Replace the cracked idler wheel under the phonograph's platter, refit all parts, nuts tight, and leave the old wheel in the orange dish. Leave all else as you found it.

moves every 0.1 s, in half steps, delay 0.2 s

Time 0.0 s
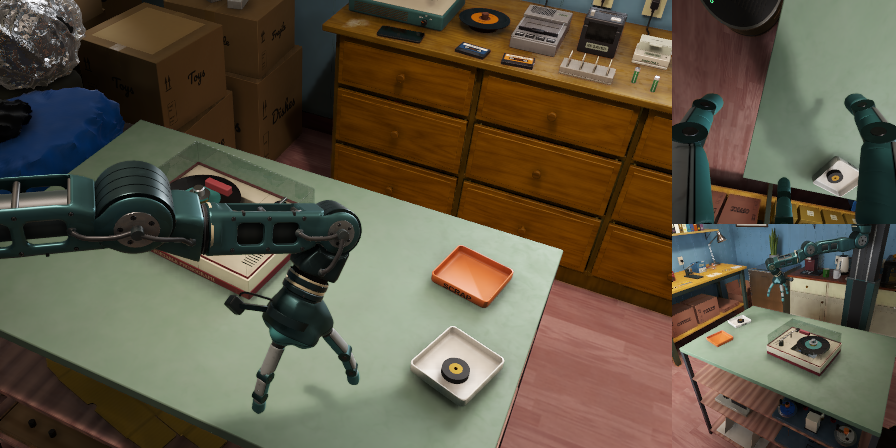C539 R492712426500600500561500579148t500416653i573542653m427542653e443634422

hold
R499500513502496499500t500506500i495497500m505497500
R497498534502490499500t500512500i490494500m510494500
R496496552504484498500t500511500i490494500m510494500
R494498559504480500500t500509500i491495500m509495500
R492498562504480500500t500506500i491495500m509495500
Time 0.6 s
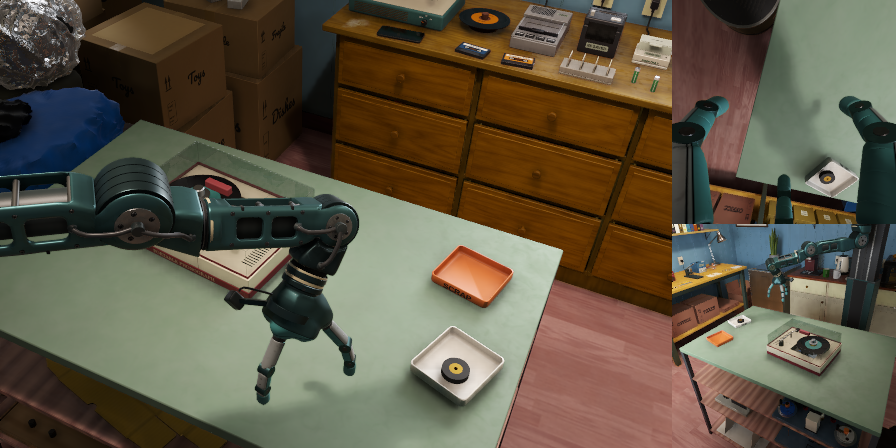C539 R492712430500600501557499582134t500425653i565538653m435538653e442634424

R489498566506480500500t500505500i491495500m509495500
R487496571506478500500t500505500i491495500m509495500
R483496572506476498500t500507500i491495500m509495500
R479498574506474498500t500508500i491495500m509495500
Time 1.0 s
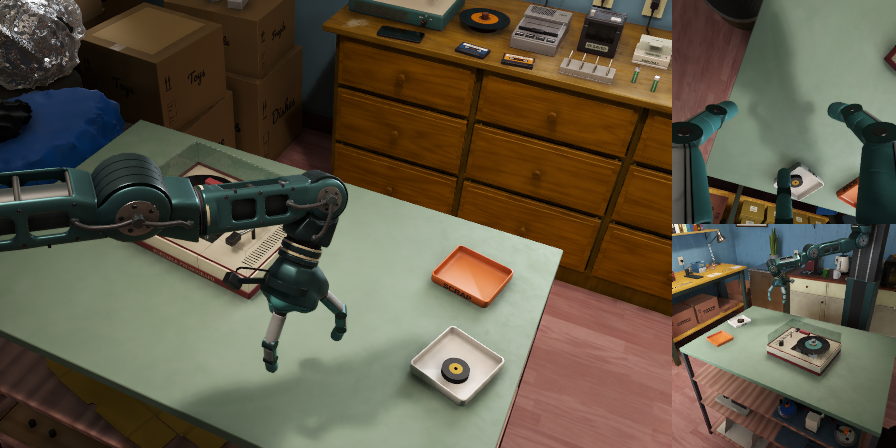C539 R490711445500600505544495590112t500433653i555532653m445532653e439638431

R476496577506472500500t500508500i490494500m510494500e480512539
R471496582506472500500t500508500i490494500m510494500e470552537
R465498582506472500500t500508500i490494500m510494500e469546539
R461496582506470500500t500508500i490494500m510494500
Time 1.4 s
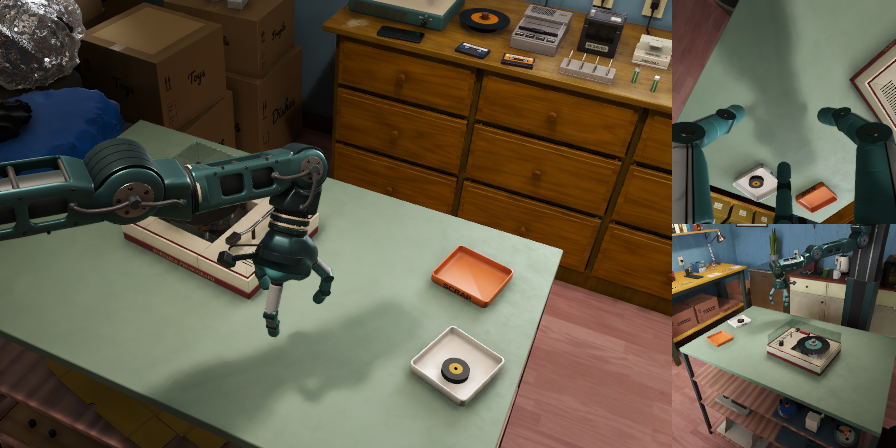C539 R485710461499600509525491596089t500442653i544525653m456525653e435638439

R456496581506468500500t500508500i489494500m511494500
R451496584507468501500t500511500i489494500m511494500
R446496584507468501500t500512500i495497500m505497500
R441496581506466500500t500513500i495497500m505497500
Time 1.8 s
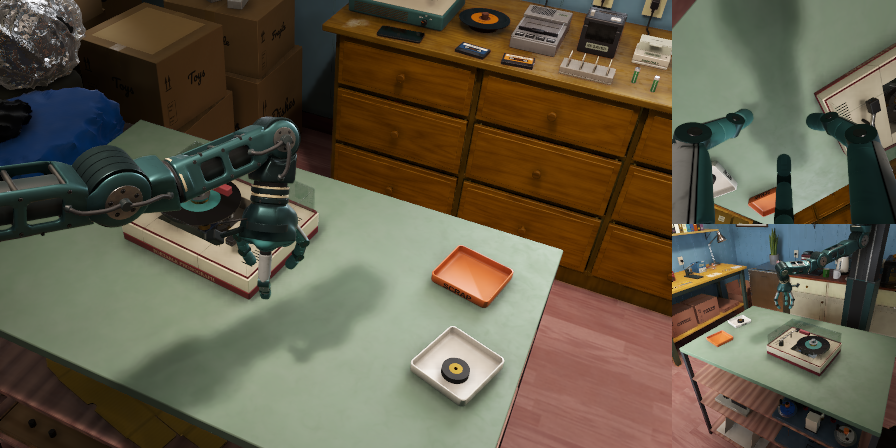C539 R476710480497599513502487599064t500452653i532518653m468518653e427646448

R436496579504466500500t500509499i498499499m502499499
R431496579504464500500t500511497i484491494m516491494
R428496576506464500500t500503500i499499500m501499500
R422498572506462500500t500506499i493496498m507496498
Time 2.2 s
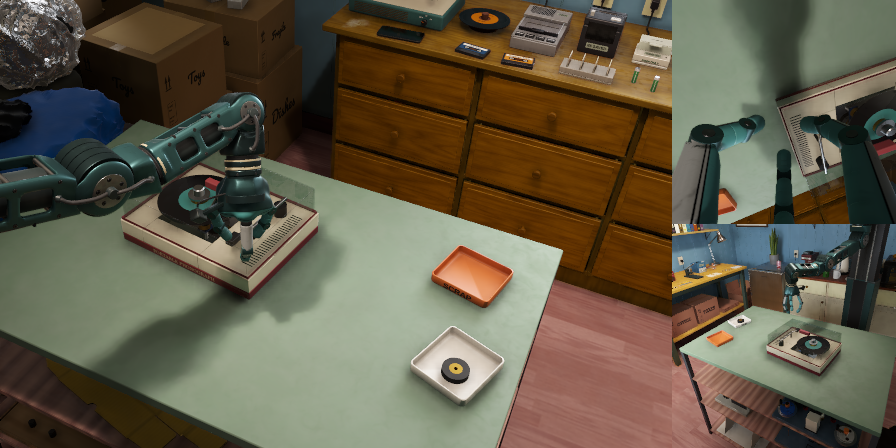C539 R463709498493598516477483596045t500467652i526515652m474515652e419649456

R418498569505462502500t500500501i507504502m493504502
R414498564504462500500
R409498562504462500500
R407498557504460500500
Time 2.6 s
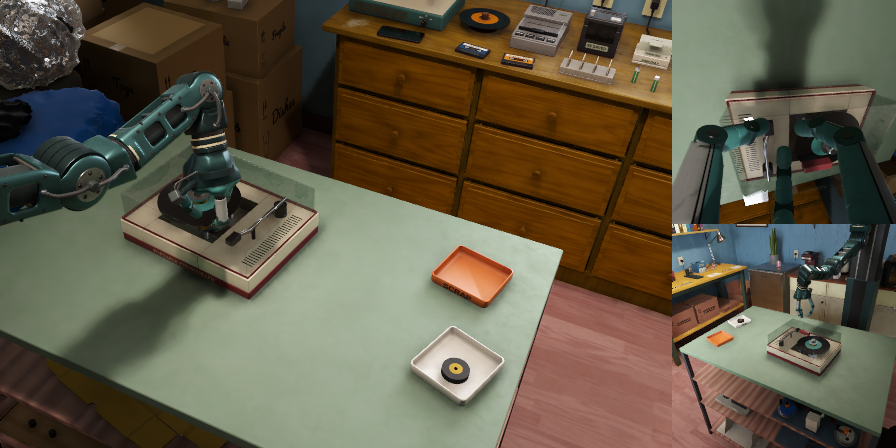C539 R445708513488598517450479584035t500472652i521512651m478512651e408653463

R405498553504460500500
R403500548503460501500
R399498543502460499500
R398500537504460498500
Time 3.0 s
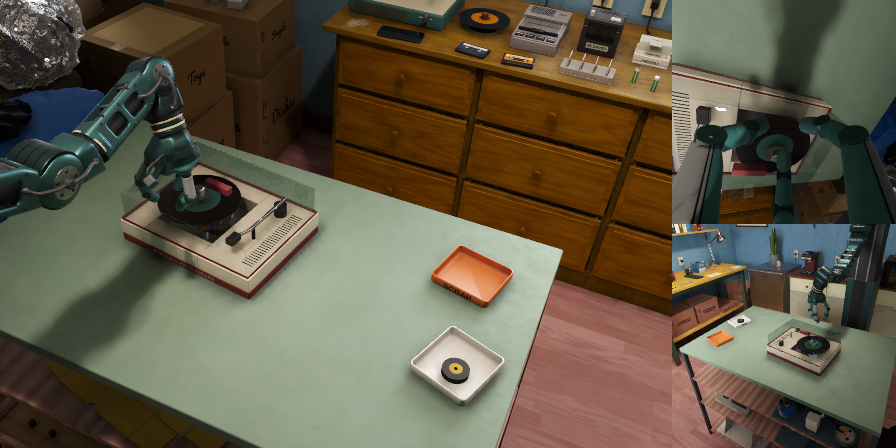C539 R424708526483597515427477565042t500471652i525515652m475515652e396658469

R397500533504460498500
R398500526502460499500
R398500521502460499500
R398502515504460498500
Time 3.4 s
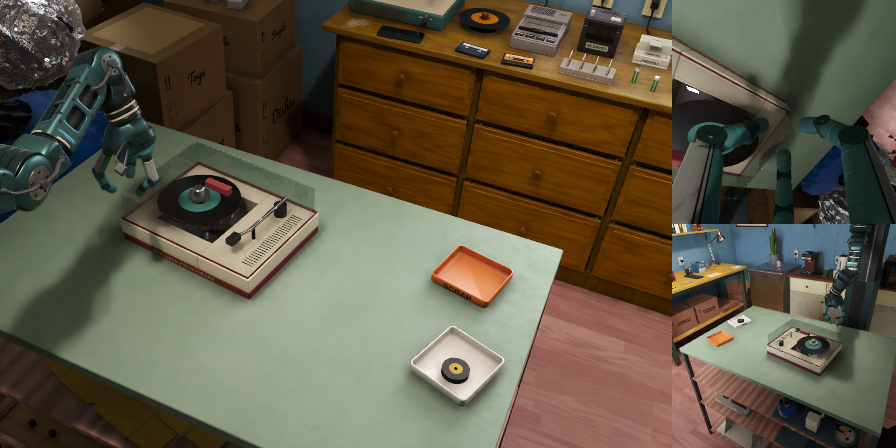C539 R402708533480597511411478539042t500471652i525515652m475515652e383662472

R399502512504460498500
R399502508501460497500
R401500503501460497500
R403502497503460497500
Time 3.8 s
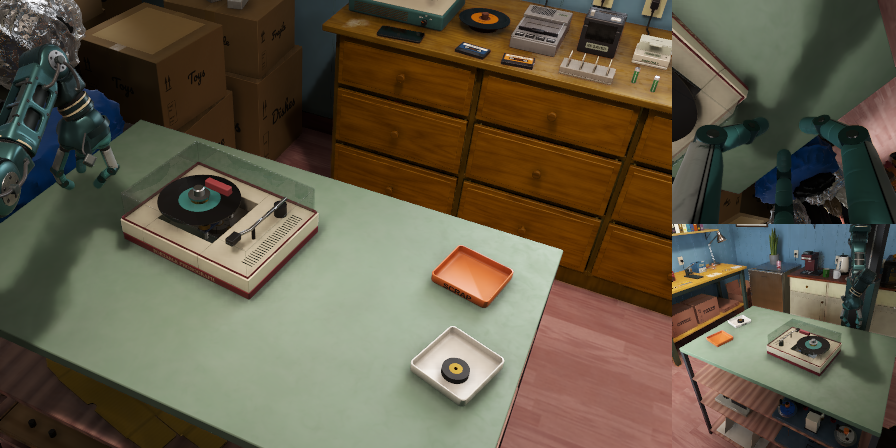C539 R379708537479598506403479510042t500471652i525515652m475515652e370666472

R404504495503462497500
R407502491501462497500
R412502487501462497500
R416502486503464497500
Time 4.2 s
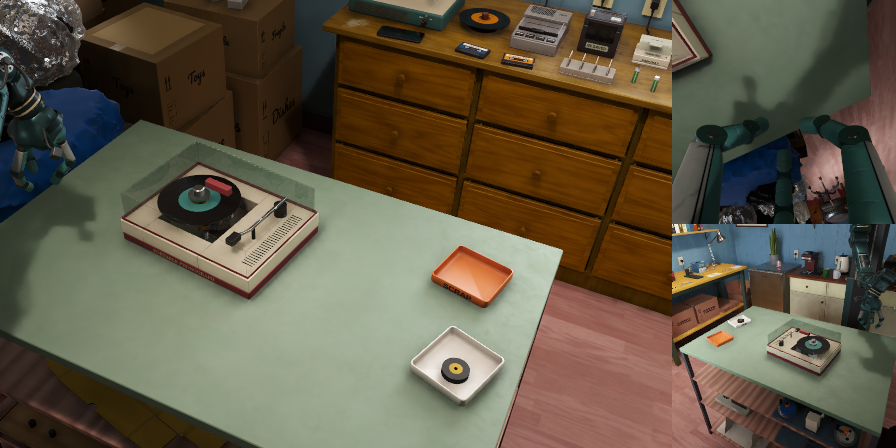C539 R358709536481598502404482481042t500471652i525515652m475515652e358670470

R417504483503464497500
R420504480502464495500
R423502478502466495500
R427504477502468495500
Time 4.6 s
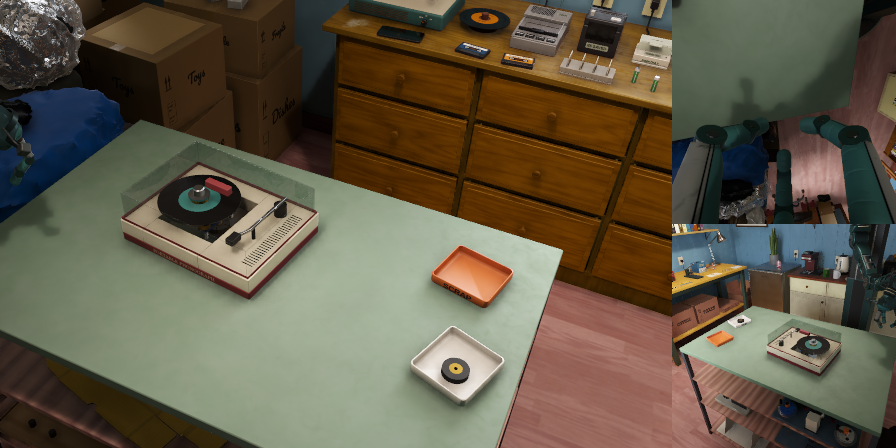C539 R339709532484599498412485454042t500471652i525515652m475515652e347674466

R432502477502468495500
R435504475502468495500
R439504474503470497500
R441502473503472497500
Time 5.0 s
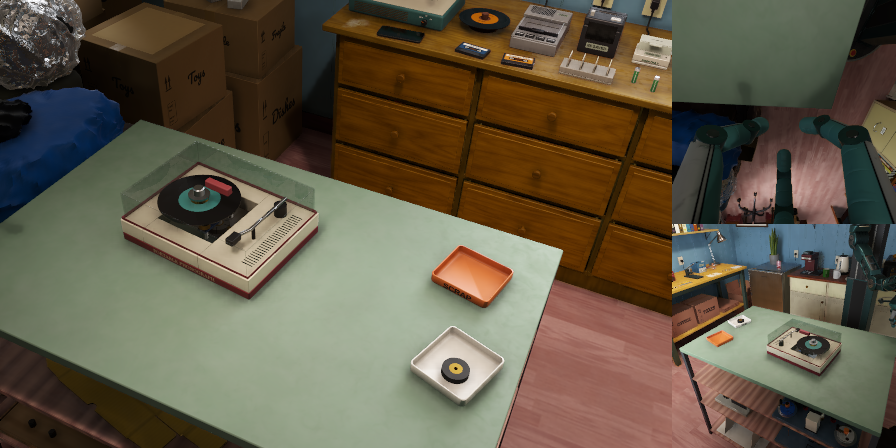C539 R324710527490599497426490434042t500471652i525515652m475515652e339677461

R445502473504474494500
R450502473504474494500
R452502475503474497500
R457502475503476497500
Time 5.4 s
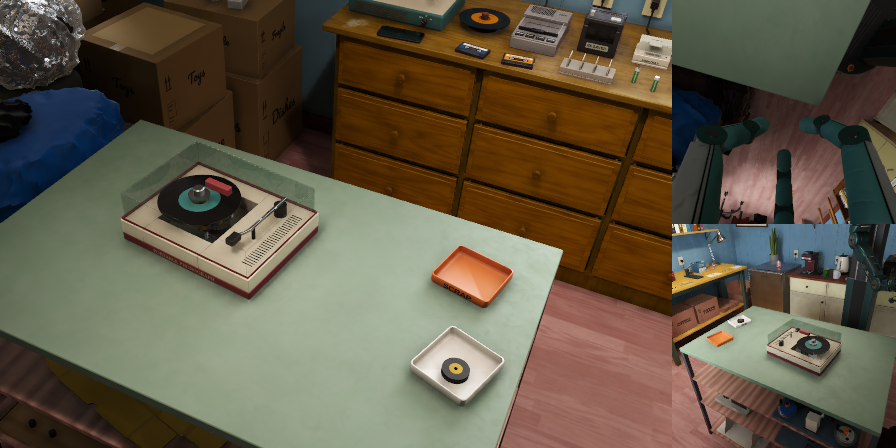C539 R313711522494600497439494421042t500471652i525515652m475515652e332680456

R459504476502478495500
R462502477503480497500
R467500477503482497500
R478502483501488497500
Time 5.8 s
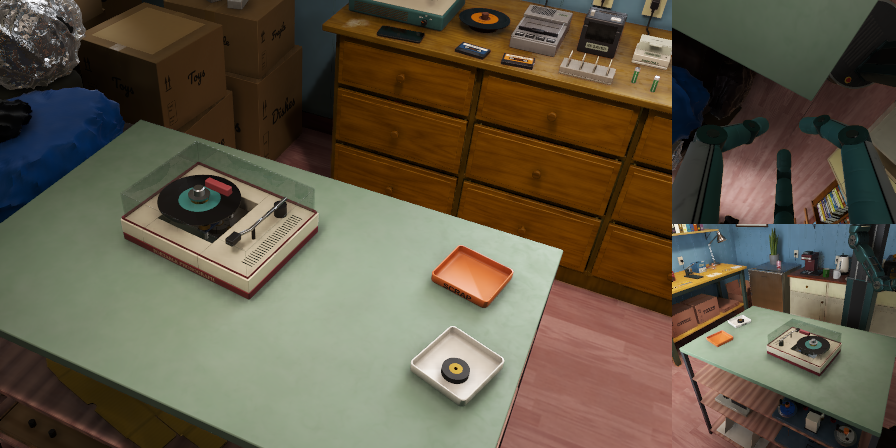C539 R302711516499600499457499410042t500471652i525515652m475515652e328682451

R491500493
hold
R501500502
hold
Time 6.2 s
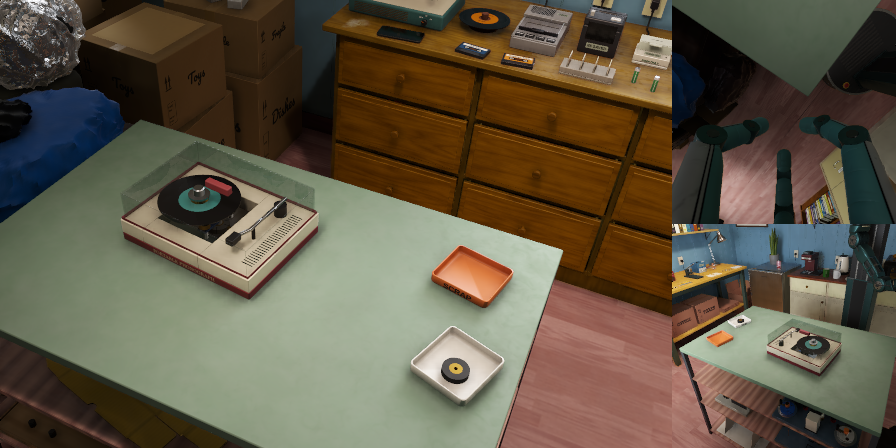C539 R298711513500600500463500407042t500471652i525515652m475515652e325683448

B500500498
B500500493
B500500485
B500500476
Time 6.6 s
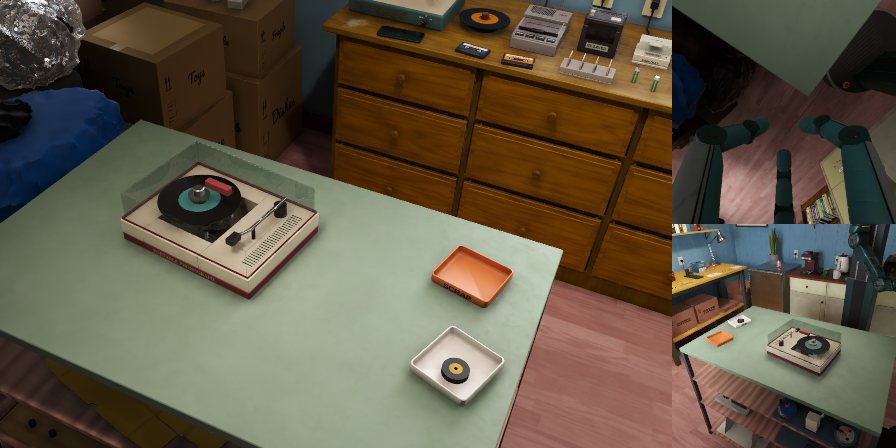C539 R298711514500600500463500407042t500471652i525515652m474515652e325683449

B500500469
R503500501 B500500462
B500500456
R502500499 B500500450
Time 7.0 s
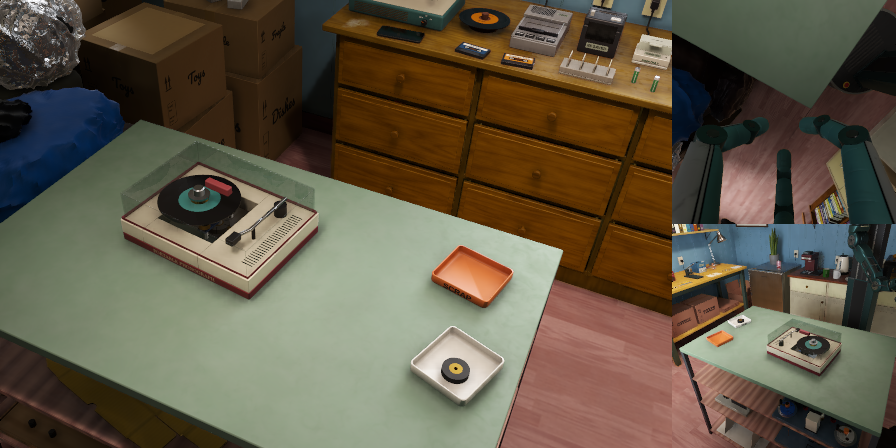C539 R309711517500600500456500410042t500471652i525515652m474515652e330683450

B500500444
B500500438
R503498500 B500500433
B500500429
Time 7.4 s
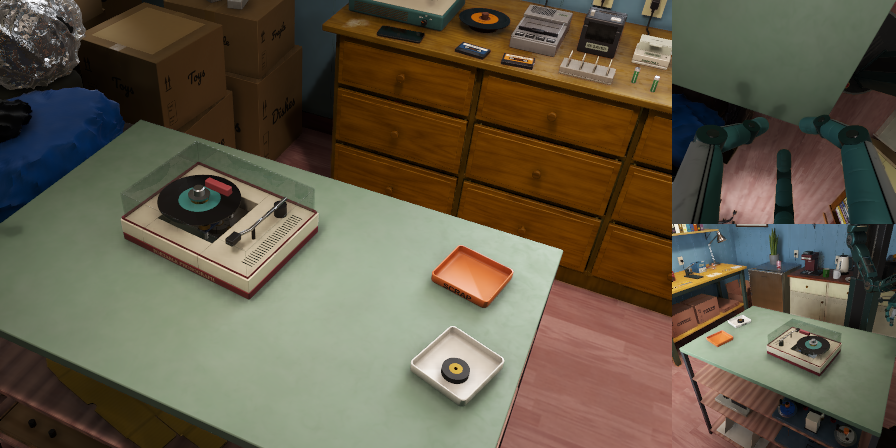C539 R331711522500600500442500418042t500471652i525515652m474515652e340683452

B500500426
B500500423
B500500420
R501500498 B500500418
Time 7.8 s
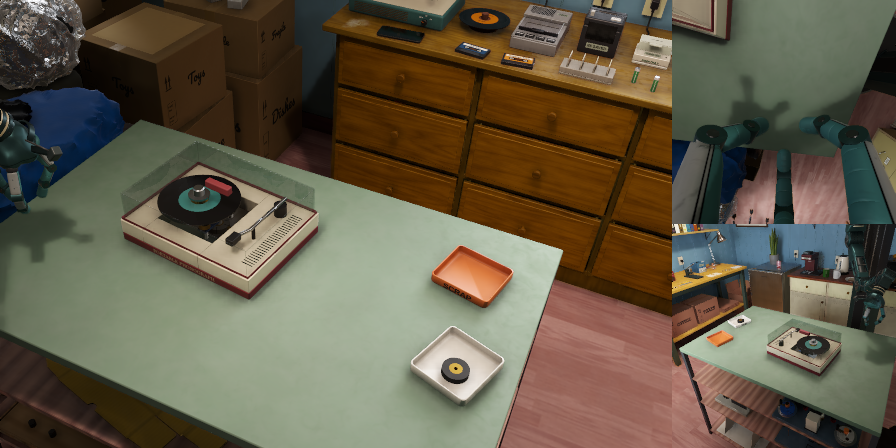C539 R362711522500600500426500433042t500471652i525515652m474515652e356683452

B500500417
B500500416
B500500417
B500500418
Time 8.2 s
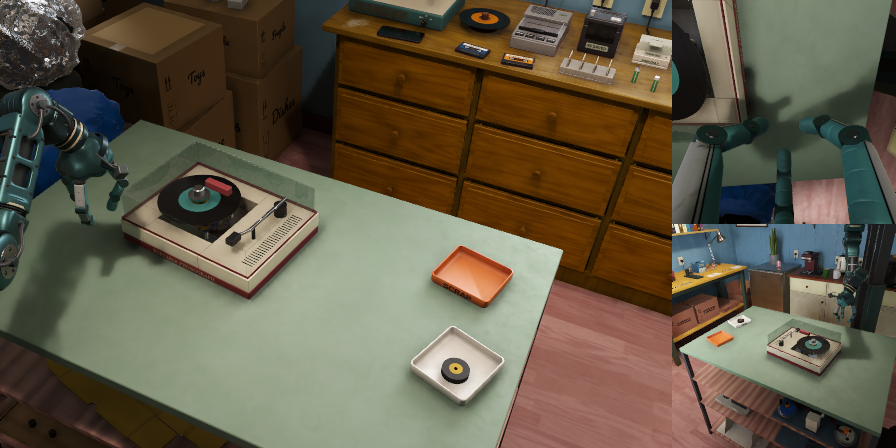C539 R397711515500600500411500454042t500471652i525515652m475515652e373683449

B500500420
B500500422
B500500426
B500500429
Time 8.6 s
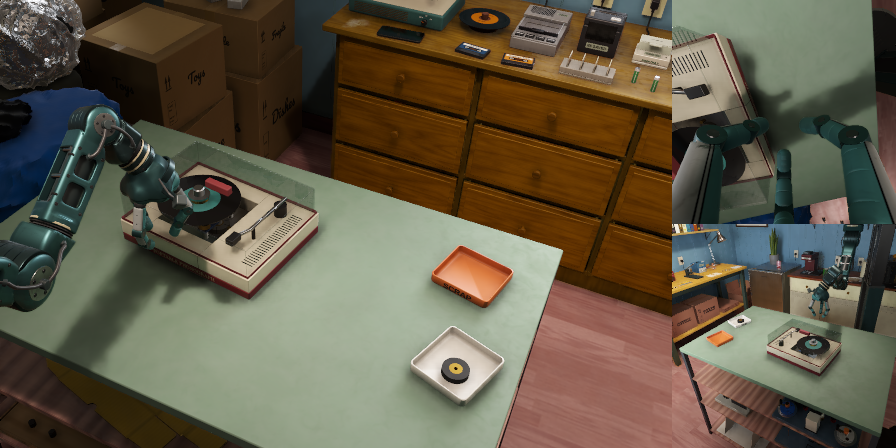C539 R428711499500600500403500477042t500471652i525515652m475515652e389683440

B500500433
R498500502 B500500438
B500500444
B500500451
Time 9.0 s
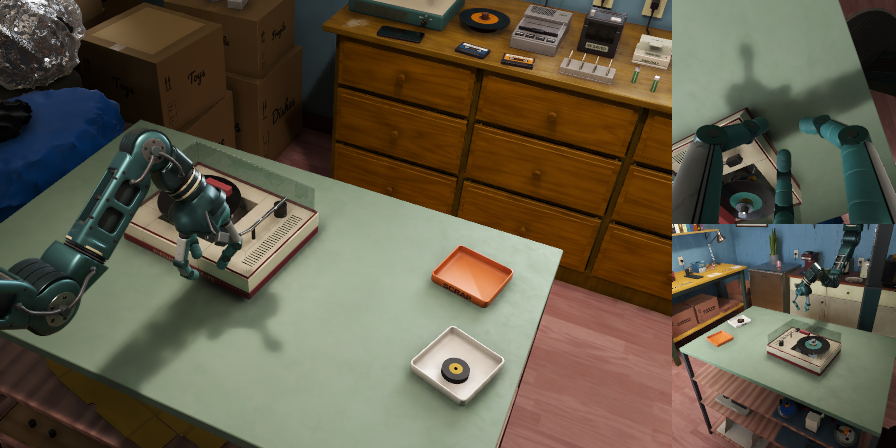C539 R451711479500600500400500498042t500471652i525515652m475515652e401683430

B500500457
B500500463
B500500470
B500500478
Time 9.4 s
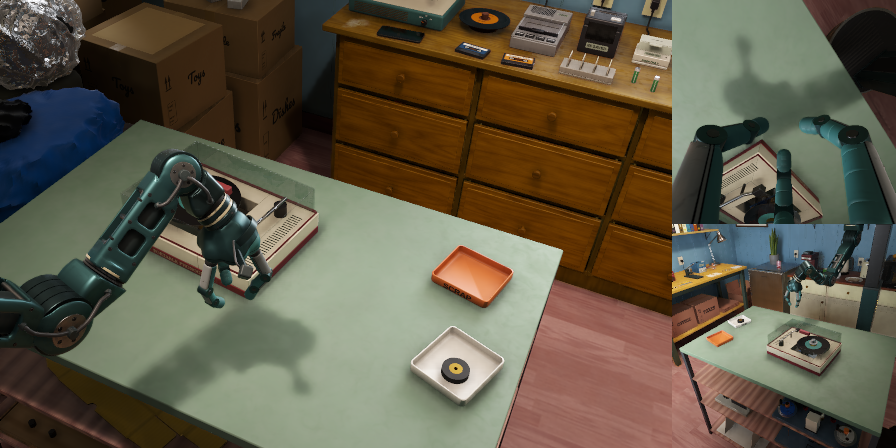C539 R464711464500600500401500512042t500471652i525515652m475515652e408683422

R498500500 B500500485
R498500502 B500500492
R498500502 B502500498
B506500500
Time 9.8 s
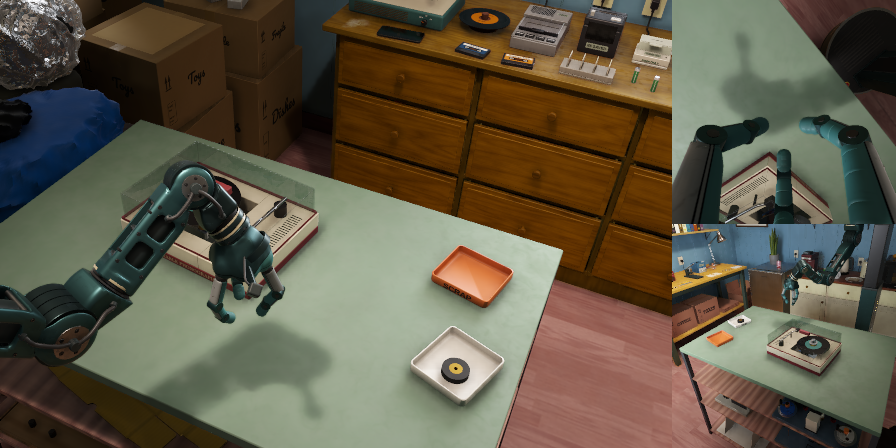C539 R469711456500600500402500519042t500471652i525515652m475515652e410683418

B512500501
B519500501
B525500500
B530500500
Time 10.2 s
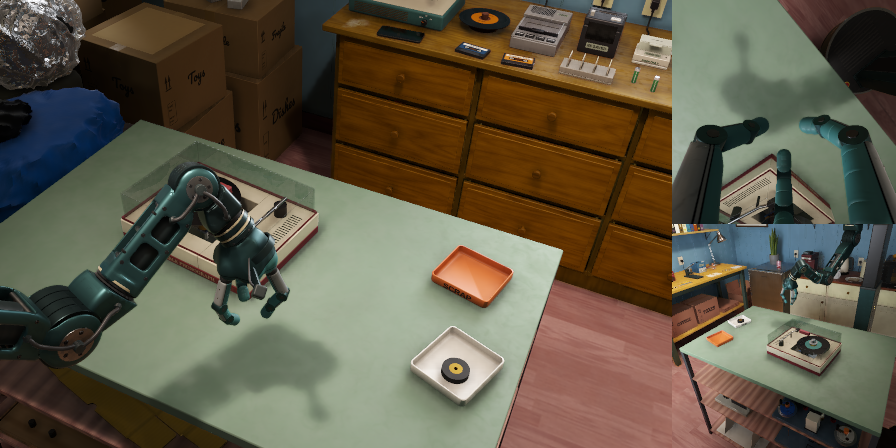C539 R472711455500600500402500519042t500471652i525515652m474515652e413683416

B536500500
B542500500
B546500500
B551500500
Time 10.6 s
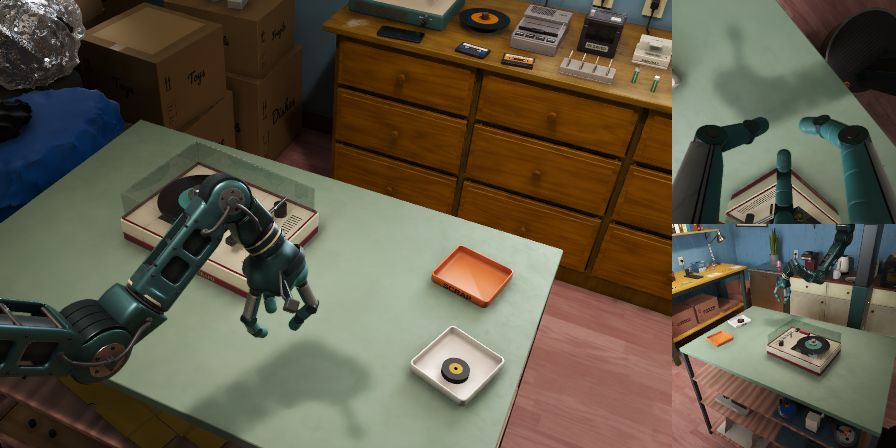C539 R485711449500600500402500519042t500471652i525515652m474515652e424683410

B555500500
B559500500
B562500500
B566500500
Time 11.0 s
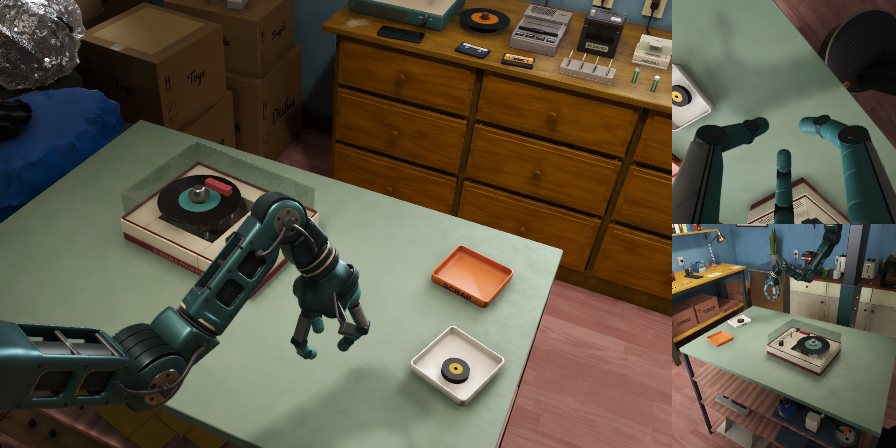C539 R505711438500600500402500519042t500471652i525515652m474515652e444683400

B568500500
B570500500
B571500500
B572500499
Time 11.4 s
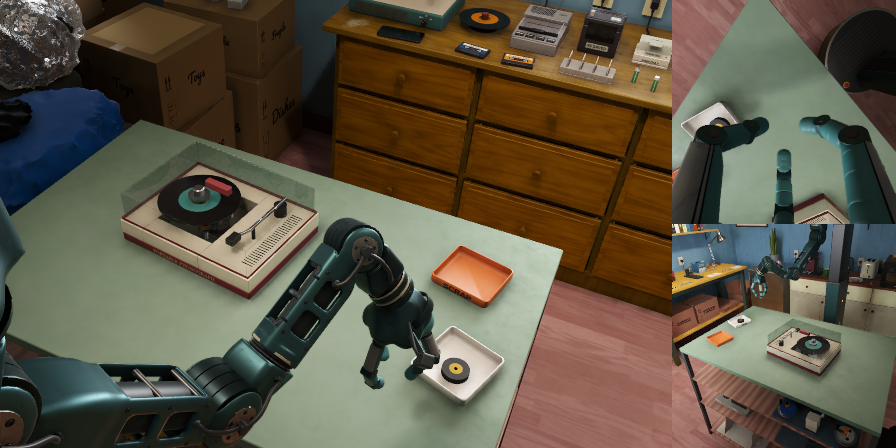C539 R531711425500600500402500519042t500471652i525515652m475515652e469683387

B573500499
B573500500
B572500500
B571500500
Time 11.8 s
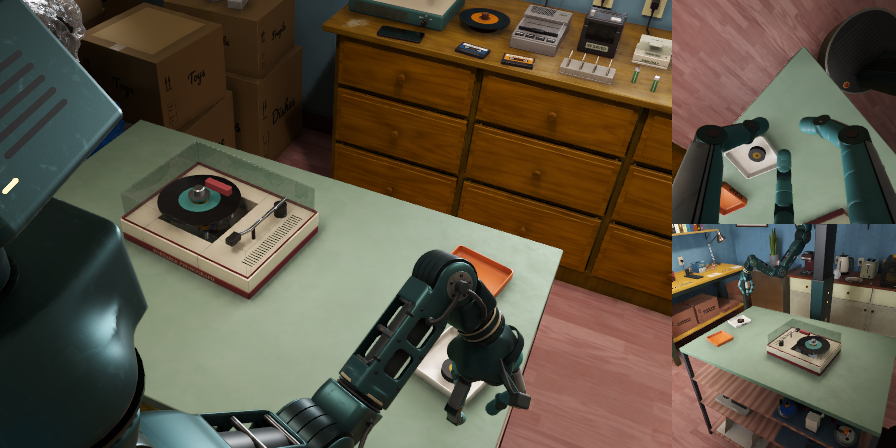C539 R560711410500600500402500519042t500471652i525515652m475515652e498683373

B569500500
B567500500
B564500500
B561500500
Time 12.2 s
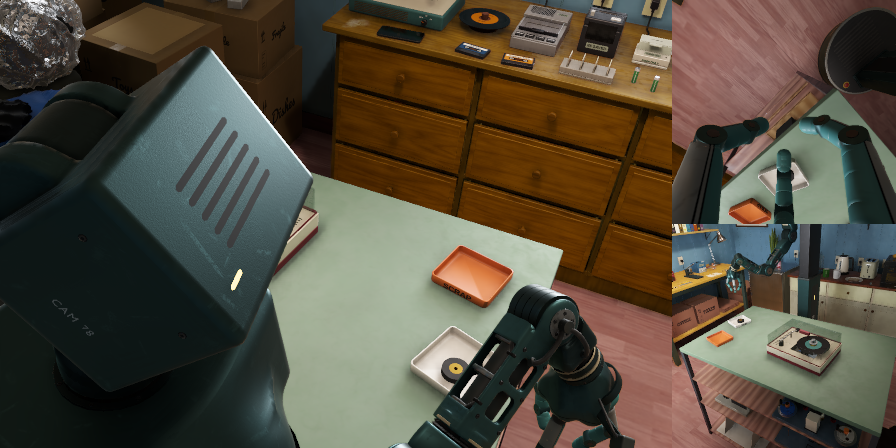C539 R587711396500600500402500519042t500471652i525515652m475515652e525683359

B557500500
B553500500
B549500500
B544500500
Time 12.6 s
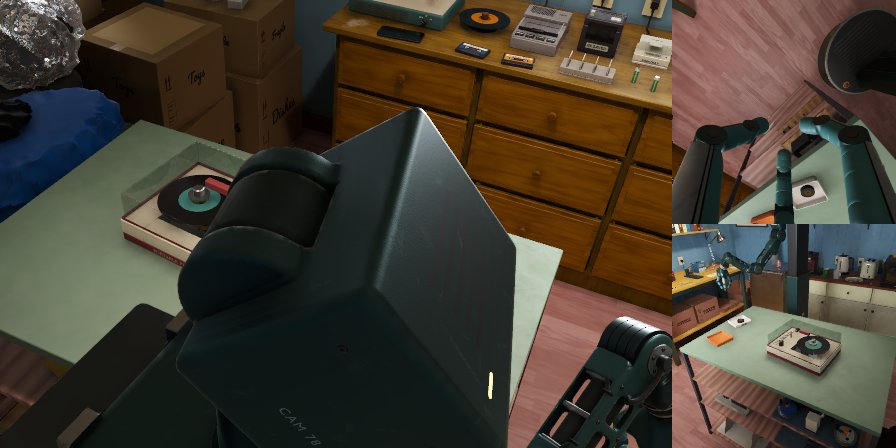C539 R611711384500600500402500519042t500471652i525515652m475515652e550683346

B539500500
B534500500
B528500500
B522500500
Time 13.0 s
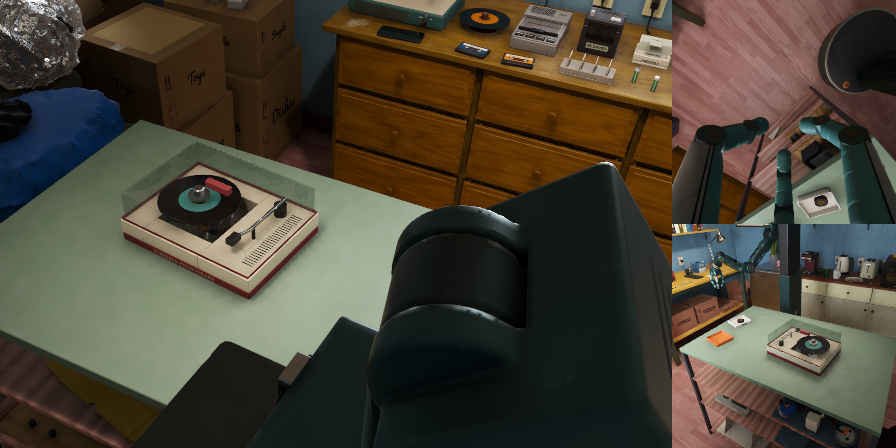C539 R628711376500600500402500519042t500471652i525515652m475515652e567683337

B516500500
B510500500
hold
B503500503
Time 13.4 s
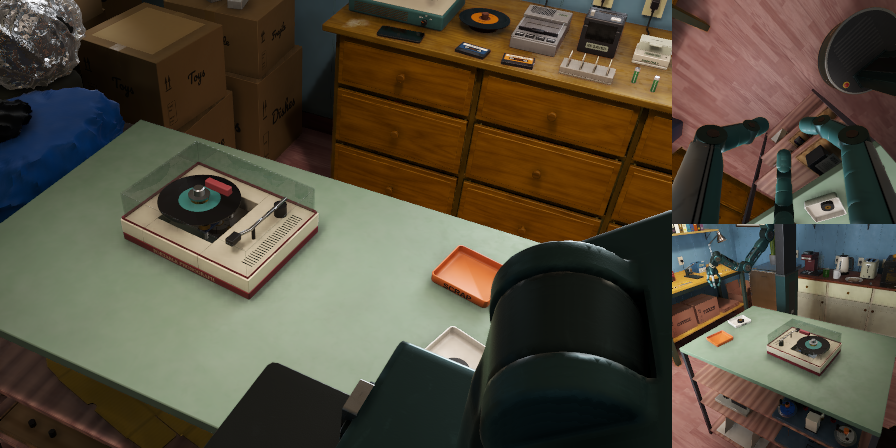C539 R636711371500600500402500519042t500471652i525515652m475515652e576683333

B506500509
B511500517
B515500524
R504502499500498500500 B520500530
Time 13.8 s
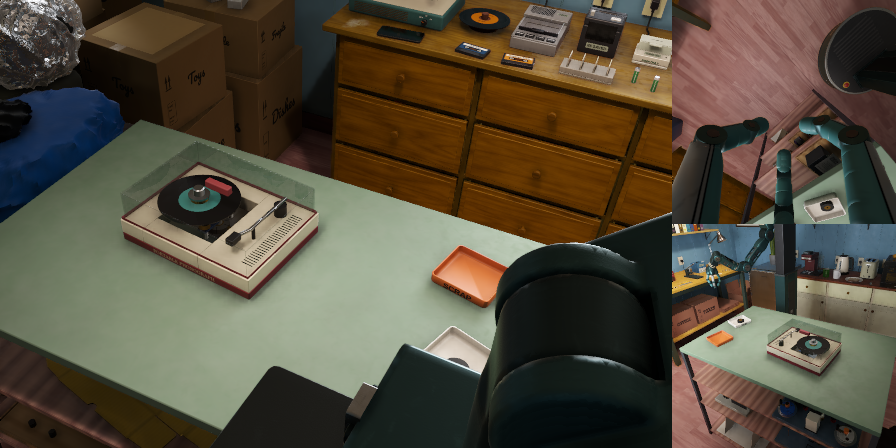C539 R635711373500600500401500517042t500471652i525515652m475515652e578683332

B525501536
B529501543
B532501548
R500500500 B536502553
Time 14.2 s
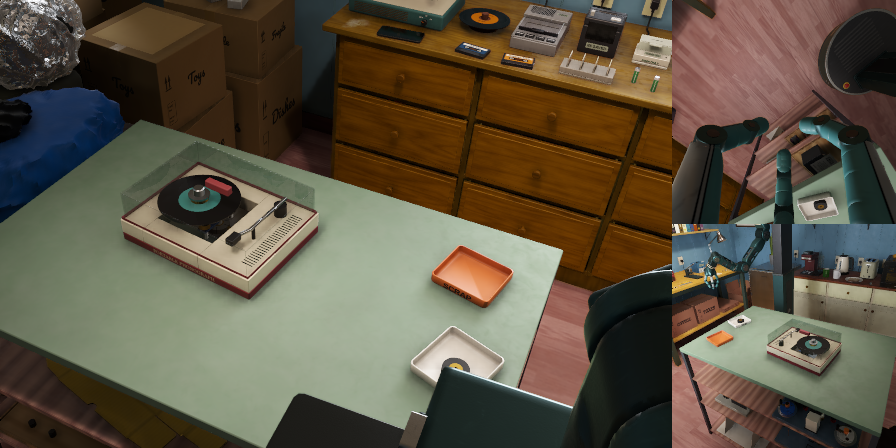C539 R636711379500600500400500508042t500471652i525515652m475515652e582683334

B540502559
B543502563
B545503567
R500500502 B548503572
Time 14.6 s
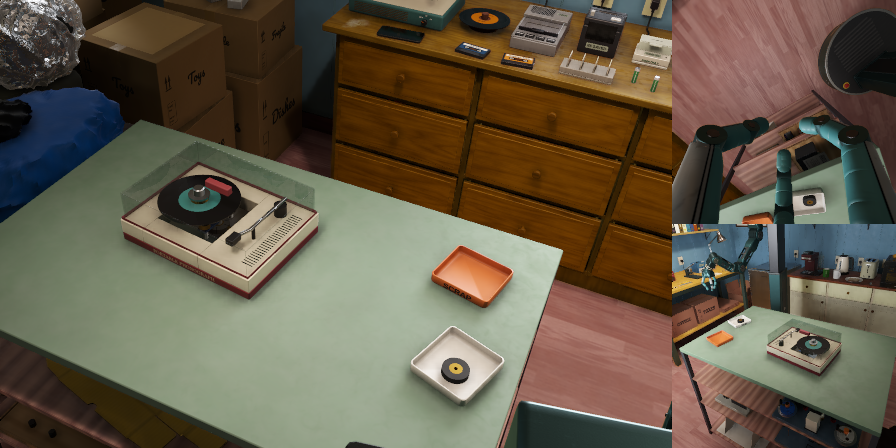C539 R635711393500600500401500490042t500471652i525515652m475515652e589683338

B551504574
B553504577
B554504579
B555504580
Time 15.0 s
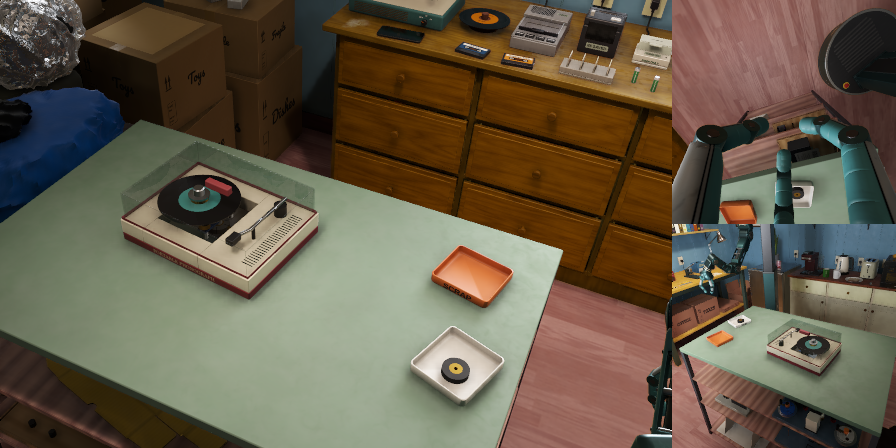C539 R631711409500600500405500468042t500471652i525515652m474515652e598683346

B556505582
B557505583
B557505582
B557505582
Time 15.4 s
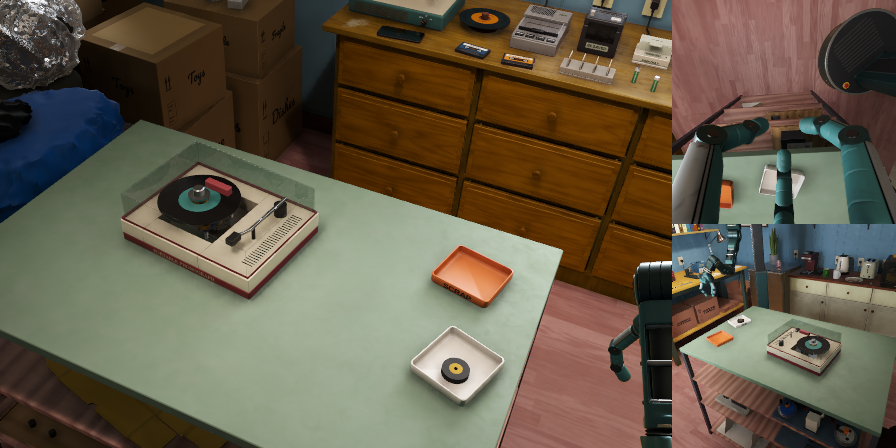C539 R622711426500600500416500445042t500471652i525515652m474515652e606683356

B556505582
B555505579
B553505577
B552504574
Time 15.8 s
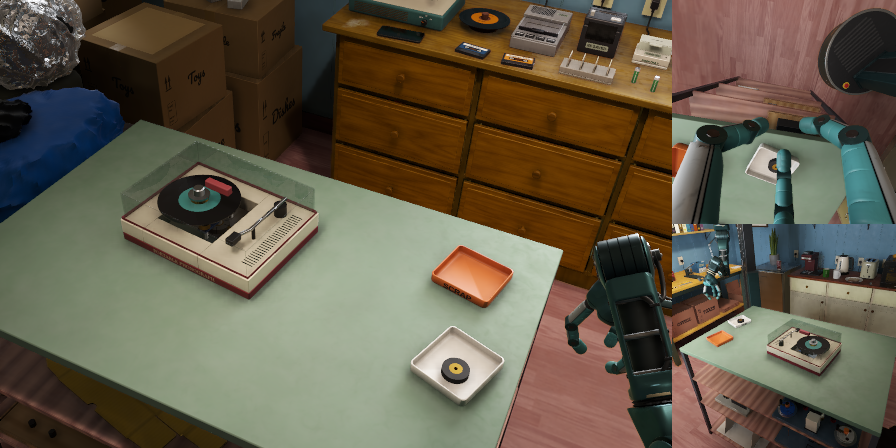C539 R609711441500600500433500426042t500471652i525515652m475515652e611683369

B550504571
B548504569
B545504566
B541503559
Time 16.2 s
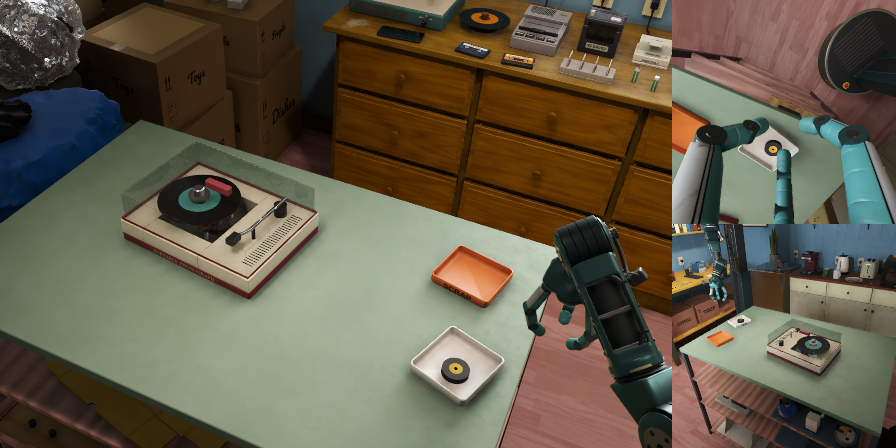C539 R595711451500600500452500412042t500471652i525515652m474515652e613683381

R498500501 B538503554
B535503549
B531502544
R502500499 B527502536
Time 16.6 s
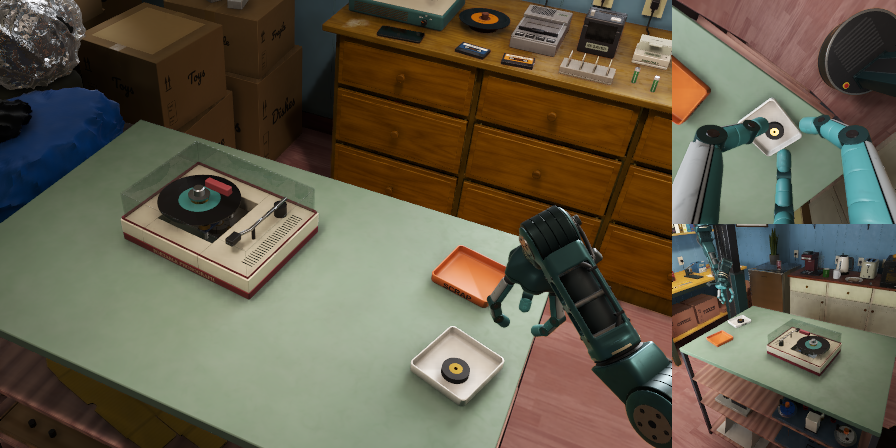C539 R581711456500600500469500405042t500471652i525515652m475515652e613683391

B523502530
B519501523
B514501517
R502500500 B510501512
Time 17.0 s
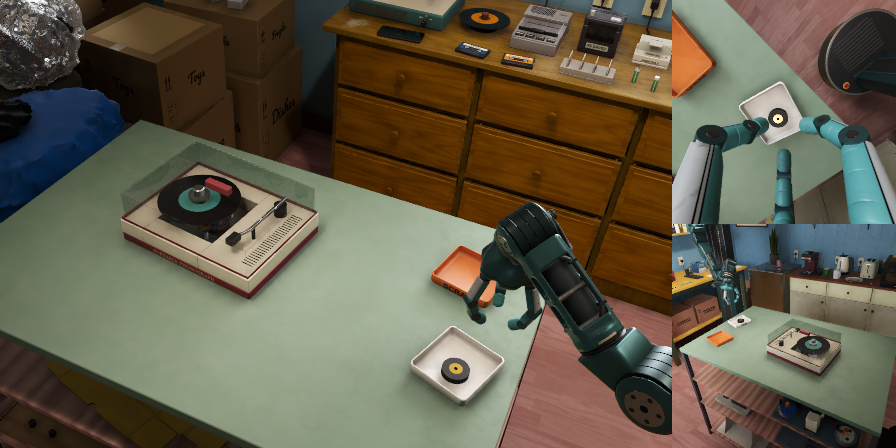C539 R573711458500600500481500402042t500471652i525515652m474515652e611683398

B505501507
hold
R500498498
hold
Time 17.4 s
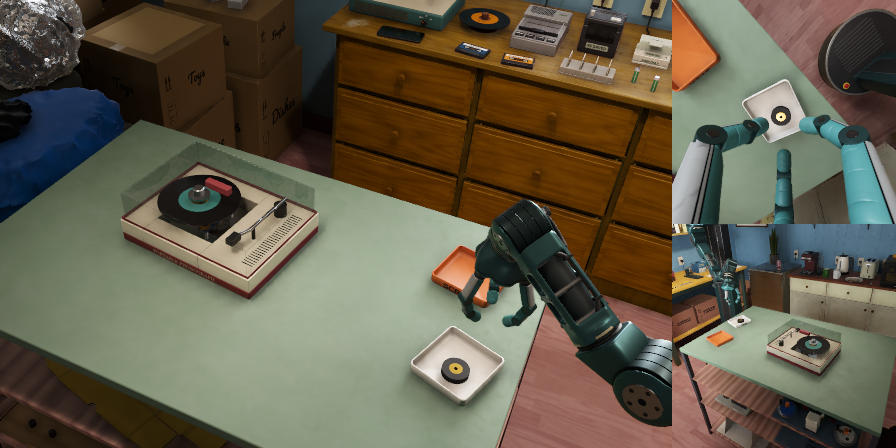C539 R571712459500600500483500401042t500471652i525515652m475515652e611683401

hold
hold
hold
hold
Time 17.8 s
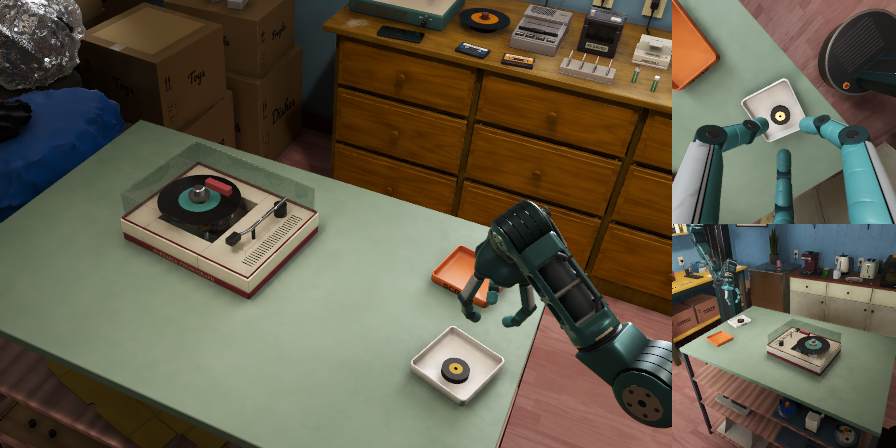C539 R571711459500600500483500401042t500471652i525515652m475515652e611683401

hold
R493522497500508500500t500494500i505503500m495503500 B500500500
R483546497500516500500t500493500i506503500m494503500
R475568497500522500500
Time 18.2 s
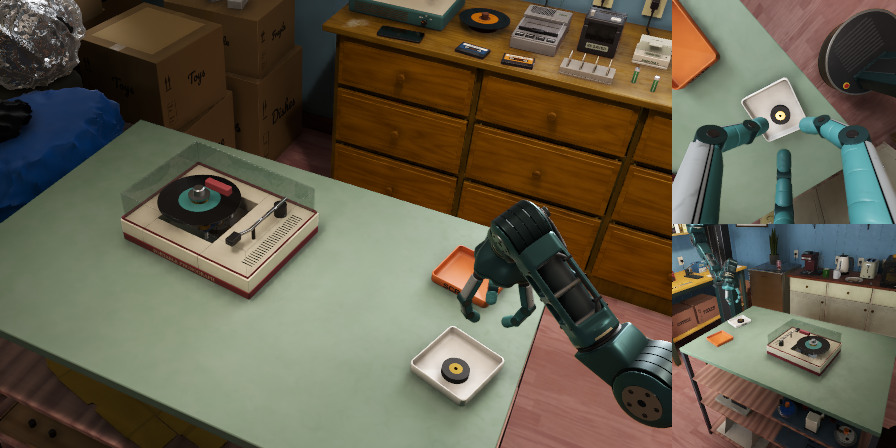C539 R570712459500600500483500401042t500471652i526515652m474515652e611683401

R471580496500526500500
R470584494500528500500
R473578495500526500500
R479562496502520500500
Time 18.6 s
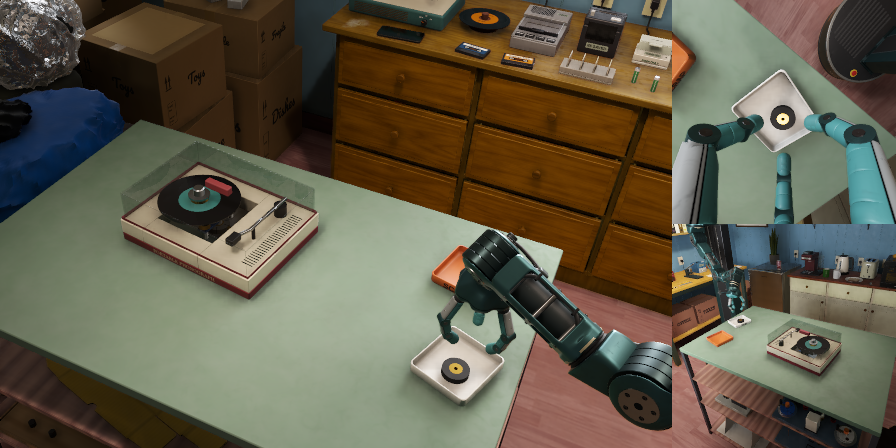C539 R566725458500600500468500405055t500464652i531518652m469518652e609683399

R485544497502514502500
R493522497500508502500
hold
hold
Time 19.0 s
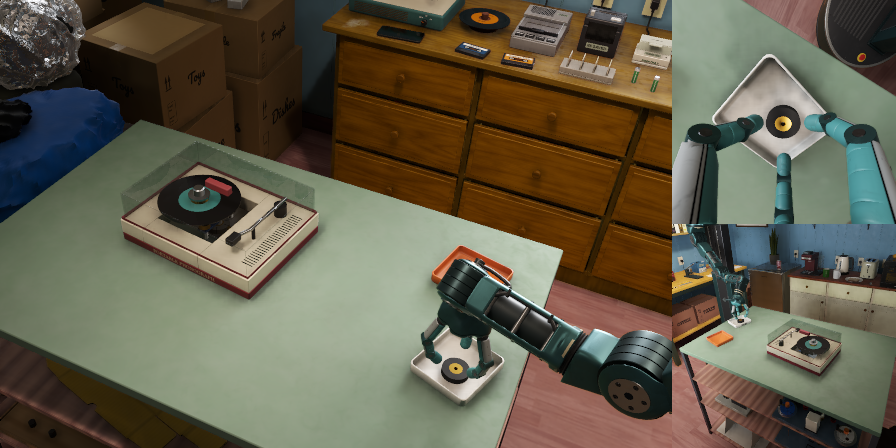C539 R561740457500600500453500412056t500464652i531518652m469518652e604678400

R500500500
hold
R500510500
R500530502
R498540502
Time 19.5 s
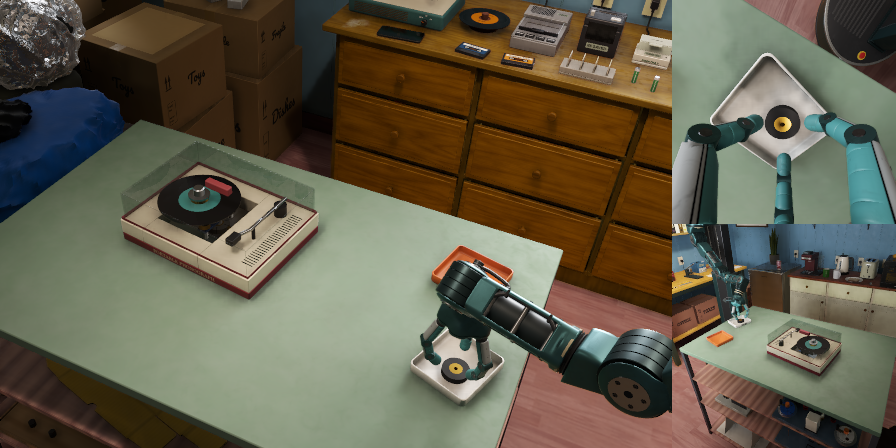C539 R561740457500600500453500412056t500464652i531518652m469518652e604677400

R498534502
R500524500
R500510500
Ri500500501m499500501
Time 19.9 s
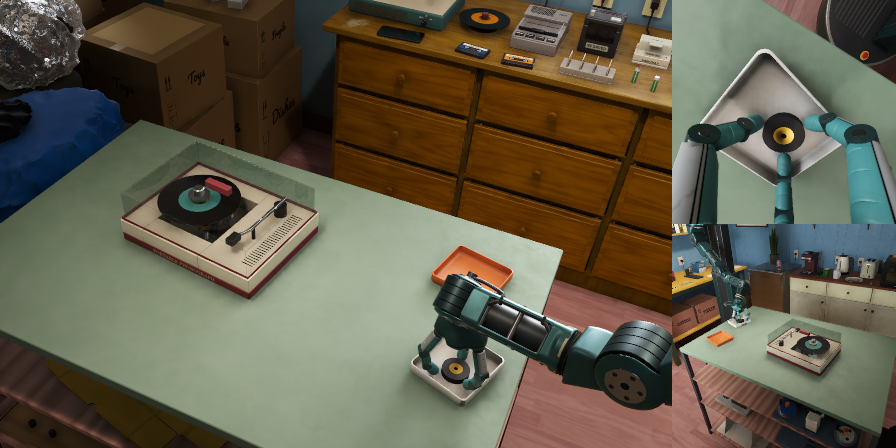C539 R560747458500600500453500412055t500464652i531518652m469518652e602675401

hold
Rt500499501
R502506500
R502502500i500500501
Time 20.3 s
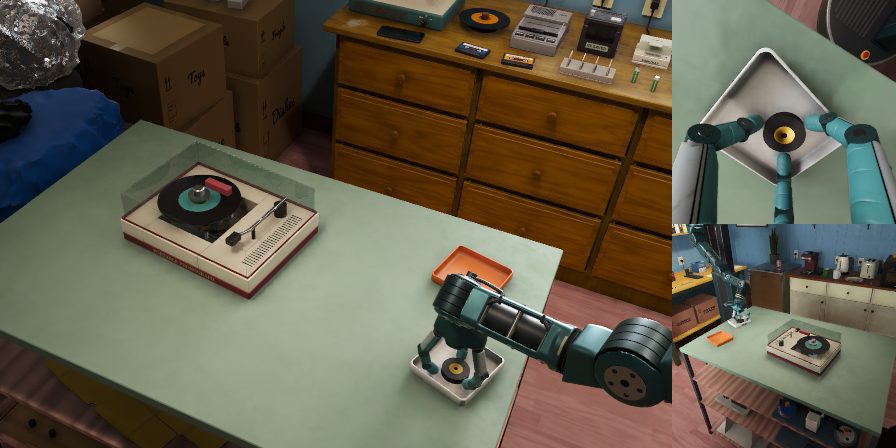C539 R560747458500600500453500412055t500464652i531518652m469518652e602674402

R502500500m499501501
hold
hold
Rt500504499i497498500m503499500
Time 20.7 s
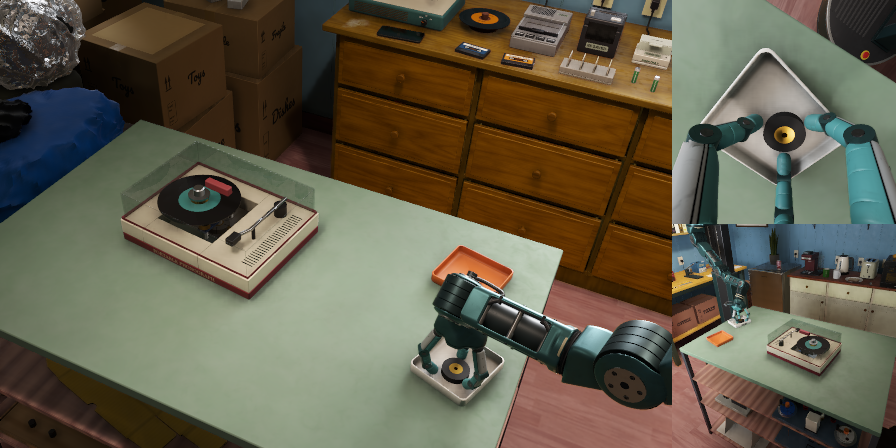C539 R560747458500600500453500412056t500463653i531518653m469518653e602675402

Rt500506500i495497500m505497500
Rt500506500
Rt500502500i497498499m504498499
Rt500507498i491495497m509495497
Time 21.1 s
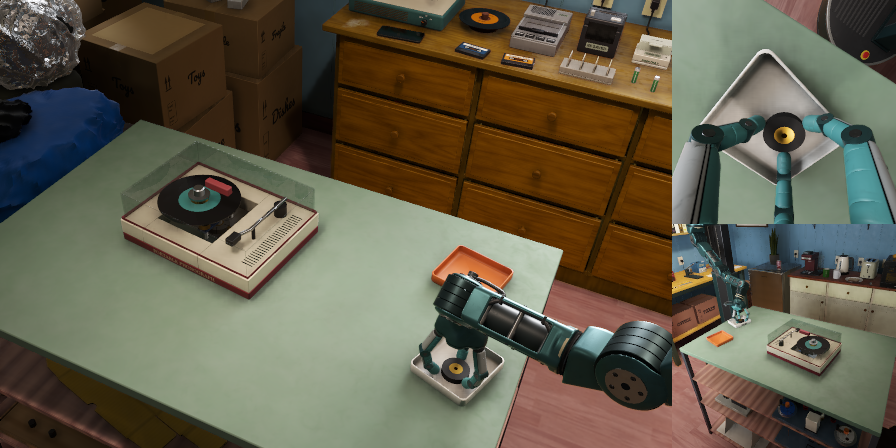C539 R560747458500600500453500412049t500468653i528516653m471517653e603675402

R500500500t500511496i485491494m514492494
Rt500513495i483490493m516491493
hold
R500496500i485491494m514492495
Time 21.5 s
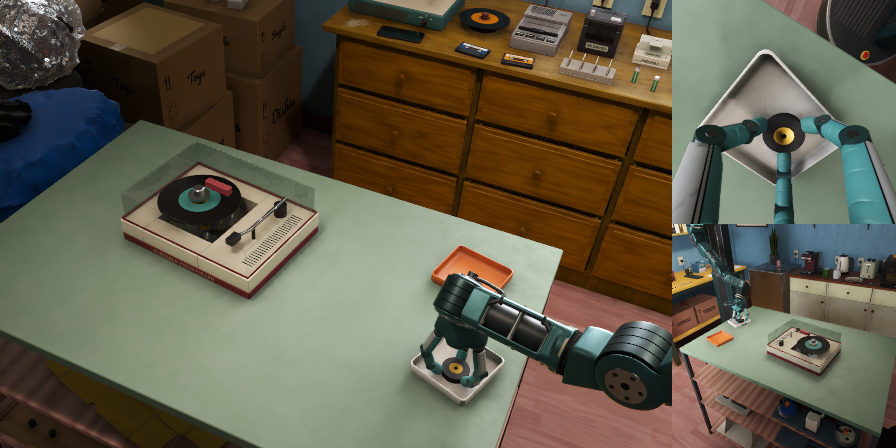C539 R561747458500600500453500412043t500470652i526515652m475514652e603675401

R500482500
R500462500i484491493m514492494
R500438500
R500420498
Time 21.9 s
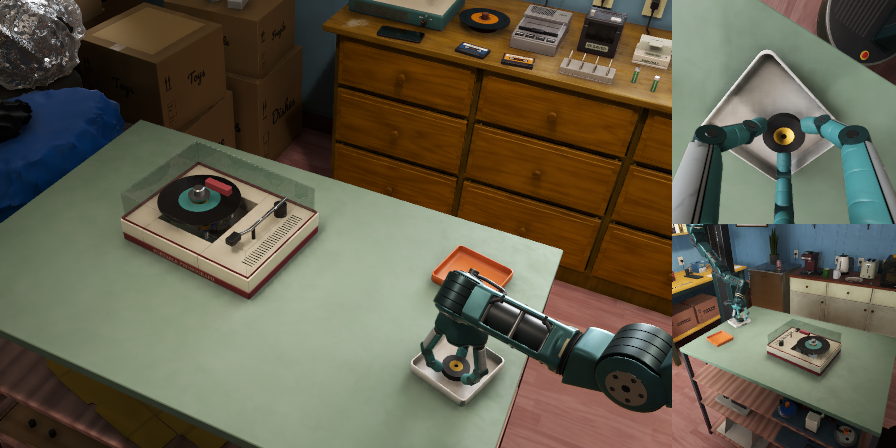C539 R560744458500600500453500412042t500470652i526515652m475514652e603676401

R500404498i485491494m513492495
R500396500
R500398500
R500406500500500498500
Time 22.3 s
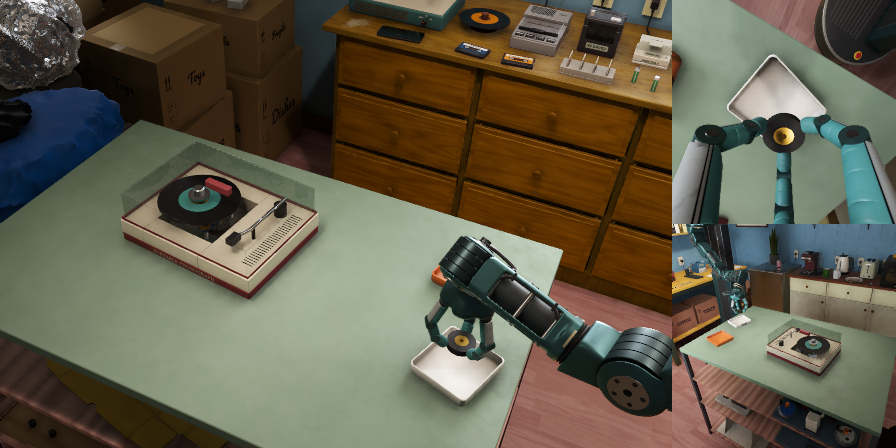C539 R560725457499600500453500412042t500470652i526515652m475514652e603677401

R500420500
R500442500
R500470500
R500490500
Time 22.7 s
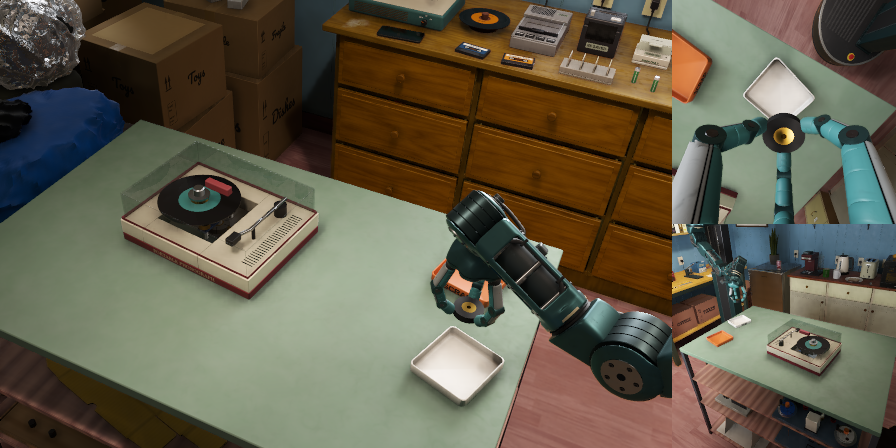C539 R560707457500600500453500412042t500470652i526515652m475514652e601672403

hold
hold
B500500504
B500500514
B500500523
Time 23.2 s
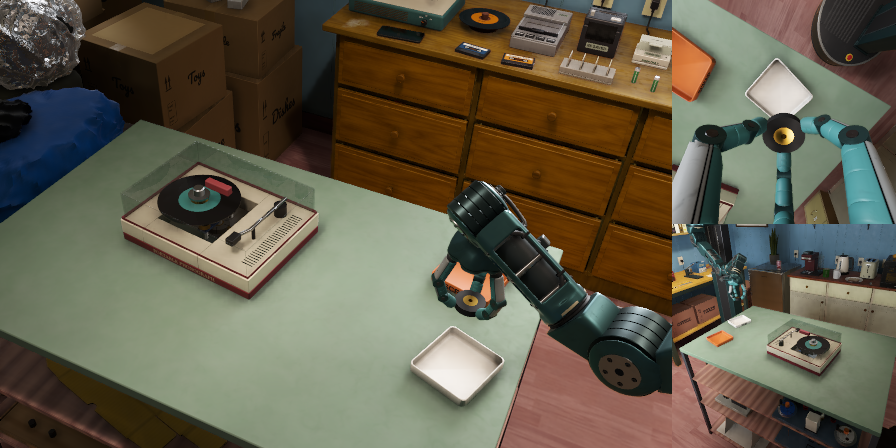C539 R560704457500600500453500412042t500470652i526515652m475514652e600671403

B500500521
Rt500511496i486491494 B501500509
B505500501
Ri486490494m513492494 B510500498
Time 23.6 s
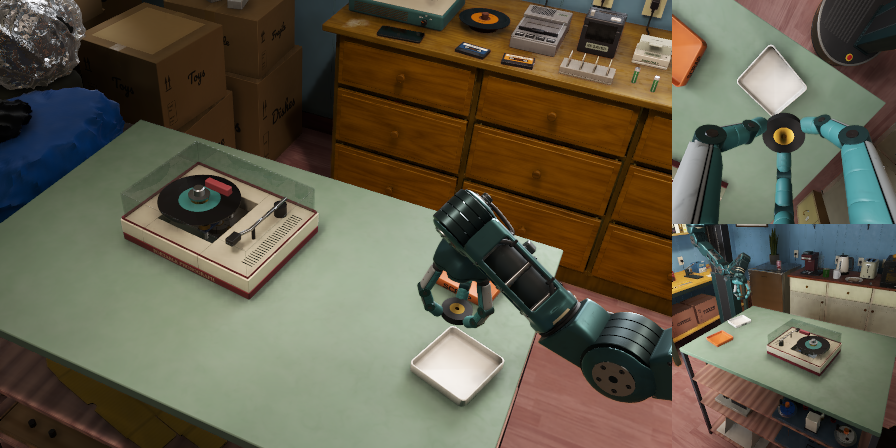C539 R554704452500600500458500409042t500470652i526515652m475514652e597670401

Ri486490494m513491494 B517500498
Rt500512496i486490494m513491494 B524500498
Ri485490494m514491494 B530500498
Ri485490494m514491494 B535500497
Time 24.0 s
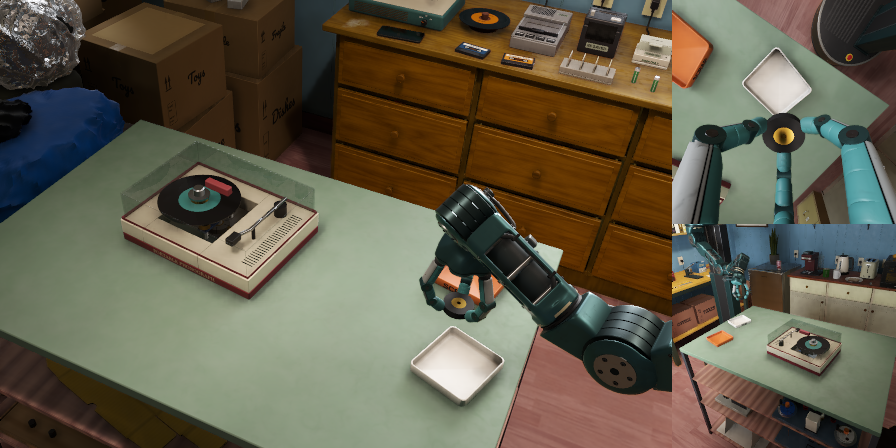C539 R556704457500600500458500409042t500470652i526515652m475514652e598670404

Ri485490494m513491494 B541500497
Ri486490494m513491495 B546500498
Ri486490494m513491495 B551500499
Ri486490494m513491495 B555500499
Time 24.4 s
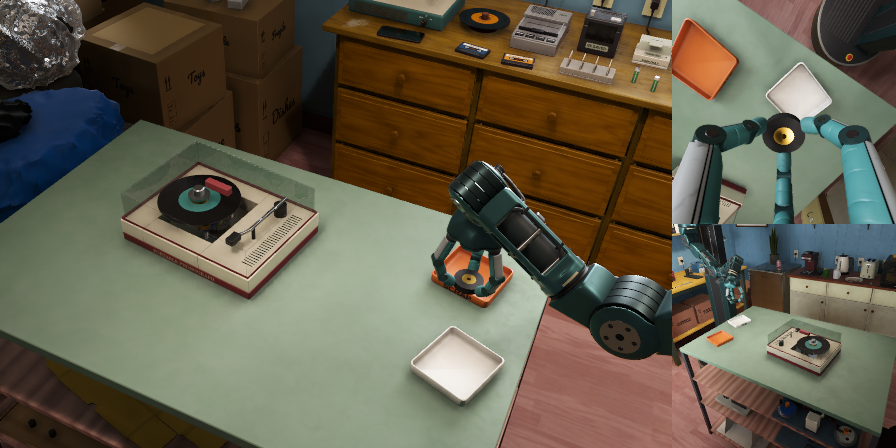C539 R562704472500600500458500409042t500470652i526515652m475514652e604671418

Rt500511496i486490494m513491494 B559499499
Ri487490495m512492495 B563499499
Ri487490495m512492495 B566500500
Ri487490495m512492495 B568500502
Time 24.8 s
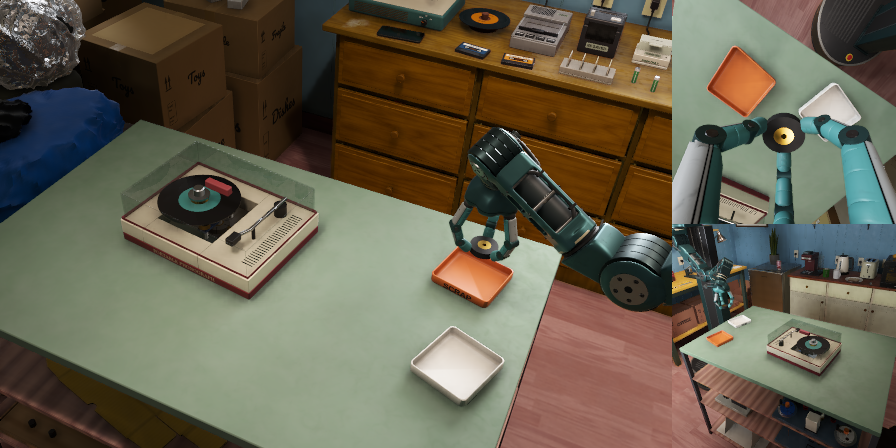C539 R573704496500600500457500410042t500470652i526515652m475514652e614671440

Ri487490494m512492495 B570500500
Rt500510496i487490494m511492495 B572500500
Rt500510497i488490495m511492496 B573500500
Ri488490495m511492495 B573500500
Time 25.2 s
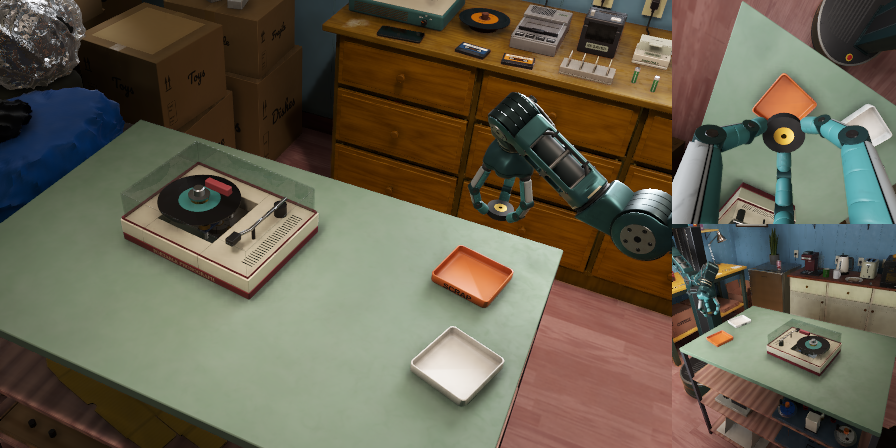C539 R585704523500600500458500409042t500470652i526515652m475514652e625671468

Rt500512496i486489494m513491494 B572500499
Ri487489494m513491494 B571500499
Rt500511496i487490494m512491495 B570500500
Ri488490494m511492495 B568500500
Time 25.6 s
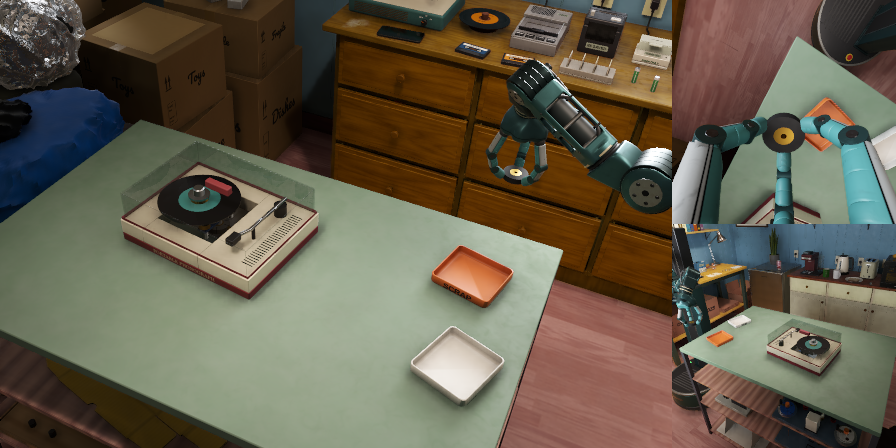C539 R597704553500600500457500409042t500470652i526515652m475514652e638670497

Ri488490494m511492495 B566500500
Ri488490494m511491495 B563500500
Rt500512496i487489494m513491494 B559500500
Ri486489494m513490494 B555500500
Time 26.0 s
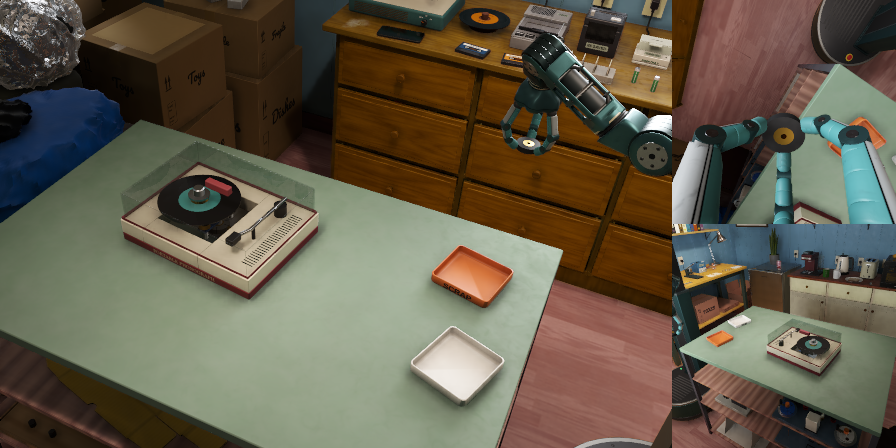C539 R609704580500600500457500410042t500470652i526515652m475514652e650670525

Rt500513496i486488494m514490494 B551500500
Ri486488494m513490494 B546500500
Rt500512496i486489494m513490494 B541500500
Rt500511496i487489494m512491495 B535500500
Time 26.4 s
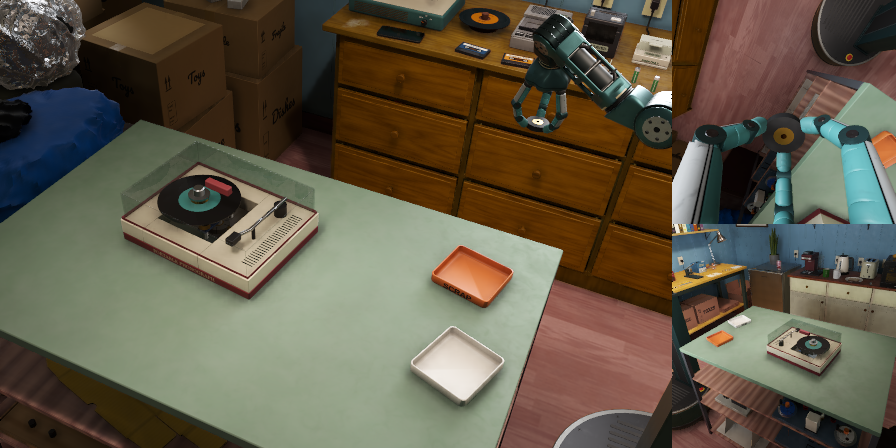C539 R618704602500600500457500409042t500470652i526515652m475514652e660670547

Rt500510496i488490495m511491495 B529500500
Rt500509497i489490496m510492496 B523500500
Ri489490496m510492496 B517500500
Rt500511496i488489494m511491495 B511500500
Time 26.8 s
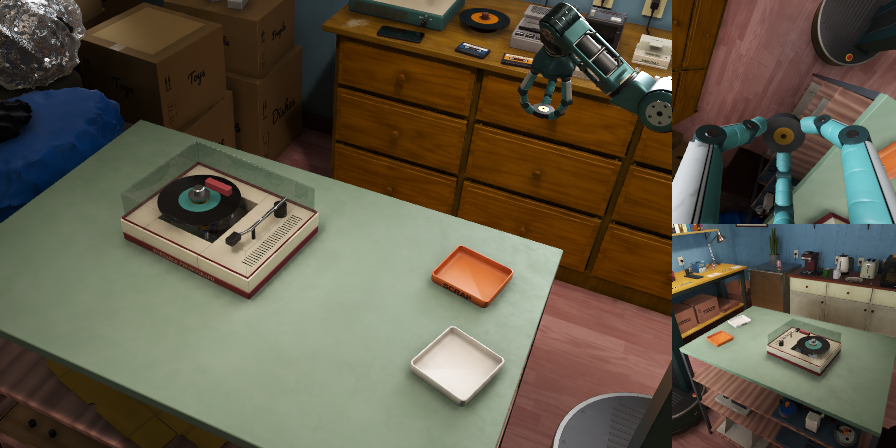C539 R624704615500600500457500410042t500470652i526515652m475514652e666670562

Ri488489494m511491495
Rt500510497i489490495m510492496 B503500503
Ri489490495m510491496 B505500509
Ri489490495m510491496 B510500517
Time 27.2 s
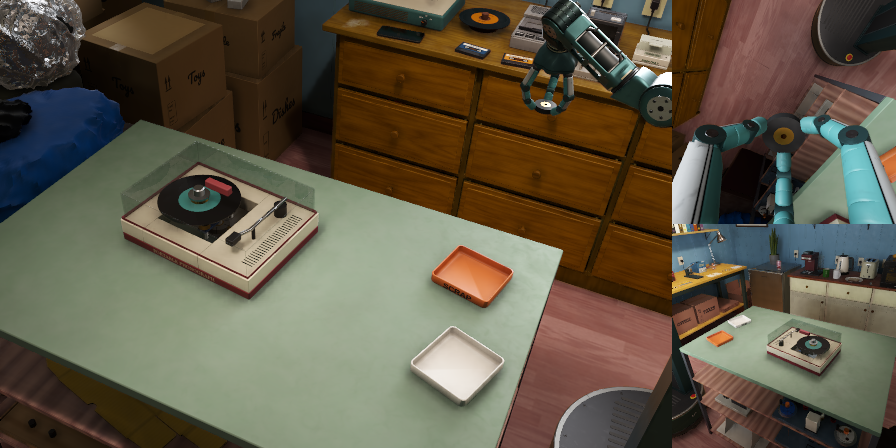C539 R626704620500600500457500410042t500470652i526515652m475514652e668670567

Ri490490495m510492496 B515500523
Rt500509497i490490496m509492496 B520500529
Ri491491496m509492496 B524500535
R500500500i491491496m508492496 B527501541
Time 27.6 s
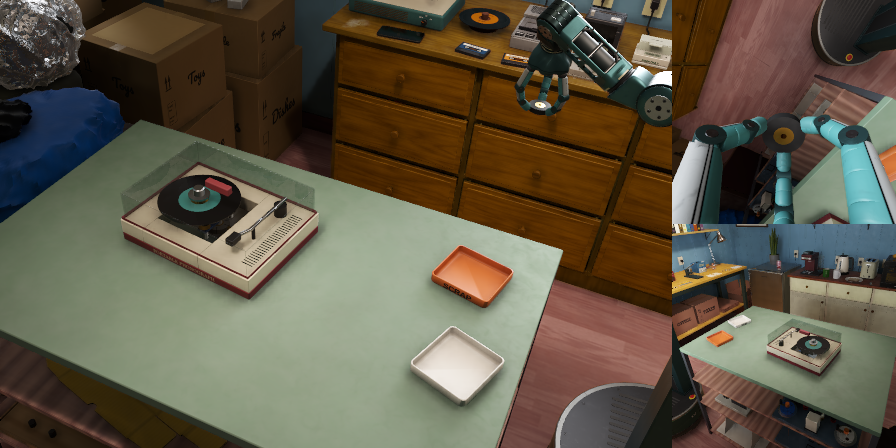C539 R622704618500600500462500407043t500470652i526515652m475514652e667671568

Ri491491496m508493496 B531501547
R498500498i491491496m508493497 B535501551
Rt500510497i490490496m509492497 B539502556
Ri490490495m509492496 B542502562
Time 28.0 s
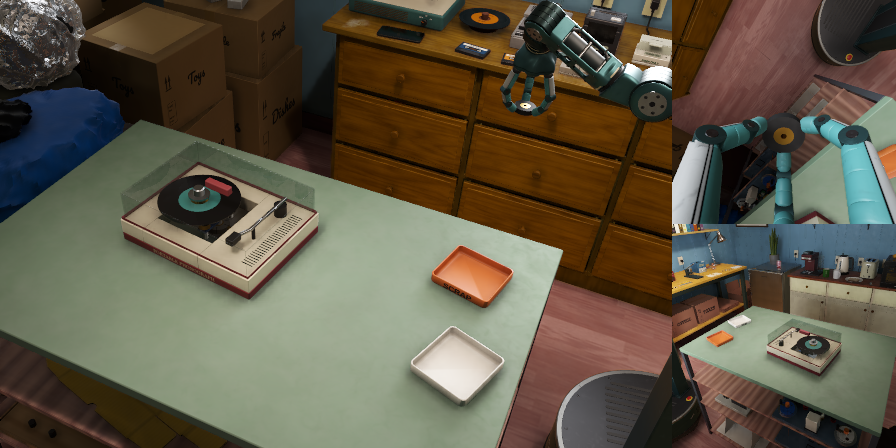C539 R612704616500600500475500403043t500470652i526515652m475514652e664671573

R500500502500498500500i490490495m509491495 B545502566
Rt500509497i491490496m508492496 B547503569
R498500500t500508497i491491496m507493497 B549503574
Rt500510497i491490496m508492497 B552504576
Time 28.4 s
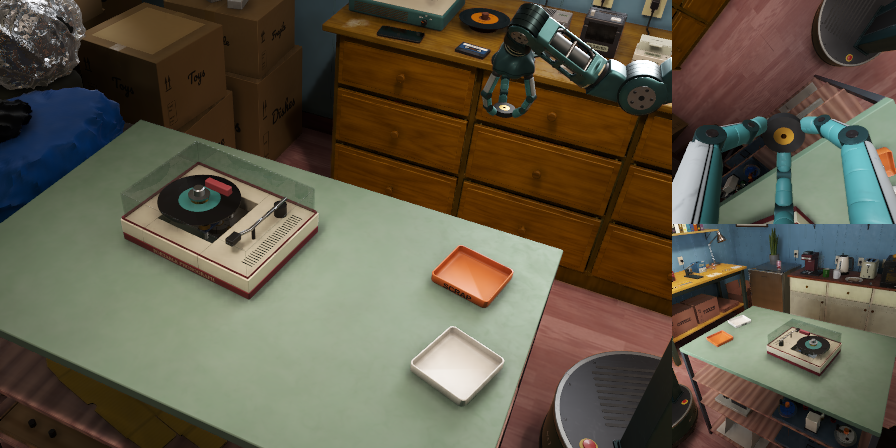C539 R599704613500600500494500400043t500470652i526515652m475514652e658671579

Ri490490495m509492496 B554504578
Rt500511496i489489495m510491496 B555504580
Rt500510497i490490495m509491496 B556504581
Rt500509497i490490495m509492496 B556505583
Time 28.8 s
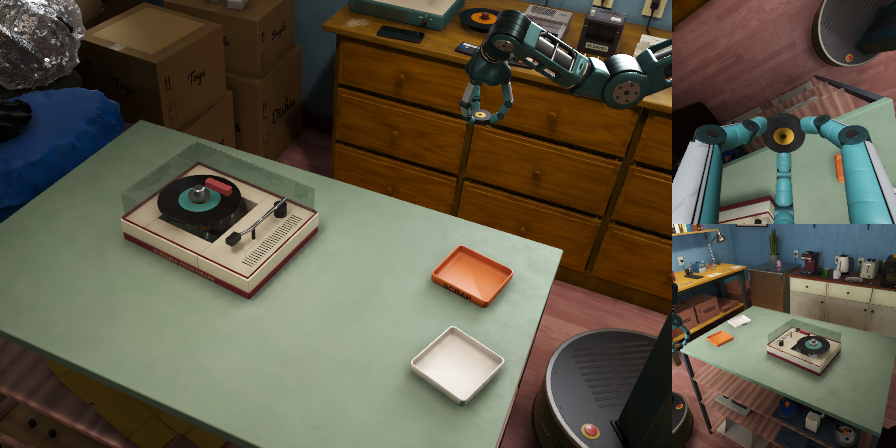C539 R584704603500600500518500402043t500470652i526515652m475514652e650670584

Ri491490495m508492496 B557505584
Ri491490496m508492497 B557505583
R498502499t500510496i490490495m509492496 B557505581
Rt500511496i489489495m510491496 B556505581
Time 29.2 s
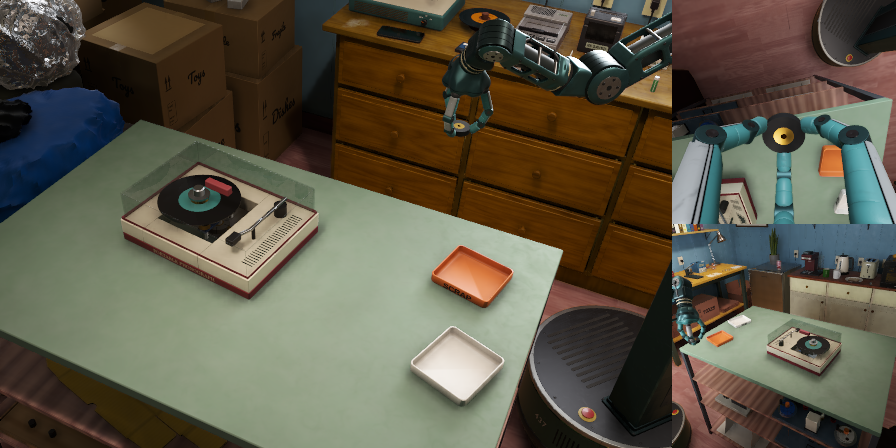C539 R571704590500600500542500409043t500470652i526515652m475514652e639670588

Ri489489495m510491495 B555505579
Rt500512496i487488494m512489494 B553505577
Rt500513496i487487494m513489494 B552504574
Rt500513495i486487493m513489494 B550504570
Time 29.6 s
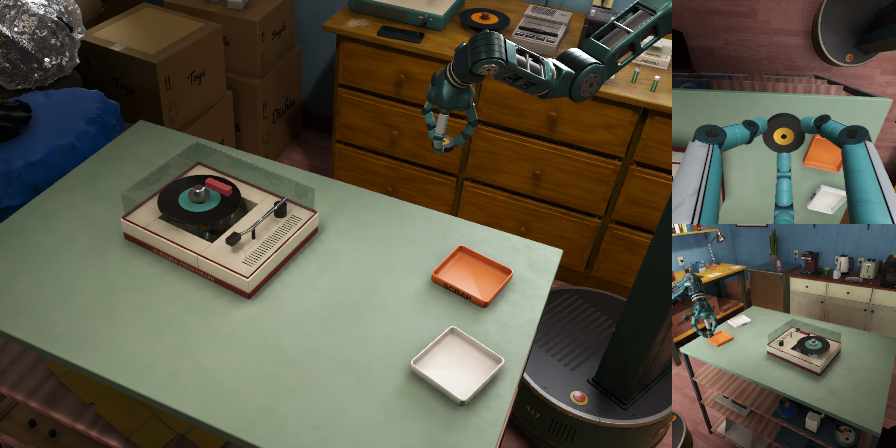C539 R561704573500600500564500423042t500470652i526515652m475514652e628670589

Ri487487493m512489494 B547504568
Rt500512496i487487494m512490495 B544504564
Ri487487494m512489495 B542503559
Rt500513495i487487493m512489494 B539503554
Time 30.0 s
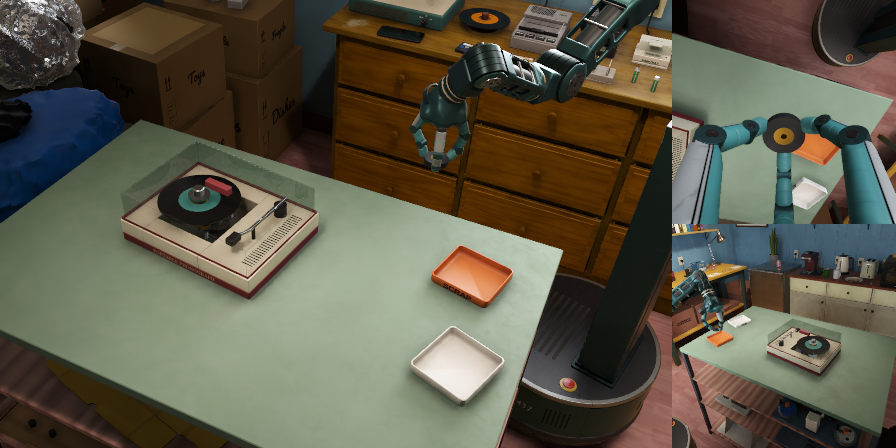C539 R557704558500600500579500439042t500470652i526515652m475514652e618670588

R500498500t500512496i487487494m512489495 B535503550
Ri487488494m511490495 B531502543
Ri488488494m511490495 B527502536
R500500502t500511496i488488494m511490495 B523502530
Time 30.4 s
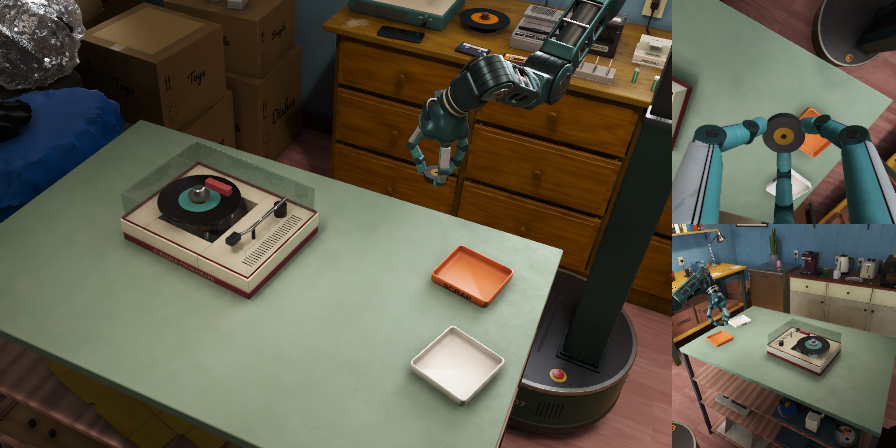C539 R556704545500600500589500454042t500470652i526515652m475514652e611670585

Ri488488494m511490495 B519501524
Rt500512496i488488495m511490495 B515501518
Ri488488495m511490495 B510501513
Ri488488494m511490495 B506501508
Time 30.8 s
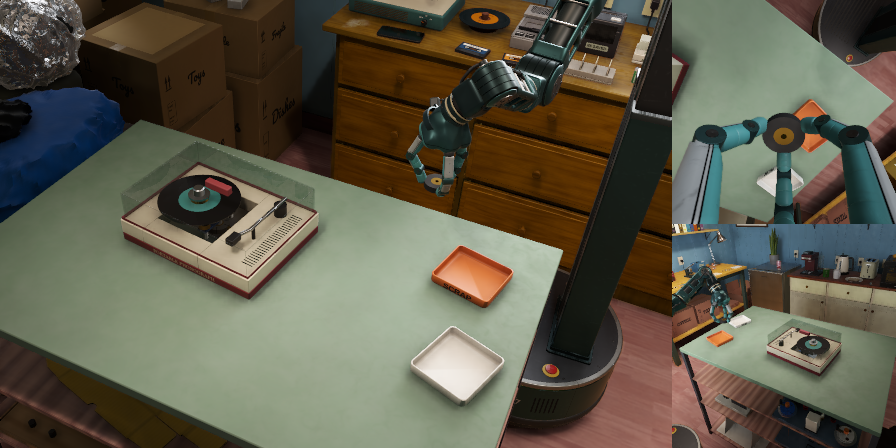C539 R555704538500600500593500462042t500470652i526515652m475514652e606671583

R502498500500502500500t500511496i488488494m510490495
Ri489488495m510490496
Ri489488495m510491496
Ri489488494m510490495
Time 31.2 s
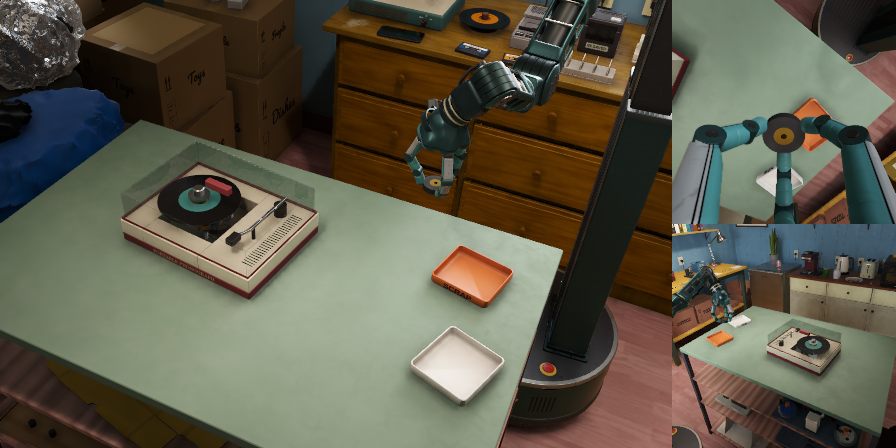C539 R555704537500600500593500463042t500470652i526515652m475514652e604670583

Rt500510497i489488495m510491496
Ri489489495m509491496
Ri490489495m509491496
Ri490489496m509491496
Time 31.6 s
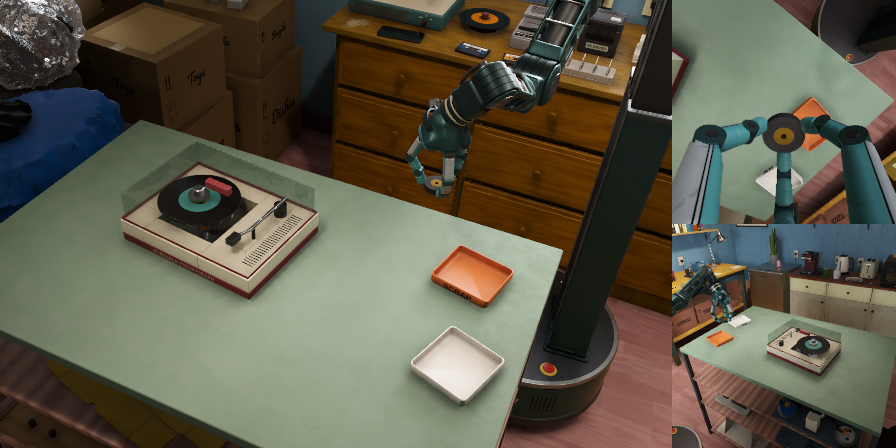C539 R555704537500600500593500463042t500470652i526515652m475514652e605670582

Ri491489495m508491496
Rt500509497i491489496m508492497
Ri491490496m507492497 B501500500
Ri491490496m507492497 B505500500
Ri492490496m507492497 B512500500
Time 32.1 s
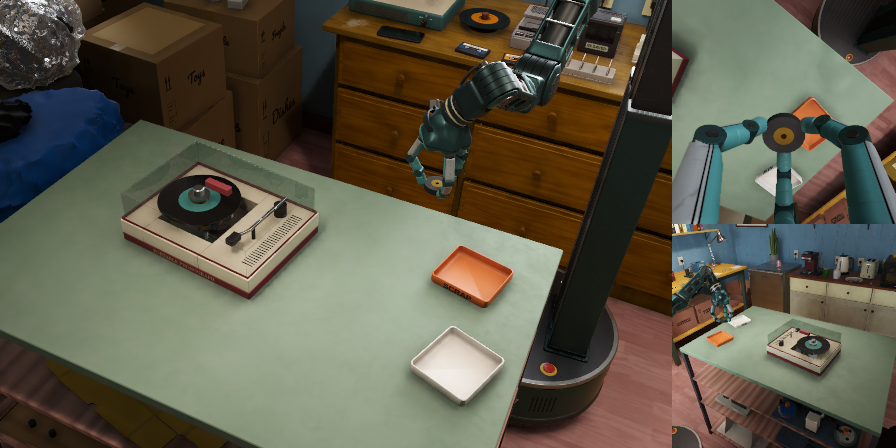C539 R555704537500600500593500463043t500470652i526515652m475514652e605670582

Ri492490496m507492497 B520500498
Ri492490496m507492497 B528500495
Rt500510497i492490496m507492497 B535499493
Ri492490496m507492497 B542499493
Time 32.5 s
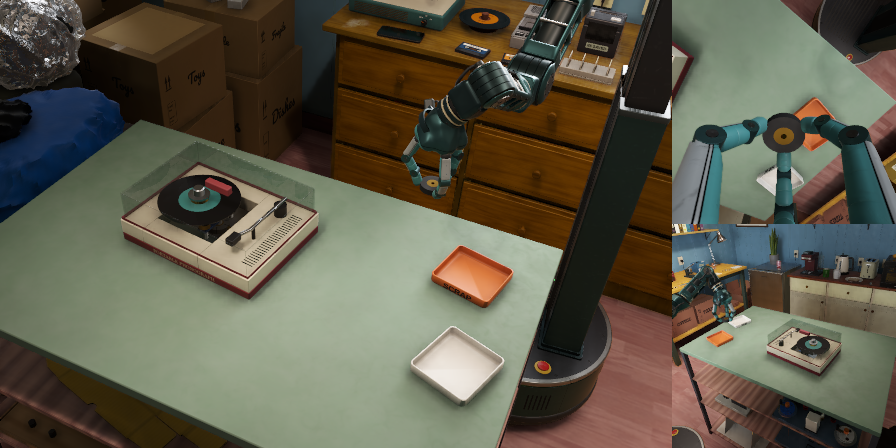C539 R552704537499600501594501465043t500470652i526515652m475515652e601670583

Rt500509497i492490496m507492497 B548499494
Rt500508497i492490496m507492497 B554499496
Ri492490496m506492497 B558498497
Rt500509497i492490496m506492497 B562498498
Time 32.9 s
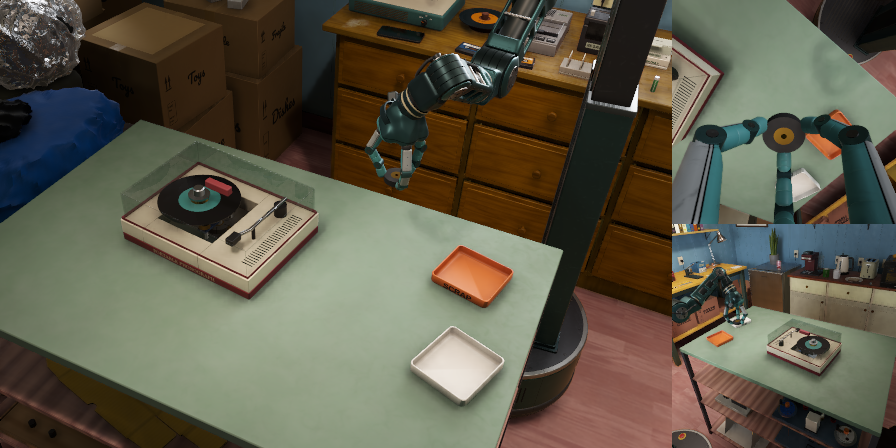C539 R533704544500600500594500465043t500470652i526515652m475515652e584670589

Rt500511496i491489496m508491496 B566498500
Rt500512496i489488495m509490496 B569499502
Ri490488495m509490496 B570499503
Ri489488495m509490496 B570499503
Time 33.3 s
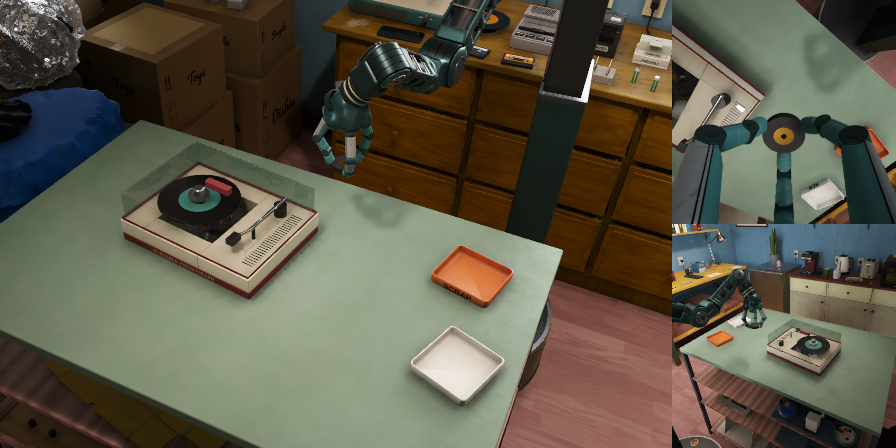C539 R506704553500600500593500464043t500470652i526515652m475514652e558670598

Rt500510497i490488495m509490496 B571499503
Ri490488495m509491496 B570499505
Ri490489495m508491496 B568499505
Ri491489496m508491496 B565499505
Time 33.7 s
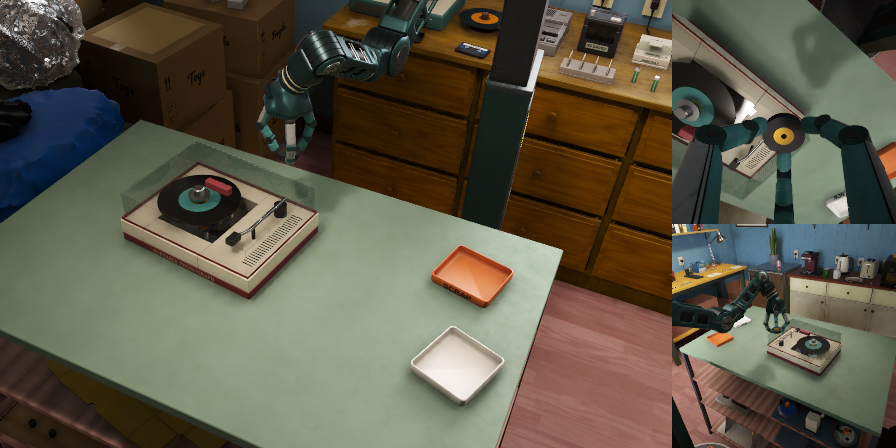C539 R477704563500600500594500465043t500470652i526515652m475514652e529670608

Rt500509497i491489496m507491496 B562499505
Ri492489496m507491497 B558500505
Rt500510497i492489496m507492497 B553500505
Rt500511496i491489495m507491496 B548500503
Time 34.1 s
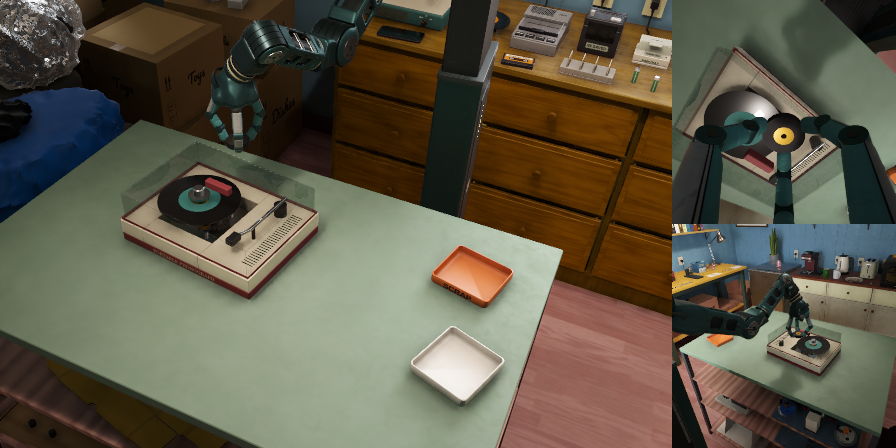C539 R451704571500600500594500465043t500470652i526515652m475514652e502670616

Rt500510496i491489495m507491496 B542499501
Ri491489496m507491497 B535499501
Rt500512496i490488495m509490496 B527500503
Rt500514495i488486494m511489495 B520500504
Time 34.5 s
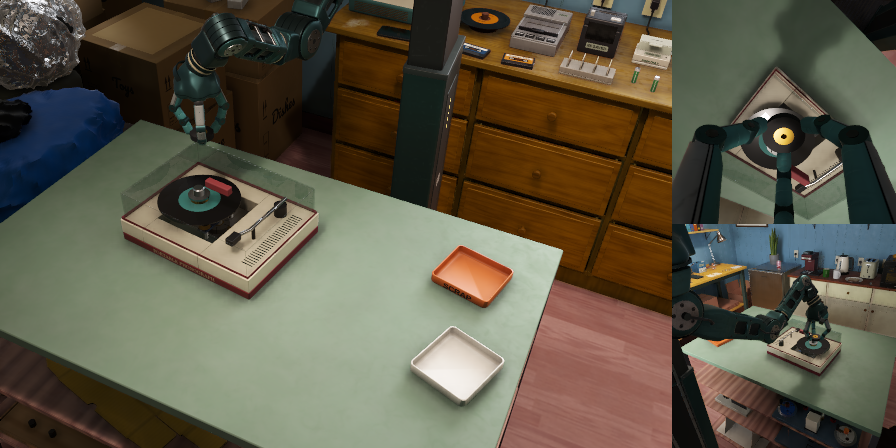C539 R432704577500600500594500466043t500470652i526515652m475515652e482670623

Ri487486494m512488494 B512500501
Ri487486494m512488494
Ri487486493m512488494 B500500502
Rt500513495i487486493m511488494 B500500509
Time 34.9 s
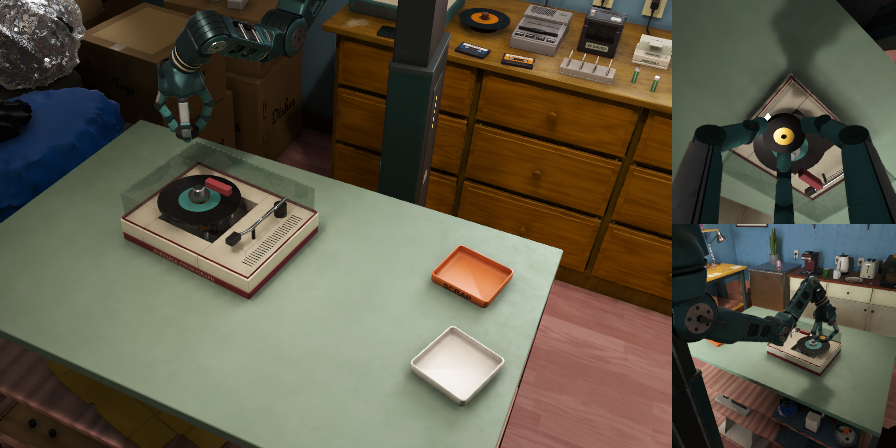C539 R426704578500600500594500467042t500470652i526515652m475514652e474670625

Ri487486493m511488494 B500500518
Ri487486494m511488495 B500500526
Ri488486494m511489495 B500500534
R502500498i488486494m511489495 B500500541
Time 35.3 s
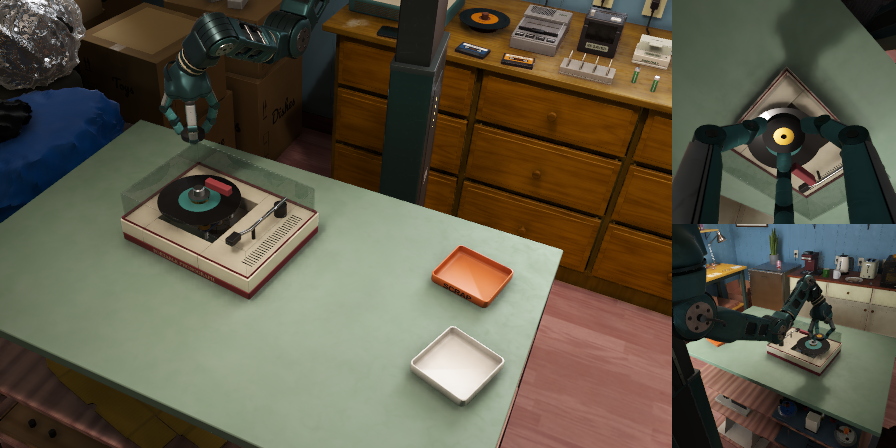C539 R430704574500600500596500471042t500470652i526515652m475514652e475670623

Ri487486493m511488494 B500500548
Ri487486493m511488494 B500499555
Ri488486494m511488495 B500499561
Ri488486494m511489495 B500499566
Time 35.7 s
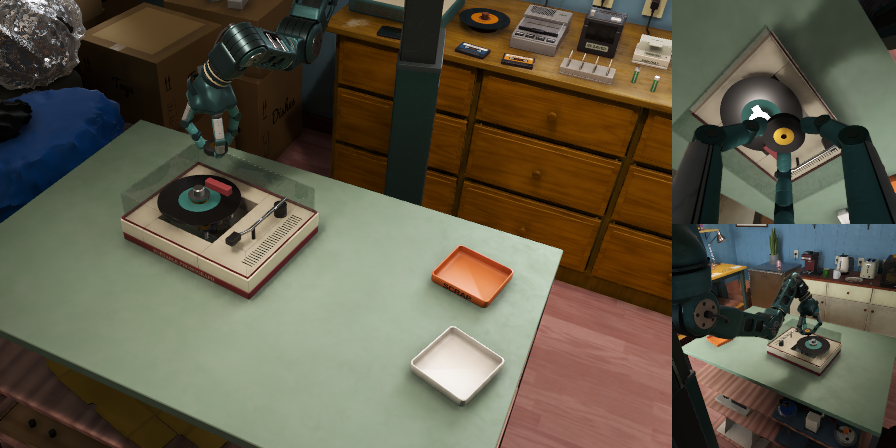C539 R446704562500600500599500483042t500470652i526515652m475514652e483670617

R502500500i488486494m511489495 B501499570
Ri488486494m511488495 B501499574
Ri488486494m511488495 B500499577
Ri488486494m511488495 B500499580
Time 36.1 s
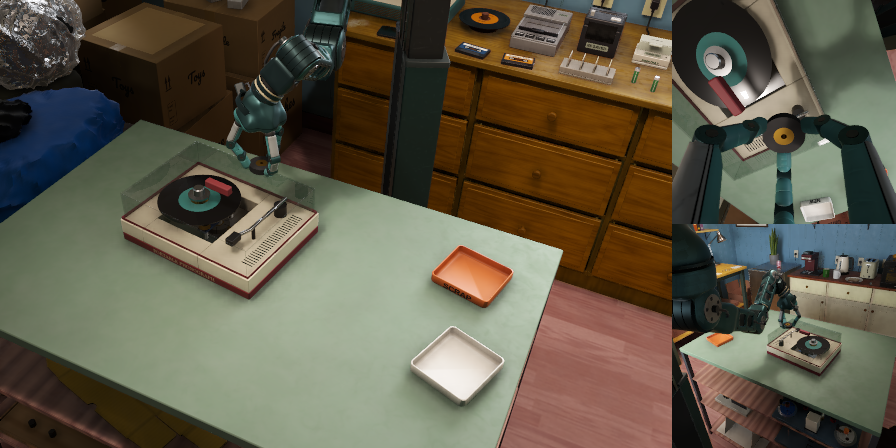C539 R472704547500600500600500504042t500470652i526515652m475514652e497670609

Ri488486493m511488494 B500499581
Ri488486493m511488494 B500499583
R500498500i488486494m511488495 B500499583
Ri488486494m511488495 B501499583
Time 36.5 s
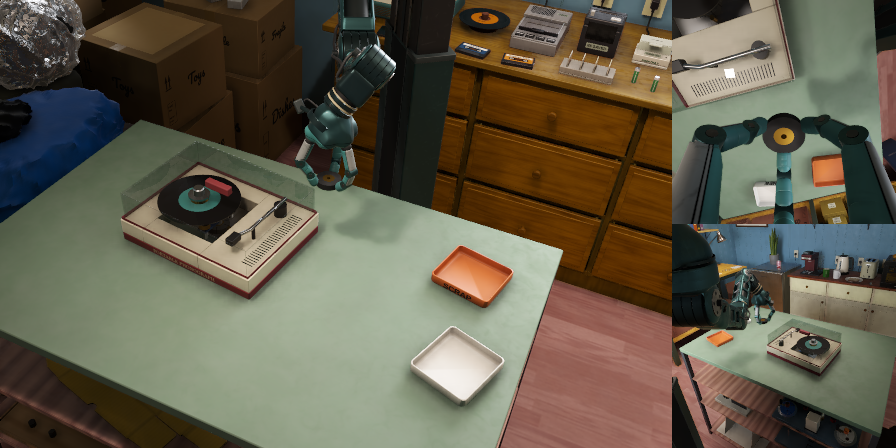C539 R507704537500600500596500528042t500470652i526515652m475514652e515670604

Ri488486494m511488495 B501499581
Ri488486494m511488495 B501499579
Ri488486494m511488495 B501499576
Ri488486494m511488495 B501499572
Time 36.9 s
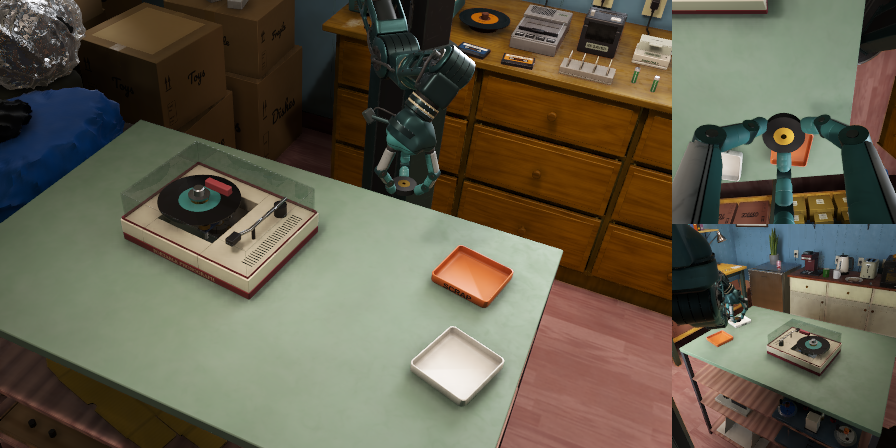C539 R544704536500600500586500551042t500470652i526515652m475514652e535670603

Ri488486494m511488495 B500499569
Ri488486494m511488495 B500499564
R498500501i488486494m511488495 B501499557
Ri488486494m511488495 B501499551
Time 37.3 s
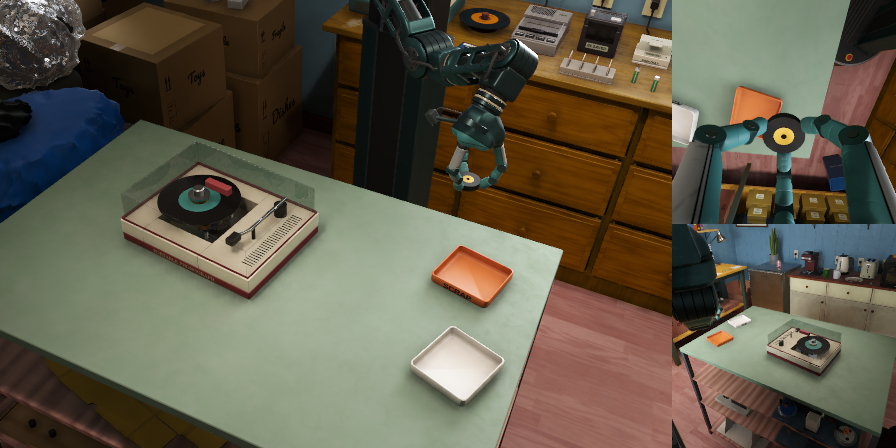C539 R575704543500600500573500569042t500470652i526515652m475514652e553670606

Ri488486494m511488494 B501499546
Ri488486494m511488494 B501499539
Ri488486494m511488494 B501499531
R499500498i488486494m511488495 B500499524
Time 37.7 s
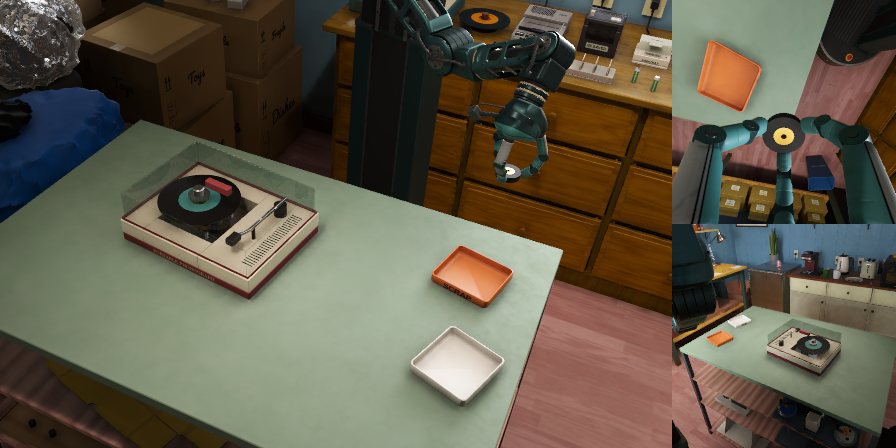C539 R595704551499600500562500579042t500470652i526515652m475514652e564670611

R497500499i488486494m511488495 B500499516
Ri488486494m511488495 B500499507
Ri488486494m511488495
Ri488486494m511488494
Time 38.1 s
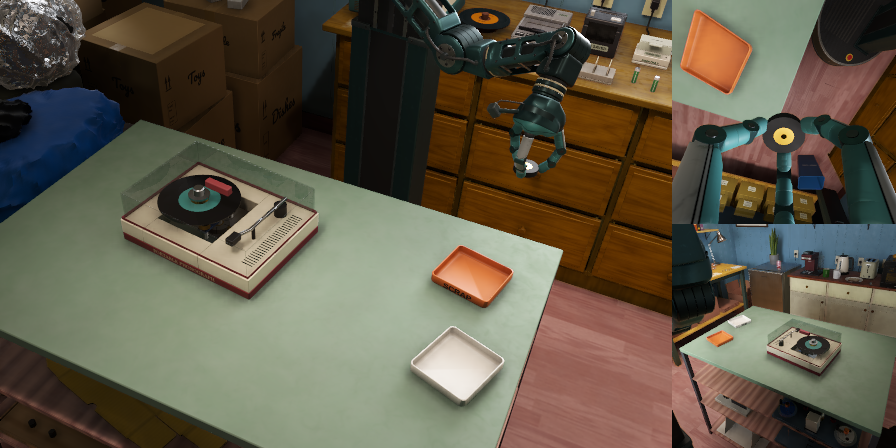C539 R603704556499600500556500583042t500470652i526515652m475514652e570670614

Ri488486494m511488494
Ri488486494m511488494
Rt500513496i488486494m511488495
Ri488486494m511488495
Ri488486494m511488495
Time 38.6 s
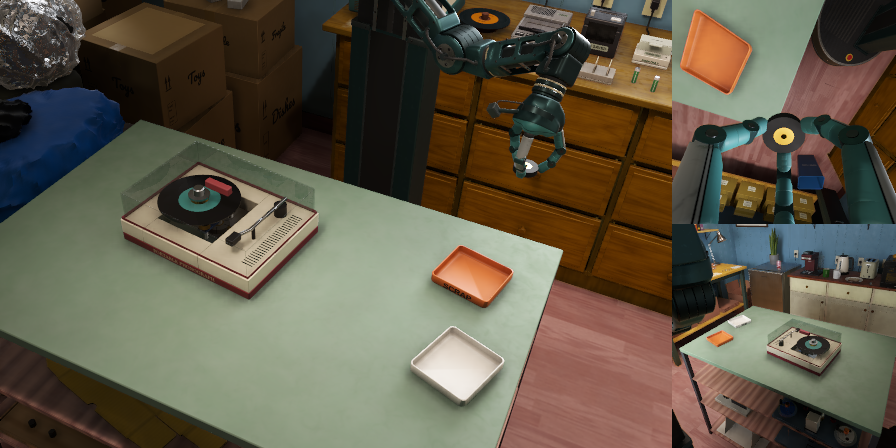C539 R603704556500600500557500583042t500470652i526515652m475514652e570670614

Rt500512496i488486494m510488495
Rt500511496i490487495m509489495
Rt500510496i491488495m508490495 B500500500
R487498500t500510497i491488496m507490496
R470496499i491488496m507490496
R446496496500502500500t500514495i489487494m510488495
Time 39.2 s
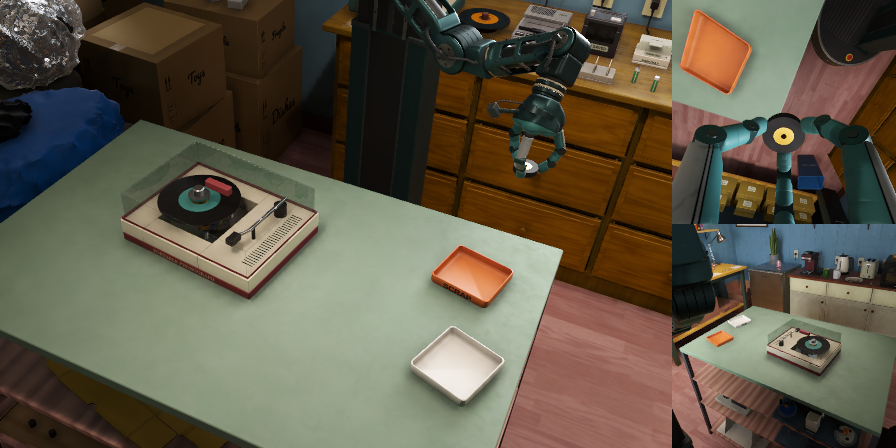C539 R603704556500600500557500583042t500470652i526515652m475514652e570670614

R425494494500504500500i488486494m510488495
R408490494500504500500t500512495i489487494m510488495
R401490493500504500500t500511496i489487494m509489495
R397490493i489487494m509489495
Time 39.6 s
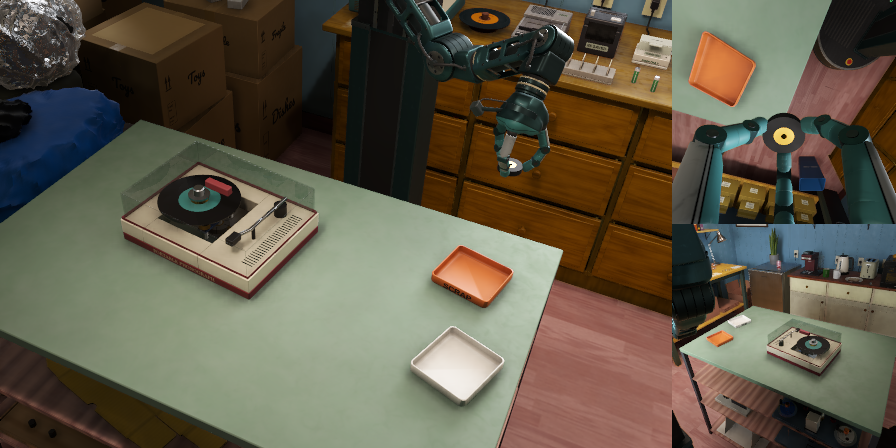C539 R592703555500600500558500582042t500470652i526515652m475514652e564676613

R397490493501504502500t500514495i488486494m510488495
R398490495i488486494m510488495
R399490492500504500500t500513495i488486494m510488495
R399490492500504500500i488486494m510488495
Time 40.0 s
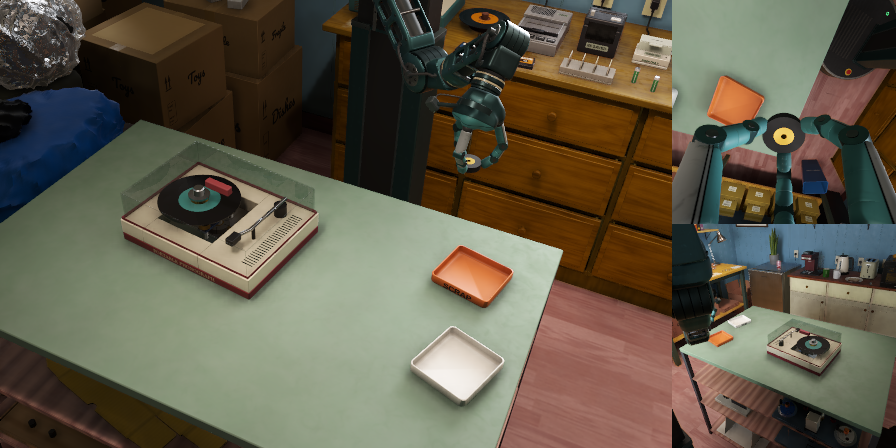C539 R570701553500600500560500580042t500470652i526515652m475514651e552683612

R397490493501504502500i488486494m510488495
R397490493501504502500i488486494m510488495
R398490495500504500500i488486494m510488495
R397490493500504500500i488486494m510488495
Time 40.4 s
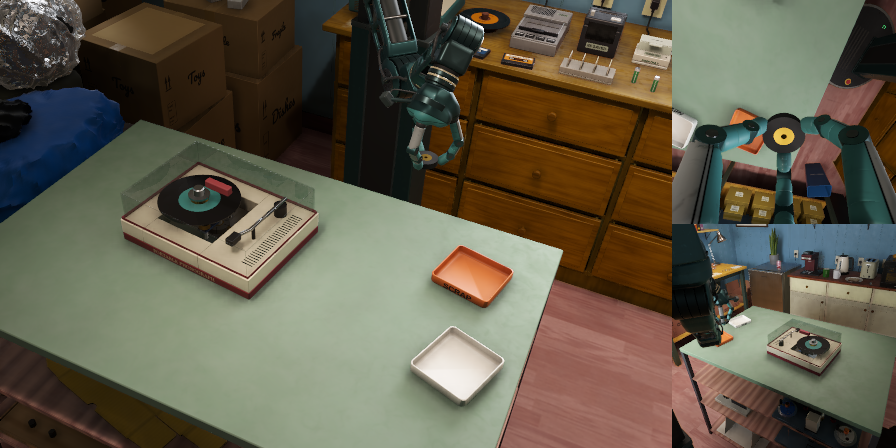C539 R548699552500600500562500578042t500470652i526515652m475514651e541687610

R399490492i488486494m510488495
R399490492501504502500i488486494m510488495
R399490492i488486494m510488495
R397490493500504500500i488486494m510488495
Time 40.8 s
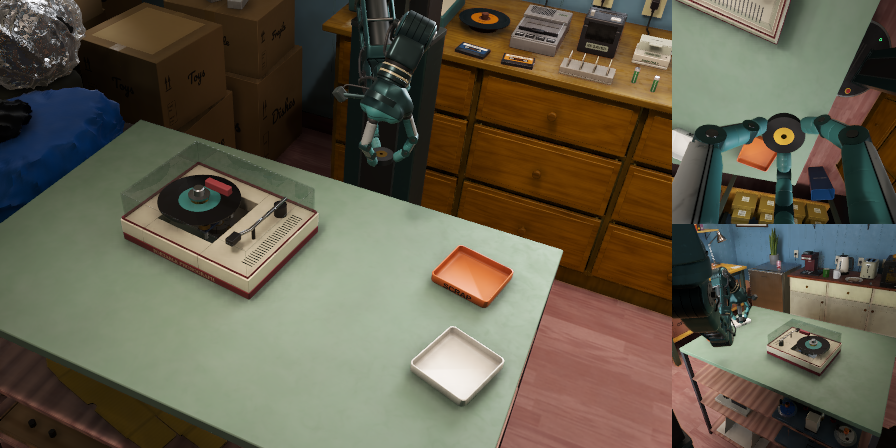C539 R525697550500600500564500577042t500470652i526515652m475514651e529688608

R398490495500504500500i488486494m510488495
R398490495500504500500i488486494m510488495
R400490494500504500500i488486494m510488495
R408490494498504501500i488486494m510488495
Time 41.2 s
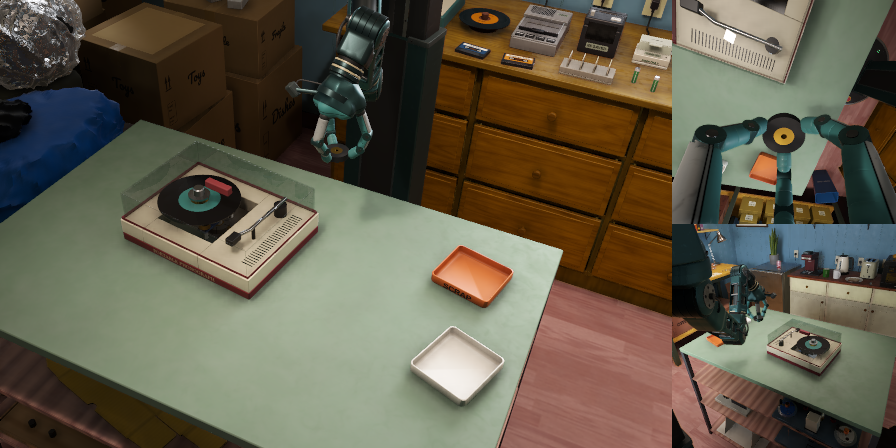C539 R503695549500600500566500575042t500470652i526515652m475514651e516686606

R422492493i488486494m510488495
R442494495501502502500i488486494m510488495
R461494498i488486494m510488495
R479498500500502500500i488486494m510488495
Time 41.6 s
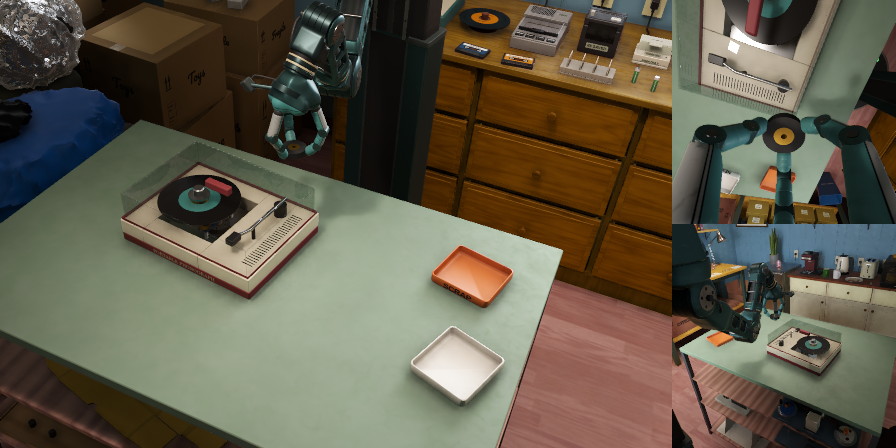C539 R483693547501600500568500573042t500470652i526515652m475514651e505683604

Ri488486494m510488495
Ri488486494m510488495
Ri488486494m510488495
Ri488486494m510488495
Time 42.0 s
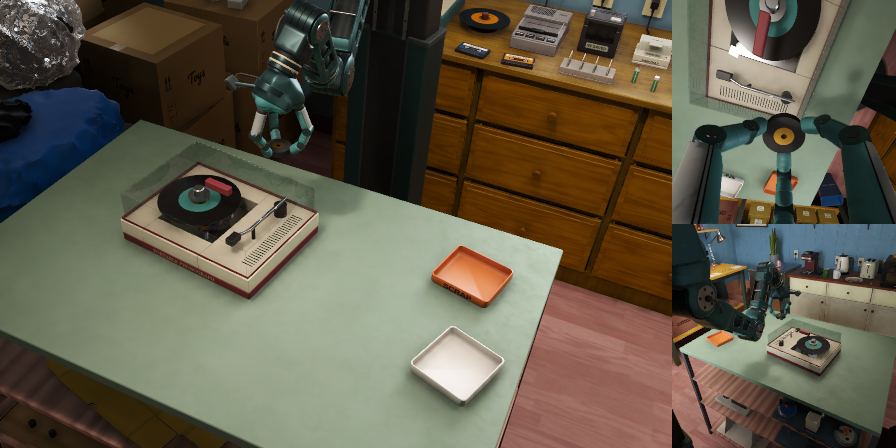C539 R477692547500600500569500572042t500470652i526515652m475514651e501682604

Ri488486494m510488495 B503500506
Ri488486494m510488495 B509500519
R499500496i488486494m510488495 B515500532
R500502494i488486494m510488495 B515501536
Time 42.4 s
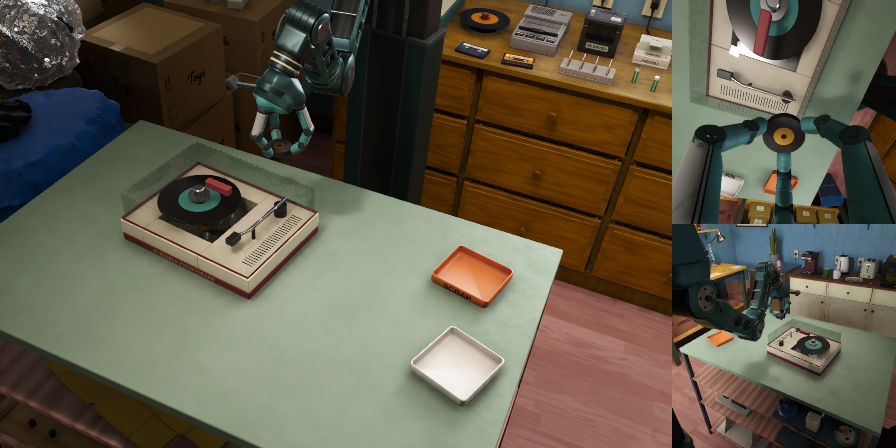C539 R478692546500600500568500573042t500470652i526515652m475514651e502682603

Ri488486494m510488495 B510500526
Ri488486494m510488495
R500496508i488486494m510488495
R498494511498500500500i488486494m510488495
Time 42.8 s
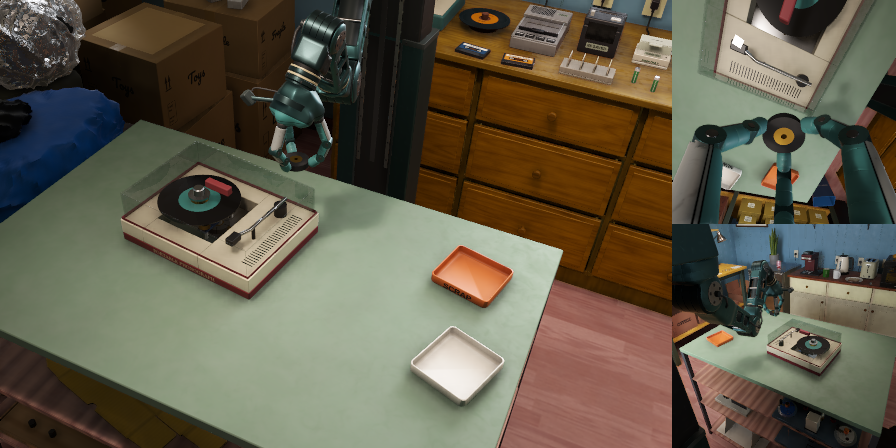C539 R487693536500600501562499578042t500470652i526515652m475514651e506682596

Ri488486494m510488495
Ri488486494m510488495
Ri488486494m510488495
Ri488486494m510488495
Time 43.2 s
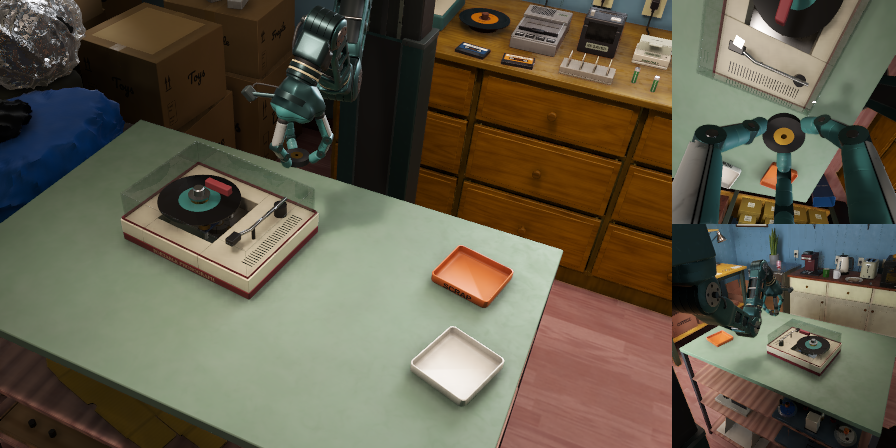C539 R486692538500600500562500578042t500470652i526515652m475514651e506682597

Ri488485494m510488495
Ri488485494m510488495
Ri488485494m509488495
R500506498i488485494m509488495
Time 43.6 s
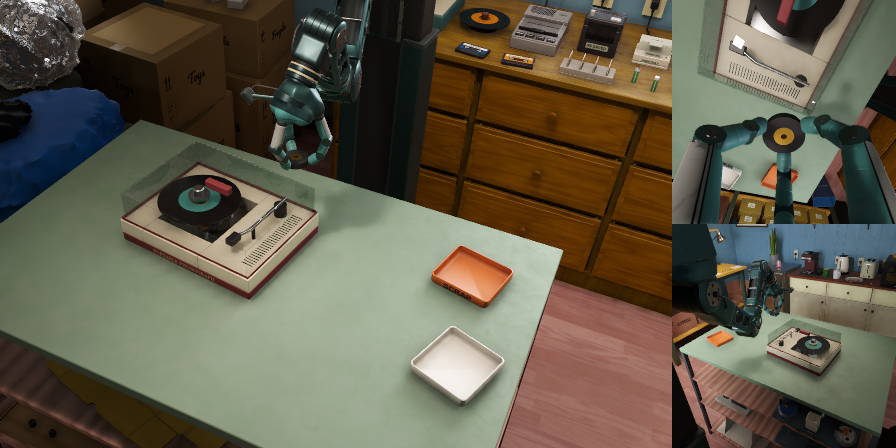C539 R486692538500600500562500578042t500470652i526515652m475514651e505682597

R500520498i488485493m509488495e500518500
R500534500i488485493m509488495e500536500
R500540502i488485493m509488495e500542498
R500530500i488485494m509488495e500534498
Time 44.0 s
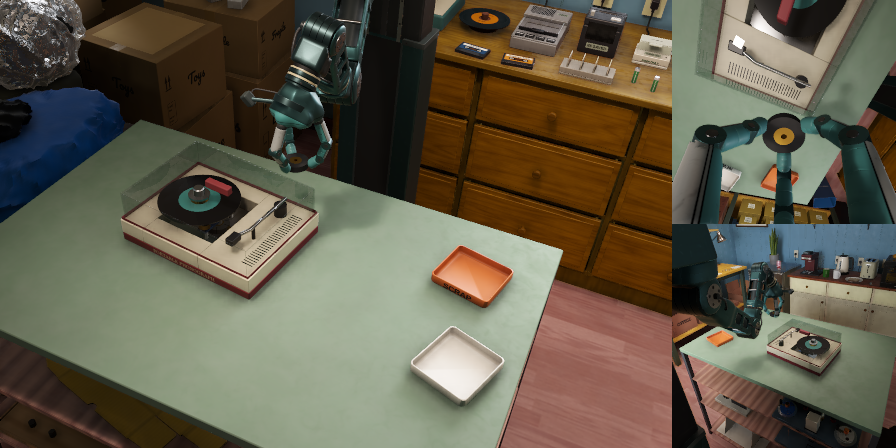C539 R486695538500600500562500578042t500470652i526515652m475514651e506684597

R500516500i488485494m509488495e500518498
R500504500i488485494m509488495
Ri488485494m509488495
Ri488485493m509488495
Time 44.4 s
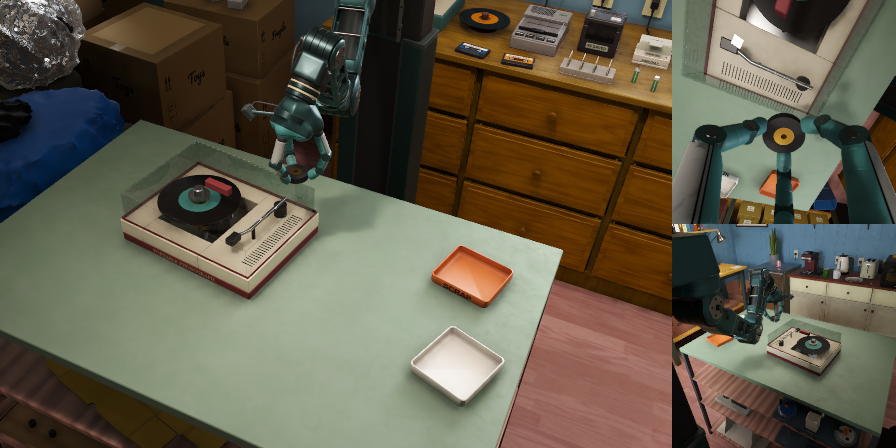C539 R486701538500600500562500578042t500470652i526515652m475514651e505691596

Ri488485493m509488495
Ri488485493m509488495
R500492500i488486494m509488495
R500478500i489486494m509488495
R509478502500498500500i488486494m509488495
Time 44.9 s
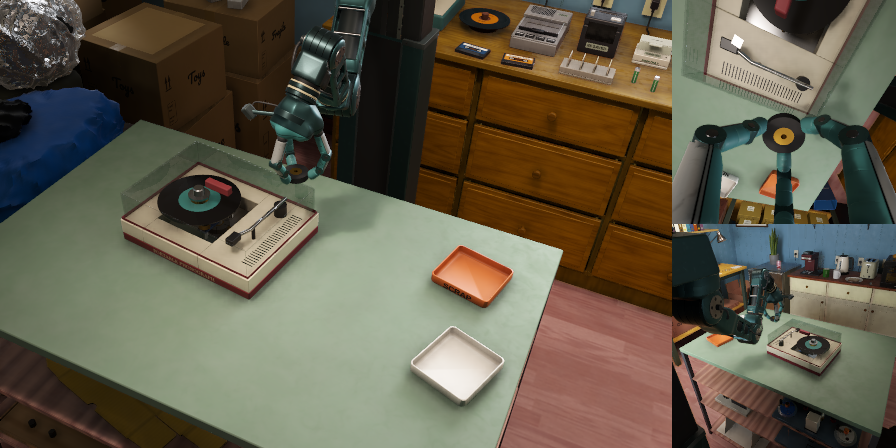C539 R486701538500600500562500578042t500470652i526515652m475514651e506691597

R519492504i488486494m509488495
R532514507500494500500i488486494m509488495
R547538510500492500500i488486494m509488495
R558556512500490500500i488486494m509488495
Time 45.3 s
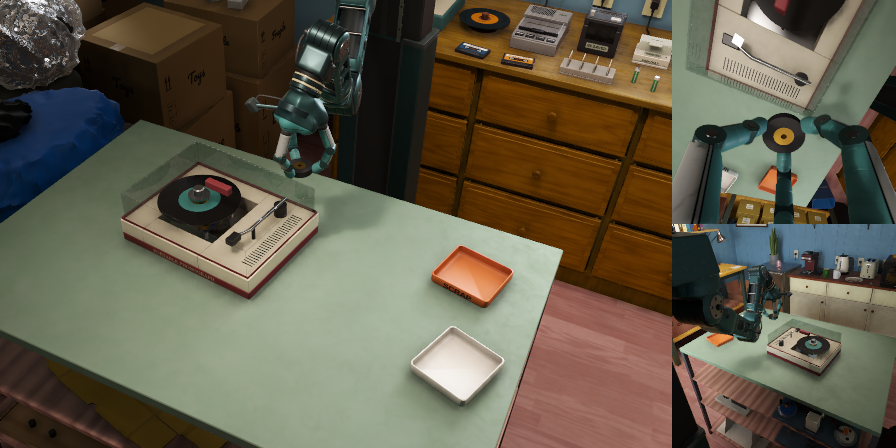C539 R489698538500600500561500579042t500470652i526515652m475514651e506689595

R564566512500490500500i488486494m509488495
R567570514500490500500i488486494m509488495
R567572514500488500500i488486494m509488495
R567572514500488500500i488486494m509488495
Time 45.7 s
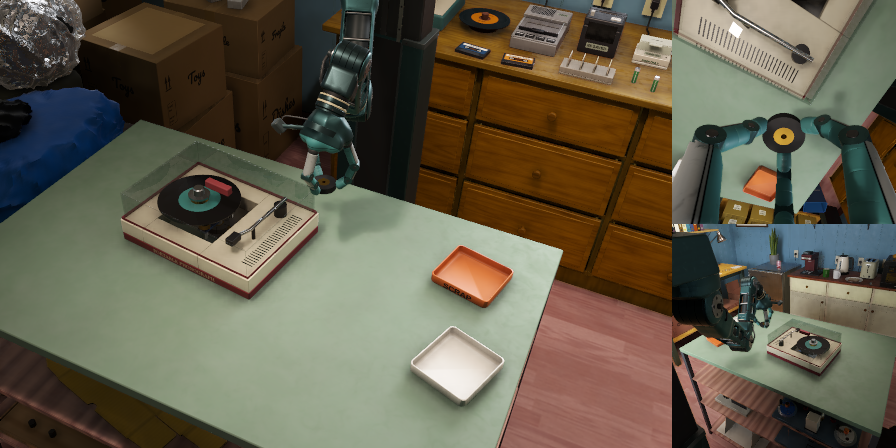C539 R502710541500600500555500583042t500470652i526515652m475514651e513697602

R567572514500488498500i488486494m509487495
R565572514500490498500i488486494m509487495
R560570513500490500500i488486494m509487495
R552564511500490500500i488486494m509487495
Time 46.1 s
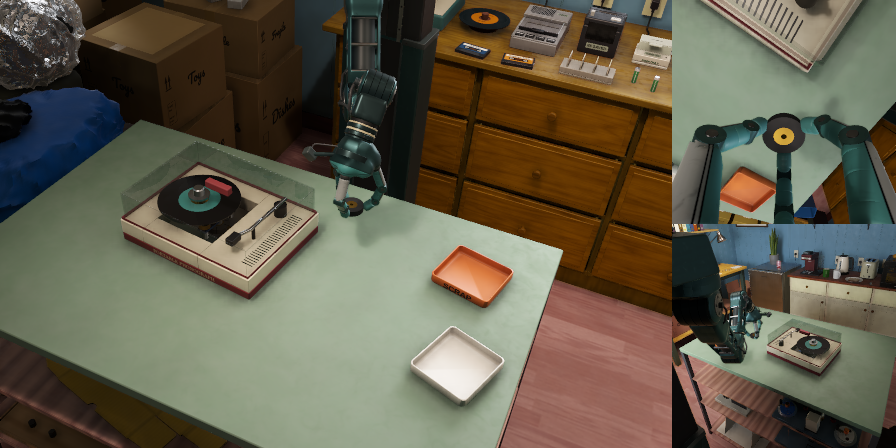C539 R516726544500600500548500588042t500470652i526515652m475514651e520705613

R543556509500492500500i488486494m509487495
R528552506i488486494m509487495
R513554503500498498500i488486494m509487495
R502544500i488486494m509487495
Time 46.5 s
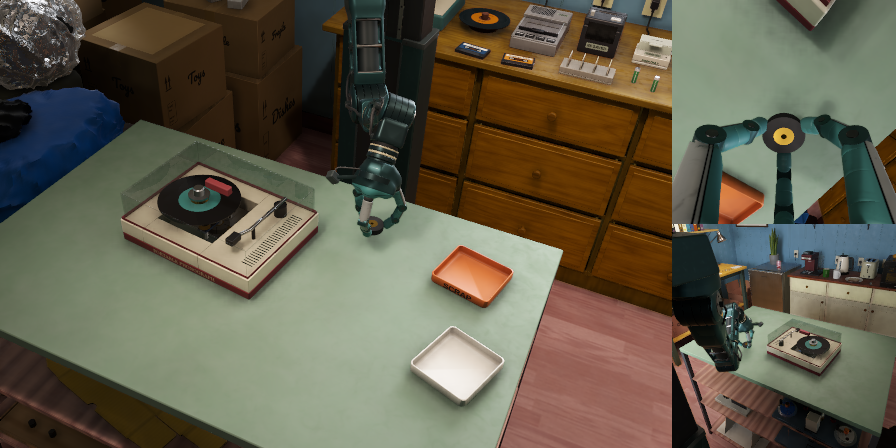C539 R527740546499600500542500591042t500470652i526515652m475514651e524709621

R498528500i488486494m509487495
R500514500i488486494m509487495
Ri488486494m509487495
Rt500512496i488486494m509487495
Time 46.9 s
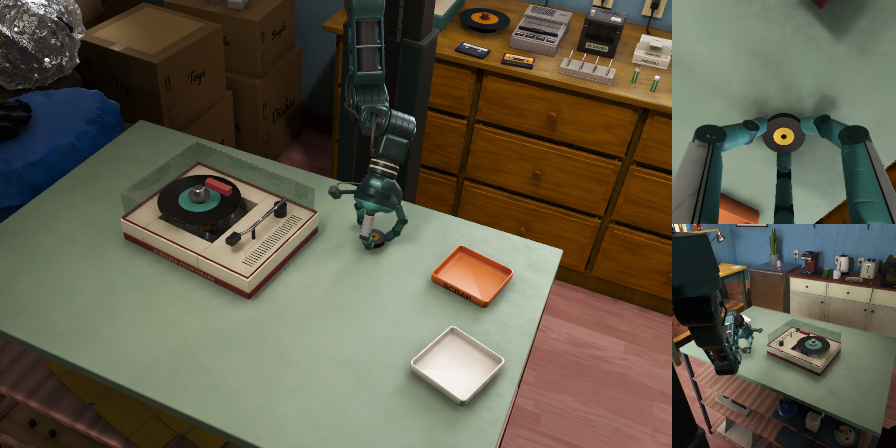C539 R528748546500600500541500591042t500470652i526515652m475514651e524711624

Ri488486494m509487495
Rt500511496i488489495m509491496
R500500500t500505498i495494498m504495498
Rt500499500i500500501m499500500
Ri501501500
Rt500499500i502501500m499501500
Rt500499500i502501500m498501500
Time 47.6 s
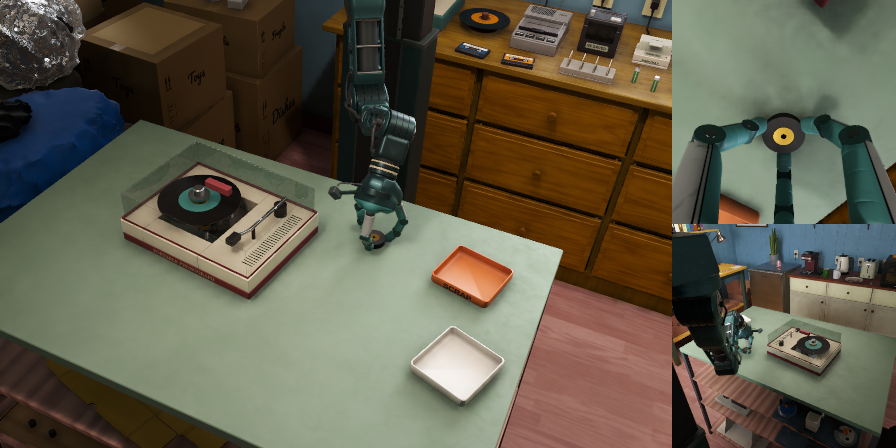C539 R528748546500600500541500591044t500469652i526515652m474515652e524711624

Rt500497500i503502500m497502500
Rt500497500i504502500
R500490500t500497500
R500474500i503502500
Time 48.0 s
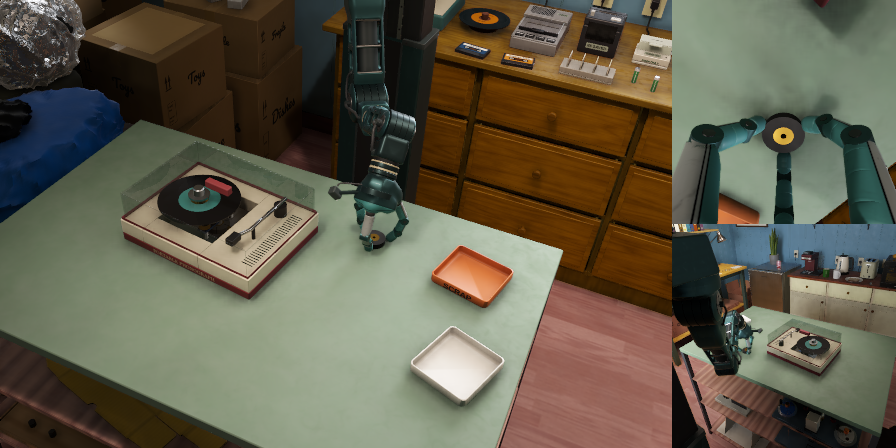C539 R528748546500600500541500591049t500467652i528516652m472516652e524711624

R500474498i501501500m499501500
R500488500
hold
R500500500m499501500
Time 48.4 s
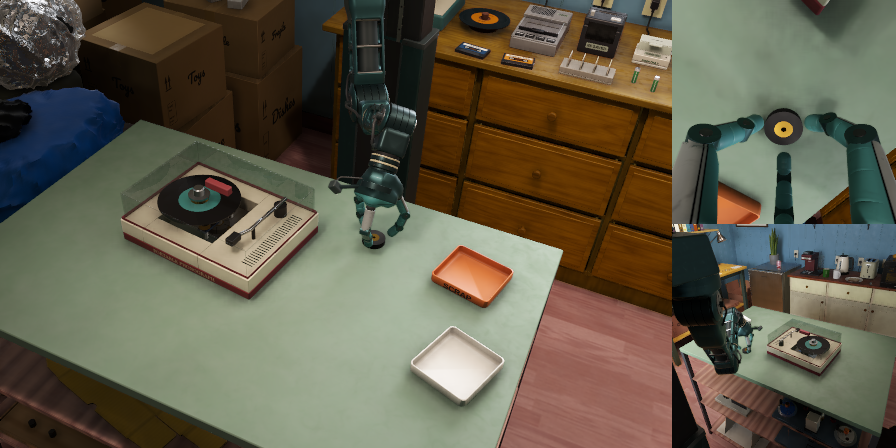C539 R528744546500600500541500591054t500464652i531518652m470517652e524711623

hold
R500486500t500504500i497498500m503498500
R500464500
R494444499500502500500t500504501i497498501m503498501
R483432498500508500500t500504501i497498501m503498501
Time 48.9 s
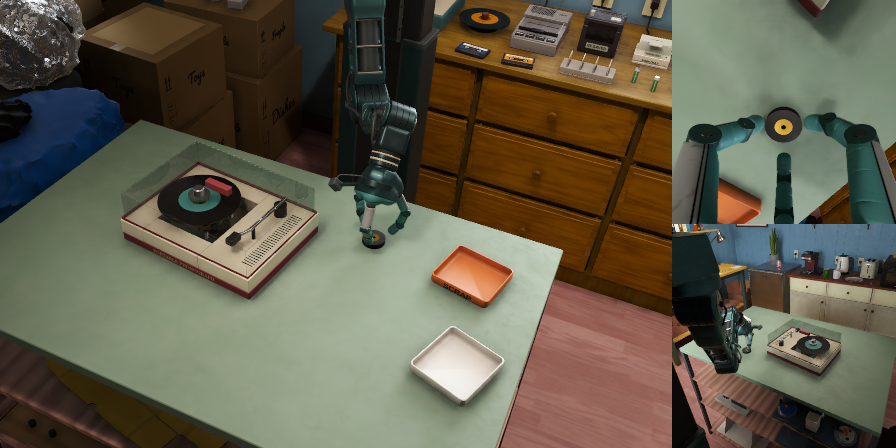C539 R528743546500600500541500591054t500465652i531518652m469518652e524710623

R465426498500514500500t500501500i499500500m501500500
R448422497500520502500t500506498i493496498m507496498
R442424499502522502500t500501500i498499500m501499500
R444432498502522500500
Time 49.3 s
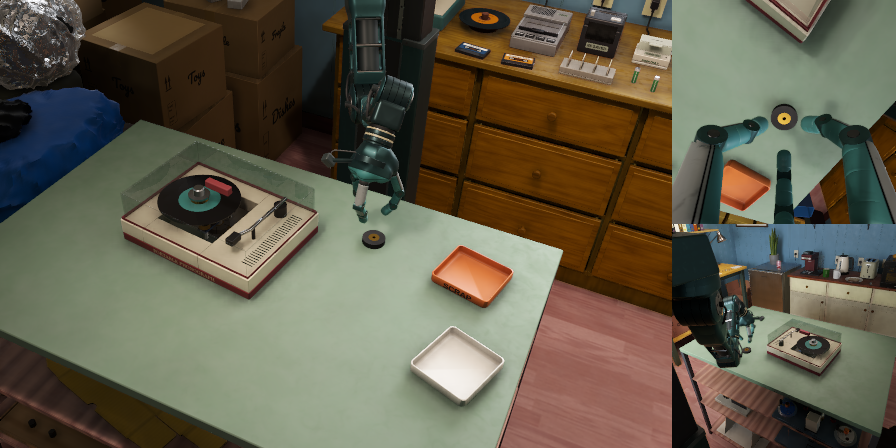C539 R522727546500600499548500588045t500470653i527516652m473515652e524707617

R442446499500524500500
R438458499500526500500t500499500
R430470497500528502500
R419480495500532502500
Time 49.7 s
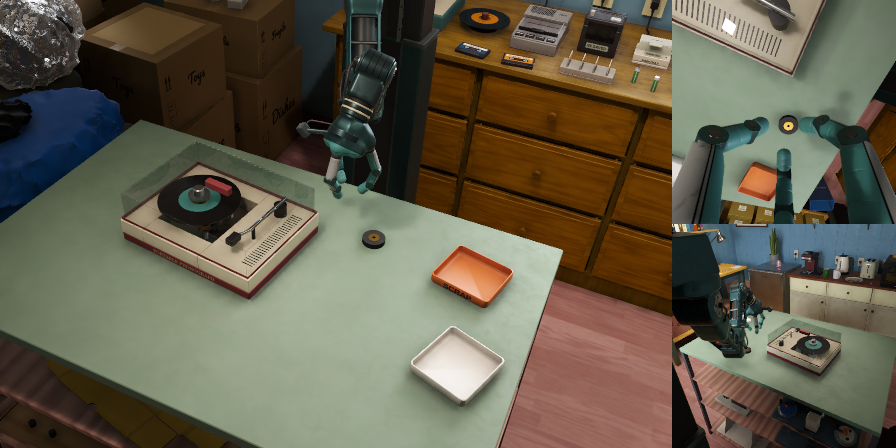C539 R510713546500600500563500578042t500471653i525515653m475515653e520702608

R411488497502534500500
R409492498500536500500
R411492497500536502500
R414490499500534502500
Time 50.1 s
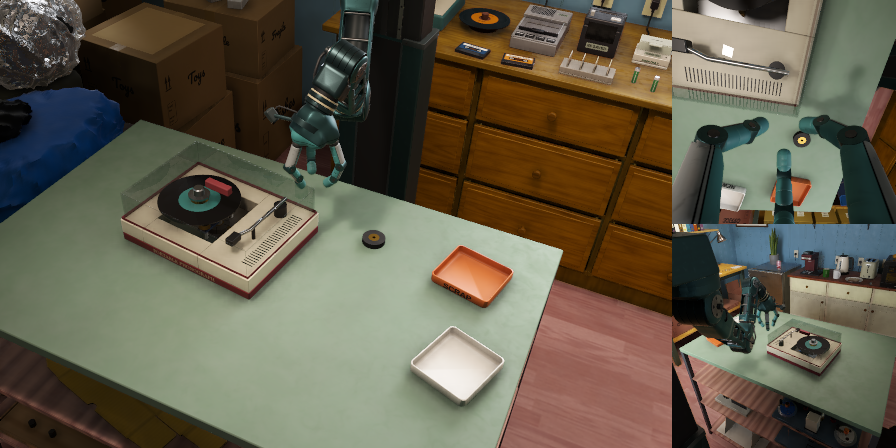C539 R492709545501600500580499560042t500471653i525515653m475515653e512698603

R414490499500534500500
R411494497500536500500
R411498497500536502500
R411500497498536502500
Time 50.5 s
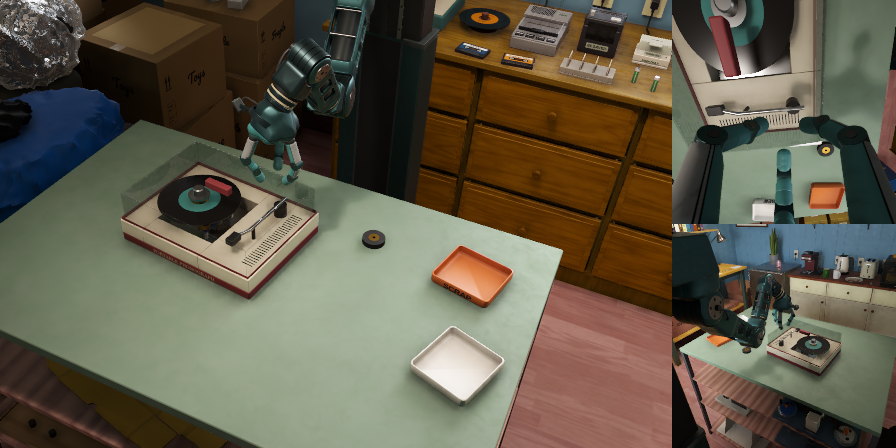C539 R472707545501600500593499536042t500471653i525515653m475515653e503693600

R415504496498534500500
R420508497500532500500
R434508498500526502500
R452506498500518502500
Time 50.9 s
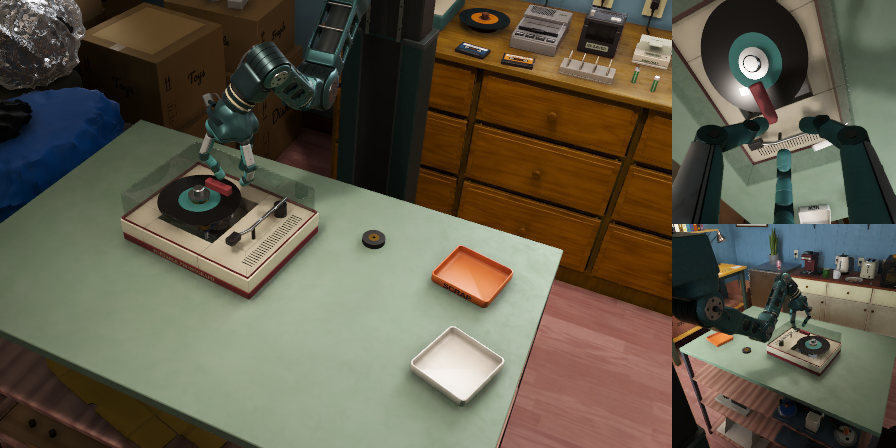C539 R453708544501600500599499510042t500471653i525515653m475515653e493687597

R473504500498510502500
hold
R500500500500502500500
hold
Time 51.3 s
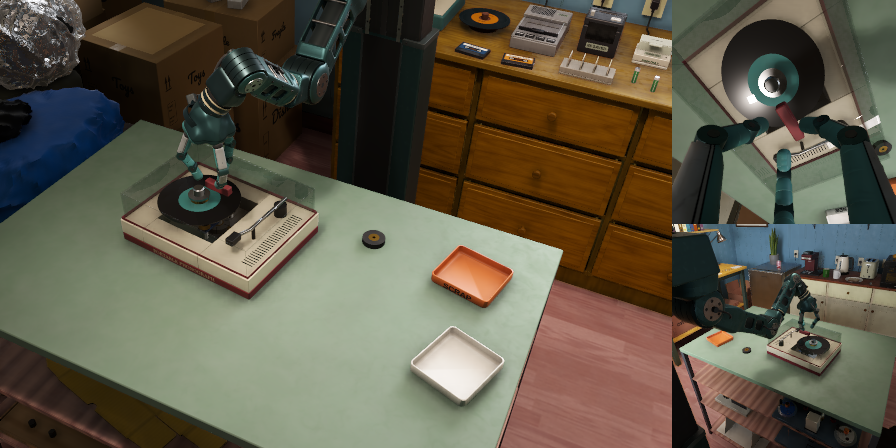C539 R444709544500600500600500498042t500471653i525515653m475515653e487683596

hold
R500504500
R502520500
R502538500500498500500
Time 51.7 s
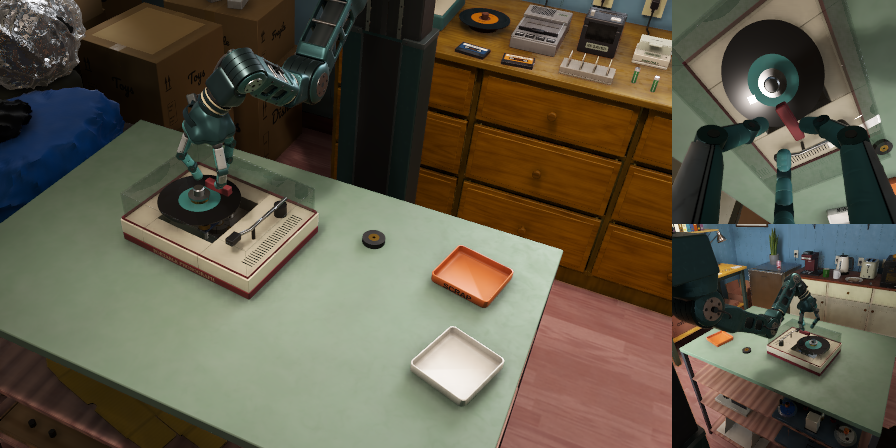C539 R444709544500600500600500498042t500471653i525515653m475515653e487682596

R502540500
R500530498
R500516498
hold
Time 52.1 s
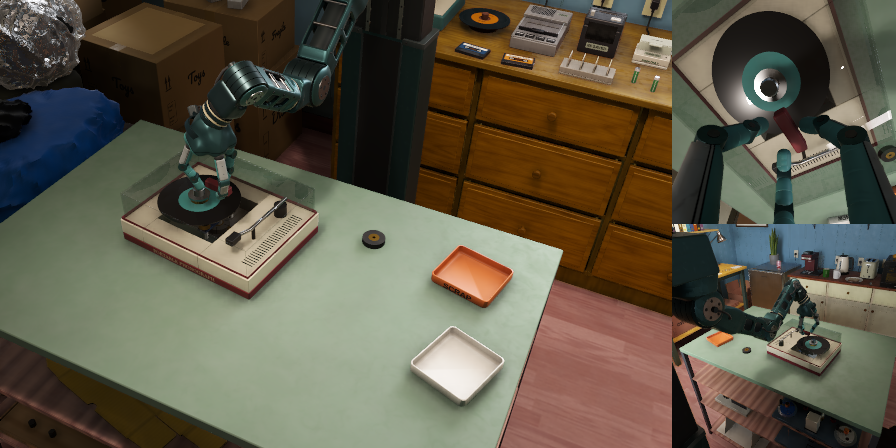C539 R444716544500600500600500498042t500471653i525515653m475515653e488685597

hold
R500500500
R500496500
hold
hold
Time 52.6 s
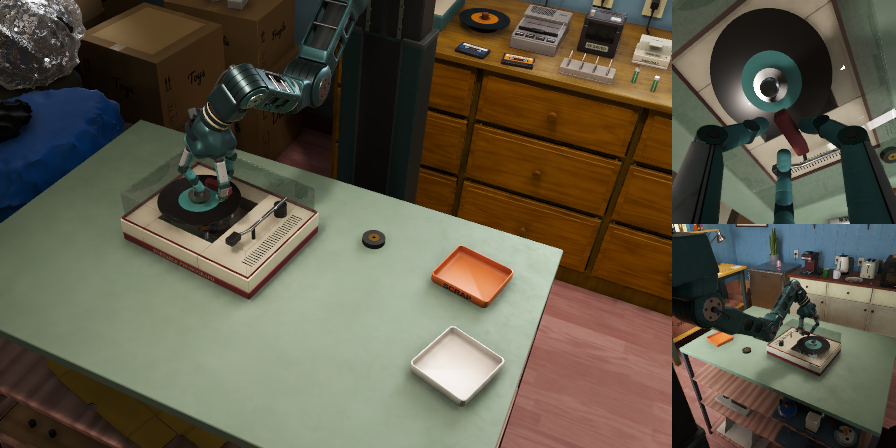C539 R444717544500600500600500498042t500471653i525514652m475515652e488686598

hold
hold
R500498500t500503500i497498500m503498500
Rt500505500i495497500m505497500
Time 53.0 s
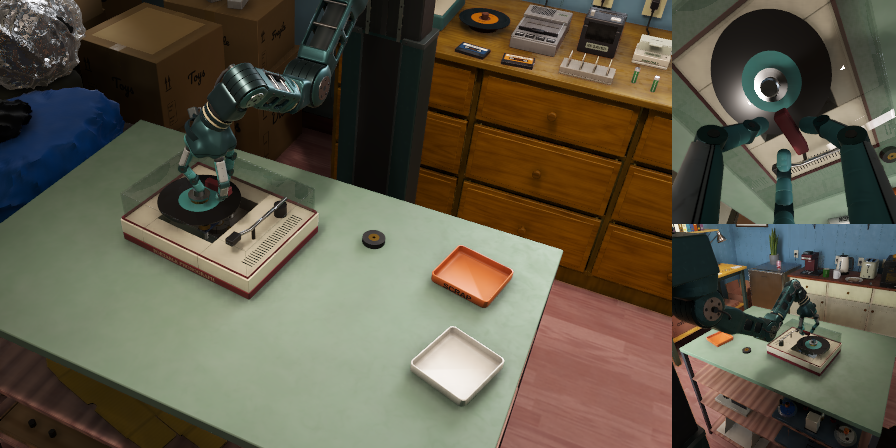C539 R444716544500600500600500498042t500471653i525515653m475515653e488685598

Rt500505500
Rt500505500i495497500m505497500
Rt500505500i500500499m505497500
Rt500505500i500500499m505497500
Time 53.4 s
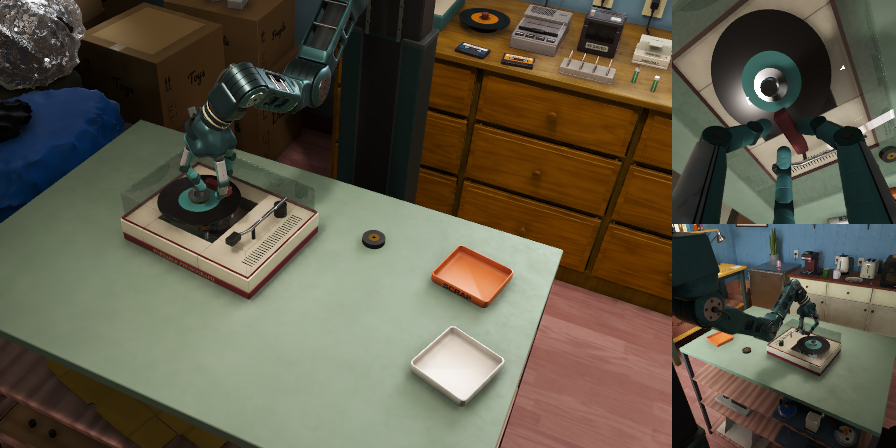C539 R444716544500600500600500498033t500476653i522513653m479512653e488685598

Rt500505500m505497500
Rt500505500m505497500
Rt500505500m505497500
Rt500505500m505497500
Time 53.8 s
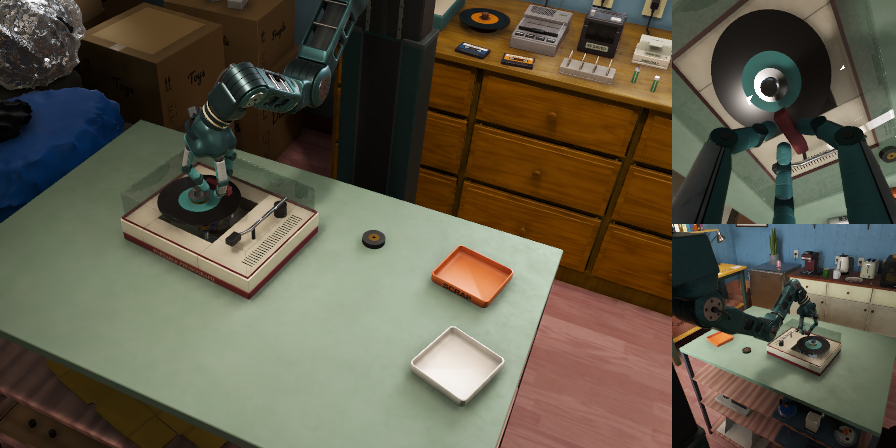C539 R444716544500600500600500498026t500481653i522513652m484509653e488685598

Rt500505500m505497500
Rt500505500m505497500
Rt500505500m505497500
Rt500505500m506497499
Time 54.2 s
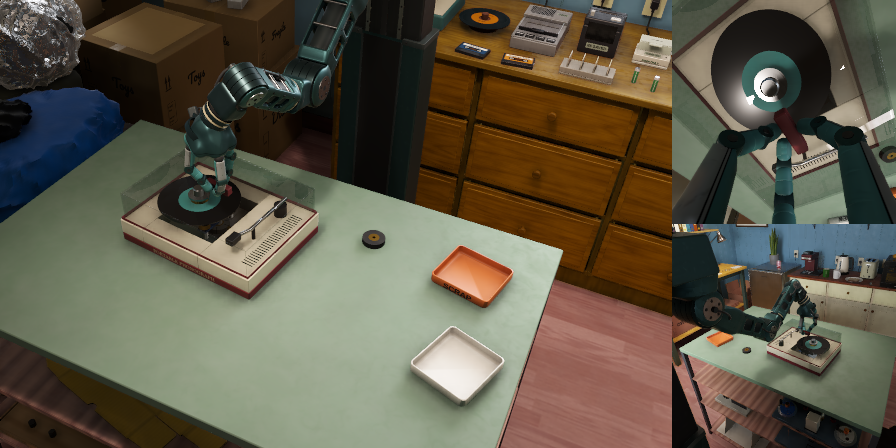C539 R444716544500600500600500498017t500488653i523513652m490506653e488685598

Rt500502500m503498499
Rt500511493i484491493m515491489
Rt500522485i471483482m528484476
Rt500529477i462478471m536479463
Rt500523484i469482479m530482472
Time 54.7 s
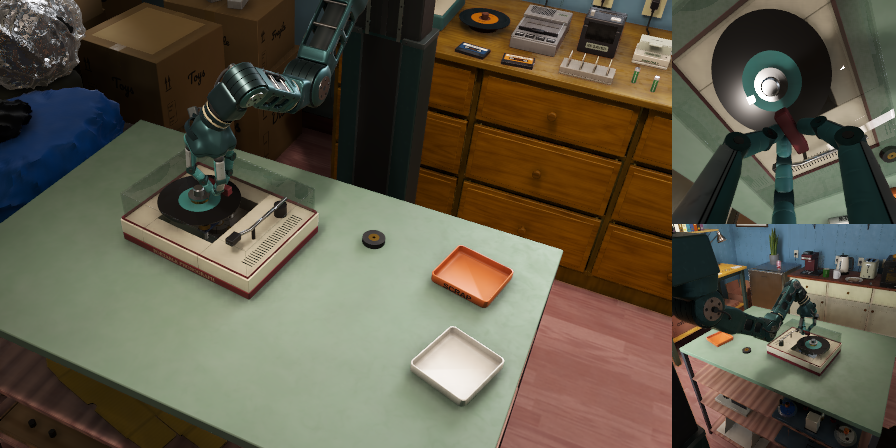C539 R444716543500600500600500498011t500492653i522513652m493504653e488685597

Ri470483481m530483474
R500496500
R500484500
R500470500
R500448500t500524483i468481478m531482471
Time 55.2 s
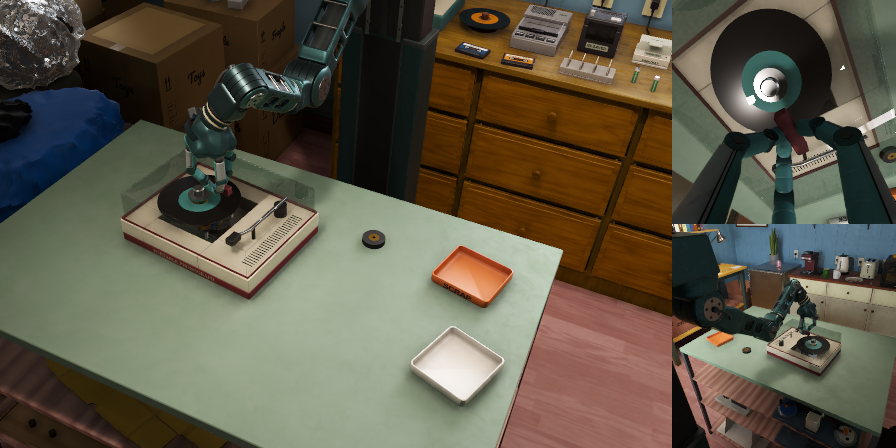C539 R444716544500600500600500498007t500494651i520512651m495503652e488685598

R500432502
R500432502t500526481i465480474m534480467
R497442507t500529477i461478469m537479461
R488456519t500530476i460477467m538478458
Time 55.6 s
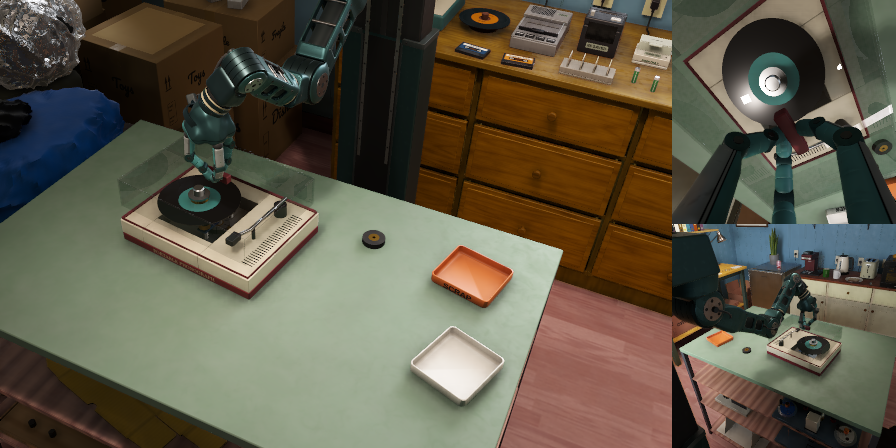C539 R444707543500600500600500498007t500494651i520512651m495503652e487682595

R473468535
R457482555m538478459
R446490571500500500500
R440496579
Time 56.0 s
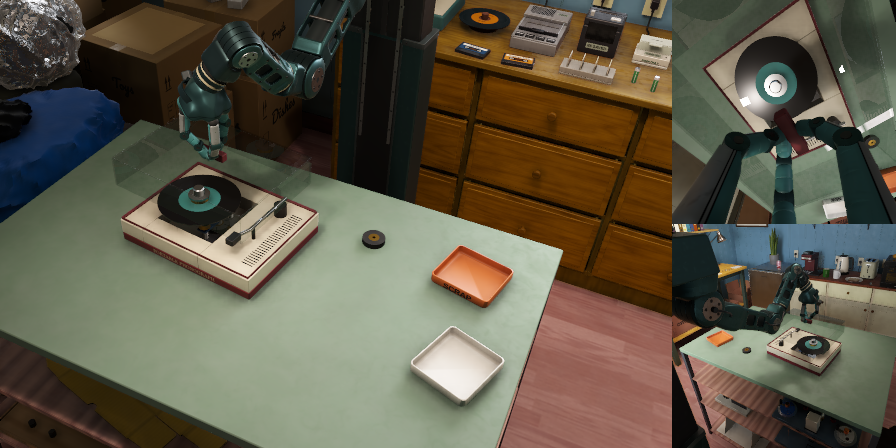C539 R442697547500600500600500498007t500494651i520512651m495503652e484679594

R436498582
R438500581
R438500579
R438500579
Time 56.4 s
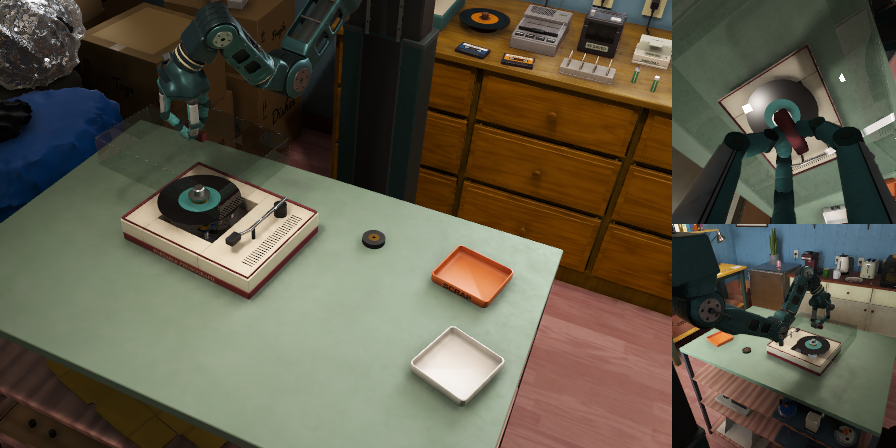C539 R429696564500600500600500498007t500494651i520512651m495503652e476683603

R436498582
R438500581
R438502581
R438506581
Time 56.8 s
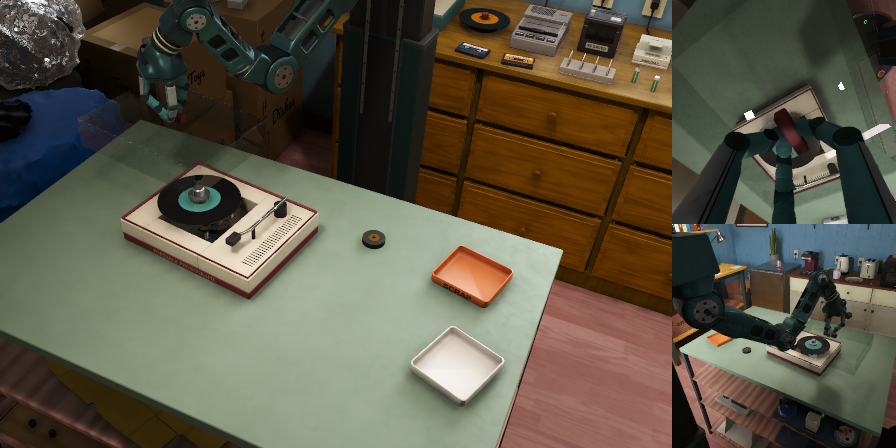C539 R415697581500600500600500499007t500494651i520512651m495503652e467685613

R440512581
R441520577
R443528574
R451534564
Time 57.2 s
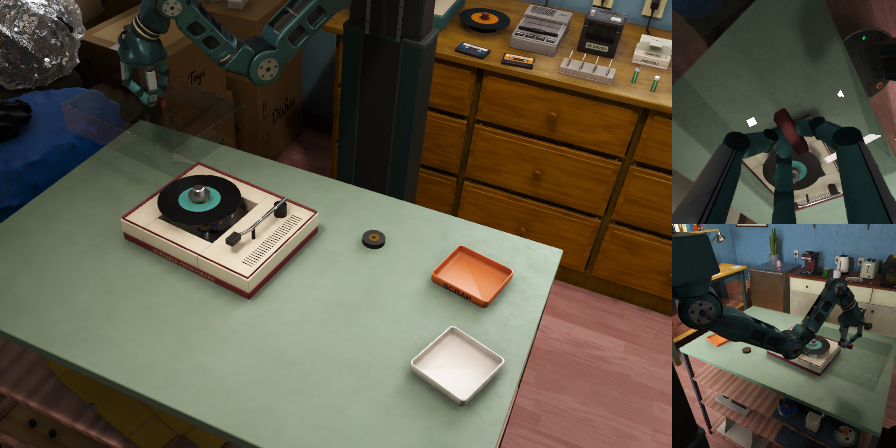C539 R401699599500600500600500499007t500494651i520512651m495503652e460686624

R462538549
R476546532
R487556517
R497570505
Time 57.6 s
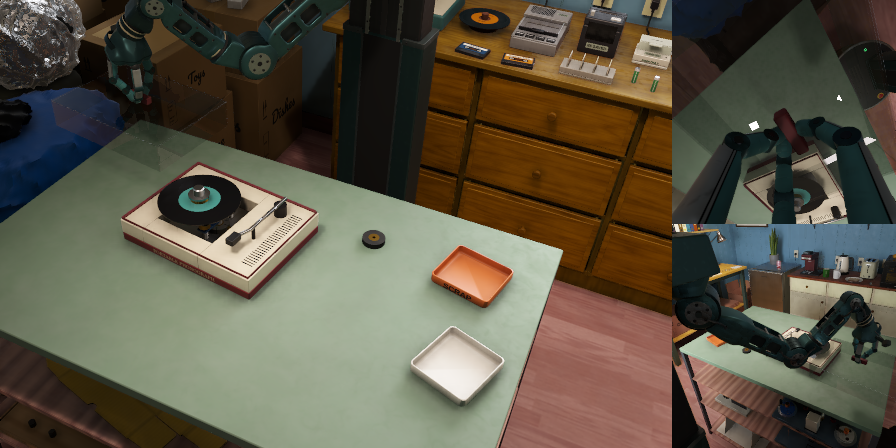C539 R390707613500600500600500499007t500494651i520512651m495503652e457688633

R500578500
R502570500
R502550502
R500528500
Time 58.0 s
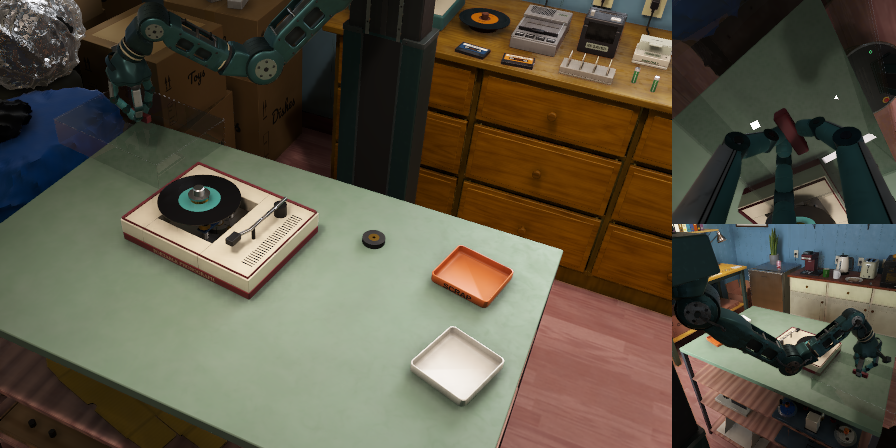C539 R388722615500600500600500498007t500494651i520512651m495503652e461694637

R500514500
hold
hold
hold
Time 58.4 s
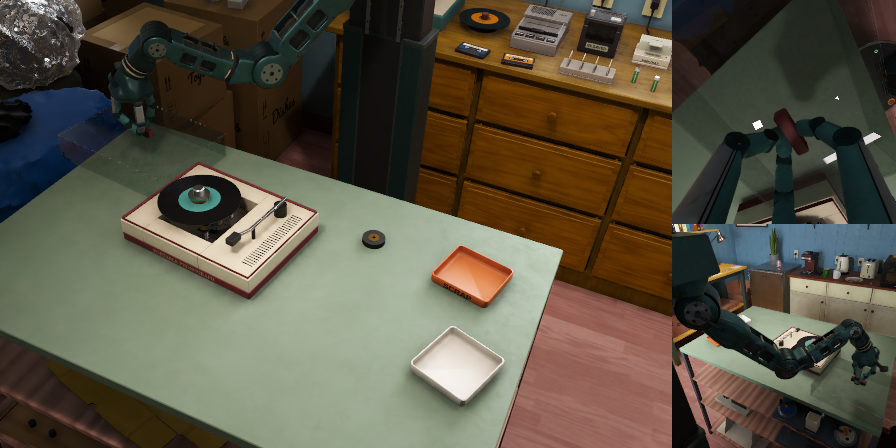C539 R388730615500600500600500498007t500494651i520512651m495503652e463696638

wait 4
R502498502t500526480i463479472m534480465
Rt500508492i478487487m516491485
Rt500485500i497498498m490506498
R500498500t500477502i505503501m480512501
Rt500476503i506503501m478513502
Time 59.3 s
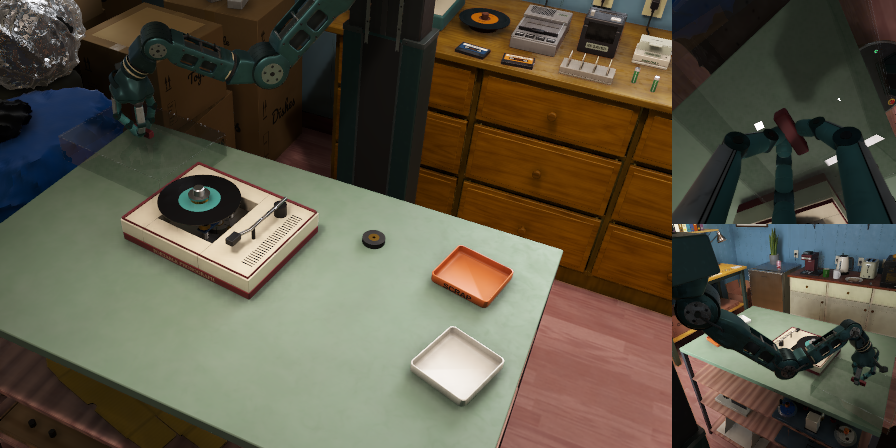C539 R388731615500600500600500498007t500494650i520512651m495503651e464697638

Rt500486502i506504501m482510502
Rt500497501i503502501m494504501
Rt500501500i500500501m500500501
hold
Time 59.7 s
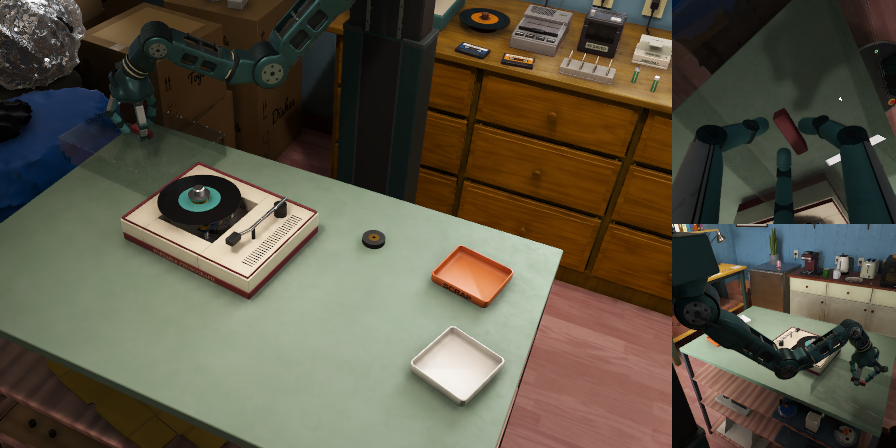C539 R388730615500600500600500498043t500469652i525514652m474515652e463696638

R502502500m502499500
hold
hold
hold
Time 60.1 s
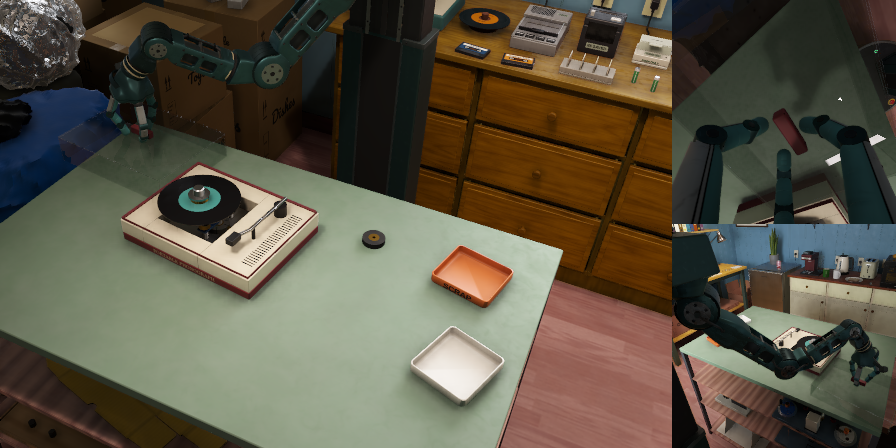C539 R388731615500600500600500498043t500471652i525515653m474515653e463697638

R500480500
R500460500
R503452495
R510458488
R524466468500496500500
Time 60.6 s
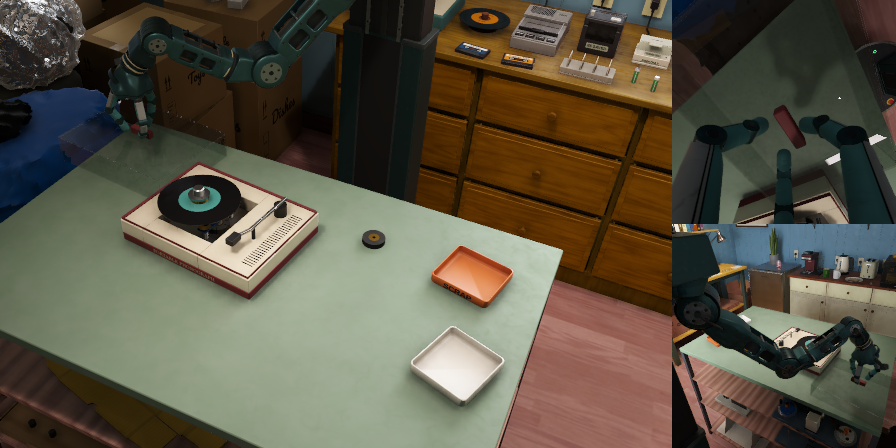C539 R388726615500600500600500498042t500471652i525515653m474515653e462695637

R537474447500494500500
R550484431500492500500
R556490422500492500500
R560492419500492500500
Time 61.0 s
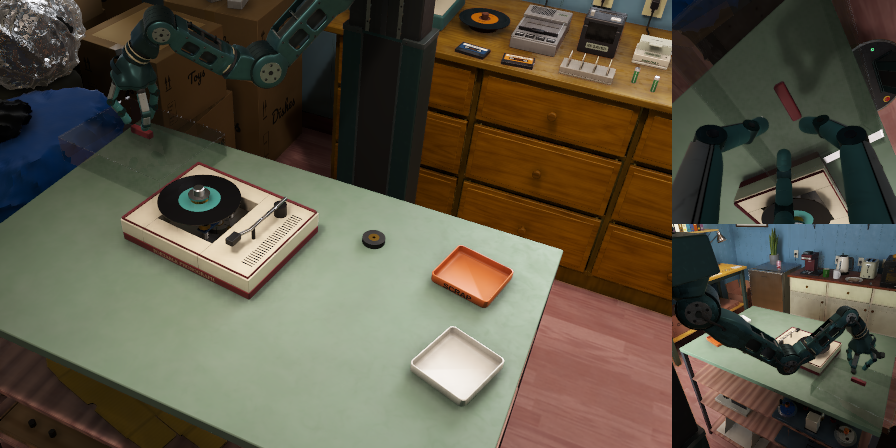C539 R393719609499600500600501501042t500471652i525515653m474515653e463694633

R560492419500492498500
R560494419500492498500
R559494417500492500500
R559492417500492500500
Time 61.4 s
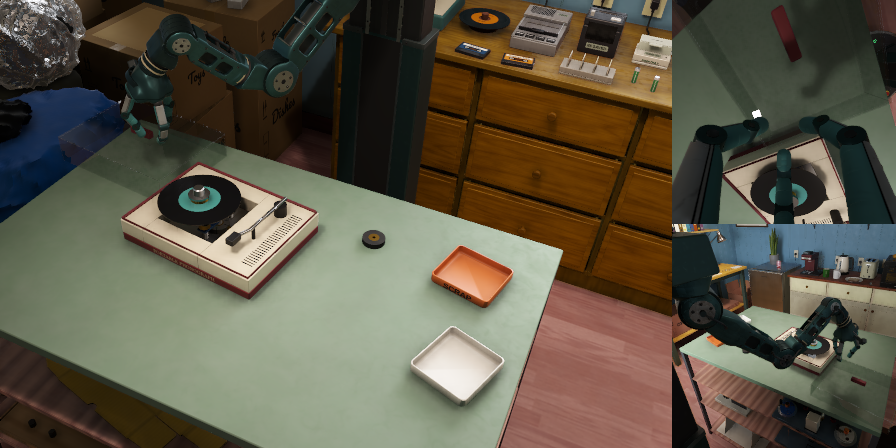C539 R406717591499600500600501507042t500471652i525515653m474515653e469695625

R560492419500492500500
R558496419500492498500
R558498419500492498500
R553504427500492500500
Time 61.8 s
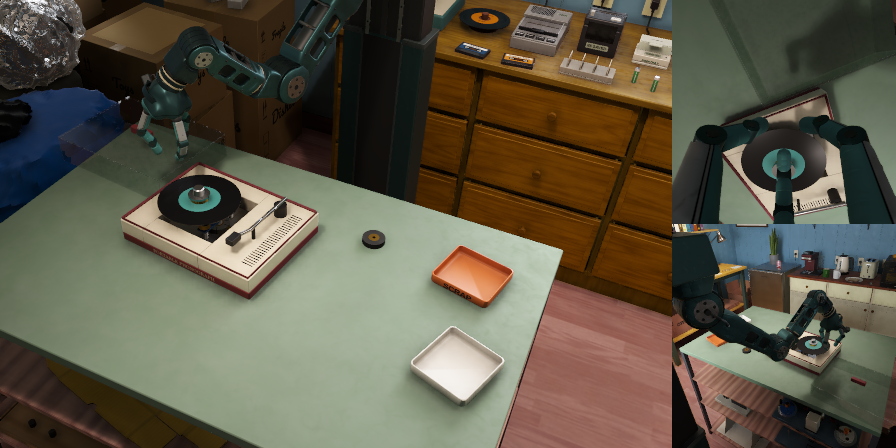C539 R419715573499600500599501513042t500471652i525515653m474515653e475694615

R545510437500492500500
R534510451
R524506468498496500500
R513504485
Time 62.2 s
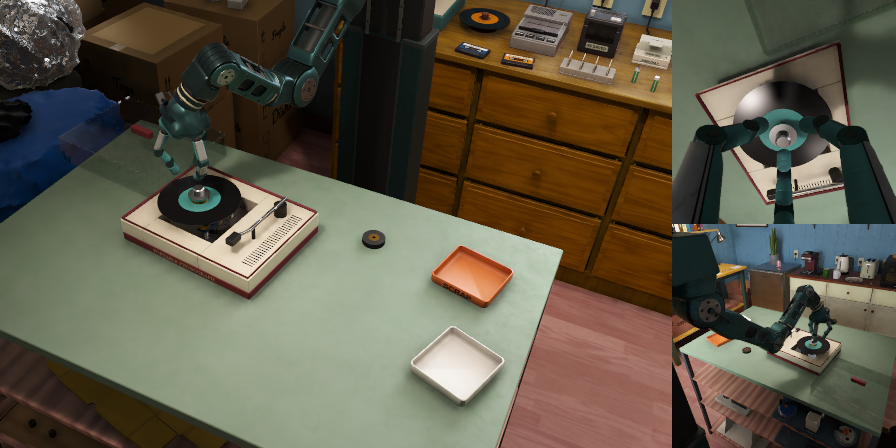C539 R429716559500600500598500518042t500471652i525515653m474515653e481691607

hold
R500500500
hold
hold
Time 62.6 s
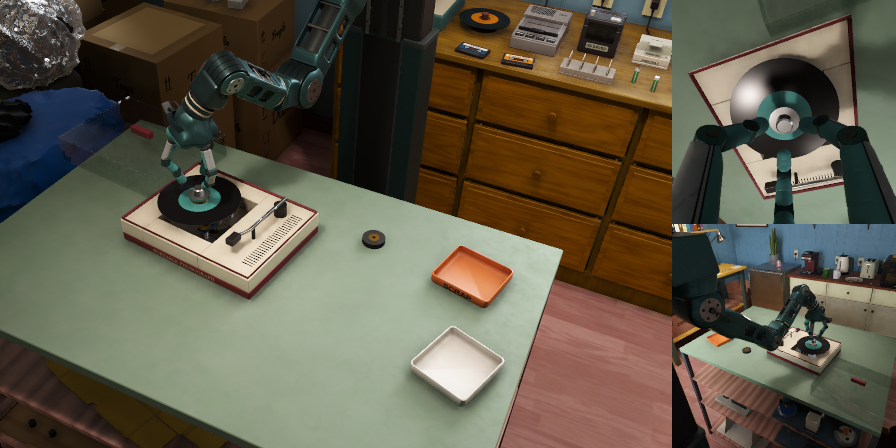C539 R434717553499600500598501521042t500471652i525515653m474515653e483691606

hold
hold
R498498500
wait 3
R500518500
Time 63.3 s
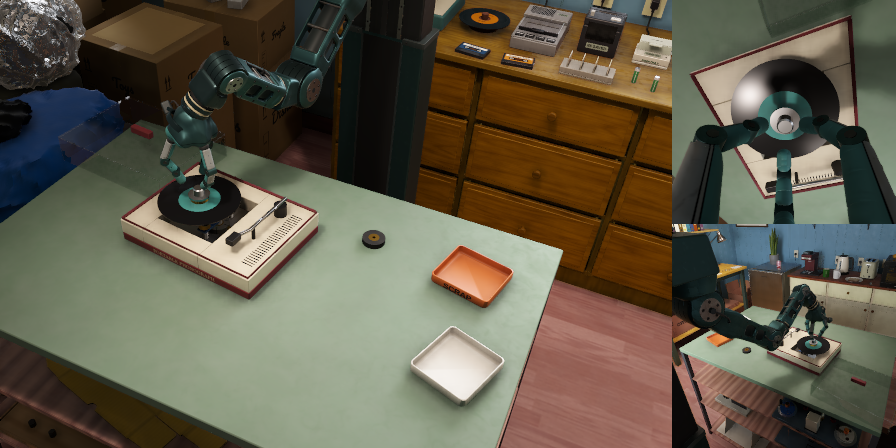C539 R434717553500600500598501521042t500471652i525515653m474515653e483691606

R500534500
R502536500502500498500
R502528500
R500516500
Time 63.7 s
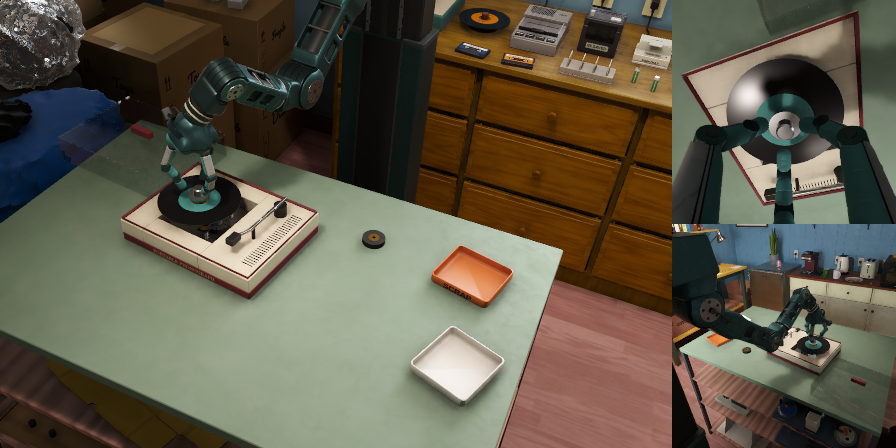C539 R434722553500600500598500521042t500471652i525515653m474515653e483692606

hold
hold
Rt500502500i497498499m503498500
Rt500508500i492495499m507496500
Rt500511500i489494500m511494500
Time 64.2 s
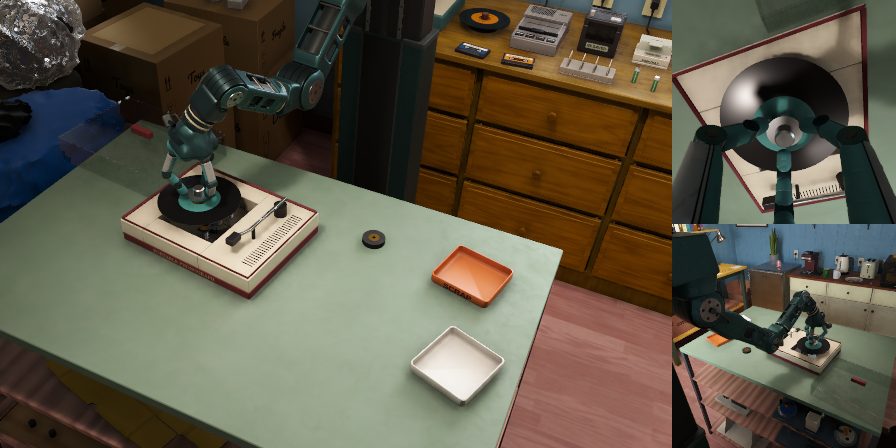C539 R434724553501600500598499521042t500471652i525515653m474515653e484693607

Rt500512500i490494500m511494500
Rt500512500i490494500m503498500
Rt500502499i495497497m507496496
Rt500503496i492495494m510494493
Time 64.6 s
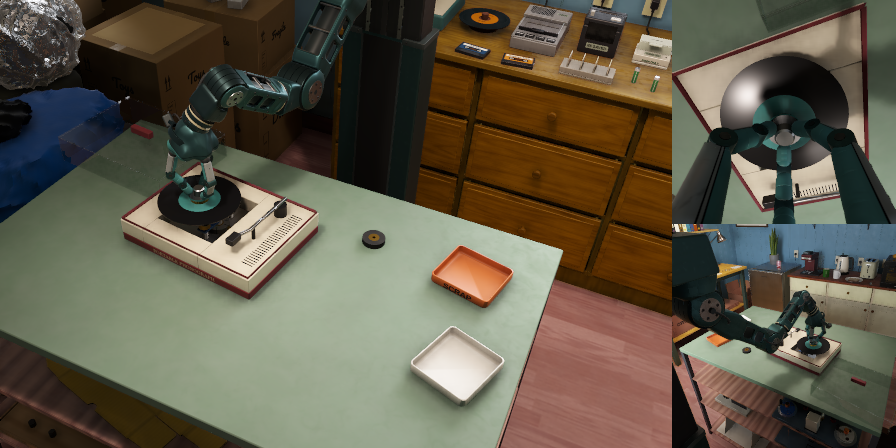C539 R434724553501600500598499521023t500482653i517510654m481511654e484693607

Rt500510495i486492493m514492494
Rt500511496i486492494
Rt500512496i485491493m513492495
Rt500512495i484490492m514492494
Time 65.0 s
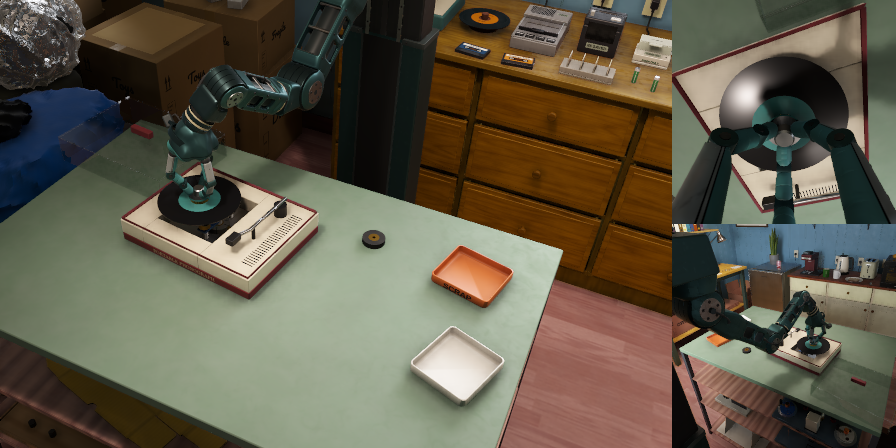C539 R434724553501600500598499521019t500483652i516509653m484509652e484693607

Rt500513495i483489491m516491493
Rt500514494i482489490m517490492
Rt500514493i481488489m518490491
Rt500515493i480487488m519489490
Rt500516492i479486487m520488489
Rt500517491i478486486m521488488
Rt500518491i477485485m522487487
Rt500518490i476484484m523487486
Rt500519490i475484484
Rt500520490i474483483m525486485
Rt500521489i473483482m525485484
Rt500521488i473482481m526485483
Rt500522488i472482480m527484482
Rt500523487i471481479m528484481
Rt500524486i470480478m529483480
Ri469480477m530483479
Rt501525485i469479476m531482478
Rt501526485i468479475m532482477
Rt501526484i467478474m532481476
Rt501527483i466478472m533481475
Ri466477471m534480474
Rt501528482i465477470m535480473
Rt501529481i464476469m535480472
Rt501530481i463476468m536479471
Rt501530480i463475467m537479470
Rt501531480i462475466m538478469
Rt501531479i461475465m538478468
Rt501532479i461474464m539478467
Rt501533478i460474463m539477466
Rt501533477i460473462m540477465
R500498500t501534476i459473460m541477463
R500490500t501534475i458473459m541476462
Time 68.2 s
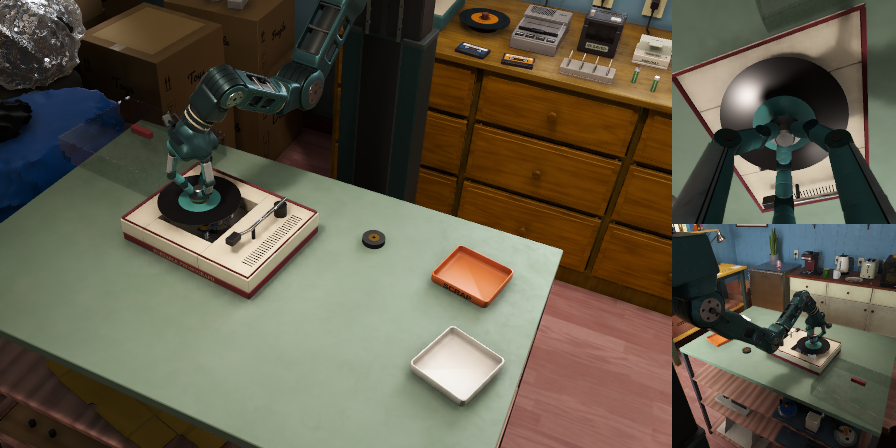C539 R434724553501600500598499521017t500485652i515509653m485509653e484693607

R500482500t501535475i458472458m542476461
R500470500t501536474i457472456m542476460
R500460502t501536473i457472455m543476459
R500470502t501537473i456471454m543475458
R500478500t501533478i460473462m539478466
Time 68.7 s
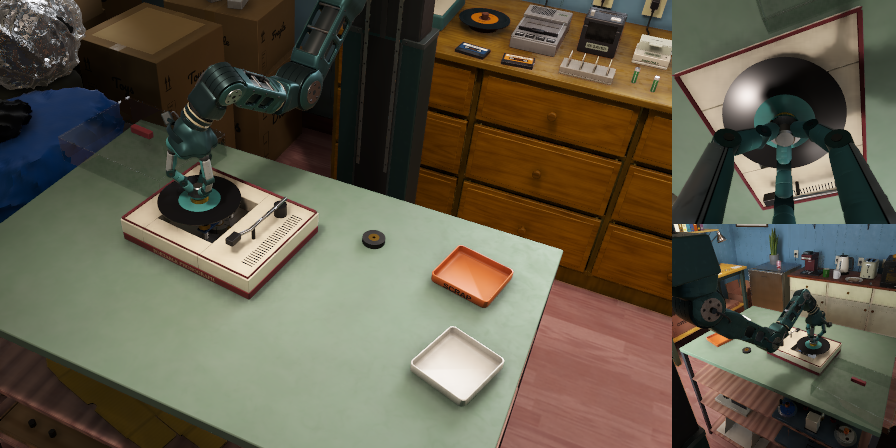C539 R434722553501600501598499521017t500485652i515509653m485509653e483692606

Rt501527483i465476470m534481474
R500496498t501528483i465476470
Rt501528483i465475470m534481474
Rt501528483i465475470
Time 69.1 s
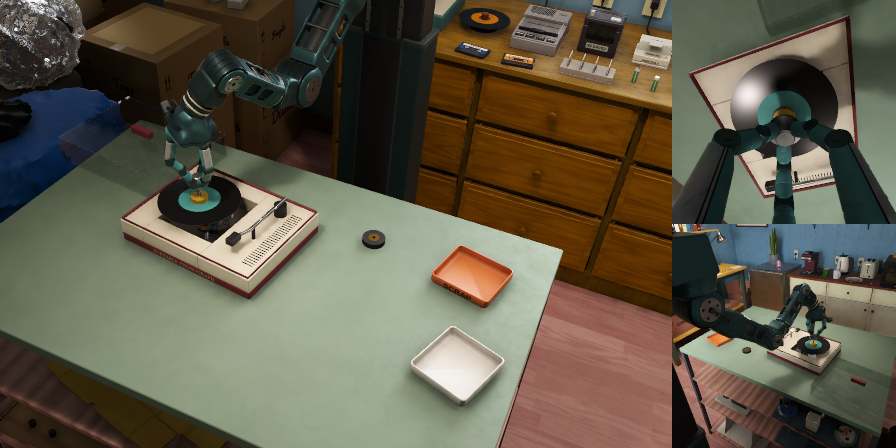C539 R434717553500600500598499521017t500485652i515509653m485509653e482690605

R500496500t501528483i465475470
R500486500t501528483i465475470
R498476500t501528483i465475470m534481475
R492476508t501528483i465475470m534481475
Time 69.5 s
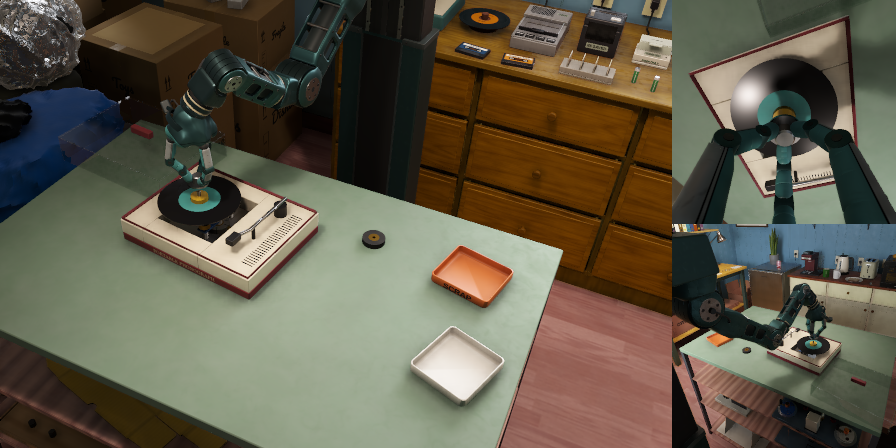C539 R434716553501600500598499521017t500485652i515509653m485509653e482690605

R482480518500502500500t501528482i465475469
R464488533500504500500t501528482i465475469
R446500545500504500500t501528482i465475469
R435510556500506500500t501528482i465475469m534481475
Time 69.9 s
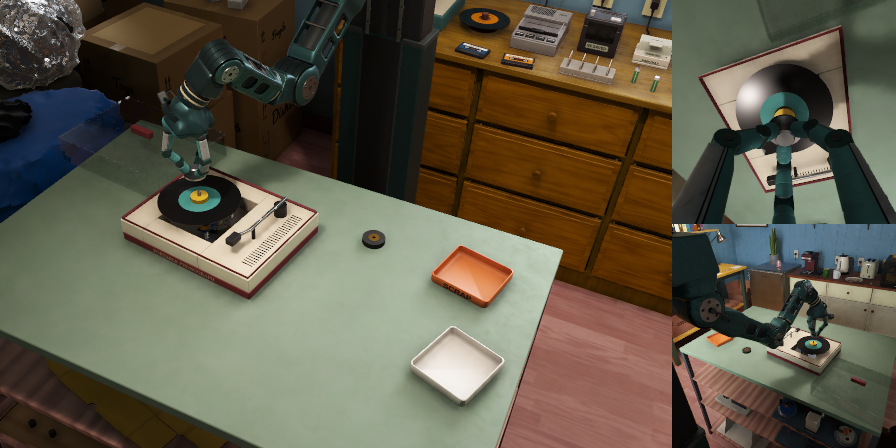C539 R432711554500600500598499520017t500485652i515509653m485509653e480688605

R428516563500506500500t501528482i465475469m534481475
R426518566500506502500t501528482i465475469m533481475
R427518566500506502500t501528482i465475469
R427516566500506500500t501528482i465475469m533482475
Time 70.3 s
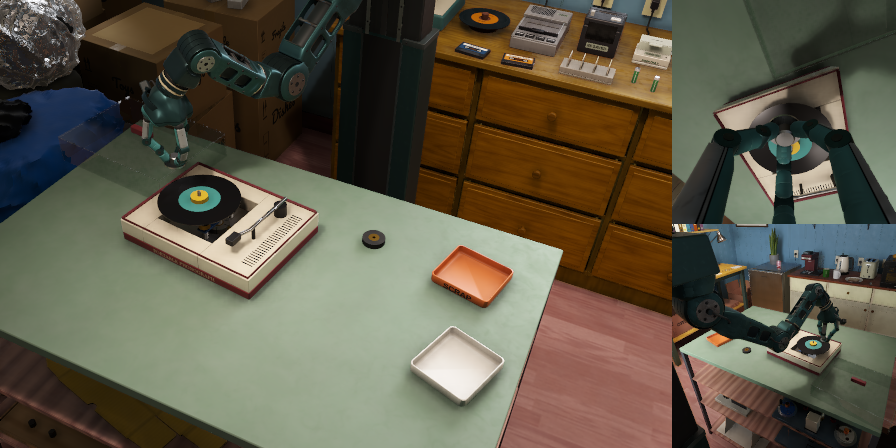C539 R418713566501600500599499516017t500485652i515509653m485509653e474689611

R427516566500506500500t501528482i465475469m533482475
R426516564500506502500t501528482i465475469m533482475
R426518564498506502500t501528482i465475469m533482475
R428516563498506502500t501531479i461473463m537480470
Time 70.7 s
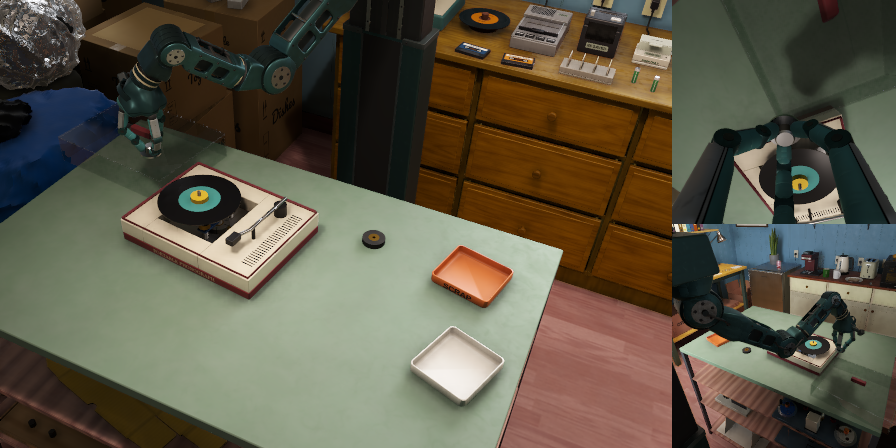C539 R402717580501600500599499512017t500485652i515509653m485509653e466689619

R432518562500506500500t501534475i458472457m540478465
R442522552t501537472i456471452m543476460
R453526539500504502500t501537472i456471452m543476460
R473530525t501536473i456471452m543476460
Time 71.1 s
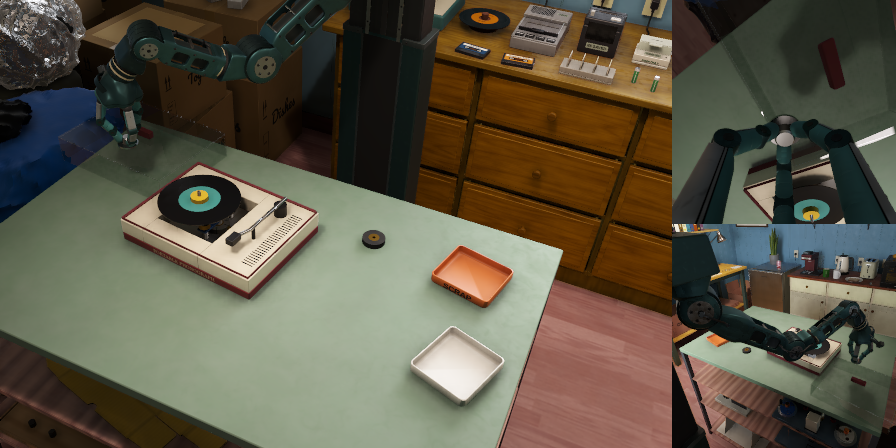C539 R386721594500600500600500507017t500485652i515509653m485509653e458686626

R488532511t501536473i457471454m543476460
R498528502t501534476i458472458m541477464
R500520500t501529481i463474466m536481472
R500510500t501527483i465475469m533482476
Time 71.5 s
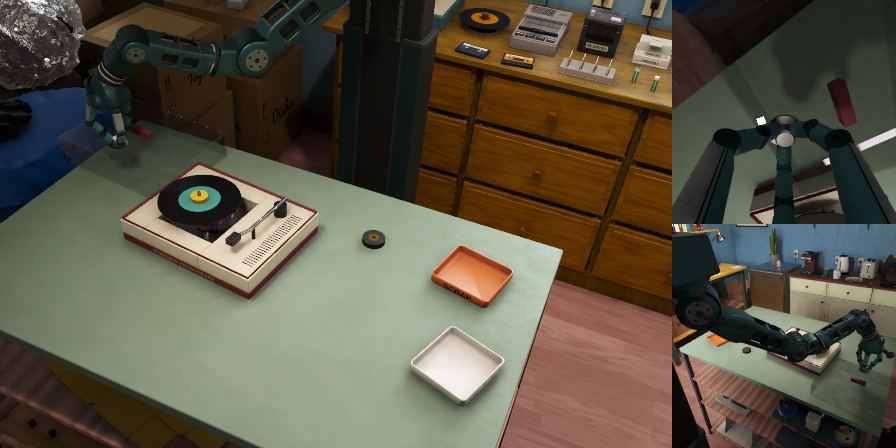C539 R379726600500600500600500505016t500485652i515509653m485509653e455684629

Rt501528483i464474468m533482476
Rt501531479i461473462m537480471
Rt501534476i458471457m540478466
Rt501528482i464476469m534482475
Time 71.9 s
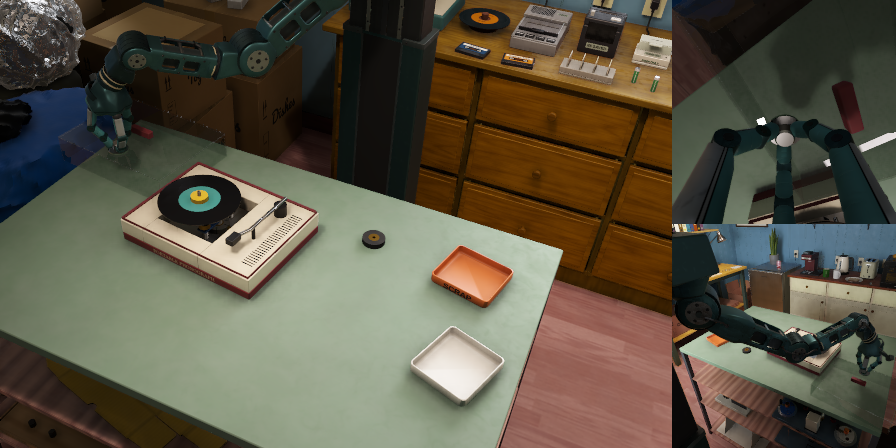C539 R379730600500600500600500505017t500485652i515509653m485509653e455685629

Rt500510495i486490492m513493494
Rt500499500i500500501m499500500
Rt500499500i501501500
Rt500499500i501501500m499501500
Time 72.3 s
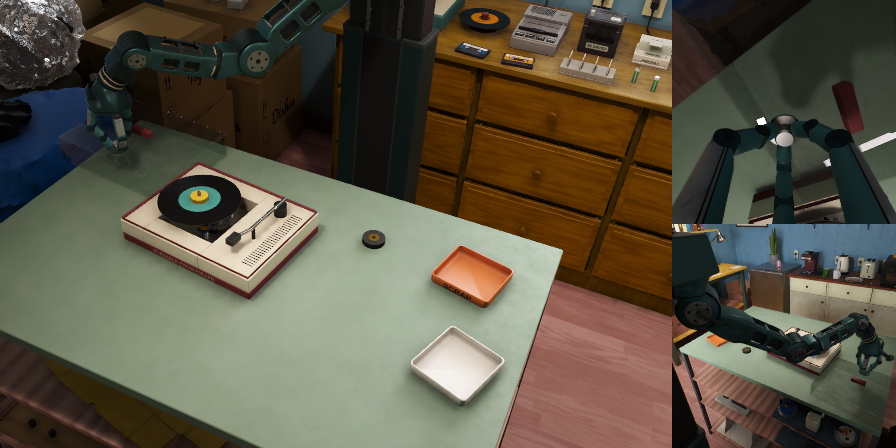C539 R379730600500600500600500505018t500484652i515509653m485509653e456685629

Rt500499499i502501499m499501499
Rt500495499i505503499m495503499
Rt500488499i510506499m490506499
Rt500490500i511506499m489506499
Rt500494501i510506500m491505500
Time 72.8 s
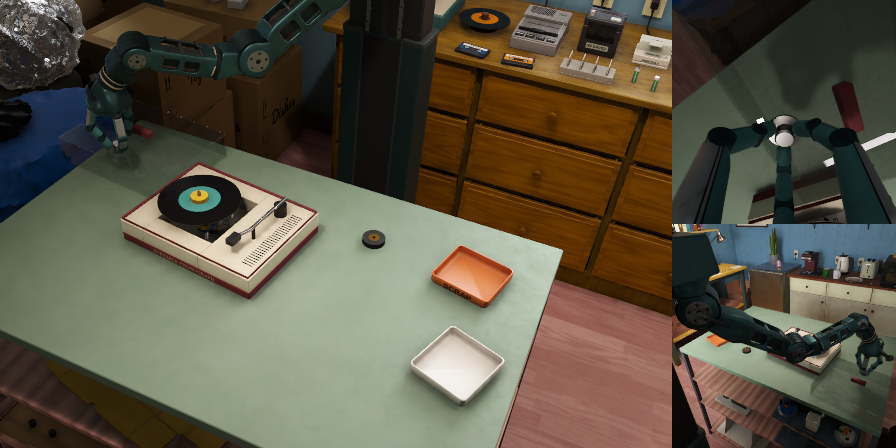C539 R379730600500600500600500505026t500479652i519511652m481511652e456685629

Rt500499501i503502500m498501500
Ri498499501m502499501
hold
hold
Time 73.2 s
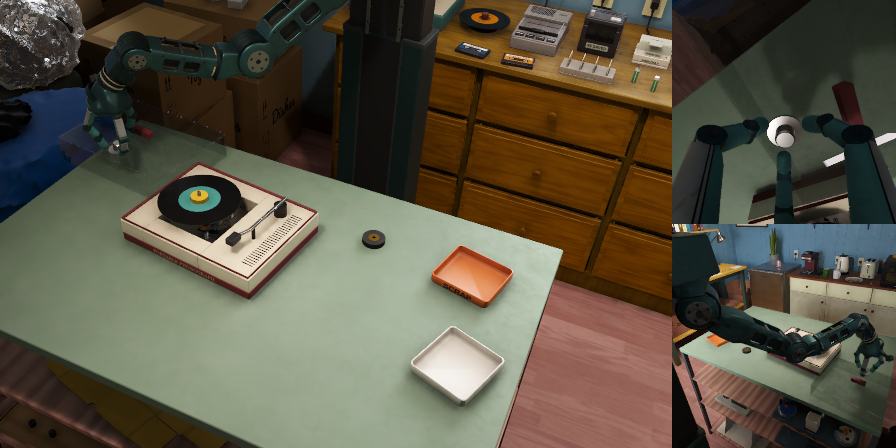C539 R379730600500600500600500505046t500471652i528516652m472516652e456685629

R500478500
R502456500
R507450494500498500500
R515458486
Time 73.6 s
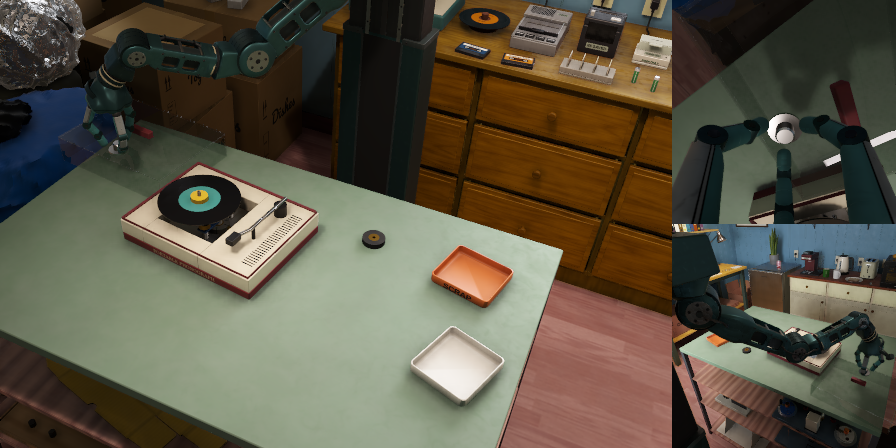C539 R379727600499600500600501505042t500471653i525515653m475515653e455685629

R532470470500498500500
R553482451500496500500
R570492439500494500500
R579498431500494500500
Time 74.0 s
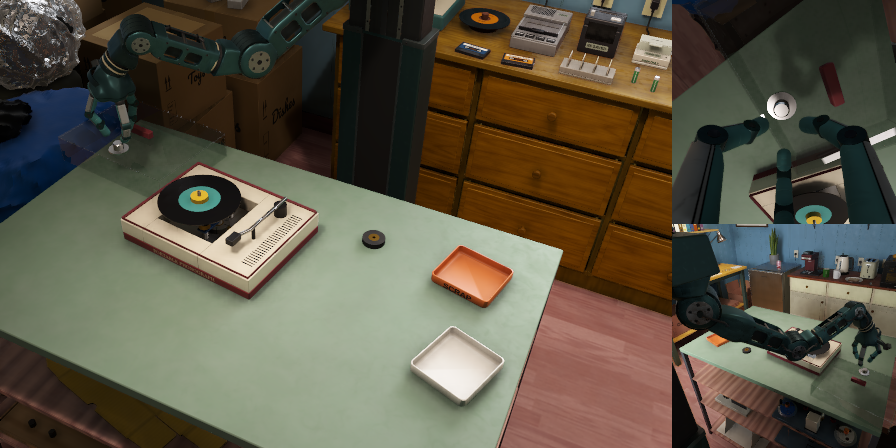C539 R385719596499600500600501507042t500471653i525515653m475515653e456684627

R580502429500494498500
R580502429500494498500
R581502431500494500500
R580502429500492500500
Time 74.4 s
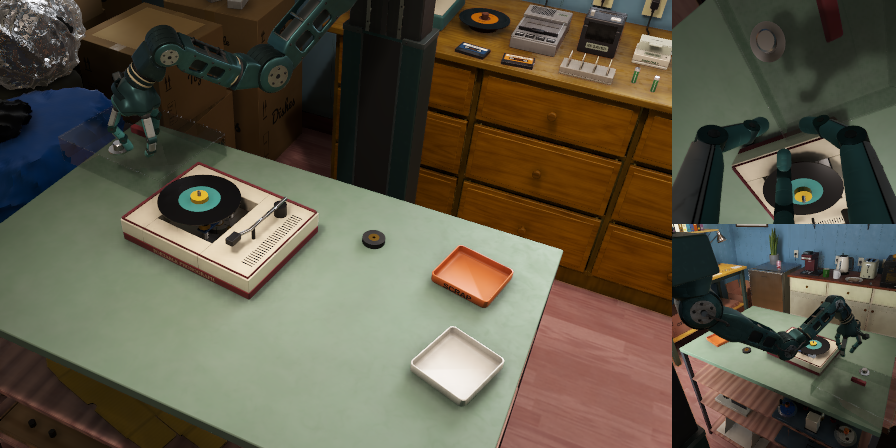C539 R402719581499600500599501512042t500471653i525515653m475515653e465689620

R580502429502492498500
R579502431502494498500
R575502434500494500500
R567502442
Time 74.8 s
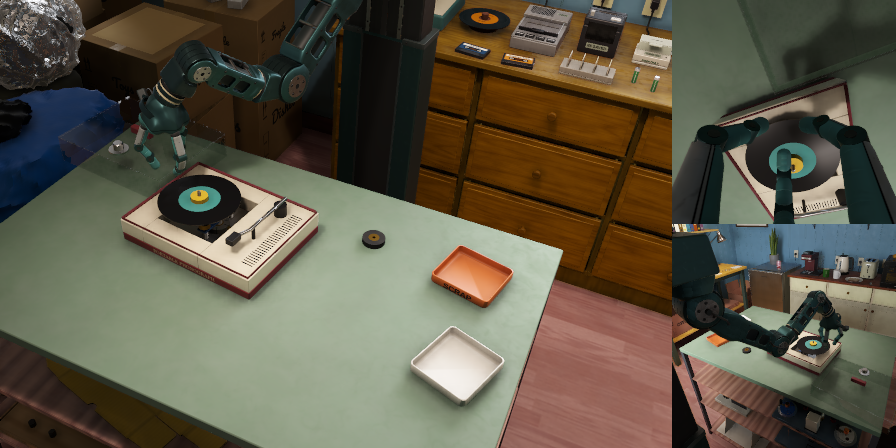C539 R419719565500600500599500517042t500471653i525515653m475515653e475692613

R552500456500496498500
R534500470
R517500484
hold
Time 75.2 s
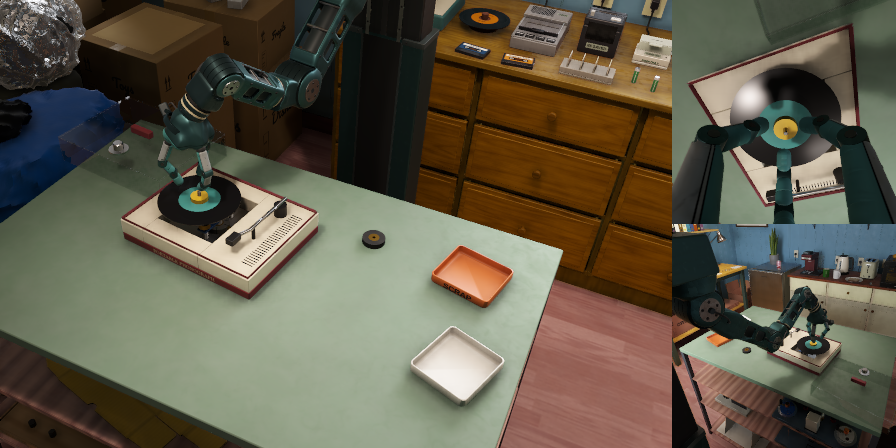C539 R433719554500600500598500520042t500471653i525515653m475515653e482692607

hold
hold
Rt500496501i503502501m497502501
Rt500476504i521512503m479512503
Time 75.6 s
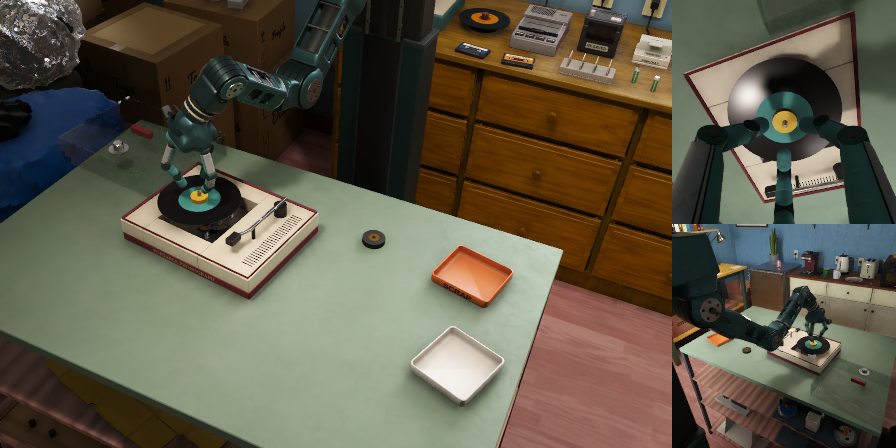C539 R434719553500600500598500520042t500471653i525515653m475515653e483691606

Rt500448499i546527498m454527498
Rt500435487i560535487m440535487
Rt500446479i550529481m450529481
Rt500469483
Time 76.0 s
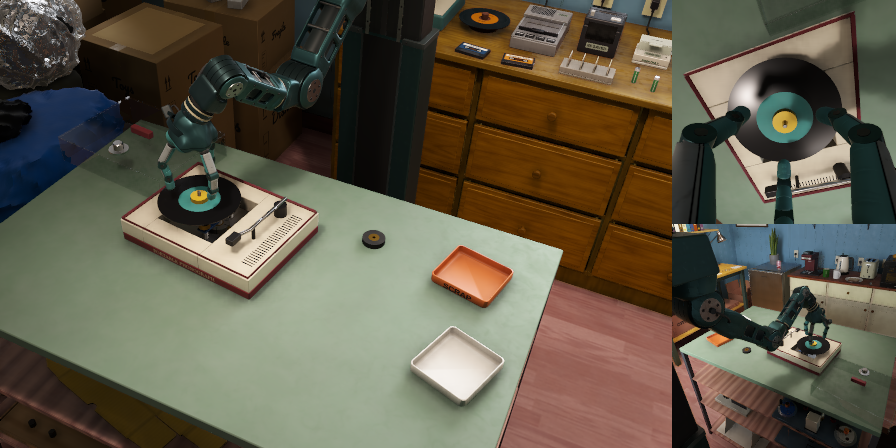C539 R434719553500600500598500520112t500434656i555532656m445532656e483691606

hold
hold
Rt500494495
R500506500t500510506i491495506m509495506
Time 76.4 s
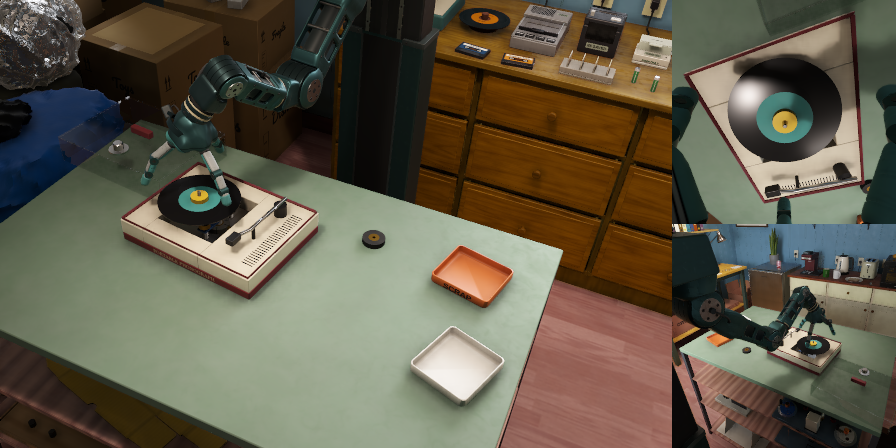C539 R434719553500600500598500520148t500395639i594554638m407554638e483691606

R500514500t500505503i496497502m504498502
R500522502t500502501i498499501m502499501
R500530500
R500534500
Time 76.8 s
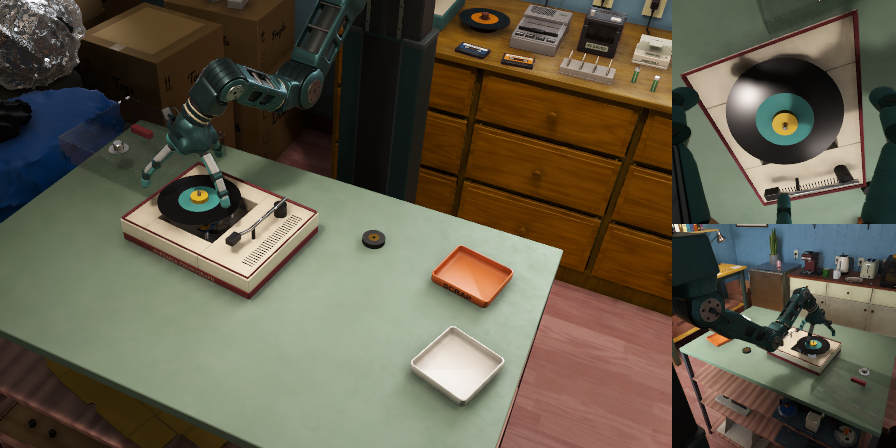C539 R434721553500600500598500520148t500398640i589551641m411551641e483692606

R500534500498498500500
R500534500
R500530500
R500522500
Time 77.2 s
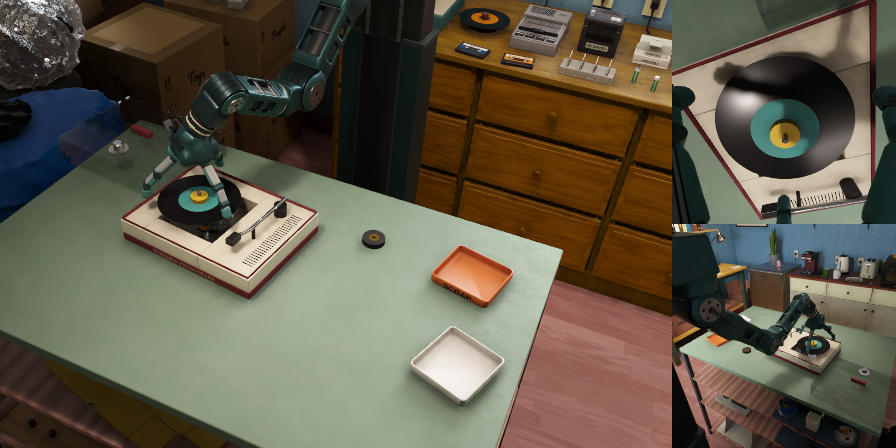C539 R434729553500600500598500521148t500396639i591552640m410552640e484694608

R500516500
R500512500
hold
hold
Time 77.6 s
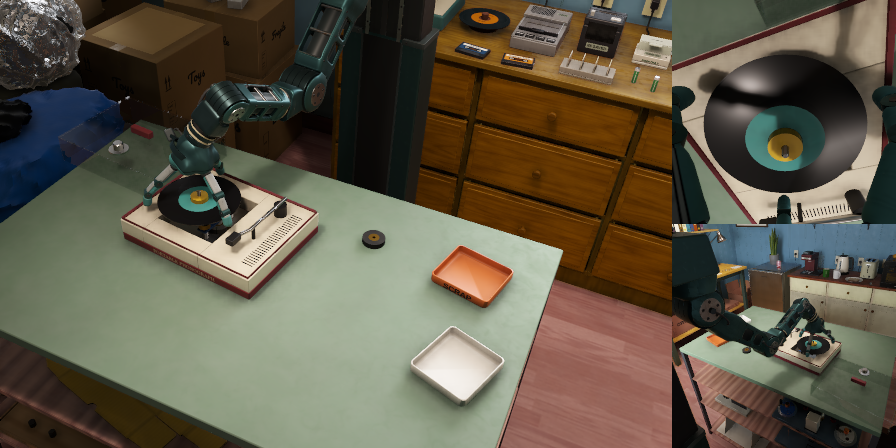C539 R434733553500600500598500521148t500396639i591552640m410552640e485695609

hold
Rt500504503i496498503m504497503
Rt500509507i491495507m509495507
Rt500511508i490494507m510494507
Rt500501501i498499500m502499501
Rt500504502i495497502m505497503
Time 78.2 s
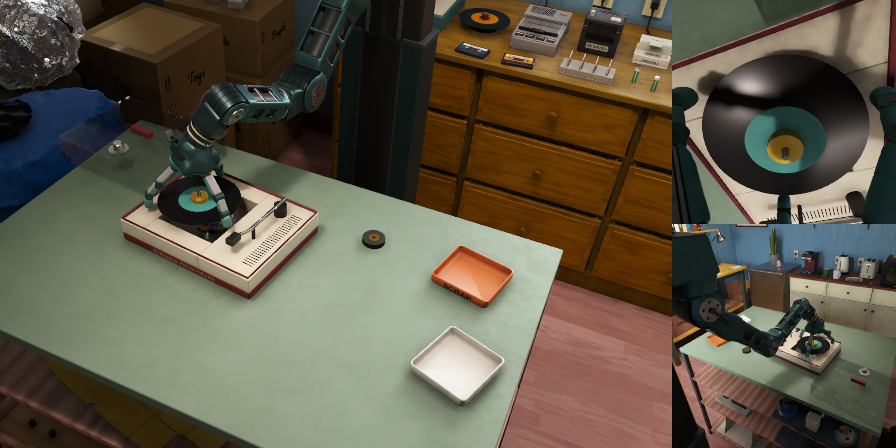C539 R434734553500600500598500521148t500399642i588551642m413550642e485696610

Rt500501501i498499502m502499502
Ri499499502
Rt500502502i503502498m498501499
Rt500501500i498499501m504498502
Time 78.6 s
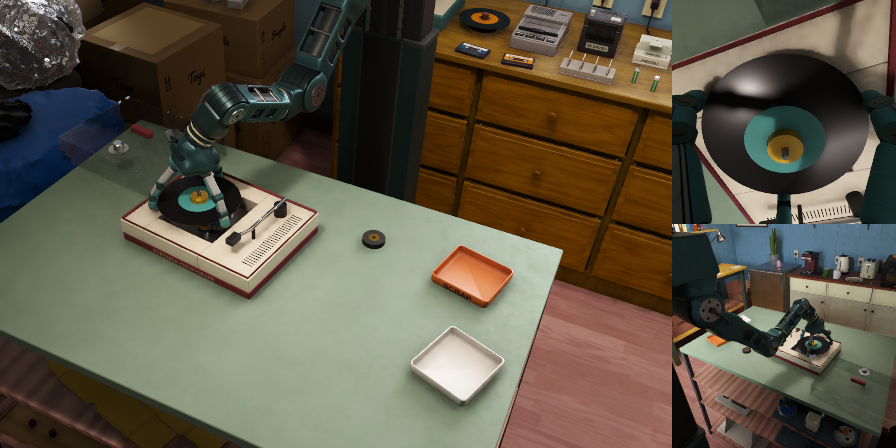C539 R434734553500600499598500521148t500406646i582547646m419547647e485696610

Rt500504501i493496503m508495504
Rt500508503i487493506m514492506
hold
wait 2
R498494500
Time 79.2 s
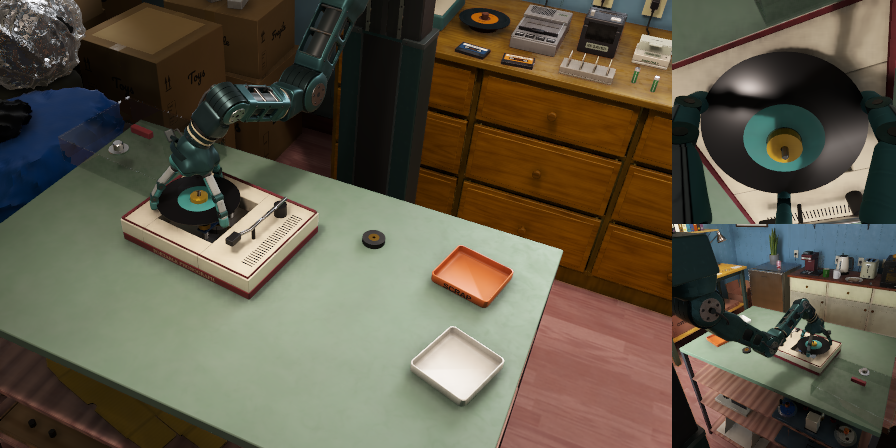C539 R434733553500600499598500521148t500409648i580546647m422545648e485696610

R498482500
R500464500
R500444500
R498438502
R497444505
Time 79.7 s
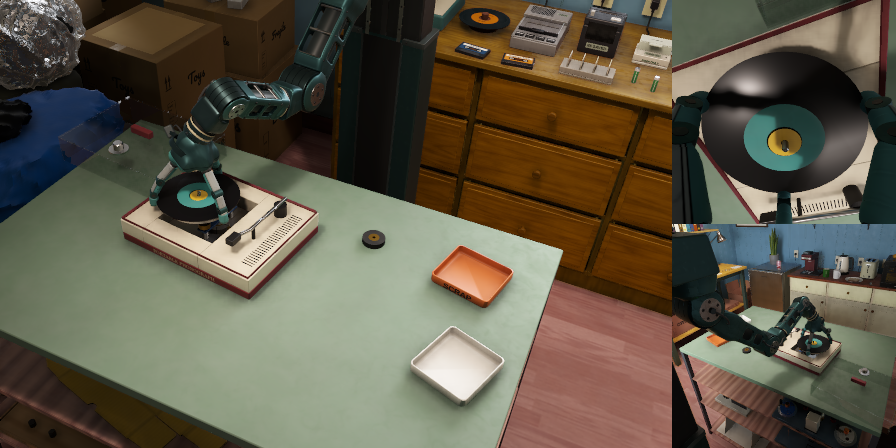C539 R434730553500600500598500521148t500409648i580546647m422545648e485695609

R489458515502502500500
R472470531502504500500
R456484551500508500500
R443494568500510500500
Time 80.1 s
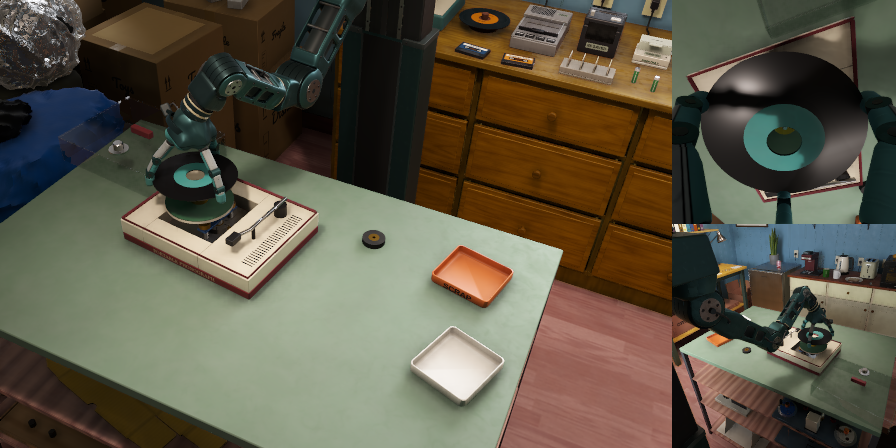C539 R433718554500600500598500521148t500409648i580546647m422545648e482691607

R437502577500510500500
R433504578500512500500
R433504578500512500500
R434504580502510502500
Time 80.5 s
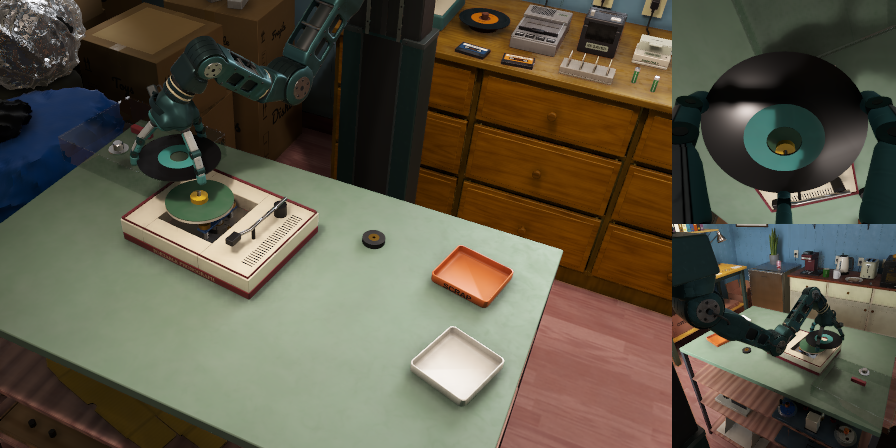C539 R421716568500600500599500514148t500409648i580546647m422545648e476693613

R436504580502510502500
R435504578500512500500
R433504578500512500500
R433504578500510500500
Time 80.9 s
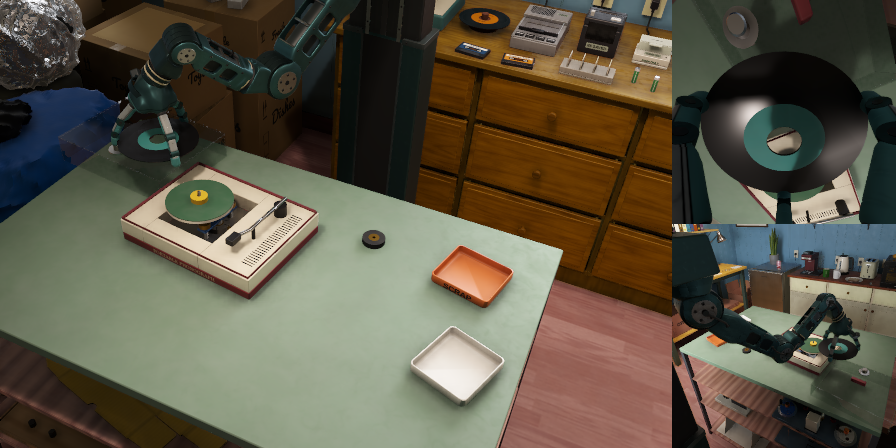C539 R407717585500600500600500506148t500409648i580546647m422545648e469693621

R437504576500510502500
R443510568500510502500
R456520553500508500500
R472528533
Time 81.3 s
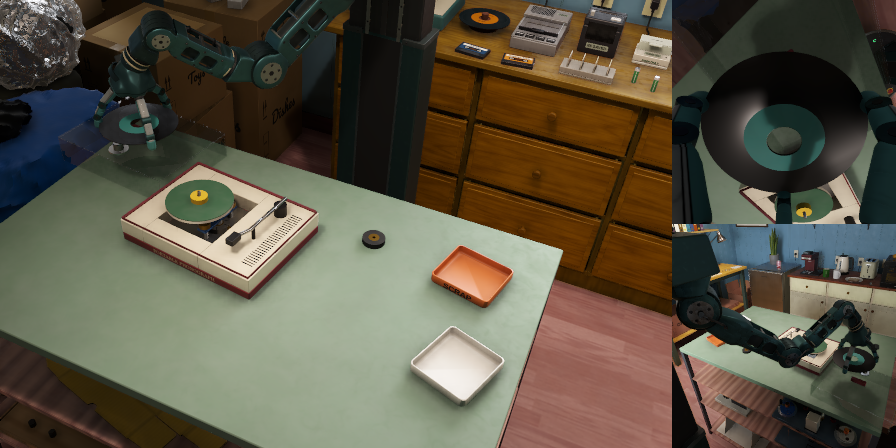C539 R392718602500600500600500497148t500409648i580546647m422545648e462691629

R487536515500502502500
R497546505
R500546502
R500532500
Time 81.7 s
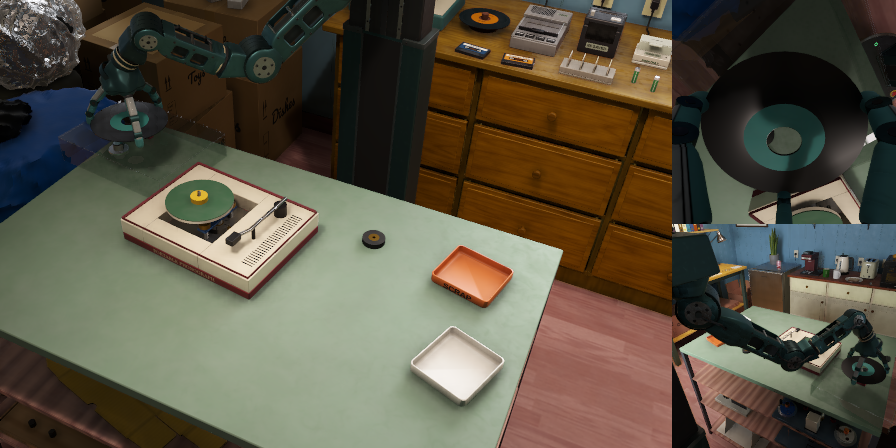C539 R385724610500600500600500494148t500409648i580546647m422545648e459691634

R500516500
hold
hold
Rt500505502i492495504m508495504
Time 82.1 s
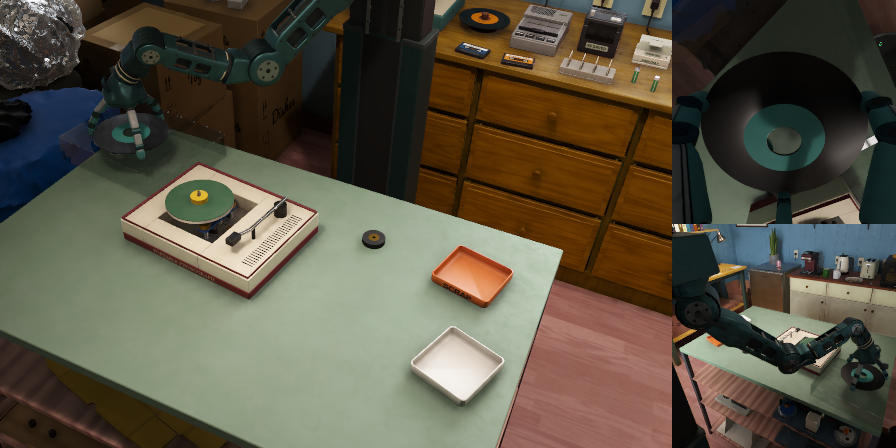C539 R385731611499600500600501493148t500409648i580546647m422545648e461693634

Rt500502501i497498502m503498502
Rt500499500i501500500m499500500
Rt500499499i501501499m499500499
Rt500498499i501501499m499501499
Rt500498498i502501498m498501498
R500498500t500494496i505503496m495503496
R500486500t500492494i506504495m493504494
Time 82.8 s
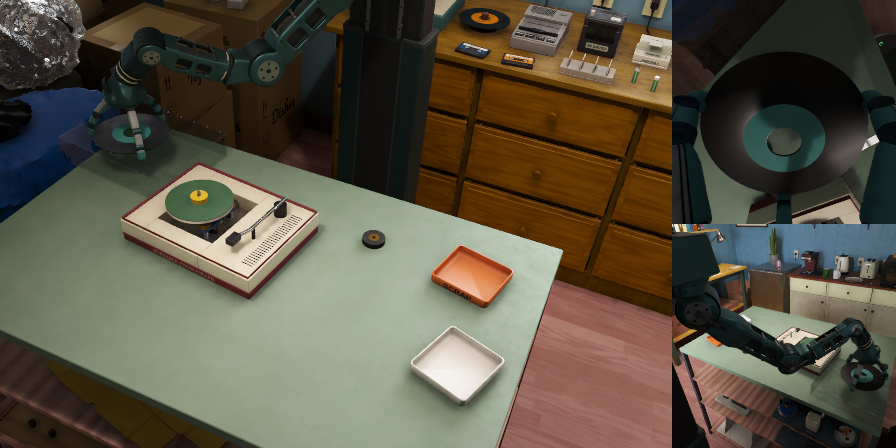C539 R385731611499600500600501493148t500406646i582547646m420546647e461693635

R500472500
R500466498m496502497
R500468500
R500480500
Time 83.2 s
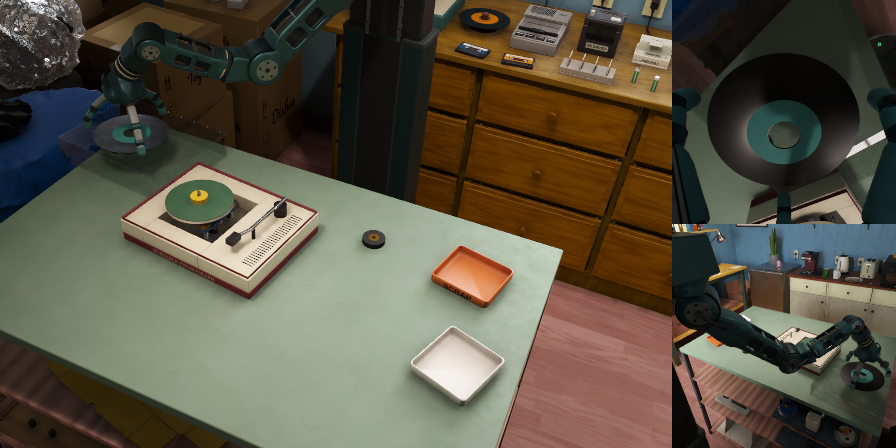C539 R385728611499600500600501493148t500399641i588551641m413550642e461693634

hold
hold
R500484498t500502502i498499502m502499502
R503470493500498500500t500507506i493496506m506496506
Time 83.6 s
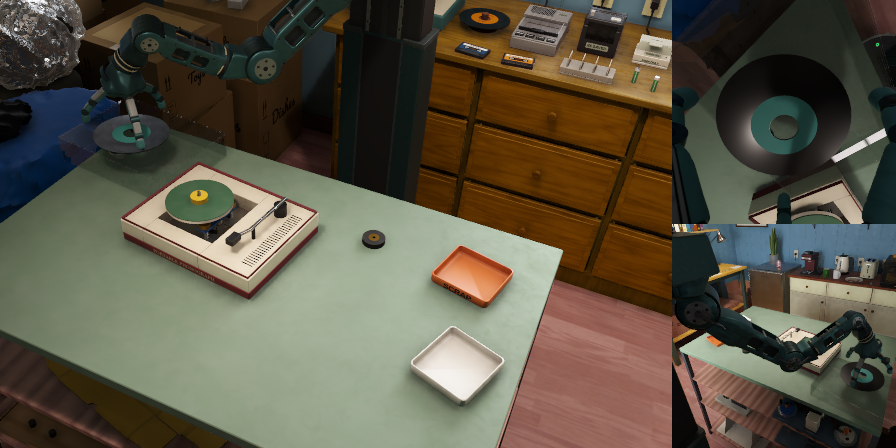C539 R385724611499600500600501493148t500398640i588551641m412551641e460691634

R516470480500496500500t500500501i498499501m501499501
R531480462500494500500t500504502i494496504m506496504
R547488442500492500500t500503502i497498502m504498502
R558492430500490498500m503498503
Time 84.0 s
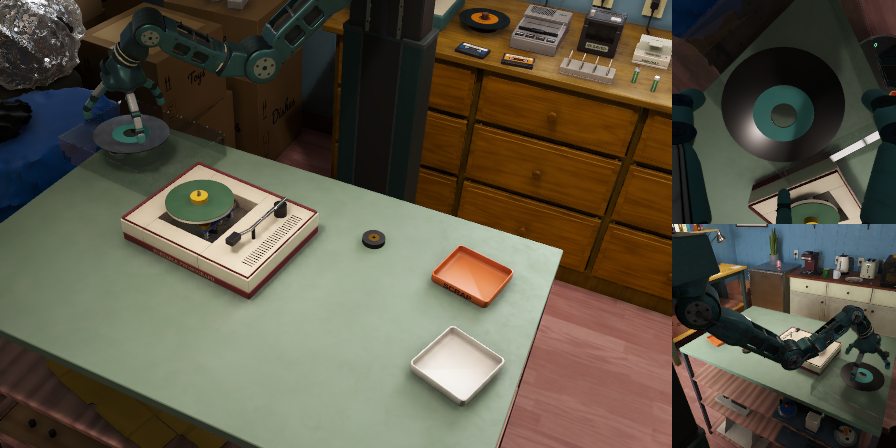C539 R388719608499600500600501495148t500401643i584549644m416549644e459690632

R565496424500488498500t500503502i499499502m502499502
R567498424500488500500t500499499i502501499m499501499
R567498422500488500500t500503501i496498502m504498502
R567498422500488500500t500501501i499499501m501499501
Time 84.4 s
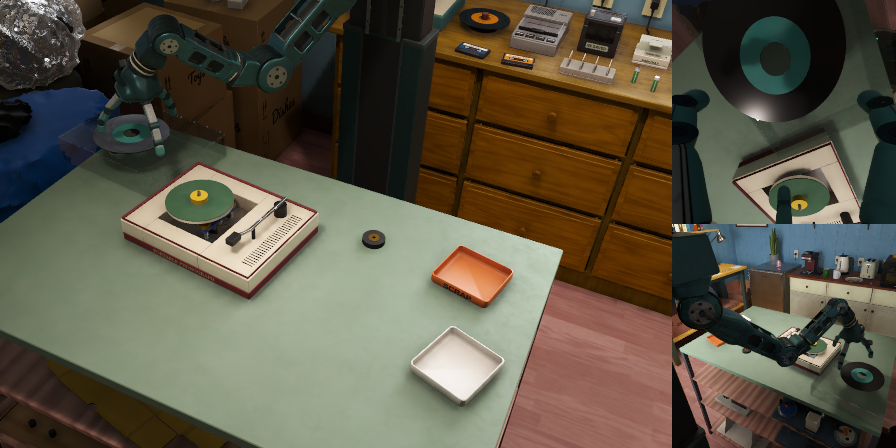C539 R400717592500600500600500503148t500405646i581547646m419547647e465692626

R567500422500488498500t500501501
R567502422500488498500t500503502i495497503m505497503
R565504422500488500500t500501501i500500501m499500500
R565508422500488500500t500502501i498499501m502499501
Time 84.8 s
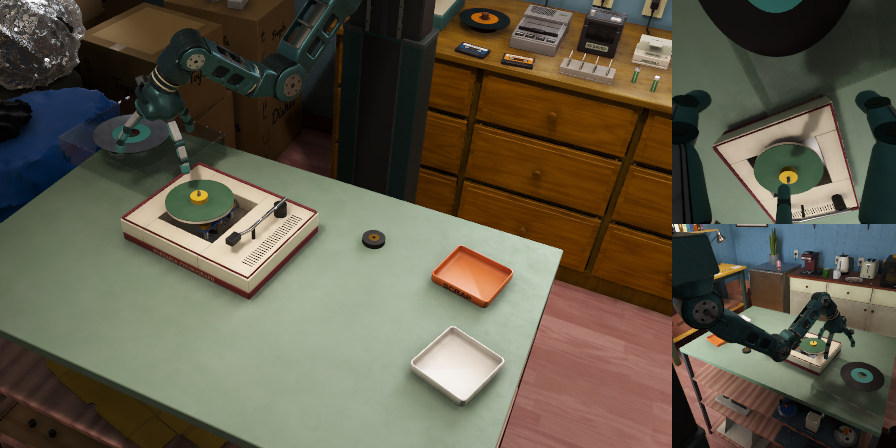C539 R415717575500600500599500513148t500406647i580546647m420546648e473694618

R560508427500488498500t500500501i502501499m497501499
R554508437500490498500
R541506452500494500500
R528504467500496500500
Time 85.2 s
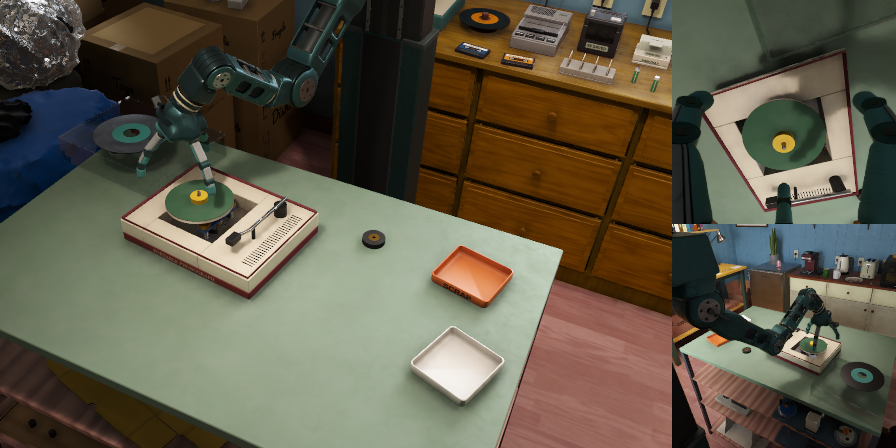C539 R429719559500600500598500521148t500408648i579545648m421545649e480693610

R513500485
hold
hold
hold
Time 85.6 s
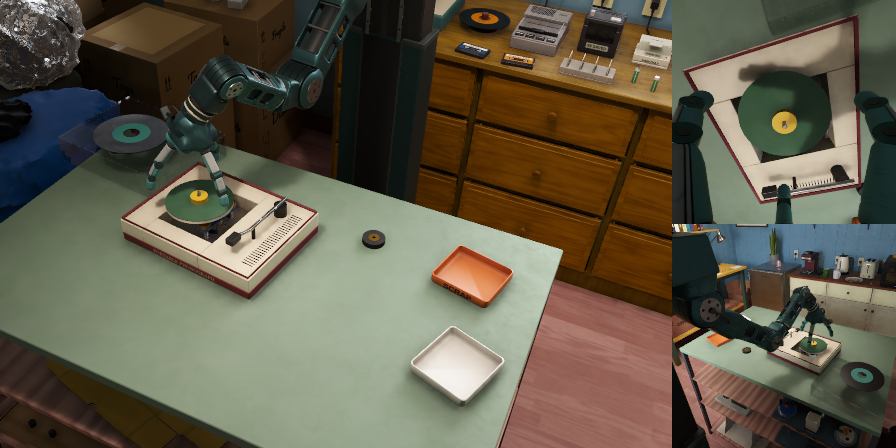C539 R434719553500600501597500524148t500408649i579546648m420546648e483691606

R500518500
R500536500500498500500
R500548500
R498550500498500500500
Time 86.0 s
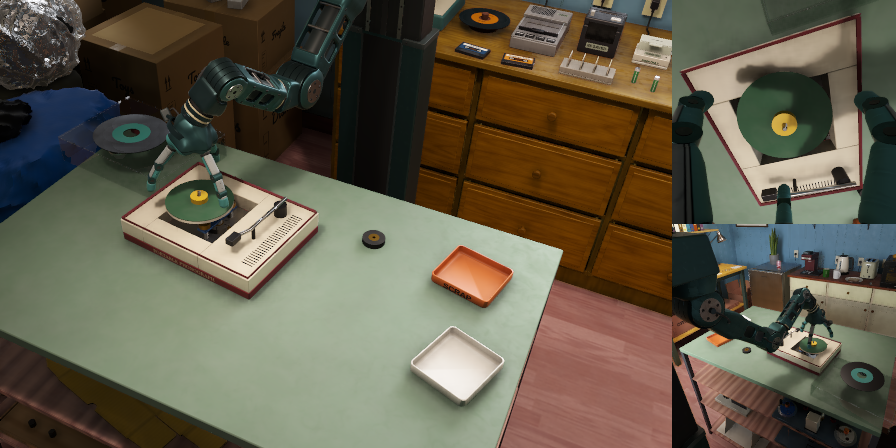C539 R434721553500600500597500524148t500408649i580546648m420546648e483692607

R500542500
R500528500
R500514500
R500506500
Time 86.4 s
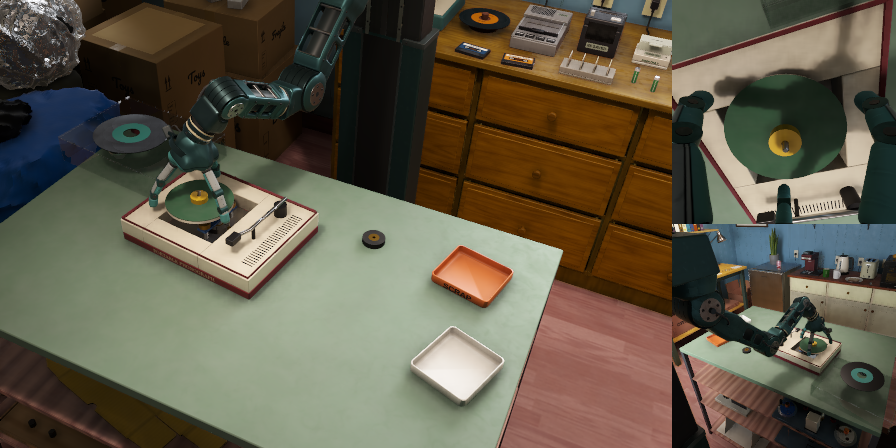C539 R434732553500600500597500524148t500408649i580546648m420546648e485695609

hold
hold
Rt500505502i498499501m504498502
Rt500510504i494496504m508495504
Rt500513504i490495505m511493504
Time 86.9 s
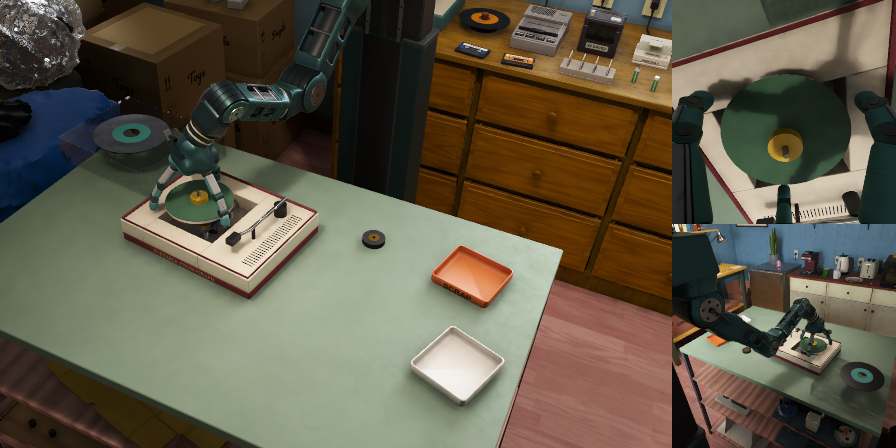C539 R434733553500600500597500524148t500408649i580546648m420546648e485696610

Rt500509502i491495504m509495503
Ri492495501m507496501
Ri495497500m505497500
Rt500502500i496498500m504498500
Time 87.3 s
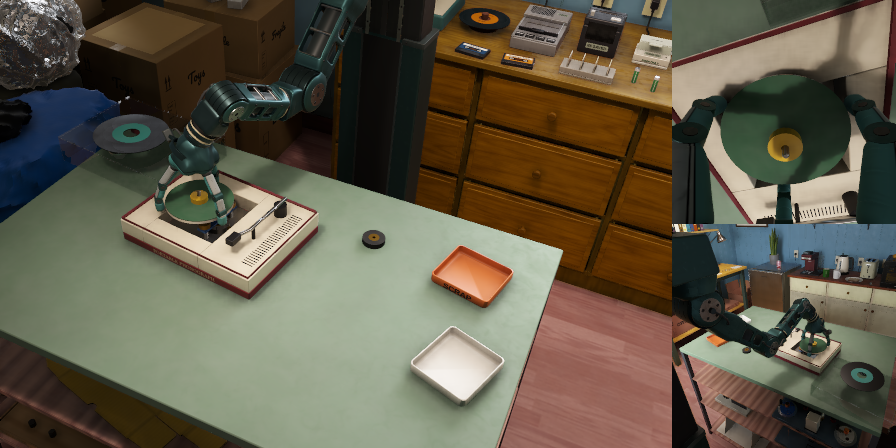C539 R434733553500600500597500524143t500421653i570541653m431540652e485696610

Ri501500500m499500500
Rt500503500
Rt500503500
Rt500502501i494496502m507496502
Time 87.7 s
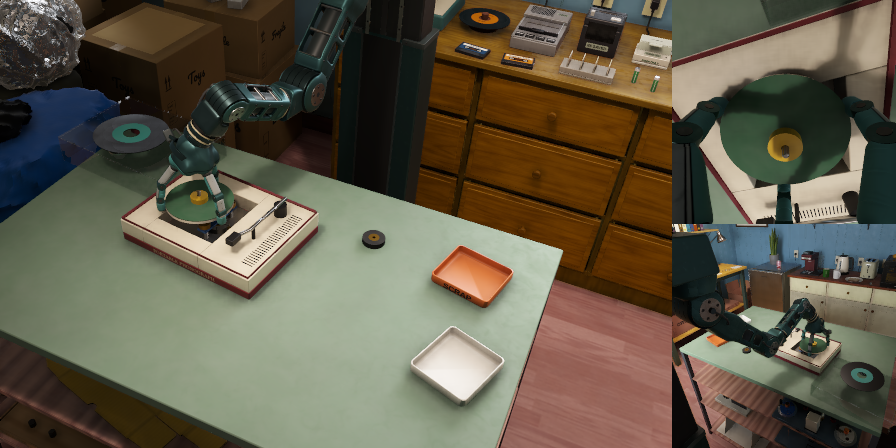C539 R434733553500600500597500524139t500424653i568539652m432539652e485696610

Rt500509502i483490503m518490503
Rt500519503i471483503m529483503
Rt500524502i466480502m534480502
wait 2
R500496500
R500486500m533480501
R500470500
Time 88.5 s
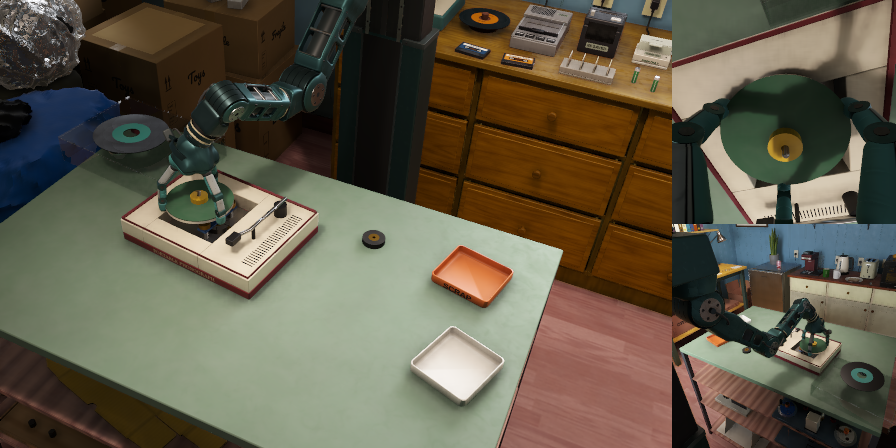C539 R434733553500600500597500524133t500427654i565538653m435538653e485696610

R500446500
R500424500
R500416500
R502420500
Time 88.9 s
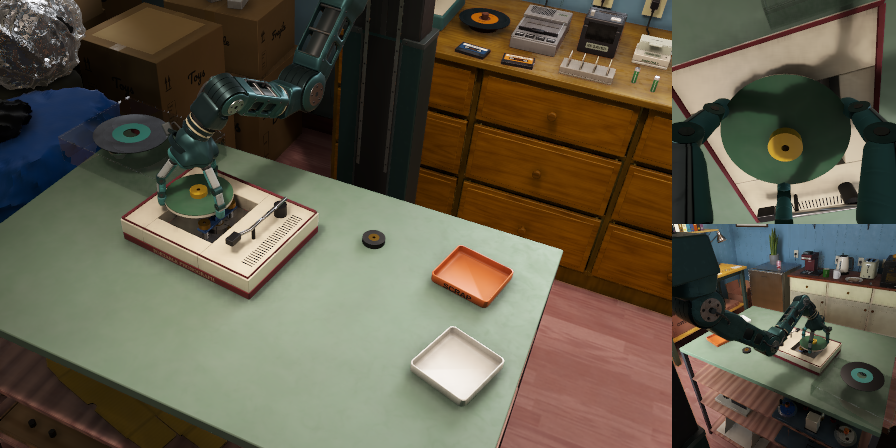C539 R434729553500600500597500524133t500427654i565538653m435538653e484694609

R505436497
R514454491500498500500
R536470480i468480501m533480501
R560478466500496500500i468480501m533479501
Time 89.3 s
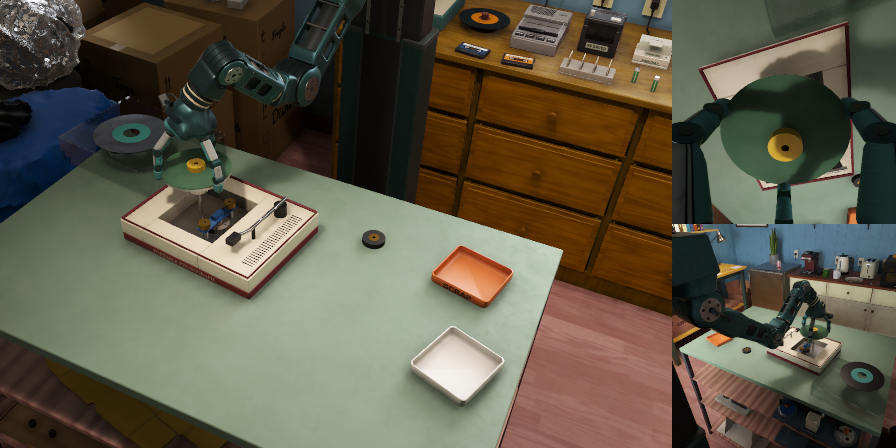C539 R434711552500600499597500524133t500427654i565538653m435538653e482688604

R578490456i468480501m533479501
R588498452502496500500i468480501m533479501
R591500449500494498500i468480501m533479501
R589500447500494498500i468479501m533479501
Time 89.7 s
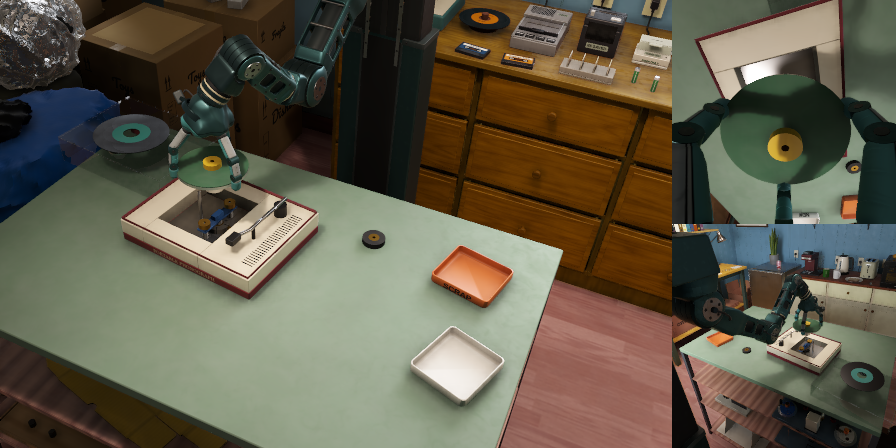C539 R446707546500600499596500527133t500427654i565538653m435538653e487687599

R589500449500494500500i468479501m533479501
R589500449500494500500i468479501m533479501
R588500452i468479501m533479501
R584500453500496500500i468479501m533479501
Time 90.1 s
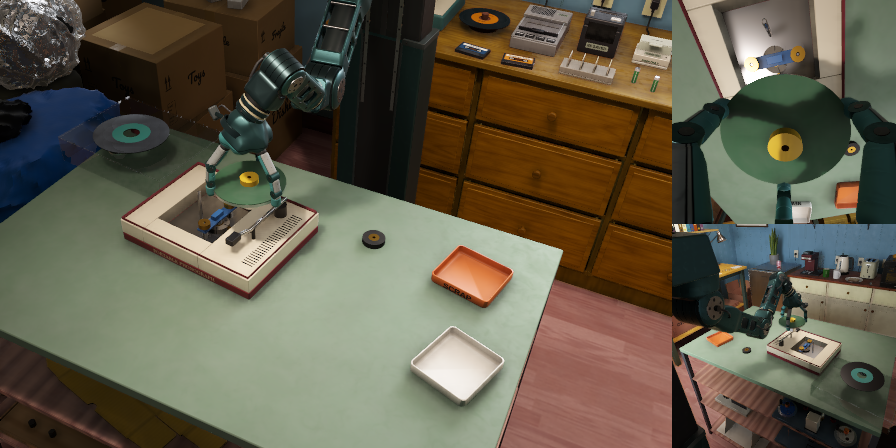C539 R465707534500600500595500531133t500427654i565538653m435538653e498685593

R578510456500494500500i468479501m533479501
R576520456i468479501m533479501
R574532457498496498500i468479501m533478501
R573540459498494498500i468479501m533478501
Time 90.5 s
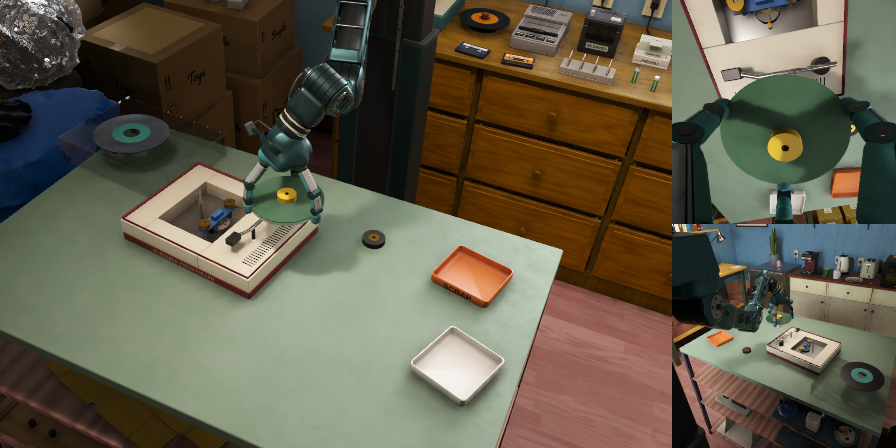C539 R484709523500600501594500534133t500427654i565538653m435538653e508681588

R557548469i468479501m533478501
R536556480500498500500i468479501m532478501
R516566490i468478501m532478501
R506572499i468478501m532478501
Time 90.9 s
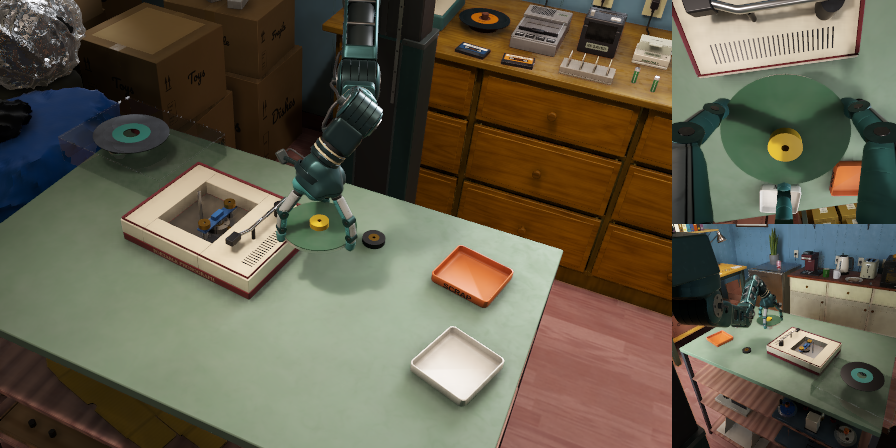C539 R499718515500600500593500537133t500427654i565538653m435538653e516677585

R498566502i468478501m532478501
R498552500i468478501m532478501
R498532500i469478501m532478501
R500516500i469478501m532478501
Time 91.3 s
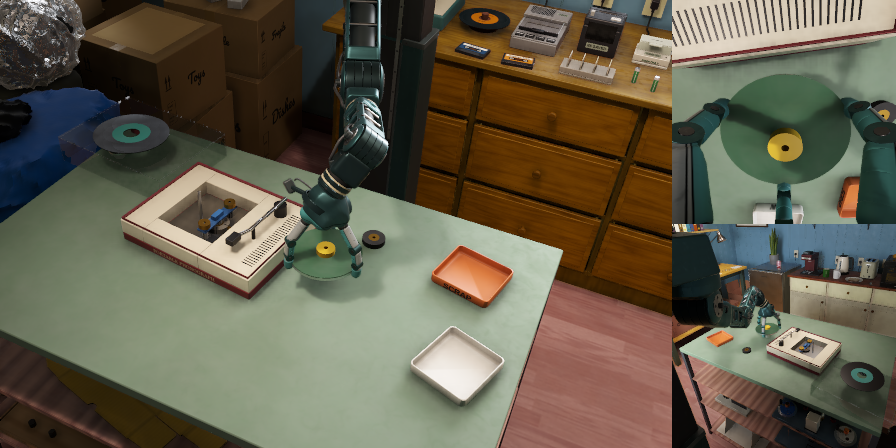C539 R501734514500600501593500538133t500427654i565538653m435538653e517678586

Ri469478501m532477501
Ri469478501m532477501
Ri469478501m532477501
Ri469478501m532477501
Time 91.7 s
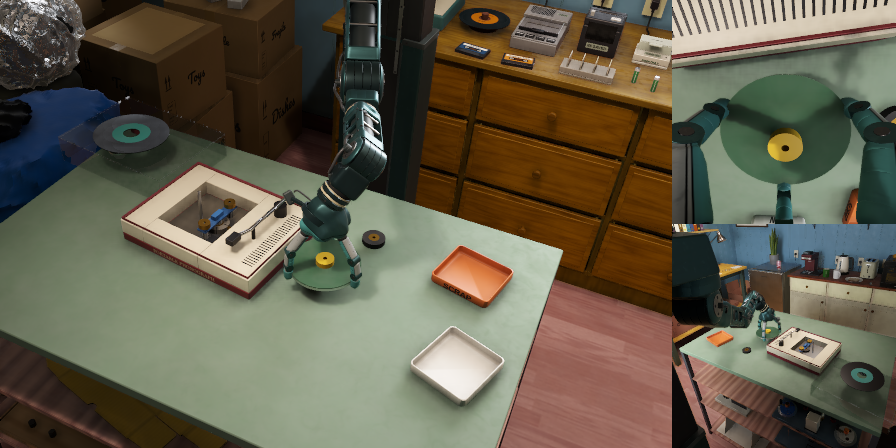C539 R501739513500600500593500537133t500427654i565538653m435538653e517678586

R500500502t500517502i476483503m524483503
Rt500506501i492494502m508494502
Rt500499500i501500500m499500500
Rt500499500i501501500
Rt500498500i501501500m499501500
Rt500498500i501501500m499501500
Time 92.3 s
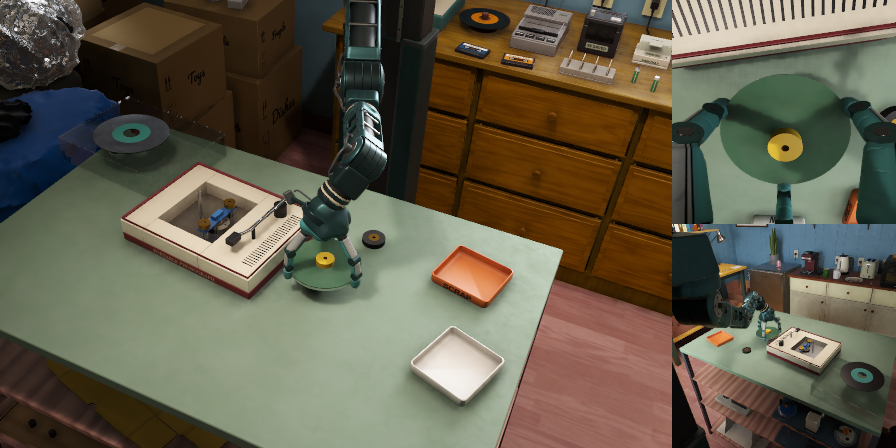C539 R501739513500600500593500537135t500426653i566538653m433538652e517678586

R498500500t500494500i504502500m496503500
R498498500t500491499i507504499m493504499
R500484500t500492498
R500470500
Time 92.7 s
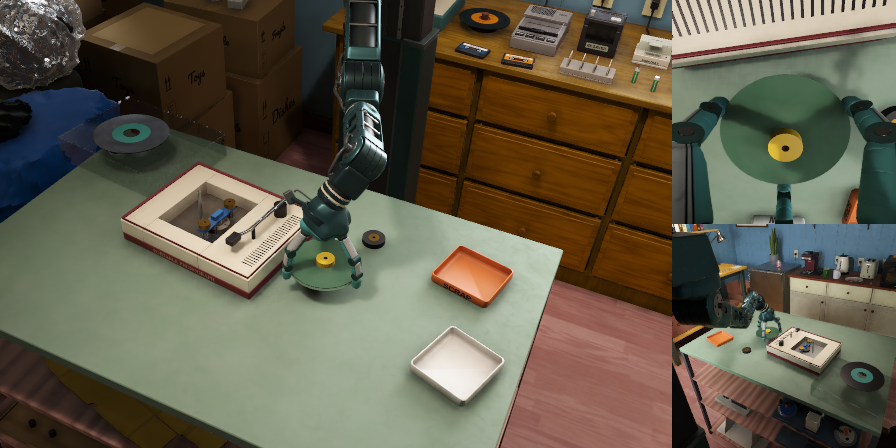C539 R501739514500600500593500537142t500422653i569540652m431540652e517678586

R500462500
R500462500
R500476500
R500492500
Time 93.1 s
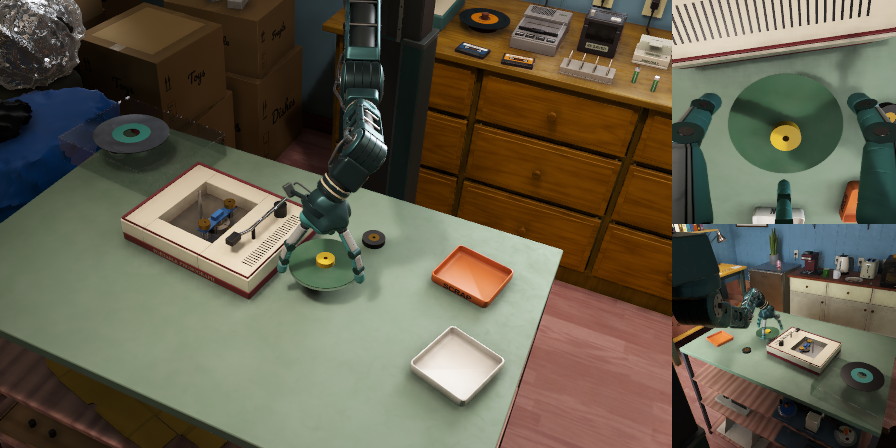C539 R501733514500600500593500537148t500414652i575543651m425543651e517678586

hold
hold
R500488500t500508501i495497501m504498501
R498478500t500513501i490494501m509495501
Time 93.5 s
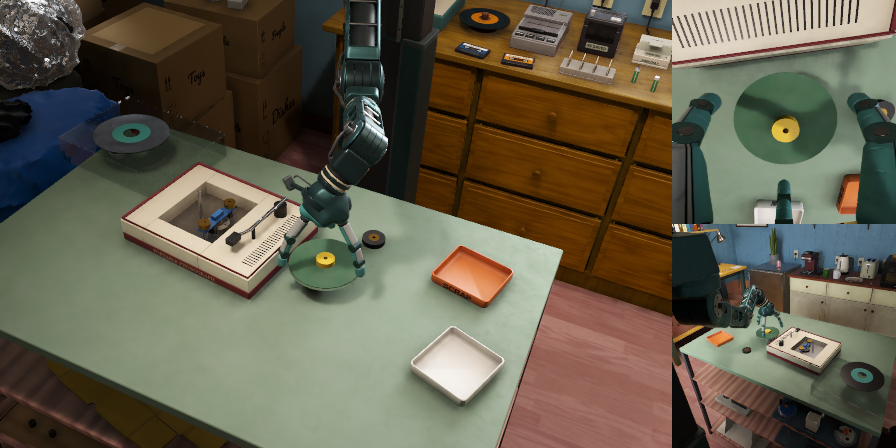C539 R501730514500600500593500537148t500414651i575543651m425543651e517678586

R496474501t500514501m509495501
R490474502t500509500i490494500m510494500
R481474506500498500500t500505500i490494500m511494500
R472474510t500504500i490494500m511494500
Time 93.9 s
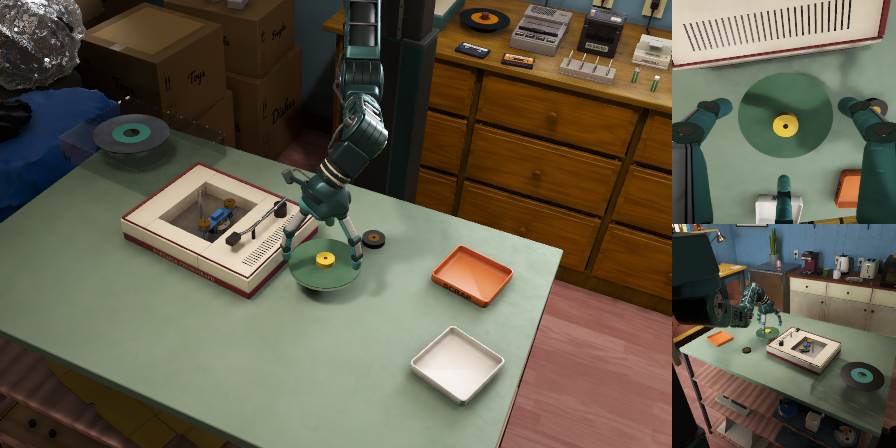C539 R500726514500600500593500537133t500428653i565538653m434538652e517678586

R462474515500498500500t500504500i490494500m511494500
R453476519500498500500t500505500i490494500m511494500
R448480522500496500500t500507500i490494500m511494500
R443482521t500508500i490494500m511494500
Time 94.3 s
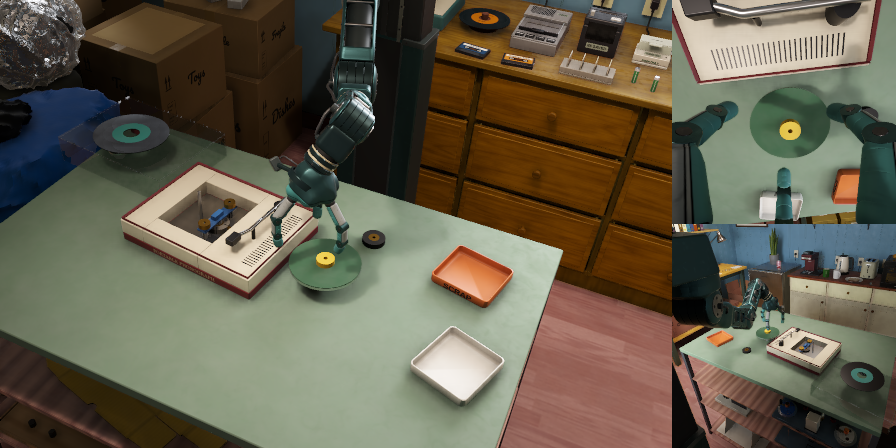C539 R493720516500600500592500539109t500434653i553531653m447531652e514679587

R442488523500496500500t500509500i490494500m511494500
R442492523t500508500i490494500m510494500
R442494523502498500500t500509500i490494500m510494500
R442496523502496500500t500508500i490494500m510494500
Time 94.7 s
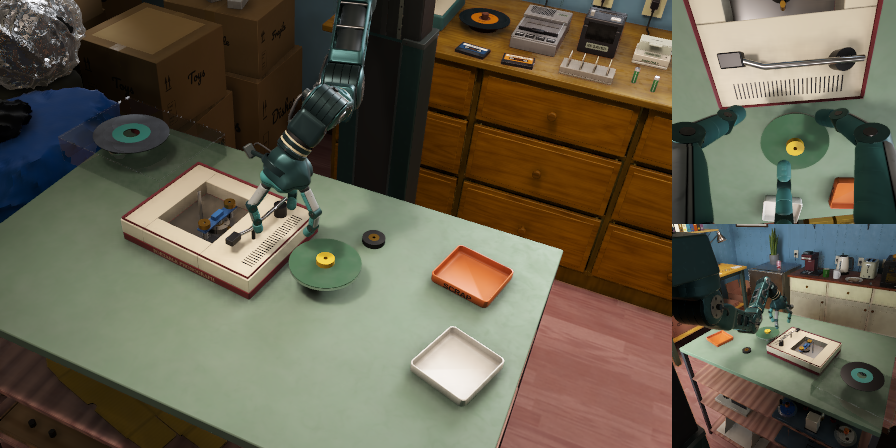C539 R481717521500600500591500541084t500444653i541524653m460523652e507682589

R442498523t500511500i489494500m510494500
R441500521500498500500t500512500i489494500m510494500
R441498521500496502500t500512500i494497500m505497500
R444498523t500513500i495497500m504498500
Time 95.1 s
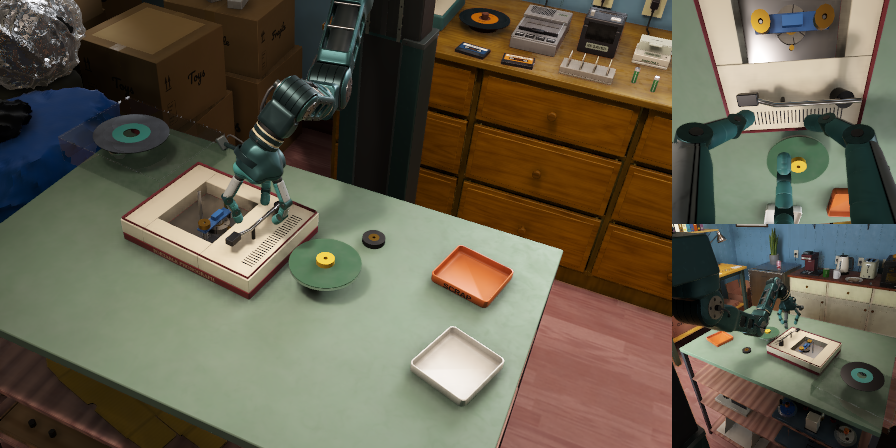C539 R468716526501600500590499543058t500455653i529517653m471517652e500684592

R442498523500498500500t500513500i497498500m503498500
R442498523498496500500t500503499i495497499m505497499
R442498523t500508497i486492495m514492495
R444500523500498500500t500502499i498499499m502499499
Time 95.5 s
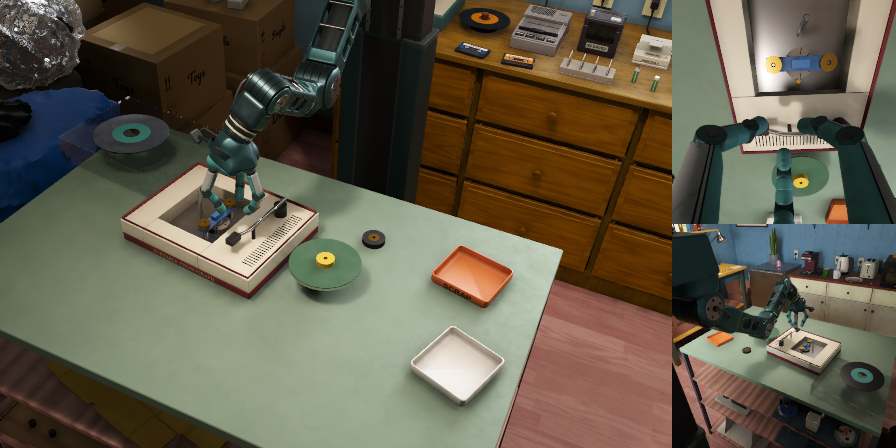C539 R455716531500600500589500545038t500471653i523513653m477513652e494685595

R449502520500496500500t500511497i491495496m508495496
R456506516t500498502i507504503m494504503
R464512514t500499501
R472514510t500497502i507504503
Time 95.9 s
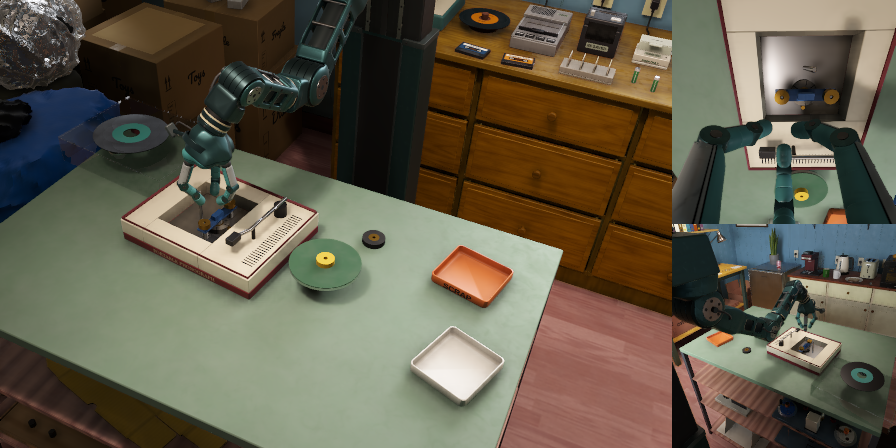C539 R444716536500600500588500548021t500478650i515508650m485509649e487685598

R483518506500498500500
R491524504
R498528502
R500530500
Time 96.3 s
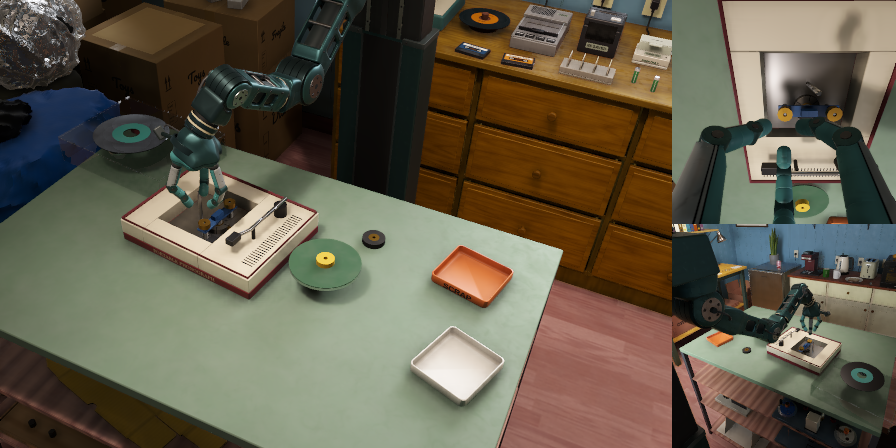C539 R438720538500600500587500549033t500475652i521512653m479512653e484685600

R500526500
R500518500
R500510500
hold
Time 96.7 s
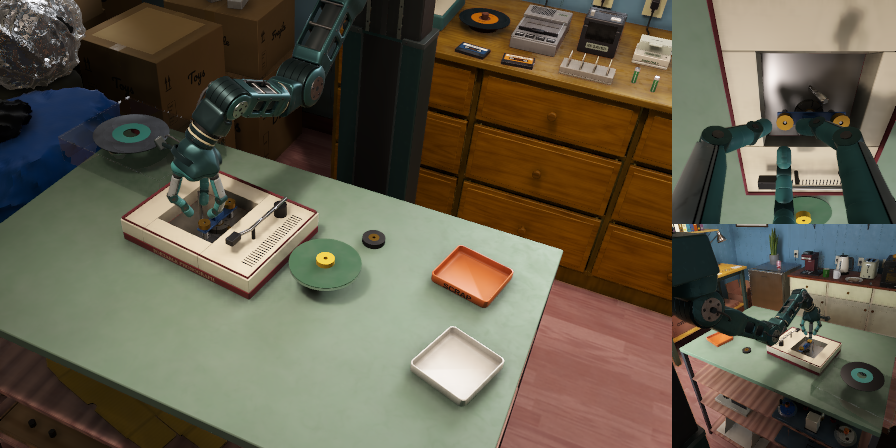C539 R438726538500600500587500549033t500475652i521512653m479512653e484687601

hold
hold
R502506500
R502516500
R500524500
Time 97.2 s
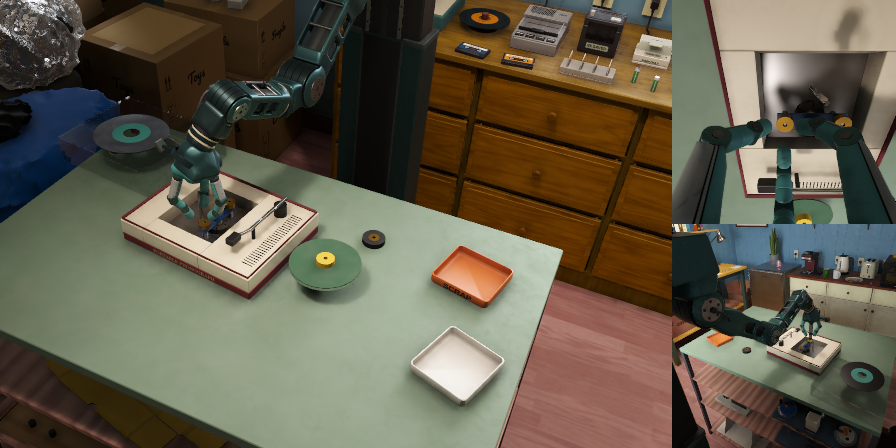C539 R438726538500600500587500549033t500475652i521512653m479512653e485688602

R500524500
R500522500500502500500
R502520500
R502516500
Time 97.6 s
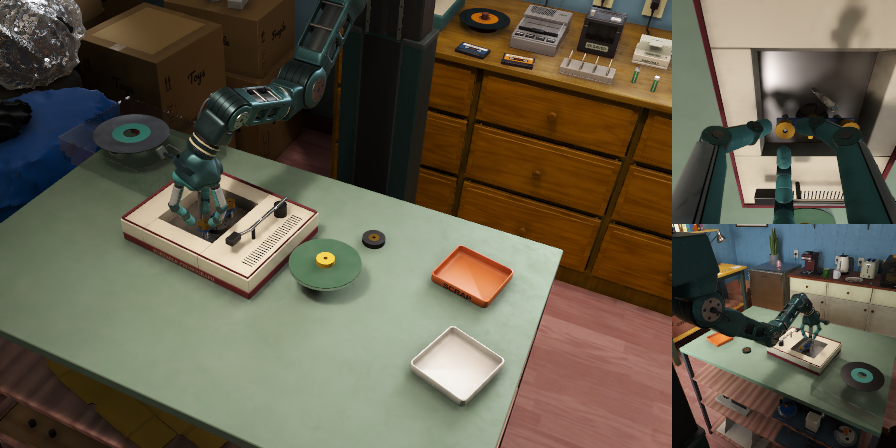C539 R438731538500600500587500549033t500475652i521512653m479512653e485689602

R500512500
hold
hold
R500500500
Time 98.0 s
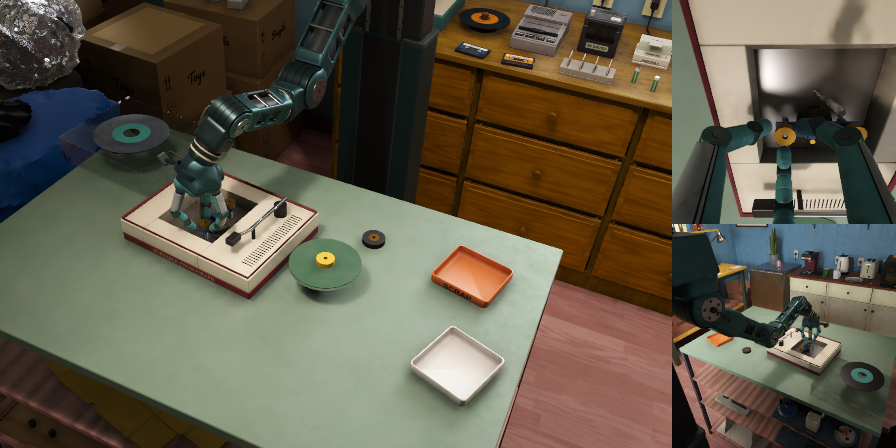C539 R438735538500600500588500548033t500475652i521512653m479512653e485689603

hold
Rt500503500i497498500m503498500
Rt500505500i495497500m505497500
Rt500505500
Rt500505500i495497500m505497500
Rt500505500i499499500m505497500
Rt500503499i494497498m505497498
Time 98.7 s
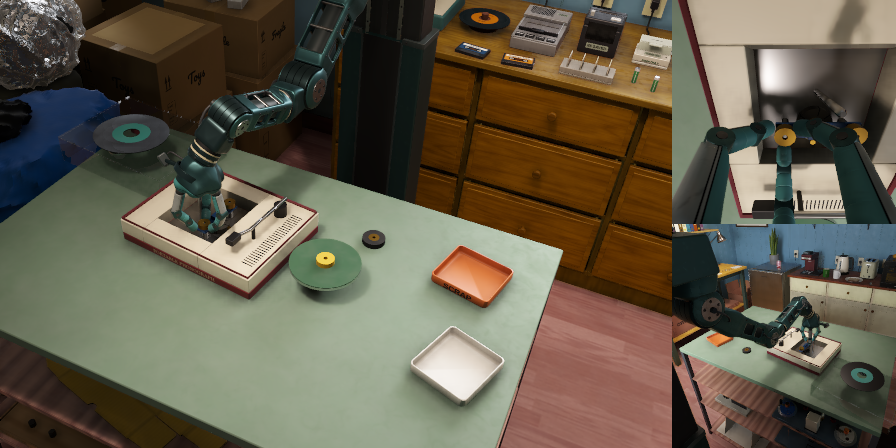C539 R438735538500600500588500548025t500479652i518510653m482510653e486690603

Rt500515492i478487487m521488487
Rt500522487i469482478m529483478
R498500500500494500500t500520488i472484480m527484480
R498500502500464500500t500520488i470483478m528484479
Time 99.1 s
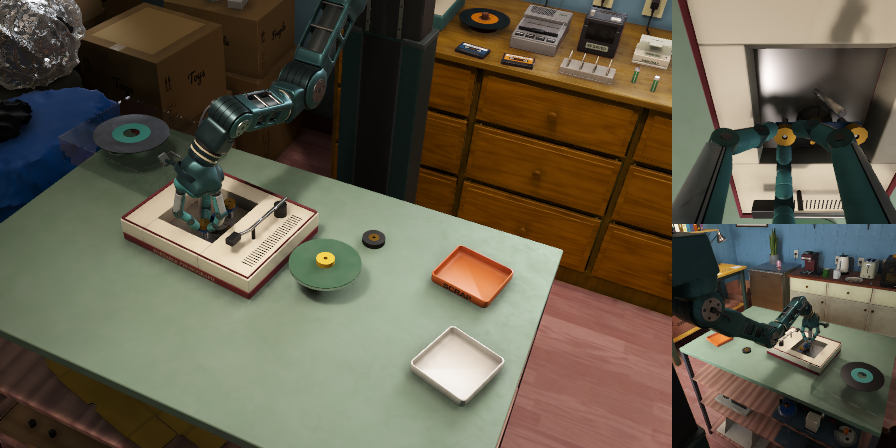C539 R438735538500600500588500548020t500483652i517510653m484509653e486690603

R498500502500440500500t500520488i469482477m529484479
R498498502500454500500t500524486i466480473m532482475
Rt500527483i463479468m535480470
Rt500529480i460477464m538478466
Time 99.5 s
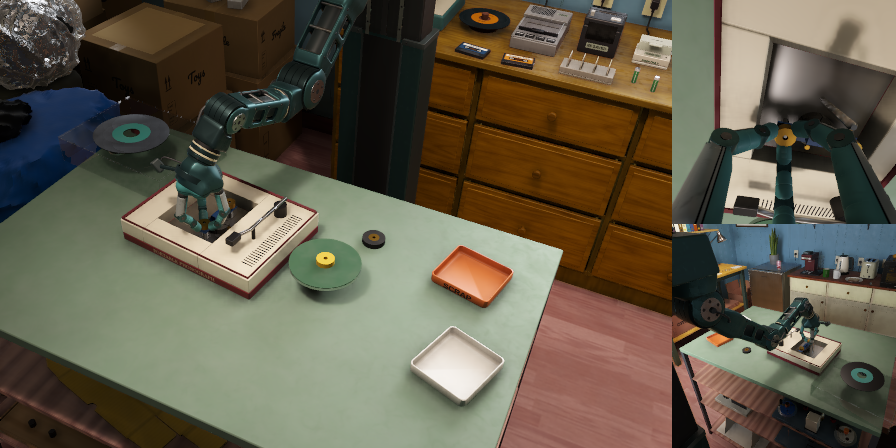C539 R438735537500600500571500570018t500484651i516509652m485509652e485691605

Rt500529480
Rt500523486i467481475m531483476
Rt500508496i487493494m512493494
Rt500499500i500500501m499500500
Rt500499500i501500500
Rt500499500i501501500m499501500
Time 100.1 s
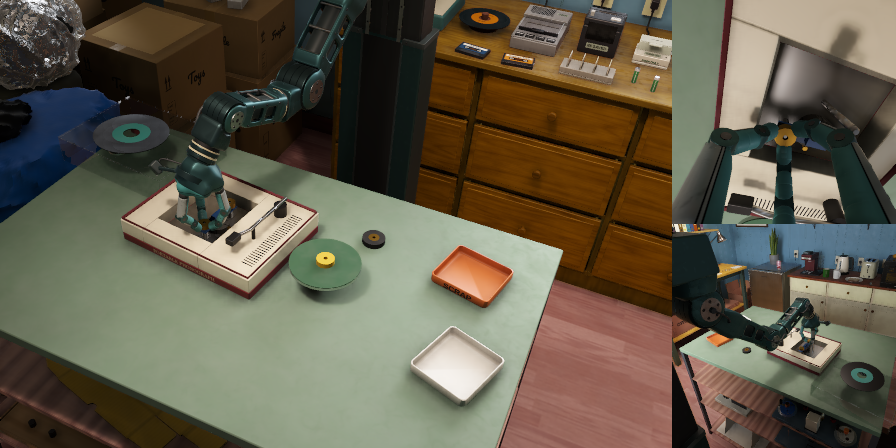C539 R438735537500600500568499573019t500483651i517510653m485509652e484691605

R498492500t500498500i502501499m499500499
R500486500t500496500i504502499m497502499
R500488500t500494500m496502499
Rt500496501m497502500
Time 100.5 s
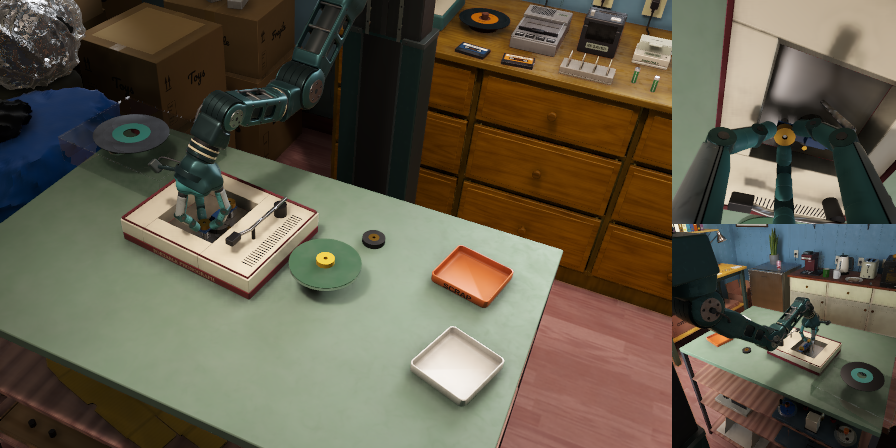C539 R438734538500600500569500573025t500481651i518511653m482511652e484691605

hold
R500500500t500499501
R500498500500502500500
R500494500500512500500
R500488500500522500500
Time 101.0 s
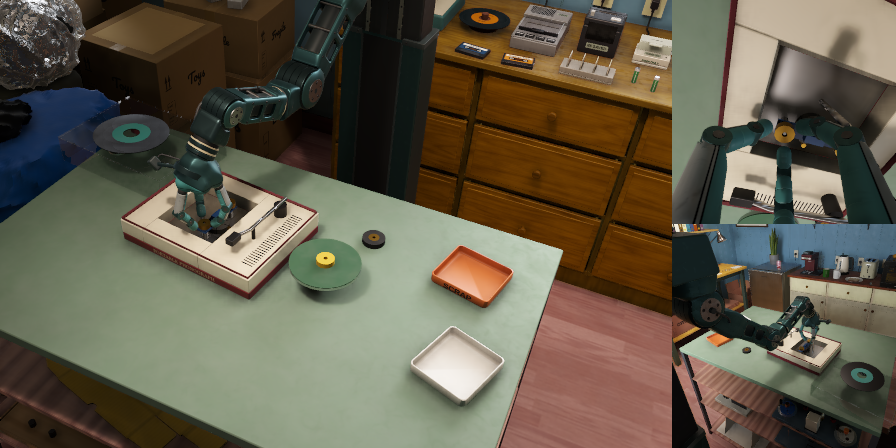C539 R438733538500600500569500573033t500476652i521512652m479512652e484691605

R502492500500526500500
R502498500500528500500
R500504500500528500500
R498508500500526500500
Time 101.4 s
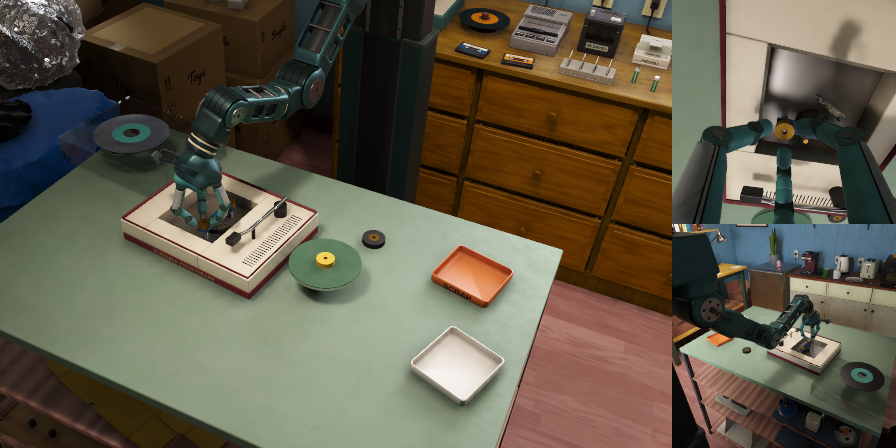C539 R438731538500600500576500565033t500475652i521512652m479512652e484690604

R500516500
R502520500500504500500
R502514500
hold
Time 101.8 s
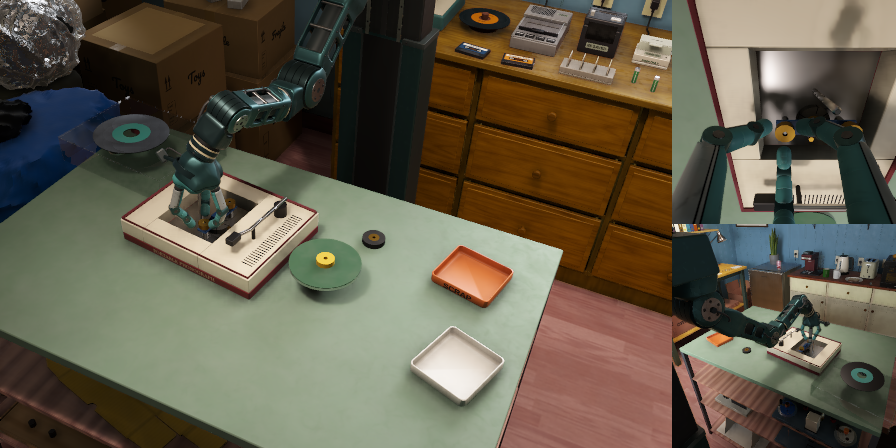C539 R438733538500600500587500549033t500475652i521512652m479512652e485689602

hold
hold
Rt500505500i496498500m504498500
Ri492495500m508495500
Rt500505500i496498500m505497500
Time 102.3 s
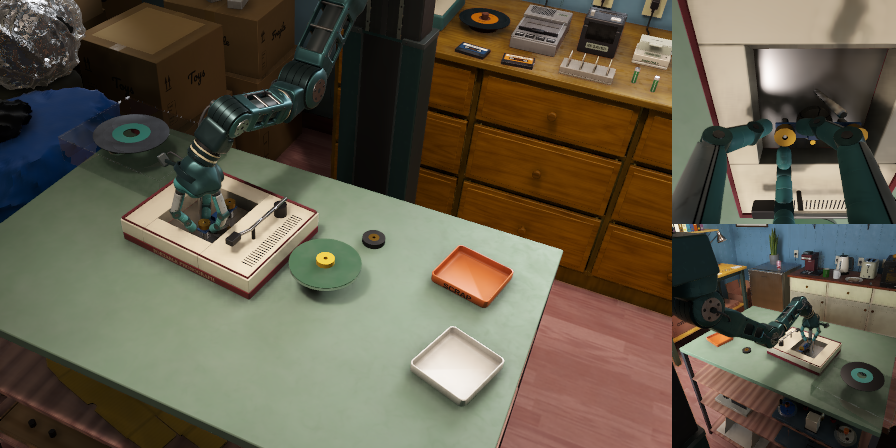C539 R438735538501600500588500548033t500475653i521512652m479512652e485690603

Rt500505500i496498500m504498500
Rt500506497i492495496m507496496
Rt500518490i476486485m523486485
Rt500524485i469482477m530482477
R500500500t500523487i470483478m529483479
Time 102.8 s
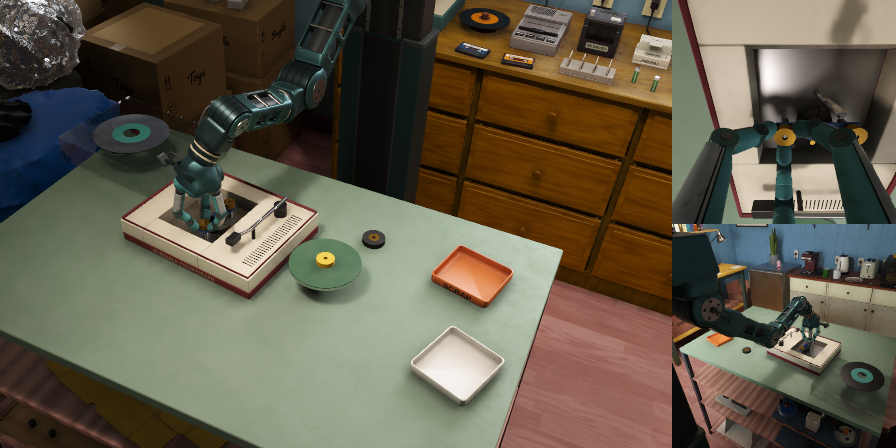C539 R438735538500600500588500548022t500481653i517510653m483510653e485690603

R500498500500482502500
R500498500500448502500t500521488i471484479
R498498500500444500500
R498498500500470500500
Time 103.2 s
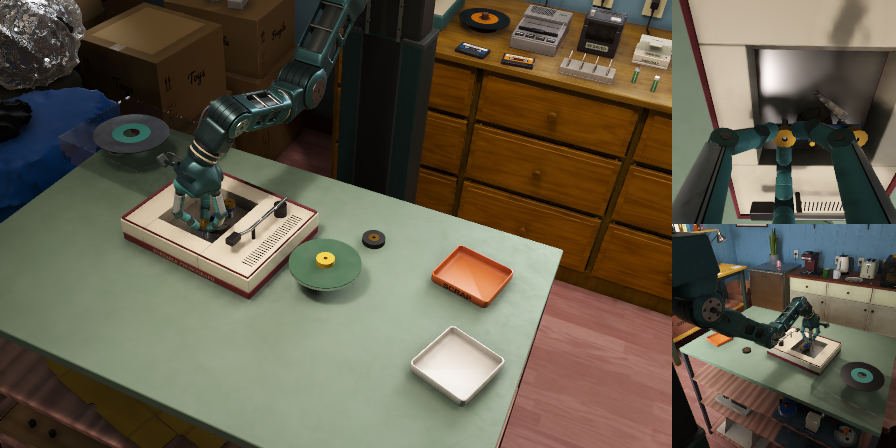C539 R438735538500600500587500550018t500484651i515509651m484509651e485690603

Rt500523487i470483478m531482477
Rt500522487i470484478
R498498502498500500500t500521488i471484480m530483479
Ri471484479
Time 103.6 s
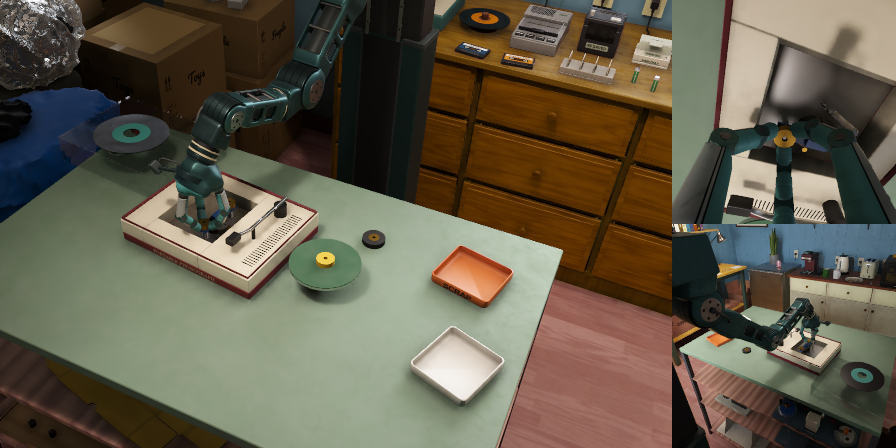C539 R438735538500600501568500573018t500484651i515509651m484509651e484691605

hold
Rt500511495i484492492m516491491
Rt500501500i499500500m501500500
Rt500499500i501500500m499500500
R500500500t500499500i501501500m499500500
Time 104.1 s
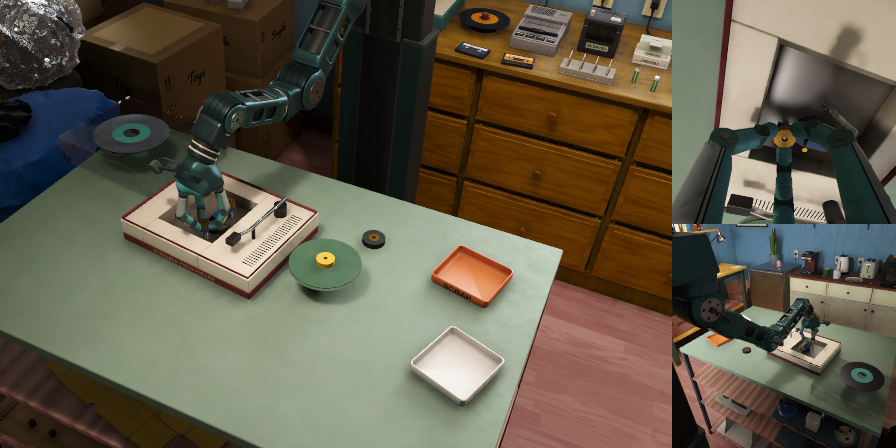C539 R438735538500600500568500573019t500483651i515509652m484509652e484692606

R500496500t500498499i501501499m499500499
R500488500t500498499i502501499m499501499
R500486500t500497499i502501499m498501499
Rt500498500i502501500
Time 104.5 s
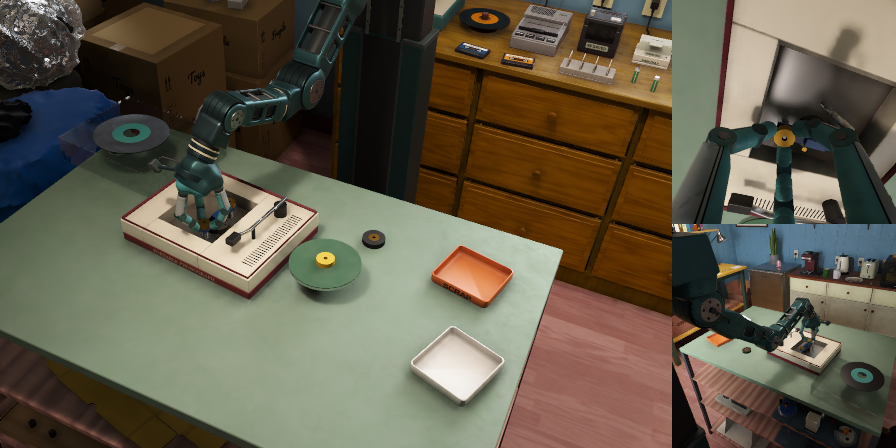C539 R438734538500600500568500573024t500481651i517510652m481511652e484692606

Rt500498501i502501501
Rt500498501i502501501m499501501
Rt500498501i502501501
R500496500500506500500t500498501
R500490500500518500500
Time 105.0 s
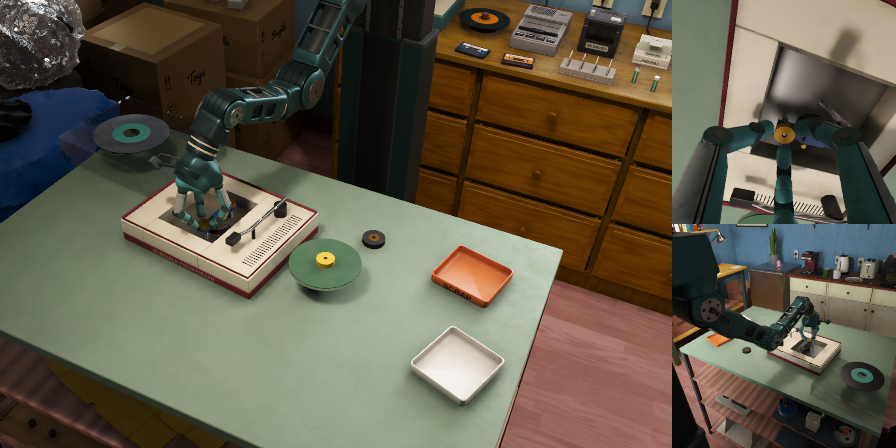C539 R438733538500600500568500573030t500477652i520511652m479512652e484691605

R502490500500526500500
R502494500500528500500t500499500
R500500500500528500500
R500506500502526500500
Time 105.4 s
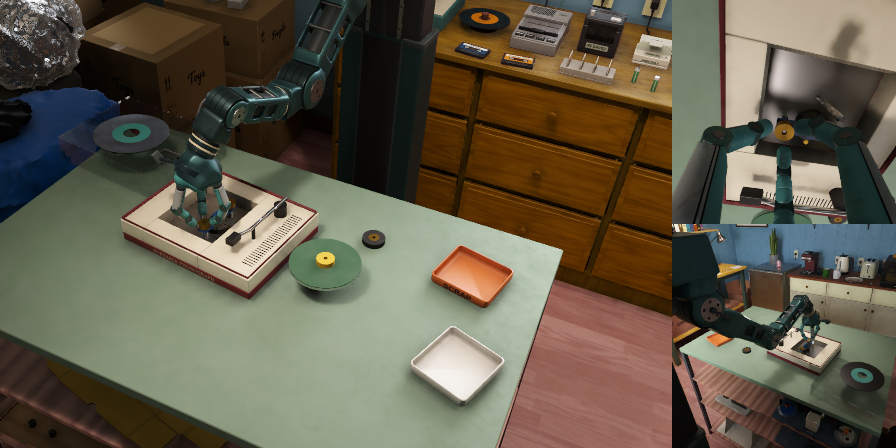C539 R438731538500600500578500563032t500476652i521512652m479512652e484690604

R500512500502520500500
R500518500500510500500
R500518500
R500510502
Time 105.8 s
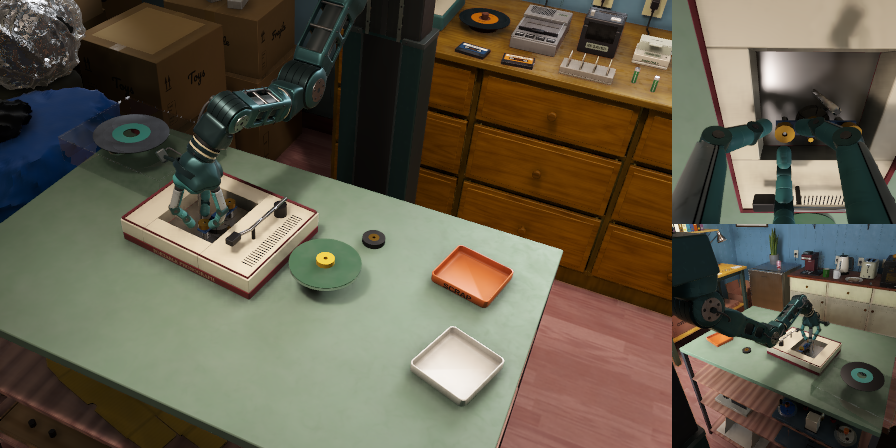C539 R438733538500600500588500548032t500475652i521512652m479512652e485689602

hold
R500500500
hold
Rt500505500i496498500m504498500
hold
Rt500505500i496498500m504498500
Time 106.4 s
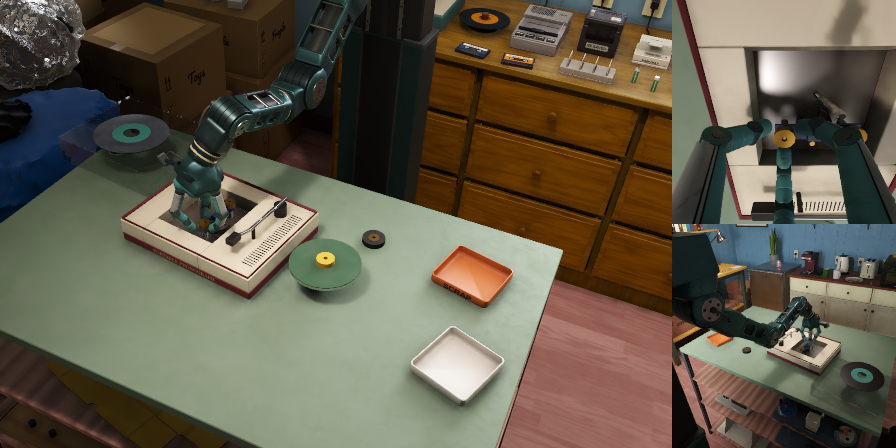C539 R438735538500600500588500548032t500475652i521512652m479512652e485690603

Rt500505500i496497500m501500500
Rt500505500i499500500
Rt500507497i489494495m511494495
Rt500519489i474485483m527484483
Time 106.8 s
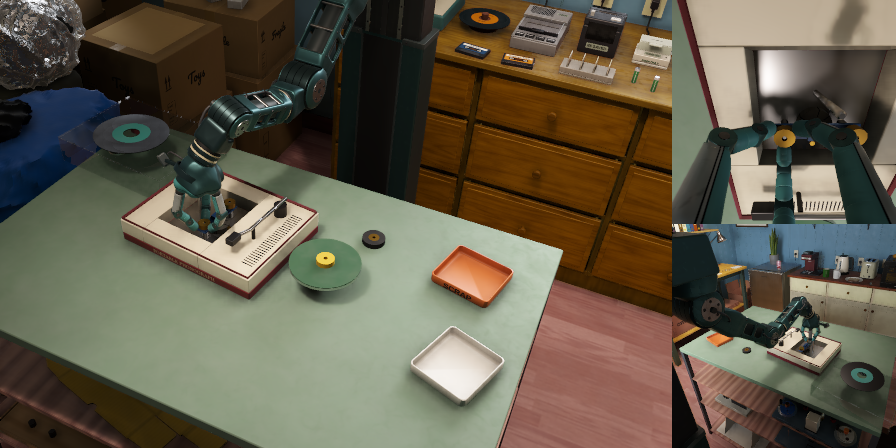C539 R438735538500600500588500548024t500481652i517510653m481511653e485690603

Rt500529479i462478467m539478467
R500500500500482500500t500530478i461478465m540477465
R500498498500448500500t500530479m538478466
R498498498498444500500i463479467
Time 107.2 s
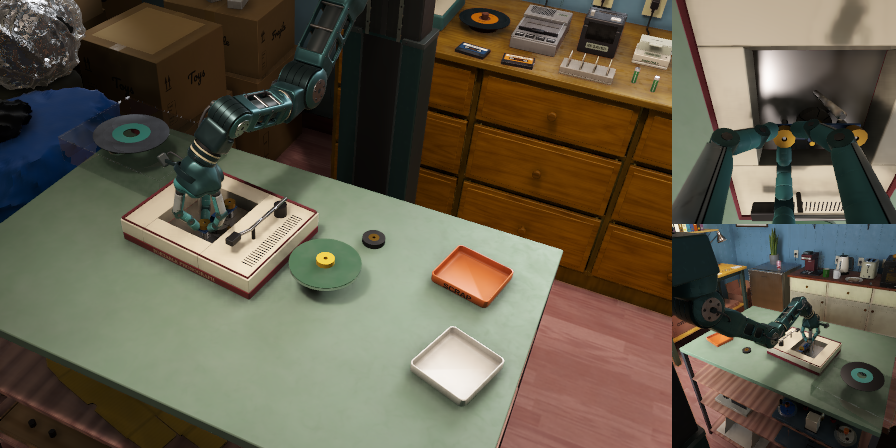C539 R438735538500600500588500548019t500484651i515509652m484509652e486690603

R498498498498470500500m537479468
hold
hold
R498494498t500524486i470483478m530482478
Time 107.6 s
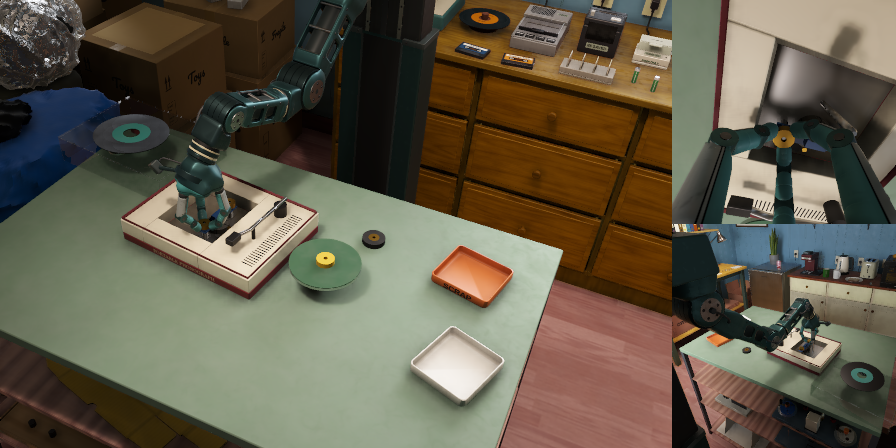C539 R438735538500600500569500573018t500484651i515508651m484509651e484692606

R498488498500508500500t500508496i489493494m512493494
R500476498500546500500t500499500i501500500m500500501
R500466498498580500500t500499500m499500500
R498470498498562502500t500499500i501501500m499500499
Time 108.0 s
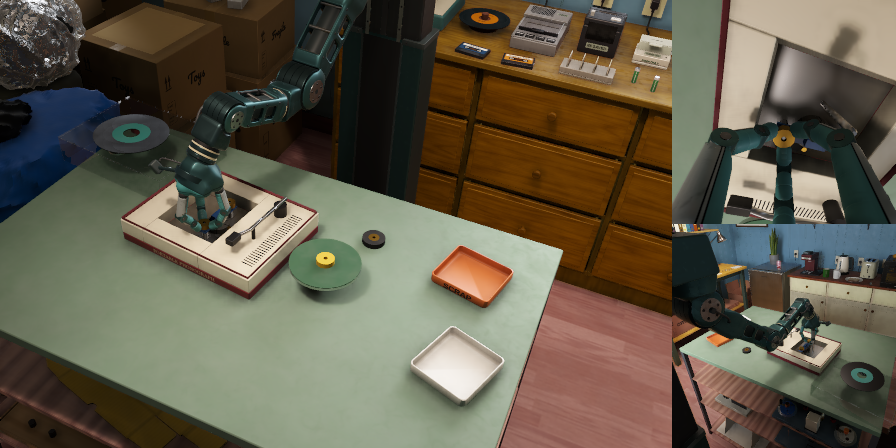C539 R438735538500600501570499572019t500483651i515509652m484509652e484691605

R500492502500524502500t500496500i504502500m497502499
Rt500495501m497502500
R500502500i504502501
Rt500497501m498501501
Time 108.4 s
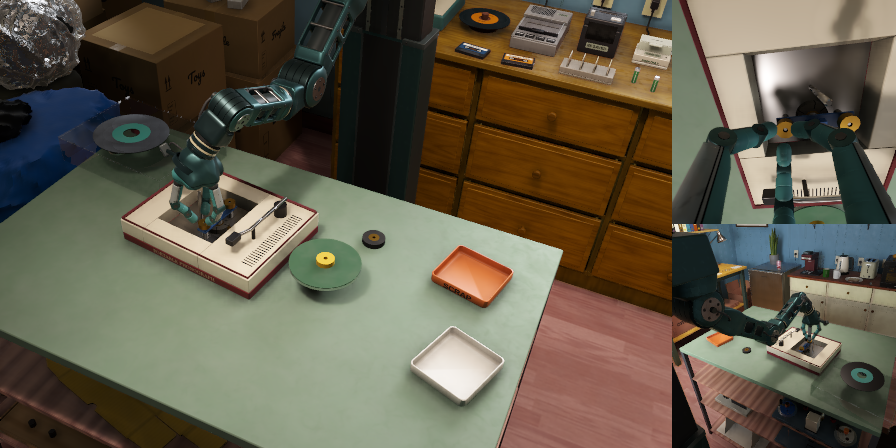C539 R438730538500600500592501539022t500481651i517510652m483510652e485688601

hold
R502500502
hold
hold
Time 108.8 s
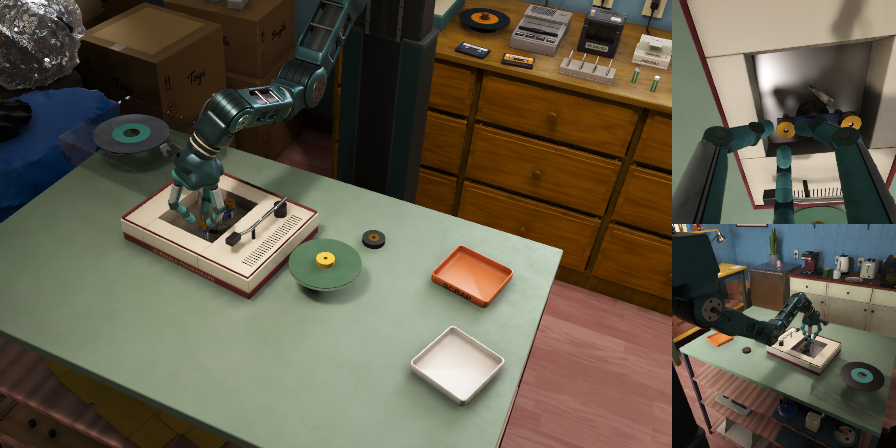C539 R438730538499600500592501539030t500477652i520512653m480512652e485688601

R500500500
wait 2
R500500502502548498500t500505500i495497500m505497500
R500500502502592498500t500511500i491495500m509495500
R500500498500598502500t500504499i494496498m506497498
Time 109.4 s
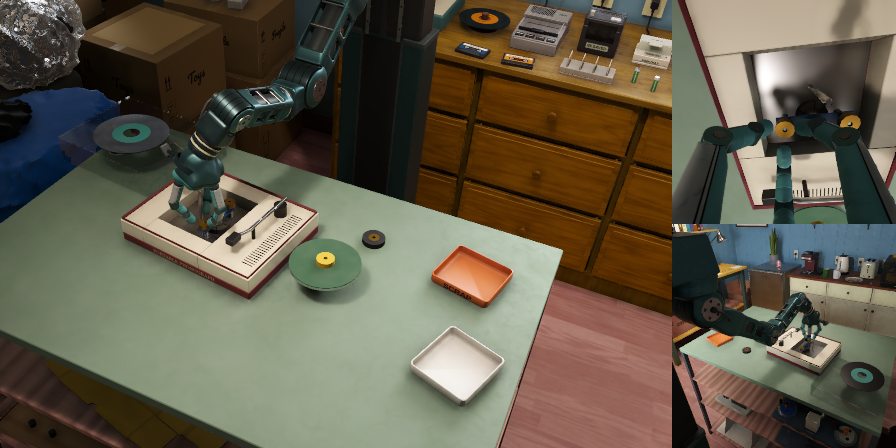C539 R438730538499600500592501539030t500477652i520512653m480512652e486688601

R500502498500588502500t500515493i480489489m519489489
R500502500500570500500t500503500i497498500m503498500
R500500500500538500500t500508497i491495495m509495496
Rt500494503i506503504m494504504
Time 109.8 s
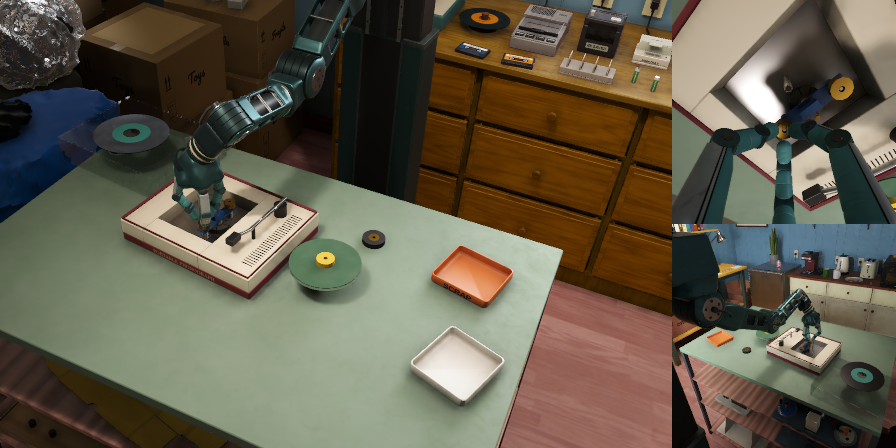C539 R438731538500600500596500473009t500486650i510506650m489506650e484676592

Rt500498501i501501501m498501501
Rt500510495i486492491m514492491
Rt500501502i501501502m499501502
Rt500507496i490494494m510494494
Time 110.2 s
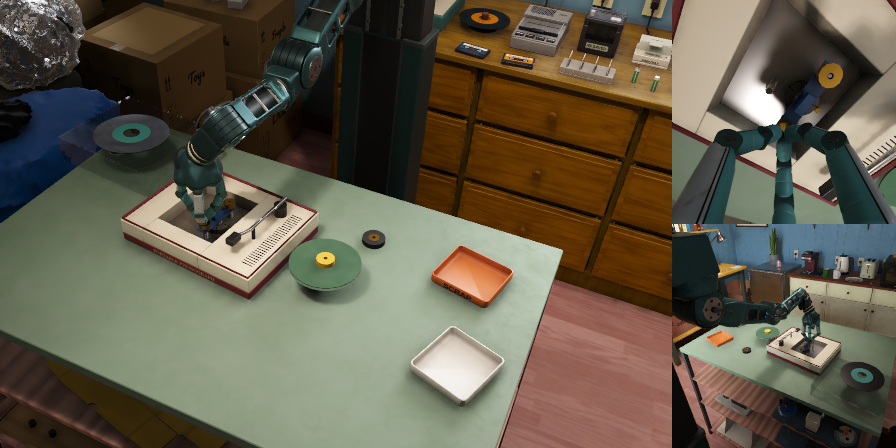C539 R438731538500600500590500457005t500488650i508505650m491505650e483670589

R498500498t500496503i504503503m496502503
hold
Rt500497502
hold
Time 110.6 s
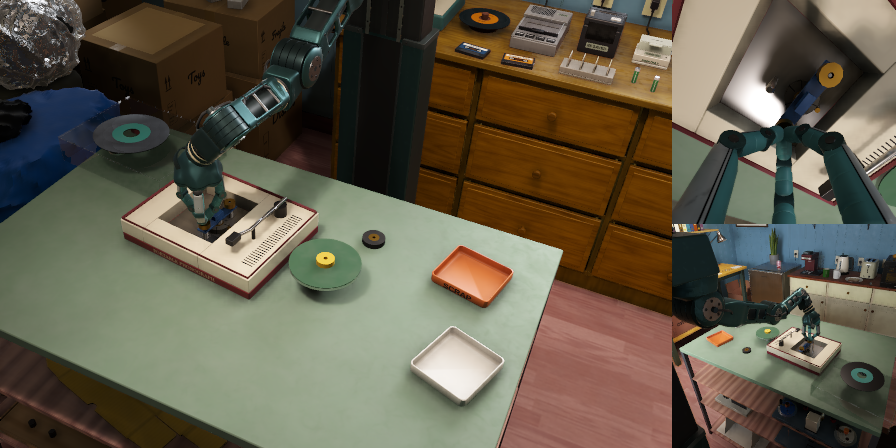C539 R438731538500600500590500457000t500491650i506504650m493504650e483670589

hold
R500504500
R502510500500494500500
R502512500500462500500
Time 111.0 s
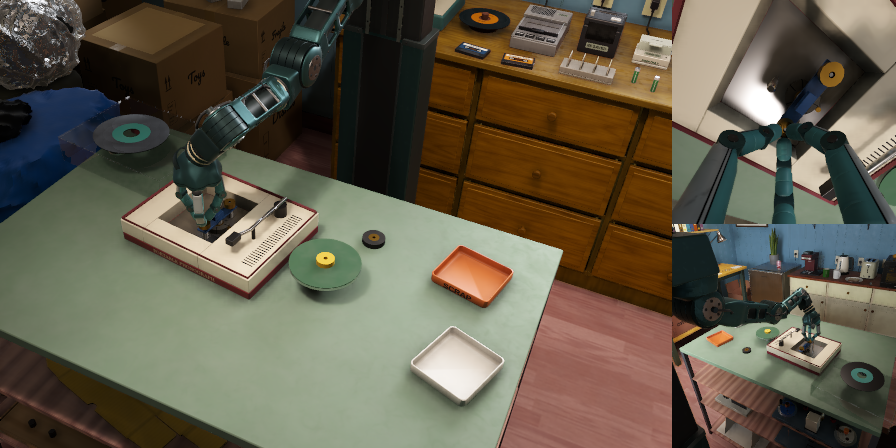C539 R438731538500600500590500457007t500488652i510506652m490506652e483669589

R500514500500430500500
R500516502500408500500
R499516504500396500500
R499512504500390500500i502501501m498501501
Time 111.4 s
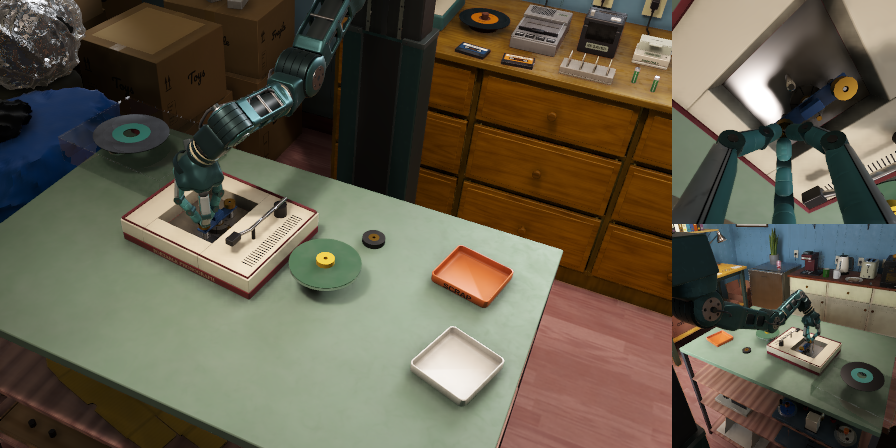C539 R438732537500600500600500491006t500488652i510506652m491505652e485677593

R497506503500388500500
R497498503500438502500m498501502
R498492502500526500500i503501502m498501502
R500490500500588500500i501501501m498501501
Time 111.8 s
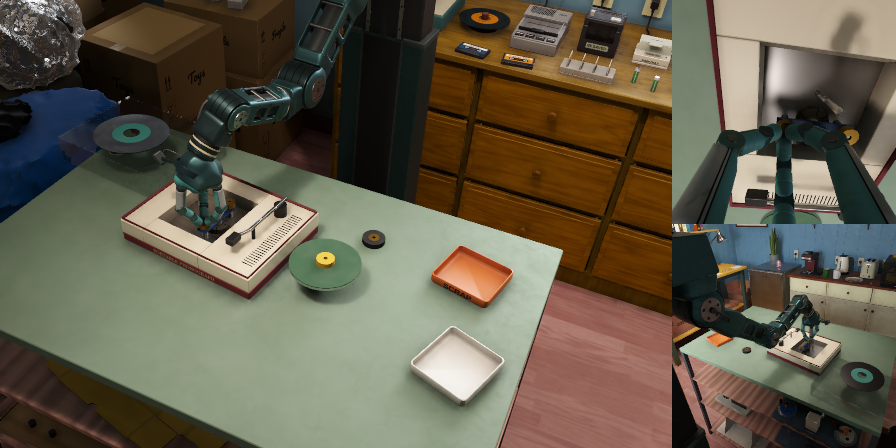C539 R438732538500600500577500563007t500488652i510506652m490506652e485690603

R502492498500608502500m499500500
R502500498500604502500i499499499m501500499
R500506498500592500500
R498510498500580500500
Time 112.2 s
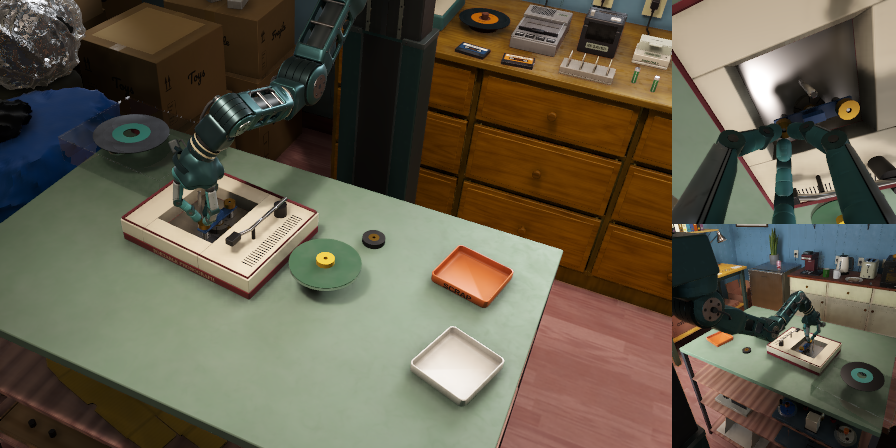C539 R438731538500600500600500507010t500488652i512507653m488507653e485685598

R498510500500530502500
R500512502500462500500
R502516502500418498500
R500516502500398500500
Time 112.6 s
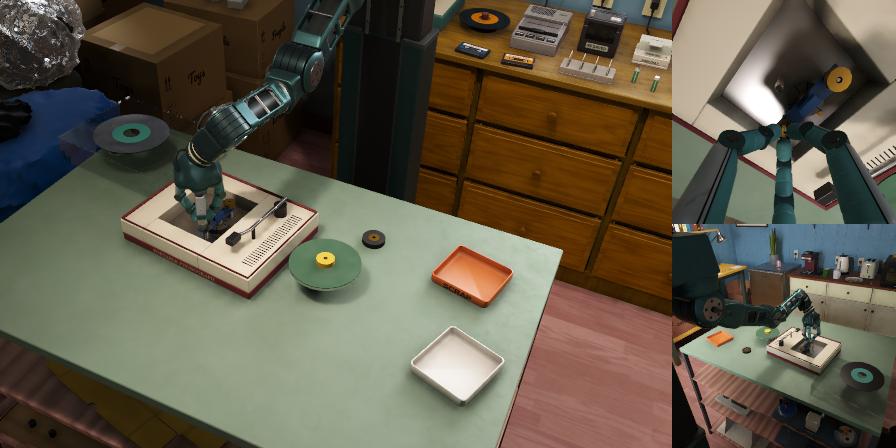C539 R438732537500600500596500471008t500488652i510506652m490506652e484673591

R500512502500390500500i501500501
R498508502502388500500i501501502m498501502
R498500502500414502500
R498494502498496502500i502501502
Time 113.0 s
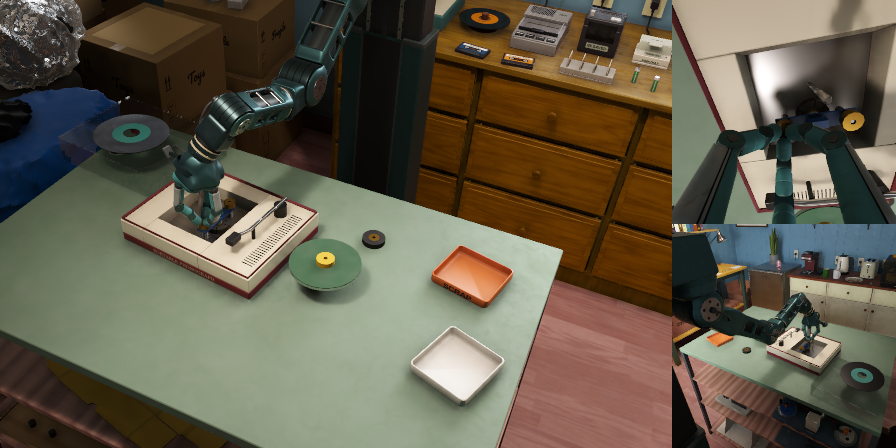C539 R439732537501600500590499544006t500488652i510506651m490506651e485687600

R498490502500572500500
R500492500500604500500
R502498498498606500500i500500499m500500499
R500504498498596502500
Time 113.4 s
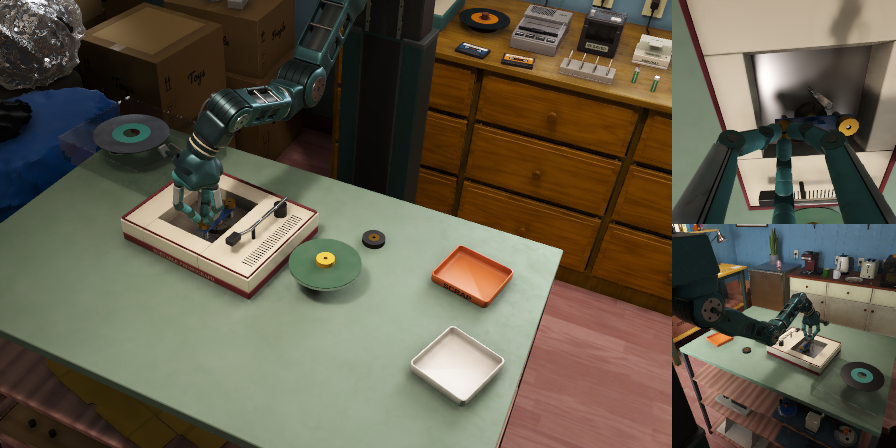C539 R438730538501600501595499533009t500488652i511506653m489506653e485688601

R499508496500586502500
R500510498500548500500
R500510500500480500500
R500514502500430500500
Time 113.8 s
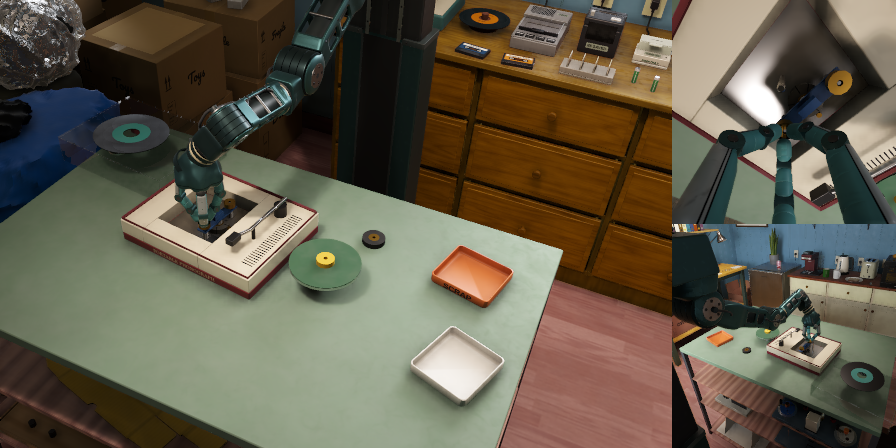C539 R438732538500600500594500466008t500488652i511506652m489506652e484675592

R501516504502404500500i500500501m500500501
R501514504502392500500
R498510502502386500500
R498504502500396500500
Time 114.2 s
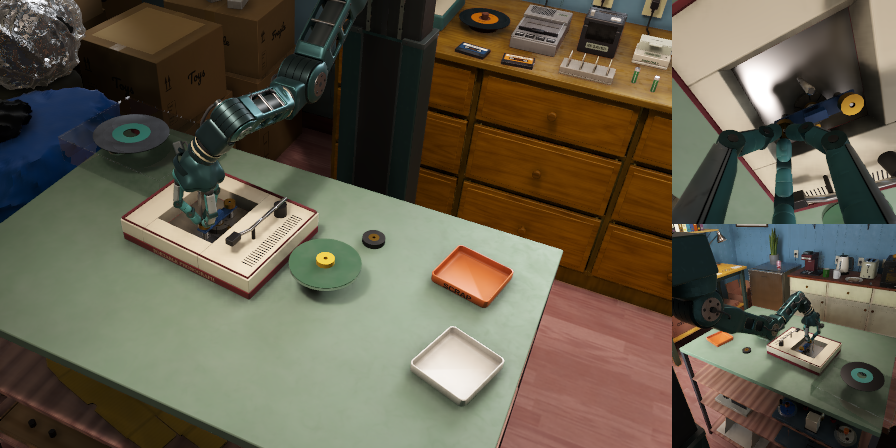C539 R438732537500600500598500518007t500488652i510506652m490506652e485683597

R497496503498470500500i502501501
R498490502498556500500i502501501
R500490500500600500500
R502496498500608502500i499500500
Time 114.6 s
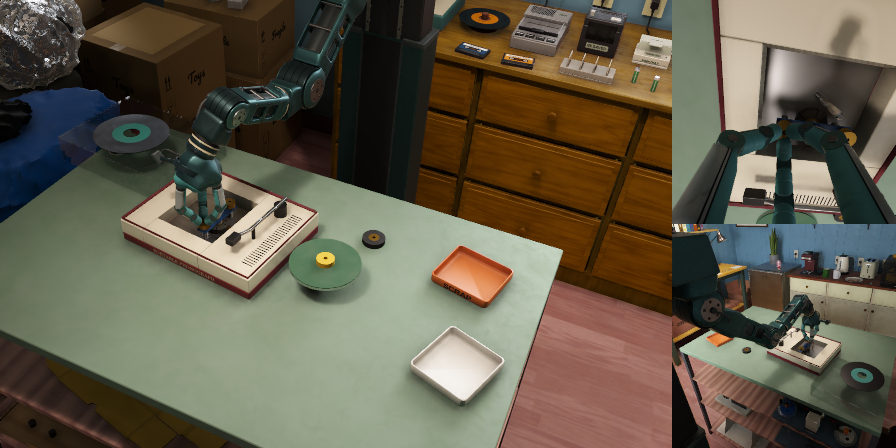C539 R438731538500600500583499555008t500488652i511506653m489506653e485690603

R500504498500600502500
R500510498500588500500
R498510498500564500500
R500510500500500502500
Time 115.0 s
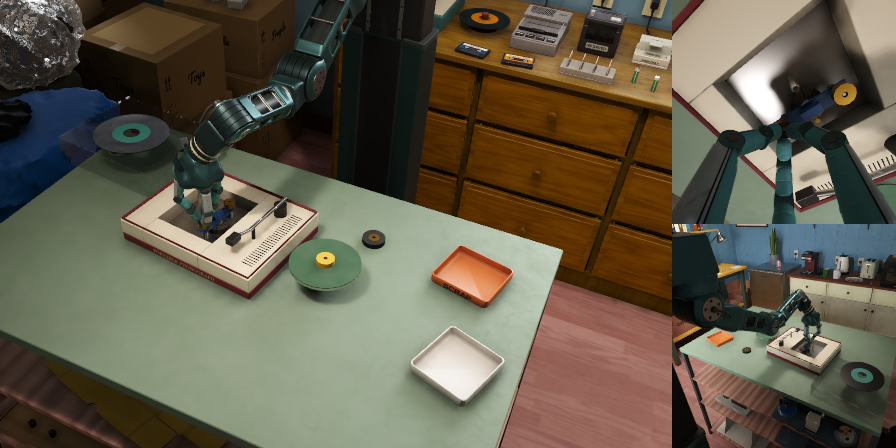C539 R438731538500600500598500482008t500488652i511506653m489506653e485680595

R502514500500442500500
R502516502500410498500i501500500
R500516502500394500500
R498512502500388500500m498501501
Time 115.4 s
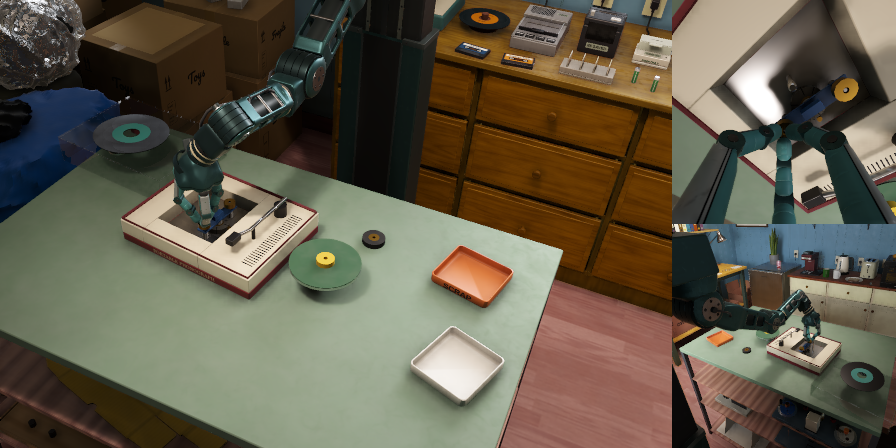C539 R438732537500600500600500492006t500488652i509505652m491505652e485678594

R499506504502386500500i502501501
R498498502500444500500
R498492502498534500500m497502501
R500490500498590500500m498501501
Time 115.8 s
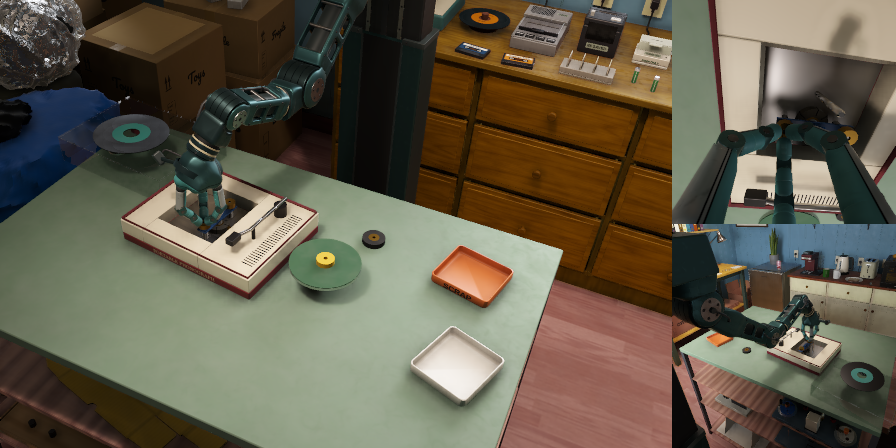C539 R438732538500600501577499564006t500488652i510506652m491505652e485689603

R502492498500608502500m499500500
R502500498500602502500i499500500m501500500
R500508498500590502500
R498512498500578500500
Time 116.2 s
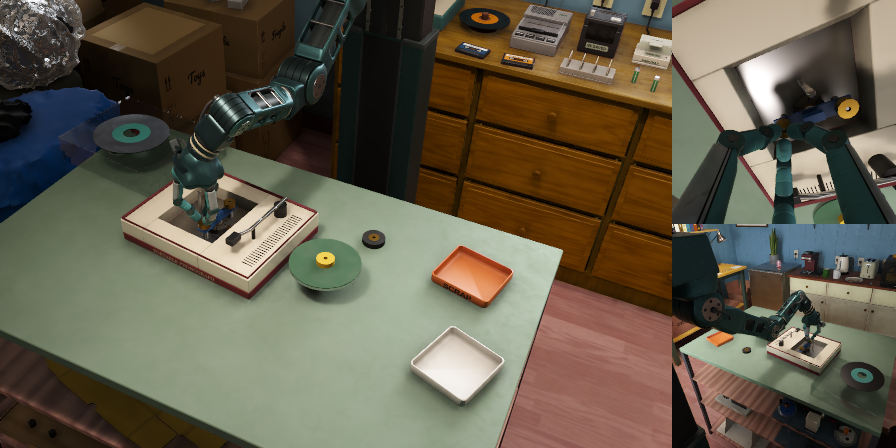C539 R438730538501600500600499505009t500488652i511506652m488507653e485684598

R498510498500524500500
R500512500500456500500
R502516502500416500500
R500516502500398500500
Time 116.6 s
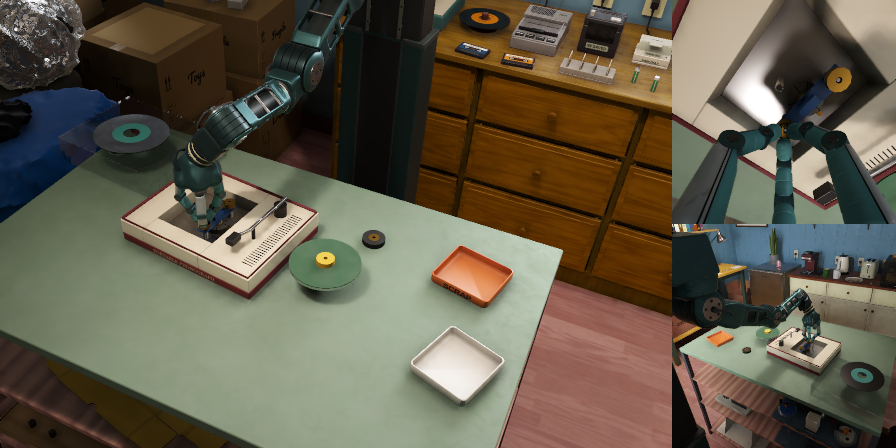C539 R438732537500600500596500472007t500488652i510506652m490506652e484673591

R498514502502388500500
R498508502500386500500i501501501
R497500503500420500500m498501501
R497494503500506500500
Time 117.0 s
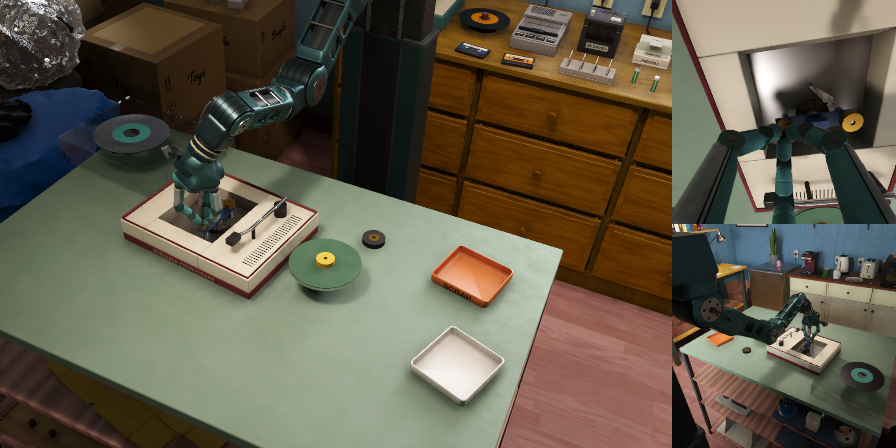C539 R439732537500600500593500536006t500488652i510506652m490506652e485687600

R500490502498578500500m498501501
R502490500498606502500
R502496498500606502500m501500500
R499506496500594502500
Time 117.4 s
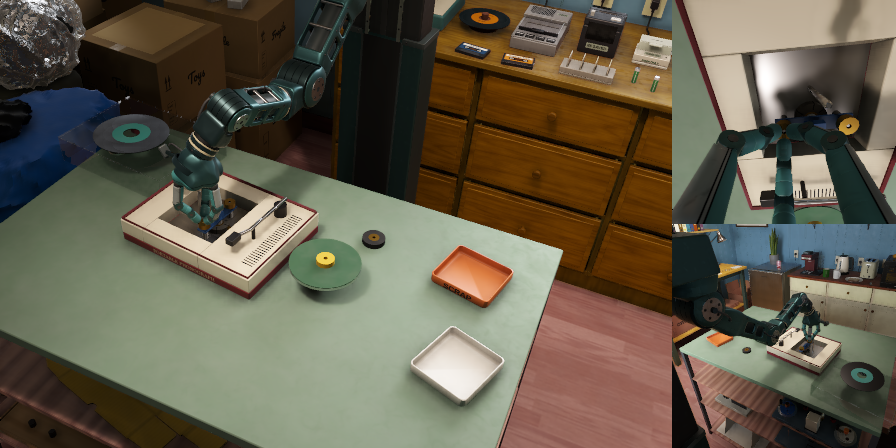C539 R438731538501600500595499531008t500488652i511506652m489507653e485688601

R497512497500584500500
R498512500500542500500
R500512502500474500500
R502516502500426500500
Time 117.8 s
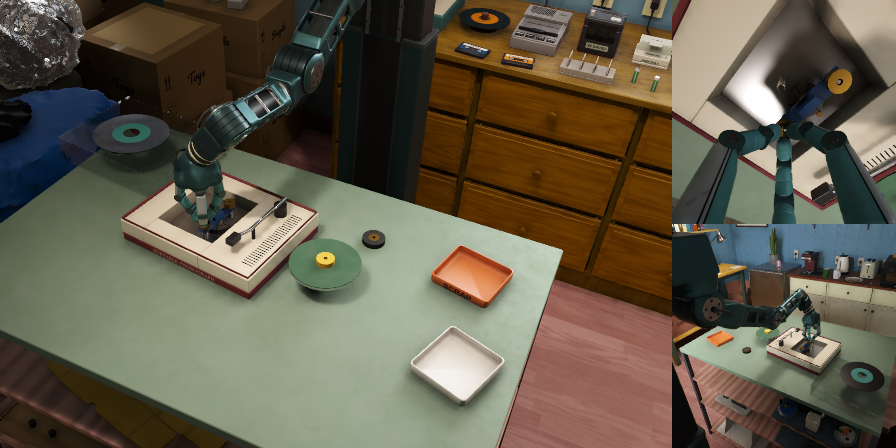C539 R438731538500600500594500466008t500488652i511506652m490506652e484674591

R502516502500402500500
R500514502502392500500m499501501
R498510502502386500500m498501501
R498504502500394500500
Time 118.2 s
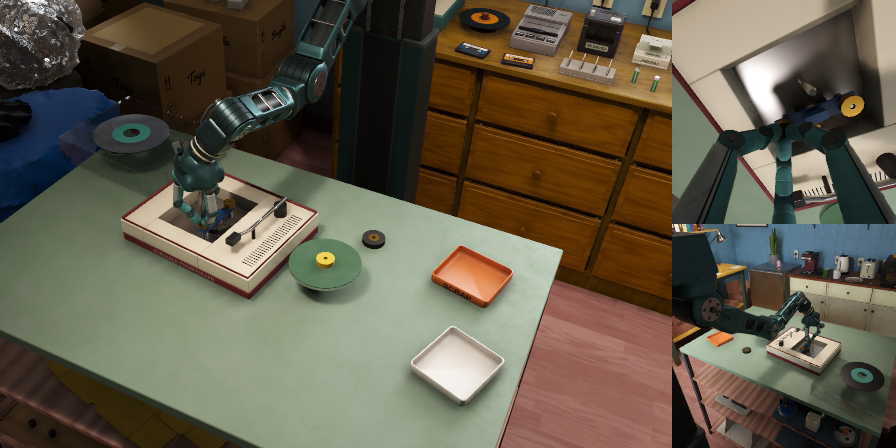C539 R438732537500600500598500520006t500488652i510506652m491505652e485683597

R498502502498432500500
Ri502501502m497502502
hold
hold
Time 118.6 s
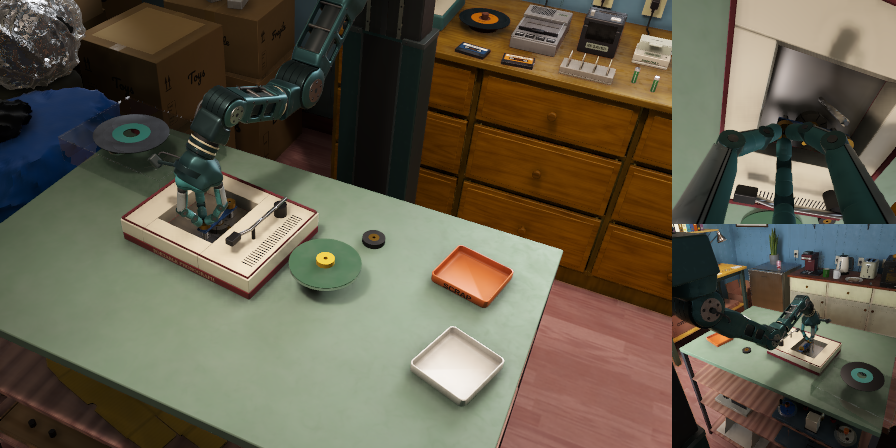C539 R438732538500600500569500572007t500488652i510506652m490506652e484690604

R500496502500544500500i503502501
R500490502500590500500
R500492498500608502500i501501500
R500498498500610502500i499500499m501500499
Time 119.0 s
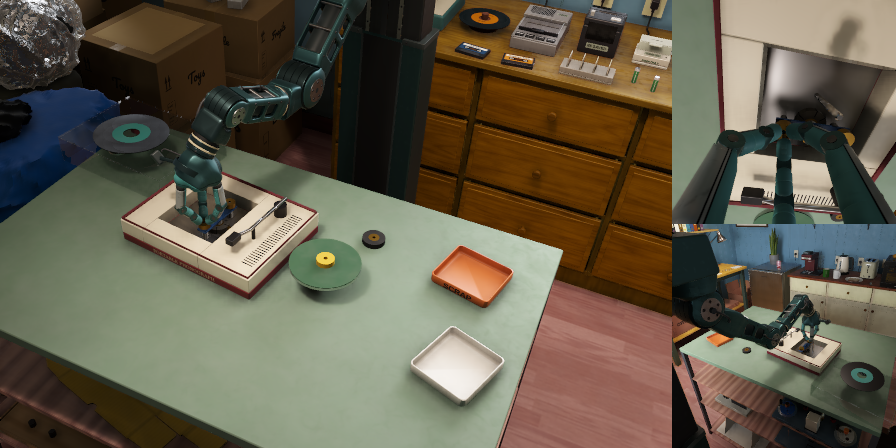C539 R438731538501600500583499555009t500488652i511506653m488507653e484690604

R500504498500598502500
R500508498500586500500
R500510498500560500500
R500510500500494502500
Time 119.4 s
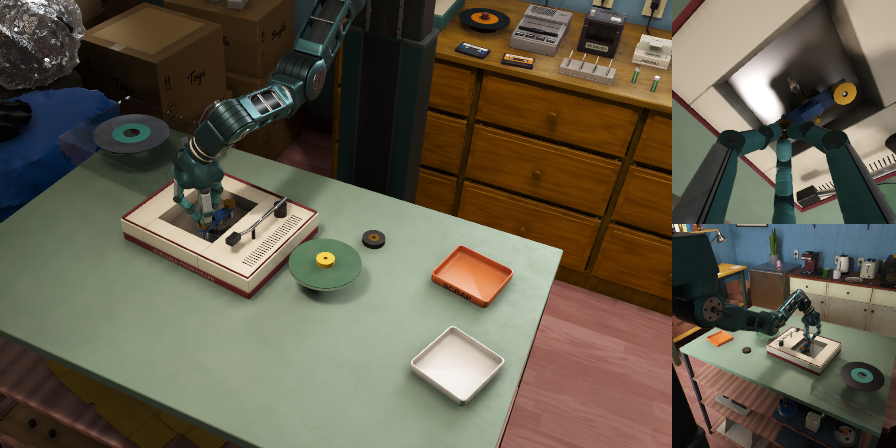C539 R438731538500600500598500482009t500488652i511506652m489506652e485680595

R502514500500436500500
R502516502500408498500i500500501
R500514502500394500500
R498510502500388500500m498501502
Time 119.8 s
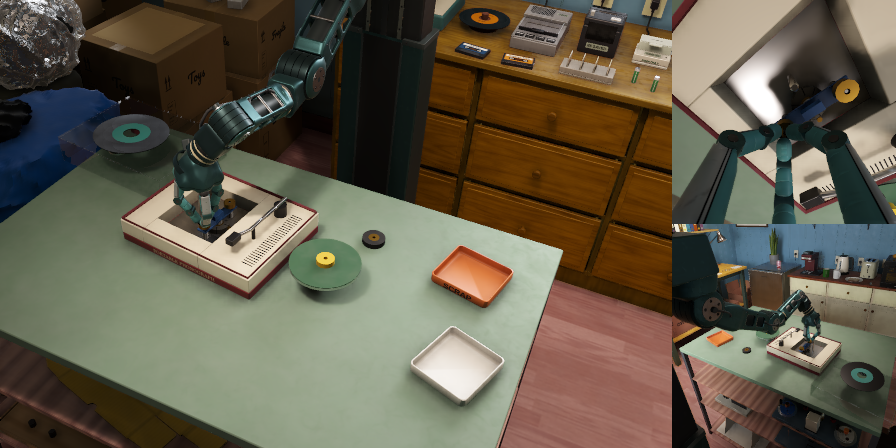C539 R438732537500600500600500495007t500488652i510506651m490506651e485679594

R498504502500388500500
R497496503500452500500i502501502
R498490502500542500500i502501502
R500490500498594500500i501501500
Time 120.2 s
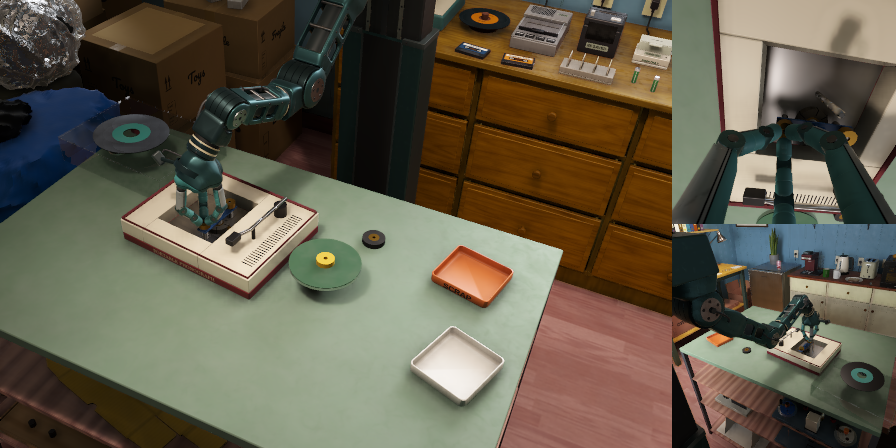C539 R438732538500600501576499565007t500488652i510506652m490506652e485690603

R502494498498610502500
R501502496500602502500i500500499m500500499
R499508496500588502500
R498512498500574500500
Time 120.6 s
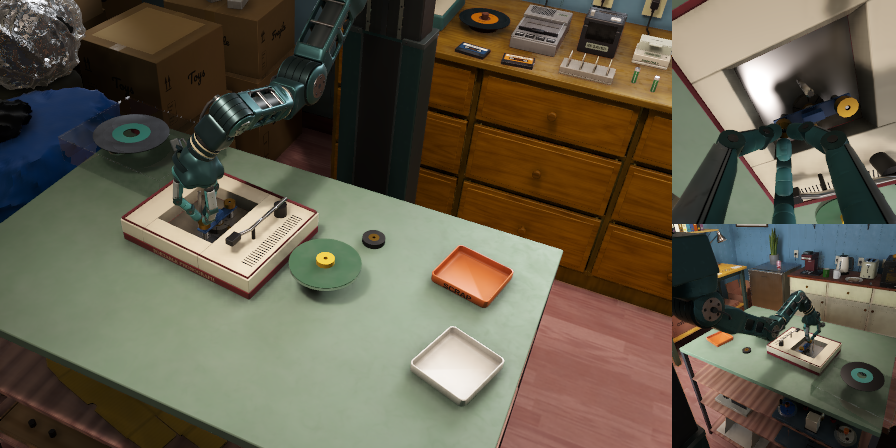C539 R438730538500600500600500503009t500488652i511506653m489506653e485684598

R498512500500514500500
R502512500500448500500
R502514502500410500500
R500514502500394500500m500500501
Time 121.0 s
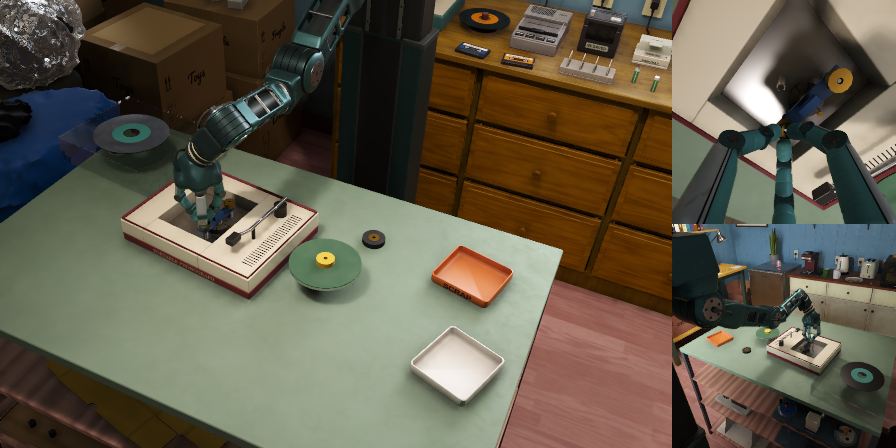C539 R438732537500600500597500475008t500488652i511506652m490506652e484674591

R498510502500388500500
R497506503500386500500i501501502m499501502
R497498503500436500500
R498492502500526500500
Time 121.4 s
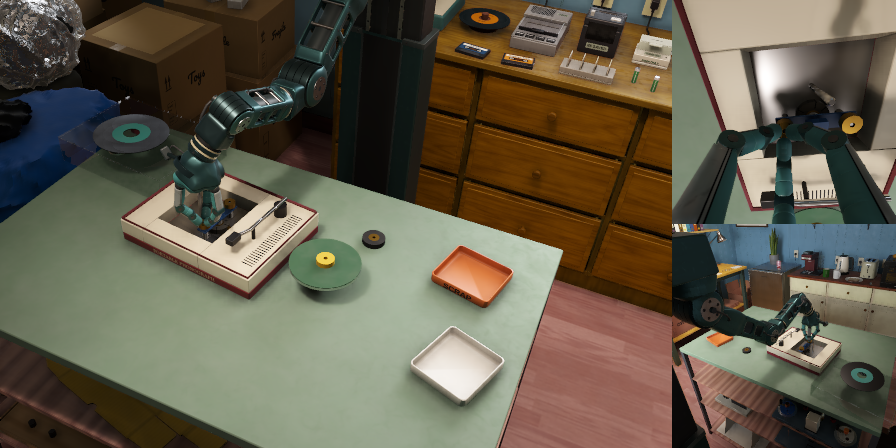C539 R439732537501600500587499550006t500488652i510506651m491505652e485688601

R500490500500588500500i501501501m499501501
R502492498498608502500i500500499
R502500498498604502500i500500499m500500499
R500506498500590502500
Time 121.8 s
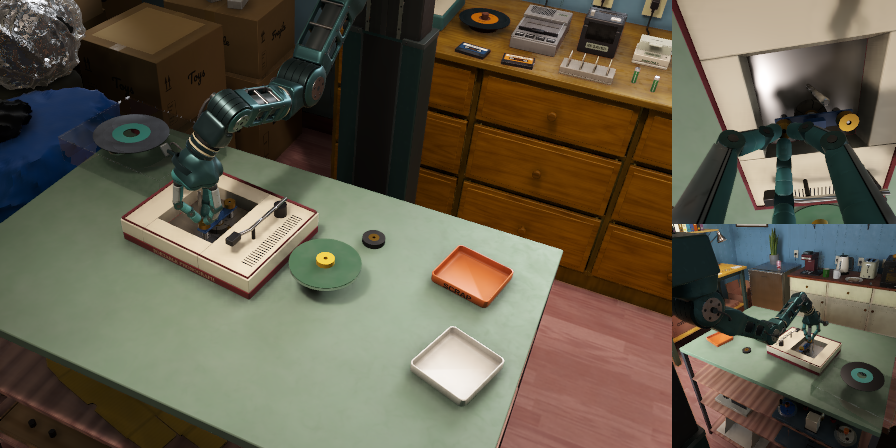C539 R438730538501600500596499526009t500488652i511506653m489506653e485687600

R498510498500580500500
R498512500500528500500
R500512500500458500500
R502514502500416500500
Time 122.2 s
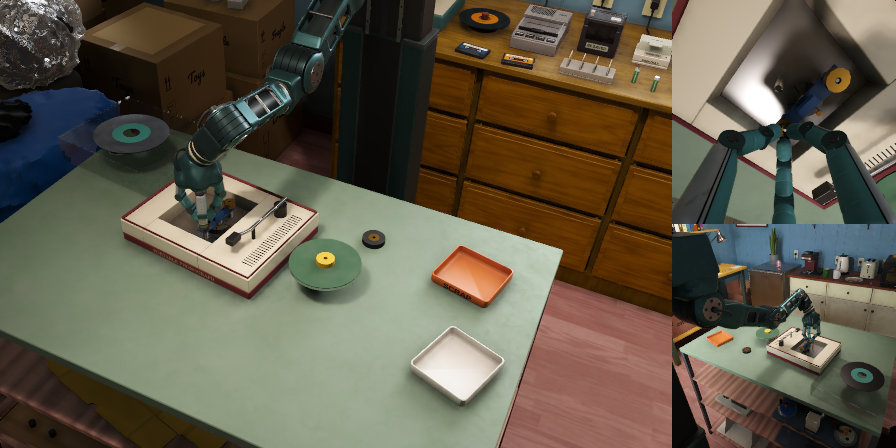C539 R438731538500600500594500465008t500488652i511506652m489506652e484674591

R501514504500396500500i500500501
R500512502502388500500m499500501
R498506502502388500500
R497500503500422500500m499501502
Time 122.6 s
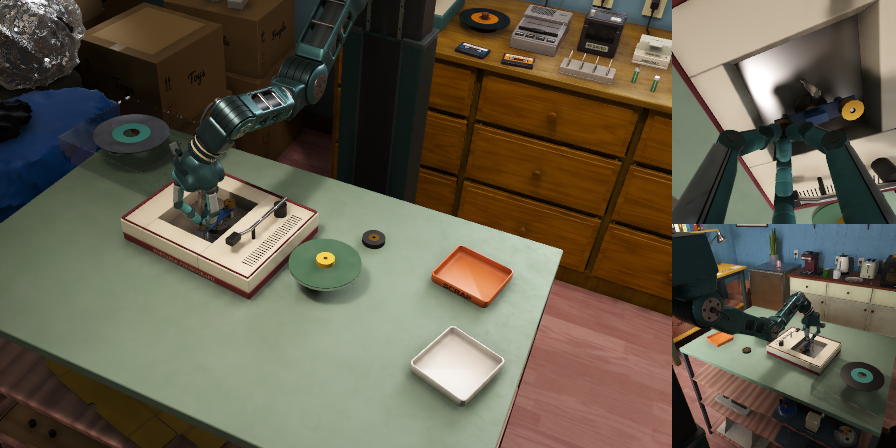C539 R439732537500600500596500527007t500488652i510506651m490506651e486685598

R496492501498506502500i502501502
R500490500498578500500
R502492500498606500500i501500500
R502498498500606502500m500500499
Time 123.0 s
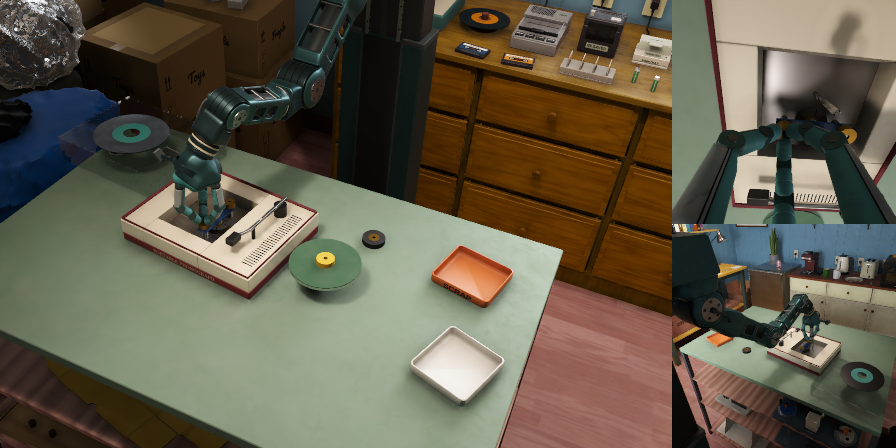C539 R438731538500600501587499549009t500488652i511506653m489506653e485689603

R500504498500594502500m501500499
R498510498500584500500
R498512498500540500500
R500512498500470500500
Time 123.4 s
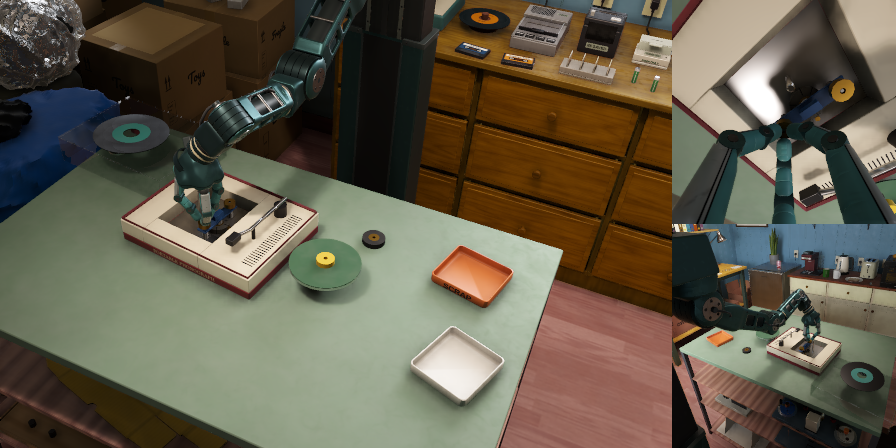C539 R438731538500600500597500477008t500488652i511506653m489506653e485679594

R502516502500422500500
R502516502500400500500
R500514502500390500500i500500501
R498508502500386500500m498501501
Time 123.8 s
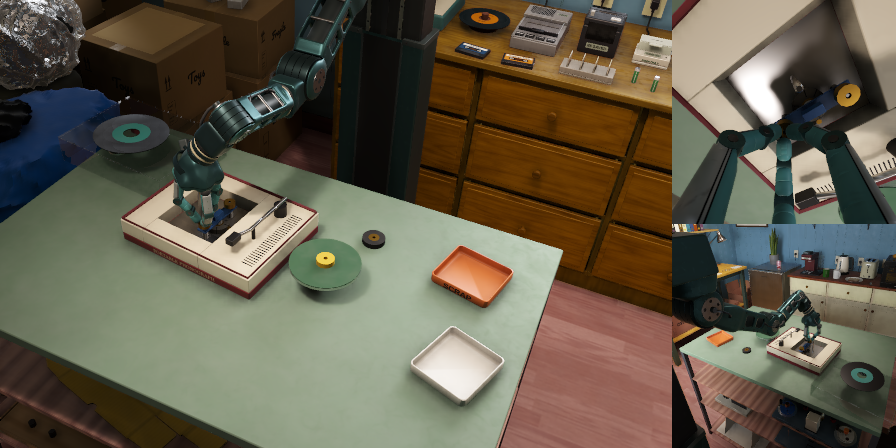C539 R438732538500600500600500502007t500488652i510506652m490506652e485680595

R498502502500408500500i501501501
R496494501500488500500
R498488500498568500500i502501501m498501501
R502490498498604500500
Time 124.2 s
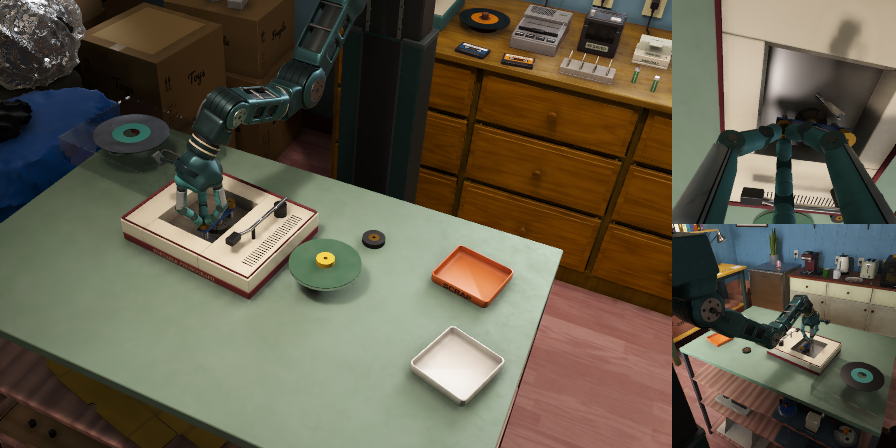C539 R438731538500600501577499564007t500488652i509505652m490506652e484690604

R502498498500606502500m500500501
R500504498500596502500m501500500
R500508498500586502500
R498512498500554500500
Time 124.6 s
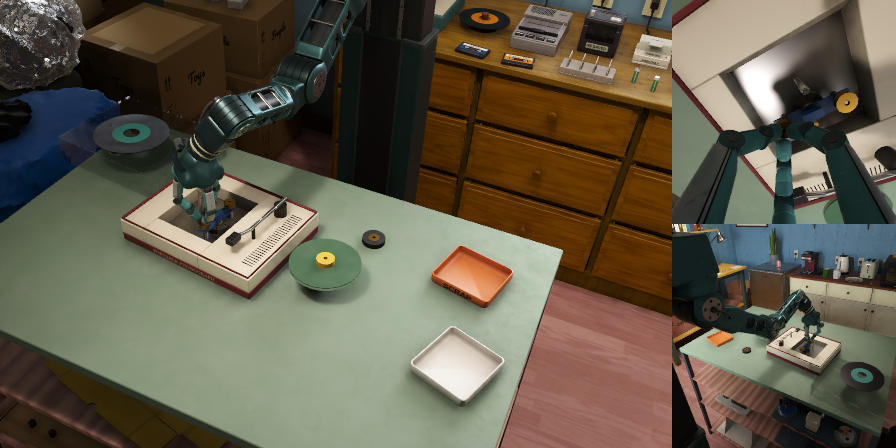C539 R438730538500600500600500496009t500488652i511506653m489507653e485683597

R500512500500486500500
R502514502500430500500
R502516502500402500500
R500514502500390498500
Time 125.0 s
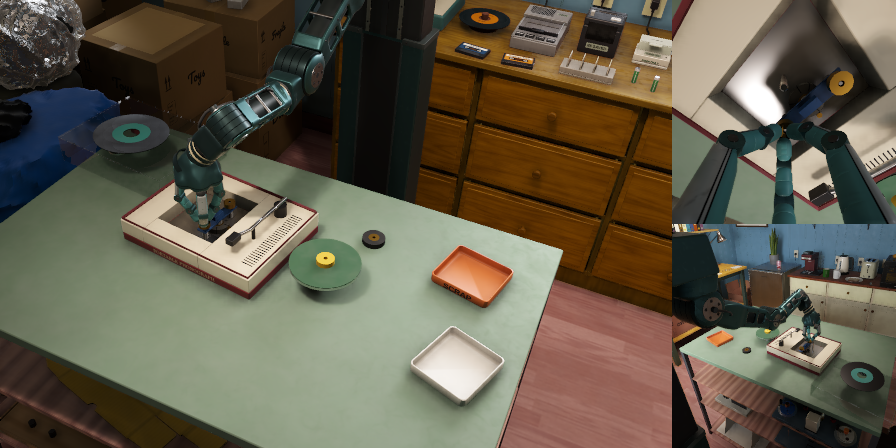C539 R438731538500600500598500480007t500488652i510506652m490506652e484675592

R498510502500386500500m498501501
R497502503500396502500
R496496501500470500500
R498490500498556500500
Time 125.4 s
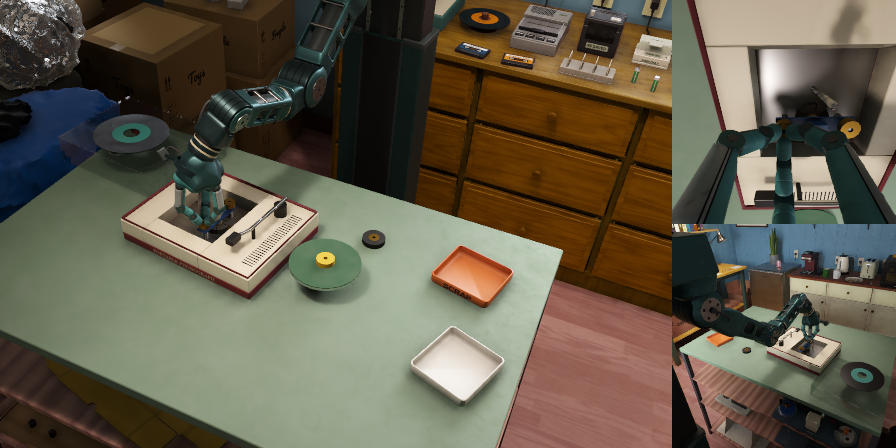C539 R439732538500600500583500556006t500488652i510506652m491505652e485688602

R502490500498600500500
R502494498500608502500
R500502498500600502500
R500510498500588500500
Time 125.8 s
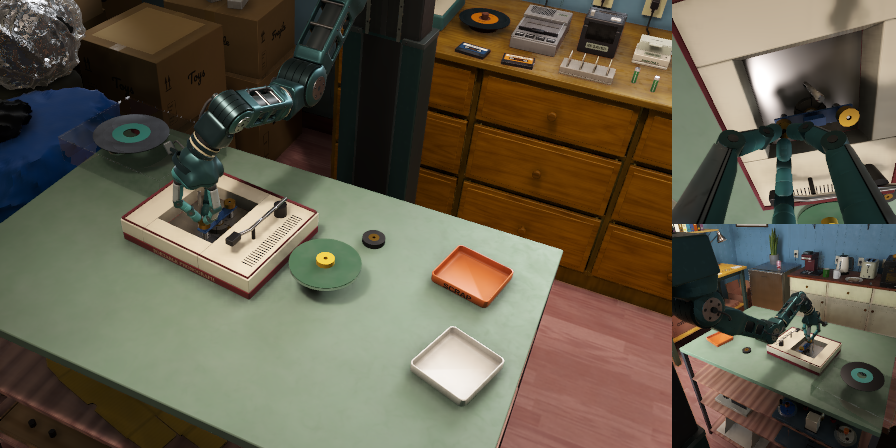C539 R438730538501600500598499518008t500488652i511506653m489506653e485687600

R498512498500562500500
R500510498500496502500
R502514500500434500500m501500500
R502516502500402498500
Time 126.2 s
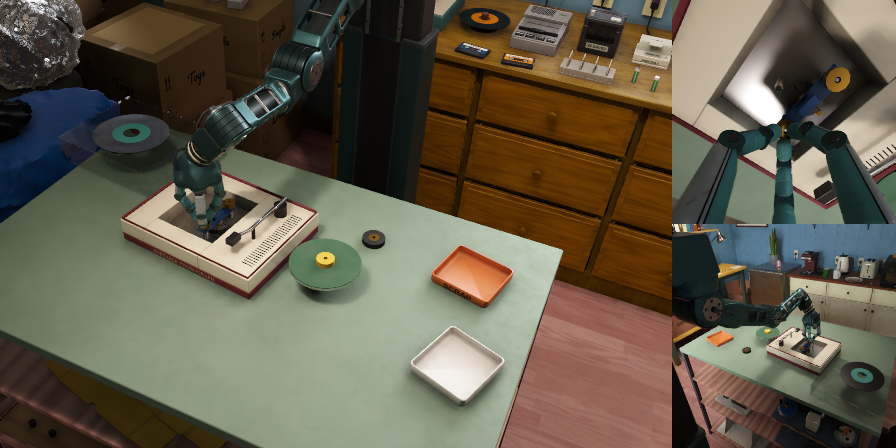C539 R438731538500600500594500467009t500488652i511506653m489506652e484673591

R501516504500392500500
R499510504500388500500
R498504502500390500500m499501501
R496502501498424500500
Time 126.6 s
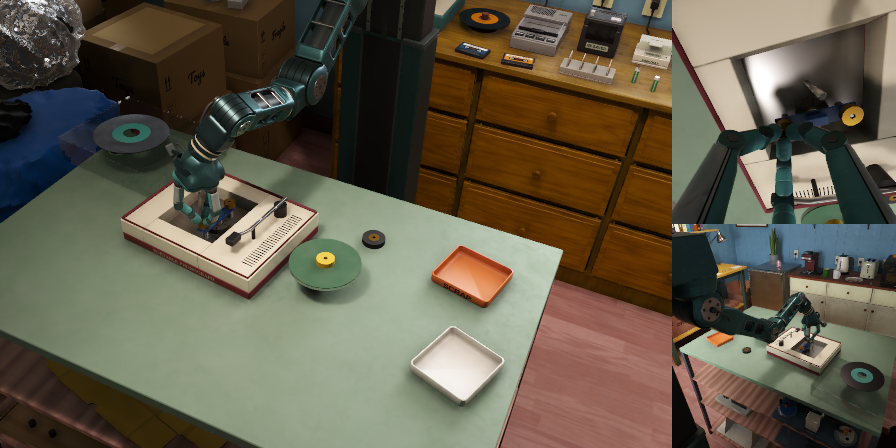C539 R439732537500600500593500536007t500488652i510506652m490506652e486686599

R496502501498466502500m498501501
Rm498501501
hold
R500502502500502500500
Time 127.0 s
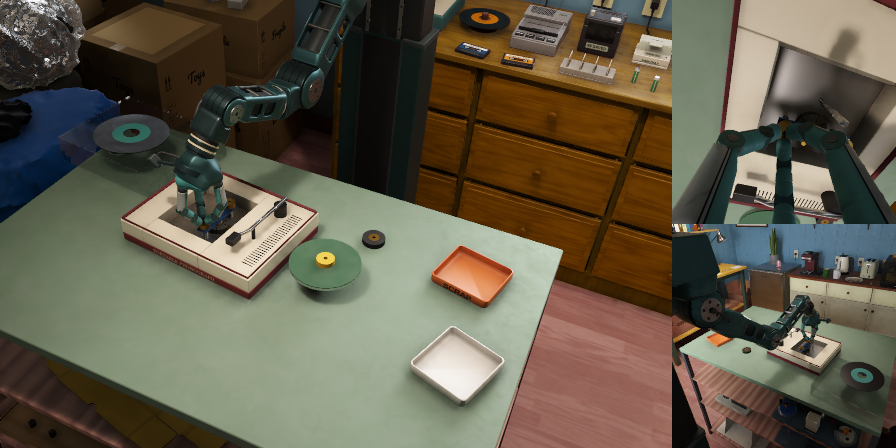C539 R438731538500600500569500573007t500488652i510506652m490506652e484690605

R500498502500536500500
R500492502500580500500i501501501
R502490498500604500500
R501494496498610500500i500500499m501500500
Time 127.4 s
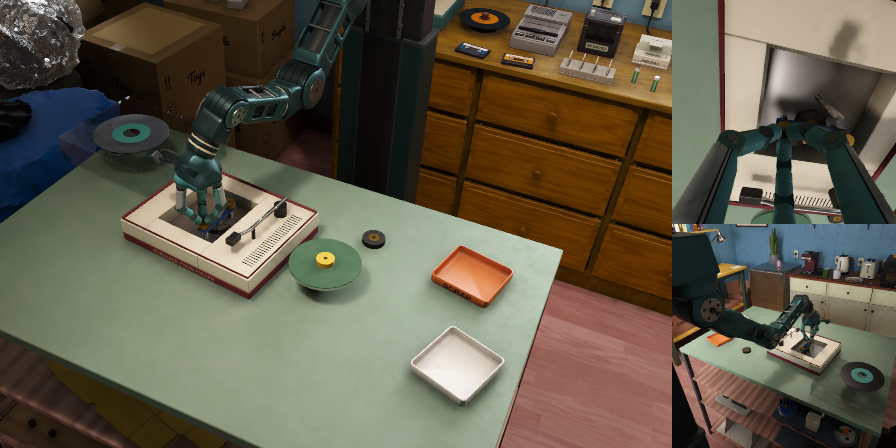C539 R438731538500600501581499558008t500488652i511506653m489506653e484690604

R500502498498602502500i499500499
R500508498500590502500
R498512498500568500500
R500512500500502500500
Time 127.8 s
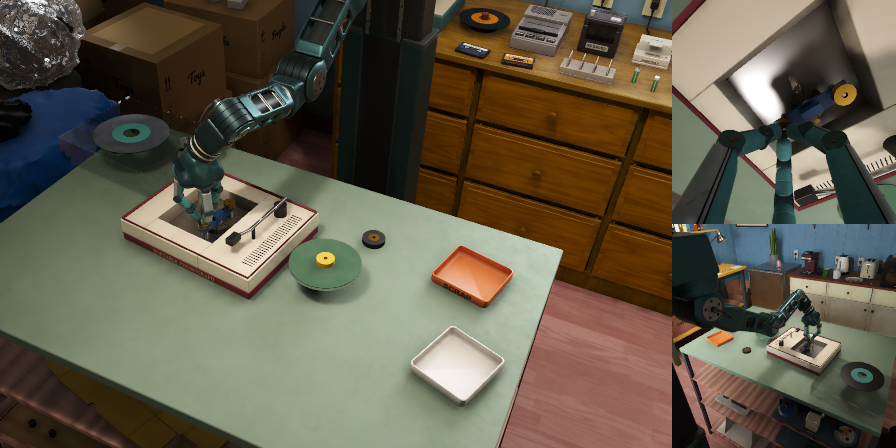C539 R438731538500600500599500484008t500488652i511506652m489506653e485681595

R500514502502438500500
R503516503502406500500
R501514504500392500500i500500501
R501510504502386500500m498501501
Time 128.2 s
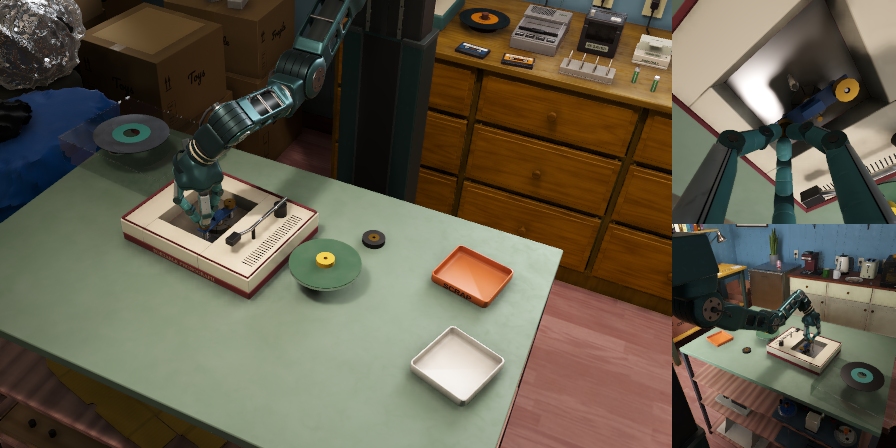C539 R438731537500600500600500494007t500488652i510506652m491505652e485678594

R499504504502390500500i501501501
R497498503500454500500
R498490502498542500500i502501501m497502501
R500490500498594500500
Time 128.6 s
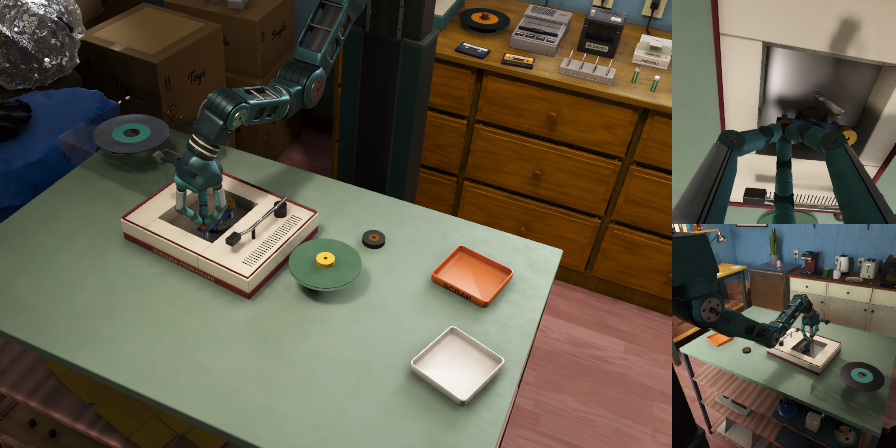C539 R439731538500600501579499561006t500488652i509505652m491505652e485689603

R502494498498608502500m500500501
R502500498500600502500m501499500
R500506498500586502500
R498512498500574500500
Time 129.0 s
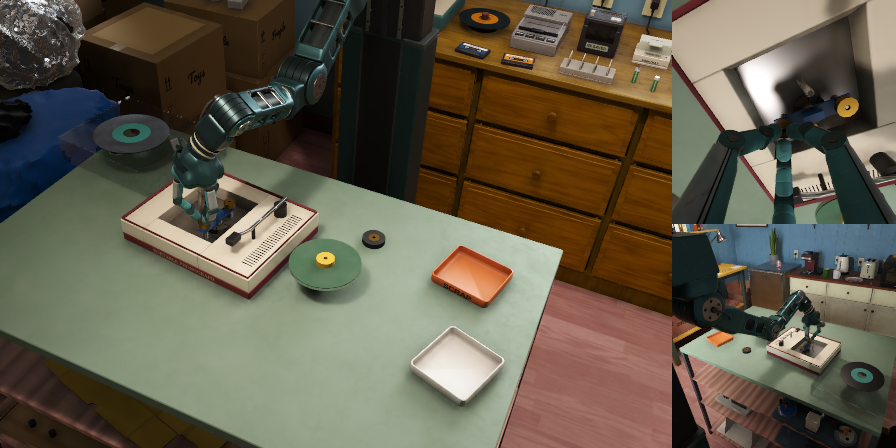C539 R438730538500600500600500503009t500488652i511506653m488507653e485684598

R500512498500520500500
R500512500500452500500
R502516502500412500500
R501516504500396500500
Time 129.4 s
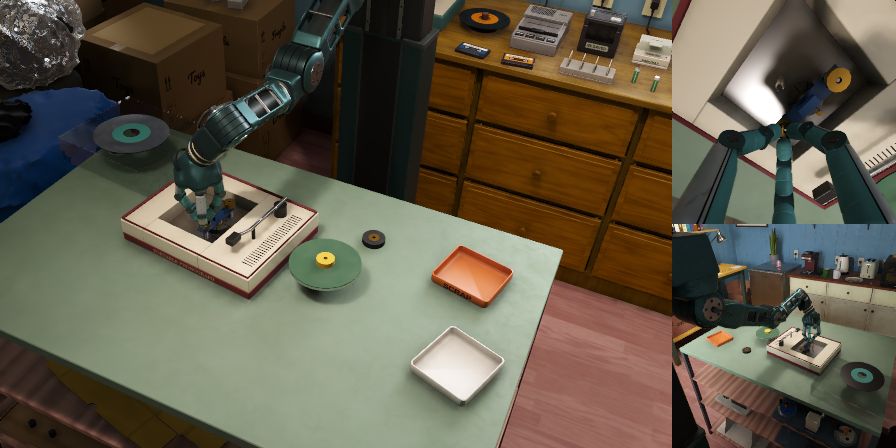C539 R438731537500600500596500473008t500488652i511506652m490506652e484673591

R498512502502388500500
R498506502502386500500
R497500503500428500500m499501501
R497492503498516500500
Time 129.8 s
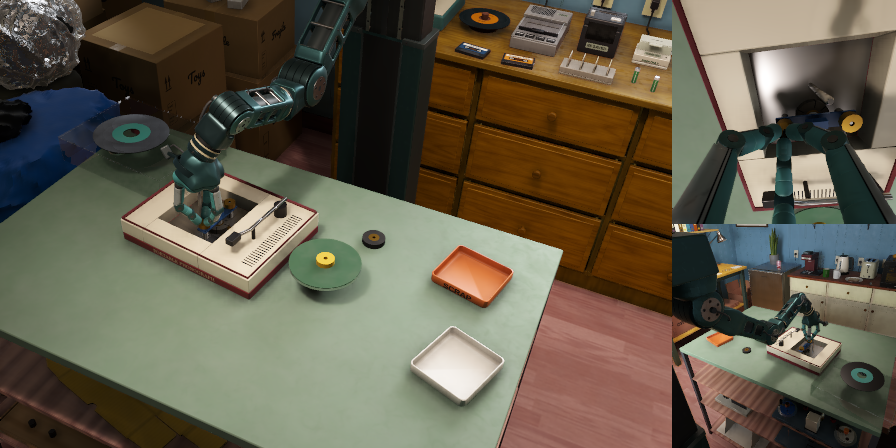C539 R439731537500600501588499548007t500488652i510506652m490506652e485687600

R500490502498584500500
R502492498498606502500
R502498498500604502500
R500506498500592502500
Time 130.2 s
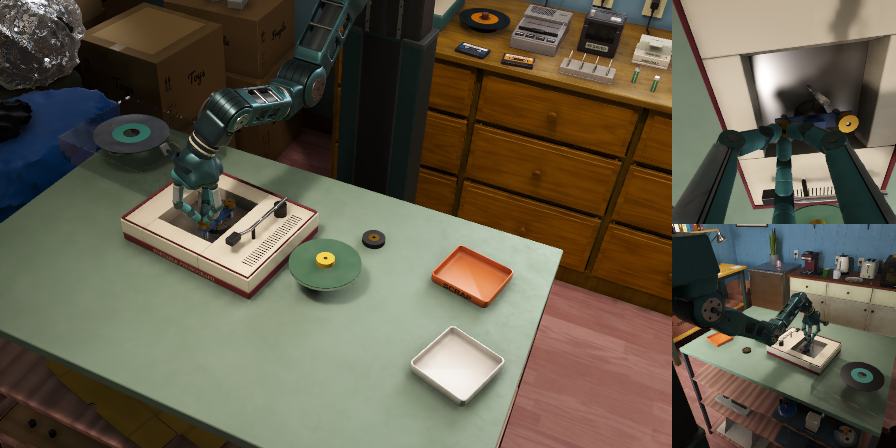C539 R438730538501600500596499529008t500488652i511506653m489506653e485688601

R498510498500580500500
R498510498500538500500
R500512500500470500500
R502516502500422500500
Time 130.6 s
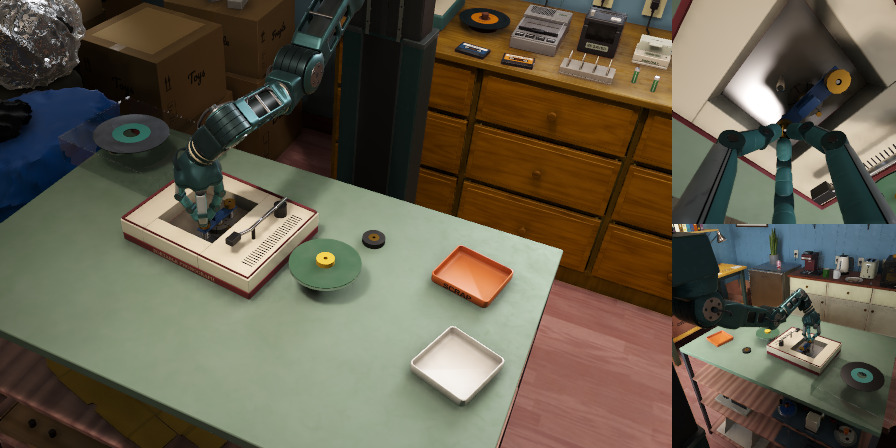C539 R438731538500600500594500466008t500488652i511506653m489506653e484675592

R502516502500400500500m499500500
R500514502502390500500
R501508504502386500500
R499502504500408500500
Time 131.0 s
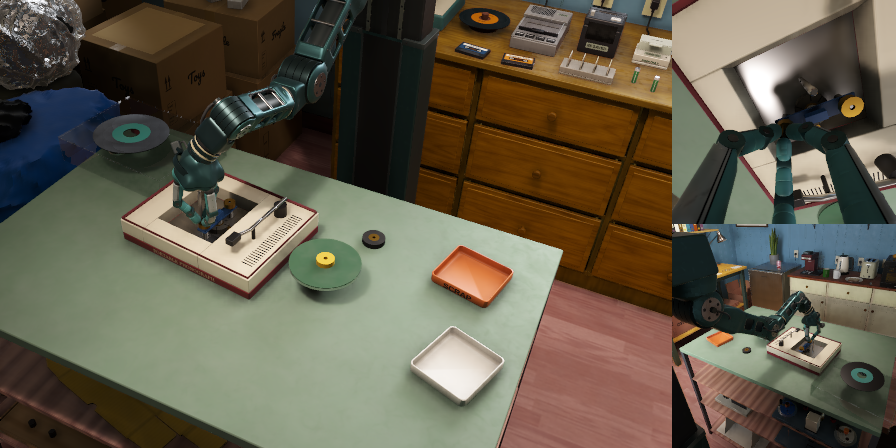C539 R438731537500600500599500512007t500488652i510506652m490506652e485684597

R498494502498488500500
R498488500498568500500m499501501
R502490498500604500500
R502498498500606502500
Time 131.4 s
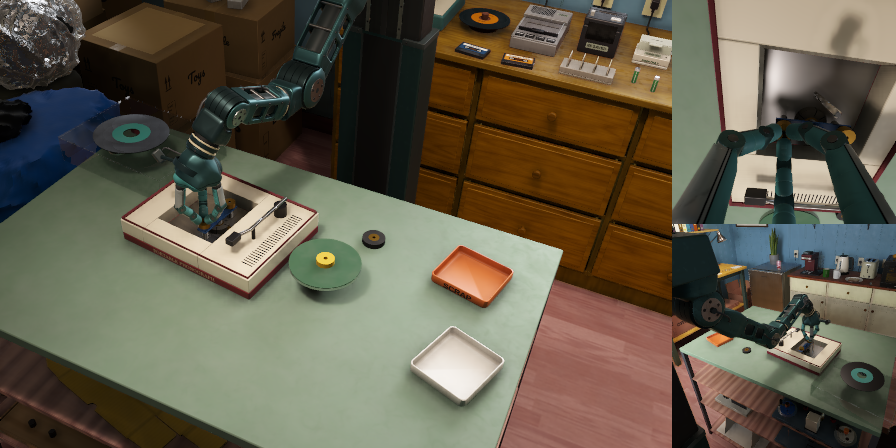C539 R438731538501600500585499552008t500488652i510506653m489506652e485690603

R500504498500594502500
R498508498500584502500
R498510498500556500500
R500512500500492500500
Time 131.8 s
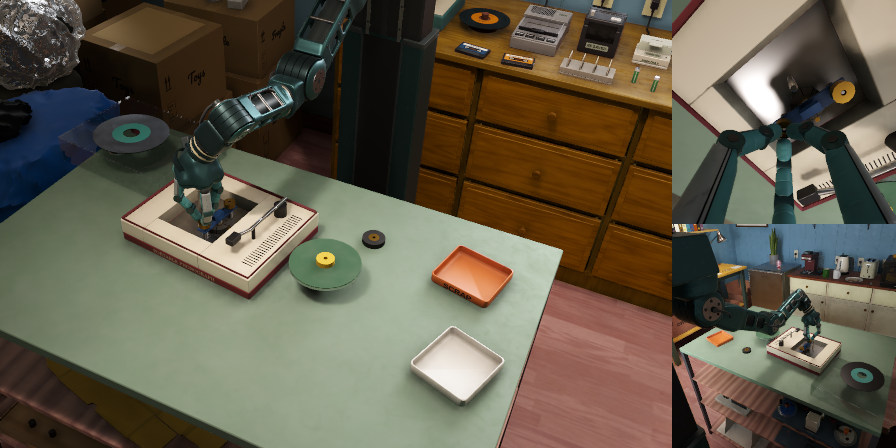C539 R438731538500600500598500481008t500488652i511506653m489506653e485680594

R502514500500434500500
R502516502500404500500
R500516502500392500500
R498510502500386500500
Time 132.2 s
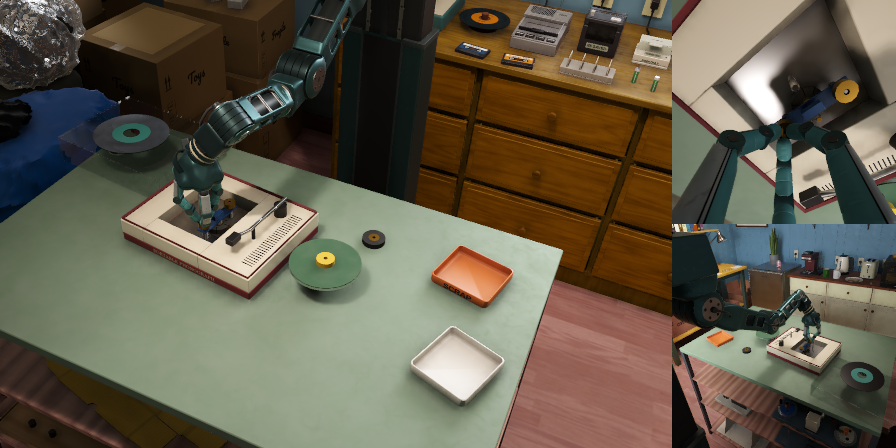C539 R438731537500600500600500496007t500488652i510506652m490506652e485679594

R498504502500392500500
R498496502500460500500
R498490502500548500500
R500490500498598500500
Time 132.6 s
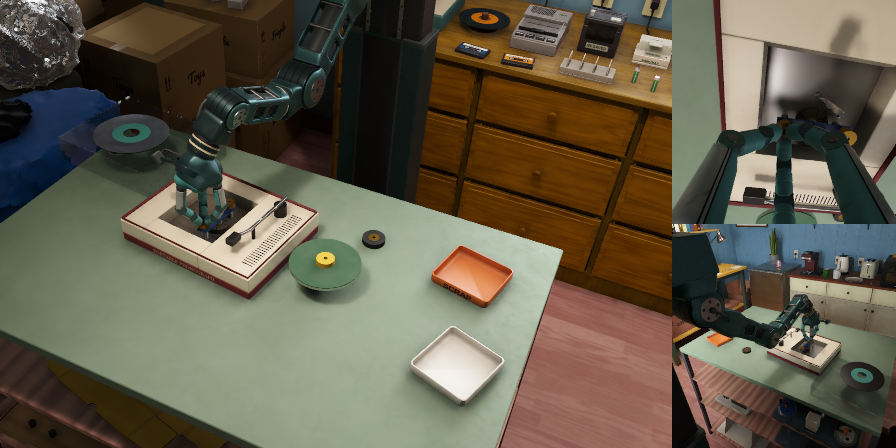C539 R438731538500600501577499564007t500488652i510506652m490506652e485690603

R502494498498608502500
R500502498500600502500
R500508498500586502500
R498512498500570500500
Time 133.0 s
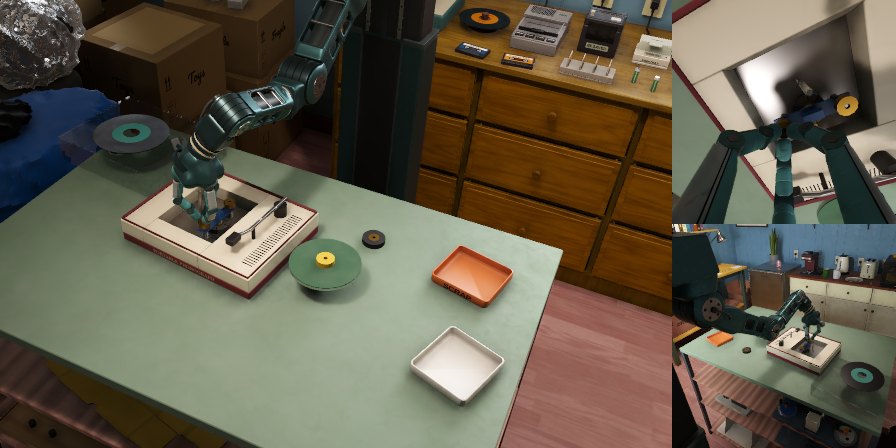C539 R438730538500600500600500501008t500488652i511506653m489506653e485684598

R500512498500512500500
R502514500500448500500
R502516502500410500500
R500516502500394500500
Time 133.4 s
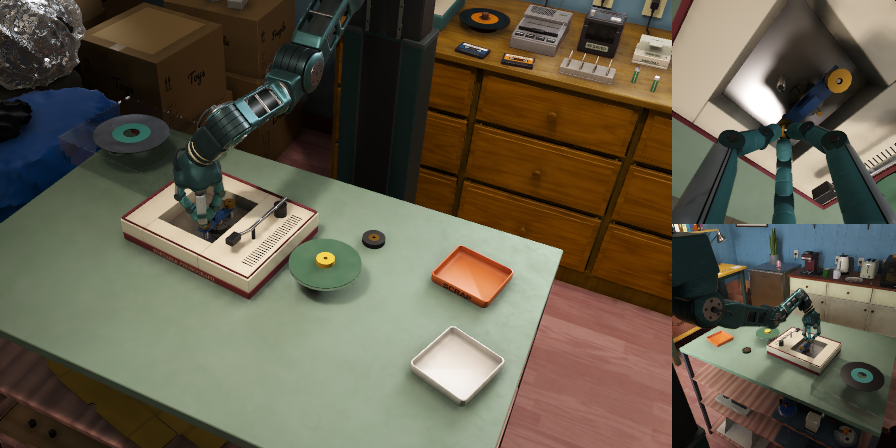C539 R438731538500600500597500474008t500488652i511506652m490506652e484674591

R498512502502388500500
R498506502502386500500
R498498502500436500500
R498492502498524500500
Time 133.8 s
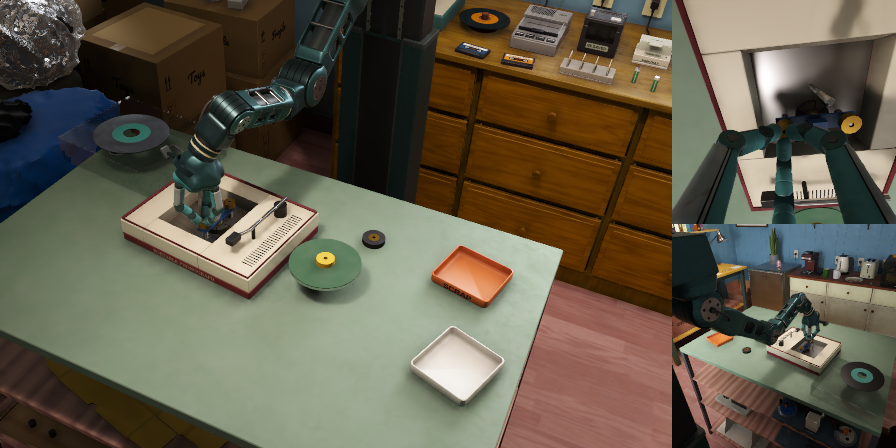C539 R439731537500600501587499549007t500488652i510506652m490506652e485687601

R500490500498586500500
R502492498498608500500
R500498498500604502500
R498506498500590502500
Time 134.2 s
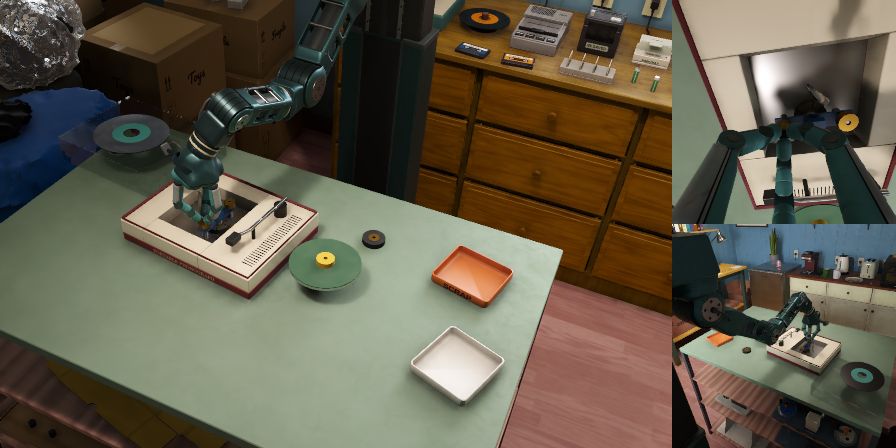C539 R438730538501600500596499527008t500488652i511506653m489506653e485687601

R498510498500578500500
R500512498500532500500
R502512500500464500500
R504516501500418500500
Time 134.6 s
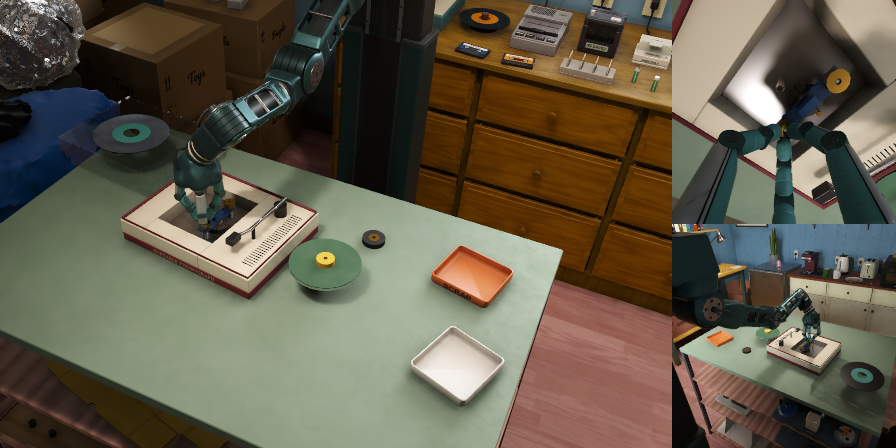C539 R438731538500600500594500465008t500488652i511506653m489506653e484674591

R502516502500398500500
R500514502502390500500
R498508502502386500500
R498502502500400500500
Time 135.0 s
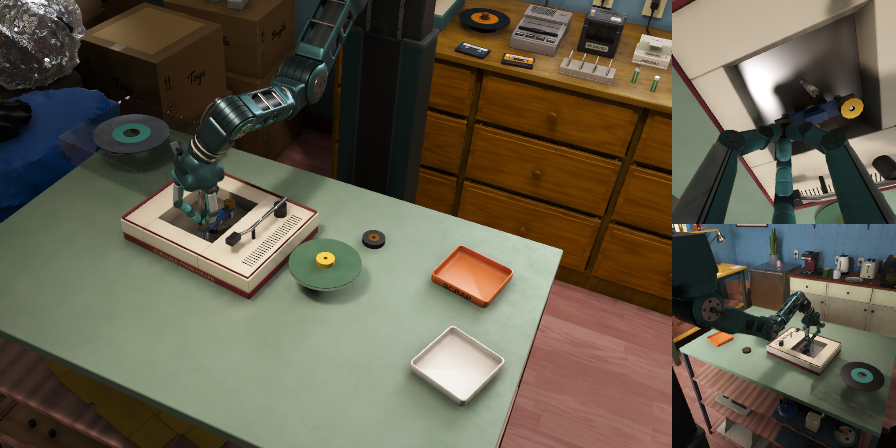C539 R438731537500600500597500524007t500488652i510506652m490506652e486684598

R497502503498442500500
R498502502498480500500
hold
Ri502501501
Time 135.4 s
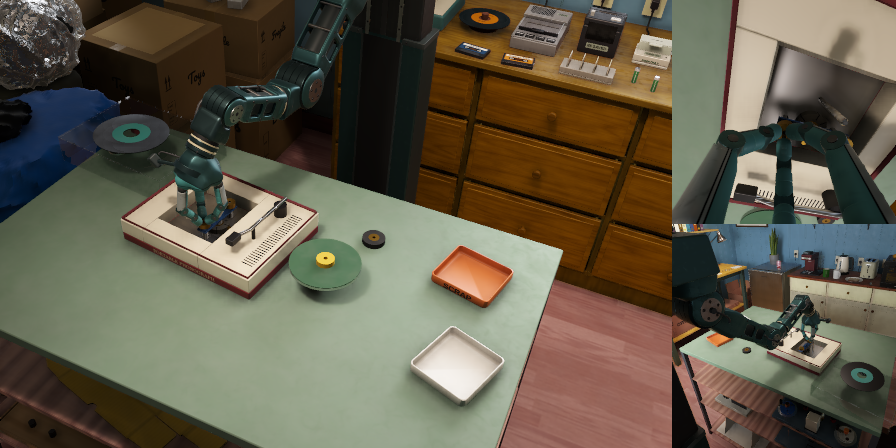C539 R438731538500600501569500572007t500488652i510506652m489506652e484690604

R500500500500512500500m499501501
R500494500500554500500
R500490500500592500500
R500492498500608500500i500500499
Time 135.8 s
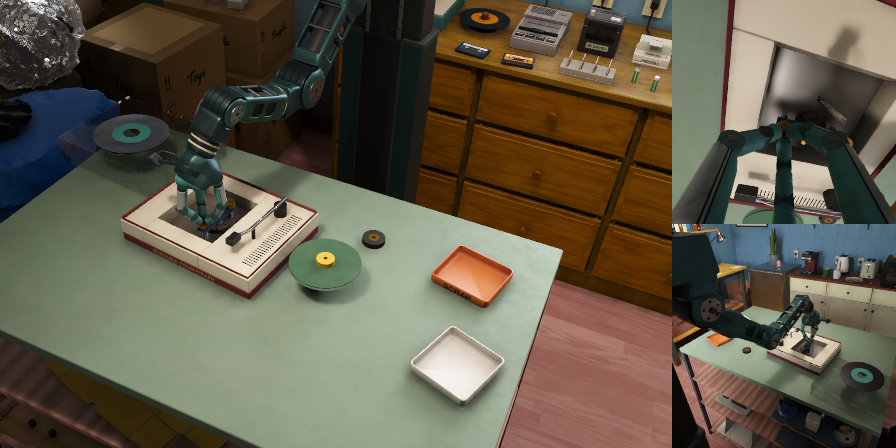C539 R438731538500600501575499566008t500488652i511506653m489506653e484690604

R502498498500608502500i499500499m501500499
R500504498500594502500
R498508498500582502500
R498510498500550502500
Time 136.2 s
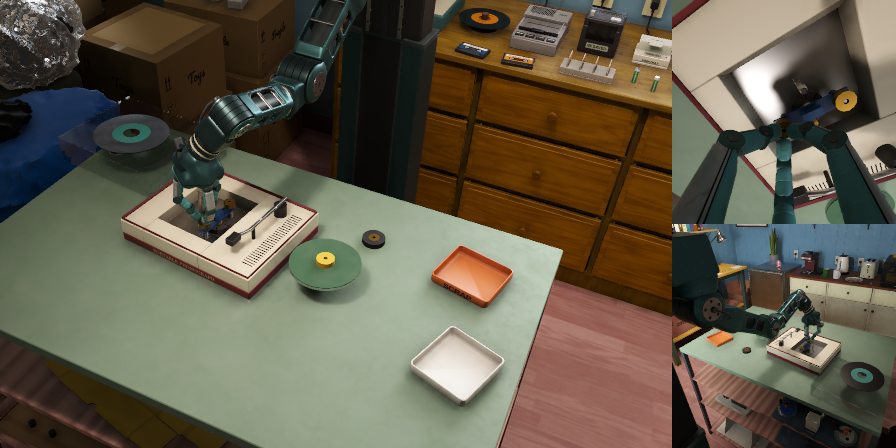C539 R438730538500600500600500494008t500488652i511506652m489506653e485682596

R500510500500484500500
R502514502500430498500
R502514502500402500500i500500501m499500501
R500512502500392500500
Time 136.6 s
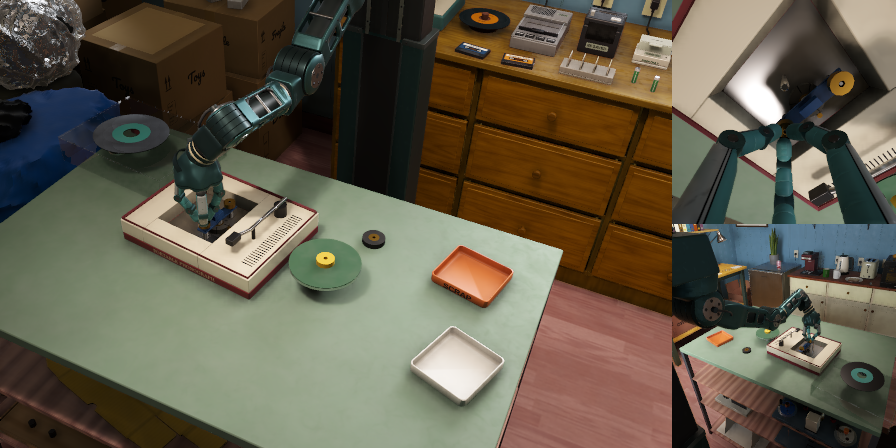C539 R438731537500600500598500481007t500488652i510506651m490506651e484675592

R498508502500388500500m498501502
R498502502500396500500i502501502
R497494503500470500500m497502502
R498490500500556500500
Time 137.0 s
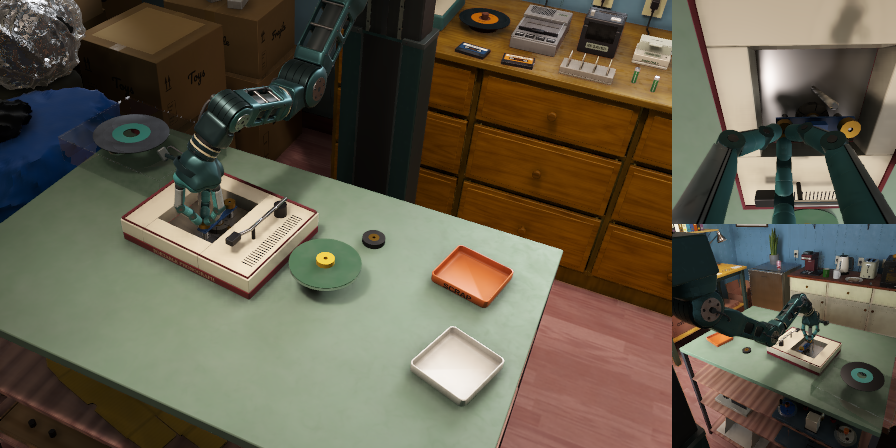C539 R439731538500600500583500555006t500488652i509505652m491505652e485688602

R502490498498598500500
R502494498498608502500m500500499
R500502500500598502500i500500499m501499499
R500508498500584502500
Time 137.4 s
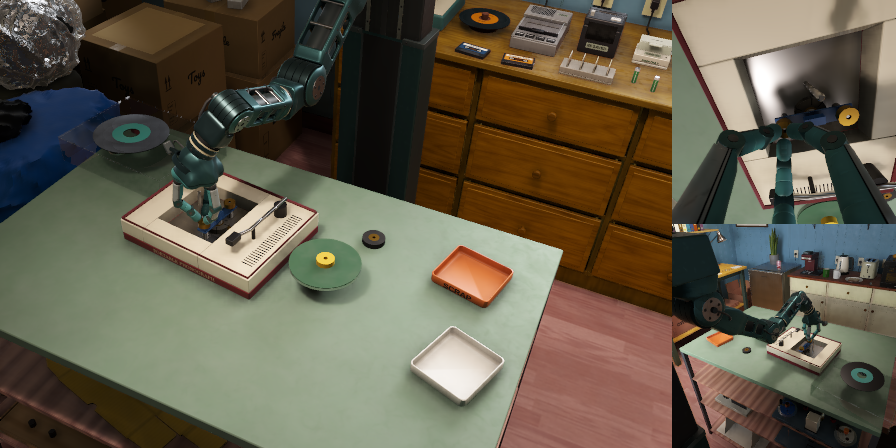C539 R438730538501600500598499519009t500488652i511506653m488507653e485686600

R498512498500566500500
R500512498500506500500
R502512500500442500500
R503514503500408500500
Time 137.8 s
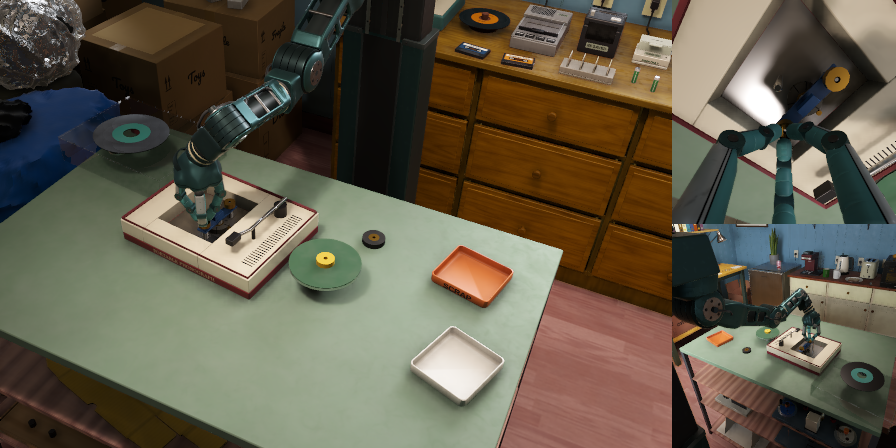C539 R438731538500600500594500465008t500488652i511506652m490506652e484673591

R501514504500394500500i501500501
R499510504502388500500i501501502m498501502
R497504503502386500500
R497496503500444500500i502501502m498501502
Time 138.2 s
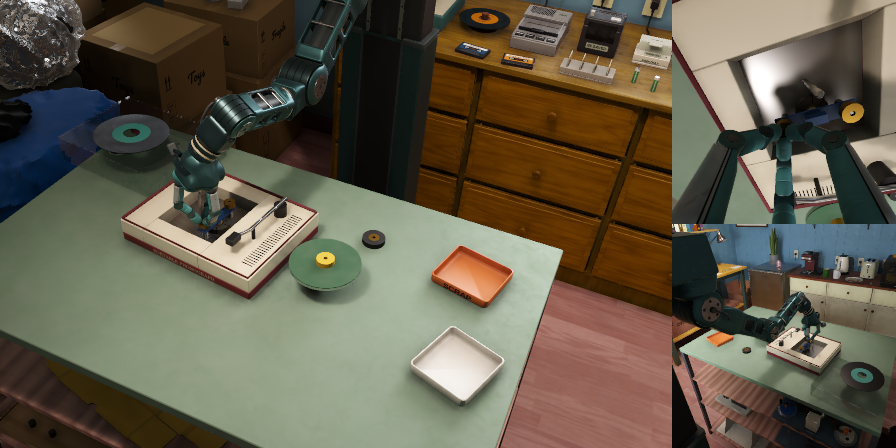C539 R439731537500600500595500532006t500488652i510506651m491505651e486685599

R498490502498534500500
R500490500498592500500
R502494498500608502500i500500499m500500499
R502500498500602502500
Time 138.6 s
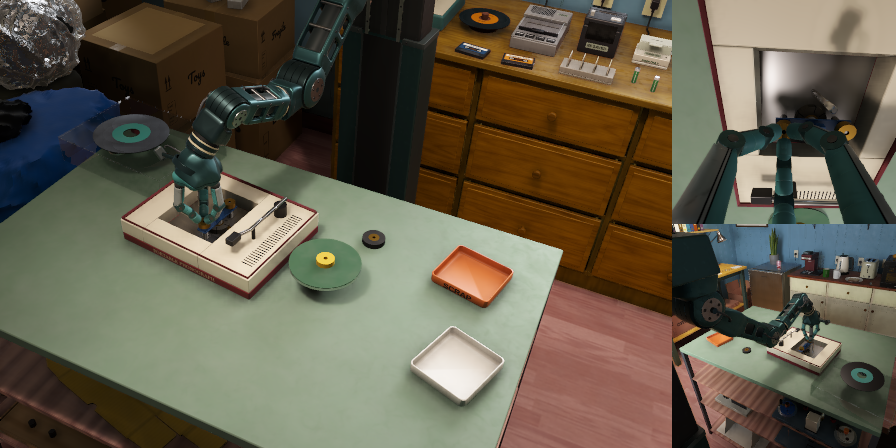C539 R438730538501600500590499544009t500488652i511506653m489506653e485689602

R500506498500588502500
R498510498500578500500
R500512500498526500500
R500512500500458500500
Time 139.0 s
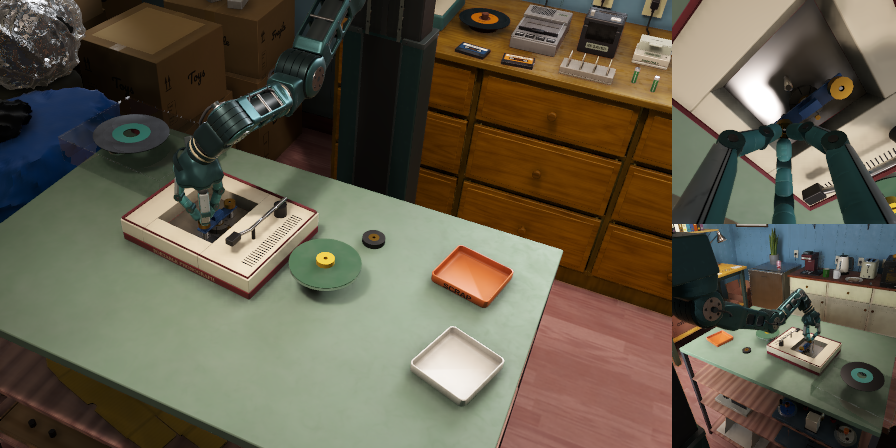C539 R438731538500600501596500474008t500488652i511506652m489506652e485678593

R502514502500414500500
R501514504500396500500
R501512504502390500500i501501501m499501501
R498506502502388500500i501501502m499501502
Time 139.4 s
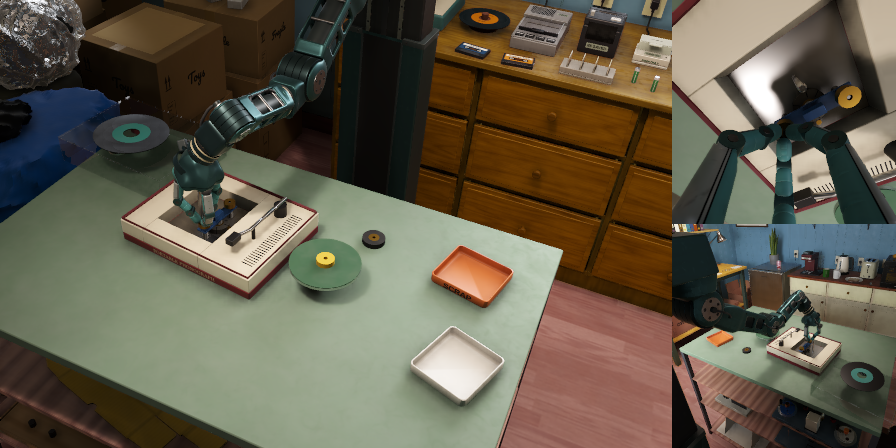C539 R438731537500600499600500507007t500488652i510506651m490506651e485681595

R497498503500422500500i502501502
R497492503498506500500i502501502
R500490502500578500500
R502492498500606502500i500500499
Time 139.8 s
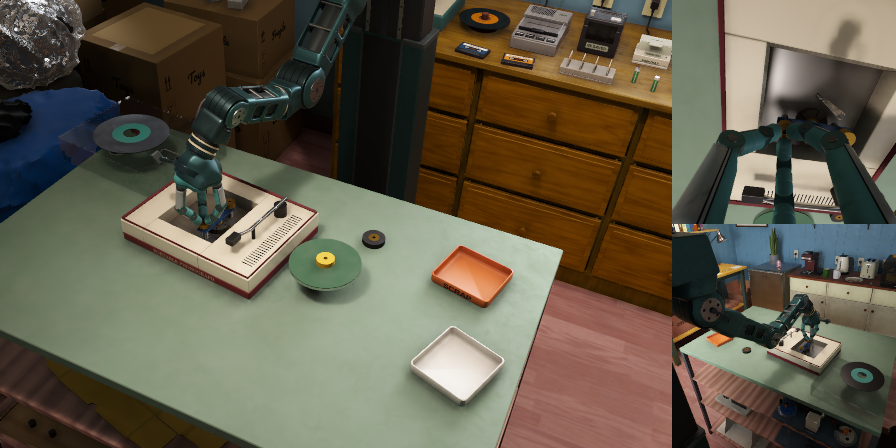C539 R438731538500600501578499562008t500488652i511506653m489506653e484690603

R501498496500604502500m500500499
R500504498500592502500
R498508500500582502500
R498510500
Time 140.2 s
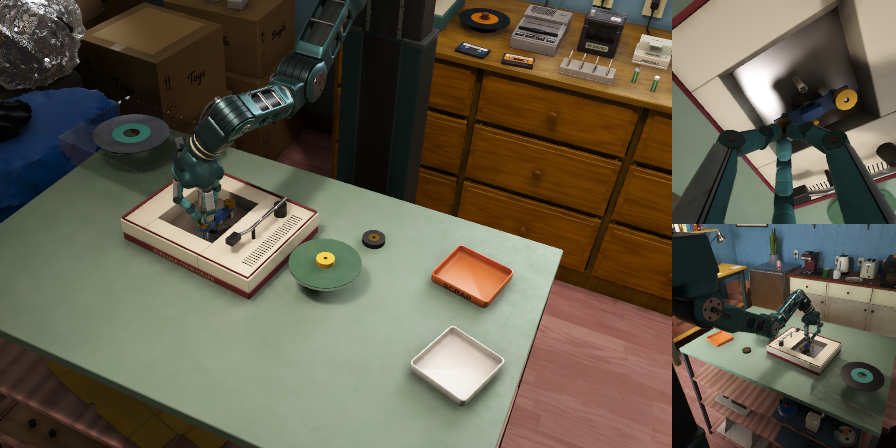C539 R438730538500600500600500493008t500488652i511506652m489506653e485682596

R500512500498478500500
R502514500500426498500
R502514502502400498500i500500501
R500512502500390500500
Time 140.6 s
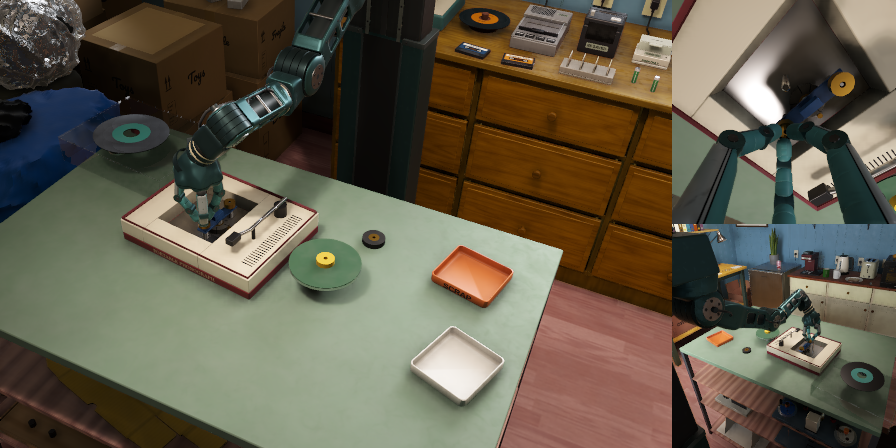C539 R438731538500600500598500482007t500488652i510506651m490506651e484676592

R500508502500386500500m499501502
R498500502500402500500i501501502
R498494500498480500500i502501502m498501502
R498490500498562500500
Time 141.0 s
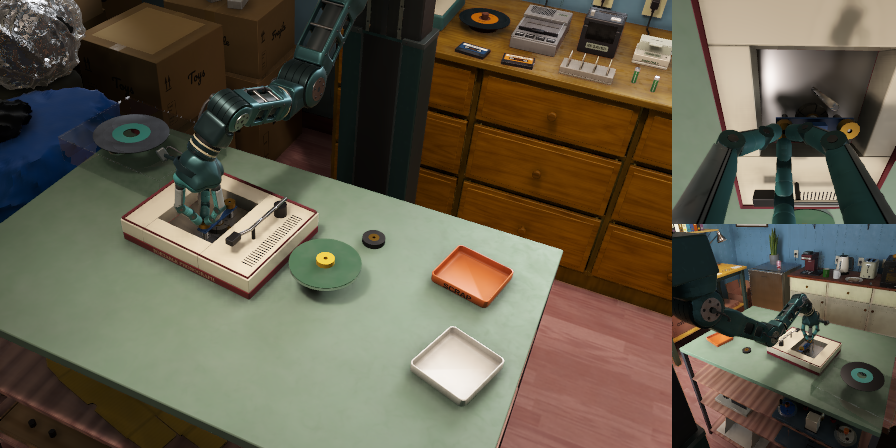C539 R439731538500600501582499557006t500488652i510506652m490506652e485688602

R500490500500602500500
R502494498500608502500i500500499
R500502498500596502500m500500499
R500508498500584502500
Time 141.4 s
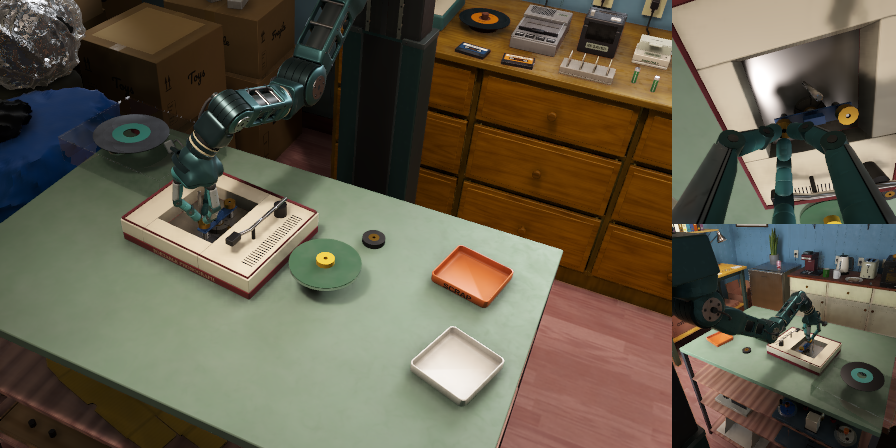C539 R438730538501600500599499516009t500488652i511506653m489506653e485686599

R500512498500562500500
R500512498500498500500
R500512500500436500500
R500514502500406500500m500500501
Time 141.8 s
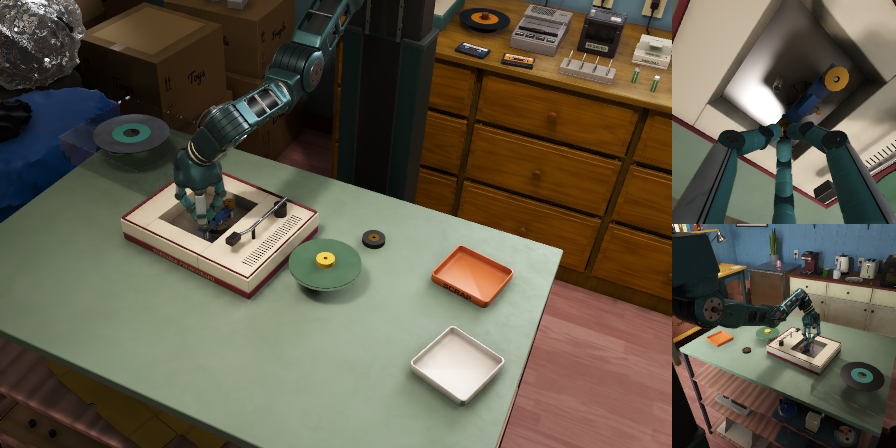C539 R438731538500600500594500466008t500488652i511506652m489506652e484673591

R501514504500392500500i500500501
R499510504500388500500
R499504504500390500500
R497498503500452500500i501500501m499501501
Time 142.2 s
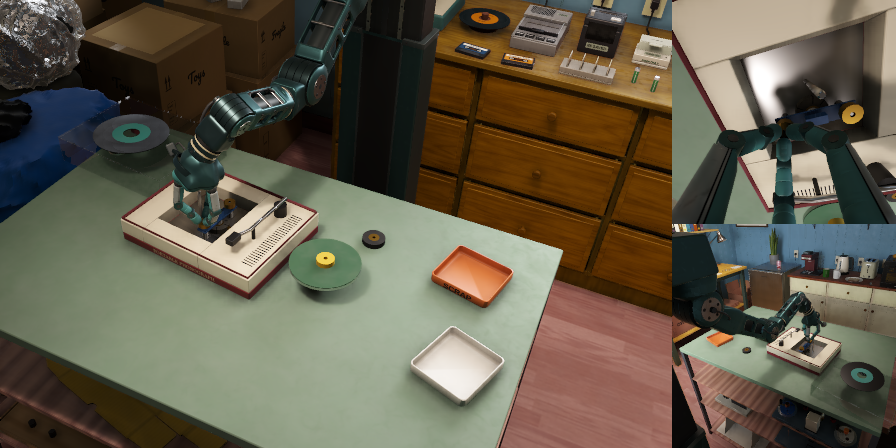C539 R439731537500600500594500535007t500488652i510506652m490506652e485685599

R498490502500542502500
R500490500500594500500
R502494498498608502500
R500500498498602502500
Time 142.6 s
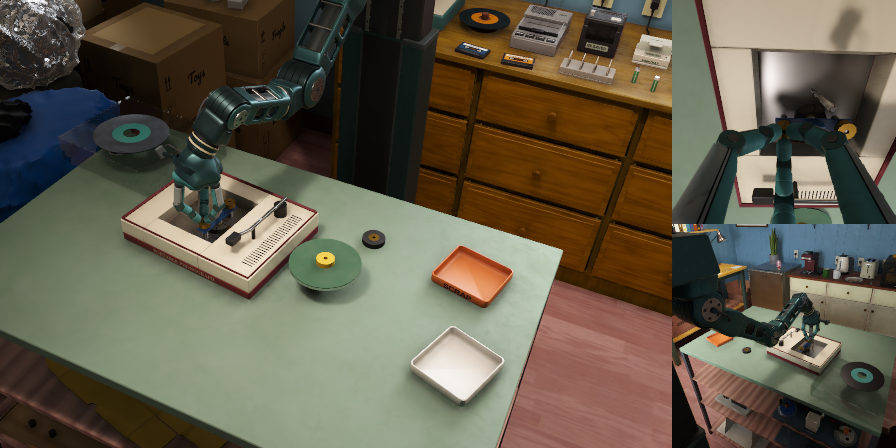C539 R438730538501600501591499542008t500488652i511506653m489506653e485689602

R500506498500588502500
R498510498500574500500
R500512498500518500500
R502512500500452500500
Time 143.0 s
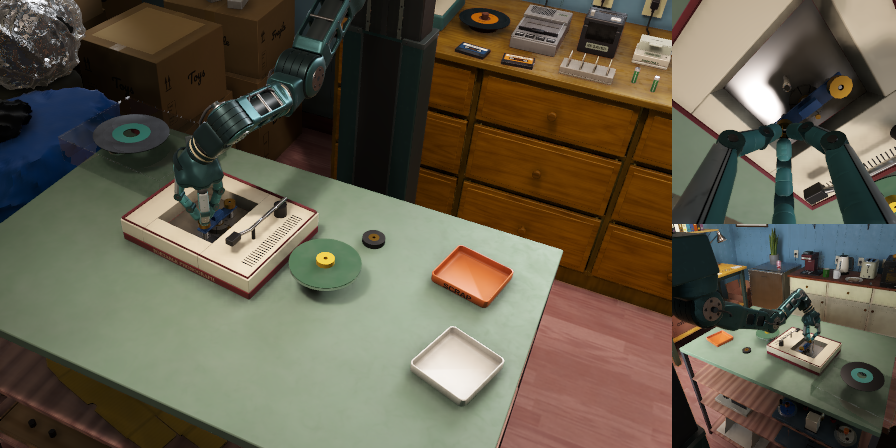C539 R438731538500600500596500472008t500488652i511506653m489506653e485677593

R502516502500412500500
R500514502500396500500
R498510502500388500500m501500499
R496504501500386500500
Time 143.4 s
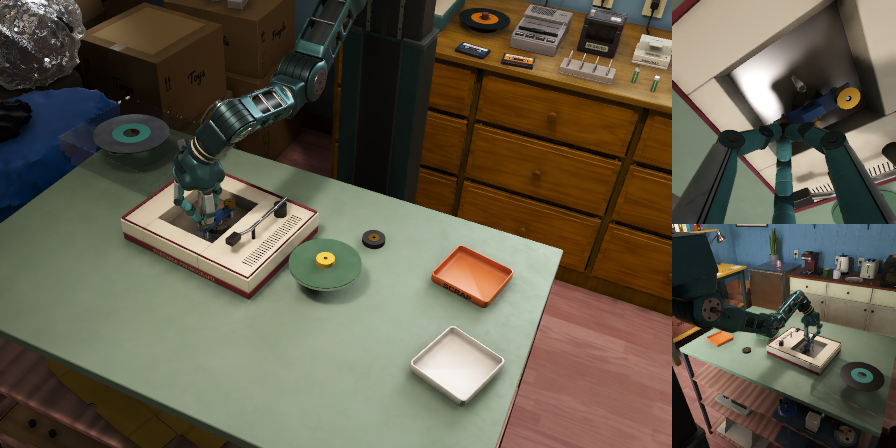C539 R439731538500600500600500508007t500488652i509505651m489507653e485681596

R496502501500408500500i503502502
R496500501498452500500
R496500501498484500500i504502502m502499499
Rm503498499
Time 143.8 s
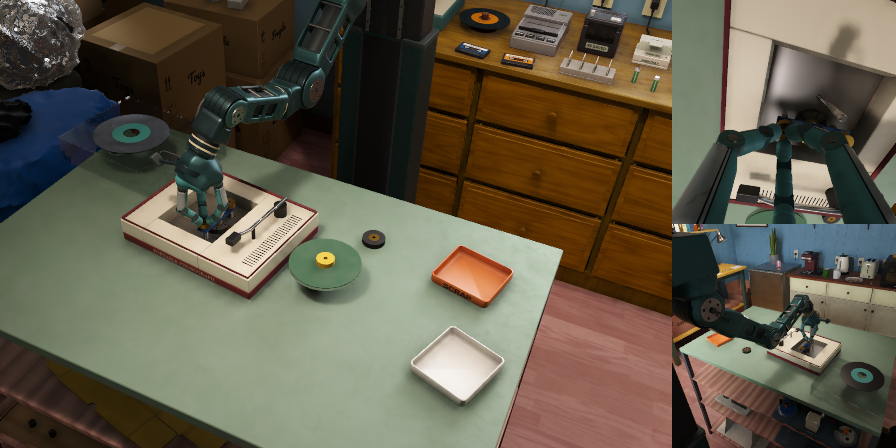C539 R439731538500600501571499571008t500488652i509505652m488507653e484690604

R498502500
R498498500500520500500i504502502
R498492502500564500500m504498499
R500490500500598500500
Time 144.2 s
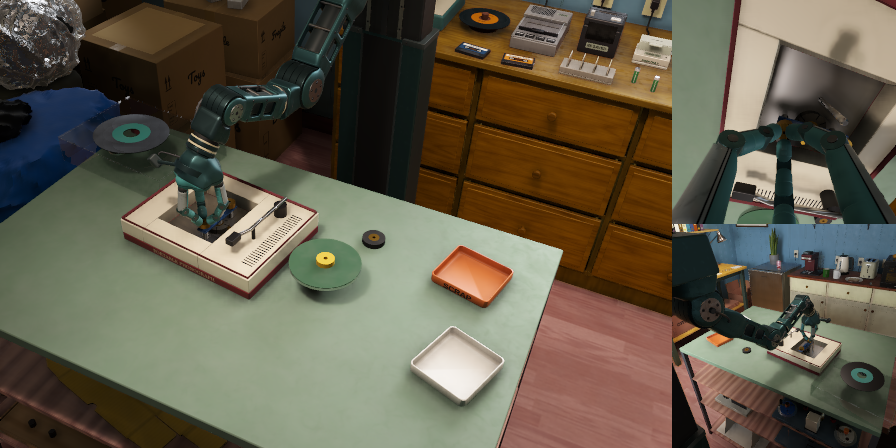C539 R438731538500600500570500572009t500488652i510506652m487507653e484690605

R500492498500610502500i499500500
R502498498500606502500i498499499m499500500
R500506498500592502500
R500510498500580502500
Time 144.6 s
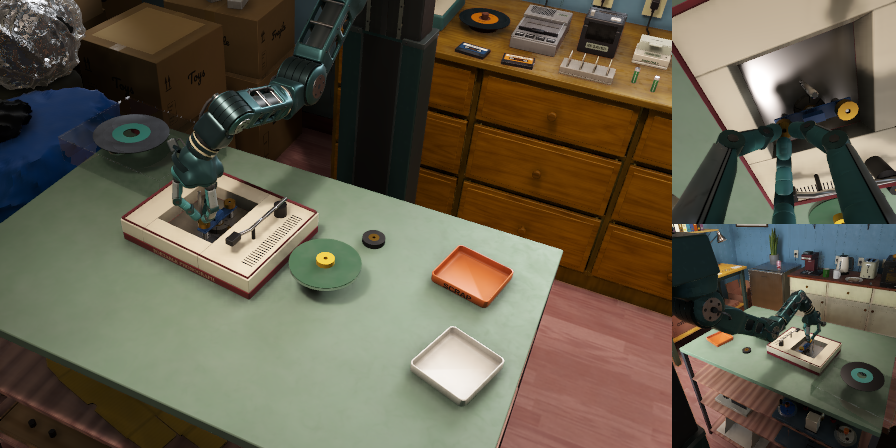C539 R438730538501600500600499509008t500488652i513507654m491505652e485685598

R500510498500538500500
R500512500500470500500
R500514502500422500500
R500516502500400500500
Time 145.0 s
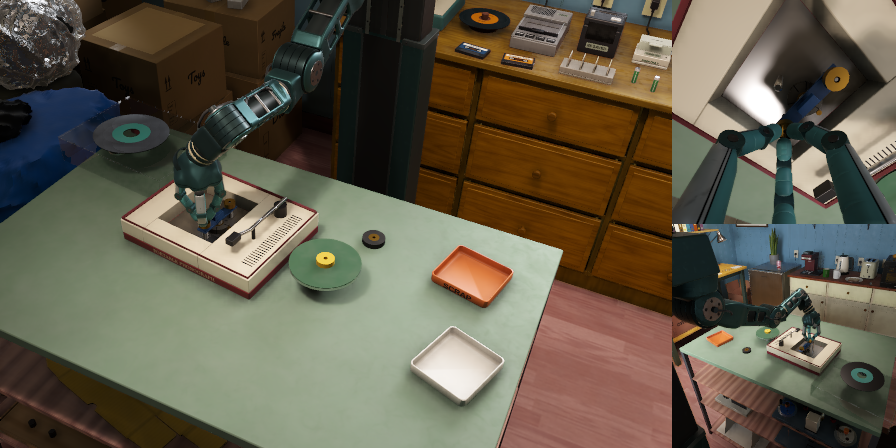C539 R438731538500600500594500466008t500488652i511506653m490506652e484673591

R498514502500390500500
R498508502500386500500m499501501
R498502500500406500500
R496494501500488500500m498501501
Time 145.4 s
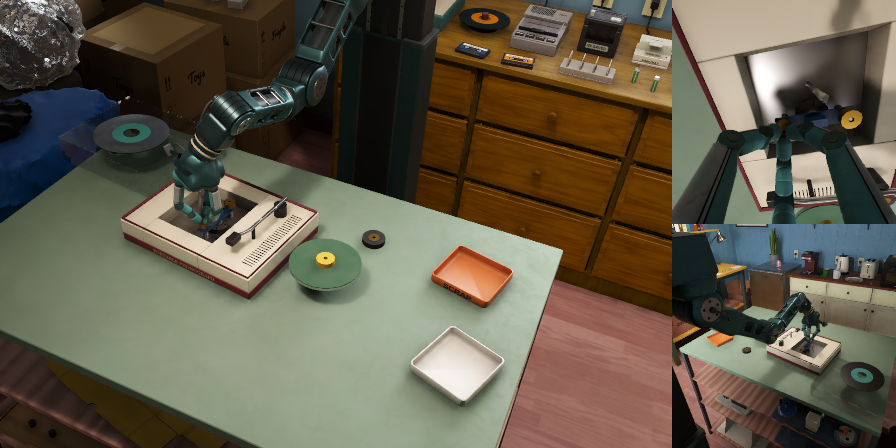C539 R439731538500600500591500542007t500488652i510506652m490506652e485687600

R498488502500568500500m498501501
R502490500498604500500
R502496498498606502500m501500500
R500504498500594502500
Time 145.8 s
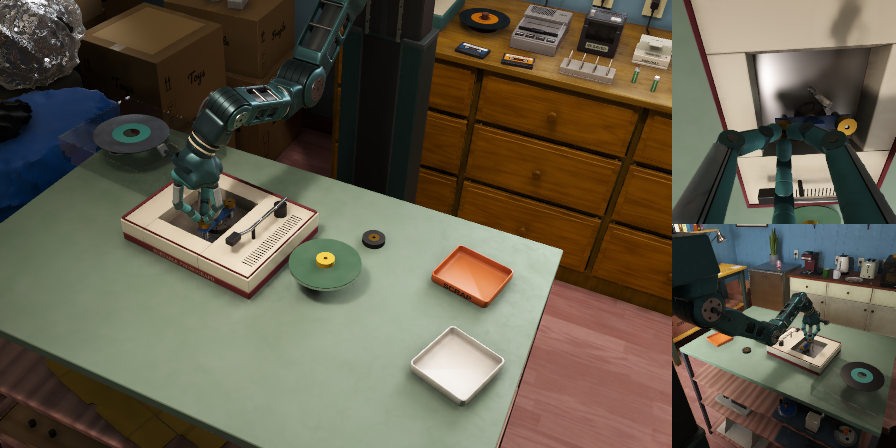C539 R438730538501600501590499544008t500488652i511506652m489506653e485688601

R499508496500582502500
R498512498500558500500
R500512500500492500500
R502514502500434500500
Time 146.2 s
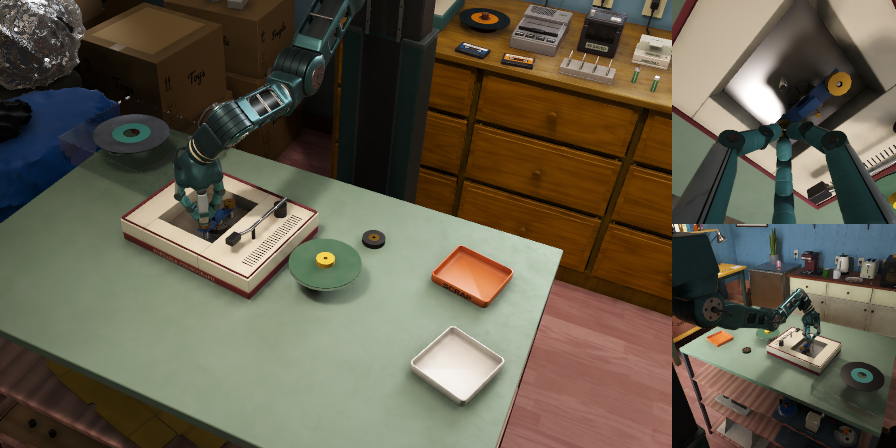C539 R438731538500600500595500468008t500488652i511506652m490506653e484676592

R502514502500404500500m499501500
R500514502502392500500
R498510502502386500500
R497502503500390500500
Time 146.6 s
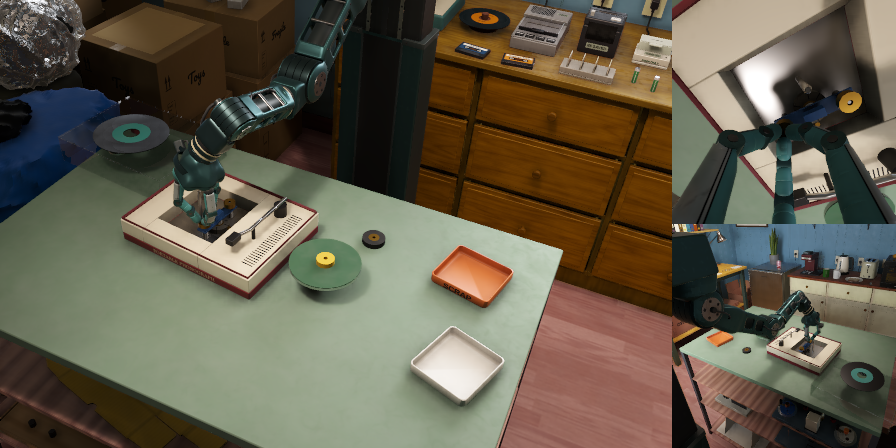C539 R439731537500600500599500516006t500488652i510506651m491505651e485683597

R497494503498460500500i502501502m497502502
R498488500498550500500i502501502
R502488498498598500500i501501501m499500501
R502494498500608502500
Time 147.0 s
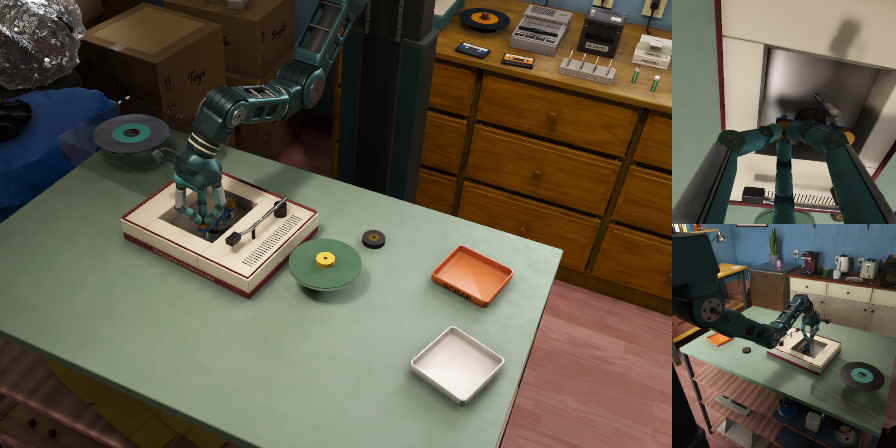C539 R438731538500600501578499562008t500488652i510506652m489506652e484690604

R500502498500600502500i499500499
R498508498500586502500m501499499
R498512498500570500500
R500512500500512500500
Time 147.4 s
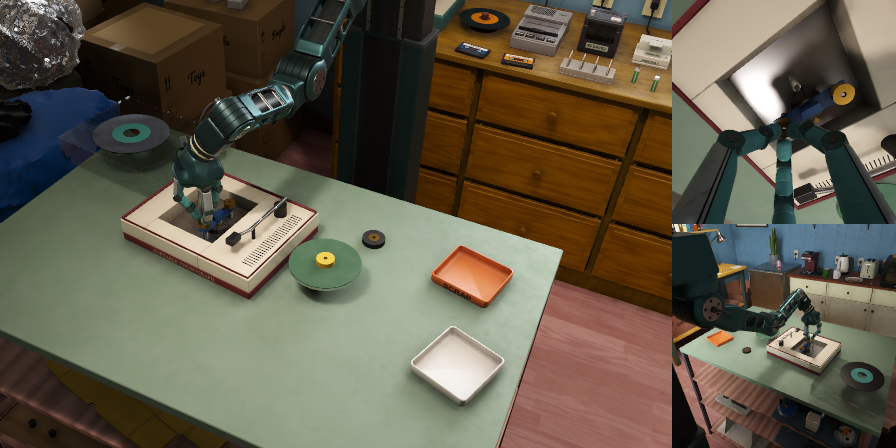C539 R438730538500600500599500485009t500488652i511506653m488507653e485680595

R502512500500448500500
R502514502500410500500
R501514504500394500500m499501501
R499510504500388500500
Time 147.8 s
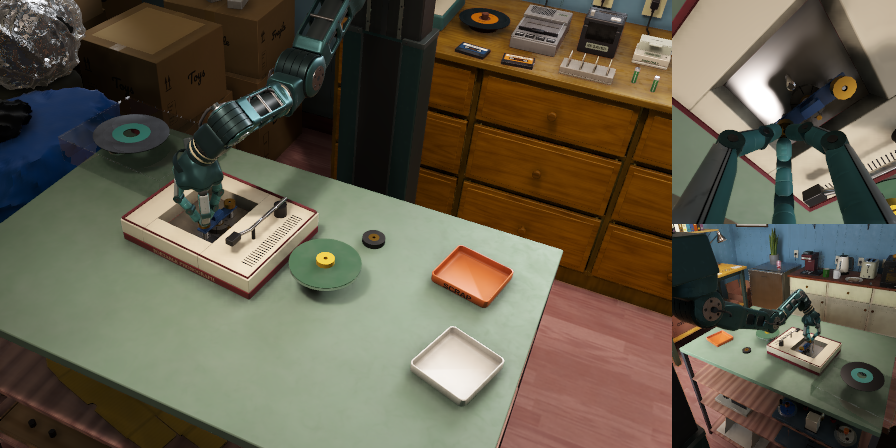C539 R438731537500600500600500491006t500488652i509505651m491505651e485677593

R498504502500386500500i502501502m498501502
R497498503500436500500i503502502
R498490502500524500500m497502502
R500488500500588500500
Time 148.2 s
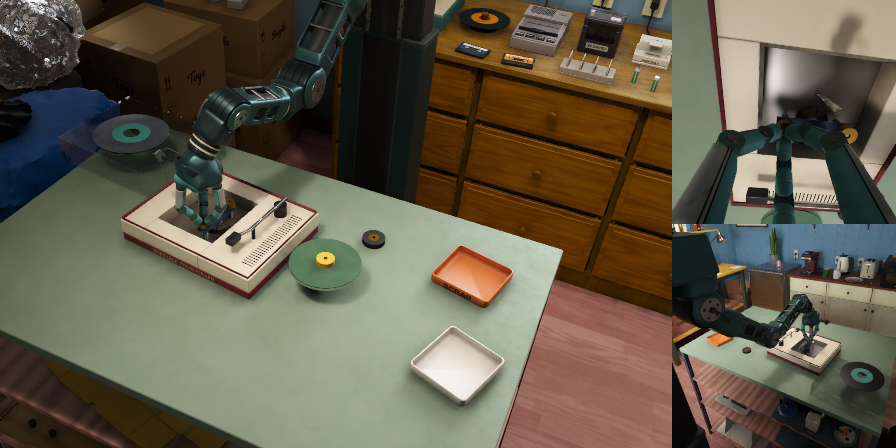C539 R438731538500600500578500563006t500488652i509505652m490506652e485689603

R502492498498608502500i500500499m499500500
R500500498498604502500m501500499
R500506498500590500500
R498510498500580500500
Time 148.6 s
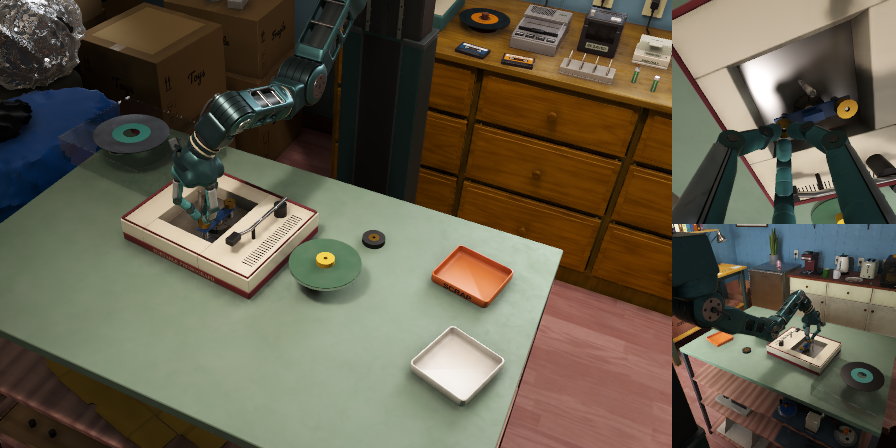C539 R438730538500600500600500507009t500488652i511507652m488507653e485685598

R500512498500532500500
R502512500500464500500
R502514502500418500500i500500501
R501514504500396500500
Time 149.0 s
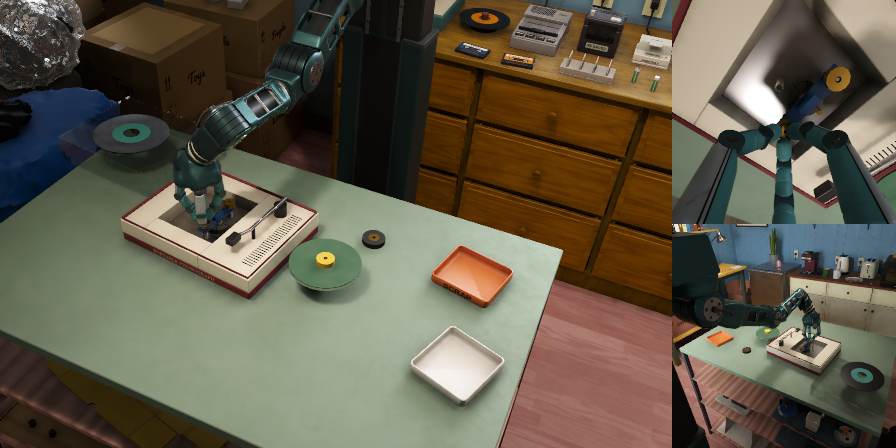C539 R438731537500600500595500470008t500488652i511506652m490506652e484673591

R500512502502390500500m499501502
R498506502502388500500
R497500503500414500500i502501502m498501502
R497492503498496500500
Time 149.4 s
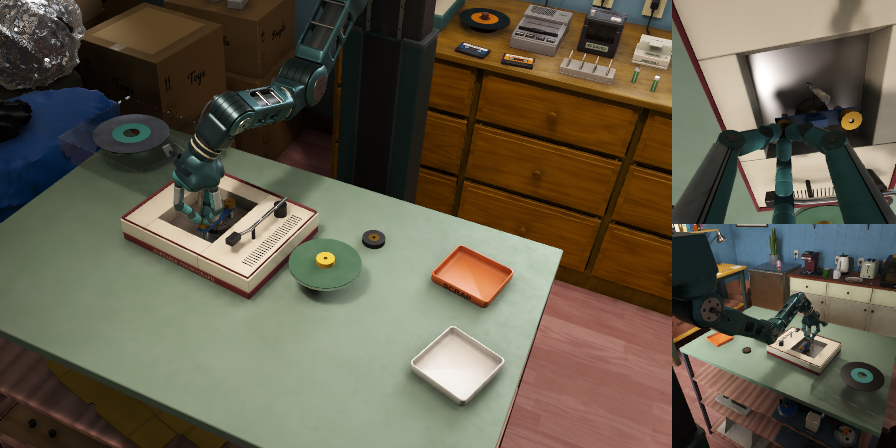C539 R439731537500600501590499543006t500488652i509505652m491505651e485687600

R500490502498572500500m498501501
R502490498500604502500
R501496496500606502500i500500499m500500499
R500504498498594502500
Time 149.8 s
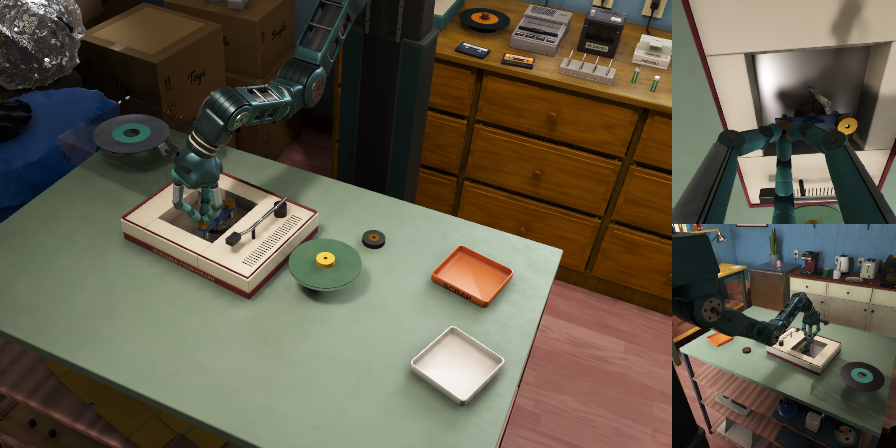C539 R438730538501600500594499533009t500488652i511506653m489506653e485688601

R500510500500584500500
R500512500500552500500
R500510498500484500500
R502512500500428500500
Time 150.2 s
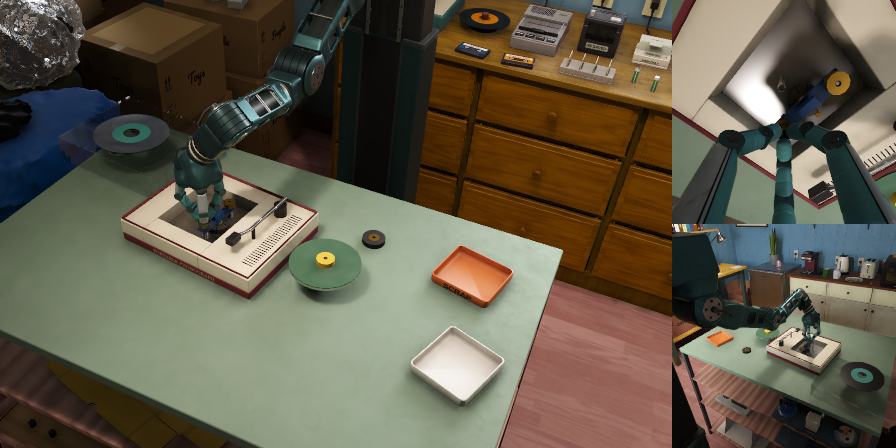C539 R438731538500600500594500467008t500488652i511506652m489506652e484675592

R500514502500402500500i500500501m500500501
R498512502500392500500
R498508502500388500500
R498502502500396500500m499501501
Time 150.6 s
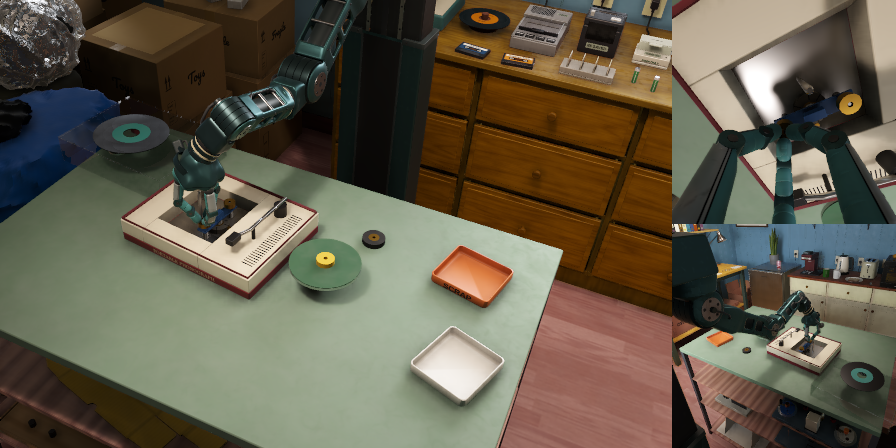C539 R439731537500600500598500518007t500488652i510506652m490506652e485683597

R496496501500468500500
R498490500500556500500i501501501m498501501
R500490500498600502500
R502494498498608502500m499500500
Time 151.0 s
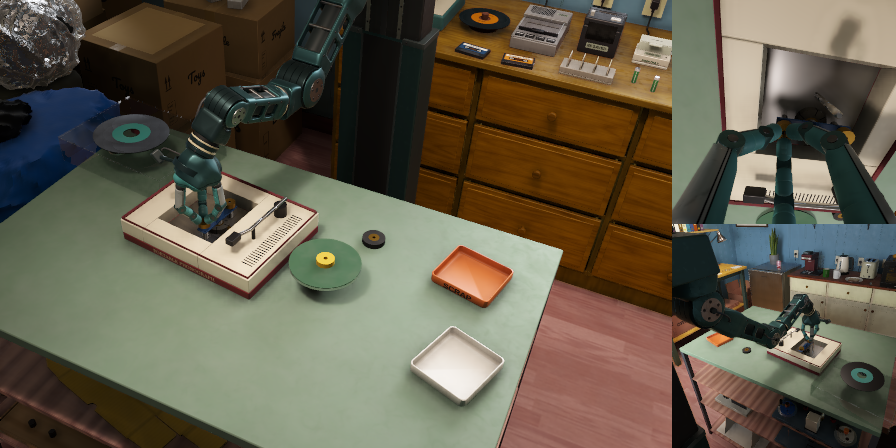C539 R438731538501600501583499556008t500488652i510506653m489506653e484690603

R500502498500598502500
R500506498500586502500m501500499
R498512498500566500500m501500500
R500512498500506500500
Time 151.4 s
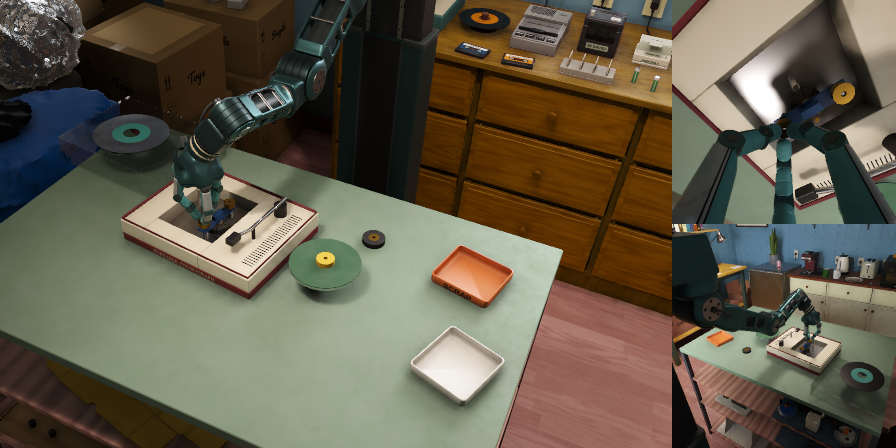C539 R438730538500600501599500483009t500488652i511506653m489506653e485680595

R502514500500442500500
R502516502500406500500
R500514502500392498500
R498510502500388498500i501501500
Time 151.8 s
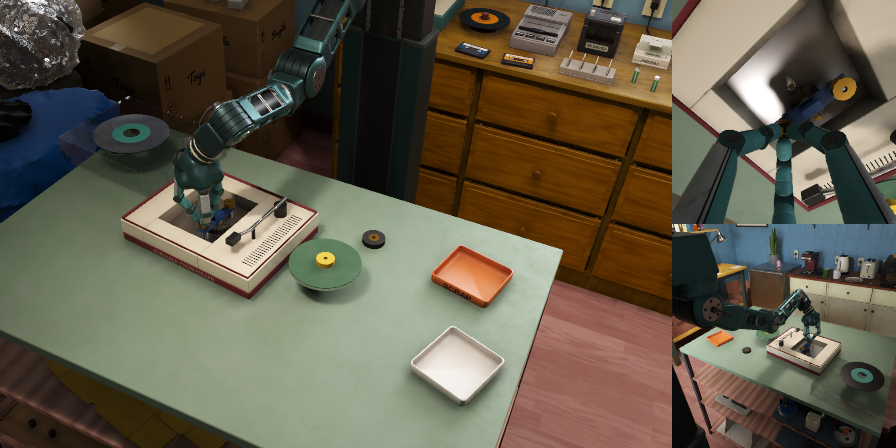C539 R438731537500600500600500492007t500488652i510506652m490506652e485678593

R498504502500388500500m498501501
R496502501498416502500i502501501
R498502500498460502500
Rm498501501
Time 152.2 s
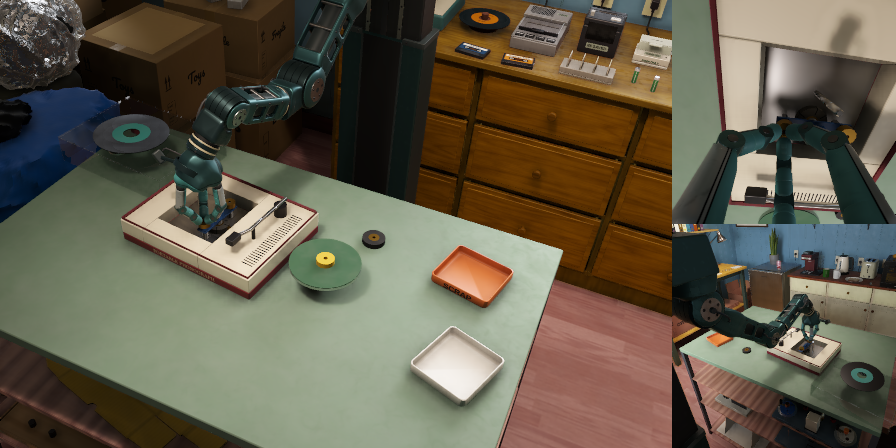C539 R438731538500600501575499566007t500488652i510506652m491505652e484689603

Rm498501501
R500502500
R500498500500528500500
R500490502500572500500
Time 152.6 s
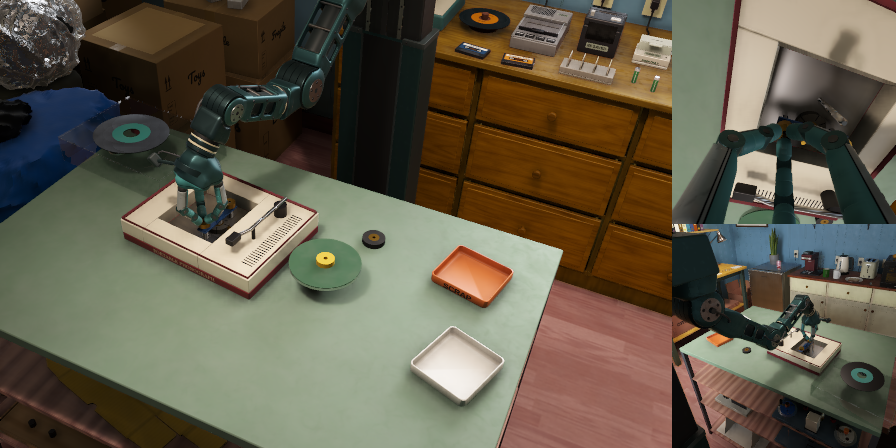C539 R438731538500600500569500572007t500488652i510506652m490506652e484690605

R502488500500600500500
R502494498500610500500m501500500
R499500496498602502500
R498506498498588502500
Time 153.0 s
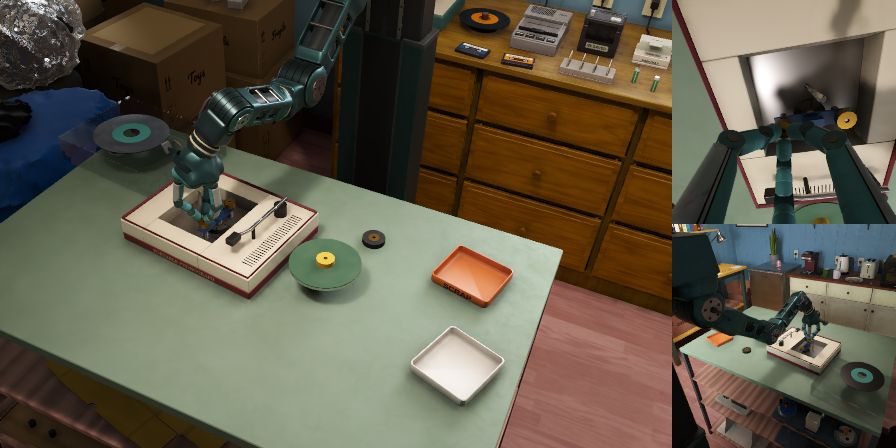C539 R438730538501600501594499535009t500488652i511506653m488507653e485687600

R498512498500578500500i499500500
R500512500500526500500
R502512500500458500500
R502514502500416500500
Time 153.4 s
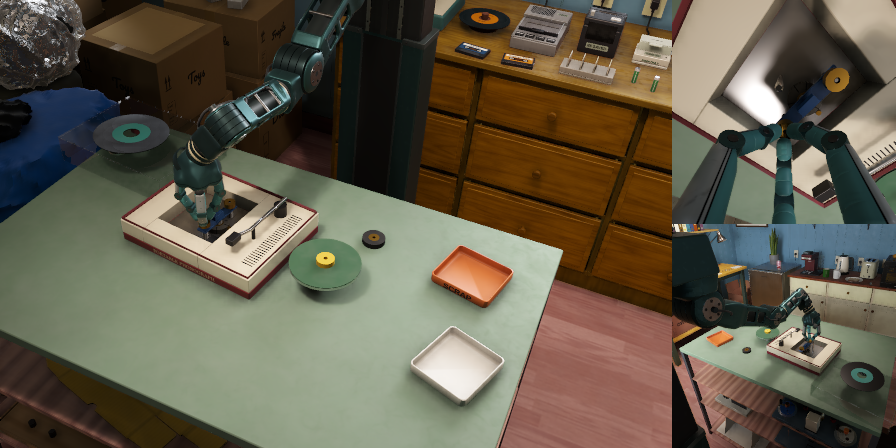C539 R438731538500600500594500465008t500488652i511506653m489506653e484674591

R500514502502396500500
R498512502502388500500
R498506502500386500500i502501501m498501501
R497500503500422500500
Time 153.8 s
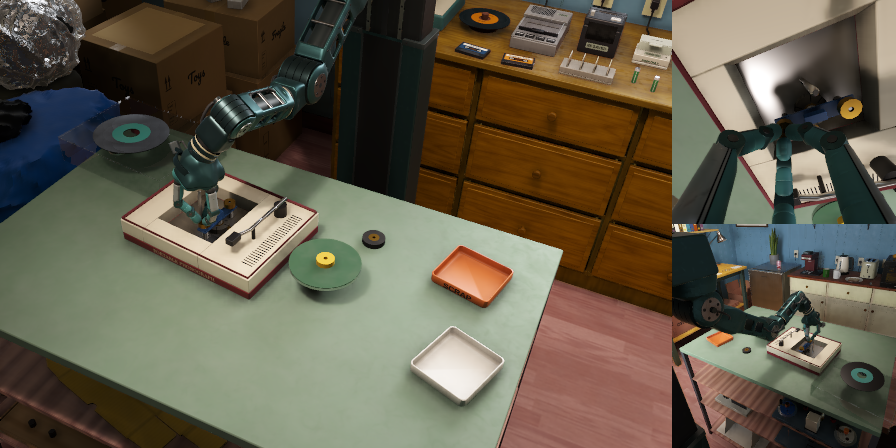C539 R439731537500600500596500527006t500488652i510506652m491505652e485684598

R497492503500508500500
R500488502498578500500m498501501
R502492498498606502500m499500500
R502498498500606502500i499500500
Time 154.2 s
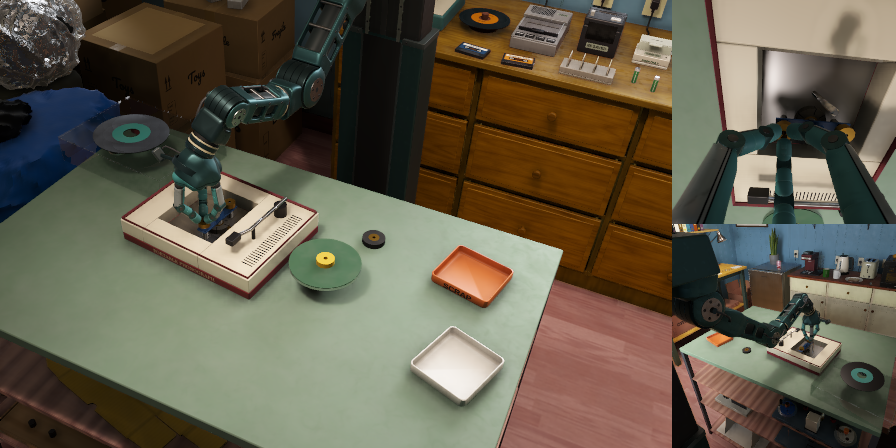C539 R438730538501600501587499549009t500488652i511506653m489506653e484689603

R500504498500592502500m501500500
R498510498500582500500
R498512498
R500510500500478500500
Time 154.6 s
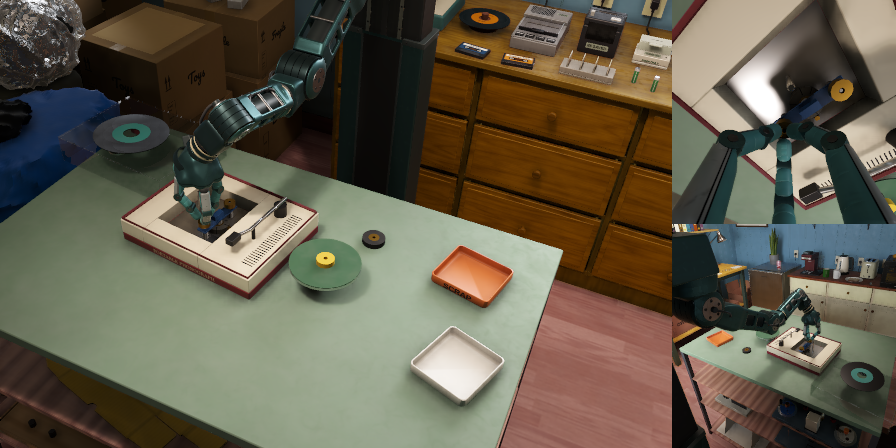C539 R438730538500600500597500478009t500488652i511506653m489507653e485679594

R502514502500426500500
R502516502500400500500
R500514502500390500500
R498508502500386500500i501501501
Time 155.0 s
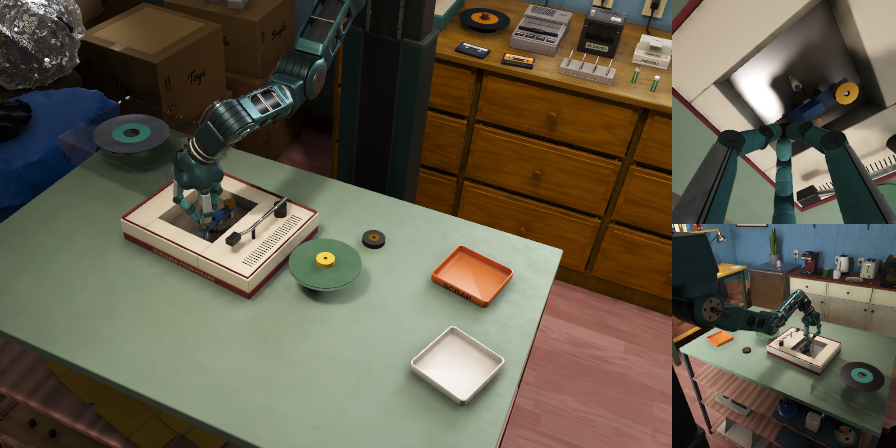C539 R438731537500600500600500500007t500488652i510506652m490506652e485679594

R498504502500392500500i502501501m498501501
R498502502500432502500
R498502500498474502500
R500502500498494500500i502501501m498501501
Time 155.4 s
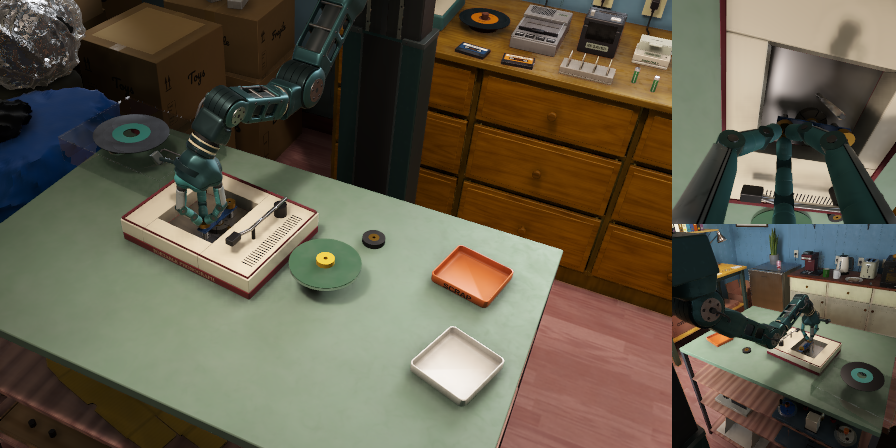C539 R438731538500600501576499565006t500488652i509505652m491505652e484690604

Ri502501501
R500502500500500500500t500497500i505503501m495503501
R500498500500510500500t500491500i511506501m489506501
R500494500500522500500t500488500i516509500m484509500
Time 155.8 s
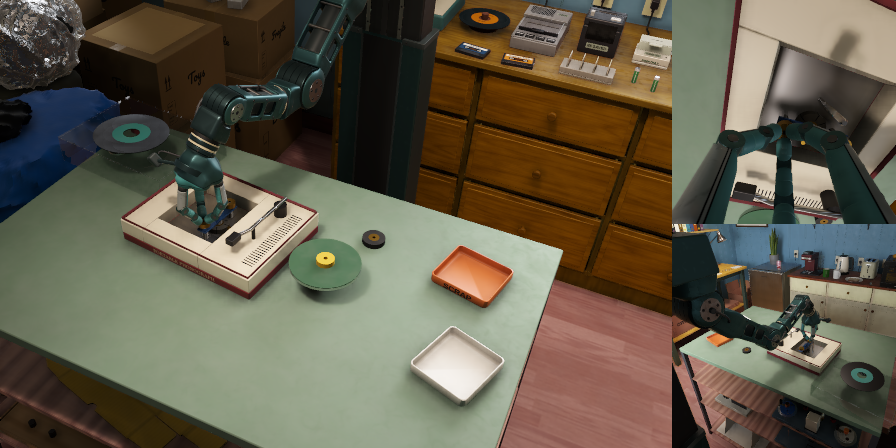C539 R438731538500600500569500573007t500488652i510506652m490506652e484691605

R500494500500528500500i511507500m485509500
R500498500500528500500i504502500m495503500
R500504500500526500500i499499500m501499500
R500508500500524500500m504498500
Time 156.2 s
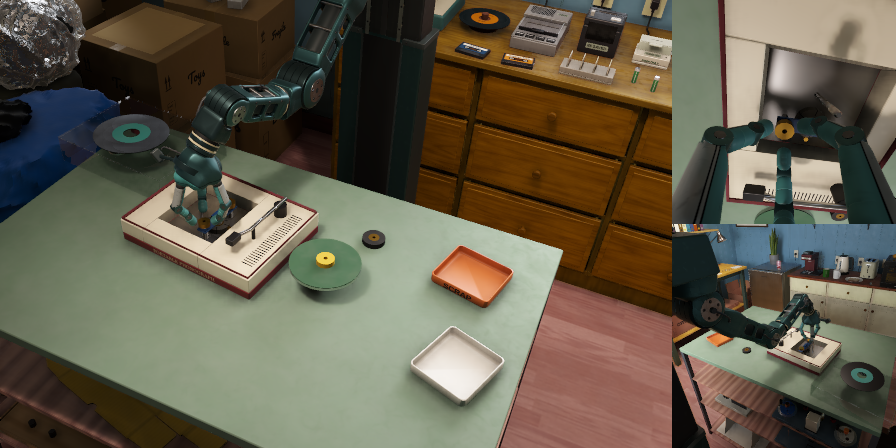C539 R438730538500600500580500561037t500476652i524514653m475514652e484690604

R500516500500516500500
R500520500
R500514500
hold
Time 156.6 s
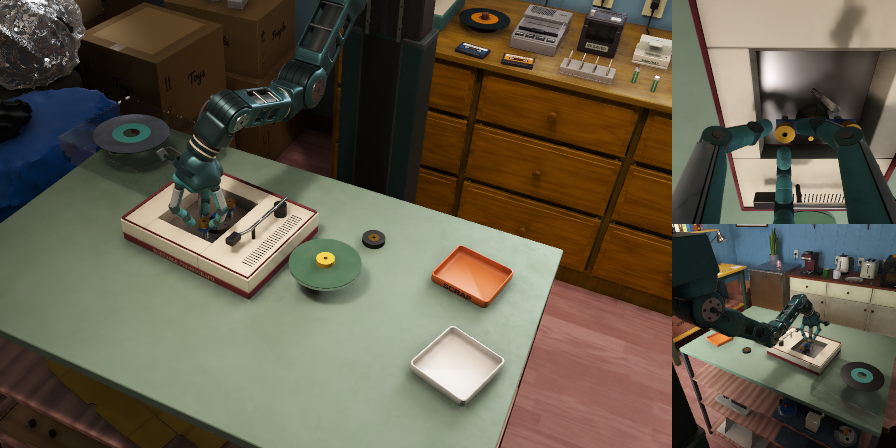C539 R438733538500600500588500548034t500475652i522513652m478513652e485689602

hold
Rt500503500i498499500m502499500
Rt500505500i496498500m504498500
Ri496498500m504498500
Rt500505500i496497500m504498500
Rt500504500i496497500m504498500
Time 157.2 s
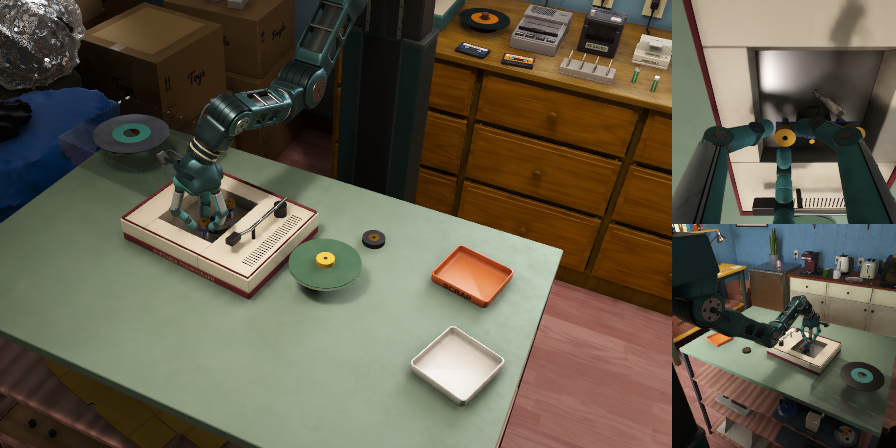C539 R438734538500600500587500548030t500478652i520512652m480512652e485689603

Rt500501499i498499499m502499499
R500502500t500505497i492496496m508496496
Rt500510495i486492492m514492492
R500500500500494500500t500513494i483490490m517490490
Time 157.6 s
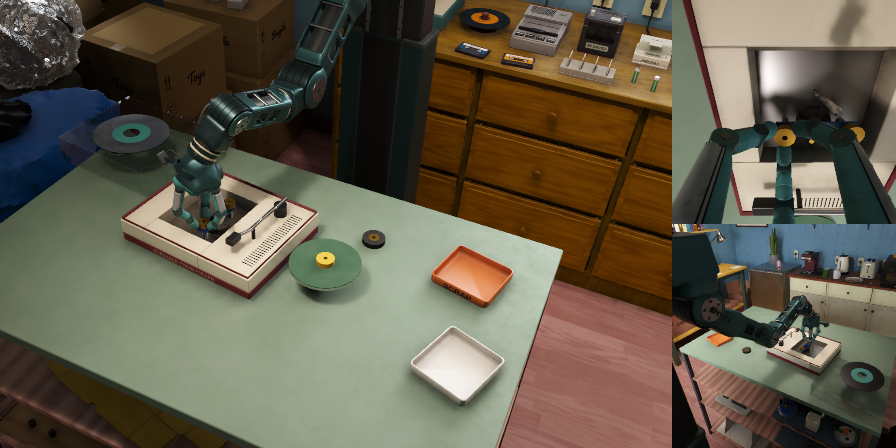C539 R438734538500600500587500549023t500482652i517510653m482510653e485689603

R500498500500466500500i483490490m517490490
R500496500500440500500
R500492500498454500500t500512494m518490490
R500490500i482490490
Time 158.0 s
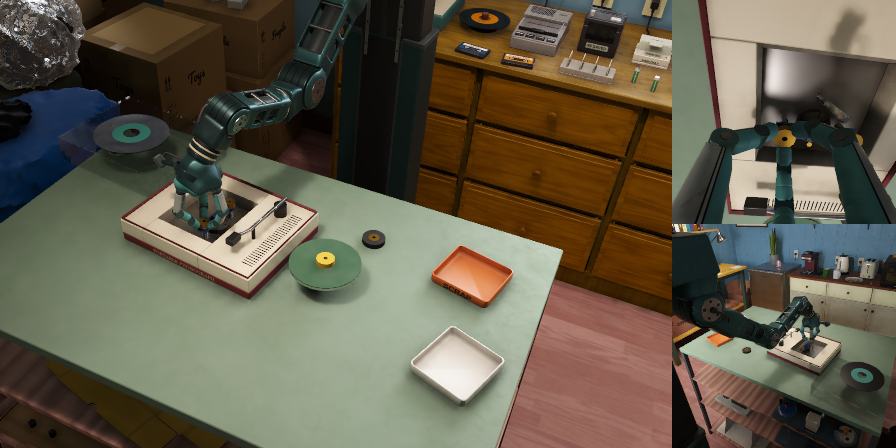C539 R438734538500600501578499563019t500484651i516509651m484509651e485690604

Rm519489489
hold
hold
R500496500
R500500500
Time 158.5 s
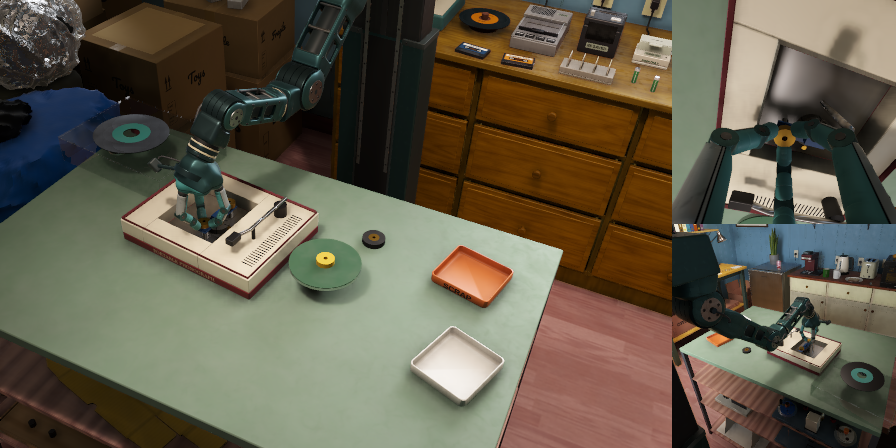C539 R438734538500600500568500573019t500484651i516509652m484509652e484691605

R500500502
hold
R500500500
hold
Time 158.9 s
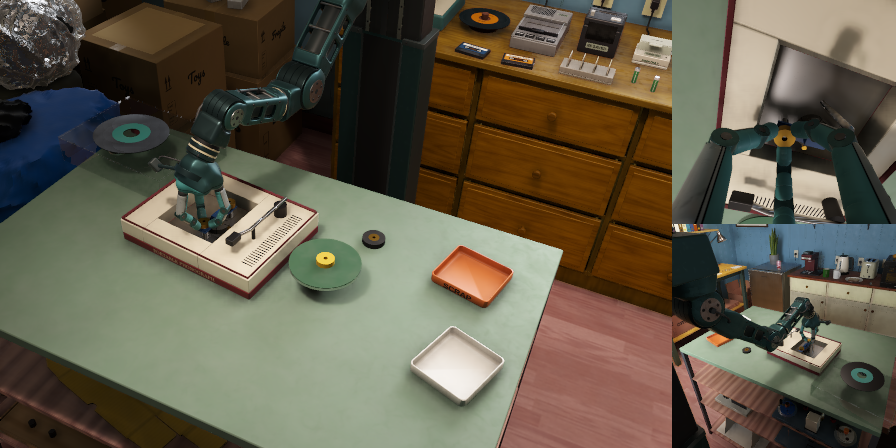C539 R438734538500600500569500573019t500484651i516509652m484510652e484691606

Rt500509495i487492492m514491492
R500496500t500503499i495497498m505497498
R500490500500508500500t500499500i501500500m499500500
R502480500502546500500t500499500
R502472500500580500500t500498500i501501500m499501500
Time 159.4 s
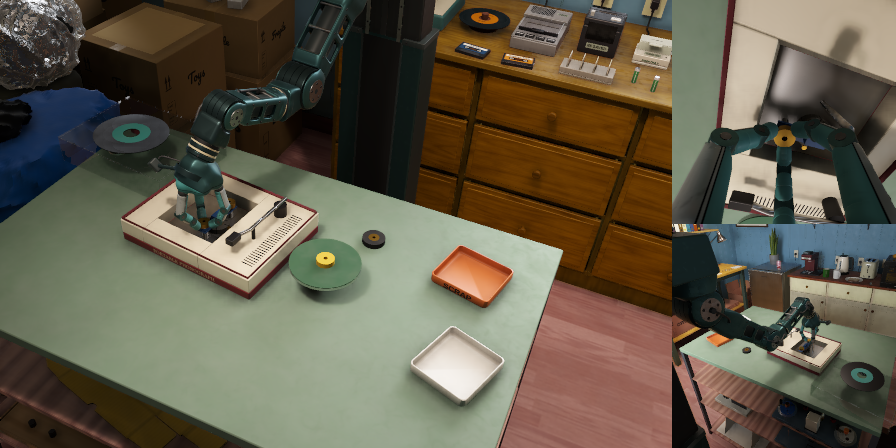C539 R438734538500600500569500572021t500483651i516509652m483510652e484691605

R502480500500560502500t500497500i502501500m498501500
R500494500500522502500t500496500i503502500m498501500
Rt500496500
Rt500497501i502501500m499501500
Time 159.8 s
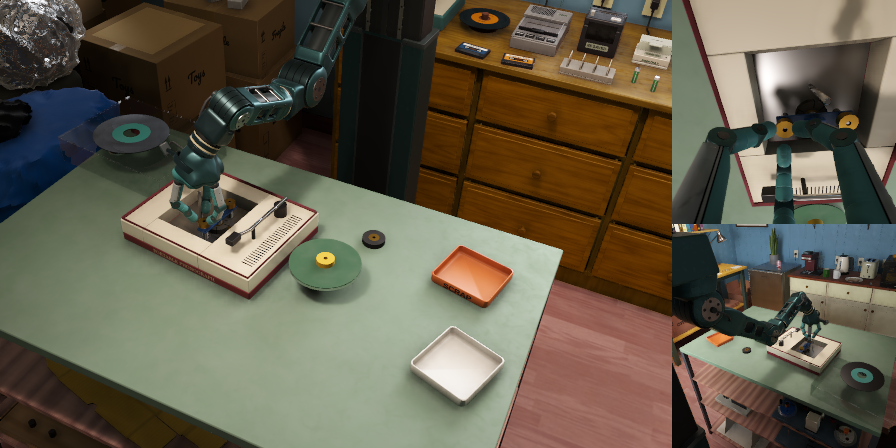C539 R438729538500600500592500539025t500480651i518510652m481511652e485688601

hold
Rt500499501
R502500502
hold
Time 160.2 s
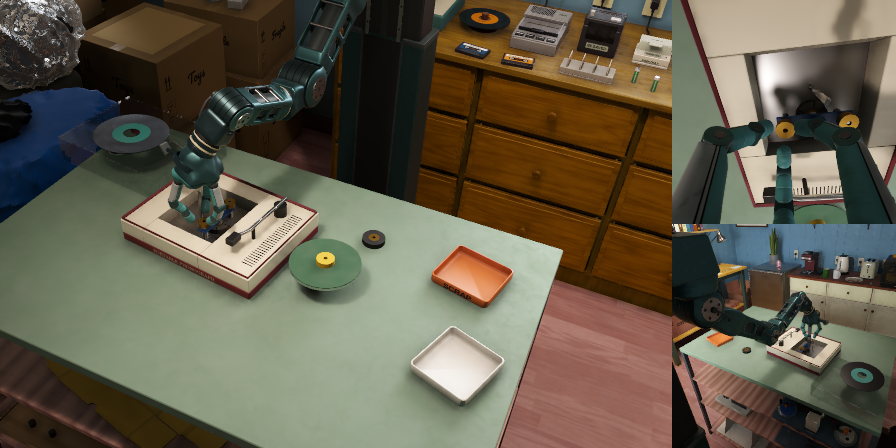C539 R438730538500600500592501539030t500477652i520511652m480512652e485688601

hold
hold
R500500500502548498500t500506500i496498501m504498501
R500500500502592498500t500511500i491495501m509495501
R500500498500600500500t500503499i497498499m503498499
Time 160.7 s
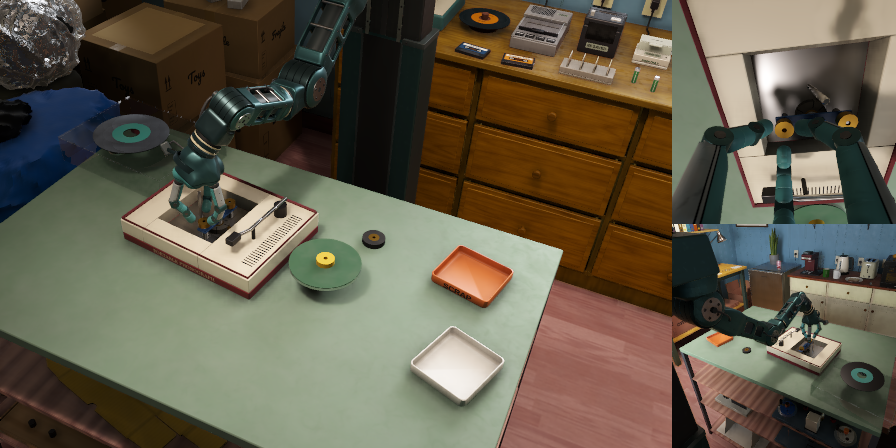C539 R438730538500600500592500539030t500476653i520512652m480512652e486688601

R500504498500590502500t500508497i489494495m511494495
R498502500500570502500t500503500i496498500m504498500
R498500500500536502500t500505499i494497498m506496498
R500500500t500508496i490494494m510494494
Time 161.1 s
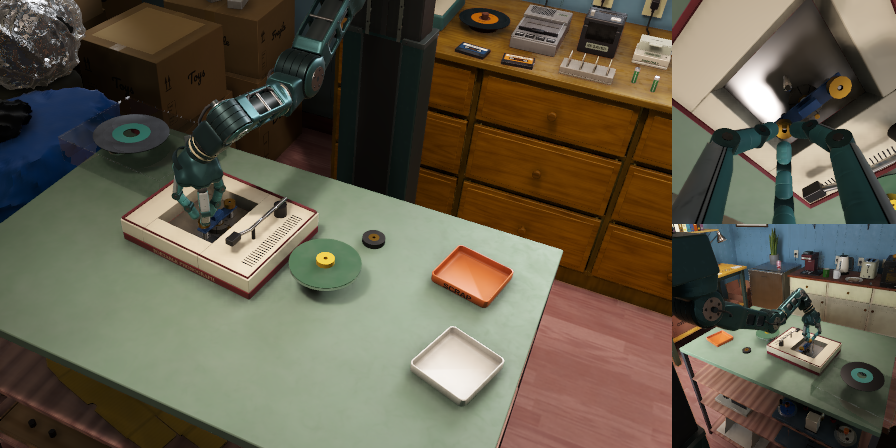C539 R438730538501600500596499472015t500484652i513508651m486508651e484675592

Rt500499501i501501501m499501501
Rt500503499i496498499m504498499
Rt500499501i501501501m499500501
Rt500499501i501501501m499501501
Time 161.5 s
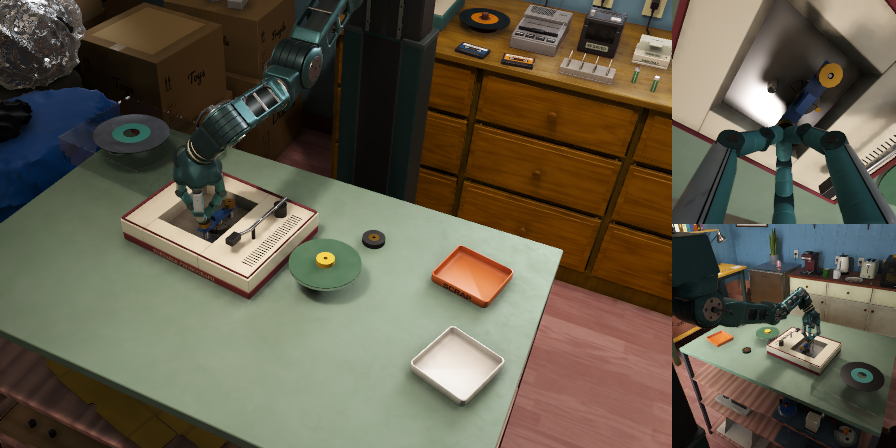C539 R438730538500600500590500457000t500491650i507504649m493504649e483670589

Rt500504498i495497497m505497497
Rt500499501i501500501m499500501
Rt500498501i503502502m497502502
Rt500497502
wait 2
R500504498
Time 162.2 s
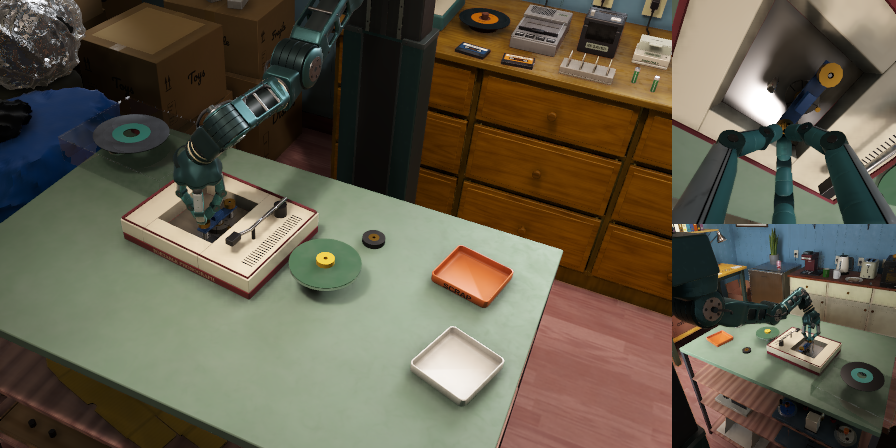C539 R438730538500600500591500457007t500488652i510506652m490506652e483670590

R500508498500496500500
R500510500500466498500
R502514500500430498500
R500516502500406500500
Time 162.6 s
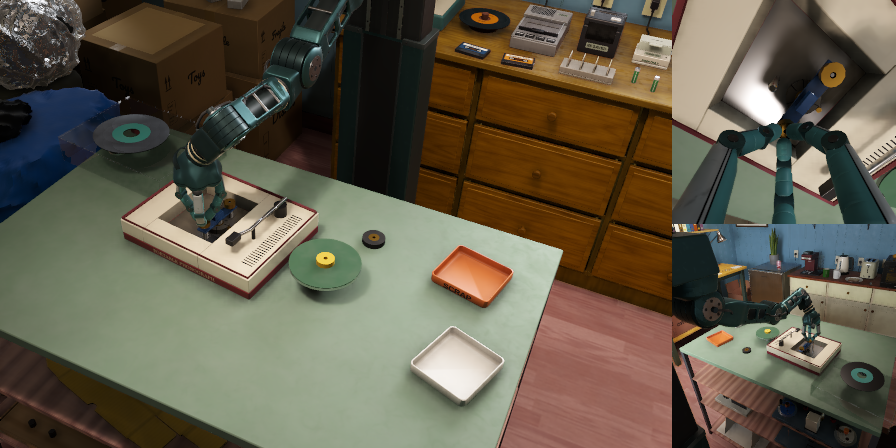C539 R438731537500600500592500462008t500488653i511506652m490506652e483670589

R501516504500394500500
R499512504500390500500
R498506502500388500500i501501502m498501502
R497500503500438502500
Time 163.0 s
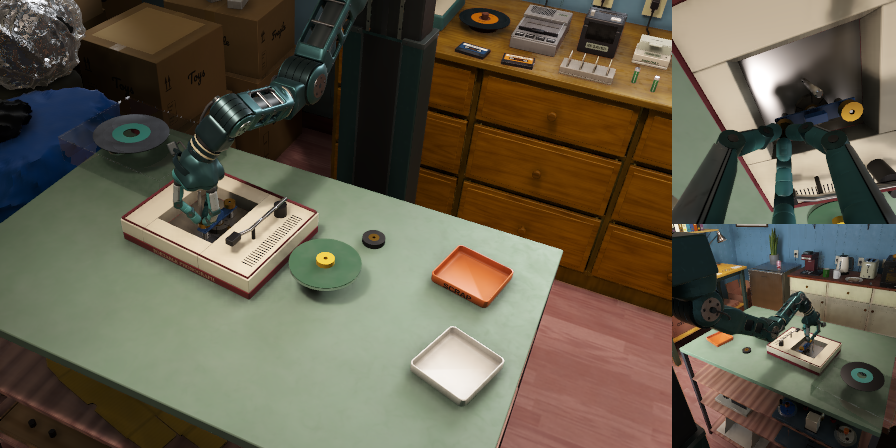C539 R439731537501600500595500531007t500488653i510506651m490506651e485685598

R497492503500526500500
R500492502500588500500
R502494498500608500500
R502498498500604502500i500500499m501500499
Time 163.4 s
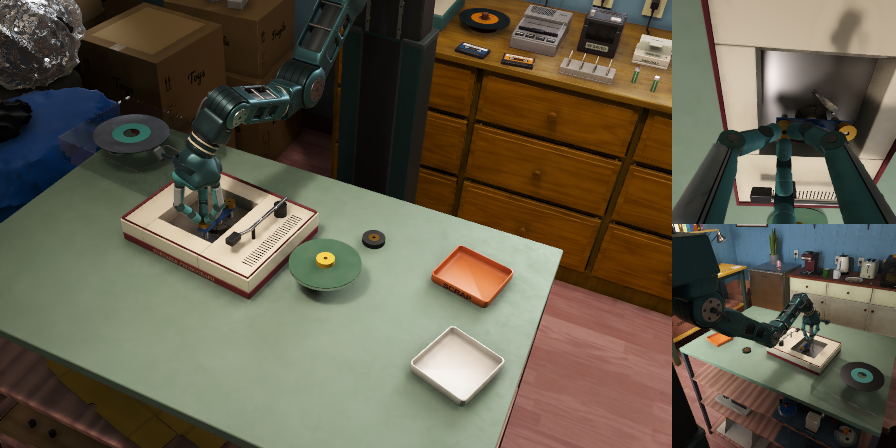C539 R438730538501600500589499546009t500488653i511506653m489507653e485689603

R498504498500590502500
R498510500500578500500
R500512500500532500500
R502512500500464500500
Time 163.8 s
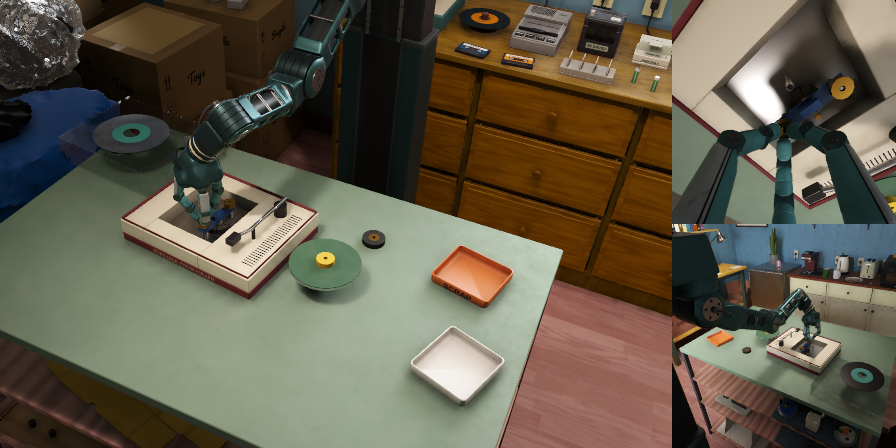C539 R438731538500600500597500475008t500488653i511506652m489506653e485678593

R502516500500418500500
R500516502502398500500i500500501
R500514502502390500500
R498508502500386500500
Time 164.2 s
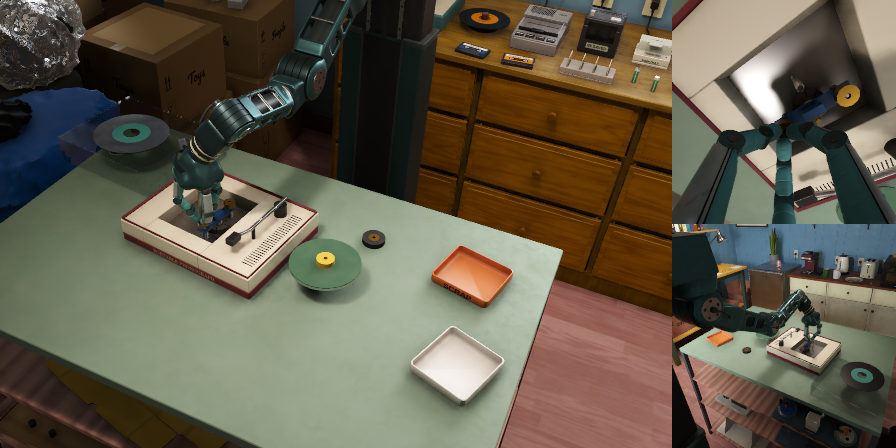C539 R438731537500600500600500504007t500488653i510506651m490506652e485680595

R498502502498414500500m498501502
R496494501498496500500i502501502
R498490500500572500500
R502492498500604500500i501500500
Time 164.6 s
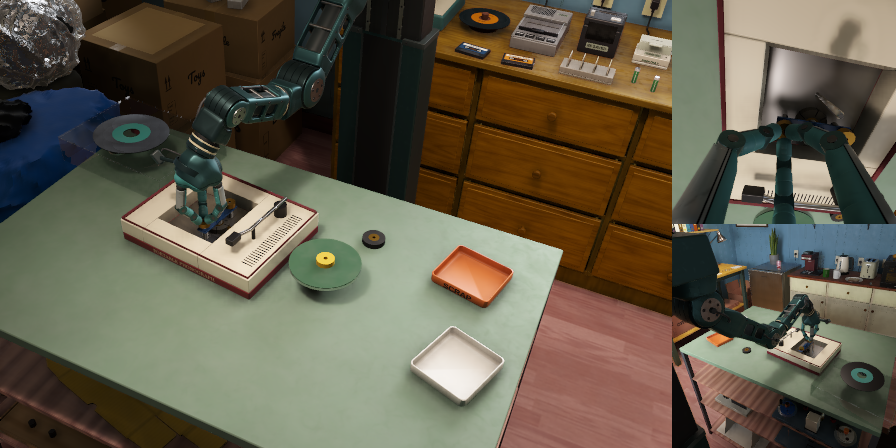C539 R438731538500600500578500563007t500488653i510506652m490506652e484690604

R502496498500606502500m501500499
R500504498500594502500
R500508498500582502500
R498510498500552500500
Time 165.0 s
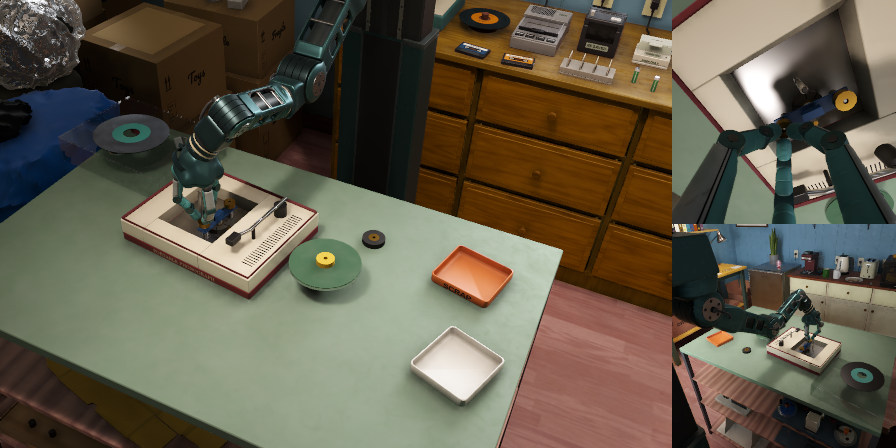C539 R438730538501600500600499494009t500488653i511506653m489506653e485682596

R500512500500486500500
R502516500500430500500
R500516502500402500500
R500514502500390498500
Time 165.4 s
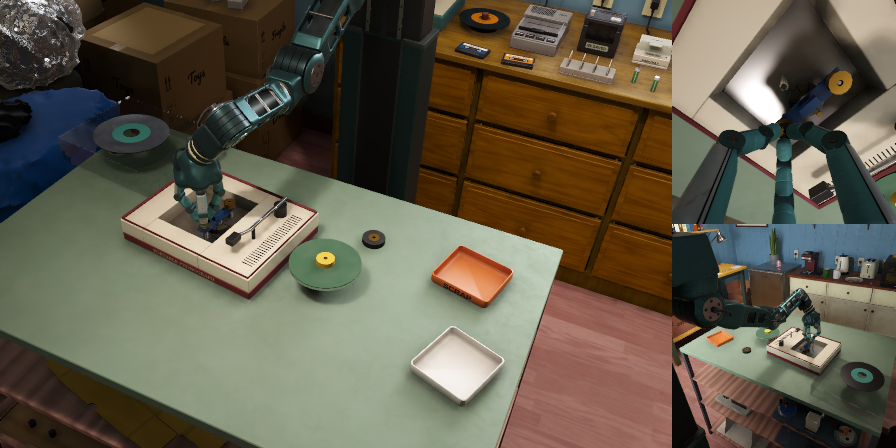C539 R438731537500600500596500473008t500488653i511506652m490506652e484675592

R498510502500386500500
R497504503498396500500m498501502
R496496501498470500500
R498490500500556500500i502501502
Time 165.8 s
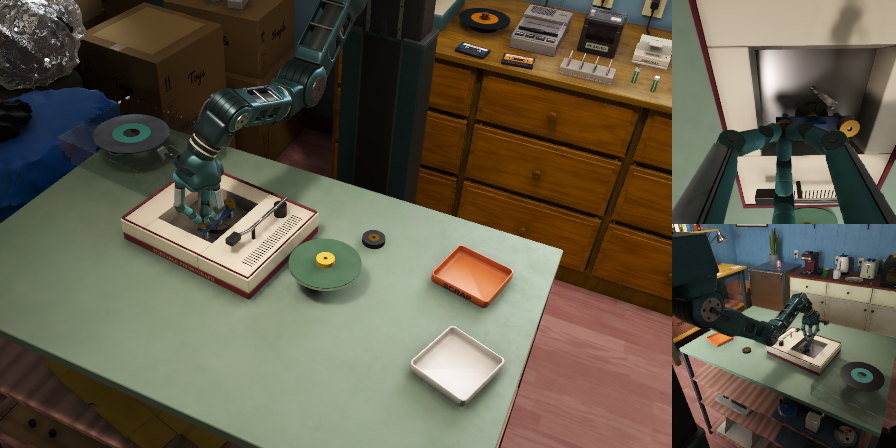C539 R438731538501600501583499555007t500488653i510506651m490505651e485688601

R502492500500598500500i501500501
R502496498500608502500m501500499
R500502498500598502500i499500499
R500506498500584502500
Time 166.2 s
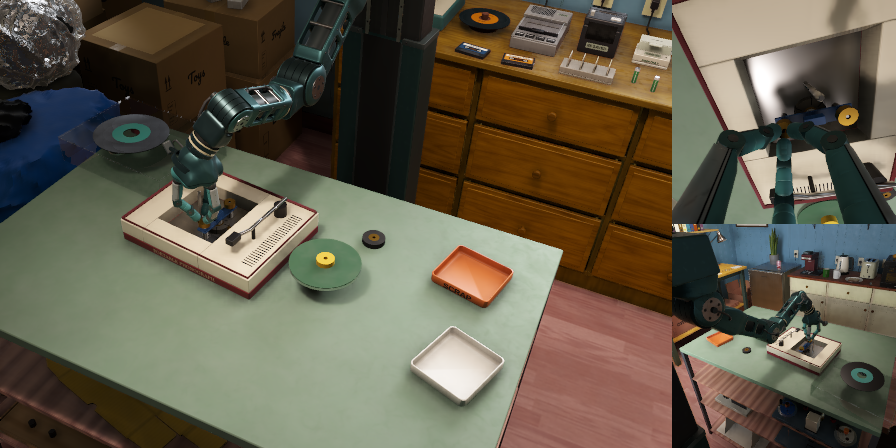C539 R438730538501600500598499519010t500488653i511507653m488507653e485686600

R498512500500566500500
R500512500500506500500
R502514500500444500500
R502516500500408500500
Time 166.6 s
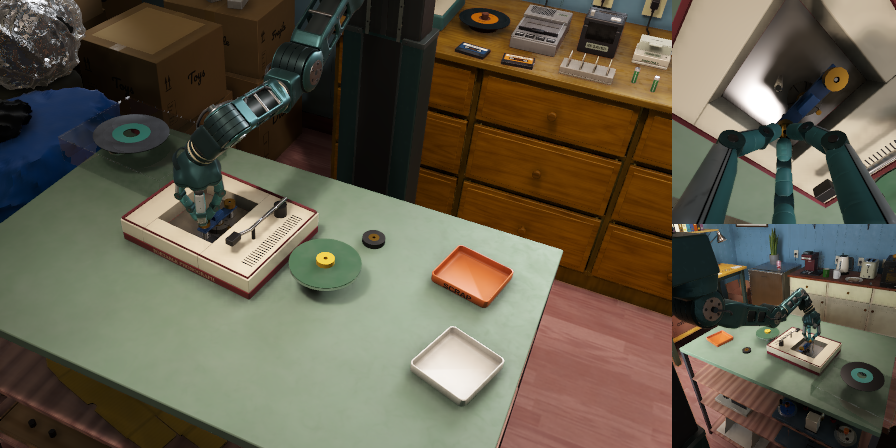C539 R438731538501600500594500465008t500488653i511506652m490506652e484673591

R500516502500392500500
R498512502500388500500m498501502
R498506502500386500500i502501502
R496502501498416500500m497502502
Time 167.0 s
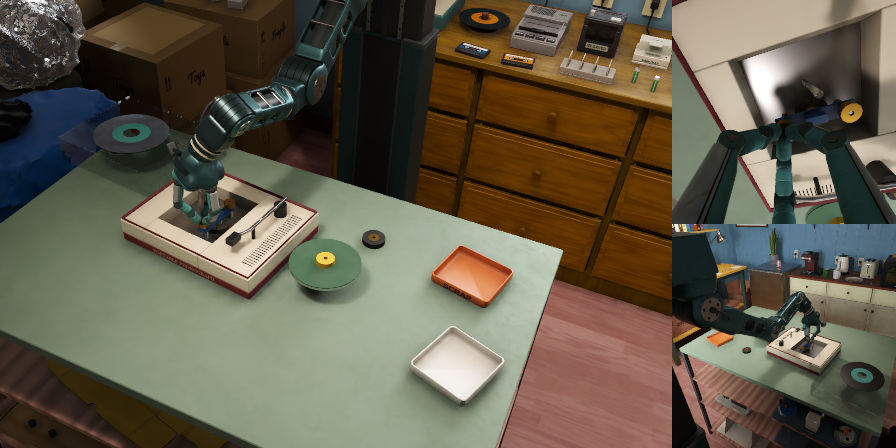C539 R438731538500600500595500532006t500488653i510506651m491505651e485685598

R496502501498460500500
hold
hold
R500504500500500500500i502501501m498501501
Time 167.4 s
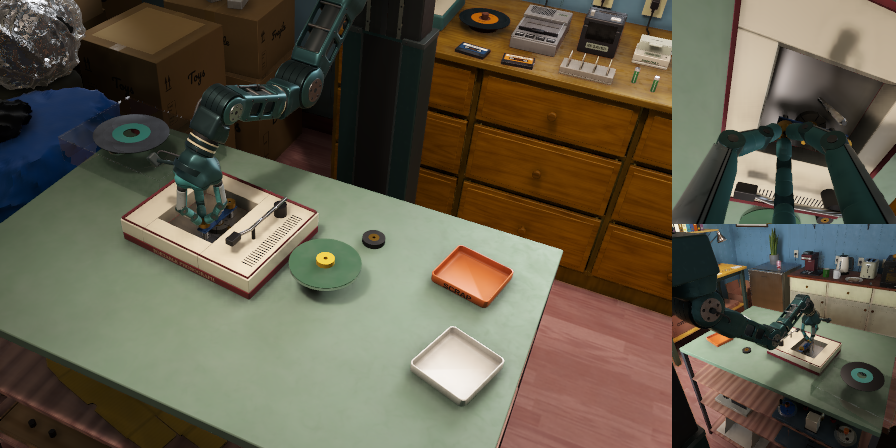C539 R438731538500600500569500573008t500488653i510506652m490506652e484690604

R500500500500510500500t500494500i508504501m492505501
R500496500500522500500t500489500i514508501m486508501
R500496500498526500500t500489500i516509500m484509500
R502498500498526500500i508504500m493504500
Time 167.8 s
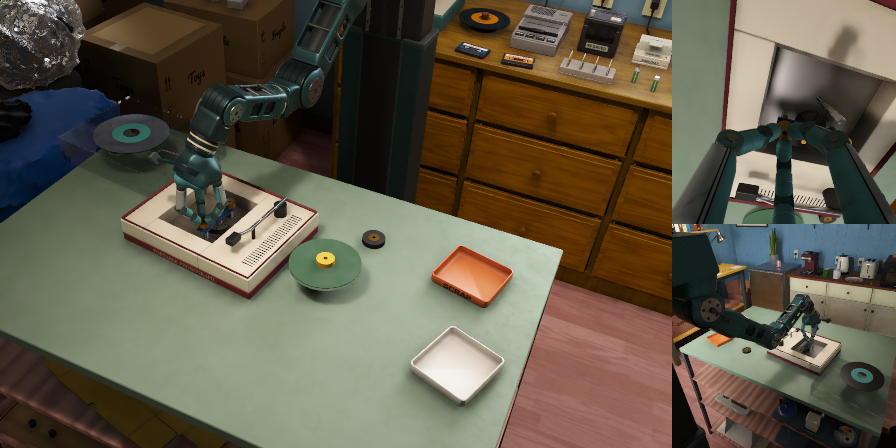C539 R438731538501600501573499568015t500485653i513508653m486508653e484690604

R502504500500526500500t500497500i501501500m499500500
R500508500500526502500m503498500
R500516500500516502500i498499500
R500520500
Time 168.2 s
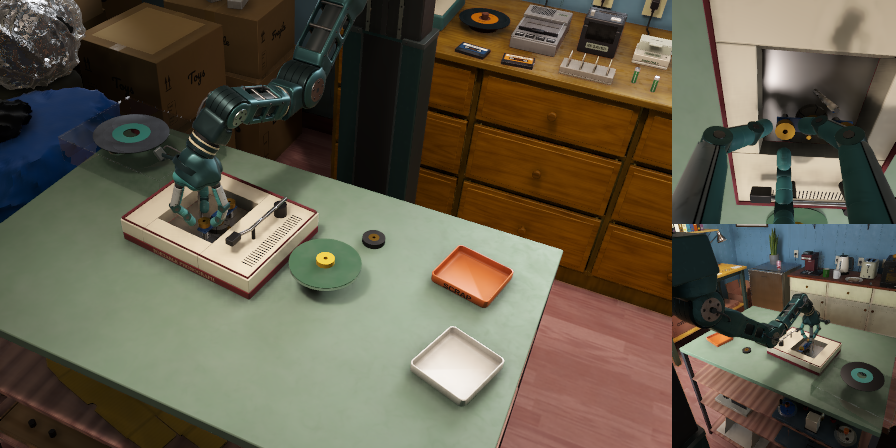C539 R438731538500600500585500552036t500476653i523514653m477514653e485689603

R500514500
hold
hold
Rt500503500i496498500m503498500
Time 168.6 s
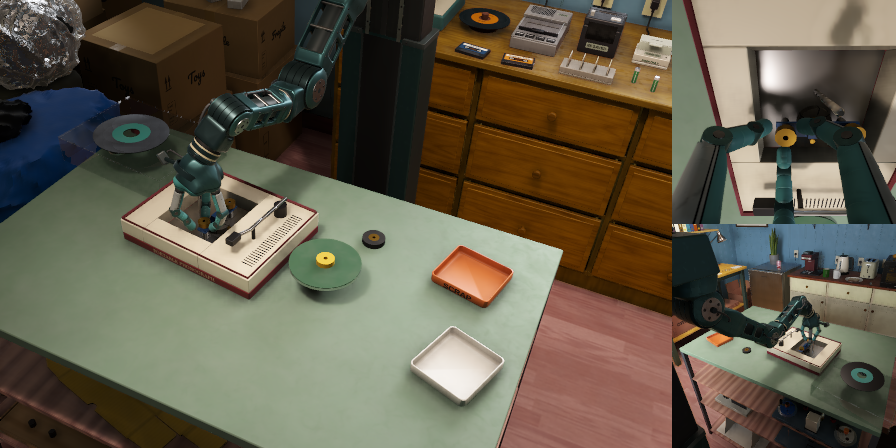C539 R438734538500600500588500548034t500475653i522513653m479512653e485689603

Rt500505500i495497500m505497500
Rt500505500i494497500m505497500
Rt500505500i494497500m505497500
Rt500502499i496498498m504498498
Rt500506497i490494495m510494495
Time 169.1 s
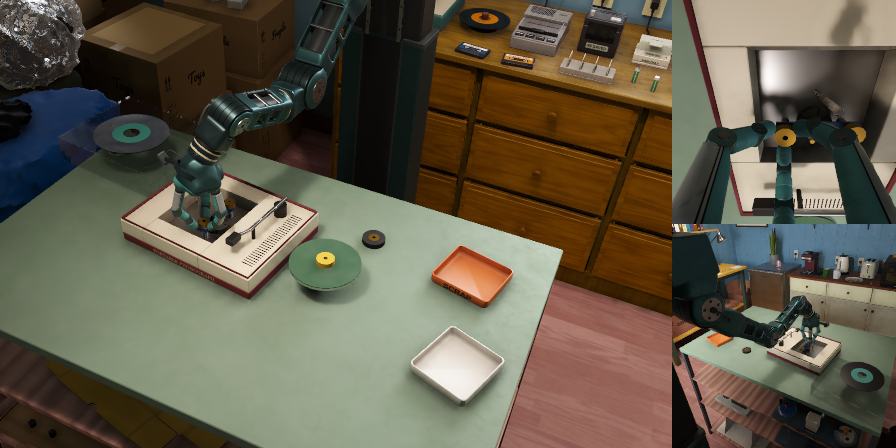C539 R438734538500600500587500548024t500480653i518510653m482510653e485690603

R500502500t500511494i483490490m517490490
Rt500514493i480489488m520488488
R498500500500494500500
R498498500500466498500t500512494
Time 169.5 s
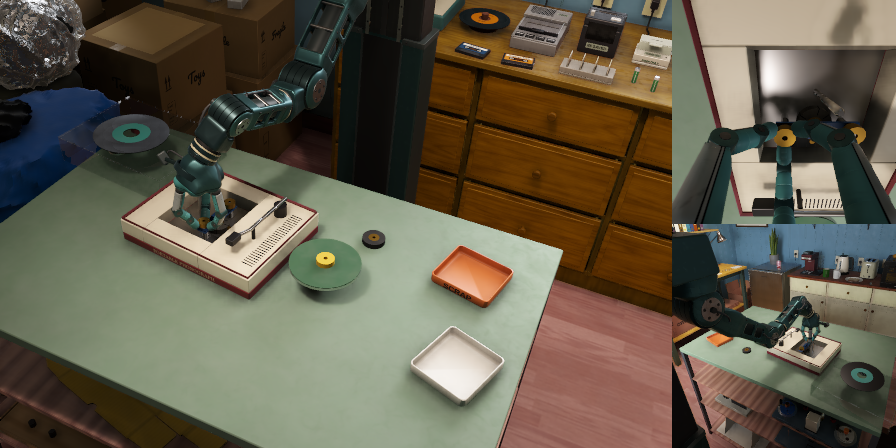C539 R438734538500600500587500548020t500483651i516509653m484509652e486690603

R500496502500440498500
R498492502500454500500i480489488
R498492500
hold
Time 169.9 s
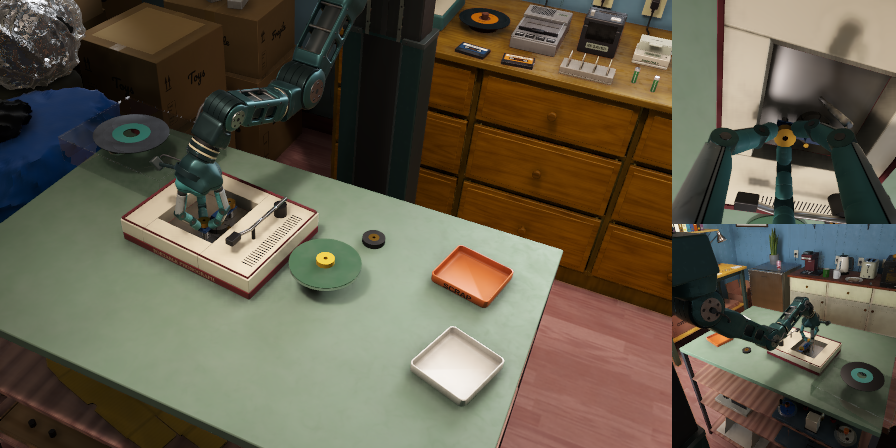C539 R438734538501600500570500571019t500483651i516509652m484509652e484691605

hold
hold
hold
hold
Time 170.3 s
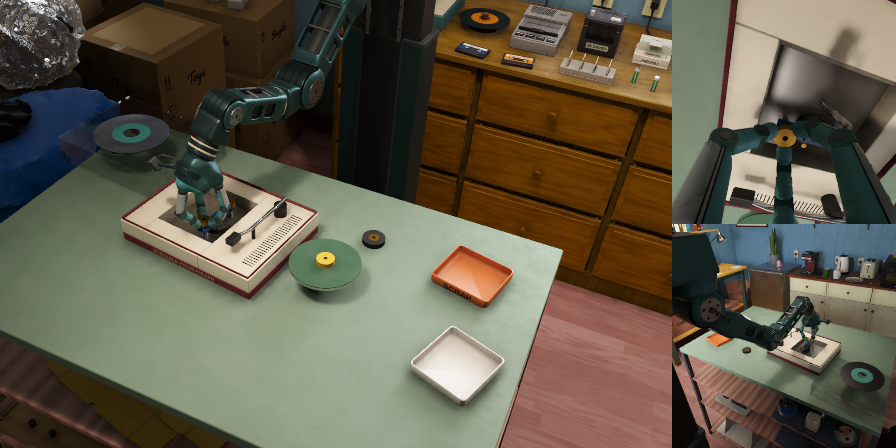C539 R438733538500600500568500573019t500483651i516509652m484509652e484691605

R500484502
R500468502
R503456503
R506456507500502500500
R516468517500504500500
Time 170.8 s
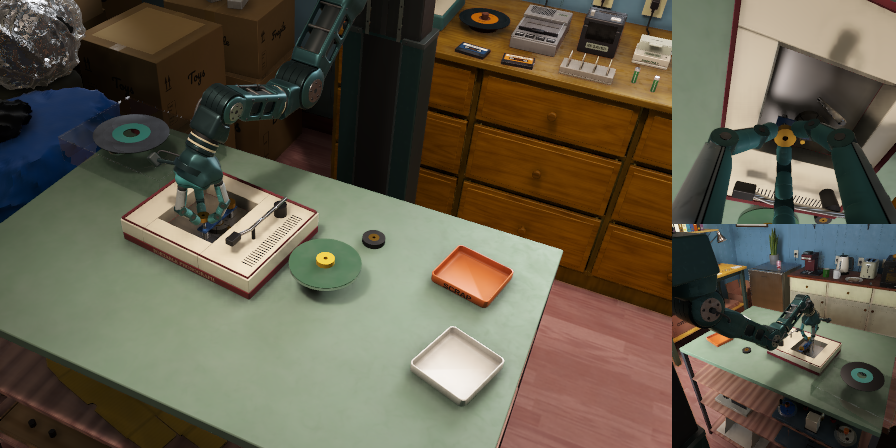C539 R438730538500600500569500573019t500483651i516509652m484509652e484690605

R527484531500508500500
R541496546502512500500
R554504560502514500500
R560508569500516500500
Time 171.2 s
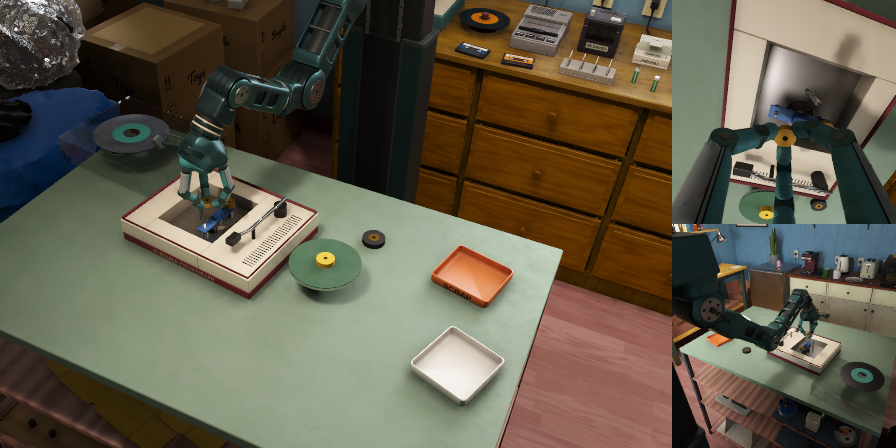C539 R441723542500600500571500570019t500483651i516509652m484509652e485692606

R563512570500518500500
R555516562502516500500
R544522550502514498500
R527530531502508498500
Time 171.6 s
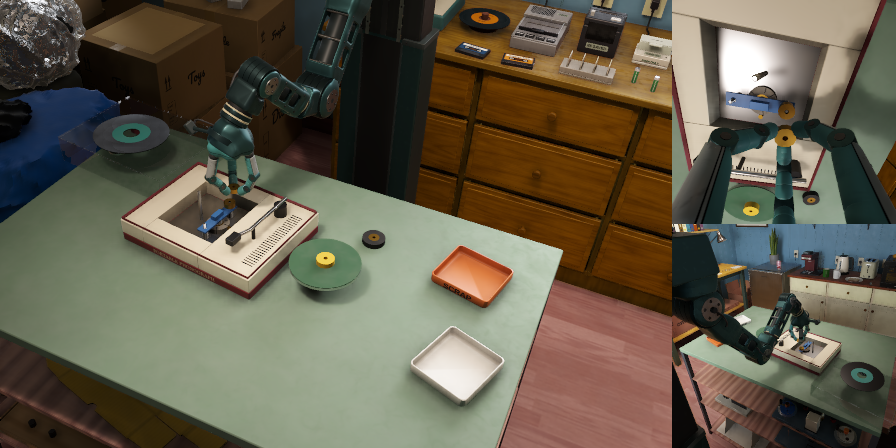C539 R454724556499600499579501562019t500483651i516509652m484509652e494703616

R512536516502504500500
R503532505
R502524500502500500500
R502512500
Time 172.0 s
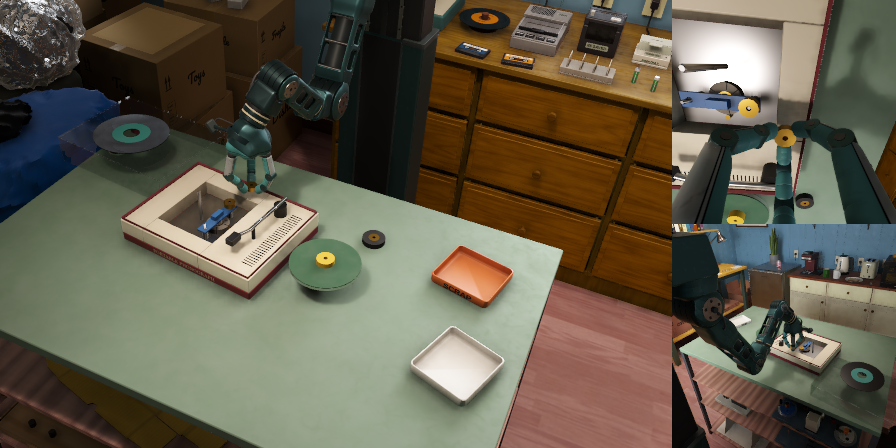C539 R460729563500600499583500556019t500483651i516509652m484509652e499709623

R500504500m519490489
Rm519490489
Rm519490489
Rt500509496i485491491m515493492
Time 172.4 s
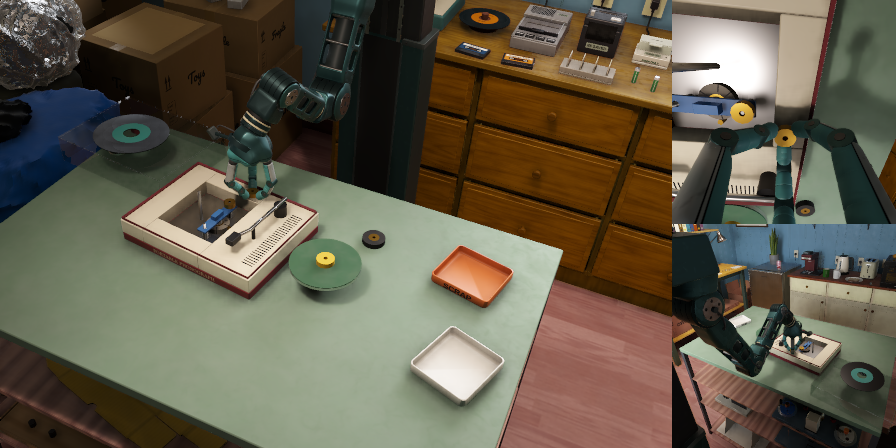C539 R461733563500600500583500556019t500483651i516509652m484509652e500709624

Rt500503499i495497498m505497498
Rt500499500i501500500m499500500
Rt500499500
Rt500498500i501501500m499501500
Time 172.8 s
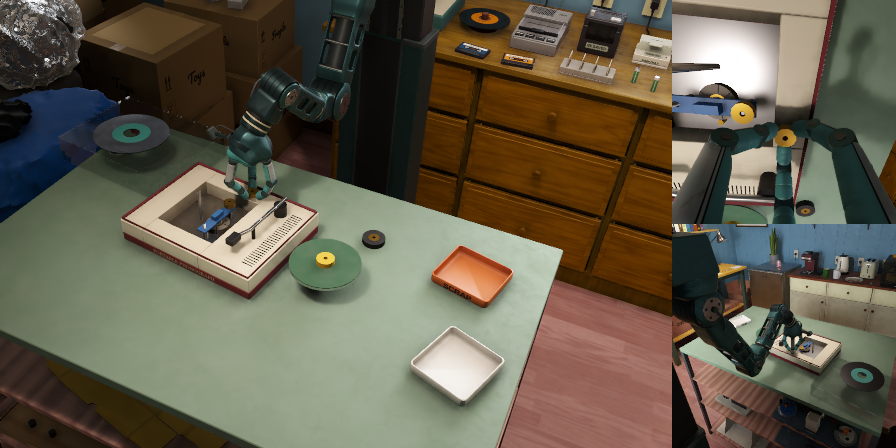C539 R461733563500600500583500556020t500483651i517510653m484509652e500709624

Rt500498500i502501500m498501500
Rt500495500i504502500m496502500
R500498500i504502500m496502500
R500484500t500496501i504502500
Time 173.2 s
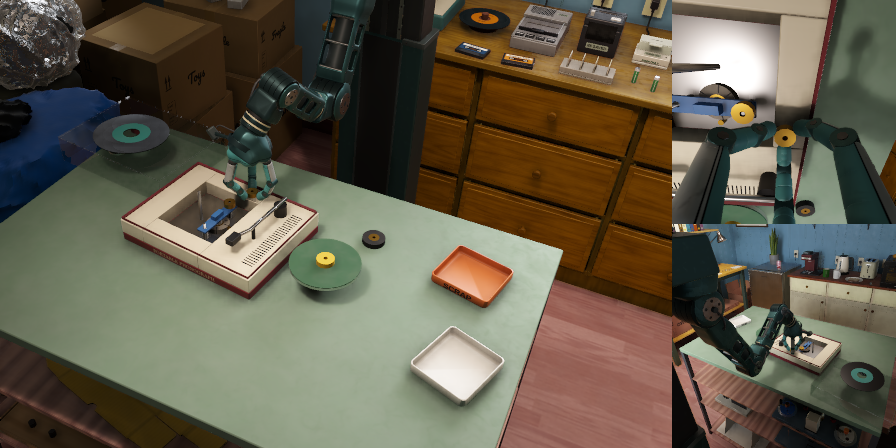C539 R461733563500600500583500556024t500481652i518511653m482510653e500709624

R500468500i502501500
R495464497500510500500
R488470494500526500500t500499500
R480484486500550500500i499500500
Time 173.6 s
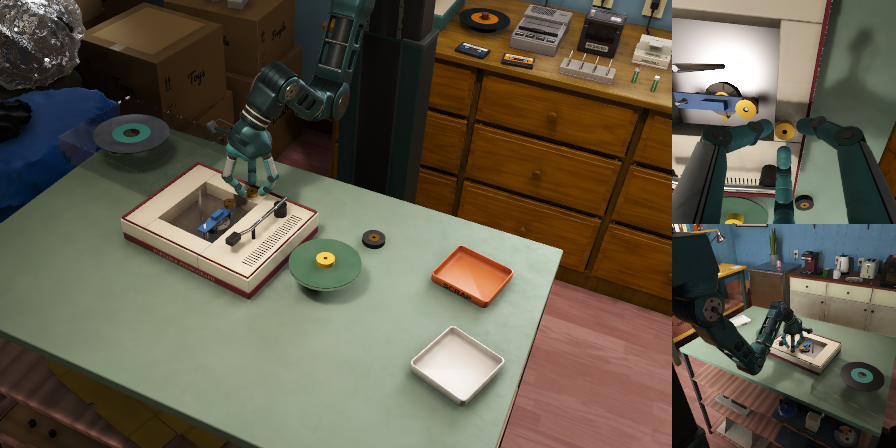C539 R461729563500600500583500555034t500475652i522513653m478512653e499709623

R471494480500570500500
R466500477500582500500
R464502477500584500500
R467502479500578500500
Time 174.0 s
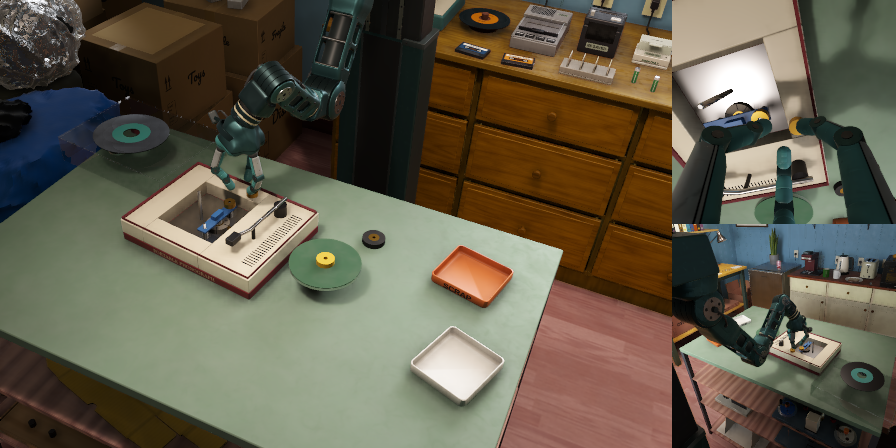C539 R456726560501600500599499516034t500475652i522513653m478513653e497704615

R471502482500568502500
R483500489500542502500
hold
hold
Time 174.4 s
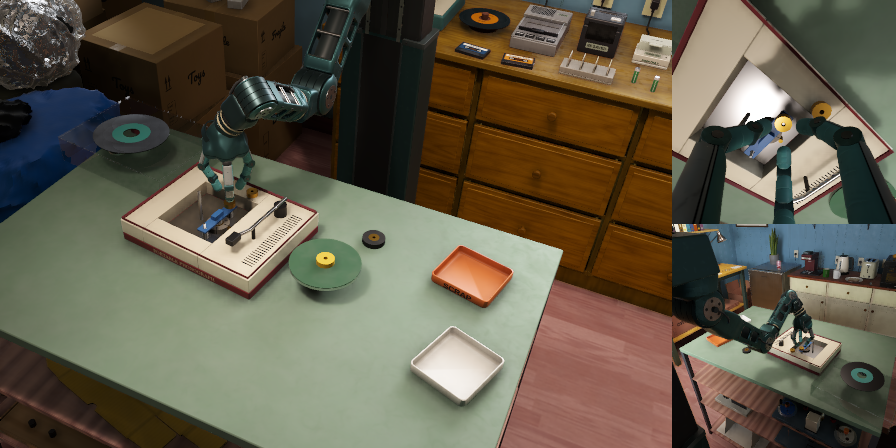C539 R449726556500600500593500462034t500475652i522513653m478513653e492695605

R500500502500500500500
hold
R500502500
R502518500
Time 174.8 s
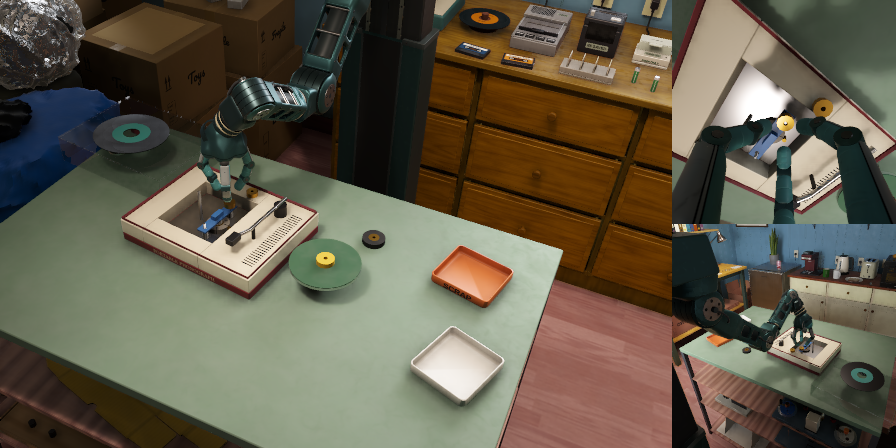C539 R449726556500600500592500460034t500475652i522513653m478513653e491693604

R502536500
R502540500
R502534500
R502520500
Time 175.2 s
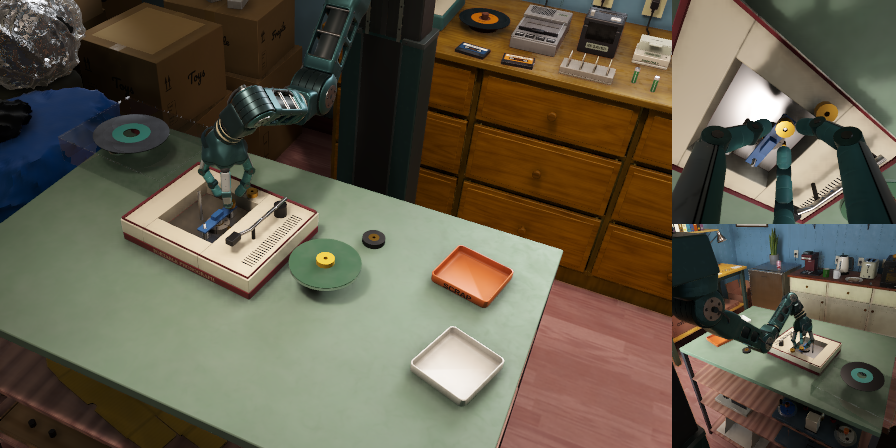C539 R449731556500600500592500460034t500475652i522513653m478513653e492695605

R500506500500498500500
hold
hold
R500500500
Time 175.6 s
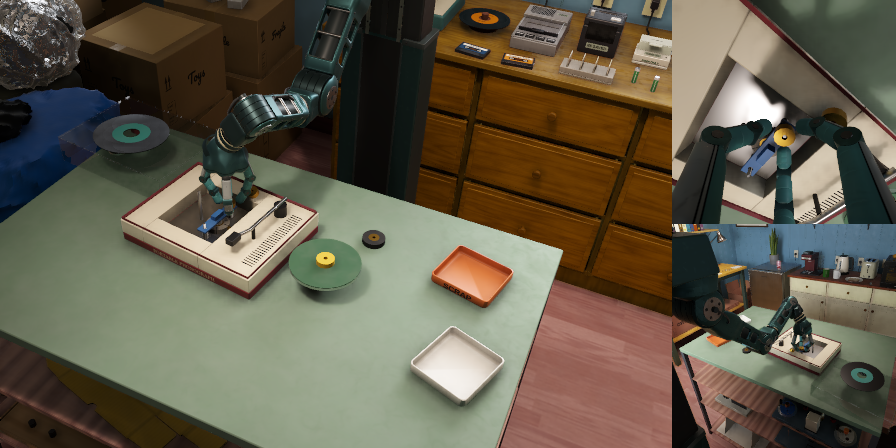C539 R449735556500600500592500461034t500475652i521512653m478513653e492696606

Rt500501500i498499500m502499500
Rt500507500i495497500m505497500
Rt500510500
Rt500505500i495497500m505497500
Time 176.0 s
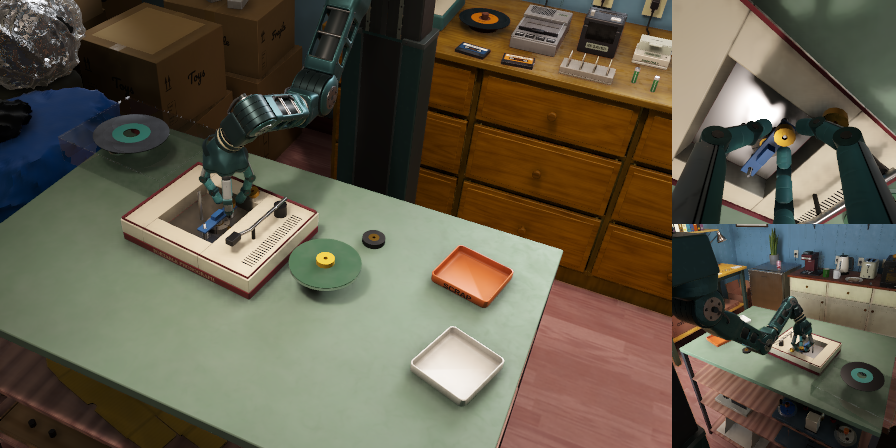C539 R449735556500600500592500461032t500475652i521512653m479512653e492696606

Rt500502500i495497500m505497500
Rt500510495i486492493m513493493
Rt500523487i472484480m528484480
Rt500532478i462478465m537478466
R500498500500498500500t500532478i462478465
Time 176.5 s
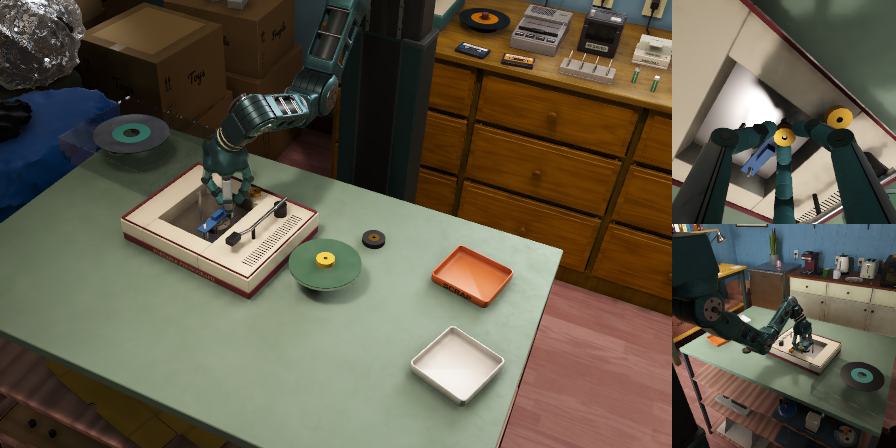C539 R449735556500600500592500461021t500482653i517510653m484509653e492696606

R500498502498466500500i461477465m536479467
R500498502498424500500
R500498502500400500500t500530480i461477465
R500498502500394500500
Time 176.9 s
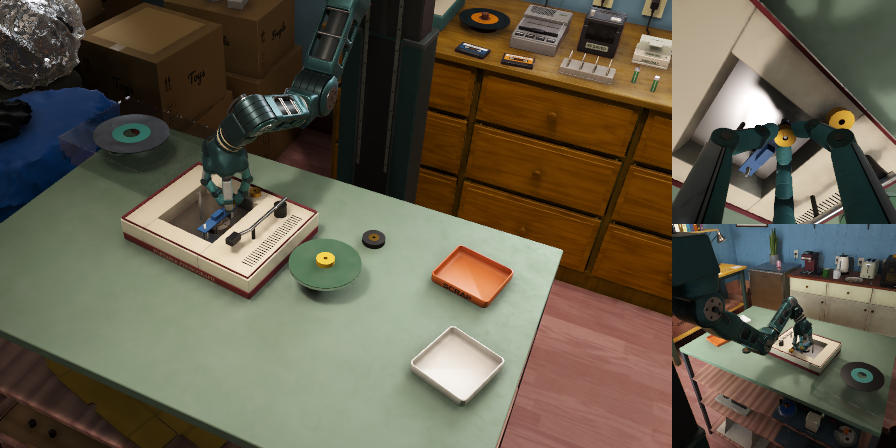C539 R449735556501600500595499470017t500484651i516509652m486508651e493697608

R500498502498394500500
R498498502498398500500
R498498502498432500500
R497498503498472500500
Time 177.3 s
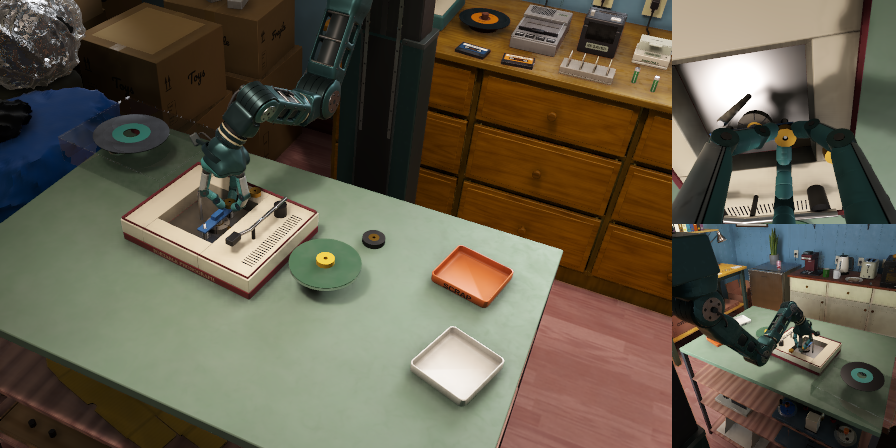C539 R449735555501600501589499545017t500484651i516509652m486508651e494704616

R497498503498494500500
hold
Rt500526484i465479471m532482474
R497494503t500512494i483490490m515491491
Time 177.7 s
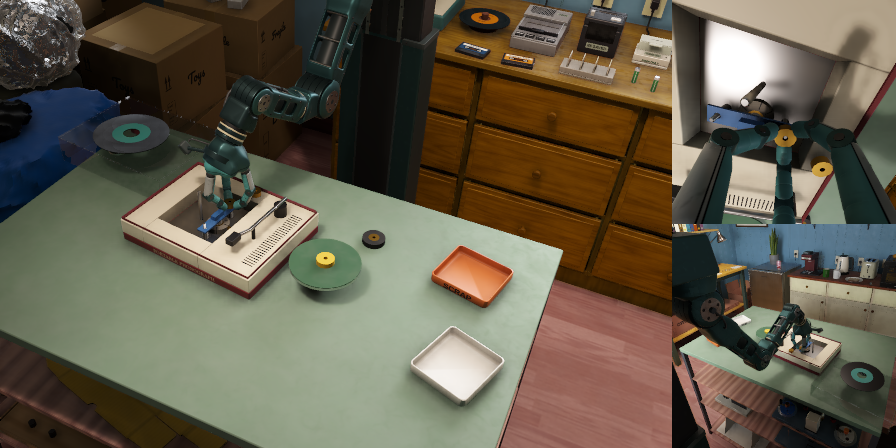C539 R449735555500600500571500570017t500484651i516509652m486508651e493705619

R497490503500504500500t500499500i500500501m500500501
R498480502500538500500t500499500i501500500m499500500
R498468502500580500500t500499499i501501499m500500499
R498474500500568500500t500499499i502501499m500500498
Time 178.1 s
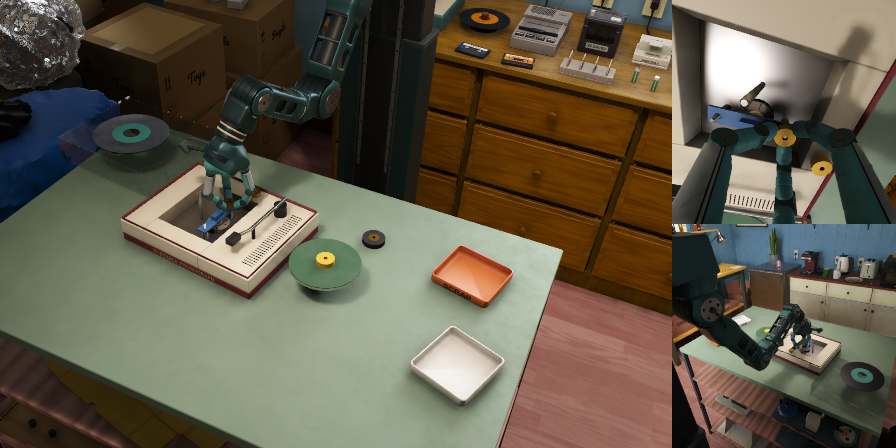C539 R449735556500600500574500567021t500482652i517510653m483510653e493705619

R500492498500530500500t500497500i504502500m497502500
R502500500t500496501m496502501
Rt500496501
R500500500500502500500t500499501i499499500m500500501
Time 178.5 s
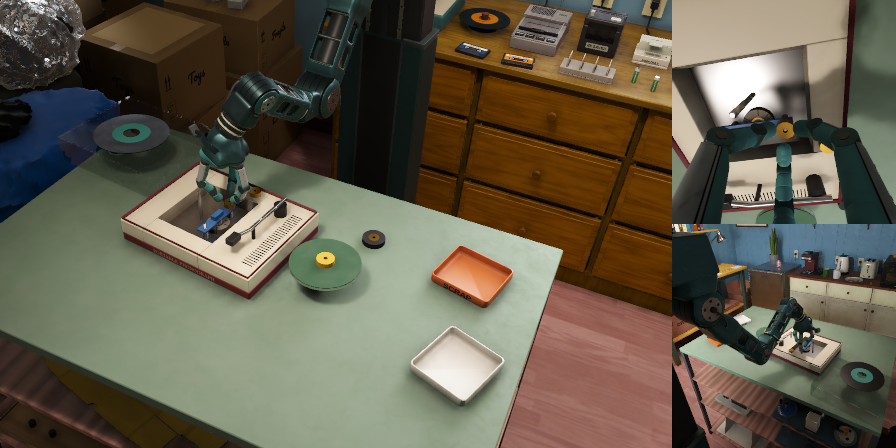C539 R449730556500600500594500534025t500480651i519511652m483510651e493702614

R500500500500536500500t500505501i493496500m505497501
R502500500500580500500t500507500i494496499m505497499
R502502500502604500500t500511495i485491492m515491492
R500504500502608500500t500502500i498499500m503498500
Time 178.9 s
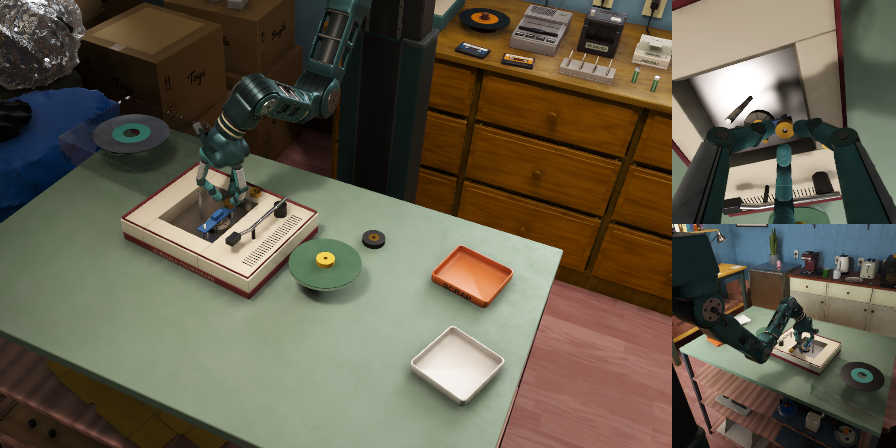C539 R449730556500600499599500516023t500481652i517510653m483510653e493701613

R500502498500574502500t500502502i499499502m501499502
R500500500500530502500t500499503m498501504
Rt500501500i499499500m501499500
Rt500515492i481489488m520489488
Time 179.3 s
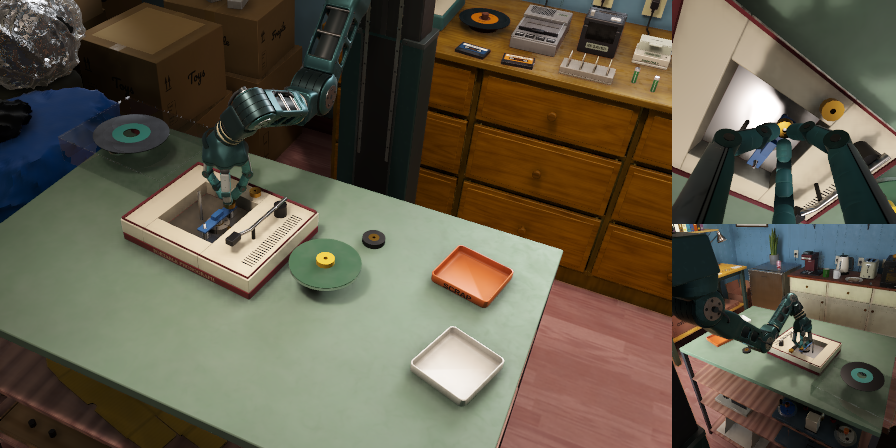C539 R449731556500600500589500454011t500486652i512507652m489507652e492695605

Rt500501500i499500500m501500500
R498504498t500498502m496502502
R498510498500496498500
R500512500500462498500
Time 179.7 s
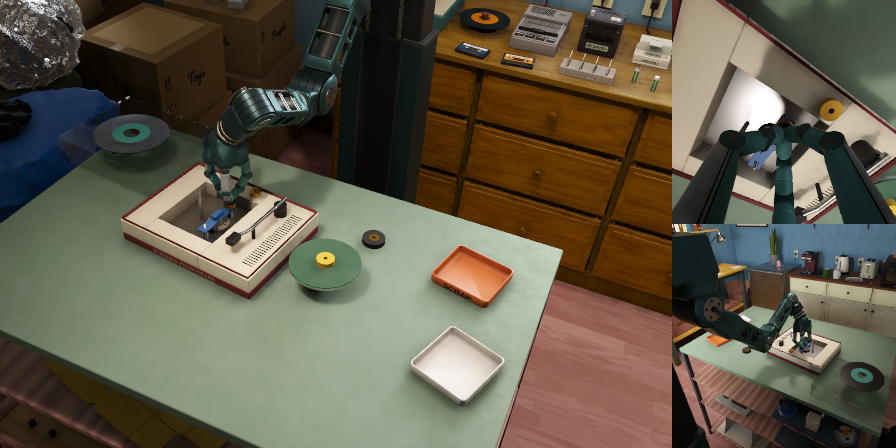C539 R449731556500600500589500454000t500491650i507504650m494504650e492694604

R500514500500418500500
R500514502500394500500
R500514502500388500500
R498510502500386500500i502501502m498501502
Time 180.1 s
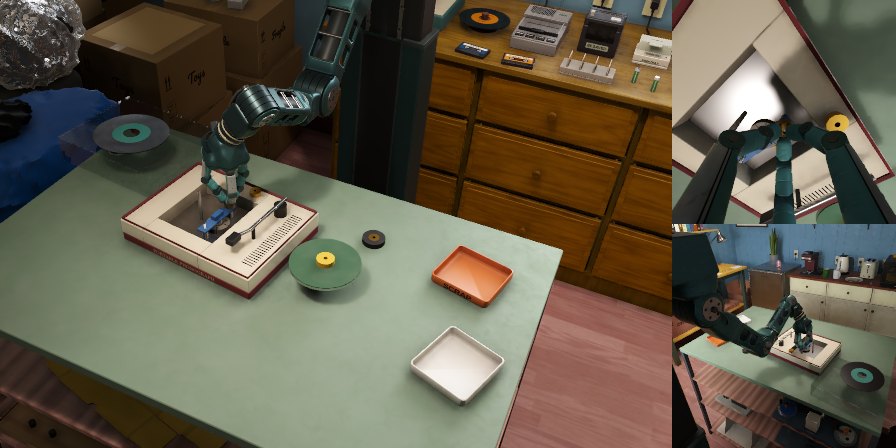C539 R449732556500600500600500492006t500488653i509505651m491505651e493698608

R498504502500392500500
R498496502500462502500i503502502m497502502
R498490502500550500500
R500490500500598500500i501501501m499501501
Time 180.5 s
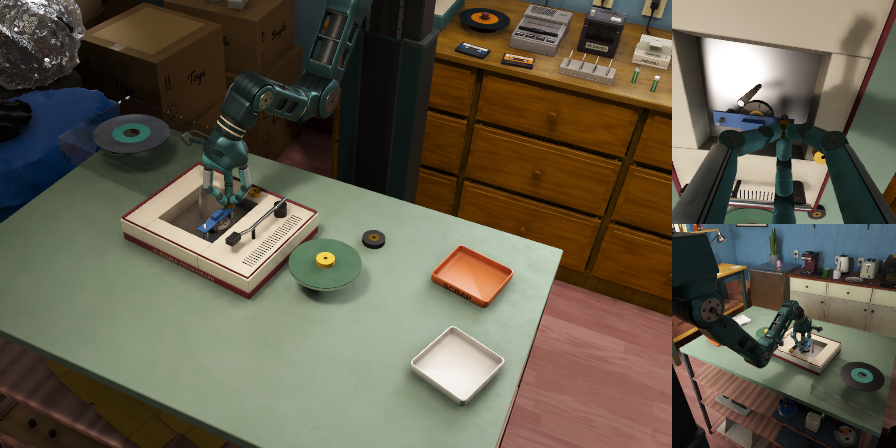C539 R449732556500600500578500562007t500488653i510506652m490506652e493704617

R502496498500610500500i499500500m501500500
R502504498500612502500m501499499
R500512498500606502500
R500514498500536500500
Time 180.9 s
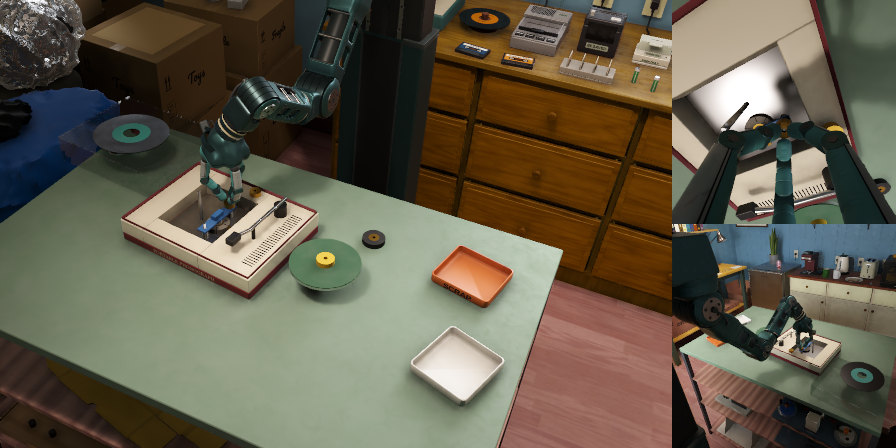C539 R449731556501600500600499496010t500488653i511507653m488507653e493700611

R500516498500448500500
R500516500500398500500
R498516500500386500500
R498510500500386500500
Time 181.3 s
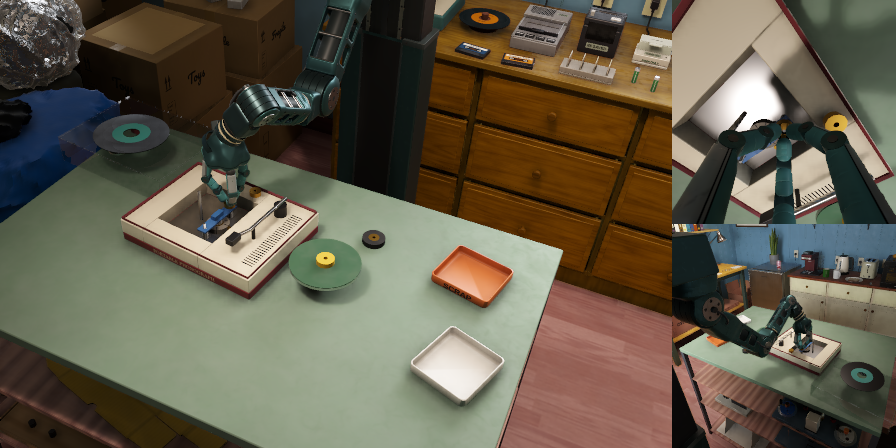C539 R449732556500600500600500491007t500488653i510506652m490506652e493698608

R498504500500392500500
R498498498498460500500i502501501m499500501
R498490498498550500500
R500490498498596500500
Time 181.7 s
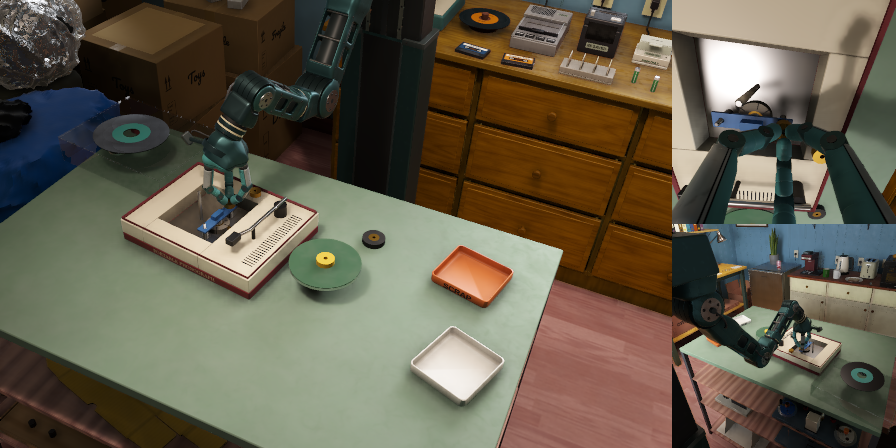C539 R449732556501600501579499562007t500487653i509505652m490506652e493704617

R502494498500608502500
R500504498500612502500
R498512498500606502500i499500500
R498514498500536500500
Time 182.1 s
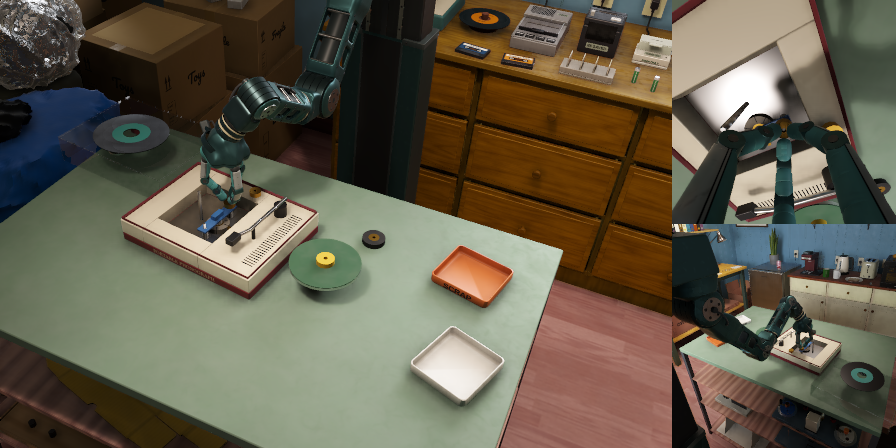C539 R449731556501600500600499496009t500488653i511506653m489506653e493700611

R500516498500446500500
R500516500500398500500
R500516500500388500500
R498512500500386500500
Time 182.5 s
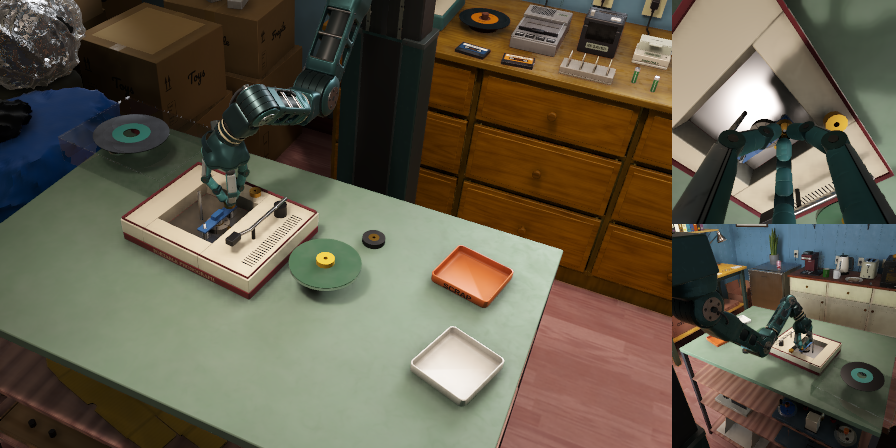C539 R449732556500600500600500492008t500488653i511506652m490506652e493697608

R498504500500390500500
R498498500498460500500
R498490498498550500500
R500490498498596502500
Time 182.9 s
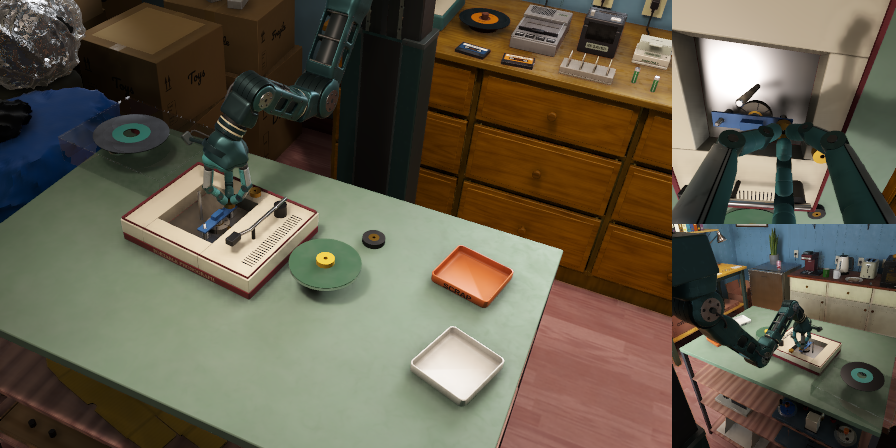C539 R449732556501600501579499562007t500488653i510506652m490506652e493704617

R502494498498608502500
R500504498500610500500
R498512498500606500500
R498516498500536502500
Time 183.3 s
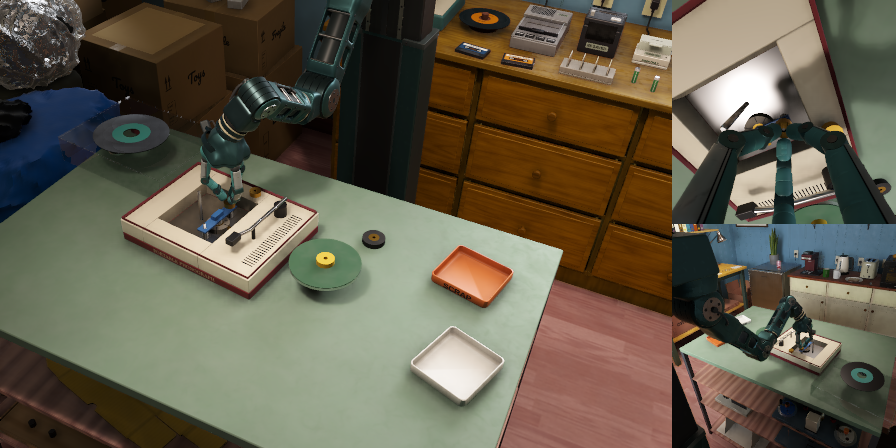C539 R449730556501600500600499496008t500488653i510506653m489506653e493700611

R500514498500446502500
R500516500500398500500
R498516500500388500500
R498510500500386500500
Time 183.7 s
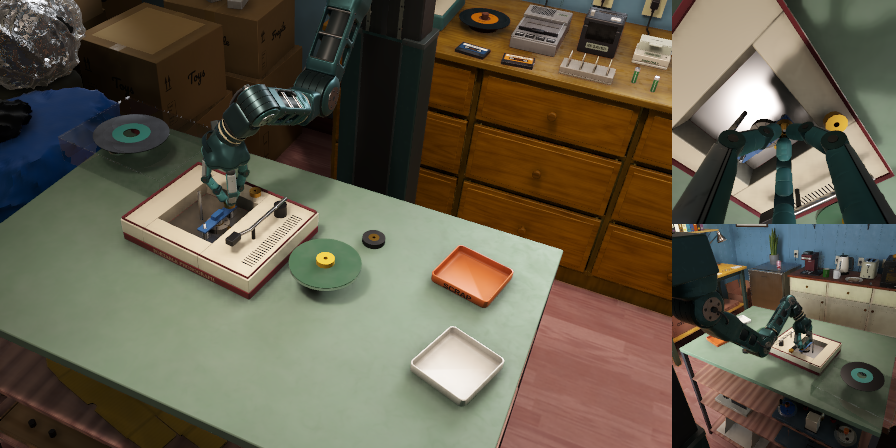C539 R449732556500600500600500492007t500488653i510506652m490506652e493698608

R498504500500392500500i501501501
R498498500498460500500
R498490500498548500500i502501501m498501501
R500490500500596500500
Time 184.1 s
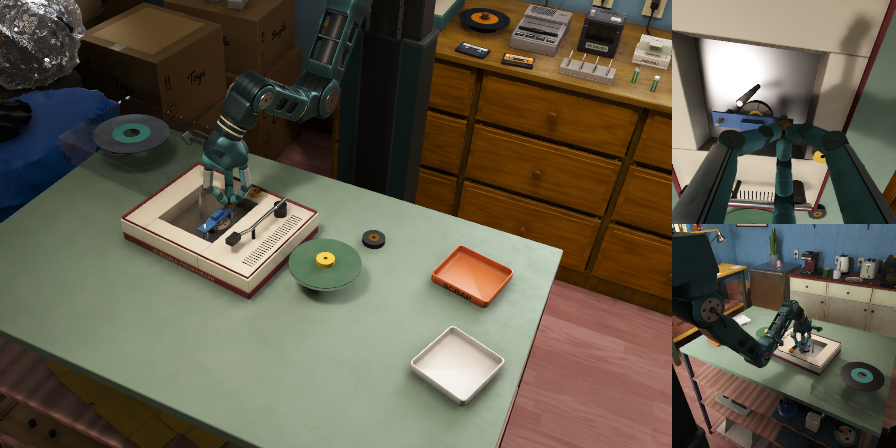C539 R449732556501600501579499561007t500488653i510506652m490506652e493704617

R502494498500608502500m499500500
R499504496500612502500i499500500m501500500
R497512497500606502500
R498514498500536502500
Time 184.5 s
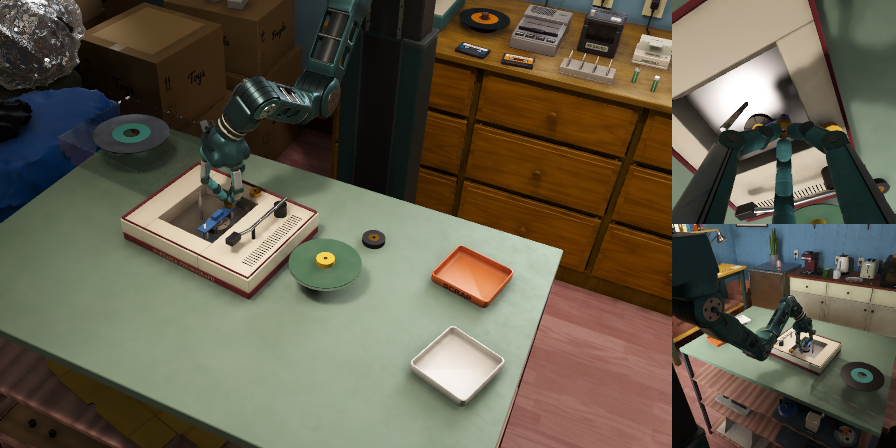C539 R449730556501600500600499496009t500488653i511506653m489507653e493700611

R500514500500448500500
R500516502500400500500
R498516502500386500500
R498512500500384500500m499501501
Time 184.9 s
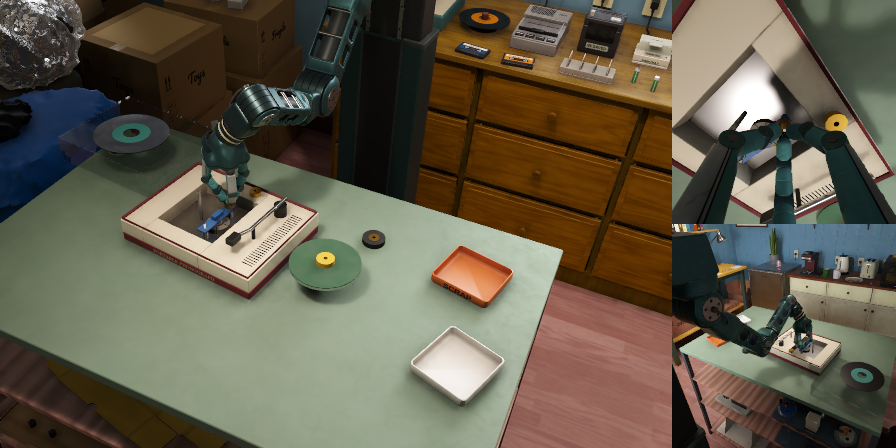C539 R449732556500600500600500491007t500488653i510506652m490506652e493697608

R498504500500392500500i501501501
R498498500498462500500
R498490500498548500500m498501501
R500490498498596500500
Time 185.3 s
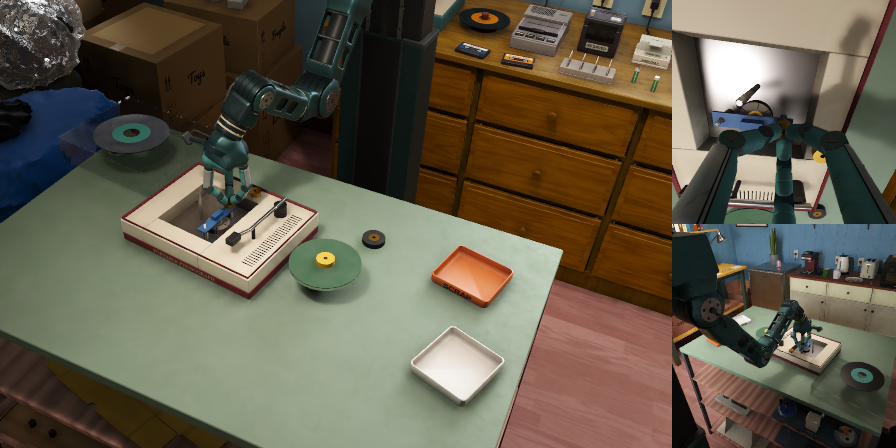C539 R449732556501600501579499561007t500488653i510506652m490506652e493704617

R502494498500608502500
R500504498500610502500m501500500
R498512498500606502500
R498516498500536500500
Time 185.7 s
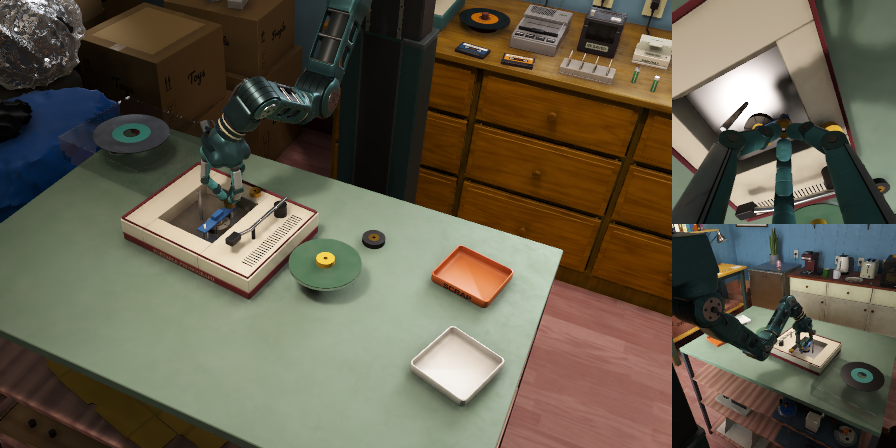C539 R449730556501600500600499496009t500488653i511506653m489507653e493700611

R498516498500448500500
R500516500500400500500
R500516502500388500500
R498512500500384500500m499501500
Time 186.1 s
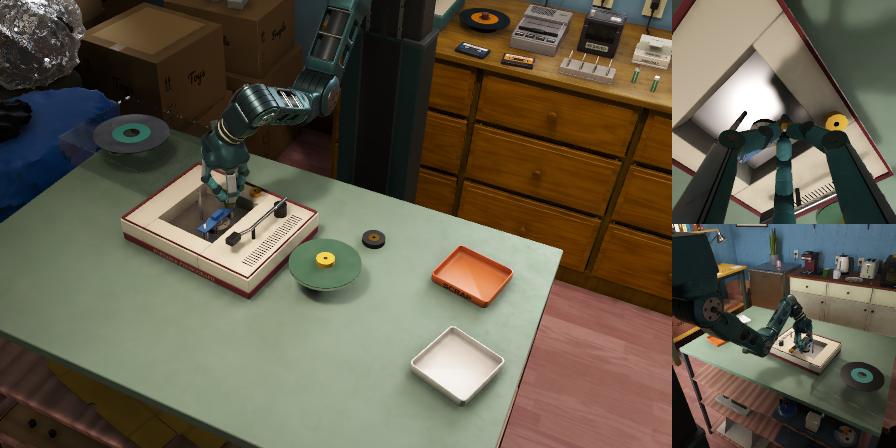C539 R449732556500600500600500491008t500488653i511506652m490506652e493697608

R498506500500388500500
R498504500498424502500m498501501
R498502498497468503500
R498502498498490500500m498501501
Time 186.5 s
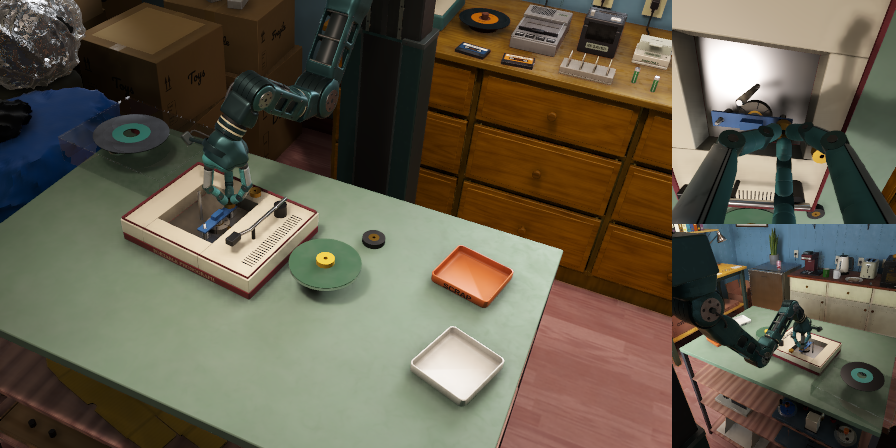C539 R449732556501600501576499565007t500488653i510506652m490506652e493704617

hold
Rm498501501
R498502498498502500500
R500498500498536500500i502501501
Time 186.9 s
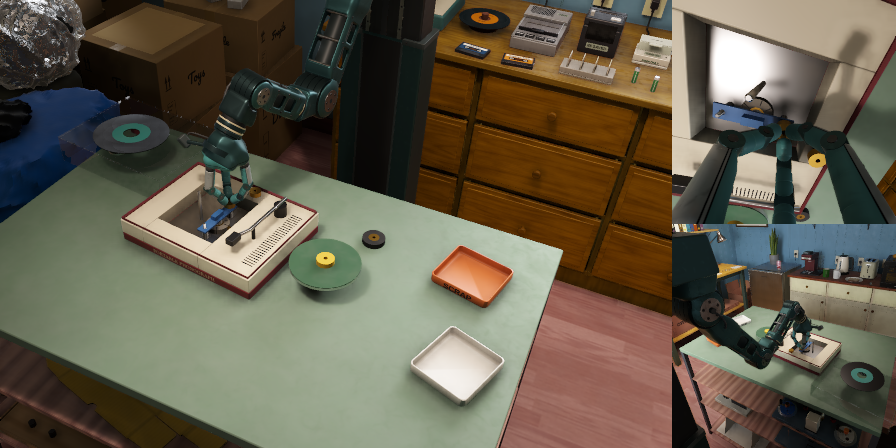C539 R449732556500600501571499570007t500488653i510506652m490506652e492704618

R500492500500580500500m498501501
R499490496500604500500m499500501
R499494496500610502500i499500500m501500500
R500504498500612502500
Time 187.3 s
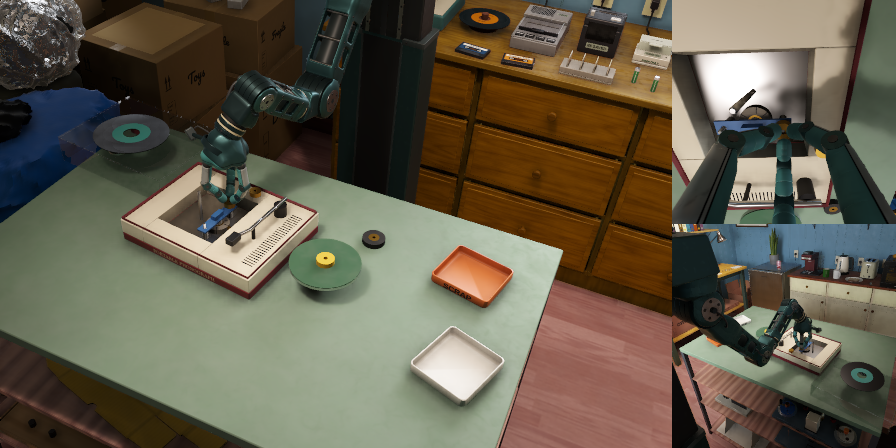C539 R449731556501600500593499537010t500488653i511506653m488507653e493703615

R500512498500604502500
R500514498500534502500
R498516500500448500500
R498516502500400498500
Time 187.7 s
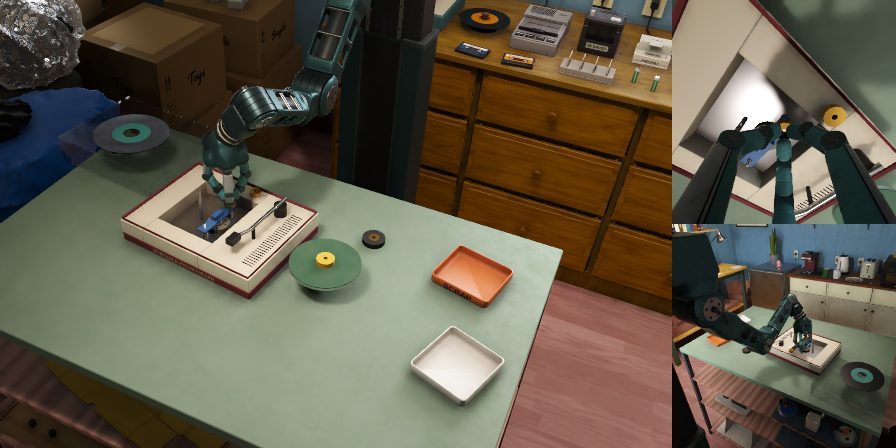C539 R449731556500600500593500464008t500488653i510506653m489506653e492696606

R498516502500388500500
R498512500500384500500
R498506500500390500500i501501501
R496498501498460502500
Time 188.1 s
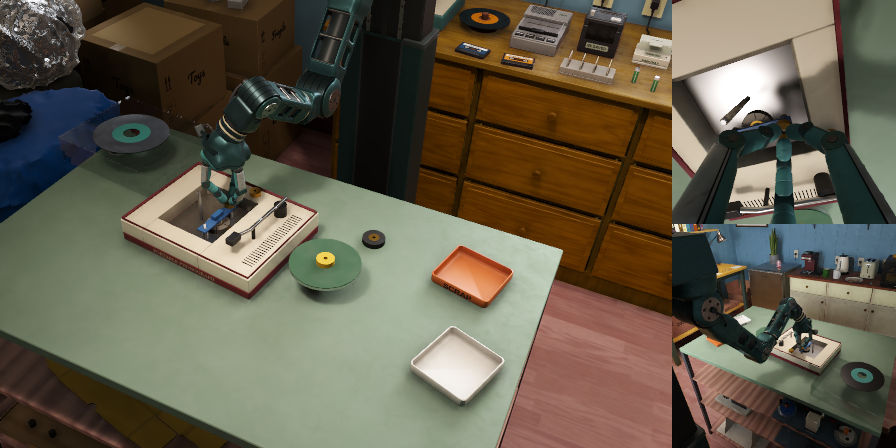C539 R449732556501600500595499532007t500488653i510506652m490506652e493701613

R496490501498550502500
R500490498498598500500
R501494496498608500500
R502504498500610502500
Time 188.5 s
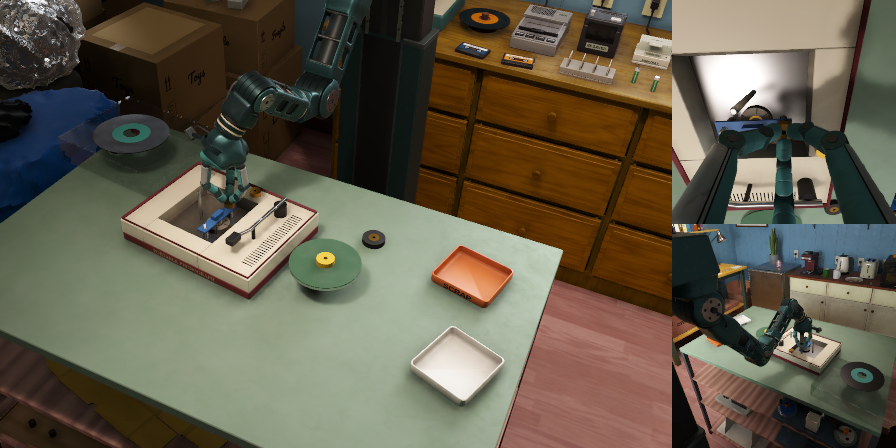C539 R449730556501600501593499536009t500488653i511506653m489506653e493703615

R498512498500606502500
R498514498500536500500
R498516500500446500500
R500516500500398500500
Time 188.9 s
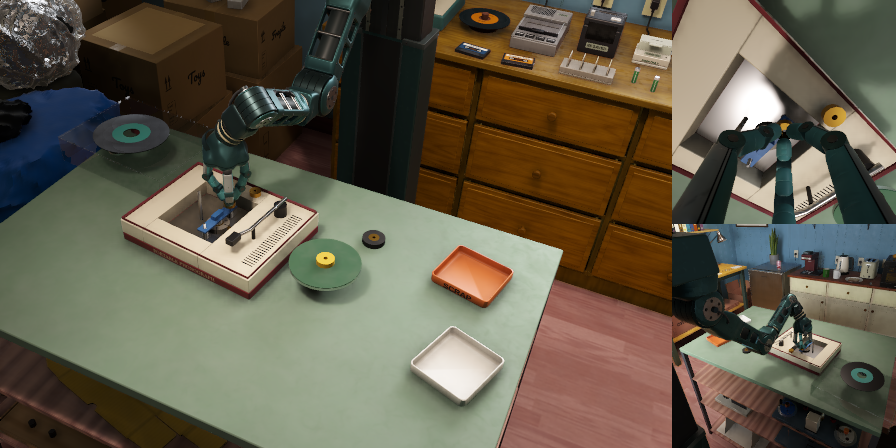C539 R449731556500600500593500463009t500488653i511506653m489506653e492696606

R500516500500388500500
R498512500500386500500
R498506500500392500500
R498498500498460500500
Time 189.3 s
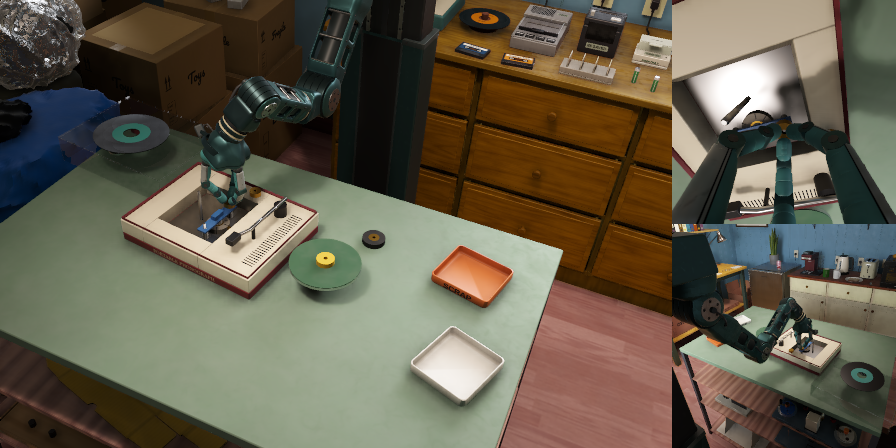C539 R449732556501600500595499532008t500488653i510506652m490506652e493701613

R498492500498548500500
R500490498498596502500
R502494498500610502500
R500504498500612500500
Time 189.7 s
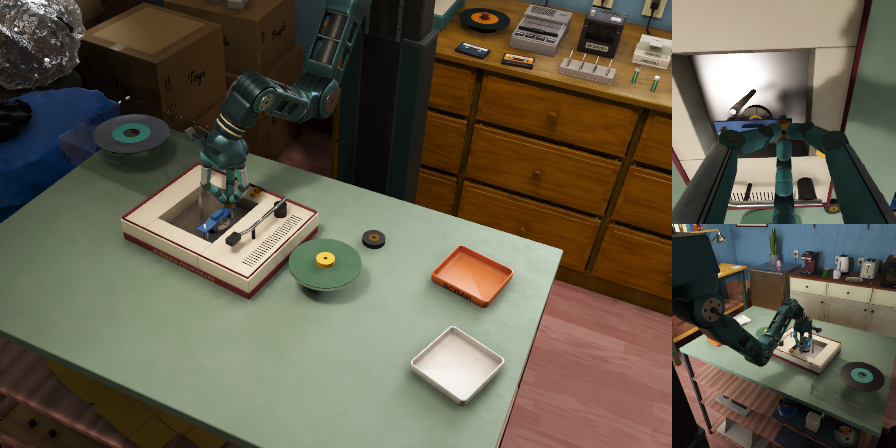C539 R449731556501600500593499537008t500488653i511506653m489506653e493703615

R498512498500604502500
R498514498500534502500
R500516498500448500500
R500516500500400500500
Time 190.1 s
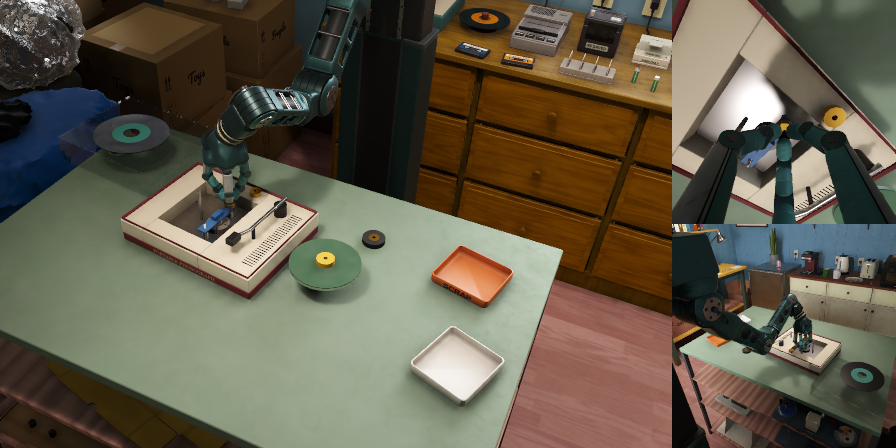C539 R449731556500600500593500464008t500488653i511506653m490506652e492696606

R500516500500386500500
R498512500500386500500
R498504500500392500500
R498498500498460500500
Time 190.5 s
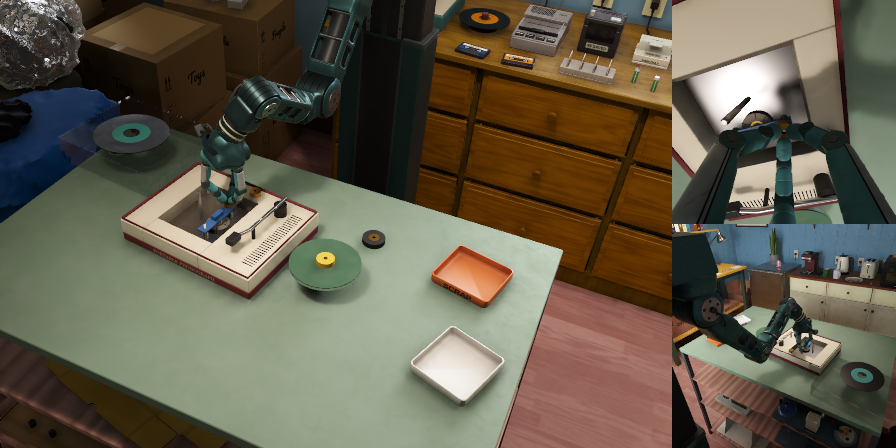C539 R449732556500600500595500532007t500488653i510506652m490506652e493701613

R498490498498548500500m498501501
R500490498498596500500
R502494498498610502500m499500500
R502504498500610502500
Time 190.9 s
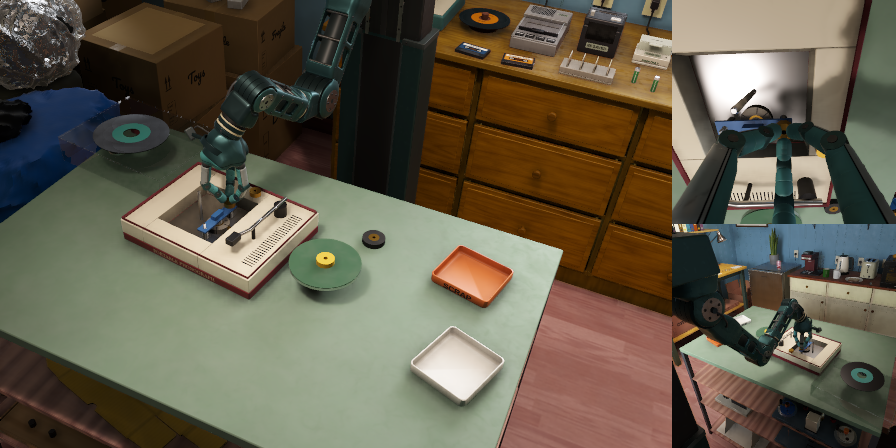C539 R449730556501600500593499537009t500488653i511506653m489506653e493703615

R498512498500604500500m501500500
R498516498500536500500
R498516498500448500500
R500516500500400500500i499500500
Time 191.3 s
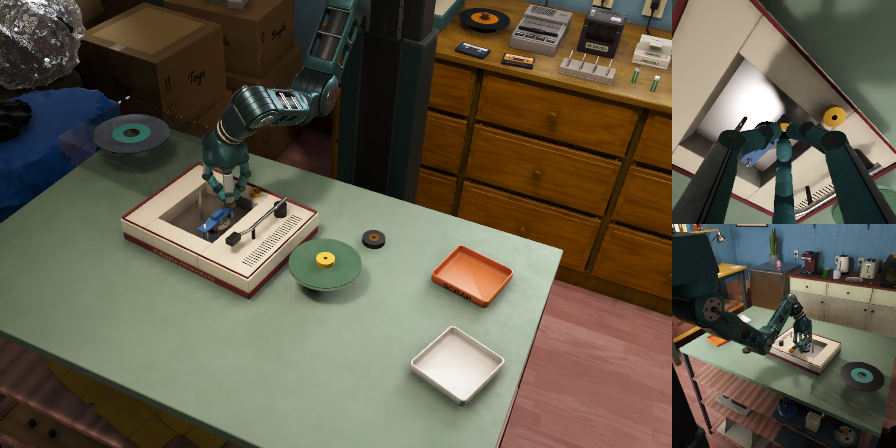C539 R449731556500600500593500464009t500488653i511506653m489506653e492696606

R500516502500388500500
R498512500500384500500
R498506500500390500500
R498498500498460502500m499501501
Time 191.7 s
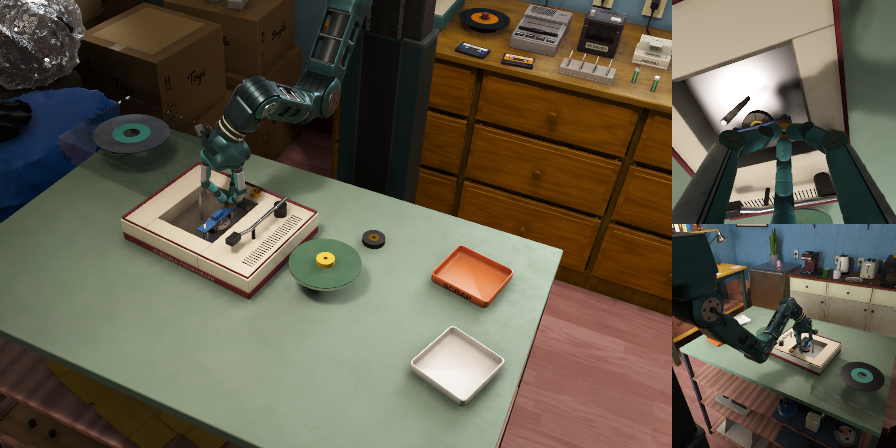C539 R449731556501600500595499532008t500488653i510506652m490506652e493701613

R498490500498550502500
R500490498498598500500
R501494496498608500500
R500504498500610502500
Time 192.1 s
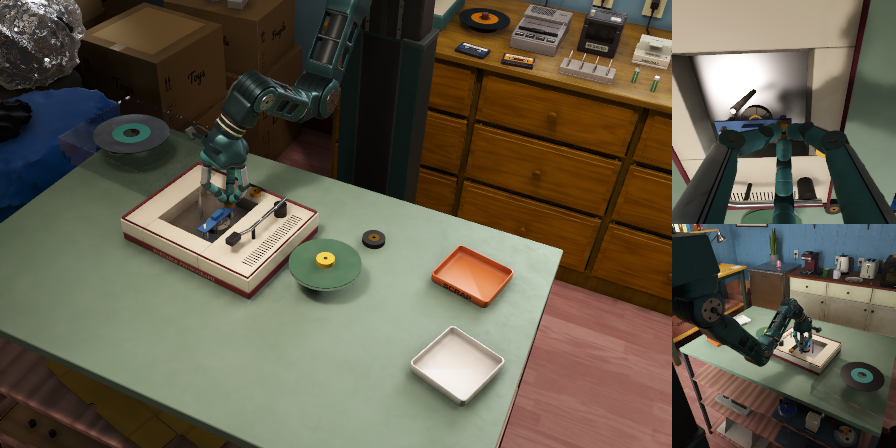C539 R449730556501600500593499536008t500488653i511506652m489506653e493703615

R498512498500606502500
R498514498500536500500
R498514500500446500500
R500516502500400500500
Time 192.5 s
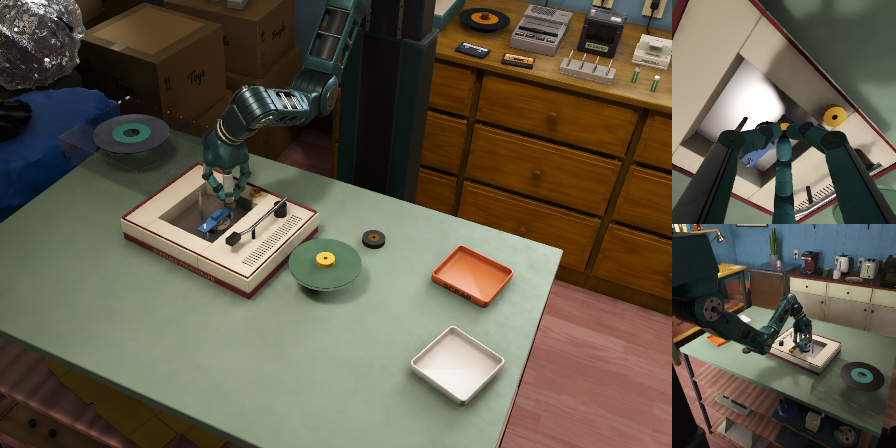C539 R449731556500600500593500463008t500488653i511506652m490506652e492696606

R500516502500388500500
R498512500502384500500
R498504500500390500500
R498498500498462502500
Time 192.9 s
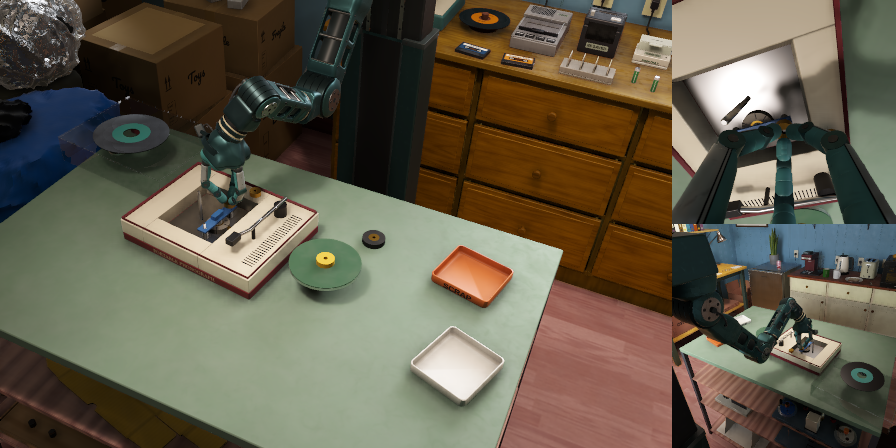C539 R449731556501600500595499532007t500488653i510506652m490506652e493701613

R498490500498550502500
R500490500498596500500
R502494498498608500500
R500504498500610500500
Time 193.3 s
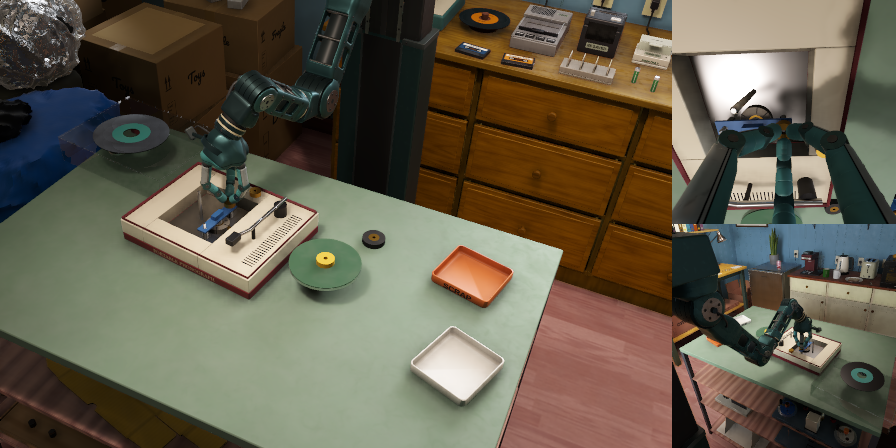C539 R449730556501600500593499537008t500488653i510506652m489506653e493703615

R497512497500606502500
R498516498500536502500
R500514500500448500500
R500516502502400500500
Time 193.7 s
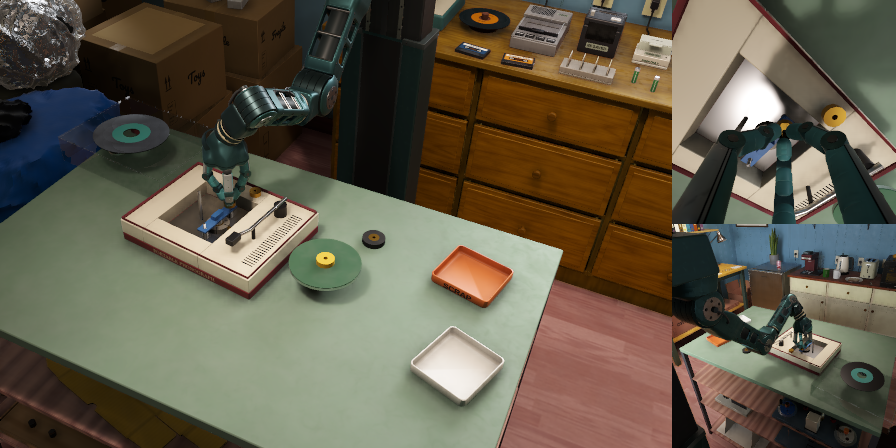C539 R449731556500600500593500463008t500488653i511506652m490506652e492696606

R500516502502386500500
R498512500500384500500
R498506500500388500500
R498504500498424502500
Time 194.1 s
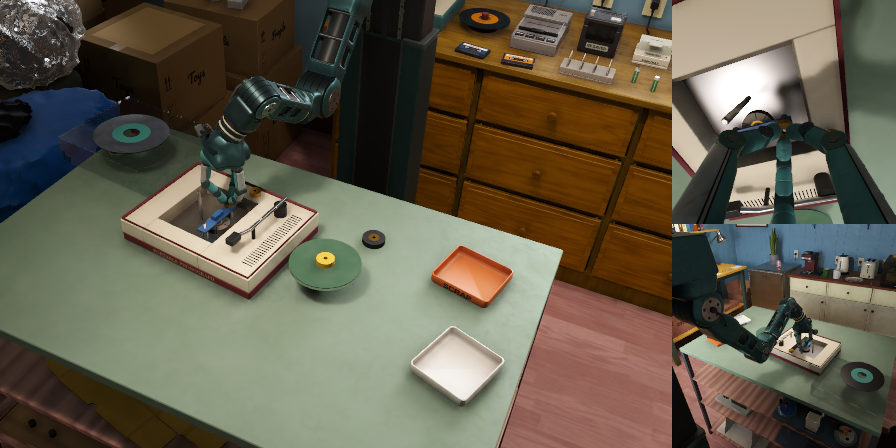C539 R449731556501600500595499532007t500488653i510506652m490506652e493701613

R498504500498468500500i501501501
R498504500498490500500
Rm498501501
Ri502501501
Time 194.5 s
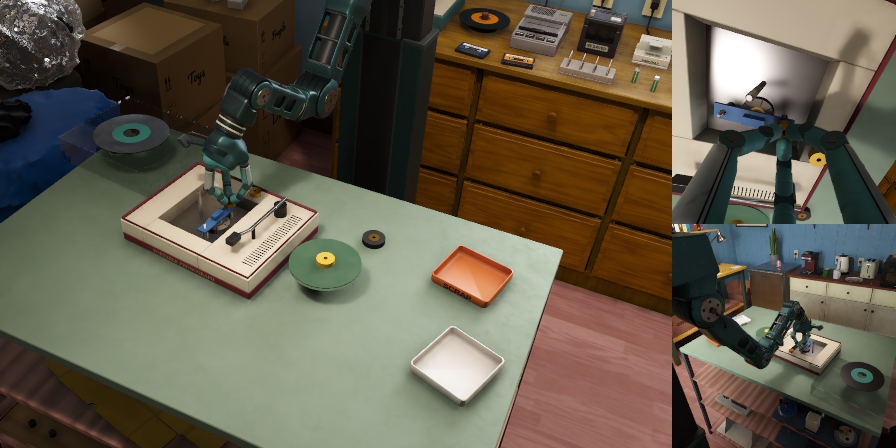C539 R449731556500600500572499570007t500488653i510506652m490506652e492704618

R498504500500502500500
R498498500500536500500
R500492500500580500500m498501501
R502490498500604500500
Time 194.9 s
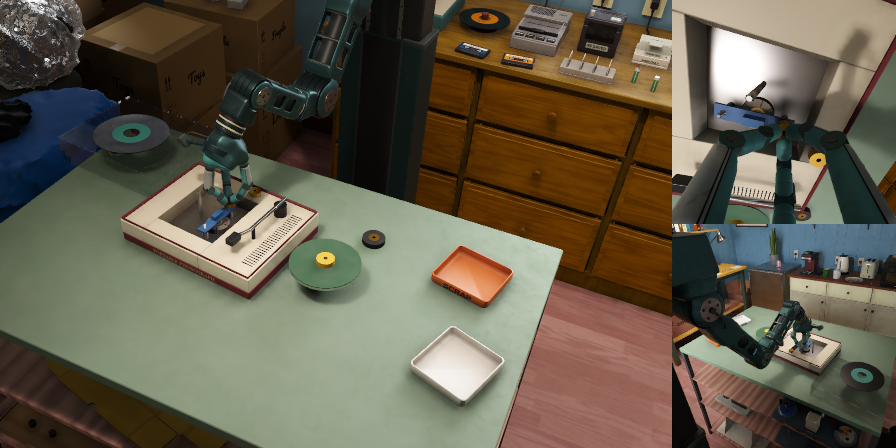C539 R449731556500600500575499567008t500488653i510506652m489506652e492704618

R502494498500610502500i499500500m501500500
R500504498500610502500
R498512498500606502500
R498514498500536502500
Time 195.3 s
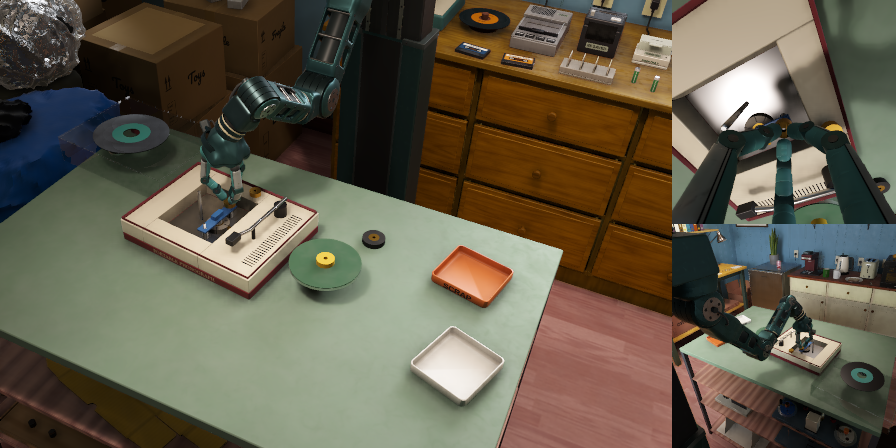C539 R449730556501600500600499496009t500488653i511506653m488507653e493700611

R498516500500446500500
R500516502500400500500
R498516502500388500500
R498512500500384500500
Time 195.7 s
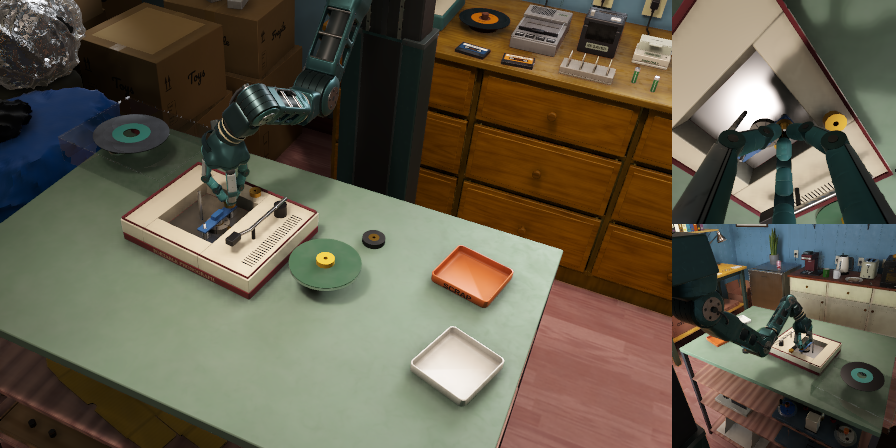C539 R449731556500600500600500491008t500488653i510506652m490506652e493697608

R498506500500390500500
R498498500498462500500m499501501
R498490500498550500500i501501501m498501501
R500490498498596502500
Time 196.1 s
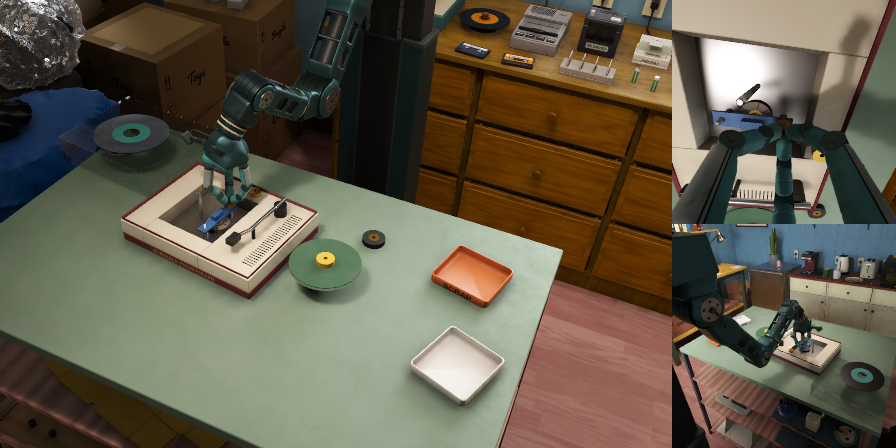C539 R449731556501600501581499559007t500488653i510506652m490506652e493703617

R499494496500608502500m500500499
R500504498500610500500
R498512498500606502500
R498516498500536502500
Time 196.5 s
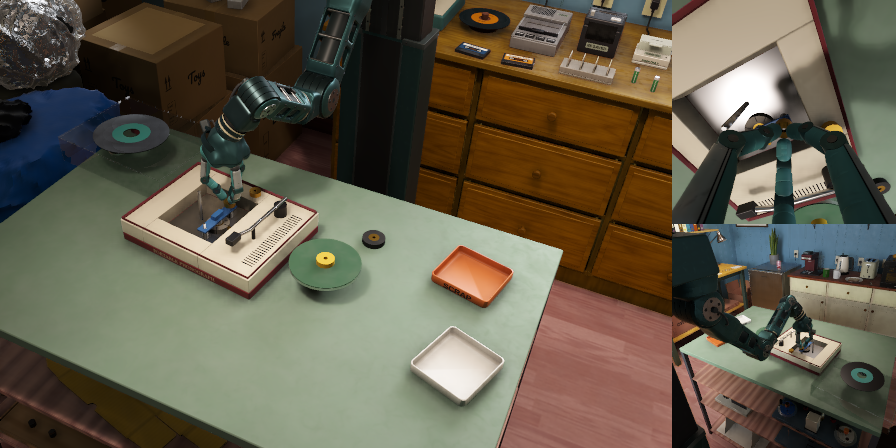C539 R449730556501600500600499496008t500488653i511506653m489506652e493700611

R500514498500448500500m500500501
R500516500500398500500
R498514500500386500500
R498510500500386500500
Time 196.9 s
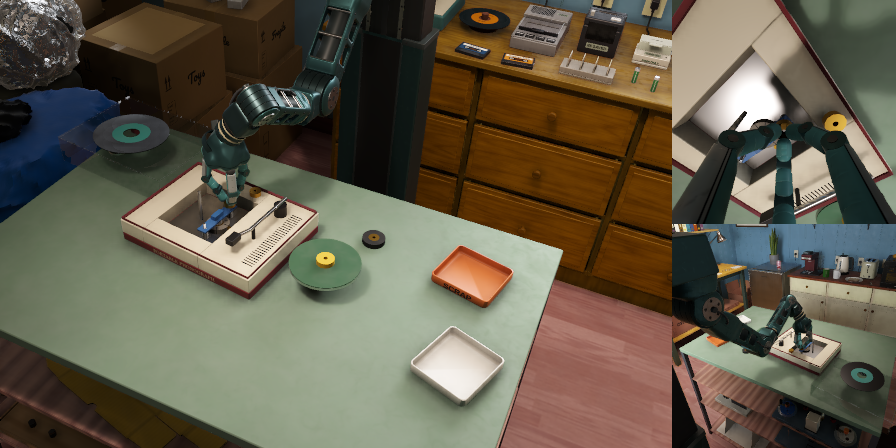C539 R449731556500600500600500491007t500488653i510506652m490506652e493697608

R498504500498392500500
R496498501498460500500m499501501
R496490501498548500500i502501501m498501501
R500490498498596500500
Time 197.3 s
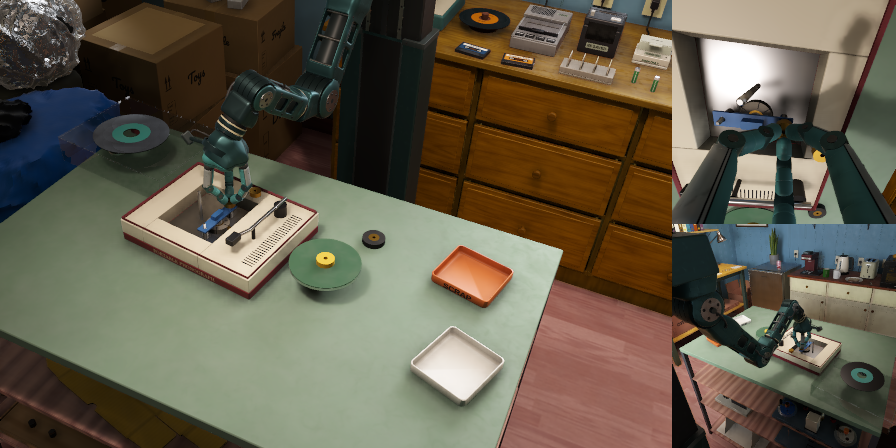C539 R449731556501600500579499561007t500488653i510506652m490506652e493704617

R501494496500610502500i500500499
R502504498500612502500m501500500
R500512498500604502500
R498516500500536500500
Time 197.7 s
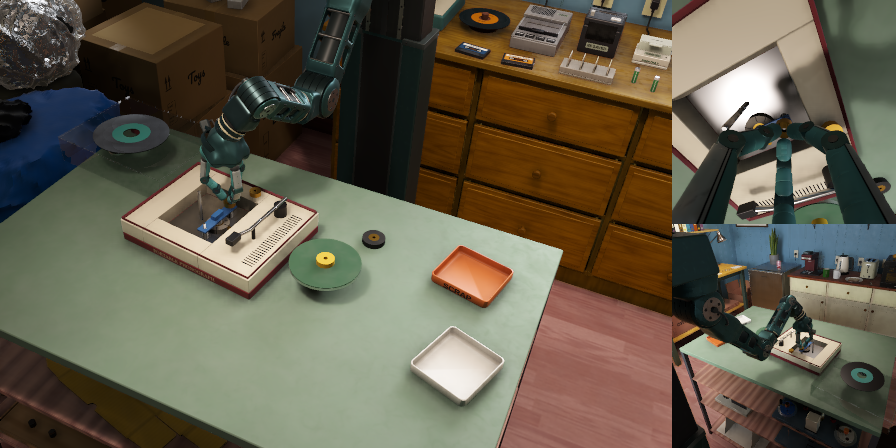C539 R449730556501600500600499496009t500488653i511506652m489506653e493700611

R498514500500448500500i500500501
R498516502500400500500i500500501
R499514504500386500500m498501501
R498510502500384500500m498501501
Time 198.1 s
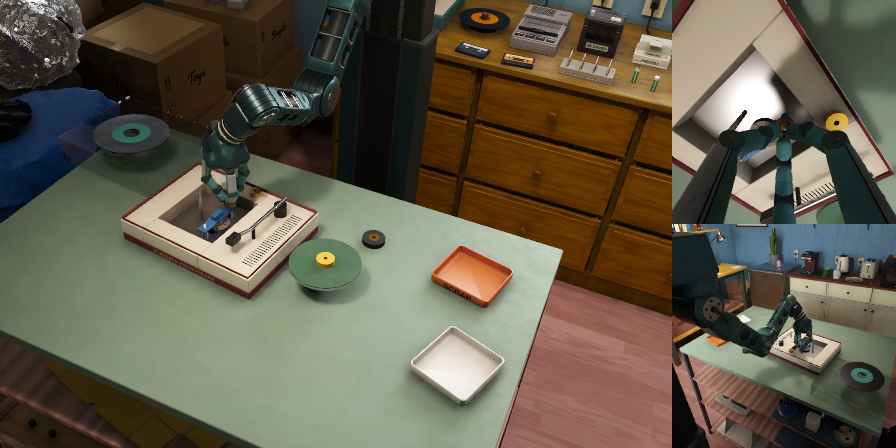C539 R449731555500600500598500481007t500488653i510506652m491505652e493697608

R496504501500392502500i502501501m497501501
R496498501500462502500i502501502
R498490500500548500500
R500490500498596500500i501501501m499501501
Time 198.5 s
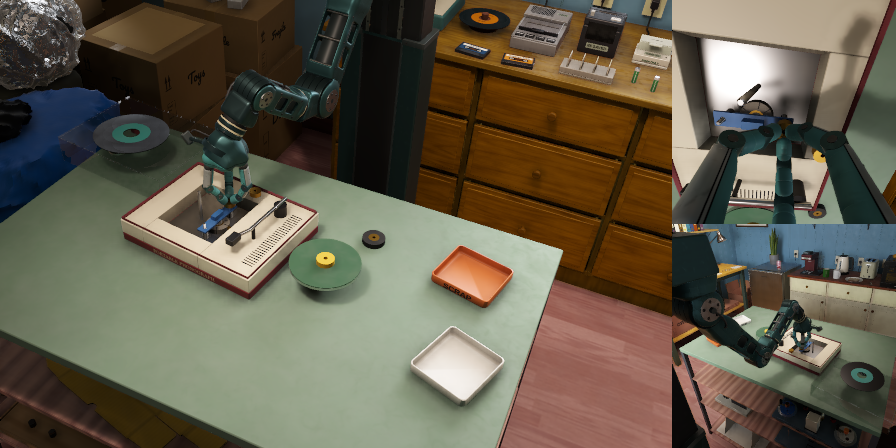C539 R449731556500600500579500561007t500488653i510506652m490506652e493704617

R502494498498610502500i500500499m501500500
R502504498500612502500
R498512498500604500500
R498514498500534500500
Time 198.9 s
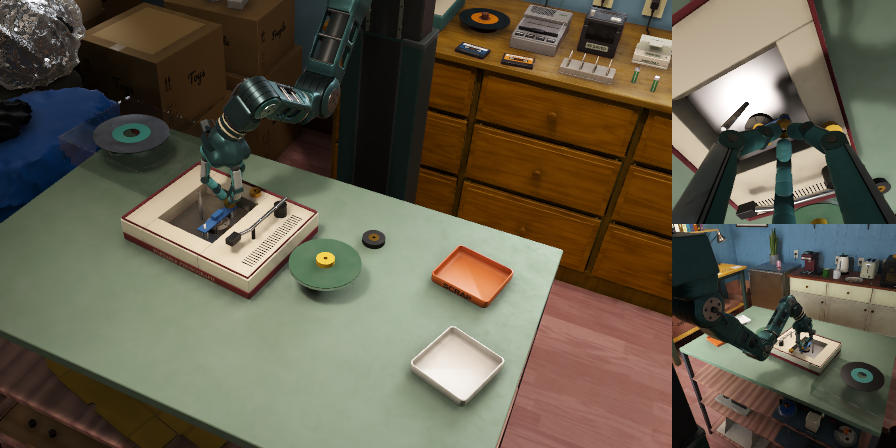C539 R449730556501600500600499496009t500488653i511506653m488507653e493700611

R498514498500448500500
R498516500500400500500
R498514502500386500500
R498510500500386500500i499500501m499501501
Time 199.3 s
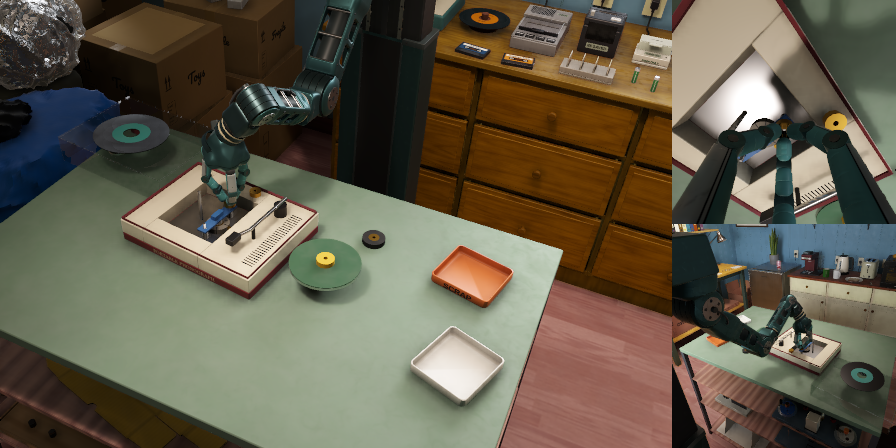C539 R449731556501600500600499491008t500488653i511506652m490506652e493697608

R496504501500392502500
R496496501498460502500
R498490500498548500500i500500501m498501501
R500490498498596500500m499500501
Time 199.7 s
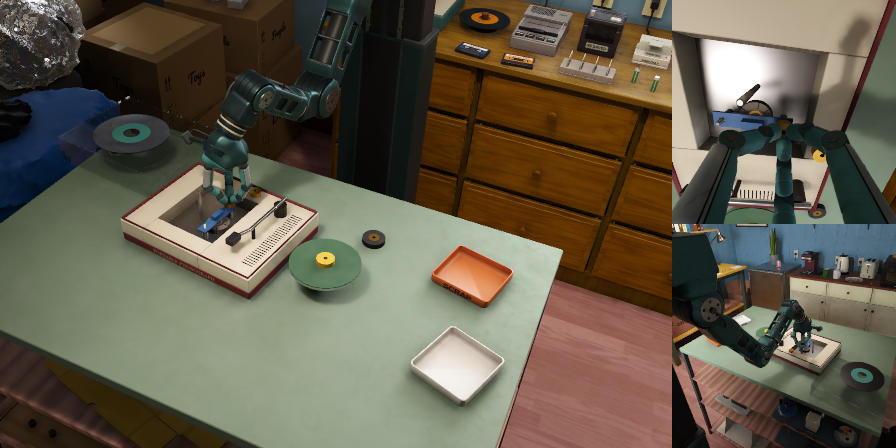C539 R449731556500600501579499561008t500488653i510506652m490506652e493703616

R501494496498610502500m501500500
R502504498500612502500
R500512498500604500500
R498516498500536500500
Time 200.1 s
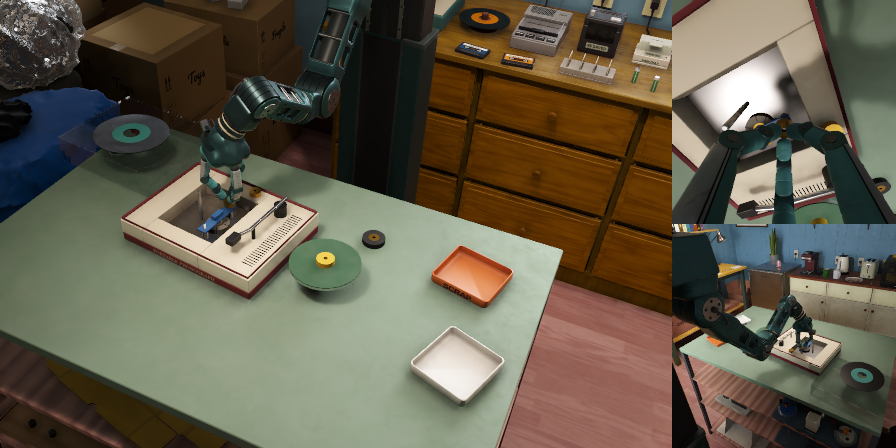C539 R449730556500600500600500496008t500488653i510506653m489506653e493700611

R498516498500448500500
R498516500500398500500m499500500
R498516500500386500500
R498512500500386500500
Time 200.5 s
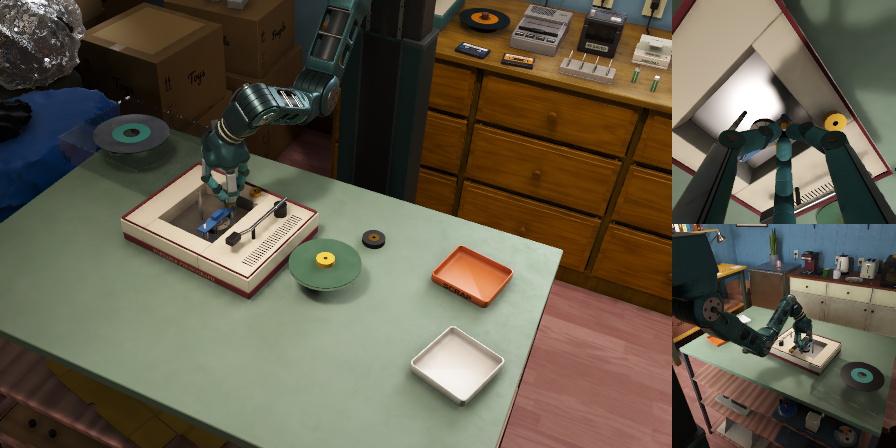C539 R449731556501600500600499491007t500488653i510506652m490506652e493697608

R498504500498392500500i501501501
R498498498498460502500i502501501m498501501
R498490498498548502500
R500490498498596500500
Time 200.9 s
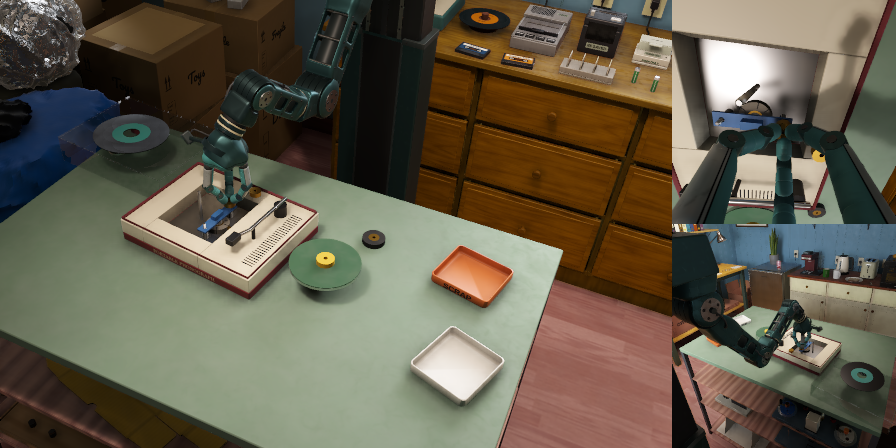C539 R449731556501600501579499561007t500487653i509505652m490506652e493703617

R502494498498610500500m501500500
R500504498500612502500
R498512498500604502500
R498514498500536500500
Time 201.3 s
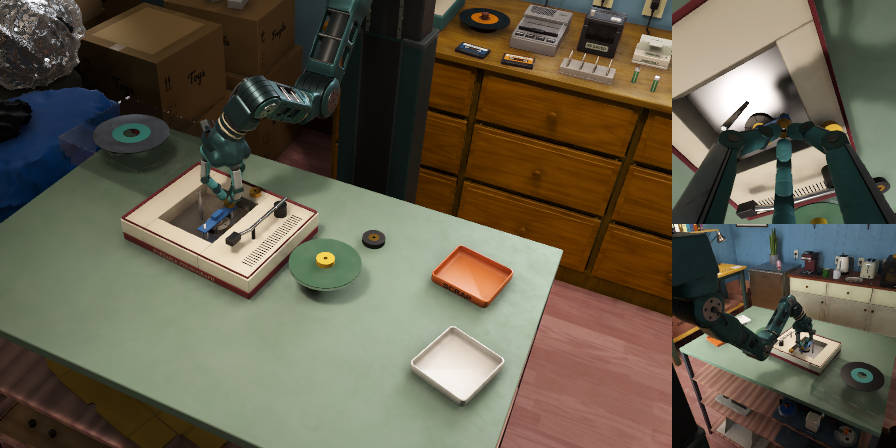C539 R449730556501600500600499496009t500487653i511506653m489506653e493700611

R500514498500448500500
R500516500500400500500i499500500
R498516500500386500500
R498510500500386500500m499501501
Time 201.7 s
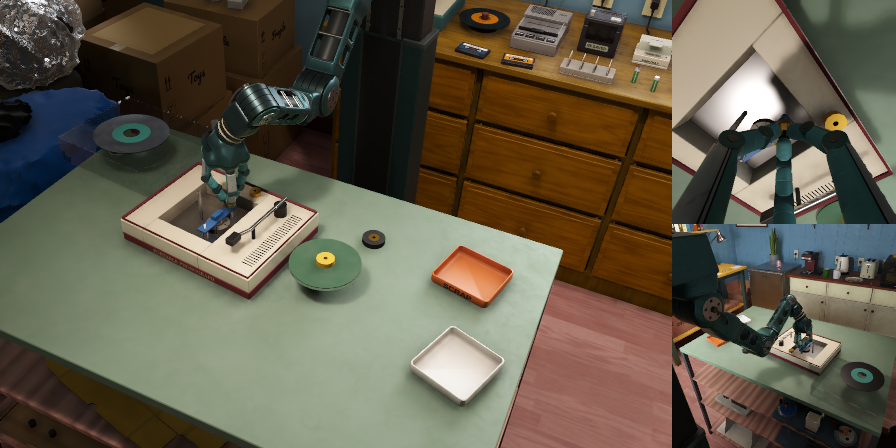C539 R449731556500600500600500491008t500487653i511506652m490506652e493697608

R498506500500388500500
R498504500498422500500i500500501m498501501
R498502500497468503500
hold
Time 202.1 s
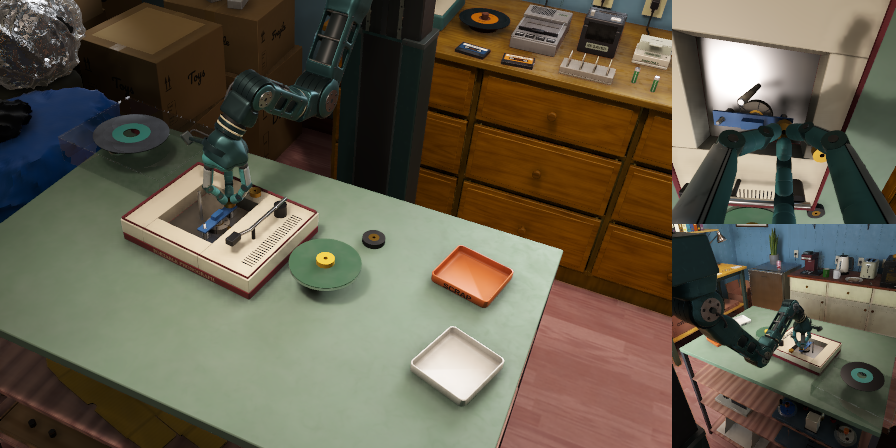C539 R449731556501600501576499565007t500487653i510506652m490506652e492703616

Rm498501501
R500504498500500500500i502501501
R500498498500534498500
R500492500500580500500
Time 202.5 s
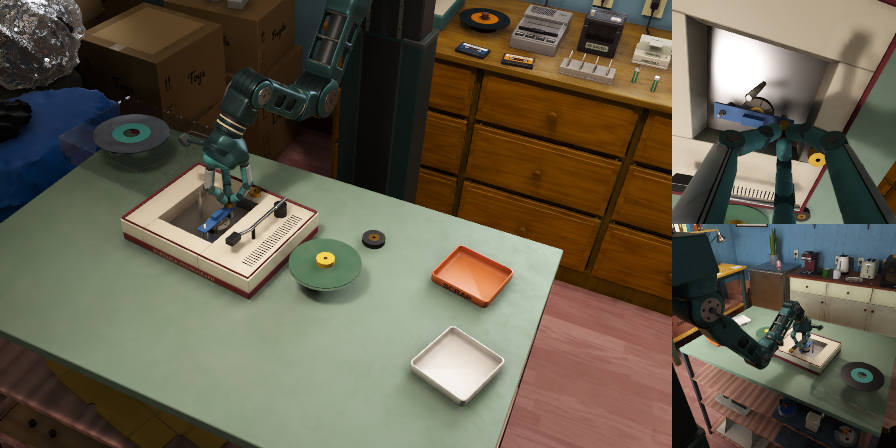C539 R449731556500600500572500569007t500487653i509505652m490506652e492704618

R500490498500604502500
R499494496498610502500m501500500
R500504498498610500500
R500512500500604500500
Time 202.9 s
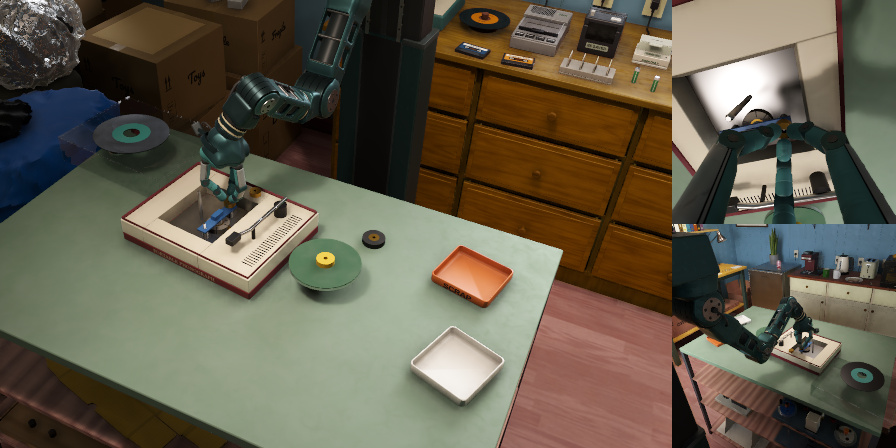C539 R449730556501600500599499517009t500487653i511506653m488507653e493701613

R498514498500536502500
R500516498500448502500
R500516500500400500500i499500500
R498516500500386500500
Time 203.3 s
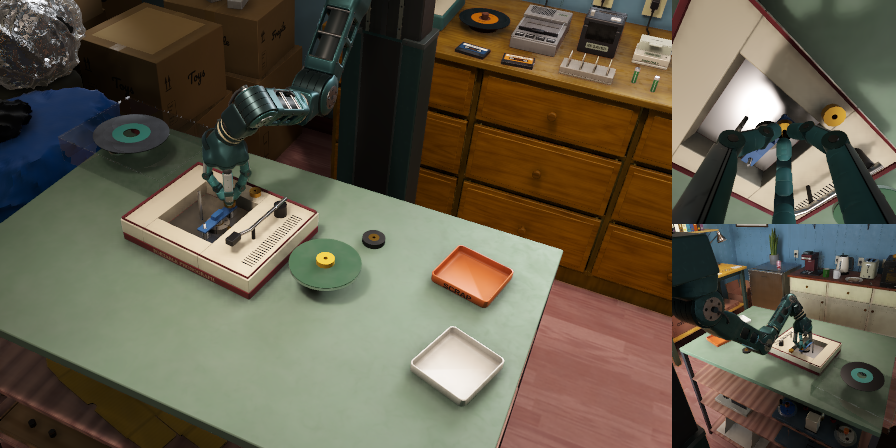C539 R449731556500600500596500473008t500487653i511507652m490506652e492696606

R498512500500384500500
R498504500500392500500
R498498498500462500500m498501501
R498490498498548500500
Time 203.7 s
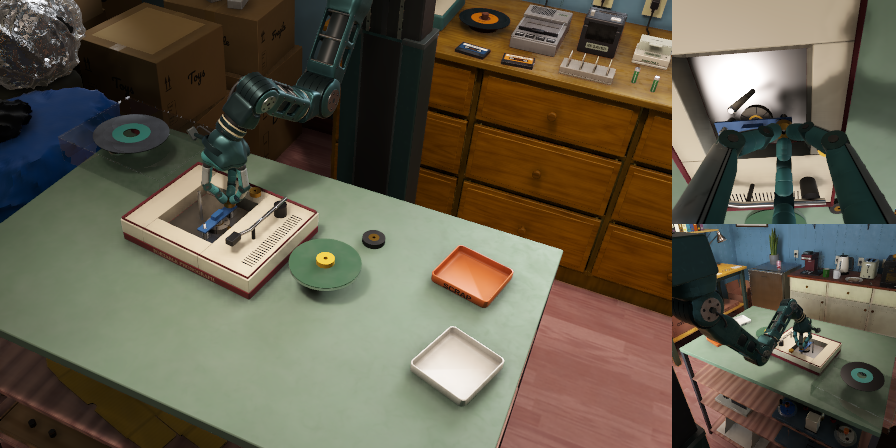C539 R449731556501600500586499551007t500487653i510506652m490506652e493703615

R500490498498596502500
R502494498498608502500m501500500
R500504498500610502500
R498512498500606500500
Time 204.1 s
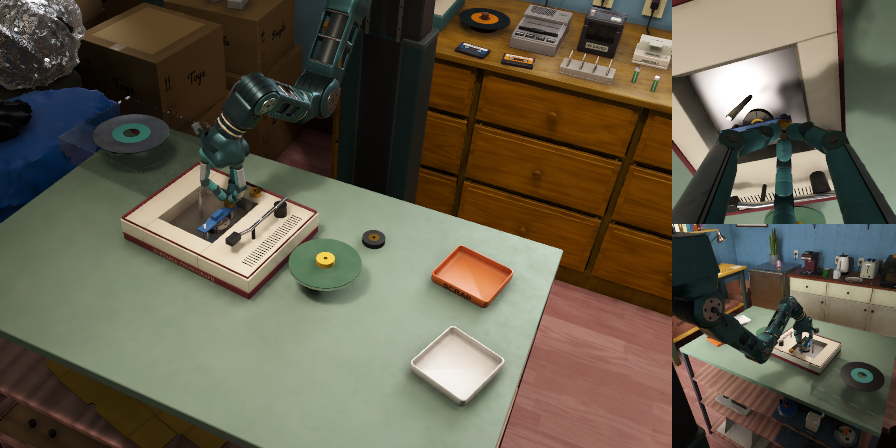C539 R449730556501600500599499517009t500487653i511506653m489507653e493701613

R498514498500536500500
R498514500500446500500
R500516502500400500500m499501500
R498516502500388500500
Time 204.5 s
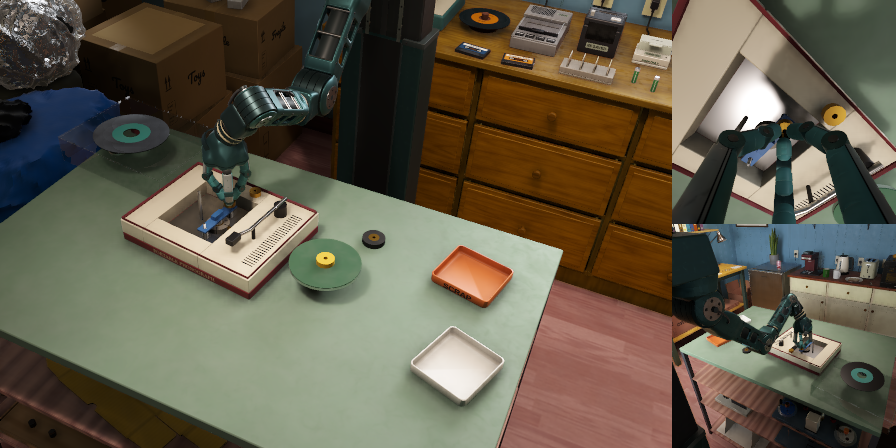C539 R449731556500600500596500473008t500487653i511506652m490506652e492696606

R498510500500386500500
R498504498498390500500m498501501
R498496498498460502500m498501502
R498490498498548502500i502501502
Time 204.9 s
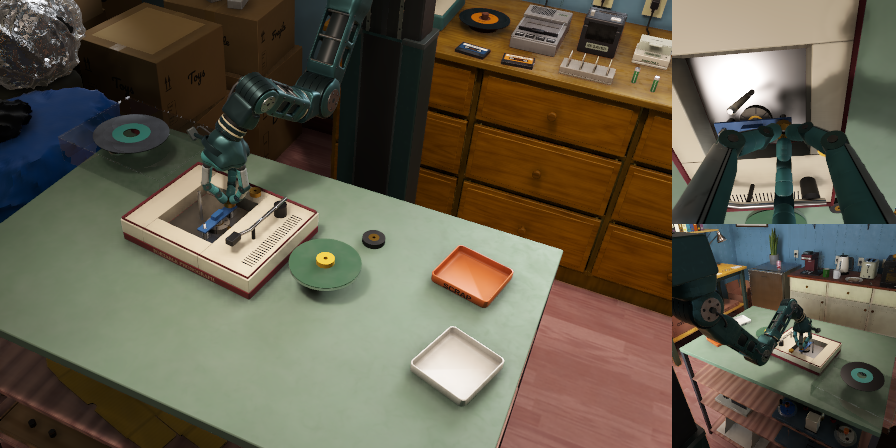C539 R449731556501600501586499551007t500487653i510506652m490506651e493703615

R500490498498596500500i501501501
R502494498498610500500m501500500
R500504498500612500500
R498512498500604502500
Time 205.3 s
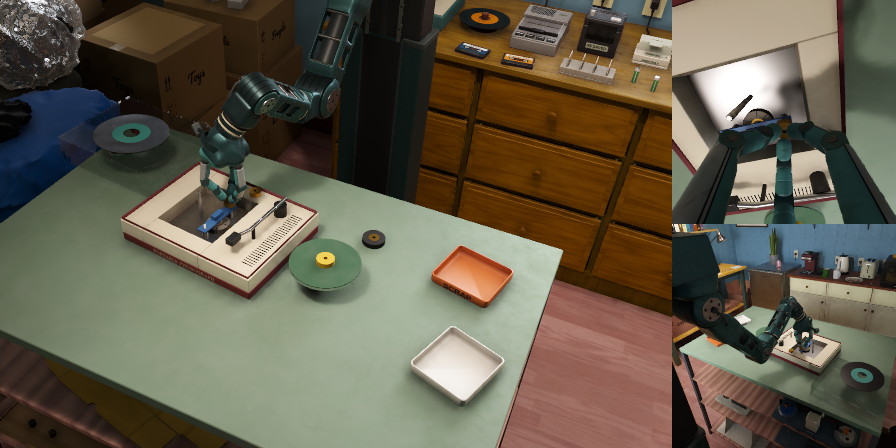C539 R449730556501600500596499527009t500487653i511506653m488507653e493702613

R498514498500534502500m501500499
R500516500500448500500
R500518500500400500500i499500500
R498516500500388500500
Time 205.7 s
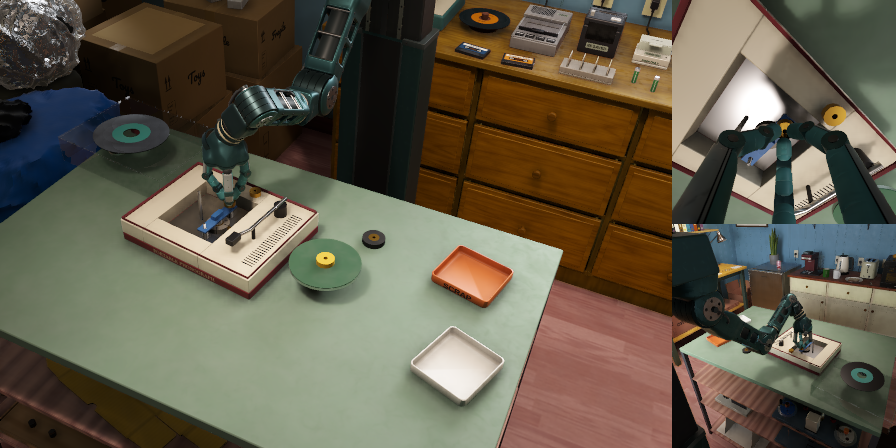C539 R449731556500600500596500473008t500487653i511506652m490506652e492696606

R498510500500384500500
R498504498500390500500m499501501
R498498498498460500500
R498490498498550500500m498501501
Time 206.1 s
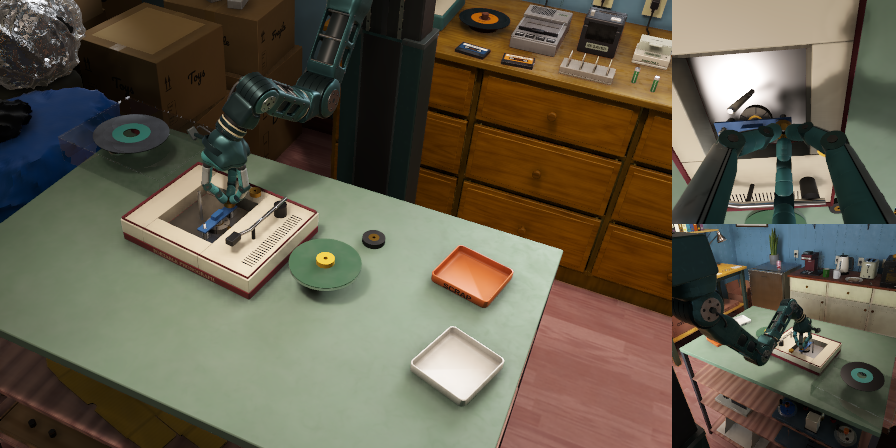C539 R449731556501600501586499551007t500487653i510506652m490506652e493703615

R500490498498598502500
R500494498498608502500
R500504498500610500500m501500500
R498512498500606500500
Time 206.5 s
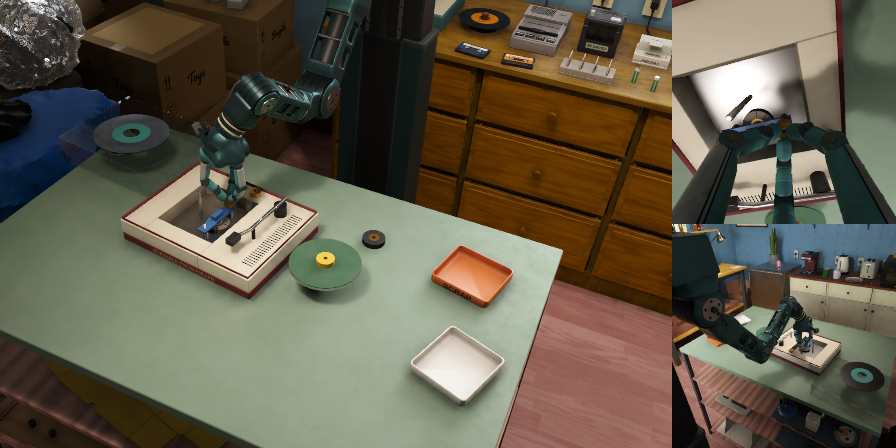C539 R449730556500600500599500517009t500487653i510506653m489507653e493701613

R498514498500536502500
R500514498500446502500
R500516500500400500500
R500516500500388500500
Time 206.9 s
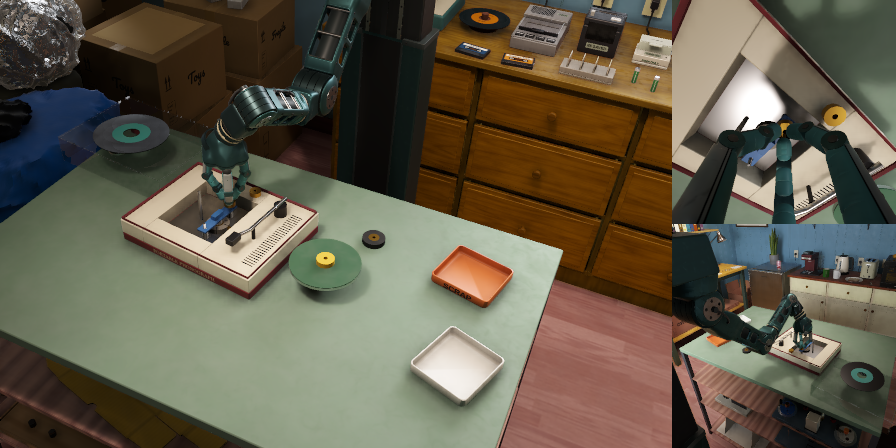C539 R449731556500600500596500473008t500487653i511506652m490506652e492696606

R498510500500384500500m499501501
R498504500500390500500i501501501m498501501
R498498500498460500500
R498490500498550500500i502501501
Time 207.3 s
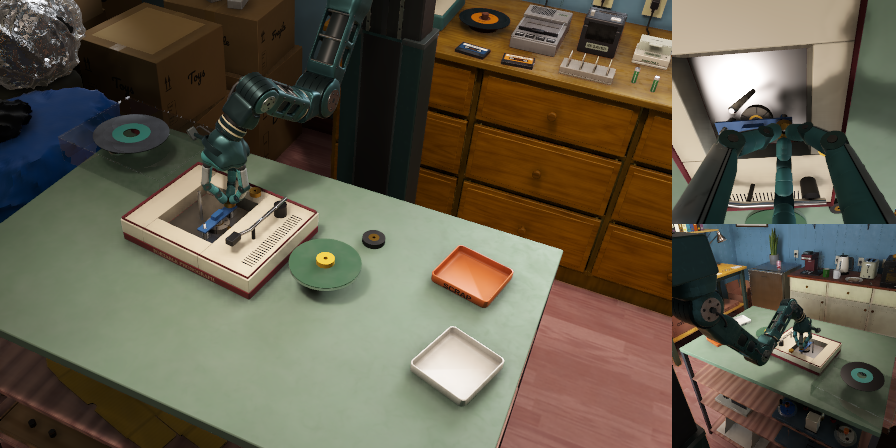C539 R449731556501600501586499551007t500487653i510506652m491505652e493703615

R500490500500598500500
R501494496500608502500
R499504496500610502500
R498512498500604502500i499500500
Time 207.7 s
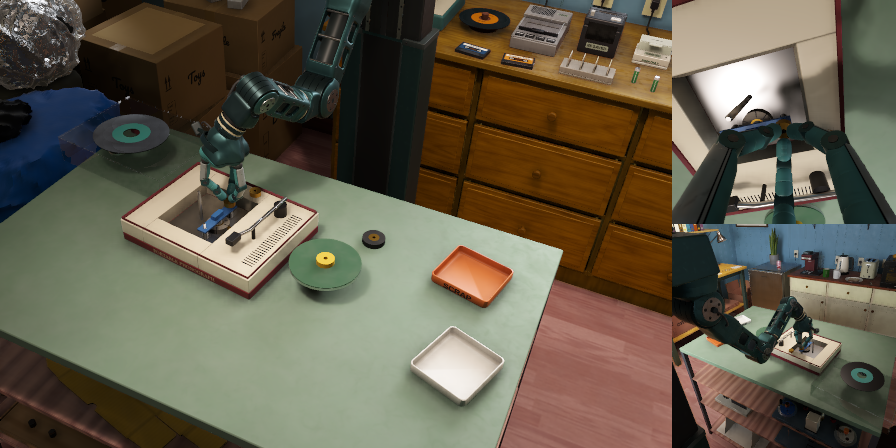C539 R449730556501600500599499517009t500487653i511506653m489506653e493701613

R498514500500536502500m501500500
R500514500500448500500
R500516500500400500500
R498516500500386500500
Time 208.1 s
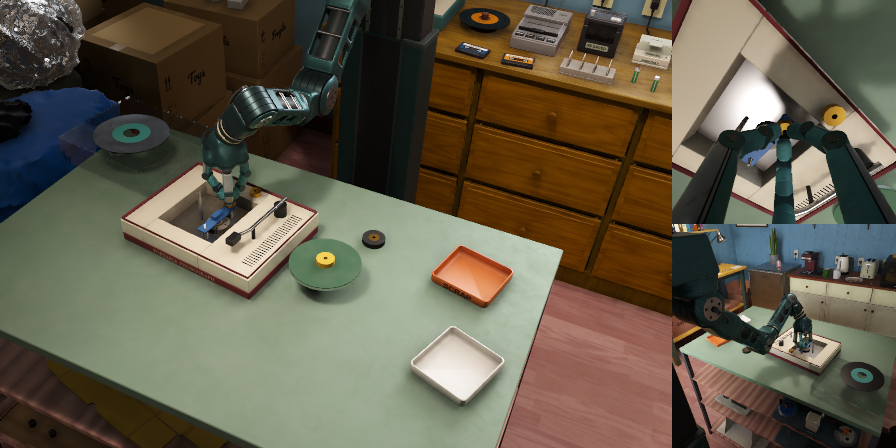C539 R449731556500600500594500467009t500487653i511506652m489506652e492696606

R498512500500384500500
R498504500500392500500
R498498500498462500500m499501501
R498490498498548500500i501501501
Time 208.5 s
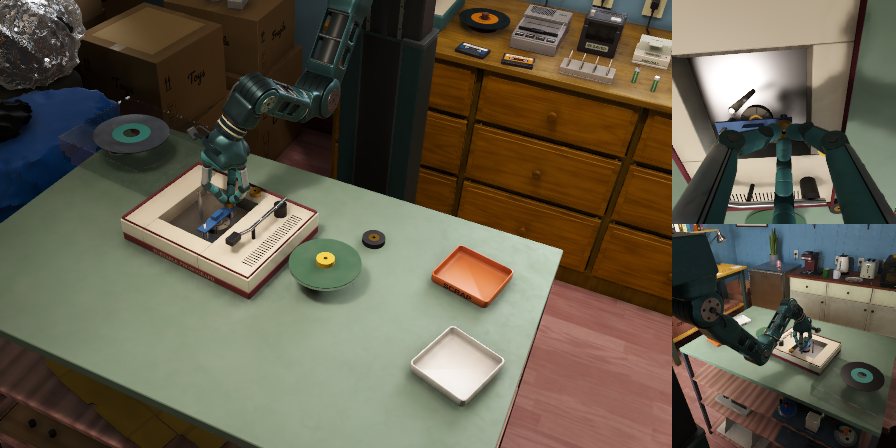C539 R449731556500600501586499551007t500487653i510506652m490506652e493702615

R500490498498596500500
R502494498498608502500
R500504498500610502500
R498512498500606502500
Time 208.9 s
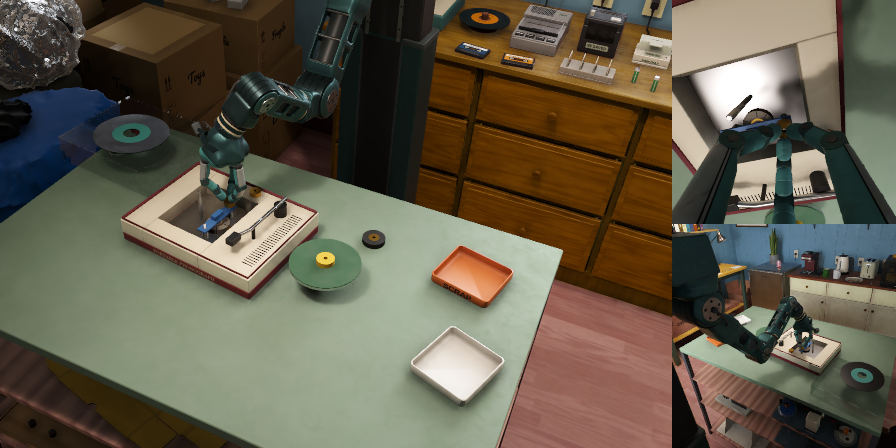C539 R449730556501600500599499517008t500487653i511506653m489506653e493701613

R498514498500536500500
R500516498500448500500
R500516500500400500500
R500516500500386500500
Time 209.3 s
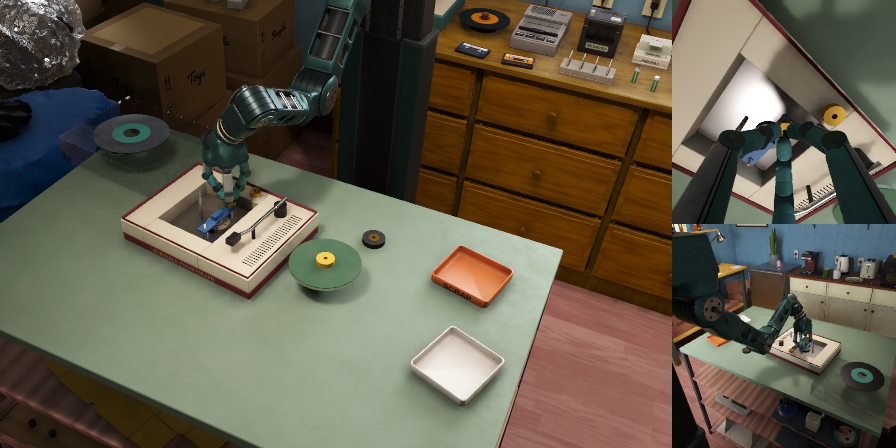C539 R449731556500600500596500473008t500487653i511506652m490506652e492696606

R498512500500384500500
R498506500500388500500
R498504500498424500500
R498504500498468500500
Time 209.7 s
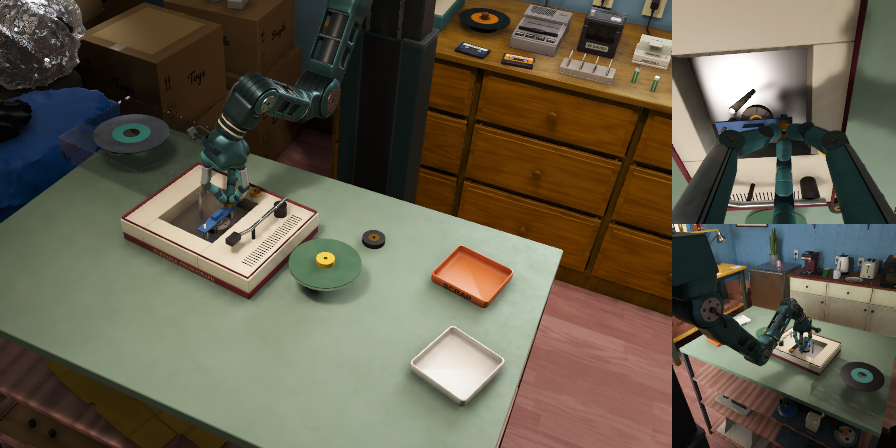C539 R449731556501600501586499552007t500487653i510506652m490506652e493702615

hold
hold
R500496500498544500500i502501501m498501501
R500490500500590500500
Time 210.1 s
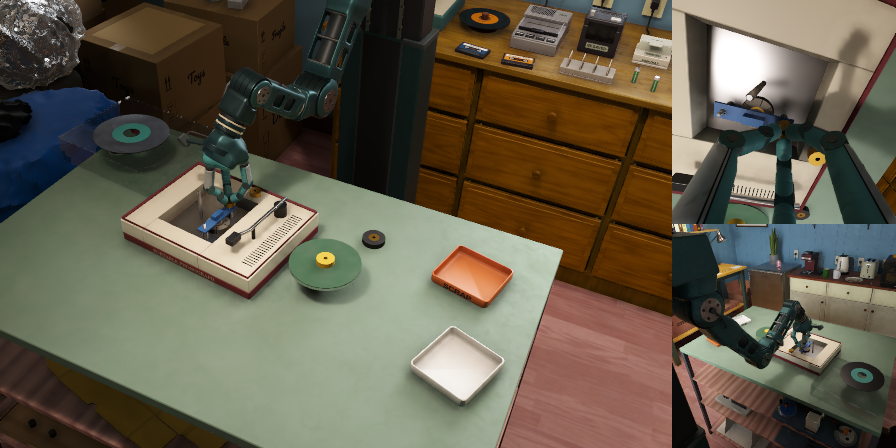C539 R449731556501600501572499570007t500487653i510506652m490506652e492704618

R500490498500608502500
R499496496500610502500i500500499m501500500
R499506496500612502500
R498512498500596502500
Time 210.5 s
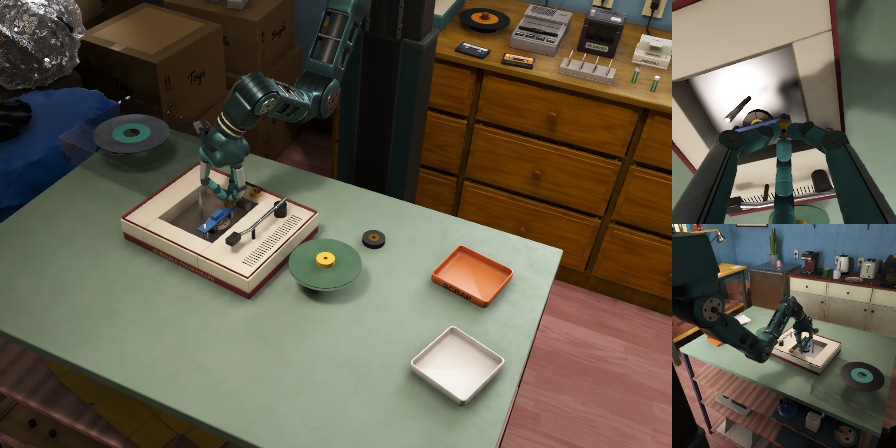C539 R449730556501600500599499513009t500487653i511506653m488507653e493701613

R498514498500518502500
R498516500500434500500i500500501
R501516504500394500500i500500501
R499514504500386500500m498501501
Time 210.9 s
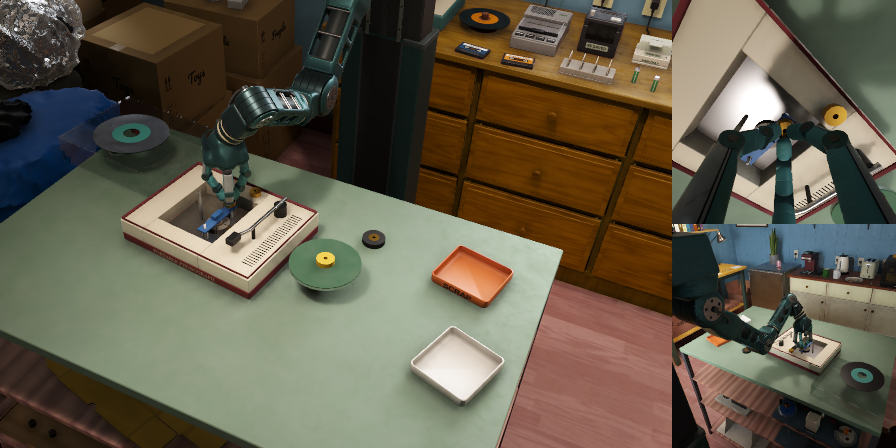C539 R449731555500600500597500476007t500487653i511506652m491505652e492696606

R498510502500386500500m498501501
R497502503500402500500
R496496501500478502500m497501502
R498490500500560502500i502501502
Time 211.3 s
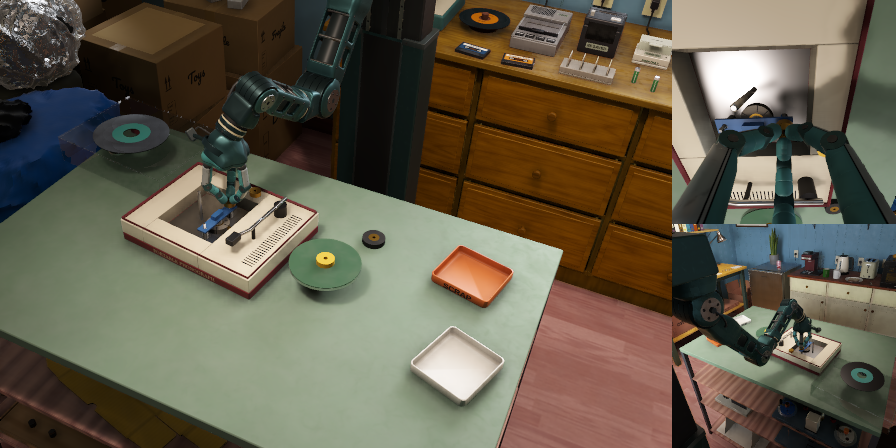C539 R449731556501600500584499554006t500487653i509505652m491505652e493703615

R502490498498602500500i501501501
R502494498498610500500m501500500
R500506498500610502500i500500499m501499499
R498514498500596502500
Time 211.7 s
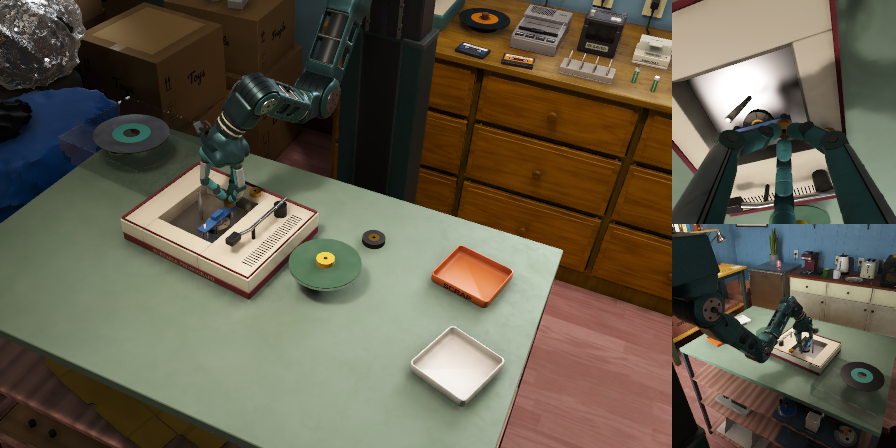C539 R449730556501600500599499513010t500487653i511506653m488507653e493701613

R498514498500518500500
R500516500500434500500
R500516500500394500500
R498514500500386500500i499500501
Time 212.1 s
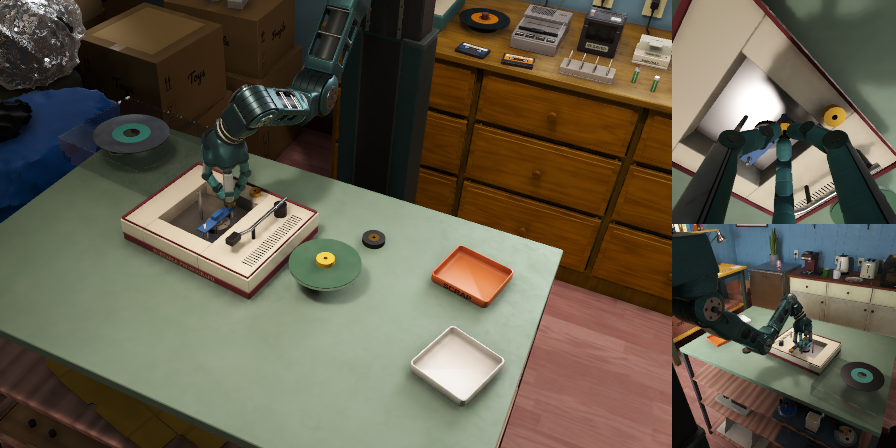C539 R449731556500600500597500476008t500487653i511507652m490506652e492696606

R498510500500386500500
R498502500500402500500m499501501
R498496498498478500500
R498490498498560502500m498501502
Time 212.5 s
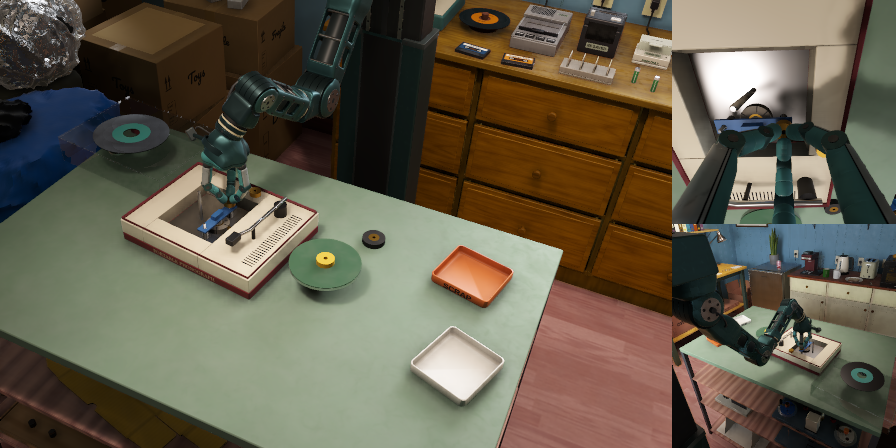C539 R449731556501600501584499554007t500487653i510506652m490506652e493703615

R500490498498602502500m499500501
R502494498498610500500
R500506498500612500500m501499499
R498514498500596502500
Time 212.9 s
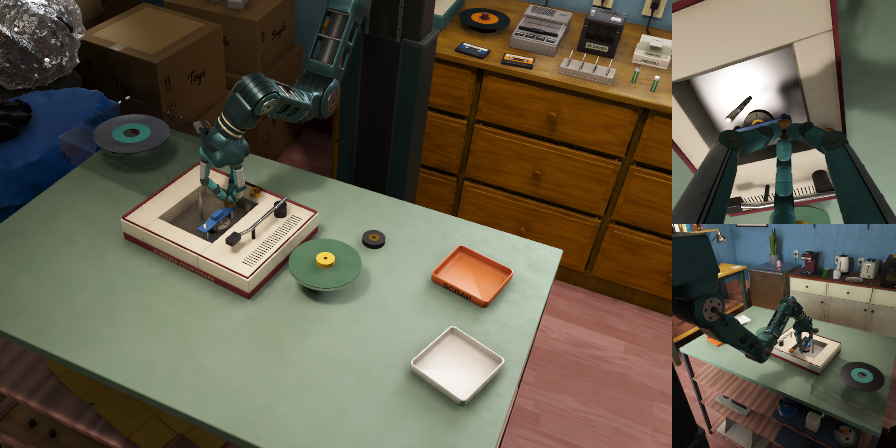C539 R449730556501600500599499513009t500487653i510506653m488507653e493701613

R498514498500518502500
R500516500500434500500
R500516500500394500500
R498514500500386500500
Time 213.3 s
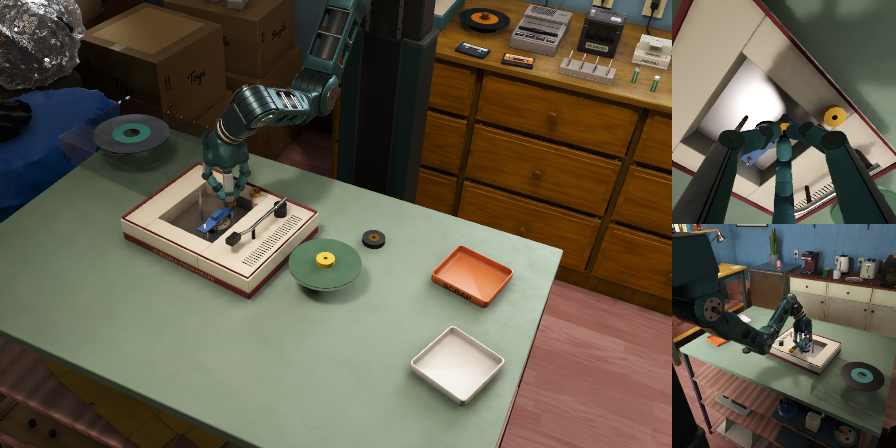C539 R449731556500600500597500476007t500487653i510506652m490506652e492696606

R498510500500386500500m499501501
R498502500500402500500i502501501
R498496500498478500500m498501501
R498490498498560500500
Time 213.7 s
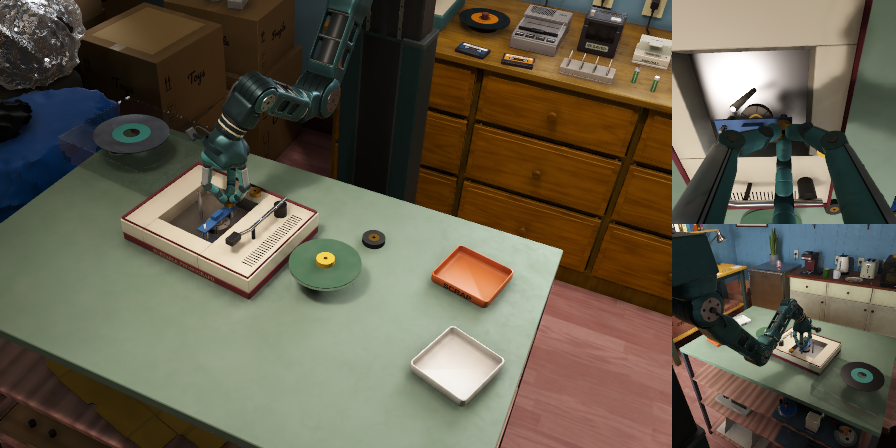C539 R449731556500600501584499554006t500487653i509505652m490506652e493703615

R500490498500600500500
R502494498500610502500
R502506498500612502500m501500500
R498514498500596502500
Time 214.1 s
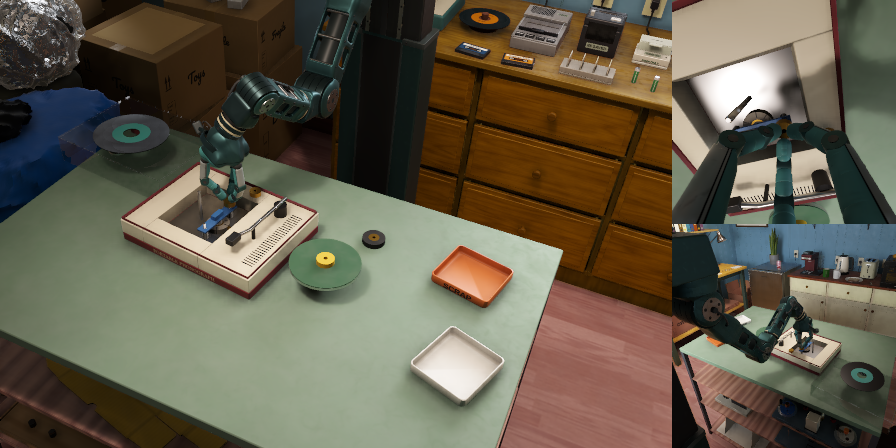C539 R449730556501600500599499513009t500487653i511506652m489507653e493701612

R498514498500518502500
R498516500500434500500i499500500
R500516500500394498500
R498514500500388500500
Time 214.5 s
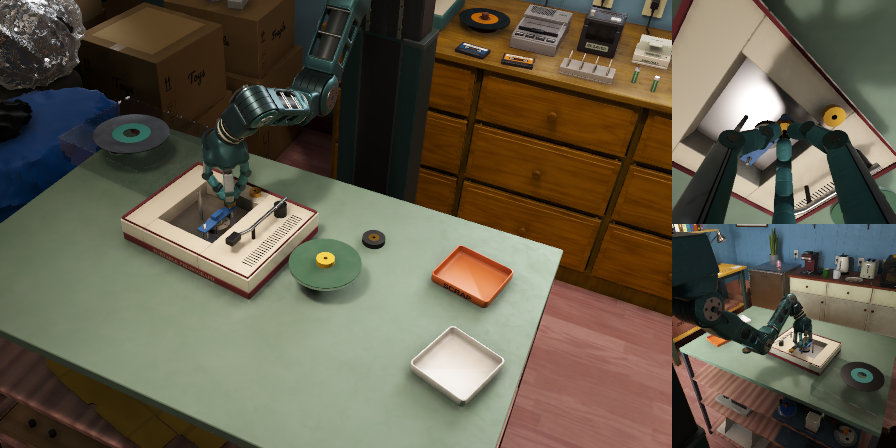C539 R449731556500600500595500469009t500487653i512507652m490506652e492696606

R498510500500386500500m499501501
R498504498498400500500
R498496498498478500500i500500501m498501501
R498490500498562502500
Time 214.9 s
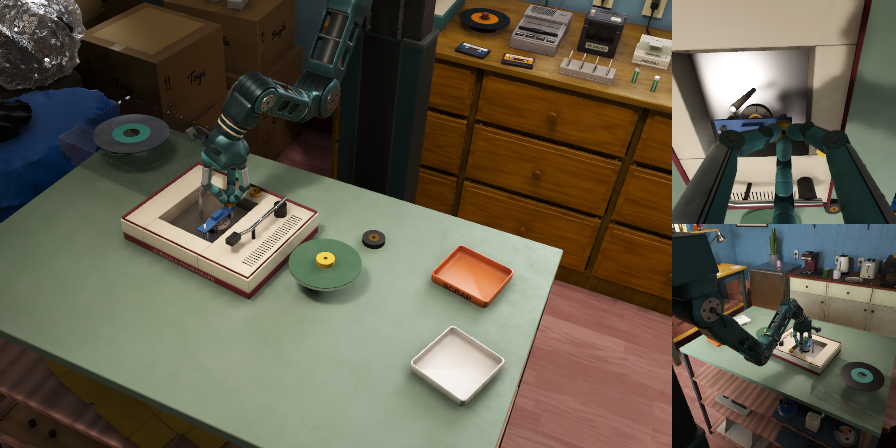C539 R449731556501600501584499554007t500487653i510506652m490506652e493703615

R500490498498600502500
R502496498500610500500m501500500
R500506498500612500500
R498512498500596502500
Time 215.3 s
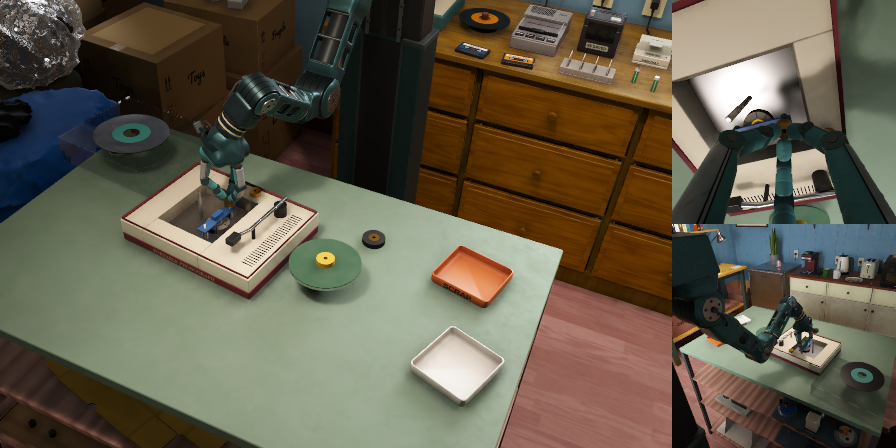C539 R449730556501600500599499513009t500487653i511506653m489507653e493701613

R498514498500518502500
R500516498500434500500
R500516500500394500500
R498514500500386500500m499501501
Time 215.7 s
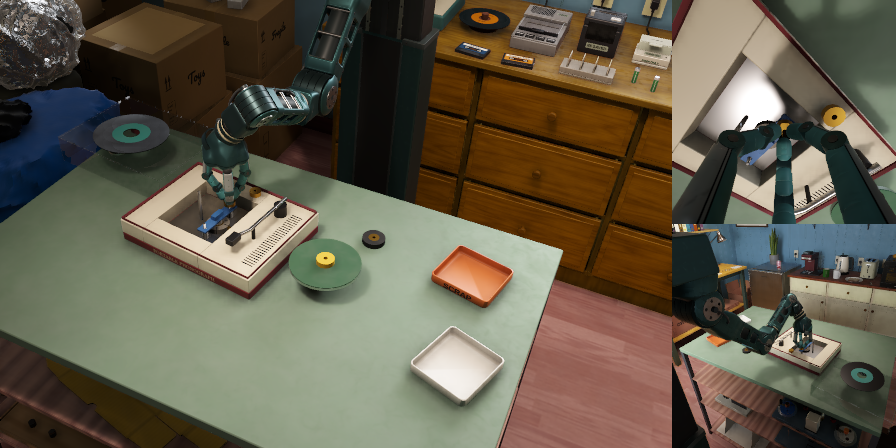C539 R449731556500600500597500476008t500487653i511506652m490506652e492696606

R498510500500386500500
R498504498498400500500m498501501
R498496500498478500500i501501501
R498490500498562500500
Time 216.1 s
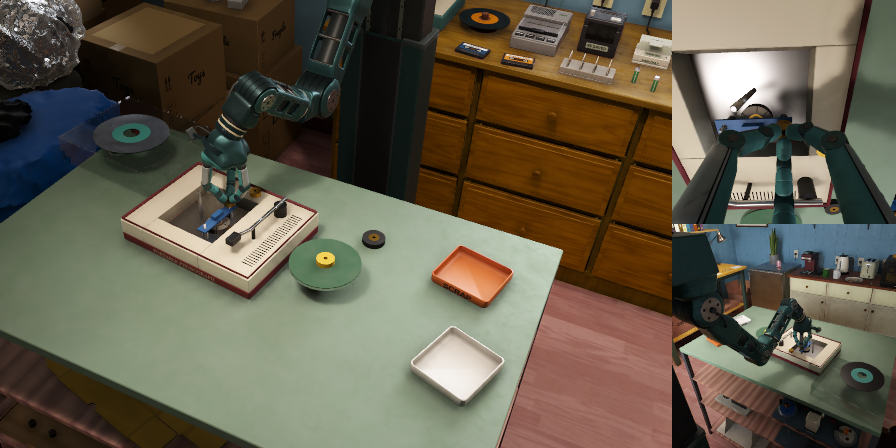C539 R449731556500600501584499554007t500487653i510506652m490506652e493703615

R500490498498602500500
R501496496500610502500
R502506498500610502500m501500500
R498512498500596502500
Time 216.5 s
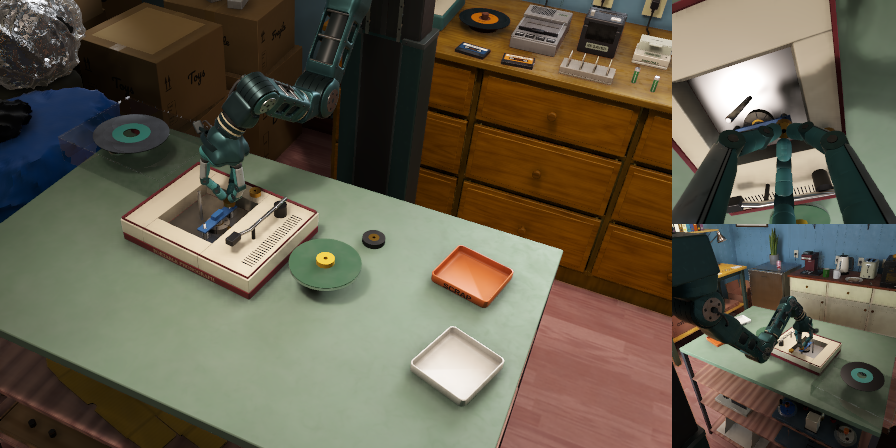C539 R449730556501600500599499512009t500487653i511506653m489506653e493701613

R498514498500518500500
R498516500500434500500
R498516500500394500500i499500500
R498516500500386500500
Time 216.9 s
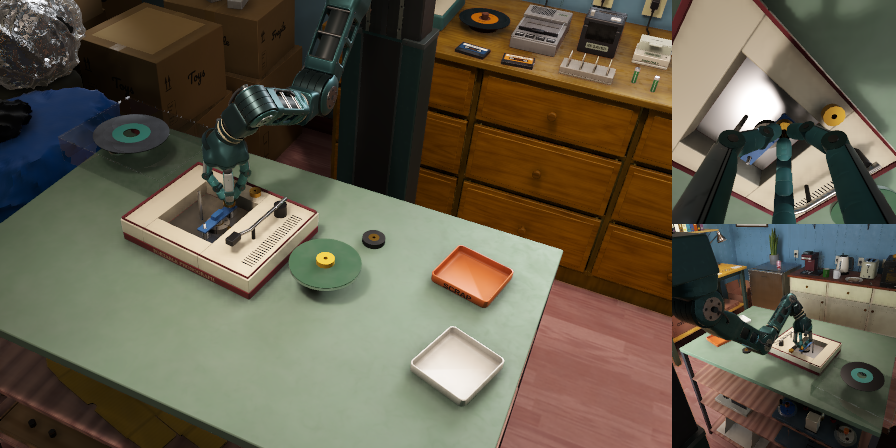C539 R449731556500600500597500476008t500487653i511506652m490506652e492696606

R498510500500386500500m499501501
R496504501500394500500
R496504499498432500500m498501501
hold
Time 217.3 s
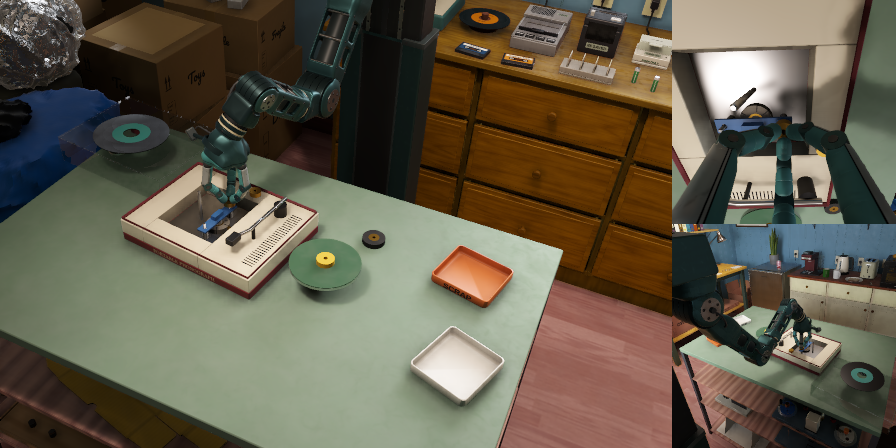C539 R449731556501600501584499554007t500487653i510506652m490506652e493703615

R500504500498494502500
Ri501501501
hold
R500502500498506500500t500498500i504502501m496502501
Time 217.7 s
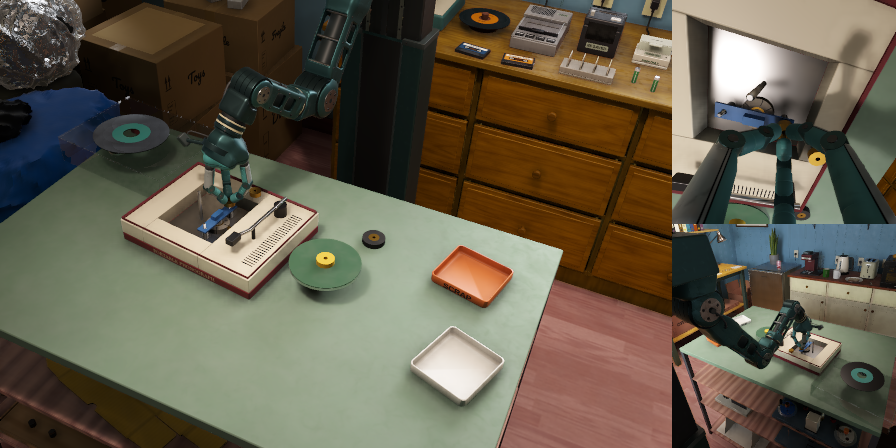C539 R449731556500600500572500570008t500487653i510506652m490506652e492704618

R500500500500544498500t500492500i510506501m490506501
R500496500500586500500t500488500i516509500m484509500
R500496498500606502500m486508500
R499496496500610502500i505503500m495503500
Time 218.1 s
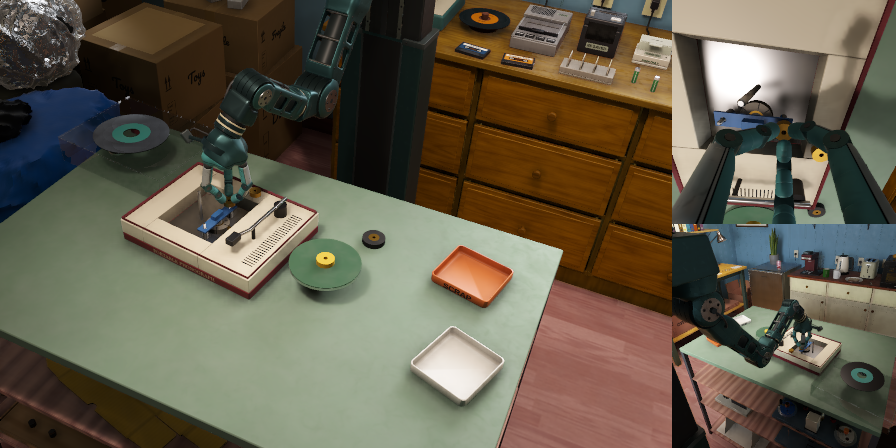C539 R449731556501600501586499551018t500483653i515509653m485509653e492703617

R500502498500610500500i499500500m501499500
R500508498498604502500
R498514498500564502500
R498518500500522500500
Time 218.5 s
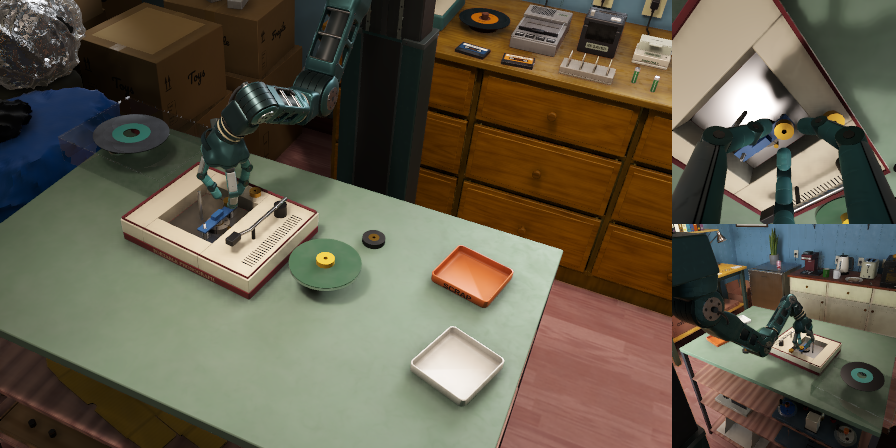C539 R449731556501600500596499472035t500475653i523513652m477513652e492697608

R500514500
hold
hold
hold
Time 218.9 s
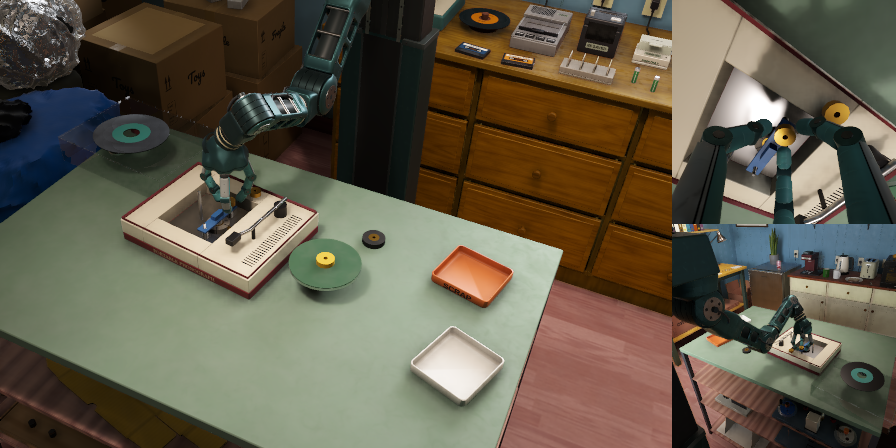C539 R449734556500600500589500454034t500475653i522513652m478513652e492695605

Rt500506500i496498500m504498500
hold
Rt500506500i496498500m504498500
Rt500504500i496498500m504498500
Ri496497500m504498500
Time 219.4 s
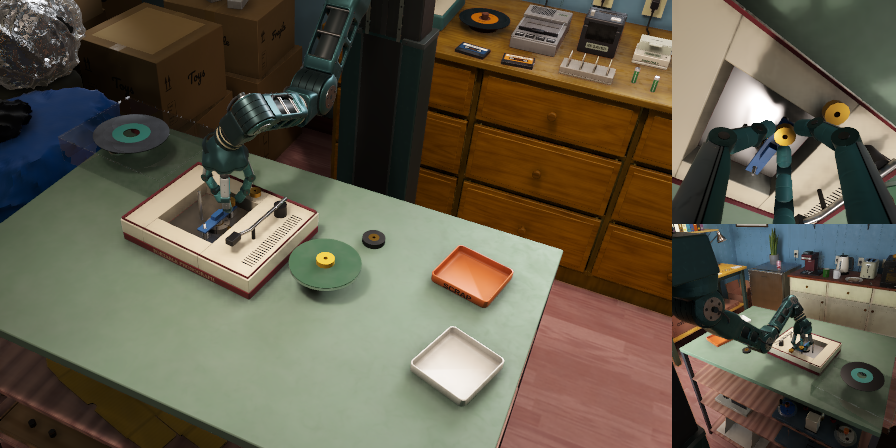C539 R449734556500600500589500454026t500480653i519511652m481511652e492695605

Rt500504498i496497498m504498498
Rt500509495i489494494m510494494
Rt500514493i483490490m516491491
R500502500500476500500t500512494i486492492m513493493
R500500500500430500500t500511495m512493494
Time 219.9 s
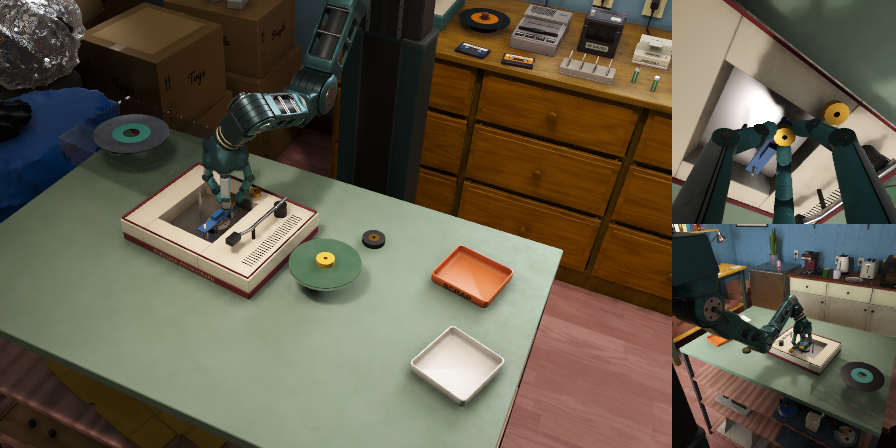C539 R449734556500600500589500454021t500482652i517510652m484509652e492695605

R500500500500400500500
R498500500500390500500t500512494m513493493
R498500502500390500500t500513494i484491491m515491492
R498498502498390500500t500515493i482489490m516490491
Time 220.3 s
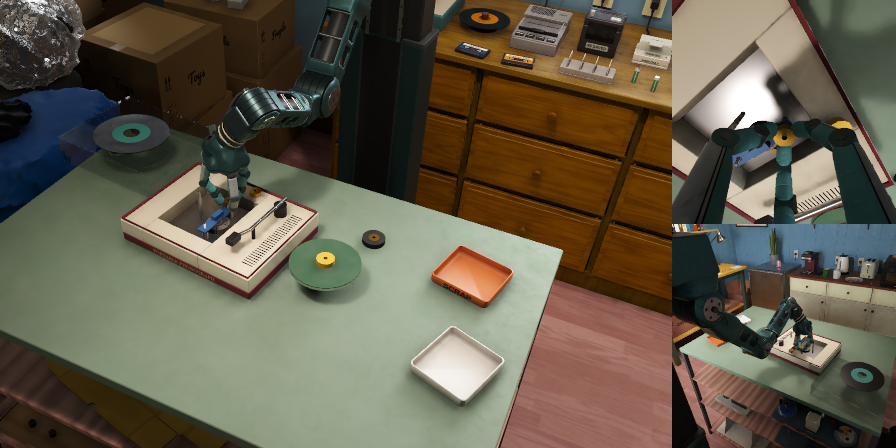C539 R449734556501600500600499497020t500483652i516510652m484509651e493700610

R498494500498414502500t500516492i482489489m517490490
R498492500498458502500i482489489
R498494500500490500500i482489489
hold
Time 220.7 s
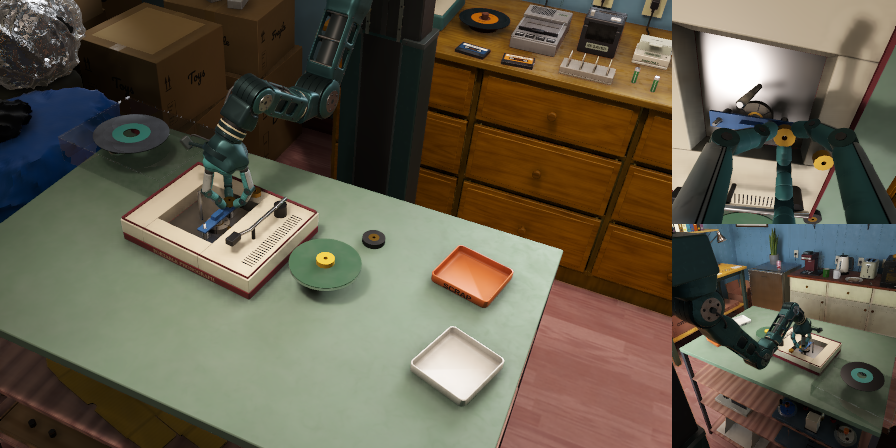C539 R449733556500600500574500567019t500483652i516509652m484509651e493705618

hold
R498484500
R498470502
R499466506500502500500
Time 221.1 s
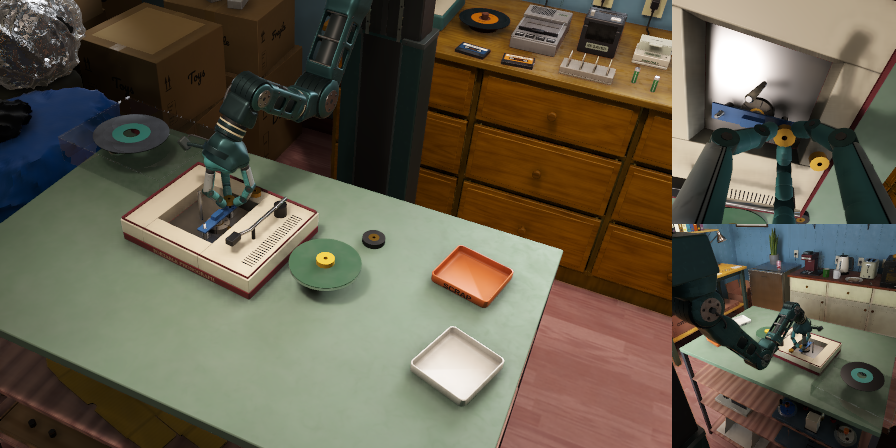C539 R449733556500600500571500571019t500483652i516509652m484509651e493705619

R501472512500506500500t500511495i488492494m511493494
R501484531500516500500m511493494
R500498547500526500500i488492493m511493494
R500508555502530498500i487492493m511493494
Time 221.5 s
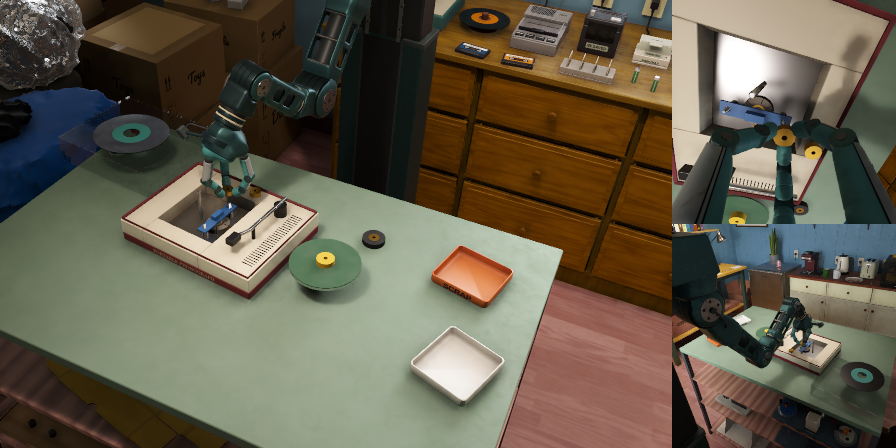C539 R449726557499600500572501569019t500483652i516509652m484509651e491703617

R500510553502528498500
R500518537500520500500
R500528518500510500500
R499528506
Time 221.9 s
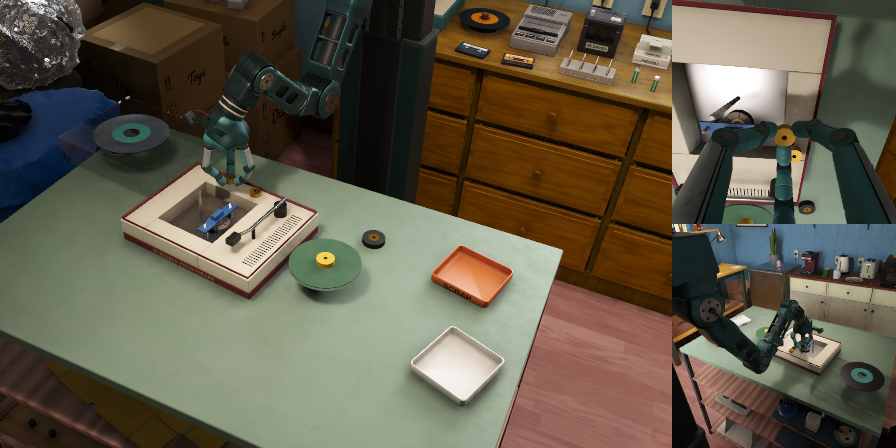C539 R449727568500600500585500553020t500483652i516509652m484509651e493707623

R500524502
R500514500
hold
hold
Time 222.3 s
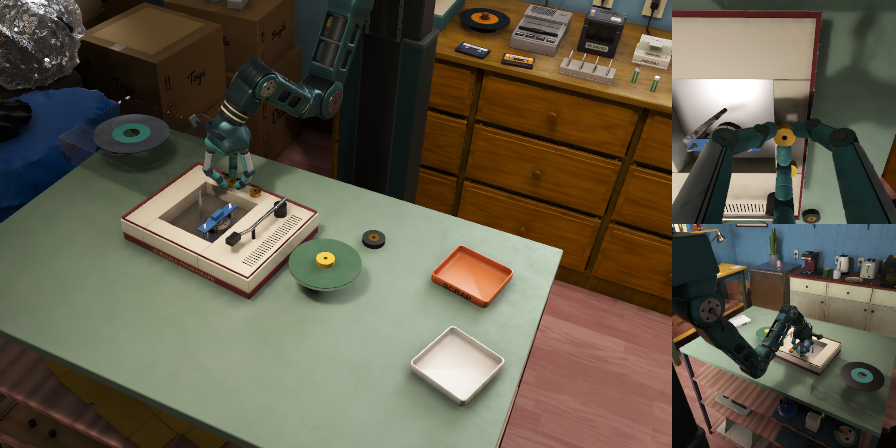C539 R449733570500600500587500549020t500483652i516509652m484509651e495709626

Rt500508496i491493495m508494496
Rt500503499i497498499m503498499
Rt500499500i501500500m499500500
R500502500t500499500
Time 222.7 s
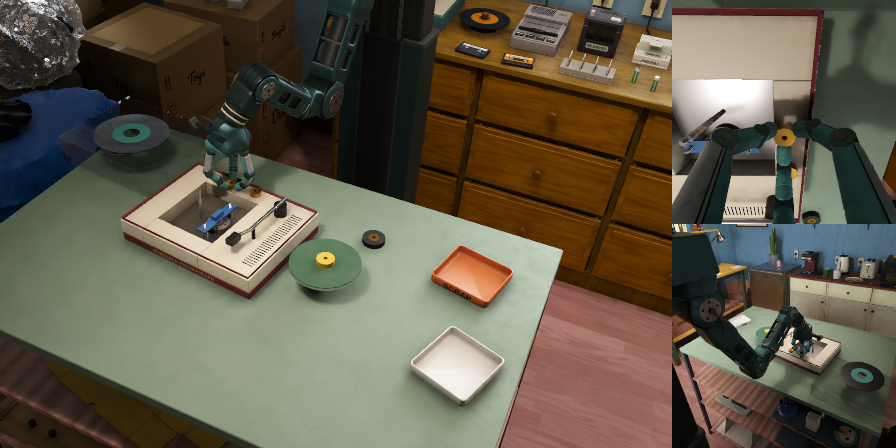C539 R449733570500600500587500549020t500483652i517510652m484509652e495709626

Rt500498500i501501500m499501500
Rt500498500i502501500m498501500
R500498500t500494500i504502500m496502500
R500484500i504502500m496502500
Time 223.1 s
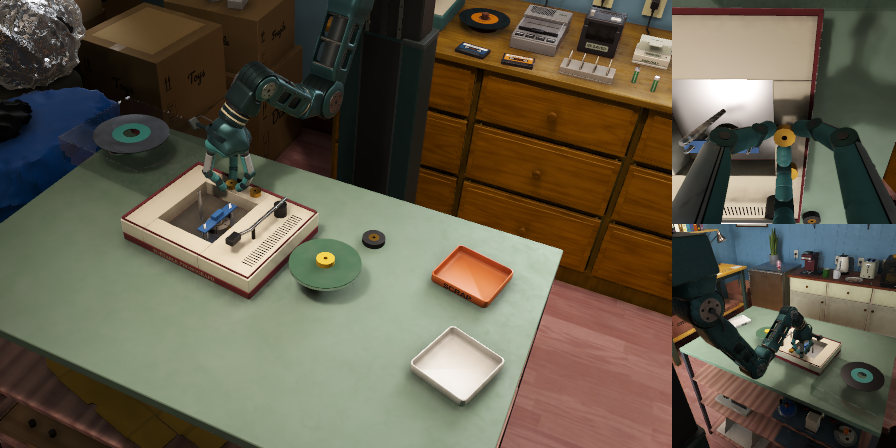C539 R449733570500600500587500549024t500480652i518511652m482510652e495709626

R500470500
R500476500
hold
hold
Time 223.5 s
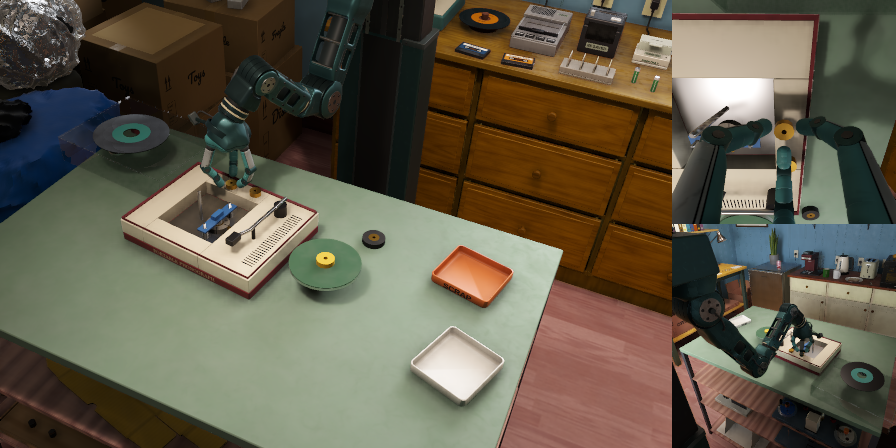C539 R449729570500600500587500549034t500475652i522513652m479512652e495709625

hold
R499486496t500505500i496498500m503498500
R498472490
R494468473i496498500
R488472454t500503499i497498499m503498499
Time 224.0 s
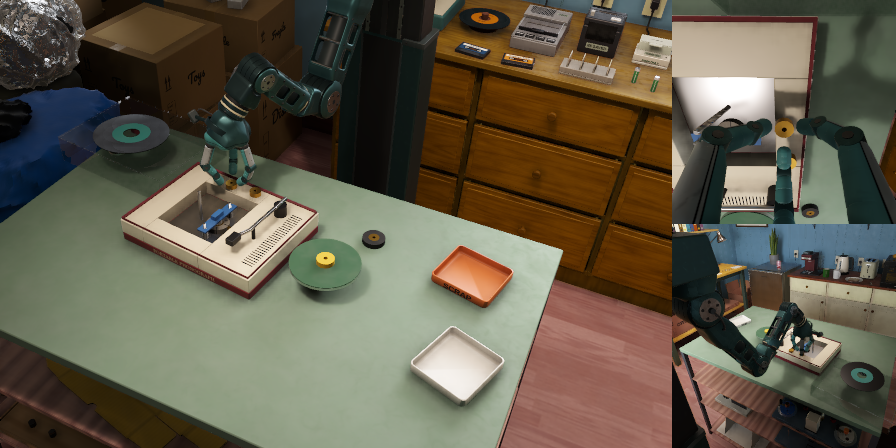C539 R449728570500600500587500549033t500476652i522513652m479512652e494708624

R481474434t500508497i490494496m509495496
R479476423500500502500t500501500i498499500m501499500
R480482429500502502500t500505498i493496497m506496497
R485488442t500496501i504503502m496502502
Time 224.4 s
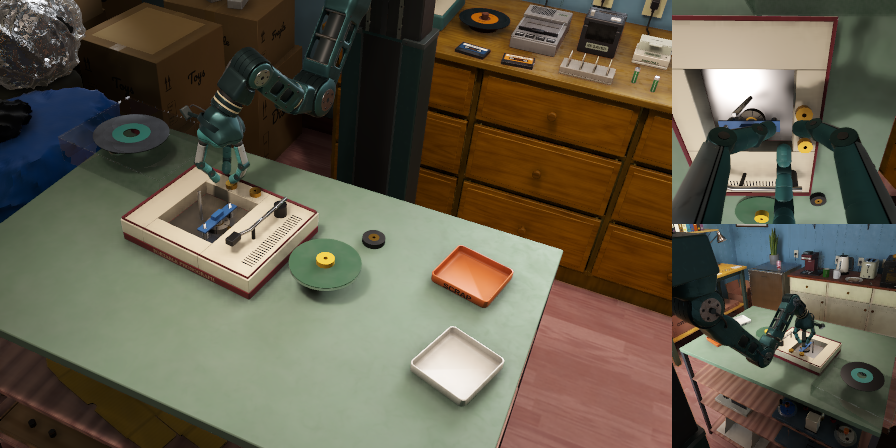C539 R446721561500600500587500549021t500482651i516509651m484509651e490702615

R490502463t500496501m497502502
R496514482
R499512494
hold
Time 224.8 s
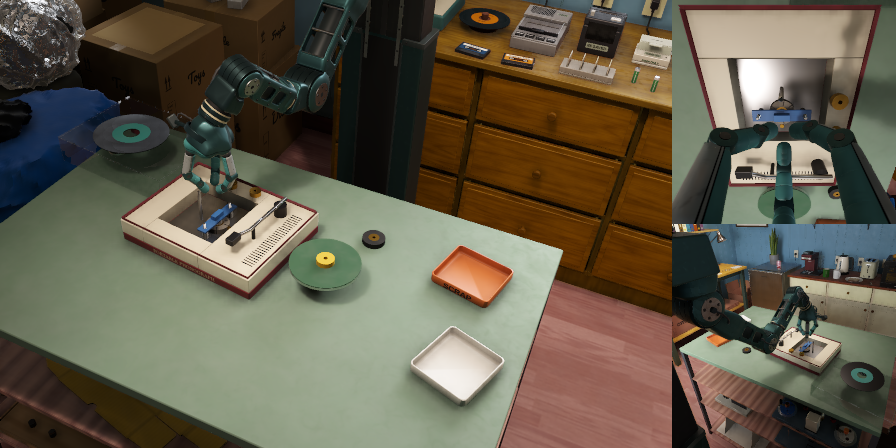C539 R443719548500600501588500548019t500482651i515509651m484509651e487694606

hold
hold
R500520500
R500540500
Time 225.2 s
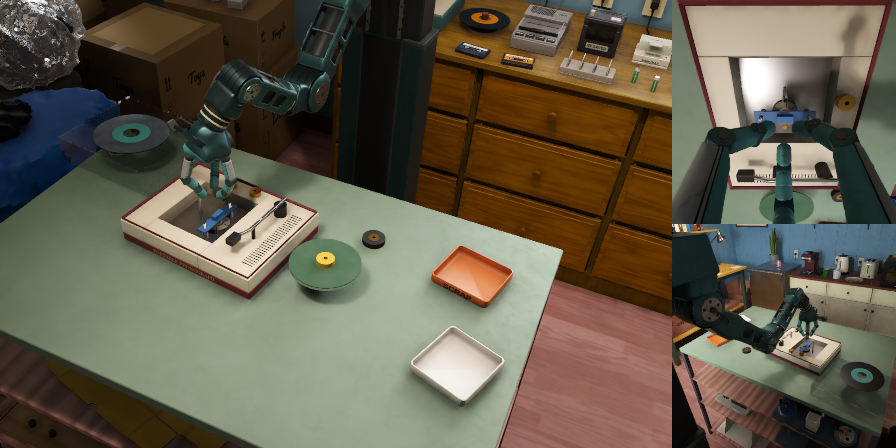C539 R442721547500600500587500548024t500480652i517510652m483510652e487694606

R500552502
R500554502500498500500
R502546500
R502532500
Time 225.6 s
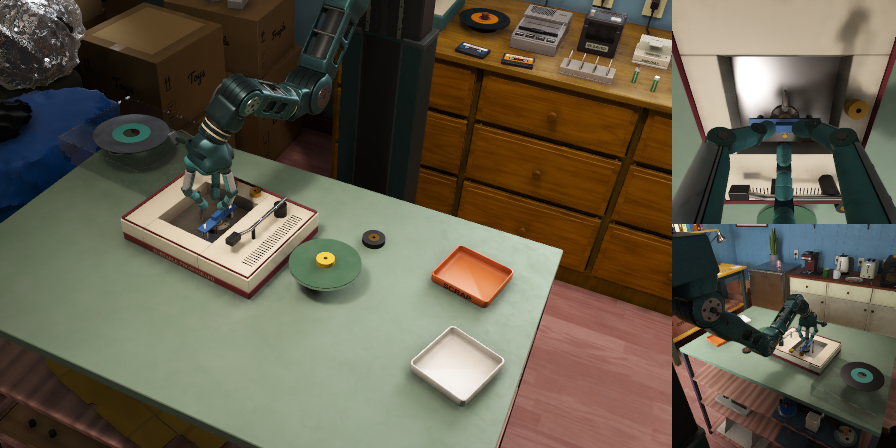C539 R442730547500600501587500549024t500480652i517510652m483510652e488696609

R500518500
hold
hold
R500502500
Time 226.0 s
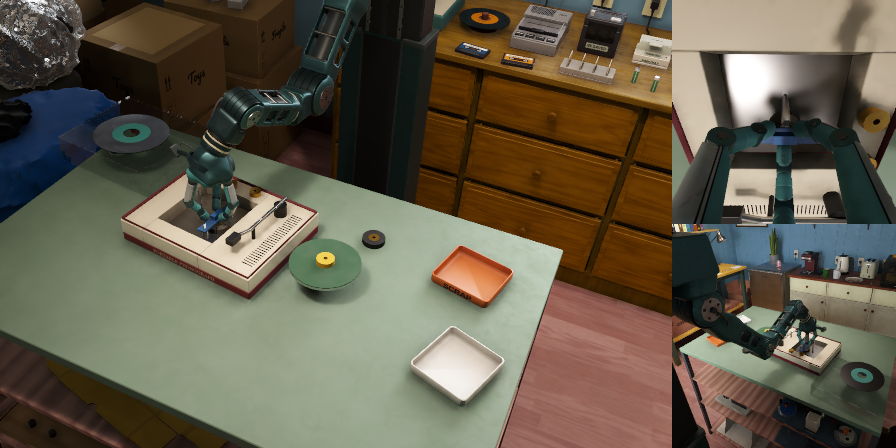C539 R443735547500600500587500549024t500480652i517510652m483510652e489698610

Rt500502500i499499500m502499500
Rt500504500i497498500m504498500
Rt500504500
Rt500504501i497498501m504497500
Rt500505500i497498501m500500499
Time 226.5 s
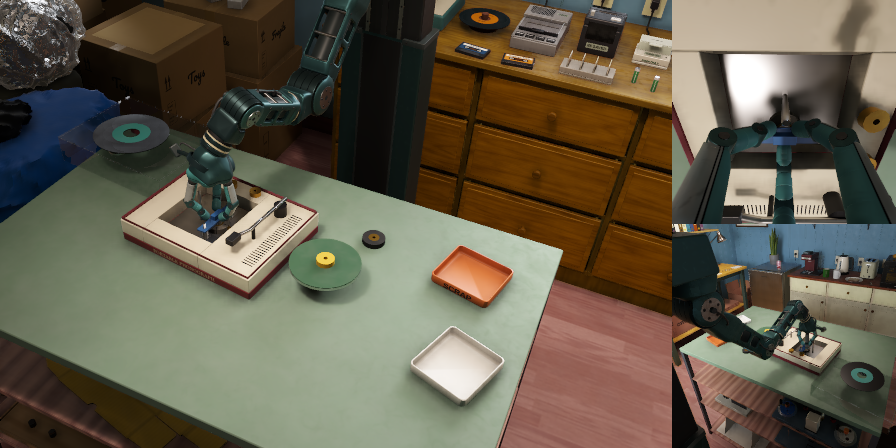C539 R443735547500600500587500549021t500481652i516510652m483510653e489698610

R500502500500500498500t500506499i497498500m500500499
R500504500t500507499i495497500
Rt500502499
Ri496498500
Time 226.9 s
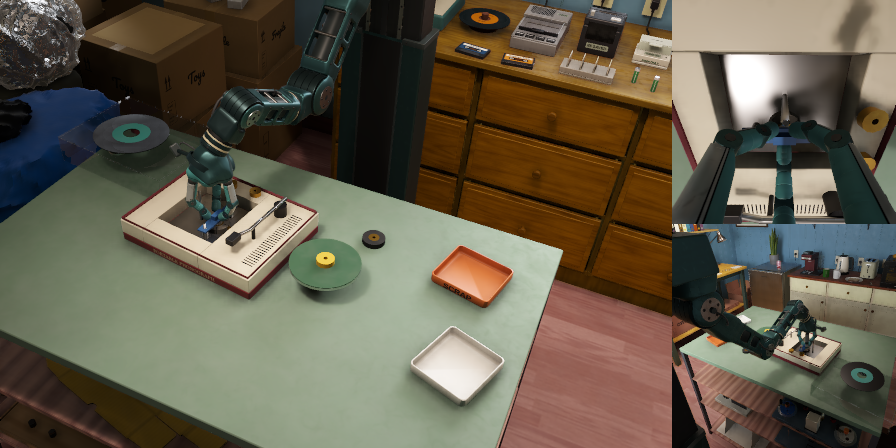C539 R442735548500600500587500549017t500485653i513508653m483510653e489698610

Ri496497500
Ri495497500
hold
Rt500503499i495497497m505497498
Rt500511495i486492490m516491492
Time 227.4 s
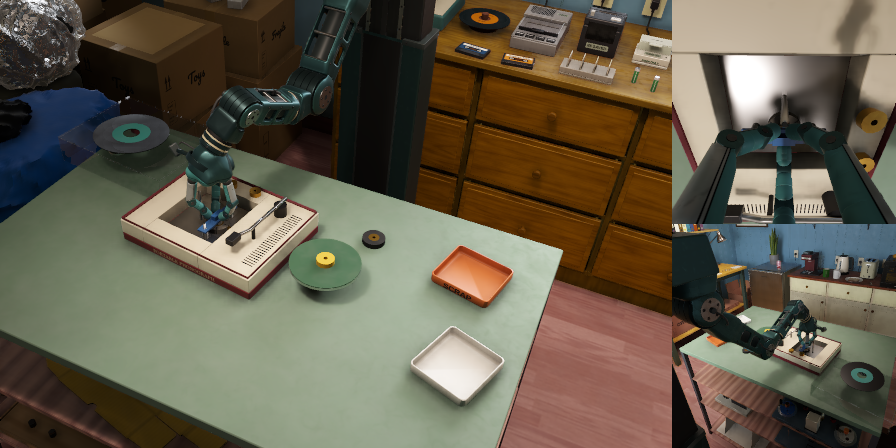C539 R442735548500600500587500549014t500486652i509505653m482510653e489698610

Rt500518490i477487482m525486485
Rt500518489i475486481m528484482
hold
Rt500514491i477487482
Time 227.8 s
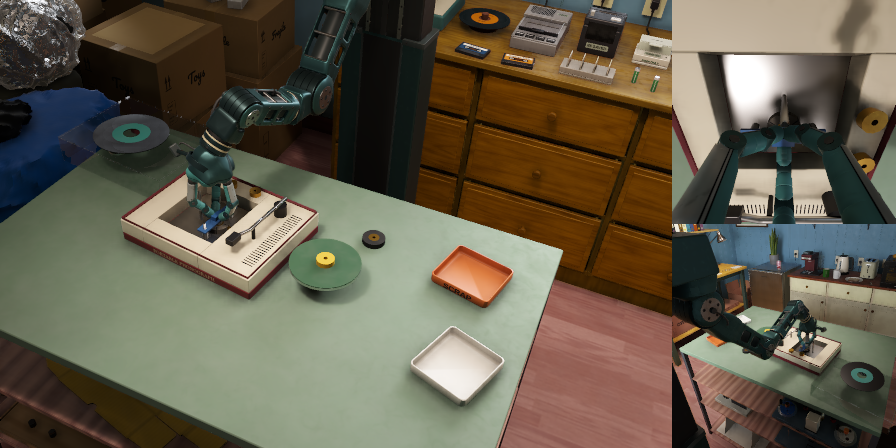C539 R442735548500600500587500549007t500492650i506504651m483510653e489698611

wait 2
R502500498
R502486498
R502468498
R502444498
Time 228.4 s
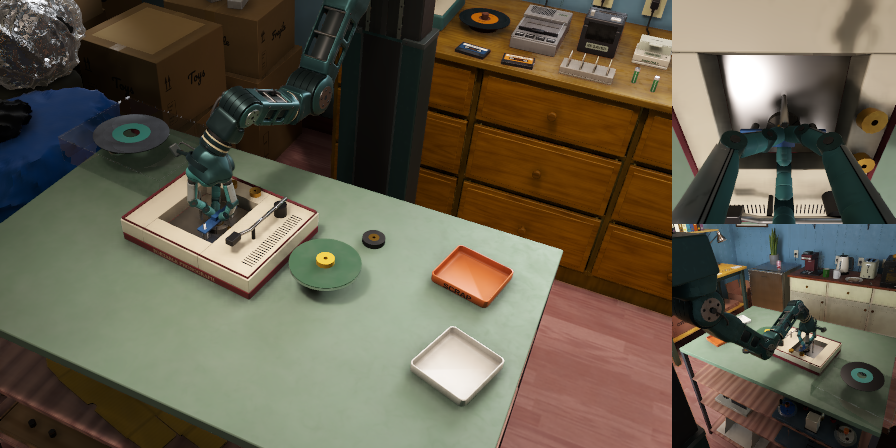C539 R442735548501600500587499549006t500493649i506503651m483510653e489698611

R502432498
R502440500
R507454494
R525472484
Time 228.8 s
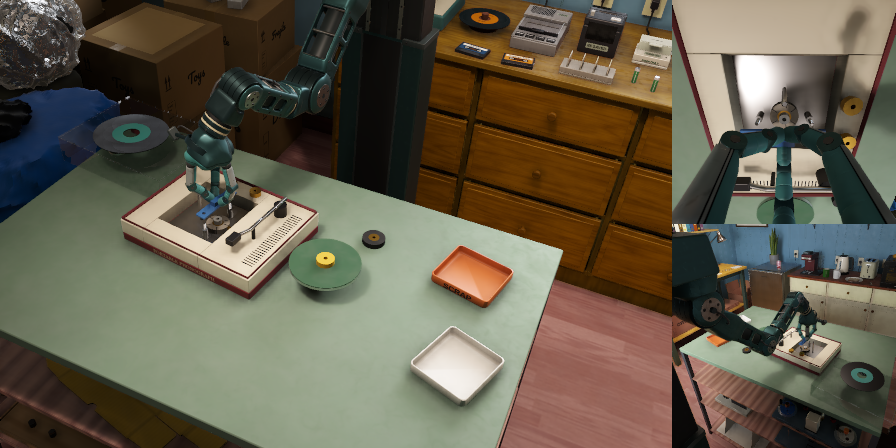C539 R443724547500600500587500549006t500493649i506503651m482510653e488696608

R541486474
R551500470
R551508470
R534520480
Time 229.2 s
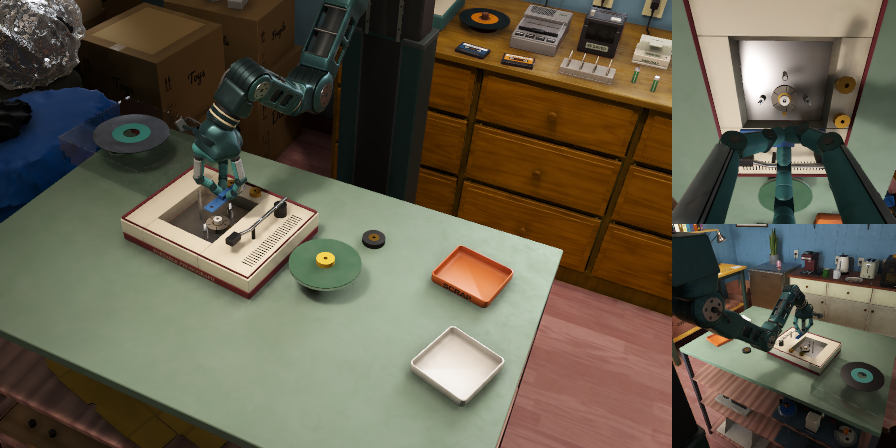C539 R448718544500600500587500549006t500493649i506503651m482510653e489693604

R516532490
R504548499
R500556500
R500548500
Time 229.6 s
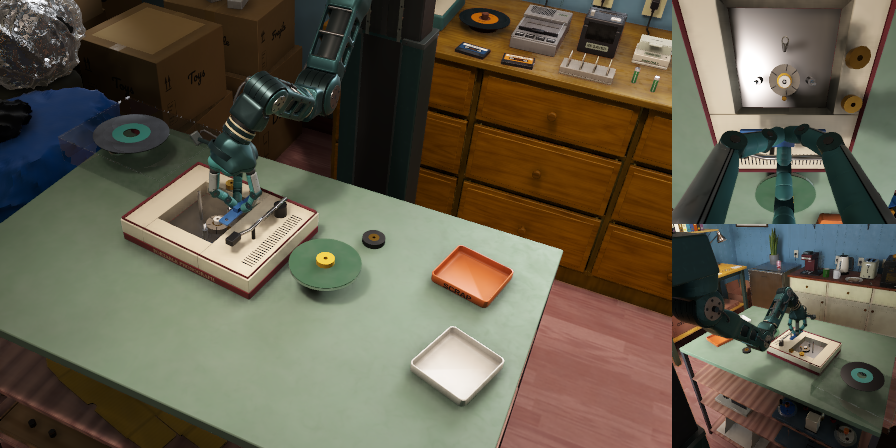C539 R456724540500600500587500549006t500493649i506503651m482510653e494694603

R502532500498502500500
R500514500
hold
hold
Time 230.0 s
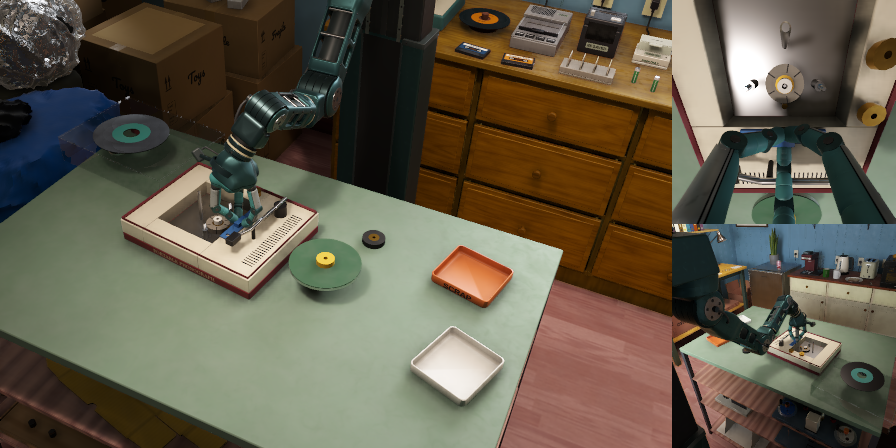C539 R456732540500600499587500548006t500493649i506503651m482510653e495697606

R500502500t500511493i480489485m525485484
Rt500501498i493496494m515491492
R500502500500498500500t500489502i508505500m503498498
Rt500485503i514508502m498501500
Rt500486504i515509503
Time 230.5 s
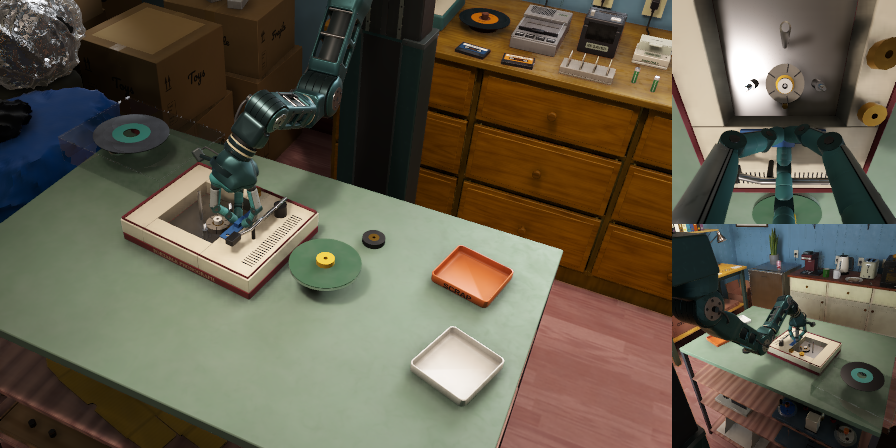C539 R456732540500600499587500549007t500492649i506504650m482510653e495697606

Rt500491502i512507502m497502500
R500498500t500496501m499501500
R500480500t500500499i501501501
R500460500t500501500i498499500
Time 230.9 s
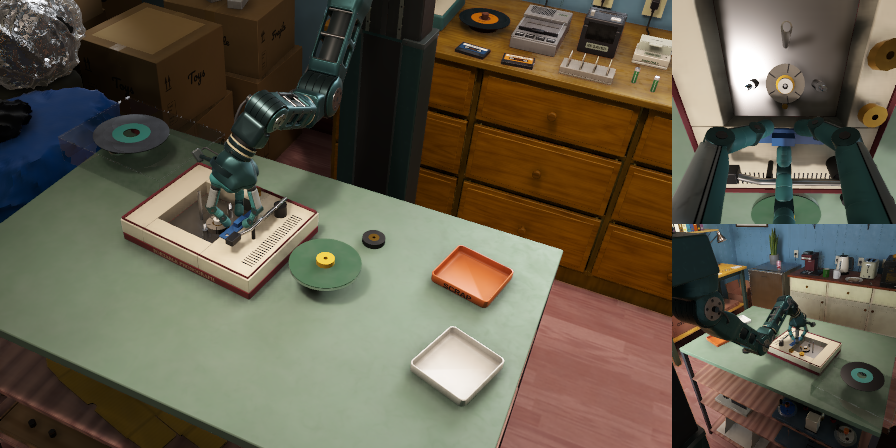C539 R455733540500600499587500549030t500477653i521512652m481511652e495697606

R495456503500502500500t500501500i497498500
R486464509502506500500
R467478520502512500500
R451486527500516500500
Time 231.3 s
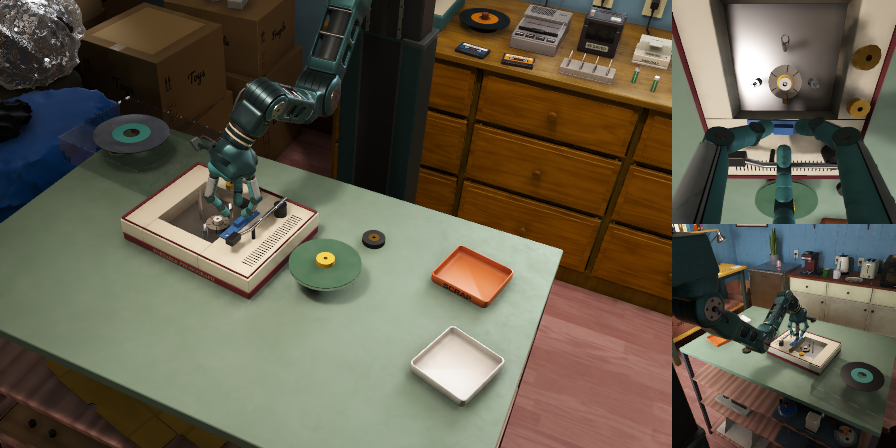C539 R455725540500600499588500548029t500477653i520512653m481511652e494695605

R449490530500516500500
R459494526500514500500
R476498513
hold
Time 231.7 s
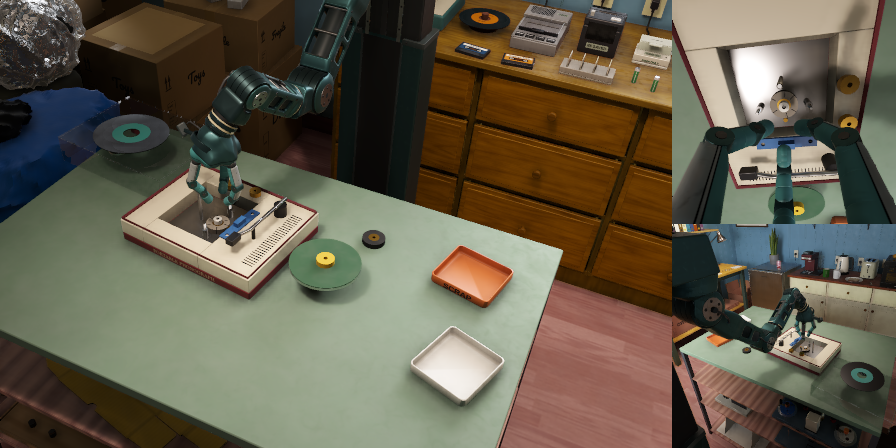C539 R445722546500600500592500538029t500477653i520511653m481511652e489694605

R500500500
hold
R500502502
R500520500
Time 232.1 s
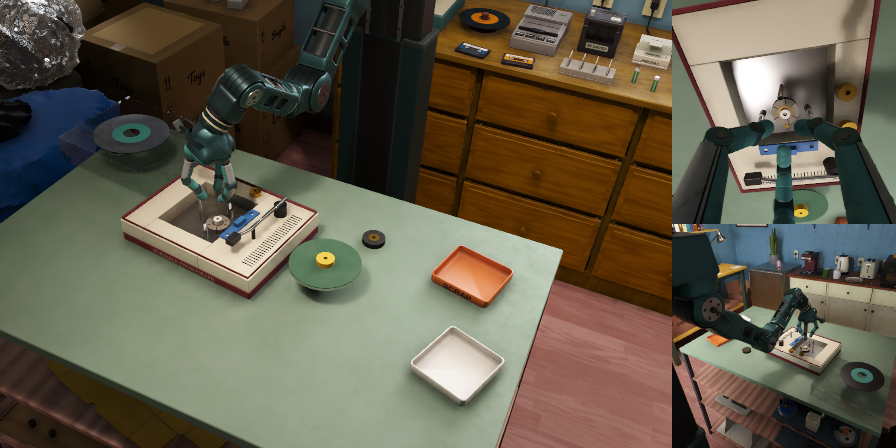C539 R443722547500600500593500536029t500477653i520511653m481511652e488693606

R502542500
R502558500
R502564500
R502556500
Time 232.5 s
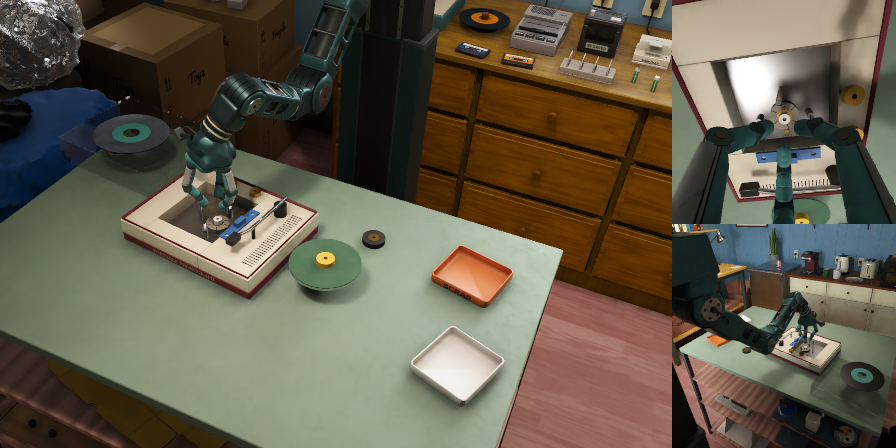C539 R443728547500600500593500536028t500477653i520511653m481511652e489695607

R502540500500500502500
R500522500
hold
hold
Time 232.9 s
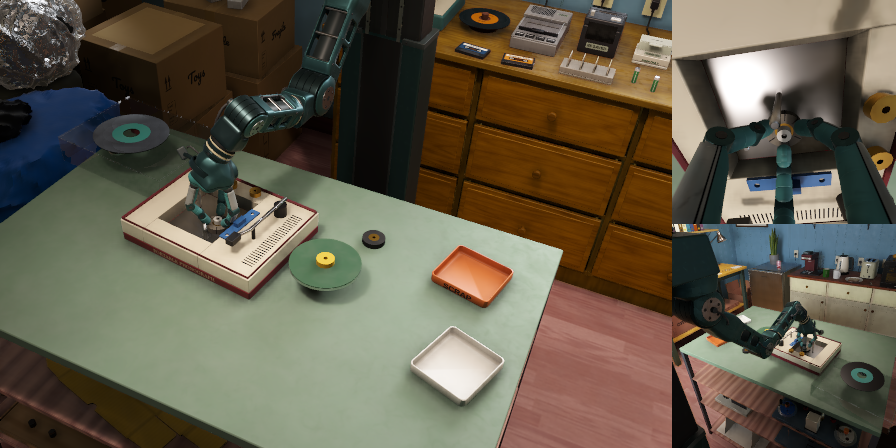C539 R444739547500600500593500536028t500477653i520511652m481511652e490698609

Rt500505500i496497500m504498500
hold
Rt500501500
Rt500499499i495497500m504497500
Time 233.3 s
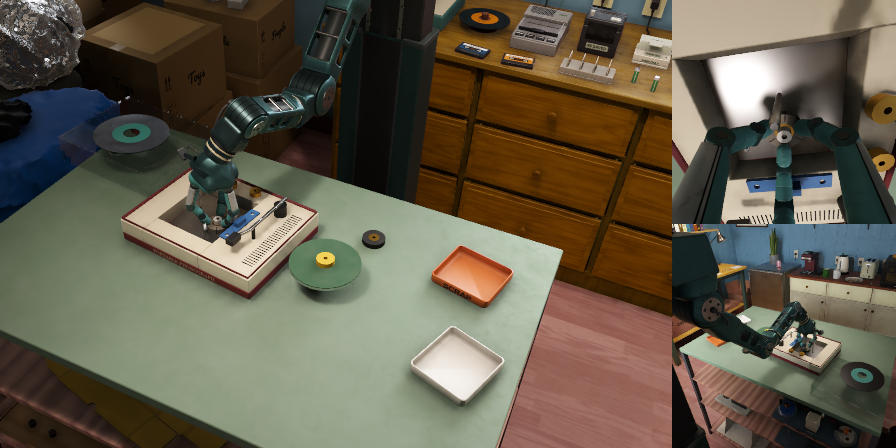C539 R444739547499600500593501536026t500478653i519511653m482510652e491698609

Rt500504498i497498498m503498498
Rt500508497i493496496m506496496
Rt500509497i494496496m506496496
Ri493496497m507496497
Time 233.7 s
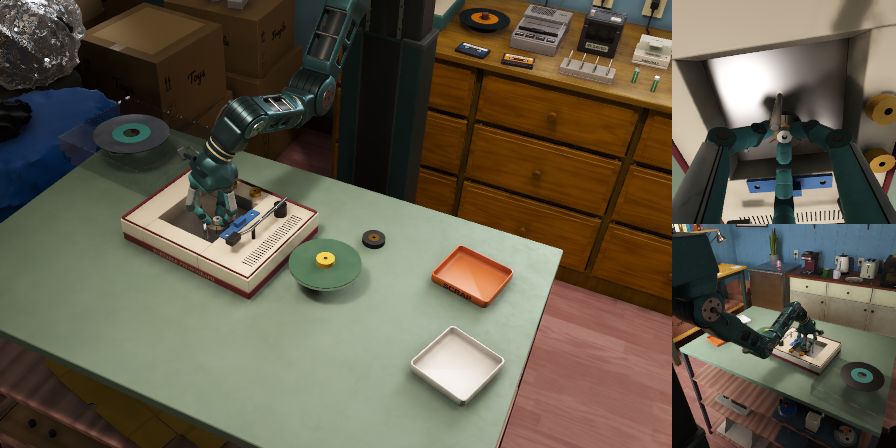C539 R444739547499600500593500536018t500481652i514508652m486508652e491698609

Rt500505498i493496496m507496496
Rt500506498i491495496m508495496
R500494500t500506497i491495495m509495495
R500480500t500507497i490494495m510494495
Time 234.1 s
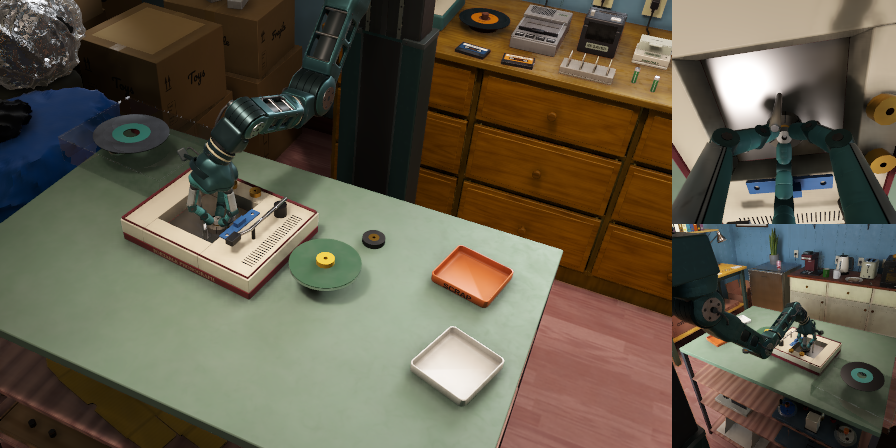C539 R444739547500600500593500536013t500485651i513507651m487507651e491698610

R500458498i490494494
R500438498
R500430502
R499432504
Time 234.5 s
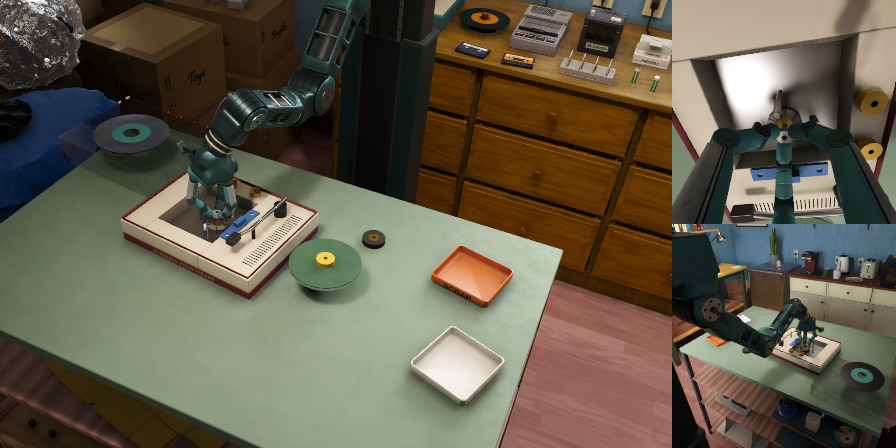C539 R444733547500600500593500536013t500485651i513507651m487507651e490697609

R497446513
R495468524500498500500
R490488539500494500500
R487504560502492498500
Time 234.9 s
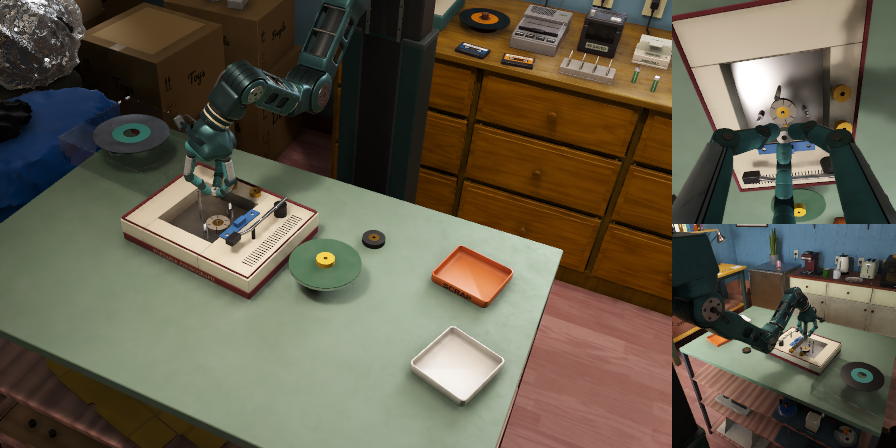C539 R443720549499600500593501537013t500485651i512507651m487507651e488694606

R484516575500490498500
R480524586500490500500
R480530586500490500500
R484532575500490500500i490495495m511495494
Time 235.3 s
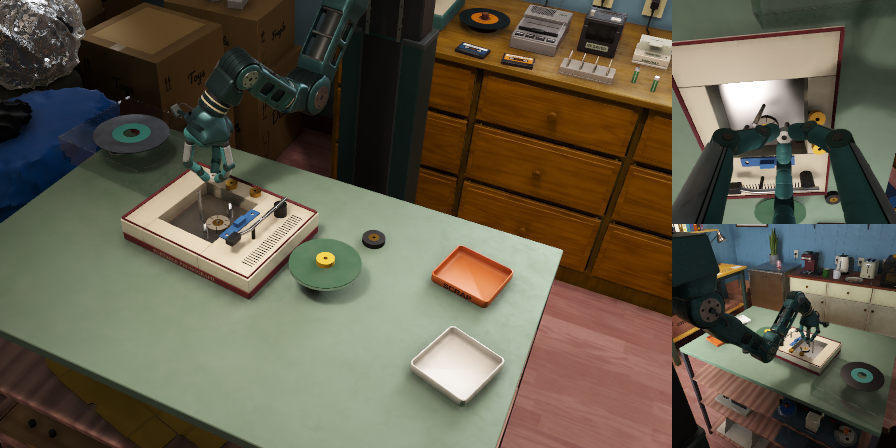C539 R440721562500600499590500543013t500485651i512507651m487507651e487699614

R489536554502492500500
R494538530
R498536511i489495494m511495494
R498530502i489495494m511495494
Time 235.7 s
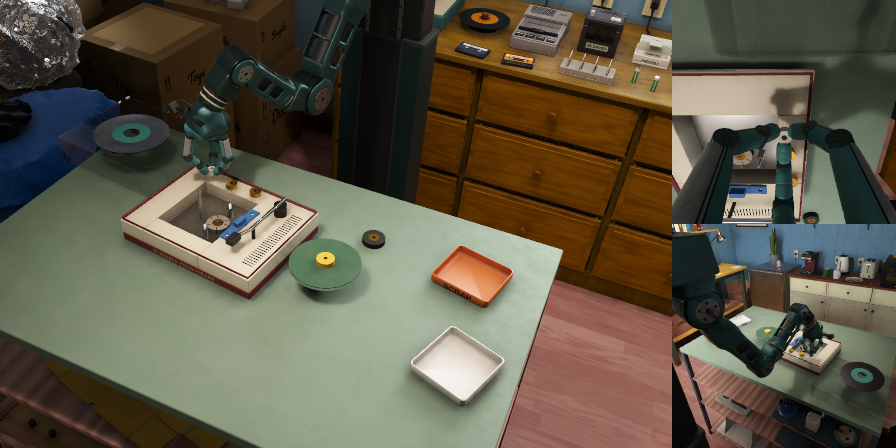C539 R437729577500600500588500548013t500485651i513507651m487507651e489707626

R500520500i489495494m511495494
Ri489495494m511495494
Ri489495494m511495494
Ri489496494m511495494
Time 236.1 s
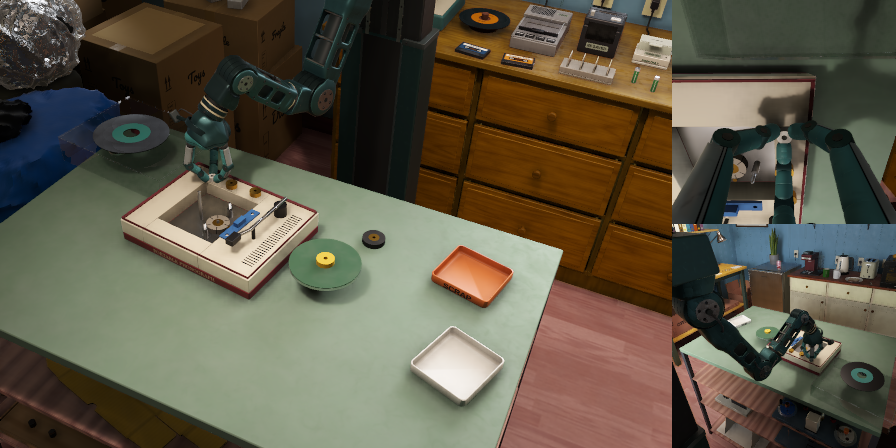C539 R437734578500600500588500548012t500486651i513507651m487507651e490709629

Ri489496494m511495494
Rt500504498i494498497m506497497
Rt500501500i499500500m501500500
R500500500t500499500i501500500m499500500
Rt500498500i501501500m499501500
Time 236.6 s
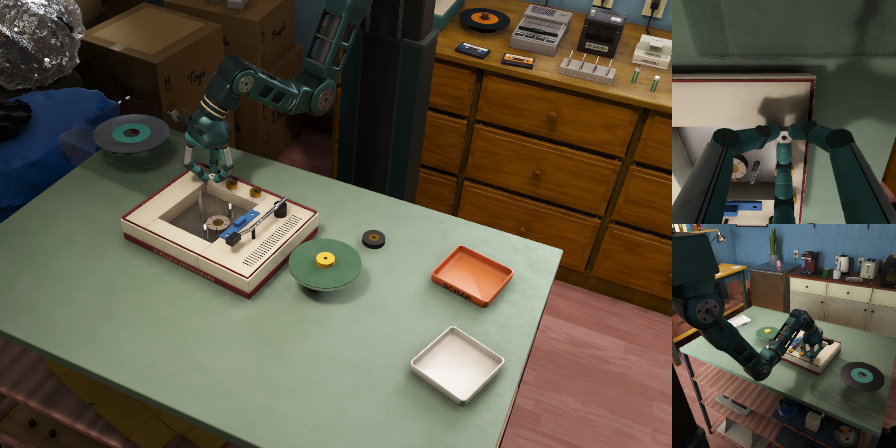C539 R437734578500600500588500548013t500486651i513507651m487507651e491709629

Rt500497500i502501500m498501500
Rt500497500i502501500m498501500
Rt500496500i503502500m496502500
R500494500t500496500
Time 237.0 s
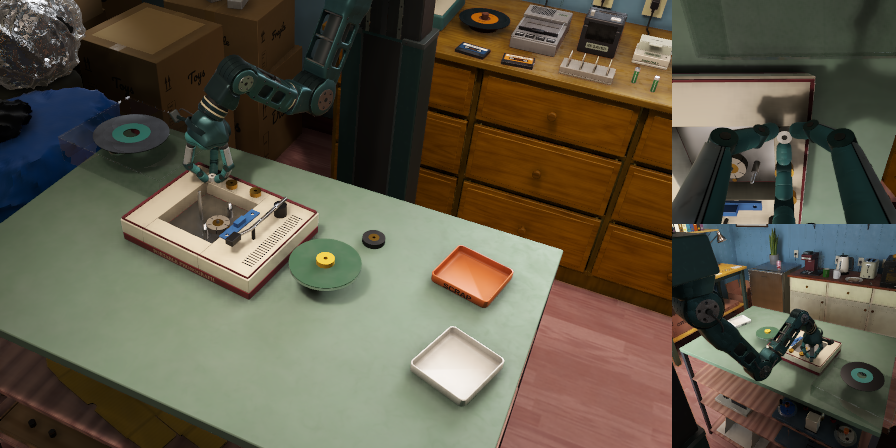C539 R437734578500600500588500548017t500483651i515508651m486508651e490709629

R500476500m498501500
R502458498t500498501i502501501m499501501
R502454491498506500500t500498501i502501501m498501501
R503456479500516500500t500498501i503502501m498501501
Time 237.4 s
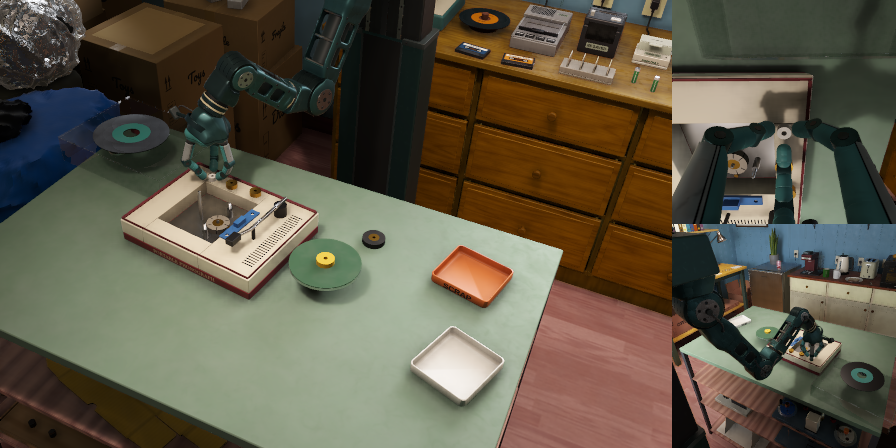C539 R437730578500600500588500548024t500479651i517510651m482510651e490708628

R508458455500532500500m498501501
R514466433500546500500t500499501
R519478418502558500500
R519488412502564500500
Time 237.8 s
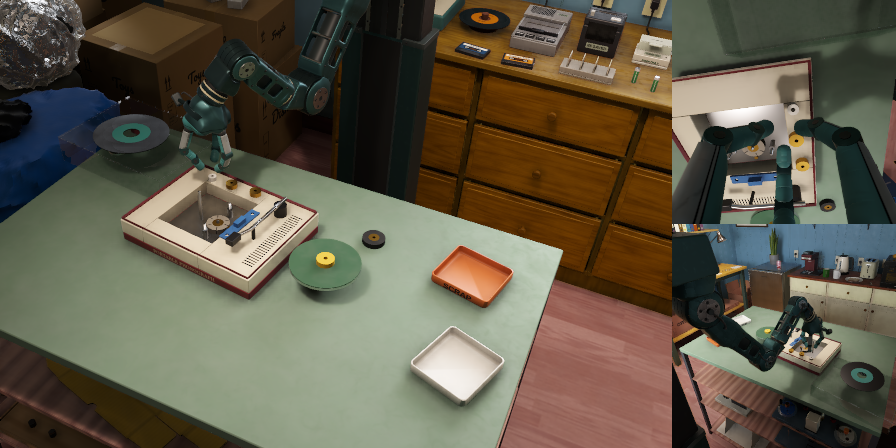C539 R438721571500600499595500532029t500477652i520512652m481511652e487704621

R518498416500560500500
R516504427498552500500
R513504446498540500500
R507502466500528500500
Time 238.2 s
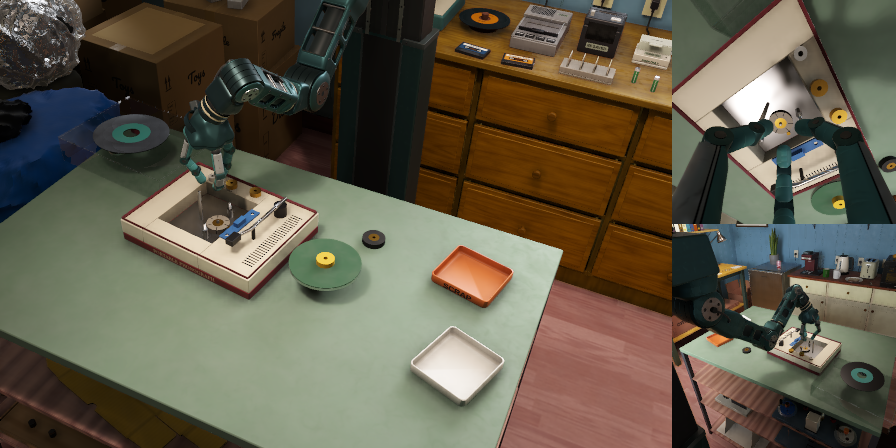C539 R442719552500600500599500488030t500477653i520512652m480511652e487692604

R502502483500514500500
hold
hold
R500514500t500499500i501500500m499501500
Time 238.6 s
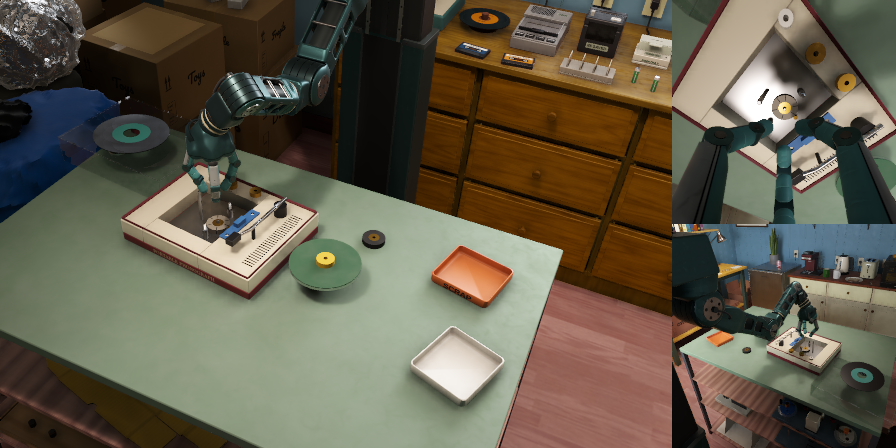C539 R444720546500600500596500470030t500477653i520512652m480511652e487684597

R500530500t500493500i506503500m494504500
R500542500t500488500i510506500m489506500
R500548500t500489500i510506500m490506500
R500554500
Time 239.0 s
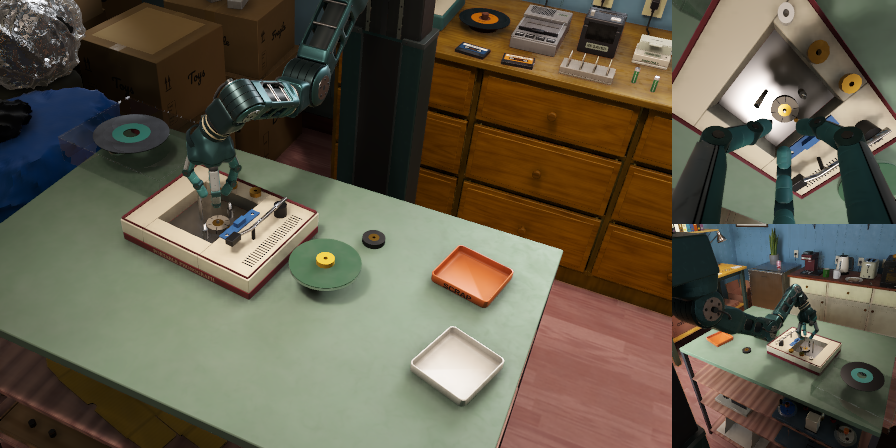C539 R444724546500600500596500471037t500473653i523513652m477513652e488685597

R500556500
R502550500
R502542500
R500530500
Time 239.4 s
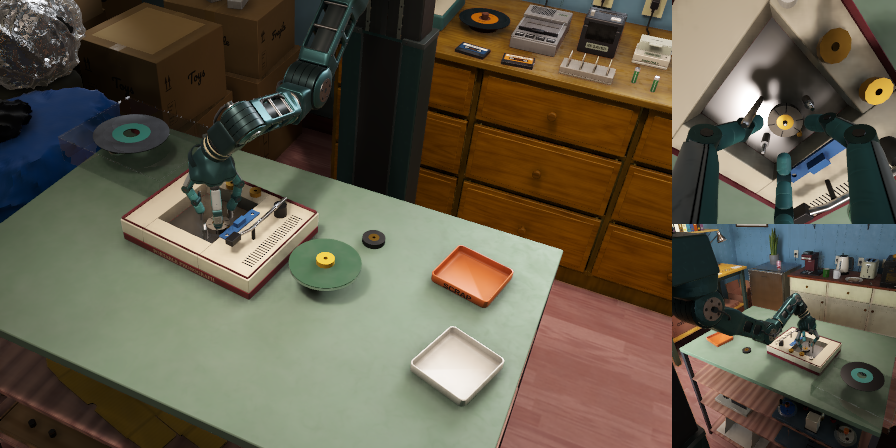C539 R444736546500600500596500471056t500464653i531518652m469518653e489688599

R500520500
R500510500
R500504500500498500500
hold
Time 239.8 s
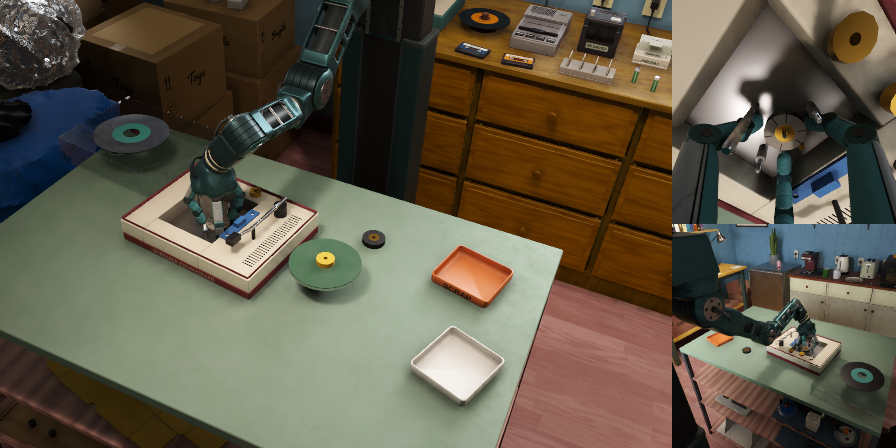C539 R444742546500600500596500471056t500464653i532518652m469518653e489689600

hold
Rt500505500i496498500m504498500
hold
Rt500505500m504498500
Rt500501500i499500500m501500500
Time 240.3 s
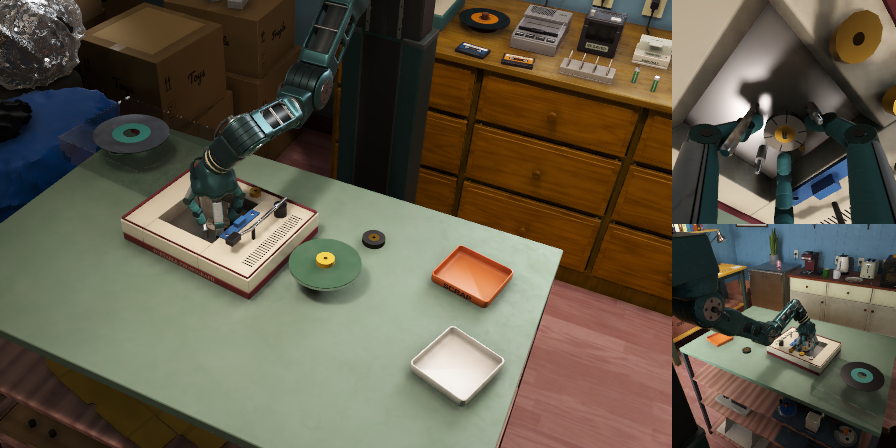C539 R444742546500600500596500472055t500465653i531518652m469518652e489689600

Rt500505498i494497498m506497498
Rt500510497i488493496m512493496
Rt500514495i483490493m516491493
Ri484491494m513493495
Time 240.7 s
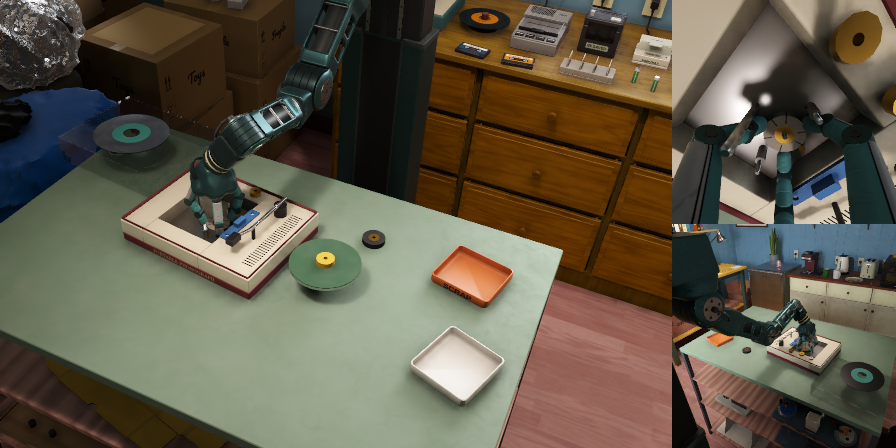C539 R444742546500600500596500471045t500469652i528516652m475515652e489689600

Rt500512496
hold
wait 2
R500492500
R500478500
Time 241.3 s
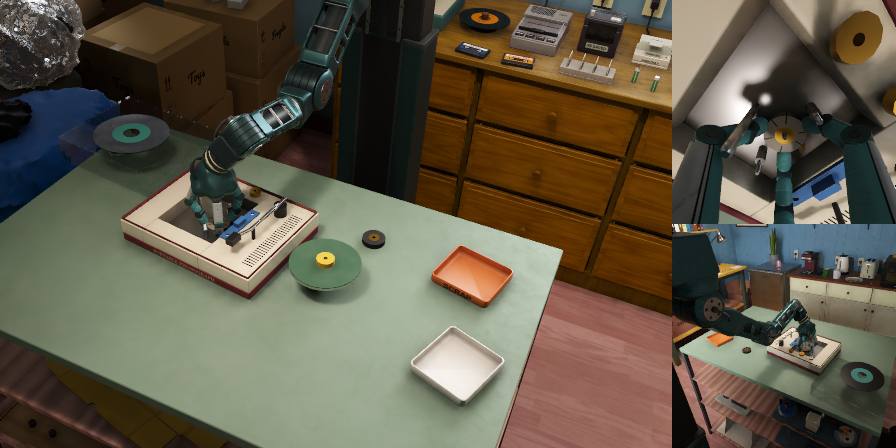C539 R444742546500600500596500471042t500471652i527516652m477514651e489689600

R500458500
R500436500
R500424500
R500424500
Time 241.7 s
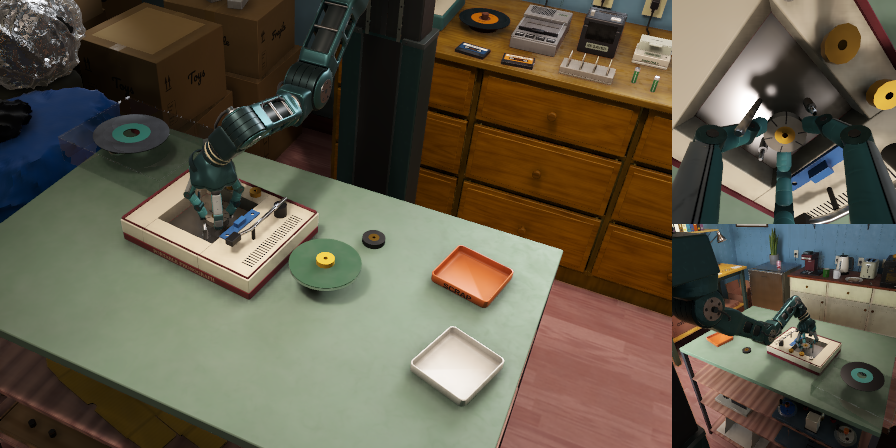C539 R444735546500600500596500471042t500471652i527516652m477514651e489688600

R504434499500498500500
R512448497500496500500
R532466495500488500500
R557478489500478500500
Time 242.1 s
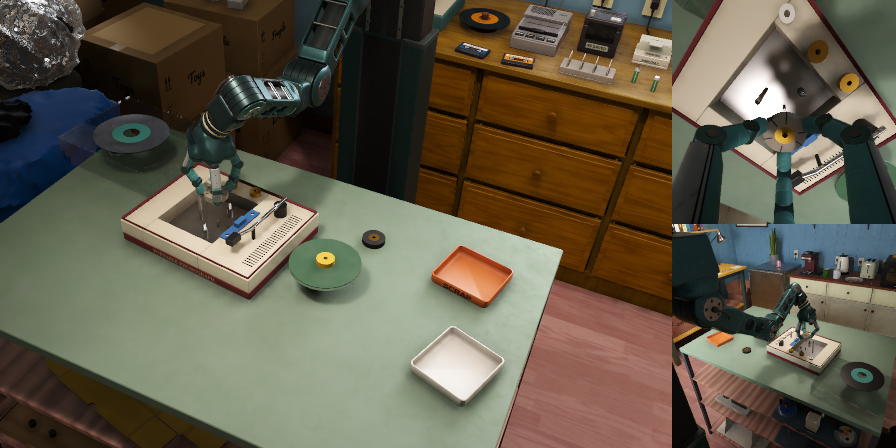C539 R444720545500600499596500472042t500471652i527516652m477514651e488685597

R577490485502470500500
R588498482502466500500
R592504482500464500500
R590506482500464500500
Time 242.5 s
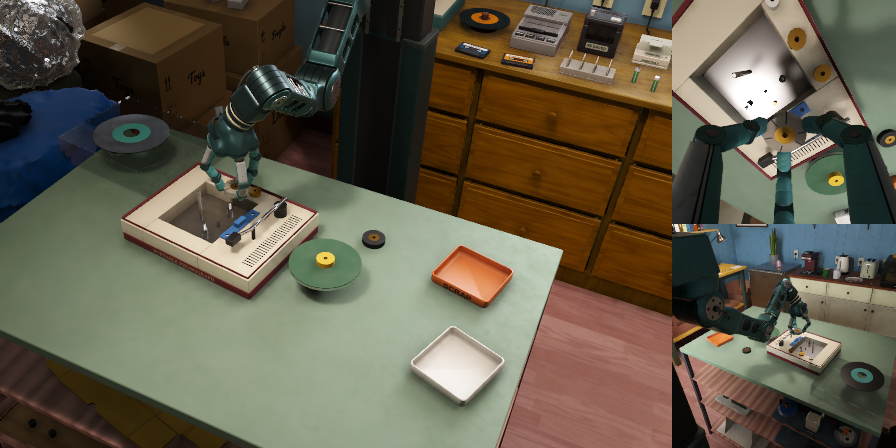C539 R458716543500600500599500490042t500471652i527516652m477514651e494687597

R590506482500464500500
R590506482500464498500
R590508482500464498500
R590510482500464500500
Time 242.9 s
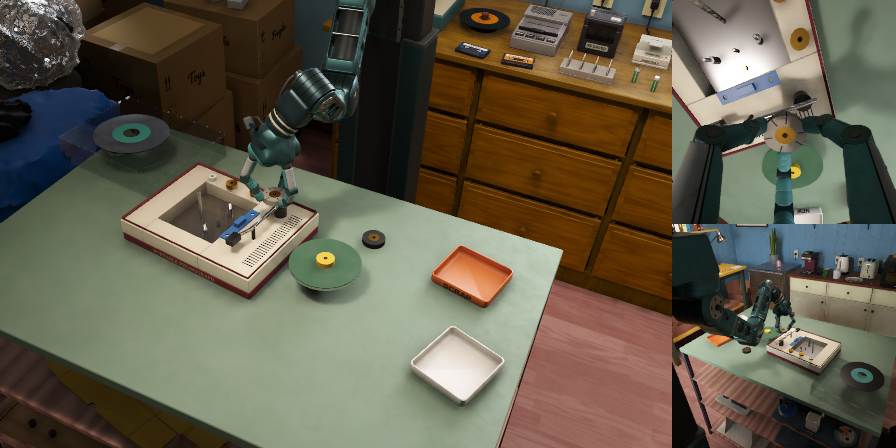C539 R478717539500600500598500518042t500471652i527516652m477514651e505692598

R592512482500464500500
R592512482500464500500i485490494m512494495
R590514482500464500500i485490494m512494495
R590516482500464498500i485490494m512494495
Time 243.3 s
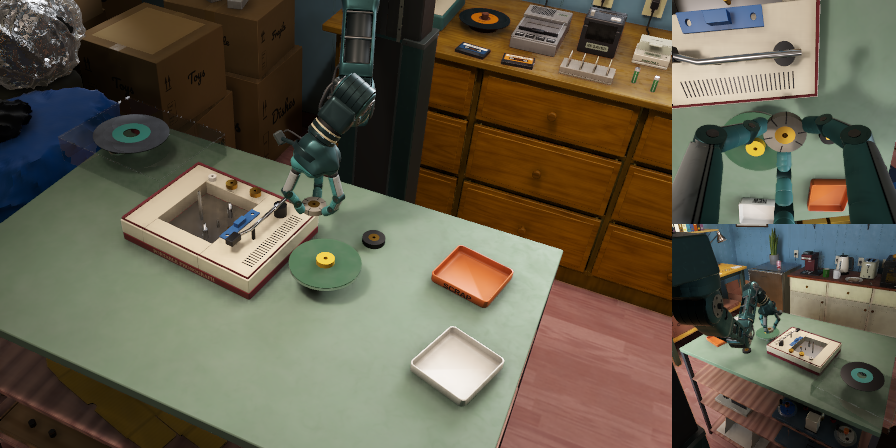C539 R498719535499600500590501544042t500471652i527516652m477514651e514695599

R590514482500464498500i485490494m512494495
R590514482500464500500i485490494m512494495
R590514482500464500500i485490494m512494495
R590514482500464498500i485490494m512494495
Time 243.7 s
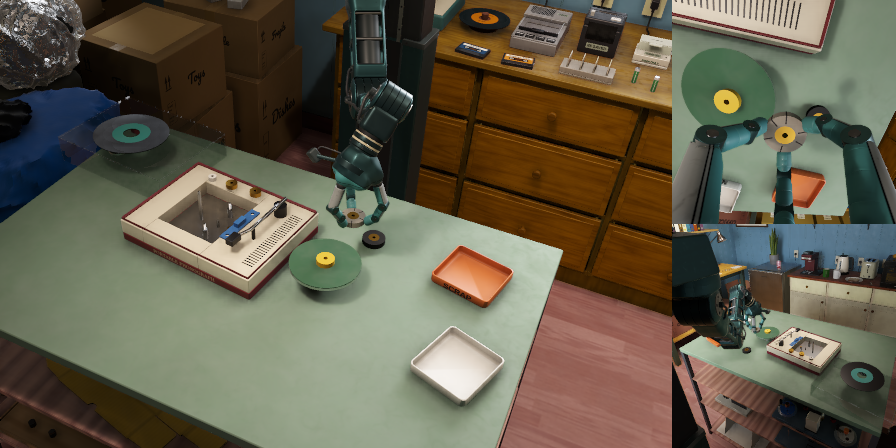C539 R518722531499600500574500567042t500471652i527516652m476514651e523696601

R590514482500464498500i485489494m512494495
R590514482500464498500i485489494m512494495
R592512482498464498500i485489494m512495495
R590512482498464500500i485489494m512495495
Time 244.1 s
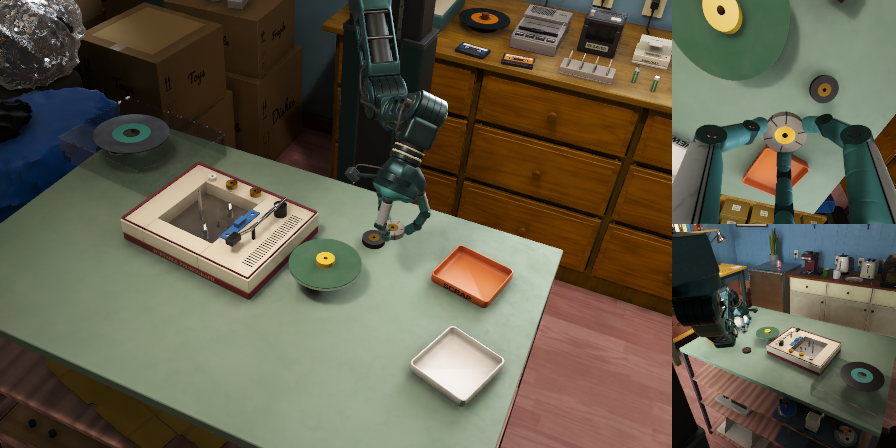C539 R538726527500600501553500585042t500471652i527516652m476514651e531694600

R590514482500464500500i485489494m513495495
R590514482500464498500i485489494m513495495
R588514482500466498500i485489494m513495495
R584512483500466498500i485489494m512495495
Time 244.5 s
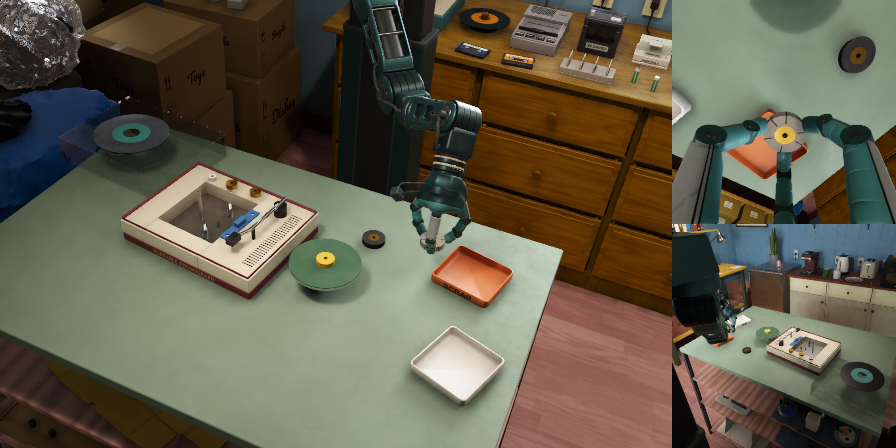C539 R556728523499600500531500595042t500471652i527516652m476514651e539690599

R573510486498470498500i485489494m513495495
R553508488498478500500i485489494m513495495
R531504493500488500500i485489494m513495495
R512502497500496498500i485489494m513495495
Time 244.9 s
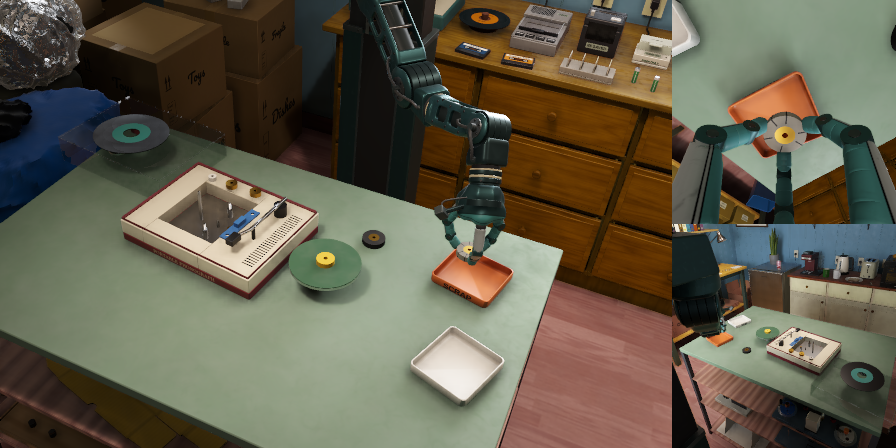C539 R575732520499600500505500600042t500471652i527516652m477514651e547683596

R502500500i485489494m513495495
Ri485489494m513495495
Ri485489494m513495495
Ri485489493m513495495
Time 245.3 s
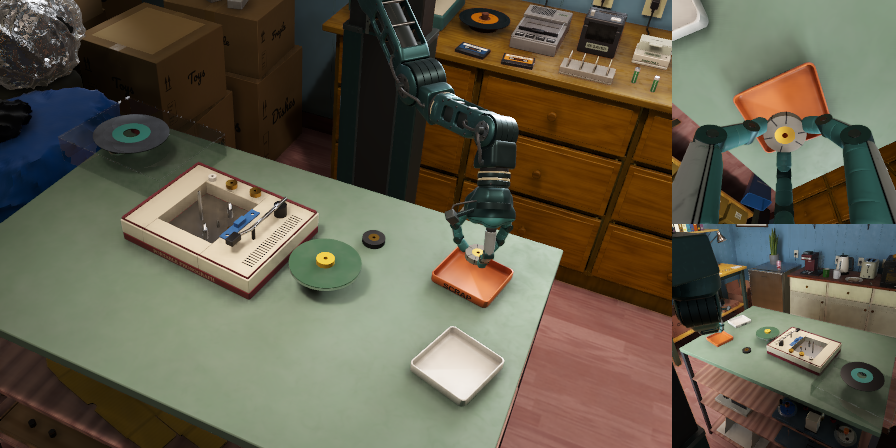C539 R578732519500600500501500600042t500471652i527516652m477514651e549681595

Ri485489493m512495495
R498494502i485489493m512495495
R498492502i485489494m512495495
R498516502i485489494m512495495
R498544502i485489493m512495495
R498562502i485489493m512495495
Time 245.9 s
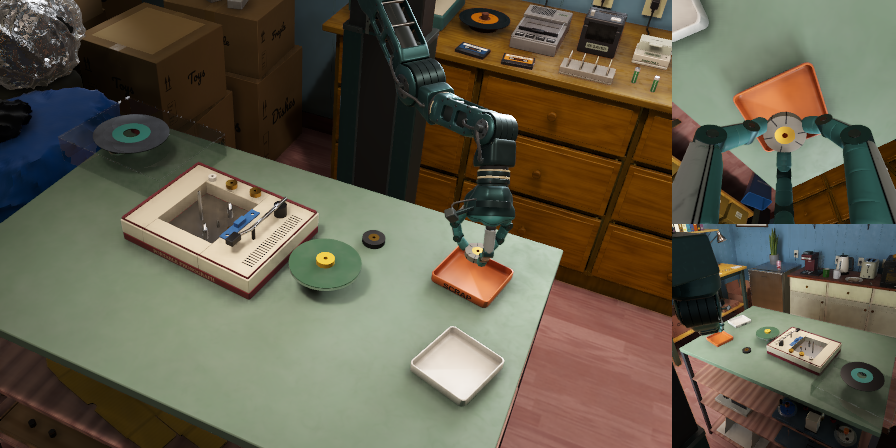C539 R578731519500600500501500600042t500471652i527516652m476514651e549681595

R498564500i485488493m512495495
R498552502i485488493m512495495
R500532502i485488493m512495495
R500516500i485488493m512495495
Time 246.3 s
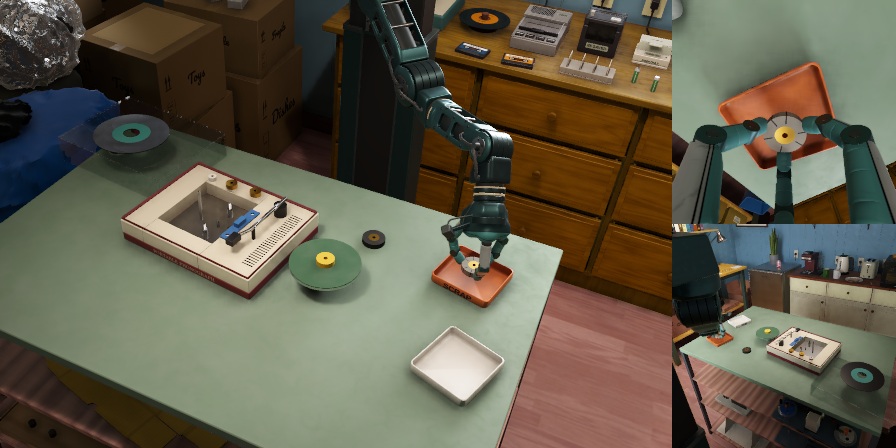C539 R578741519500600500501500600042t500471652i527516652m476514651e548682596

Ri485488493m512495495
Ri486489494m512495495
R500502500i486489494m512495496
Rt500508497i489491496m509497497
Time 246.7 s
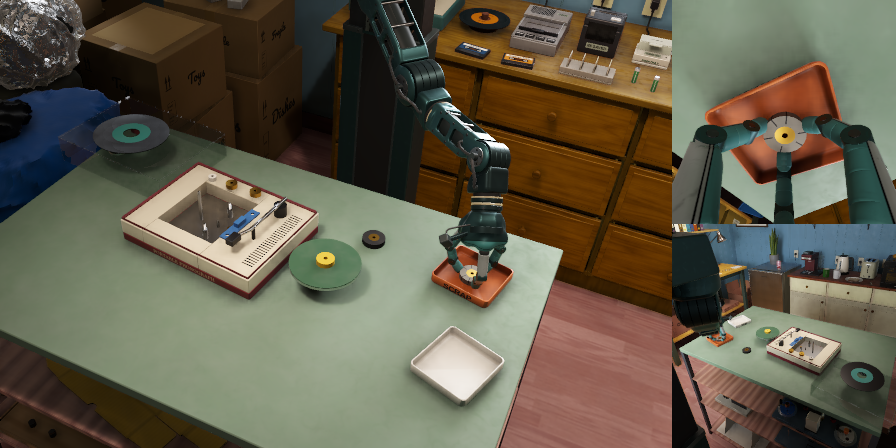C539 R578747520500600500501500600042t500471652i527516651m476514651e548682596

Rt500503499i496497499m503499499
R500500500t500499500i501500500m499500500
Rt500499500i501501500
Rt500498500i501501500m499501500
Rt500498500i502501500m498501500
Rt500494500i505503500m494504500
R500498500t500491500i508505500m492504500
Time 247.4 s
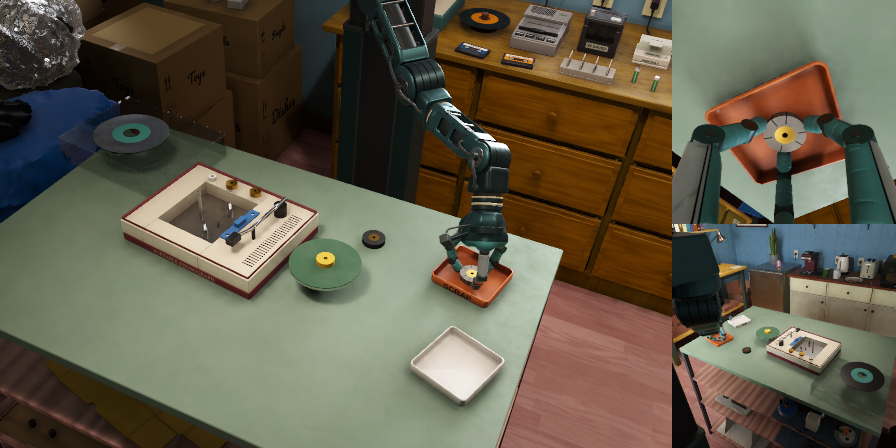C539 R578747520500600500501500600046t500469652i529517652m475515651e549682596

R500480500t500490500i508505501m493504501
R498460500t500496500i504502501
R495454503i499500501
R487460507500502500500t500502500
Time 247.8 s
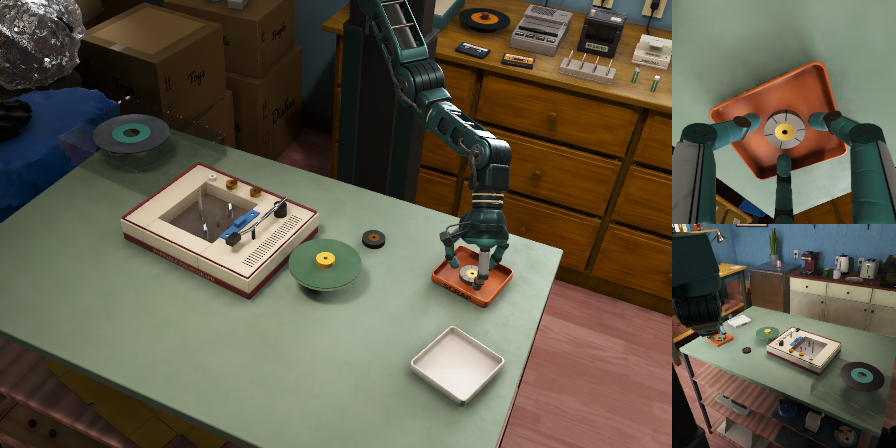C539 R578744519500600500501500600064t500459652i536521652m467519652e548682596

R469470517500508502500i498499500
R449480528500514500500
R429492538502518500500
R416500545502520500500
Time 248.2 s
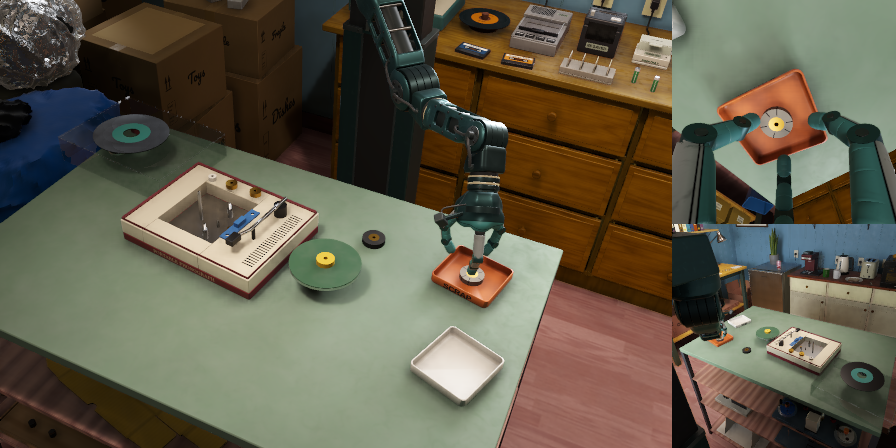C539 R573736522500600499505501600063t500460652i535520653m466519652e546686598

R412506548500520502500
R411510551500520502500
R410512549500522500500
R412516548502522500500
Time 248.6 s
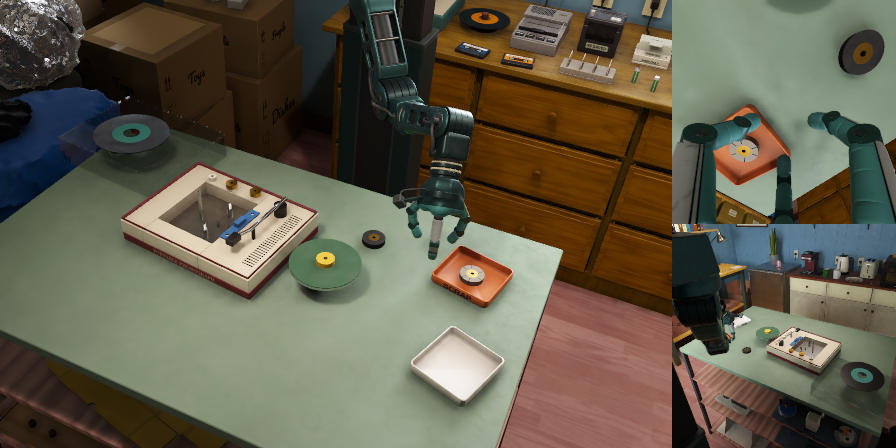C539 R555736532500600499520501598063t500460652i535520653m466519652e537698607

R418516545502520502500
R427516541500518502500
R445512531500514502500
R462508521502510500500
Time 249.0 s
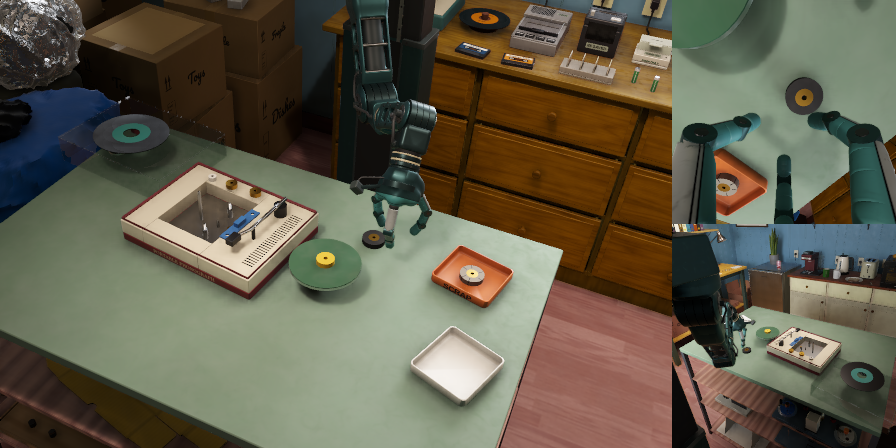C539 R536740543500600500535500594063t500460652i535520653m466519652e528707617

R480504511
R493502504
R500500500500500502500
hold
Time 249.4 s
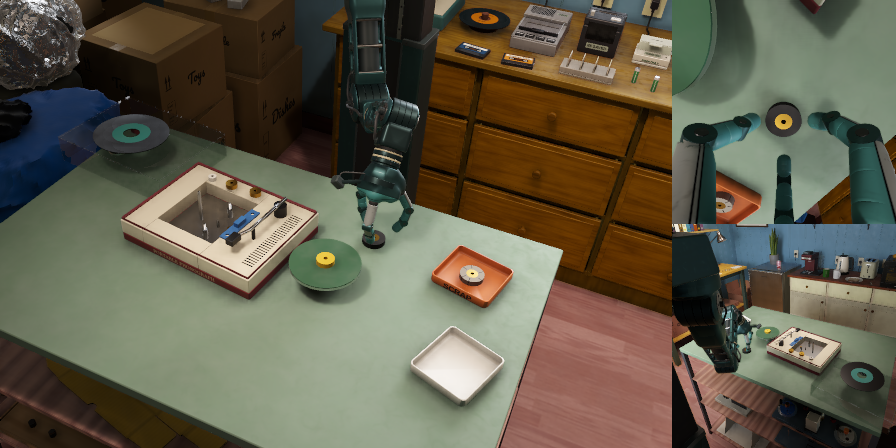C539 R529741547500600500541500591063t500460652i535520653m466519652e524710622

hold
R500516498
R498530498
R498530498
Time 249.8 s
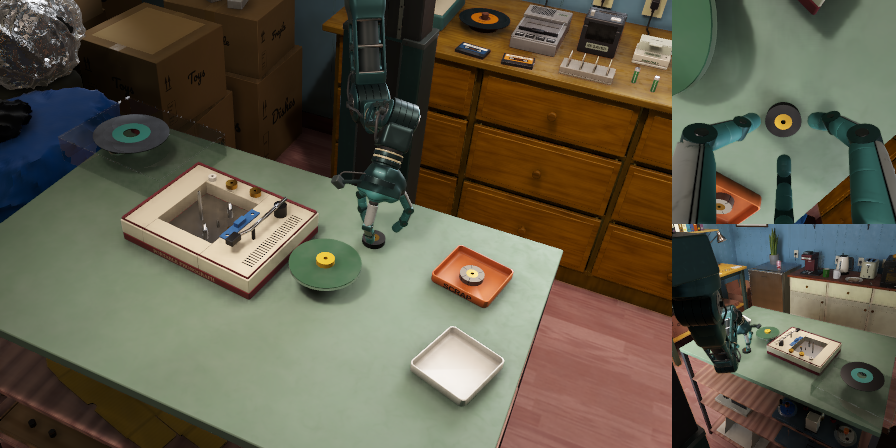C539 R529741546500600500541500591063t500460652i535520653m466519652e525710622

R500524498498500498500
R500514500
R500504500
hold
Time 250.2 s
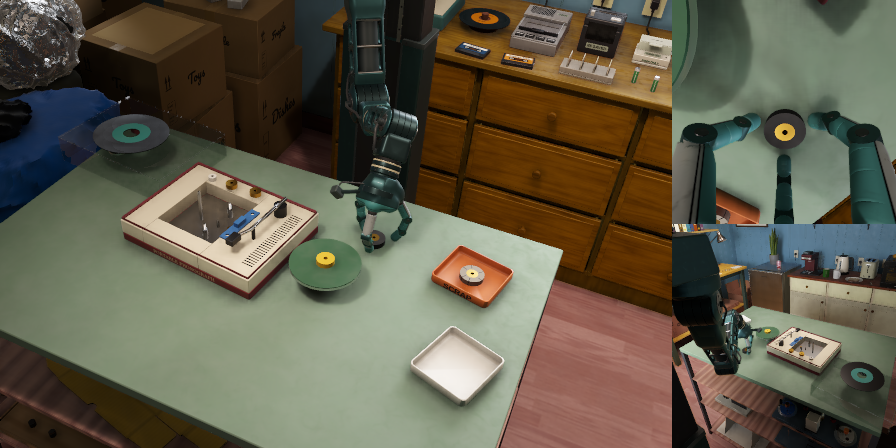C539 R529747546500600500541500591063t500460652i535520653m466519652e524711624

hold
Rt500505500i495497500m504498500
Rt500510500i491495500
Rt500506500i495497500m504498500
Rt500504500i495497500m504498500
Rt500499500i499500499m504498500
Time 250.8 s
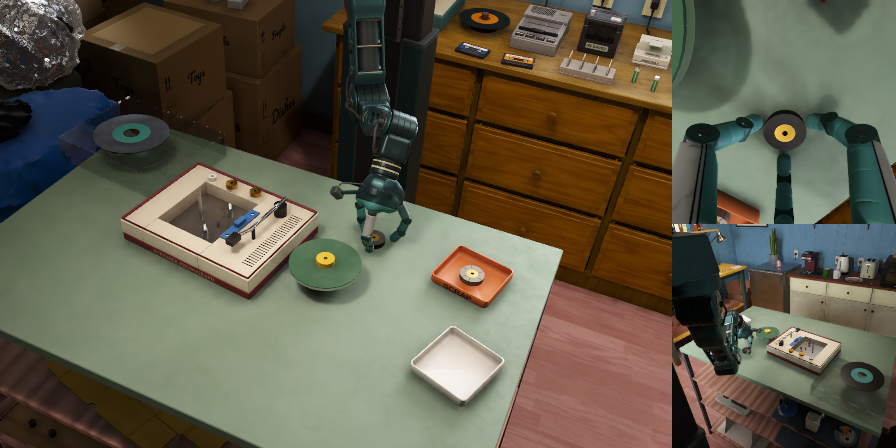C539 R529748546500600499541500591055t500465652i531518653m469518652e524711624

Rt500501500i498499499m501500500
Rt500506498i492496497m506497498
Rt500511497i486492495m511493496
Rt500513496i483490494m515492494
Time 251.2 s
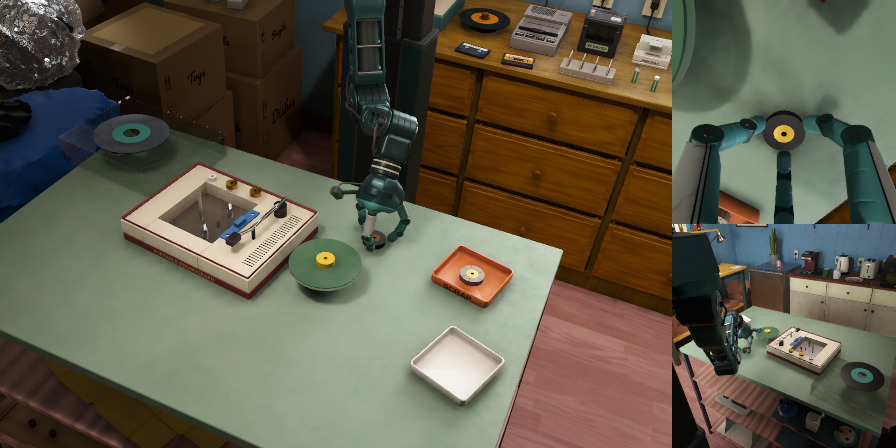C539 R529748546500600499541500591049t500467652i528516652m472516652e524711624

Rm511494495
R500492500i485491494
R500478500m510494496
R498462500500502500500
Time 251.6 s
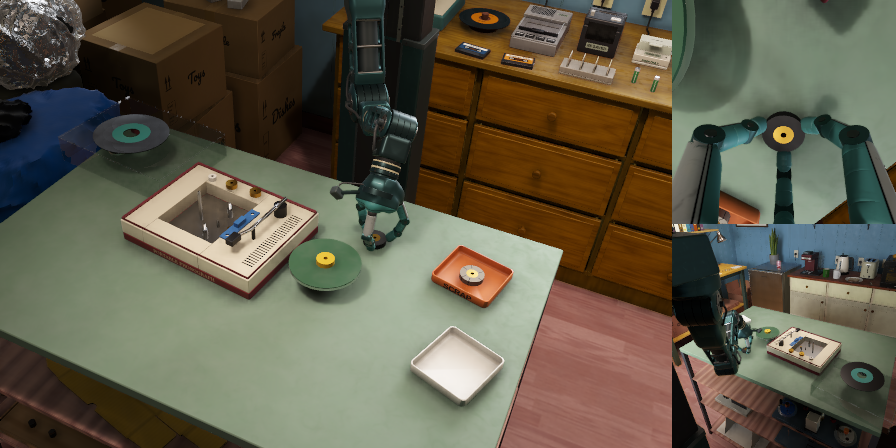C539 R529748546500600499541500591042t500469652i526515652m477513651e524711624

R492452500500504500500m509494496
R479456498500510500500
R463466500502518500500
R449468499502524500500
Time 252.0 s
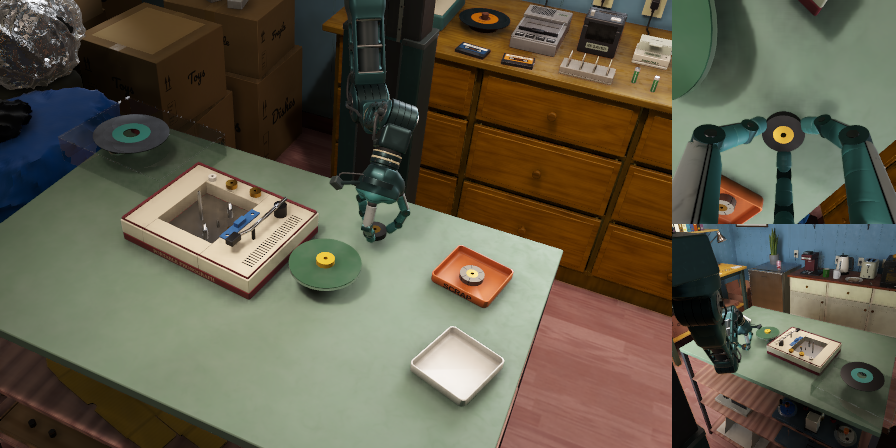C539 R528740546500600499542501591042t500469652i526515652m477513650e524710622

R436460498500530502500
R430454499500534502500
R426452500500536500500i486490494
R426456500500536500500i486490494
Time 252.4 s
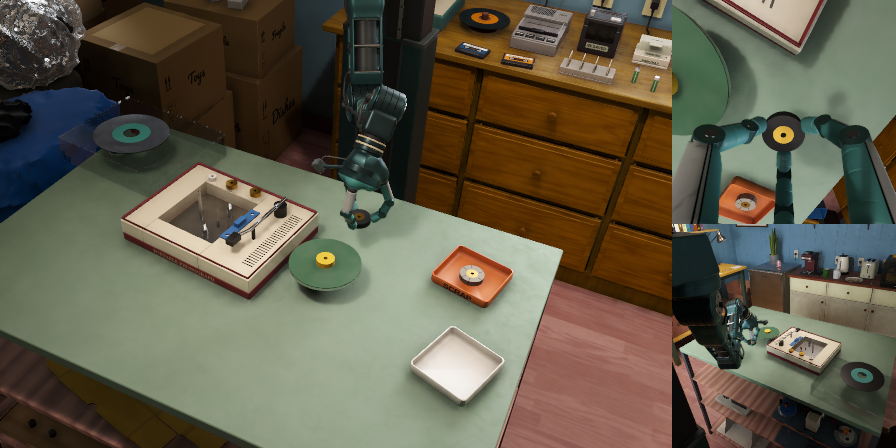C539 R517732546500600500558500582042t500469652i526515652m477513650e522708617

R426460500500536500500i486490494
R428464500500536502500t500513496i486490494
R428470498502536502500i486490494
R428478498502536500500i486490494
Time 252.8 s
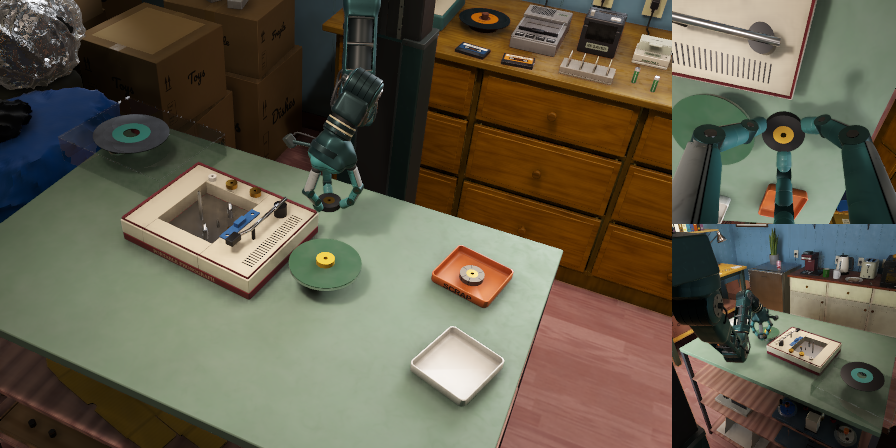C539 R501723546501600499578500563042t500469652i526515652m477513650e516704611

R426484500500534500500i486490494
R426488500500534502500i486489494
R428492500500536502500i486489494m509494497
R428496500500536500500i486489494m509494497
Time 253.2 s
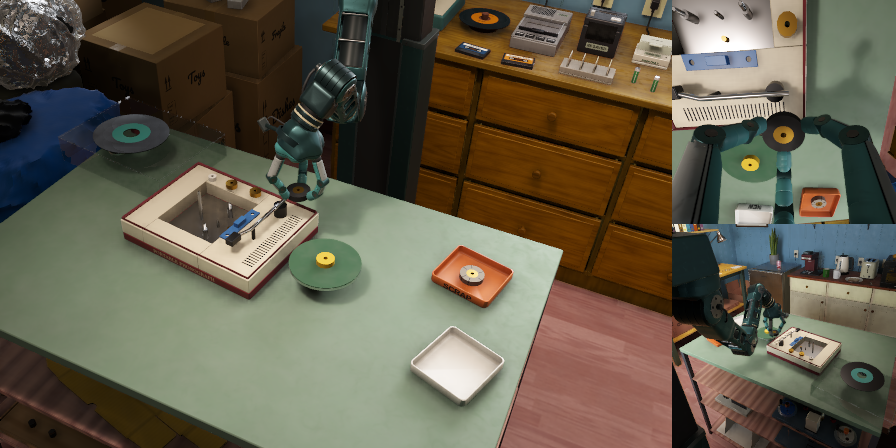C539 R485717546500600500592500540042t500469652i526515652m477514650e509699605

R426498500500536500500i486489494m509494497
R426498500500536502500i486489494m509493496
R428496500500536502500i487489494m509493496
R428496498500534500500i487489494m509493496
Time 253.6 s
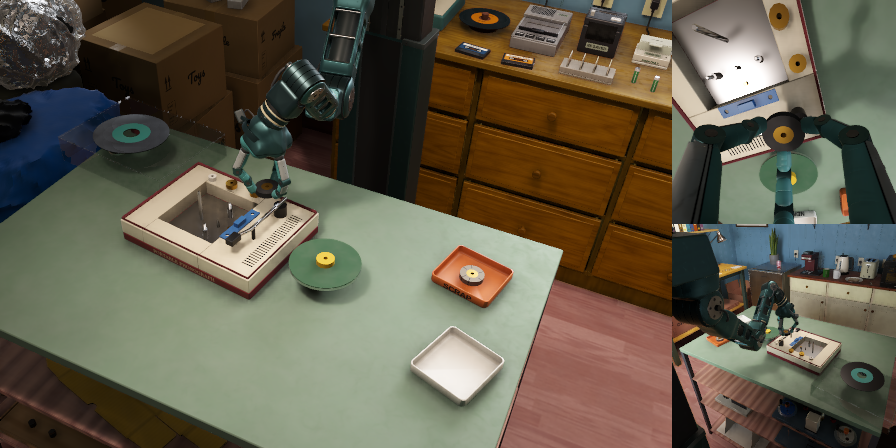C539 R469716546501600500599499513042t500469652i526515652m476514651e501695601

R426500498498534500500i487489494m509493496
R433506501498534502500i487489494m509493496
R443514500500528502500i487489494m509493496
R459526499500520500500i487489494m509493496
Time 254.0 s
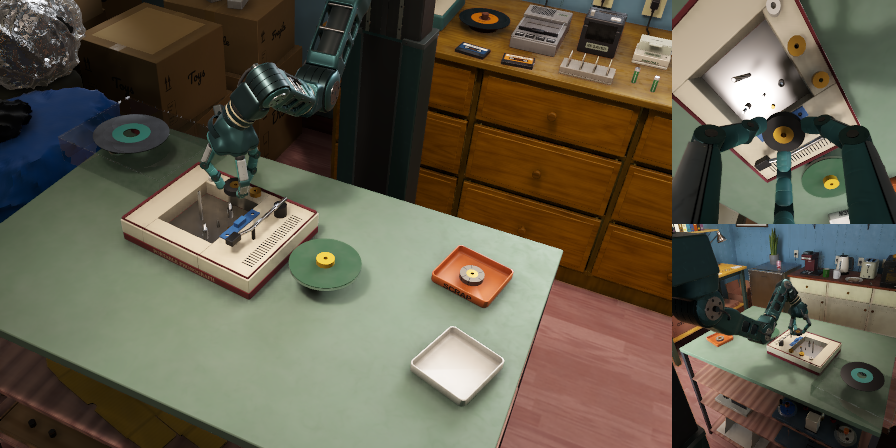C539 R453716545500600500599500487042t500469652i526515652m476514651e492688598

R479542498500510500500i487488494m509493496
R494554501i487488494m509493496
R500562500i487488494m509493496
R502558500i487488494m509493496
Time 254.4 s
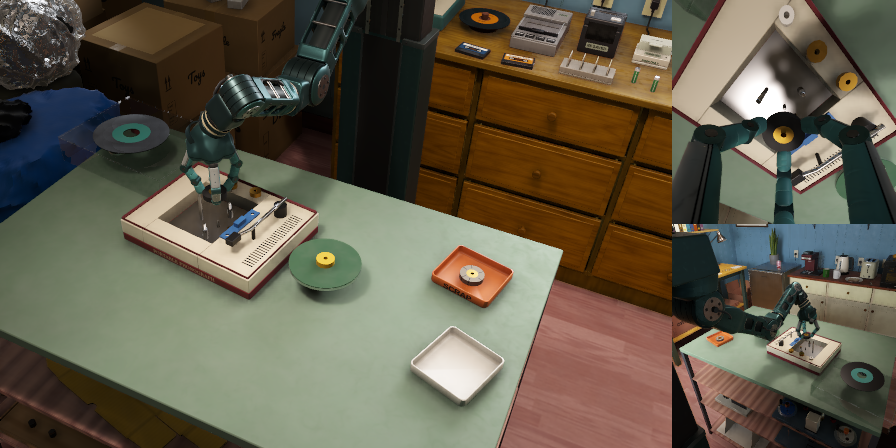C539 R444722545500600500596500471042t500469652i526515652m476514651e488684597

R502544500i487488494m509493496
R500524500i487488494m509493496
Ri487488494m509493496
R500502500i487488494m509493496
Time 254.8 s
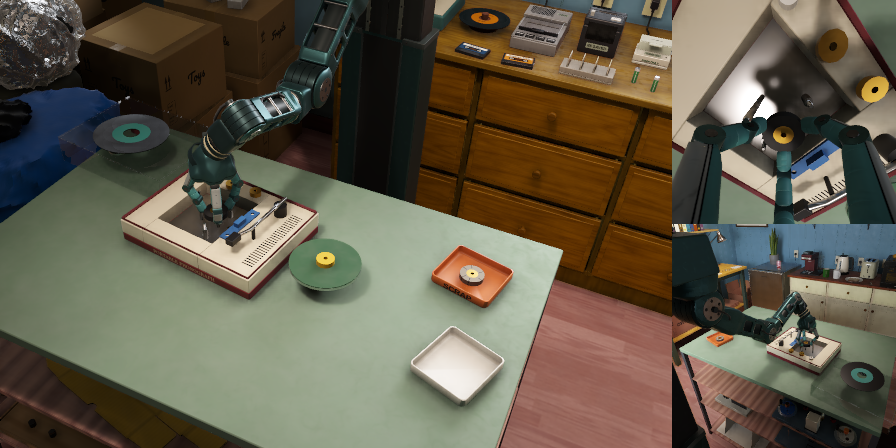C539 R444734545500600500596500471042t500469652i526515652m476514651e489687599

Ri487488494m509493496
Rt500513495i487488494m509493496
R500500502i487488494m509493496
R503502503498500502500i487488494m509493496
R503504505i487488494m509493496
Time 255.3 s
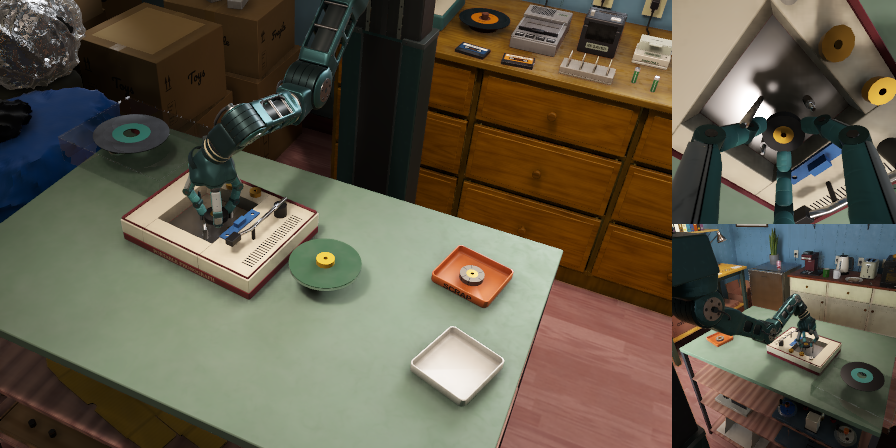C539 R444735545500600500596500471042t500469652i526515652m476514651e489687599

R503508503i487488494m509493496
R500510500i487487494m509493496
R500512500i488487494m509493496
R500512500i488487494m509493496
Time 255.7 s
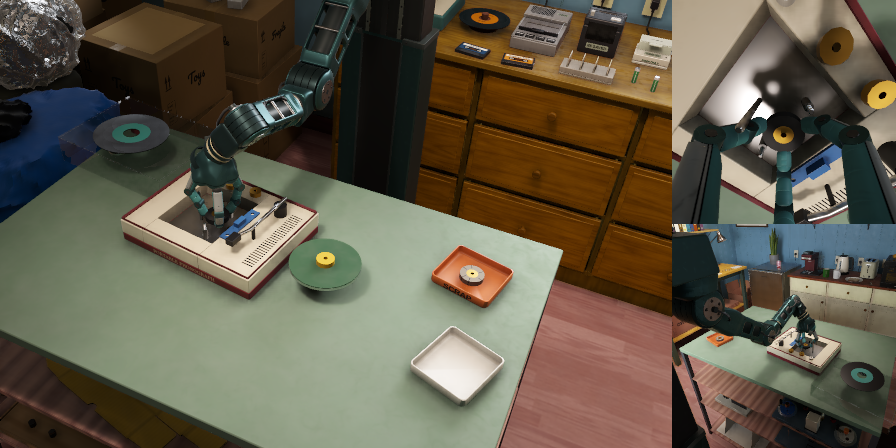C539 R444736546499600499596501471042t500469652i526515652m476514651e490689600

R500512500i488487494m509493496
R500510500500502500500i488487494m508493496
R500508500i488487494m508493496
R500510500i488487494m508493496
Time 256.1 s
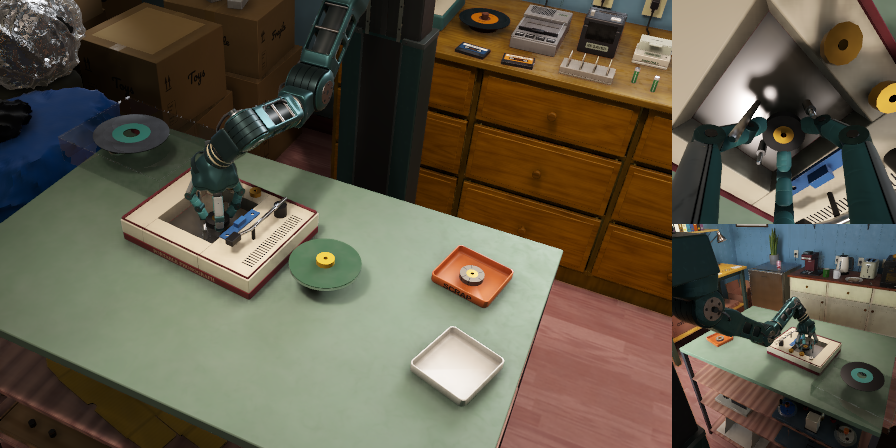C539 R444739546499600500596501471042t500469652i526515652m476514651e490689600

R500512500i488487494m508493496
R500512500i488487494m508493496
R500508500i488487494m508493496
R500504500i488487494m508493496
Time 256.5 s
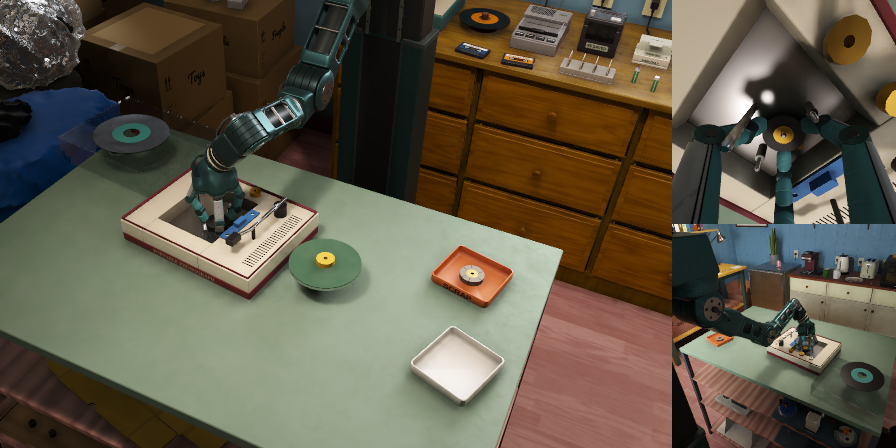C539 R444741546499600500595501470042t500469652i526515652m476514651e490690601

Ri488487494m508493496
Ri488487494m508493496
Ri488487494m508493497
Rt500508498i493492497m505496498
R500500500t500501500i499499500m501499500
Rt500499500i501500500m499500500
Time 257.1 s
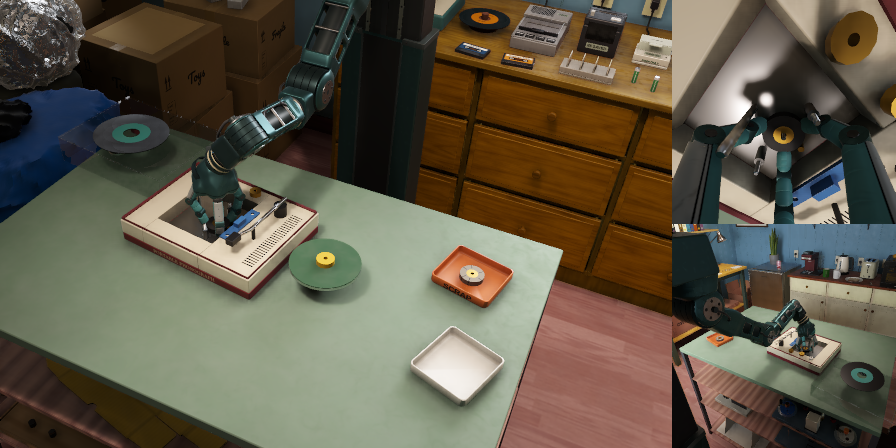C539 R444742546499600500595501470042t500470652i526515652m476514651e490689600

Rt500499500i501501500m499501500
Rt500498500i501501500m498501500
Rt500498500i502501500m498501500
Rt500497500i503501500m498501500
R500492500t500499500
R500472500
R500448500i502501500m498501500
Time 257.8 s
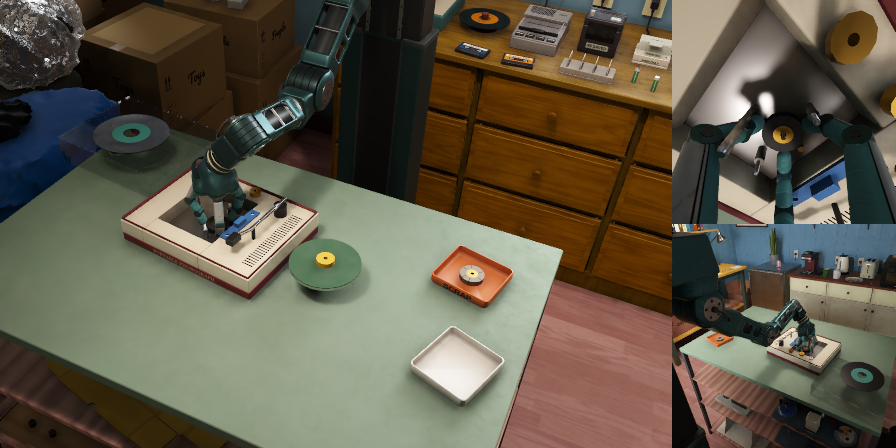C539 R444742546499600500595501470050t500465652i529517652m473515651e490690601

R500432500t500499500m497502501
R500428500m497502501
R500434500m497502501
R500452500
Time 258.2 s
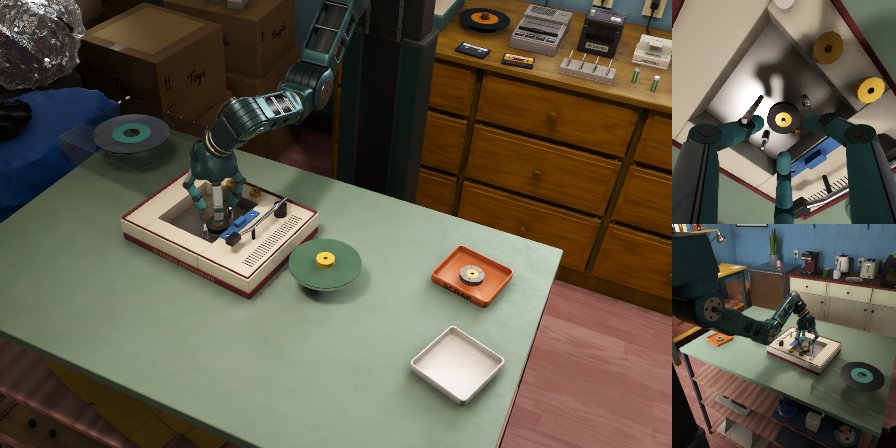C539 R444730546499600499595501470053t500465652i531518652m471517652e489688600

R500478500
hold
hold
R498486500500498500500t500501500i499500500m501499500
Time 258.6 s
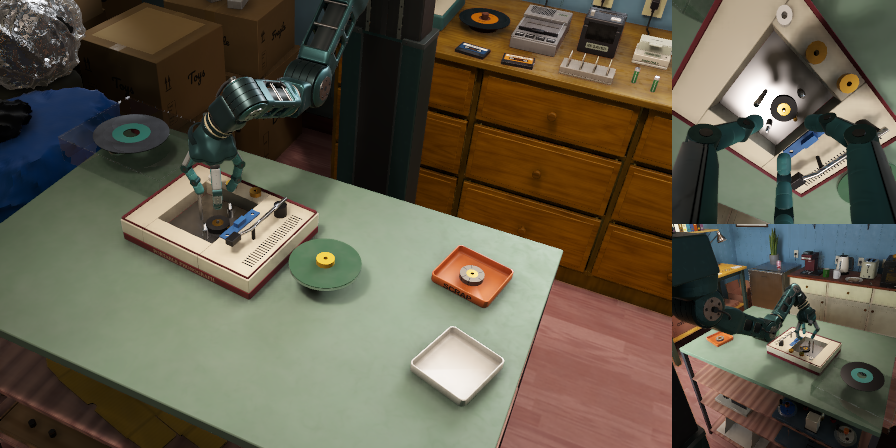C539 R444722546499600500595501470055t500464652i531518652m469518652e488686598

R497472505500496500500t500507500i494497500m506497500
R496474517500486500500t500512500i490494500m510494500
R491486535500474500500t500512500m510494500
R487496554500460500500t500502499i498499499m503499499
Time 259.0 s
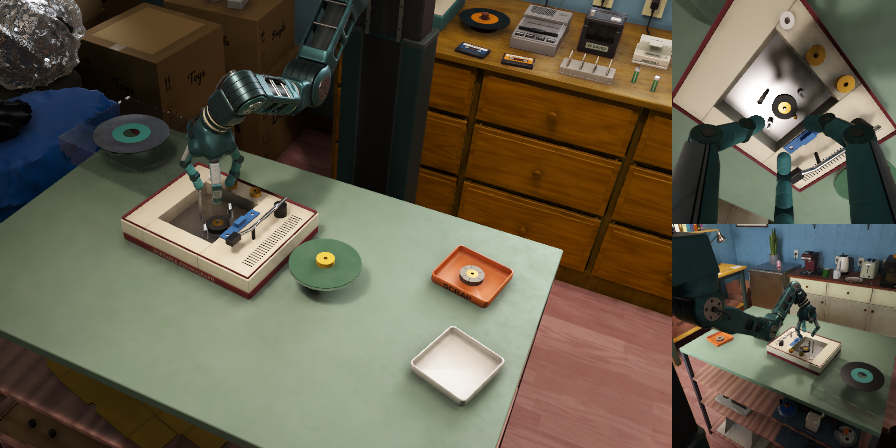C539 R444718547499600499596501473049t500468652i528516652m472516652e488685597

R485504571500450500500t500506498i492496497m508495497
R481518580502444500500t500502500i497498500m502499500
R481528582502440500500t500504499i496498499m504498499
R484534573500446500500t500507498i492496497m508495497
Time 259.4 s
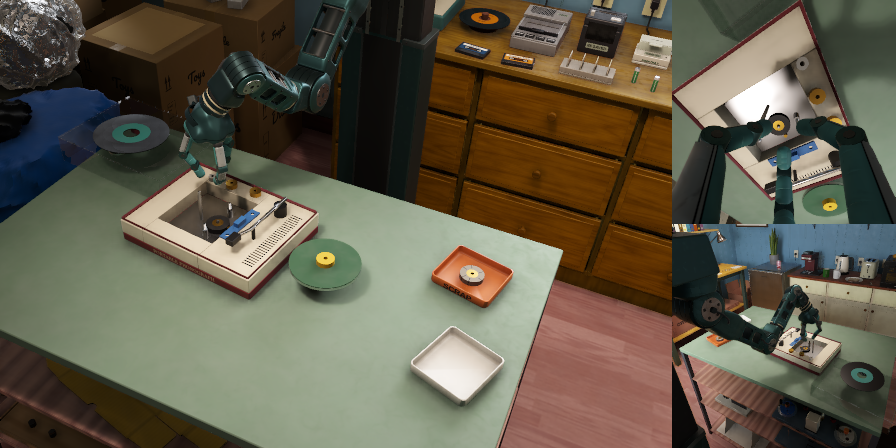C539 R441718560499600499600501505030t500477651i520512651m480511651e488694607

R487536560500456500500t500498501i502501501m498501501
R489532543502466500500t500501500i497499500m503498500
R492522530502476500500t500496502i504502503m496503503
R497512515
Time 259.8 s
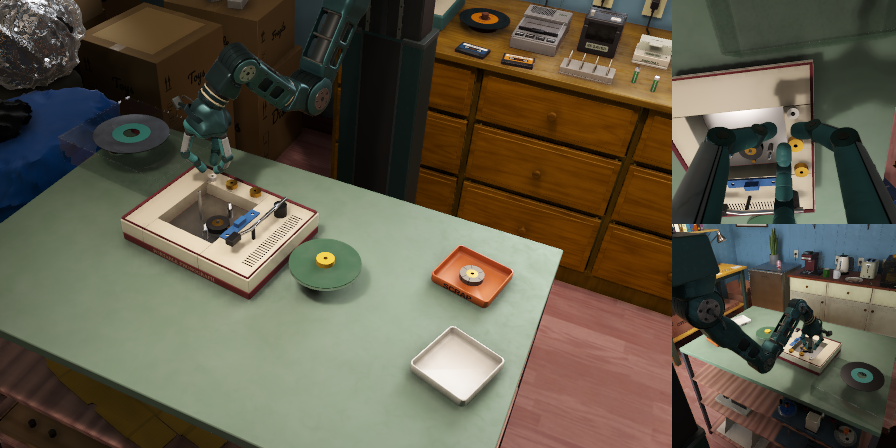C539 R438725574499600499591501541022t500480651i517510650m484509650e488705622

R499504504
R500500500500500500500
hold
R500502500
R500514500
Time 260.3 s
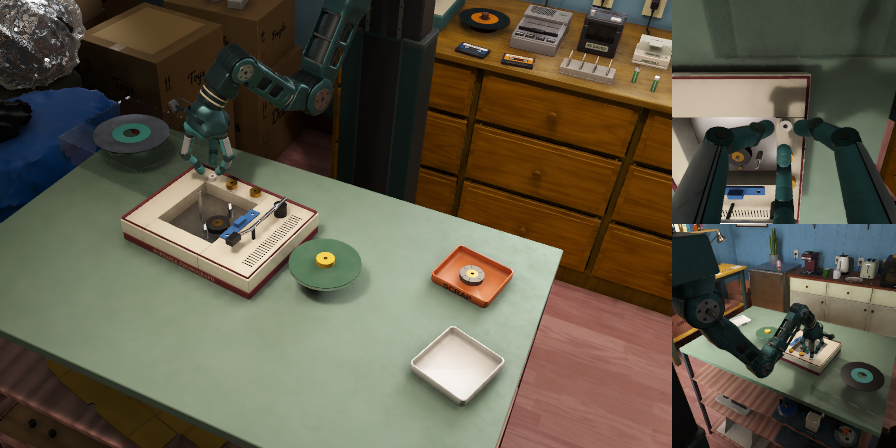C539 R437727577500600500588500548027t500478652i519511652m481511653e489707627

R500528502500500498500
R500530502
R500524500
R500512500
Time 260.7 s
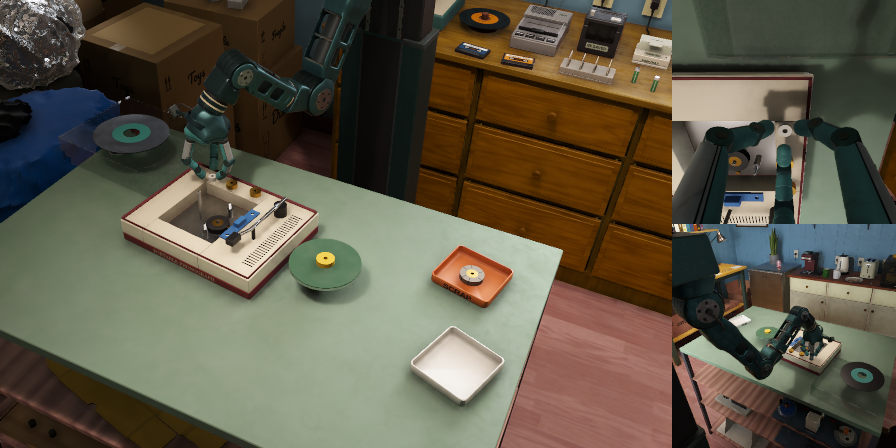C539 R437730577500600500588500548027t500478652i519511652m481511653e489708628

R500504500
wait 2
Rt500505500i496498500m504498500
hold
Rt500505500m504497500
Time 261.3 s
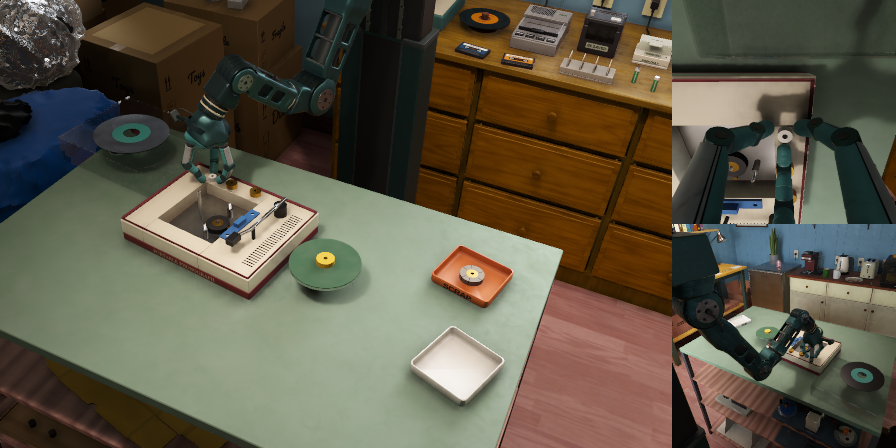C539 R437733577500600499588500548027t500478652i519511652m481511652e490709629

Rt500504500i496498500m504498500
Rt500502499i498499499m503498499
Rt500506497i492495496m508495496
Rt500510495i488493493m513493493
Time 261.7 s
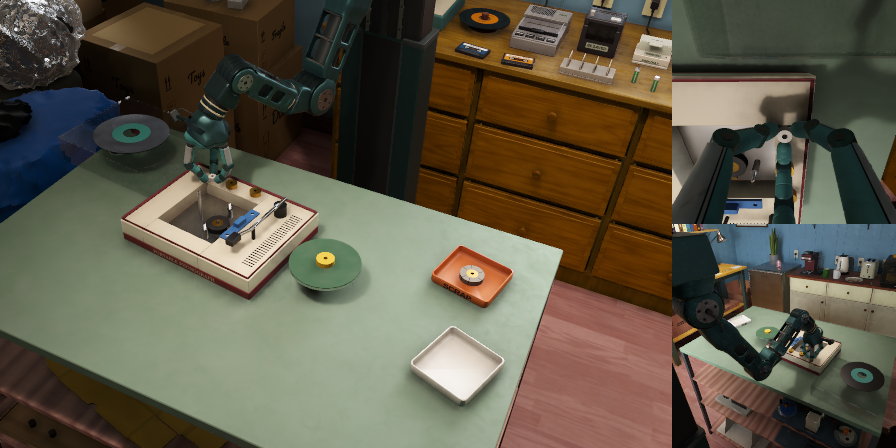C539 R437733577500600499588500548019t500483652i516509652m485509652e490709629

Ri487493493m513493493
hold
hold
hold
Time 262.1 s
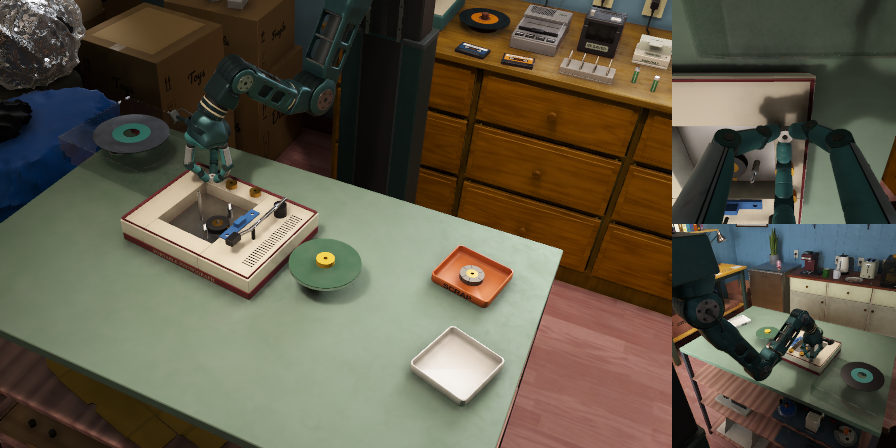C539 R437734577500600500588500548012t500486651i513508651m488507651e490709629

hold
R500492500
R500478500
R501464494
R504456483
R508456463502504500500
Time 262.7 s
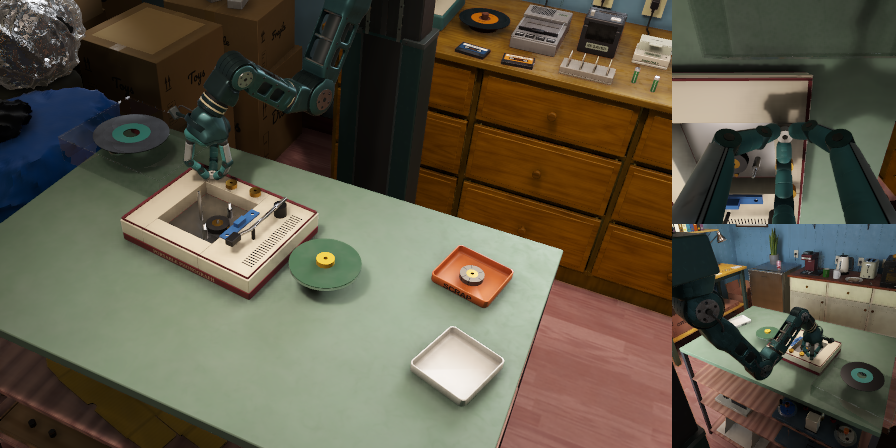C539 R437731577500600500588500548012t500486651i513508651m488507651e490708628

R513460438502508500500
R517466418500510500500
R520472407500512500500
R519482412500512500500
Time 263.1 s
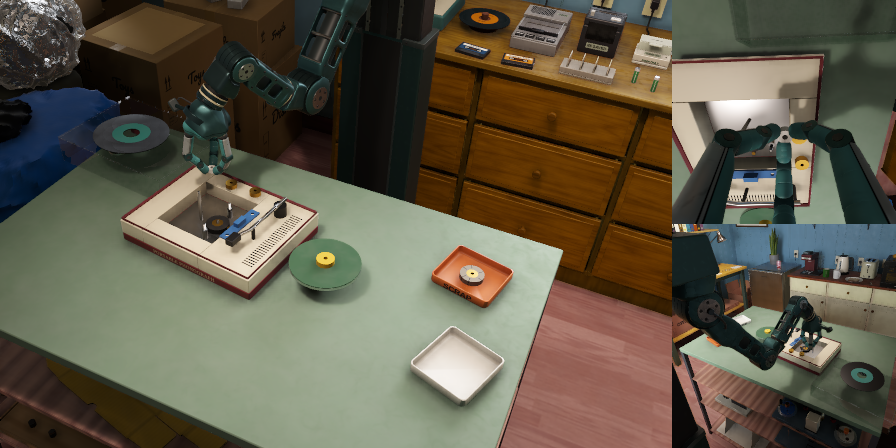C539 R439721567500600500589500545012t500486651i513508651m488507651e487703620

R516496427500510500500
R513512446500508500500
R507530468
R503546485
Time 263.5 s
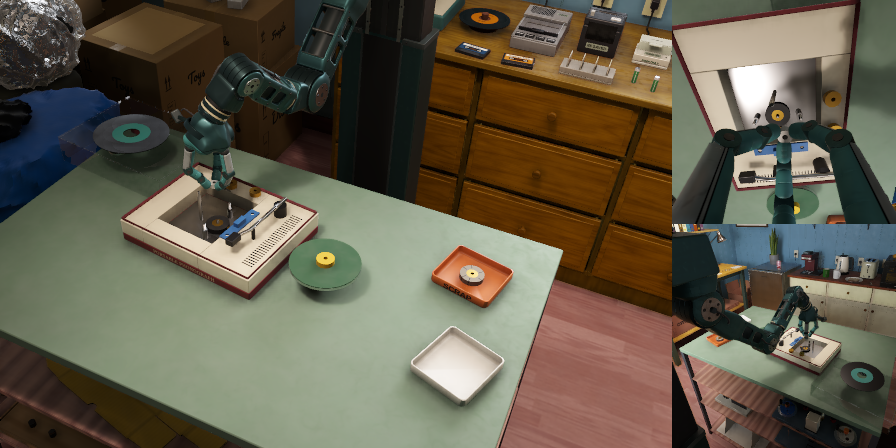C539 R443719550501600501593499537012t500486651i513508651m488507651e487694607

R501562496
R500562500
R500548502
R500530502
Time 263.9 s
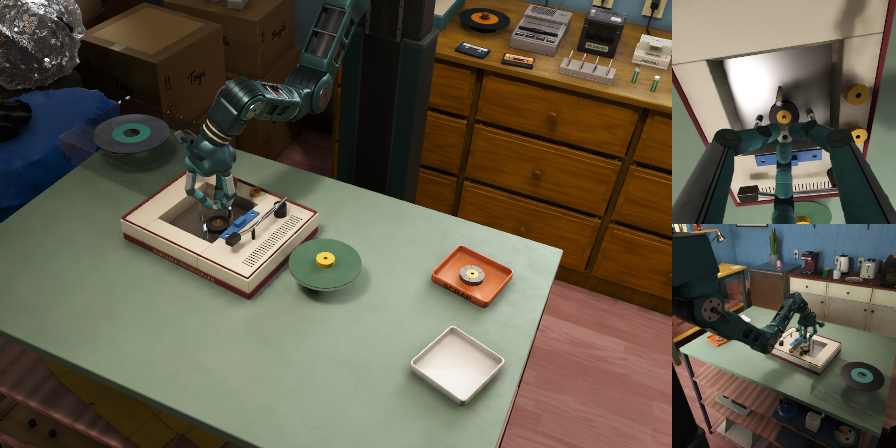C539 R444730546501600501593499536012t500486651i513508651m488507651e489695606

hold
R500502500
hold
hold
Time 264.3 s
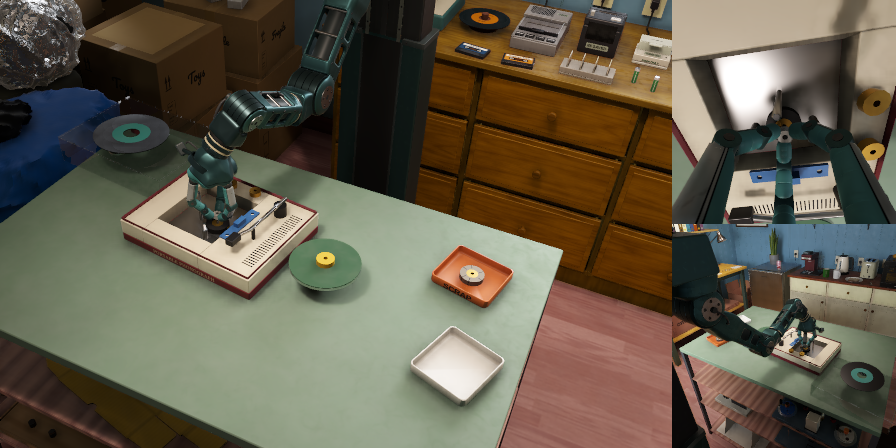C539 R444735547501600501593499536012t500486651i513508651m488507651e490697608

R498500500498500502500
R498502500
R498506500498500500500
R500510500
R500512500
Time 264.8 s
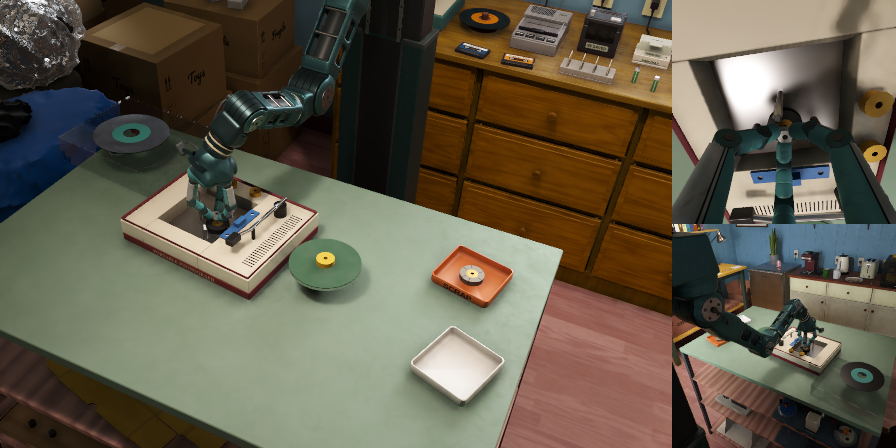C539 R443736546500600500593501536012t500486651i513508651m488507651e490697609

R500510500
R500510500
R500512500
hold
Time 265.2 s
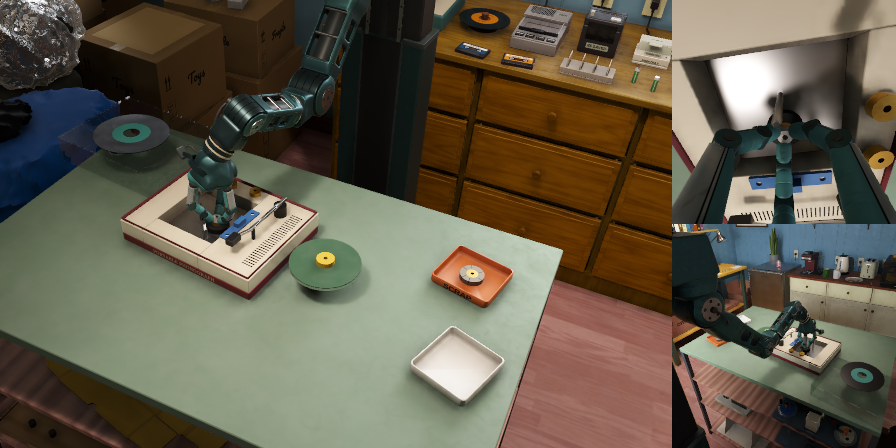C539 R443738546500600499593500536012t500486651i513508651m488507651e490698609

R498504500
R498500500
hold
hold
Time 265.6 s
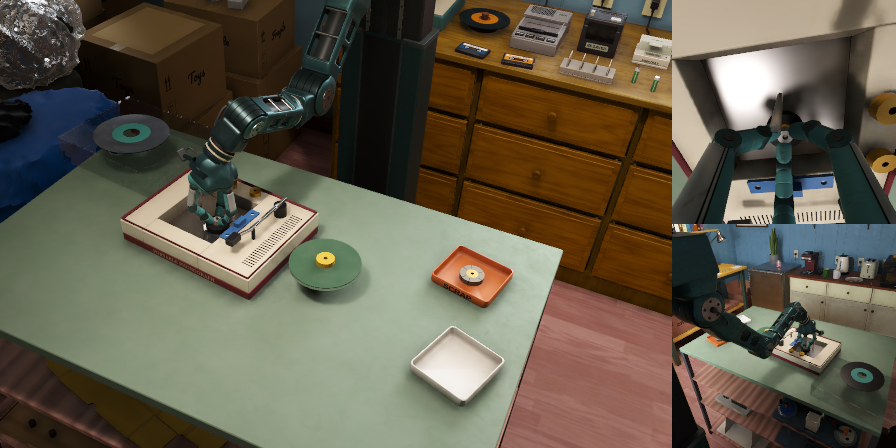C539 R444739546500600499593500536012t500486651i513508651m488507651e490698610

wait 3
Rt500504498i493496497m507497497
Rt500501500i499500500m501500500
Rt500499500i501500500m499500500
Rt500498500i501501500m499501500
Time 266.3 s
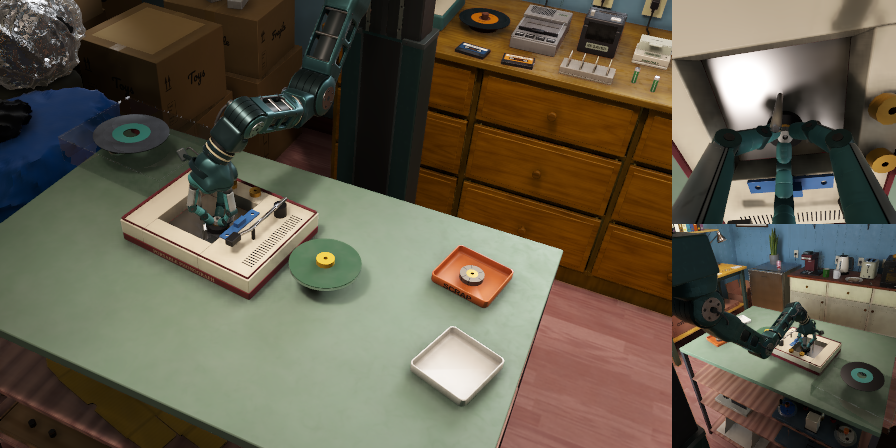C539 R443739546500600499593500536013t500486651i513508651m488507652e490698610

Rt500498500i502501500m498501500
Rt500498500
R500498500i502501500
R500476500m499501500
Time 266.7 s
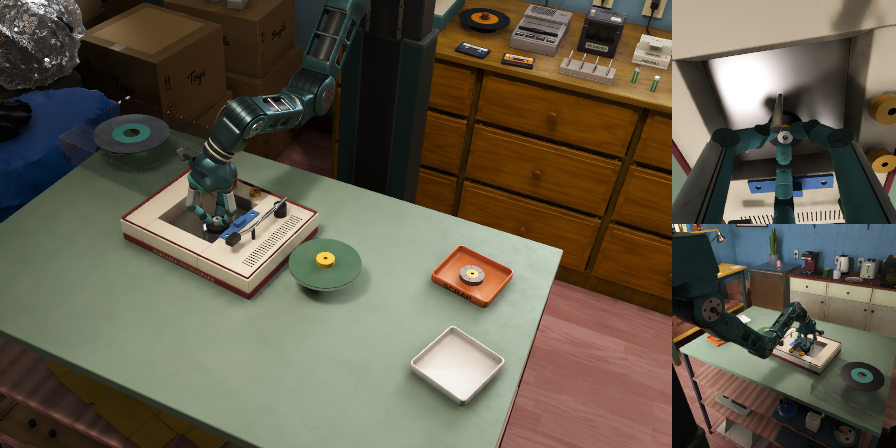C539 R443739547500600499593500536017t500484651i515509652m486508652e490698610

R500452500i500500499
R500434500t500498500i501500500m498501500
R502432500
R507446494500498500500t500497501i502501501
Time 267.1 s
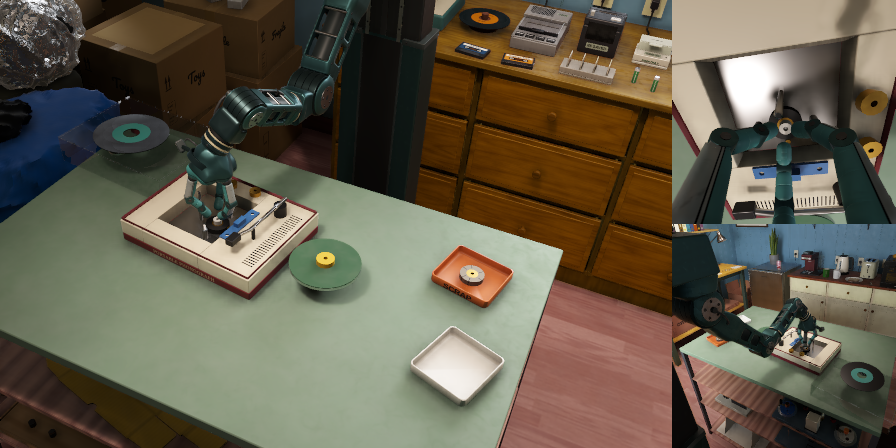C539 R443732547500600499593501536019t500483651i516509651m484509652e490697609

R516470490500494500500m499501501
R534494480502490500500
R549510471502486500500
R547514471500486500500
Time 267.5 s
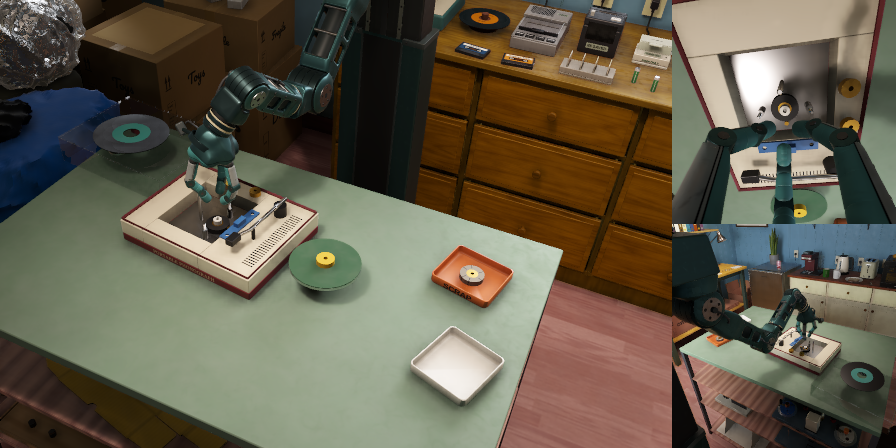C539 R446723545500600499592501539024t500480652i517510652m483510652e489694606

R538514477500488500500
R522508487500492500500
hold
hold
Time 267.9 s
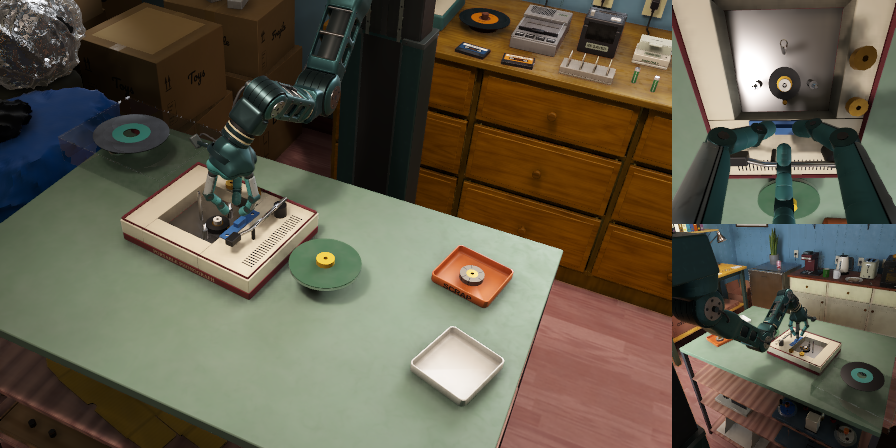C539 R455725539500600500588500548024t500480652i518510652m482510653e494694604

hold
R500518500
R502534498
R502536498502502500500
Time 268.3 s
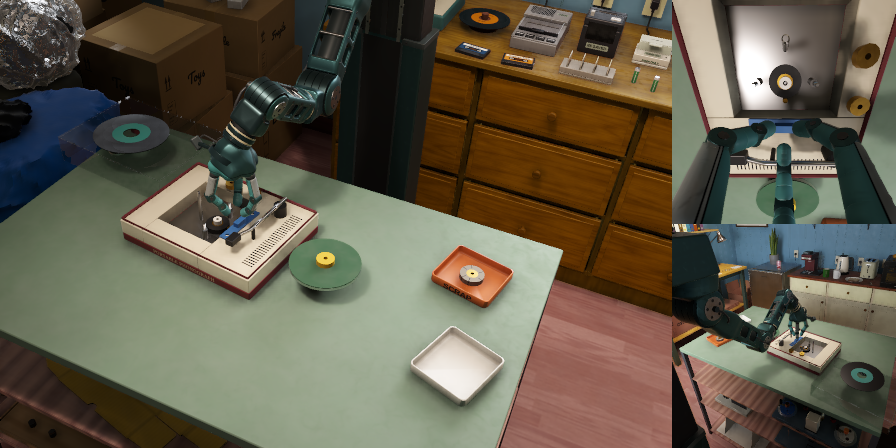C539 R455726539500600499588501548024t500480652i518510652m482510653e494695604

R502528500
R500516500
hold
hold
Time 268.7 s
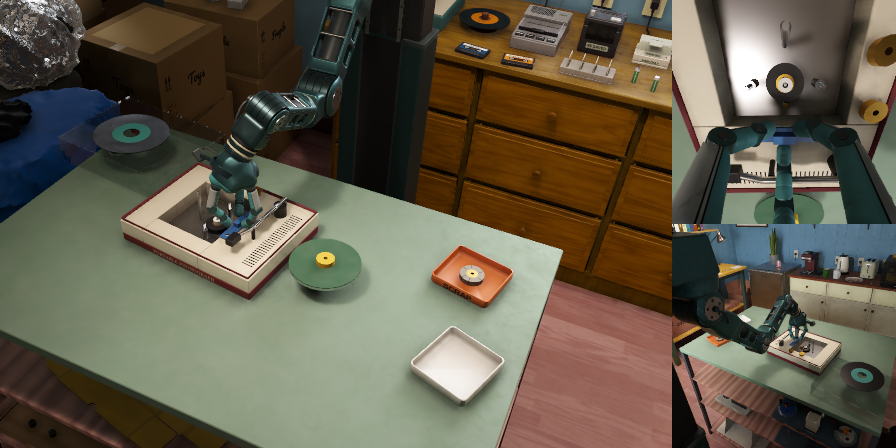C539 R456733539500600501588500548024t500480652i518510652m482510653e495696605

R500480500
R500460500
R500452498
R497458495
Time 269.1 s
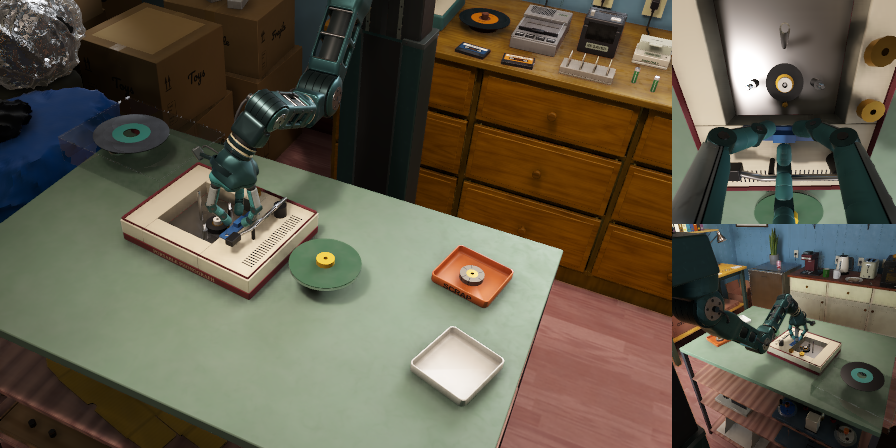C539 R455730539500600500588500547024t500480652i518510652m482510653e495696605

R488466482500500498500
R478472466
R471482451
R467492444
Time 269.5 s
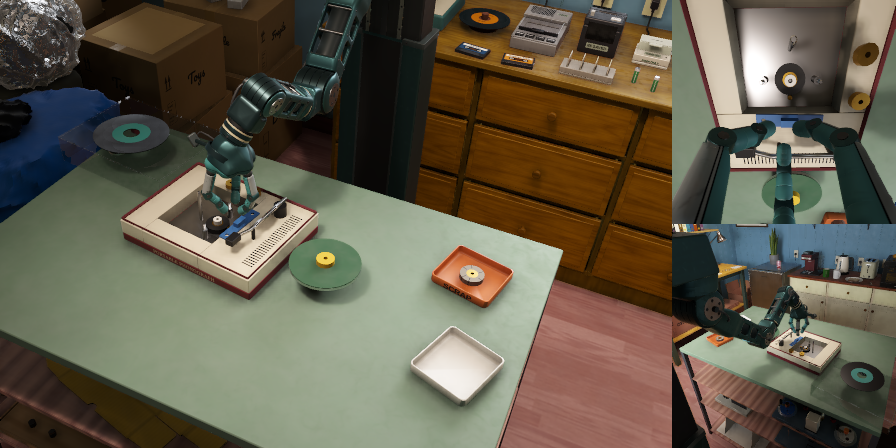C539 R454721536500600500588500547024t500480652i518510652m482510653e493692601

R471500451
R478502464
R490502482
hold
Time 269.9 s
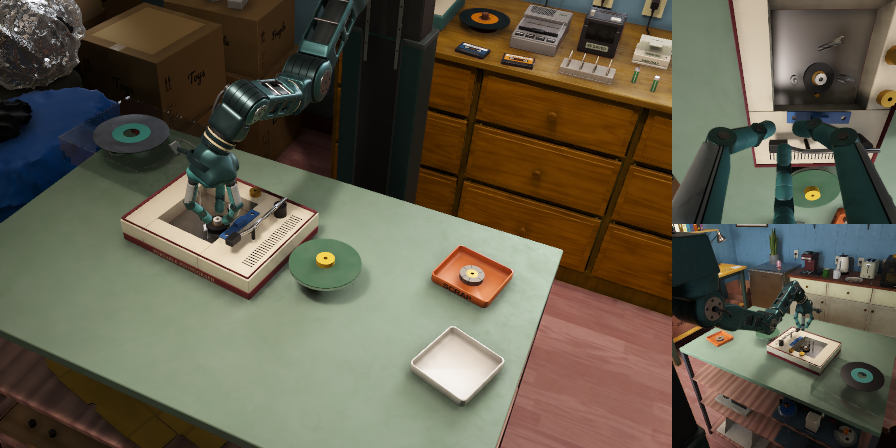C539 R447720526501600501588499548024t500480652i518510652m482510653e488680593

R500500500
hold
R500500502
R510496516
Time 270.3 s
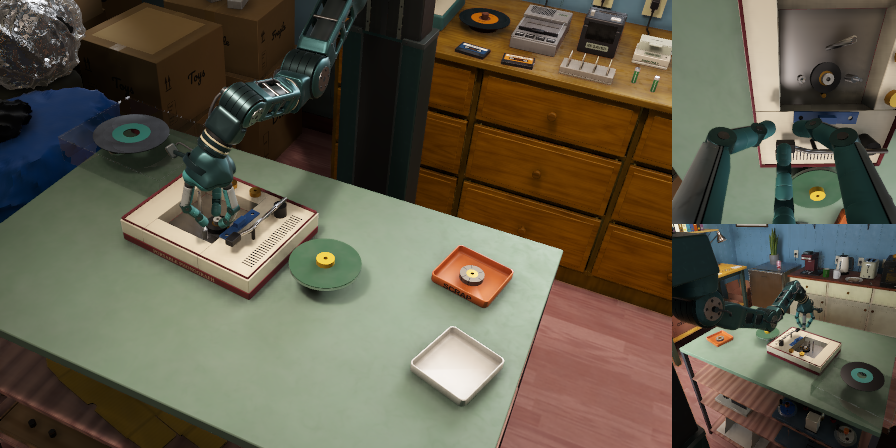C539 R447720524501600500588499547024t500480652i518510652m482510653e488677591

R520494533
R528500545
R532508552500498500500
R529516549
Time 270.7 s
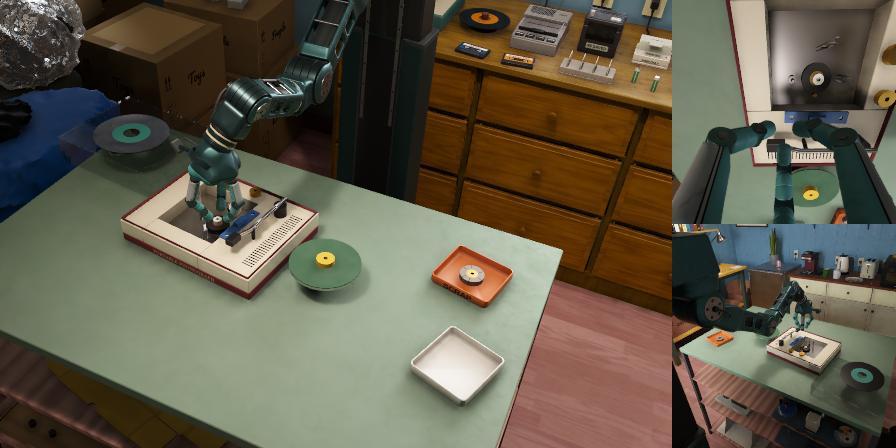C539 R449719529500600500588500547024t500480652i518510652m482510653e489681594

R523520540
R513522524
R506522509
R500514502
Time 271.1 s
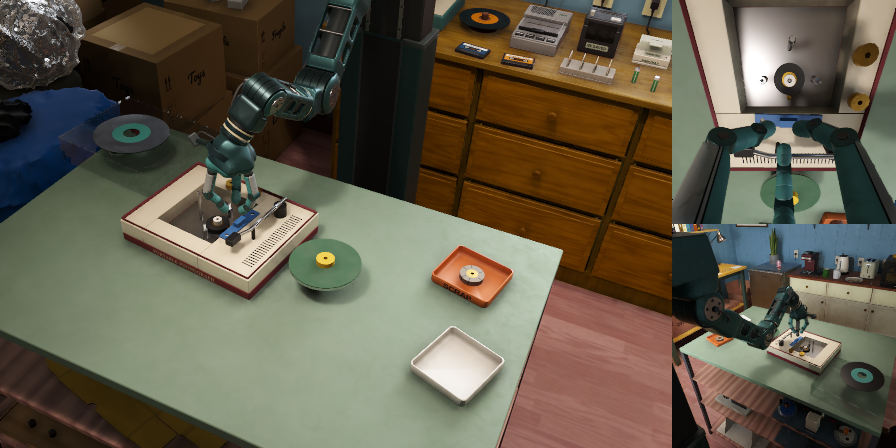C539 R455723538500600499588500548024t500480652i518510652m482510653e493692602

R500506500
hold
hold
R500516500500502502500
R500532500
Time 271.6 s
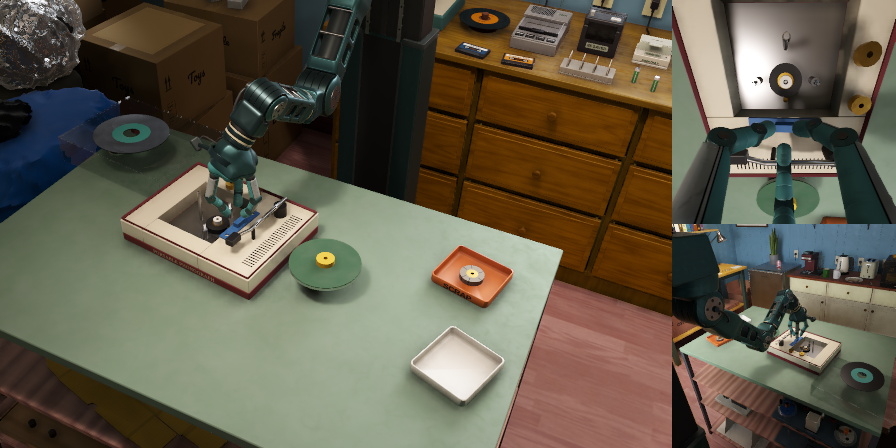C539 R455726539500600500588500548024t500480652i518510652m482510653e494694604

R500536500500502500500
R500528500500502500500
R500516500
hold
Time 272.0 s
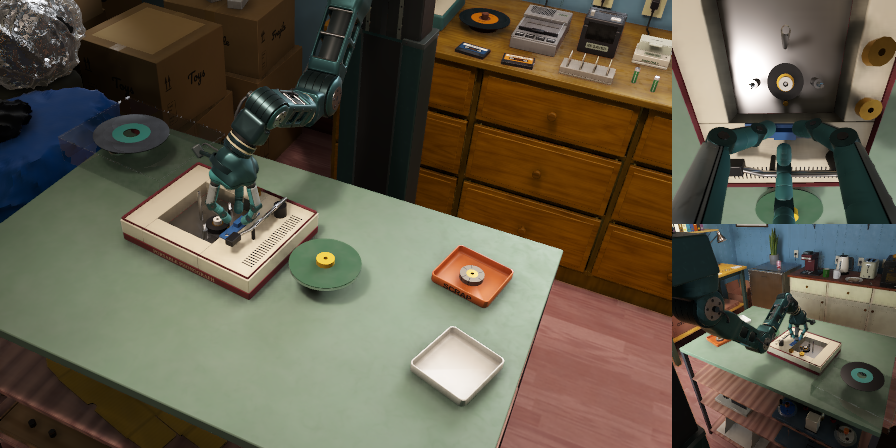C539 R455731539500600500588500547024t500480652i518510652m482510653e495696605

hold
R500476500
R500454500i500500501m499500500
R499450496
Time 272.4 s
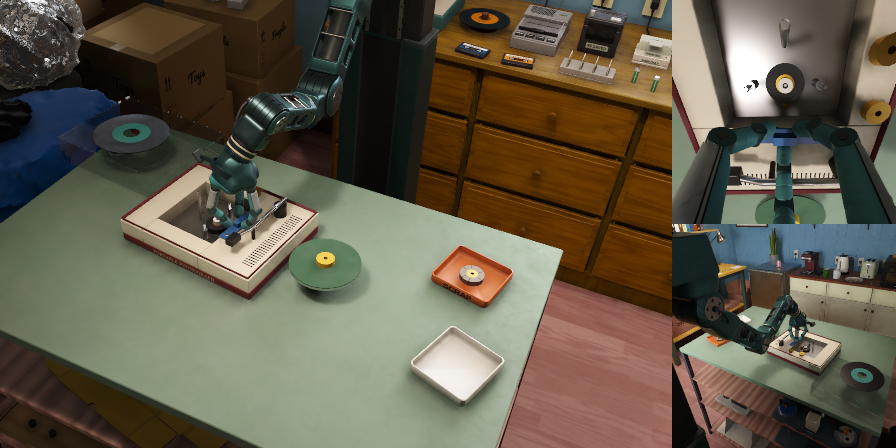C539 R455733539500600500588500547024t500480652i518510652m482510653e495696605

R496460491
R484464473
R472470455
R465478444
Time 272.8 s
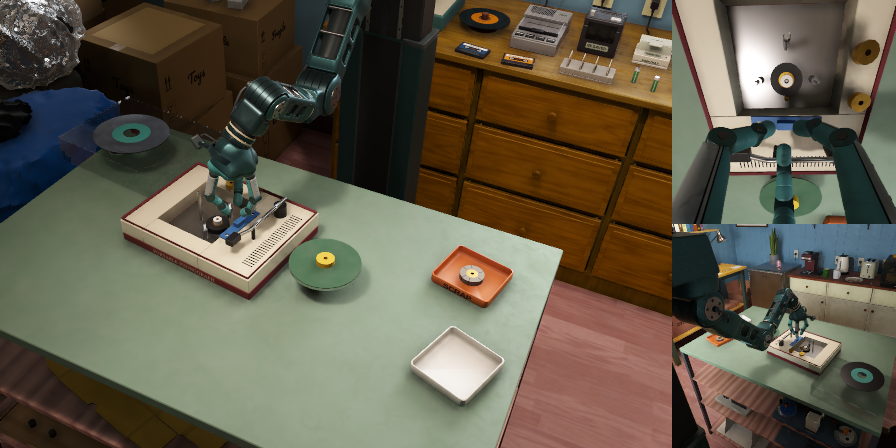C539 R455723538500600500588500547025t500480652i518510653m482510653e494693602

R465490444500502500500
R473502461
R485512479
R494512493
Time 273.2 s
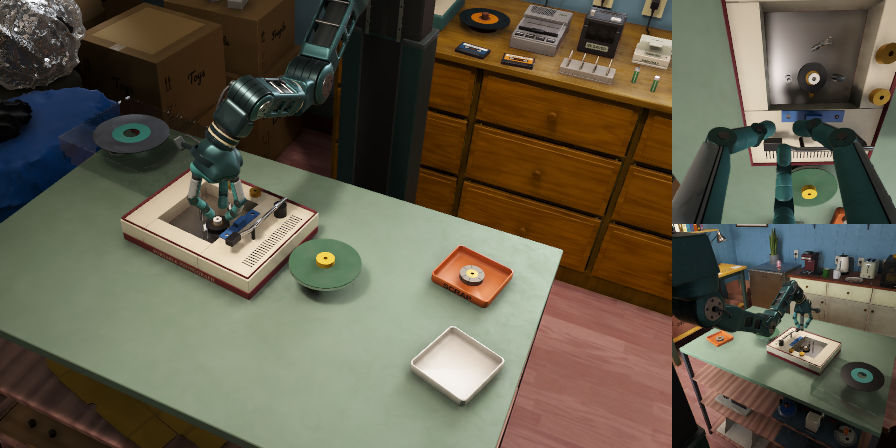C539 R448719527500600501589500546025t500480652i518510653m482511653e489680593

hold
R500500500
hold
R502500502
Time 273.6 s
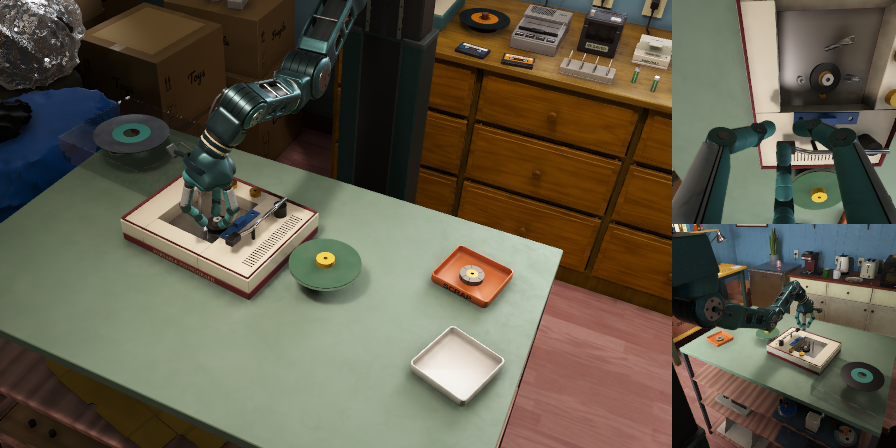C539 R446720524500600500589500546025t500480652i518510653m482511653e488677591

R509496514
R519494531
R528498545
R532506552500498500500
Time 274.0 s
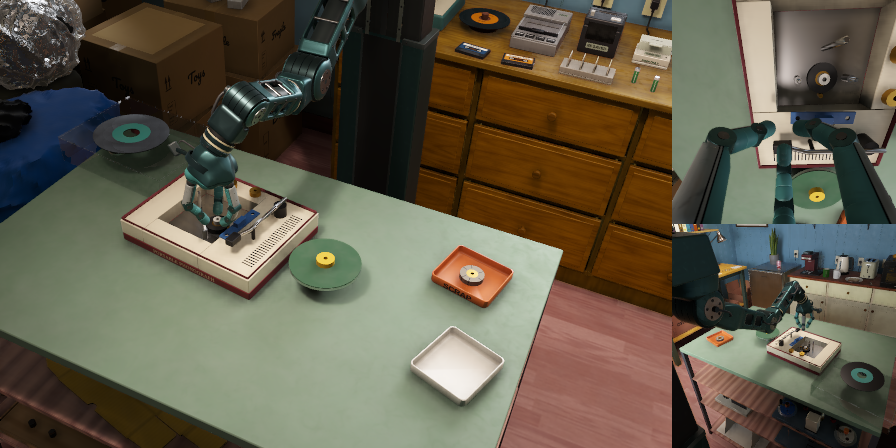C539 R448720526500600500589500546025t500480652i518510653m482511653e488679592

R529516549
R523520540
R515522523
R506522509
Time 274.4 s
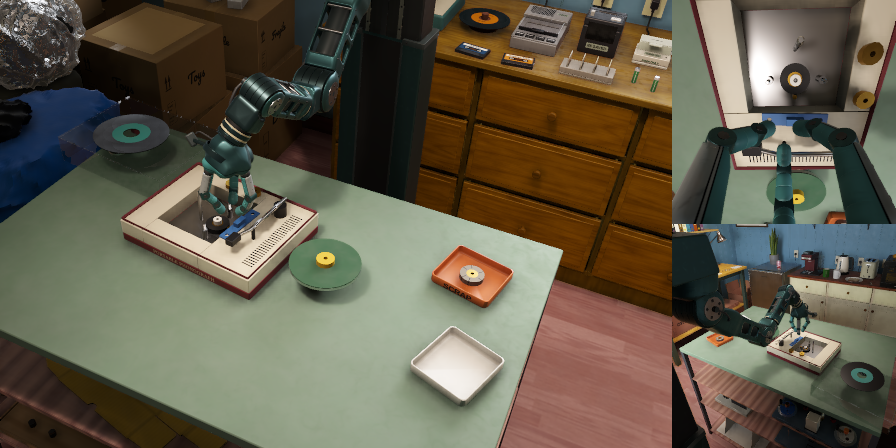C539 R454722537499600499588501547025t500480652i518510653m482511653e493690600

R503516503
hold
hold
hold
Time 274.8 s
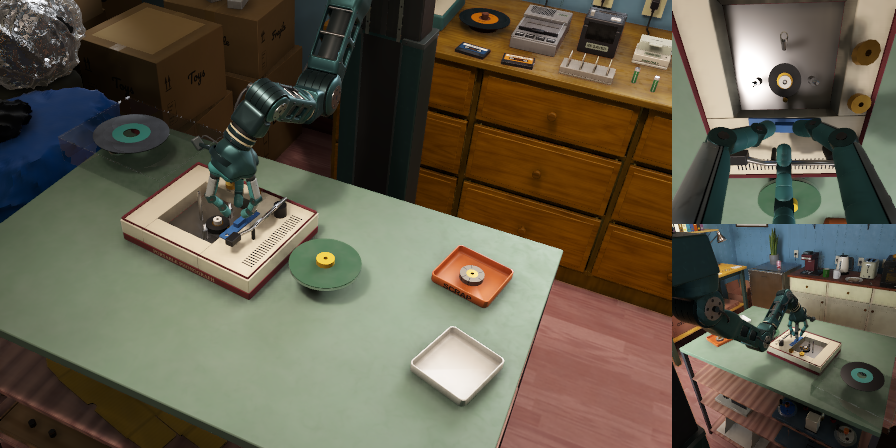C539 R456726539500600500588500547025t500480652i518510653m482511653e494694603

R500516498
R500532498
R500534500
R500526500500502498500
R500516500
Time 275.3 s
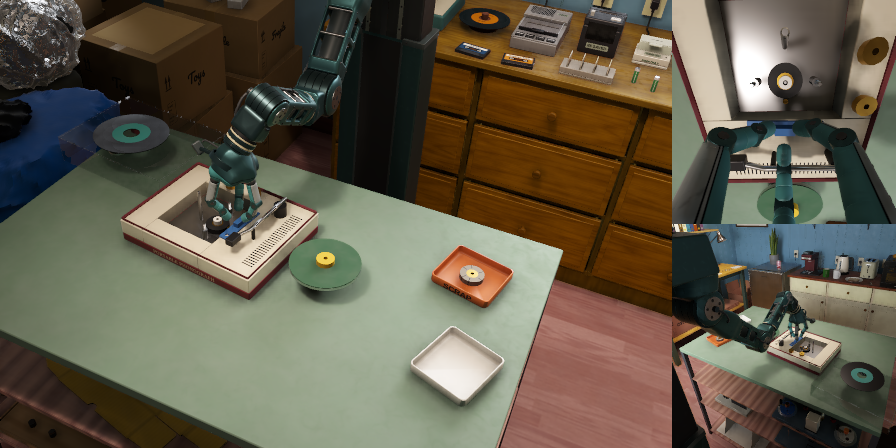C539 R456729539500600500588500547025t500480652i518510653m482511653e495695604

hold
hold
Rt500505500i495497500m505497500
hold
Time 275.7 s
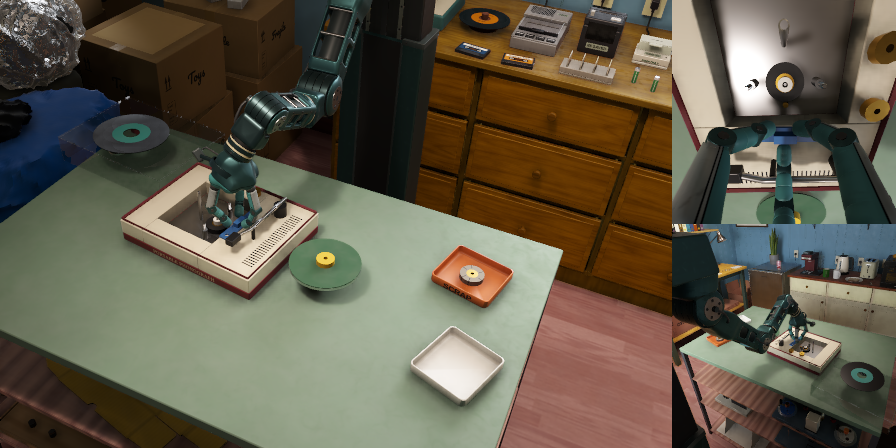C539 R455732539501600500589500546025t500480652i518510653m482510653e495696605

Rt500505500m505497500
Rt500506500i495497500m501500499
Ri499500500
Rt500507499
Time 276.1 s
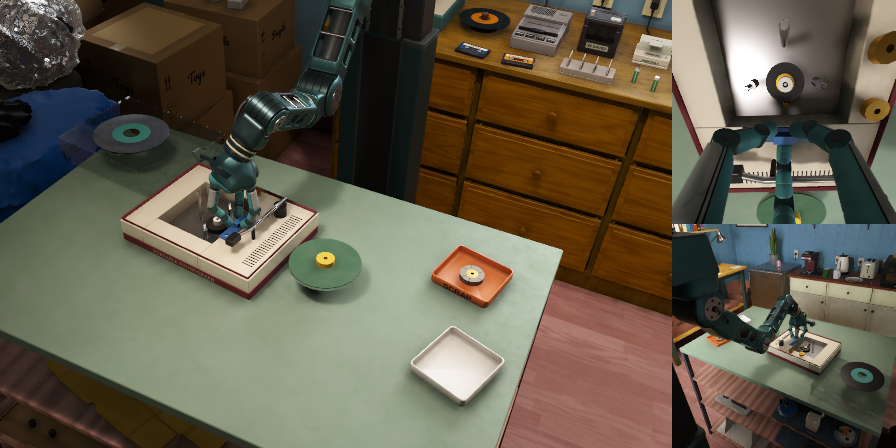C539 R455732539500600500589500546018t500483653i514508653m484509654e495696605

Rt500505497i494497497m509495496
Rt500512493i484491491m519489490
Rt500519488i476486483m528484483
Rt500521487i477487482m530483480
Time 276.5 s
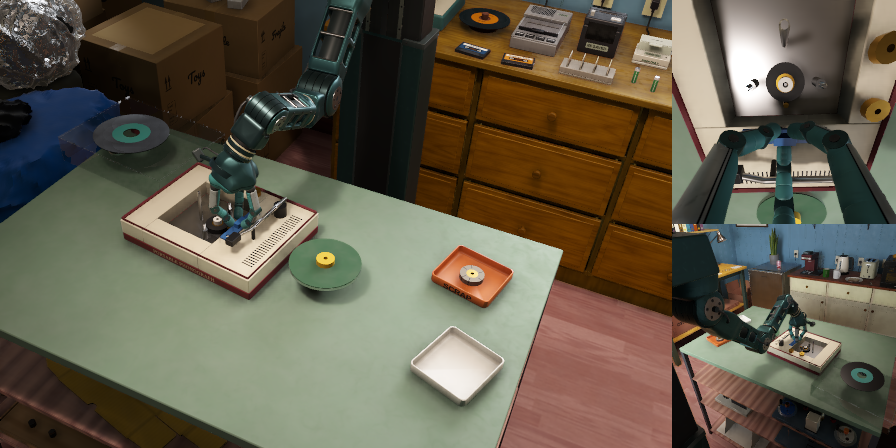C539 R455732539500600500589500546014t500487653i511507652m483510653e495696605

Rt500517489i481489485
Rt500514491
hold
hold
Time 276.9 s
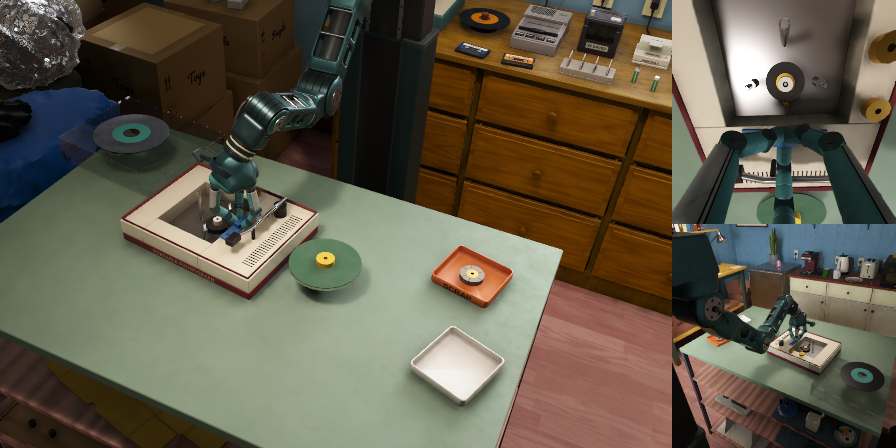C539 R456732539501600500589500546006t500493649i505503649m482510654e495696605

R500492502
R500476500
R500458498
R500444500
R495448503
R487462507500498500500
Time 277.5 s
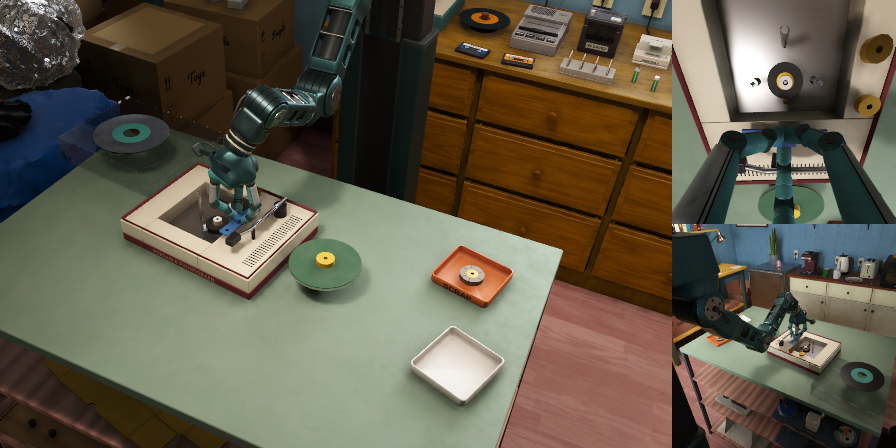C539 R456728539501600500589500546006t500493649i505503649m482510654e494695604

R471478519
R453488529500498500500
R446498533500496502500
R453508529
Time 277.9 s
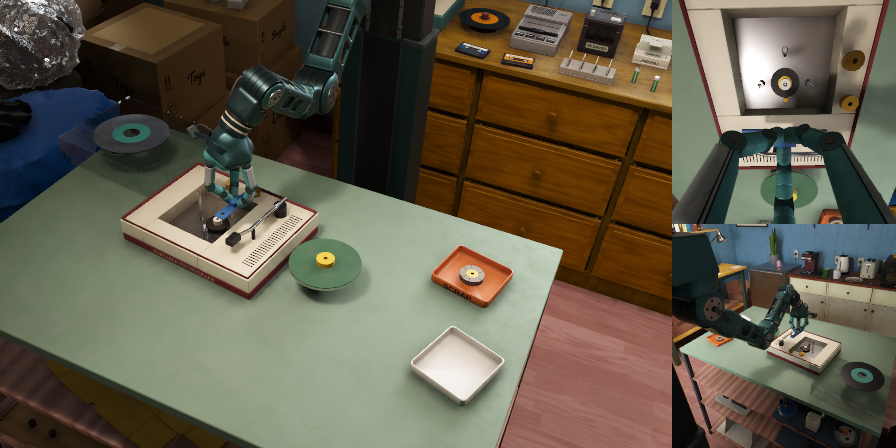C539 R453719541500600500588500547006t500493649i505503649m482510654e492692602

R469520519500498500500
R488538509
R498546502
R500540500
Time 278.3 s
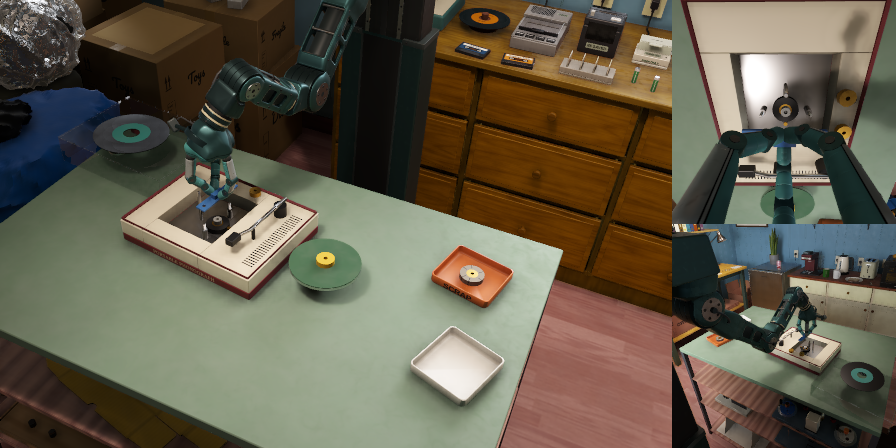C539 R443721547500600500587500549006t500493649i505503649m482510654e487694606

R500528500
hold
hold
hold
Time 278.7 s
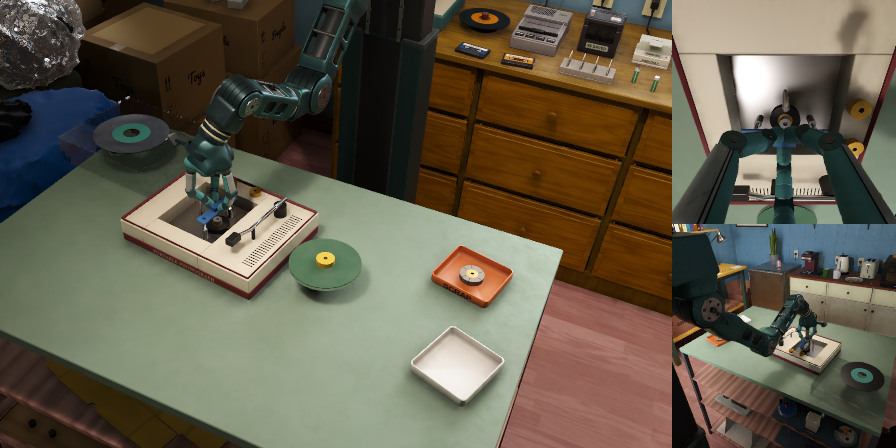C539 R442729547500600500587500549006t500493649i505503649m482510654e488696609

hold
R500500500500502500500
R499502504500514500500
R499504506500526500500
R499506504500520500500
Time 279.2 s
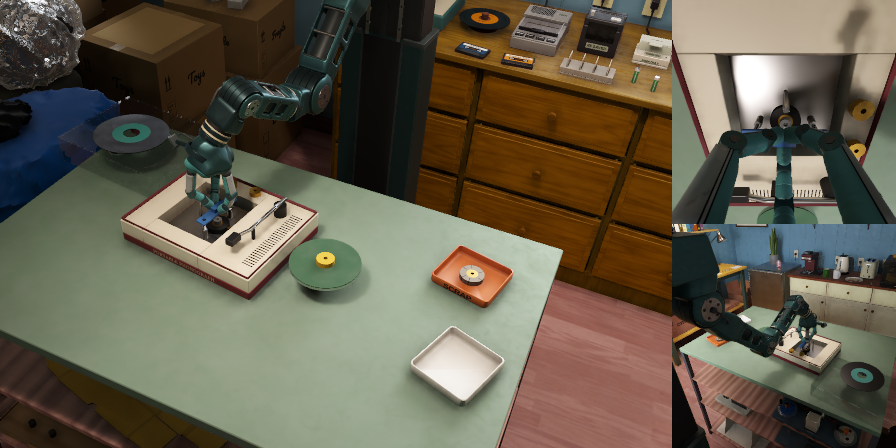C539 R442729547500600500588500548006t500493649i505503649m482510654e488696609

R500508502
R500512502
R500512502
R500512502
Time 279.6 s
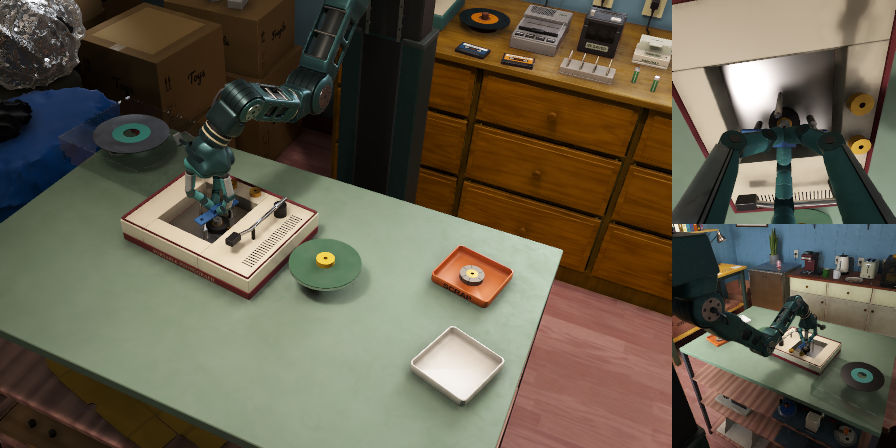C539 R442731548500600500593500537006t500493649i505503649m482510654e489696608

R500516502
R500500500
hold
hold
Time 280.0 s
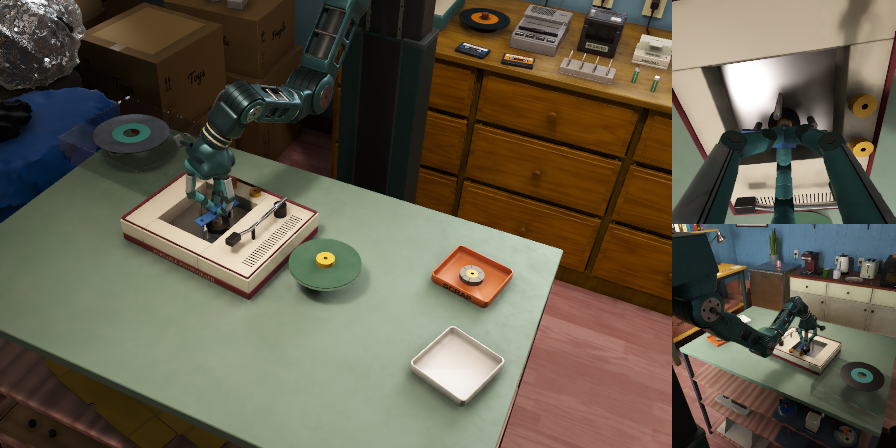C539 R442732548500600499593501537006t500493649i505503649m482510653e489697609

hold
hold
hold
R498500500500498500500
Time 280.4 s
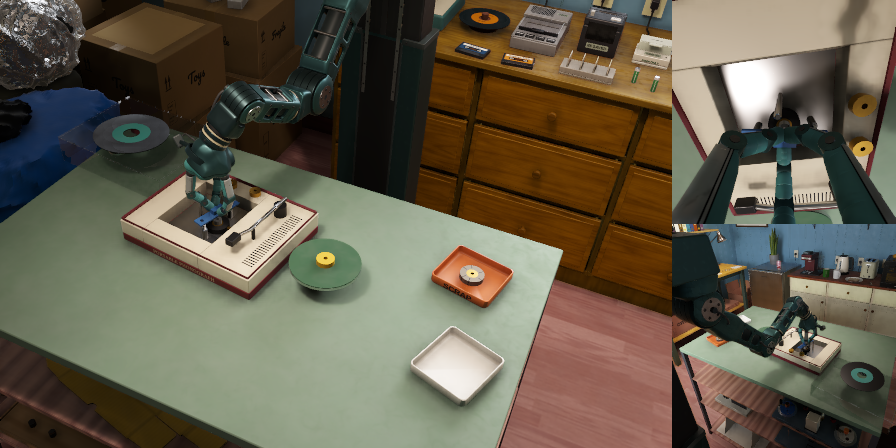C539 R442732548500600500593500537006t500493649i505503649m482510653e489697609

R498498502500490500500
R497498507500486500500
R499504504502490500500
R500508502
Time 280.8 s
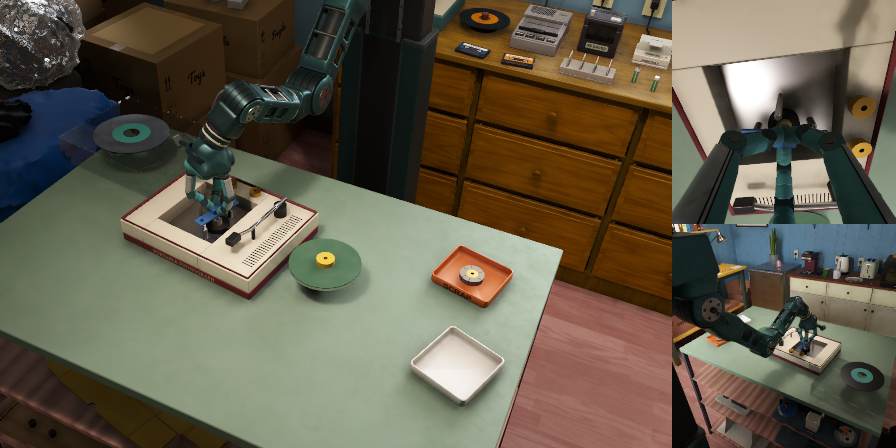C539 R442731548500600500592500540006t500493649i505503649m482510653e489697609

R500512500
R500518500500500500500
R500522500
R500502498
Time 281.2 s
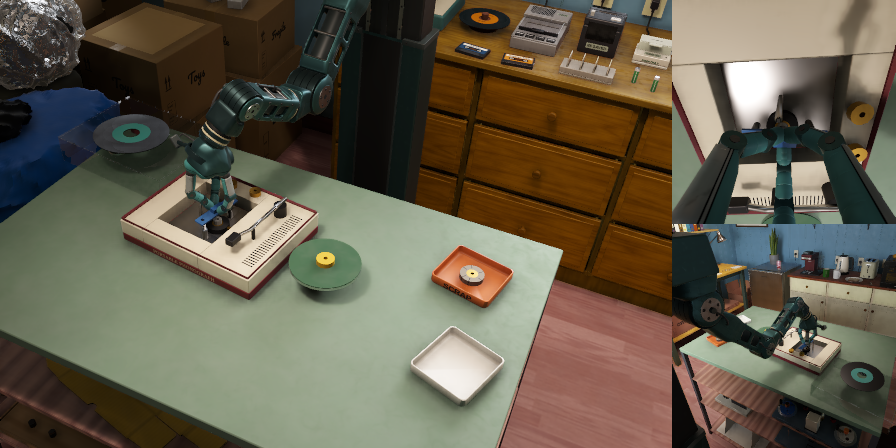C539 R442731549500600500590500544006t500493649i505503649m482510653e489697610

hold
hold
hold
hold
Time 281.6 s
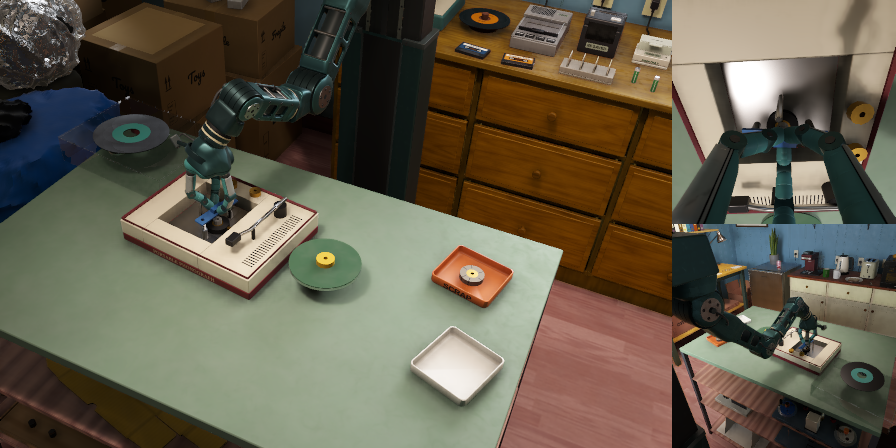C539 R442732548500600500590500544006t500493649i505503649m483510653e489697610

hold
R500502502
R500504502
hold
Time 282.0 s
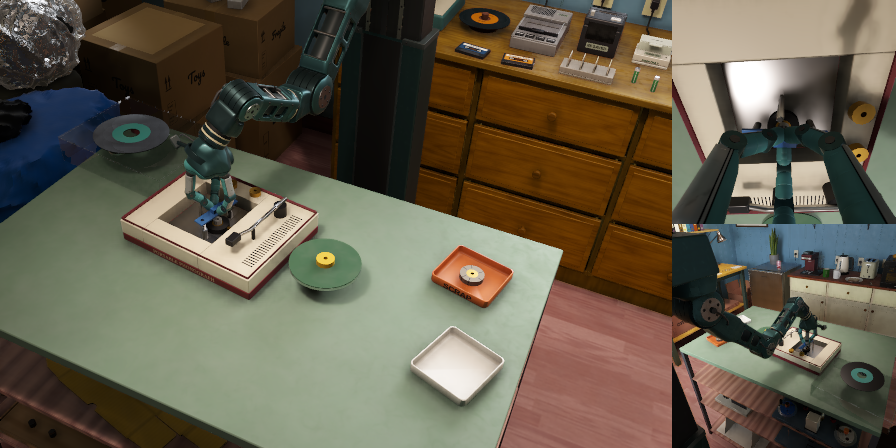C539 R442731548500600500590500544006t500493649i505503649m483510653e489697610

hold
R500502502
R500500500
R498500498
R498498500
R500498502
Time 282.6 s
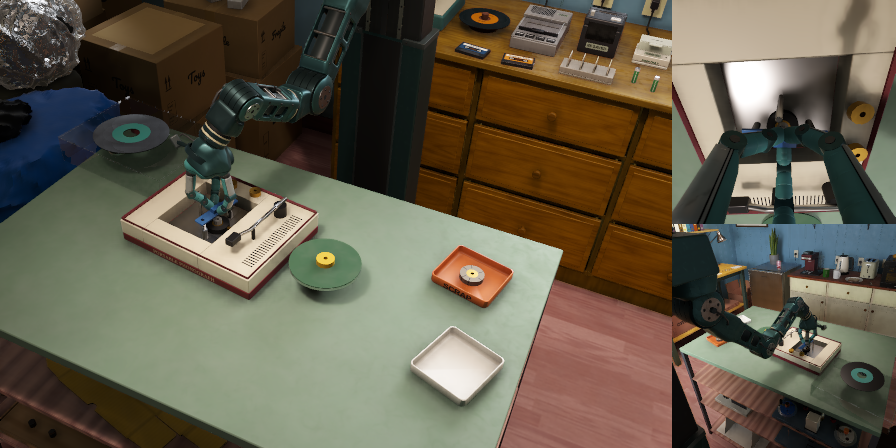C539 R442731549500600500590500544006t500493649i505503649m483510653e489697610

R500500502
R500502500
R500504500
R500506500
hold
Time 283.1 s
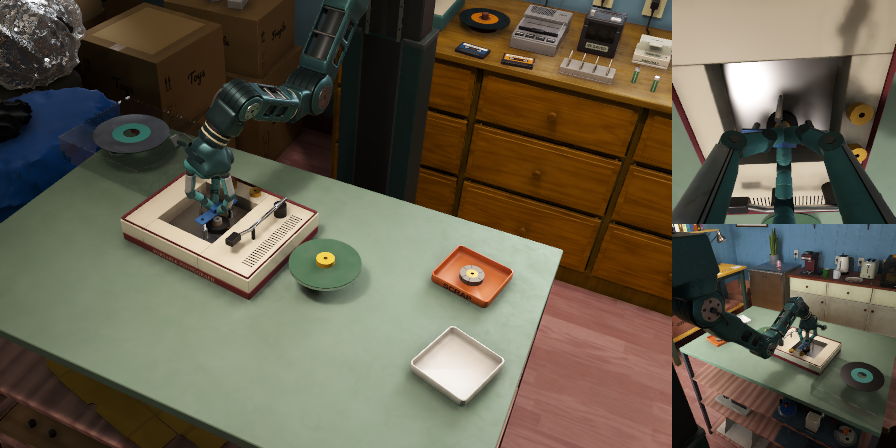C539 R442731549500600500590500544006t500493649i505503649m483510653e489697610

R502506498
R502502498
R503502495
hold
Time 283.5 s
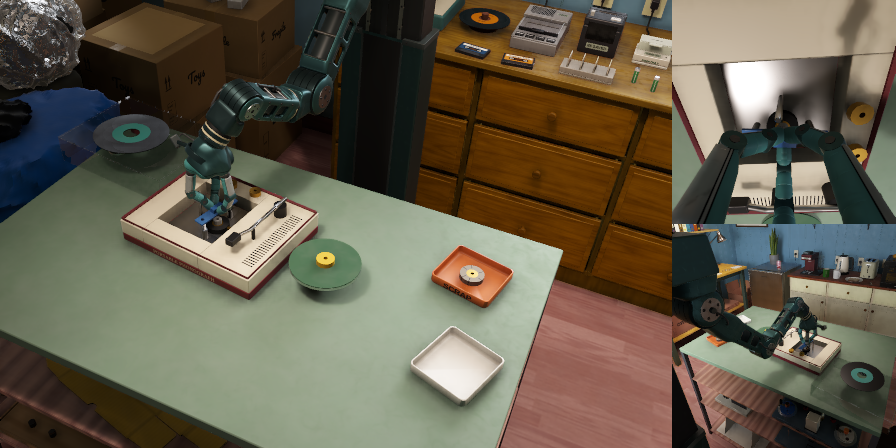C539 R442731549500600500590500544006t500493649i506503649m483510653e489697610

R501498496
R500498498
hold
R496498501
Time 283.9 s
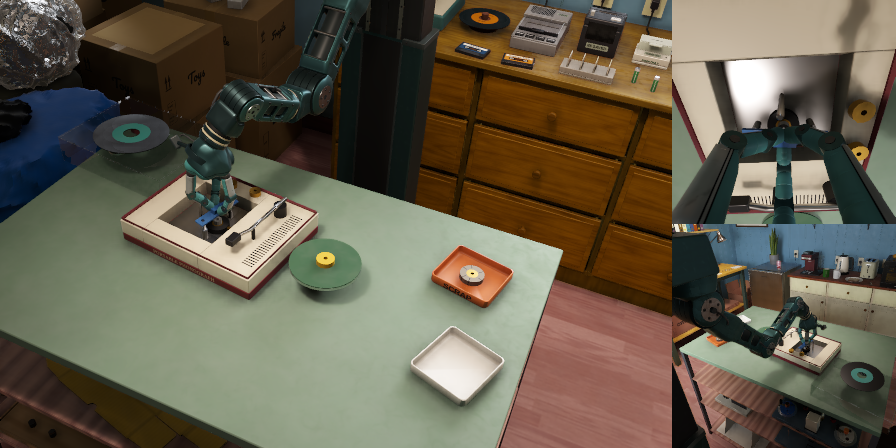C539 R442731548500600500590500544006t500493649i505503649m483510653e489697609

R496498501
R498500500
R498504500
R500506500
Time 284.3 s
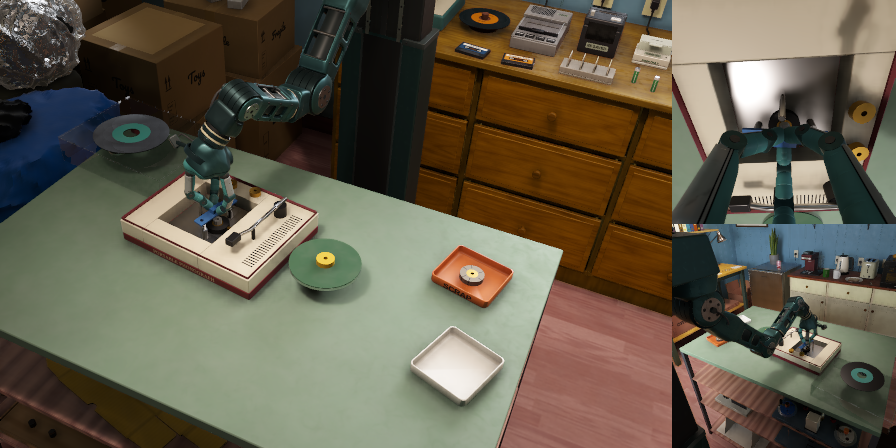C539 R442731548500600500590500544006t500493649i505503649m483510653e488697609

R500506500
hold
R500504500
R500504500
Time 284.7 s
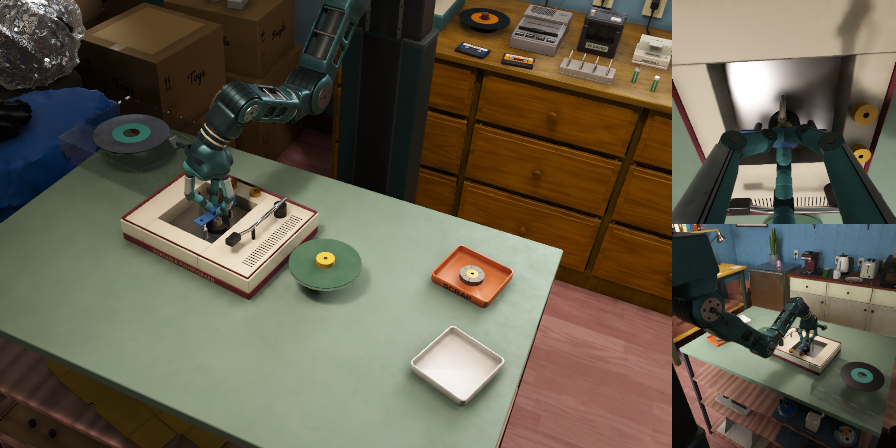C539 R441732548500600500590500544006t500494649i506503649m483510653e489697609

R500506500
R500506500
hold
R500506500
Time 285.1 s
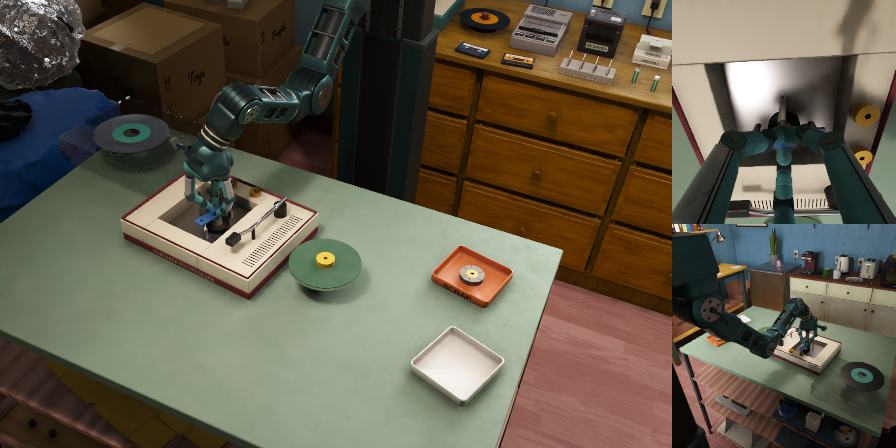C539 R442733548500600500590500544005t500494649i506503649m483510653e489697610

hold
R500506498500498500500
hold
R500506500
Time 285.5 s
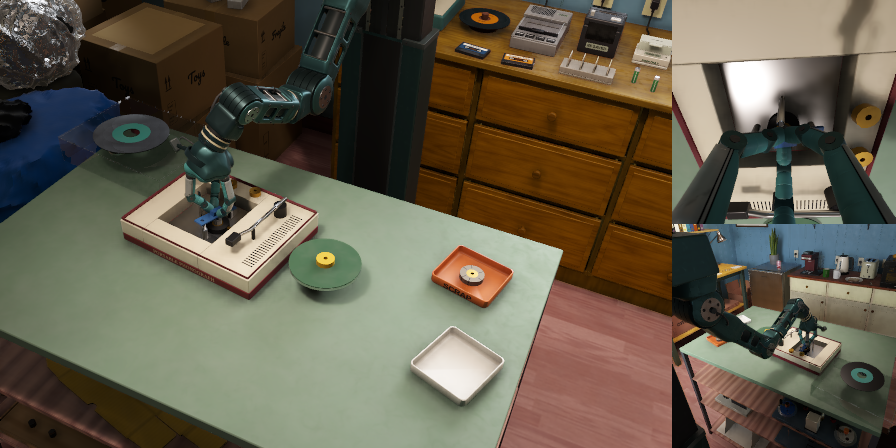C539 R442733548500600500590500544005t500494649i506503649m483510653e489698610

hold
hold
R500504500500500498500
R500500498500500500500
hold
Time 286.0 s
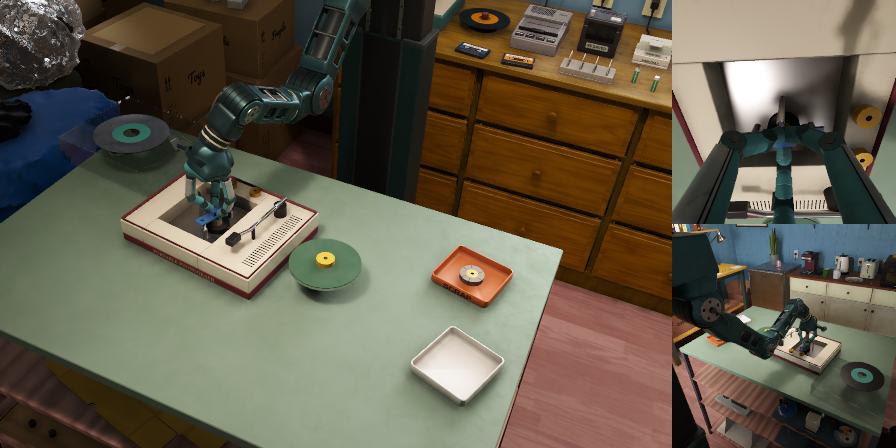C539 R442733548500600499589501545005t500494649i506503649m483510653e489698610

hold
hold
hold
R500494498
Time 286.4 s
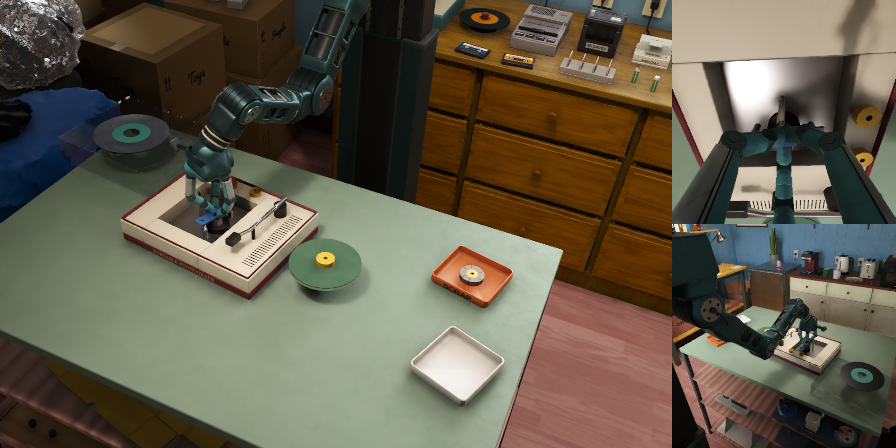C539 R442733548500600499589501545005t500494649i506503649m483510653e489698610

R500486500
R500482500
R498482500
R500488500
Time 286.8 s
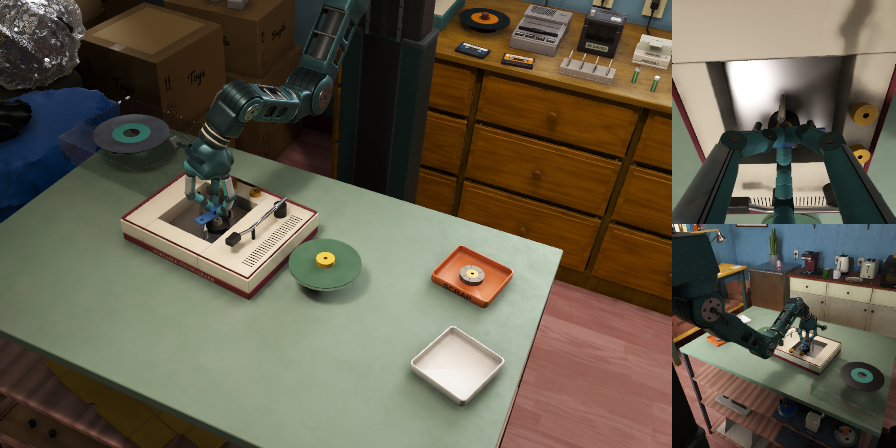C539 R442731548500600499589501545005t500494649i506503649m483510653e489698610

R500496500
hold
hold
R500500502500504500500
R503502503500514500500
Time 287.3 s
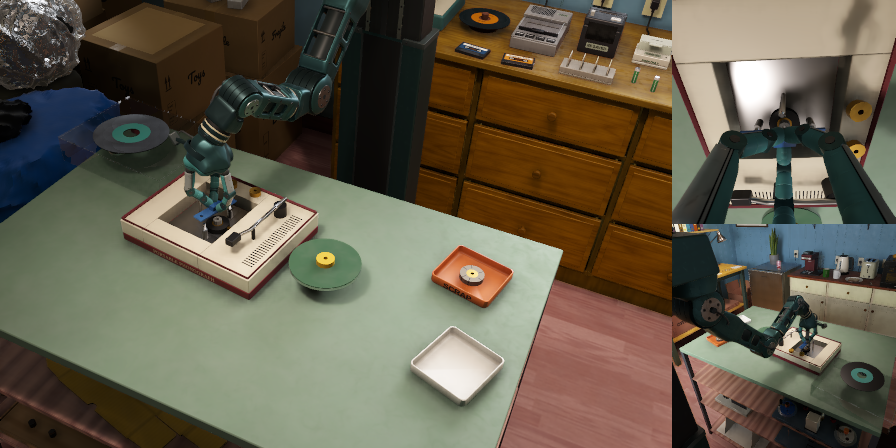C539 R442729548500600499589501545005t500494649i506503649m483510653e488697609

R503506503500516500500
R502510502
R502512502
R500512502
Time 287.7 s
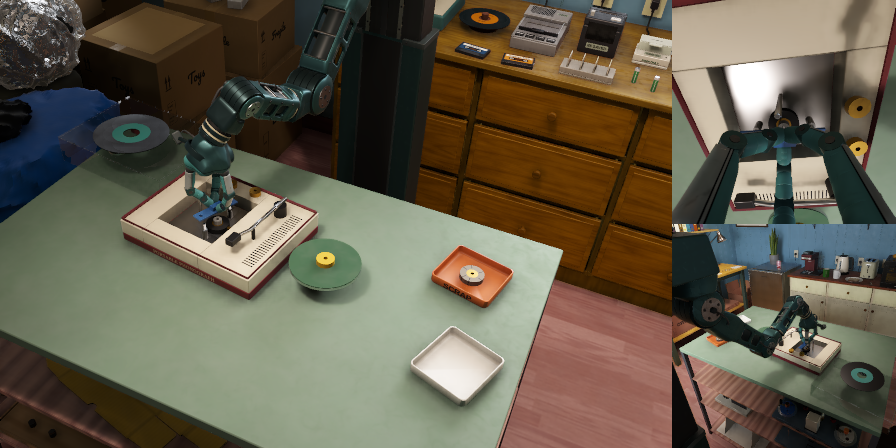C539 R442730549499600499593501538005t500494649i506503649m483510653e489697609

R500512500
R500514500
R500518500
R498502498500500500500
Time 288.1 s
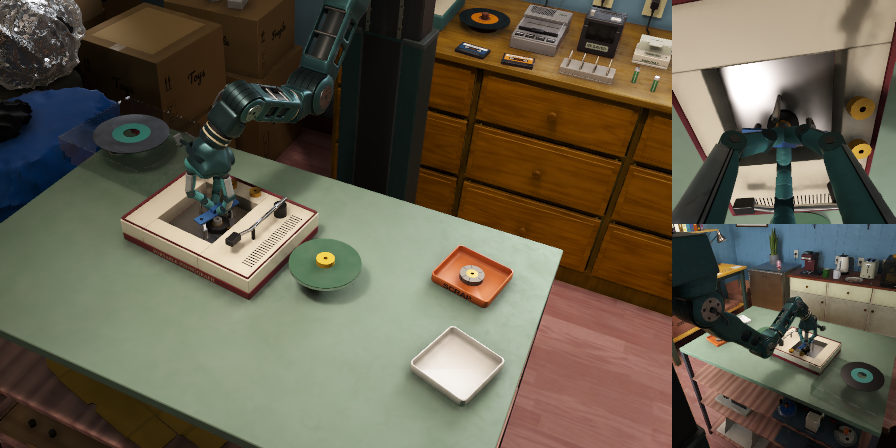C539 R442732549499600499593501537005t500494649i506503649m483510653e489697610

R500502500502500500500
R500502498
hold
R500502500
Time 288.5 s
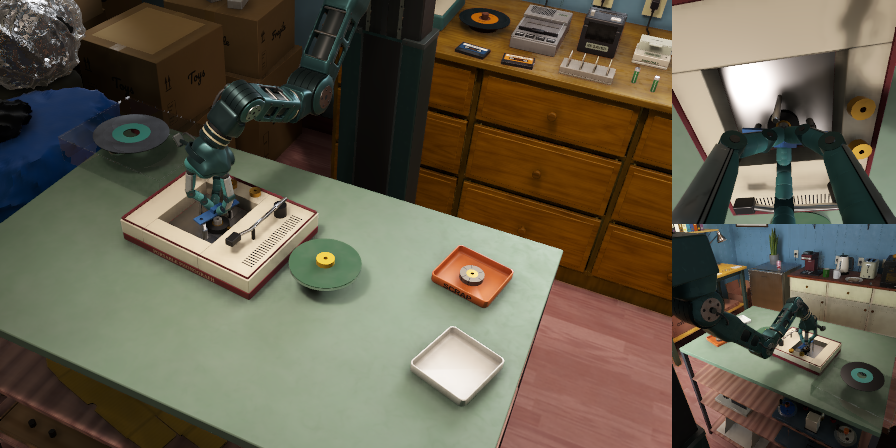C539 R442732549499600499593501537005t500494649i506503649m483510653e489697610

hold
hold
R500504500
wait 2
R500500500
hold
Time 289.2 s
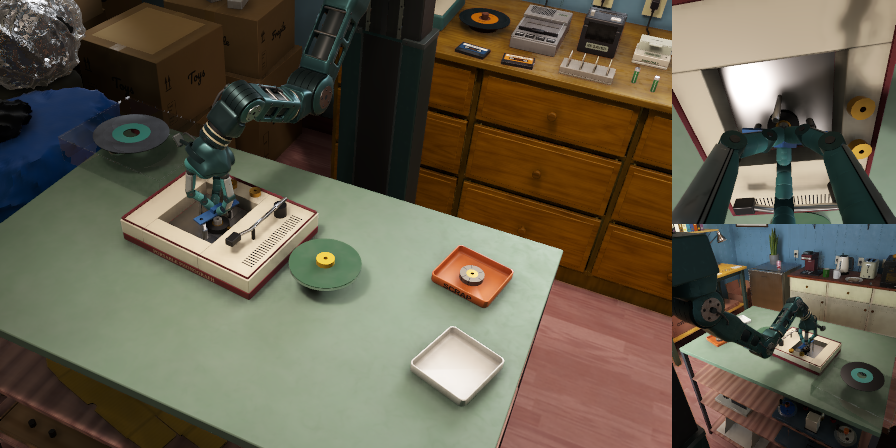C539 R442732549499600499593501537005t500494649i506503649m483510653e489697609

R500500498
R498498498
hold
R498502500
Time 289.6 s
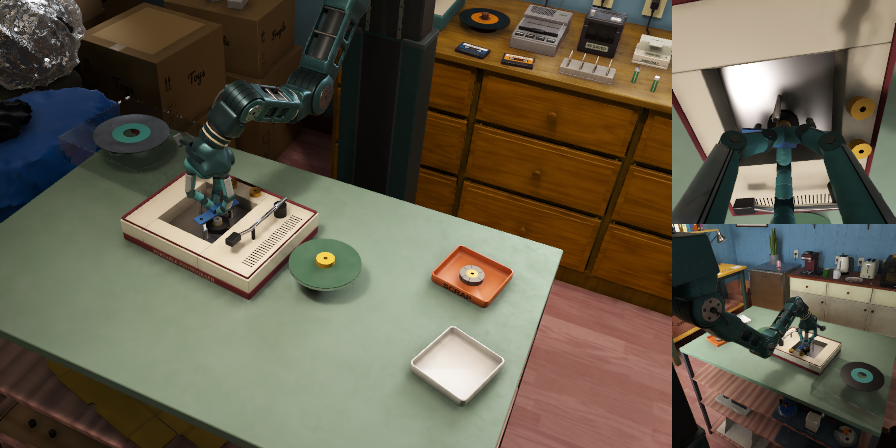C539 R442732548499600499593501537005t500494649i506503649m483510653e489697609

hold
R500504502
R500506502
hold
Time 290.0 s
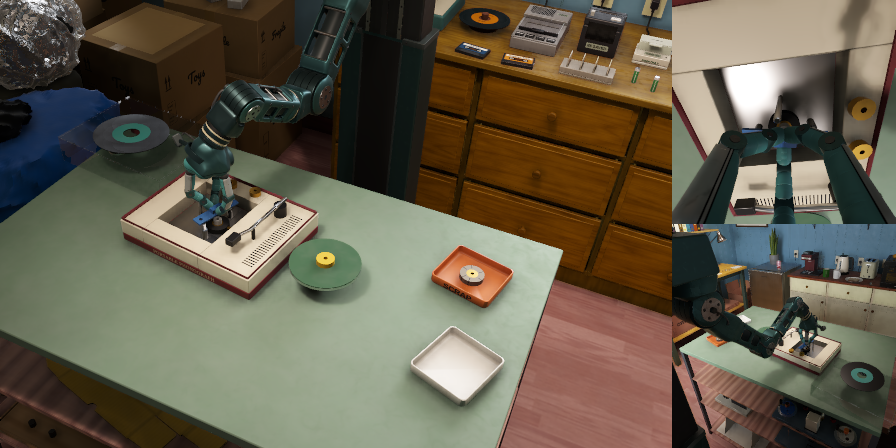C539 R442732548499600499593501537005t500494649i506503649m483510653e489697609

hold
R503502503
R503502505
R503502503
R504498501
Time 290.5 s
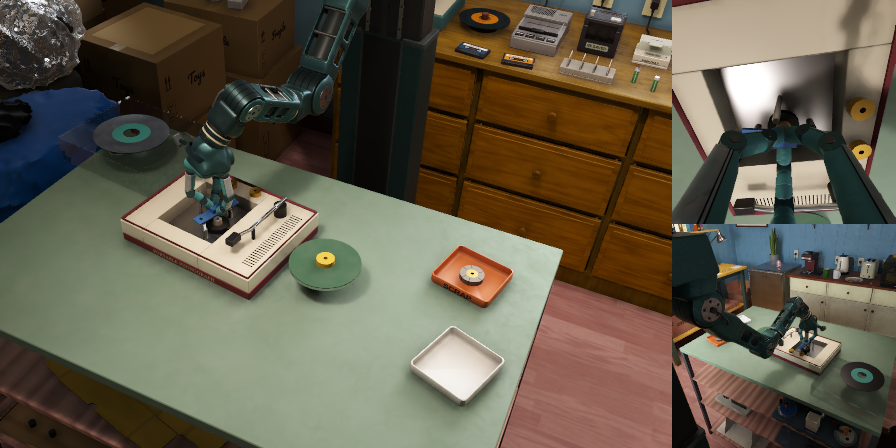C539 R442732549499600499593501537005t500494649i506503649m483510653e489697610

R503500497
R501498496
R499496494
R499498496
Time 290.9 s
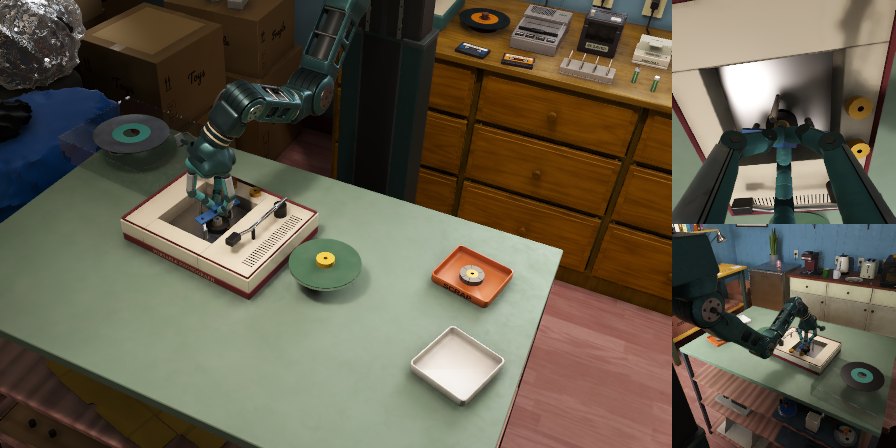C539 R442732549499600499593501537005t500494649i506503649m483510653e489698610

R500502498
R500504500
R500504500
R500506502
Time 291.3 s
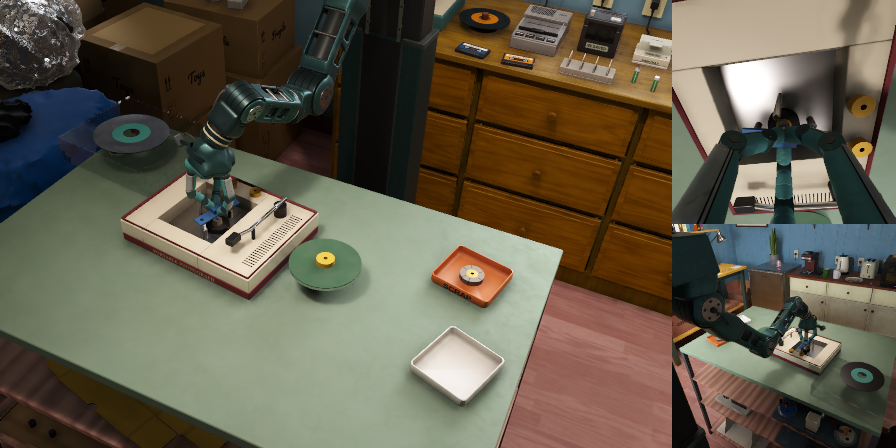C539 R442731548499600499593501537005t500494649i506503649m483510653e489697609

hold
hold
R498504502
R496502501
hold
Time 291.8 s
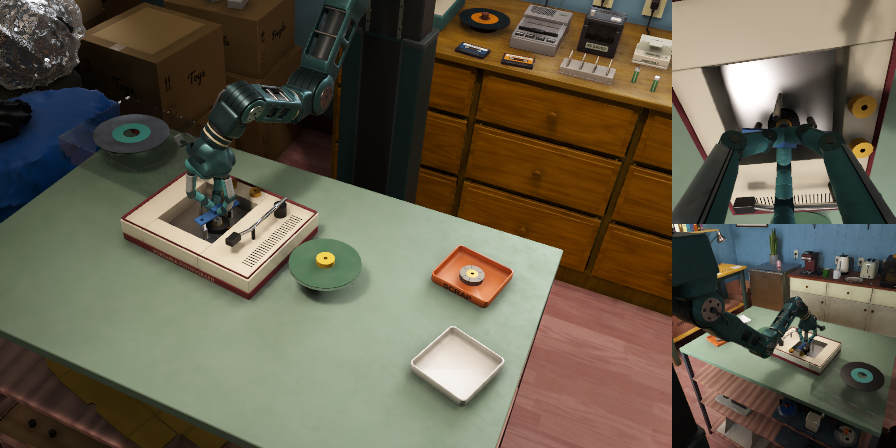C539 R442732548499600499593501537005t500494649i506503649m483510653e489697609

R497500503
R497500503
R496500499
R498502498
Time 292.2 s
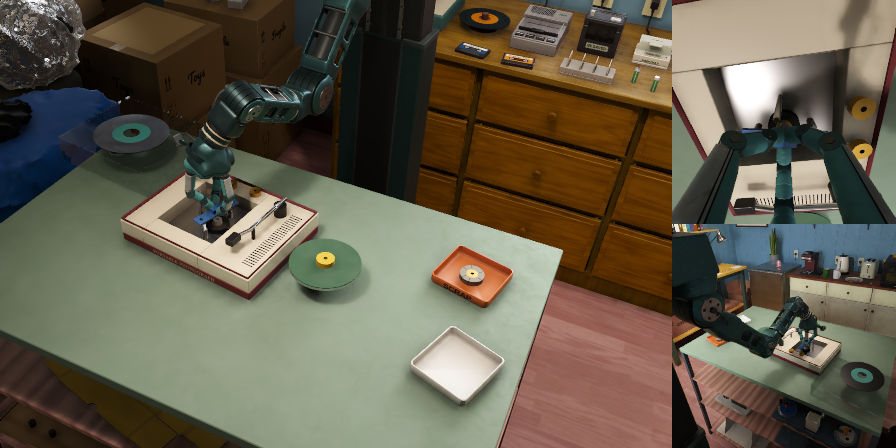C539 R442732548499600499593501537005t500494649i506503649m483510653e489697609

R502504498
hold
R502504500
R504504499
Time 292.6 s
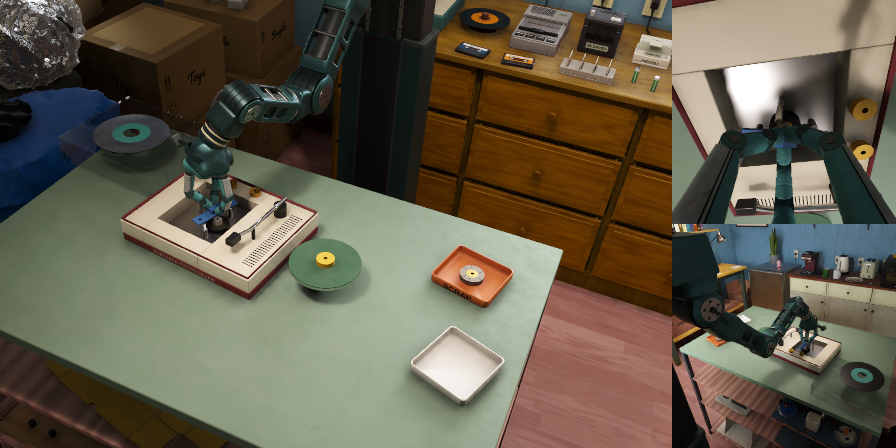C539 R441732548499600499593501537005t500494649i506503649m483510653e489697609

R502502502
hold
R500500502
R501498504
R499498504
R498502502
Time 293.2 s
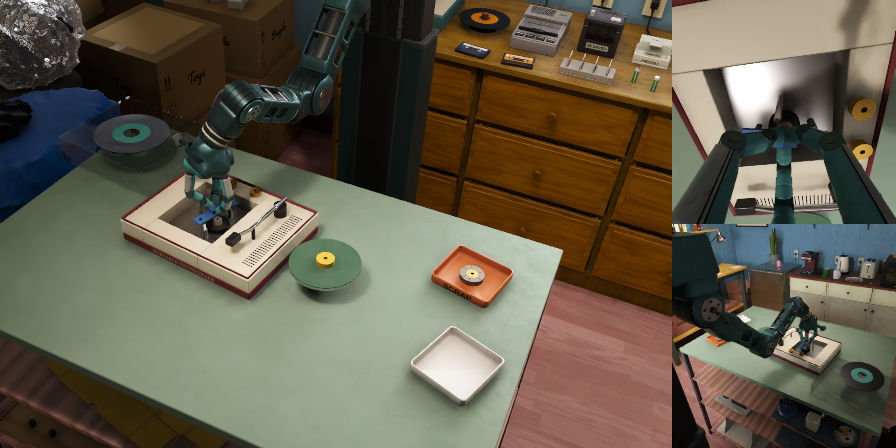C539 R442732548499600499593501537005t500494649i506503649m483510653e489697609

R500504500
R500504500
R500504498
R500506498
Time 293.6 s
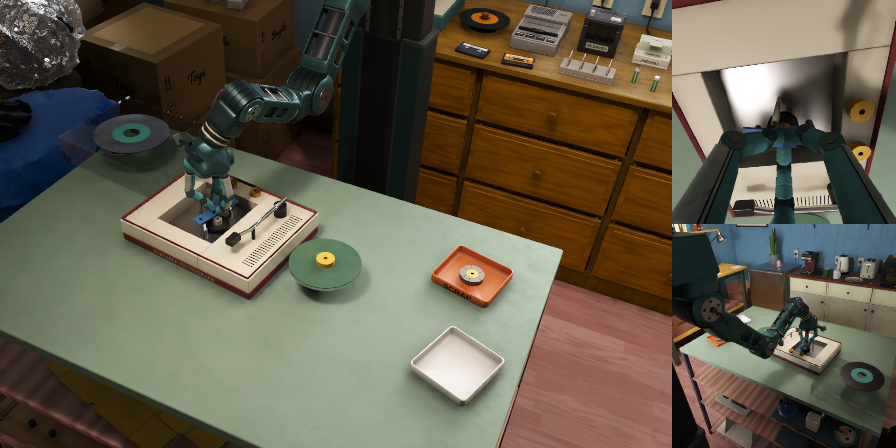C539 R442732549499600499593501537006t500494649i506503649m483510653e489697610

hold
R500504500502500500500
R500504500
R500504500502500498500
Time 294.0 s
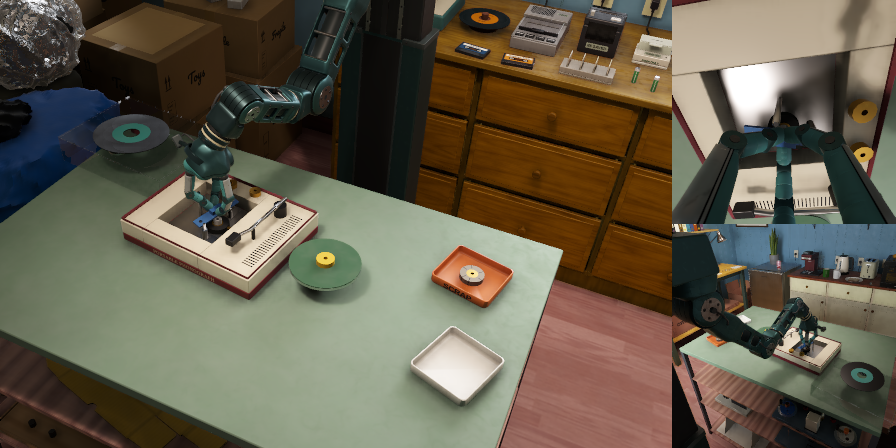C539 R441732549499600499593501537006t500494649i506503649m483510653e489697610

R500504500503500497500
R500504500
R500504500502500500500
R500504500502500498500
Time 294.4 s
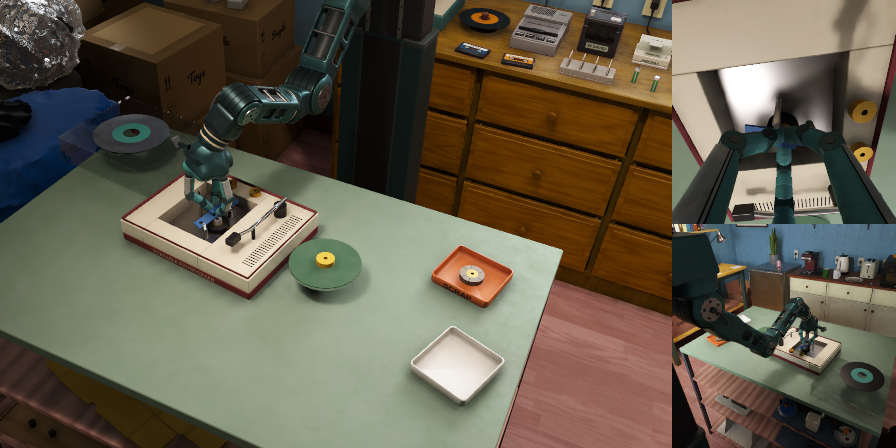C539 R441733549501600501593498537006t500494649i506503649m483510653e488696609

R500506500503500497500
hold
R500508500502500498500
R500508500502500498500
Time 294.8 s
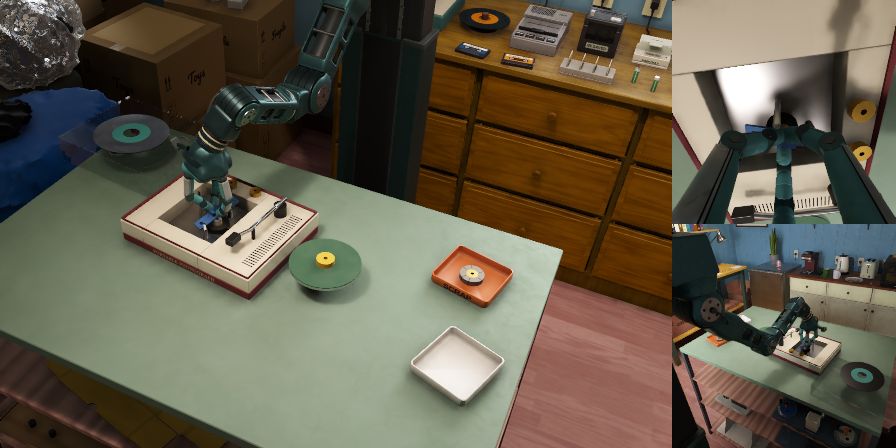C539 R441733549503600503593496537005t500494649i506503649m483510653e488695608

R500506500503500497500
R500506500503500497500
R500500498498500500500
hold
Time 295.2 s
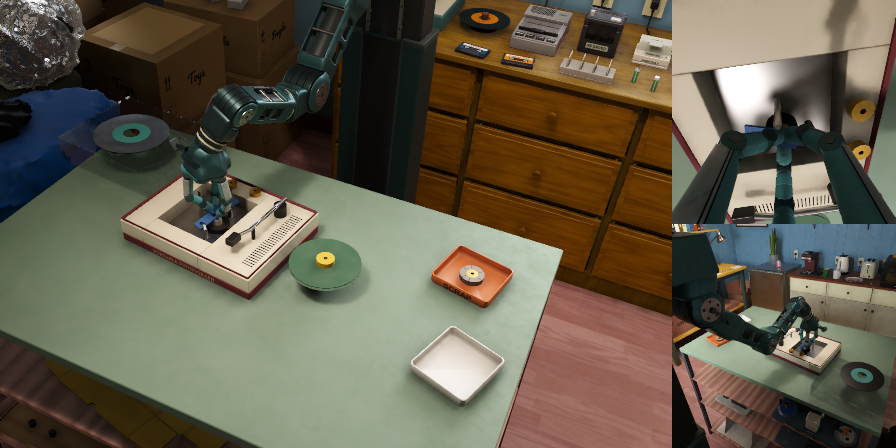C539 R441733549504600505593494537005t500494649i506503649m483510653e487694607

hold
hold
hold
R500492500
R500484500
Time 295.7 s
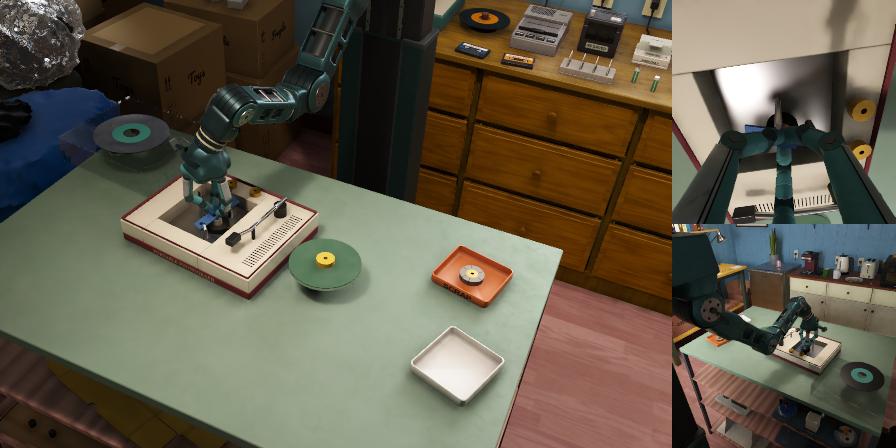C539 R441733549504600504593495537005t500494649i506503649m483510653e487695607

R498480498
R498482498
hold
R500496500
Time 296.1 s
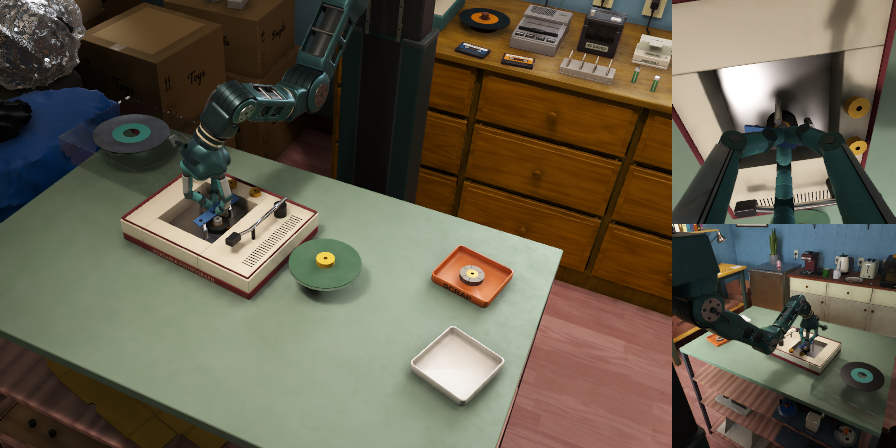C539 R441731549504600504593495537005t500494649i506503649m483510653e487694607

hold
R500500500
hold
R502502500497494503500
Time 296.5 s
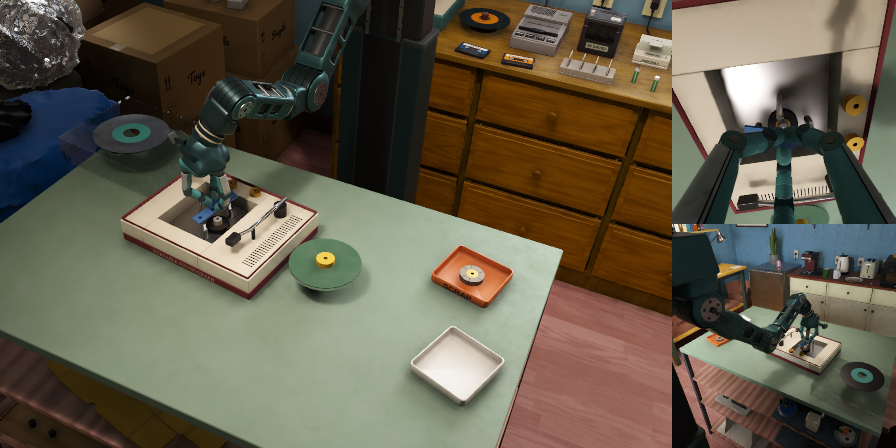C539 R441729548504600504593495537005t500494649i506503649m483510653e486693606

R502502500493488504500
R502502500490486502500
R500502500490486502500
R500502500490488502500
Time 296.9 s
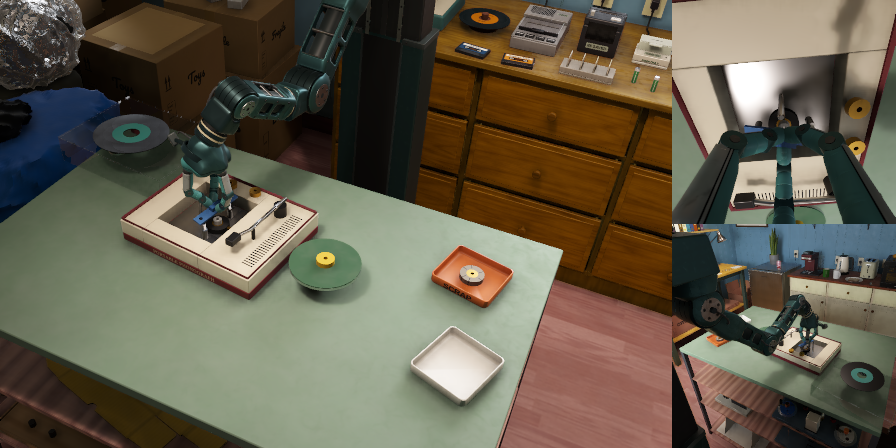C539 R441730548502600500591498542005t500494649i506503649m483510653e487695608

R502502498492488502500
R502502498492486502500
R502502500490488502500
R500502500494492501500
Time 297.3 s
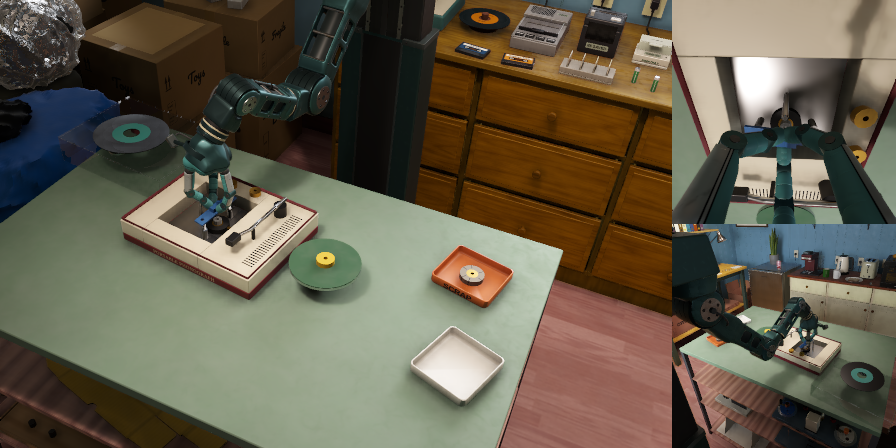C539 R441730548501600494586502551005t500494649i506503649m483510653e488698612

R500500500
hold
hold
R500502500500500498500
hold
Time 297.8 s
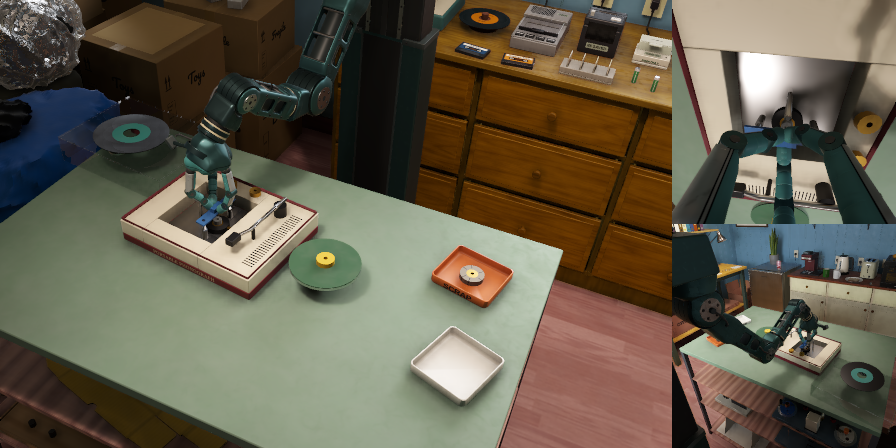C539 R442730547501600491583505555005t500494649i506503649m483510653e488700614

R500504500498500498500
R500510500
R500512500
R500512500
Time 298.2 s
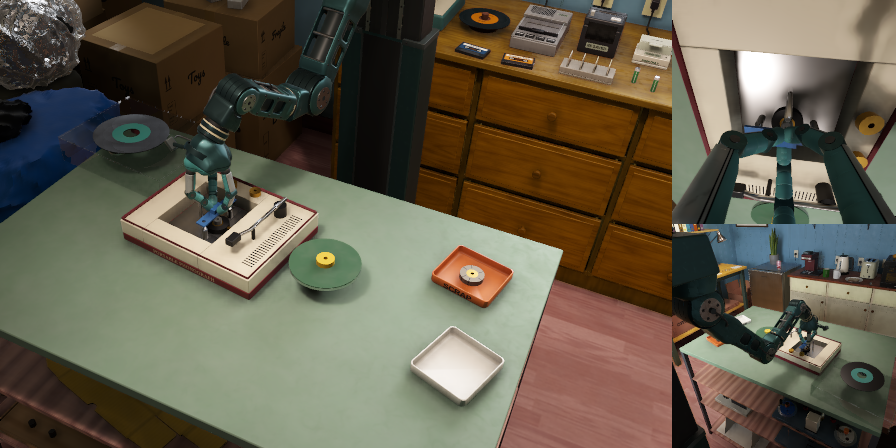C539 R442731547502599490583504555005t500494649i506503649m483510653e488700614

R500512502
R500512502
R500510500
R500510500
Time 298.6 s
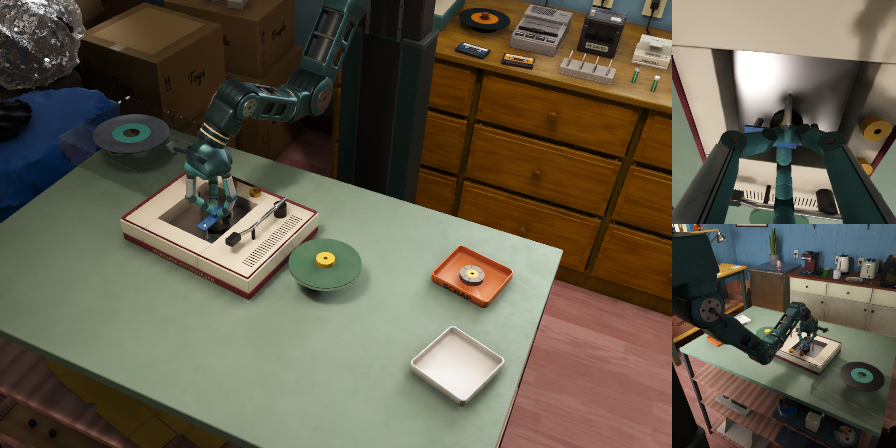C539 R442734548502599490583504555005t500494649i506503649m483510653e489701615

R500510500
hold
hold
Rt500513492i481489485m530483480
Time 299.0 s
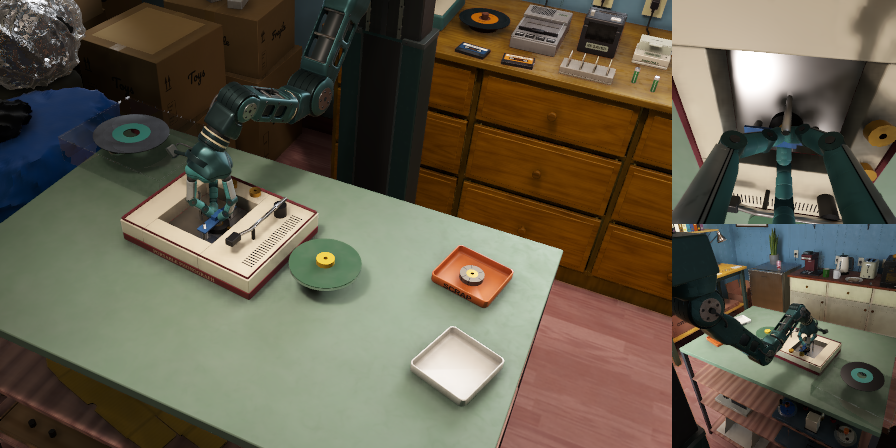C539 R442736547502599489583504555005t500494649i506503649m483510653e489701615

R500502500t500505496i490494492m521488487
Rt500491502i505503500m506496496
Rt500482504i515509503m496502499
Rt500481504i516509504m495503500
Rt500484503i515509504m494503500
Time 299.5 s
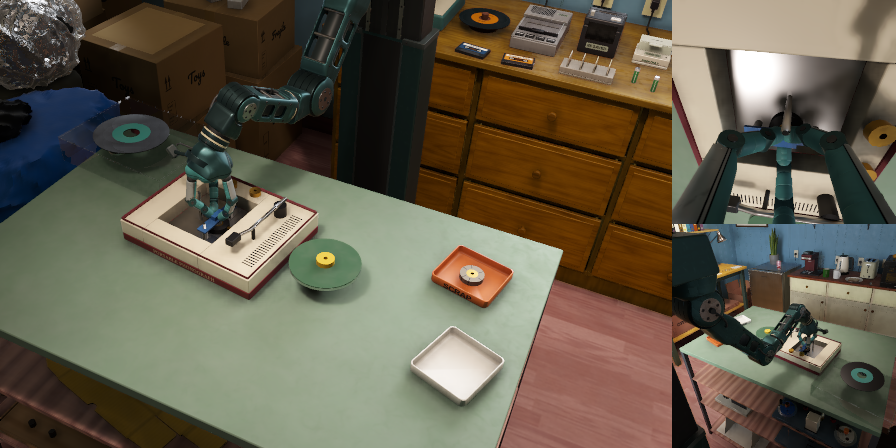C539 R442736547502599489583504555010t500490649i507504649m483510653e489701616

Rt500495500i513508503m497502500
Rt500501500i504502501
Ri499500500
hold
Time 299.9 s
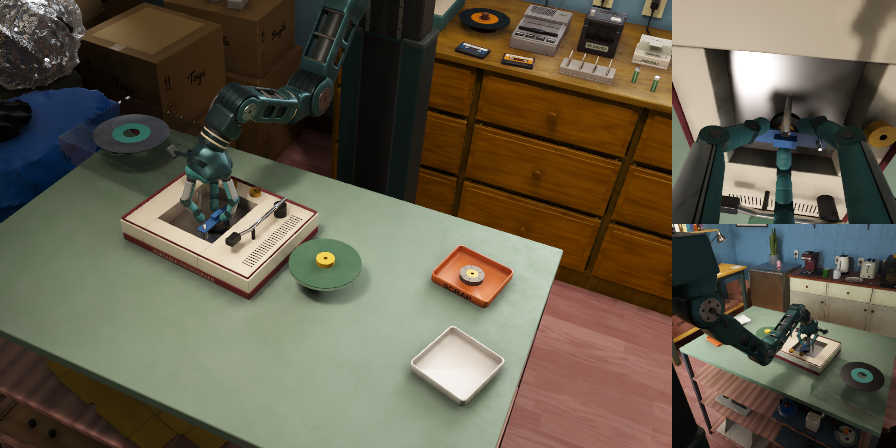C539 R442736548502599490583504555038t500472653i524514653m478513652e489702616

hold
hold
R500478500
R500456500
R500442498
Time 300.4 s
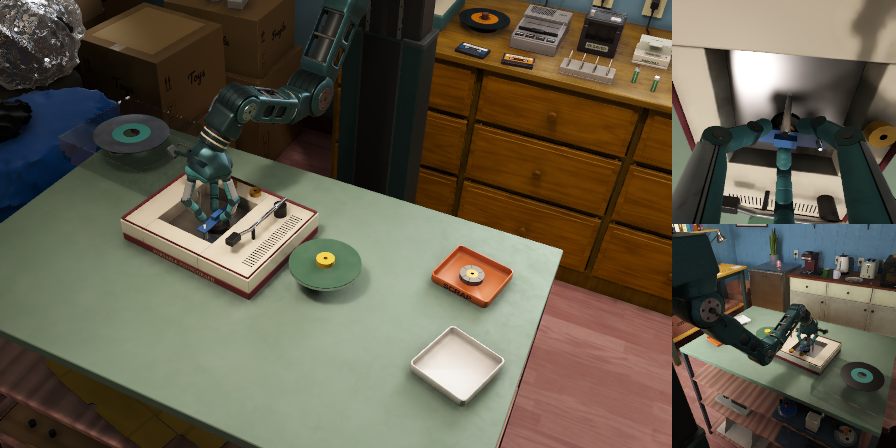C539 R442736548502599490583504555035t500475653i522513653m478513652e489702616

R500438500
R500444502
R502458508502500500500
R505476521504502499500
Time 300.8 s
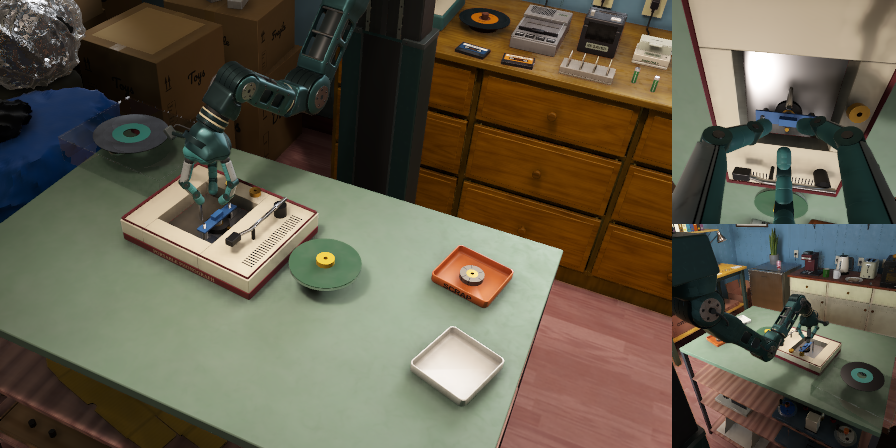C539 R442725547502599489583504555035t500475653i522513653m478513652e487699612

R510494535506504501500
R518512551508506500500
R522524561508506500500
R521530565509506502500
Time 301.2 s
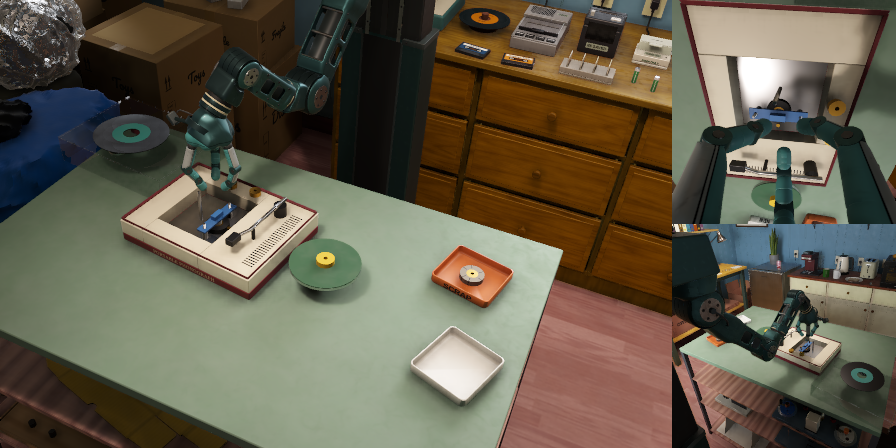C539 R443719553501600492584503554035t500475653i522513653m478513652e487698612

R518530562509506502500
R515526548508506500500
R511518532506504499500
R506508517
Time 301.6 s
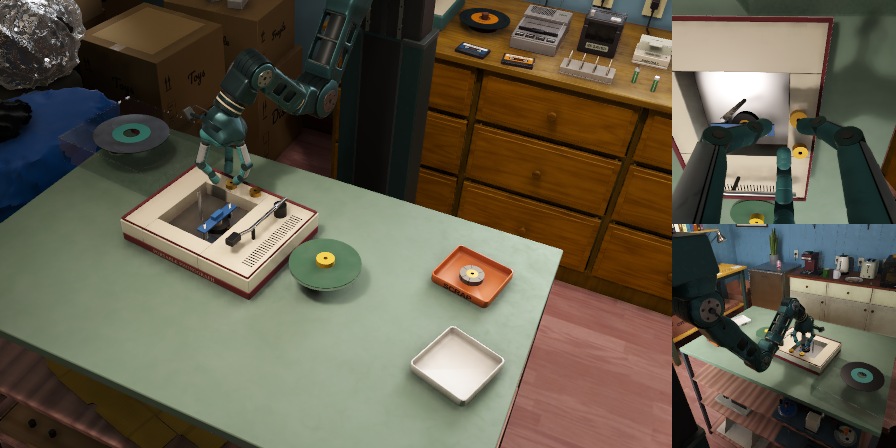C539 R448725567500600498587501549035t500475653i522513653m478513652e492706621

hold
hold
hold
R498510500500486500500
R496518501500474500500
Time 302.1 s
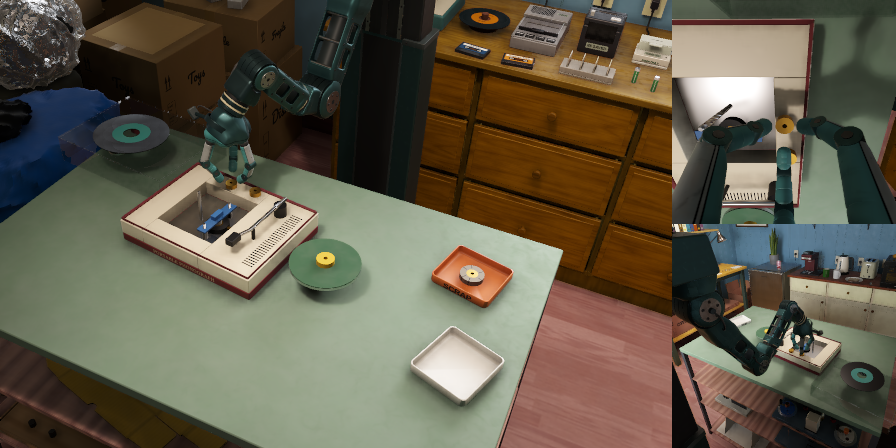C539 R449727570500600500588500548035t500475653i522513653m478513652e494708624

R496528501500478500500
R498530500
R500520500500498500500
hold
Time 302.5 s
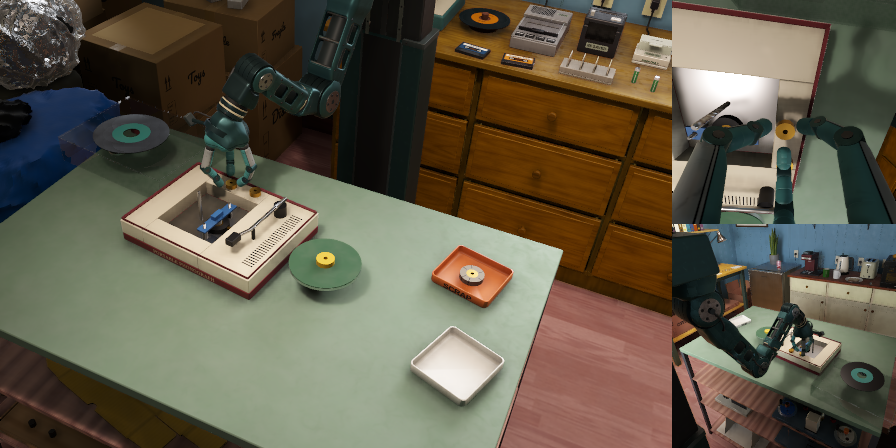C539 R448730570500600500580500559035t500475653i522513653m478513652e494709626

hold
hold
Rt500506500i495497500m504498500
hold
Rt500506500i495497500m504498500
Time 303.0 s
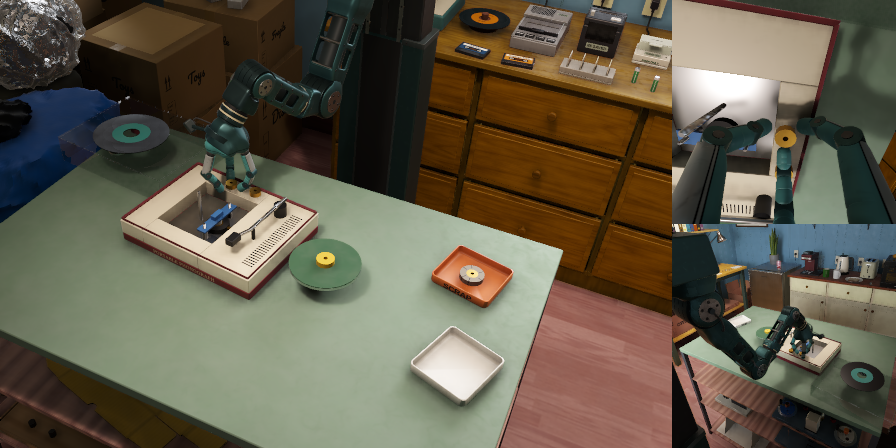C539 R448733570500600500580499560035t500475653i522513653m478513652e495709627

Ri496498500m504498500
Rt500503499i496498498m503498499
Rt500509496i488493494m511494495
Rt500512494i485491491m514492492
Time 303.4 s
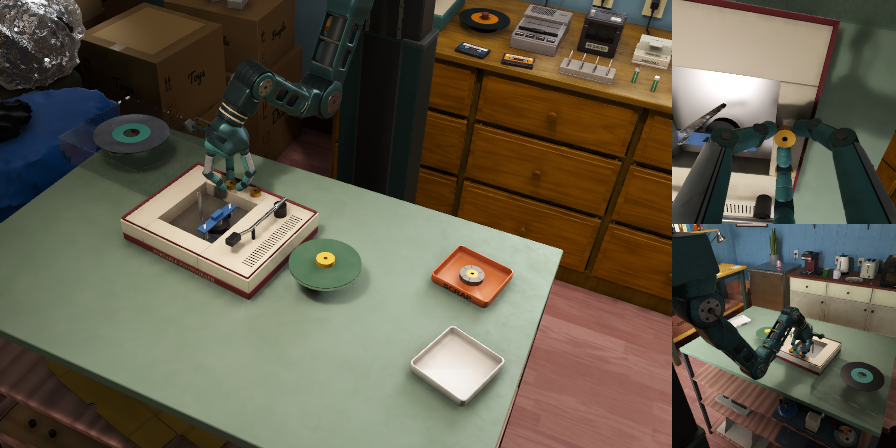C539 R448733570500600500580500560024t500481653i518510653m481511652e495709627

Rt500510495i487492493
R500492500
R502476502t500511494i484491491m516491491
R501466496500498500500t500513494i483490490m518490490
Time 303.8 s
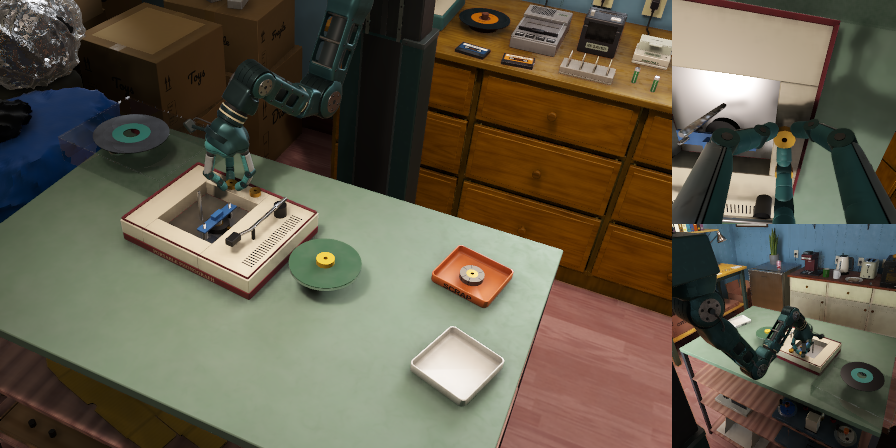C539 R448733570500600500580500560019t500484652i515509652m483510652e495709627

R500468484500496500500t500514493i482490489m519489489
R500476465500492500500i481489488m520488488
R502486444500486500500
R503494438500484502500t500515492
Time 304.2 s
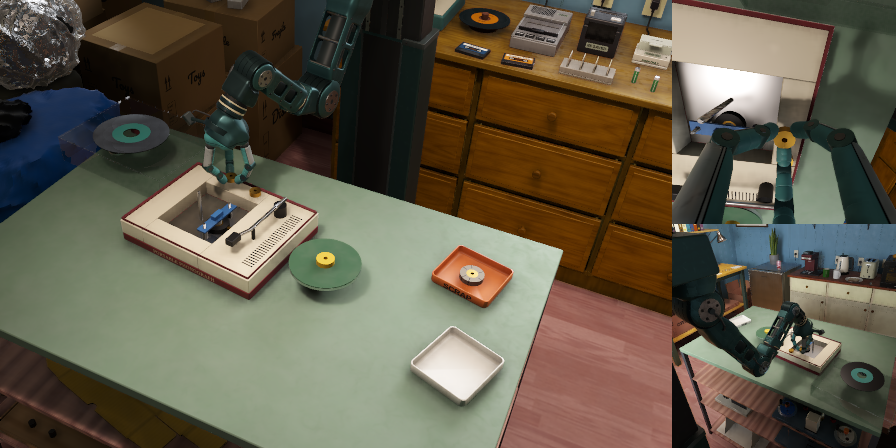C539 R448727569500600500579500561019t500484651i515509651m483510652e493708624

R503504448500486502500i480489488m522488487
R501514467498492500500t500517491i478488486m523487485
R499524488t500518490i476487485m525485484
R500522498t500519490m526485483
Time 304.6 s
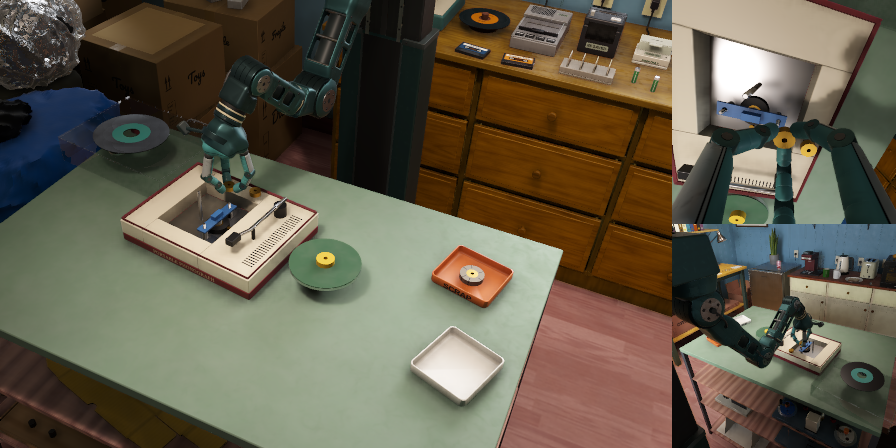C539 R449726557499600501572500569019t500484651i515509651m483510652e491703617

R500512502t500519489i475487484m526485482
Ri476487484
R500500500
hold
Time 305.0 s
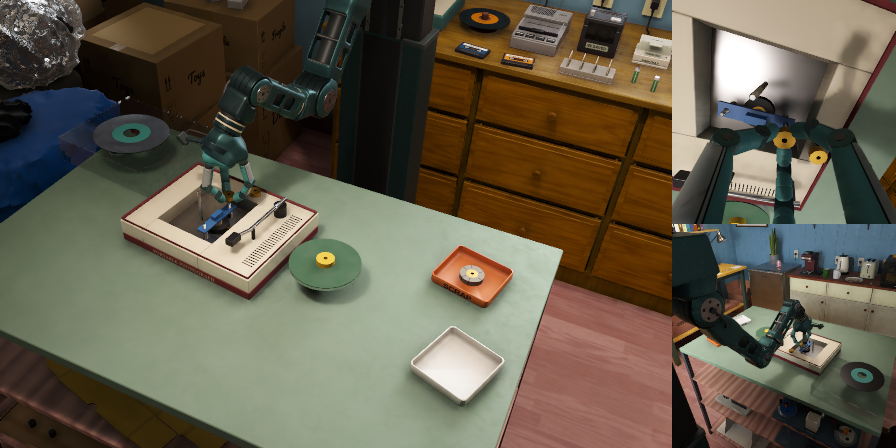C539 R449730556500600500571500570018t500485651i515508651m483510651e492704617

R498500500t500519489i475487483m527484481
R496502501
R496506501i475487483
R500510500502500500500i475487483
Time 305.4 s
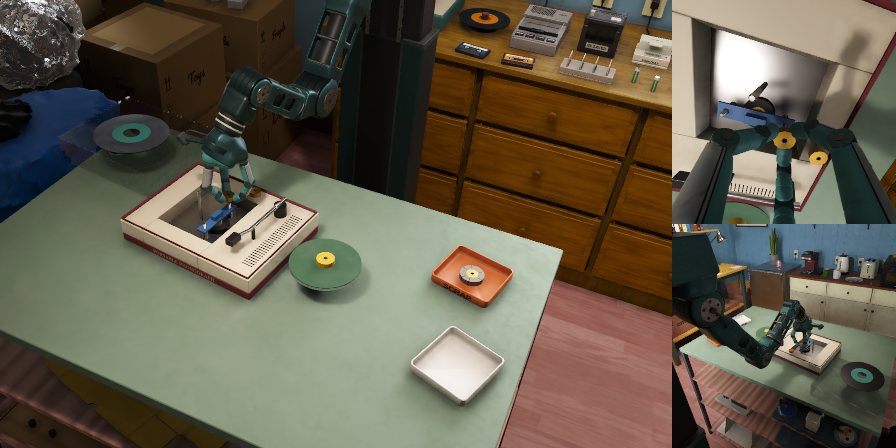C539 R448730556500600500571500570018t500485651i515508651m483510651e492704618

R500512502i475487483
R500510502i474487483
R500510500i474487483
R500512500i474487483
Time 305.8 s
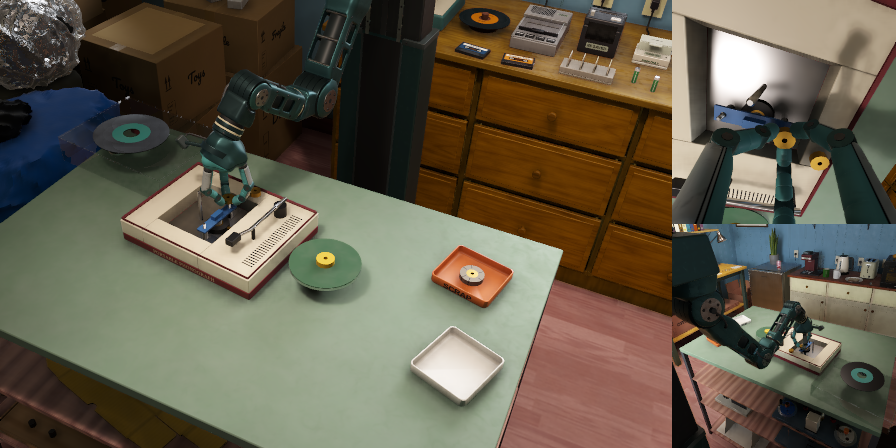C539 R448732556500600501571500570018t500485651i515508651m483510651e492704618

R500516500i474487483m527485482
R500502498500500500500i474487483
Ri474487483
R500502498i474487483
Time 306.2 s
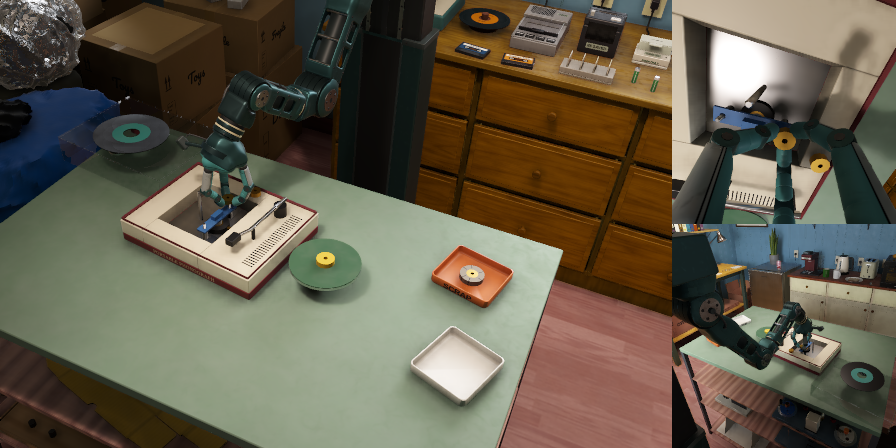C539 R448733556499600500571500570018t500485651i515508651m483510651e492704618

Ri474487483
Ri474487483
Ri474488483
Ri474488483
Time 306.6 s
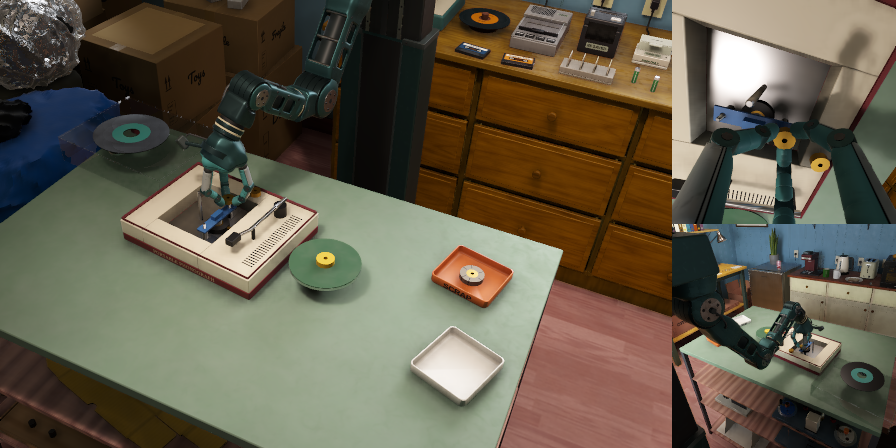C539 R448732556500600500571500570018t500485651i515508651m483510651e492704618

R502502500502500498500i474488483
R502500502i474488483
R502502502i474488483
R500506500i474488483
R500510500i474488483
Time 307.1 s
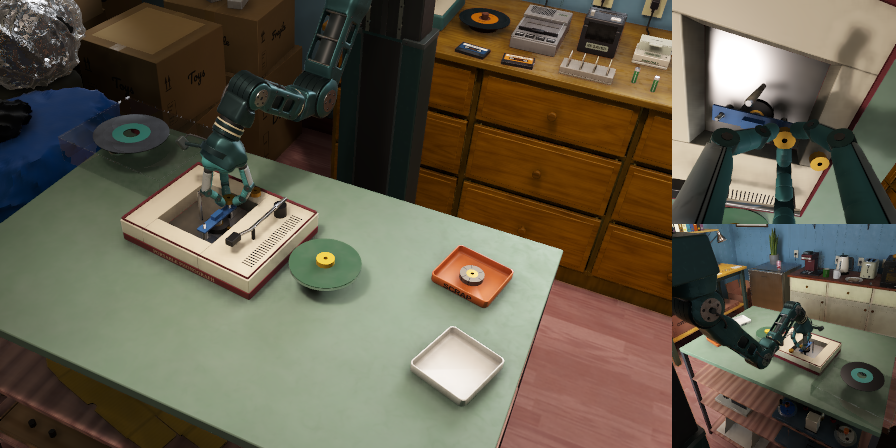C539 R448733556501600501571499570018t500485651i515508651m483510651e492704618

R500512500i474488483
R500510500i474488484
Ri474488484
Ri474488484
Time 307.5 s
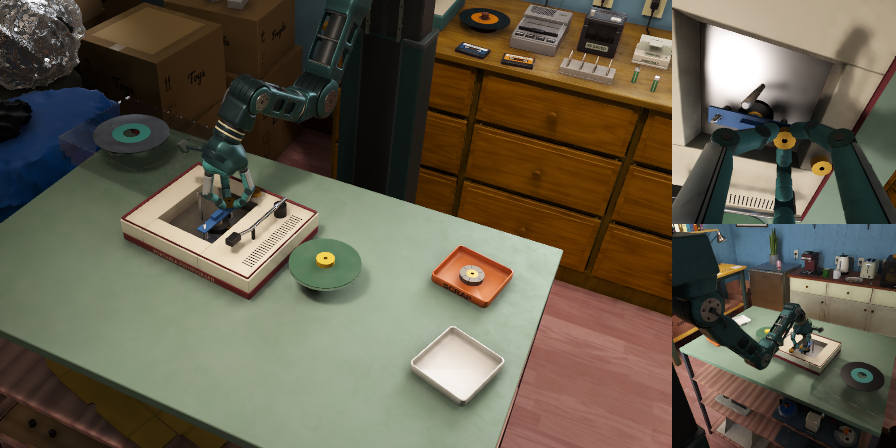C539 R449735556501600501571499570018t500485651i515508651m483510651e492704619

Ri474488484
Ri474489484
R498506502500508500500i474489484
R500506502500546500500i474489484
R501506504502590500500i474489484
R500506502502612500500i474489484
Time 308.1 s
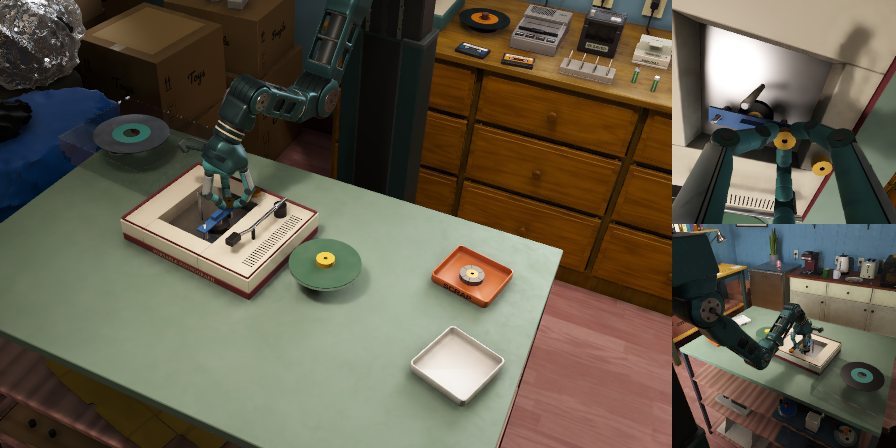C539 R449735556500600500573500568018t500485651i515508651m483510651e492705619

R502506502502616500500i474489484
R502506502502616502500t499519490i474489484
R502506500502608502500t499519490i474489484
R500506500502568502500t499519490i474489484
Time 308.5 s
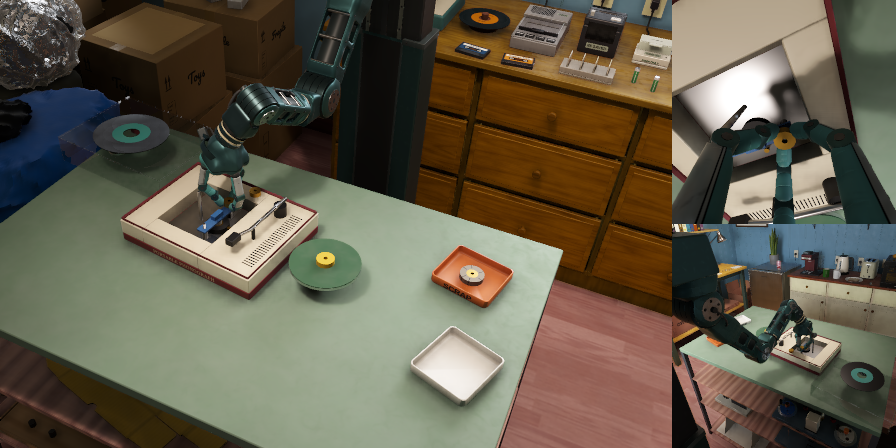C539 R449735556501600500600499501018t500485651i514508651m483510651e493700611

Rt499519490i474489484
Rt499519490i474489484
Rt499519489i474489484
Rt499515492i480492489m521488487
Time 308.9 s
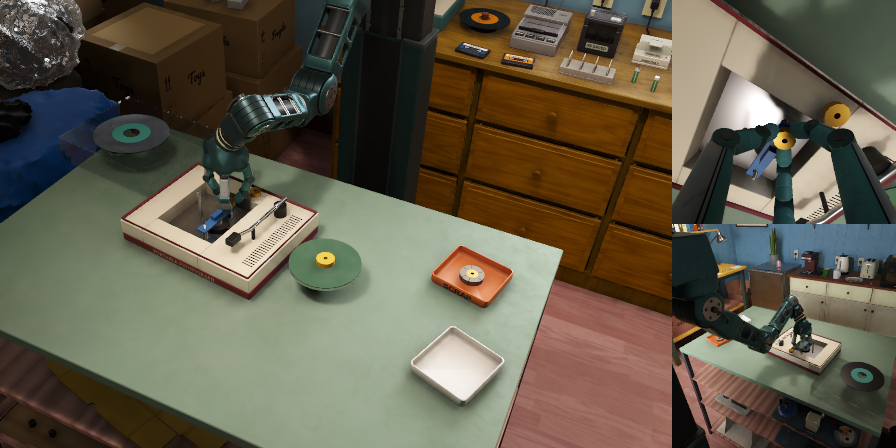C539 R449735556500600500588500452018t500485651i515508651m483510651e492695605

R500502498t500505498i493497497m508496497
R499496496500494500500t500499500i501500500m500500501
R499482496500454498500t500499500m499500500
R499468496500418498500t500499500i501500500m499501500
R500472498500436502500t500499499i501500499m498501499
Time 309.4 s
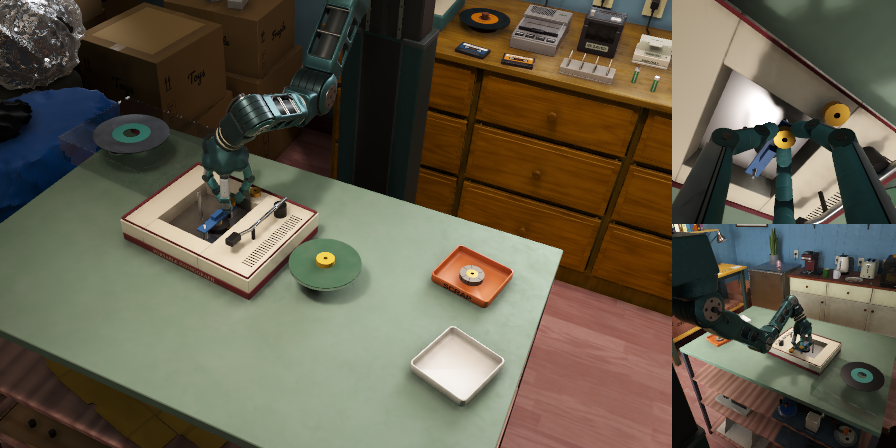C539 R449734556501600500590499457022t500483652i517510652m482510652e492695605

R500490502500476502500t500496500i502501500m498501500
Rt500495501i503502501
Rm499501501
R500500498500492500500t500501501i499500501m500500501
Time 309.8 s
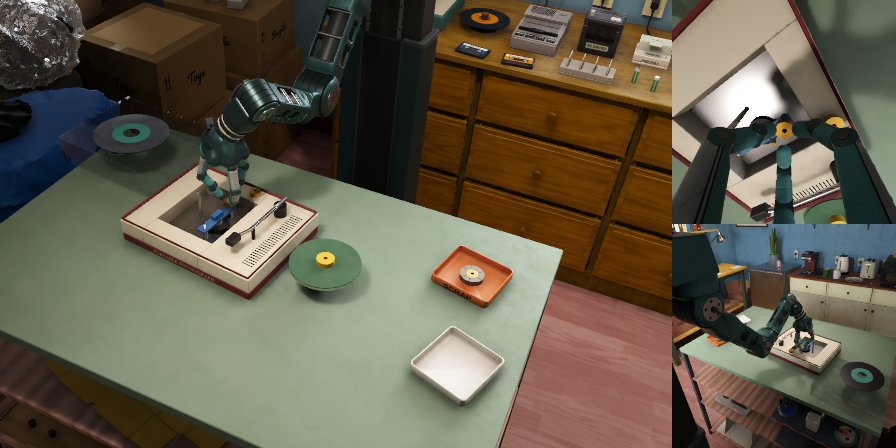C539 R449730556500600501600500492025t500480651i518510651m481511651e493698608

R500498498498454500500t500508500i493496500m505497501
R500498500498412498500i496498500m507496500
R500502502498390500500t500506497i492495496m508495496
R498504500498394500500t500501500i498499500m502499500
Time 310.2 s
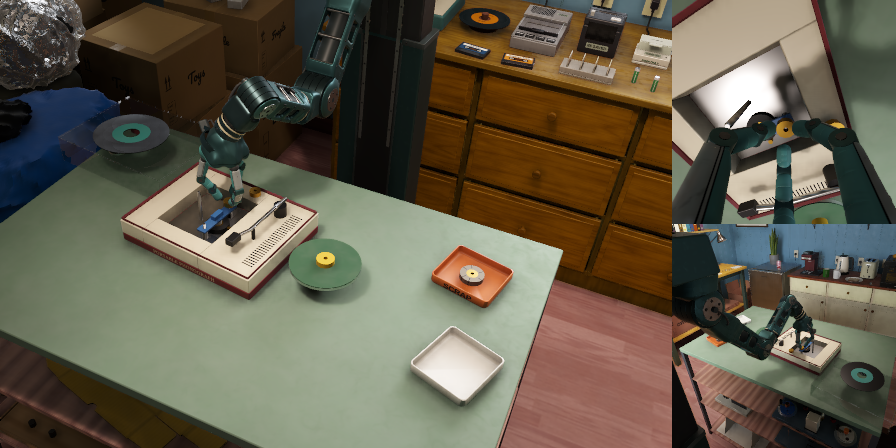C539 R449730555501600500599499516021t500482652i516509653m482510653e493699610

R498502500498434500500t500502501i497498501m503498501
Rm501500502
R500502500t500501500i499500500
R500502500500500500500t500510495i487493493m512493493
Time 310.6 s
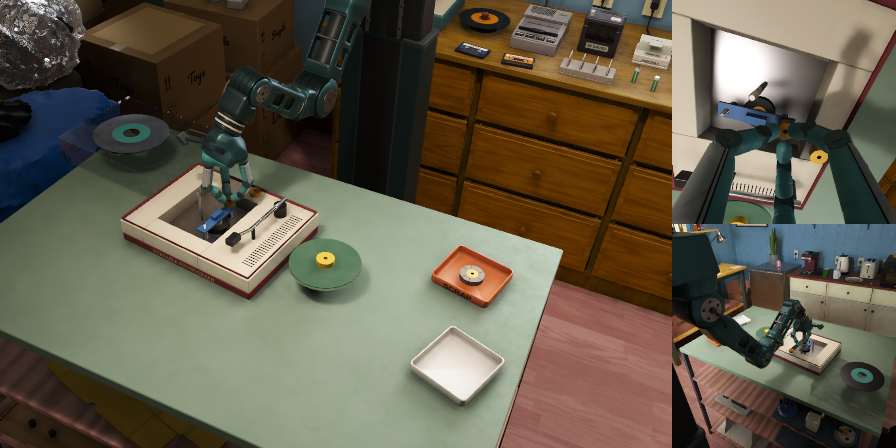C539 R449730555500600500572500569013t500486652i512507652m486508652e492704617

Rt500501500i499500500m502499500
Rt500499501
R500504502
R502510502502508500500m498501501
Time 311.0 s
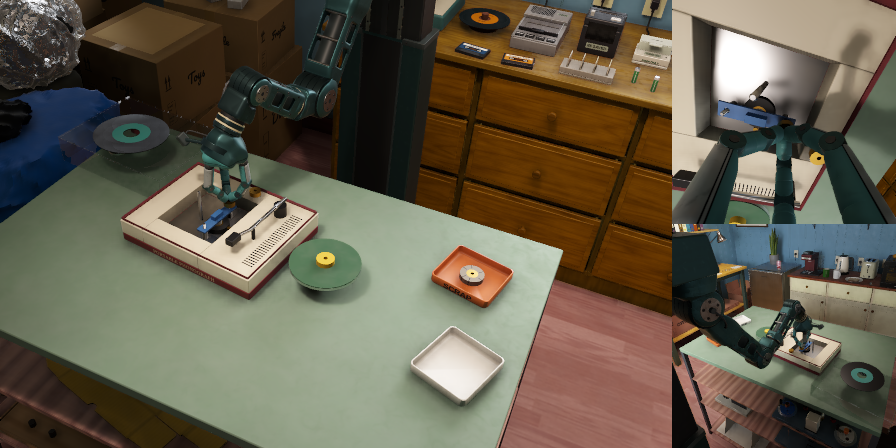C539 R449730555500600499571500570002t500490651i508504651m492505651e492704618

R502512500502548500500
R502516500502590500500
R502516500500610500500
R502514498502616500500i502501501
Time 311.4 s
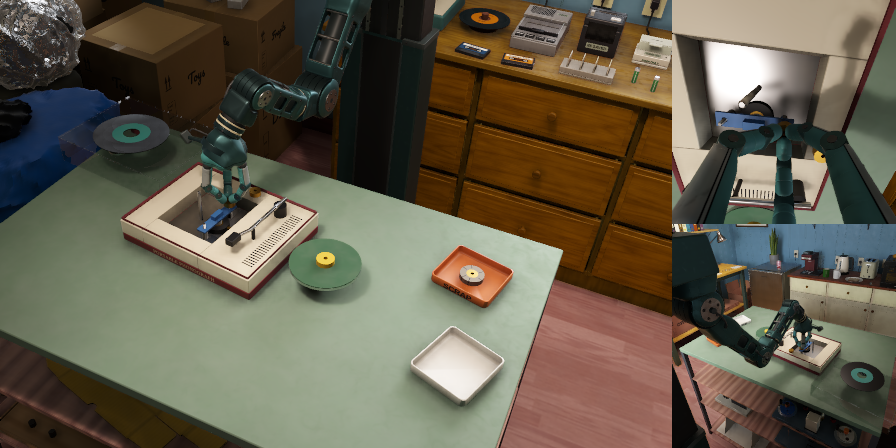C539 R449731556500600500586500551006t500488652i510505652m490506652e492703617

R501510496502616500500
R499502496502602500500m498501501
R499496496502522502500i502501502m498501502
R500490498502434500500i502501502m497502502
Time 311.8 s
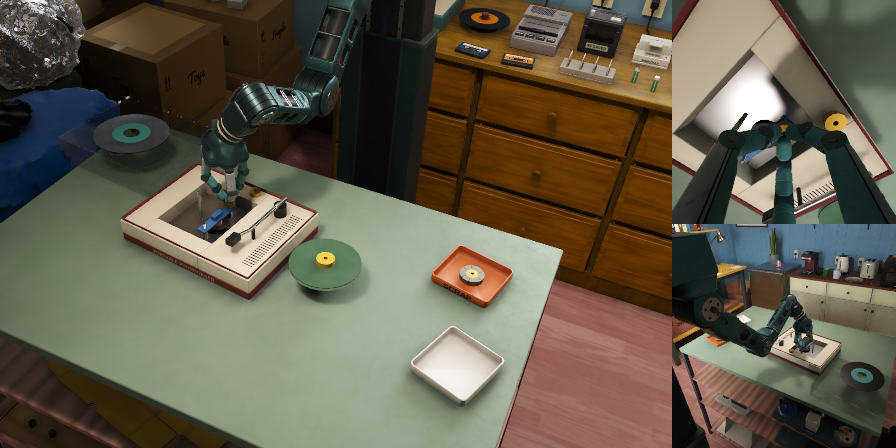C539 R449731556500600499595499470006t500488652i510506651m491505651e492697608

R502490502500394500500i501500501m499500501
R501494504498388500500
R498506502498386500500i499499499m501499499
R498514500500402500500
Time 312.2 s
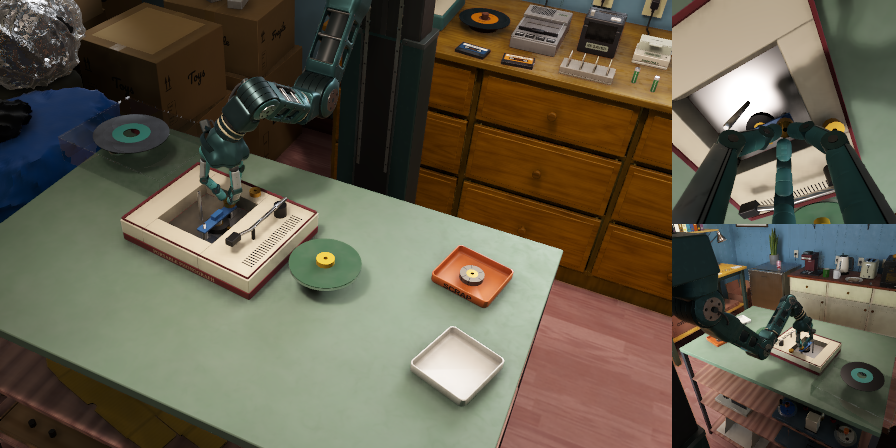C539 R449730555501600500599499516009t500488652i512507653m488507653e493699610

R498516500500482500500
R500516500500566500500
R502516500500608500500
R502514498502616500500
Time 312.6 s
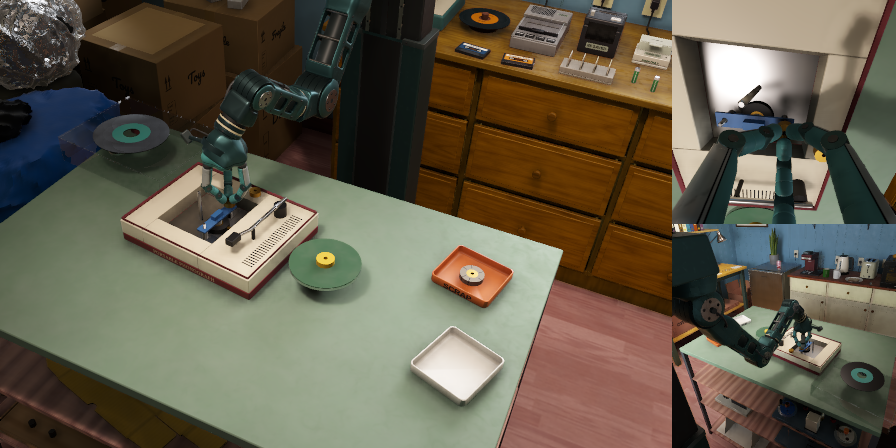C539 R449731556500600500582500558008t500488652i510506652m489506652e493703616

R500510498502618500500
R500502498502604500500m499501501
R500496498502522502500i502501502m499501502
R500490498502436502500m498501502
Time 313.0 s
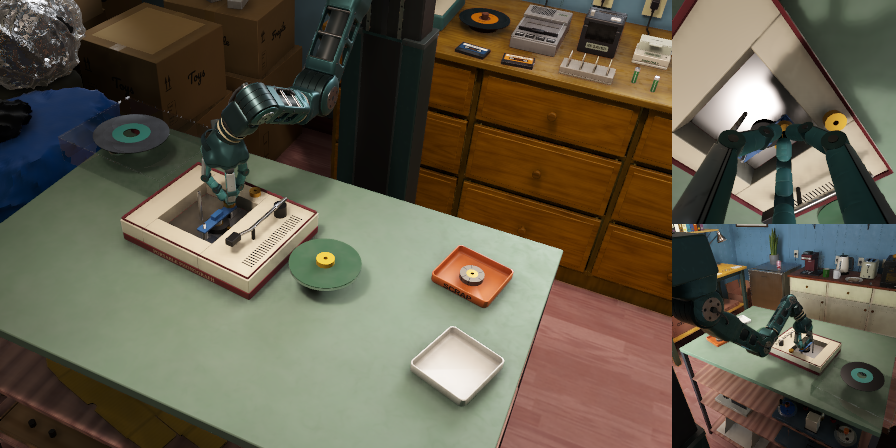C539 R449731556501600499596499471006t500488652i510506651m490506651e492697608

R500490502500396500500
R499494504500388500500i500500499m500500499
R499506504500386500500i499500499
R498514500498402500500
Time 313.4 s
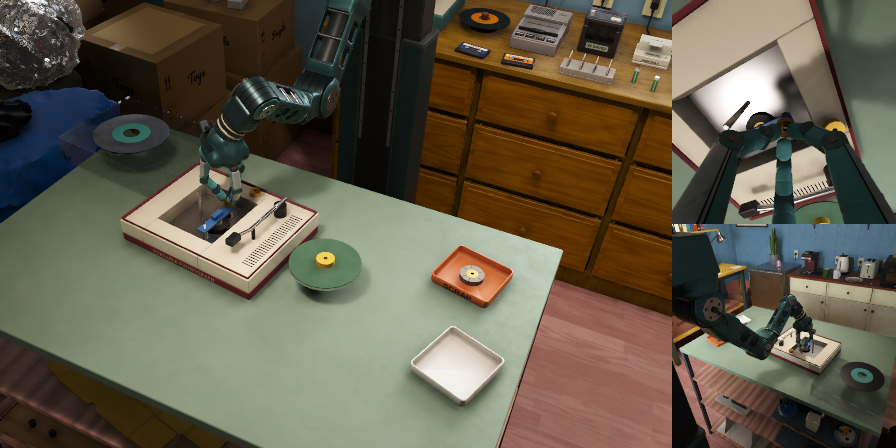C539 R449730555501600500599499516009t500488652i511507653m489506653e493699610

R500516500498482500500
R500514500500568500500
R502516500502608500500m500500501
R502514498502616500500i501501501
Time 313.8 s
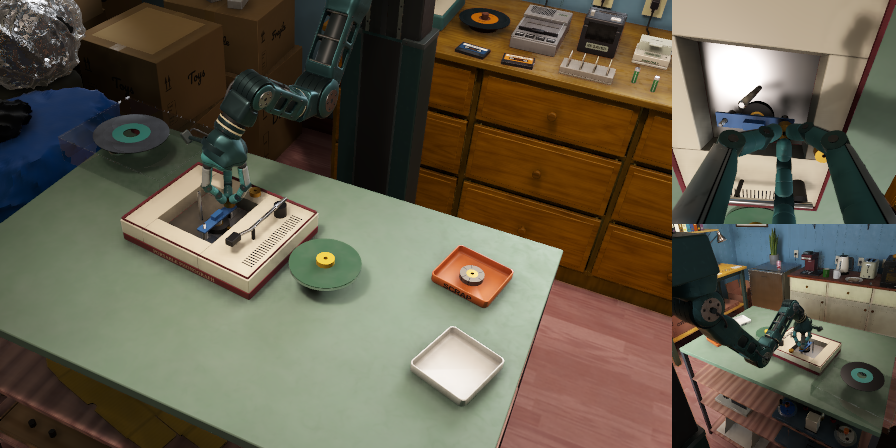C539 R449731556500600499586500551007t500488652i510506652m489506652e493704617

R502508498502616500500
R500502498502602500500i502501502
R500496498502524502500m498501502
R500490500502438502500i502501502
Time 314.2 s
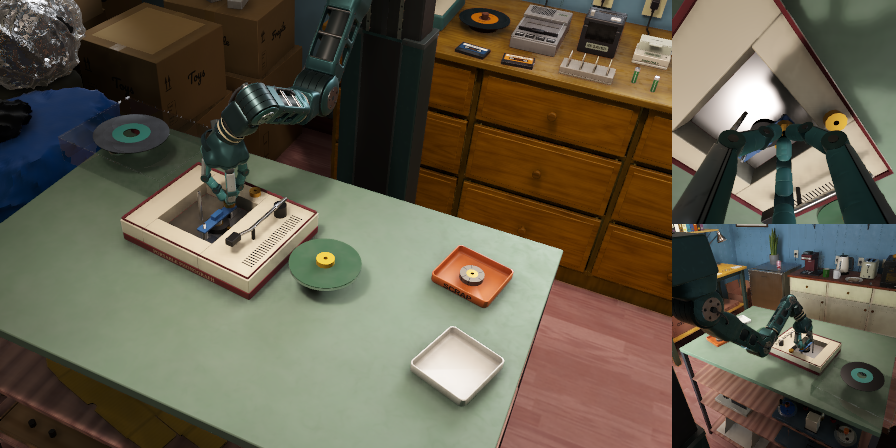C539 R449731556501600499596499471006t500488652i510506651m491505651e492697608

R501490504502396500500
R501494504500388500500m500500499
R500506502498386500500i499499499m500500499
R498514500498402500500
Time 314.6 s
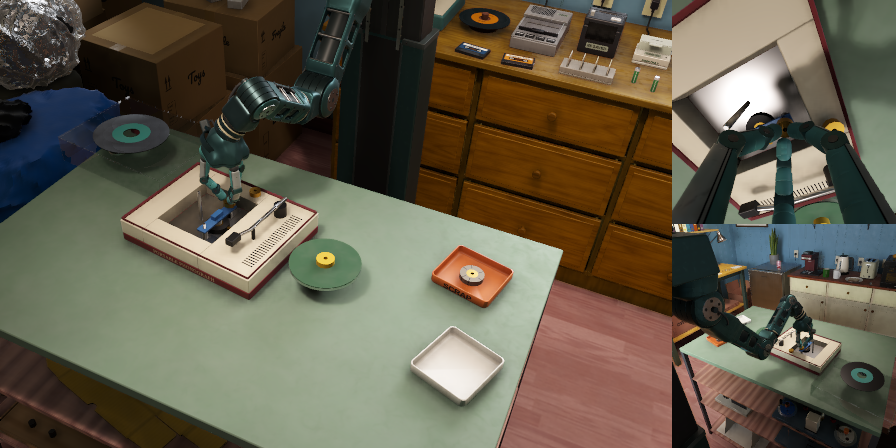C539 R449730555501600500599499516009t500488652i512507653m489506653e493699610

R498516500500482500500
R500516500500566500500
R502516500502608500500
R502514500502616500500
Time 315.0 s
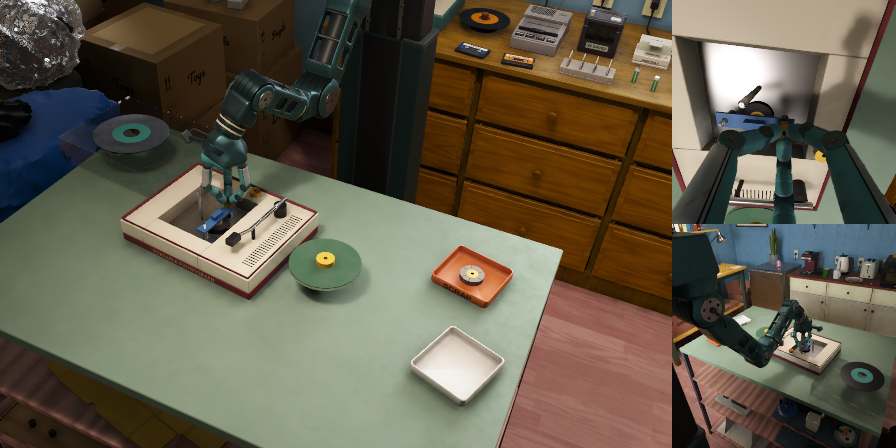C539 R449731556500600500586500551008t500488652i510506652m489506652e493703617

R500508498502618500500m500500501
R500502498502602500500
R500496498502522502500i502501502m499500502
R500490500502438502500
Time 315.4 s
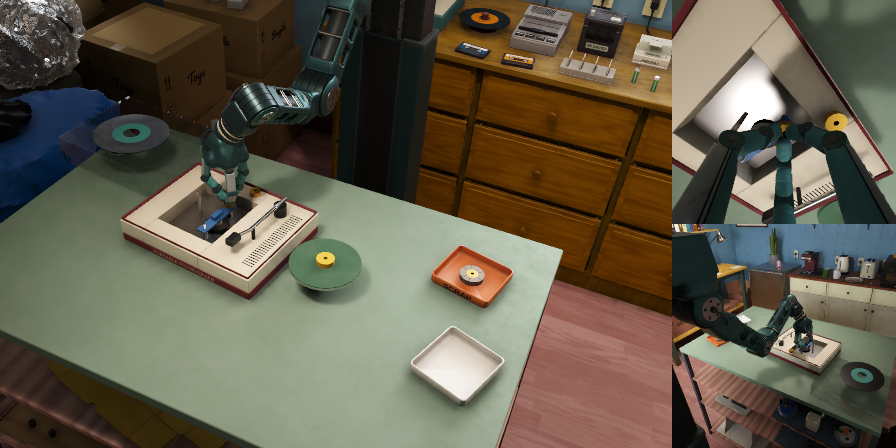C539 R449731556501600499596499471007t500488652i510506651m490506652e492697608

R502490502500396500500
R501494504500388500500i499500500
R498506502500386500500m500500499
R498514500500402500500
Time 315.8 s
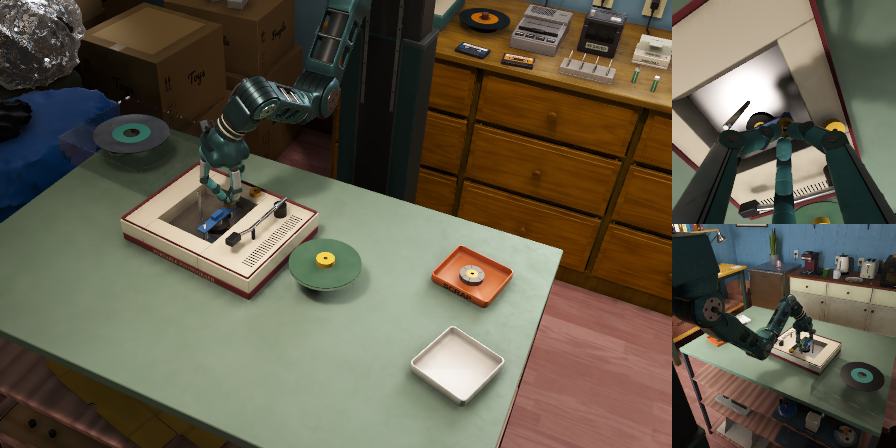C539 R449730555501600500599499516009t500488652i511507653m489506653e493699610

R500516500500482500500
R500516500500568500500
R502516500500608500500
R502516498502616500500
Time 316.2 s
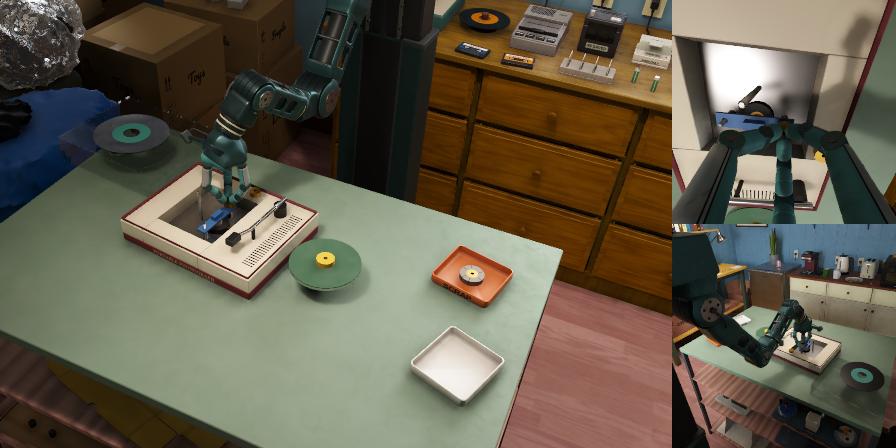C539 R449731556500600500582500558007t500488652i510506652m489506652e493703616

R502510498502616500500i502501500
R501504496502602500500i502501501m500500501
R499496496502524502500
R500490498502438502500
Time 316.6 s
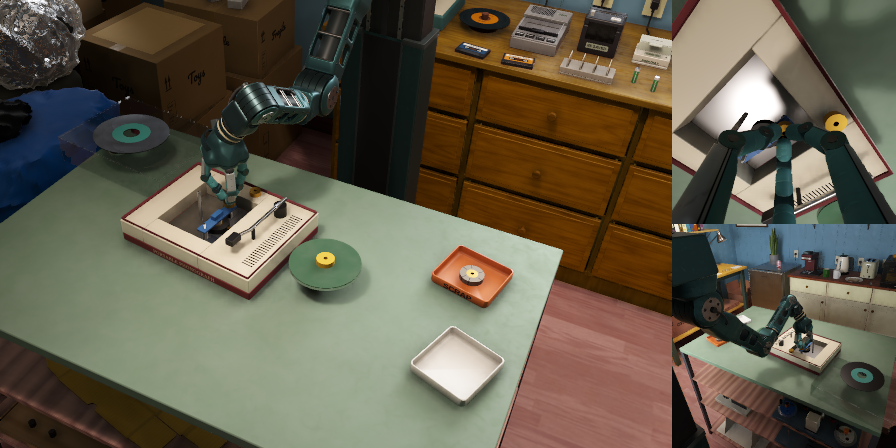C539 R449731556501600499596499471007t500488652i510506651m490506652e492697608

R501490504500396500500
R501494506500386500500i499500500
R501506504500386500500
R498514500500402500500
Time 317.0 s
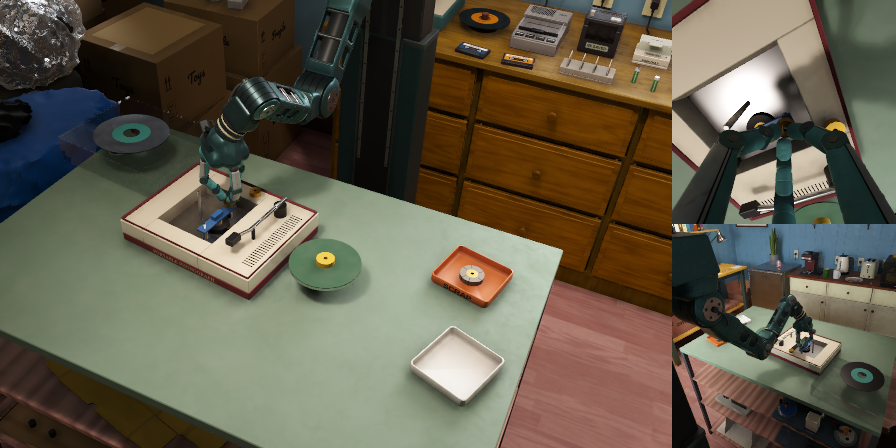C539 R449730555501600500599499516008t500488652i511507653m489506653e493699610

R498516498500482500500
R500516500500568500500
R500516500500608500500
R500516500502616500500
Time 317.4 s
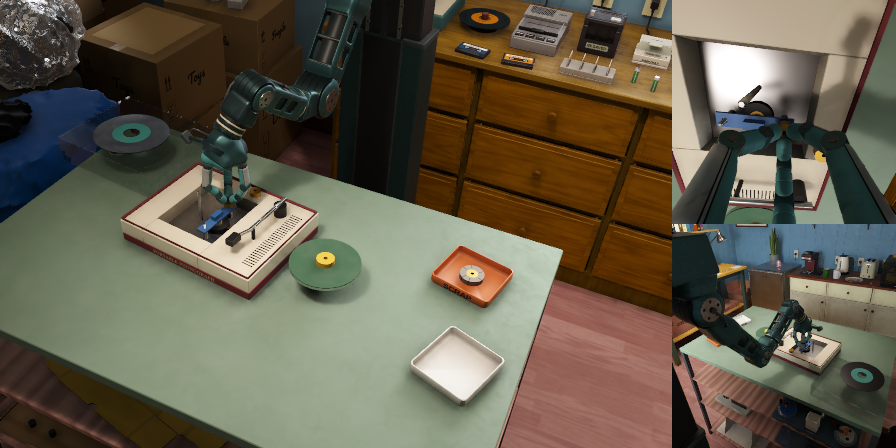C539 R449731556500600500586500551008t500488652i510506652m489506652e493703616

R500510498502618500500
R500504498502610500500
R500504498502570502500i501501501
R500502498502528502500m498501501
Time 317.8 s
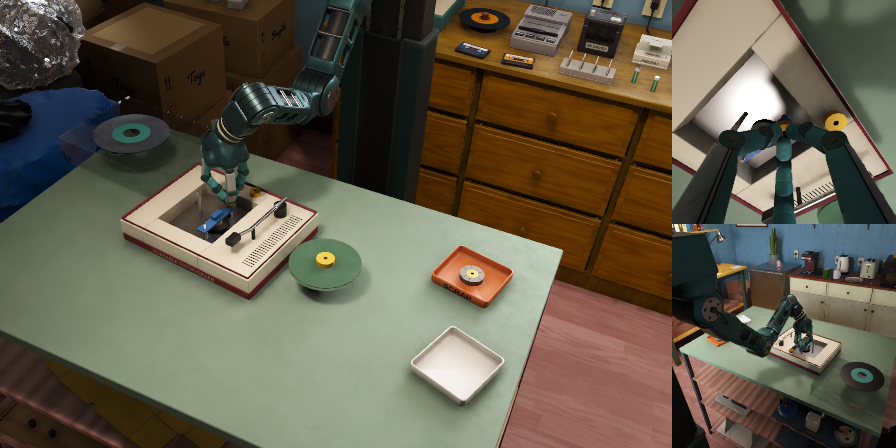C539 R449731556501600499595499470007t500488652i510506652m490506652e492697608

hold
hold
R500496500502454500500i502501501
R500490500500406500500
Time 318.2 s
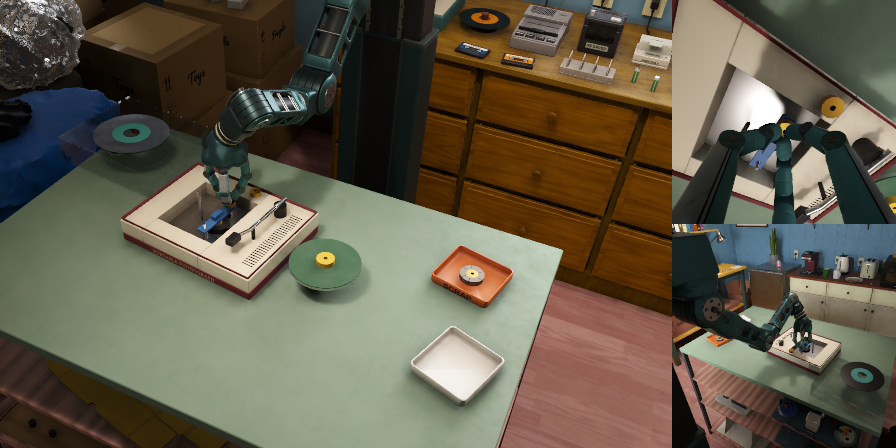C539 R449731556500600500587500451007t500488652i510506652m490506652e491694604

R500490502500388500500i501500500
R501496504500386500500
R498506502500386500500i499500500m501500500
R498514500498402502500
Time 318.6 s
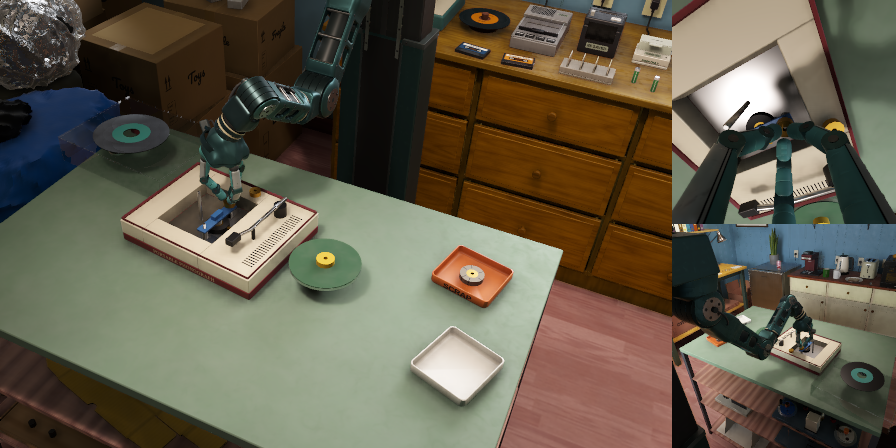C539 R449730555501600500599499516009t500488652i511507653m489506653e493699610

R500518500498482500500
R500516502500568500500
R502518500502608500500
R500516498502616500500
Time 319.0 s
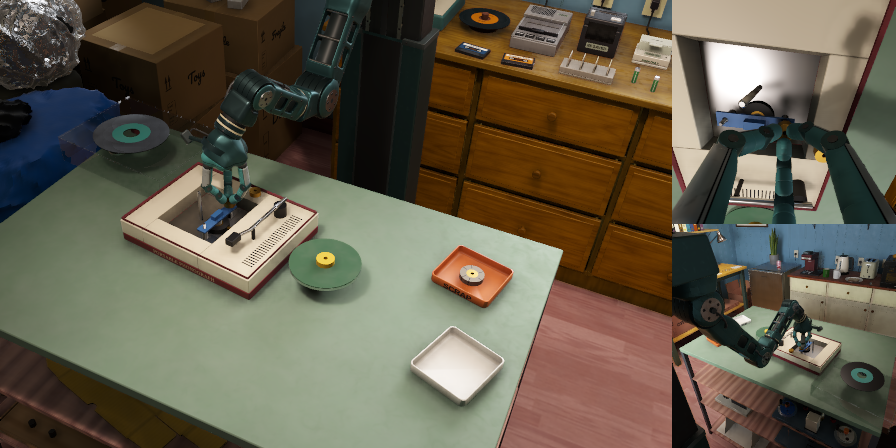C539 R449731556500600499586500551008t500488652i511506652m489506653e493704617

R500510498502618500500
R500504498502604500500
R500496498502524500500
R500490498502436500500m499501500
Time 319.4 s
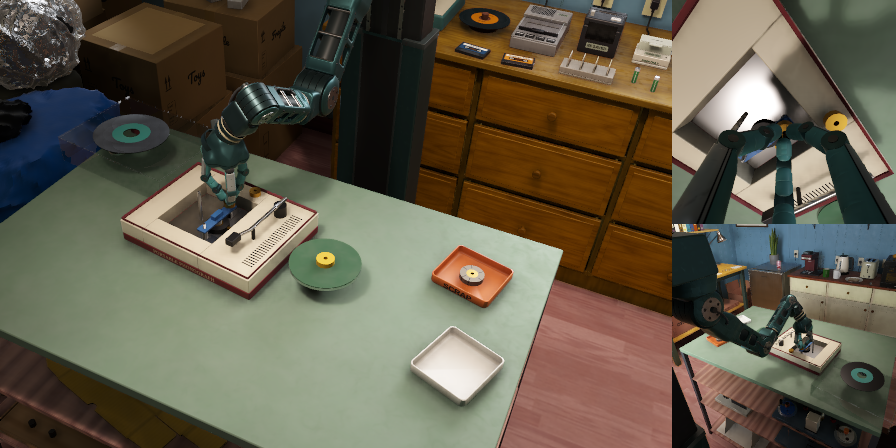C539 R449731556500600499596499471007t500488652i510506652m490506652e492697608

R500490502500396502500
R501496504500388502500
R501506504500386500500
R498514500500402500500
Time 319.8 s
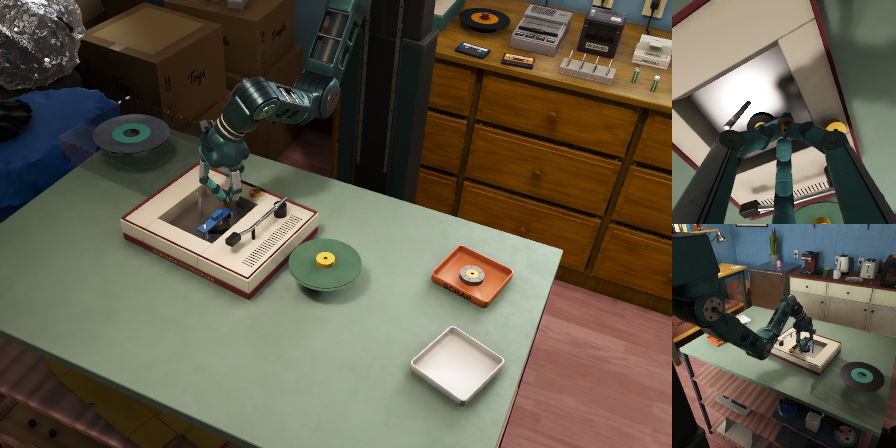C539 R449730555500600500599500516008t500488652i511506653m489506652e493699610

R498516500500482500500
R500516500500568500500
R502516500500608500500
R503514497502616500500m500500501
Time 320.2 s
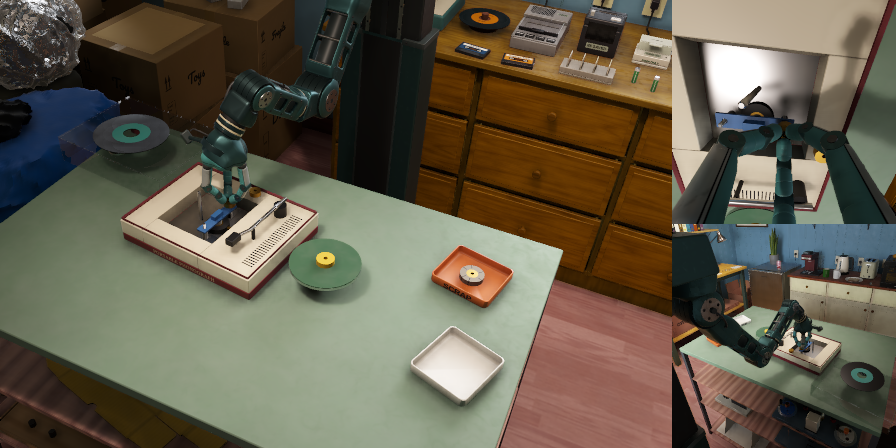C539 R449731556500600500586500551007t500488652i510506652m489506652e493703617

R502510498502618500500
R499502496502602500500i502501501
R499496496502522500500
R502490498500436500500i502501501
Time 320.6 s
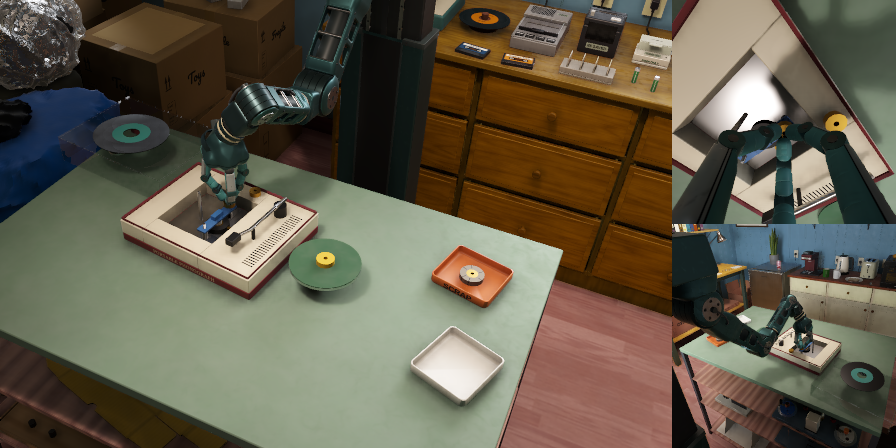C539 R449731556500600500596499471006t500488652i510506652m490506652e492697608

R503490503500396500500
R501494506500388502500i499500500
R499506504500386502500
R498514500500402500500
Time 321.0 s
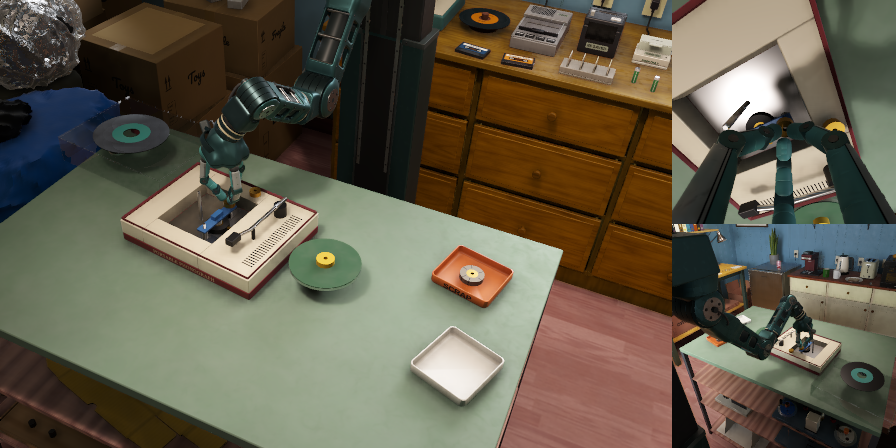C539 R449730555501600500599499516008t500488652i511507653m490506653e493699610

R498516498500482500500
R500516500500568500500
R502516500500608500500
R500514498502616500500
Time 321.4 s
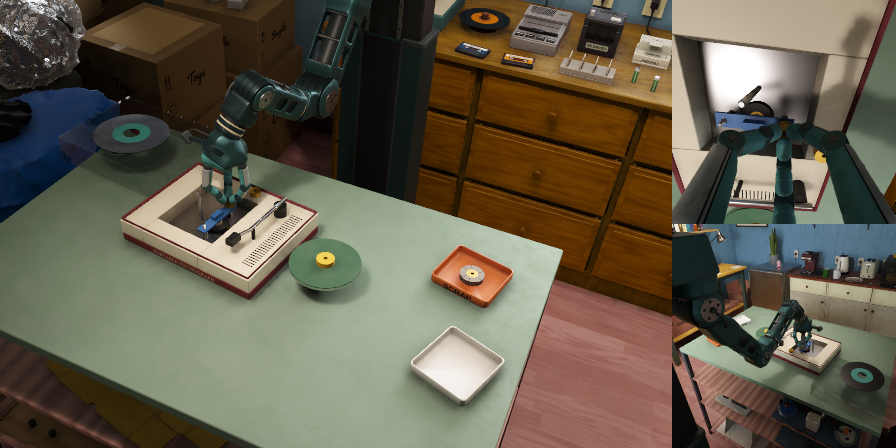C539 R449731556500600500586500551007t500488652i510506652m490506652e493703616

R500510498502618500500i501501501
R500502498502604500500
R500496498502522502500i502501501m498501501
R500490498500436502500
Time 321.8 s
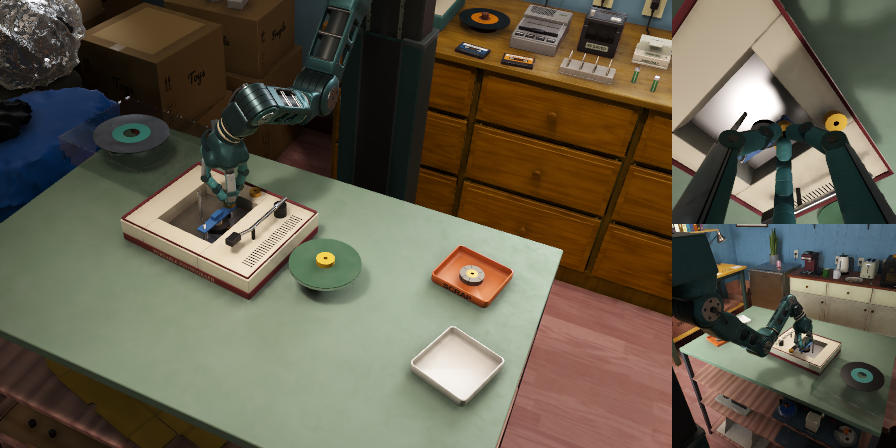C539 R449731556501600499596499471006t500488652i510506652m491505652e492697608

R500490502500396500500
R501494504500388500500i499500500
R501506504500388500500m501500500
R498514502500402502500
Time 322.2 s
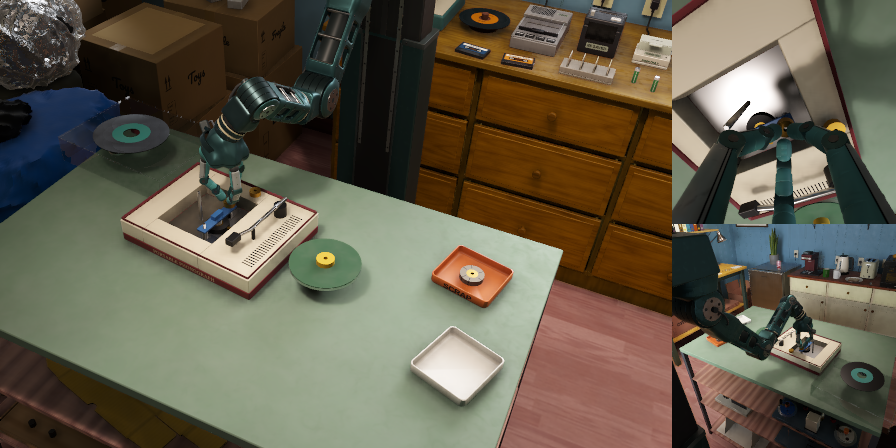C539 R449730555501600500599499516009t500488652i511507653m489507653e493699610

R498516500500482500500
R500516500500568500500
R500516500500608500500
R500516498502616500500
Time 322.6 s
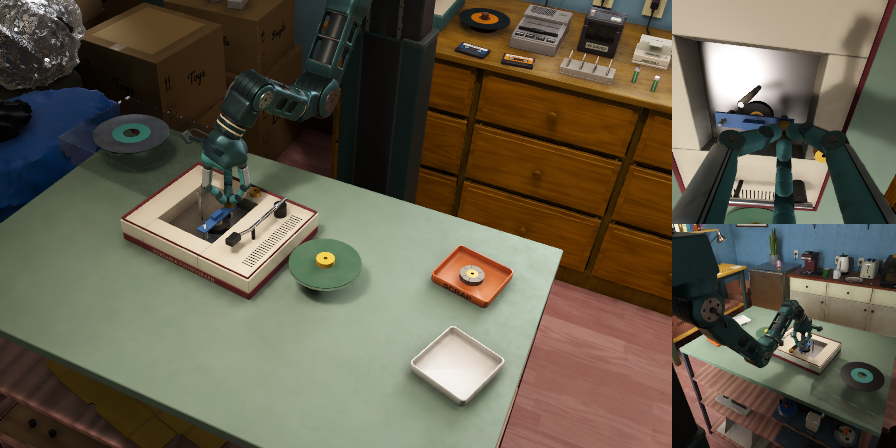C539 R449731556500600500586500551008t500488652i510506652m489506652e493703617

R500510498502618500500i501501501
R500504498502602500500
R498496498502522502500
R500490498502436502500m499501501
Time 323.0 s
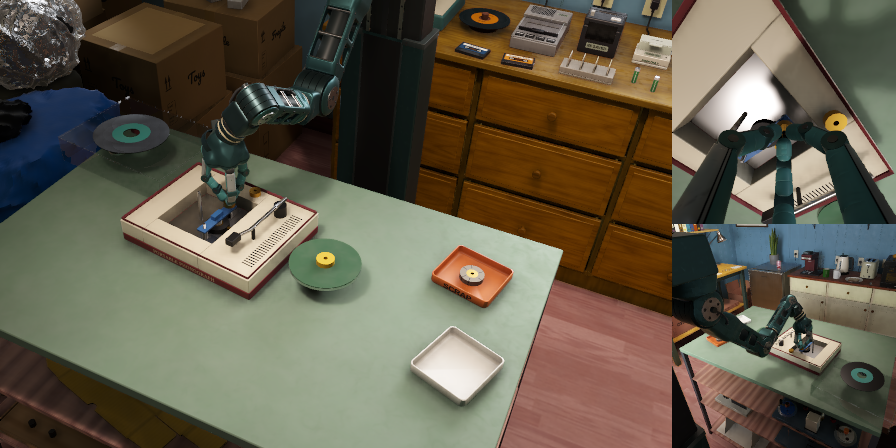C539 R449731556500600499596499471007t500488652i510506652m490506652e493697608

R502490502502396500500
R501494504500388500500
R499506504500386500500
R498514500500402500500
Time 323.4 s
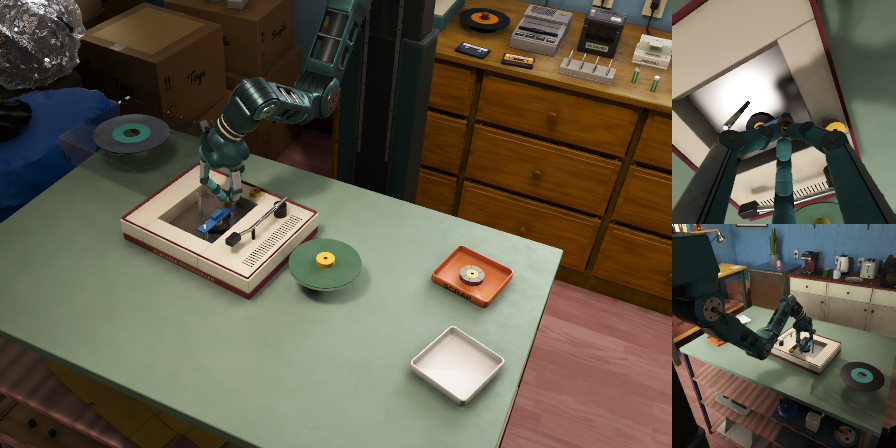C539 R449730555501600500599499516008t500488652i511506653m489506653e493699610

R498516498498482500500
R500516500500568500500
R502516502502608500500
R502516500502616500500
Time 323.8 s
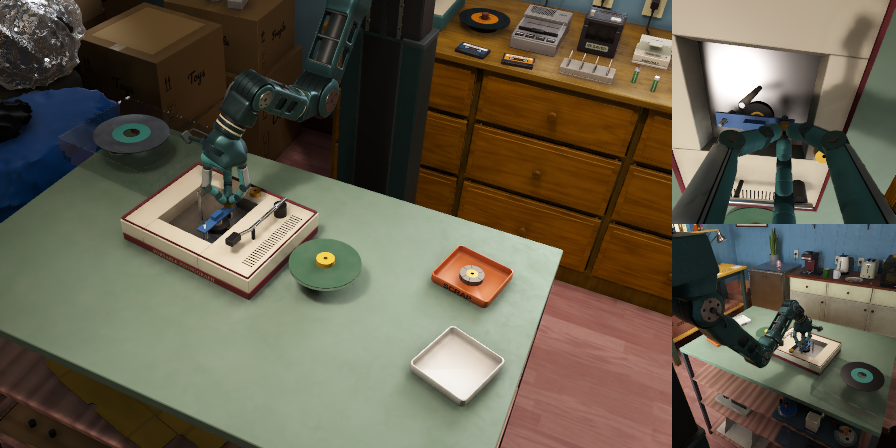C539 R449731556500600499586500551008t500488652i510506652m490506652e493703617

R502510498502618500500
R500504498502604500500
R500496498502522502500
R500490498502436502500m498501501
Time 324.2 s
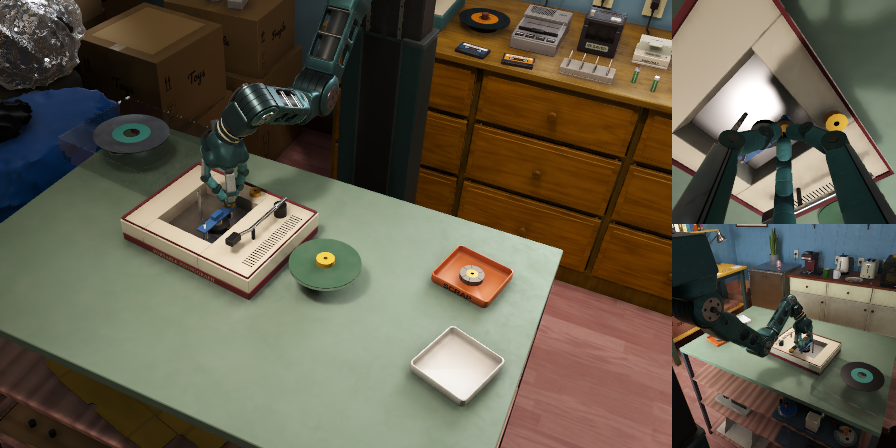C539 R449731556501600499596499471006t500488652i510506652m491505652e492697608

R502490502500396500500
R501494504500388500500
R501506504500386500500
R498514500500402500500m501500500
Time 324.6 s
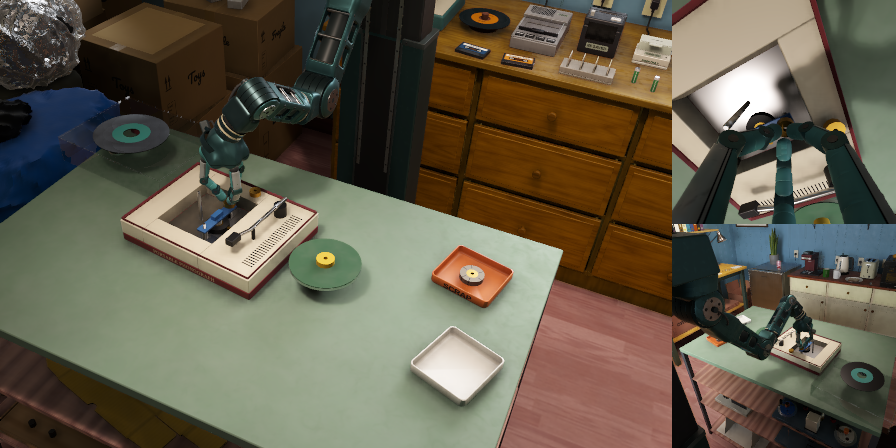C539 R449730555501600500599499516008t500488652i511506653m489506653e493699610

R498518500498482500500
R500516500500568500500
R500518500502608500500
R500516500502616500500
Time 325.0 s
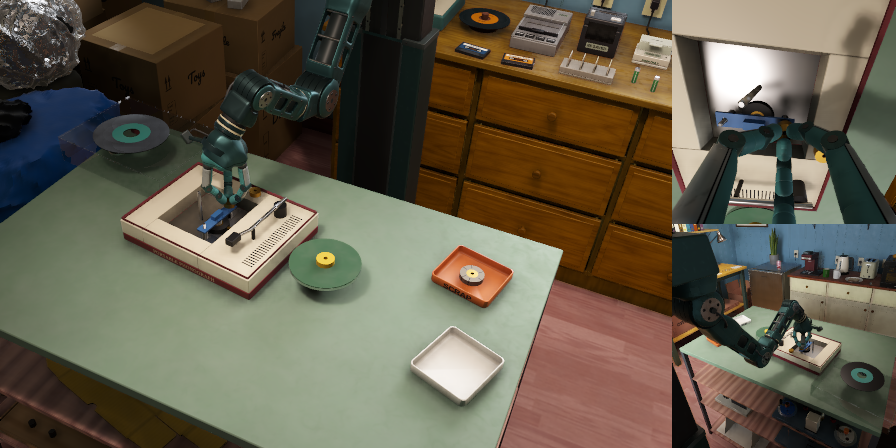C539 R449731556500600499586500551008t500488652i511506652m489506653e493704617

R500510498502618500500
R500506498502610500500
R500504498502570502500
R500504500502528502500
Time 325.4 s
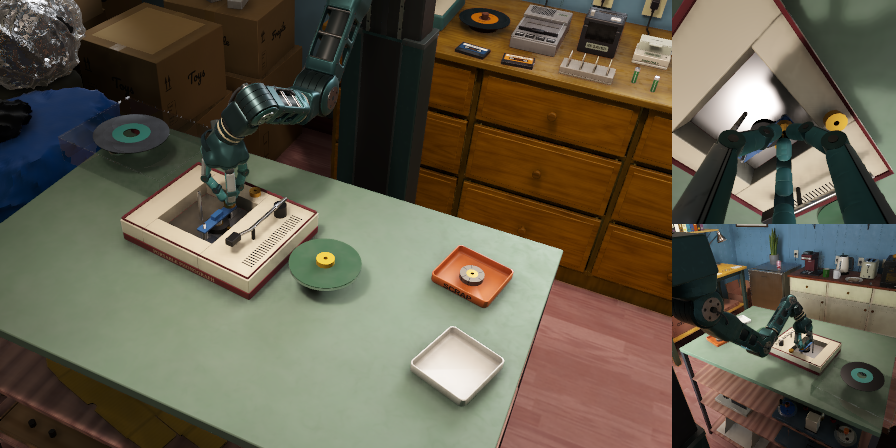C539 R449731556501600499596499470007t500488652i510506652m490506652e492697608

R500504500m498501501
hold
R500502500502494500500
R500496500502454500500
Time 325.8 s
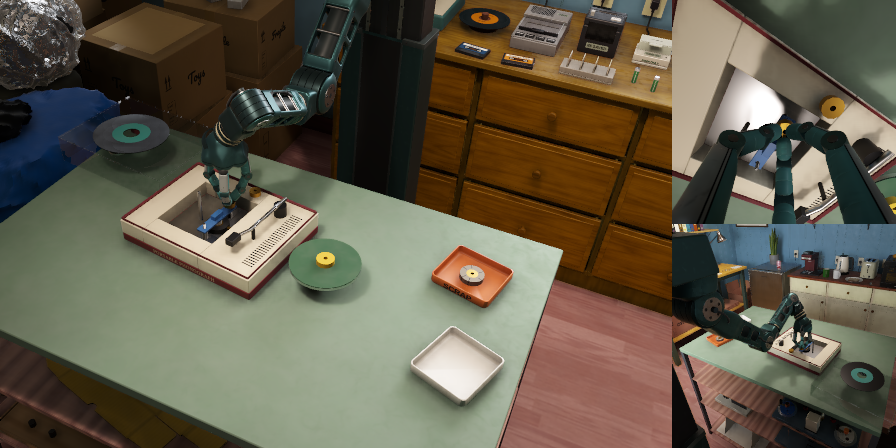C539 R449731556500600499587500451007t500488652i510506652m490506652e491694604

R500490500500412500500m498501501
R500490502500392500500
R501496504500386500500
R498508502498386500500m500500499
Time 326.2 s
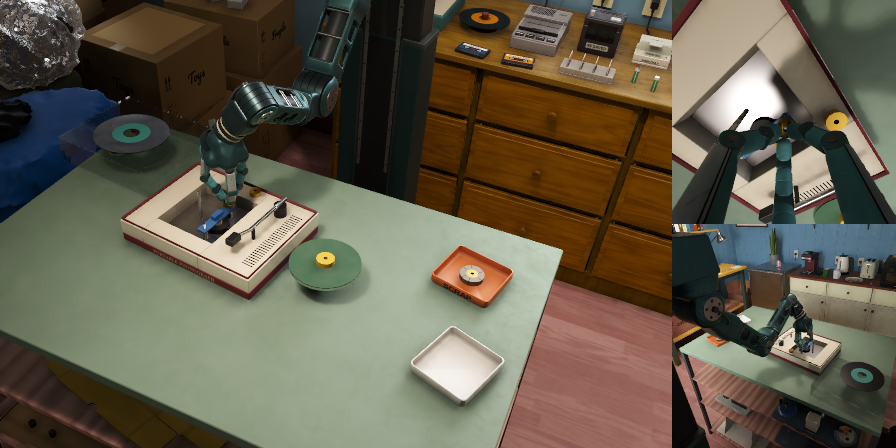C539 R449730555501600500600499494008t500488652i511506653m489506653e492697608

R498516500498402502500
R500516500500482502500
R500516500500568500500
R502516500500608498500
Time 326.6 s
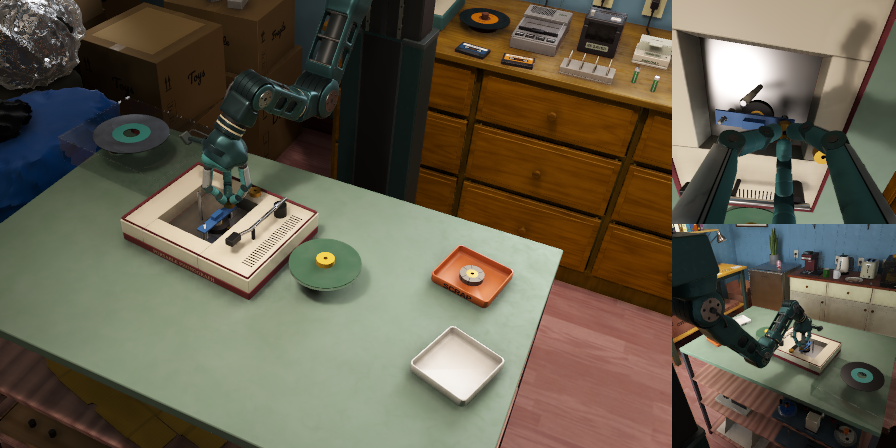C539 R449731556500600500579500562008t500488652i510506652m489506652e493704617

R502514498502616498500m501500501
R501510496502618500500
R501502496502602502500
R500496498502522502500
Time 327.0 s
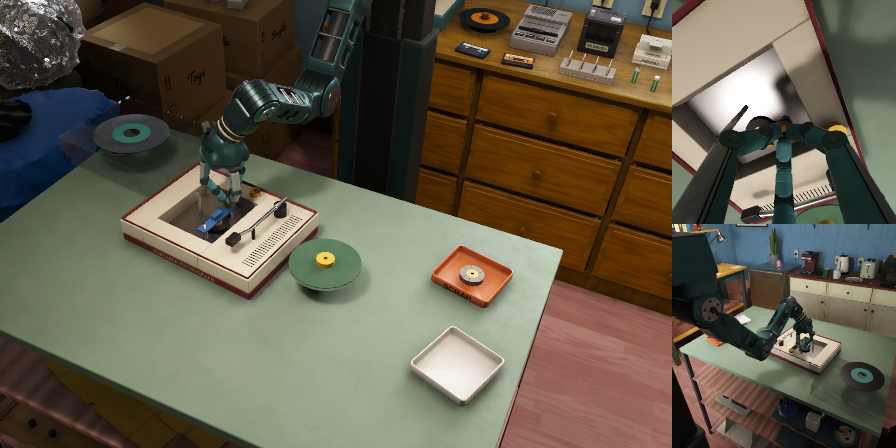C539 R449731556501600499600499491007t500488652i510506652m490506652e493700611

R500490498502438500500m499501501
R501490504500396500500
R501494506500388500500
R501506504500386500500
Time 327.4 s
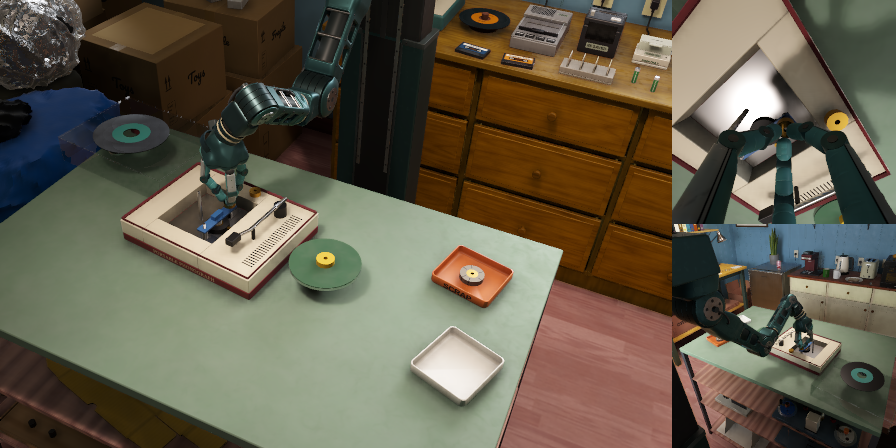C539 R449731555501600500599499484008t500488652i511506653m490506653e493697608

R498514500500402500500
R498518498500482500500
R500516500500566500500
R502516500500608500500
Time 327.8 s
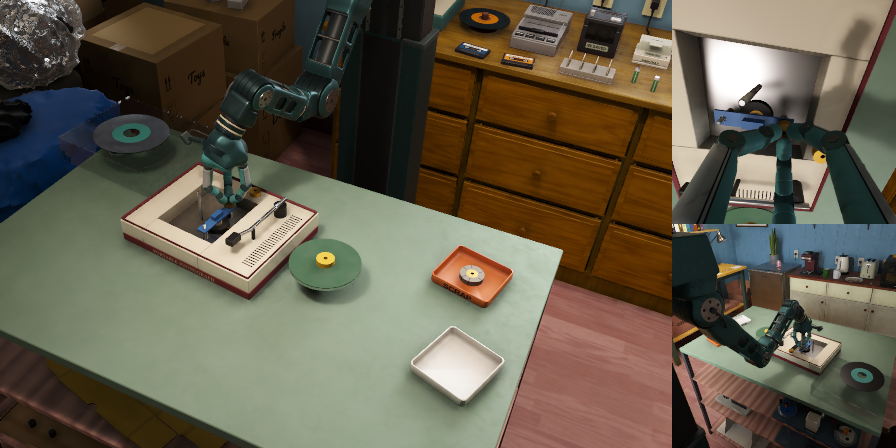C539 R449731556500600500579500562008t500488652i511506652m490506652e492704617

R502516498502618500500
R500510498502618500500
R500504498502602500500m498501501
R499496496502522502500
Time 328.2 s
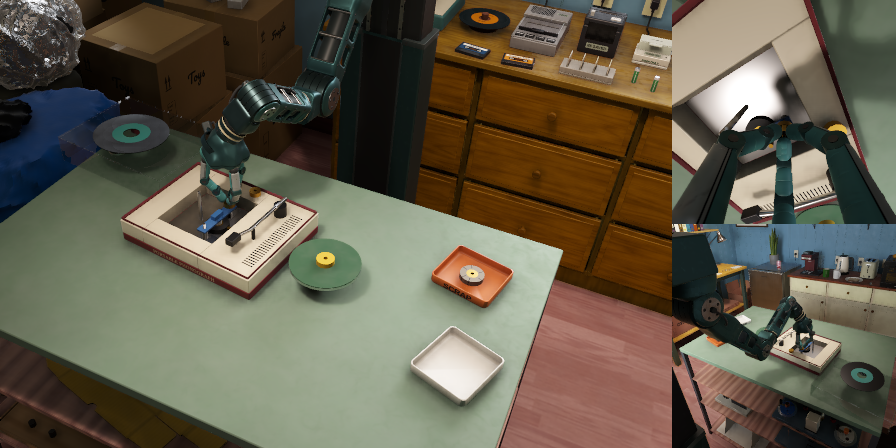C539 R449731556501600499600499490007t500488652i510506652m490506652e493700610

R500490498502436502500
R502490502500396500500
R501494504500388500500m501500500
R499506504500386500500
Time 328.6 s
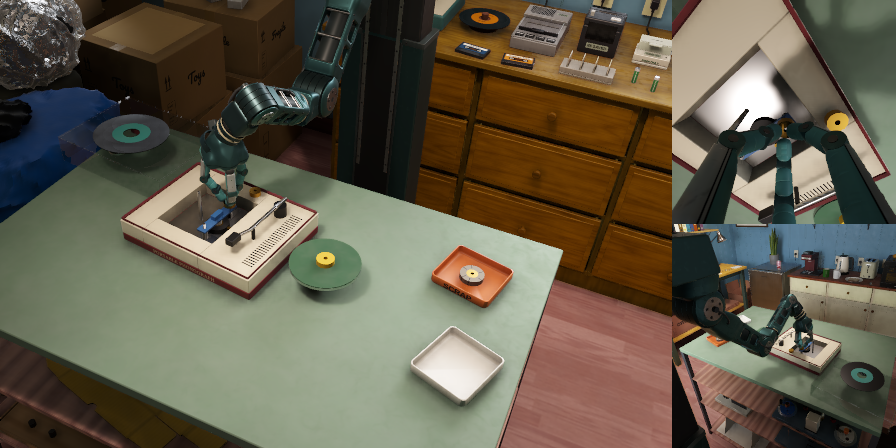C539 R449730555501600500600499495009t500488652i511506653m489506653e493697608

R498514502500402500500
R498518500498482500500
R500516500500568500500
R502516500502608500500
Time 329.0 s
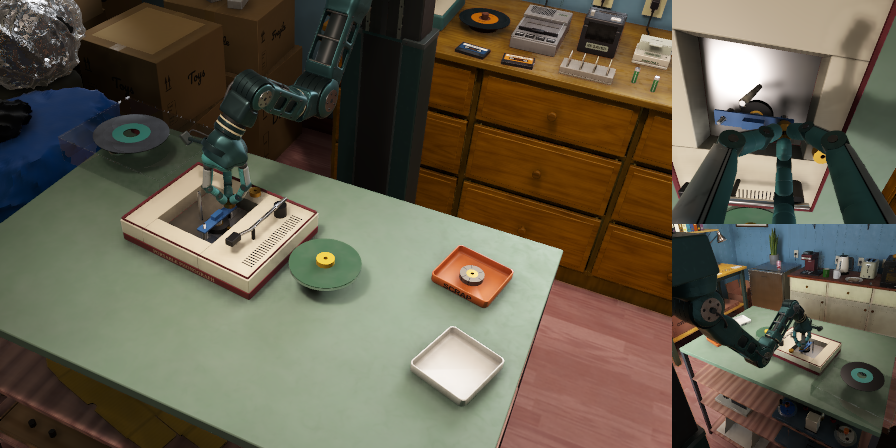C539 R449731556500600500579500562008t500488652i511506653m490506653e492704617

R502516498502616500500
R502510498502618500500m499501501
R500504498502602500500
R499496496502522502500m498501501
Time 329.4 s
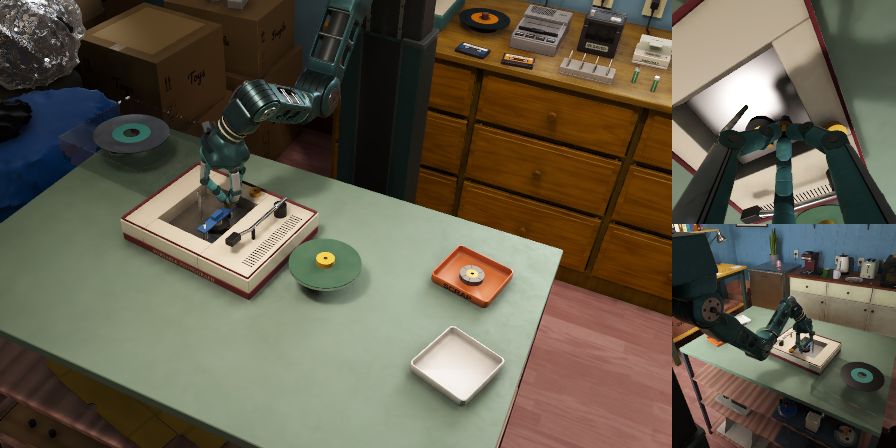C539 R449731556500600499600499491007t500488652i510506652m490506652e493700611

R500490498502436502500
R502490502500396500500
R501496504500388500500
R499506504500388500500
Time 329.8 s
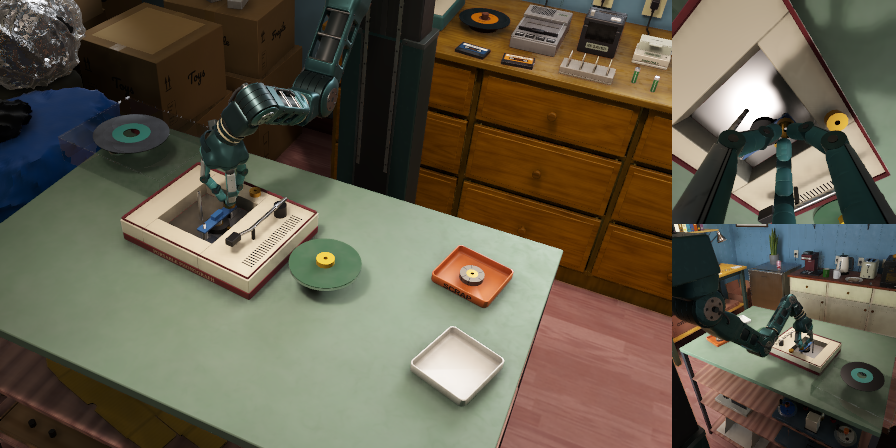C539 R449730555501600500600499495008t500488652i511506653m489506653e493698608

R498514500500402500500m501500500
R498516498498482500500
R500516500500568500500
R502518500502608500500
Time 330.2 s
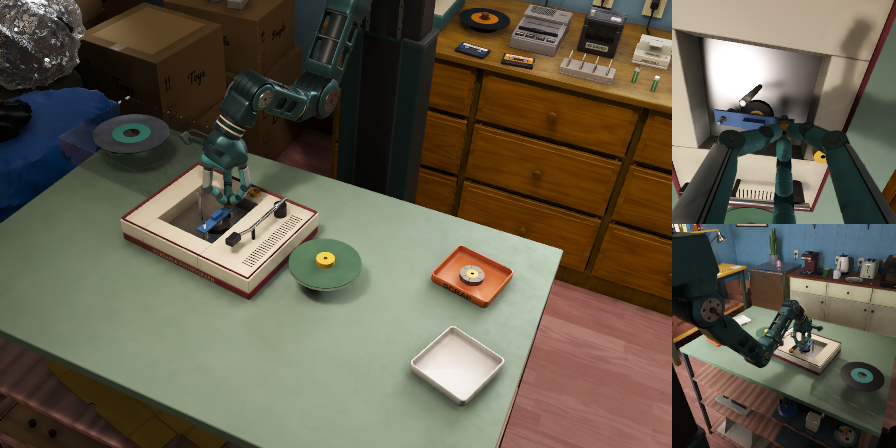C539 R449731556500600500579500562008t500488652i511506653m489506653e492703617

R502516500502616500500
R500510498502618500500
R500504498502602500500
R500496498502522502500m499501501
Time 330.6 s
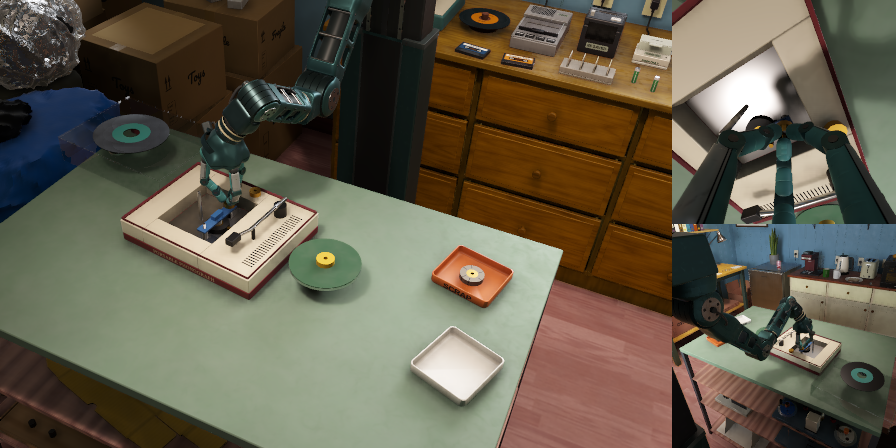C539 R449731556500600499600499490007t500488652i510506652m490506652e493700611

R500490500502436502500
R500490502500396500500
R501496504500388500500
R501506504500386500500
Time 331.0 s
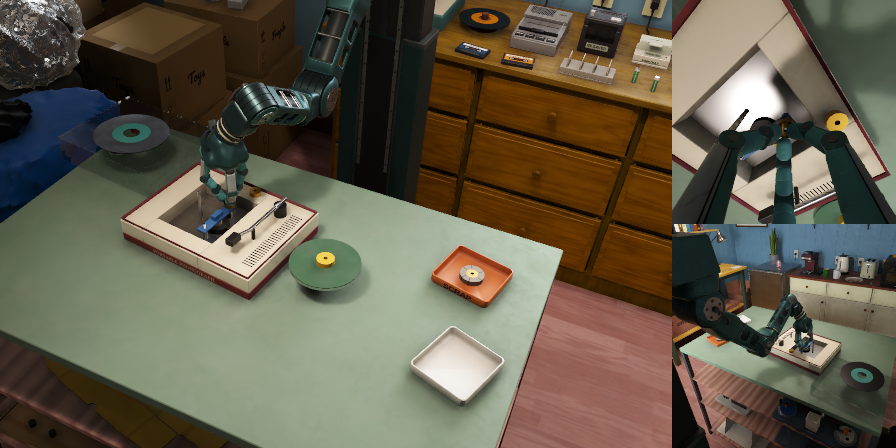C539 R449730555501600500600499495008t500488652i511506653m489506653e493698608

R498514500500402500500
R498516498500482500500
R500516500500568500500
R502516500500608500500
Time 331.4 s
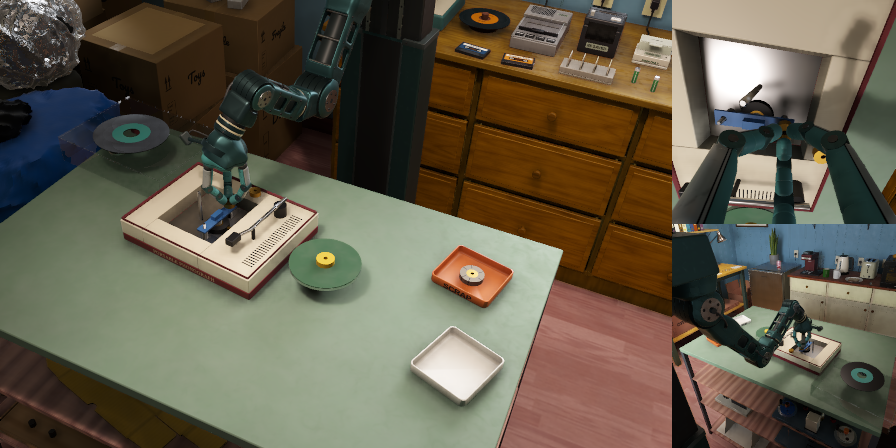C539 R449731556500600500579500562008t500488652i511506653m489506653e492703617

R502516500502616500500
R500510498502618500500
R500504498502602500500
R500496498502522502500
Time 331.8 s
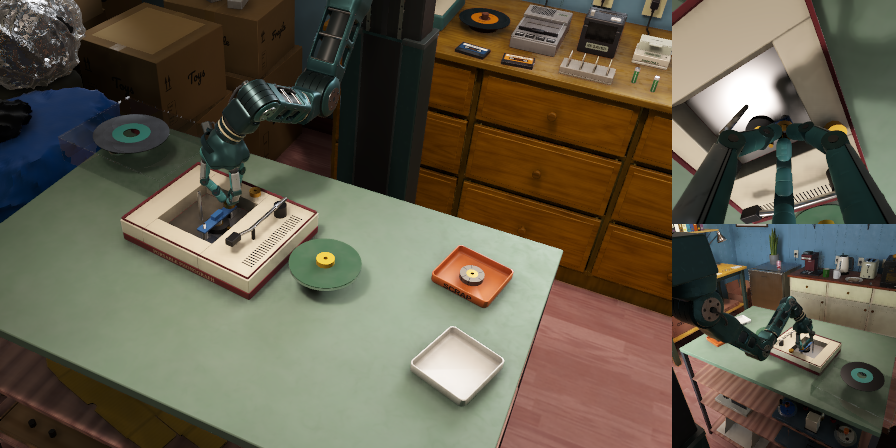C539 R449731556501600499600499491008t500488652i511506652m490506652e493700611

R500490498502438502500
R502490502500396500500
R501496504500388500500
R499506504500386502500
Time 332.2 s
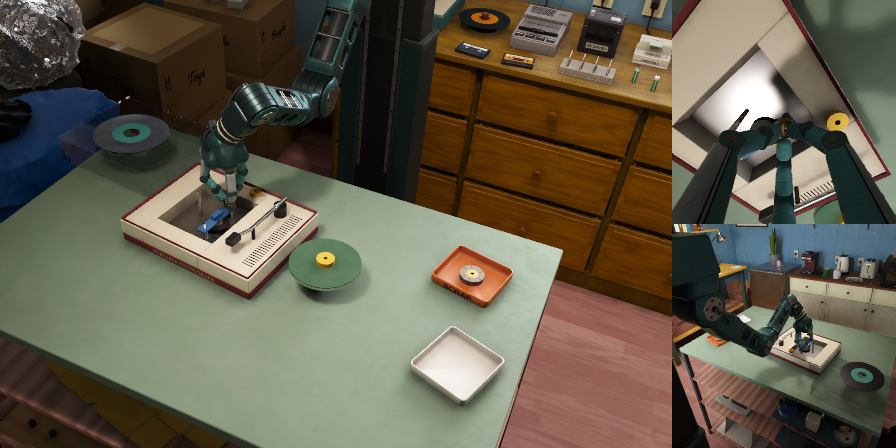C539 R449730555501600500600499494008t500488652i511506653m489506653e493698608

R498514500500402502500
R500516500500482500500
R500516500500566498500
R500518500500608498500
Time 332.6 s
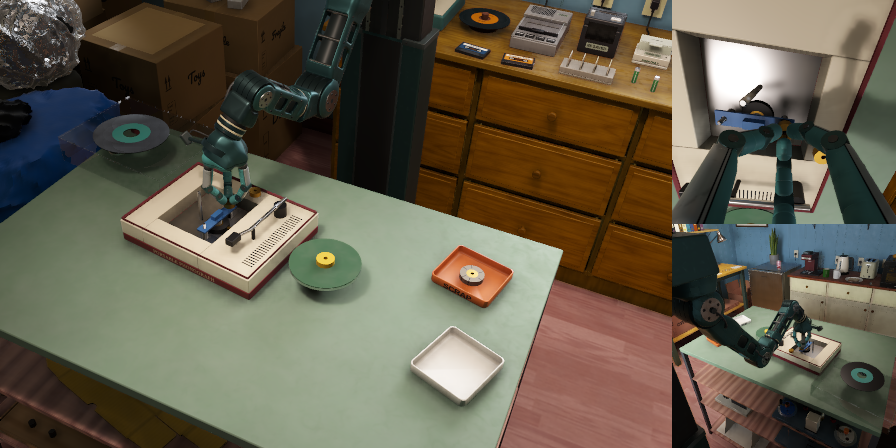C539 R449731556500600500579500562008t500488652i511506653m489506653e493704617

R502516500502618500500
R502510498504618499500
R500504498502610500500
R500504498502570502500
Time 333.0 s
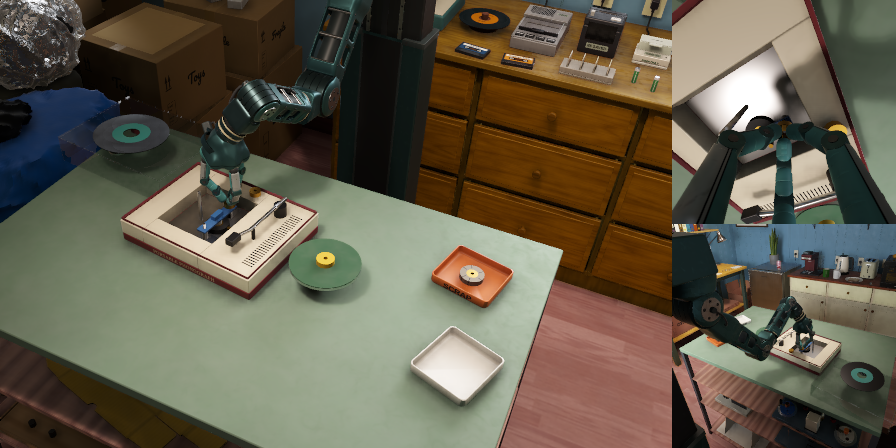C539 R449732556501600499600499490007t500488652i510506652m490506652e493700611

R500504498502528502500
hold
Rm498501501
R500502500502494500500
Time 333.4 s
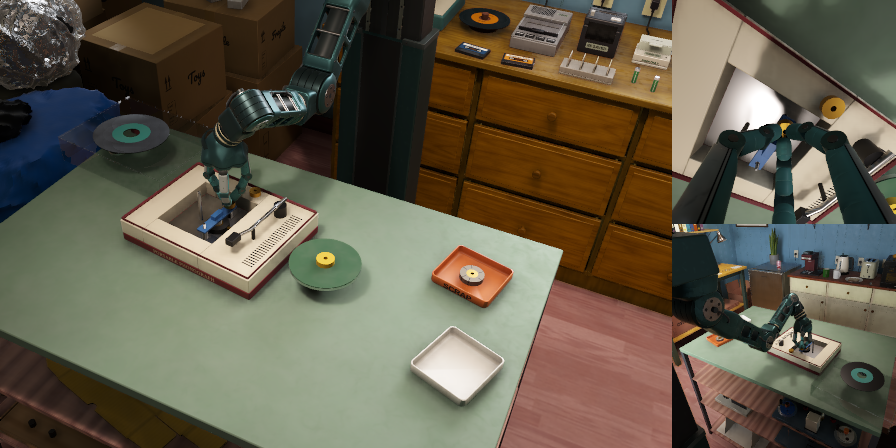C539 R449731556500600500587500451007t500488652i510506652m490506652e491694604

R500496500500454500500
R500490500500412500500m498501501
R500490502500390502500
R501496504500386502500m500500499
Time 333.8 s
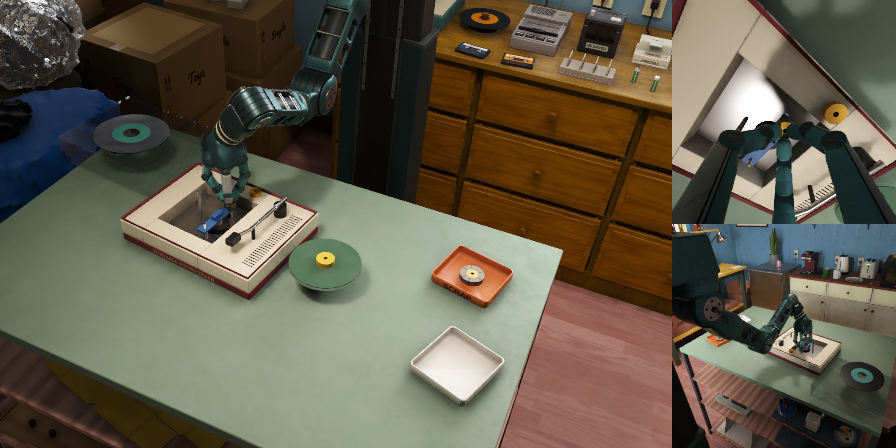C539 R449731555501600500597499474008t500488652i511506653m489506653e492695606

R501508504500386500500m501500500
R498514500500402500500
R498516500500482500500
R500516500500568500500
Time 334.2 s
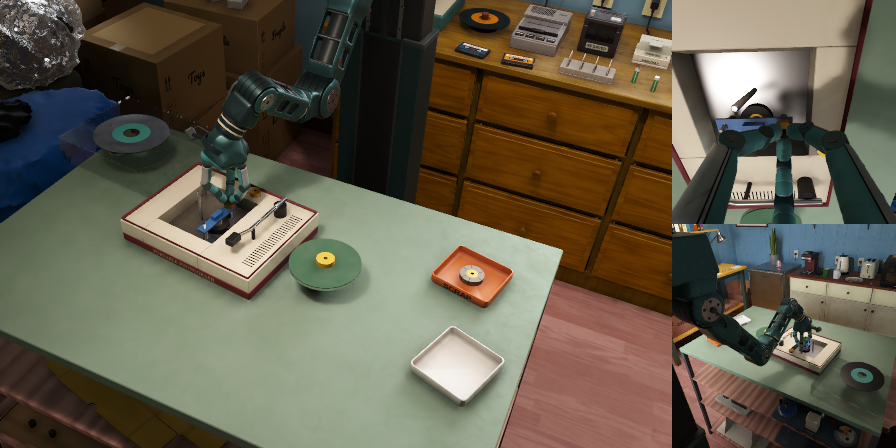C539 R449731556500600501584499555008t500488652i511506653m489506653e493703615

R500518500500608500500
R500516500502616500500
R500510498502618500500
R500504498502604500500
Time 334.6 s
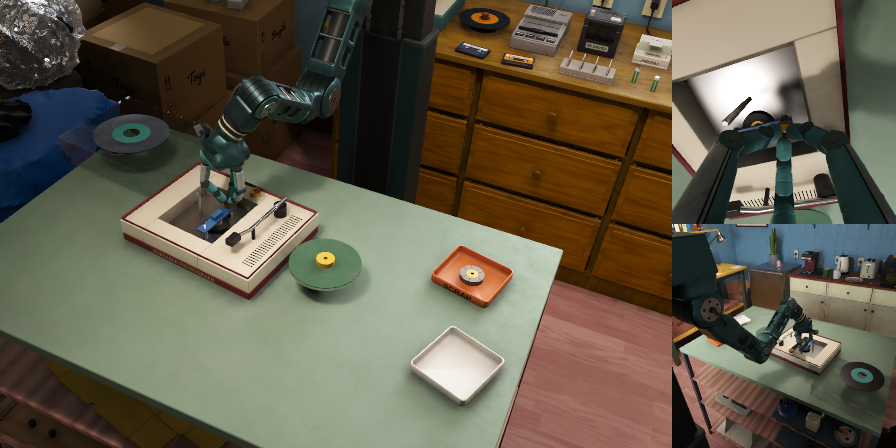C539 R449732556500600499599500512007t500488652i510506652m490506652e493701613

R500496498502524502500
R500490500502436502500
R501490504502396500500
R501496504500388500500
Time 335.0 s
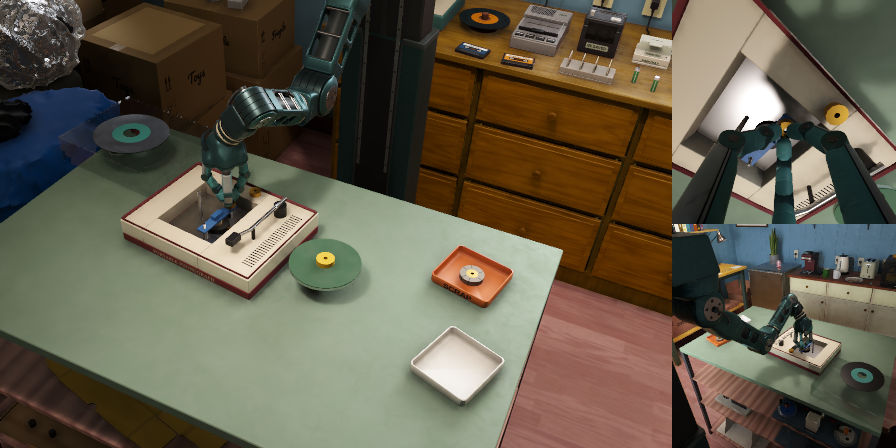C539 R449731555500600500597500474008t500488652i511506653m490506653e492696606

R500506502500386500500
R498514500500402500500
R498516500498482500500
R500516500500566500500
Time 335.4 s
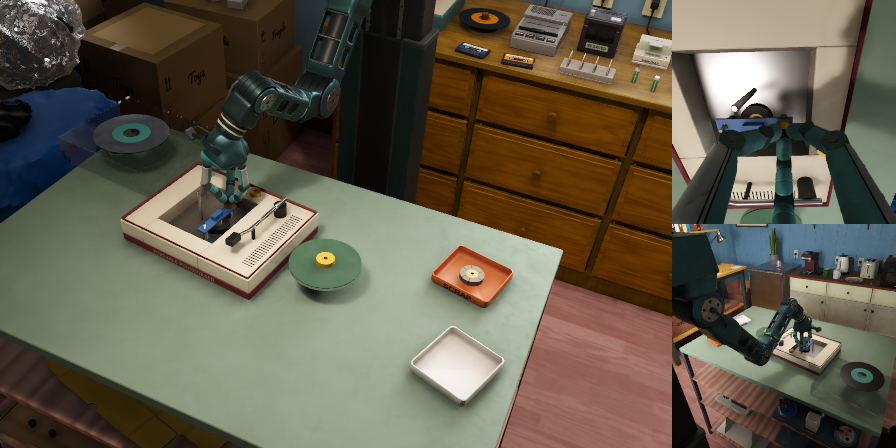C539 R449731556500600501584499554008t500488652i511506653m490506653e493703615

R502518500502608500500
R502516500502616500500
R500510498502618500500
R500504498502602500500m499501501
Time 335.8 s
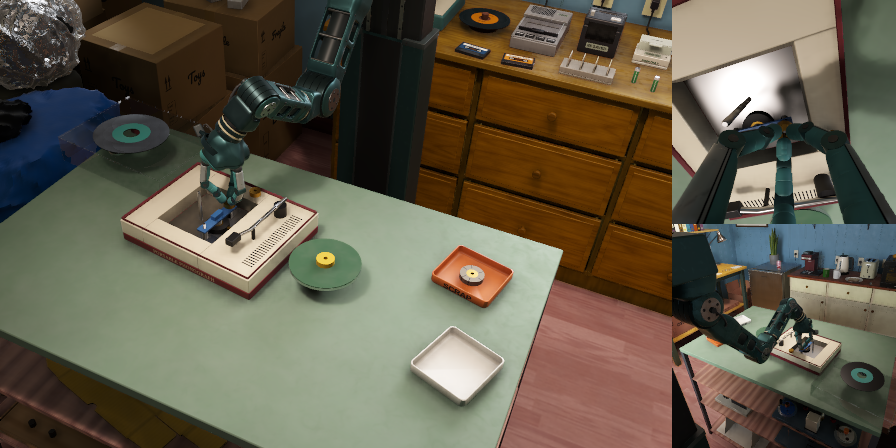C539 R449732556500600499599500512007t500488652i510506652m490506652e493701613

R500496498502524502500
R500490498502438502500m498501501
R500490502500396500500
R501496504500386500500
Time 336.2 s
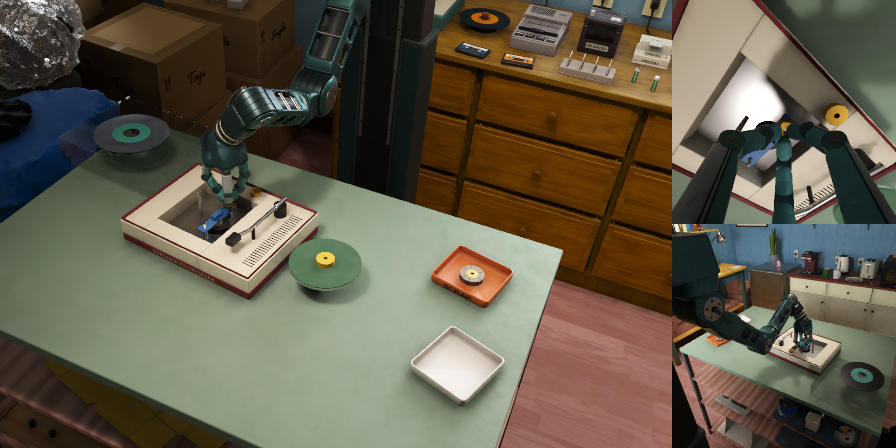C539 R449731555501600500597499474008t500488652i511506653m490506653e492696606

R501506504500386500500
R498514500500402500500
R498516500500482500500m500500499
R500516500500568500500
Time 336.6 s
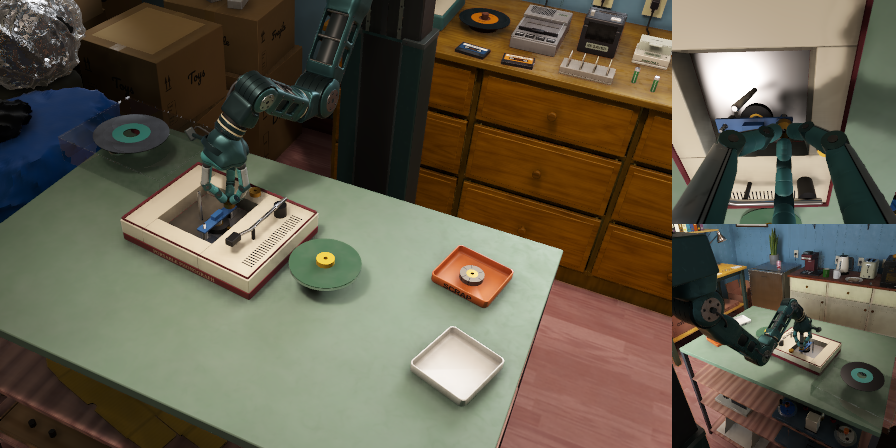C539 R449731556500600500584499554009t500488652i511506653m489506653e493703615

R502516500500608500500
R502516498502616500500m501499500
R502510498502618500500m501499501
R500504498502602500500
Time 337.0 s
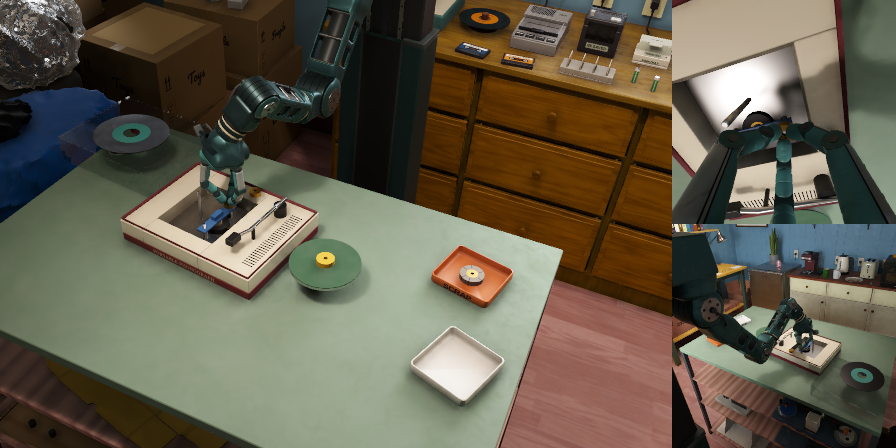C539 R449732556500600499599500512008t500488652i510506652m489507652e493701613

R500496498502522502500
R500490498502438502500
R502490502500396500500
R501496504500388500500
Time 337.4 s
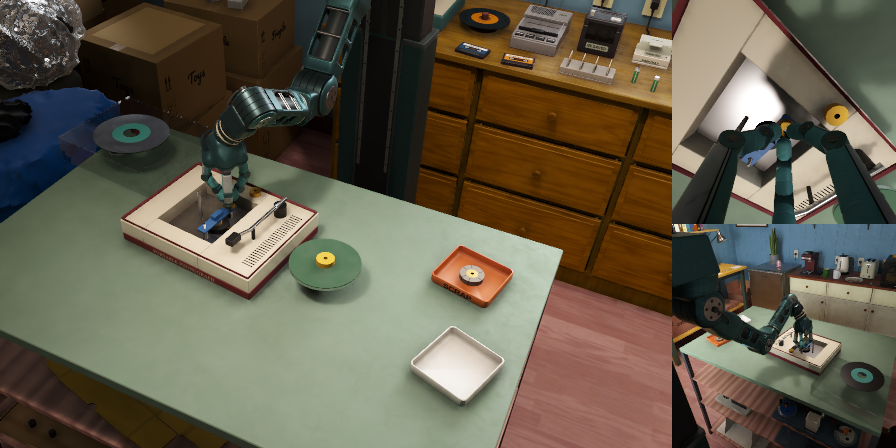C539 R449731555501600500597499475008t500488652i511506653m490506653e492696606

R499506504500386500500
R498514500500402500500
R498516500498482500500
R500516500500568500500
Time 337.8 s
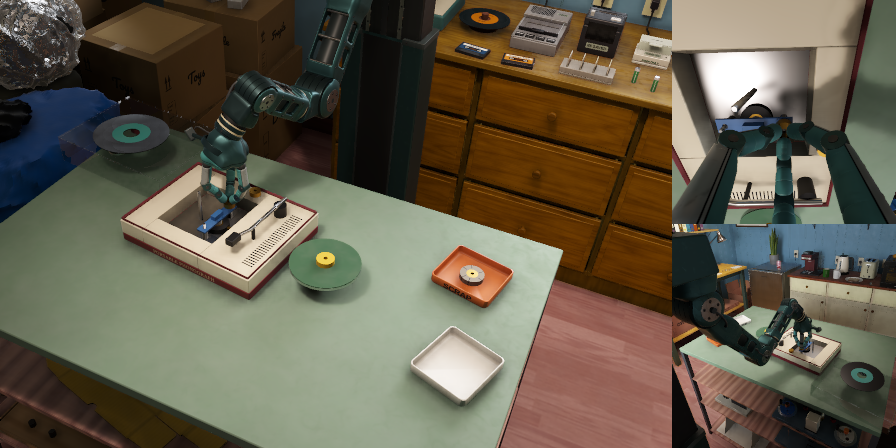C539 R449731556500600501584499555008t500488652i511506653m490506653e493703615

R502518500502608500500m499500500
R502516498502616500500
R500510498502618500500
R500504498502602500500
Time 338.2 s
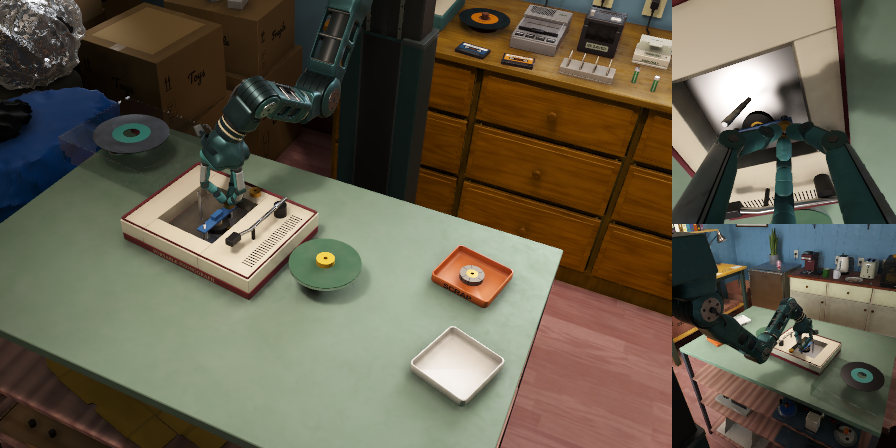C539 R449732556500600499599500512007t500488652i510506652m490506652e493701613

R500496498502522502500m498501501
R500490498502436502500
R502490502500396500500m499500500
R501494504500388500500
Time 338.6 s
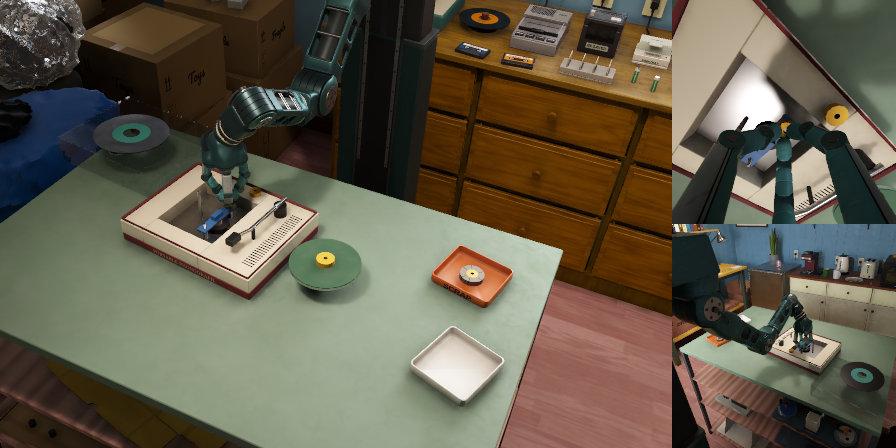C539 R449731555501600500597499475008t500488652i511506653m489506652e492696606

R499506504500386500500m501500500
R498514500500402500500
R498518498498482500500
R500516500500568500500
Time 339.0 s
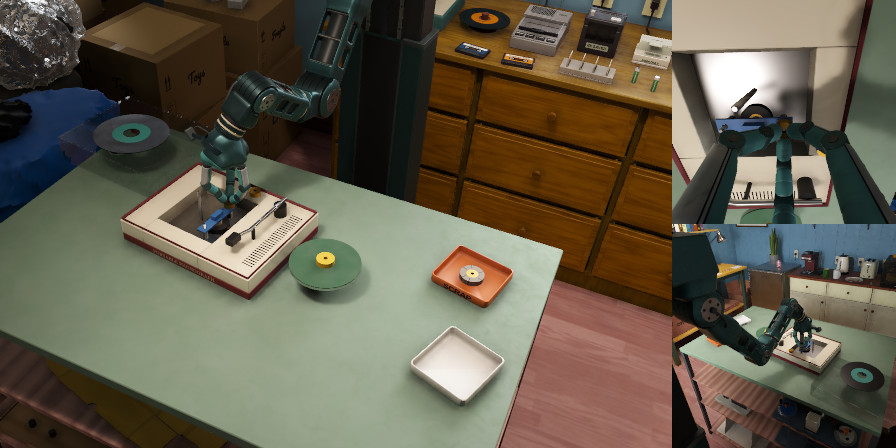C539 R449731556500600501584499555009t500488652i511506653m489506652e493703615

R500516500502608500500i498499499
R500514500502616500500
R500510500502618500500
R500502498502602502500
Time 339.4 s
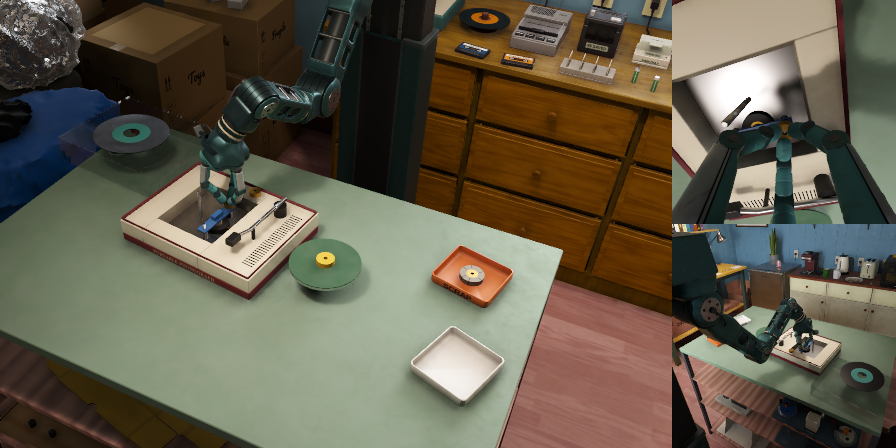C539 R449732556501600499599499512009t500488652i512507653m490506652e493701613

R500496498502524502500i497498498
R500490498502438502500
R500490502500396500500i495497498
R499494504500388500500
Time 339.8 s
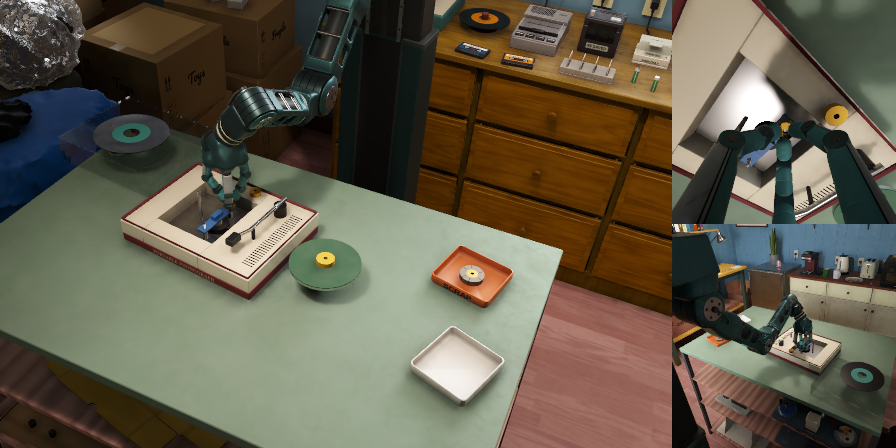C539 R449732555501600500597499474010t500488652i513508653m490506652e492696606

R498506502500386502500i500500501
R498514500500402502500
R500516500500482500500
R502516500500566498500
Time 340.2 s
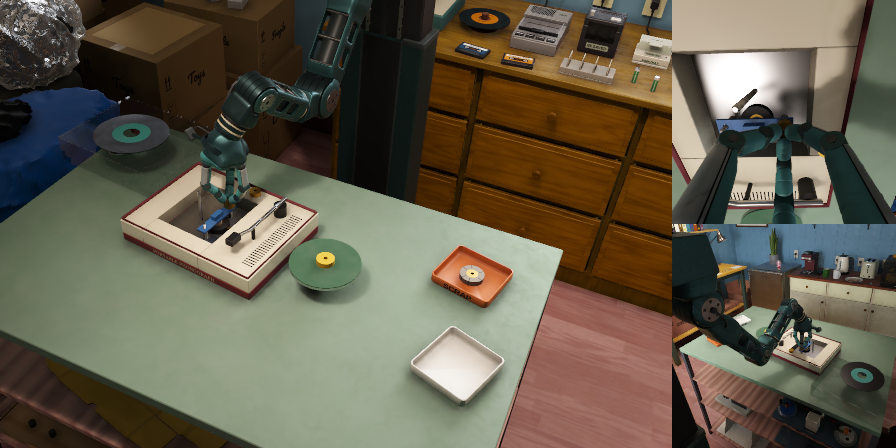C539 R449731556500600500584500554007t500488652i509505652m490506653e493703615

R502516500500608498500i502501500
R502516500502616500500
R500510498504618499500i502501501
R500504498504612499500i502501502m498501502
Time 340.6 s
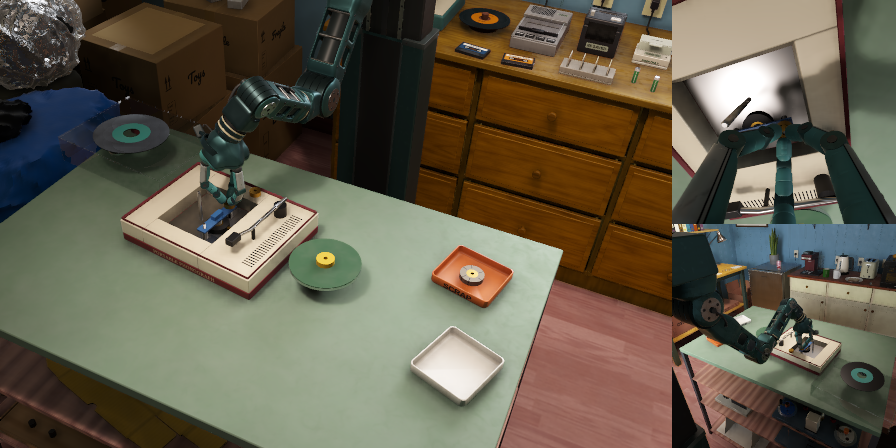C539 R449732556501600499599500512006t500488652i509505651m490506652e493701613

R500502500502570502500i503502502
R500502500502528502500m497502502
Ri503502502
Rm496502502
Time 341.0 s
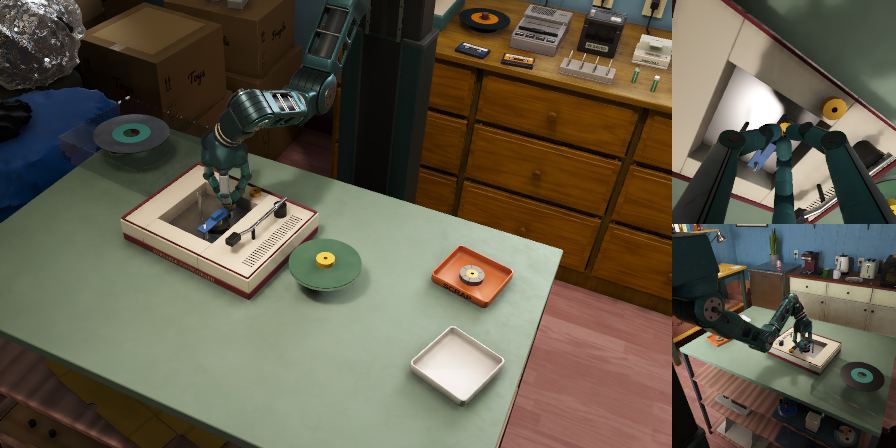C539 R449732555500600499588499452006t500488652i510506652m491505652e491694604

R500502500500494502500
R500496500500454500500m496502502
R500492502500410500500
R501492504500390502500m499501500
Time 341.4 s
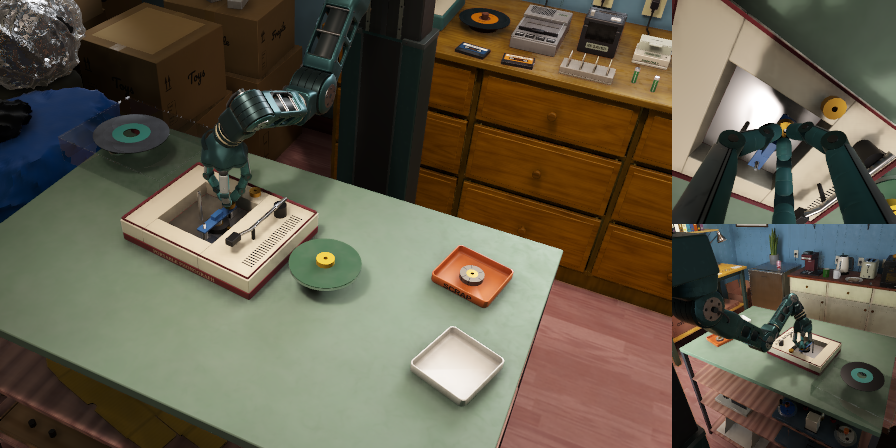C539 R449732555500600499590500457008t500488652i511506653m490506653e491694604

R501496504500388502500i499499499m501499499
R500506502500388500500m502499499
R498514500500402500500
R498516500500482500500
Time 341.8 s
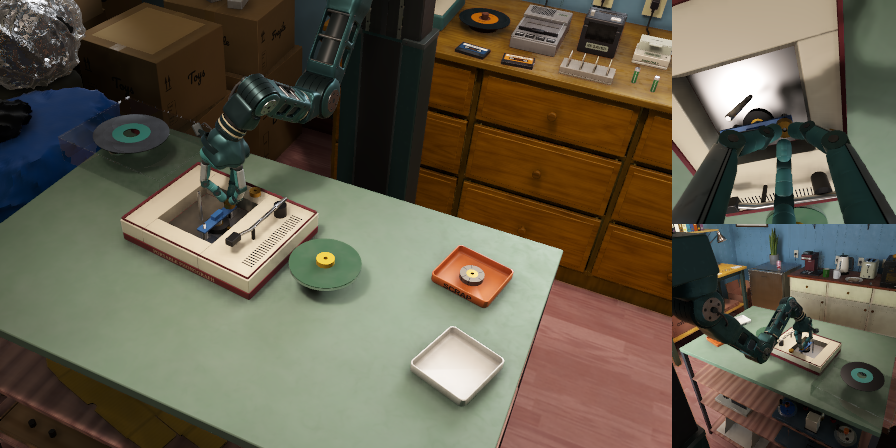C539 R449730556500600500593500536010t500488652i512507653m488507653e493701613

R500516502500566500500
R500516500502606500500
R500516500502616500500
R500510498502618500500i500500501
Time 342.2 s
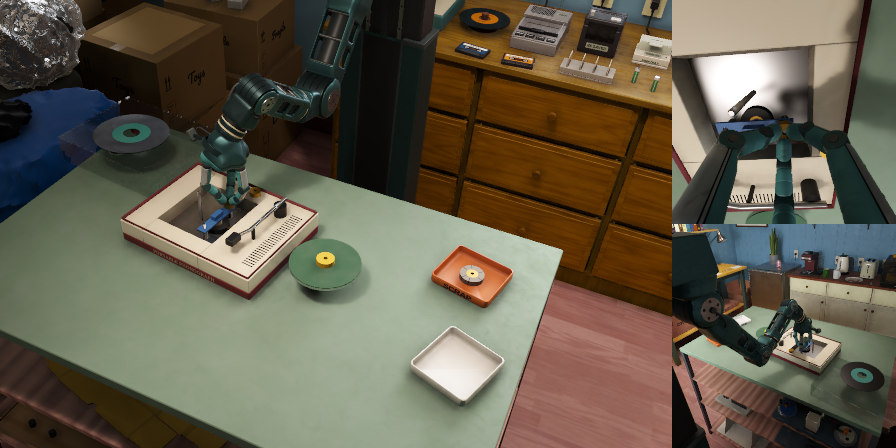C539 R449732556500600499594500533008t500488652i510506652m489506652e493703615

R498502498502602500500
R498496498502524502500
R500490500502438502500
R503490503502396500500
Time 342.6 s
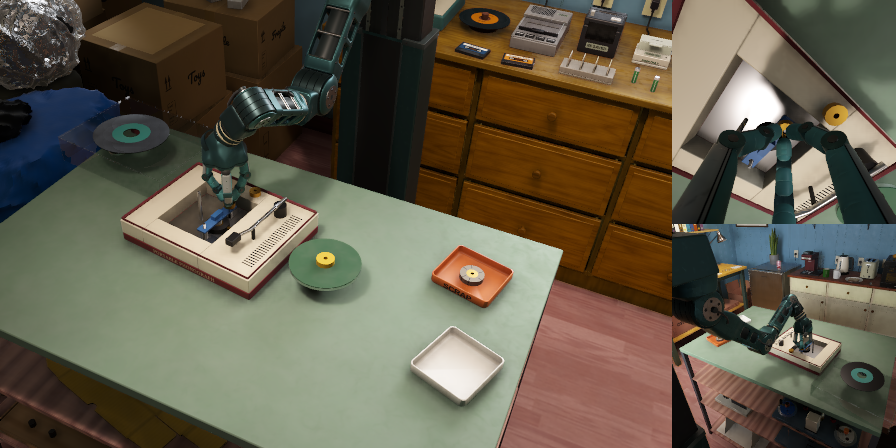C539 R449732555501600499593499462007t500488652i510506652m490506652e492696606

R501496504500388500500
R500506502500386500500
R498514500500402502500
R498516500498482500500
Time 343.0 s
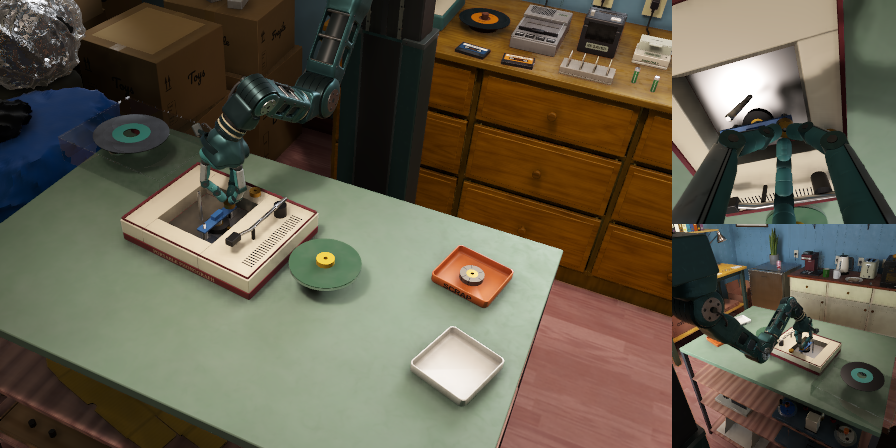C539 R449731556501600500593499536008t500488652i510506653m489506653e493701613

R500516502500568500500
R502516500502608500500
R502516498502616500500
R500510498502616500500i502501501
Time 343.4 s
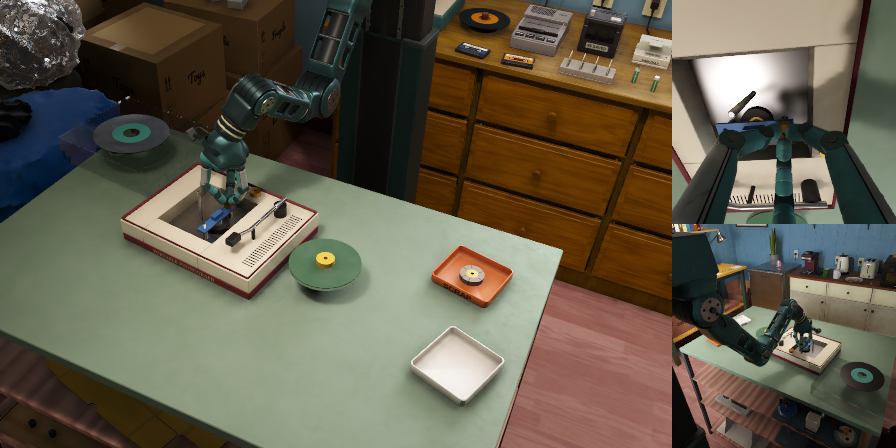C539 R449732556500600499595500533007t500488652i510505652m490506652e493703615

R500504498502602500500
R500496498502524502500
R500490498502438502500m498501501
R500490502500396500500
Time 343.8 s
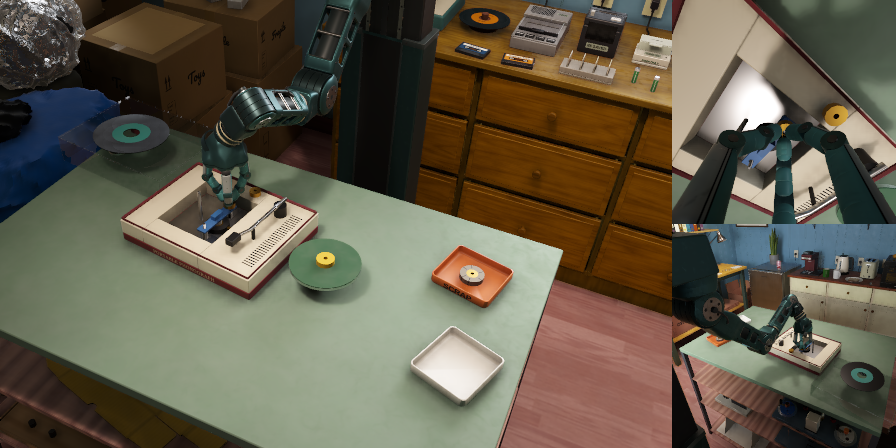C539 R449732555501600499593499462007t500488652i510506652m490506652e492696606

R501494506500386500500
R501506504500386500500m501500500
R498514500500402500500
R498516498500482500500
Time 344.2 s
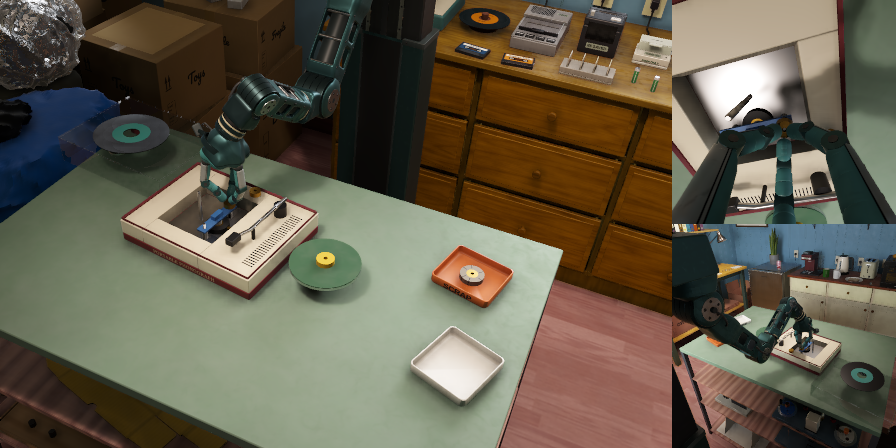C539 R449730556500600500593500537009t500488652i511506653m489507653e493701613

R500516500500568500500
R502516500500608500500i499500500
R502516500502616500500
R500510498502618500500i501501501m499501501
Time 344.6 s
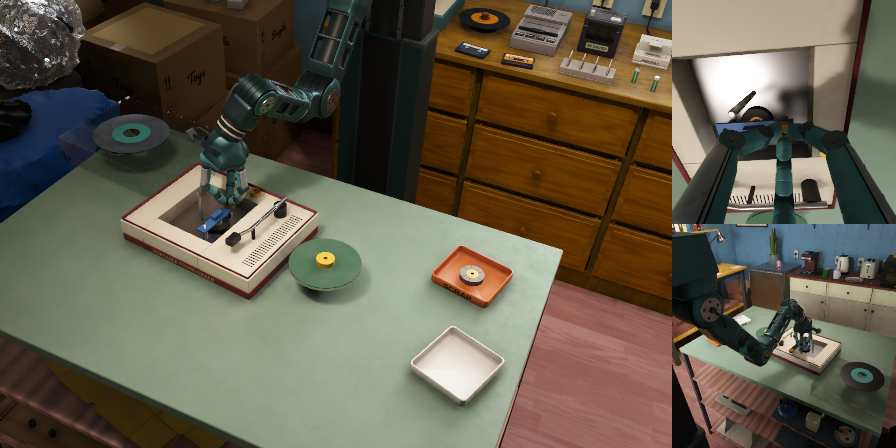C539 R449732556500600499594500533007t500488652i510506652m490506652e493703615

R498502498502602500500m497502502
R498494498502522502500i503502502
R500490500502438502500i504502502m496502502
R503490503502396500500i501501501m498501501
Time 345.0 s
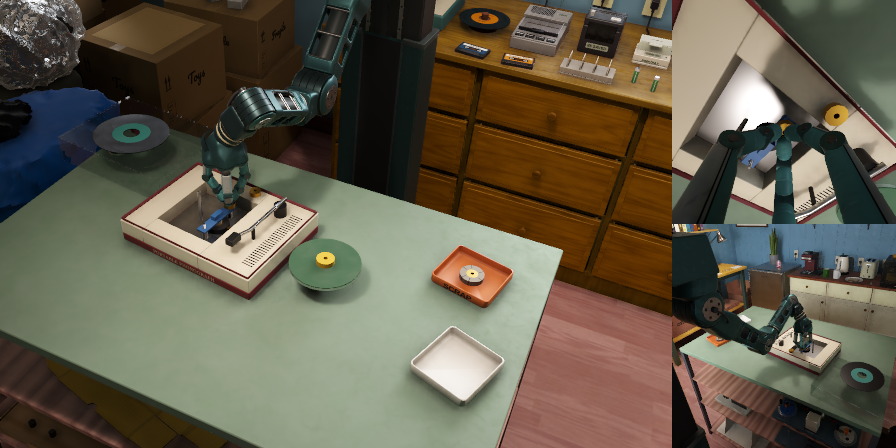C539 R449732555501600499593499462006t500488652i509505652m491505652e492696606

R501494504500388500500m500500499
R500506502500388500500m501500499
R498516500500402500500i499500499
R498516500498480500500
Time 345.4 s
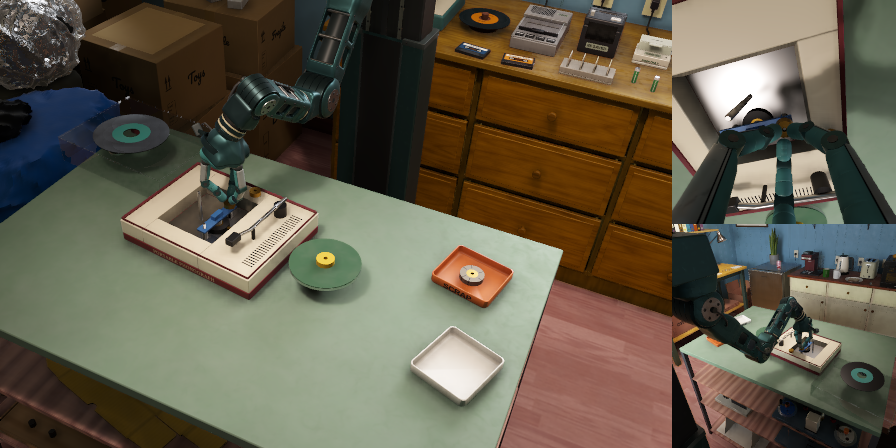C539 R449731556501600500593499536009t500488652i511507653m489506653e493701613

R500516500500566500500
R502516500502608500500m500500501
R502514498502618500500
R500508498502618500500i502501502
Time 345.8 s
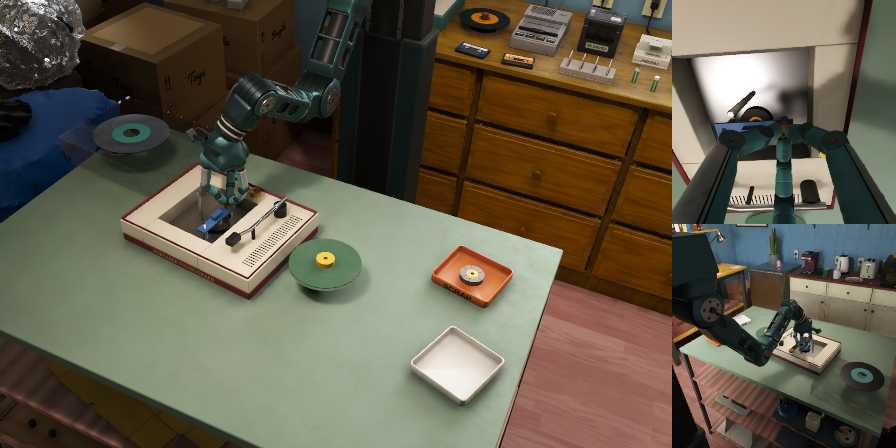C539 R449732556500600500594500533006t500488652i509505651m490506651e493703615

R498502500502610500500i503502503
R498502500502570502500t500499501m496502503
R500502500502528502500i504502503
Ri504502502
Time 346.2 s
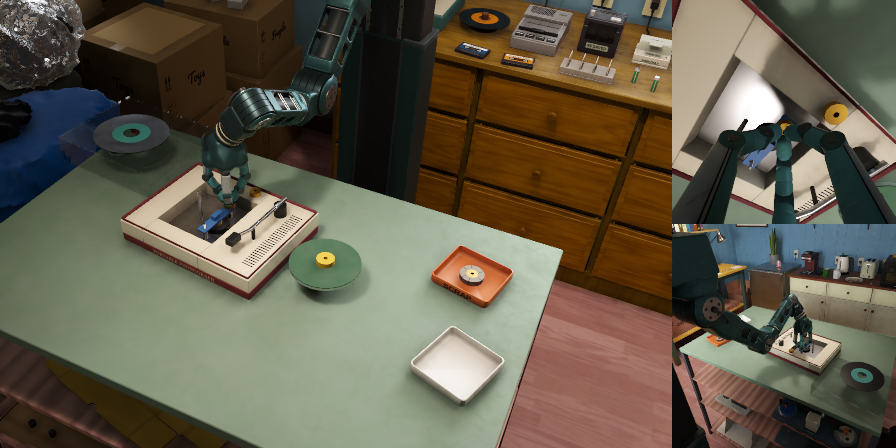C539 R449732555501600499590499456005t500488652i509505652m491505652e492695606

Rm496502502
R500504500502496500500t500498500i506504502m494503502
R500500500502464500500t500493500i512507502m488507502
R502496502500432500500t500488499i518510501m482510501
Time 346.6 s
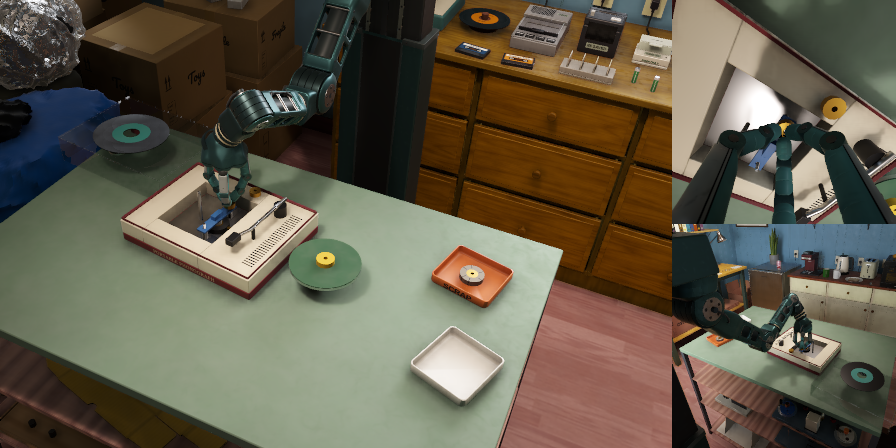C539 R449732556500600499588500452006t500487653i509505652m491505652e491694604

R502496502500416502500i518510501m486508500
R500498502500412502500t500494500i507504500m496502499
R500504502500410500500i498499499m502499499
R498508500500416500500
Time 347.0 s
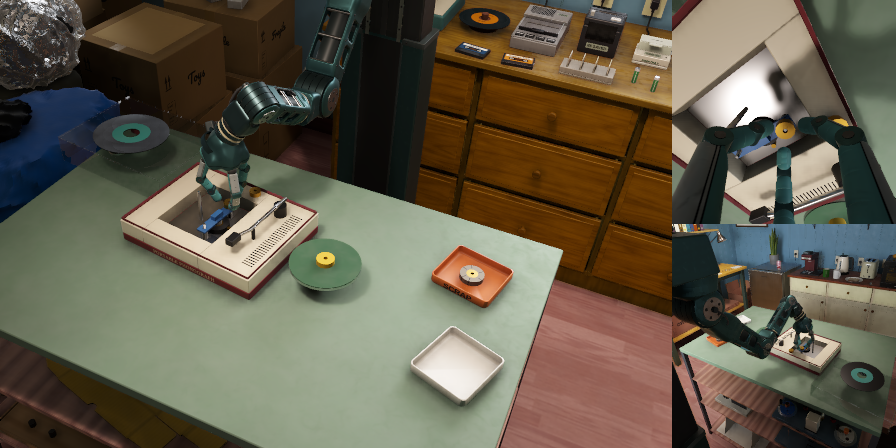C539 R449731555500600500600500501038t500476652i526515653m475514653e493699609

R498516500500450500500
R500520502500482500500i498499500
R500514502
R500506500
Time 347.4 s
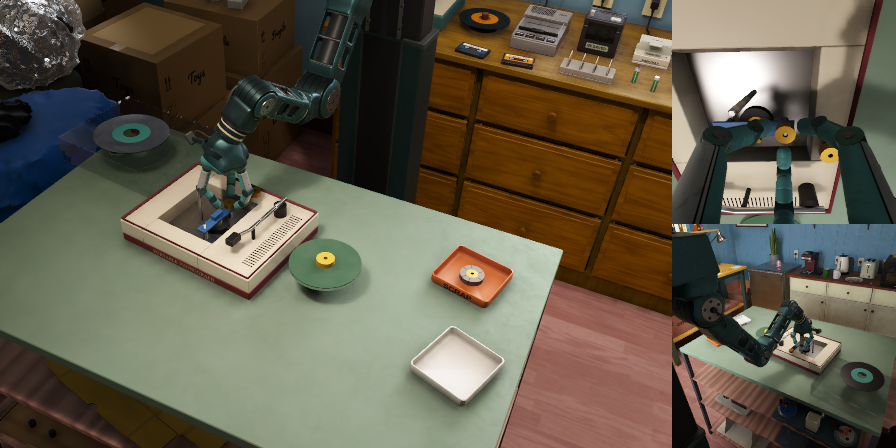C539 R449733555500600500588500547035t500475653i523513653m478513652e493703616

hold
hold
Rt500503500i497498500m502499500
Rt500506500i495497500m504498500
Rm504498500
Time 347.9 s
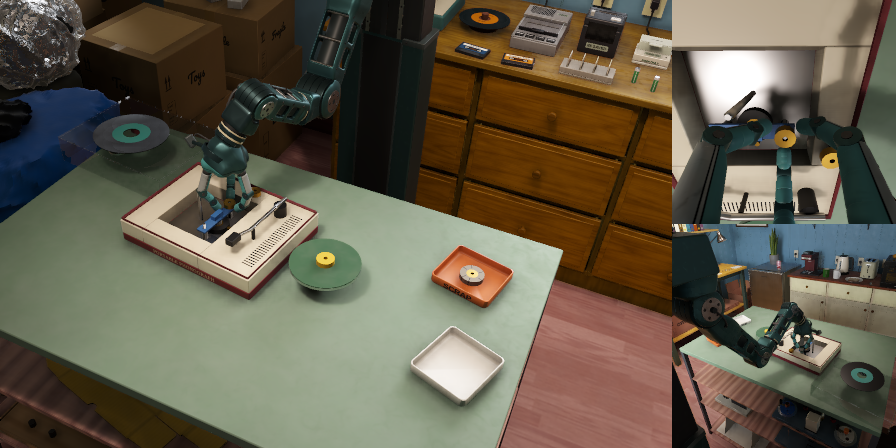C539 R449735556500600500588500548034t500475653i522513653m478513652e494704617

Rt500506500i495497500m504498500
Rt500505500i495497500m504497500
Rt500503498i495497497m504497498
Rt500516491i479488486m521488487
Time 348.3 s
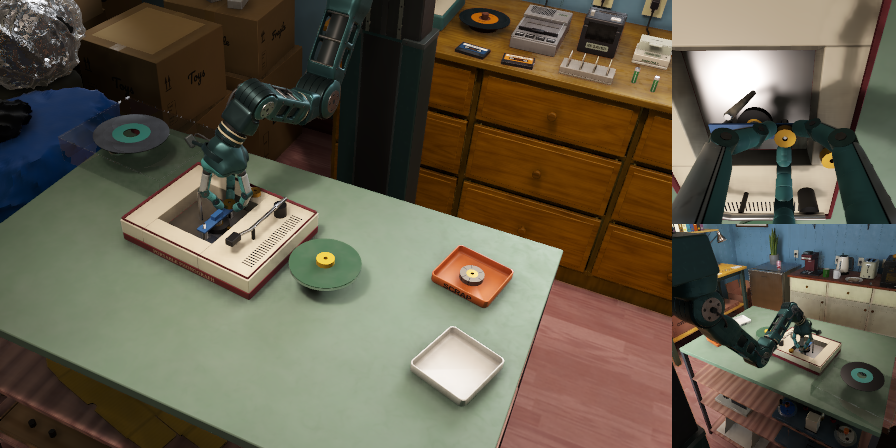C539 R449735556500600500588500548023t500482653i517510653m482511653e494704617

Rt500527482i466480472m534480473
R500500500500504500500t500532478i461478465m539478466
R500498502498524500500t500532478i460477463m539478465
R500496502498544500500i460477462
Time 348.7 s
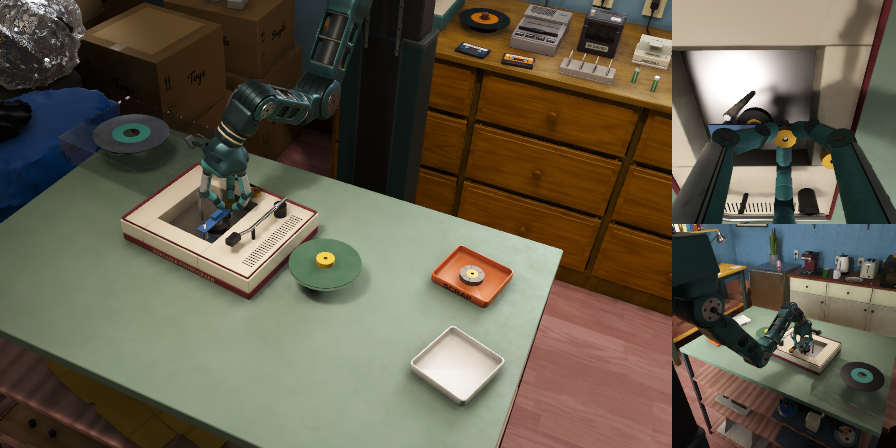C539 R449735555500600500588500548018t500485651i516509652m484509651e494704617

R500496502500552500500
R500496502500554500500
R500496502500554500500
R500496500500554500500
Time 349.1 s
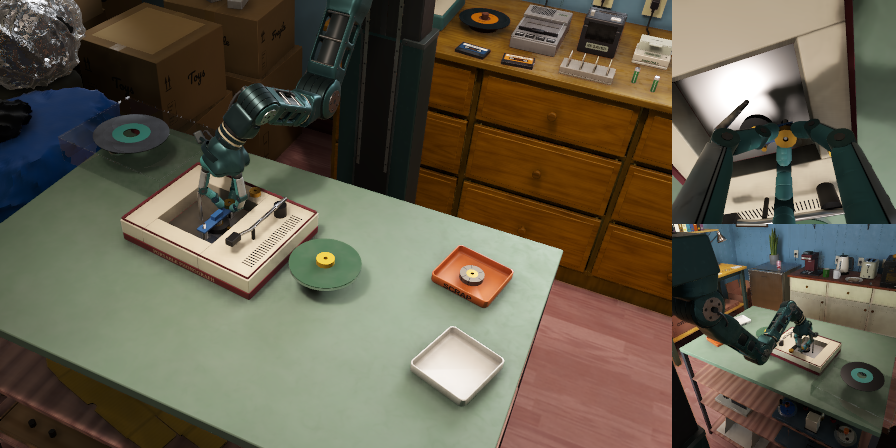C539 R449735555500600500598500518017t500485651i516509652m485509651e494702614

R500496500500554500500
R500496500500554500500
R500496500500554500500
R500496500500550500500
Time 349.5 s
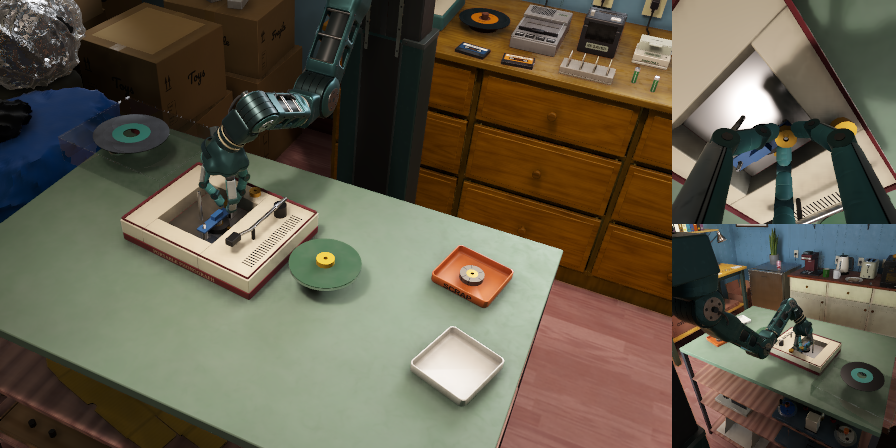C539 R449735556500600500597500478017t500485651i516509652m485509651e493699609

R502496500500532500500
hold
R502496498500504500500
hold
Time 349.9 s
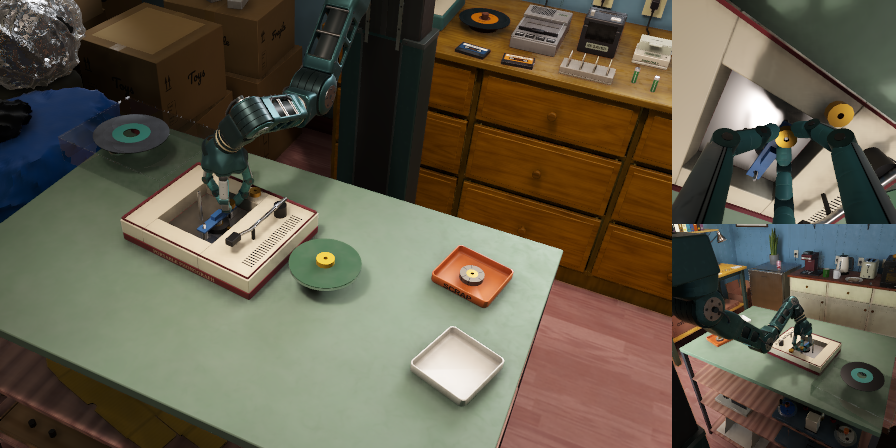C539 R449735556500600500587500451017t500485651i516509652m485509651e492695605

hold
Rt500524485i467481474m532483476
Rt500509496i487493494m512493494
Rt500499500i500500501m500500501
Rt500499500i501500500m499501500
R502490500t500499499i501500499m499501499
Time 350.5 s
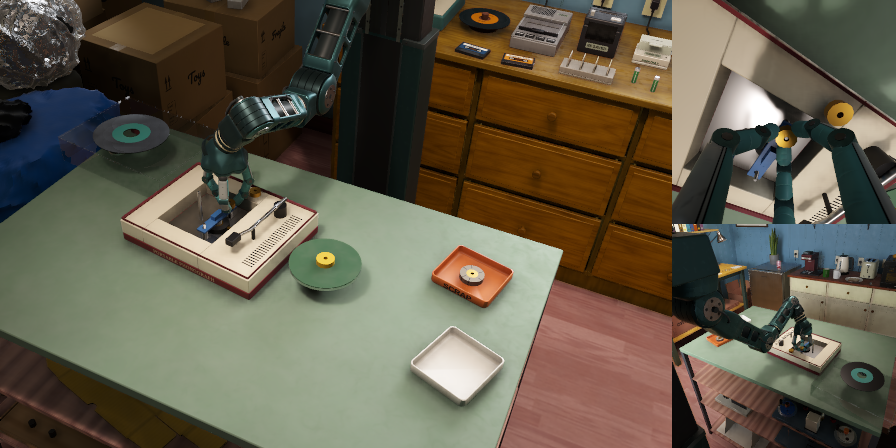C539 R449735556500600500587500451019t500484651i517510652m484509651e491694605

R502484500t500499499i501500499m498501499
R500488500t500498499i502501499m497502499
Rt500497500m498501500
Rt500496501i502501500m498501501
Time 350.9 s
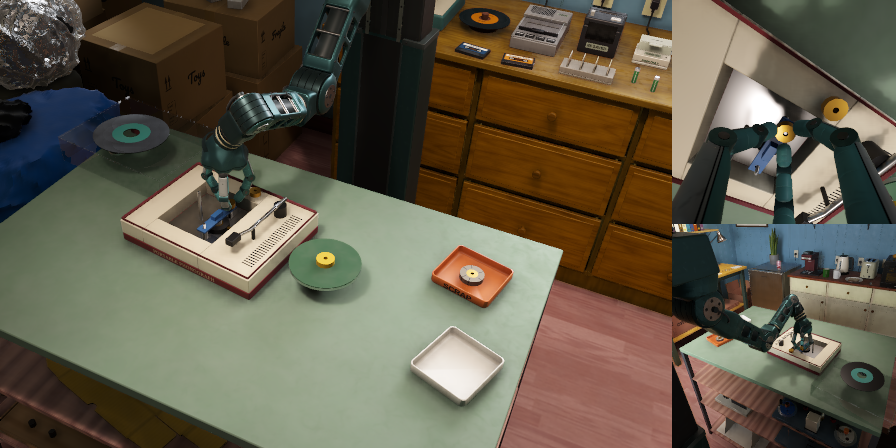C539 R449733555500600500587500450023t500482651i518511652m482510651e491694604

Rt500496501i502501500m498501501
R500500500500494500500
R500494500500462500500t500497501m499501501
R500490500500428500500
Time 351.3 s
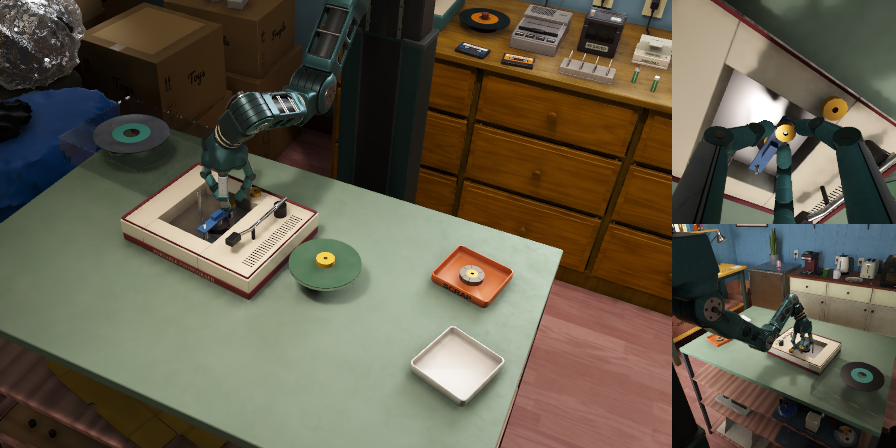C539 R449733556500600500587500451030t500477652i521512652m480512652e491694604

R500492502500414500500
R500496502498412500500
R500502500498410500500
R500508500500418500500
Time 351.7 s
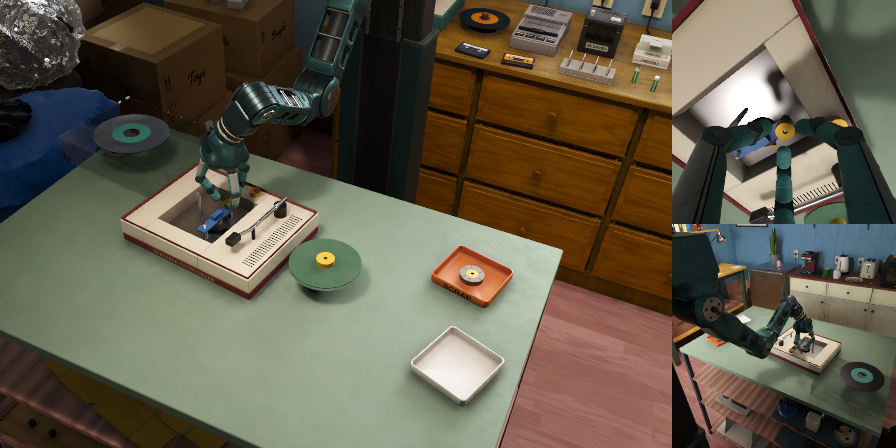C539 R449731556500600500600500501033t500475652i521512652m479512653e493698609

R500516500500450500500
R500522500498482500500
R500516500
R500506502
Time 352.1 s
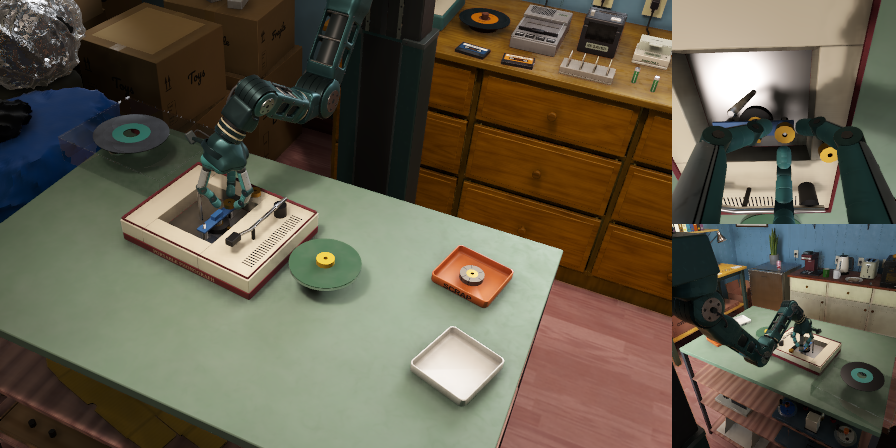C539 R449734555500600500588500547033t500475652i521512652m479512653e493703616

hold
hold
Rt500503500i499499501m503498500
Rt500505500i494496501m505497500
Ri495497500
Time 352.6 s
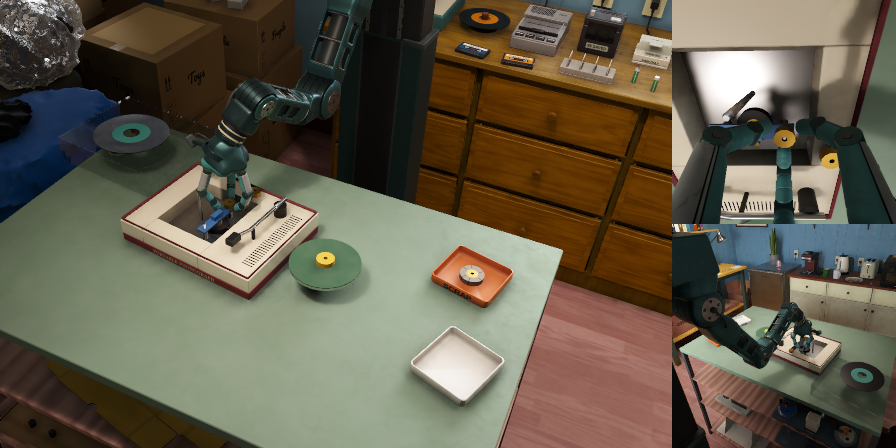C539 R449735556500600499588500547033t500475652i521512652m479512653e494704617

Rt500505500i495497500m505497500
Rt500505500i496498499m500500499
Rt500503499i495497498m506497498
Rt500513493i482489489m519489489
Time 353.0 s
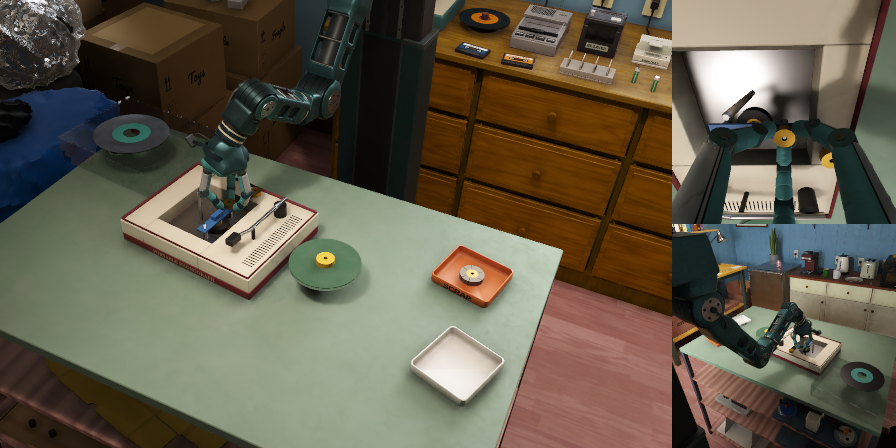C539 R449735556500600499588500547023t500481653i517510653m482510653e494704617

Rt500521487i471484479m530482479
R500498500500504500500t500524486i468482476m533481476
R498498500502522500500t500524485i467481474m534481474
R498496500502542502500t500527482i463479469m536479470
R498496500500552502500t500523486i466481474m533481475
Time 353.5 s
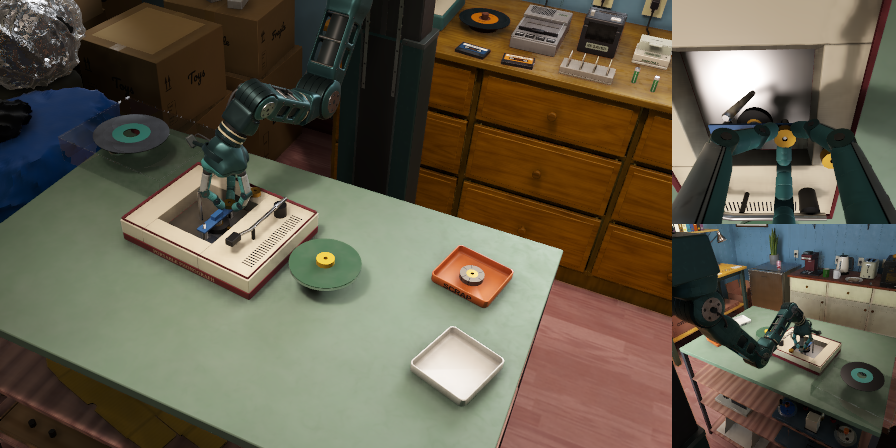C539 R449735556500600499588500547019t500484651i515509652m484509652e494704617

R500496502500554500500t500526483i463479469m536480470
R500496502500554500500t500529481i460477464m539478465
R502498498500554500500t500529479i460477462m542476461
R501498496500556500500t500529480i461478463
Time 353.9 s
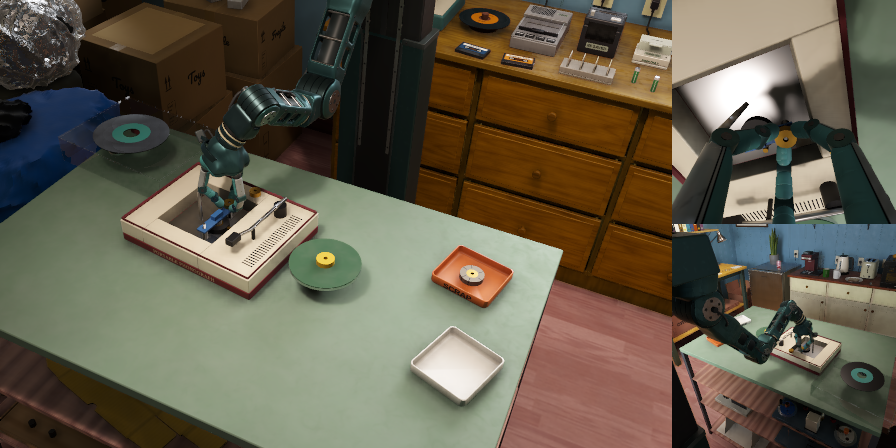C539 R449735556500600501599500513017t500485650i515508652m484509652e494702613

R501496494500554502500i461478463
R499496494500542502500i461479463
R499496494498528500500
R500500498500500500500
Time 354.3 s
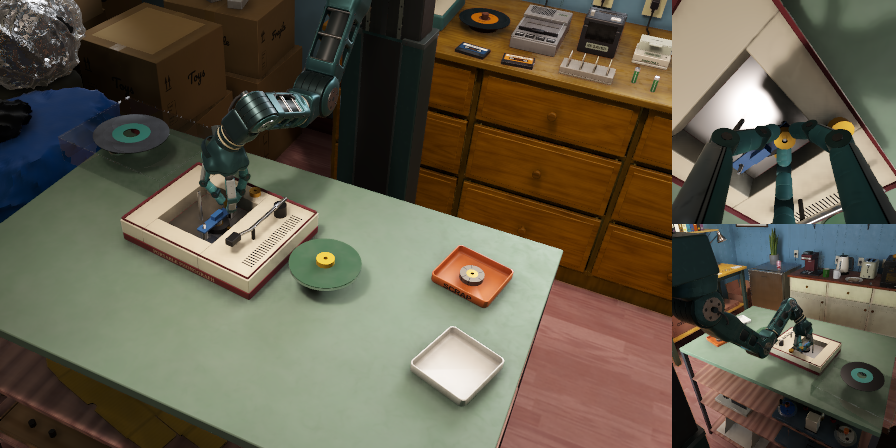C539 R449735556500600501597500475017t500486650i513508651m483510652e493698608

Ri461479463m543476461
R500500498t500528481i461479463m543476461
Ri461480463m543476461
Ri461480463m543476461
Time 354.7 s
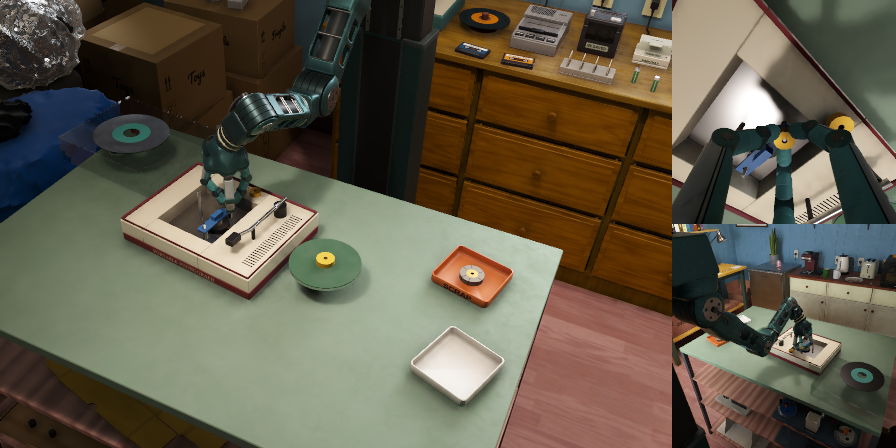C539 R449735556500600501595500470017t500486650i513508651m483510652e493697608

Rt500527482i462481466m542477464
Rt500514493i479489487m523487487
Rt500499500i499500500m501500500
Ri501500500m499500500
Rt500499500i501501500
Rt500499499i501500499m499500499
Rt500497500i501501499m498501500
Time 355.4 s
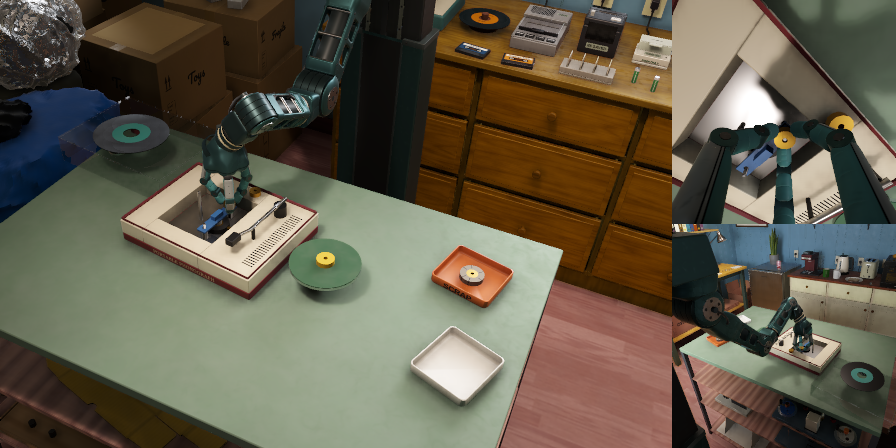C539 R449735556500600501595500469021t500484650i516509652m481511653e493697607

Rt500493501i505503500m497502500
R500490500t500493502i506504500m497502500
R500470500m497502500
R502458502500496500500i502501500m499500500
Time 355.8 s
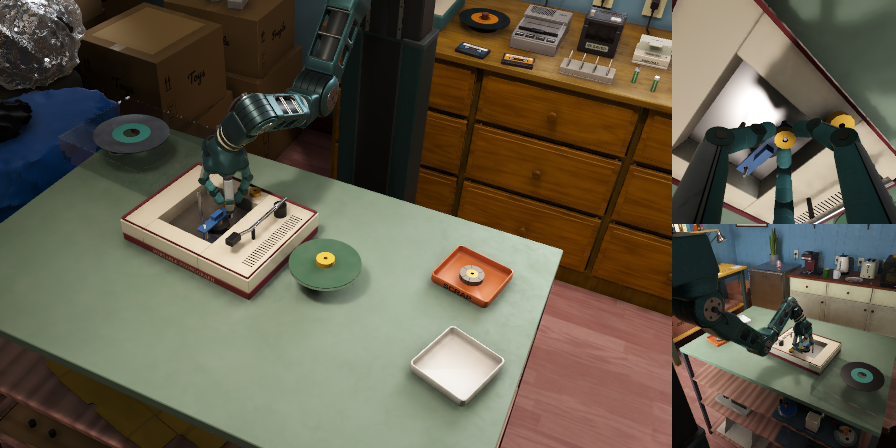C539 R449735556500600501595500469028t500479651i519511652m479512653e493697607

R505460503500488500500
R510472506500480500500
R514486507500472500500
R516496509500466500500t500499501
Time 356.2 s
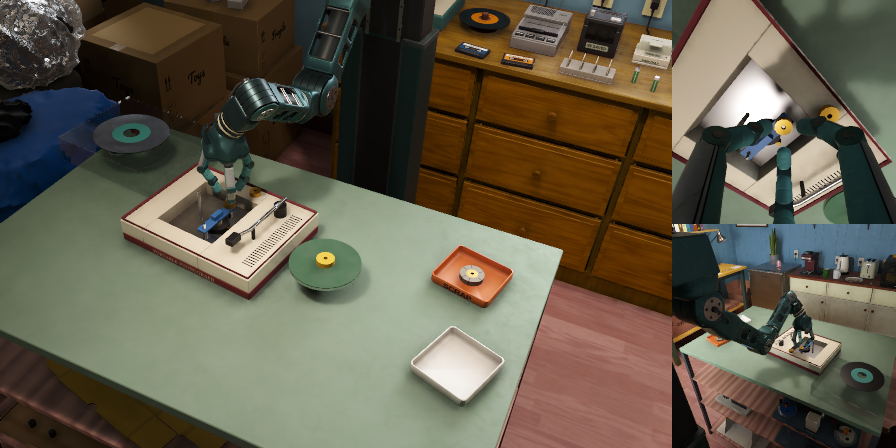C539 R449727557500600500597500475034t500476652i522513652m477513653e492696606

R517500511500464500500m501500500
R516500509500464500500t500499500
R516500509500464500500
R517502511500464500500
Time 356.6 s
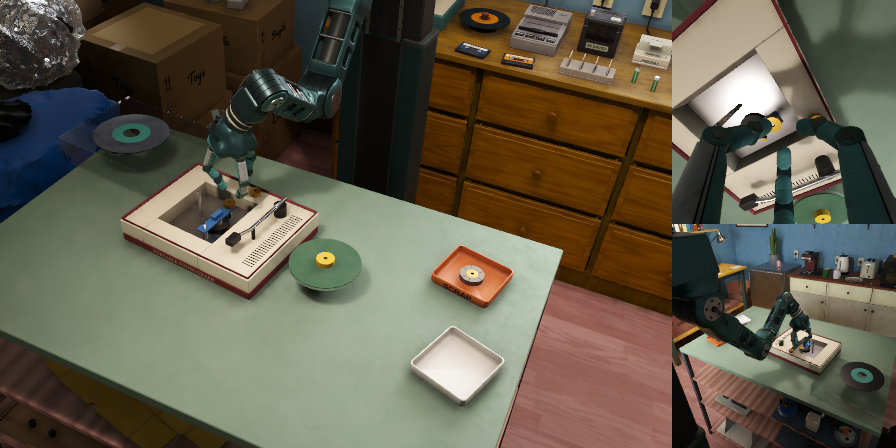C539 R453726559500600501600500500035t500475653i522513652m478513653e495700610

R516502509500464500500
R516500509500464498500
R515500511500464498500
R515502511500464500500
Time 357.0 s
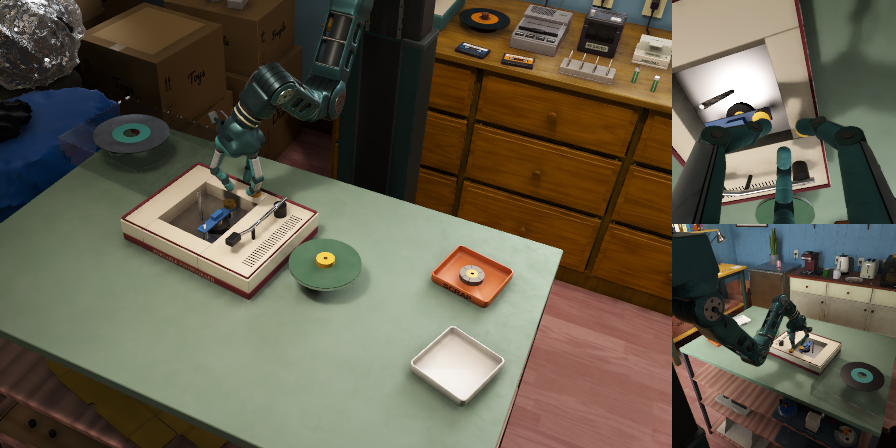C539 R457726560499600500596500527035t500474652i522513652m478513652e497704615

R516502509500464500500
R514500507500470500500
hold
hold
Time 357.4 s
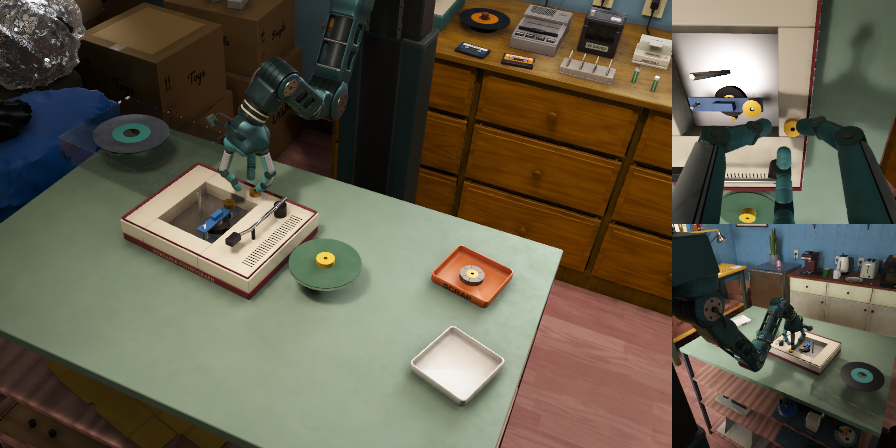C539 R460726563500600500585500552035t500474652i522513652m478513652e498707619

R500500498500500498500
hold
R500500500
R502502502500494500500
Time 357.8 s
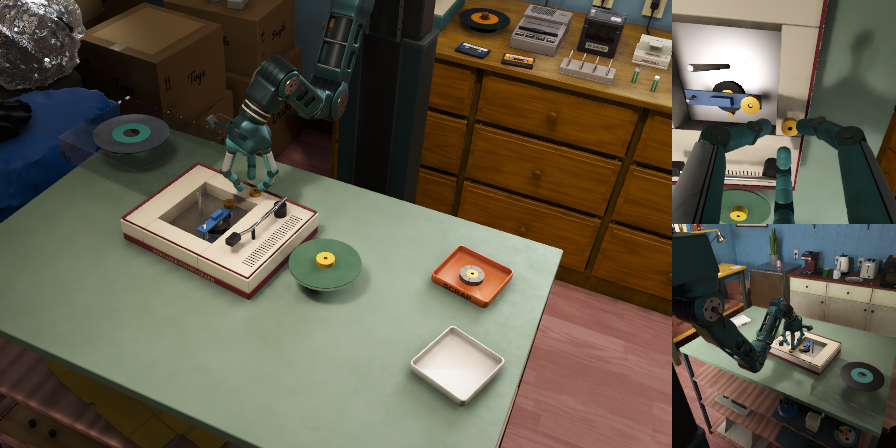C539 R460726563500600500583500555035t500474652i522513652m478513652e499707620

R505504505500482500500
R506510507500474500500
R508518507498474500500
R505524505498478500500
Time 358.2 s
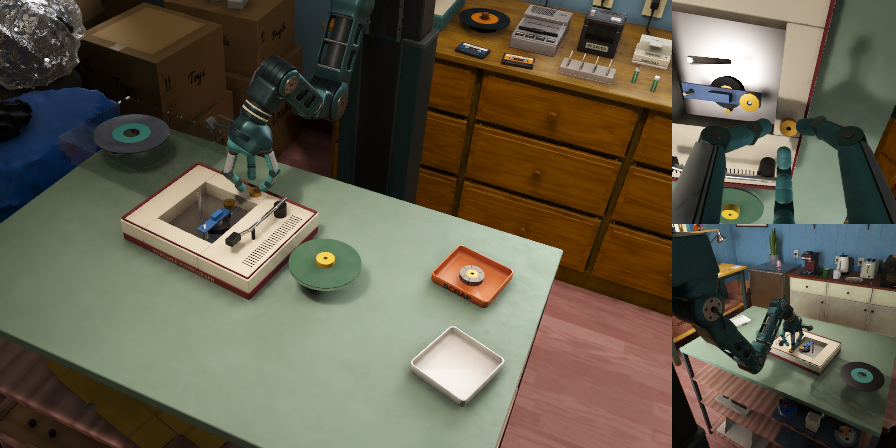C539 R461727563500600500578500562035t500474652i522513652m478513652e499708621

R503526503
R500522500
hold
R500504500
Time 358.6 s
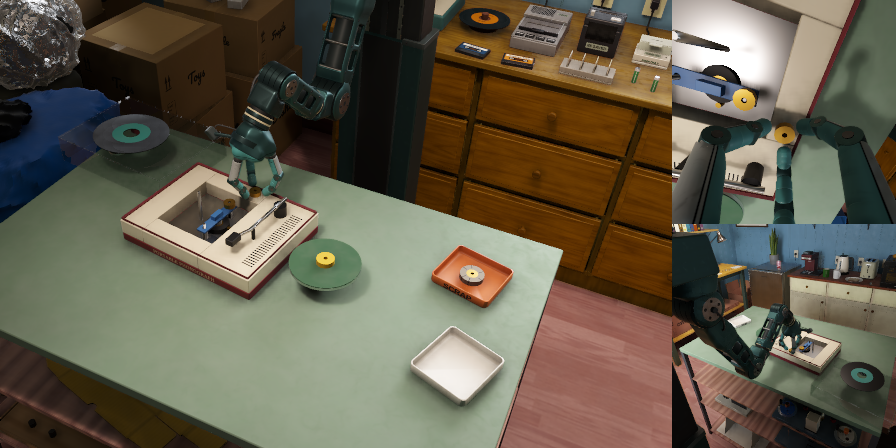C539 R462732564500600500570500572035t500474652i522513652m478513652e500710626

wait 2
Rt500504500i497498501m504497500
hold
Rt500504500i496498500m505497500
Rt500504500i495497500m504498500
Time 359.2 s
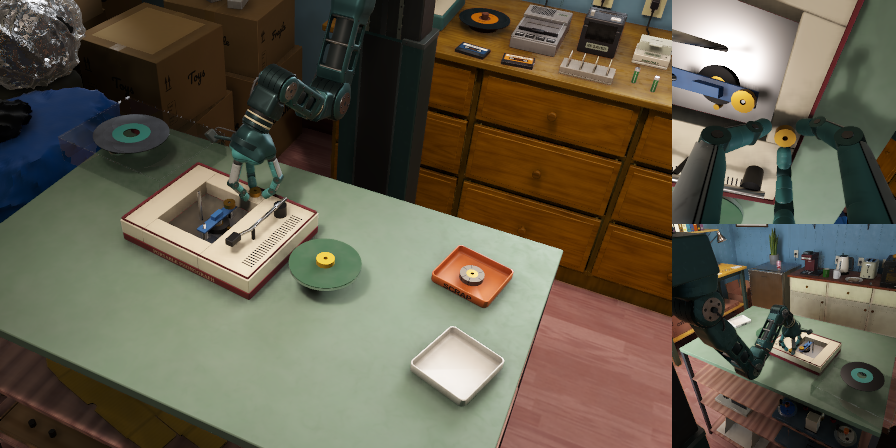C539 R462733564500600500570500572033t500475652i521512652m479512653e500711626

Rt500502499i496498498m504498498
Rt500509496i488493493m512493493
Rt500516492i479488487m521488487
Rt500521489i473484482m527485482
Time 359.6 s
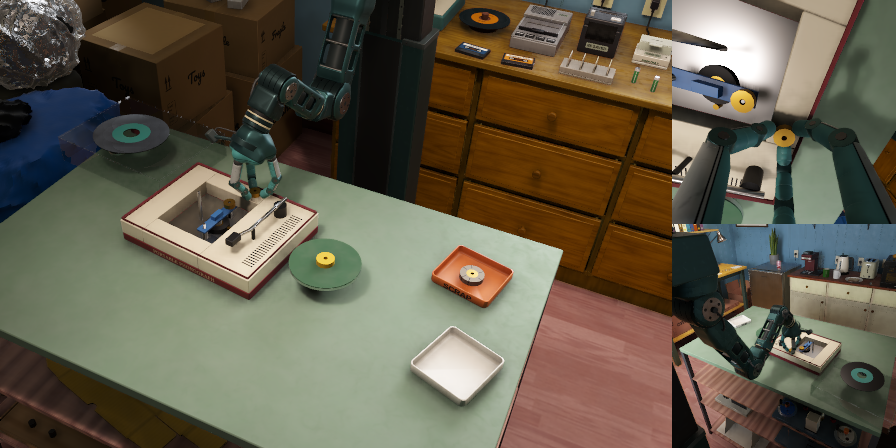C539 R462733564500600500570500572023t500480652i517510653m483510653e500711627

Ri474485483
Rm527485482
Rt500518490
hold
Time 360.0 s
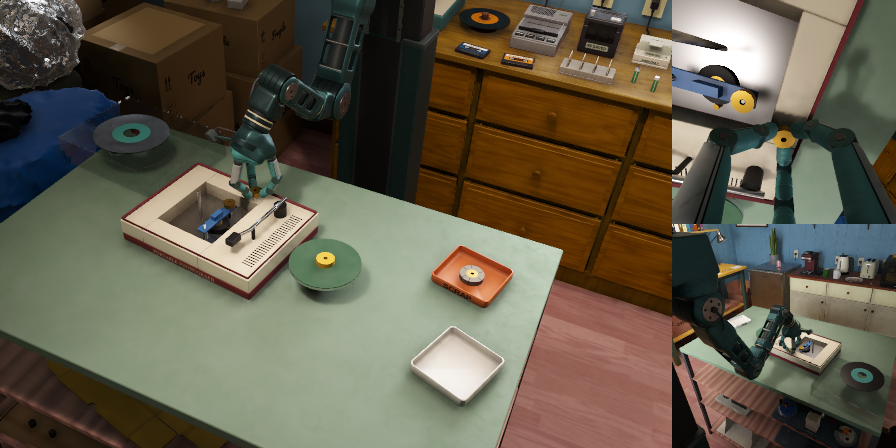C539 R462733564500600500570500572018t500483651i515508651m484509651e500711627

R500492500
R500478500
R497466495
R488464484
R473466469
R454474451502498500500
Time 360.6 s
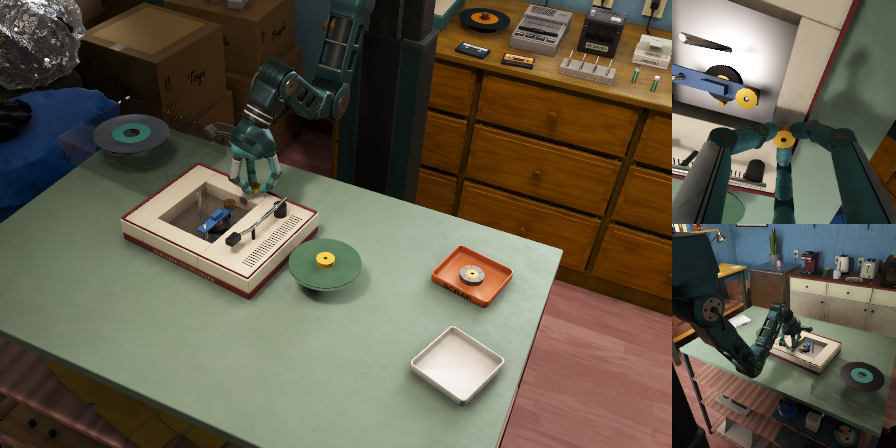C539 R462729564500600500570500572018t500483651i515508651m484509651e499709624

R440480433
R432484425500498500500
R434490427i475487484m527484481
R443498437
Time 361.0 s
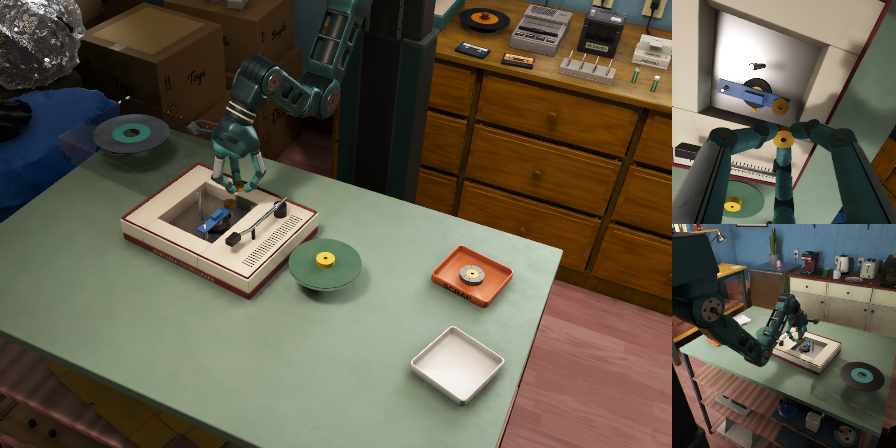C539 R453723554500600501569499572018t500483651i515508651m484509651e492702614

R454508451
R470524468
R484534483
R494538493i475487484
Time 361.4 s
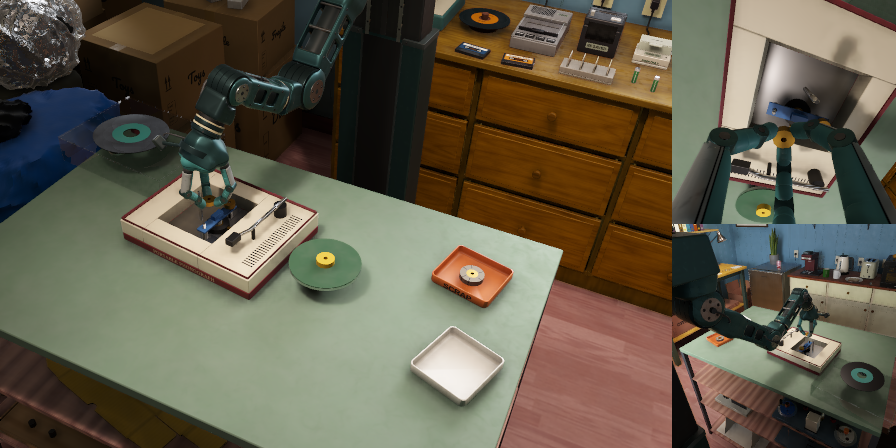C539 R440723540501600501569499573018t500483651i515509651m484509651e484690604

R500530498i475487484
Ri475487484
Ri475487484
Ri475487484
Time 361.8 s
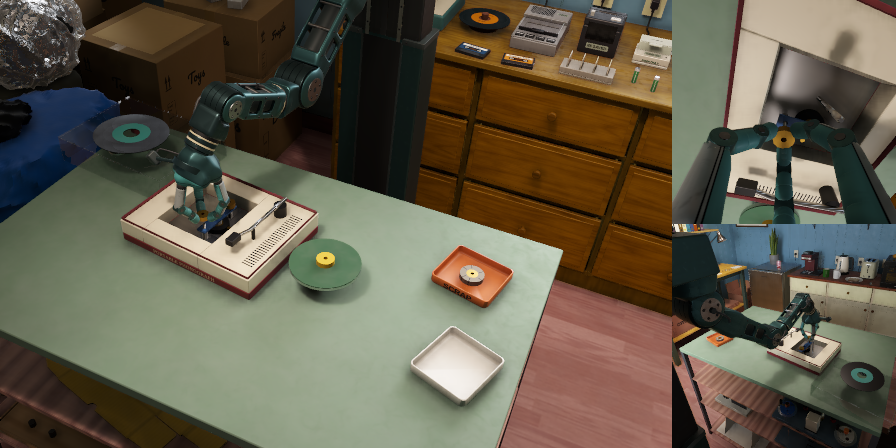C539 R438730537500600501569499573018t500483651i515509651m484509651e483690604

Ri475488484
R500500502i475488484
R498502502498498500500i475488484
R497506503i475488484
R497508503i475488484
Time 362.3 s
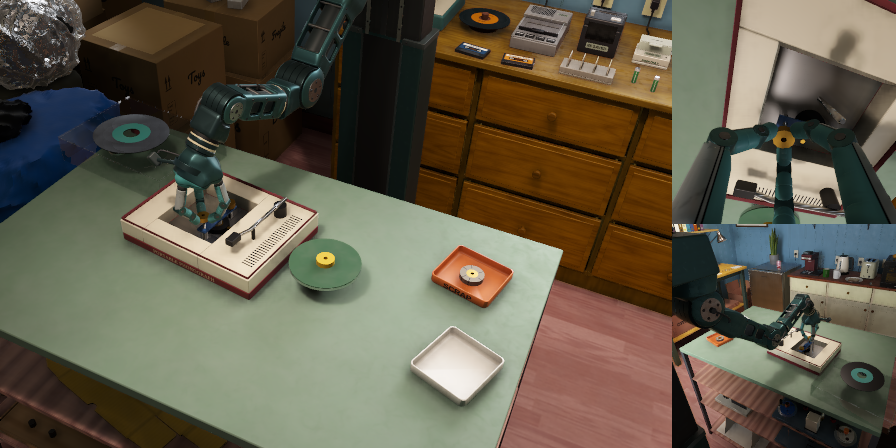C539 R438730537500600500569500573018t500483651i515509651m484509651e484690604

R500512502i475488484
R500512502i475488484
R500512500i475488484
R500512500i475488484
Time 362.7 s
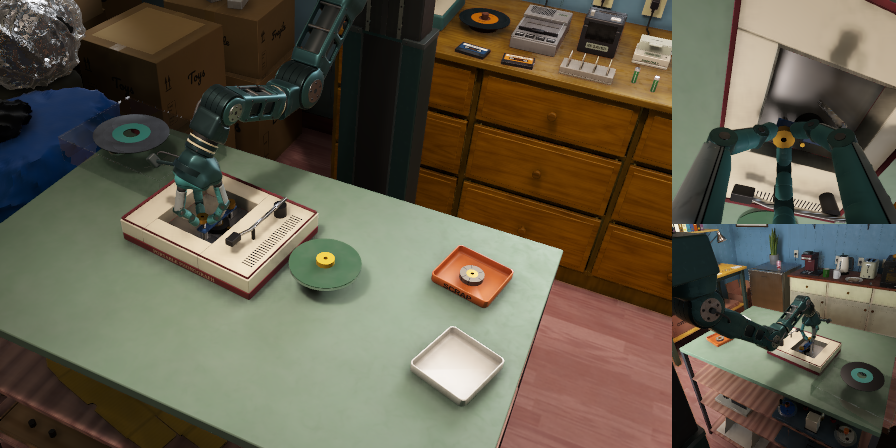C539 R438732538500600499568501573018t500483651i515509651m484509651e484691605

R500514500i475488484
R500516500i475488484
R497502497500500500500i475488484
R500502498i474488484m526485482
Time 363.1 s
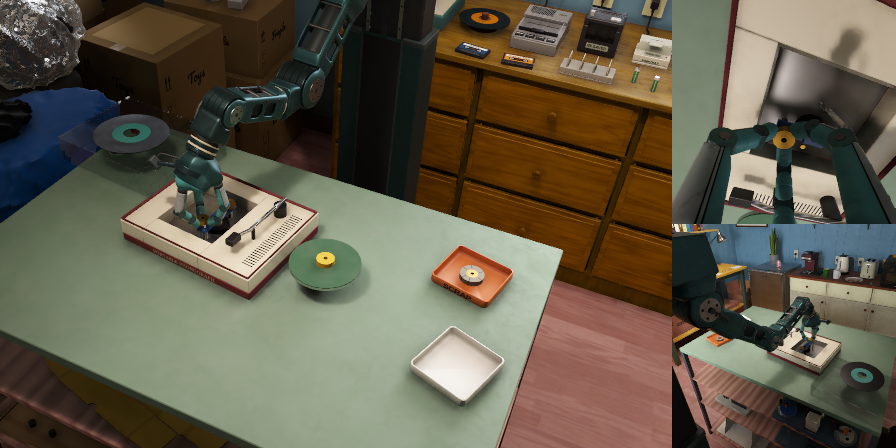C539 R438733538499600499568501573018t500483650i515509651m484509651e484691606

Ri474489484m527485482
R500504502502500500500i474489484
Ri474489484
Ri475489484
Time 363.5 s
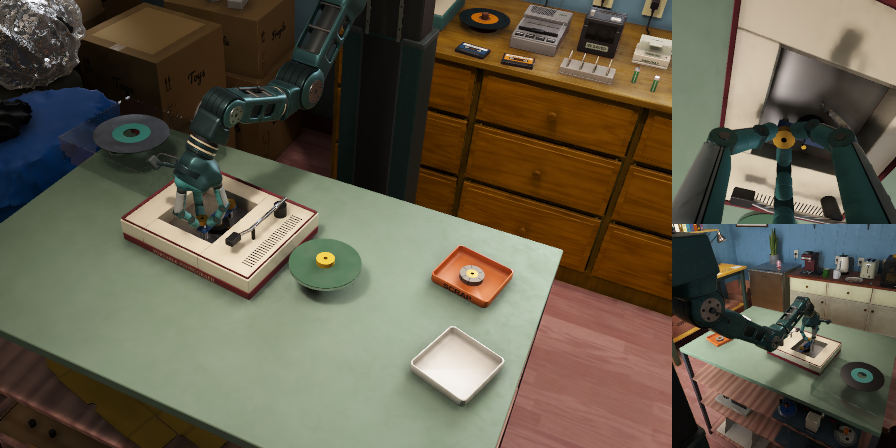C539 R437733538499600499568501573018t500483650i515509651m484509651e484691606

Ri475489484
R502502502i474489485
R505500503502502498500i474489485
R505504503i474489484m527485481
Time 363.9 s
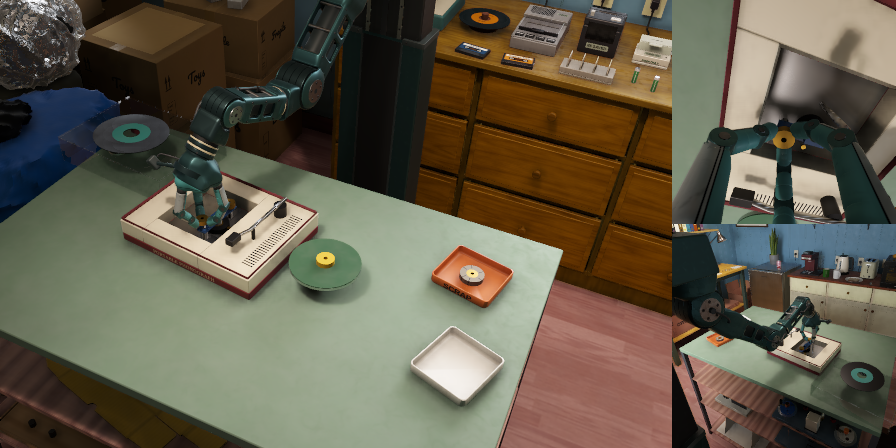C539 R437733538499600499568501573018t500483650i515509651m484509651e484691605

R502508502502500500500i474489484
R502512500t499518490i474489484
R502518500t499518490i474489484
R502520502t499518490i474489484m526485482
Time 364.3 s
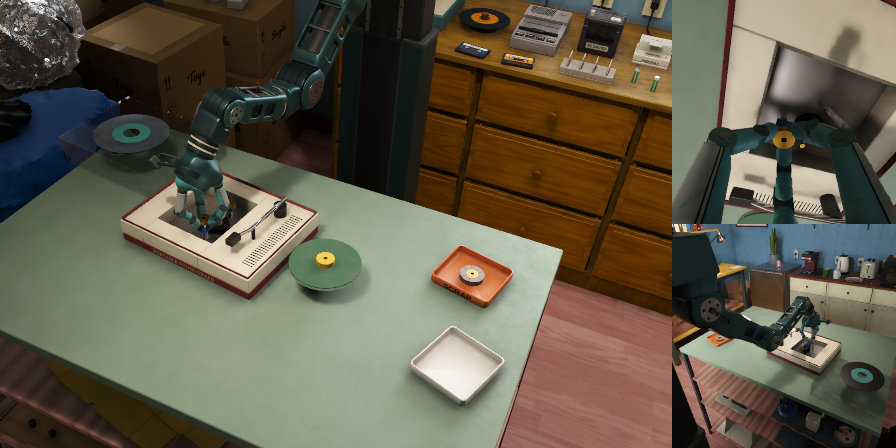C539 R438733538500600500569500573018t500483650i515509651m484509651e484691605

R502520502t499518490i474489483
R500502498502500500500t499518490i474489483
Rt499518490i474489484
Rt499518490i474490484
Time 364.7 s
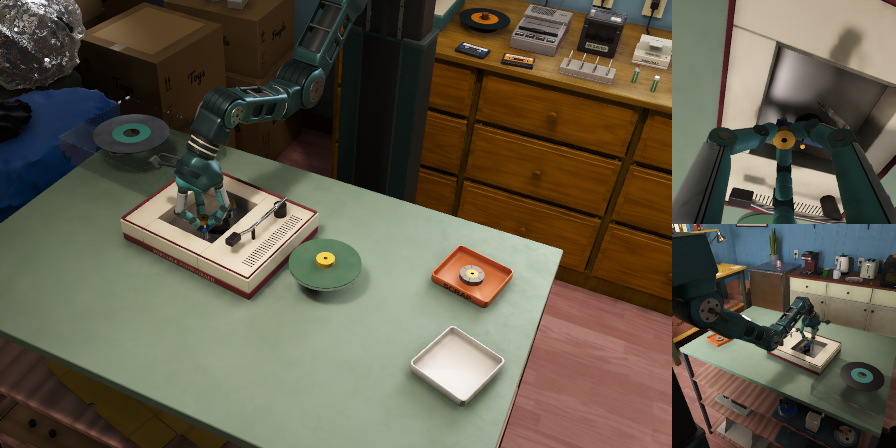C539 R438733538500600499568501573018t500483650i515509651m485509651e484691605

Rt499518490i474490484
Rt499518490i474490484m527485482
Rt499518490i474490484
R500500502t499518490i474490484m527485481
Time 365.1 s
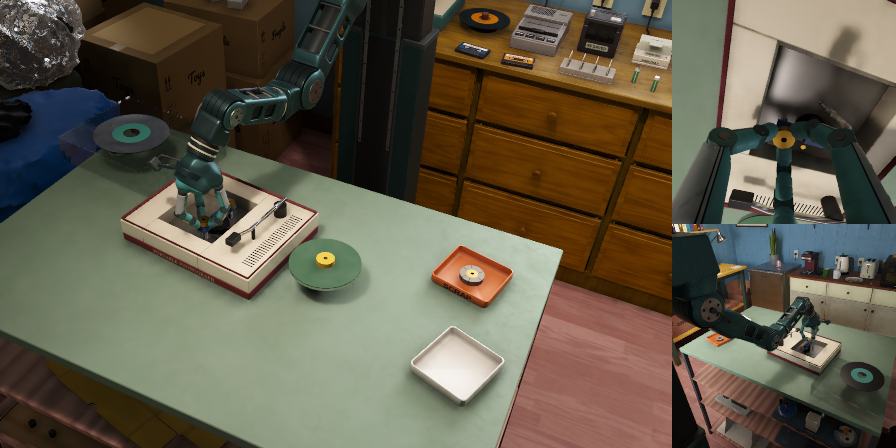C539 R438733538500600500568500573018t500483650i515509651m484509651e484691605

R500502502t499518490i474490484m528485481
R500504502t499518490i474490484
R500504502t499518490i474490484
R500506502t499518490i474490484
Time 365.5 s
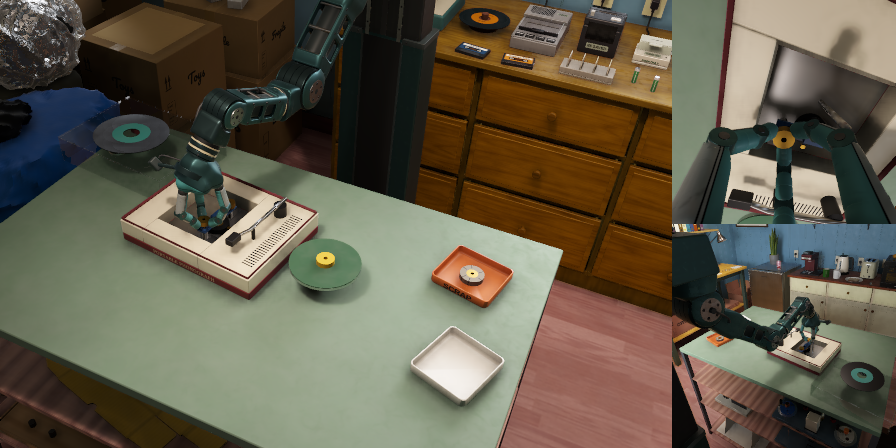C539 R438733538500600500568500573018t500483650i515509651m484509651e484691605

R500506502t499518490i474490484
Rt499518490i474490484
R500502502t499518490i474490484
R500504502t499518490i474490484
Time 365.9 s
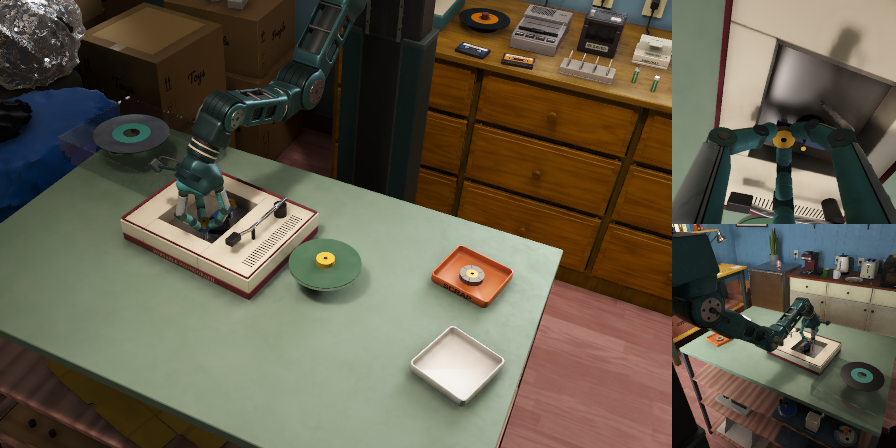C539 R438734538500600500568500573018t500483650i515508651m484509651e484692606

Rt499518490i474490484
Rt499518490i474490484
Rt499518490i474491484
R500506502t499518490i474491484
Rt499518490i474491484
R500508502t499518490i474491484m527485481
R500508500t499518490i474491484m527485481
R500506500t499518491i474491485
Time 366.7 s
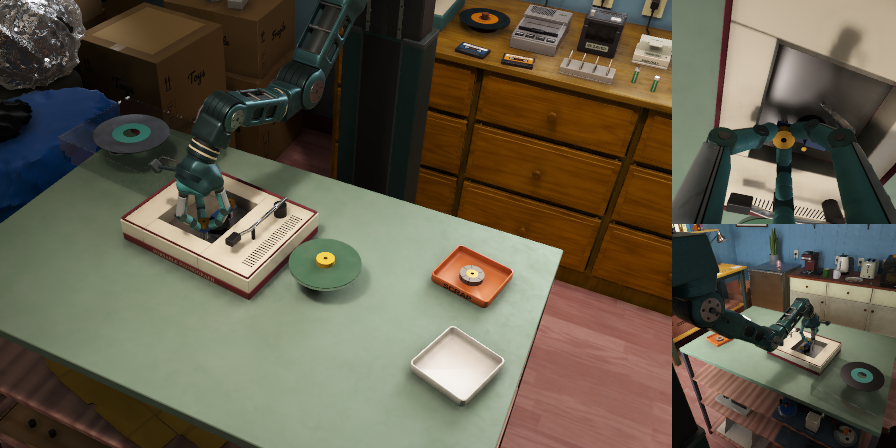C539 R438735538500600500568501573018t500483650i515508651m484509651e484692606

R500504502t499518491i474491485m527485482
R500502500t499518491i474491485
R498502500t499518490i474491485m528485481
R498500502t499518490i474491485
R501500504t499518490i474491484m527485481
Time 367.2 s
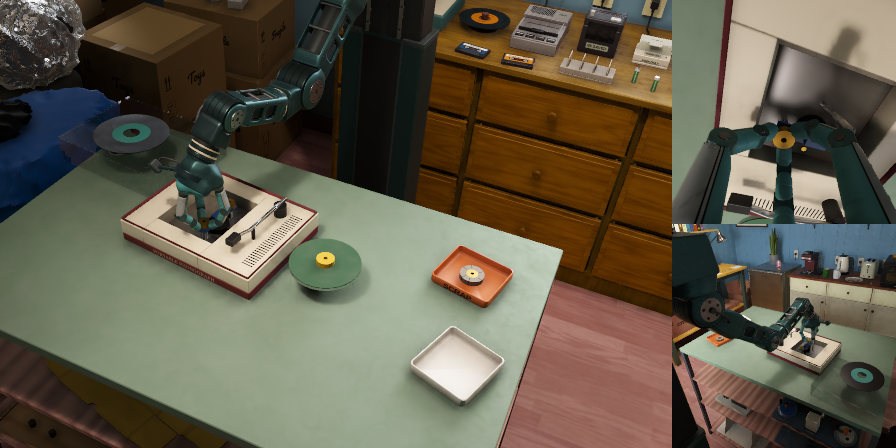C539 R438735538500600500568500573018t500483650i515509651m484509651e484691605

Rt499518490i474491485m528485481
R500498502i474491485
Rt499518491i474491485
R502500502t499518490i474491484m528484480
R502502502t499518490i474491484
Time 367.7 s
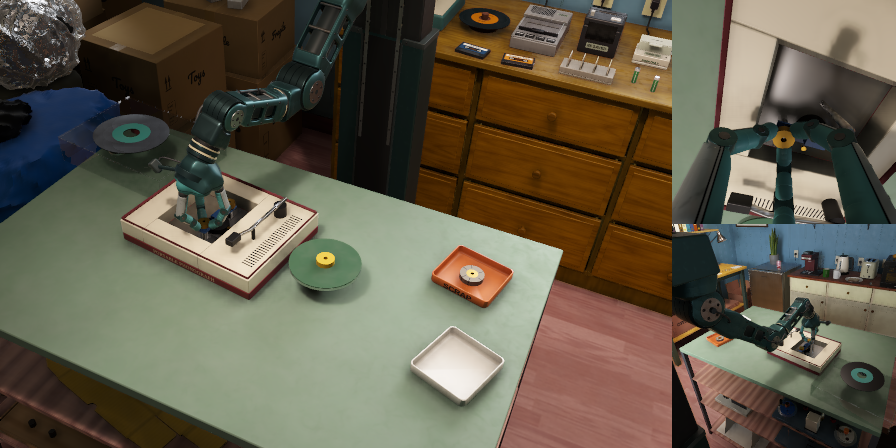C539 R438734538500600500568500573018t500483651i515509651m484509651e484692606

R502504500t499518490i474491485
Rt499518490i474491485
R502506502t499518491i474491485
R504504501t499518491i474491485
R503502497t499518491i474491485m528485481
R502502500t499518490i474492485m529484479
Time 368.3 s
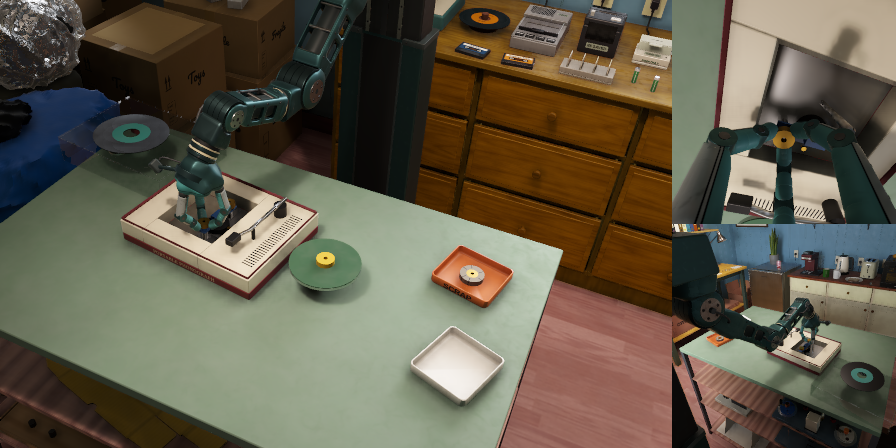C539 R438735538500600500568500573018t500483651i515509651m484509651e484692606

R500504502t499518490i474491485m528484480
Rt499518490i474492485
Rt499518490i474492485m527485481
R500506502t499518491i474492485m528484481
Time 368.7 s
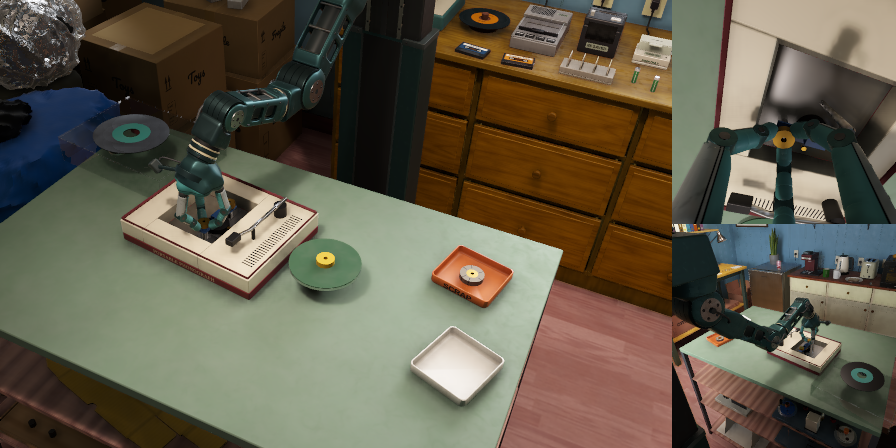C539 R438735538500600500568500573018t500483651i515509651m484509651e484692606

R502506500t499518490i474492485m528484480
R500504498t499517490i474492485m528485481
R498502498t499517490i474492485
Rt499517491i474492485
R498498500t499517491i474492485m527485481
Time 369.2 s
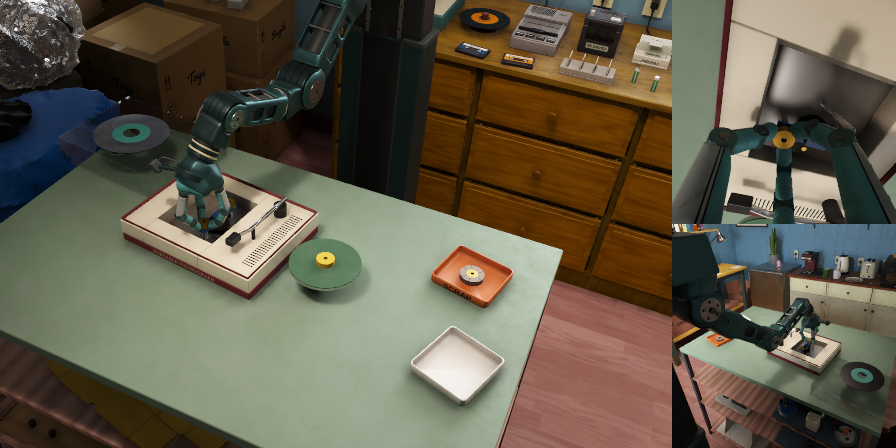C539 R438735538500600500568500573018t500483650i515509651m484509651e484691605

R496498499t499517491i474492485m527485481
Rt499515492i477494487m526486483
R495496503t499511494i480496490m521489487
R497498503t499514493i478495488m525486484
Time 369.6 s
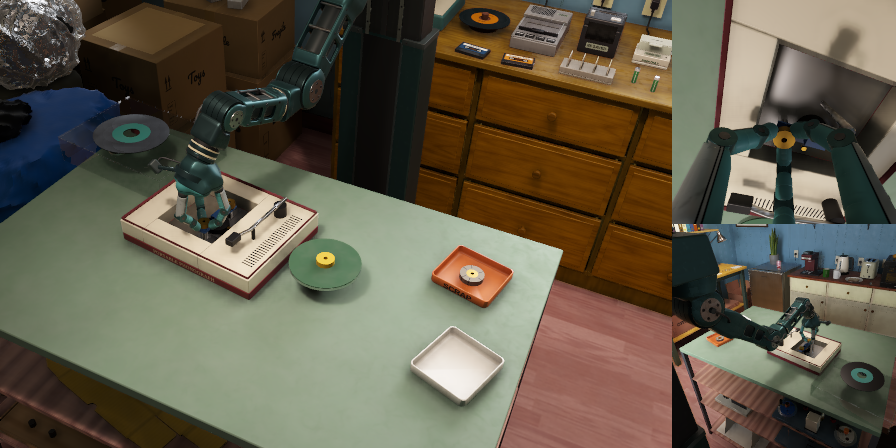C539 R438735538500600500568500573018t500483650i515509651m484509651e484691605

R498500500500500500500t499516491i475493486m529484479
R498502502t499517491i474492485m530483478
R498504502t499517491i474492485
R498506500t499517491i474492485m528484480
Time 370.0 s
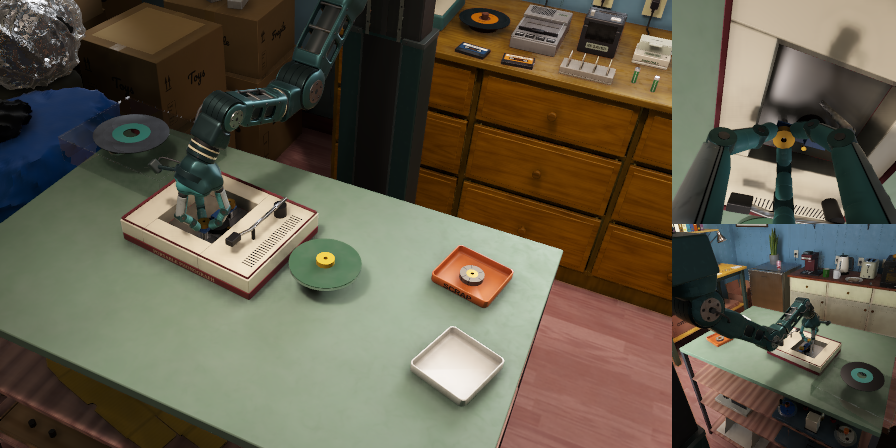C539 R438734538500600500568500573018t500483650i515509651m484509651e484691605

R498506502t499517491i474492485m528485481
R497504503t499517491i474493485m527485481
R495502505t499517491i474493485m528484480
R499502504t499517491i474493486m528485481
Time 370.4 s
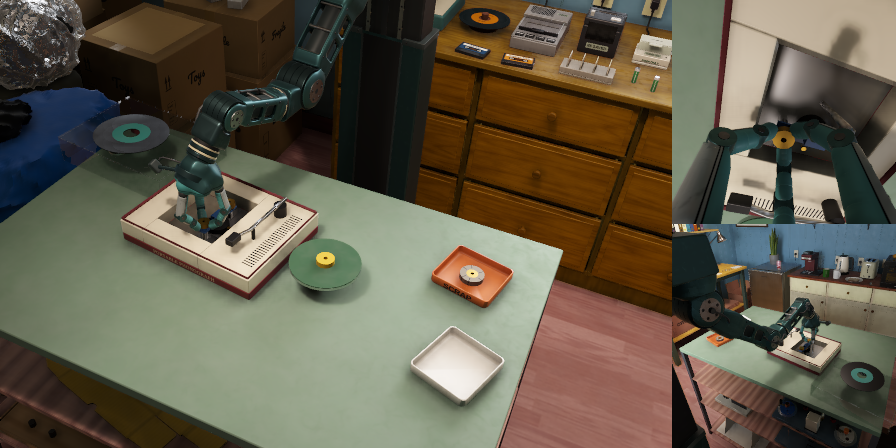C539 R438735538500600500568500573018t500483650i515508651m484509651e484691605

R500502502t499517491i475493486
R500504502t499517491i474493486m528484480
Rt499517491i474493486m529484480
R500506502t499517491i474493486m528484480
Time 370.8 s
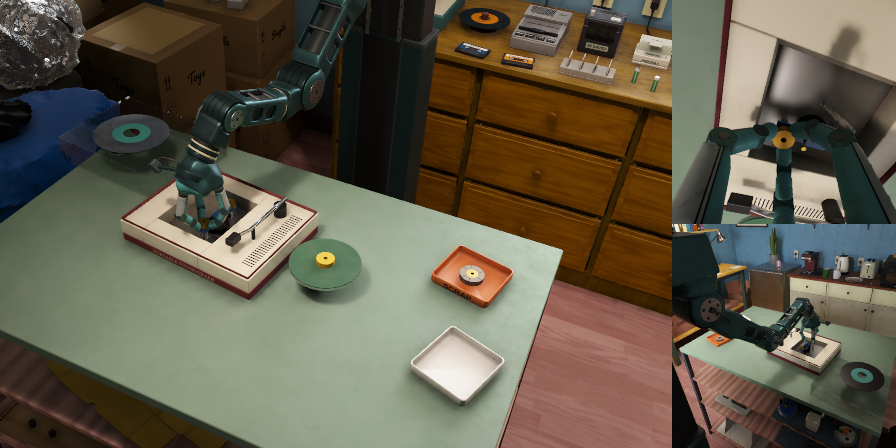C539 R438735538500600500568500573018t500483650i515508651m484509651e484692606

Rt499517491i475493486
R503502505t499517491i474493485
Rt499517491i474493486
R501502506t499517491i475493486m529484479
R505500505t499517491i475493486m528484480
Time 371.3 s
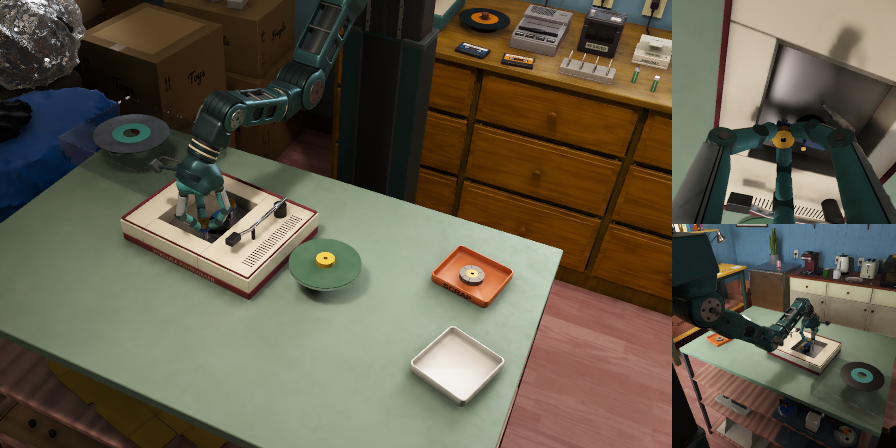C539 R438735538500600500568500573018t500483650i515508651m484509651e484692606

R505500503t499517491i475493486
R504502501t499518491i475493486m529483479
R504504501t499517491i475493486m529484479
R504504499t499517491i475493486m528484480
R502506500t499517491i475493486
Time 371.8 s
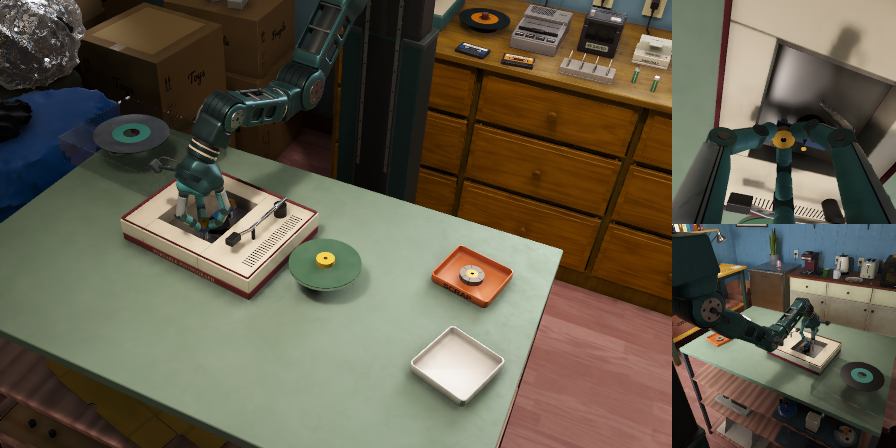C539 R438735538500600500568500573018t500483650i515508651m485509651e484692606

R504504501t499517491i474493486
R506502501t499517491i474493486
R506502499t499517491i475493486m529484479
R503504497t499517491i474493486
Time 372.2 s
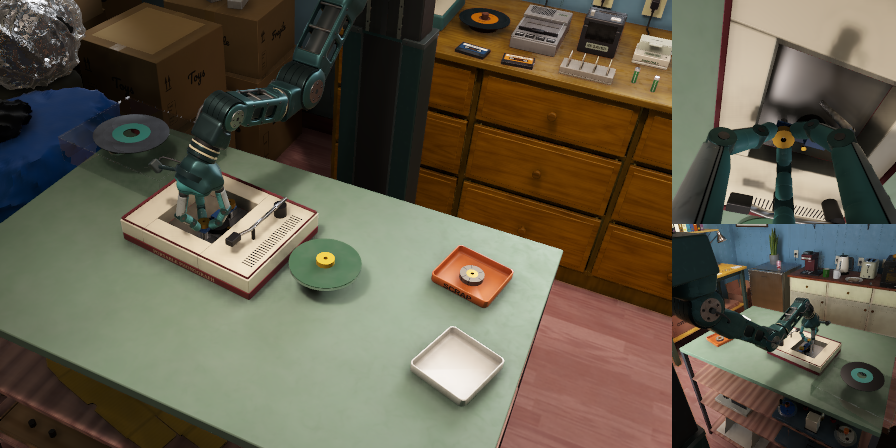C539 R438735538500600500568500573018t500483650i515509651m485509651e484692606

Rt499517491i474493486
R502506500t499517491i474493486m528484480
Rt499517491i474493486
Rt499517491i474493486m527484481
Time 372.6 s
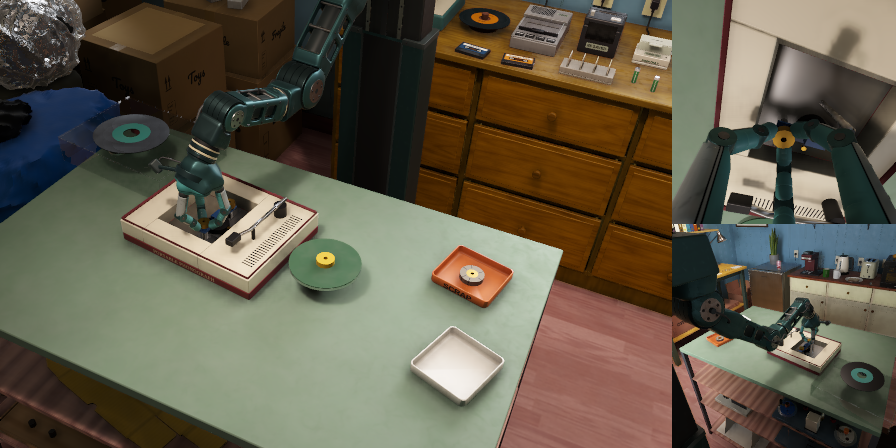C539 R438735538500600500568500573018t500483650i515509651m485509651e484691605

R505504497t499517491i474493485m528484480
R505502495t499517491i474493486
Rt499517491i474493486m529484479
R505500495t499517491i474493486m528484480
Rt499517491i474493485
Rt499517491i474493485m529484479
R503502497t499517491i474493485
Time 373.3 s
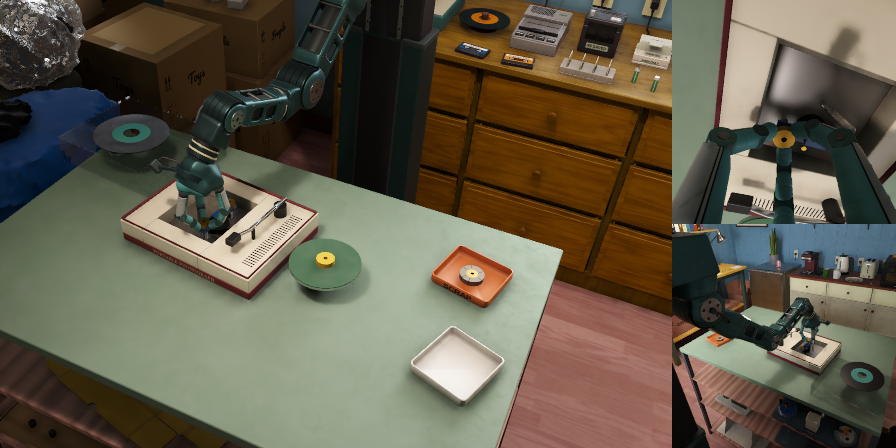C539 R438735538500600500568500573018t500483650i515509651m485509651e484691605

R502504498t499517491i474493485
Rt499517491i474493485m528484480
R503504495t499517491i474493485m527485481
R503502493t499517491i474494485m528484480
R499500496t499517491i474494485
R499502496t499517491i474493485
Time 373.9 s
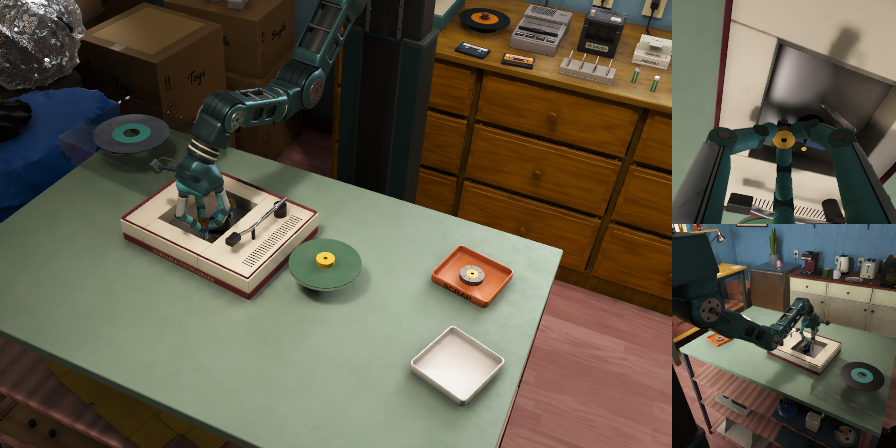C539 R438735538500600500568500573018t500483650i515509651m485509651e484691605

Rt499517491i474494485m527485481
R500504498t499516491i474494485
Rt499516492i474494486m528485481
Rt499516491i474494486m527485481
R497502495t499516492i474494486
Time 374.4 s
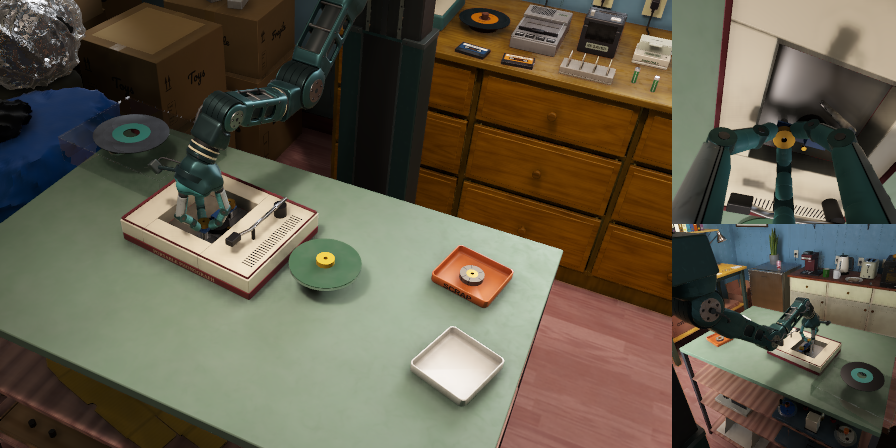C539 R438735538500600500568500573018t500483650i515509651m484509651e484691605

Rt499516492i474494486
R495500495t499516492i474494486
R493498495t499516492i474494486
R495498497t499516492i474494486
R498500498t499516492i474494486
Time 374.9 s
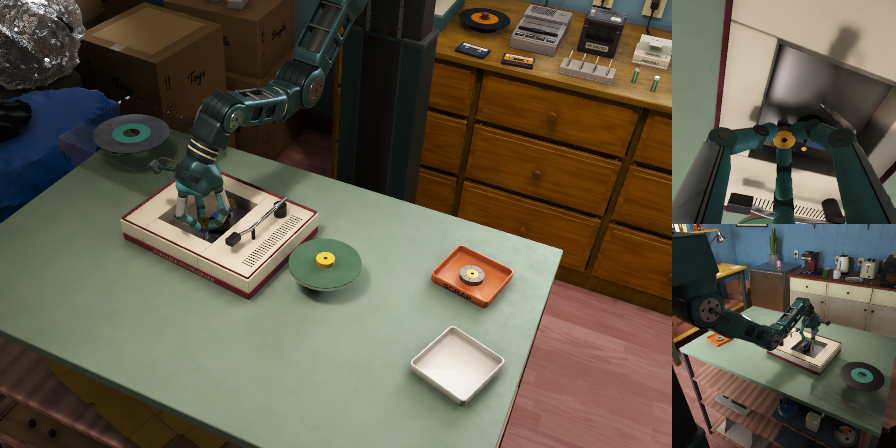C539 R438735538500600500568499573018t500483650i515509651m484509651e484691605

R498502498t499516492i474494486
R498504498t499516492i474494486
Rt499516492i474494486
Rt499516492i474494486
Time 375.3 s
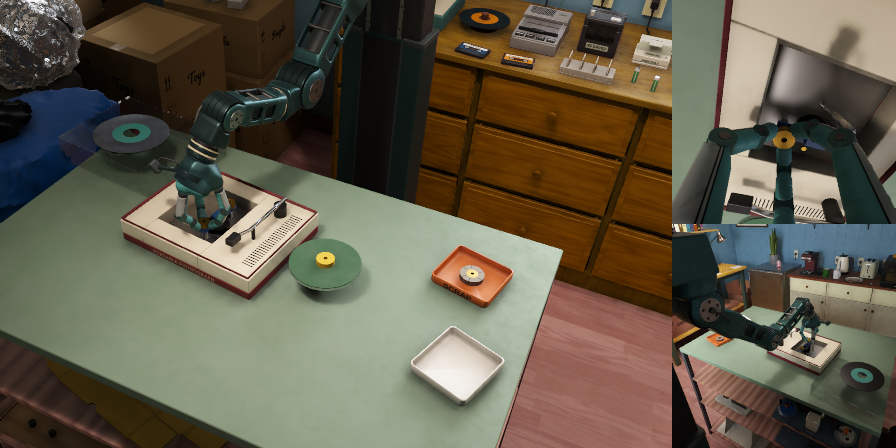C539 R438735538500600500568500573018t500483650i515509651m484509651e484691605

R494502499t499516492i474495486m528485481
R496500499t499516492i474495486m527485481
R498502500t499516492i474495486
Rt499516491i474495486m527485481
R498504500t499516492i474495486m528485481
Rt499516492i474495486m528485481
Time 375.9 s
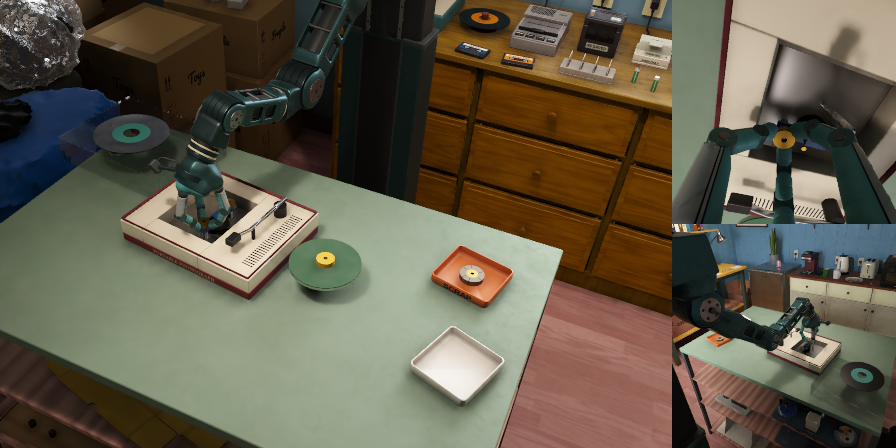C539 R438735538500600500568500573018t500483650i515509651m484509651e484691605

Rt499516491i474495486m527485481
R497502503t499516492i474495486m528485481
Rt499516492i474495486m528485481
R498502502t499516491i474495486m528485481
R498504502t499516491i474495486m527485481
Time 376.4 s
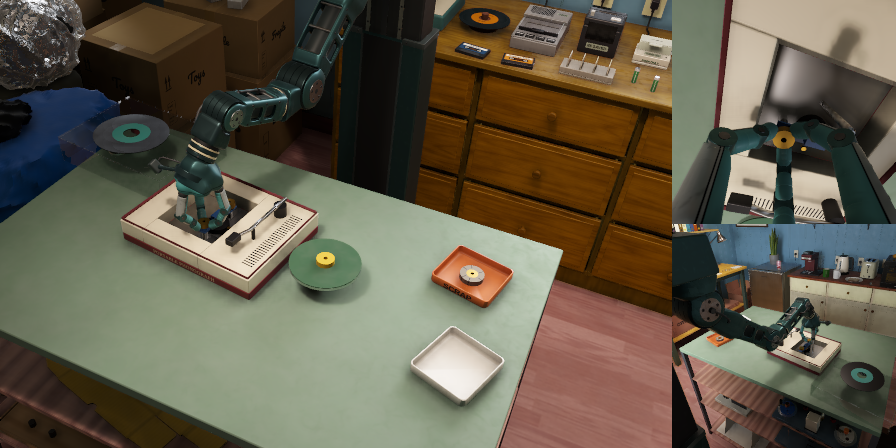C539 R438735538500600500568500573018t500483650i515508651m484509651e484691605

Rt499516491i474495486m528485480
R500506500t499516492i474495486m528485481
R498504502t499516492i474495487m528485481
R499502504t499516492i474495486m528485481
Rt499516491i474495486
R500504502t499516491i474496486
Rt499516492i474496487
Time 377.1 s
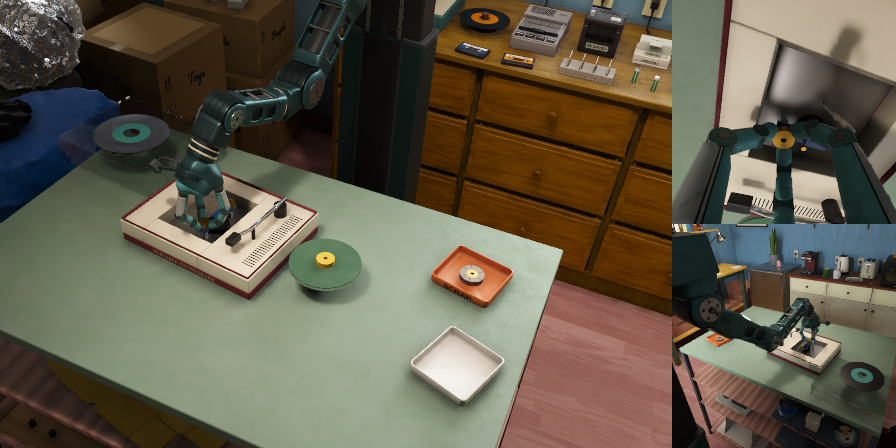C539 R438735538500600500568500573018t500483651i515508651m484509651e484692606

R500506502t499516492i474496487m528484480
Rt499516492i474496487
R501504504t499516492i474496487m528485481
Rt498516491i474496486m528484480
R500504502t498516492i475496487m529484480
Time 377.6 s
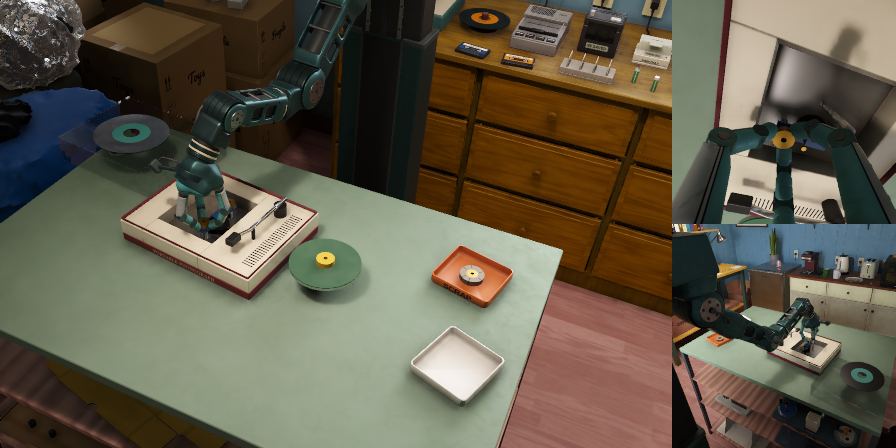C539 R438735538500600500568500573018t500483650i515509651m484509651e484691606

Rt498516492i475496487m528484480
Rt498516492i474496487
R500506502t498516492i474496487
Rt498516492i475496487
R503502503t498516492i475496487
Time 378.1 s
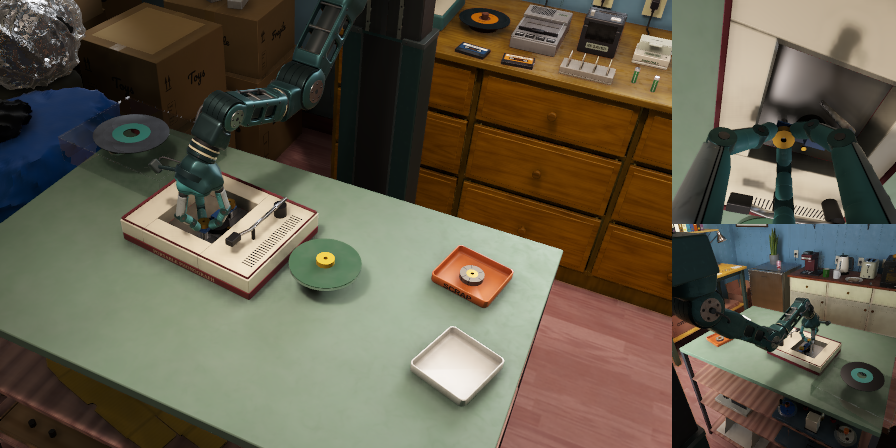C539 R438735538500600500568500573018t500483651i515509651m484509651e484692606

R503502505t498516492i475496487
R501504504t498516492i475496487m529484479
R500504502t498516491i475496487
R500506502t498516491i475496487m528484480
Rt498516492i475496487
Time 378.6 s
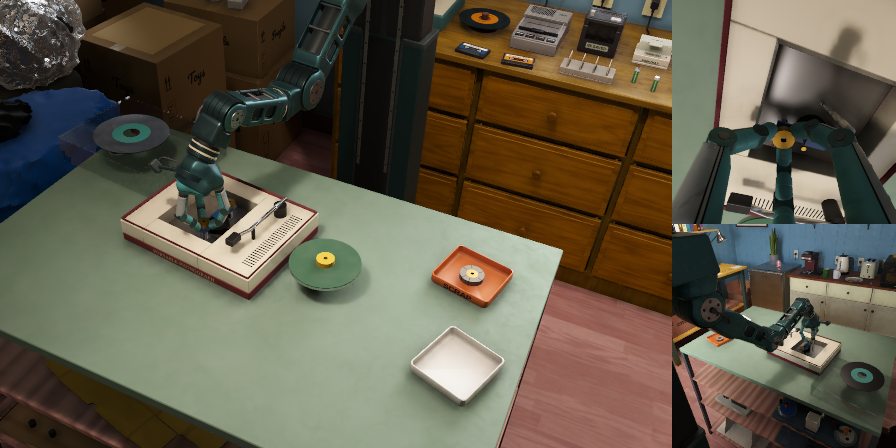C539 R438735538500600500568500573018t500483651i515509651m484509651e484692606

Rt498516492i475496487
Rt498516492i475496487
R503502503t498516492i475496487
R502502502t498516492i475496487
R502504502t498516492i475496487m529484479
R502506502t498516492i475496487
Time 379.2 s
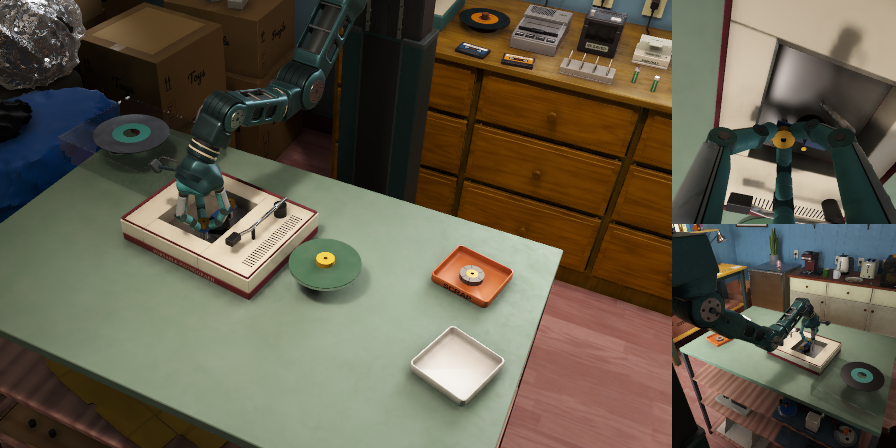C539 R438735538500600500568500573018t500482651i515508651m484509651e484692606

Rt498516491i475497487
Rt498516491i475497487m528484480
R504506501t498516491i475497487
R504504501t498516492i475497487
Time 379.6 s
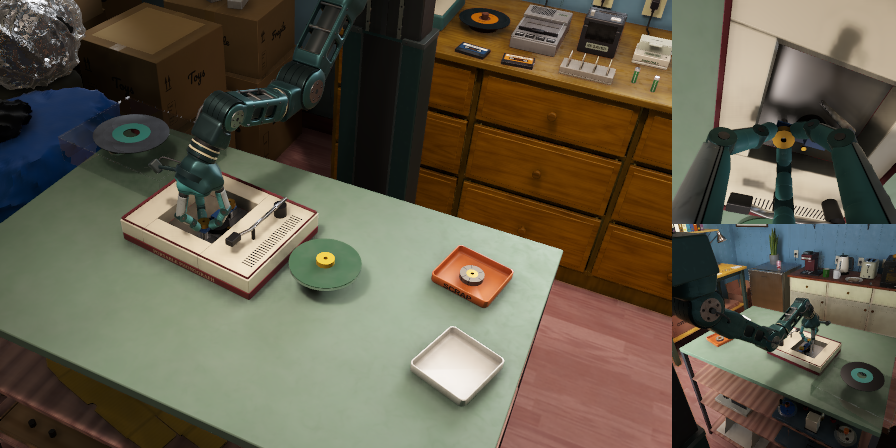C539 R438735538500600500568500573018t500483650i515509651m485509651e484692606

R504504499t498516492i475497487
R502504500t498516492i475497487
Rt498516492i475497487
Rt498516492i475497487
R504504499t498516492i475497487
R506502499t498516492i475497487
R508502498t498516492i474497487m529484479
R508500498t498516492i474497487
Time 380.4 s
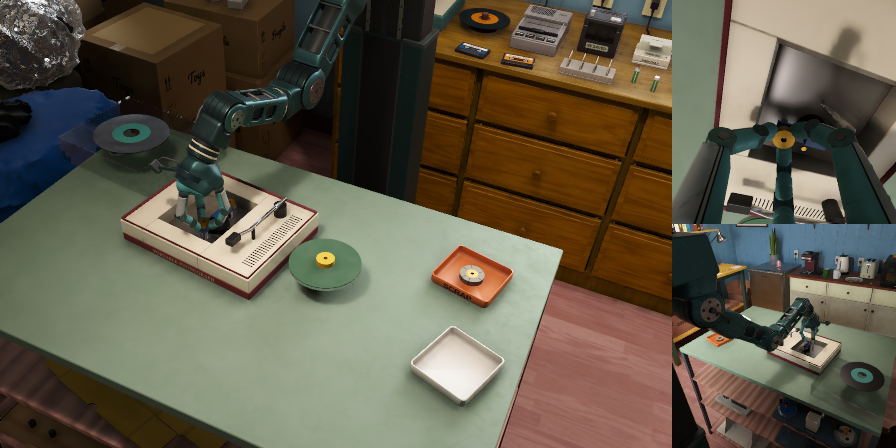C539 R438735538500600500568500573018t500483650i515509651m485509651e484691605

R507498496t498516492i474497487
R505500497t498516492i474497487
R503502497t498516492i474496487
Rt498516492i474496487m528484480
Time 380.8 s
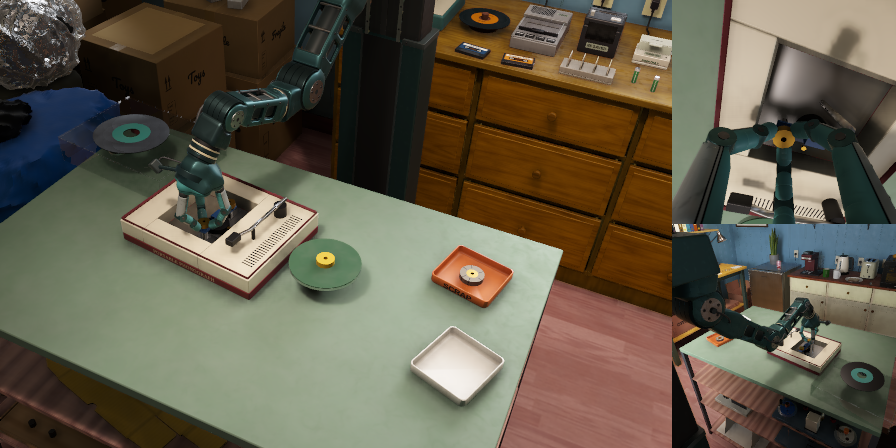C539 R438735538500600500568500573019t500482651i515509651m485509651e484691605

R503504497t498516492i474497487
R503506497t498516492i474497487
Rt498516492i474497487m527485481
R505504495t498516492i474497487m527485481
R505502493t498516492i474497487m528484480
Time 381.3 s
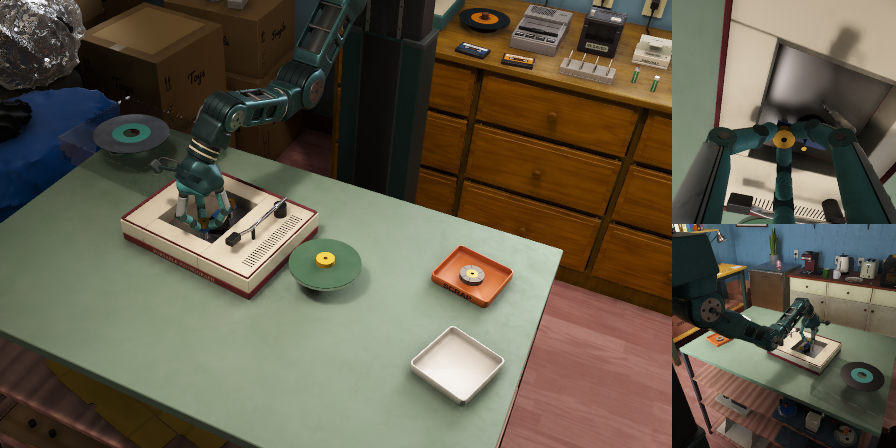C539 R438735538500600500568500573019t500483650i515509651m485509651e484691605

R503502495t498516492i474497487
R502502498t498516492i474496487
R502504498t498516492i474497487m527485481
Rt498516492i474497487
R502506498t498516492i474497487m527485481
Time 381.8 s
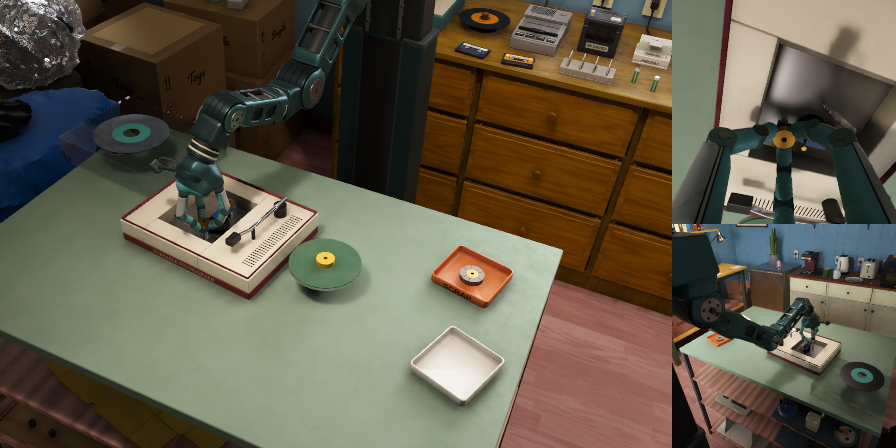C539 R438735538500600500568500573019t500483650i515509651m485509651e484691605

R501504496t498516492i474497487m528485481
R500502492t498516492i474497487m527485481
Rt498516492i474497487m527485481
R500500492t498515492i474497487
R498498492t498515492i474497486m527485481
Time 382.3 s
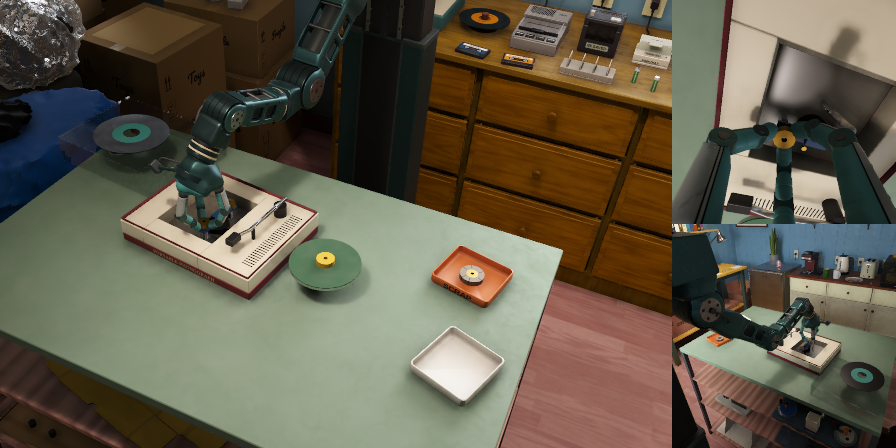C539 R438735538500600500568500573018t500483650i515509651m485509651e484691605

Rt498515492i474497486m527485481
Rt498515492i473497486m527485481
Rt498515492i473497486m527485481
Rt498515492i473497486m527485481
R499500494498524500500t498515492i473497486m527485481
R497502495498566500500t498515492i473497486m527485481
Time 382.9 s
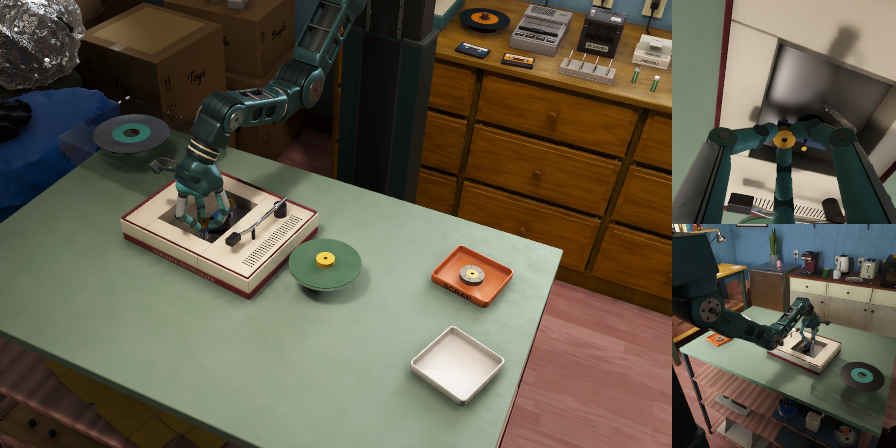C539 R438735538500600501568499573018t500483650i515509651m485509651e484691605

R497502497500598500500t498515492i474497486m527485481
R499502494500608500500t498515493i474497487m527485482
R499502494500602502500t498515492i474497487m527485481
R499502494500588502500t498515492i473496487m528485480
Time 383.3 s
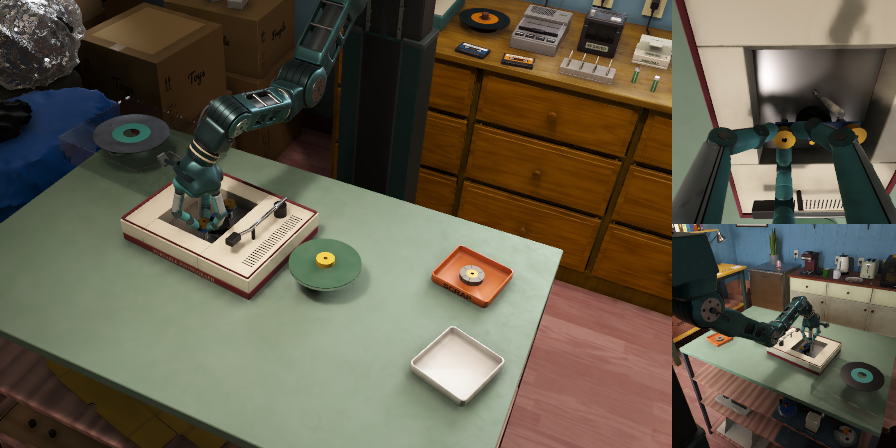C539 R438735538501600500592499538018t500483650i515509651m485509651e485688601

R498502492500578502500t498515492i473496487m528485480
R499502494500556502500t498515492i473496487m528485480
R499502494498526502500t498515492i473496486m528485480
Rt498515492i473496486m528485480
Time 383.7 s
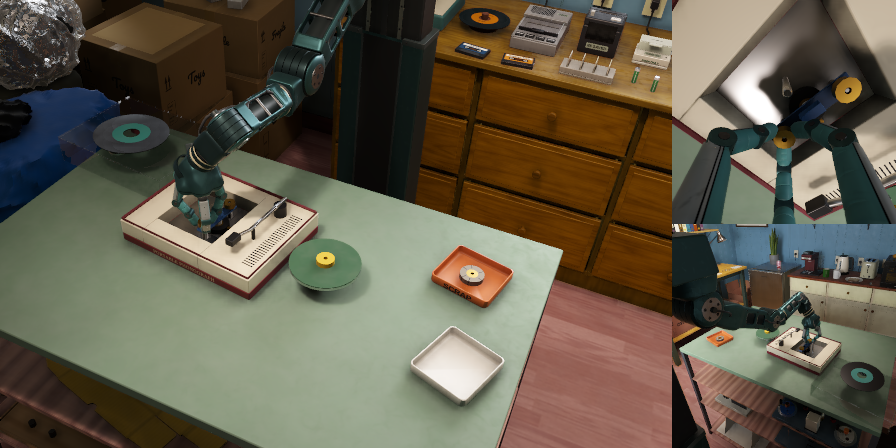C539 R438735538501600500596499472019t500483650i516509651m485509651e484674591

Rt498515492i473496486m528485480
Rt498514493i475494487m527486482
R496498493t499507497i488497495m514493493
R496496493t500499500i500500501m501500500
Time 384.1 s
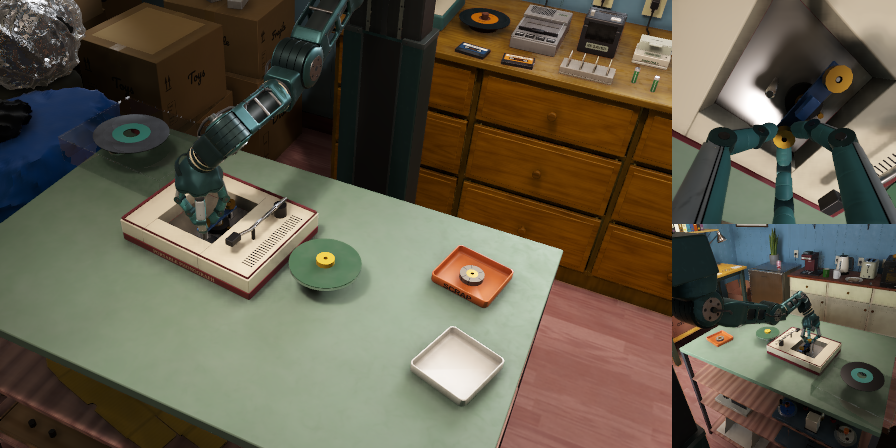C539 R438735538500600500592500461019t500483650i516509651m485509651e483670589

R496488491498484500500i501500500m499500500
R496478493498460500500t500499500i501500500m499501500
R497474497500444500500
R500474498500444500500
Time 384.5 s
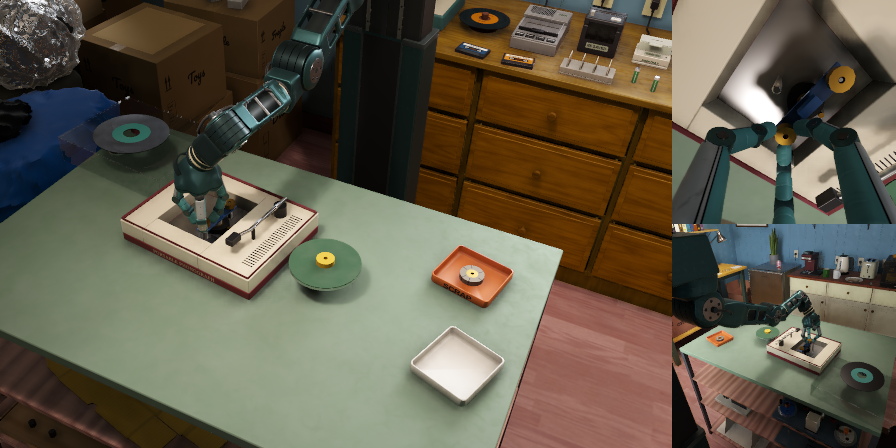C539 R438733537500600500595500469023t500481651i519511653m484509651e483672590

R500486500500466500500t500499500i500500499m498501500
Rt500497501i502501500m497502501
Rt500496501
Ri502501501
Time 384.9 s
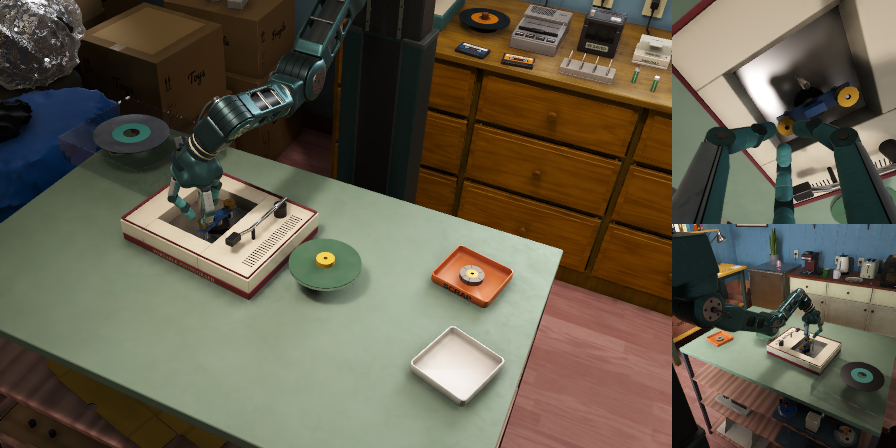C539 R438729537500600500600500501023t500481651i518510651m483510651e485680595

R500500502500490500500t500501501i499499501m502499501
R503502505500450498500t500508501i493496501m507496501
R504504507500412498500t500501500i497498499m503498499
R501504506498396500500t500510496i486492493m514492493
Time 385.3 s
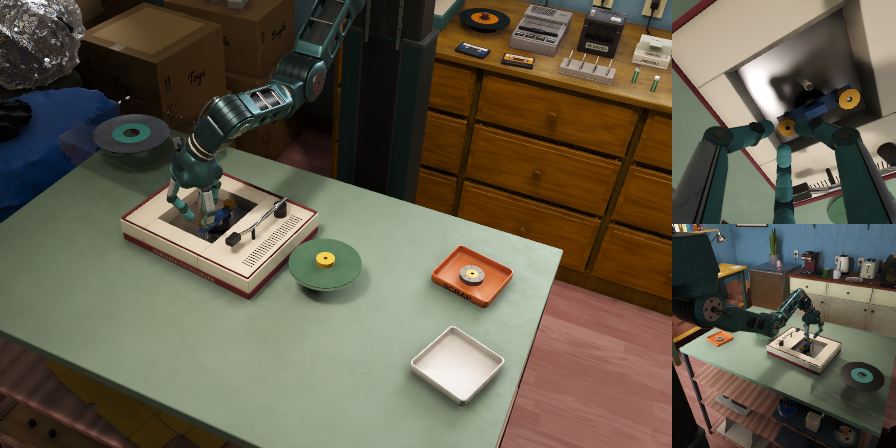C539 R438729537500600500600500509027t500478652i519511653m482511653e485681596

R500504502498404500500t500504500i497498500m504498500
R498502500498442500500t500503501
R498500500500480500500t500500502i501501503m498501503
Rt500505498i494496497m506497497
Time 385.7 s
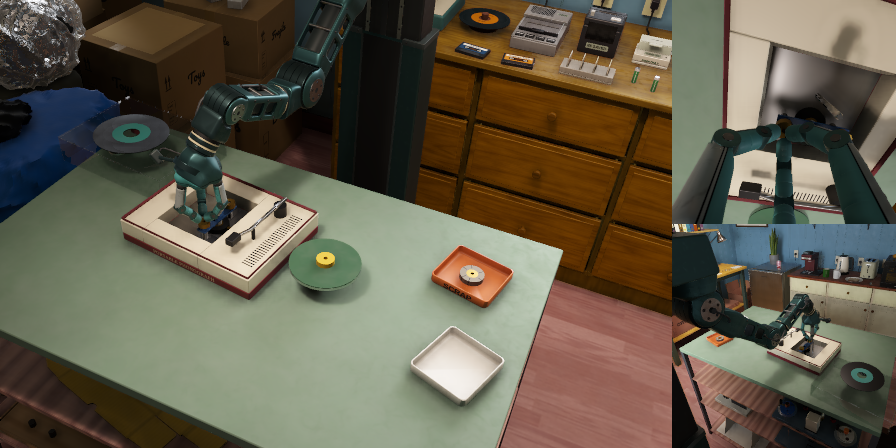C539 R438730538500600500571500570008t500487651i510506650m491505651e484690604

Rt500514493i482490489m518490489
R500502500t500503499i496498498m504497498
R500506500t500507497i490494494m510494494
R500510500500510500500t500496503i504502503m495503503
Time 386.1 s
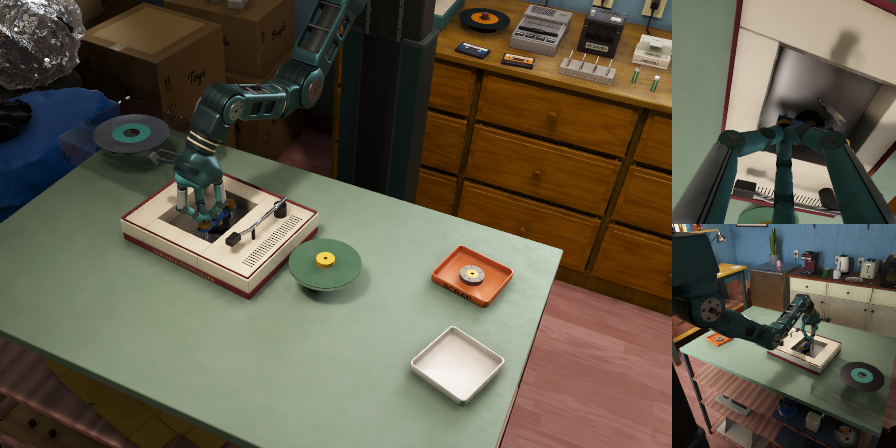C539 R438730538500600500568500573000t500492650i506504649m494503650e483690605

R502514500500550500500
R502514500500588500500t500496502i504502502
R502514502502606500500t500496502
R500514502502610500500t500495502i503502502
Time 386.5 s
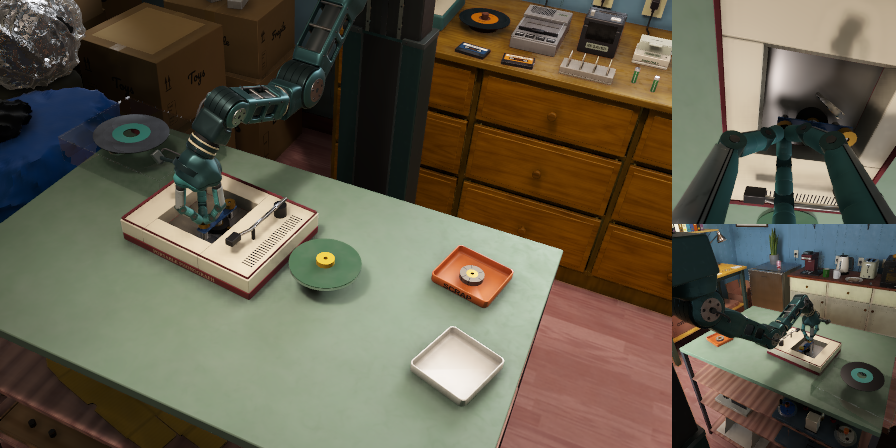C539 R438731537500600499584500554002t500491651i508505651m492505651e484690604

R500510500502608500500t500495502i503502502m496502502
R500502500502592500500i504502502
R500496500502524500500t500494503m496503502
R500492502502452500500t500497502i504502502m496502502
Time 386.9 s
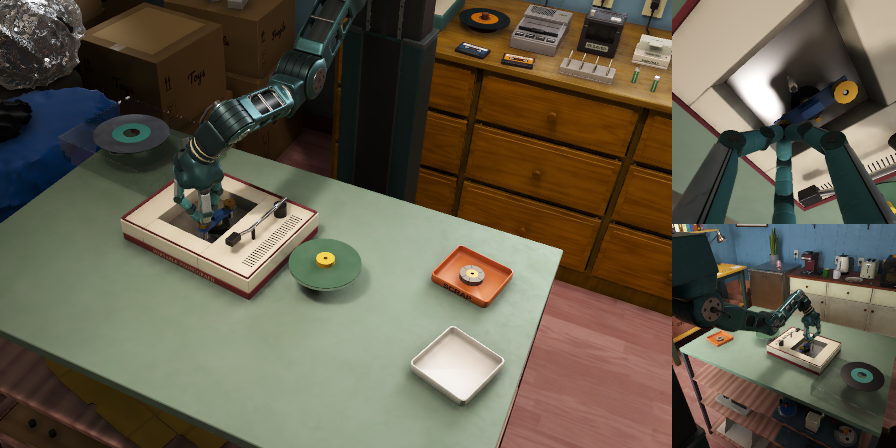C539 R438731537500600499598500479004t500489651i509505651m491505652e485680594

R501490504502412500500t500501500i501501501m499500500
R501494504500398500500t500503499i499500500m501499500
R498502502498394500500m502499499
R498512500500394500500
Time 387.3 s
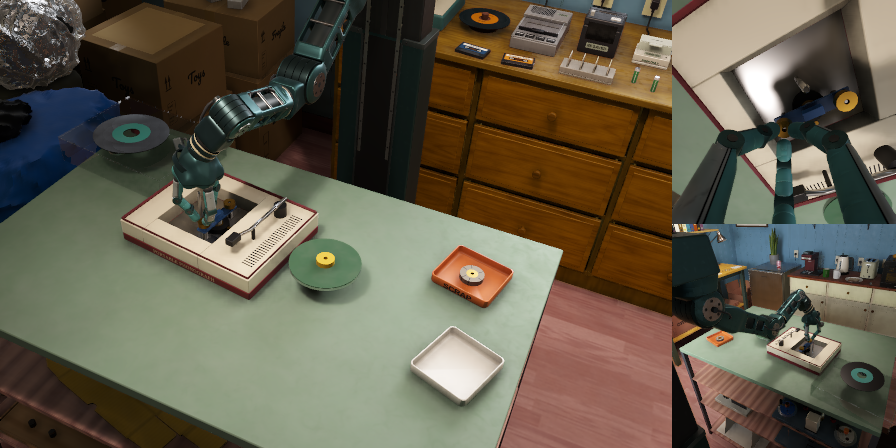C539 R438730538501600500599499515012t500486653i512507653m488507653e485683597

R498516498500448502500
R498516500500536500500
R500516502500592498500i498499499
R500516500502608500500
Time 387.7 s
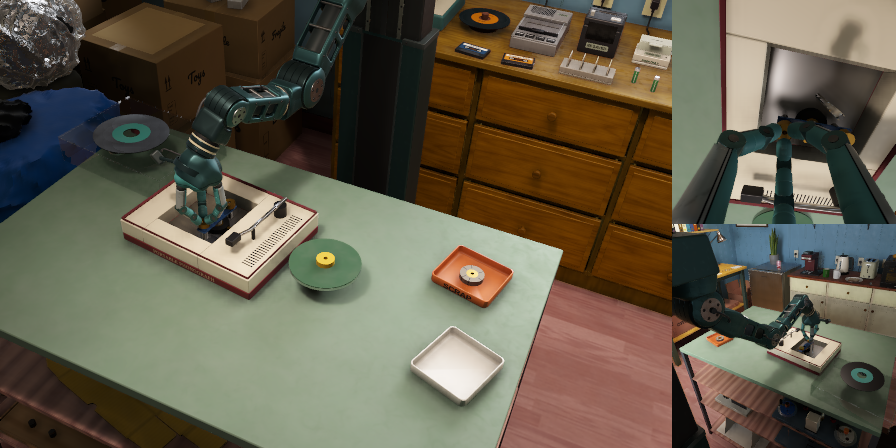C539 R438731538500600500579500561009t500488653i512507653m490506652e484690604

R500512498502608500500
R500506498502608500500
R500500500502564502500i497498499m499500502
R500494498502486502500
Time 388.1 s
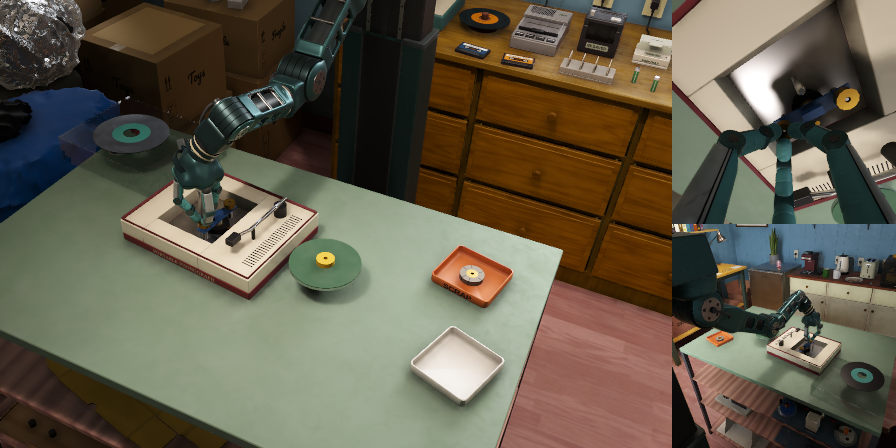C539 R438731538501600499600499498009t500488653i512507653m490506652e485682596

R500490500502430502500i496498498
R498490502500406502500
R499496504500396500500i498499499m500500499
R498508502500392500500i501500500
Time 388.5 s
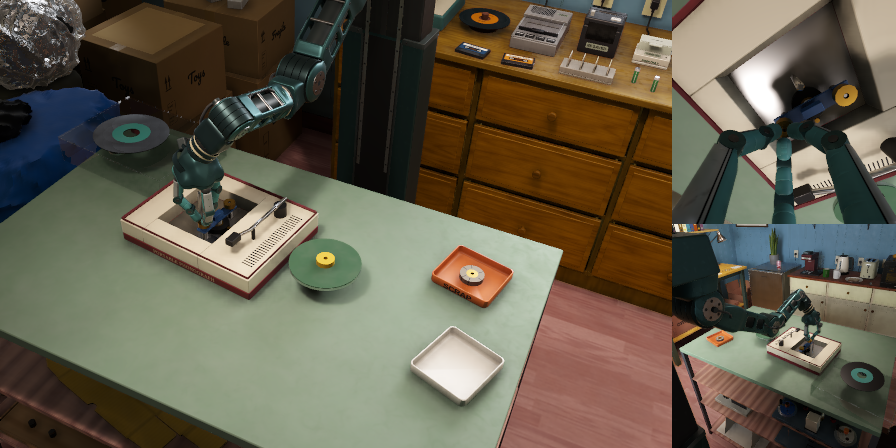C539 R438730537501600500600500506008t500488653i510506652m489506653e485681595

R498516500500412502500i501501501
R498518500500492500500
R500516502500570498500
R502516502502604500500
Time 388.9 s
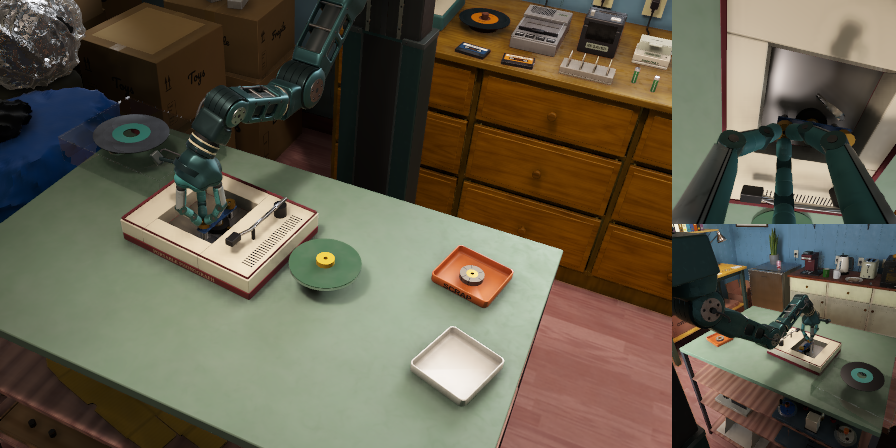C539 R438731537500600500576500565007t500488653i510506652m490506652e484690604

R502514500502610500500i502501501
R500510498502608500500
R500502498502594500500i503502502m499501502
R500496500502526502500
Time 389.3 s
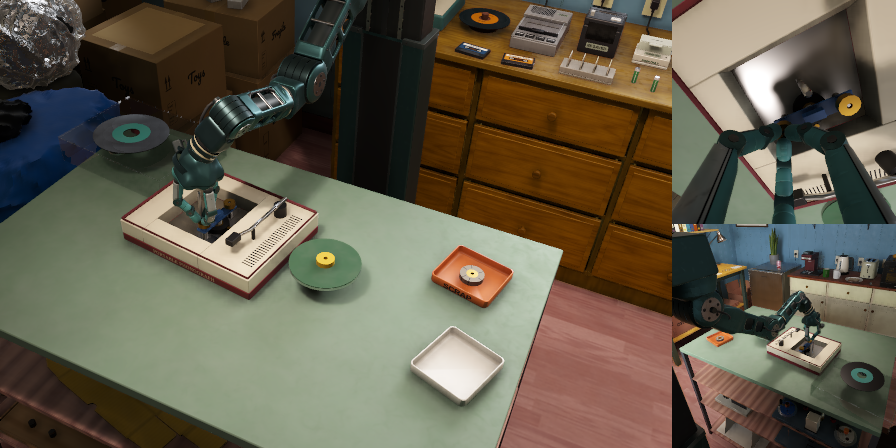C539 R438731538501600499600499498006t500488653i509505651m490506651e485683597

R500492500502454502500i503502502m498501502
R503492503502414502500
R501492504500400502500i500500499m499500500
R499502504500394500500i499499499m500500499
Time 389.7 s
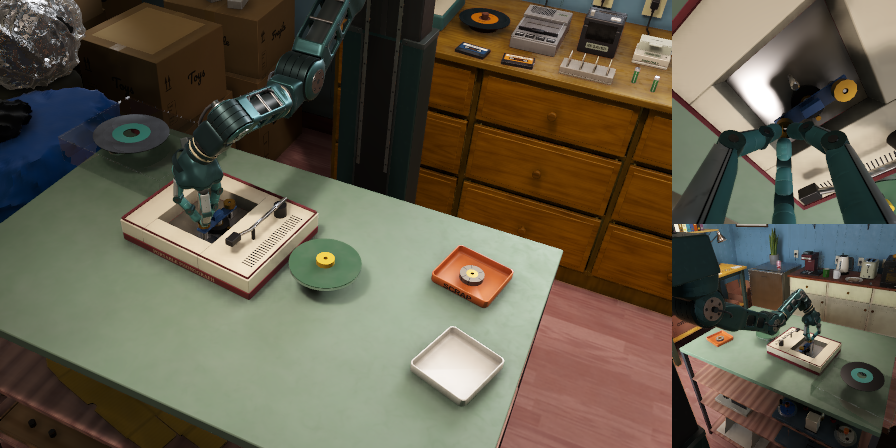C539 R438730537501600500600499496009t500488653i512507653m489506653e485679594

R498512500500392500500
R498516500500448500500
R498516500500536500500
R500516502500592500500
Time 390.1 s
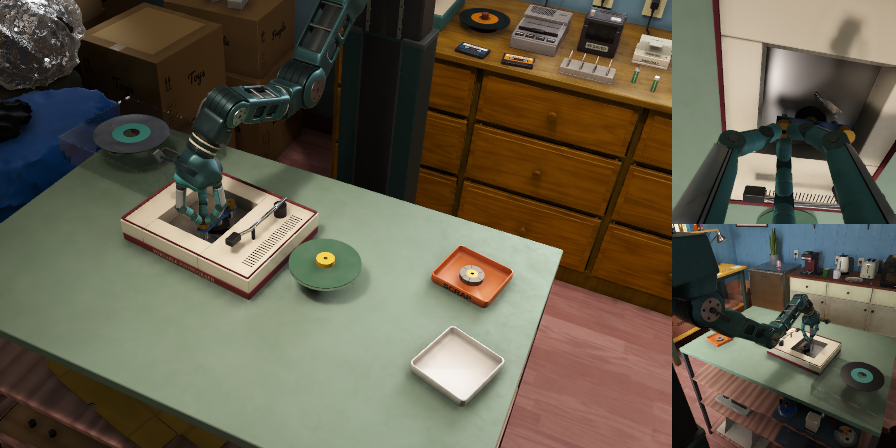C539 R438731537500600500576500565008t500488653i511506652m489506652e485690603

R500516500502608500500
R500512498502610500500i501501501m500500501
R500506498502608500500
R498500500502564502500i501501502
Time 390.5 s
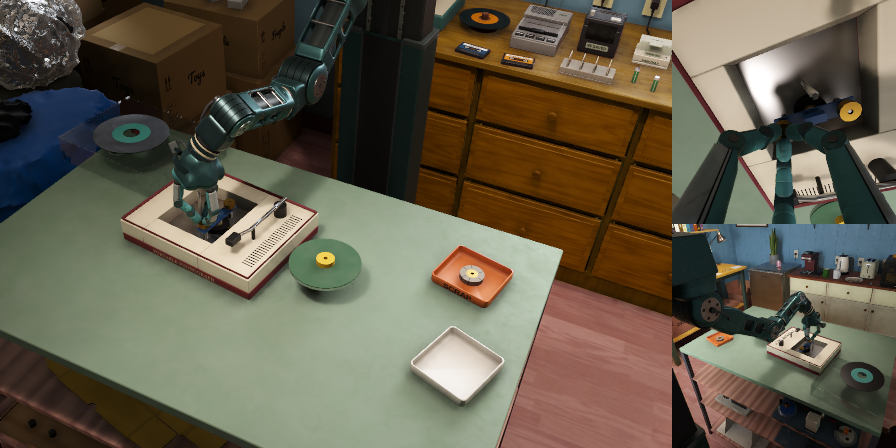C539 R438731538501600499598500518007t500488653i510506651m489506652e485685599

R498494500502486502500
R500490500502430502500i501501502
R501492504500406500500
R501498504500396500500i500500499
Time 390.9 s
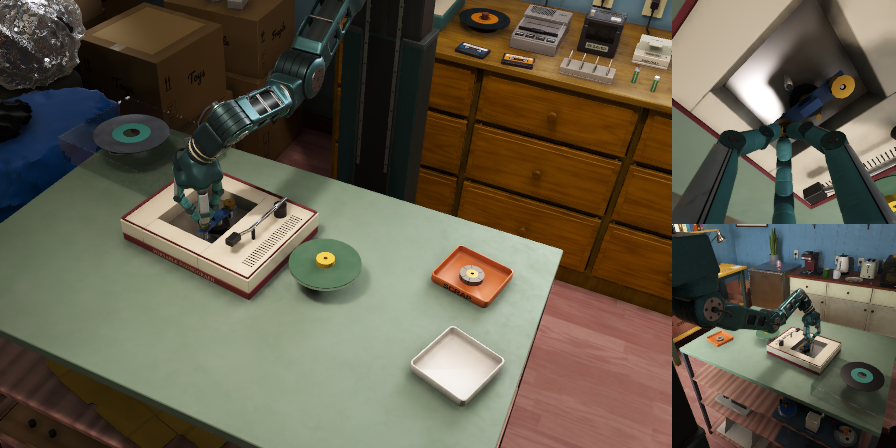C539 R438731537501600500599499488008t500488653i511506653m489506653e485678593

R498508502500392502500
R498514500500412502500
R498516500500492500500
R500516502500568498500
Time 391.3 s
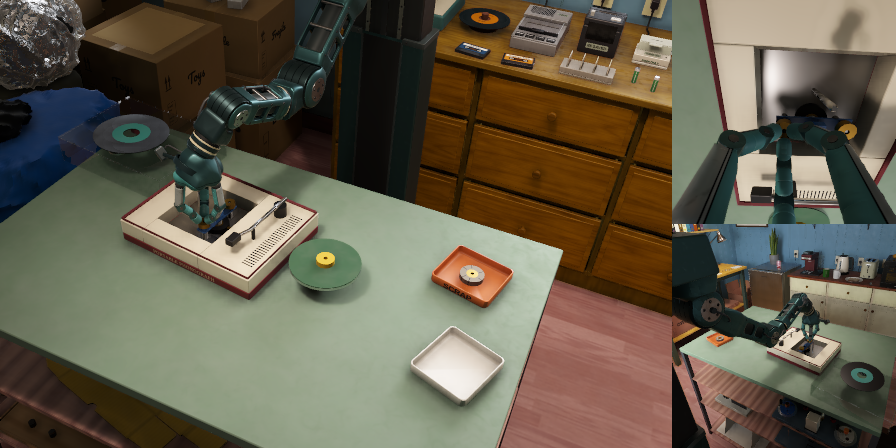C539 R438731538500600500580500560008t500488653i511506653m489506653e485689602

R500516500502602498500
R500516500502610500500
R500510500502610500500
R500504500502594502500i501500502
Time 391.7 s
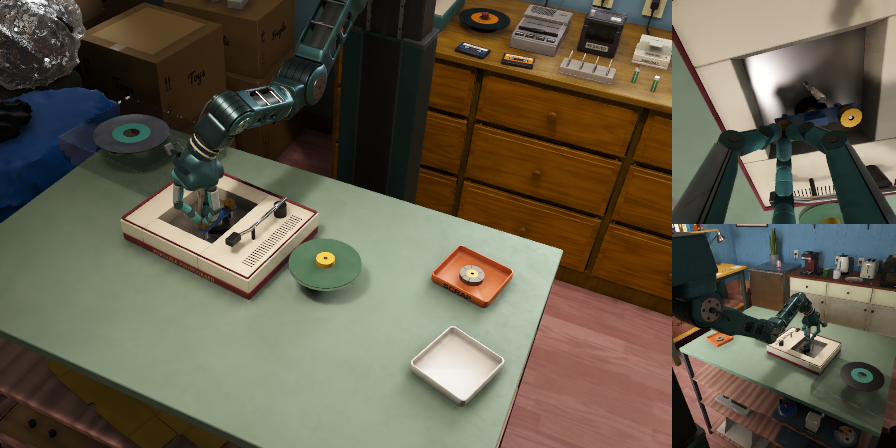C539 R438731538501600499598499518007t500488653i510506651m490506652e485686600

R500498500504526501500
R500492500502454502500m498501502
R500490502500414500500m499500500
R501494504500398500500
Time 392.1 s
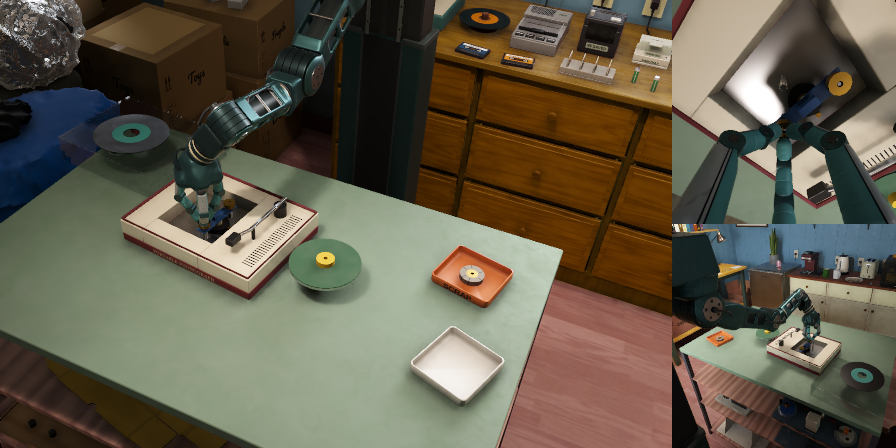C539 R438731537501600500598499480008t500488653i511506653m490506653e484676592

R499502504500394502500i500500499
R498512502500394502500
R498516500500448500500
R498516498500536500500
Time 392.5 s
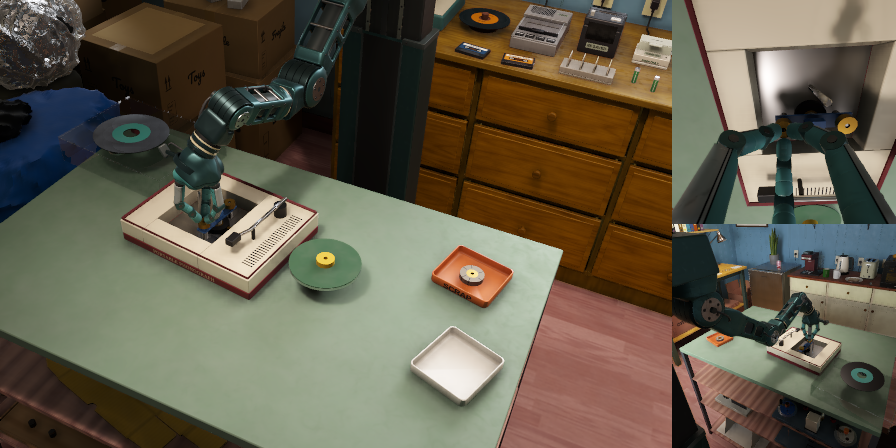C539 R438730538500600500585500553008t500488653i511506653m489506652e485688601

R500516500500592500500
R500516500502608500500
R500512498502610500500m500500501
R500506498502608500500
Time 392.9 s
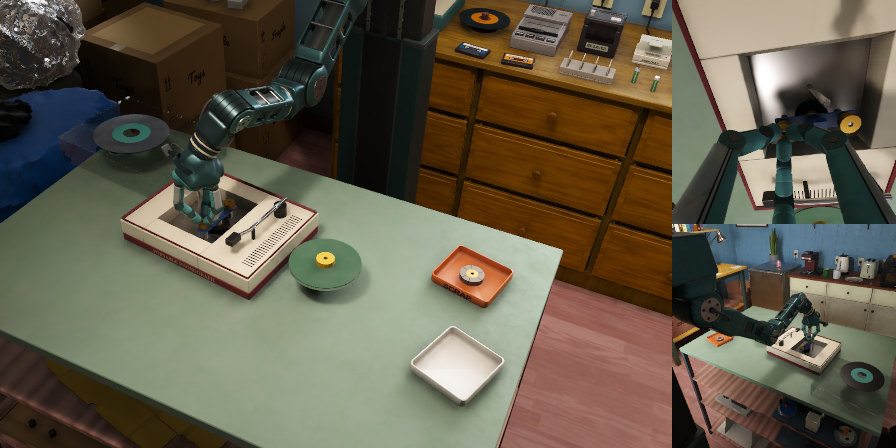C539 R438731538500600499596500528008t500488653i510506651m489506652e485688601

R500504498502584500500i501500502
R498502500502542502500
hold
Rm499501501
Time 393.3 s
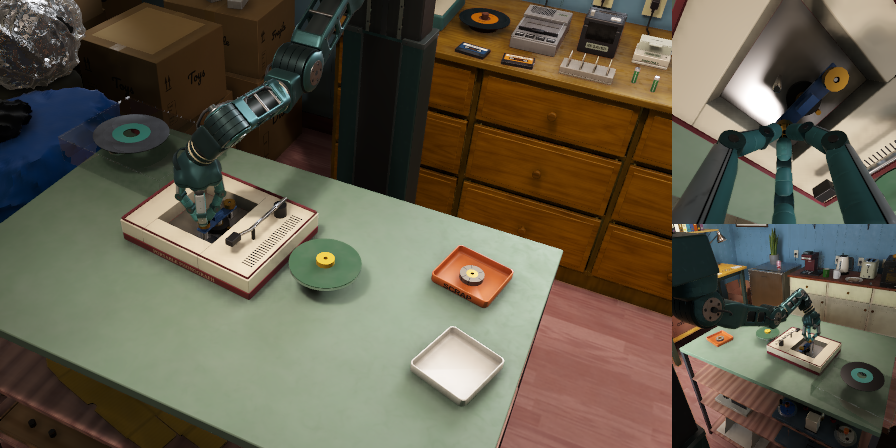C539 R438731538501600499593499463007t500488653i510506652m490506652e484673591

Rm499500500
R500502500502482500500i502501501
R500496500502446500500
R500492502500418502500
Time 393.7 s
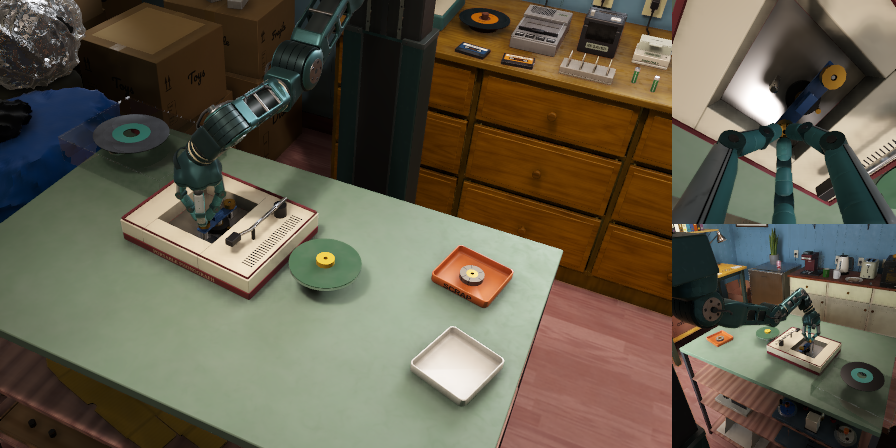C539 R438731538500600499592499461007t500488653i510506653m490506653e483672590

R500492502498404502500
R500498502500396500500i500500499
R498506502500392500500i499500499
R498514500500412500500
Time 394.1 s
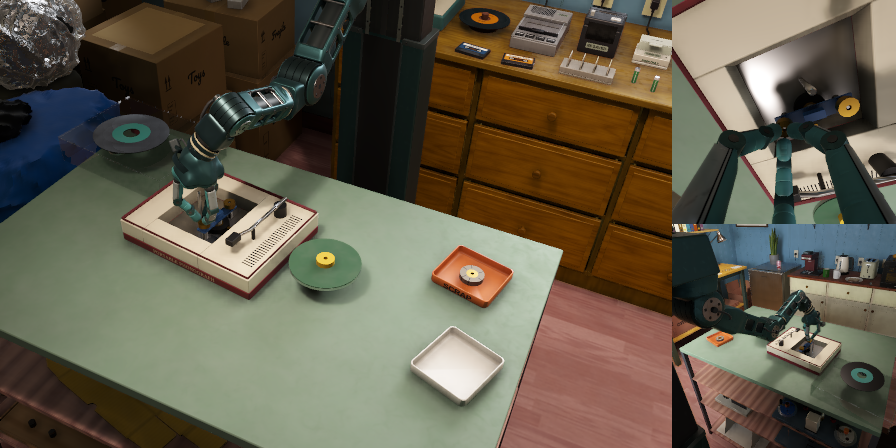C539 R438730537500600500597500525009t500488653i511507653m489506652e486684598

R498516500500492500500
R500516502500570500500
R502516500502604500500
R502514500502608500500
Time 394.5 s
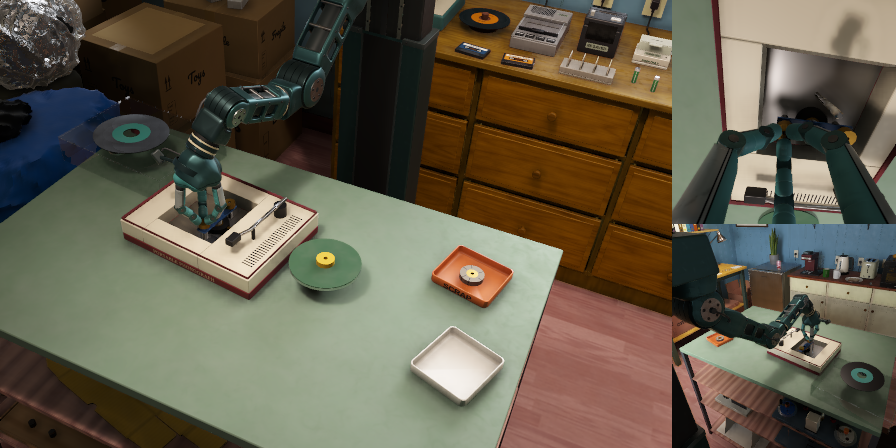C539 R438731538500600499584500554008t500488653i510506652m489506652e484690603

R500510500502608500500
R500504500502594500500i502501502
R500496500502526502500
R500492500502454502500m499501502
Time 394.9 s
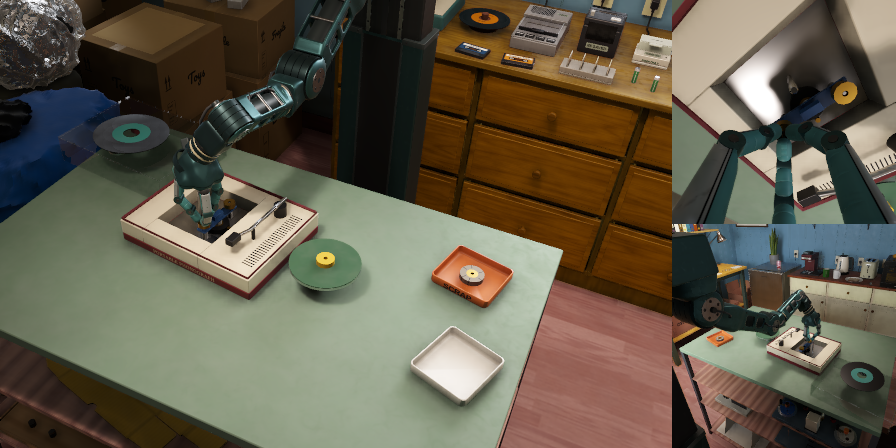C539 R438731538501600499598499480007t500488653i510506651m490506652e485680595

R500490502502414502500m500500501
R499492504500400502500
R499502504500394500500i500500499m501500499
R498512500500392500500i499500499
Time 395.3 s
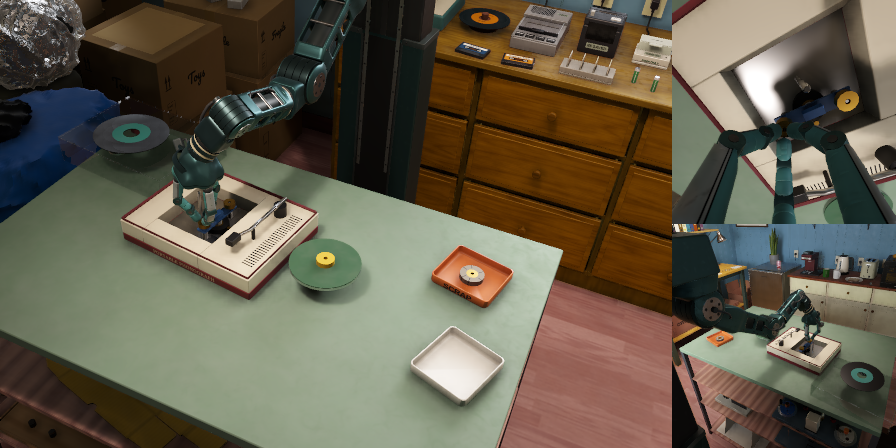C539 R438730537500600500599500515009t500488653i511507653m489506653e485683597

R498516498500448500500
R500516500500536500500
R502516502500592500500
R502516500502608500500
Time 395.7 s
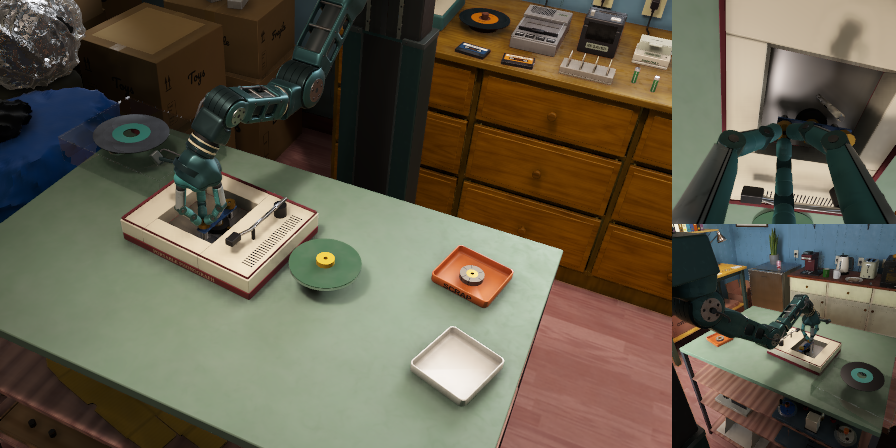C539 R438731538500600500577500564008t500488653i511506652m490506652e484690604

R502512498502610500500
R500506498502608500500i501501502
R500500498m498501502
R500494500502486502500
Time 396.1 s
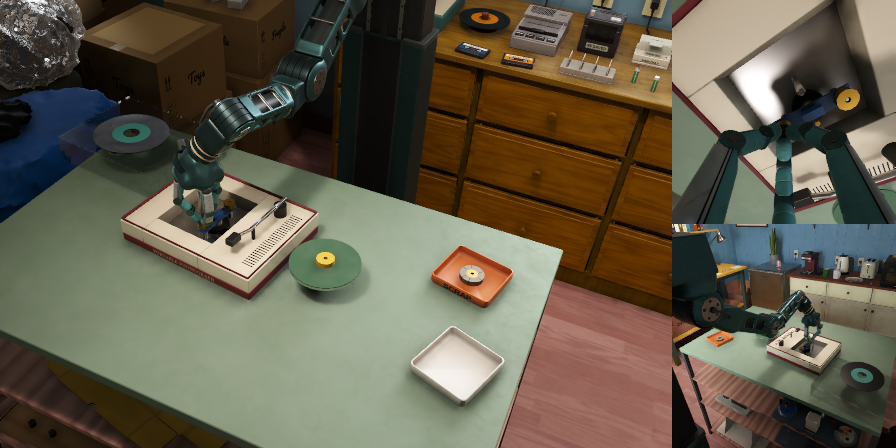C539 R438731538500600499599499488006t500488653i510506651m491505651e485681596

R502490502500430502500m499501501
R501492504500404500500
R501498504500396500500
R498508502500394502500i500500499m501500499
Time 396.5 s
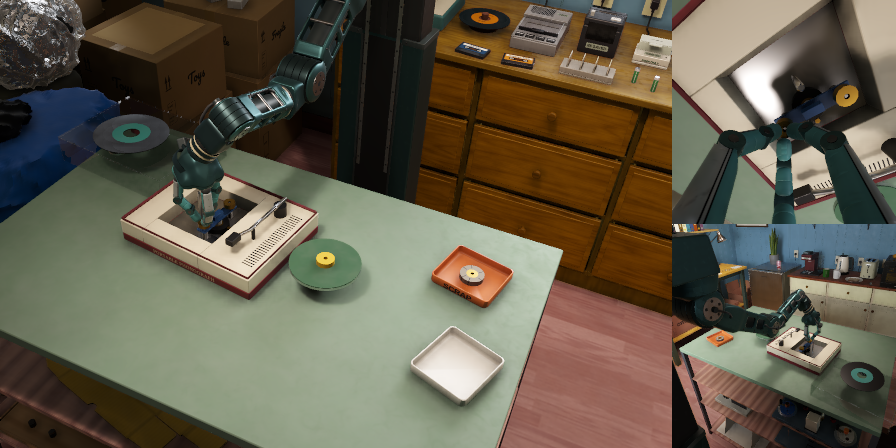C539 R438730537501600499600500506009t500488653i511506653m489506653e485681596

R498514500500412502500
R498516498500490500500
R500516500500570498500
R500516500502604498500
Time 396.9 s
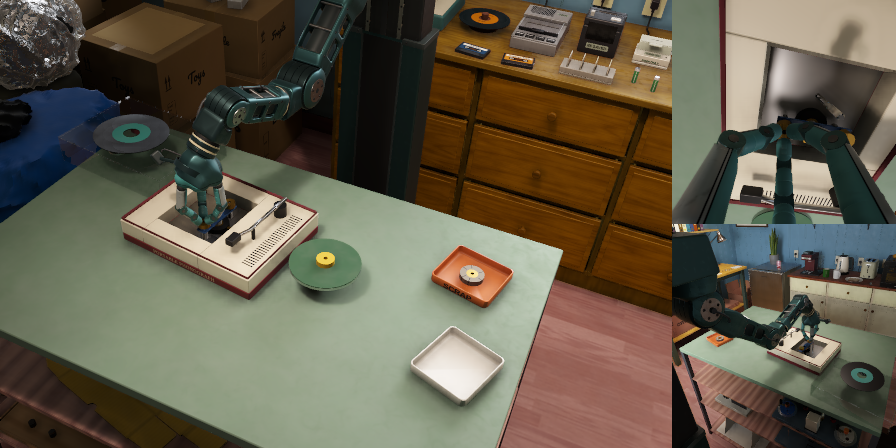C539 R438731538500600500576500565008t500488653i511506652m490506652e485690604

R500514500502610500500
R500510500502608500500
R500504500502594502500i501501502m499501502
R500496498502526502500
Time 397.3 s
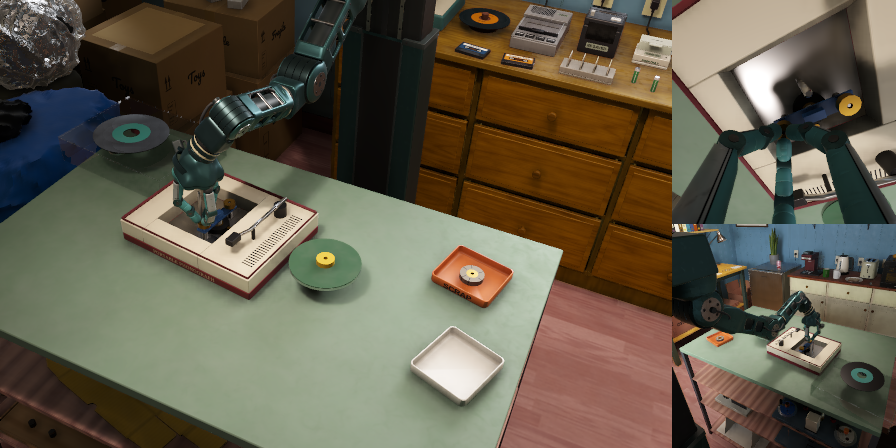C539 R438731538501600499600499498007t500488653i510506651m490506652e485683597

R500492498502454502500
R500492502502414500500
R501492504500398500500m500500499
R499502504500394502500i499500499
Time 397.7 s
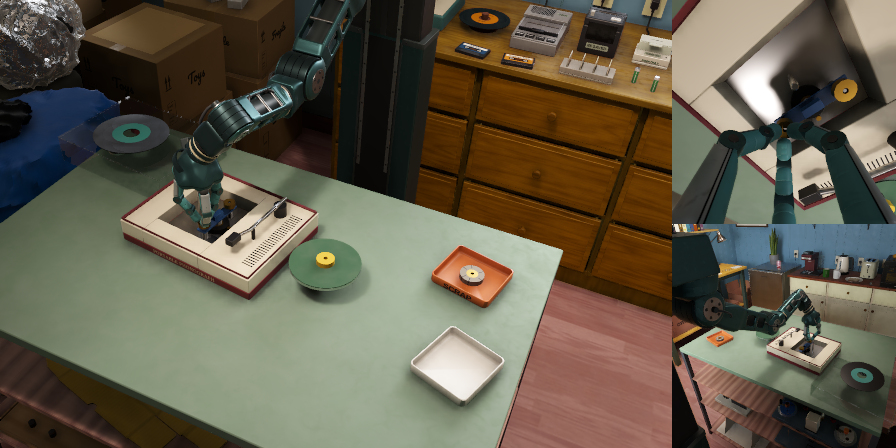C539 R438730537501600500600499496009t500488653i511507653m489507653e485679594

R498512502500394502500
R498516500500448500500
R500516500500534500500
R500516500500592498500
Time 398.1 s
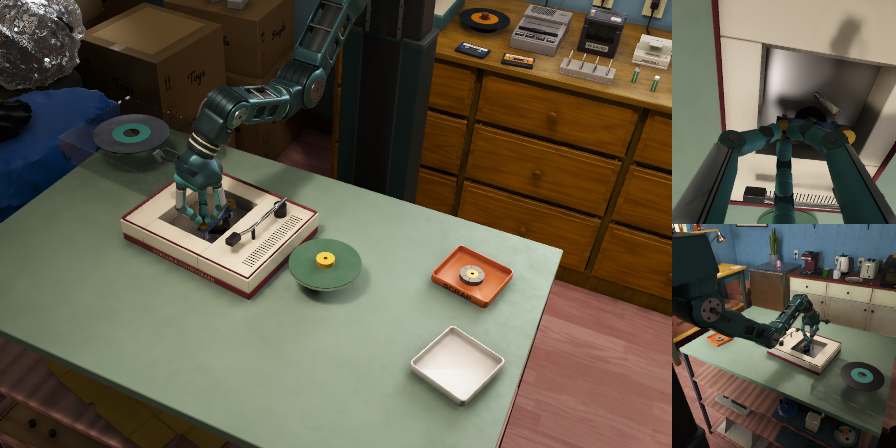C539 R438731538500600500576500565008t500488653i510506652m489506652e485690603

R502516500502610500500m500500501
R502512498502610500500
R500506498502608500500m500500501
R498500500i501501502
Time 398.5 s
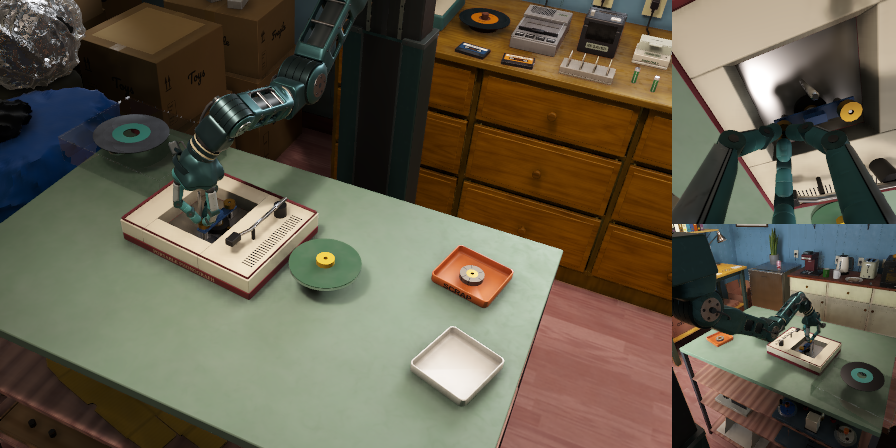C539 R438731538500600499600500507007t500488653i510506651m490506652e485685598

R498494500502484502500
R500490502502430502500m499501501
R501492504500406502500
R501498504500396500500
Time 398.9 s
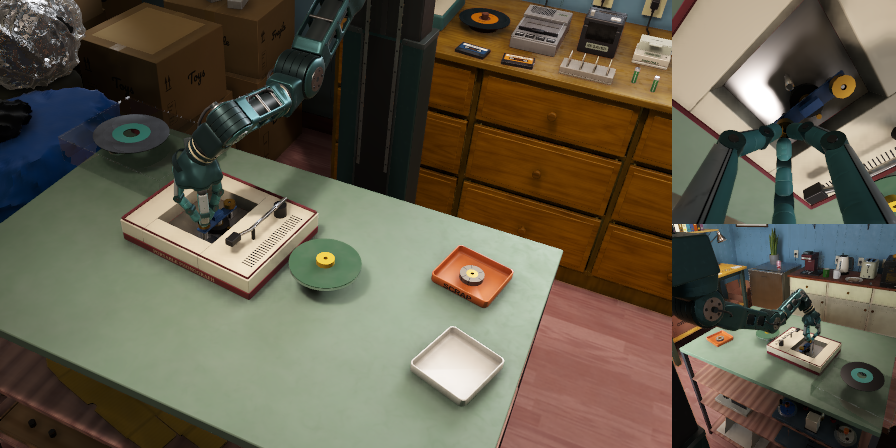C539 R438731537501600500599499488008t500488653i511506653m490506653e484678593

R500508502500392500500i500500499
R498514500500412502500
R498516500500492500500
R498516502500570498500
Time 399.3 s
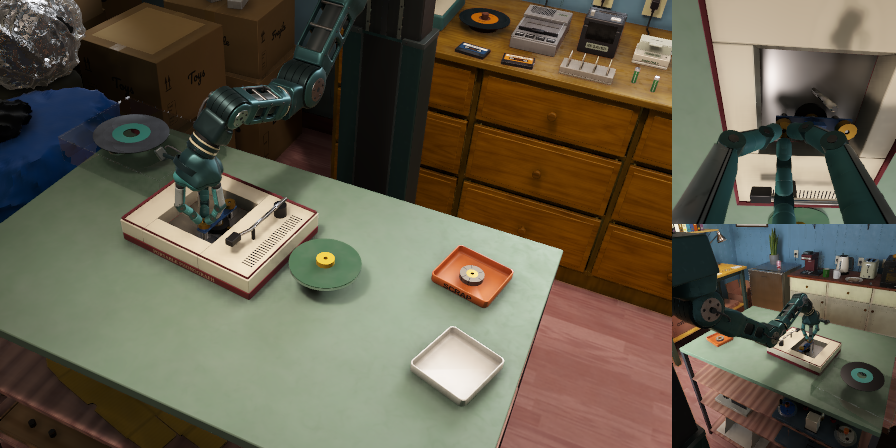C539 R438731538500600500580500560008t500488653i511506653m489506653e485689602

R500518500502604500500
R500516500502610500500
R500510500502608500500
R498504500504594501500
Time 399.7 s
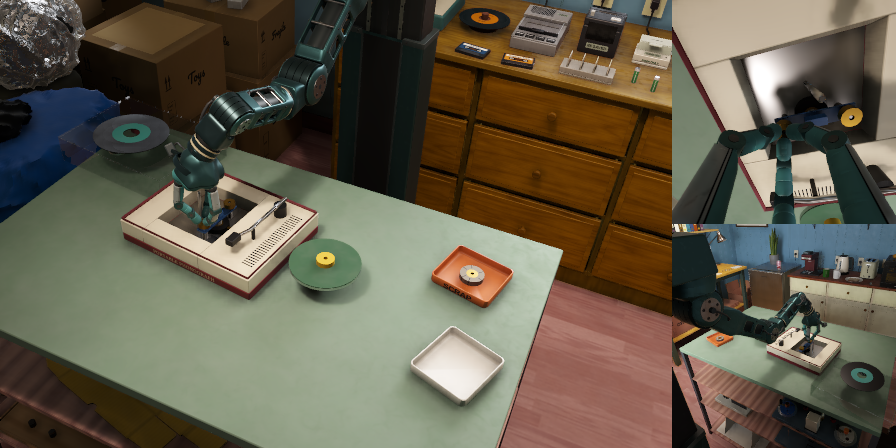C539 R438731538501600499598500517007t500488653i510506652m490506652e485686600

R498498500504526501500i501500502
R500492500502452502500m498501501
R501490504500414502500i500500501
R499492504500400500500
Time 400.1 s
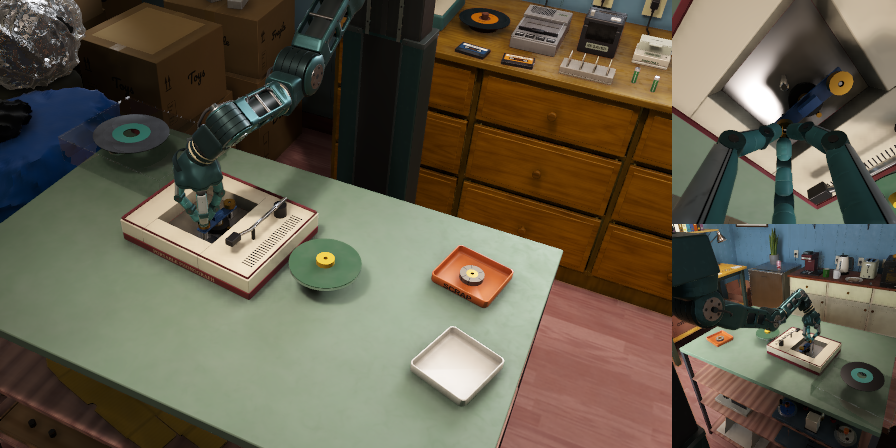C539 R438731537501600500598499480008t500488653i511506653m490506653e484676592

R499502504500394500500i500500499m501500500
R498512500500392500500
R498518500500448502500
R500516500500536500500
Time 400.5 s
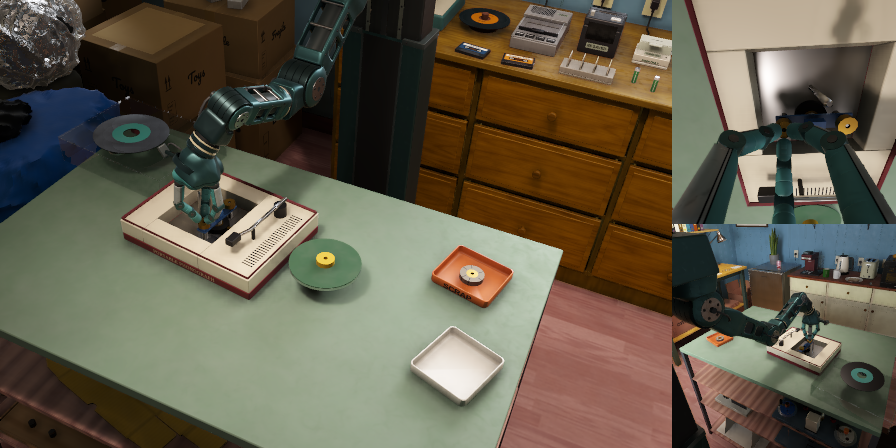C539 R438731538501600500585500553008t500488653i511506653m489506653e485688601

R502518502500592500500
R500516500502610500500
R500512500502610500500m499501501
R500506500504608499500
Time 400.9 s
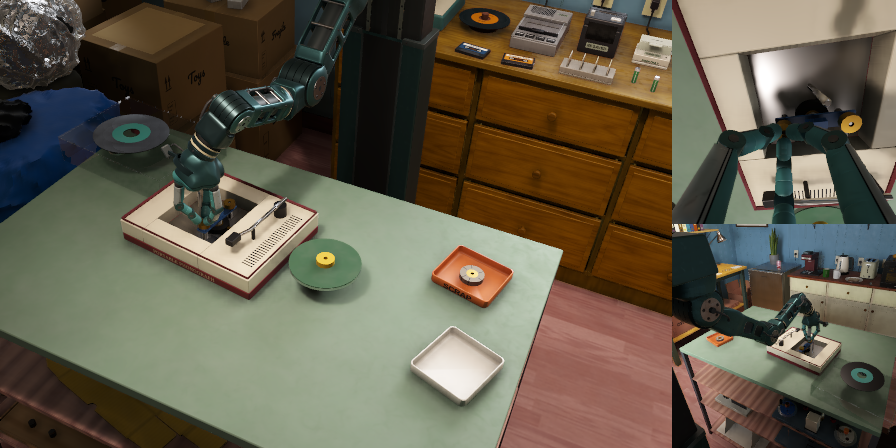C539 R438731538500600499596500528007t500488653i510506652m490506652e485688601

R498504500502584500500m498501501
R498502500502542502500i501501502
hold
Rm497502502
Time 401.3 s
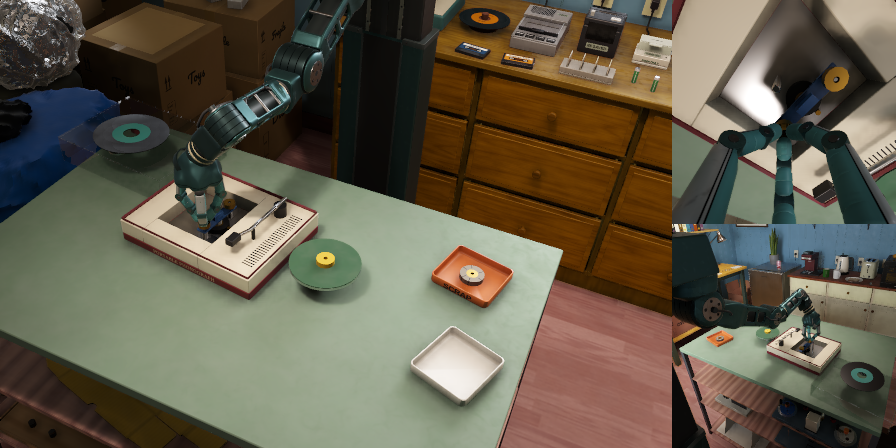C539 R438731538501600499593499463007t500488653i510506652m491505652e484674591

R500504502m499500500
hold
hold
R500500500500464500500
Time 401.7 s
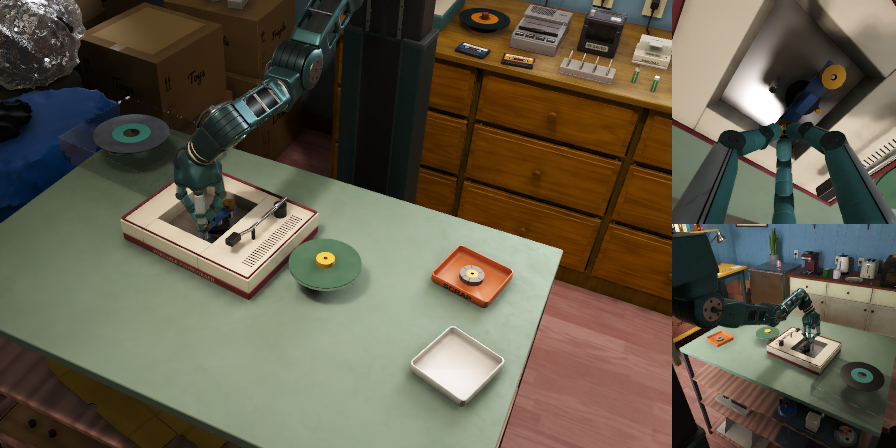C539 R438731538500600499592499461008t500488653i510506653m489506653e483672590

R500494500500426500500
R500492502500406502500
R498494502500398502500
R499502504500394502500i500500499
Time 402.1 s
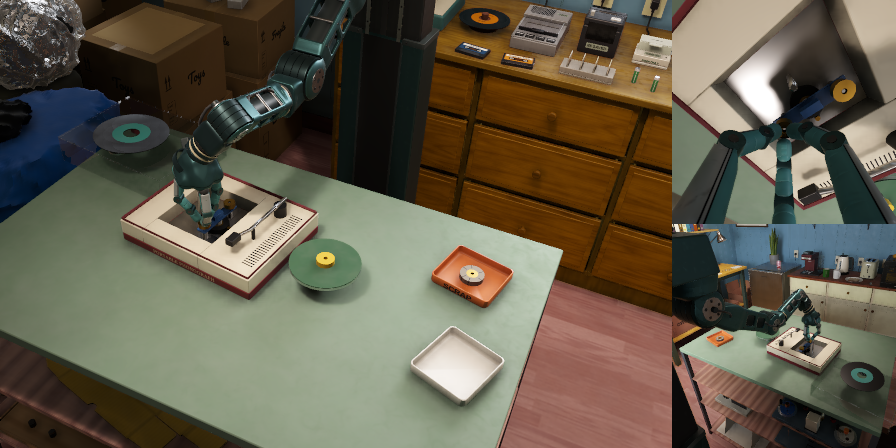C539 R438730537501600499600499496008t500488653i511506653m489506652e485679594

R498510502500394500500
R498516500500448500500
R500516500500536500500
R502516500500592500500
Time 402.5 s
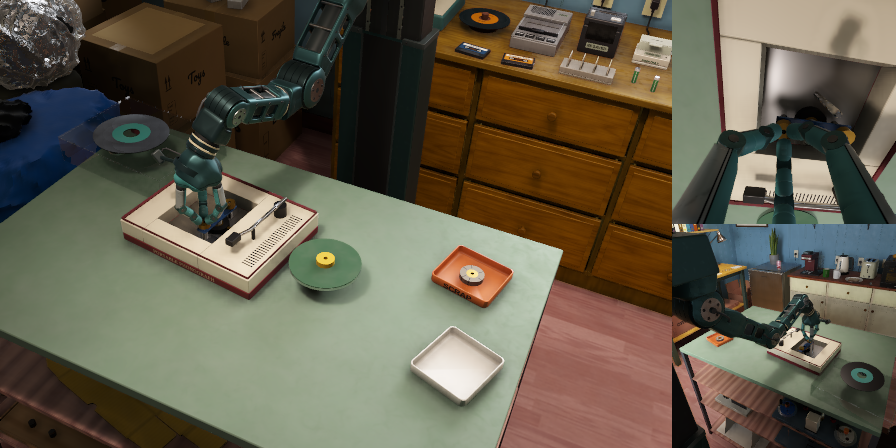C539 R438731538500600500576500565008t500488653i510506652m489506652e484690603

R502516500502608500500m500500501
R502512498502608500500
R500506498502608500500i501501502
R500500498
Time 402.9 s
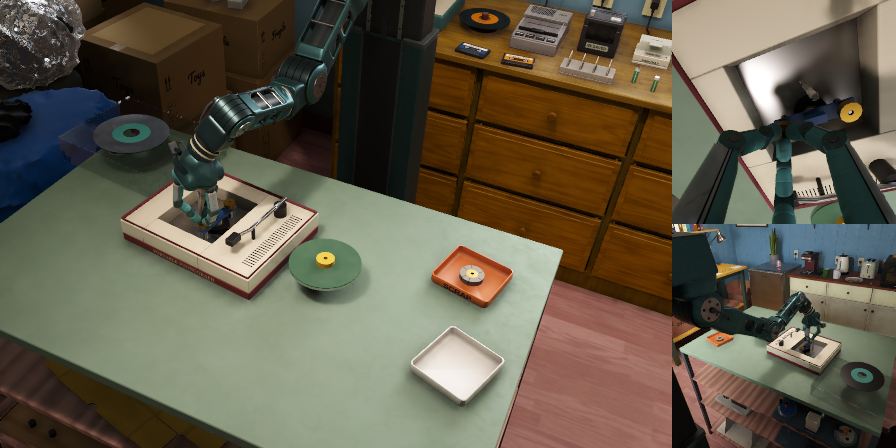C539 R438731538501600499600499508007t500488653i510506651m490506652e485685599

R500494500502486502500
R500490500500430502500
R501492504500406502500
R501498504500396500500i499500499
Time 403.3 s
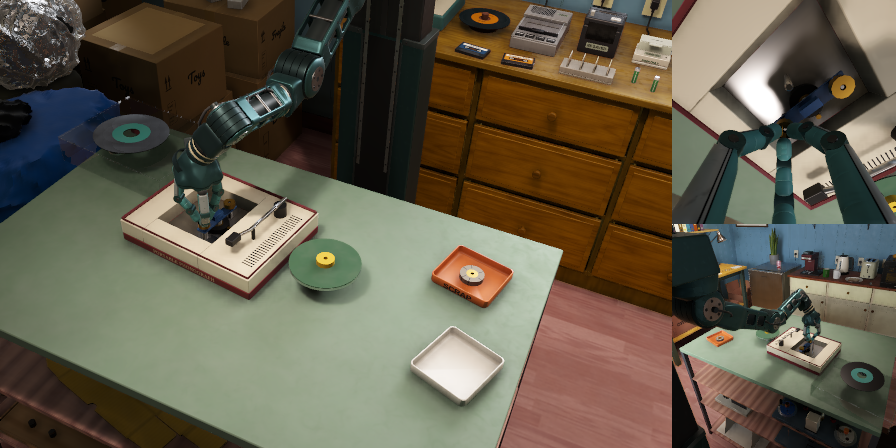C539 R438731537501600500599499488008t500488653i511507653m490506653e485678593

R498508502500392500500
R498514500500412502500
R498516500500492500500
R500516502500568498500
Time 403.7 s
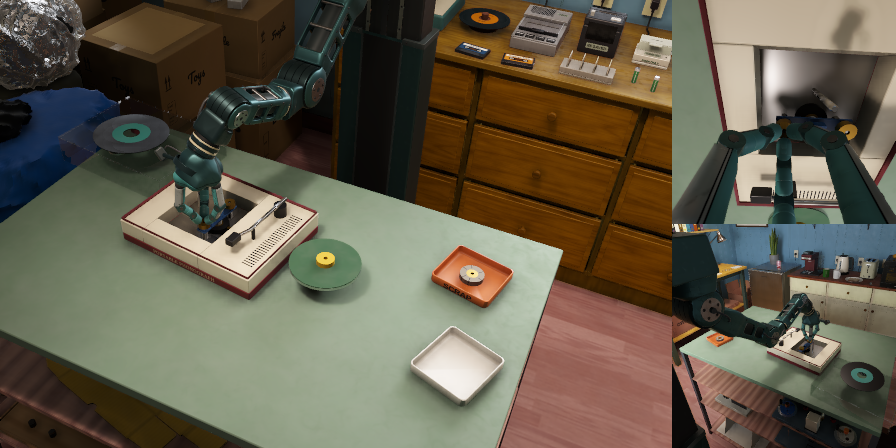C539 R438731538500600500580500560008t500488653i511506652m489506653e485689602

R500516500502604500500
R500516500502610500500
R500510500502610500500
R500504500504594499500i502501502
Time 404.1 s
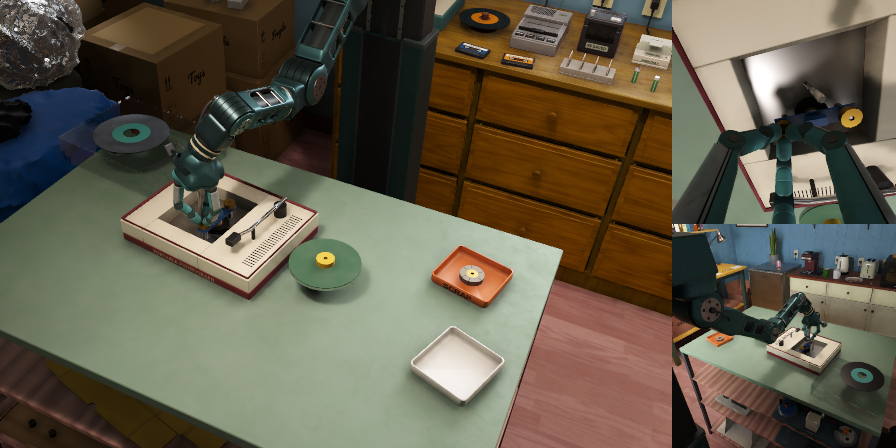C539 R438731538501600499598500518006t500488653i510506652m490506652e485686600

R498496500504524501500m498501501
R500490500502450502500
R500490502500410502500
R501494504500398502500
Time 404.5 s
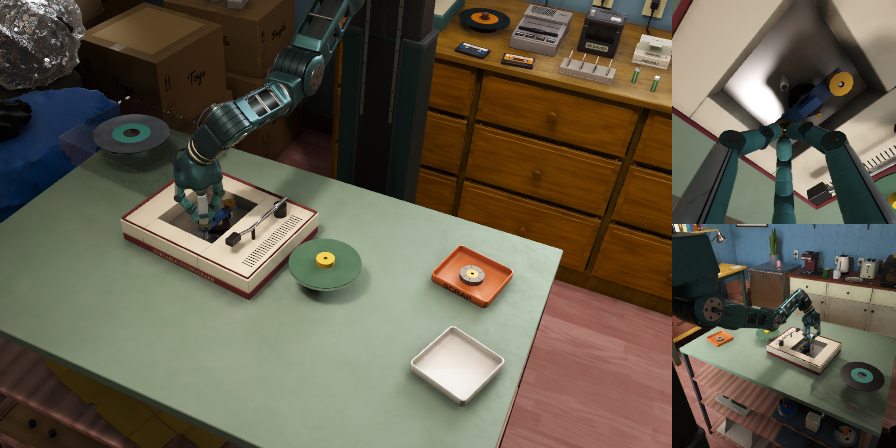C539 R438731537501600500598499481008t500488653i511506653m489506652e484676592

R499504504500394500500i499500499
R498512500500394500500m501500500
R496516501500456500500
R498516500500544500500
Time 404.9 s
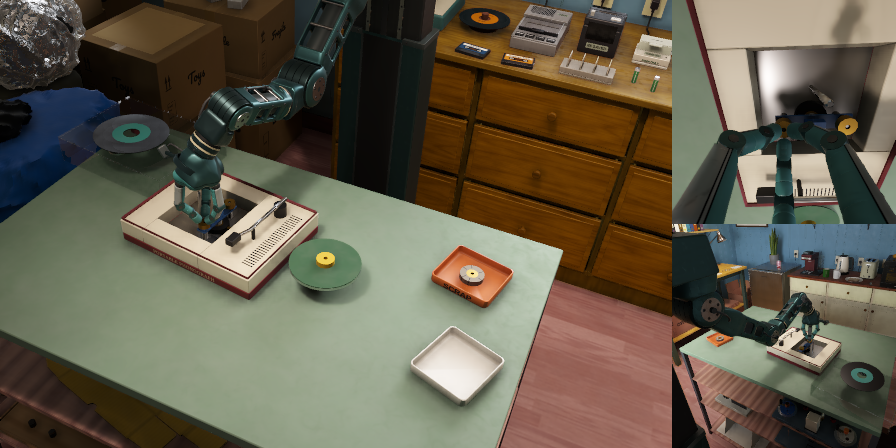C539 R438731538500600500584500554009t500488653i511506653m489507653e485688601

R500518502500594500500
R500516500502608500500
R500512500504610499500
R498506500504608499500i501501501
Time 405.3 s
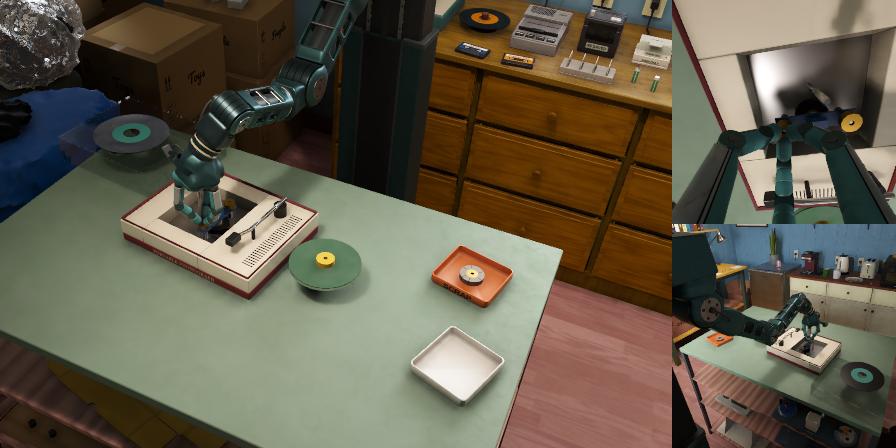C539 R438731538500600498597500526007t500488653i510506652m490506652e485687601

R498500500502556502500
R498494502502476502500i502501502
R500490502500422502500m498501501
R501492504500402502500i500500501
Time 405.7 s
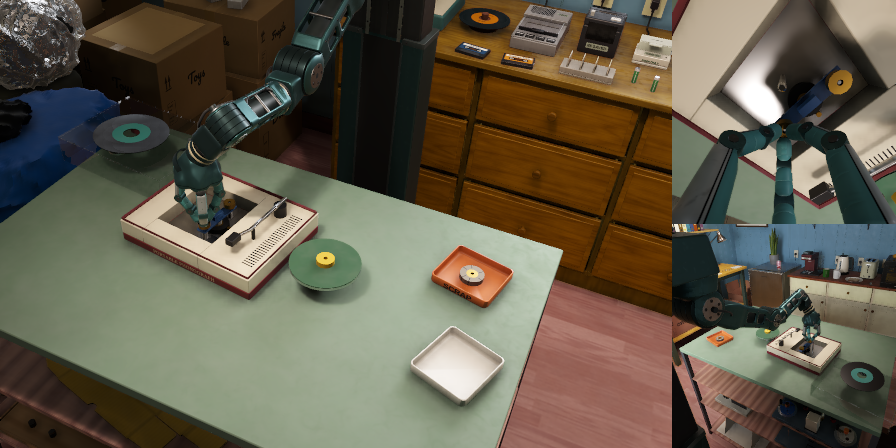C539 R438731537501600499597499475007t500488653i510506652m490506652e484675592

R501498504500394502500i499500499m499500500
R498508502500392500500
R498516500500426500500
R498516500500508500500
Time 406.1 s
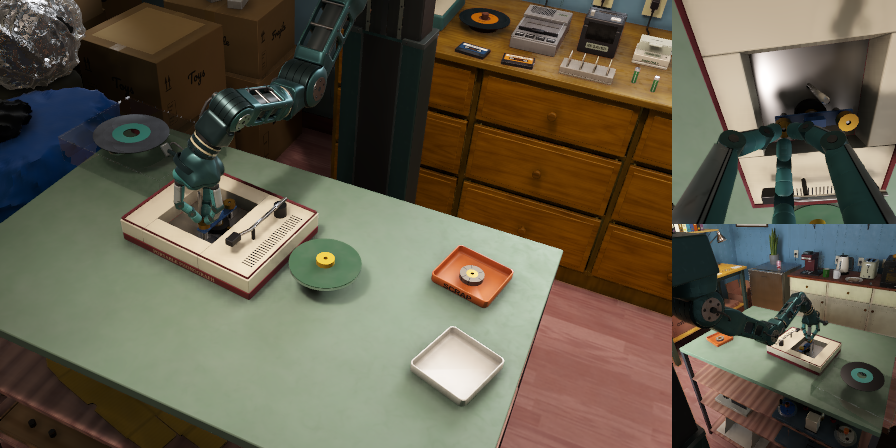C539 R439730538500600500588500548008t500488653i511506653m489506653e485688601

R500516500500578500500
R500516500502606500500
R500514498502610500500m500500501
R500508498502610500500i501501501
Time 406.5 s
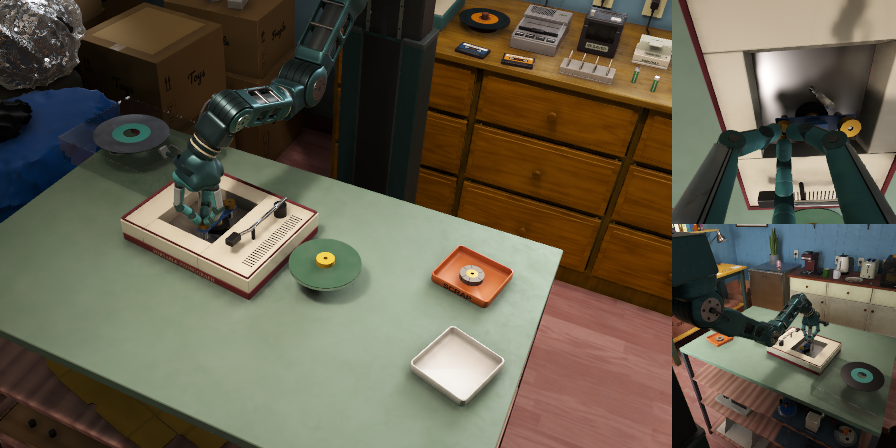C539 R438731538500600499594500534008t500488653i510506652m490506652e485688602

R498502498502584500500i501500502
R498496500502508502500
R500490500502438502500
R501492504500406502500
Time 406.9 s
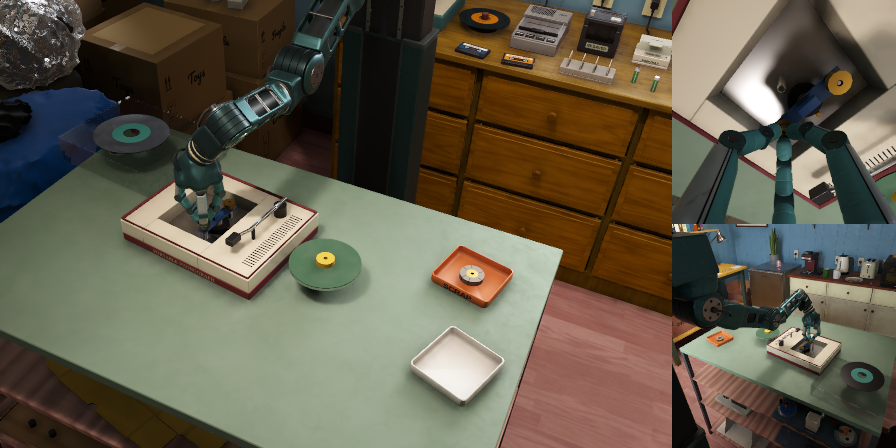C539 R438731537501600499596499472008t500488653i511506653m490506652e484675592

R501496504500396500500
R499506504500394500500i500500499
R498512500500402502500
R498516500500474502500
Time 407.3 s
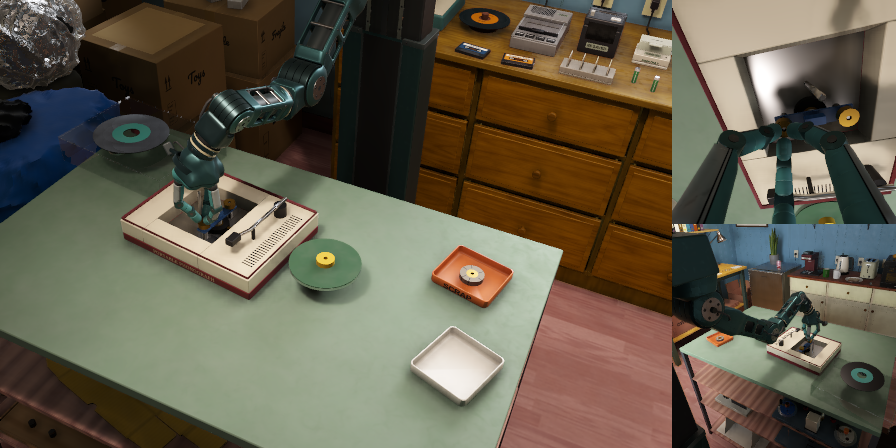C539 R439730538501600500591499541008t500488653i511506653m490506653e485687600

R500516500500558500500
R500518500500600498500
R500516500502610498500
R500512500504610499500
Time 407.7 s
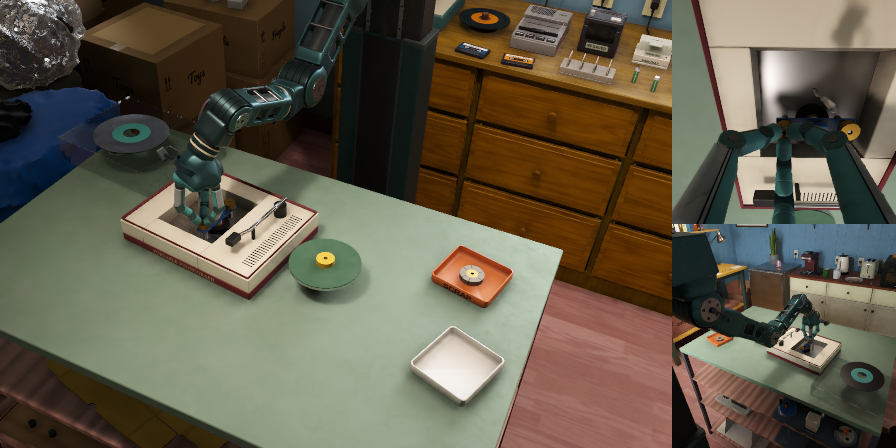C539 R438731538500600499591500541007t500488653i510506652m490506652e485689602

R500506500504602501500
R500498500502540502500i500500501m498501501
R500492500500462502500
R500490502500416500500i500500501
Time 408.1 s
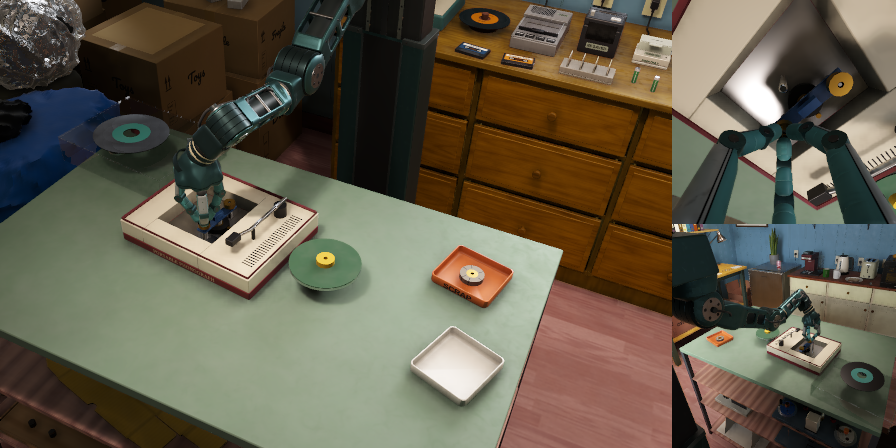C539 R438731537501600499596499471007t500488653i511506652m490506652e484676592

R501492504500398500500
R499500504500394502500
R498512502500392502500m501500500
R498518500500440502500
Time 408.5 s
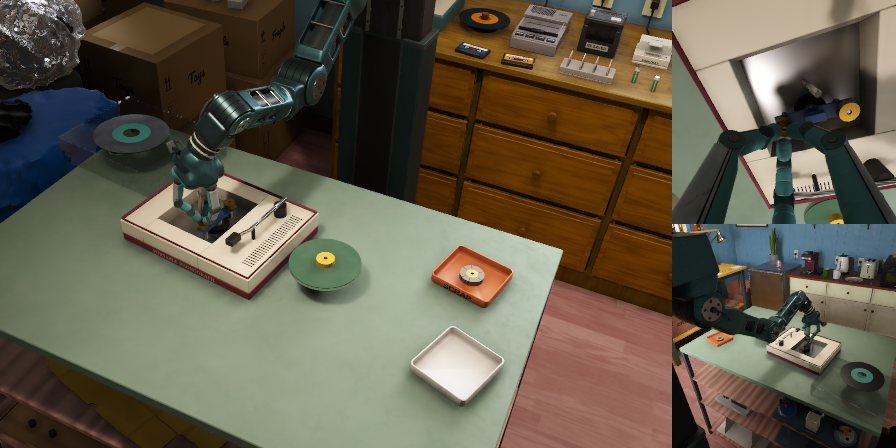C539 R439730537501600499594499533009t500488653i511506653m489506653e485686599

R498516500500528500500
R500518500502588498500
R500518500502608498500i501500500
R500514498502610500500
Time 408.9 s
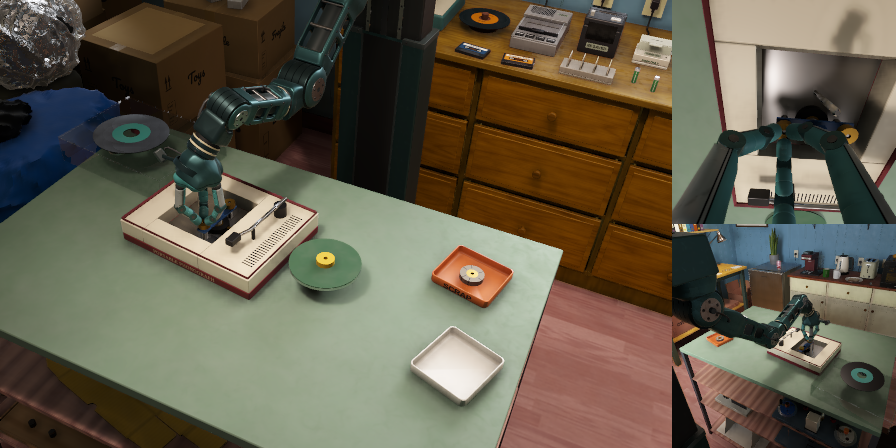C539 R438731538500600499588500548008t500488653i510506652m489506653e485690603

R500508498502608500500
R500504500502588502500
R498504502504546501500
Ri501501501
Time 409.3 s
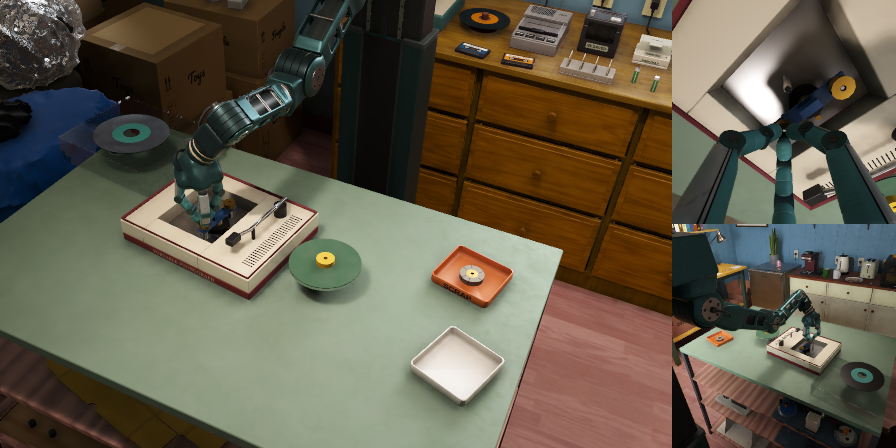C539 R438732538501600498596499472007t500488653i510506652m490506652e484678593

hold
R500504502500502502500m498501501
hold
Ri502501501
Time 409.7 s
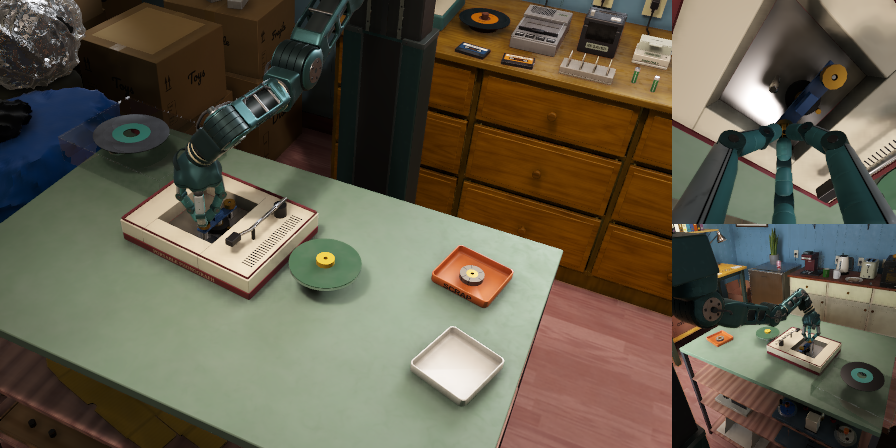C539 R438731537501600499592499462007t500488653i510506652m490506652e483671590

R500500500502484500500
R500496500502448500500m498501501
R500490502500418502500m498501501
R501492504500402502500i500500501m499500500
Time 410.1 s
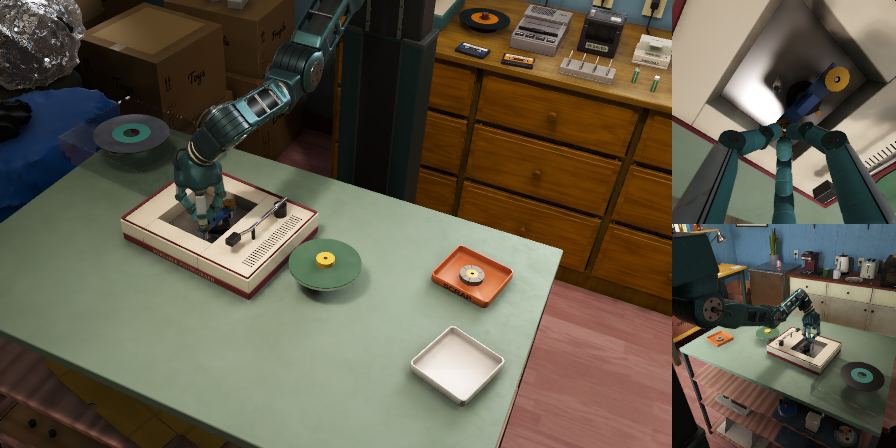C539 R438731537501600499596499471008t500488653i511506652m489506652e484673591

R501498504500394500500i499500500m501500500
R498506502500392500500
R496514501500412502500
R498516500500490500500
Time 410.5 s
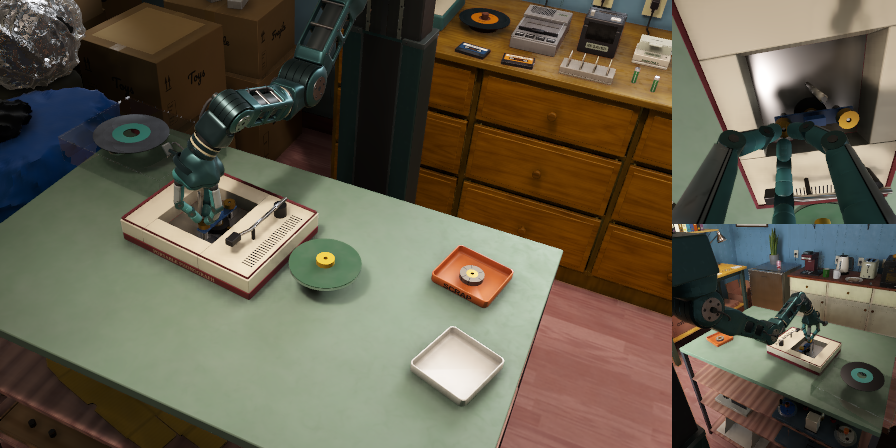C539 R439730538501600500590499544009t500488653i511507653m489506653e485687600

R500516500500568498500
R500518500502604500500
R502516498502610500500
R500510498502610500500
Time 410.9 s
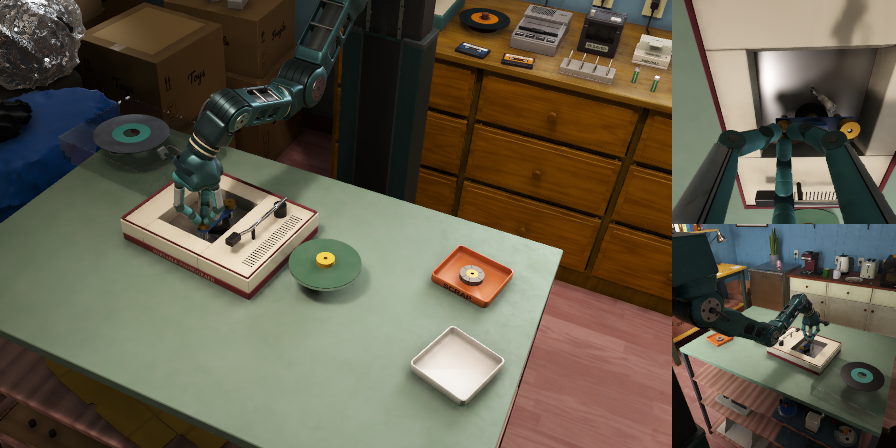C539 R438731538501600499589500546008t500488653i511506652m489506652e485688602

R500504498502594500500
R500498498502524502500
R500492500502450502500
R500490502500410502500
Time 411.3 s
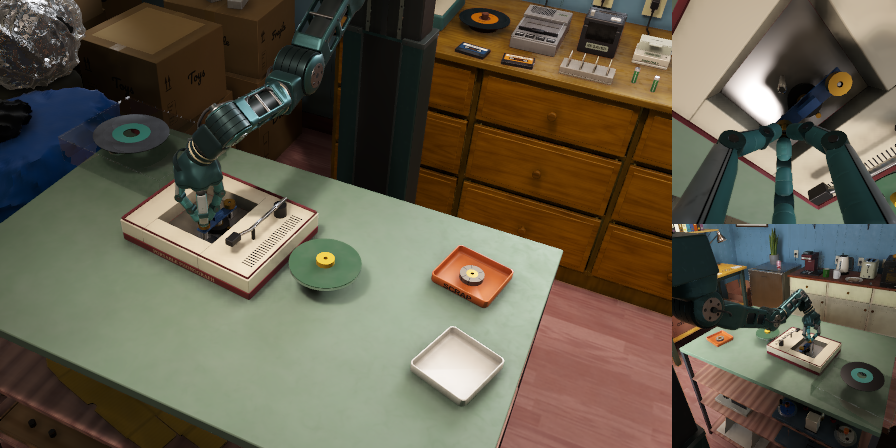C539 R438731537501600499596499471007t500488653i511506652m490506652e484676592

R499494504500398502500
R499504504500394500500
R498512502500394500500
R498516500500456500500
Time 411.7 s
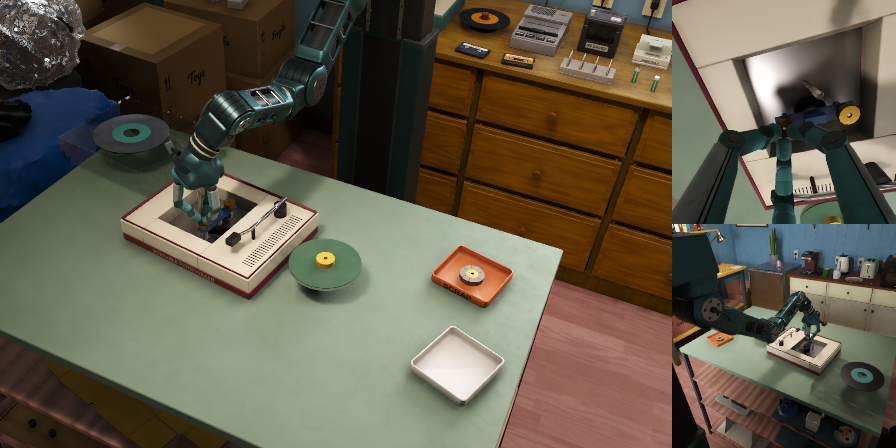C539 R438730538500600500593500536008t500488653i511506653m490506653e485686599

R500516500500544500500
R502518500500594500500
R502518500502610500500
R500512498502610500500
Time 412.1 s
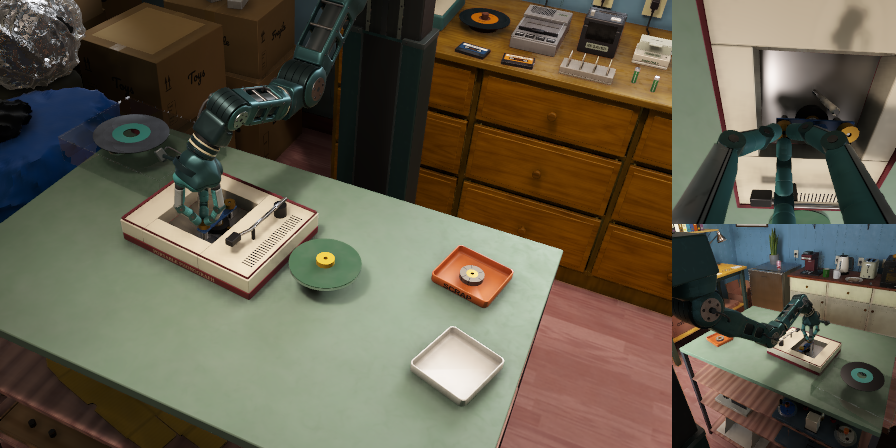C539 R438731538500600499590500544007t500488653i510506652m490506652e485689603

R500506498502606500500
R500500498502554500500m499501501
R500494498502476502500m498501501
R500490502502422502500
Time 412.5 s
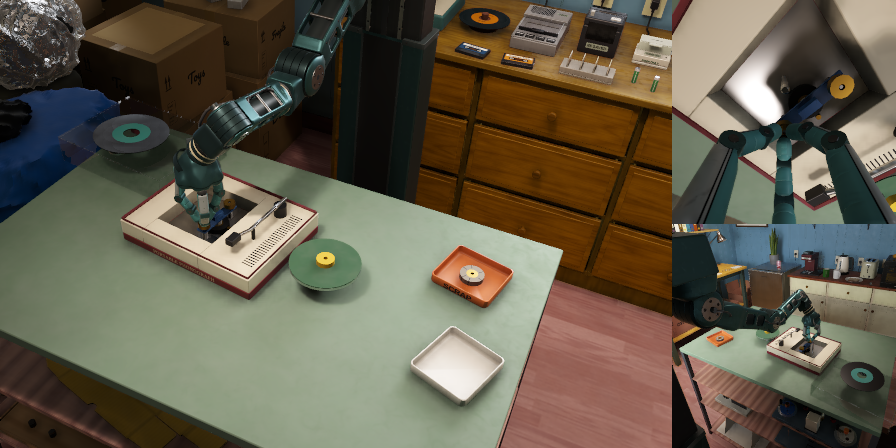C539 R438731538501600499596499472007t500488653i510506652m490506652e484677593

R501492504500402502500
R499498504500396500500
R498510502500392500500m500500499
R498516500498426500500
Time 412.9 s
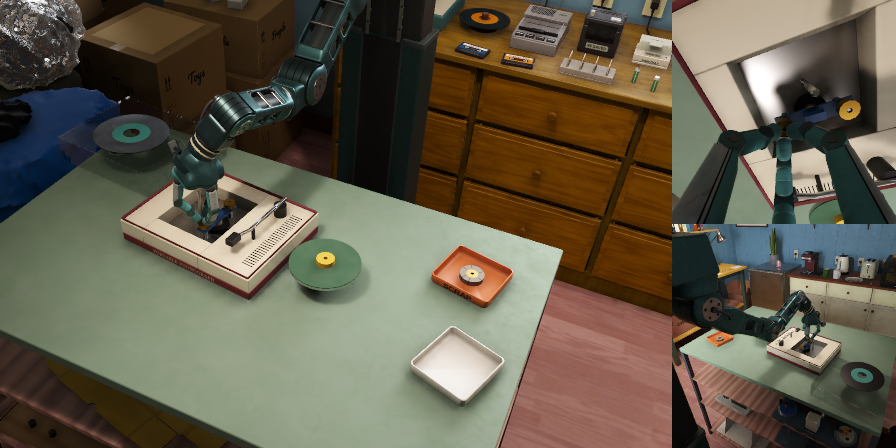C539 R438730537500600500596500529009t500488653i511506653m489506653e486685598

R500516500500508500500
R500516500502578500500
R502516498502606500500m500500501
R502514498502610500500
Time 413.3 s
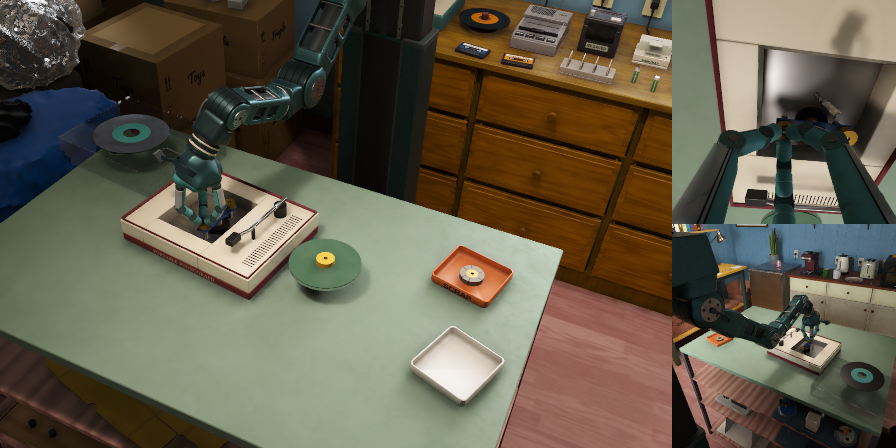C539 R438732538500600499586500551007t500488653i510506652m489506652e485690603

R502508498502608500500
R500502498502582500500i502501502
R500496498502508502500
R500490500500440502500
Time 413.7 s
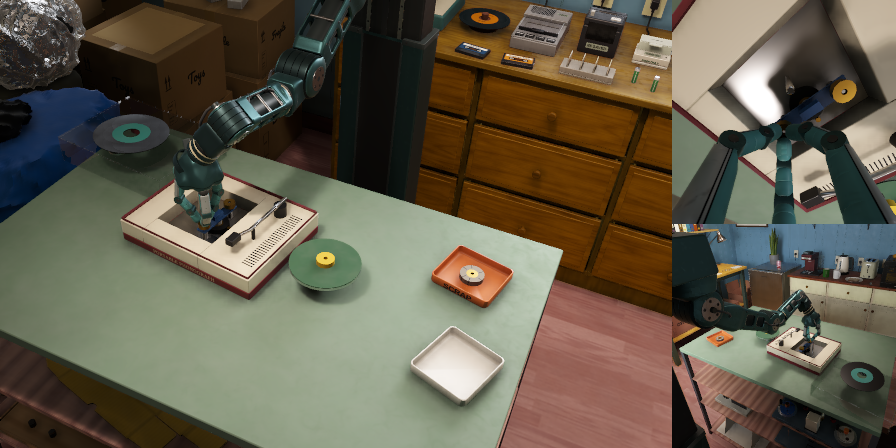C539 R438732538501600499599499484007t500488653i510506652m490506652e485678594

R501492504500408502500
R501496504500396500500
R498504502500392500500i499500499
R498512500500402502500
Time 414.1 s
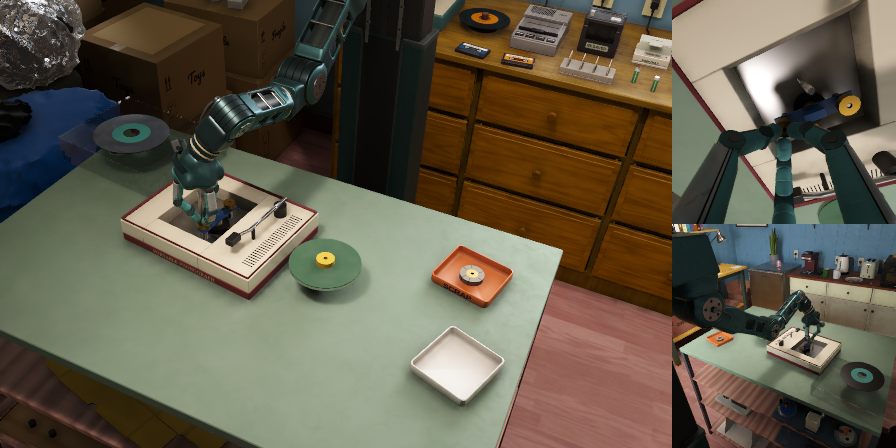C539 R438730537500600500598500521009t500488653i512507653m489506653e485684597

R498518500500474500500
R500516502500558500500
R500516502502600500500
R500516500502610500500
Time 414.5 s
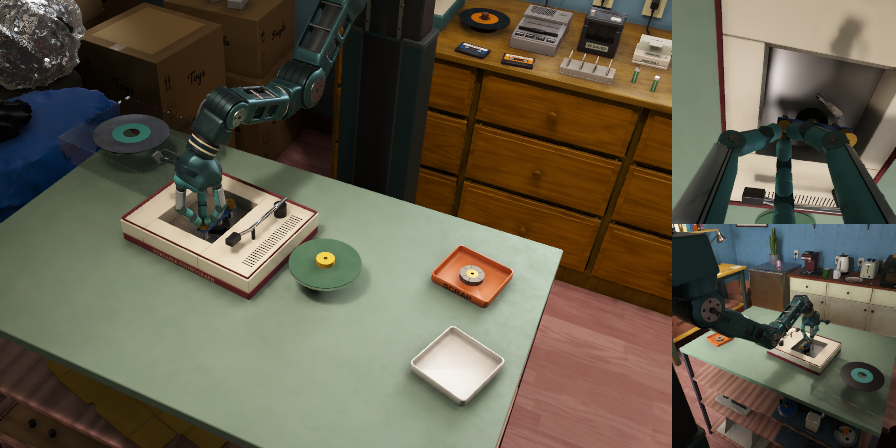C539 R438732538500600499582500557008t500488653i510506652m489506652e485690604

R500510498502610500500
R500504498502602500500
R498498500502540502500i502501502
R500492500502460502500
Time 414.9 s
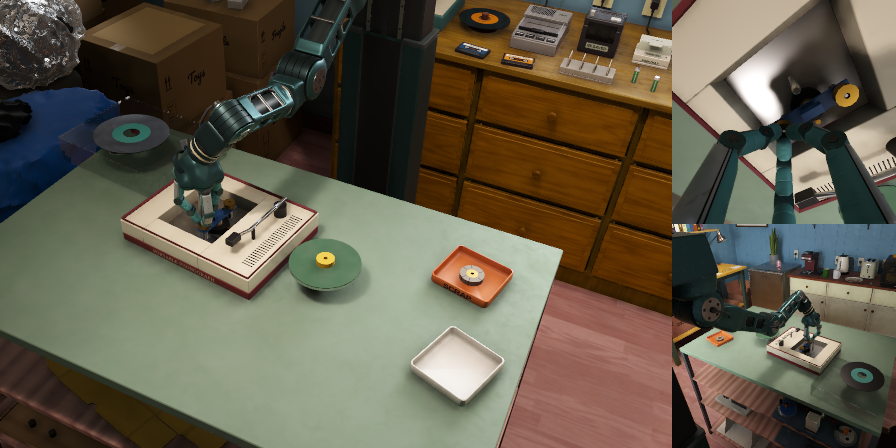C539 R438732538501600499598499482006t500488653i510506652m491505652e485680595

R500490502500416502500
R501492504500400502500
R499502504500394500500i499500499
R498512502500392500500
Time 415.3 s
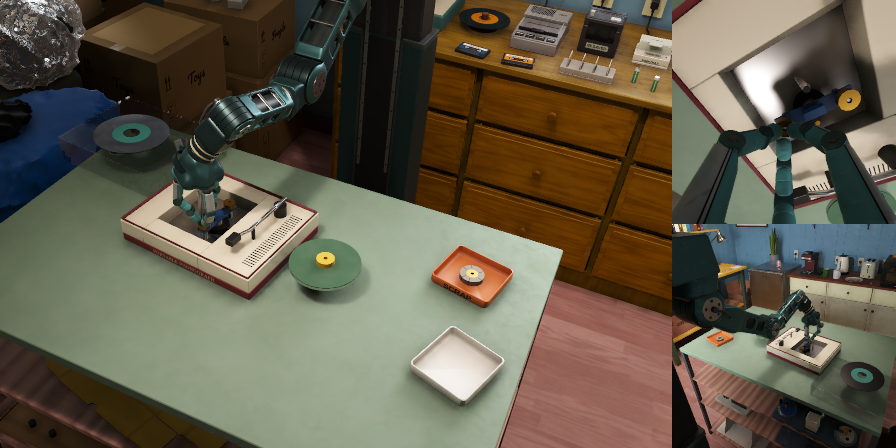C539 R438730537500600499599500513009t500488653i512507653m489506653e485683596

R498516500500440502500
R500516500500526500500
R500518502502588498500
R500516500502608500500
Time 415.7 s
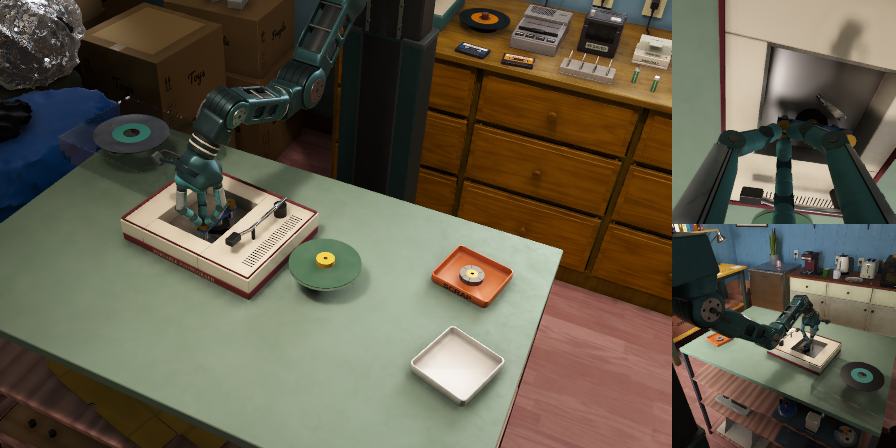C539 R438732538500600499579501562008t500488653i511506652m489506652e485690604

R500512498502610500500
R500508498502608500500
R498500500502570502500i501501502
R498494500502492502500
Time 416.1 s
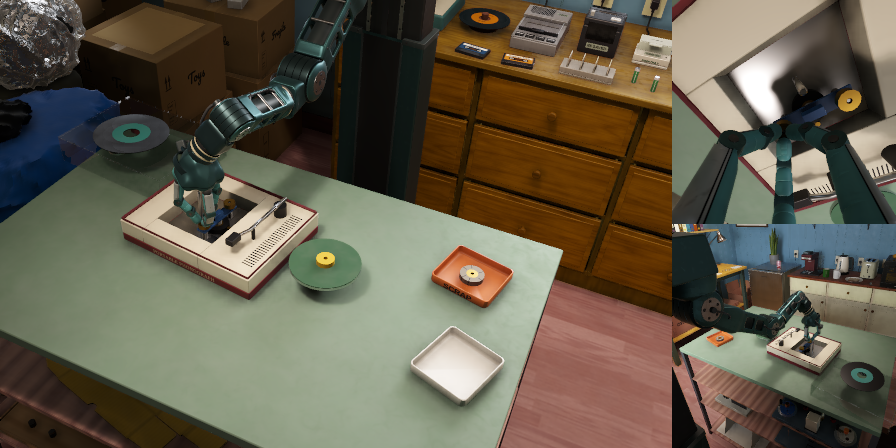C539 R438732538501600499599499490007t500488653i510506652m490506652e485682596

R500490500502430502500
R501492504500404502500
R501496504500396500500i500500499
R499508504500392500500i499500499
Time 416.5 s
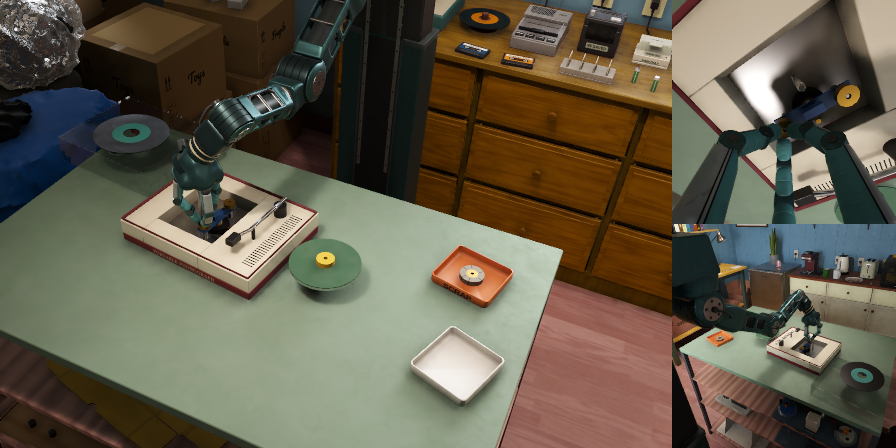C539 R438731537501600500600499496009t500488653i511507653m489506653e485681595

R498514500500412502500
R498516500500492500500
R500516500500568498500
R500518500502604500500
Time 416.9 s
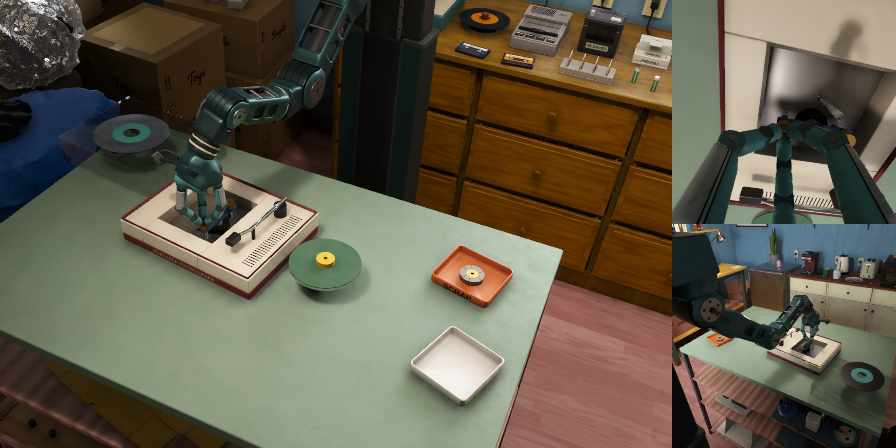C539 R438732538500600500576500565008t500488653i511506652m489506652e485690604

R502516500502610500500
R500510498502608500500
R500504498504600499500
R498504500502564502500i501501501
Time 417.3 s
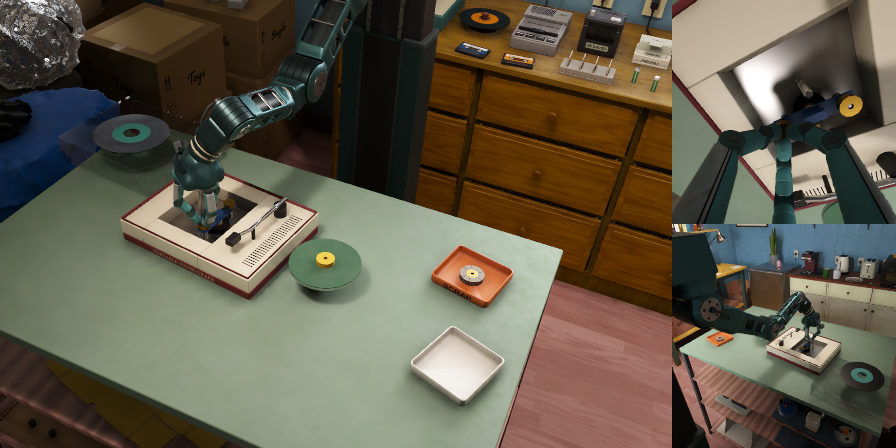C539 R438732538500600498600499498007t500488653i510506652m490506652e485684597

hold
R500504502502506502500i501501501
Rm498501501
Ri502501502
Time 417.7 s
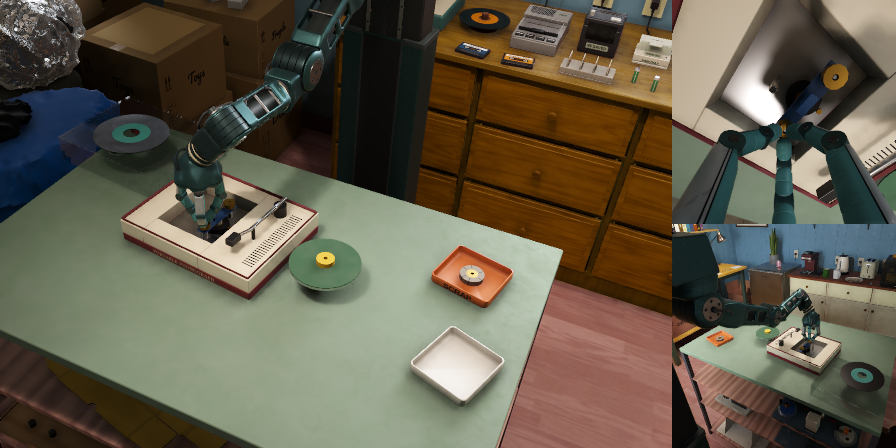C539 R438732537500600499592500461007t500488653i510506652m490506652e484672591

R500502502502494500500
R500498502500462500500
R500492502500426500500m498501501
R500492502500406500500m501500500
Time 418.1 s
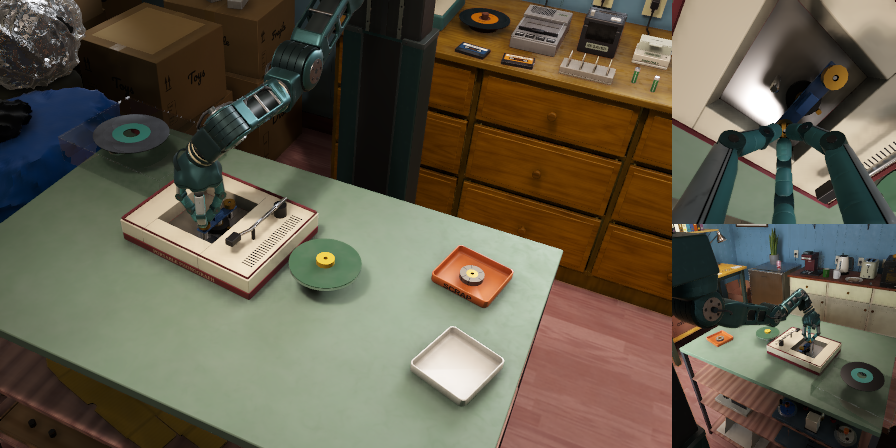C539 R438731537500600500594499466008t500488653i510506653m489506653e483672590

R498494502500398502500i500500499
R498504502500394502500
R500512502500394500500
R498516500500456500500
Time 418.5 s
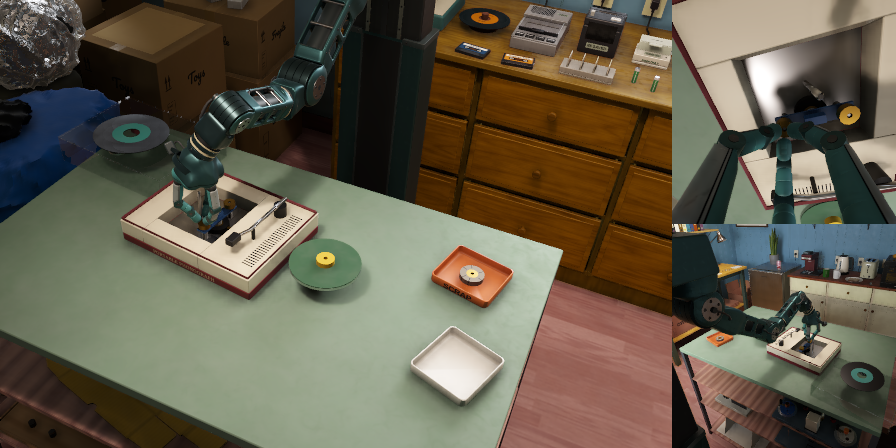C539 R438730538500600500593500536009t500488653i511506653m489506653e485686599

R498516500500544500500
R500516502500594500500
R500516500502608500500
R500512498502610500500
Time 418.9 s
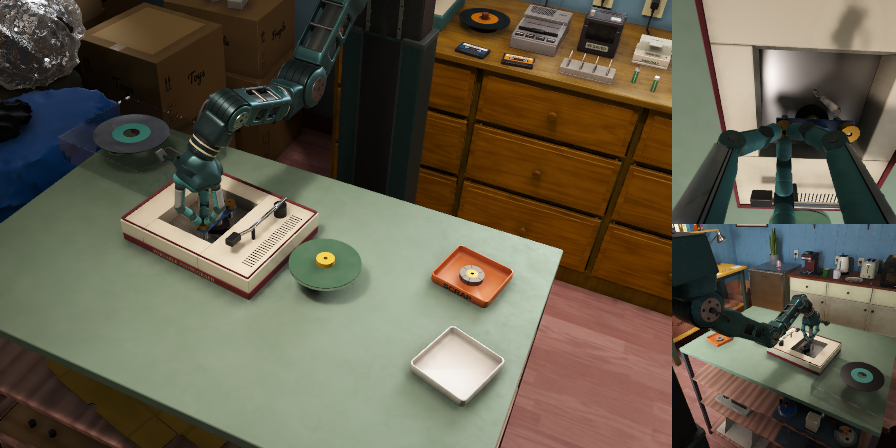C539 R438732538500600499585500552008t500488653i511506652m490506652e485689603

R498506498502608500500m499501501
R498500500502554502500
R500494500502476502500m498501501
R500490502502422502500i500500501
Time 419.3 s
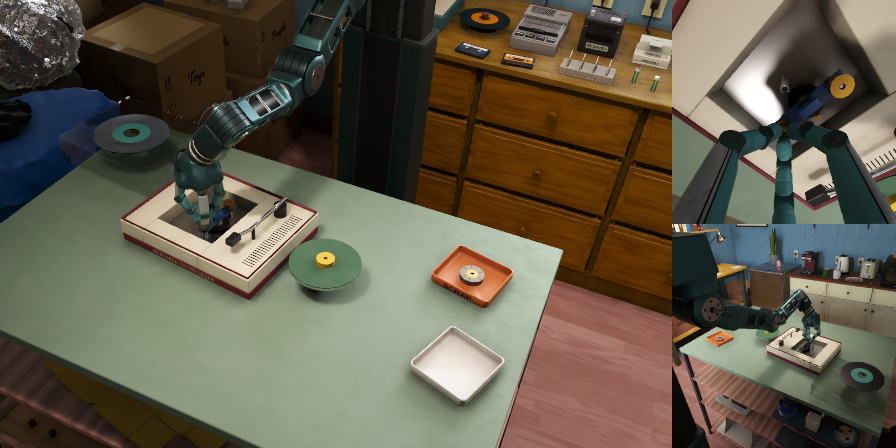C539 R438732537501600499596499472008t500488653i511506652m490506652e484677593

R501490504500402502500
R501498504500394500500
R498510502500392500500
R496516501500426502500
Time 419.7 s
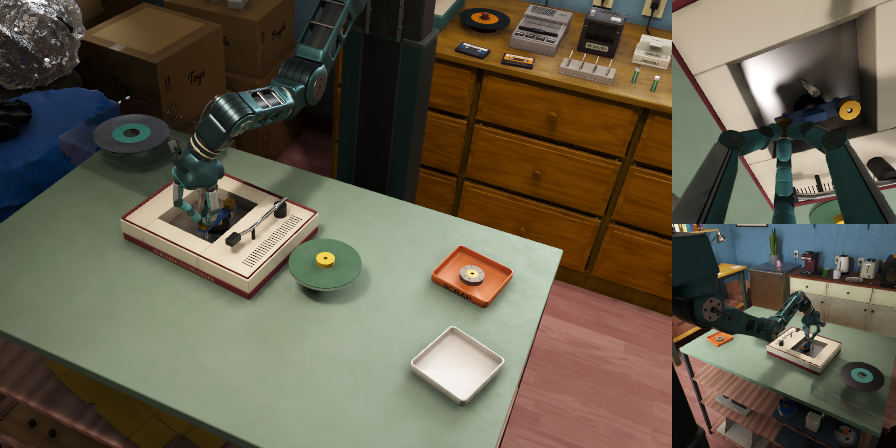C539 R439730538500600500596500528009t500488653i511506653m489506653e486685598

R498516500500508500500
R500518500500578498500m501500500
R502518500502606498500
R502516498502610500500i501500500
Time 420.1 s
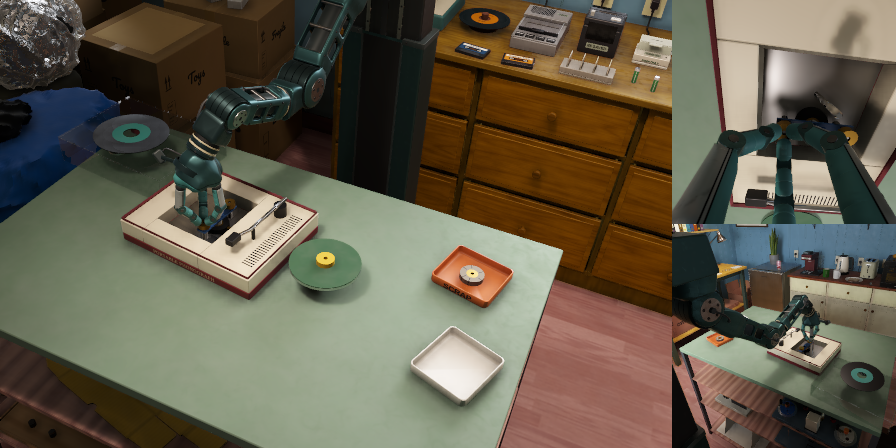C539 R438732538500600499586500551008t500488653i510506652m489507653e485690603

R500510498504608499500
R500504498502582502500
R498496500502508502500
R500490502502440502500
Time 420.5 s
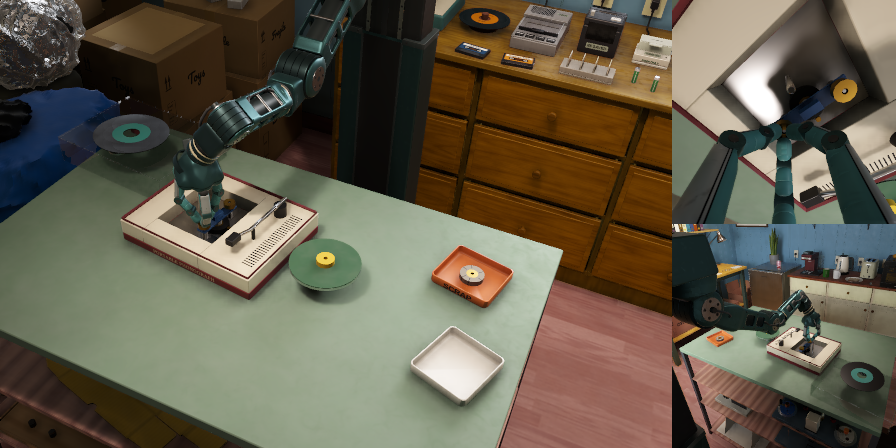C539 R438732538501600499597499477007t500488653i510506652m490506652e485678594

R501490504500408502500
R501494504500396500500
R498506502500394500500
R498514500500402502500
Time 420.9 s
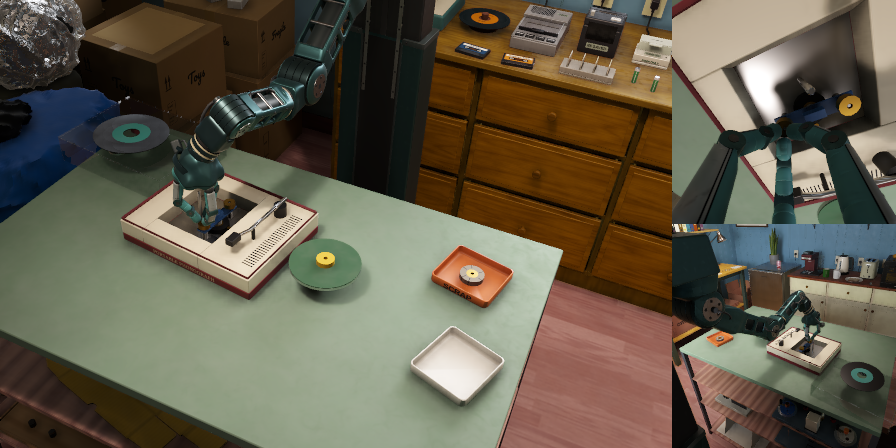C539 R438730537500600500598500521008t500488653i511506652m490506653e486684598

R498516500500474500500
R500516502500558500500
R500516502502600500500
R500516500502610500500m499501501
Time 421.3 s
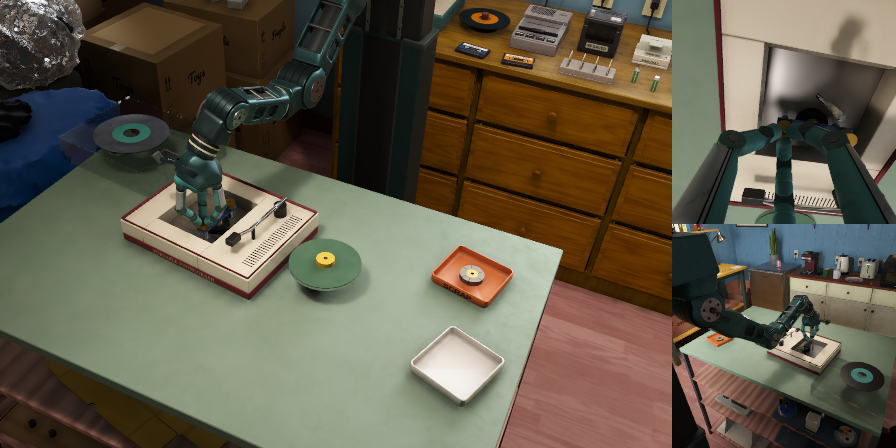C539 R438732538500600499582500557007t500488653i510506652m490506652e485690604

R500510498502610500500
R500504498502602500500i501501502
R498498500502540502500m497502502
R500492500502462502500
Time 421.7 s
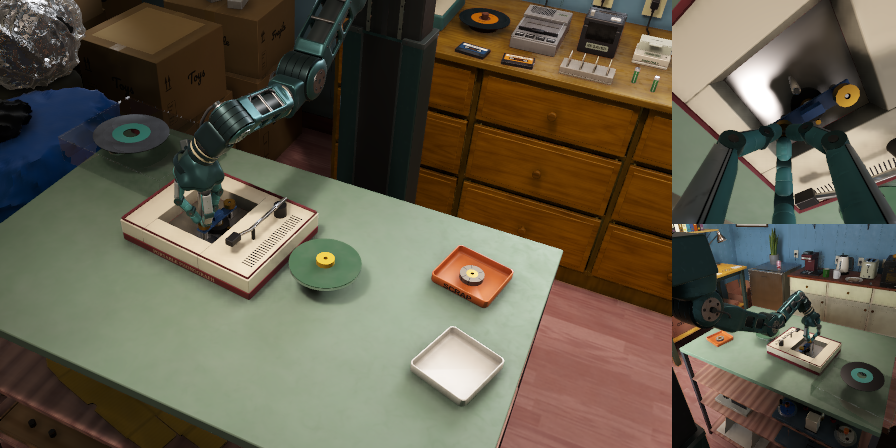C539 R438732538501600499598499482006t500488653i510506651m491505651e485680595

R500490502502416500500i501501501m499501500
R501492504500398500500
R499502504500394502500
R498512502500392502500i500500499m501500500
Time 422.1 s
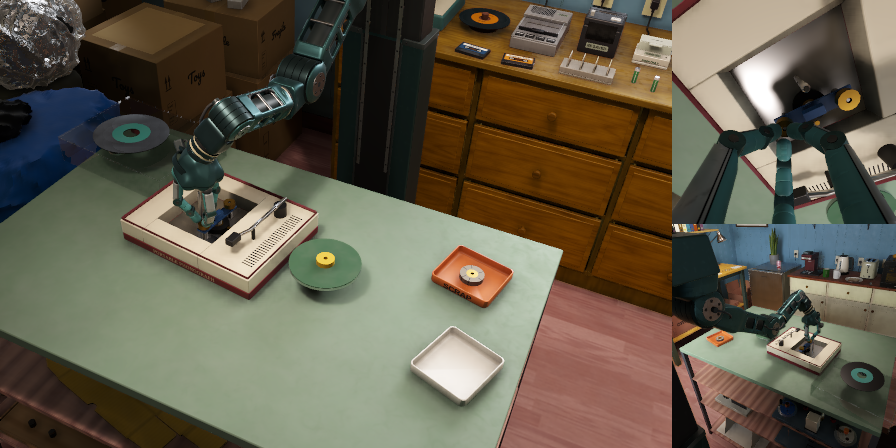C539 R438730537501600500599499513009t500488653i511506653m489507653e485682596

R498516500500440500500
R500516500500528500500
R500516502500588500500
R500516500502606500500
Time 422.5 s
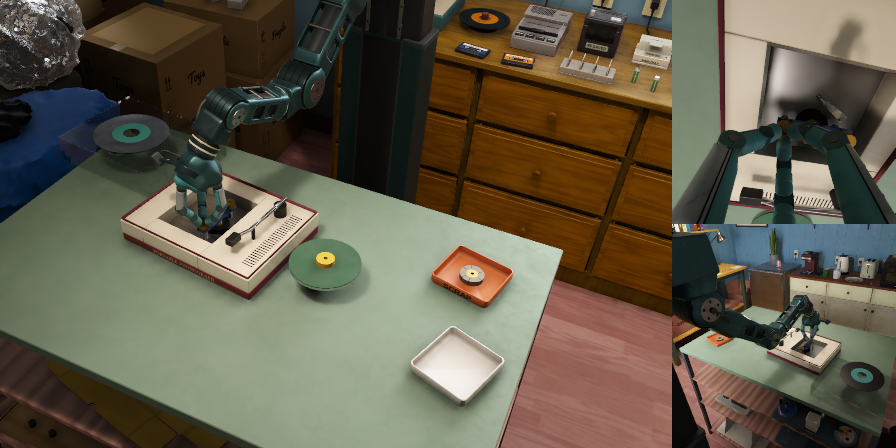C539 R438732538500600500579500562008t500488653i511506652m489506652e484690604

R500512498502610500500i500500501
R498508498502610500500
R498500500502570500500
R500494500502492502500
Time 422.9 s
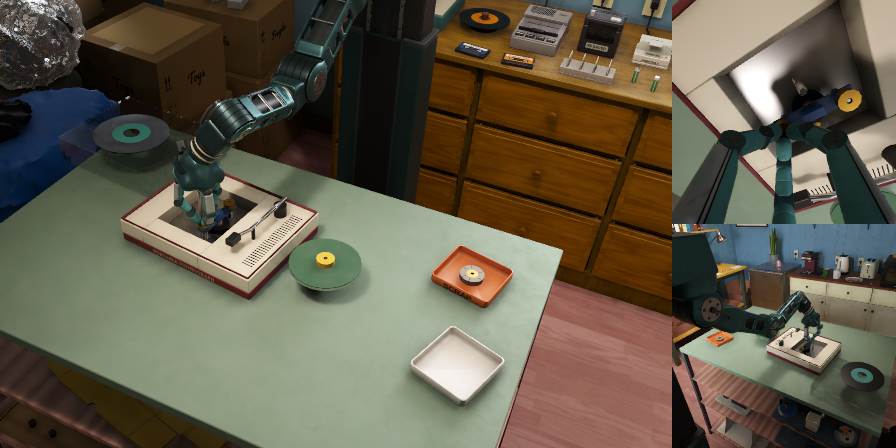C539 R438732538501600499599499490007t500488653i511506652m490506652e485682596

R500490500502430502500
R501492504500404502500
R501496504500396500500
R499508504500392500500
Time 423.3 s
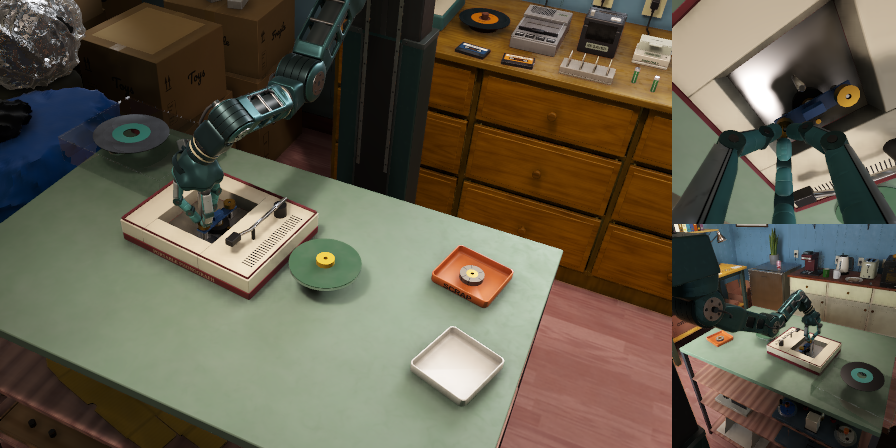C539 R438731537501600500600499505008t500488653i510506653m490506653e485681595

R496514501498412502500
R498518500500492500500
R500516500502568498500
R502518500502602500500
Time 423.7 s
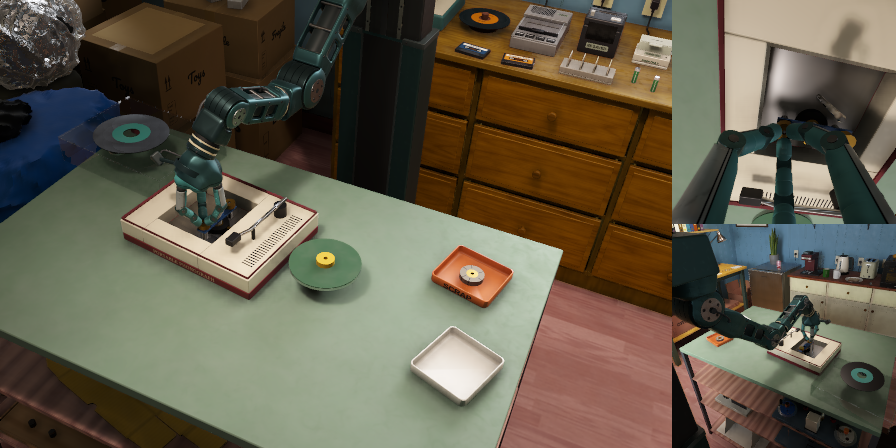C539 R438732538500600499576501565007t500488653i510506652m490506652e485690604

R502516500502610500500i501501501
R500510498502610500500i502501501
R500504498502594500500m498501501
R500496500502524502500i504502502
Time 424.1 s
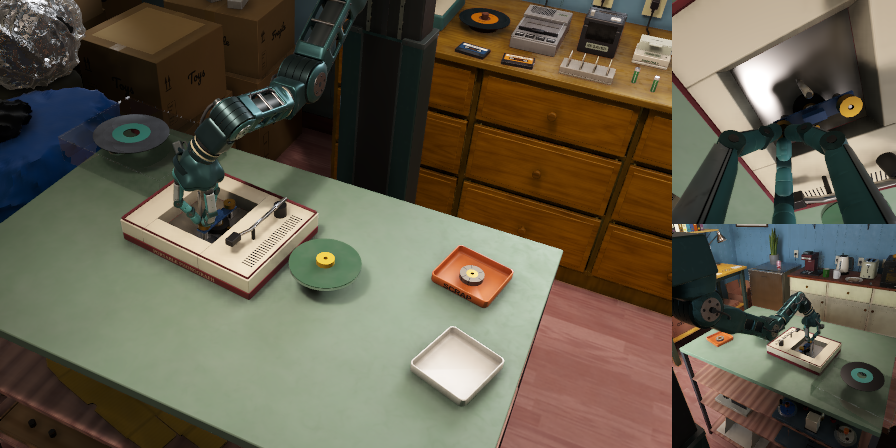C539 R438732538501600499600499498005t500488653i508505651m491505651e485684597

R500490502502450502500m497502502
R501490504502412502500m499501501
R501494504500398502500i501500500
R498504502500394500500i499499500
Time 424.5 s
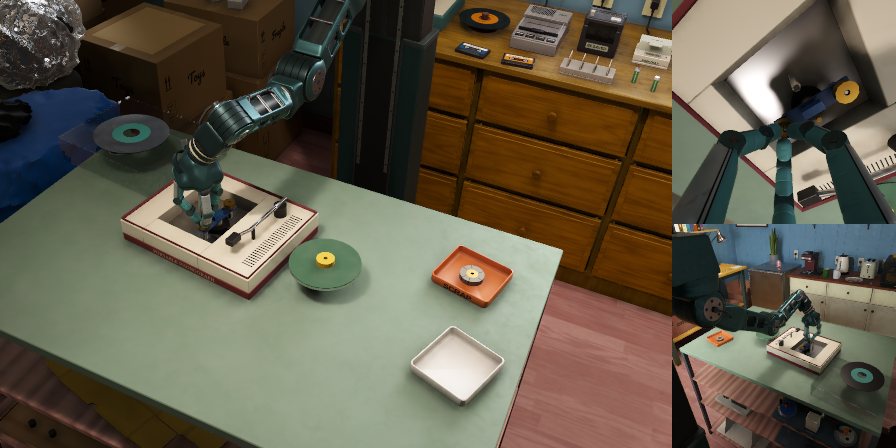C539 R438731537501600499599499489009t500488653i511507653m489506653e485680595

R498512500500394500500
R498516500500456500500
R500516502500544500500
R500518502502594500500m501499500
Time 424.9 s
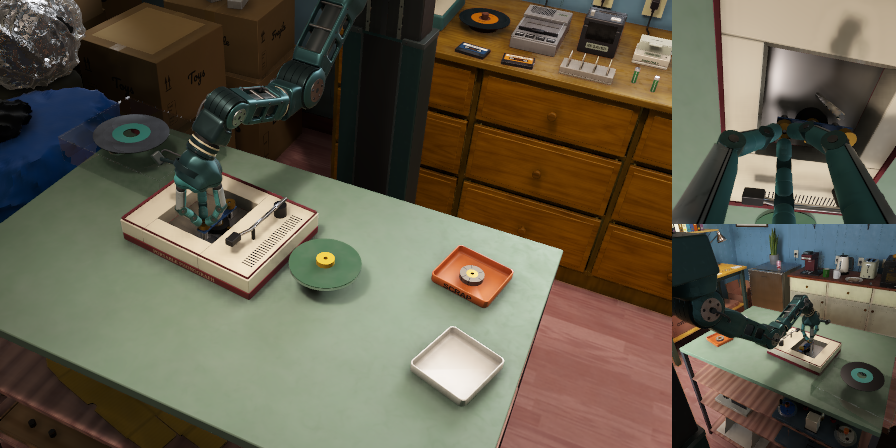C539 R438732537500600500576500566009t500488653i511506653m489507653e484690604

R500518498502608500500i501501500m501500500
R500512498502610500500
R500506498502608500500
R498502500502580502500i503502502m498501501
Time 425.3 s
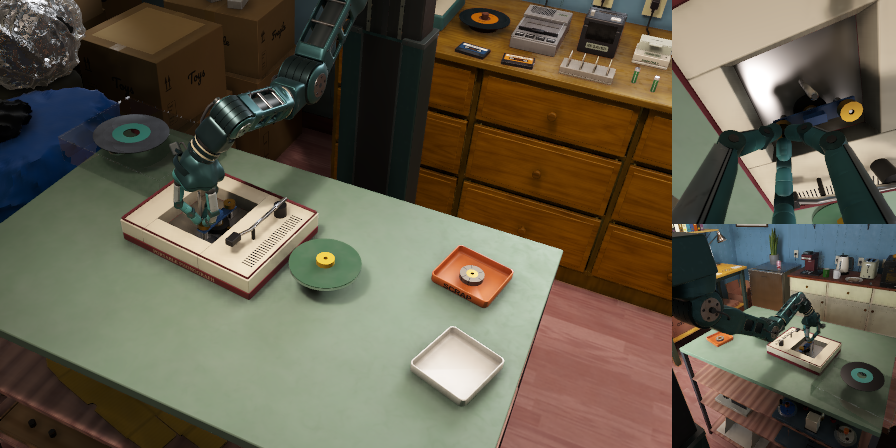C539 R438732538501600499600499506005t500488653i509505651m491505651e485685598

R498502502502538502500t500499500m497502502
R501502504502512502500i503502502
Ri504502502m497502502
hold
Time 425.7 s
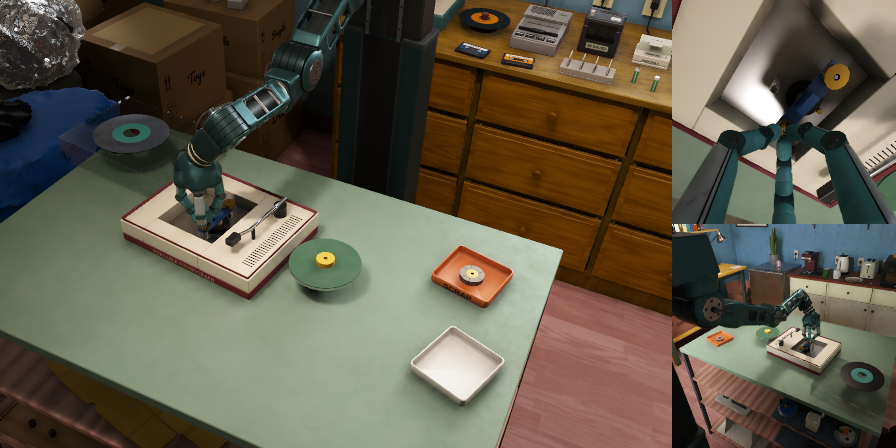C539 R438732537500600499592499462006t500488653i509505652m491505652e483672591

R502500500502476500500m497502501
R502494500502438500500
R500492502500412500500
R501494504500400500500i499500500m501500500
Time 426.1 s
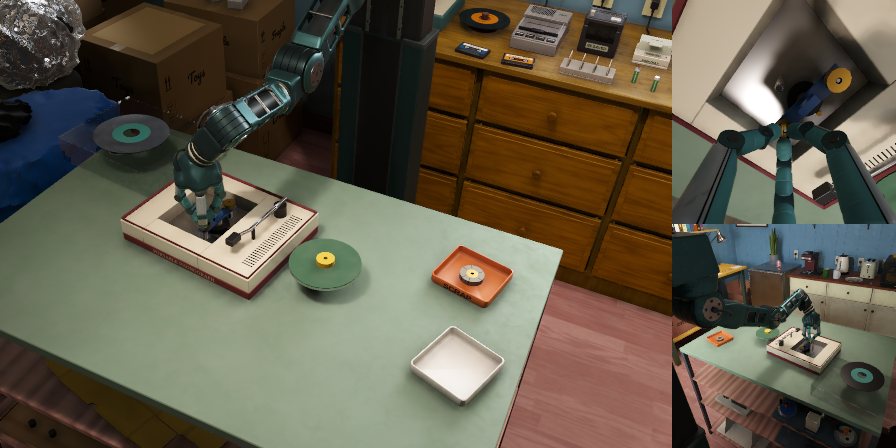C539 R438732537500600499595499468008t500487652i511506652m490506653e484674591

R499500504500394502500
R498508502500392502500i498499499
R498514500498426500500
R500516500498510500500
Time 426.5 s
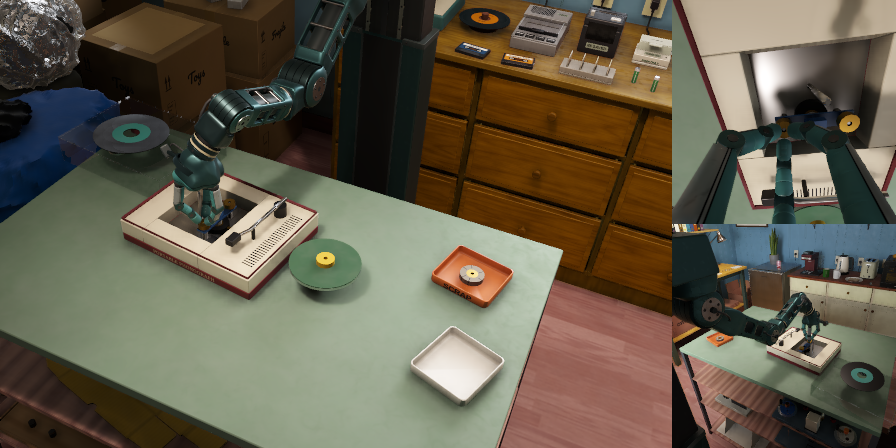C539 R438731538500600500588500548010t500487652i512507653m488507653e485688601

R500518502502580500500
R500518500502606500500
R497514497502610500500
R497508497502608500500i502501502
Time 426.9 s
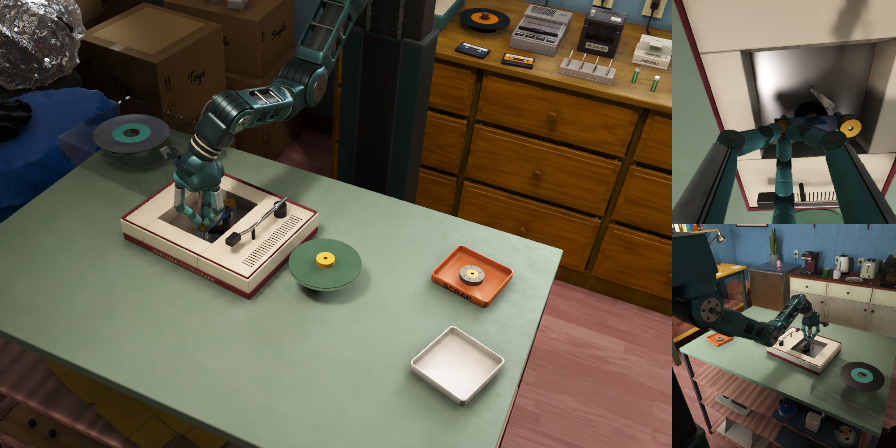C539 R439732538500600499594500533006t500487652i509505651m491505651e485688602

R500502498502594500500
R500502502502554502500i503502502m496502502
R500502502502520502500i503502502
Ri504502502
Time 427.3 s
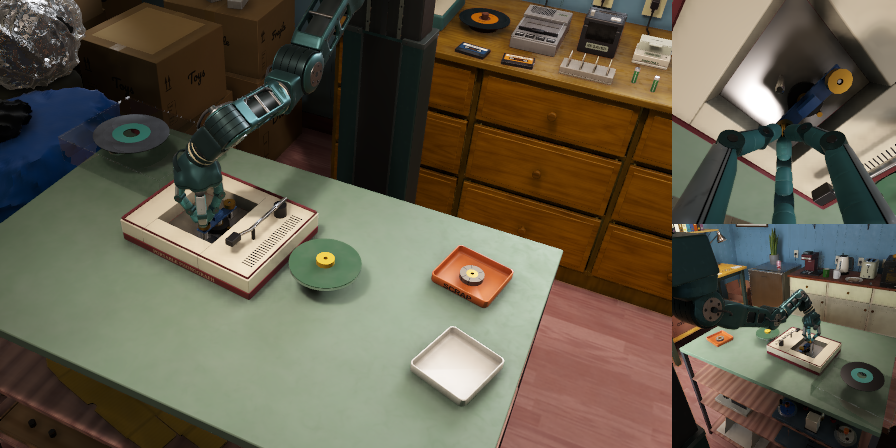C539 R438732537501600499593499464006t500488652i509505652m491505652e484675592

Rm497502502
R500502502502490500500t500496500i508505502m493504502
R502500500502456500500t500490500i514508502m487508501
R502496500500426502500t500488500i518510501m483510501
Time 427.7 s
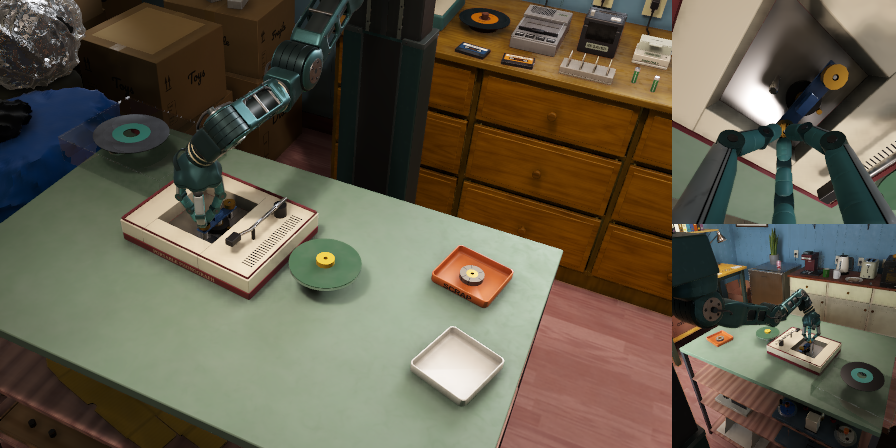C539 R438732538500600499592499462007t500487652i510506652m490506652e483672590

R501496504500414502500i516509501m489506500
R499498504500410502500t500496500i504502499m498501499
R498504502500410500500i497498499
R498510500500422500500
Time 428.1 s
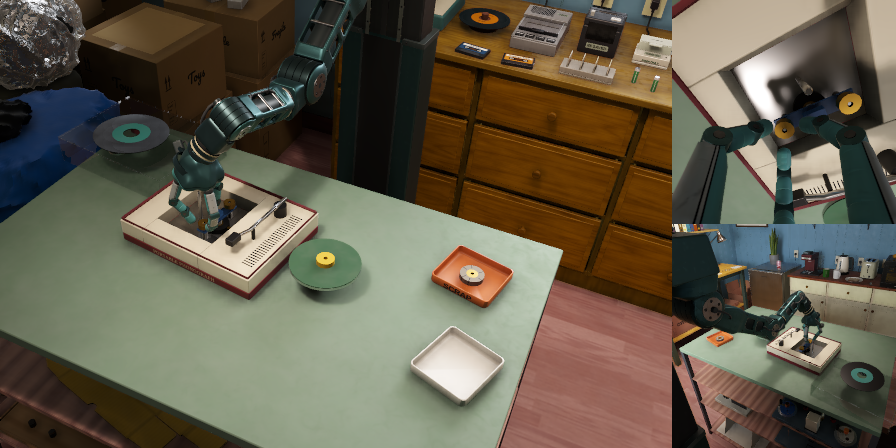C539 R438731537500600500599500515040t500476652i527515653m475514653e486683597

R498518500500456500500i496498500m502499500
R500520500
R502514502
hold
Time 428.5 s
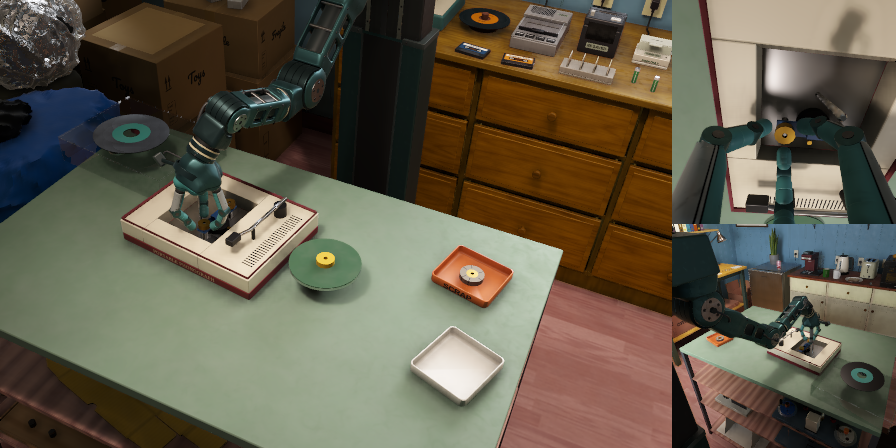C539 R438734538500600500582500557034t500475652i522513653m478513652e485690603

hold
hold
Rt500504500i496498500m503498500
Rt500505500i495497500m504498500
Rt500505500m504498500
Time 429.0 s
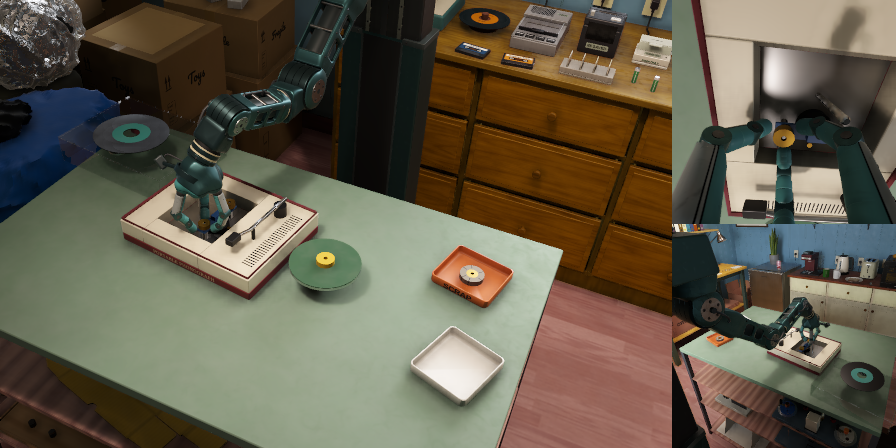C539 R438735538500600500582500557033t500475652i522512653m478512652e485690604

Rt500505500i495497500m504498500
Rt500505500i496497500m504498500
Rt500502500i497498499m503498499
Rt500516492i479488487m520488488
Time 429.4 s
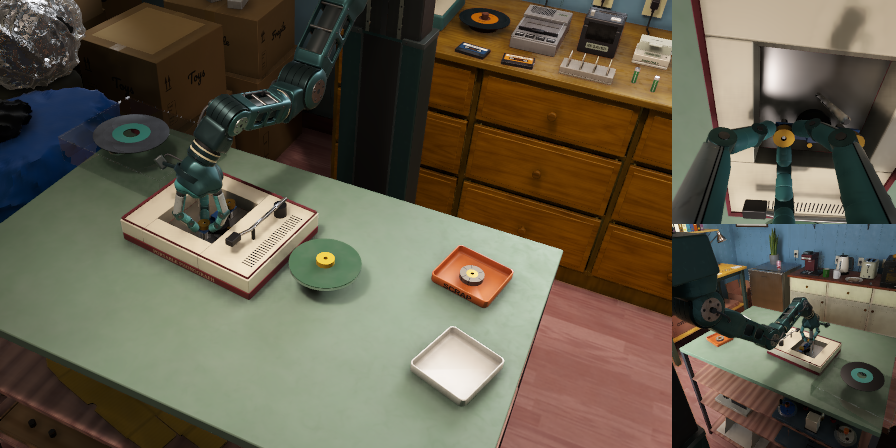C539 R438735538500600500582500557024t500481653i517510653m482510653e485690604

Rt500528482i466480472m534480473
R498500498500506500500t500531479i463478467m537479468
R498498498500526502500t500532477i462478465m538478466
R496496499500544502500t500533477i461477464m539478465
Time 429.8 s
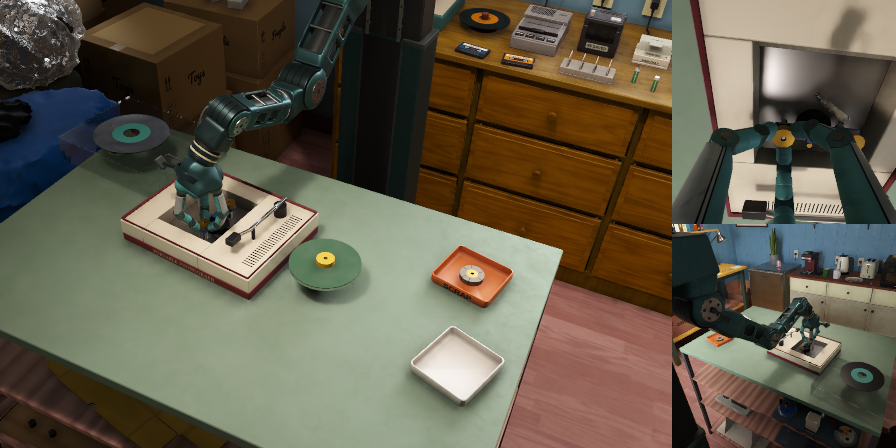C539 R438735538501600500583500556018t500483652i515508652m485509652e485691604

R496496499500552500500t500533476i461477463m539477464
R496496499498554500500
R496496499498556502500t500533477
R498498498500554502500m540477463
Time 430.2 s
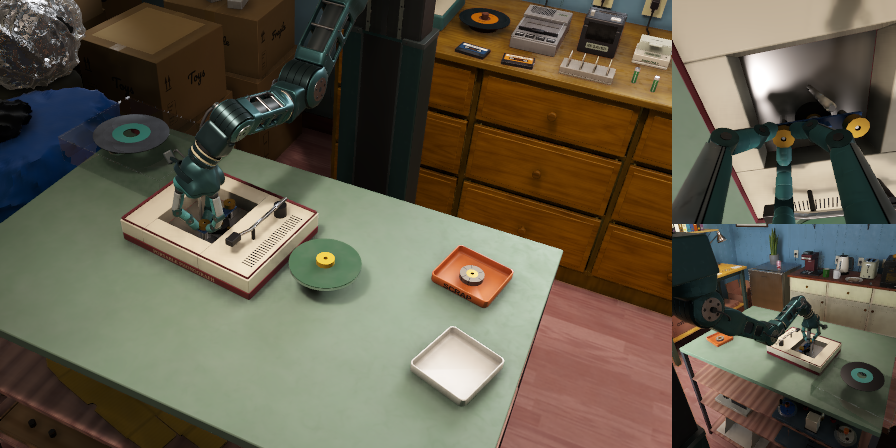C539 R438735538501600500596499528018t500483651i514508651m484509651e486688601

R498498498498540502500
R500498500498526500500t500530479
R502500502498522500500
R502500502498522502500
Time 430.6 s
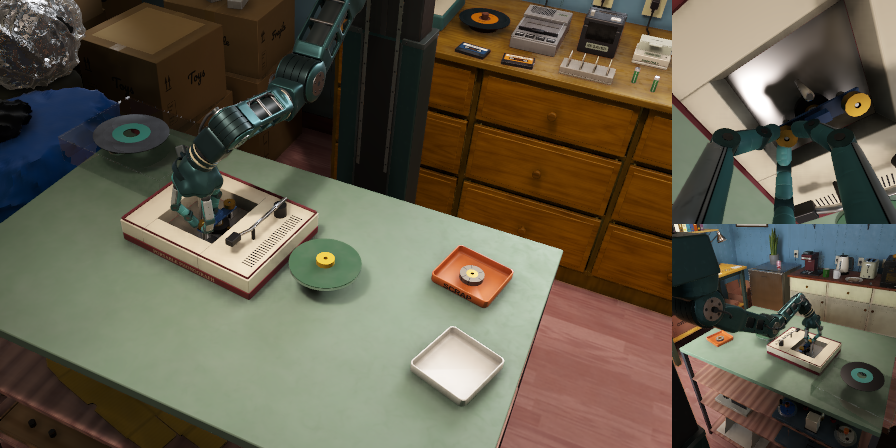C539 R438735538500600501600500499017t500486650i516509652m484509651e485682596

R502500502498520502500
R502500500498520500500
R504500499498522500500
R504500499498522502500t500528480i458477461m540478463
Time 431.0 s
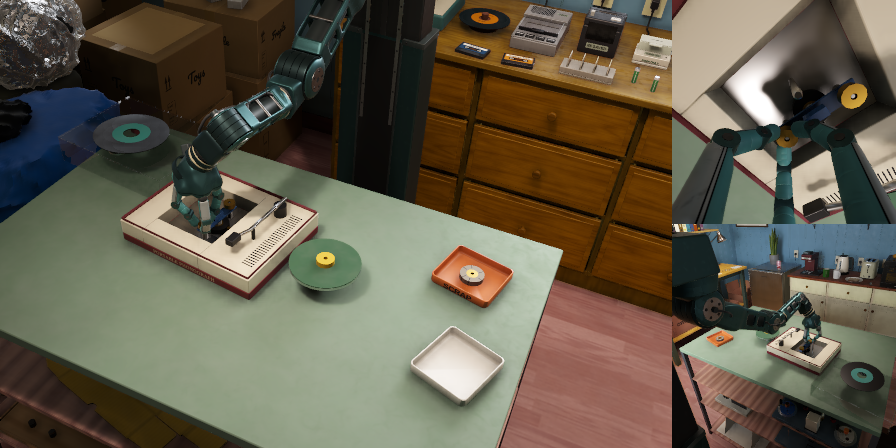C539 R437735538500600501599500484017t500486650i516509652m484509651e485678594

R504500499498520502500
R504500499498520502500i458477461m540478463
R504500499498522500500i458477461m541478463
R504500499498520500500i458477461m541478463
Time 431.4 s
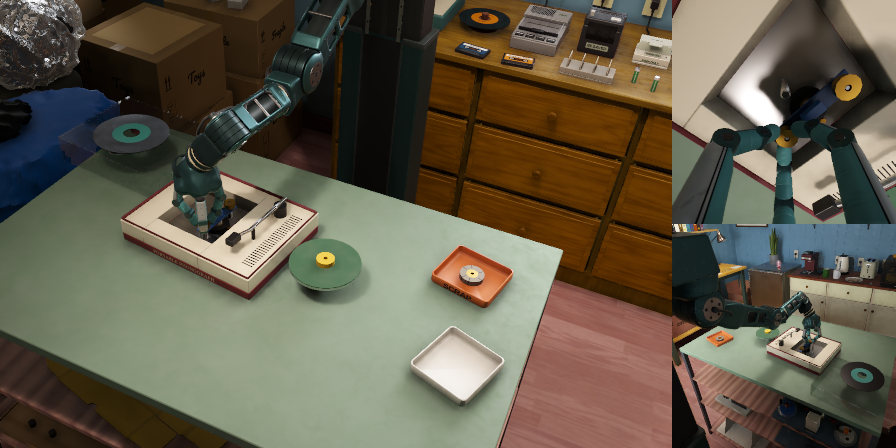C539 R437735538500600501596500471017t500486650i516509652m484509651e484674592

Ri458477461m541479463
Ri458477461m541479463
Ri458477461m541479463
Ri458478461m541479463
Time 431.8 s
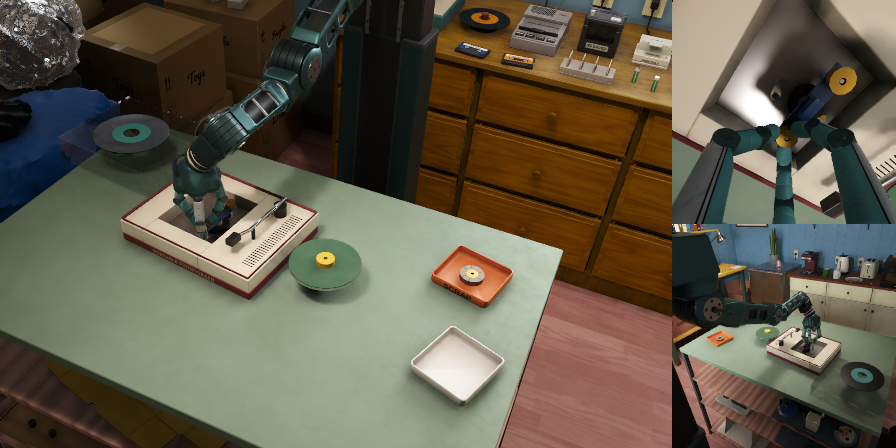C539 R438735538501600500592500462017t500486650i516509652m485509651e483671590

Rt500519489i469484478m530485479
Rt500505498i492496497m508496497
Rt500499500i501500500m499500500
Rt500499500
Rt500499499i501501499m499501499
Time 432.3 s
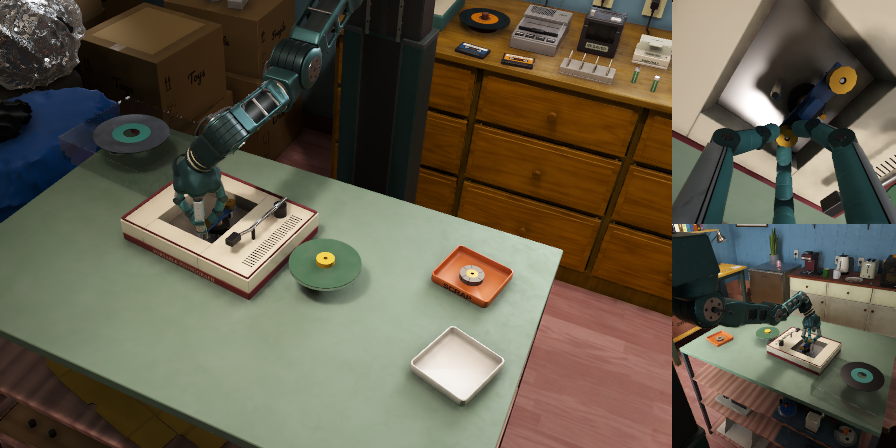C539 R438735538500600500592500462018t500486651i517510652m484509652e483670590

Rt500499499m498501499
Rt500493500i506504500m495503500
Rt500491501i507504501m494503501
R500500500t500492501i508505501
Rt500496501i508504501
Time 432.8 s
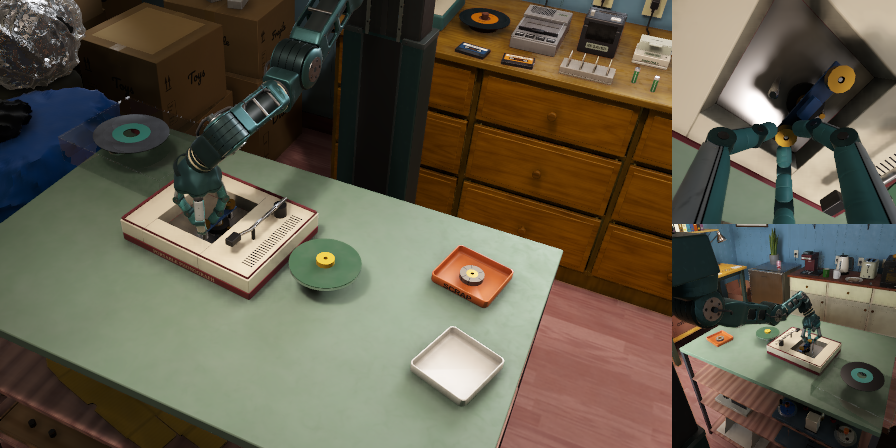C539 R438735538500600500592500461025t500481651i518510652m481511651e483671590

Ri507504501
Ri507504502
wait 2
R501482504t500496500i510506502m496502500
R501460504t500490500i516509501m491505500
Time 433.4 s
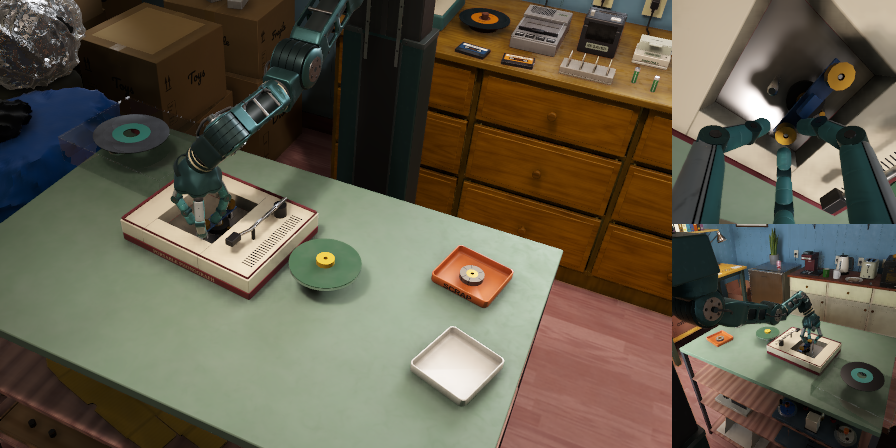C539 R438735537500600500592500461037t500473652i523513651m477513652e483670590

R498442502t500485500i518510500m487507500
R500436500t500483500m485509500
R502444500500498500500t500483500i511506499m484509500
R509456496500496500500t500482500i511506500m484509500
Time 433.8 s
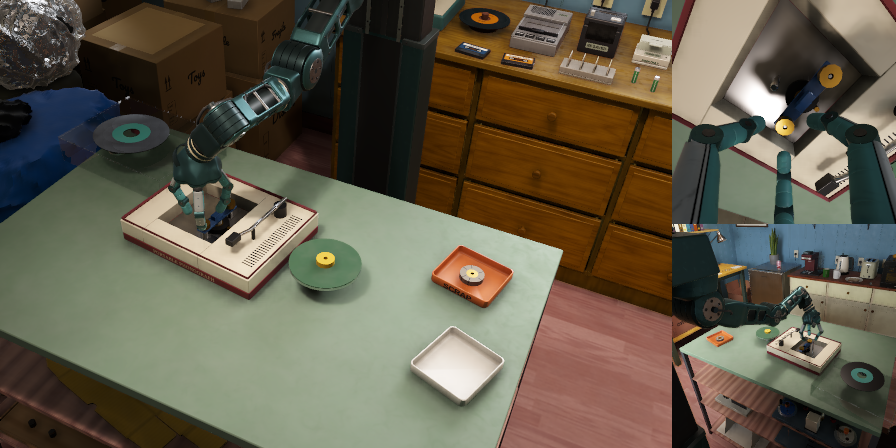C539 R438727538500600500592500461059t500464652i536521653m469518652e483672590

R526470490500490500500t500482500i513508500m484509500
R545478482500484500500t500482500i515509500m484509500
R566490475502476500500t500482500i515509500m483510500
R581496470500472500500t500484500i516509499m483510499
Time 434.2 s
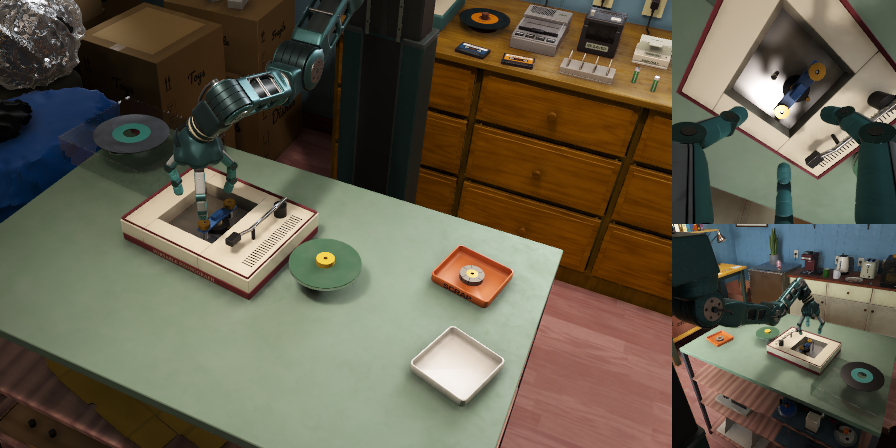C539 R441717537500600499593500464099t500442652i550529653m451528653e485671589

R587500466500470500500t500484499i516509498m484509498
R589502466500468500500t500484496i515509495m485509495
R589504466500468500500t500487496
R589506468500468500500t500491496
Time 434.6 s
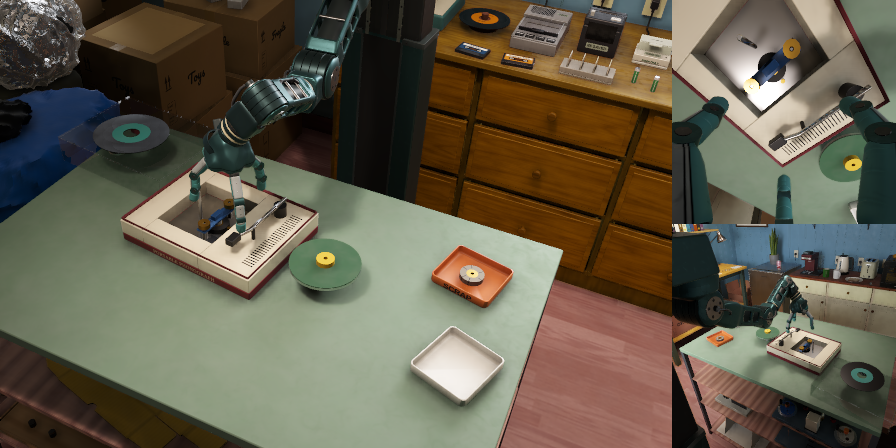C539 R457716530500600500599500484145t500420652i570540652m430540652e494676588

R587506466500468500500t500496498
R589512466500468500500t500500499
R585524467500470498500
R581534470500472498500
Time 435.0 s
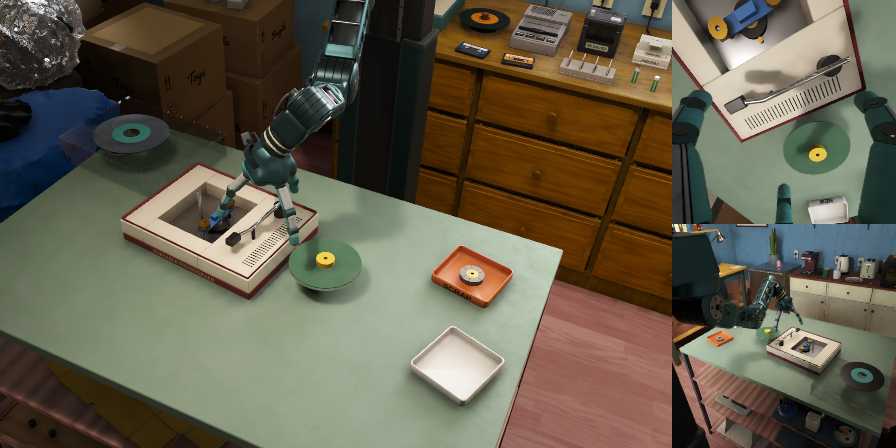C539 R477717523499600500600501508148t500406648i579546648m420546648e505678587

R570538474500476500500
R557538479500480500500
R541530483500484498500
R528520488498490498500
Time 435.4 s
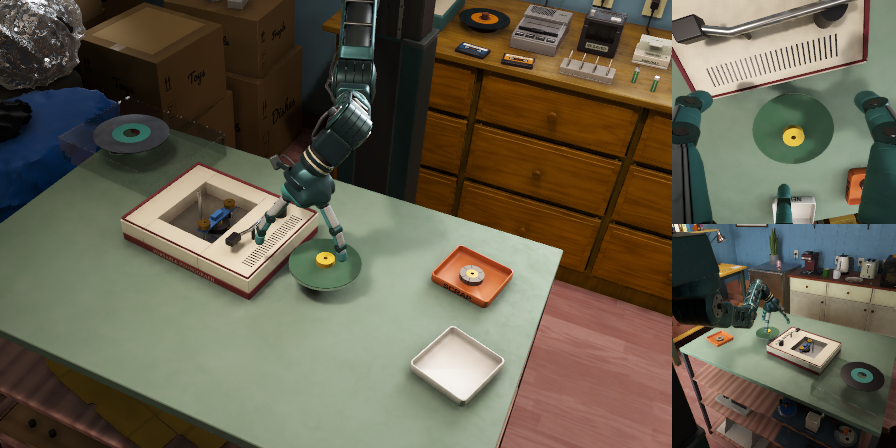C539 R493722517500600500596500527148t500407648i580546648m420546648e514678586

R513510495498494500500
hold
hold
R500500500
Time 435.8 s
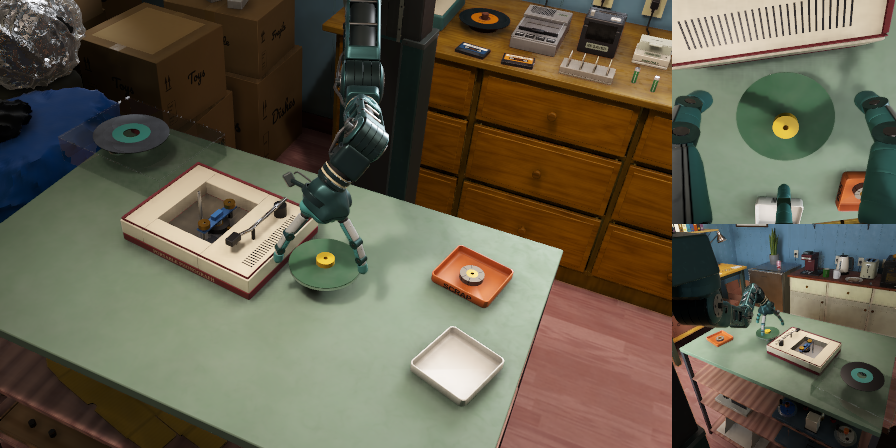C539 R501728514500600500593500538148t500407648i580546648m420546648e517678586

hold
R500512500
R500534500500502500500
R502548500
R502546500
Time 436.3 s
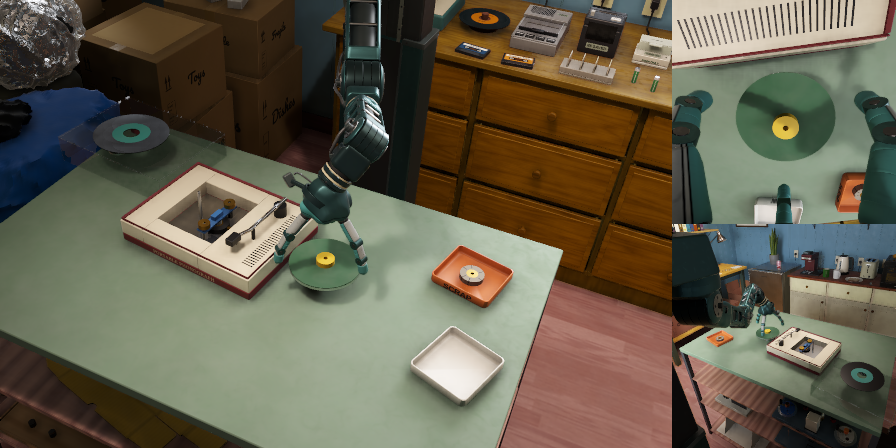C539 R501729514500600500593500538148t500407648i580546648m420546648e517678586

R502532500500500498500
hold
hold
hold
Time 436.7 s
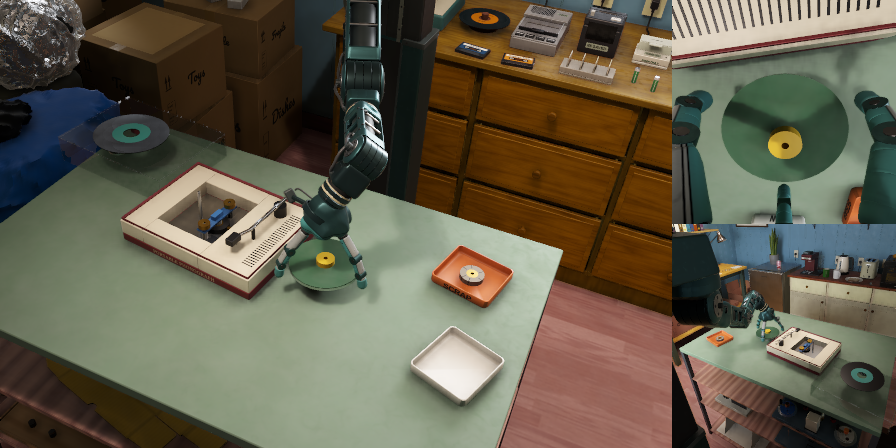C539 R501739514500600500593500537148t500407648i580546648m420546648e517678586

hold
Rt500506504i496497503m506497504
Rt500512505i491495505m511494505
Rt500512504i490494504m512493504
Rt500509502i491495503m511494502
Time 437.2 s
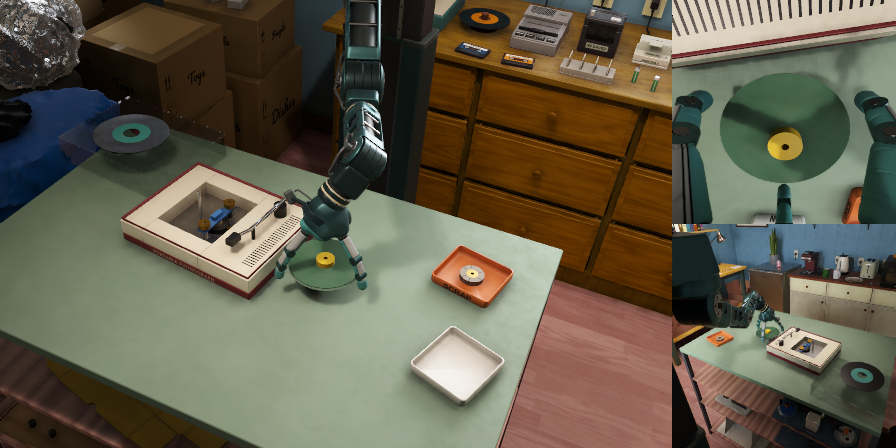C539 R501739513501600500593500537148t500408648i579546648m421546649e517678586

Ri494497501m504497500
Ri495497500m503498500
Rt500503500i496498500m499501500
R498500500t500502500i501500500
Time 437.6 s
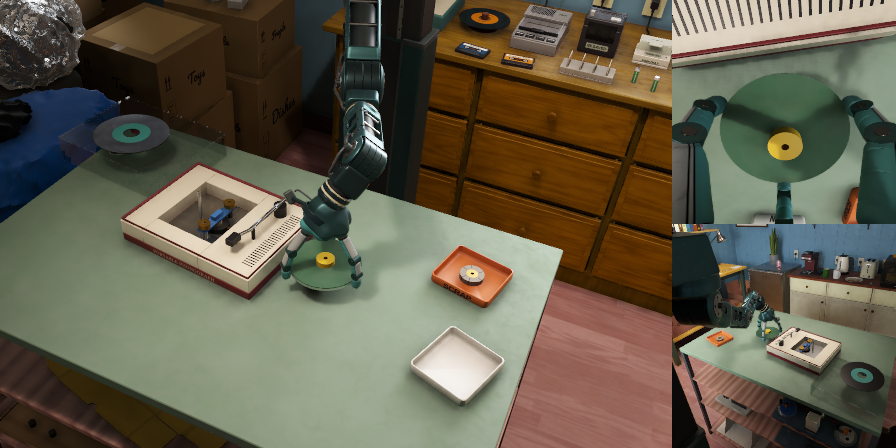C539 R501739513501600500593500537140t500421653i568539653m433538653e517678586

Rt500503499
Rt500501500i498499501m501499501
Rt500508502i485492503m513492503
Rt500517503i473484503m526485503
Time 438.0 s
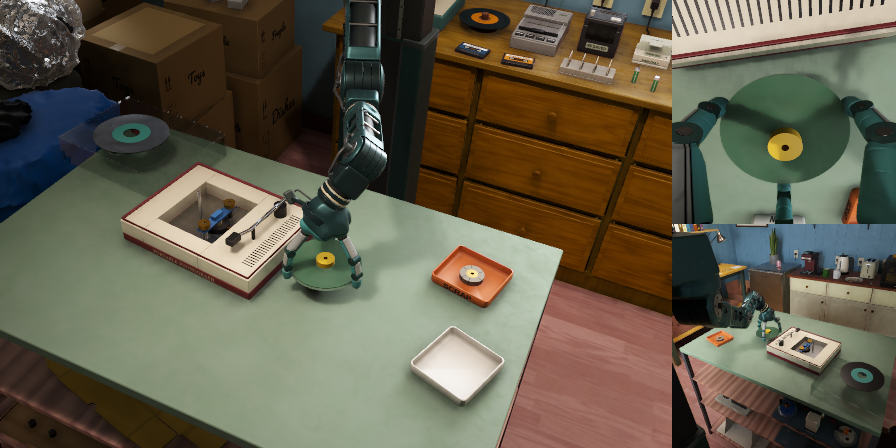C539 R501739514500600500593500537139t500424652i568539652m432539653e517678586

Rt500524502i465480501m534480501
Rm533481502
Rt500523502
hold
R500490500
R500474500
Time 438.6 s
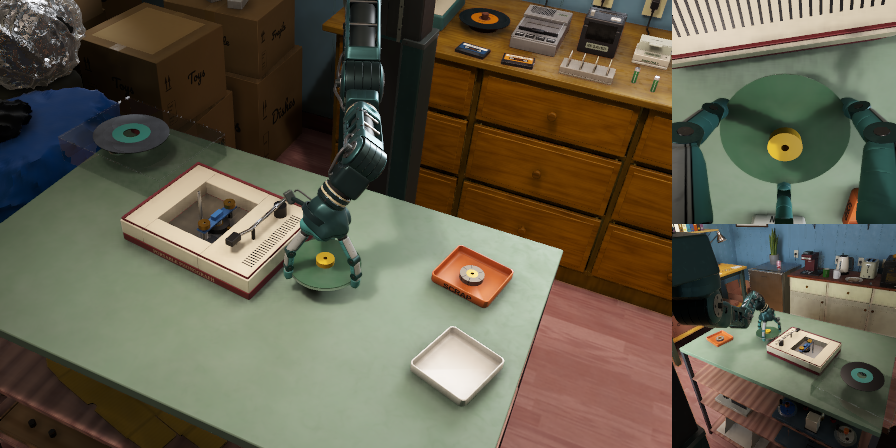C539 R501739513500600500593500537133t500427653i565538653m435538653e517678586

R500452498
R500430500
R497418503
R490420508
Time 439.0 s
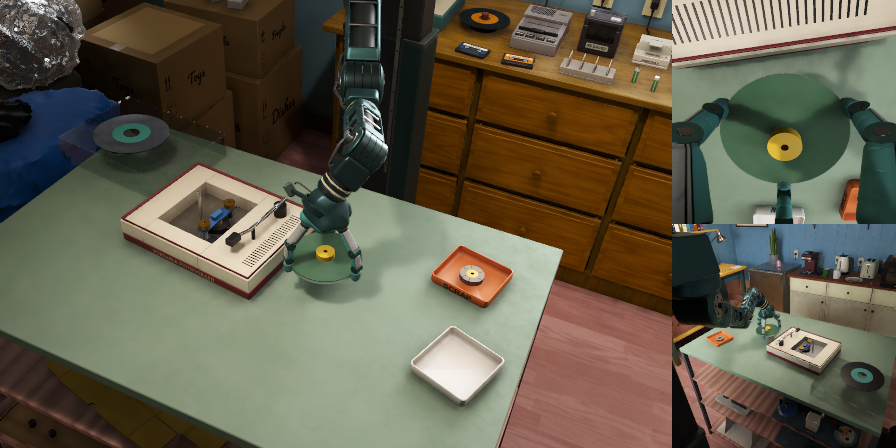C539 R501734513500600500593500537133t500426653i565537653m435538653e517678586

R471430517500502500500
R449438530500504500500
R431446540502504500500
R422456546502504500500
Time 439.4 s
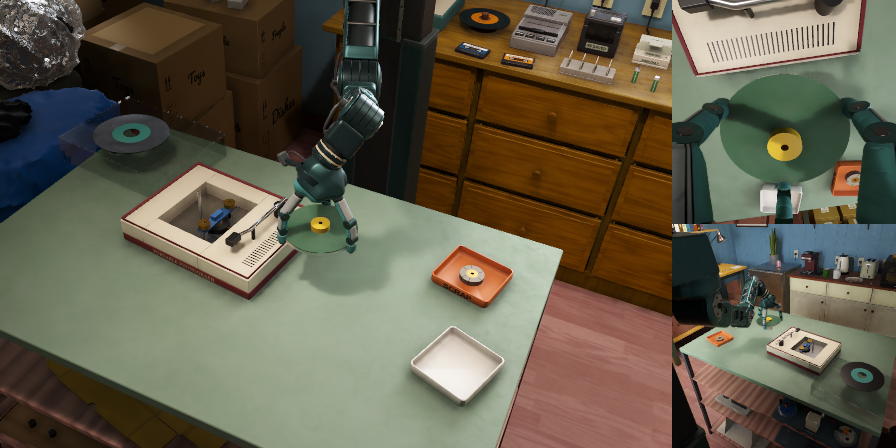C539 R497716516500600499593500536133t500426653i565537653m435538653e516678586

R420470546500504500500
R422484546500504502500
R420496546500504502500
R413502550500506500500
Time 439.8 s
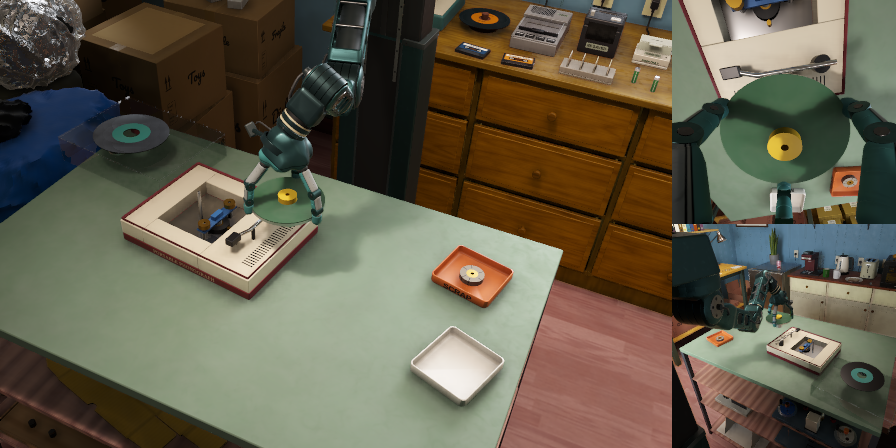C539 R480708526501600499594500533133t500426653i565537653m435538653e507681589

R409504553502506500500
R407504553502506502500i467479501m532480502
R407504553500506502500i467479501m532480502
R409504553i467479501m532480502
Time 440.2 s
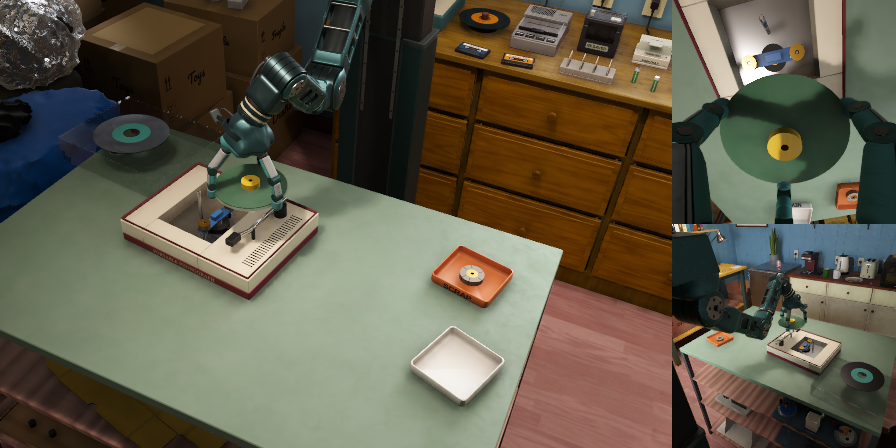C539 R461709537500600500596500529133t500426653i565537653m435538653e497686594

R415504552500504500500i467479501m532480502
R424502546500506500500i467479501m532480502
R442500533i467479501m532480502
R460500523500502502500i467479501m532480502
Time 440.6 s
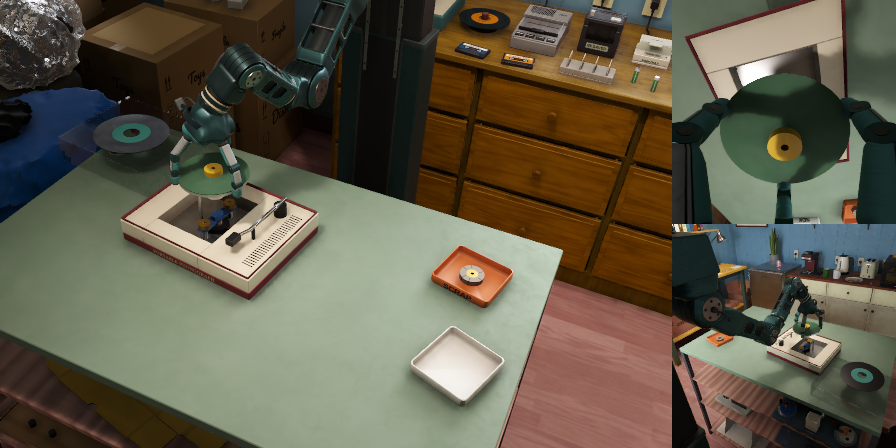C539 R441711548500600500597500526133t500426653i565537653m435538653e487688601

R478498513i467479501m532480502
R493498506i467479501m532480502
Ri467479501m532480502
Ri467479501m532480502
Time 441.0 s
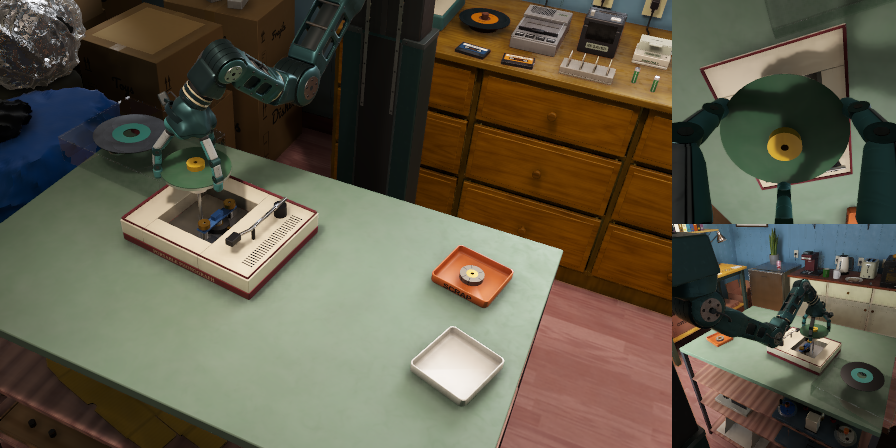C539 R434711552500600500597500525133t500426653i565537653m435538653e482688604

Ri467479501m532480502
Ri467479501m532480502
Ri467479501m532480502
R502496502i467478501m532480502
Ri467478501m532480502
Ri467478501m532480502
R500496500i467478501m532480502
Ri467478501m532479502
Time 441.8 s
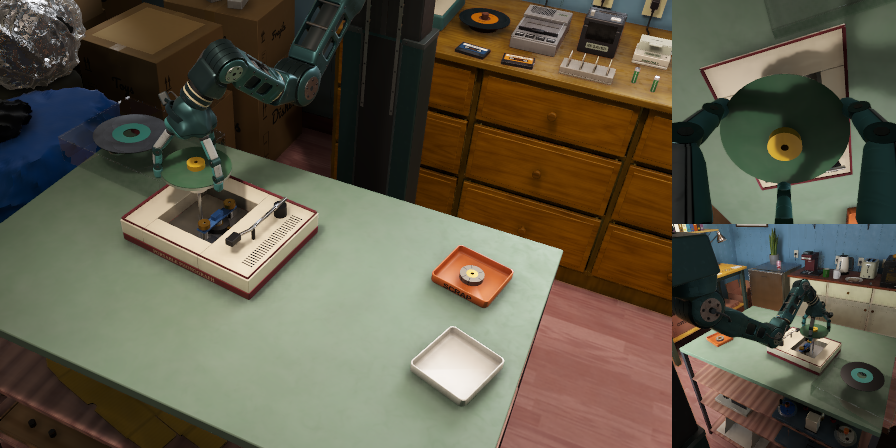C539 R434711552499600500597500525133t500426653i565537653m435538653e482688604

Ri467478501m532479502
R500498502498500498500i467478501m532479502
R498500502t500522502i467478501m532479502
R498504502i467478501m532479502
R500508502i467478501m532479502
R502510502i467478501m532479502
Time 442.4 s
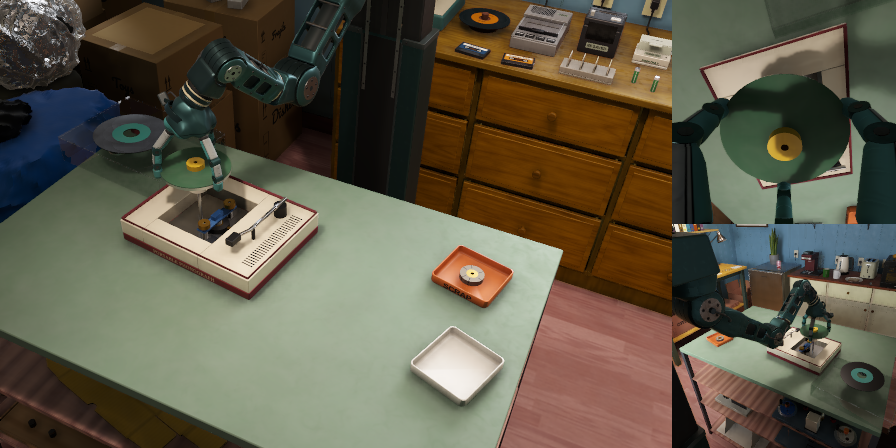C539 R434712552500600499597500525133t500426653i565537653m435538653e481689604

R502510500498500500500i467478501m532479502
R500508500i468478501m531479502
R500506500i468478501m531479502
R500506502i468477501m531479502
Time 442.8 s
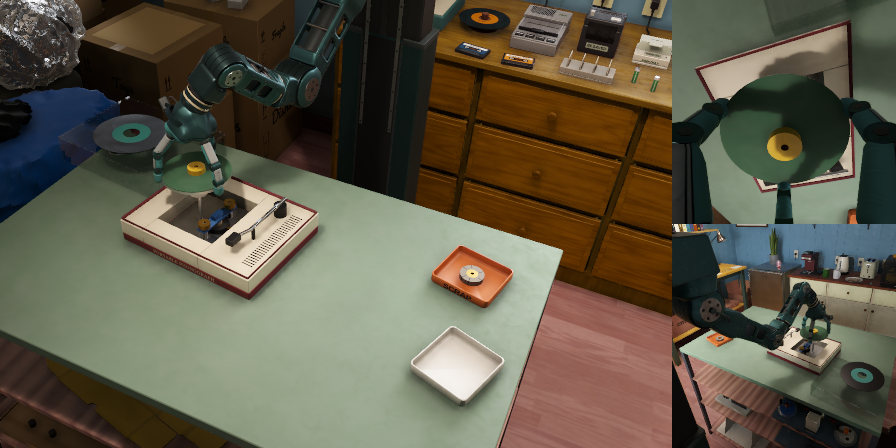C539 R434714552500600499597500525133t500426653i565537653m435538653e482690605

R500504502i468477501m531479502
Ri468477501m531479502
Ri468477501m531479502
Ri468477501m531479502
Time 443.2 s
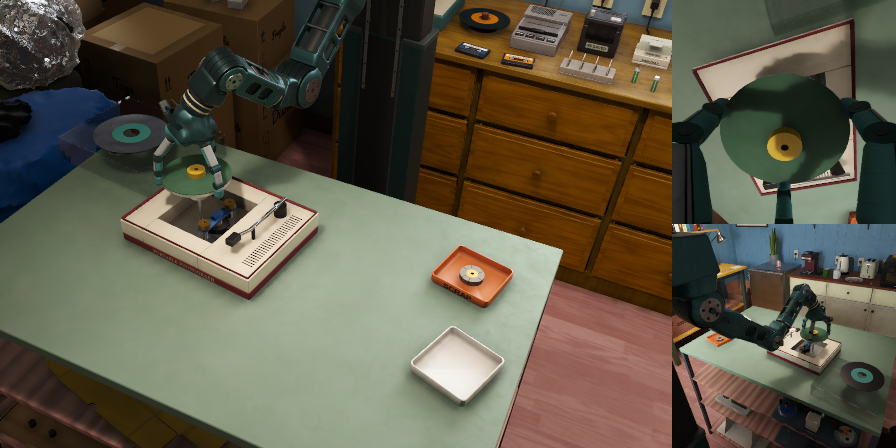C539 R434716553500600499597500525133t500426653i565537653m435538653e482691606

R502500500i468477501m531479502
R502512500i468477501m531479502
R500526500i468477501m531478502
R500538500i468477501m531478502
R500544502i468477501m531478502
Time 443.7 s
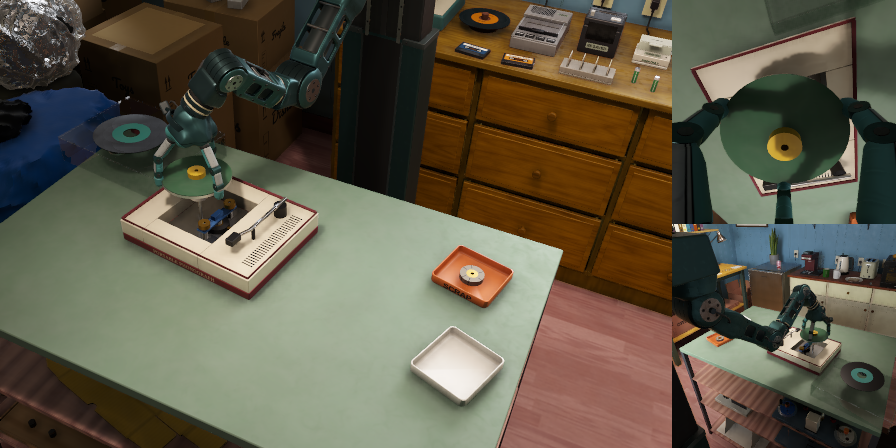C539 R434717552500600499597500525133t500426653i565537653m435538653e483691606

R500546502i468477501m531478502
R500544500i468477501m531478502
R502532500i468477501m531478502
R502522502i468477501m531478502
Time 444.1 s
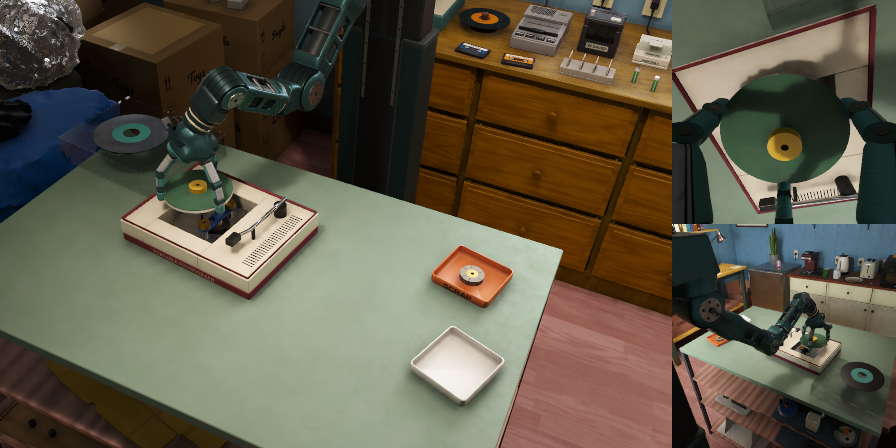C539 R434727553500600499597500525133t500426653i565537653m435538653e484694609

R500510502i468476501m531478502
Ri468476501m531478502
R500498500i468476501m531478502
Ri468476501m531478502
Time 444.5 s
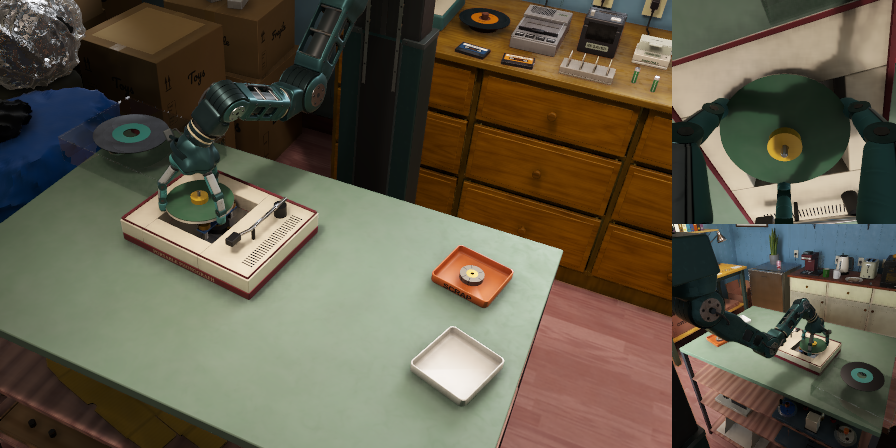C539 R434733553500600499597500525133t500426653i565537653m435538653e485696610

R500500500t500516502i476482503m523483503
Rt500505501i492494502m508494502
Rt500499500i501500500m499500500
Rt500499500
Rt500498500i501501500m499501500
Rt500498500i501501500m499501500
Rt500494500i505503500m495503500
Rt500489498i509505498m490506497
R500482500t500490497m492505497
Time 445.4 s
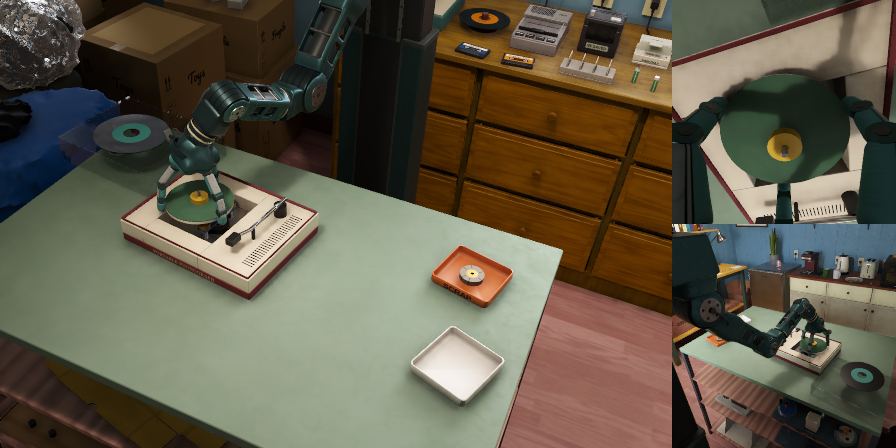C539 R434733552500600499597501525140t500423653i568539652m432539653e485696610

R500458500t500493497i505503498
R500442500
R500440500
R492448508
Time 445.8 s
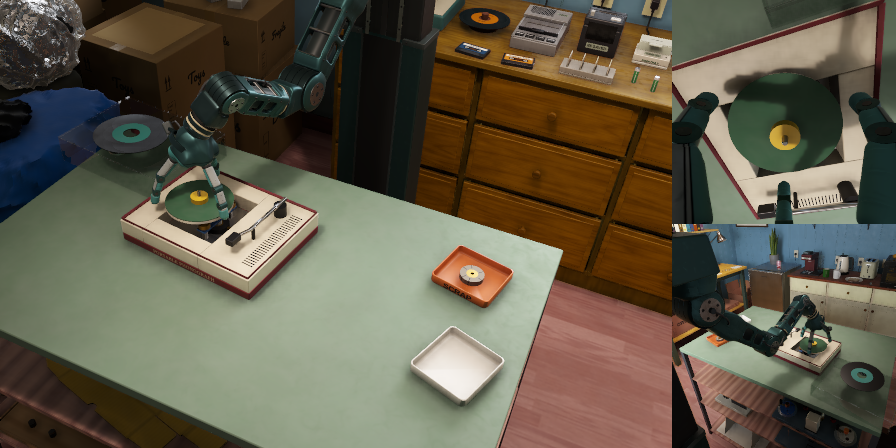C539 R434727553500600498597501525148t500411650i576544651m423544650e485695609

R480460523502504500500
R462476543502508500500
R446490563500510500500
R437502576500510498500
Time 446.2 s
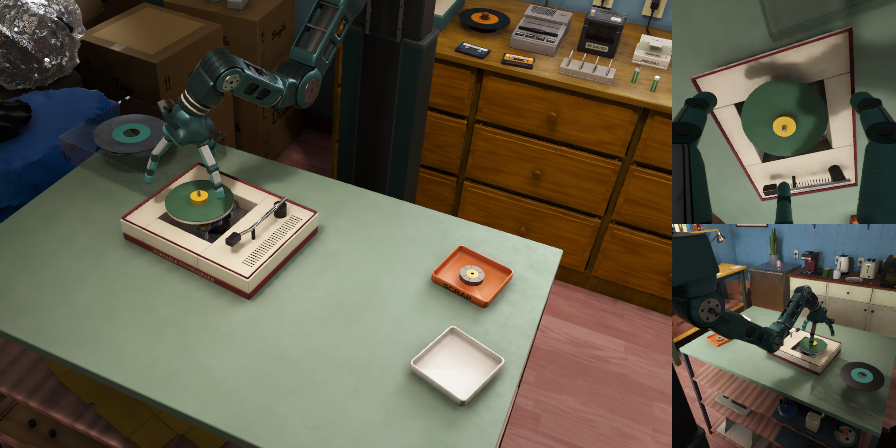C539 R431716556500600499597501523148t500411650i577544650m423545650e482692607

R432506581502512500500
R430508581502514500500
R432510581500514500500
R432512581500512500500
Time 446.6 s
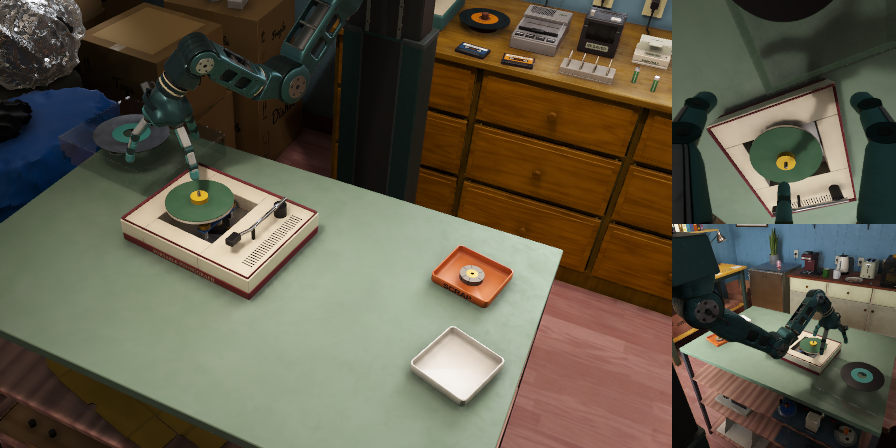C539 R417717572500600499599500514148t500411650i577544650m423545650e475693614

R432512581502512502500
R432512581502514502500
R432512581500512500500
R435510576500512500500
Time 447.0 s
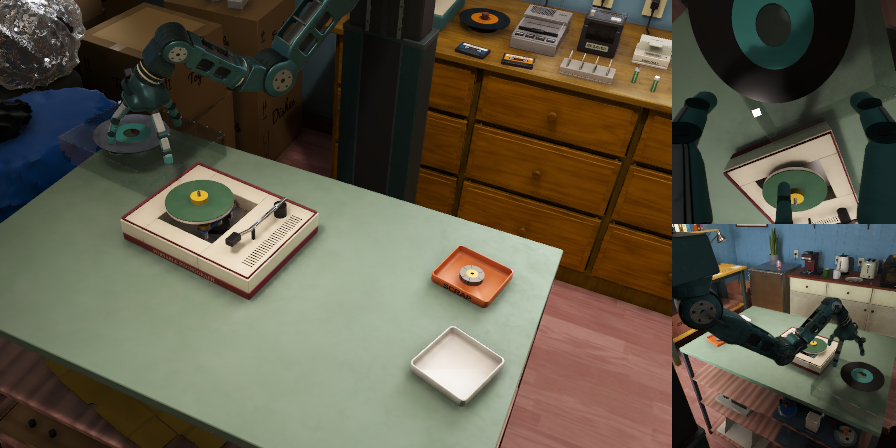C539 R402719590500600500600500504148t500411650i577544650m423545650e468693623

R441510568500512502500
R454508553500508502500
R469506538502506502500
R484502520
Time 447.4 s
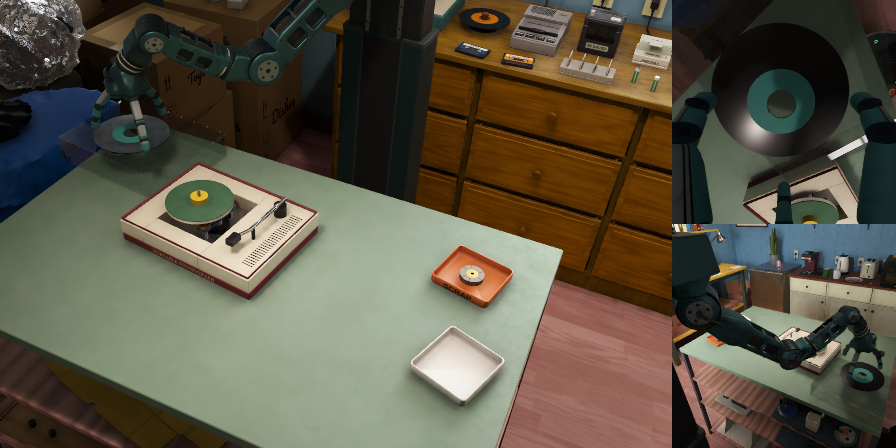C539 R388722606500600500600500495148t500411650i577544650m423545650e461691631

R495500507
hold
hold
R500502500498500500500t500503501i498499501m502499501
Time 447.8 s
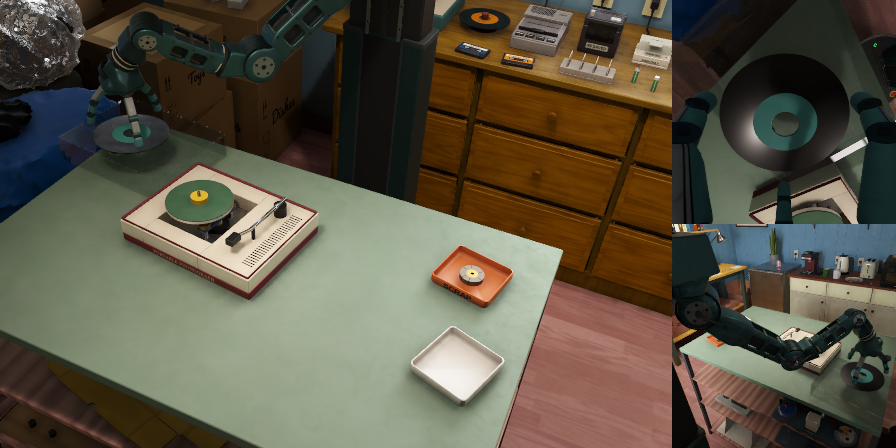C539 R385722610500600501600500494148t500411650i577544650m423545650e459690633

R498506502t500497498i503502498m497502498
R498510502t500491494i508505494m492504494
R498510502t500485490i513508490m487507490
R500510502t500488491i511507491m489506491
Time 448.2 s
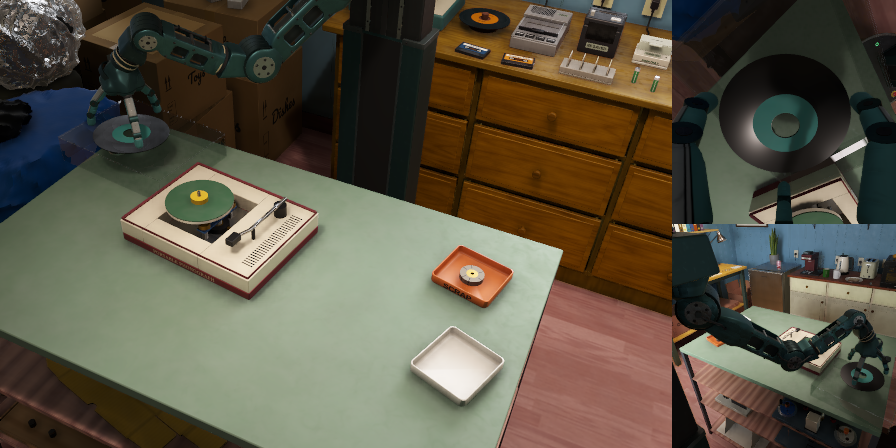C539 R385723610500600500600500494148t500410649i578545650m422545649e459691634

R500512502
R500514500
R500514500
R500514500
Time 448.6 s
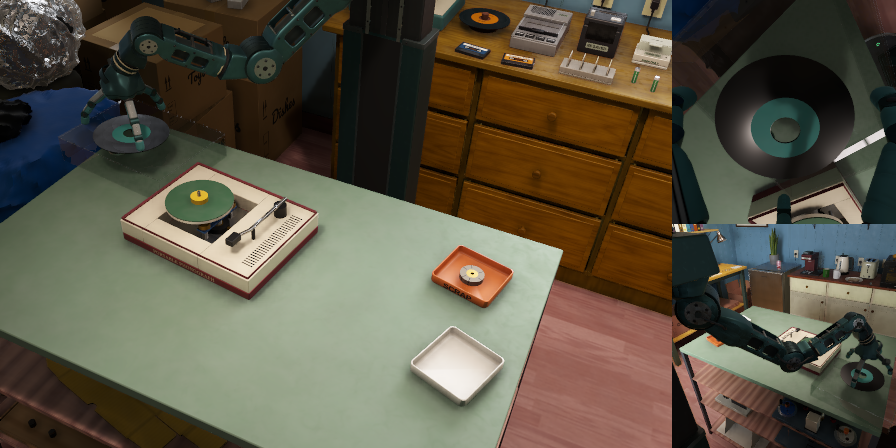C539 R385726611500600500600500494148t500396639i590552640m411552640e459691634

R500514500
R500512500
R500510500
R500508500
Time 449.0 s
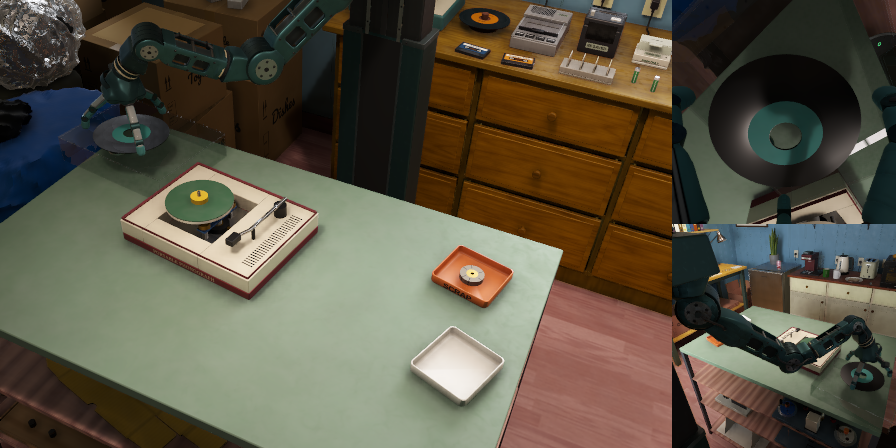C539 R385729611500600500600500494148t500396639i590552640m411552640e460692634

R500508500
R500508500
R502506500
hold
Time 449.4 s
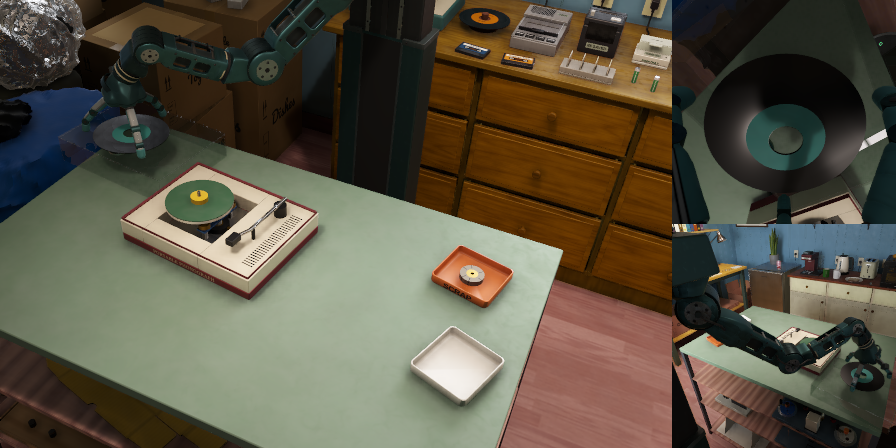C539 R385731611500600500600500494148t500396639i590552640m411552640e460693635

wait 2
Rt500506505i495497503m505497504
Rt500512509i490494508m509495508
Rt500502501i498499501m503498502
Rt500505502i493496504m508495504
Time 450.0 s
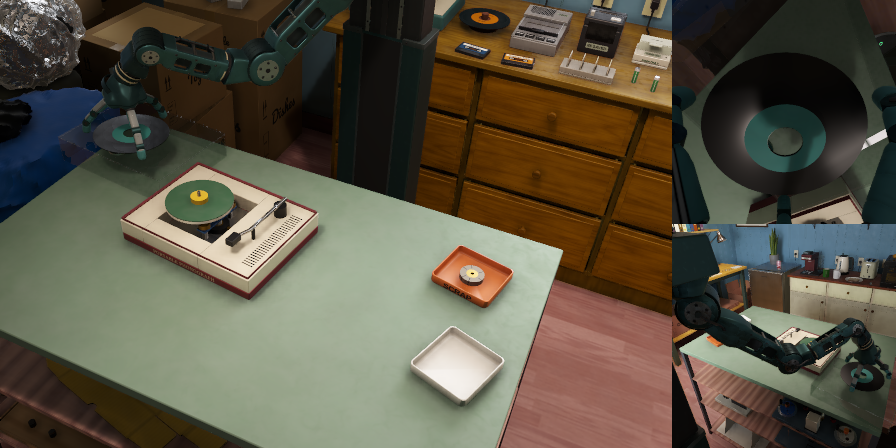C539 R385731611500600500600500494148t500397640i590552640m411551640e461693635

Rt500502502i497498503m504498503
Rt500502502i497498503m503498503
Rt500502502i498499503
Rt500500499i498499501
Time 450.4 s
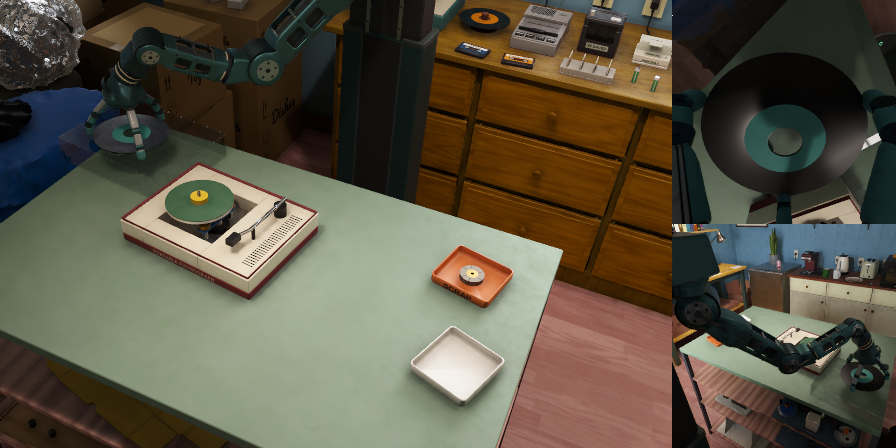C539 R385731611500600500600500494148t500405645i582547645m419547646e461693635

Rt500503501i493496503m506497502
Rt500506502i489494504m510494504
Rt500507503i489494504m511494504
hold
R500492500
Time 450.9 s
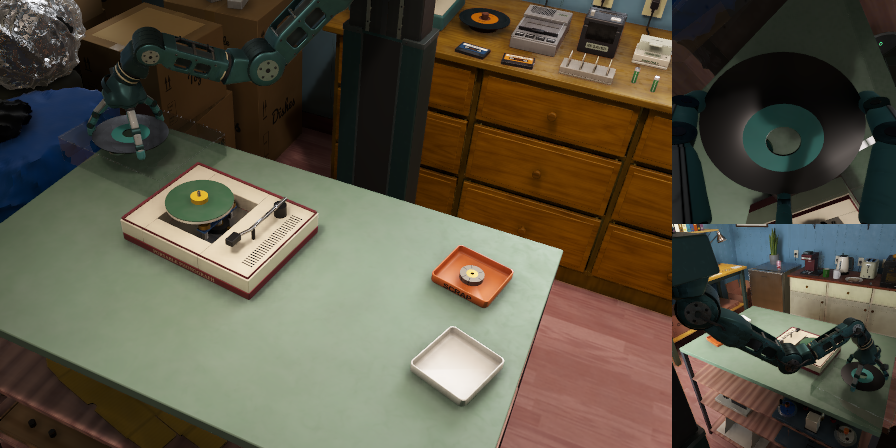C539 R385731611500600500600500494148t500408647i579546648m422545648e461693635

R500478500
R500464500
R500454498t500505502
R508454490
R521462475500496498500
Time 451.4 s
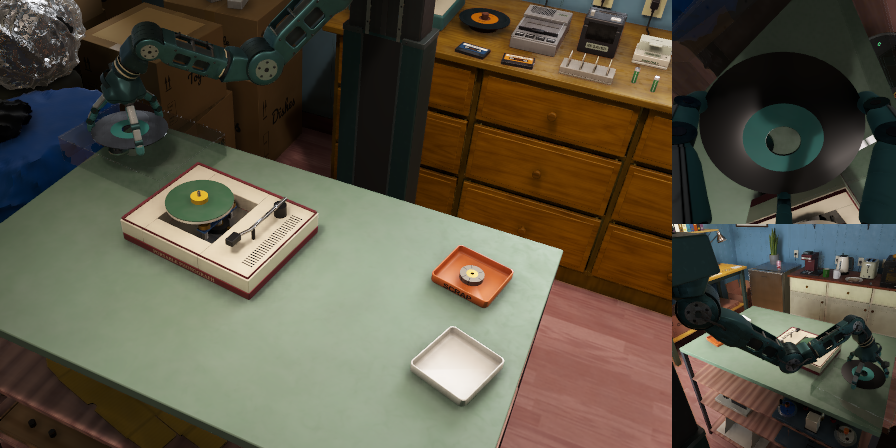C539 R385727611500600500600500494148t500408647i579546647m422545648e460692634

R537474455500494498500
R552482437500492500500
R562490427500490500500
R567494422500488500500
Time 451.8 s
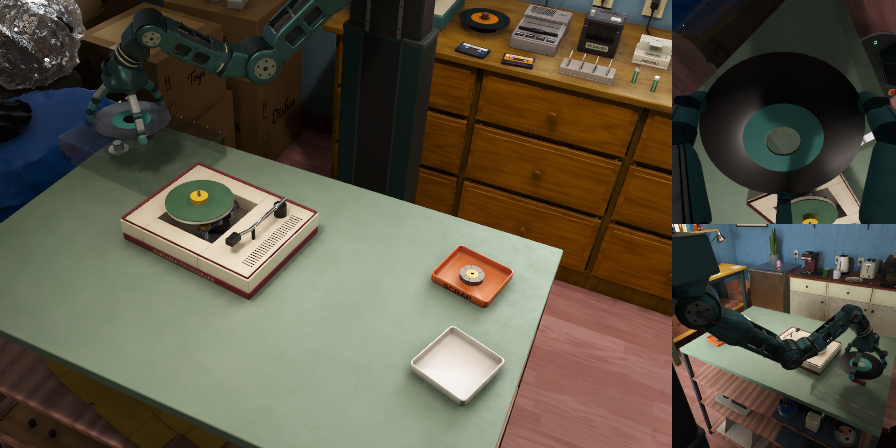C539 R389719605500600499600500496148t500408647i579546647m422545648e460691631

R567496422500490500500
R565496422500490498500
R565496422500490498500
R567494422500488500500
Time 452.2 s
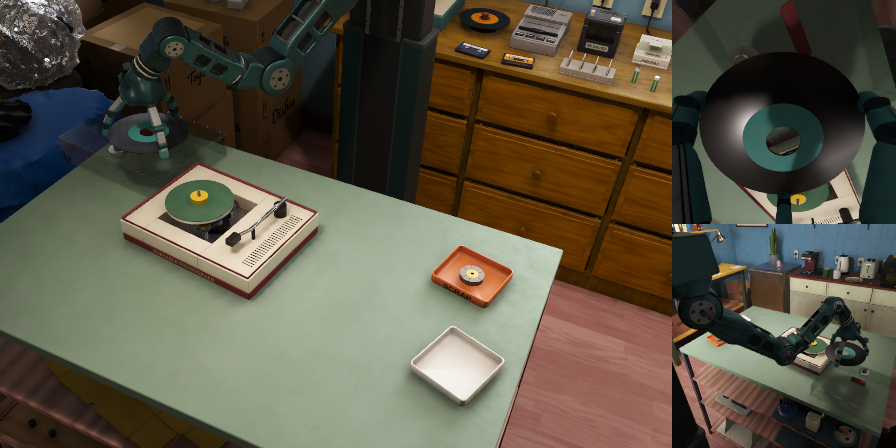C539 R403717589500600499600500504148t500408647i579546647m422545648e467693623

R565494422500488500500
R565496422500490498500
R563496424500490498500
R560498427500490500500
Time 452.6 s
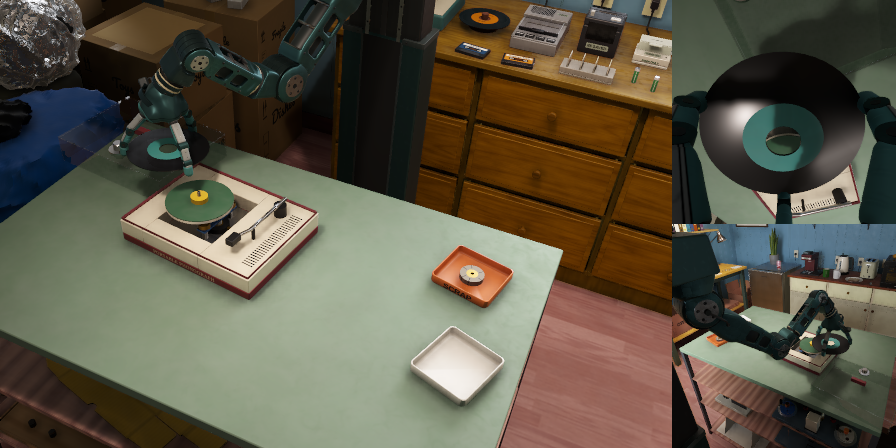C539 R418716572500600500599500512148t500408647i579546647m422545648e474693615

R552506439500492500500i490494505
R539516454500494500500
R523528472
R510540488498498498500
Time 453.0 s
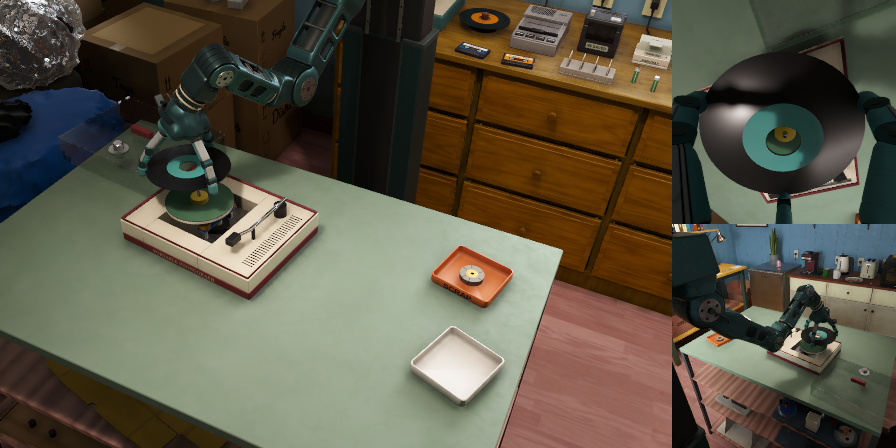C539 R431716556500600500598500519148t500408647i579546647m422545648e481691607

R503544497
R500538502
R500524500
hold
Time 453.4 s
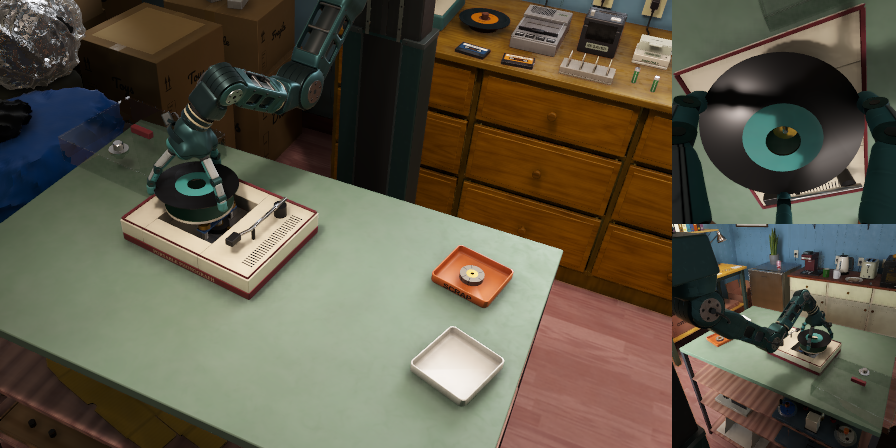C539 R434724552501600499598499521148t500408647i579546648m422545648e484693607

R500502500
R500498500500500502500
hold
R500500500
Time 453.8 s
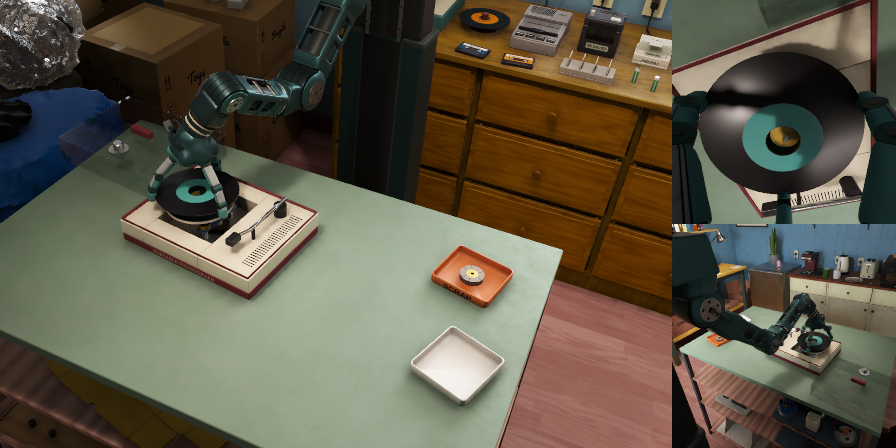C539 R434728552501600499598499521148t500408647i579546648m422545648e484694608

R500504502499500494500
R501508504493500487500
R501510504491500488500
R501510504496500493500
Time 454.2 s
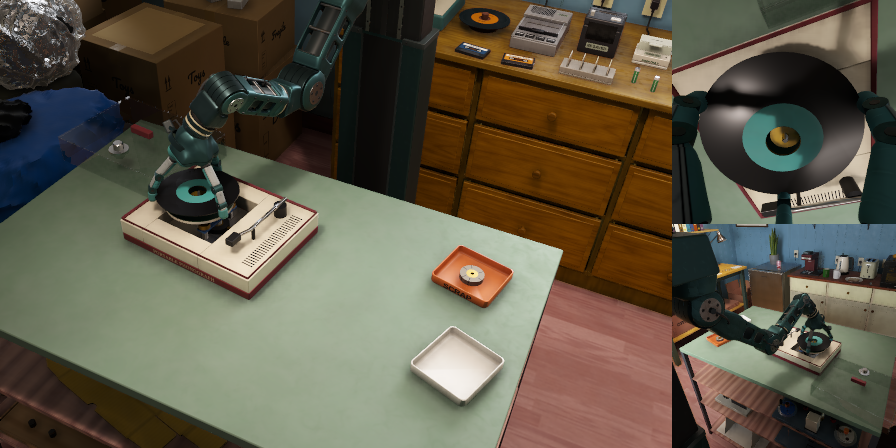C539 R434728552502600499598498521148t500408647i579546648m422545648e484694608

R500508500
R500504498
R502502498
R502502498
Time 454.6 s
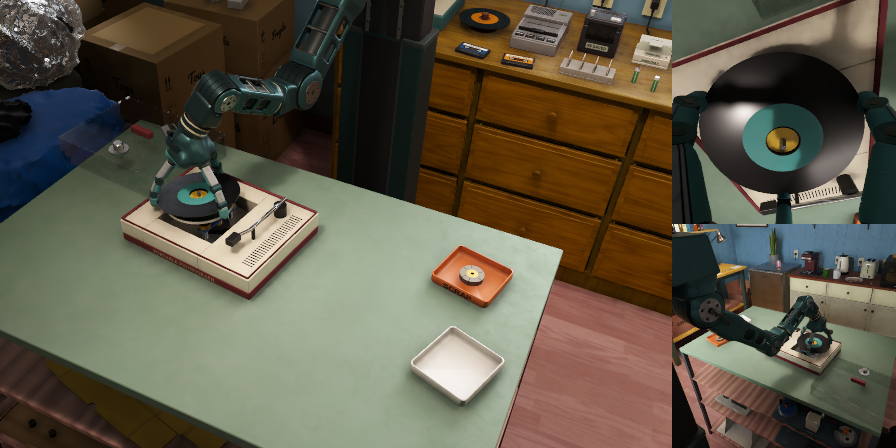C539 R434730553508600496598493521148t500408647i579546648m422545648e483694610

R503504497502500502500
R502504500506500507500
R500506500508500508500
R500510500510500510500
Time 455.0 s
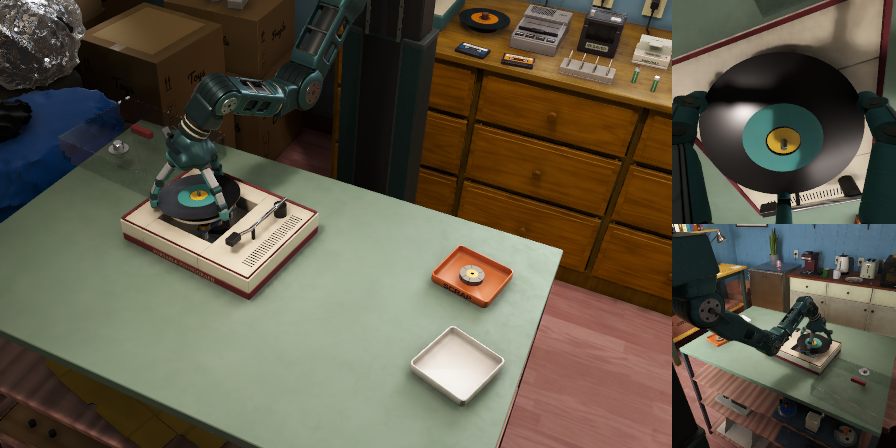C539 R435731552507600496598493521148t500408647i579546648m422545648e483694609

R500508500508500508500
R500508500
R500508502
R500504502
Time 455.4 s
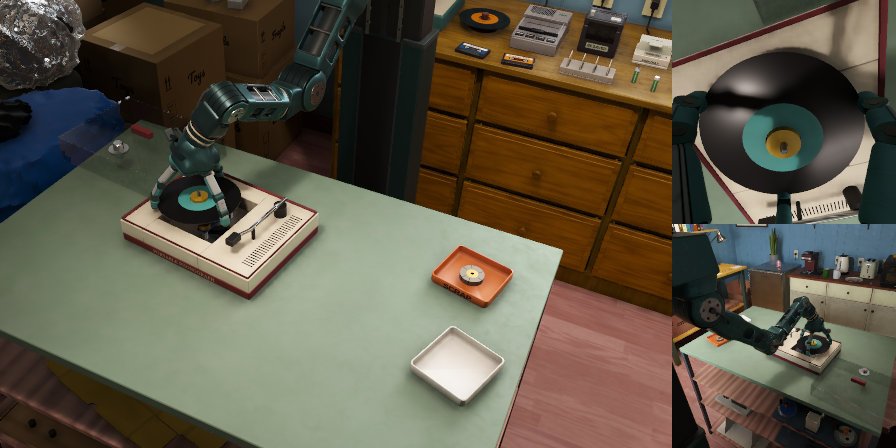C539 R434732552501600503598499521148t500408647i579546648m422545648e485694608

Rt500504501i491493504m509494504
hold
hold
hold
Rt500503502i493495503m507496503
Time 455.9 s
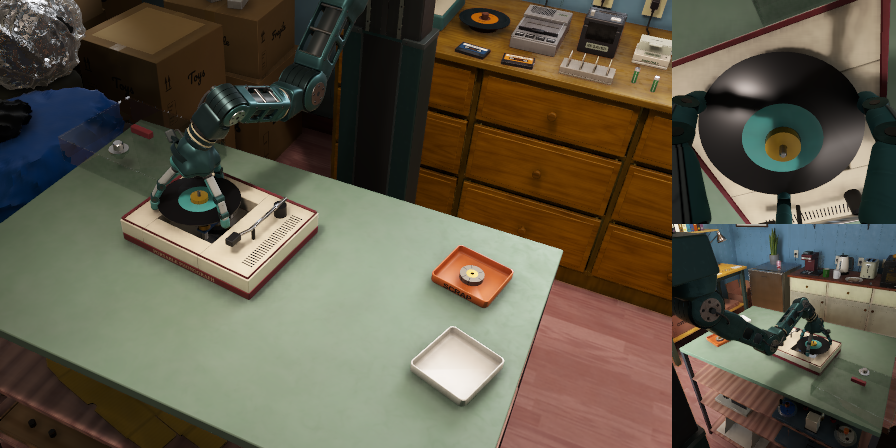C539 R435733553501600503598499521148t500407646i579545648m422545648e485694608

Rt500501500i498498501m502499501
Rt500499500i501500500m499500500
Rt500499499i501501499m499501499
Rt500498499i501501499m499501499
Rt500497498i502501498m498501498
R500498500t500494495i506503495m494503495
R500480500t500494496i506504495m493504495
R500458498t500495497i506503496
R500446498m496502498
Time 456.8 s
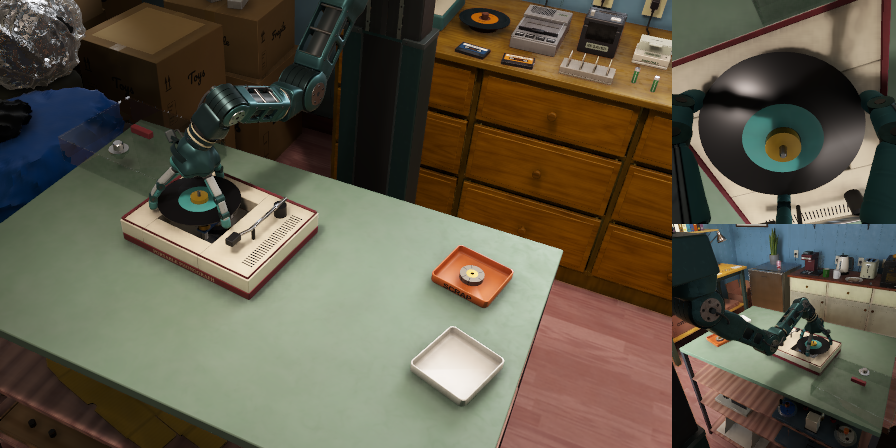C539 R434733553501600503598499521148t500403643i582548645m418547645e485694608

R500448500
R500468500
R500488500
hold
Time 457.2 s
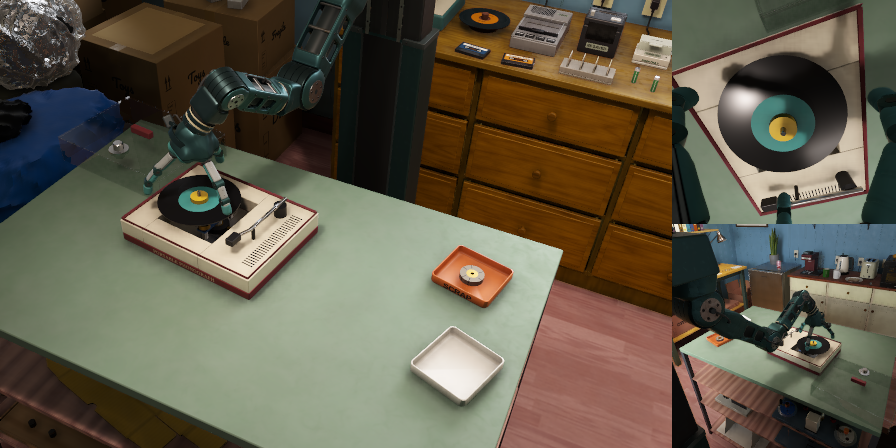C539 R434723552500600503598499521148t500398640i588551641m412551641e484692606

hold
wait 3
R498502500
hold
hold
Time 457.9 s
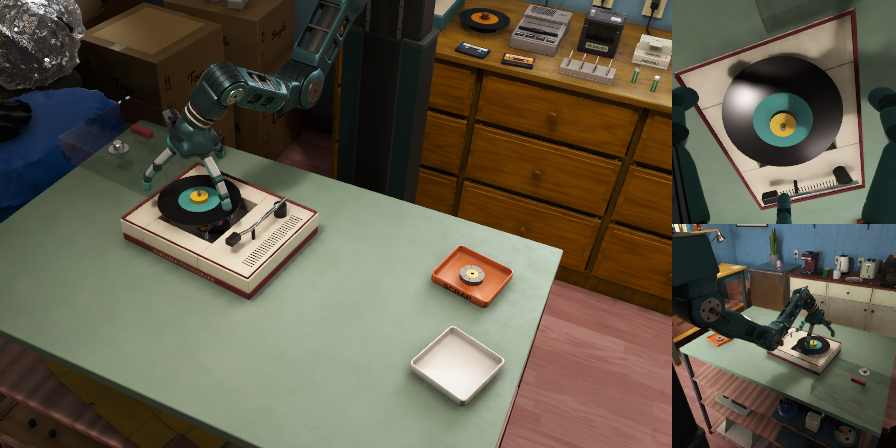C539 R434722552501600503598499521148t500398640i588551641m412551641e483691605

hold
R500492500t500505504i496498504m505497504
R502484500t500510508i491495508m510494508
R502480500t500511508i489494508m511494508
R500482502t500511507i488493508m510494507
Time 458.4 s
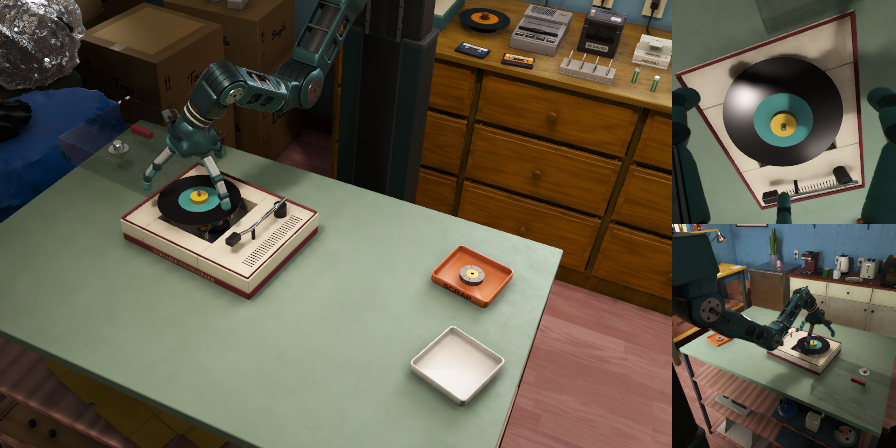C539 R434721552501600503598499521148t500401643i587550643m414550643e483691605

R497484503t500509505i488493505m510494505
R491488506t500508503i490494503m509495503
R486492511t500507502i492495501m508495502
R483494516t500506501i491495501m509495501
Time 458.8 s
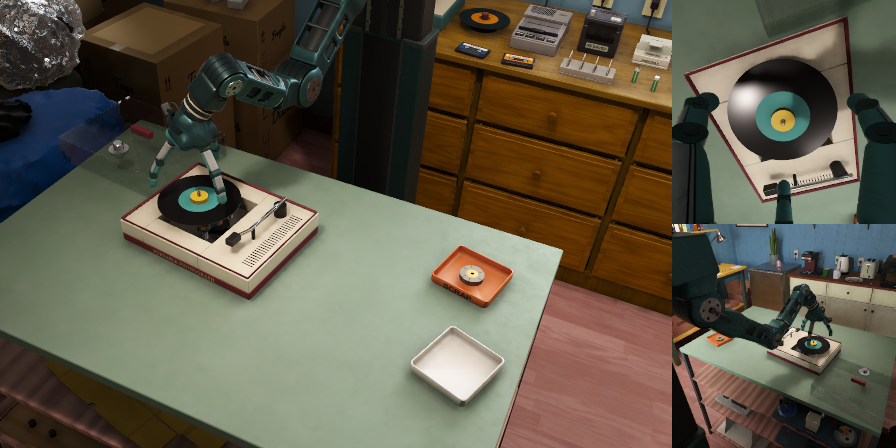C539 R434717553500600503598499521148t500414651i572542652m427542651e483690604

R482494518500502500500t500506500i489494500m511494500
R478496521t500507500i490494500m510494500
R472498523500502500500t500509500i490494500m510494500
R469500525500502500500t500509500i490494500m511494500
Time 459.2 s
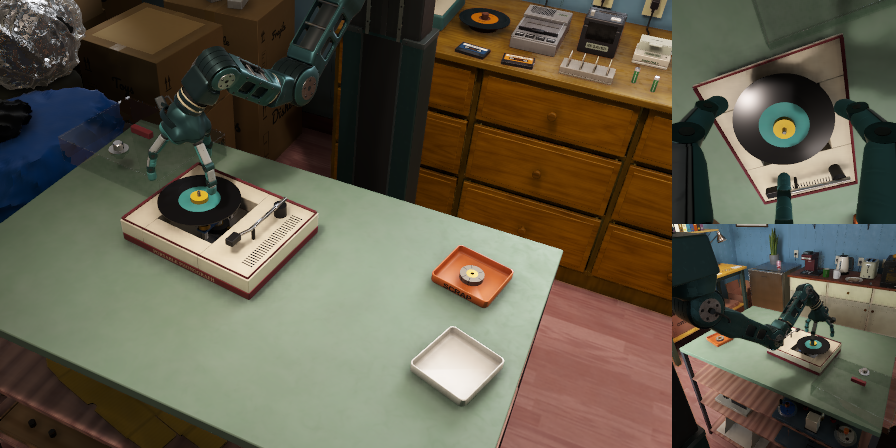C539 R430716556501600503598499520129t500423653i560535653m439535652e481689606

R465502528500504500500t500508500i490494500m511494500
R466502530t500508500i490494500m510494500
R466502530500502500500t500509500i490494500m511494500
R466502530498502500500t500509500i490494500m510494500
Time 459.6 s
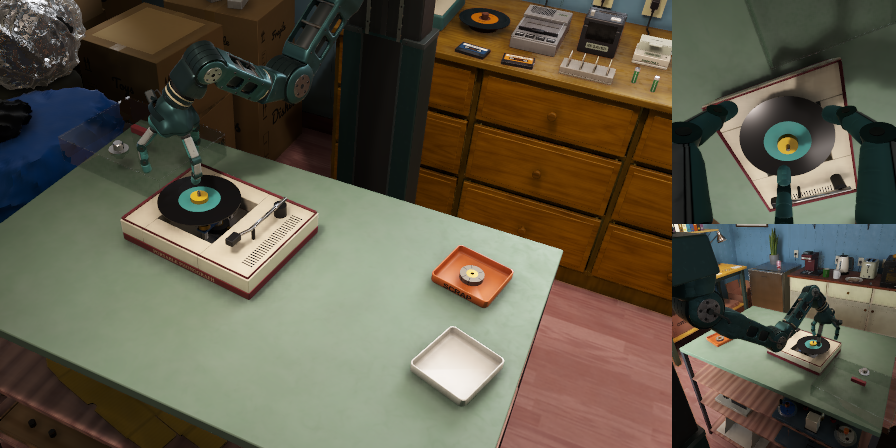C539 R423716562501600503598499518103t500434653i548528652m451528652e477690608

R466504530498504500500t500510500i490494500m510494500
R464504531t500510500i490494500m510494500
R465504528500502500500t500509500i490494500m510494500
R465504528500502500500t500511500i489494500m510494500
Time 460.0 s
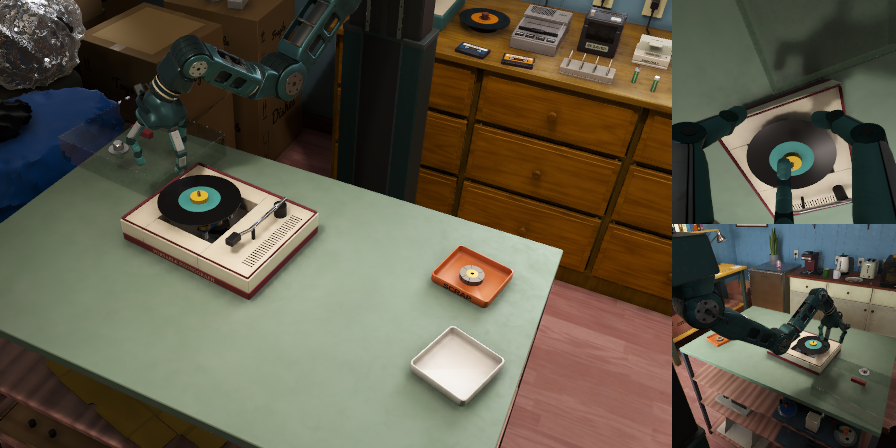C539 R415717569501600502599499516077t500445653i537521653m463522652e473690612

R465504528500504500500t500512500i490494500m510494500
R466504530t500512500i495497500m504497500
R466506530500502502500t500513500i497498500m504498500
R466506530500504502500t500513500
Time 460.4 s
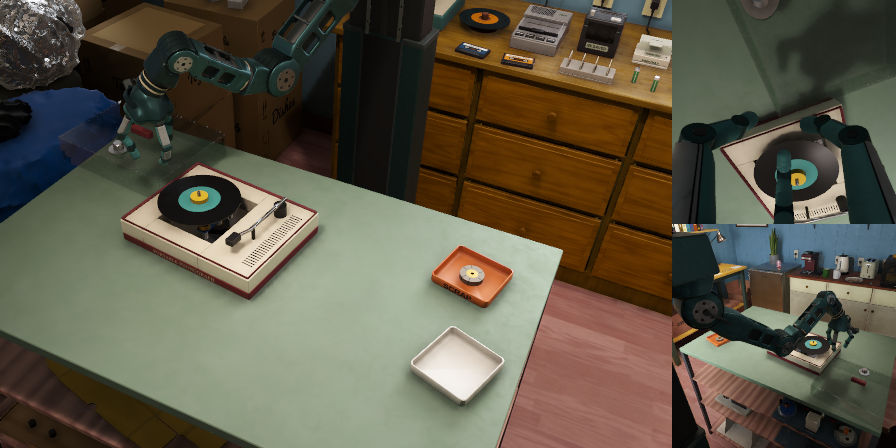C539 R408718575501600502599498514050t500459653i525514653m474515653e469689615

R465506528t500503498i494497498m506496498
R465506528498502500500t500502500i499500500m501499500
R466506530498502500500t500502500i499499500m501499500
R466504530t500507499i496498499m504498499
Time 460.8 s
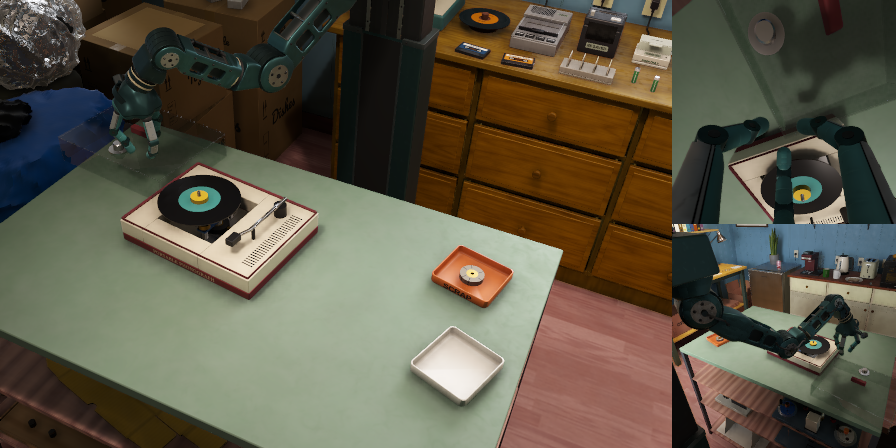C539 R400719582501600502599499512036t500470652i521512652m478512652e466688619

R466504530500504500500t500503500i501501500m499501500
R465506528
R465508528500502502500
R467506528498504502500
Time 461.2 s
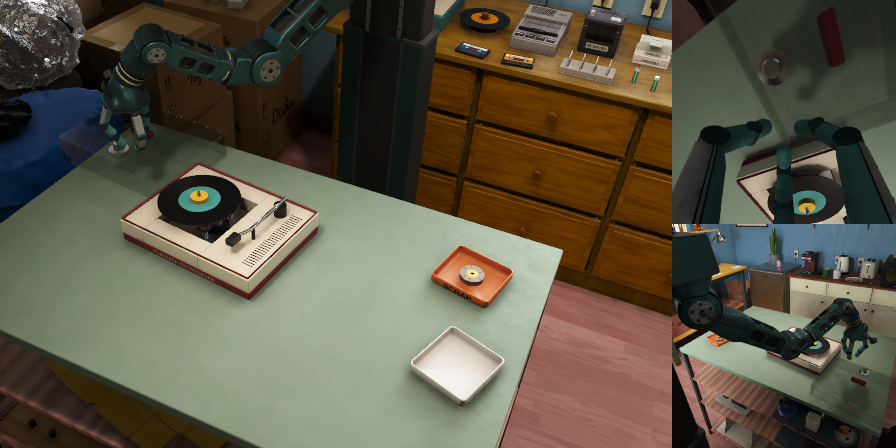C539 R392720588501600501600499510032t500475652i520512652m479512652e462687622

R469504527
R471504525500502500500
R476504522500502500500
R478504519
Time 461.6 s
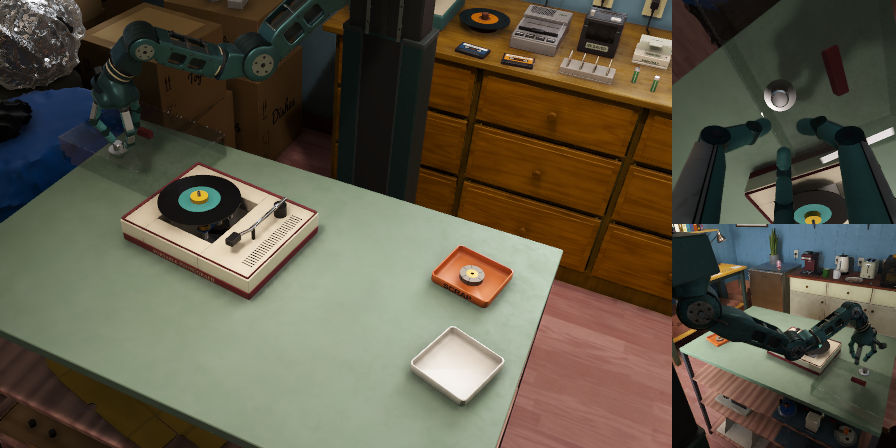C539 R385721594500600500600500508036t500474652i522513652m477513652e458685625

R481504515
R484502512
R488502511500502500500
R492502508
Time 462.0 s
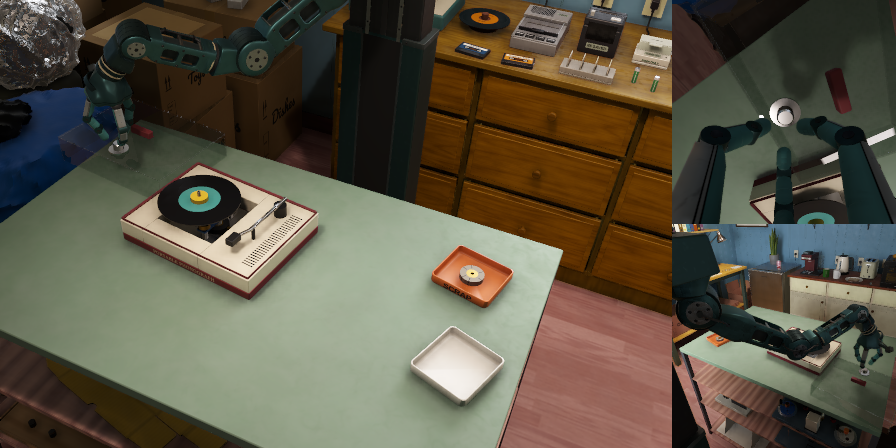C539 R381722598500600500600500507036t500474652i522513652m477513652e455683627

hold
R498500500
R500498500
hold
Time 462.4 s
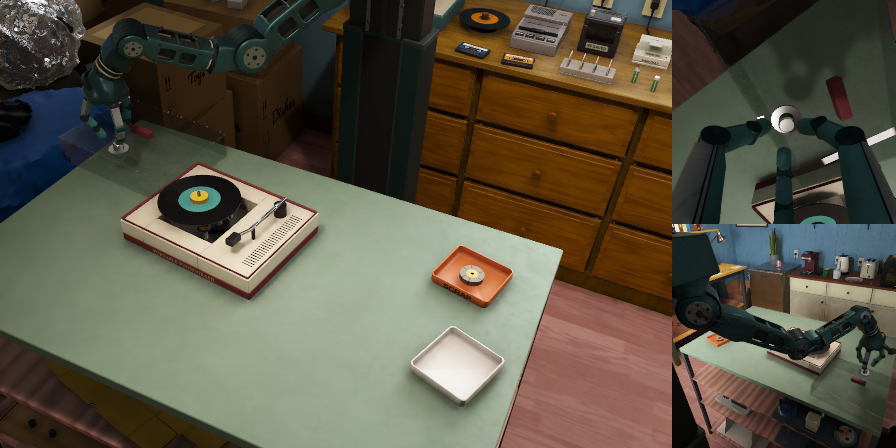C539 R379723599501600500600499506036t500474652i522513652m477513652e454682628

hold
R500506502
R503512503498502502500
R503518503
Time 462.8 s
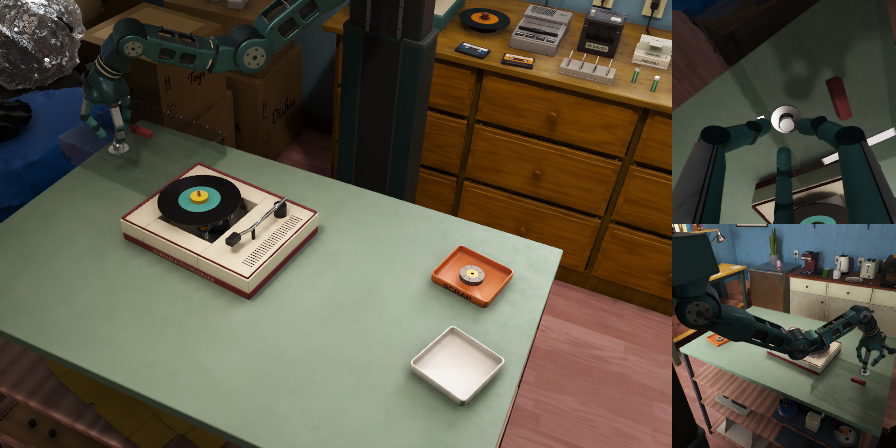C539 R379723600500600500600500506036t500474652i522513652m477513652e454682628

R503520503
R500520502
R500520500
R500516500
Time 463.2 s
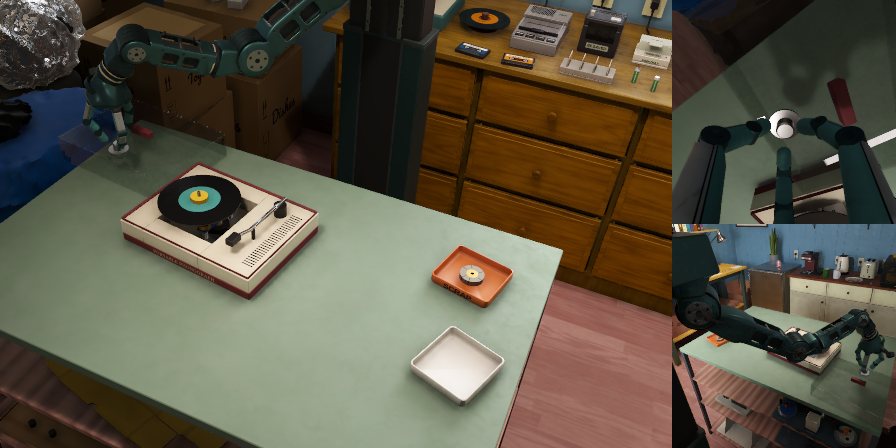C539 R379727600499600500600501505036t500474652i522513652m477513652e455684629

R500512500
hold
hold
hold
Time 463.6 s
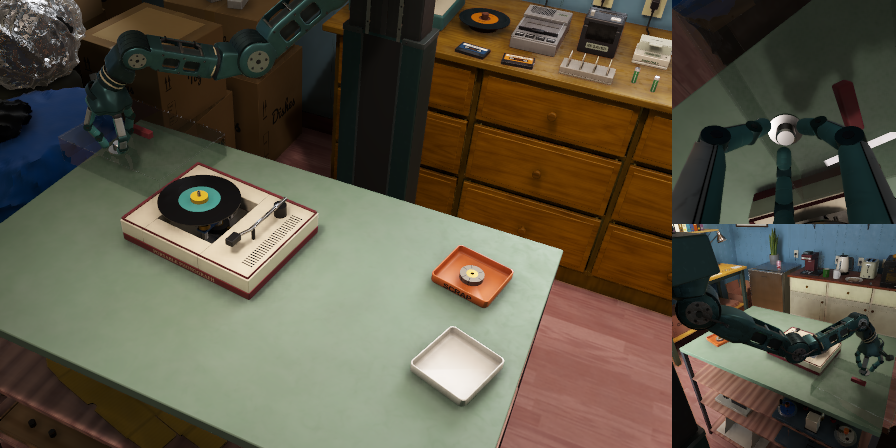C539 R379730600499600500600501505036t500474652i522513652m477513652e456685629

Rt500506500i496498500m504498500
Rt500511500i491495500m509495500
Rt500512500i490494500m510494500
Rt500503499i497498499m503498499
Rt500508495i489494493m510494494
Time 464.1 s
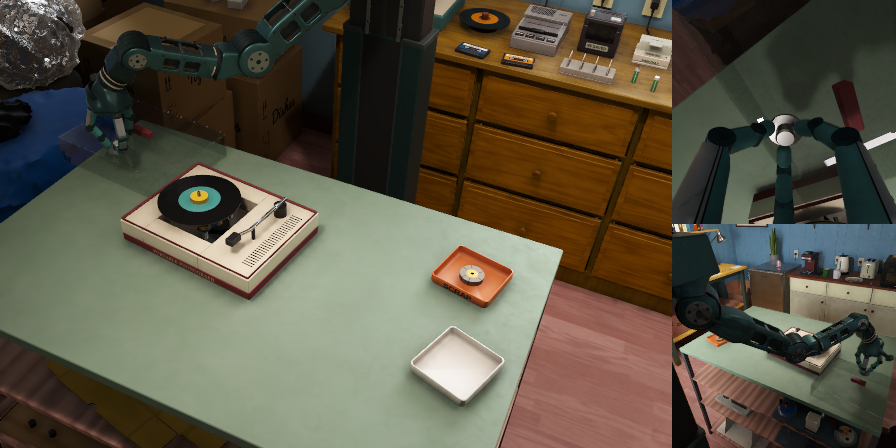C539 R379730600499600500600501505023t500481653i518510652m482510652e456685629

Rt500516490i479488486m521488486
Rt500521487i473485481m526485481
Rt500520488i474485482m525486482
R500492500t500519489m524486483
R500478500m524486484
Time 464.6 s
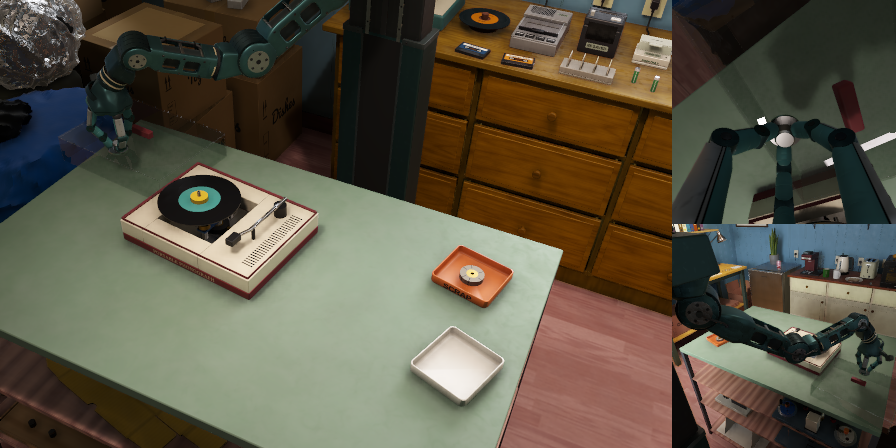C539 R379730600499600500600501505018t500484651i516509651m485509651e456685629

R507468494
R519468484500498500500
R538472467500496500500
R557478451500494500500
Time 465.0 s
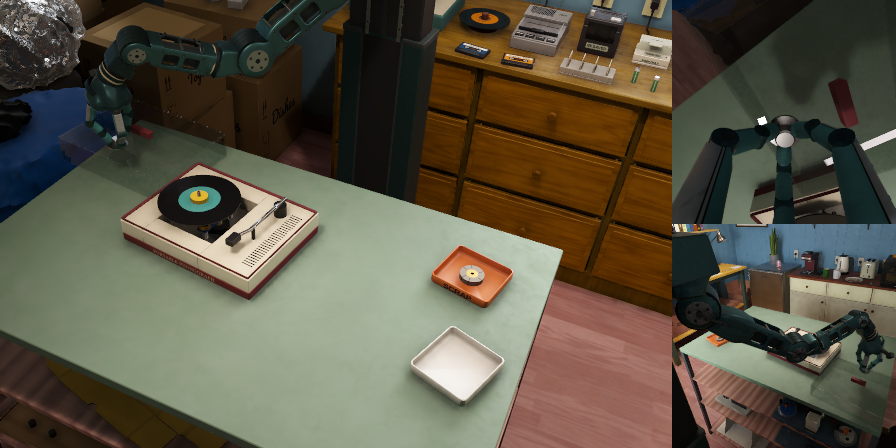C539 R380726600499600500600501505018t500484651i516509651m485509651e456685629

R570484439502494500500
R577488432502494498500
R578490429500494498500
R578488429500494498500
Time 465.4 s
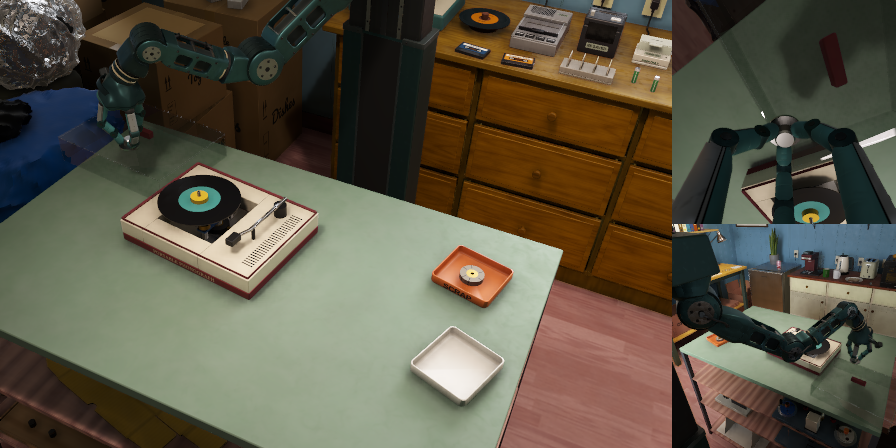C539 R391721590499600500600501509018t500484651i516509651m485509651e461688624

R581488431500494500500
R581488431500494500500
R579490431502492498500
R579492431502492498500
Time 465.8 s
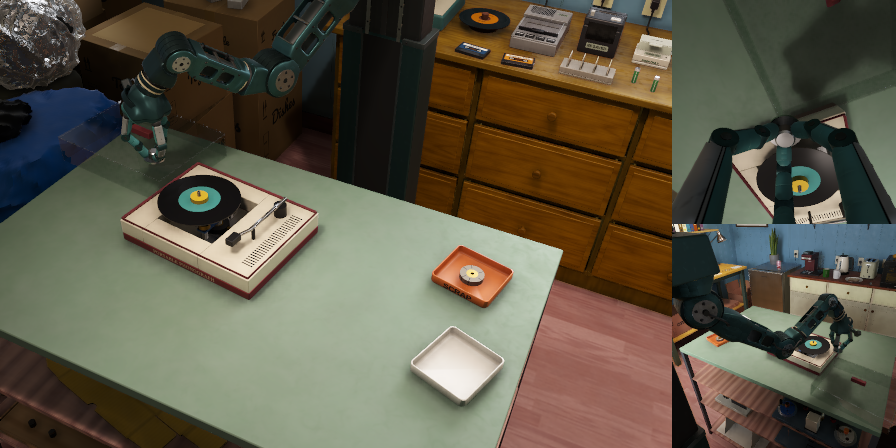C539 R408719575499600500599501513017t500484651i516509651m485509651e470691616

R573496434500494498500
R564502445500496500500
R550508456500496500500
R534512470
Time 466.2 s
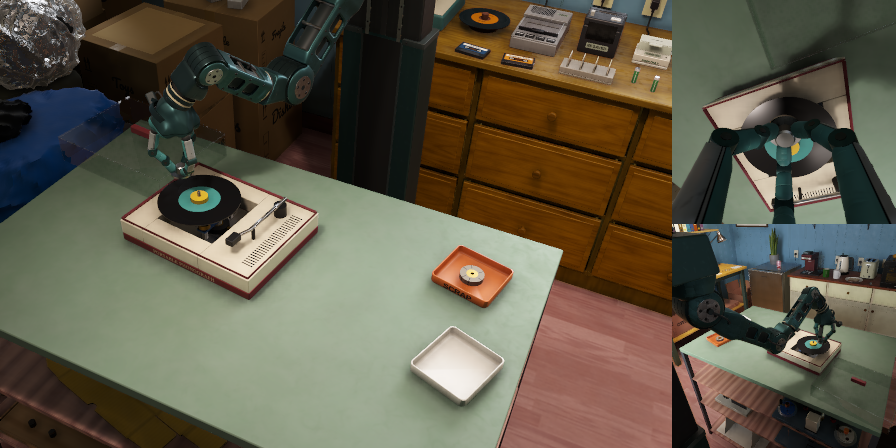C539 R426717560500600500598500519017t500484651i516509651m485509651e478691609

R519510484500498498500
R507504494
hold
hold
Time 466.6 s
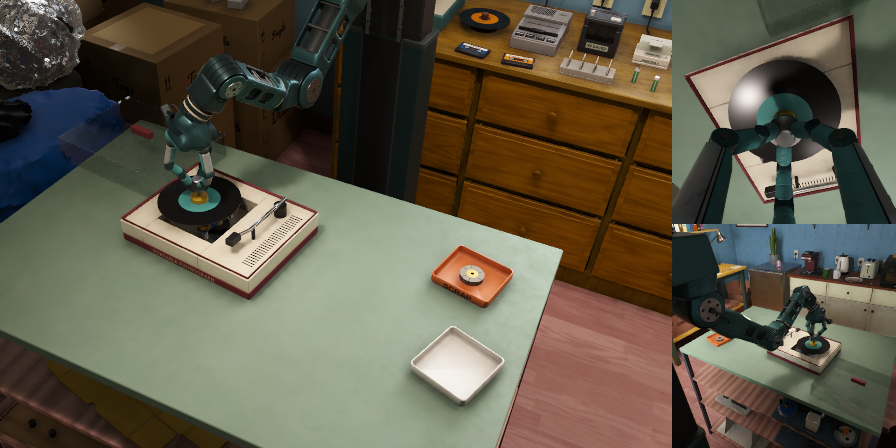C539 R434719553500600501598500521017t500484651i516509651m485509651e483691606

R500500500498500500500
R498502500498500502500
R498506500
R500508500500500502500
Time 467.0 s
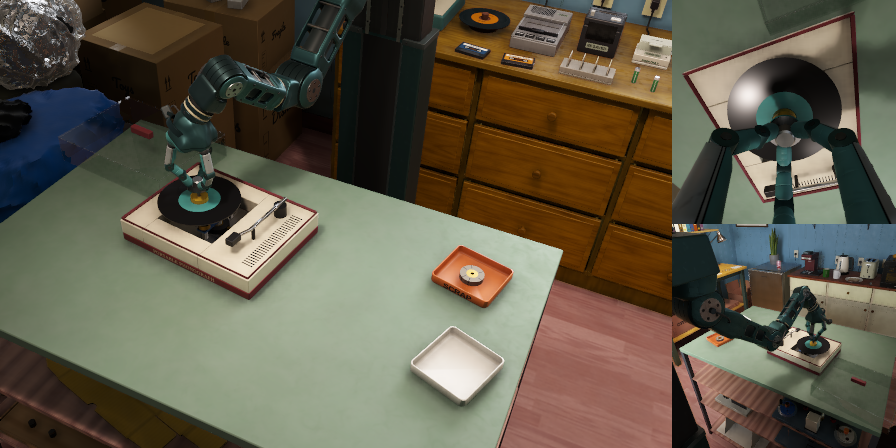C539 R434719552500600500598500521017t500484651i516509651m485509651e483691606

R500510500
R500512500
R500512500
R500510500
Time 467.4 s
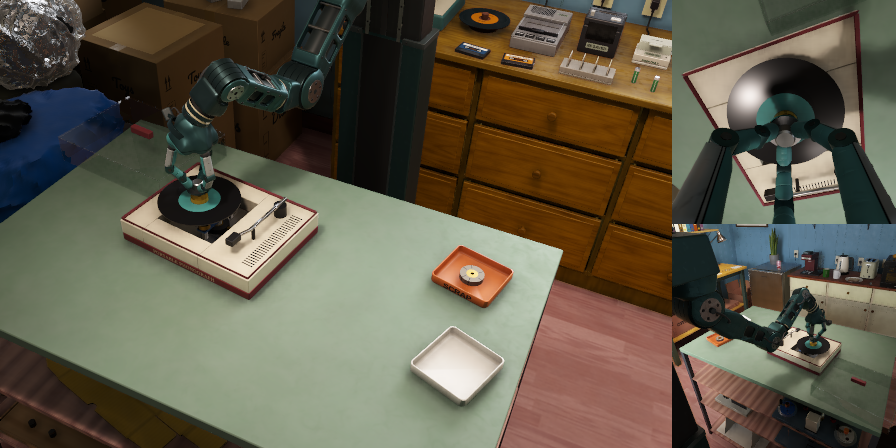C539 R434721552499600500598501521017t500484651i516509651m485509651e484692606

R500510500
R500512500
R500512500
R500510500
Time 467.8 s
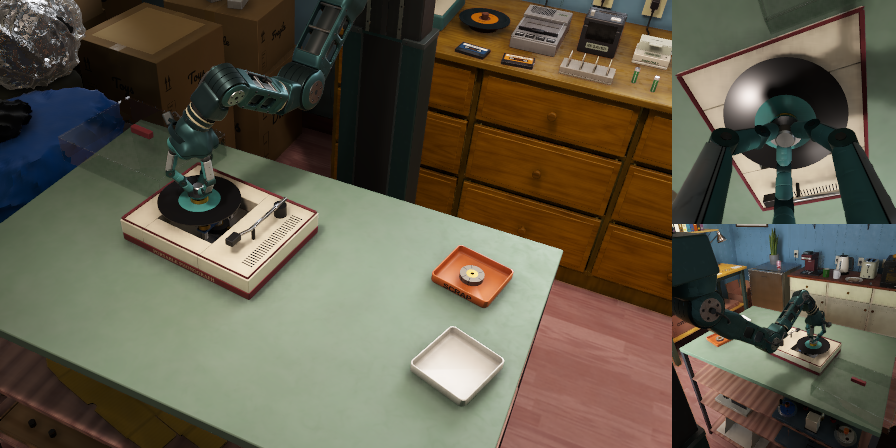C539 R434723552499600500598501521017t500484651i516509651m485509651e484693607

R500512500
R500518500
R500522500
R500526500
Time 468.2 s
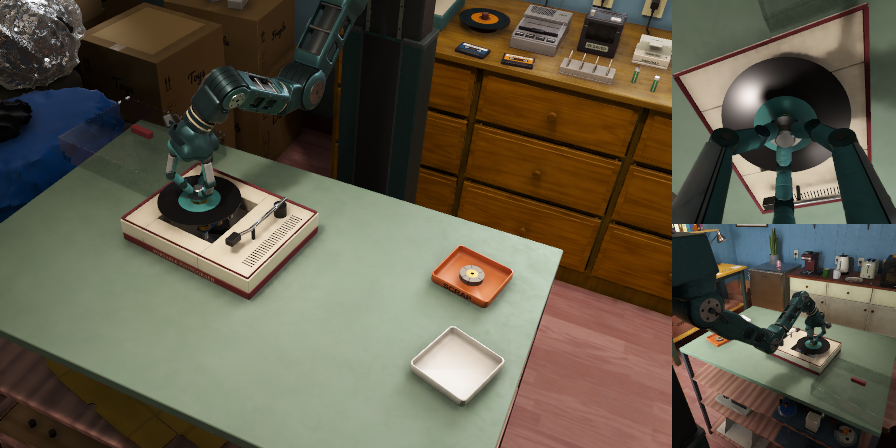C539 R434725552498600499598502521017t500484651i516509651m485509651e484693607

R498530500
R498534500
R497504497502500500500
hold
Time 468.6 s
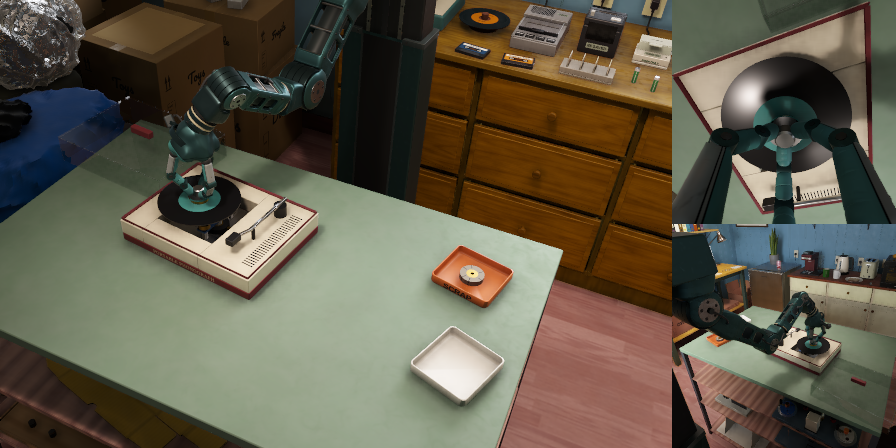C539 R434725552498600499598502521017t500484650i515509650m485509650e484693607

hold
hold
R498504498
hold
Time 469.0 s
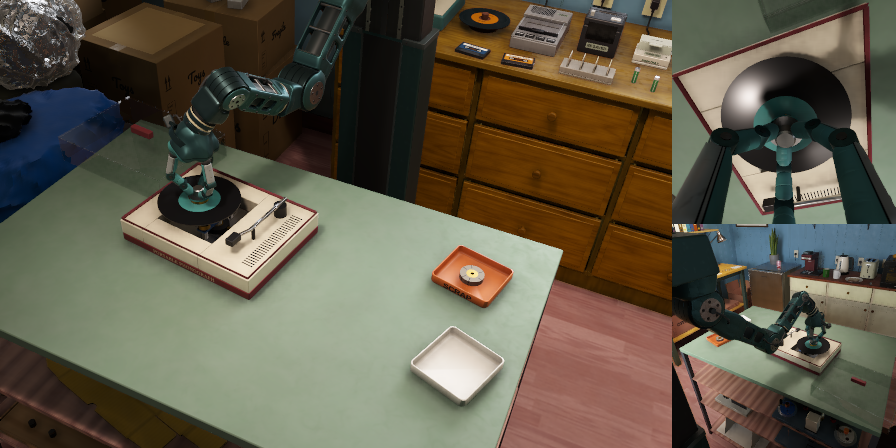C539 R434725552498600500598502521017t500485650i516509651m485509650e484693607

R498504500
R498500500
R498496500
hold
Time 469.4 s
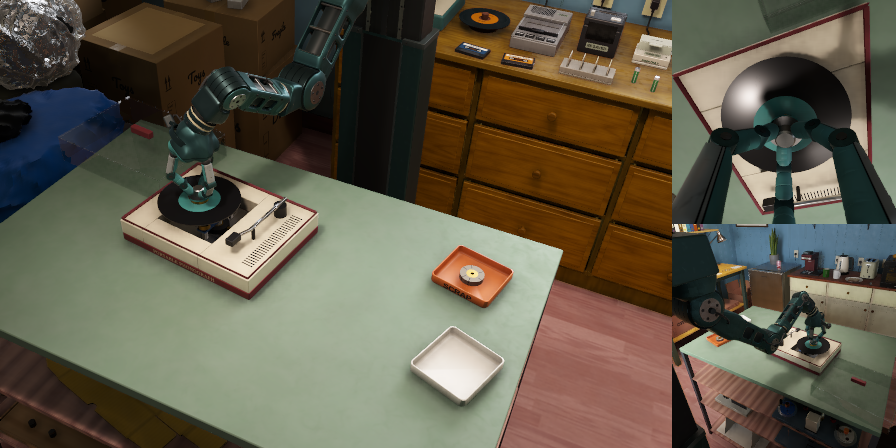C539 R434725552498600500598502521017t500484650i516509651m485509650e485693607

hold
Rt500513494i482490490m517490490
Rt500503499i496497498m504498498
Rt500499500i501500500m499500500
Rt500499500
Rt500498499i501501499m499501499
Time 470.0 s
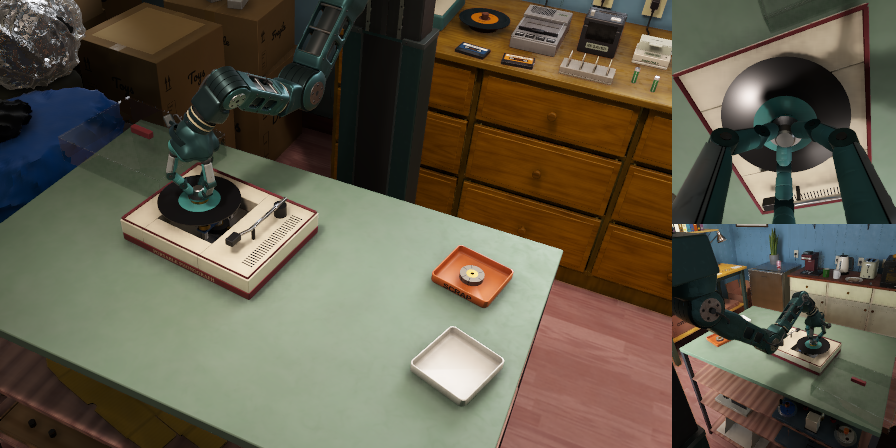C539 R434725552498600500598502521020t500483651i516509651m484509651e484693607

Rt500498499i501501499m499501499
R500498500t500493500i506503500m494503500
R500482500t500492501i507504501m492504501
R500462502t500492502m494503502
R495456505500500498500
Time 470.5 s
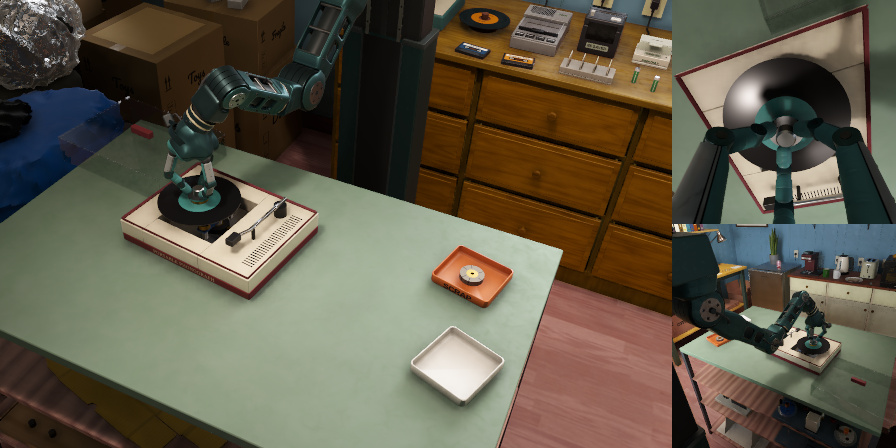C539 R433724552498600500598502521026t500480650i519511651m481511651e484693607

R490462512
R478476531500502500500i500500501
R466490549500504500500t500499500
R453502564502508498500
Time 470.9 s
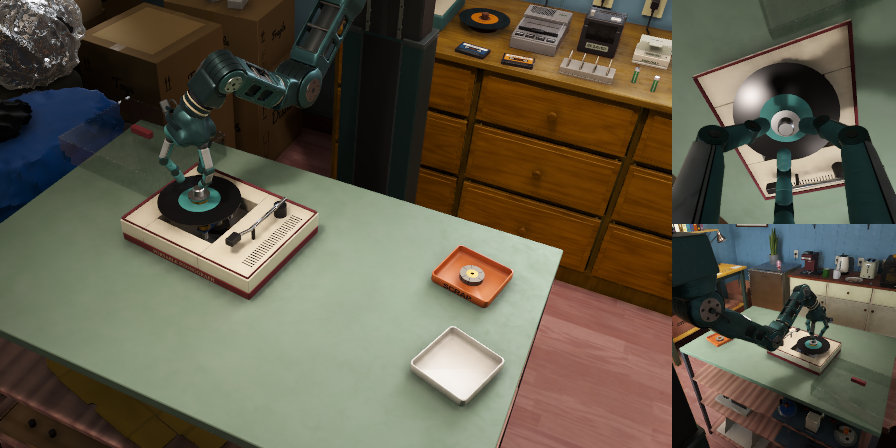C539 R432716554499600499598501521040t500472652i525514652m475514653e482691606

R443510576502508498500
R440512581500508500500
R440514581500508500500
R440514581500508500500
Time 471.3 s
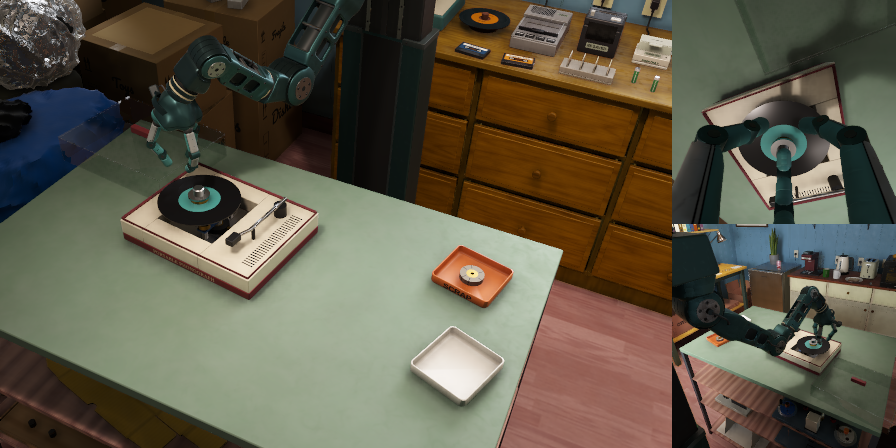C539 R423715567500600500599500516041t500471652i525514653m475514653e477693612

R440514581500510500500
R442516581502510500500
R442516581502508500500
R442516581500508500500
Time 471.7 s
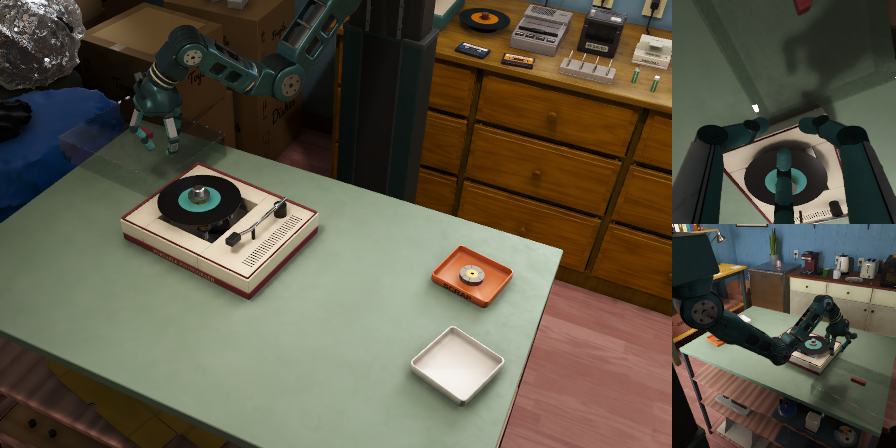C539 R410718585500600499600500509041t500471652i525514653m475514653e471695622

R440514581500508500500
R445512574500508500500
R451510564500508500500
R464510549
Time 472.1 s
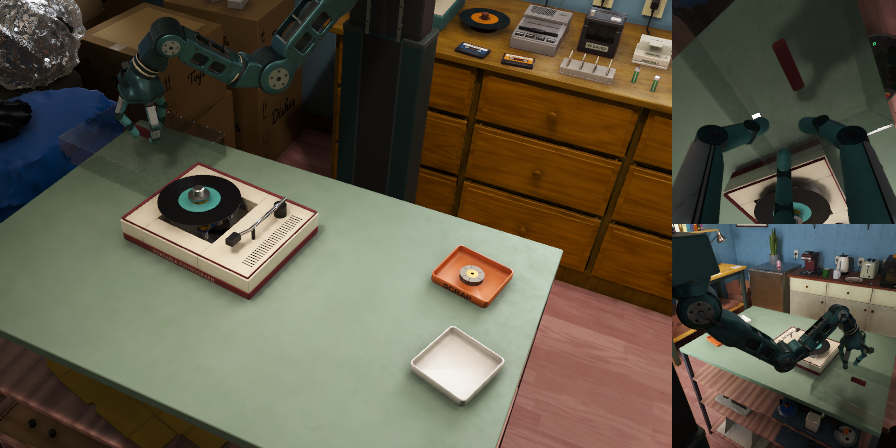C539 R397722603501600500600499503041t500471652i525514653m475514653e465695631

R475506534500502502500
R487502517500502502500
R497500505
hold
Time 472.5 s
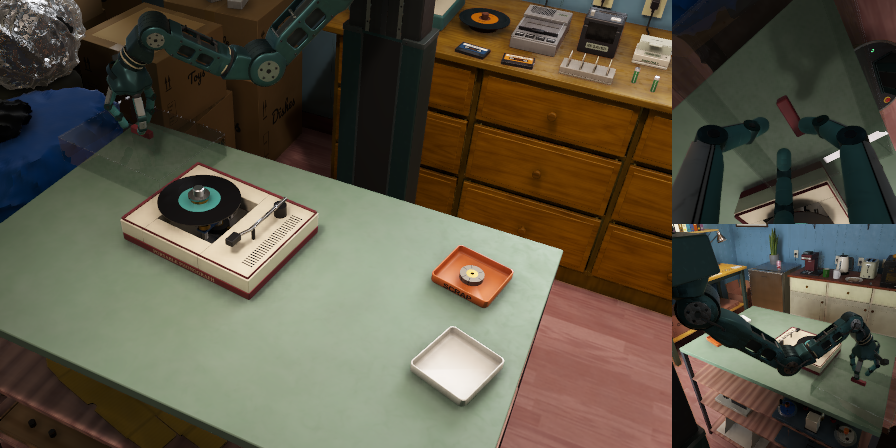C539 R388724614501600500600499499041t500471652i525514653m475514653e461694636

R500500500
R500502500
R502514502
R502526502
R502530502
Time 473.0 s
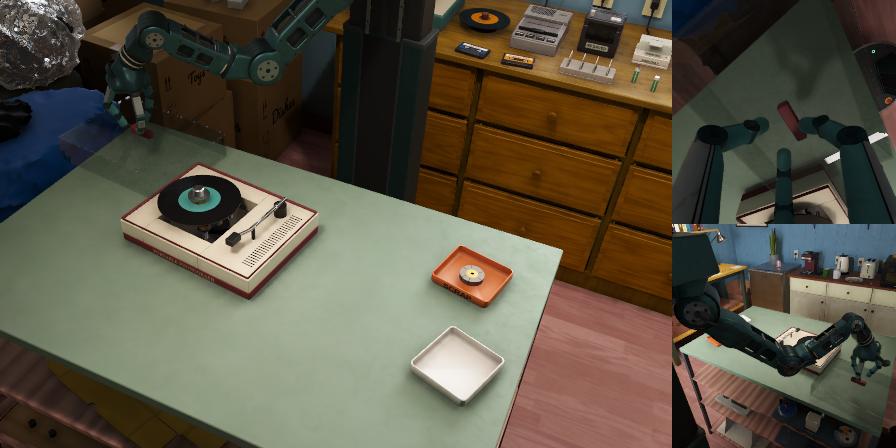C539 R388724615500600500600500499041t500471652i525514653m475514653e461694637

R502524502
R502514502
hold
hold
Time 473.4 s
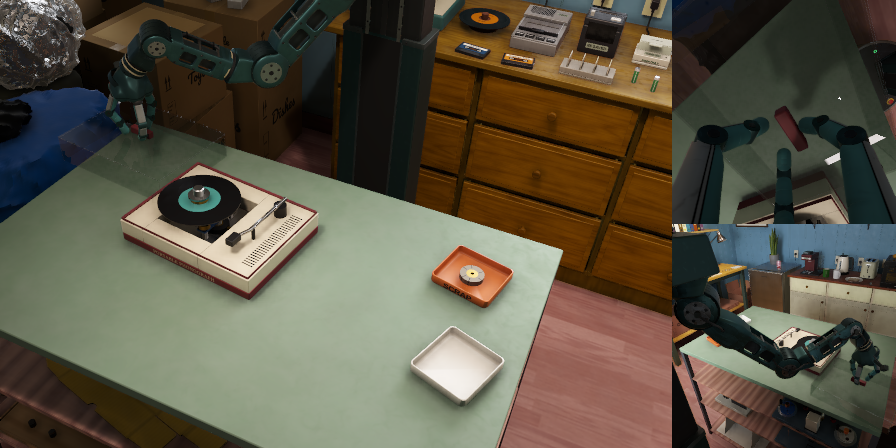C539 R388730615500600500600500499041t500471652i525514653m475514653e463696637

R500500500t500502500i498499500m502499500
Rt500505500i495497500m505497500
hold
Rt500505500i495497500m505497500
Rt500505500i500500499m505497500
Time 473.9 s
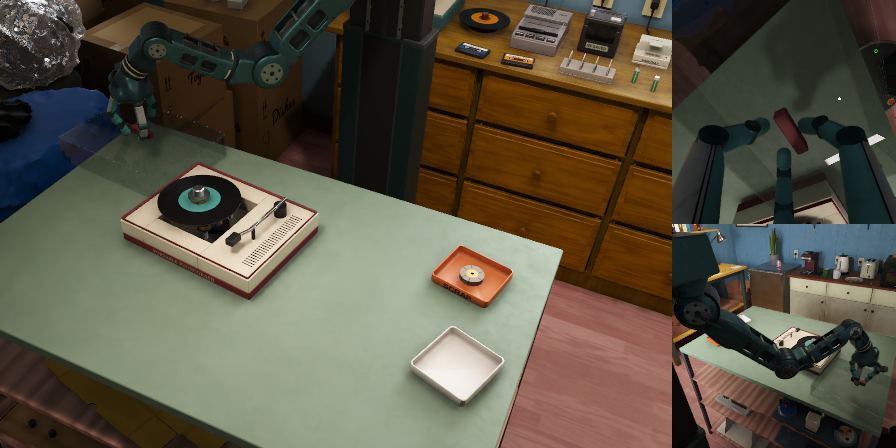C539 R388730615500600500600500499037t500473652i523513653m477513653e463696638

Rt500505500m505497500
R500500498t500505500m505497500
Rt500505500m505497500
Rt500505500i501500500m505497500
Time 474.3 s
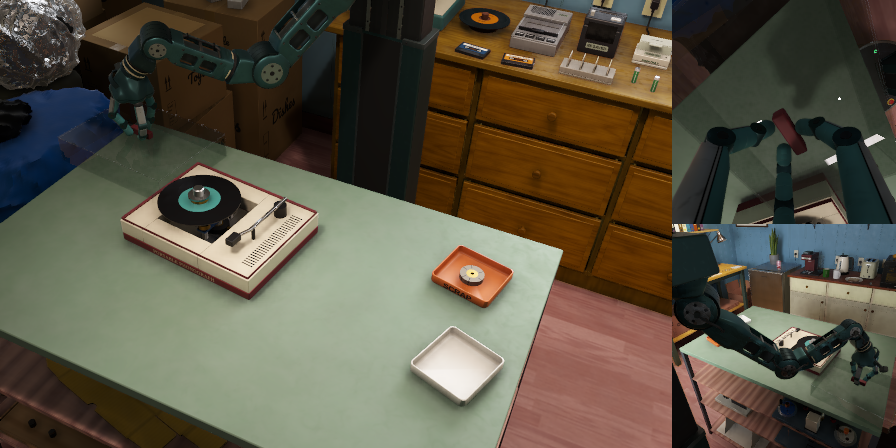C539 R388730615500600500600500499027t500480652i521512652m483510653e463696638

Rt500505500m505497499
Rt500505500m505497499
Rt500505500m505497500
Rt500505500m501500500
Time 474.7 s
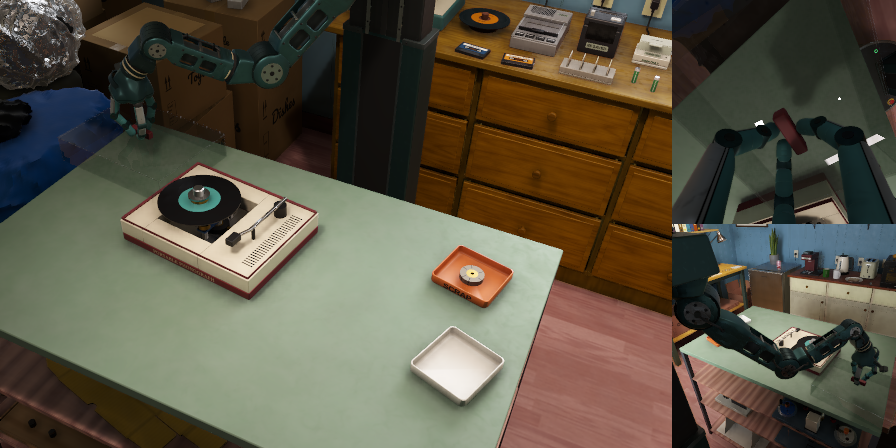C539 R388730615500600500600500499019t500486652i522513652m488507653e463696638

Rt500505500m499501500
Rt500505500
Rt500505497i494497498m508496496
Rt500513491i482490491m520489487
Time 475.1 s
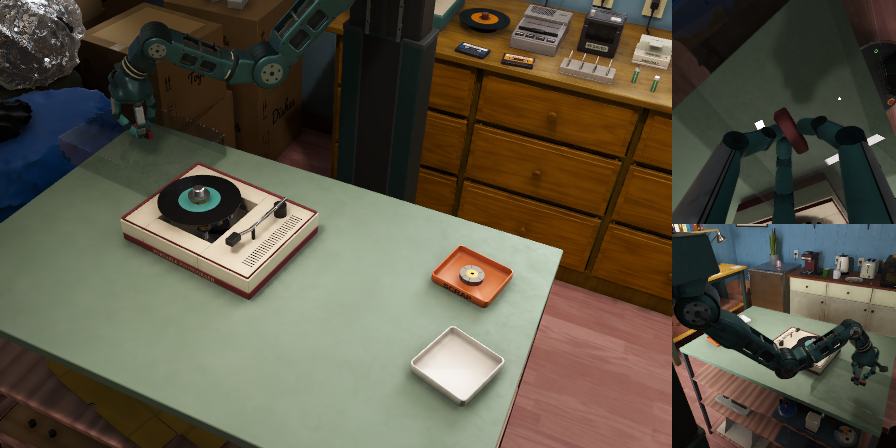C539 R388730615500600500600500499014t500491653i523513652m491505653e463696638

Rt500515489i478487489m522487485
Rt500517489i477487487m522488484
Rt500519487i474485484m525486480
R500496500t500522485i470483481m528484476
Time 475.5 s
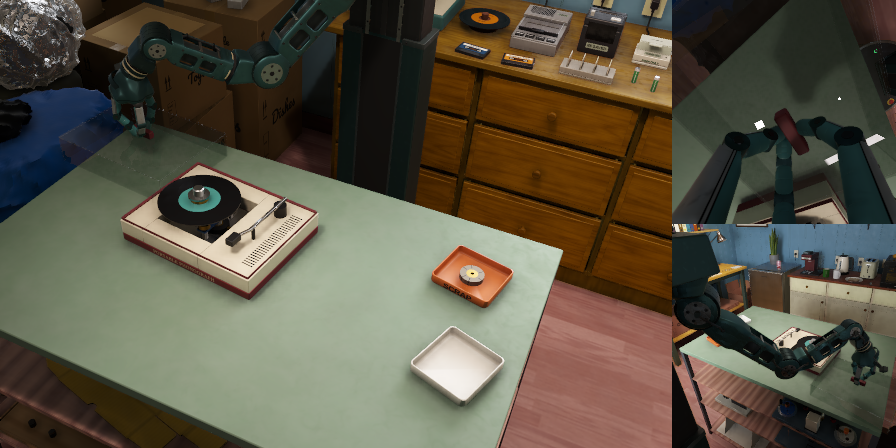C539 R388731615500600500600500499008t500494651i521512651m494503651e463696638

R500484500
R500468500
R500446500t500525482i467481477m531482472
R502426500t500524483i469482479m529483474
R502416500t500526480i466480475m532481469
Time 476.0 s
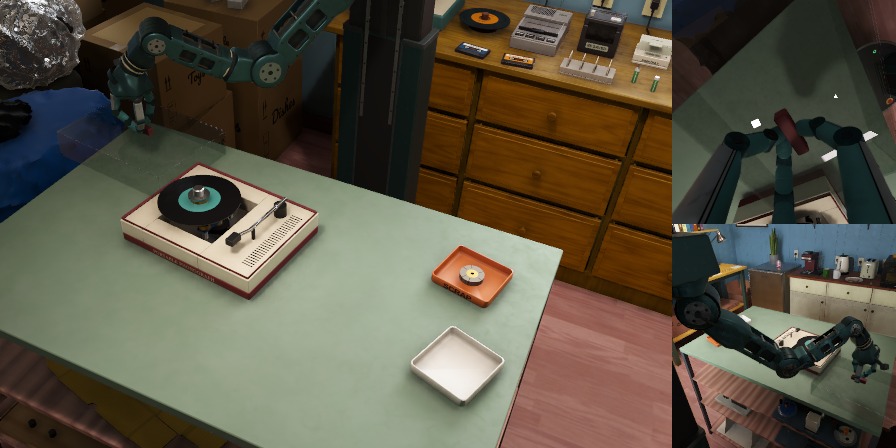C539 R388727615500600500600500499008t500494651i520512651m495503650e462696637

R503418497t500529477i462478470m535480464
R511434485t500530476i461477468m536479462
R523448472
R537456455
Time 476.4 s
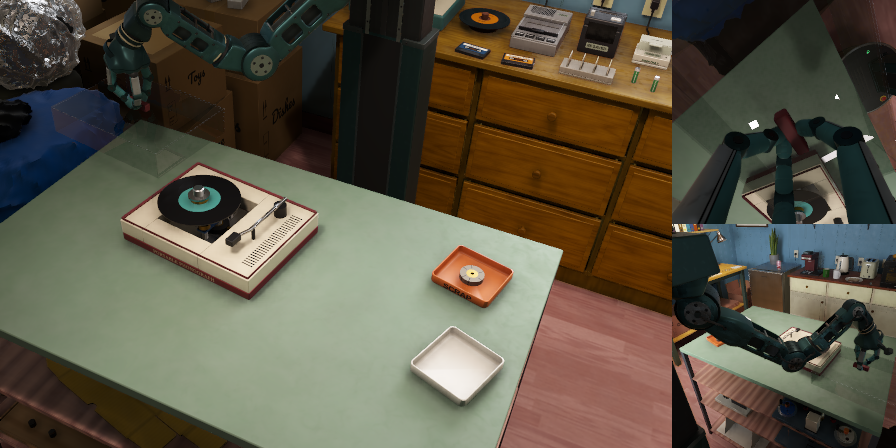C539 R389710614500600500600500499007t500494651i520512651m495503650e458690635

R550458438
R558464428
R561472425
R563482423
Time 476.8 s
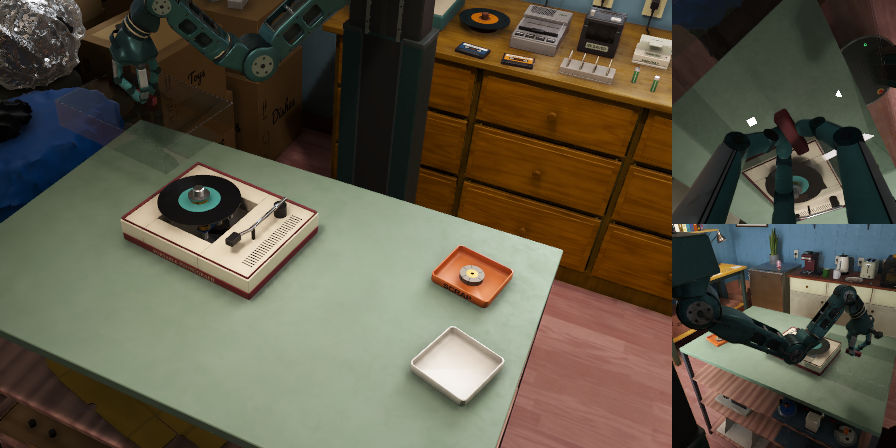C539 R397701603500600500600500499007t500494650i520512651m495503650e458687628

R562492421
R562498421
R564502420
R564502420
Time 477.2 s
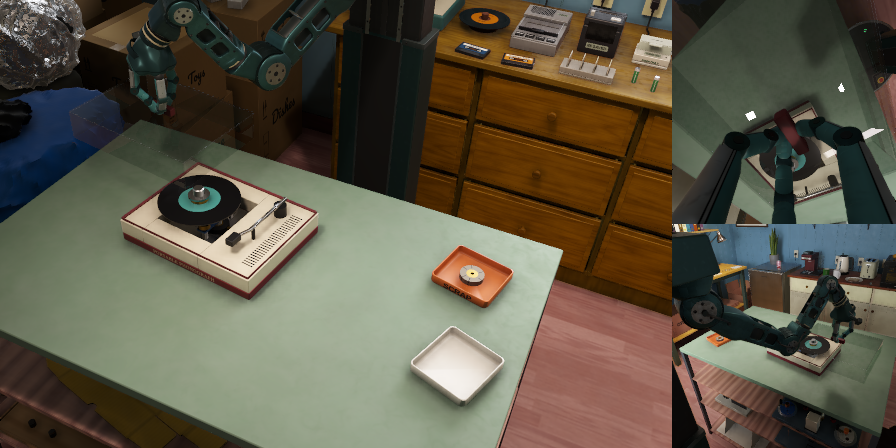C539 R411698586500600500600500499007t500494650i520512651m495503650e464686617

R562502421
R563502423
R563502423
R563502423
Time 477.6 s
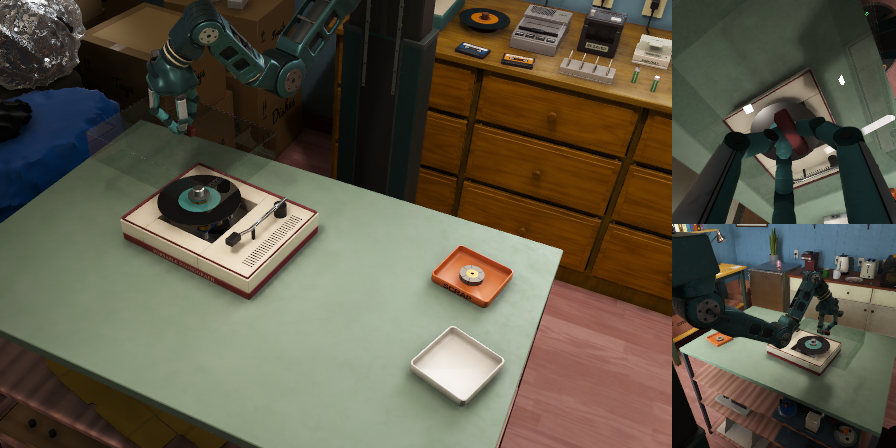C539 R425699568500600500600500499007t500494650i520512651m495503650e473686608

R563500423
R556500430
R547500442
R532500460
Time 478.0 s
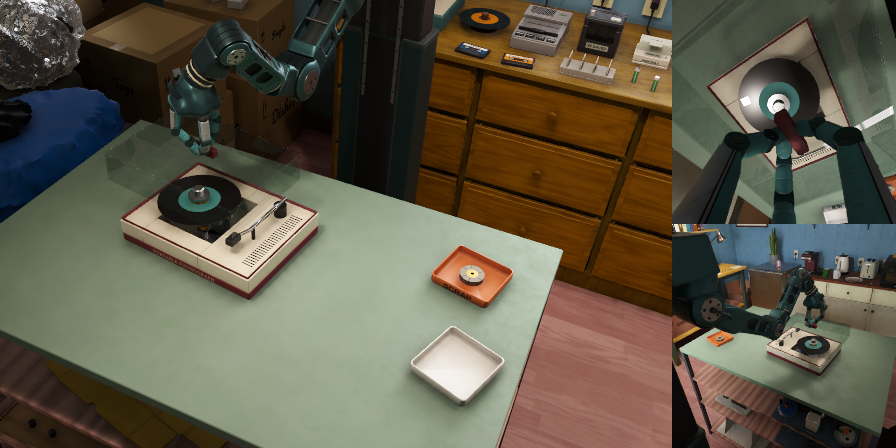C539 R438700551500600500600500499007t500494650i520512651m495503650e481682598

R521498475
R510496490
hold
R500498502
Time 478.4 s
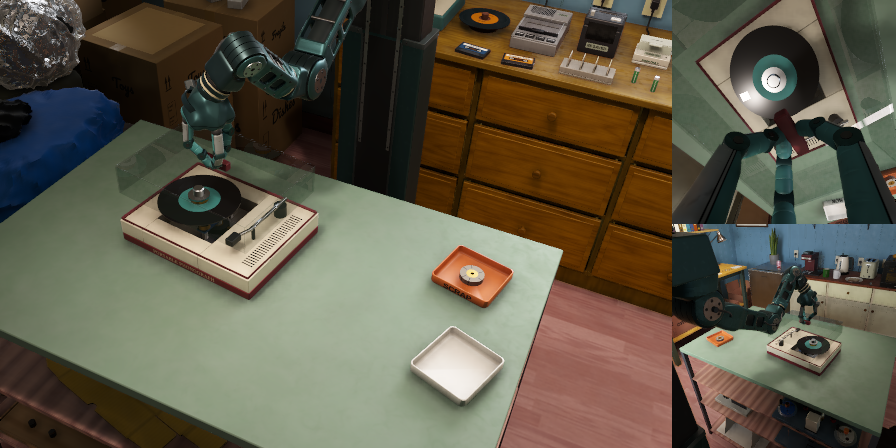C539 R444701543500600500600500499007t500494650i520512651m495503650e486679593

hold
hold
R497508503500502498500
R495522505499502494500
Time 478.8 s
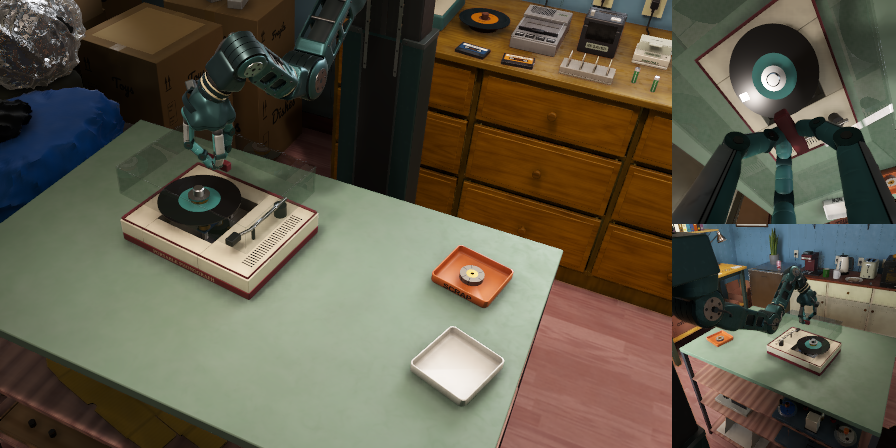C539 R445701543500600500600500499007t500494650i520512651m495503650e486679593

R495534505499502496500
R498542500
R502544500
R502542500
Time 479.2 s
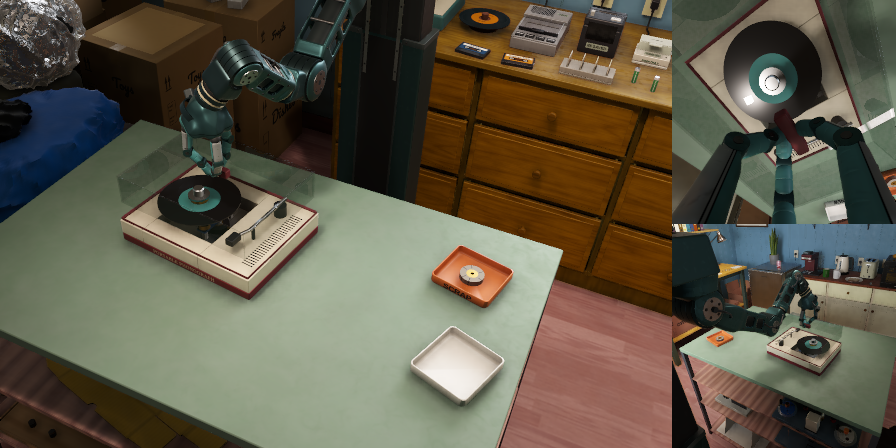C539 R444707544502600499600497497007t500494650i520512651m495503650e486681595

R500532502
R500522502
R500510502
R500502502
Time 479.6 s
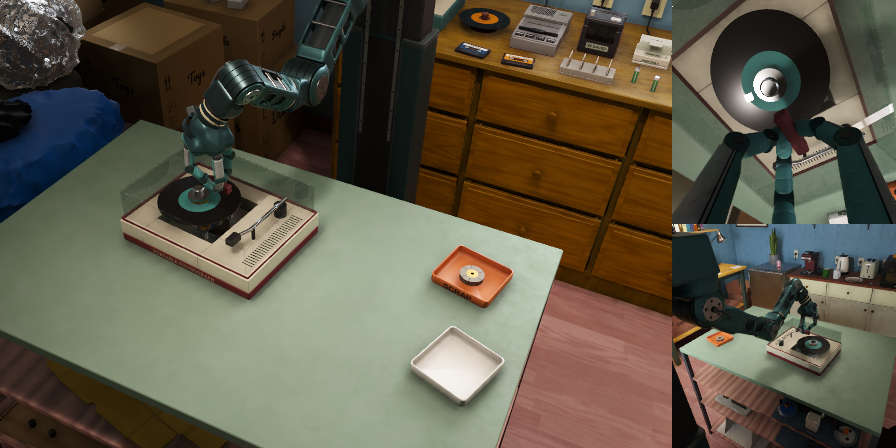C539 R444716544502600499600498497007t500494650i520512651m495503650e487685597

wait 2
R500502500t500527479i464479472m533481466
Rt500510491i477487486m517490485
Rt500486500i497498498m491505499
Rt500476502i506503501m479512502
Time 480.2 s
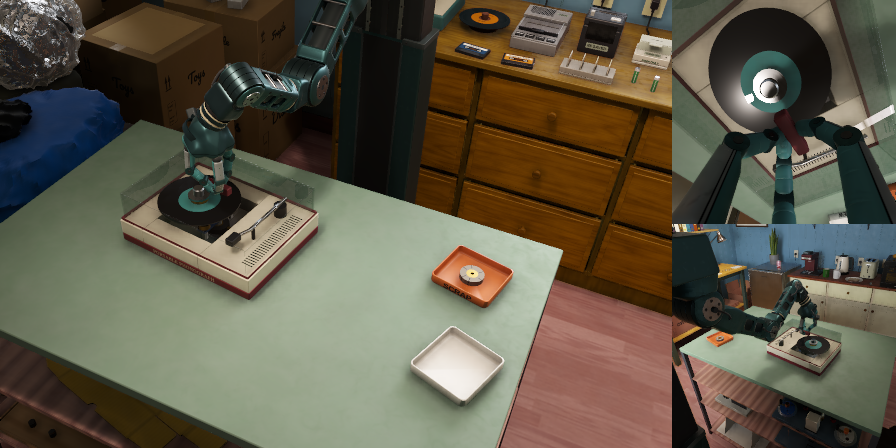C539 R444716544502600499600498497007t500494650i520512651m495503650e487685598

Rt500475503i507504502m477513503
Ri507504502m480512503
R500498500t500496501i502501501m494503501
R500482500t500494501i504502500m496502500
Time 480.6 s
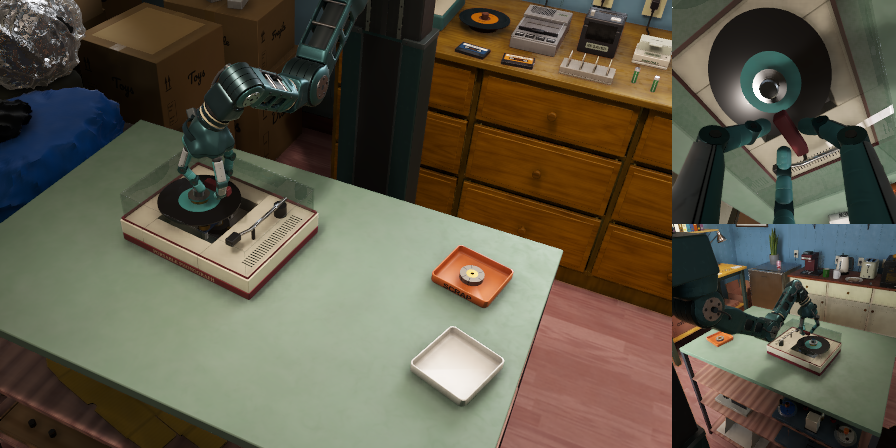C539 R444717544502600499600498497040t500471652i525515652m476514652e487685598

R500462500t500490500i508505500m494504500
R500438500t500486500i513507500m489507500
R500422500t500484500i515509500m486508500
R500418500t500487500i513507500m487507500
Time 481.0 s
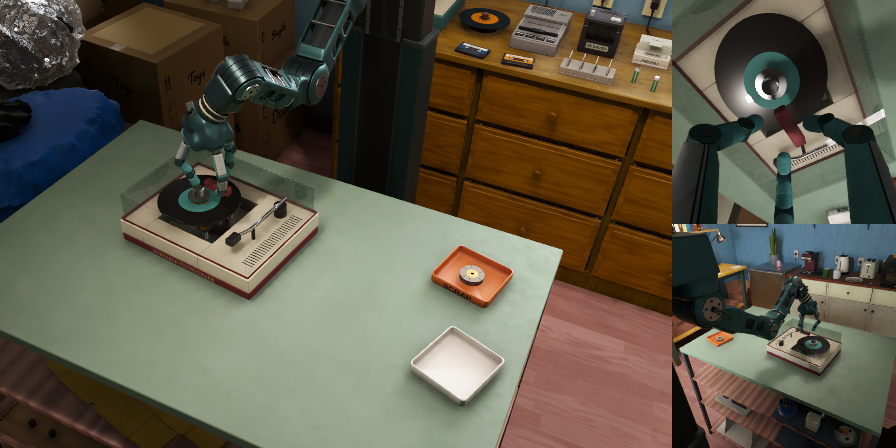C539 R444711544502600499600498497057t500462652i531518652m468518652e487684597

R500424500
R500436500
R500452500
R500474500
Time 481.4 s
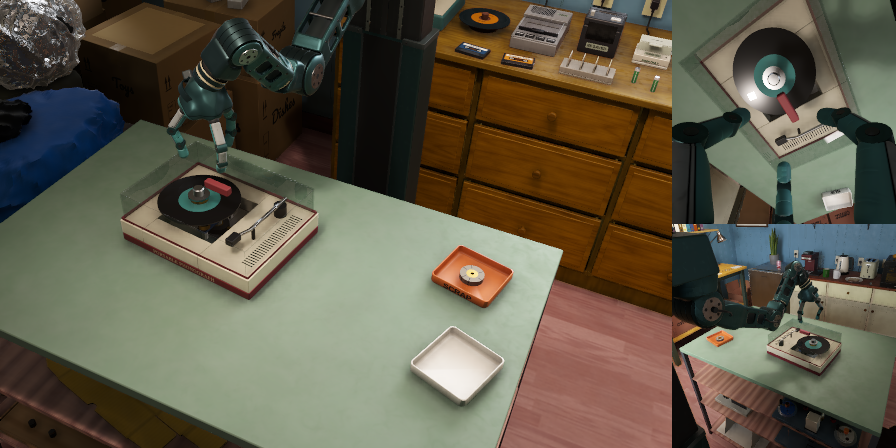C539 R444694544502600499600498497088t500447652i545526653m455526652e484676592

hold
hold
hold
hold
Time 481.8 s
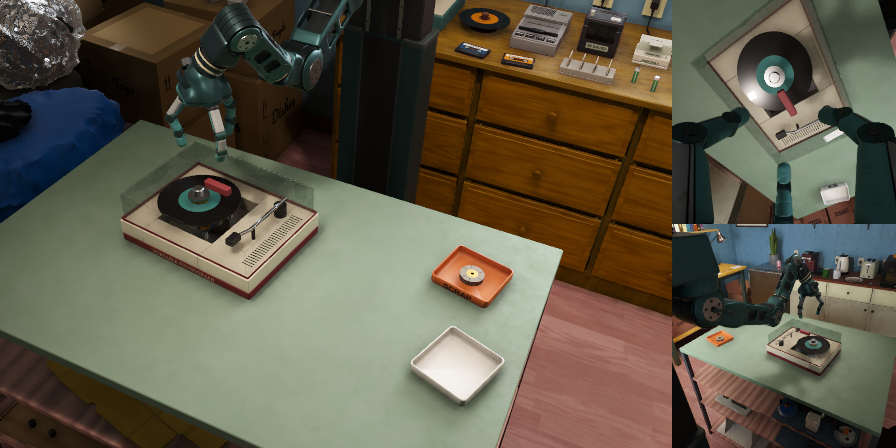C539 R444689544502600499600498497090t500447652i546526653m454527652e483672590

hold
hold
hold
hold
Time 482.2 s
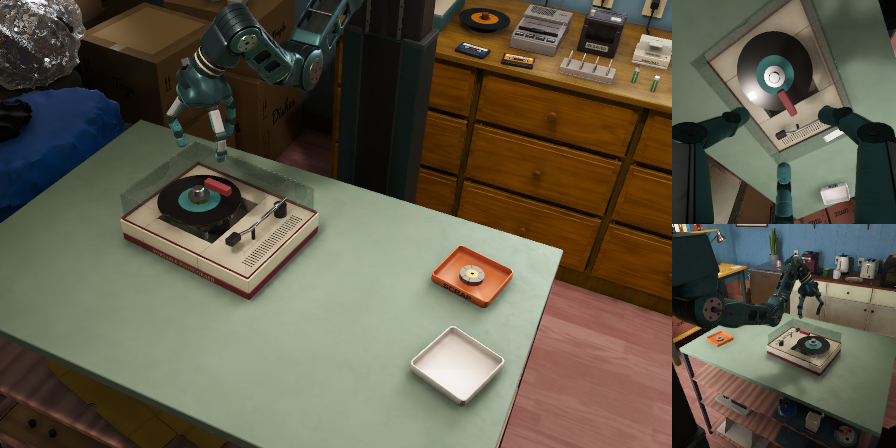C539 R444689544502600499600498497090t500447652i546526653m454527652e483672590

hold
hold
hold
hold
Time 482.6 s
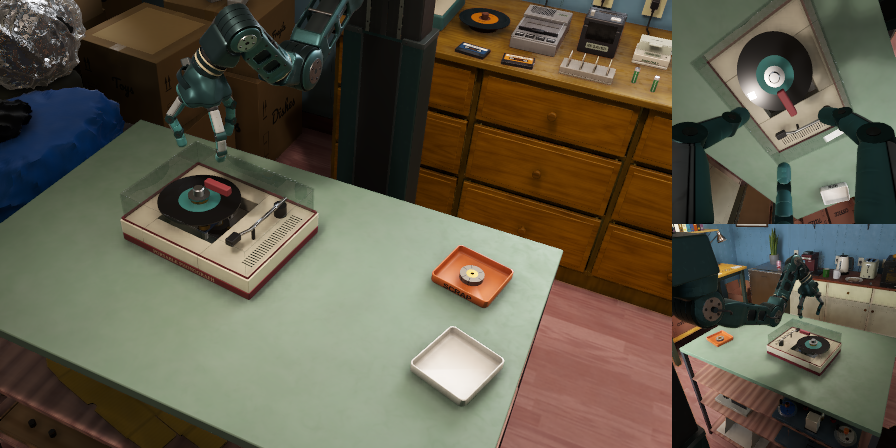C539 R444689544502600499600498497090t500447652i546526653m454527652e483672590

done
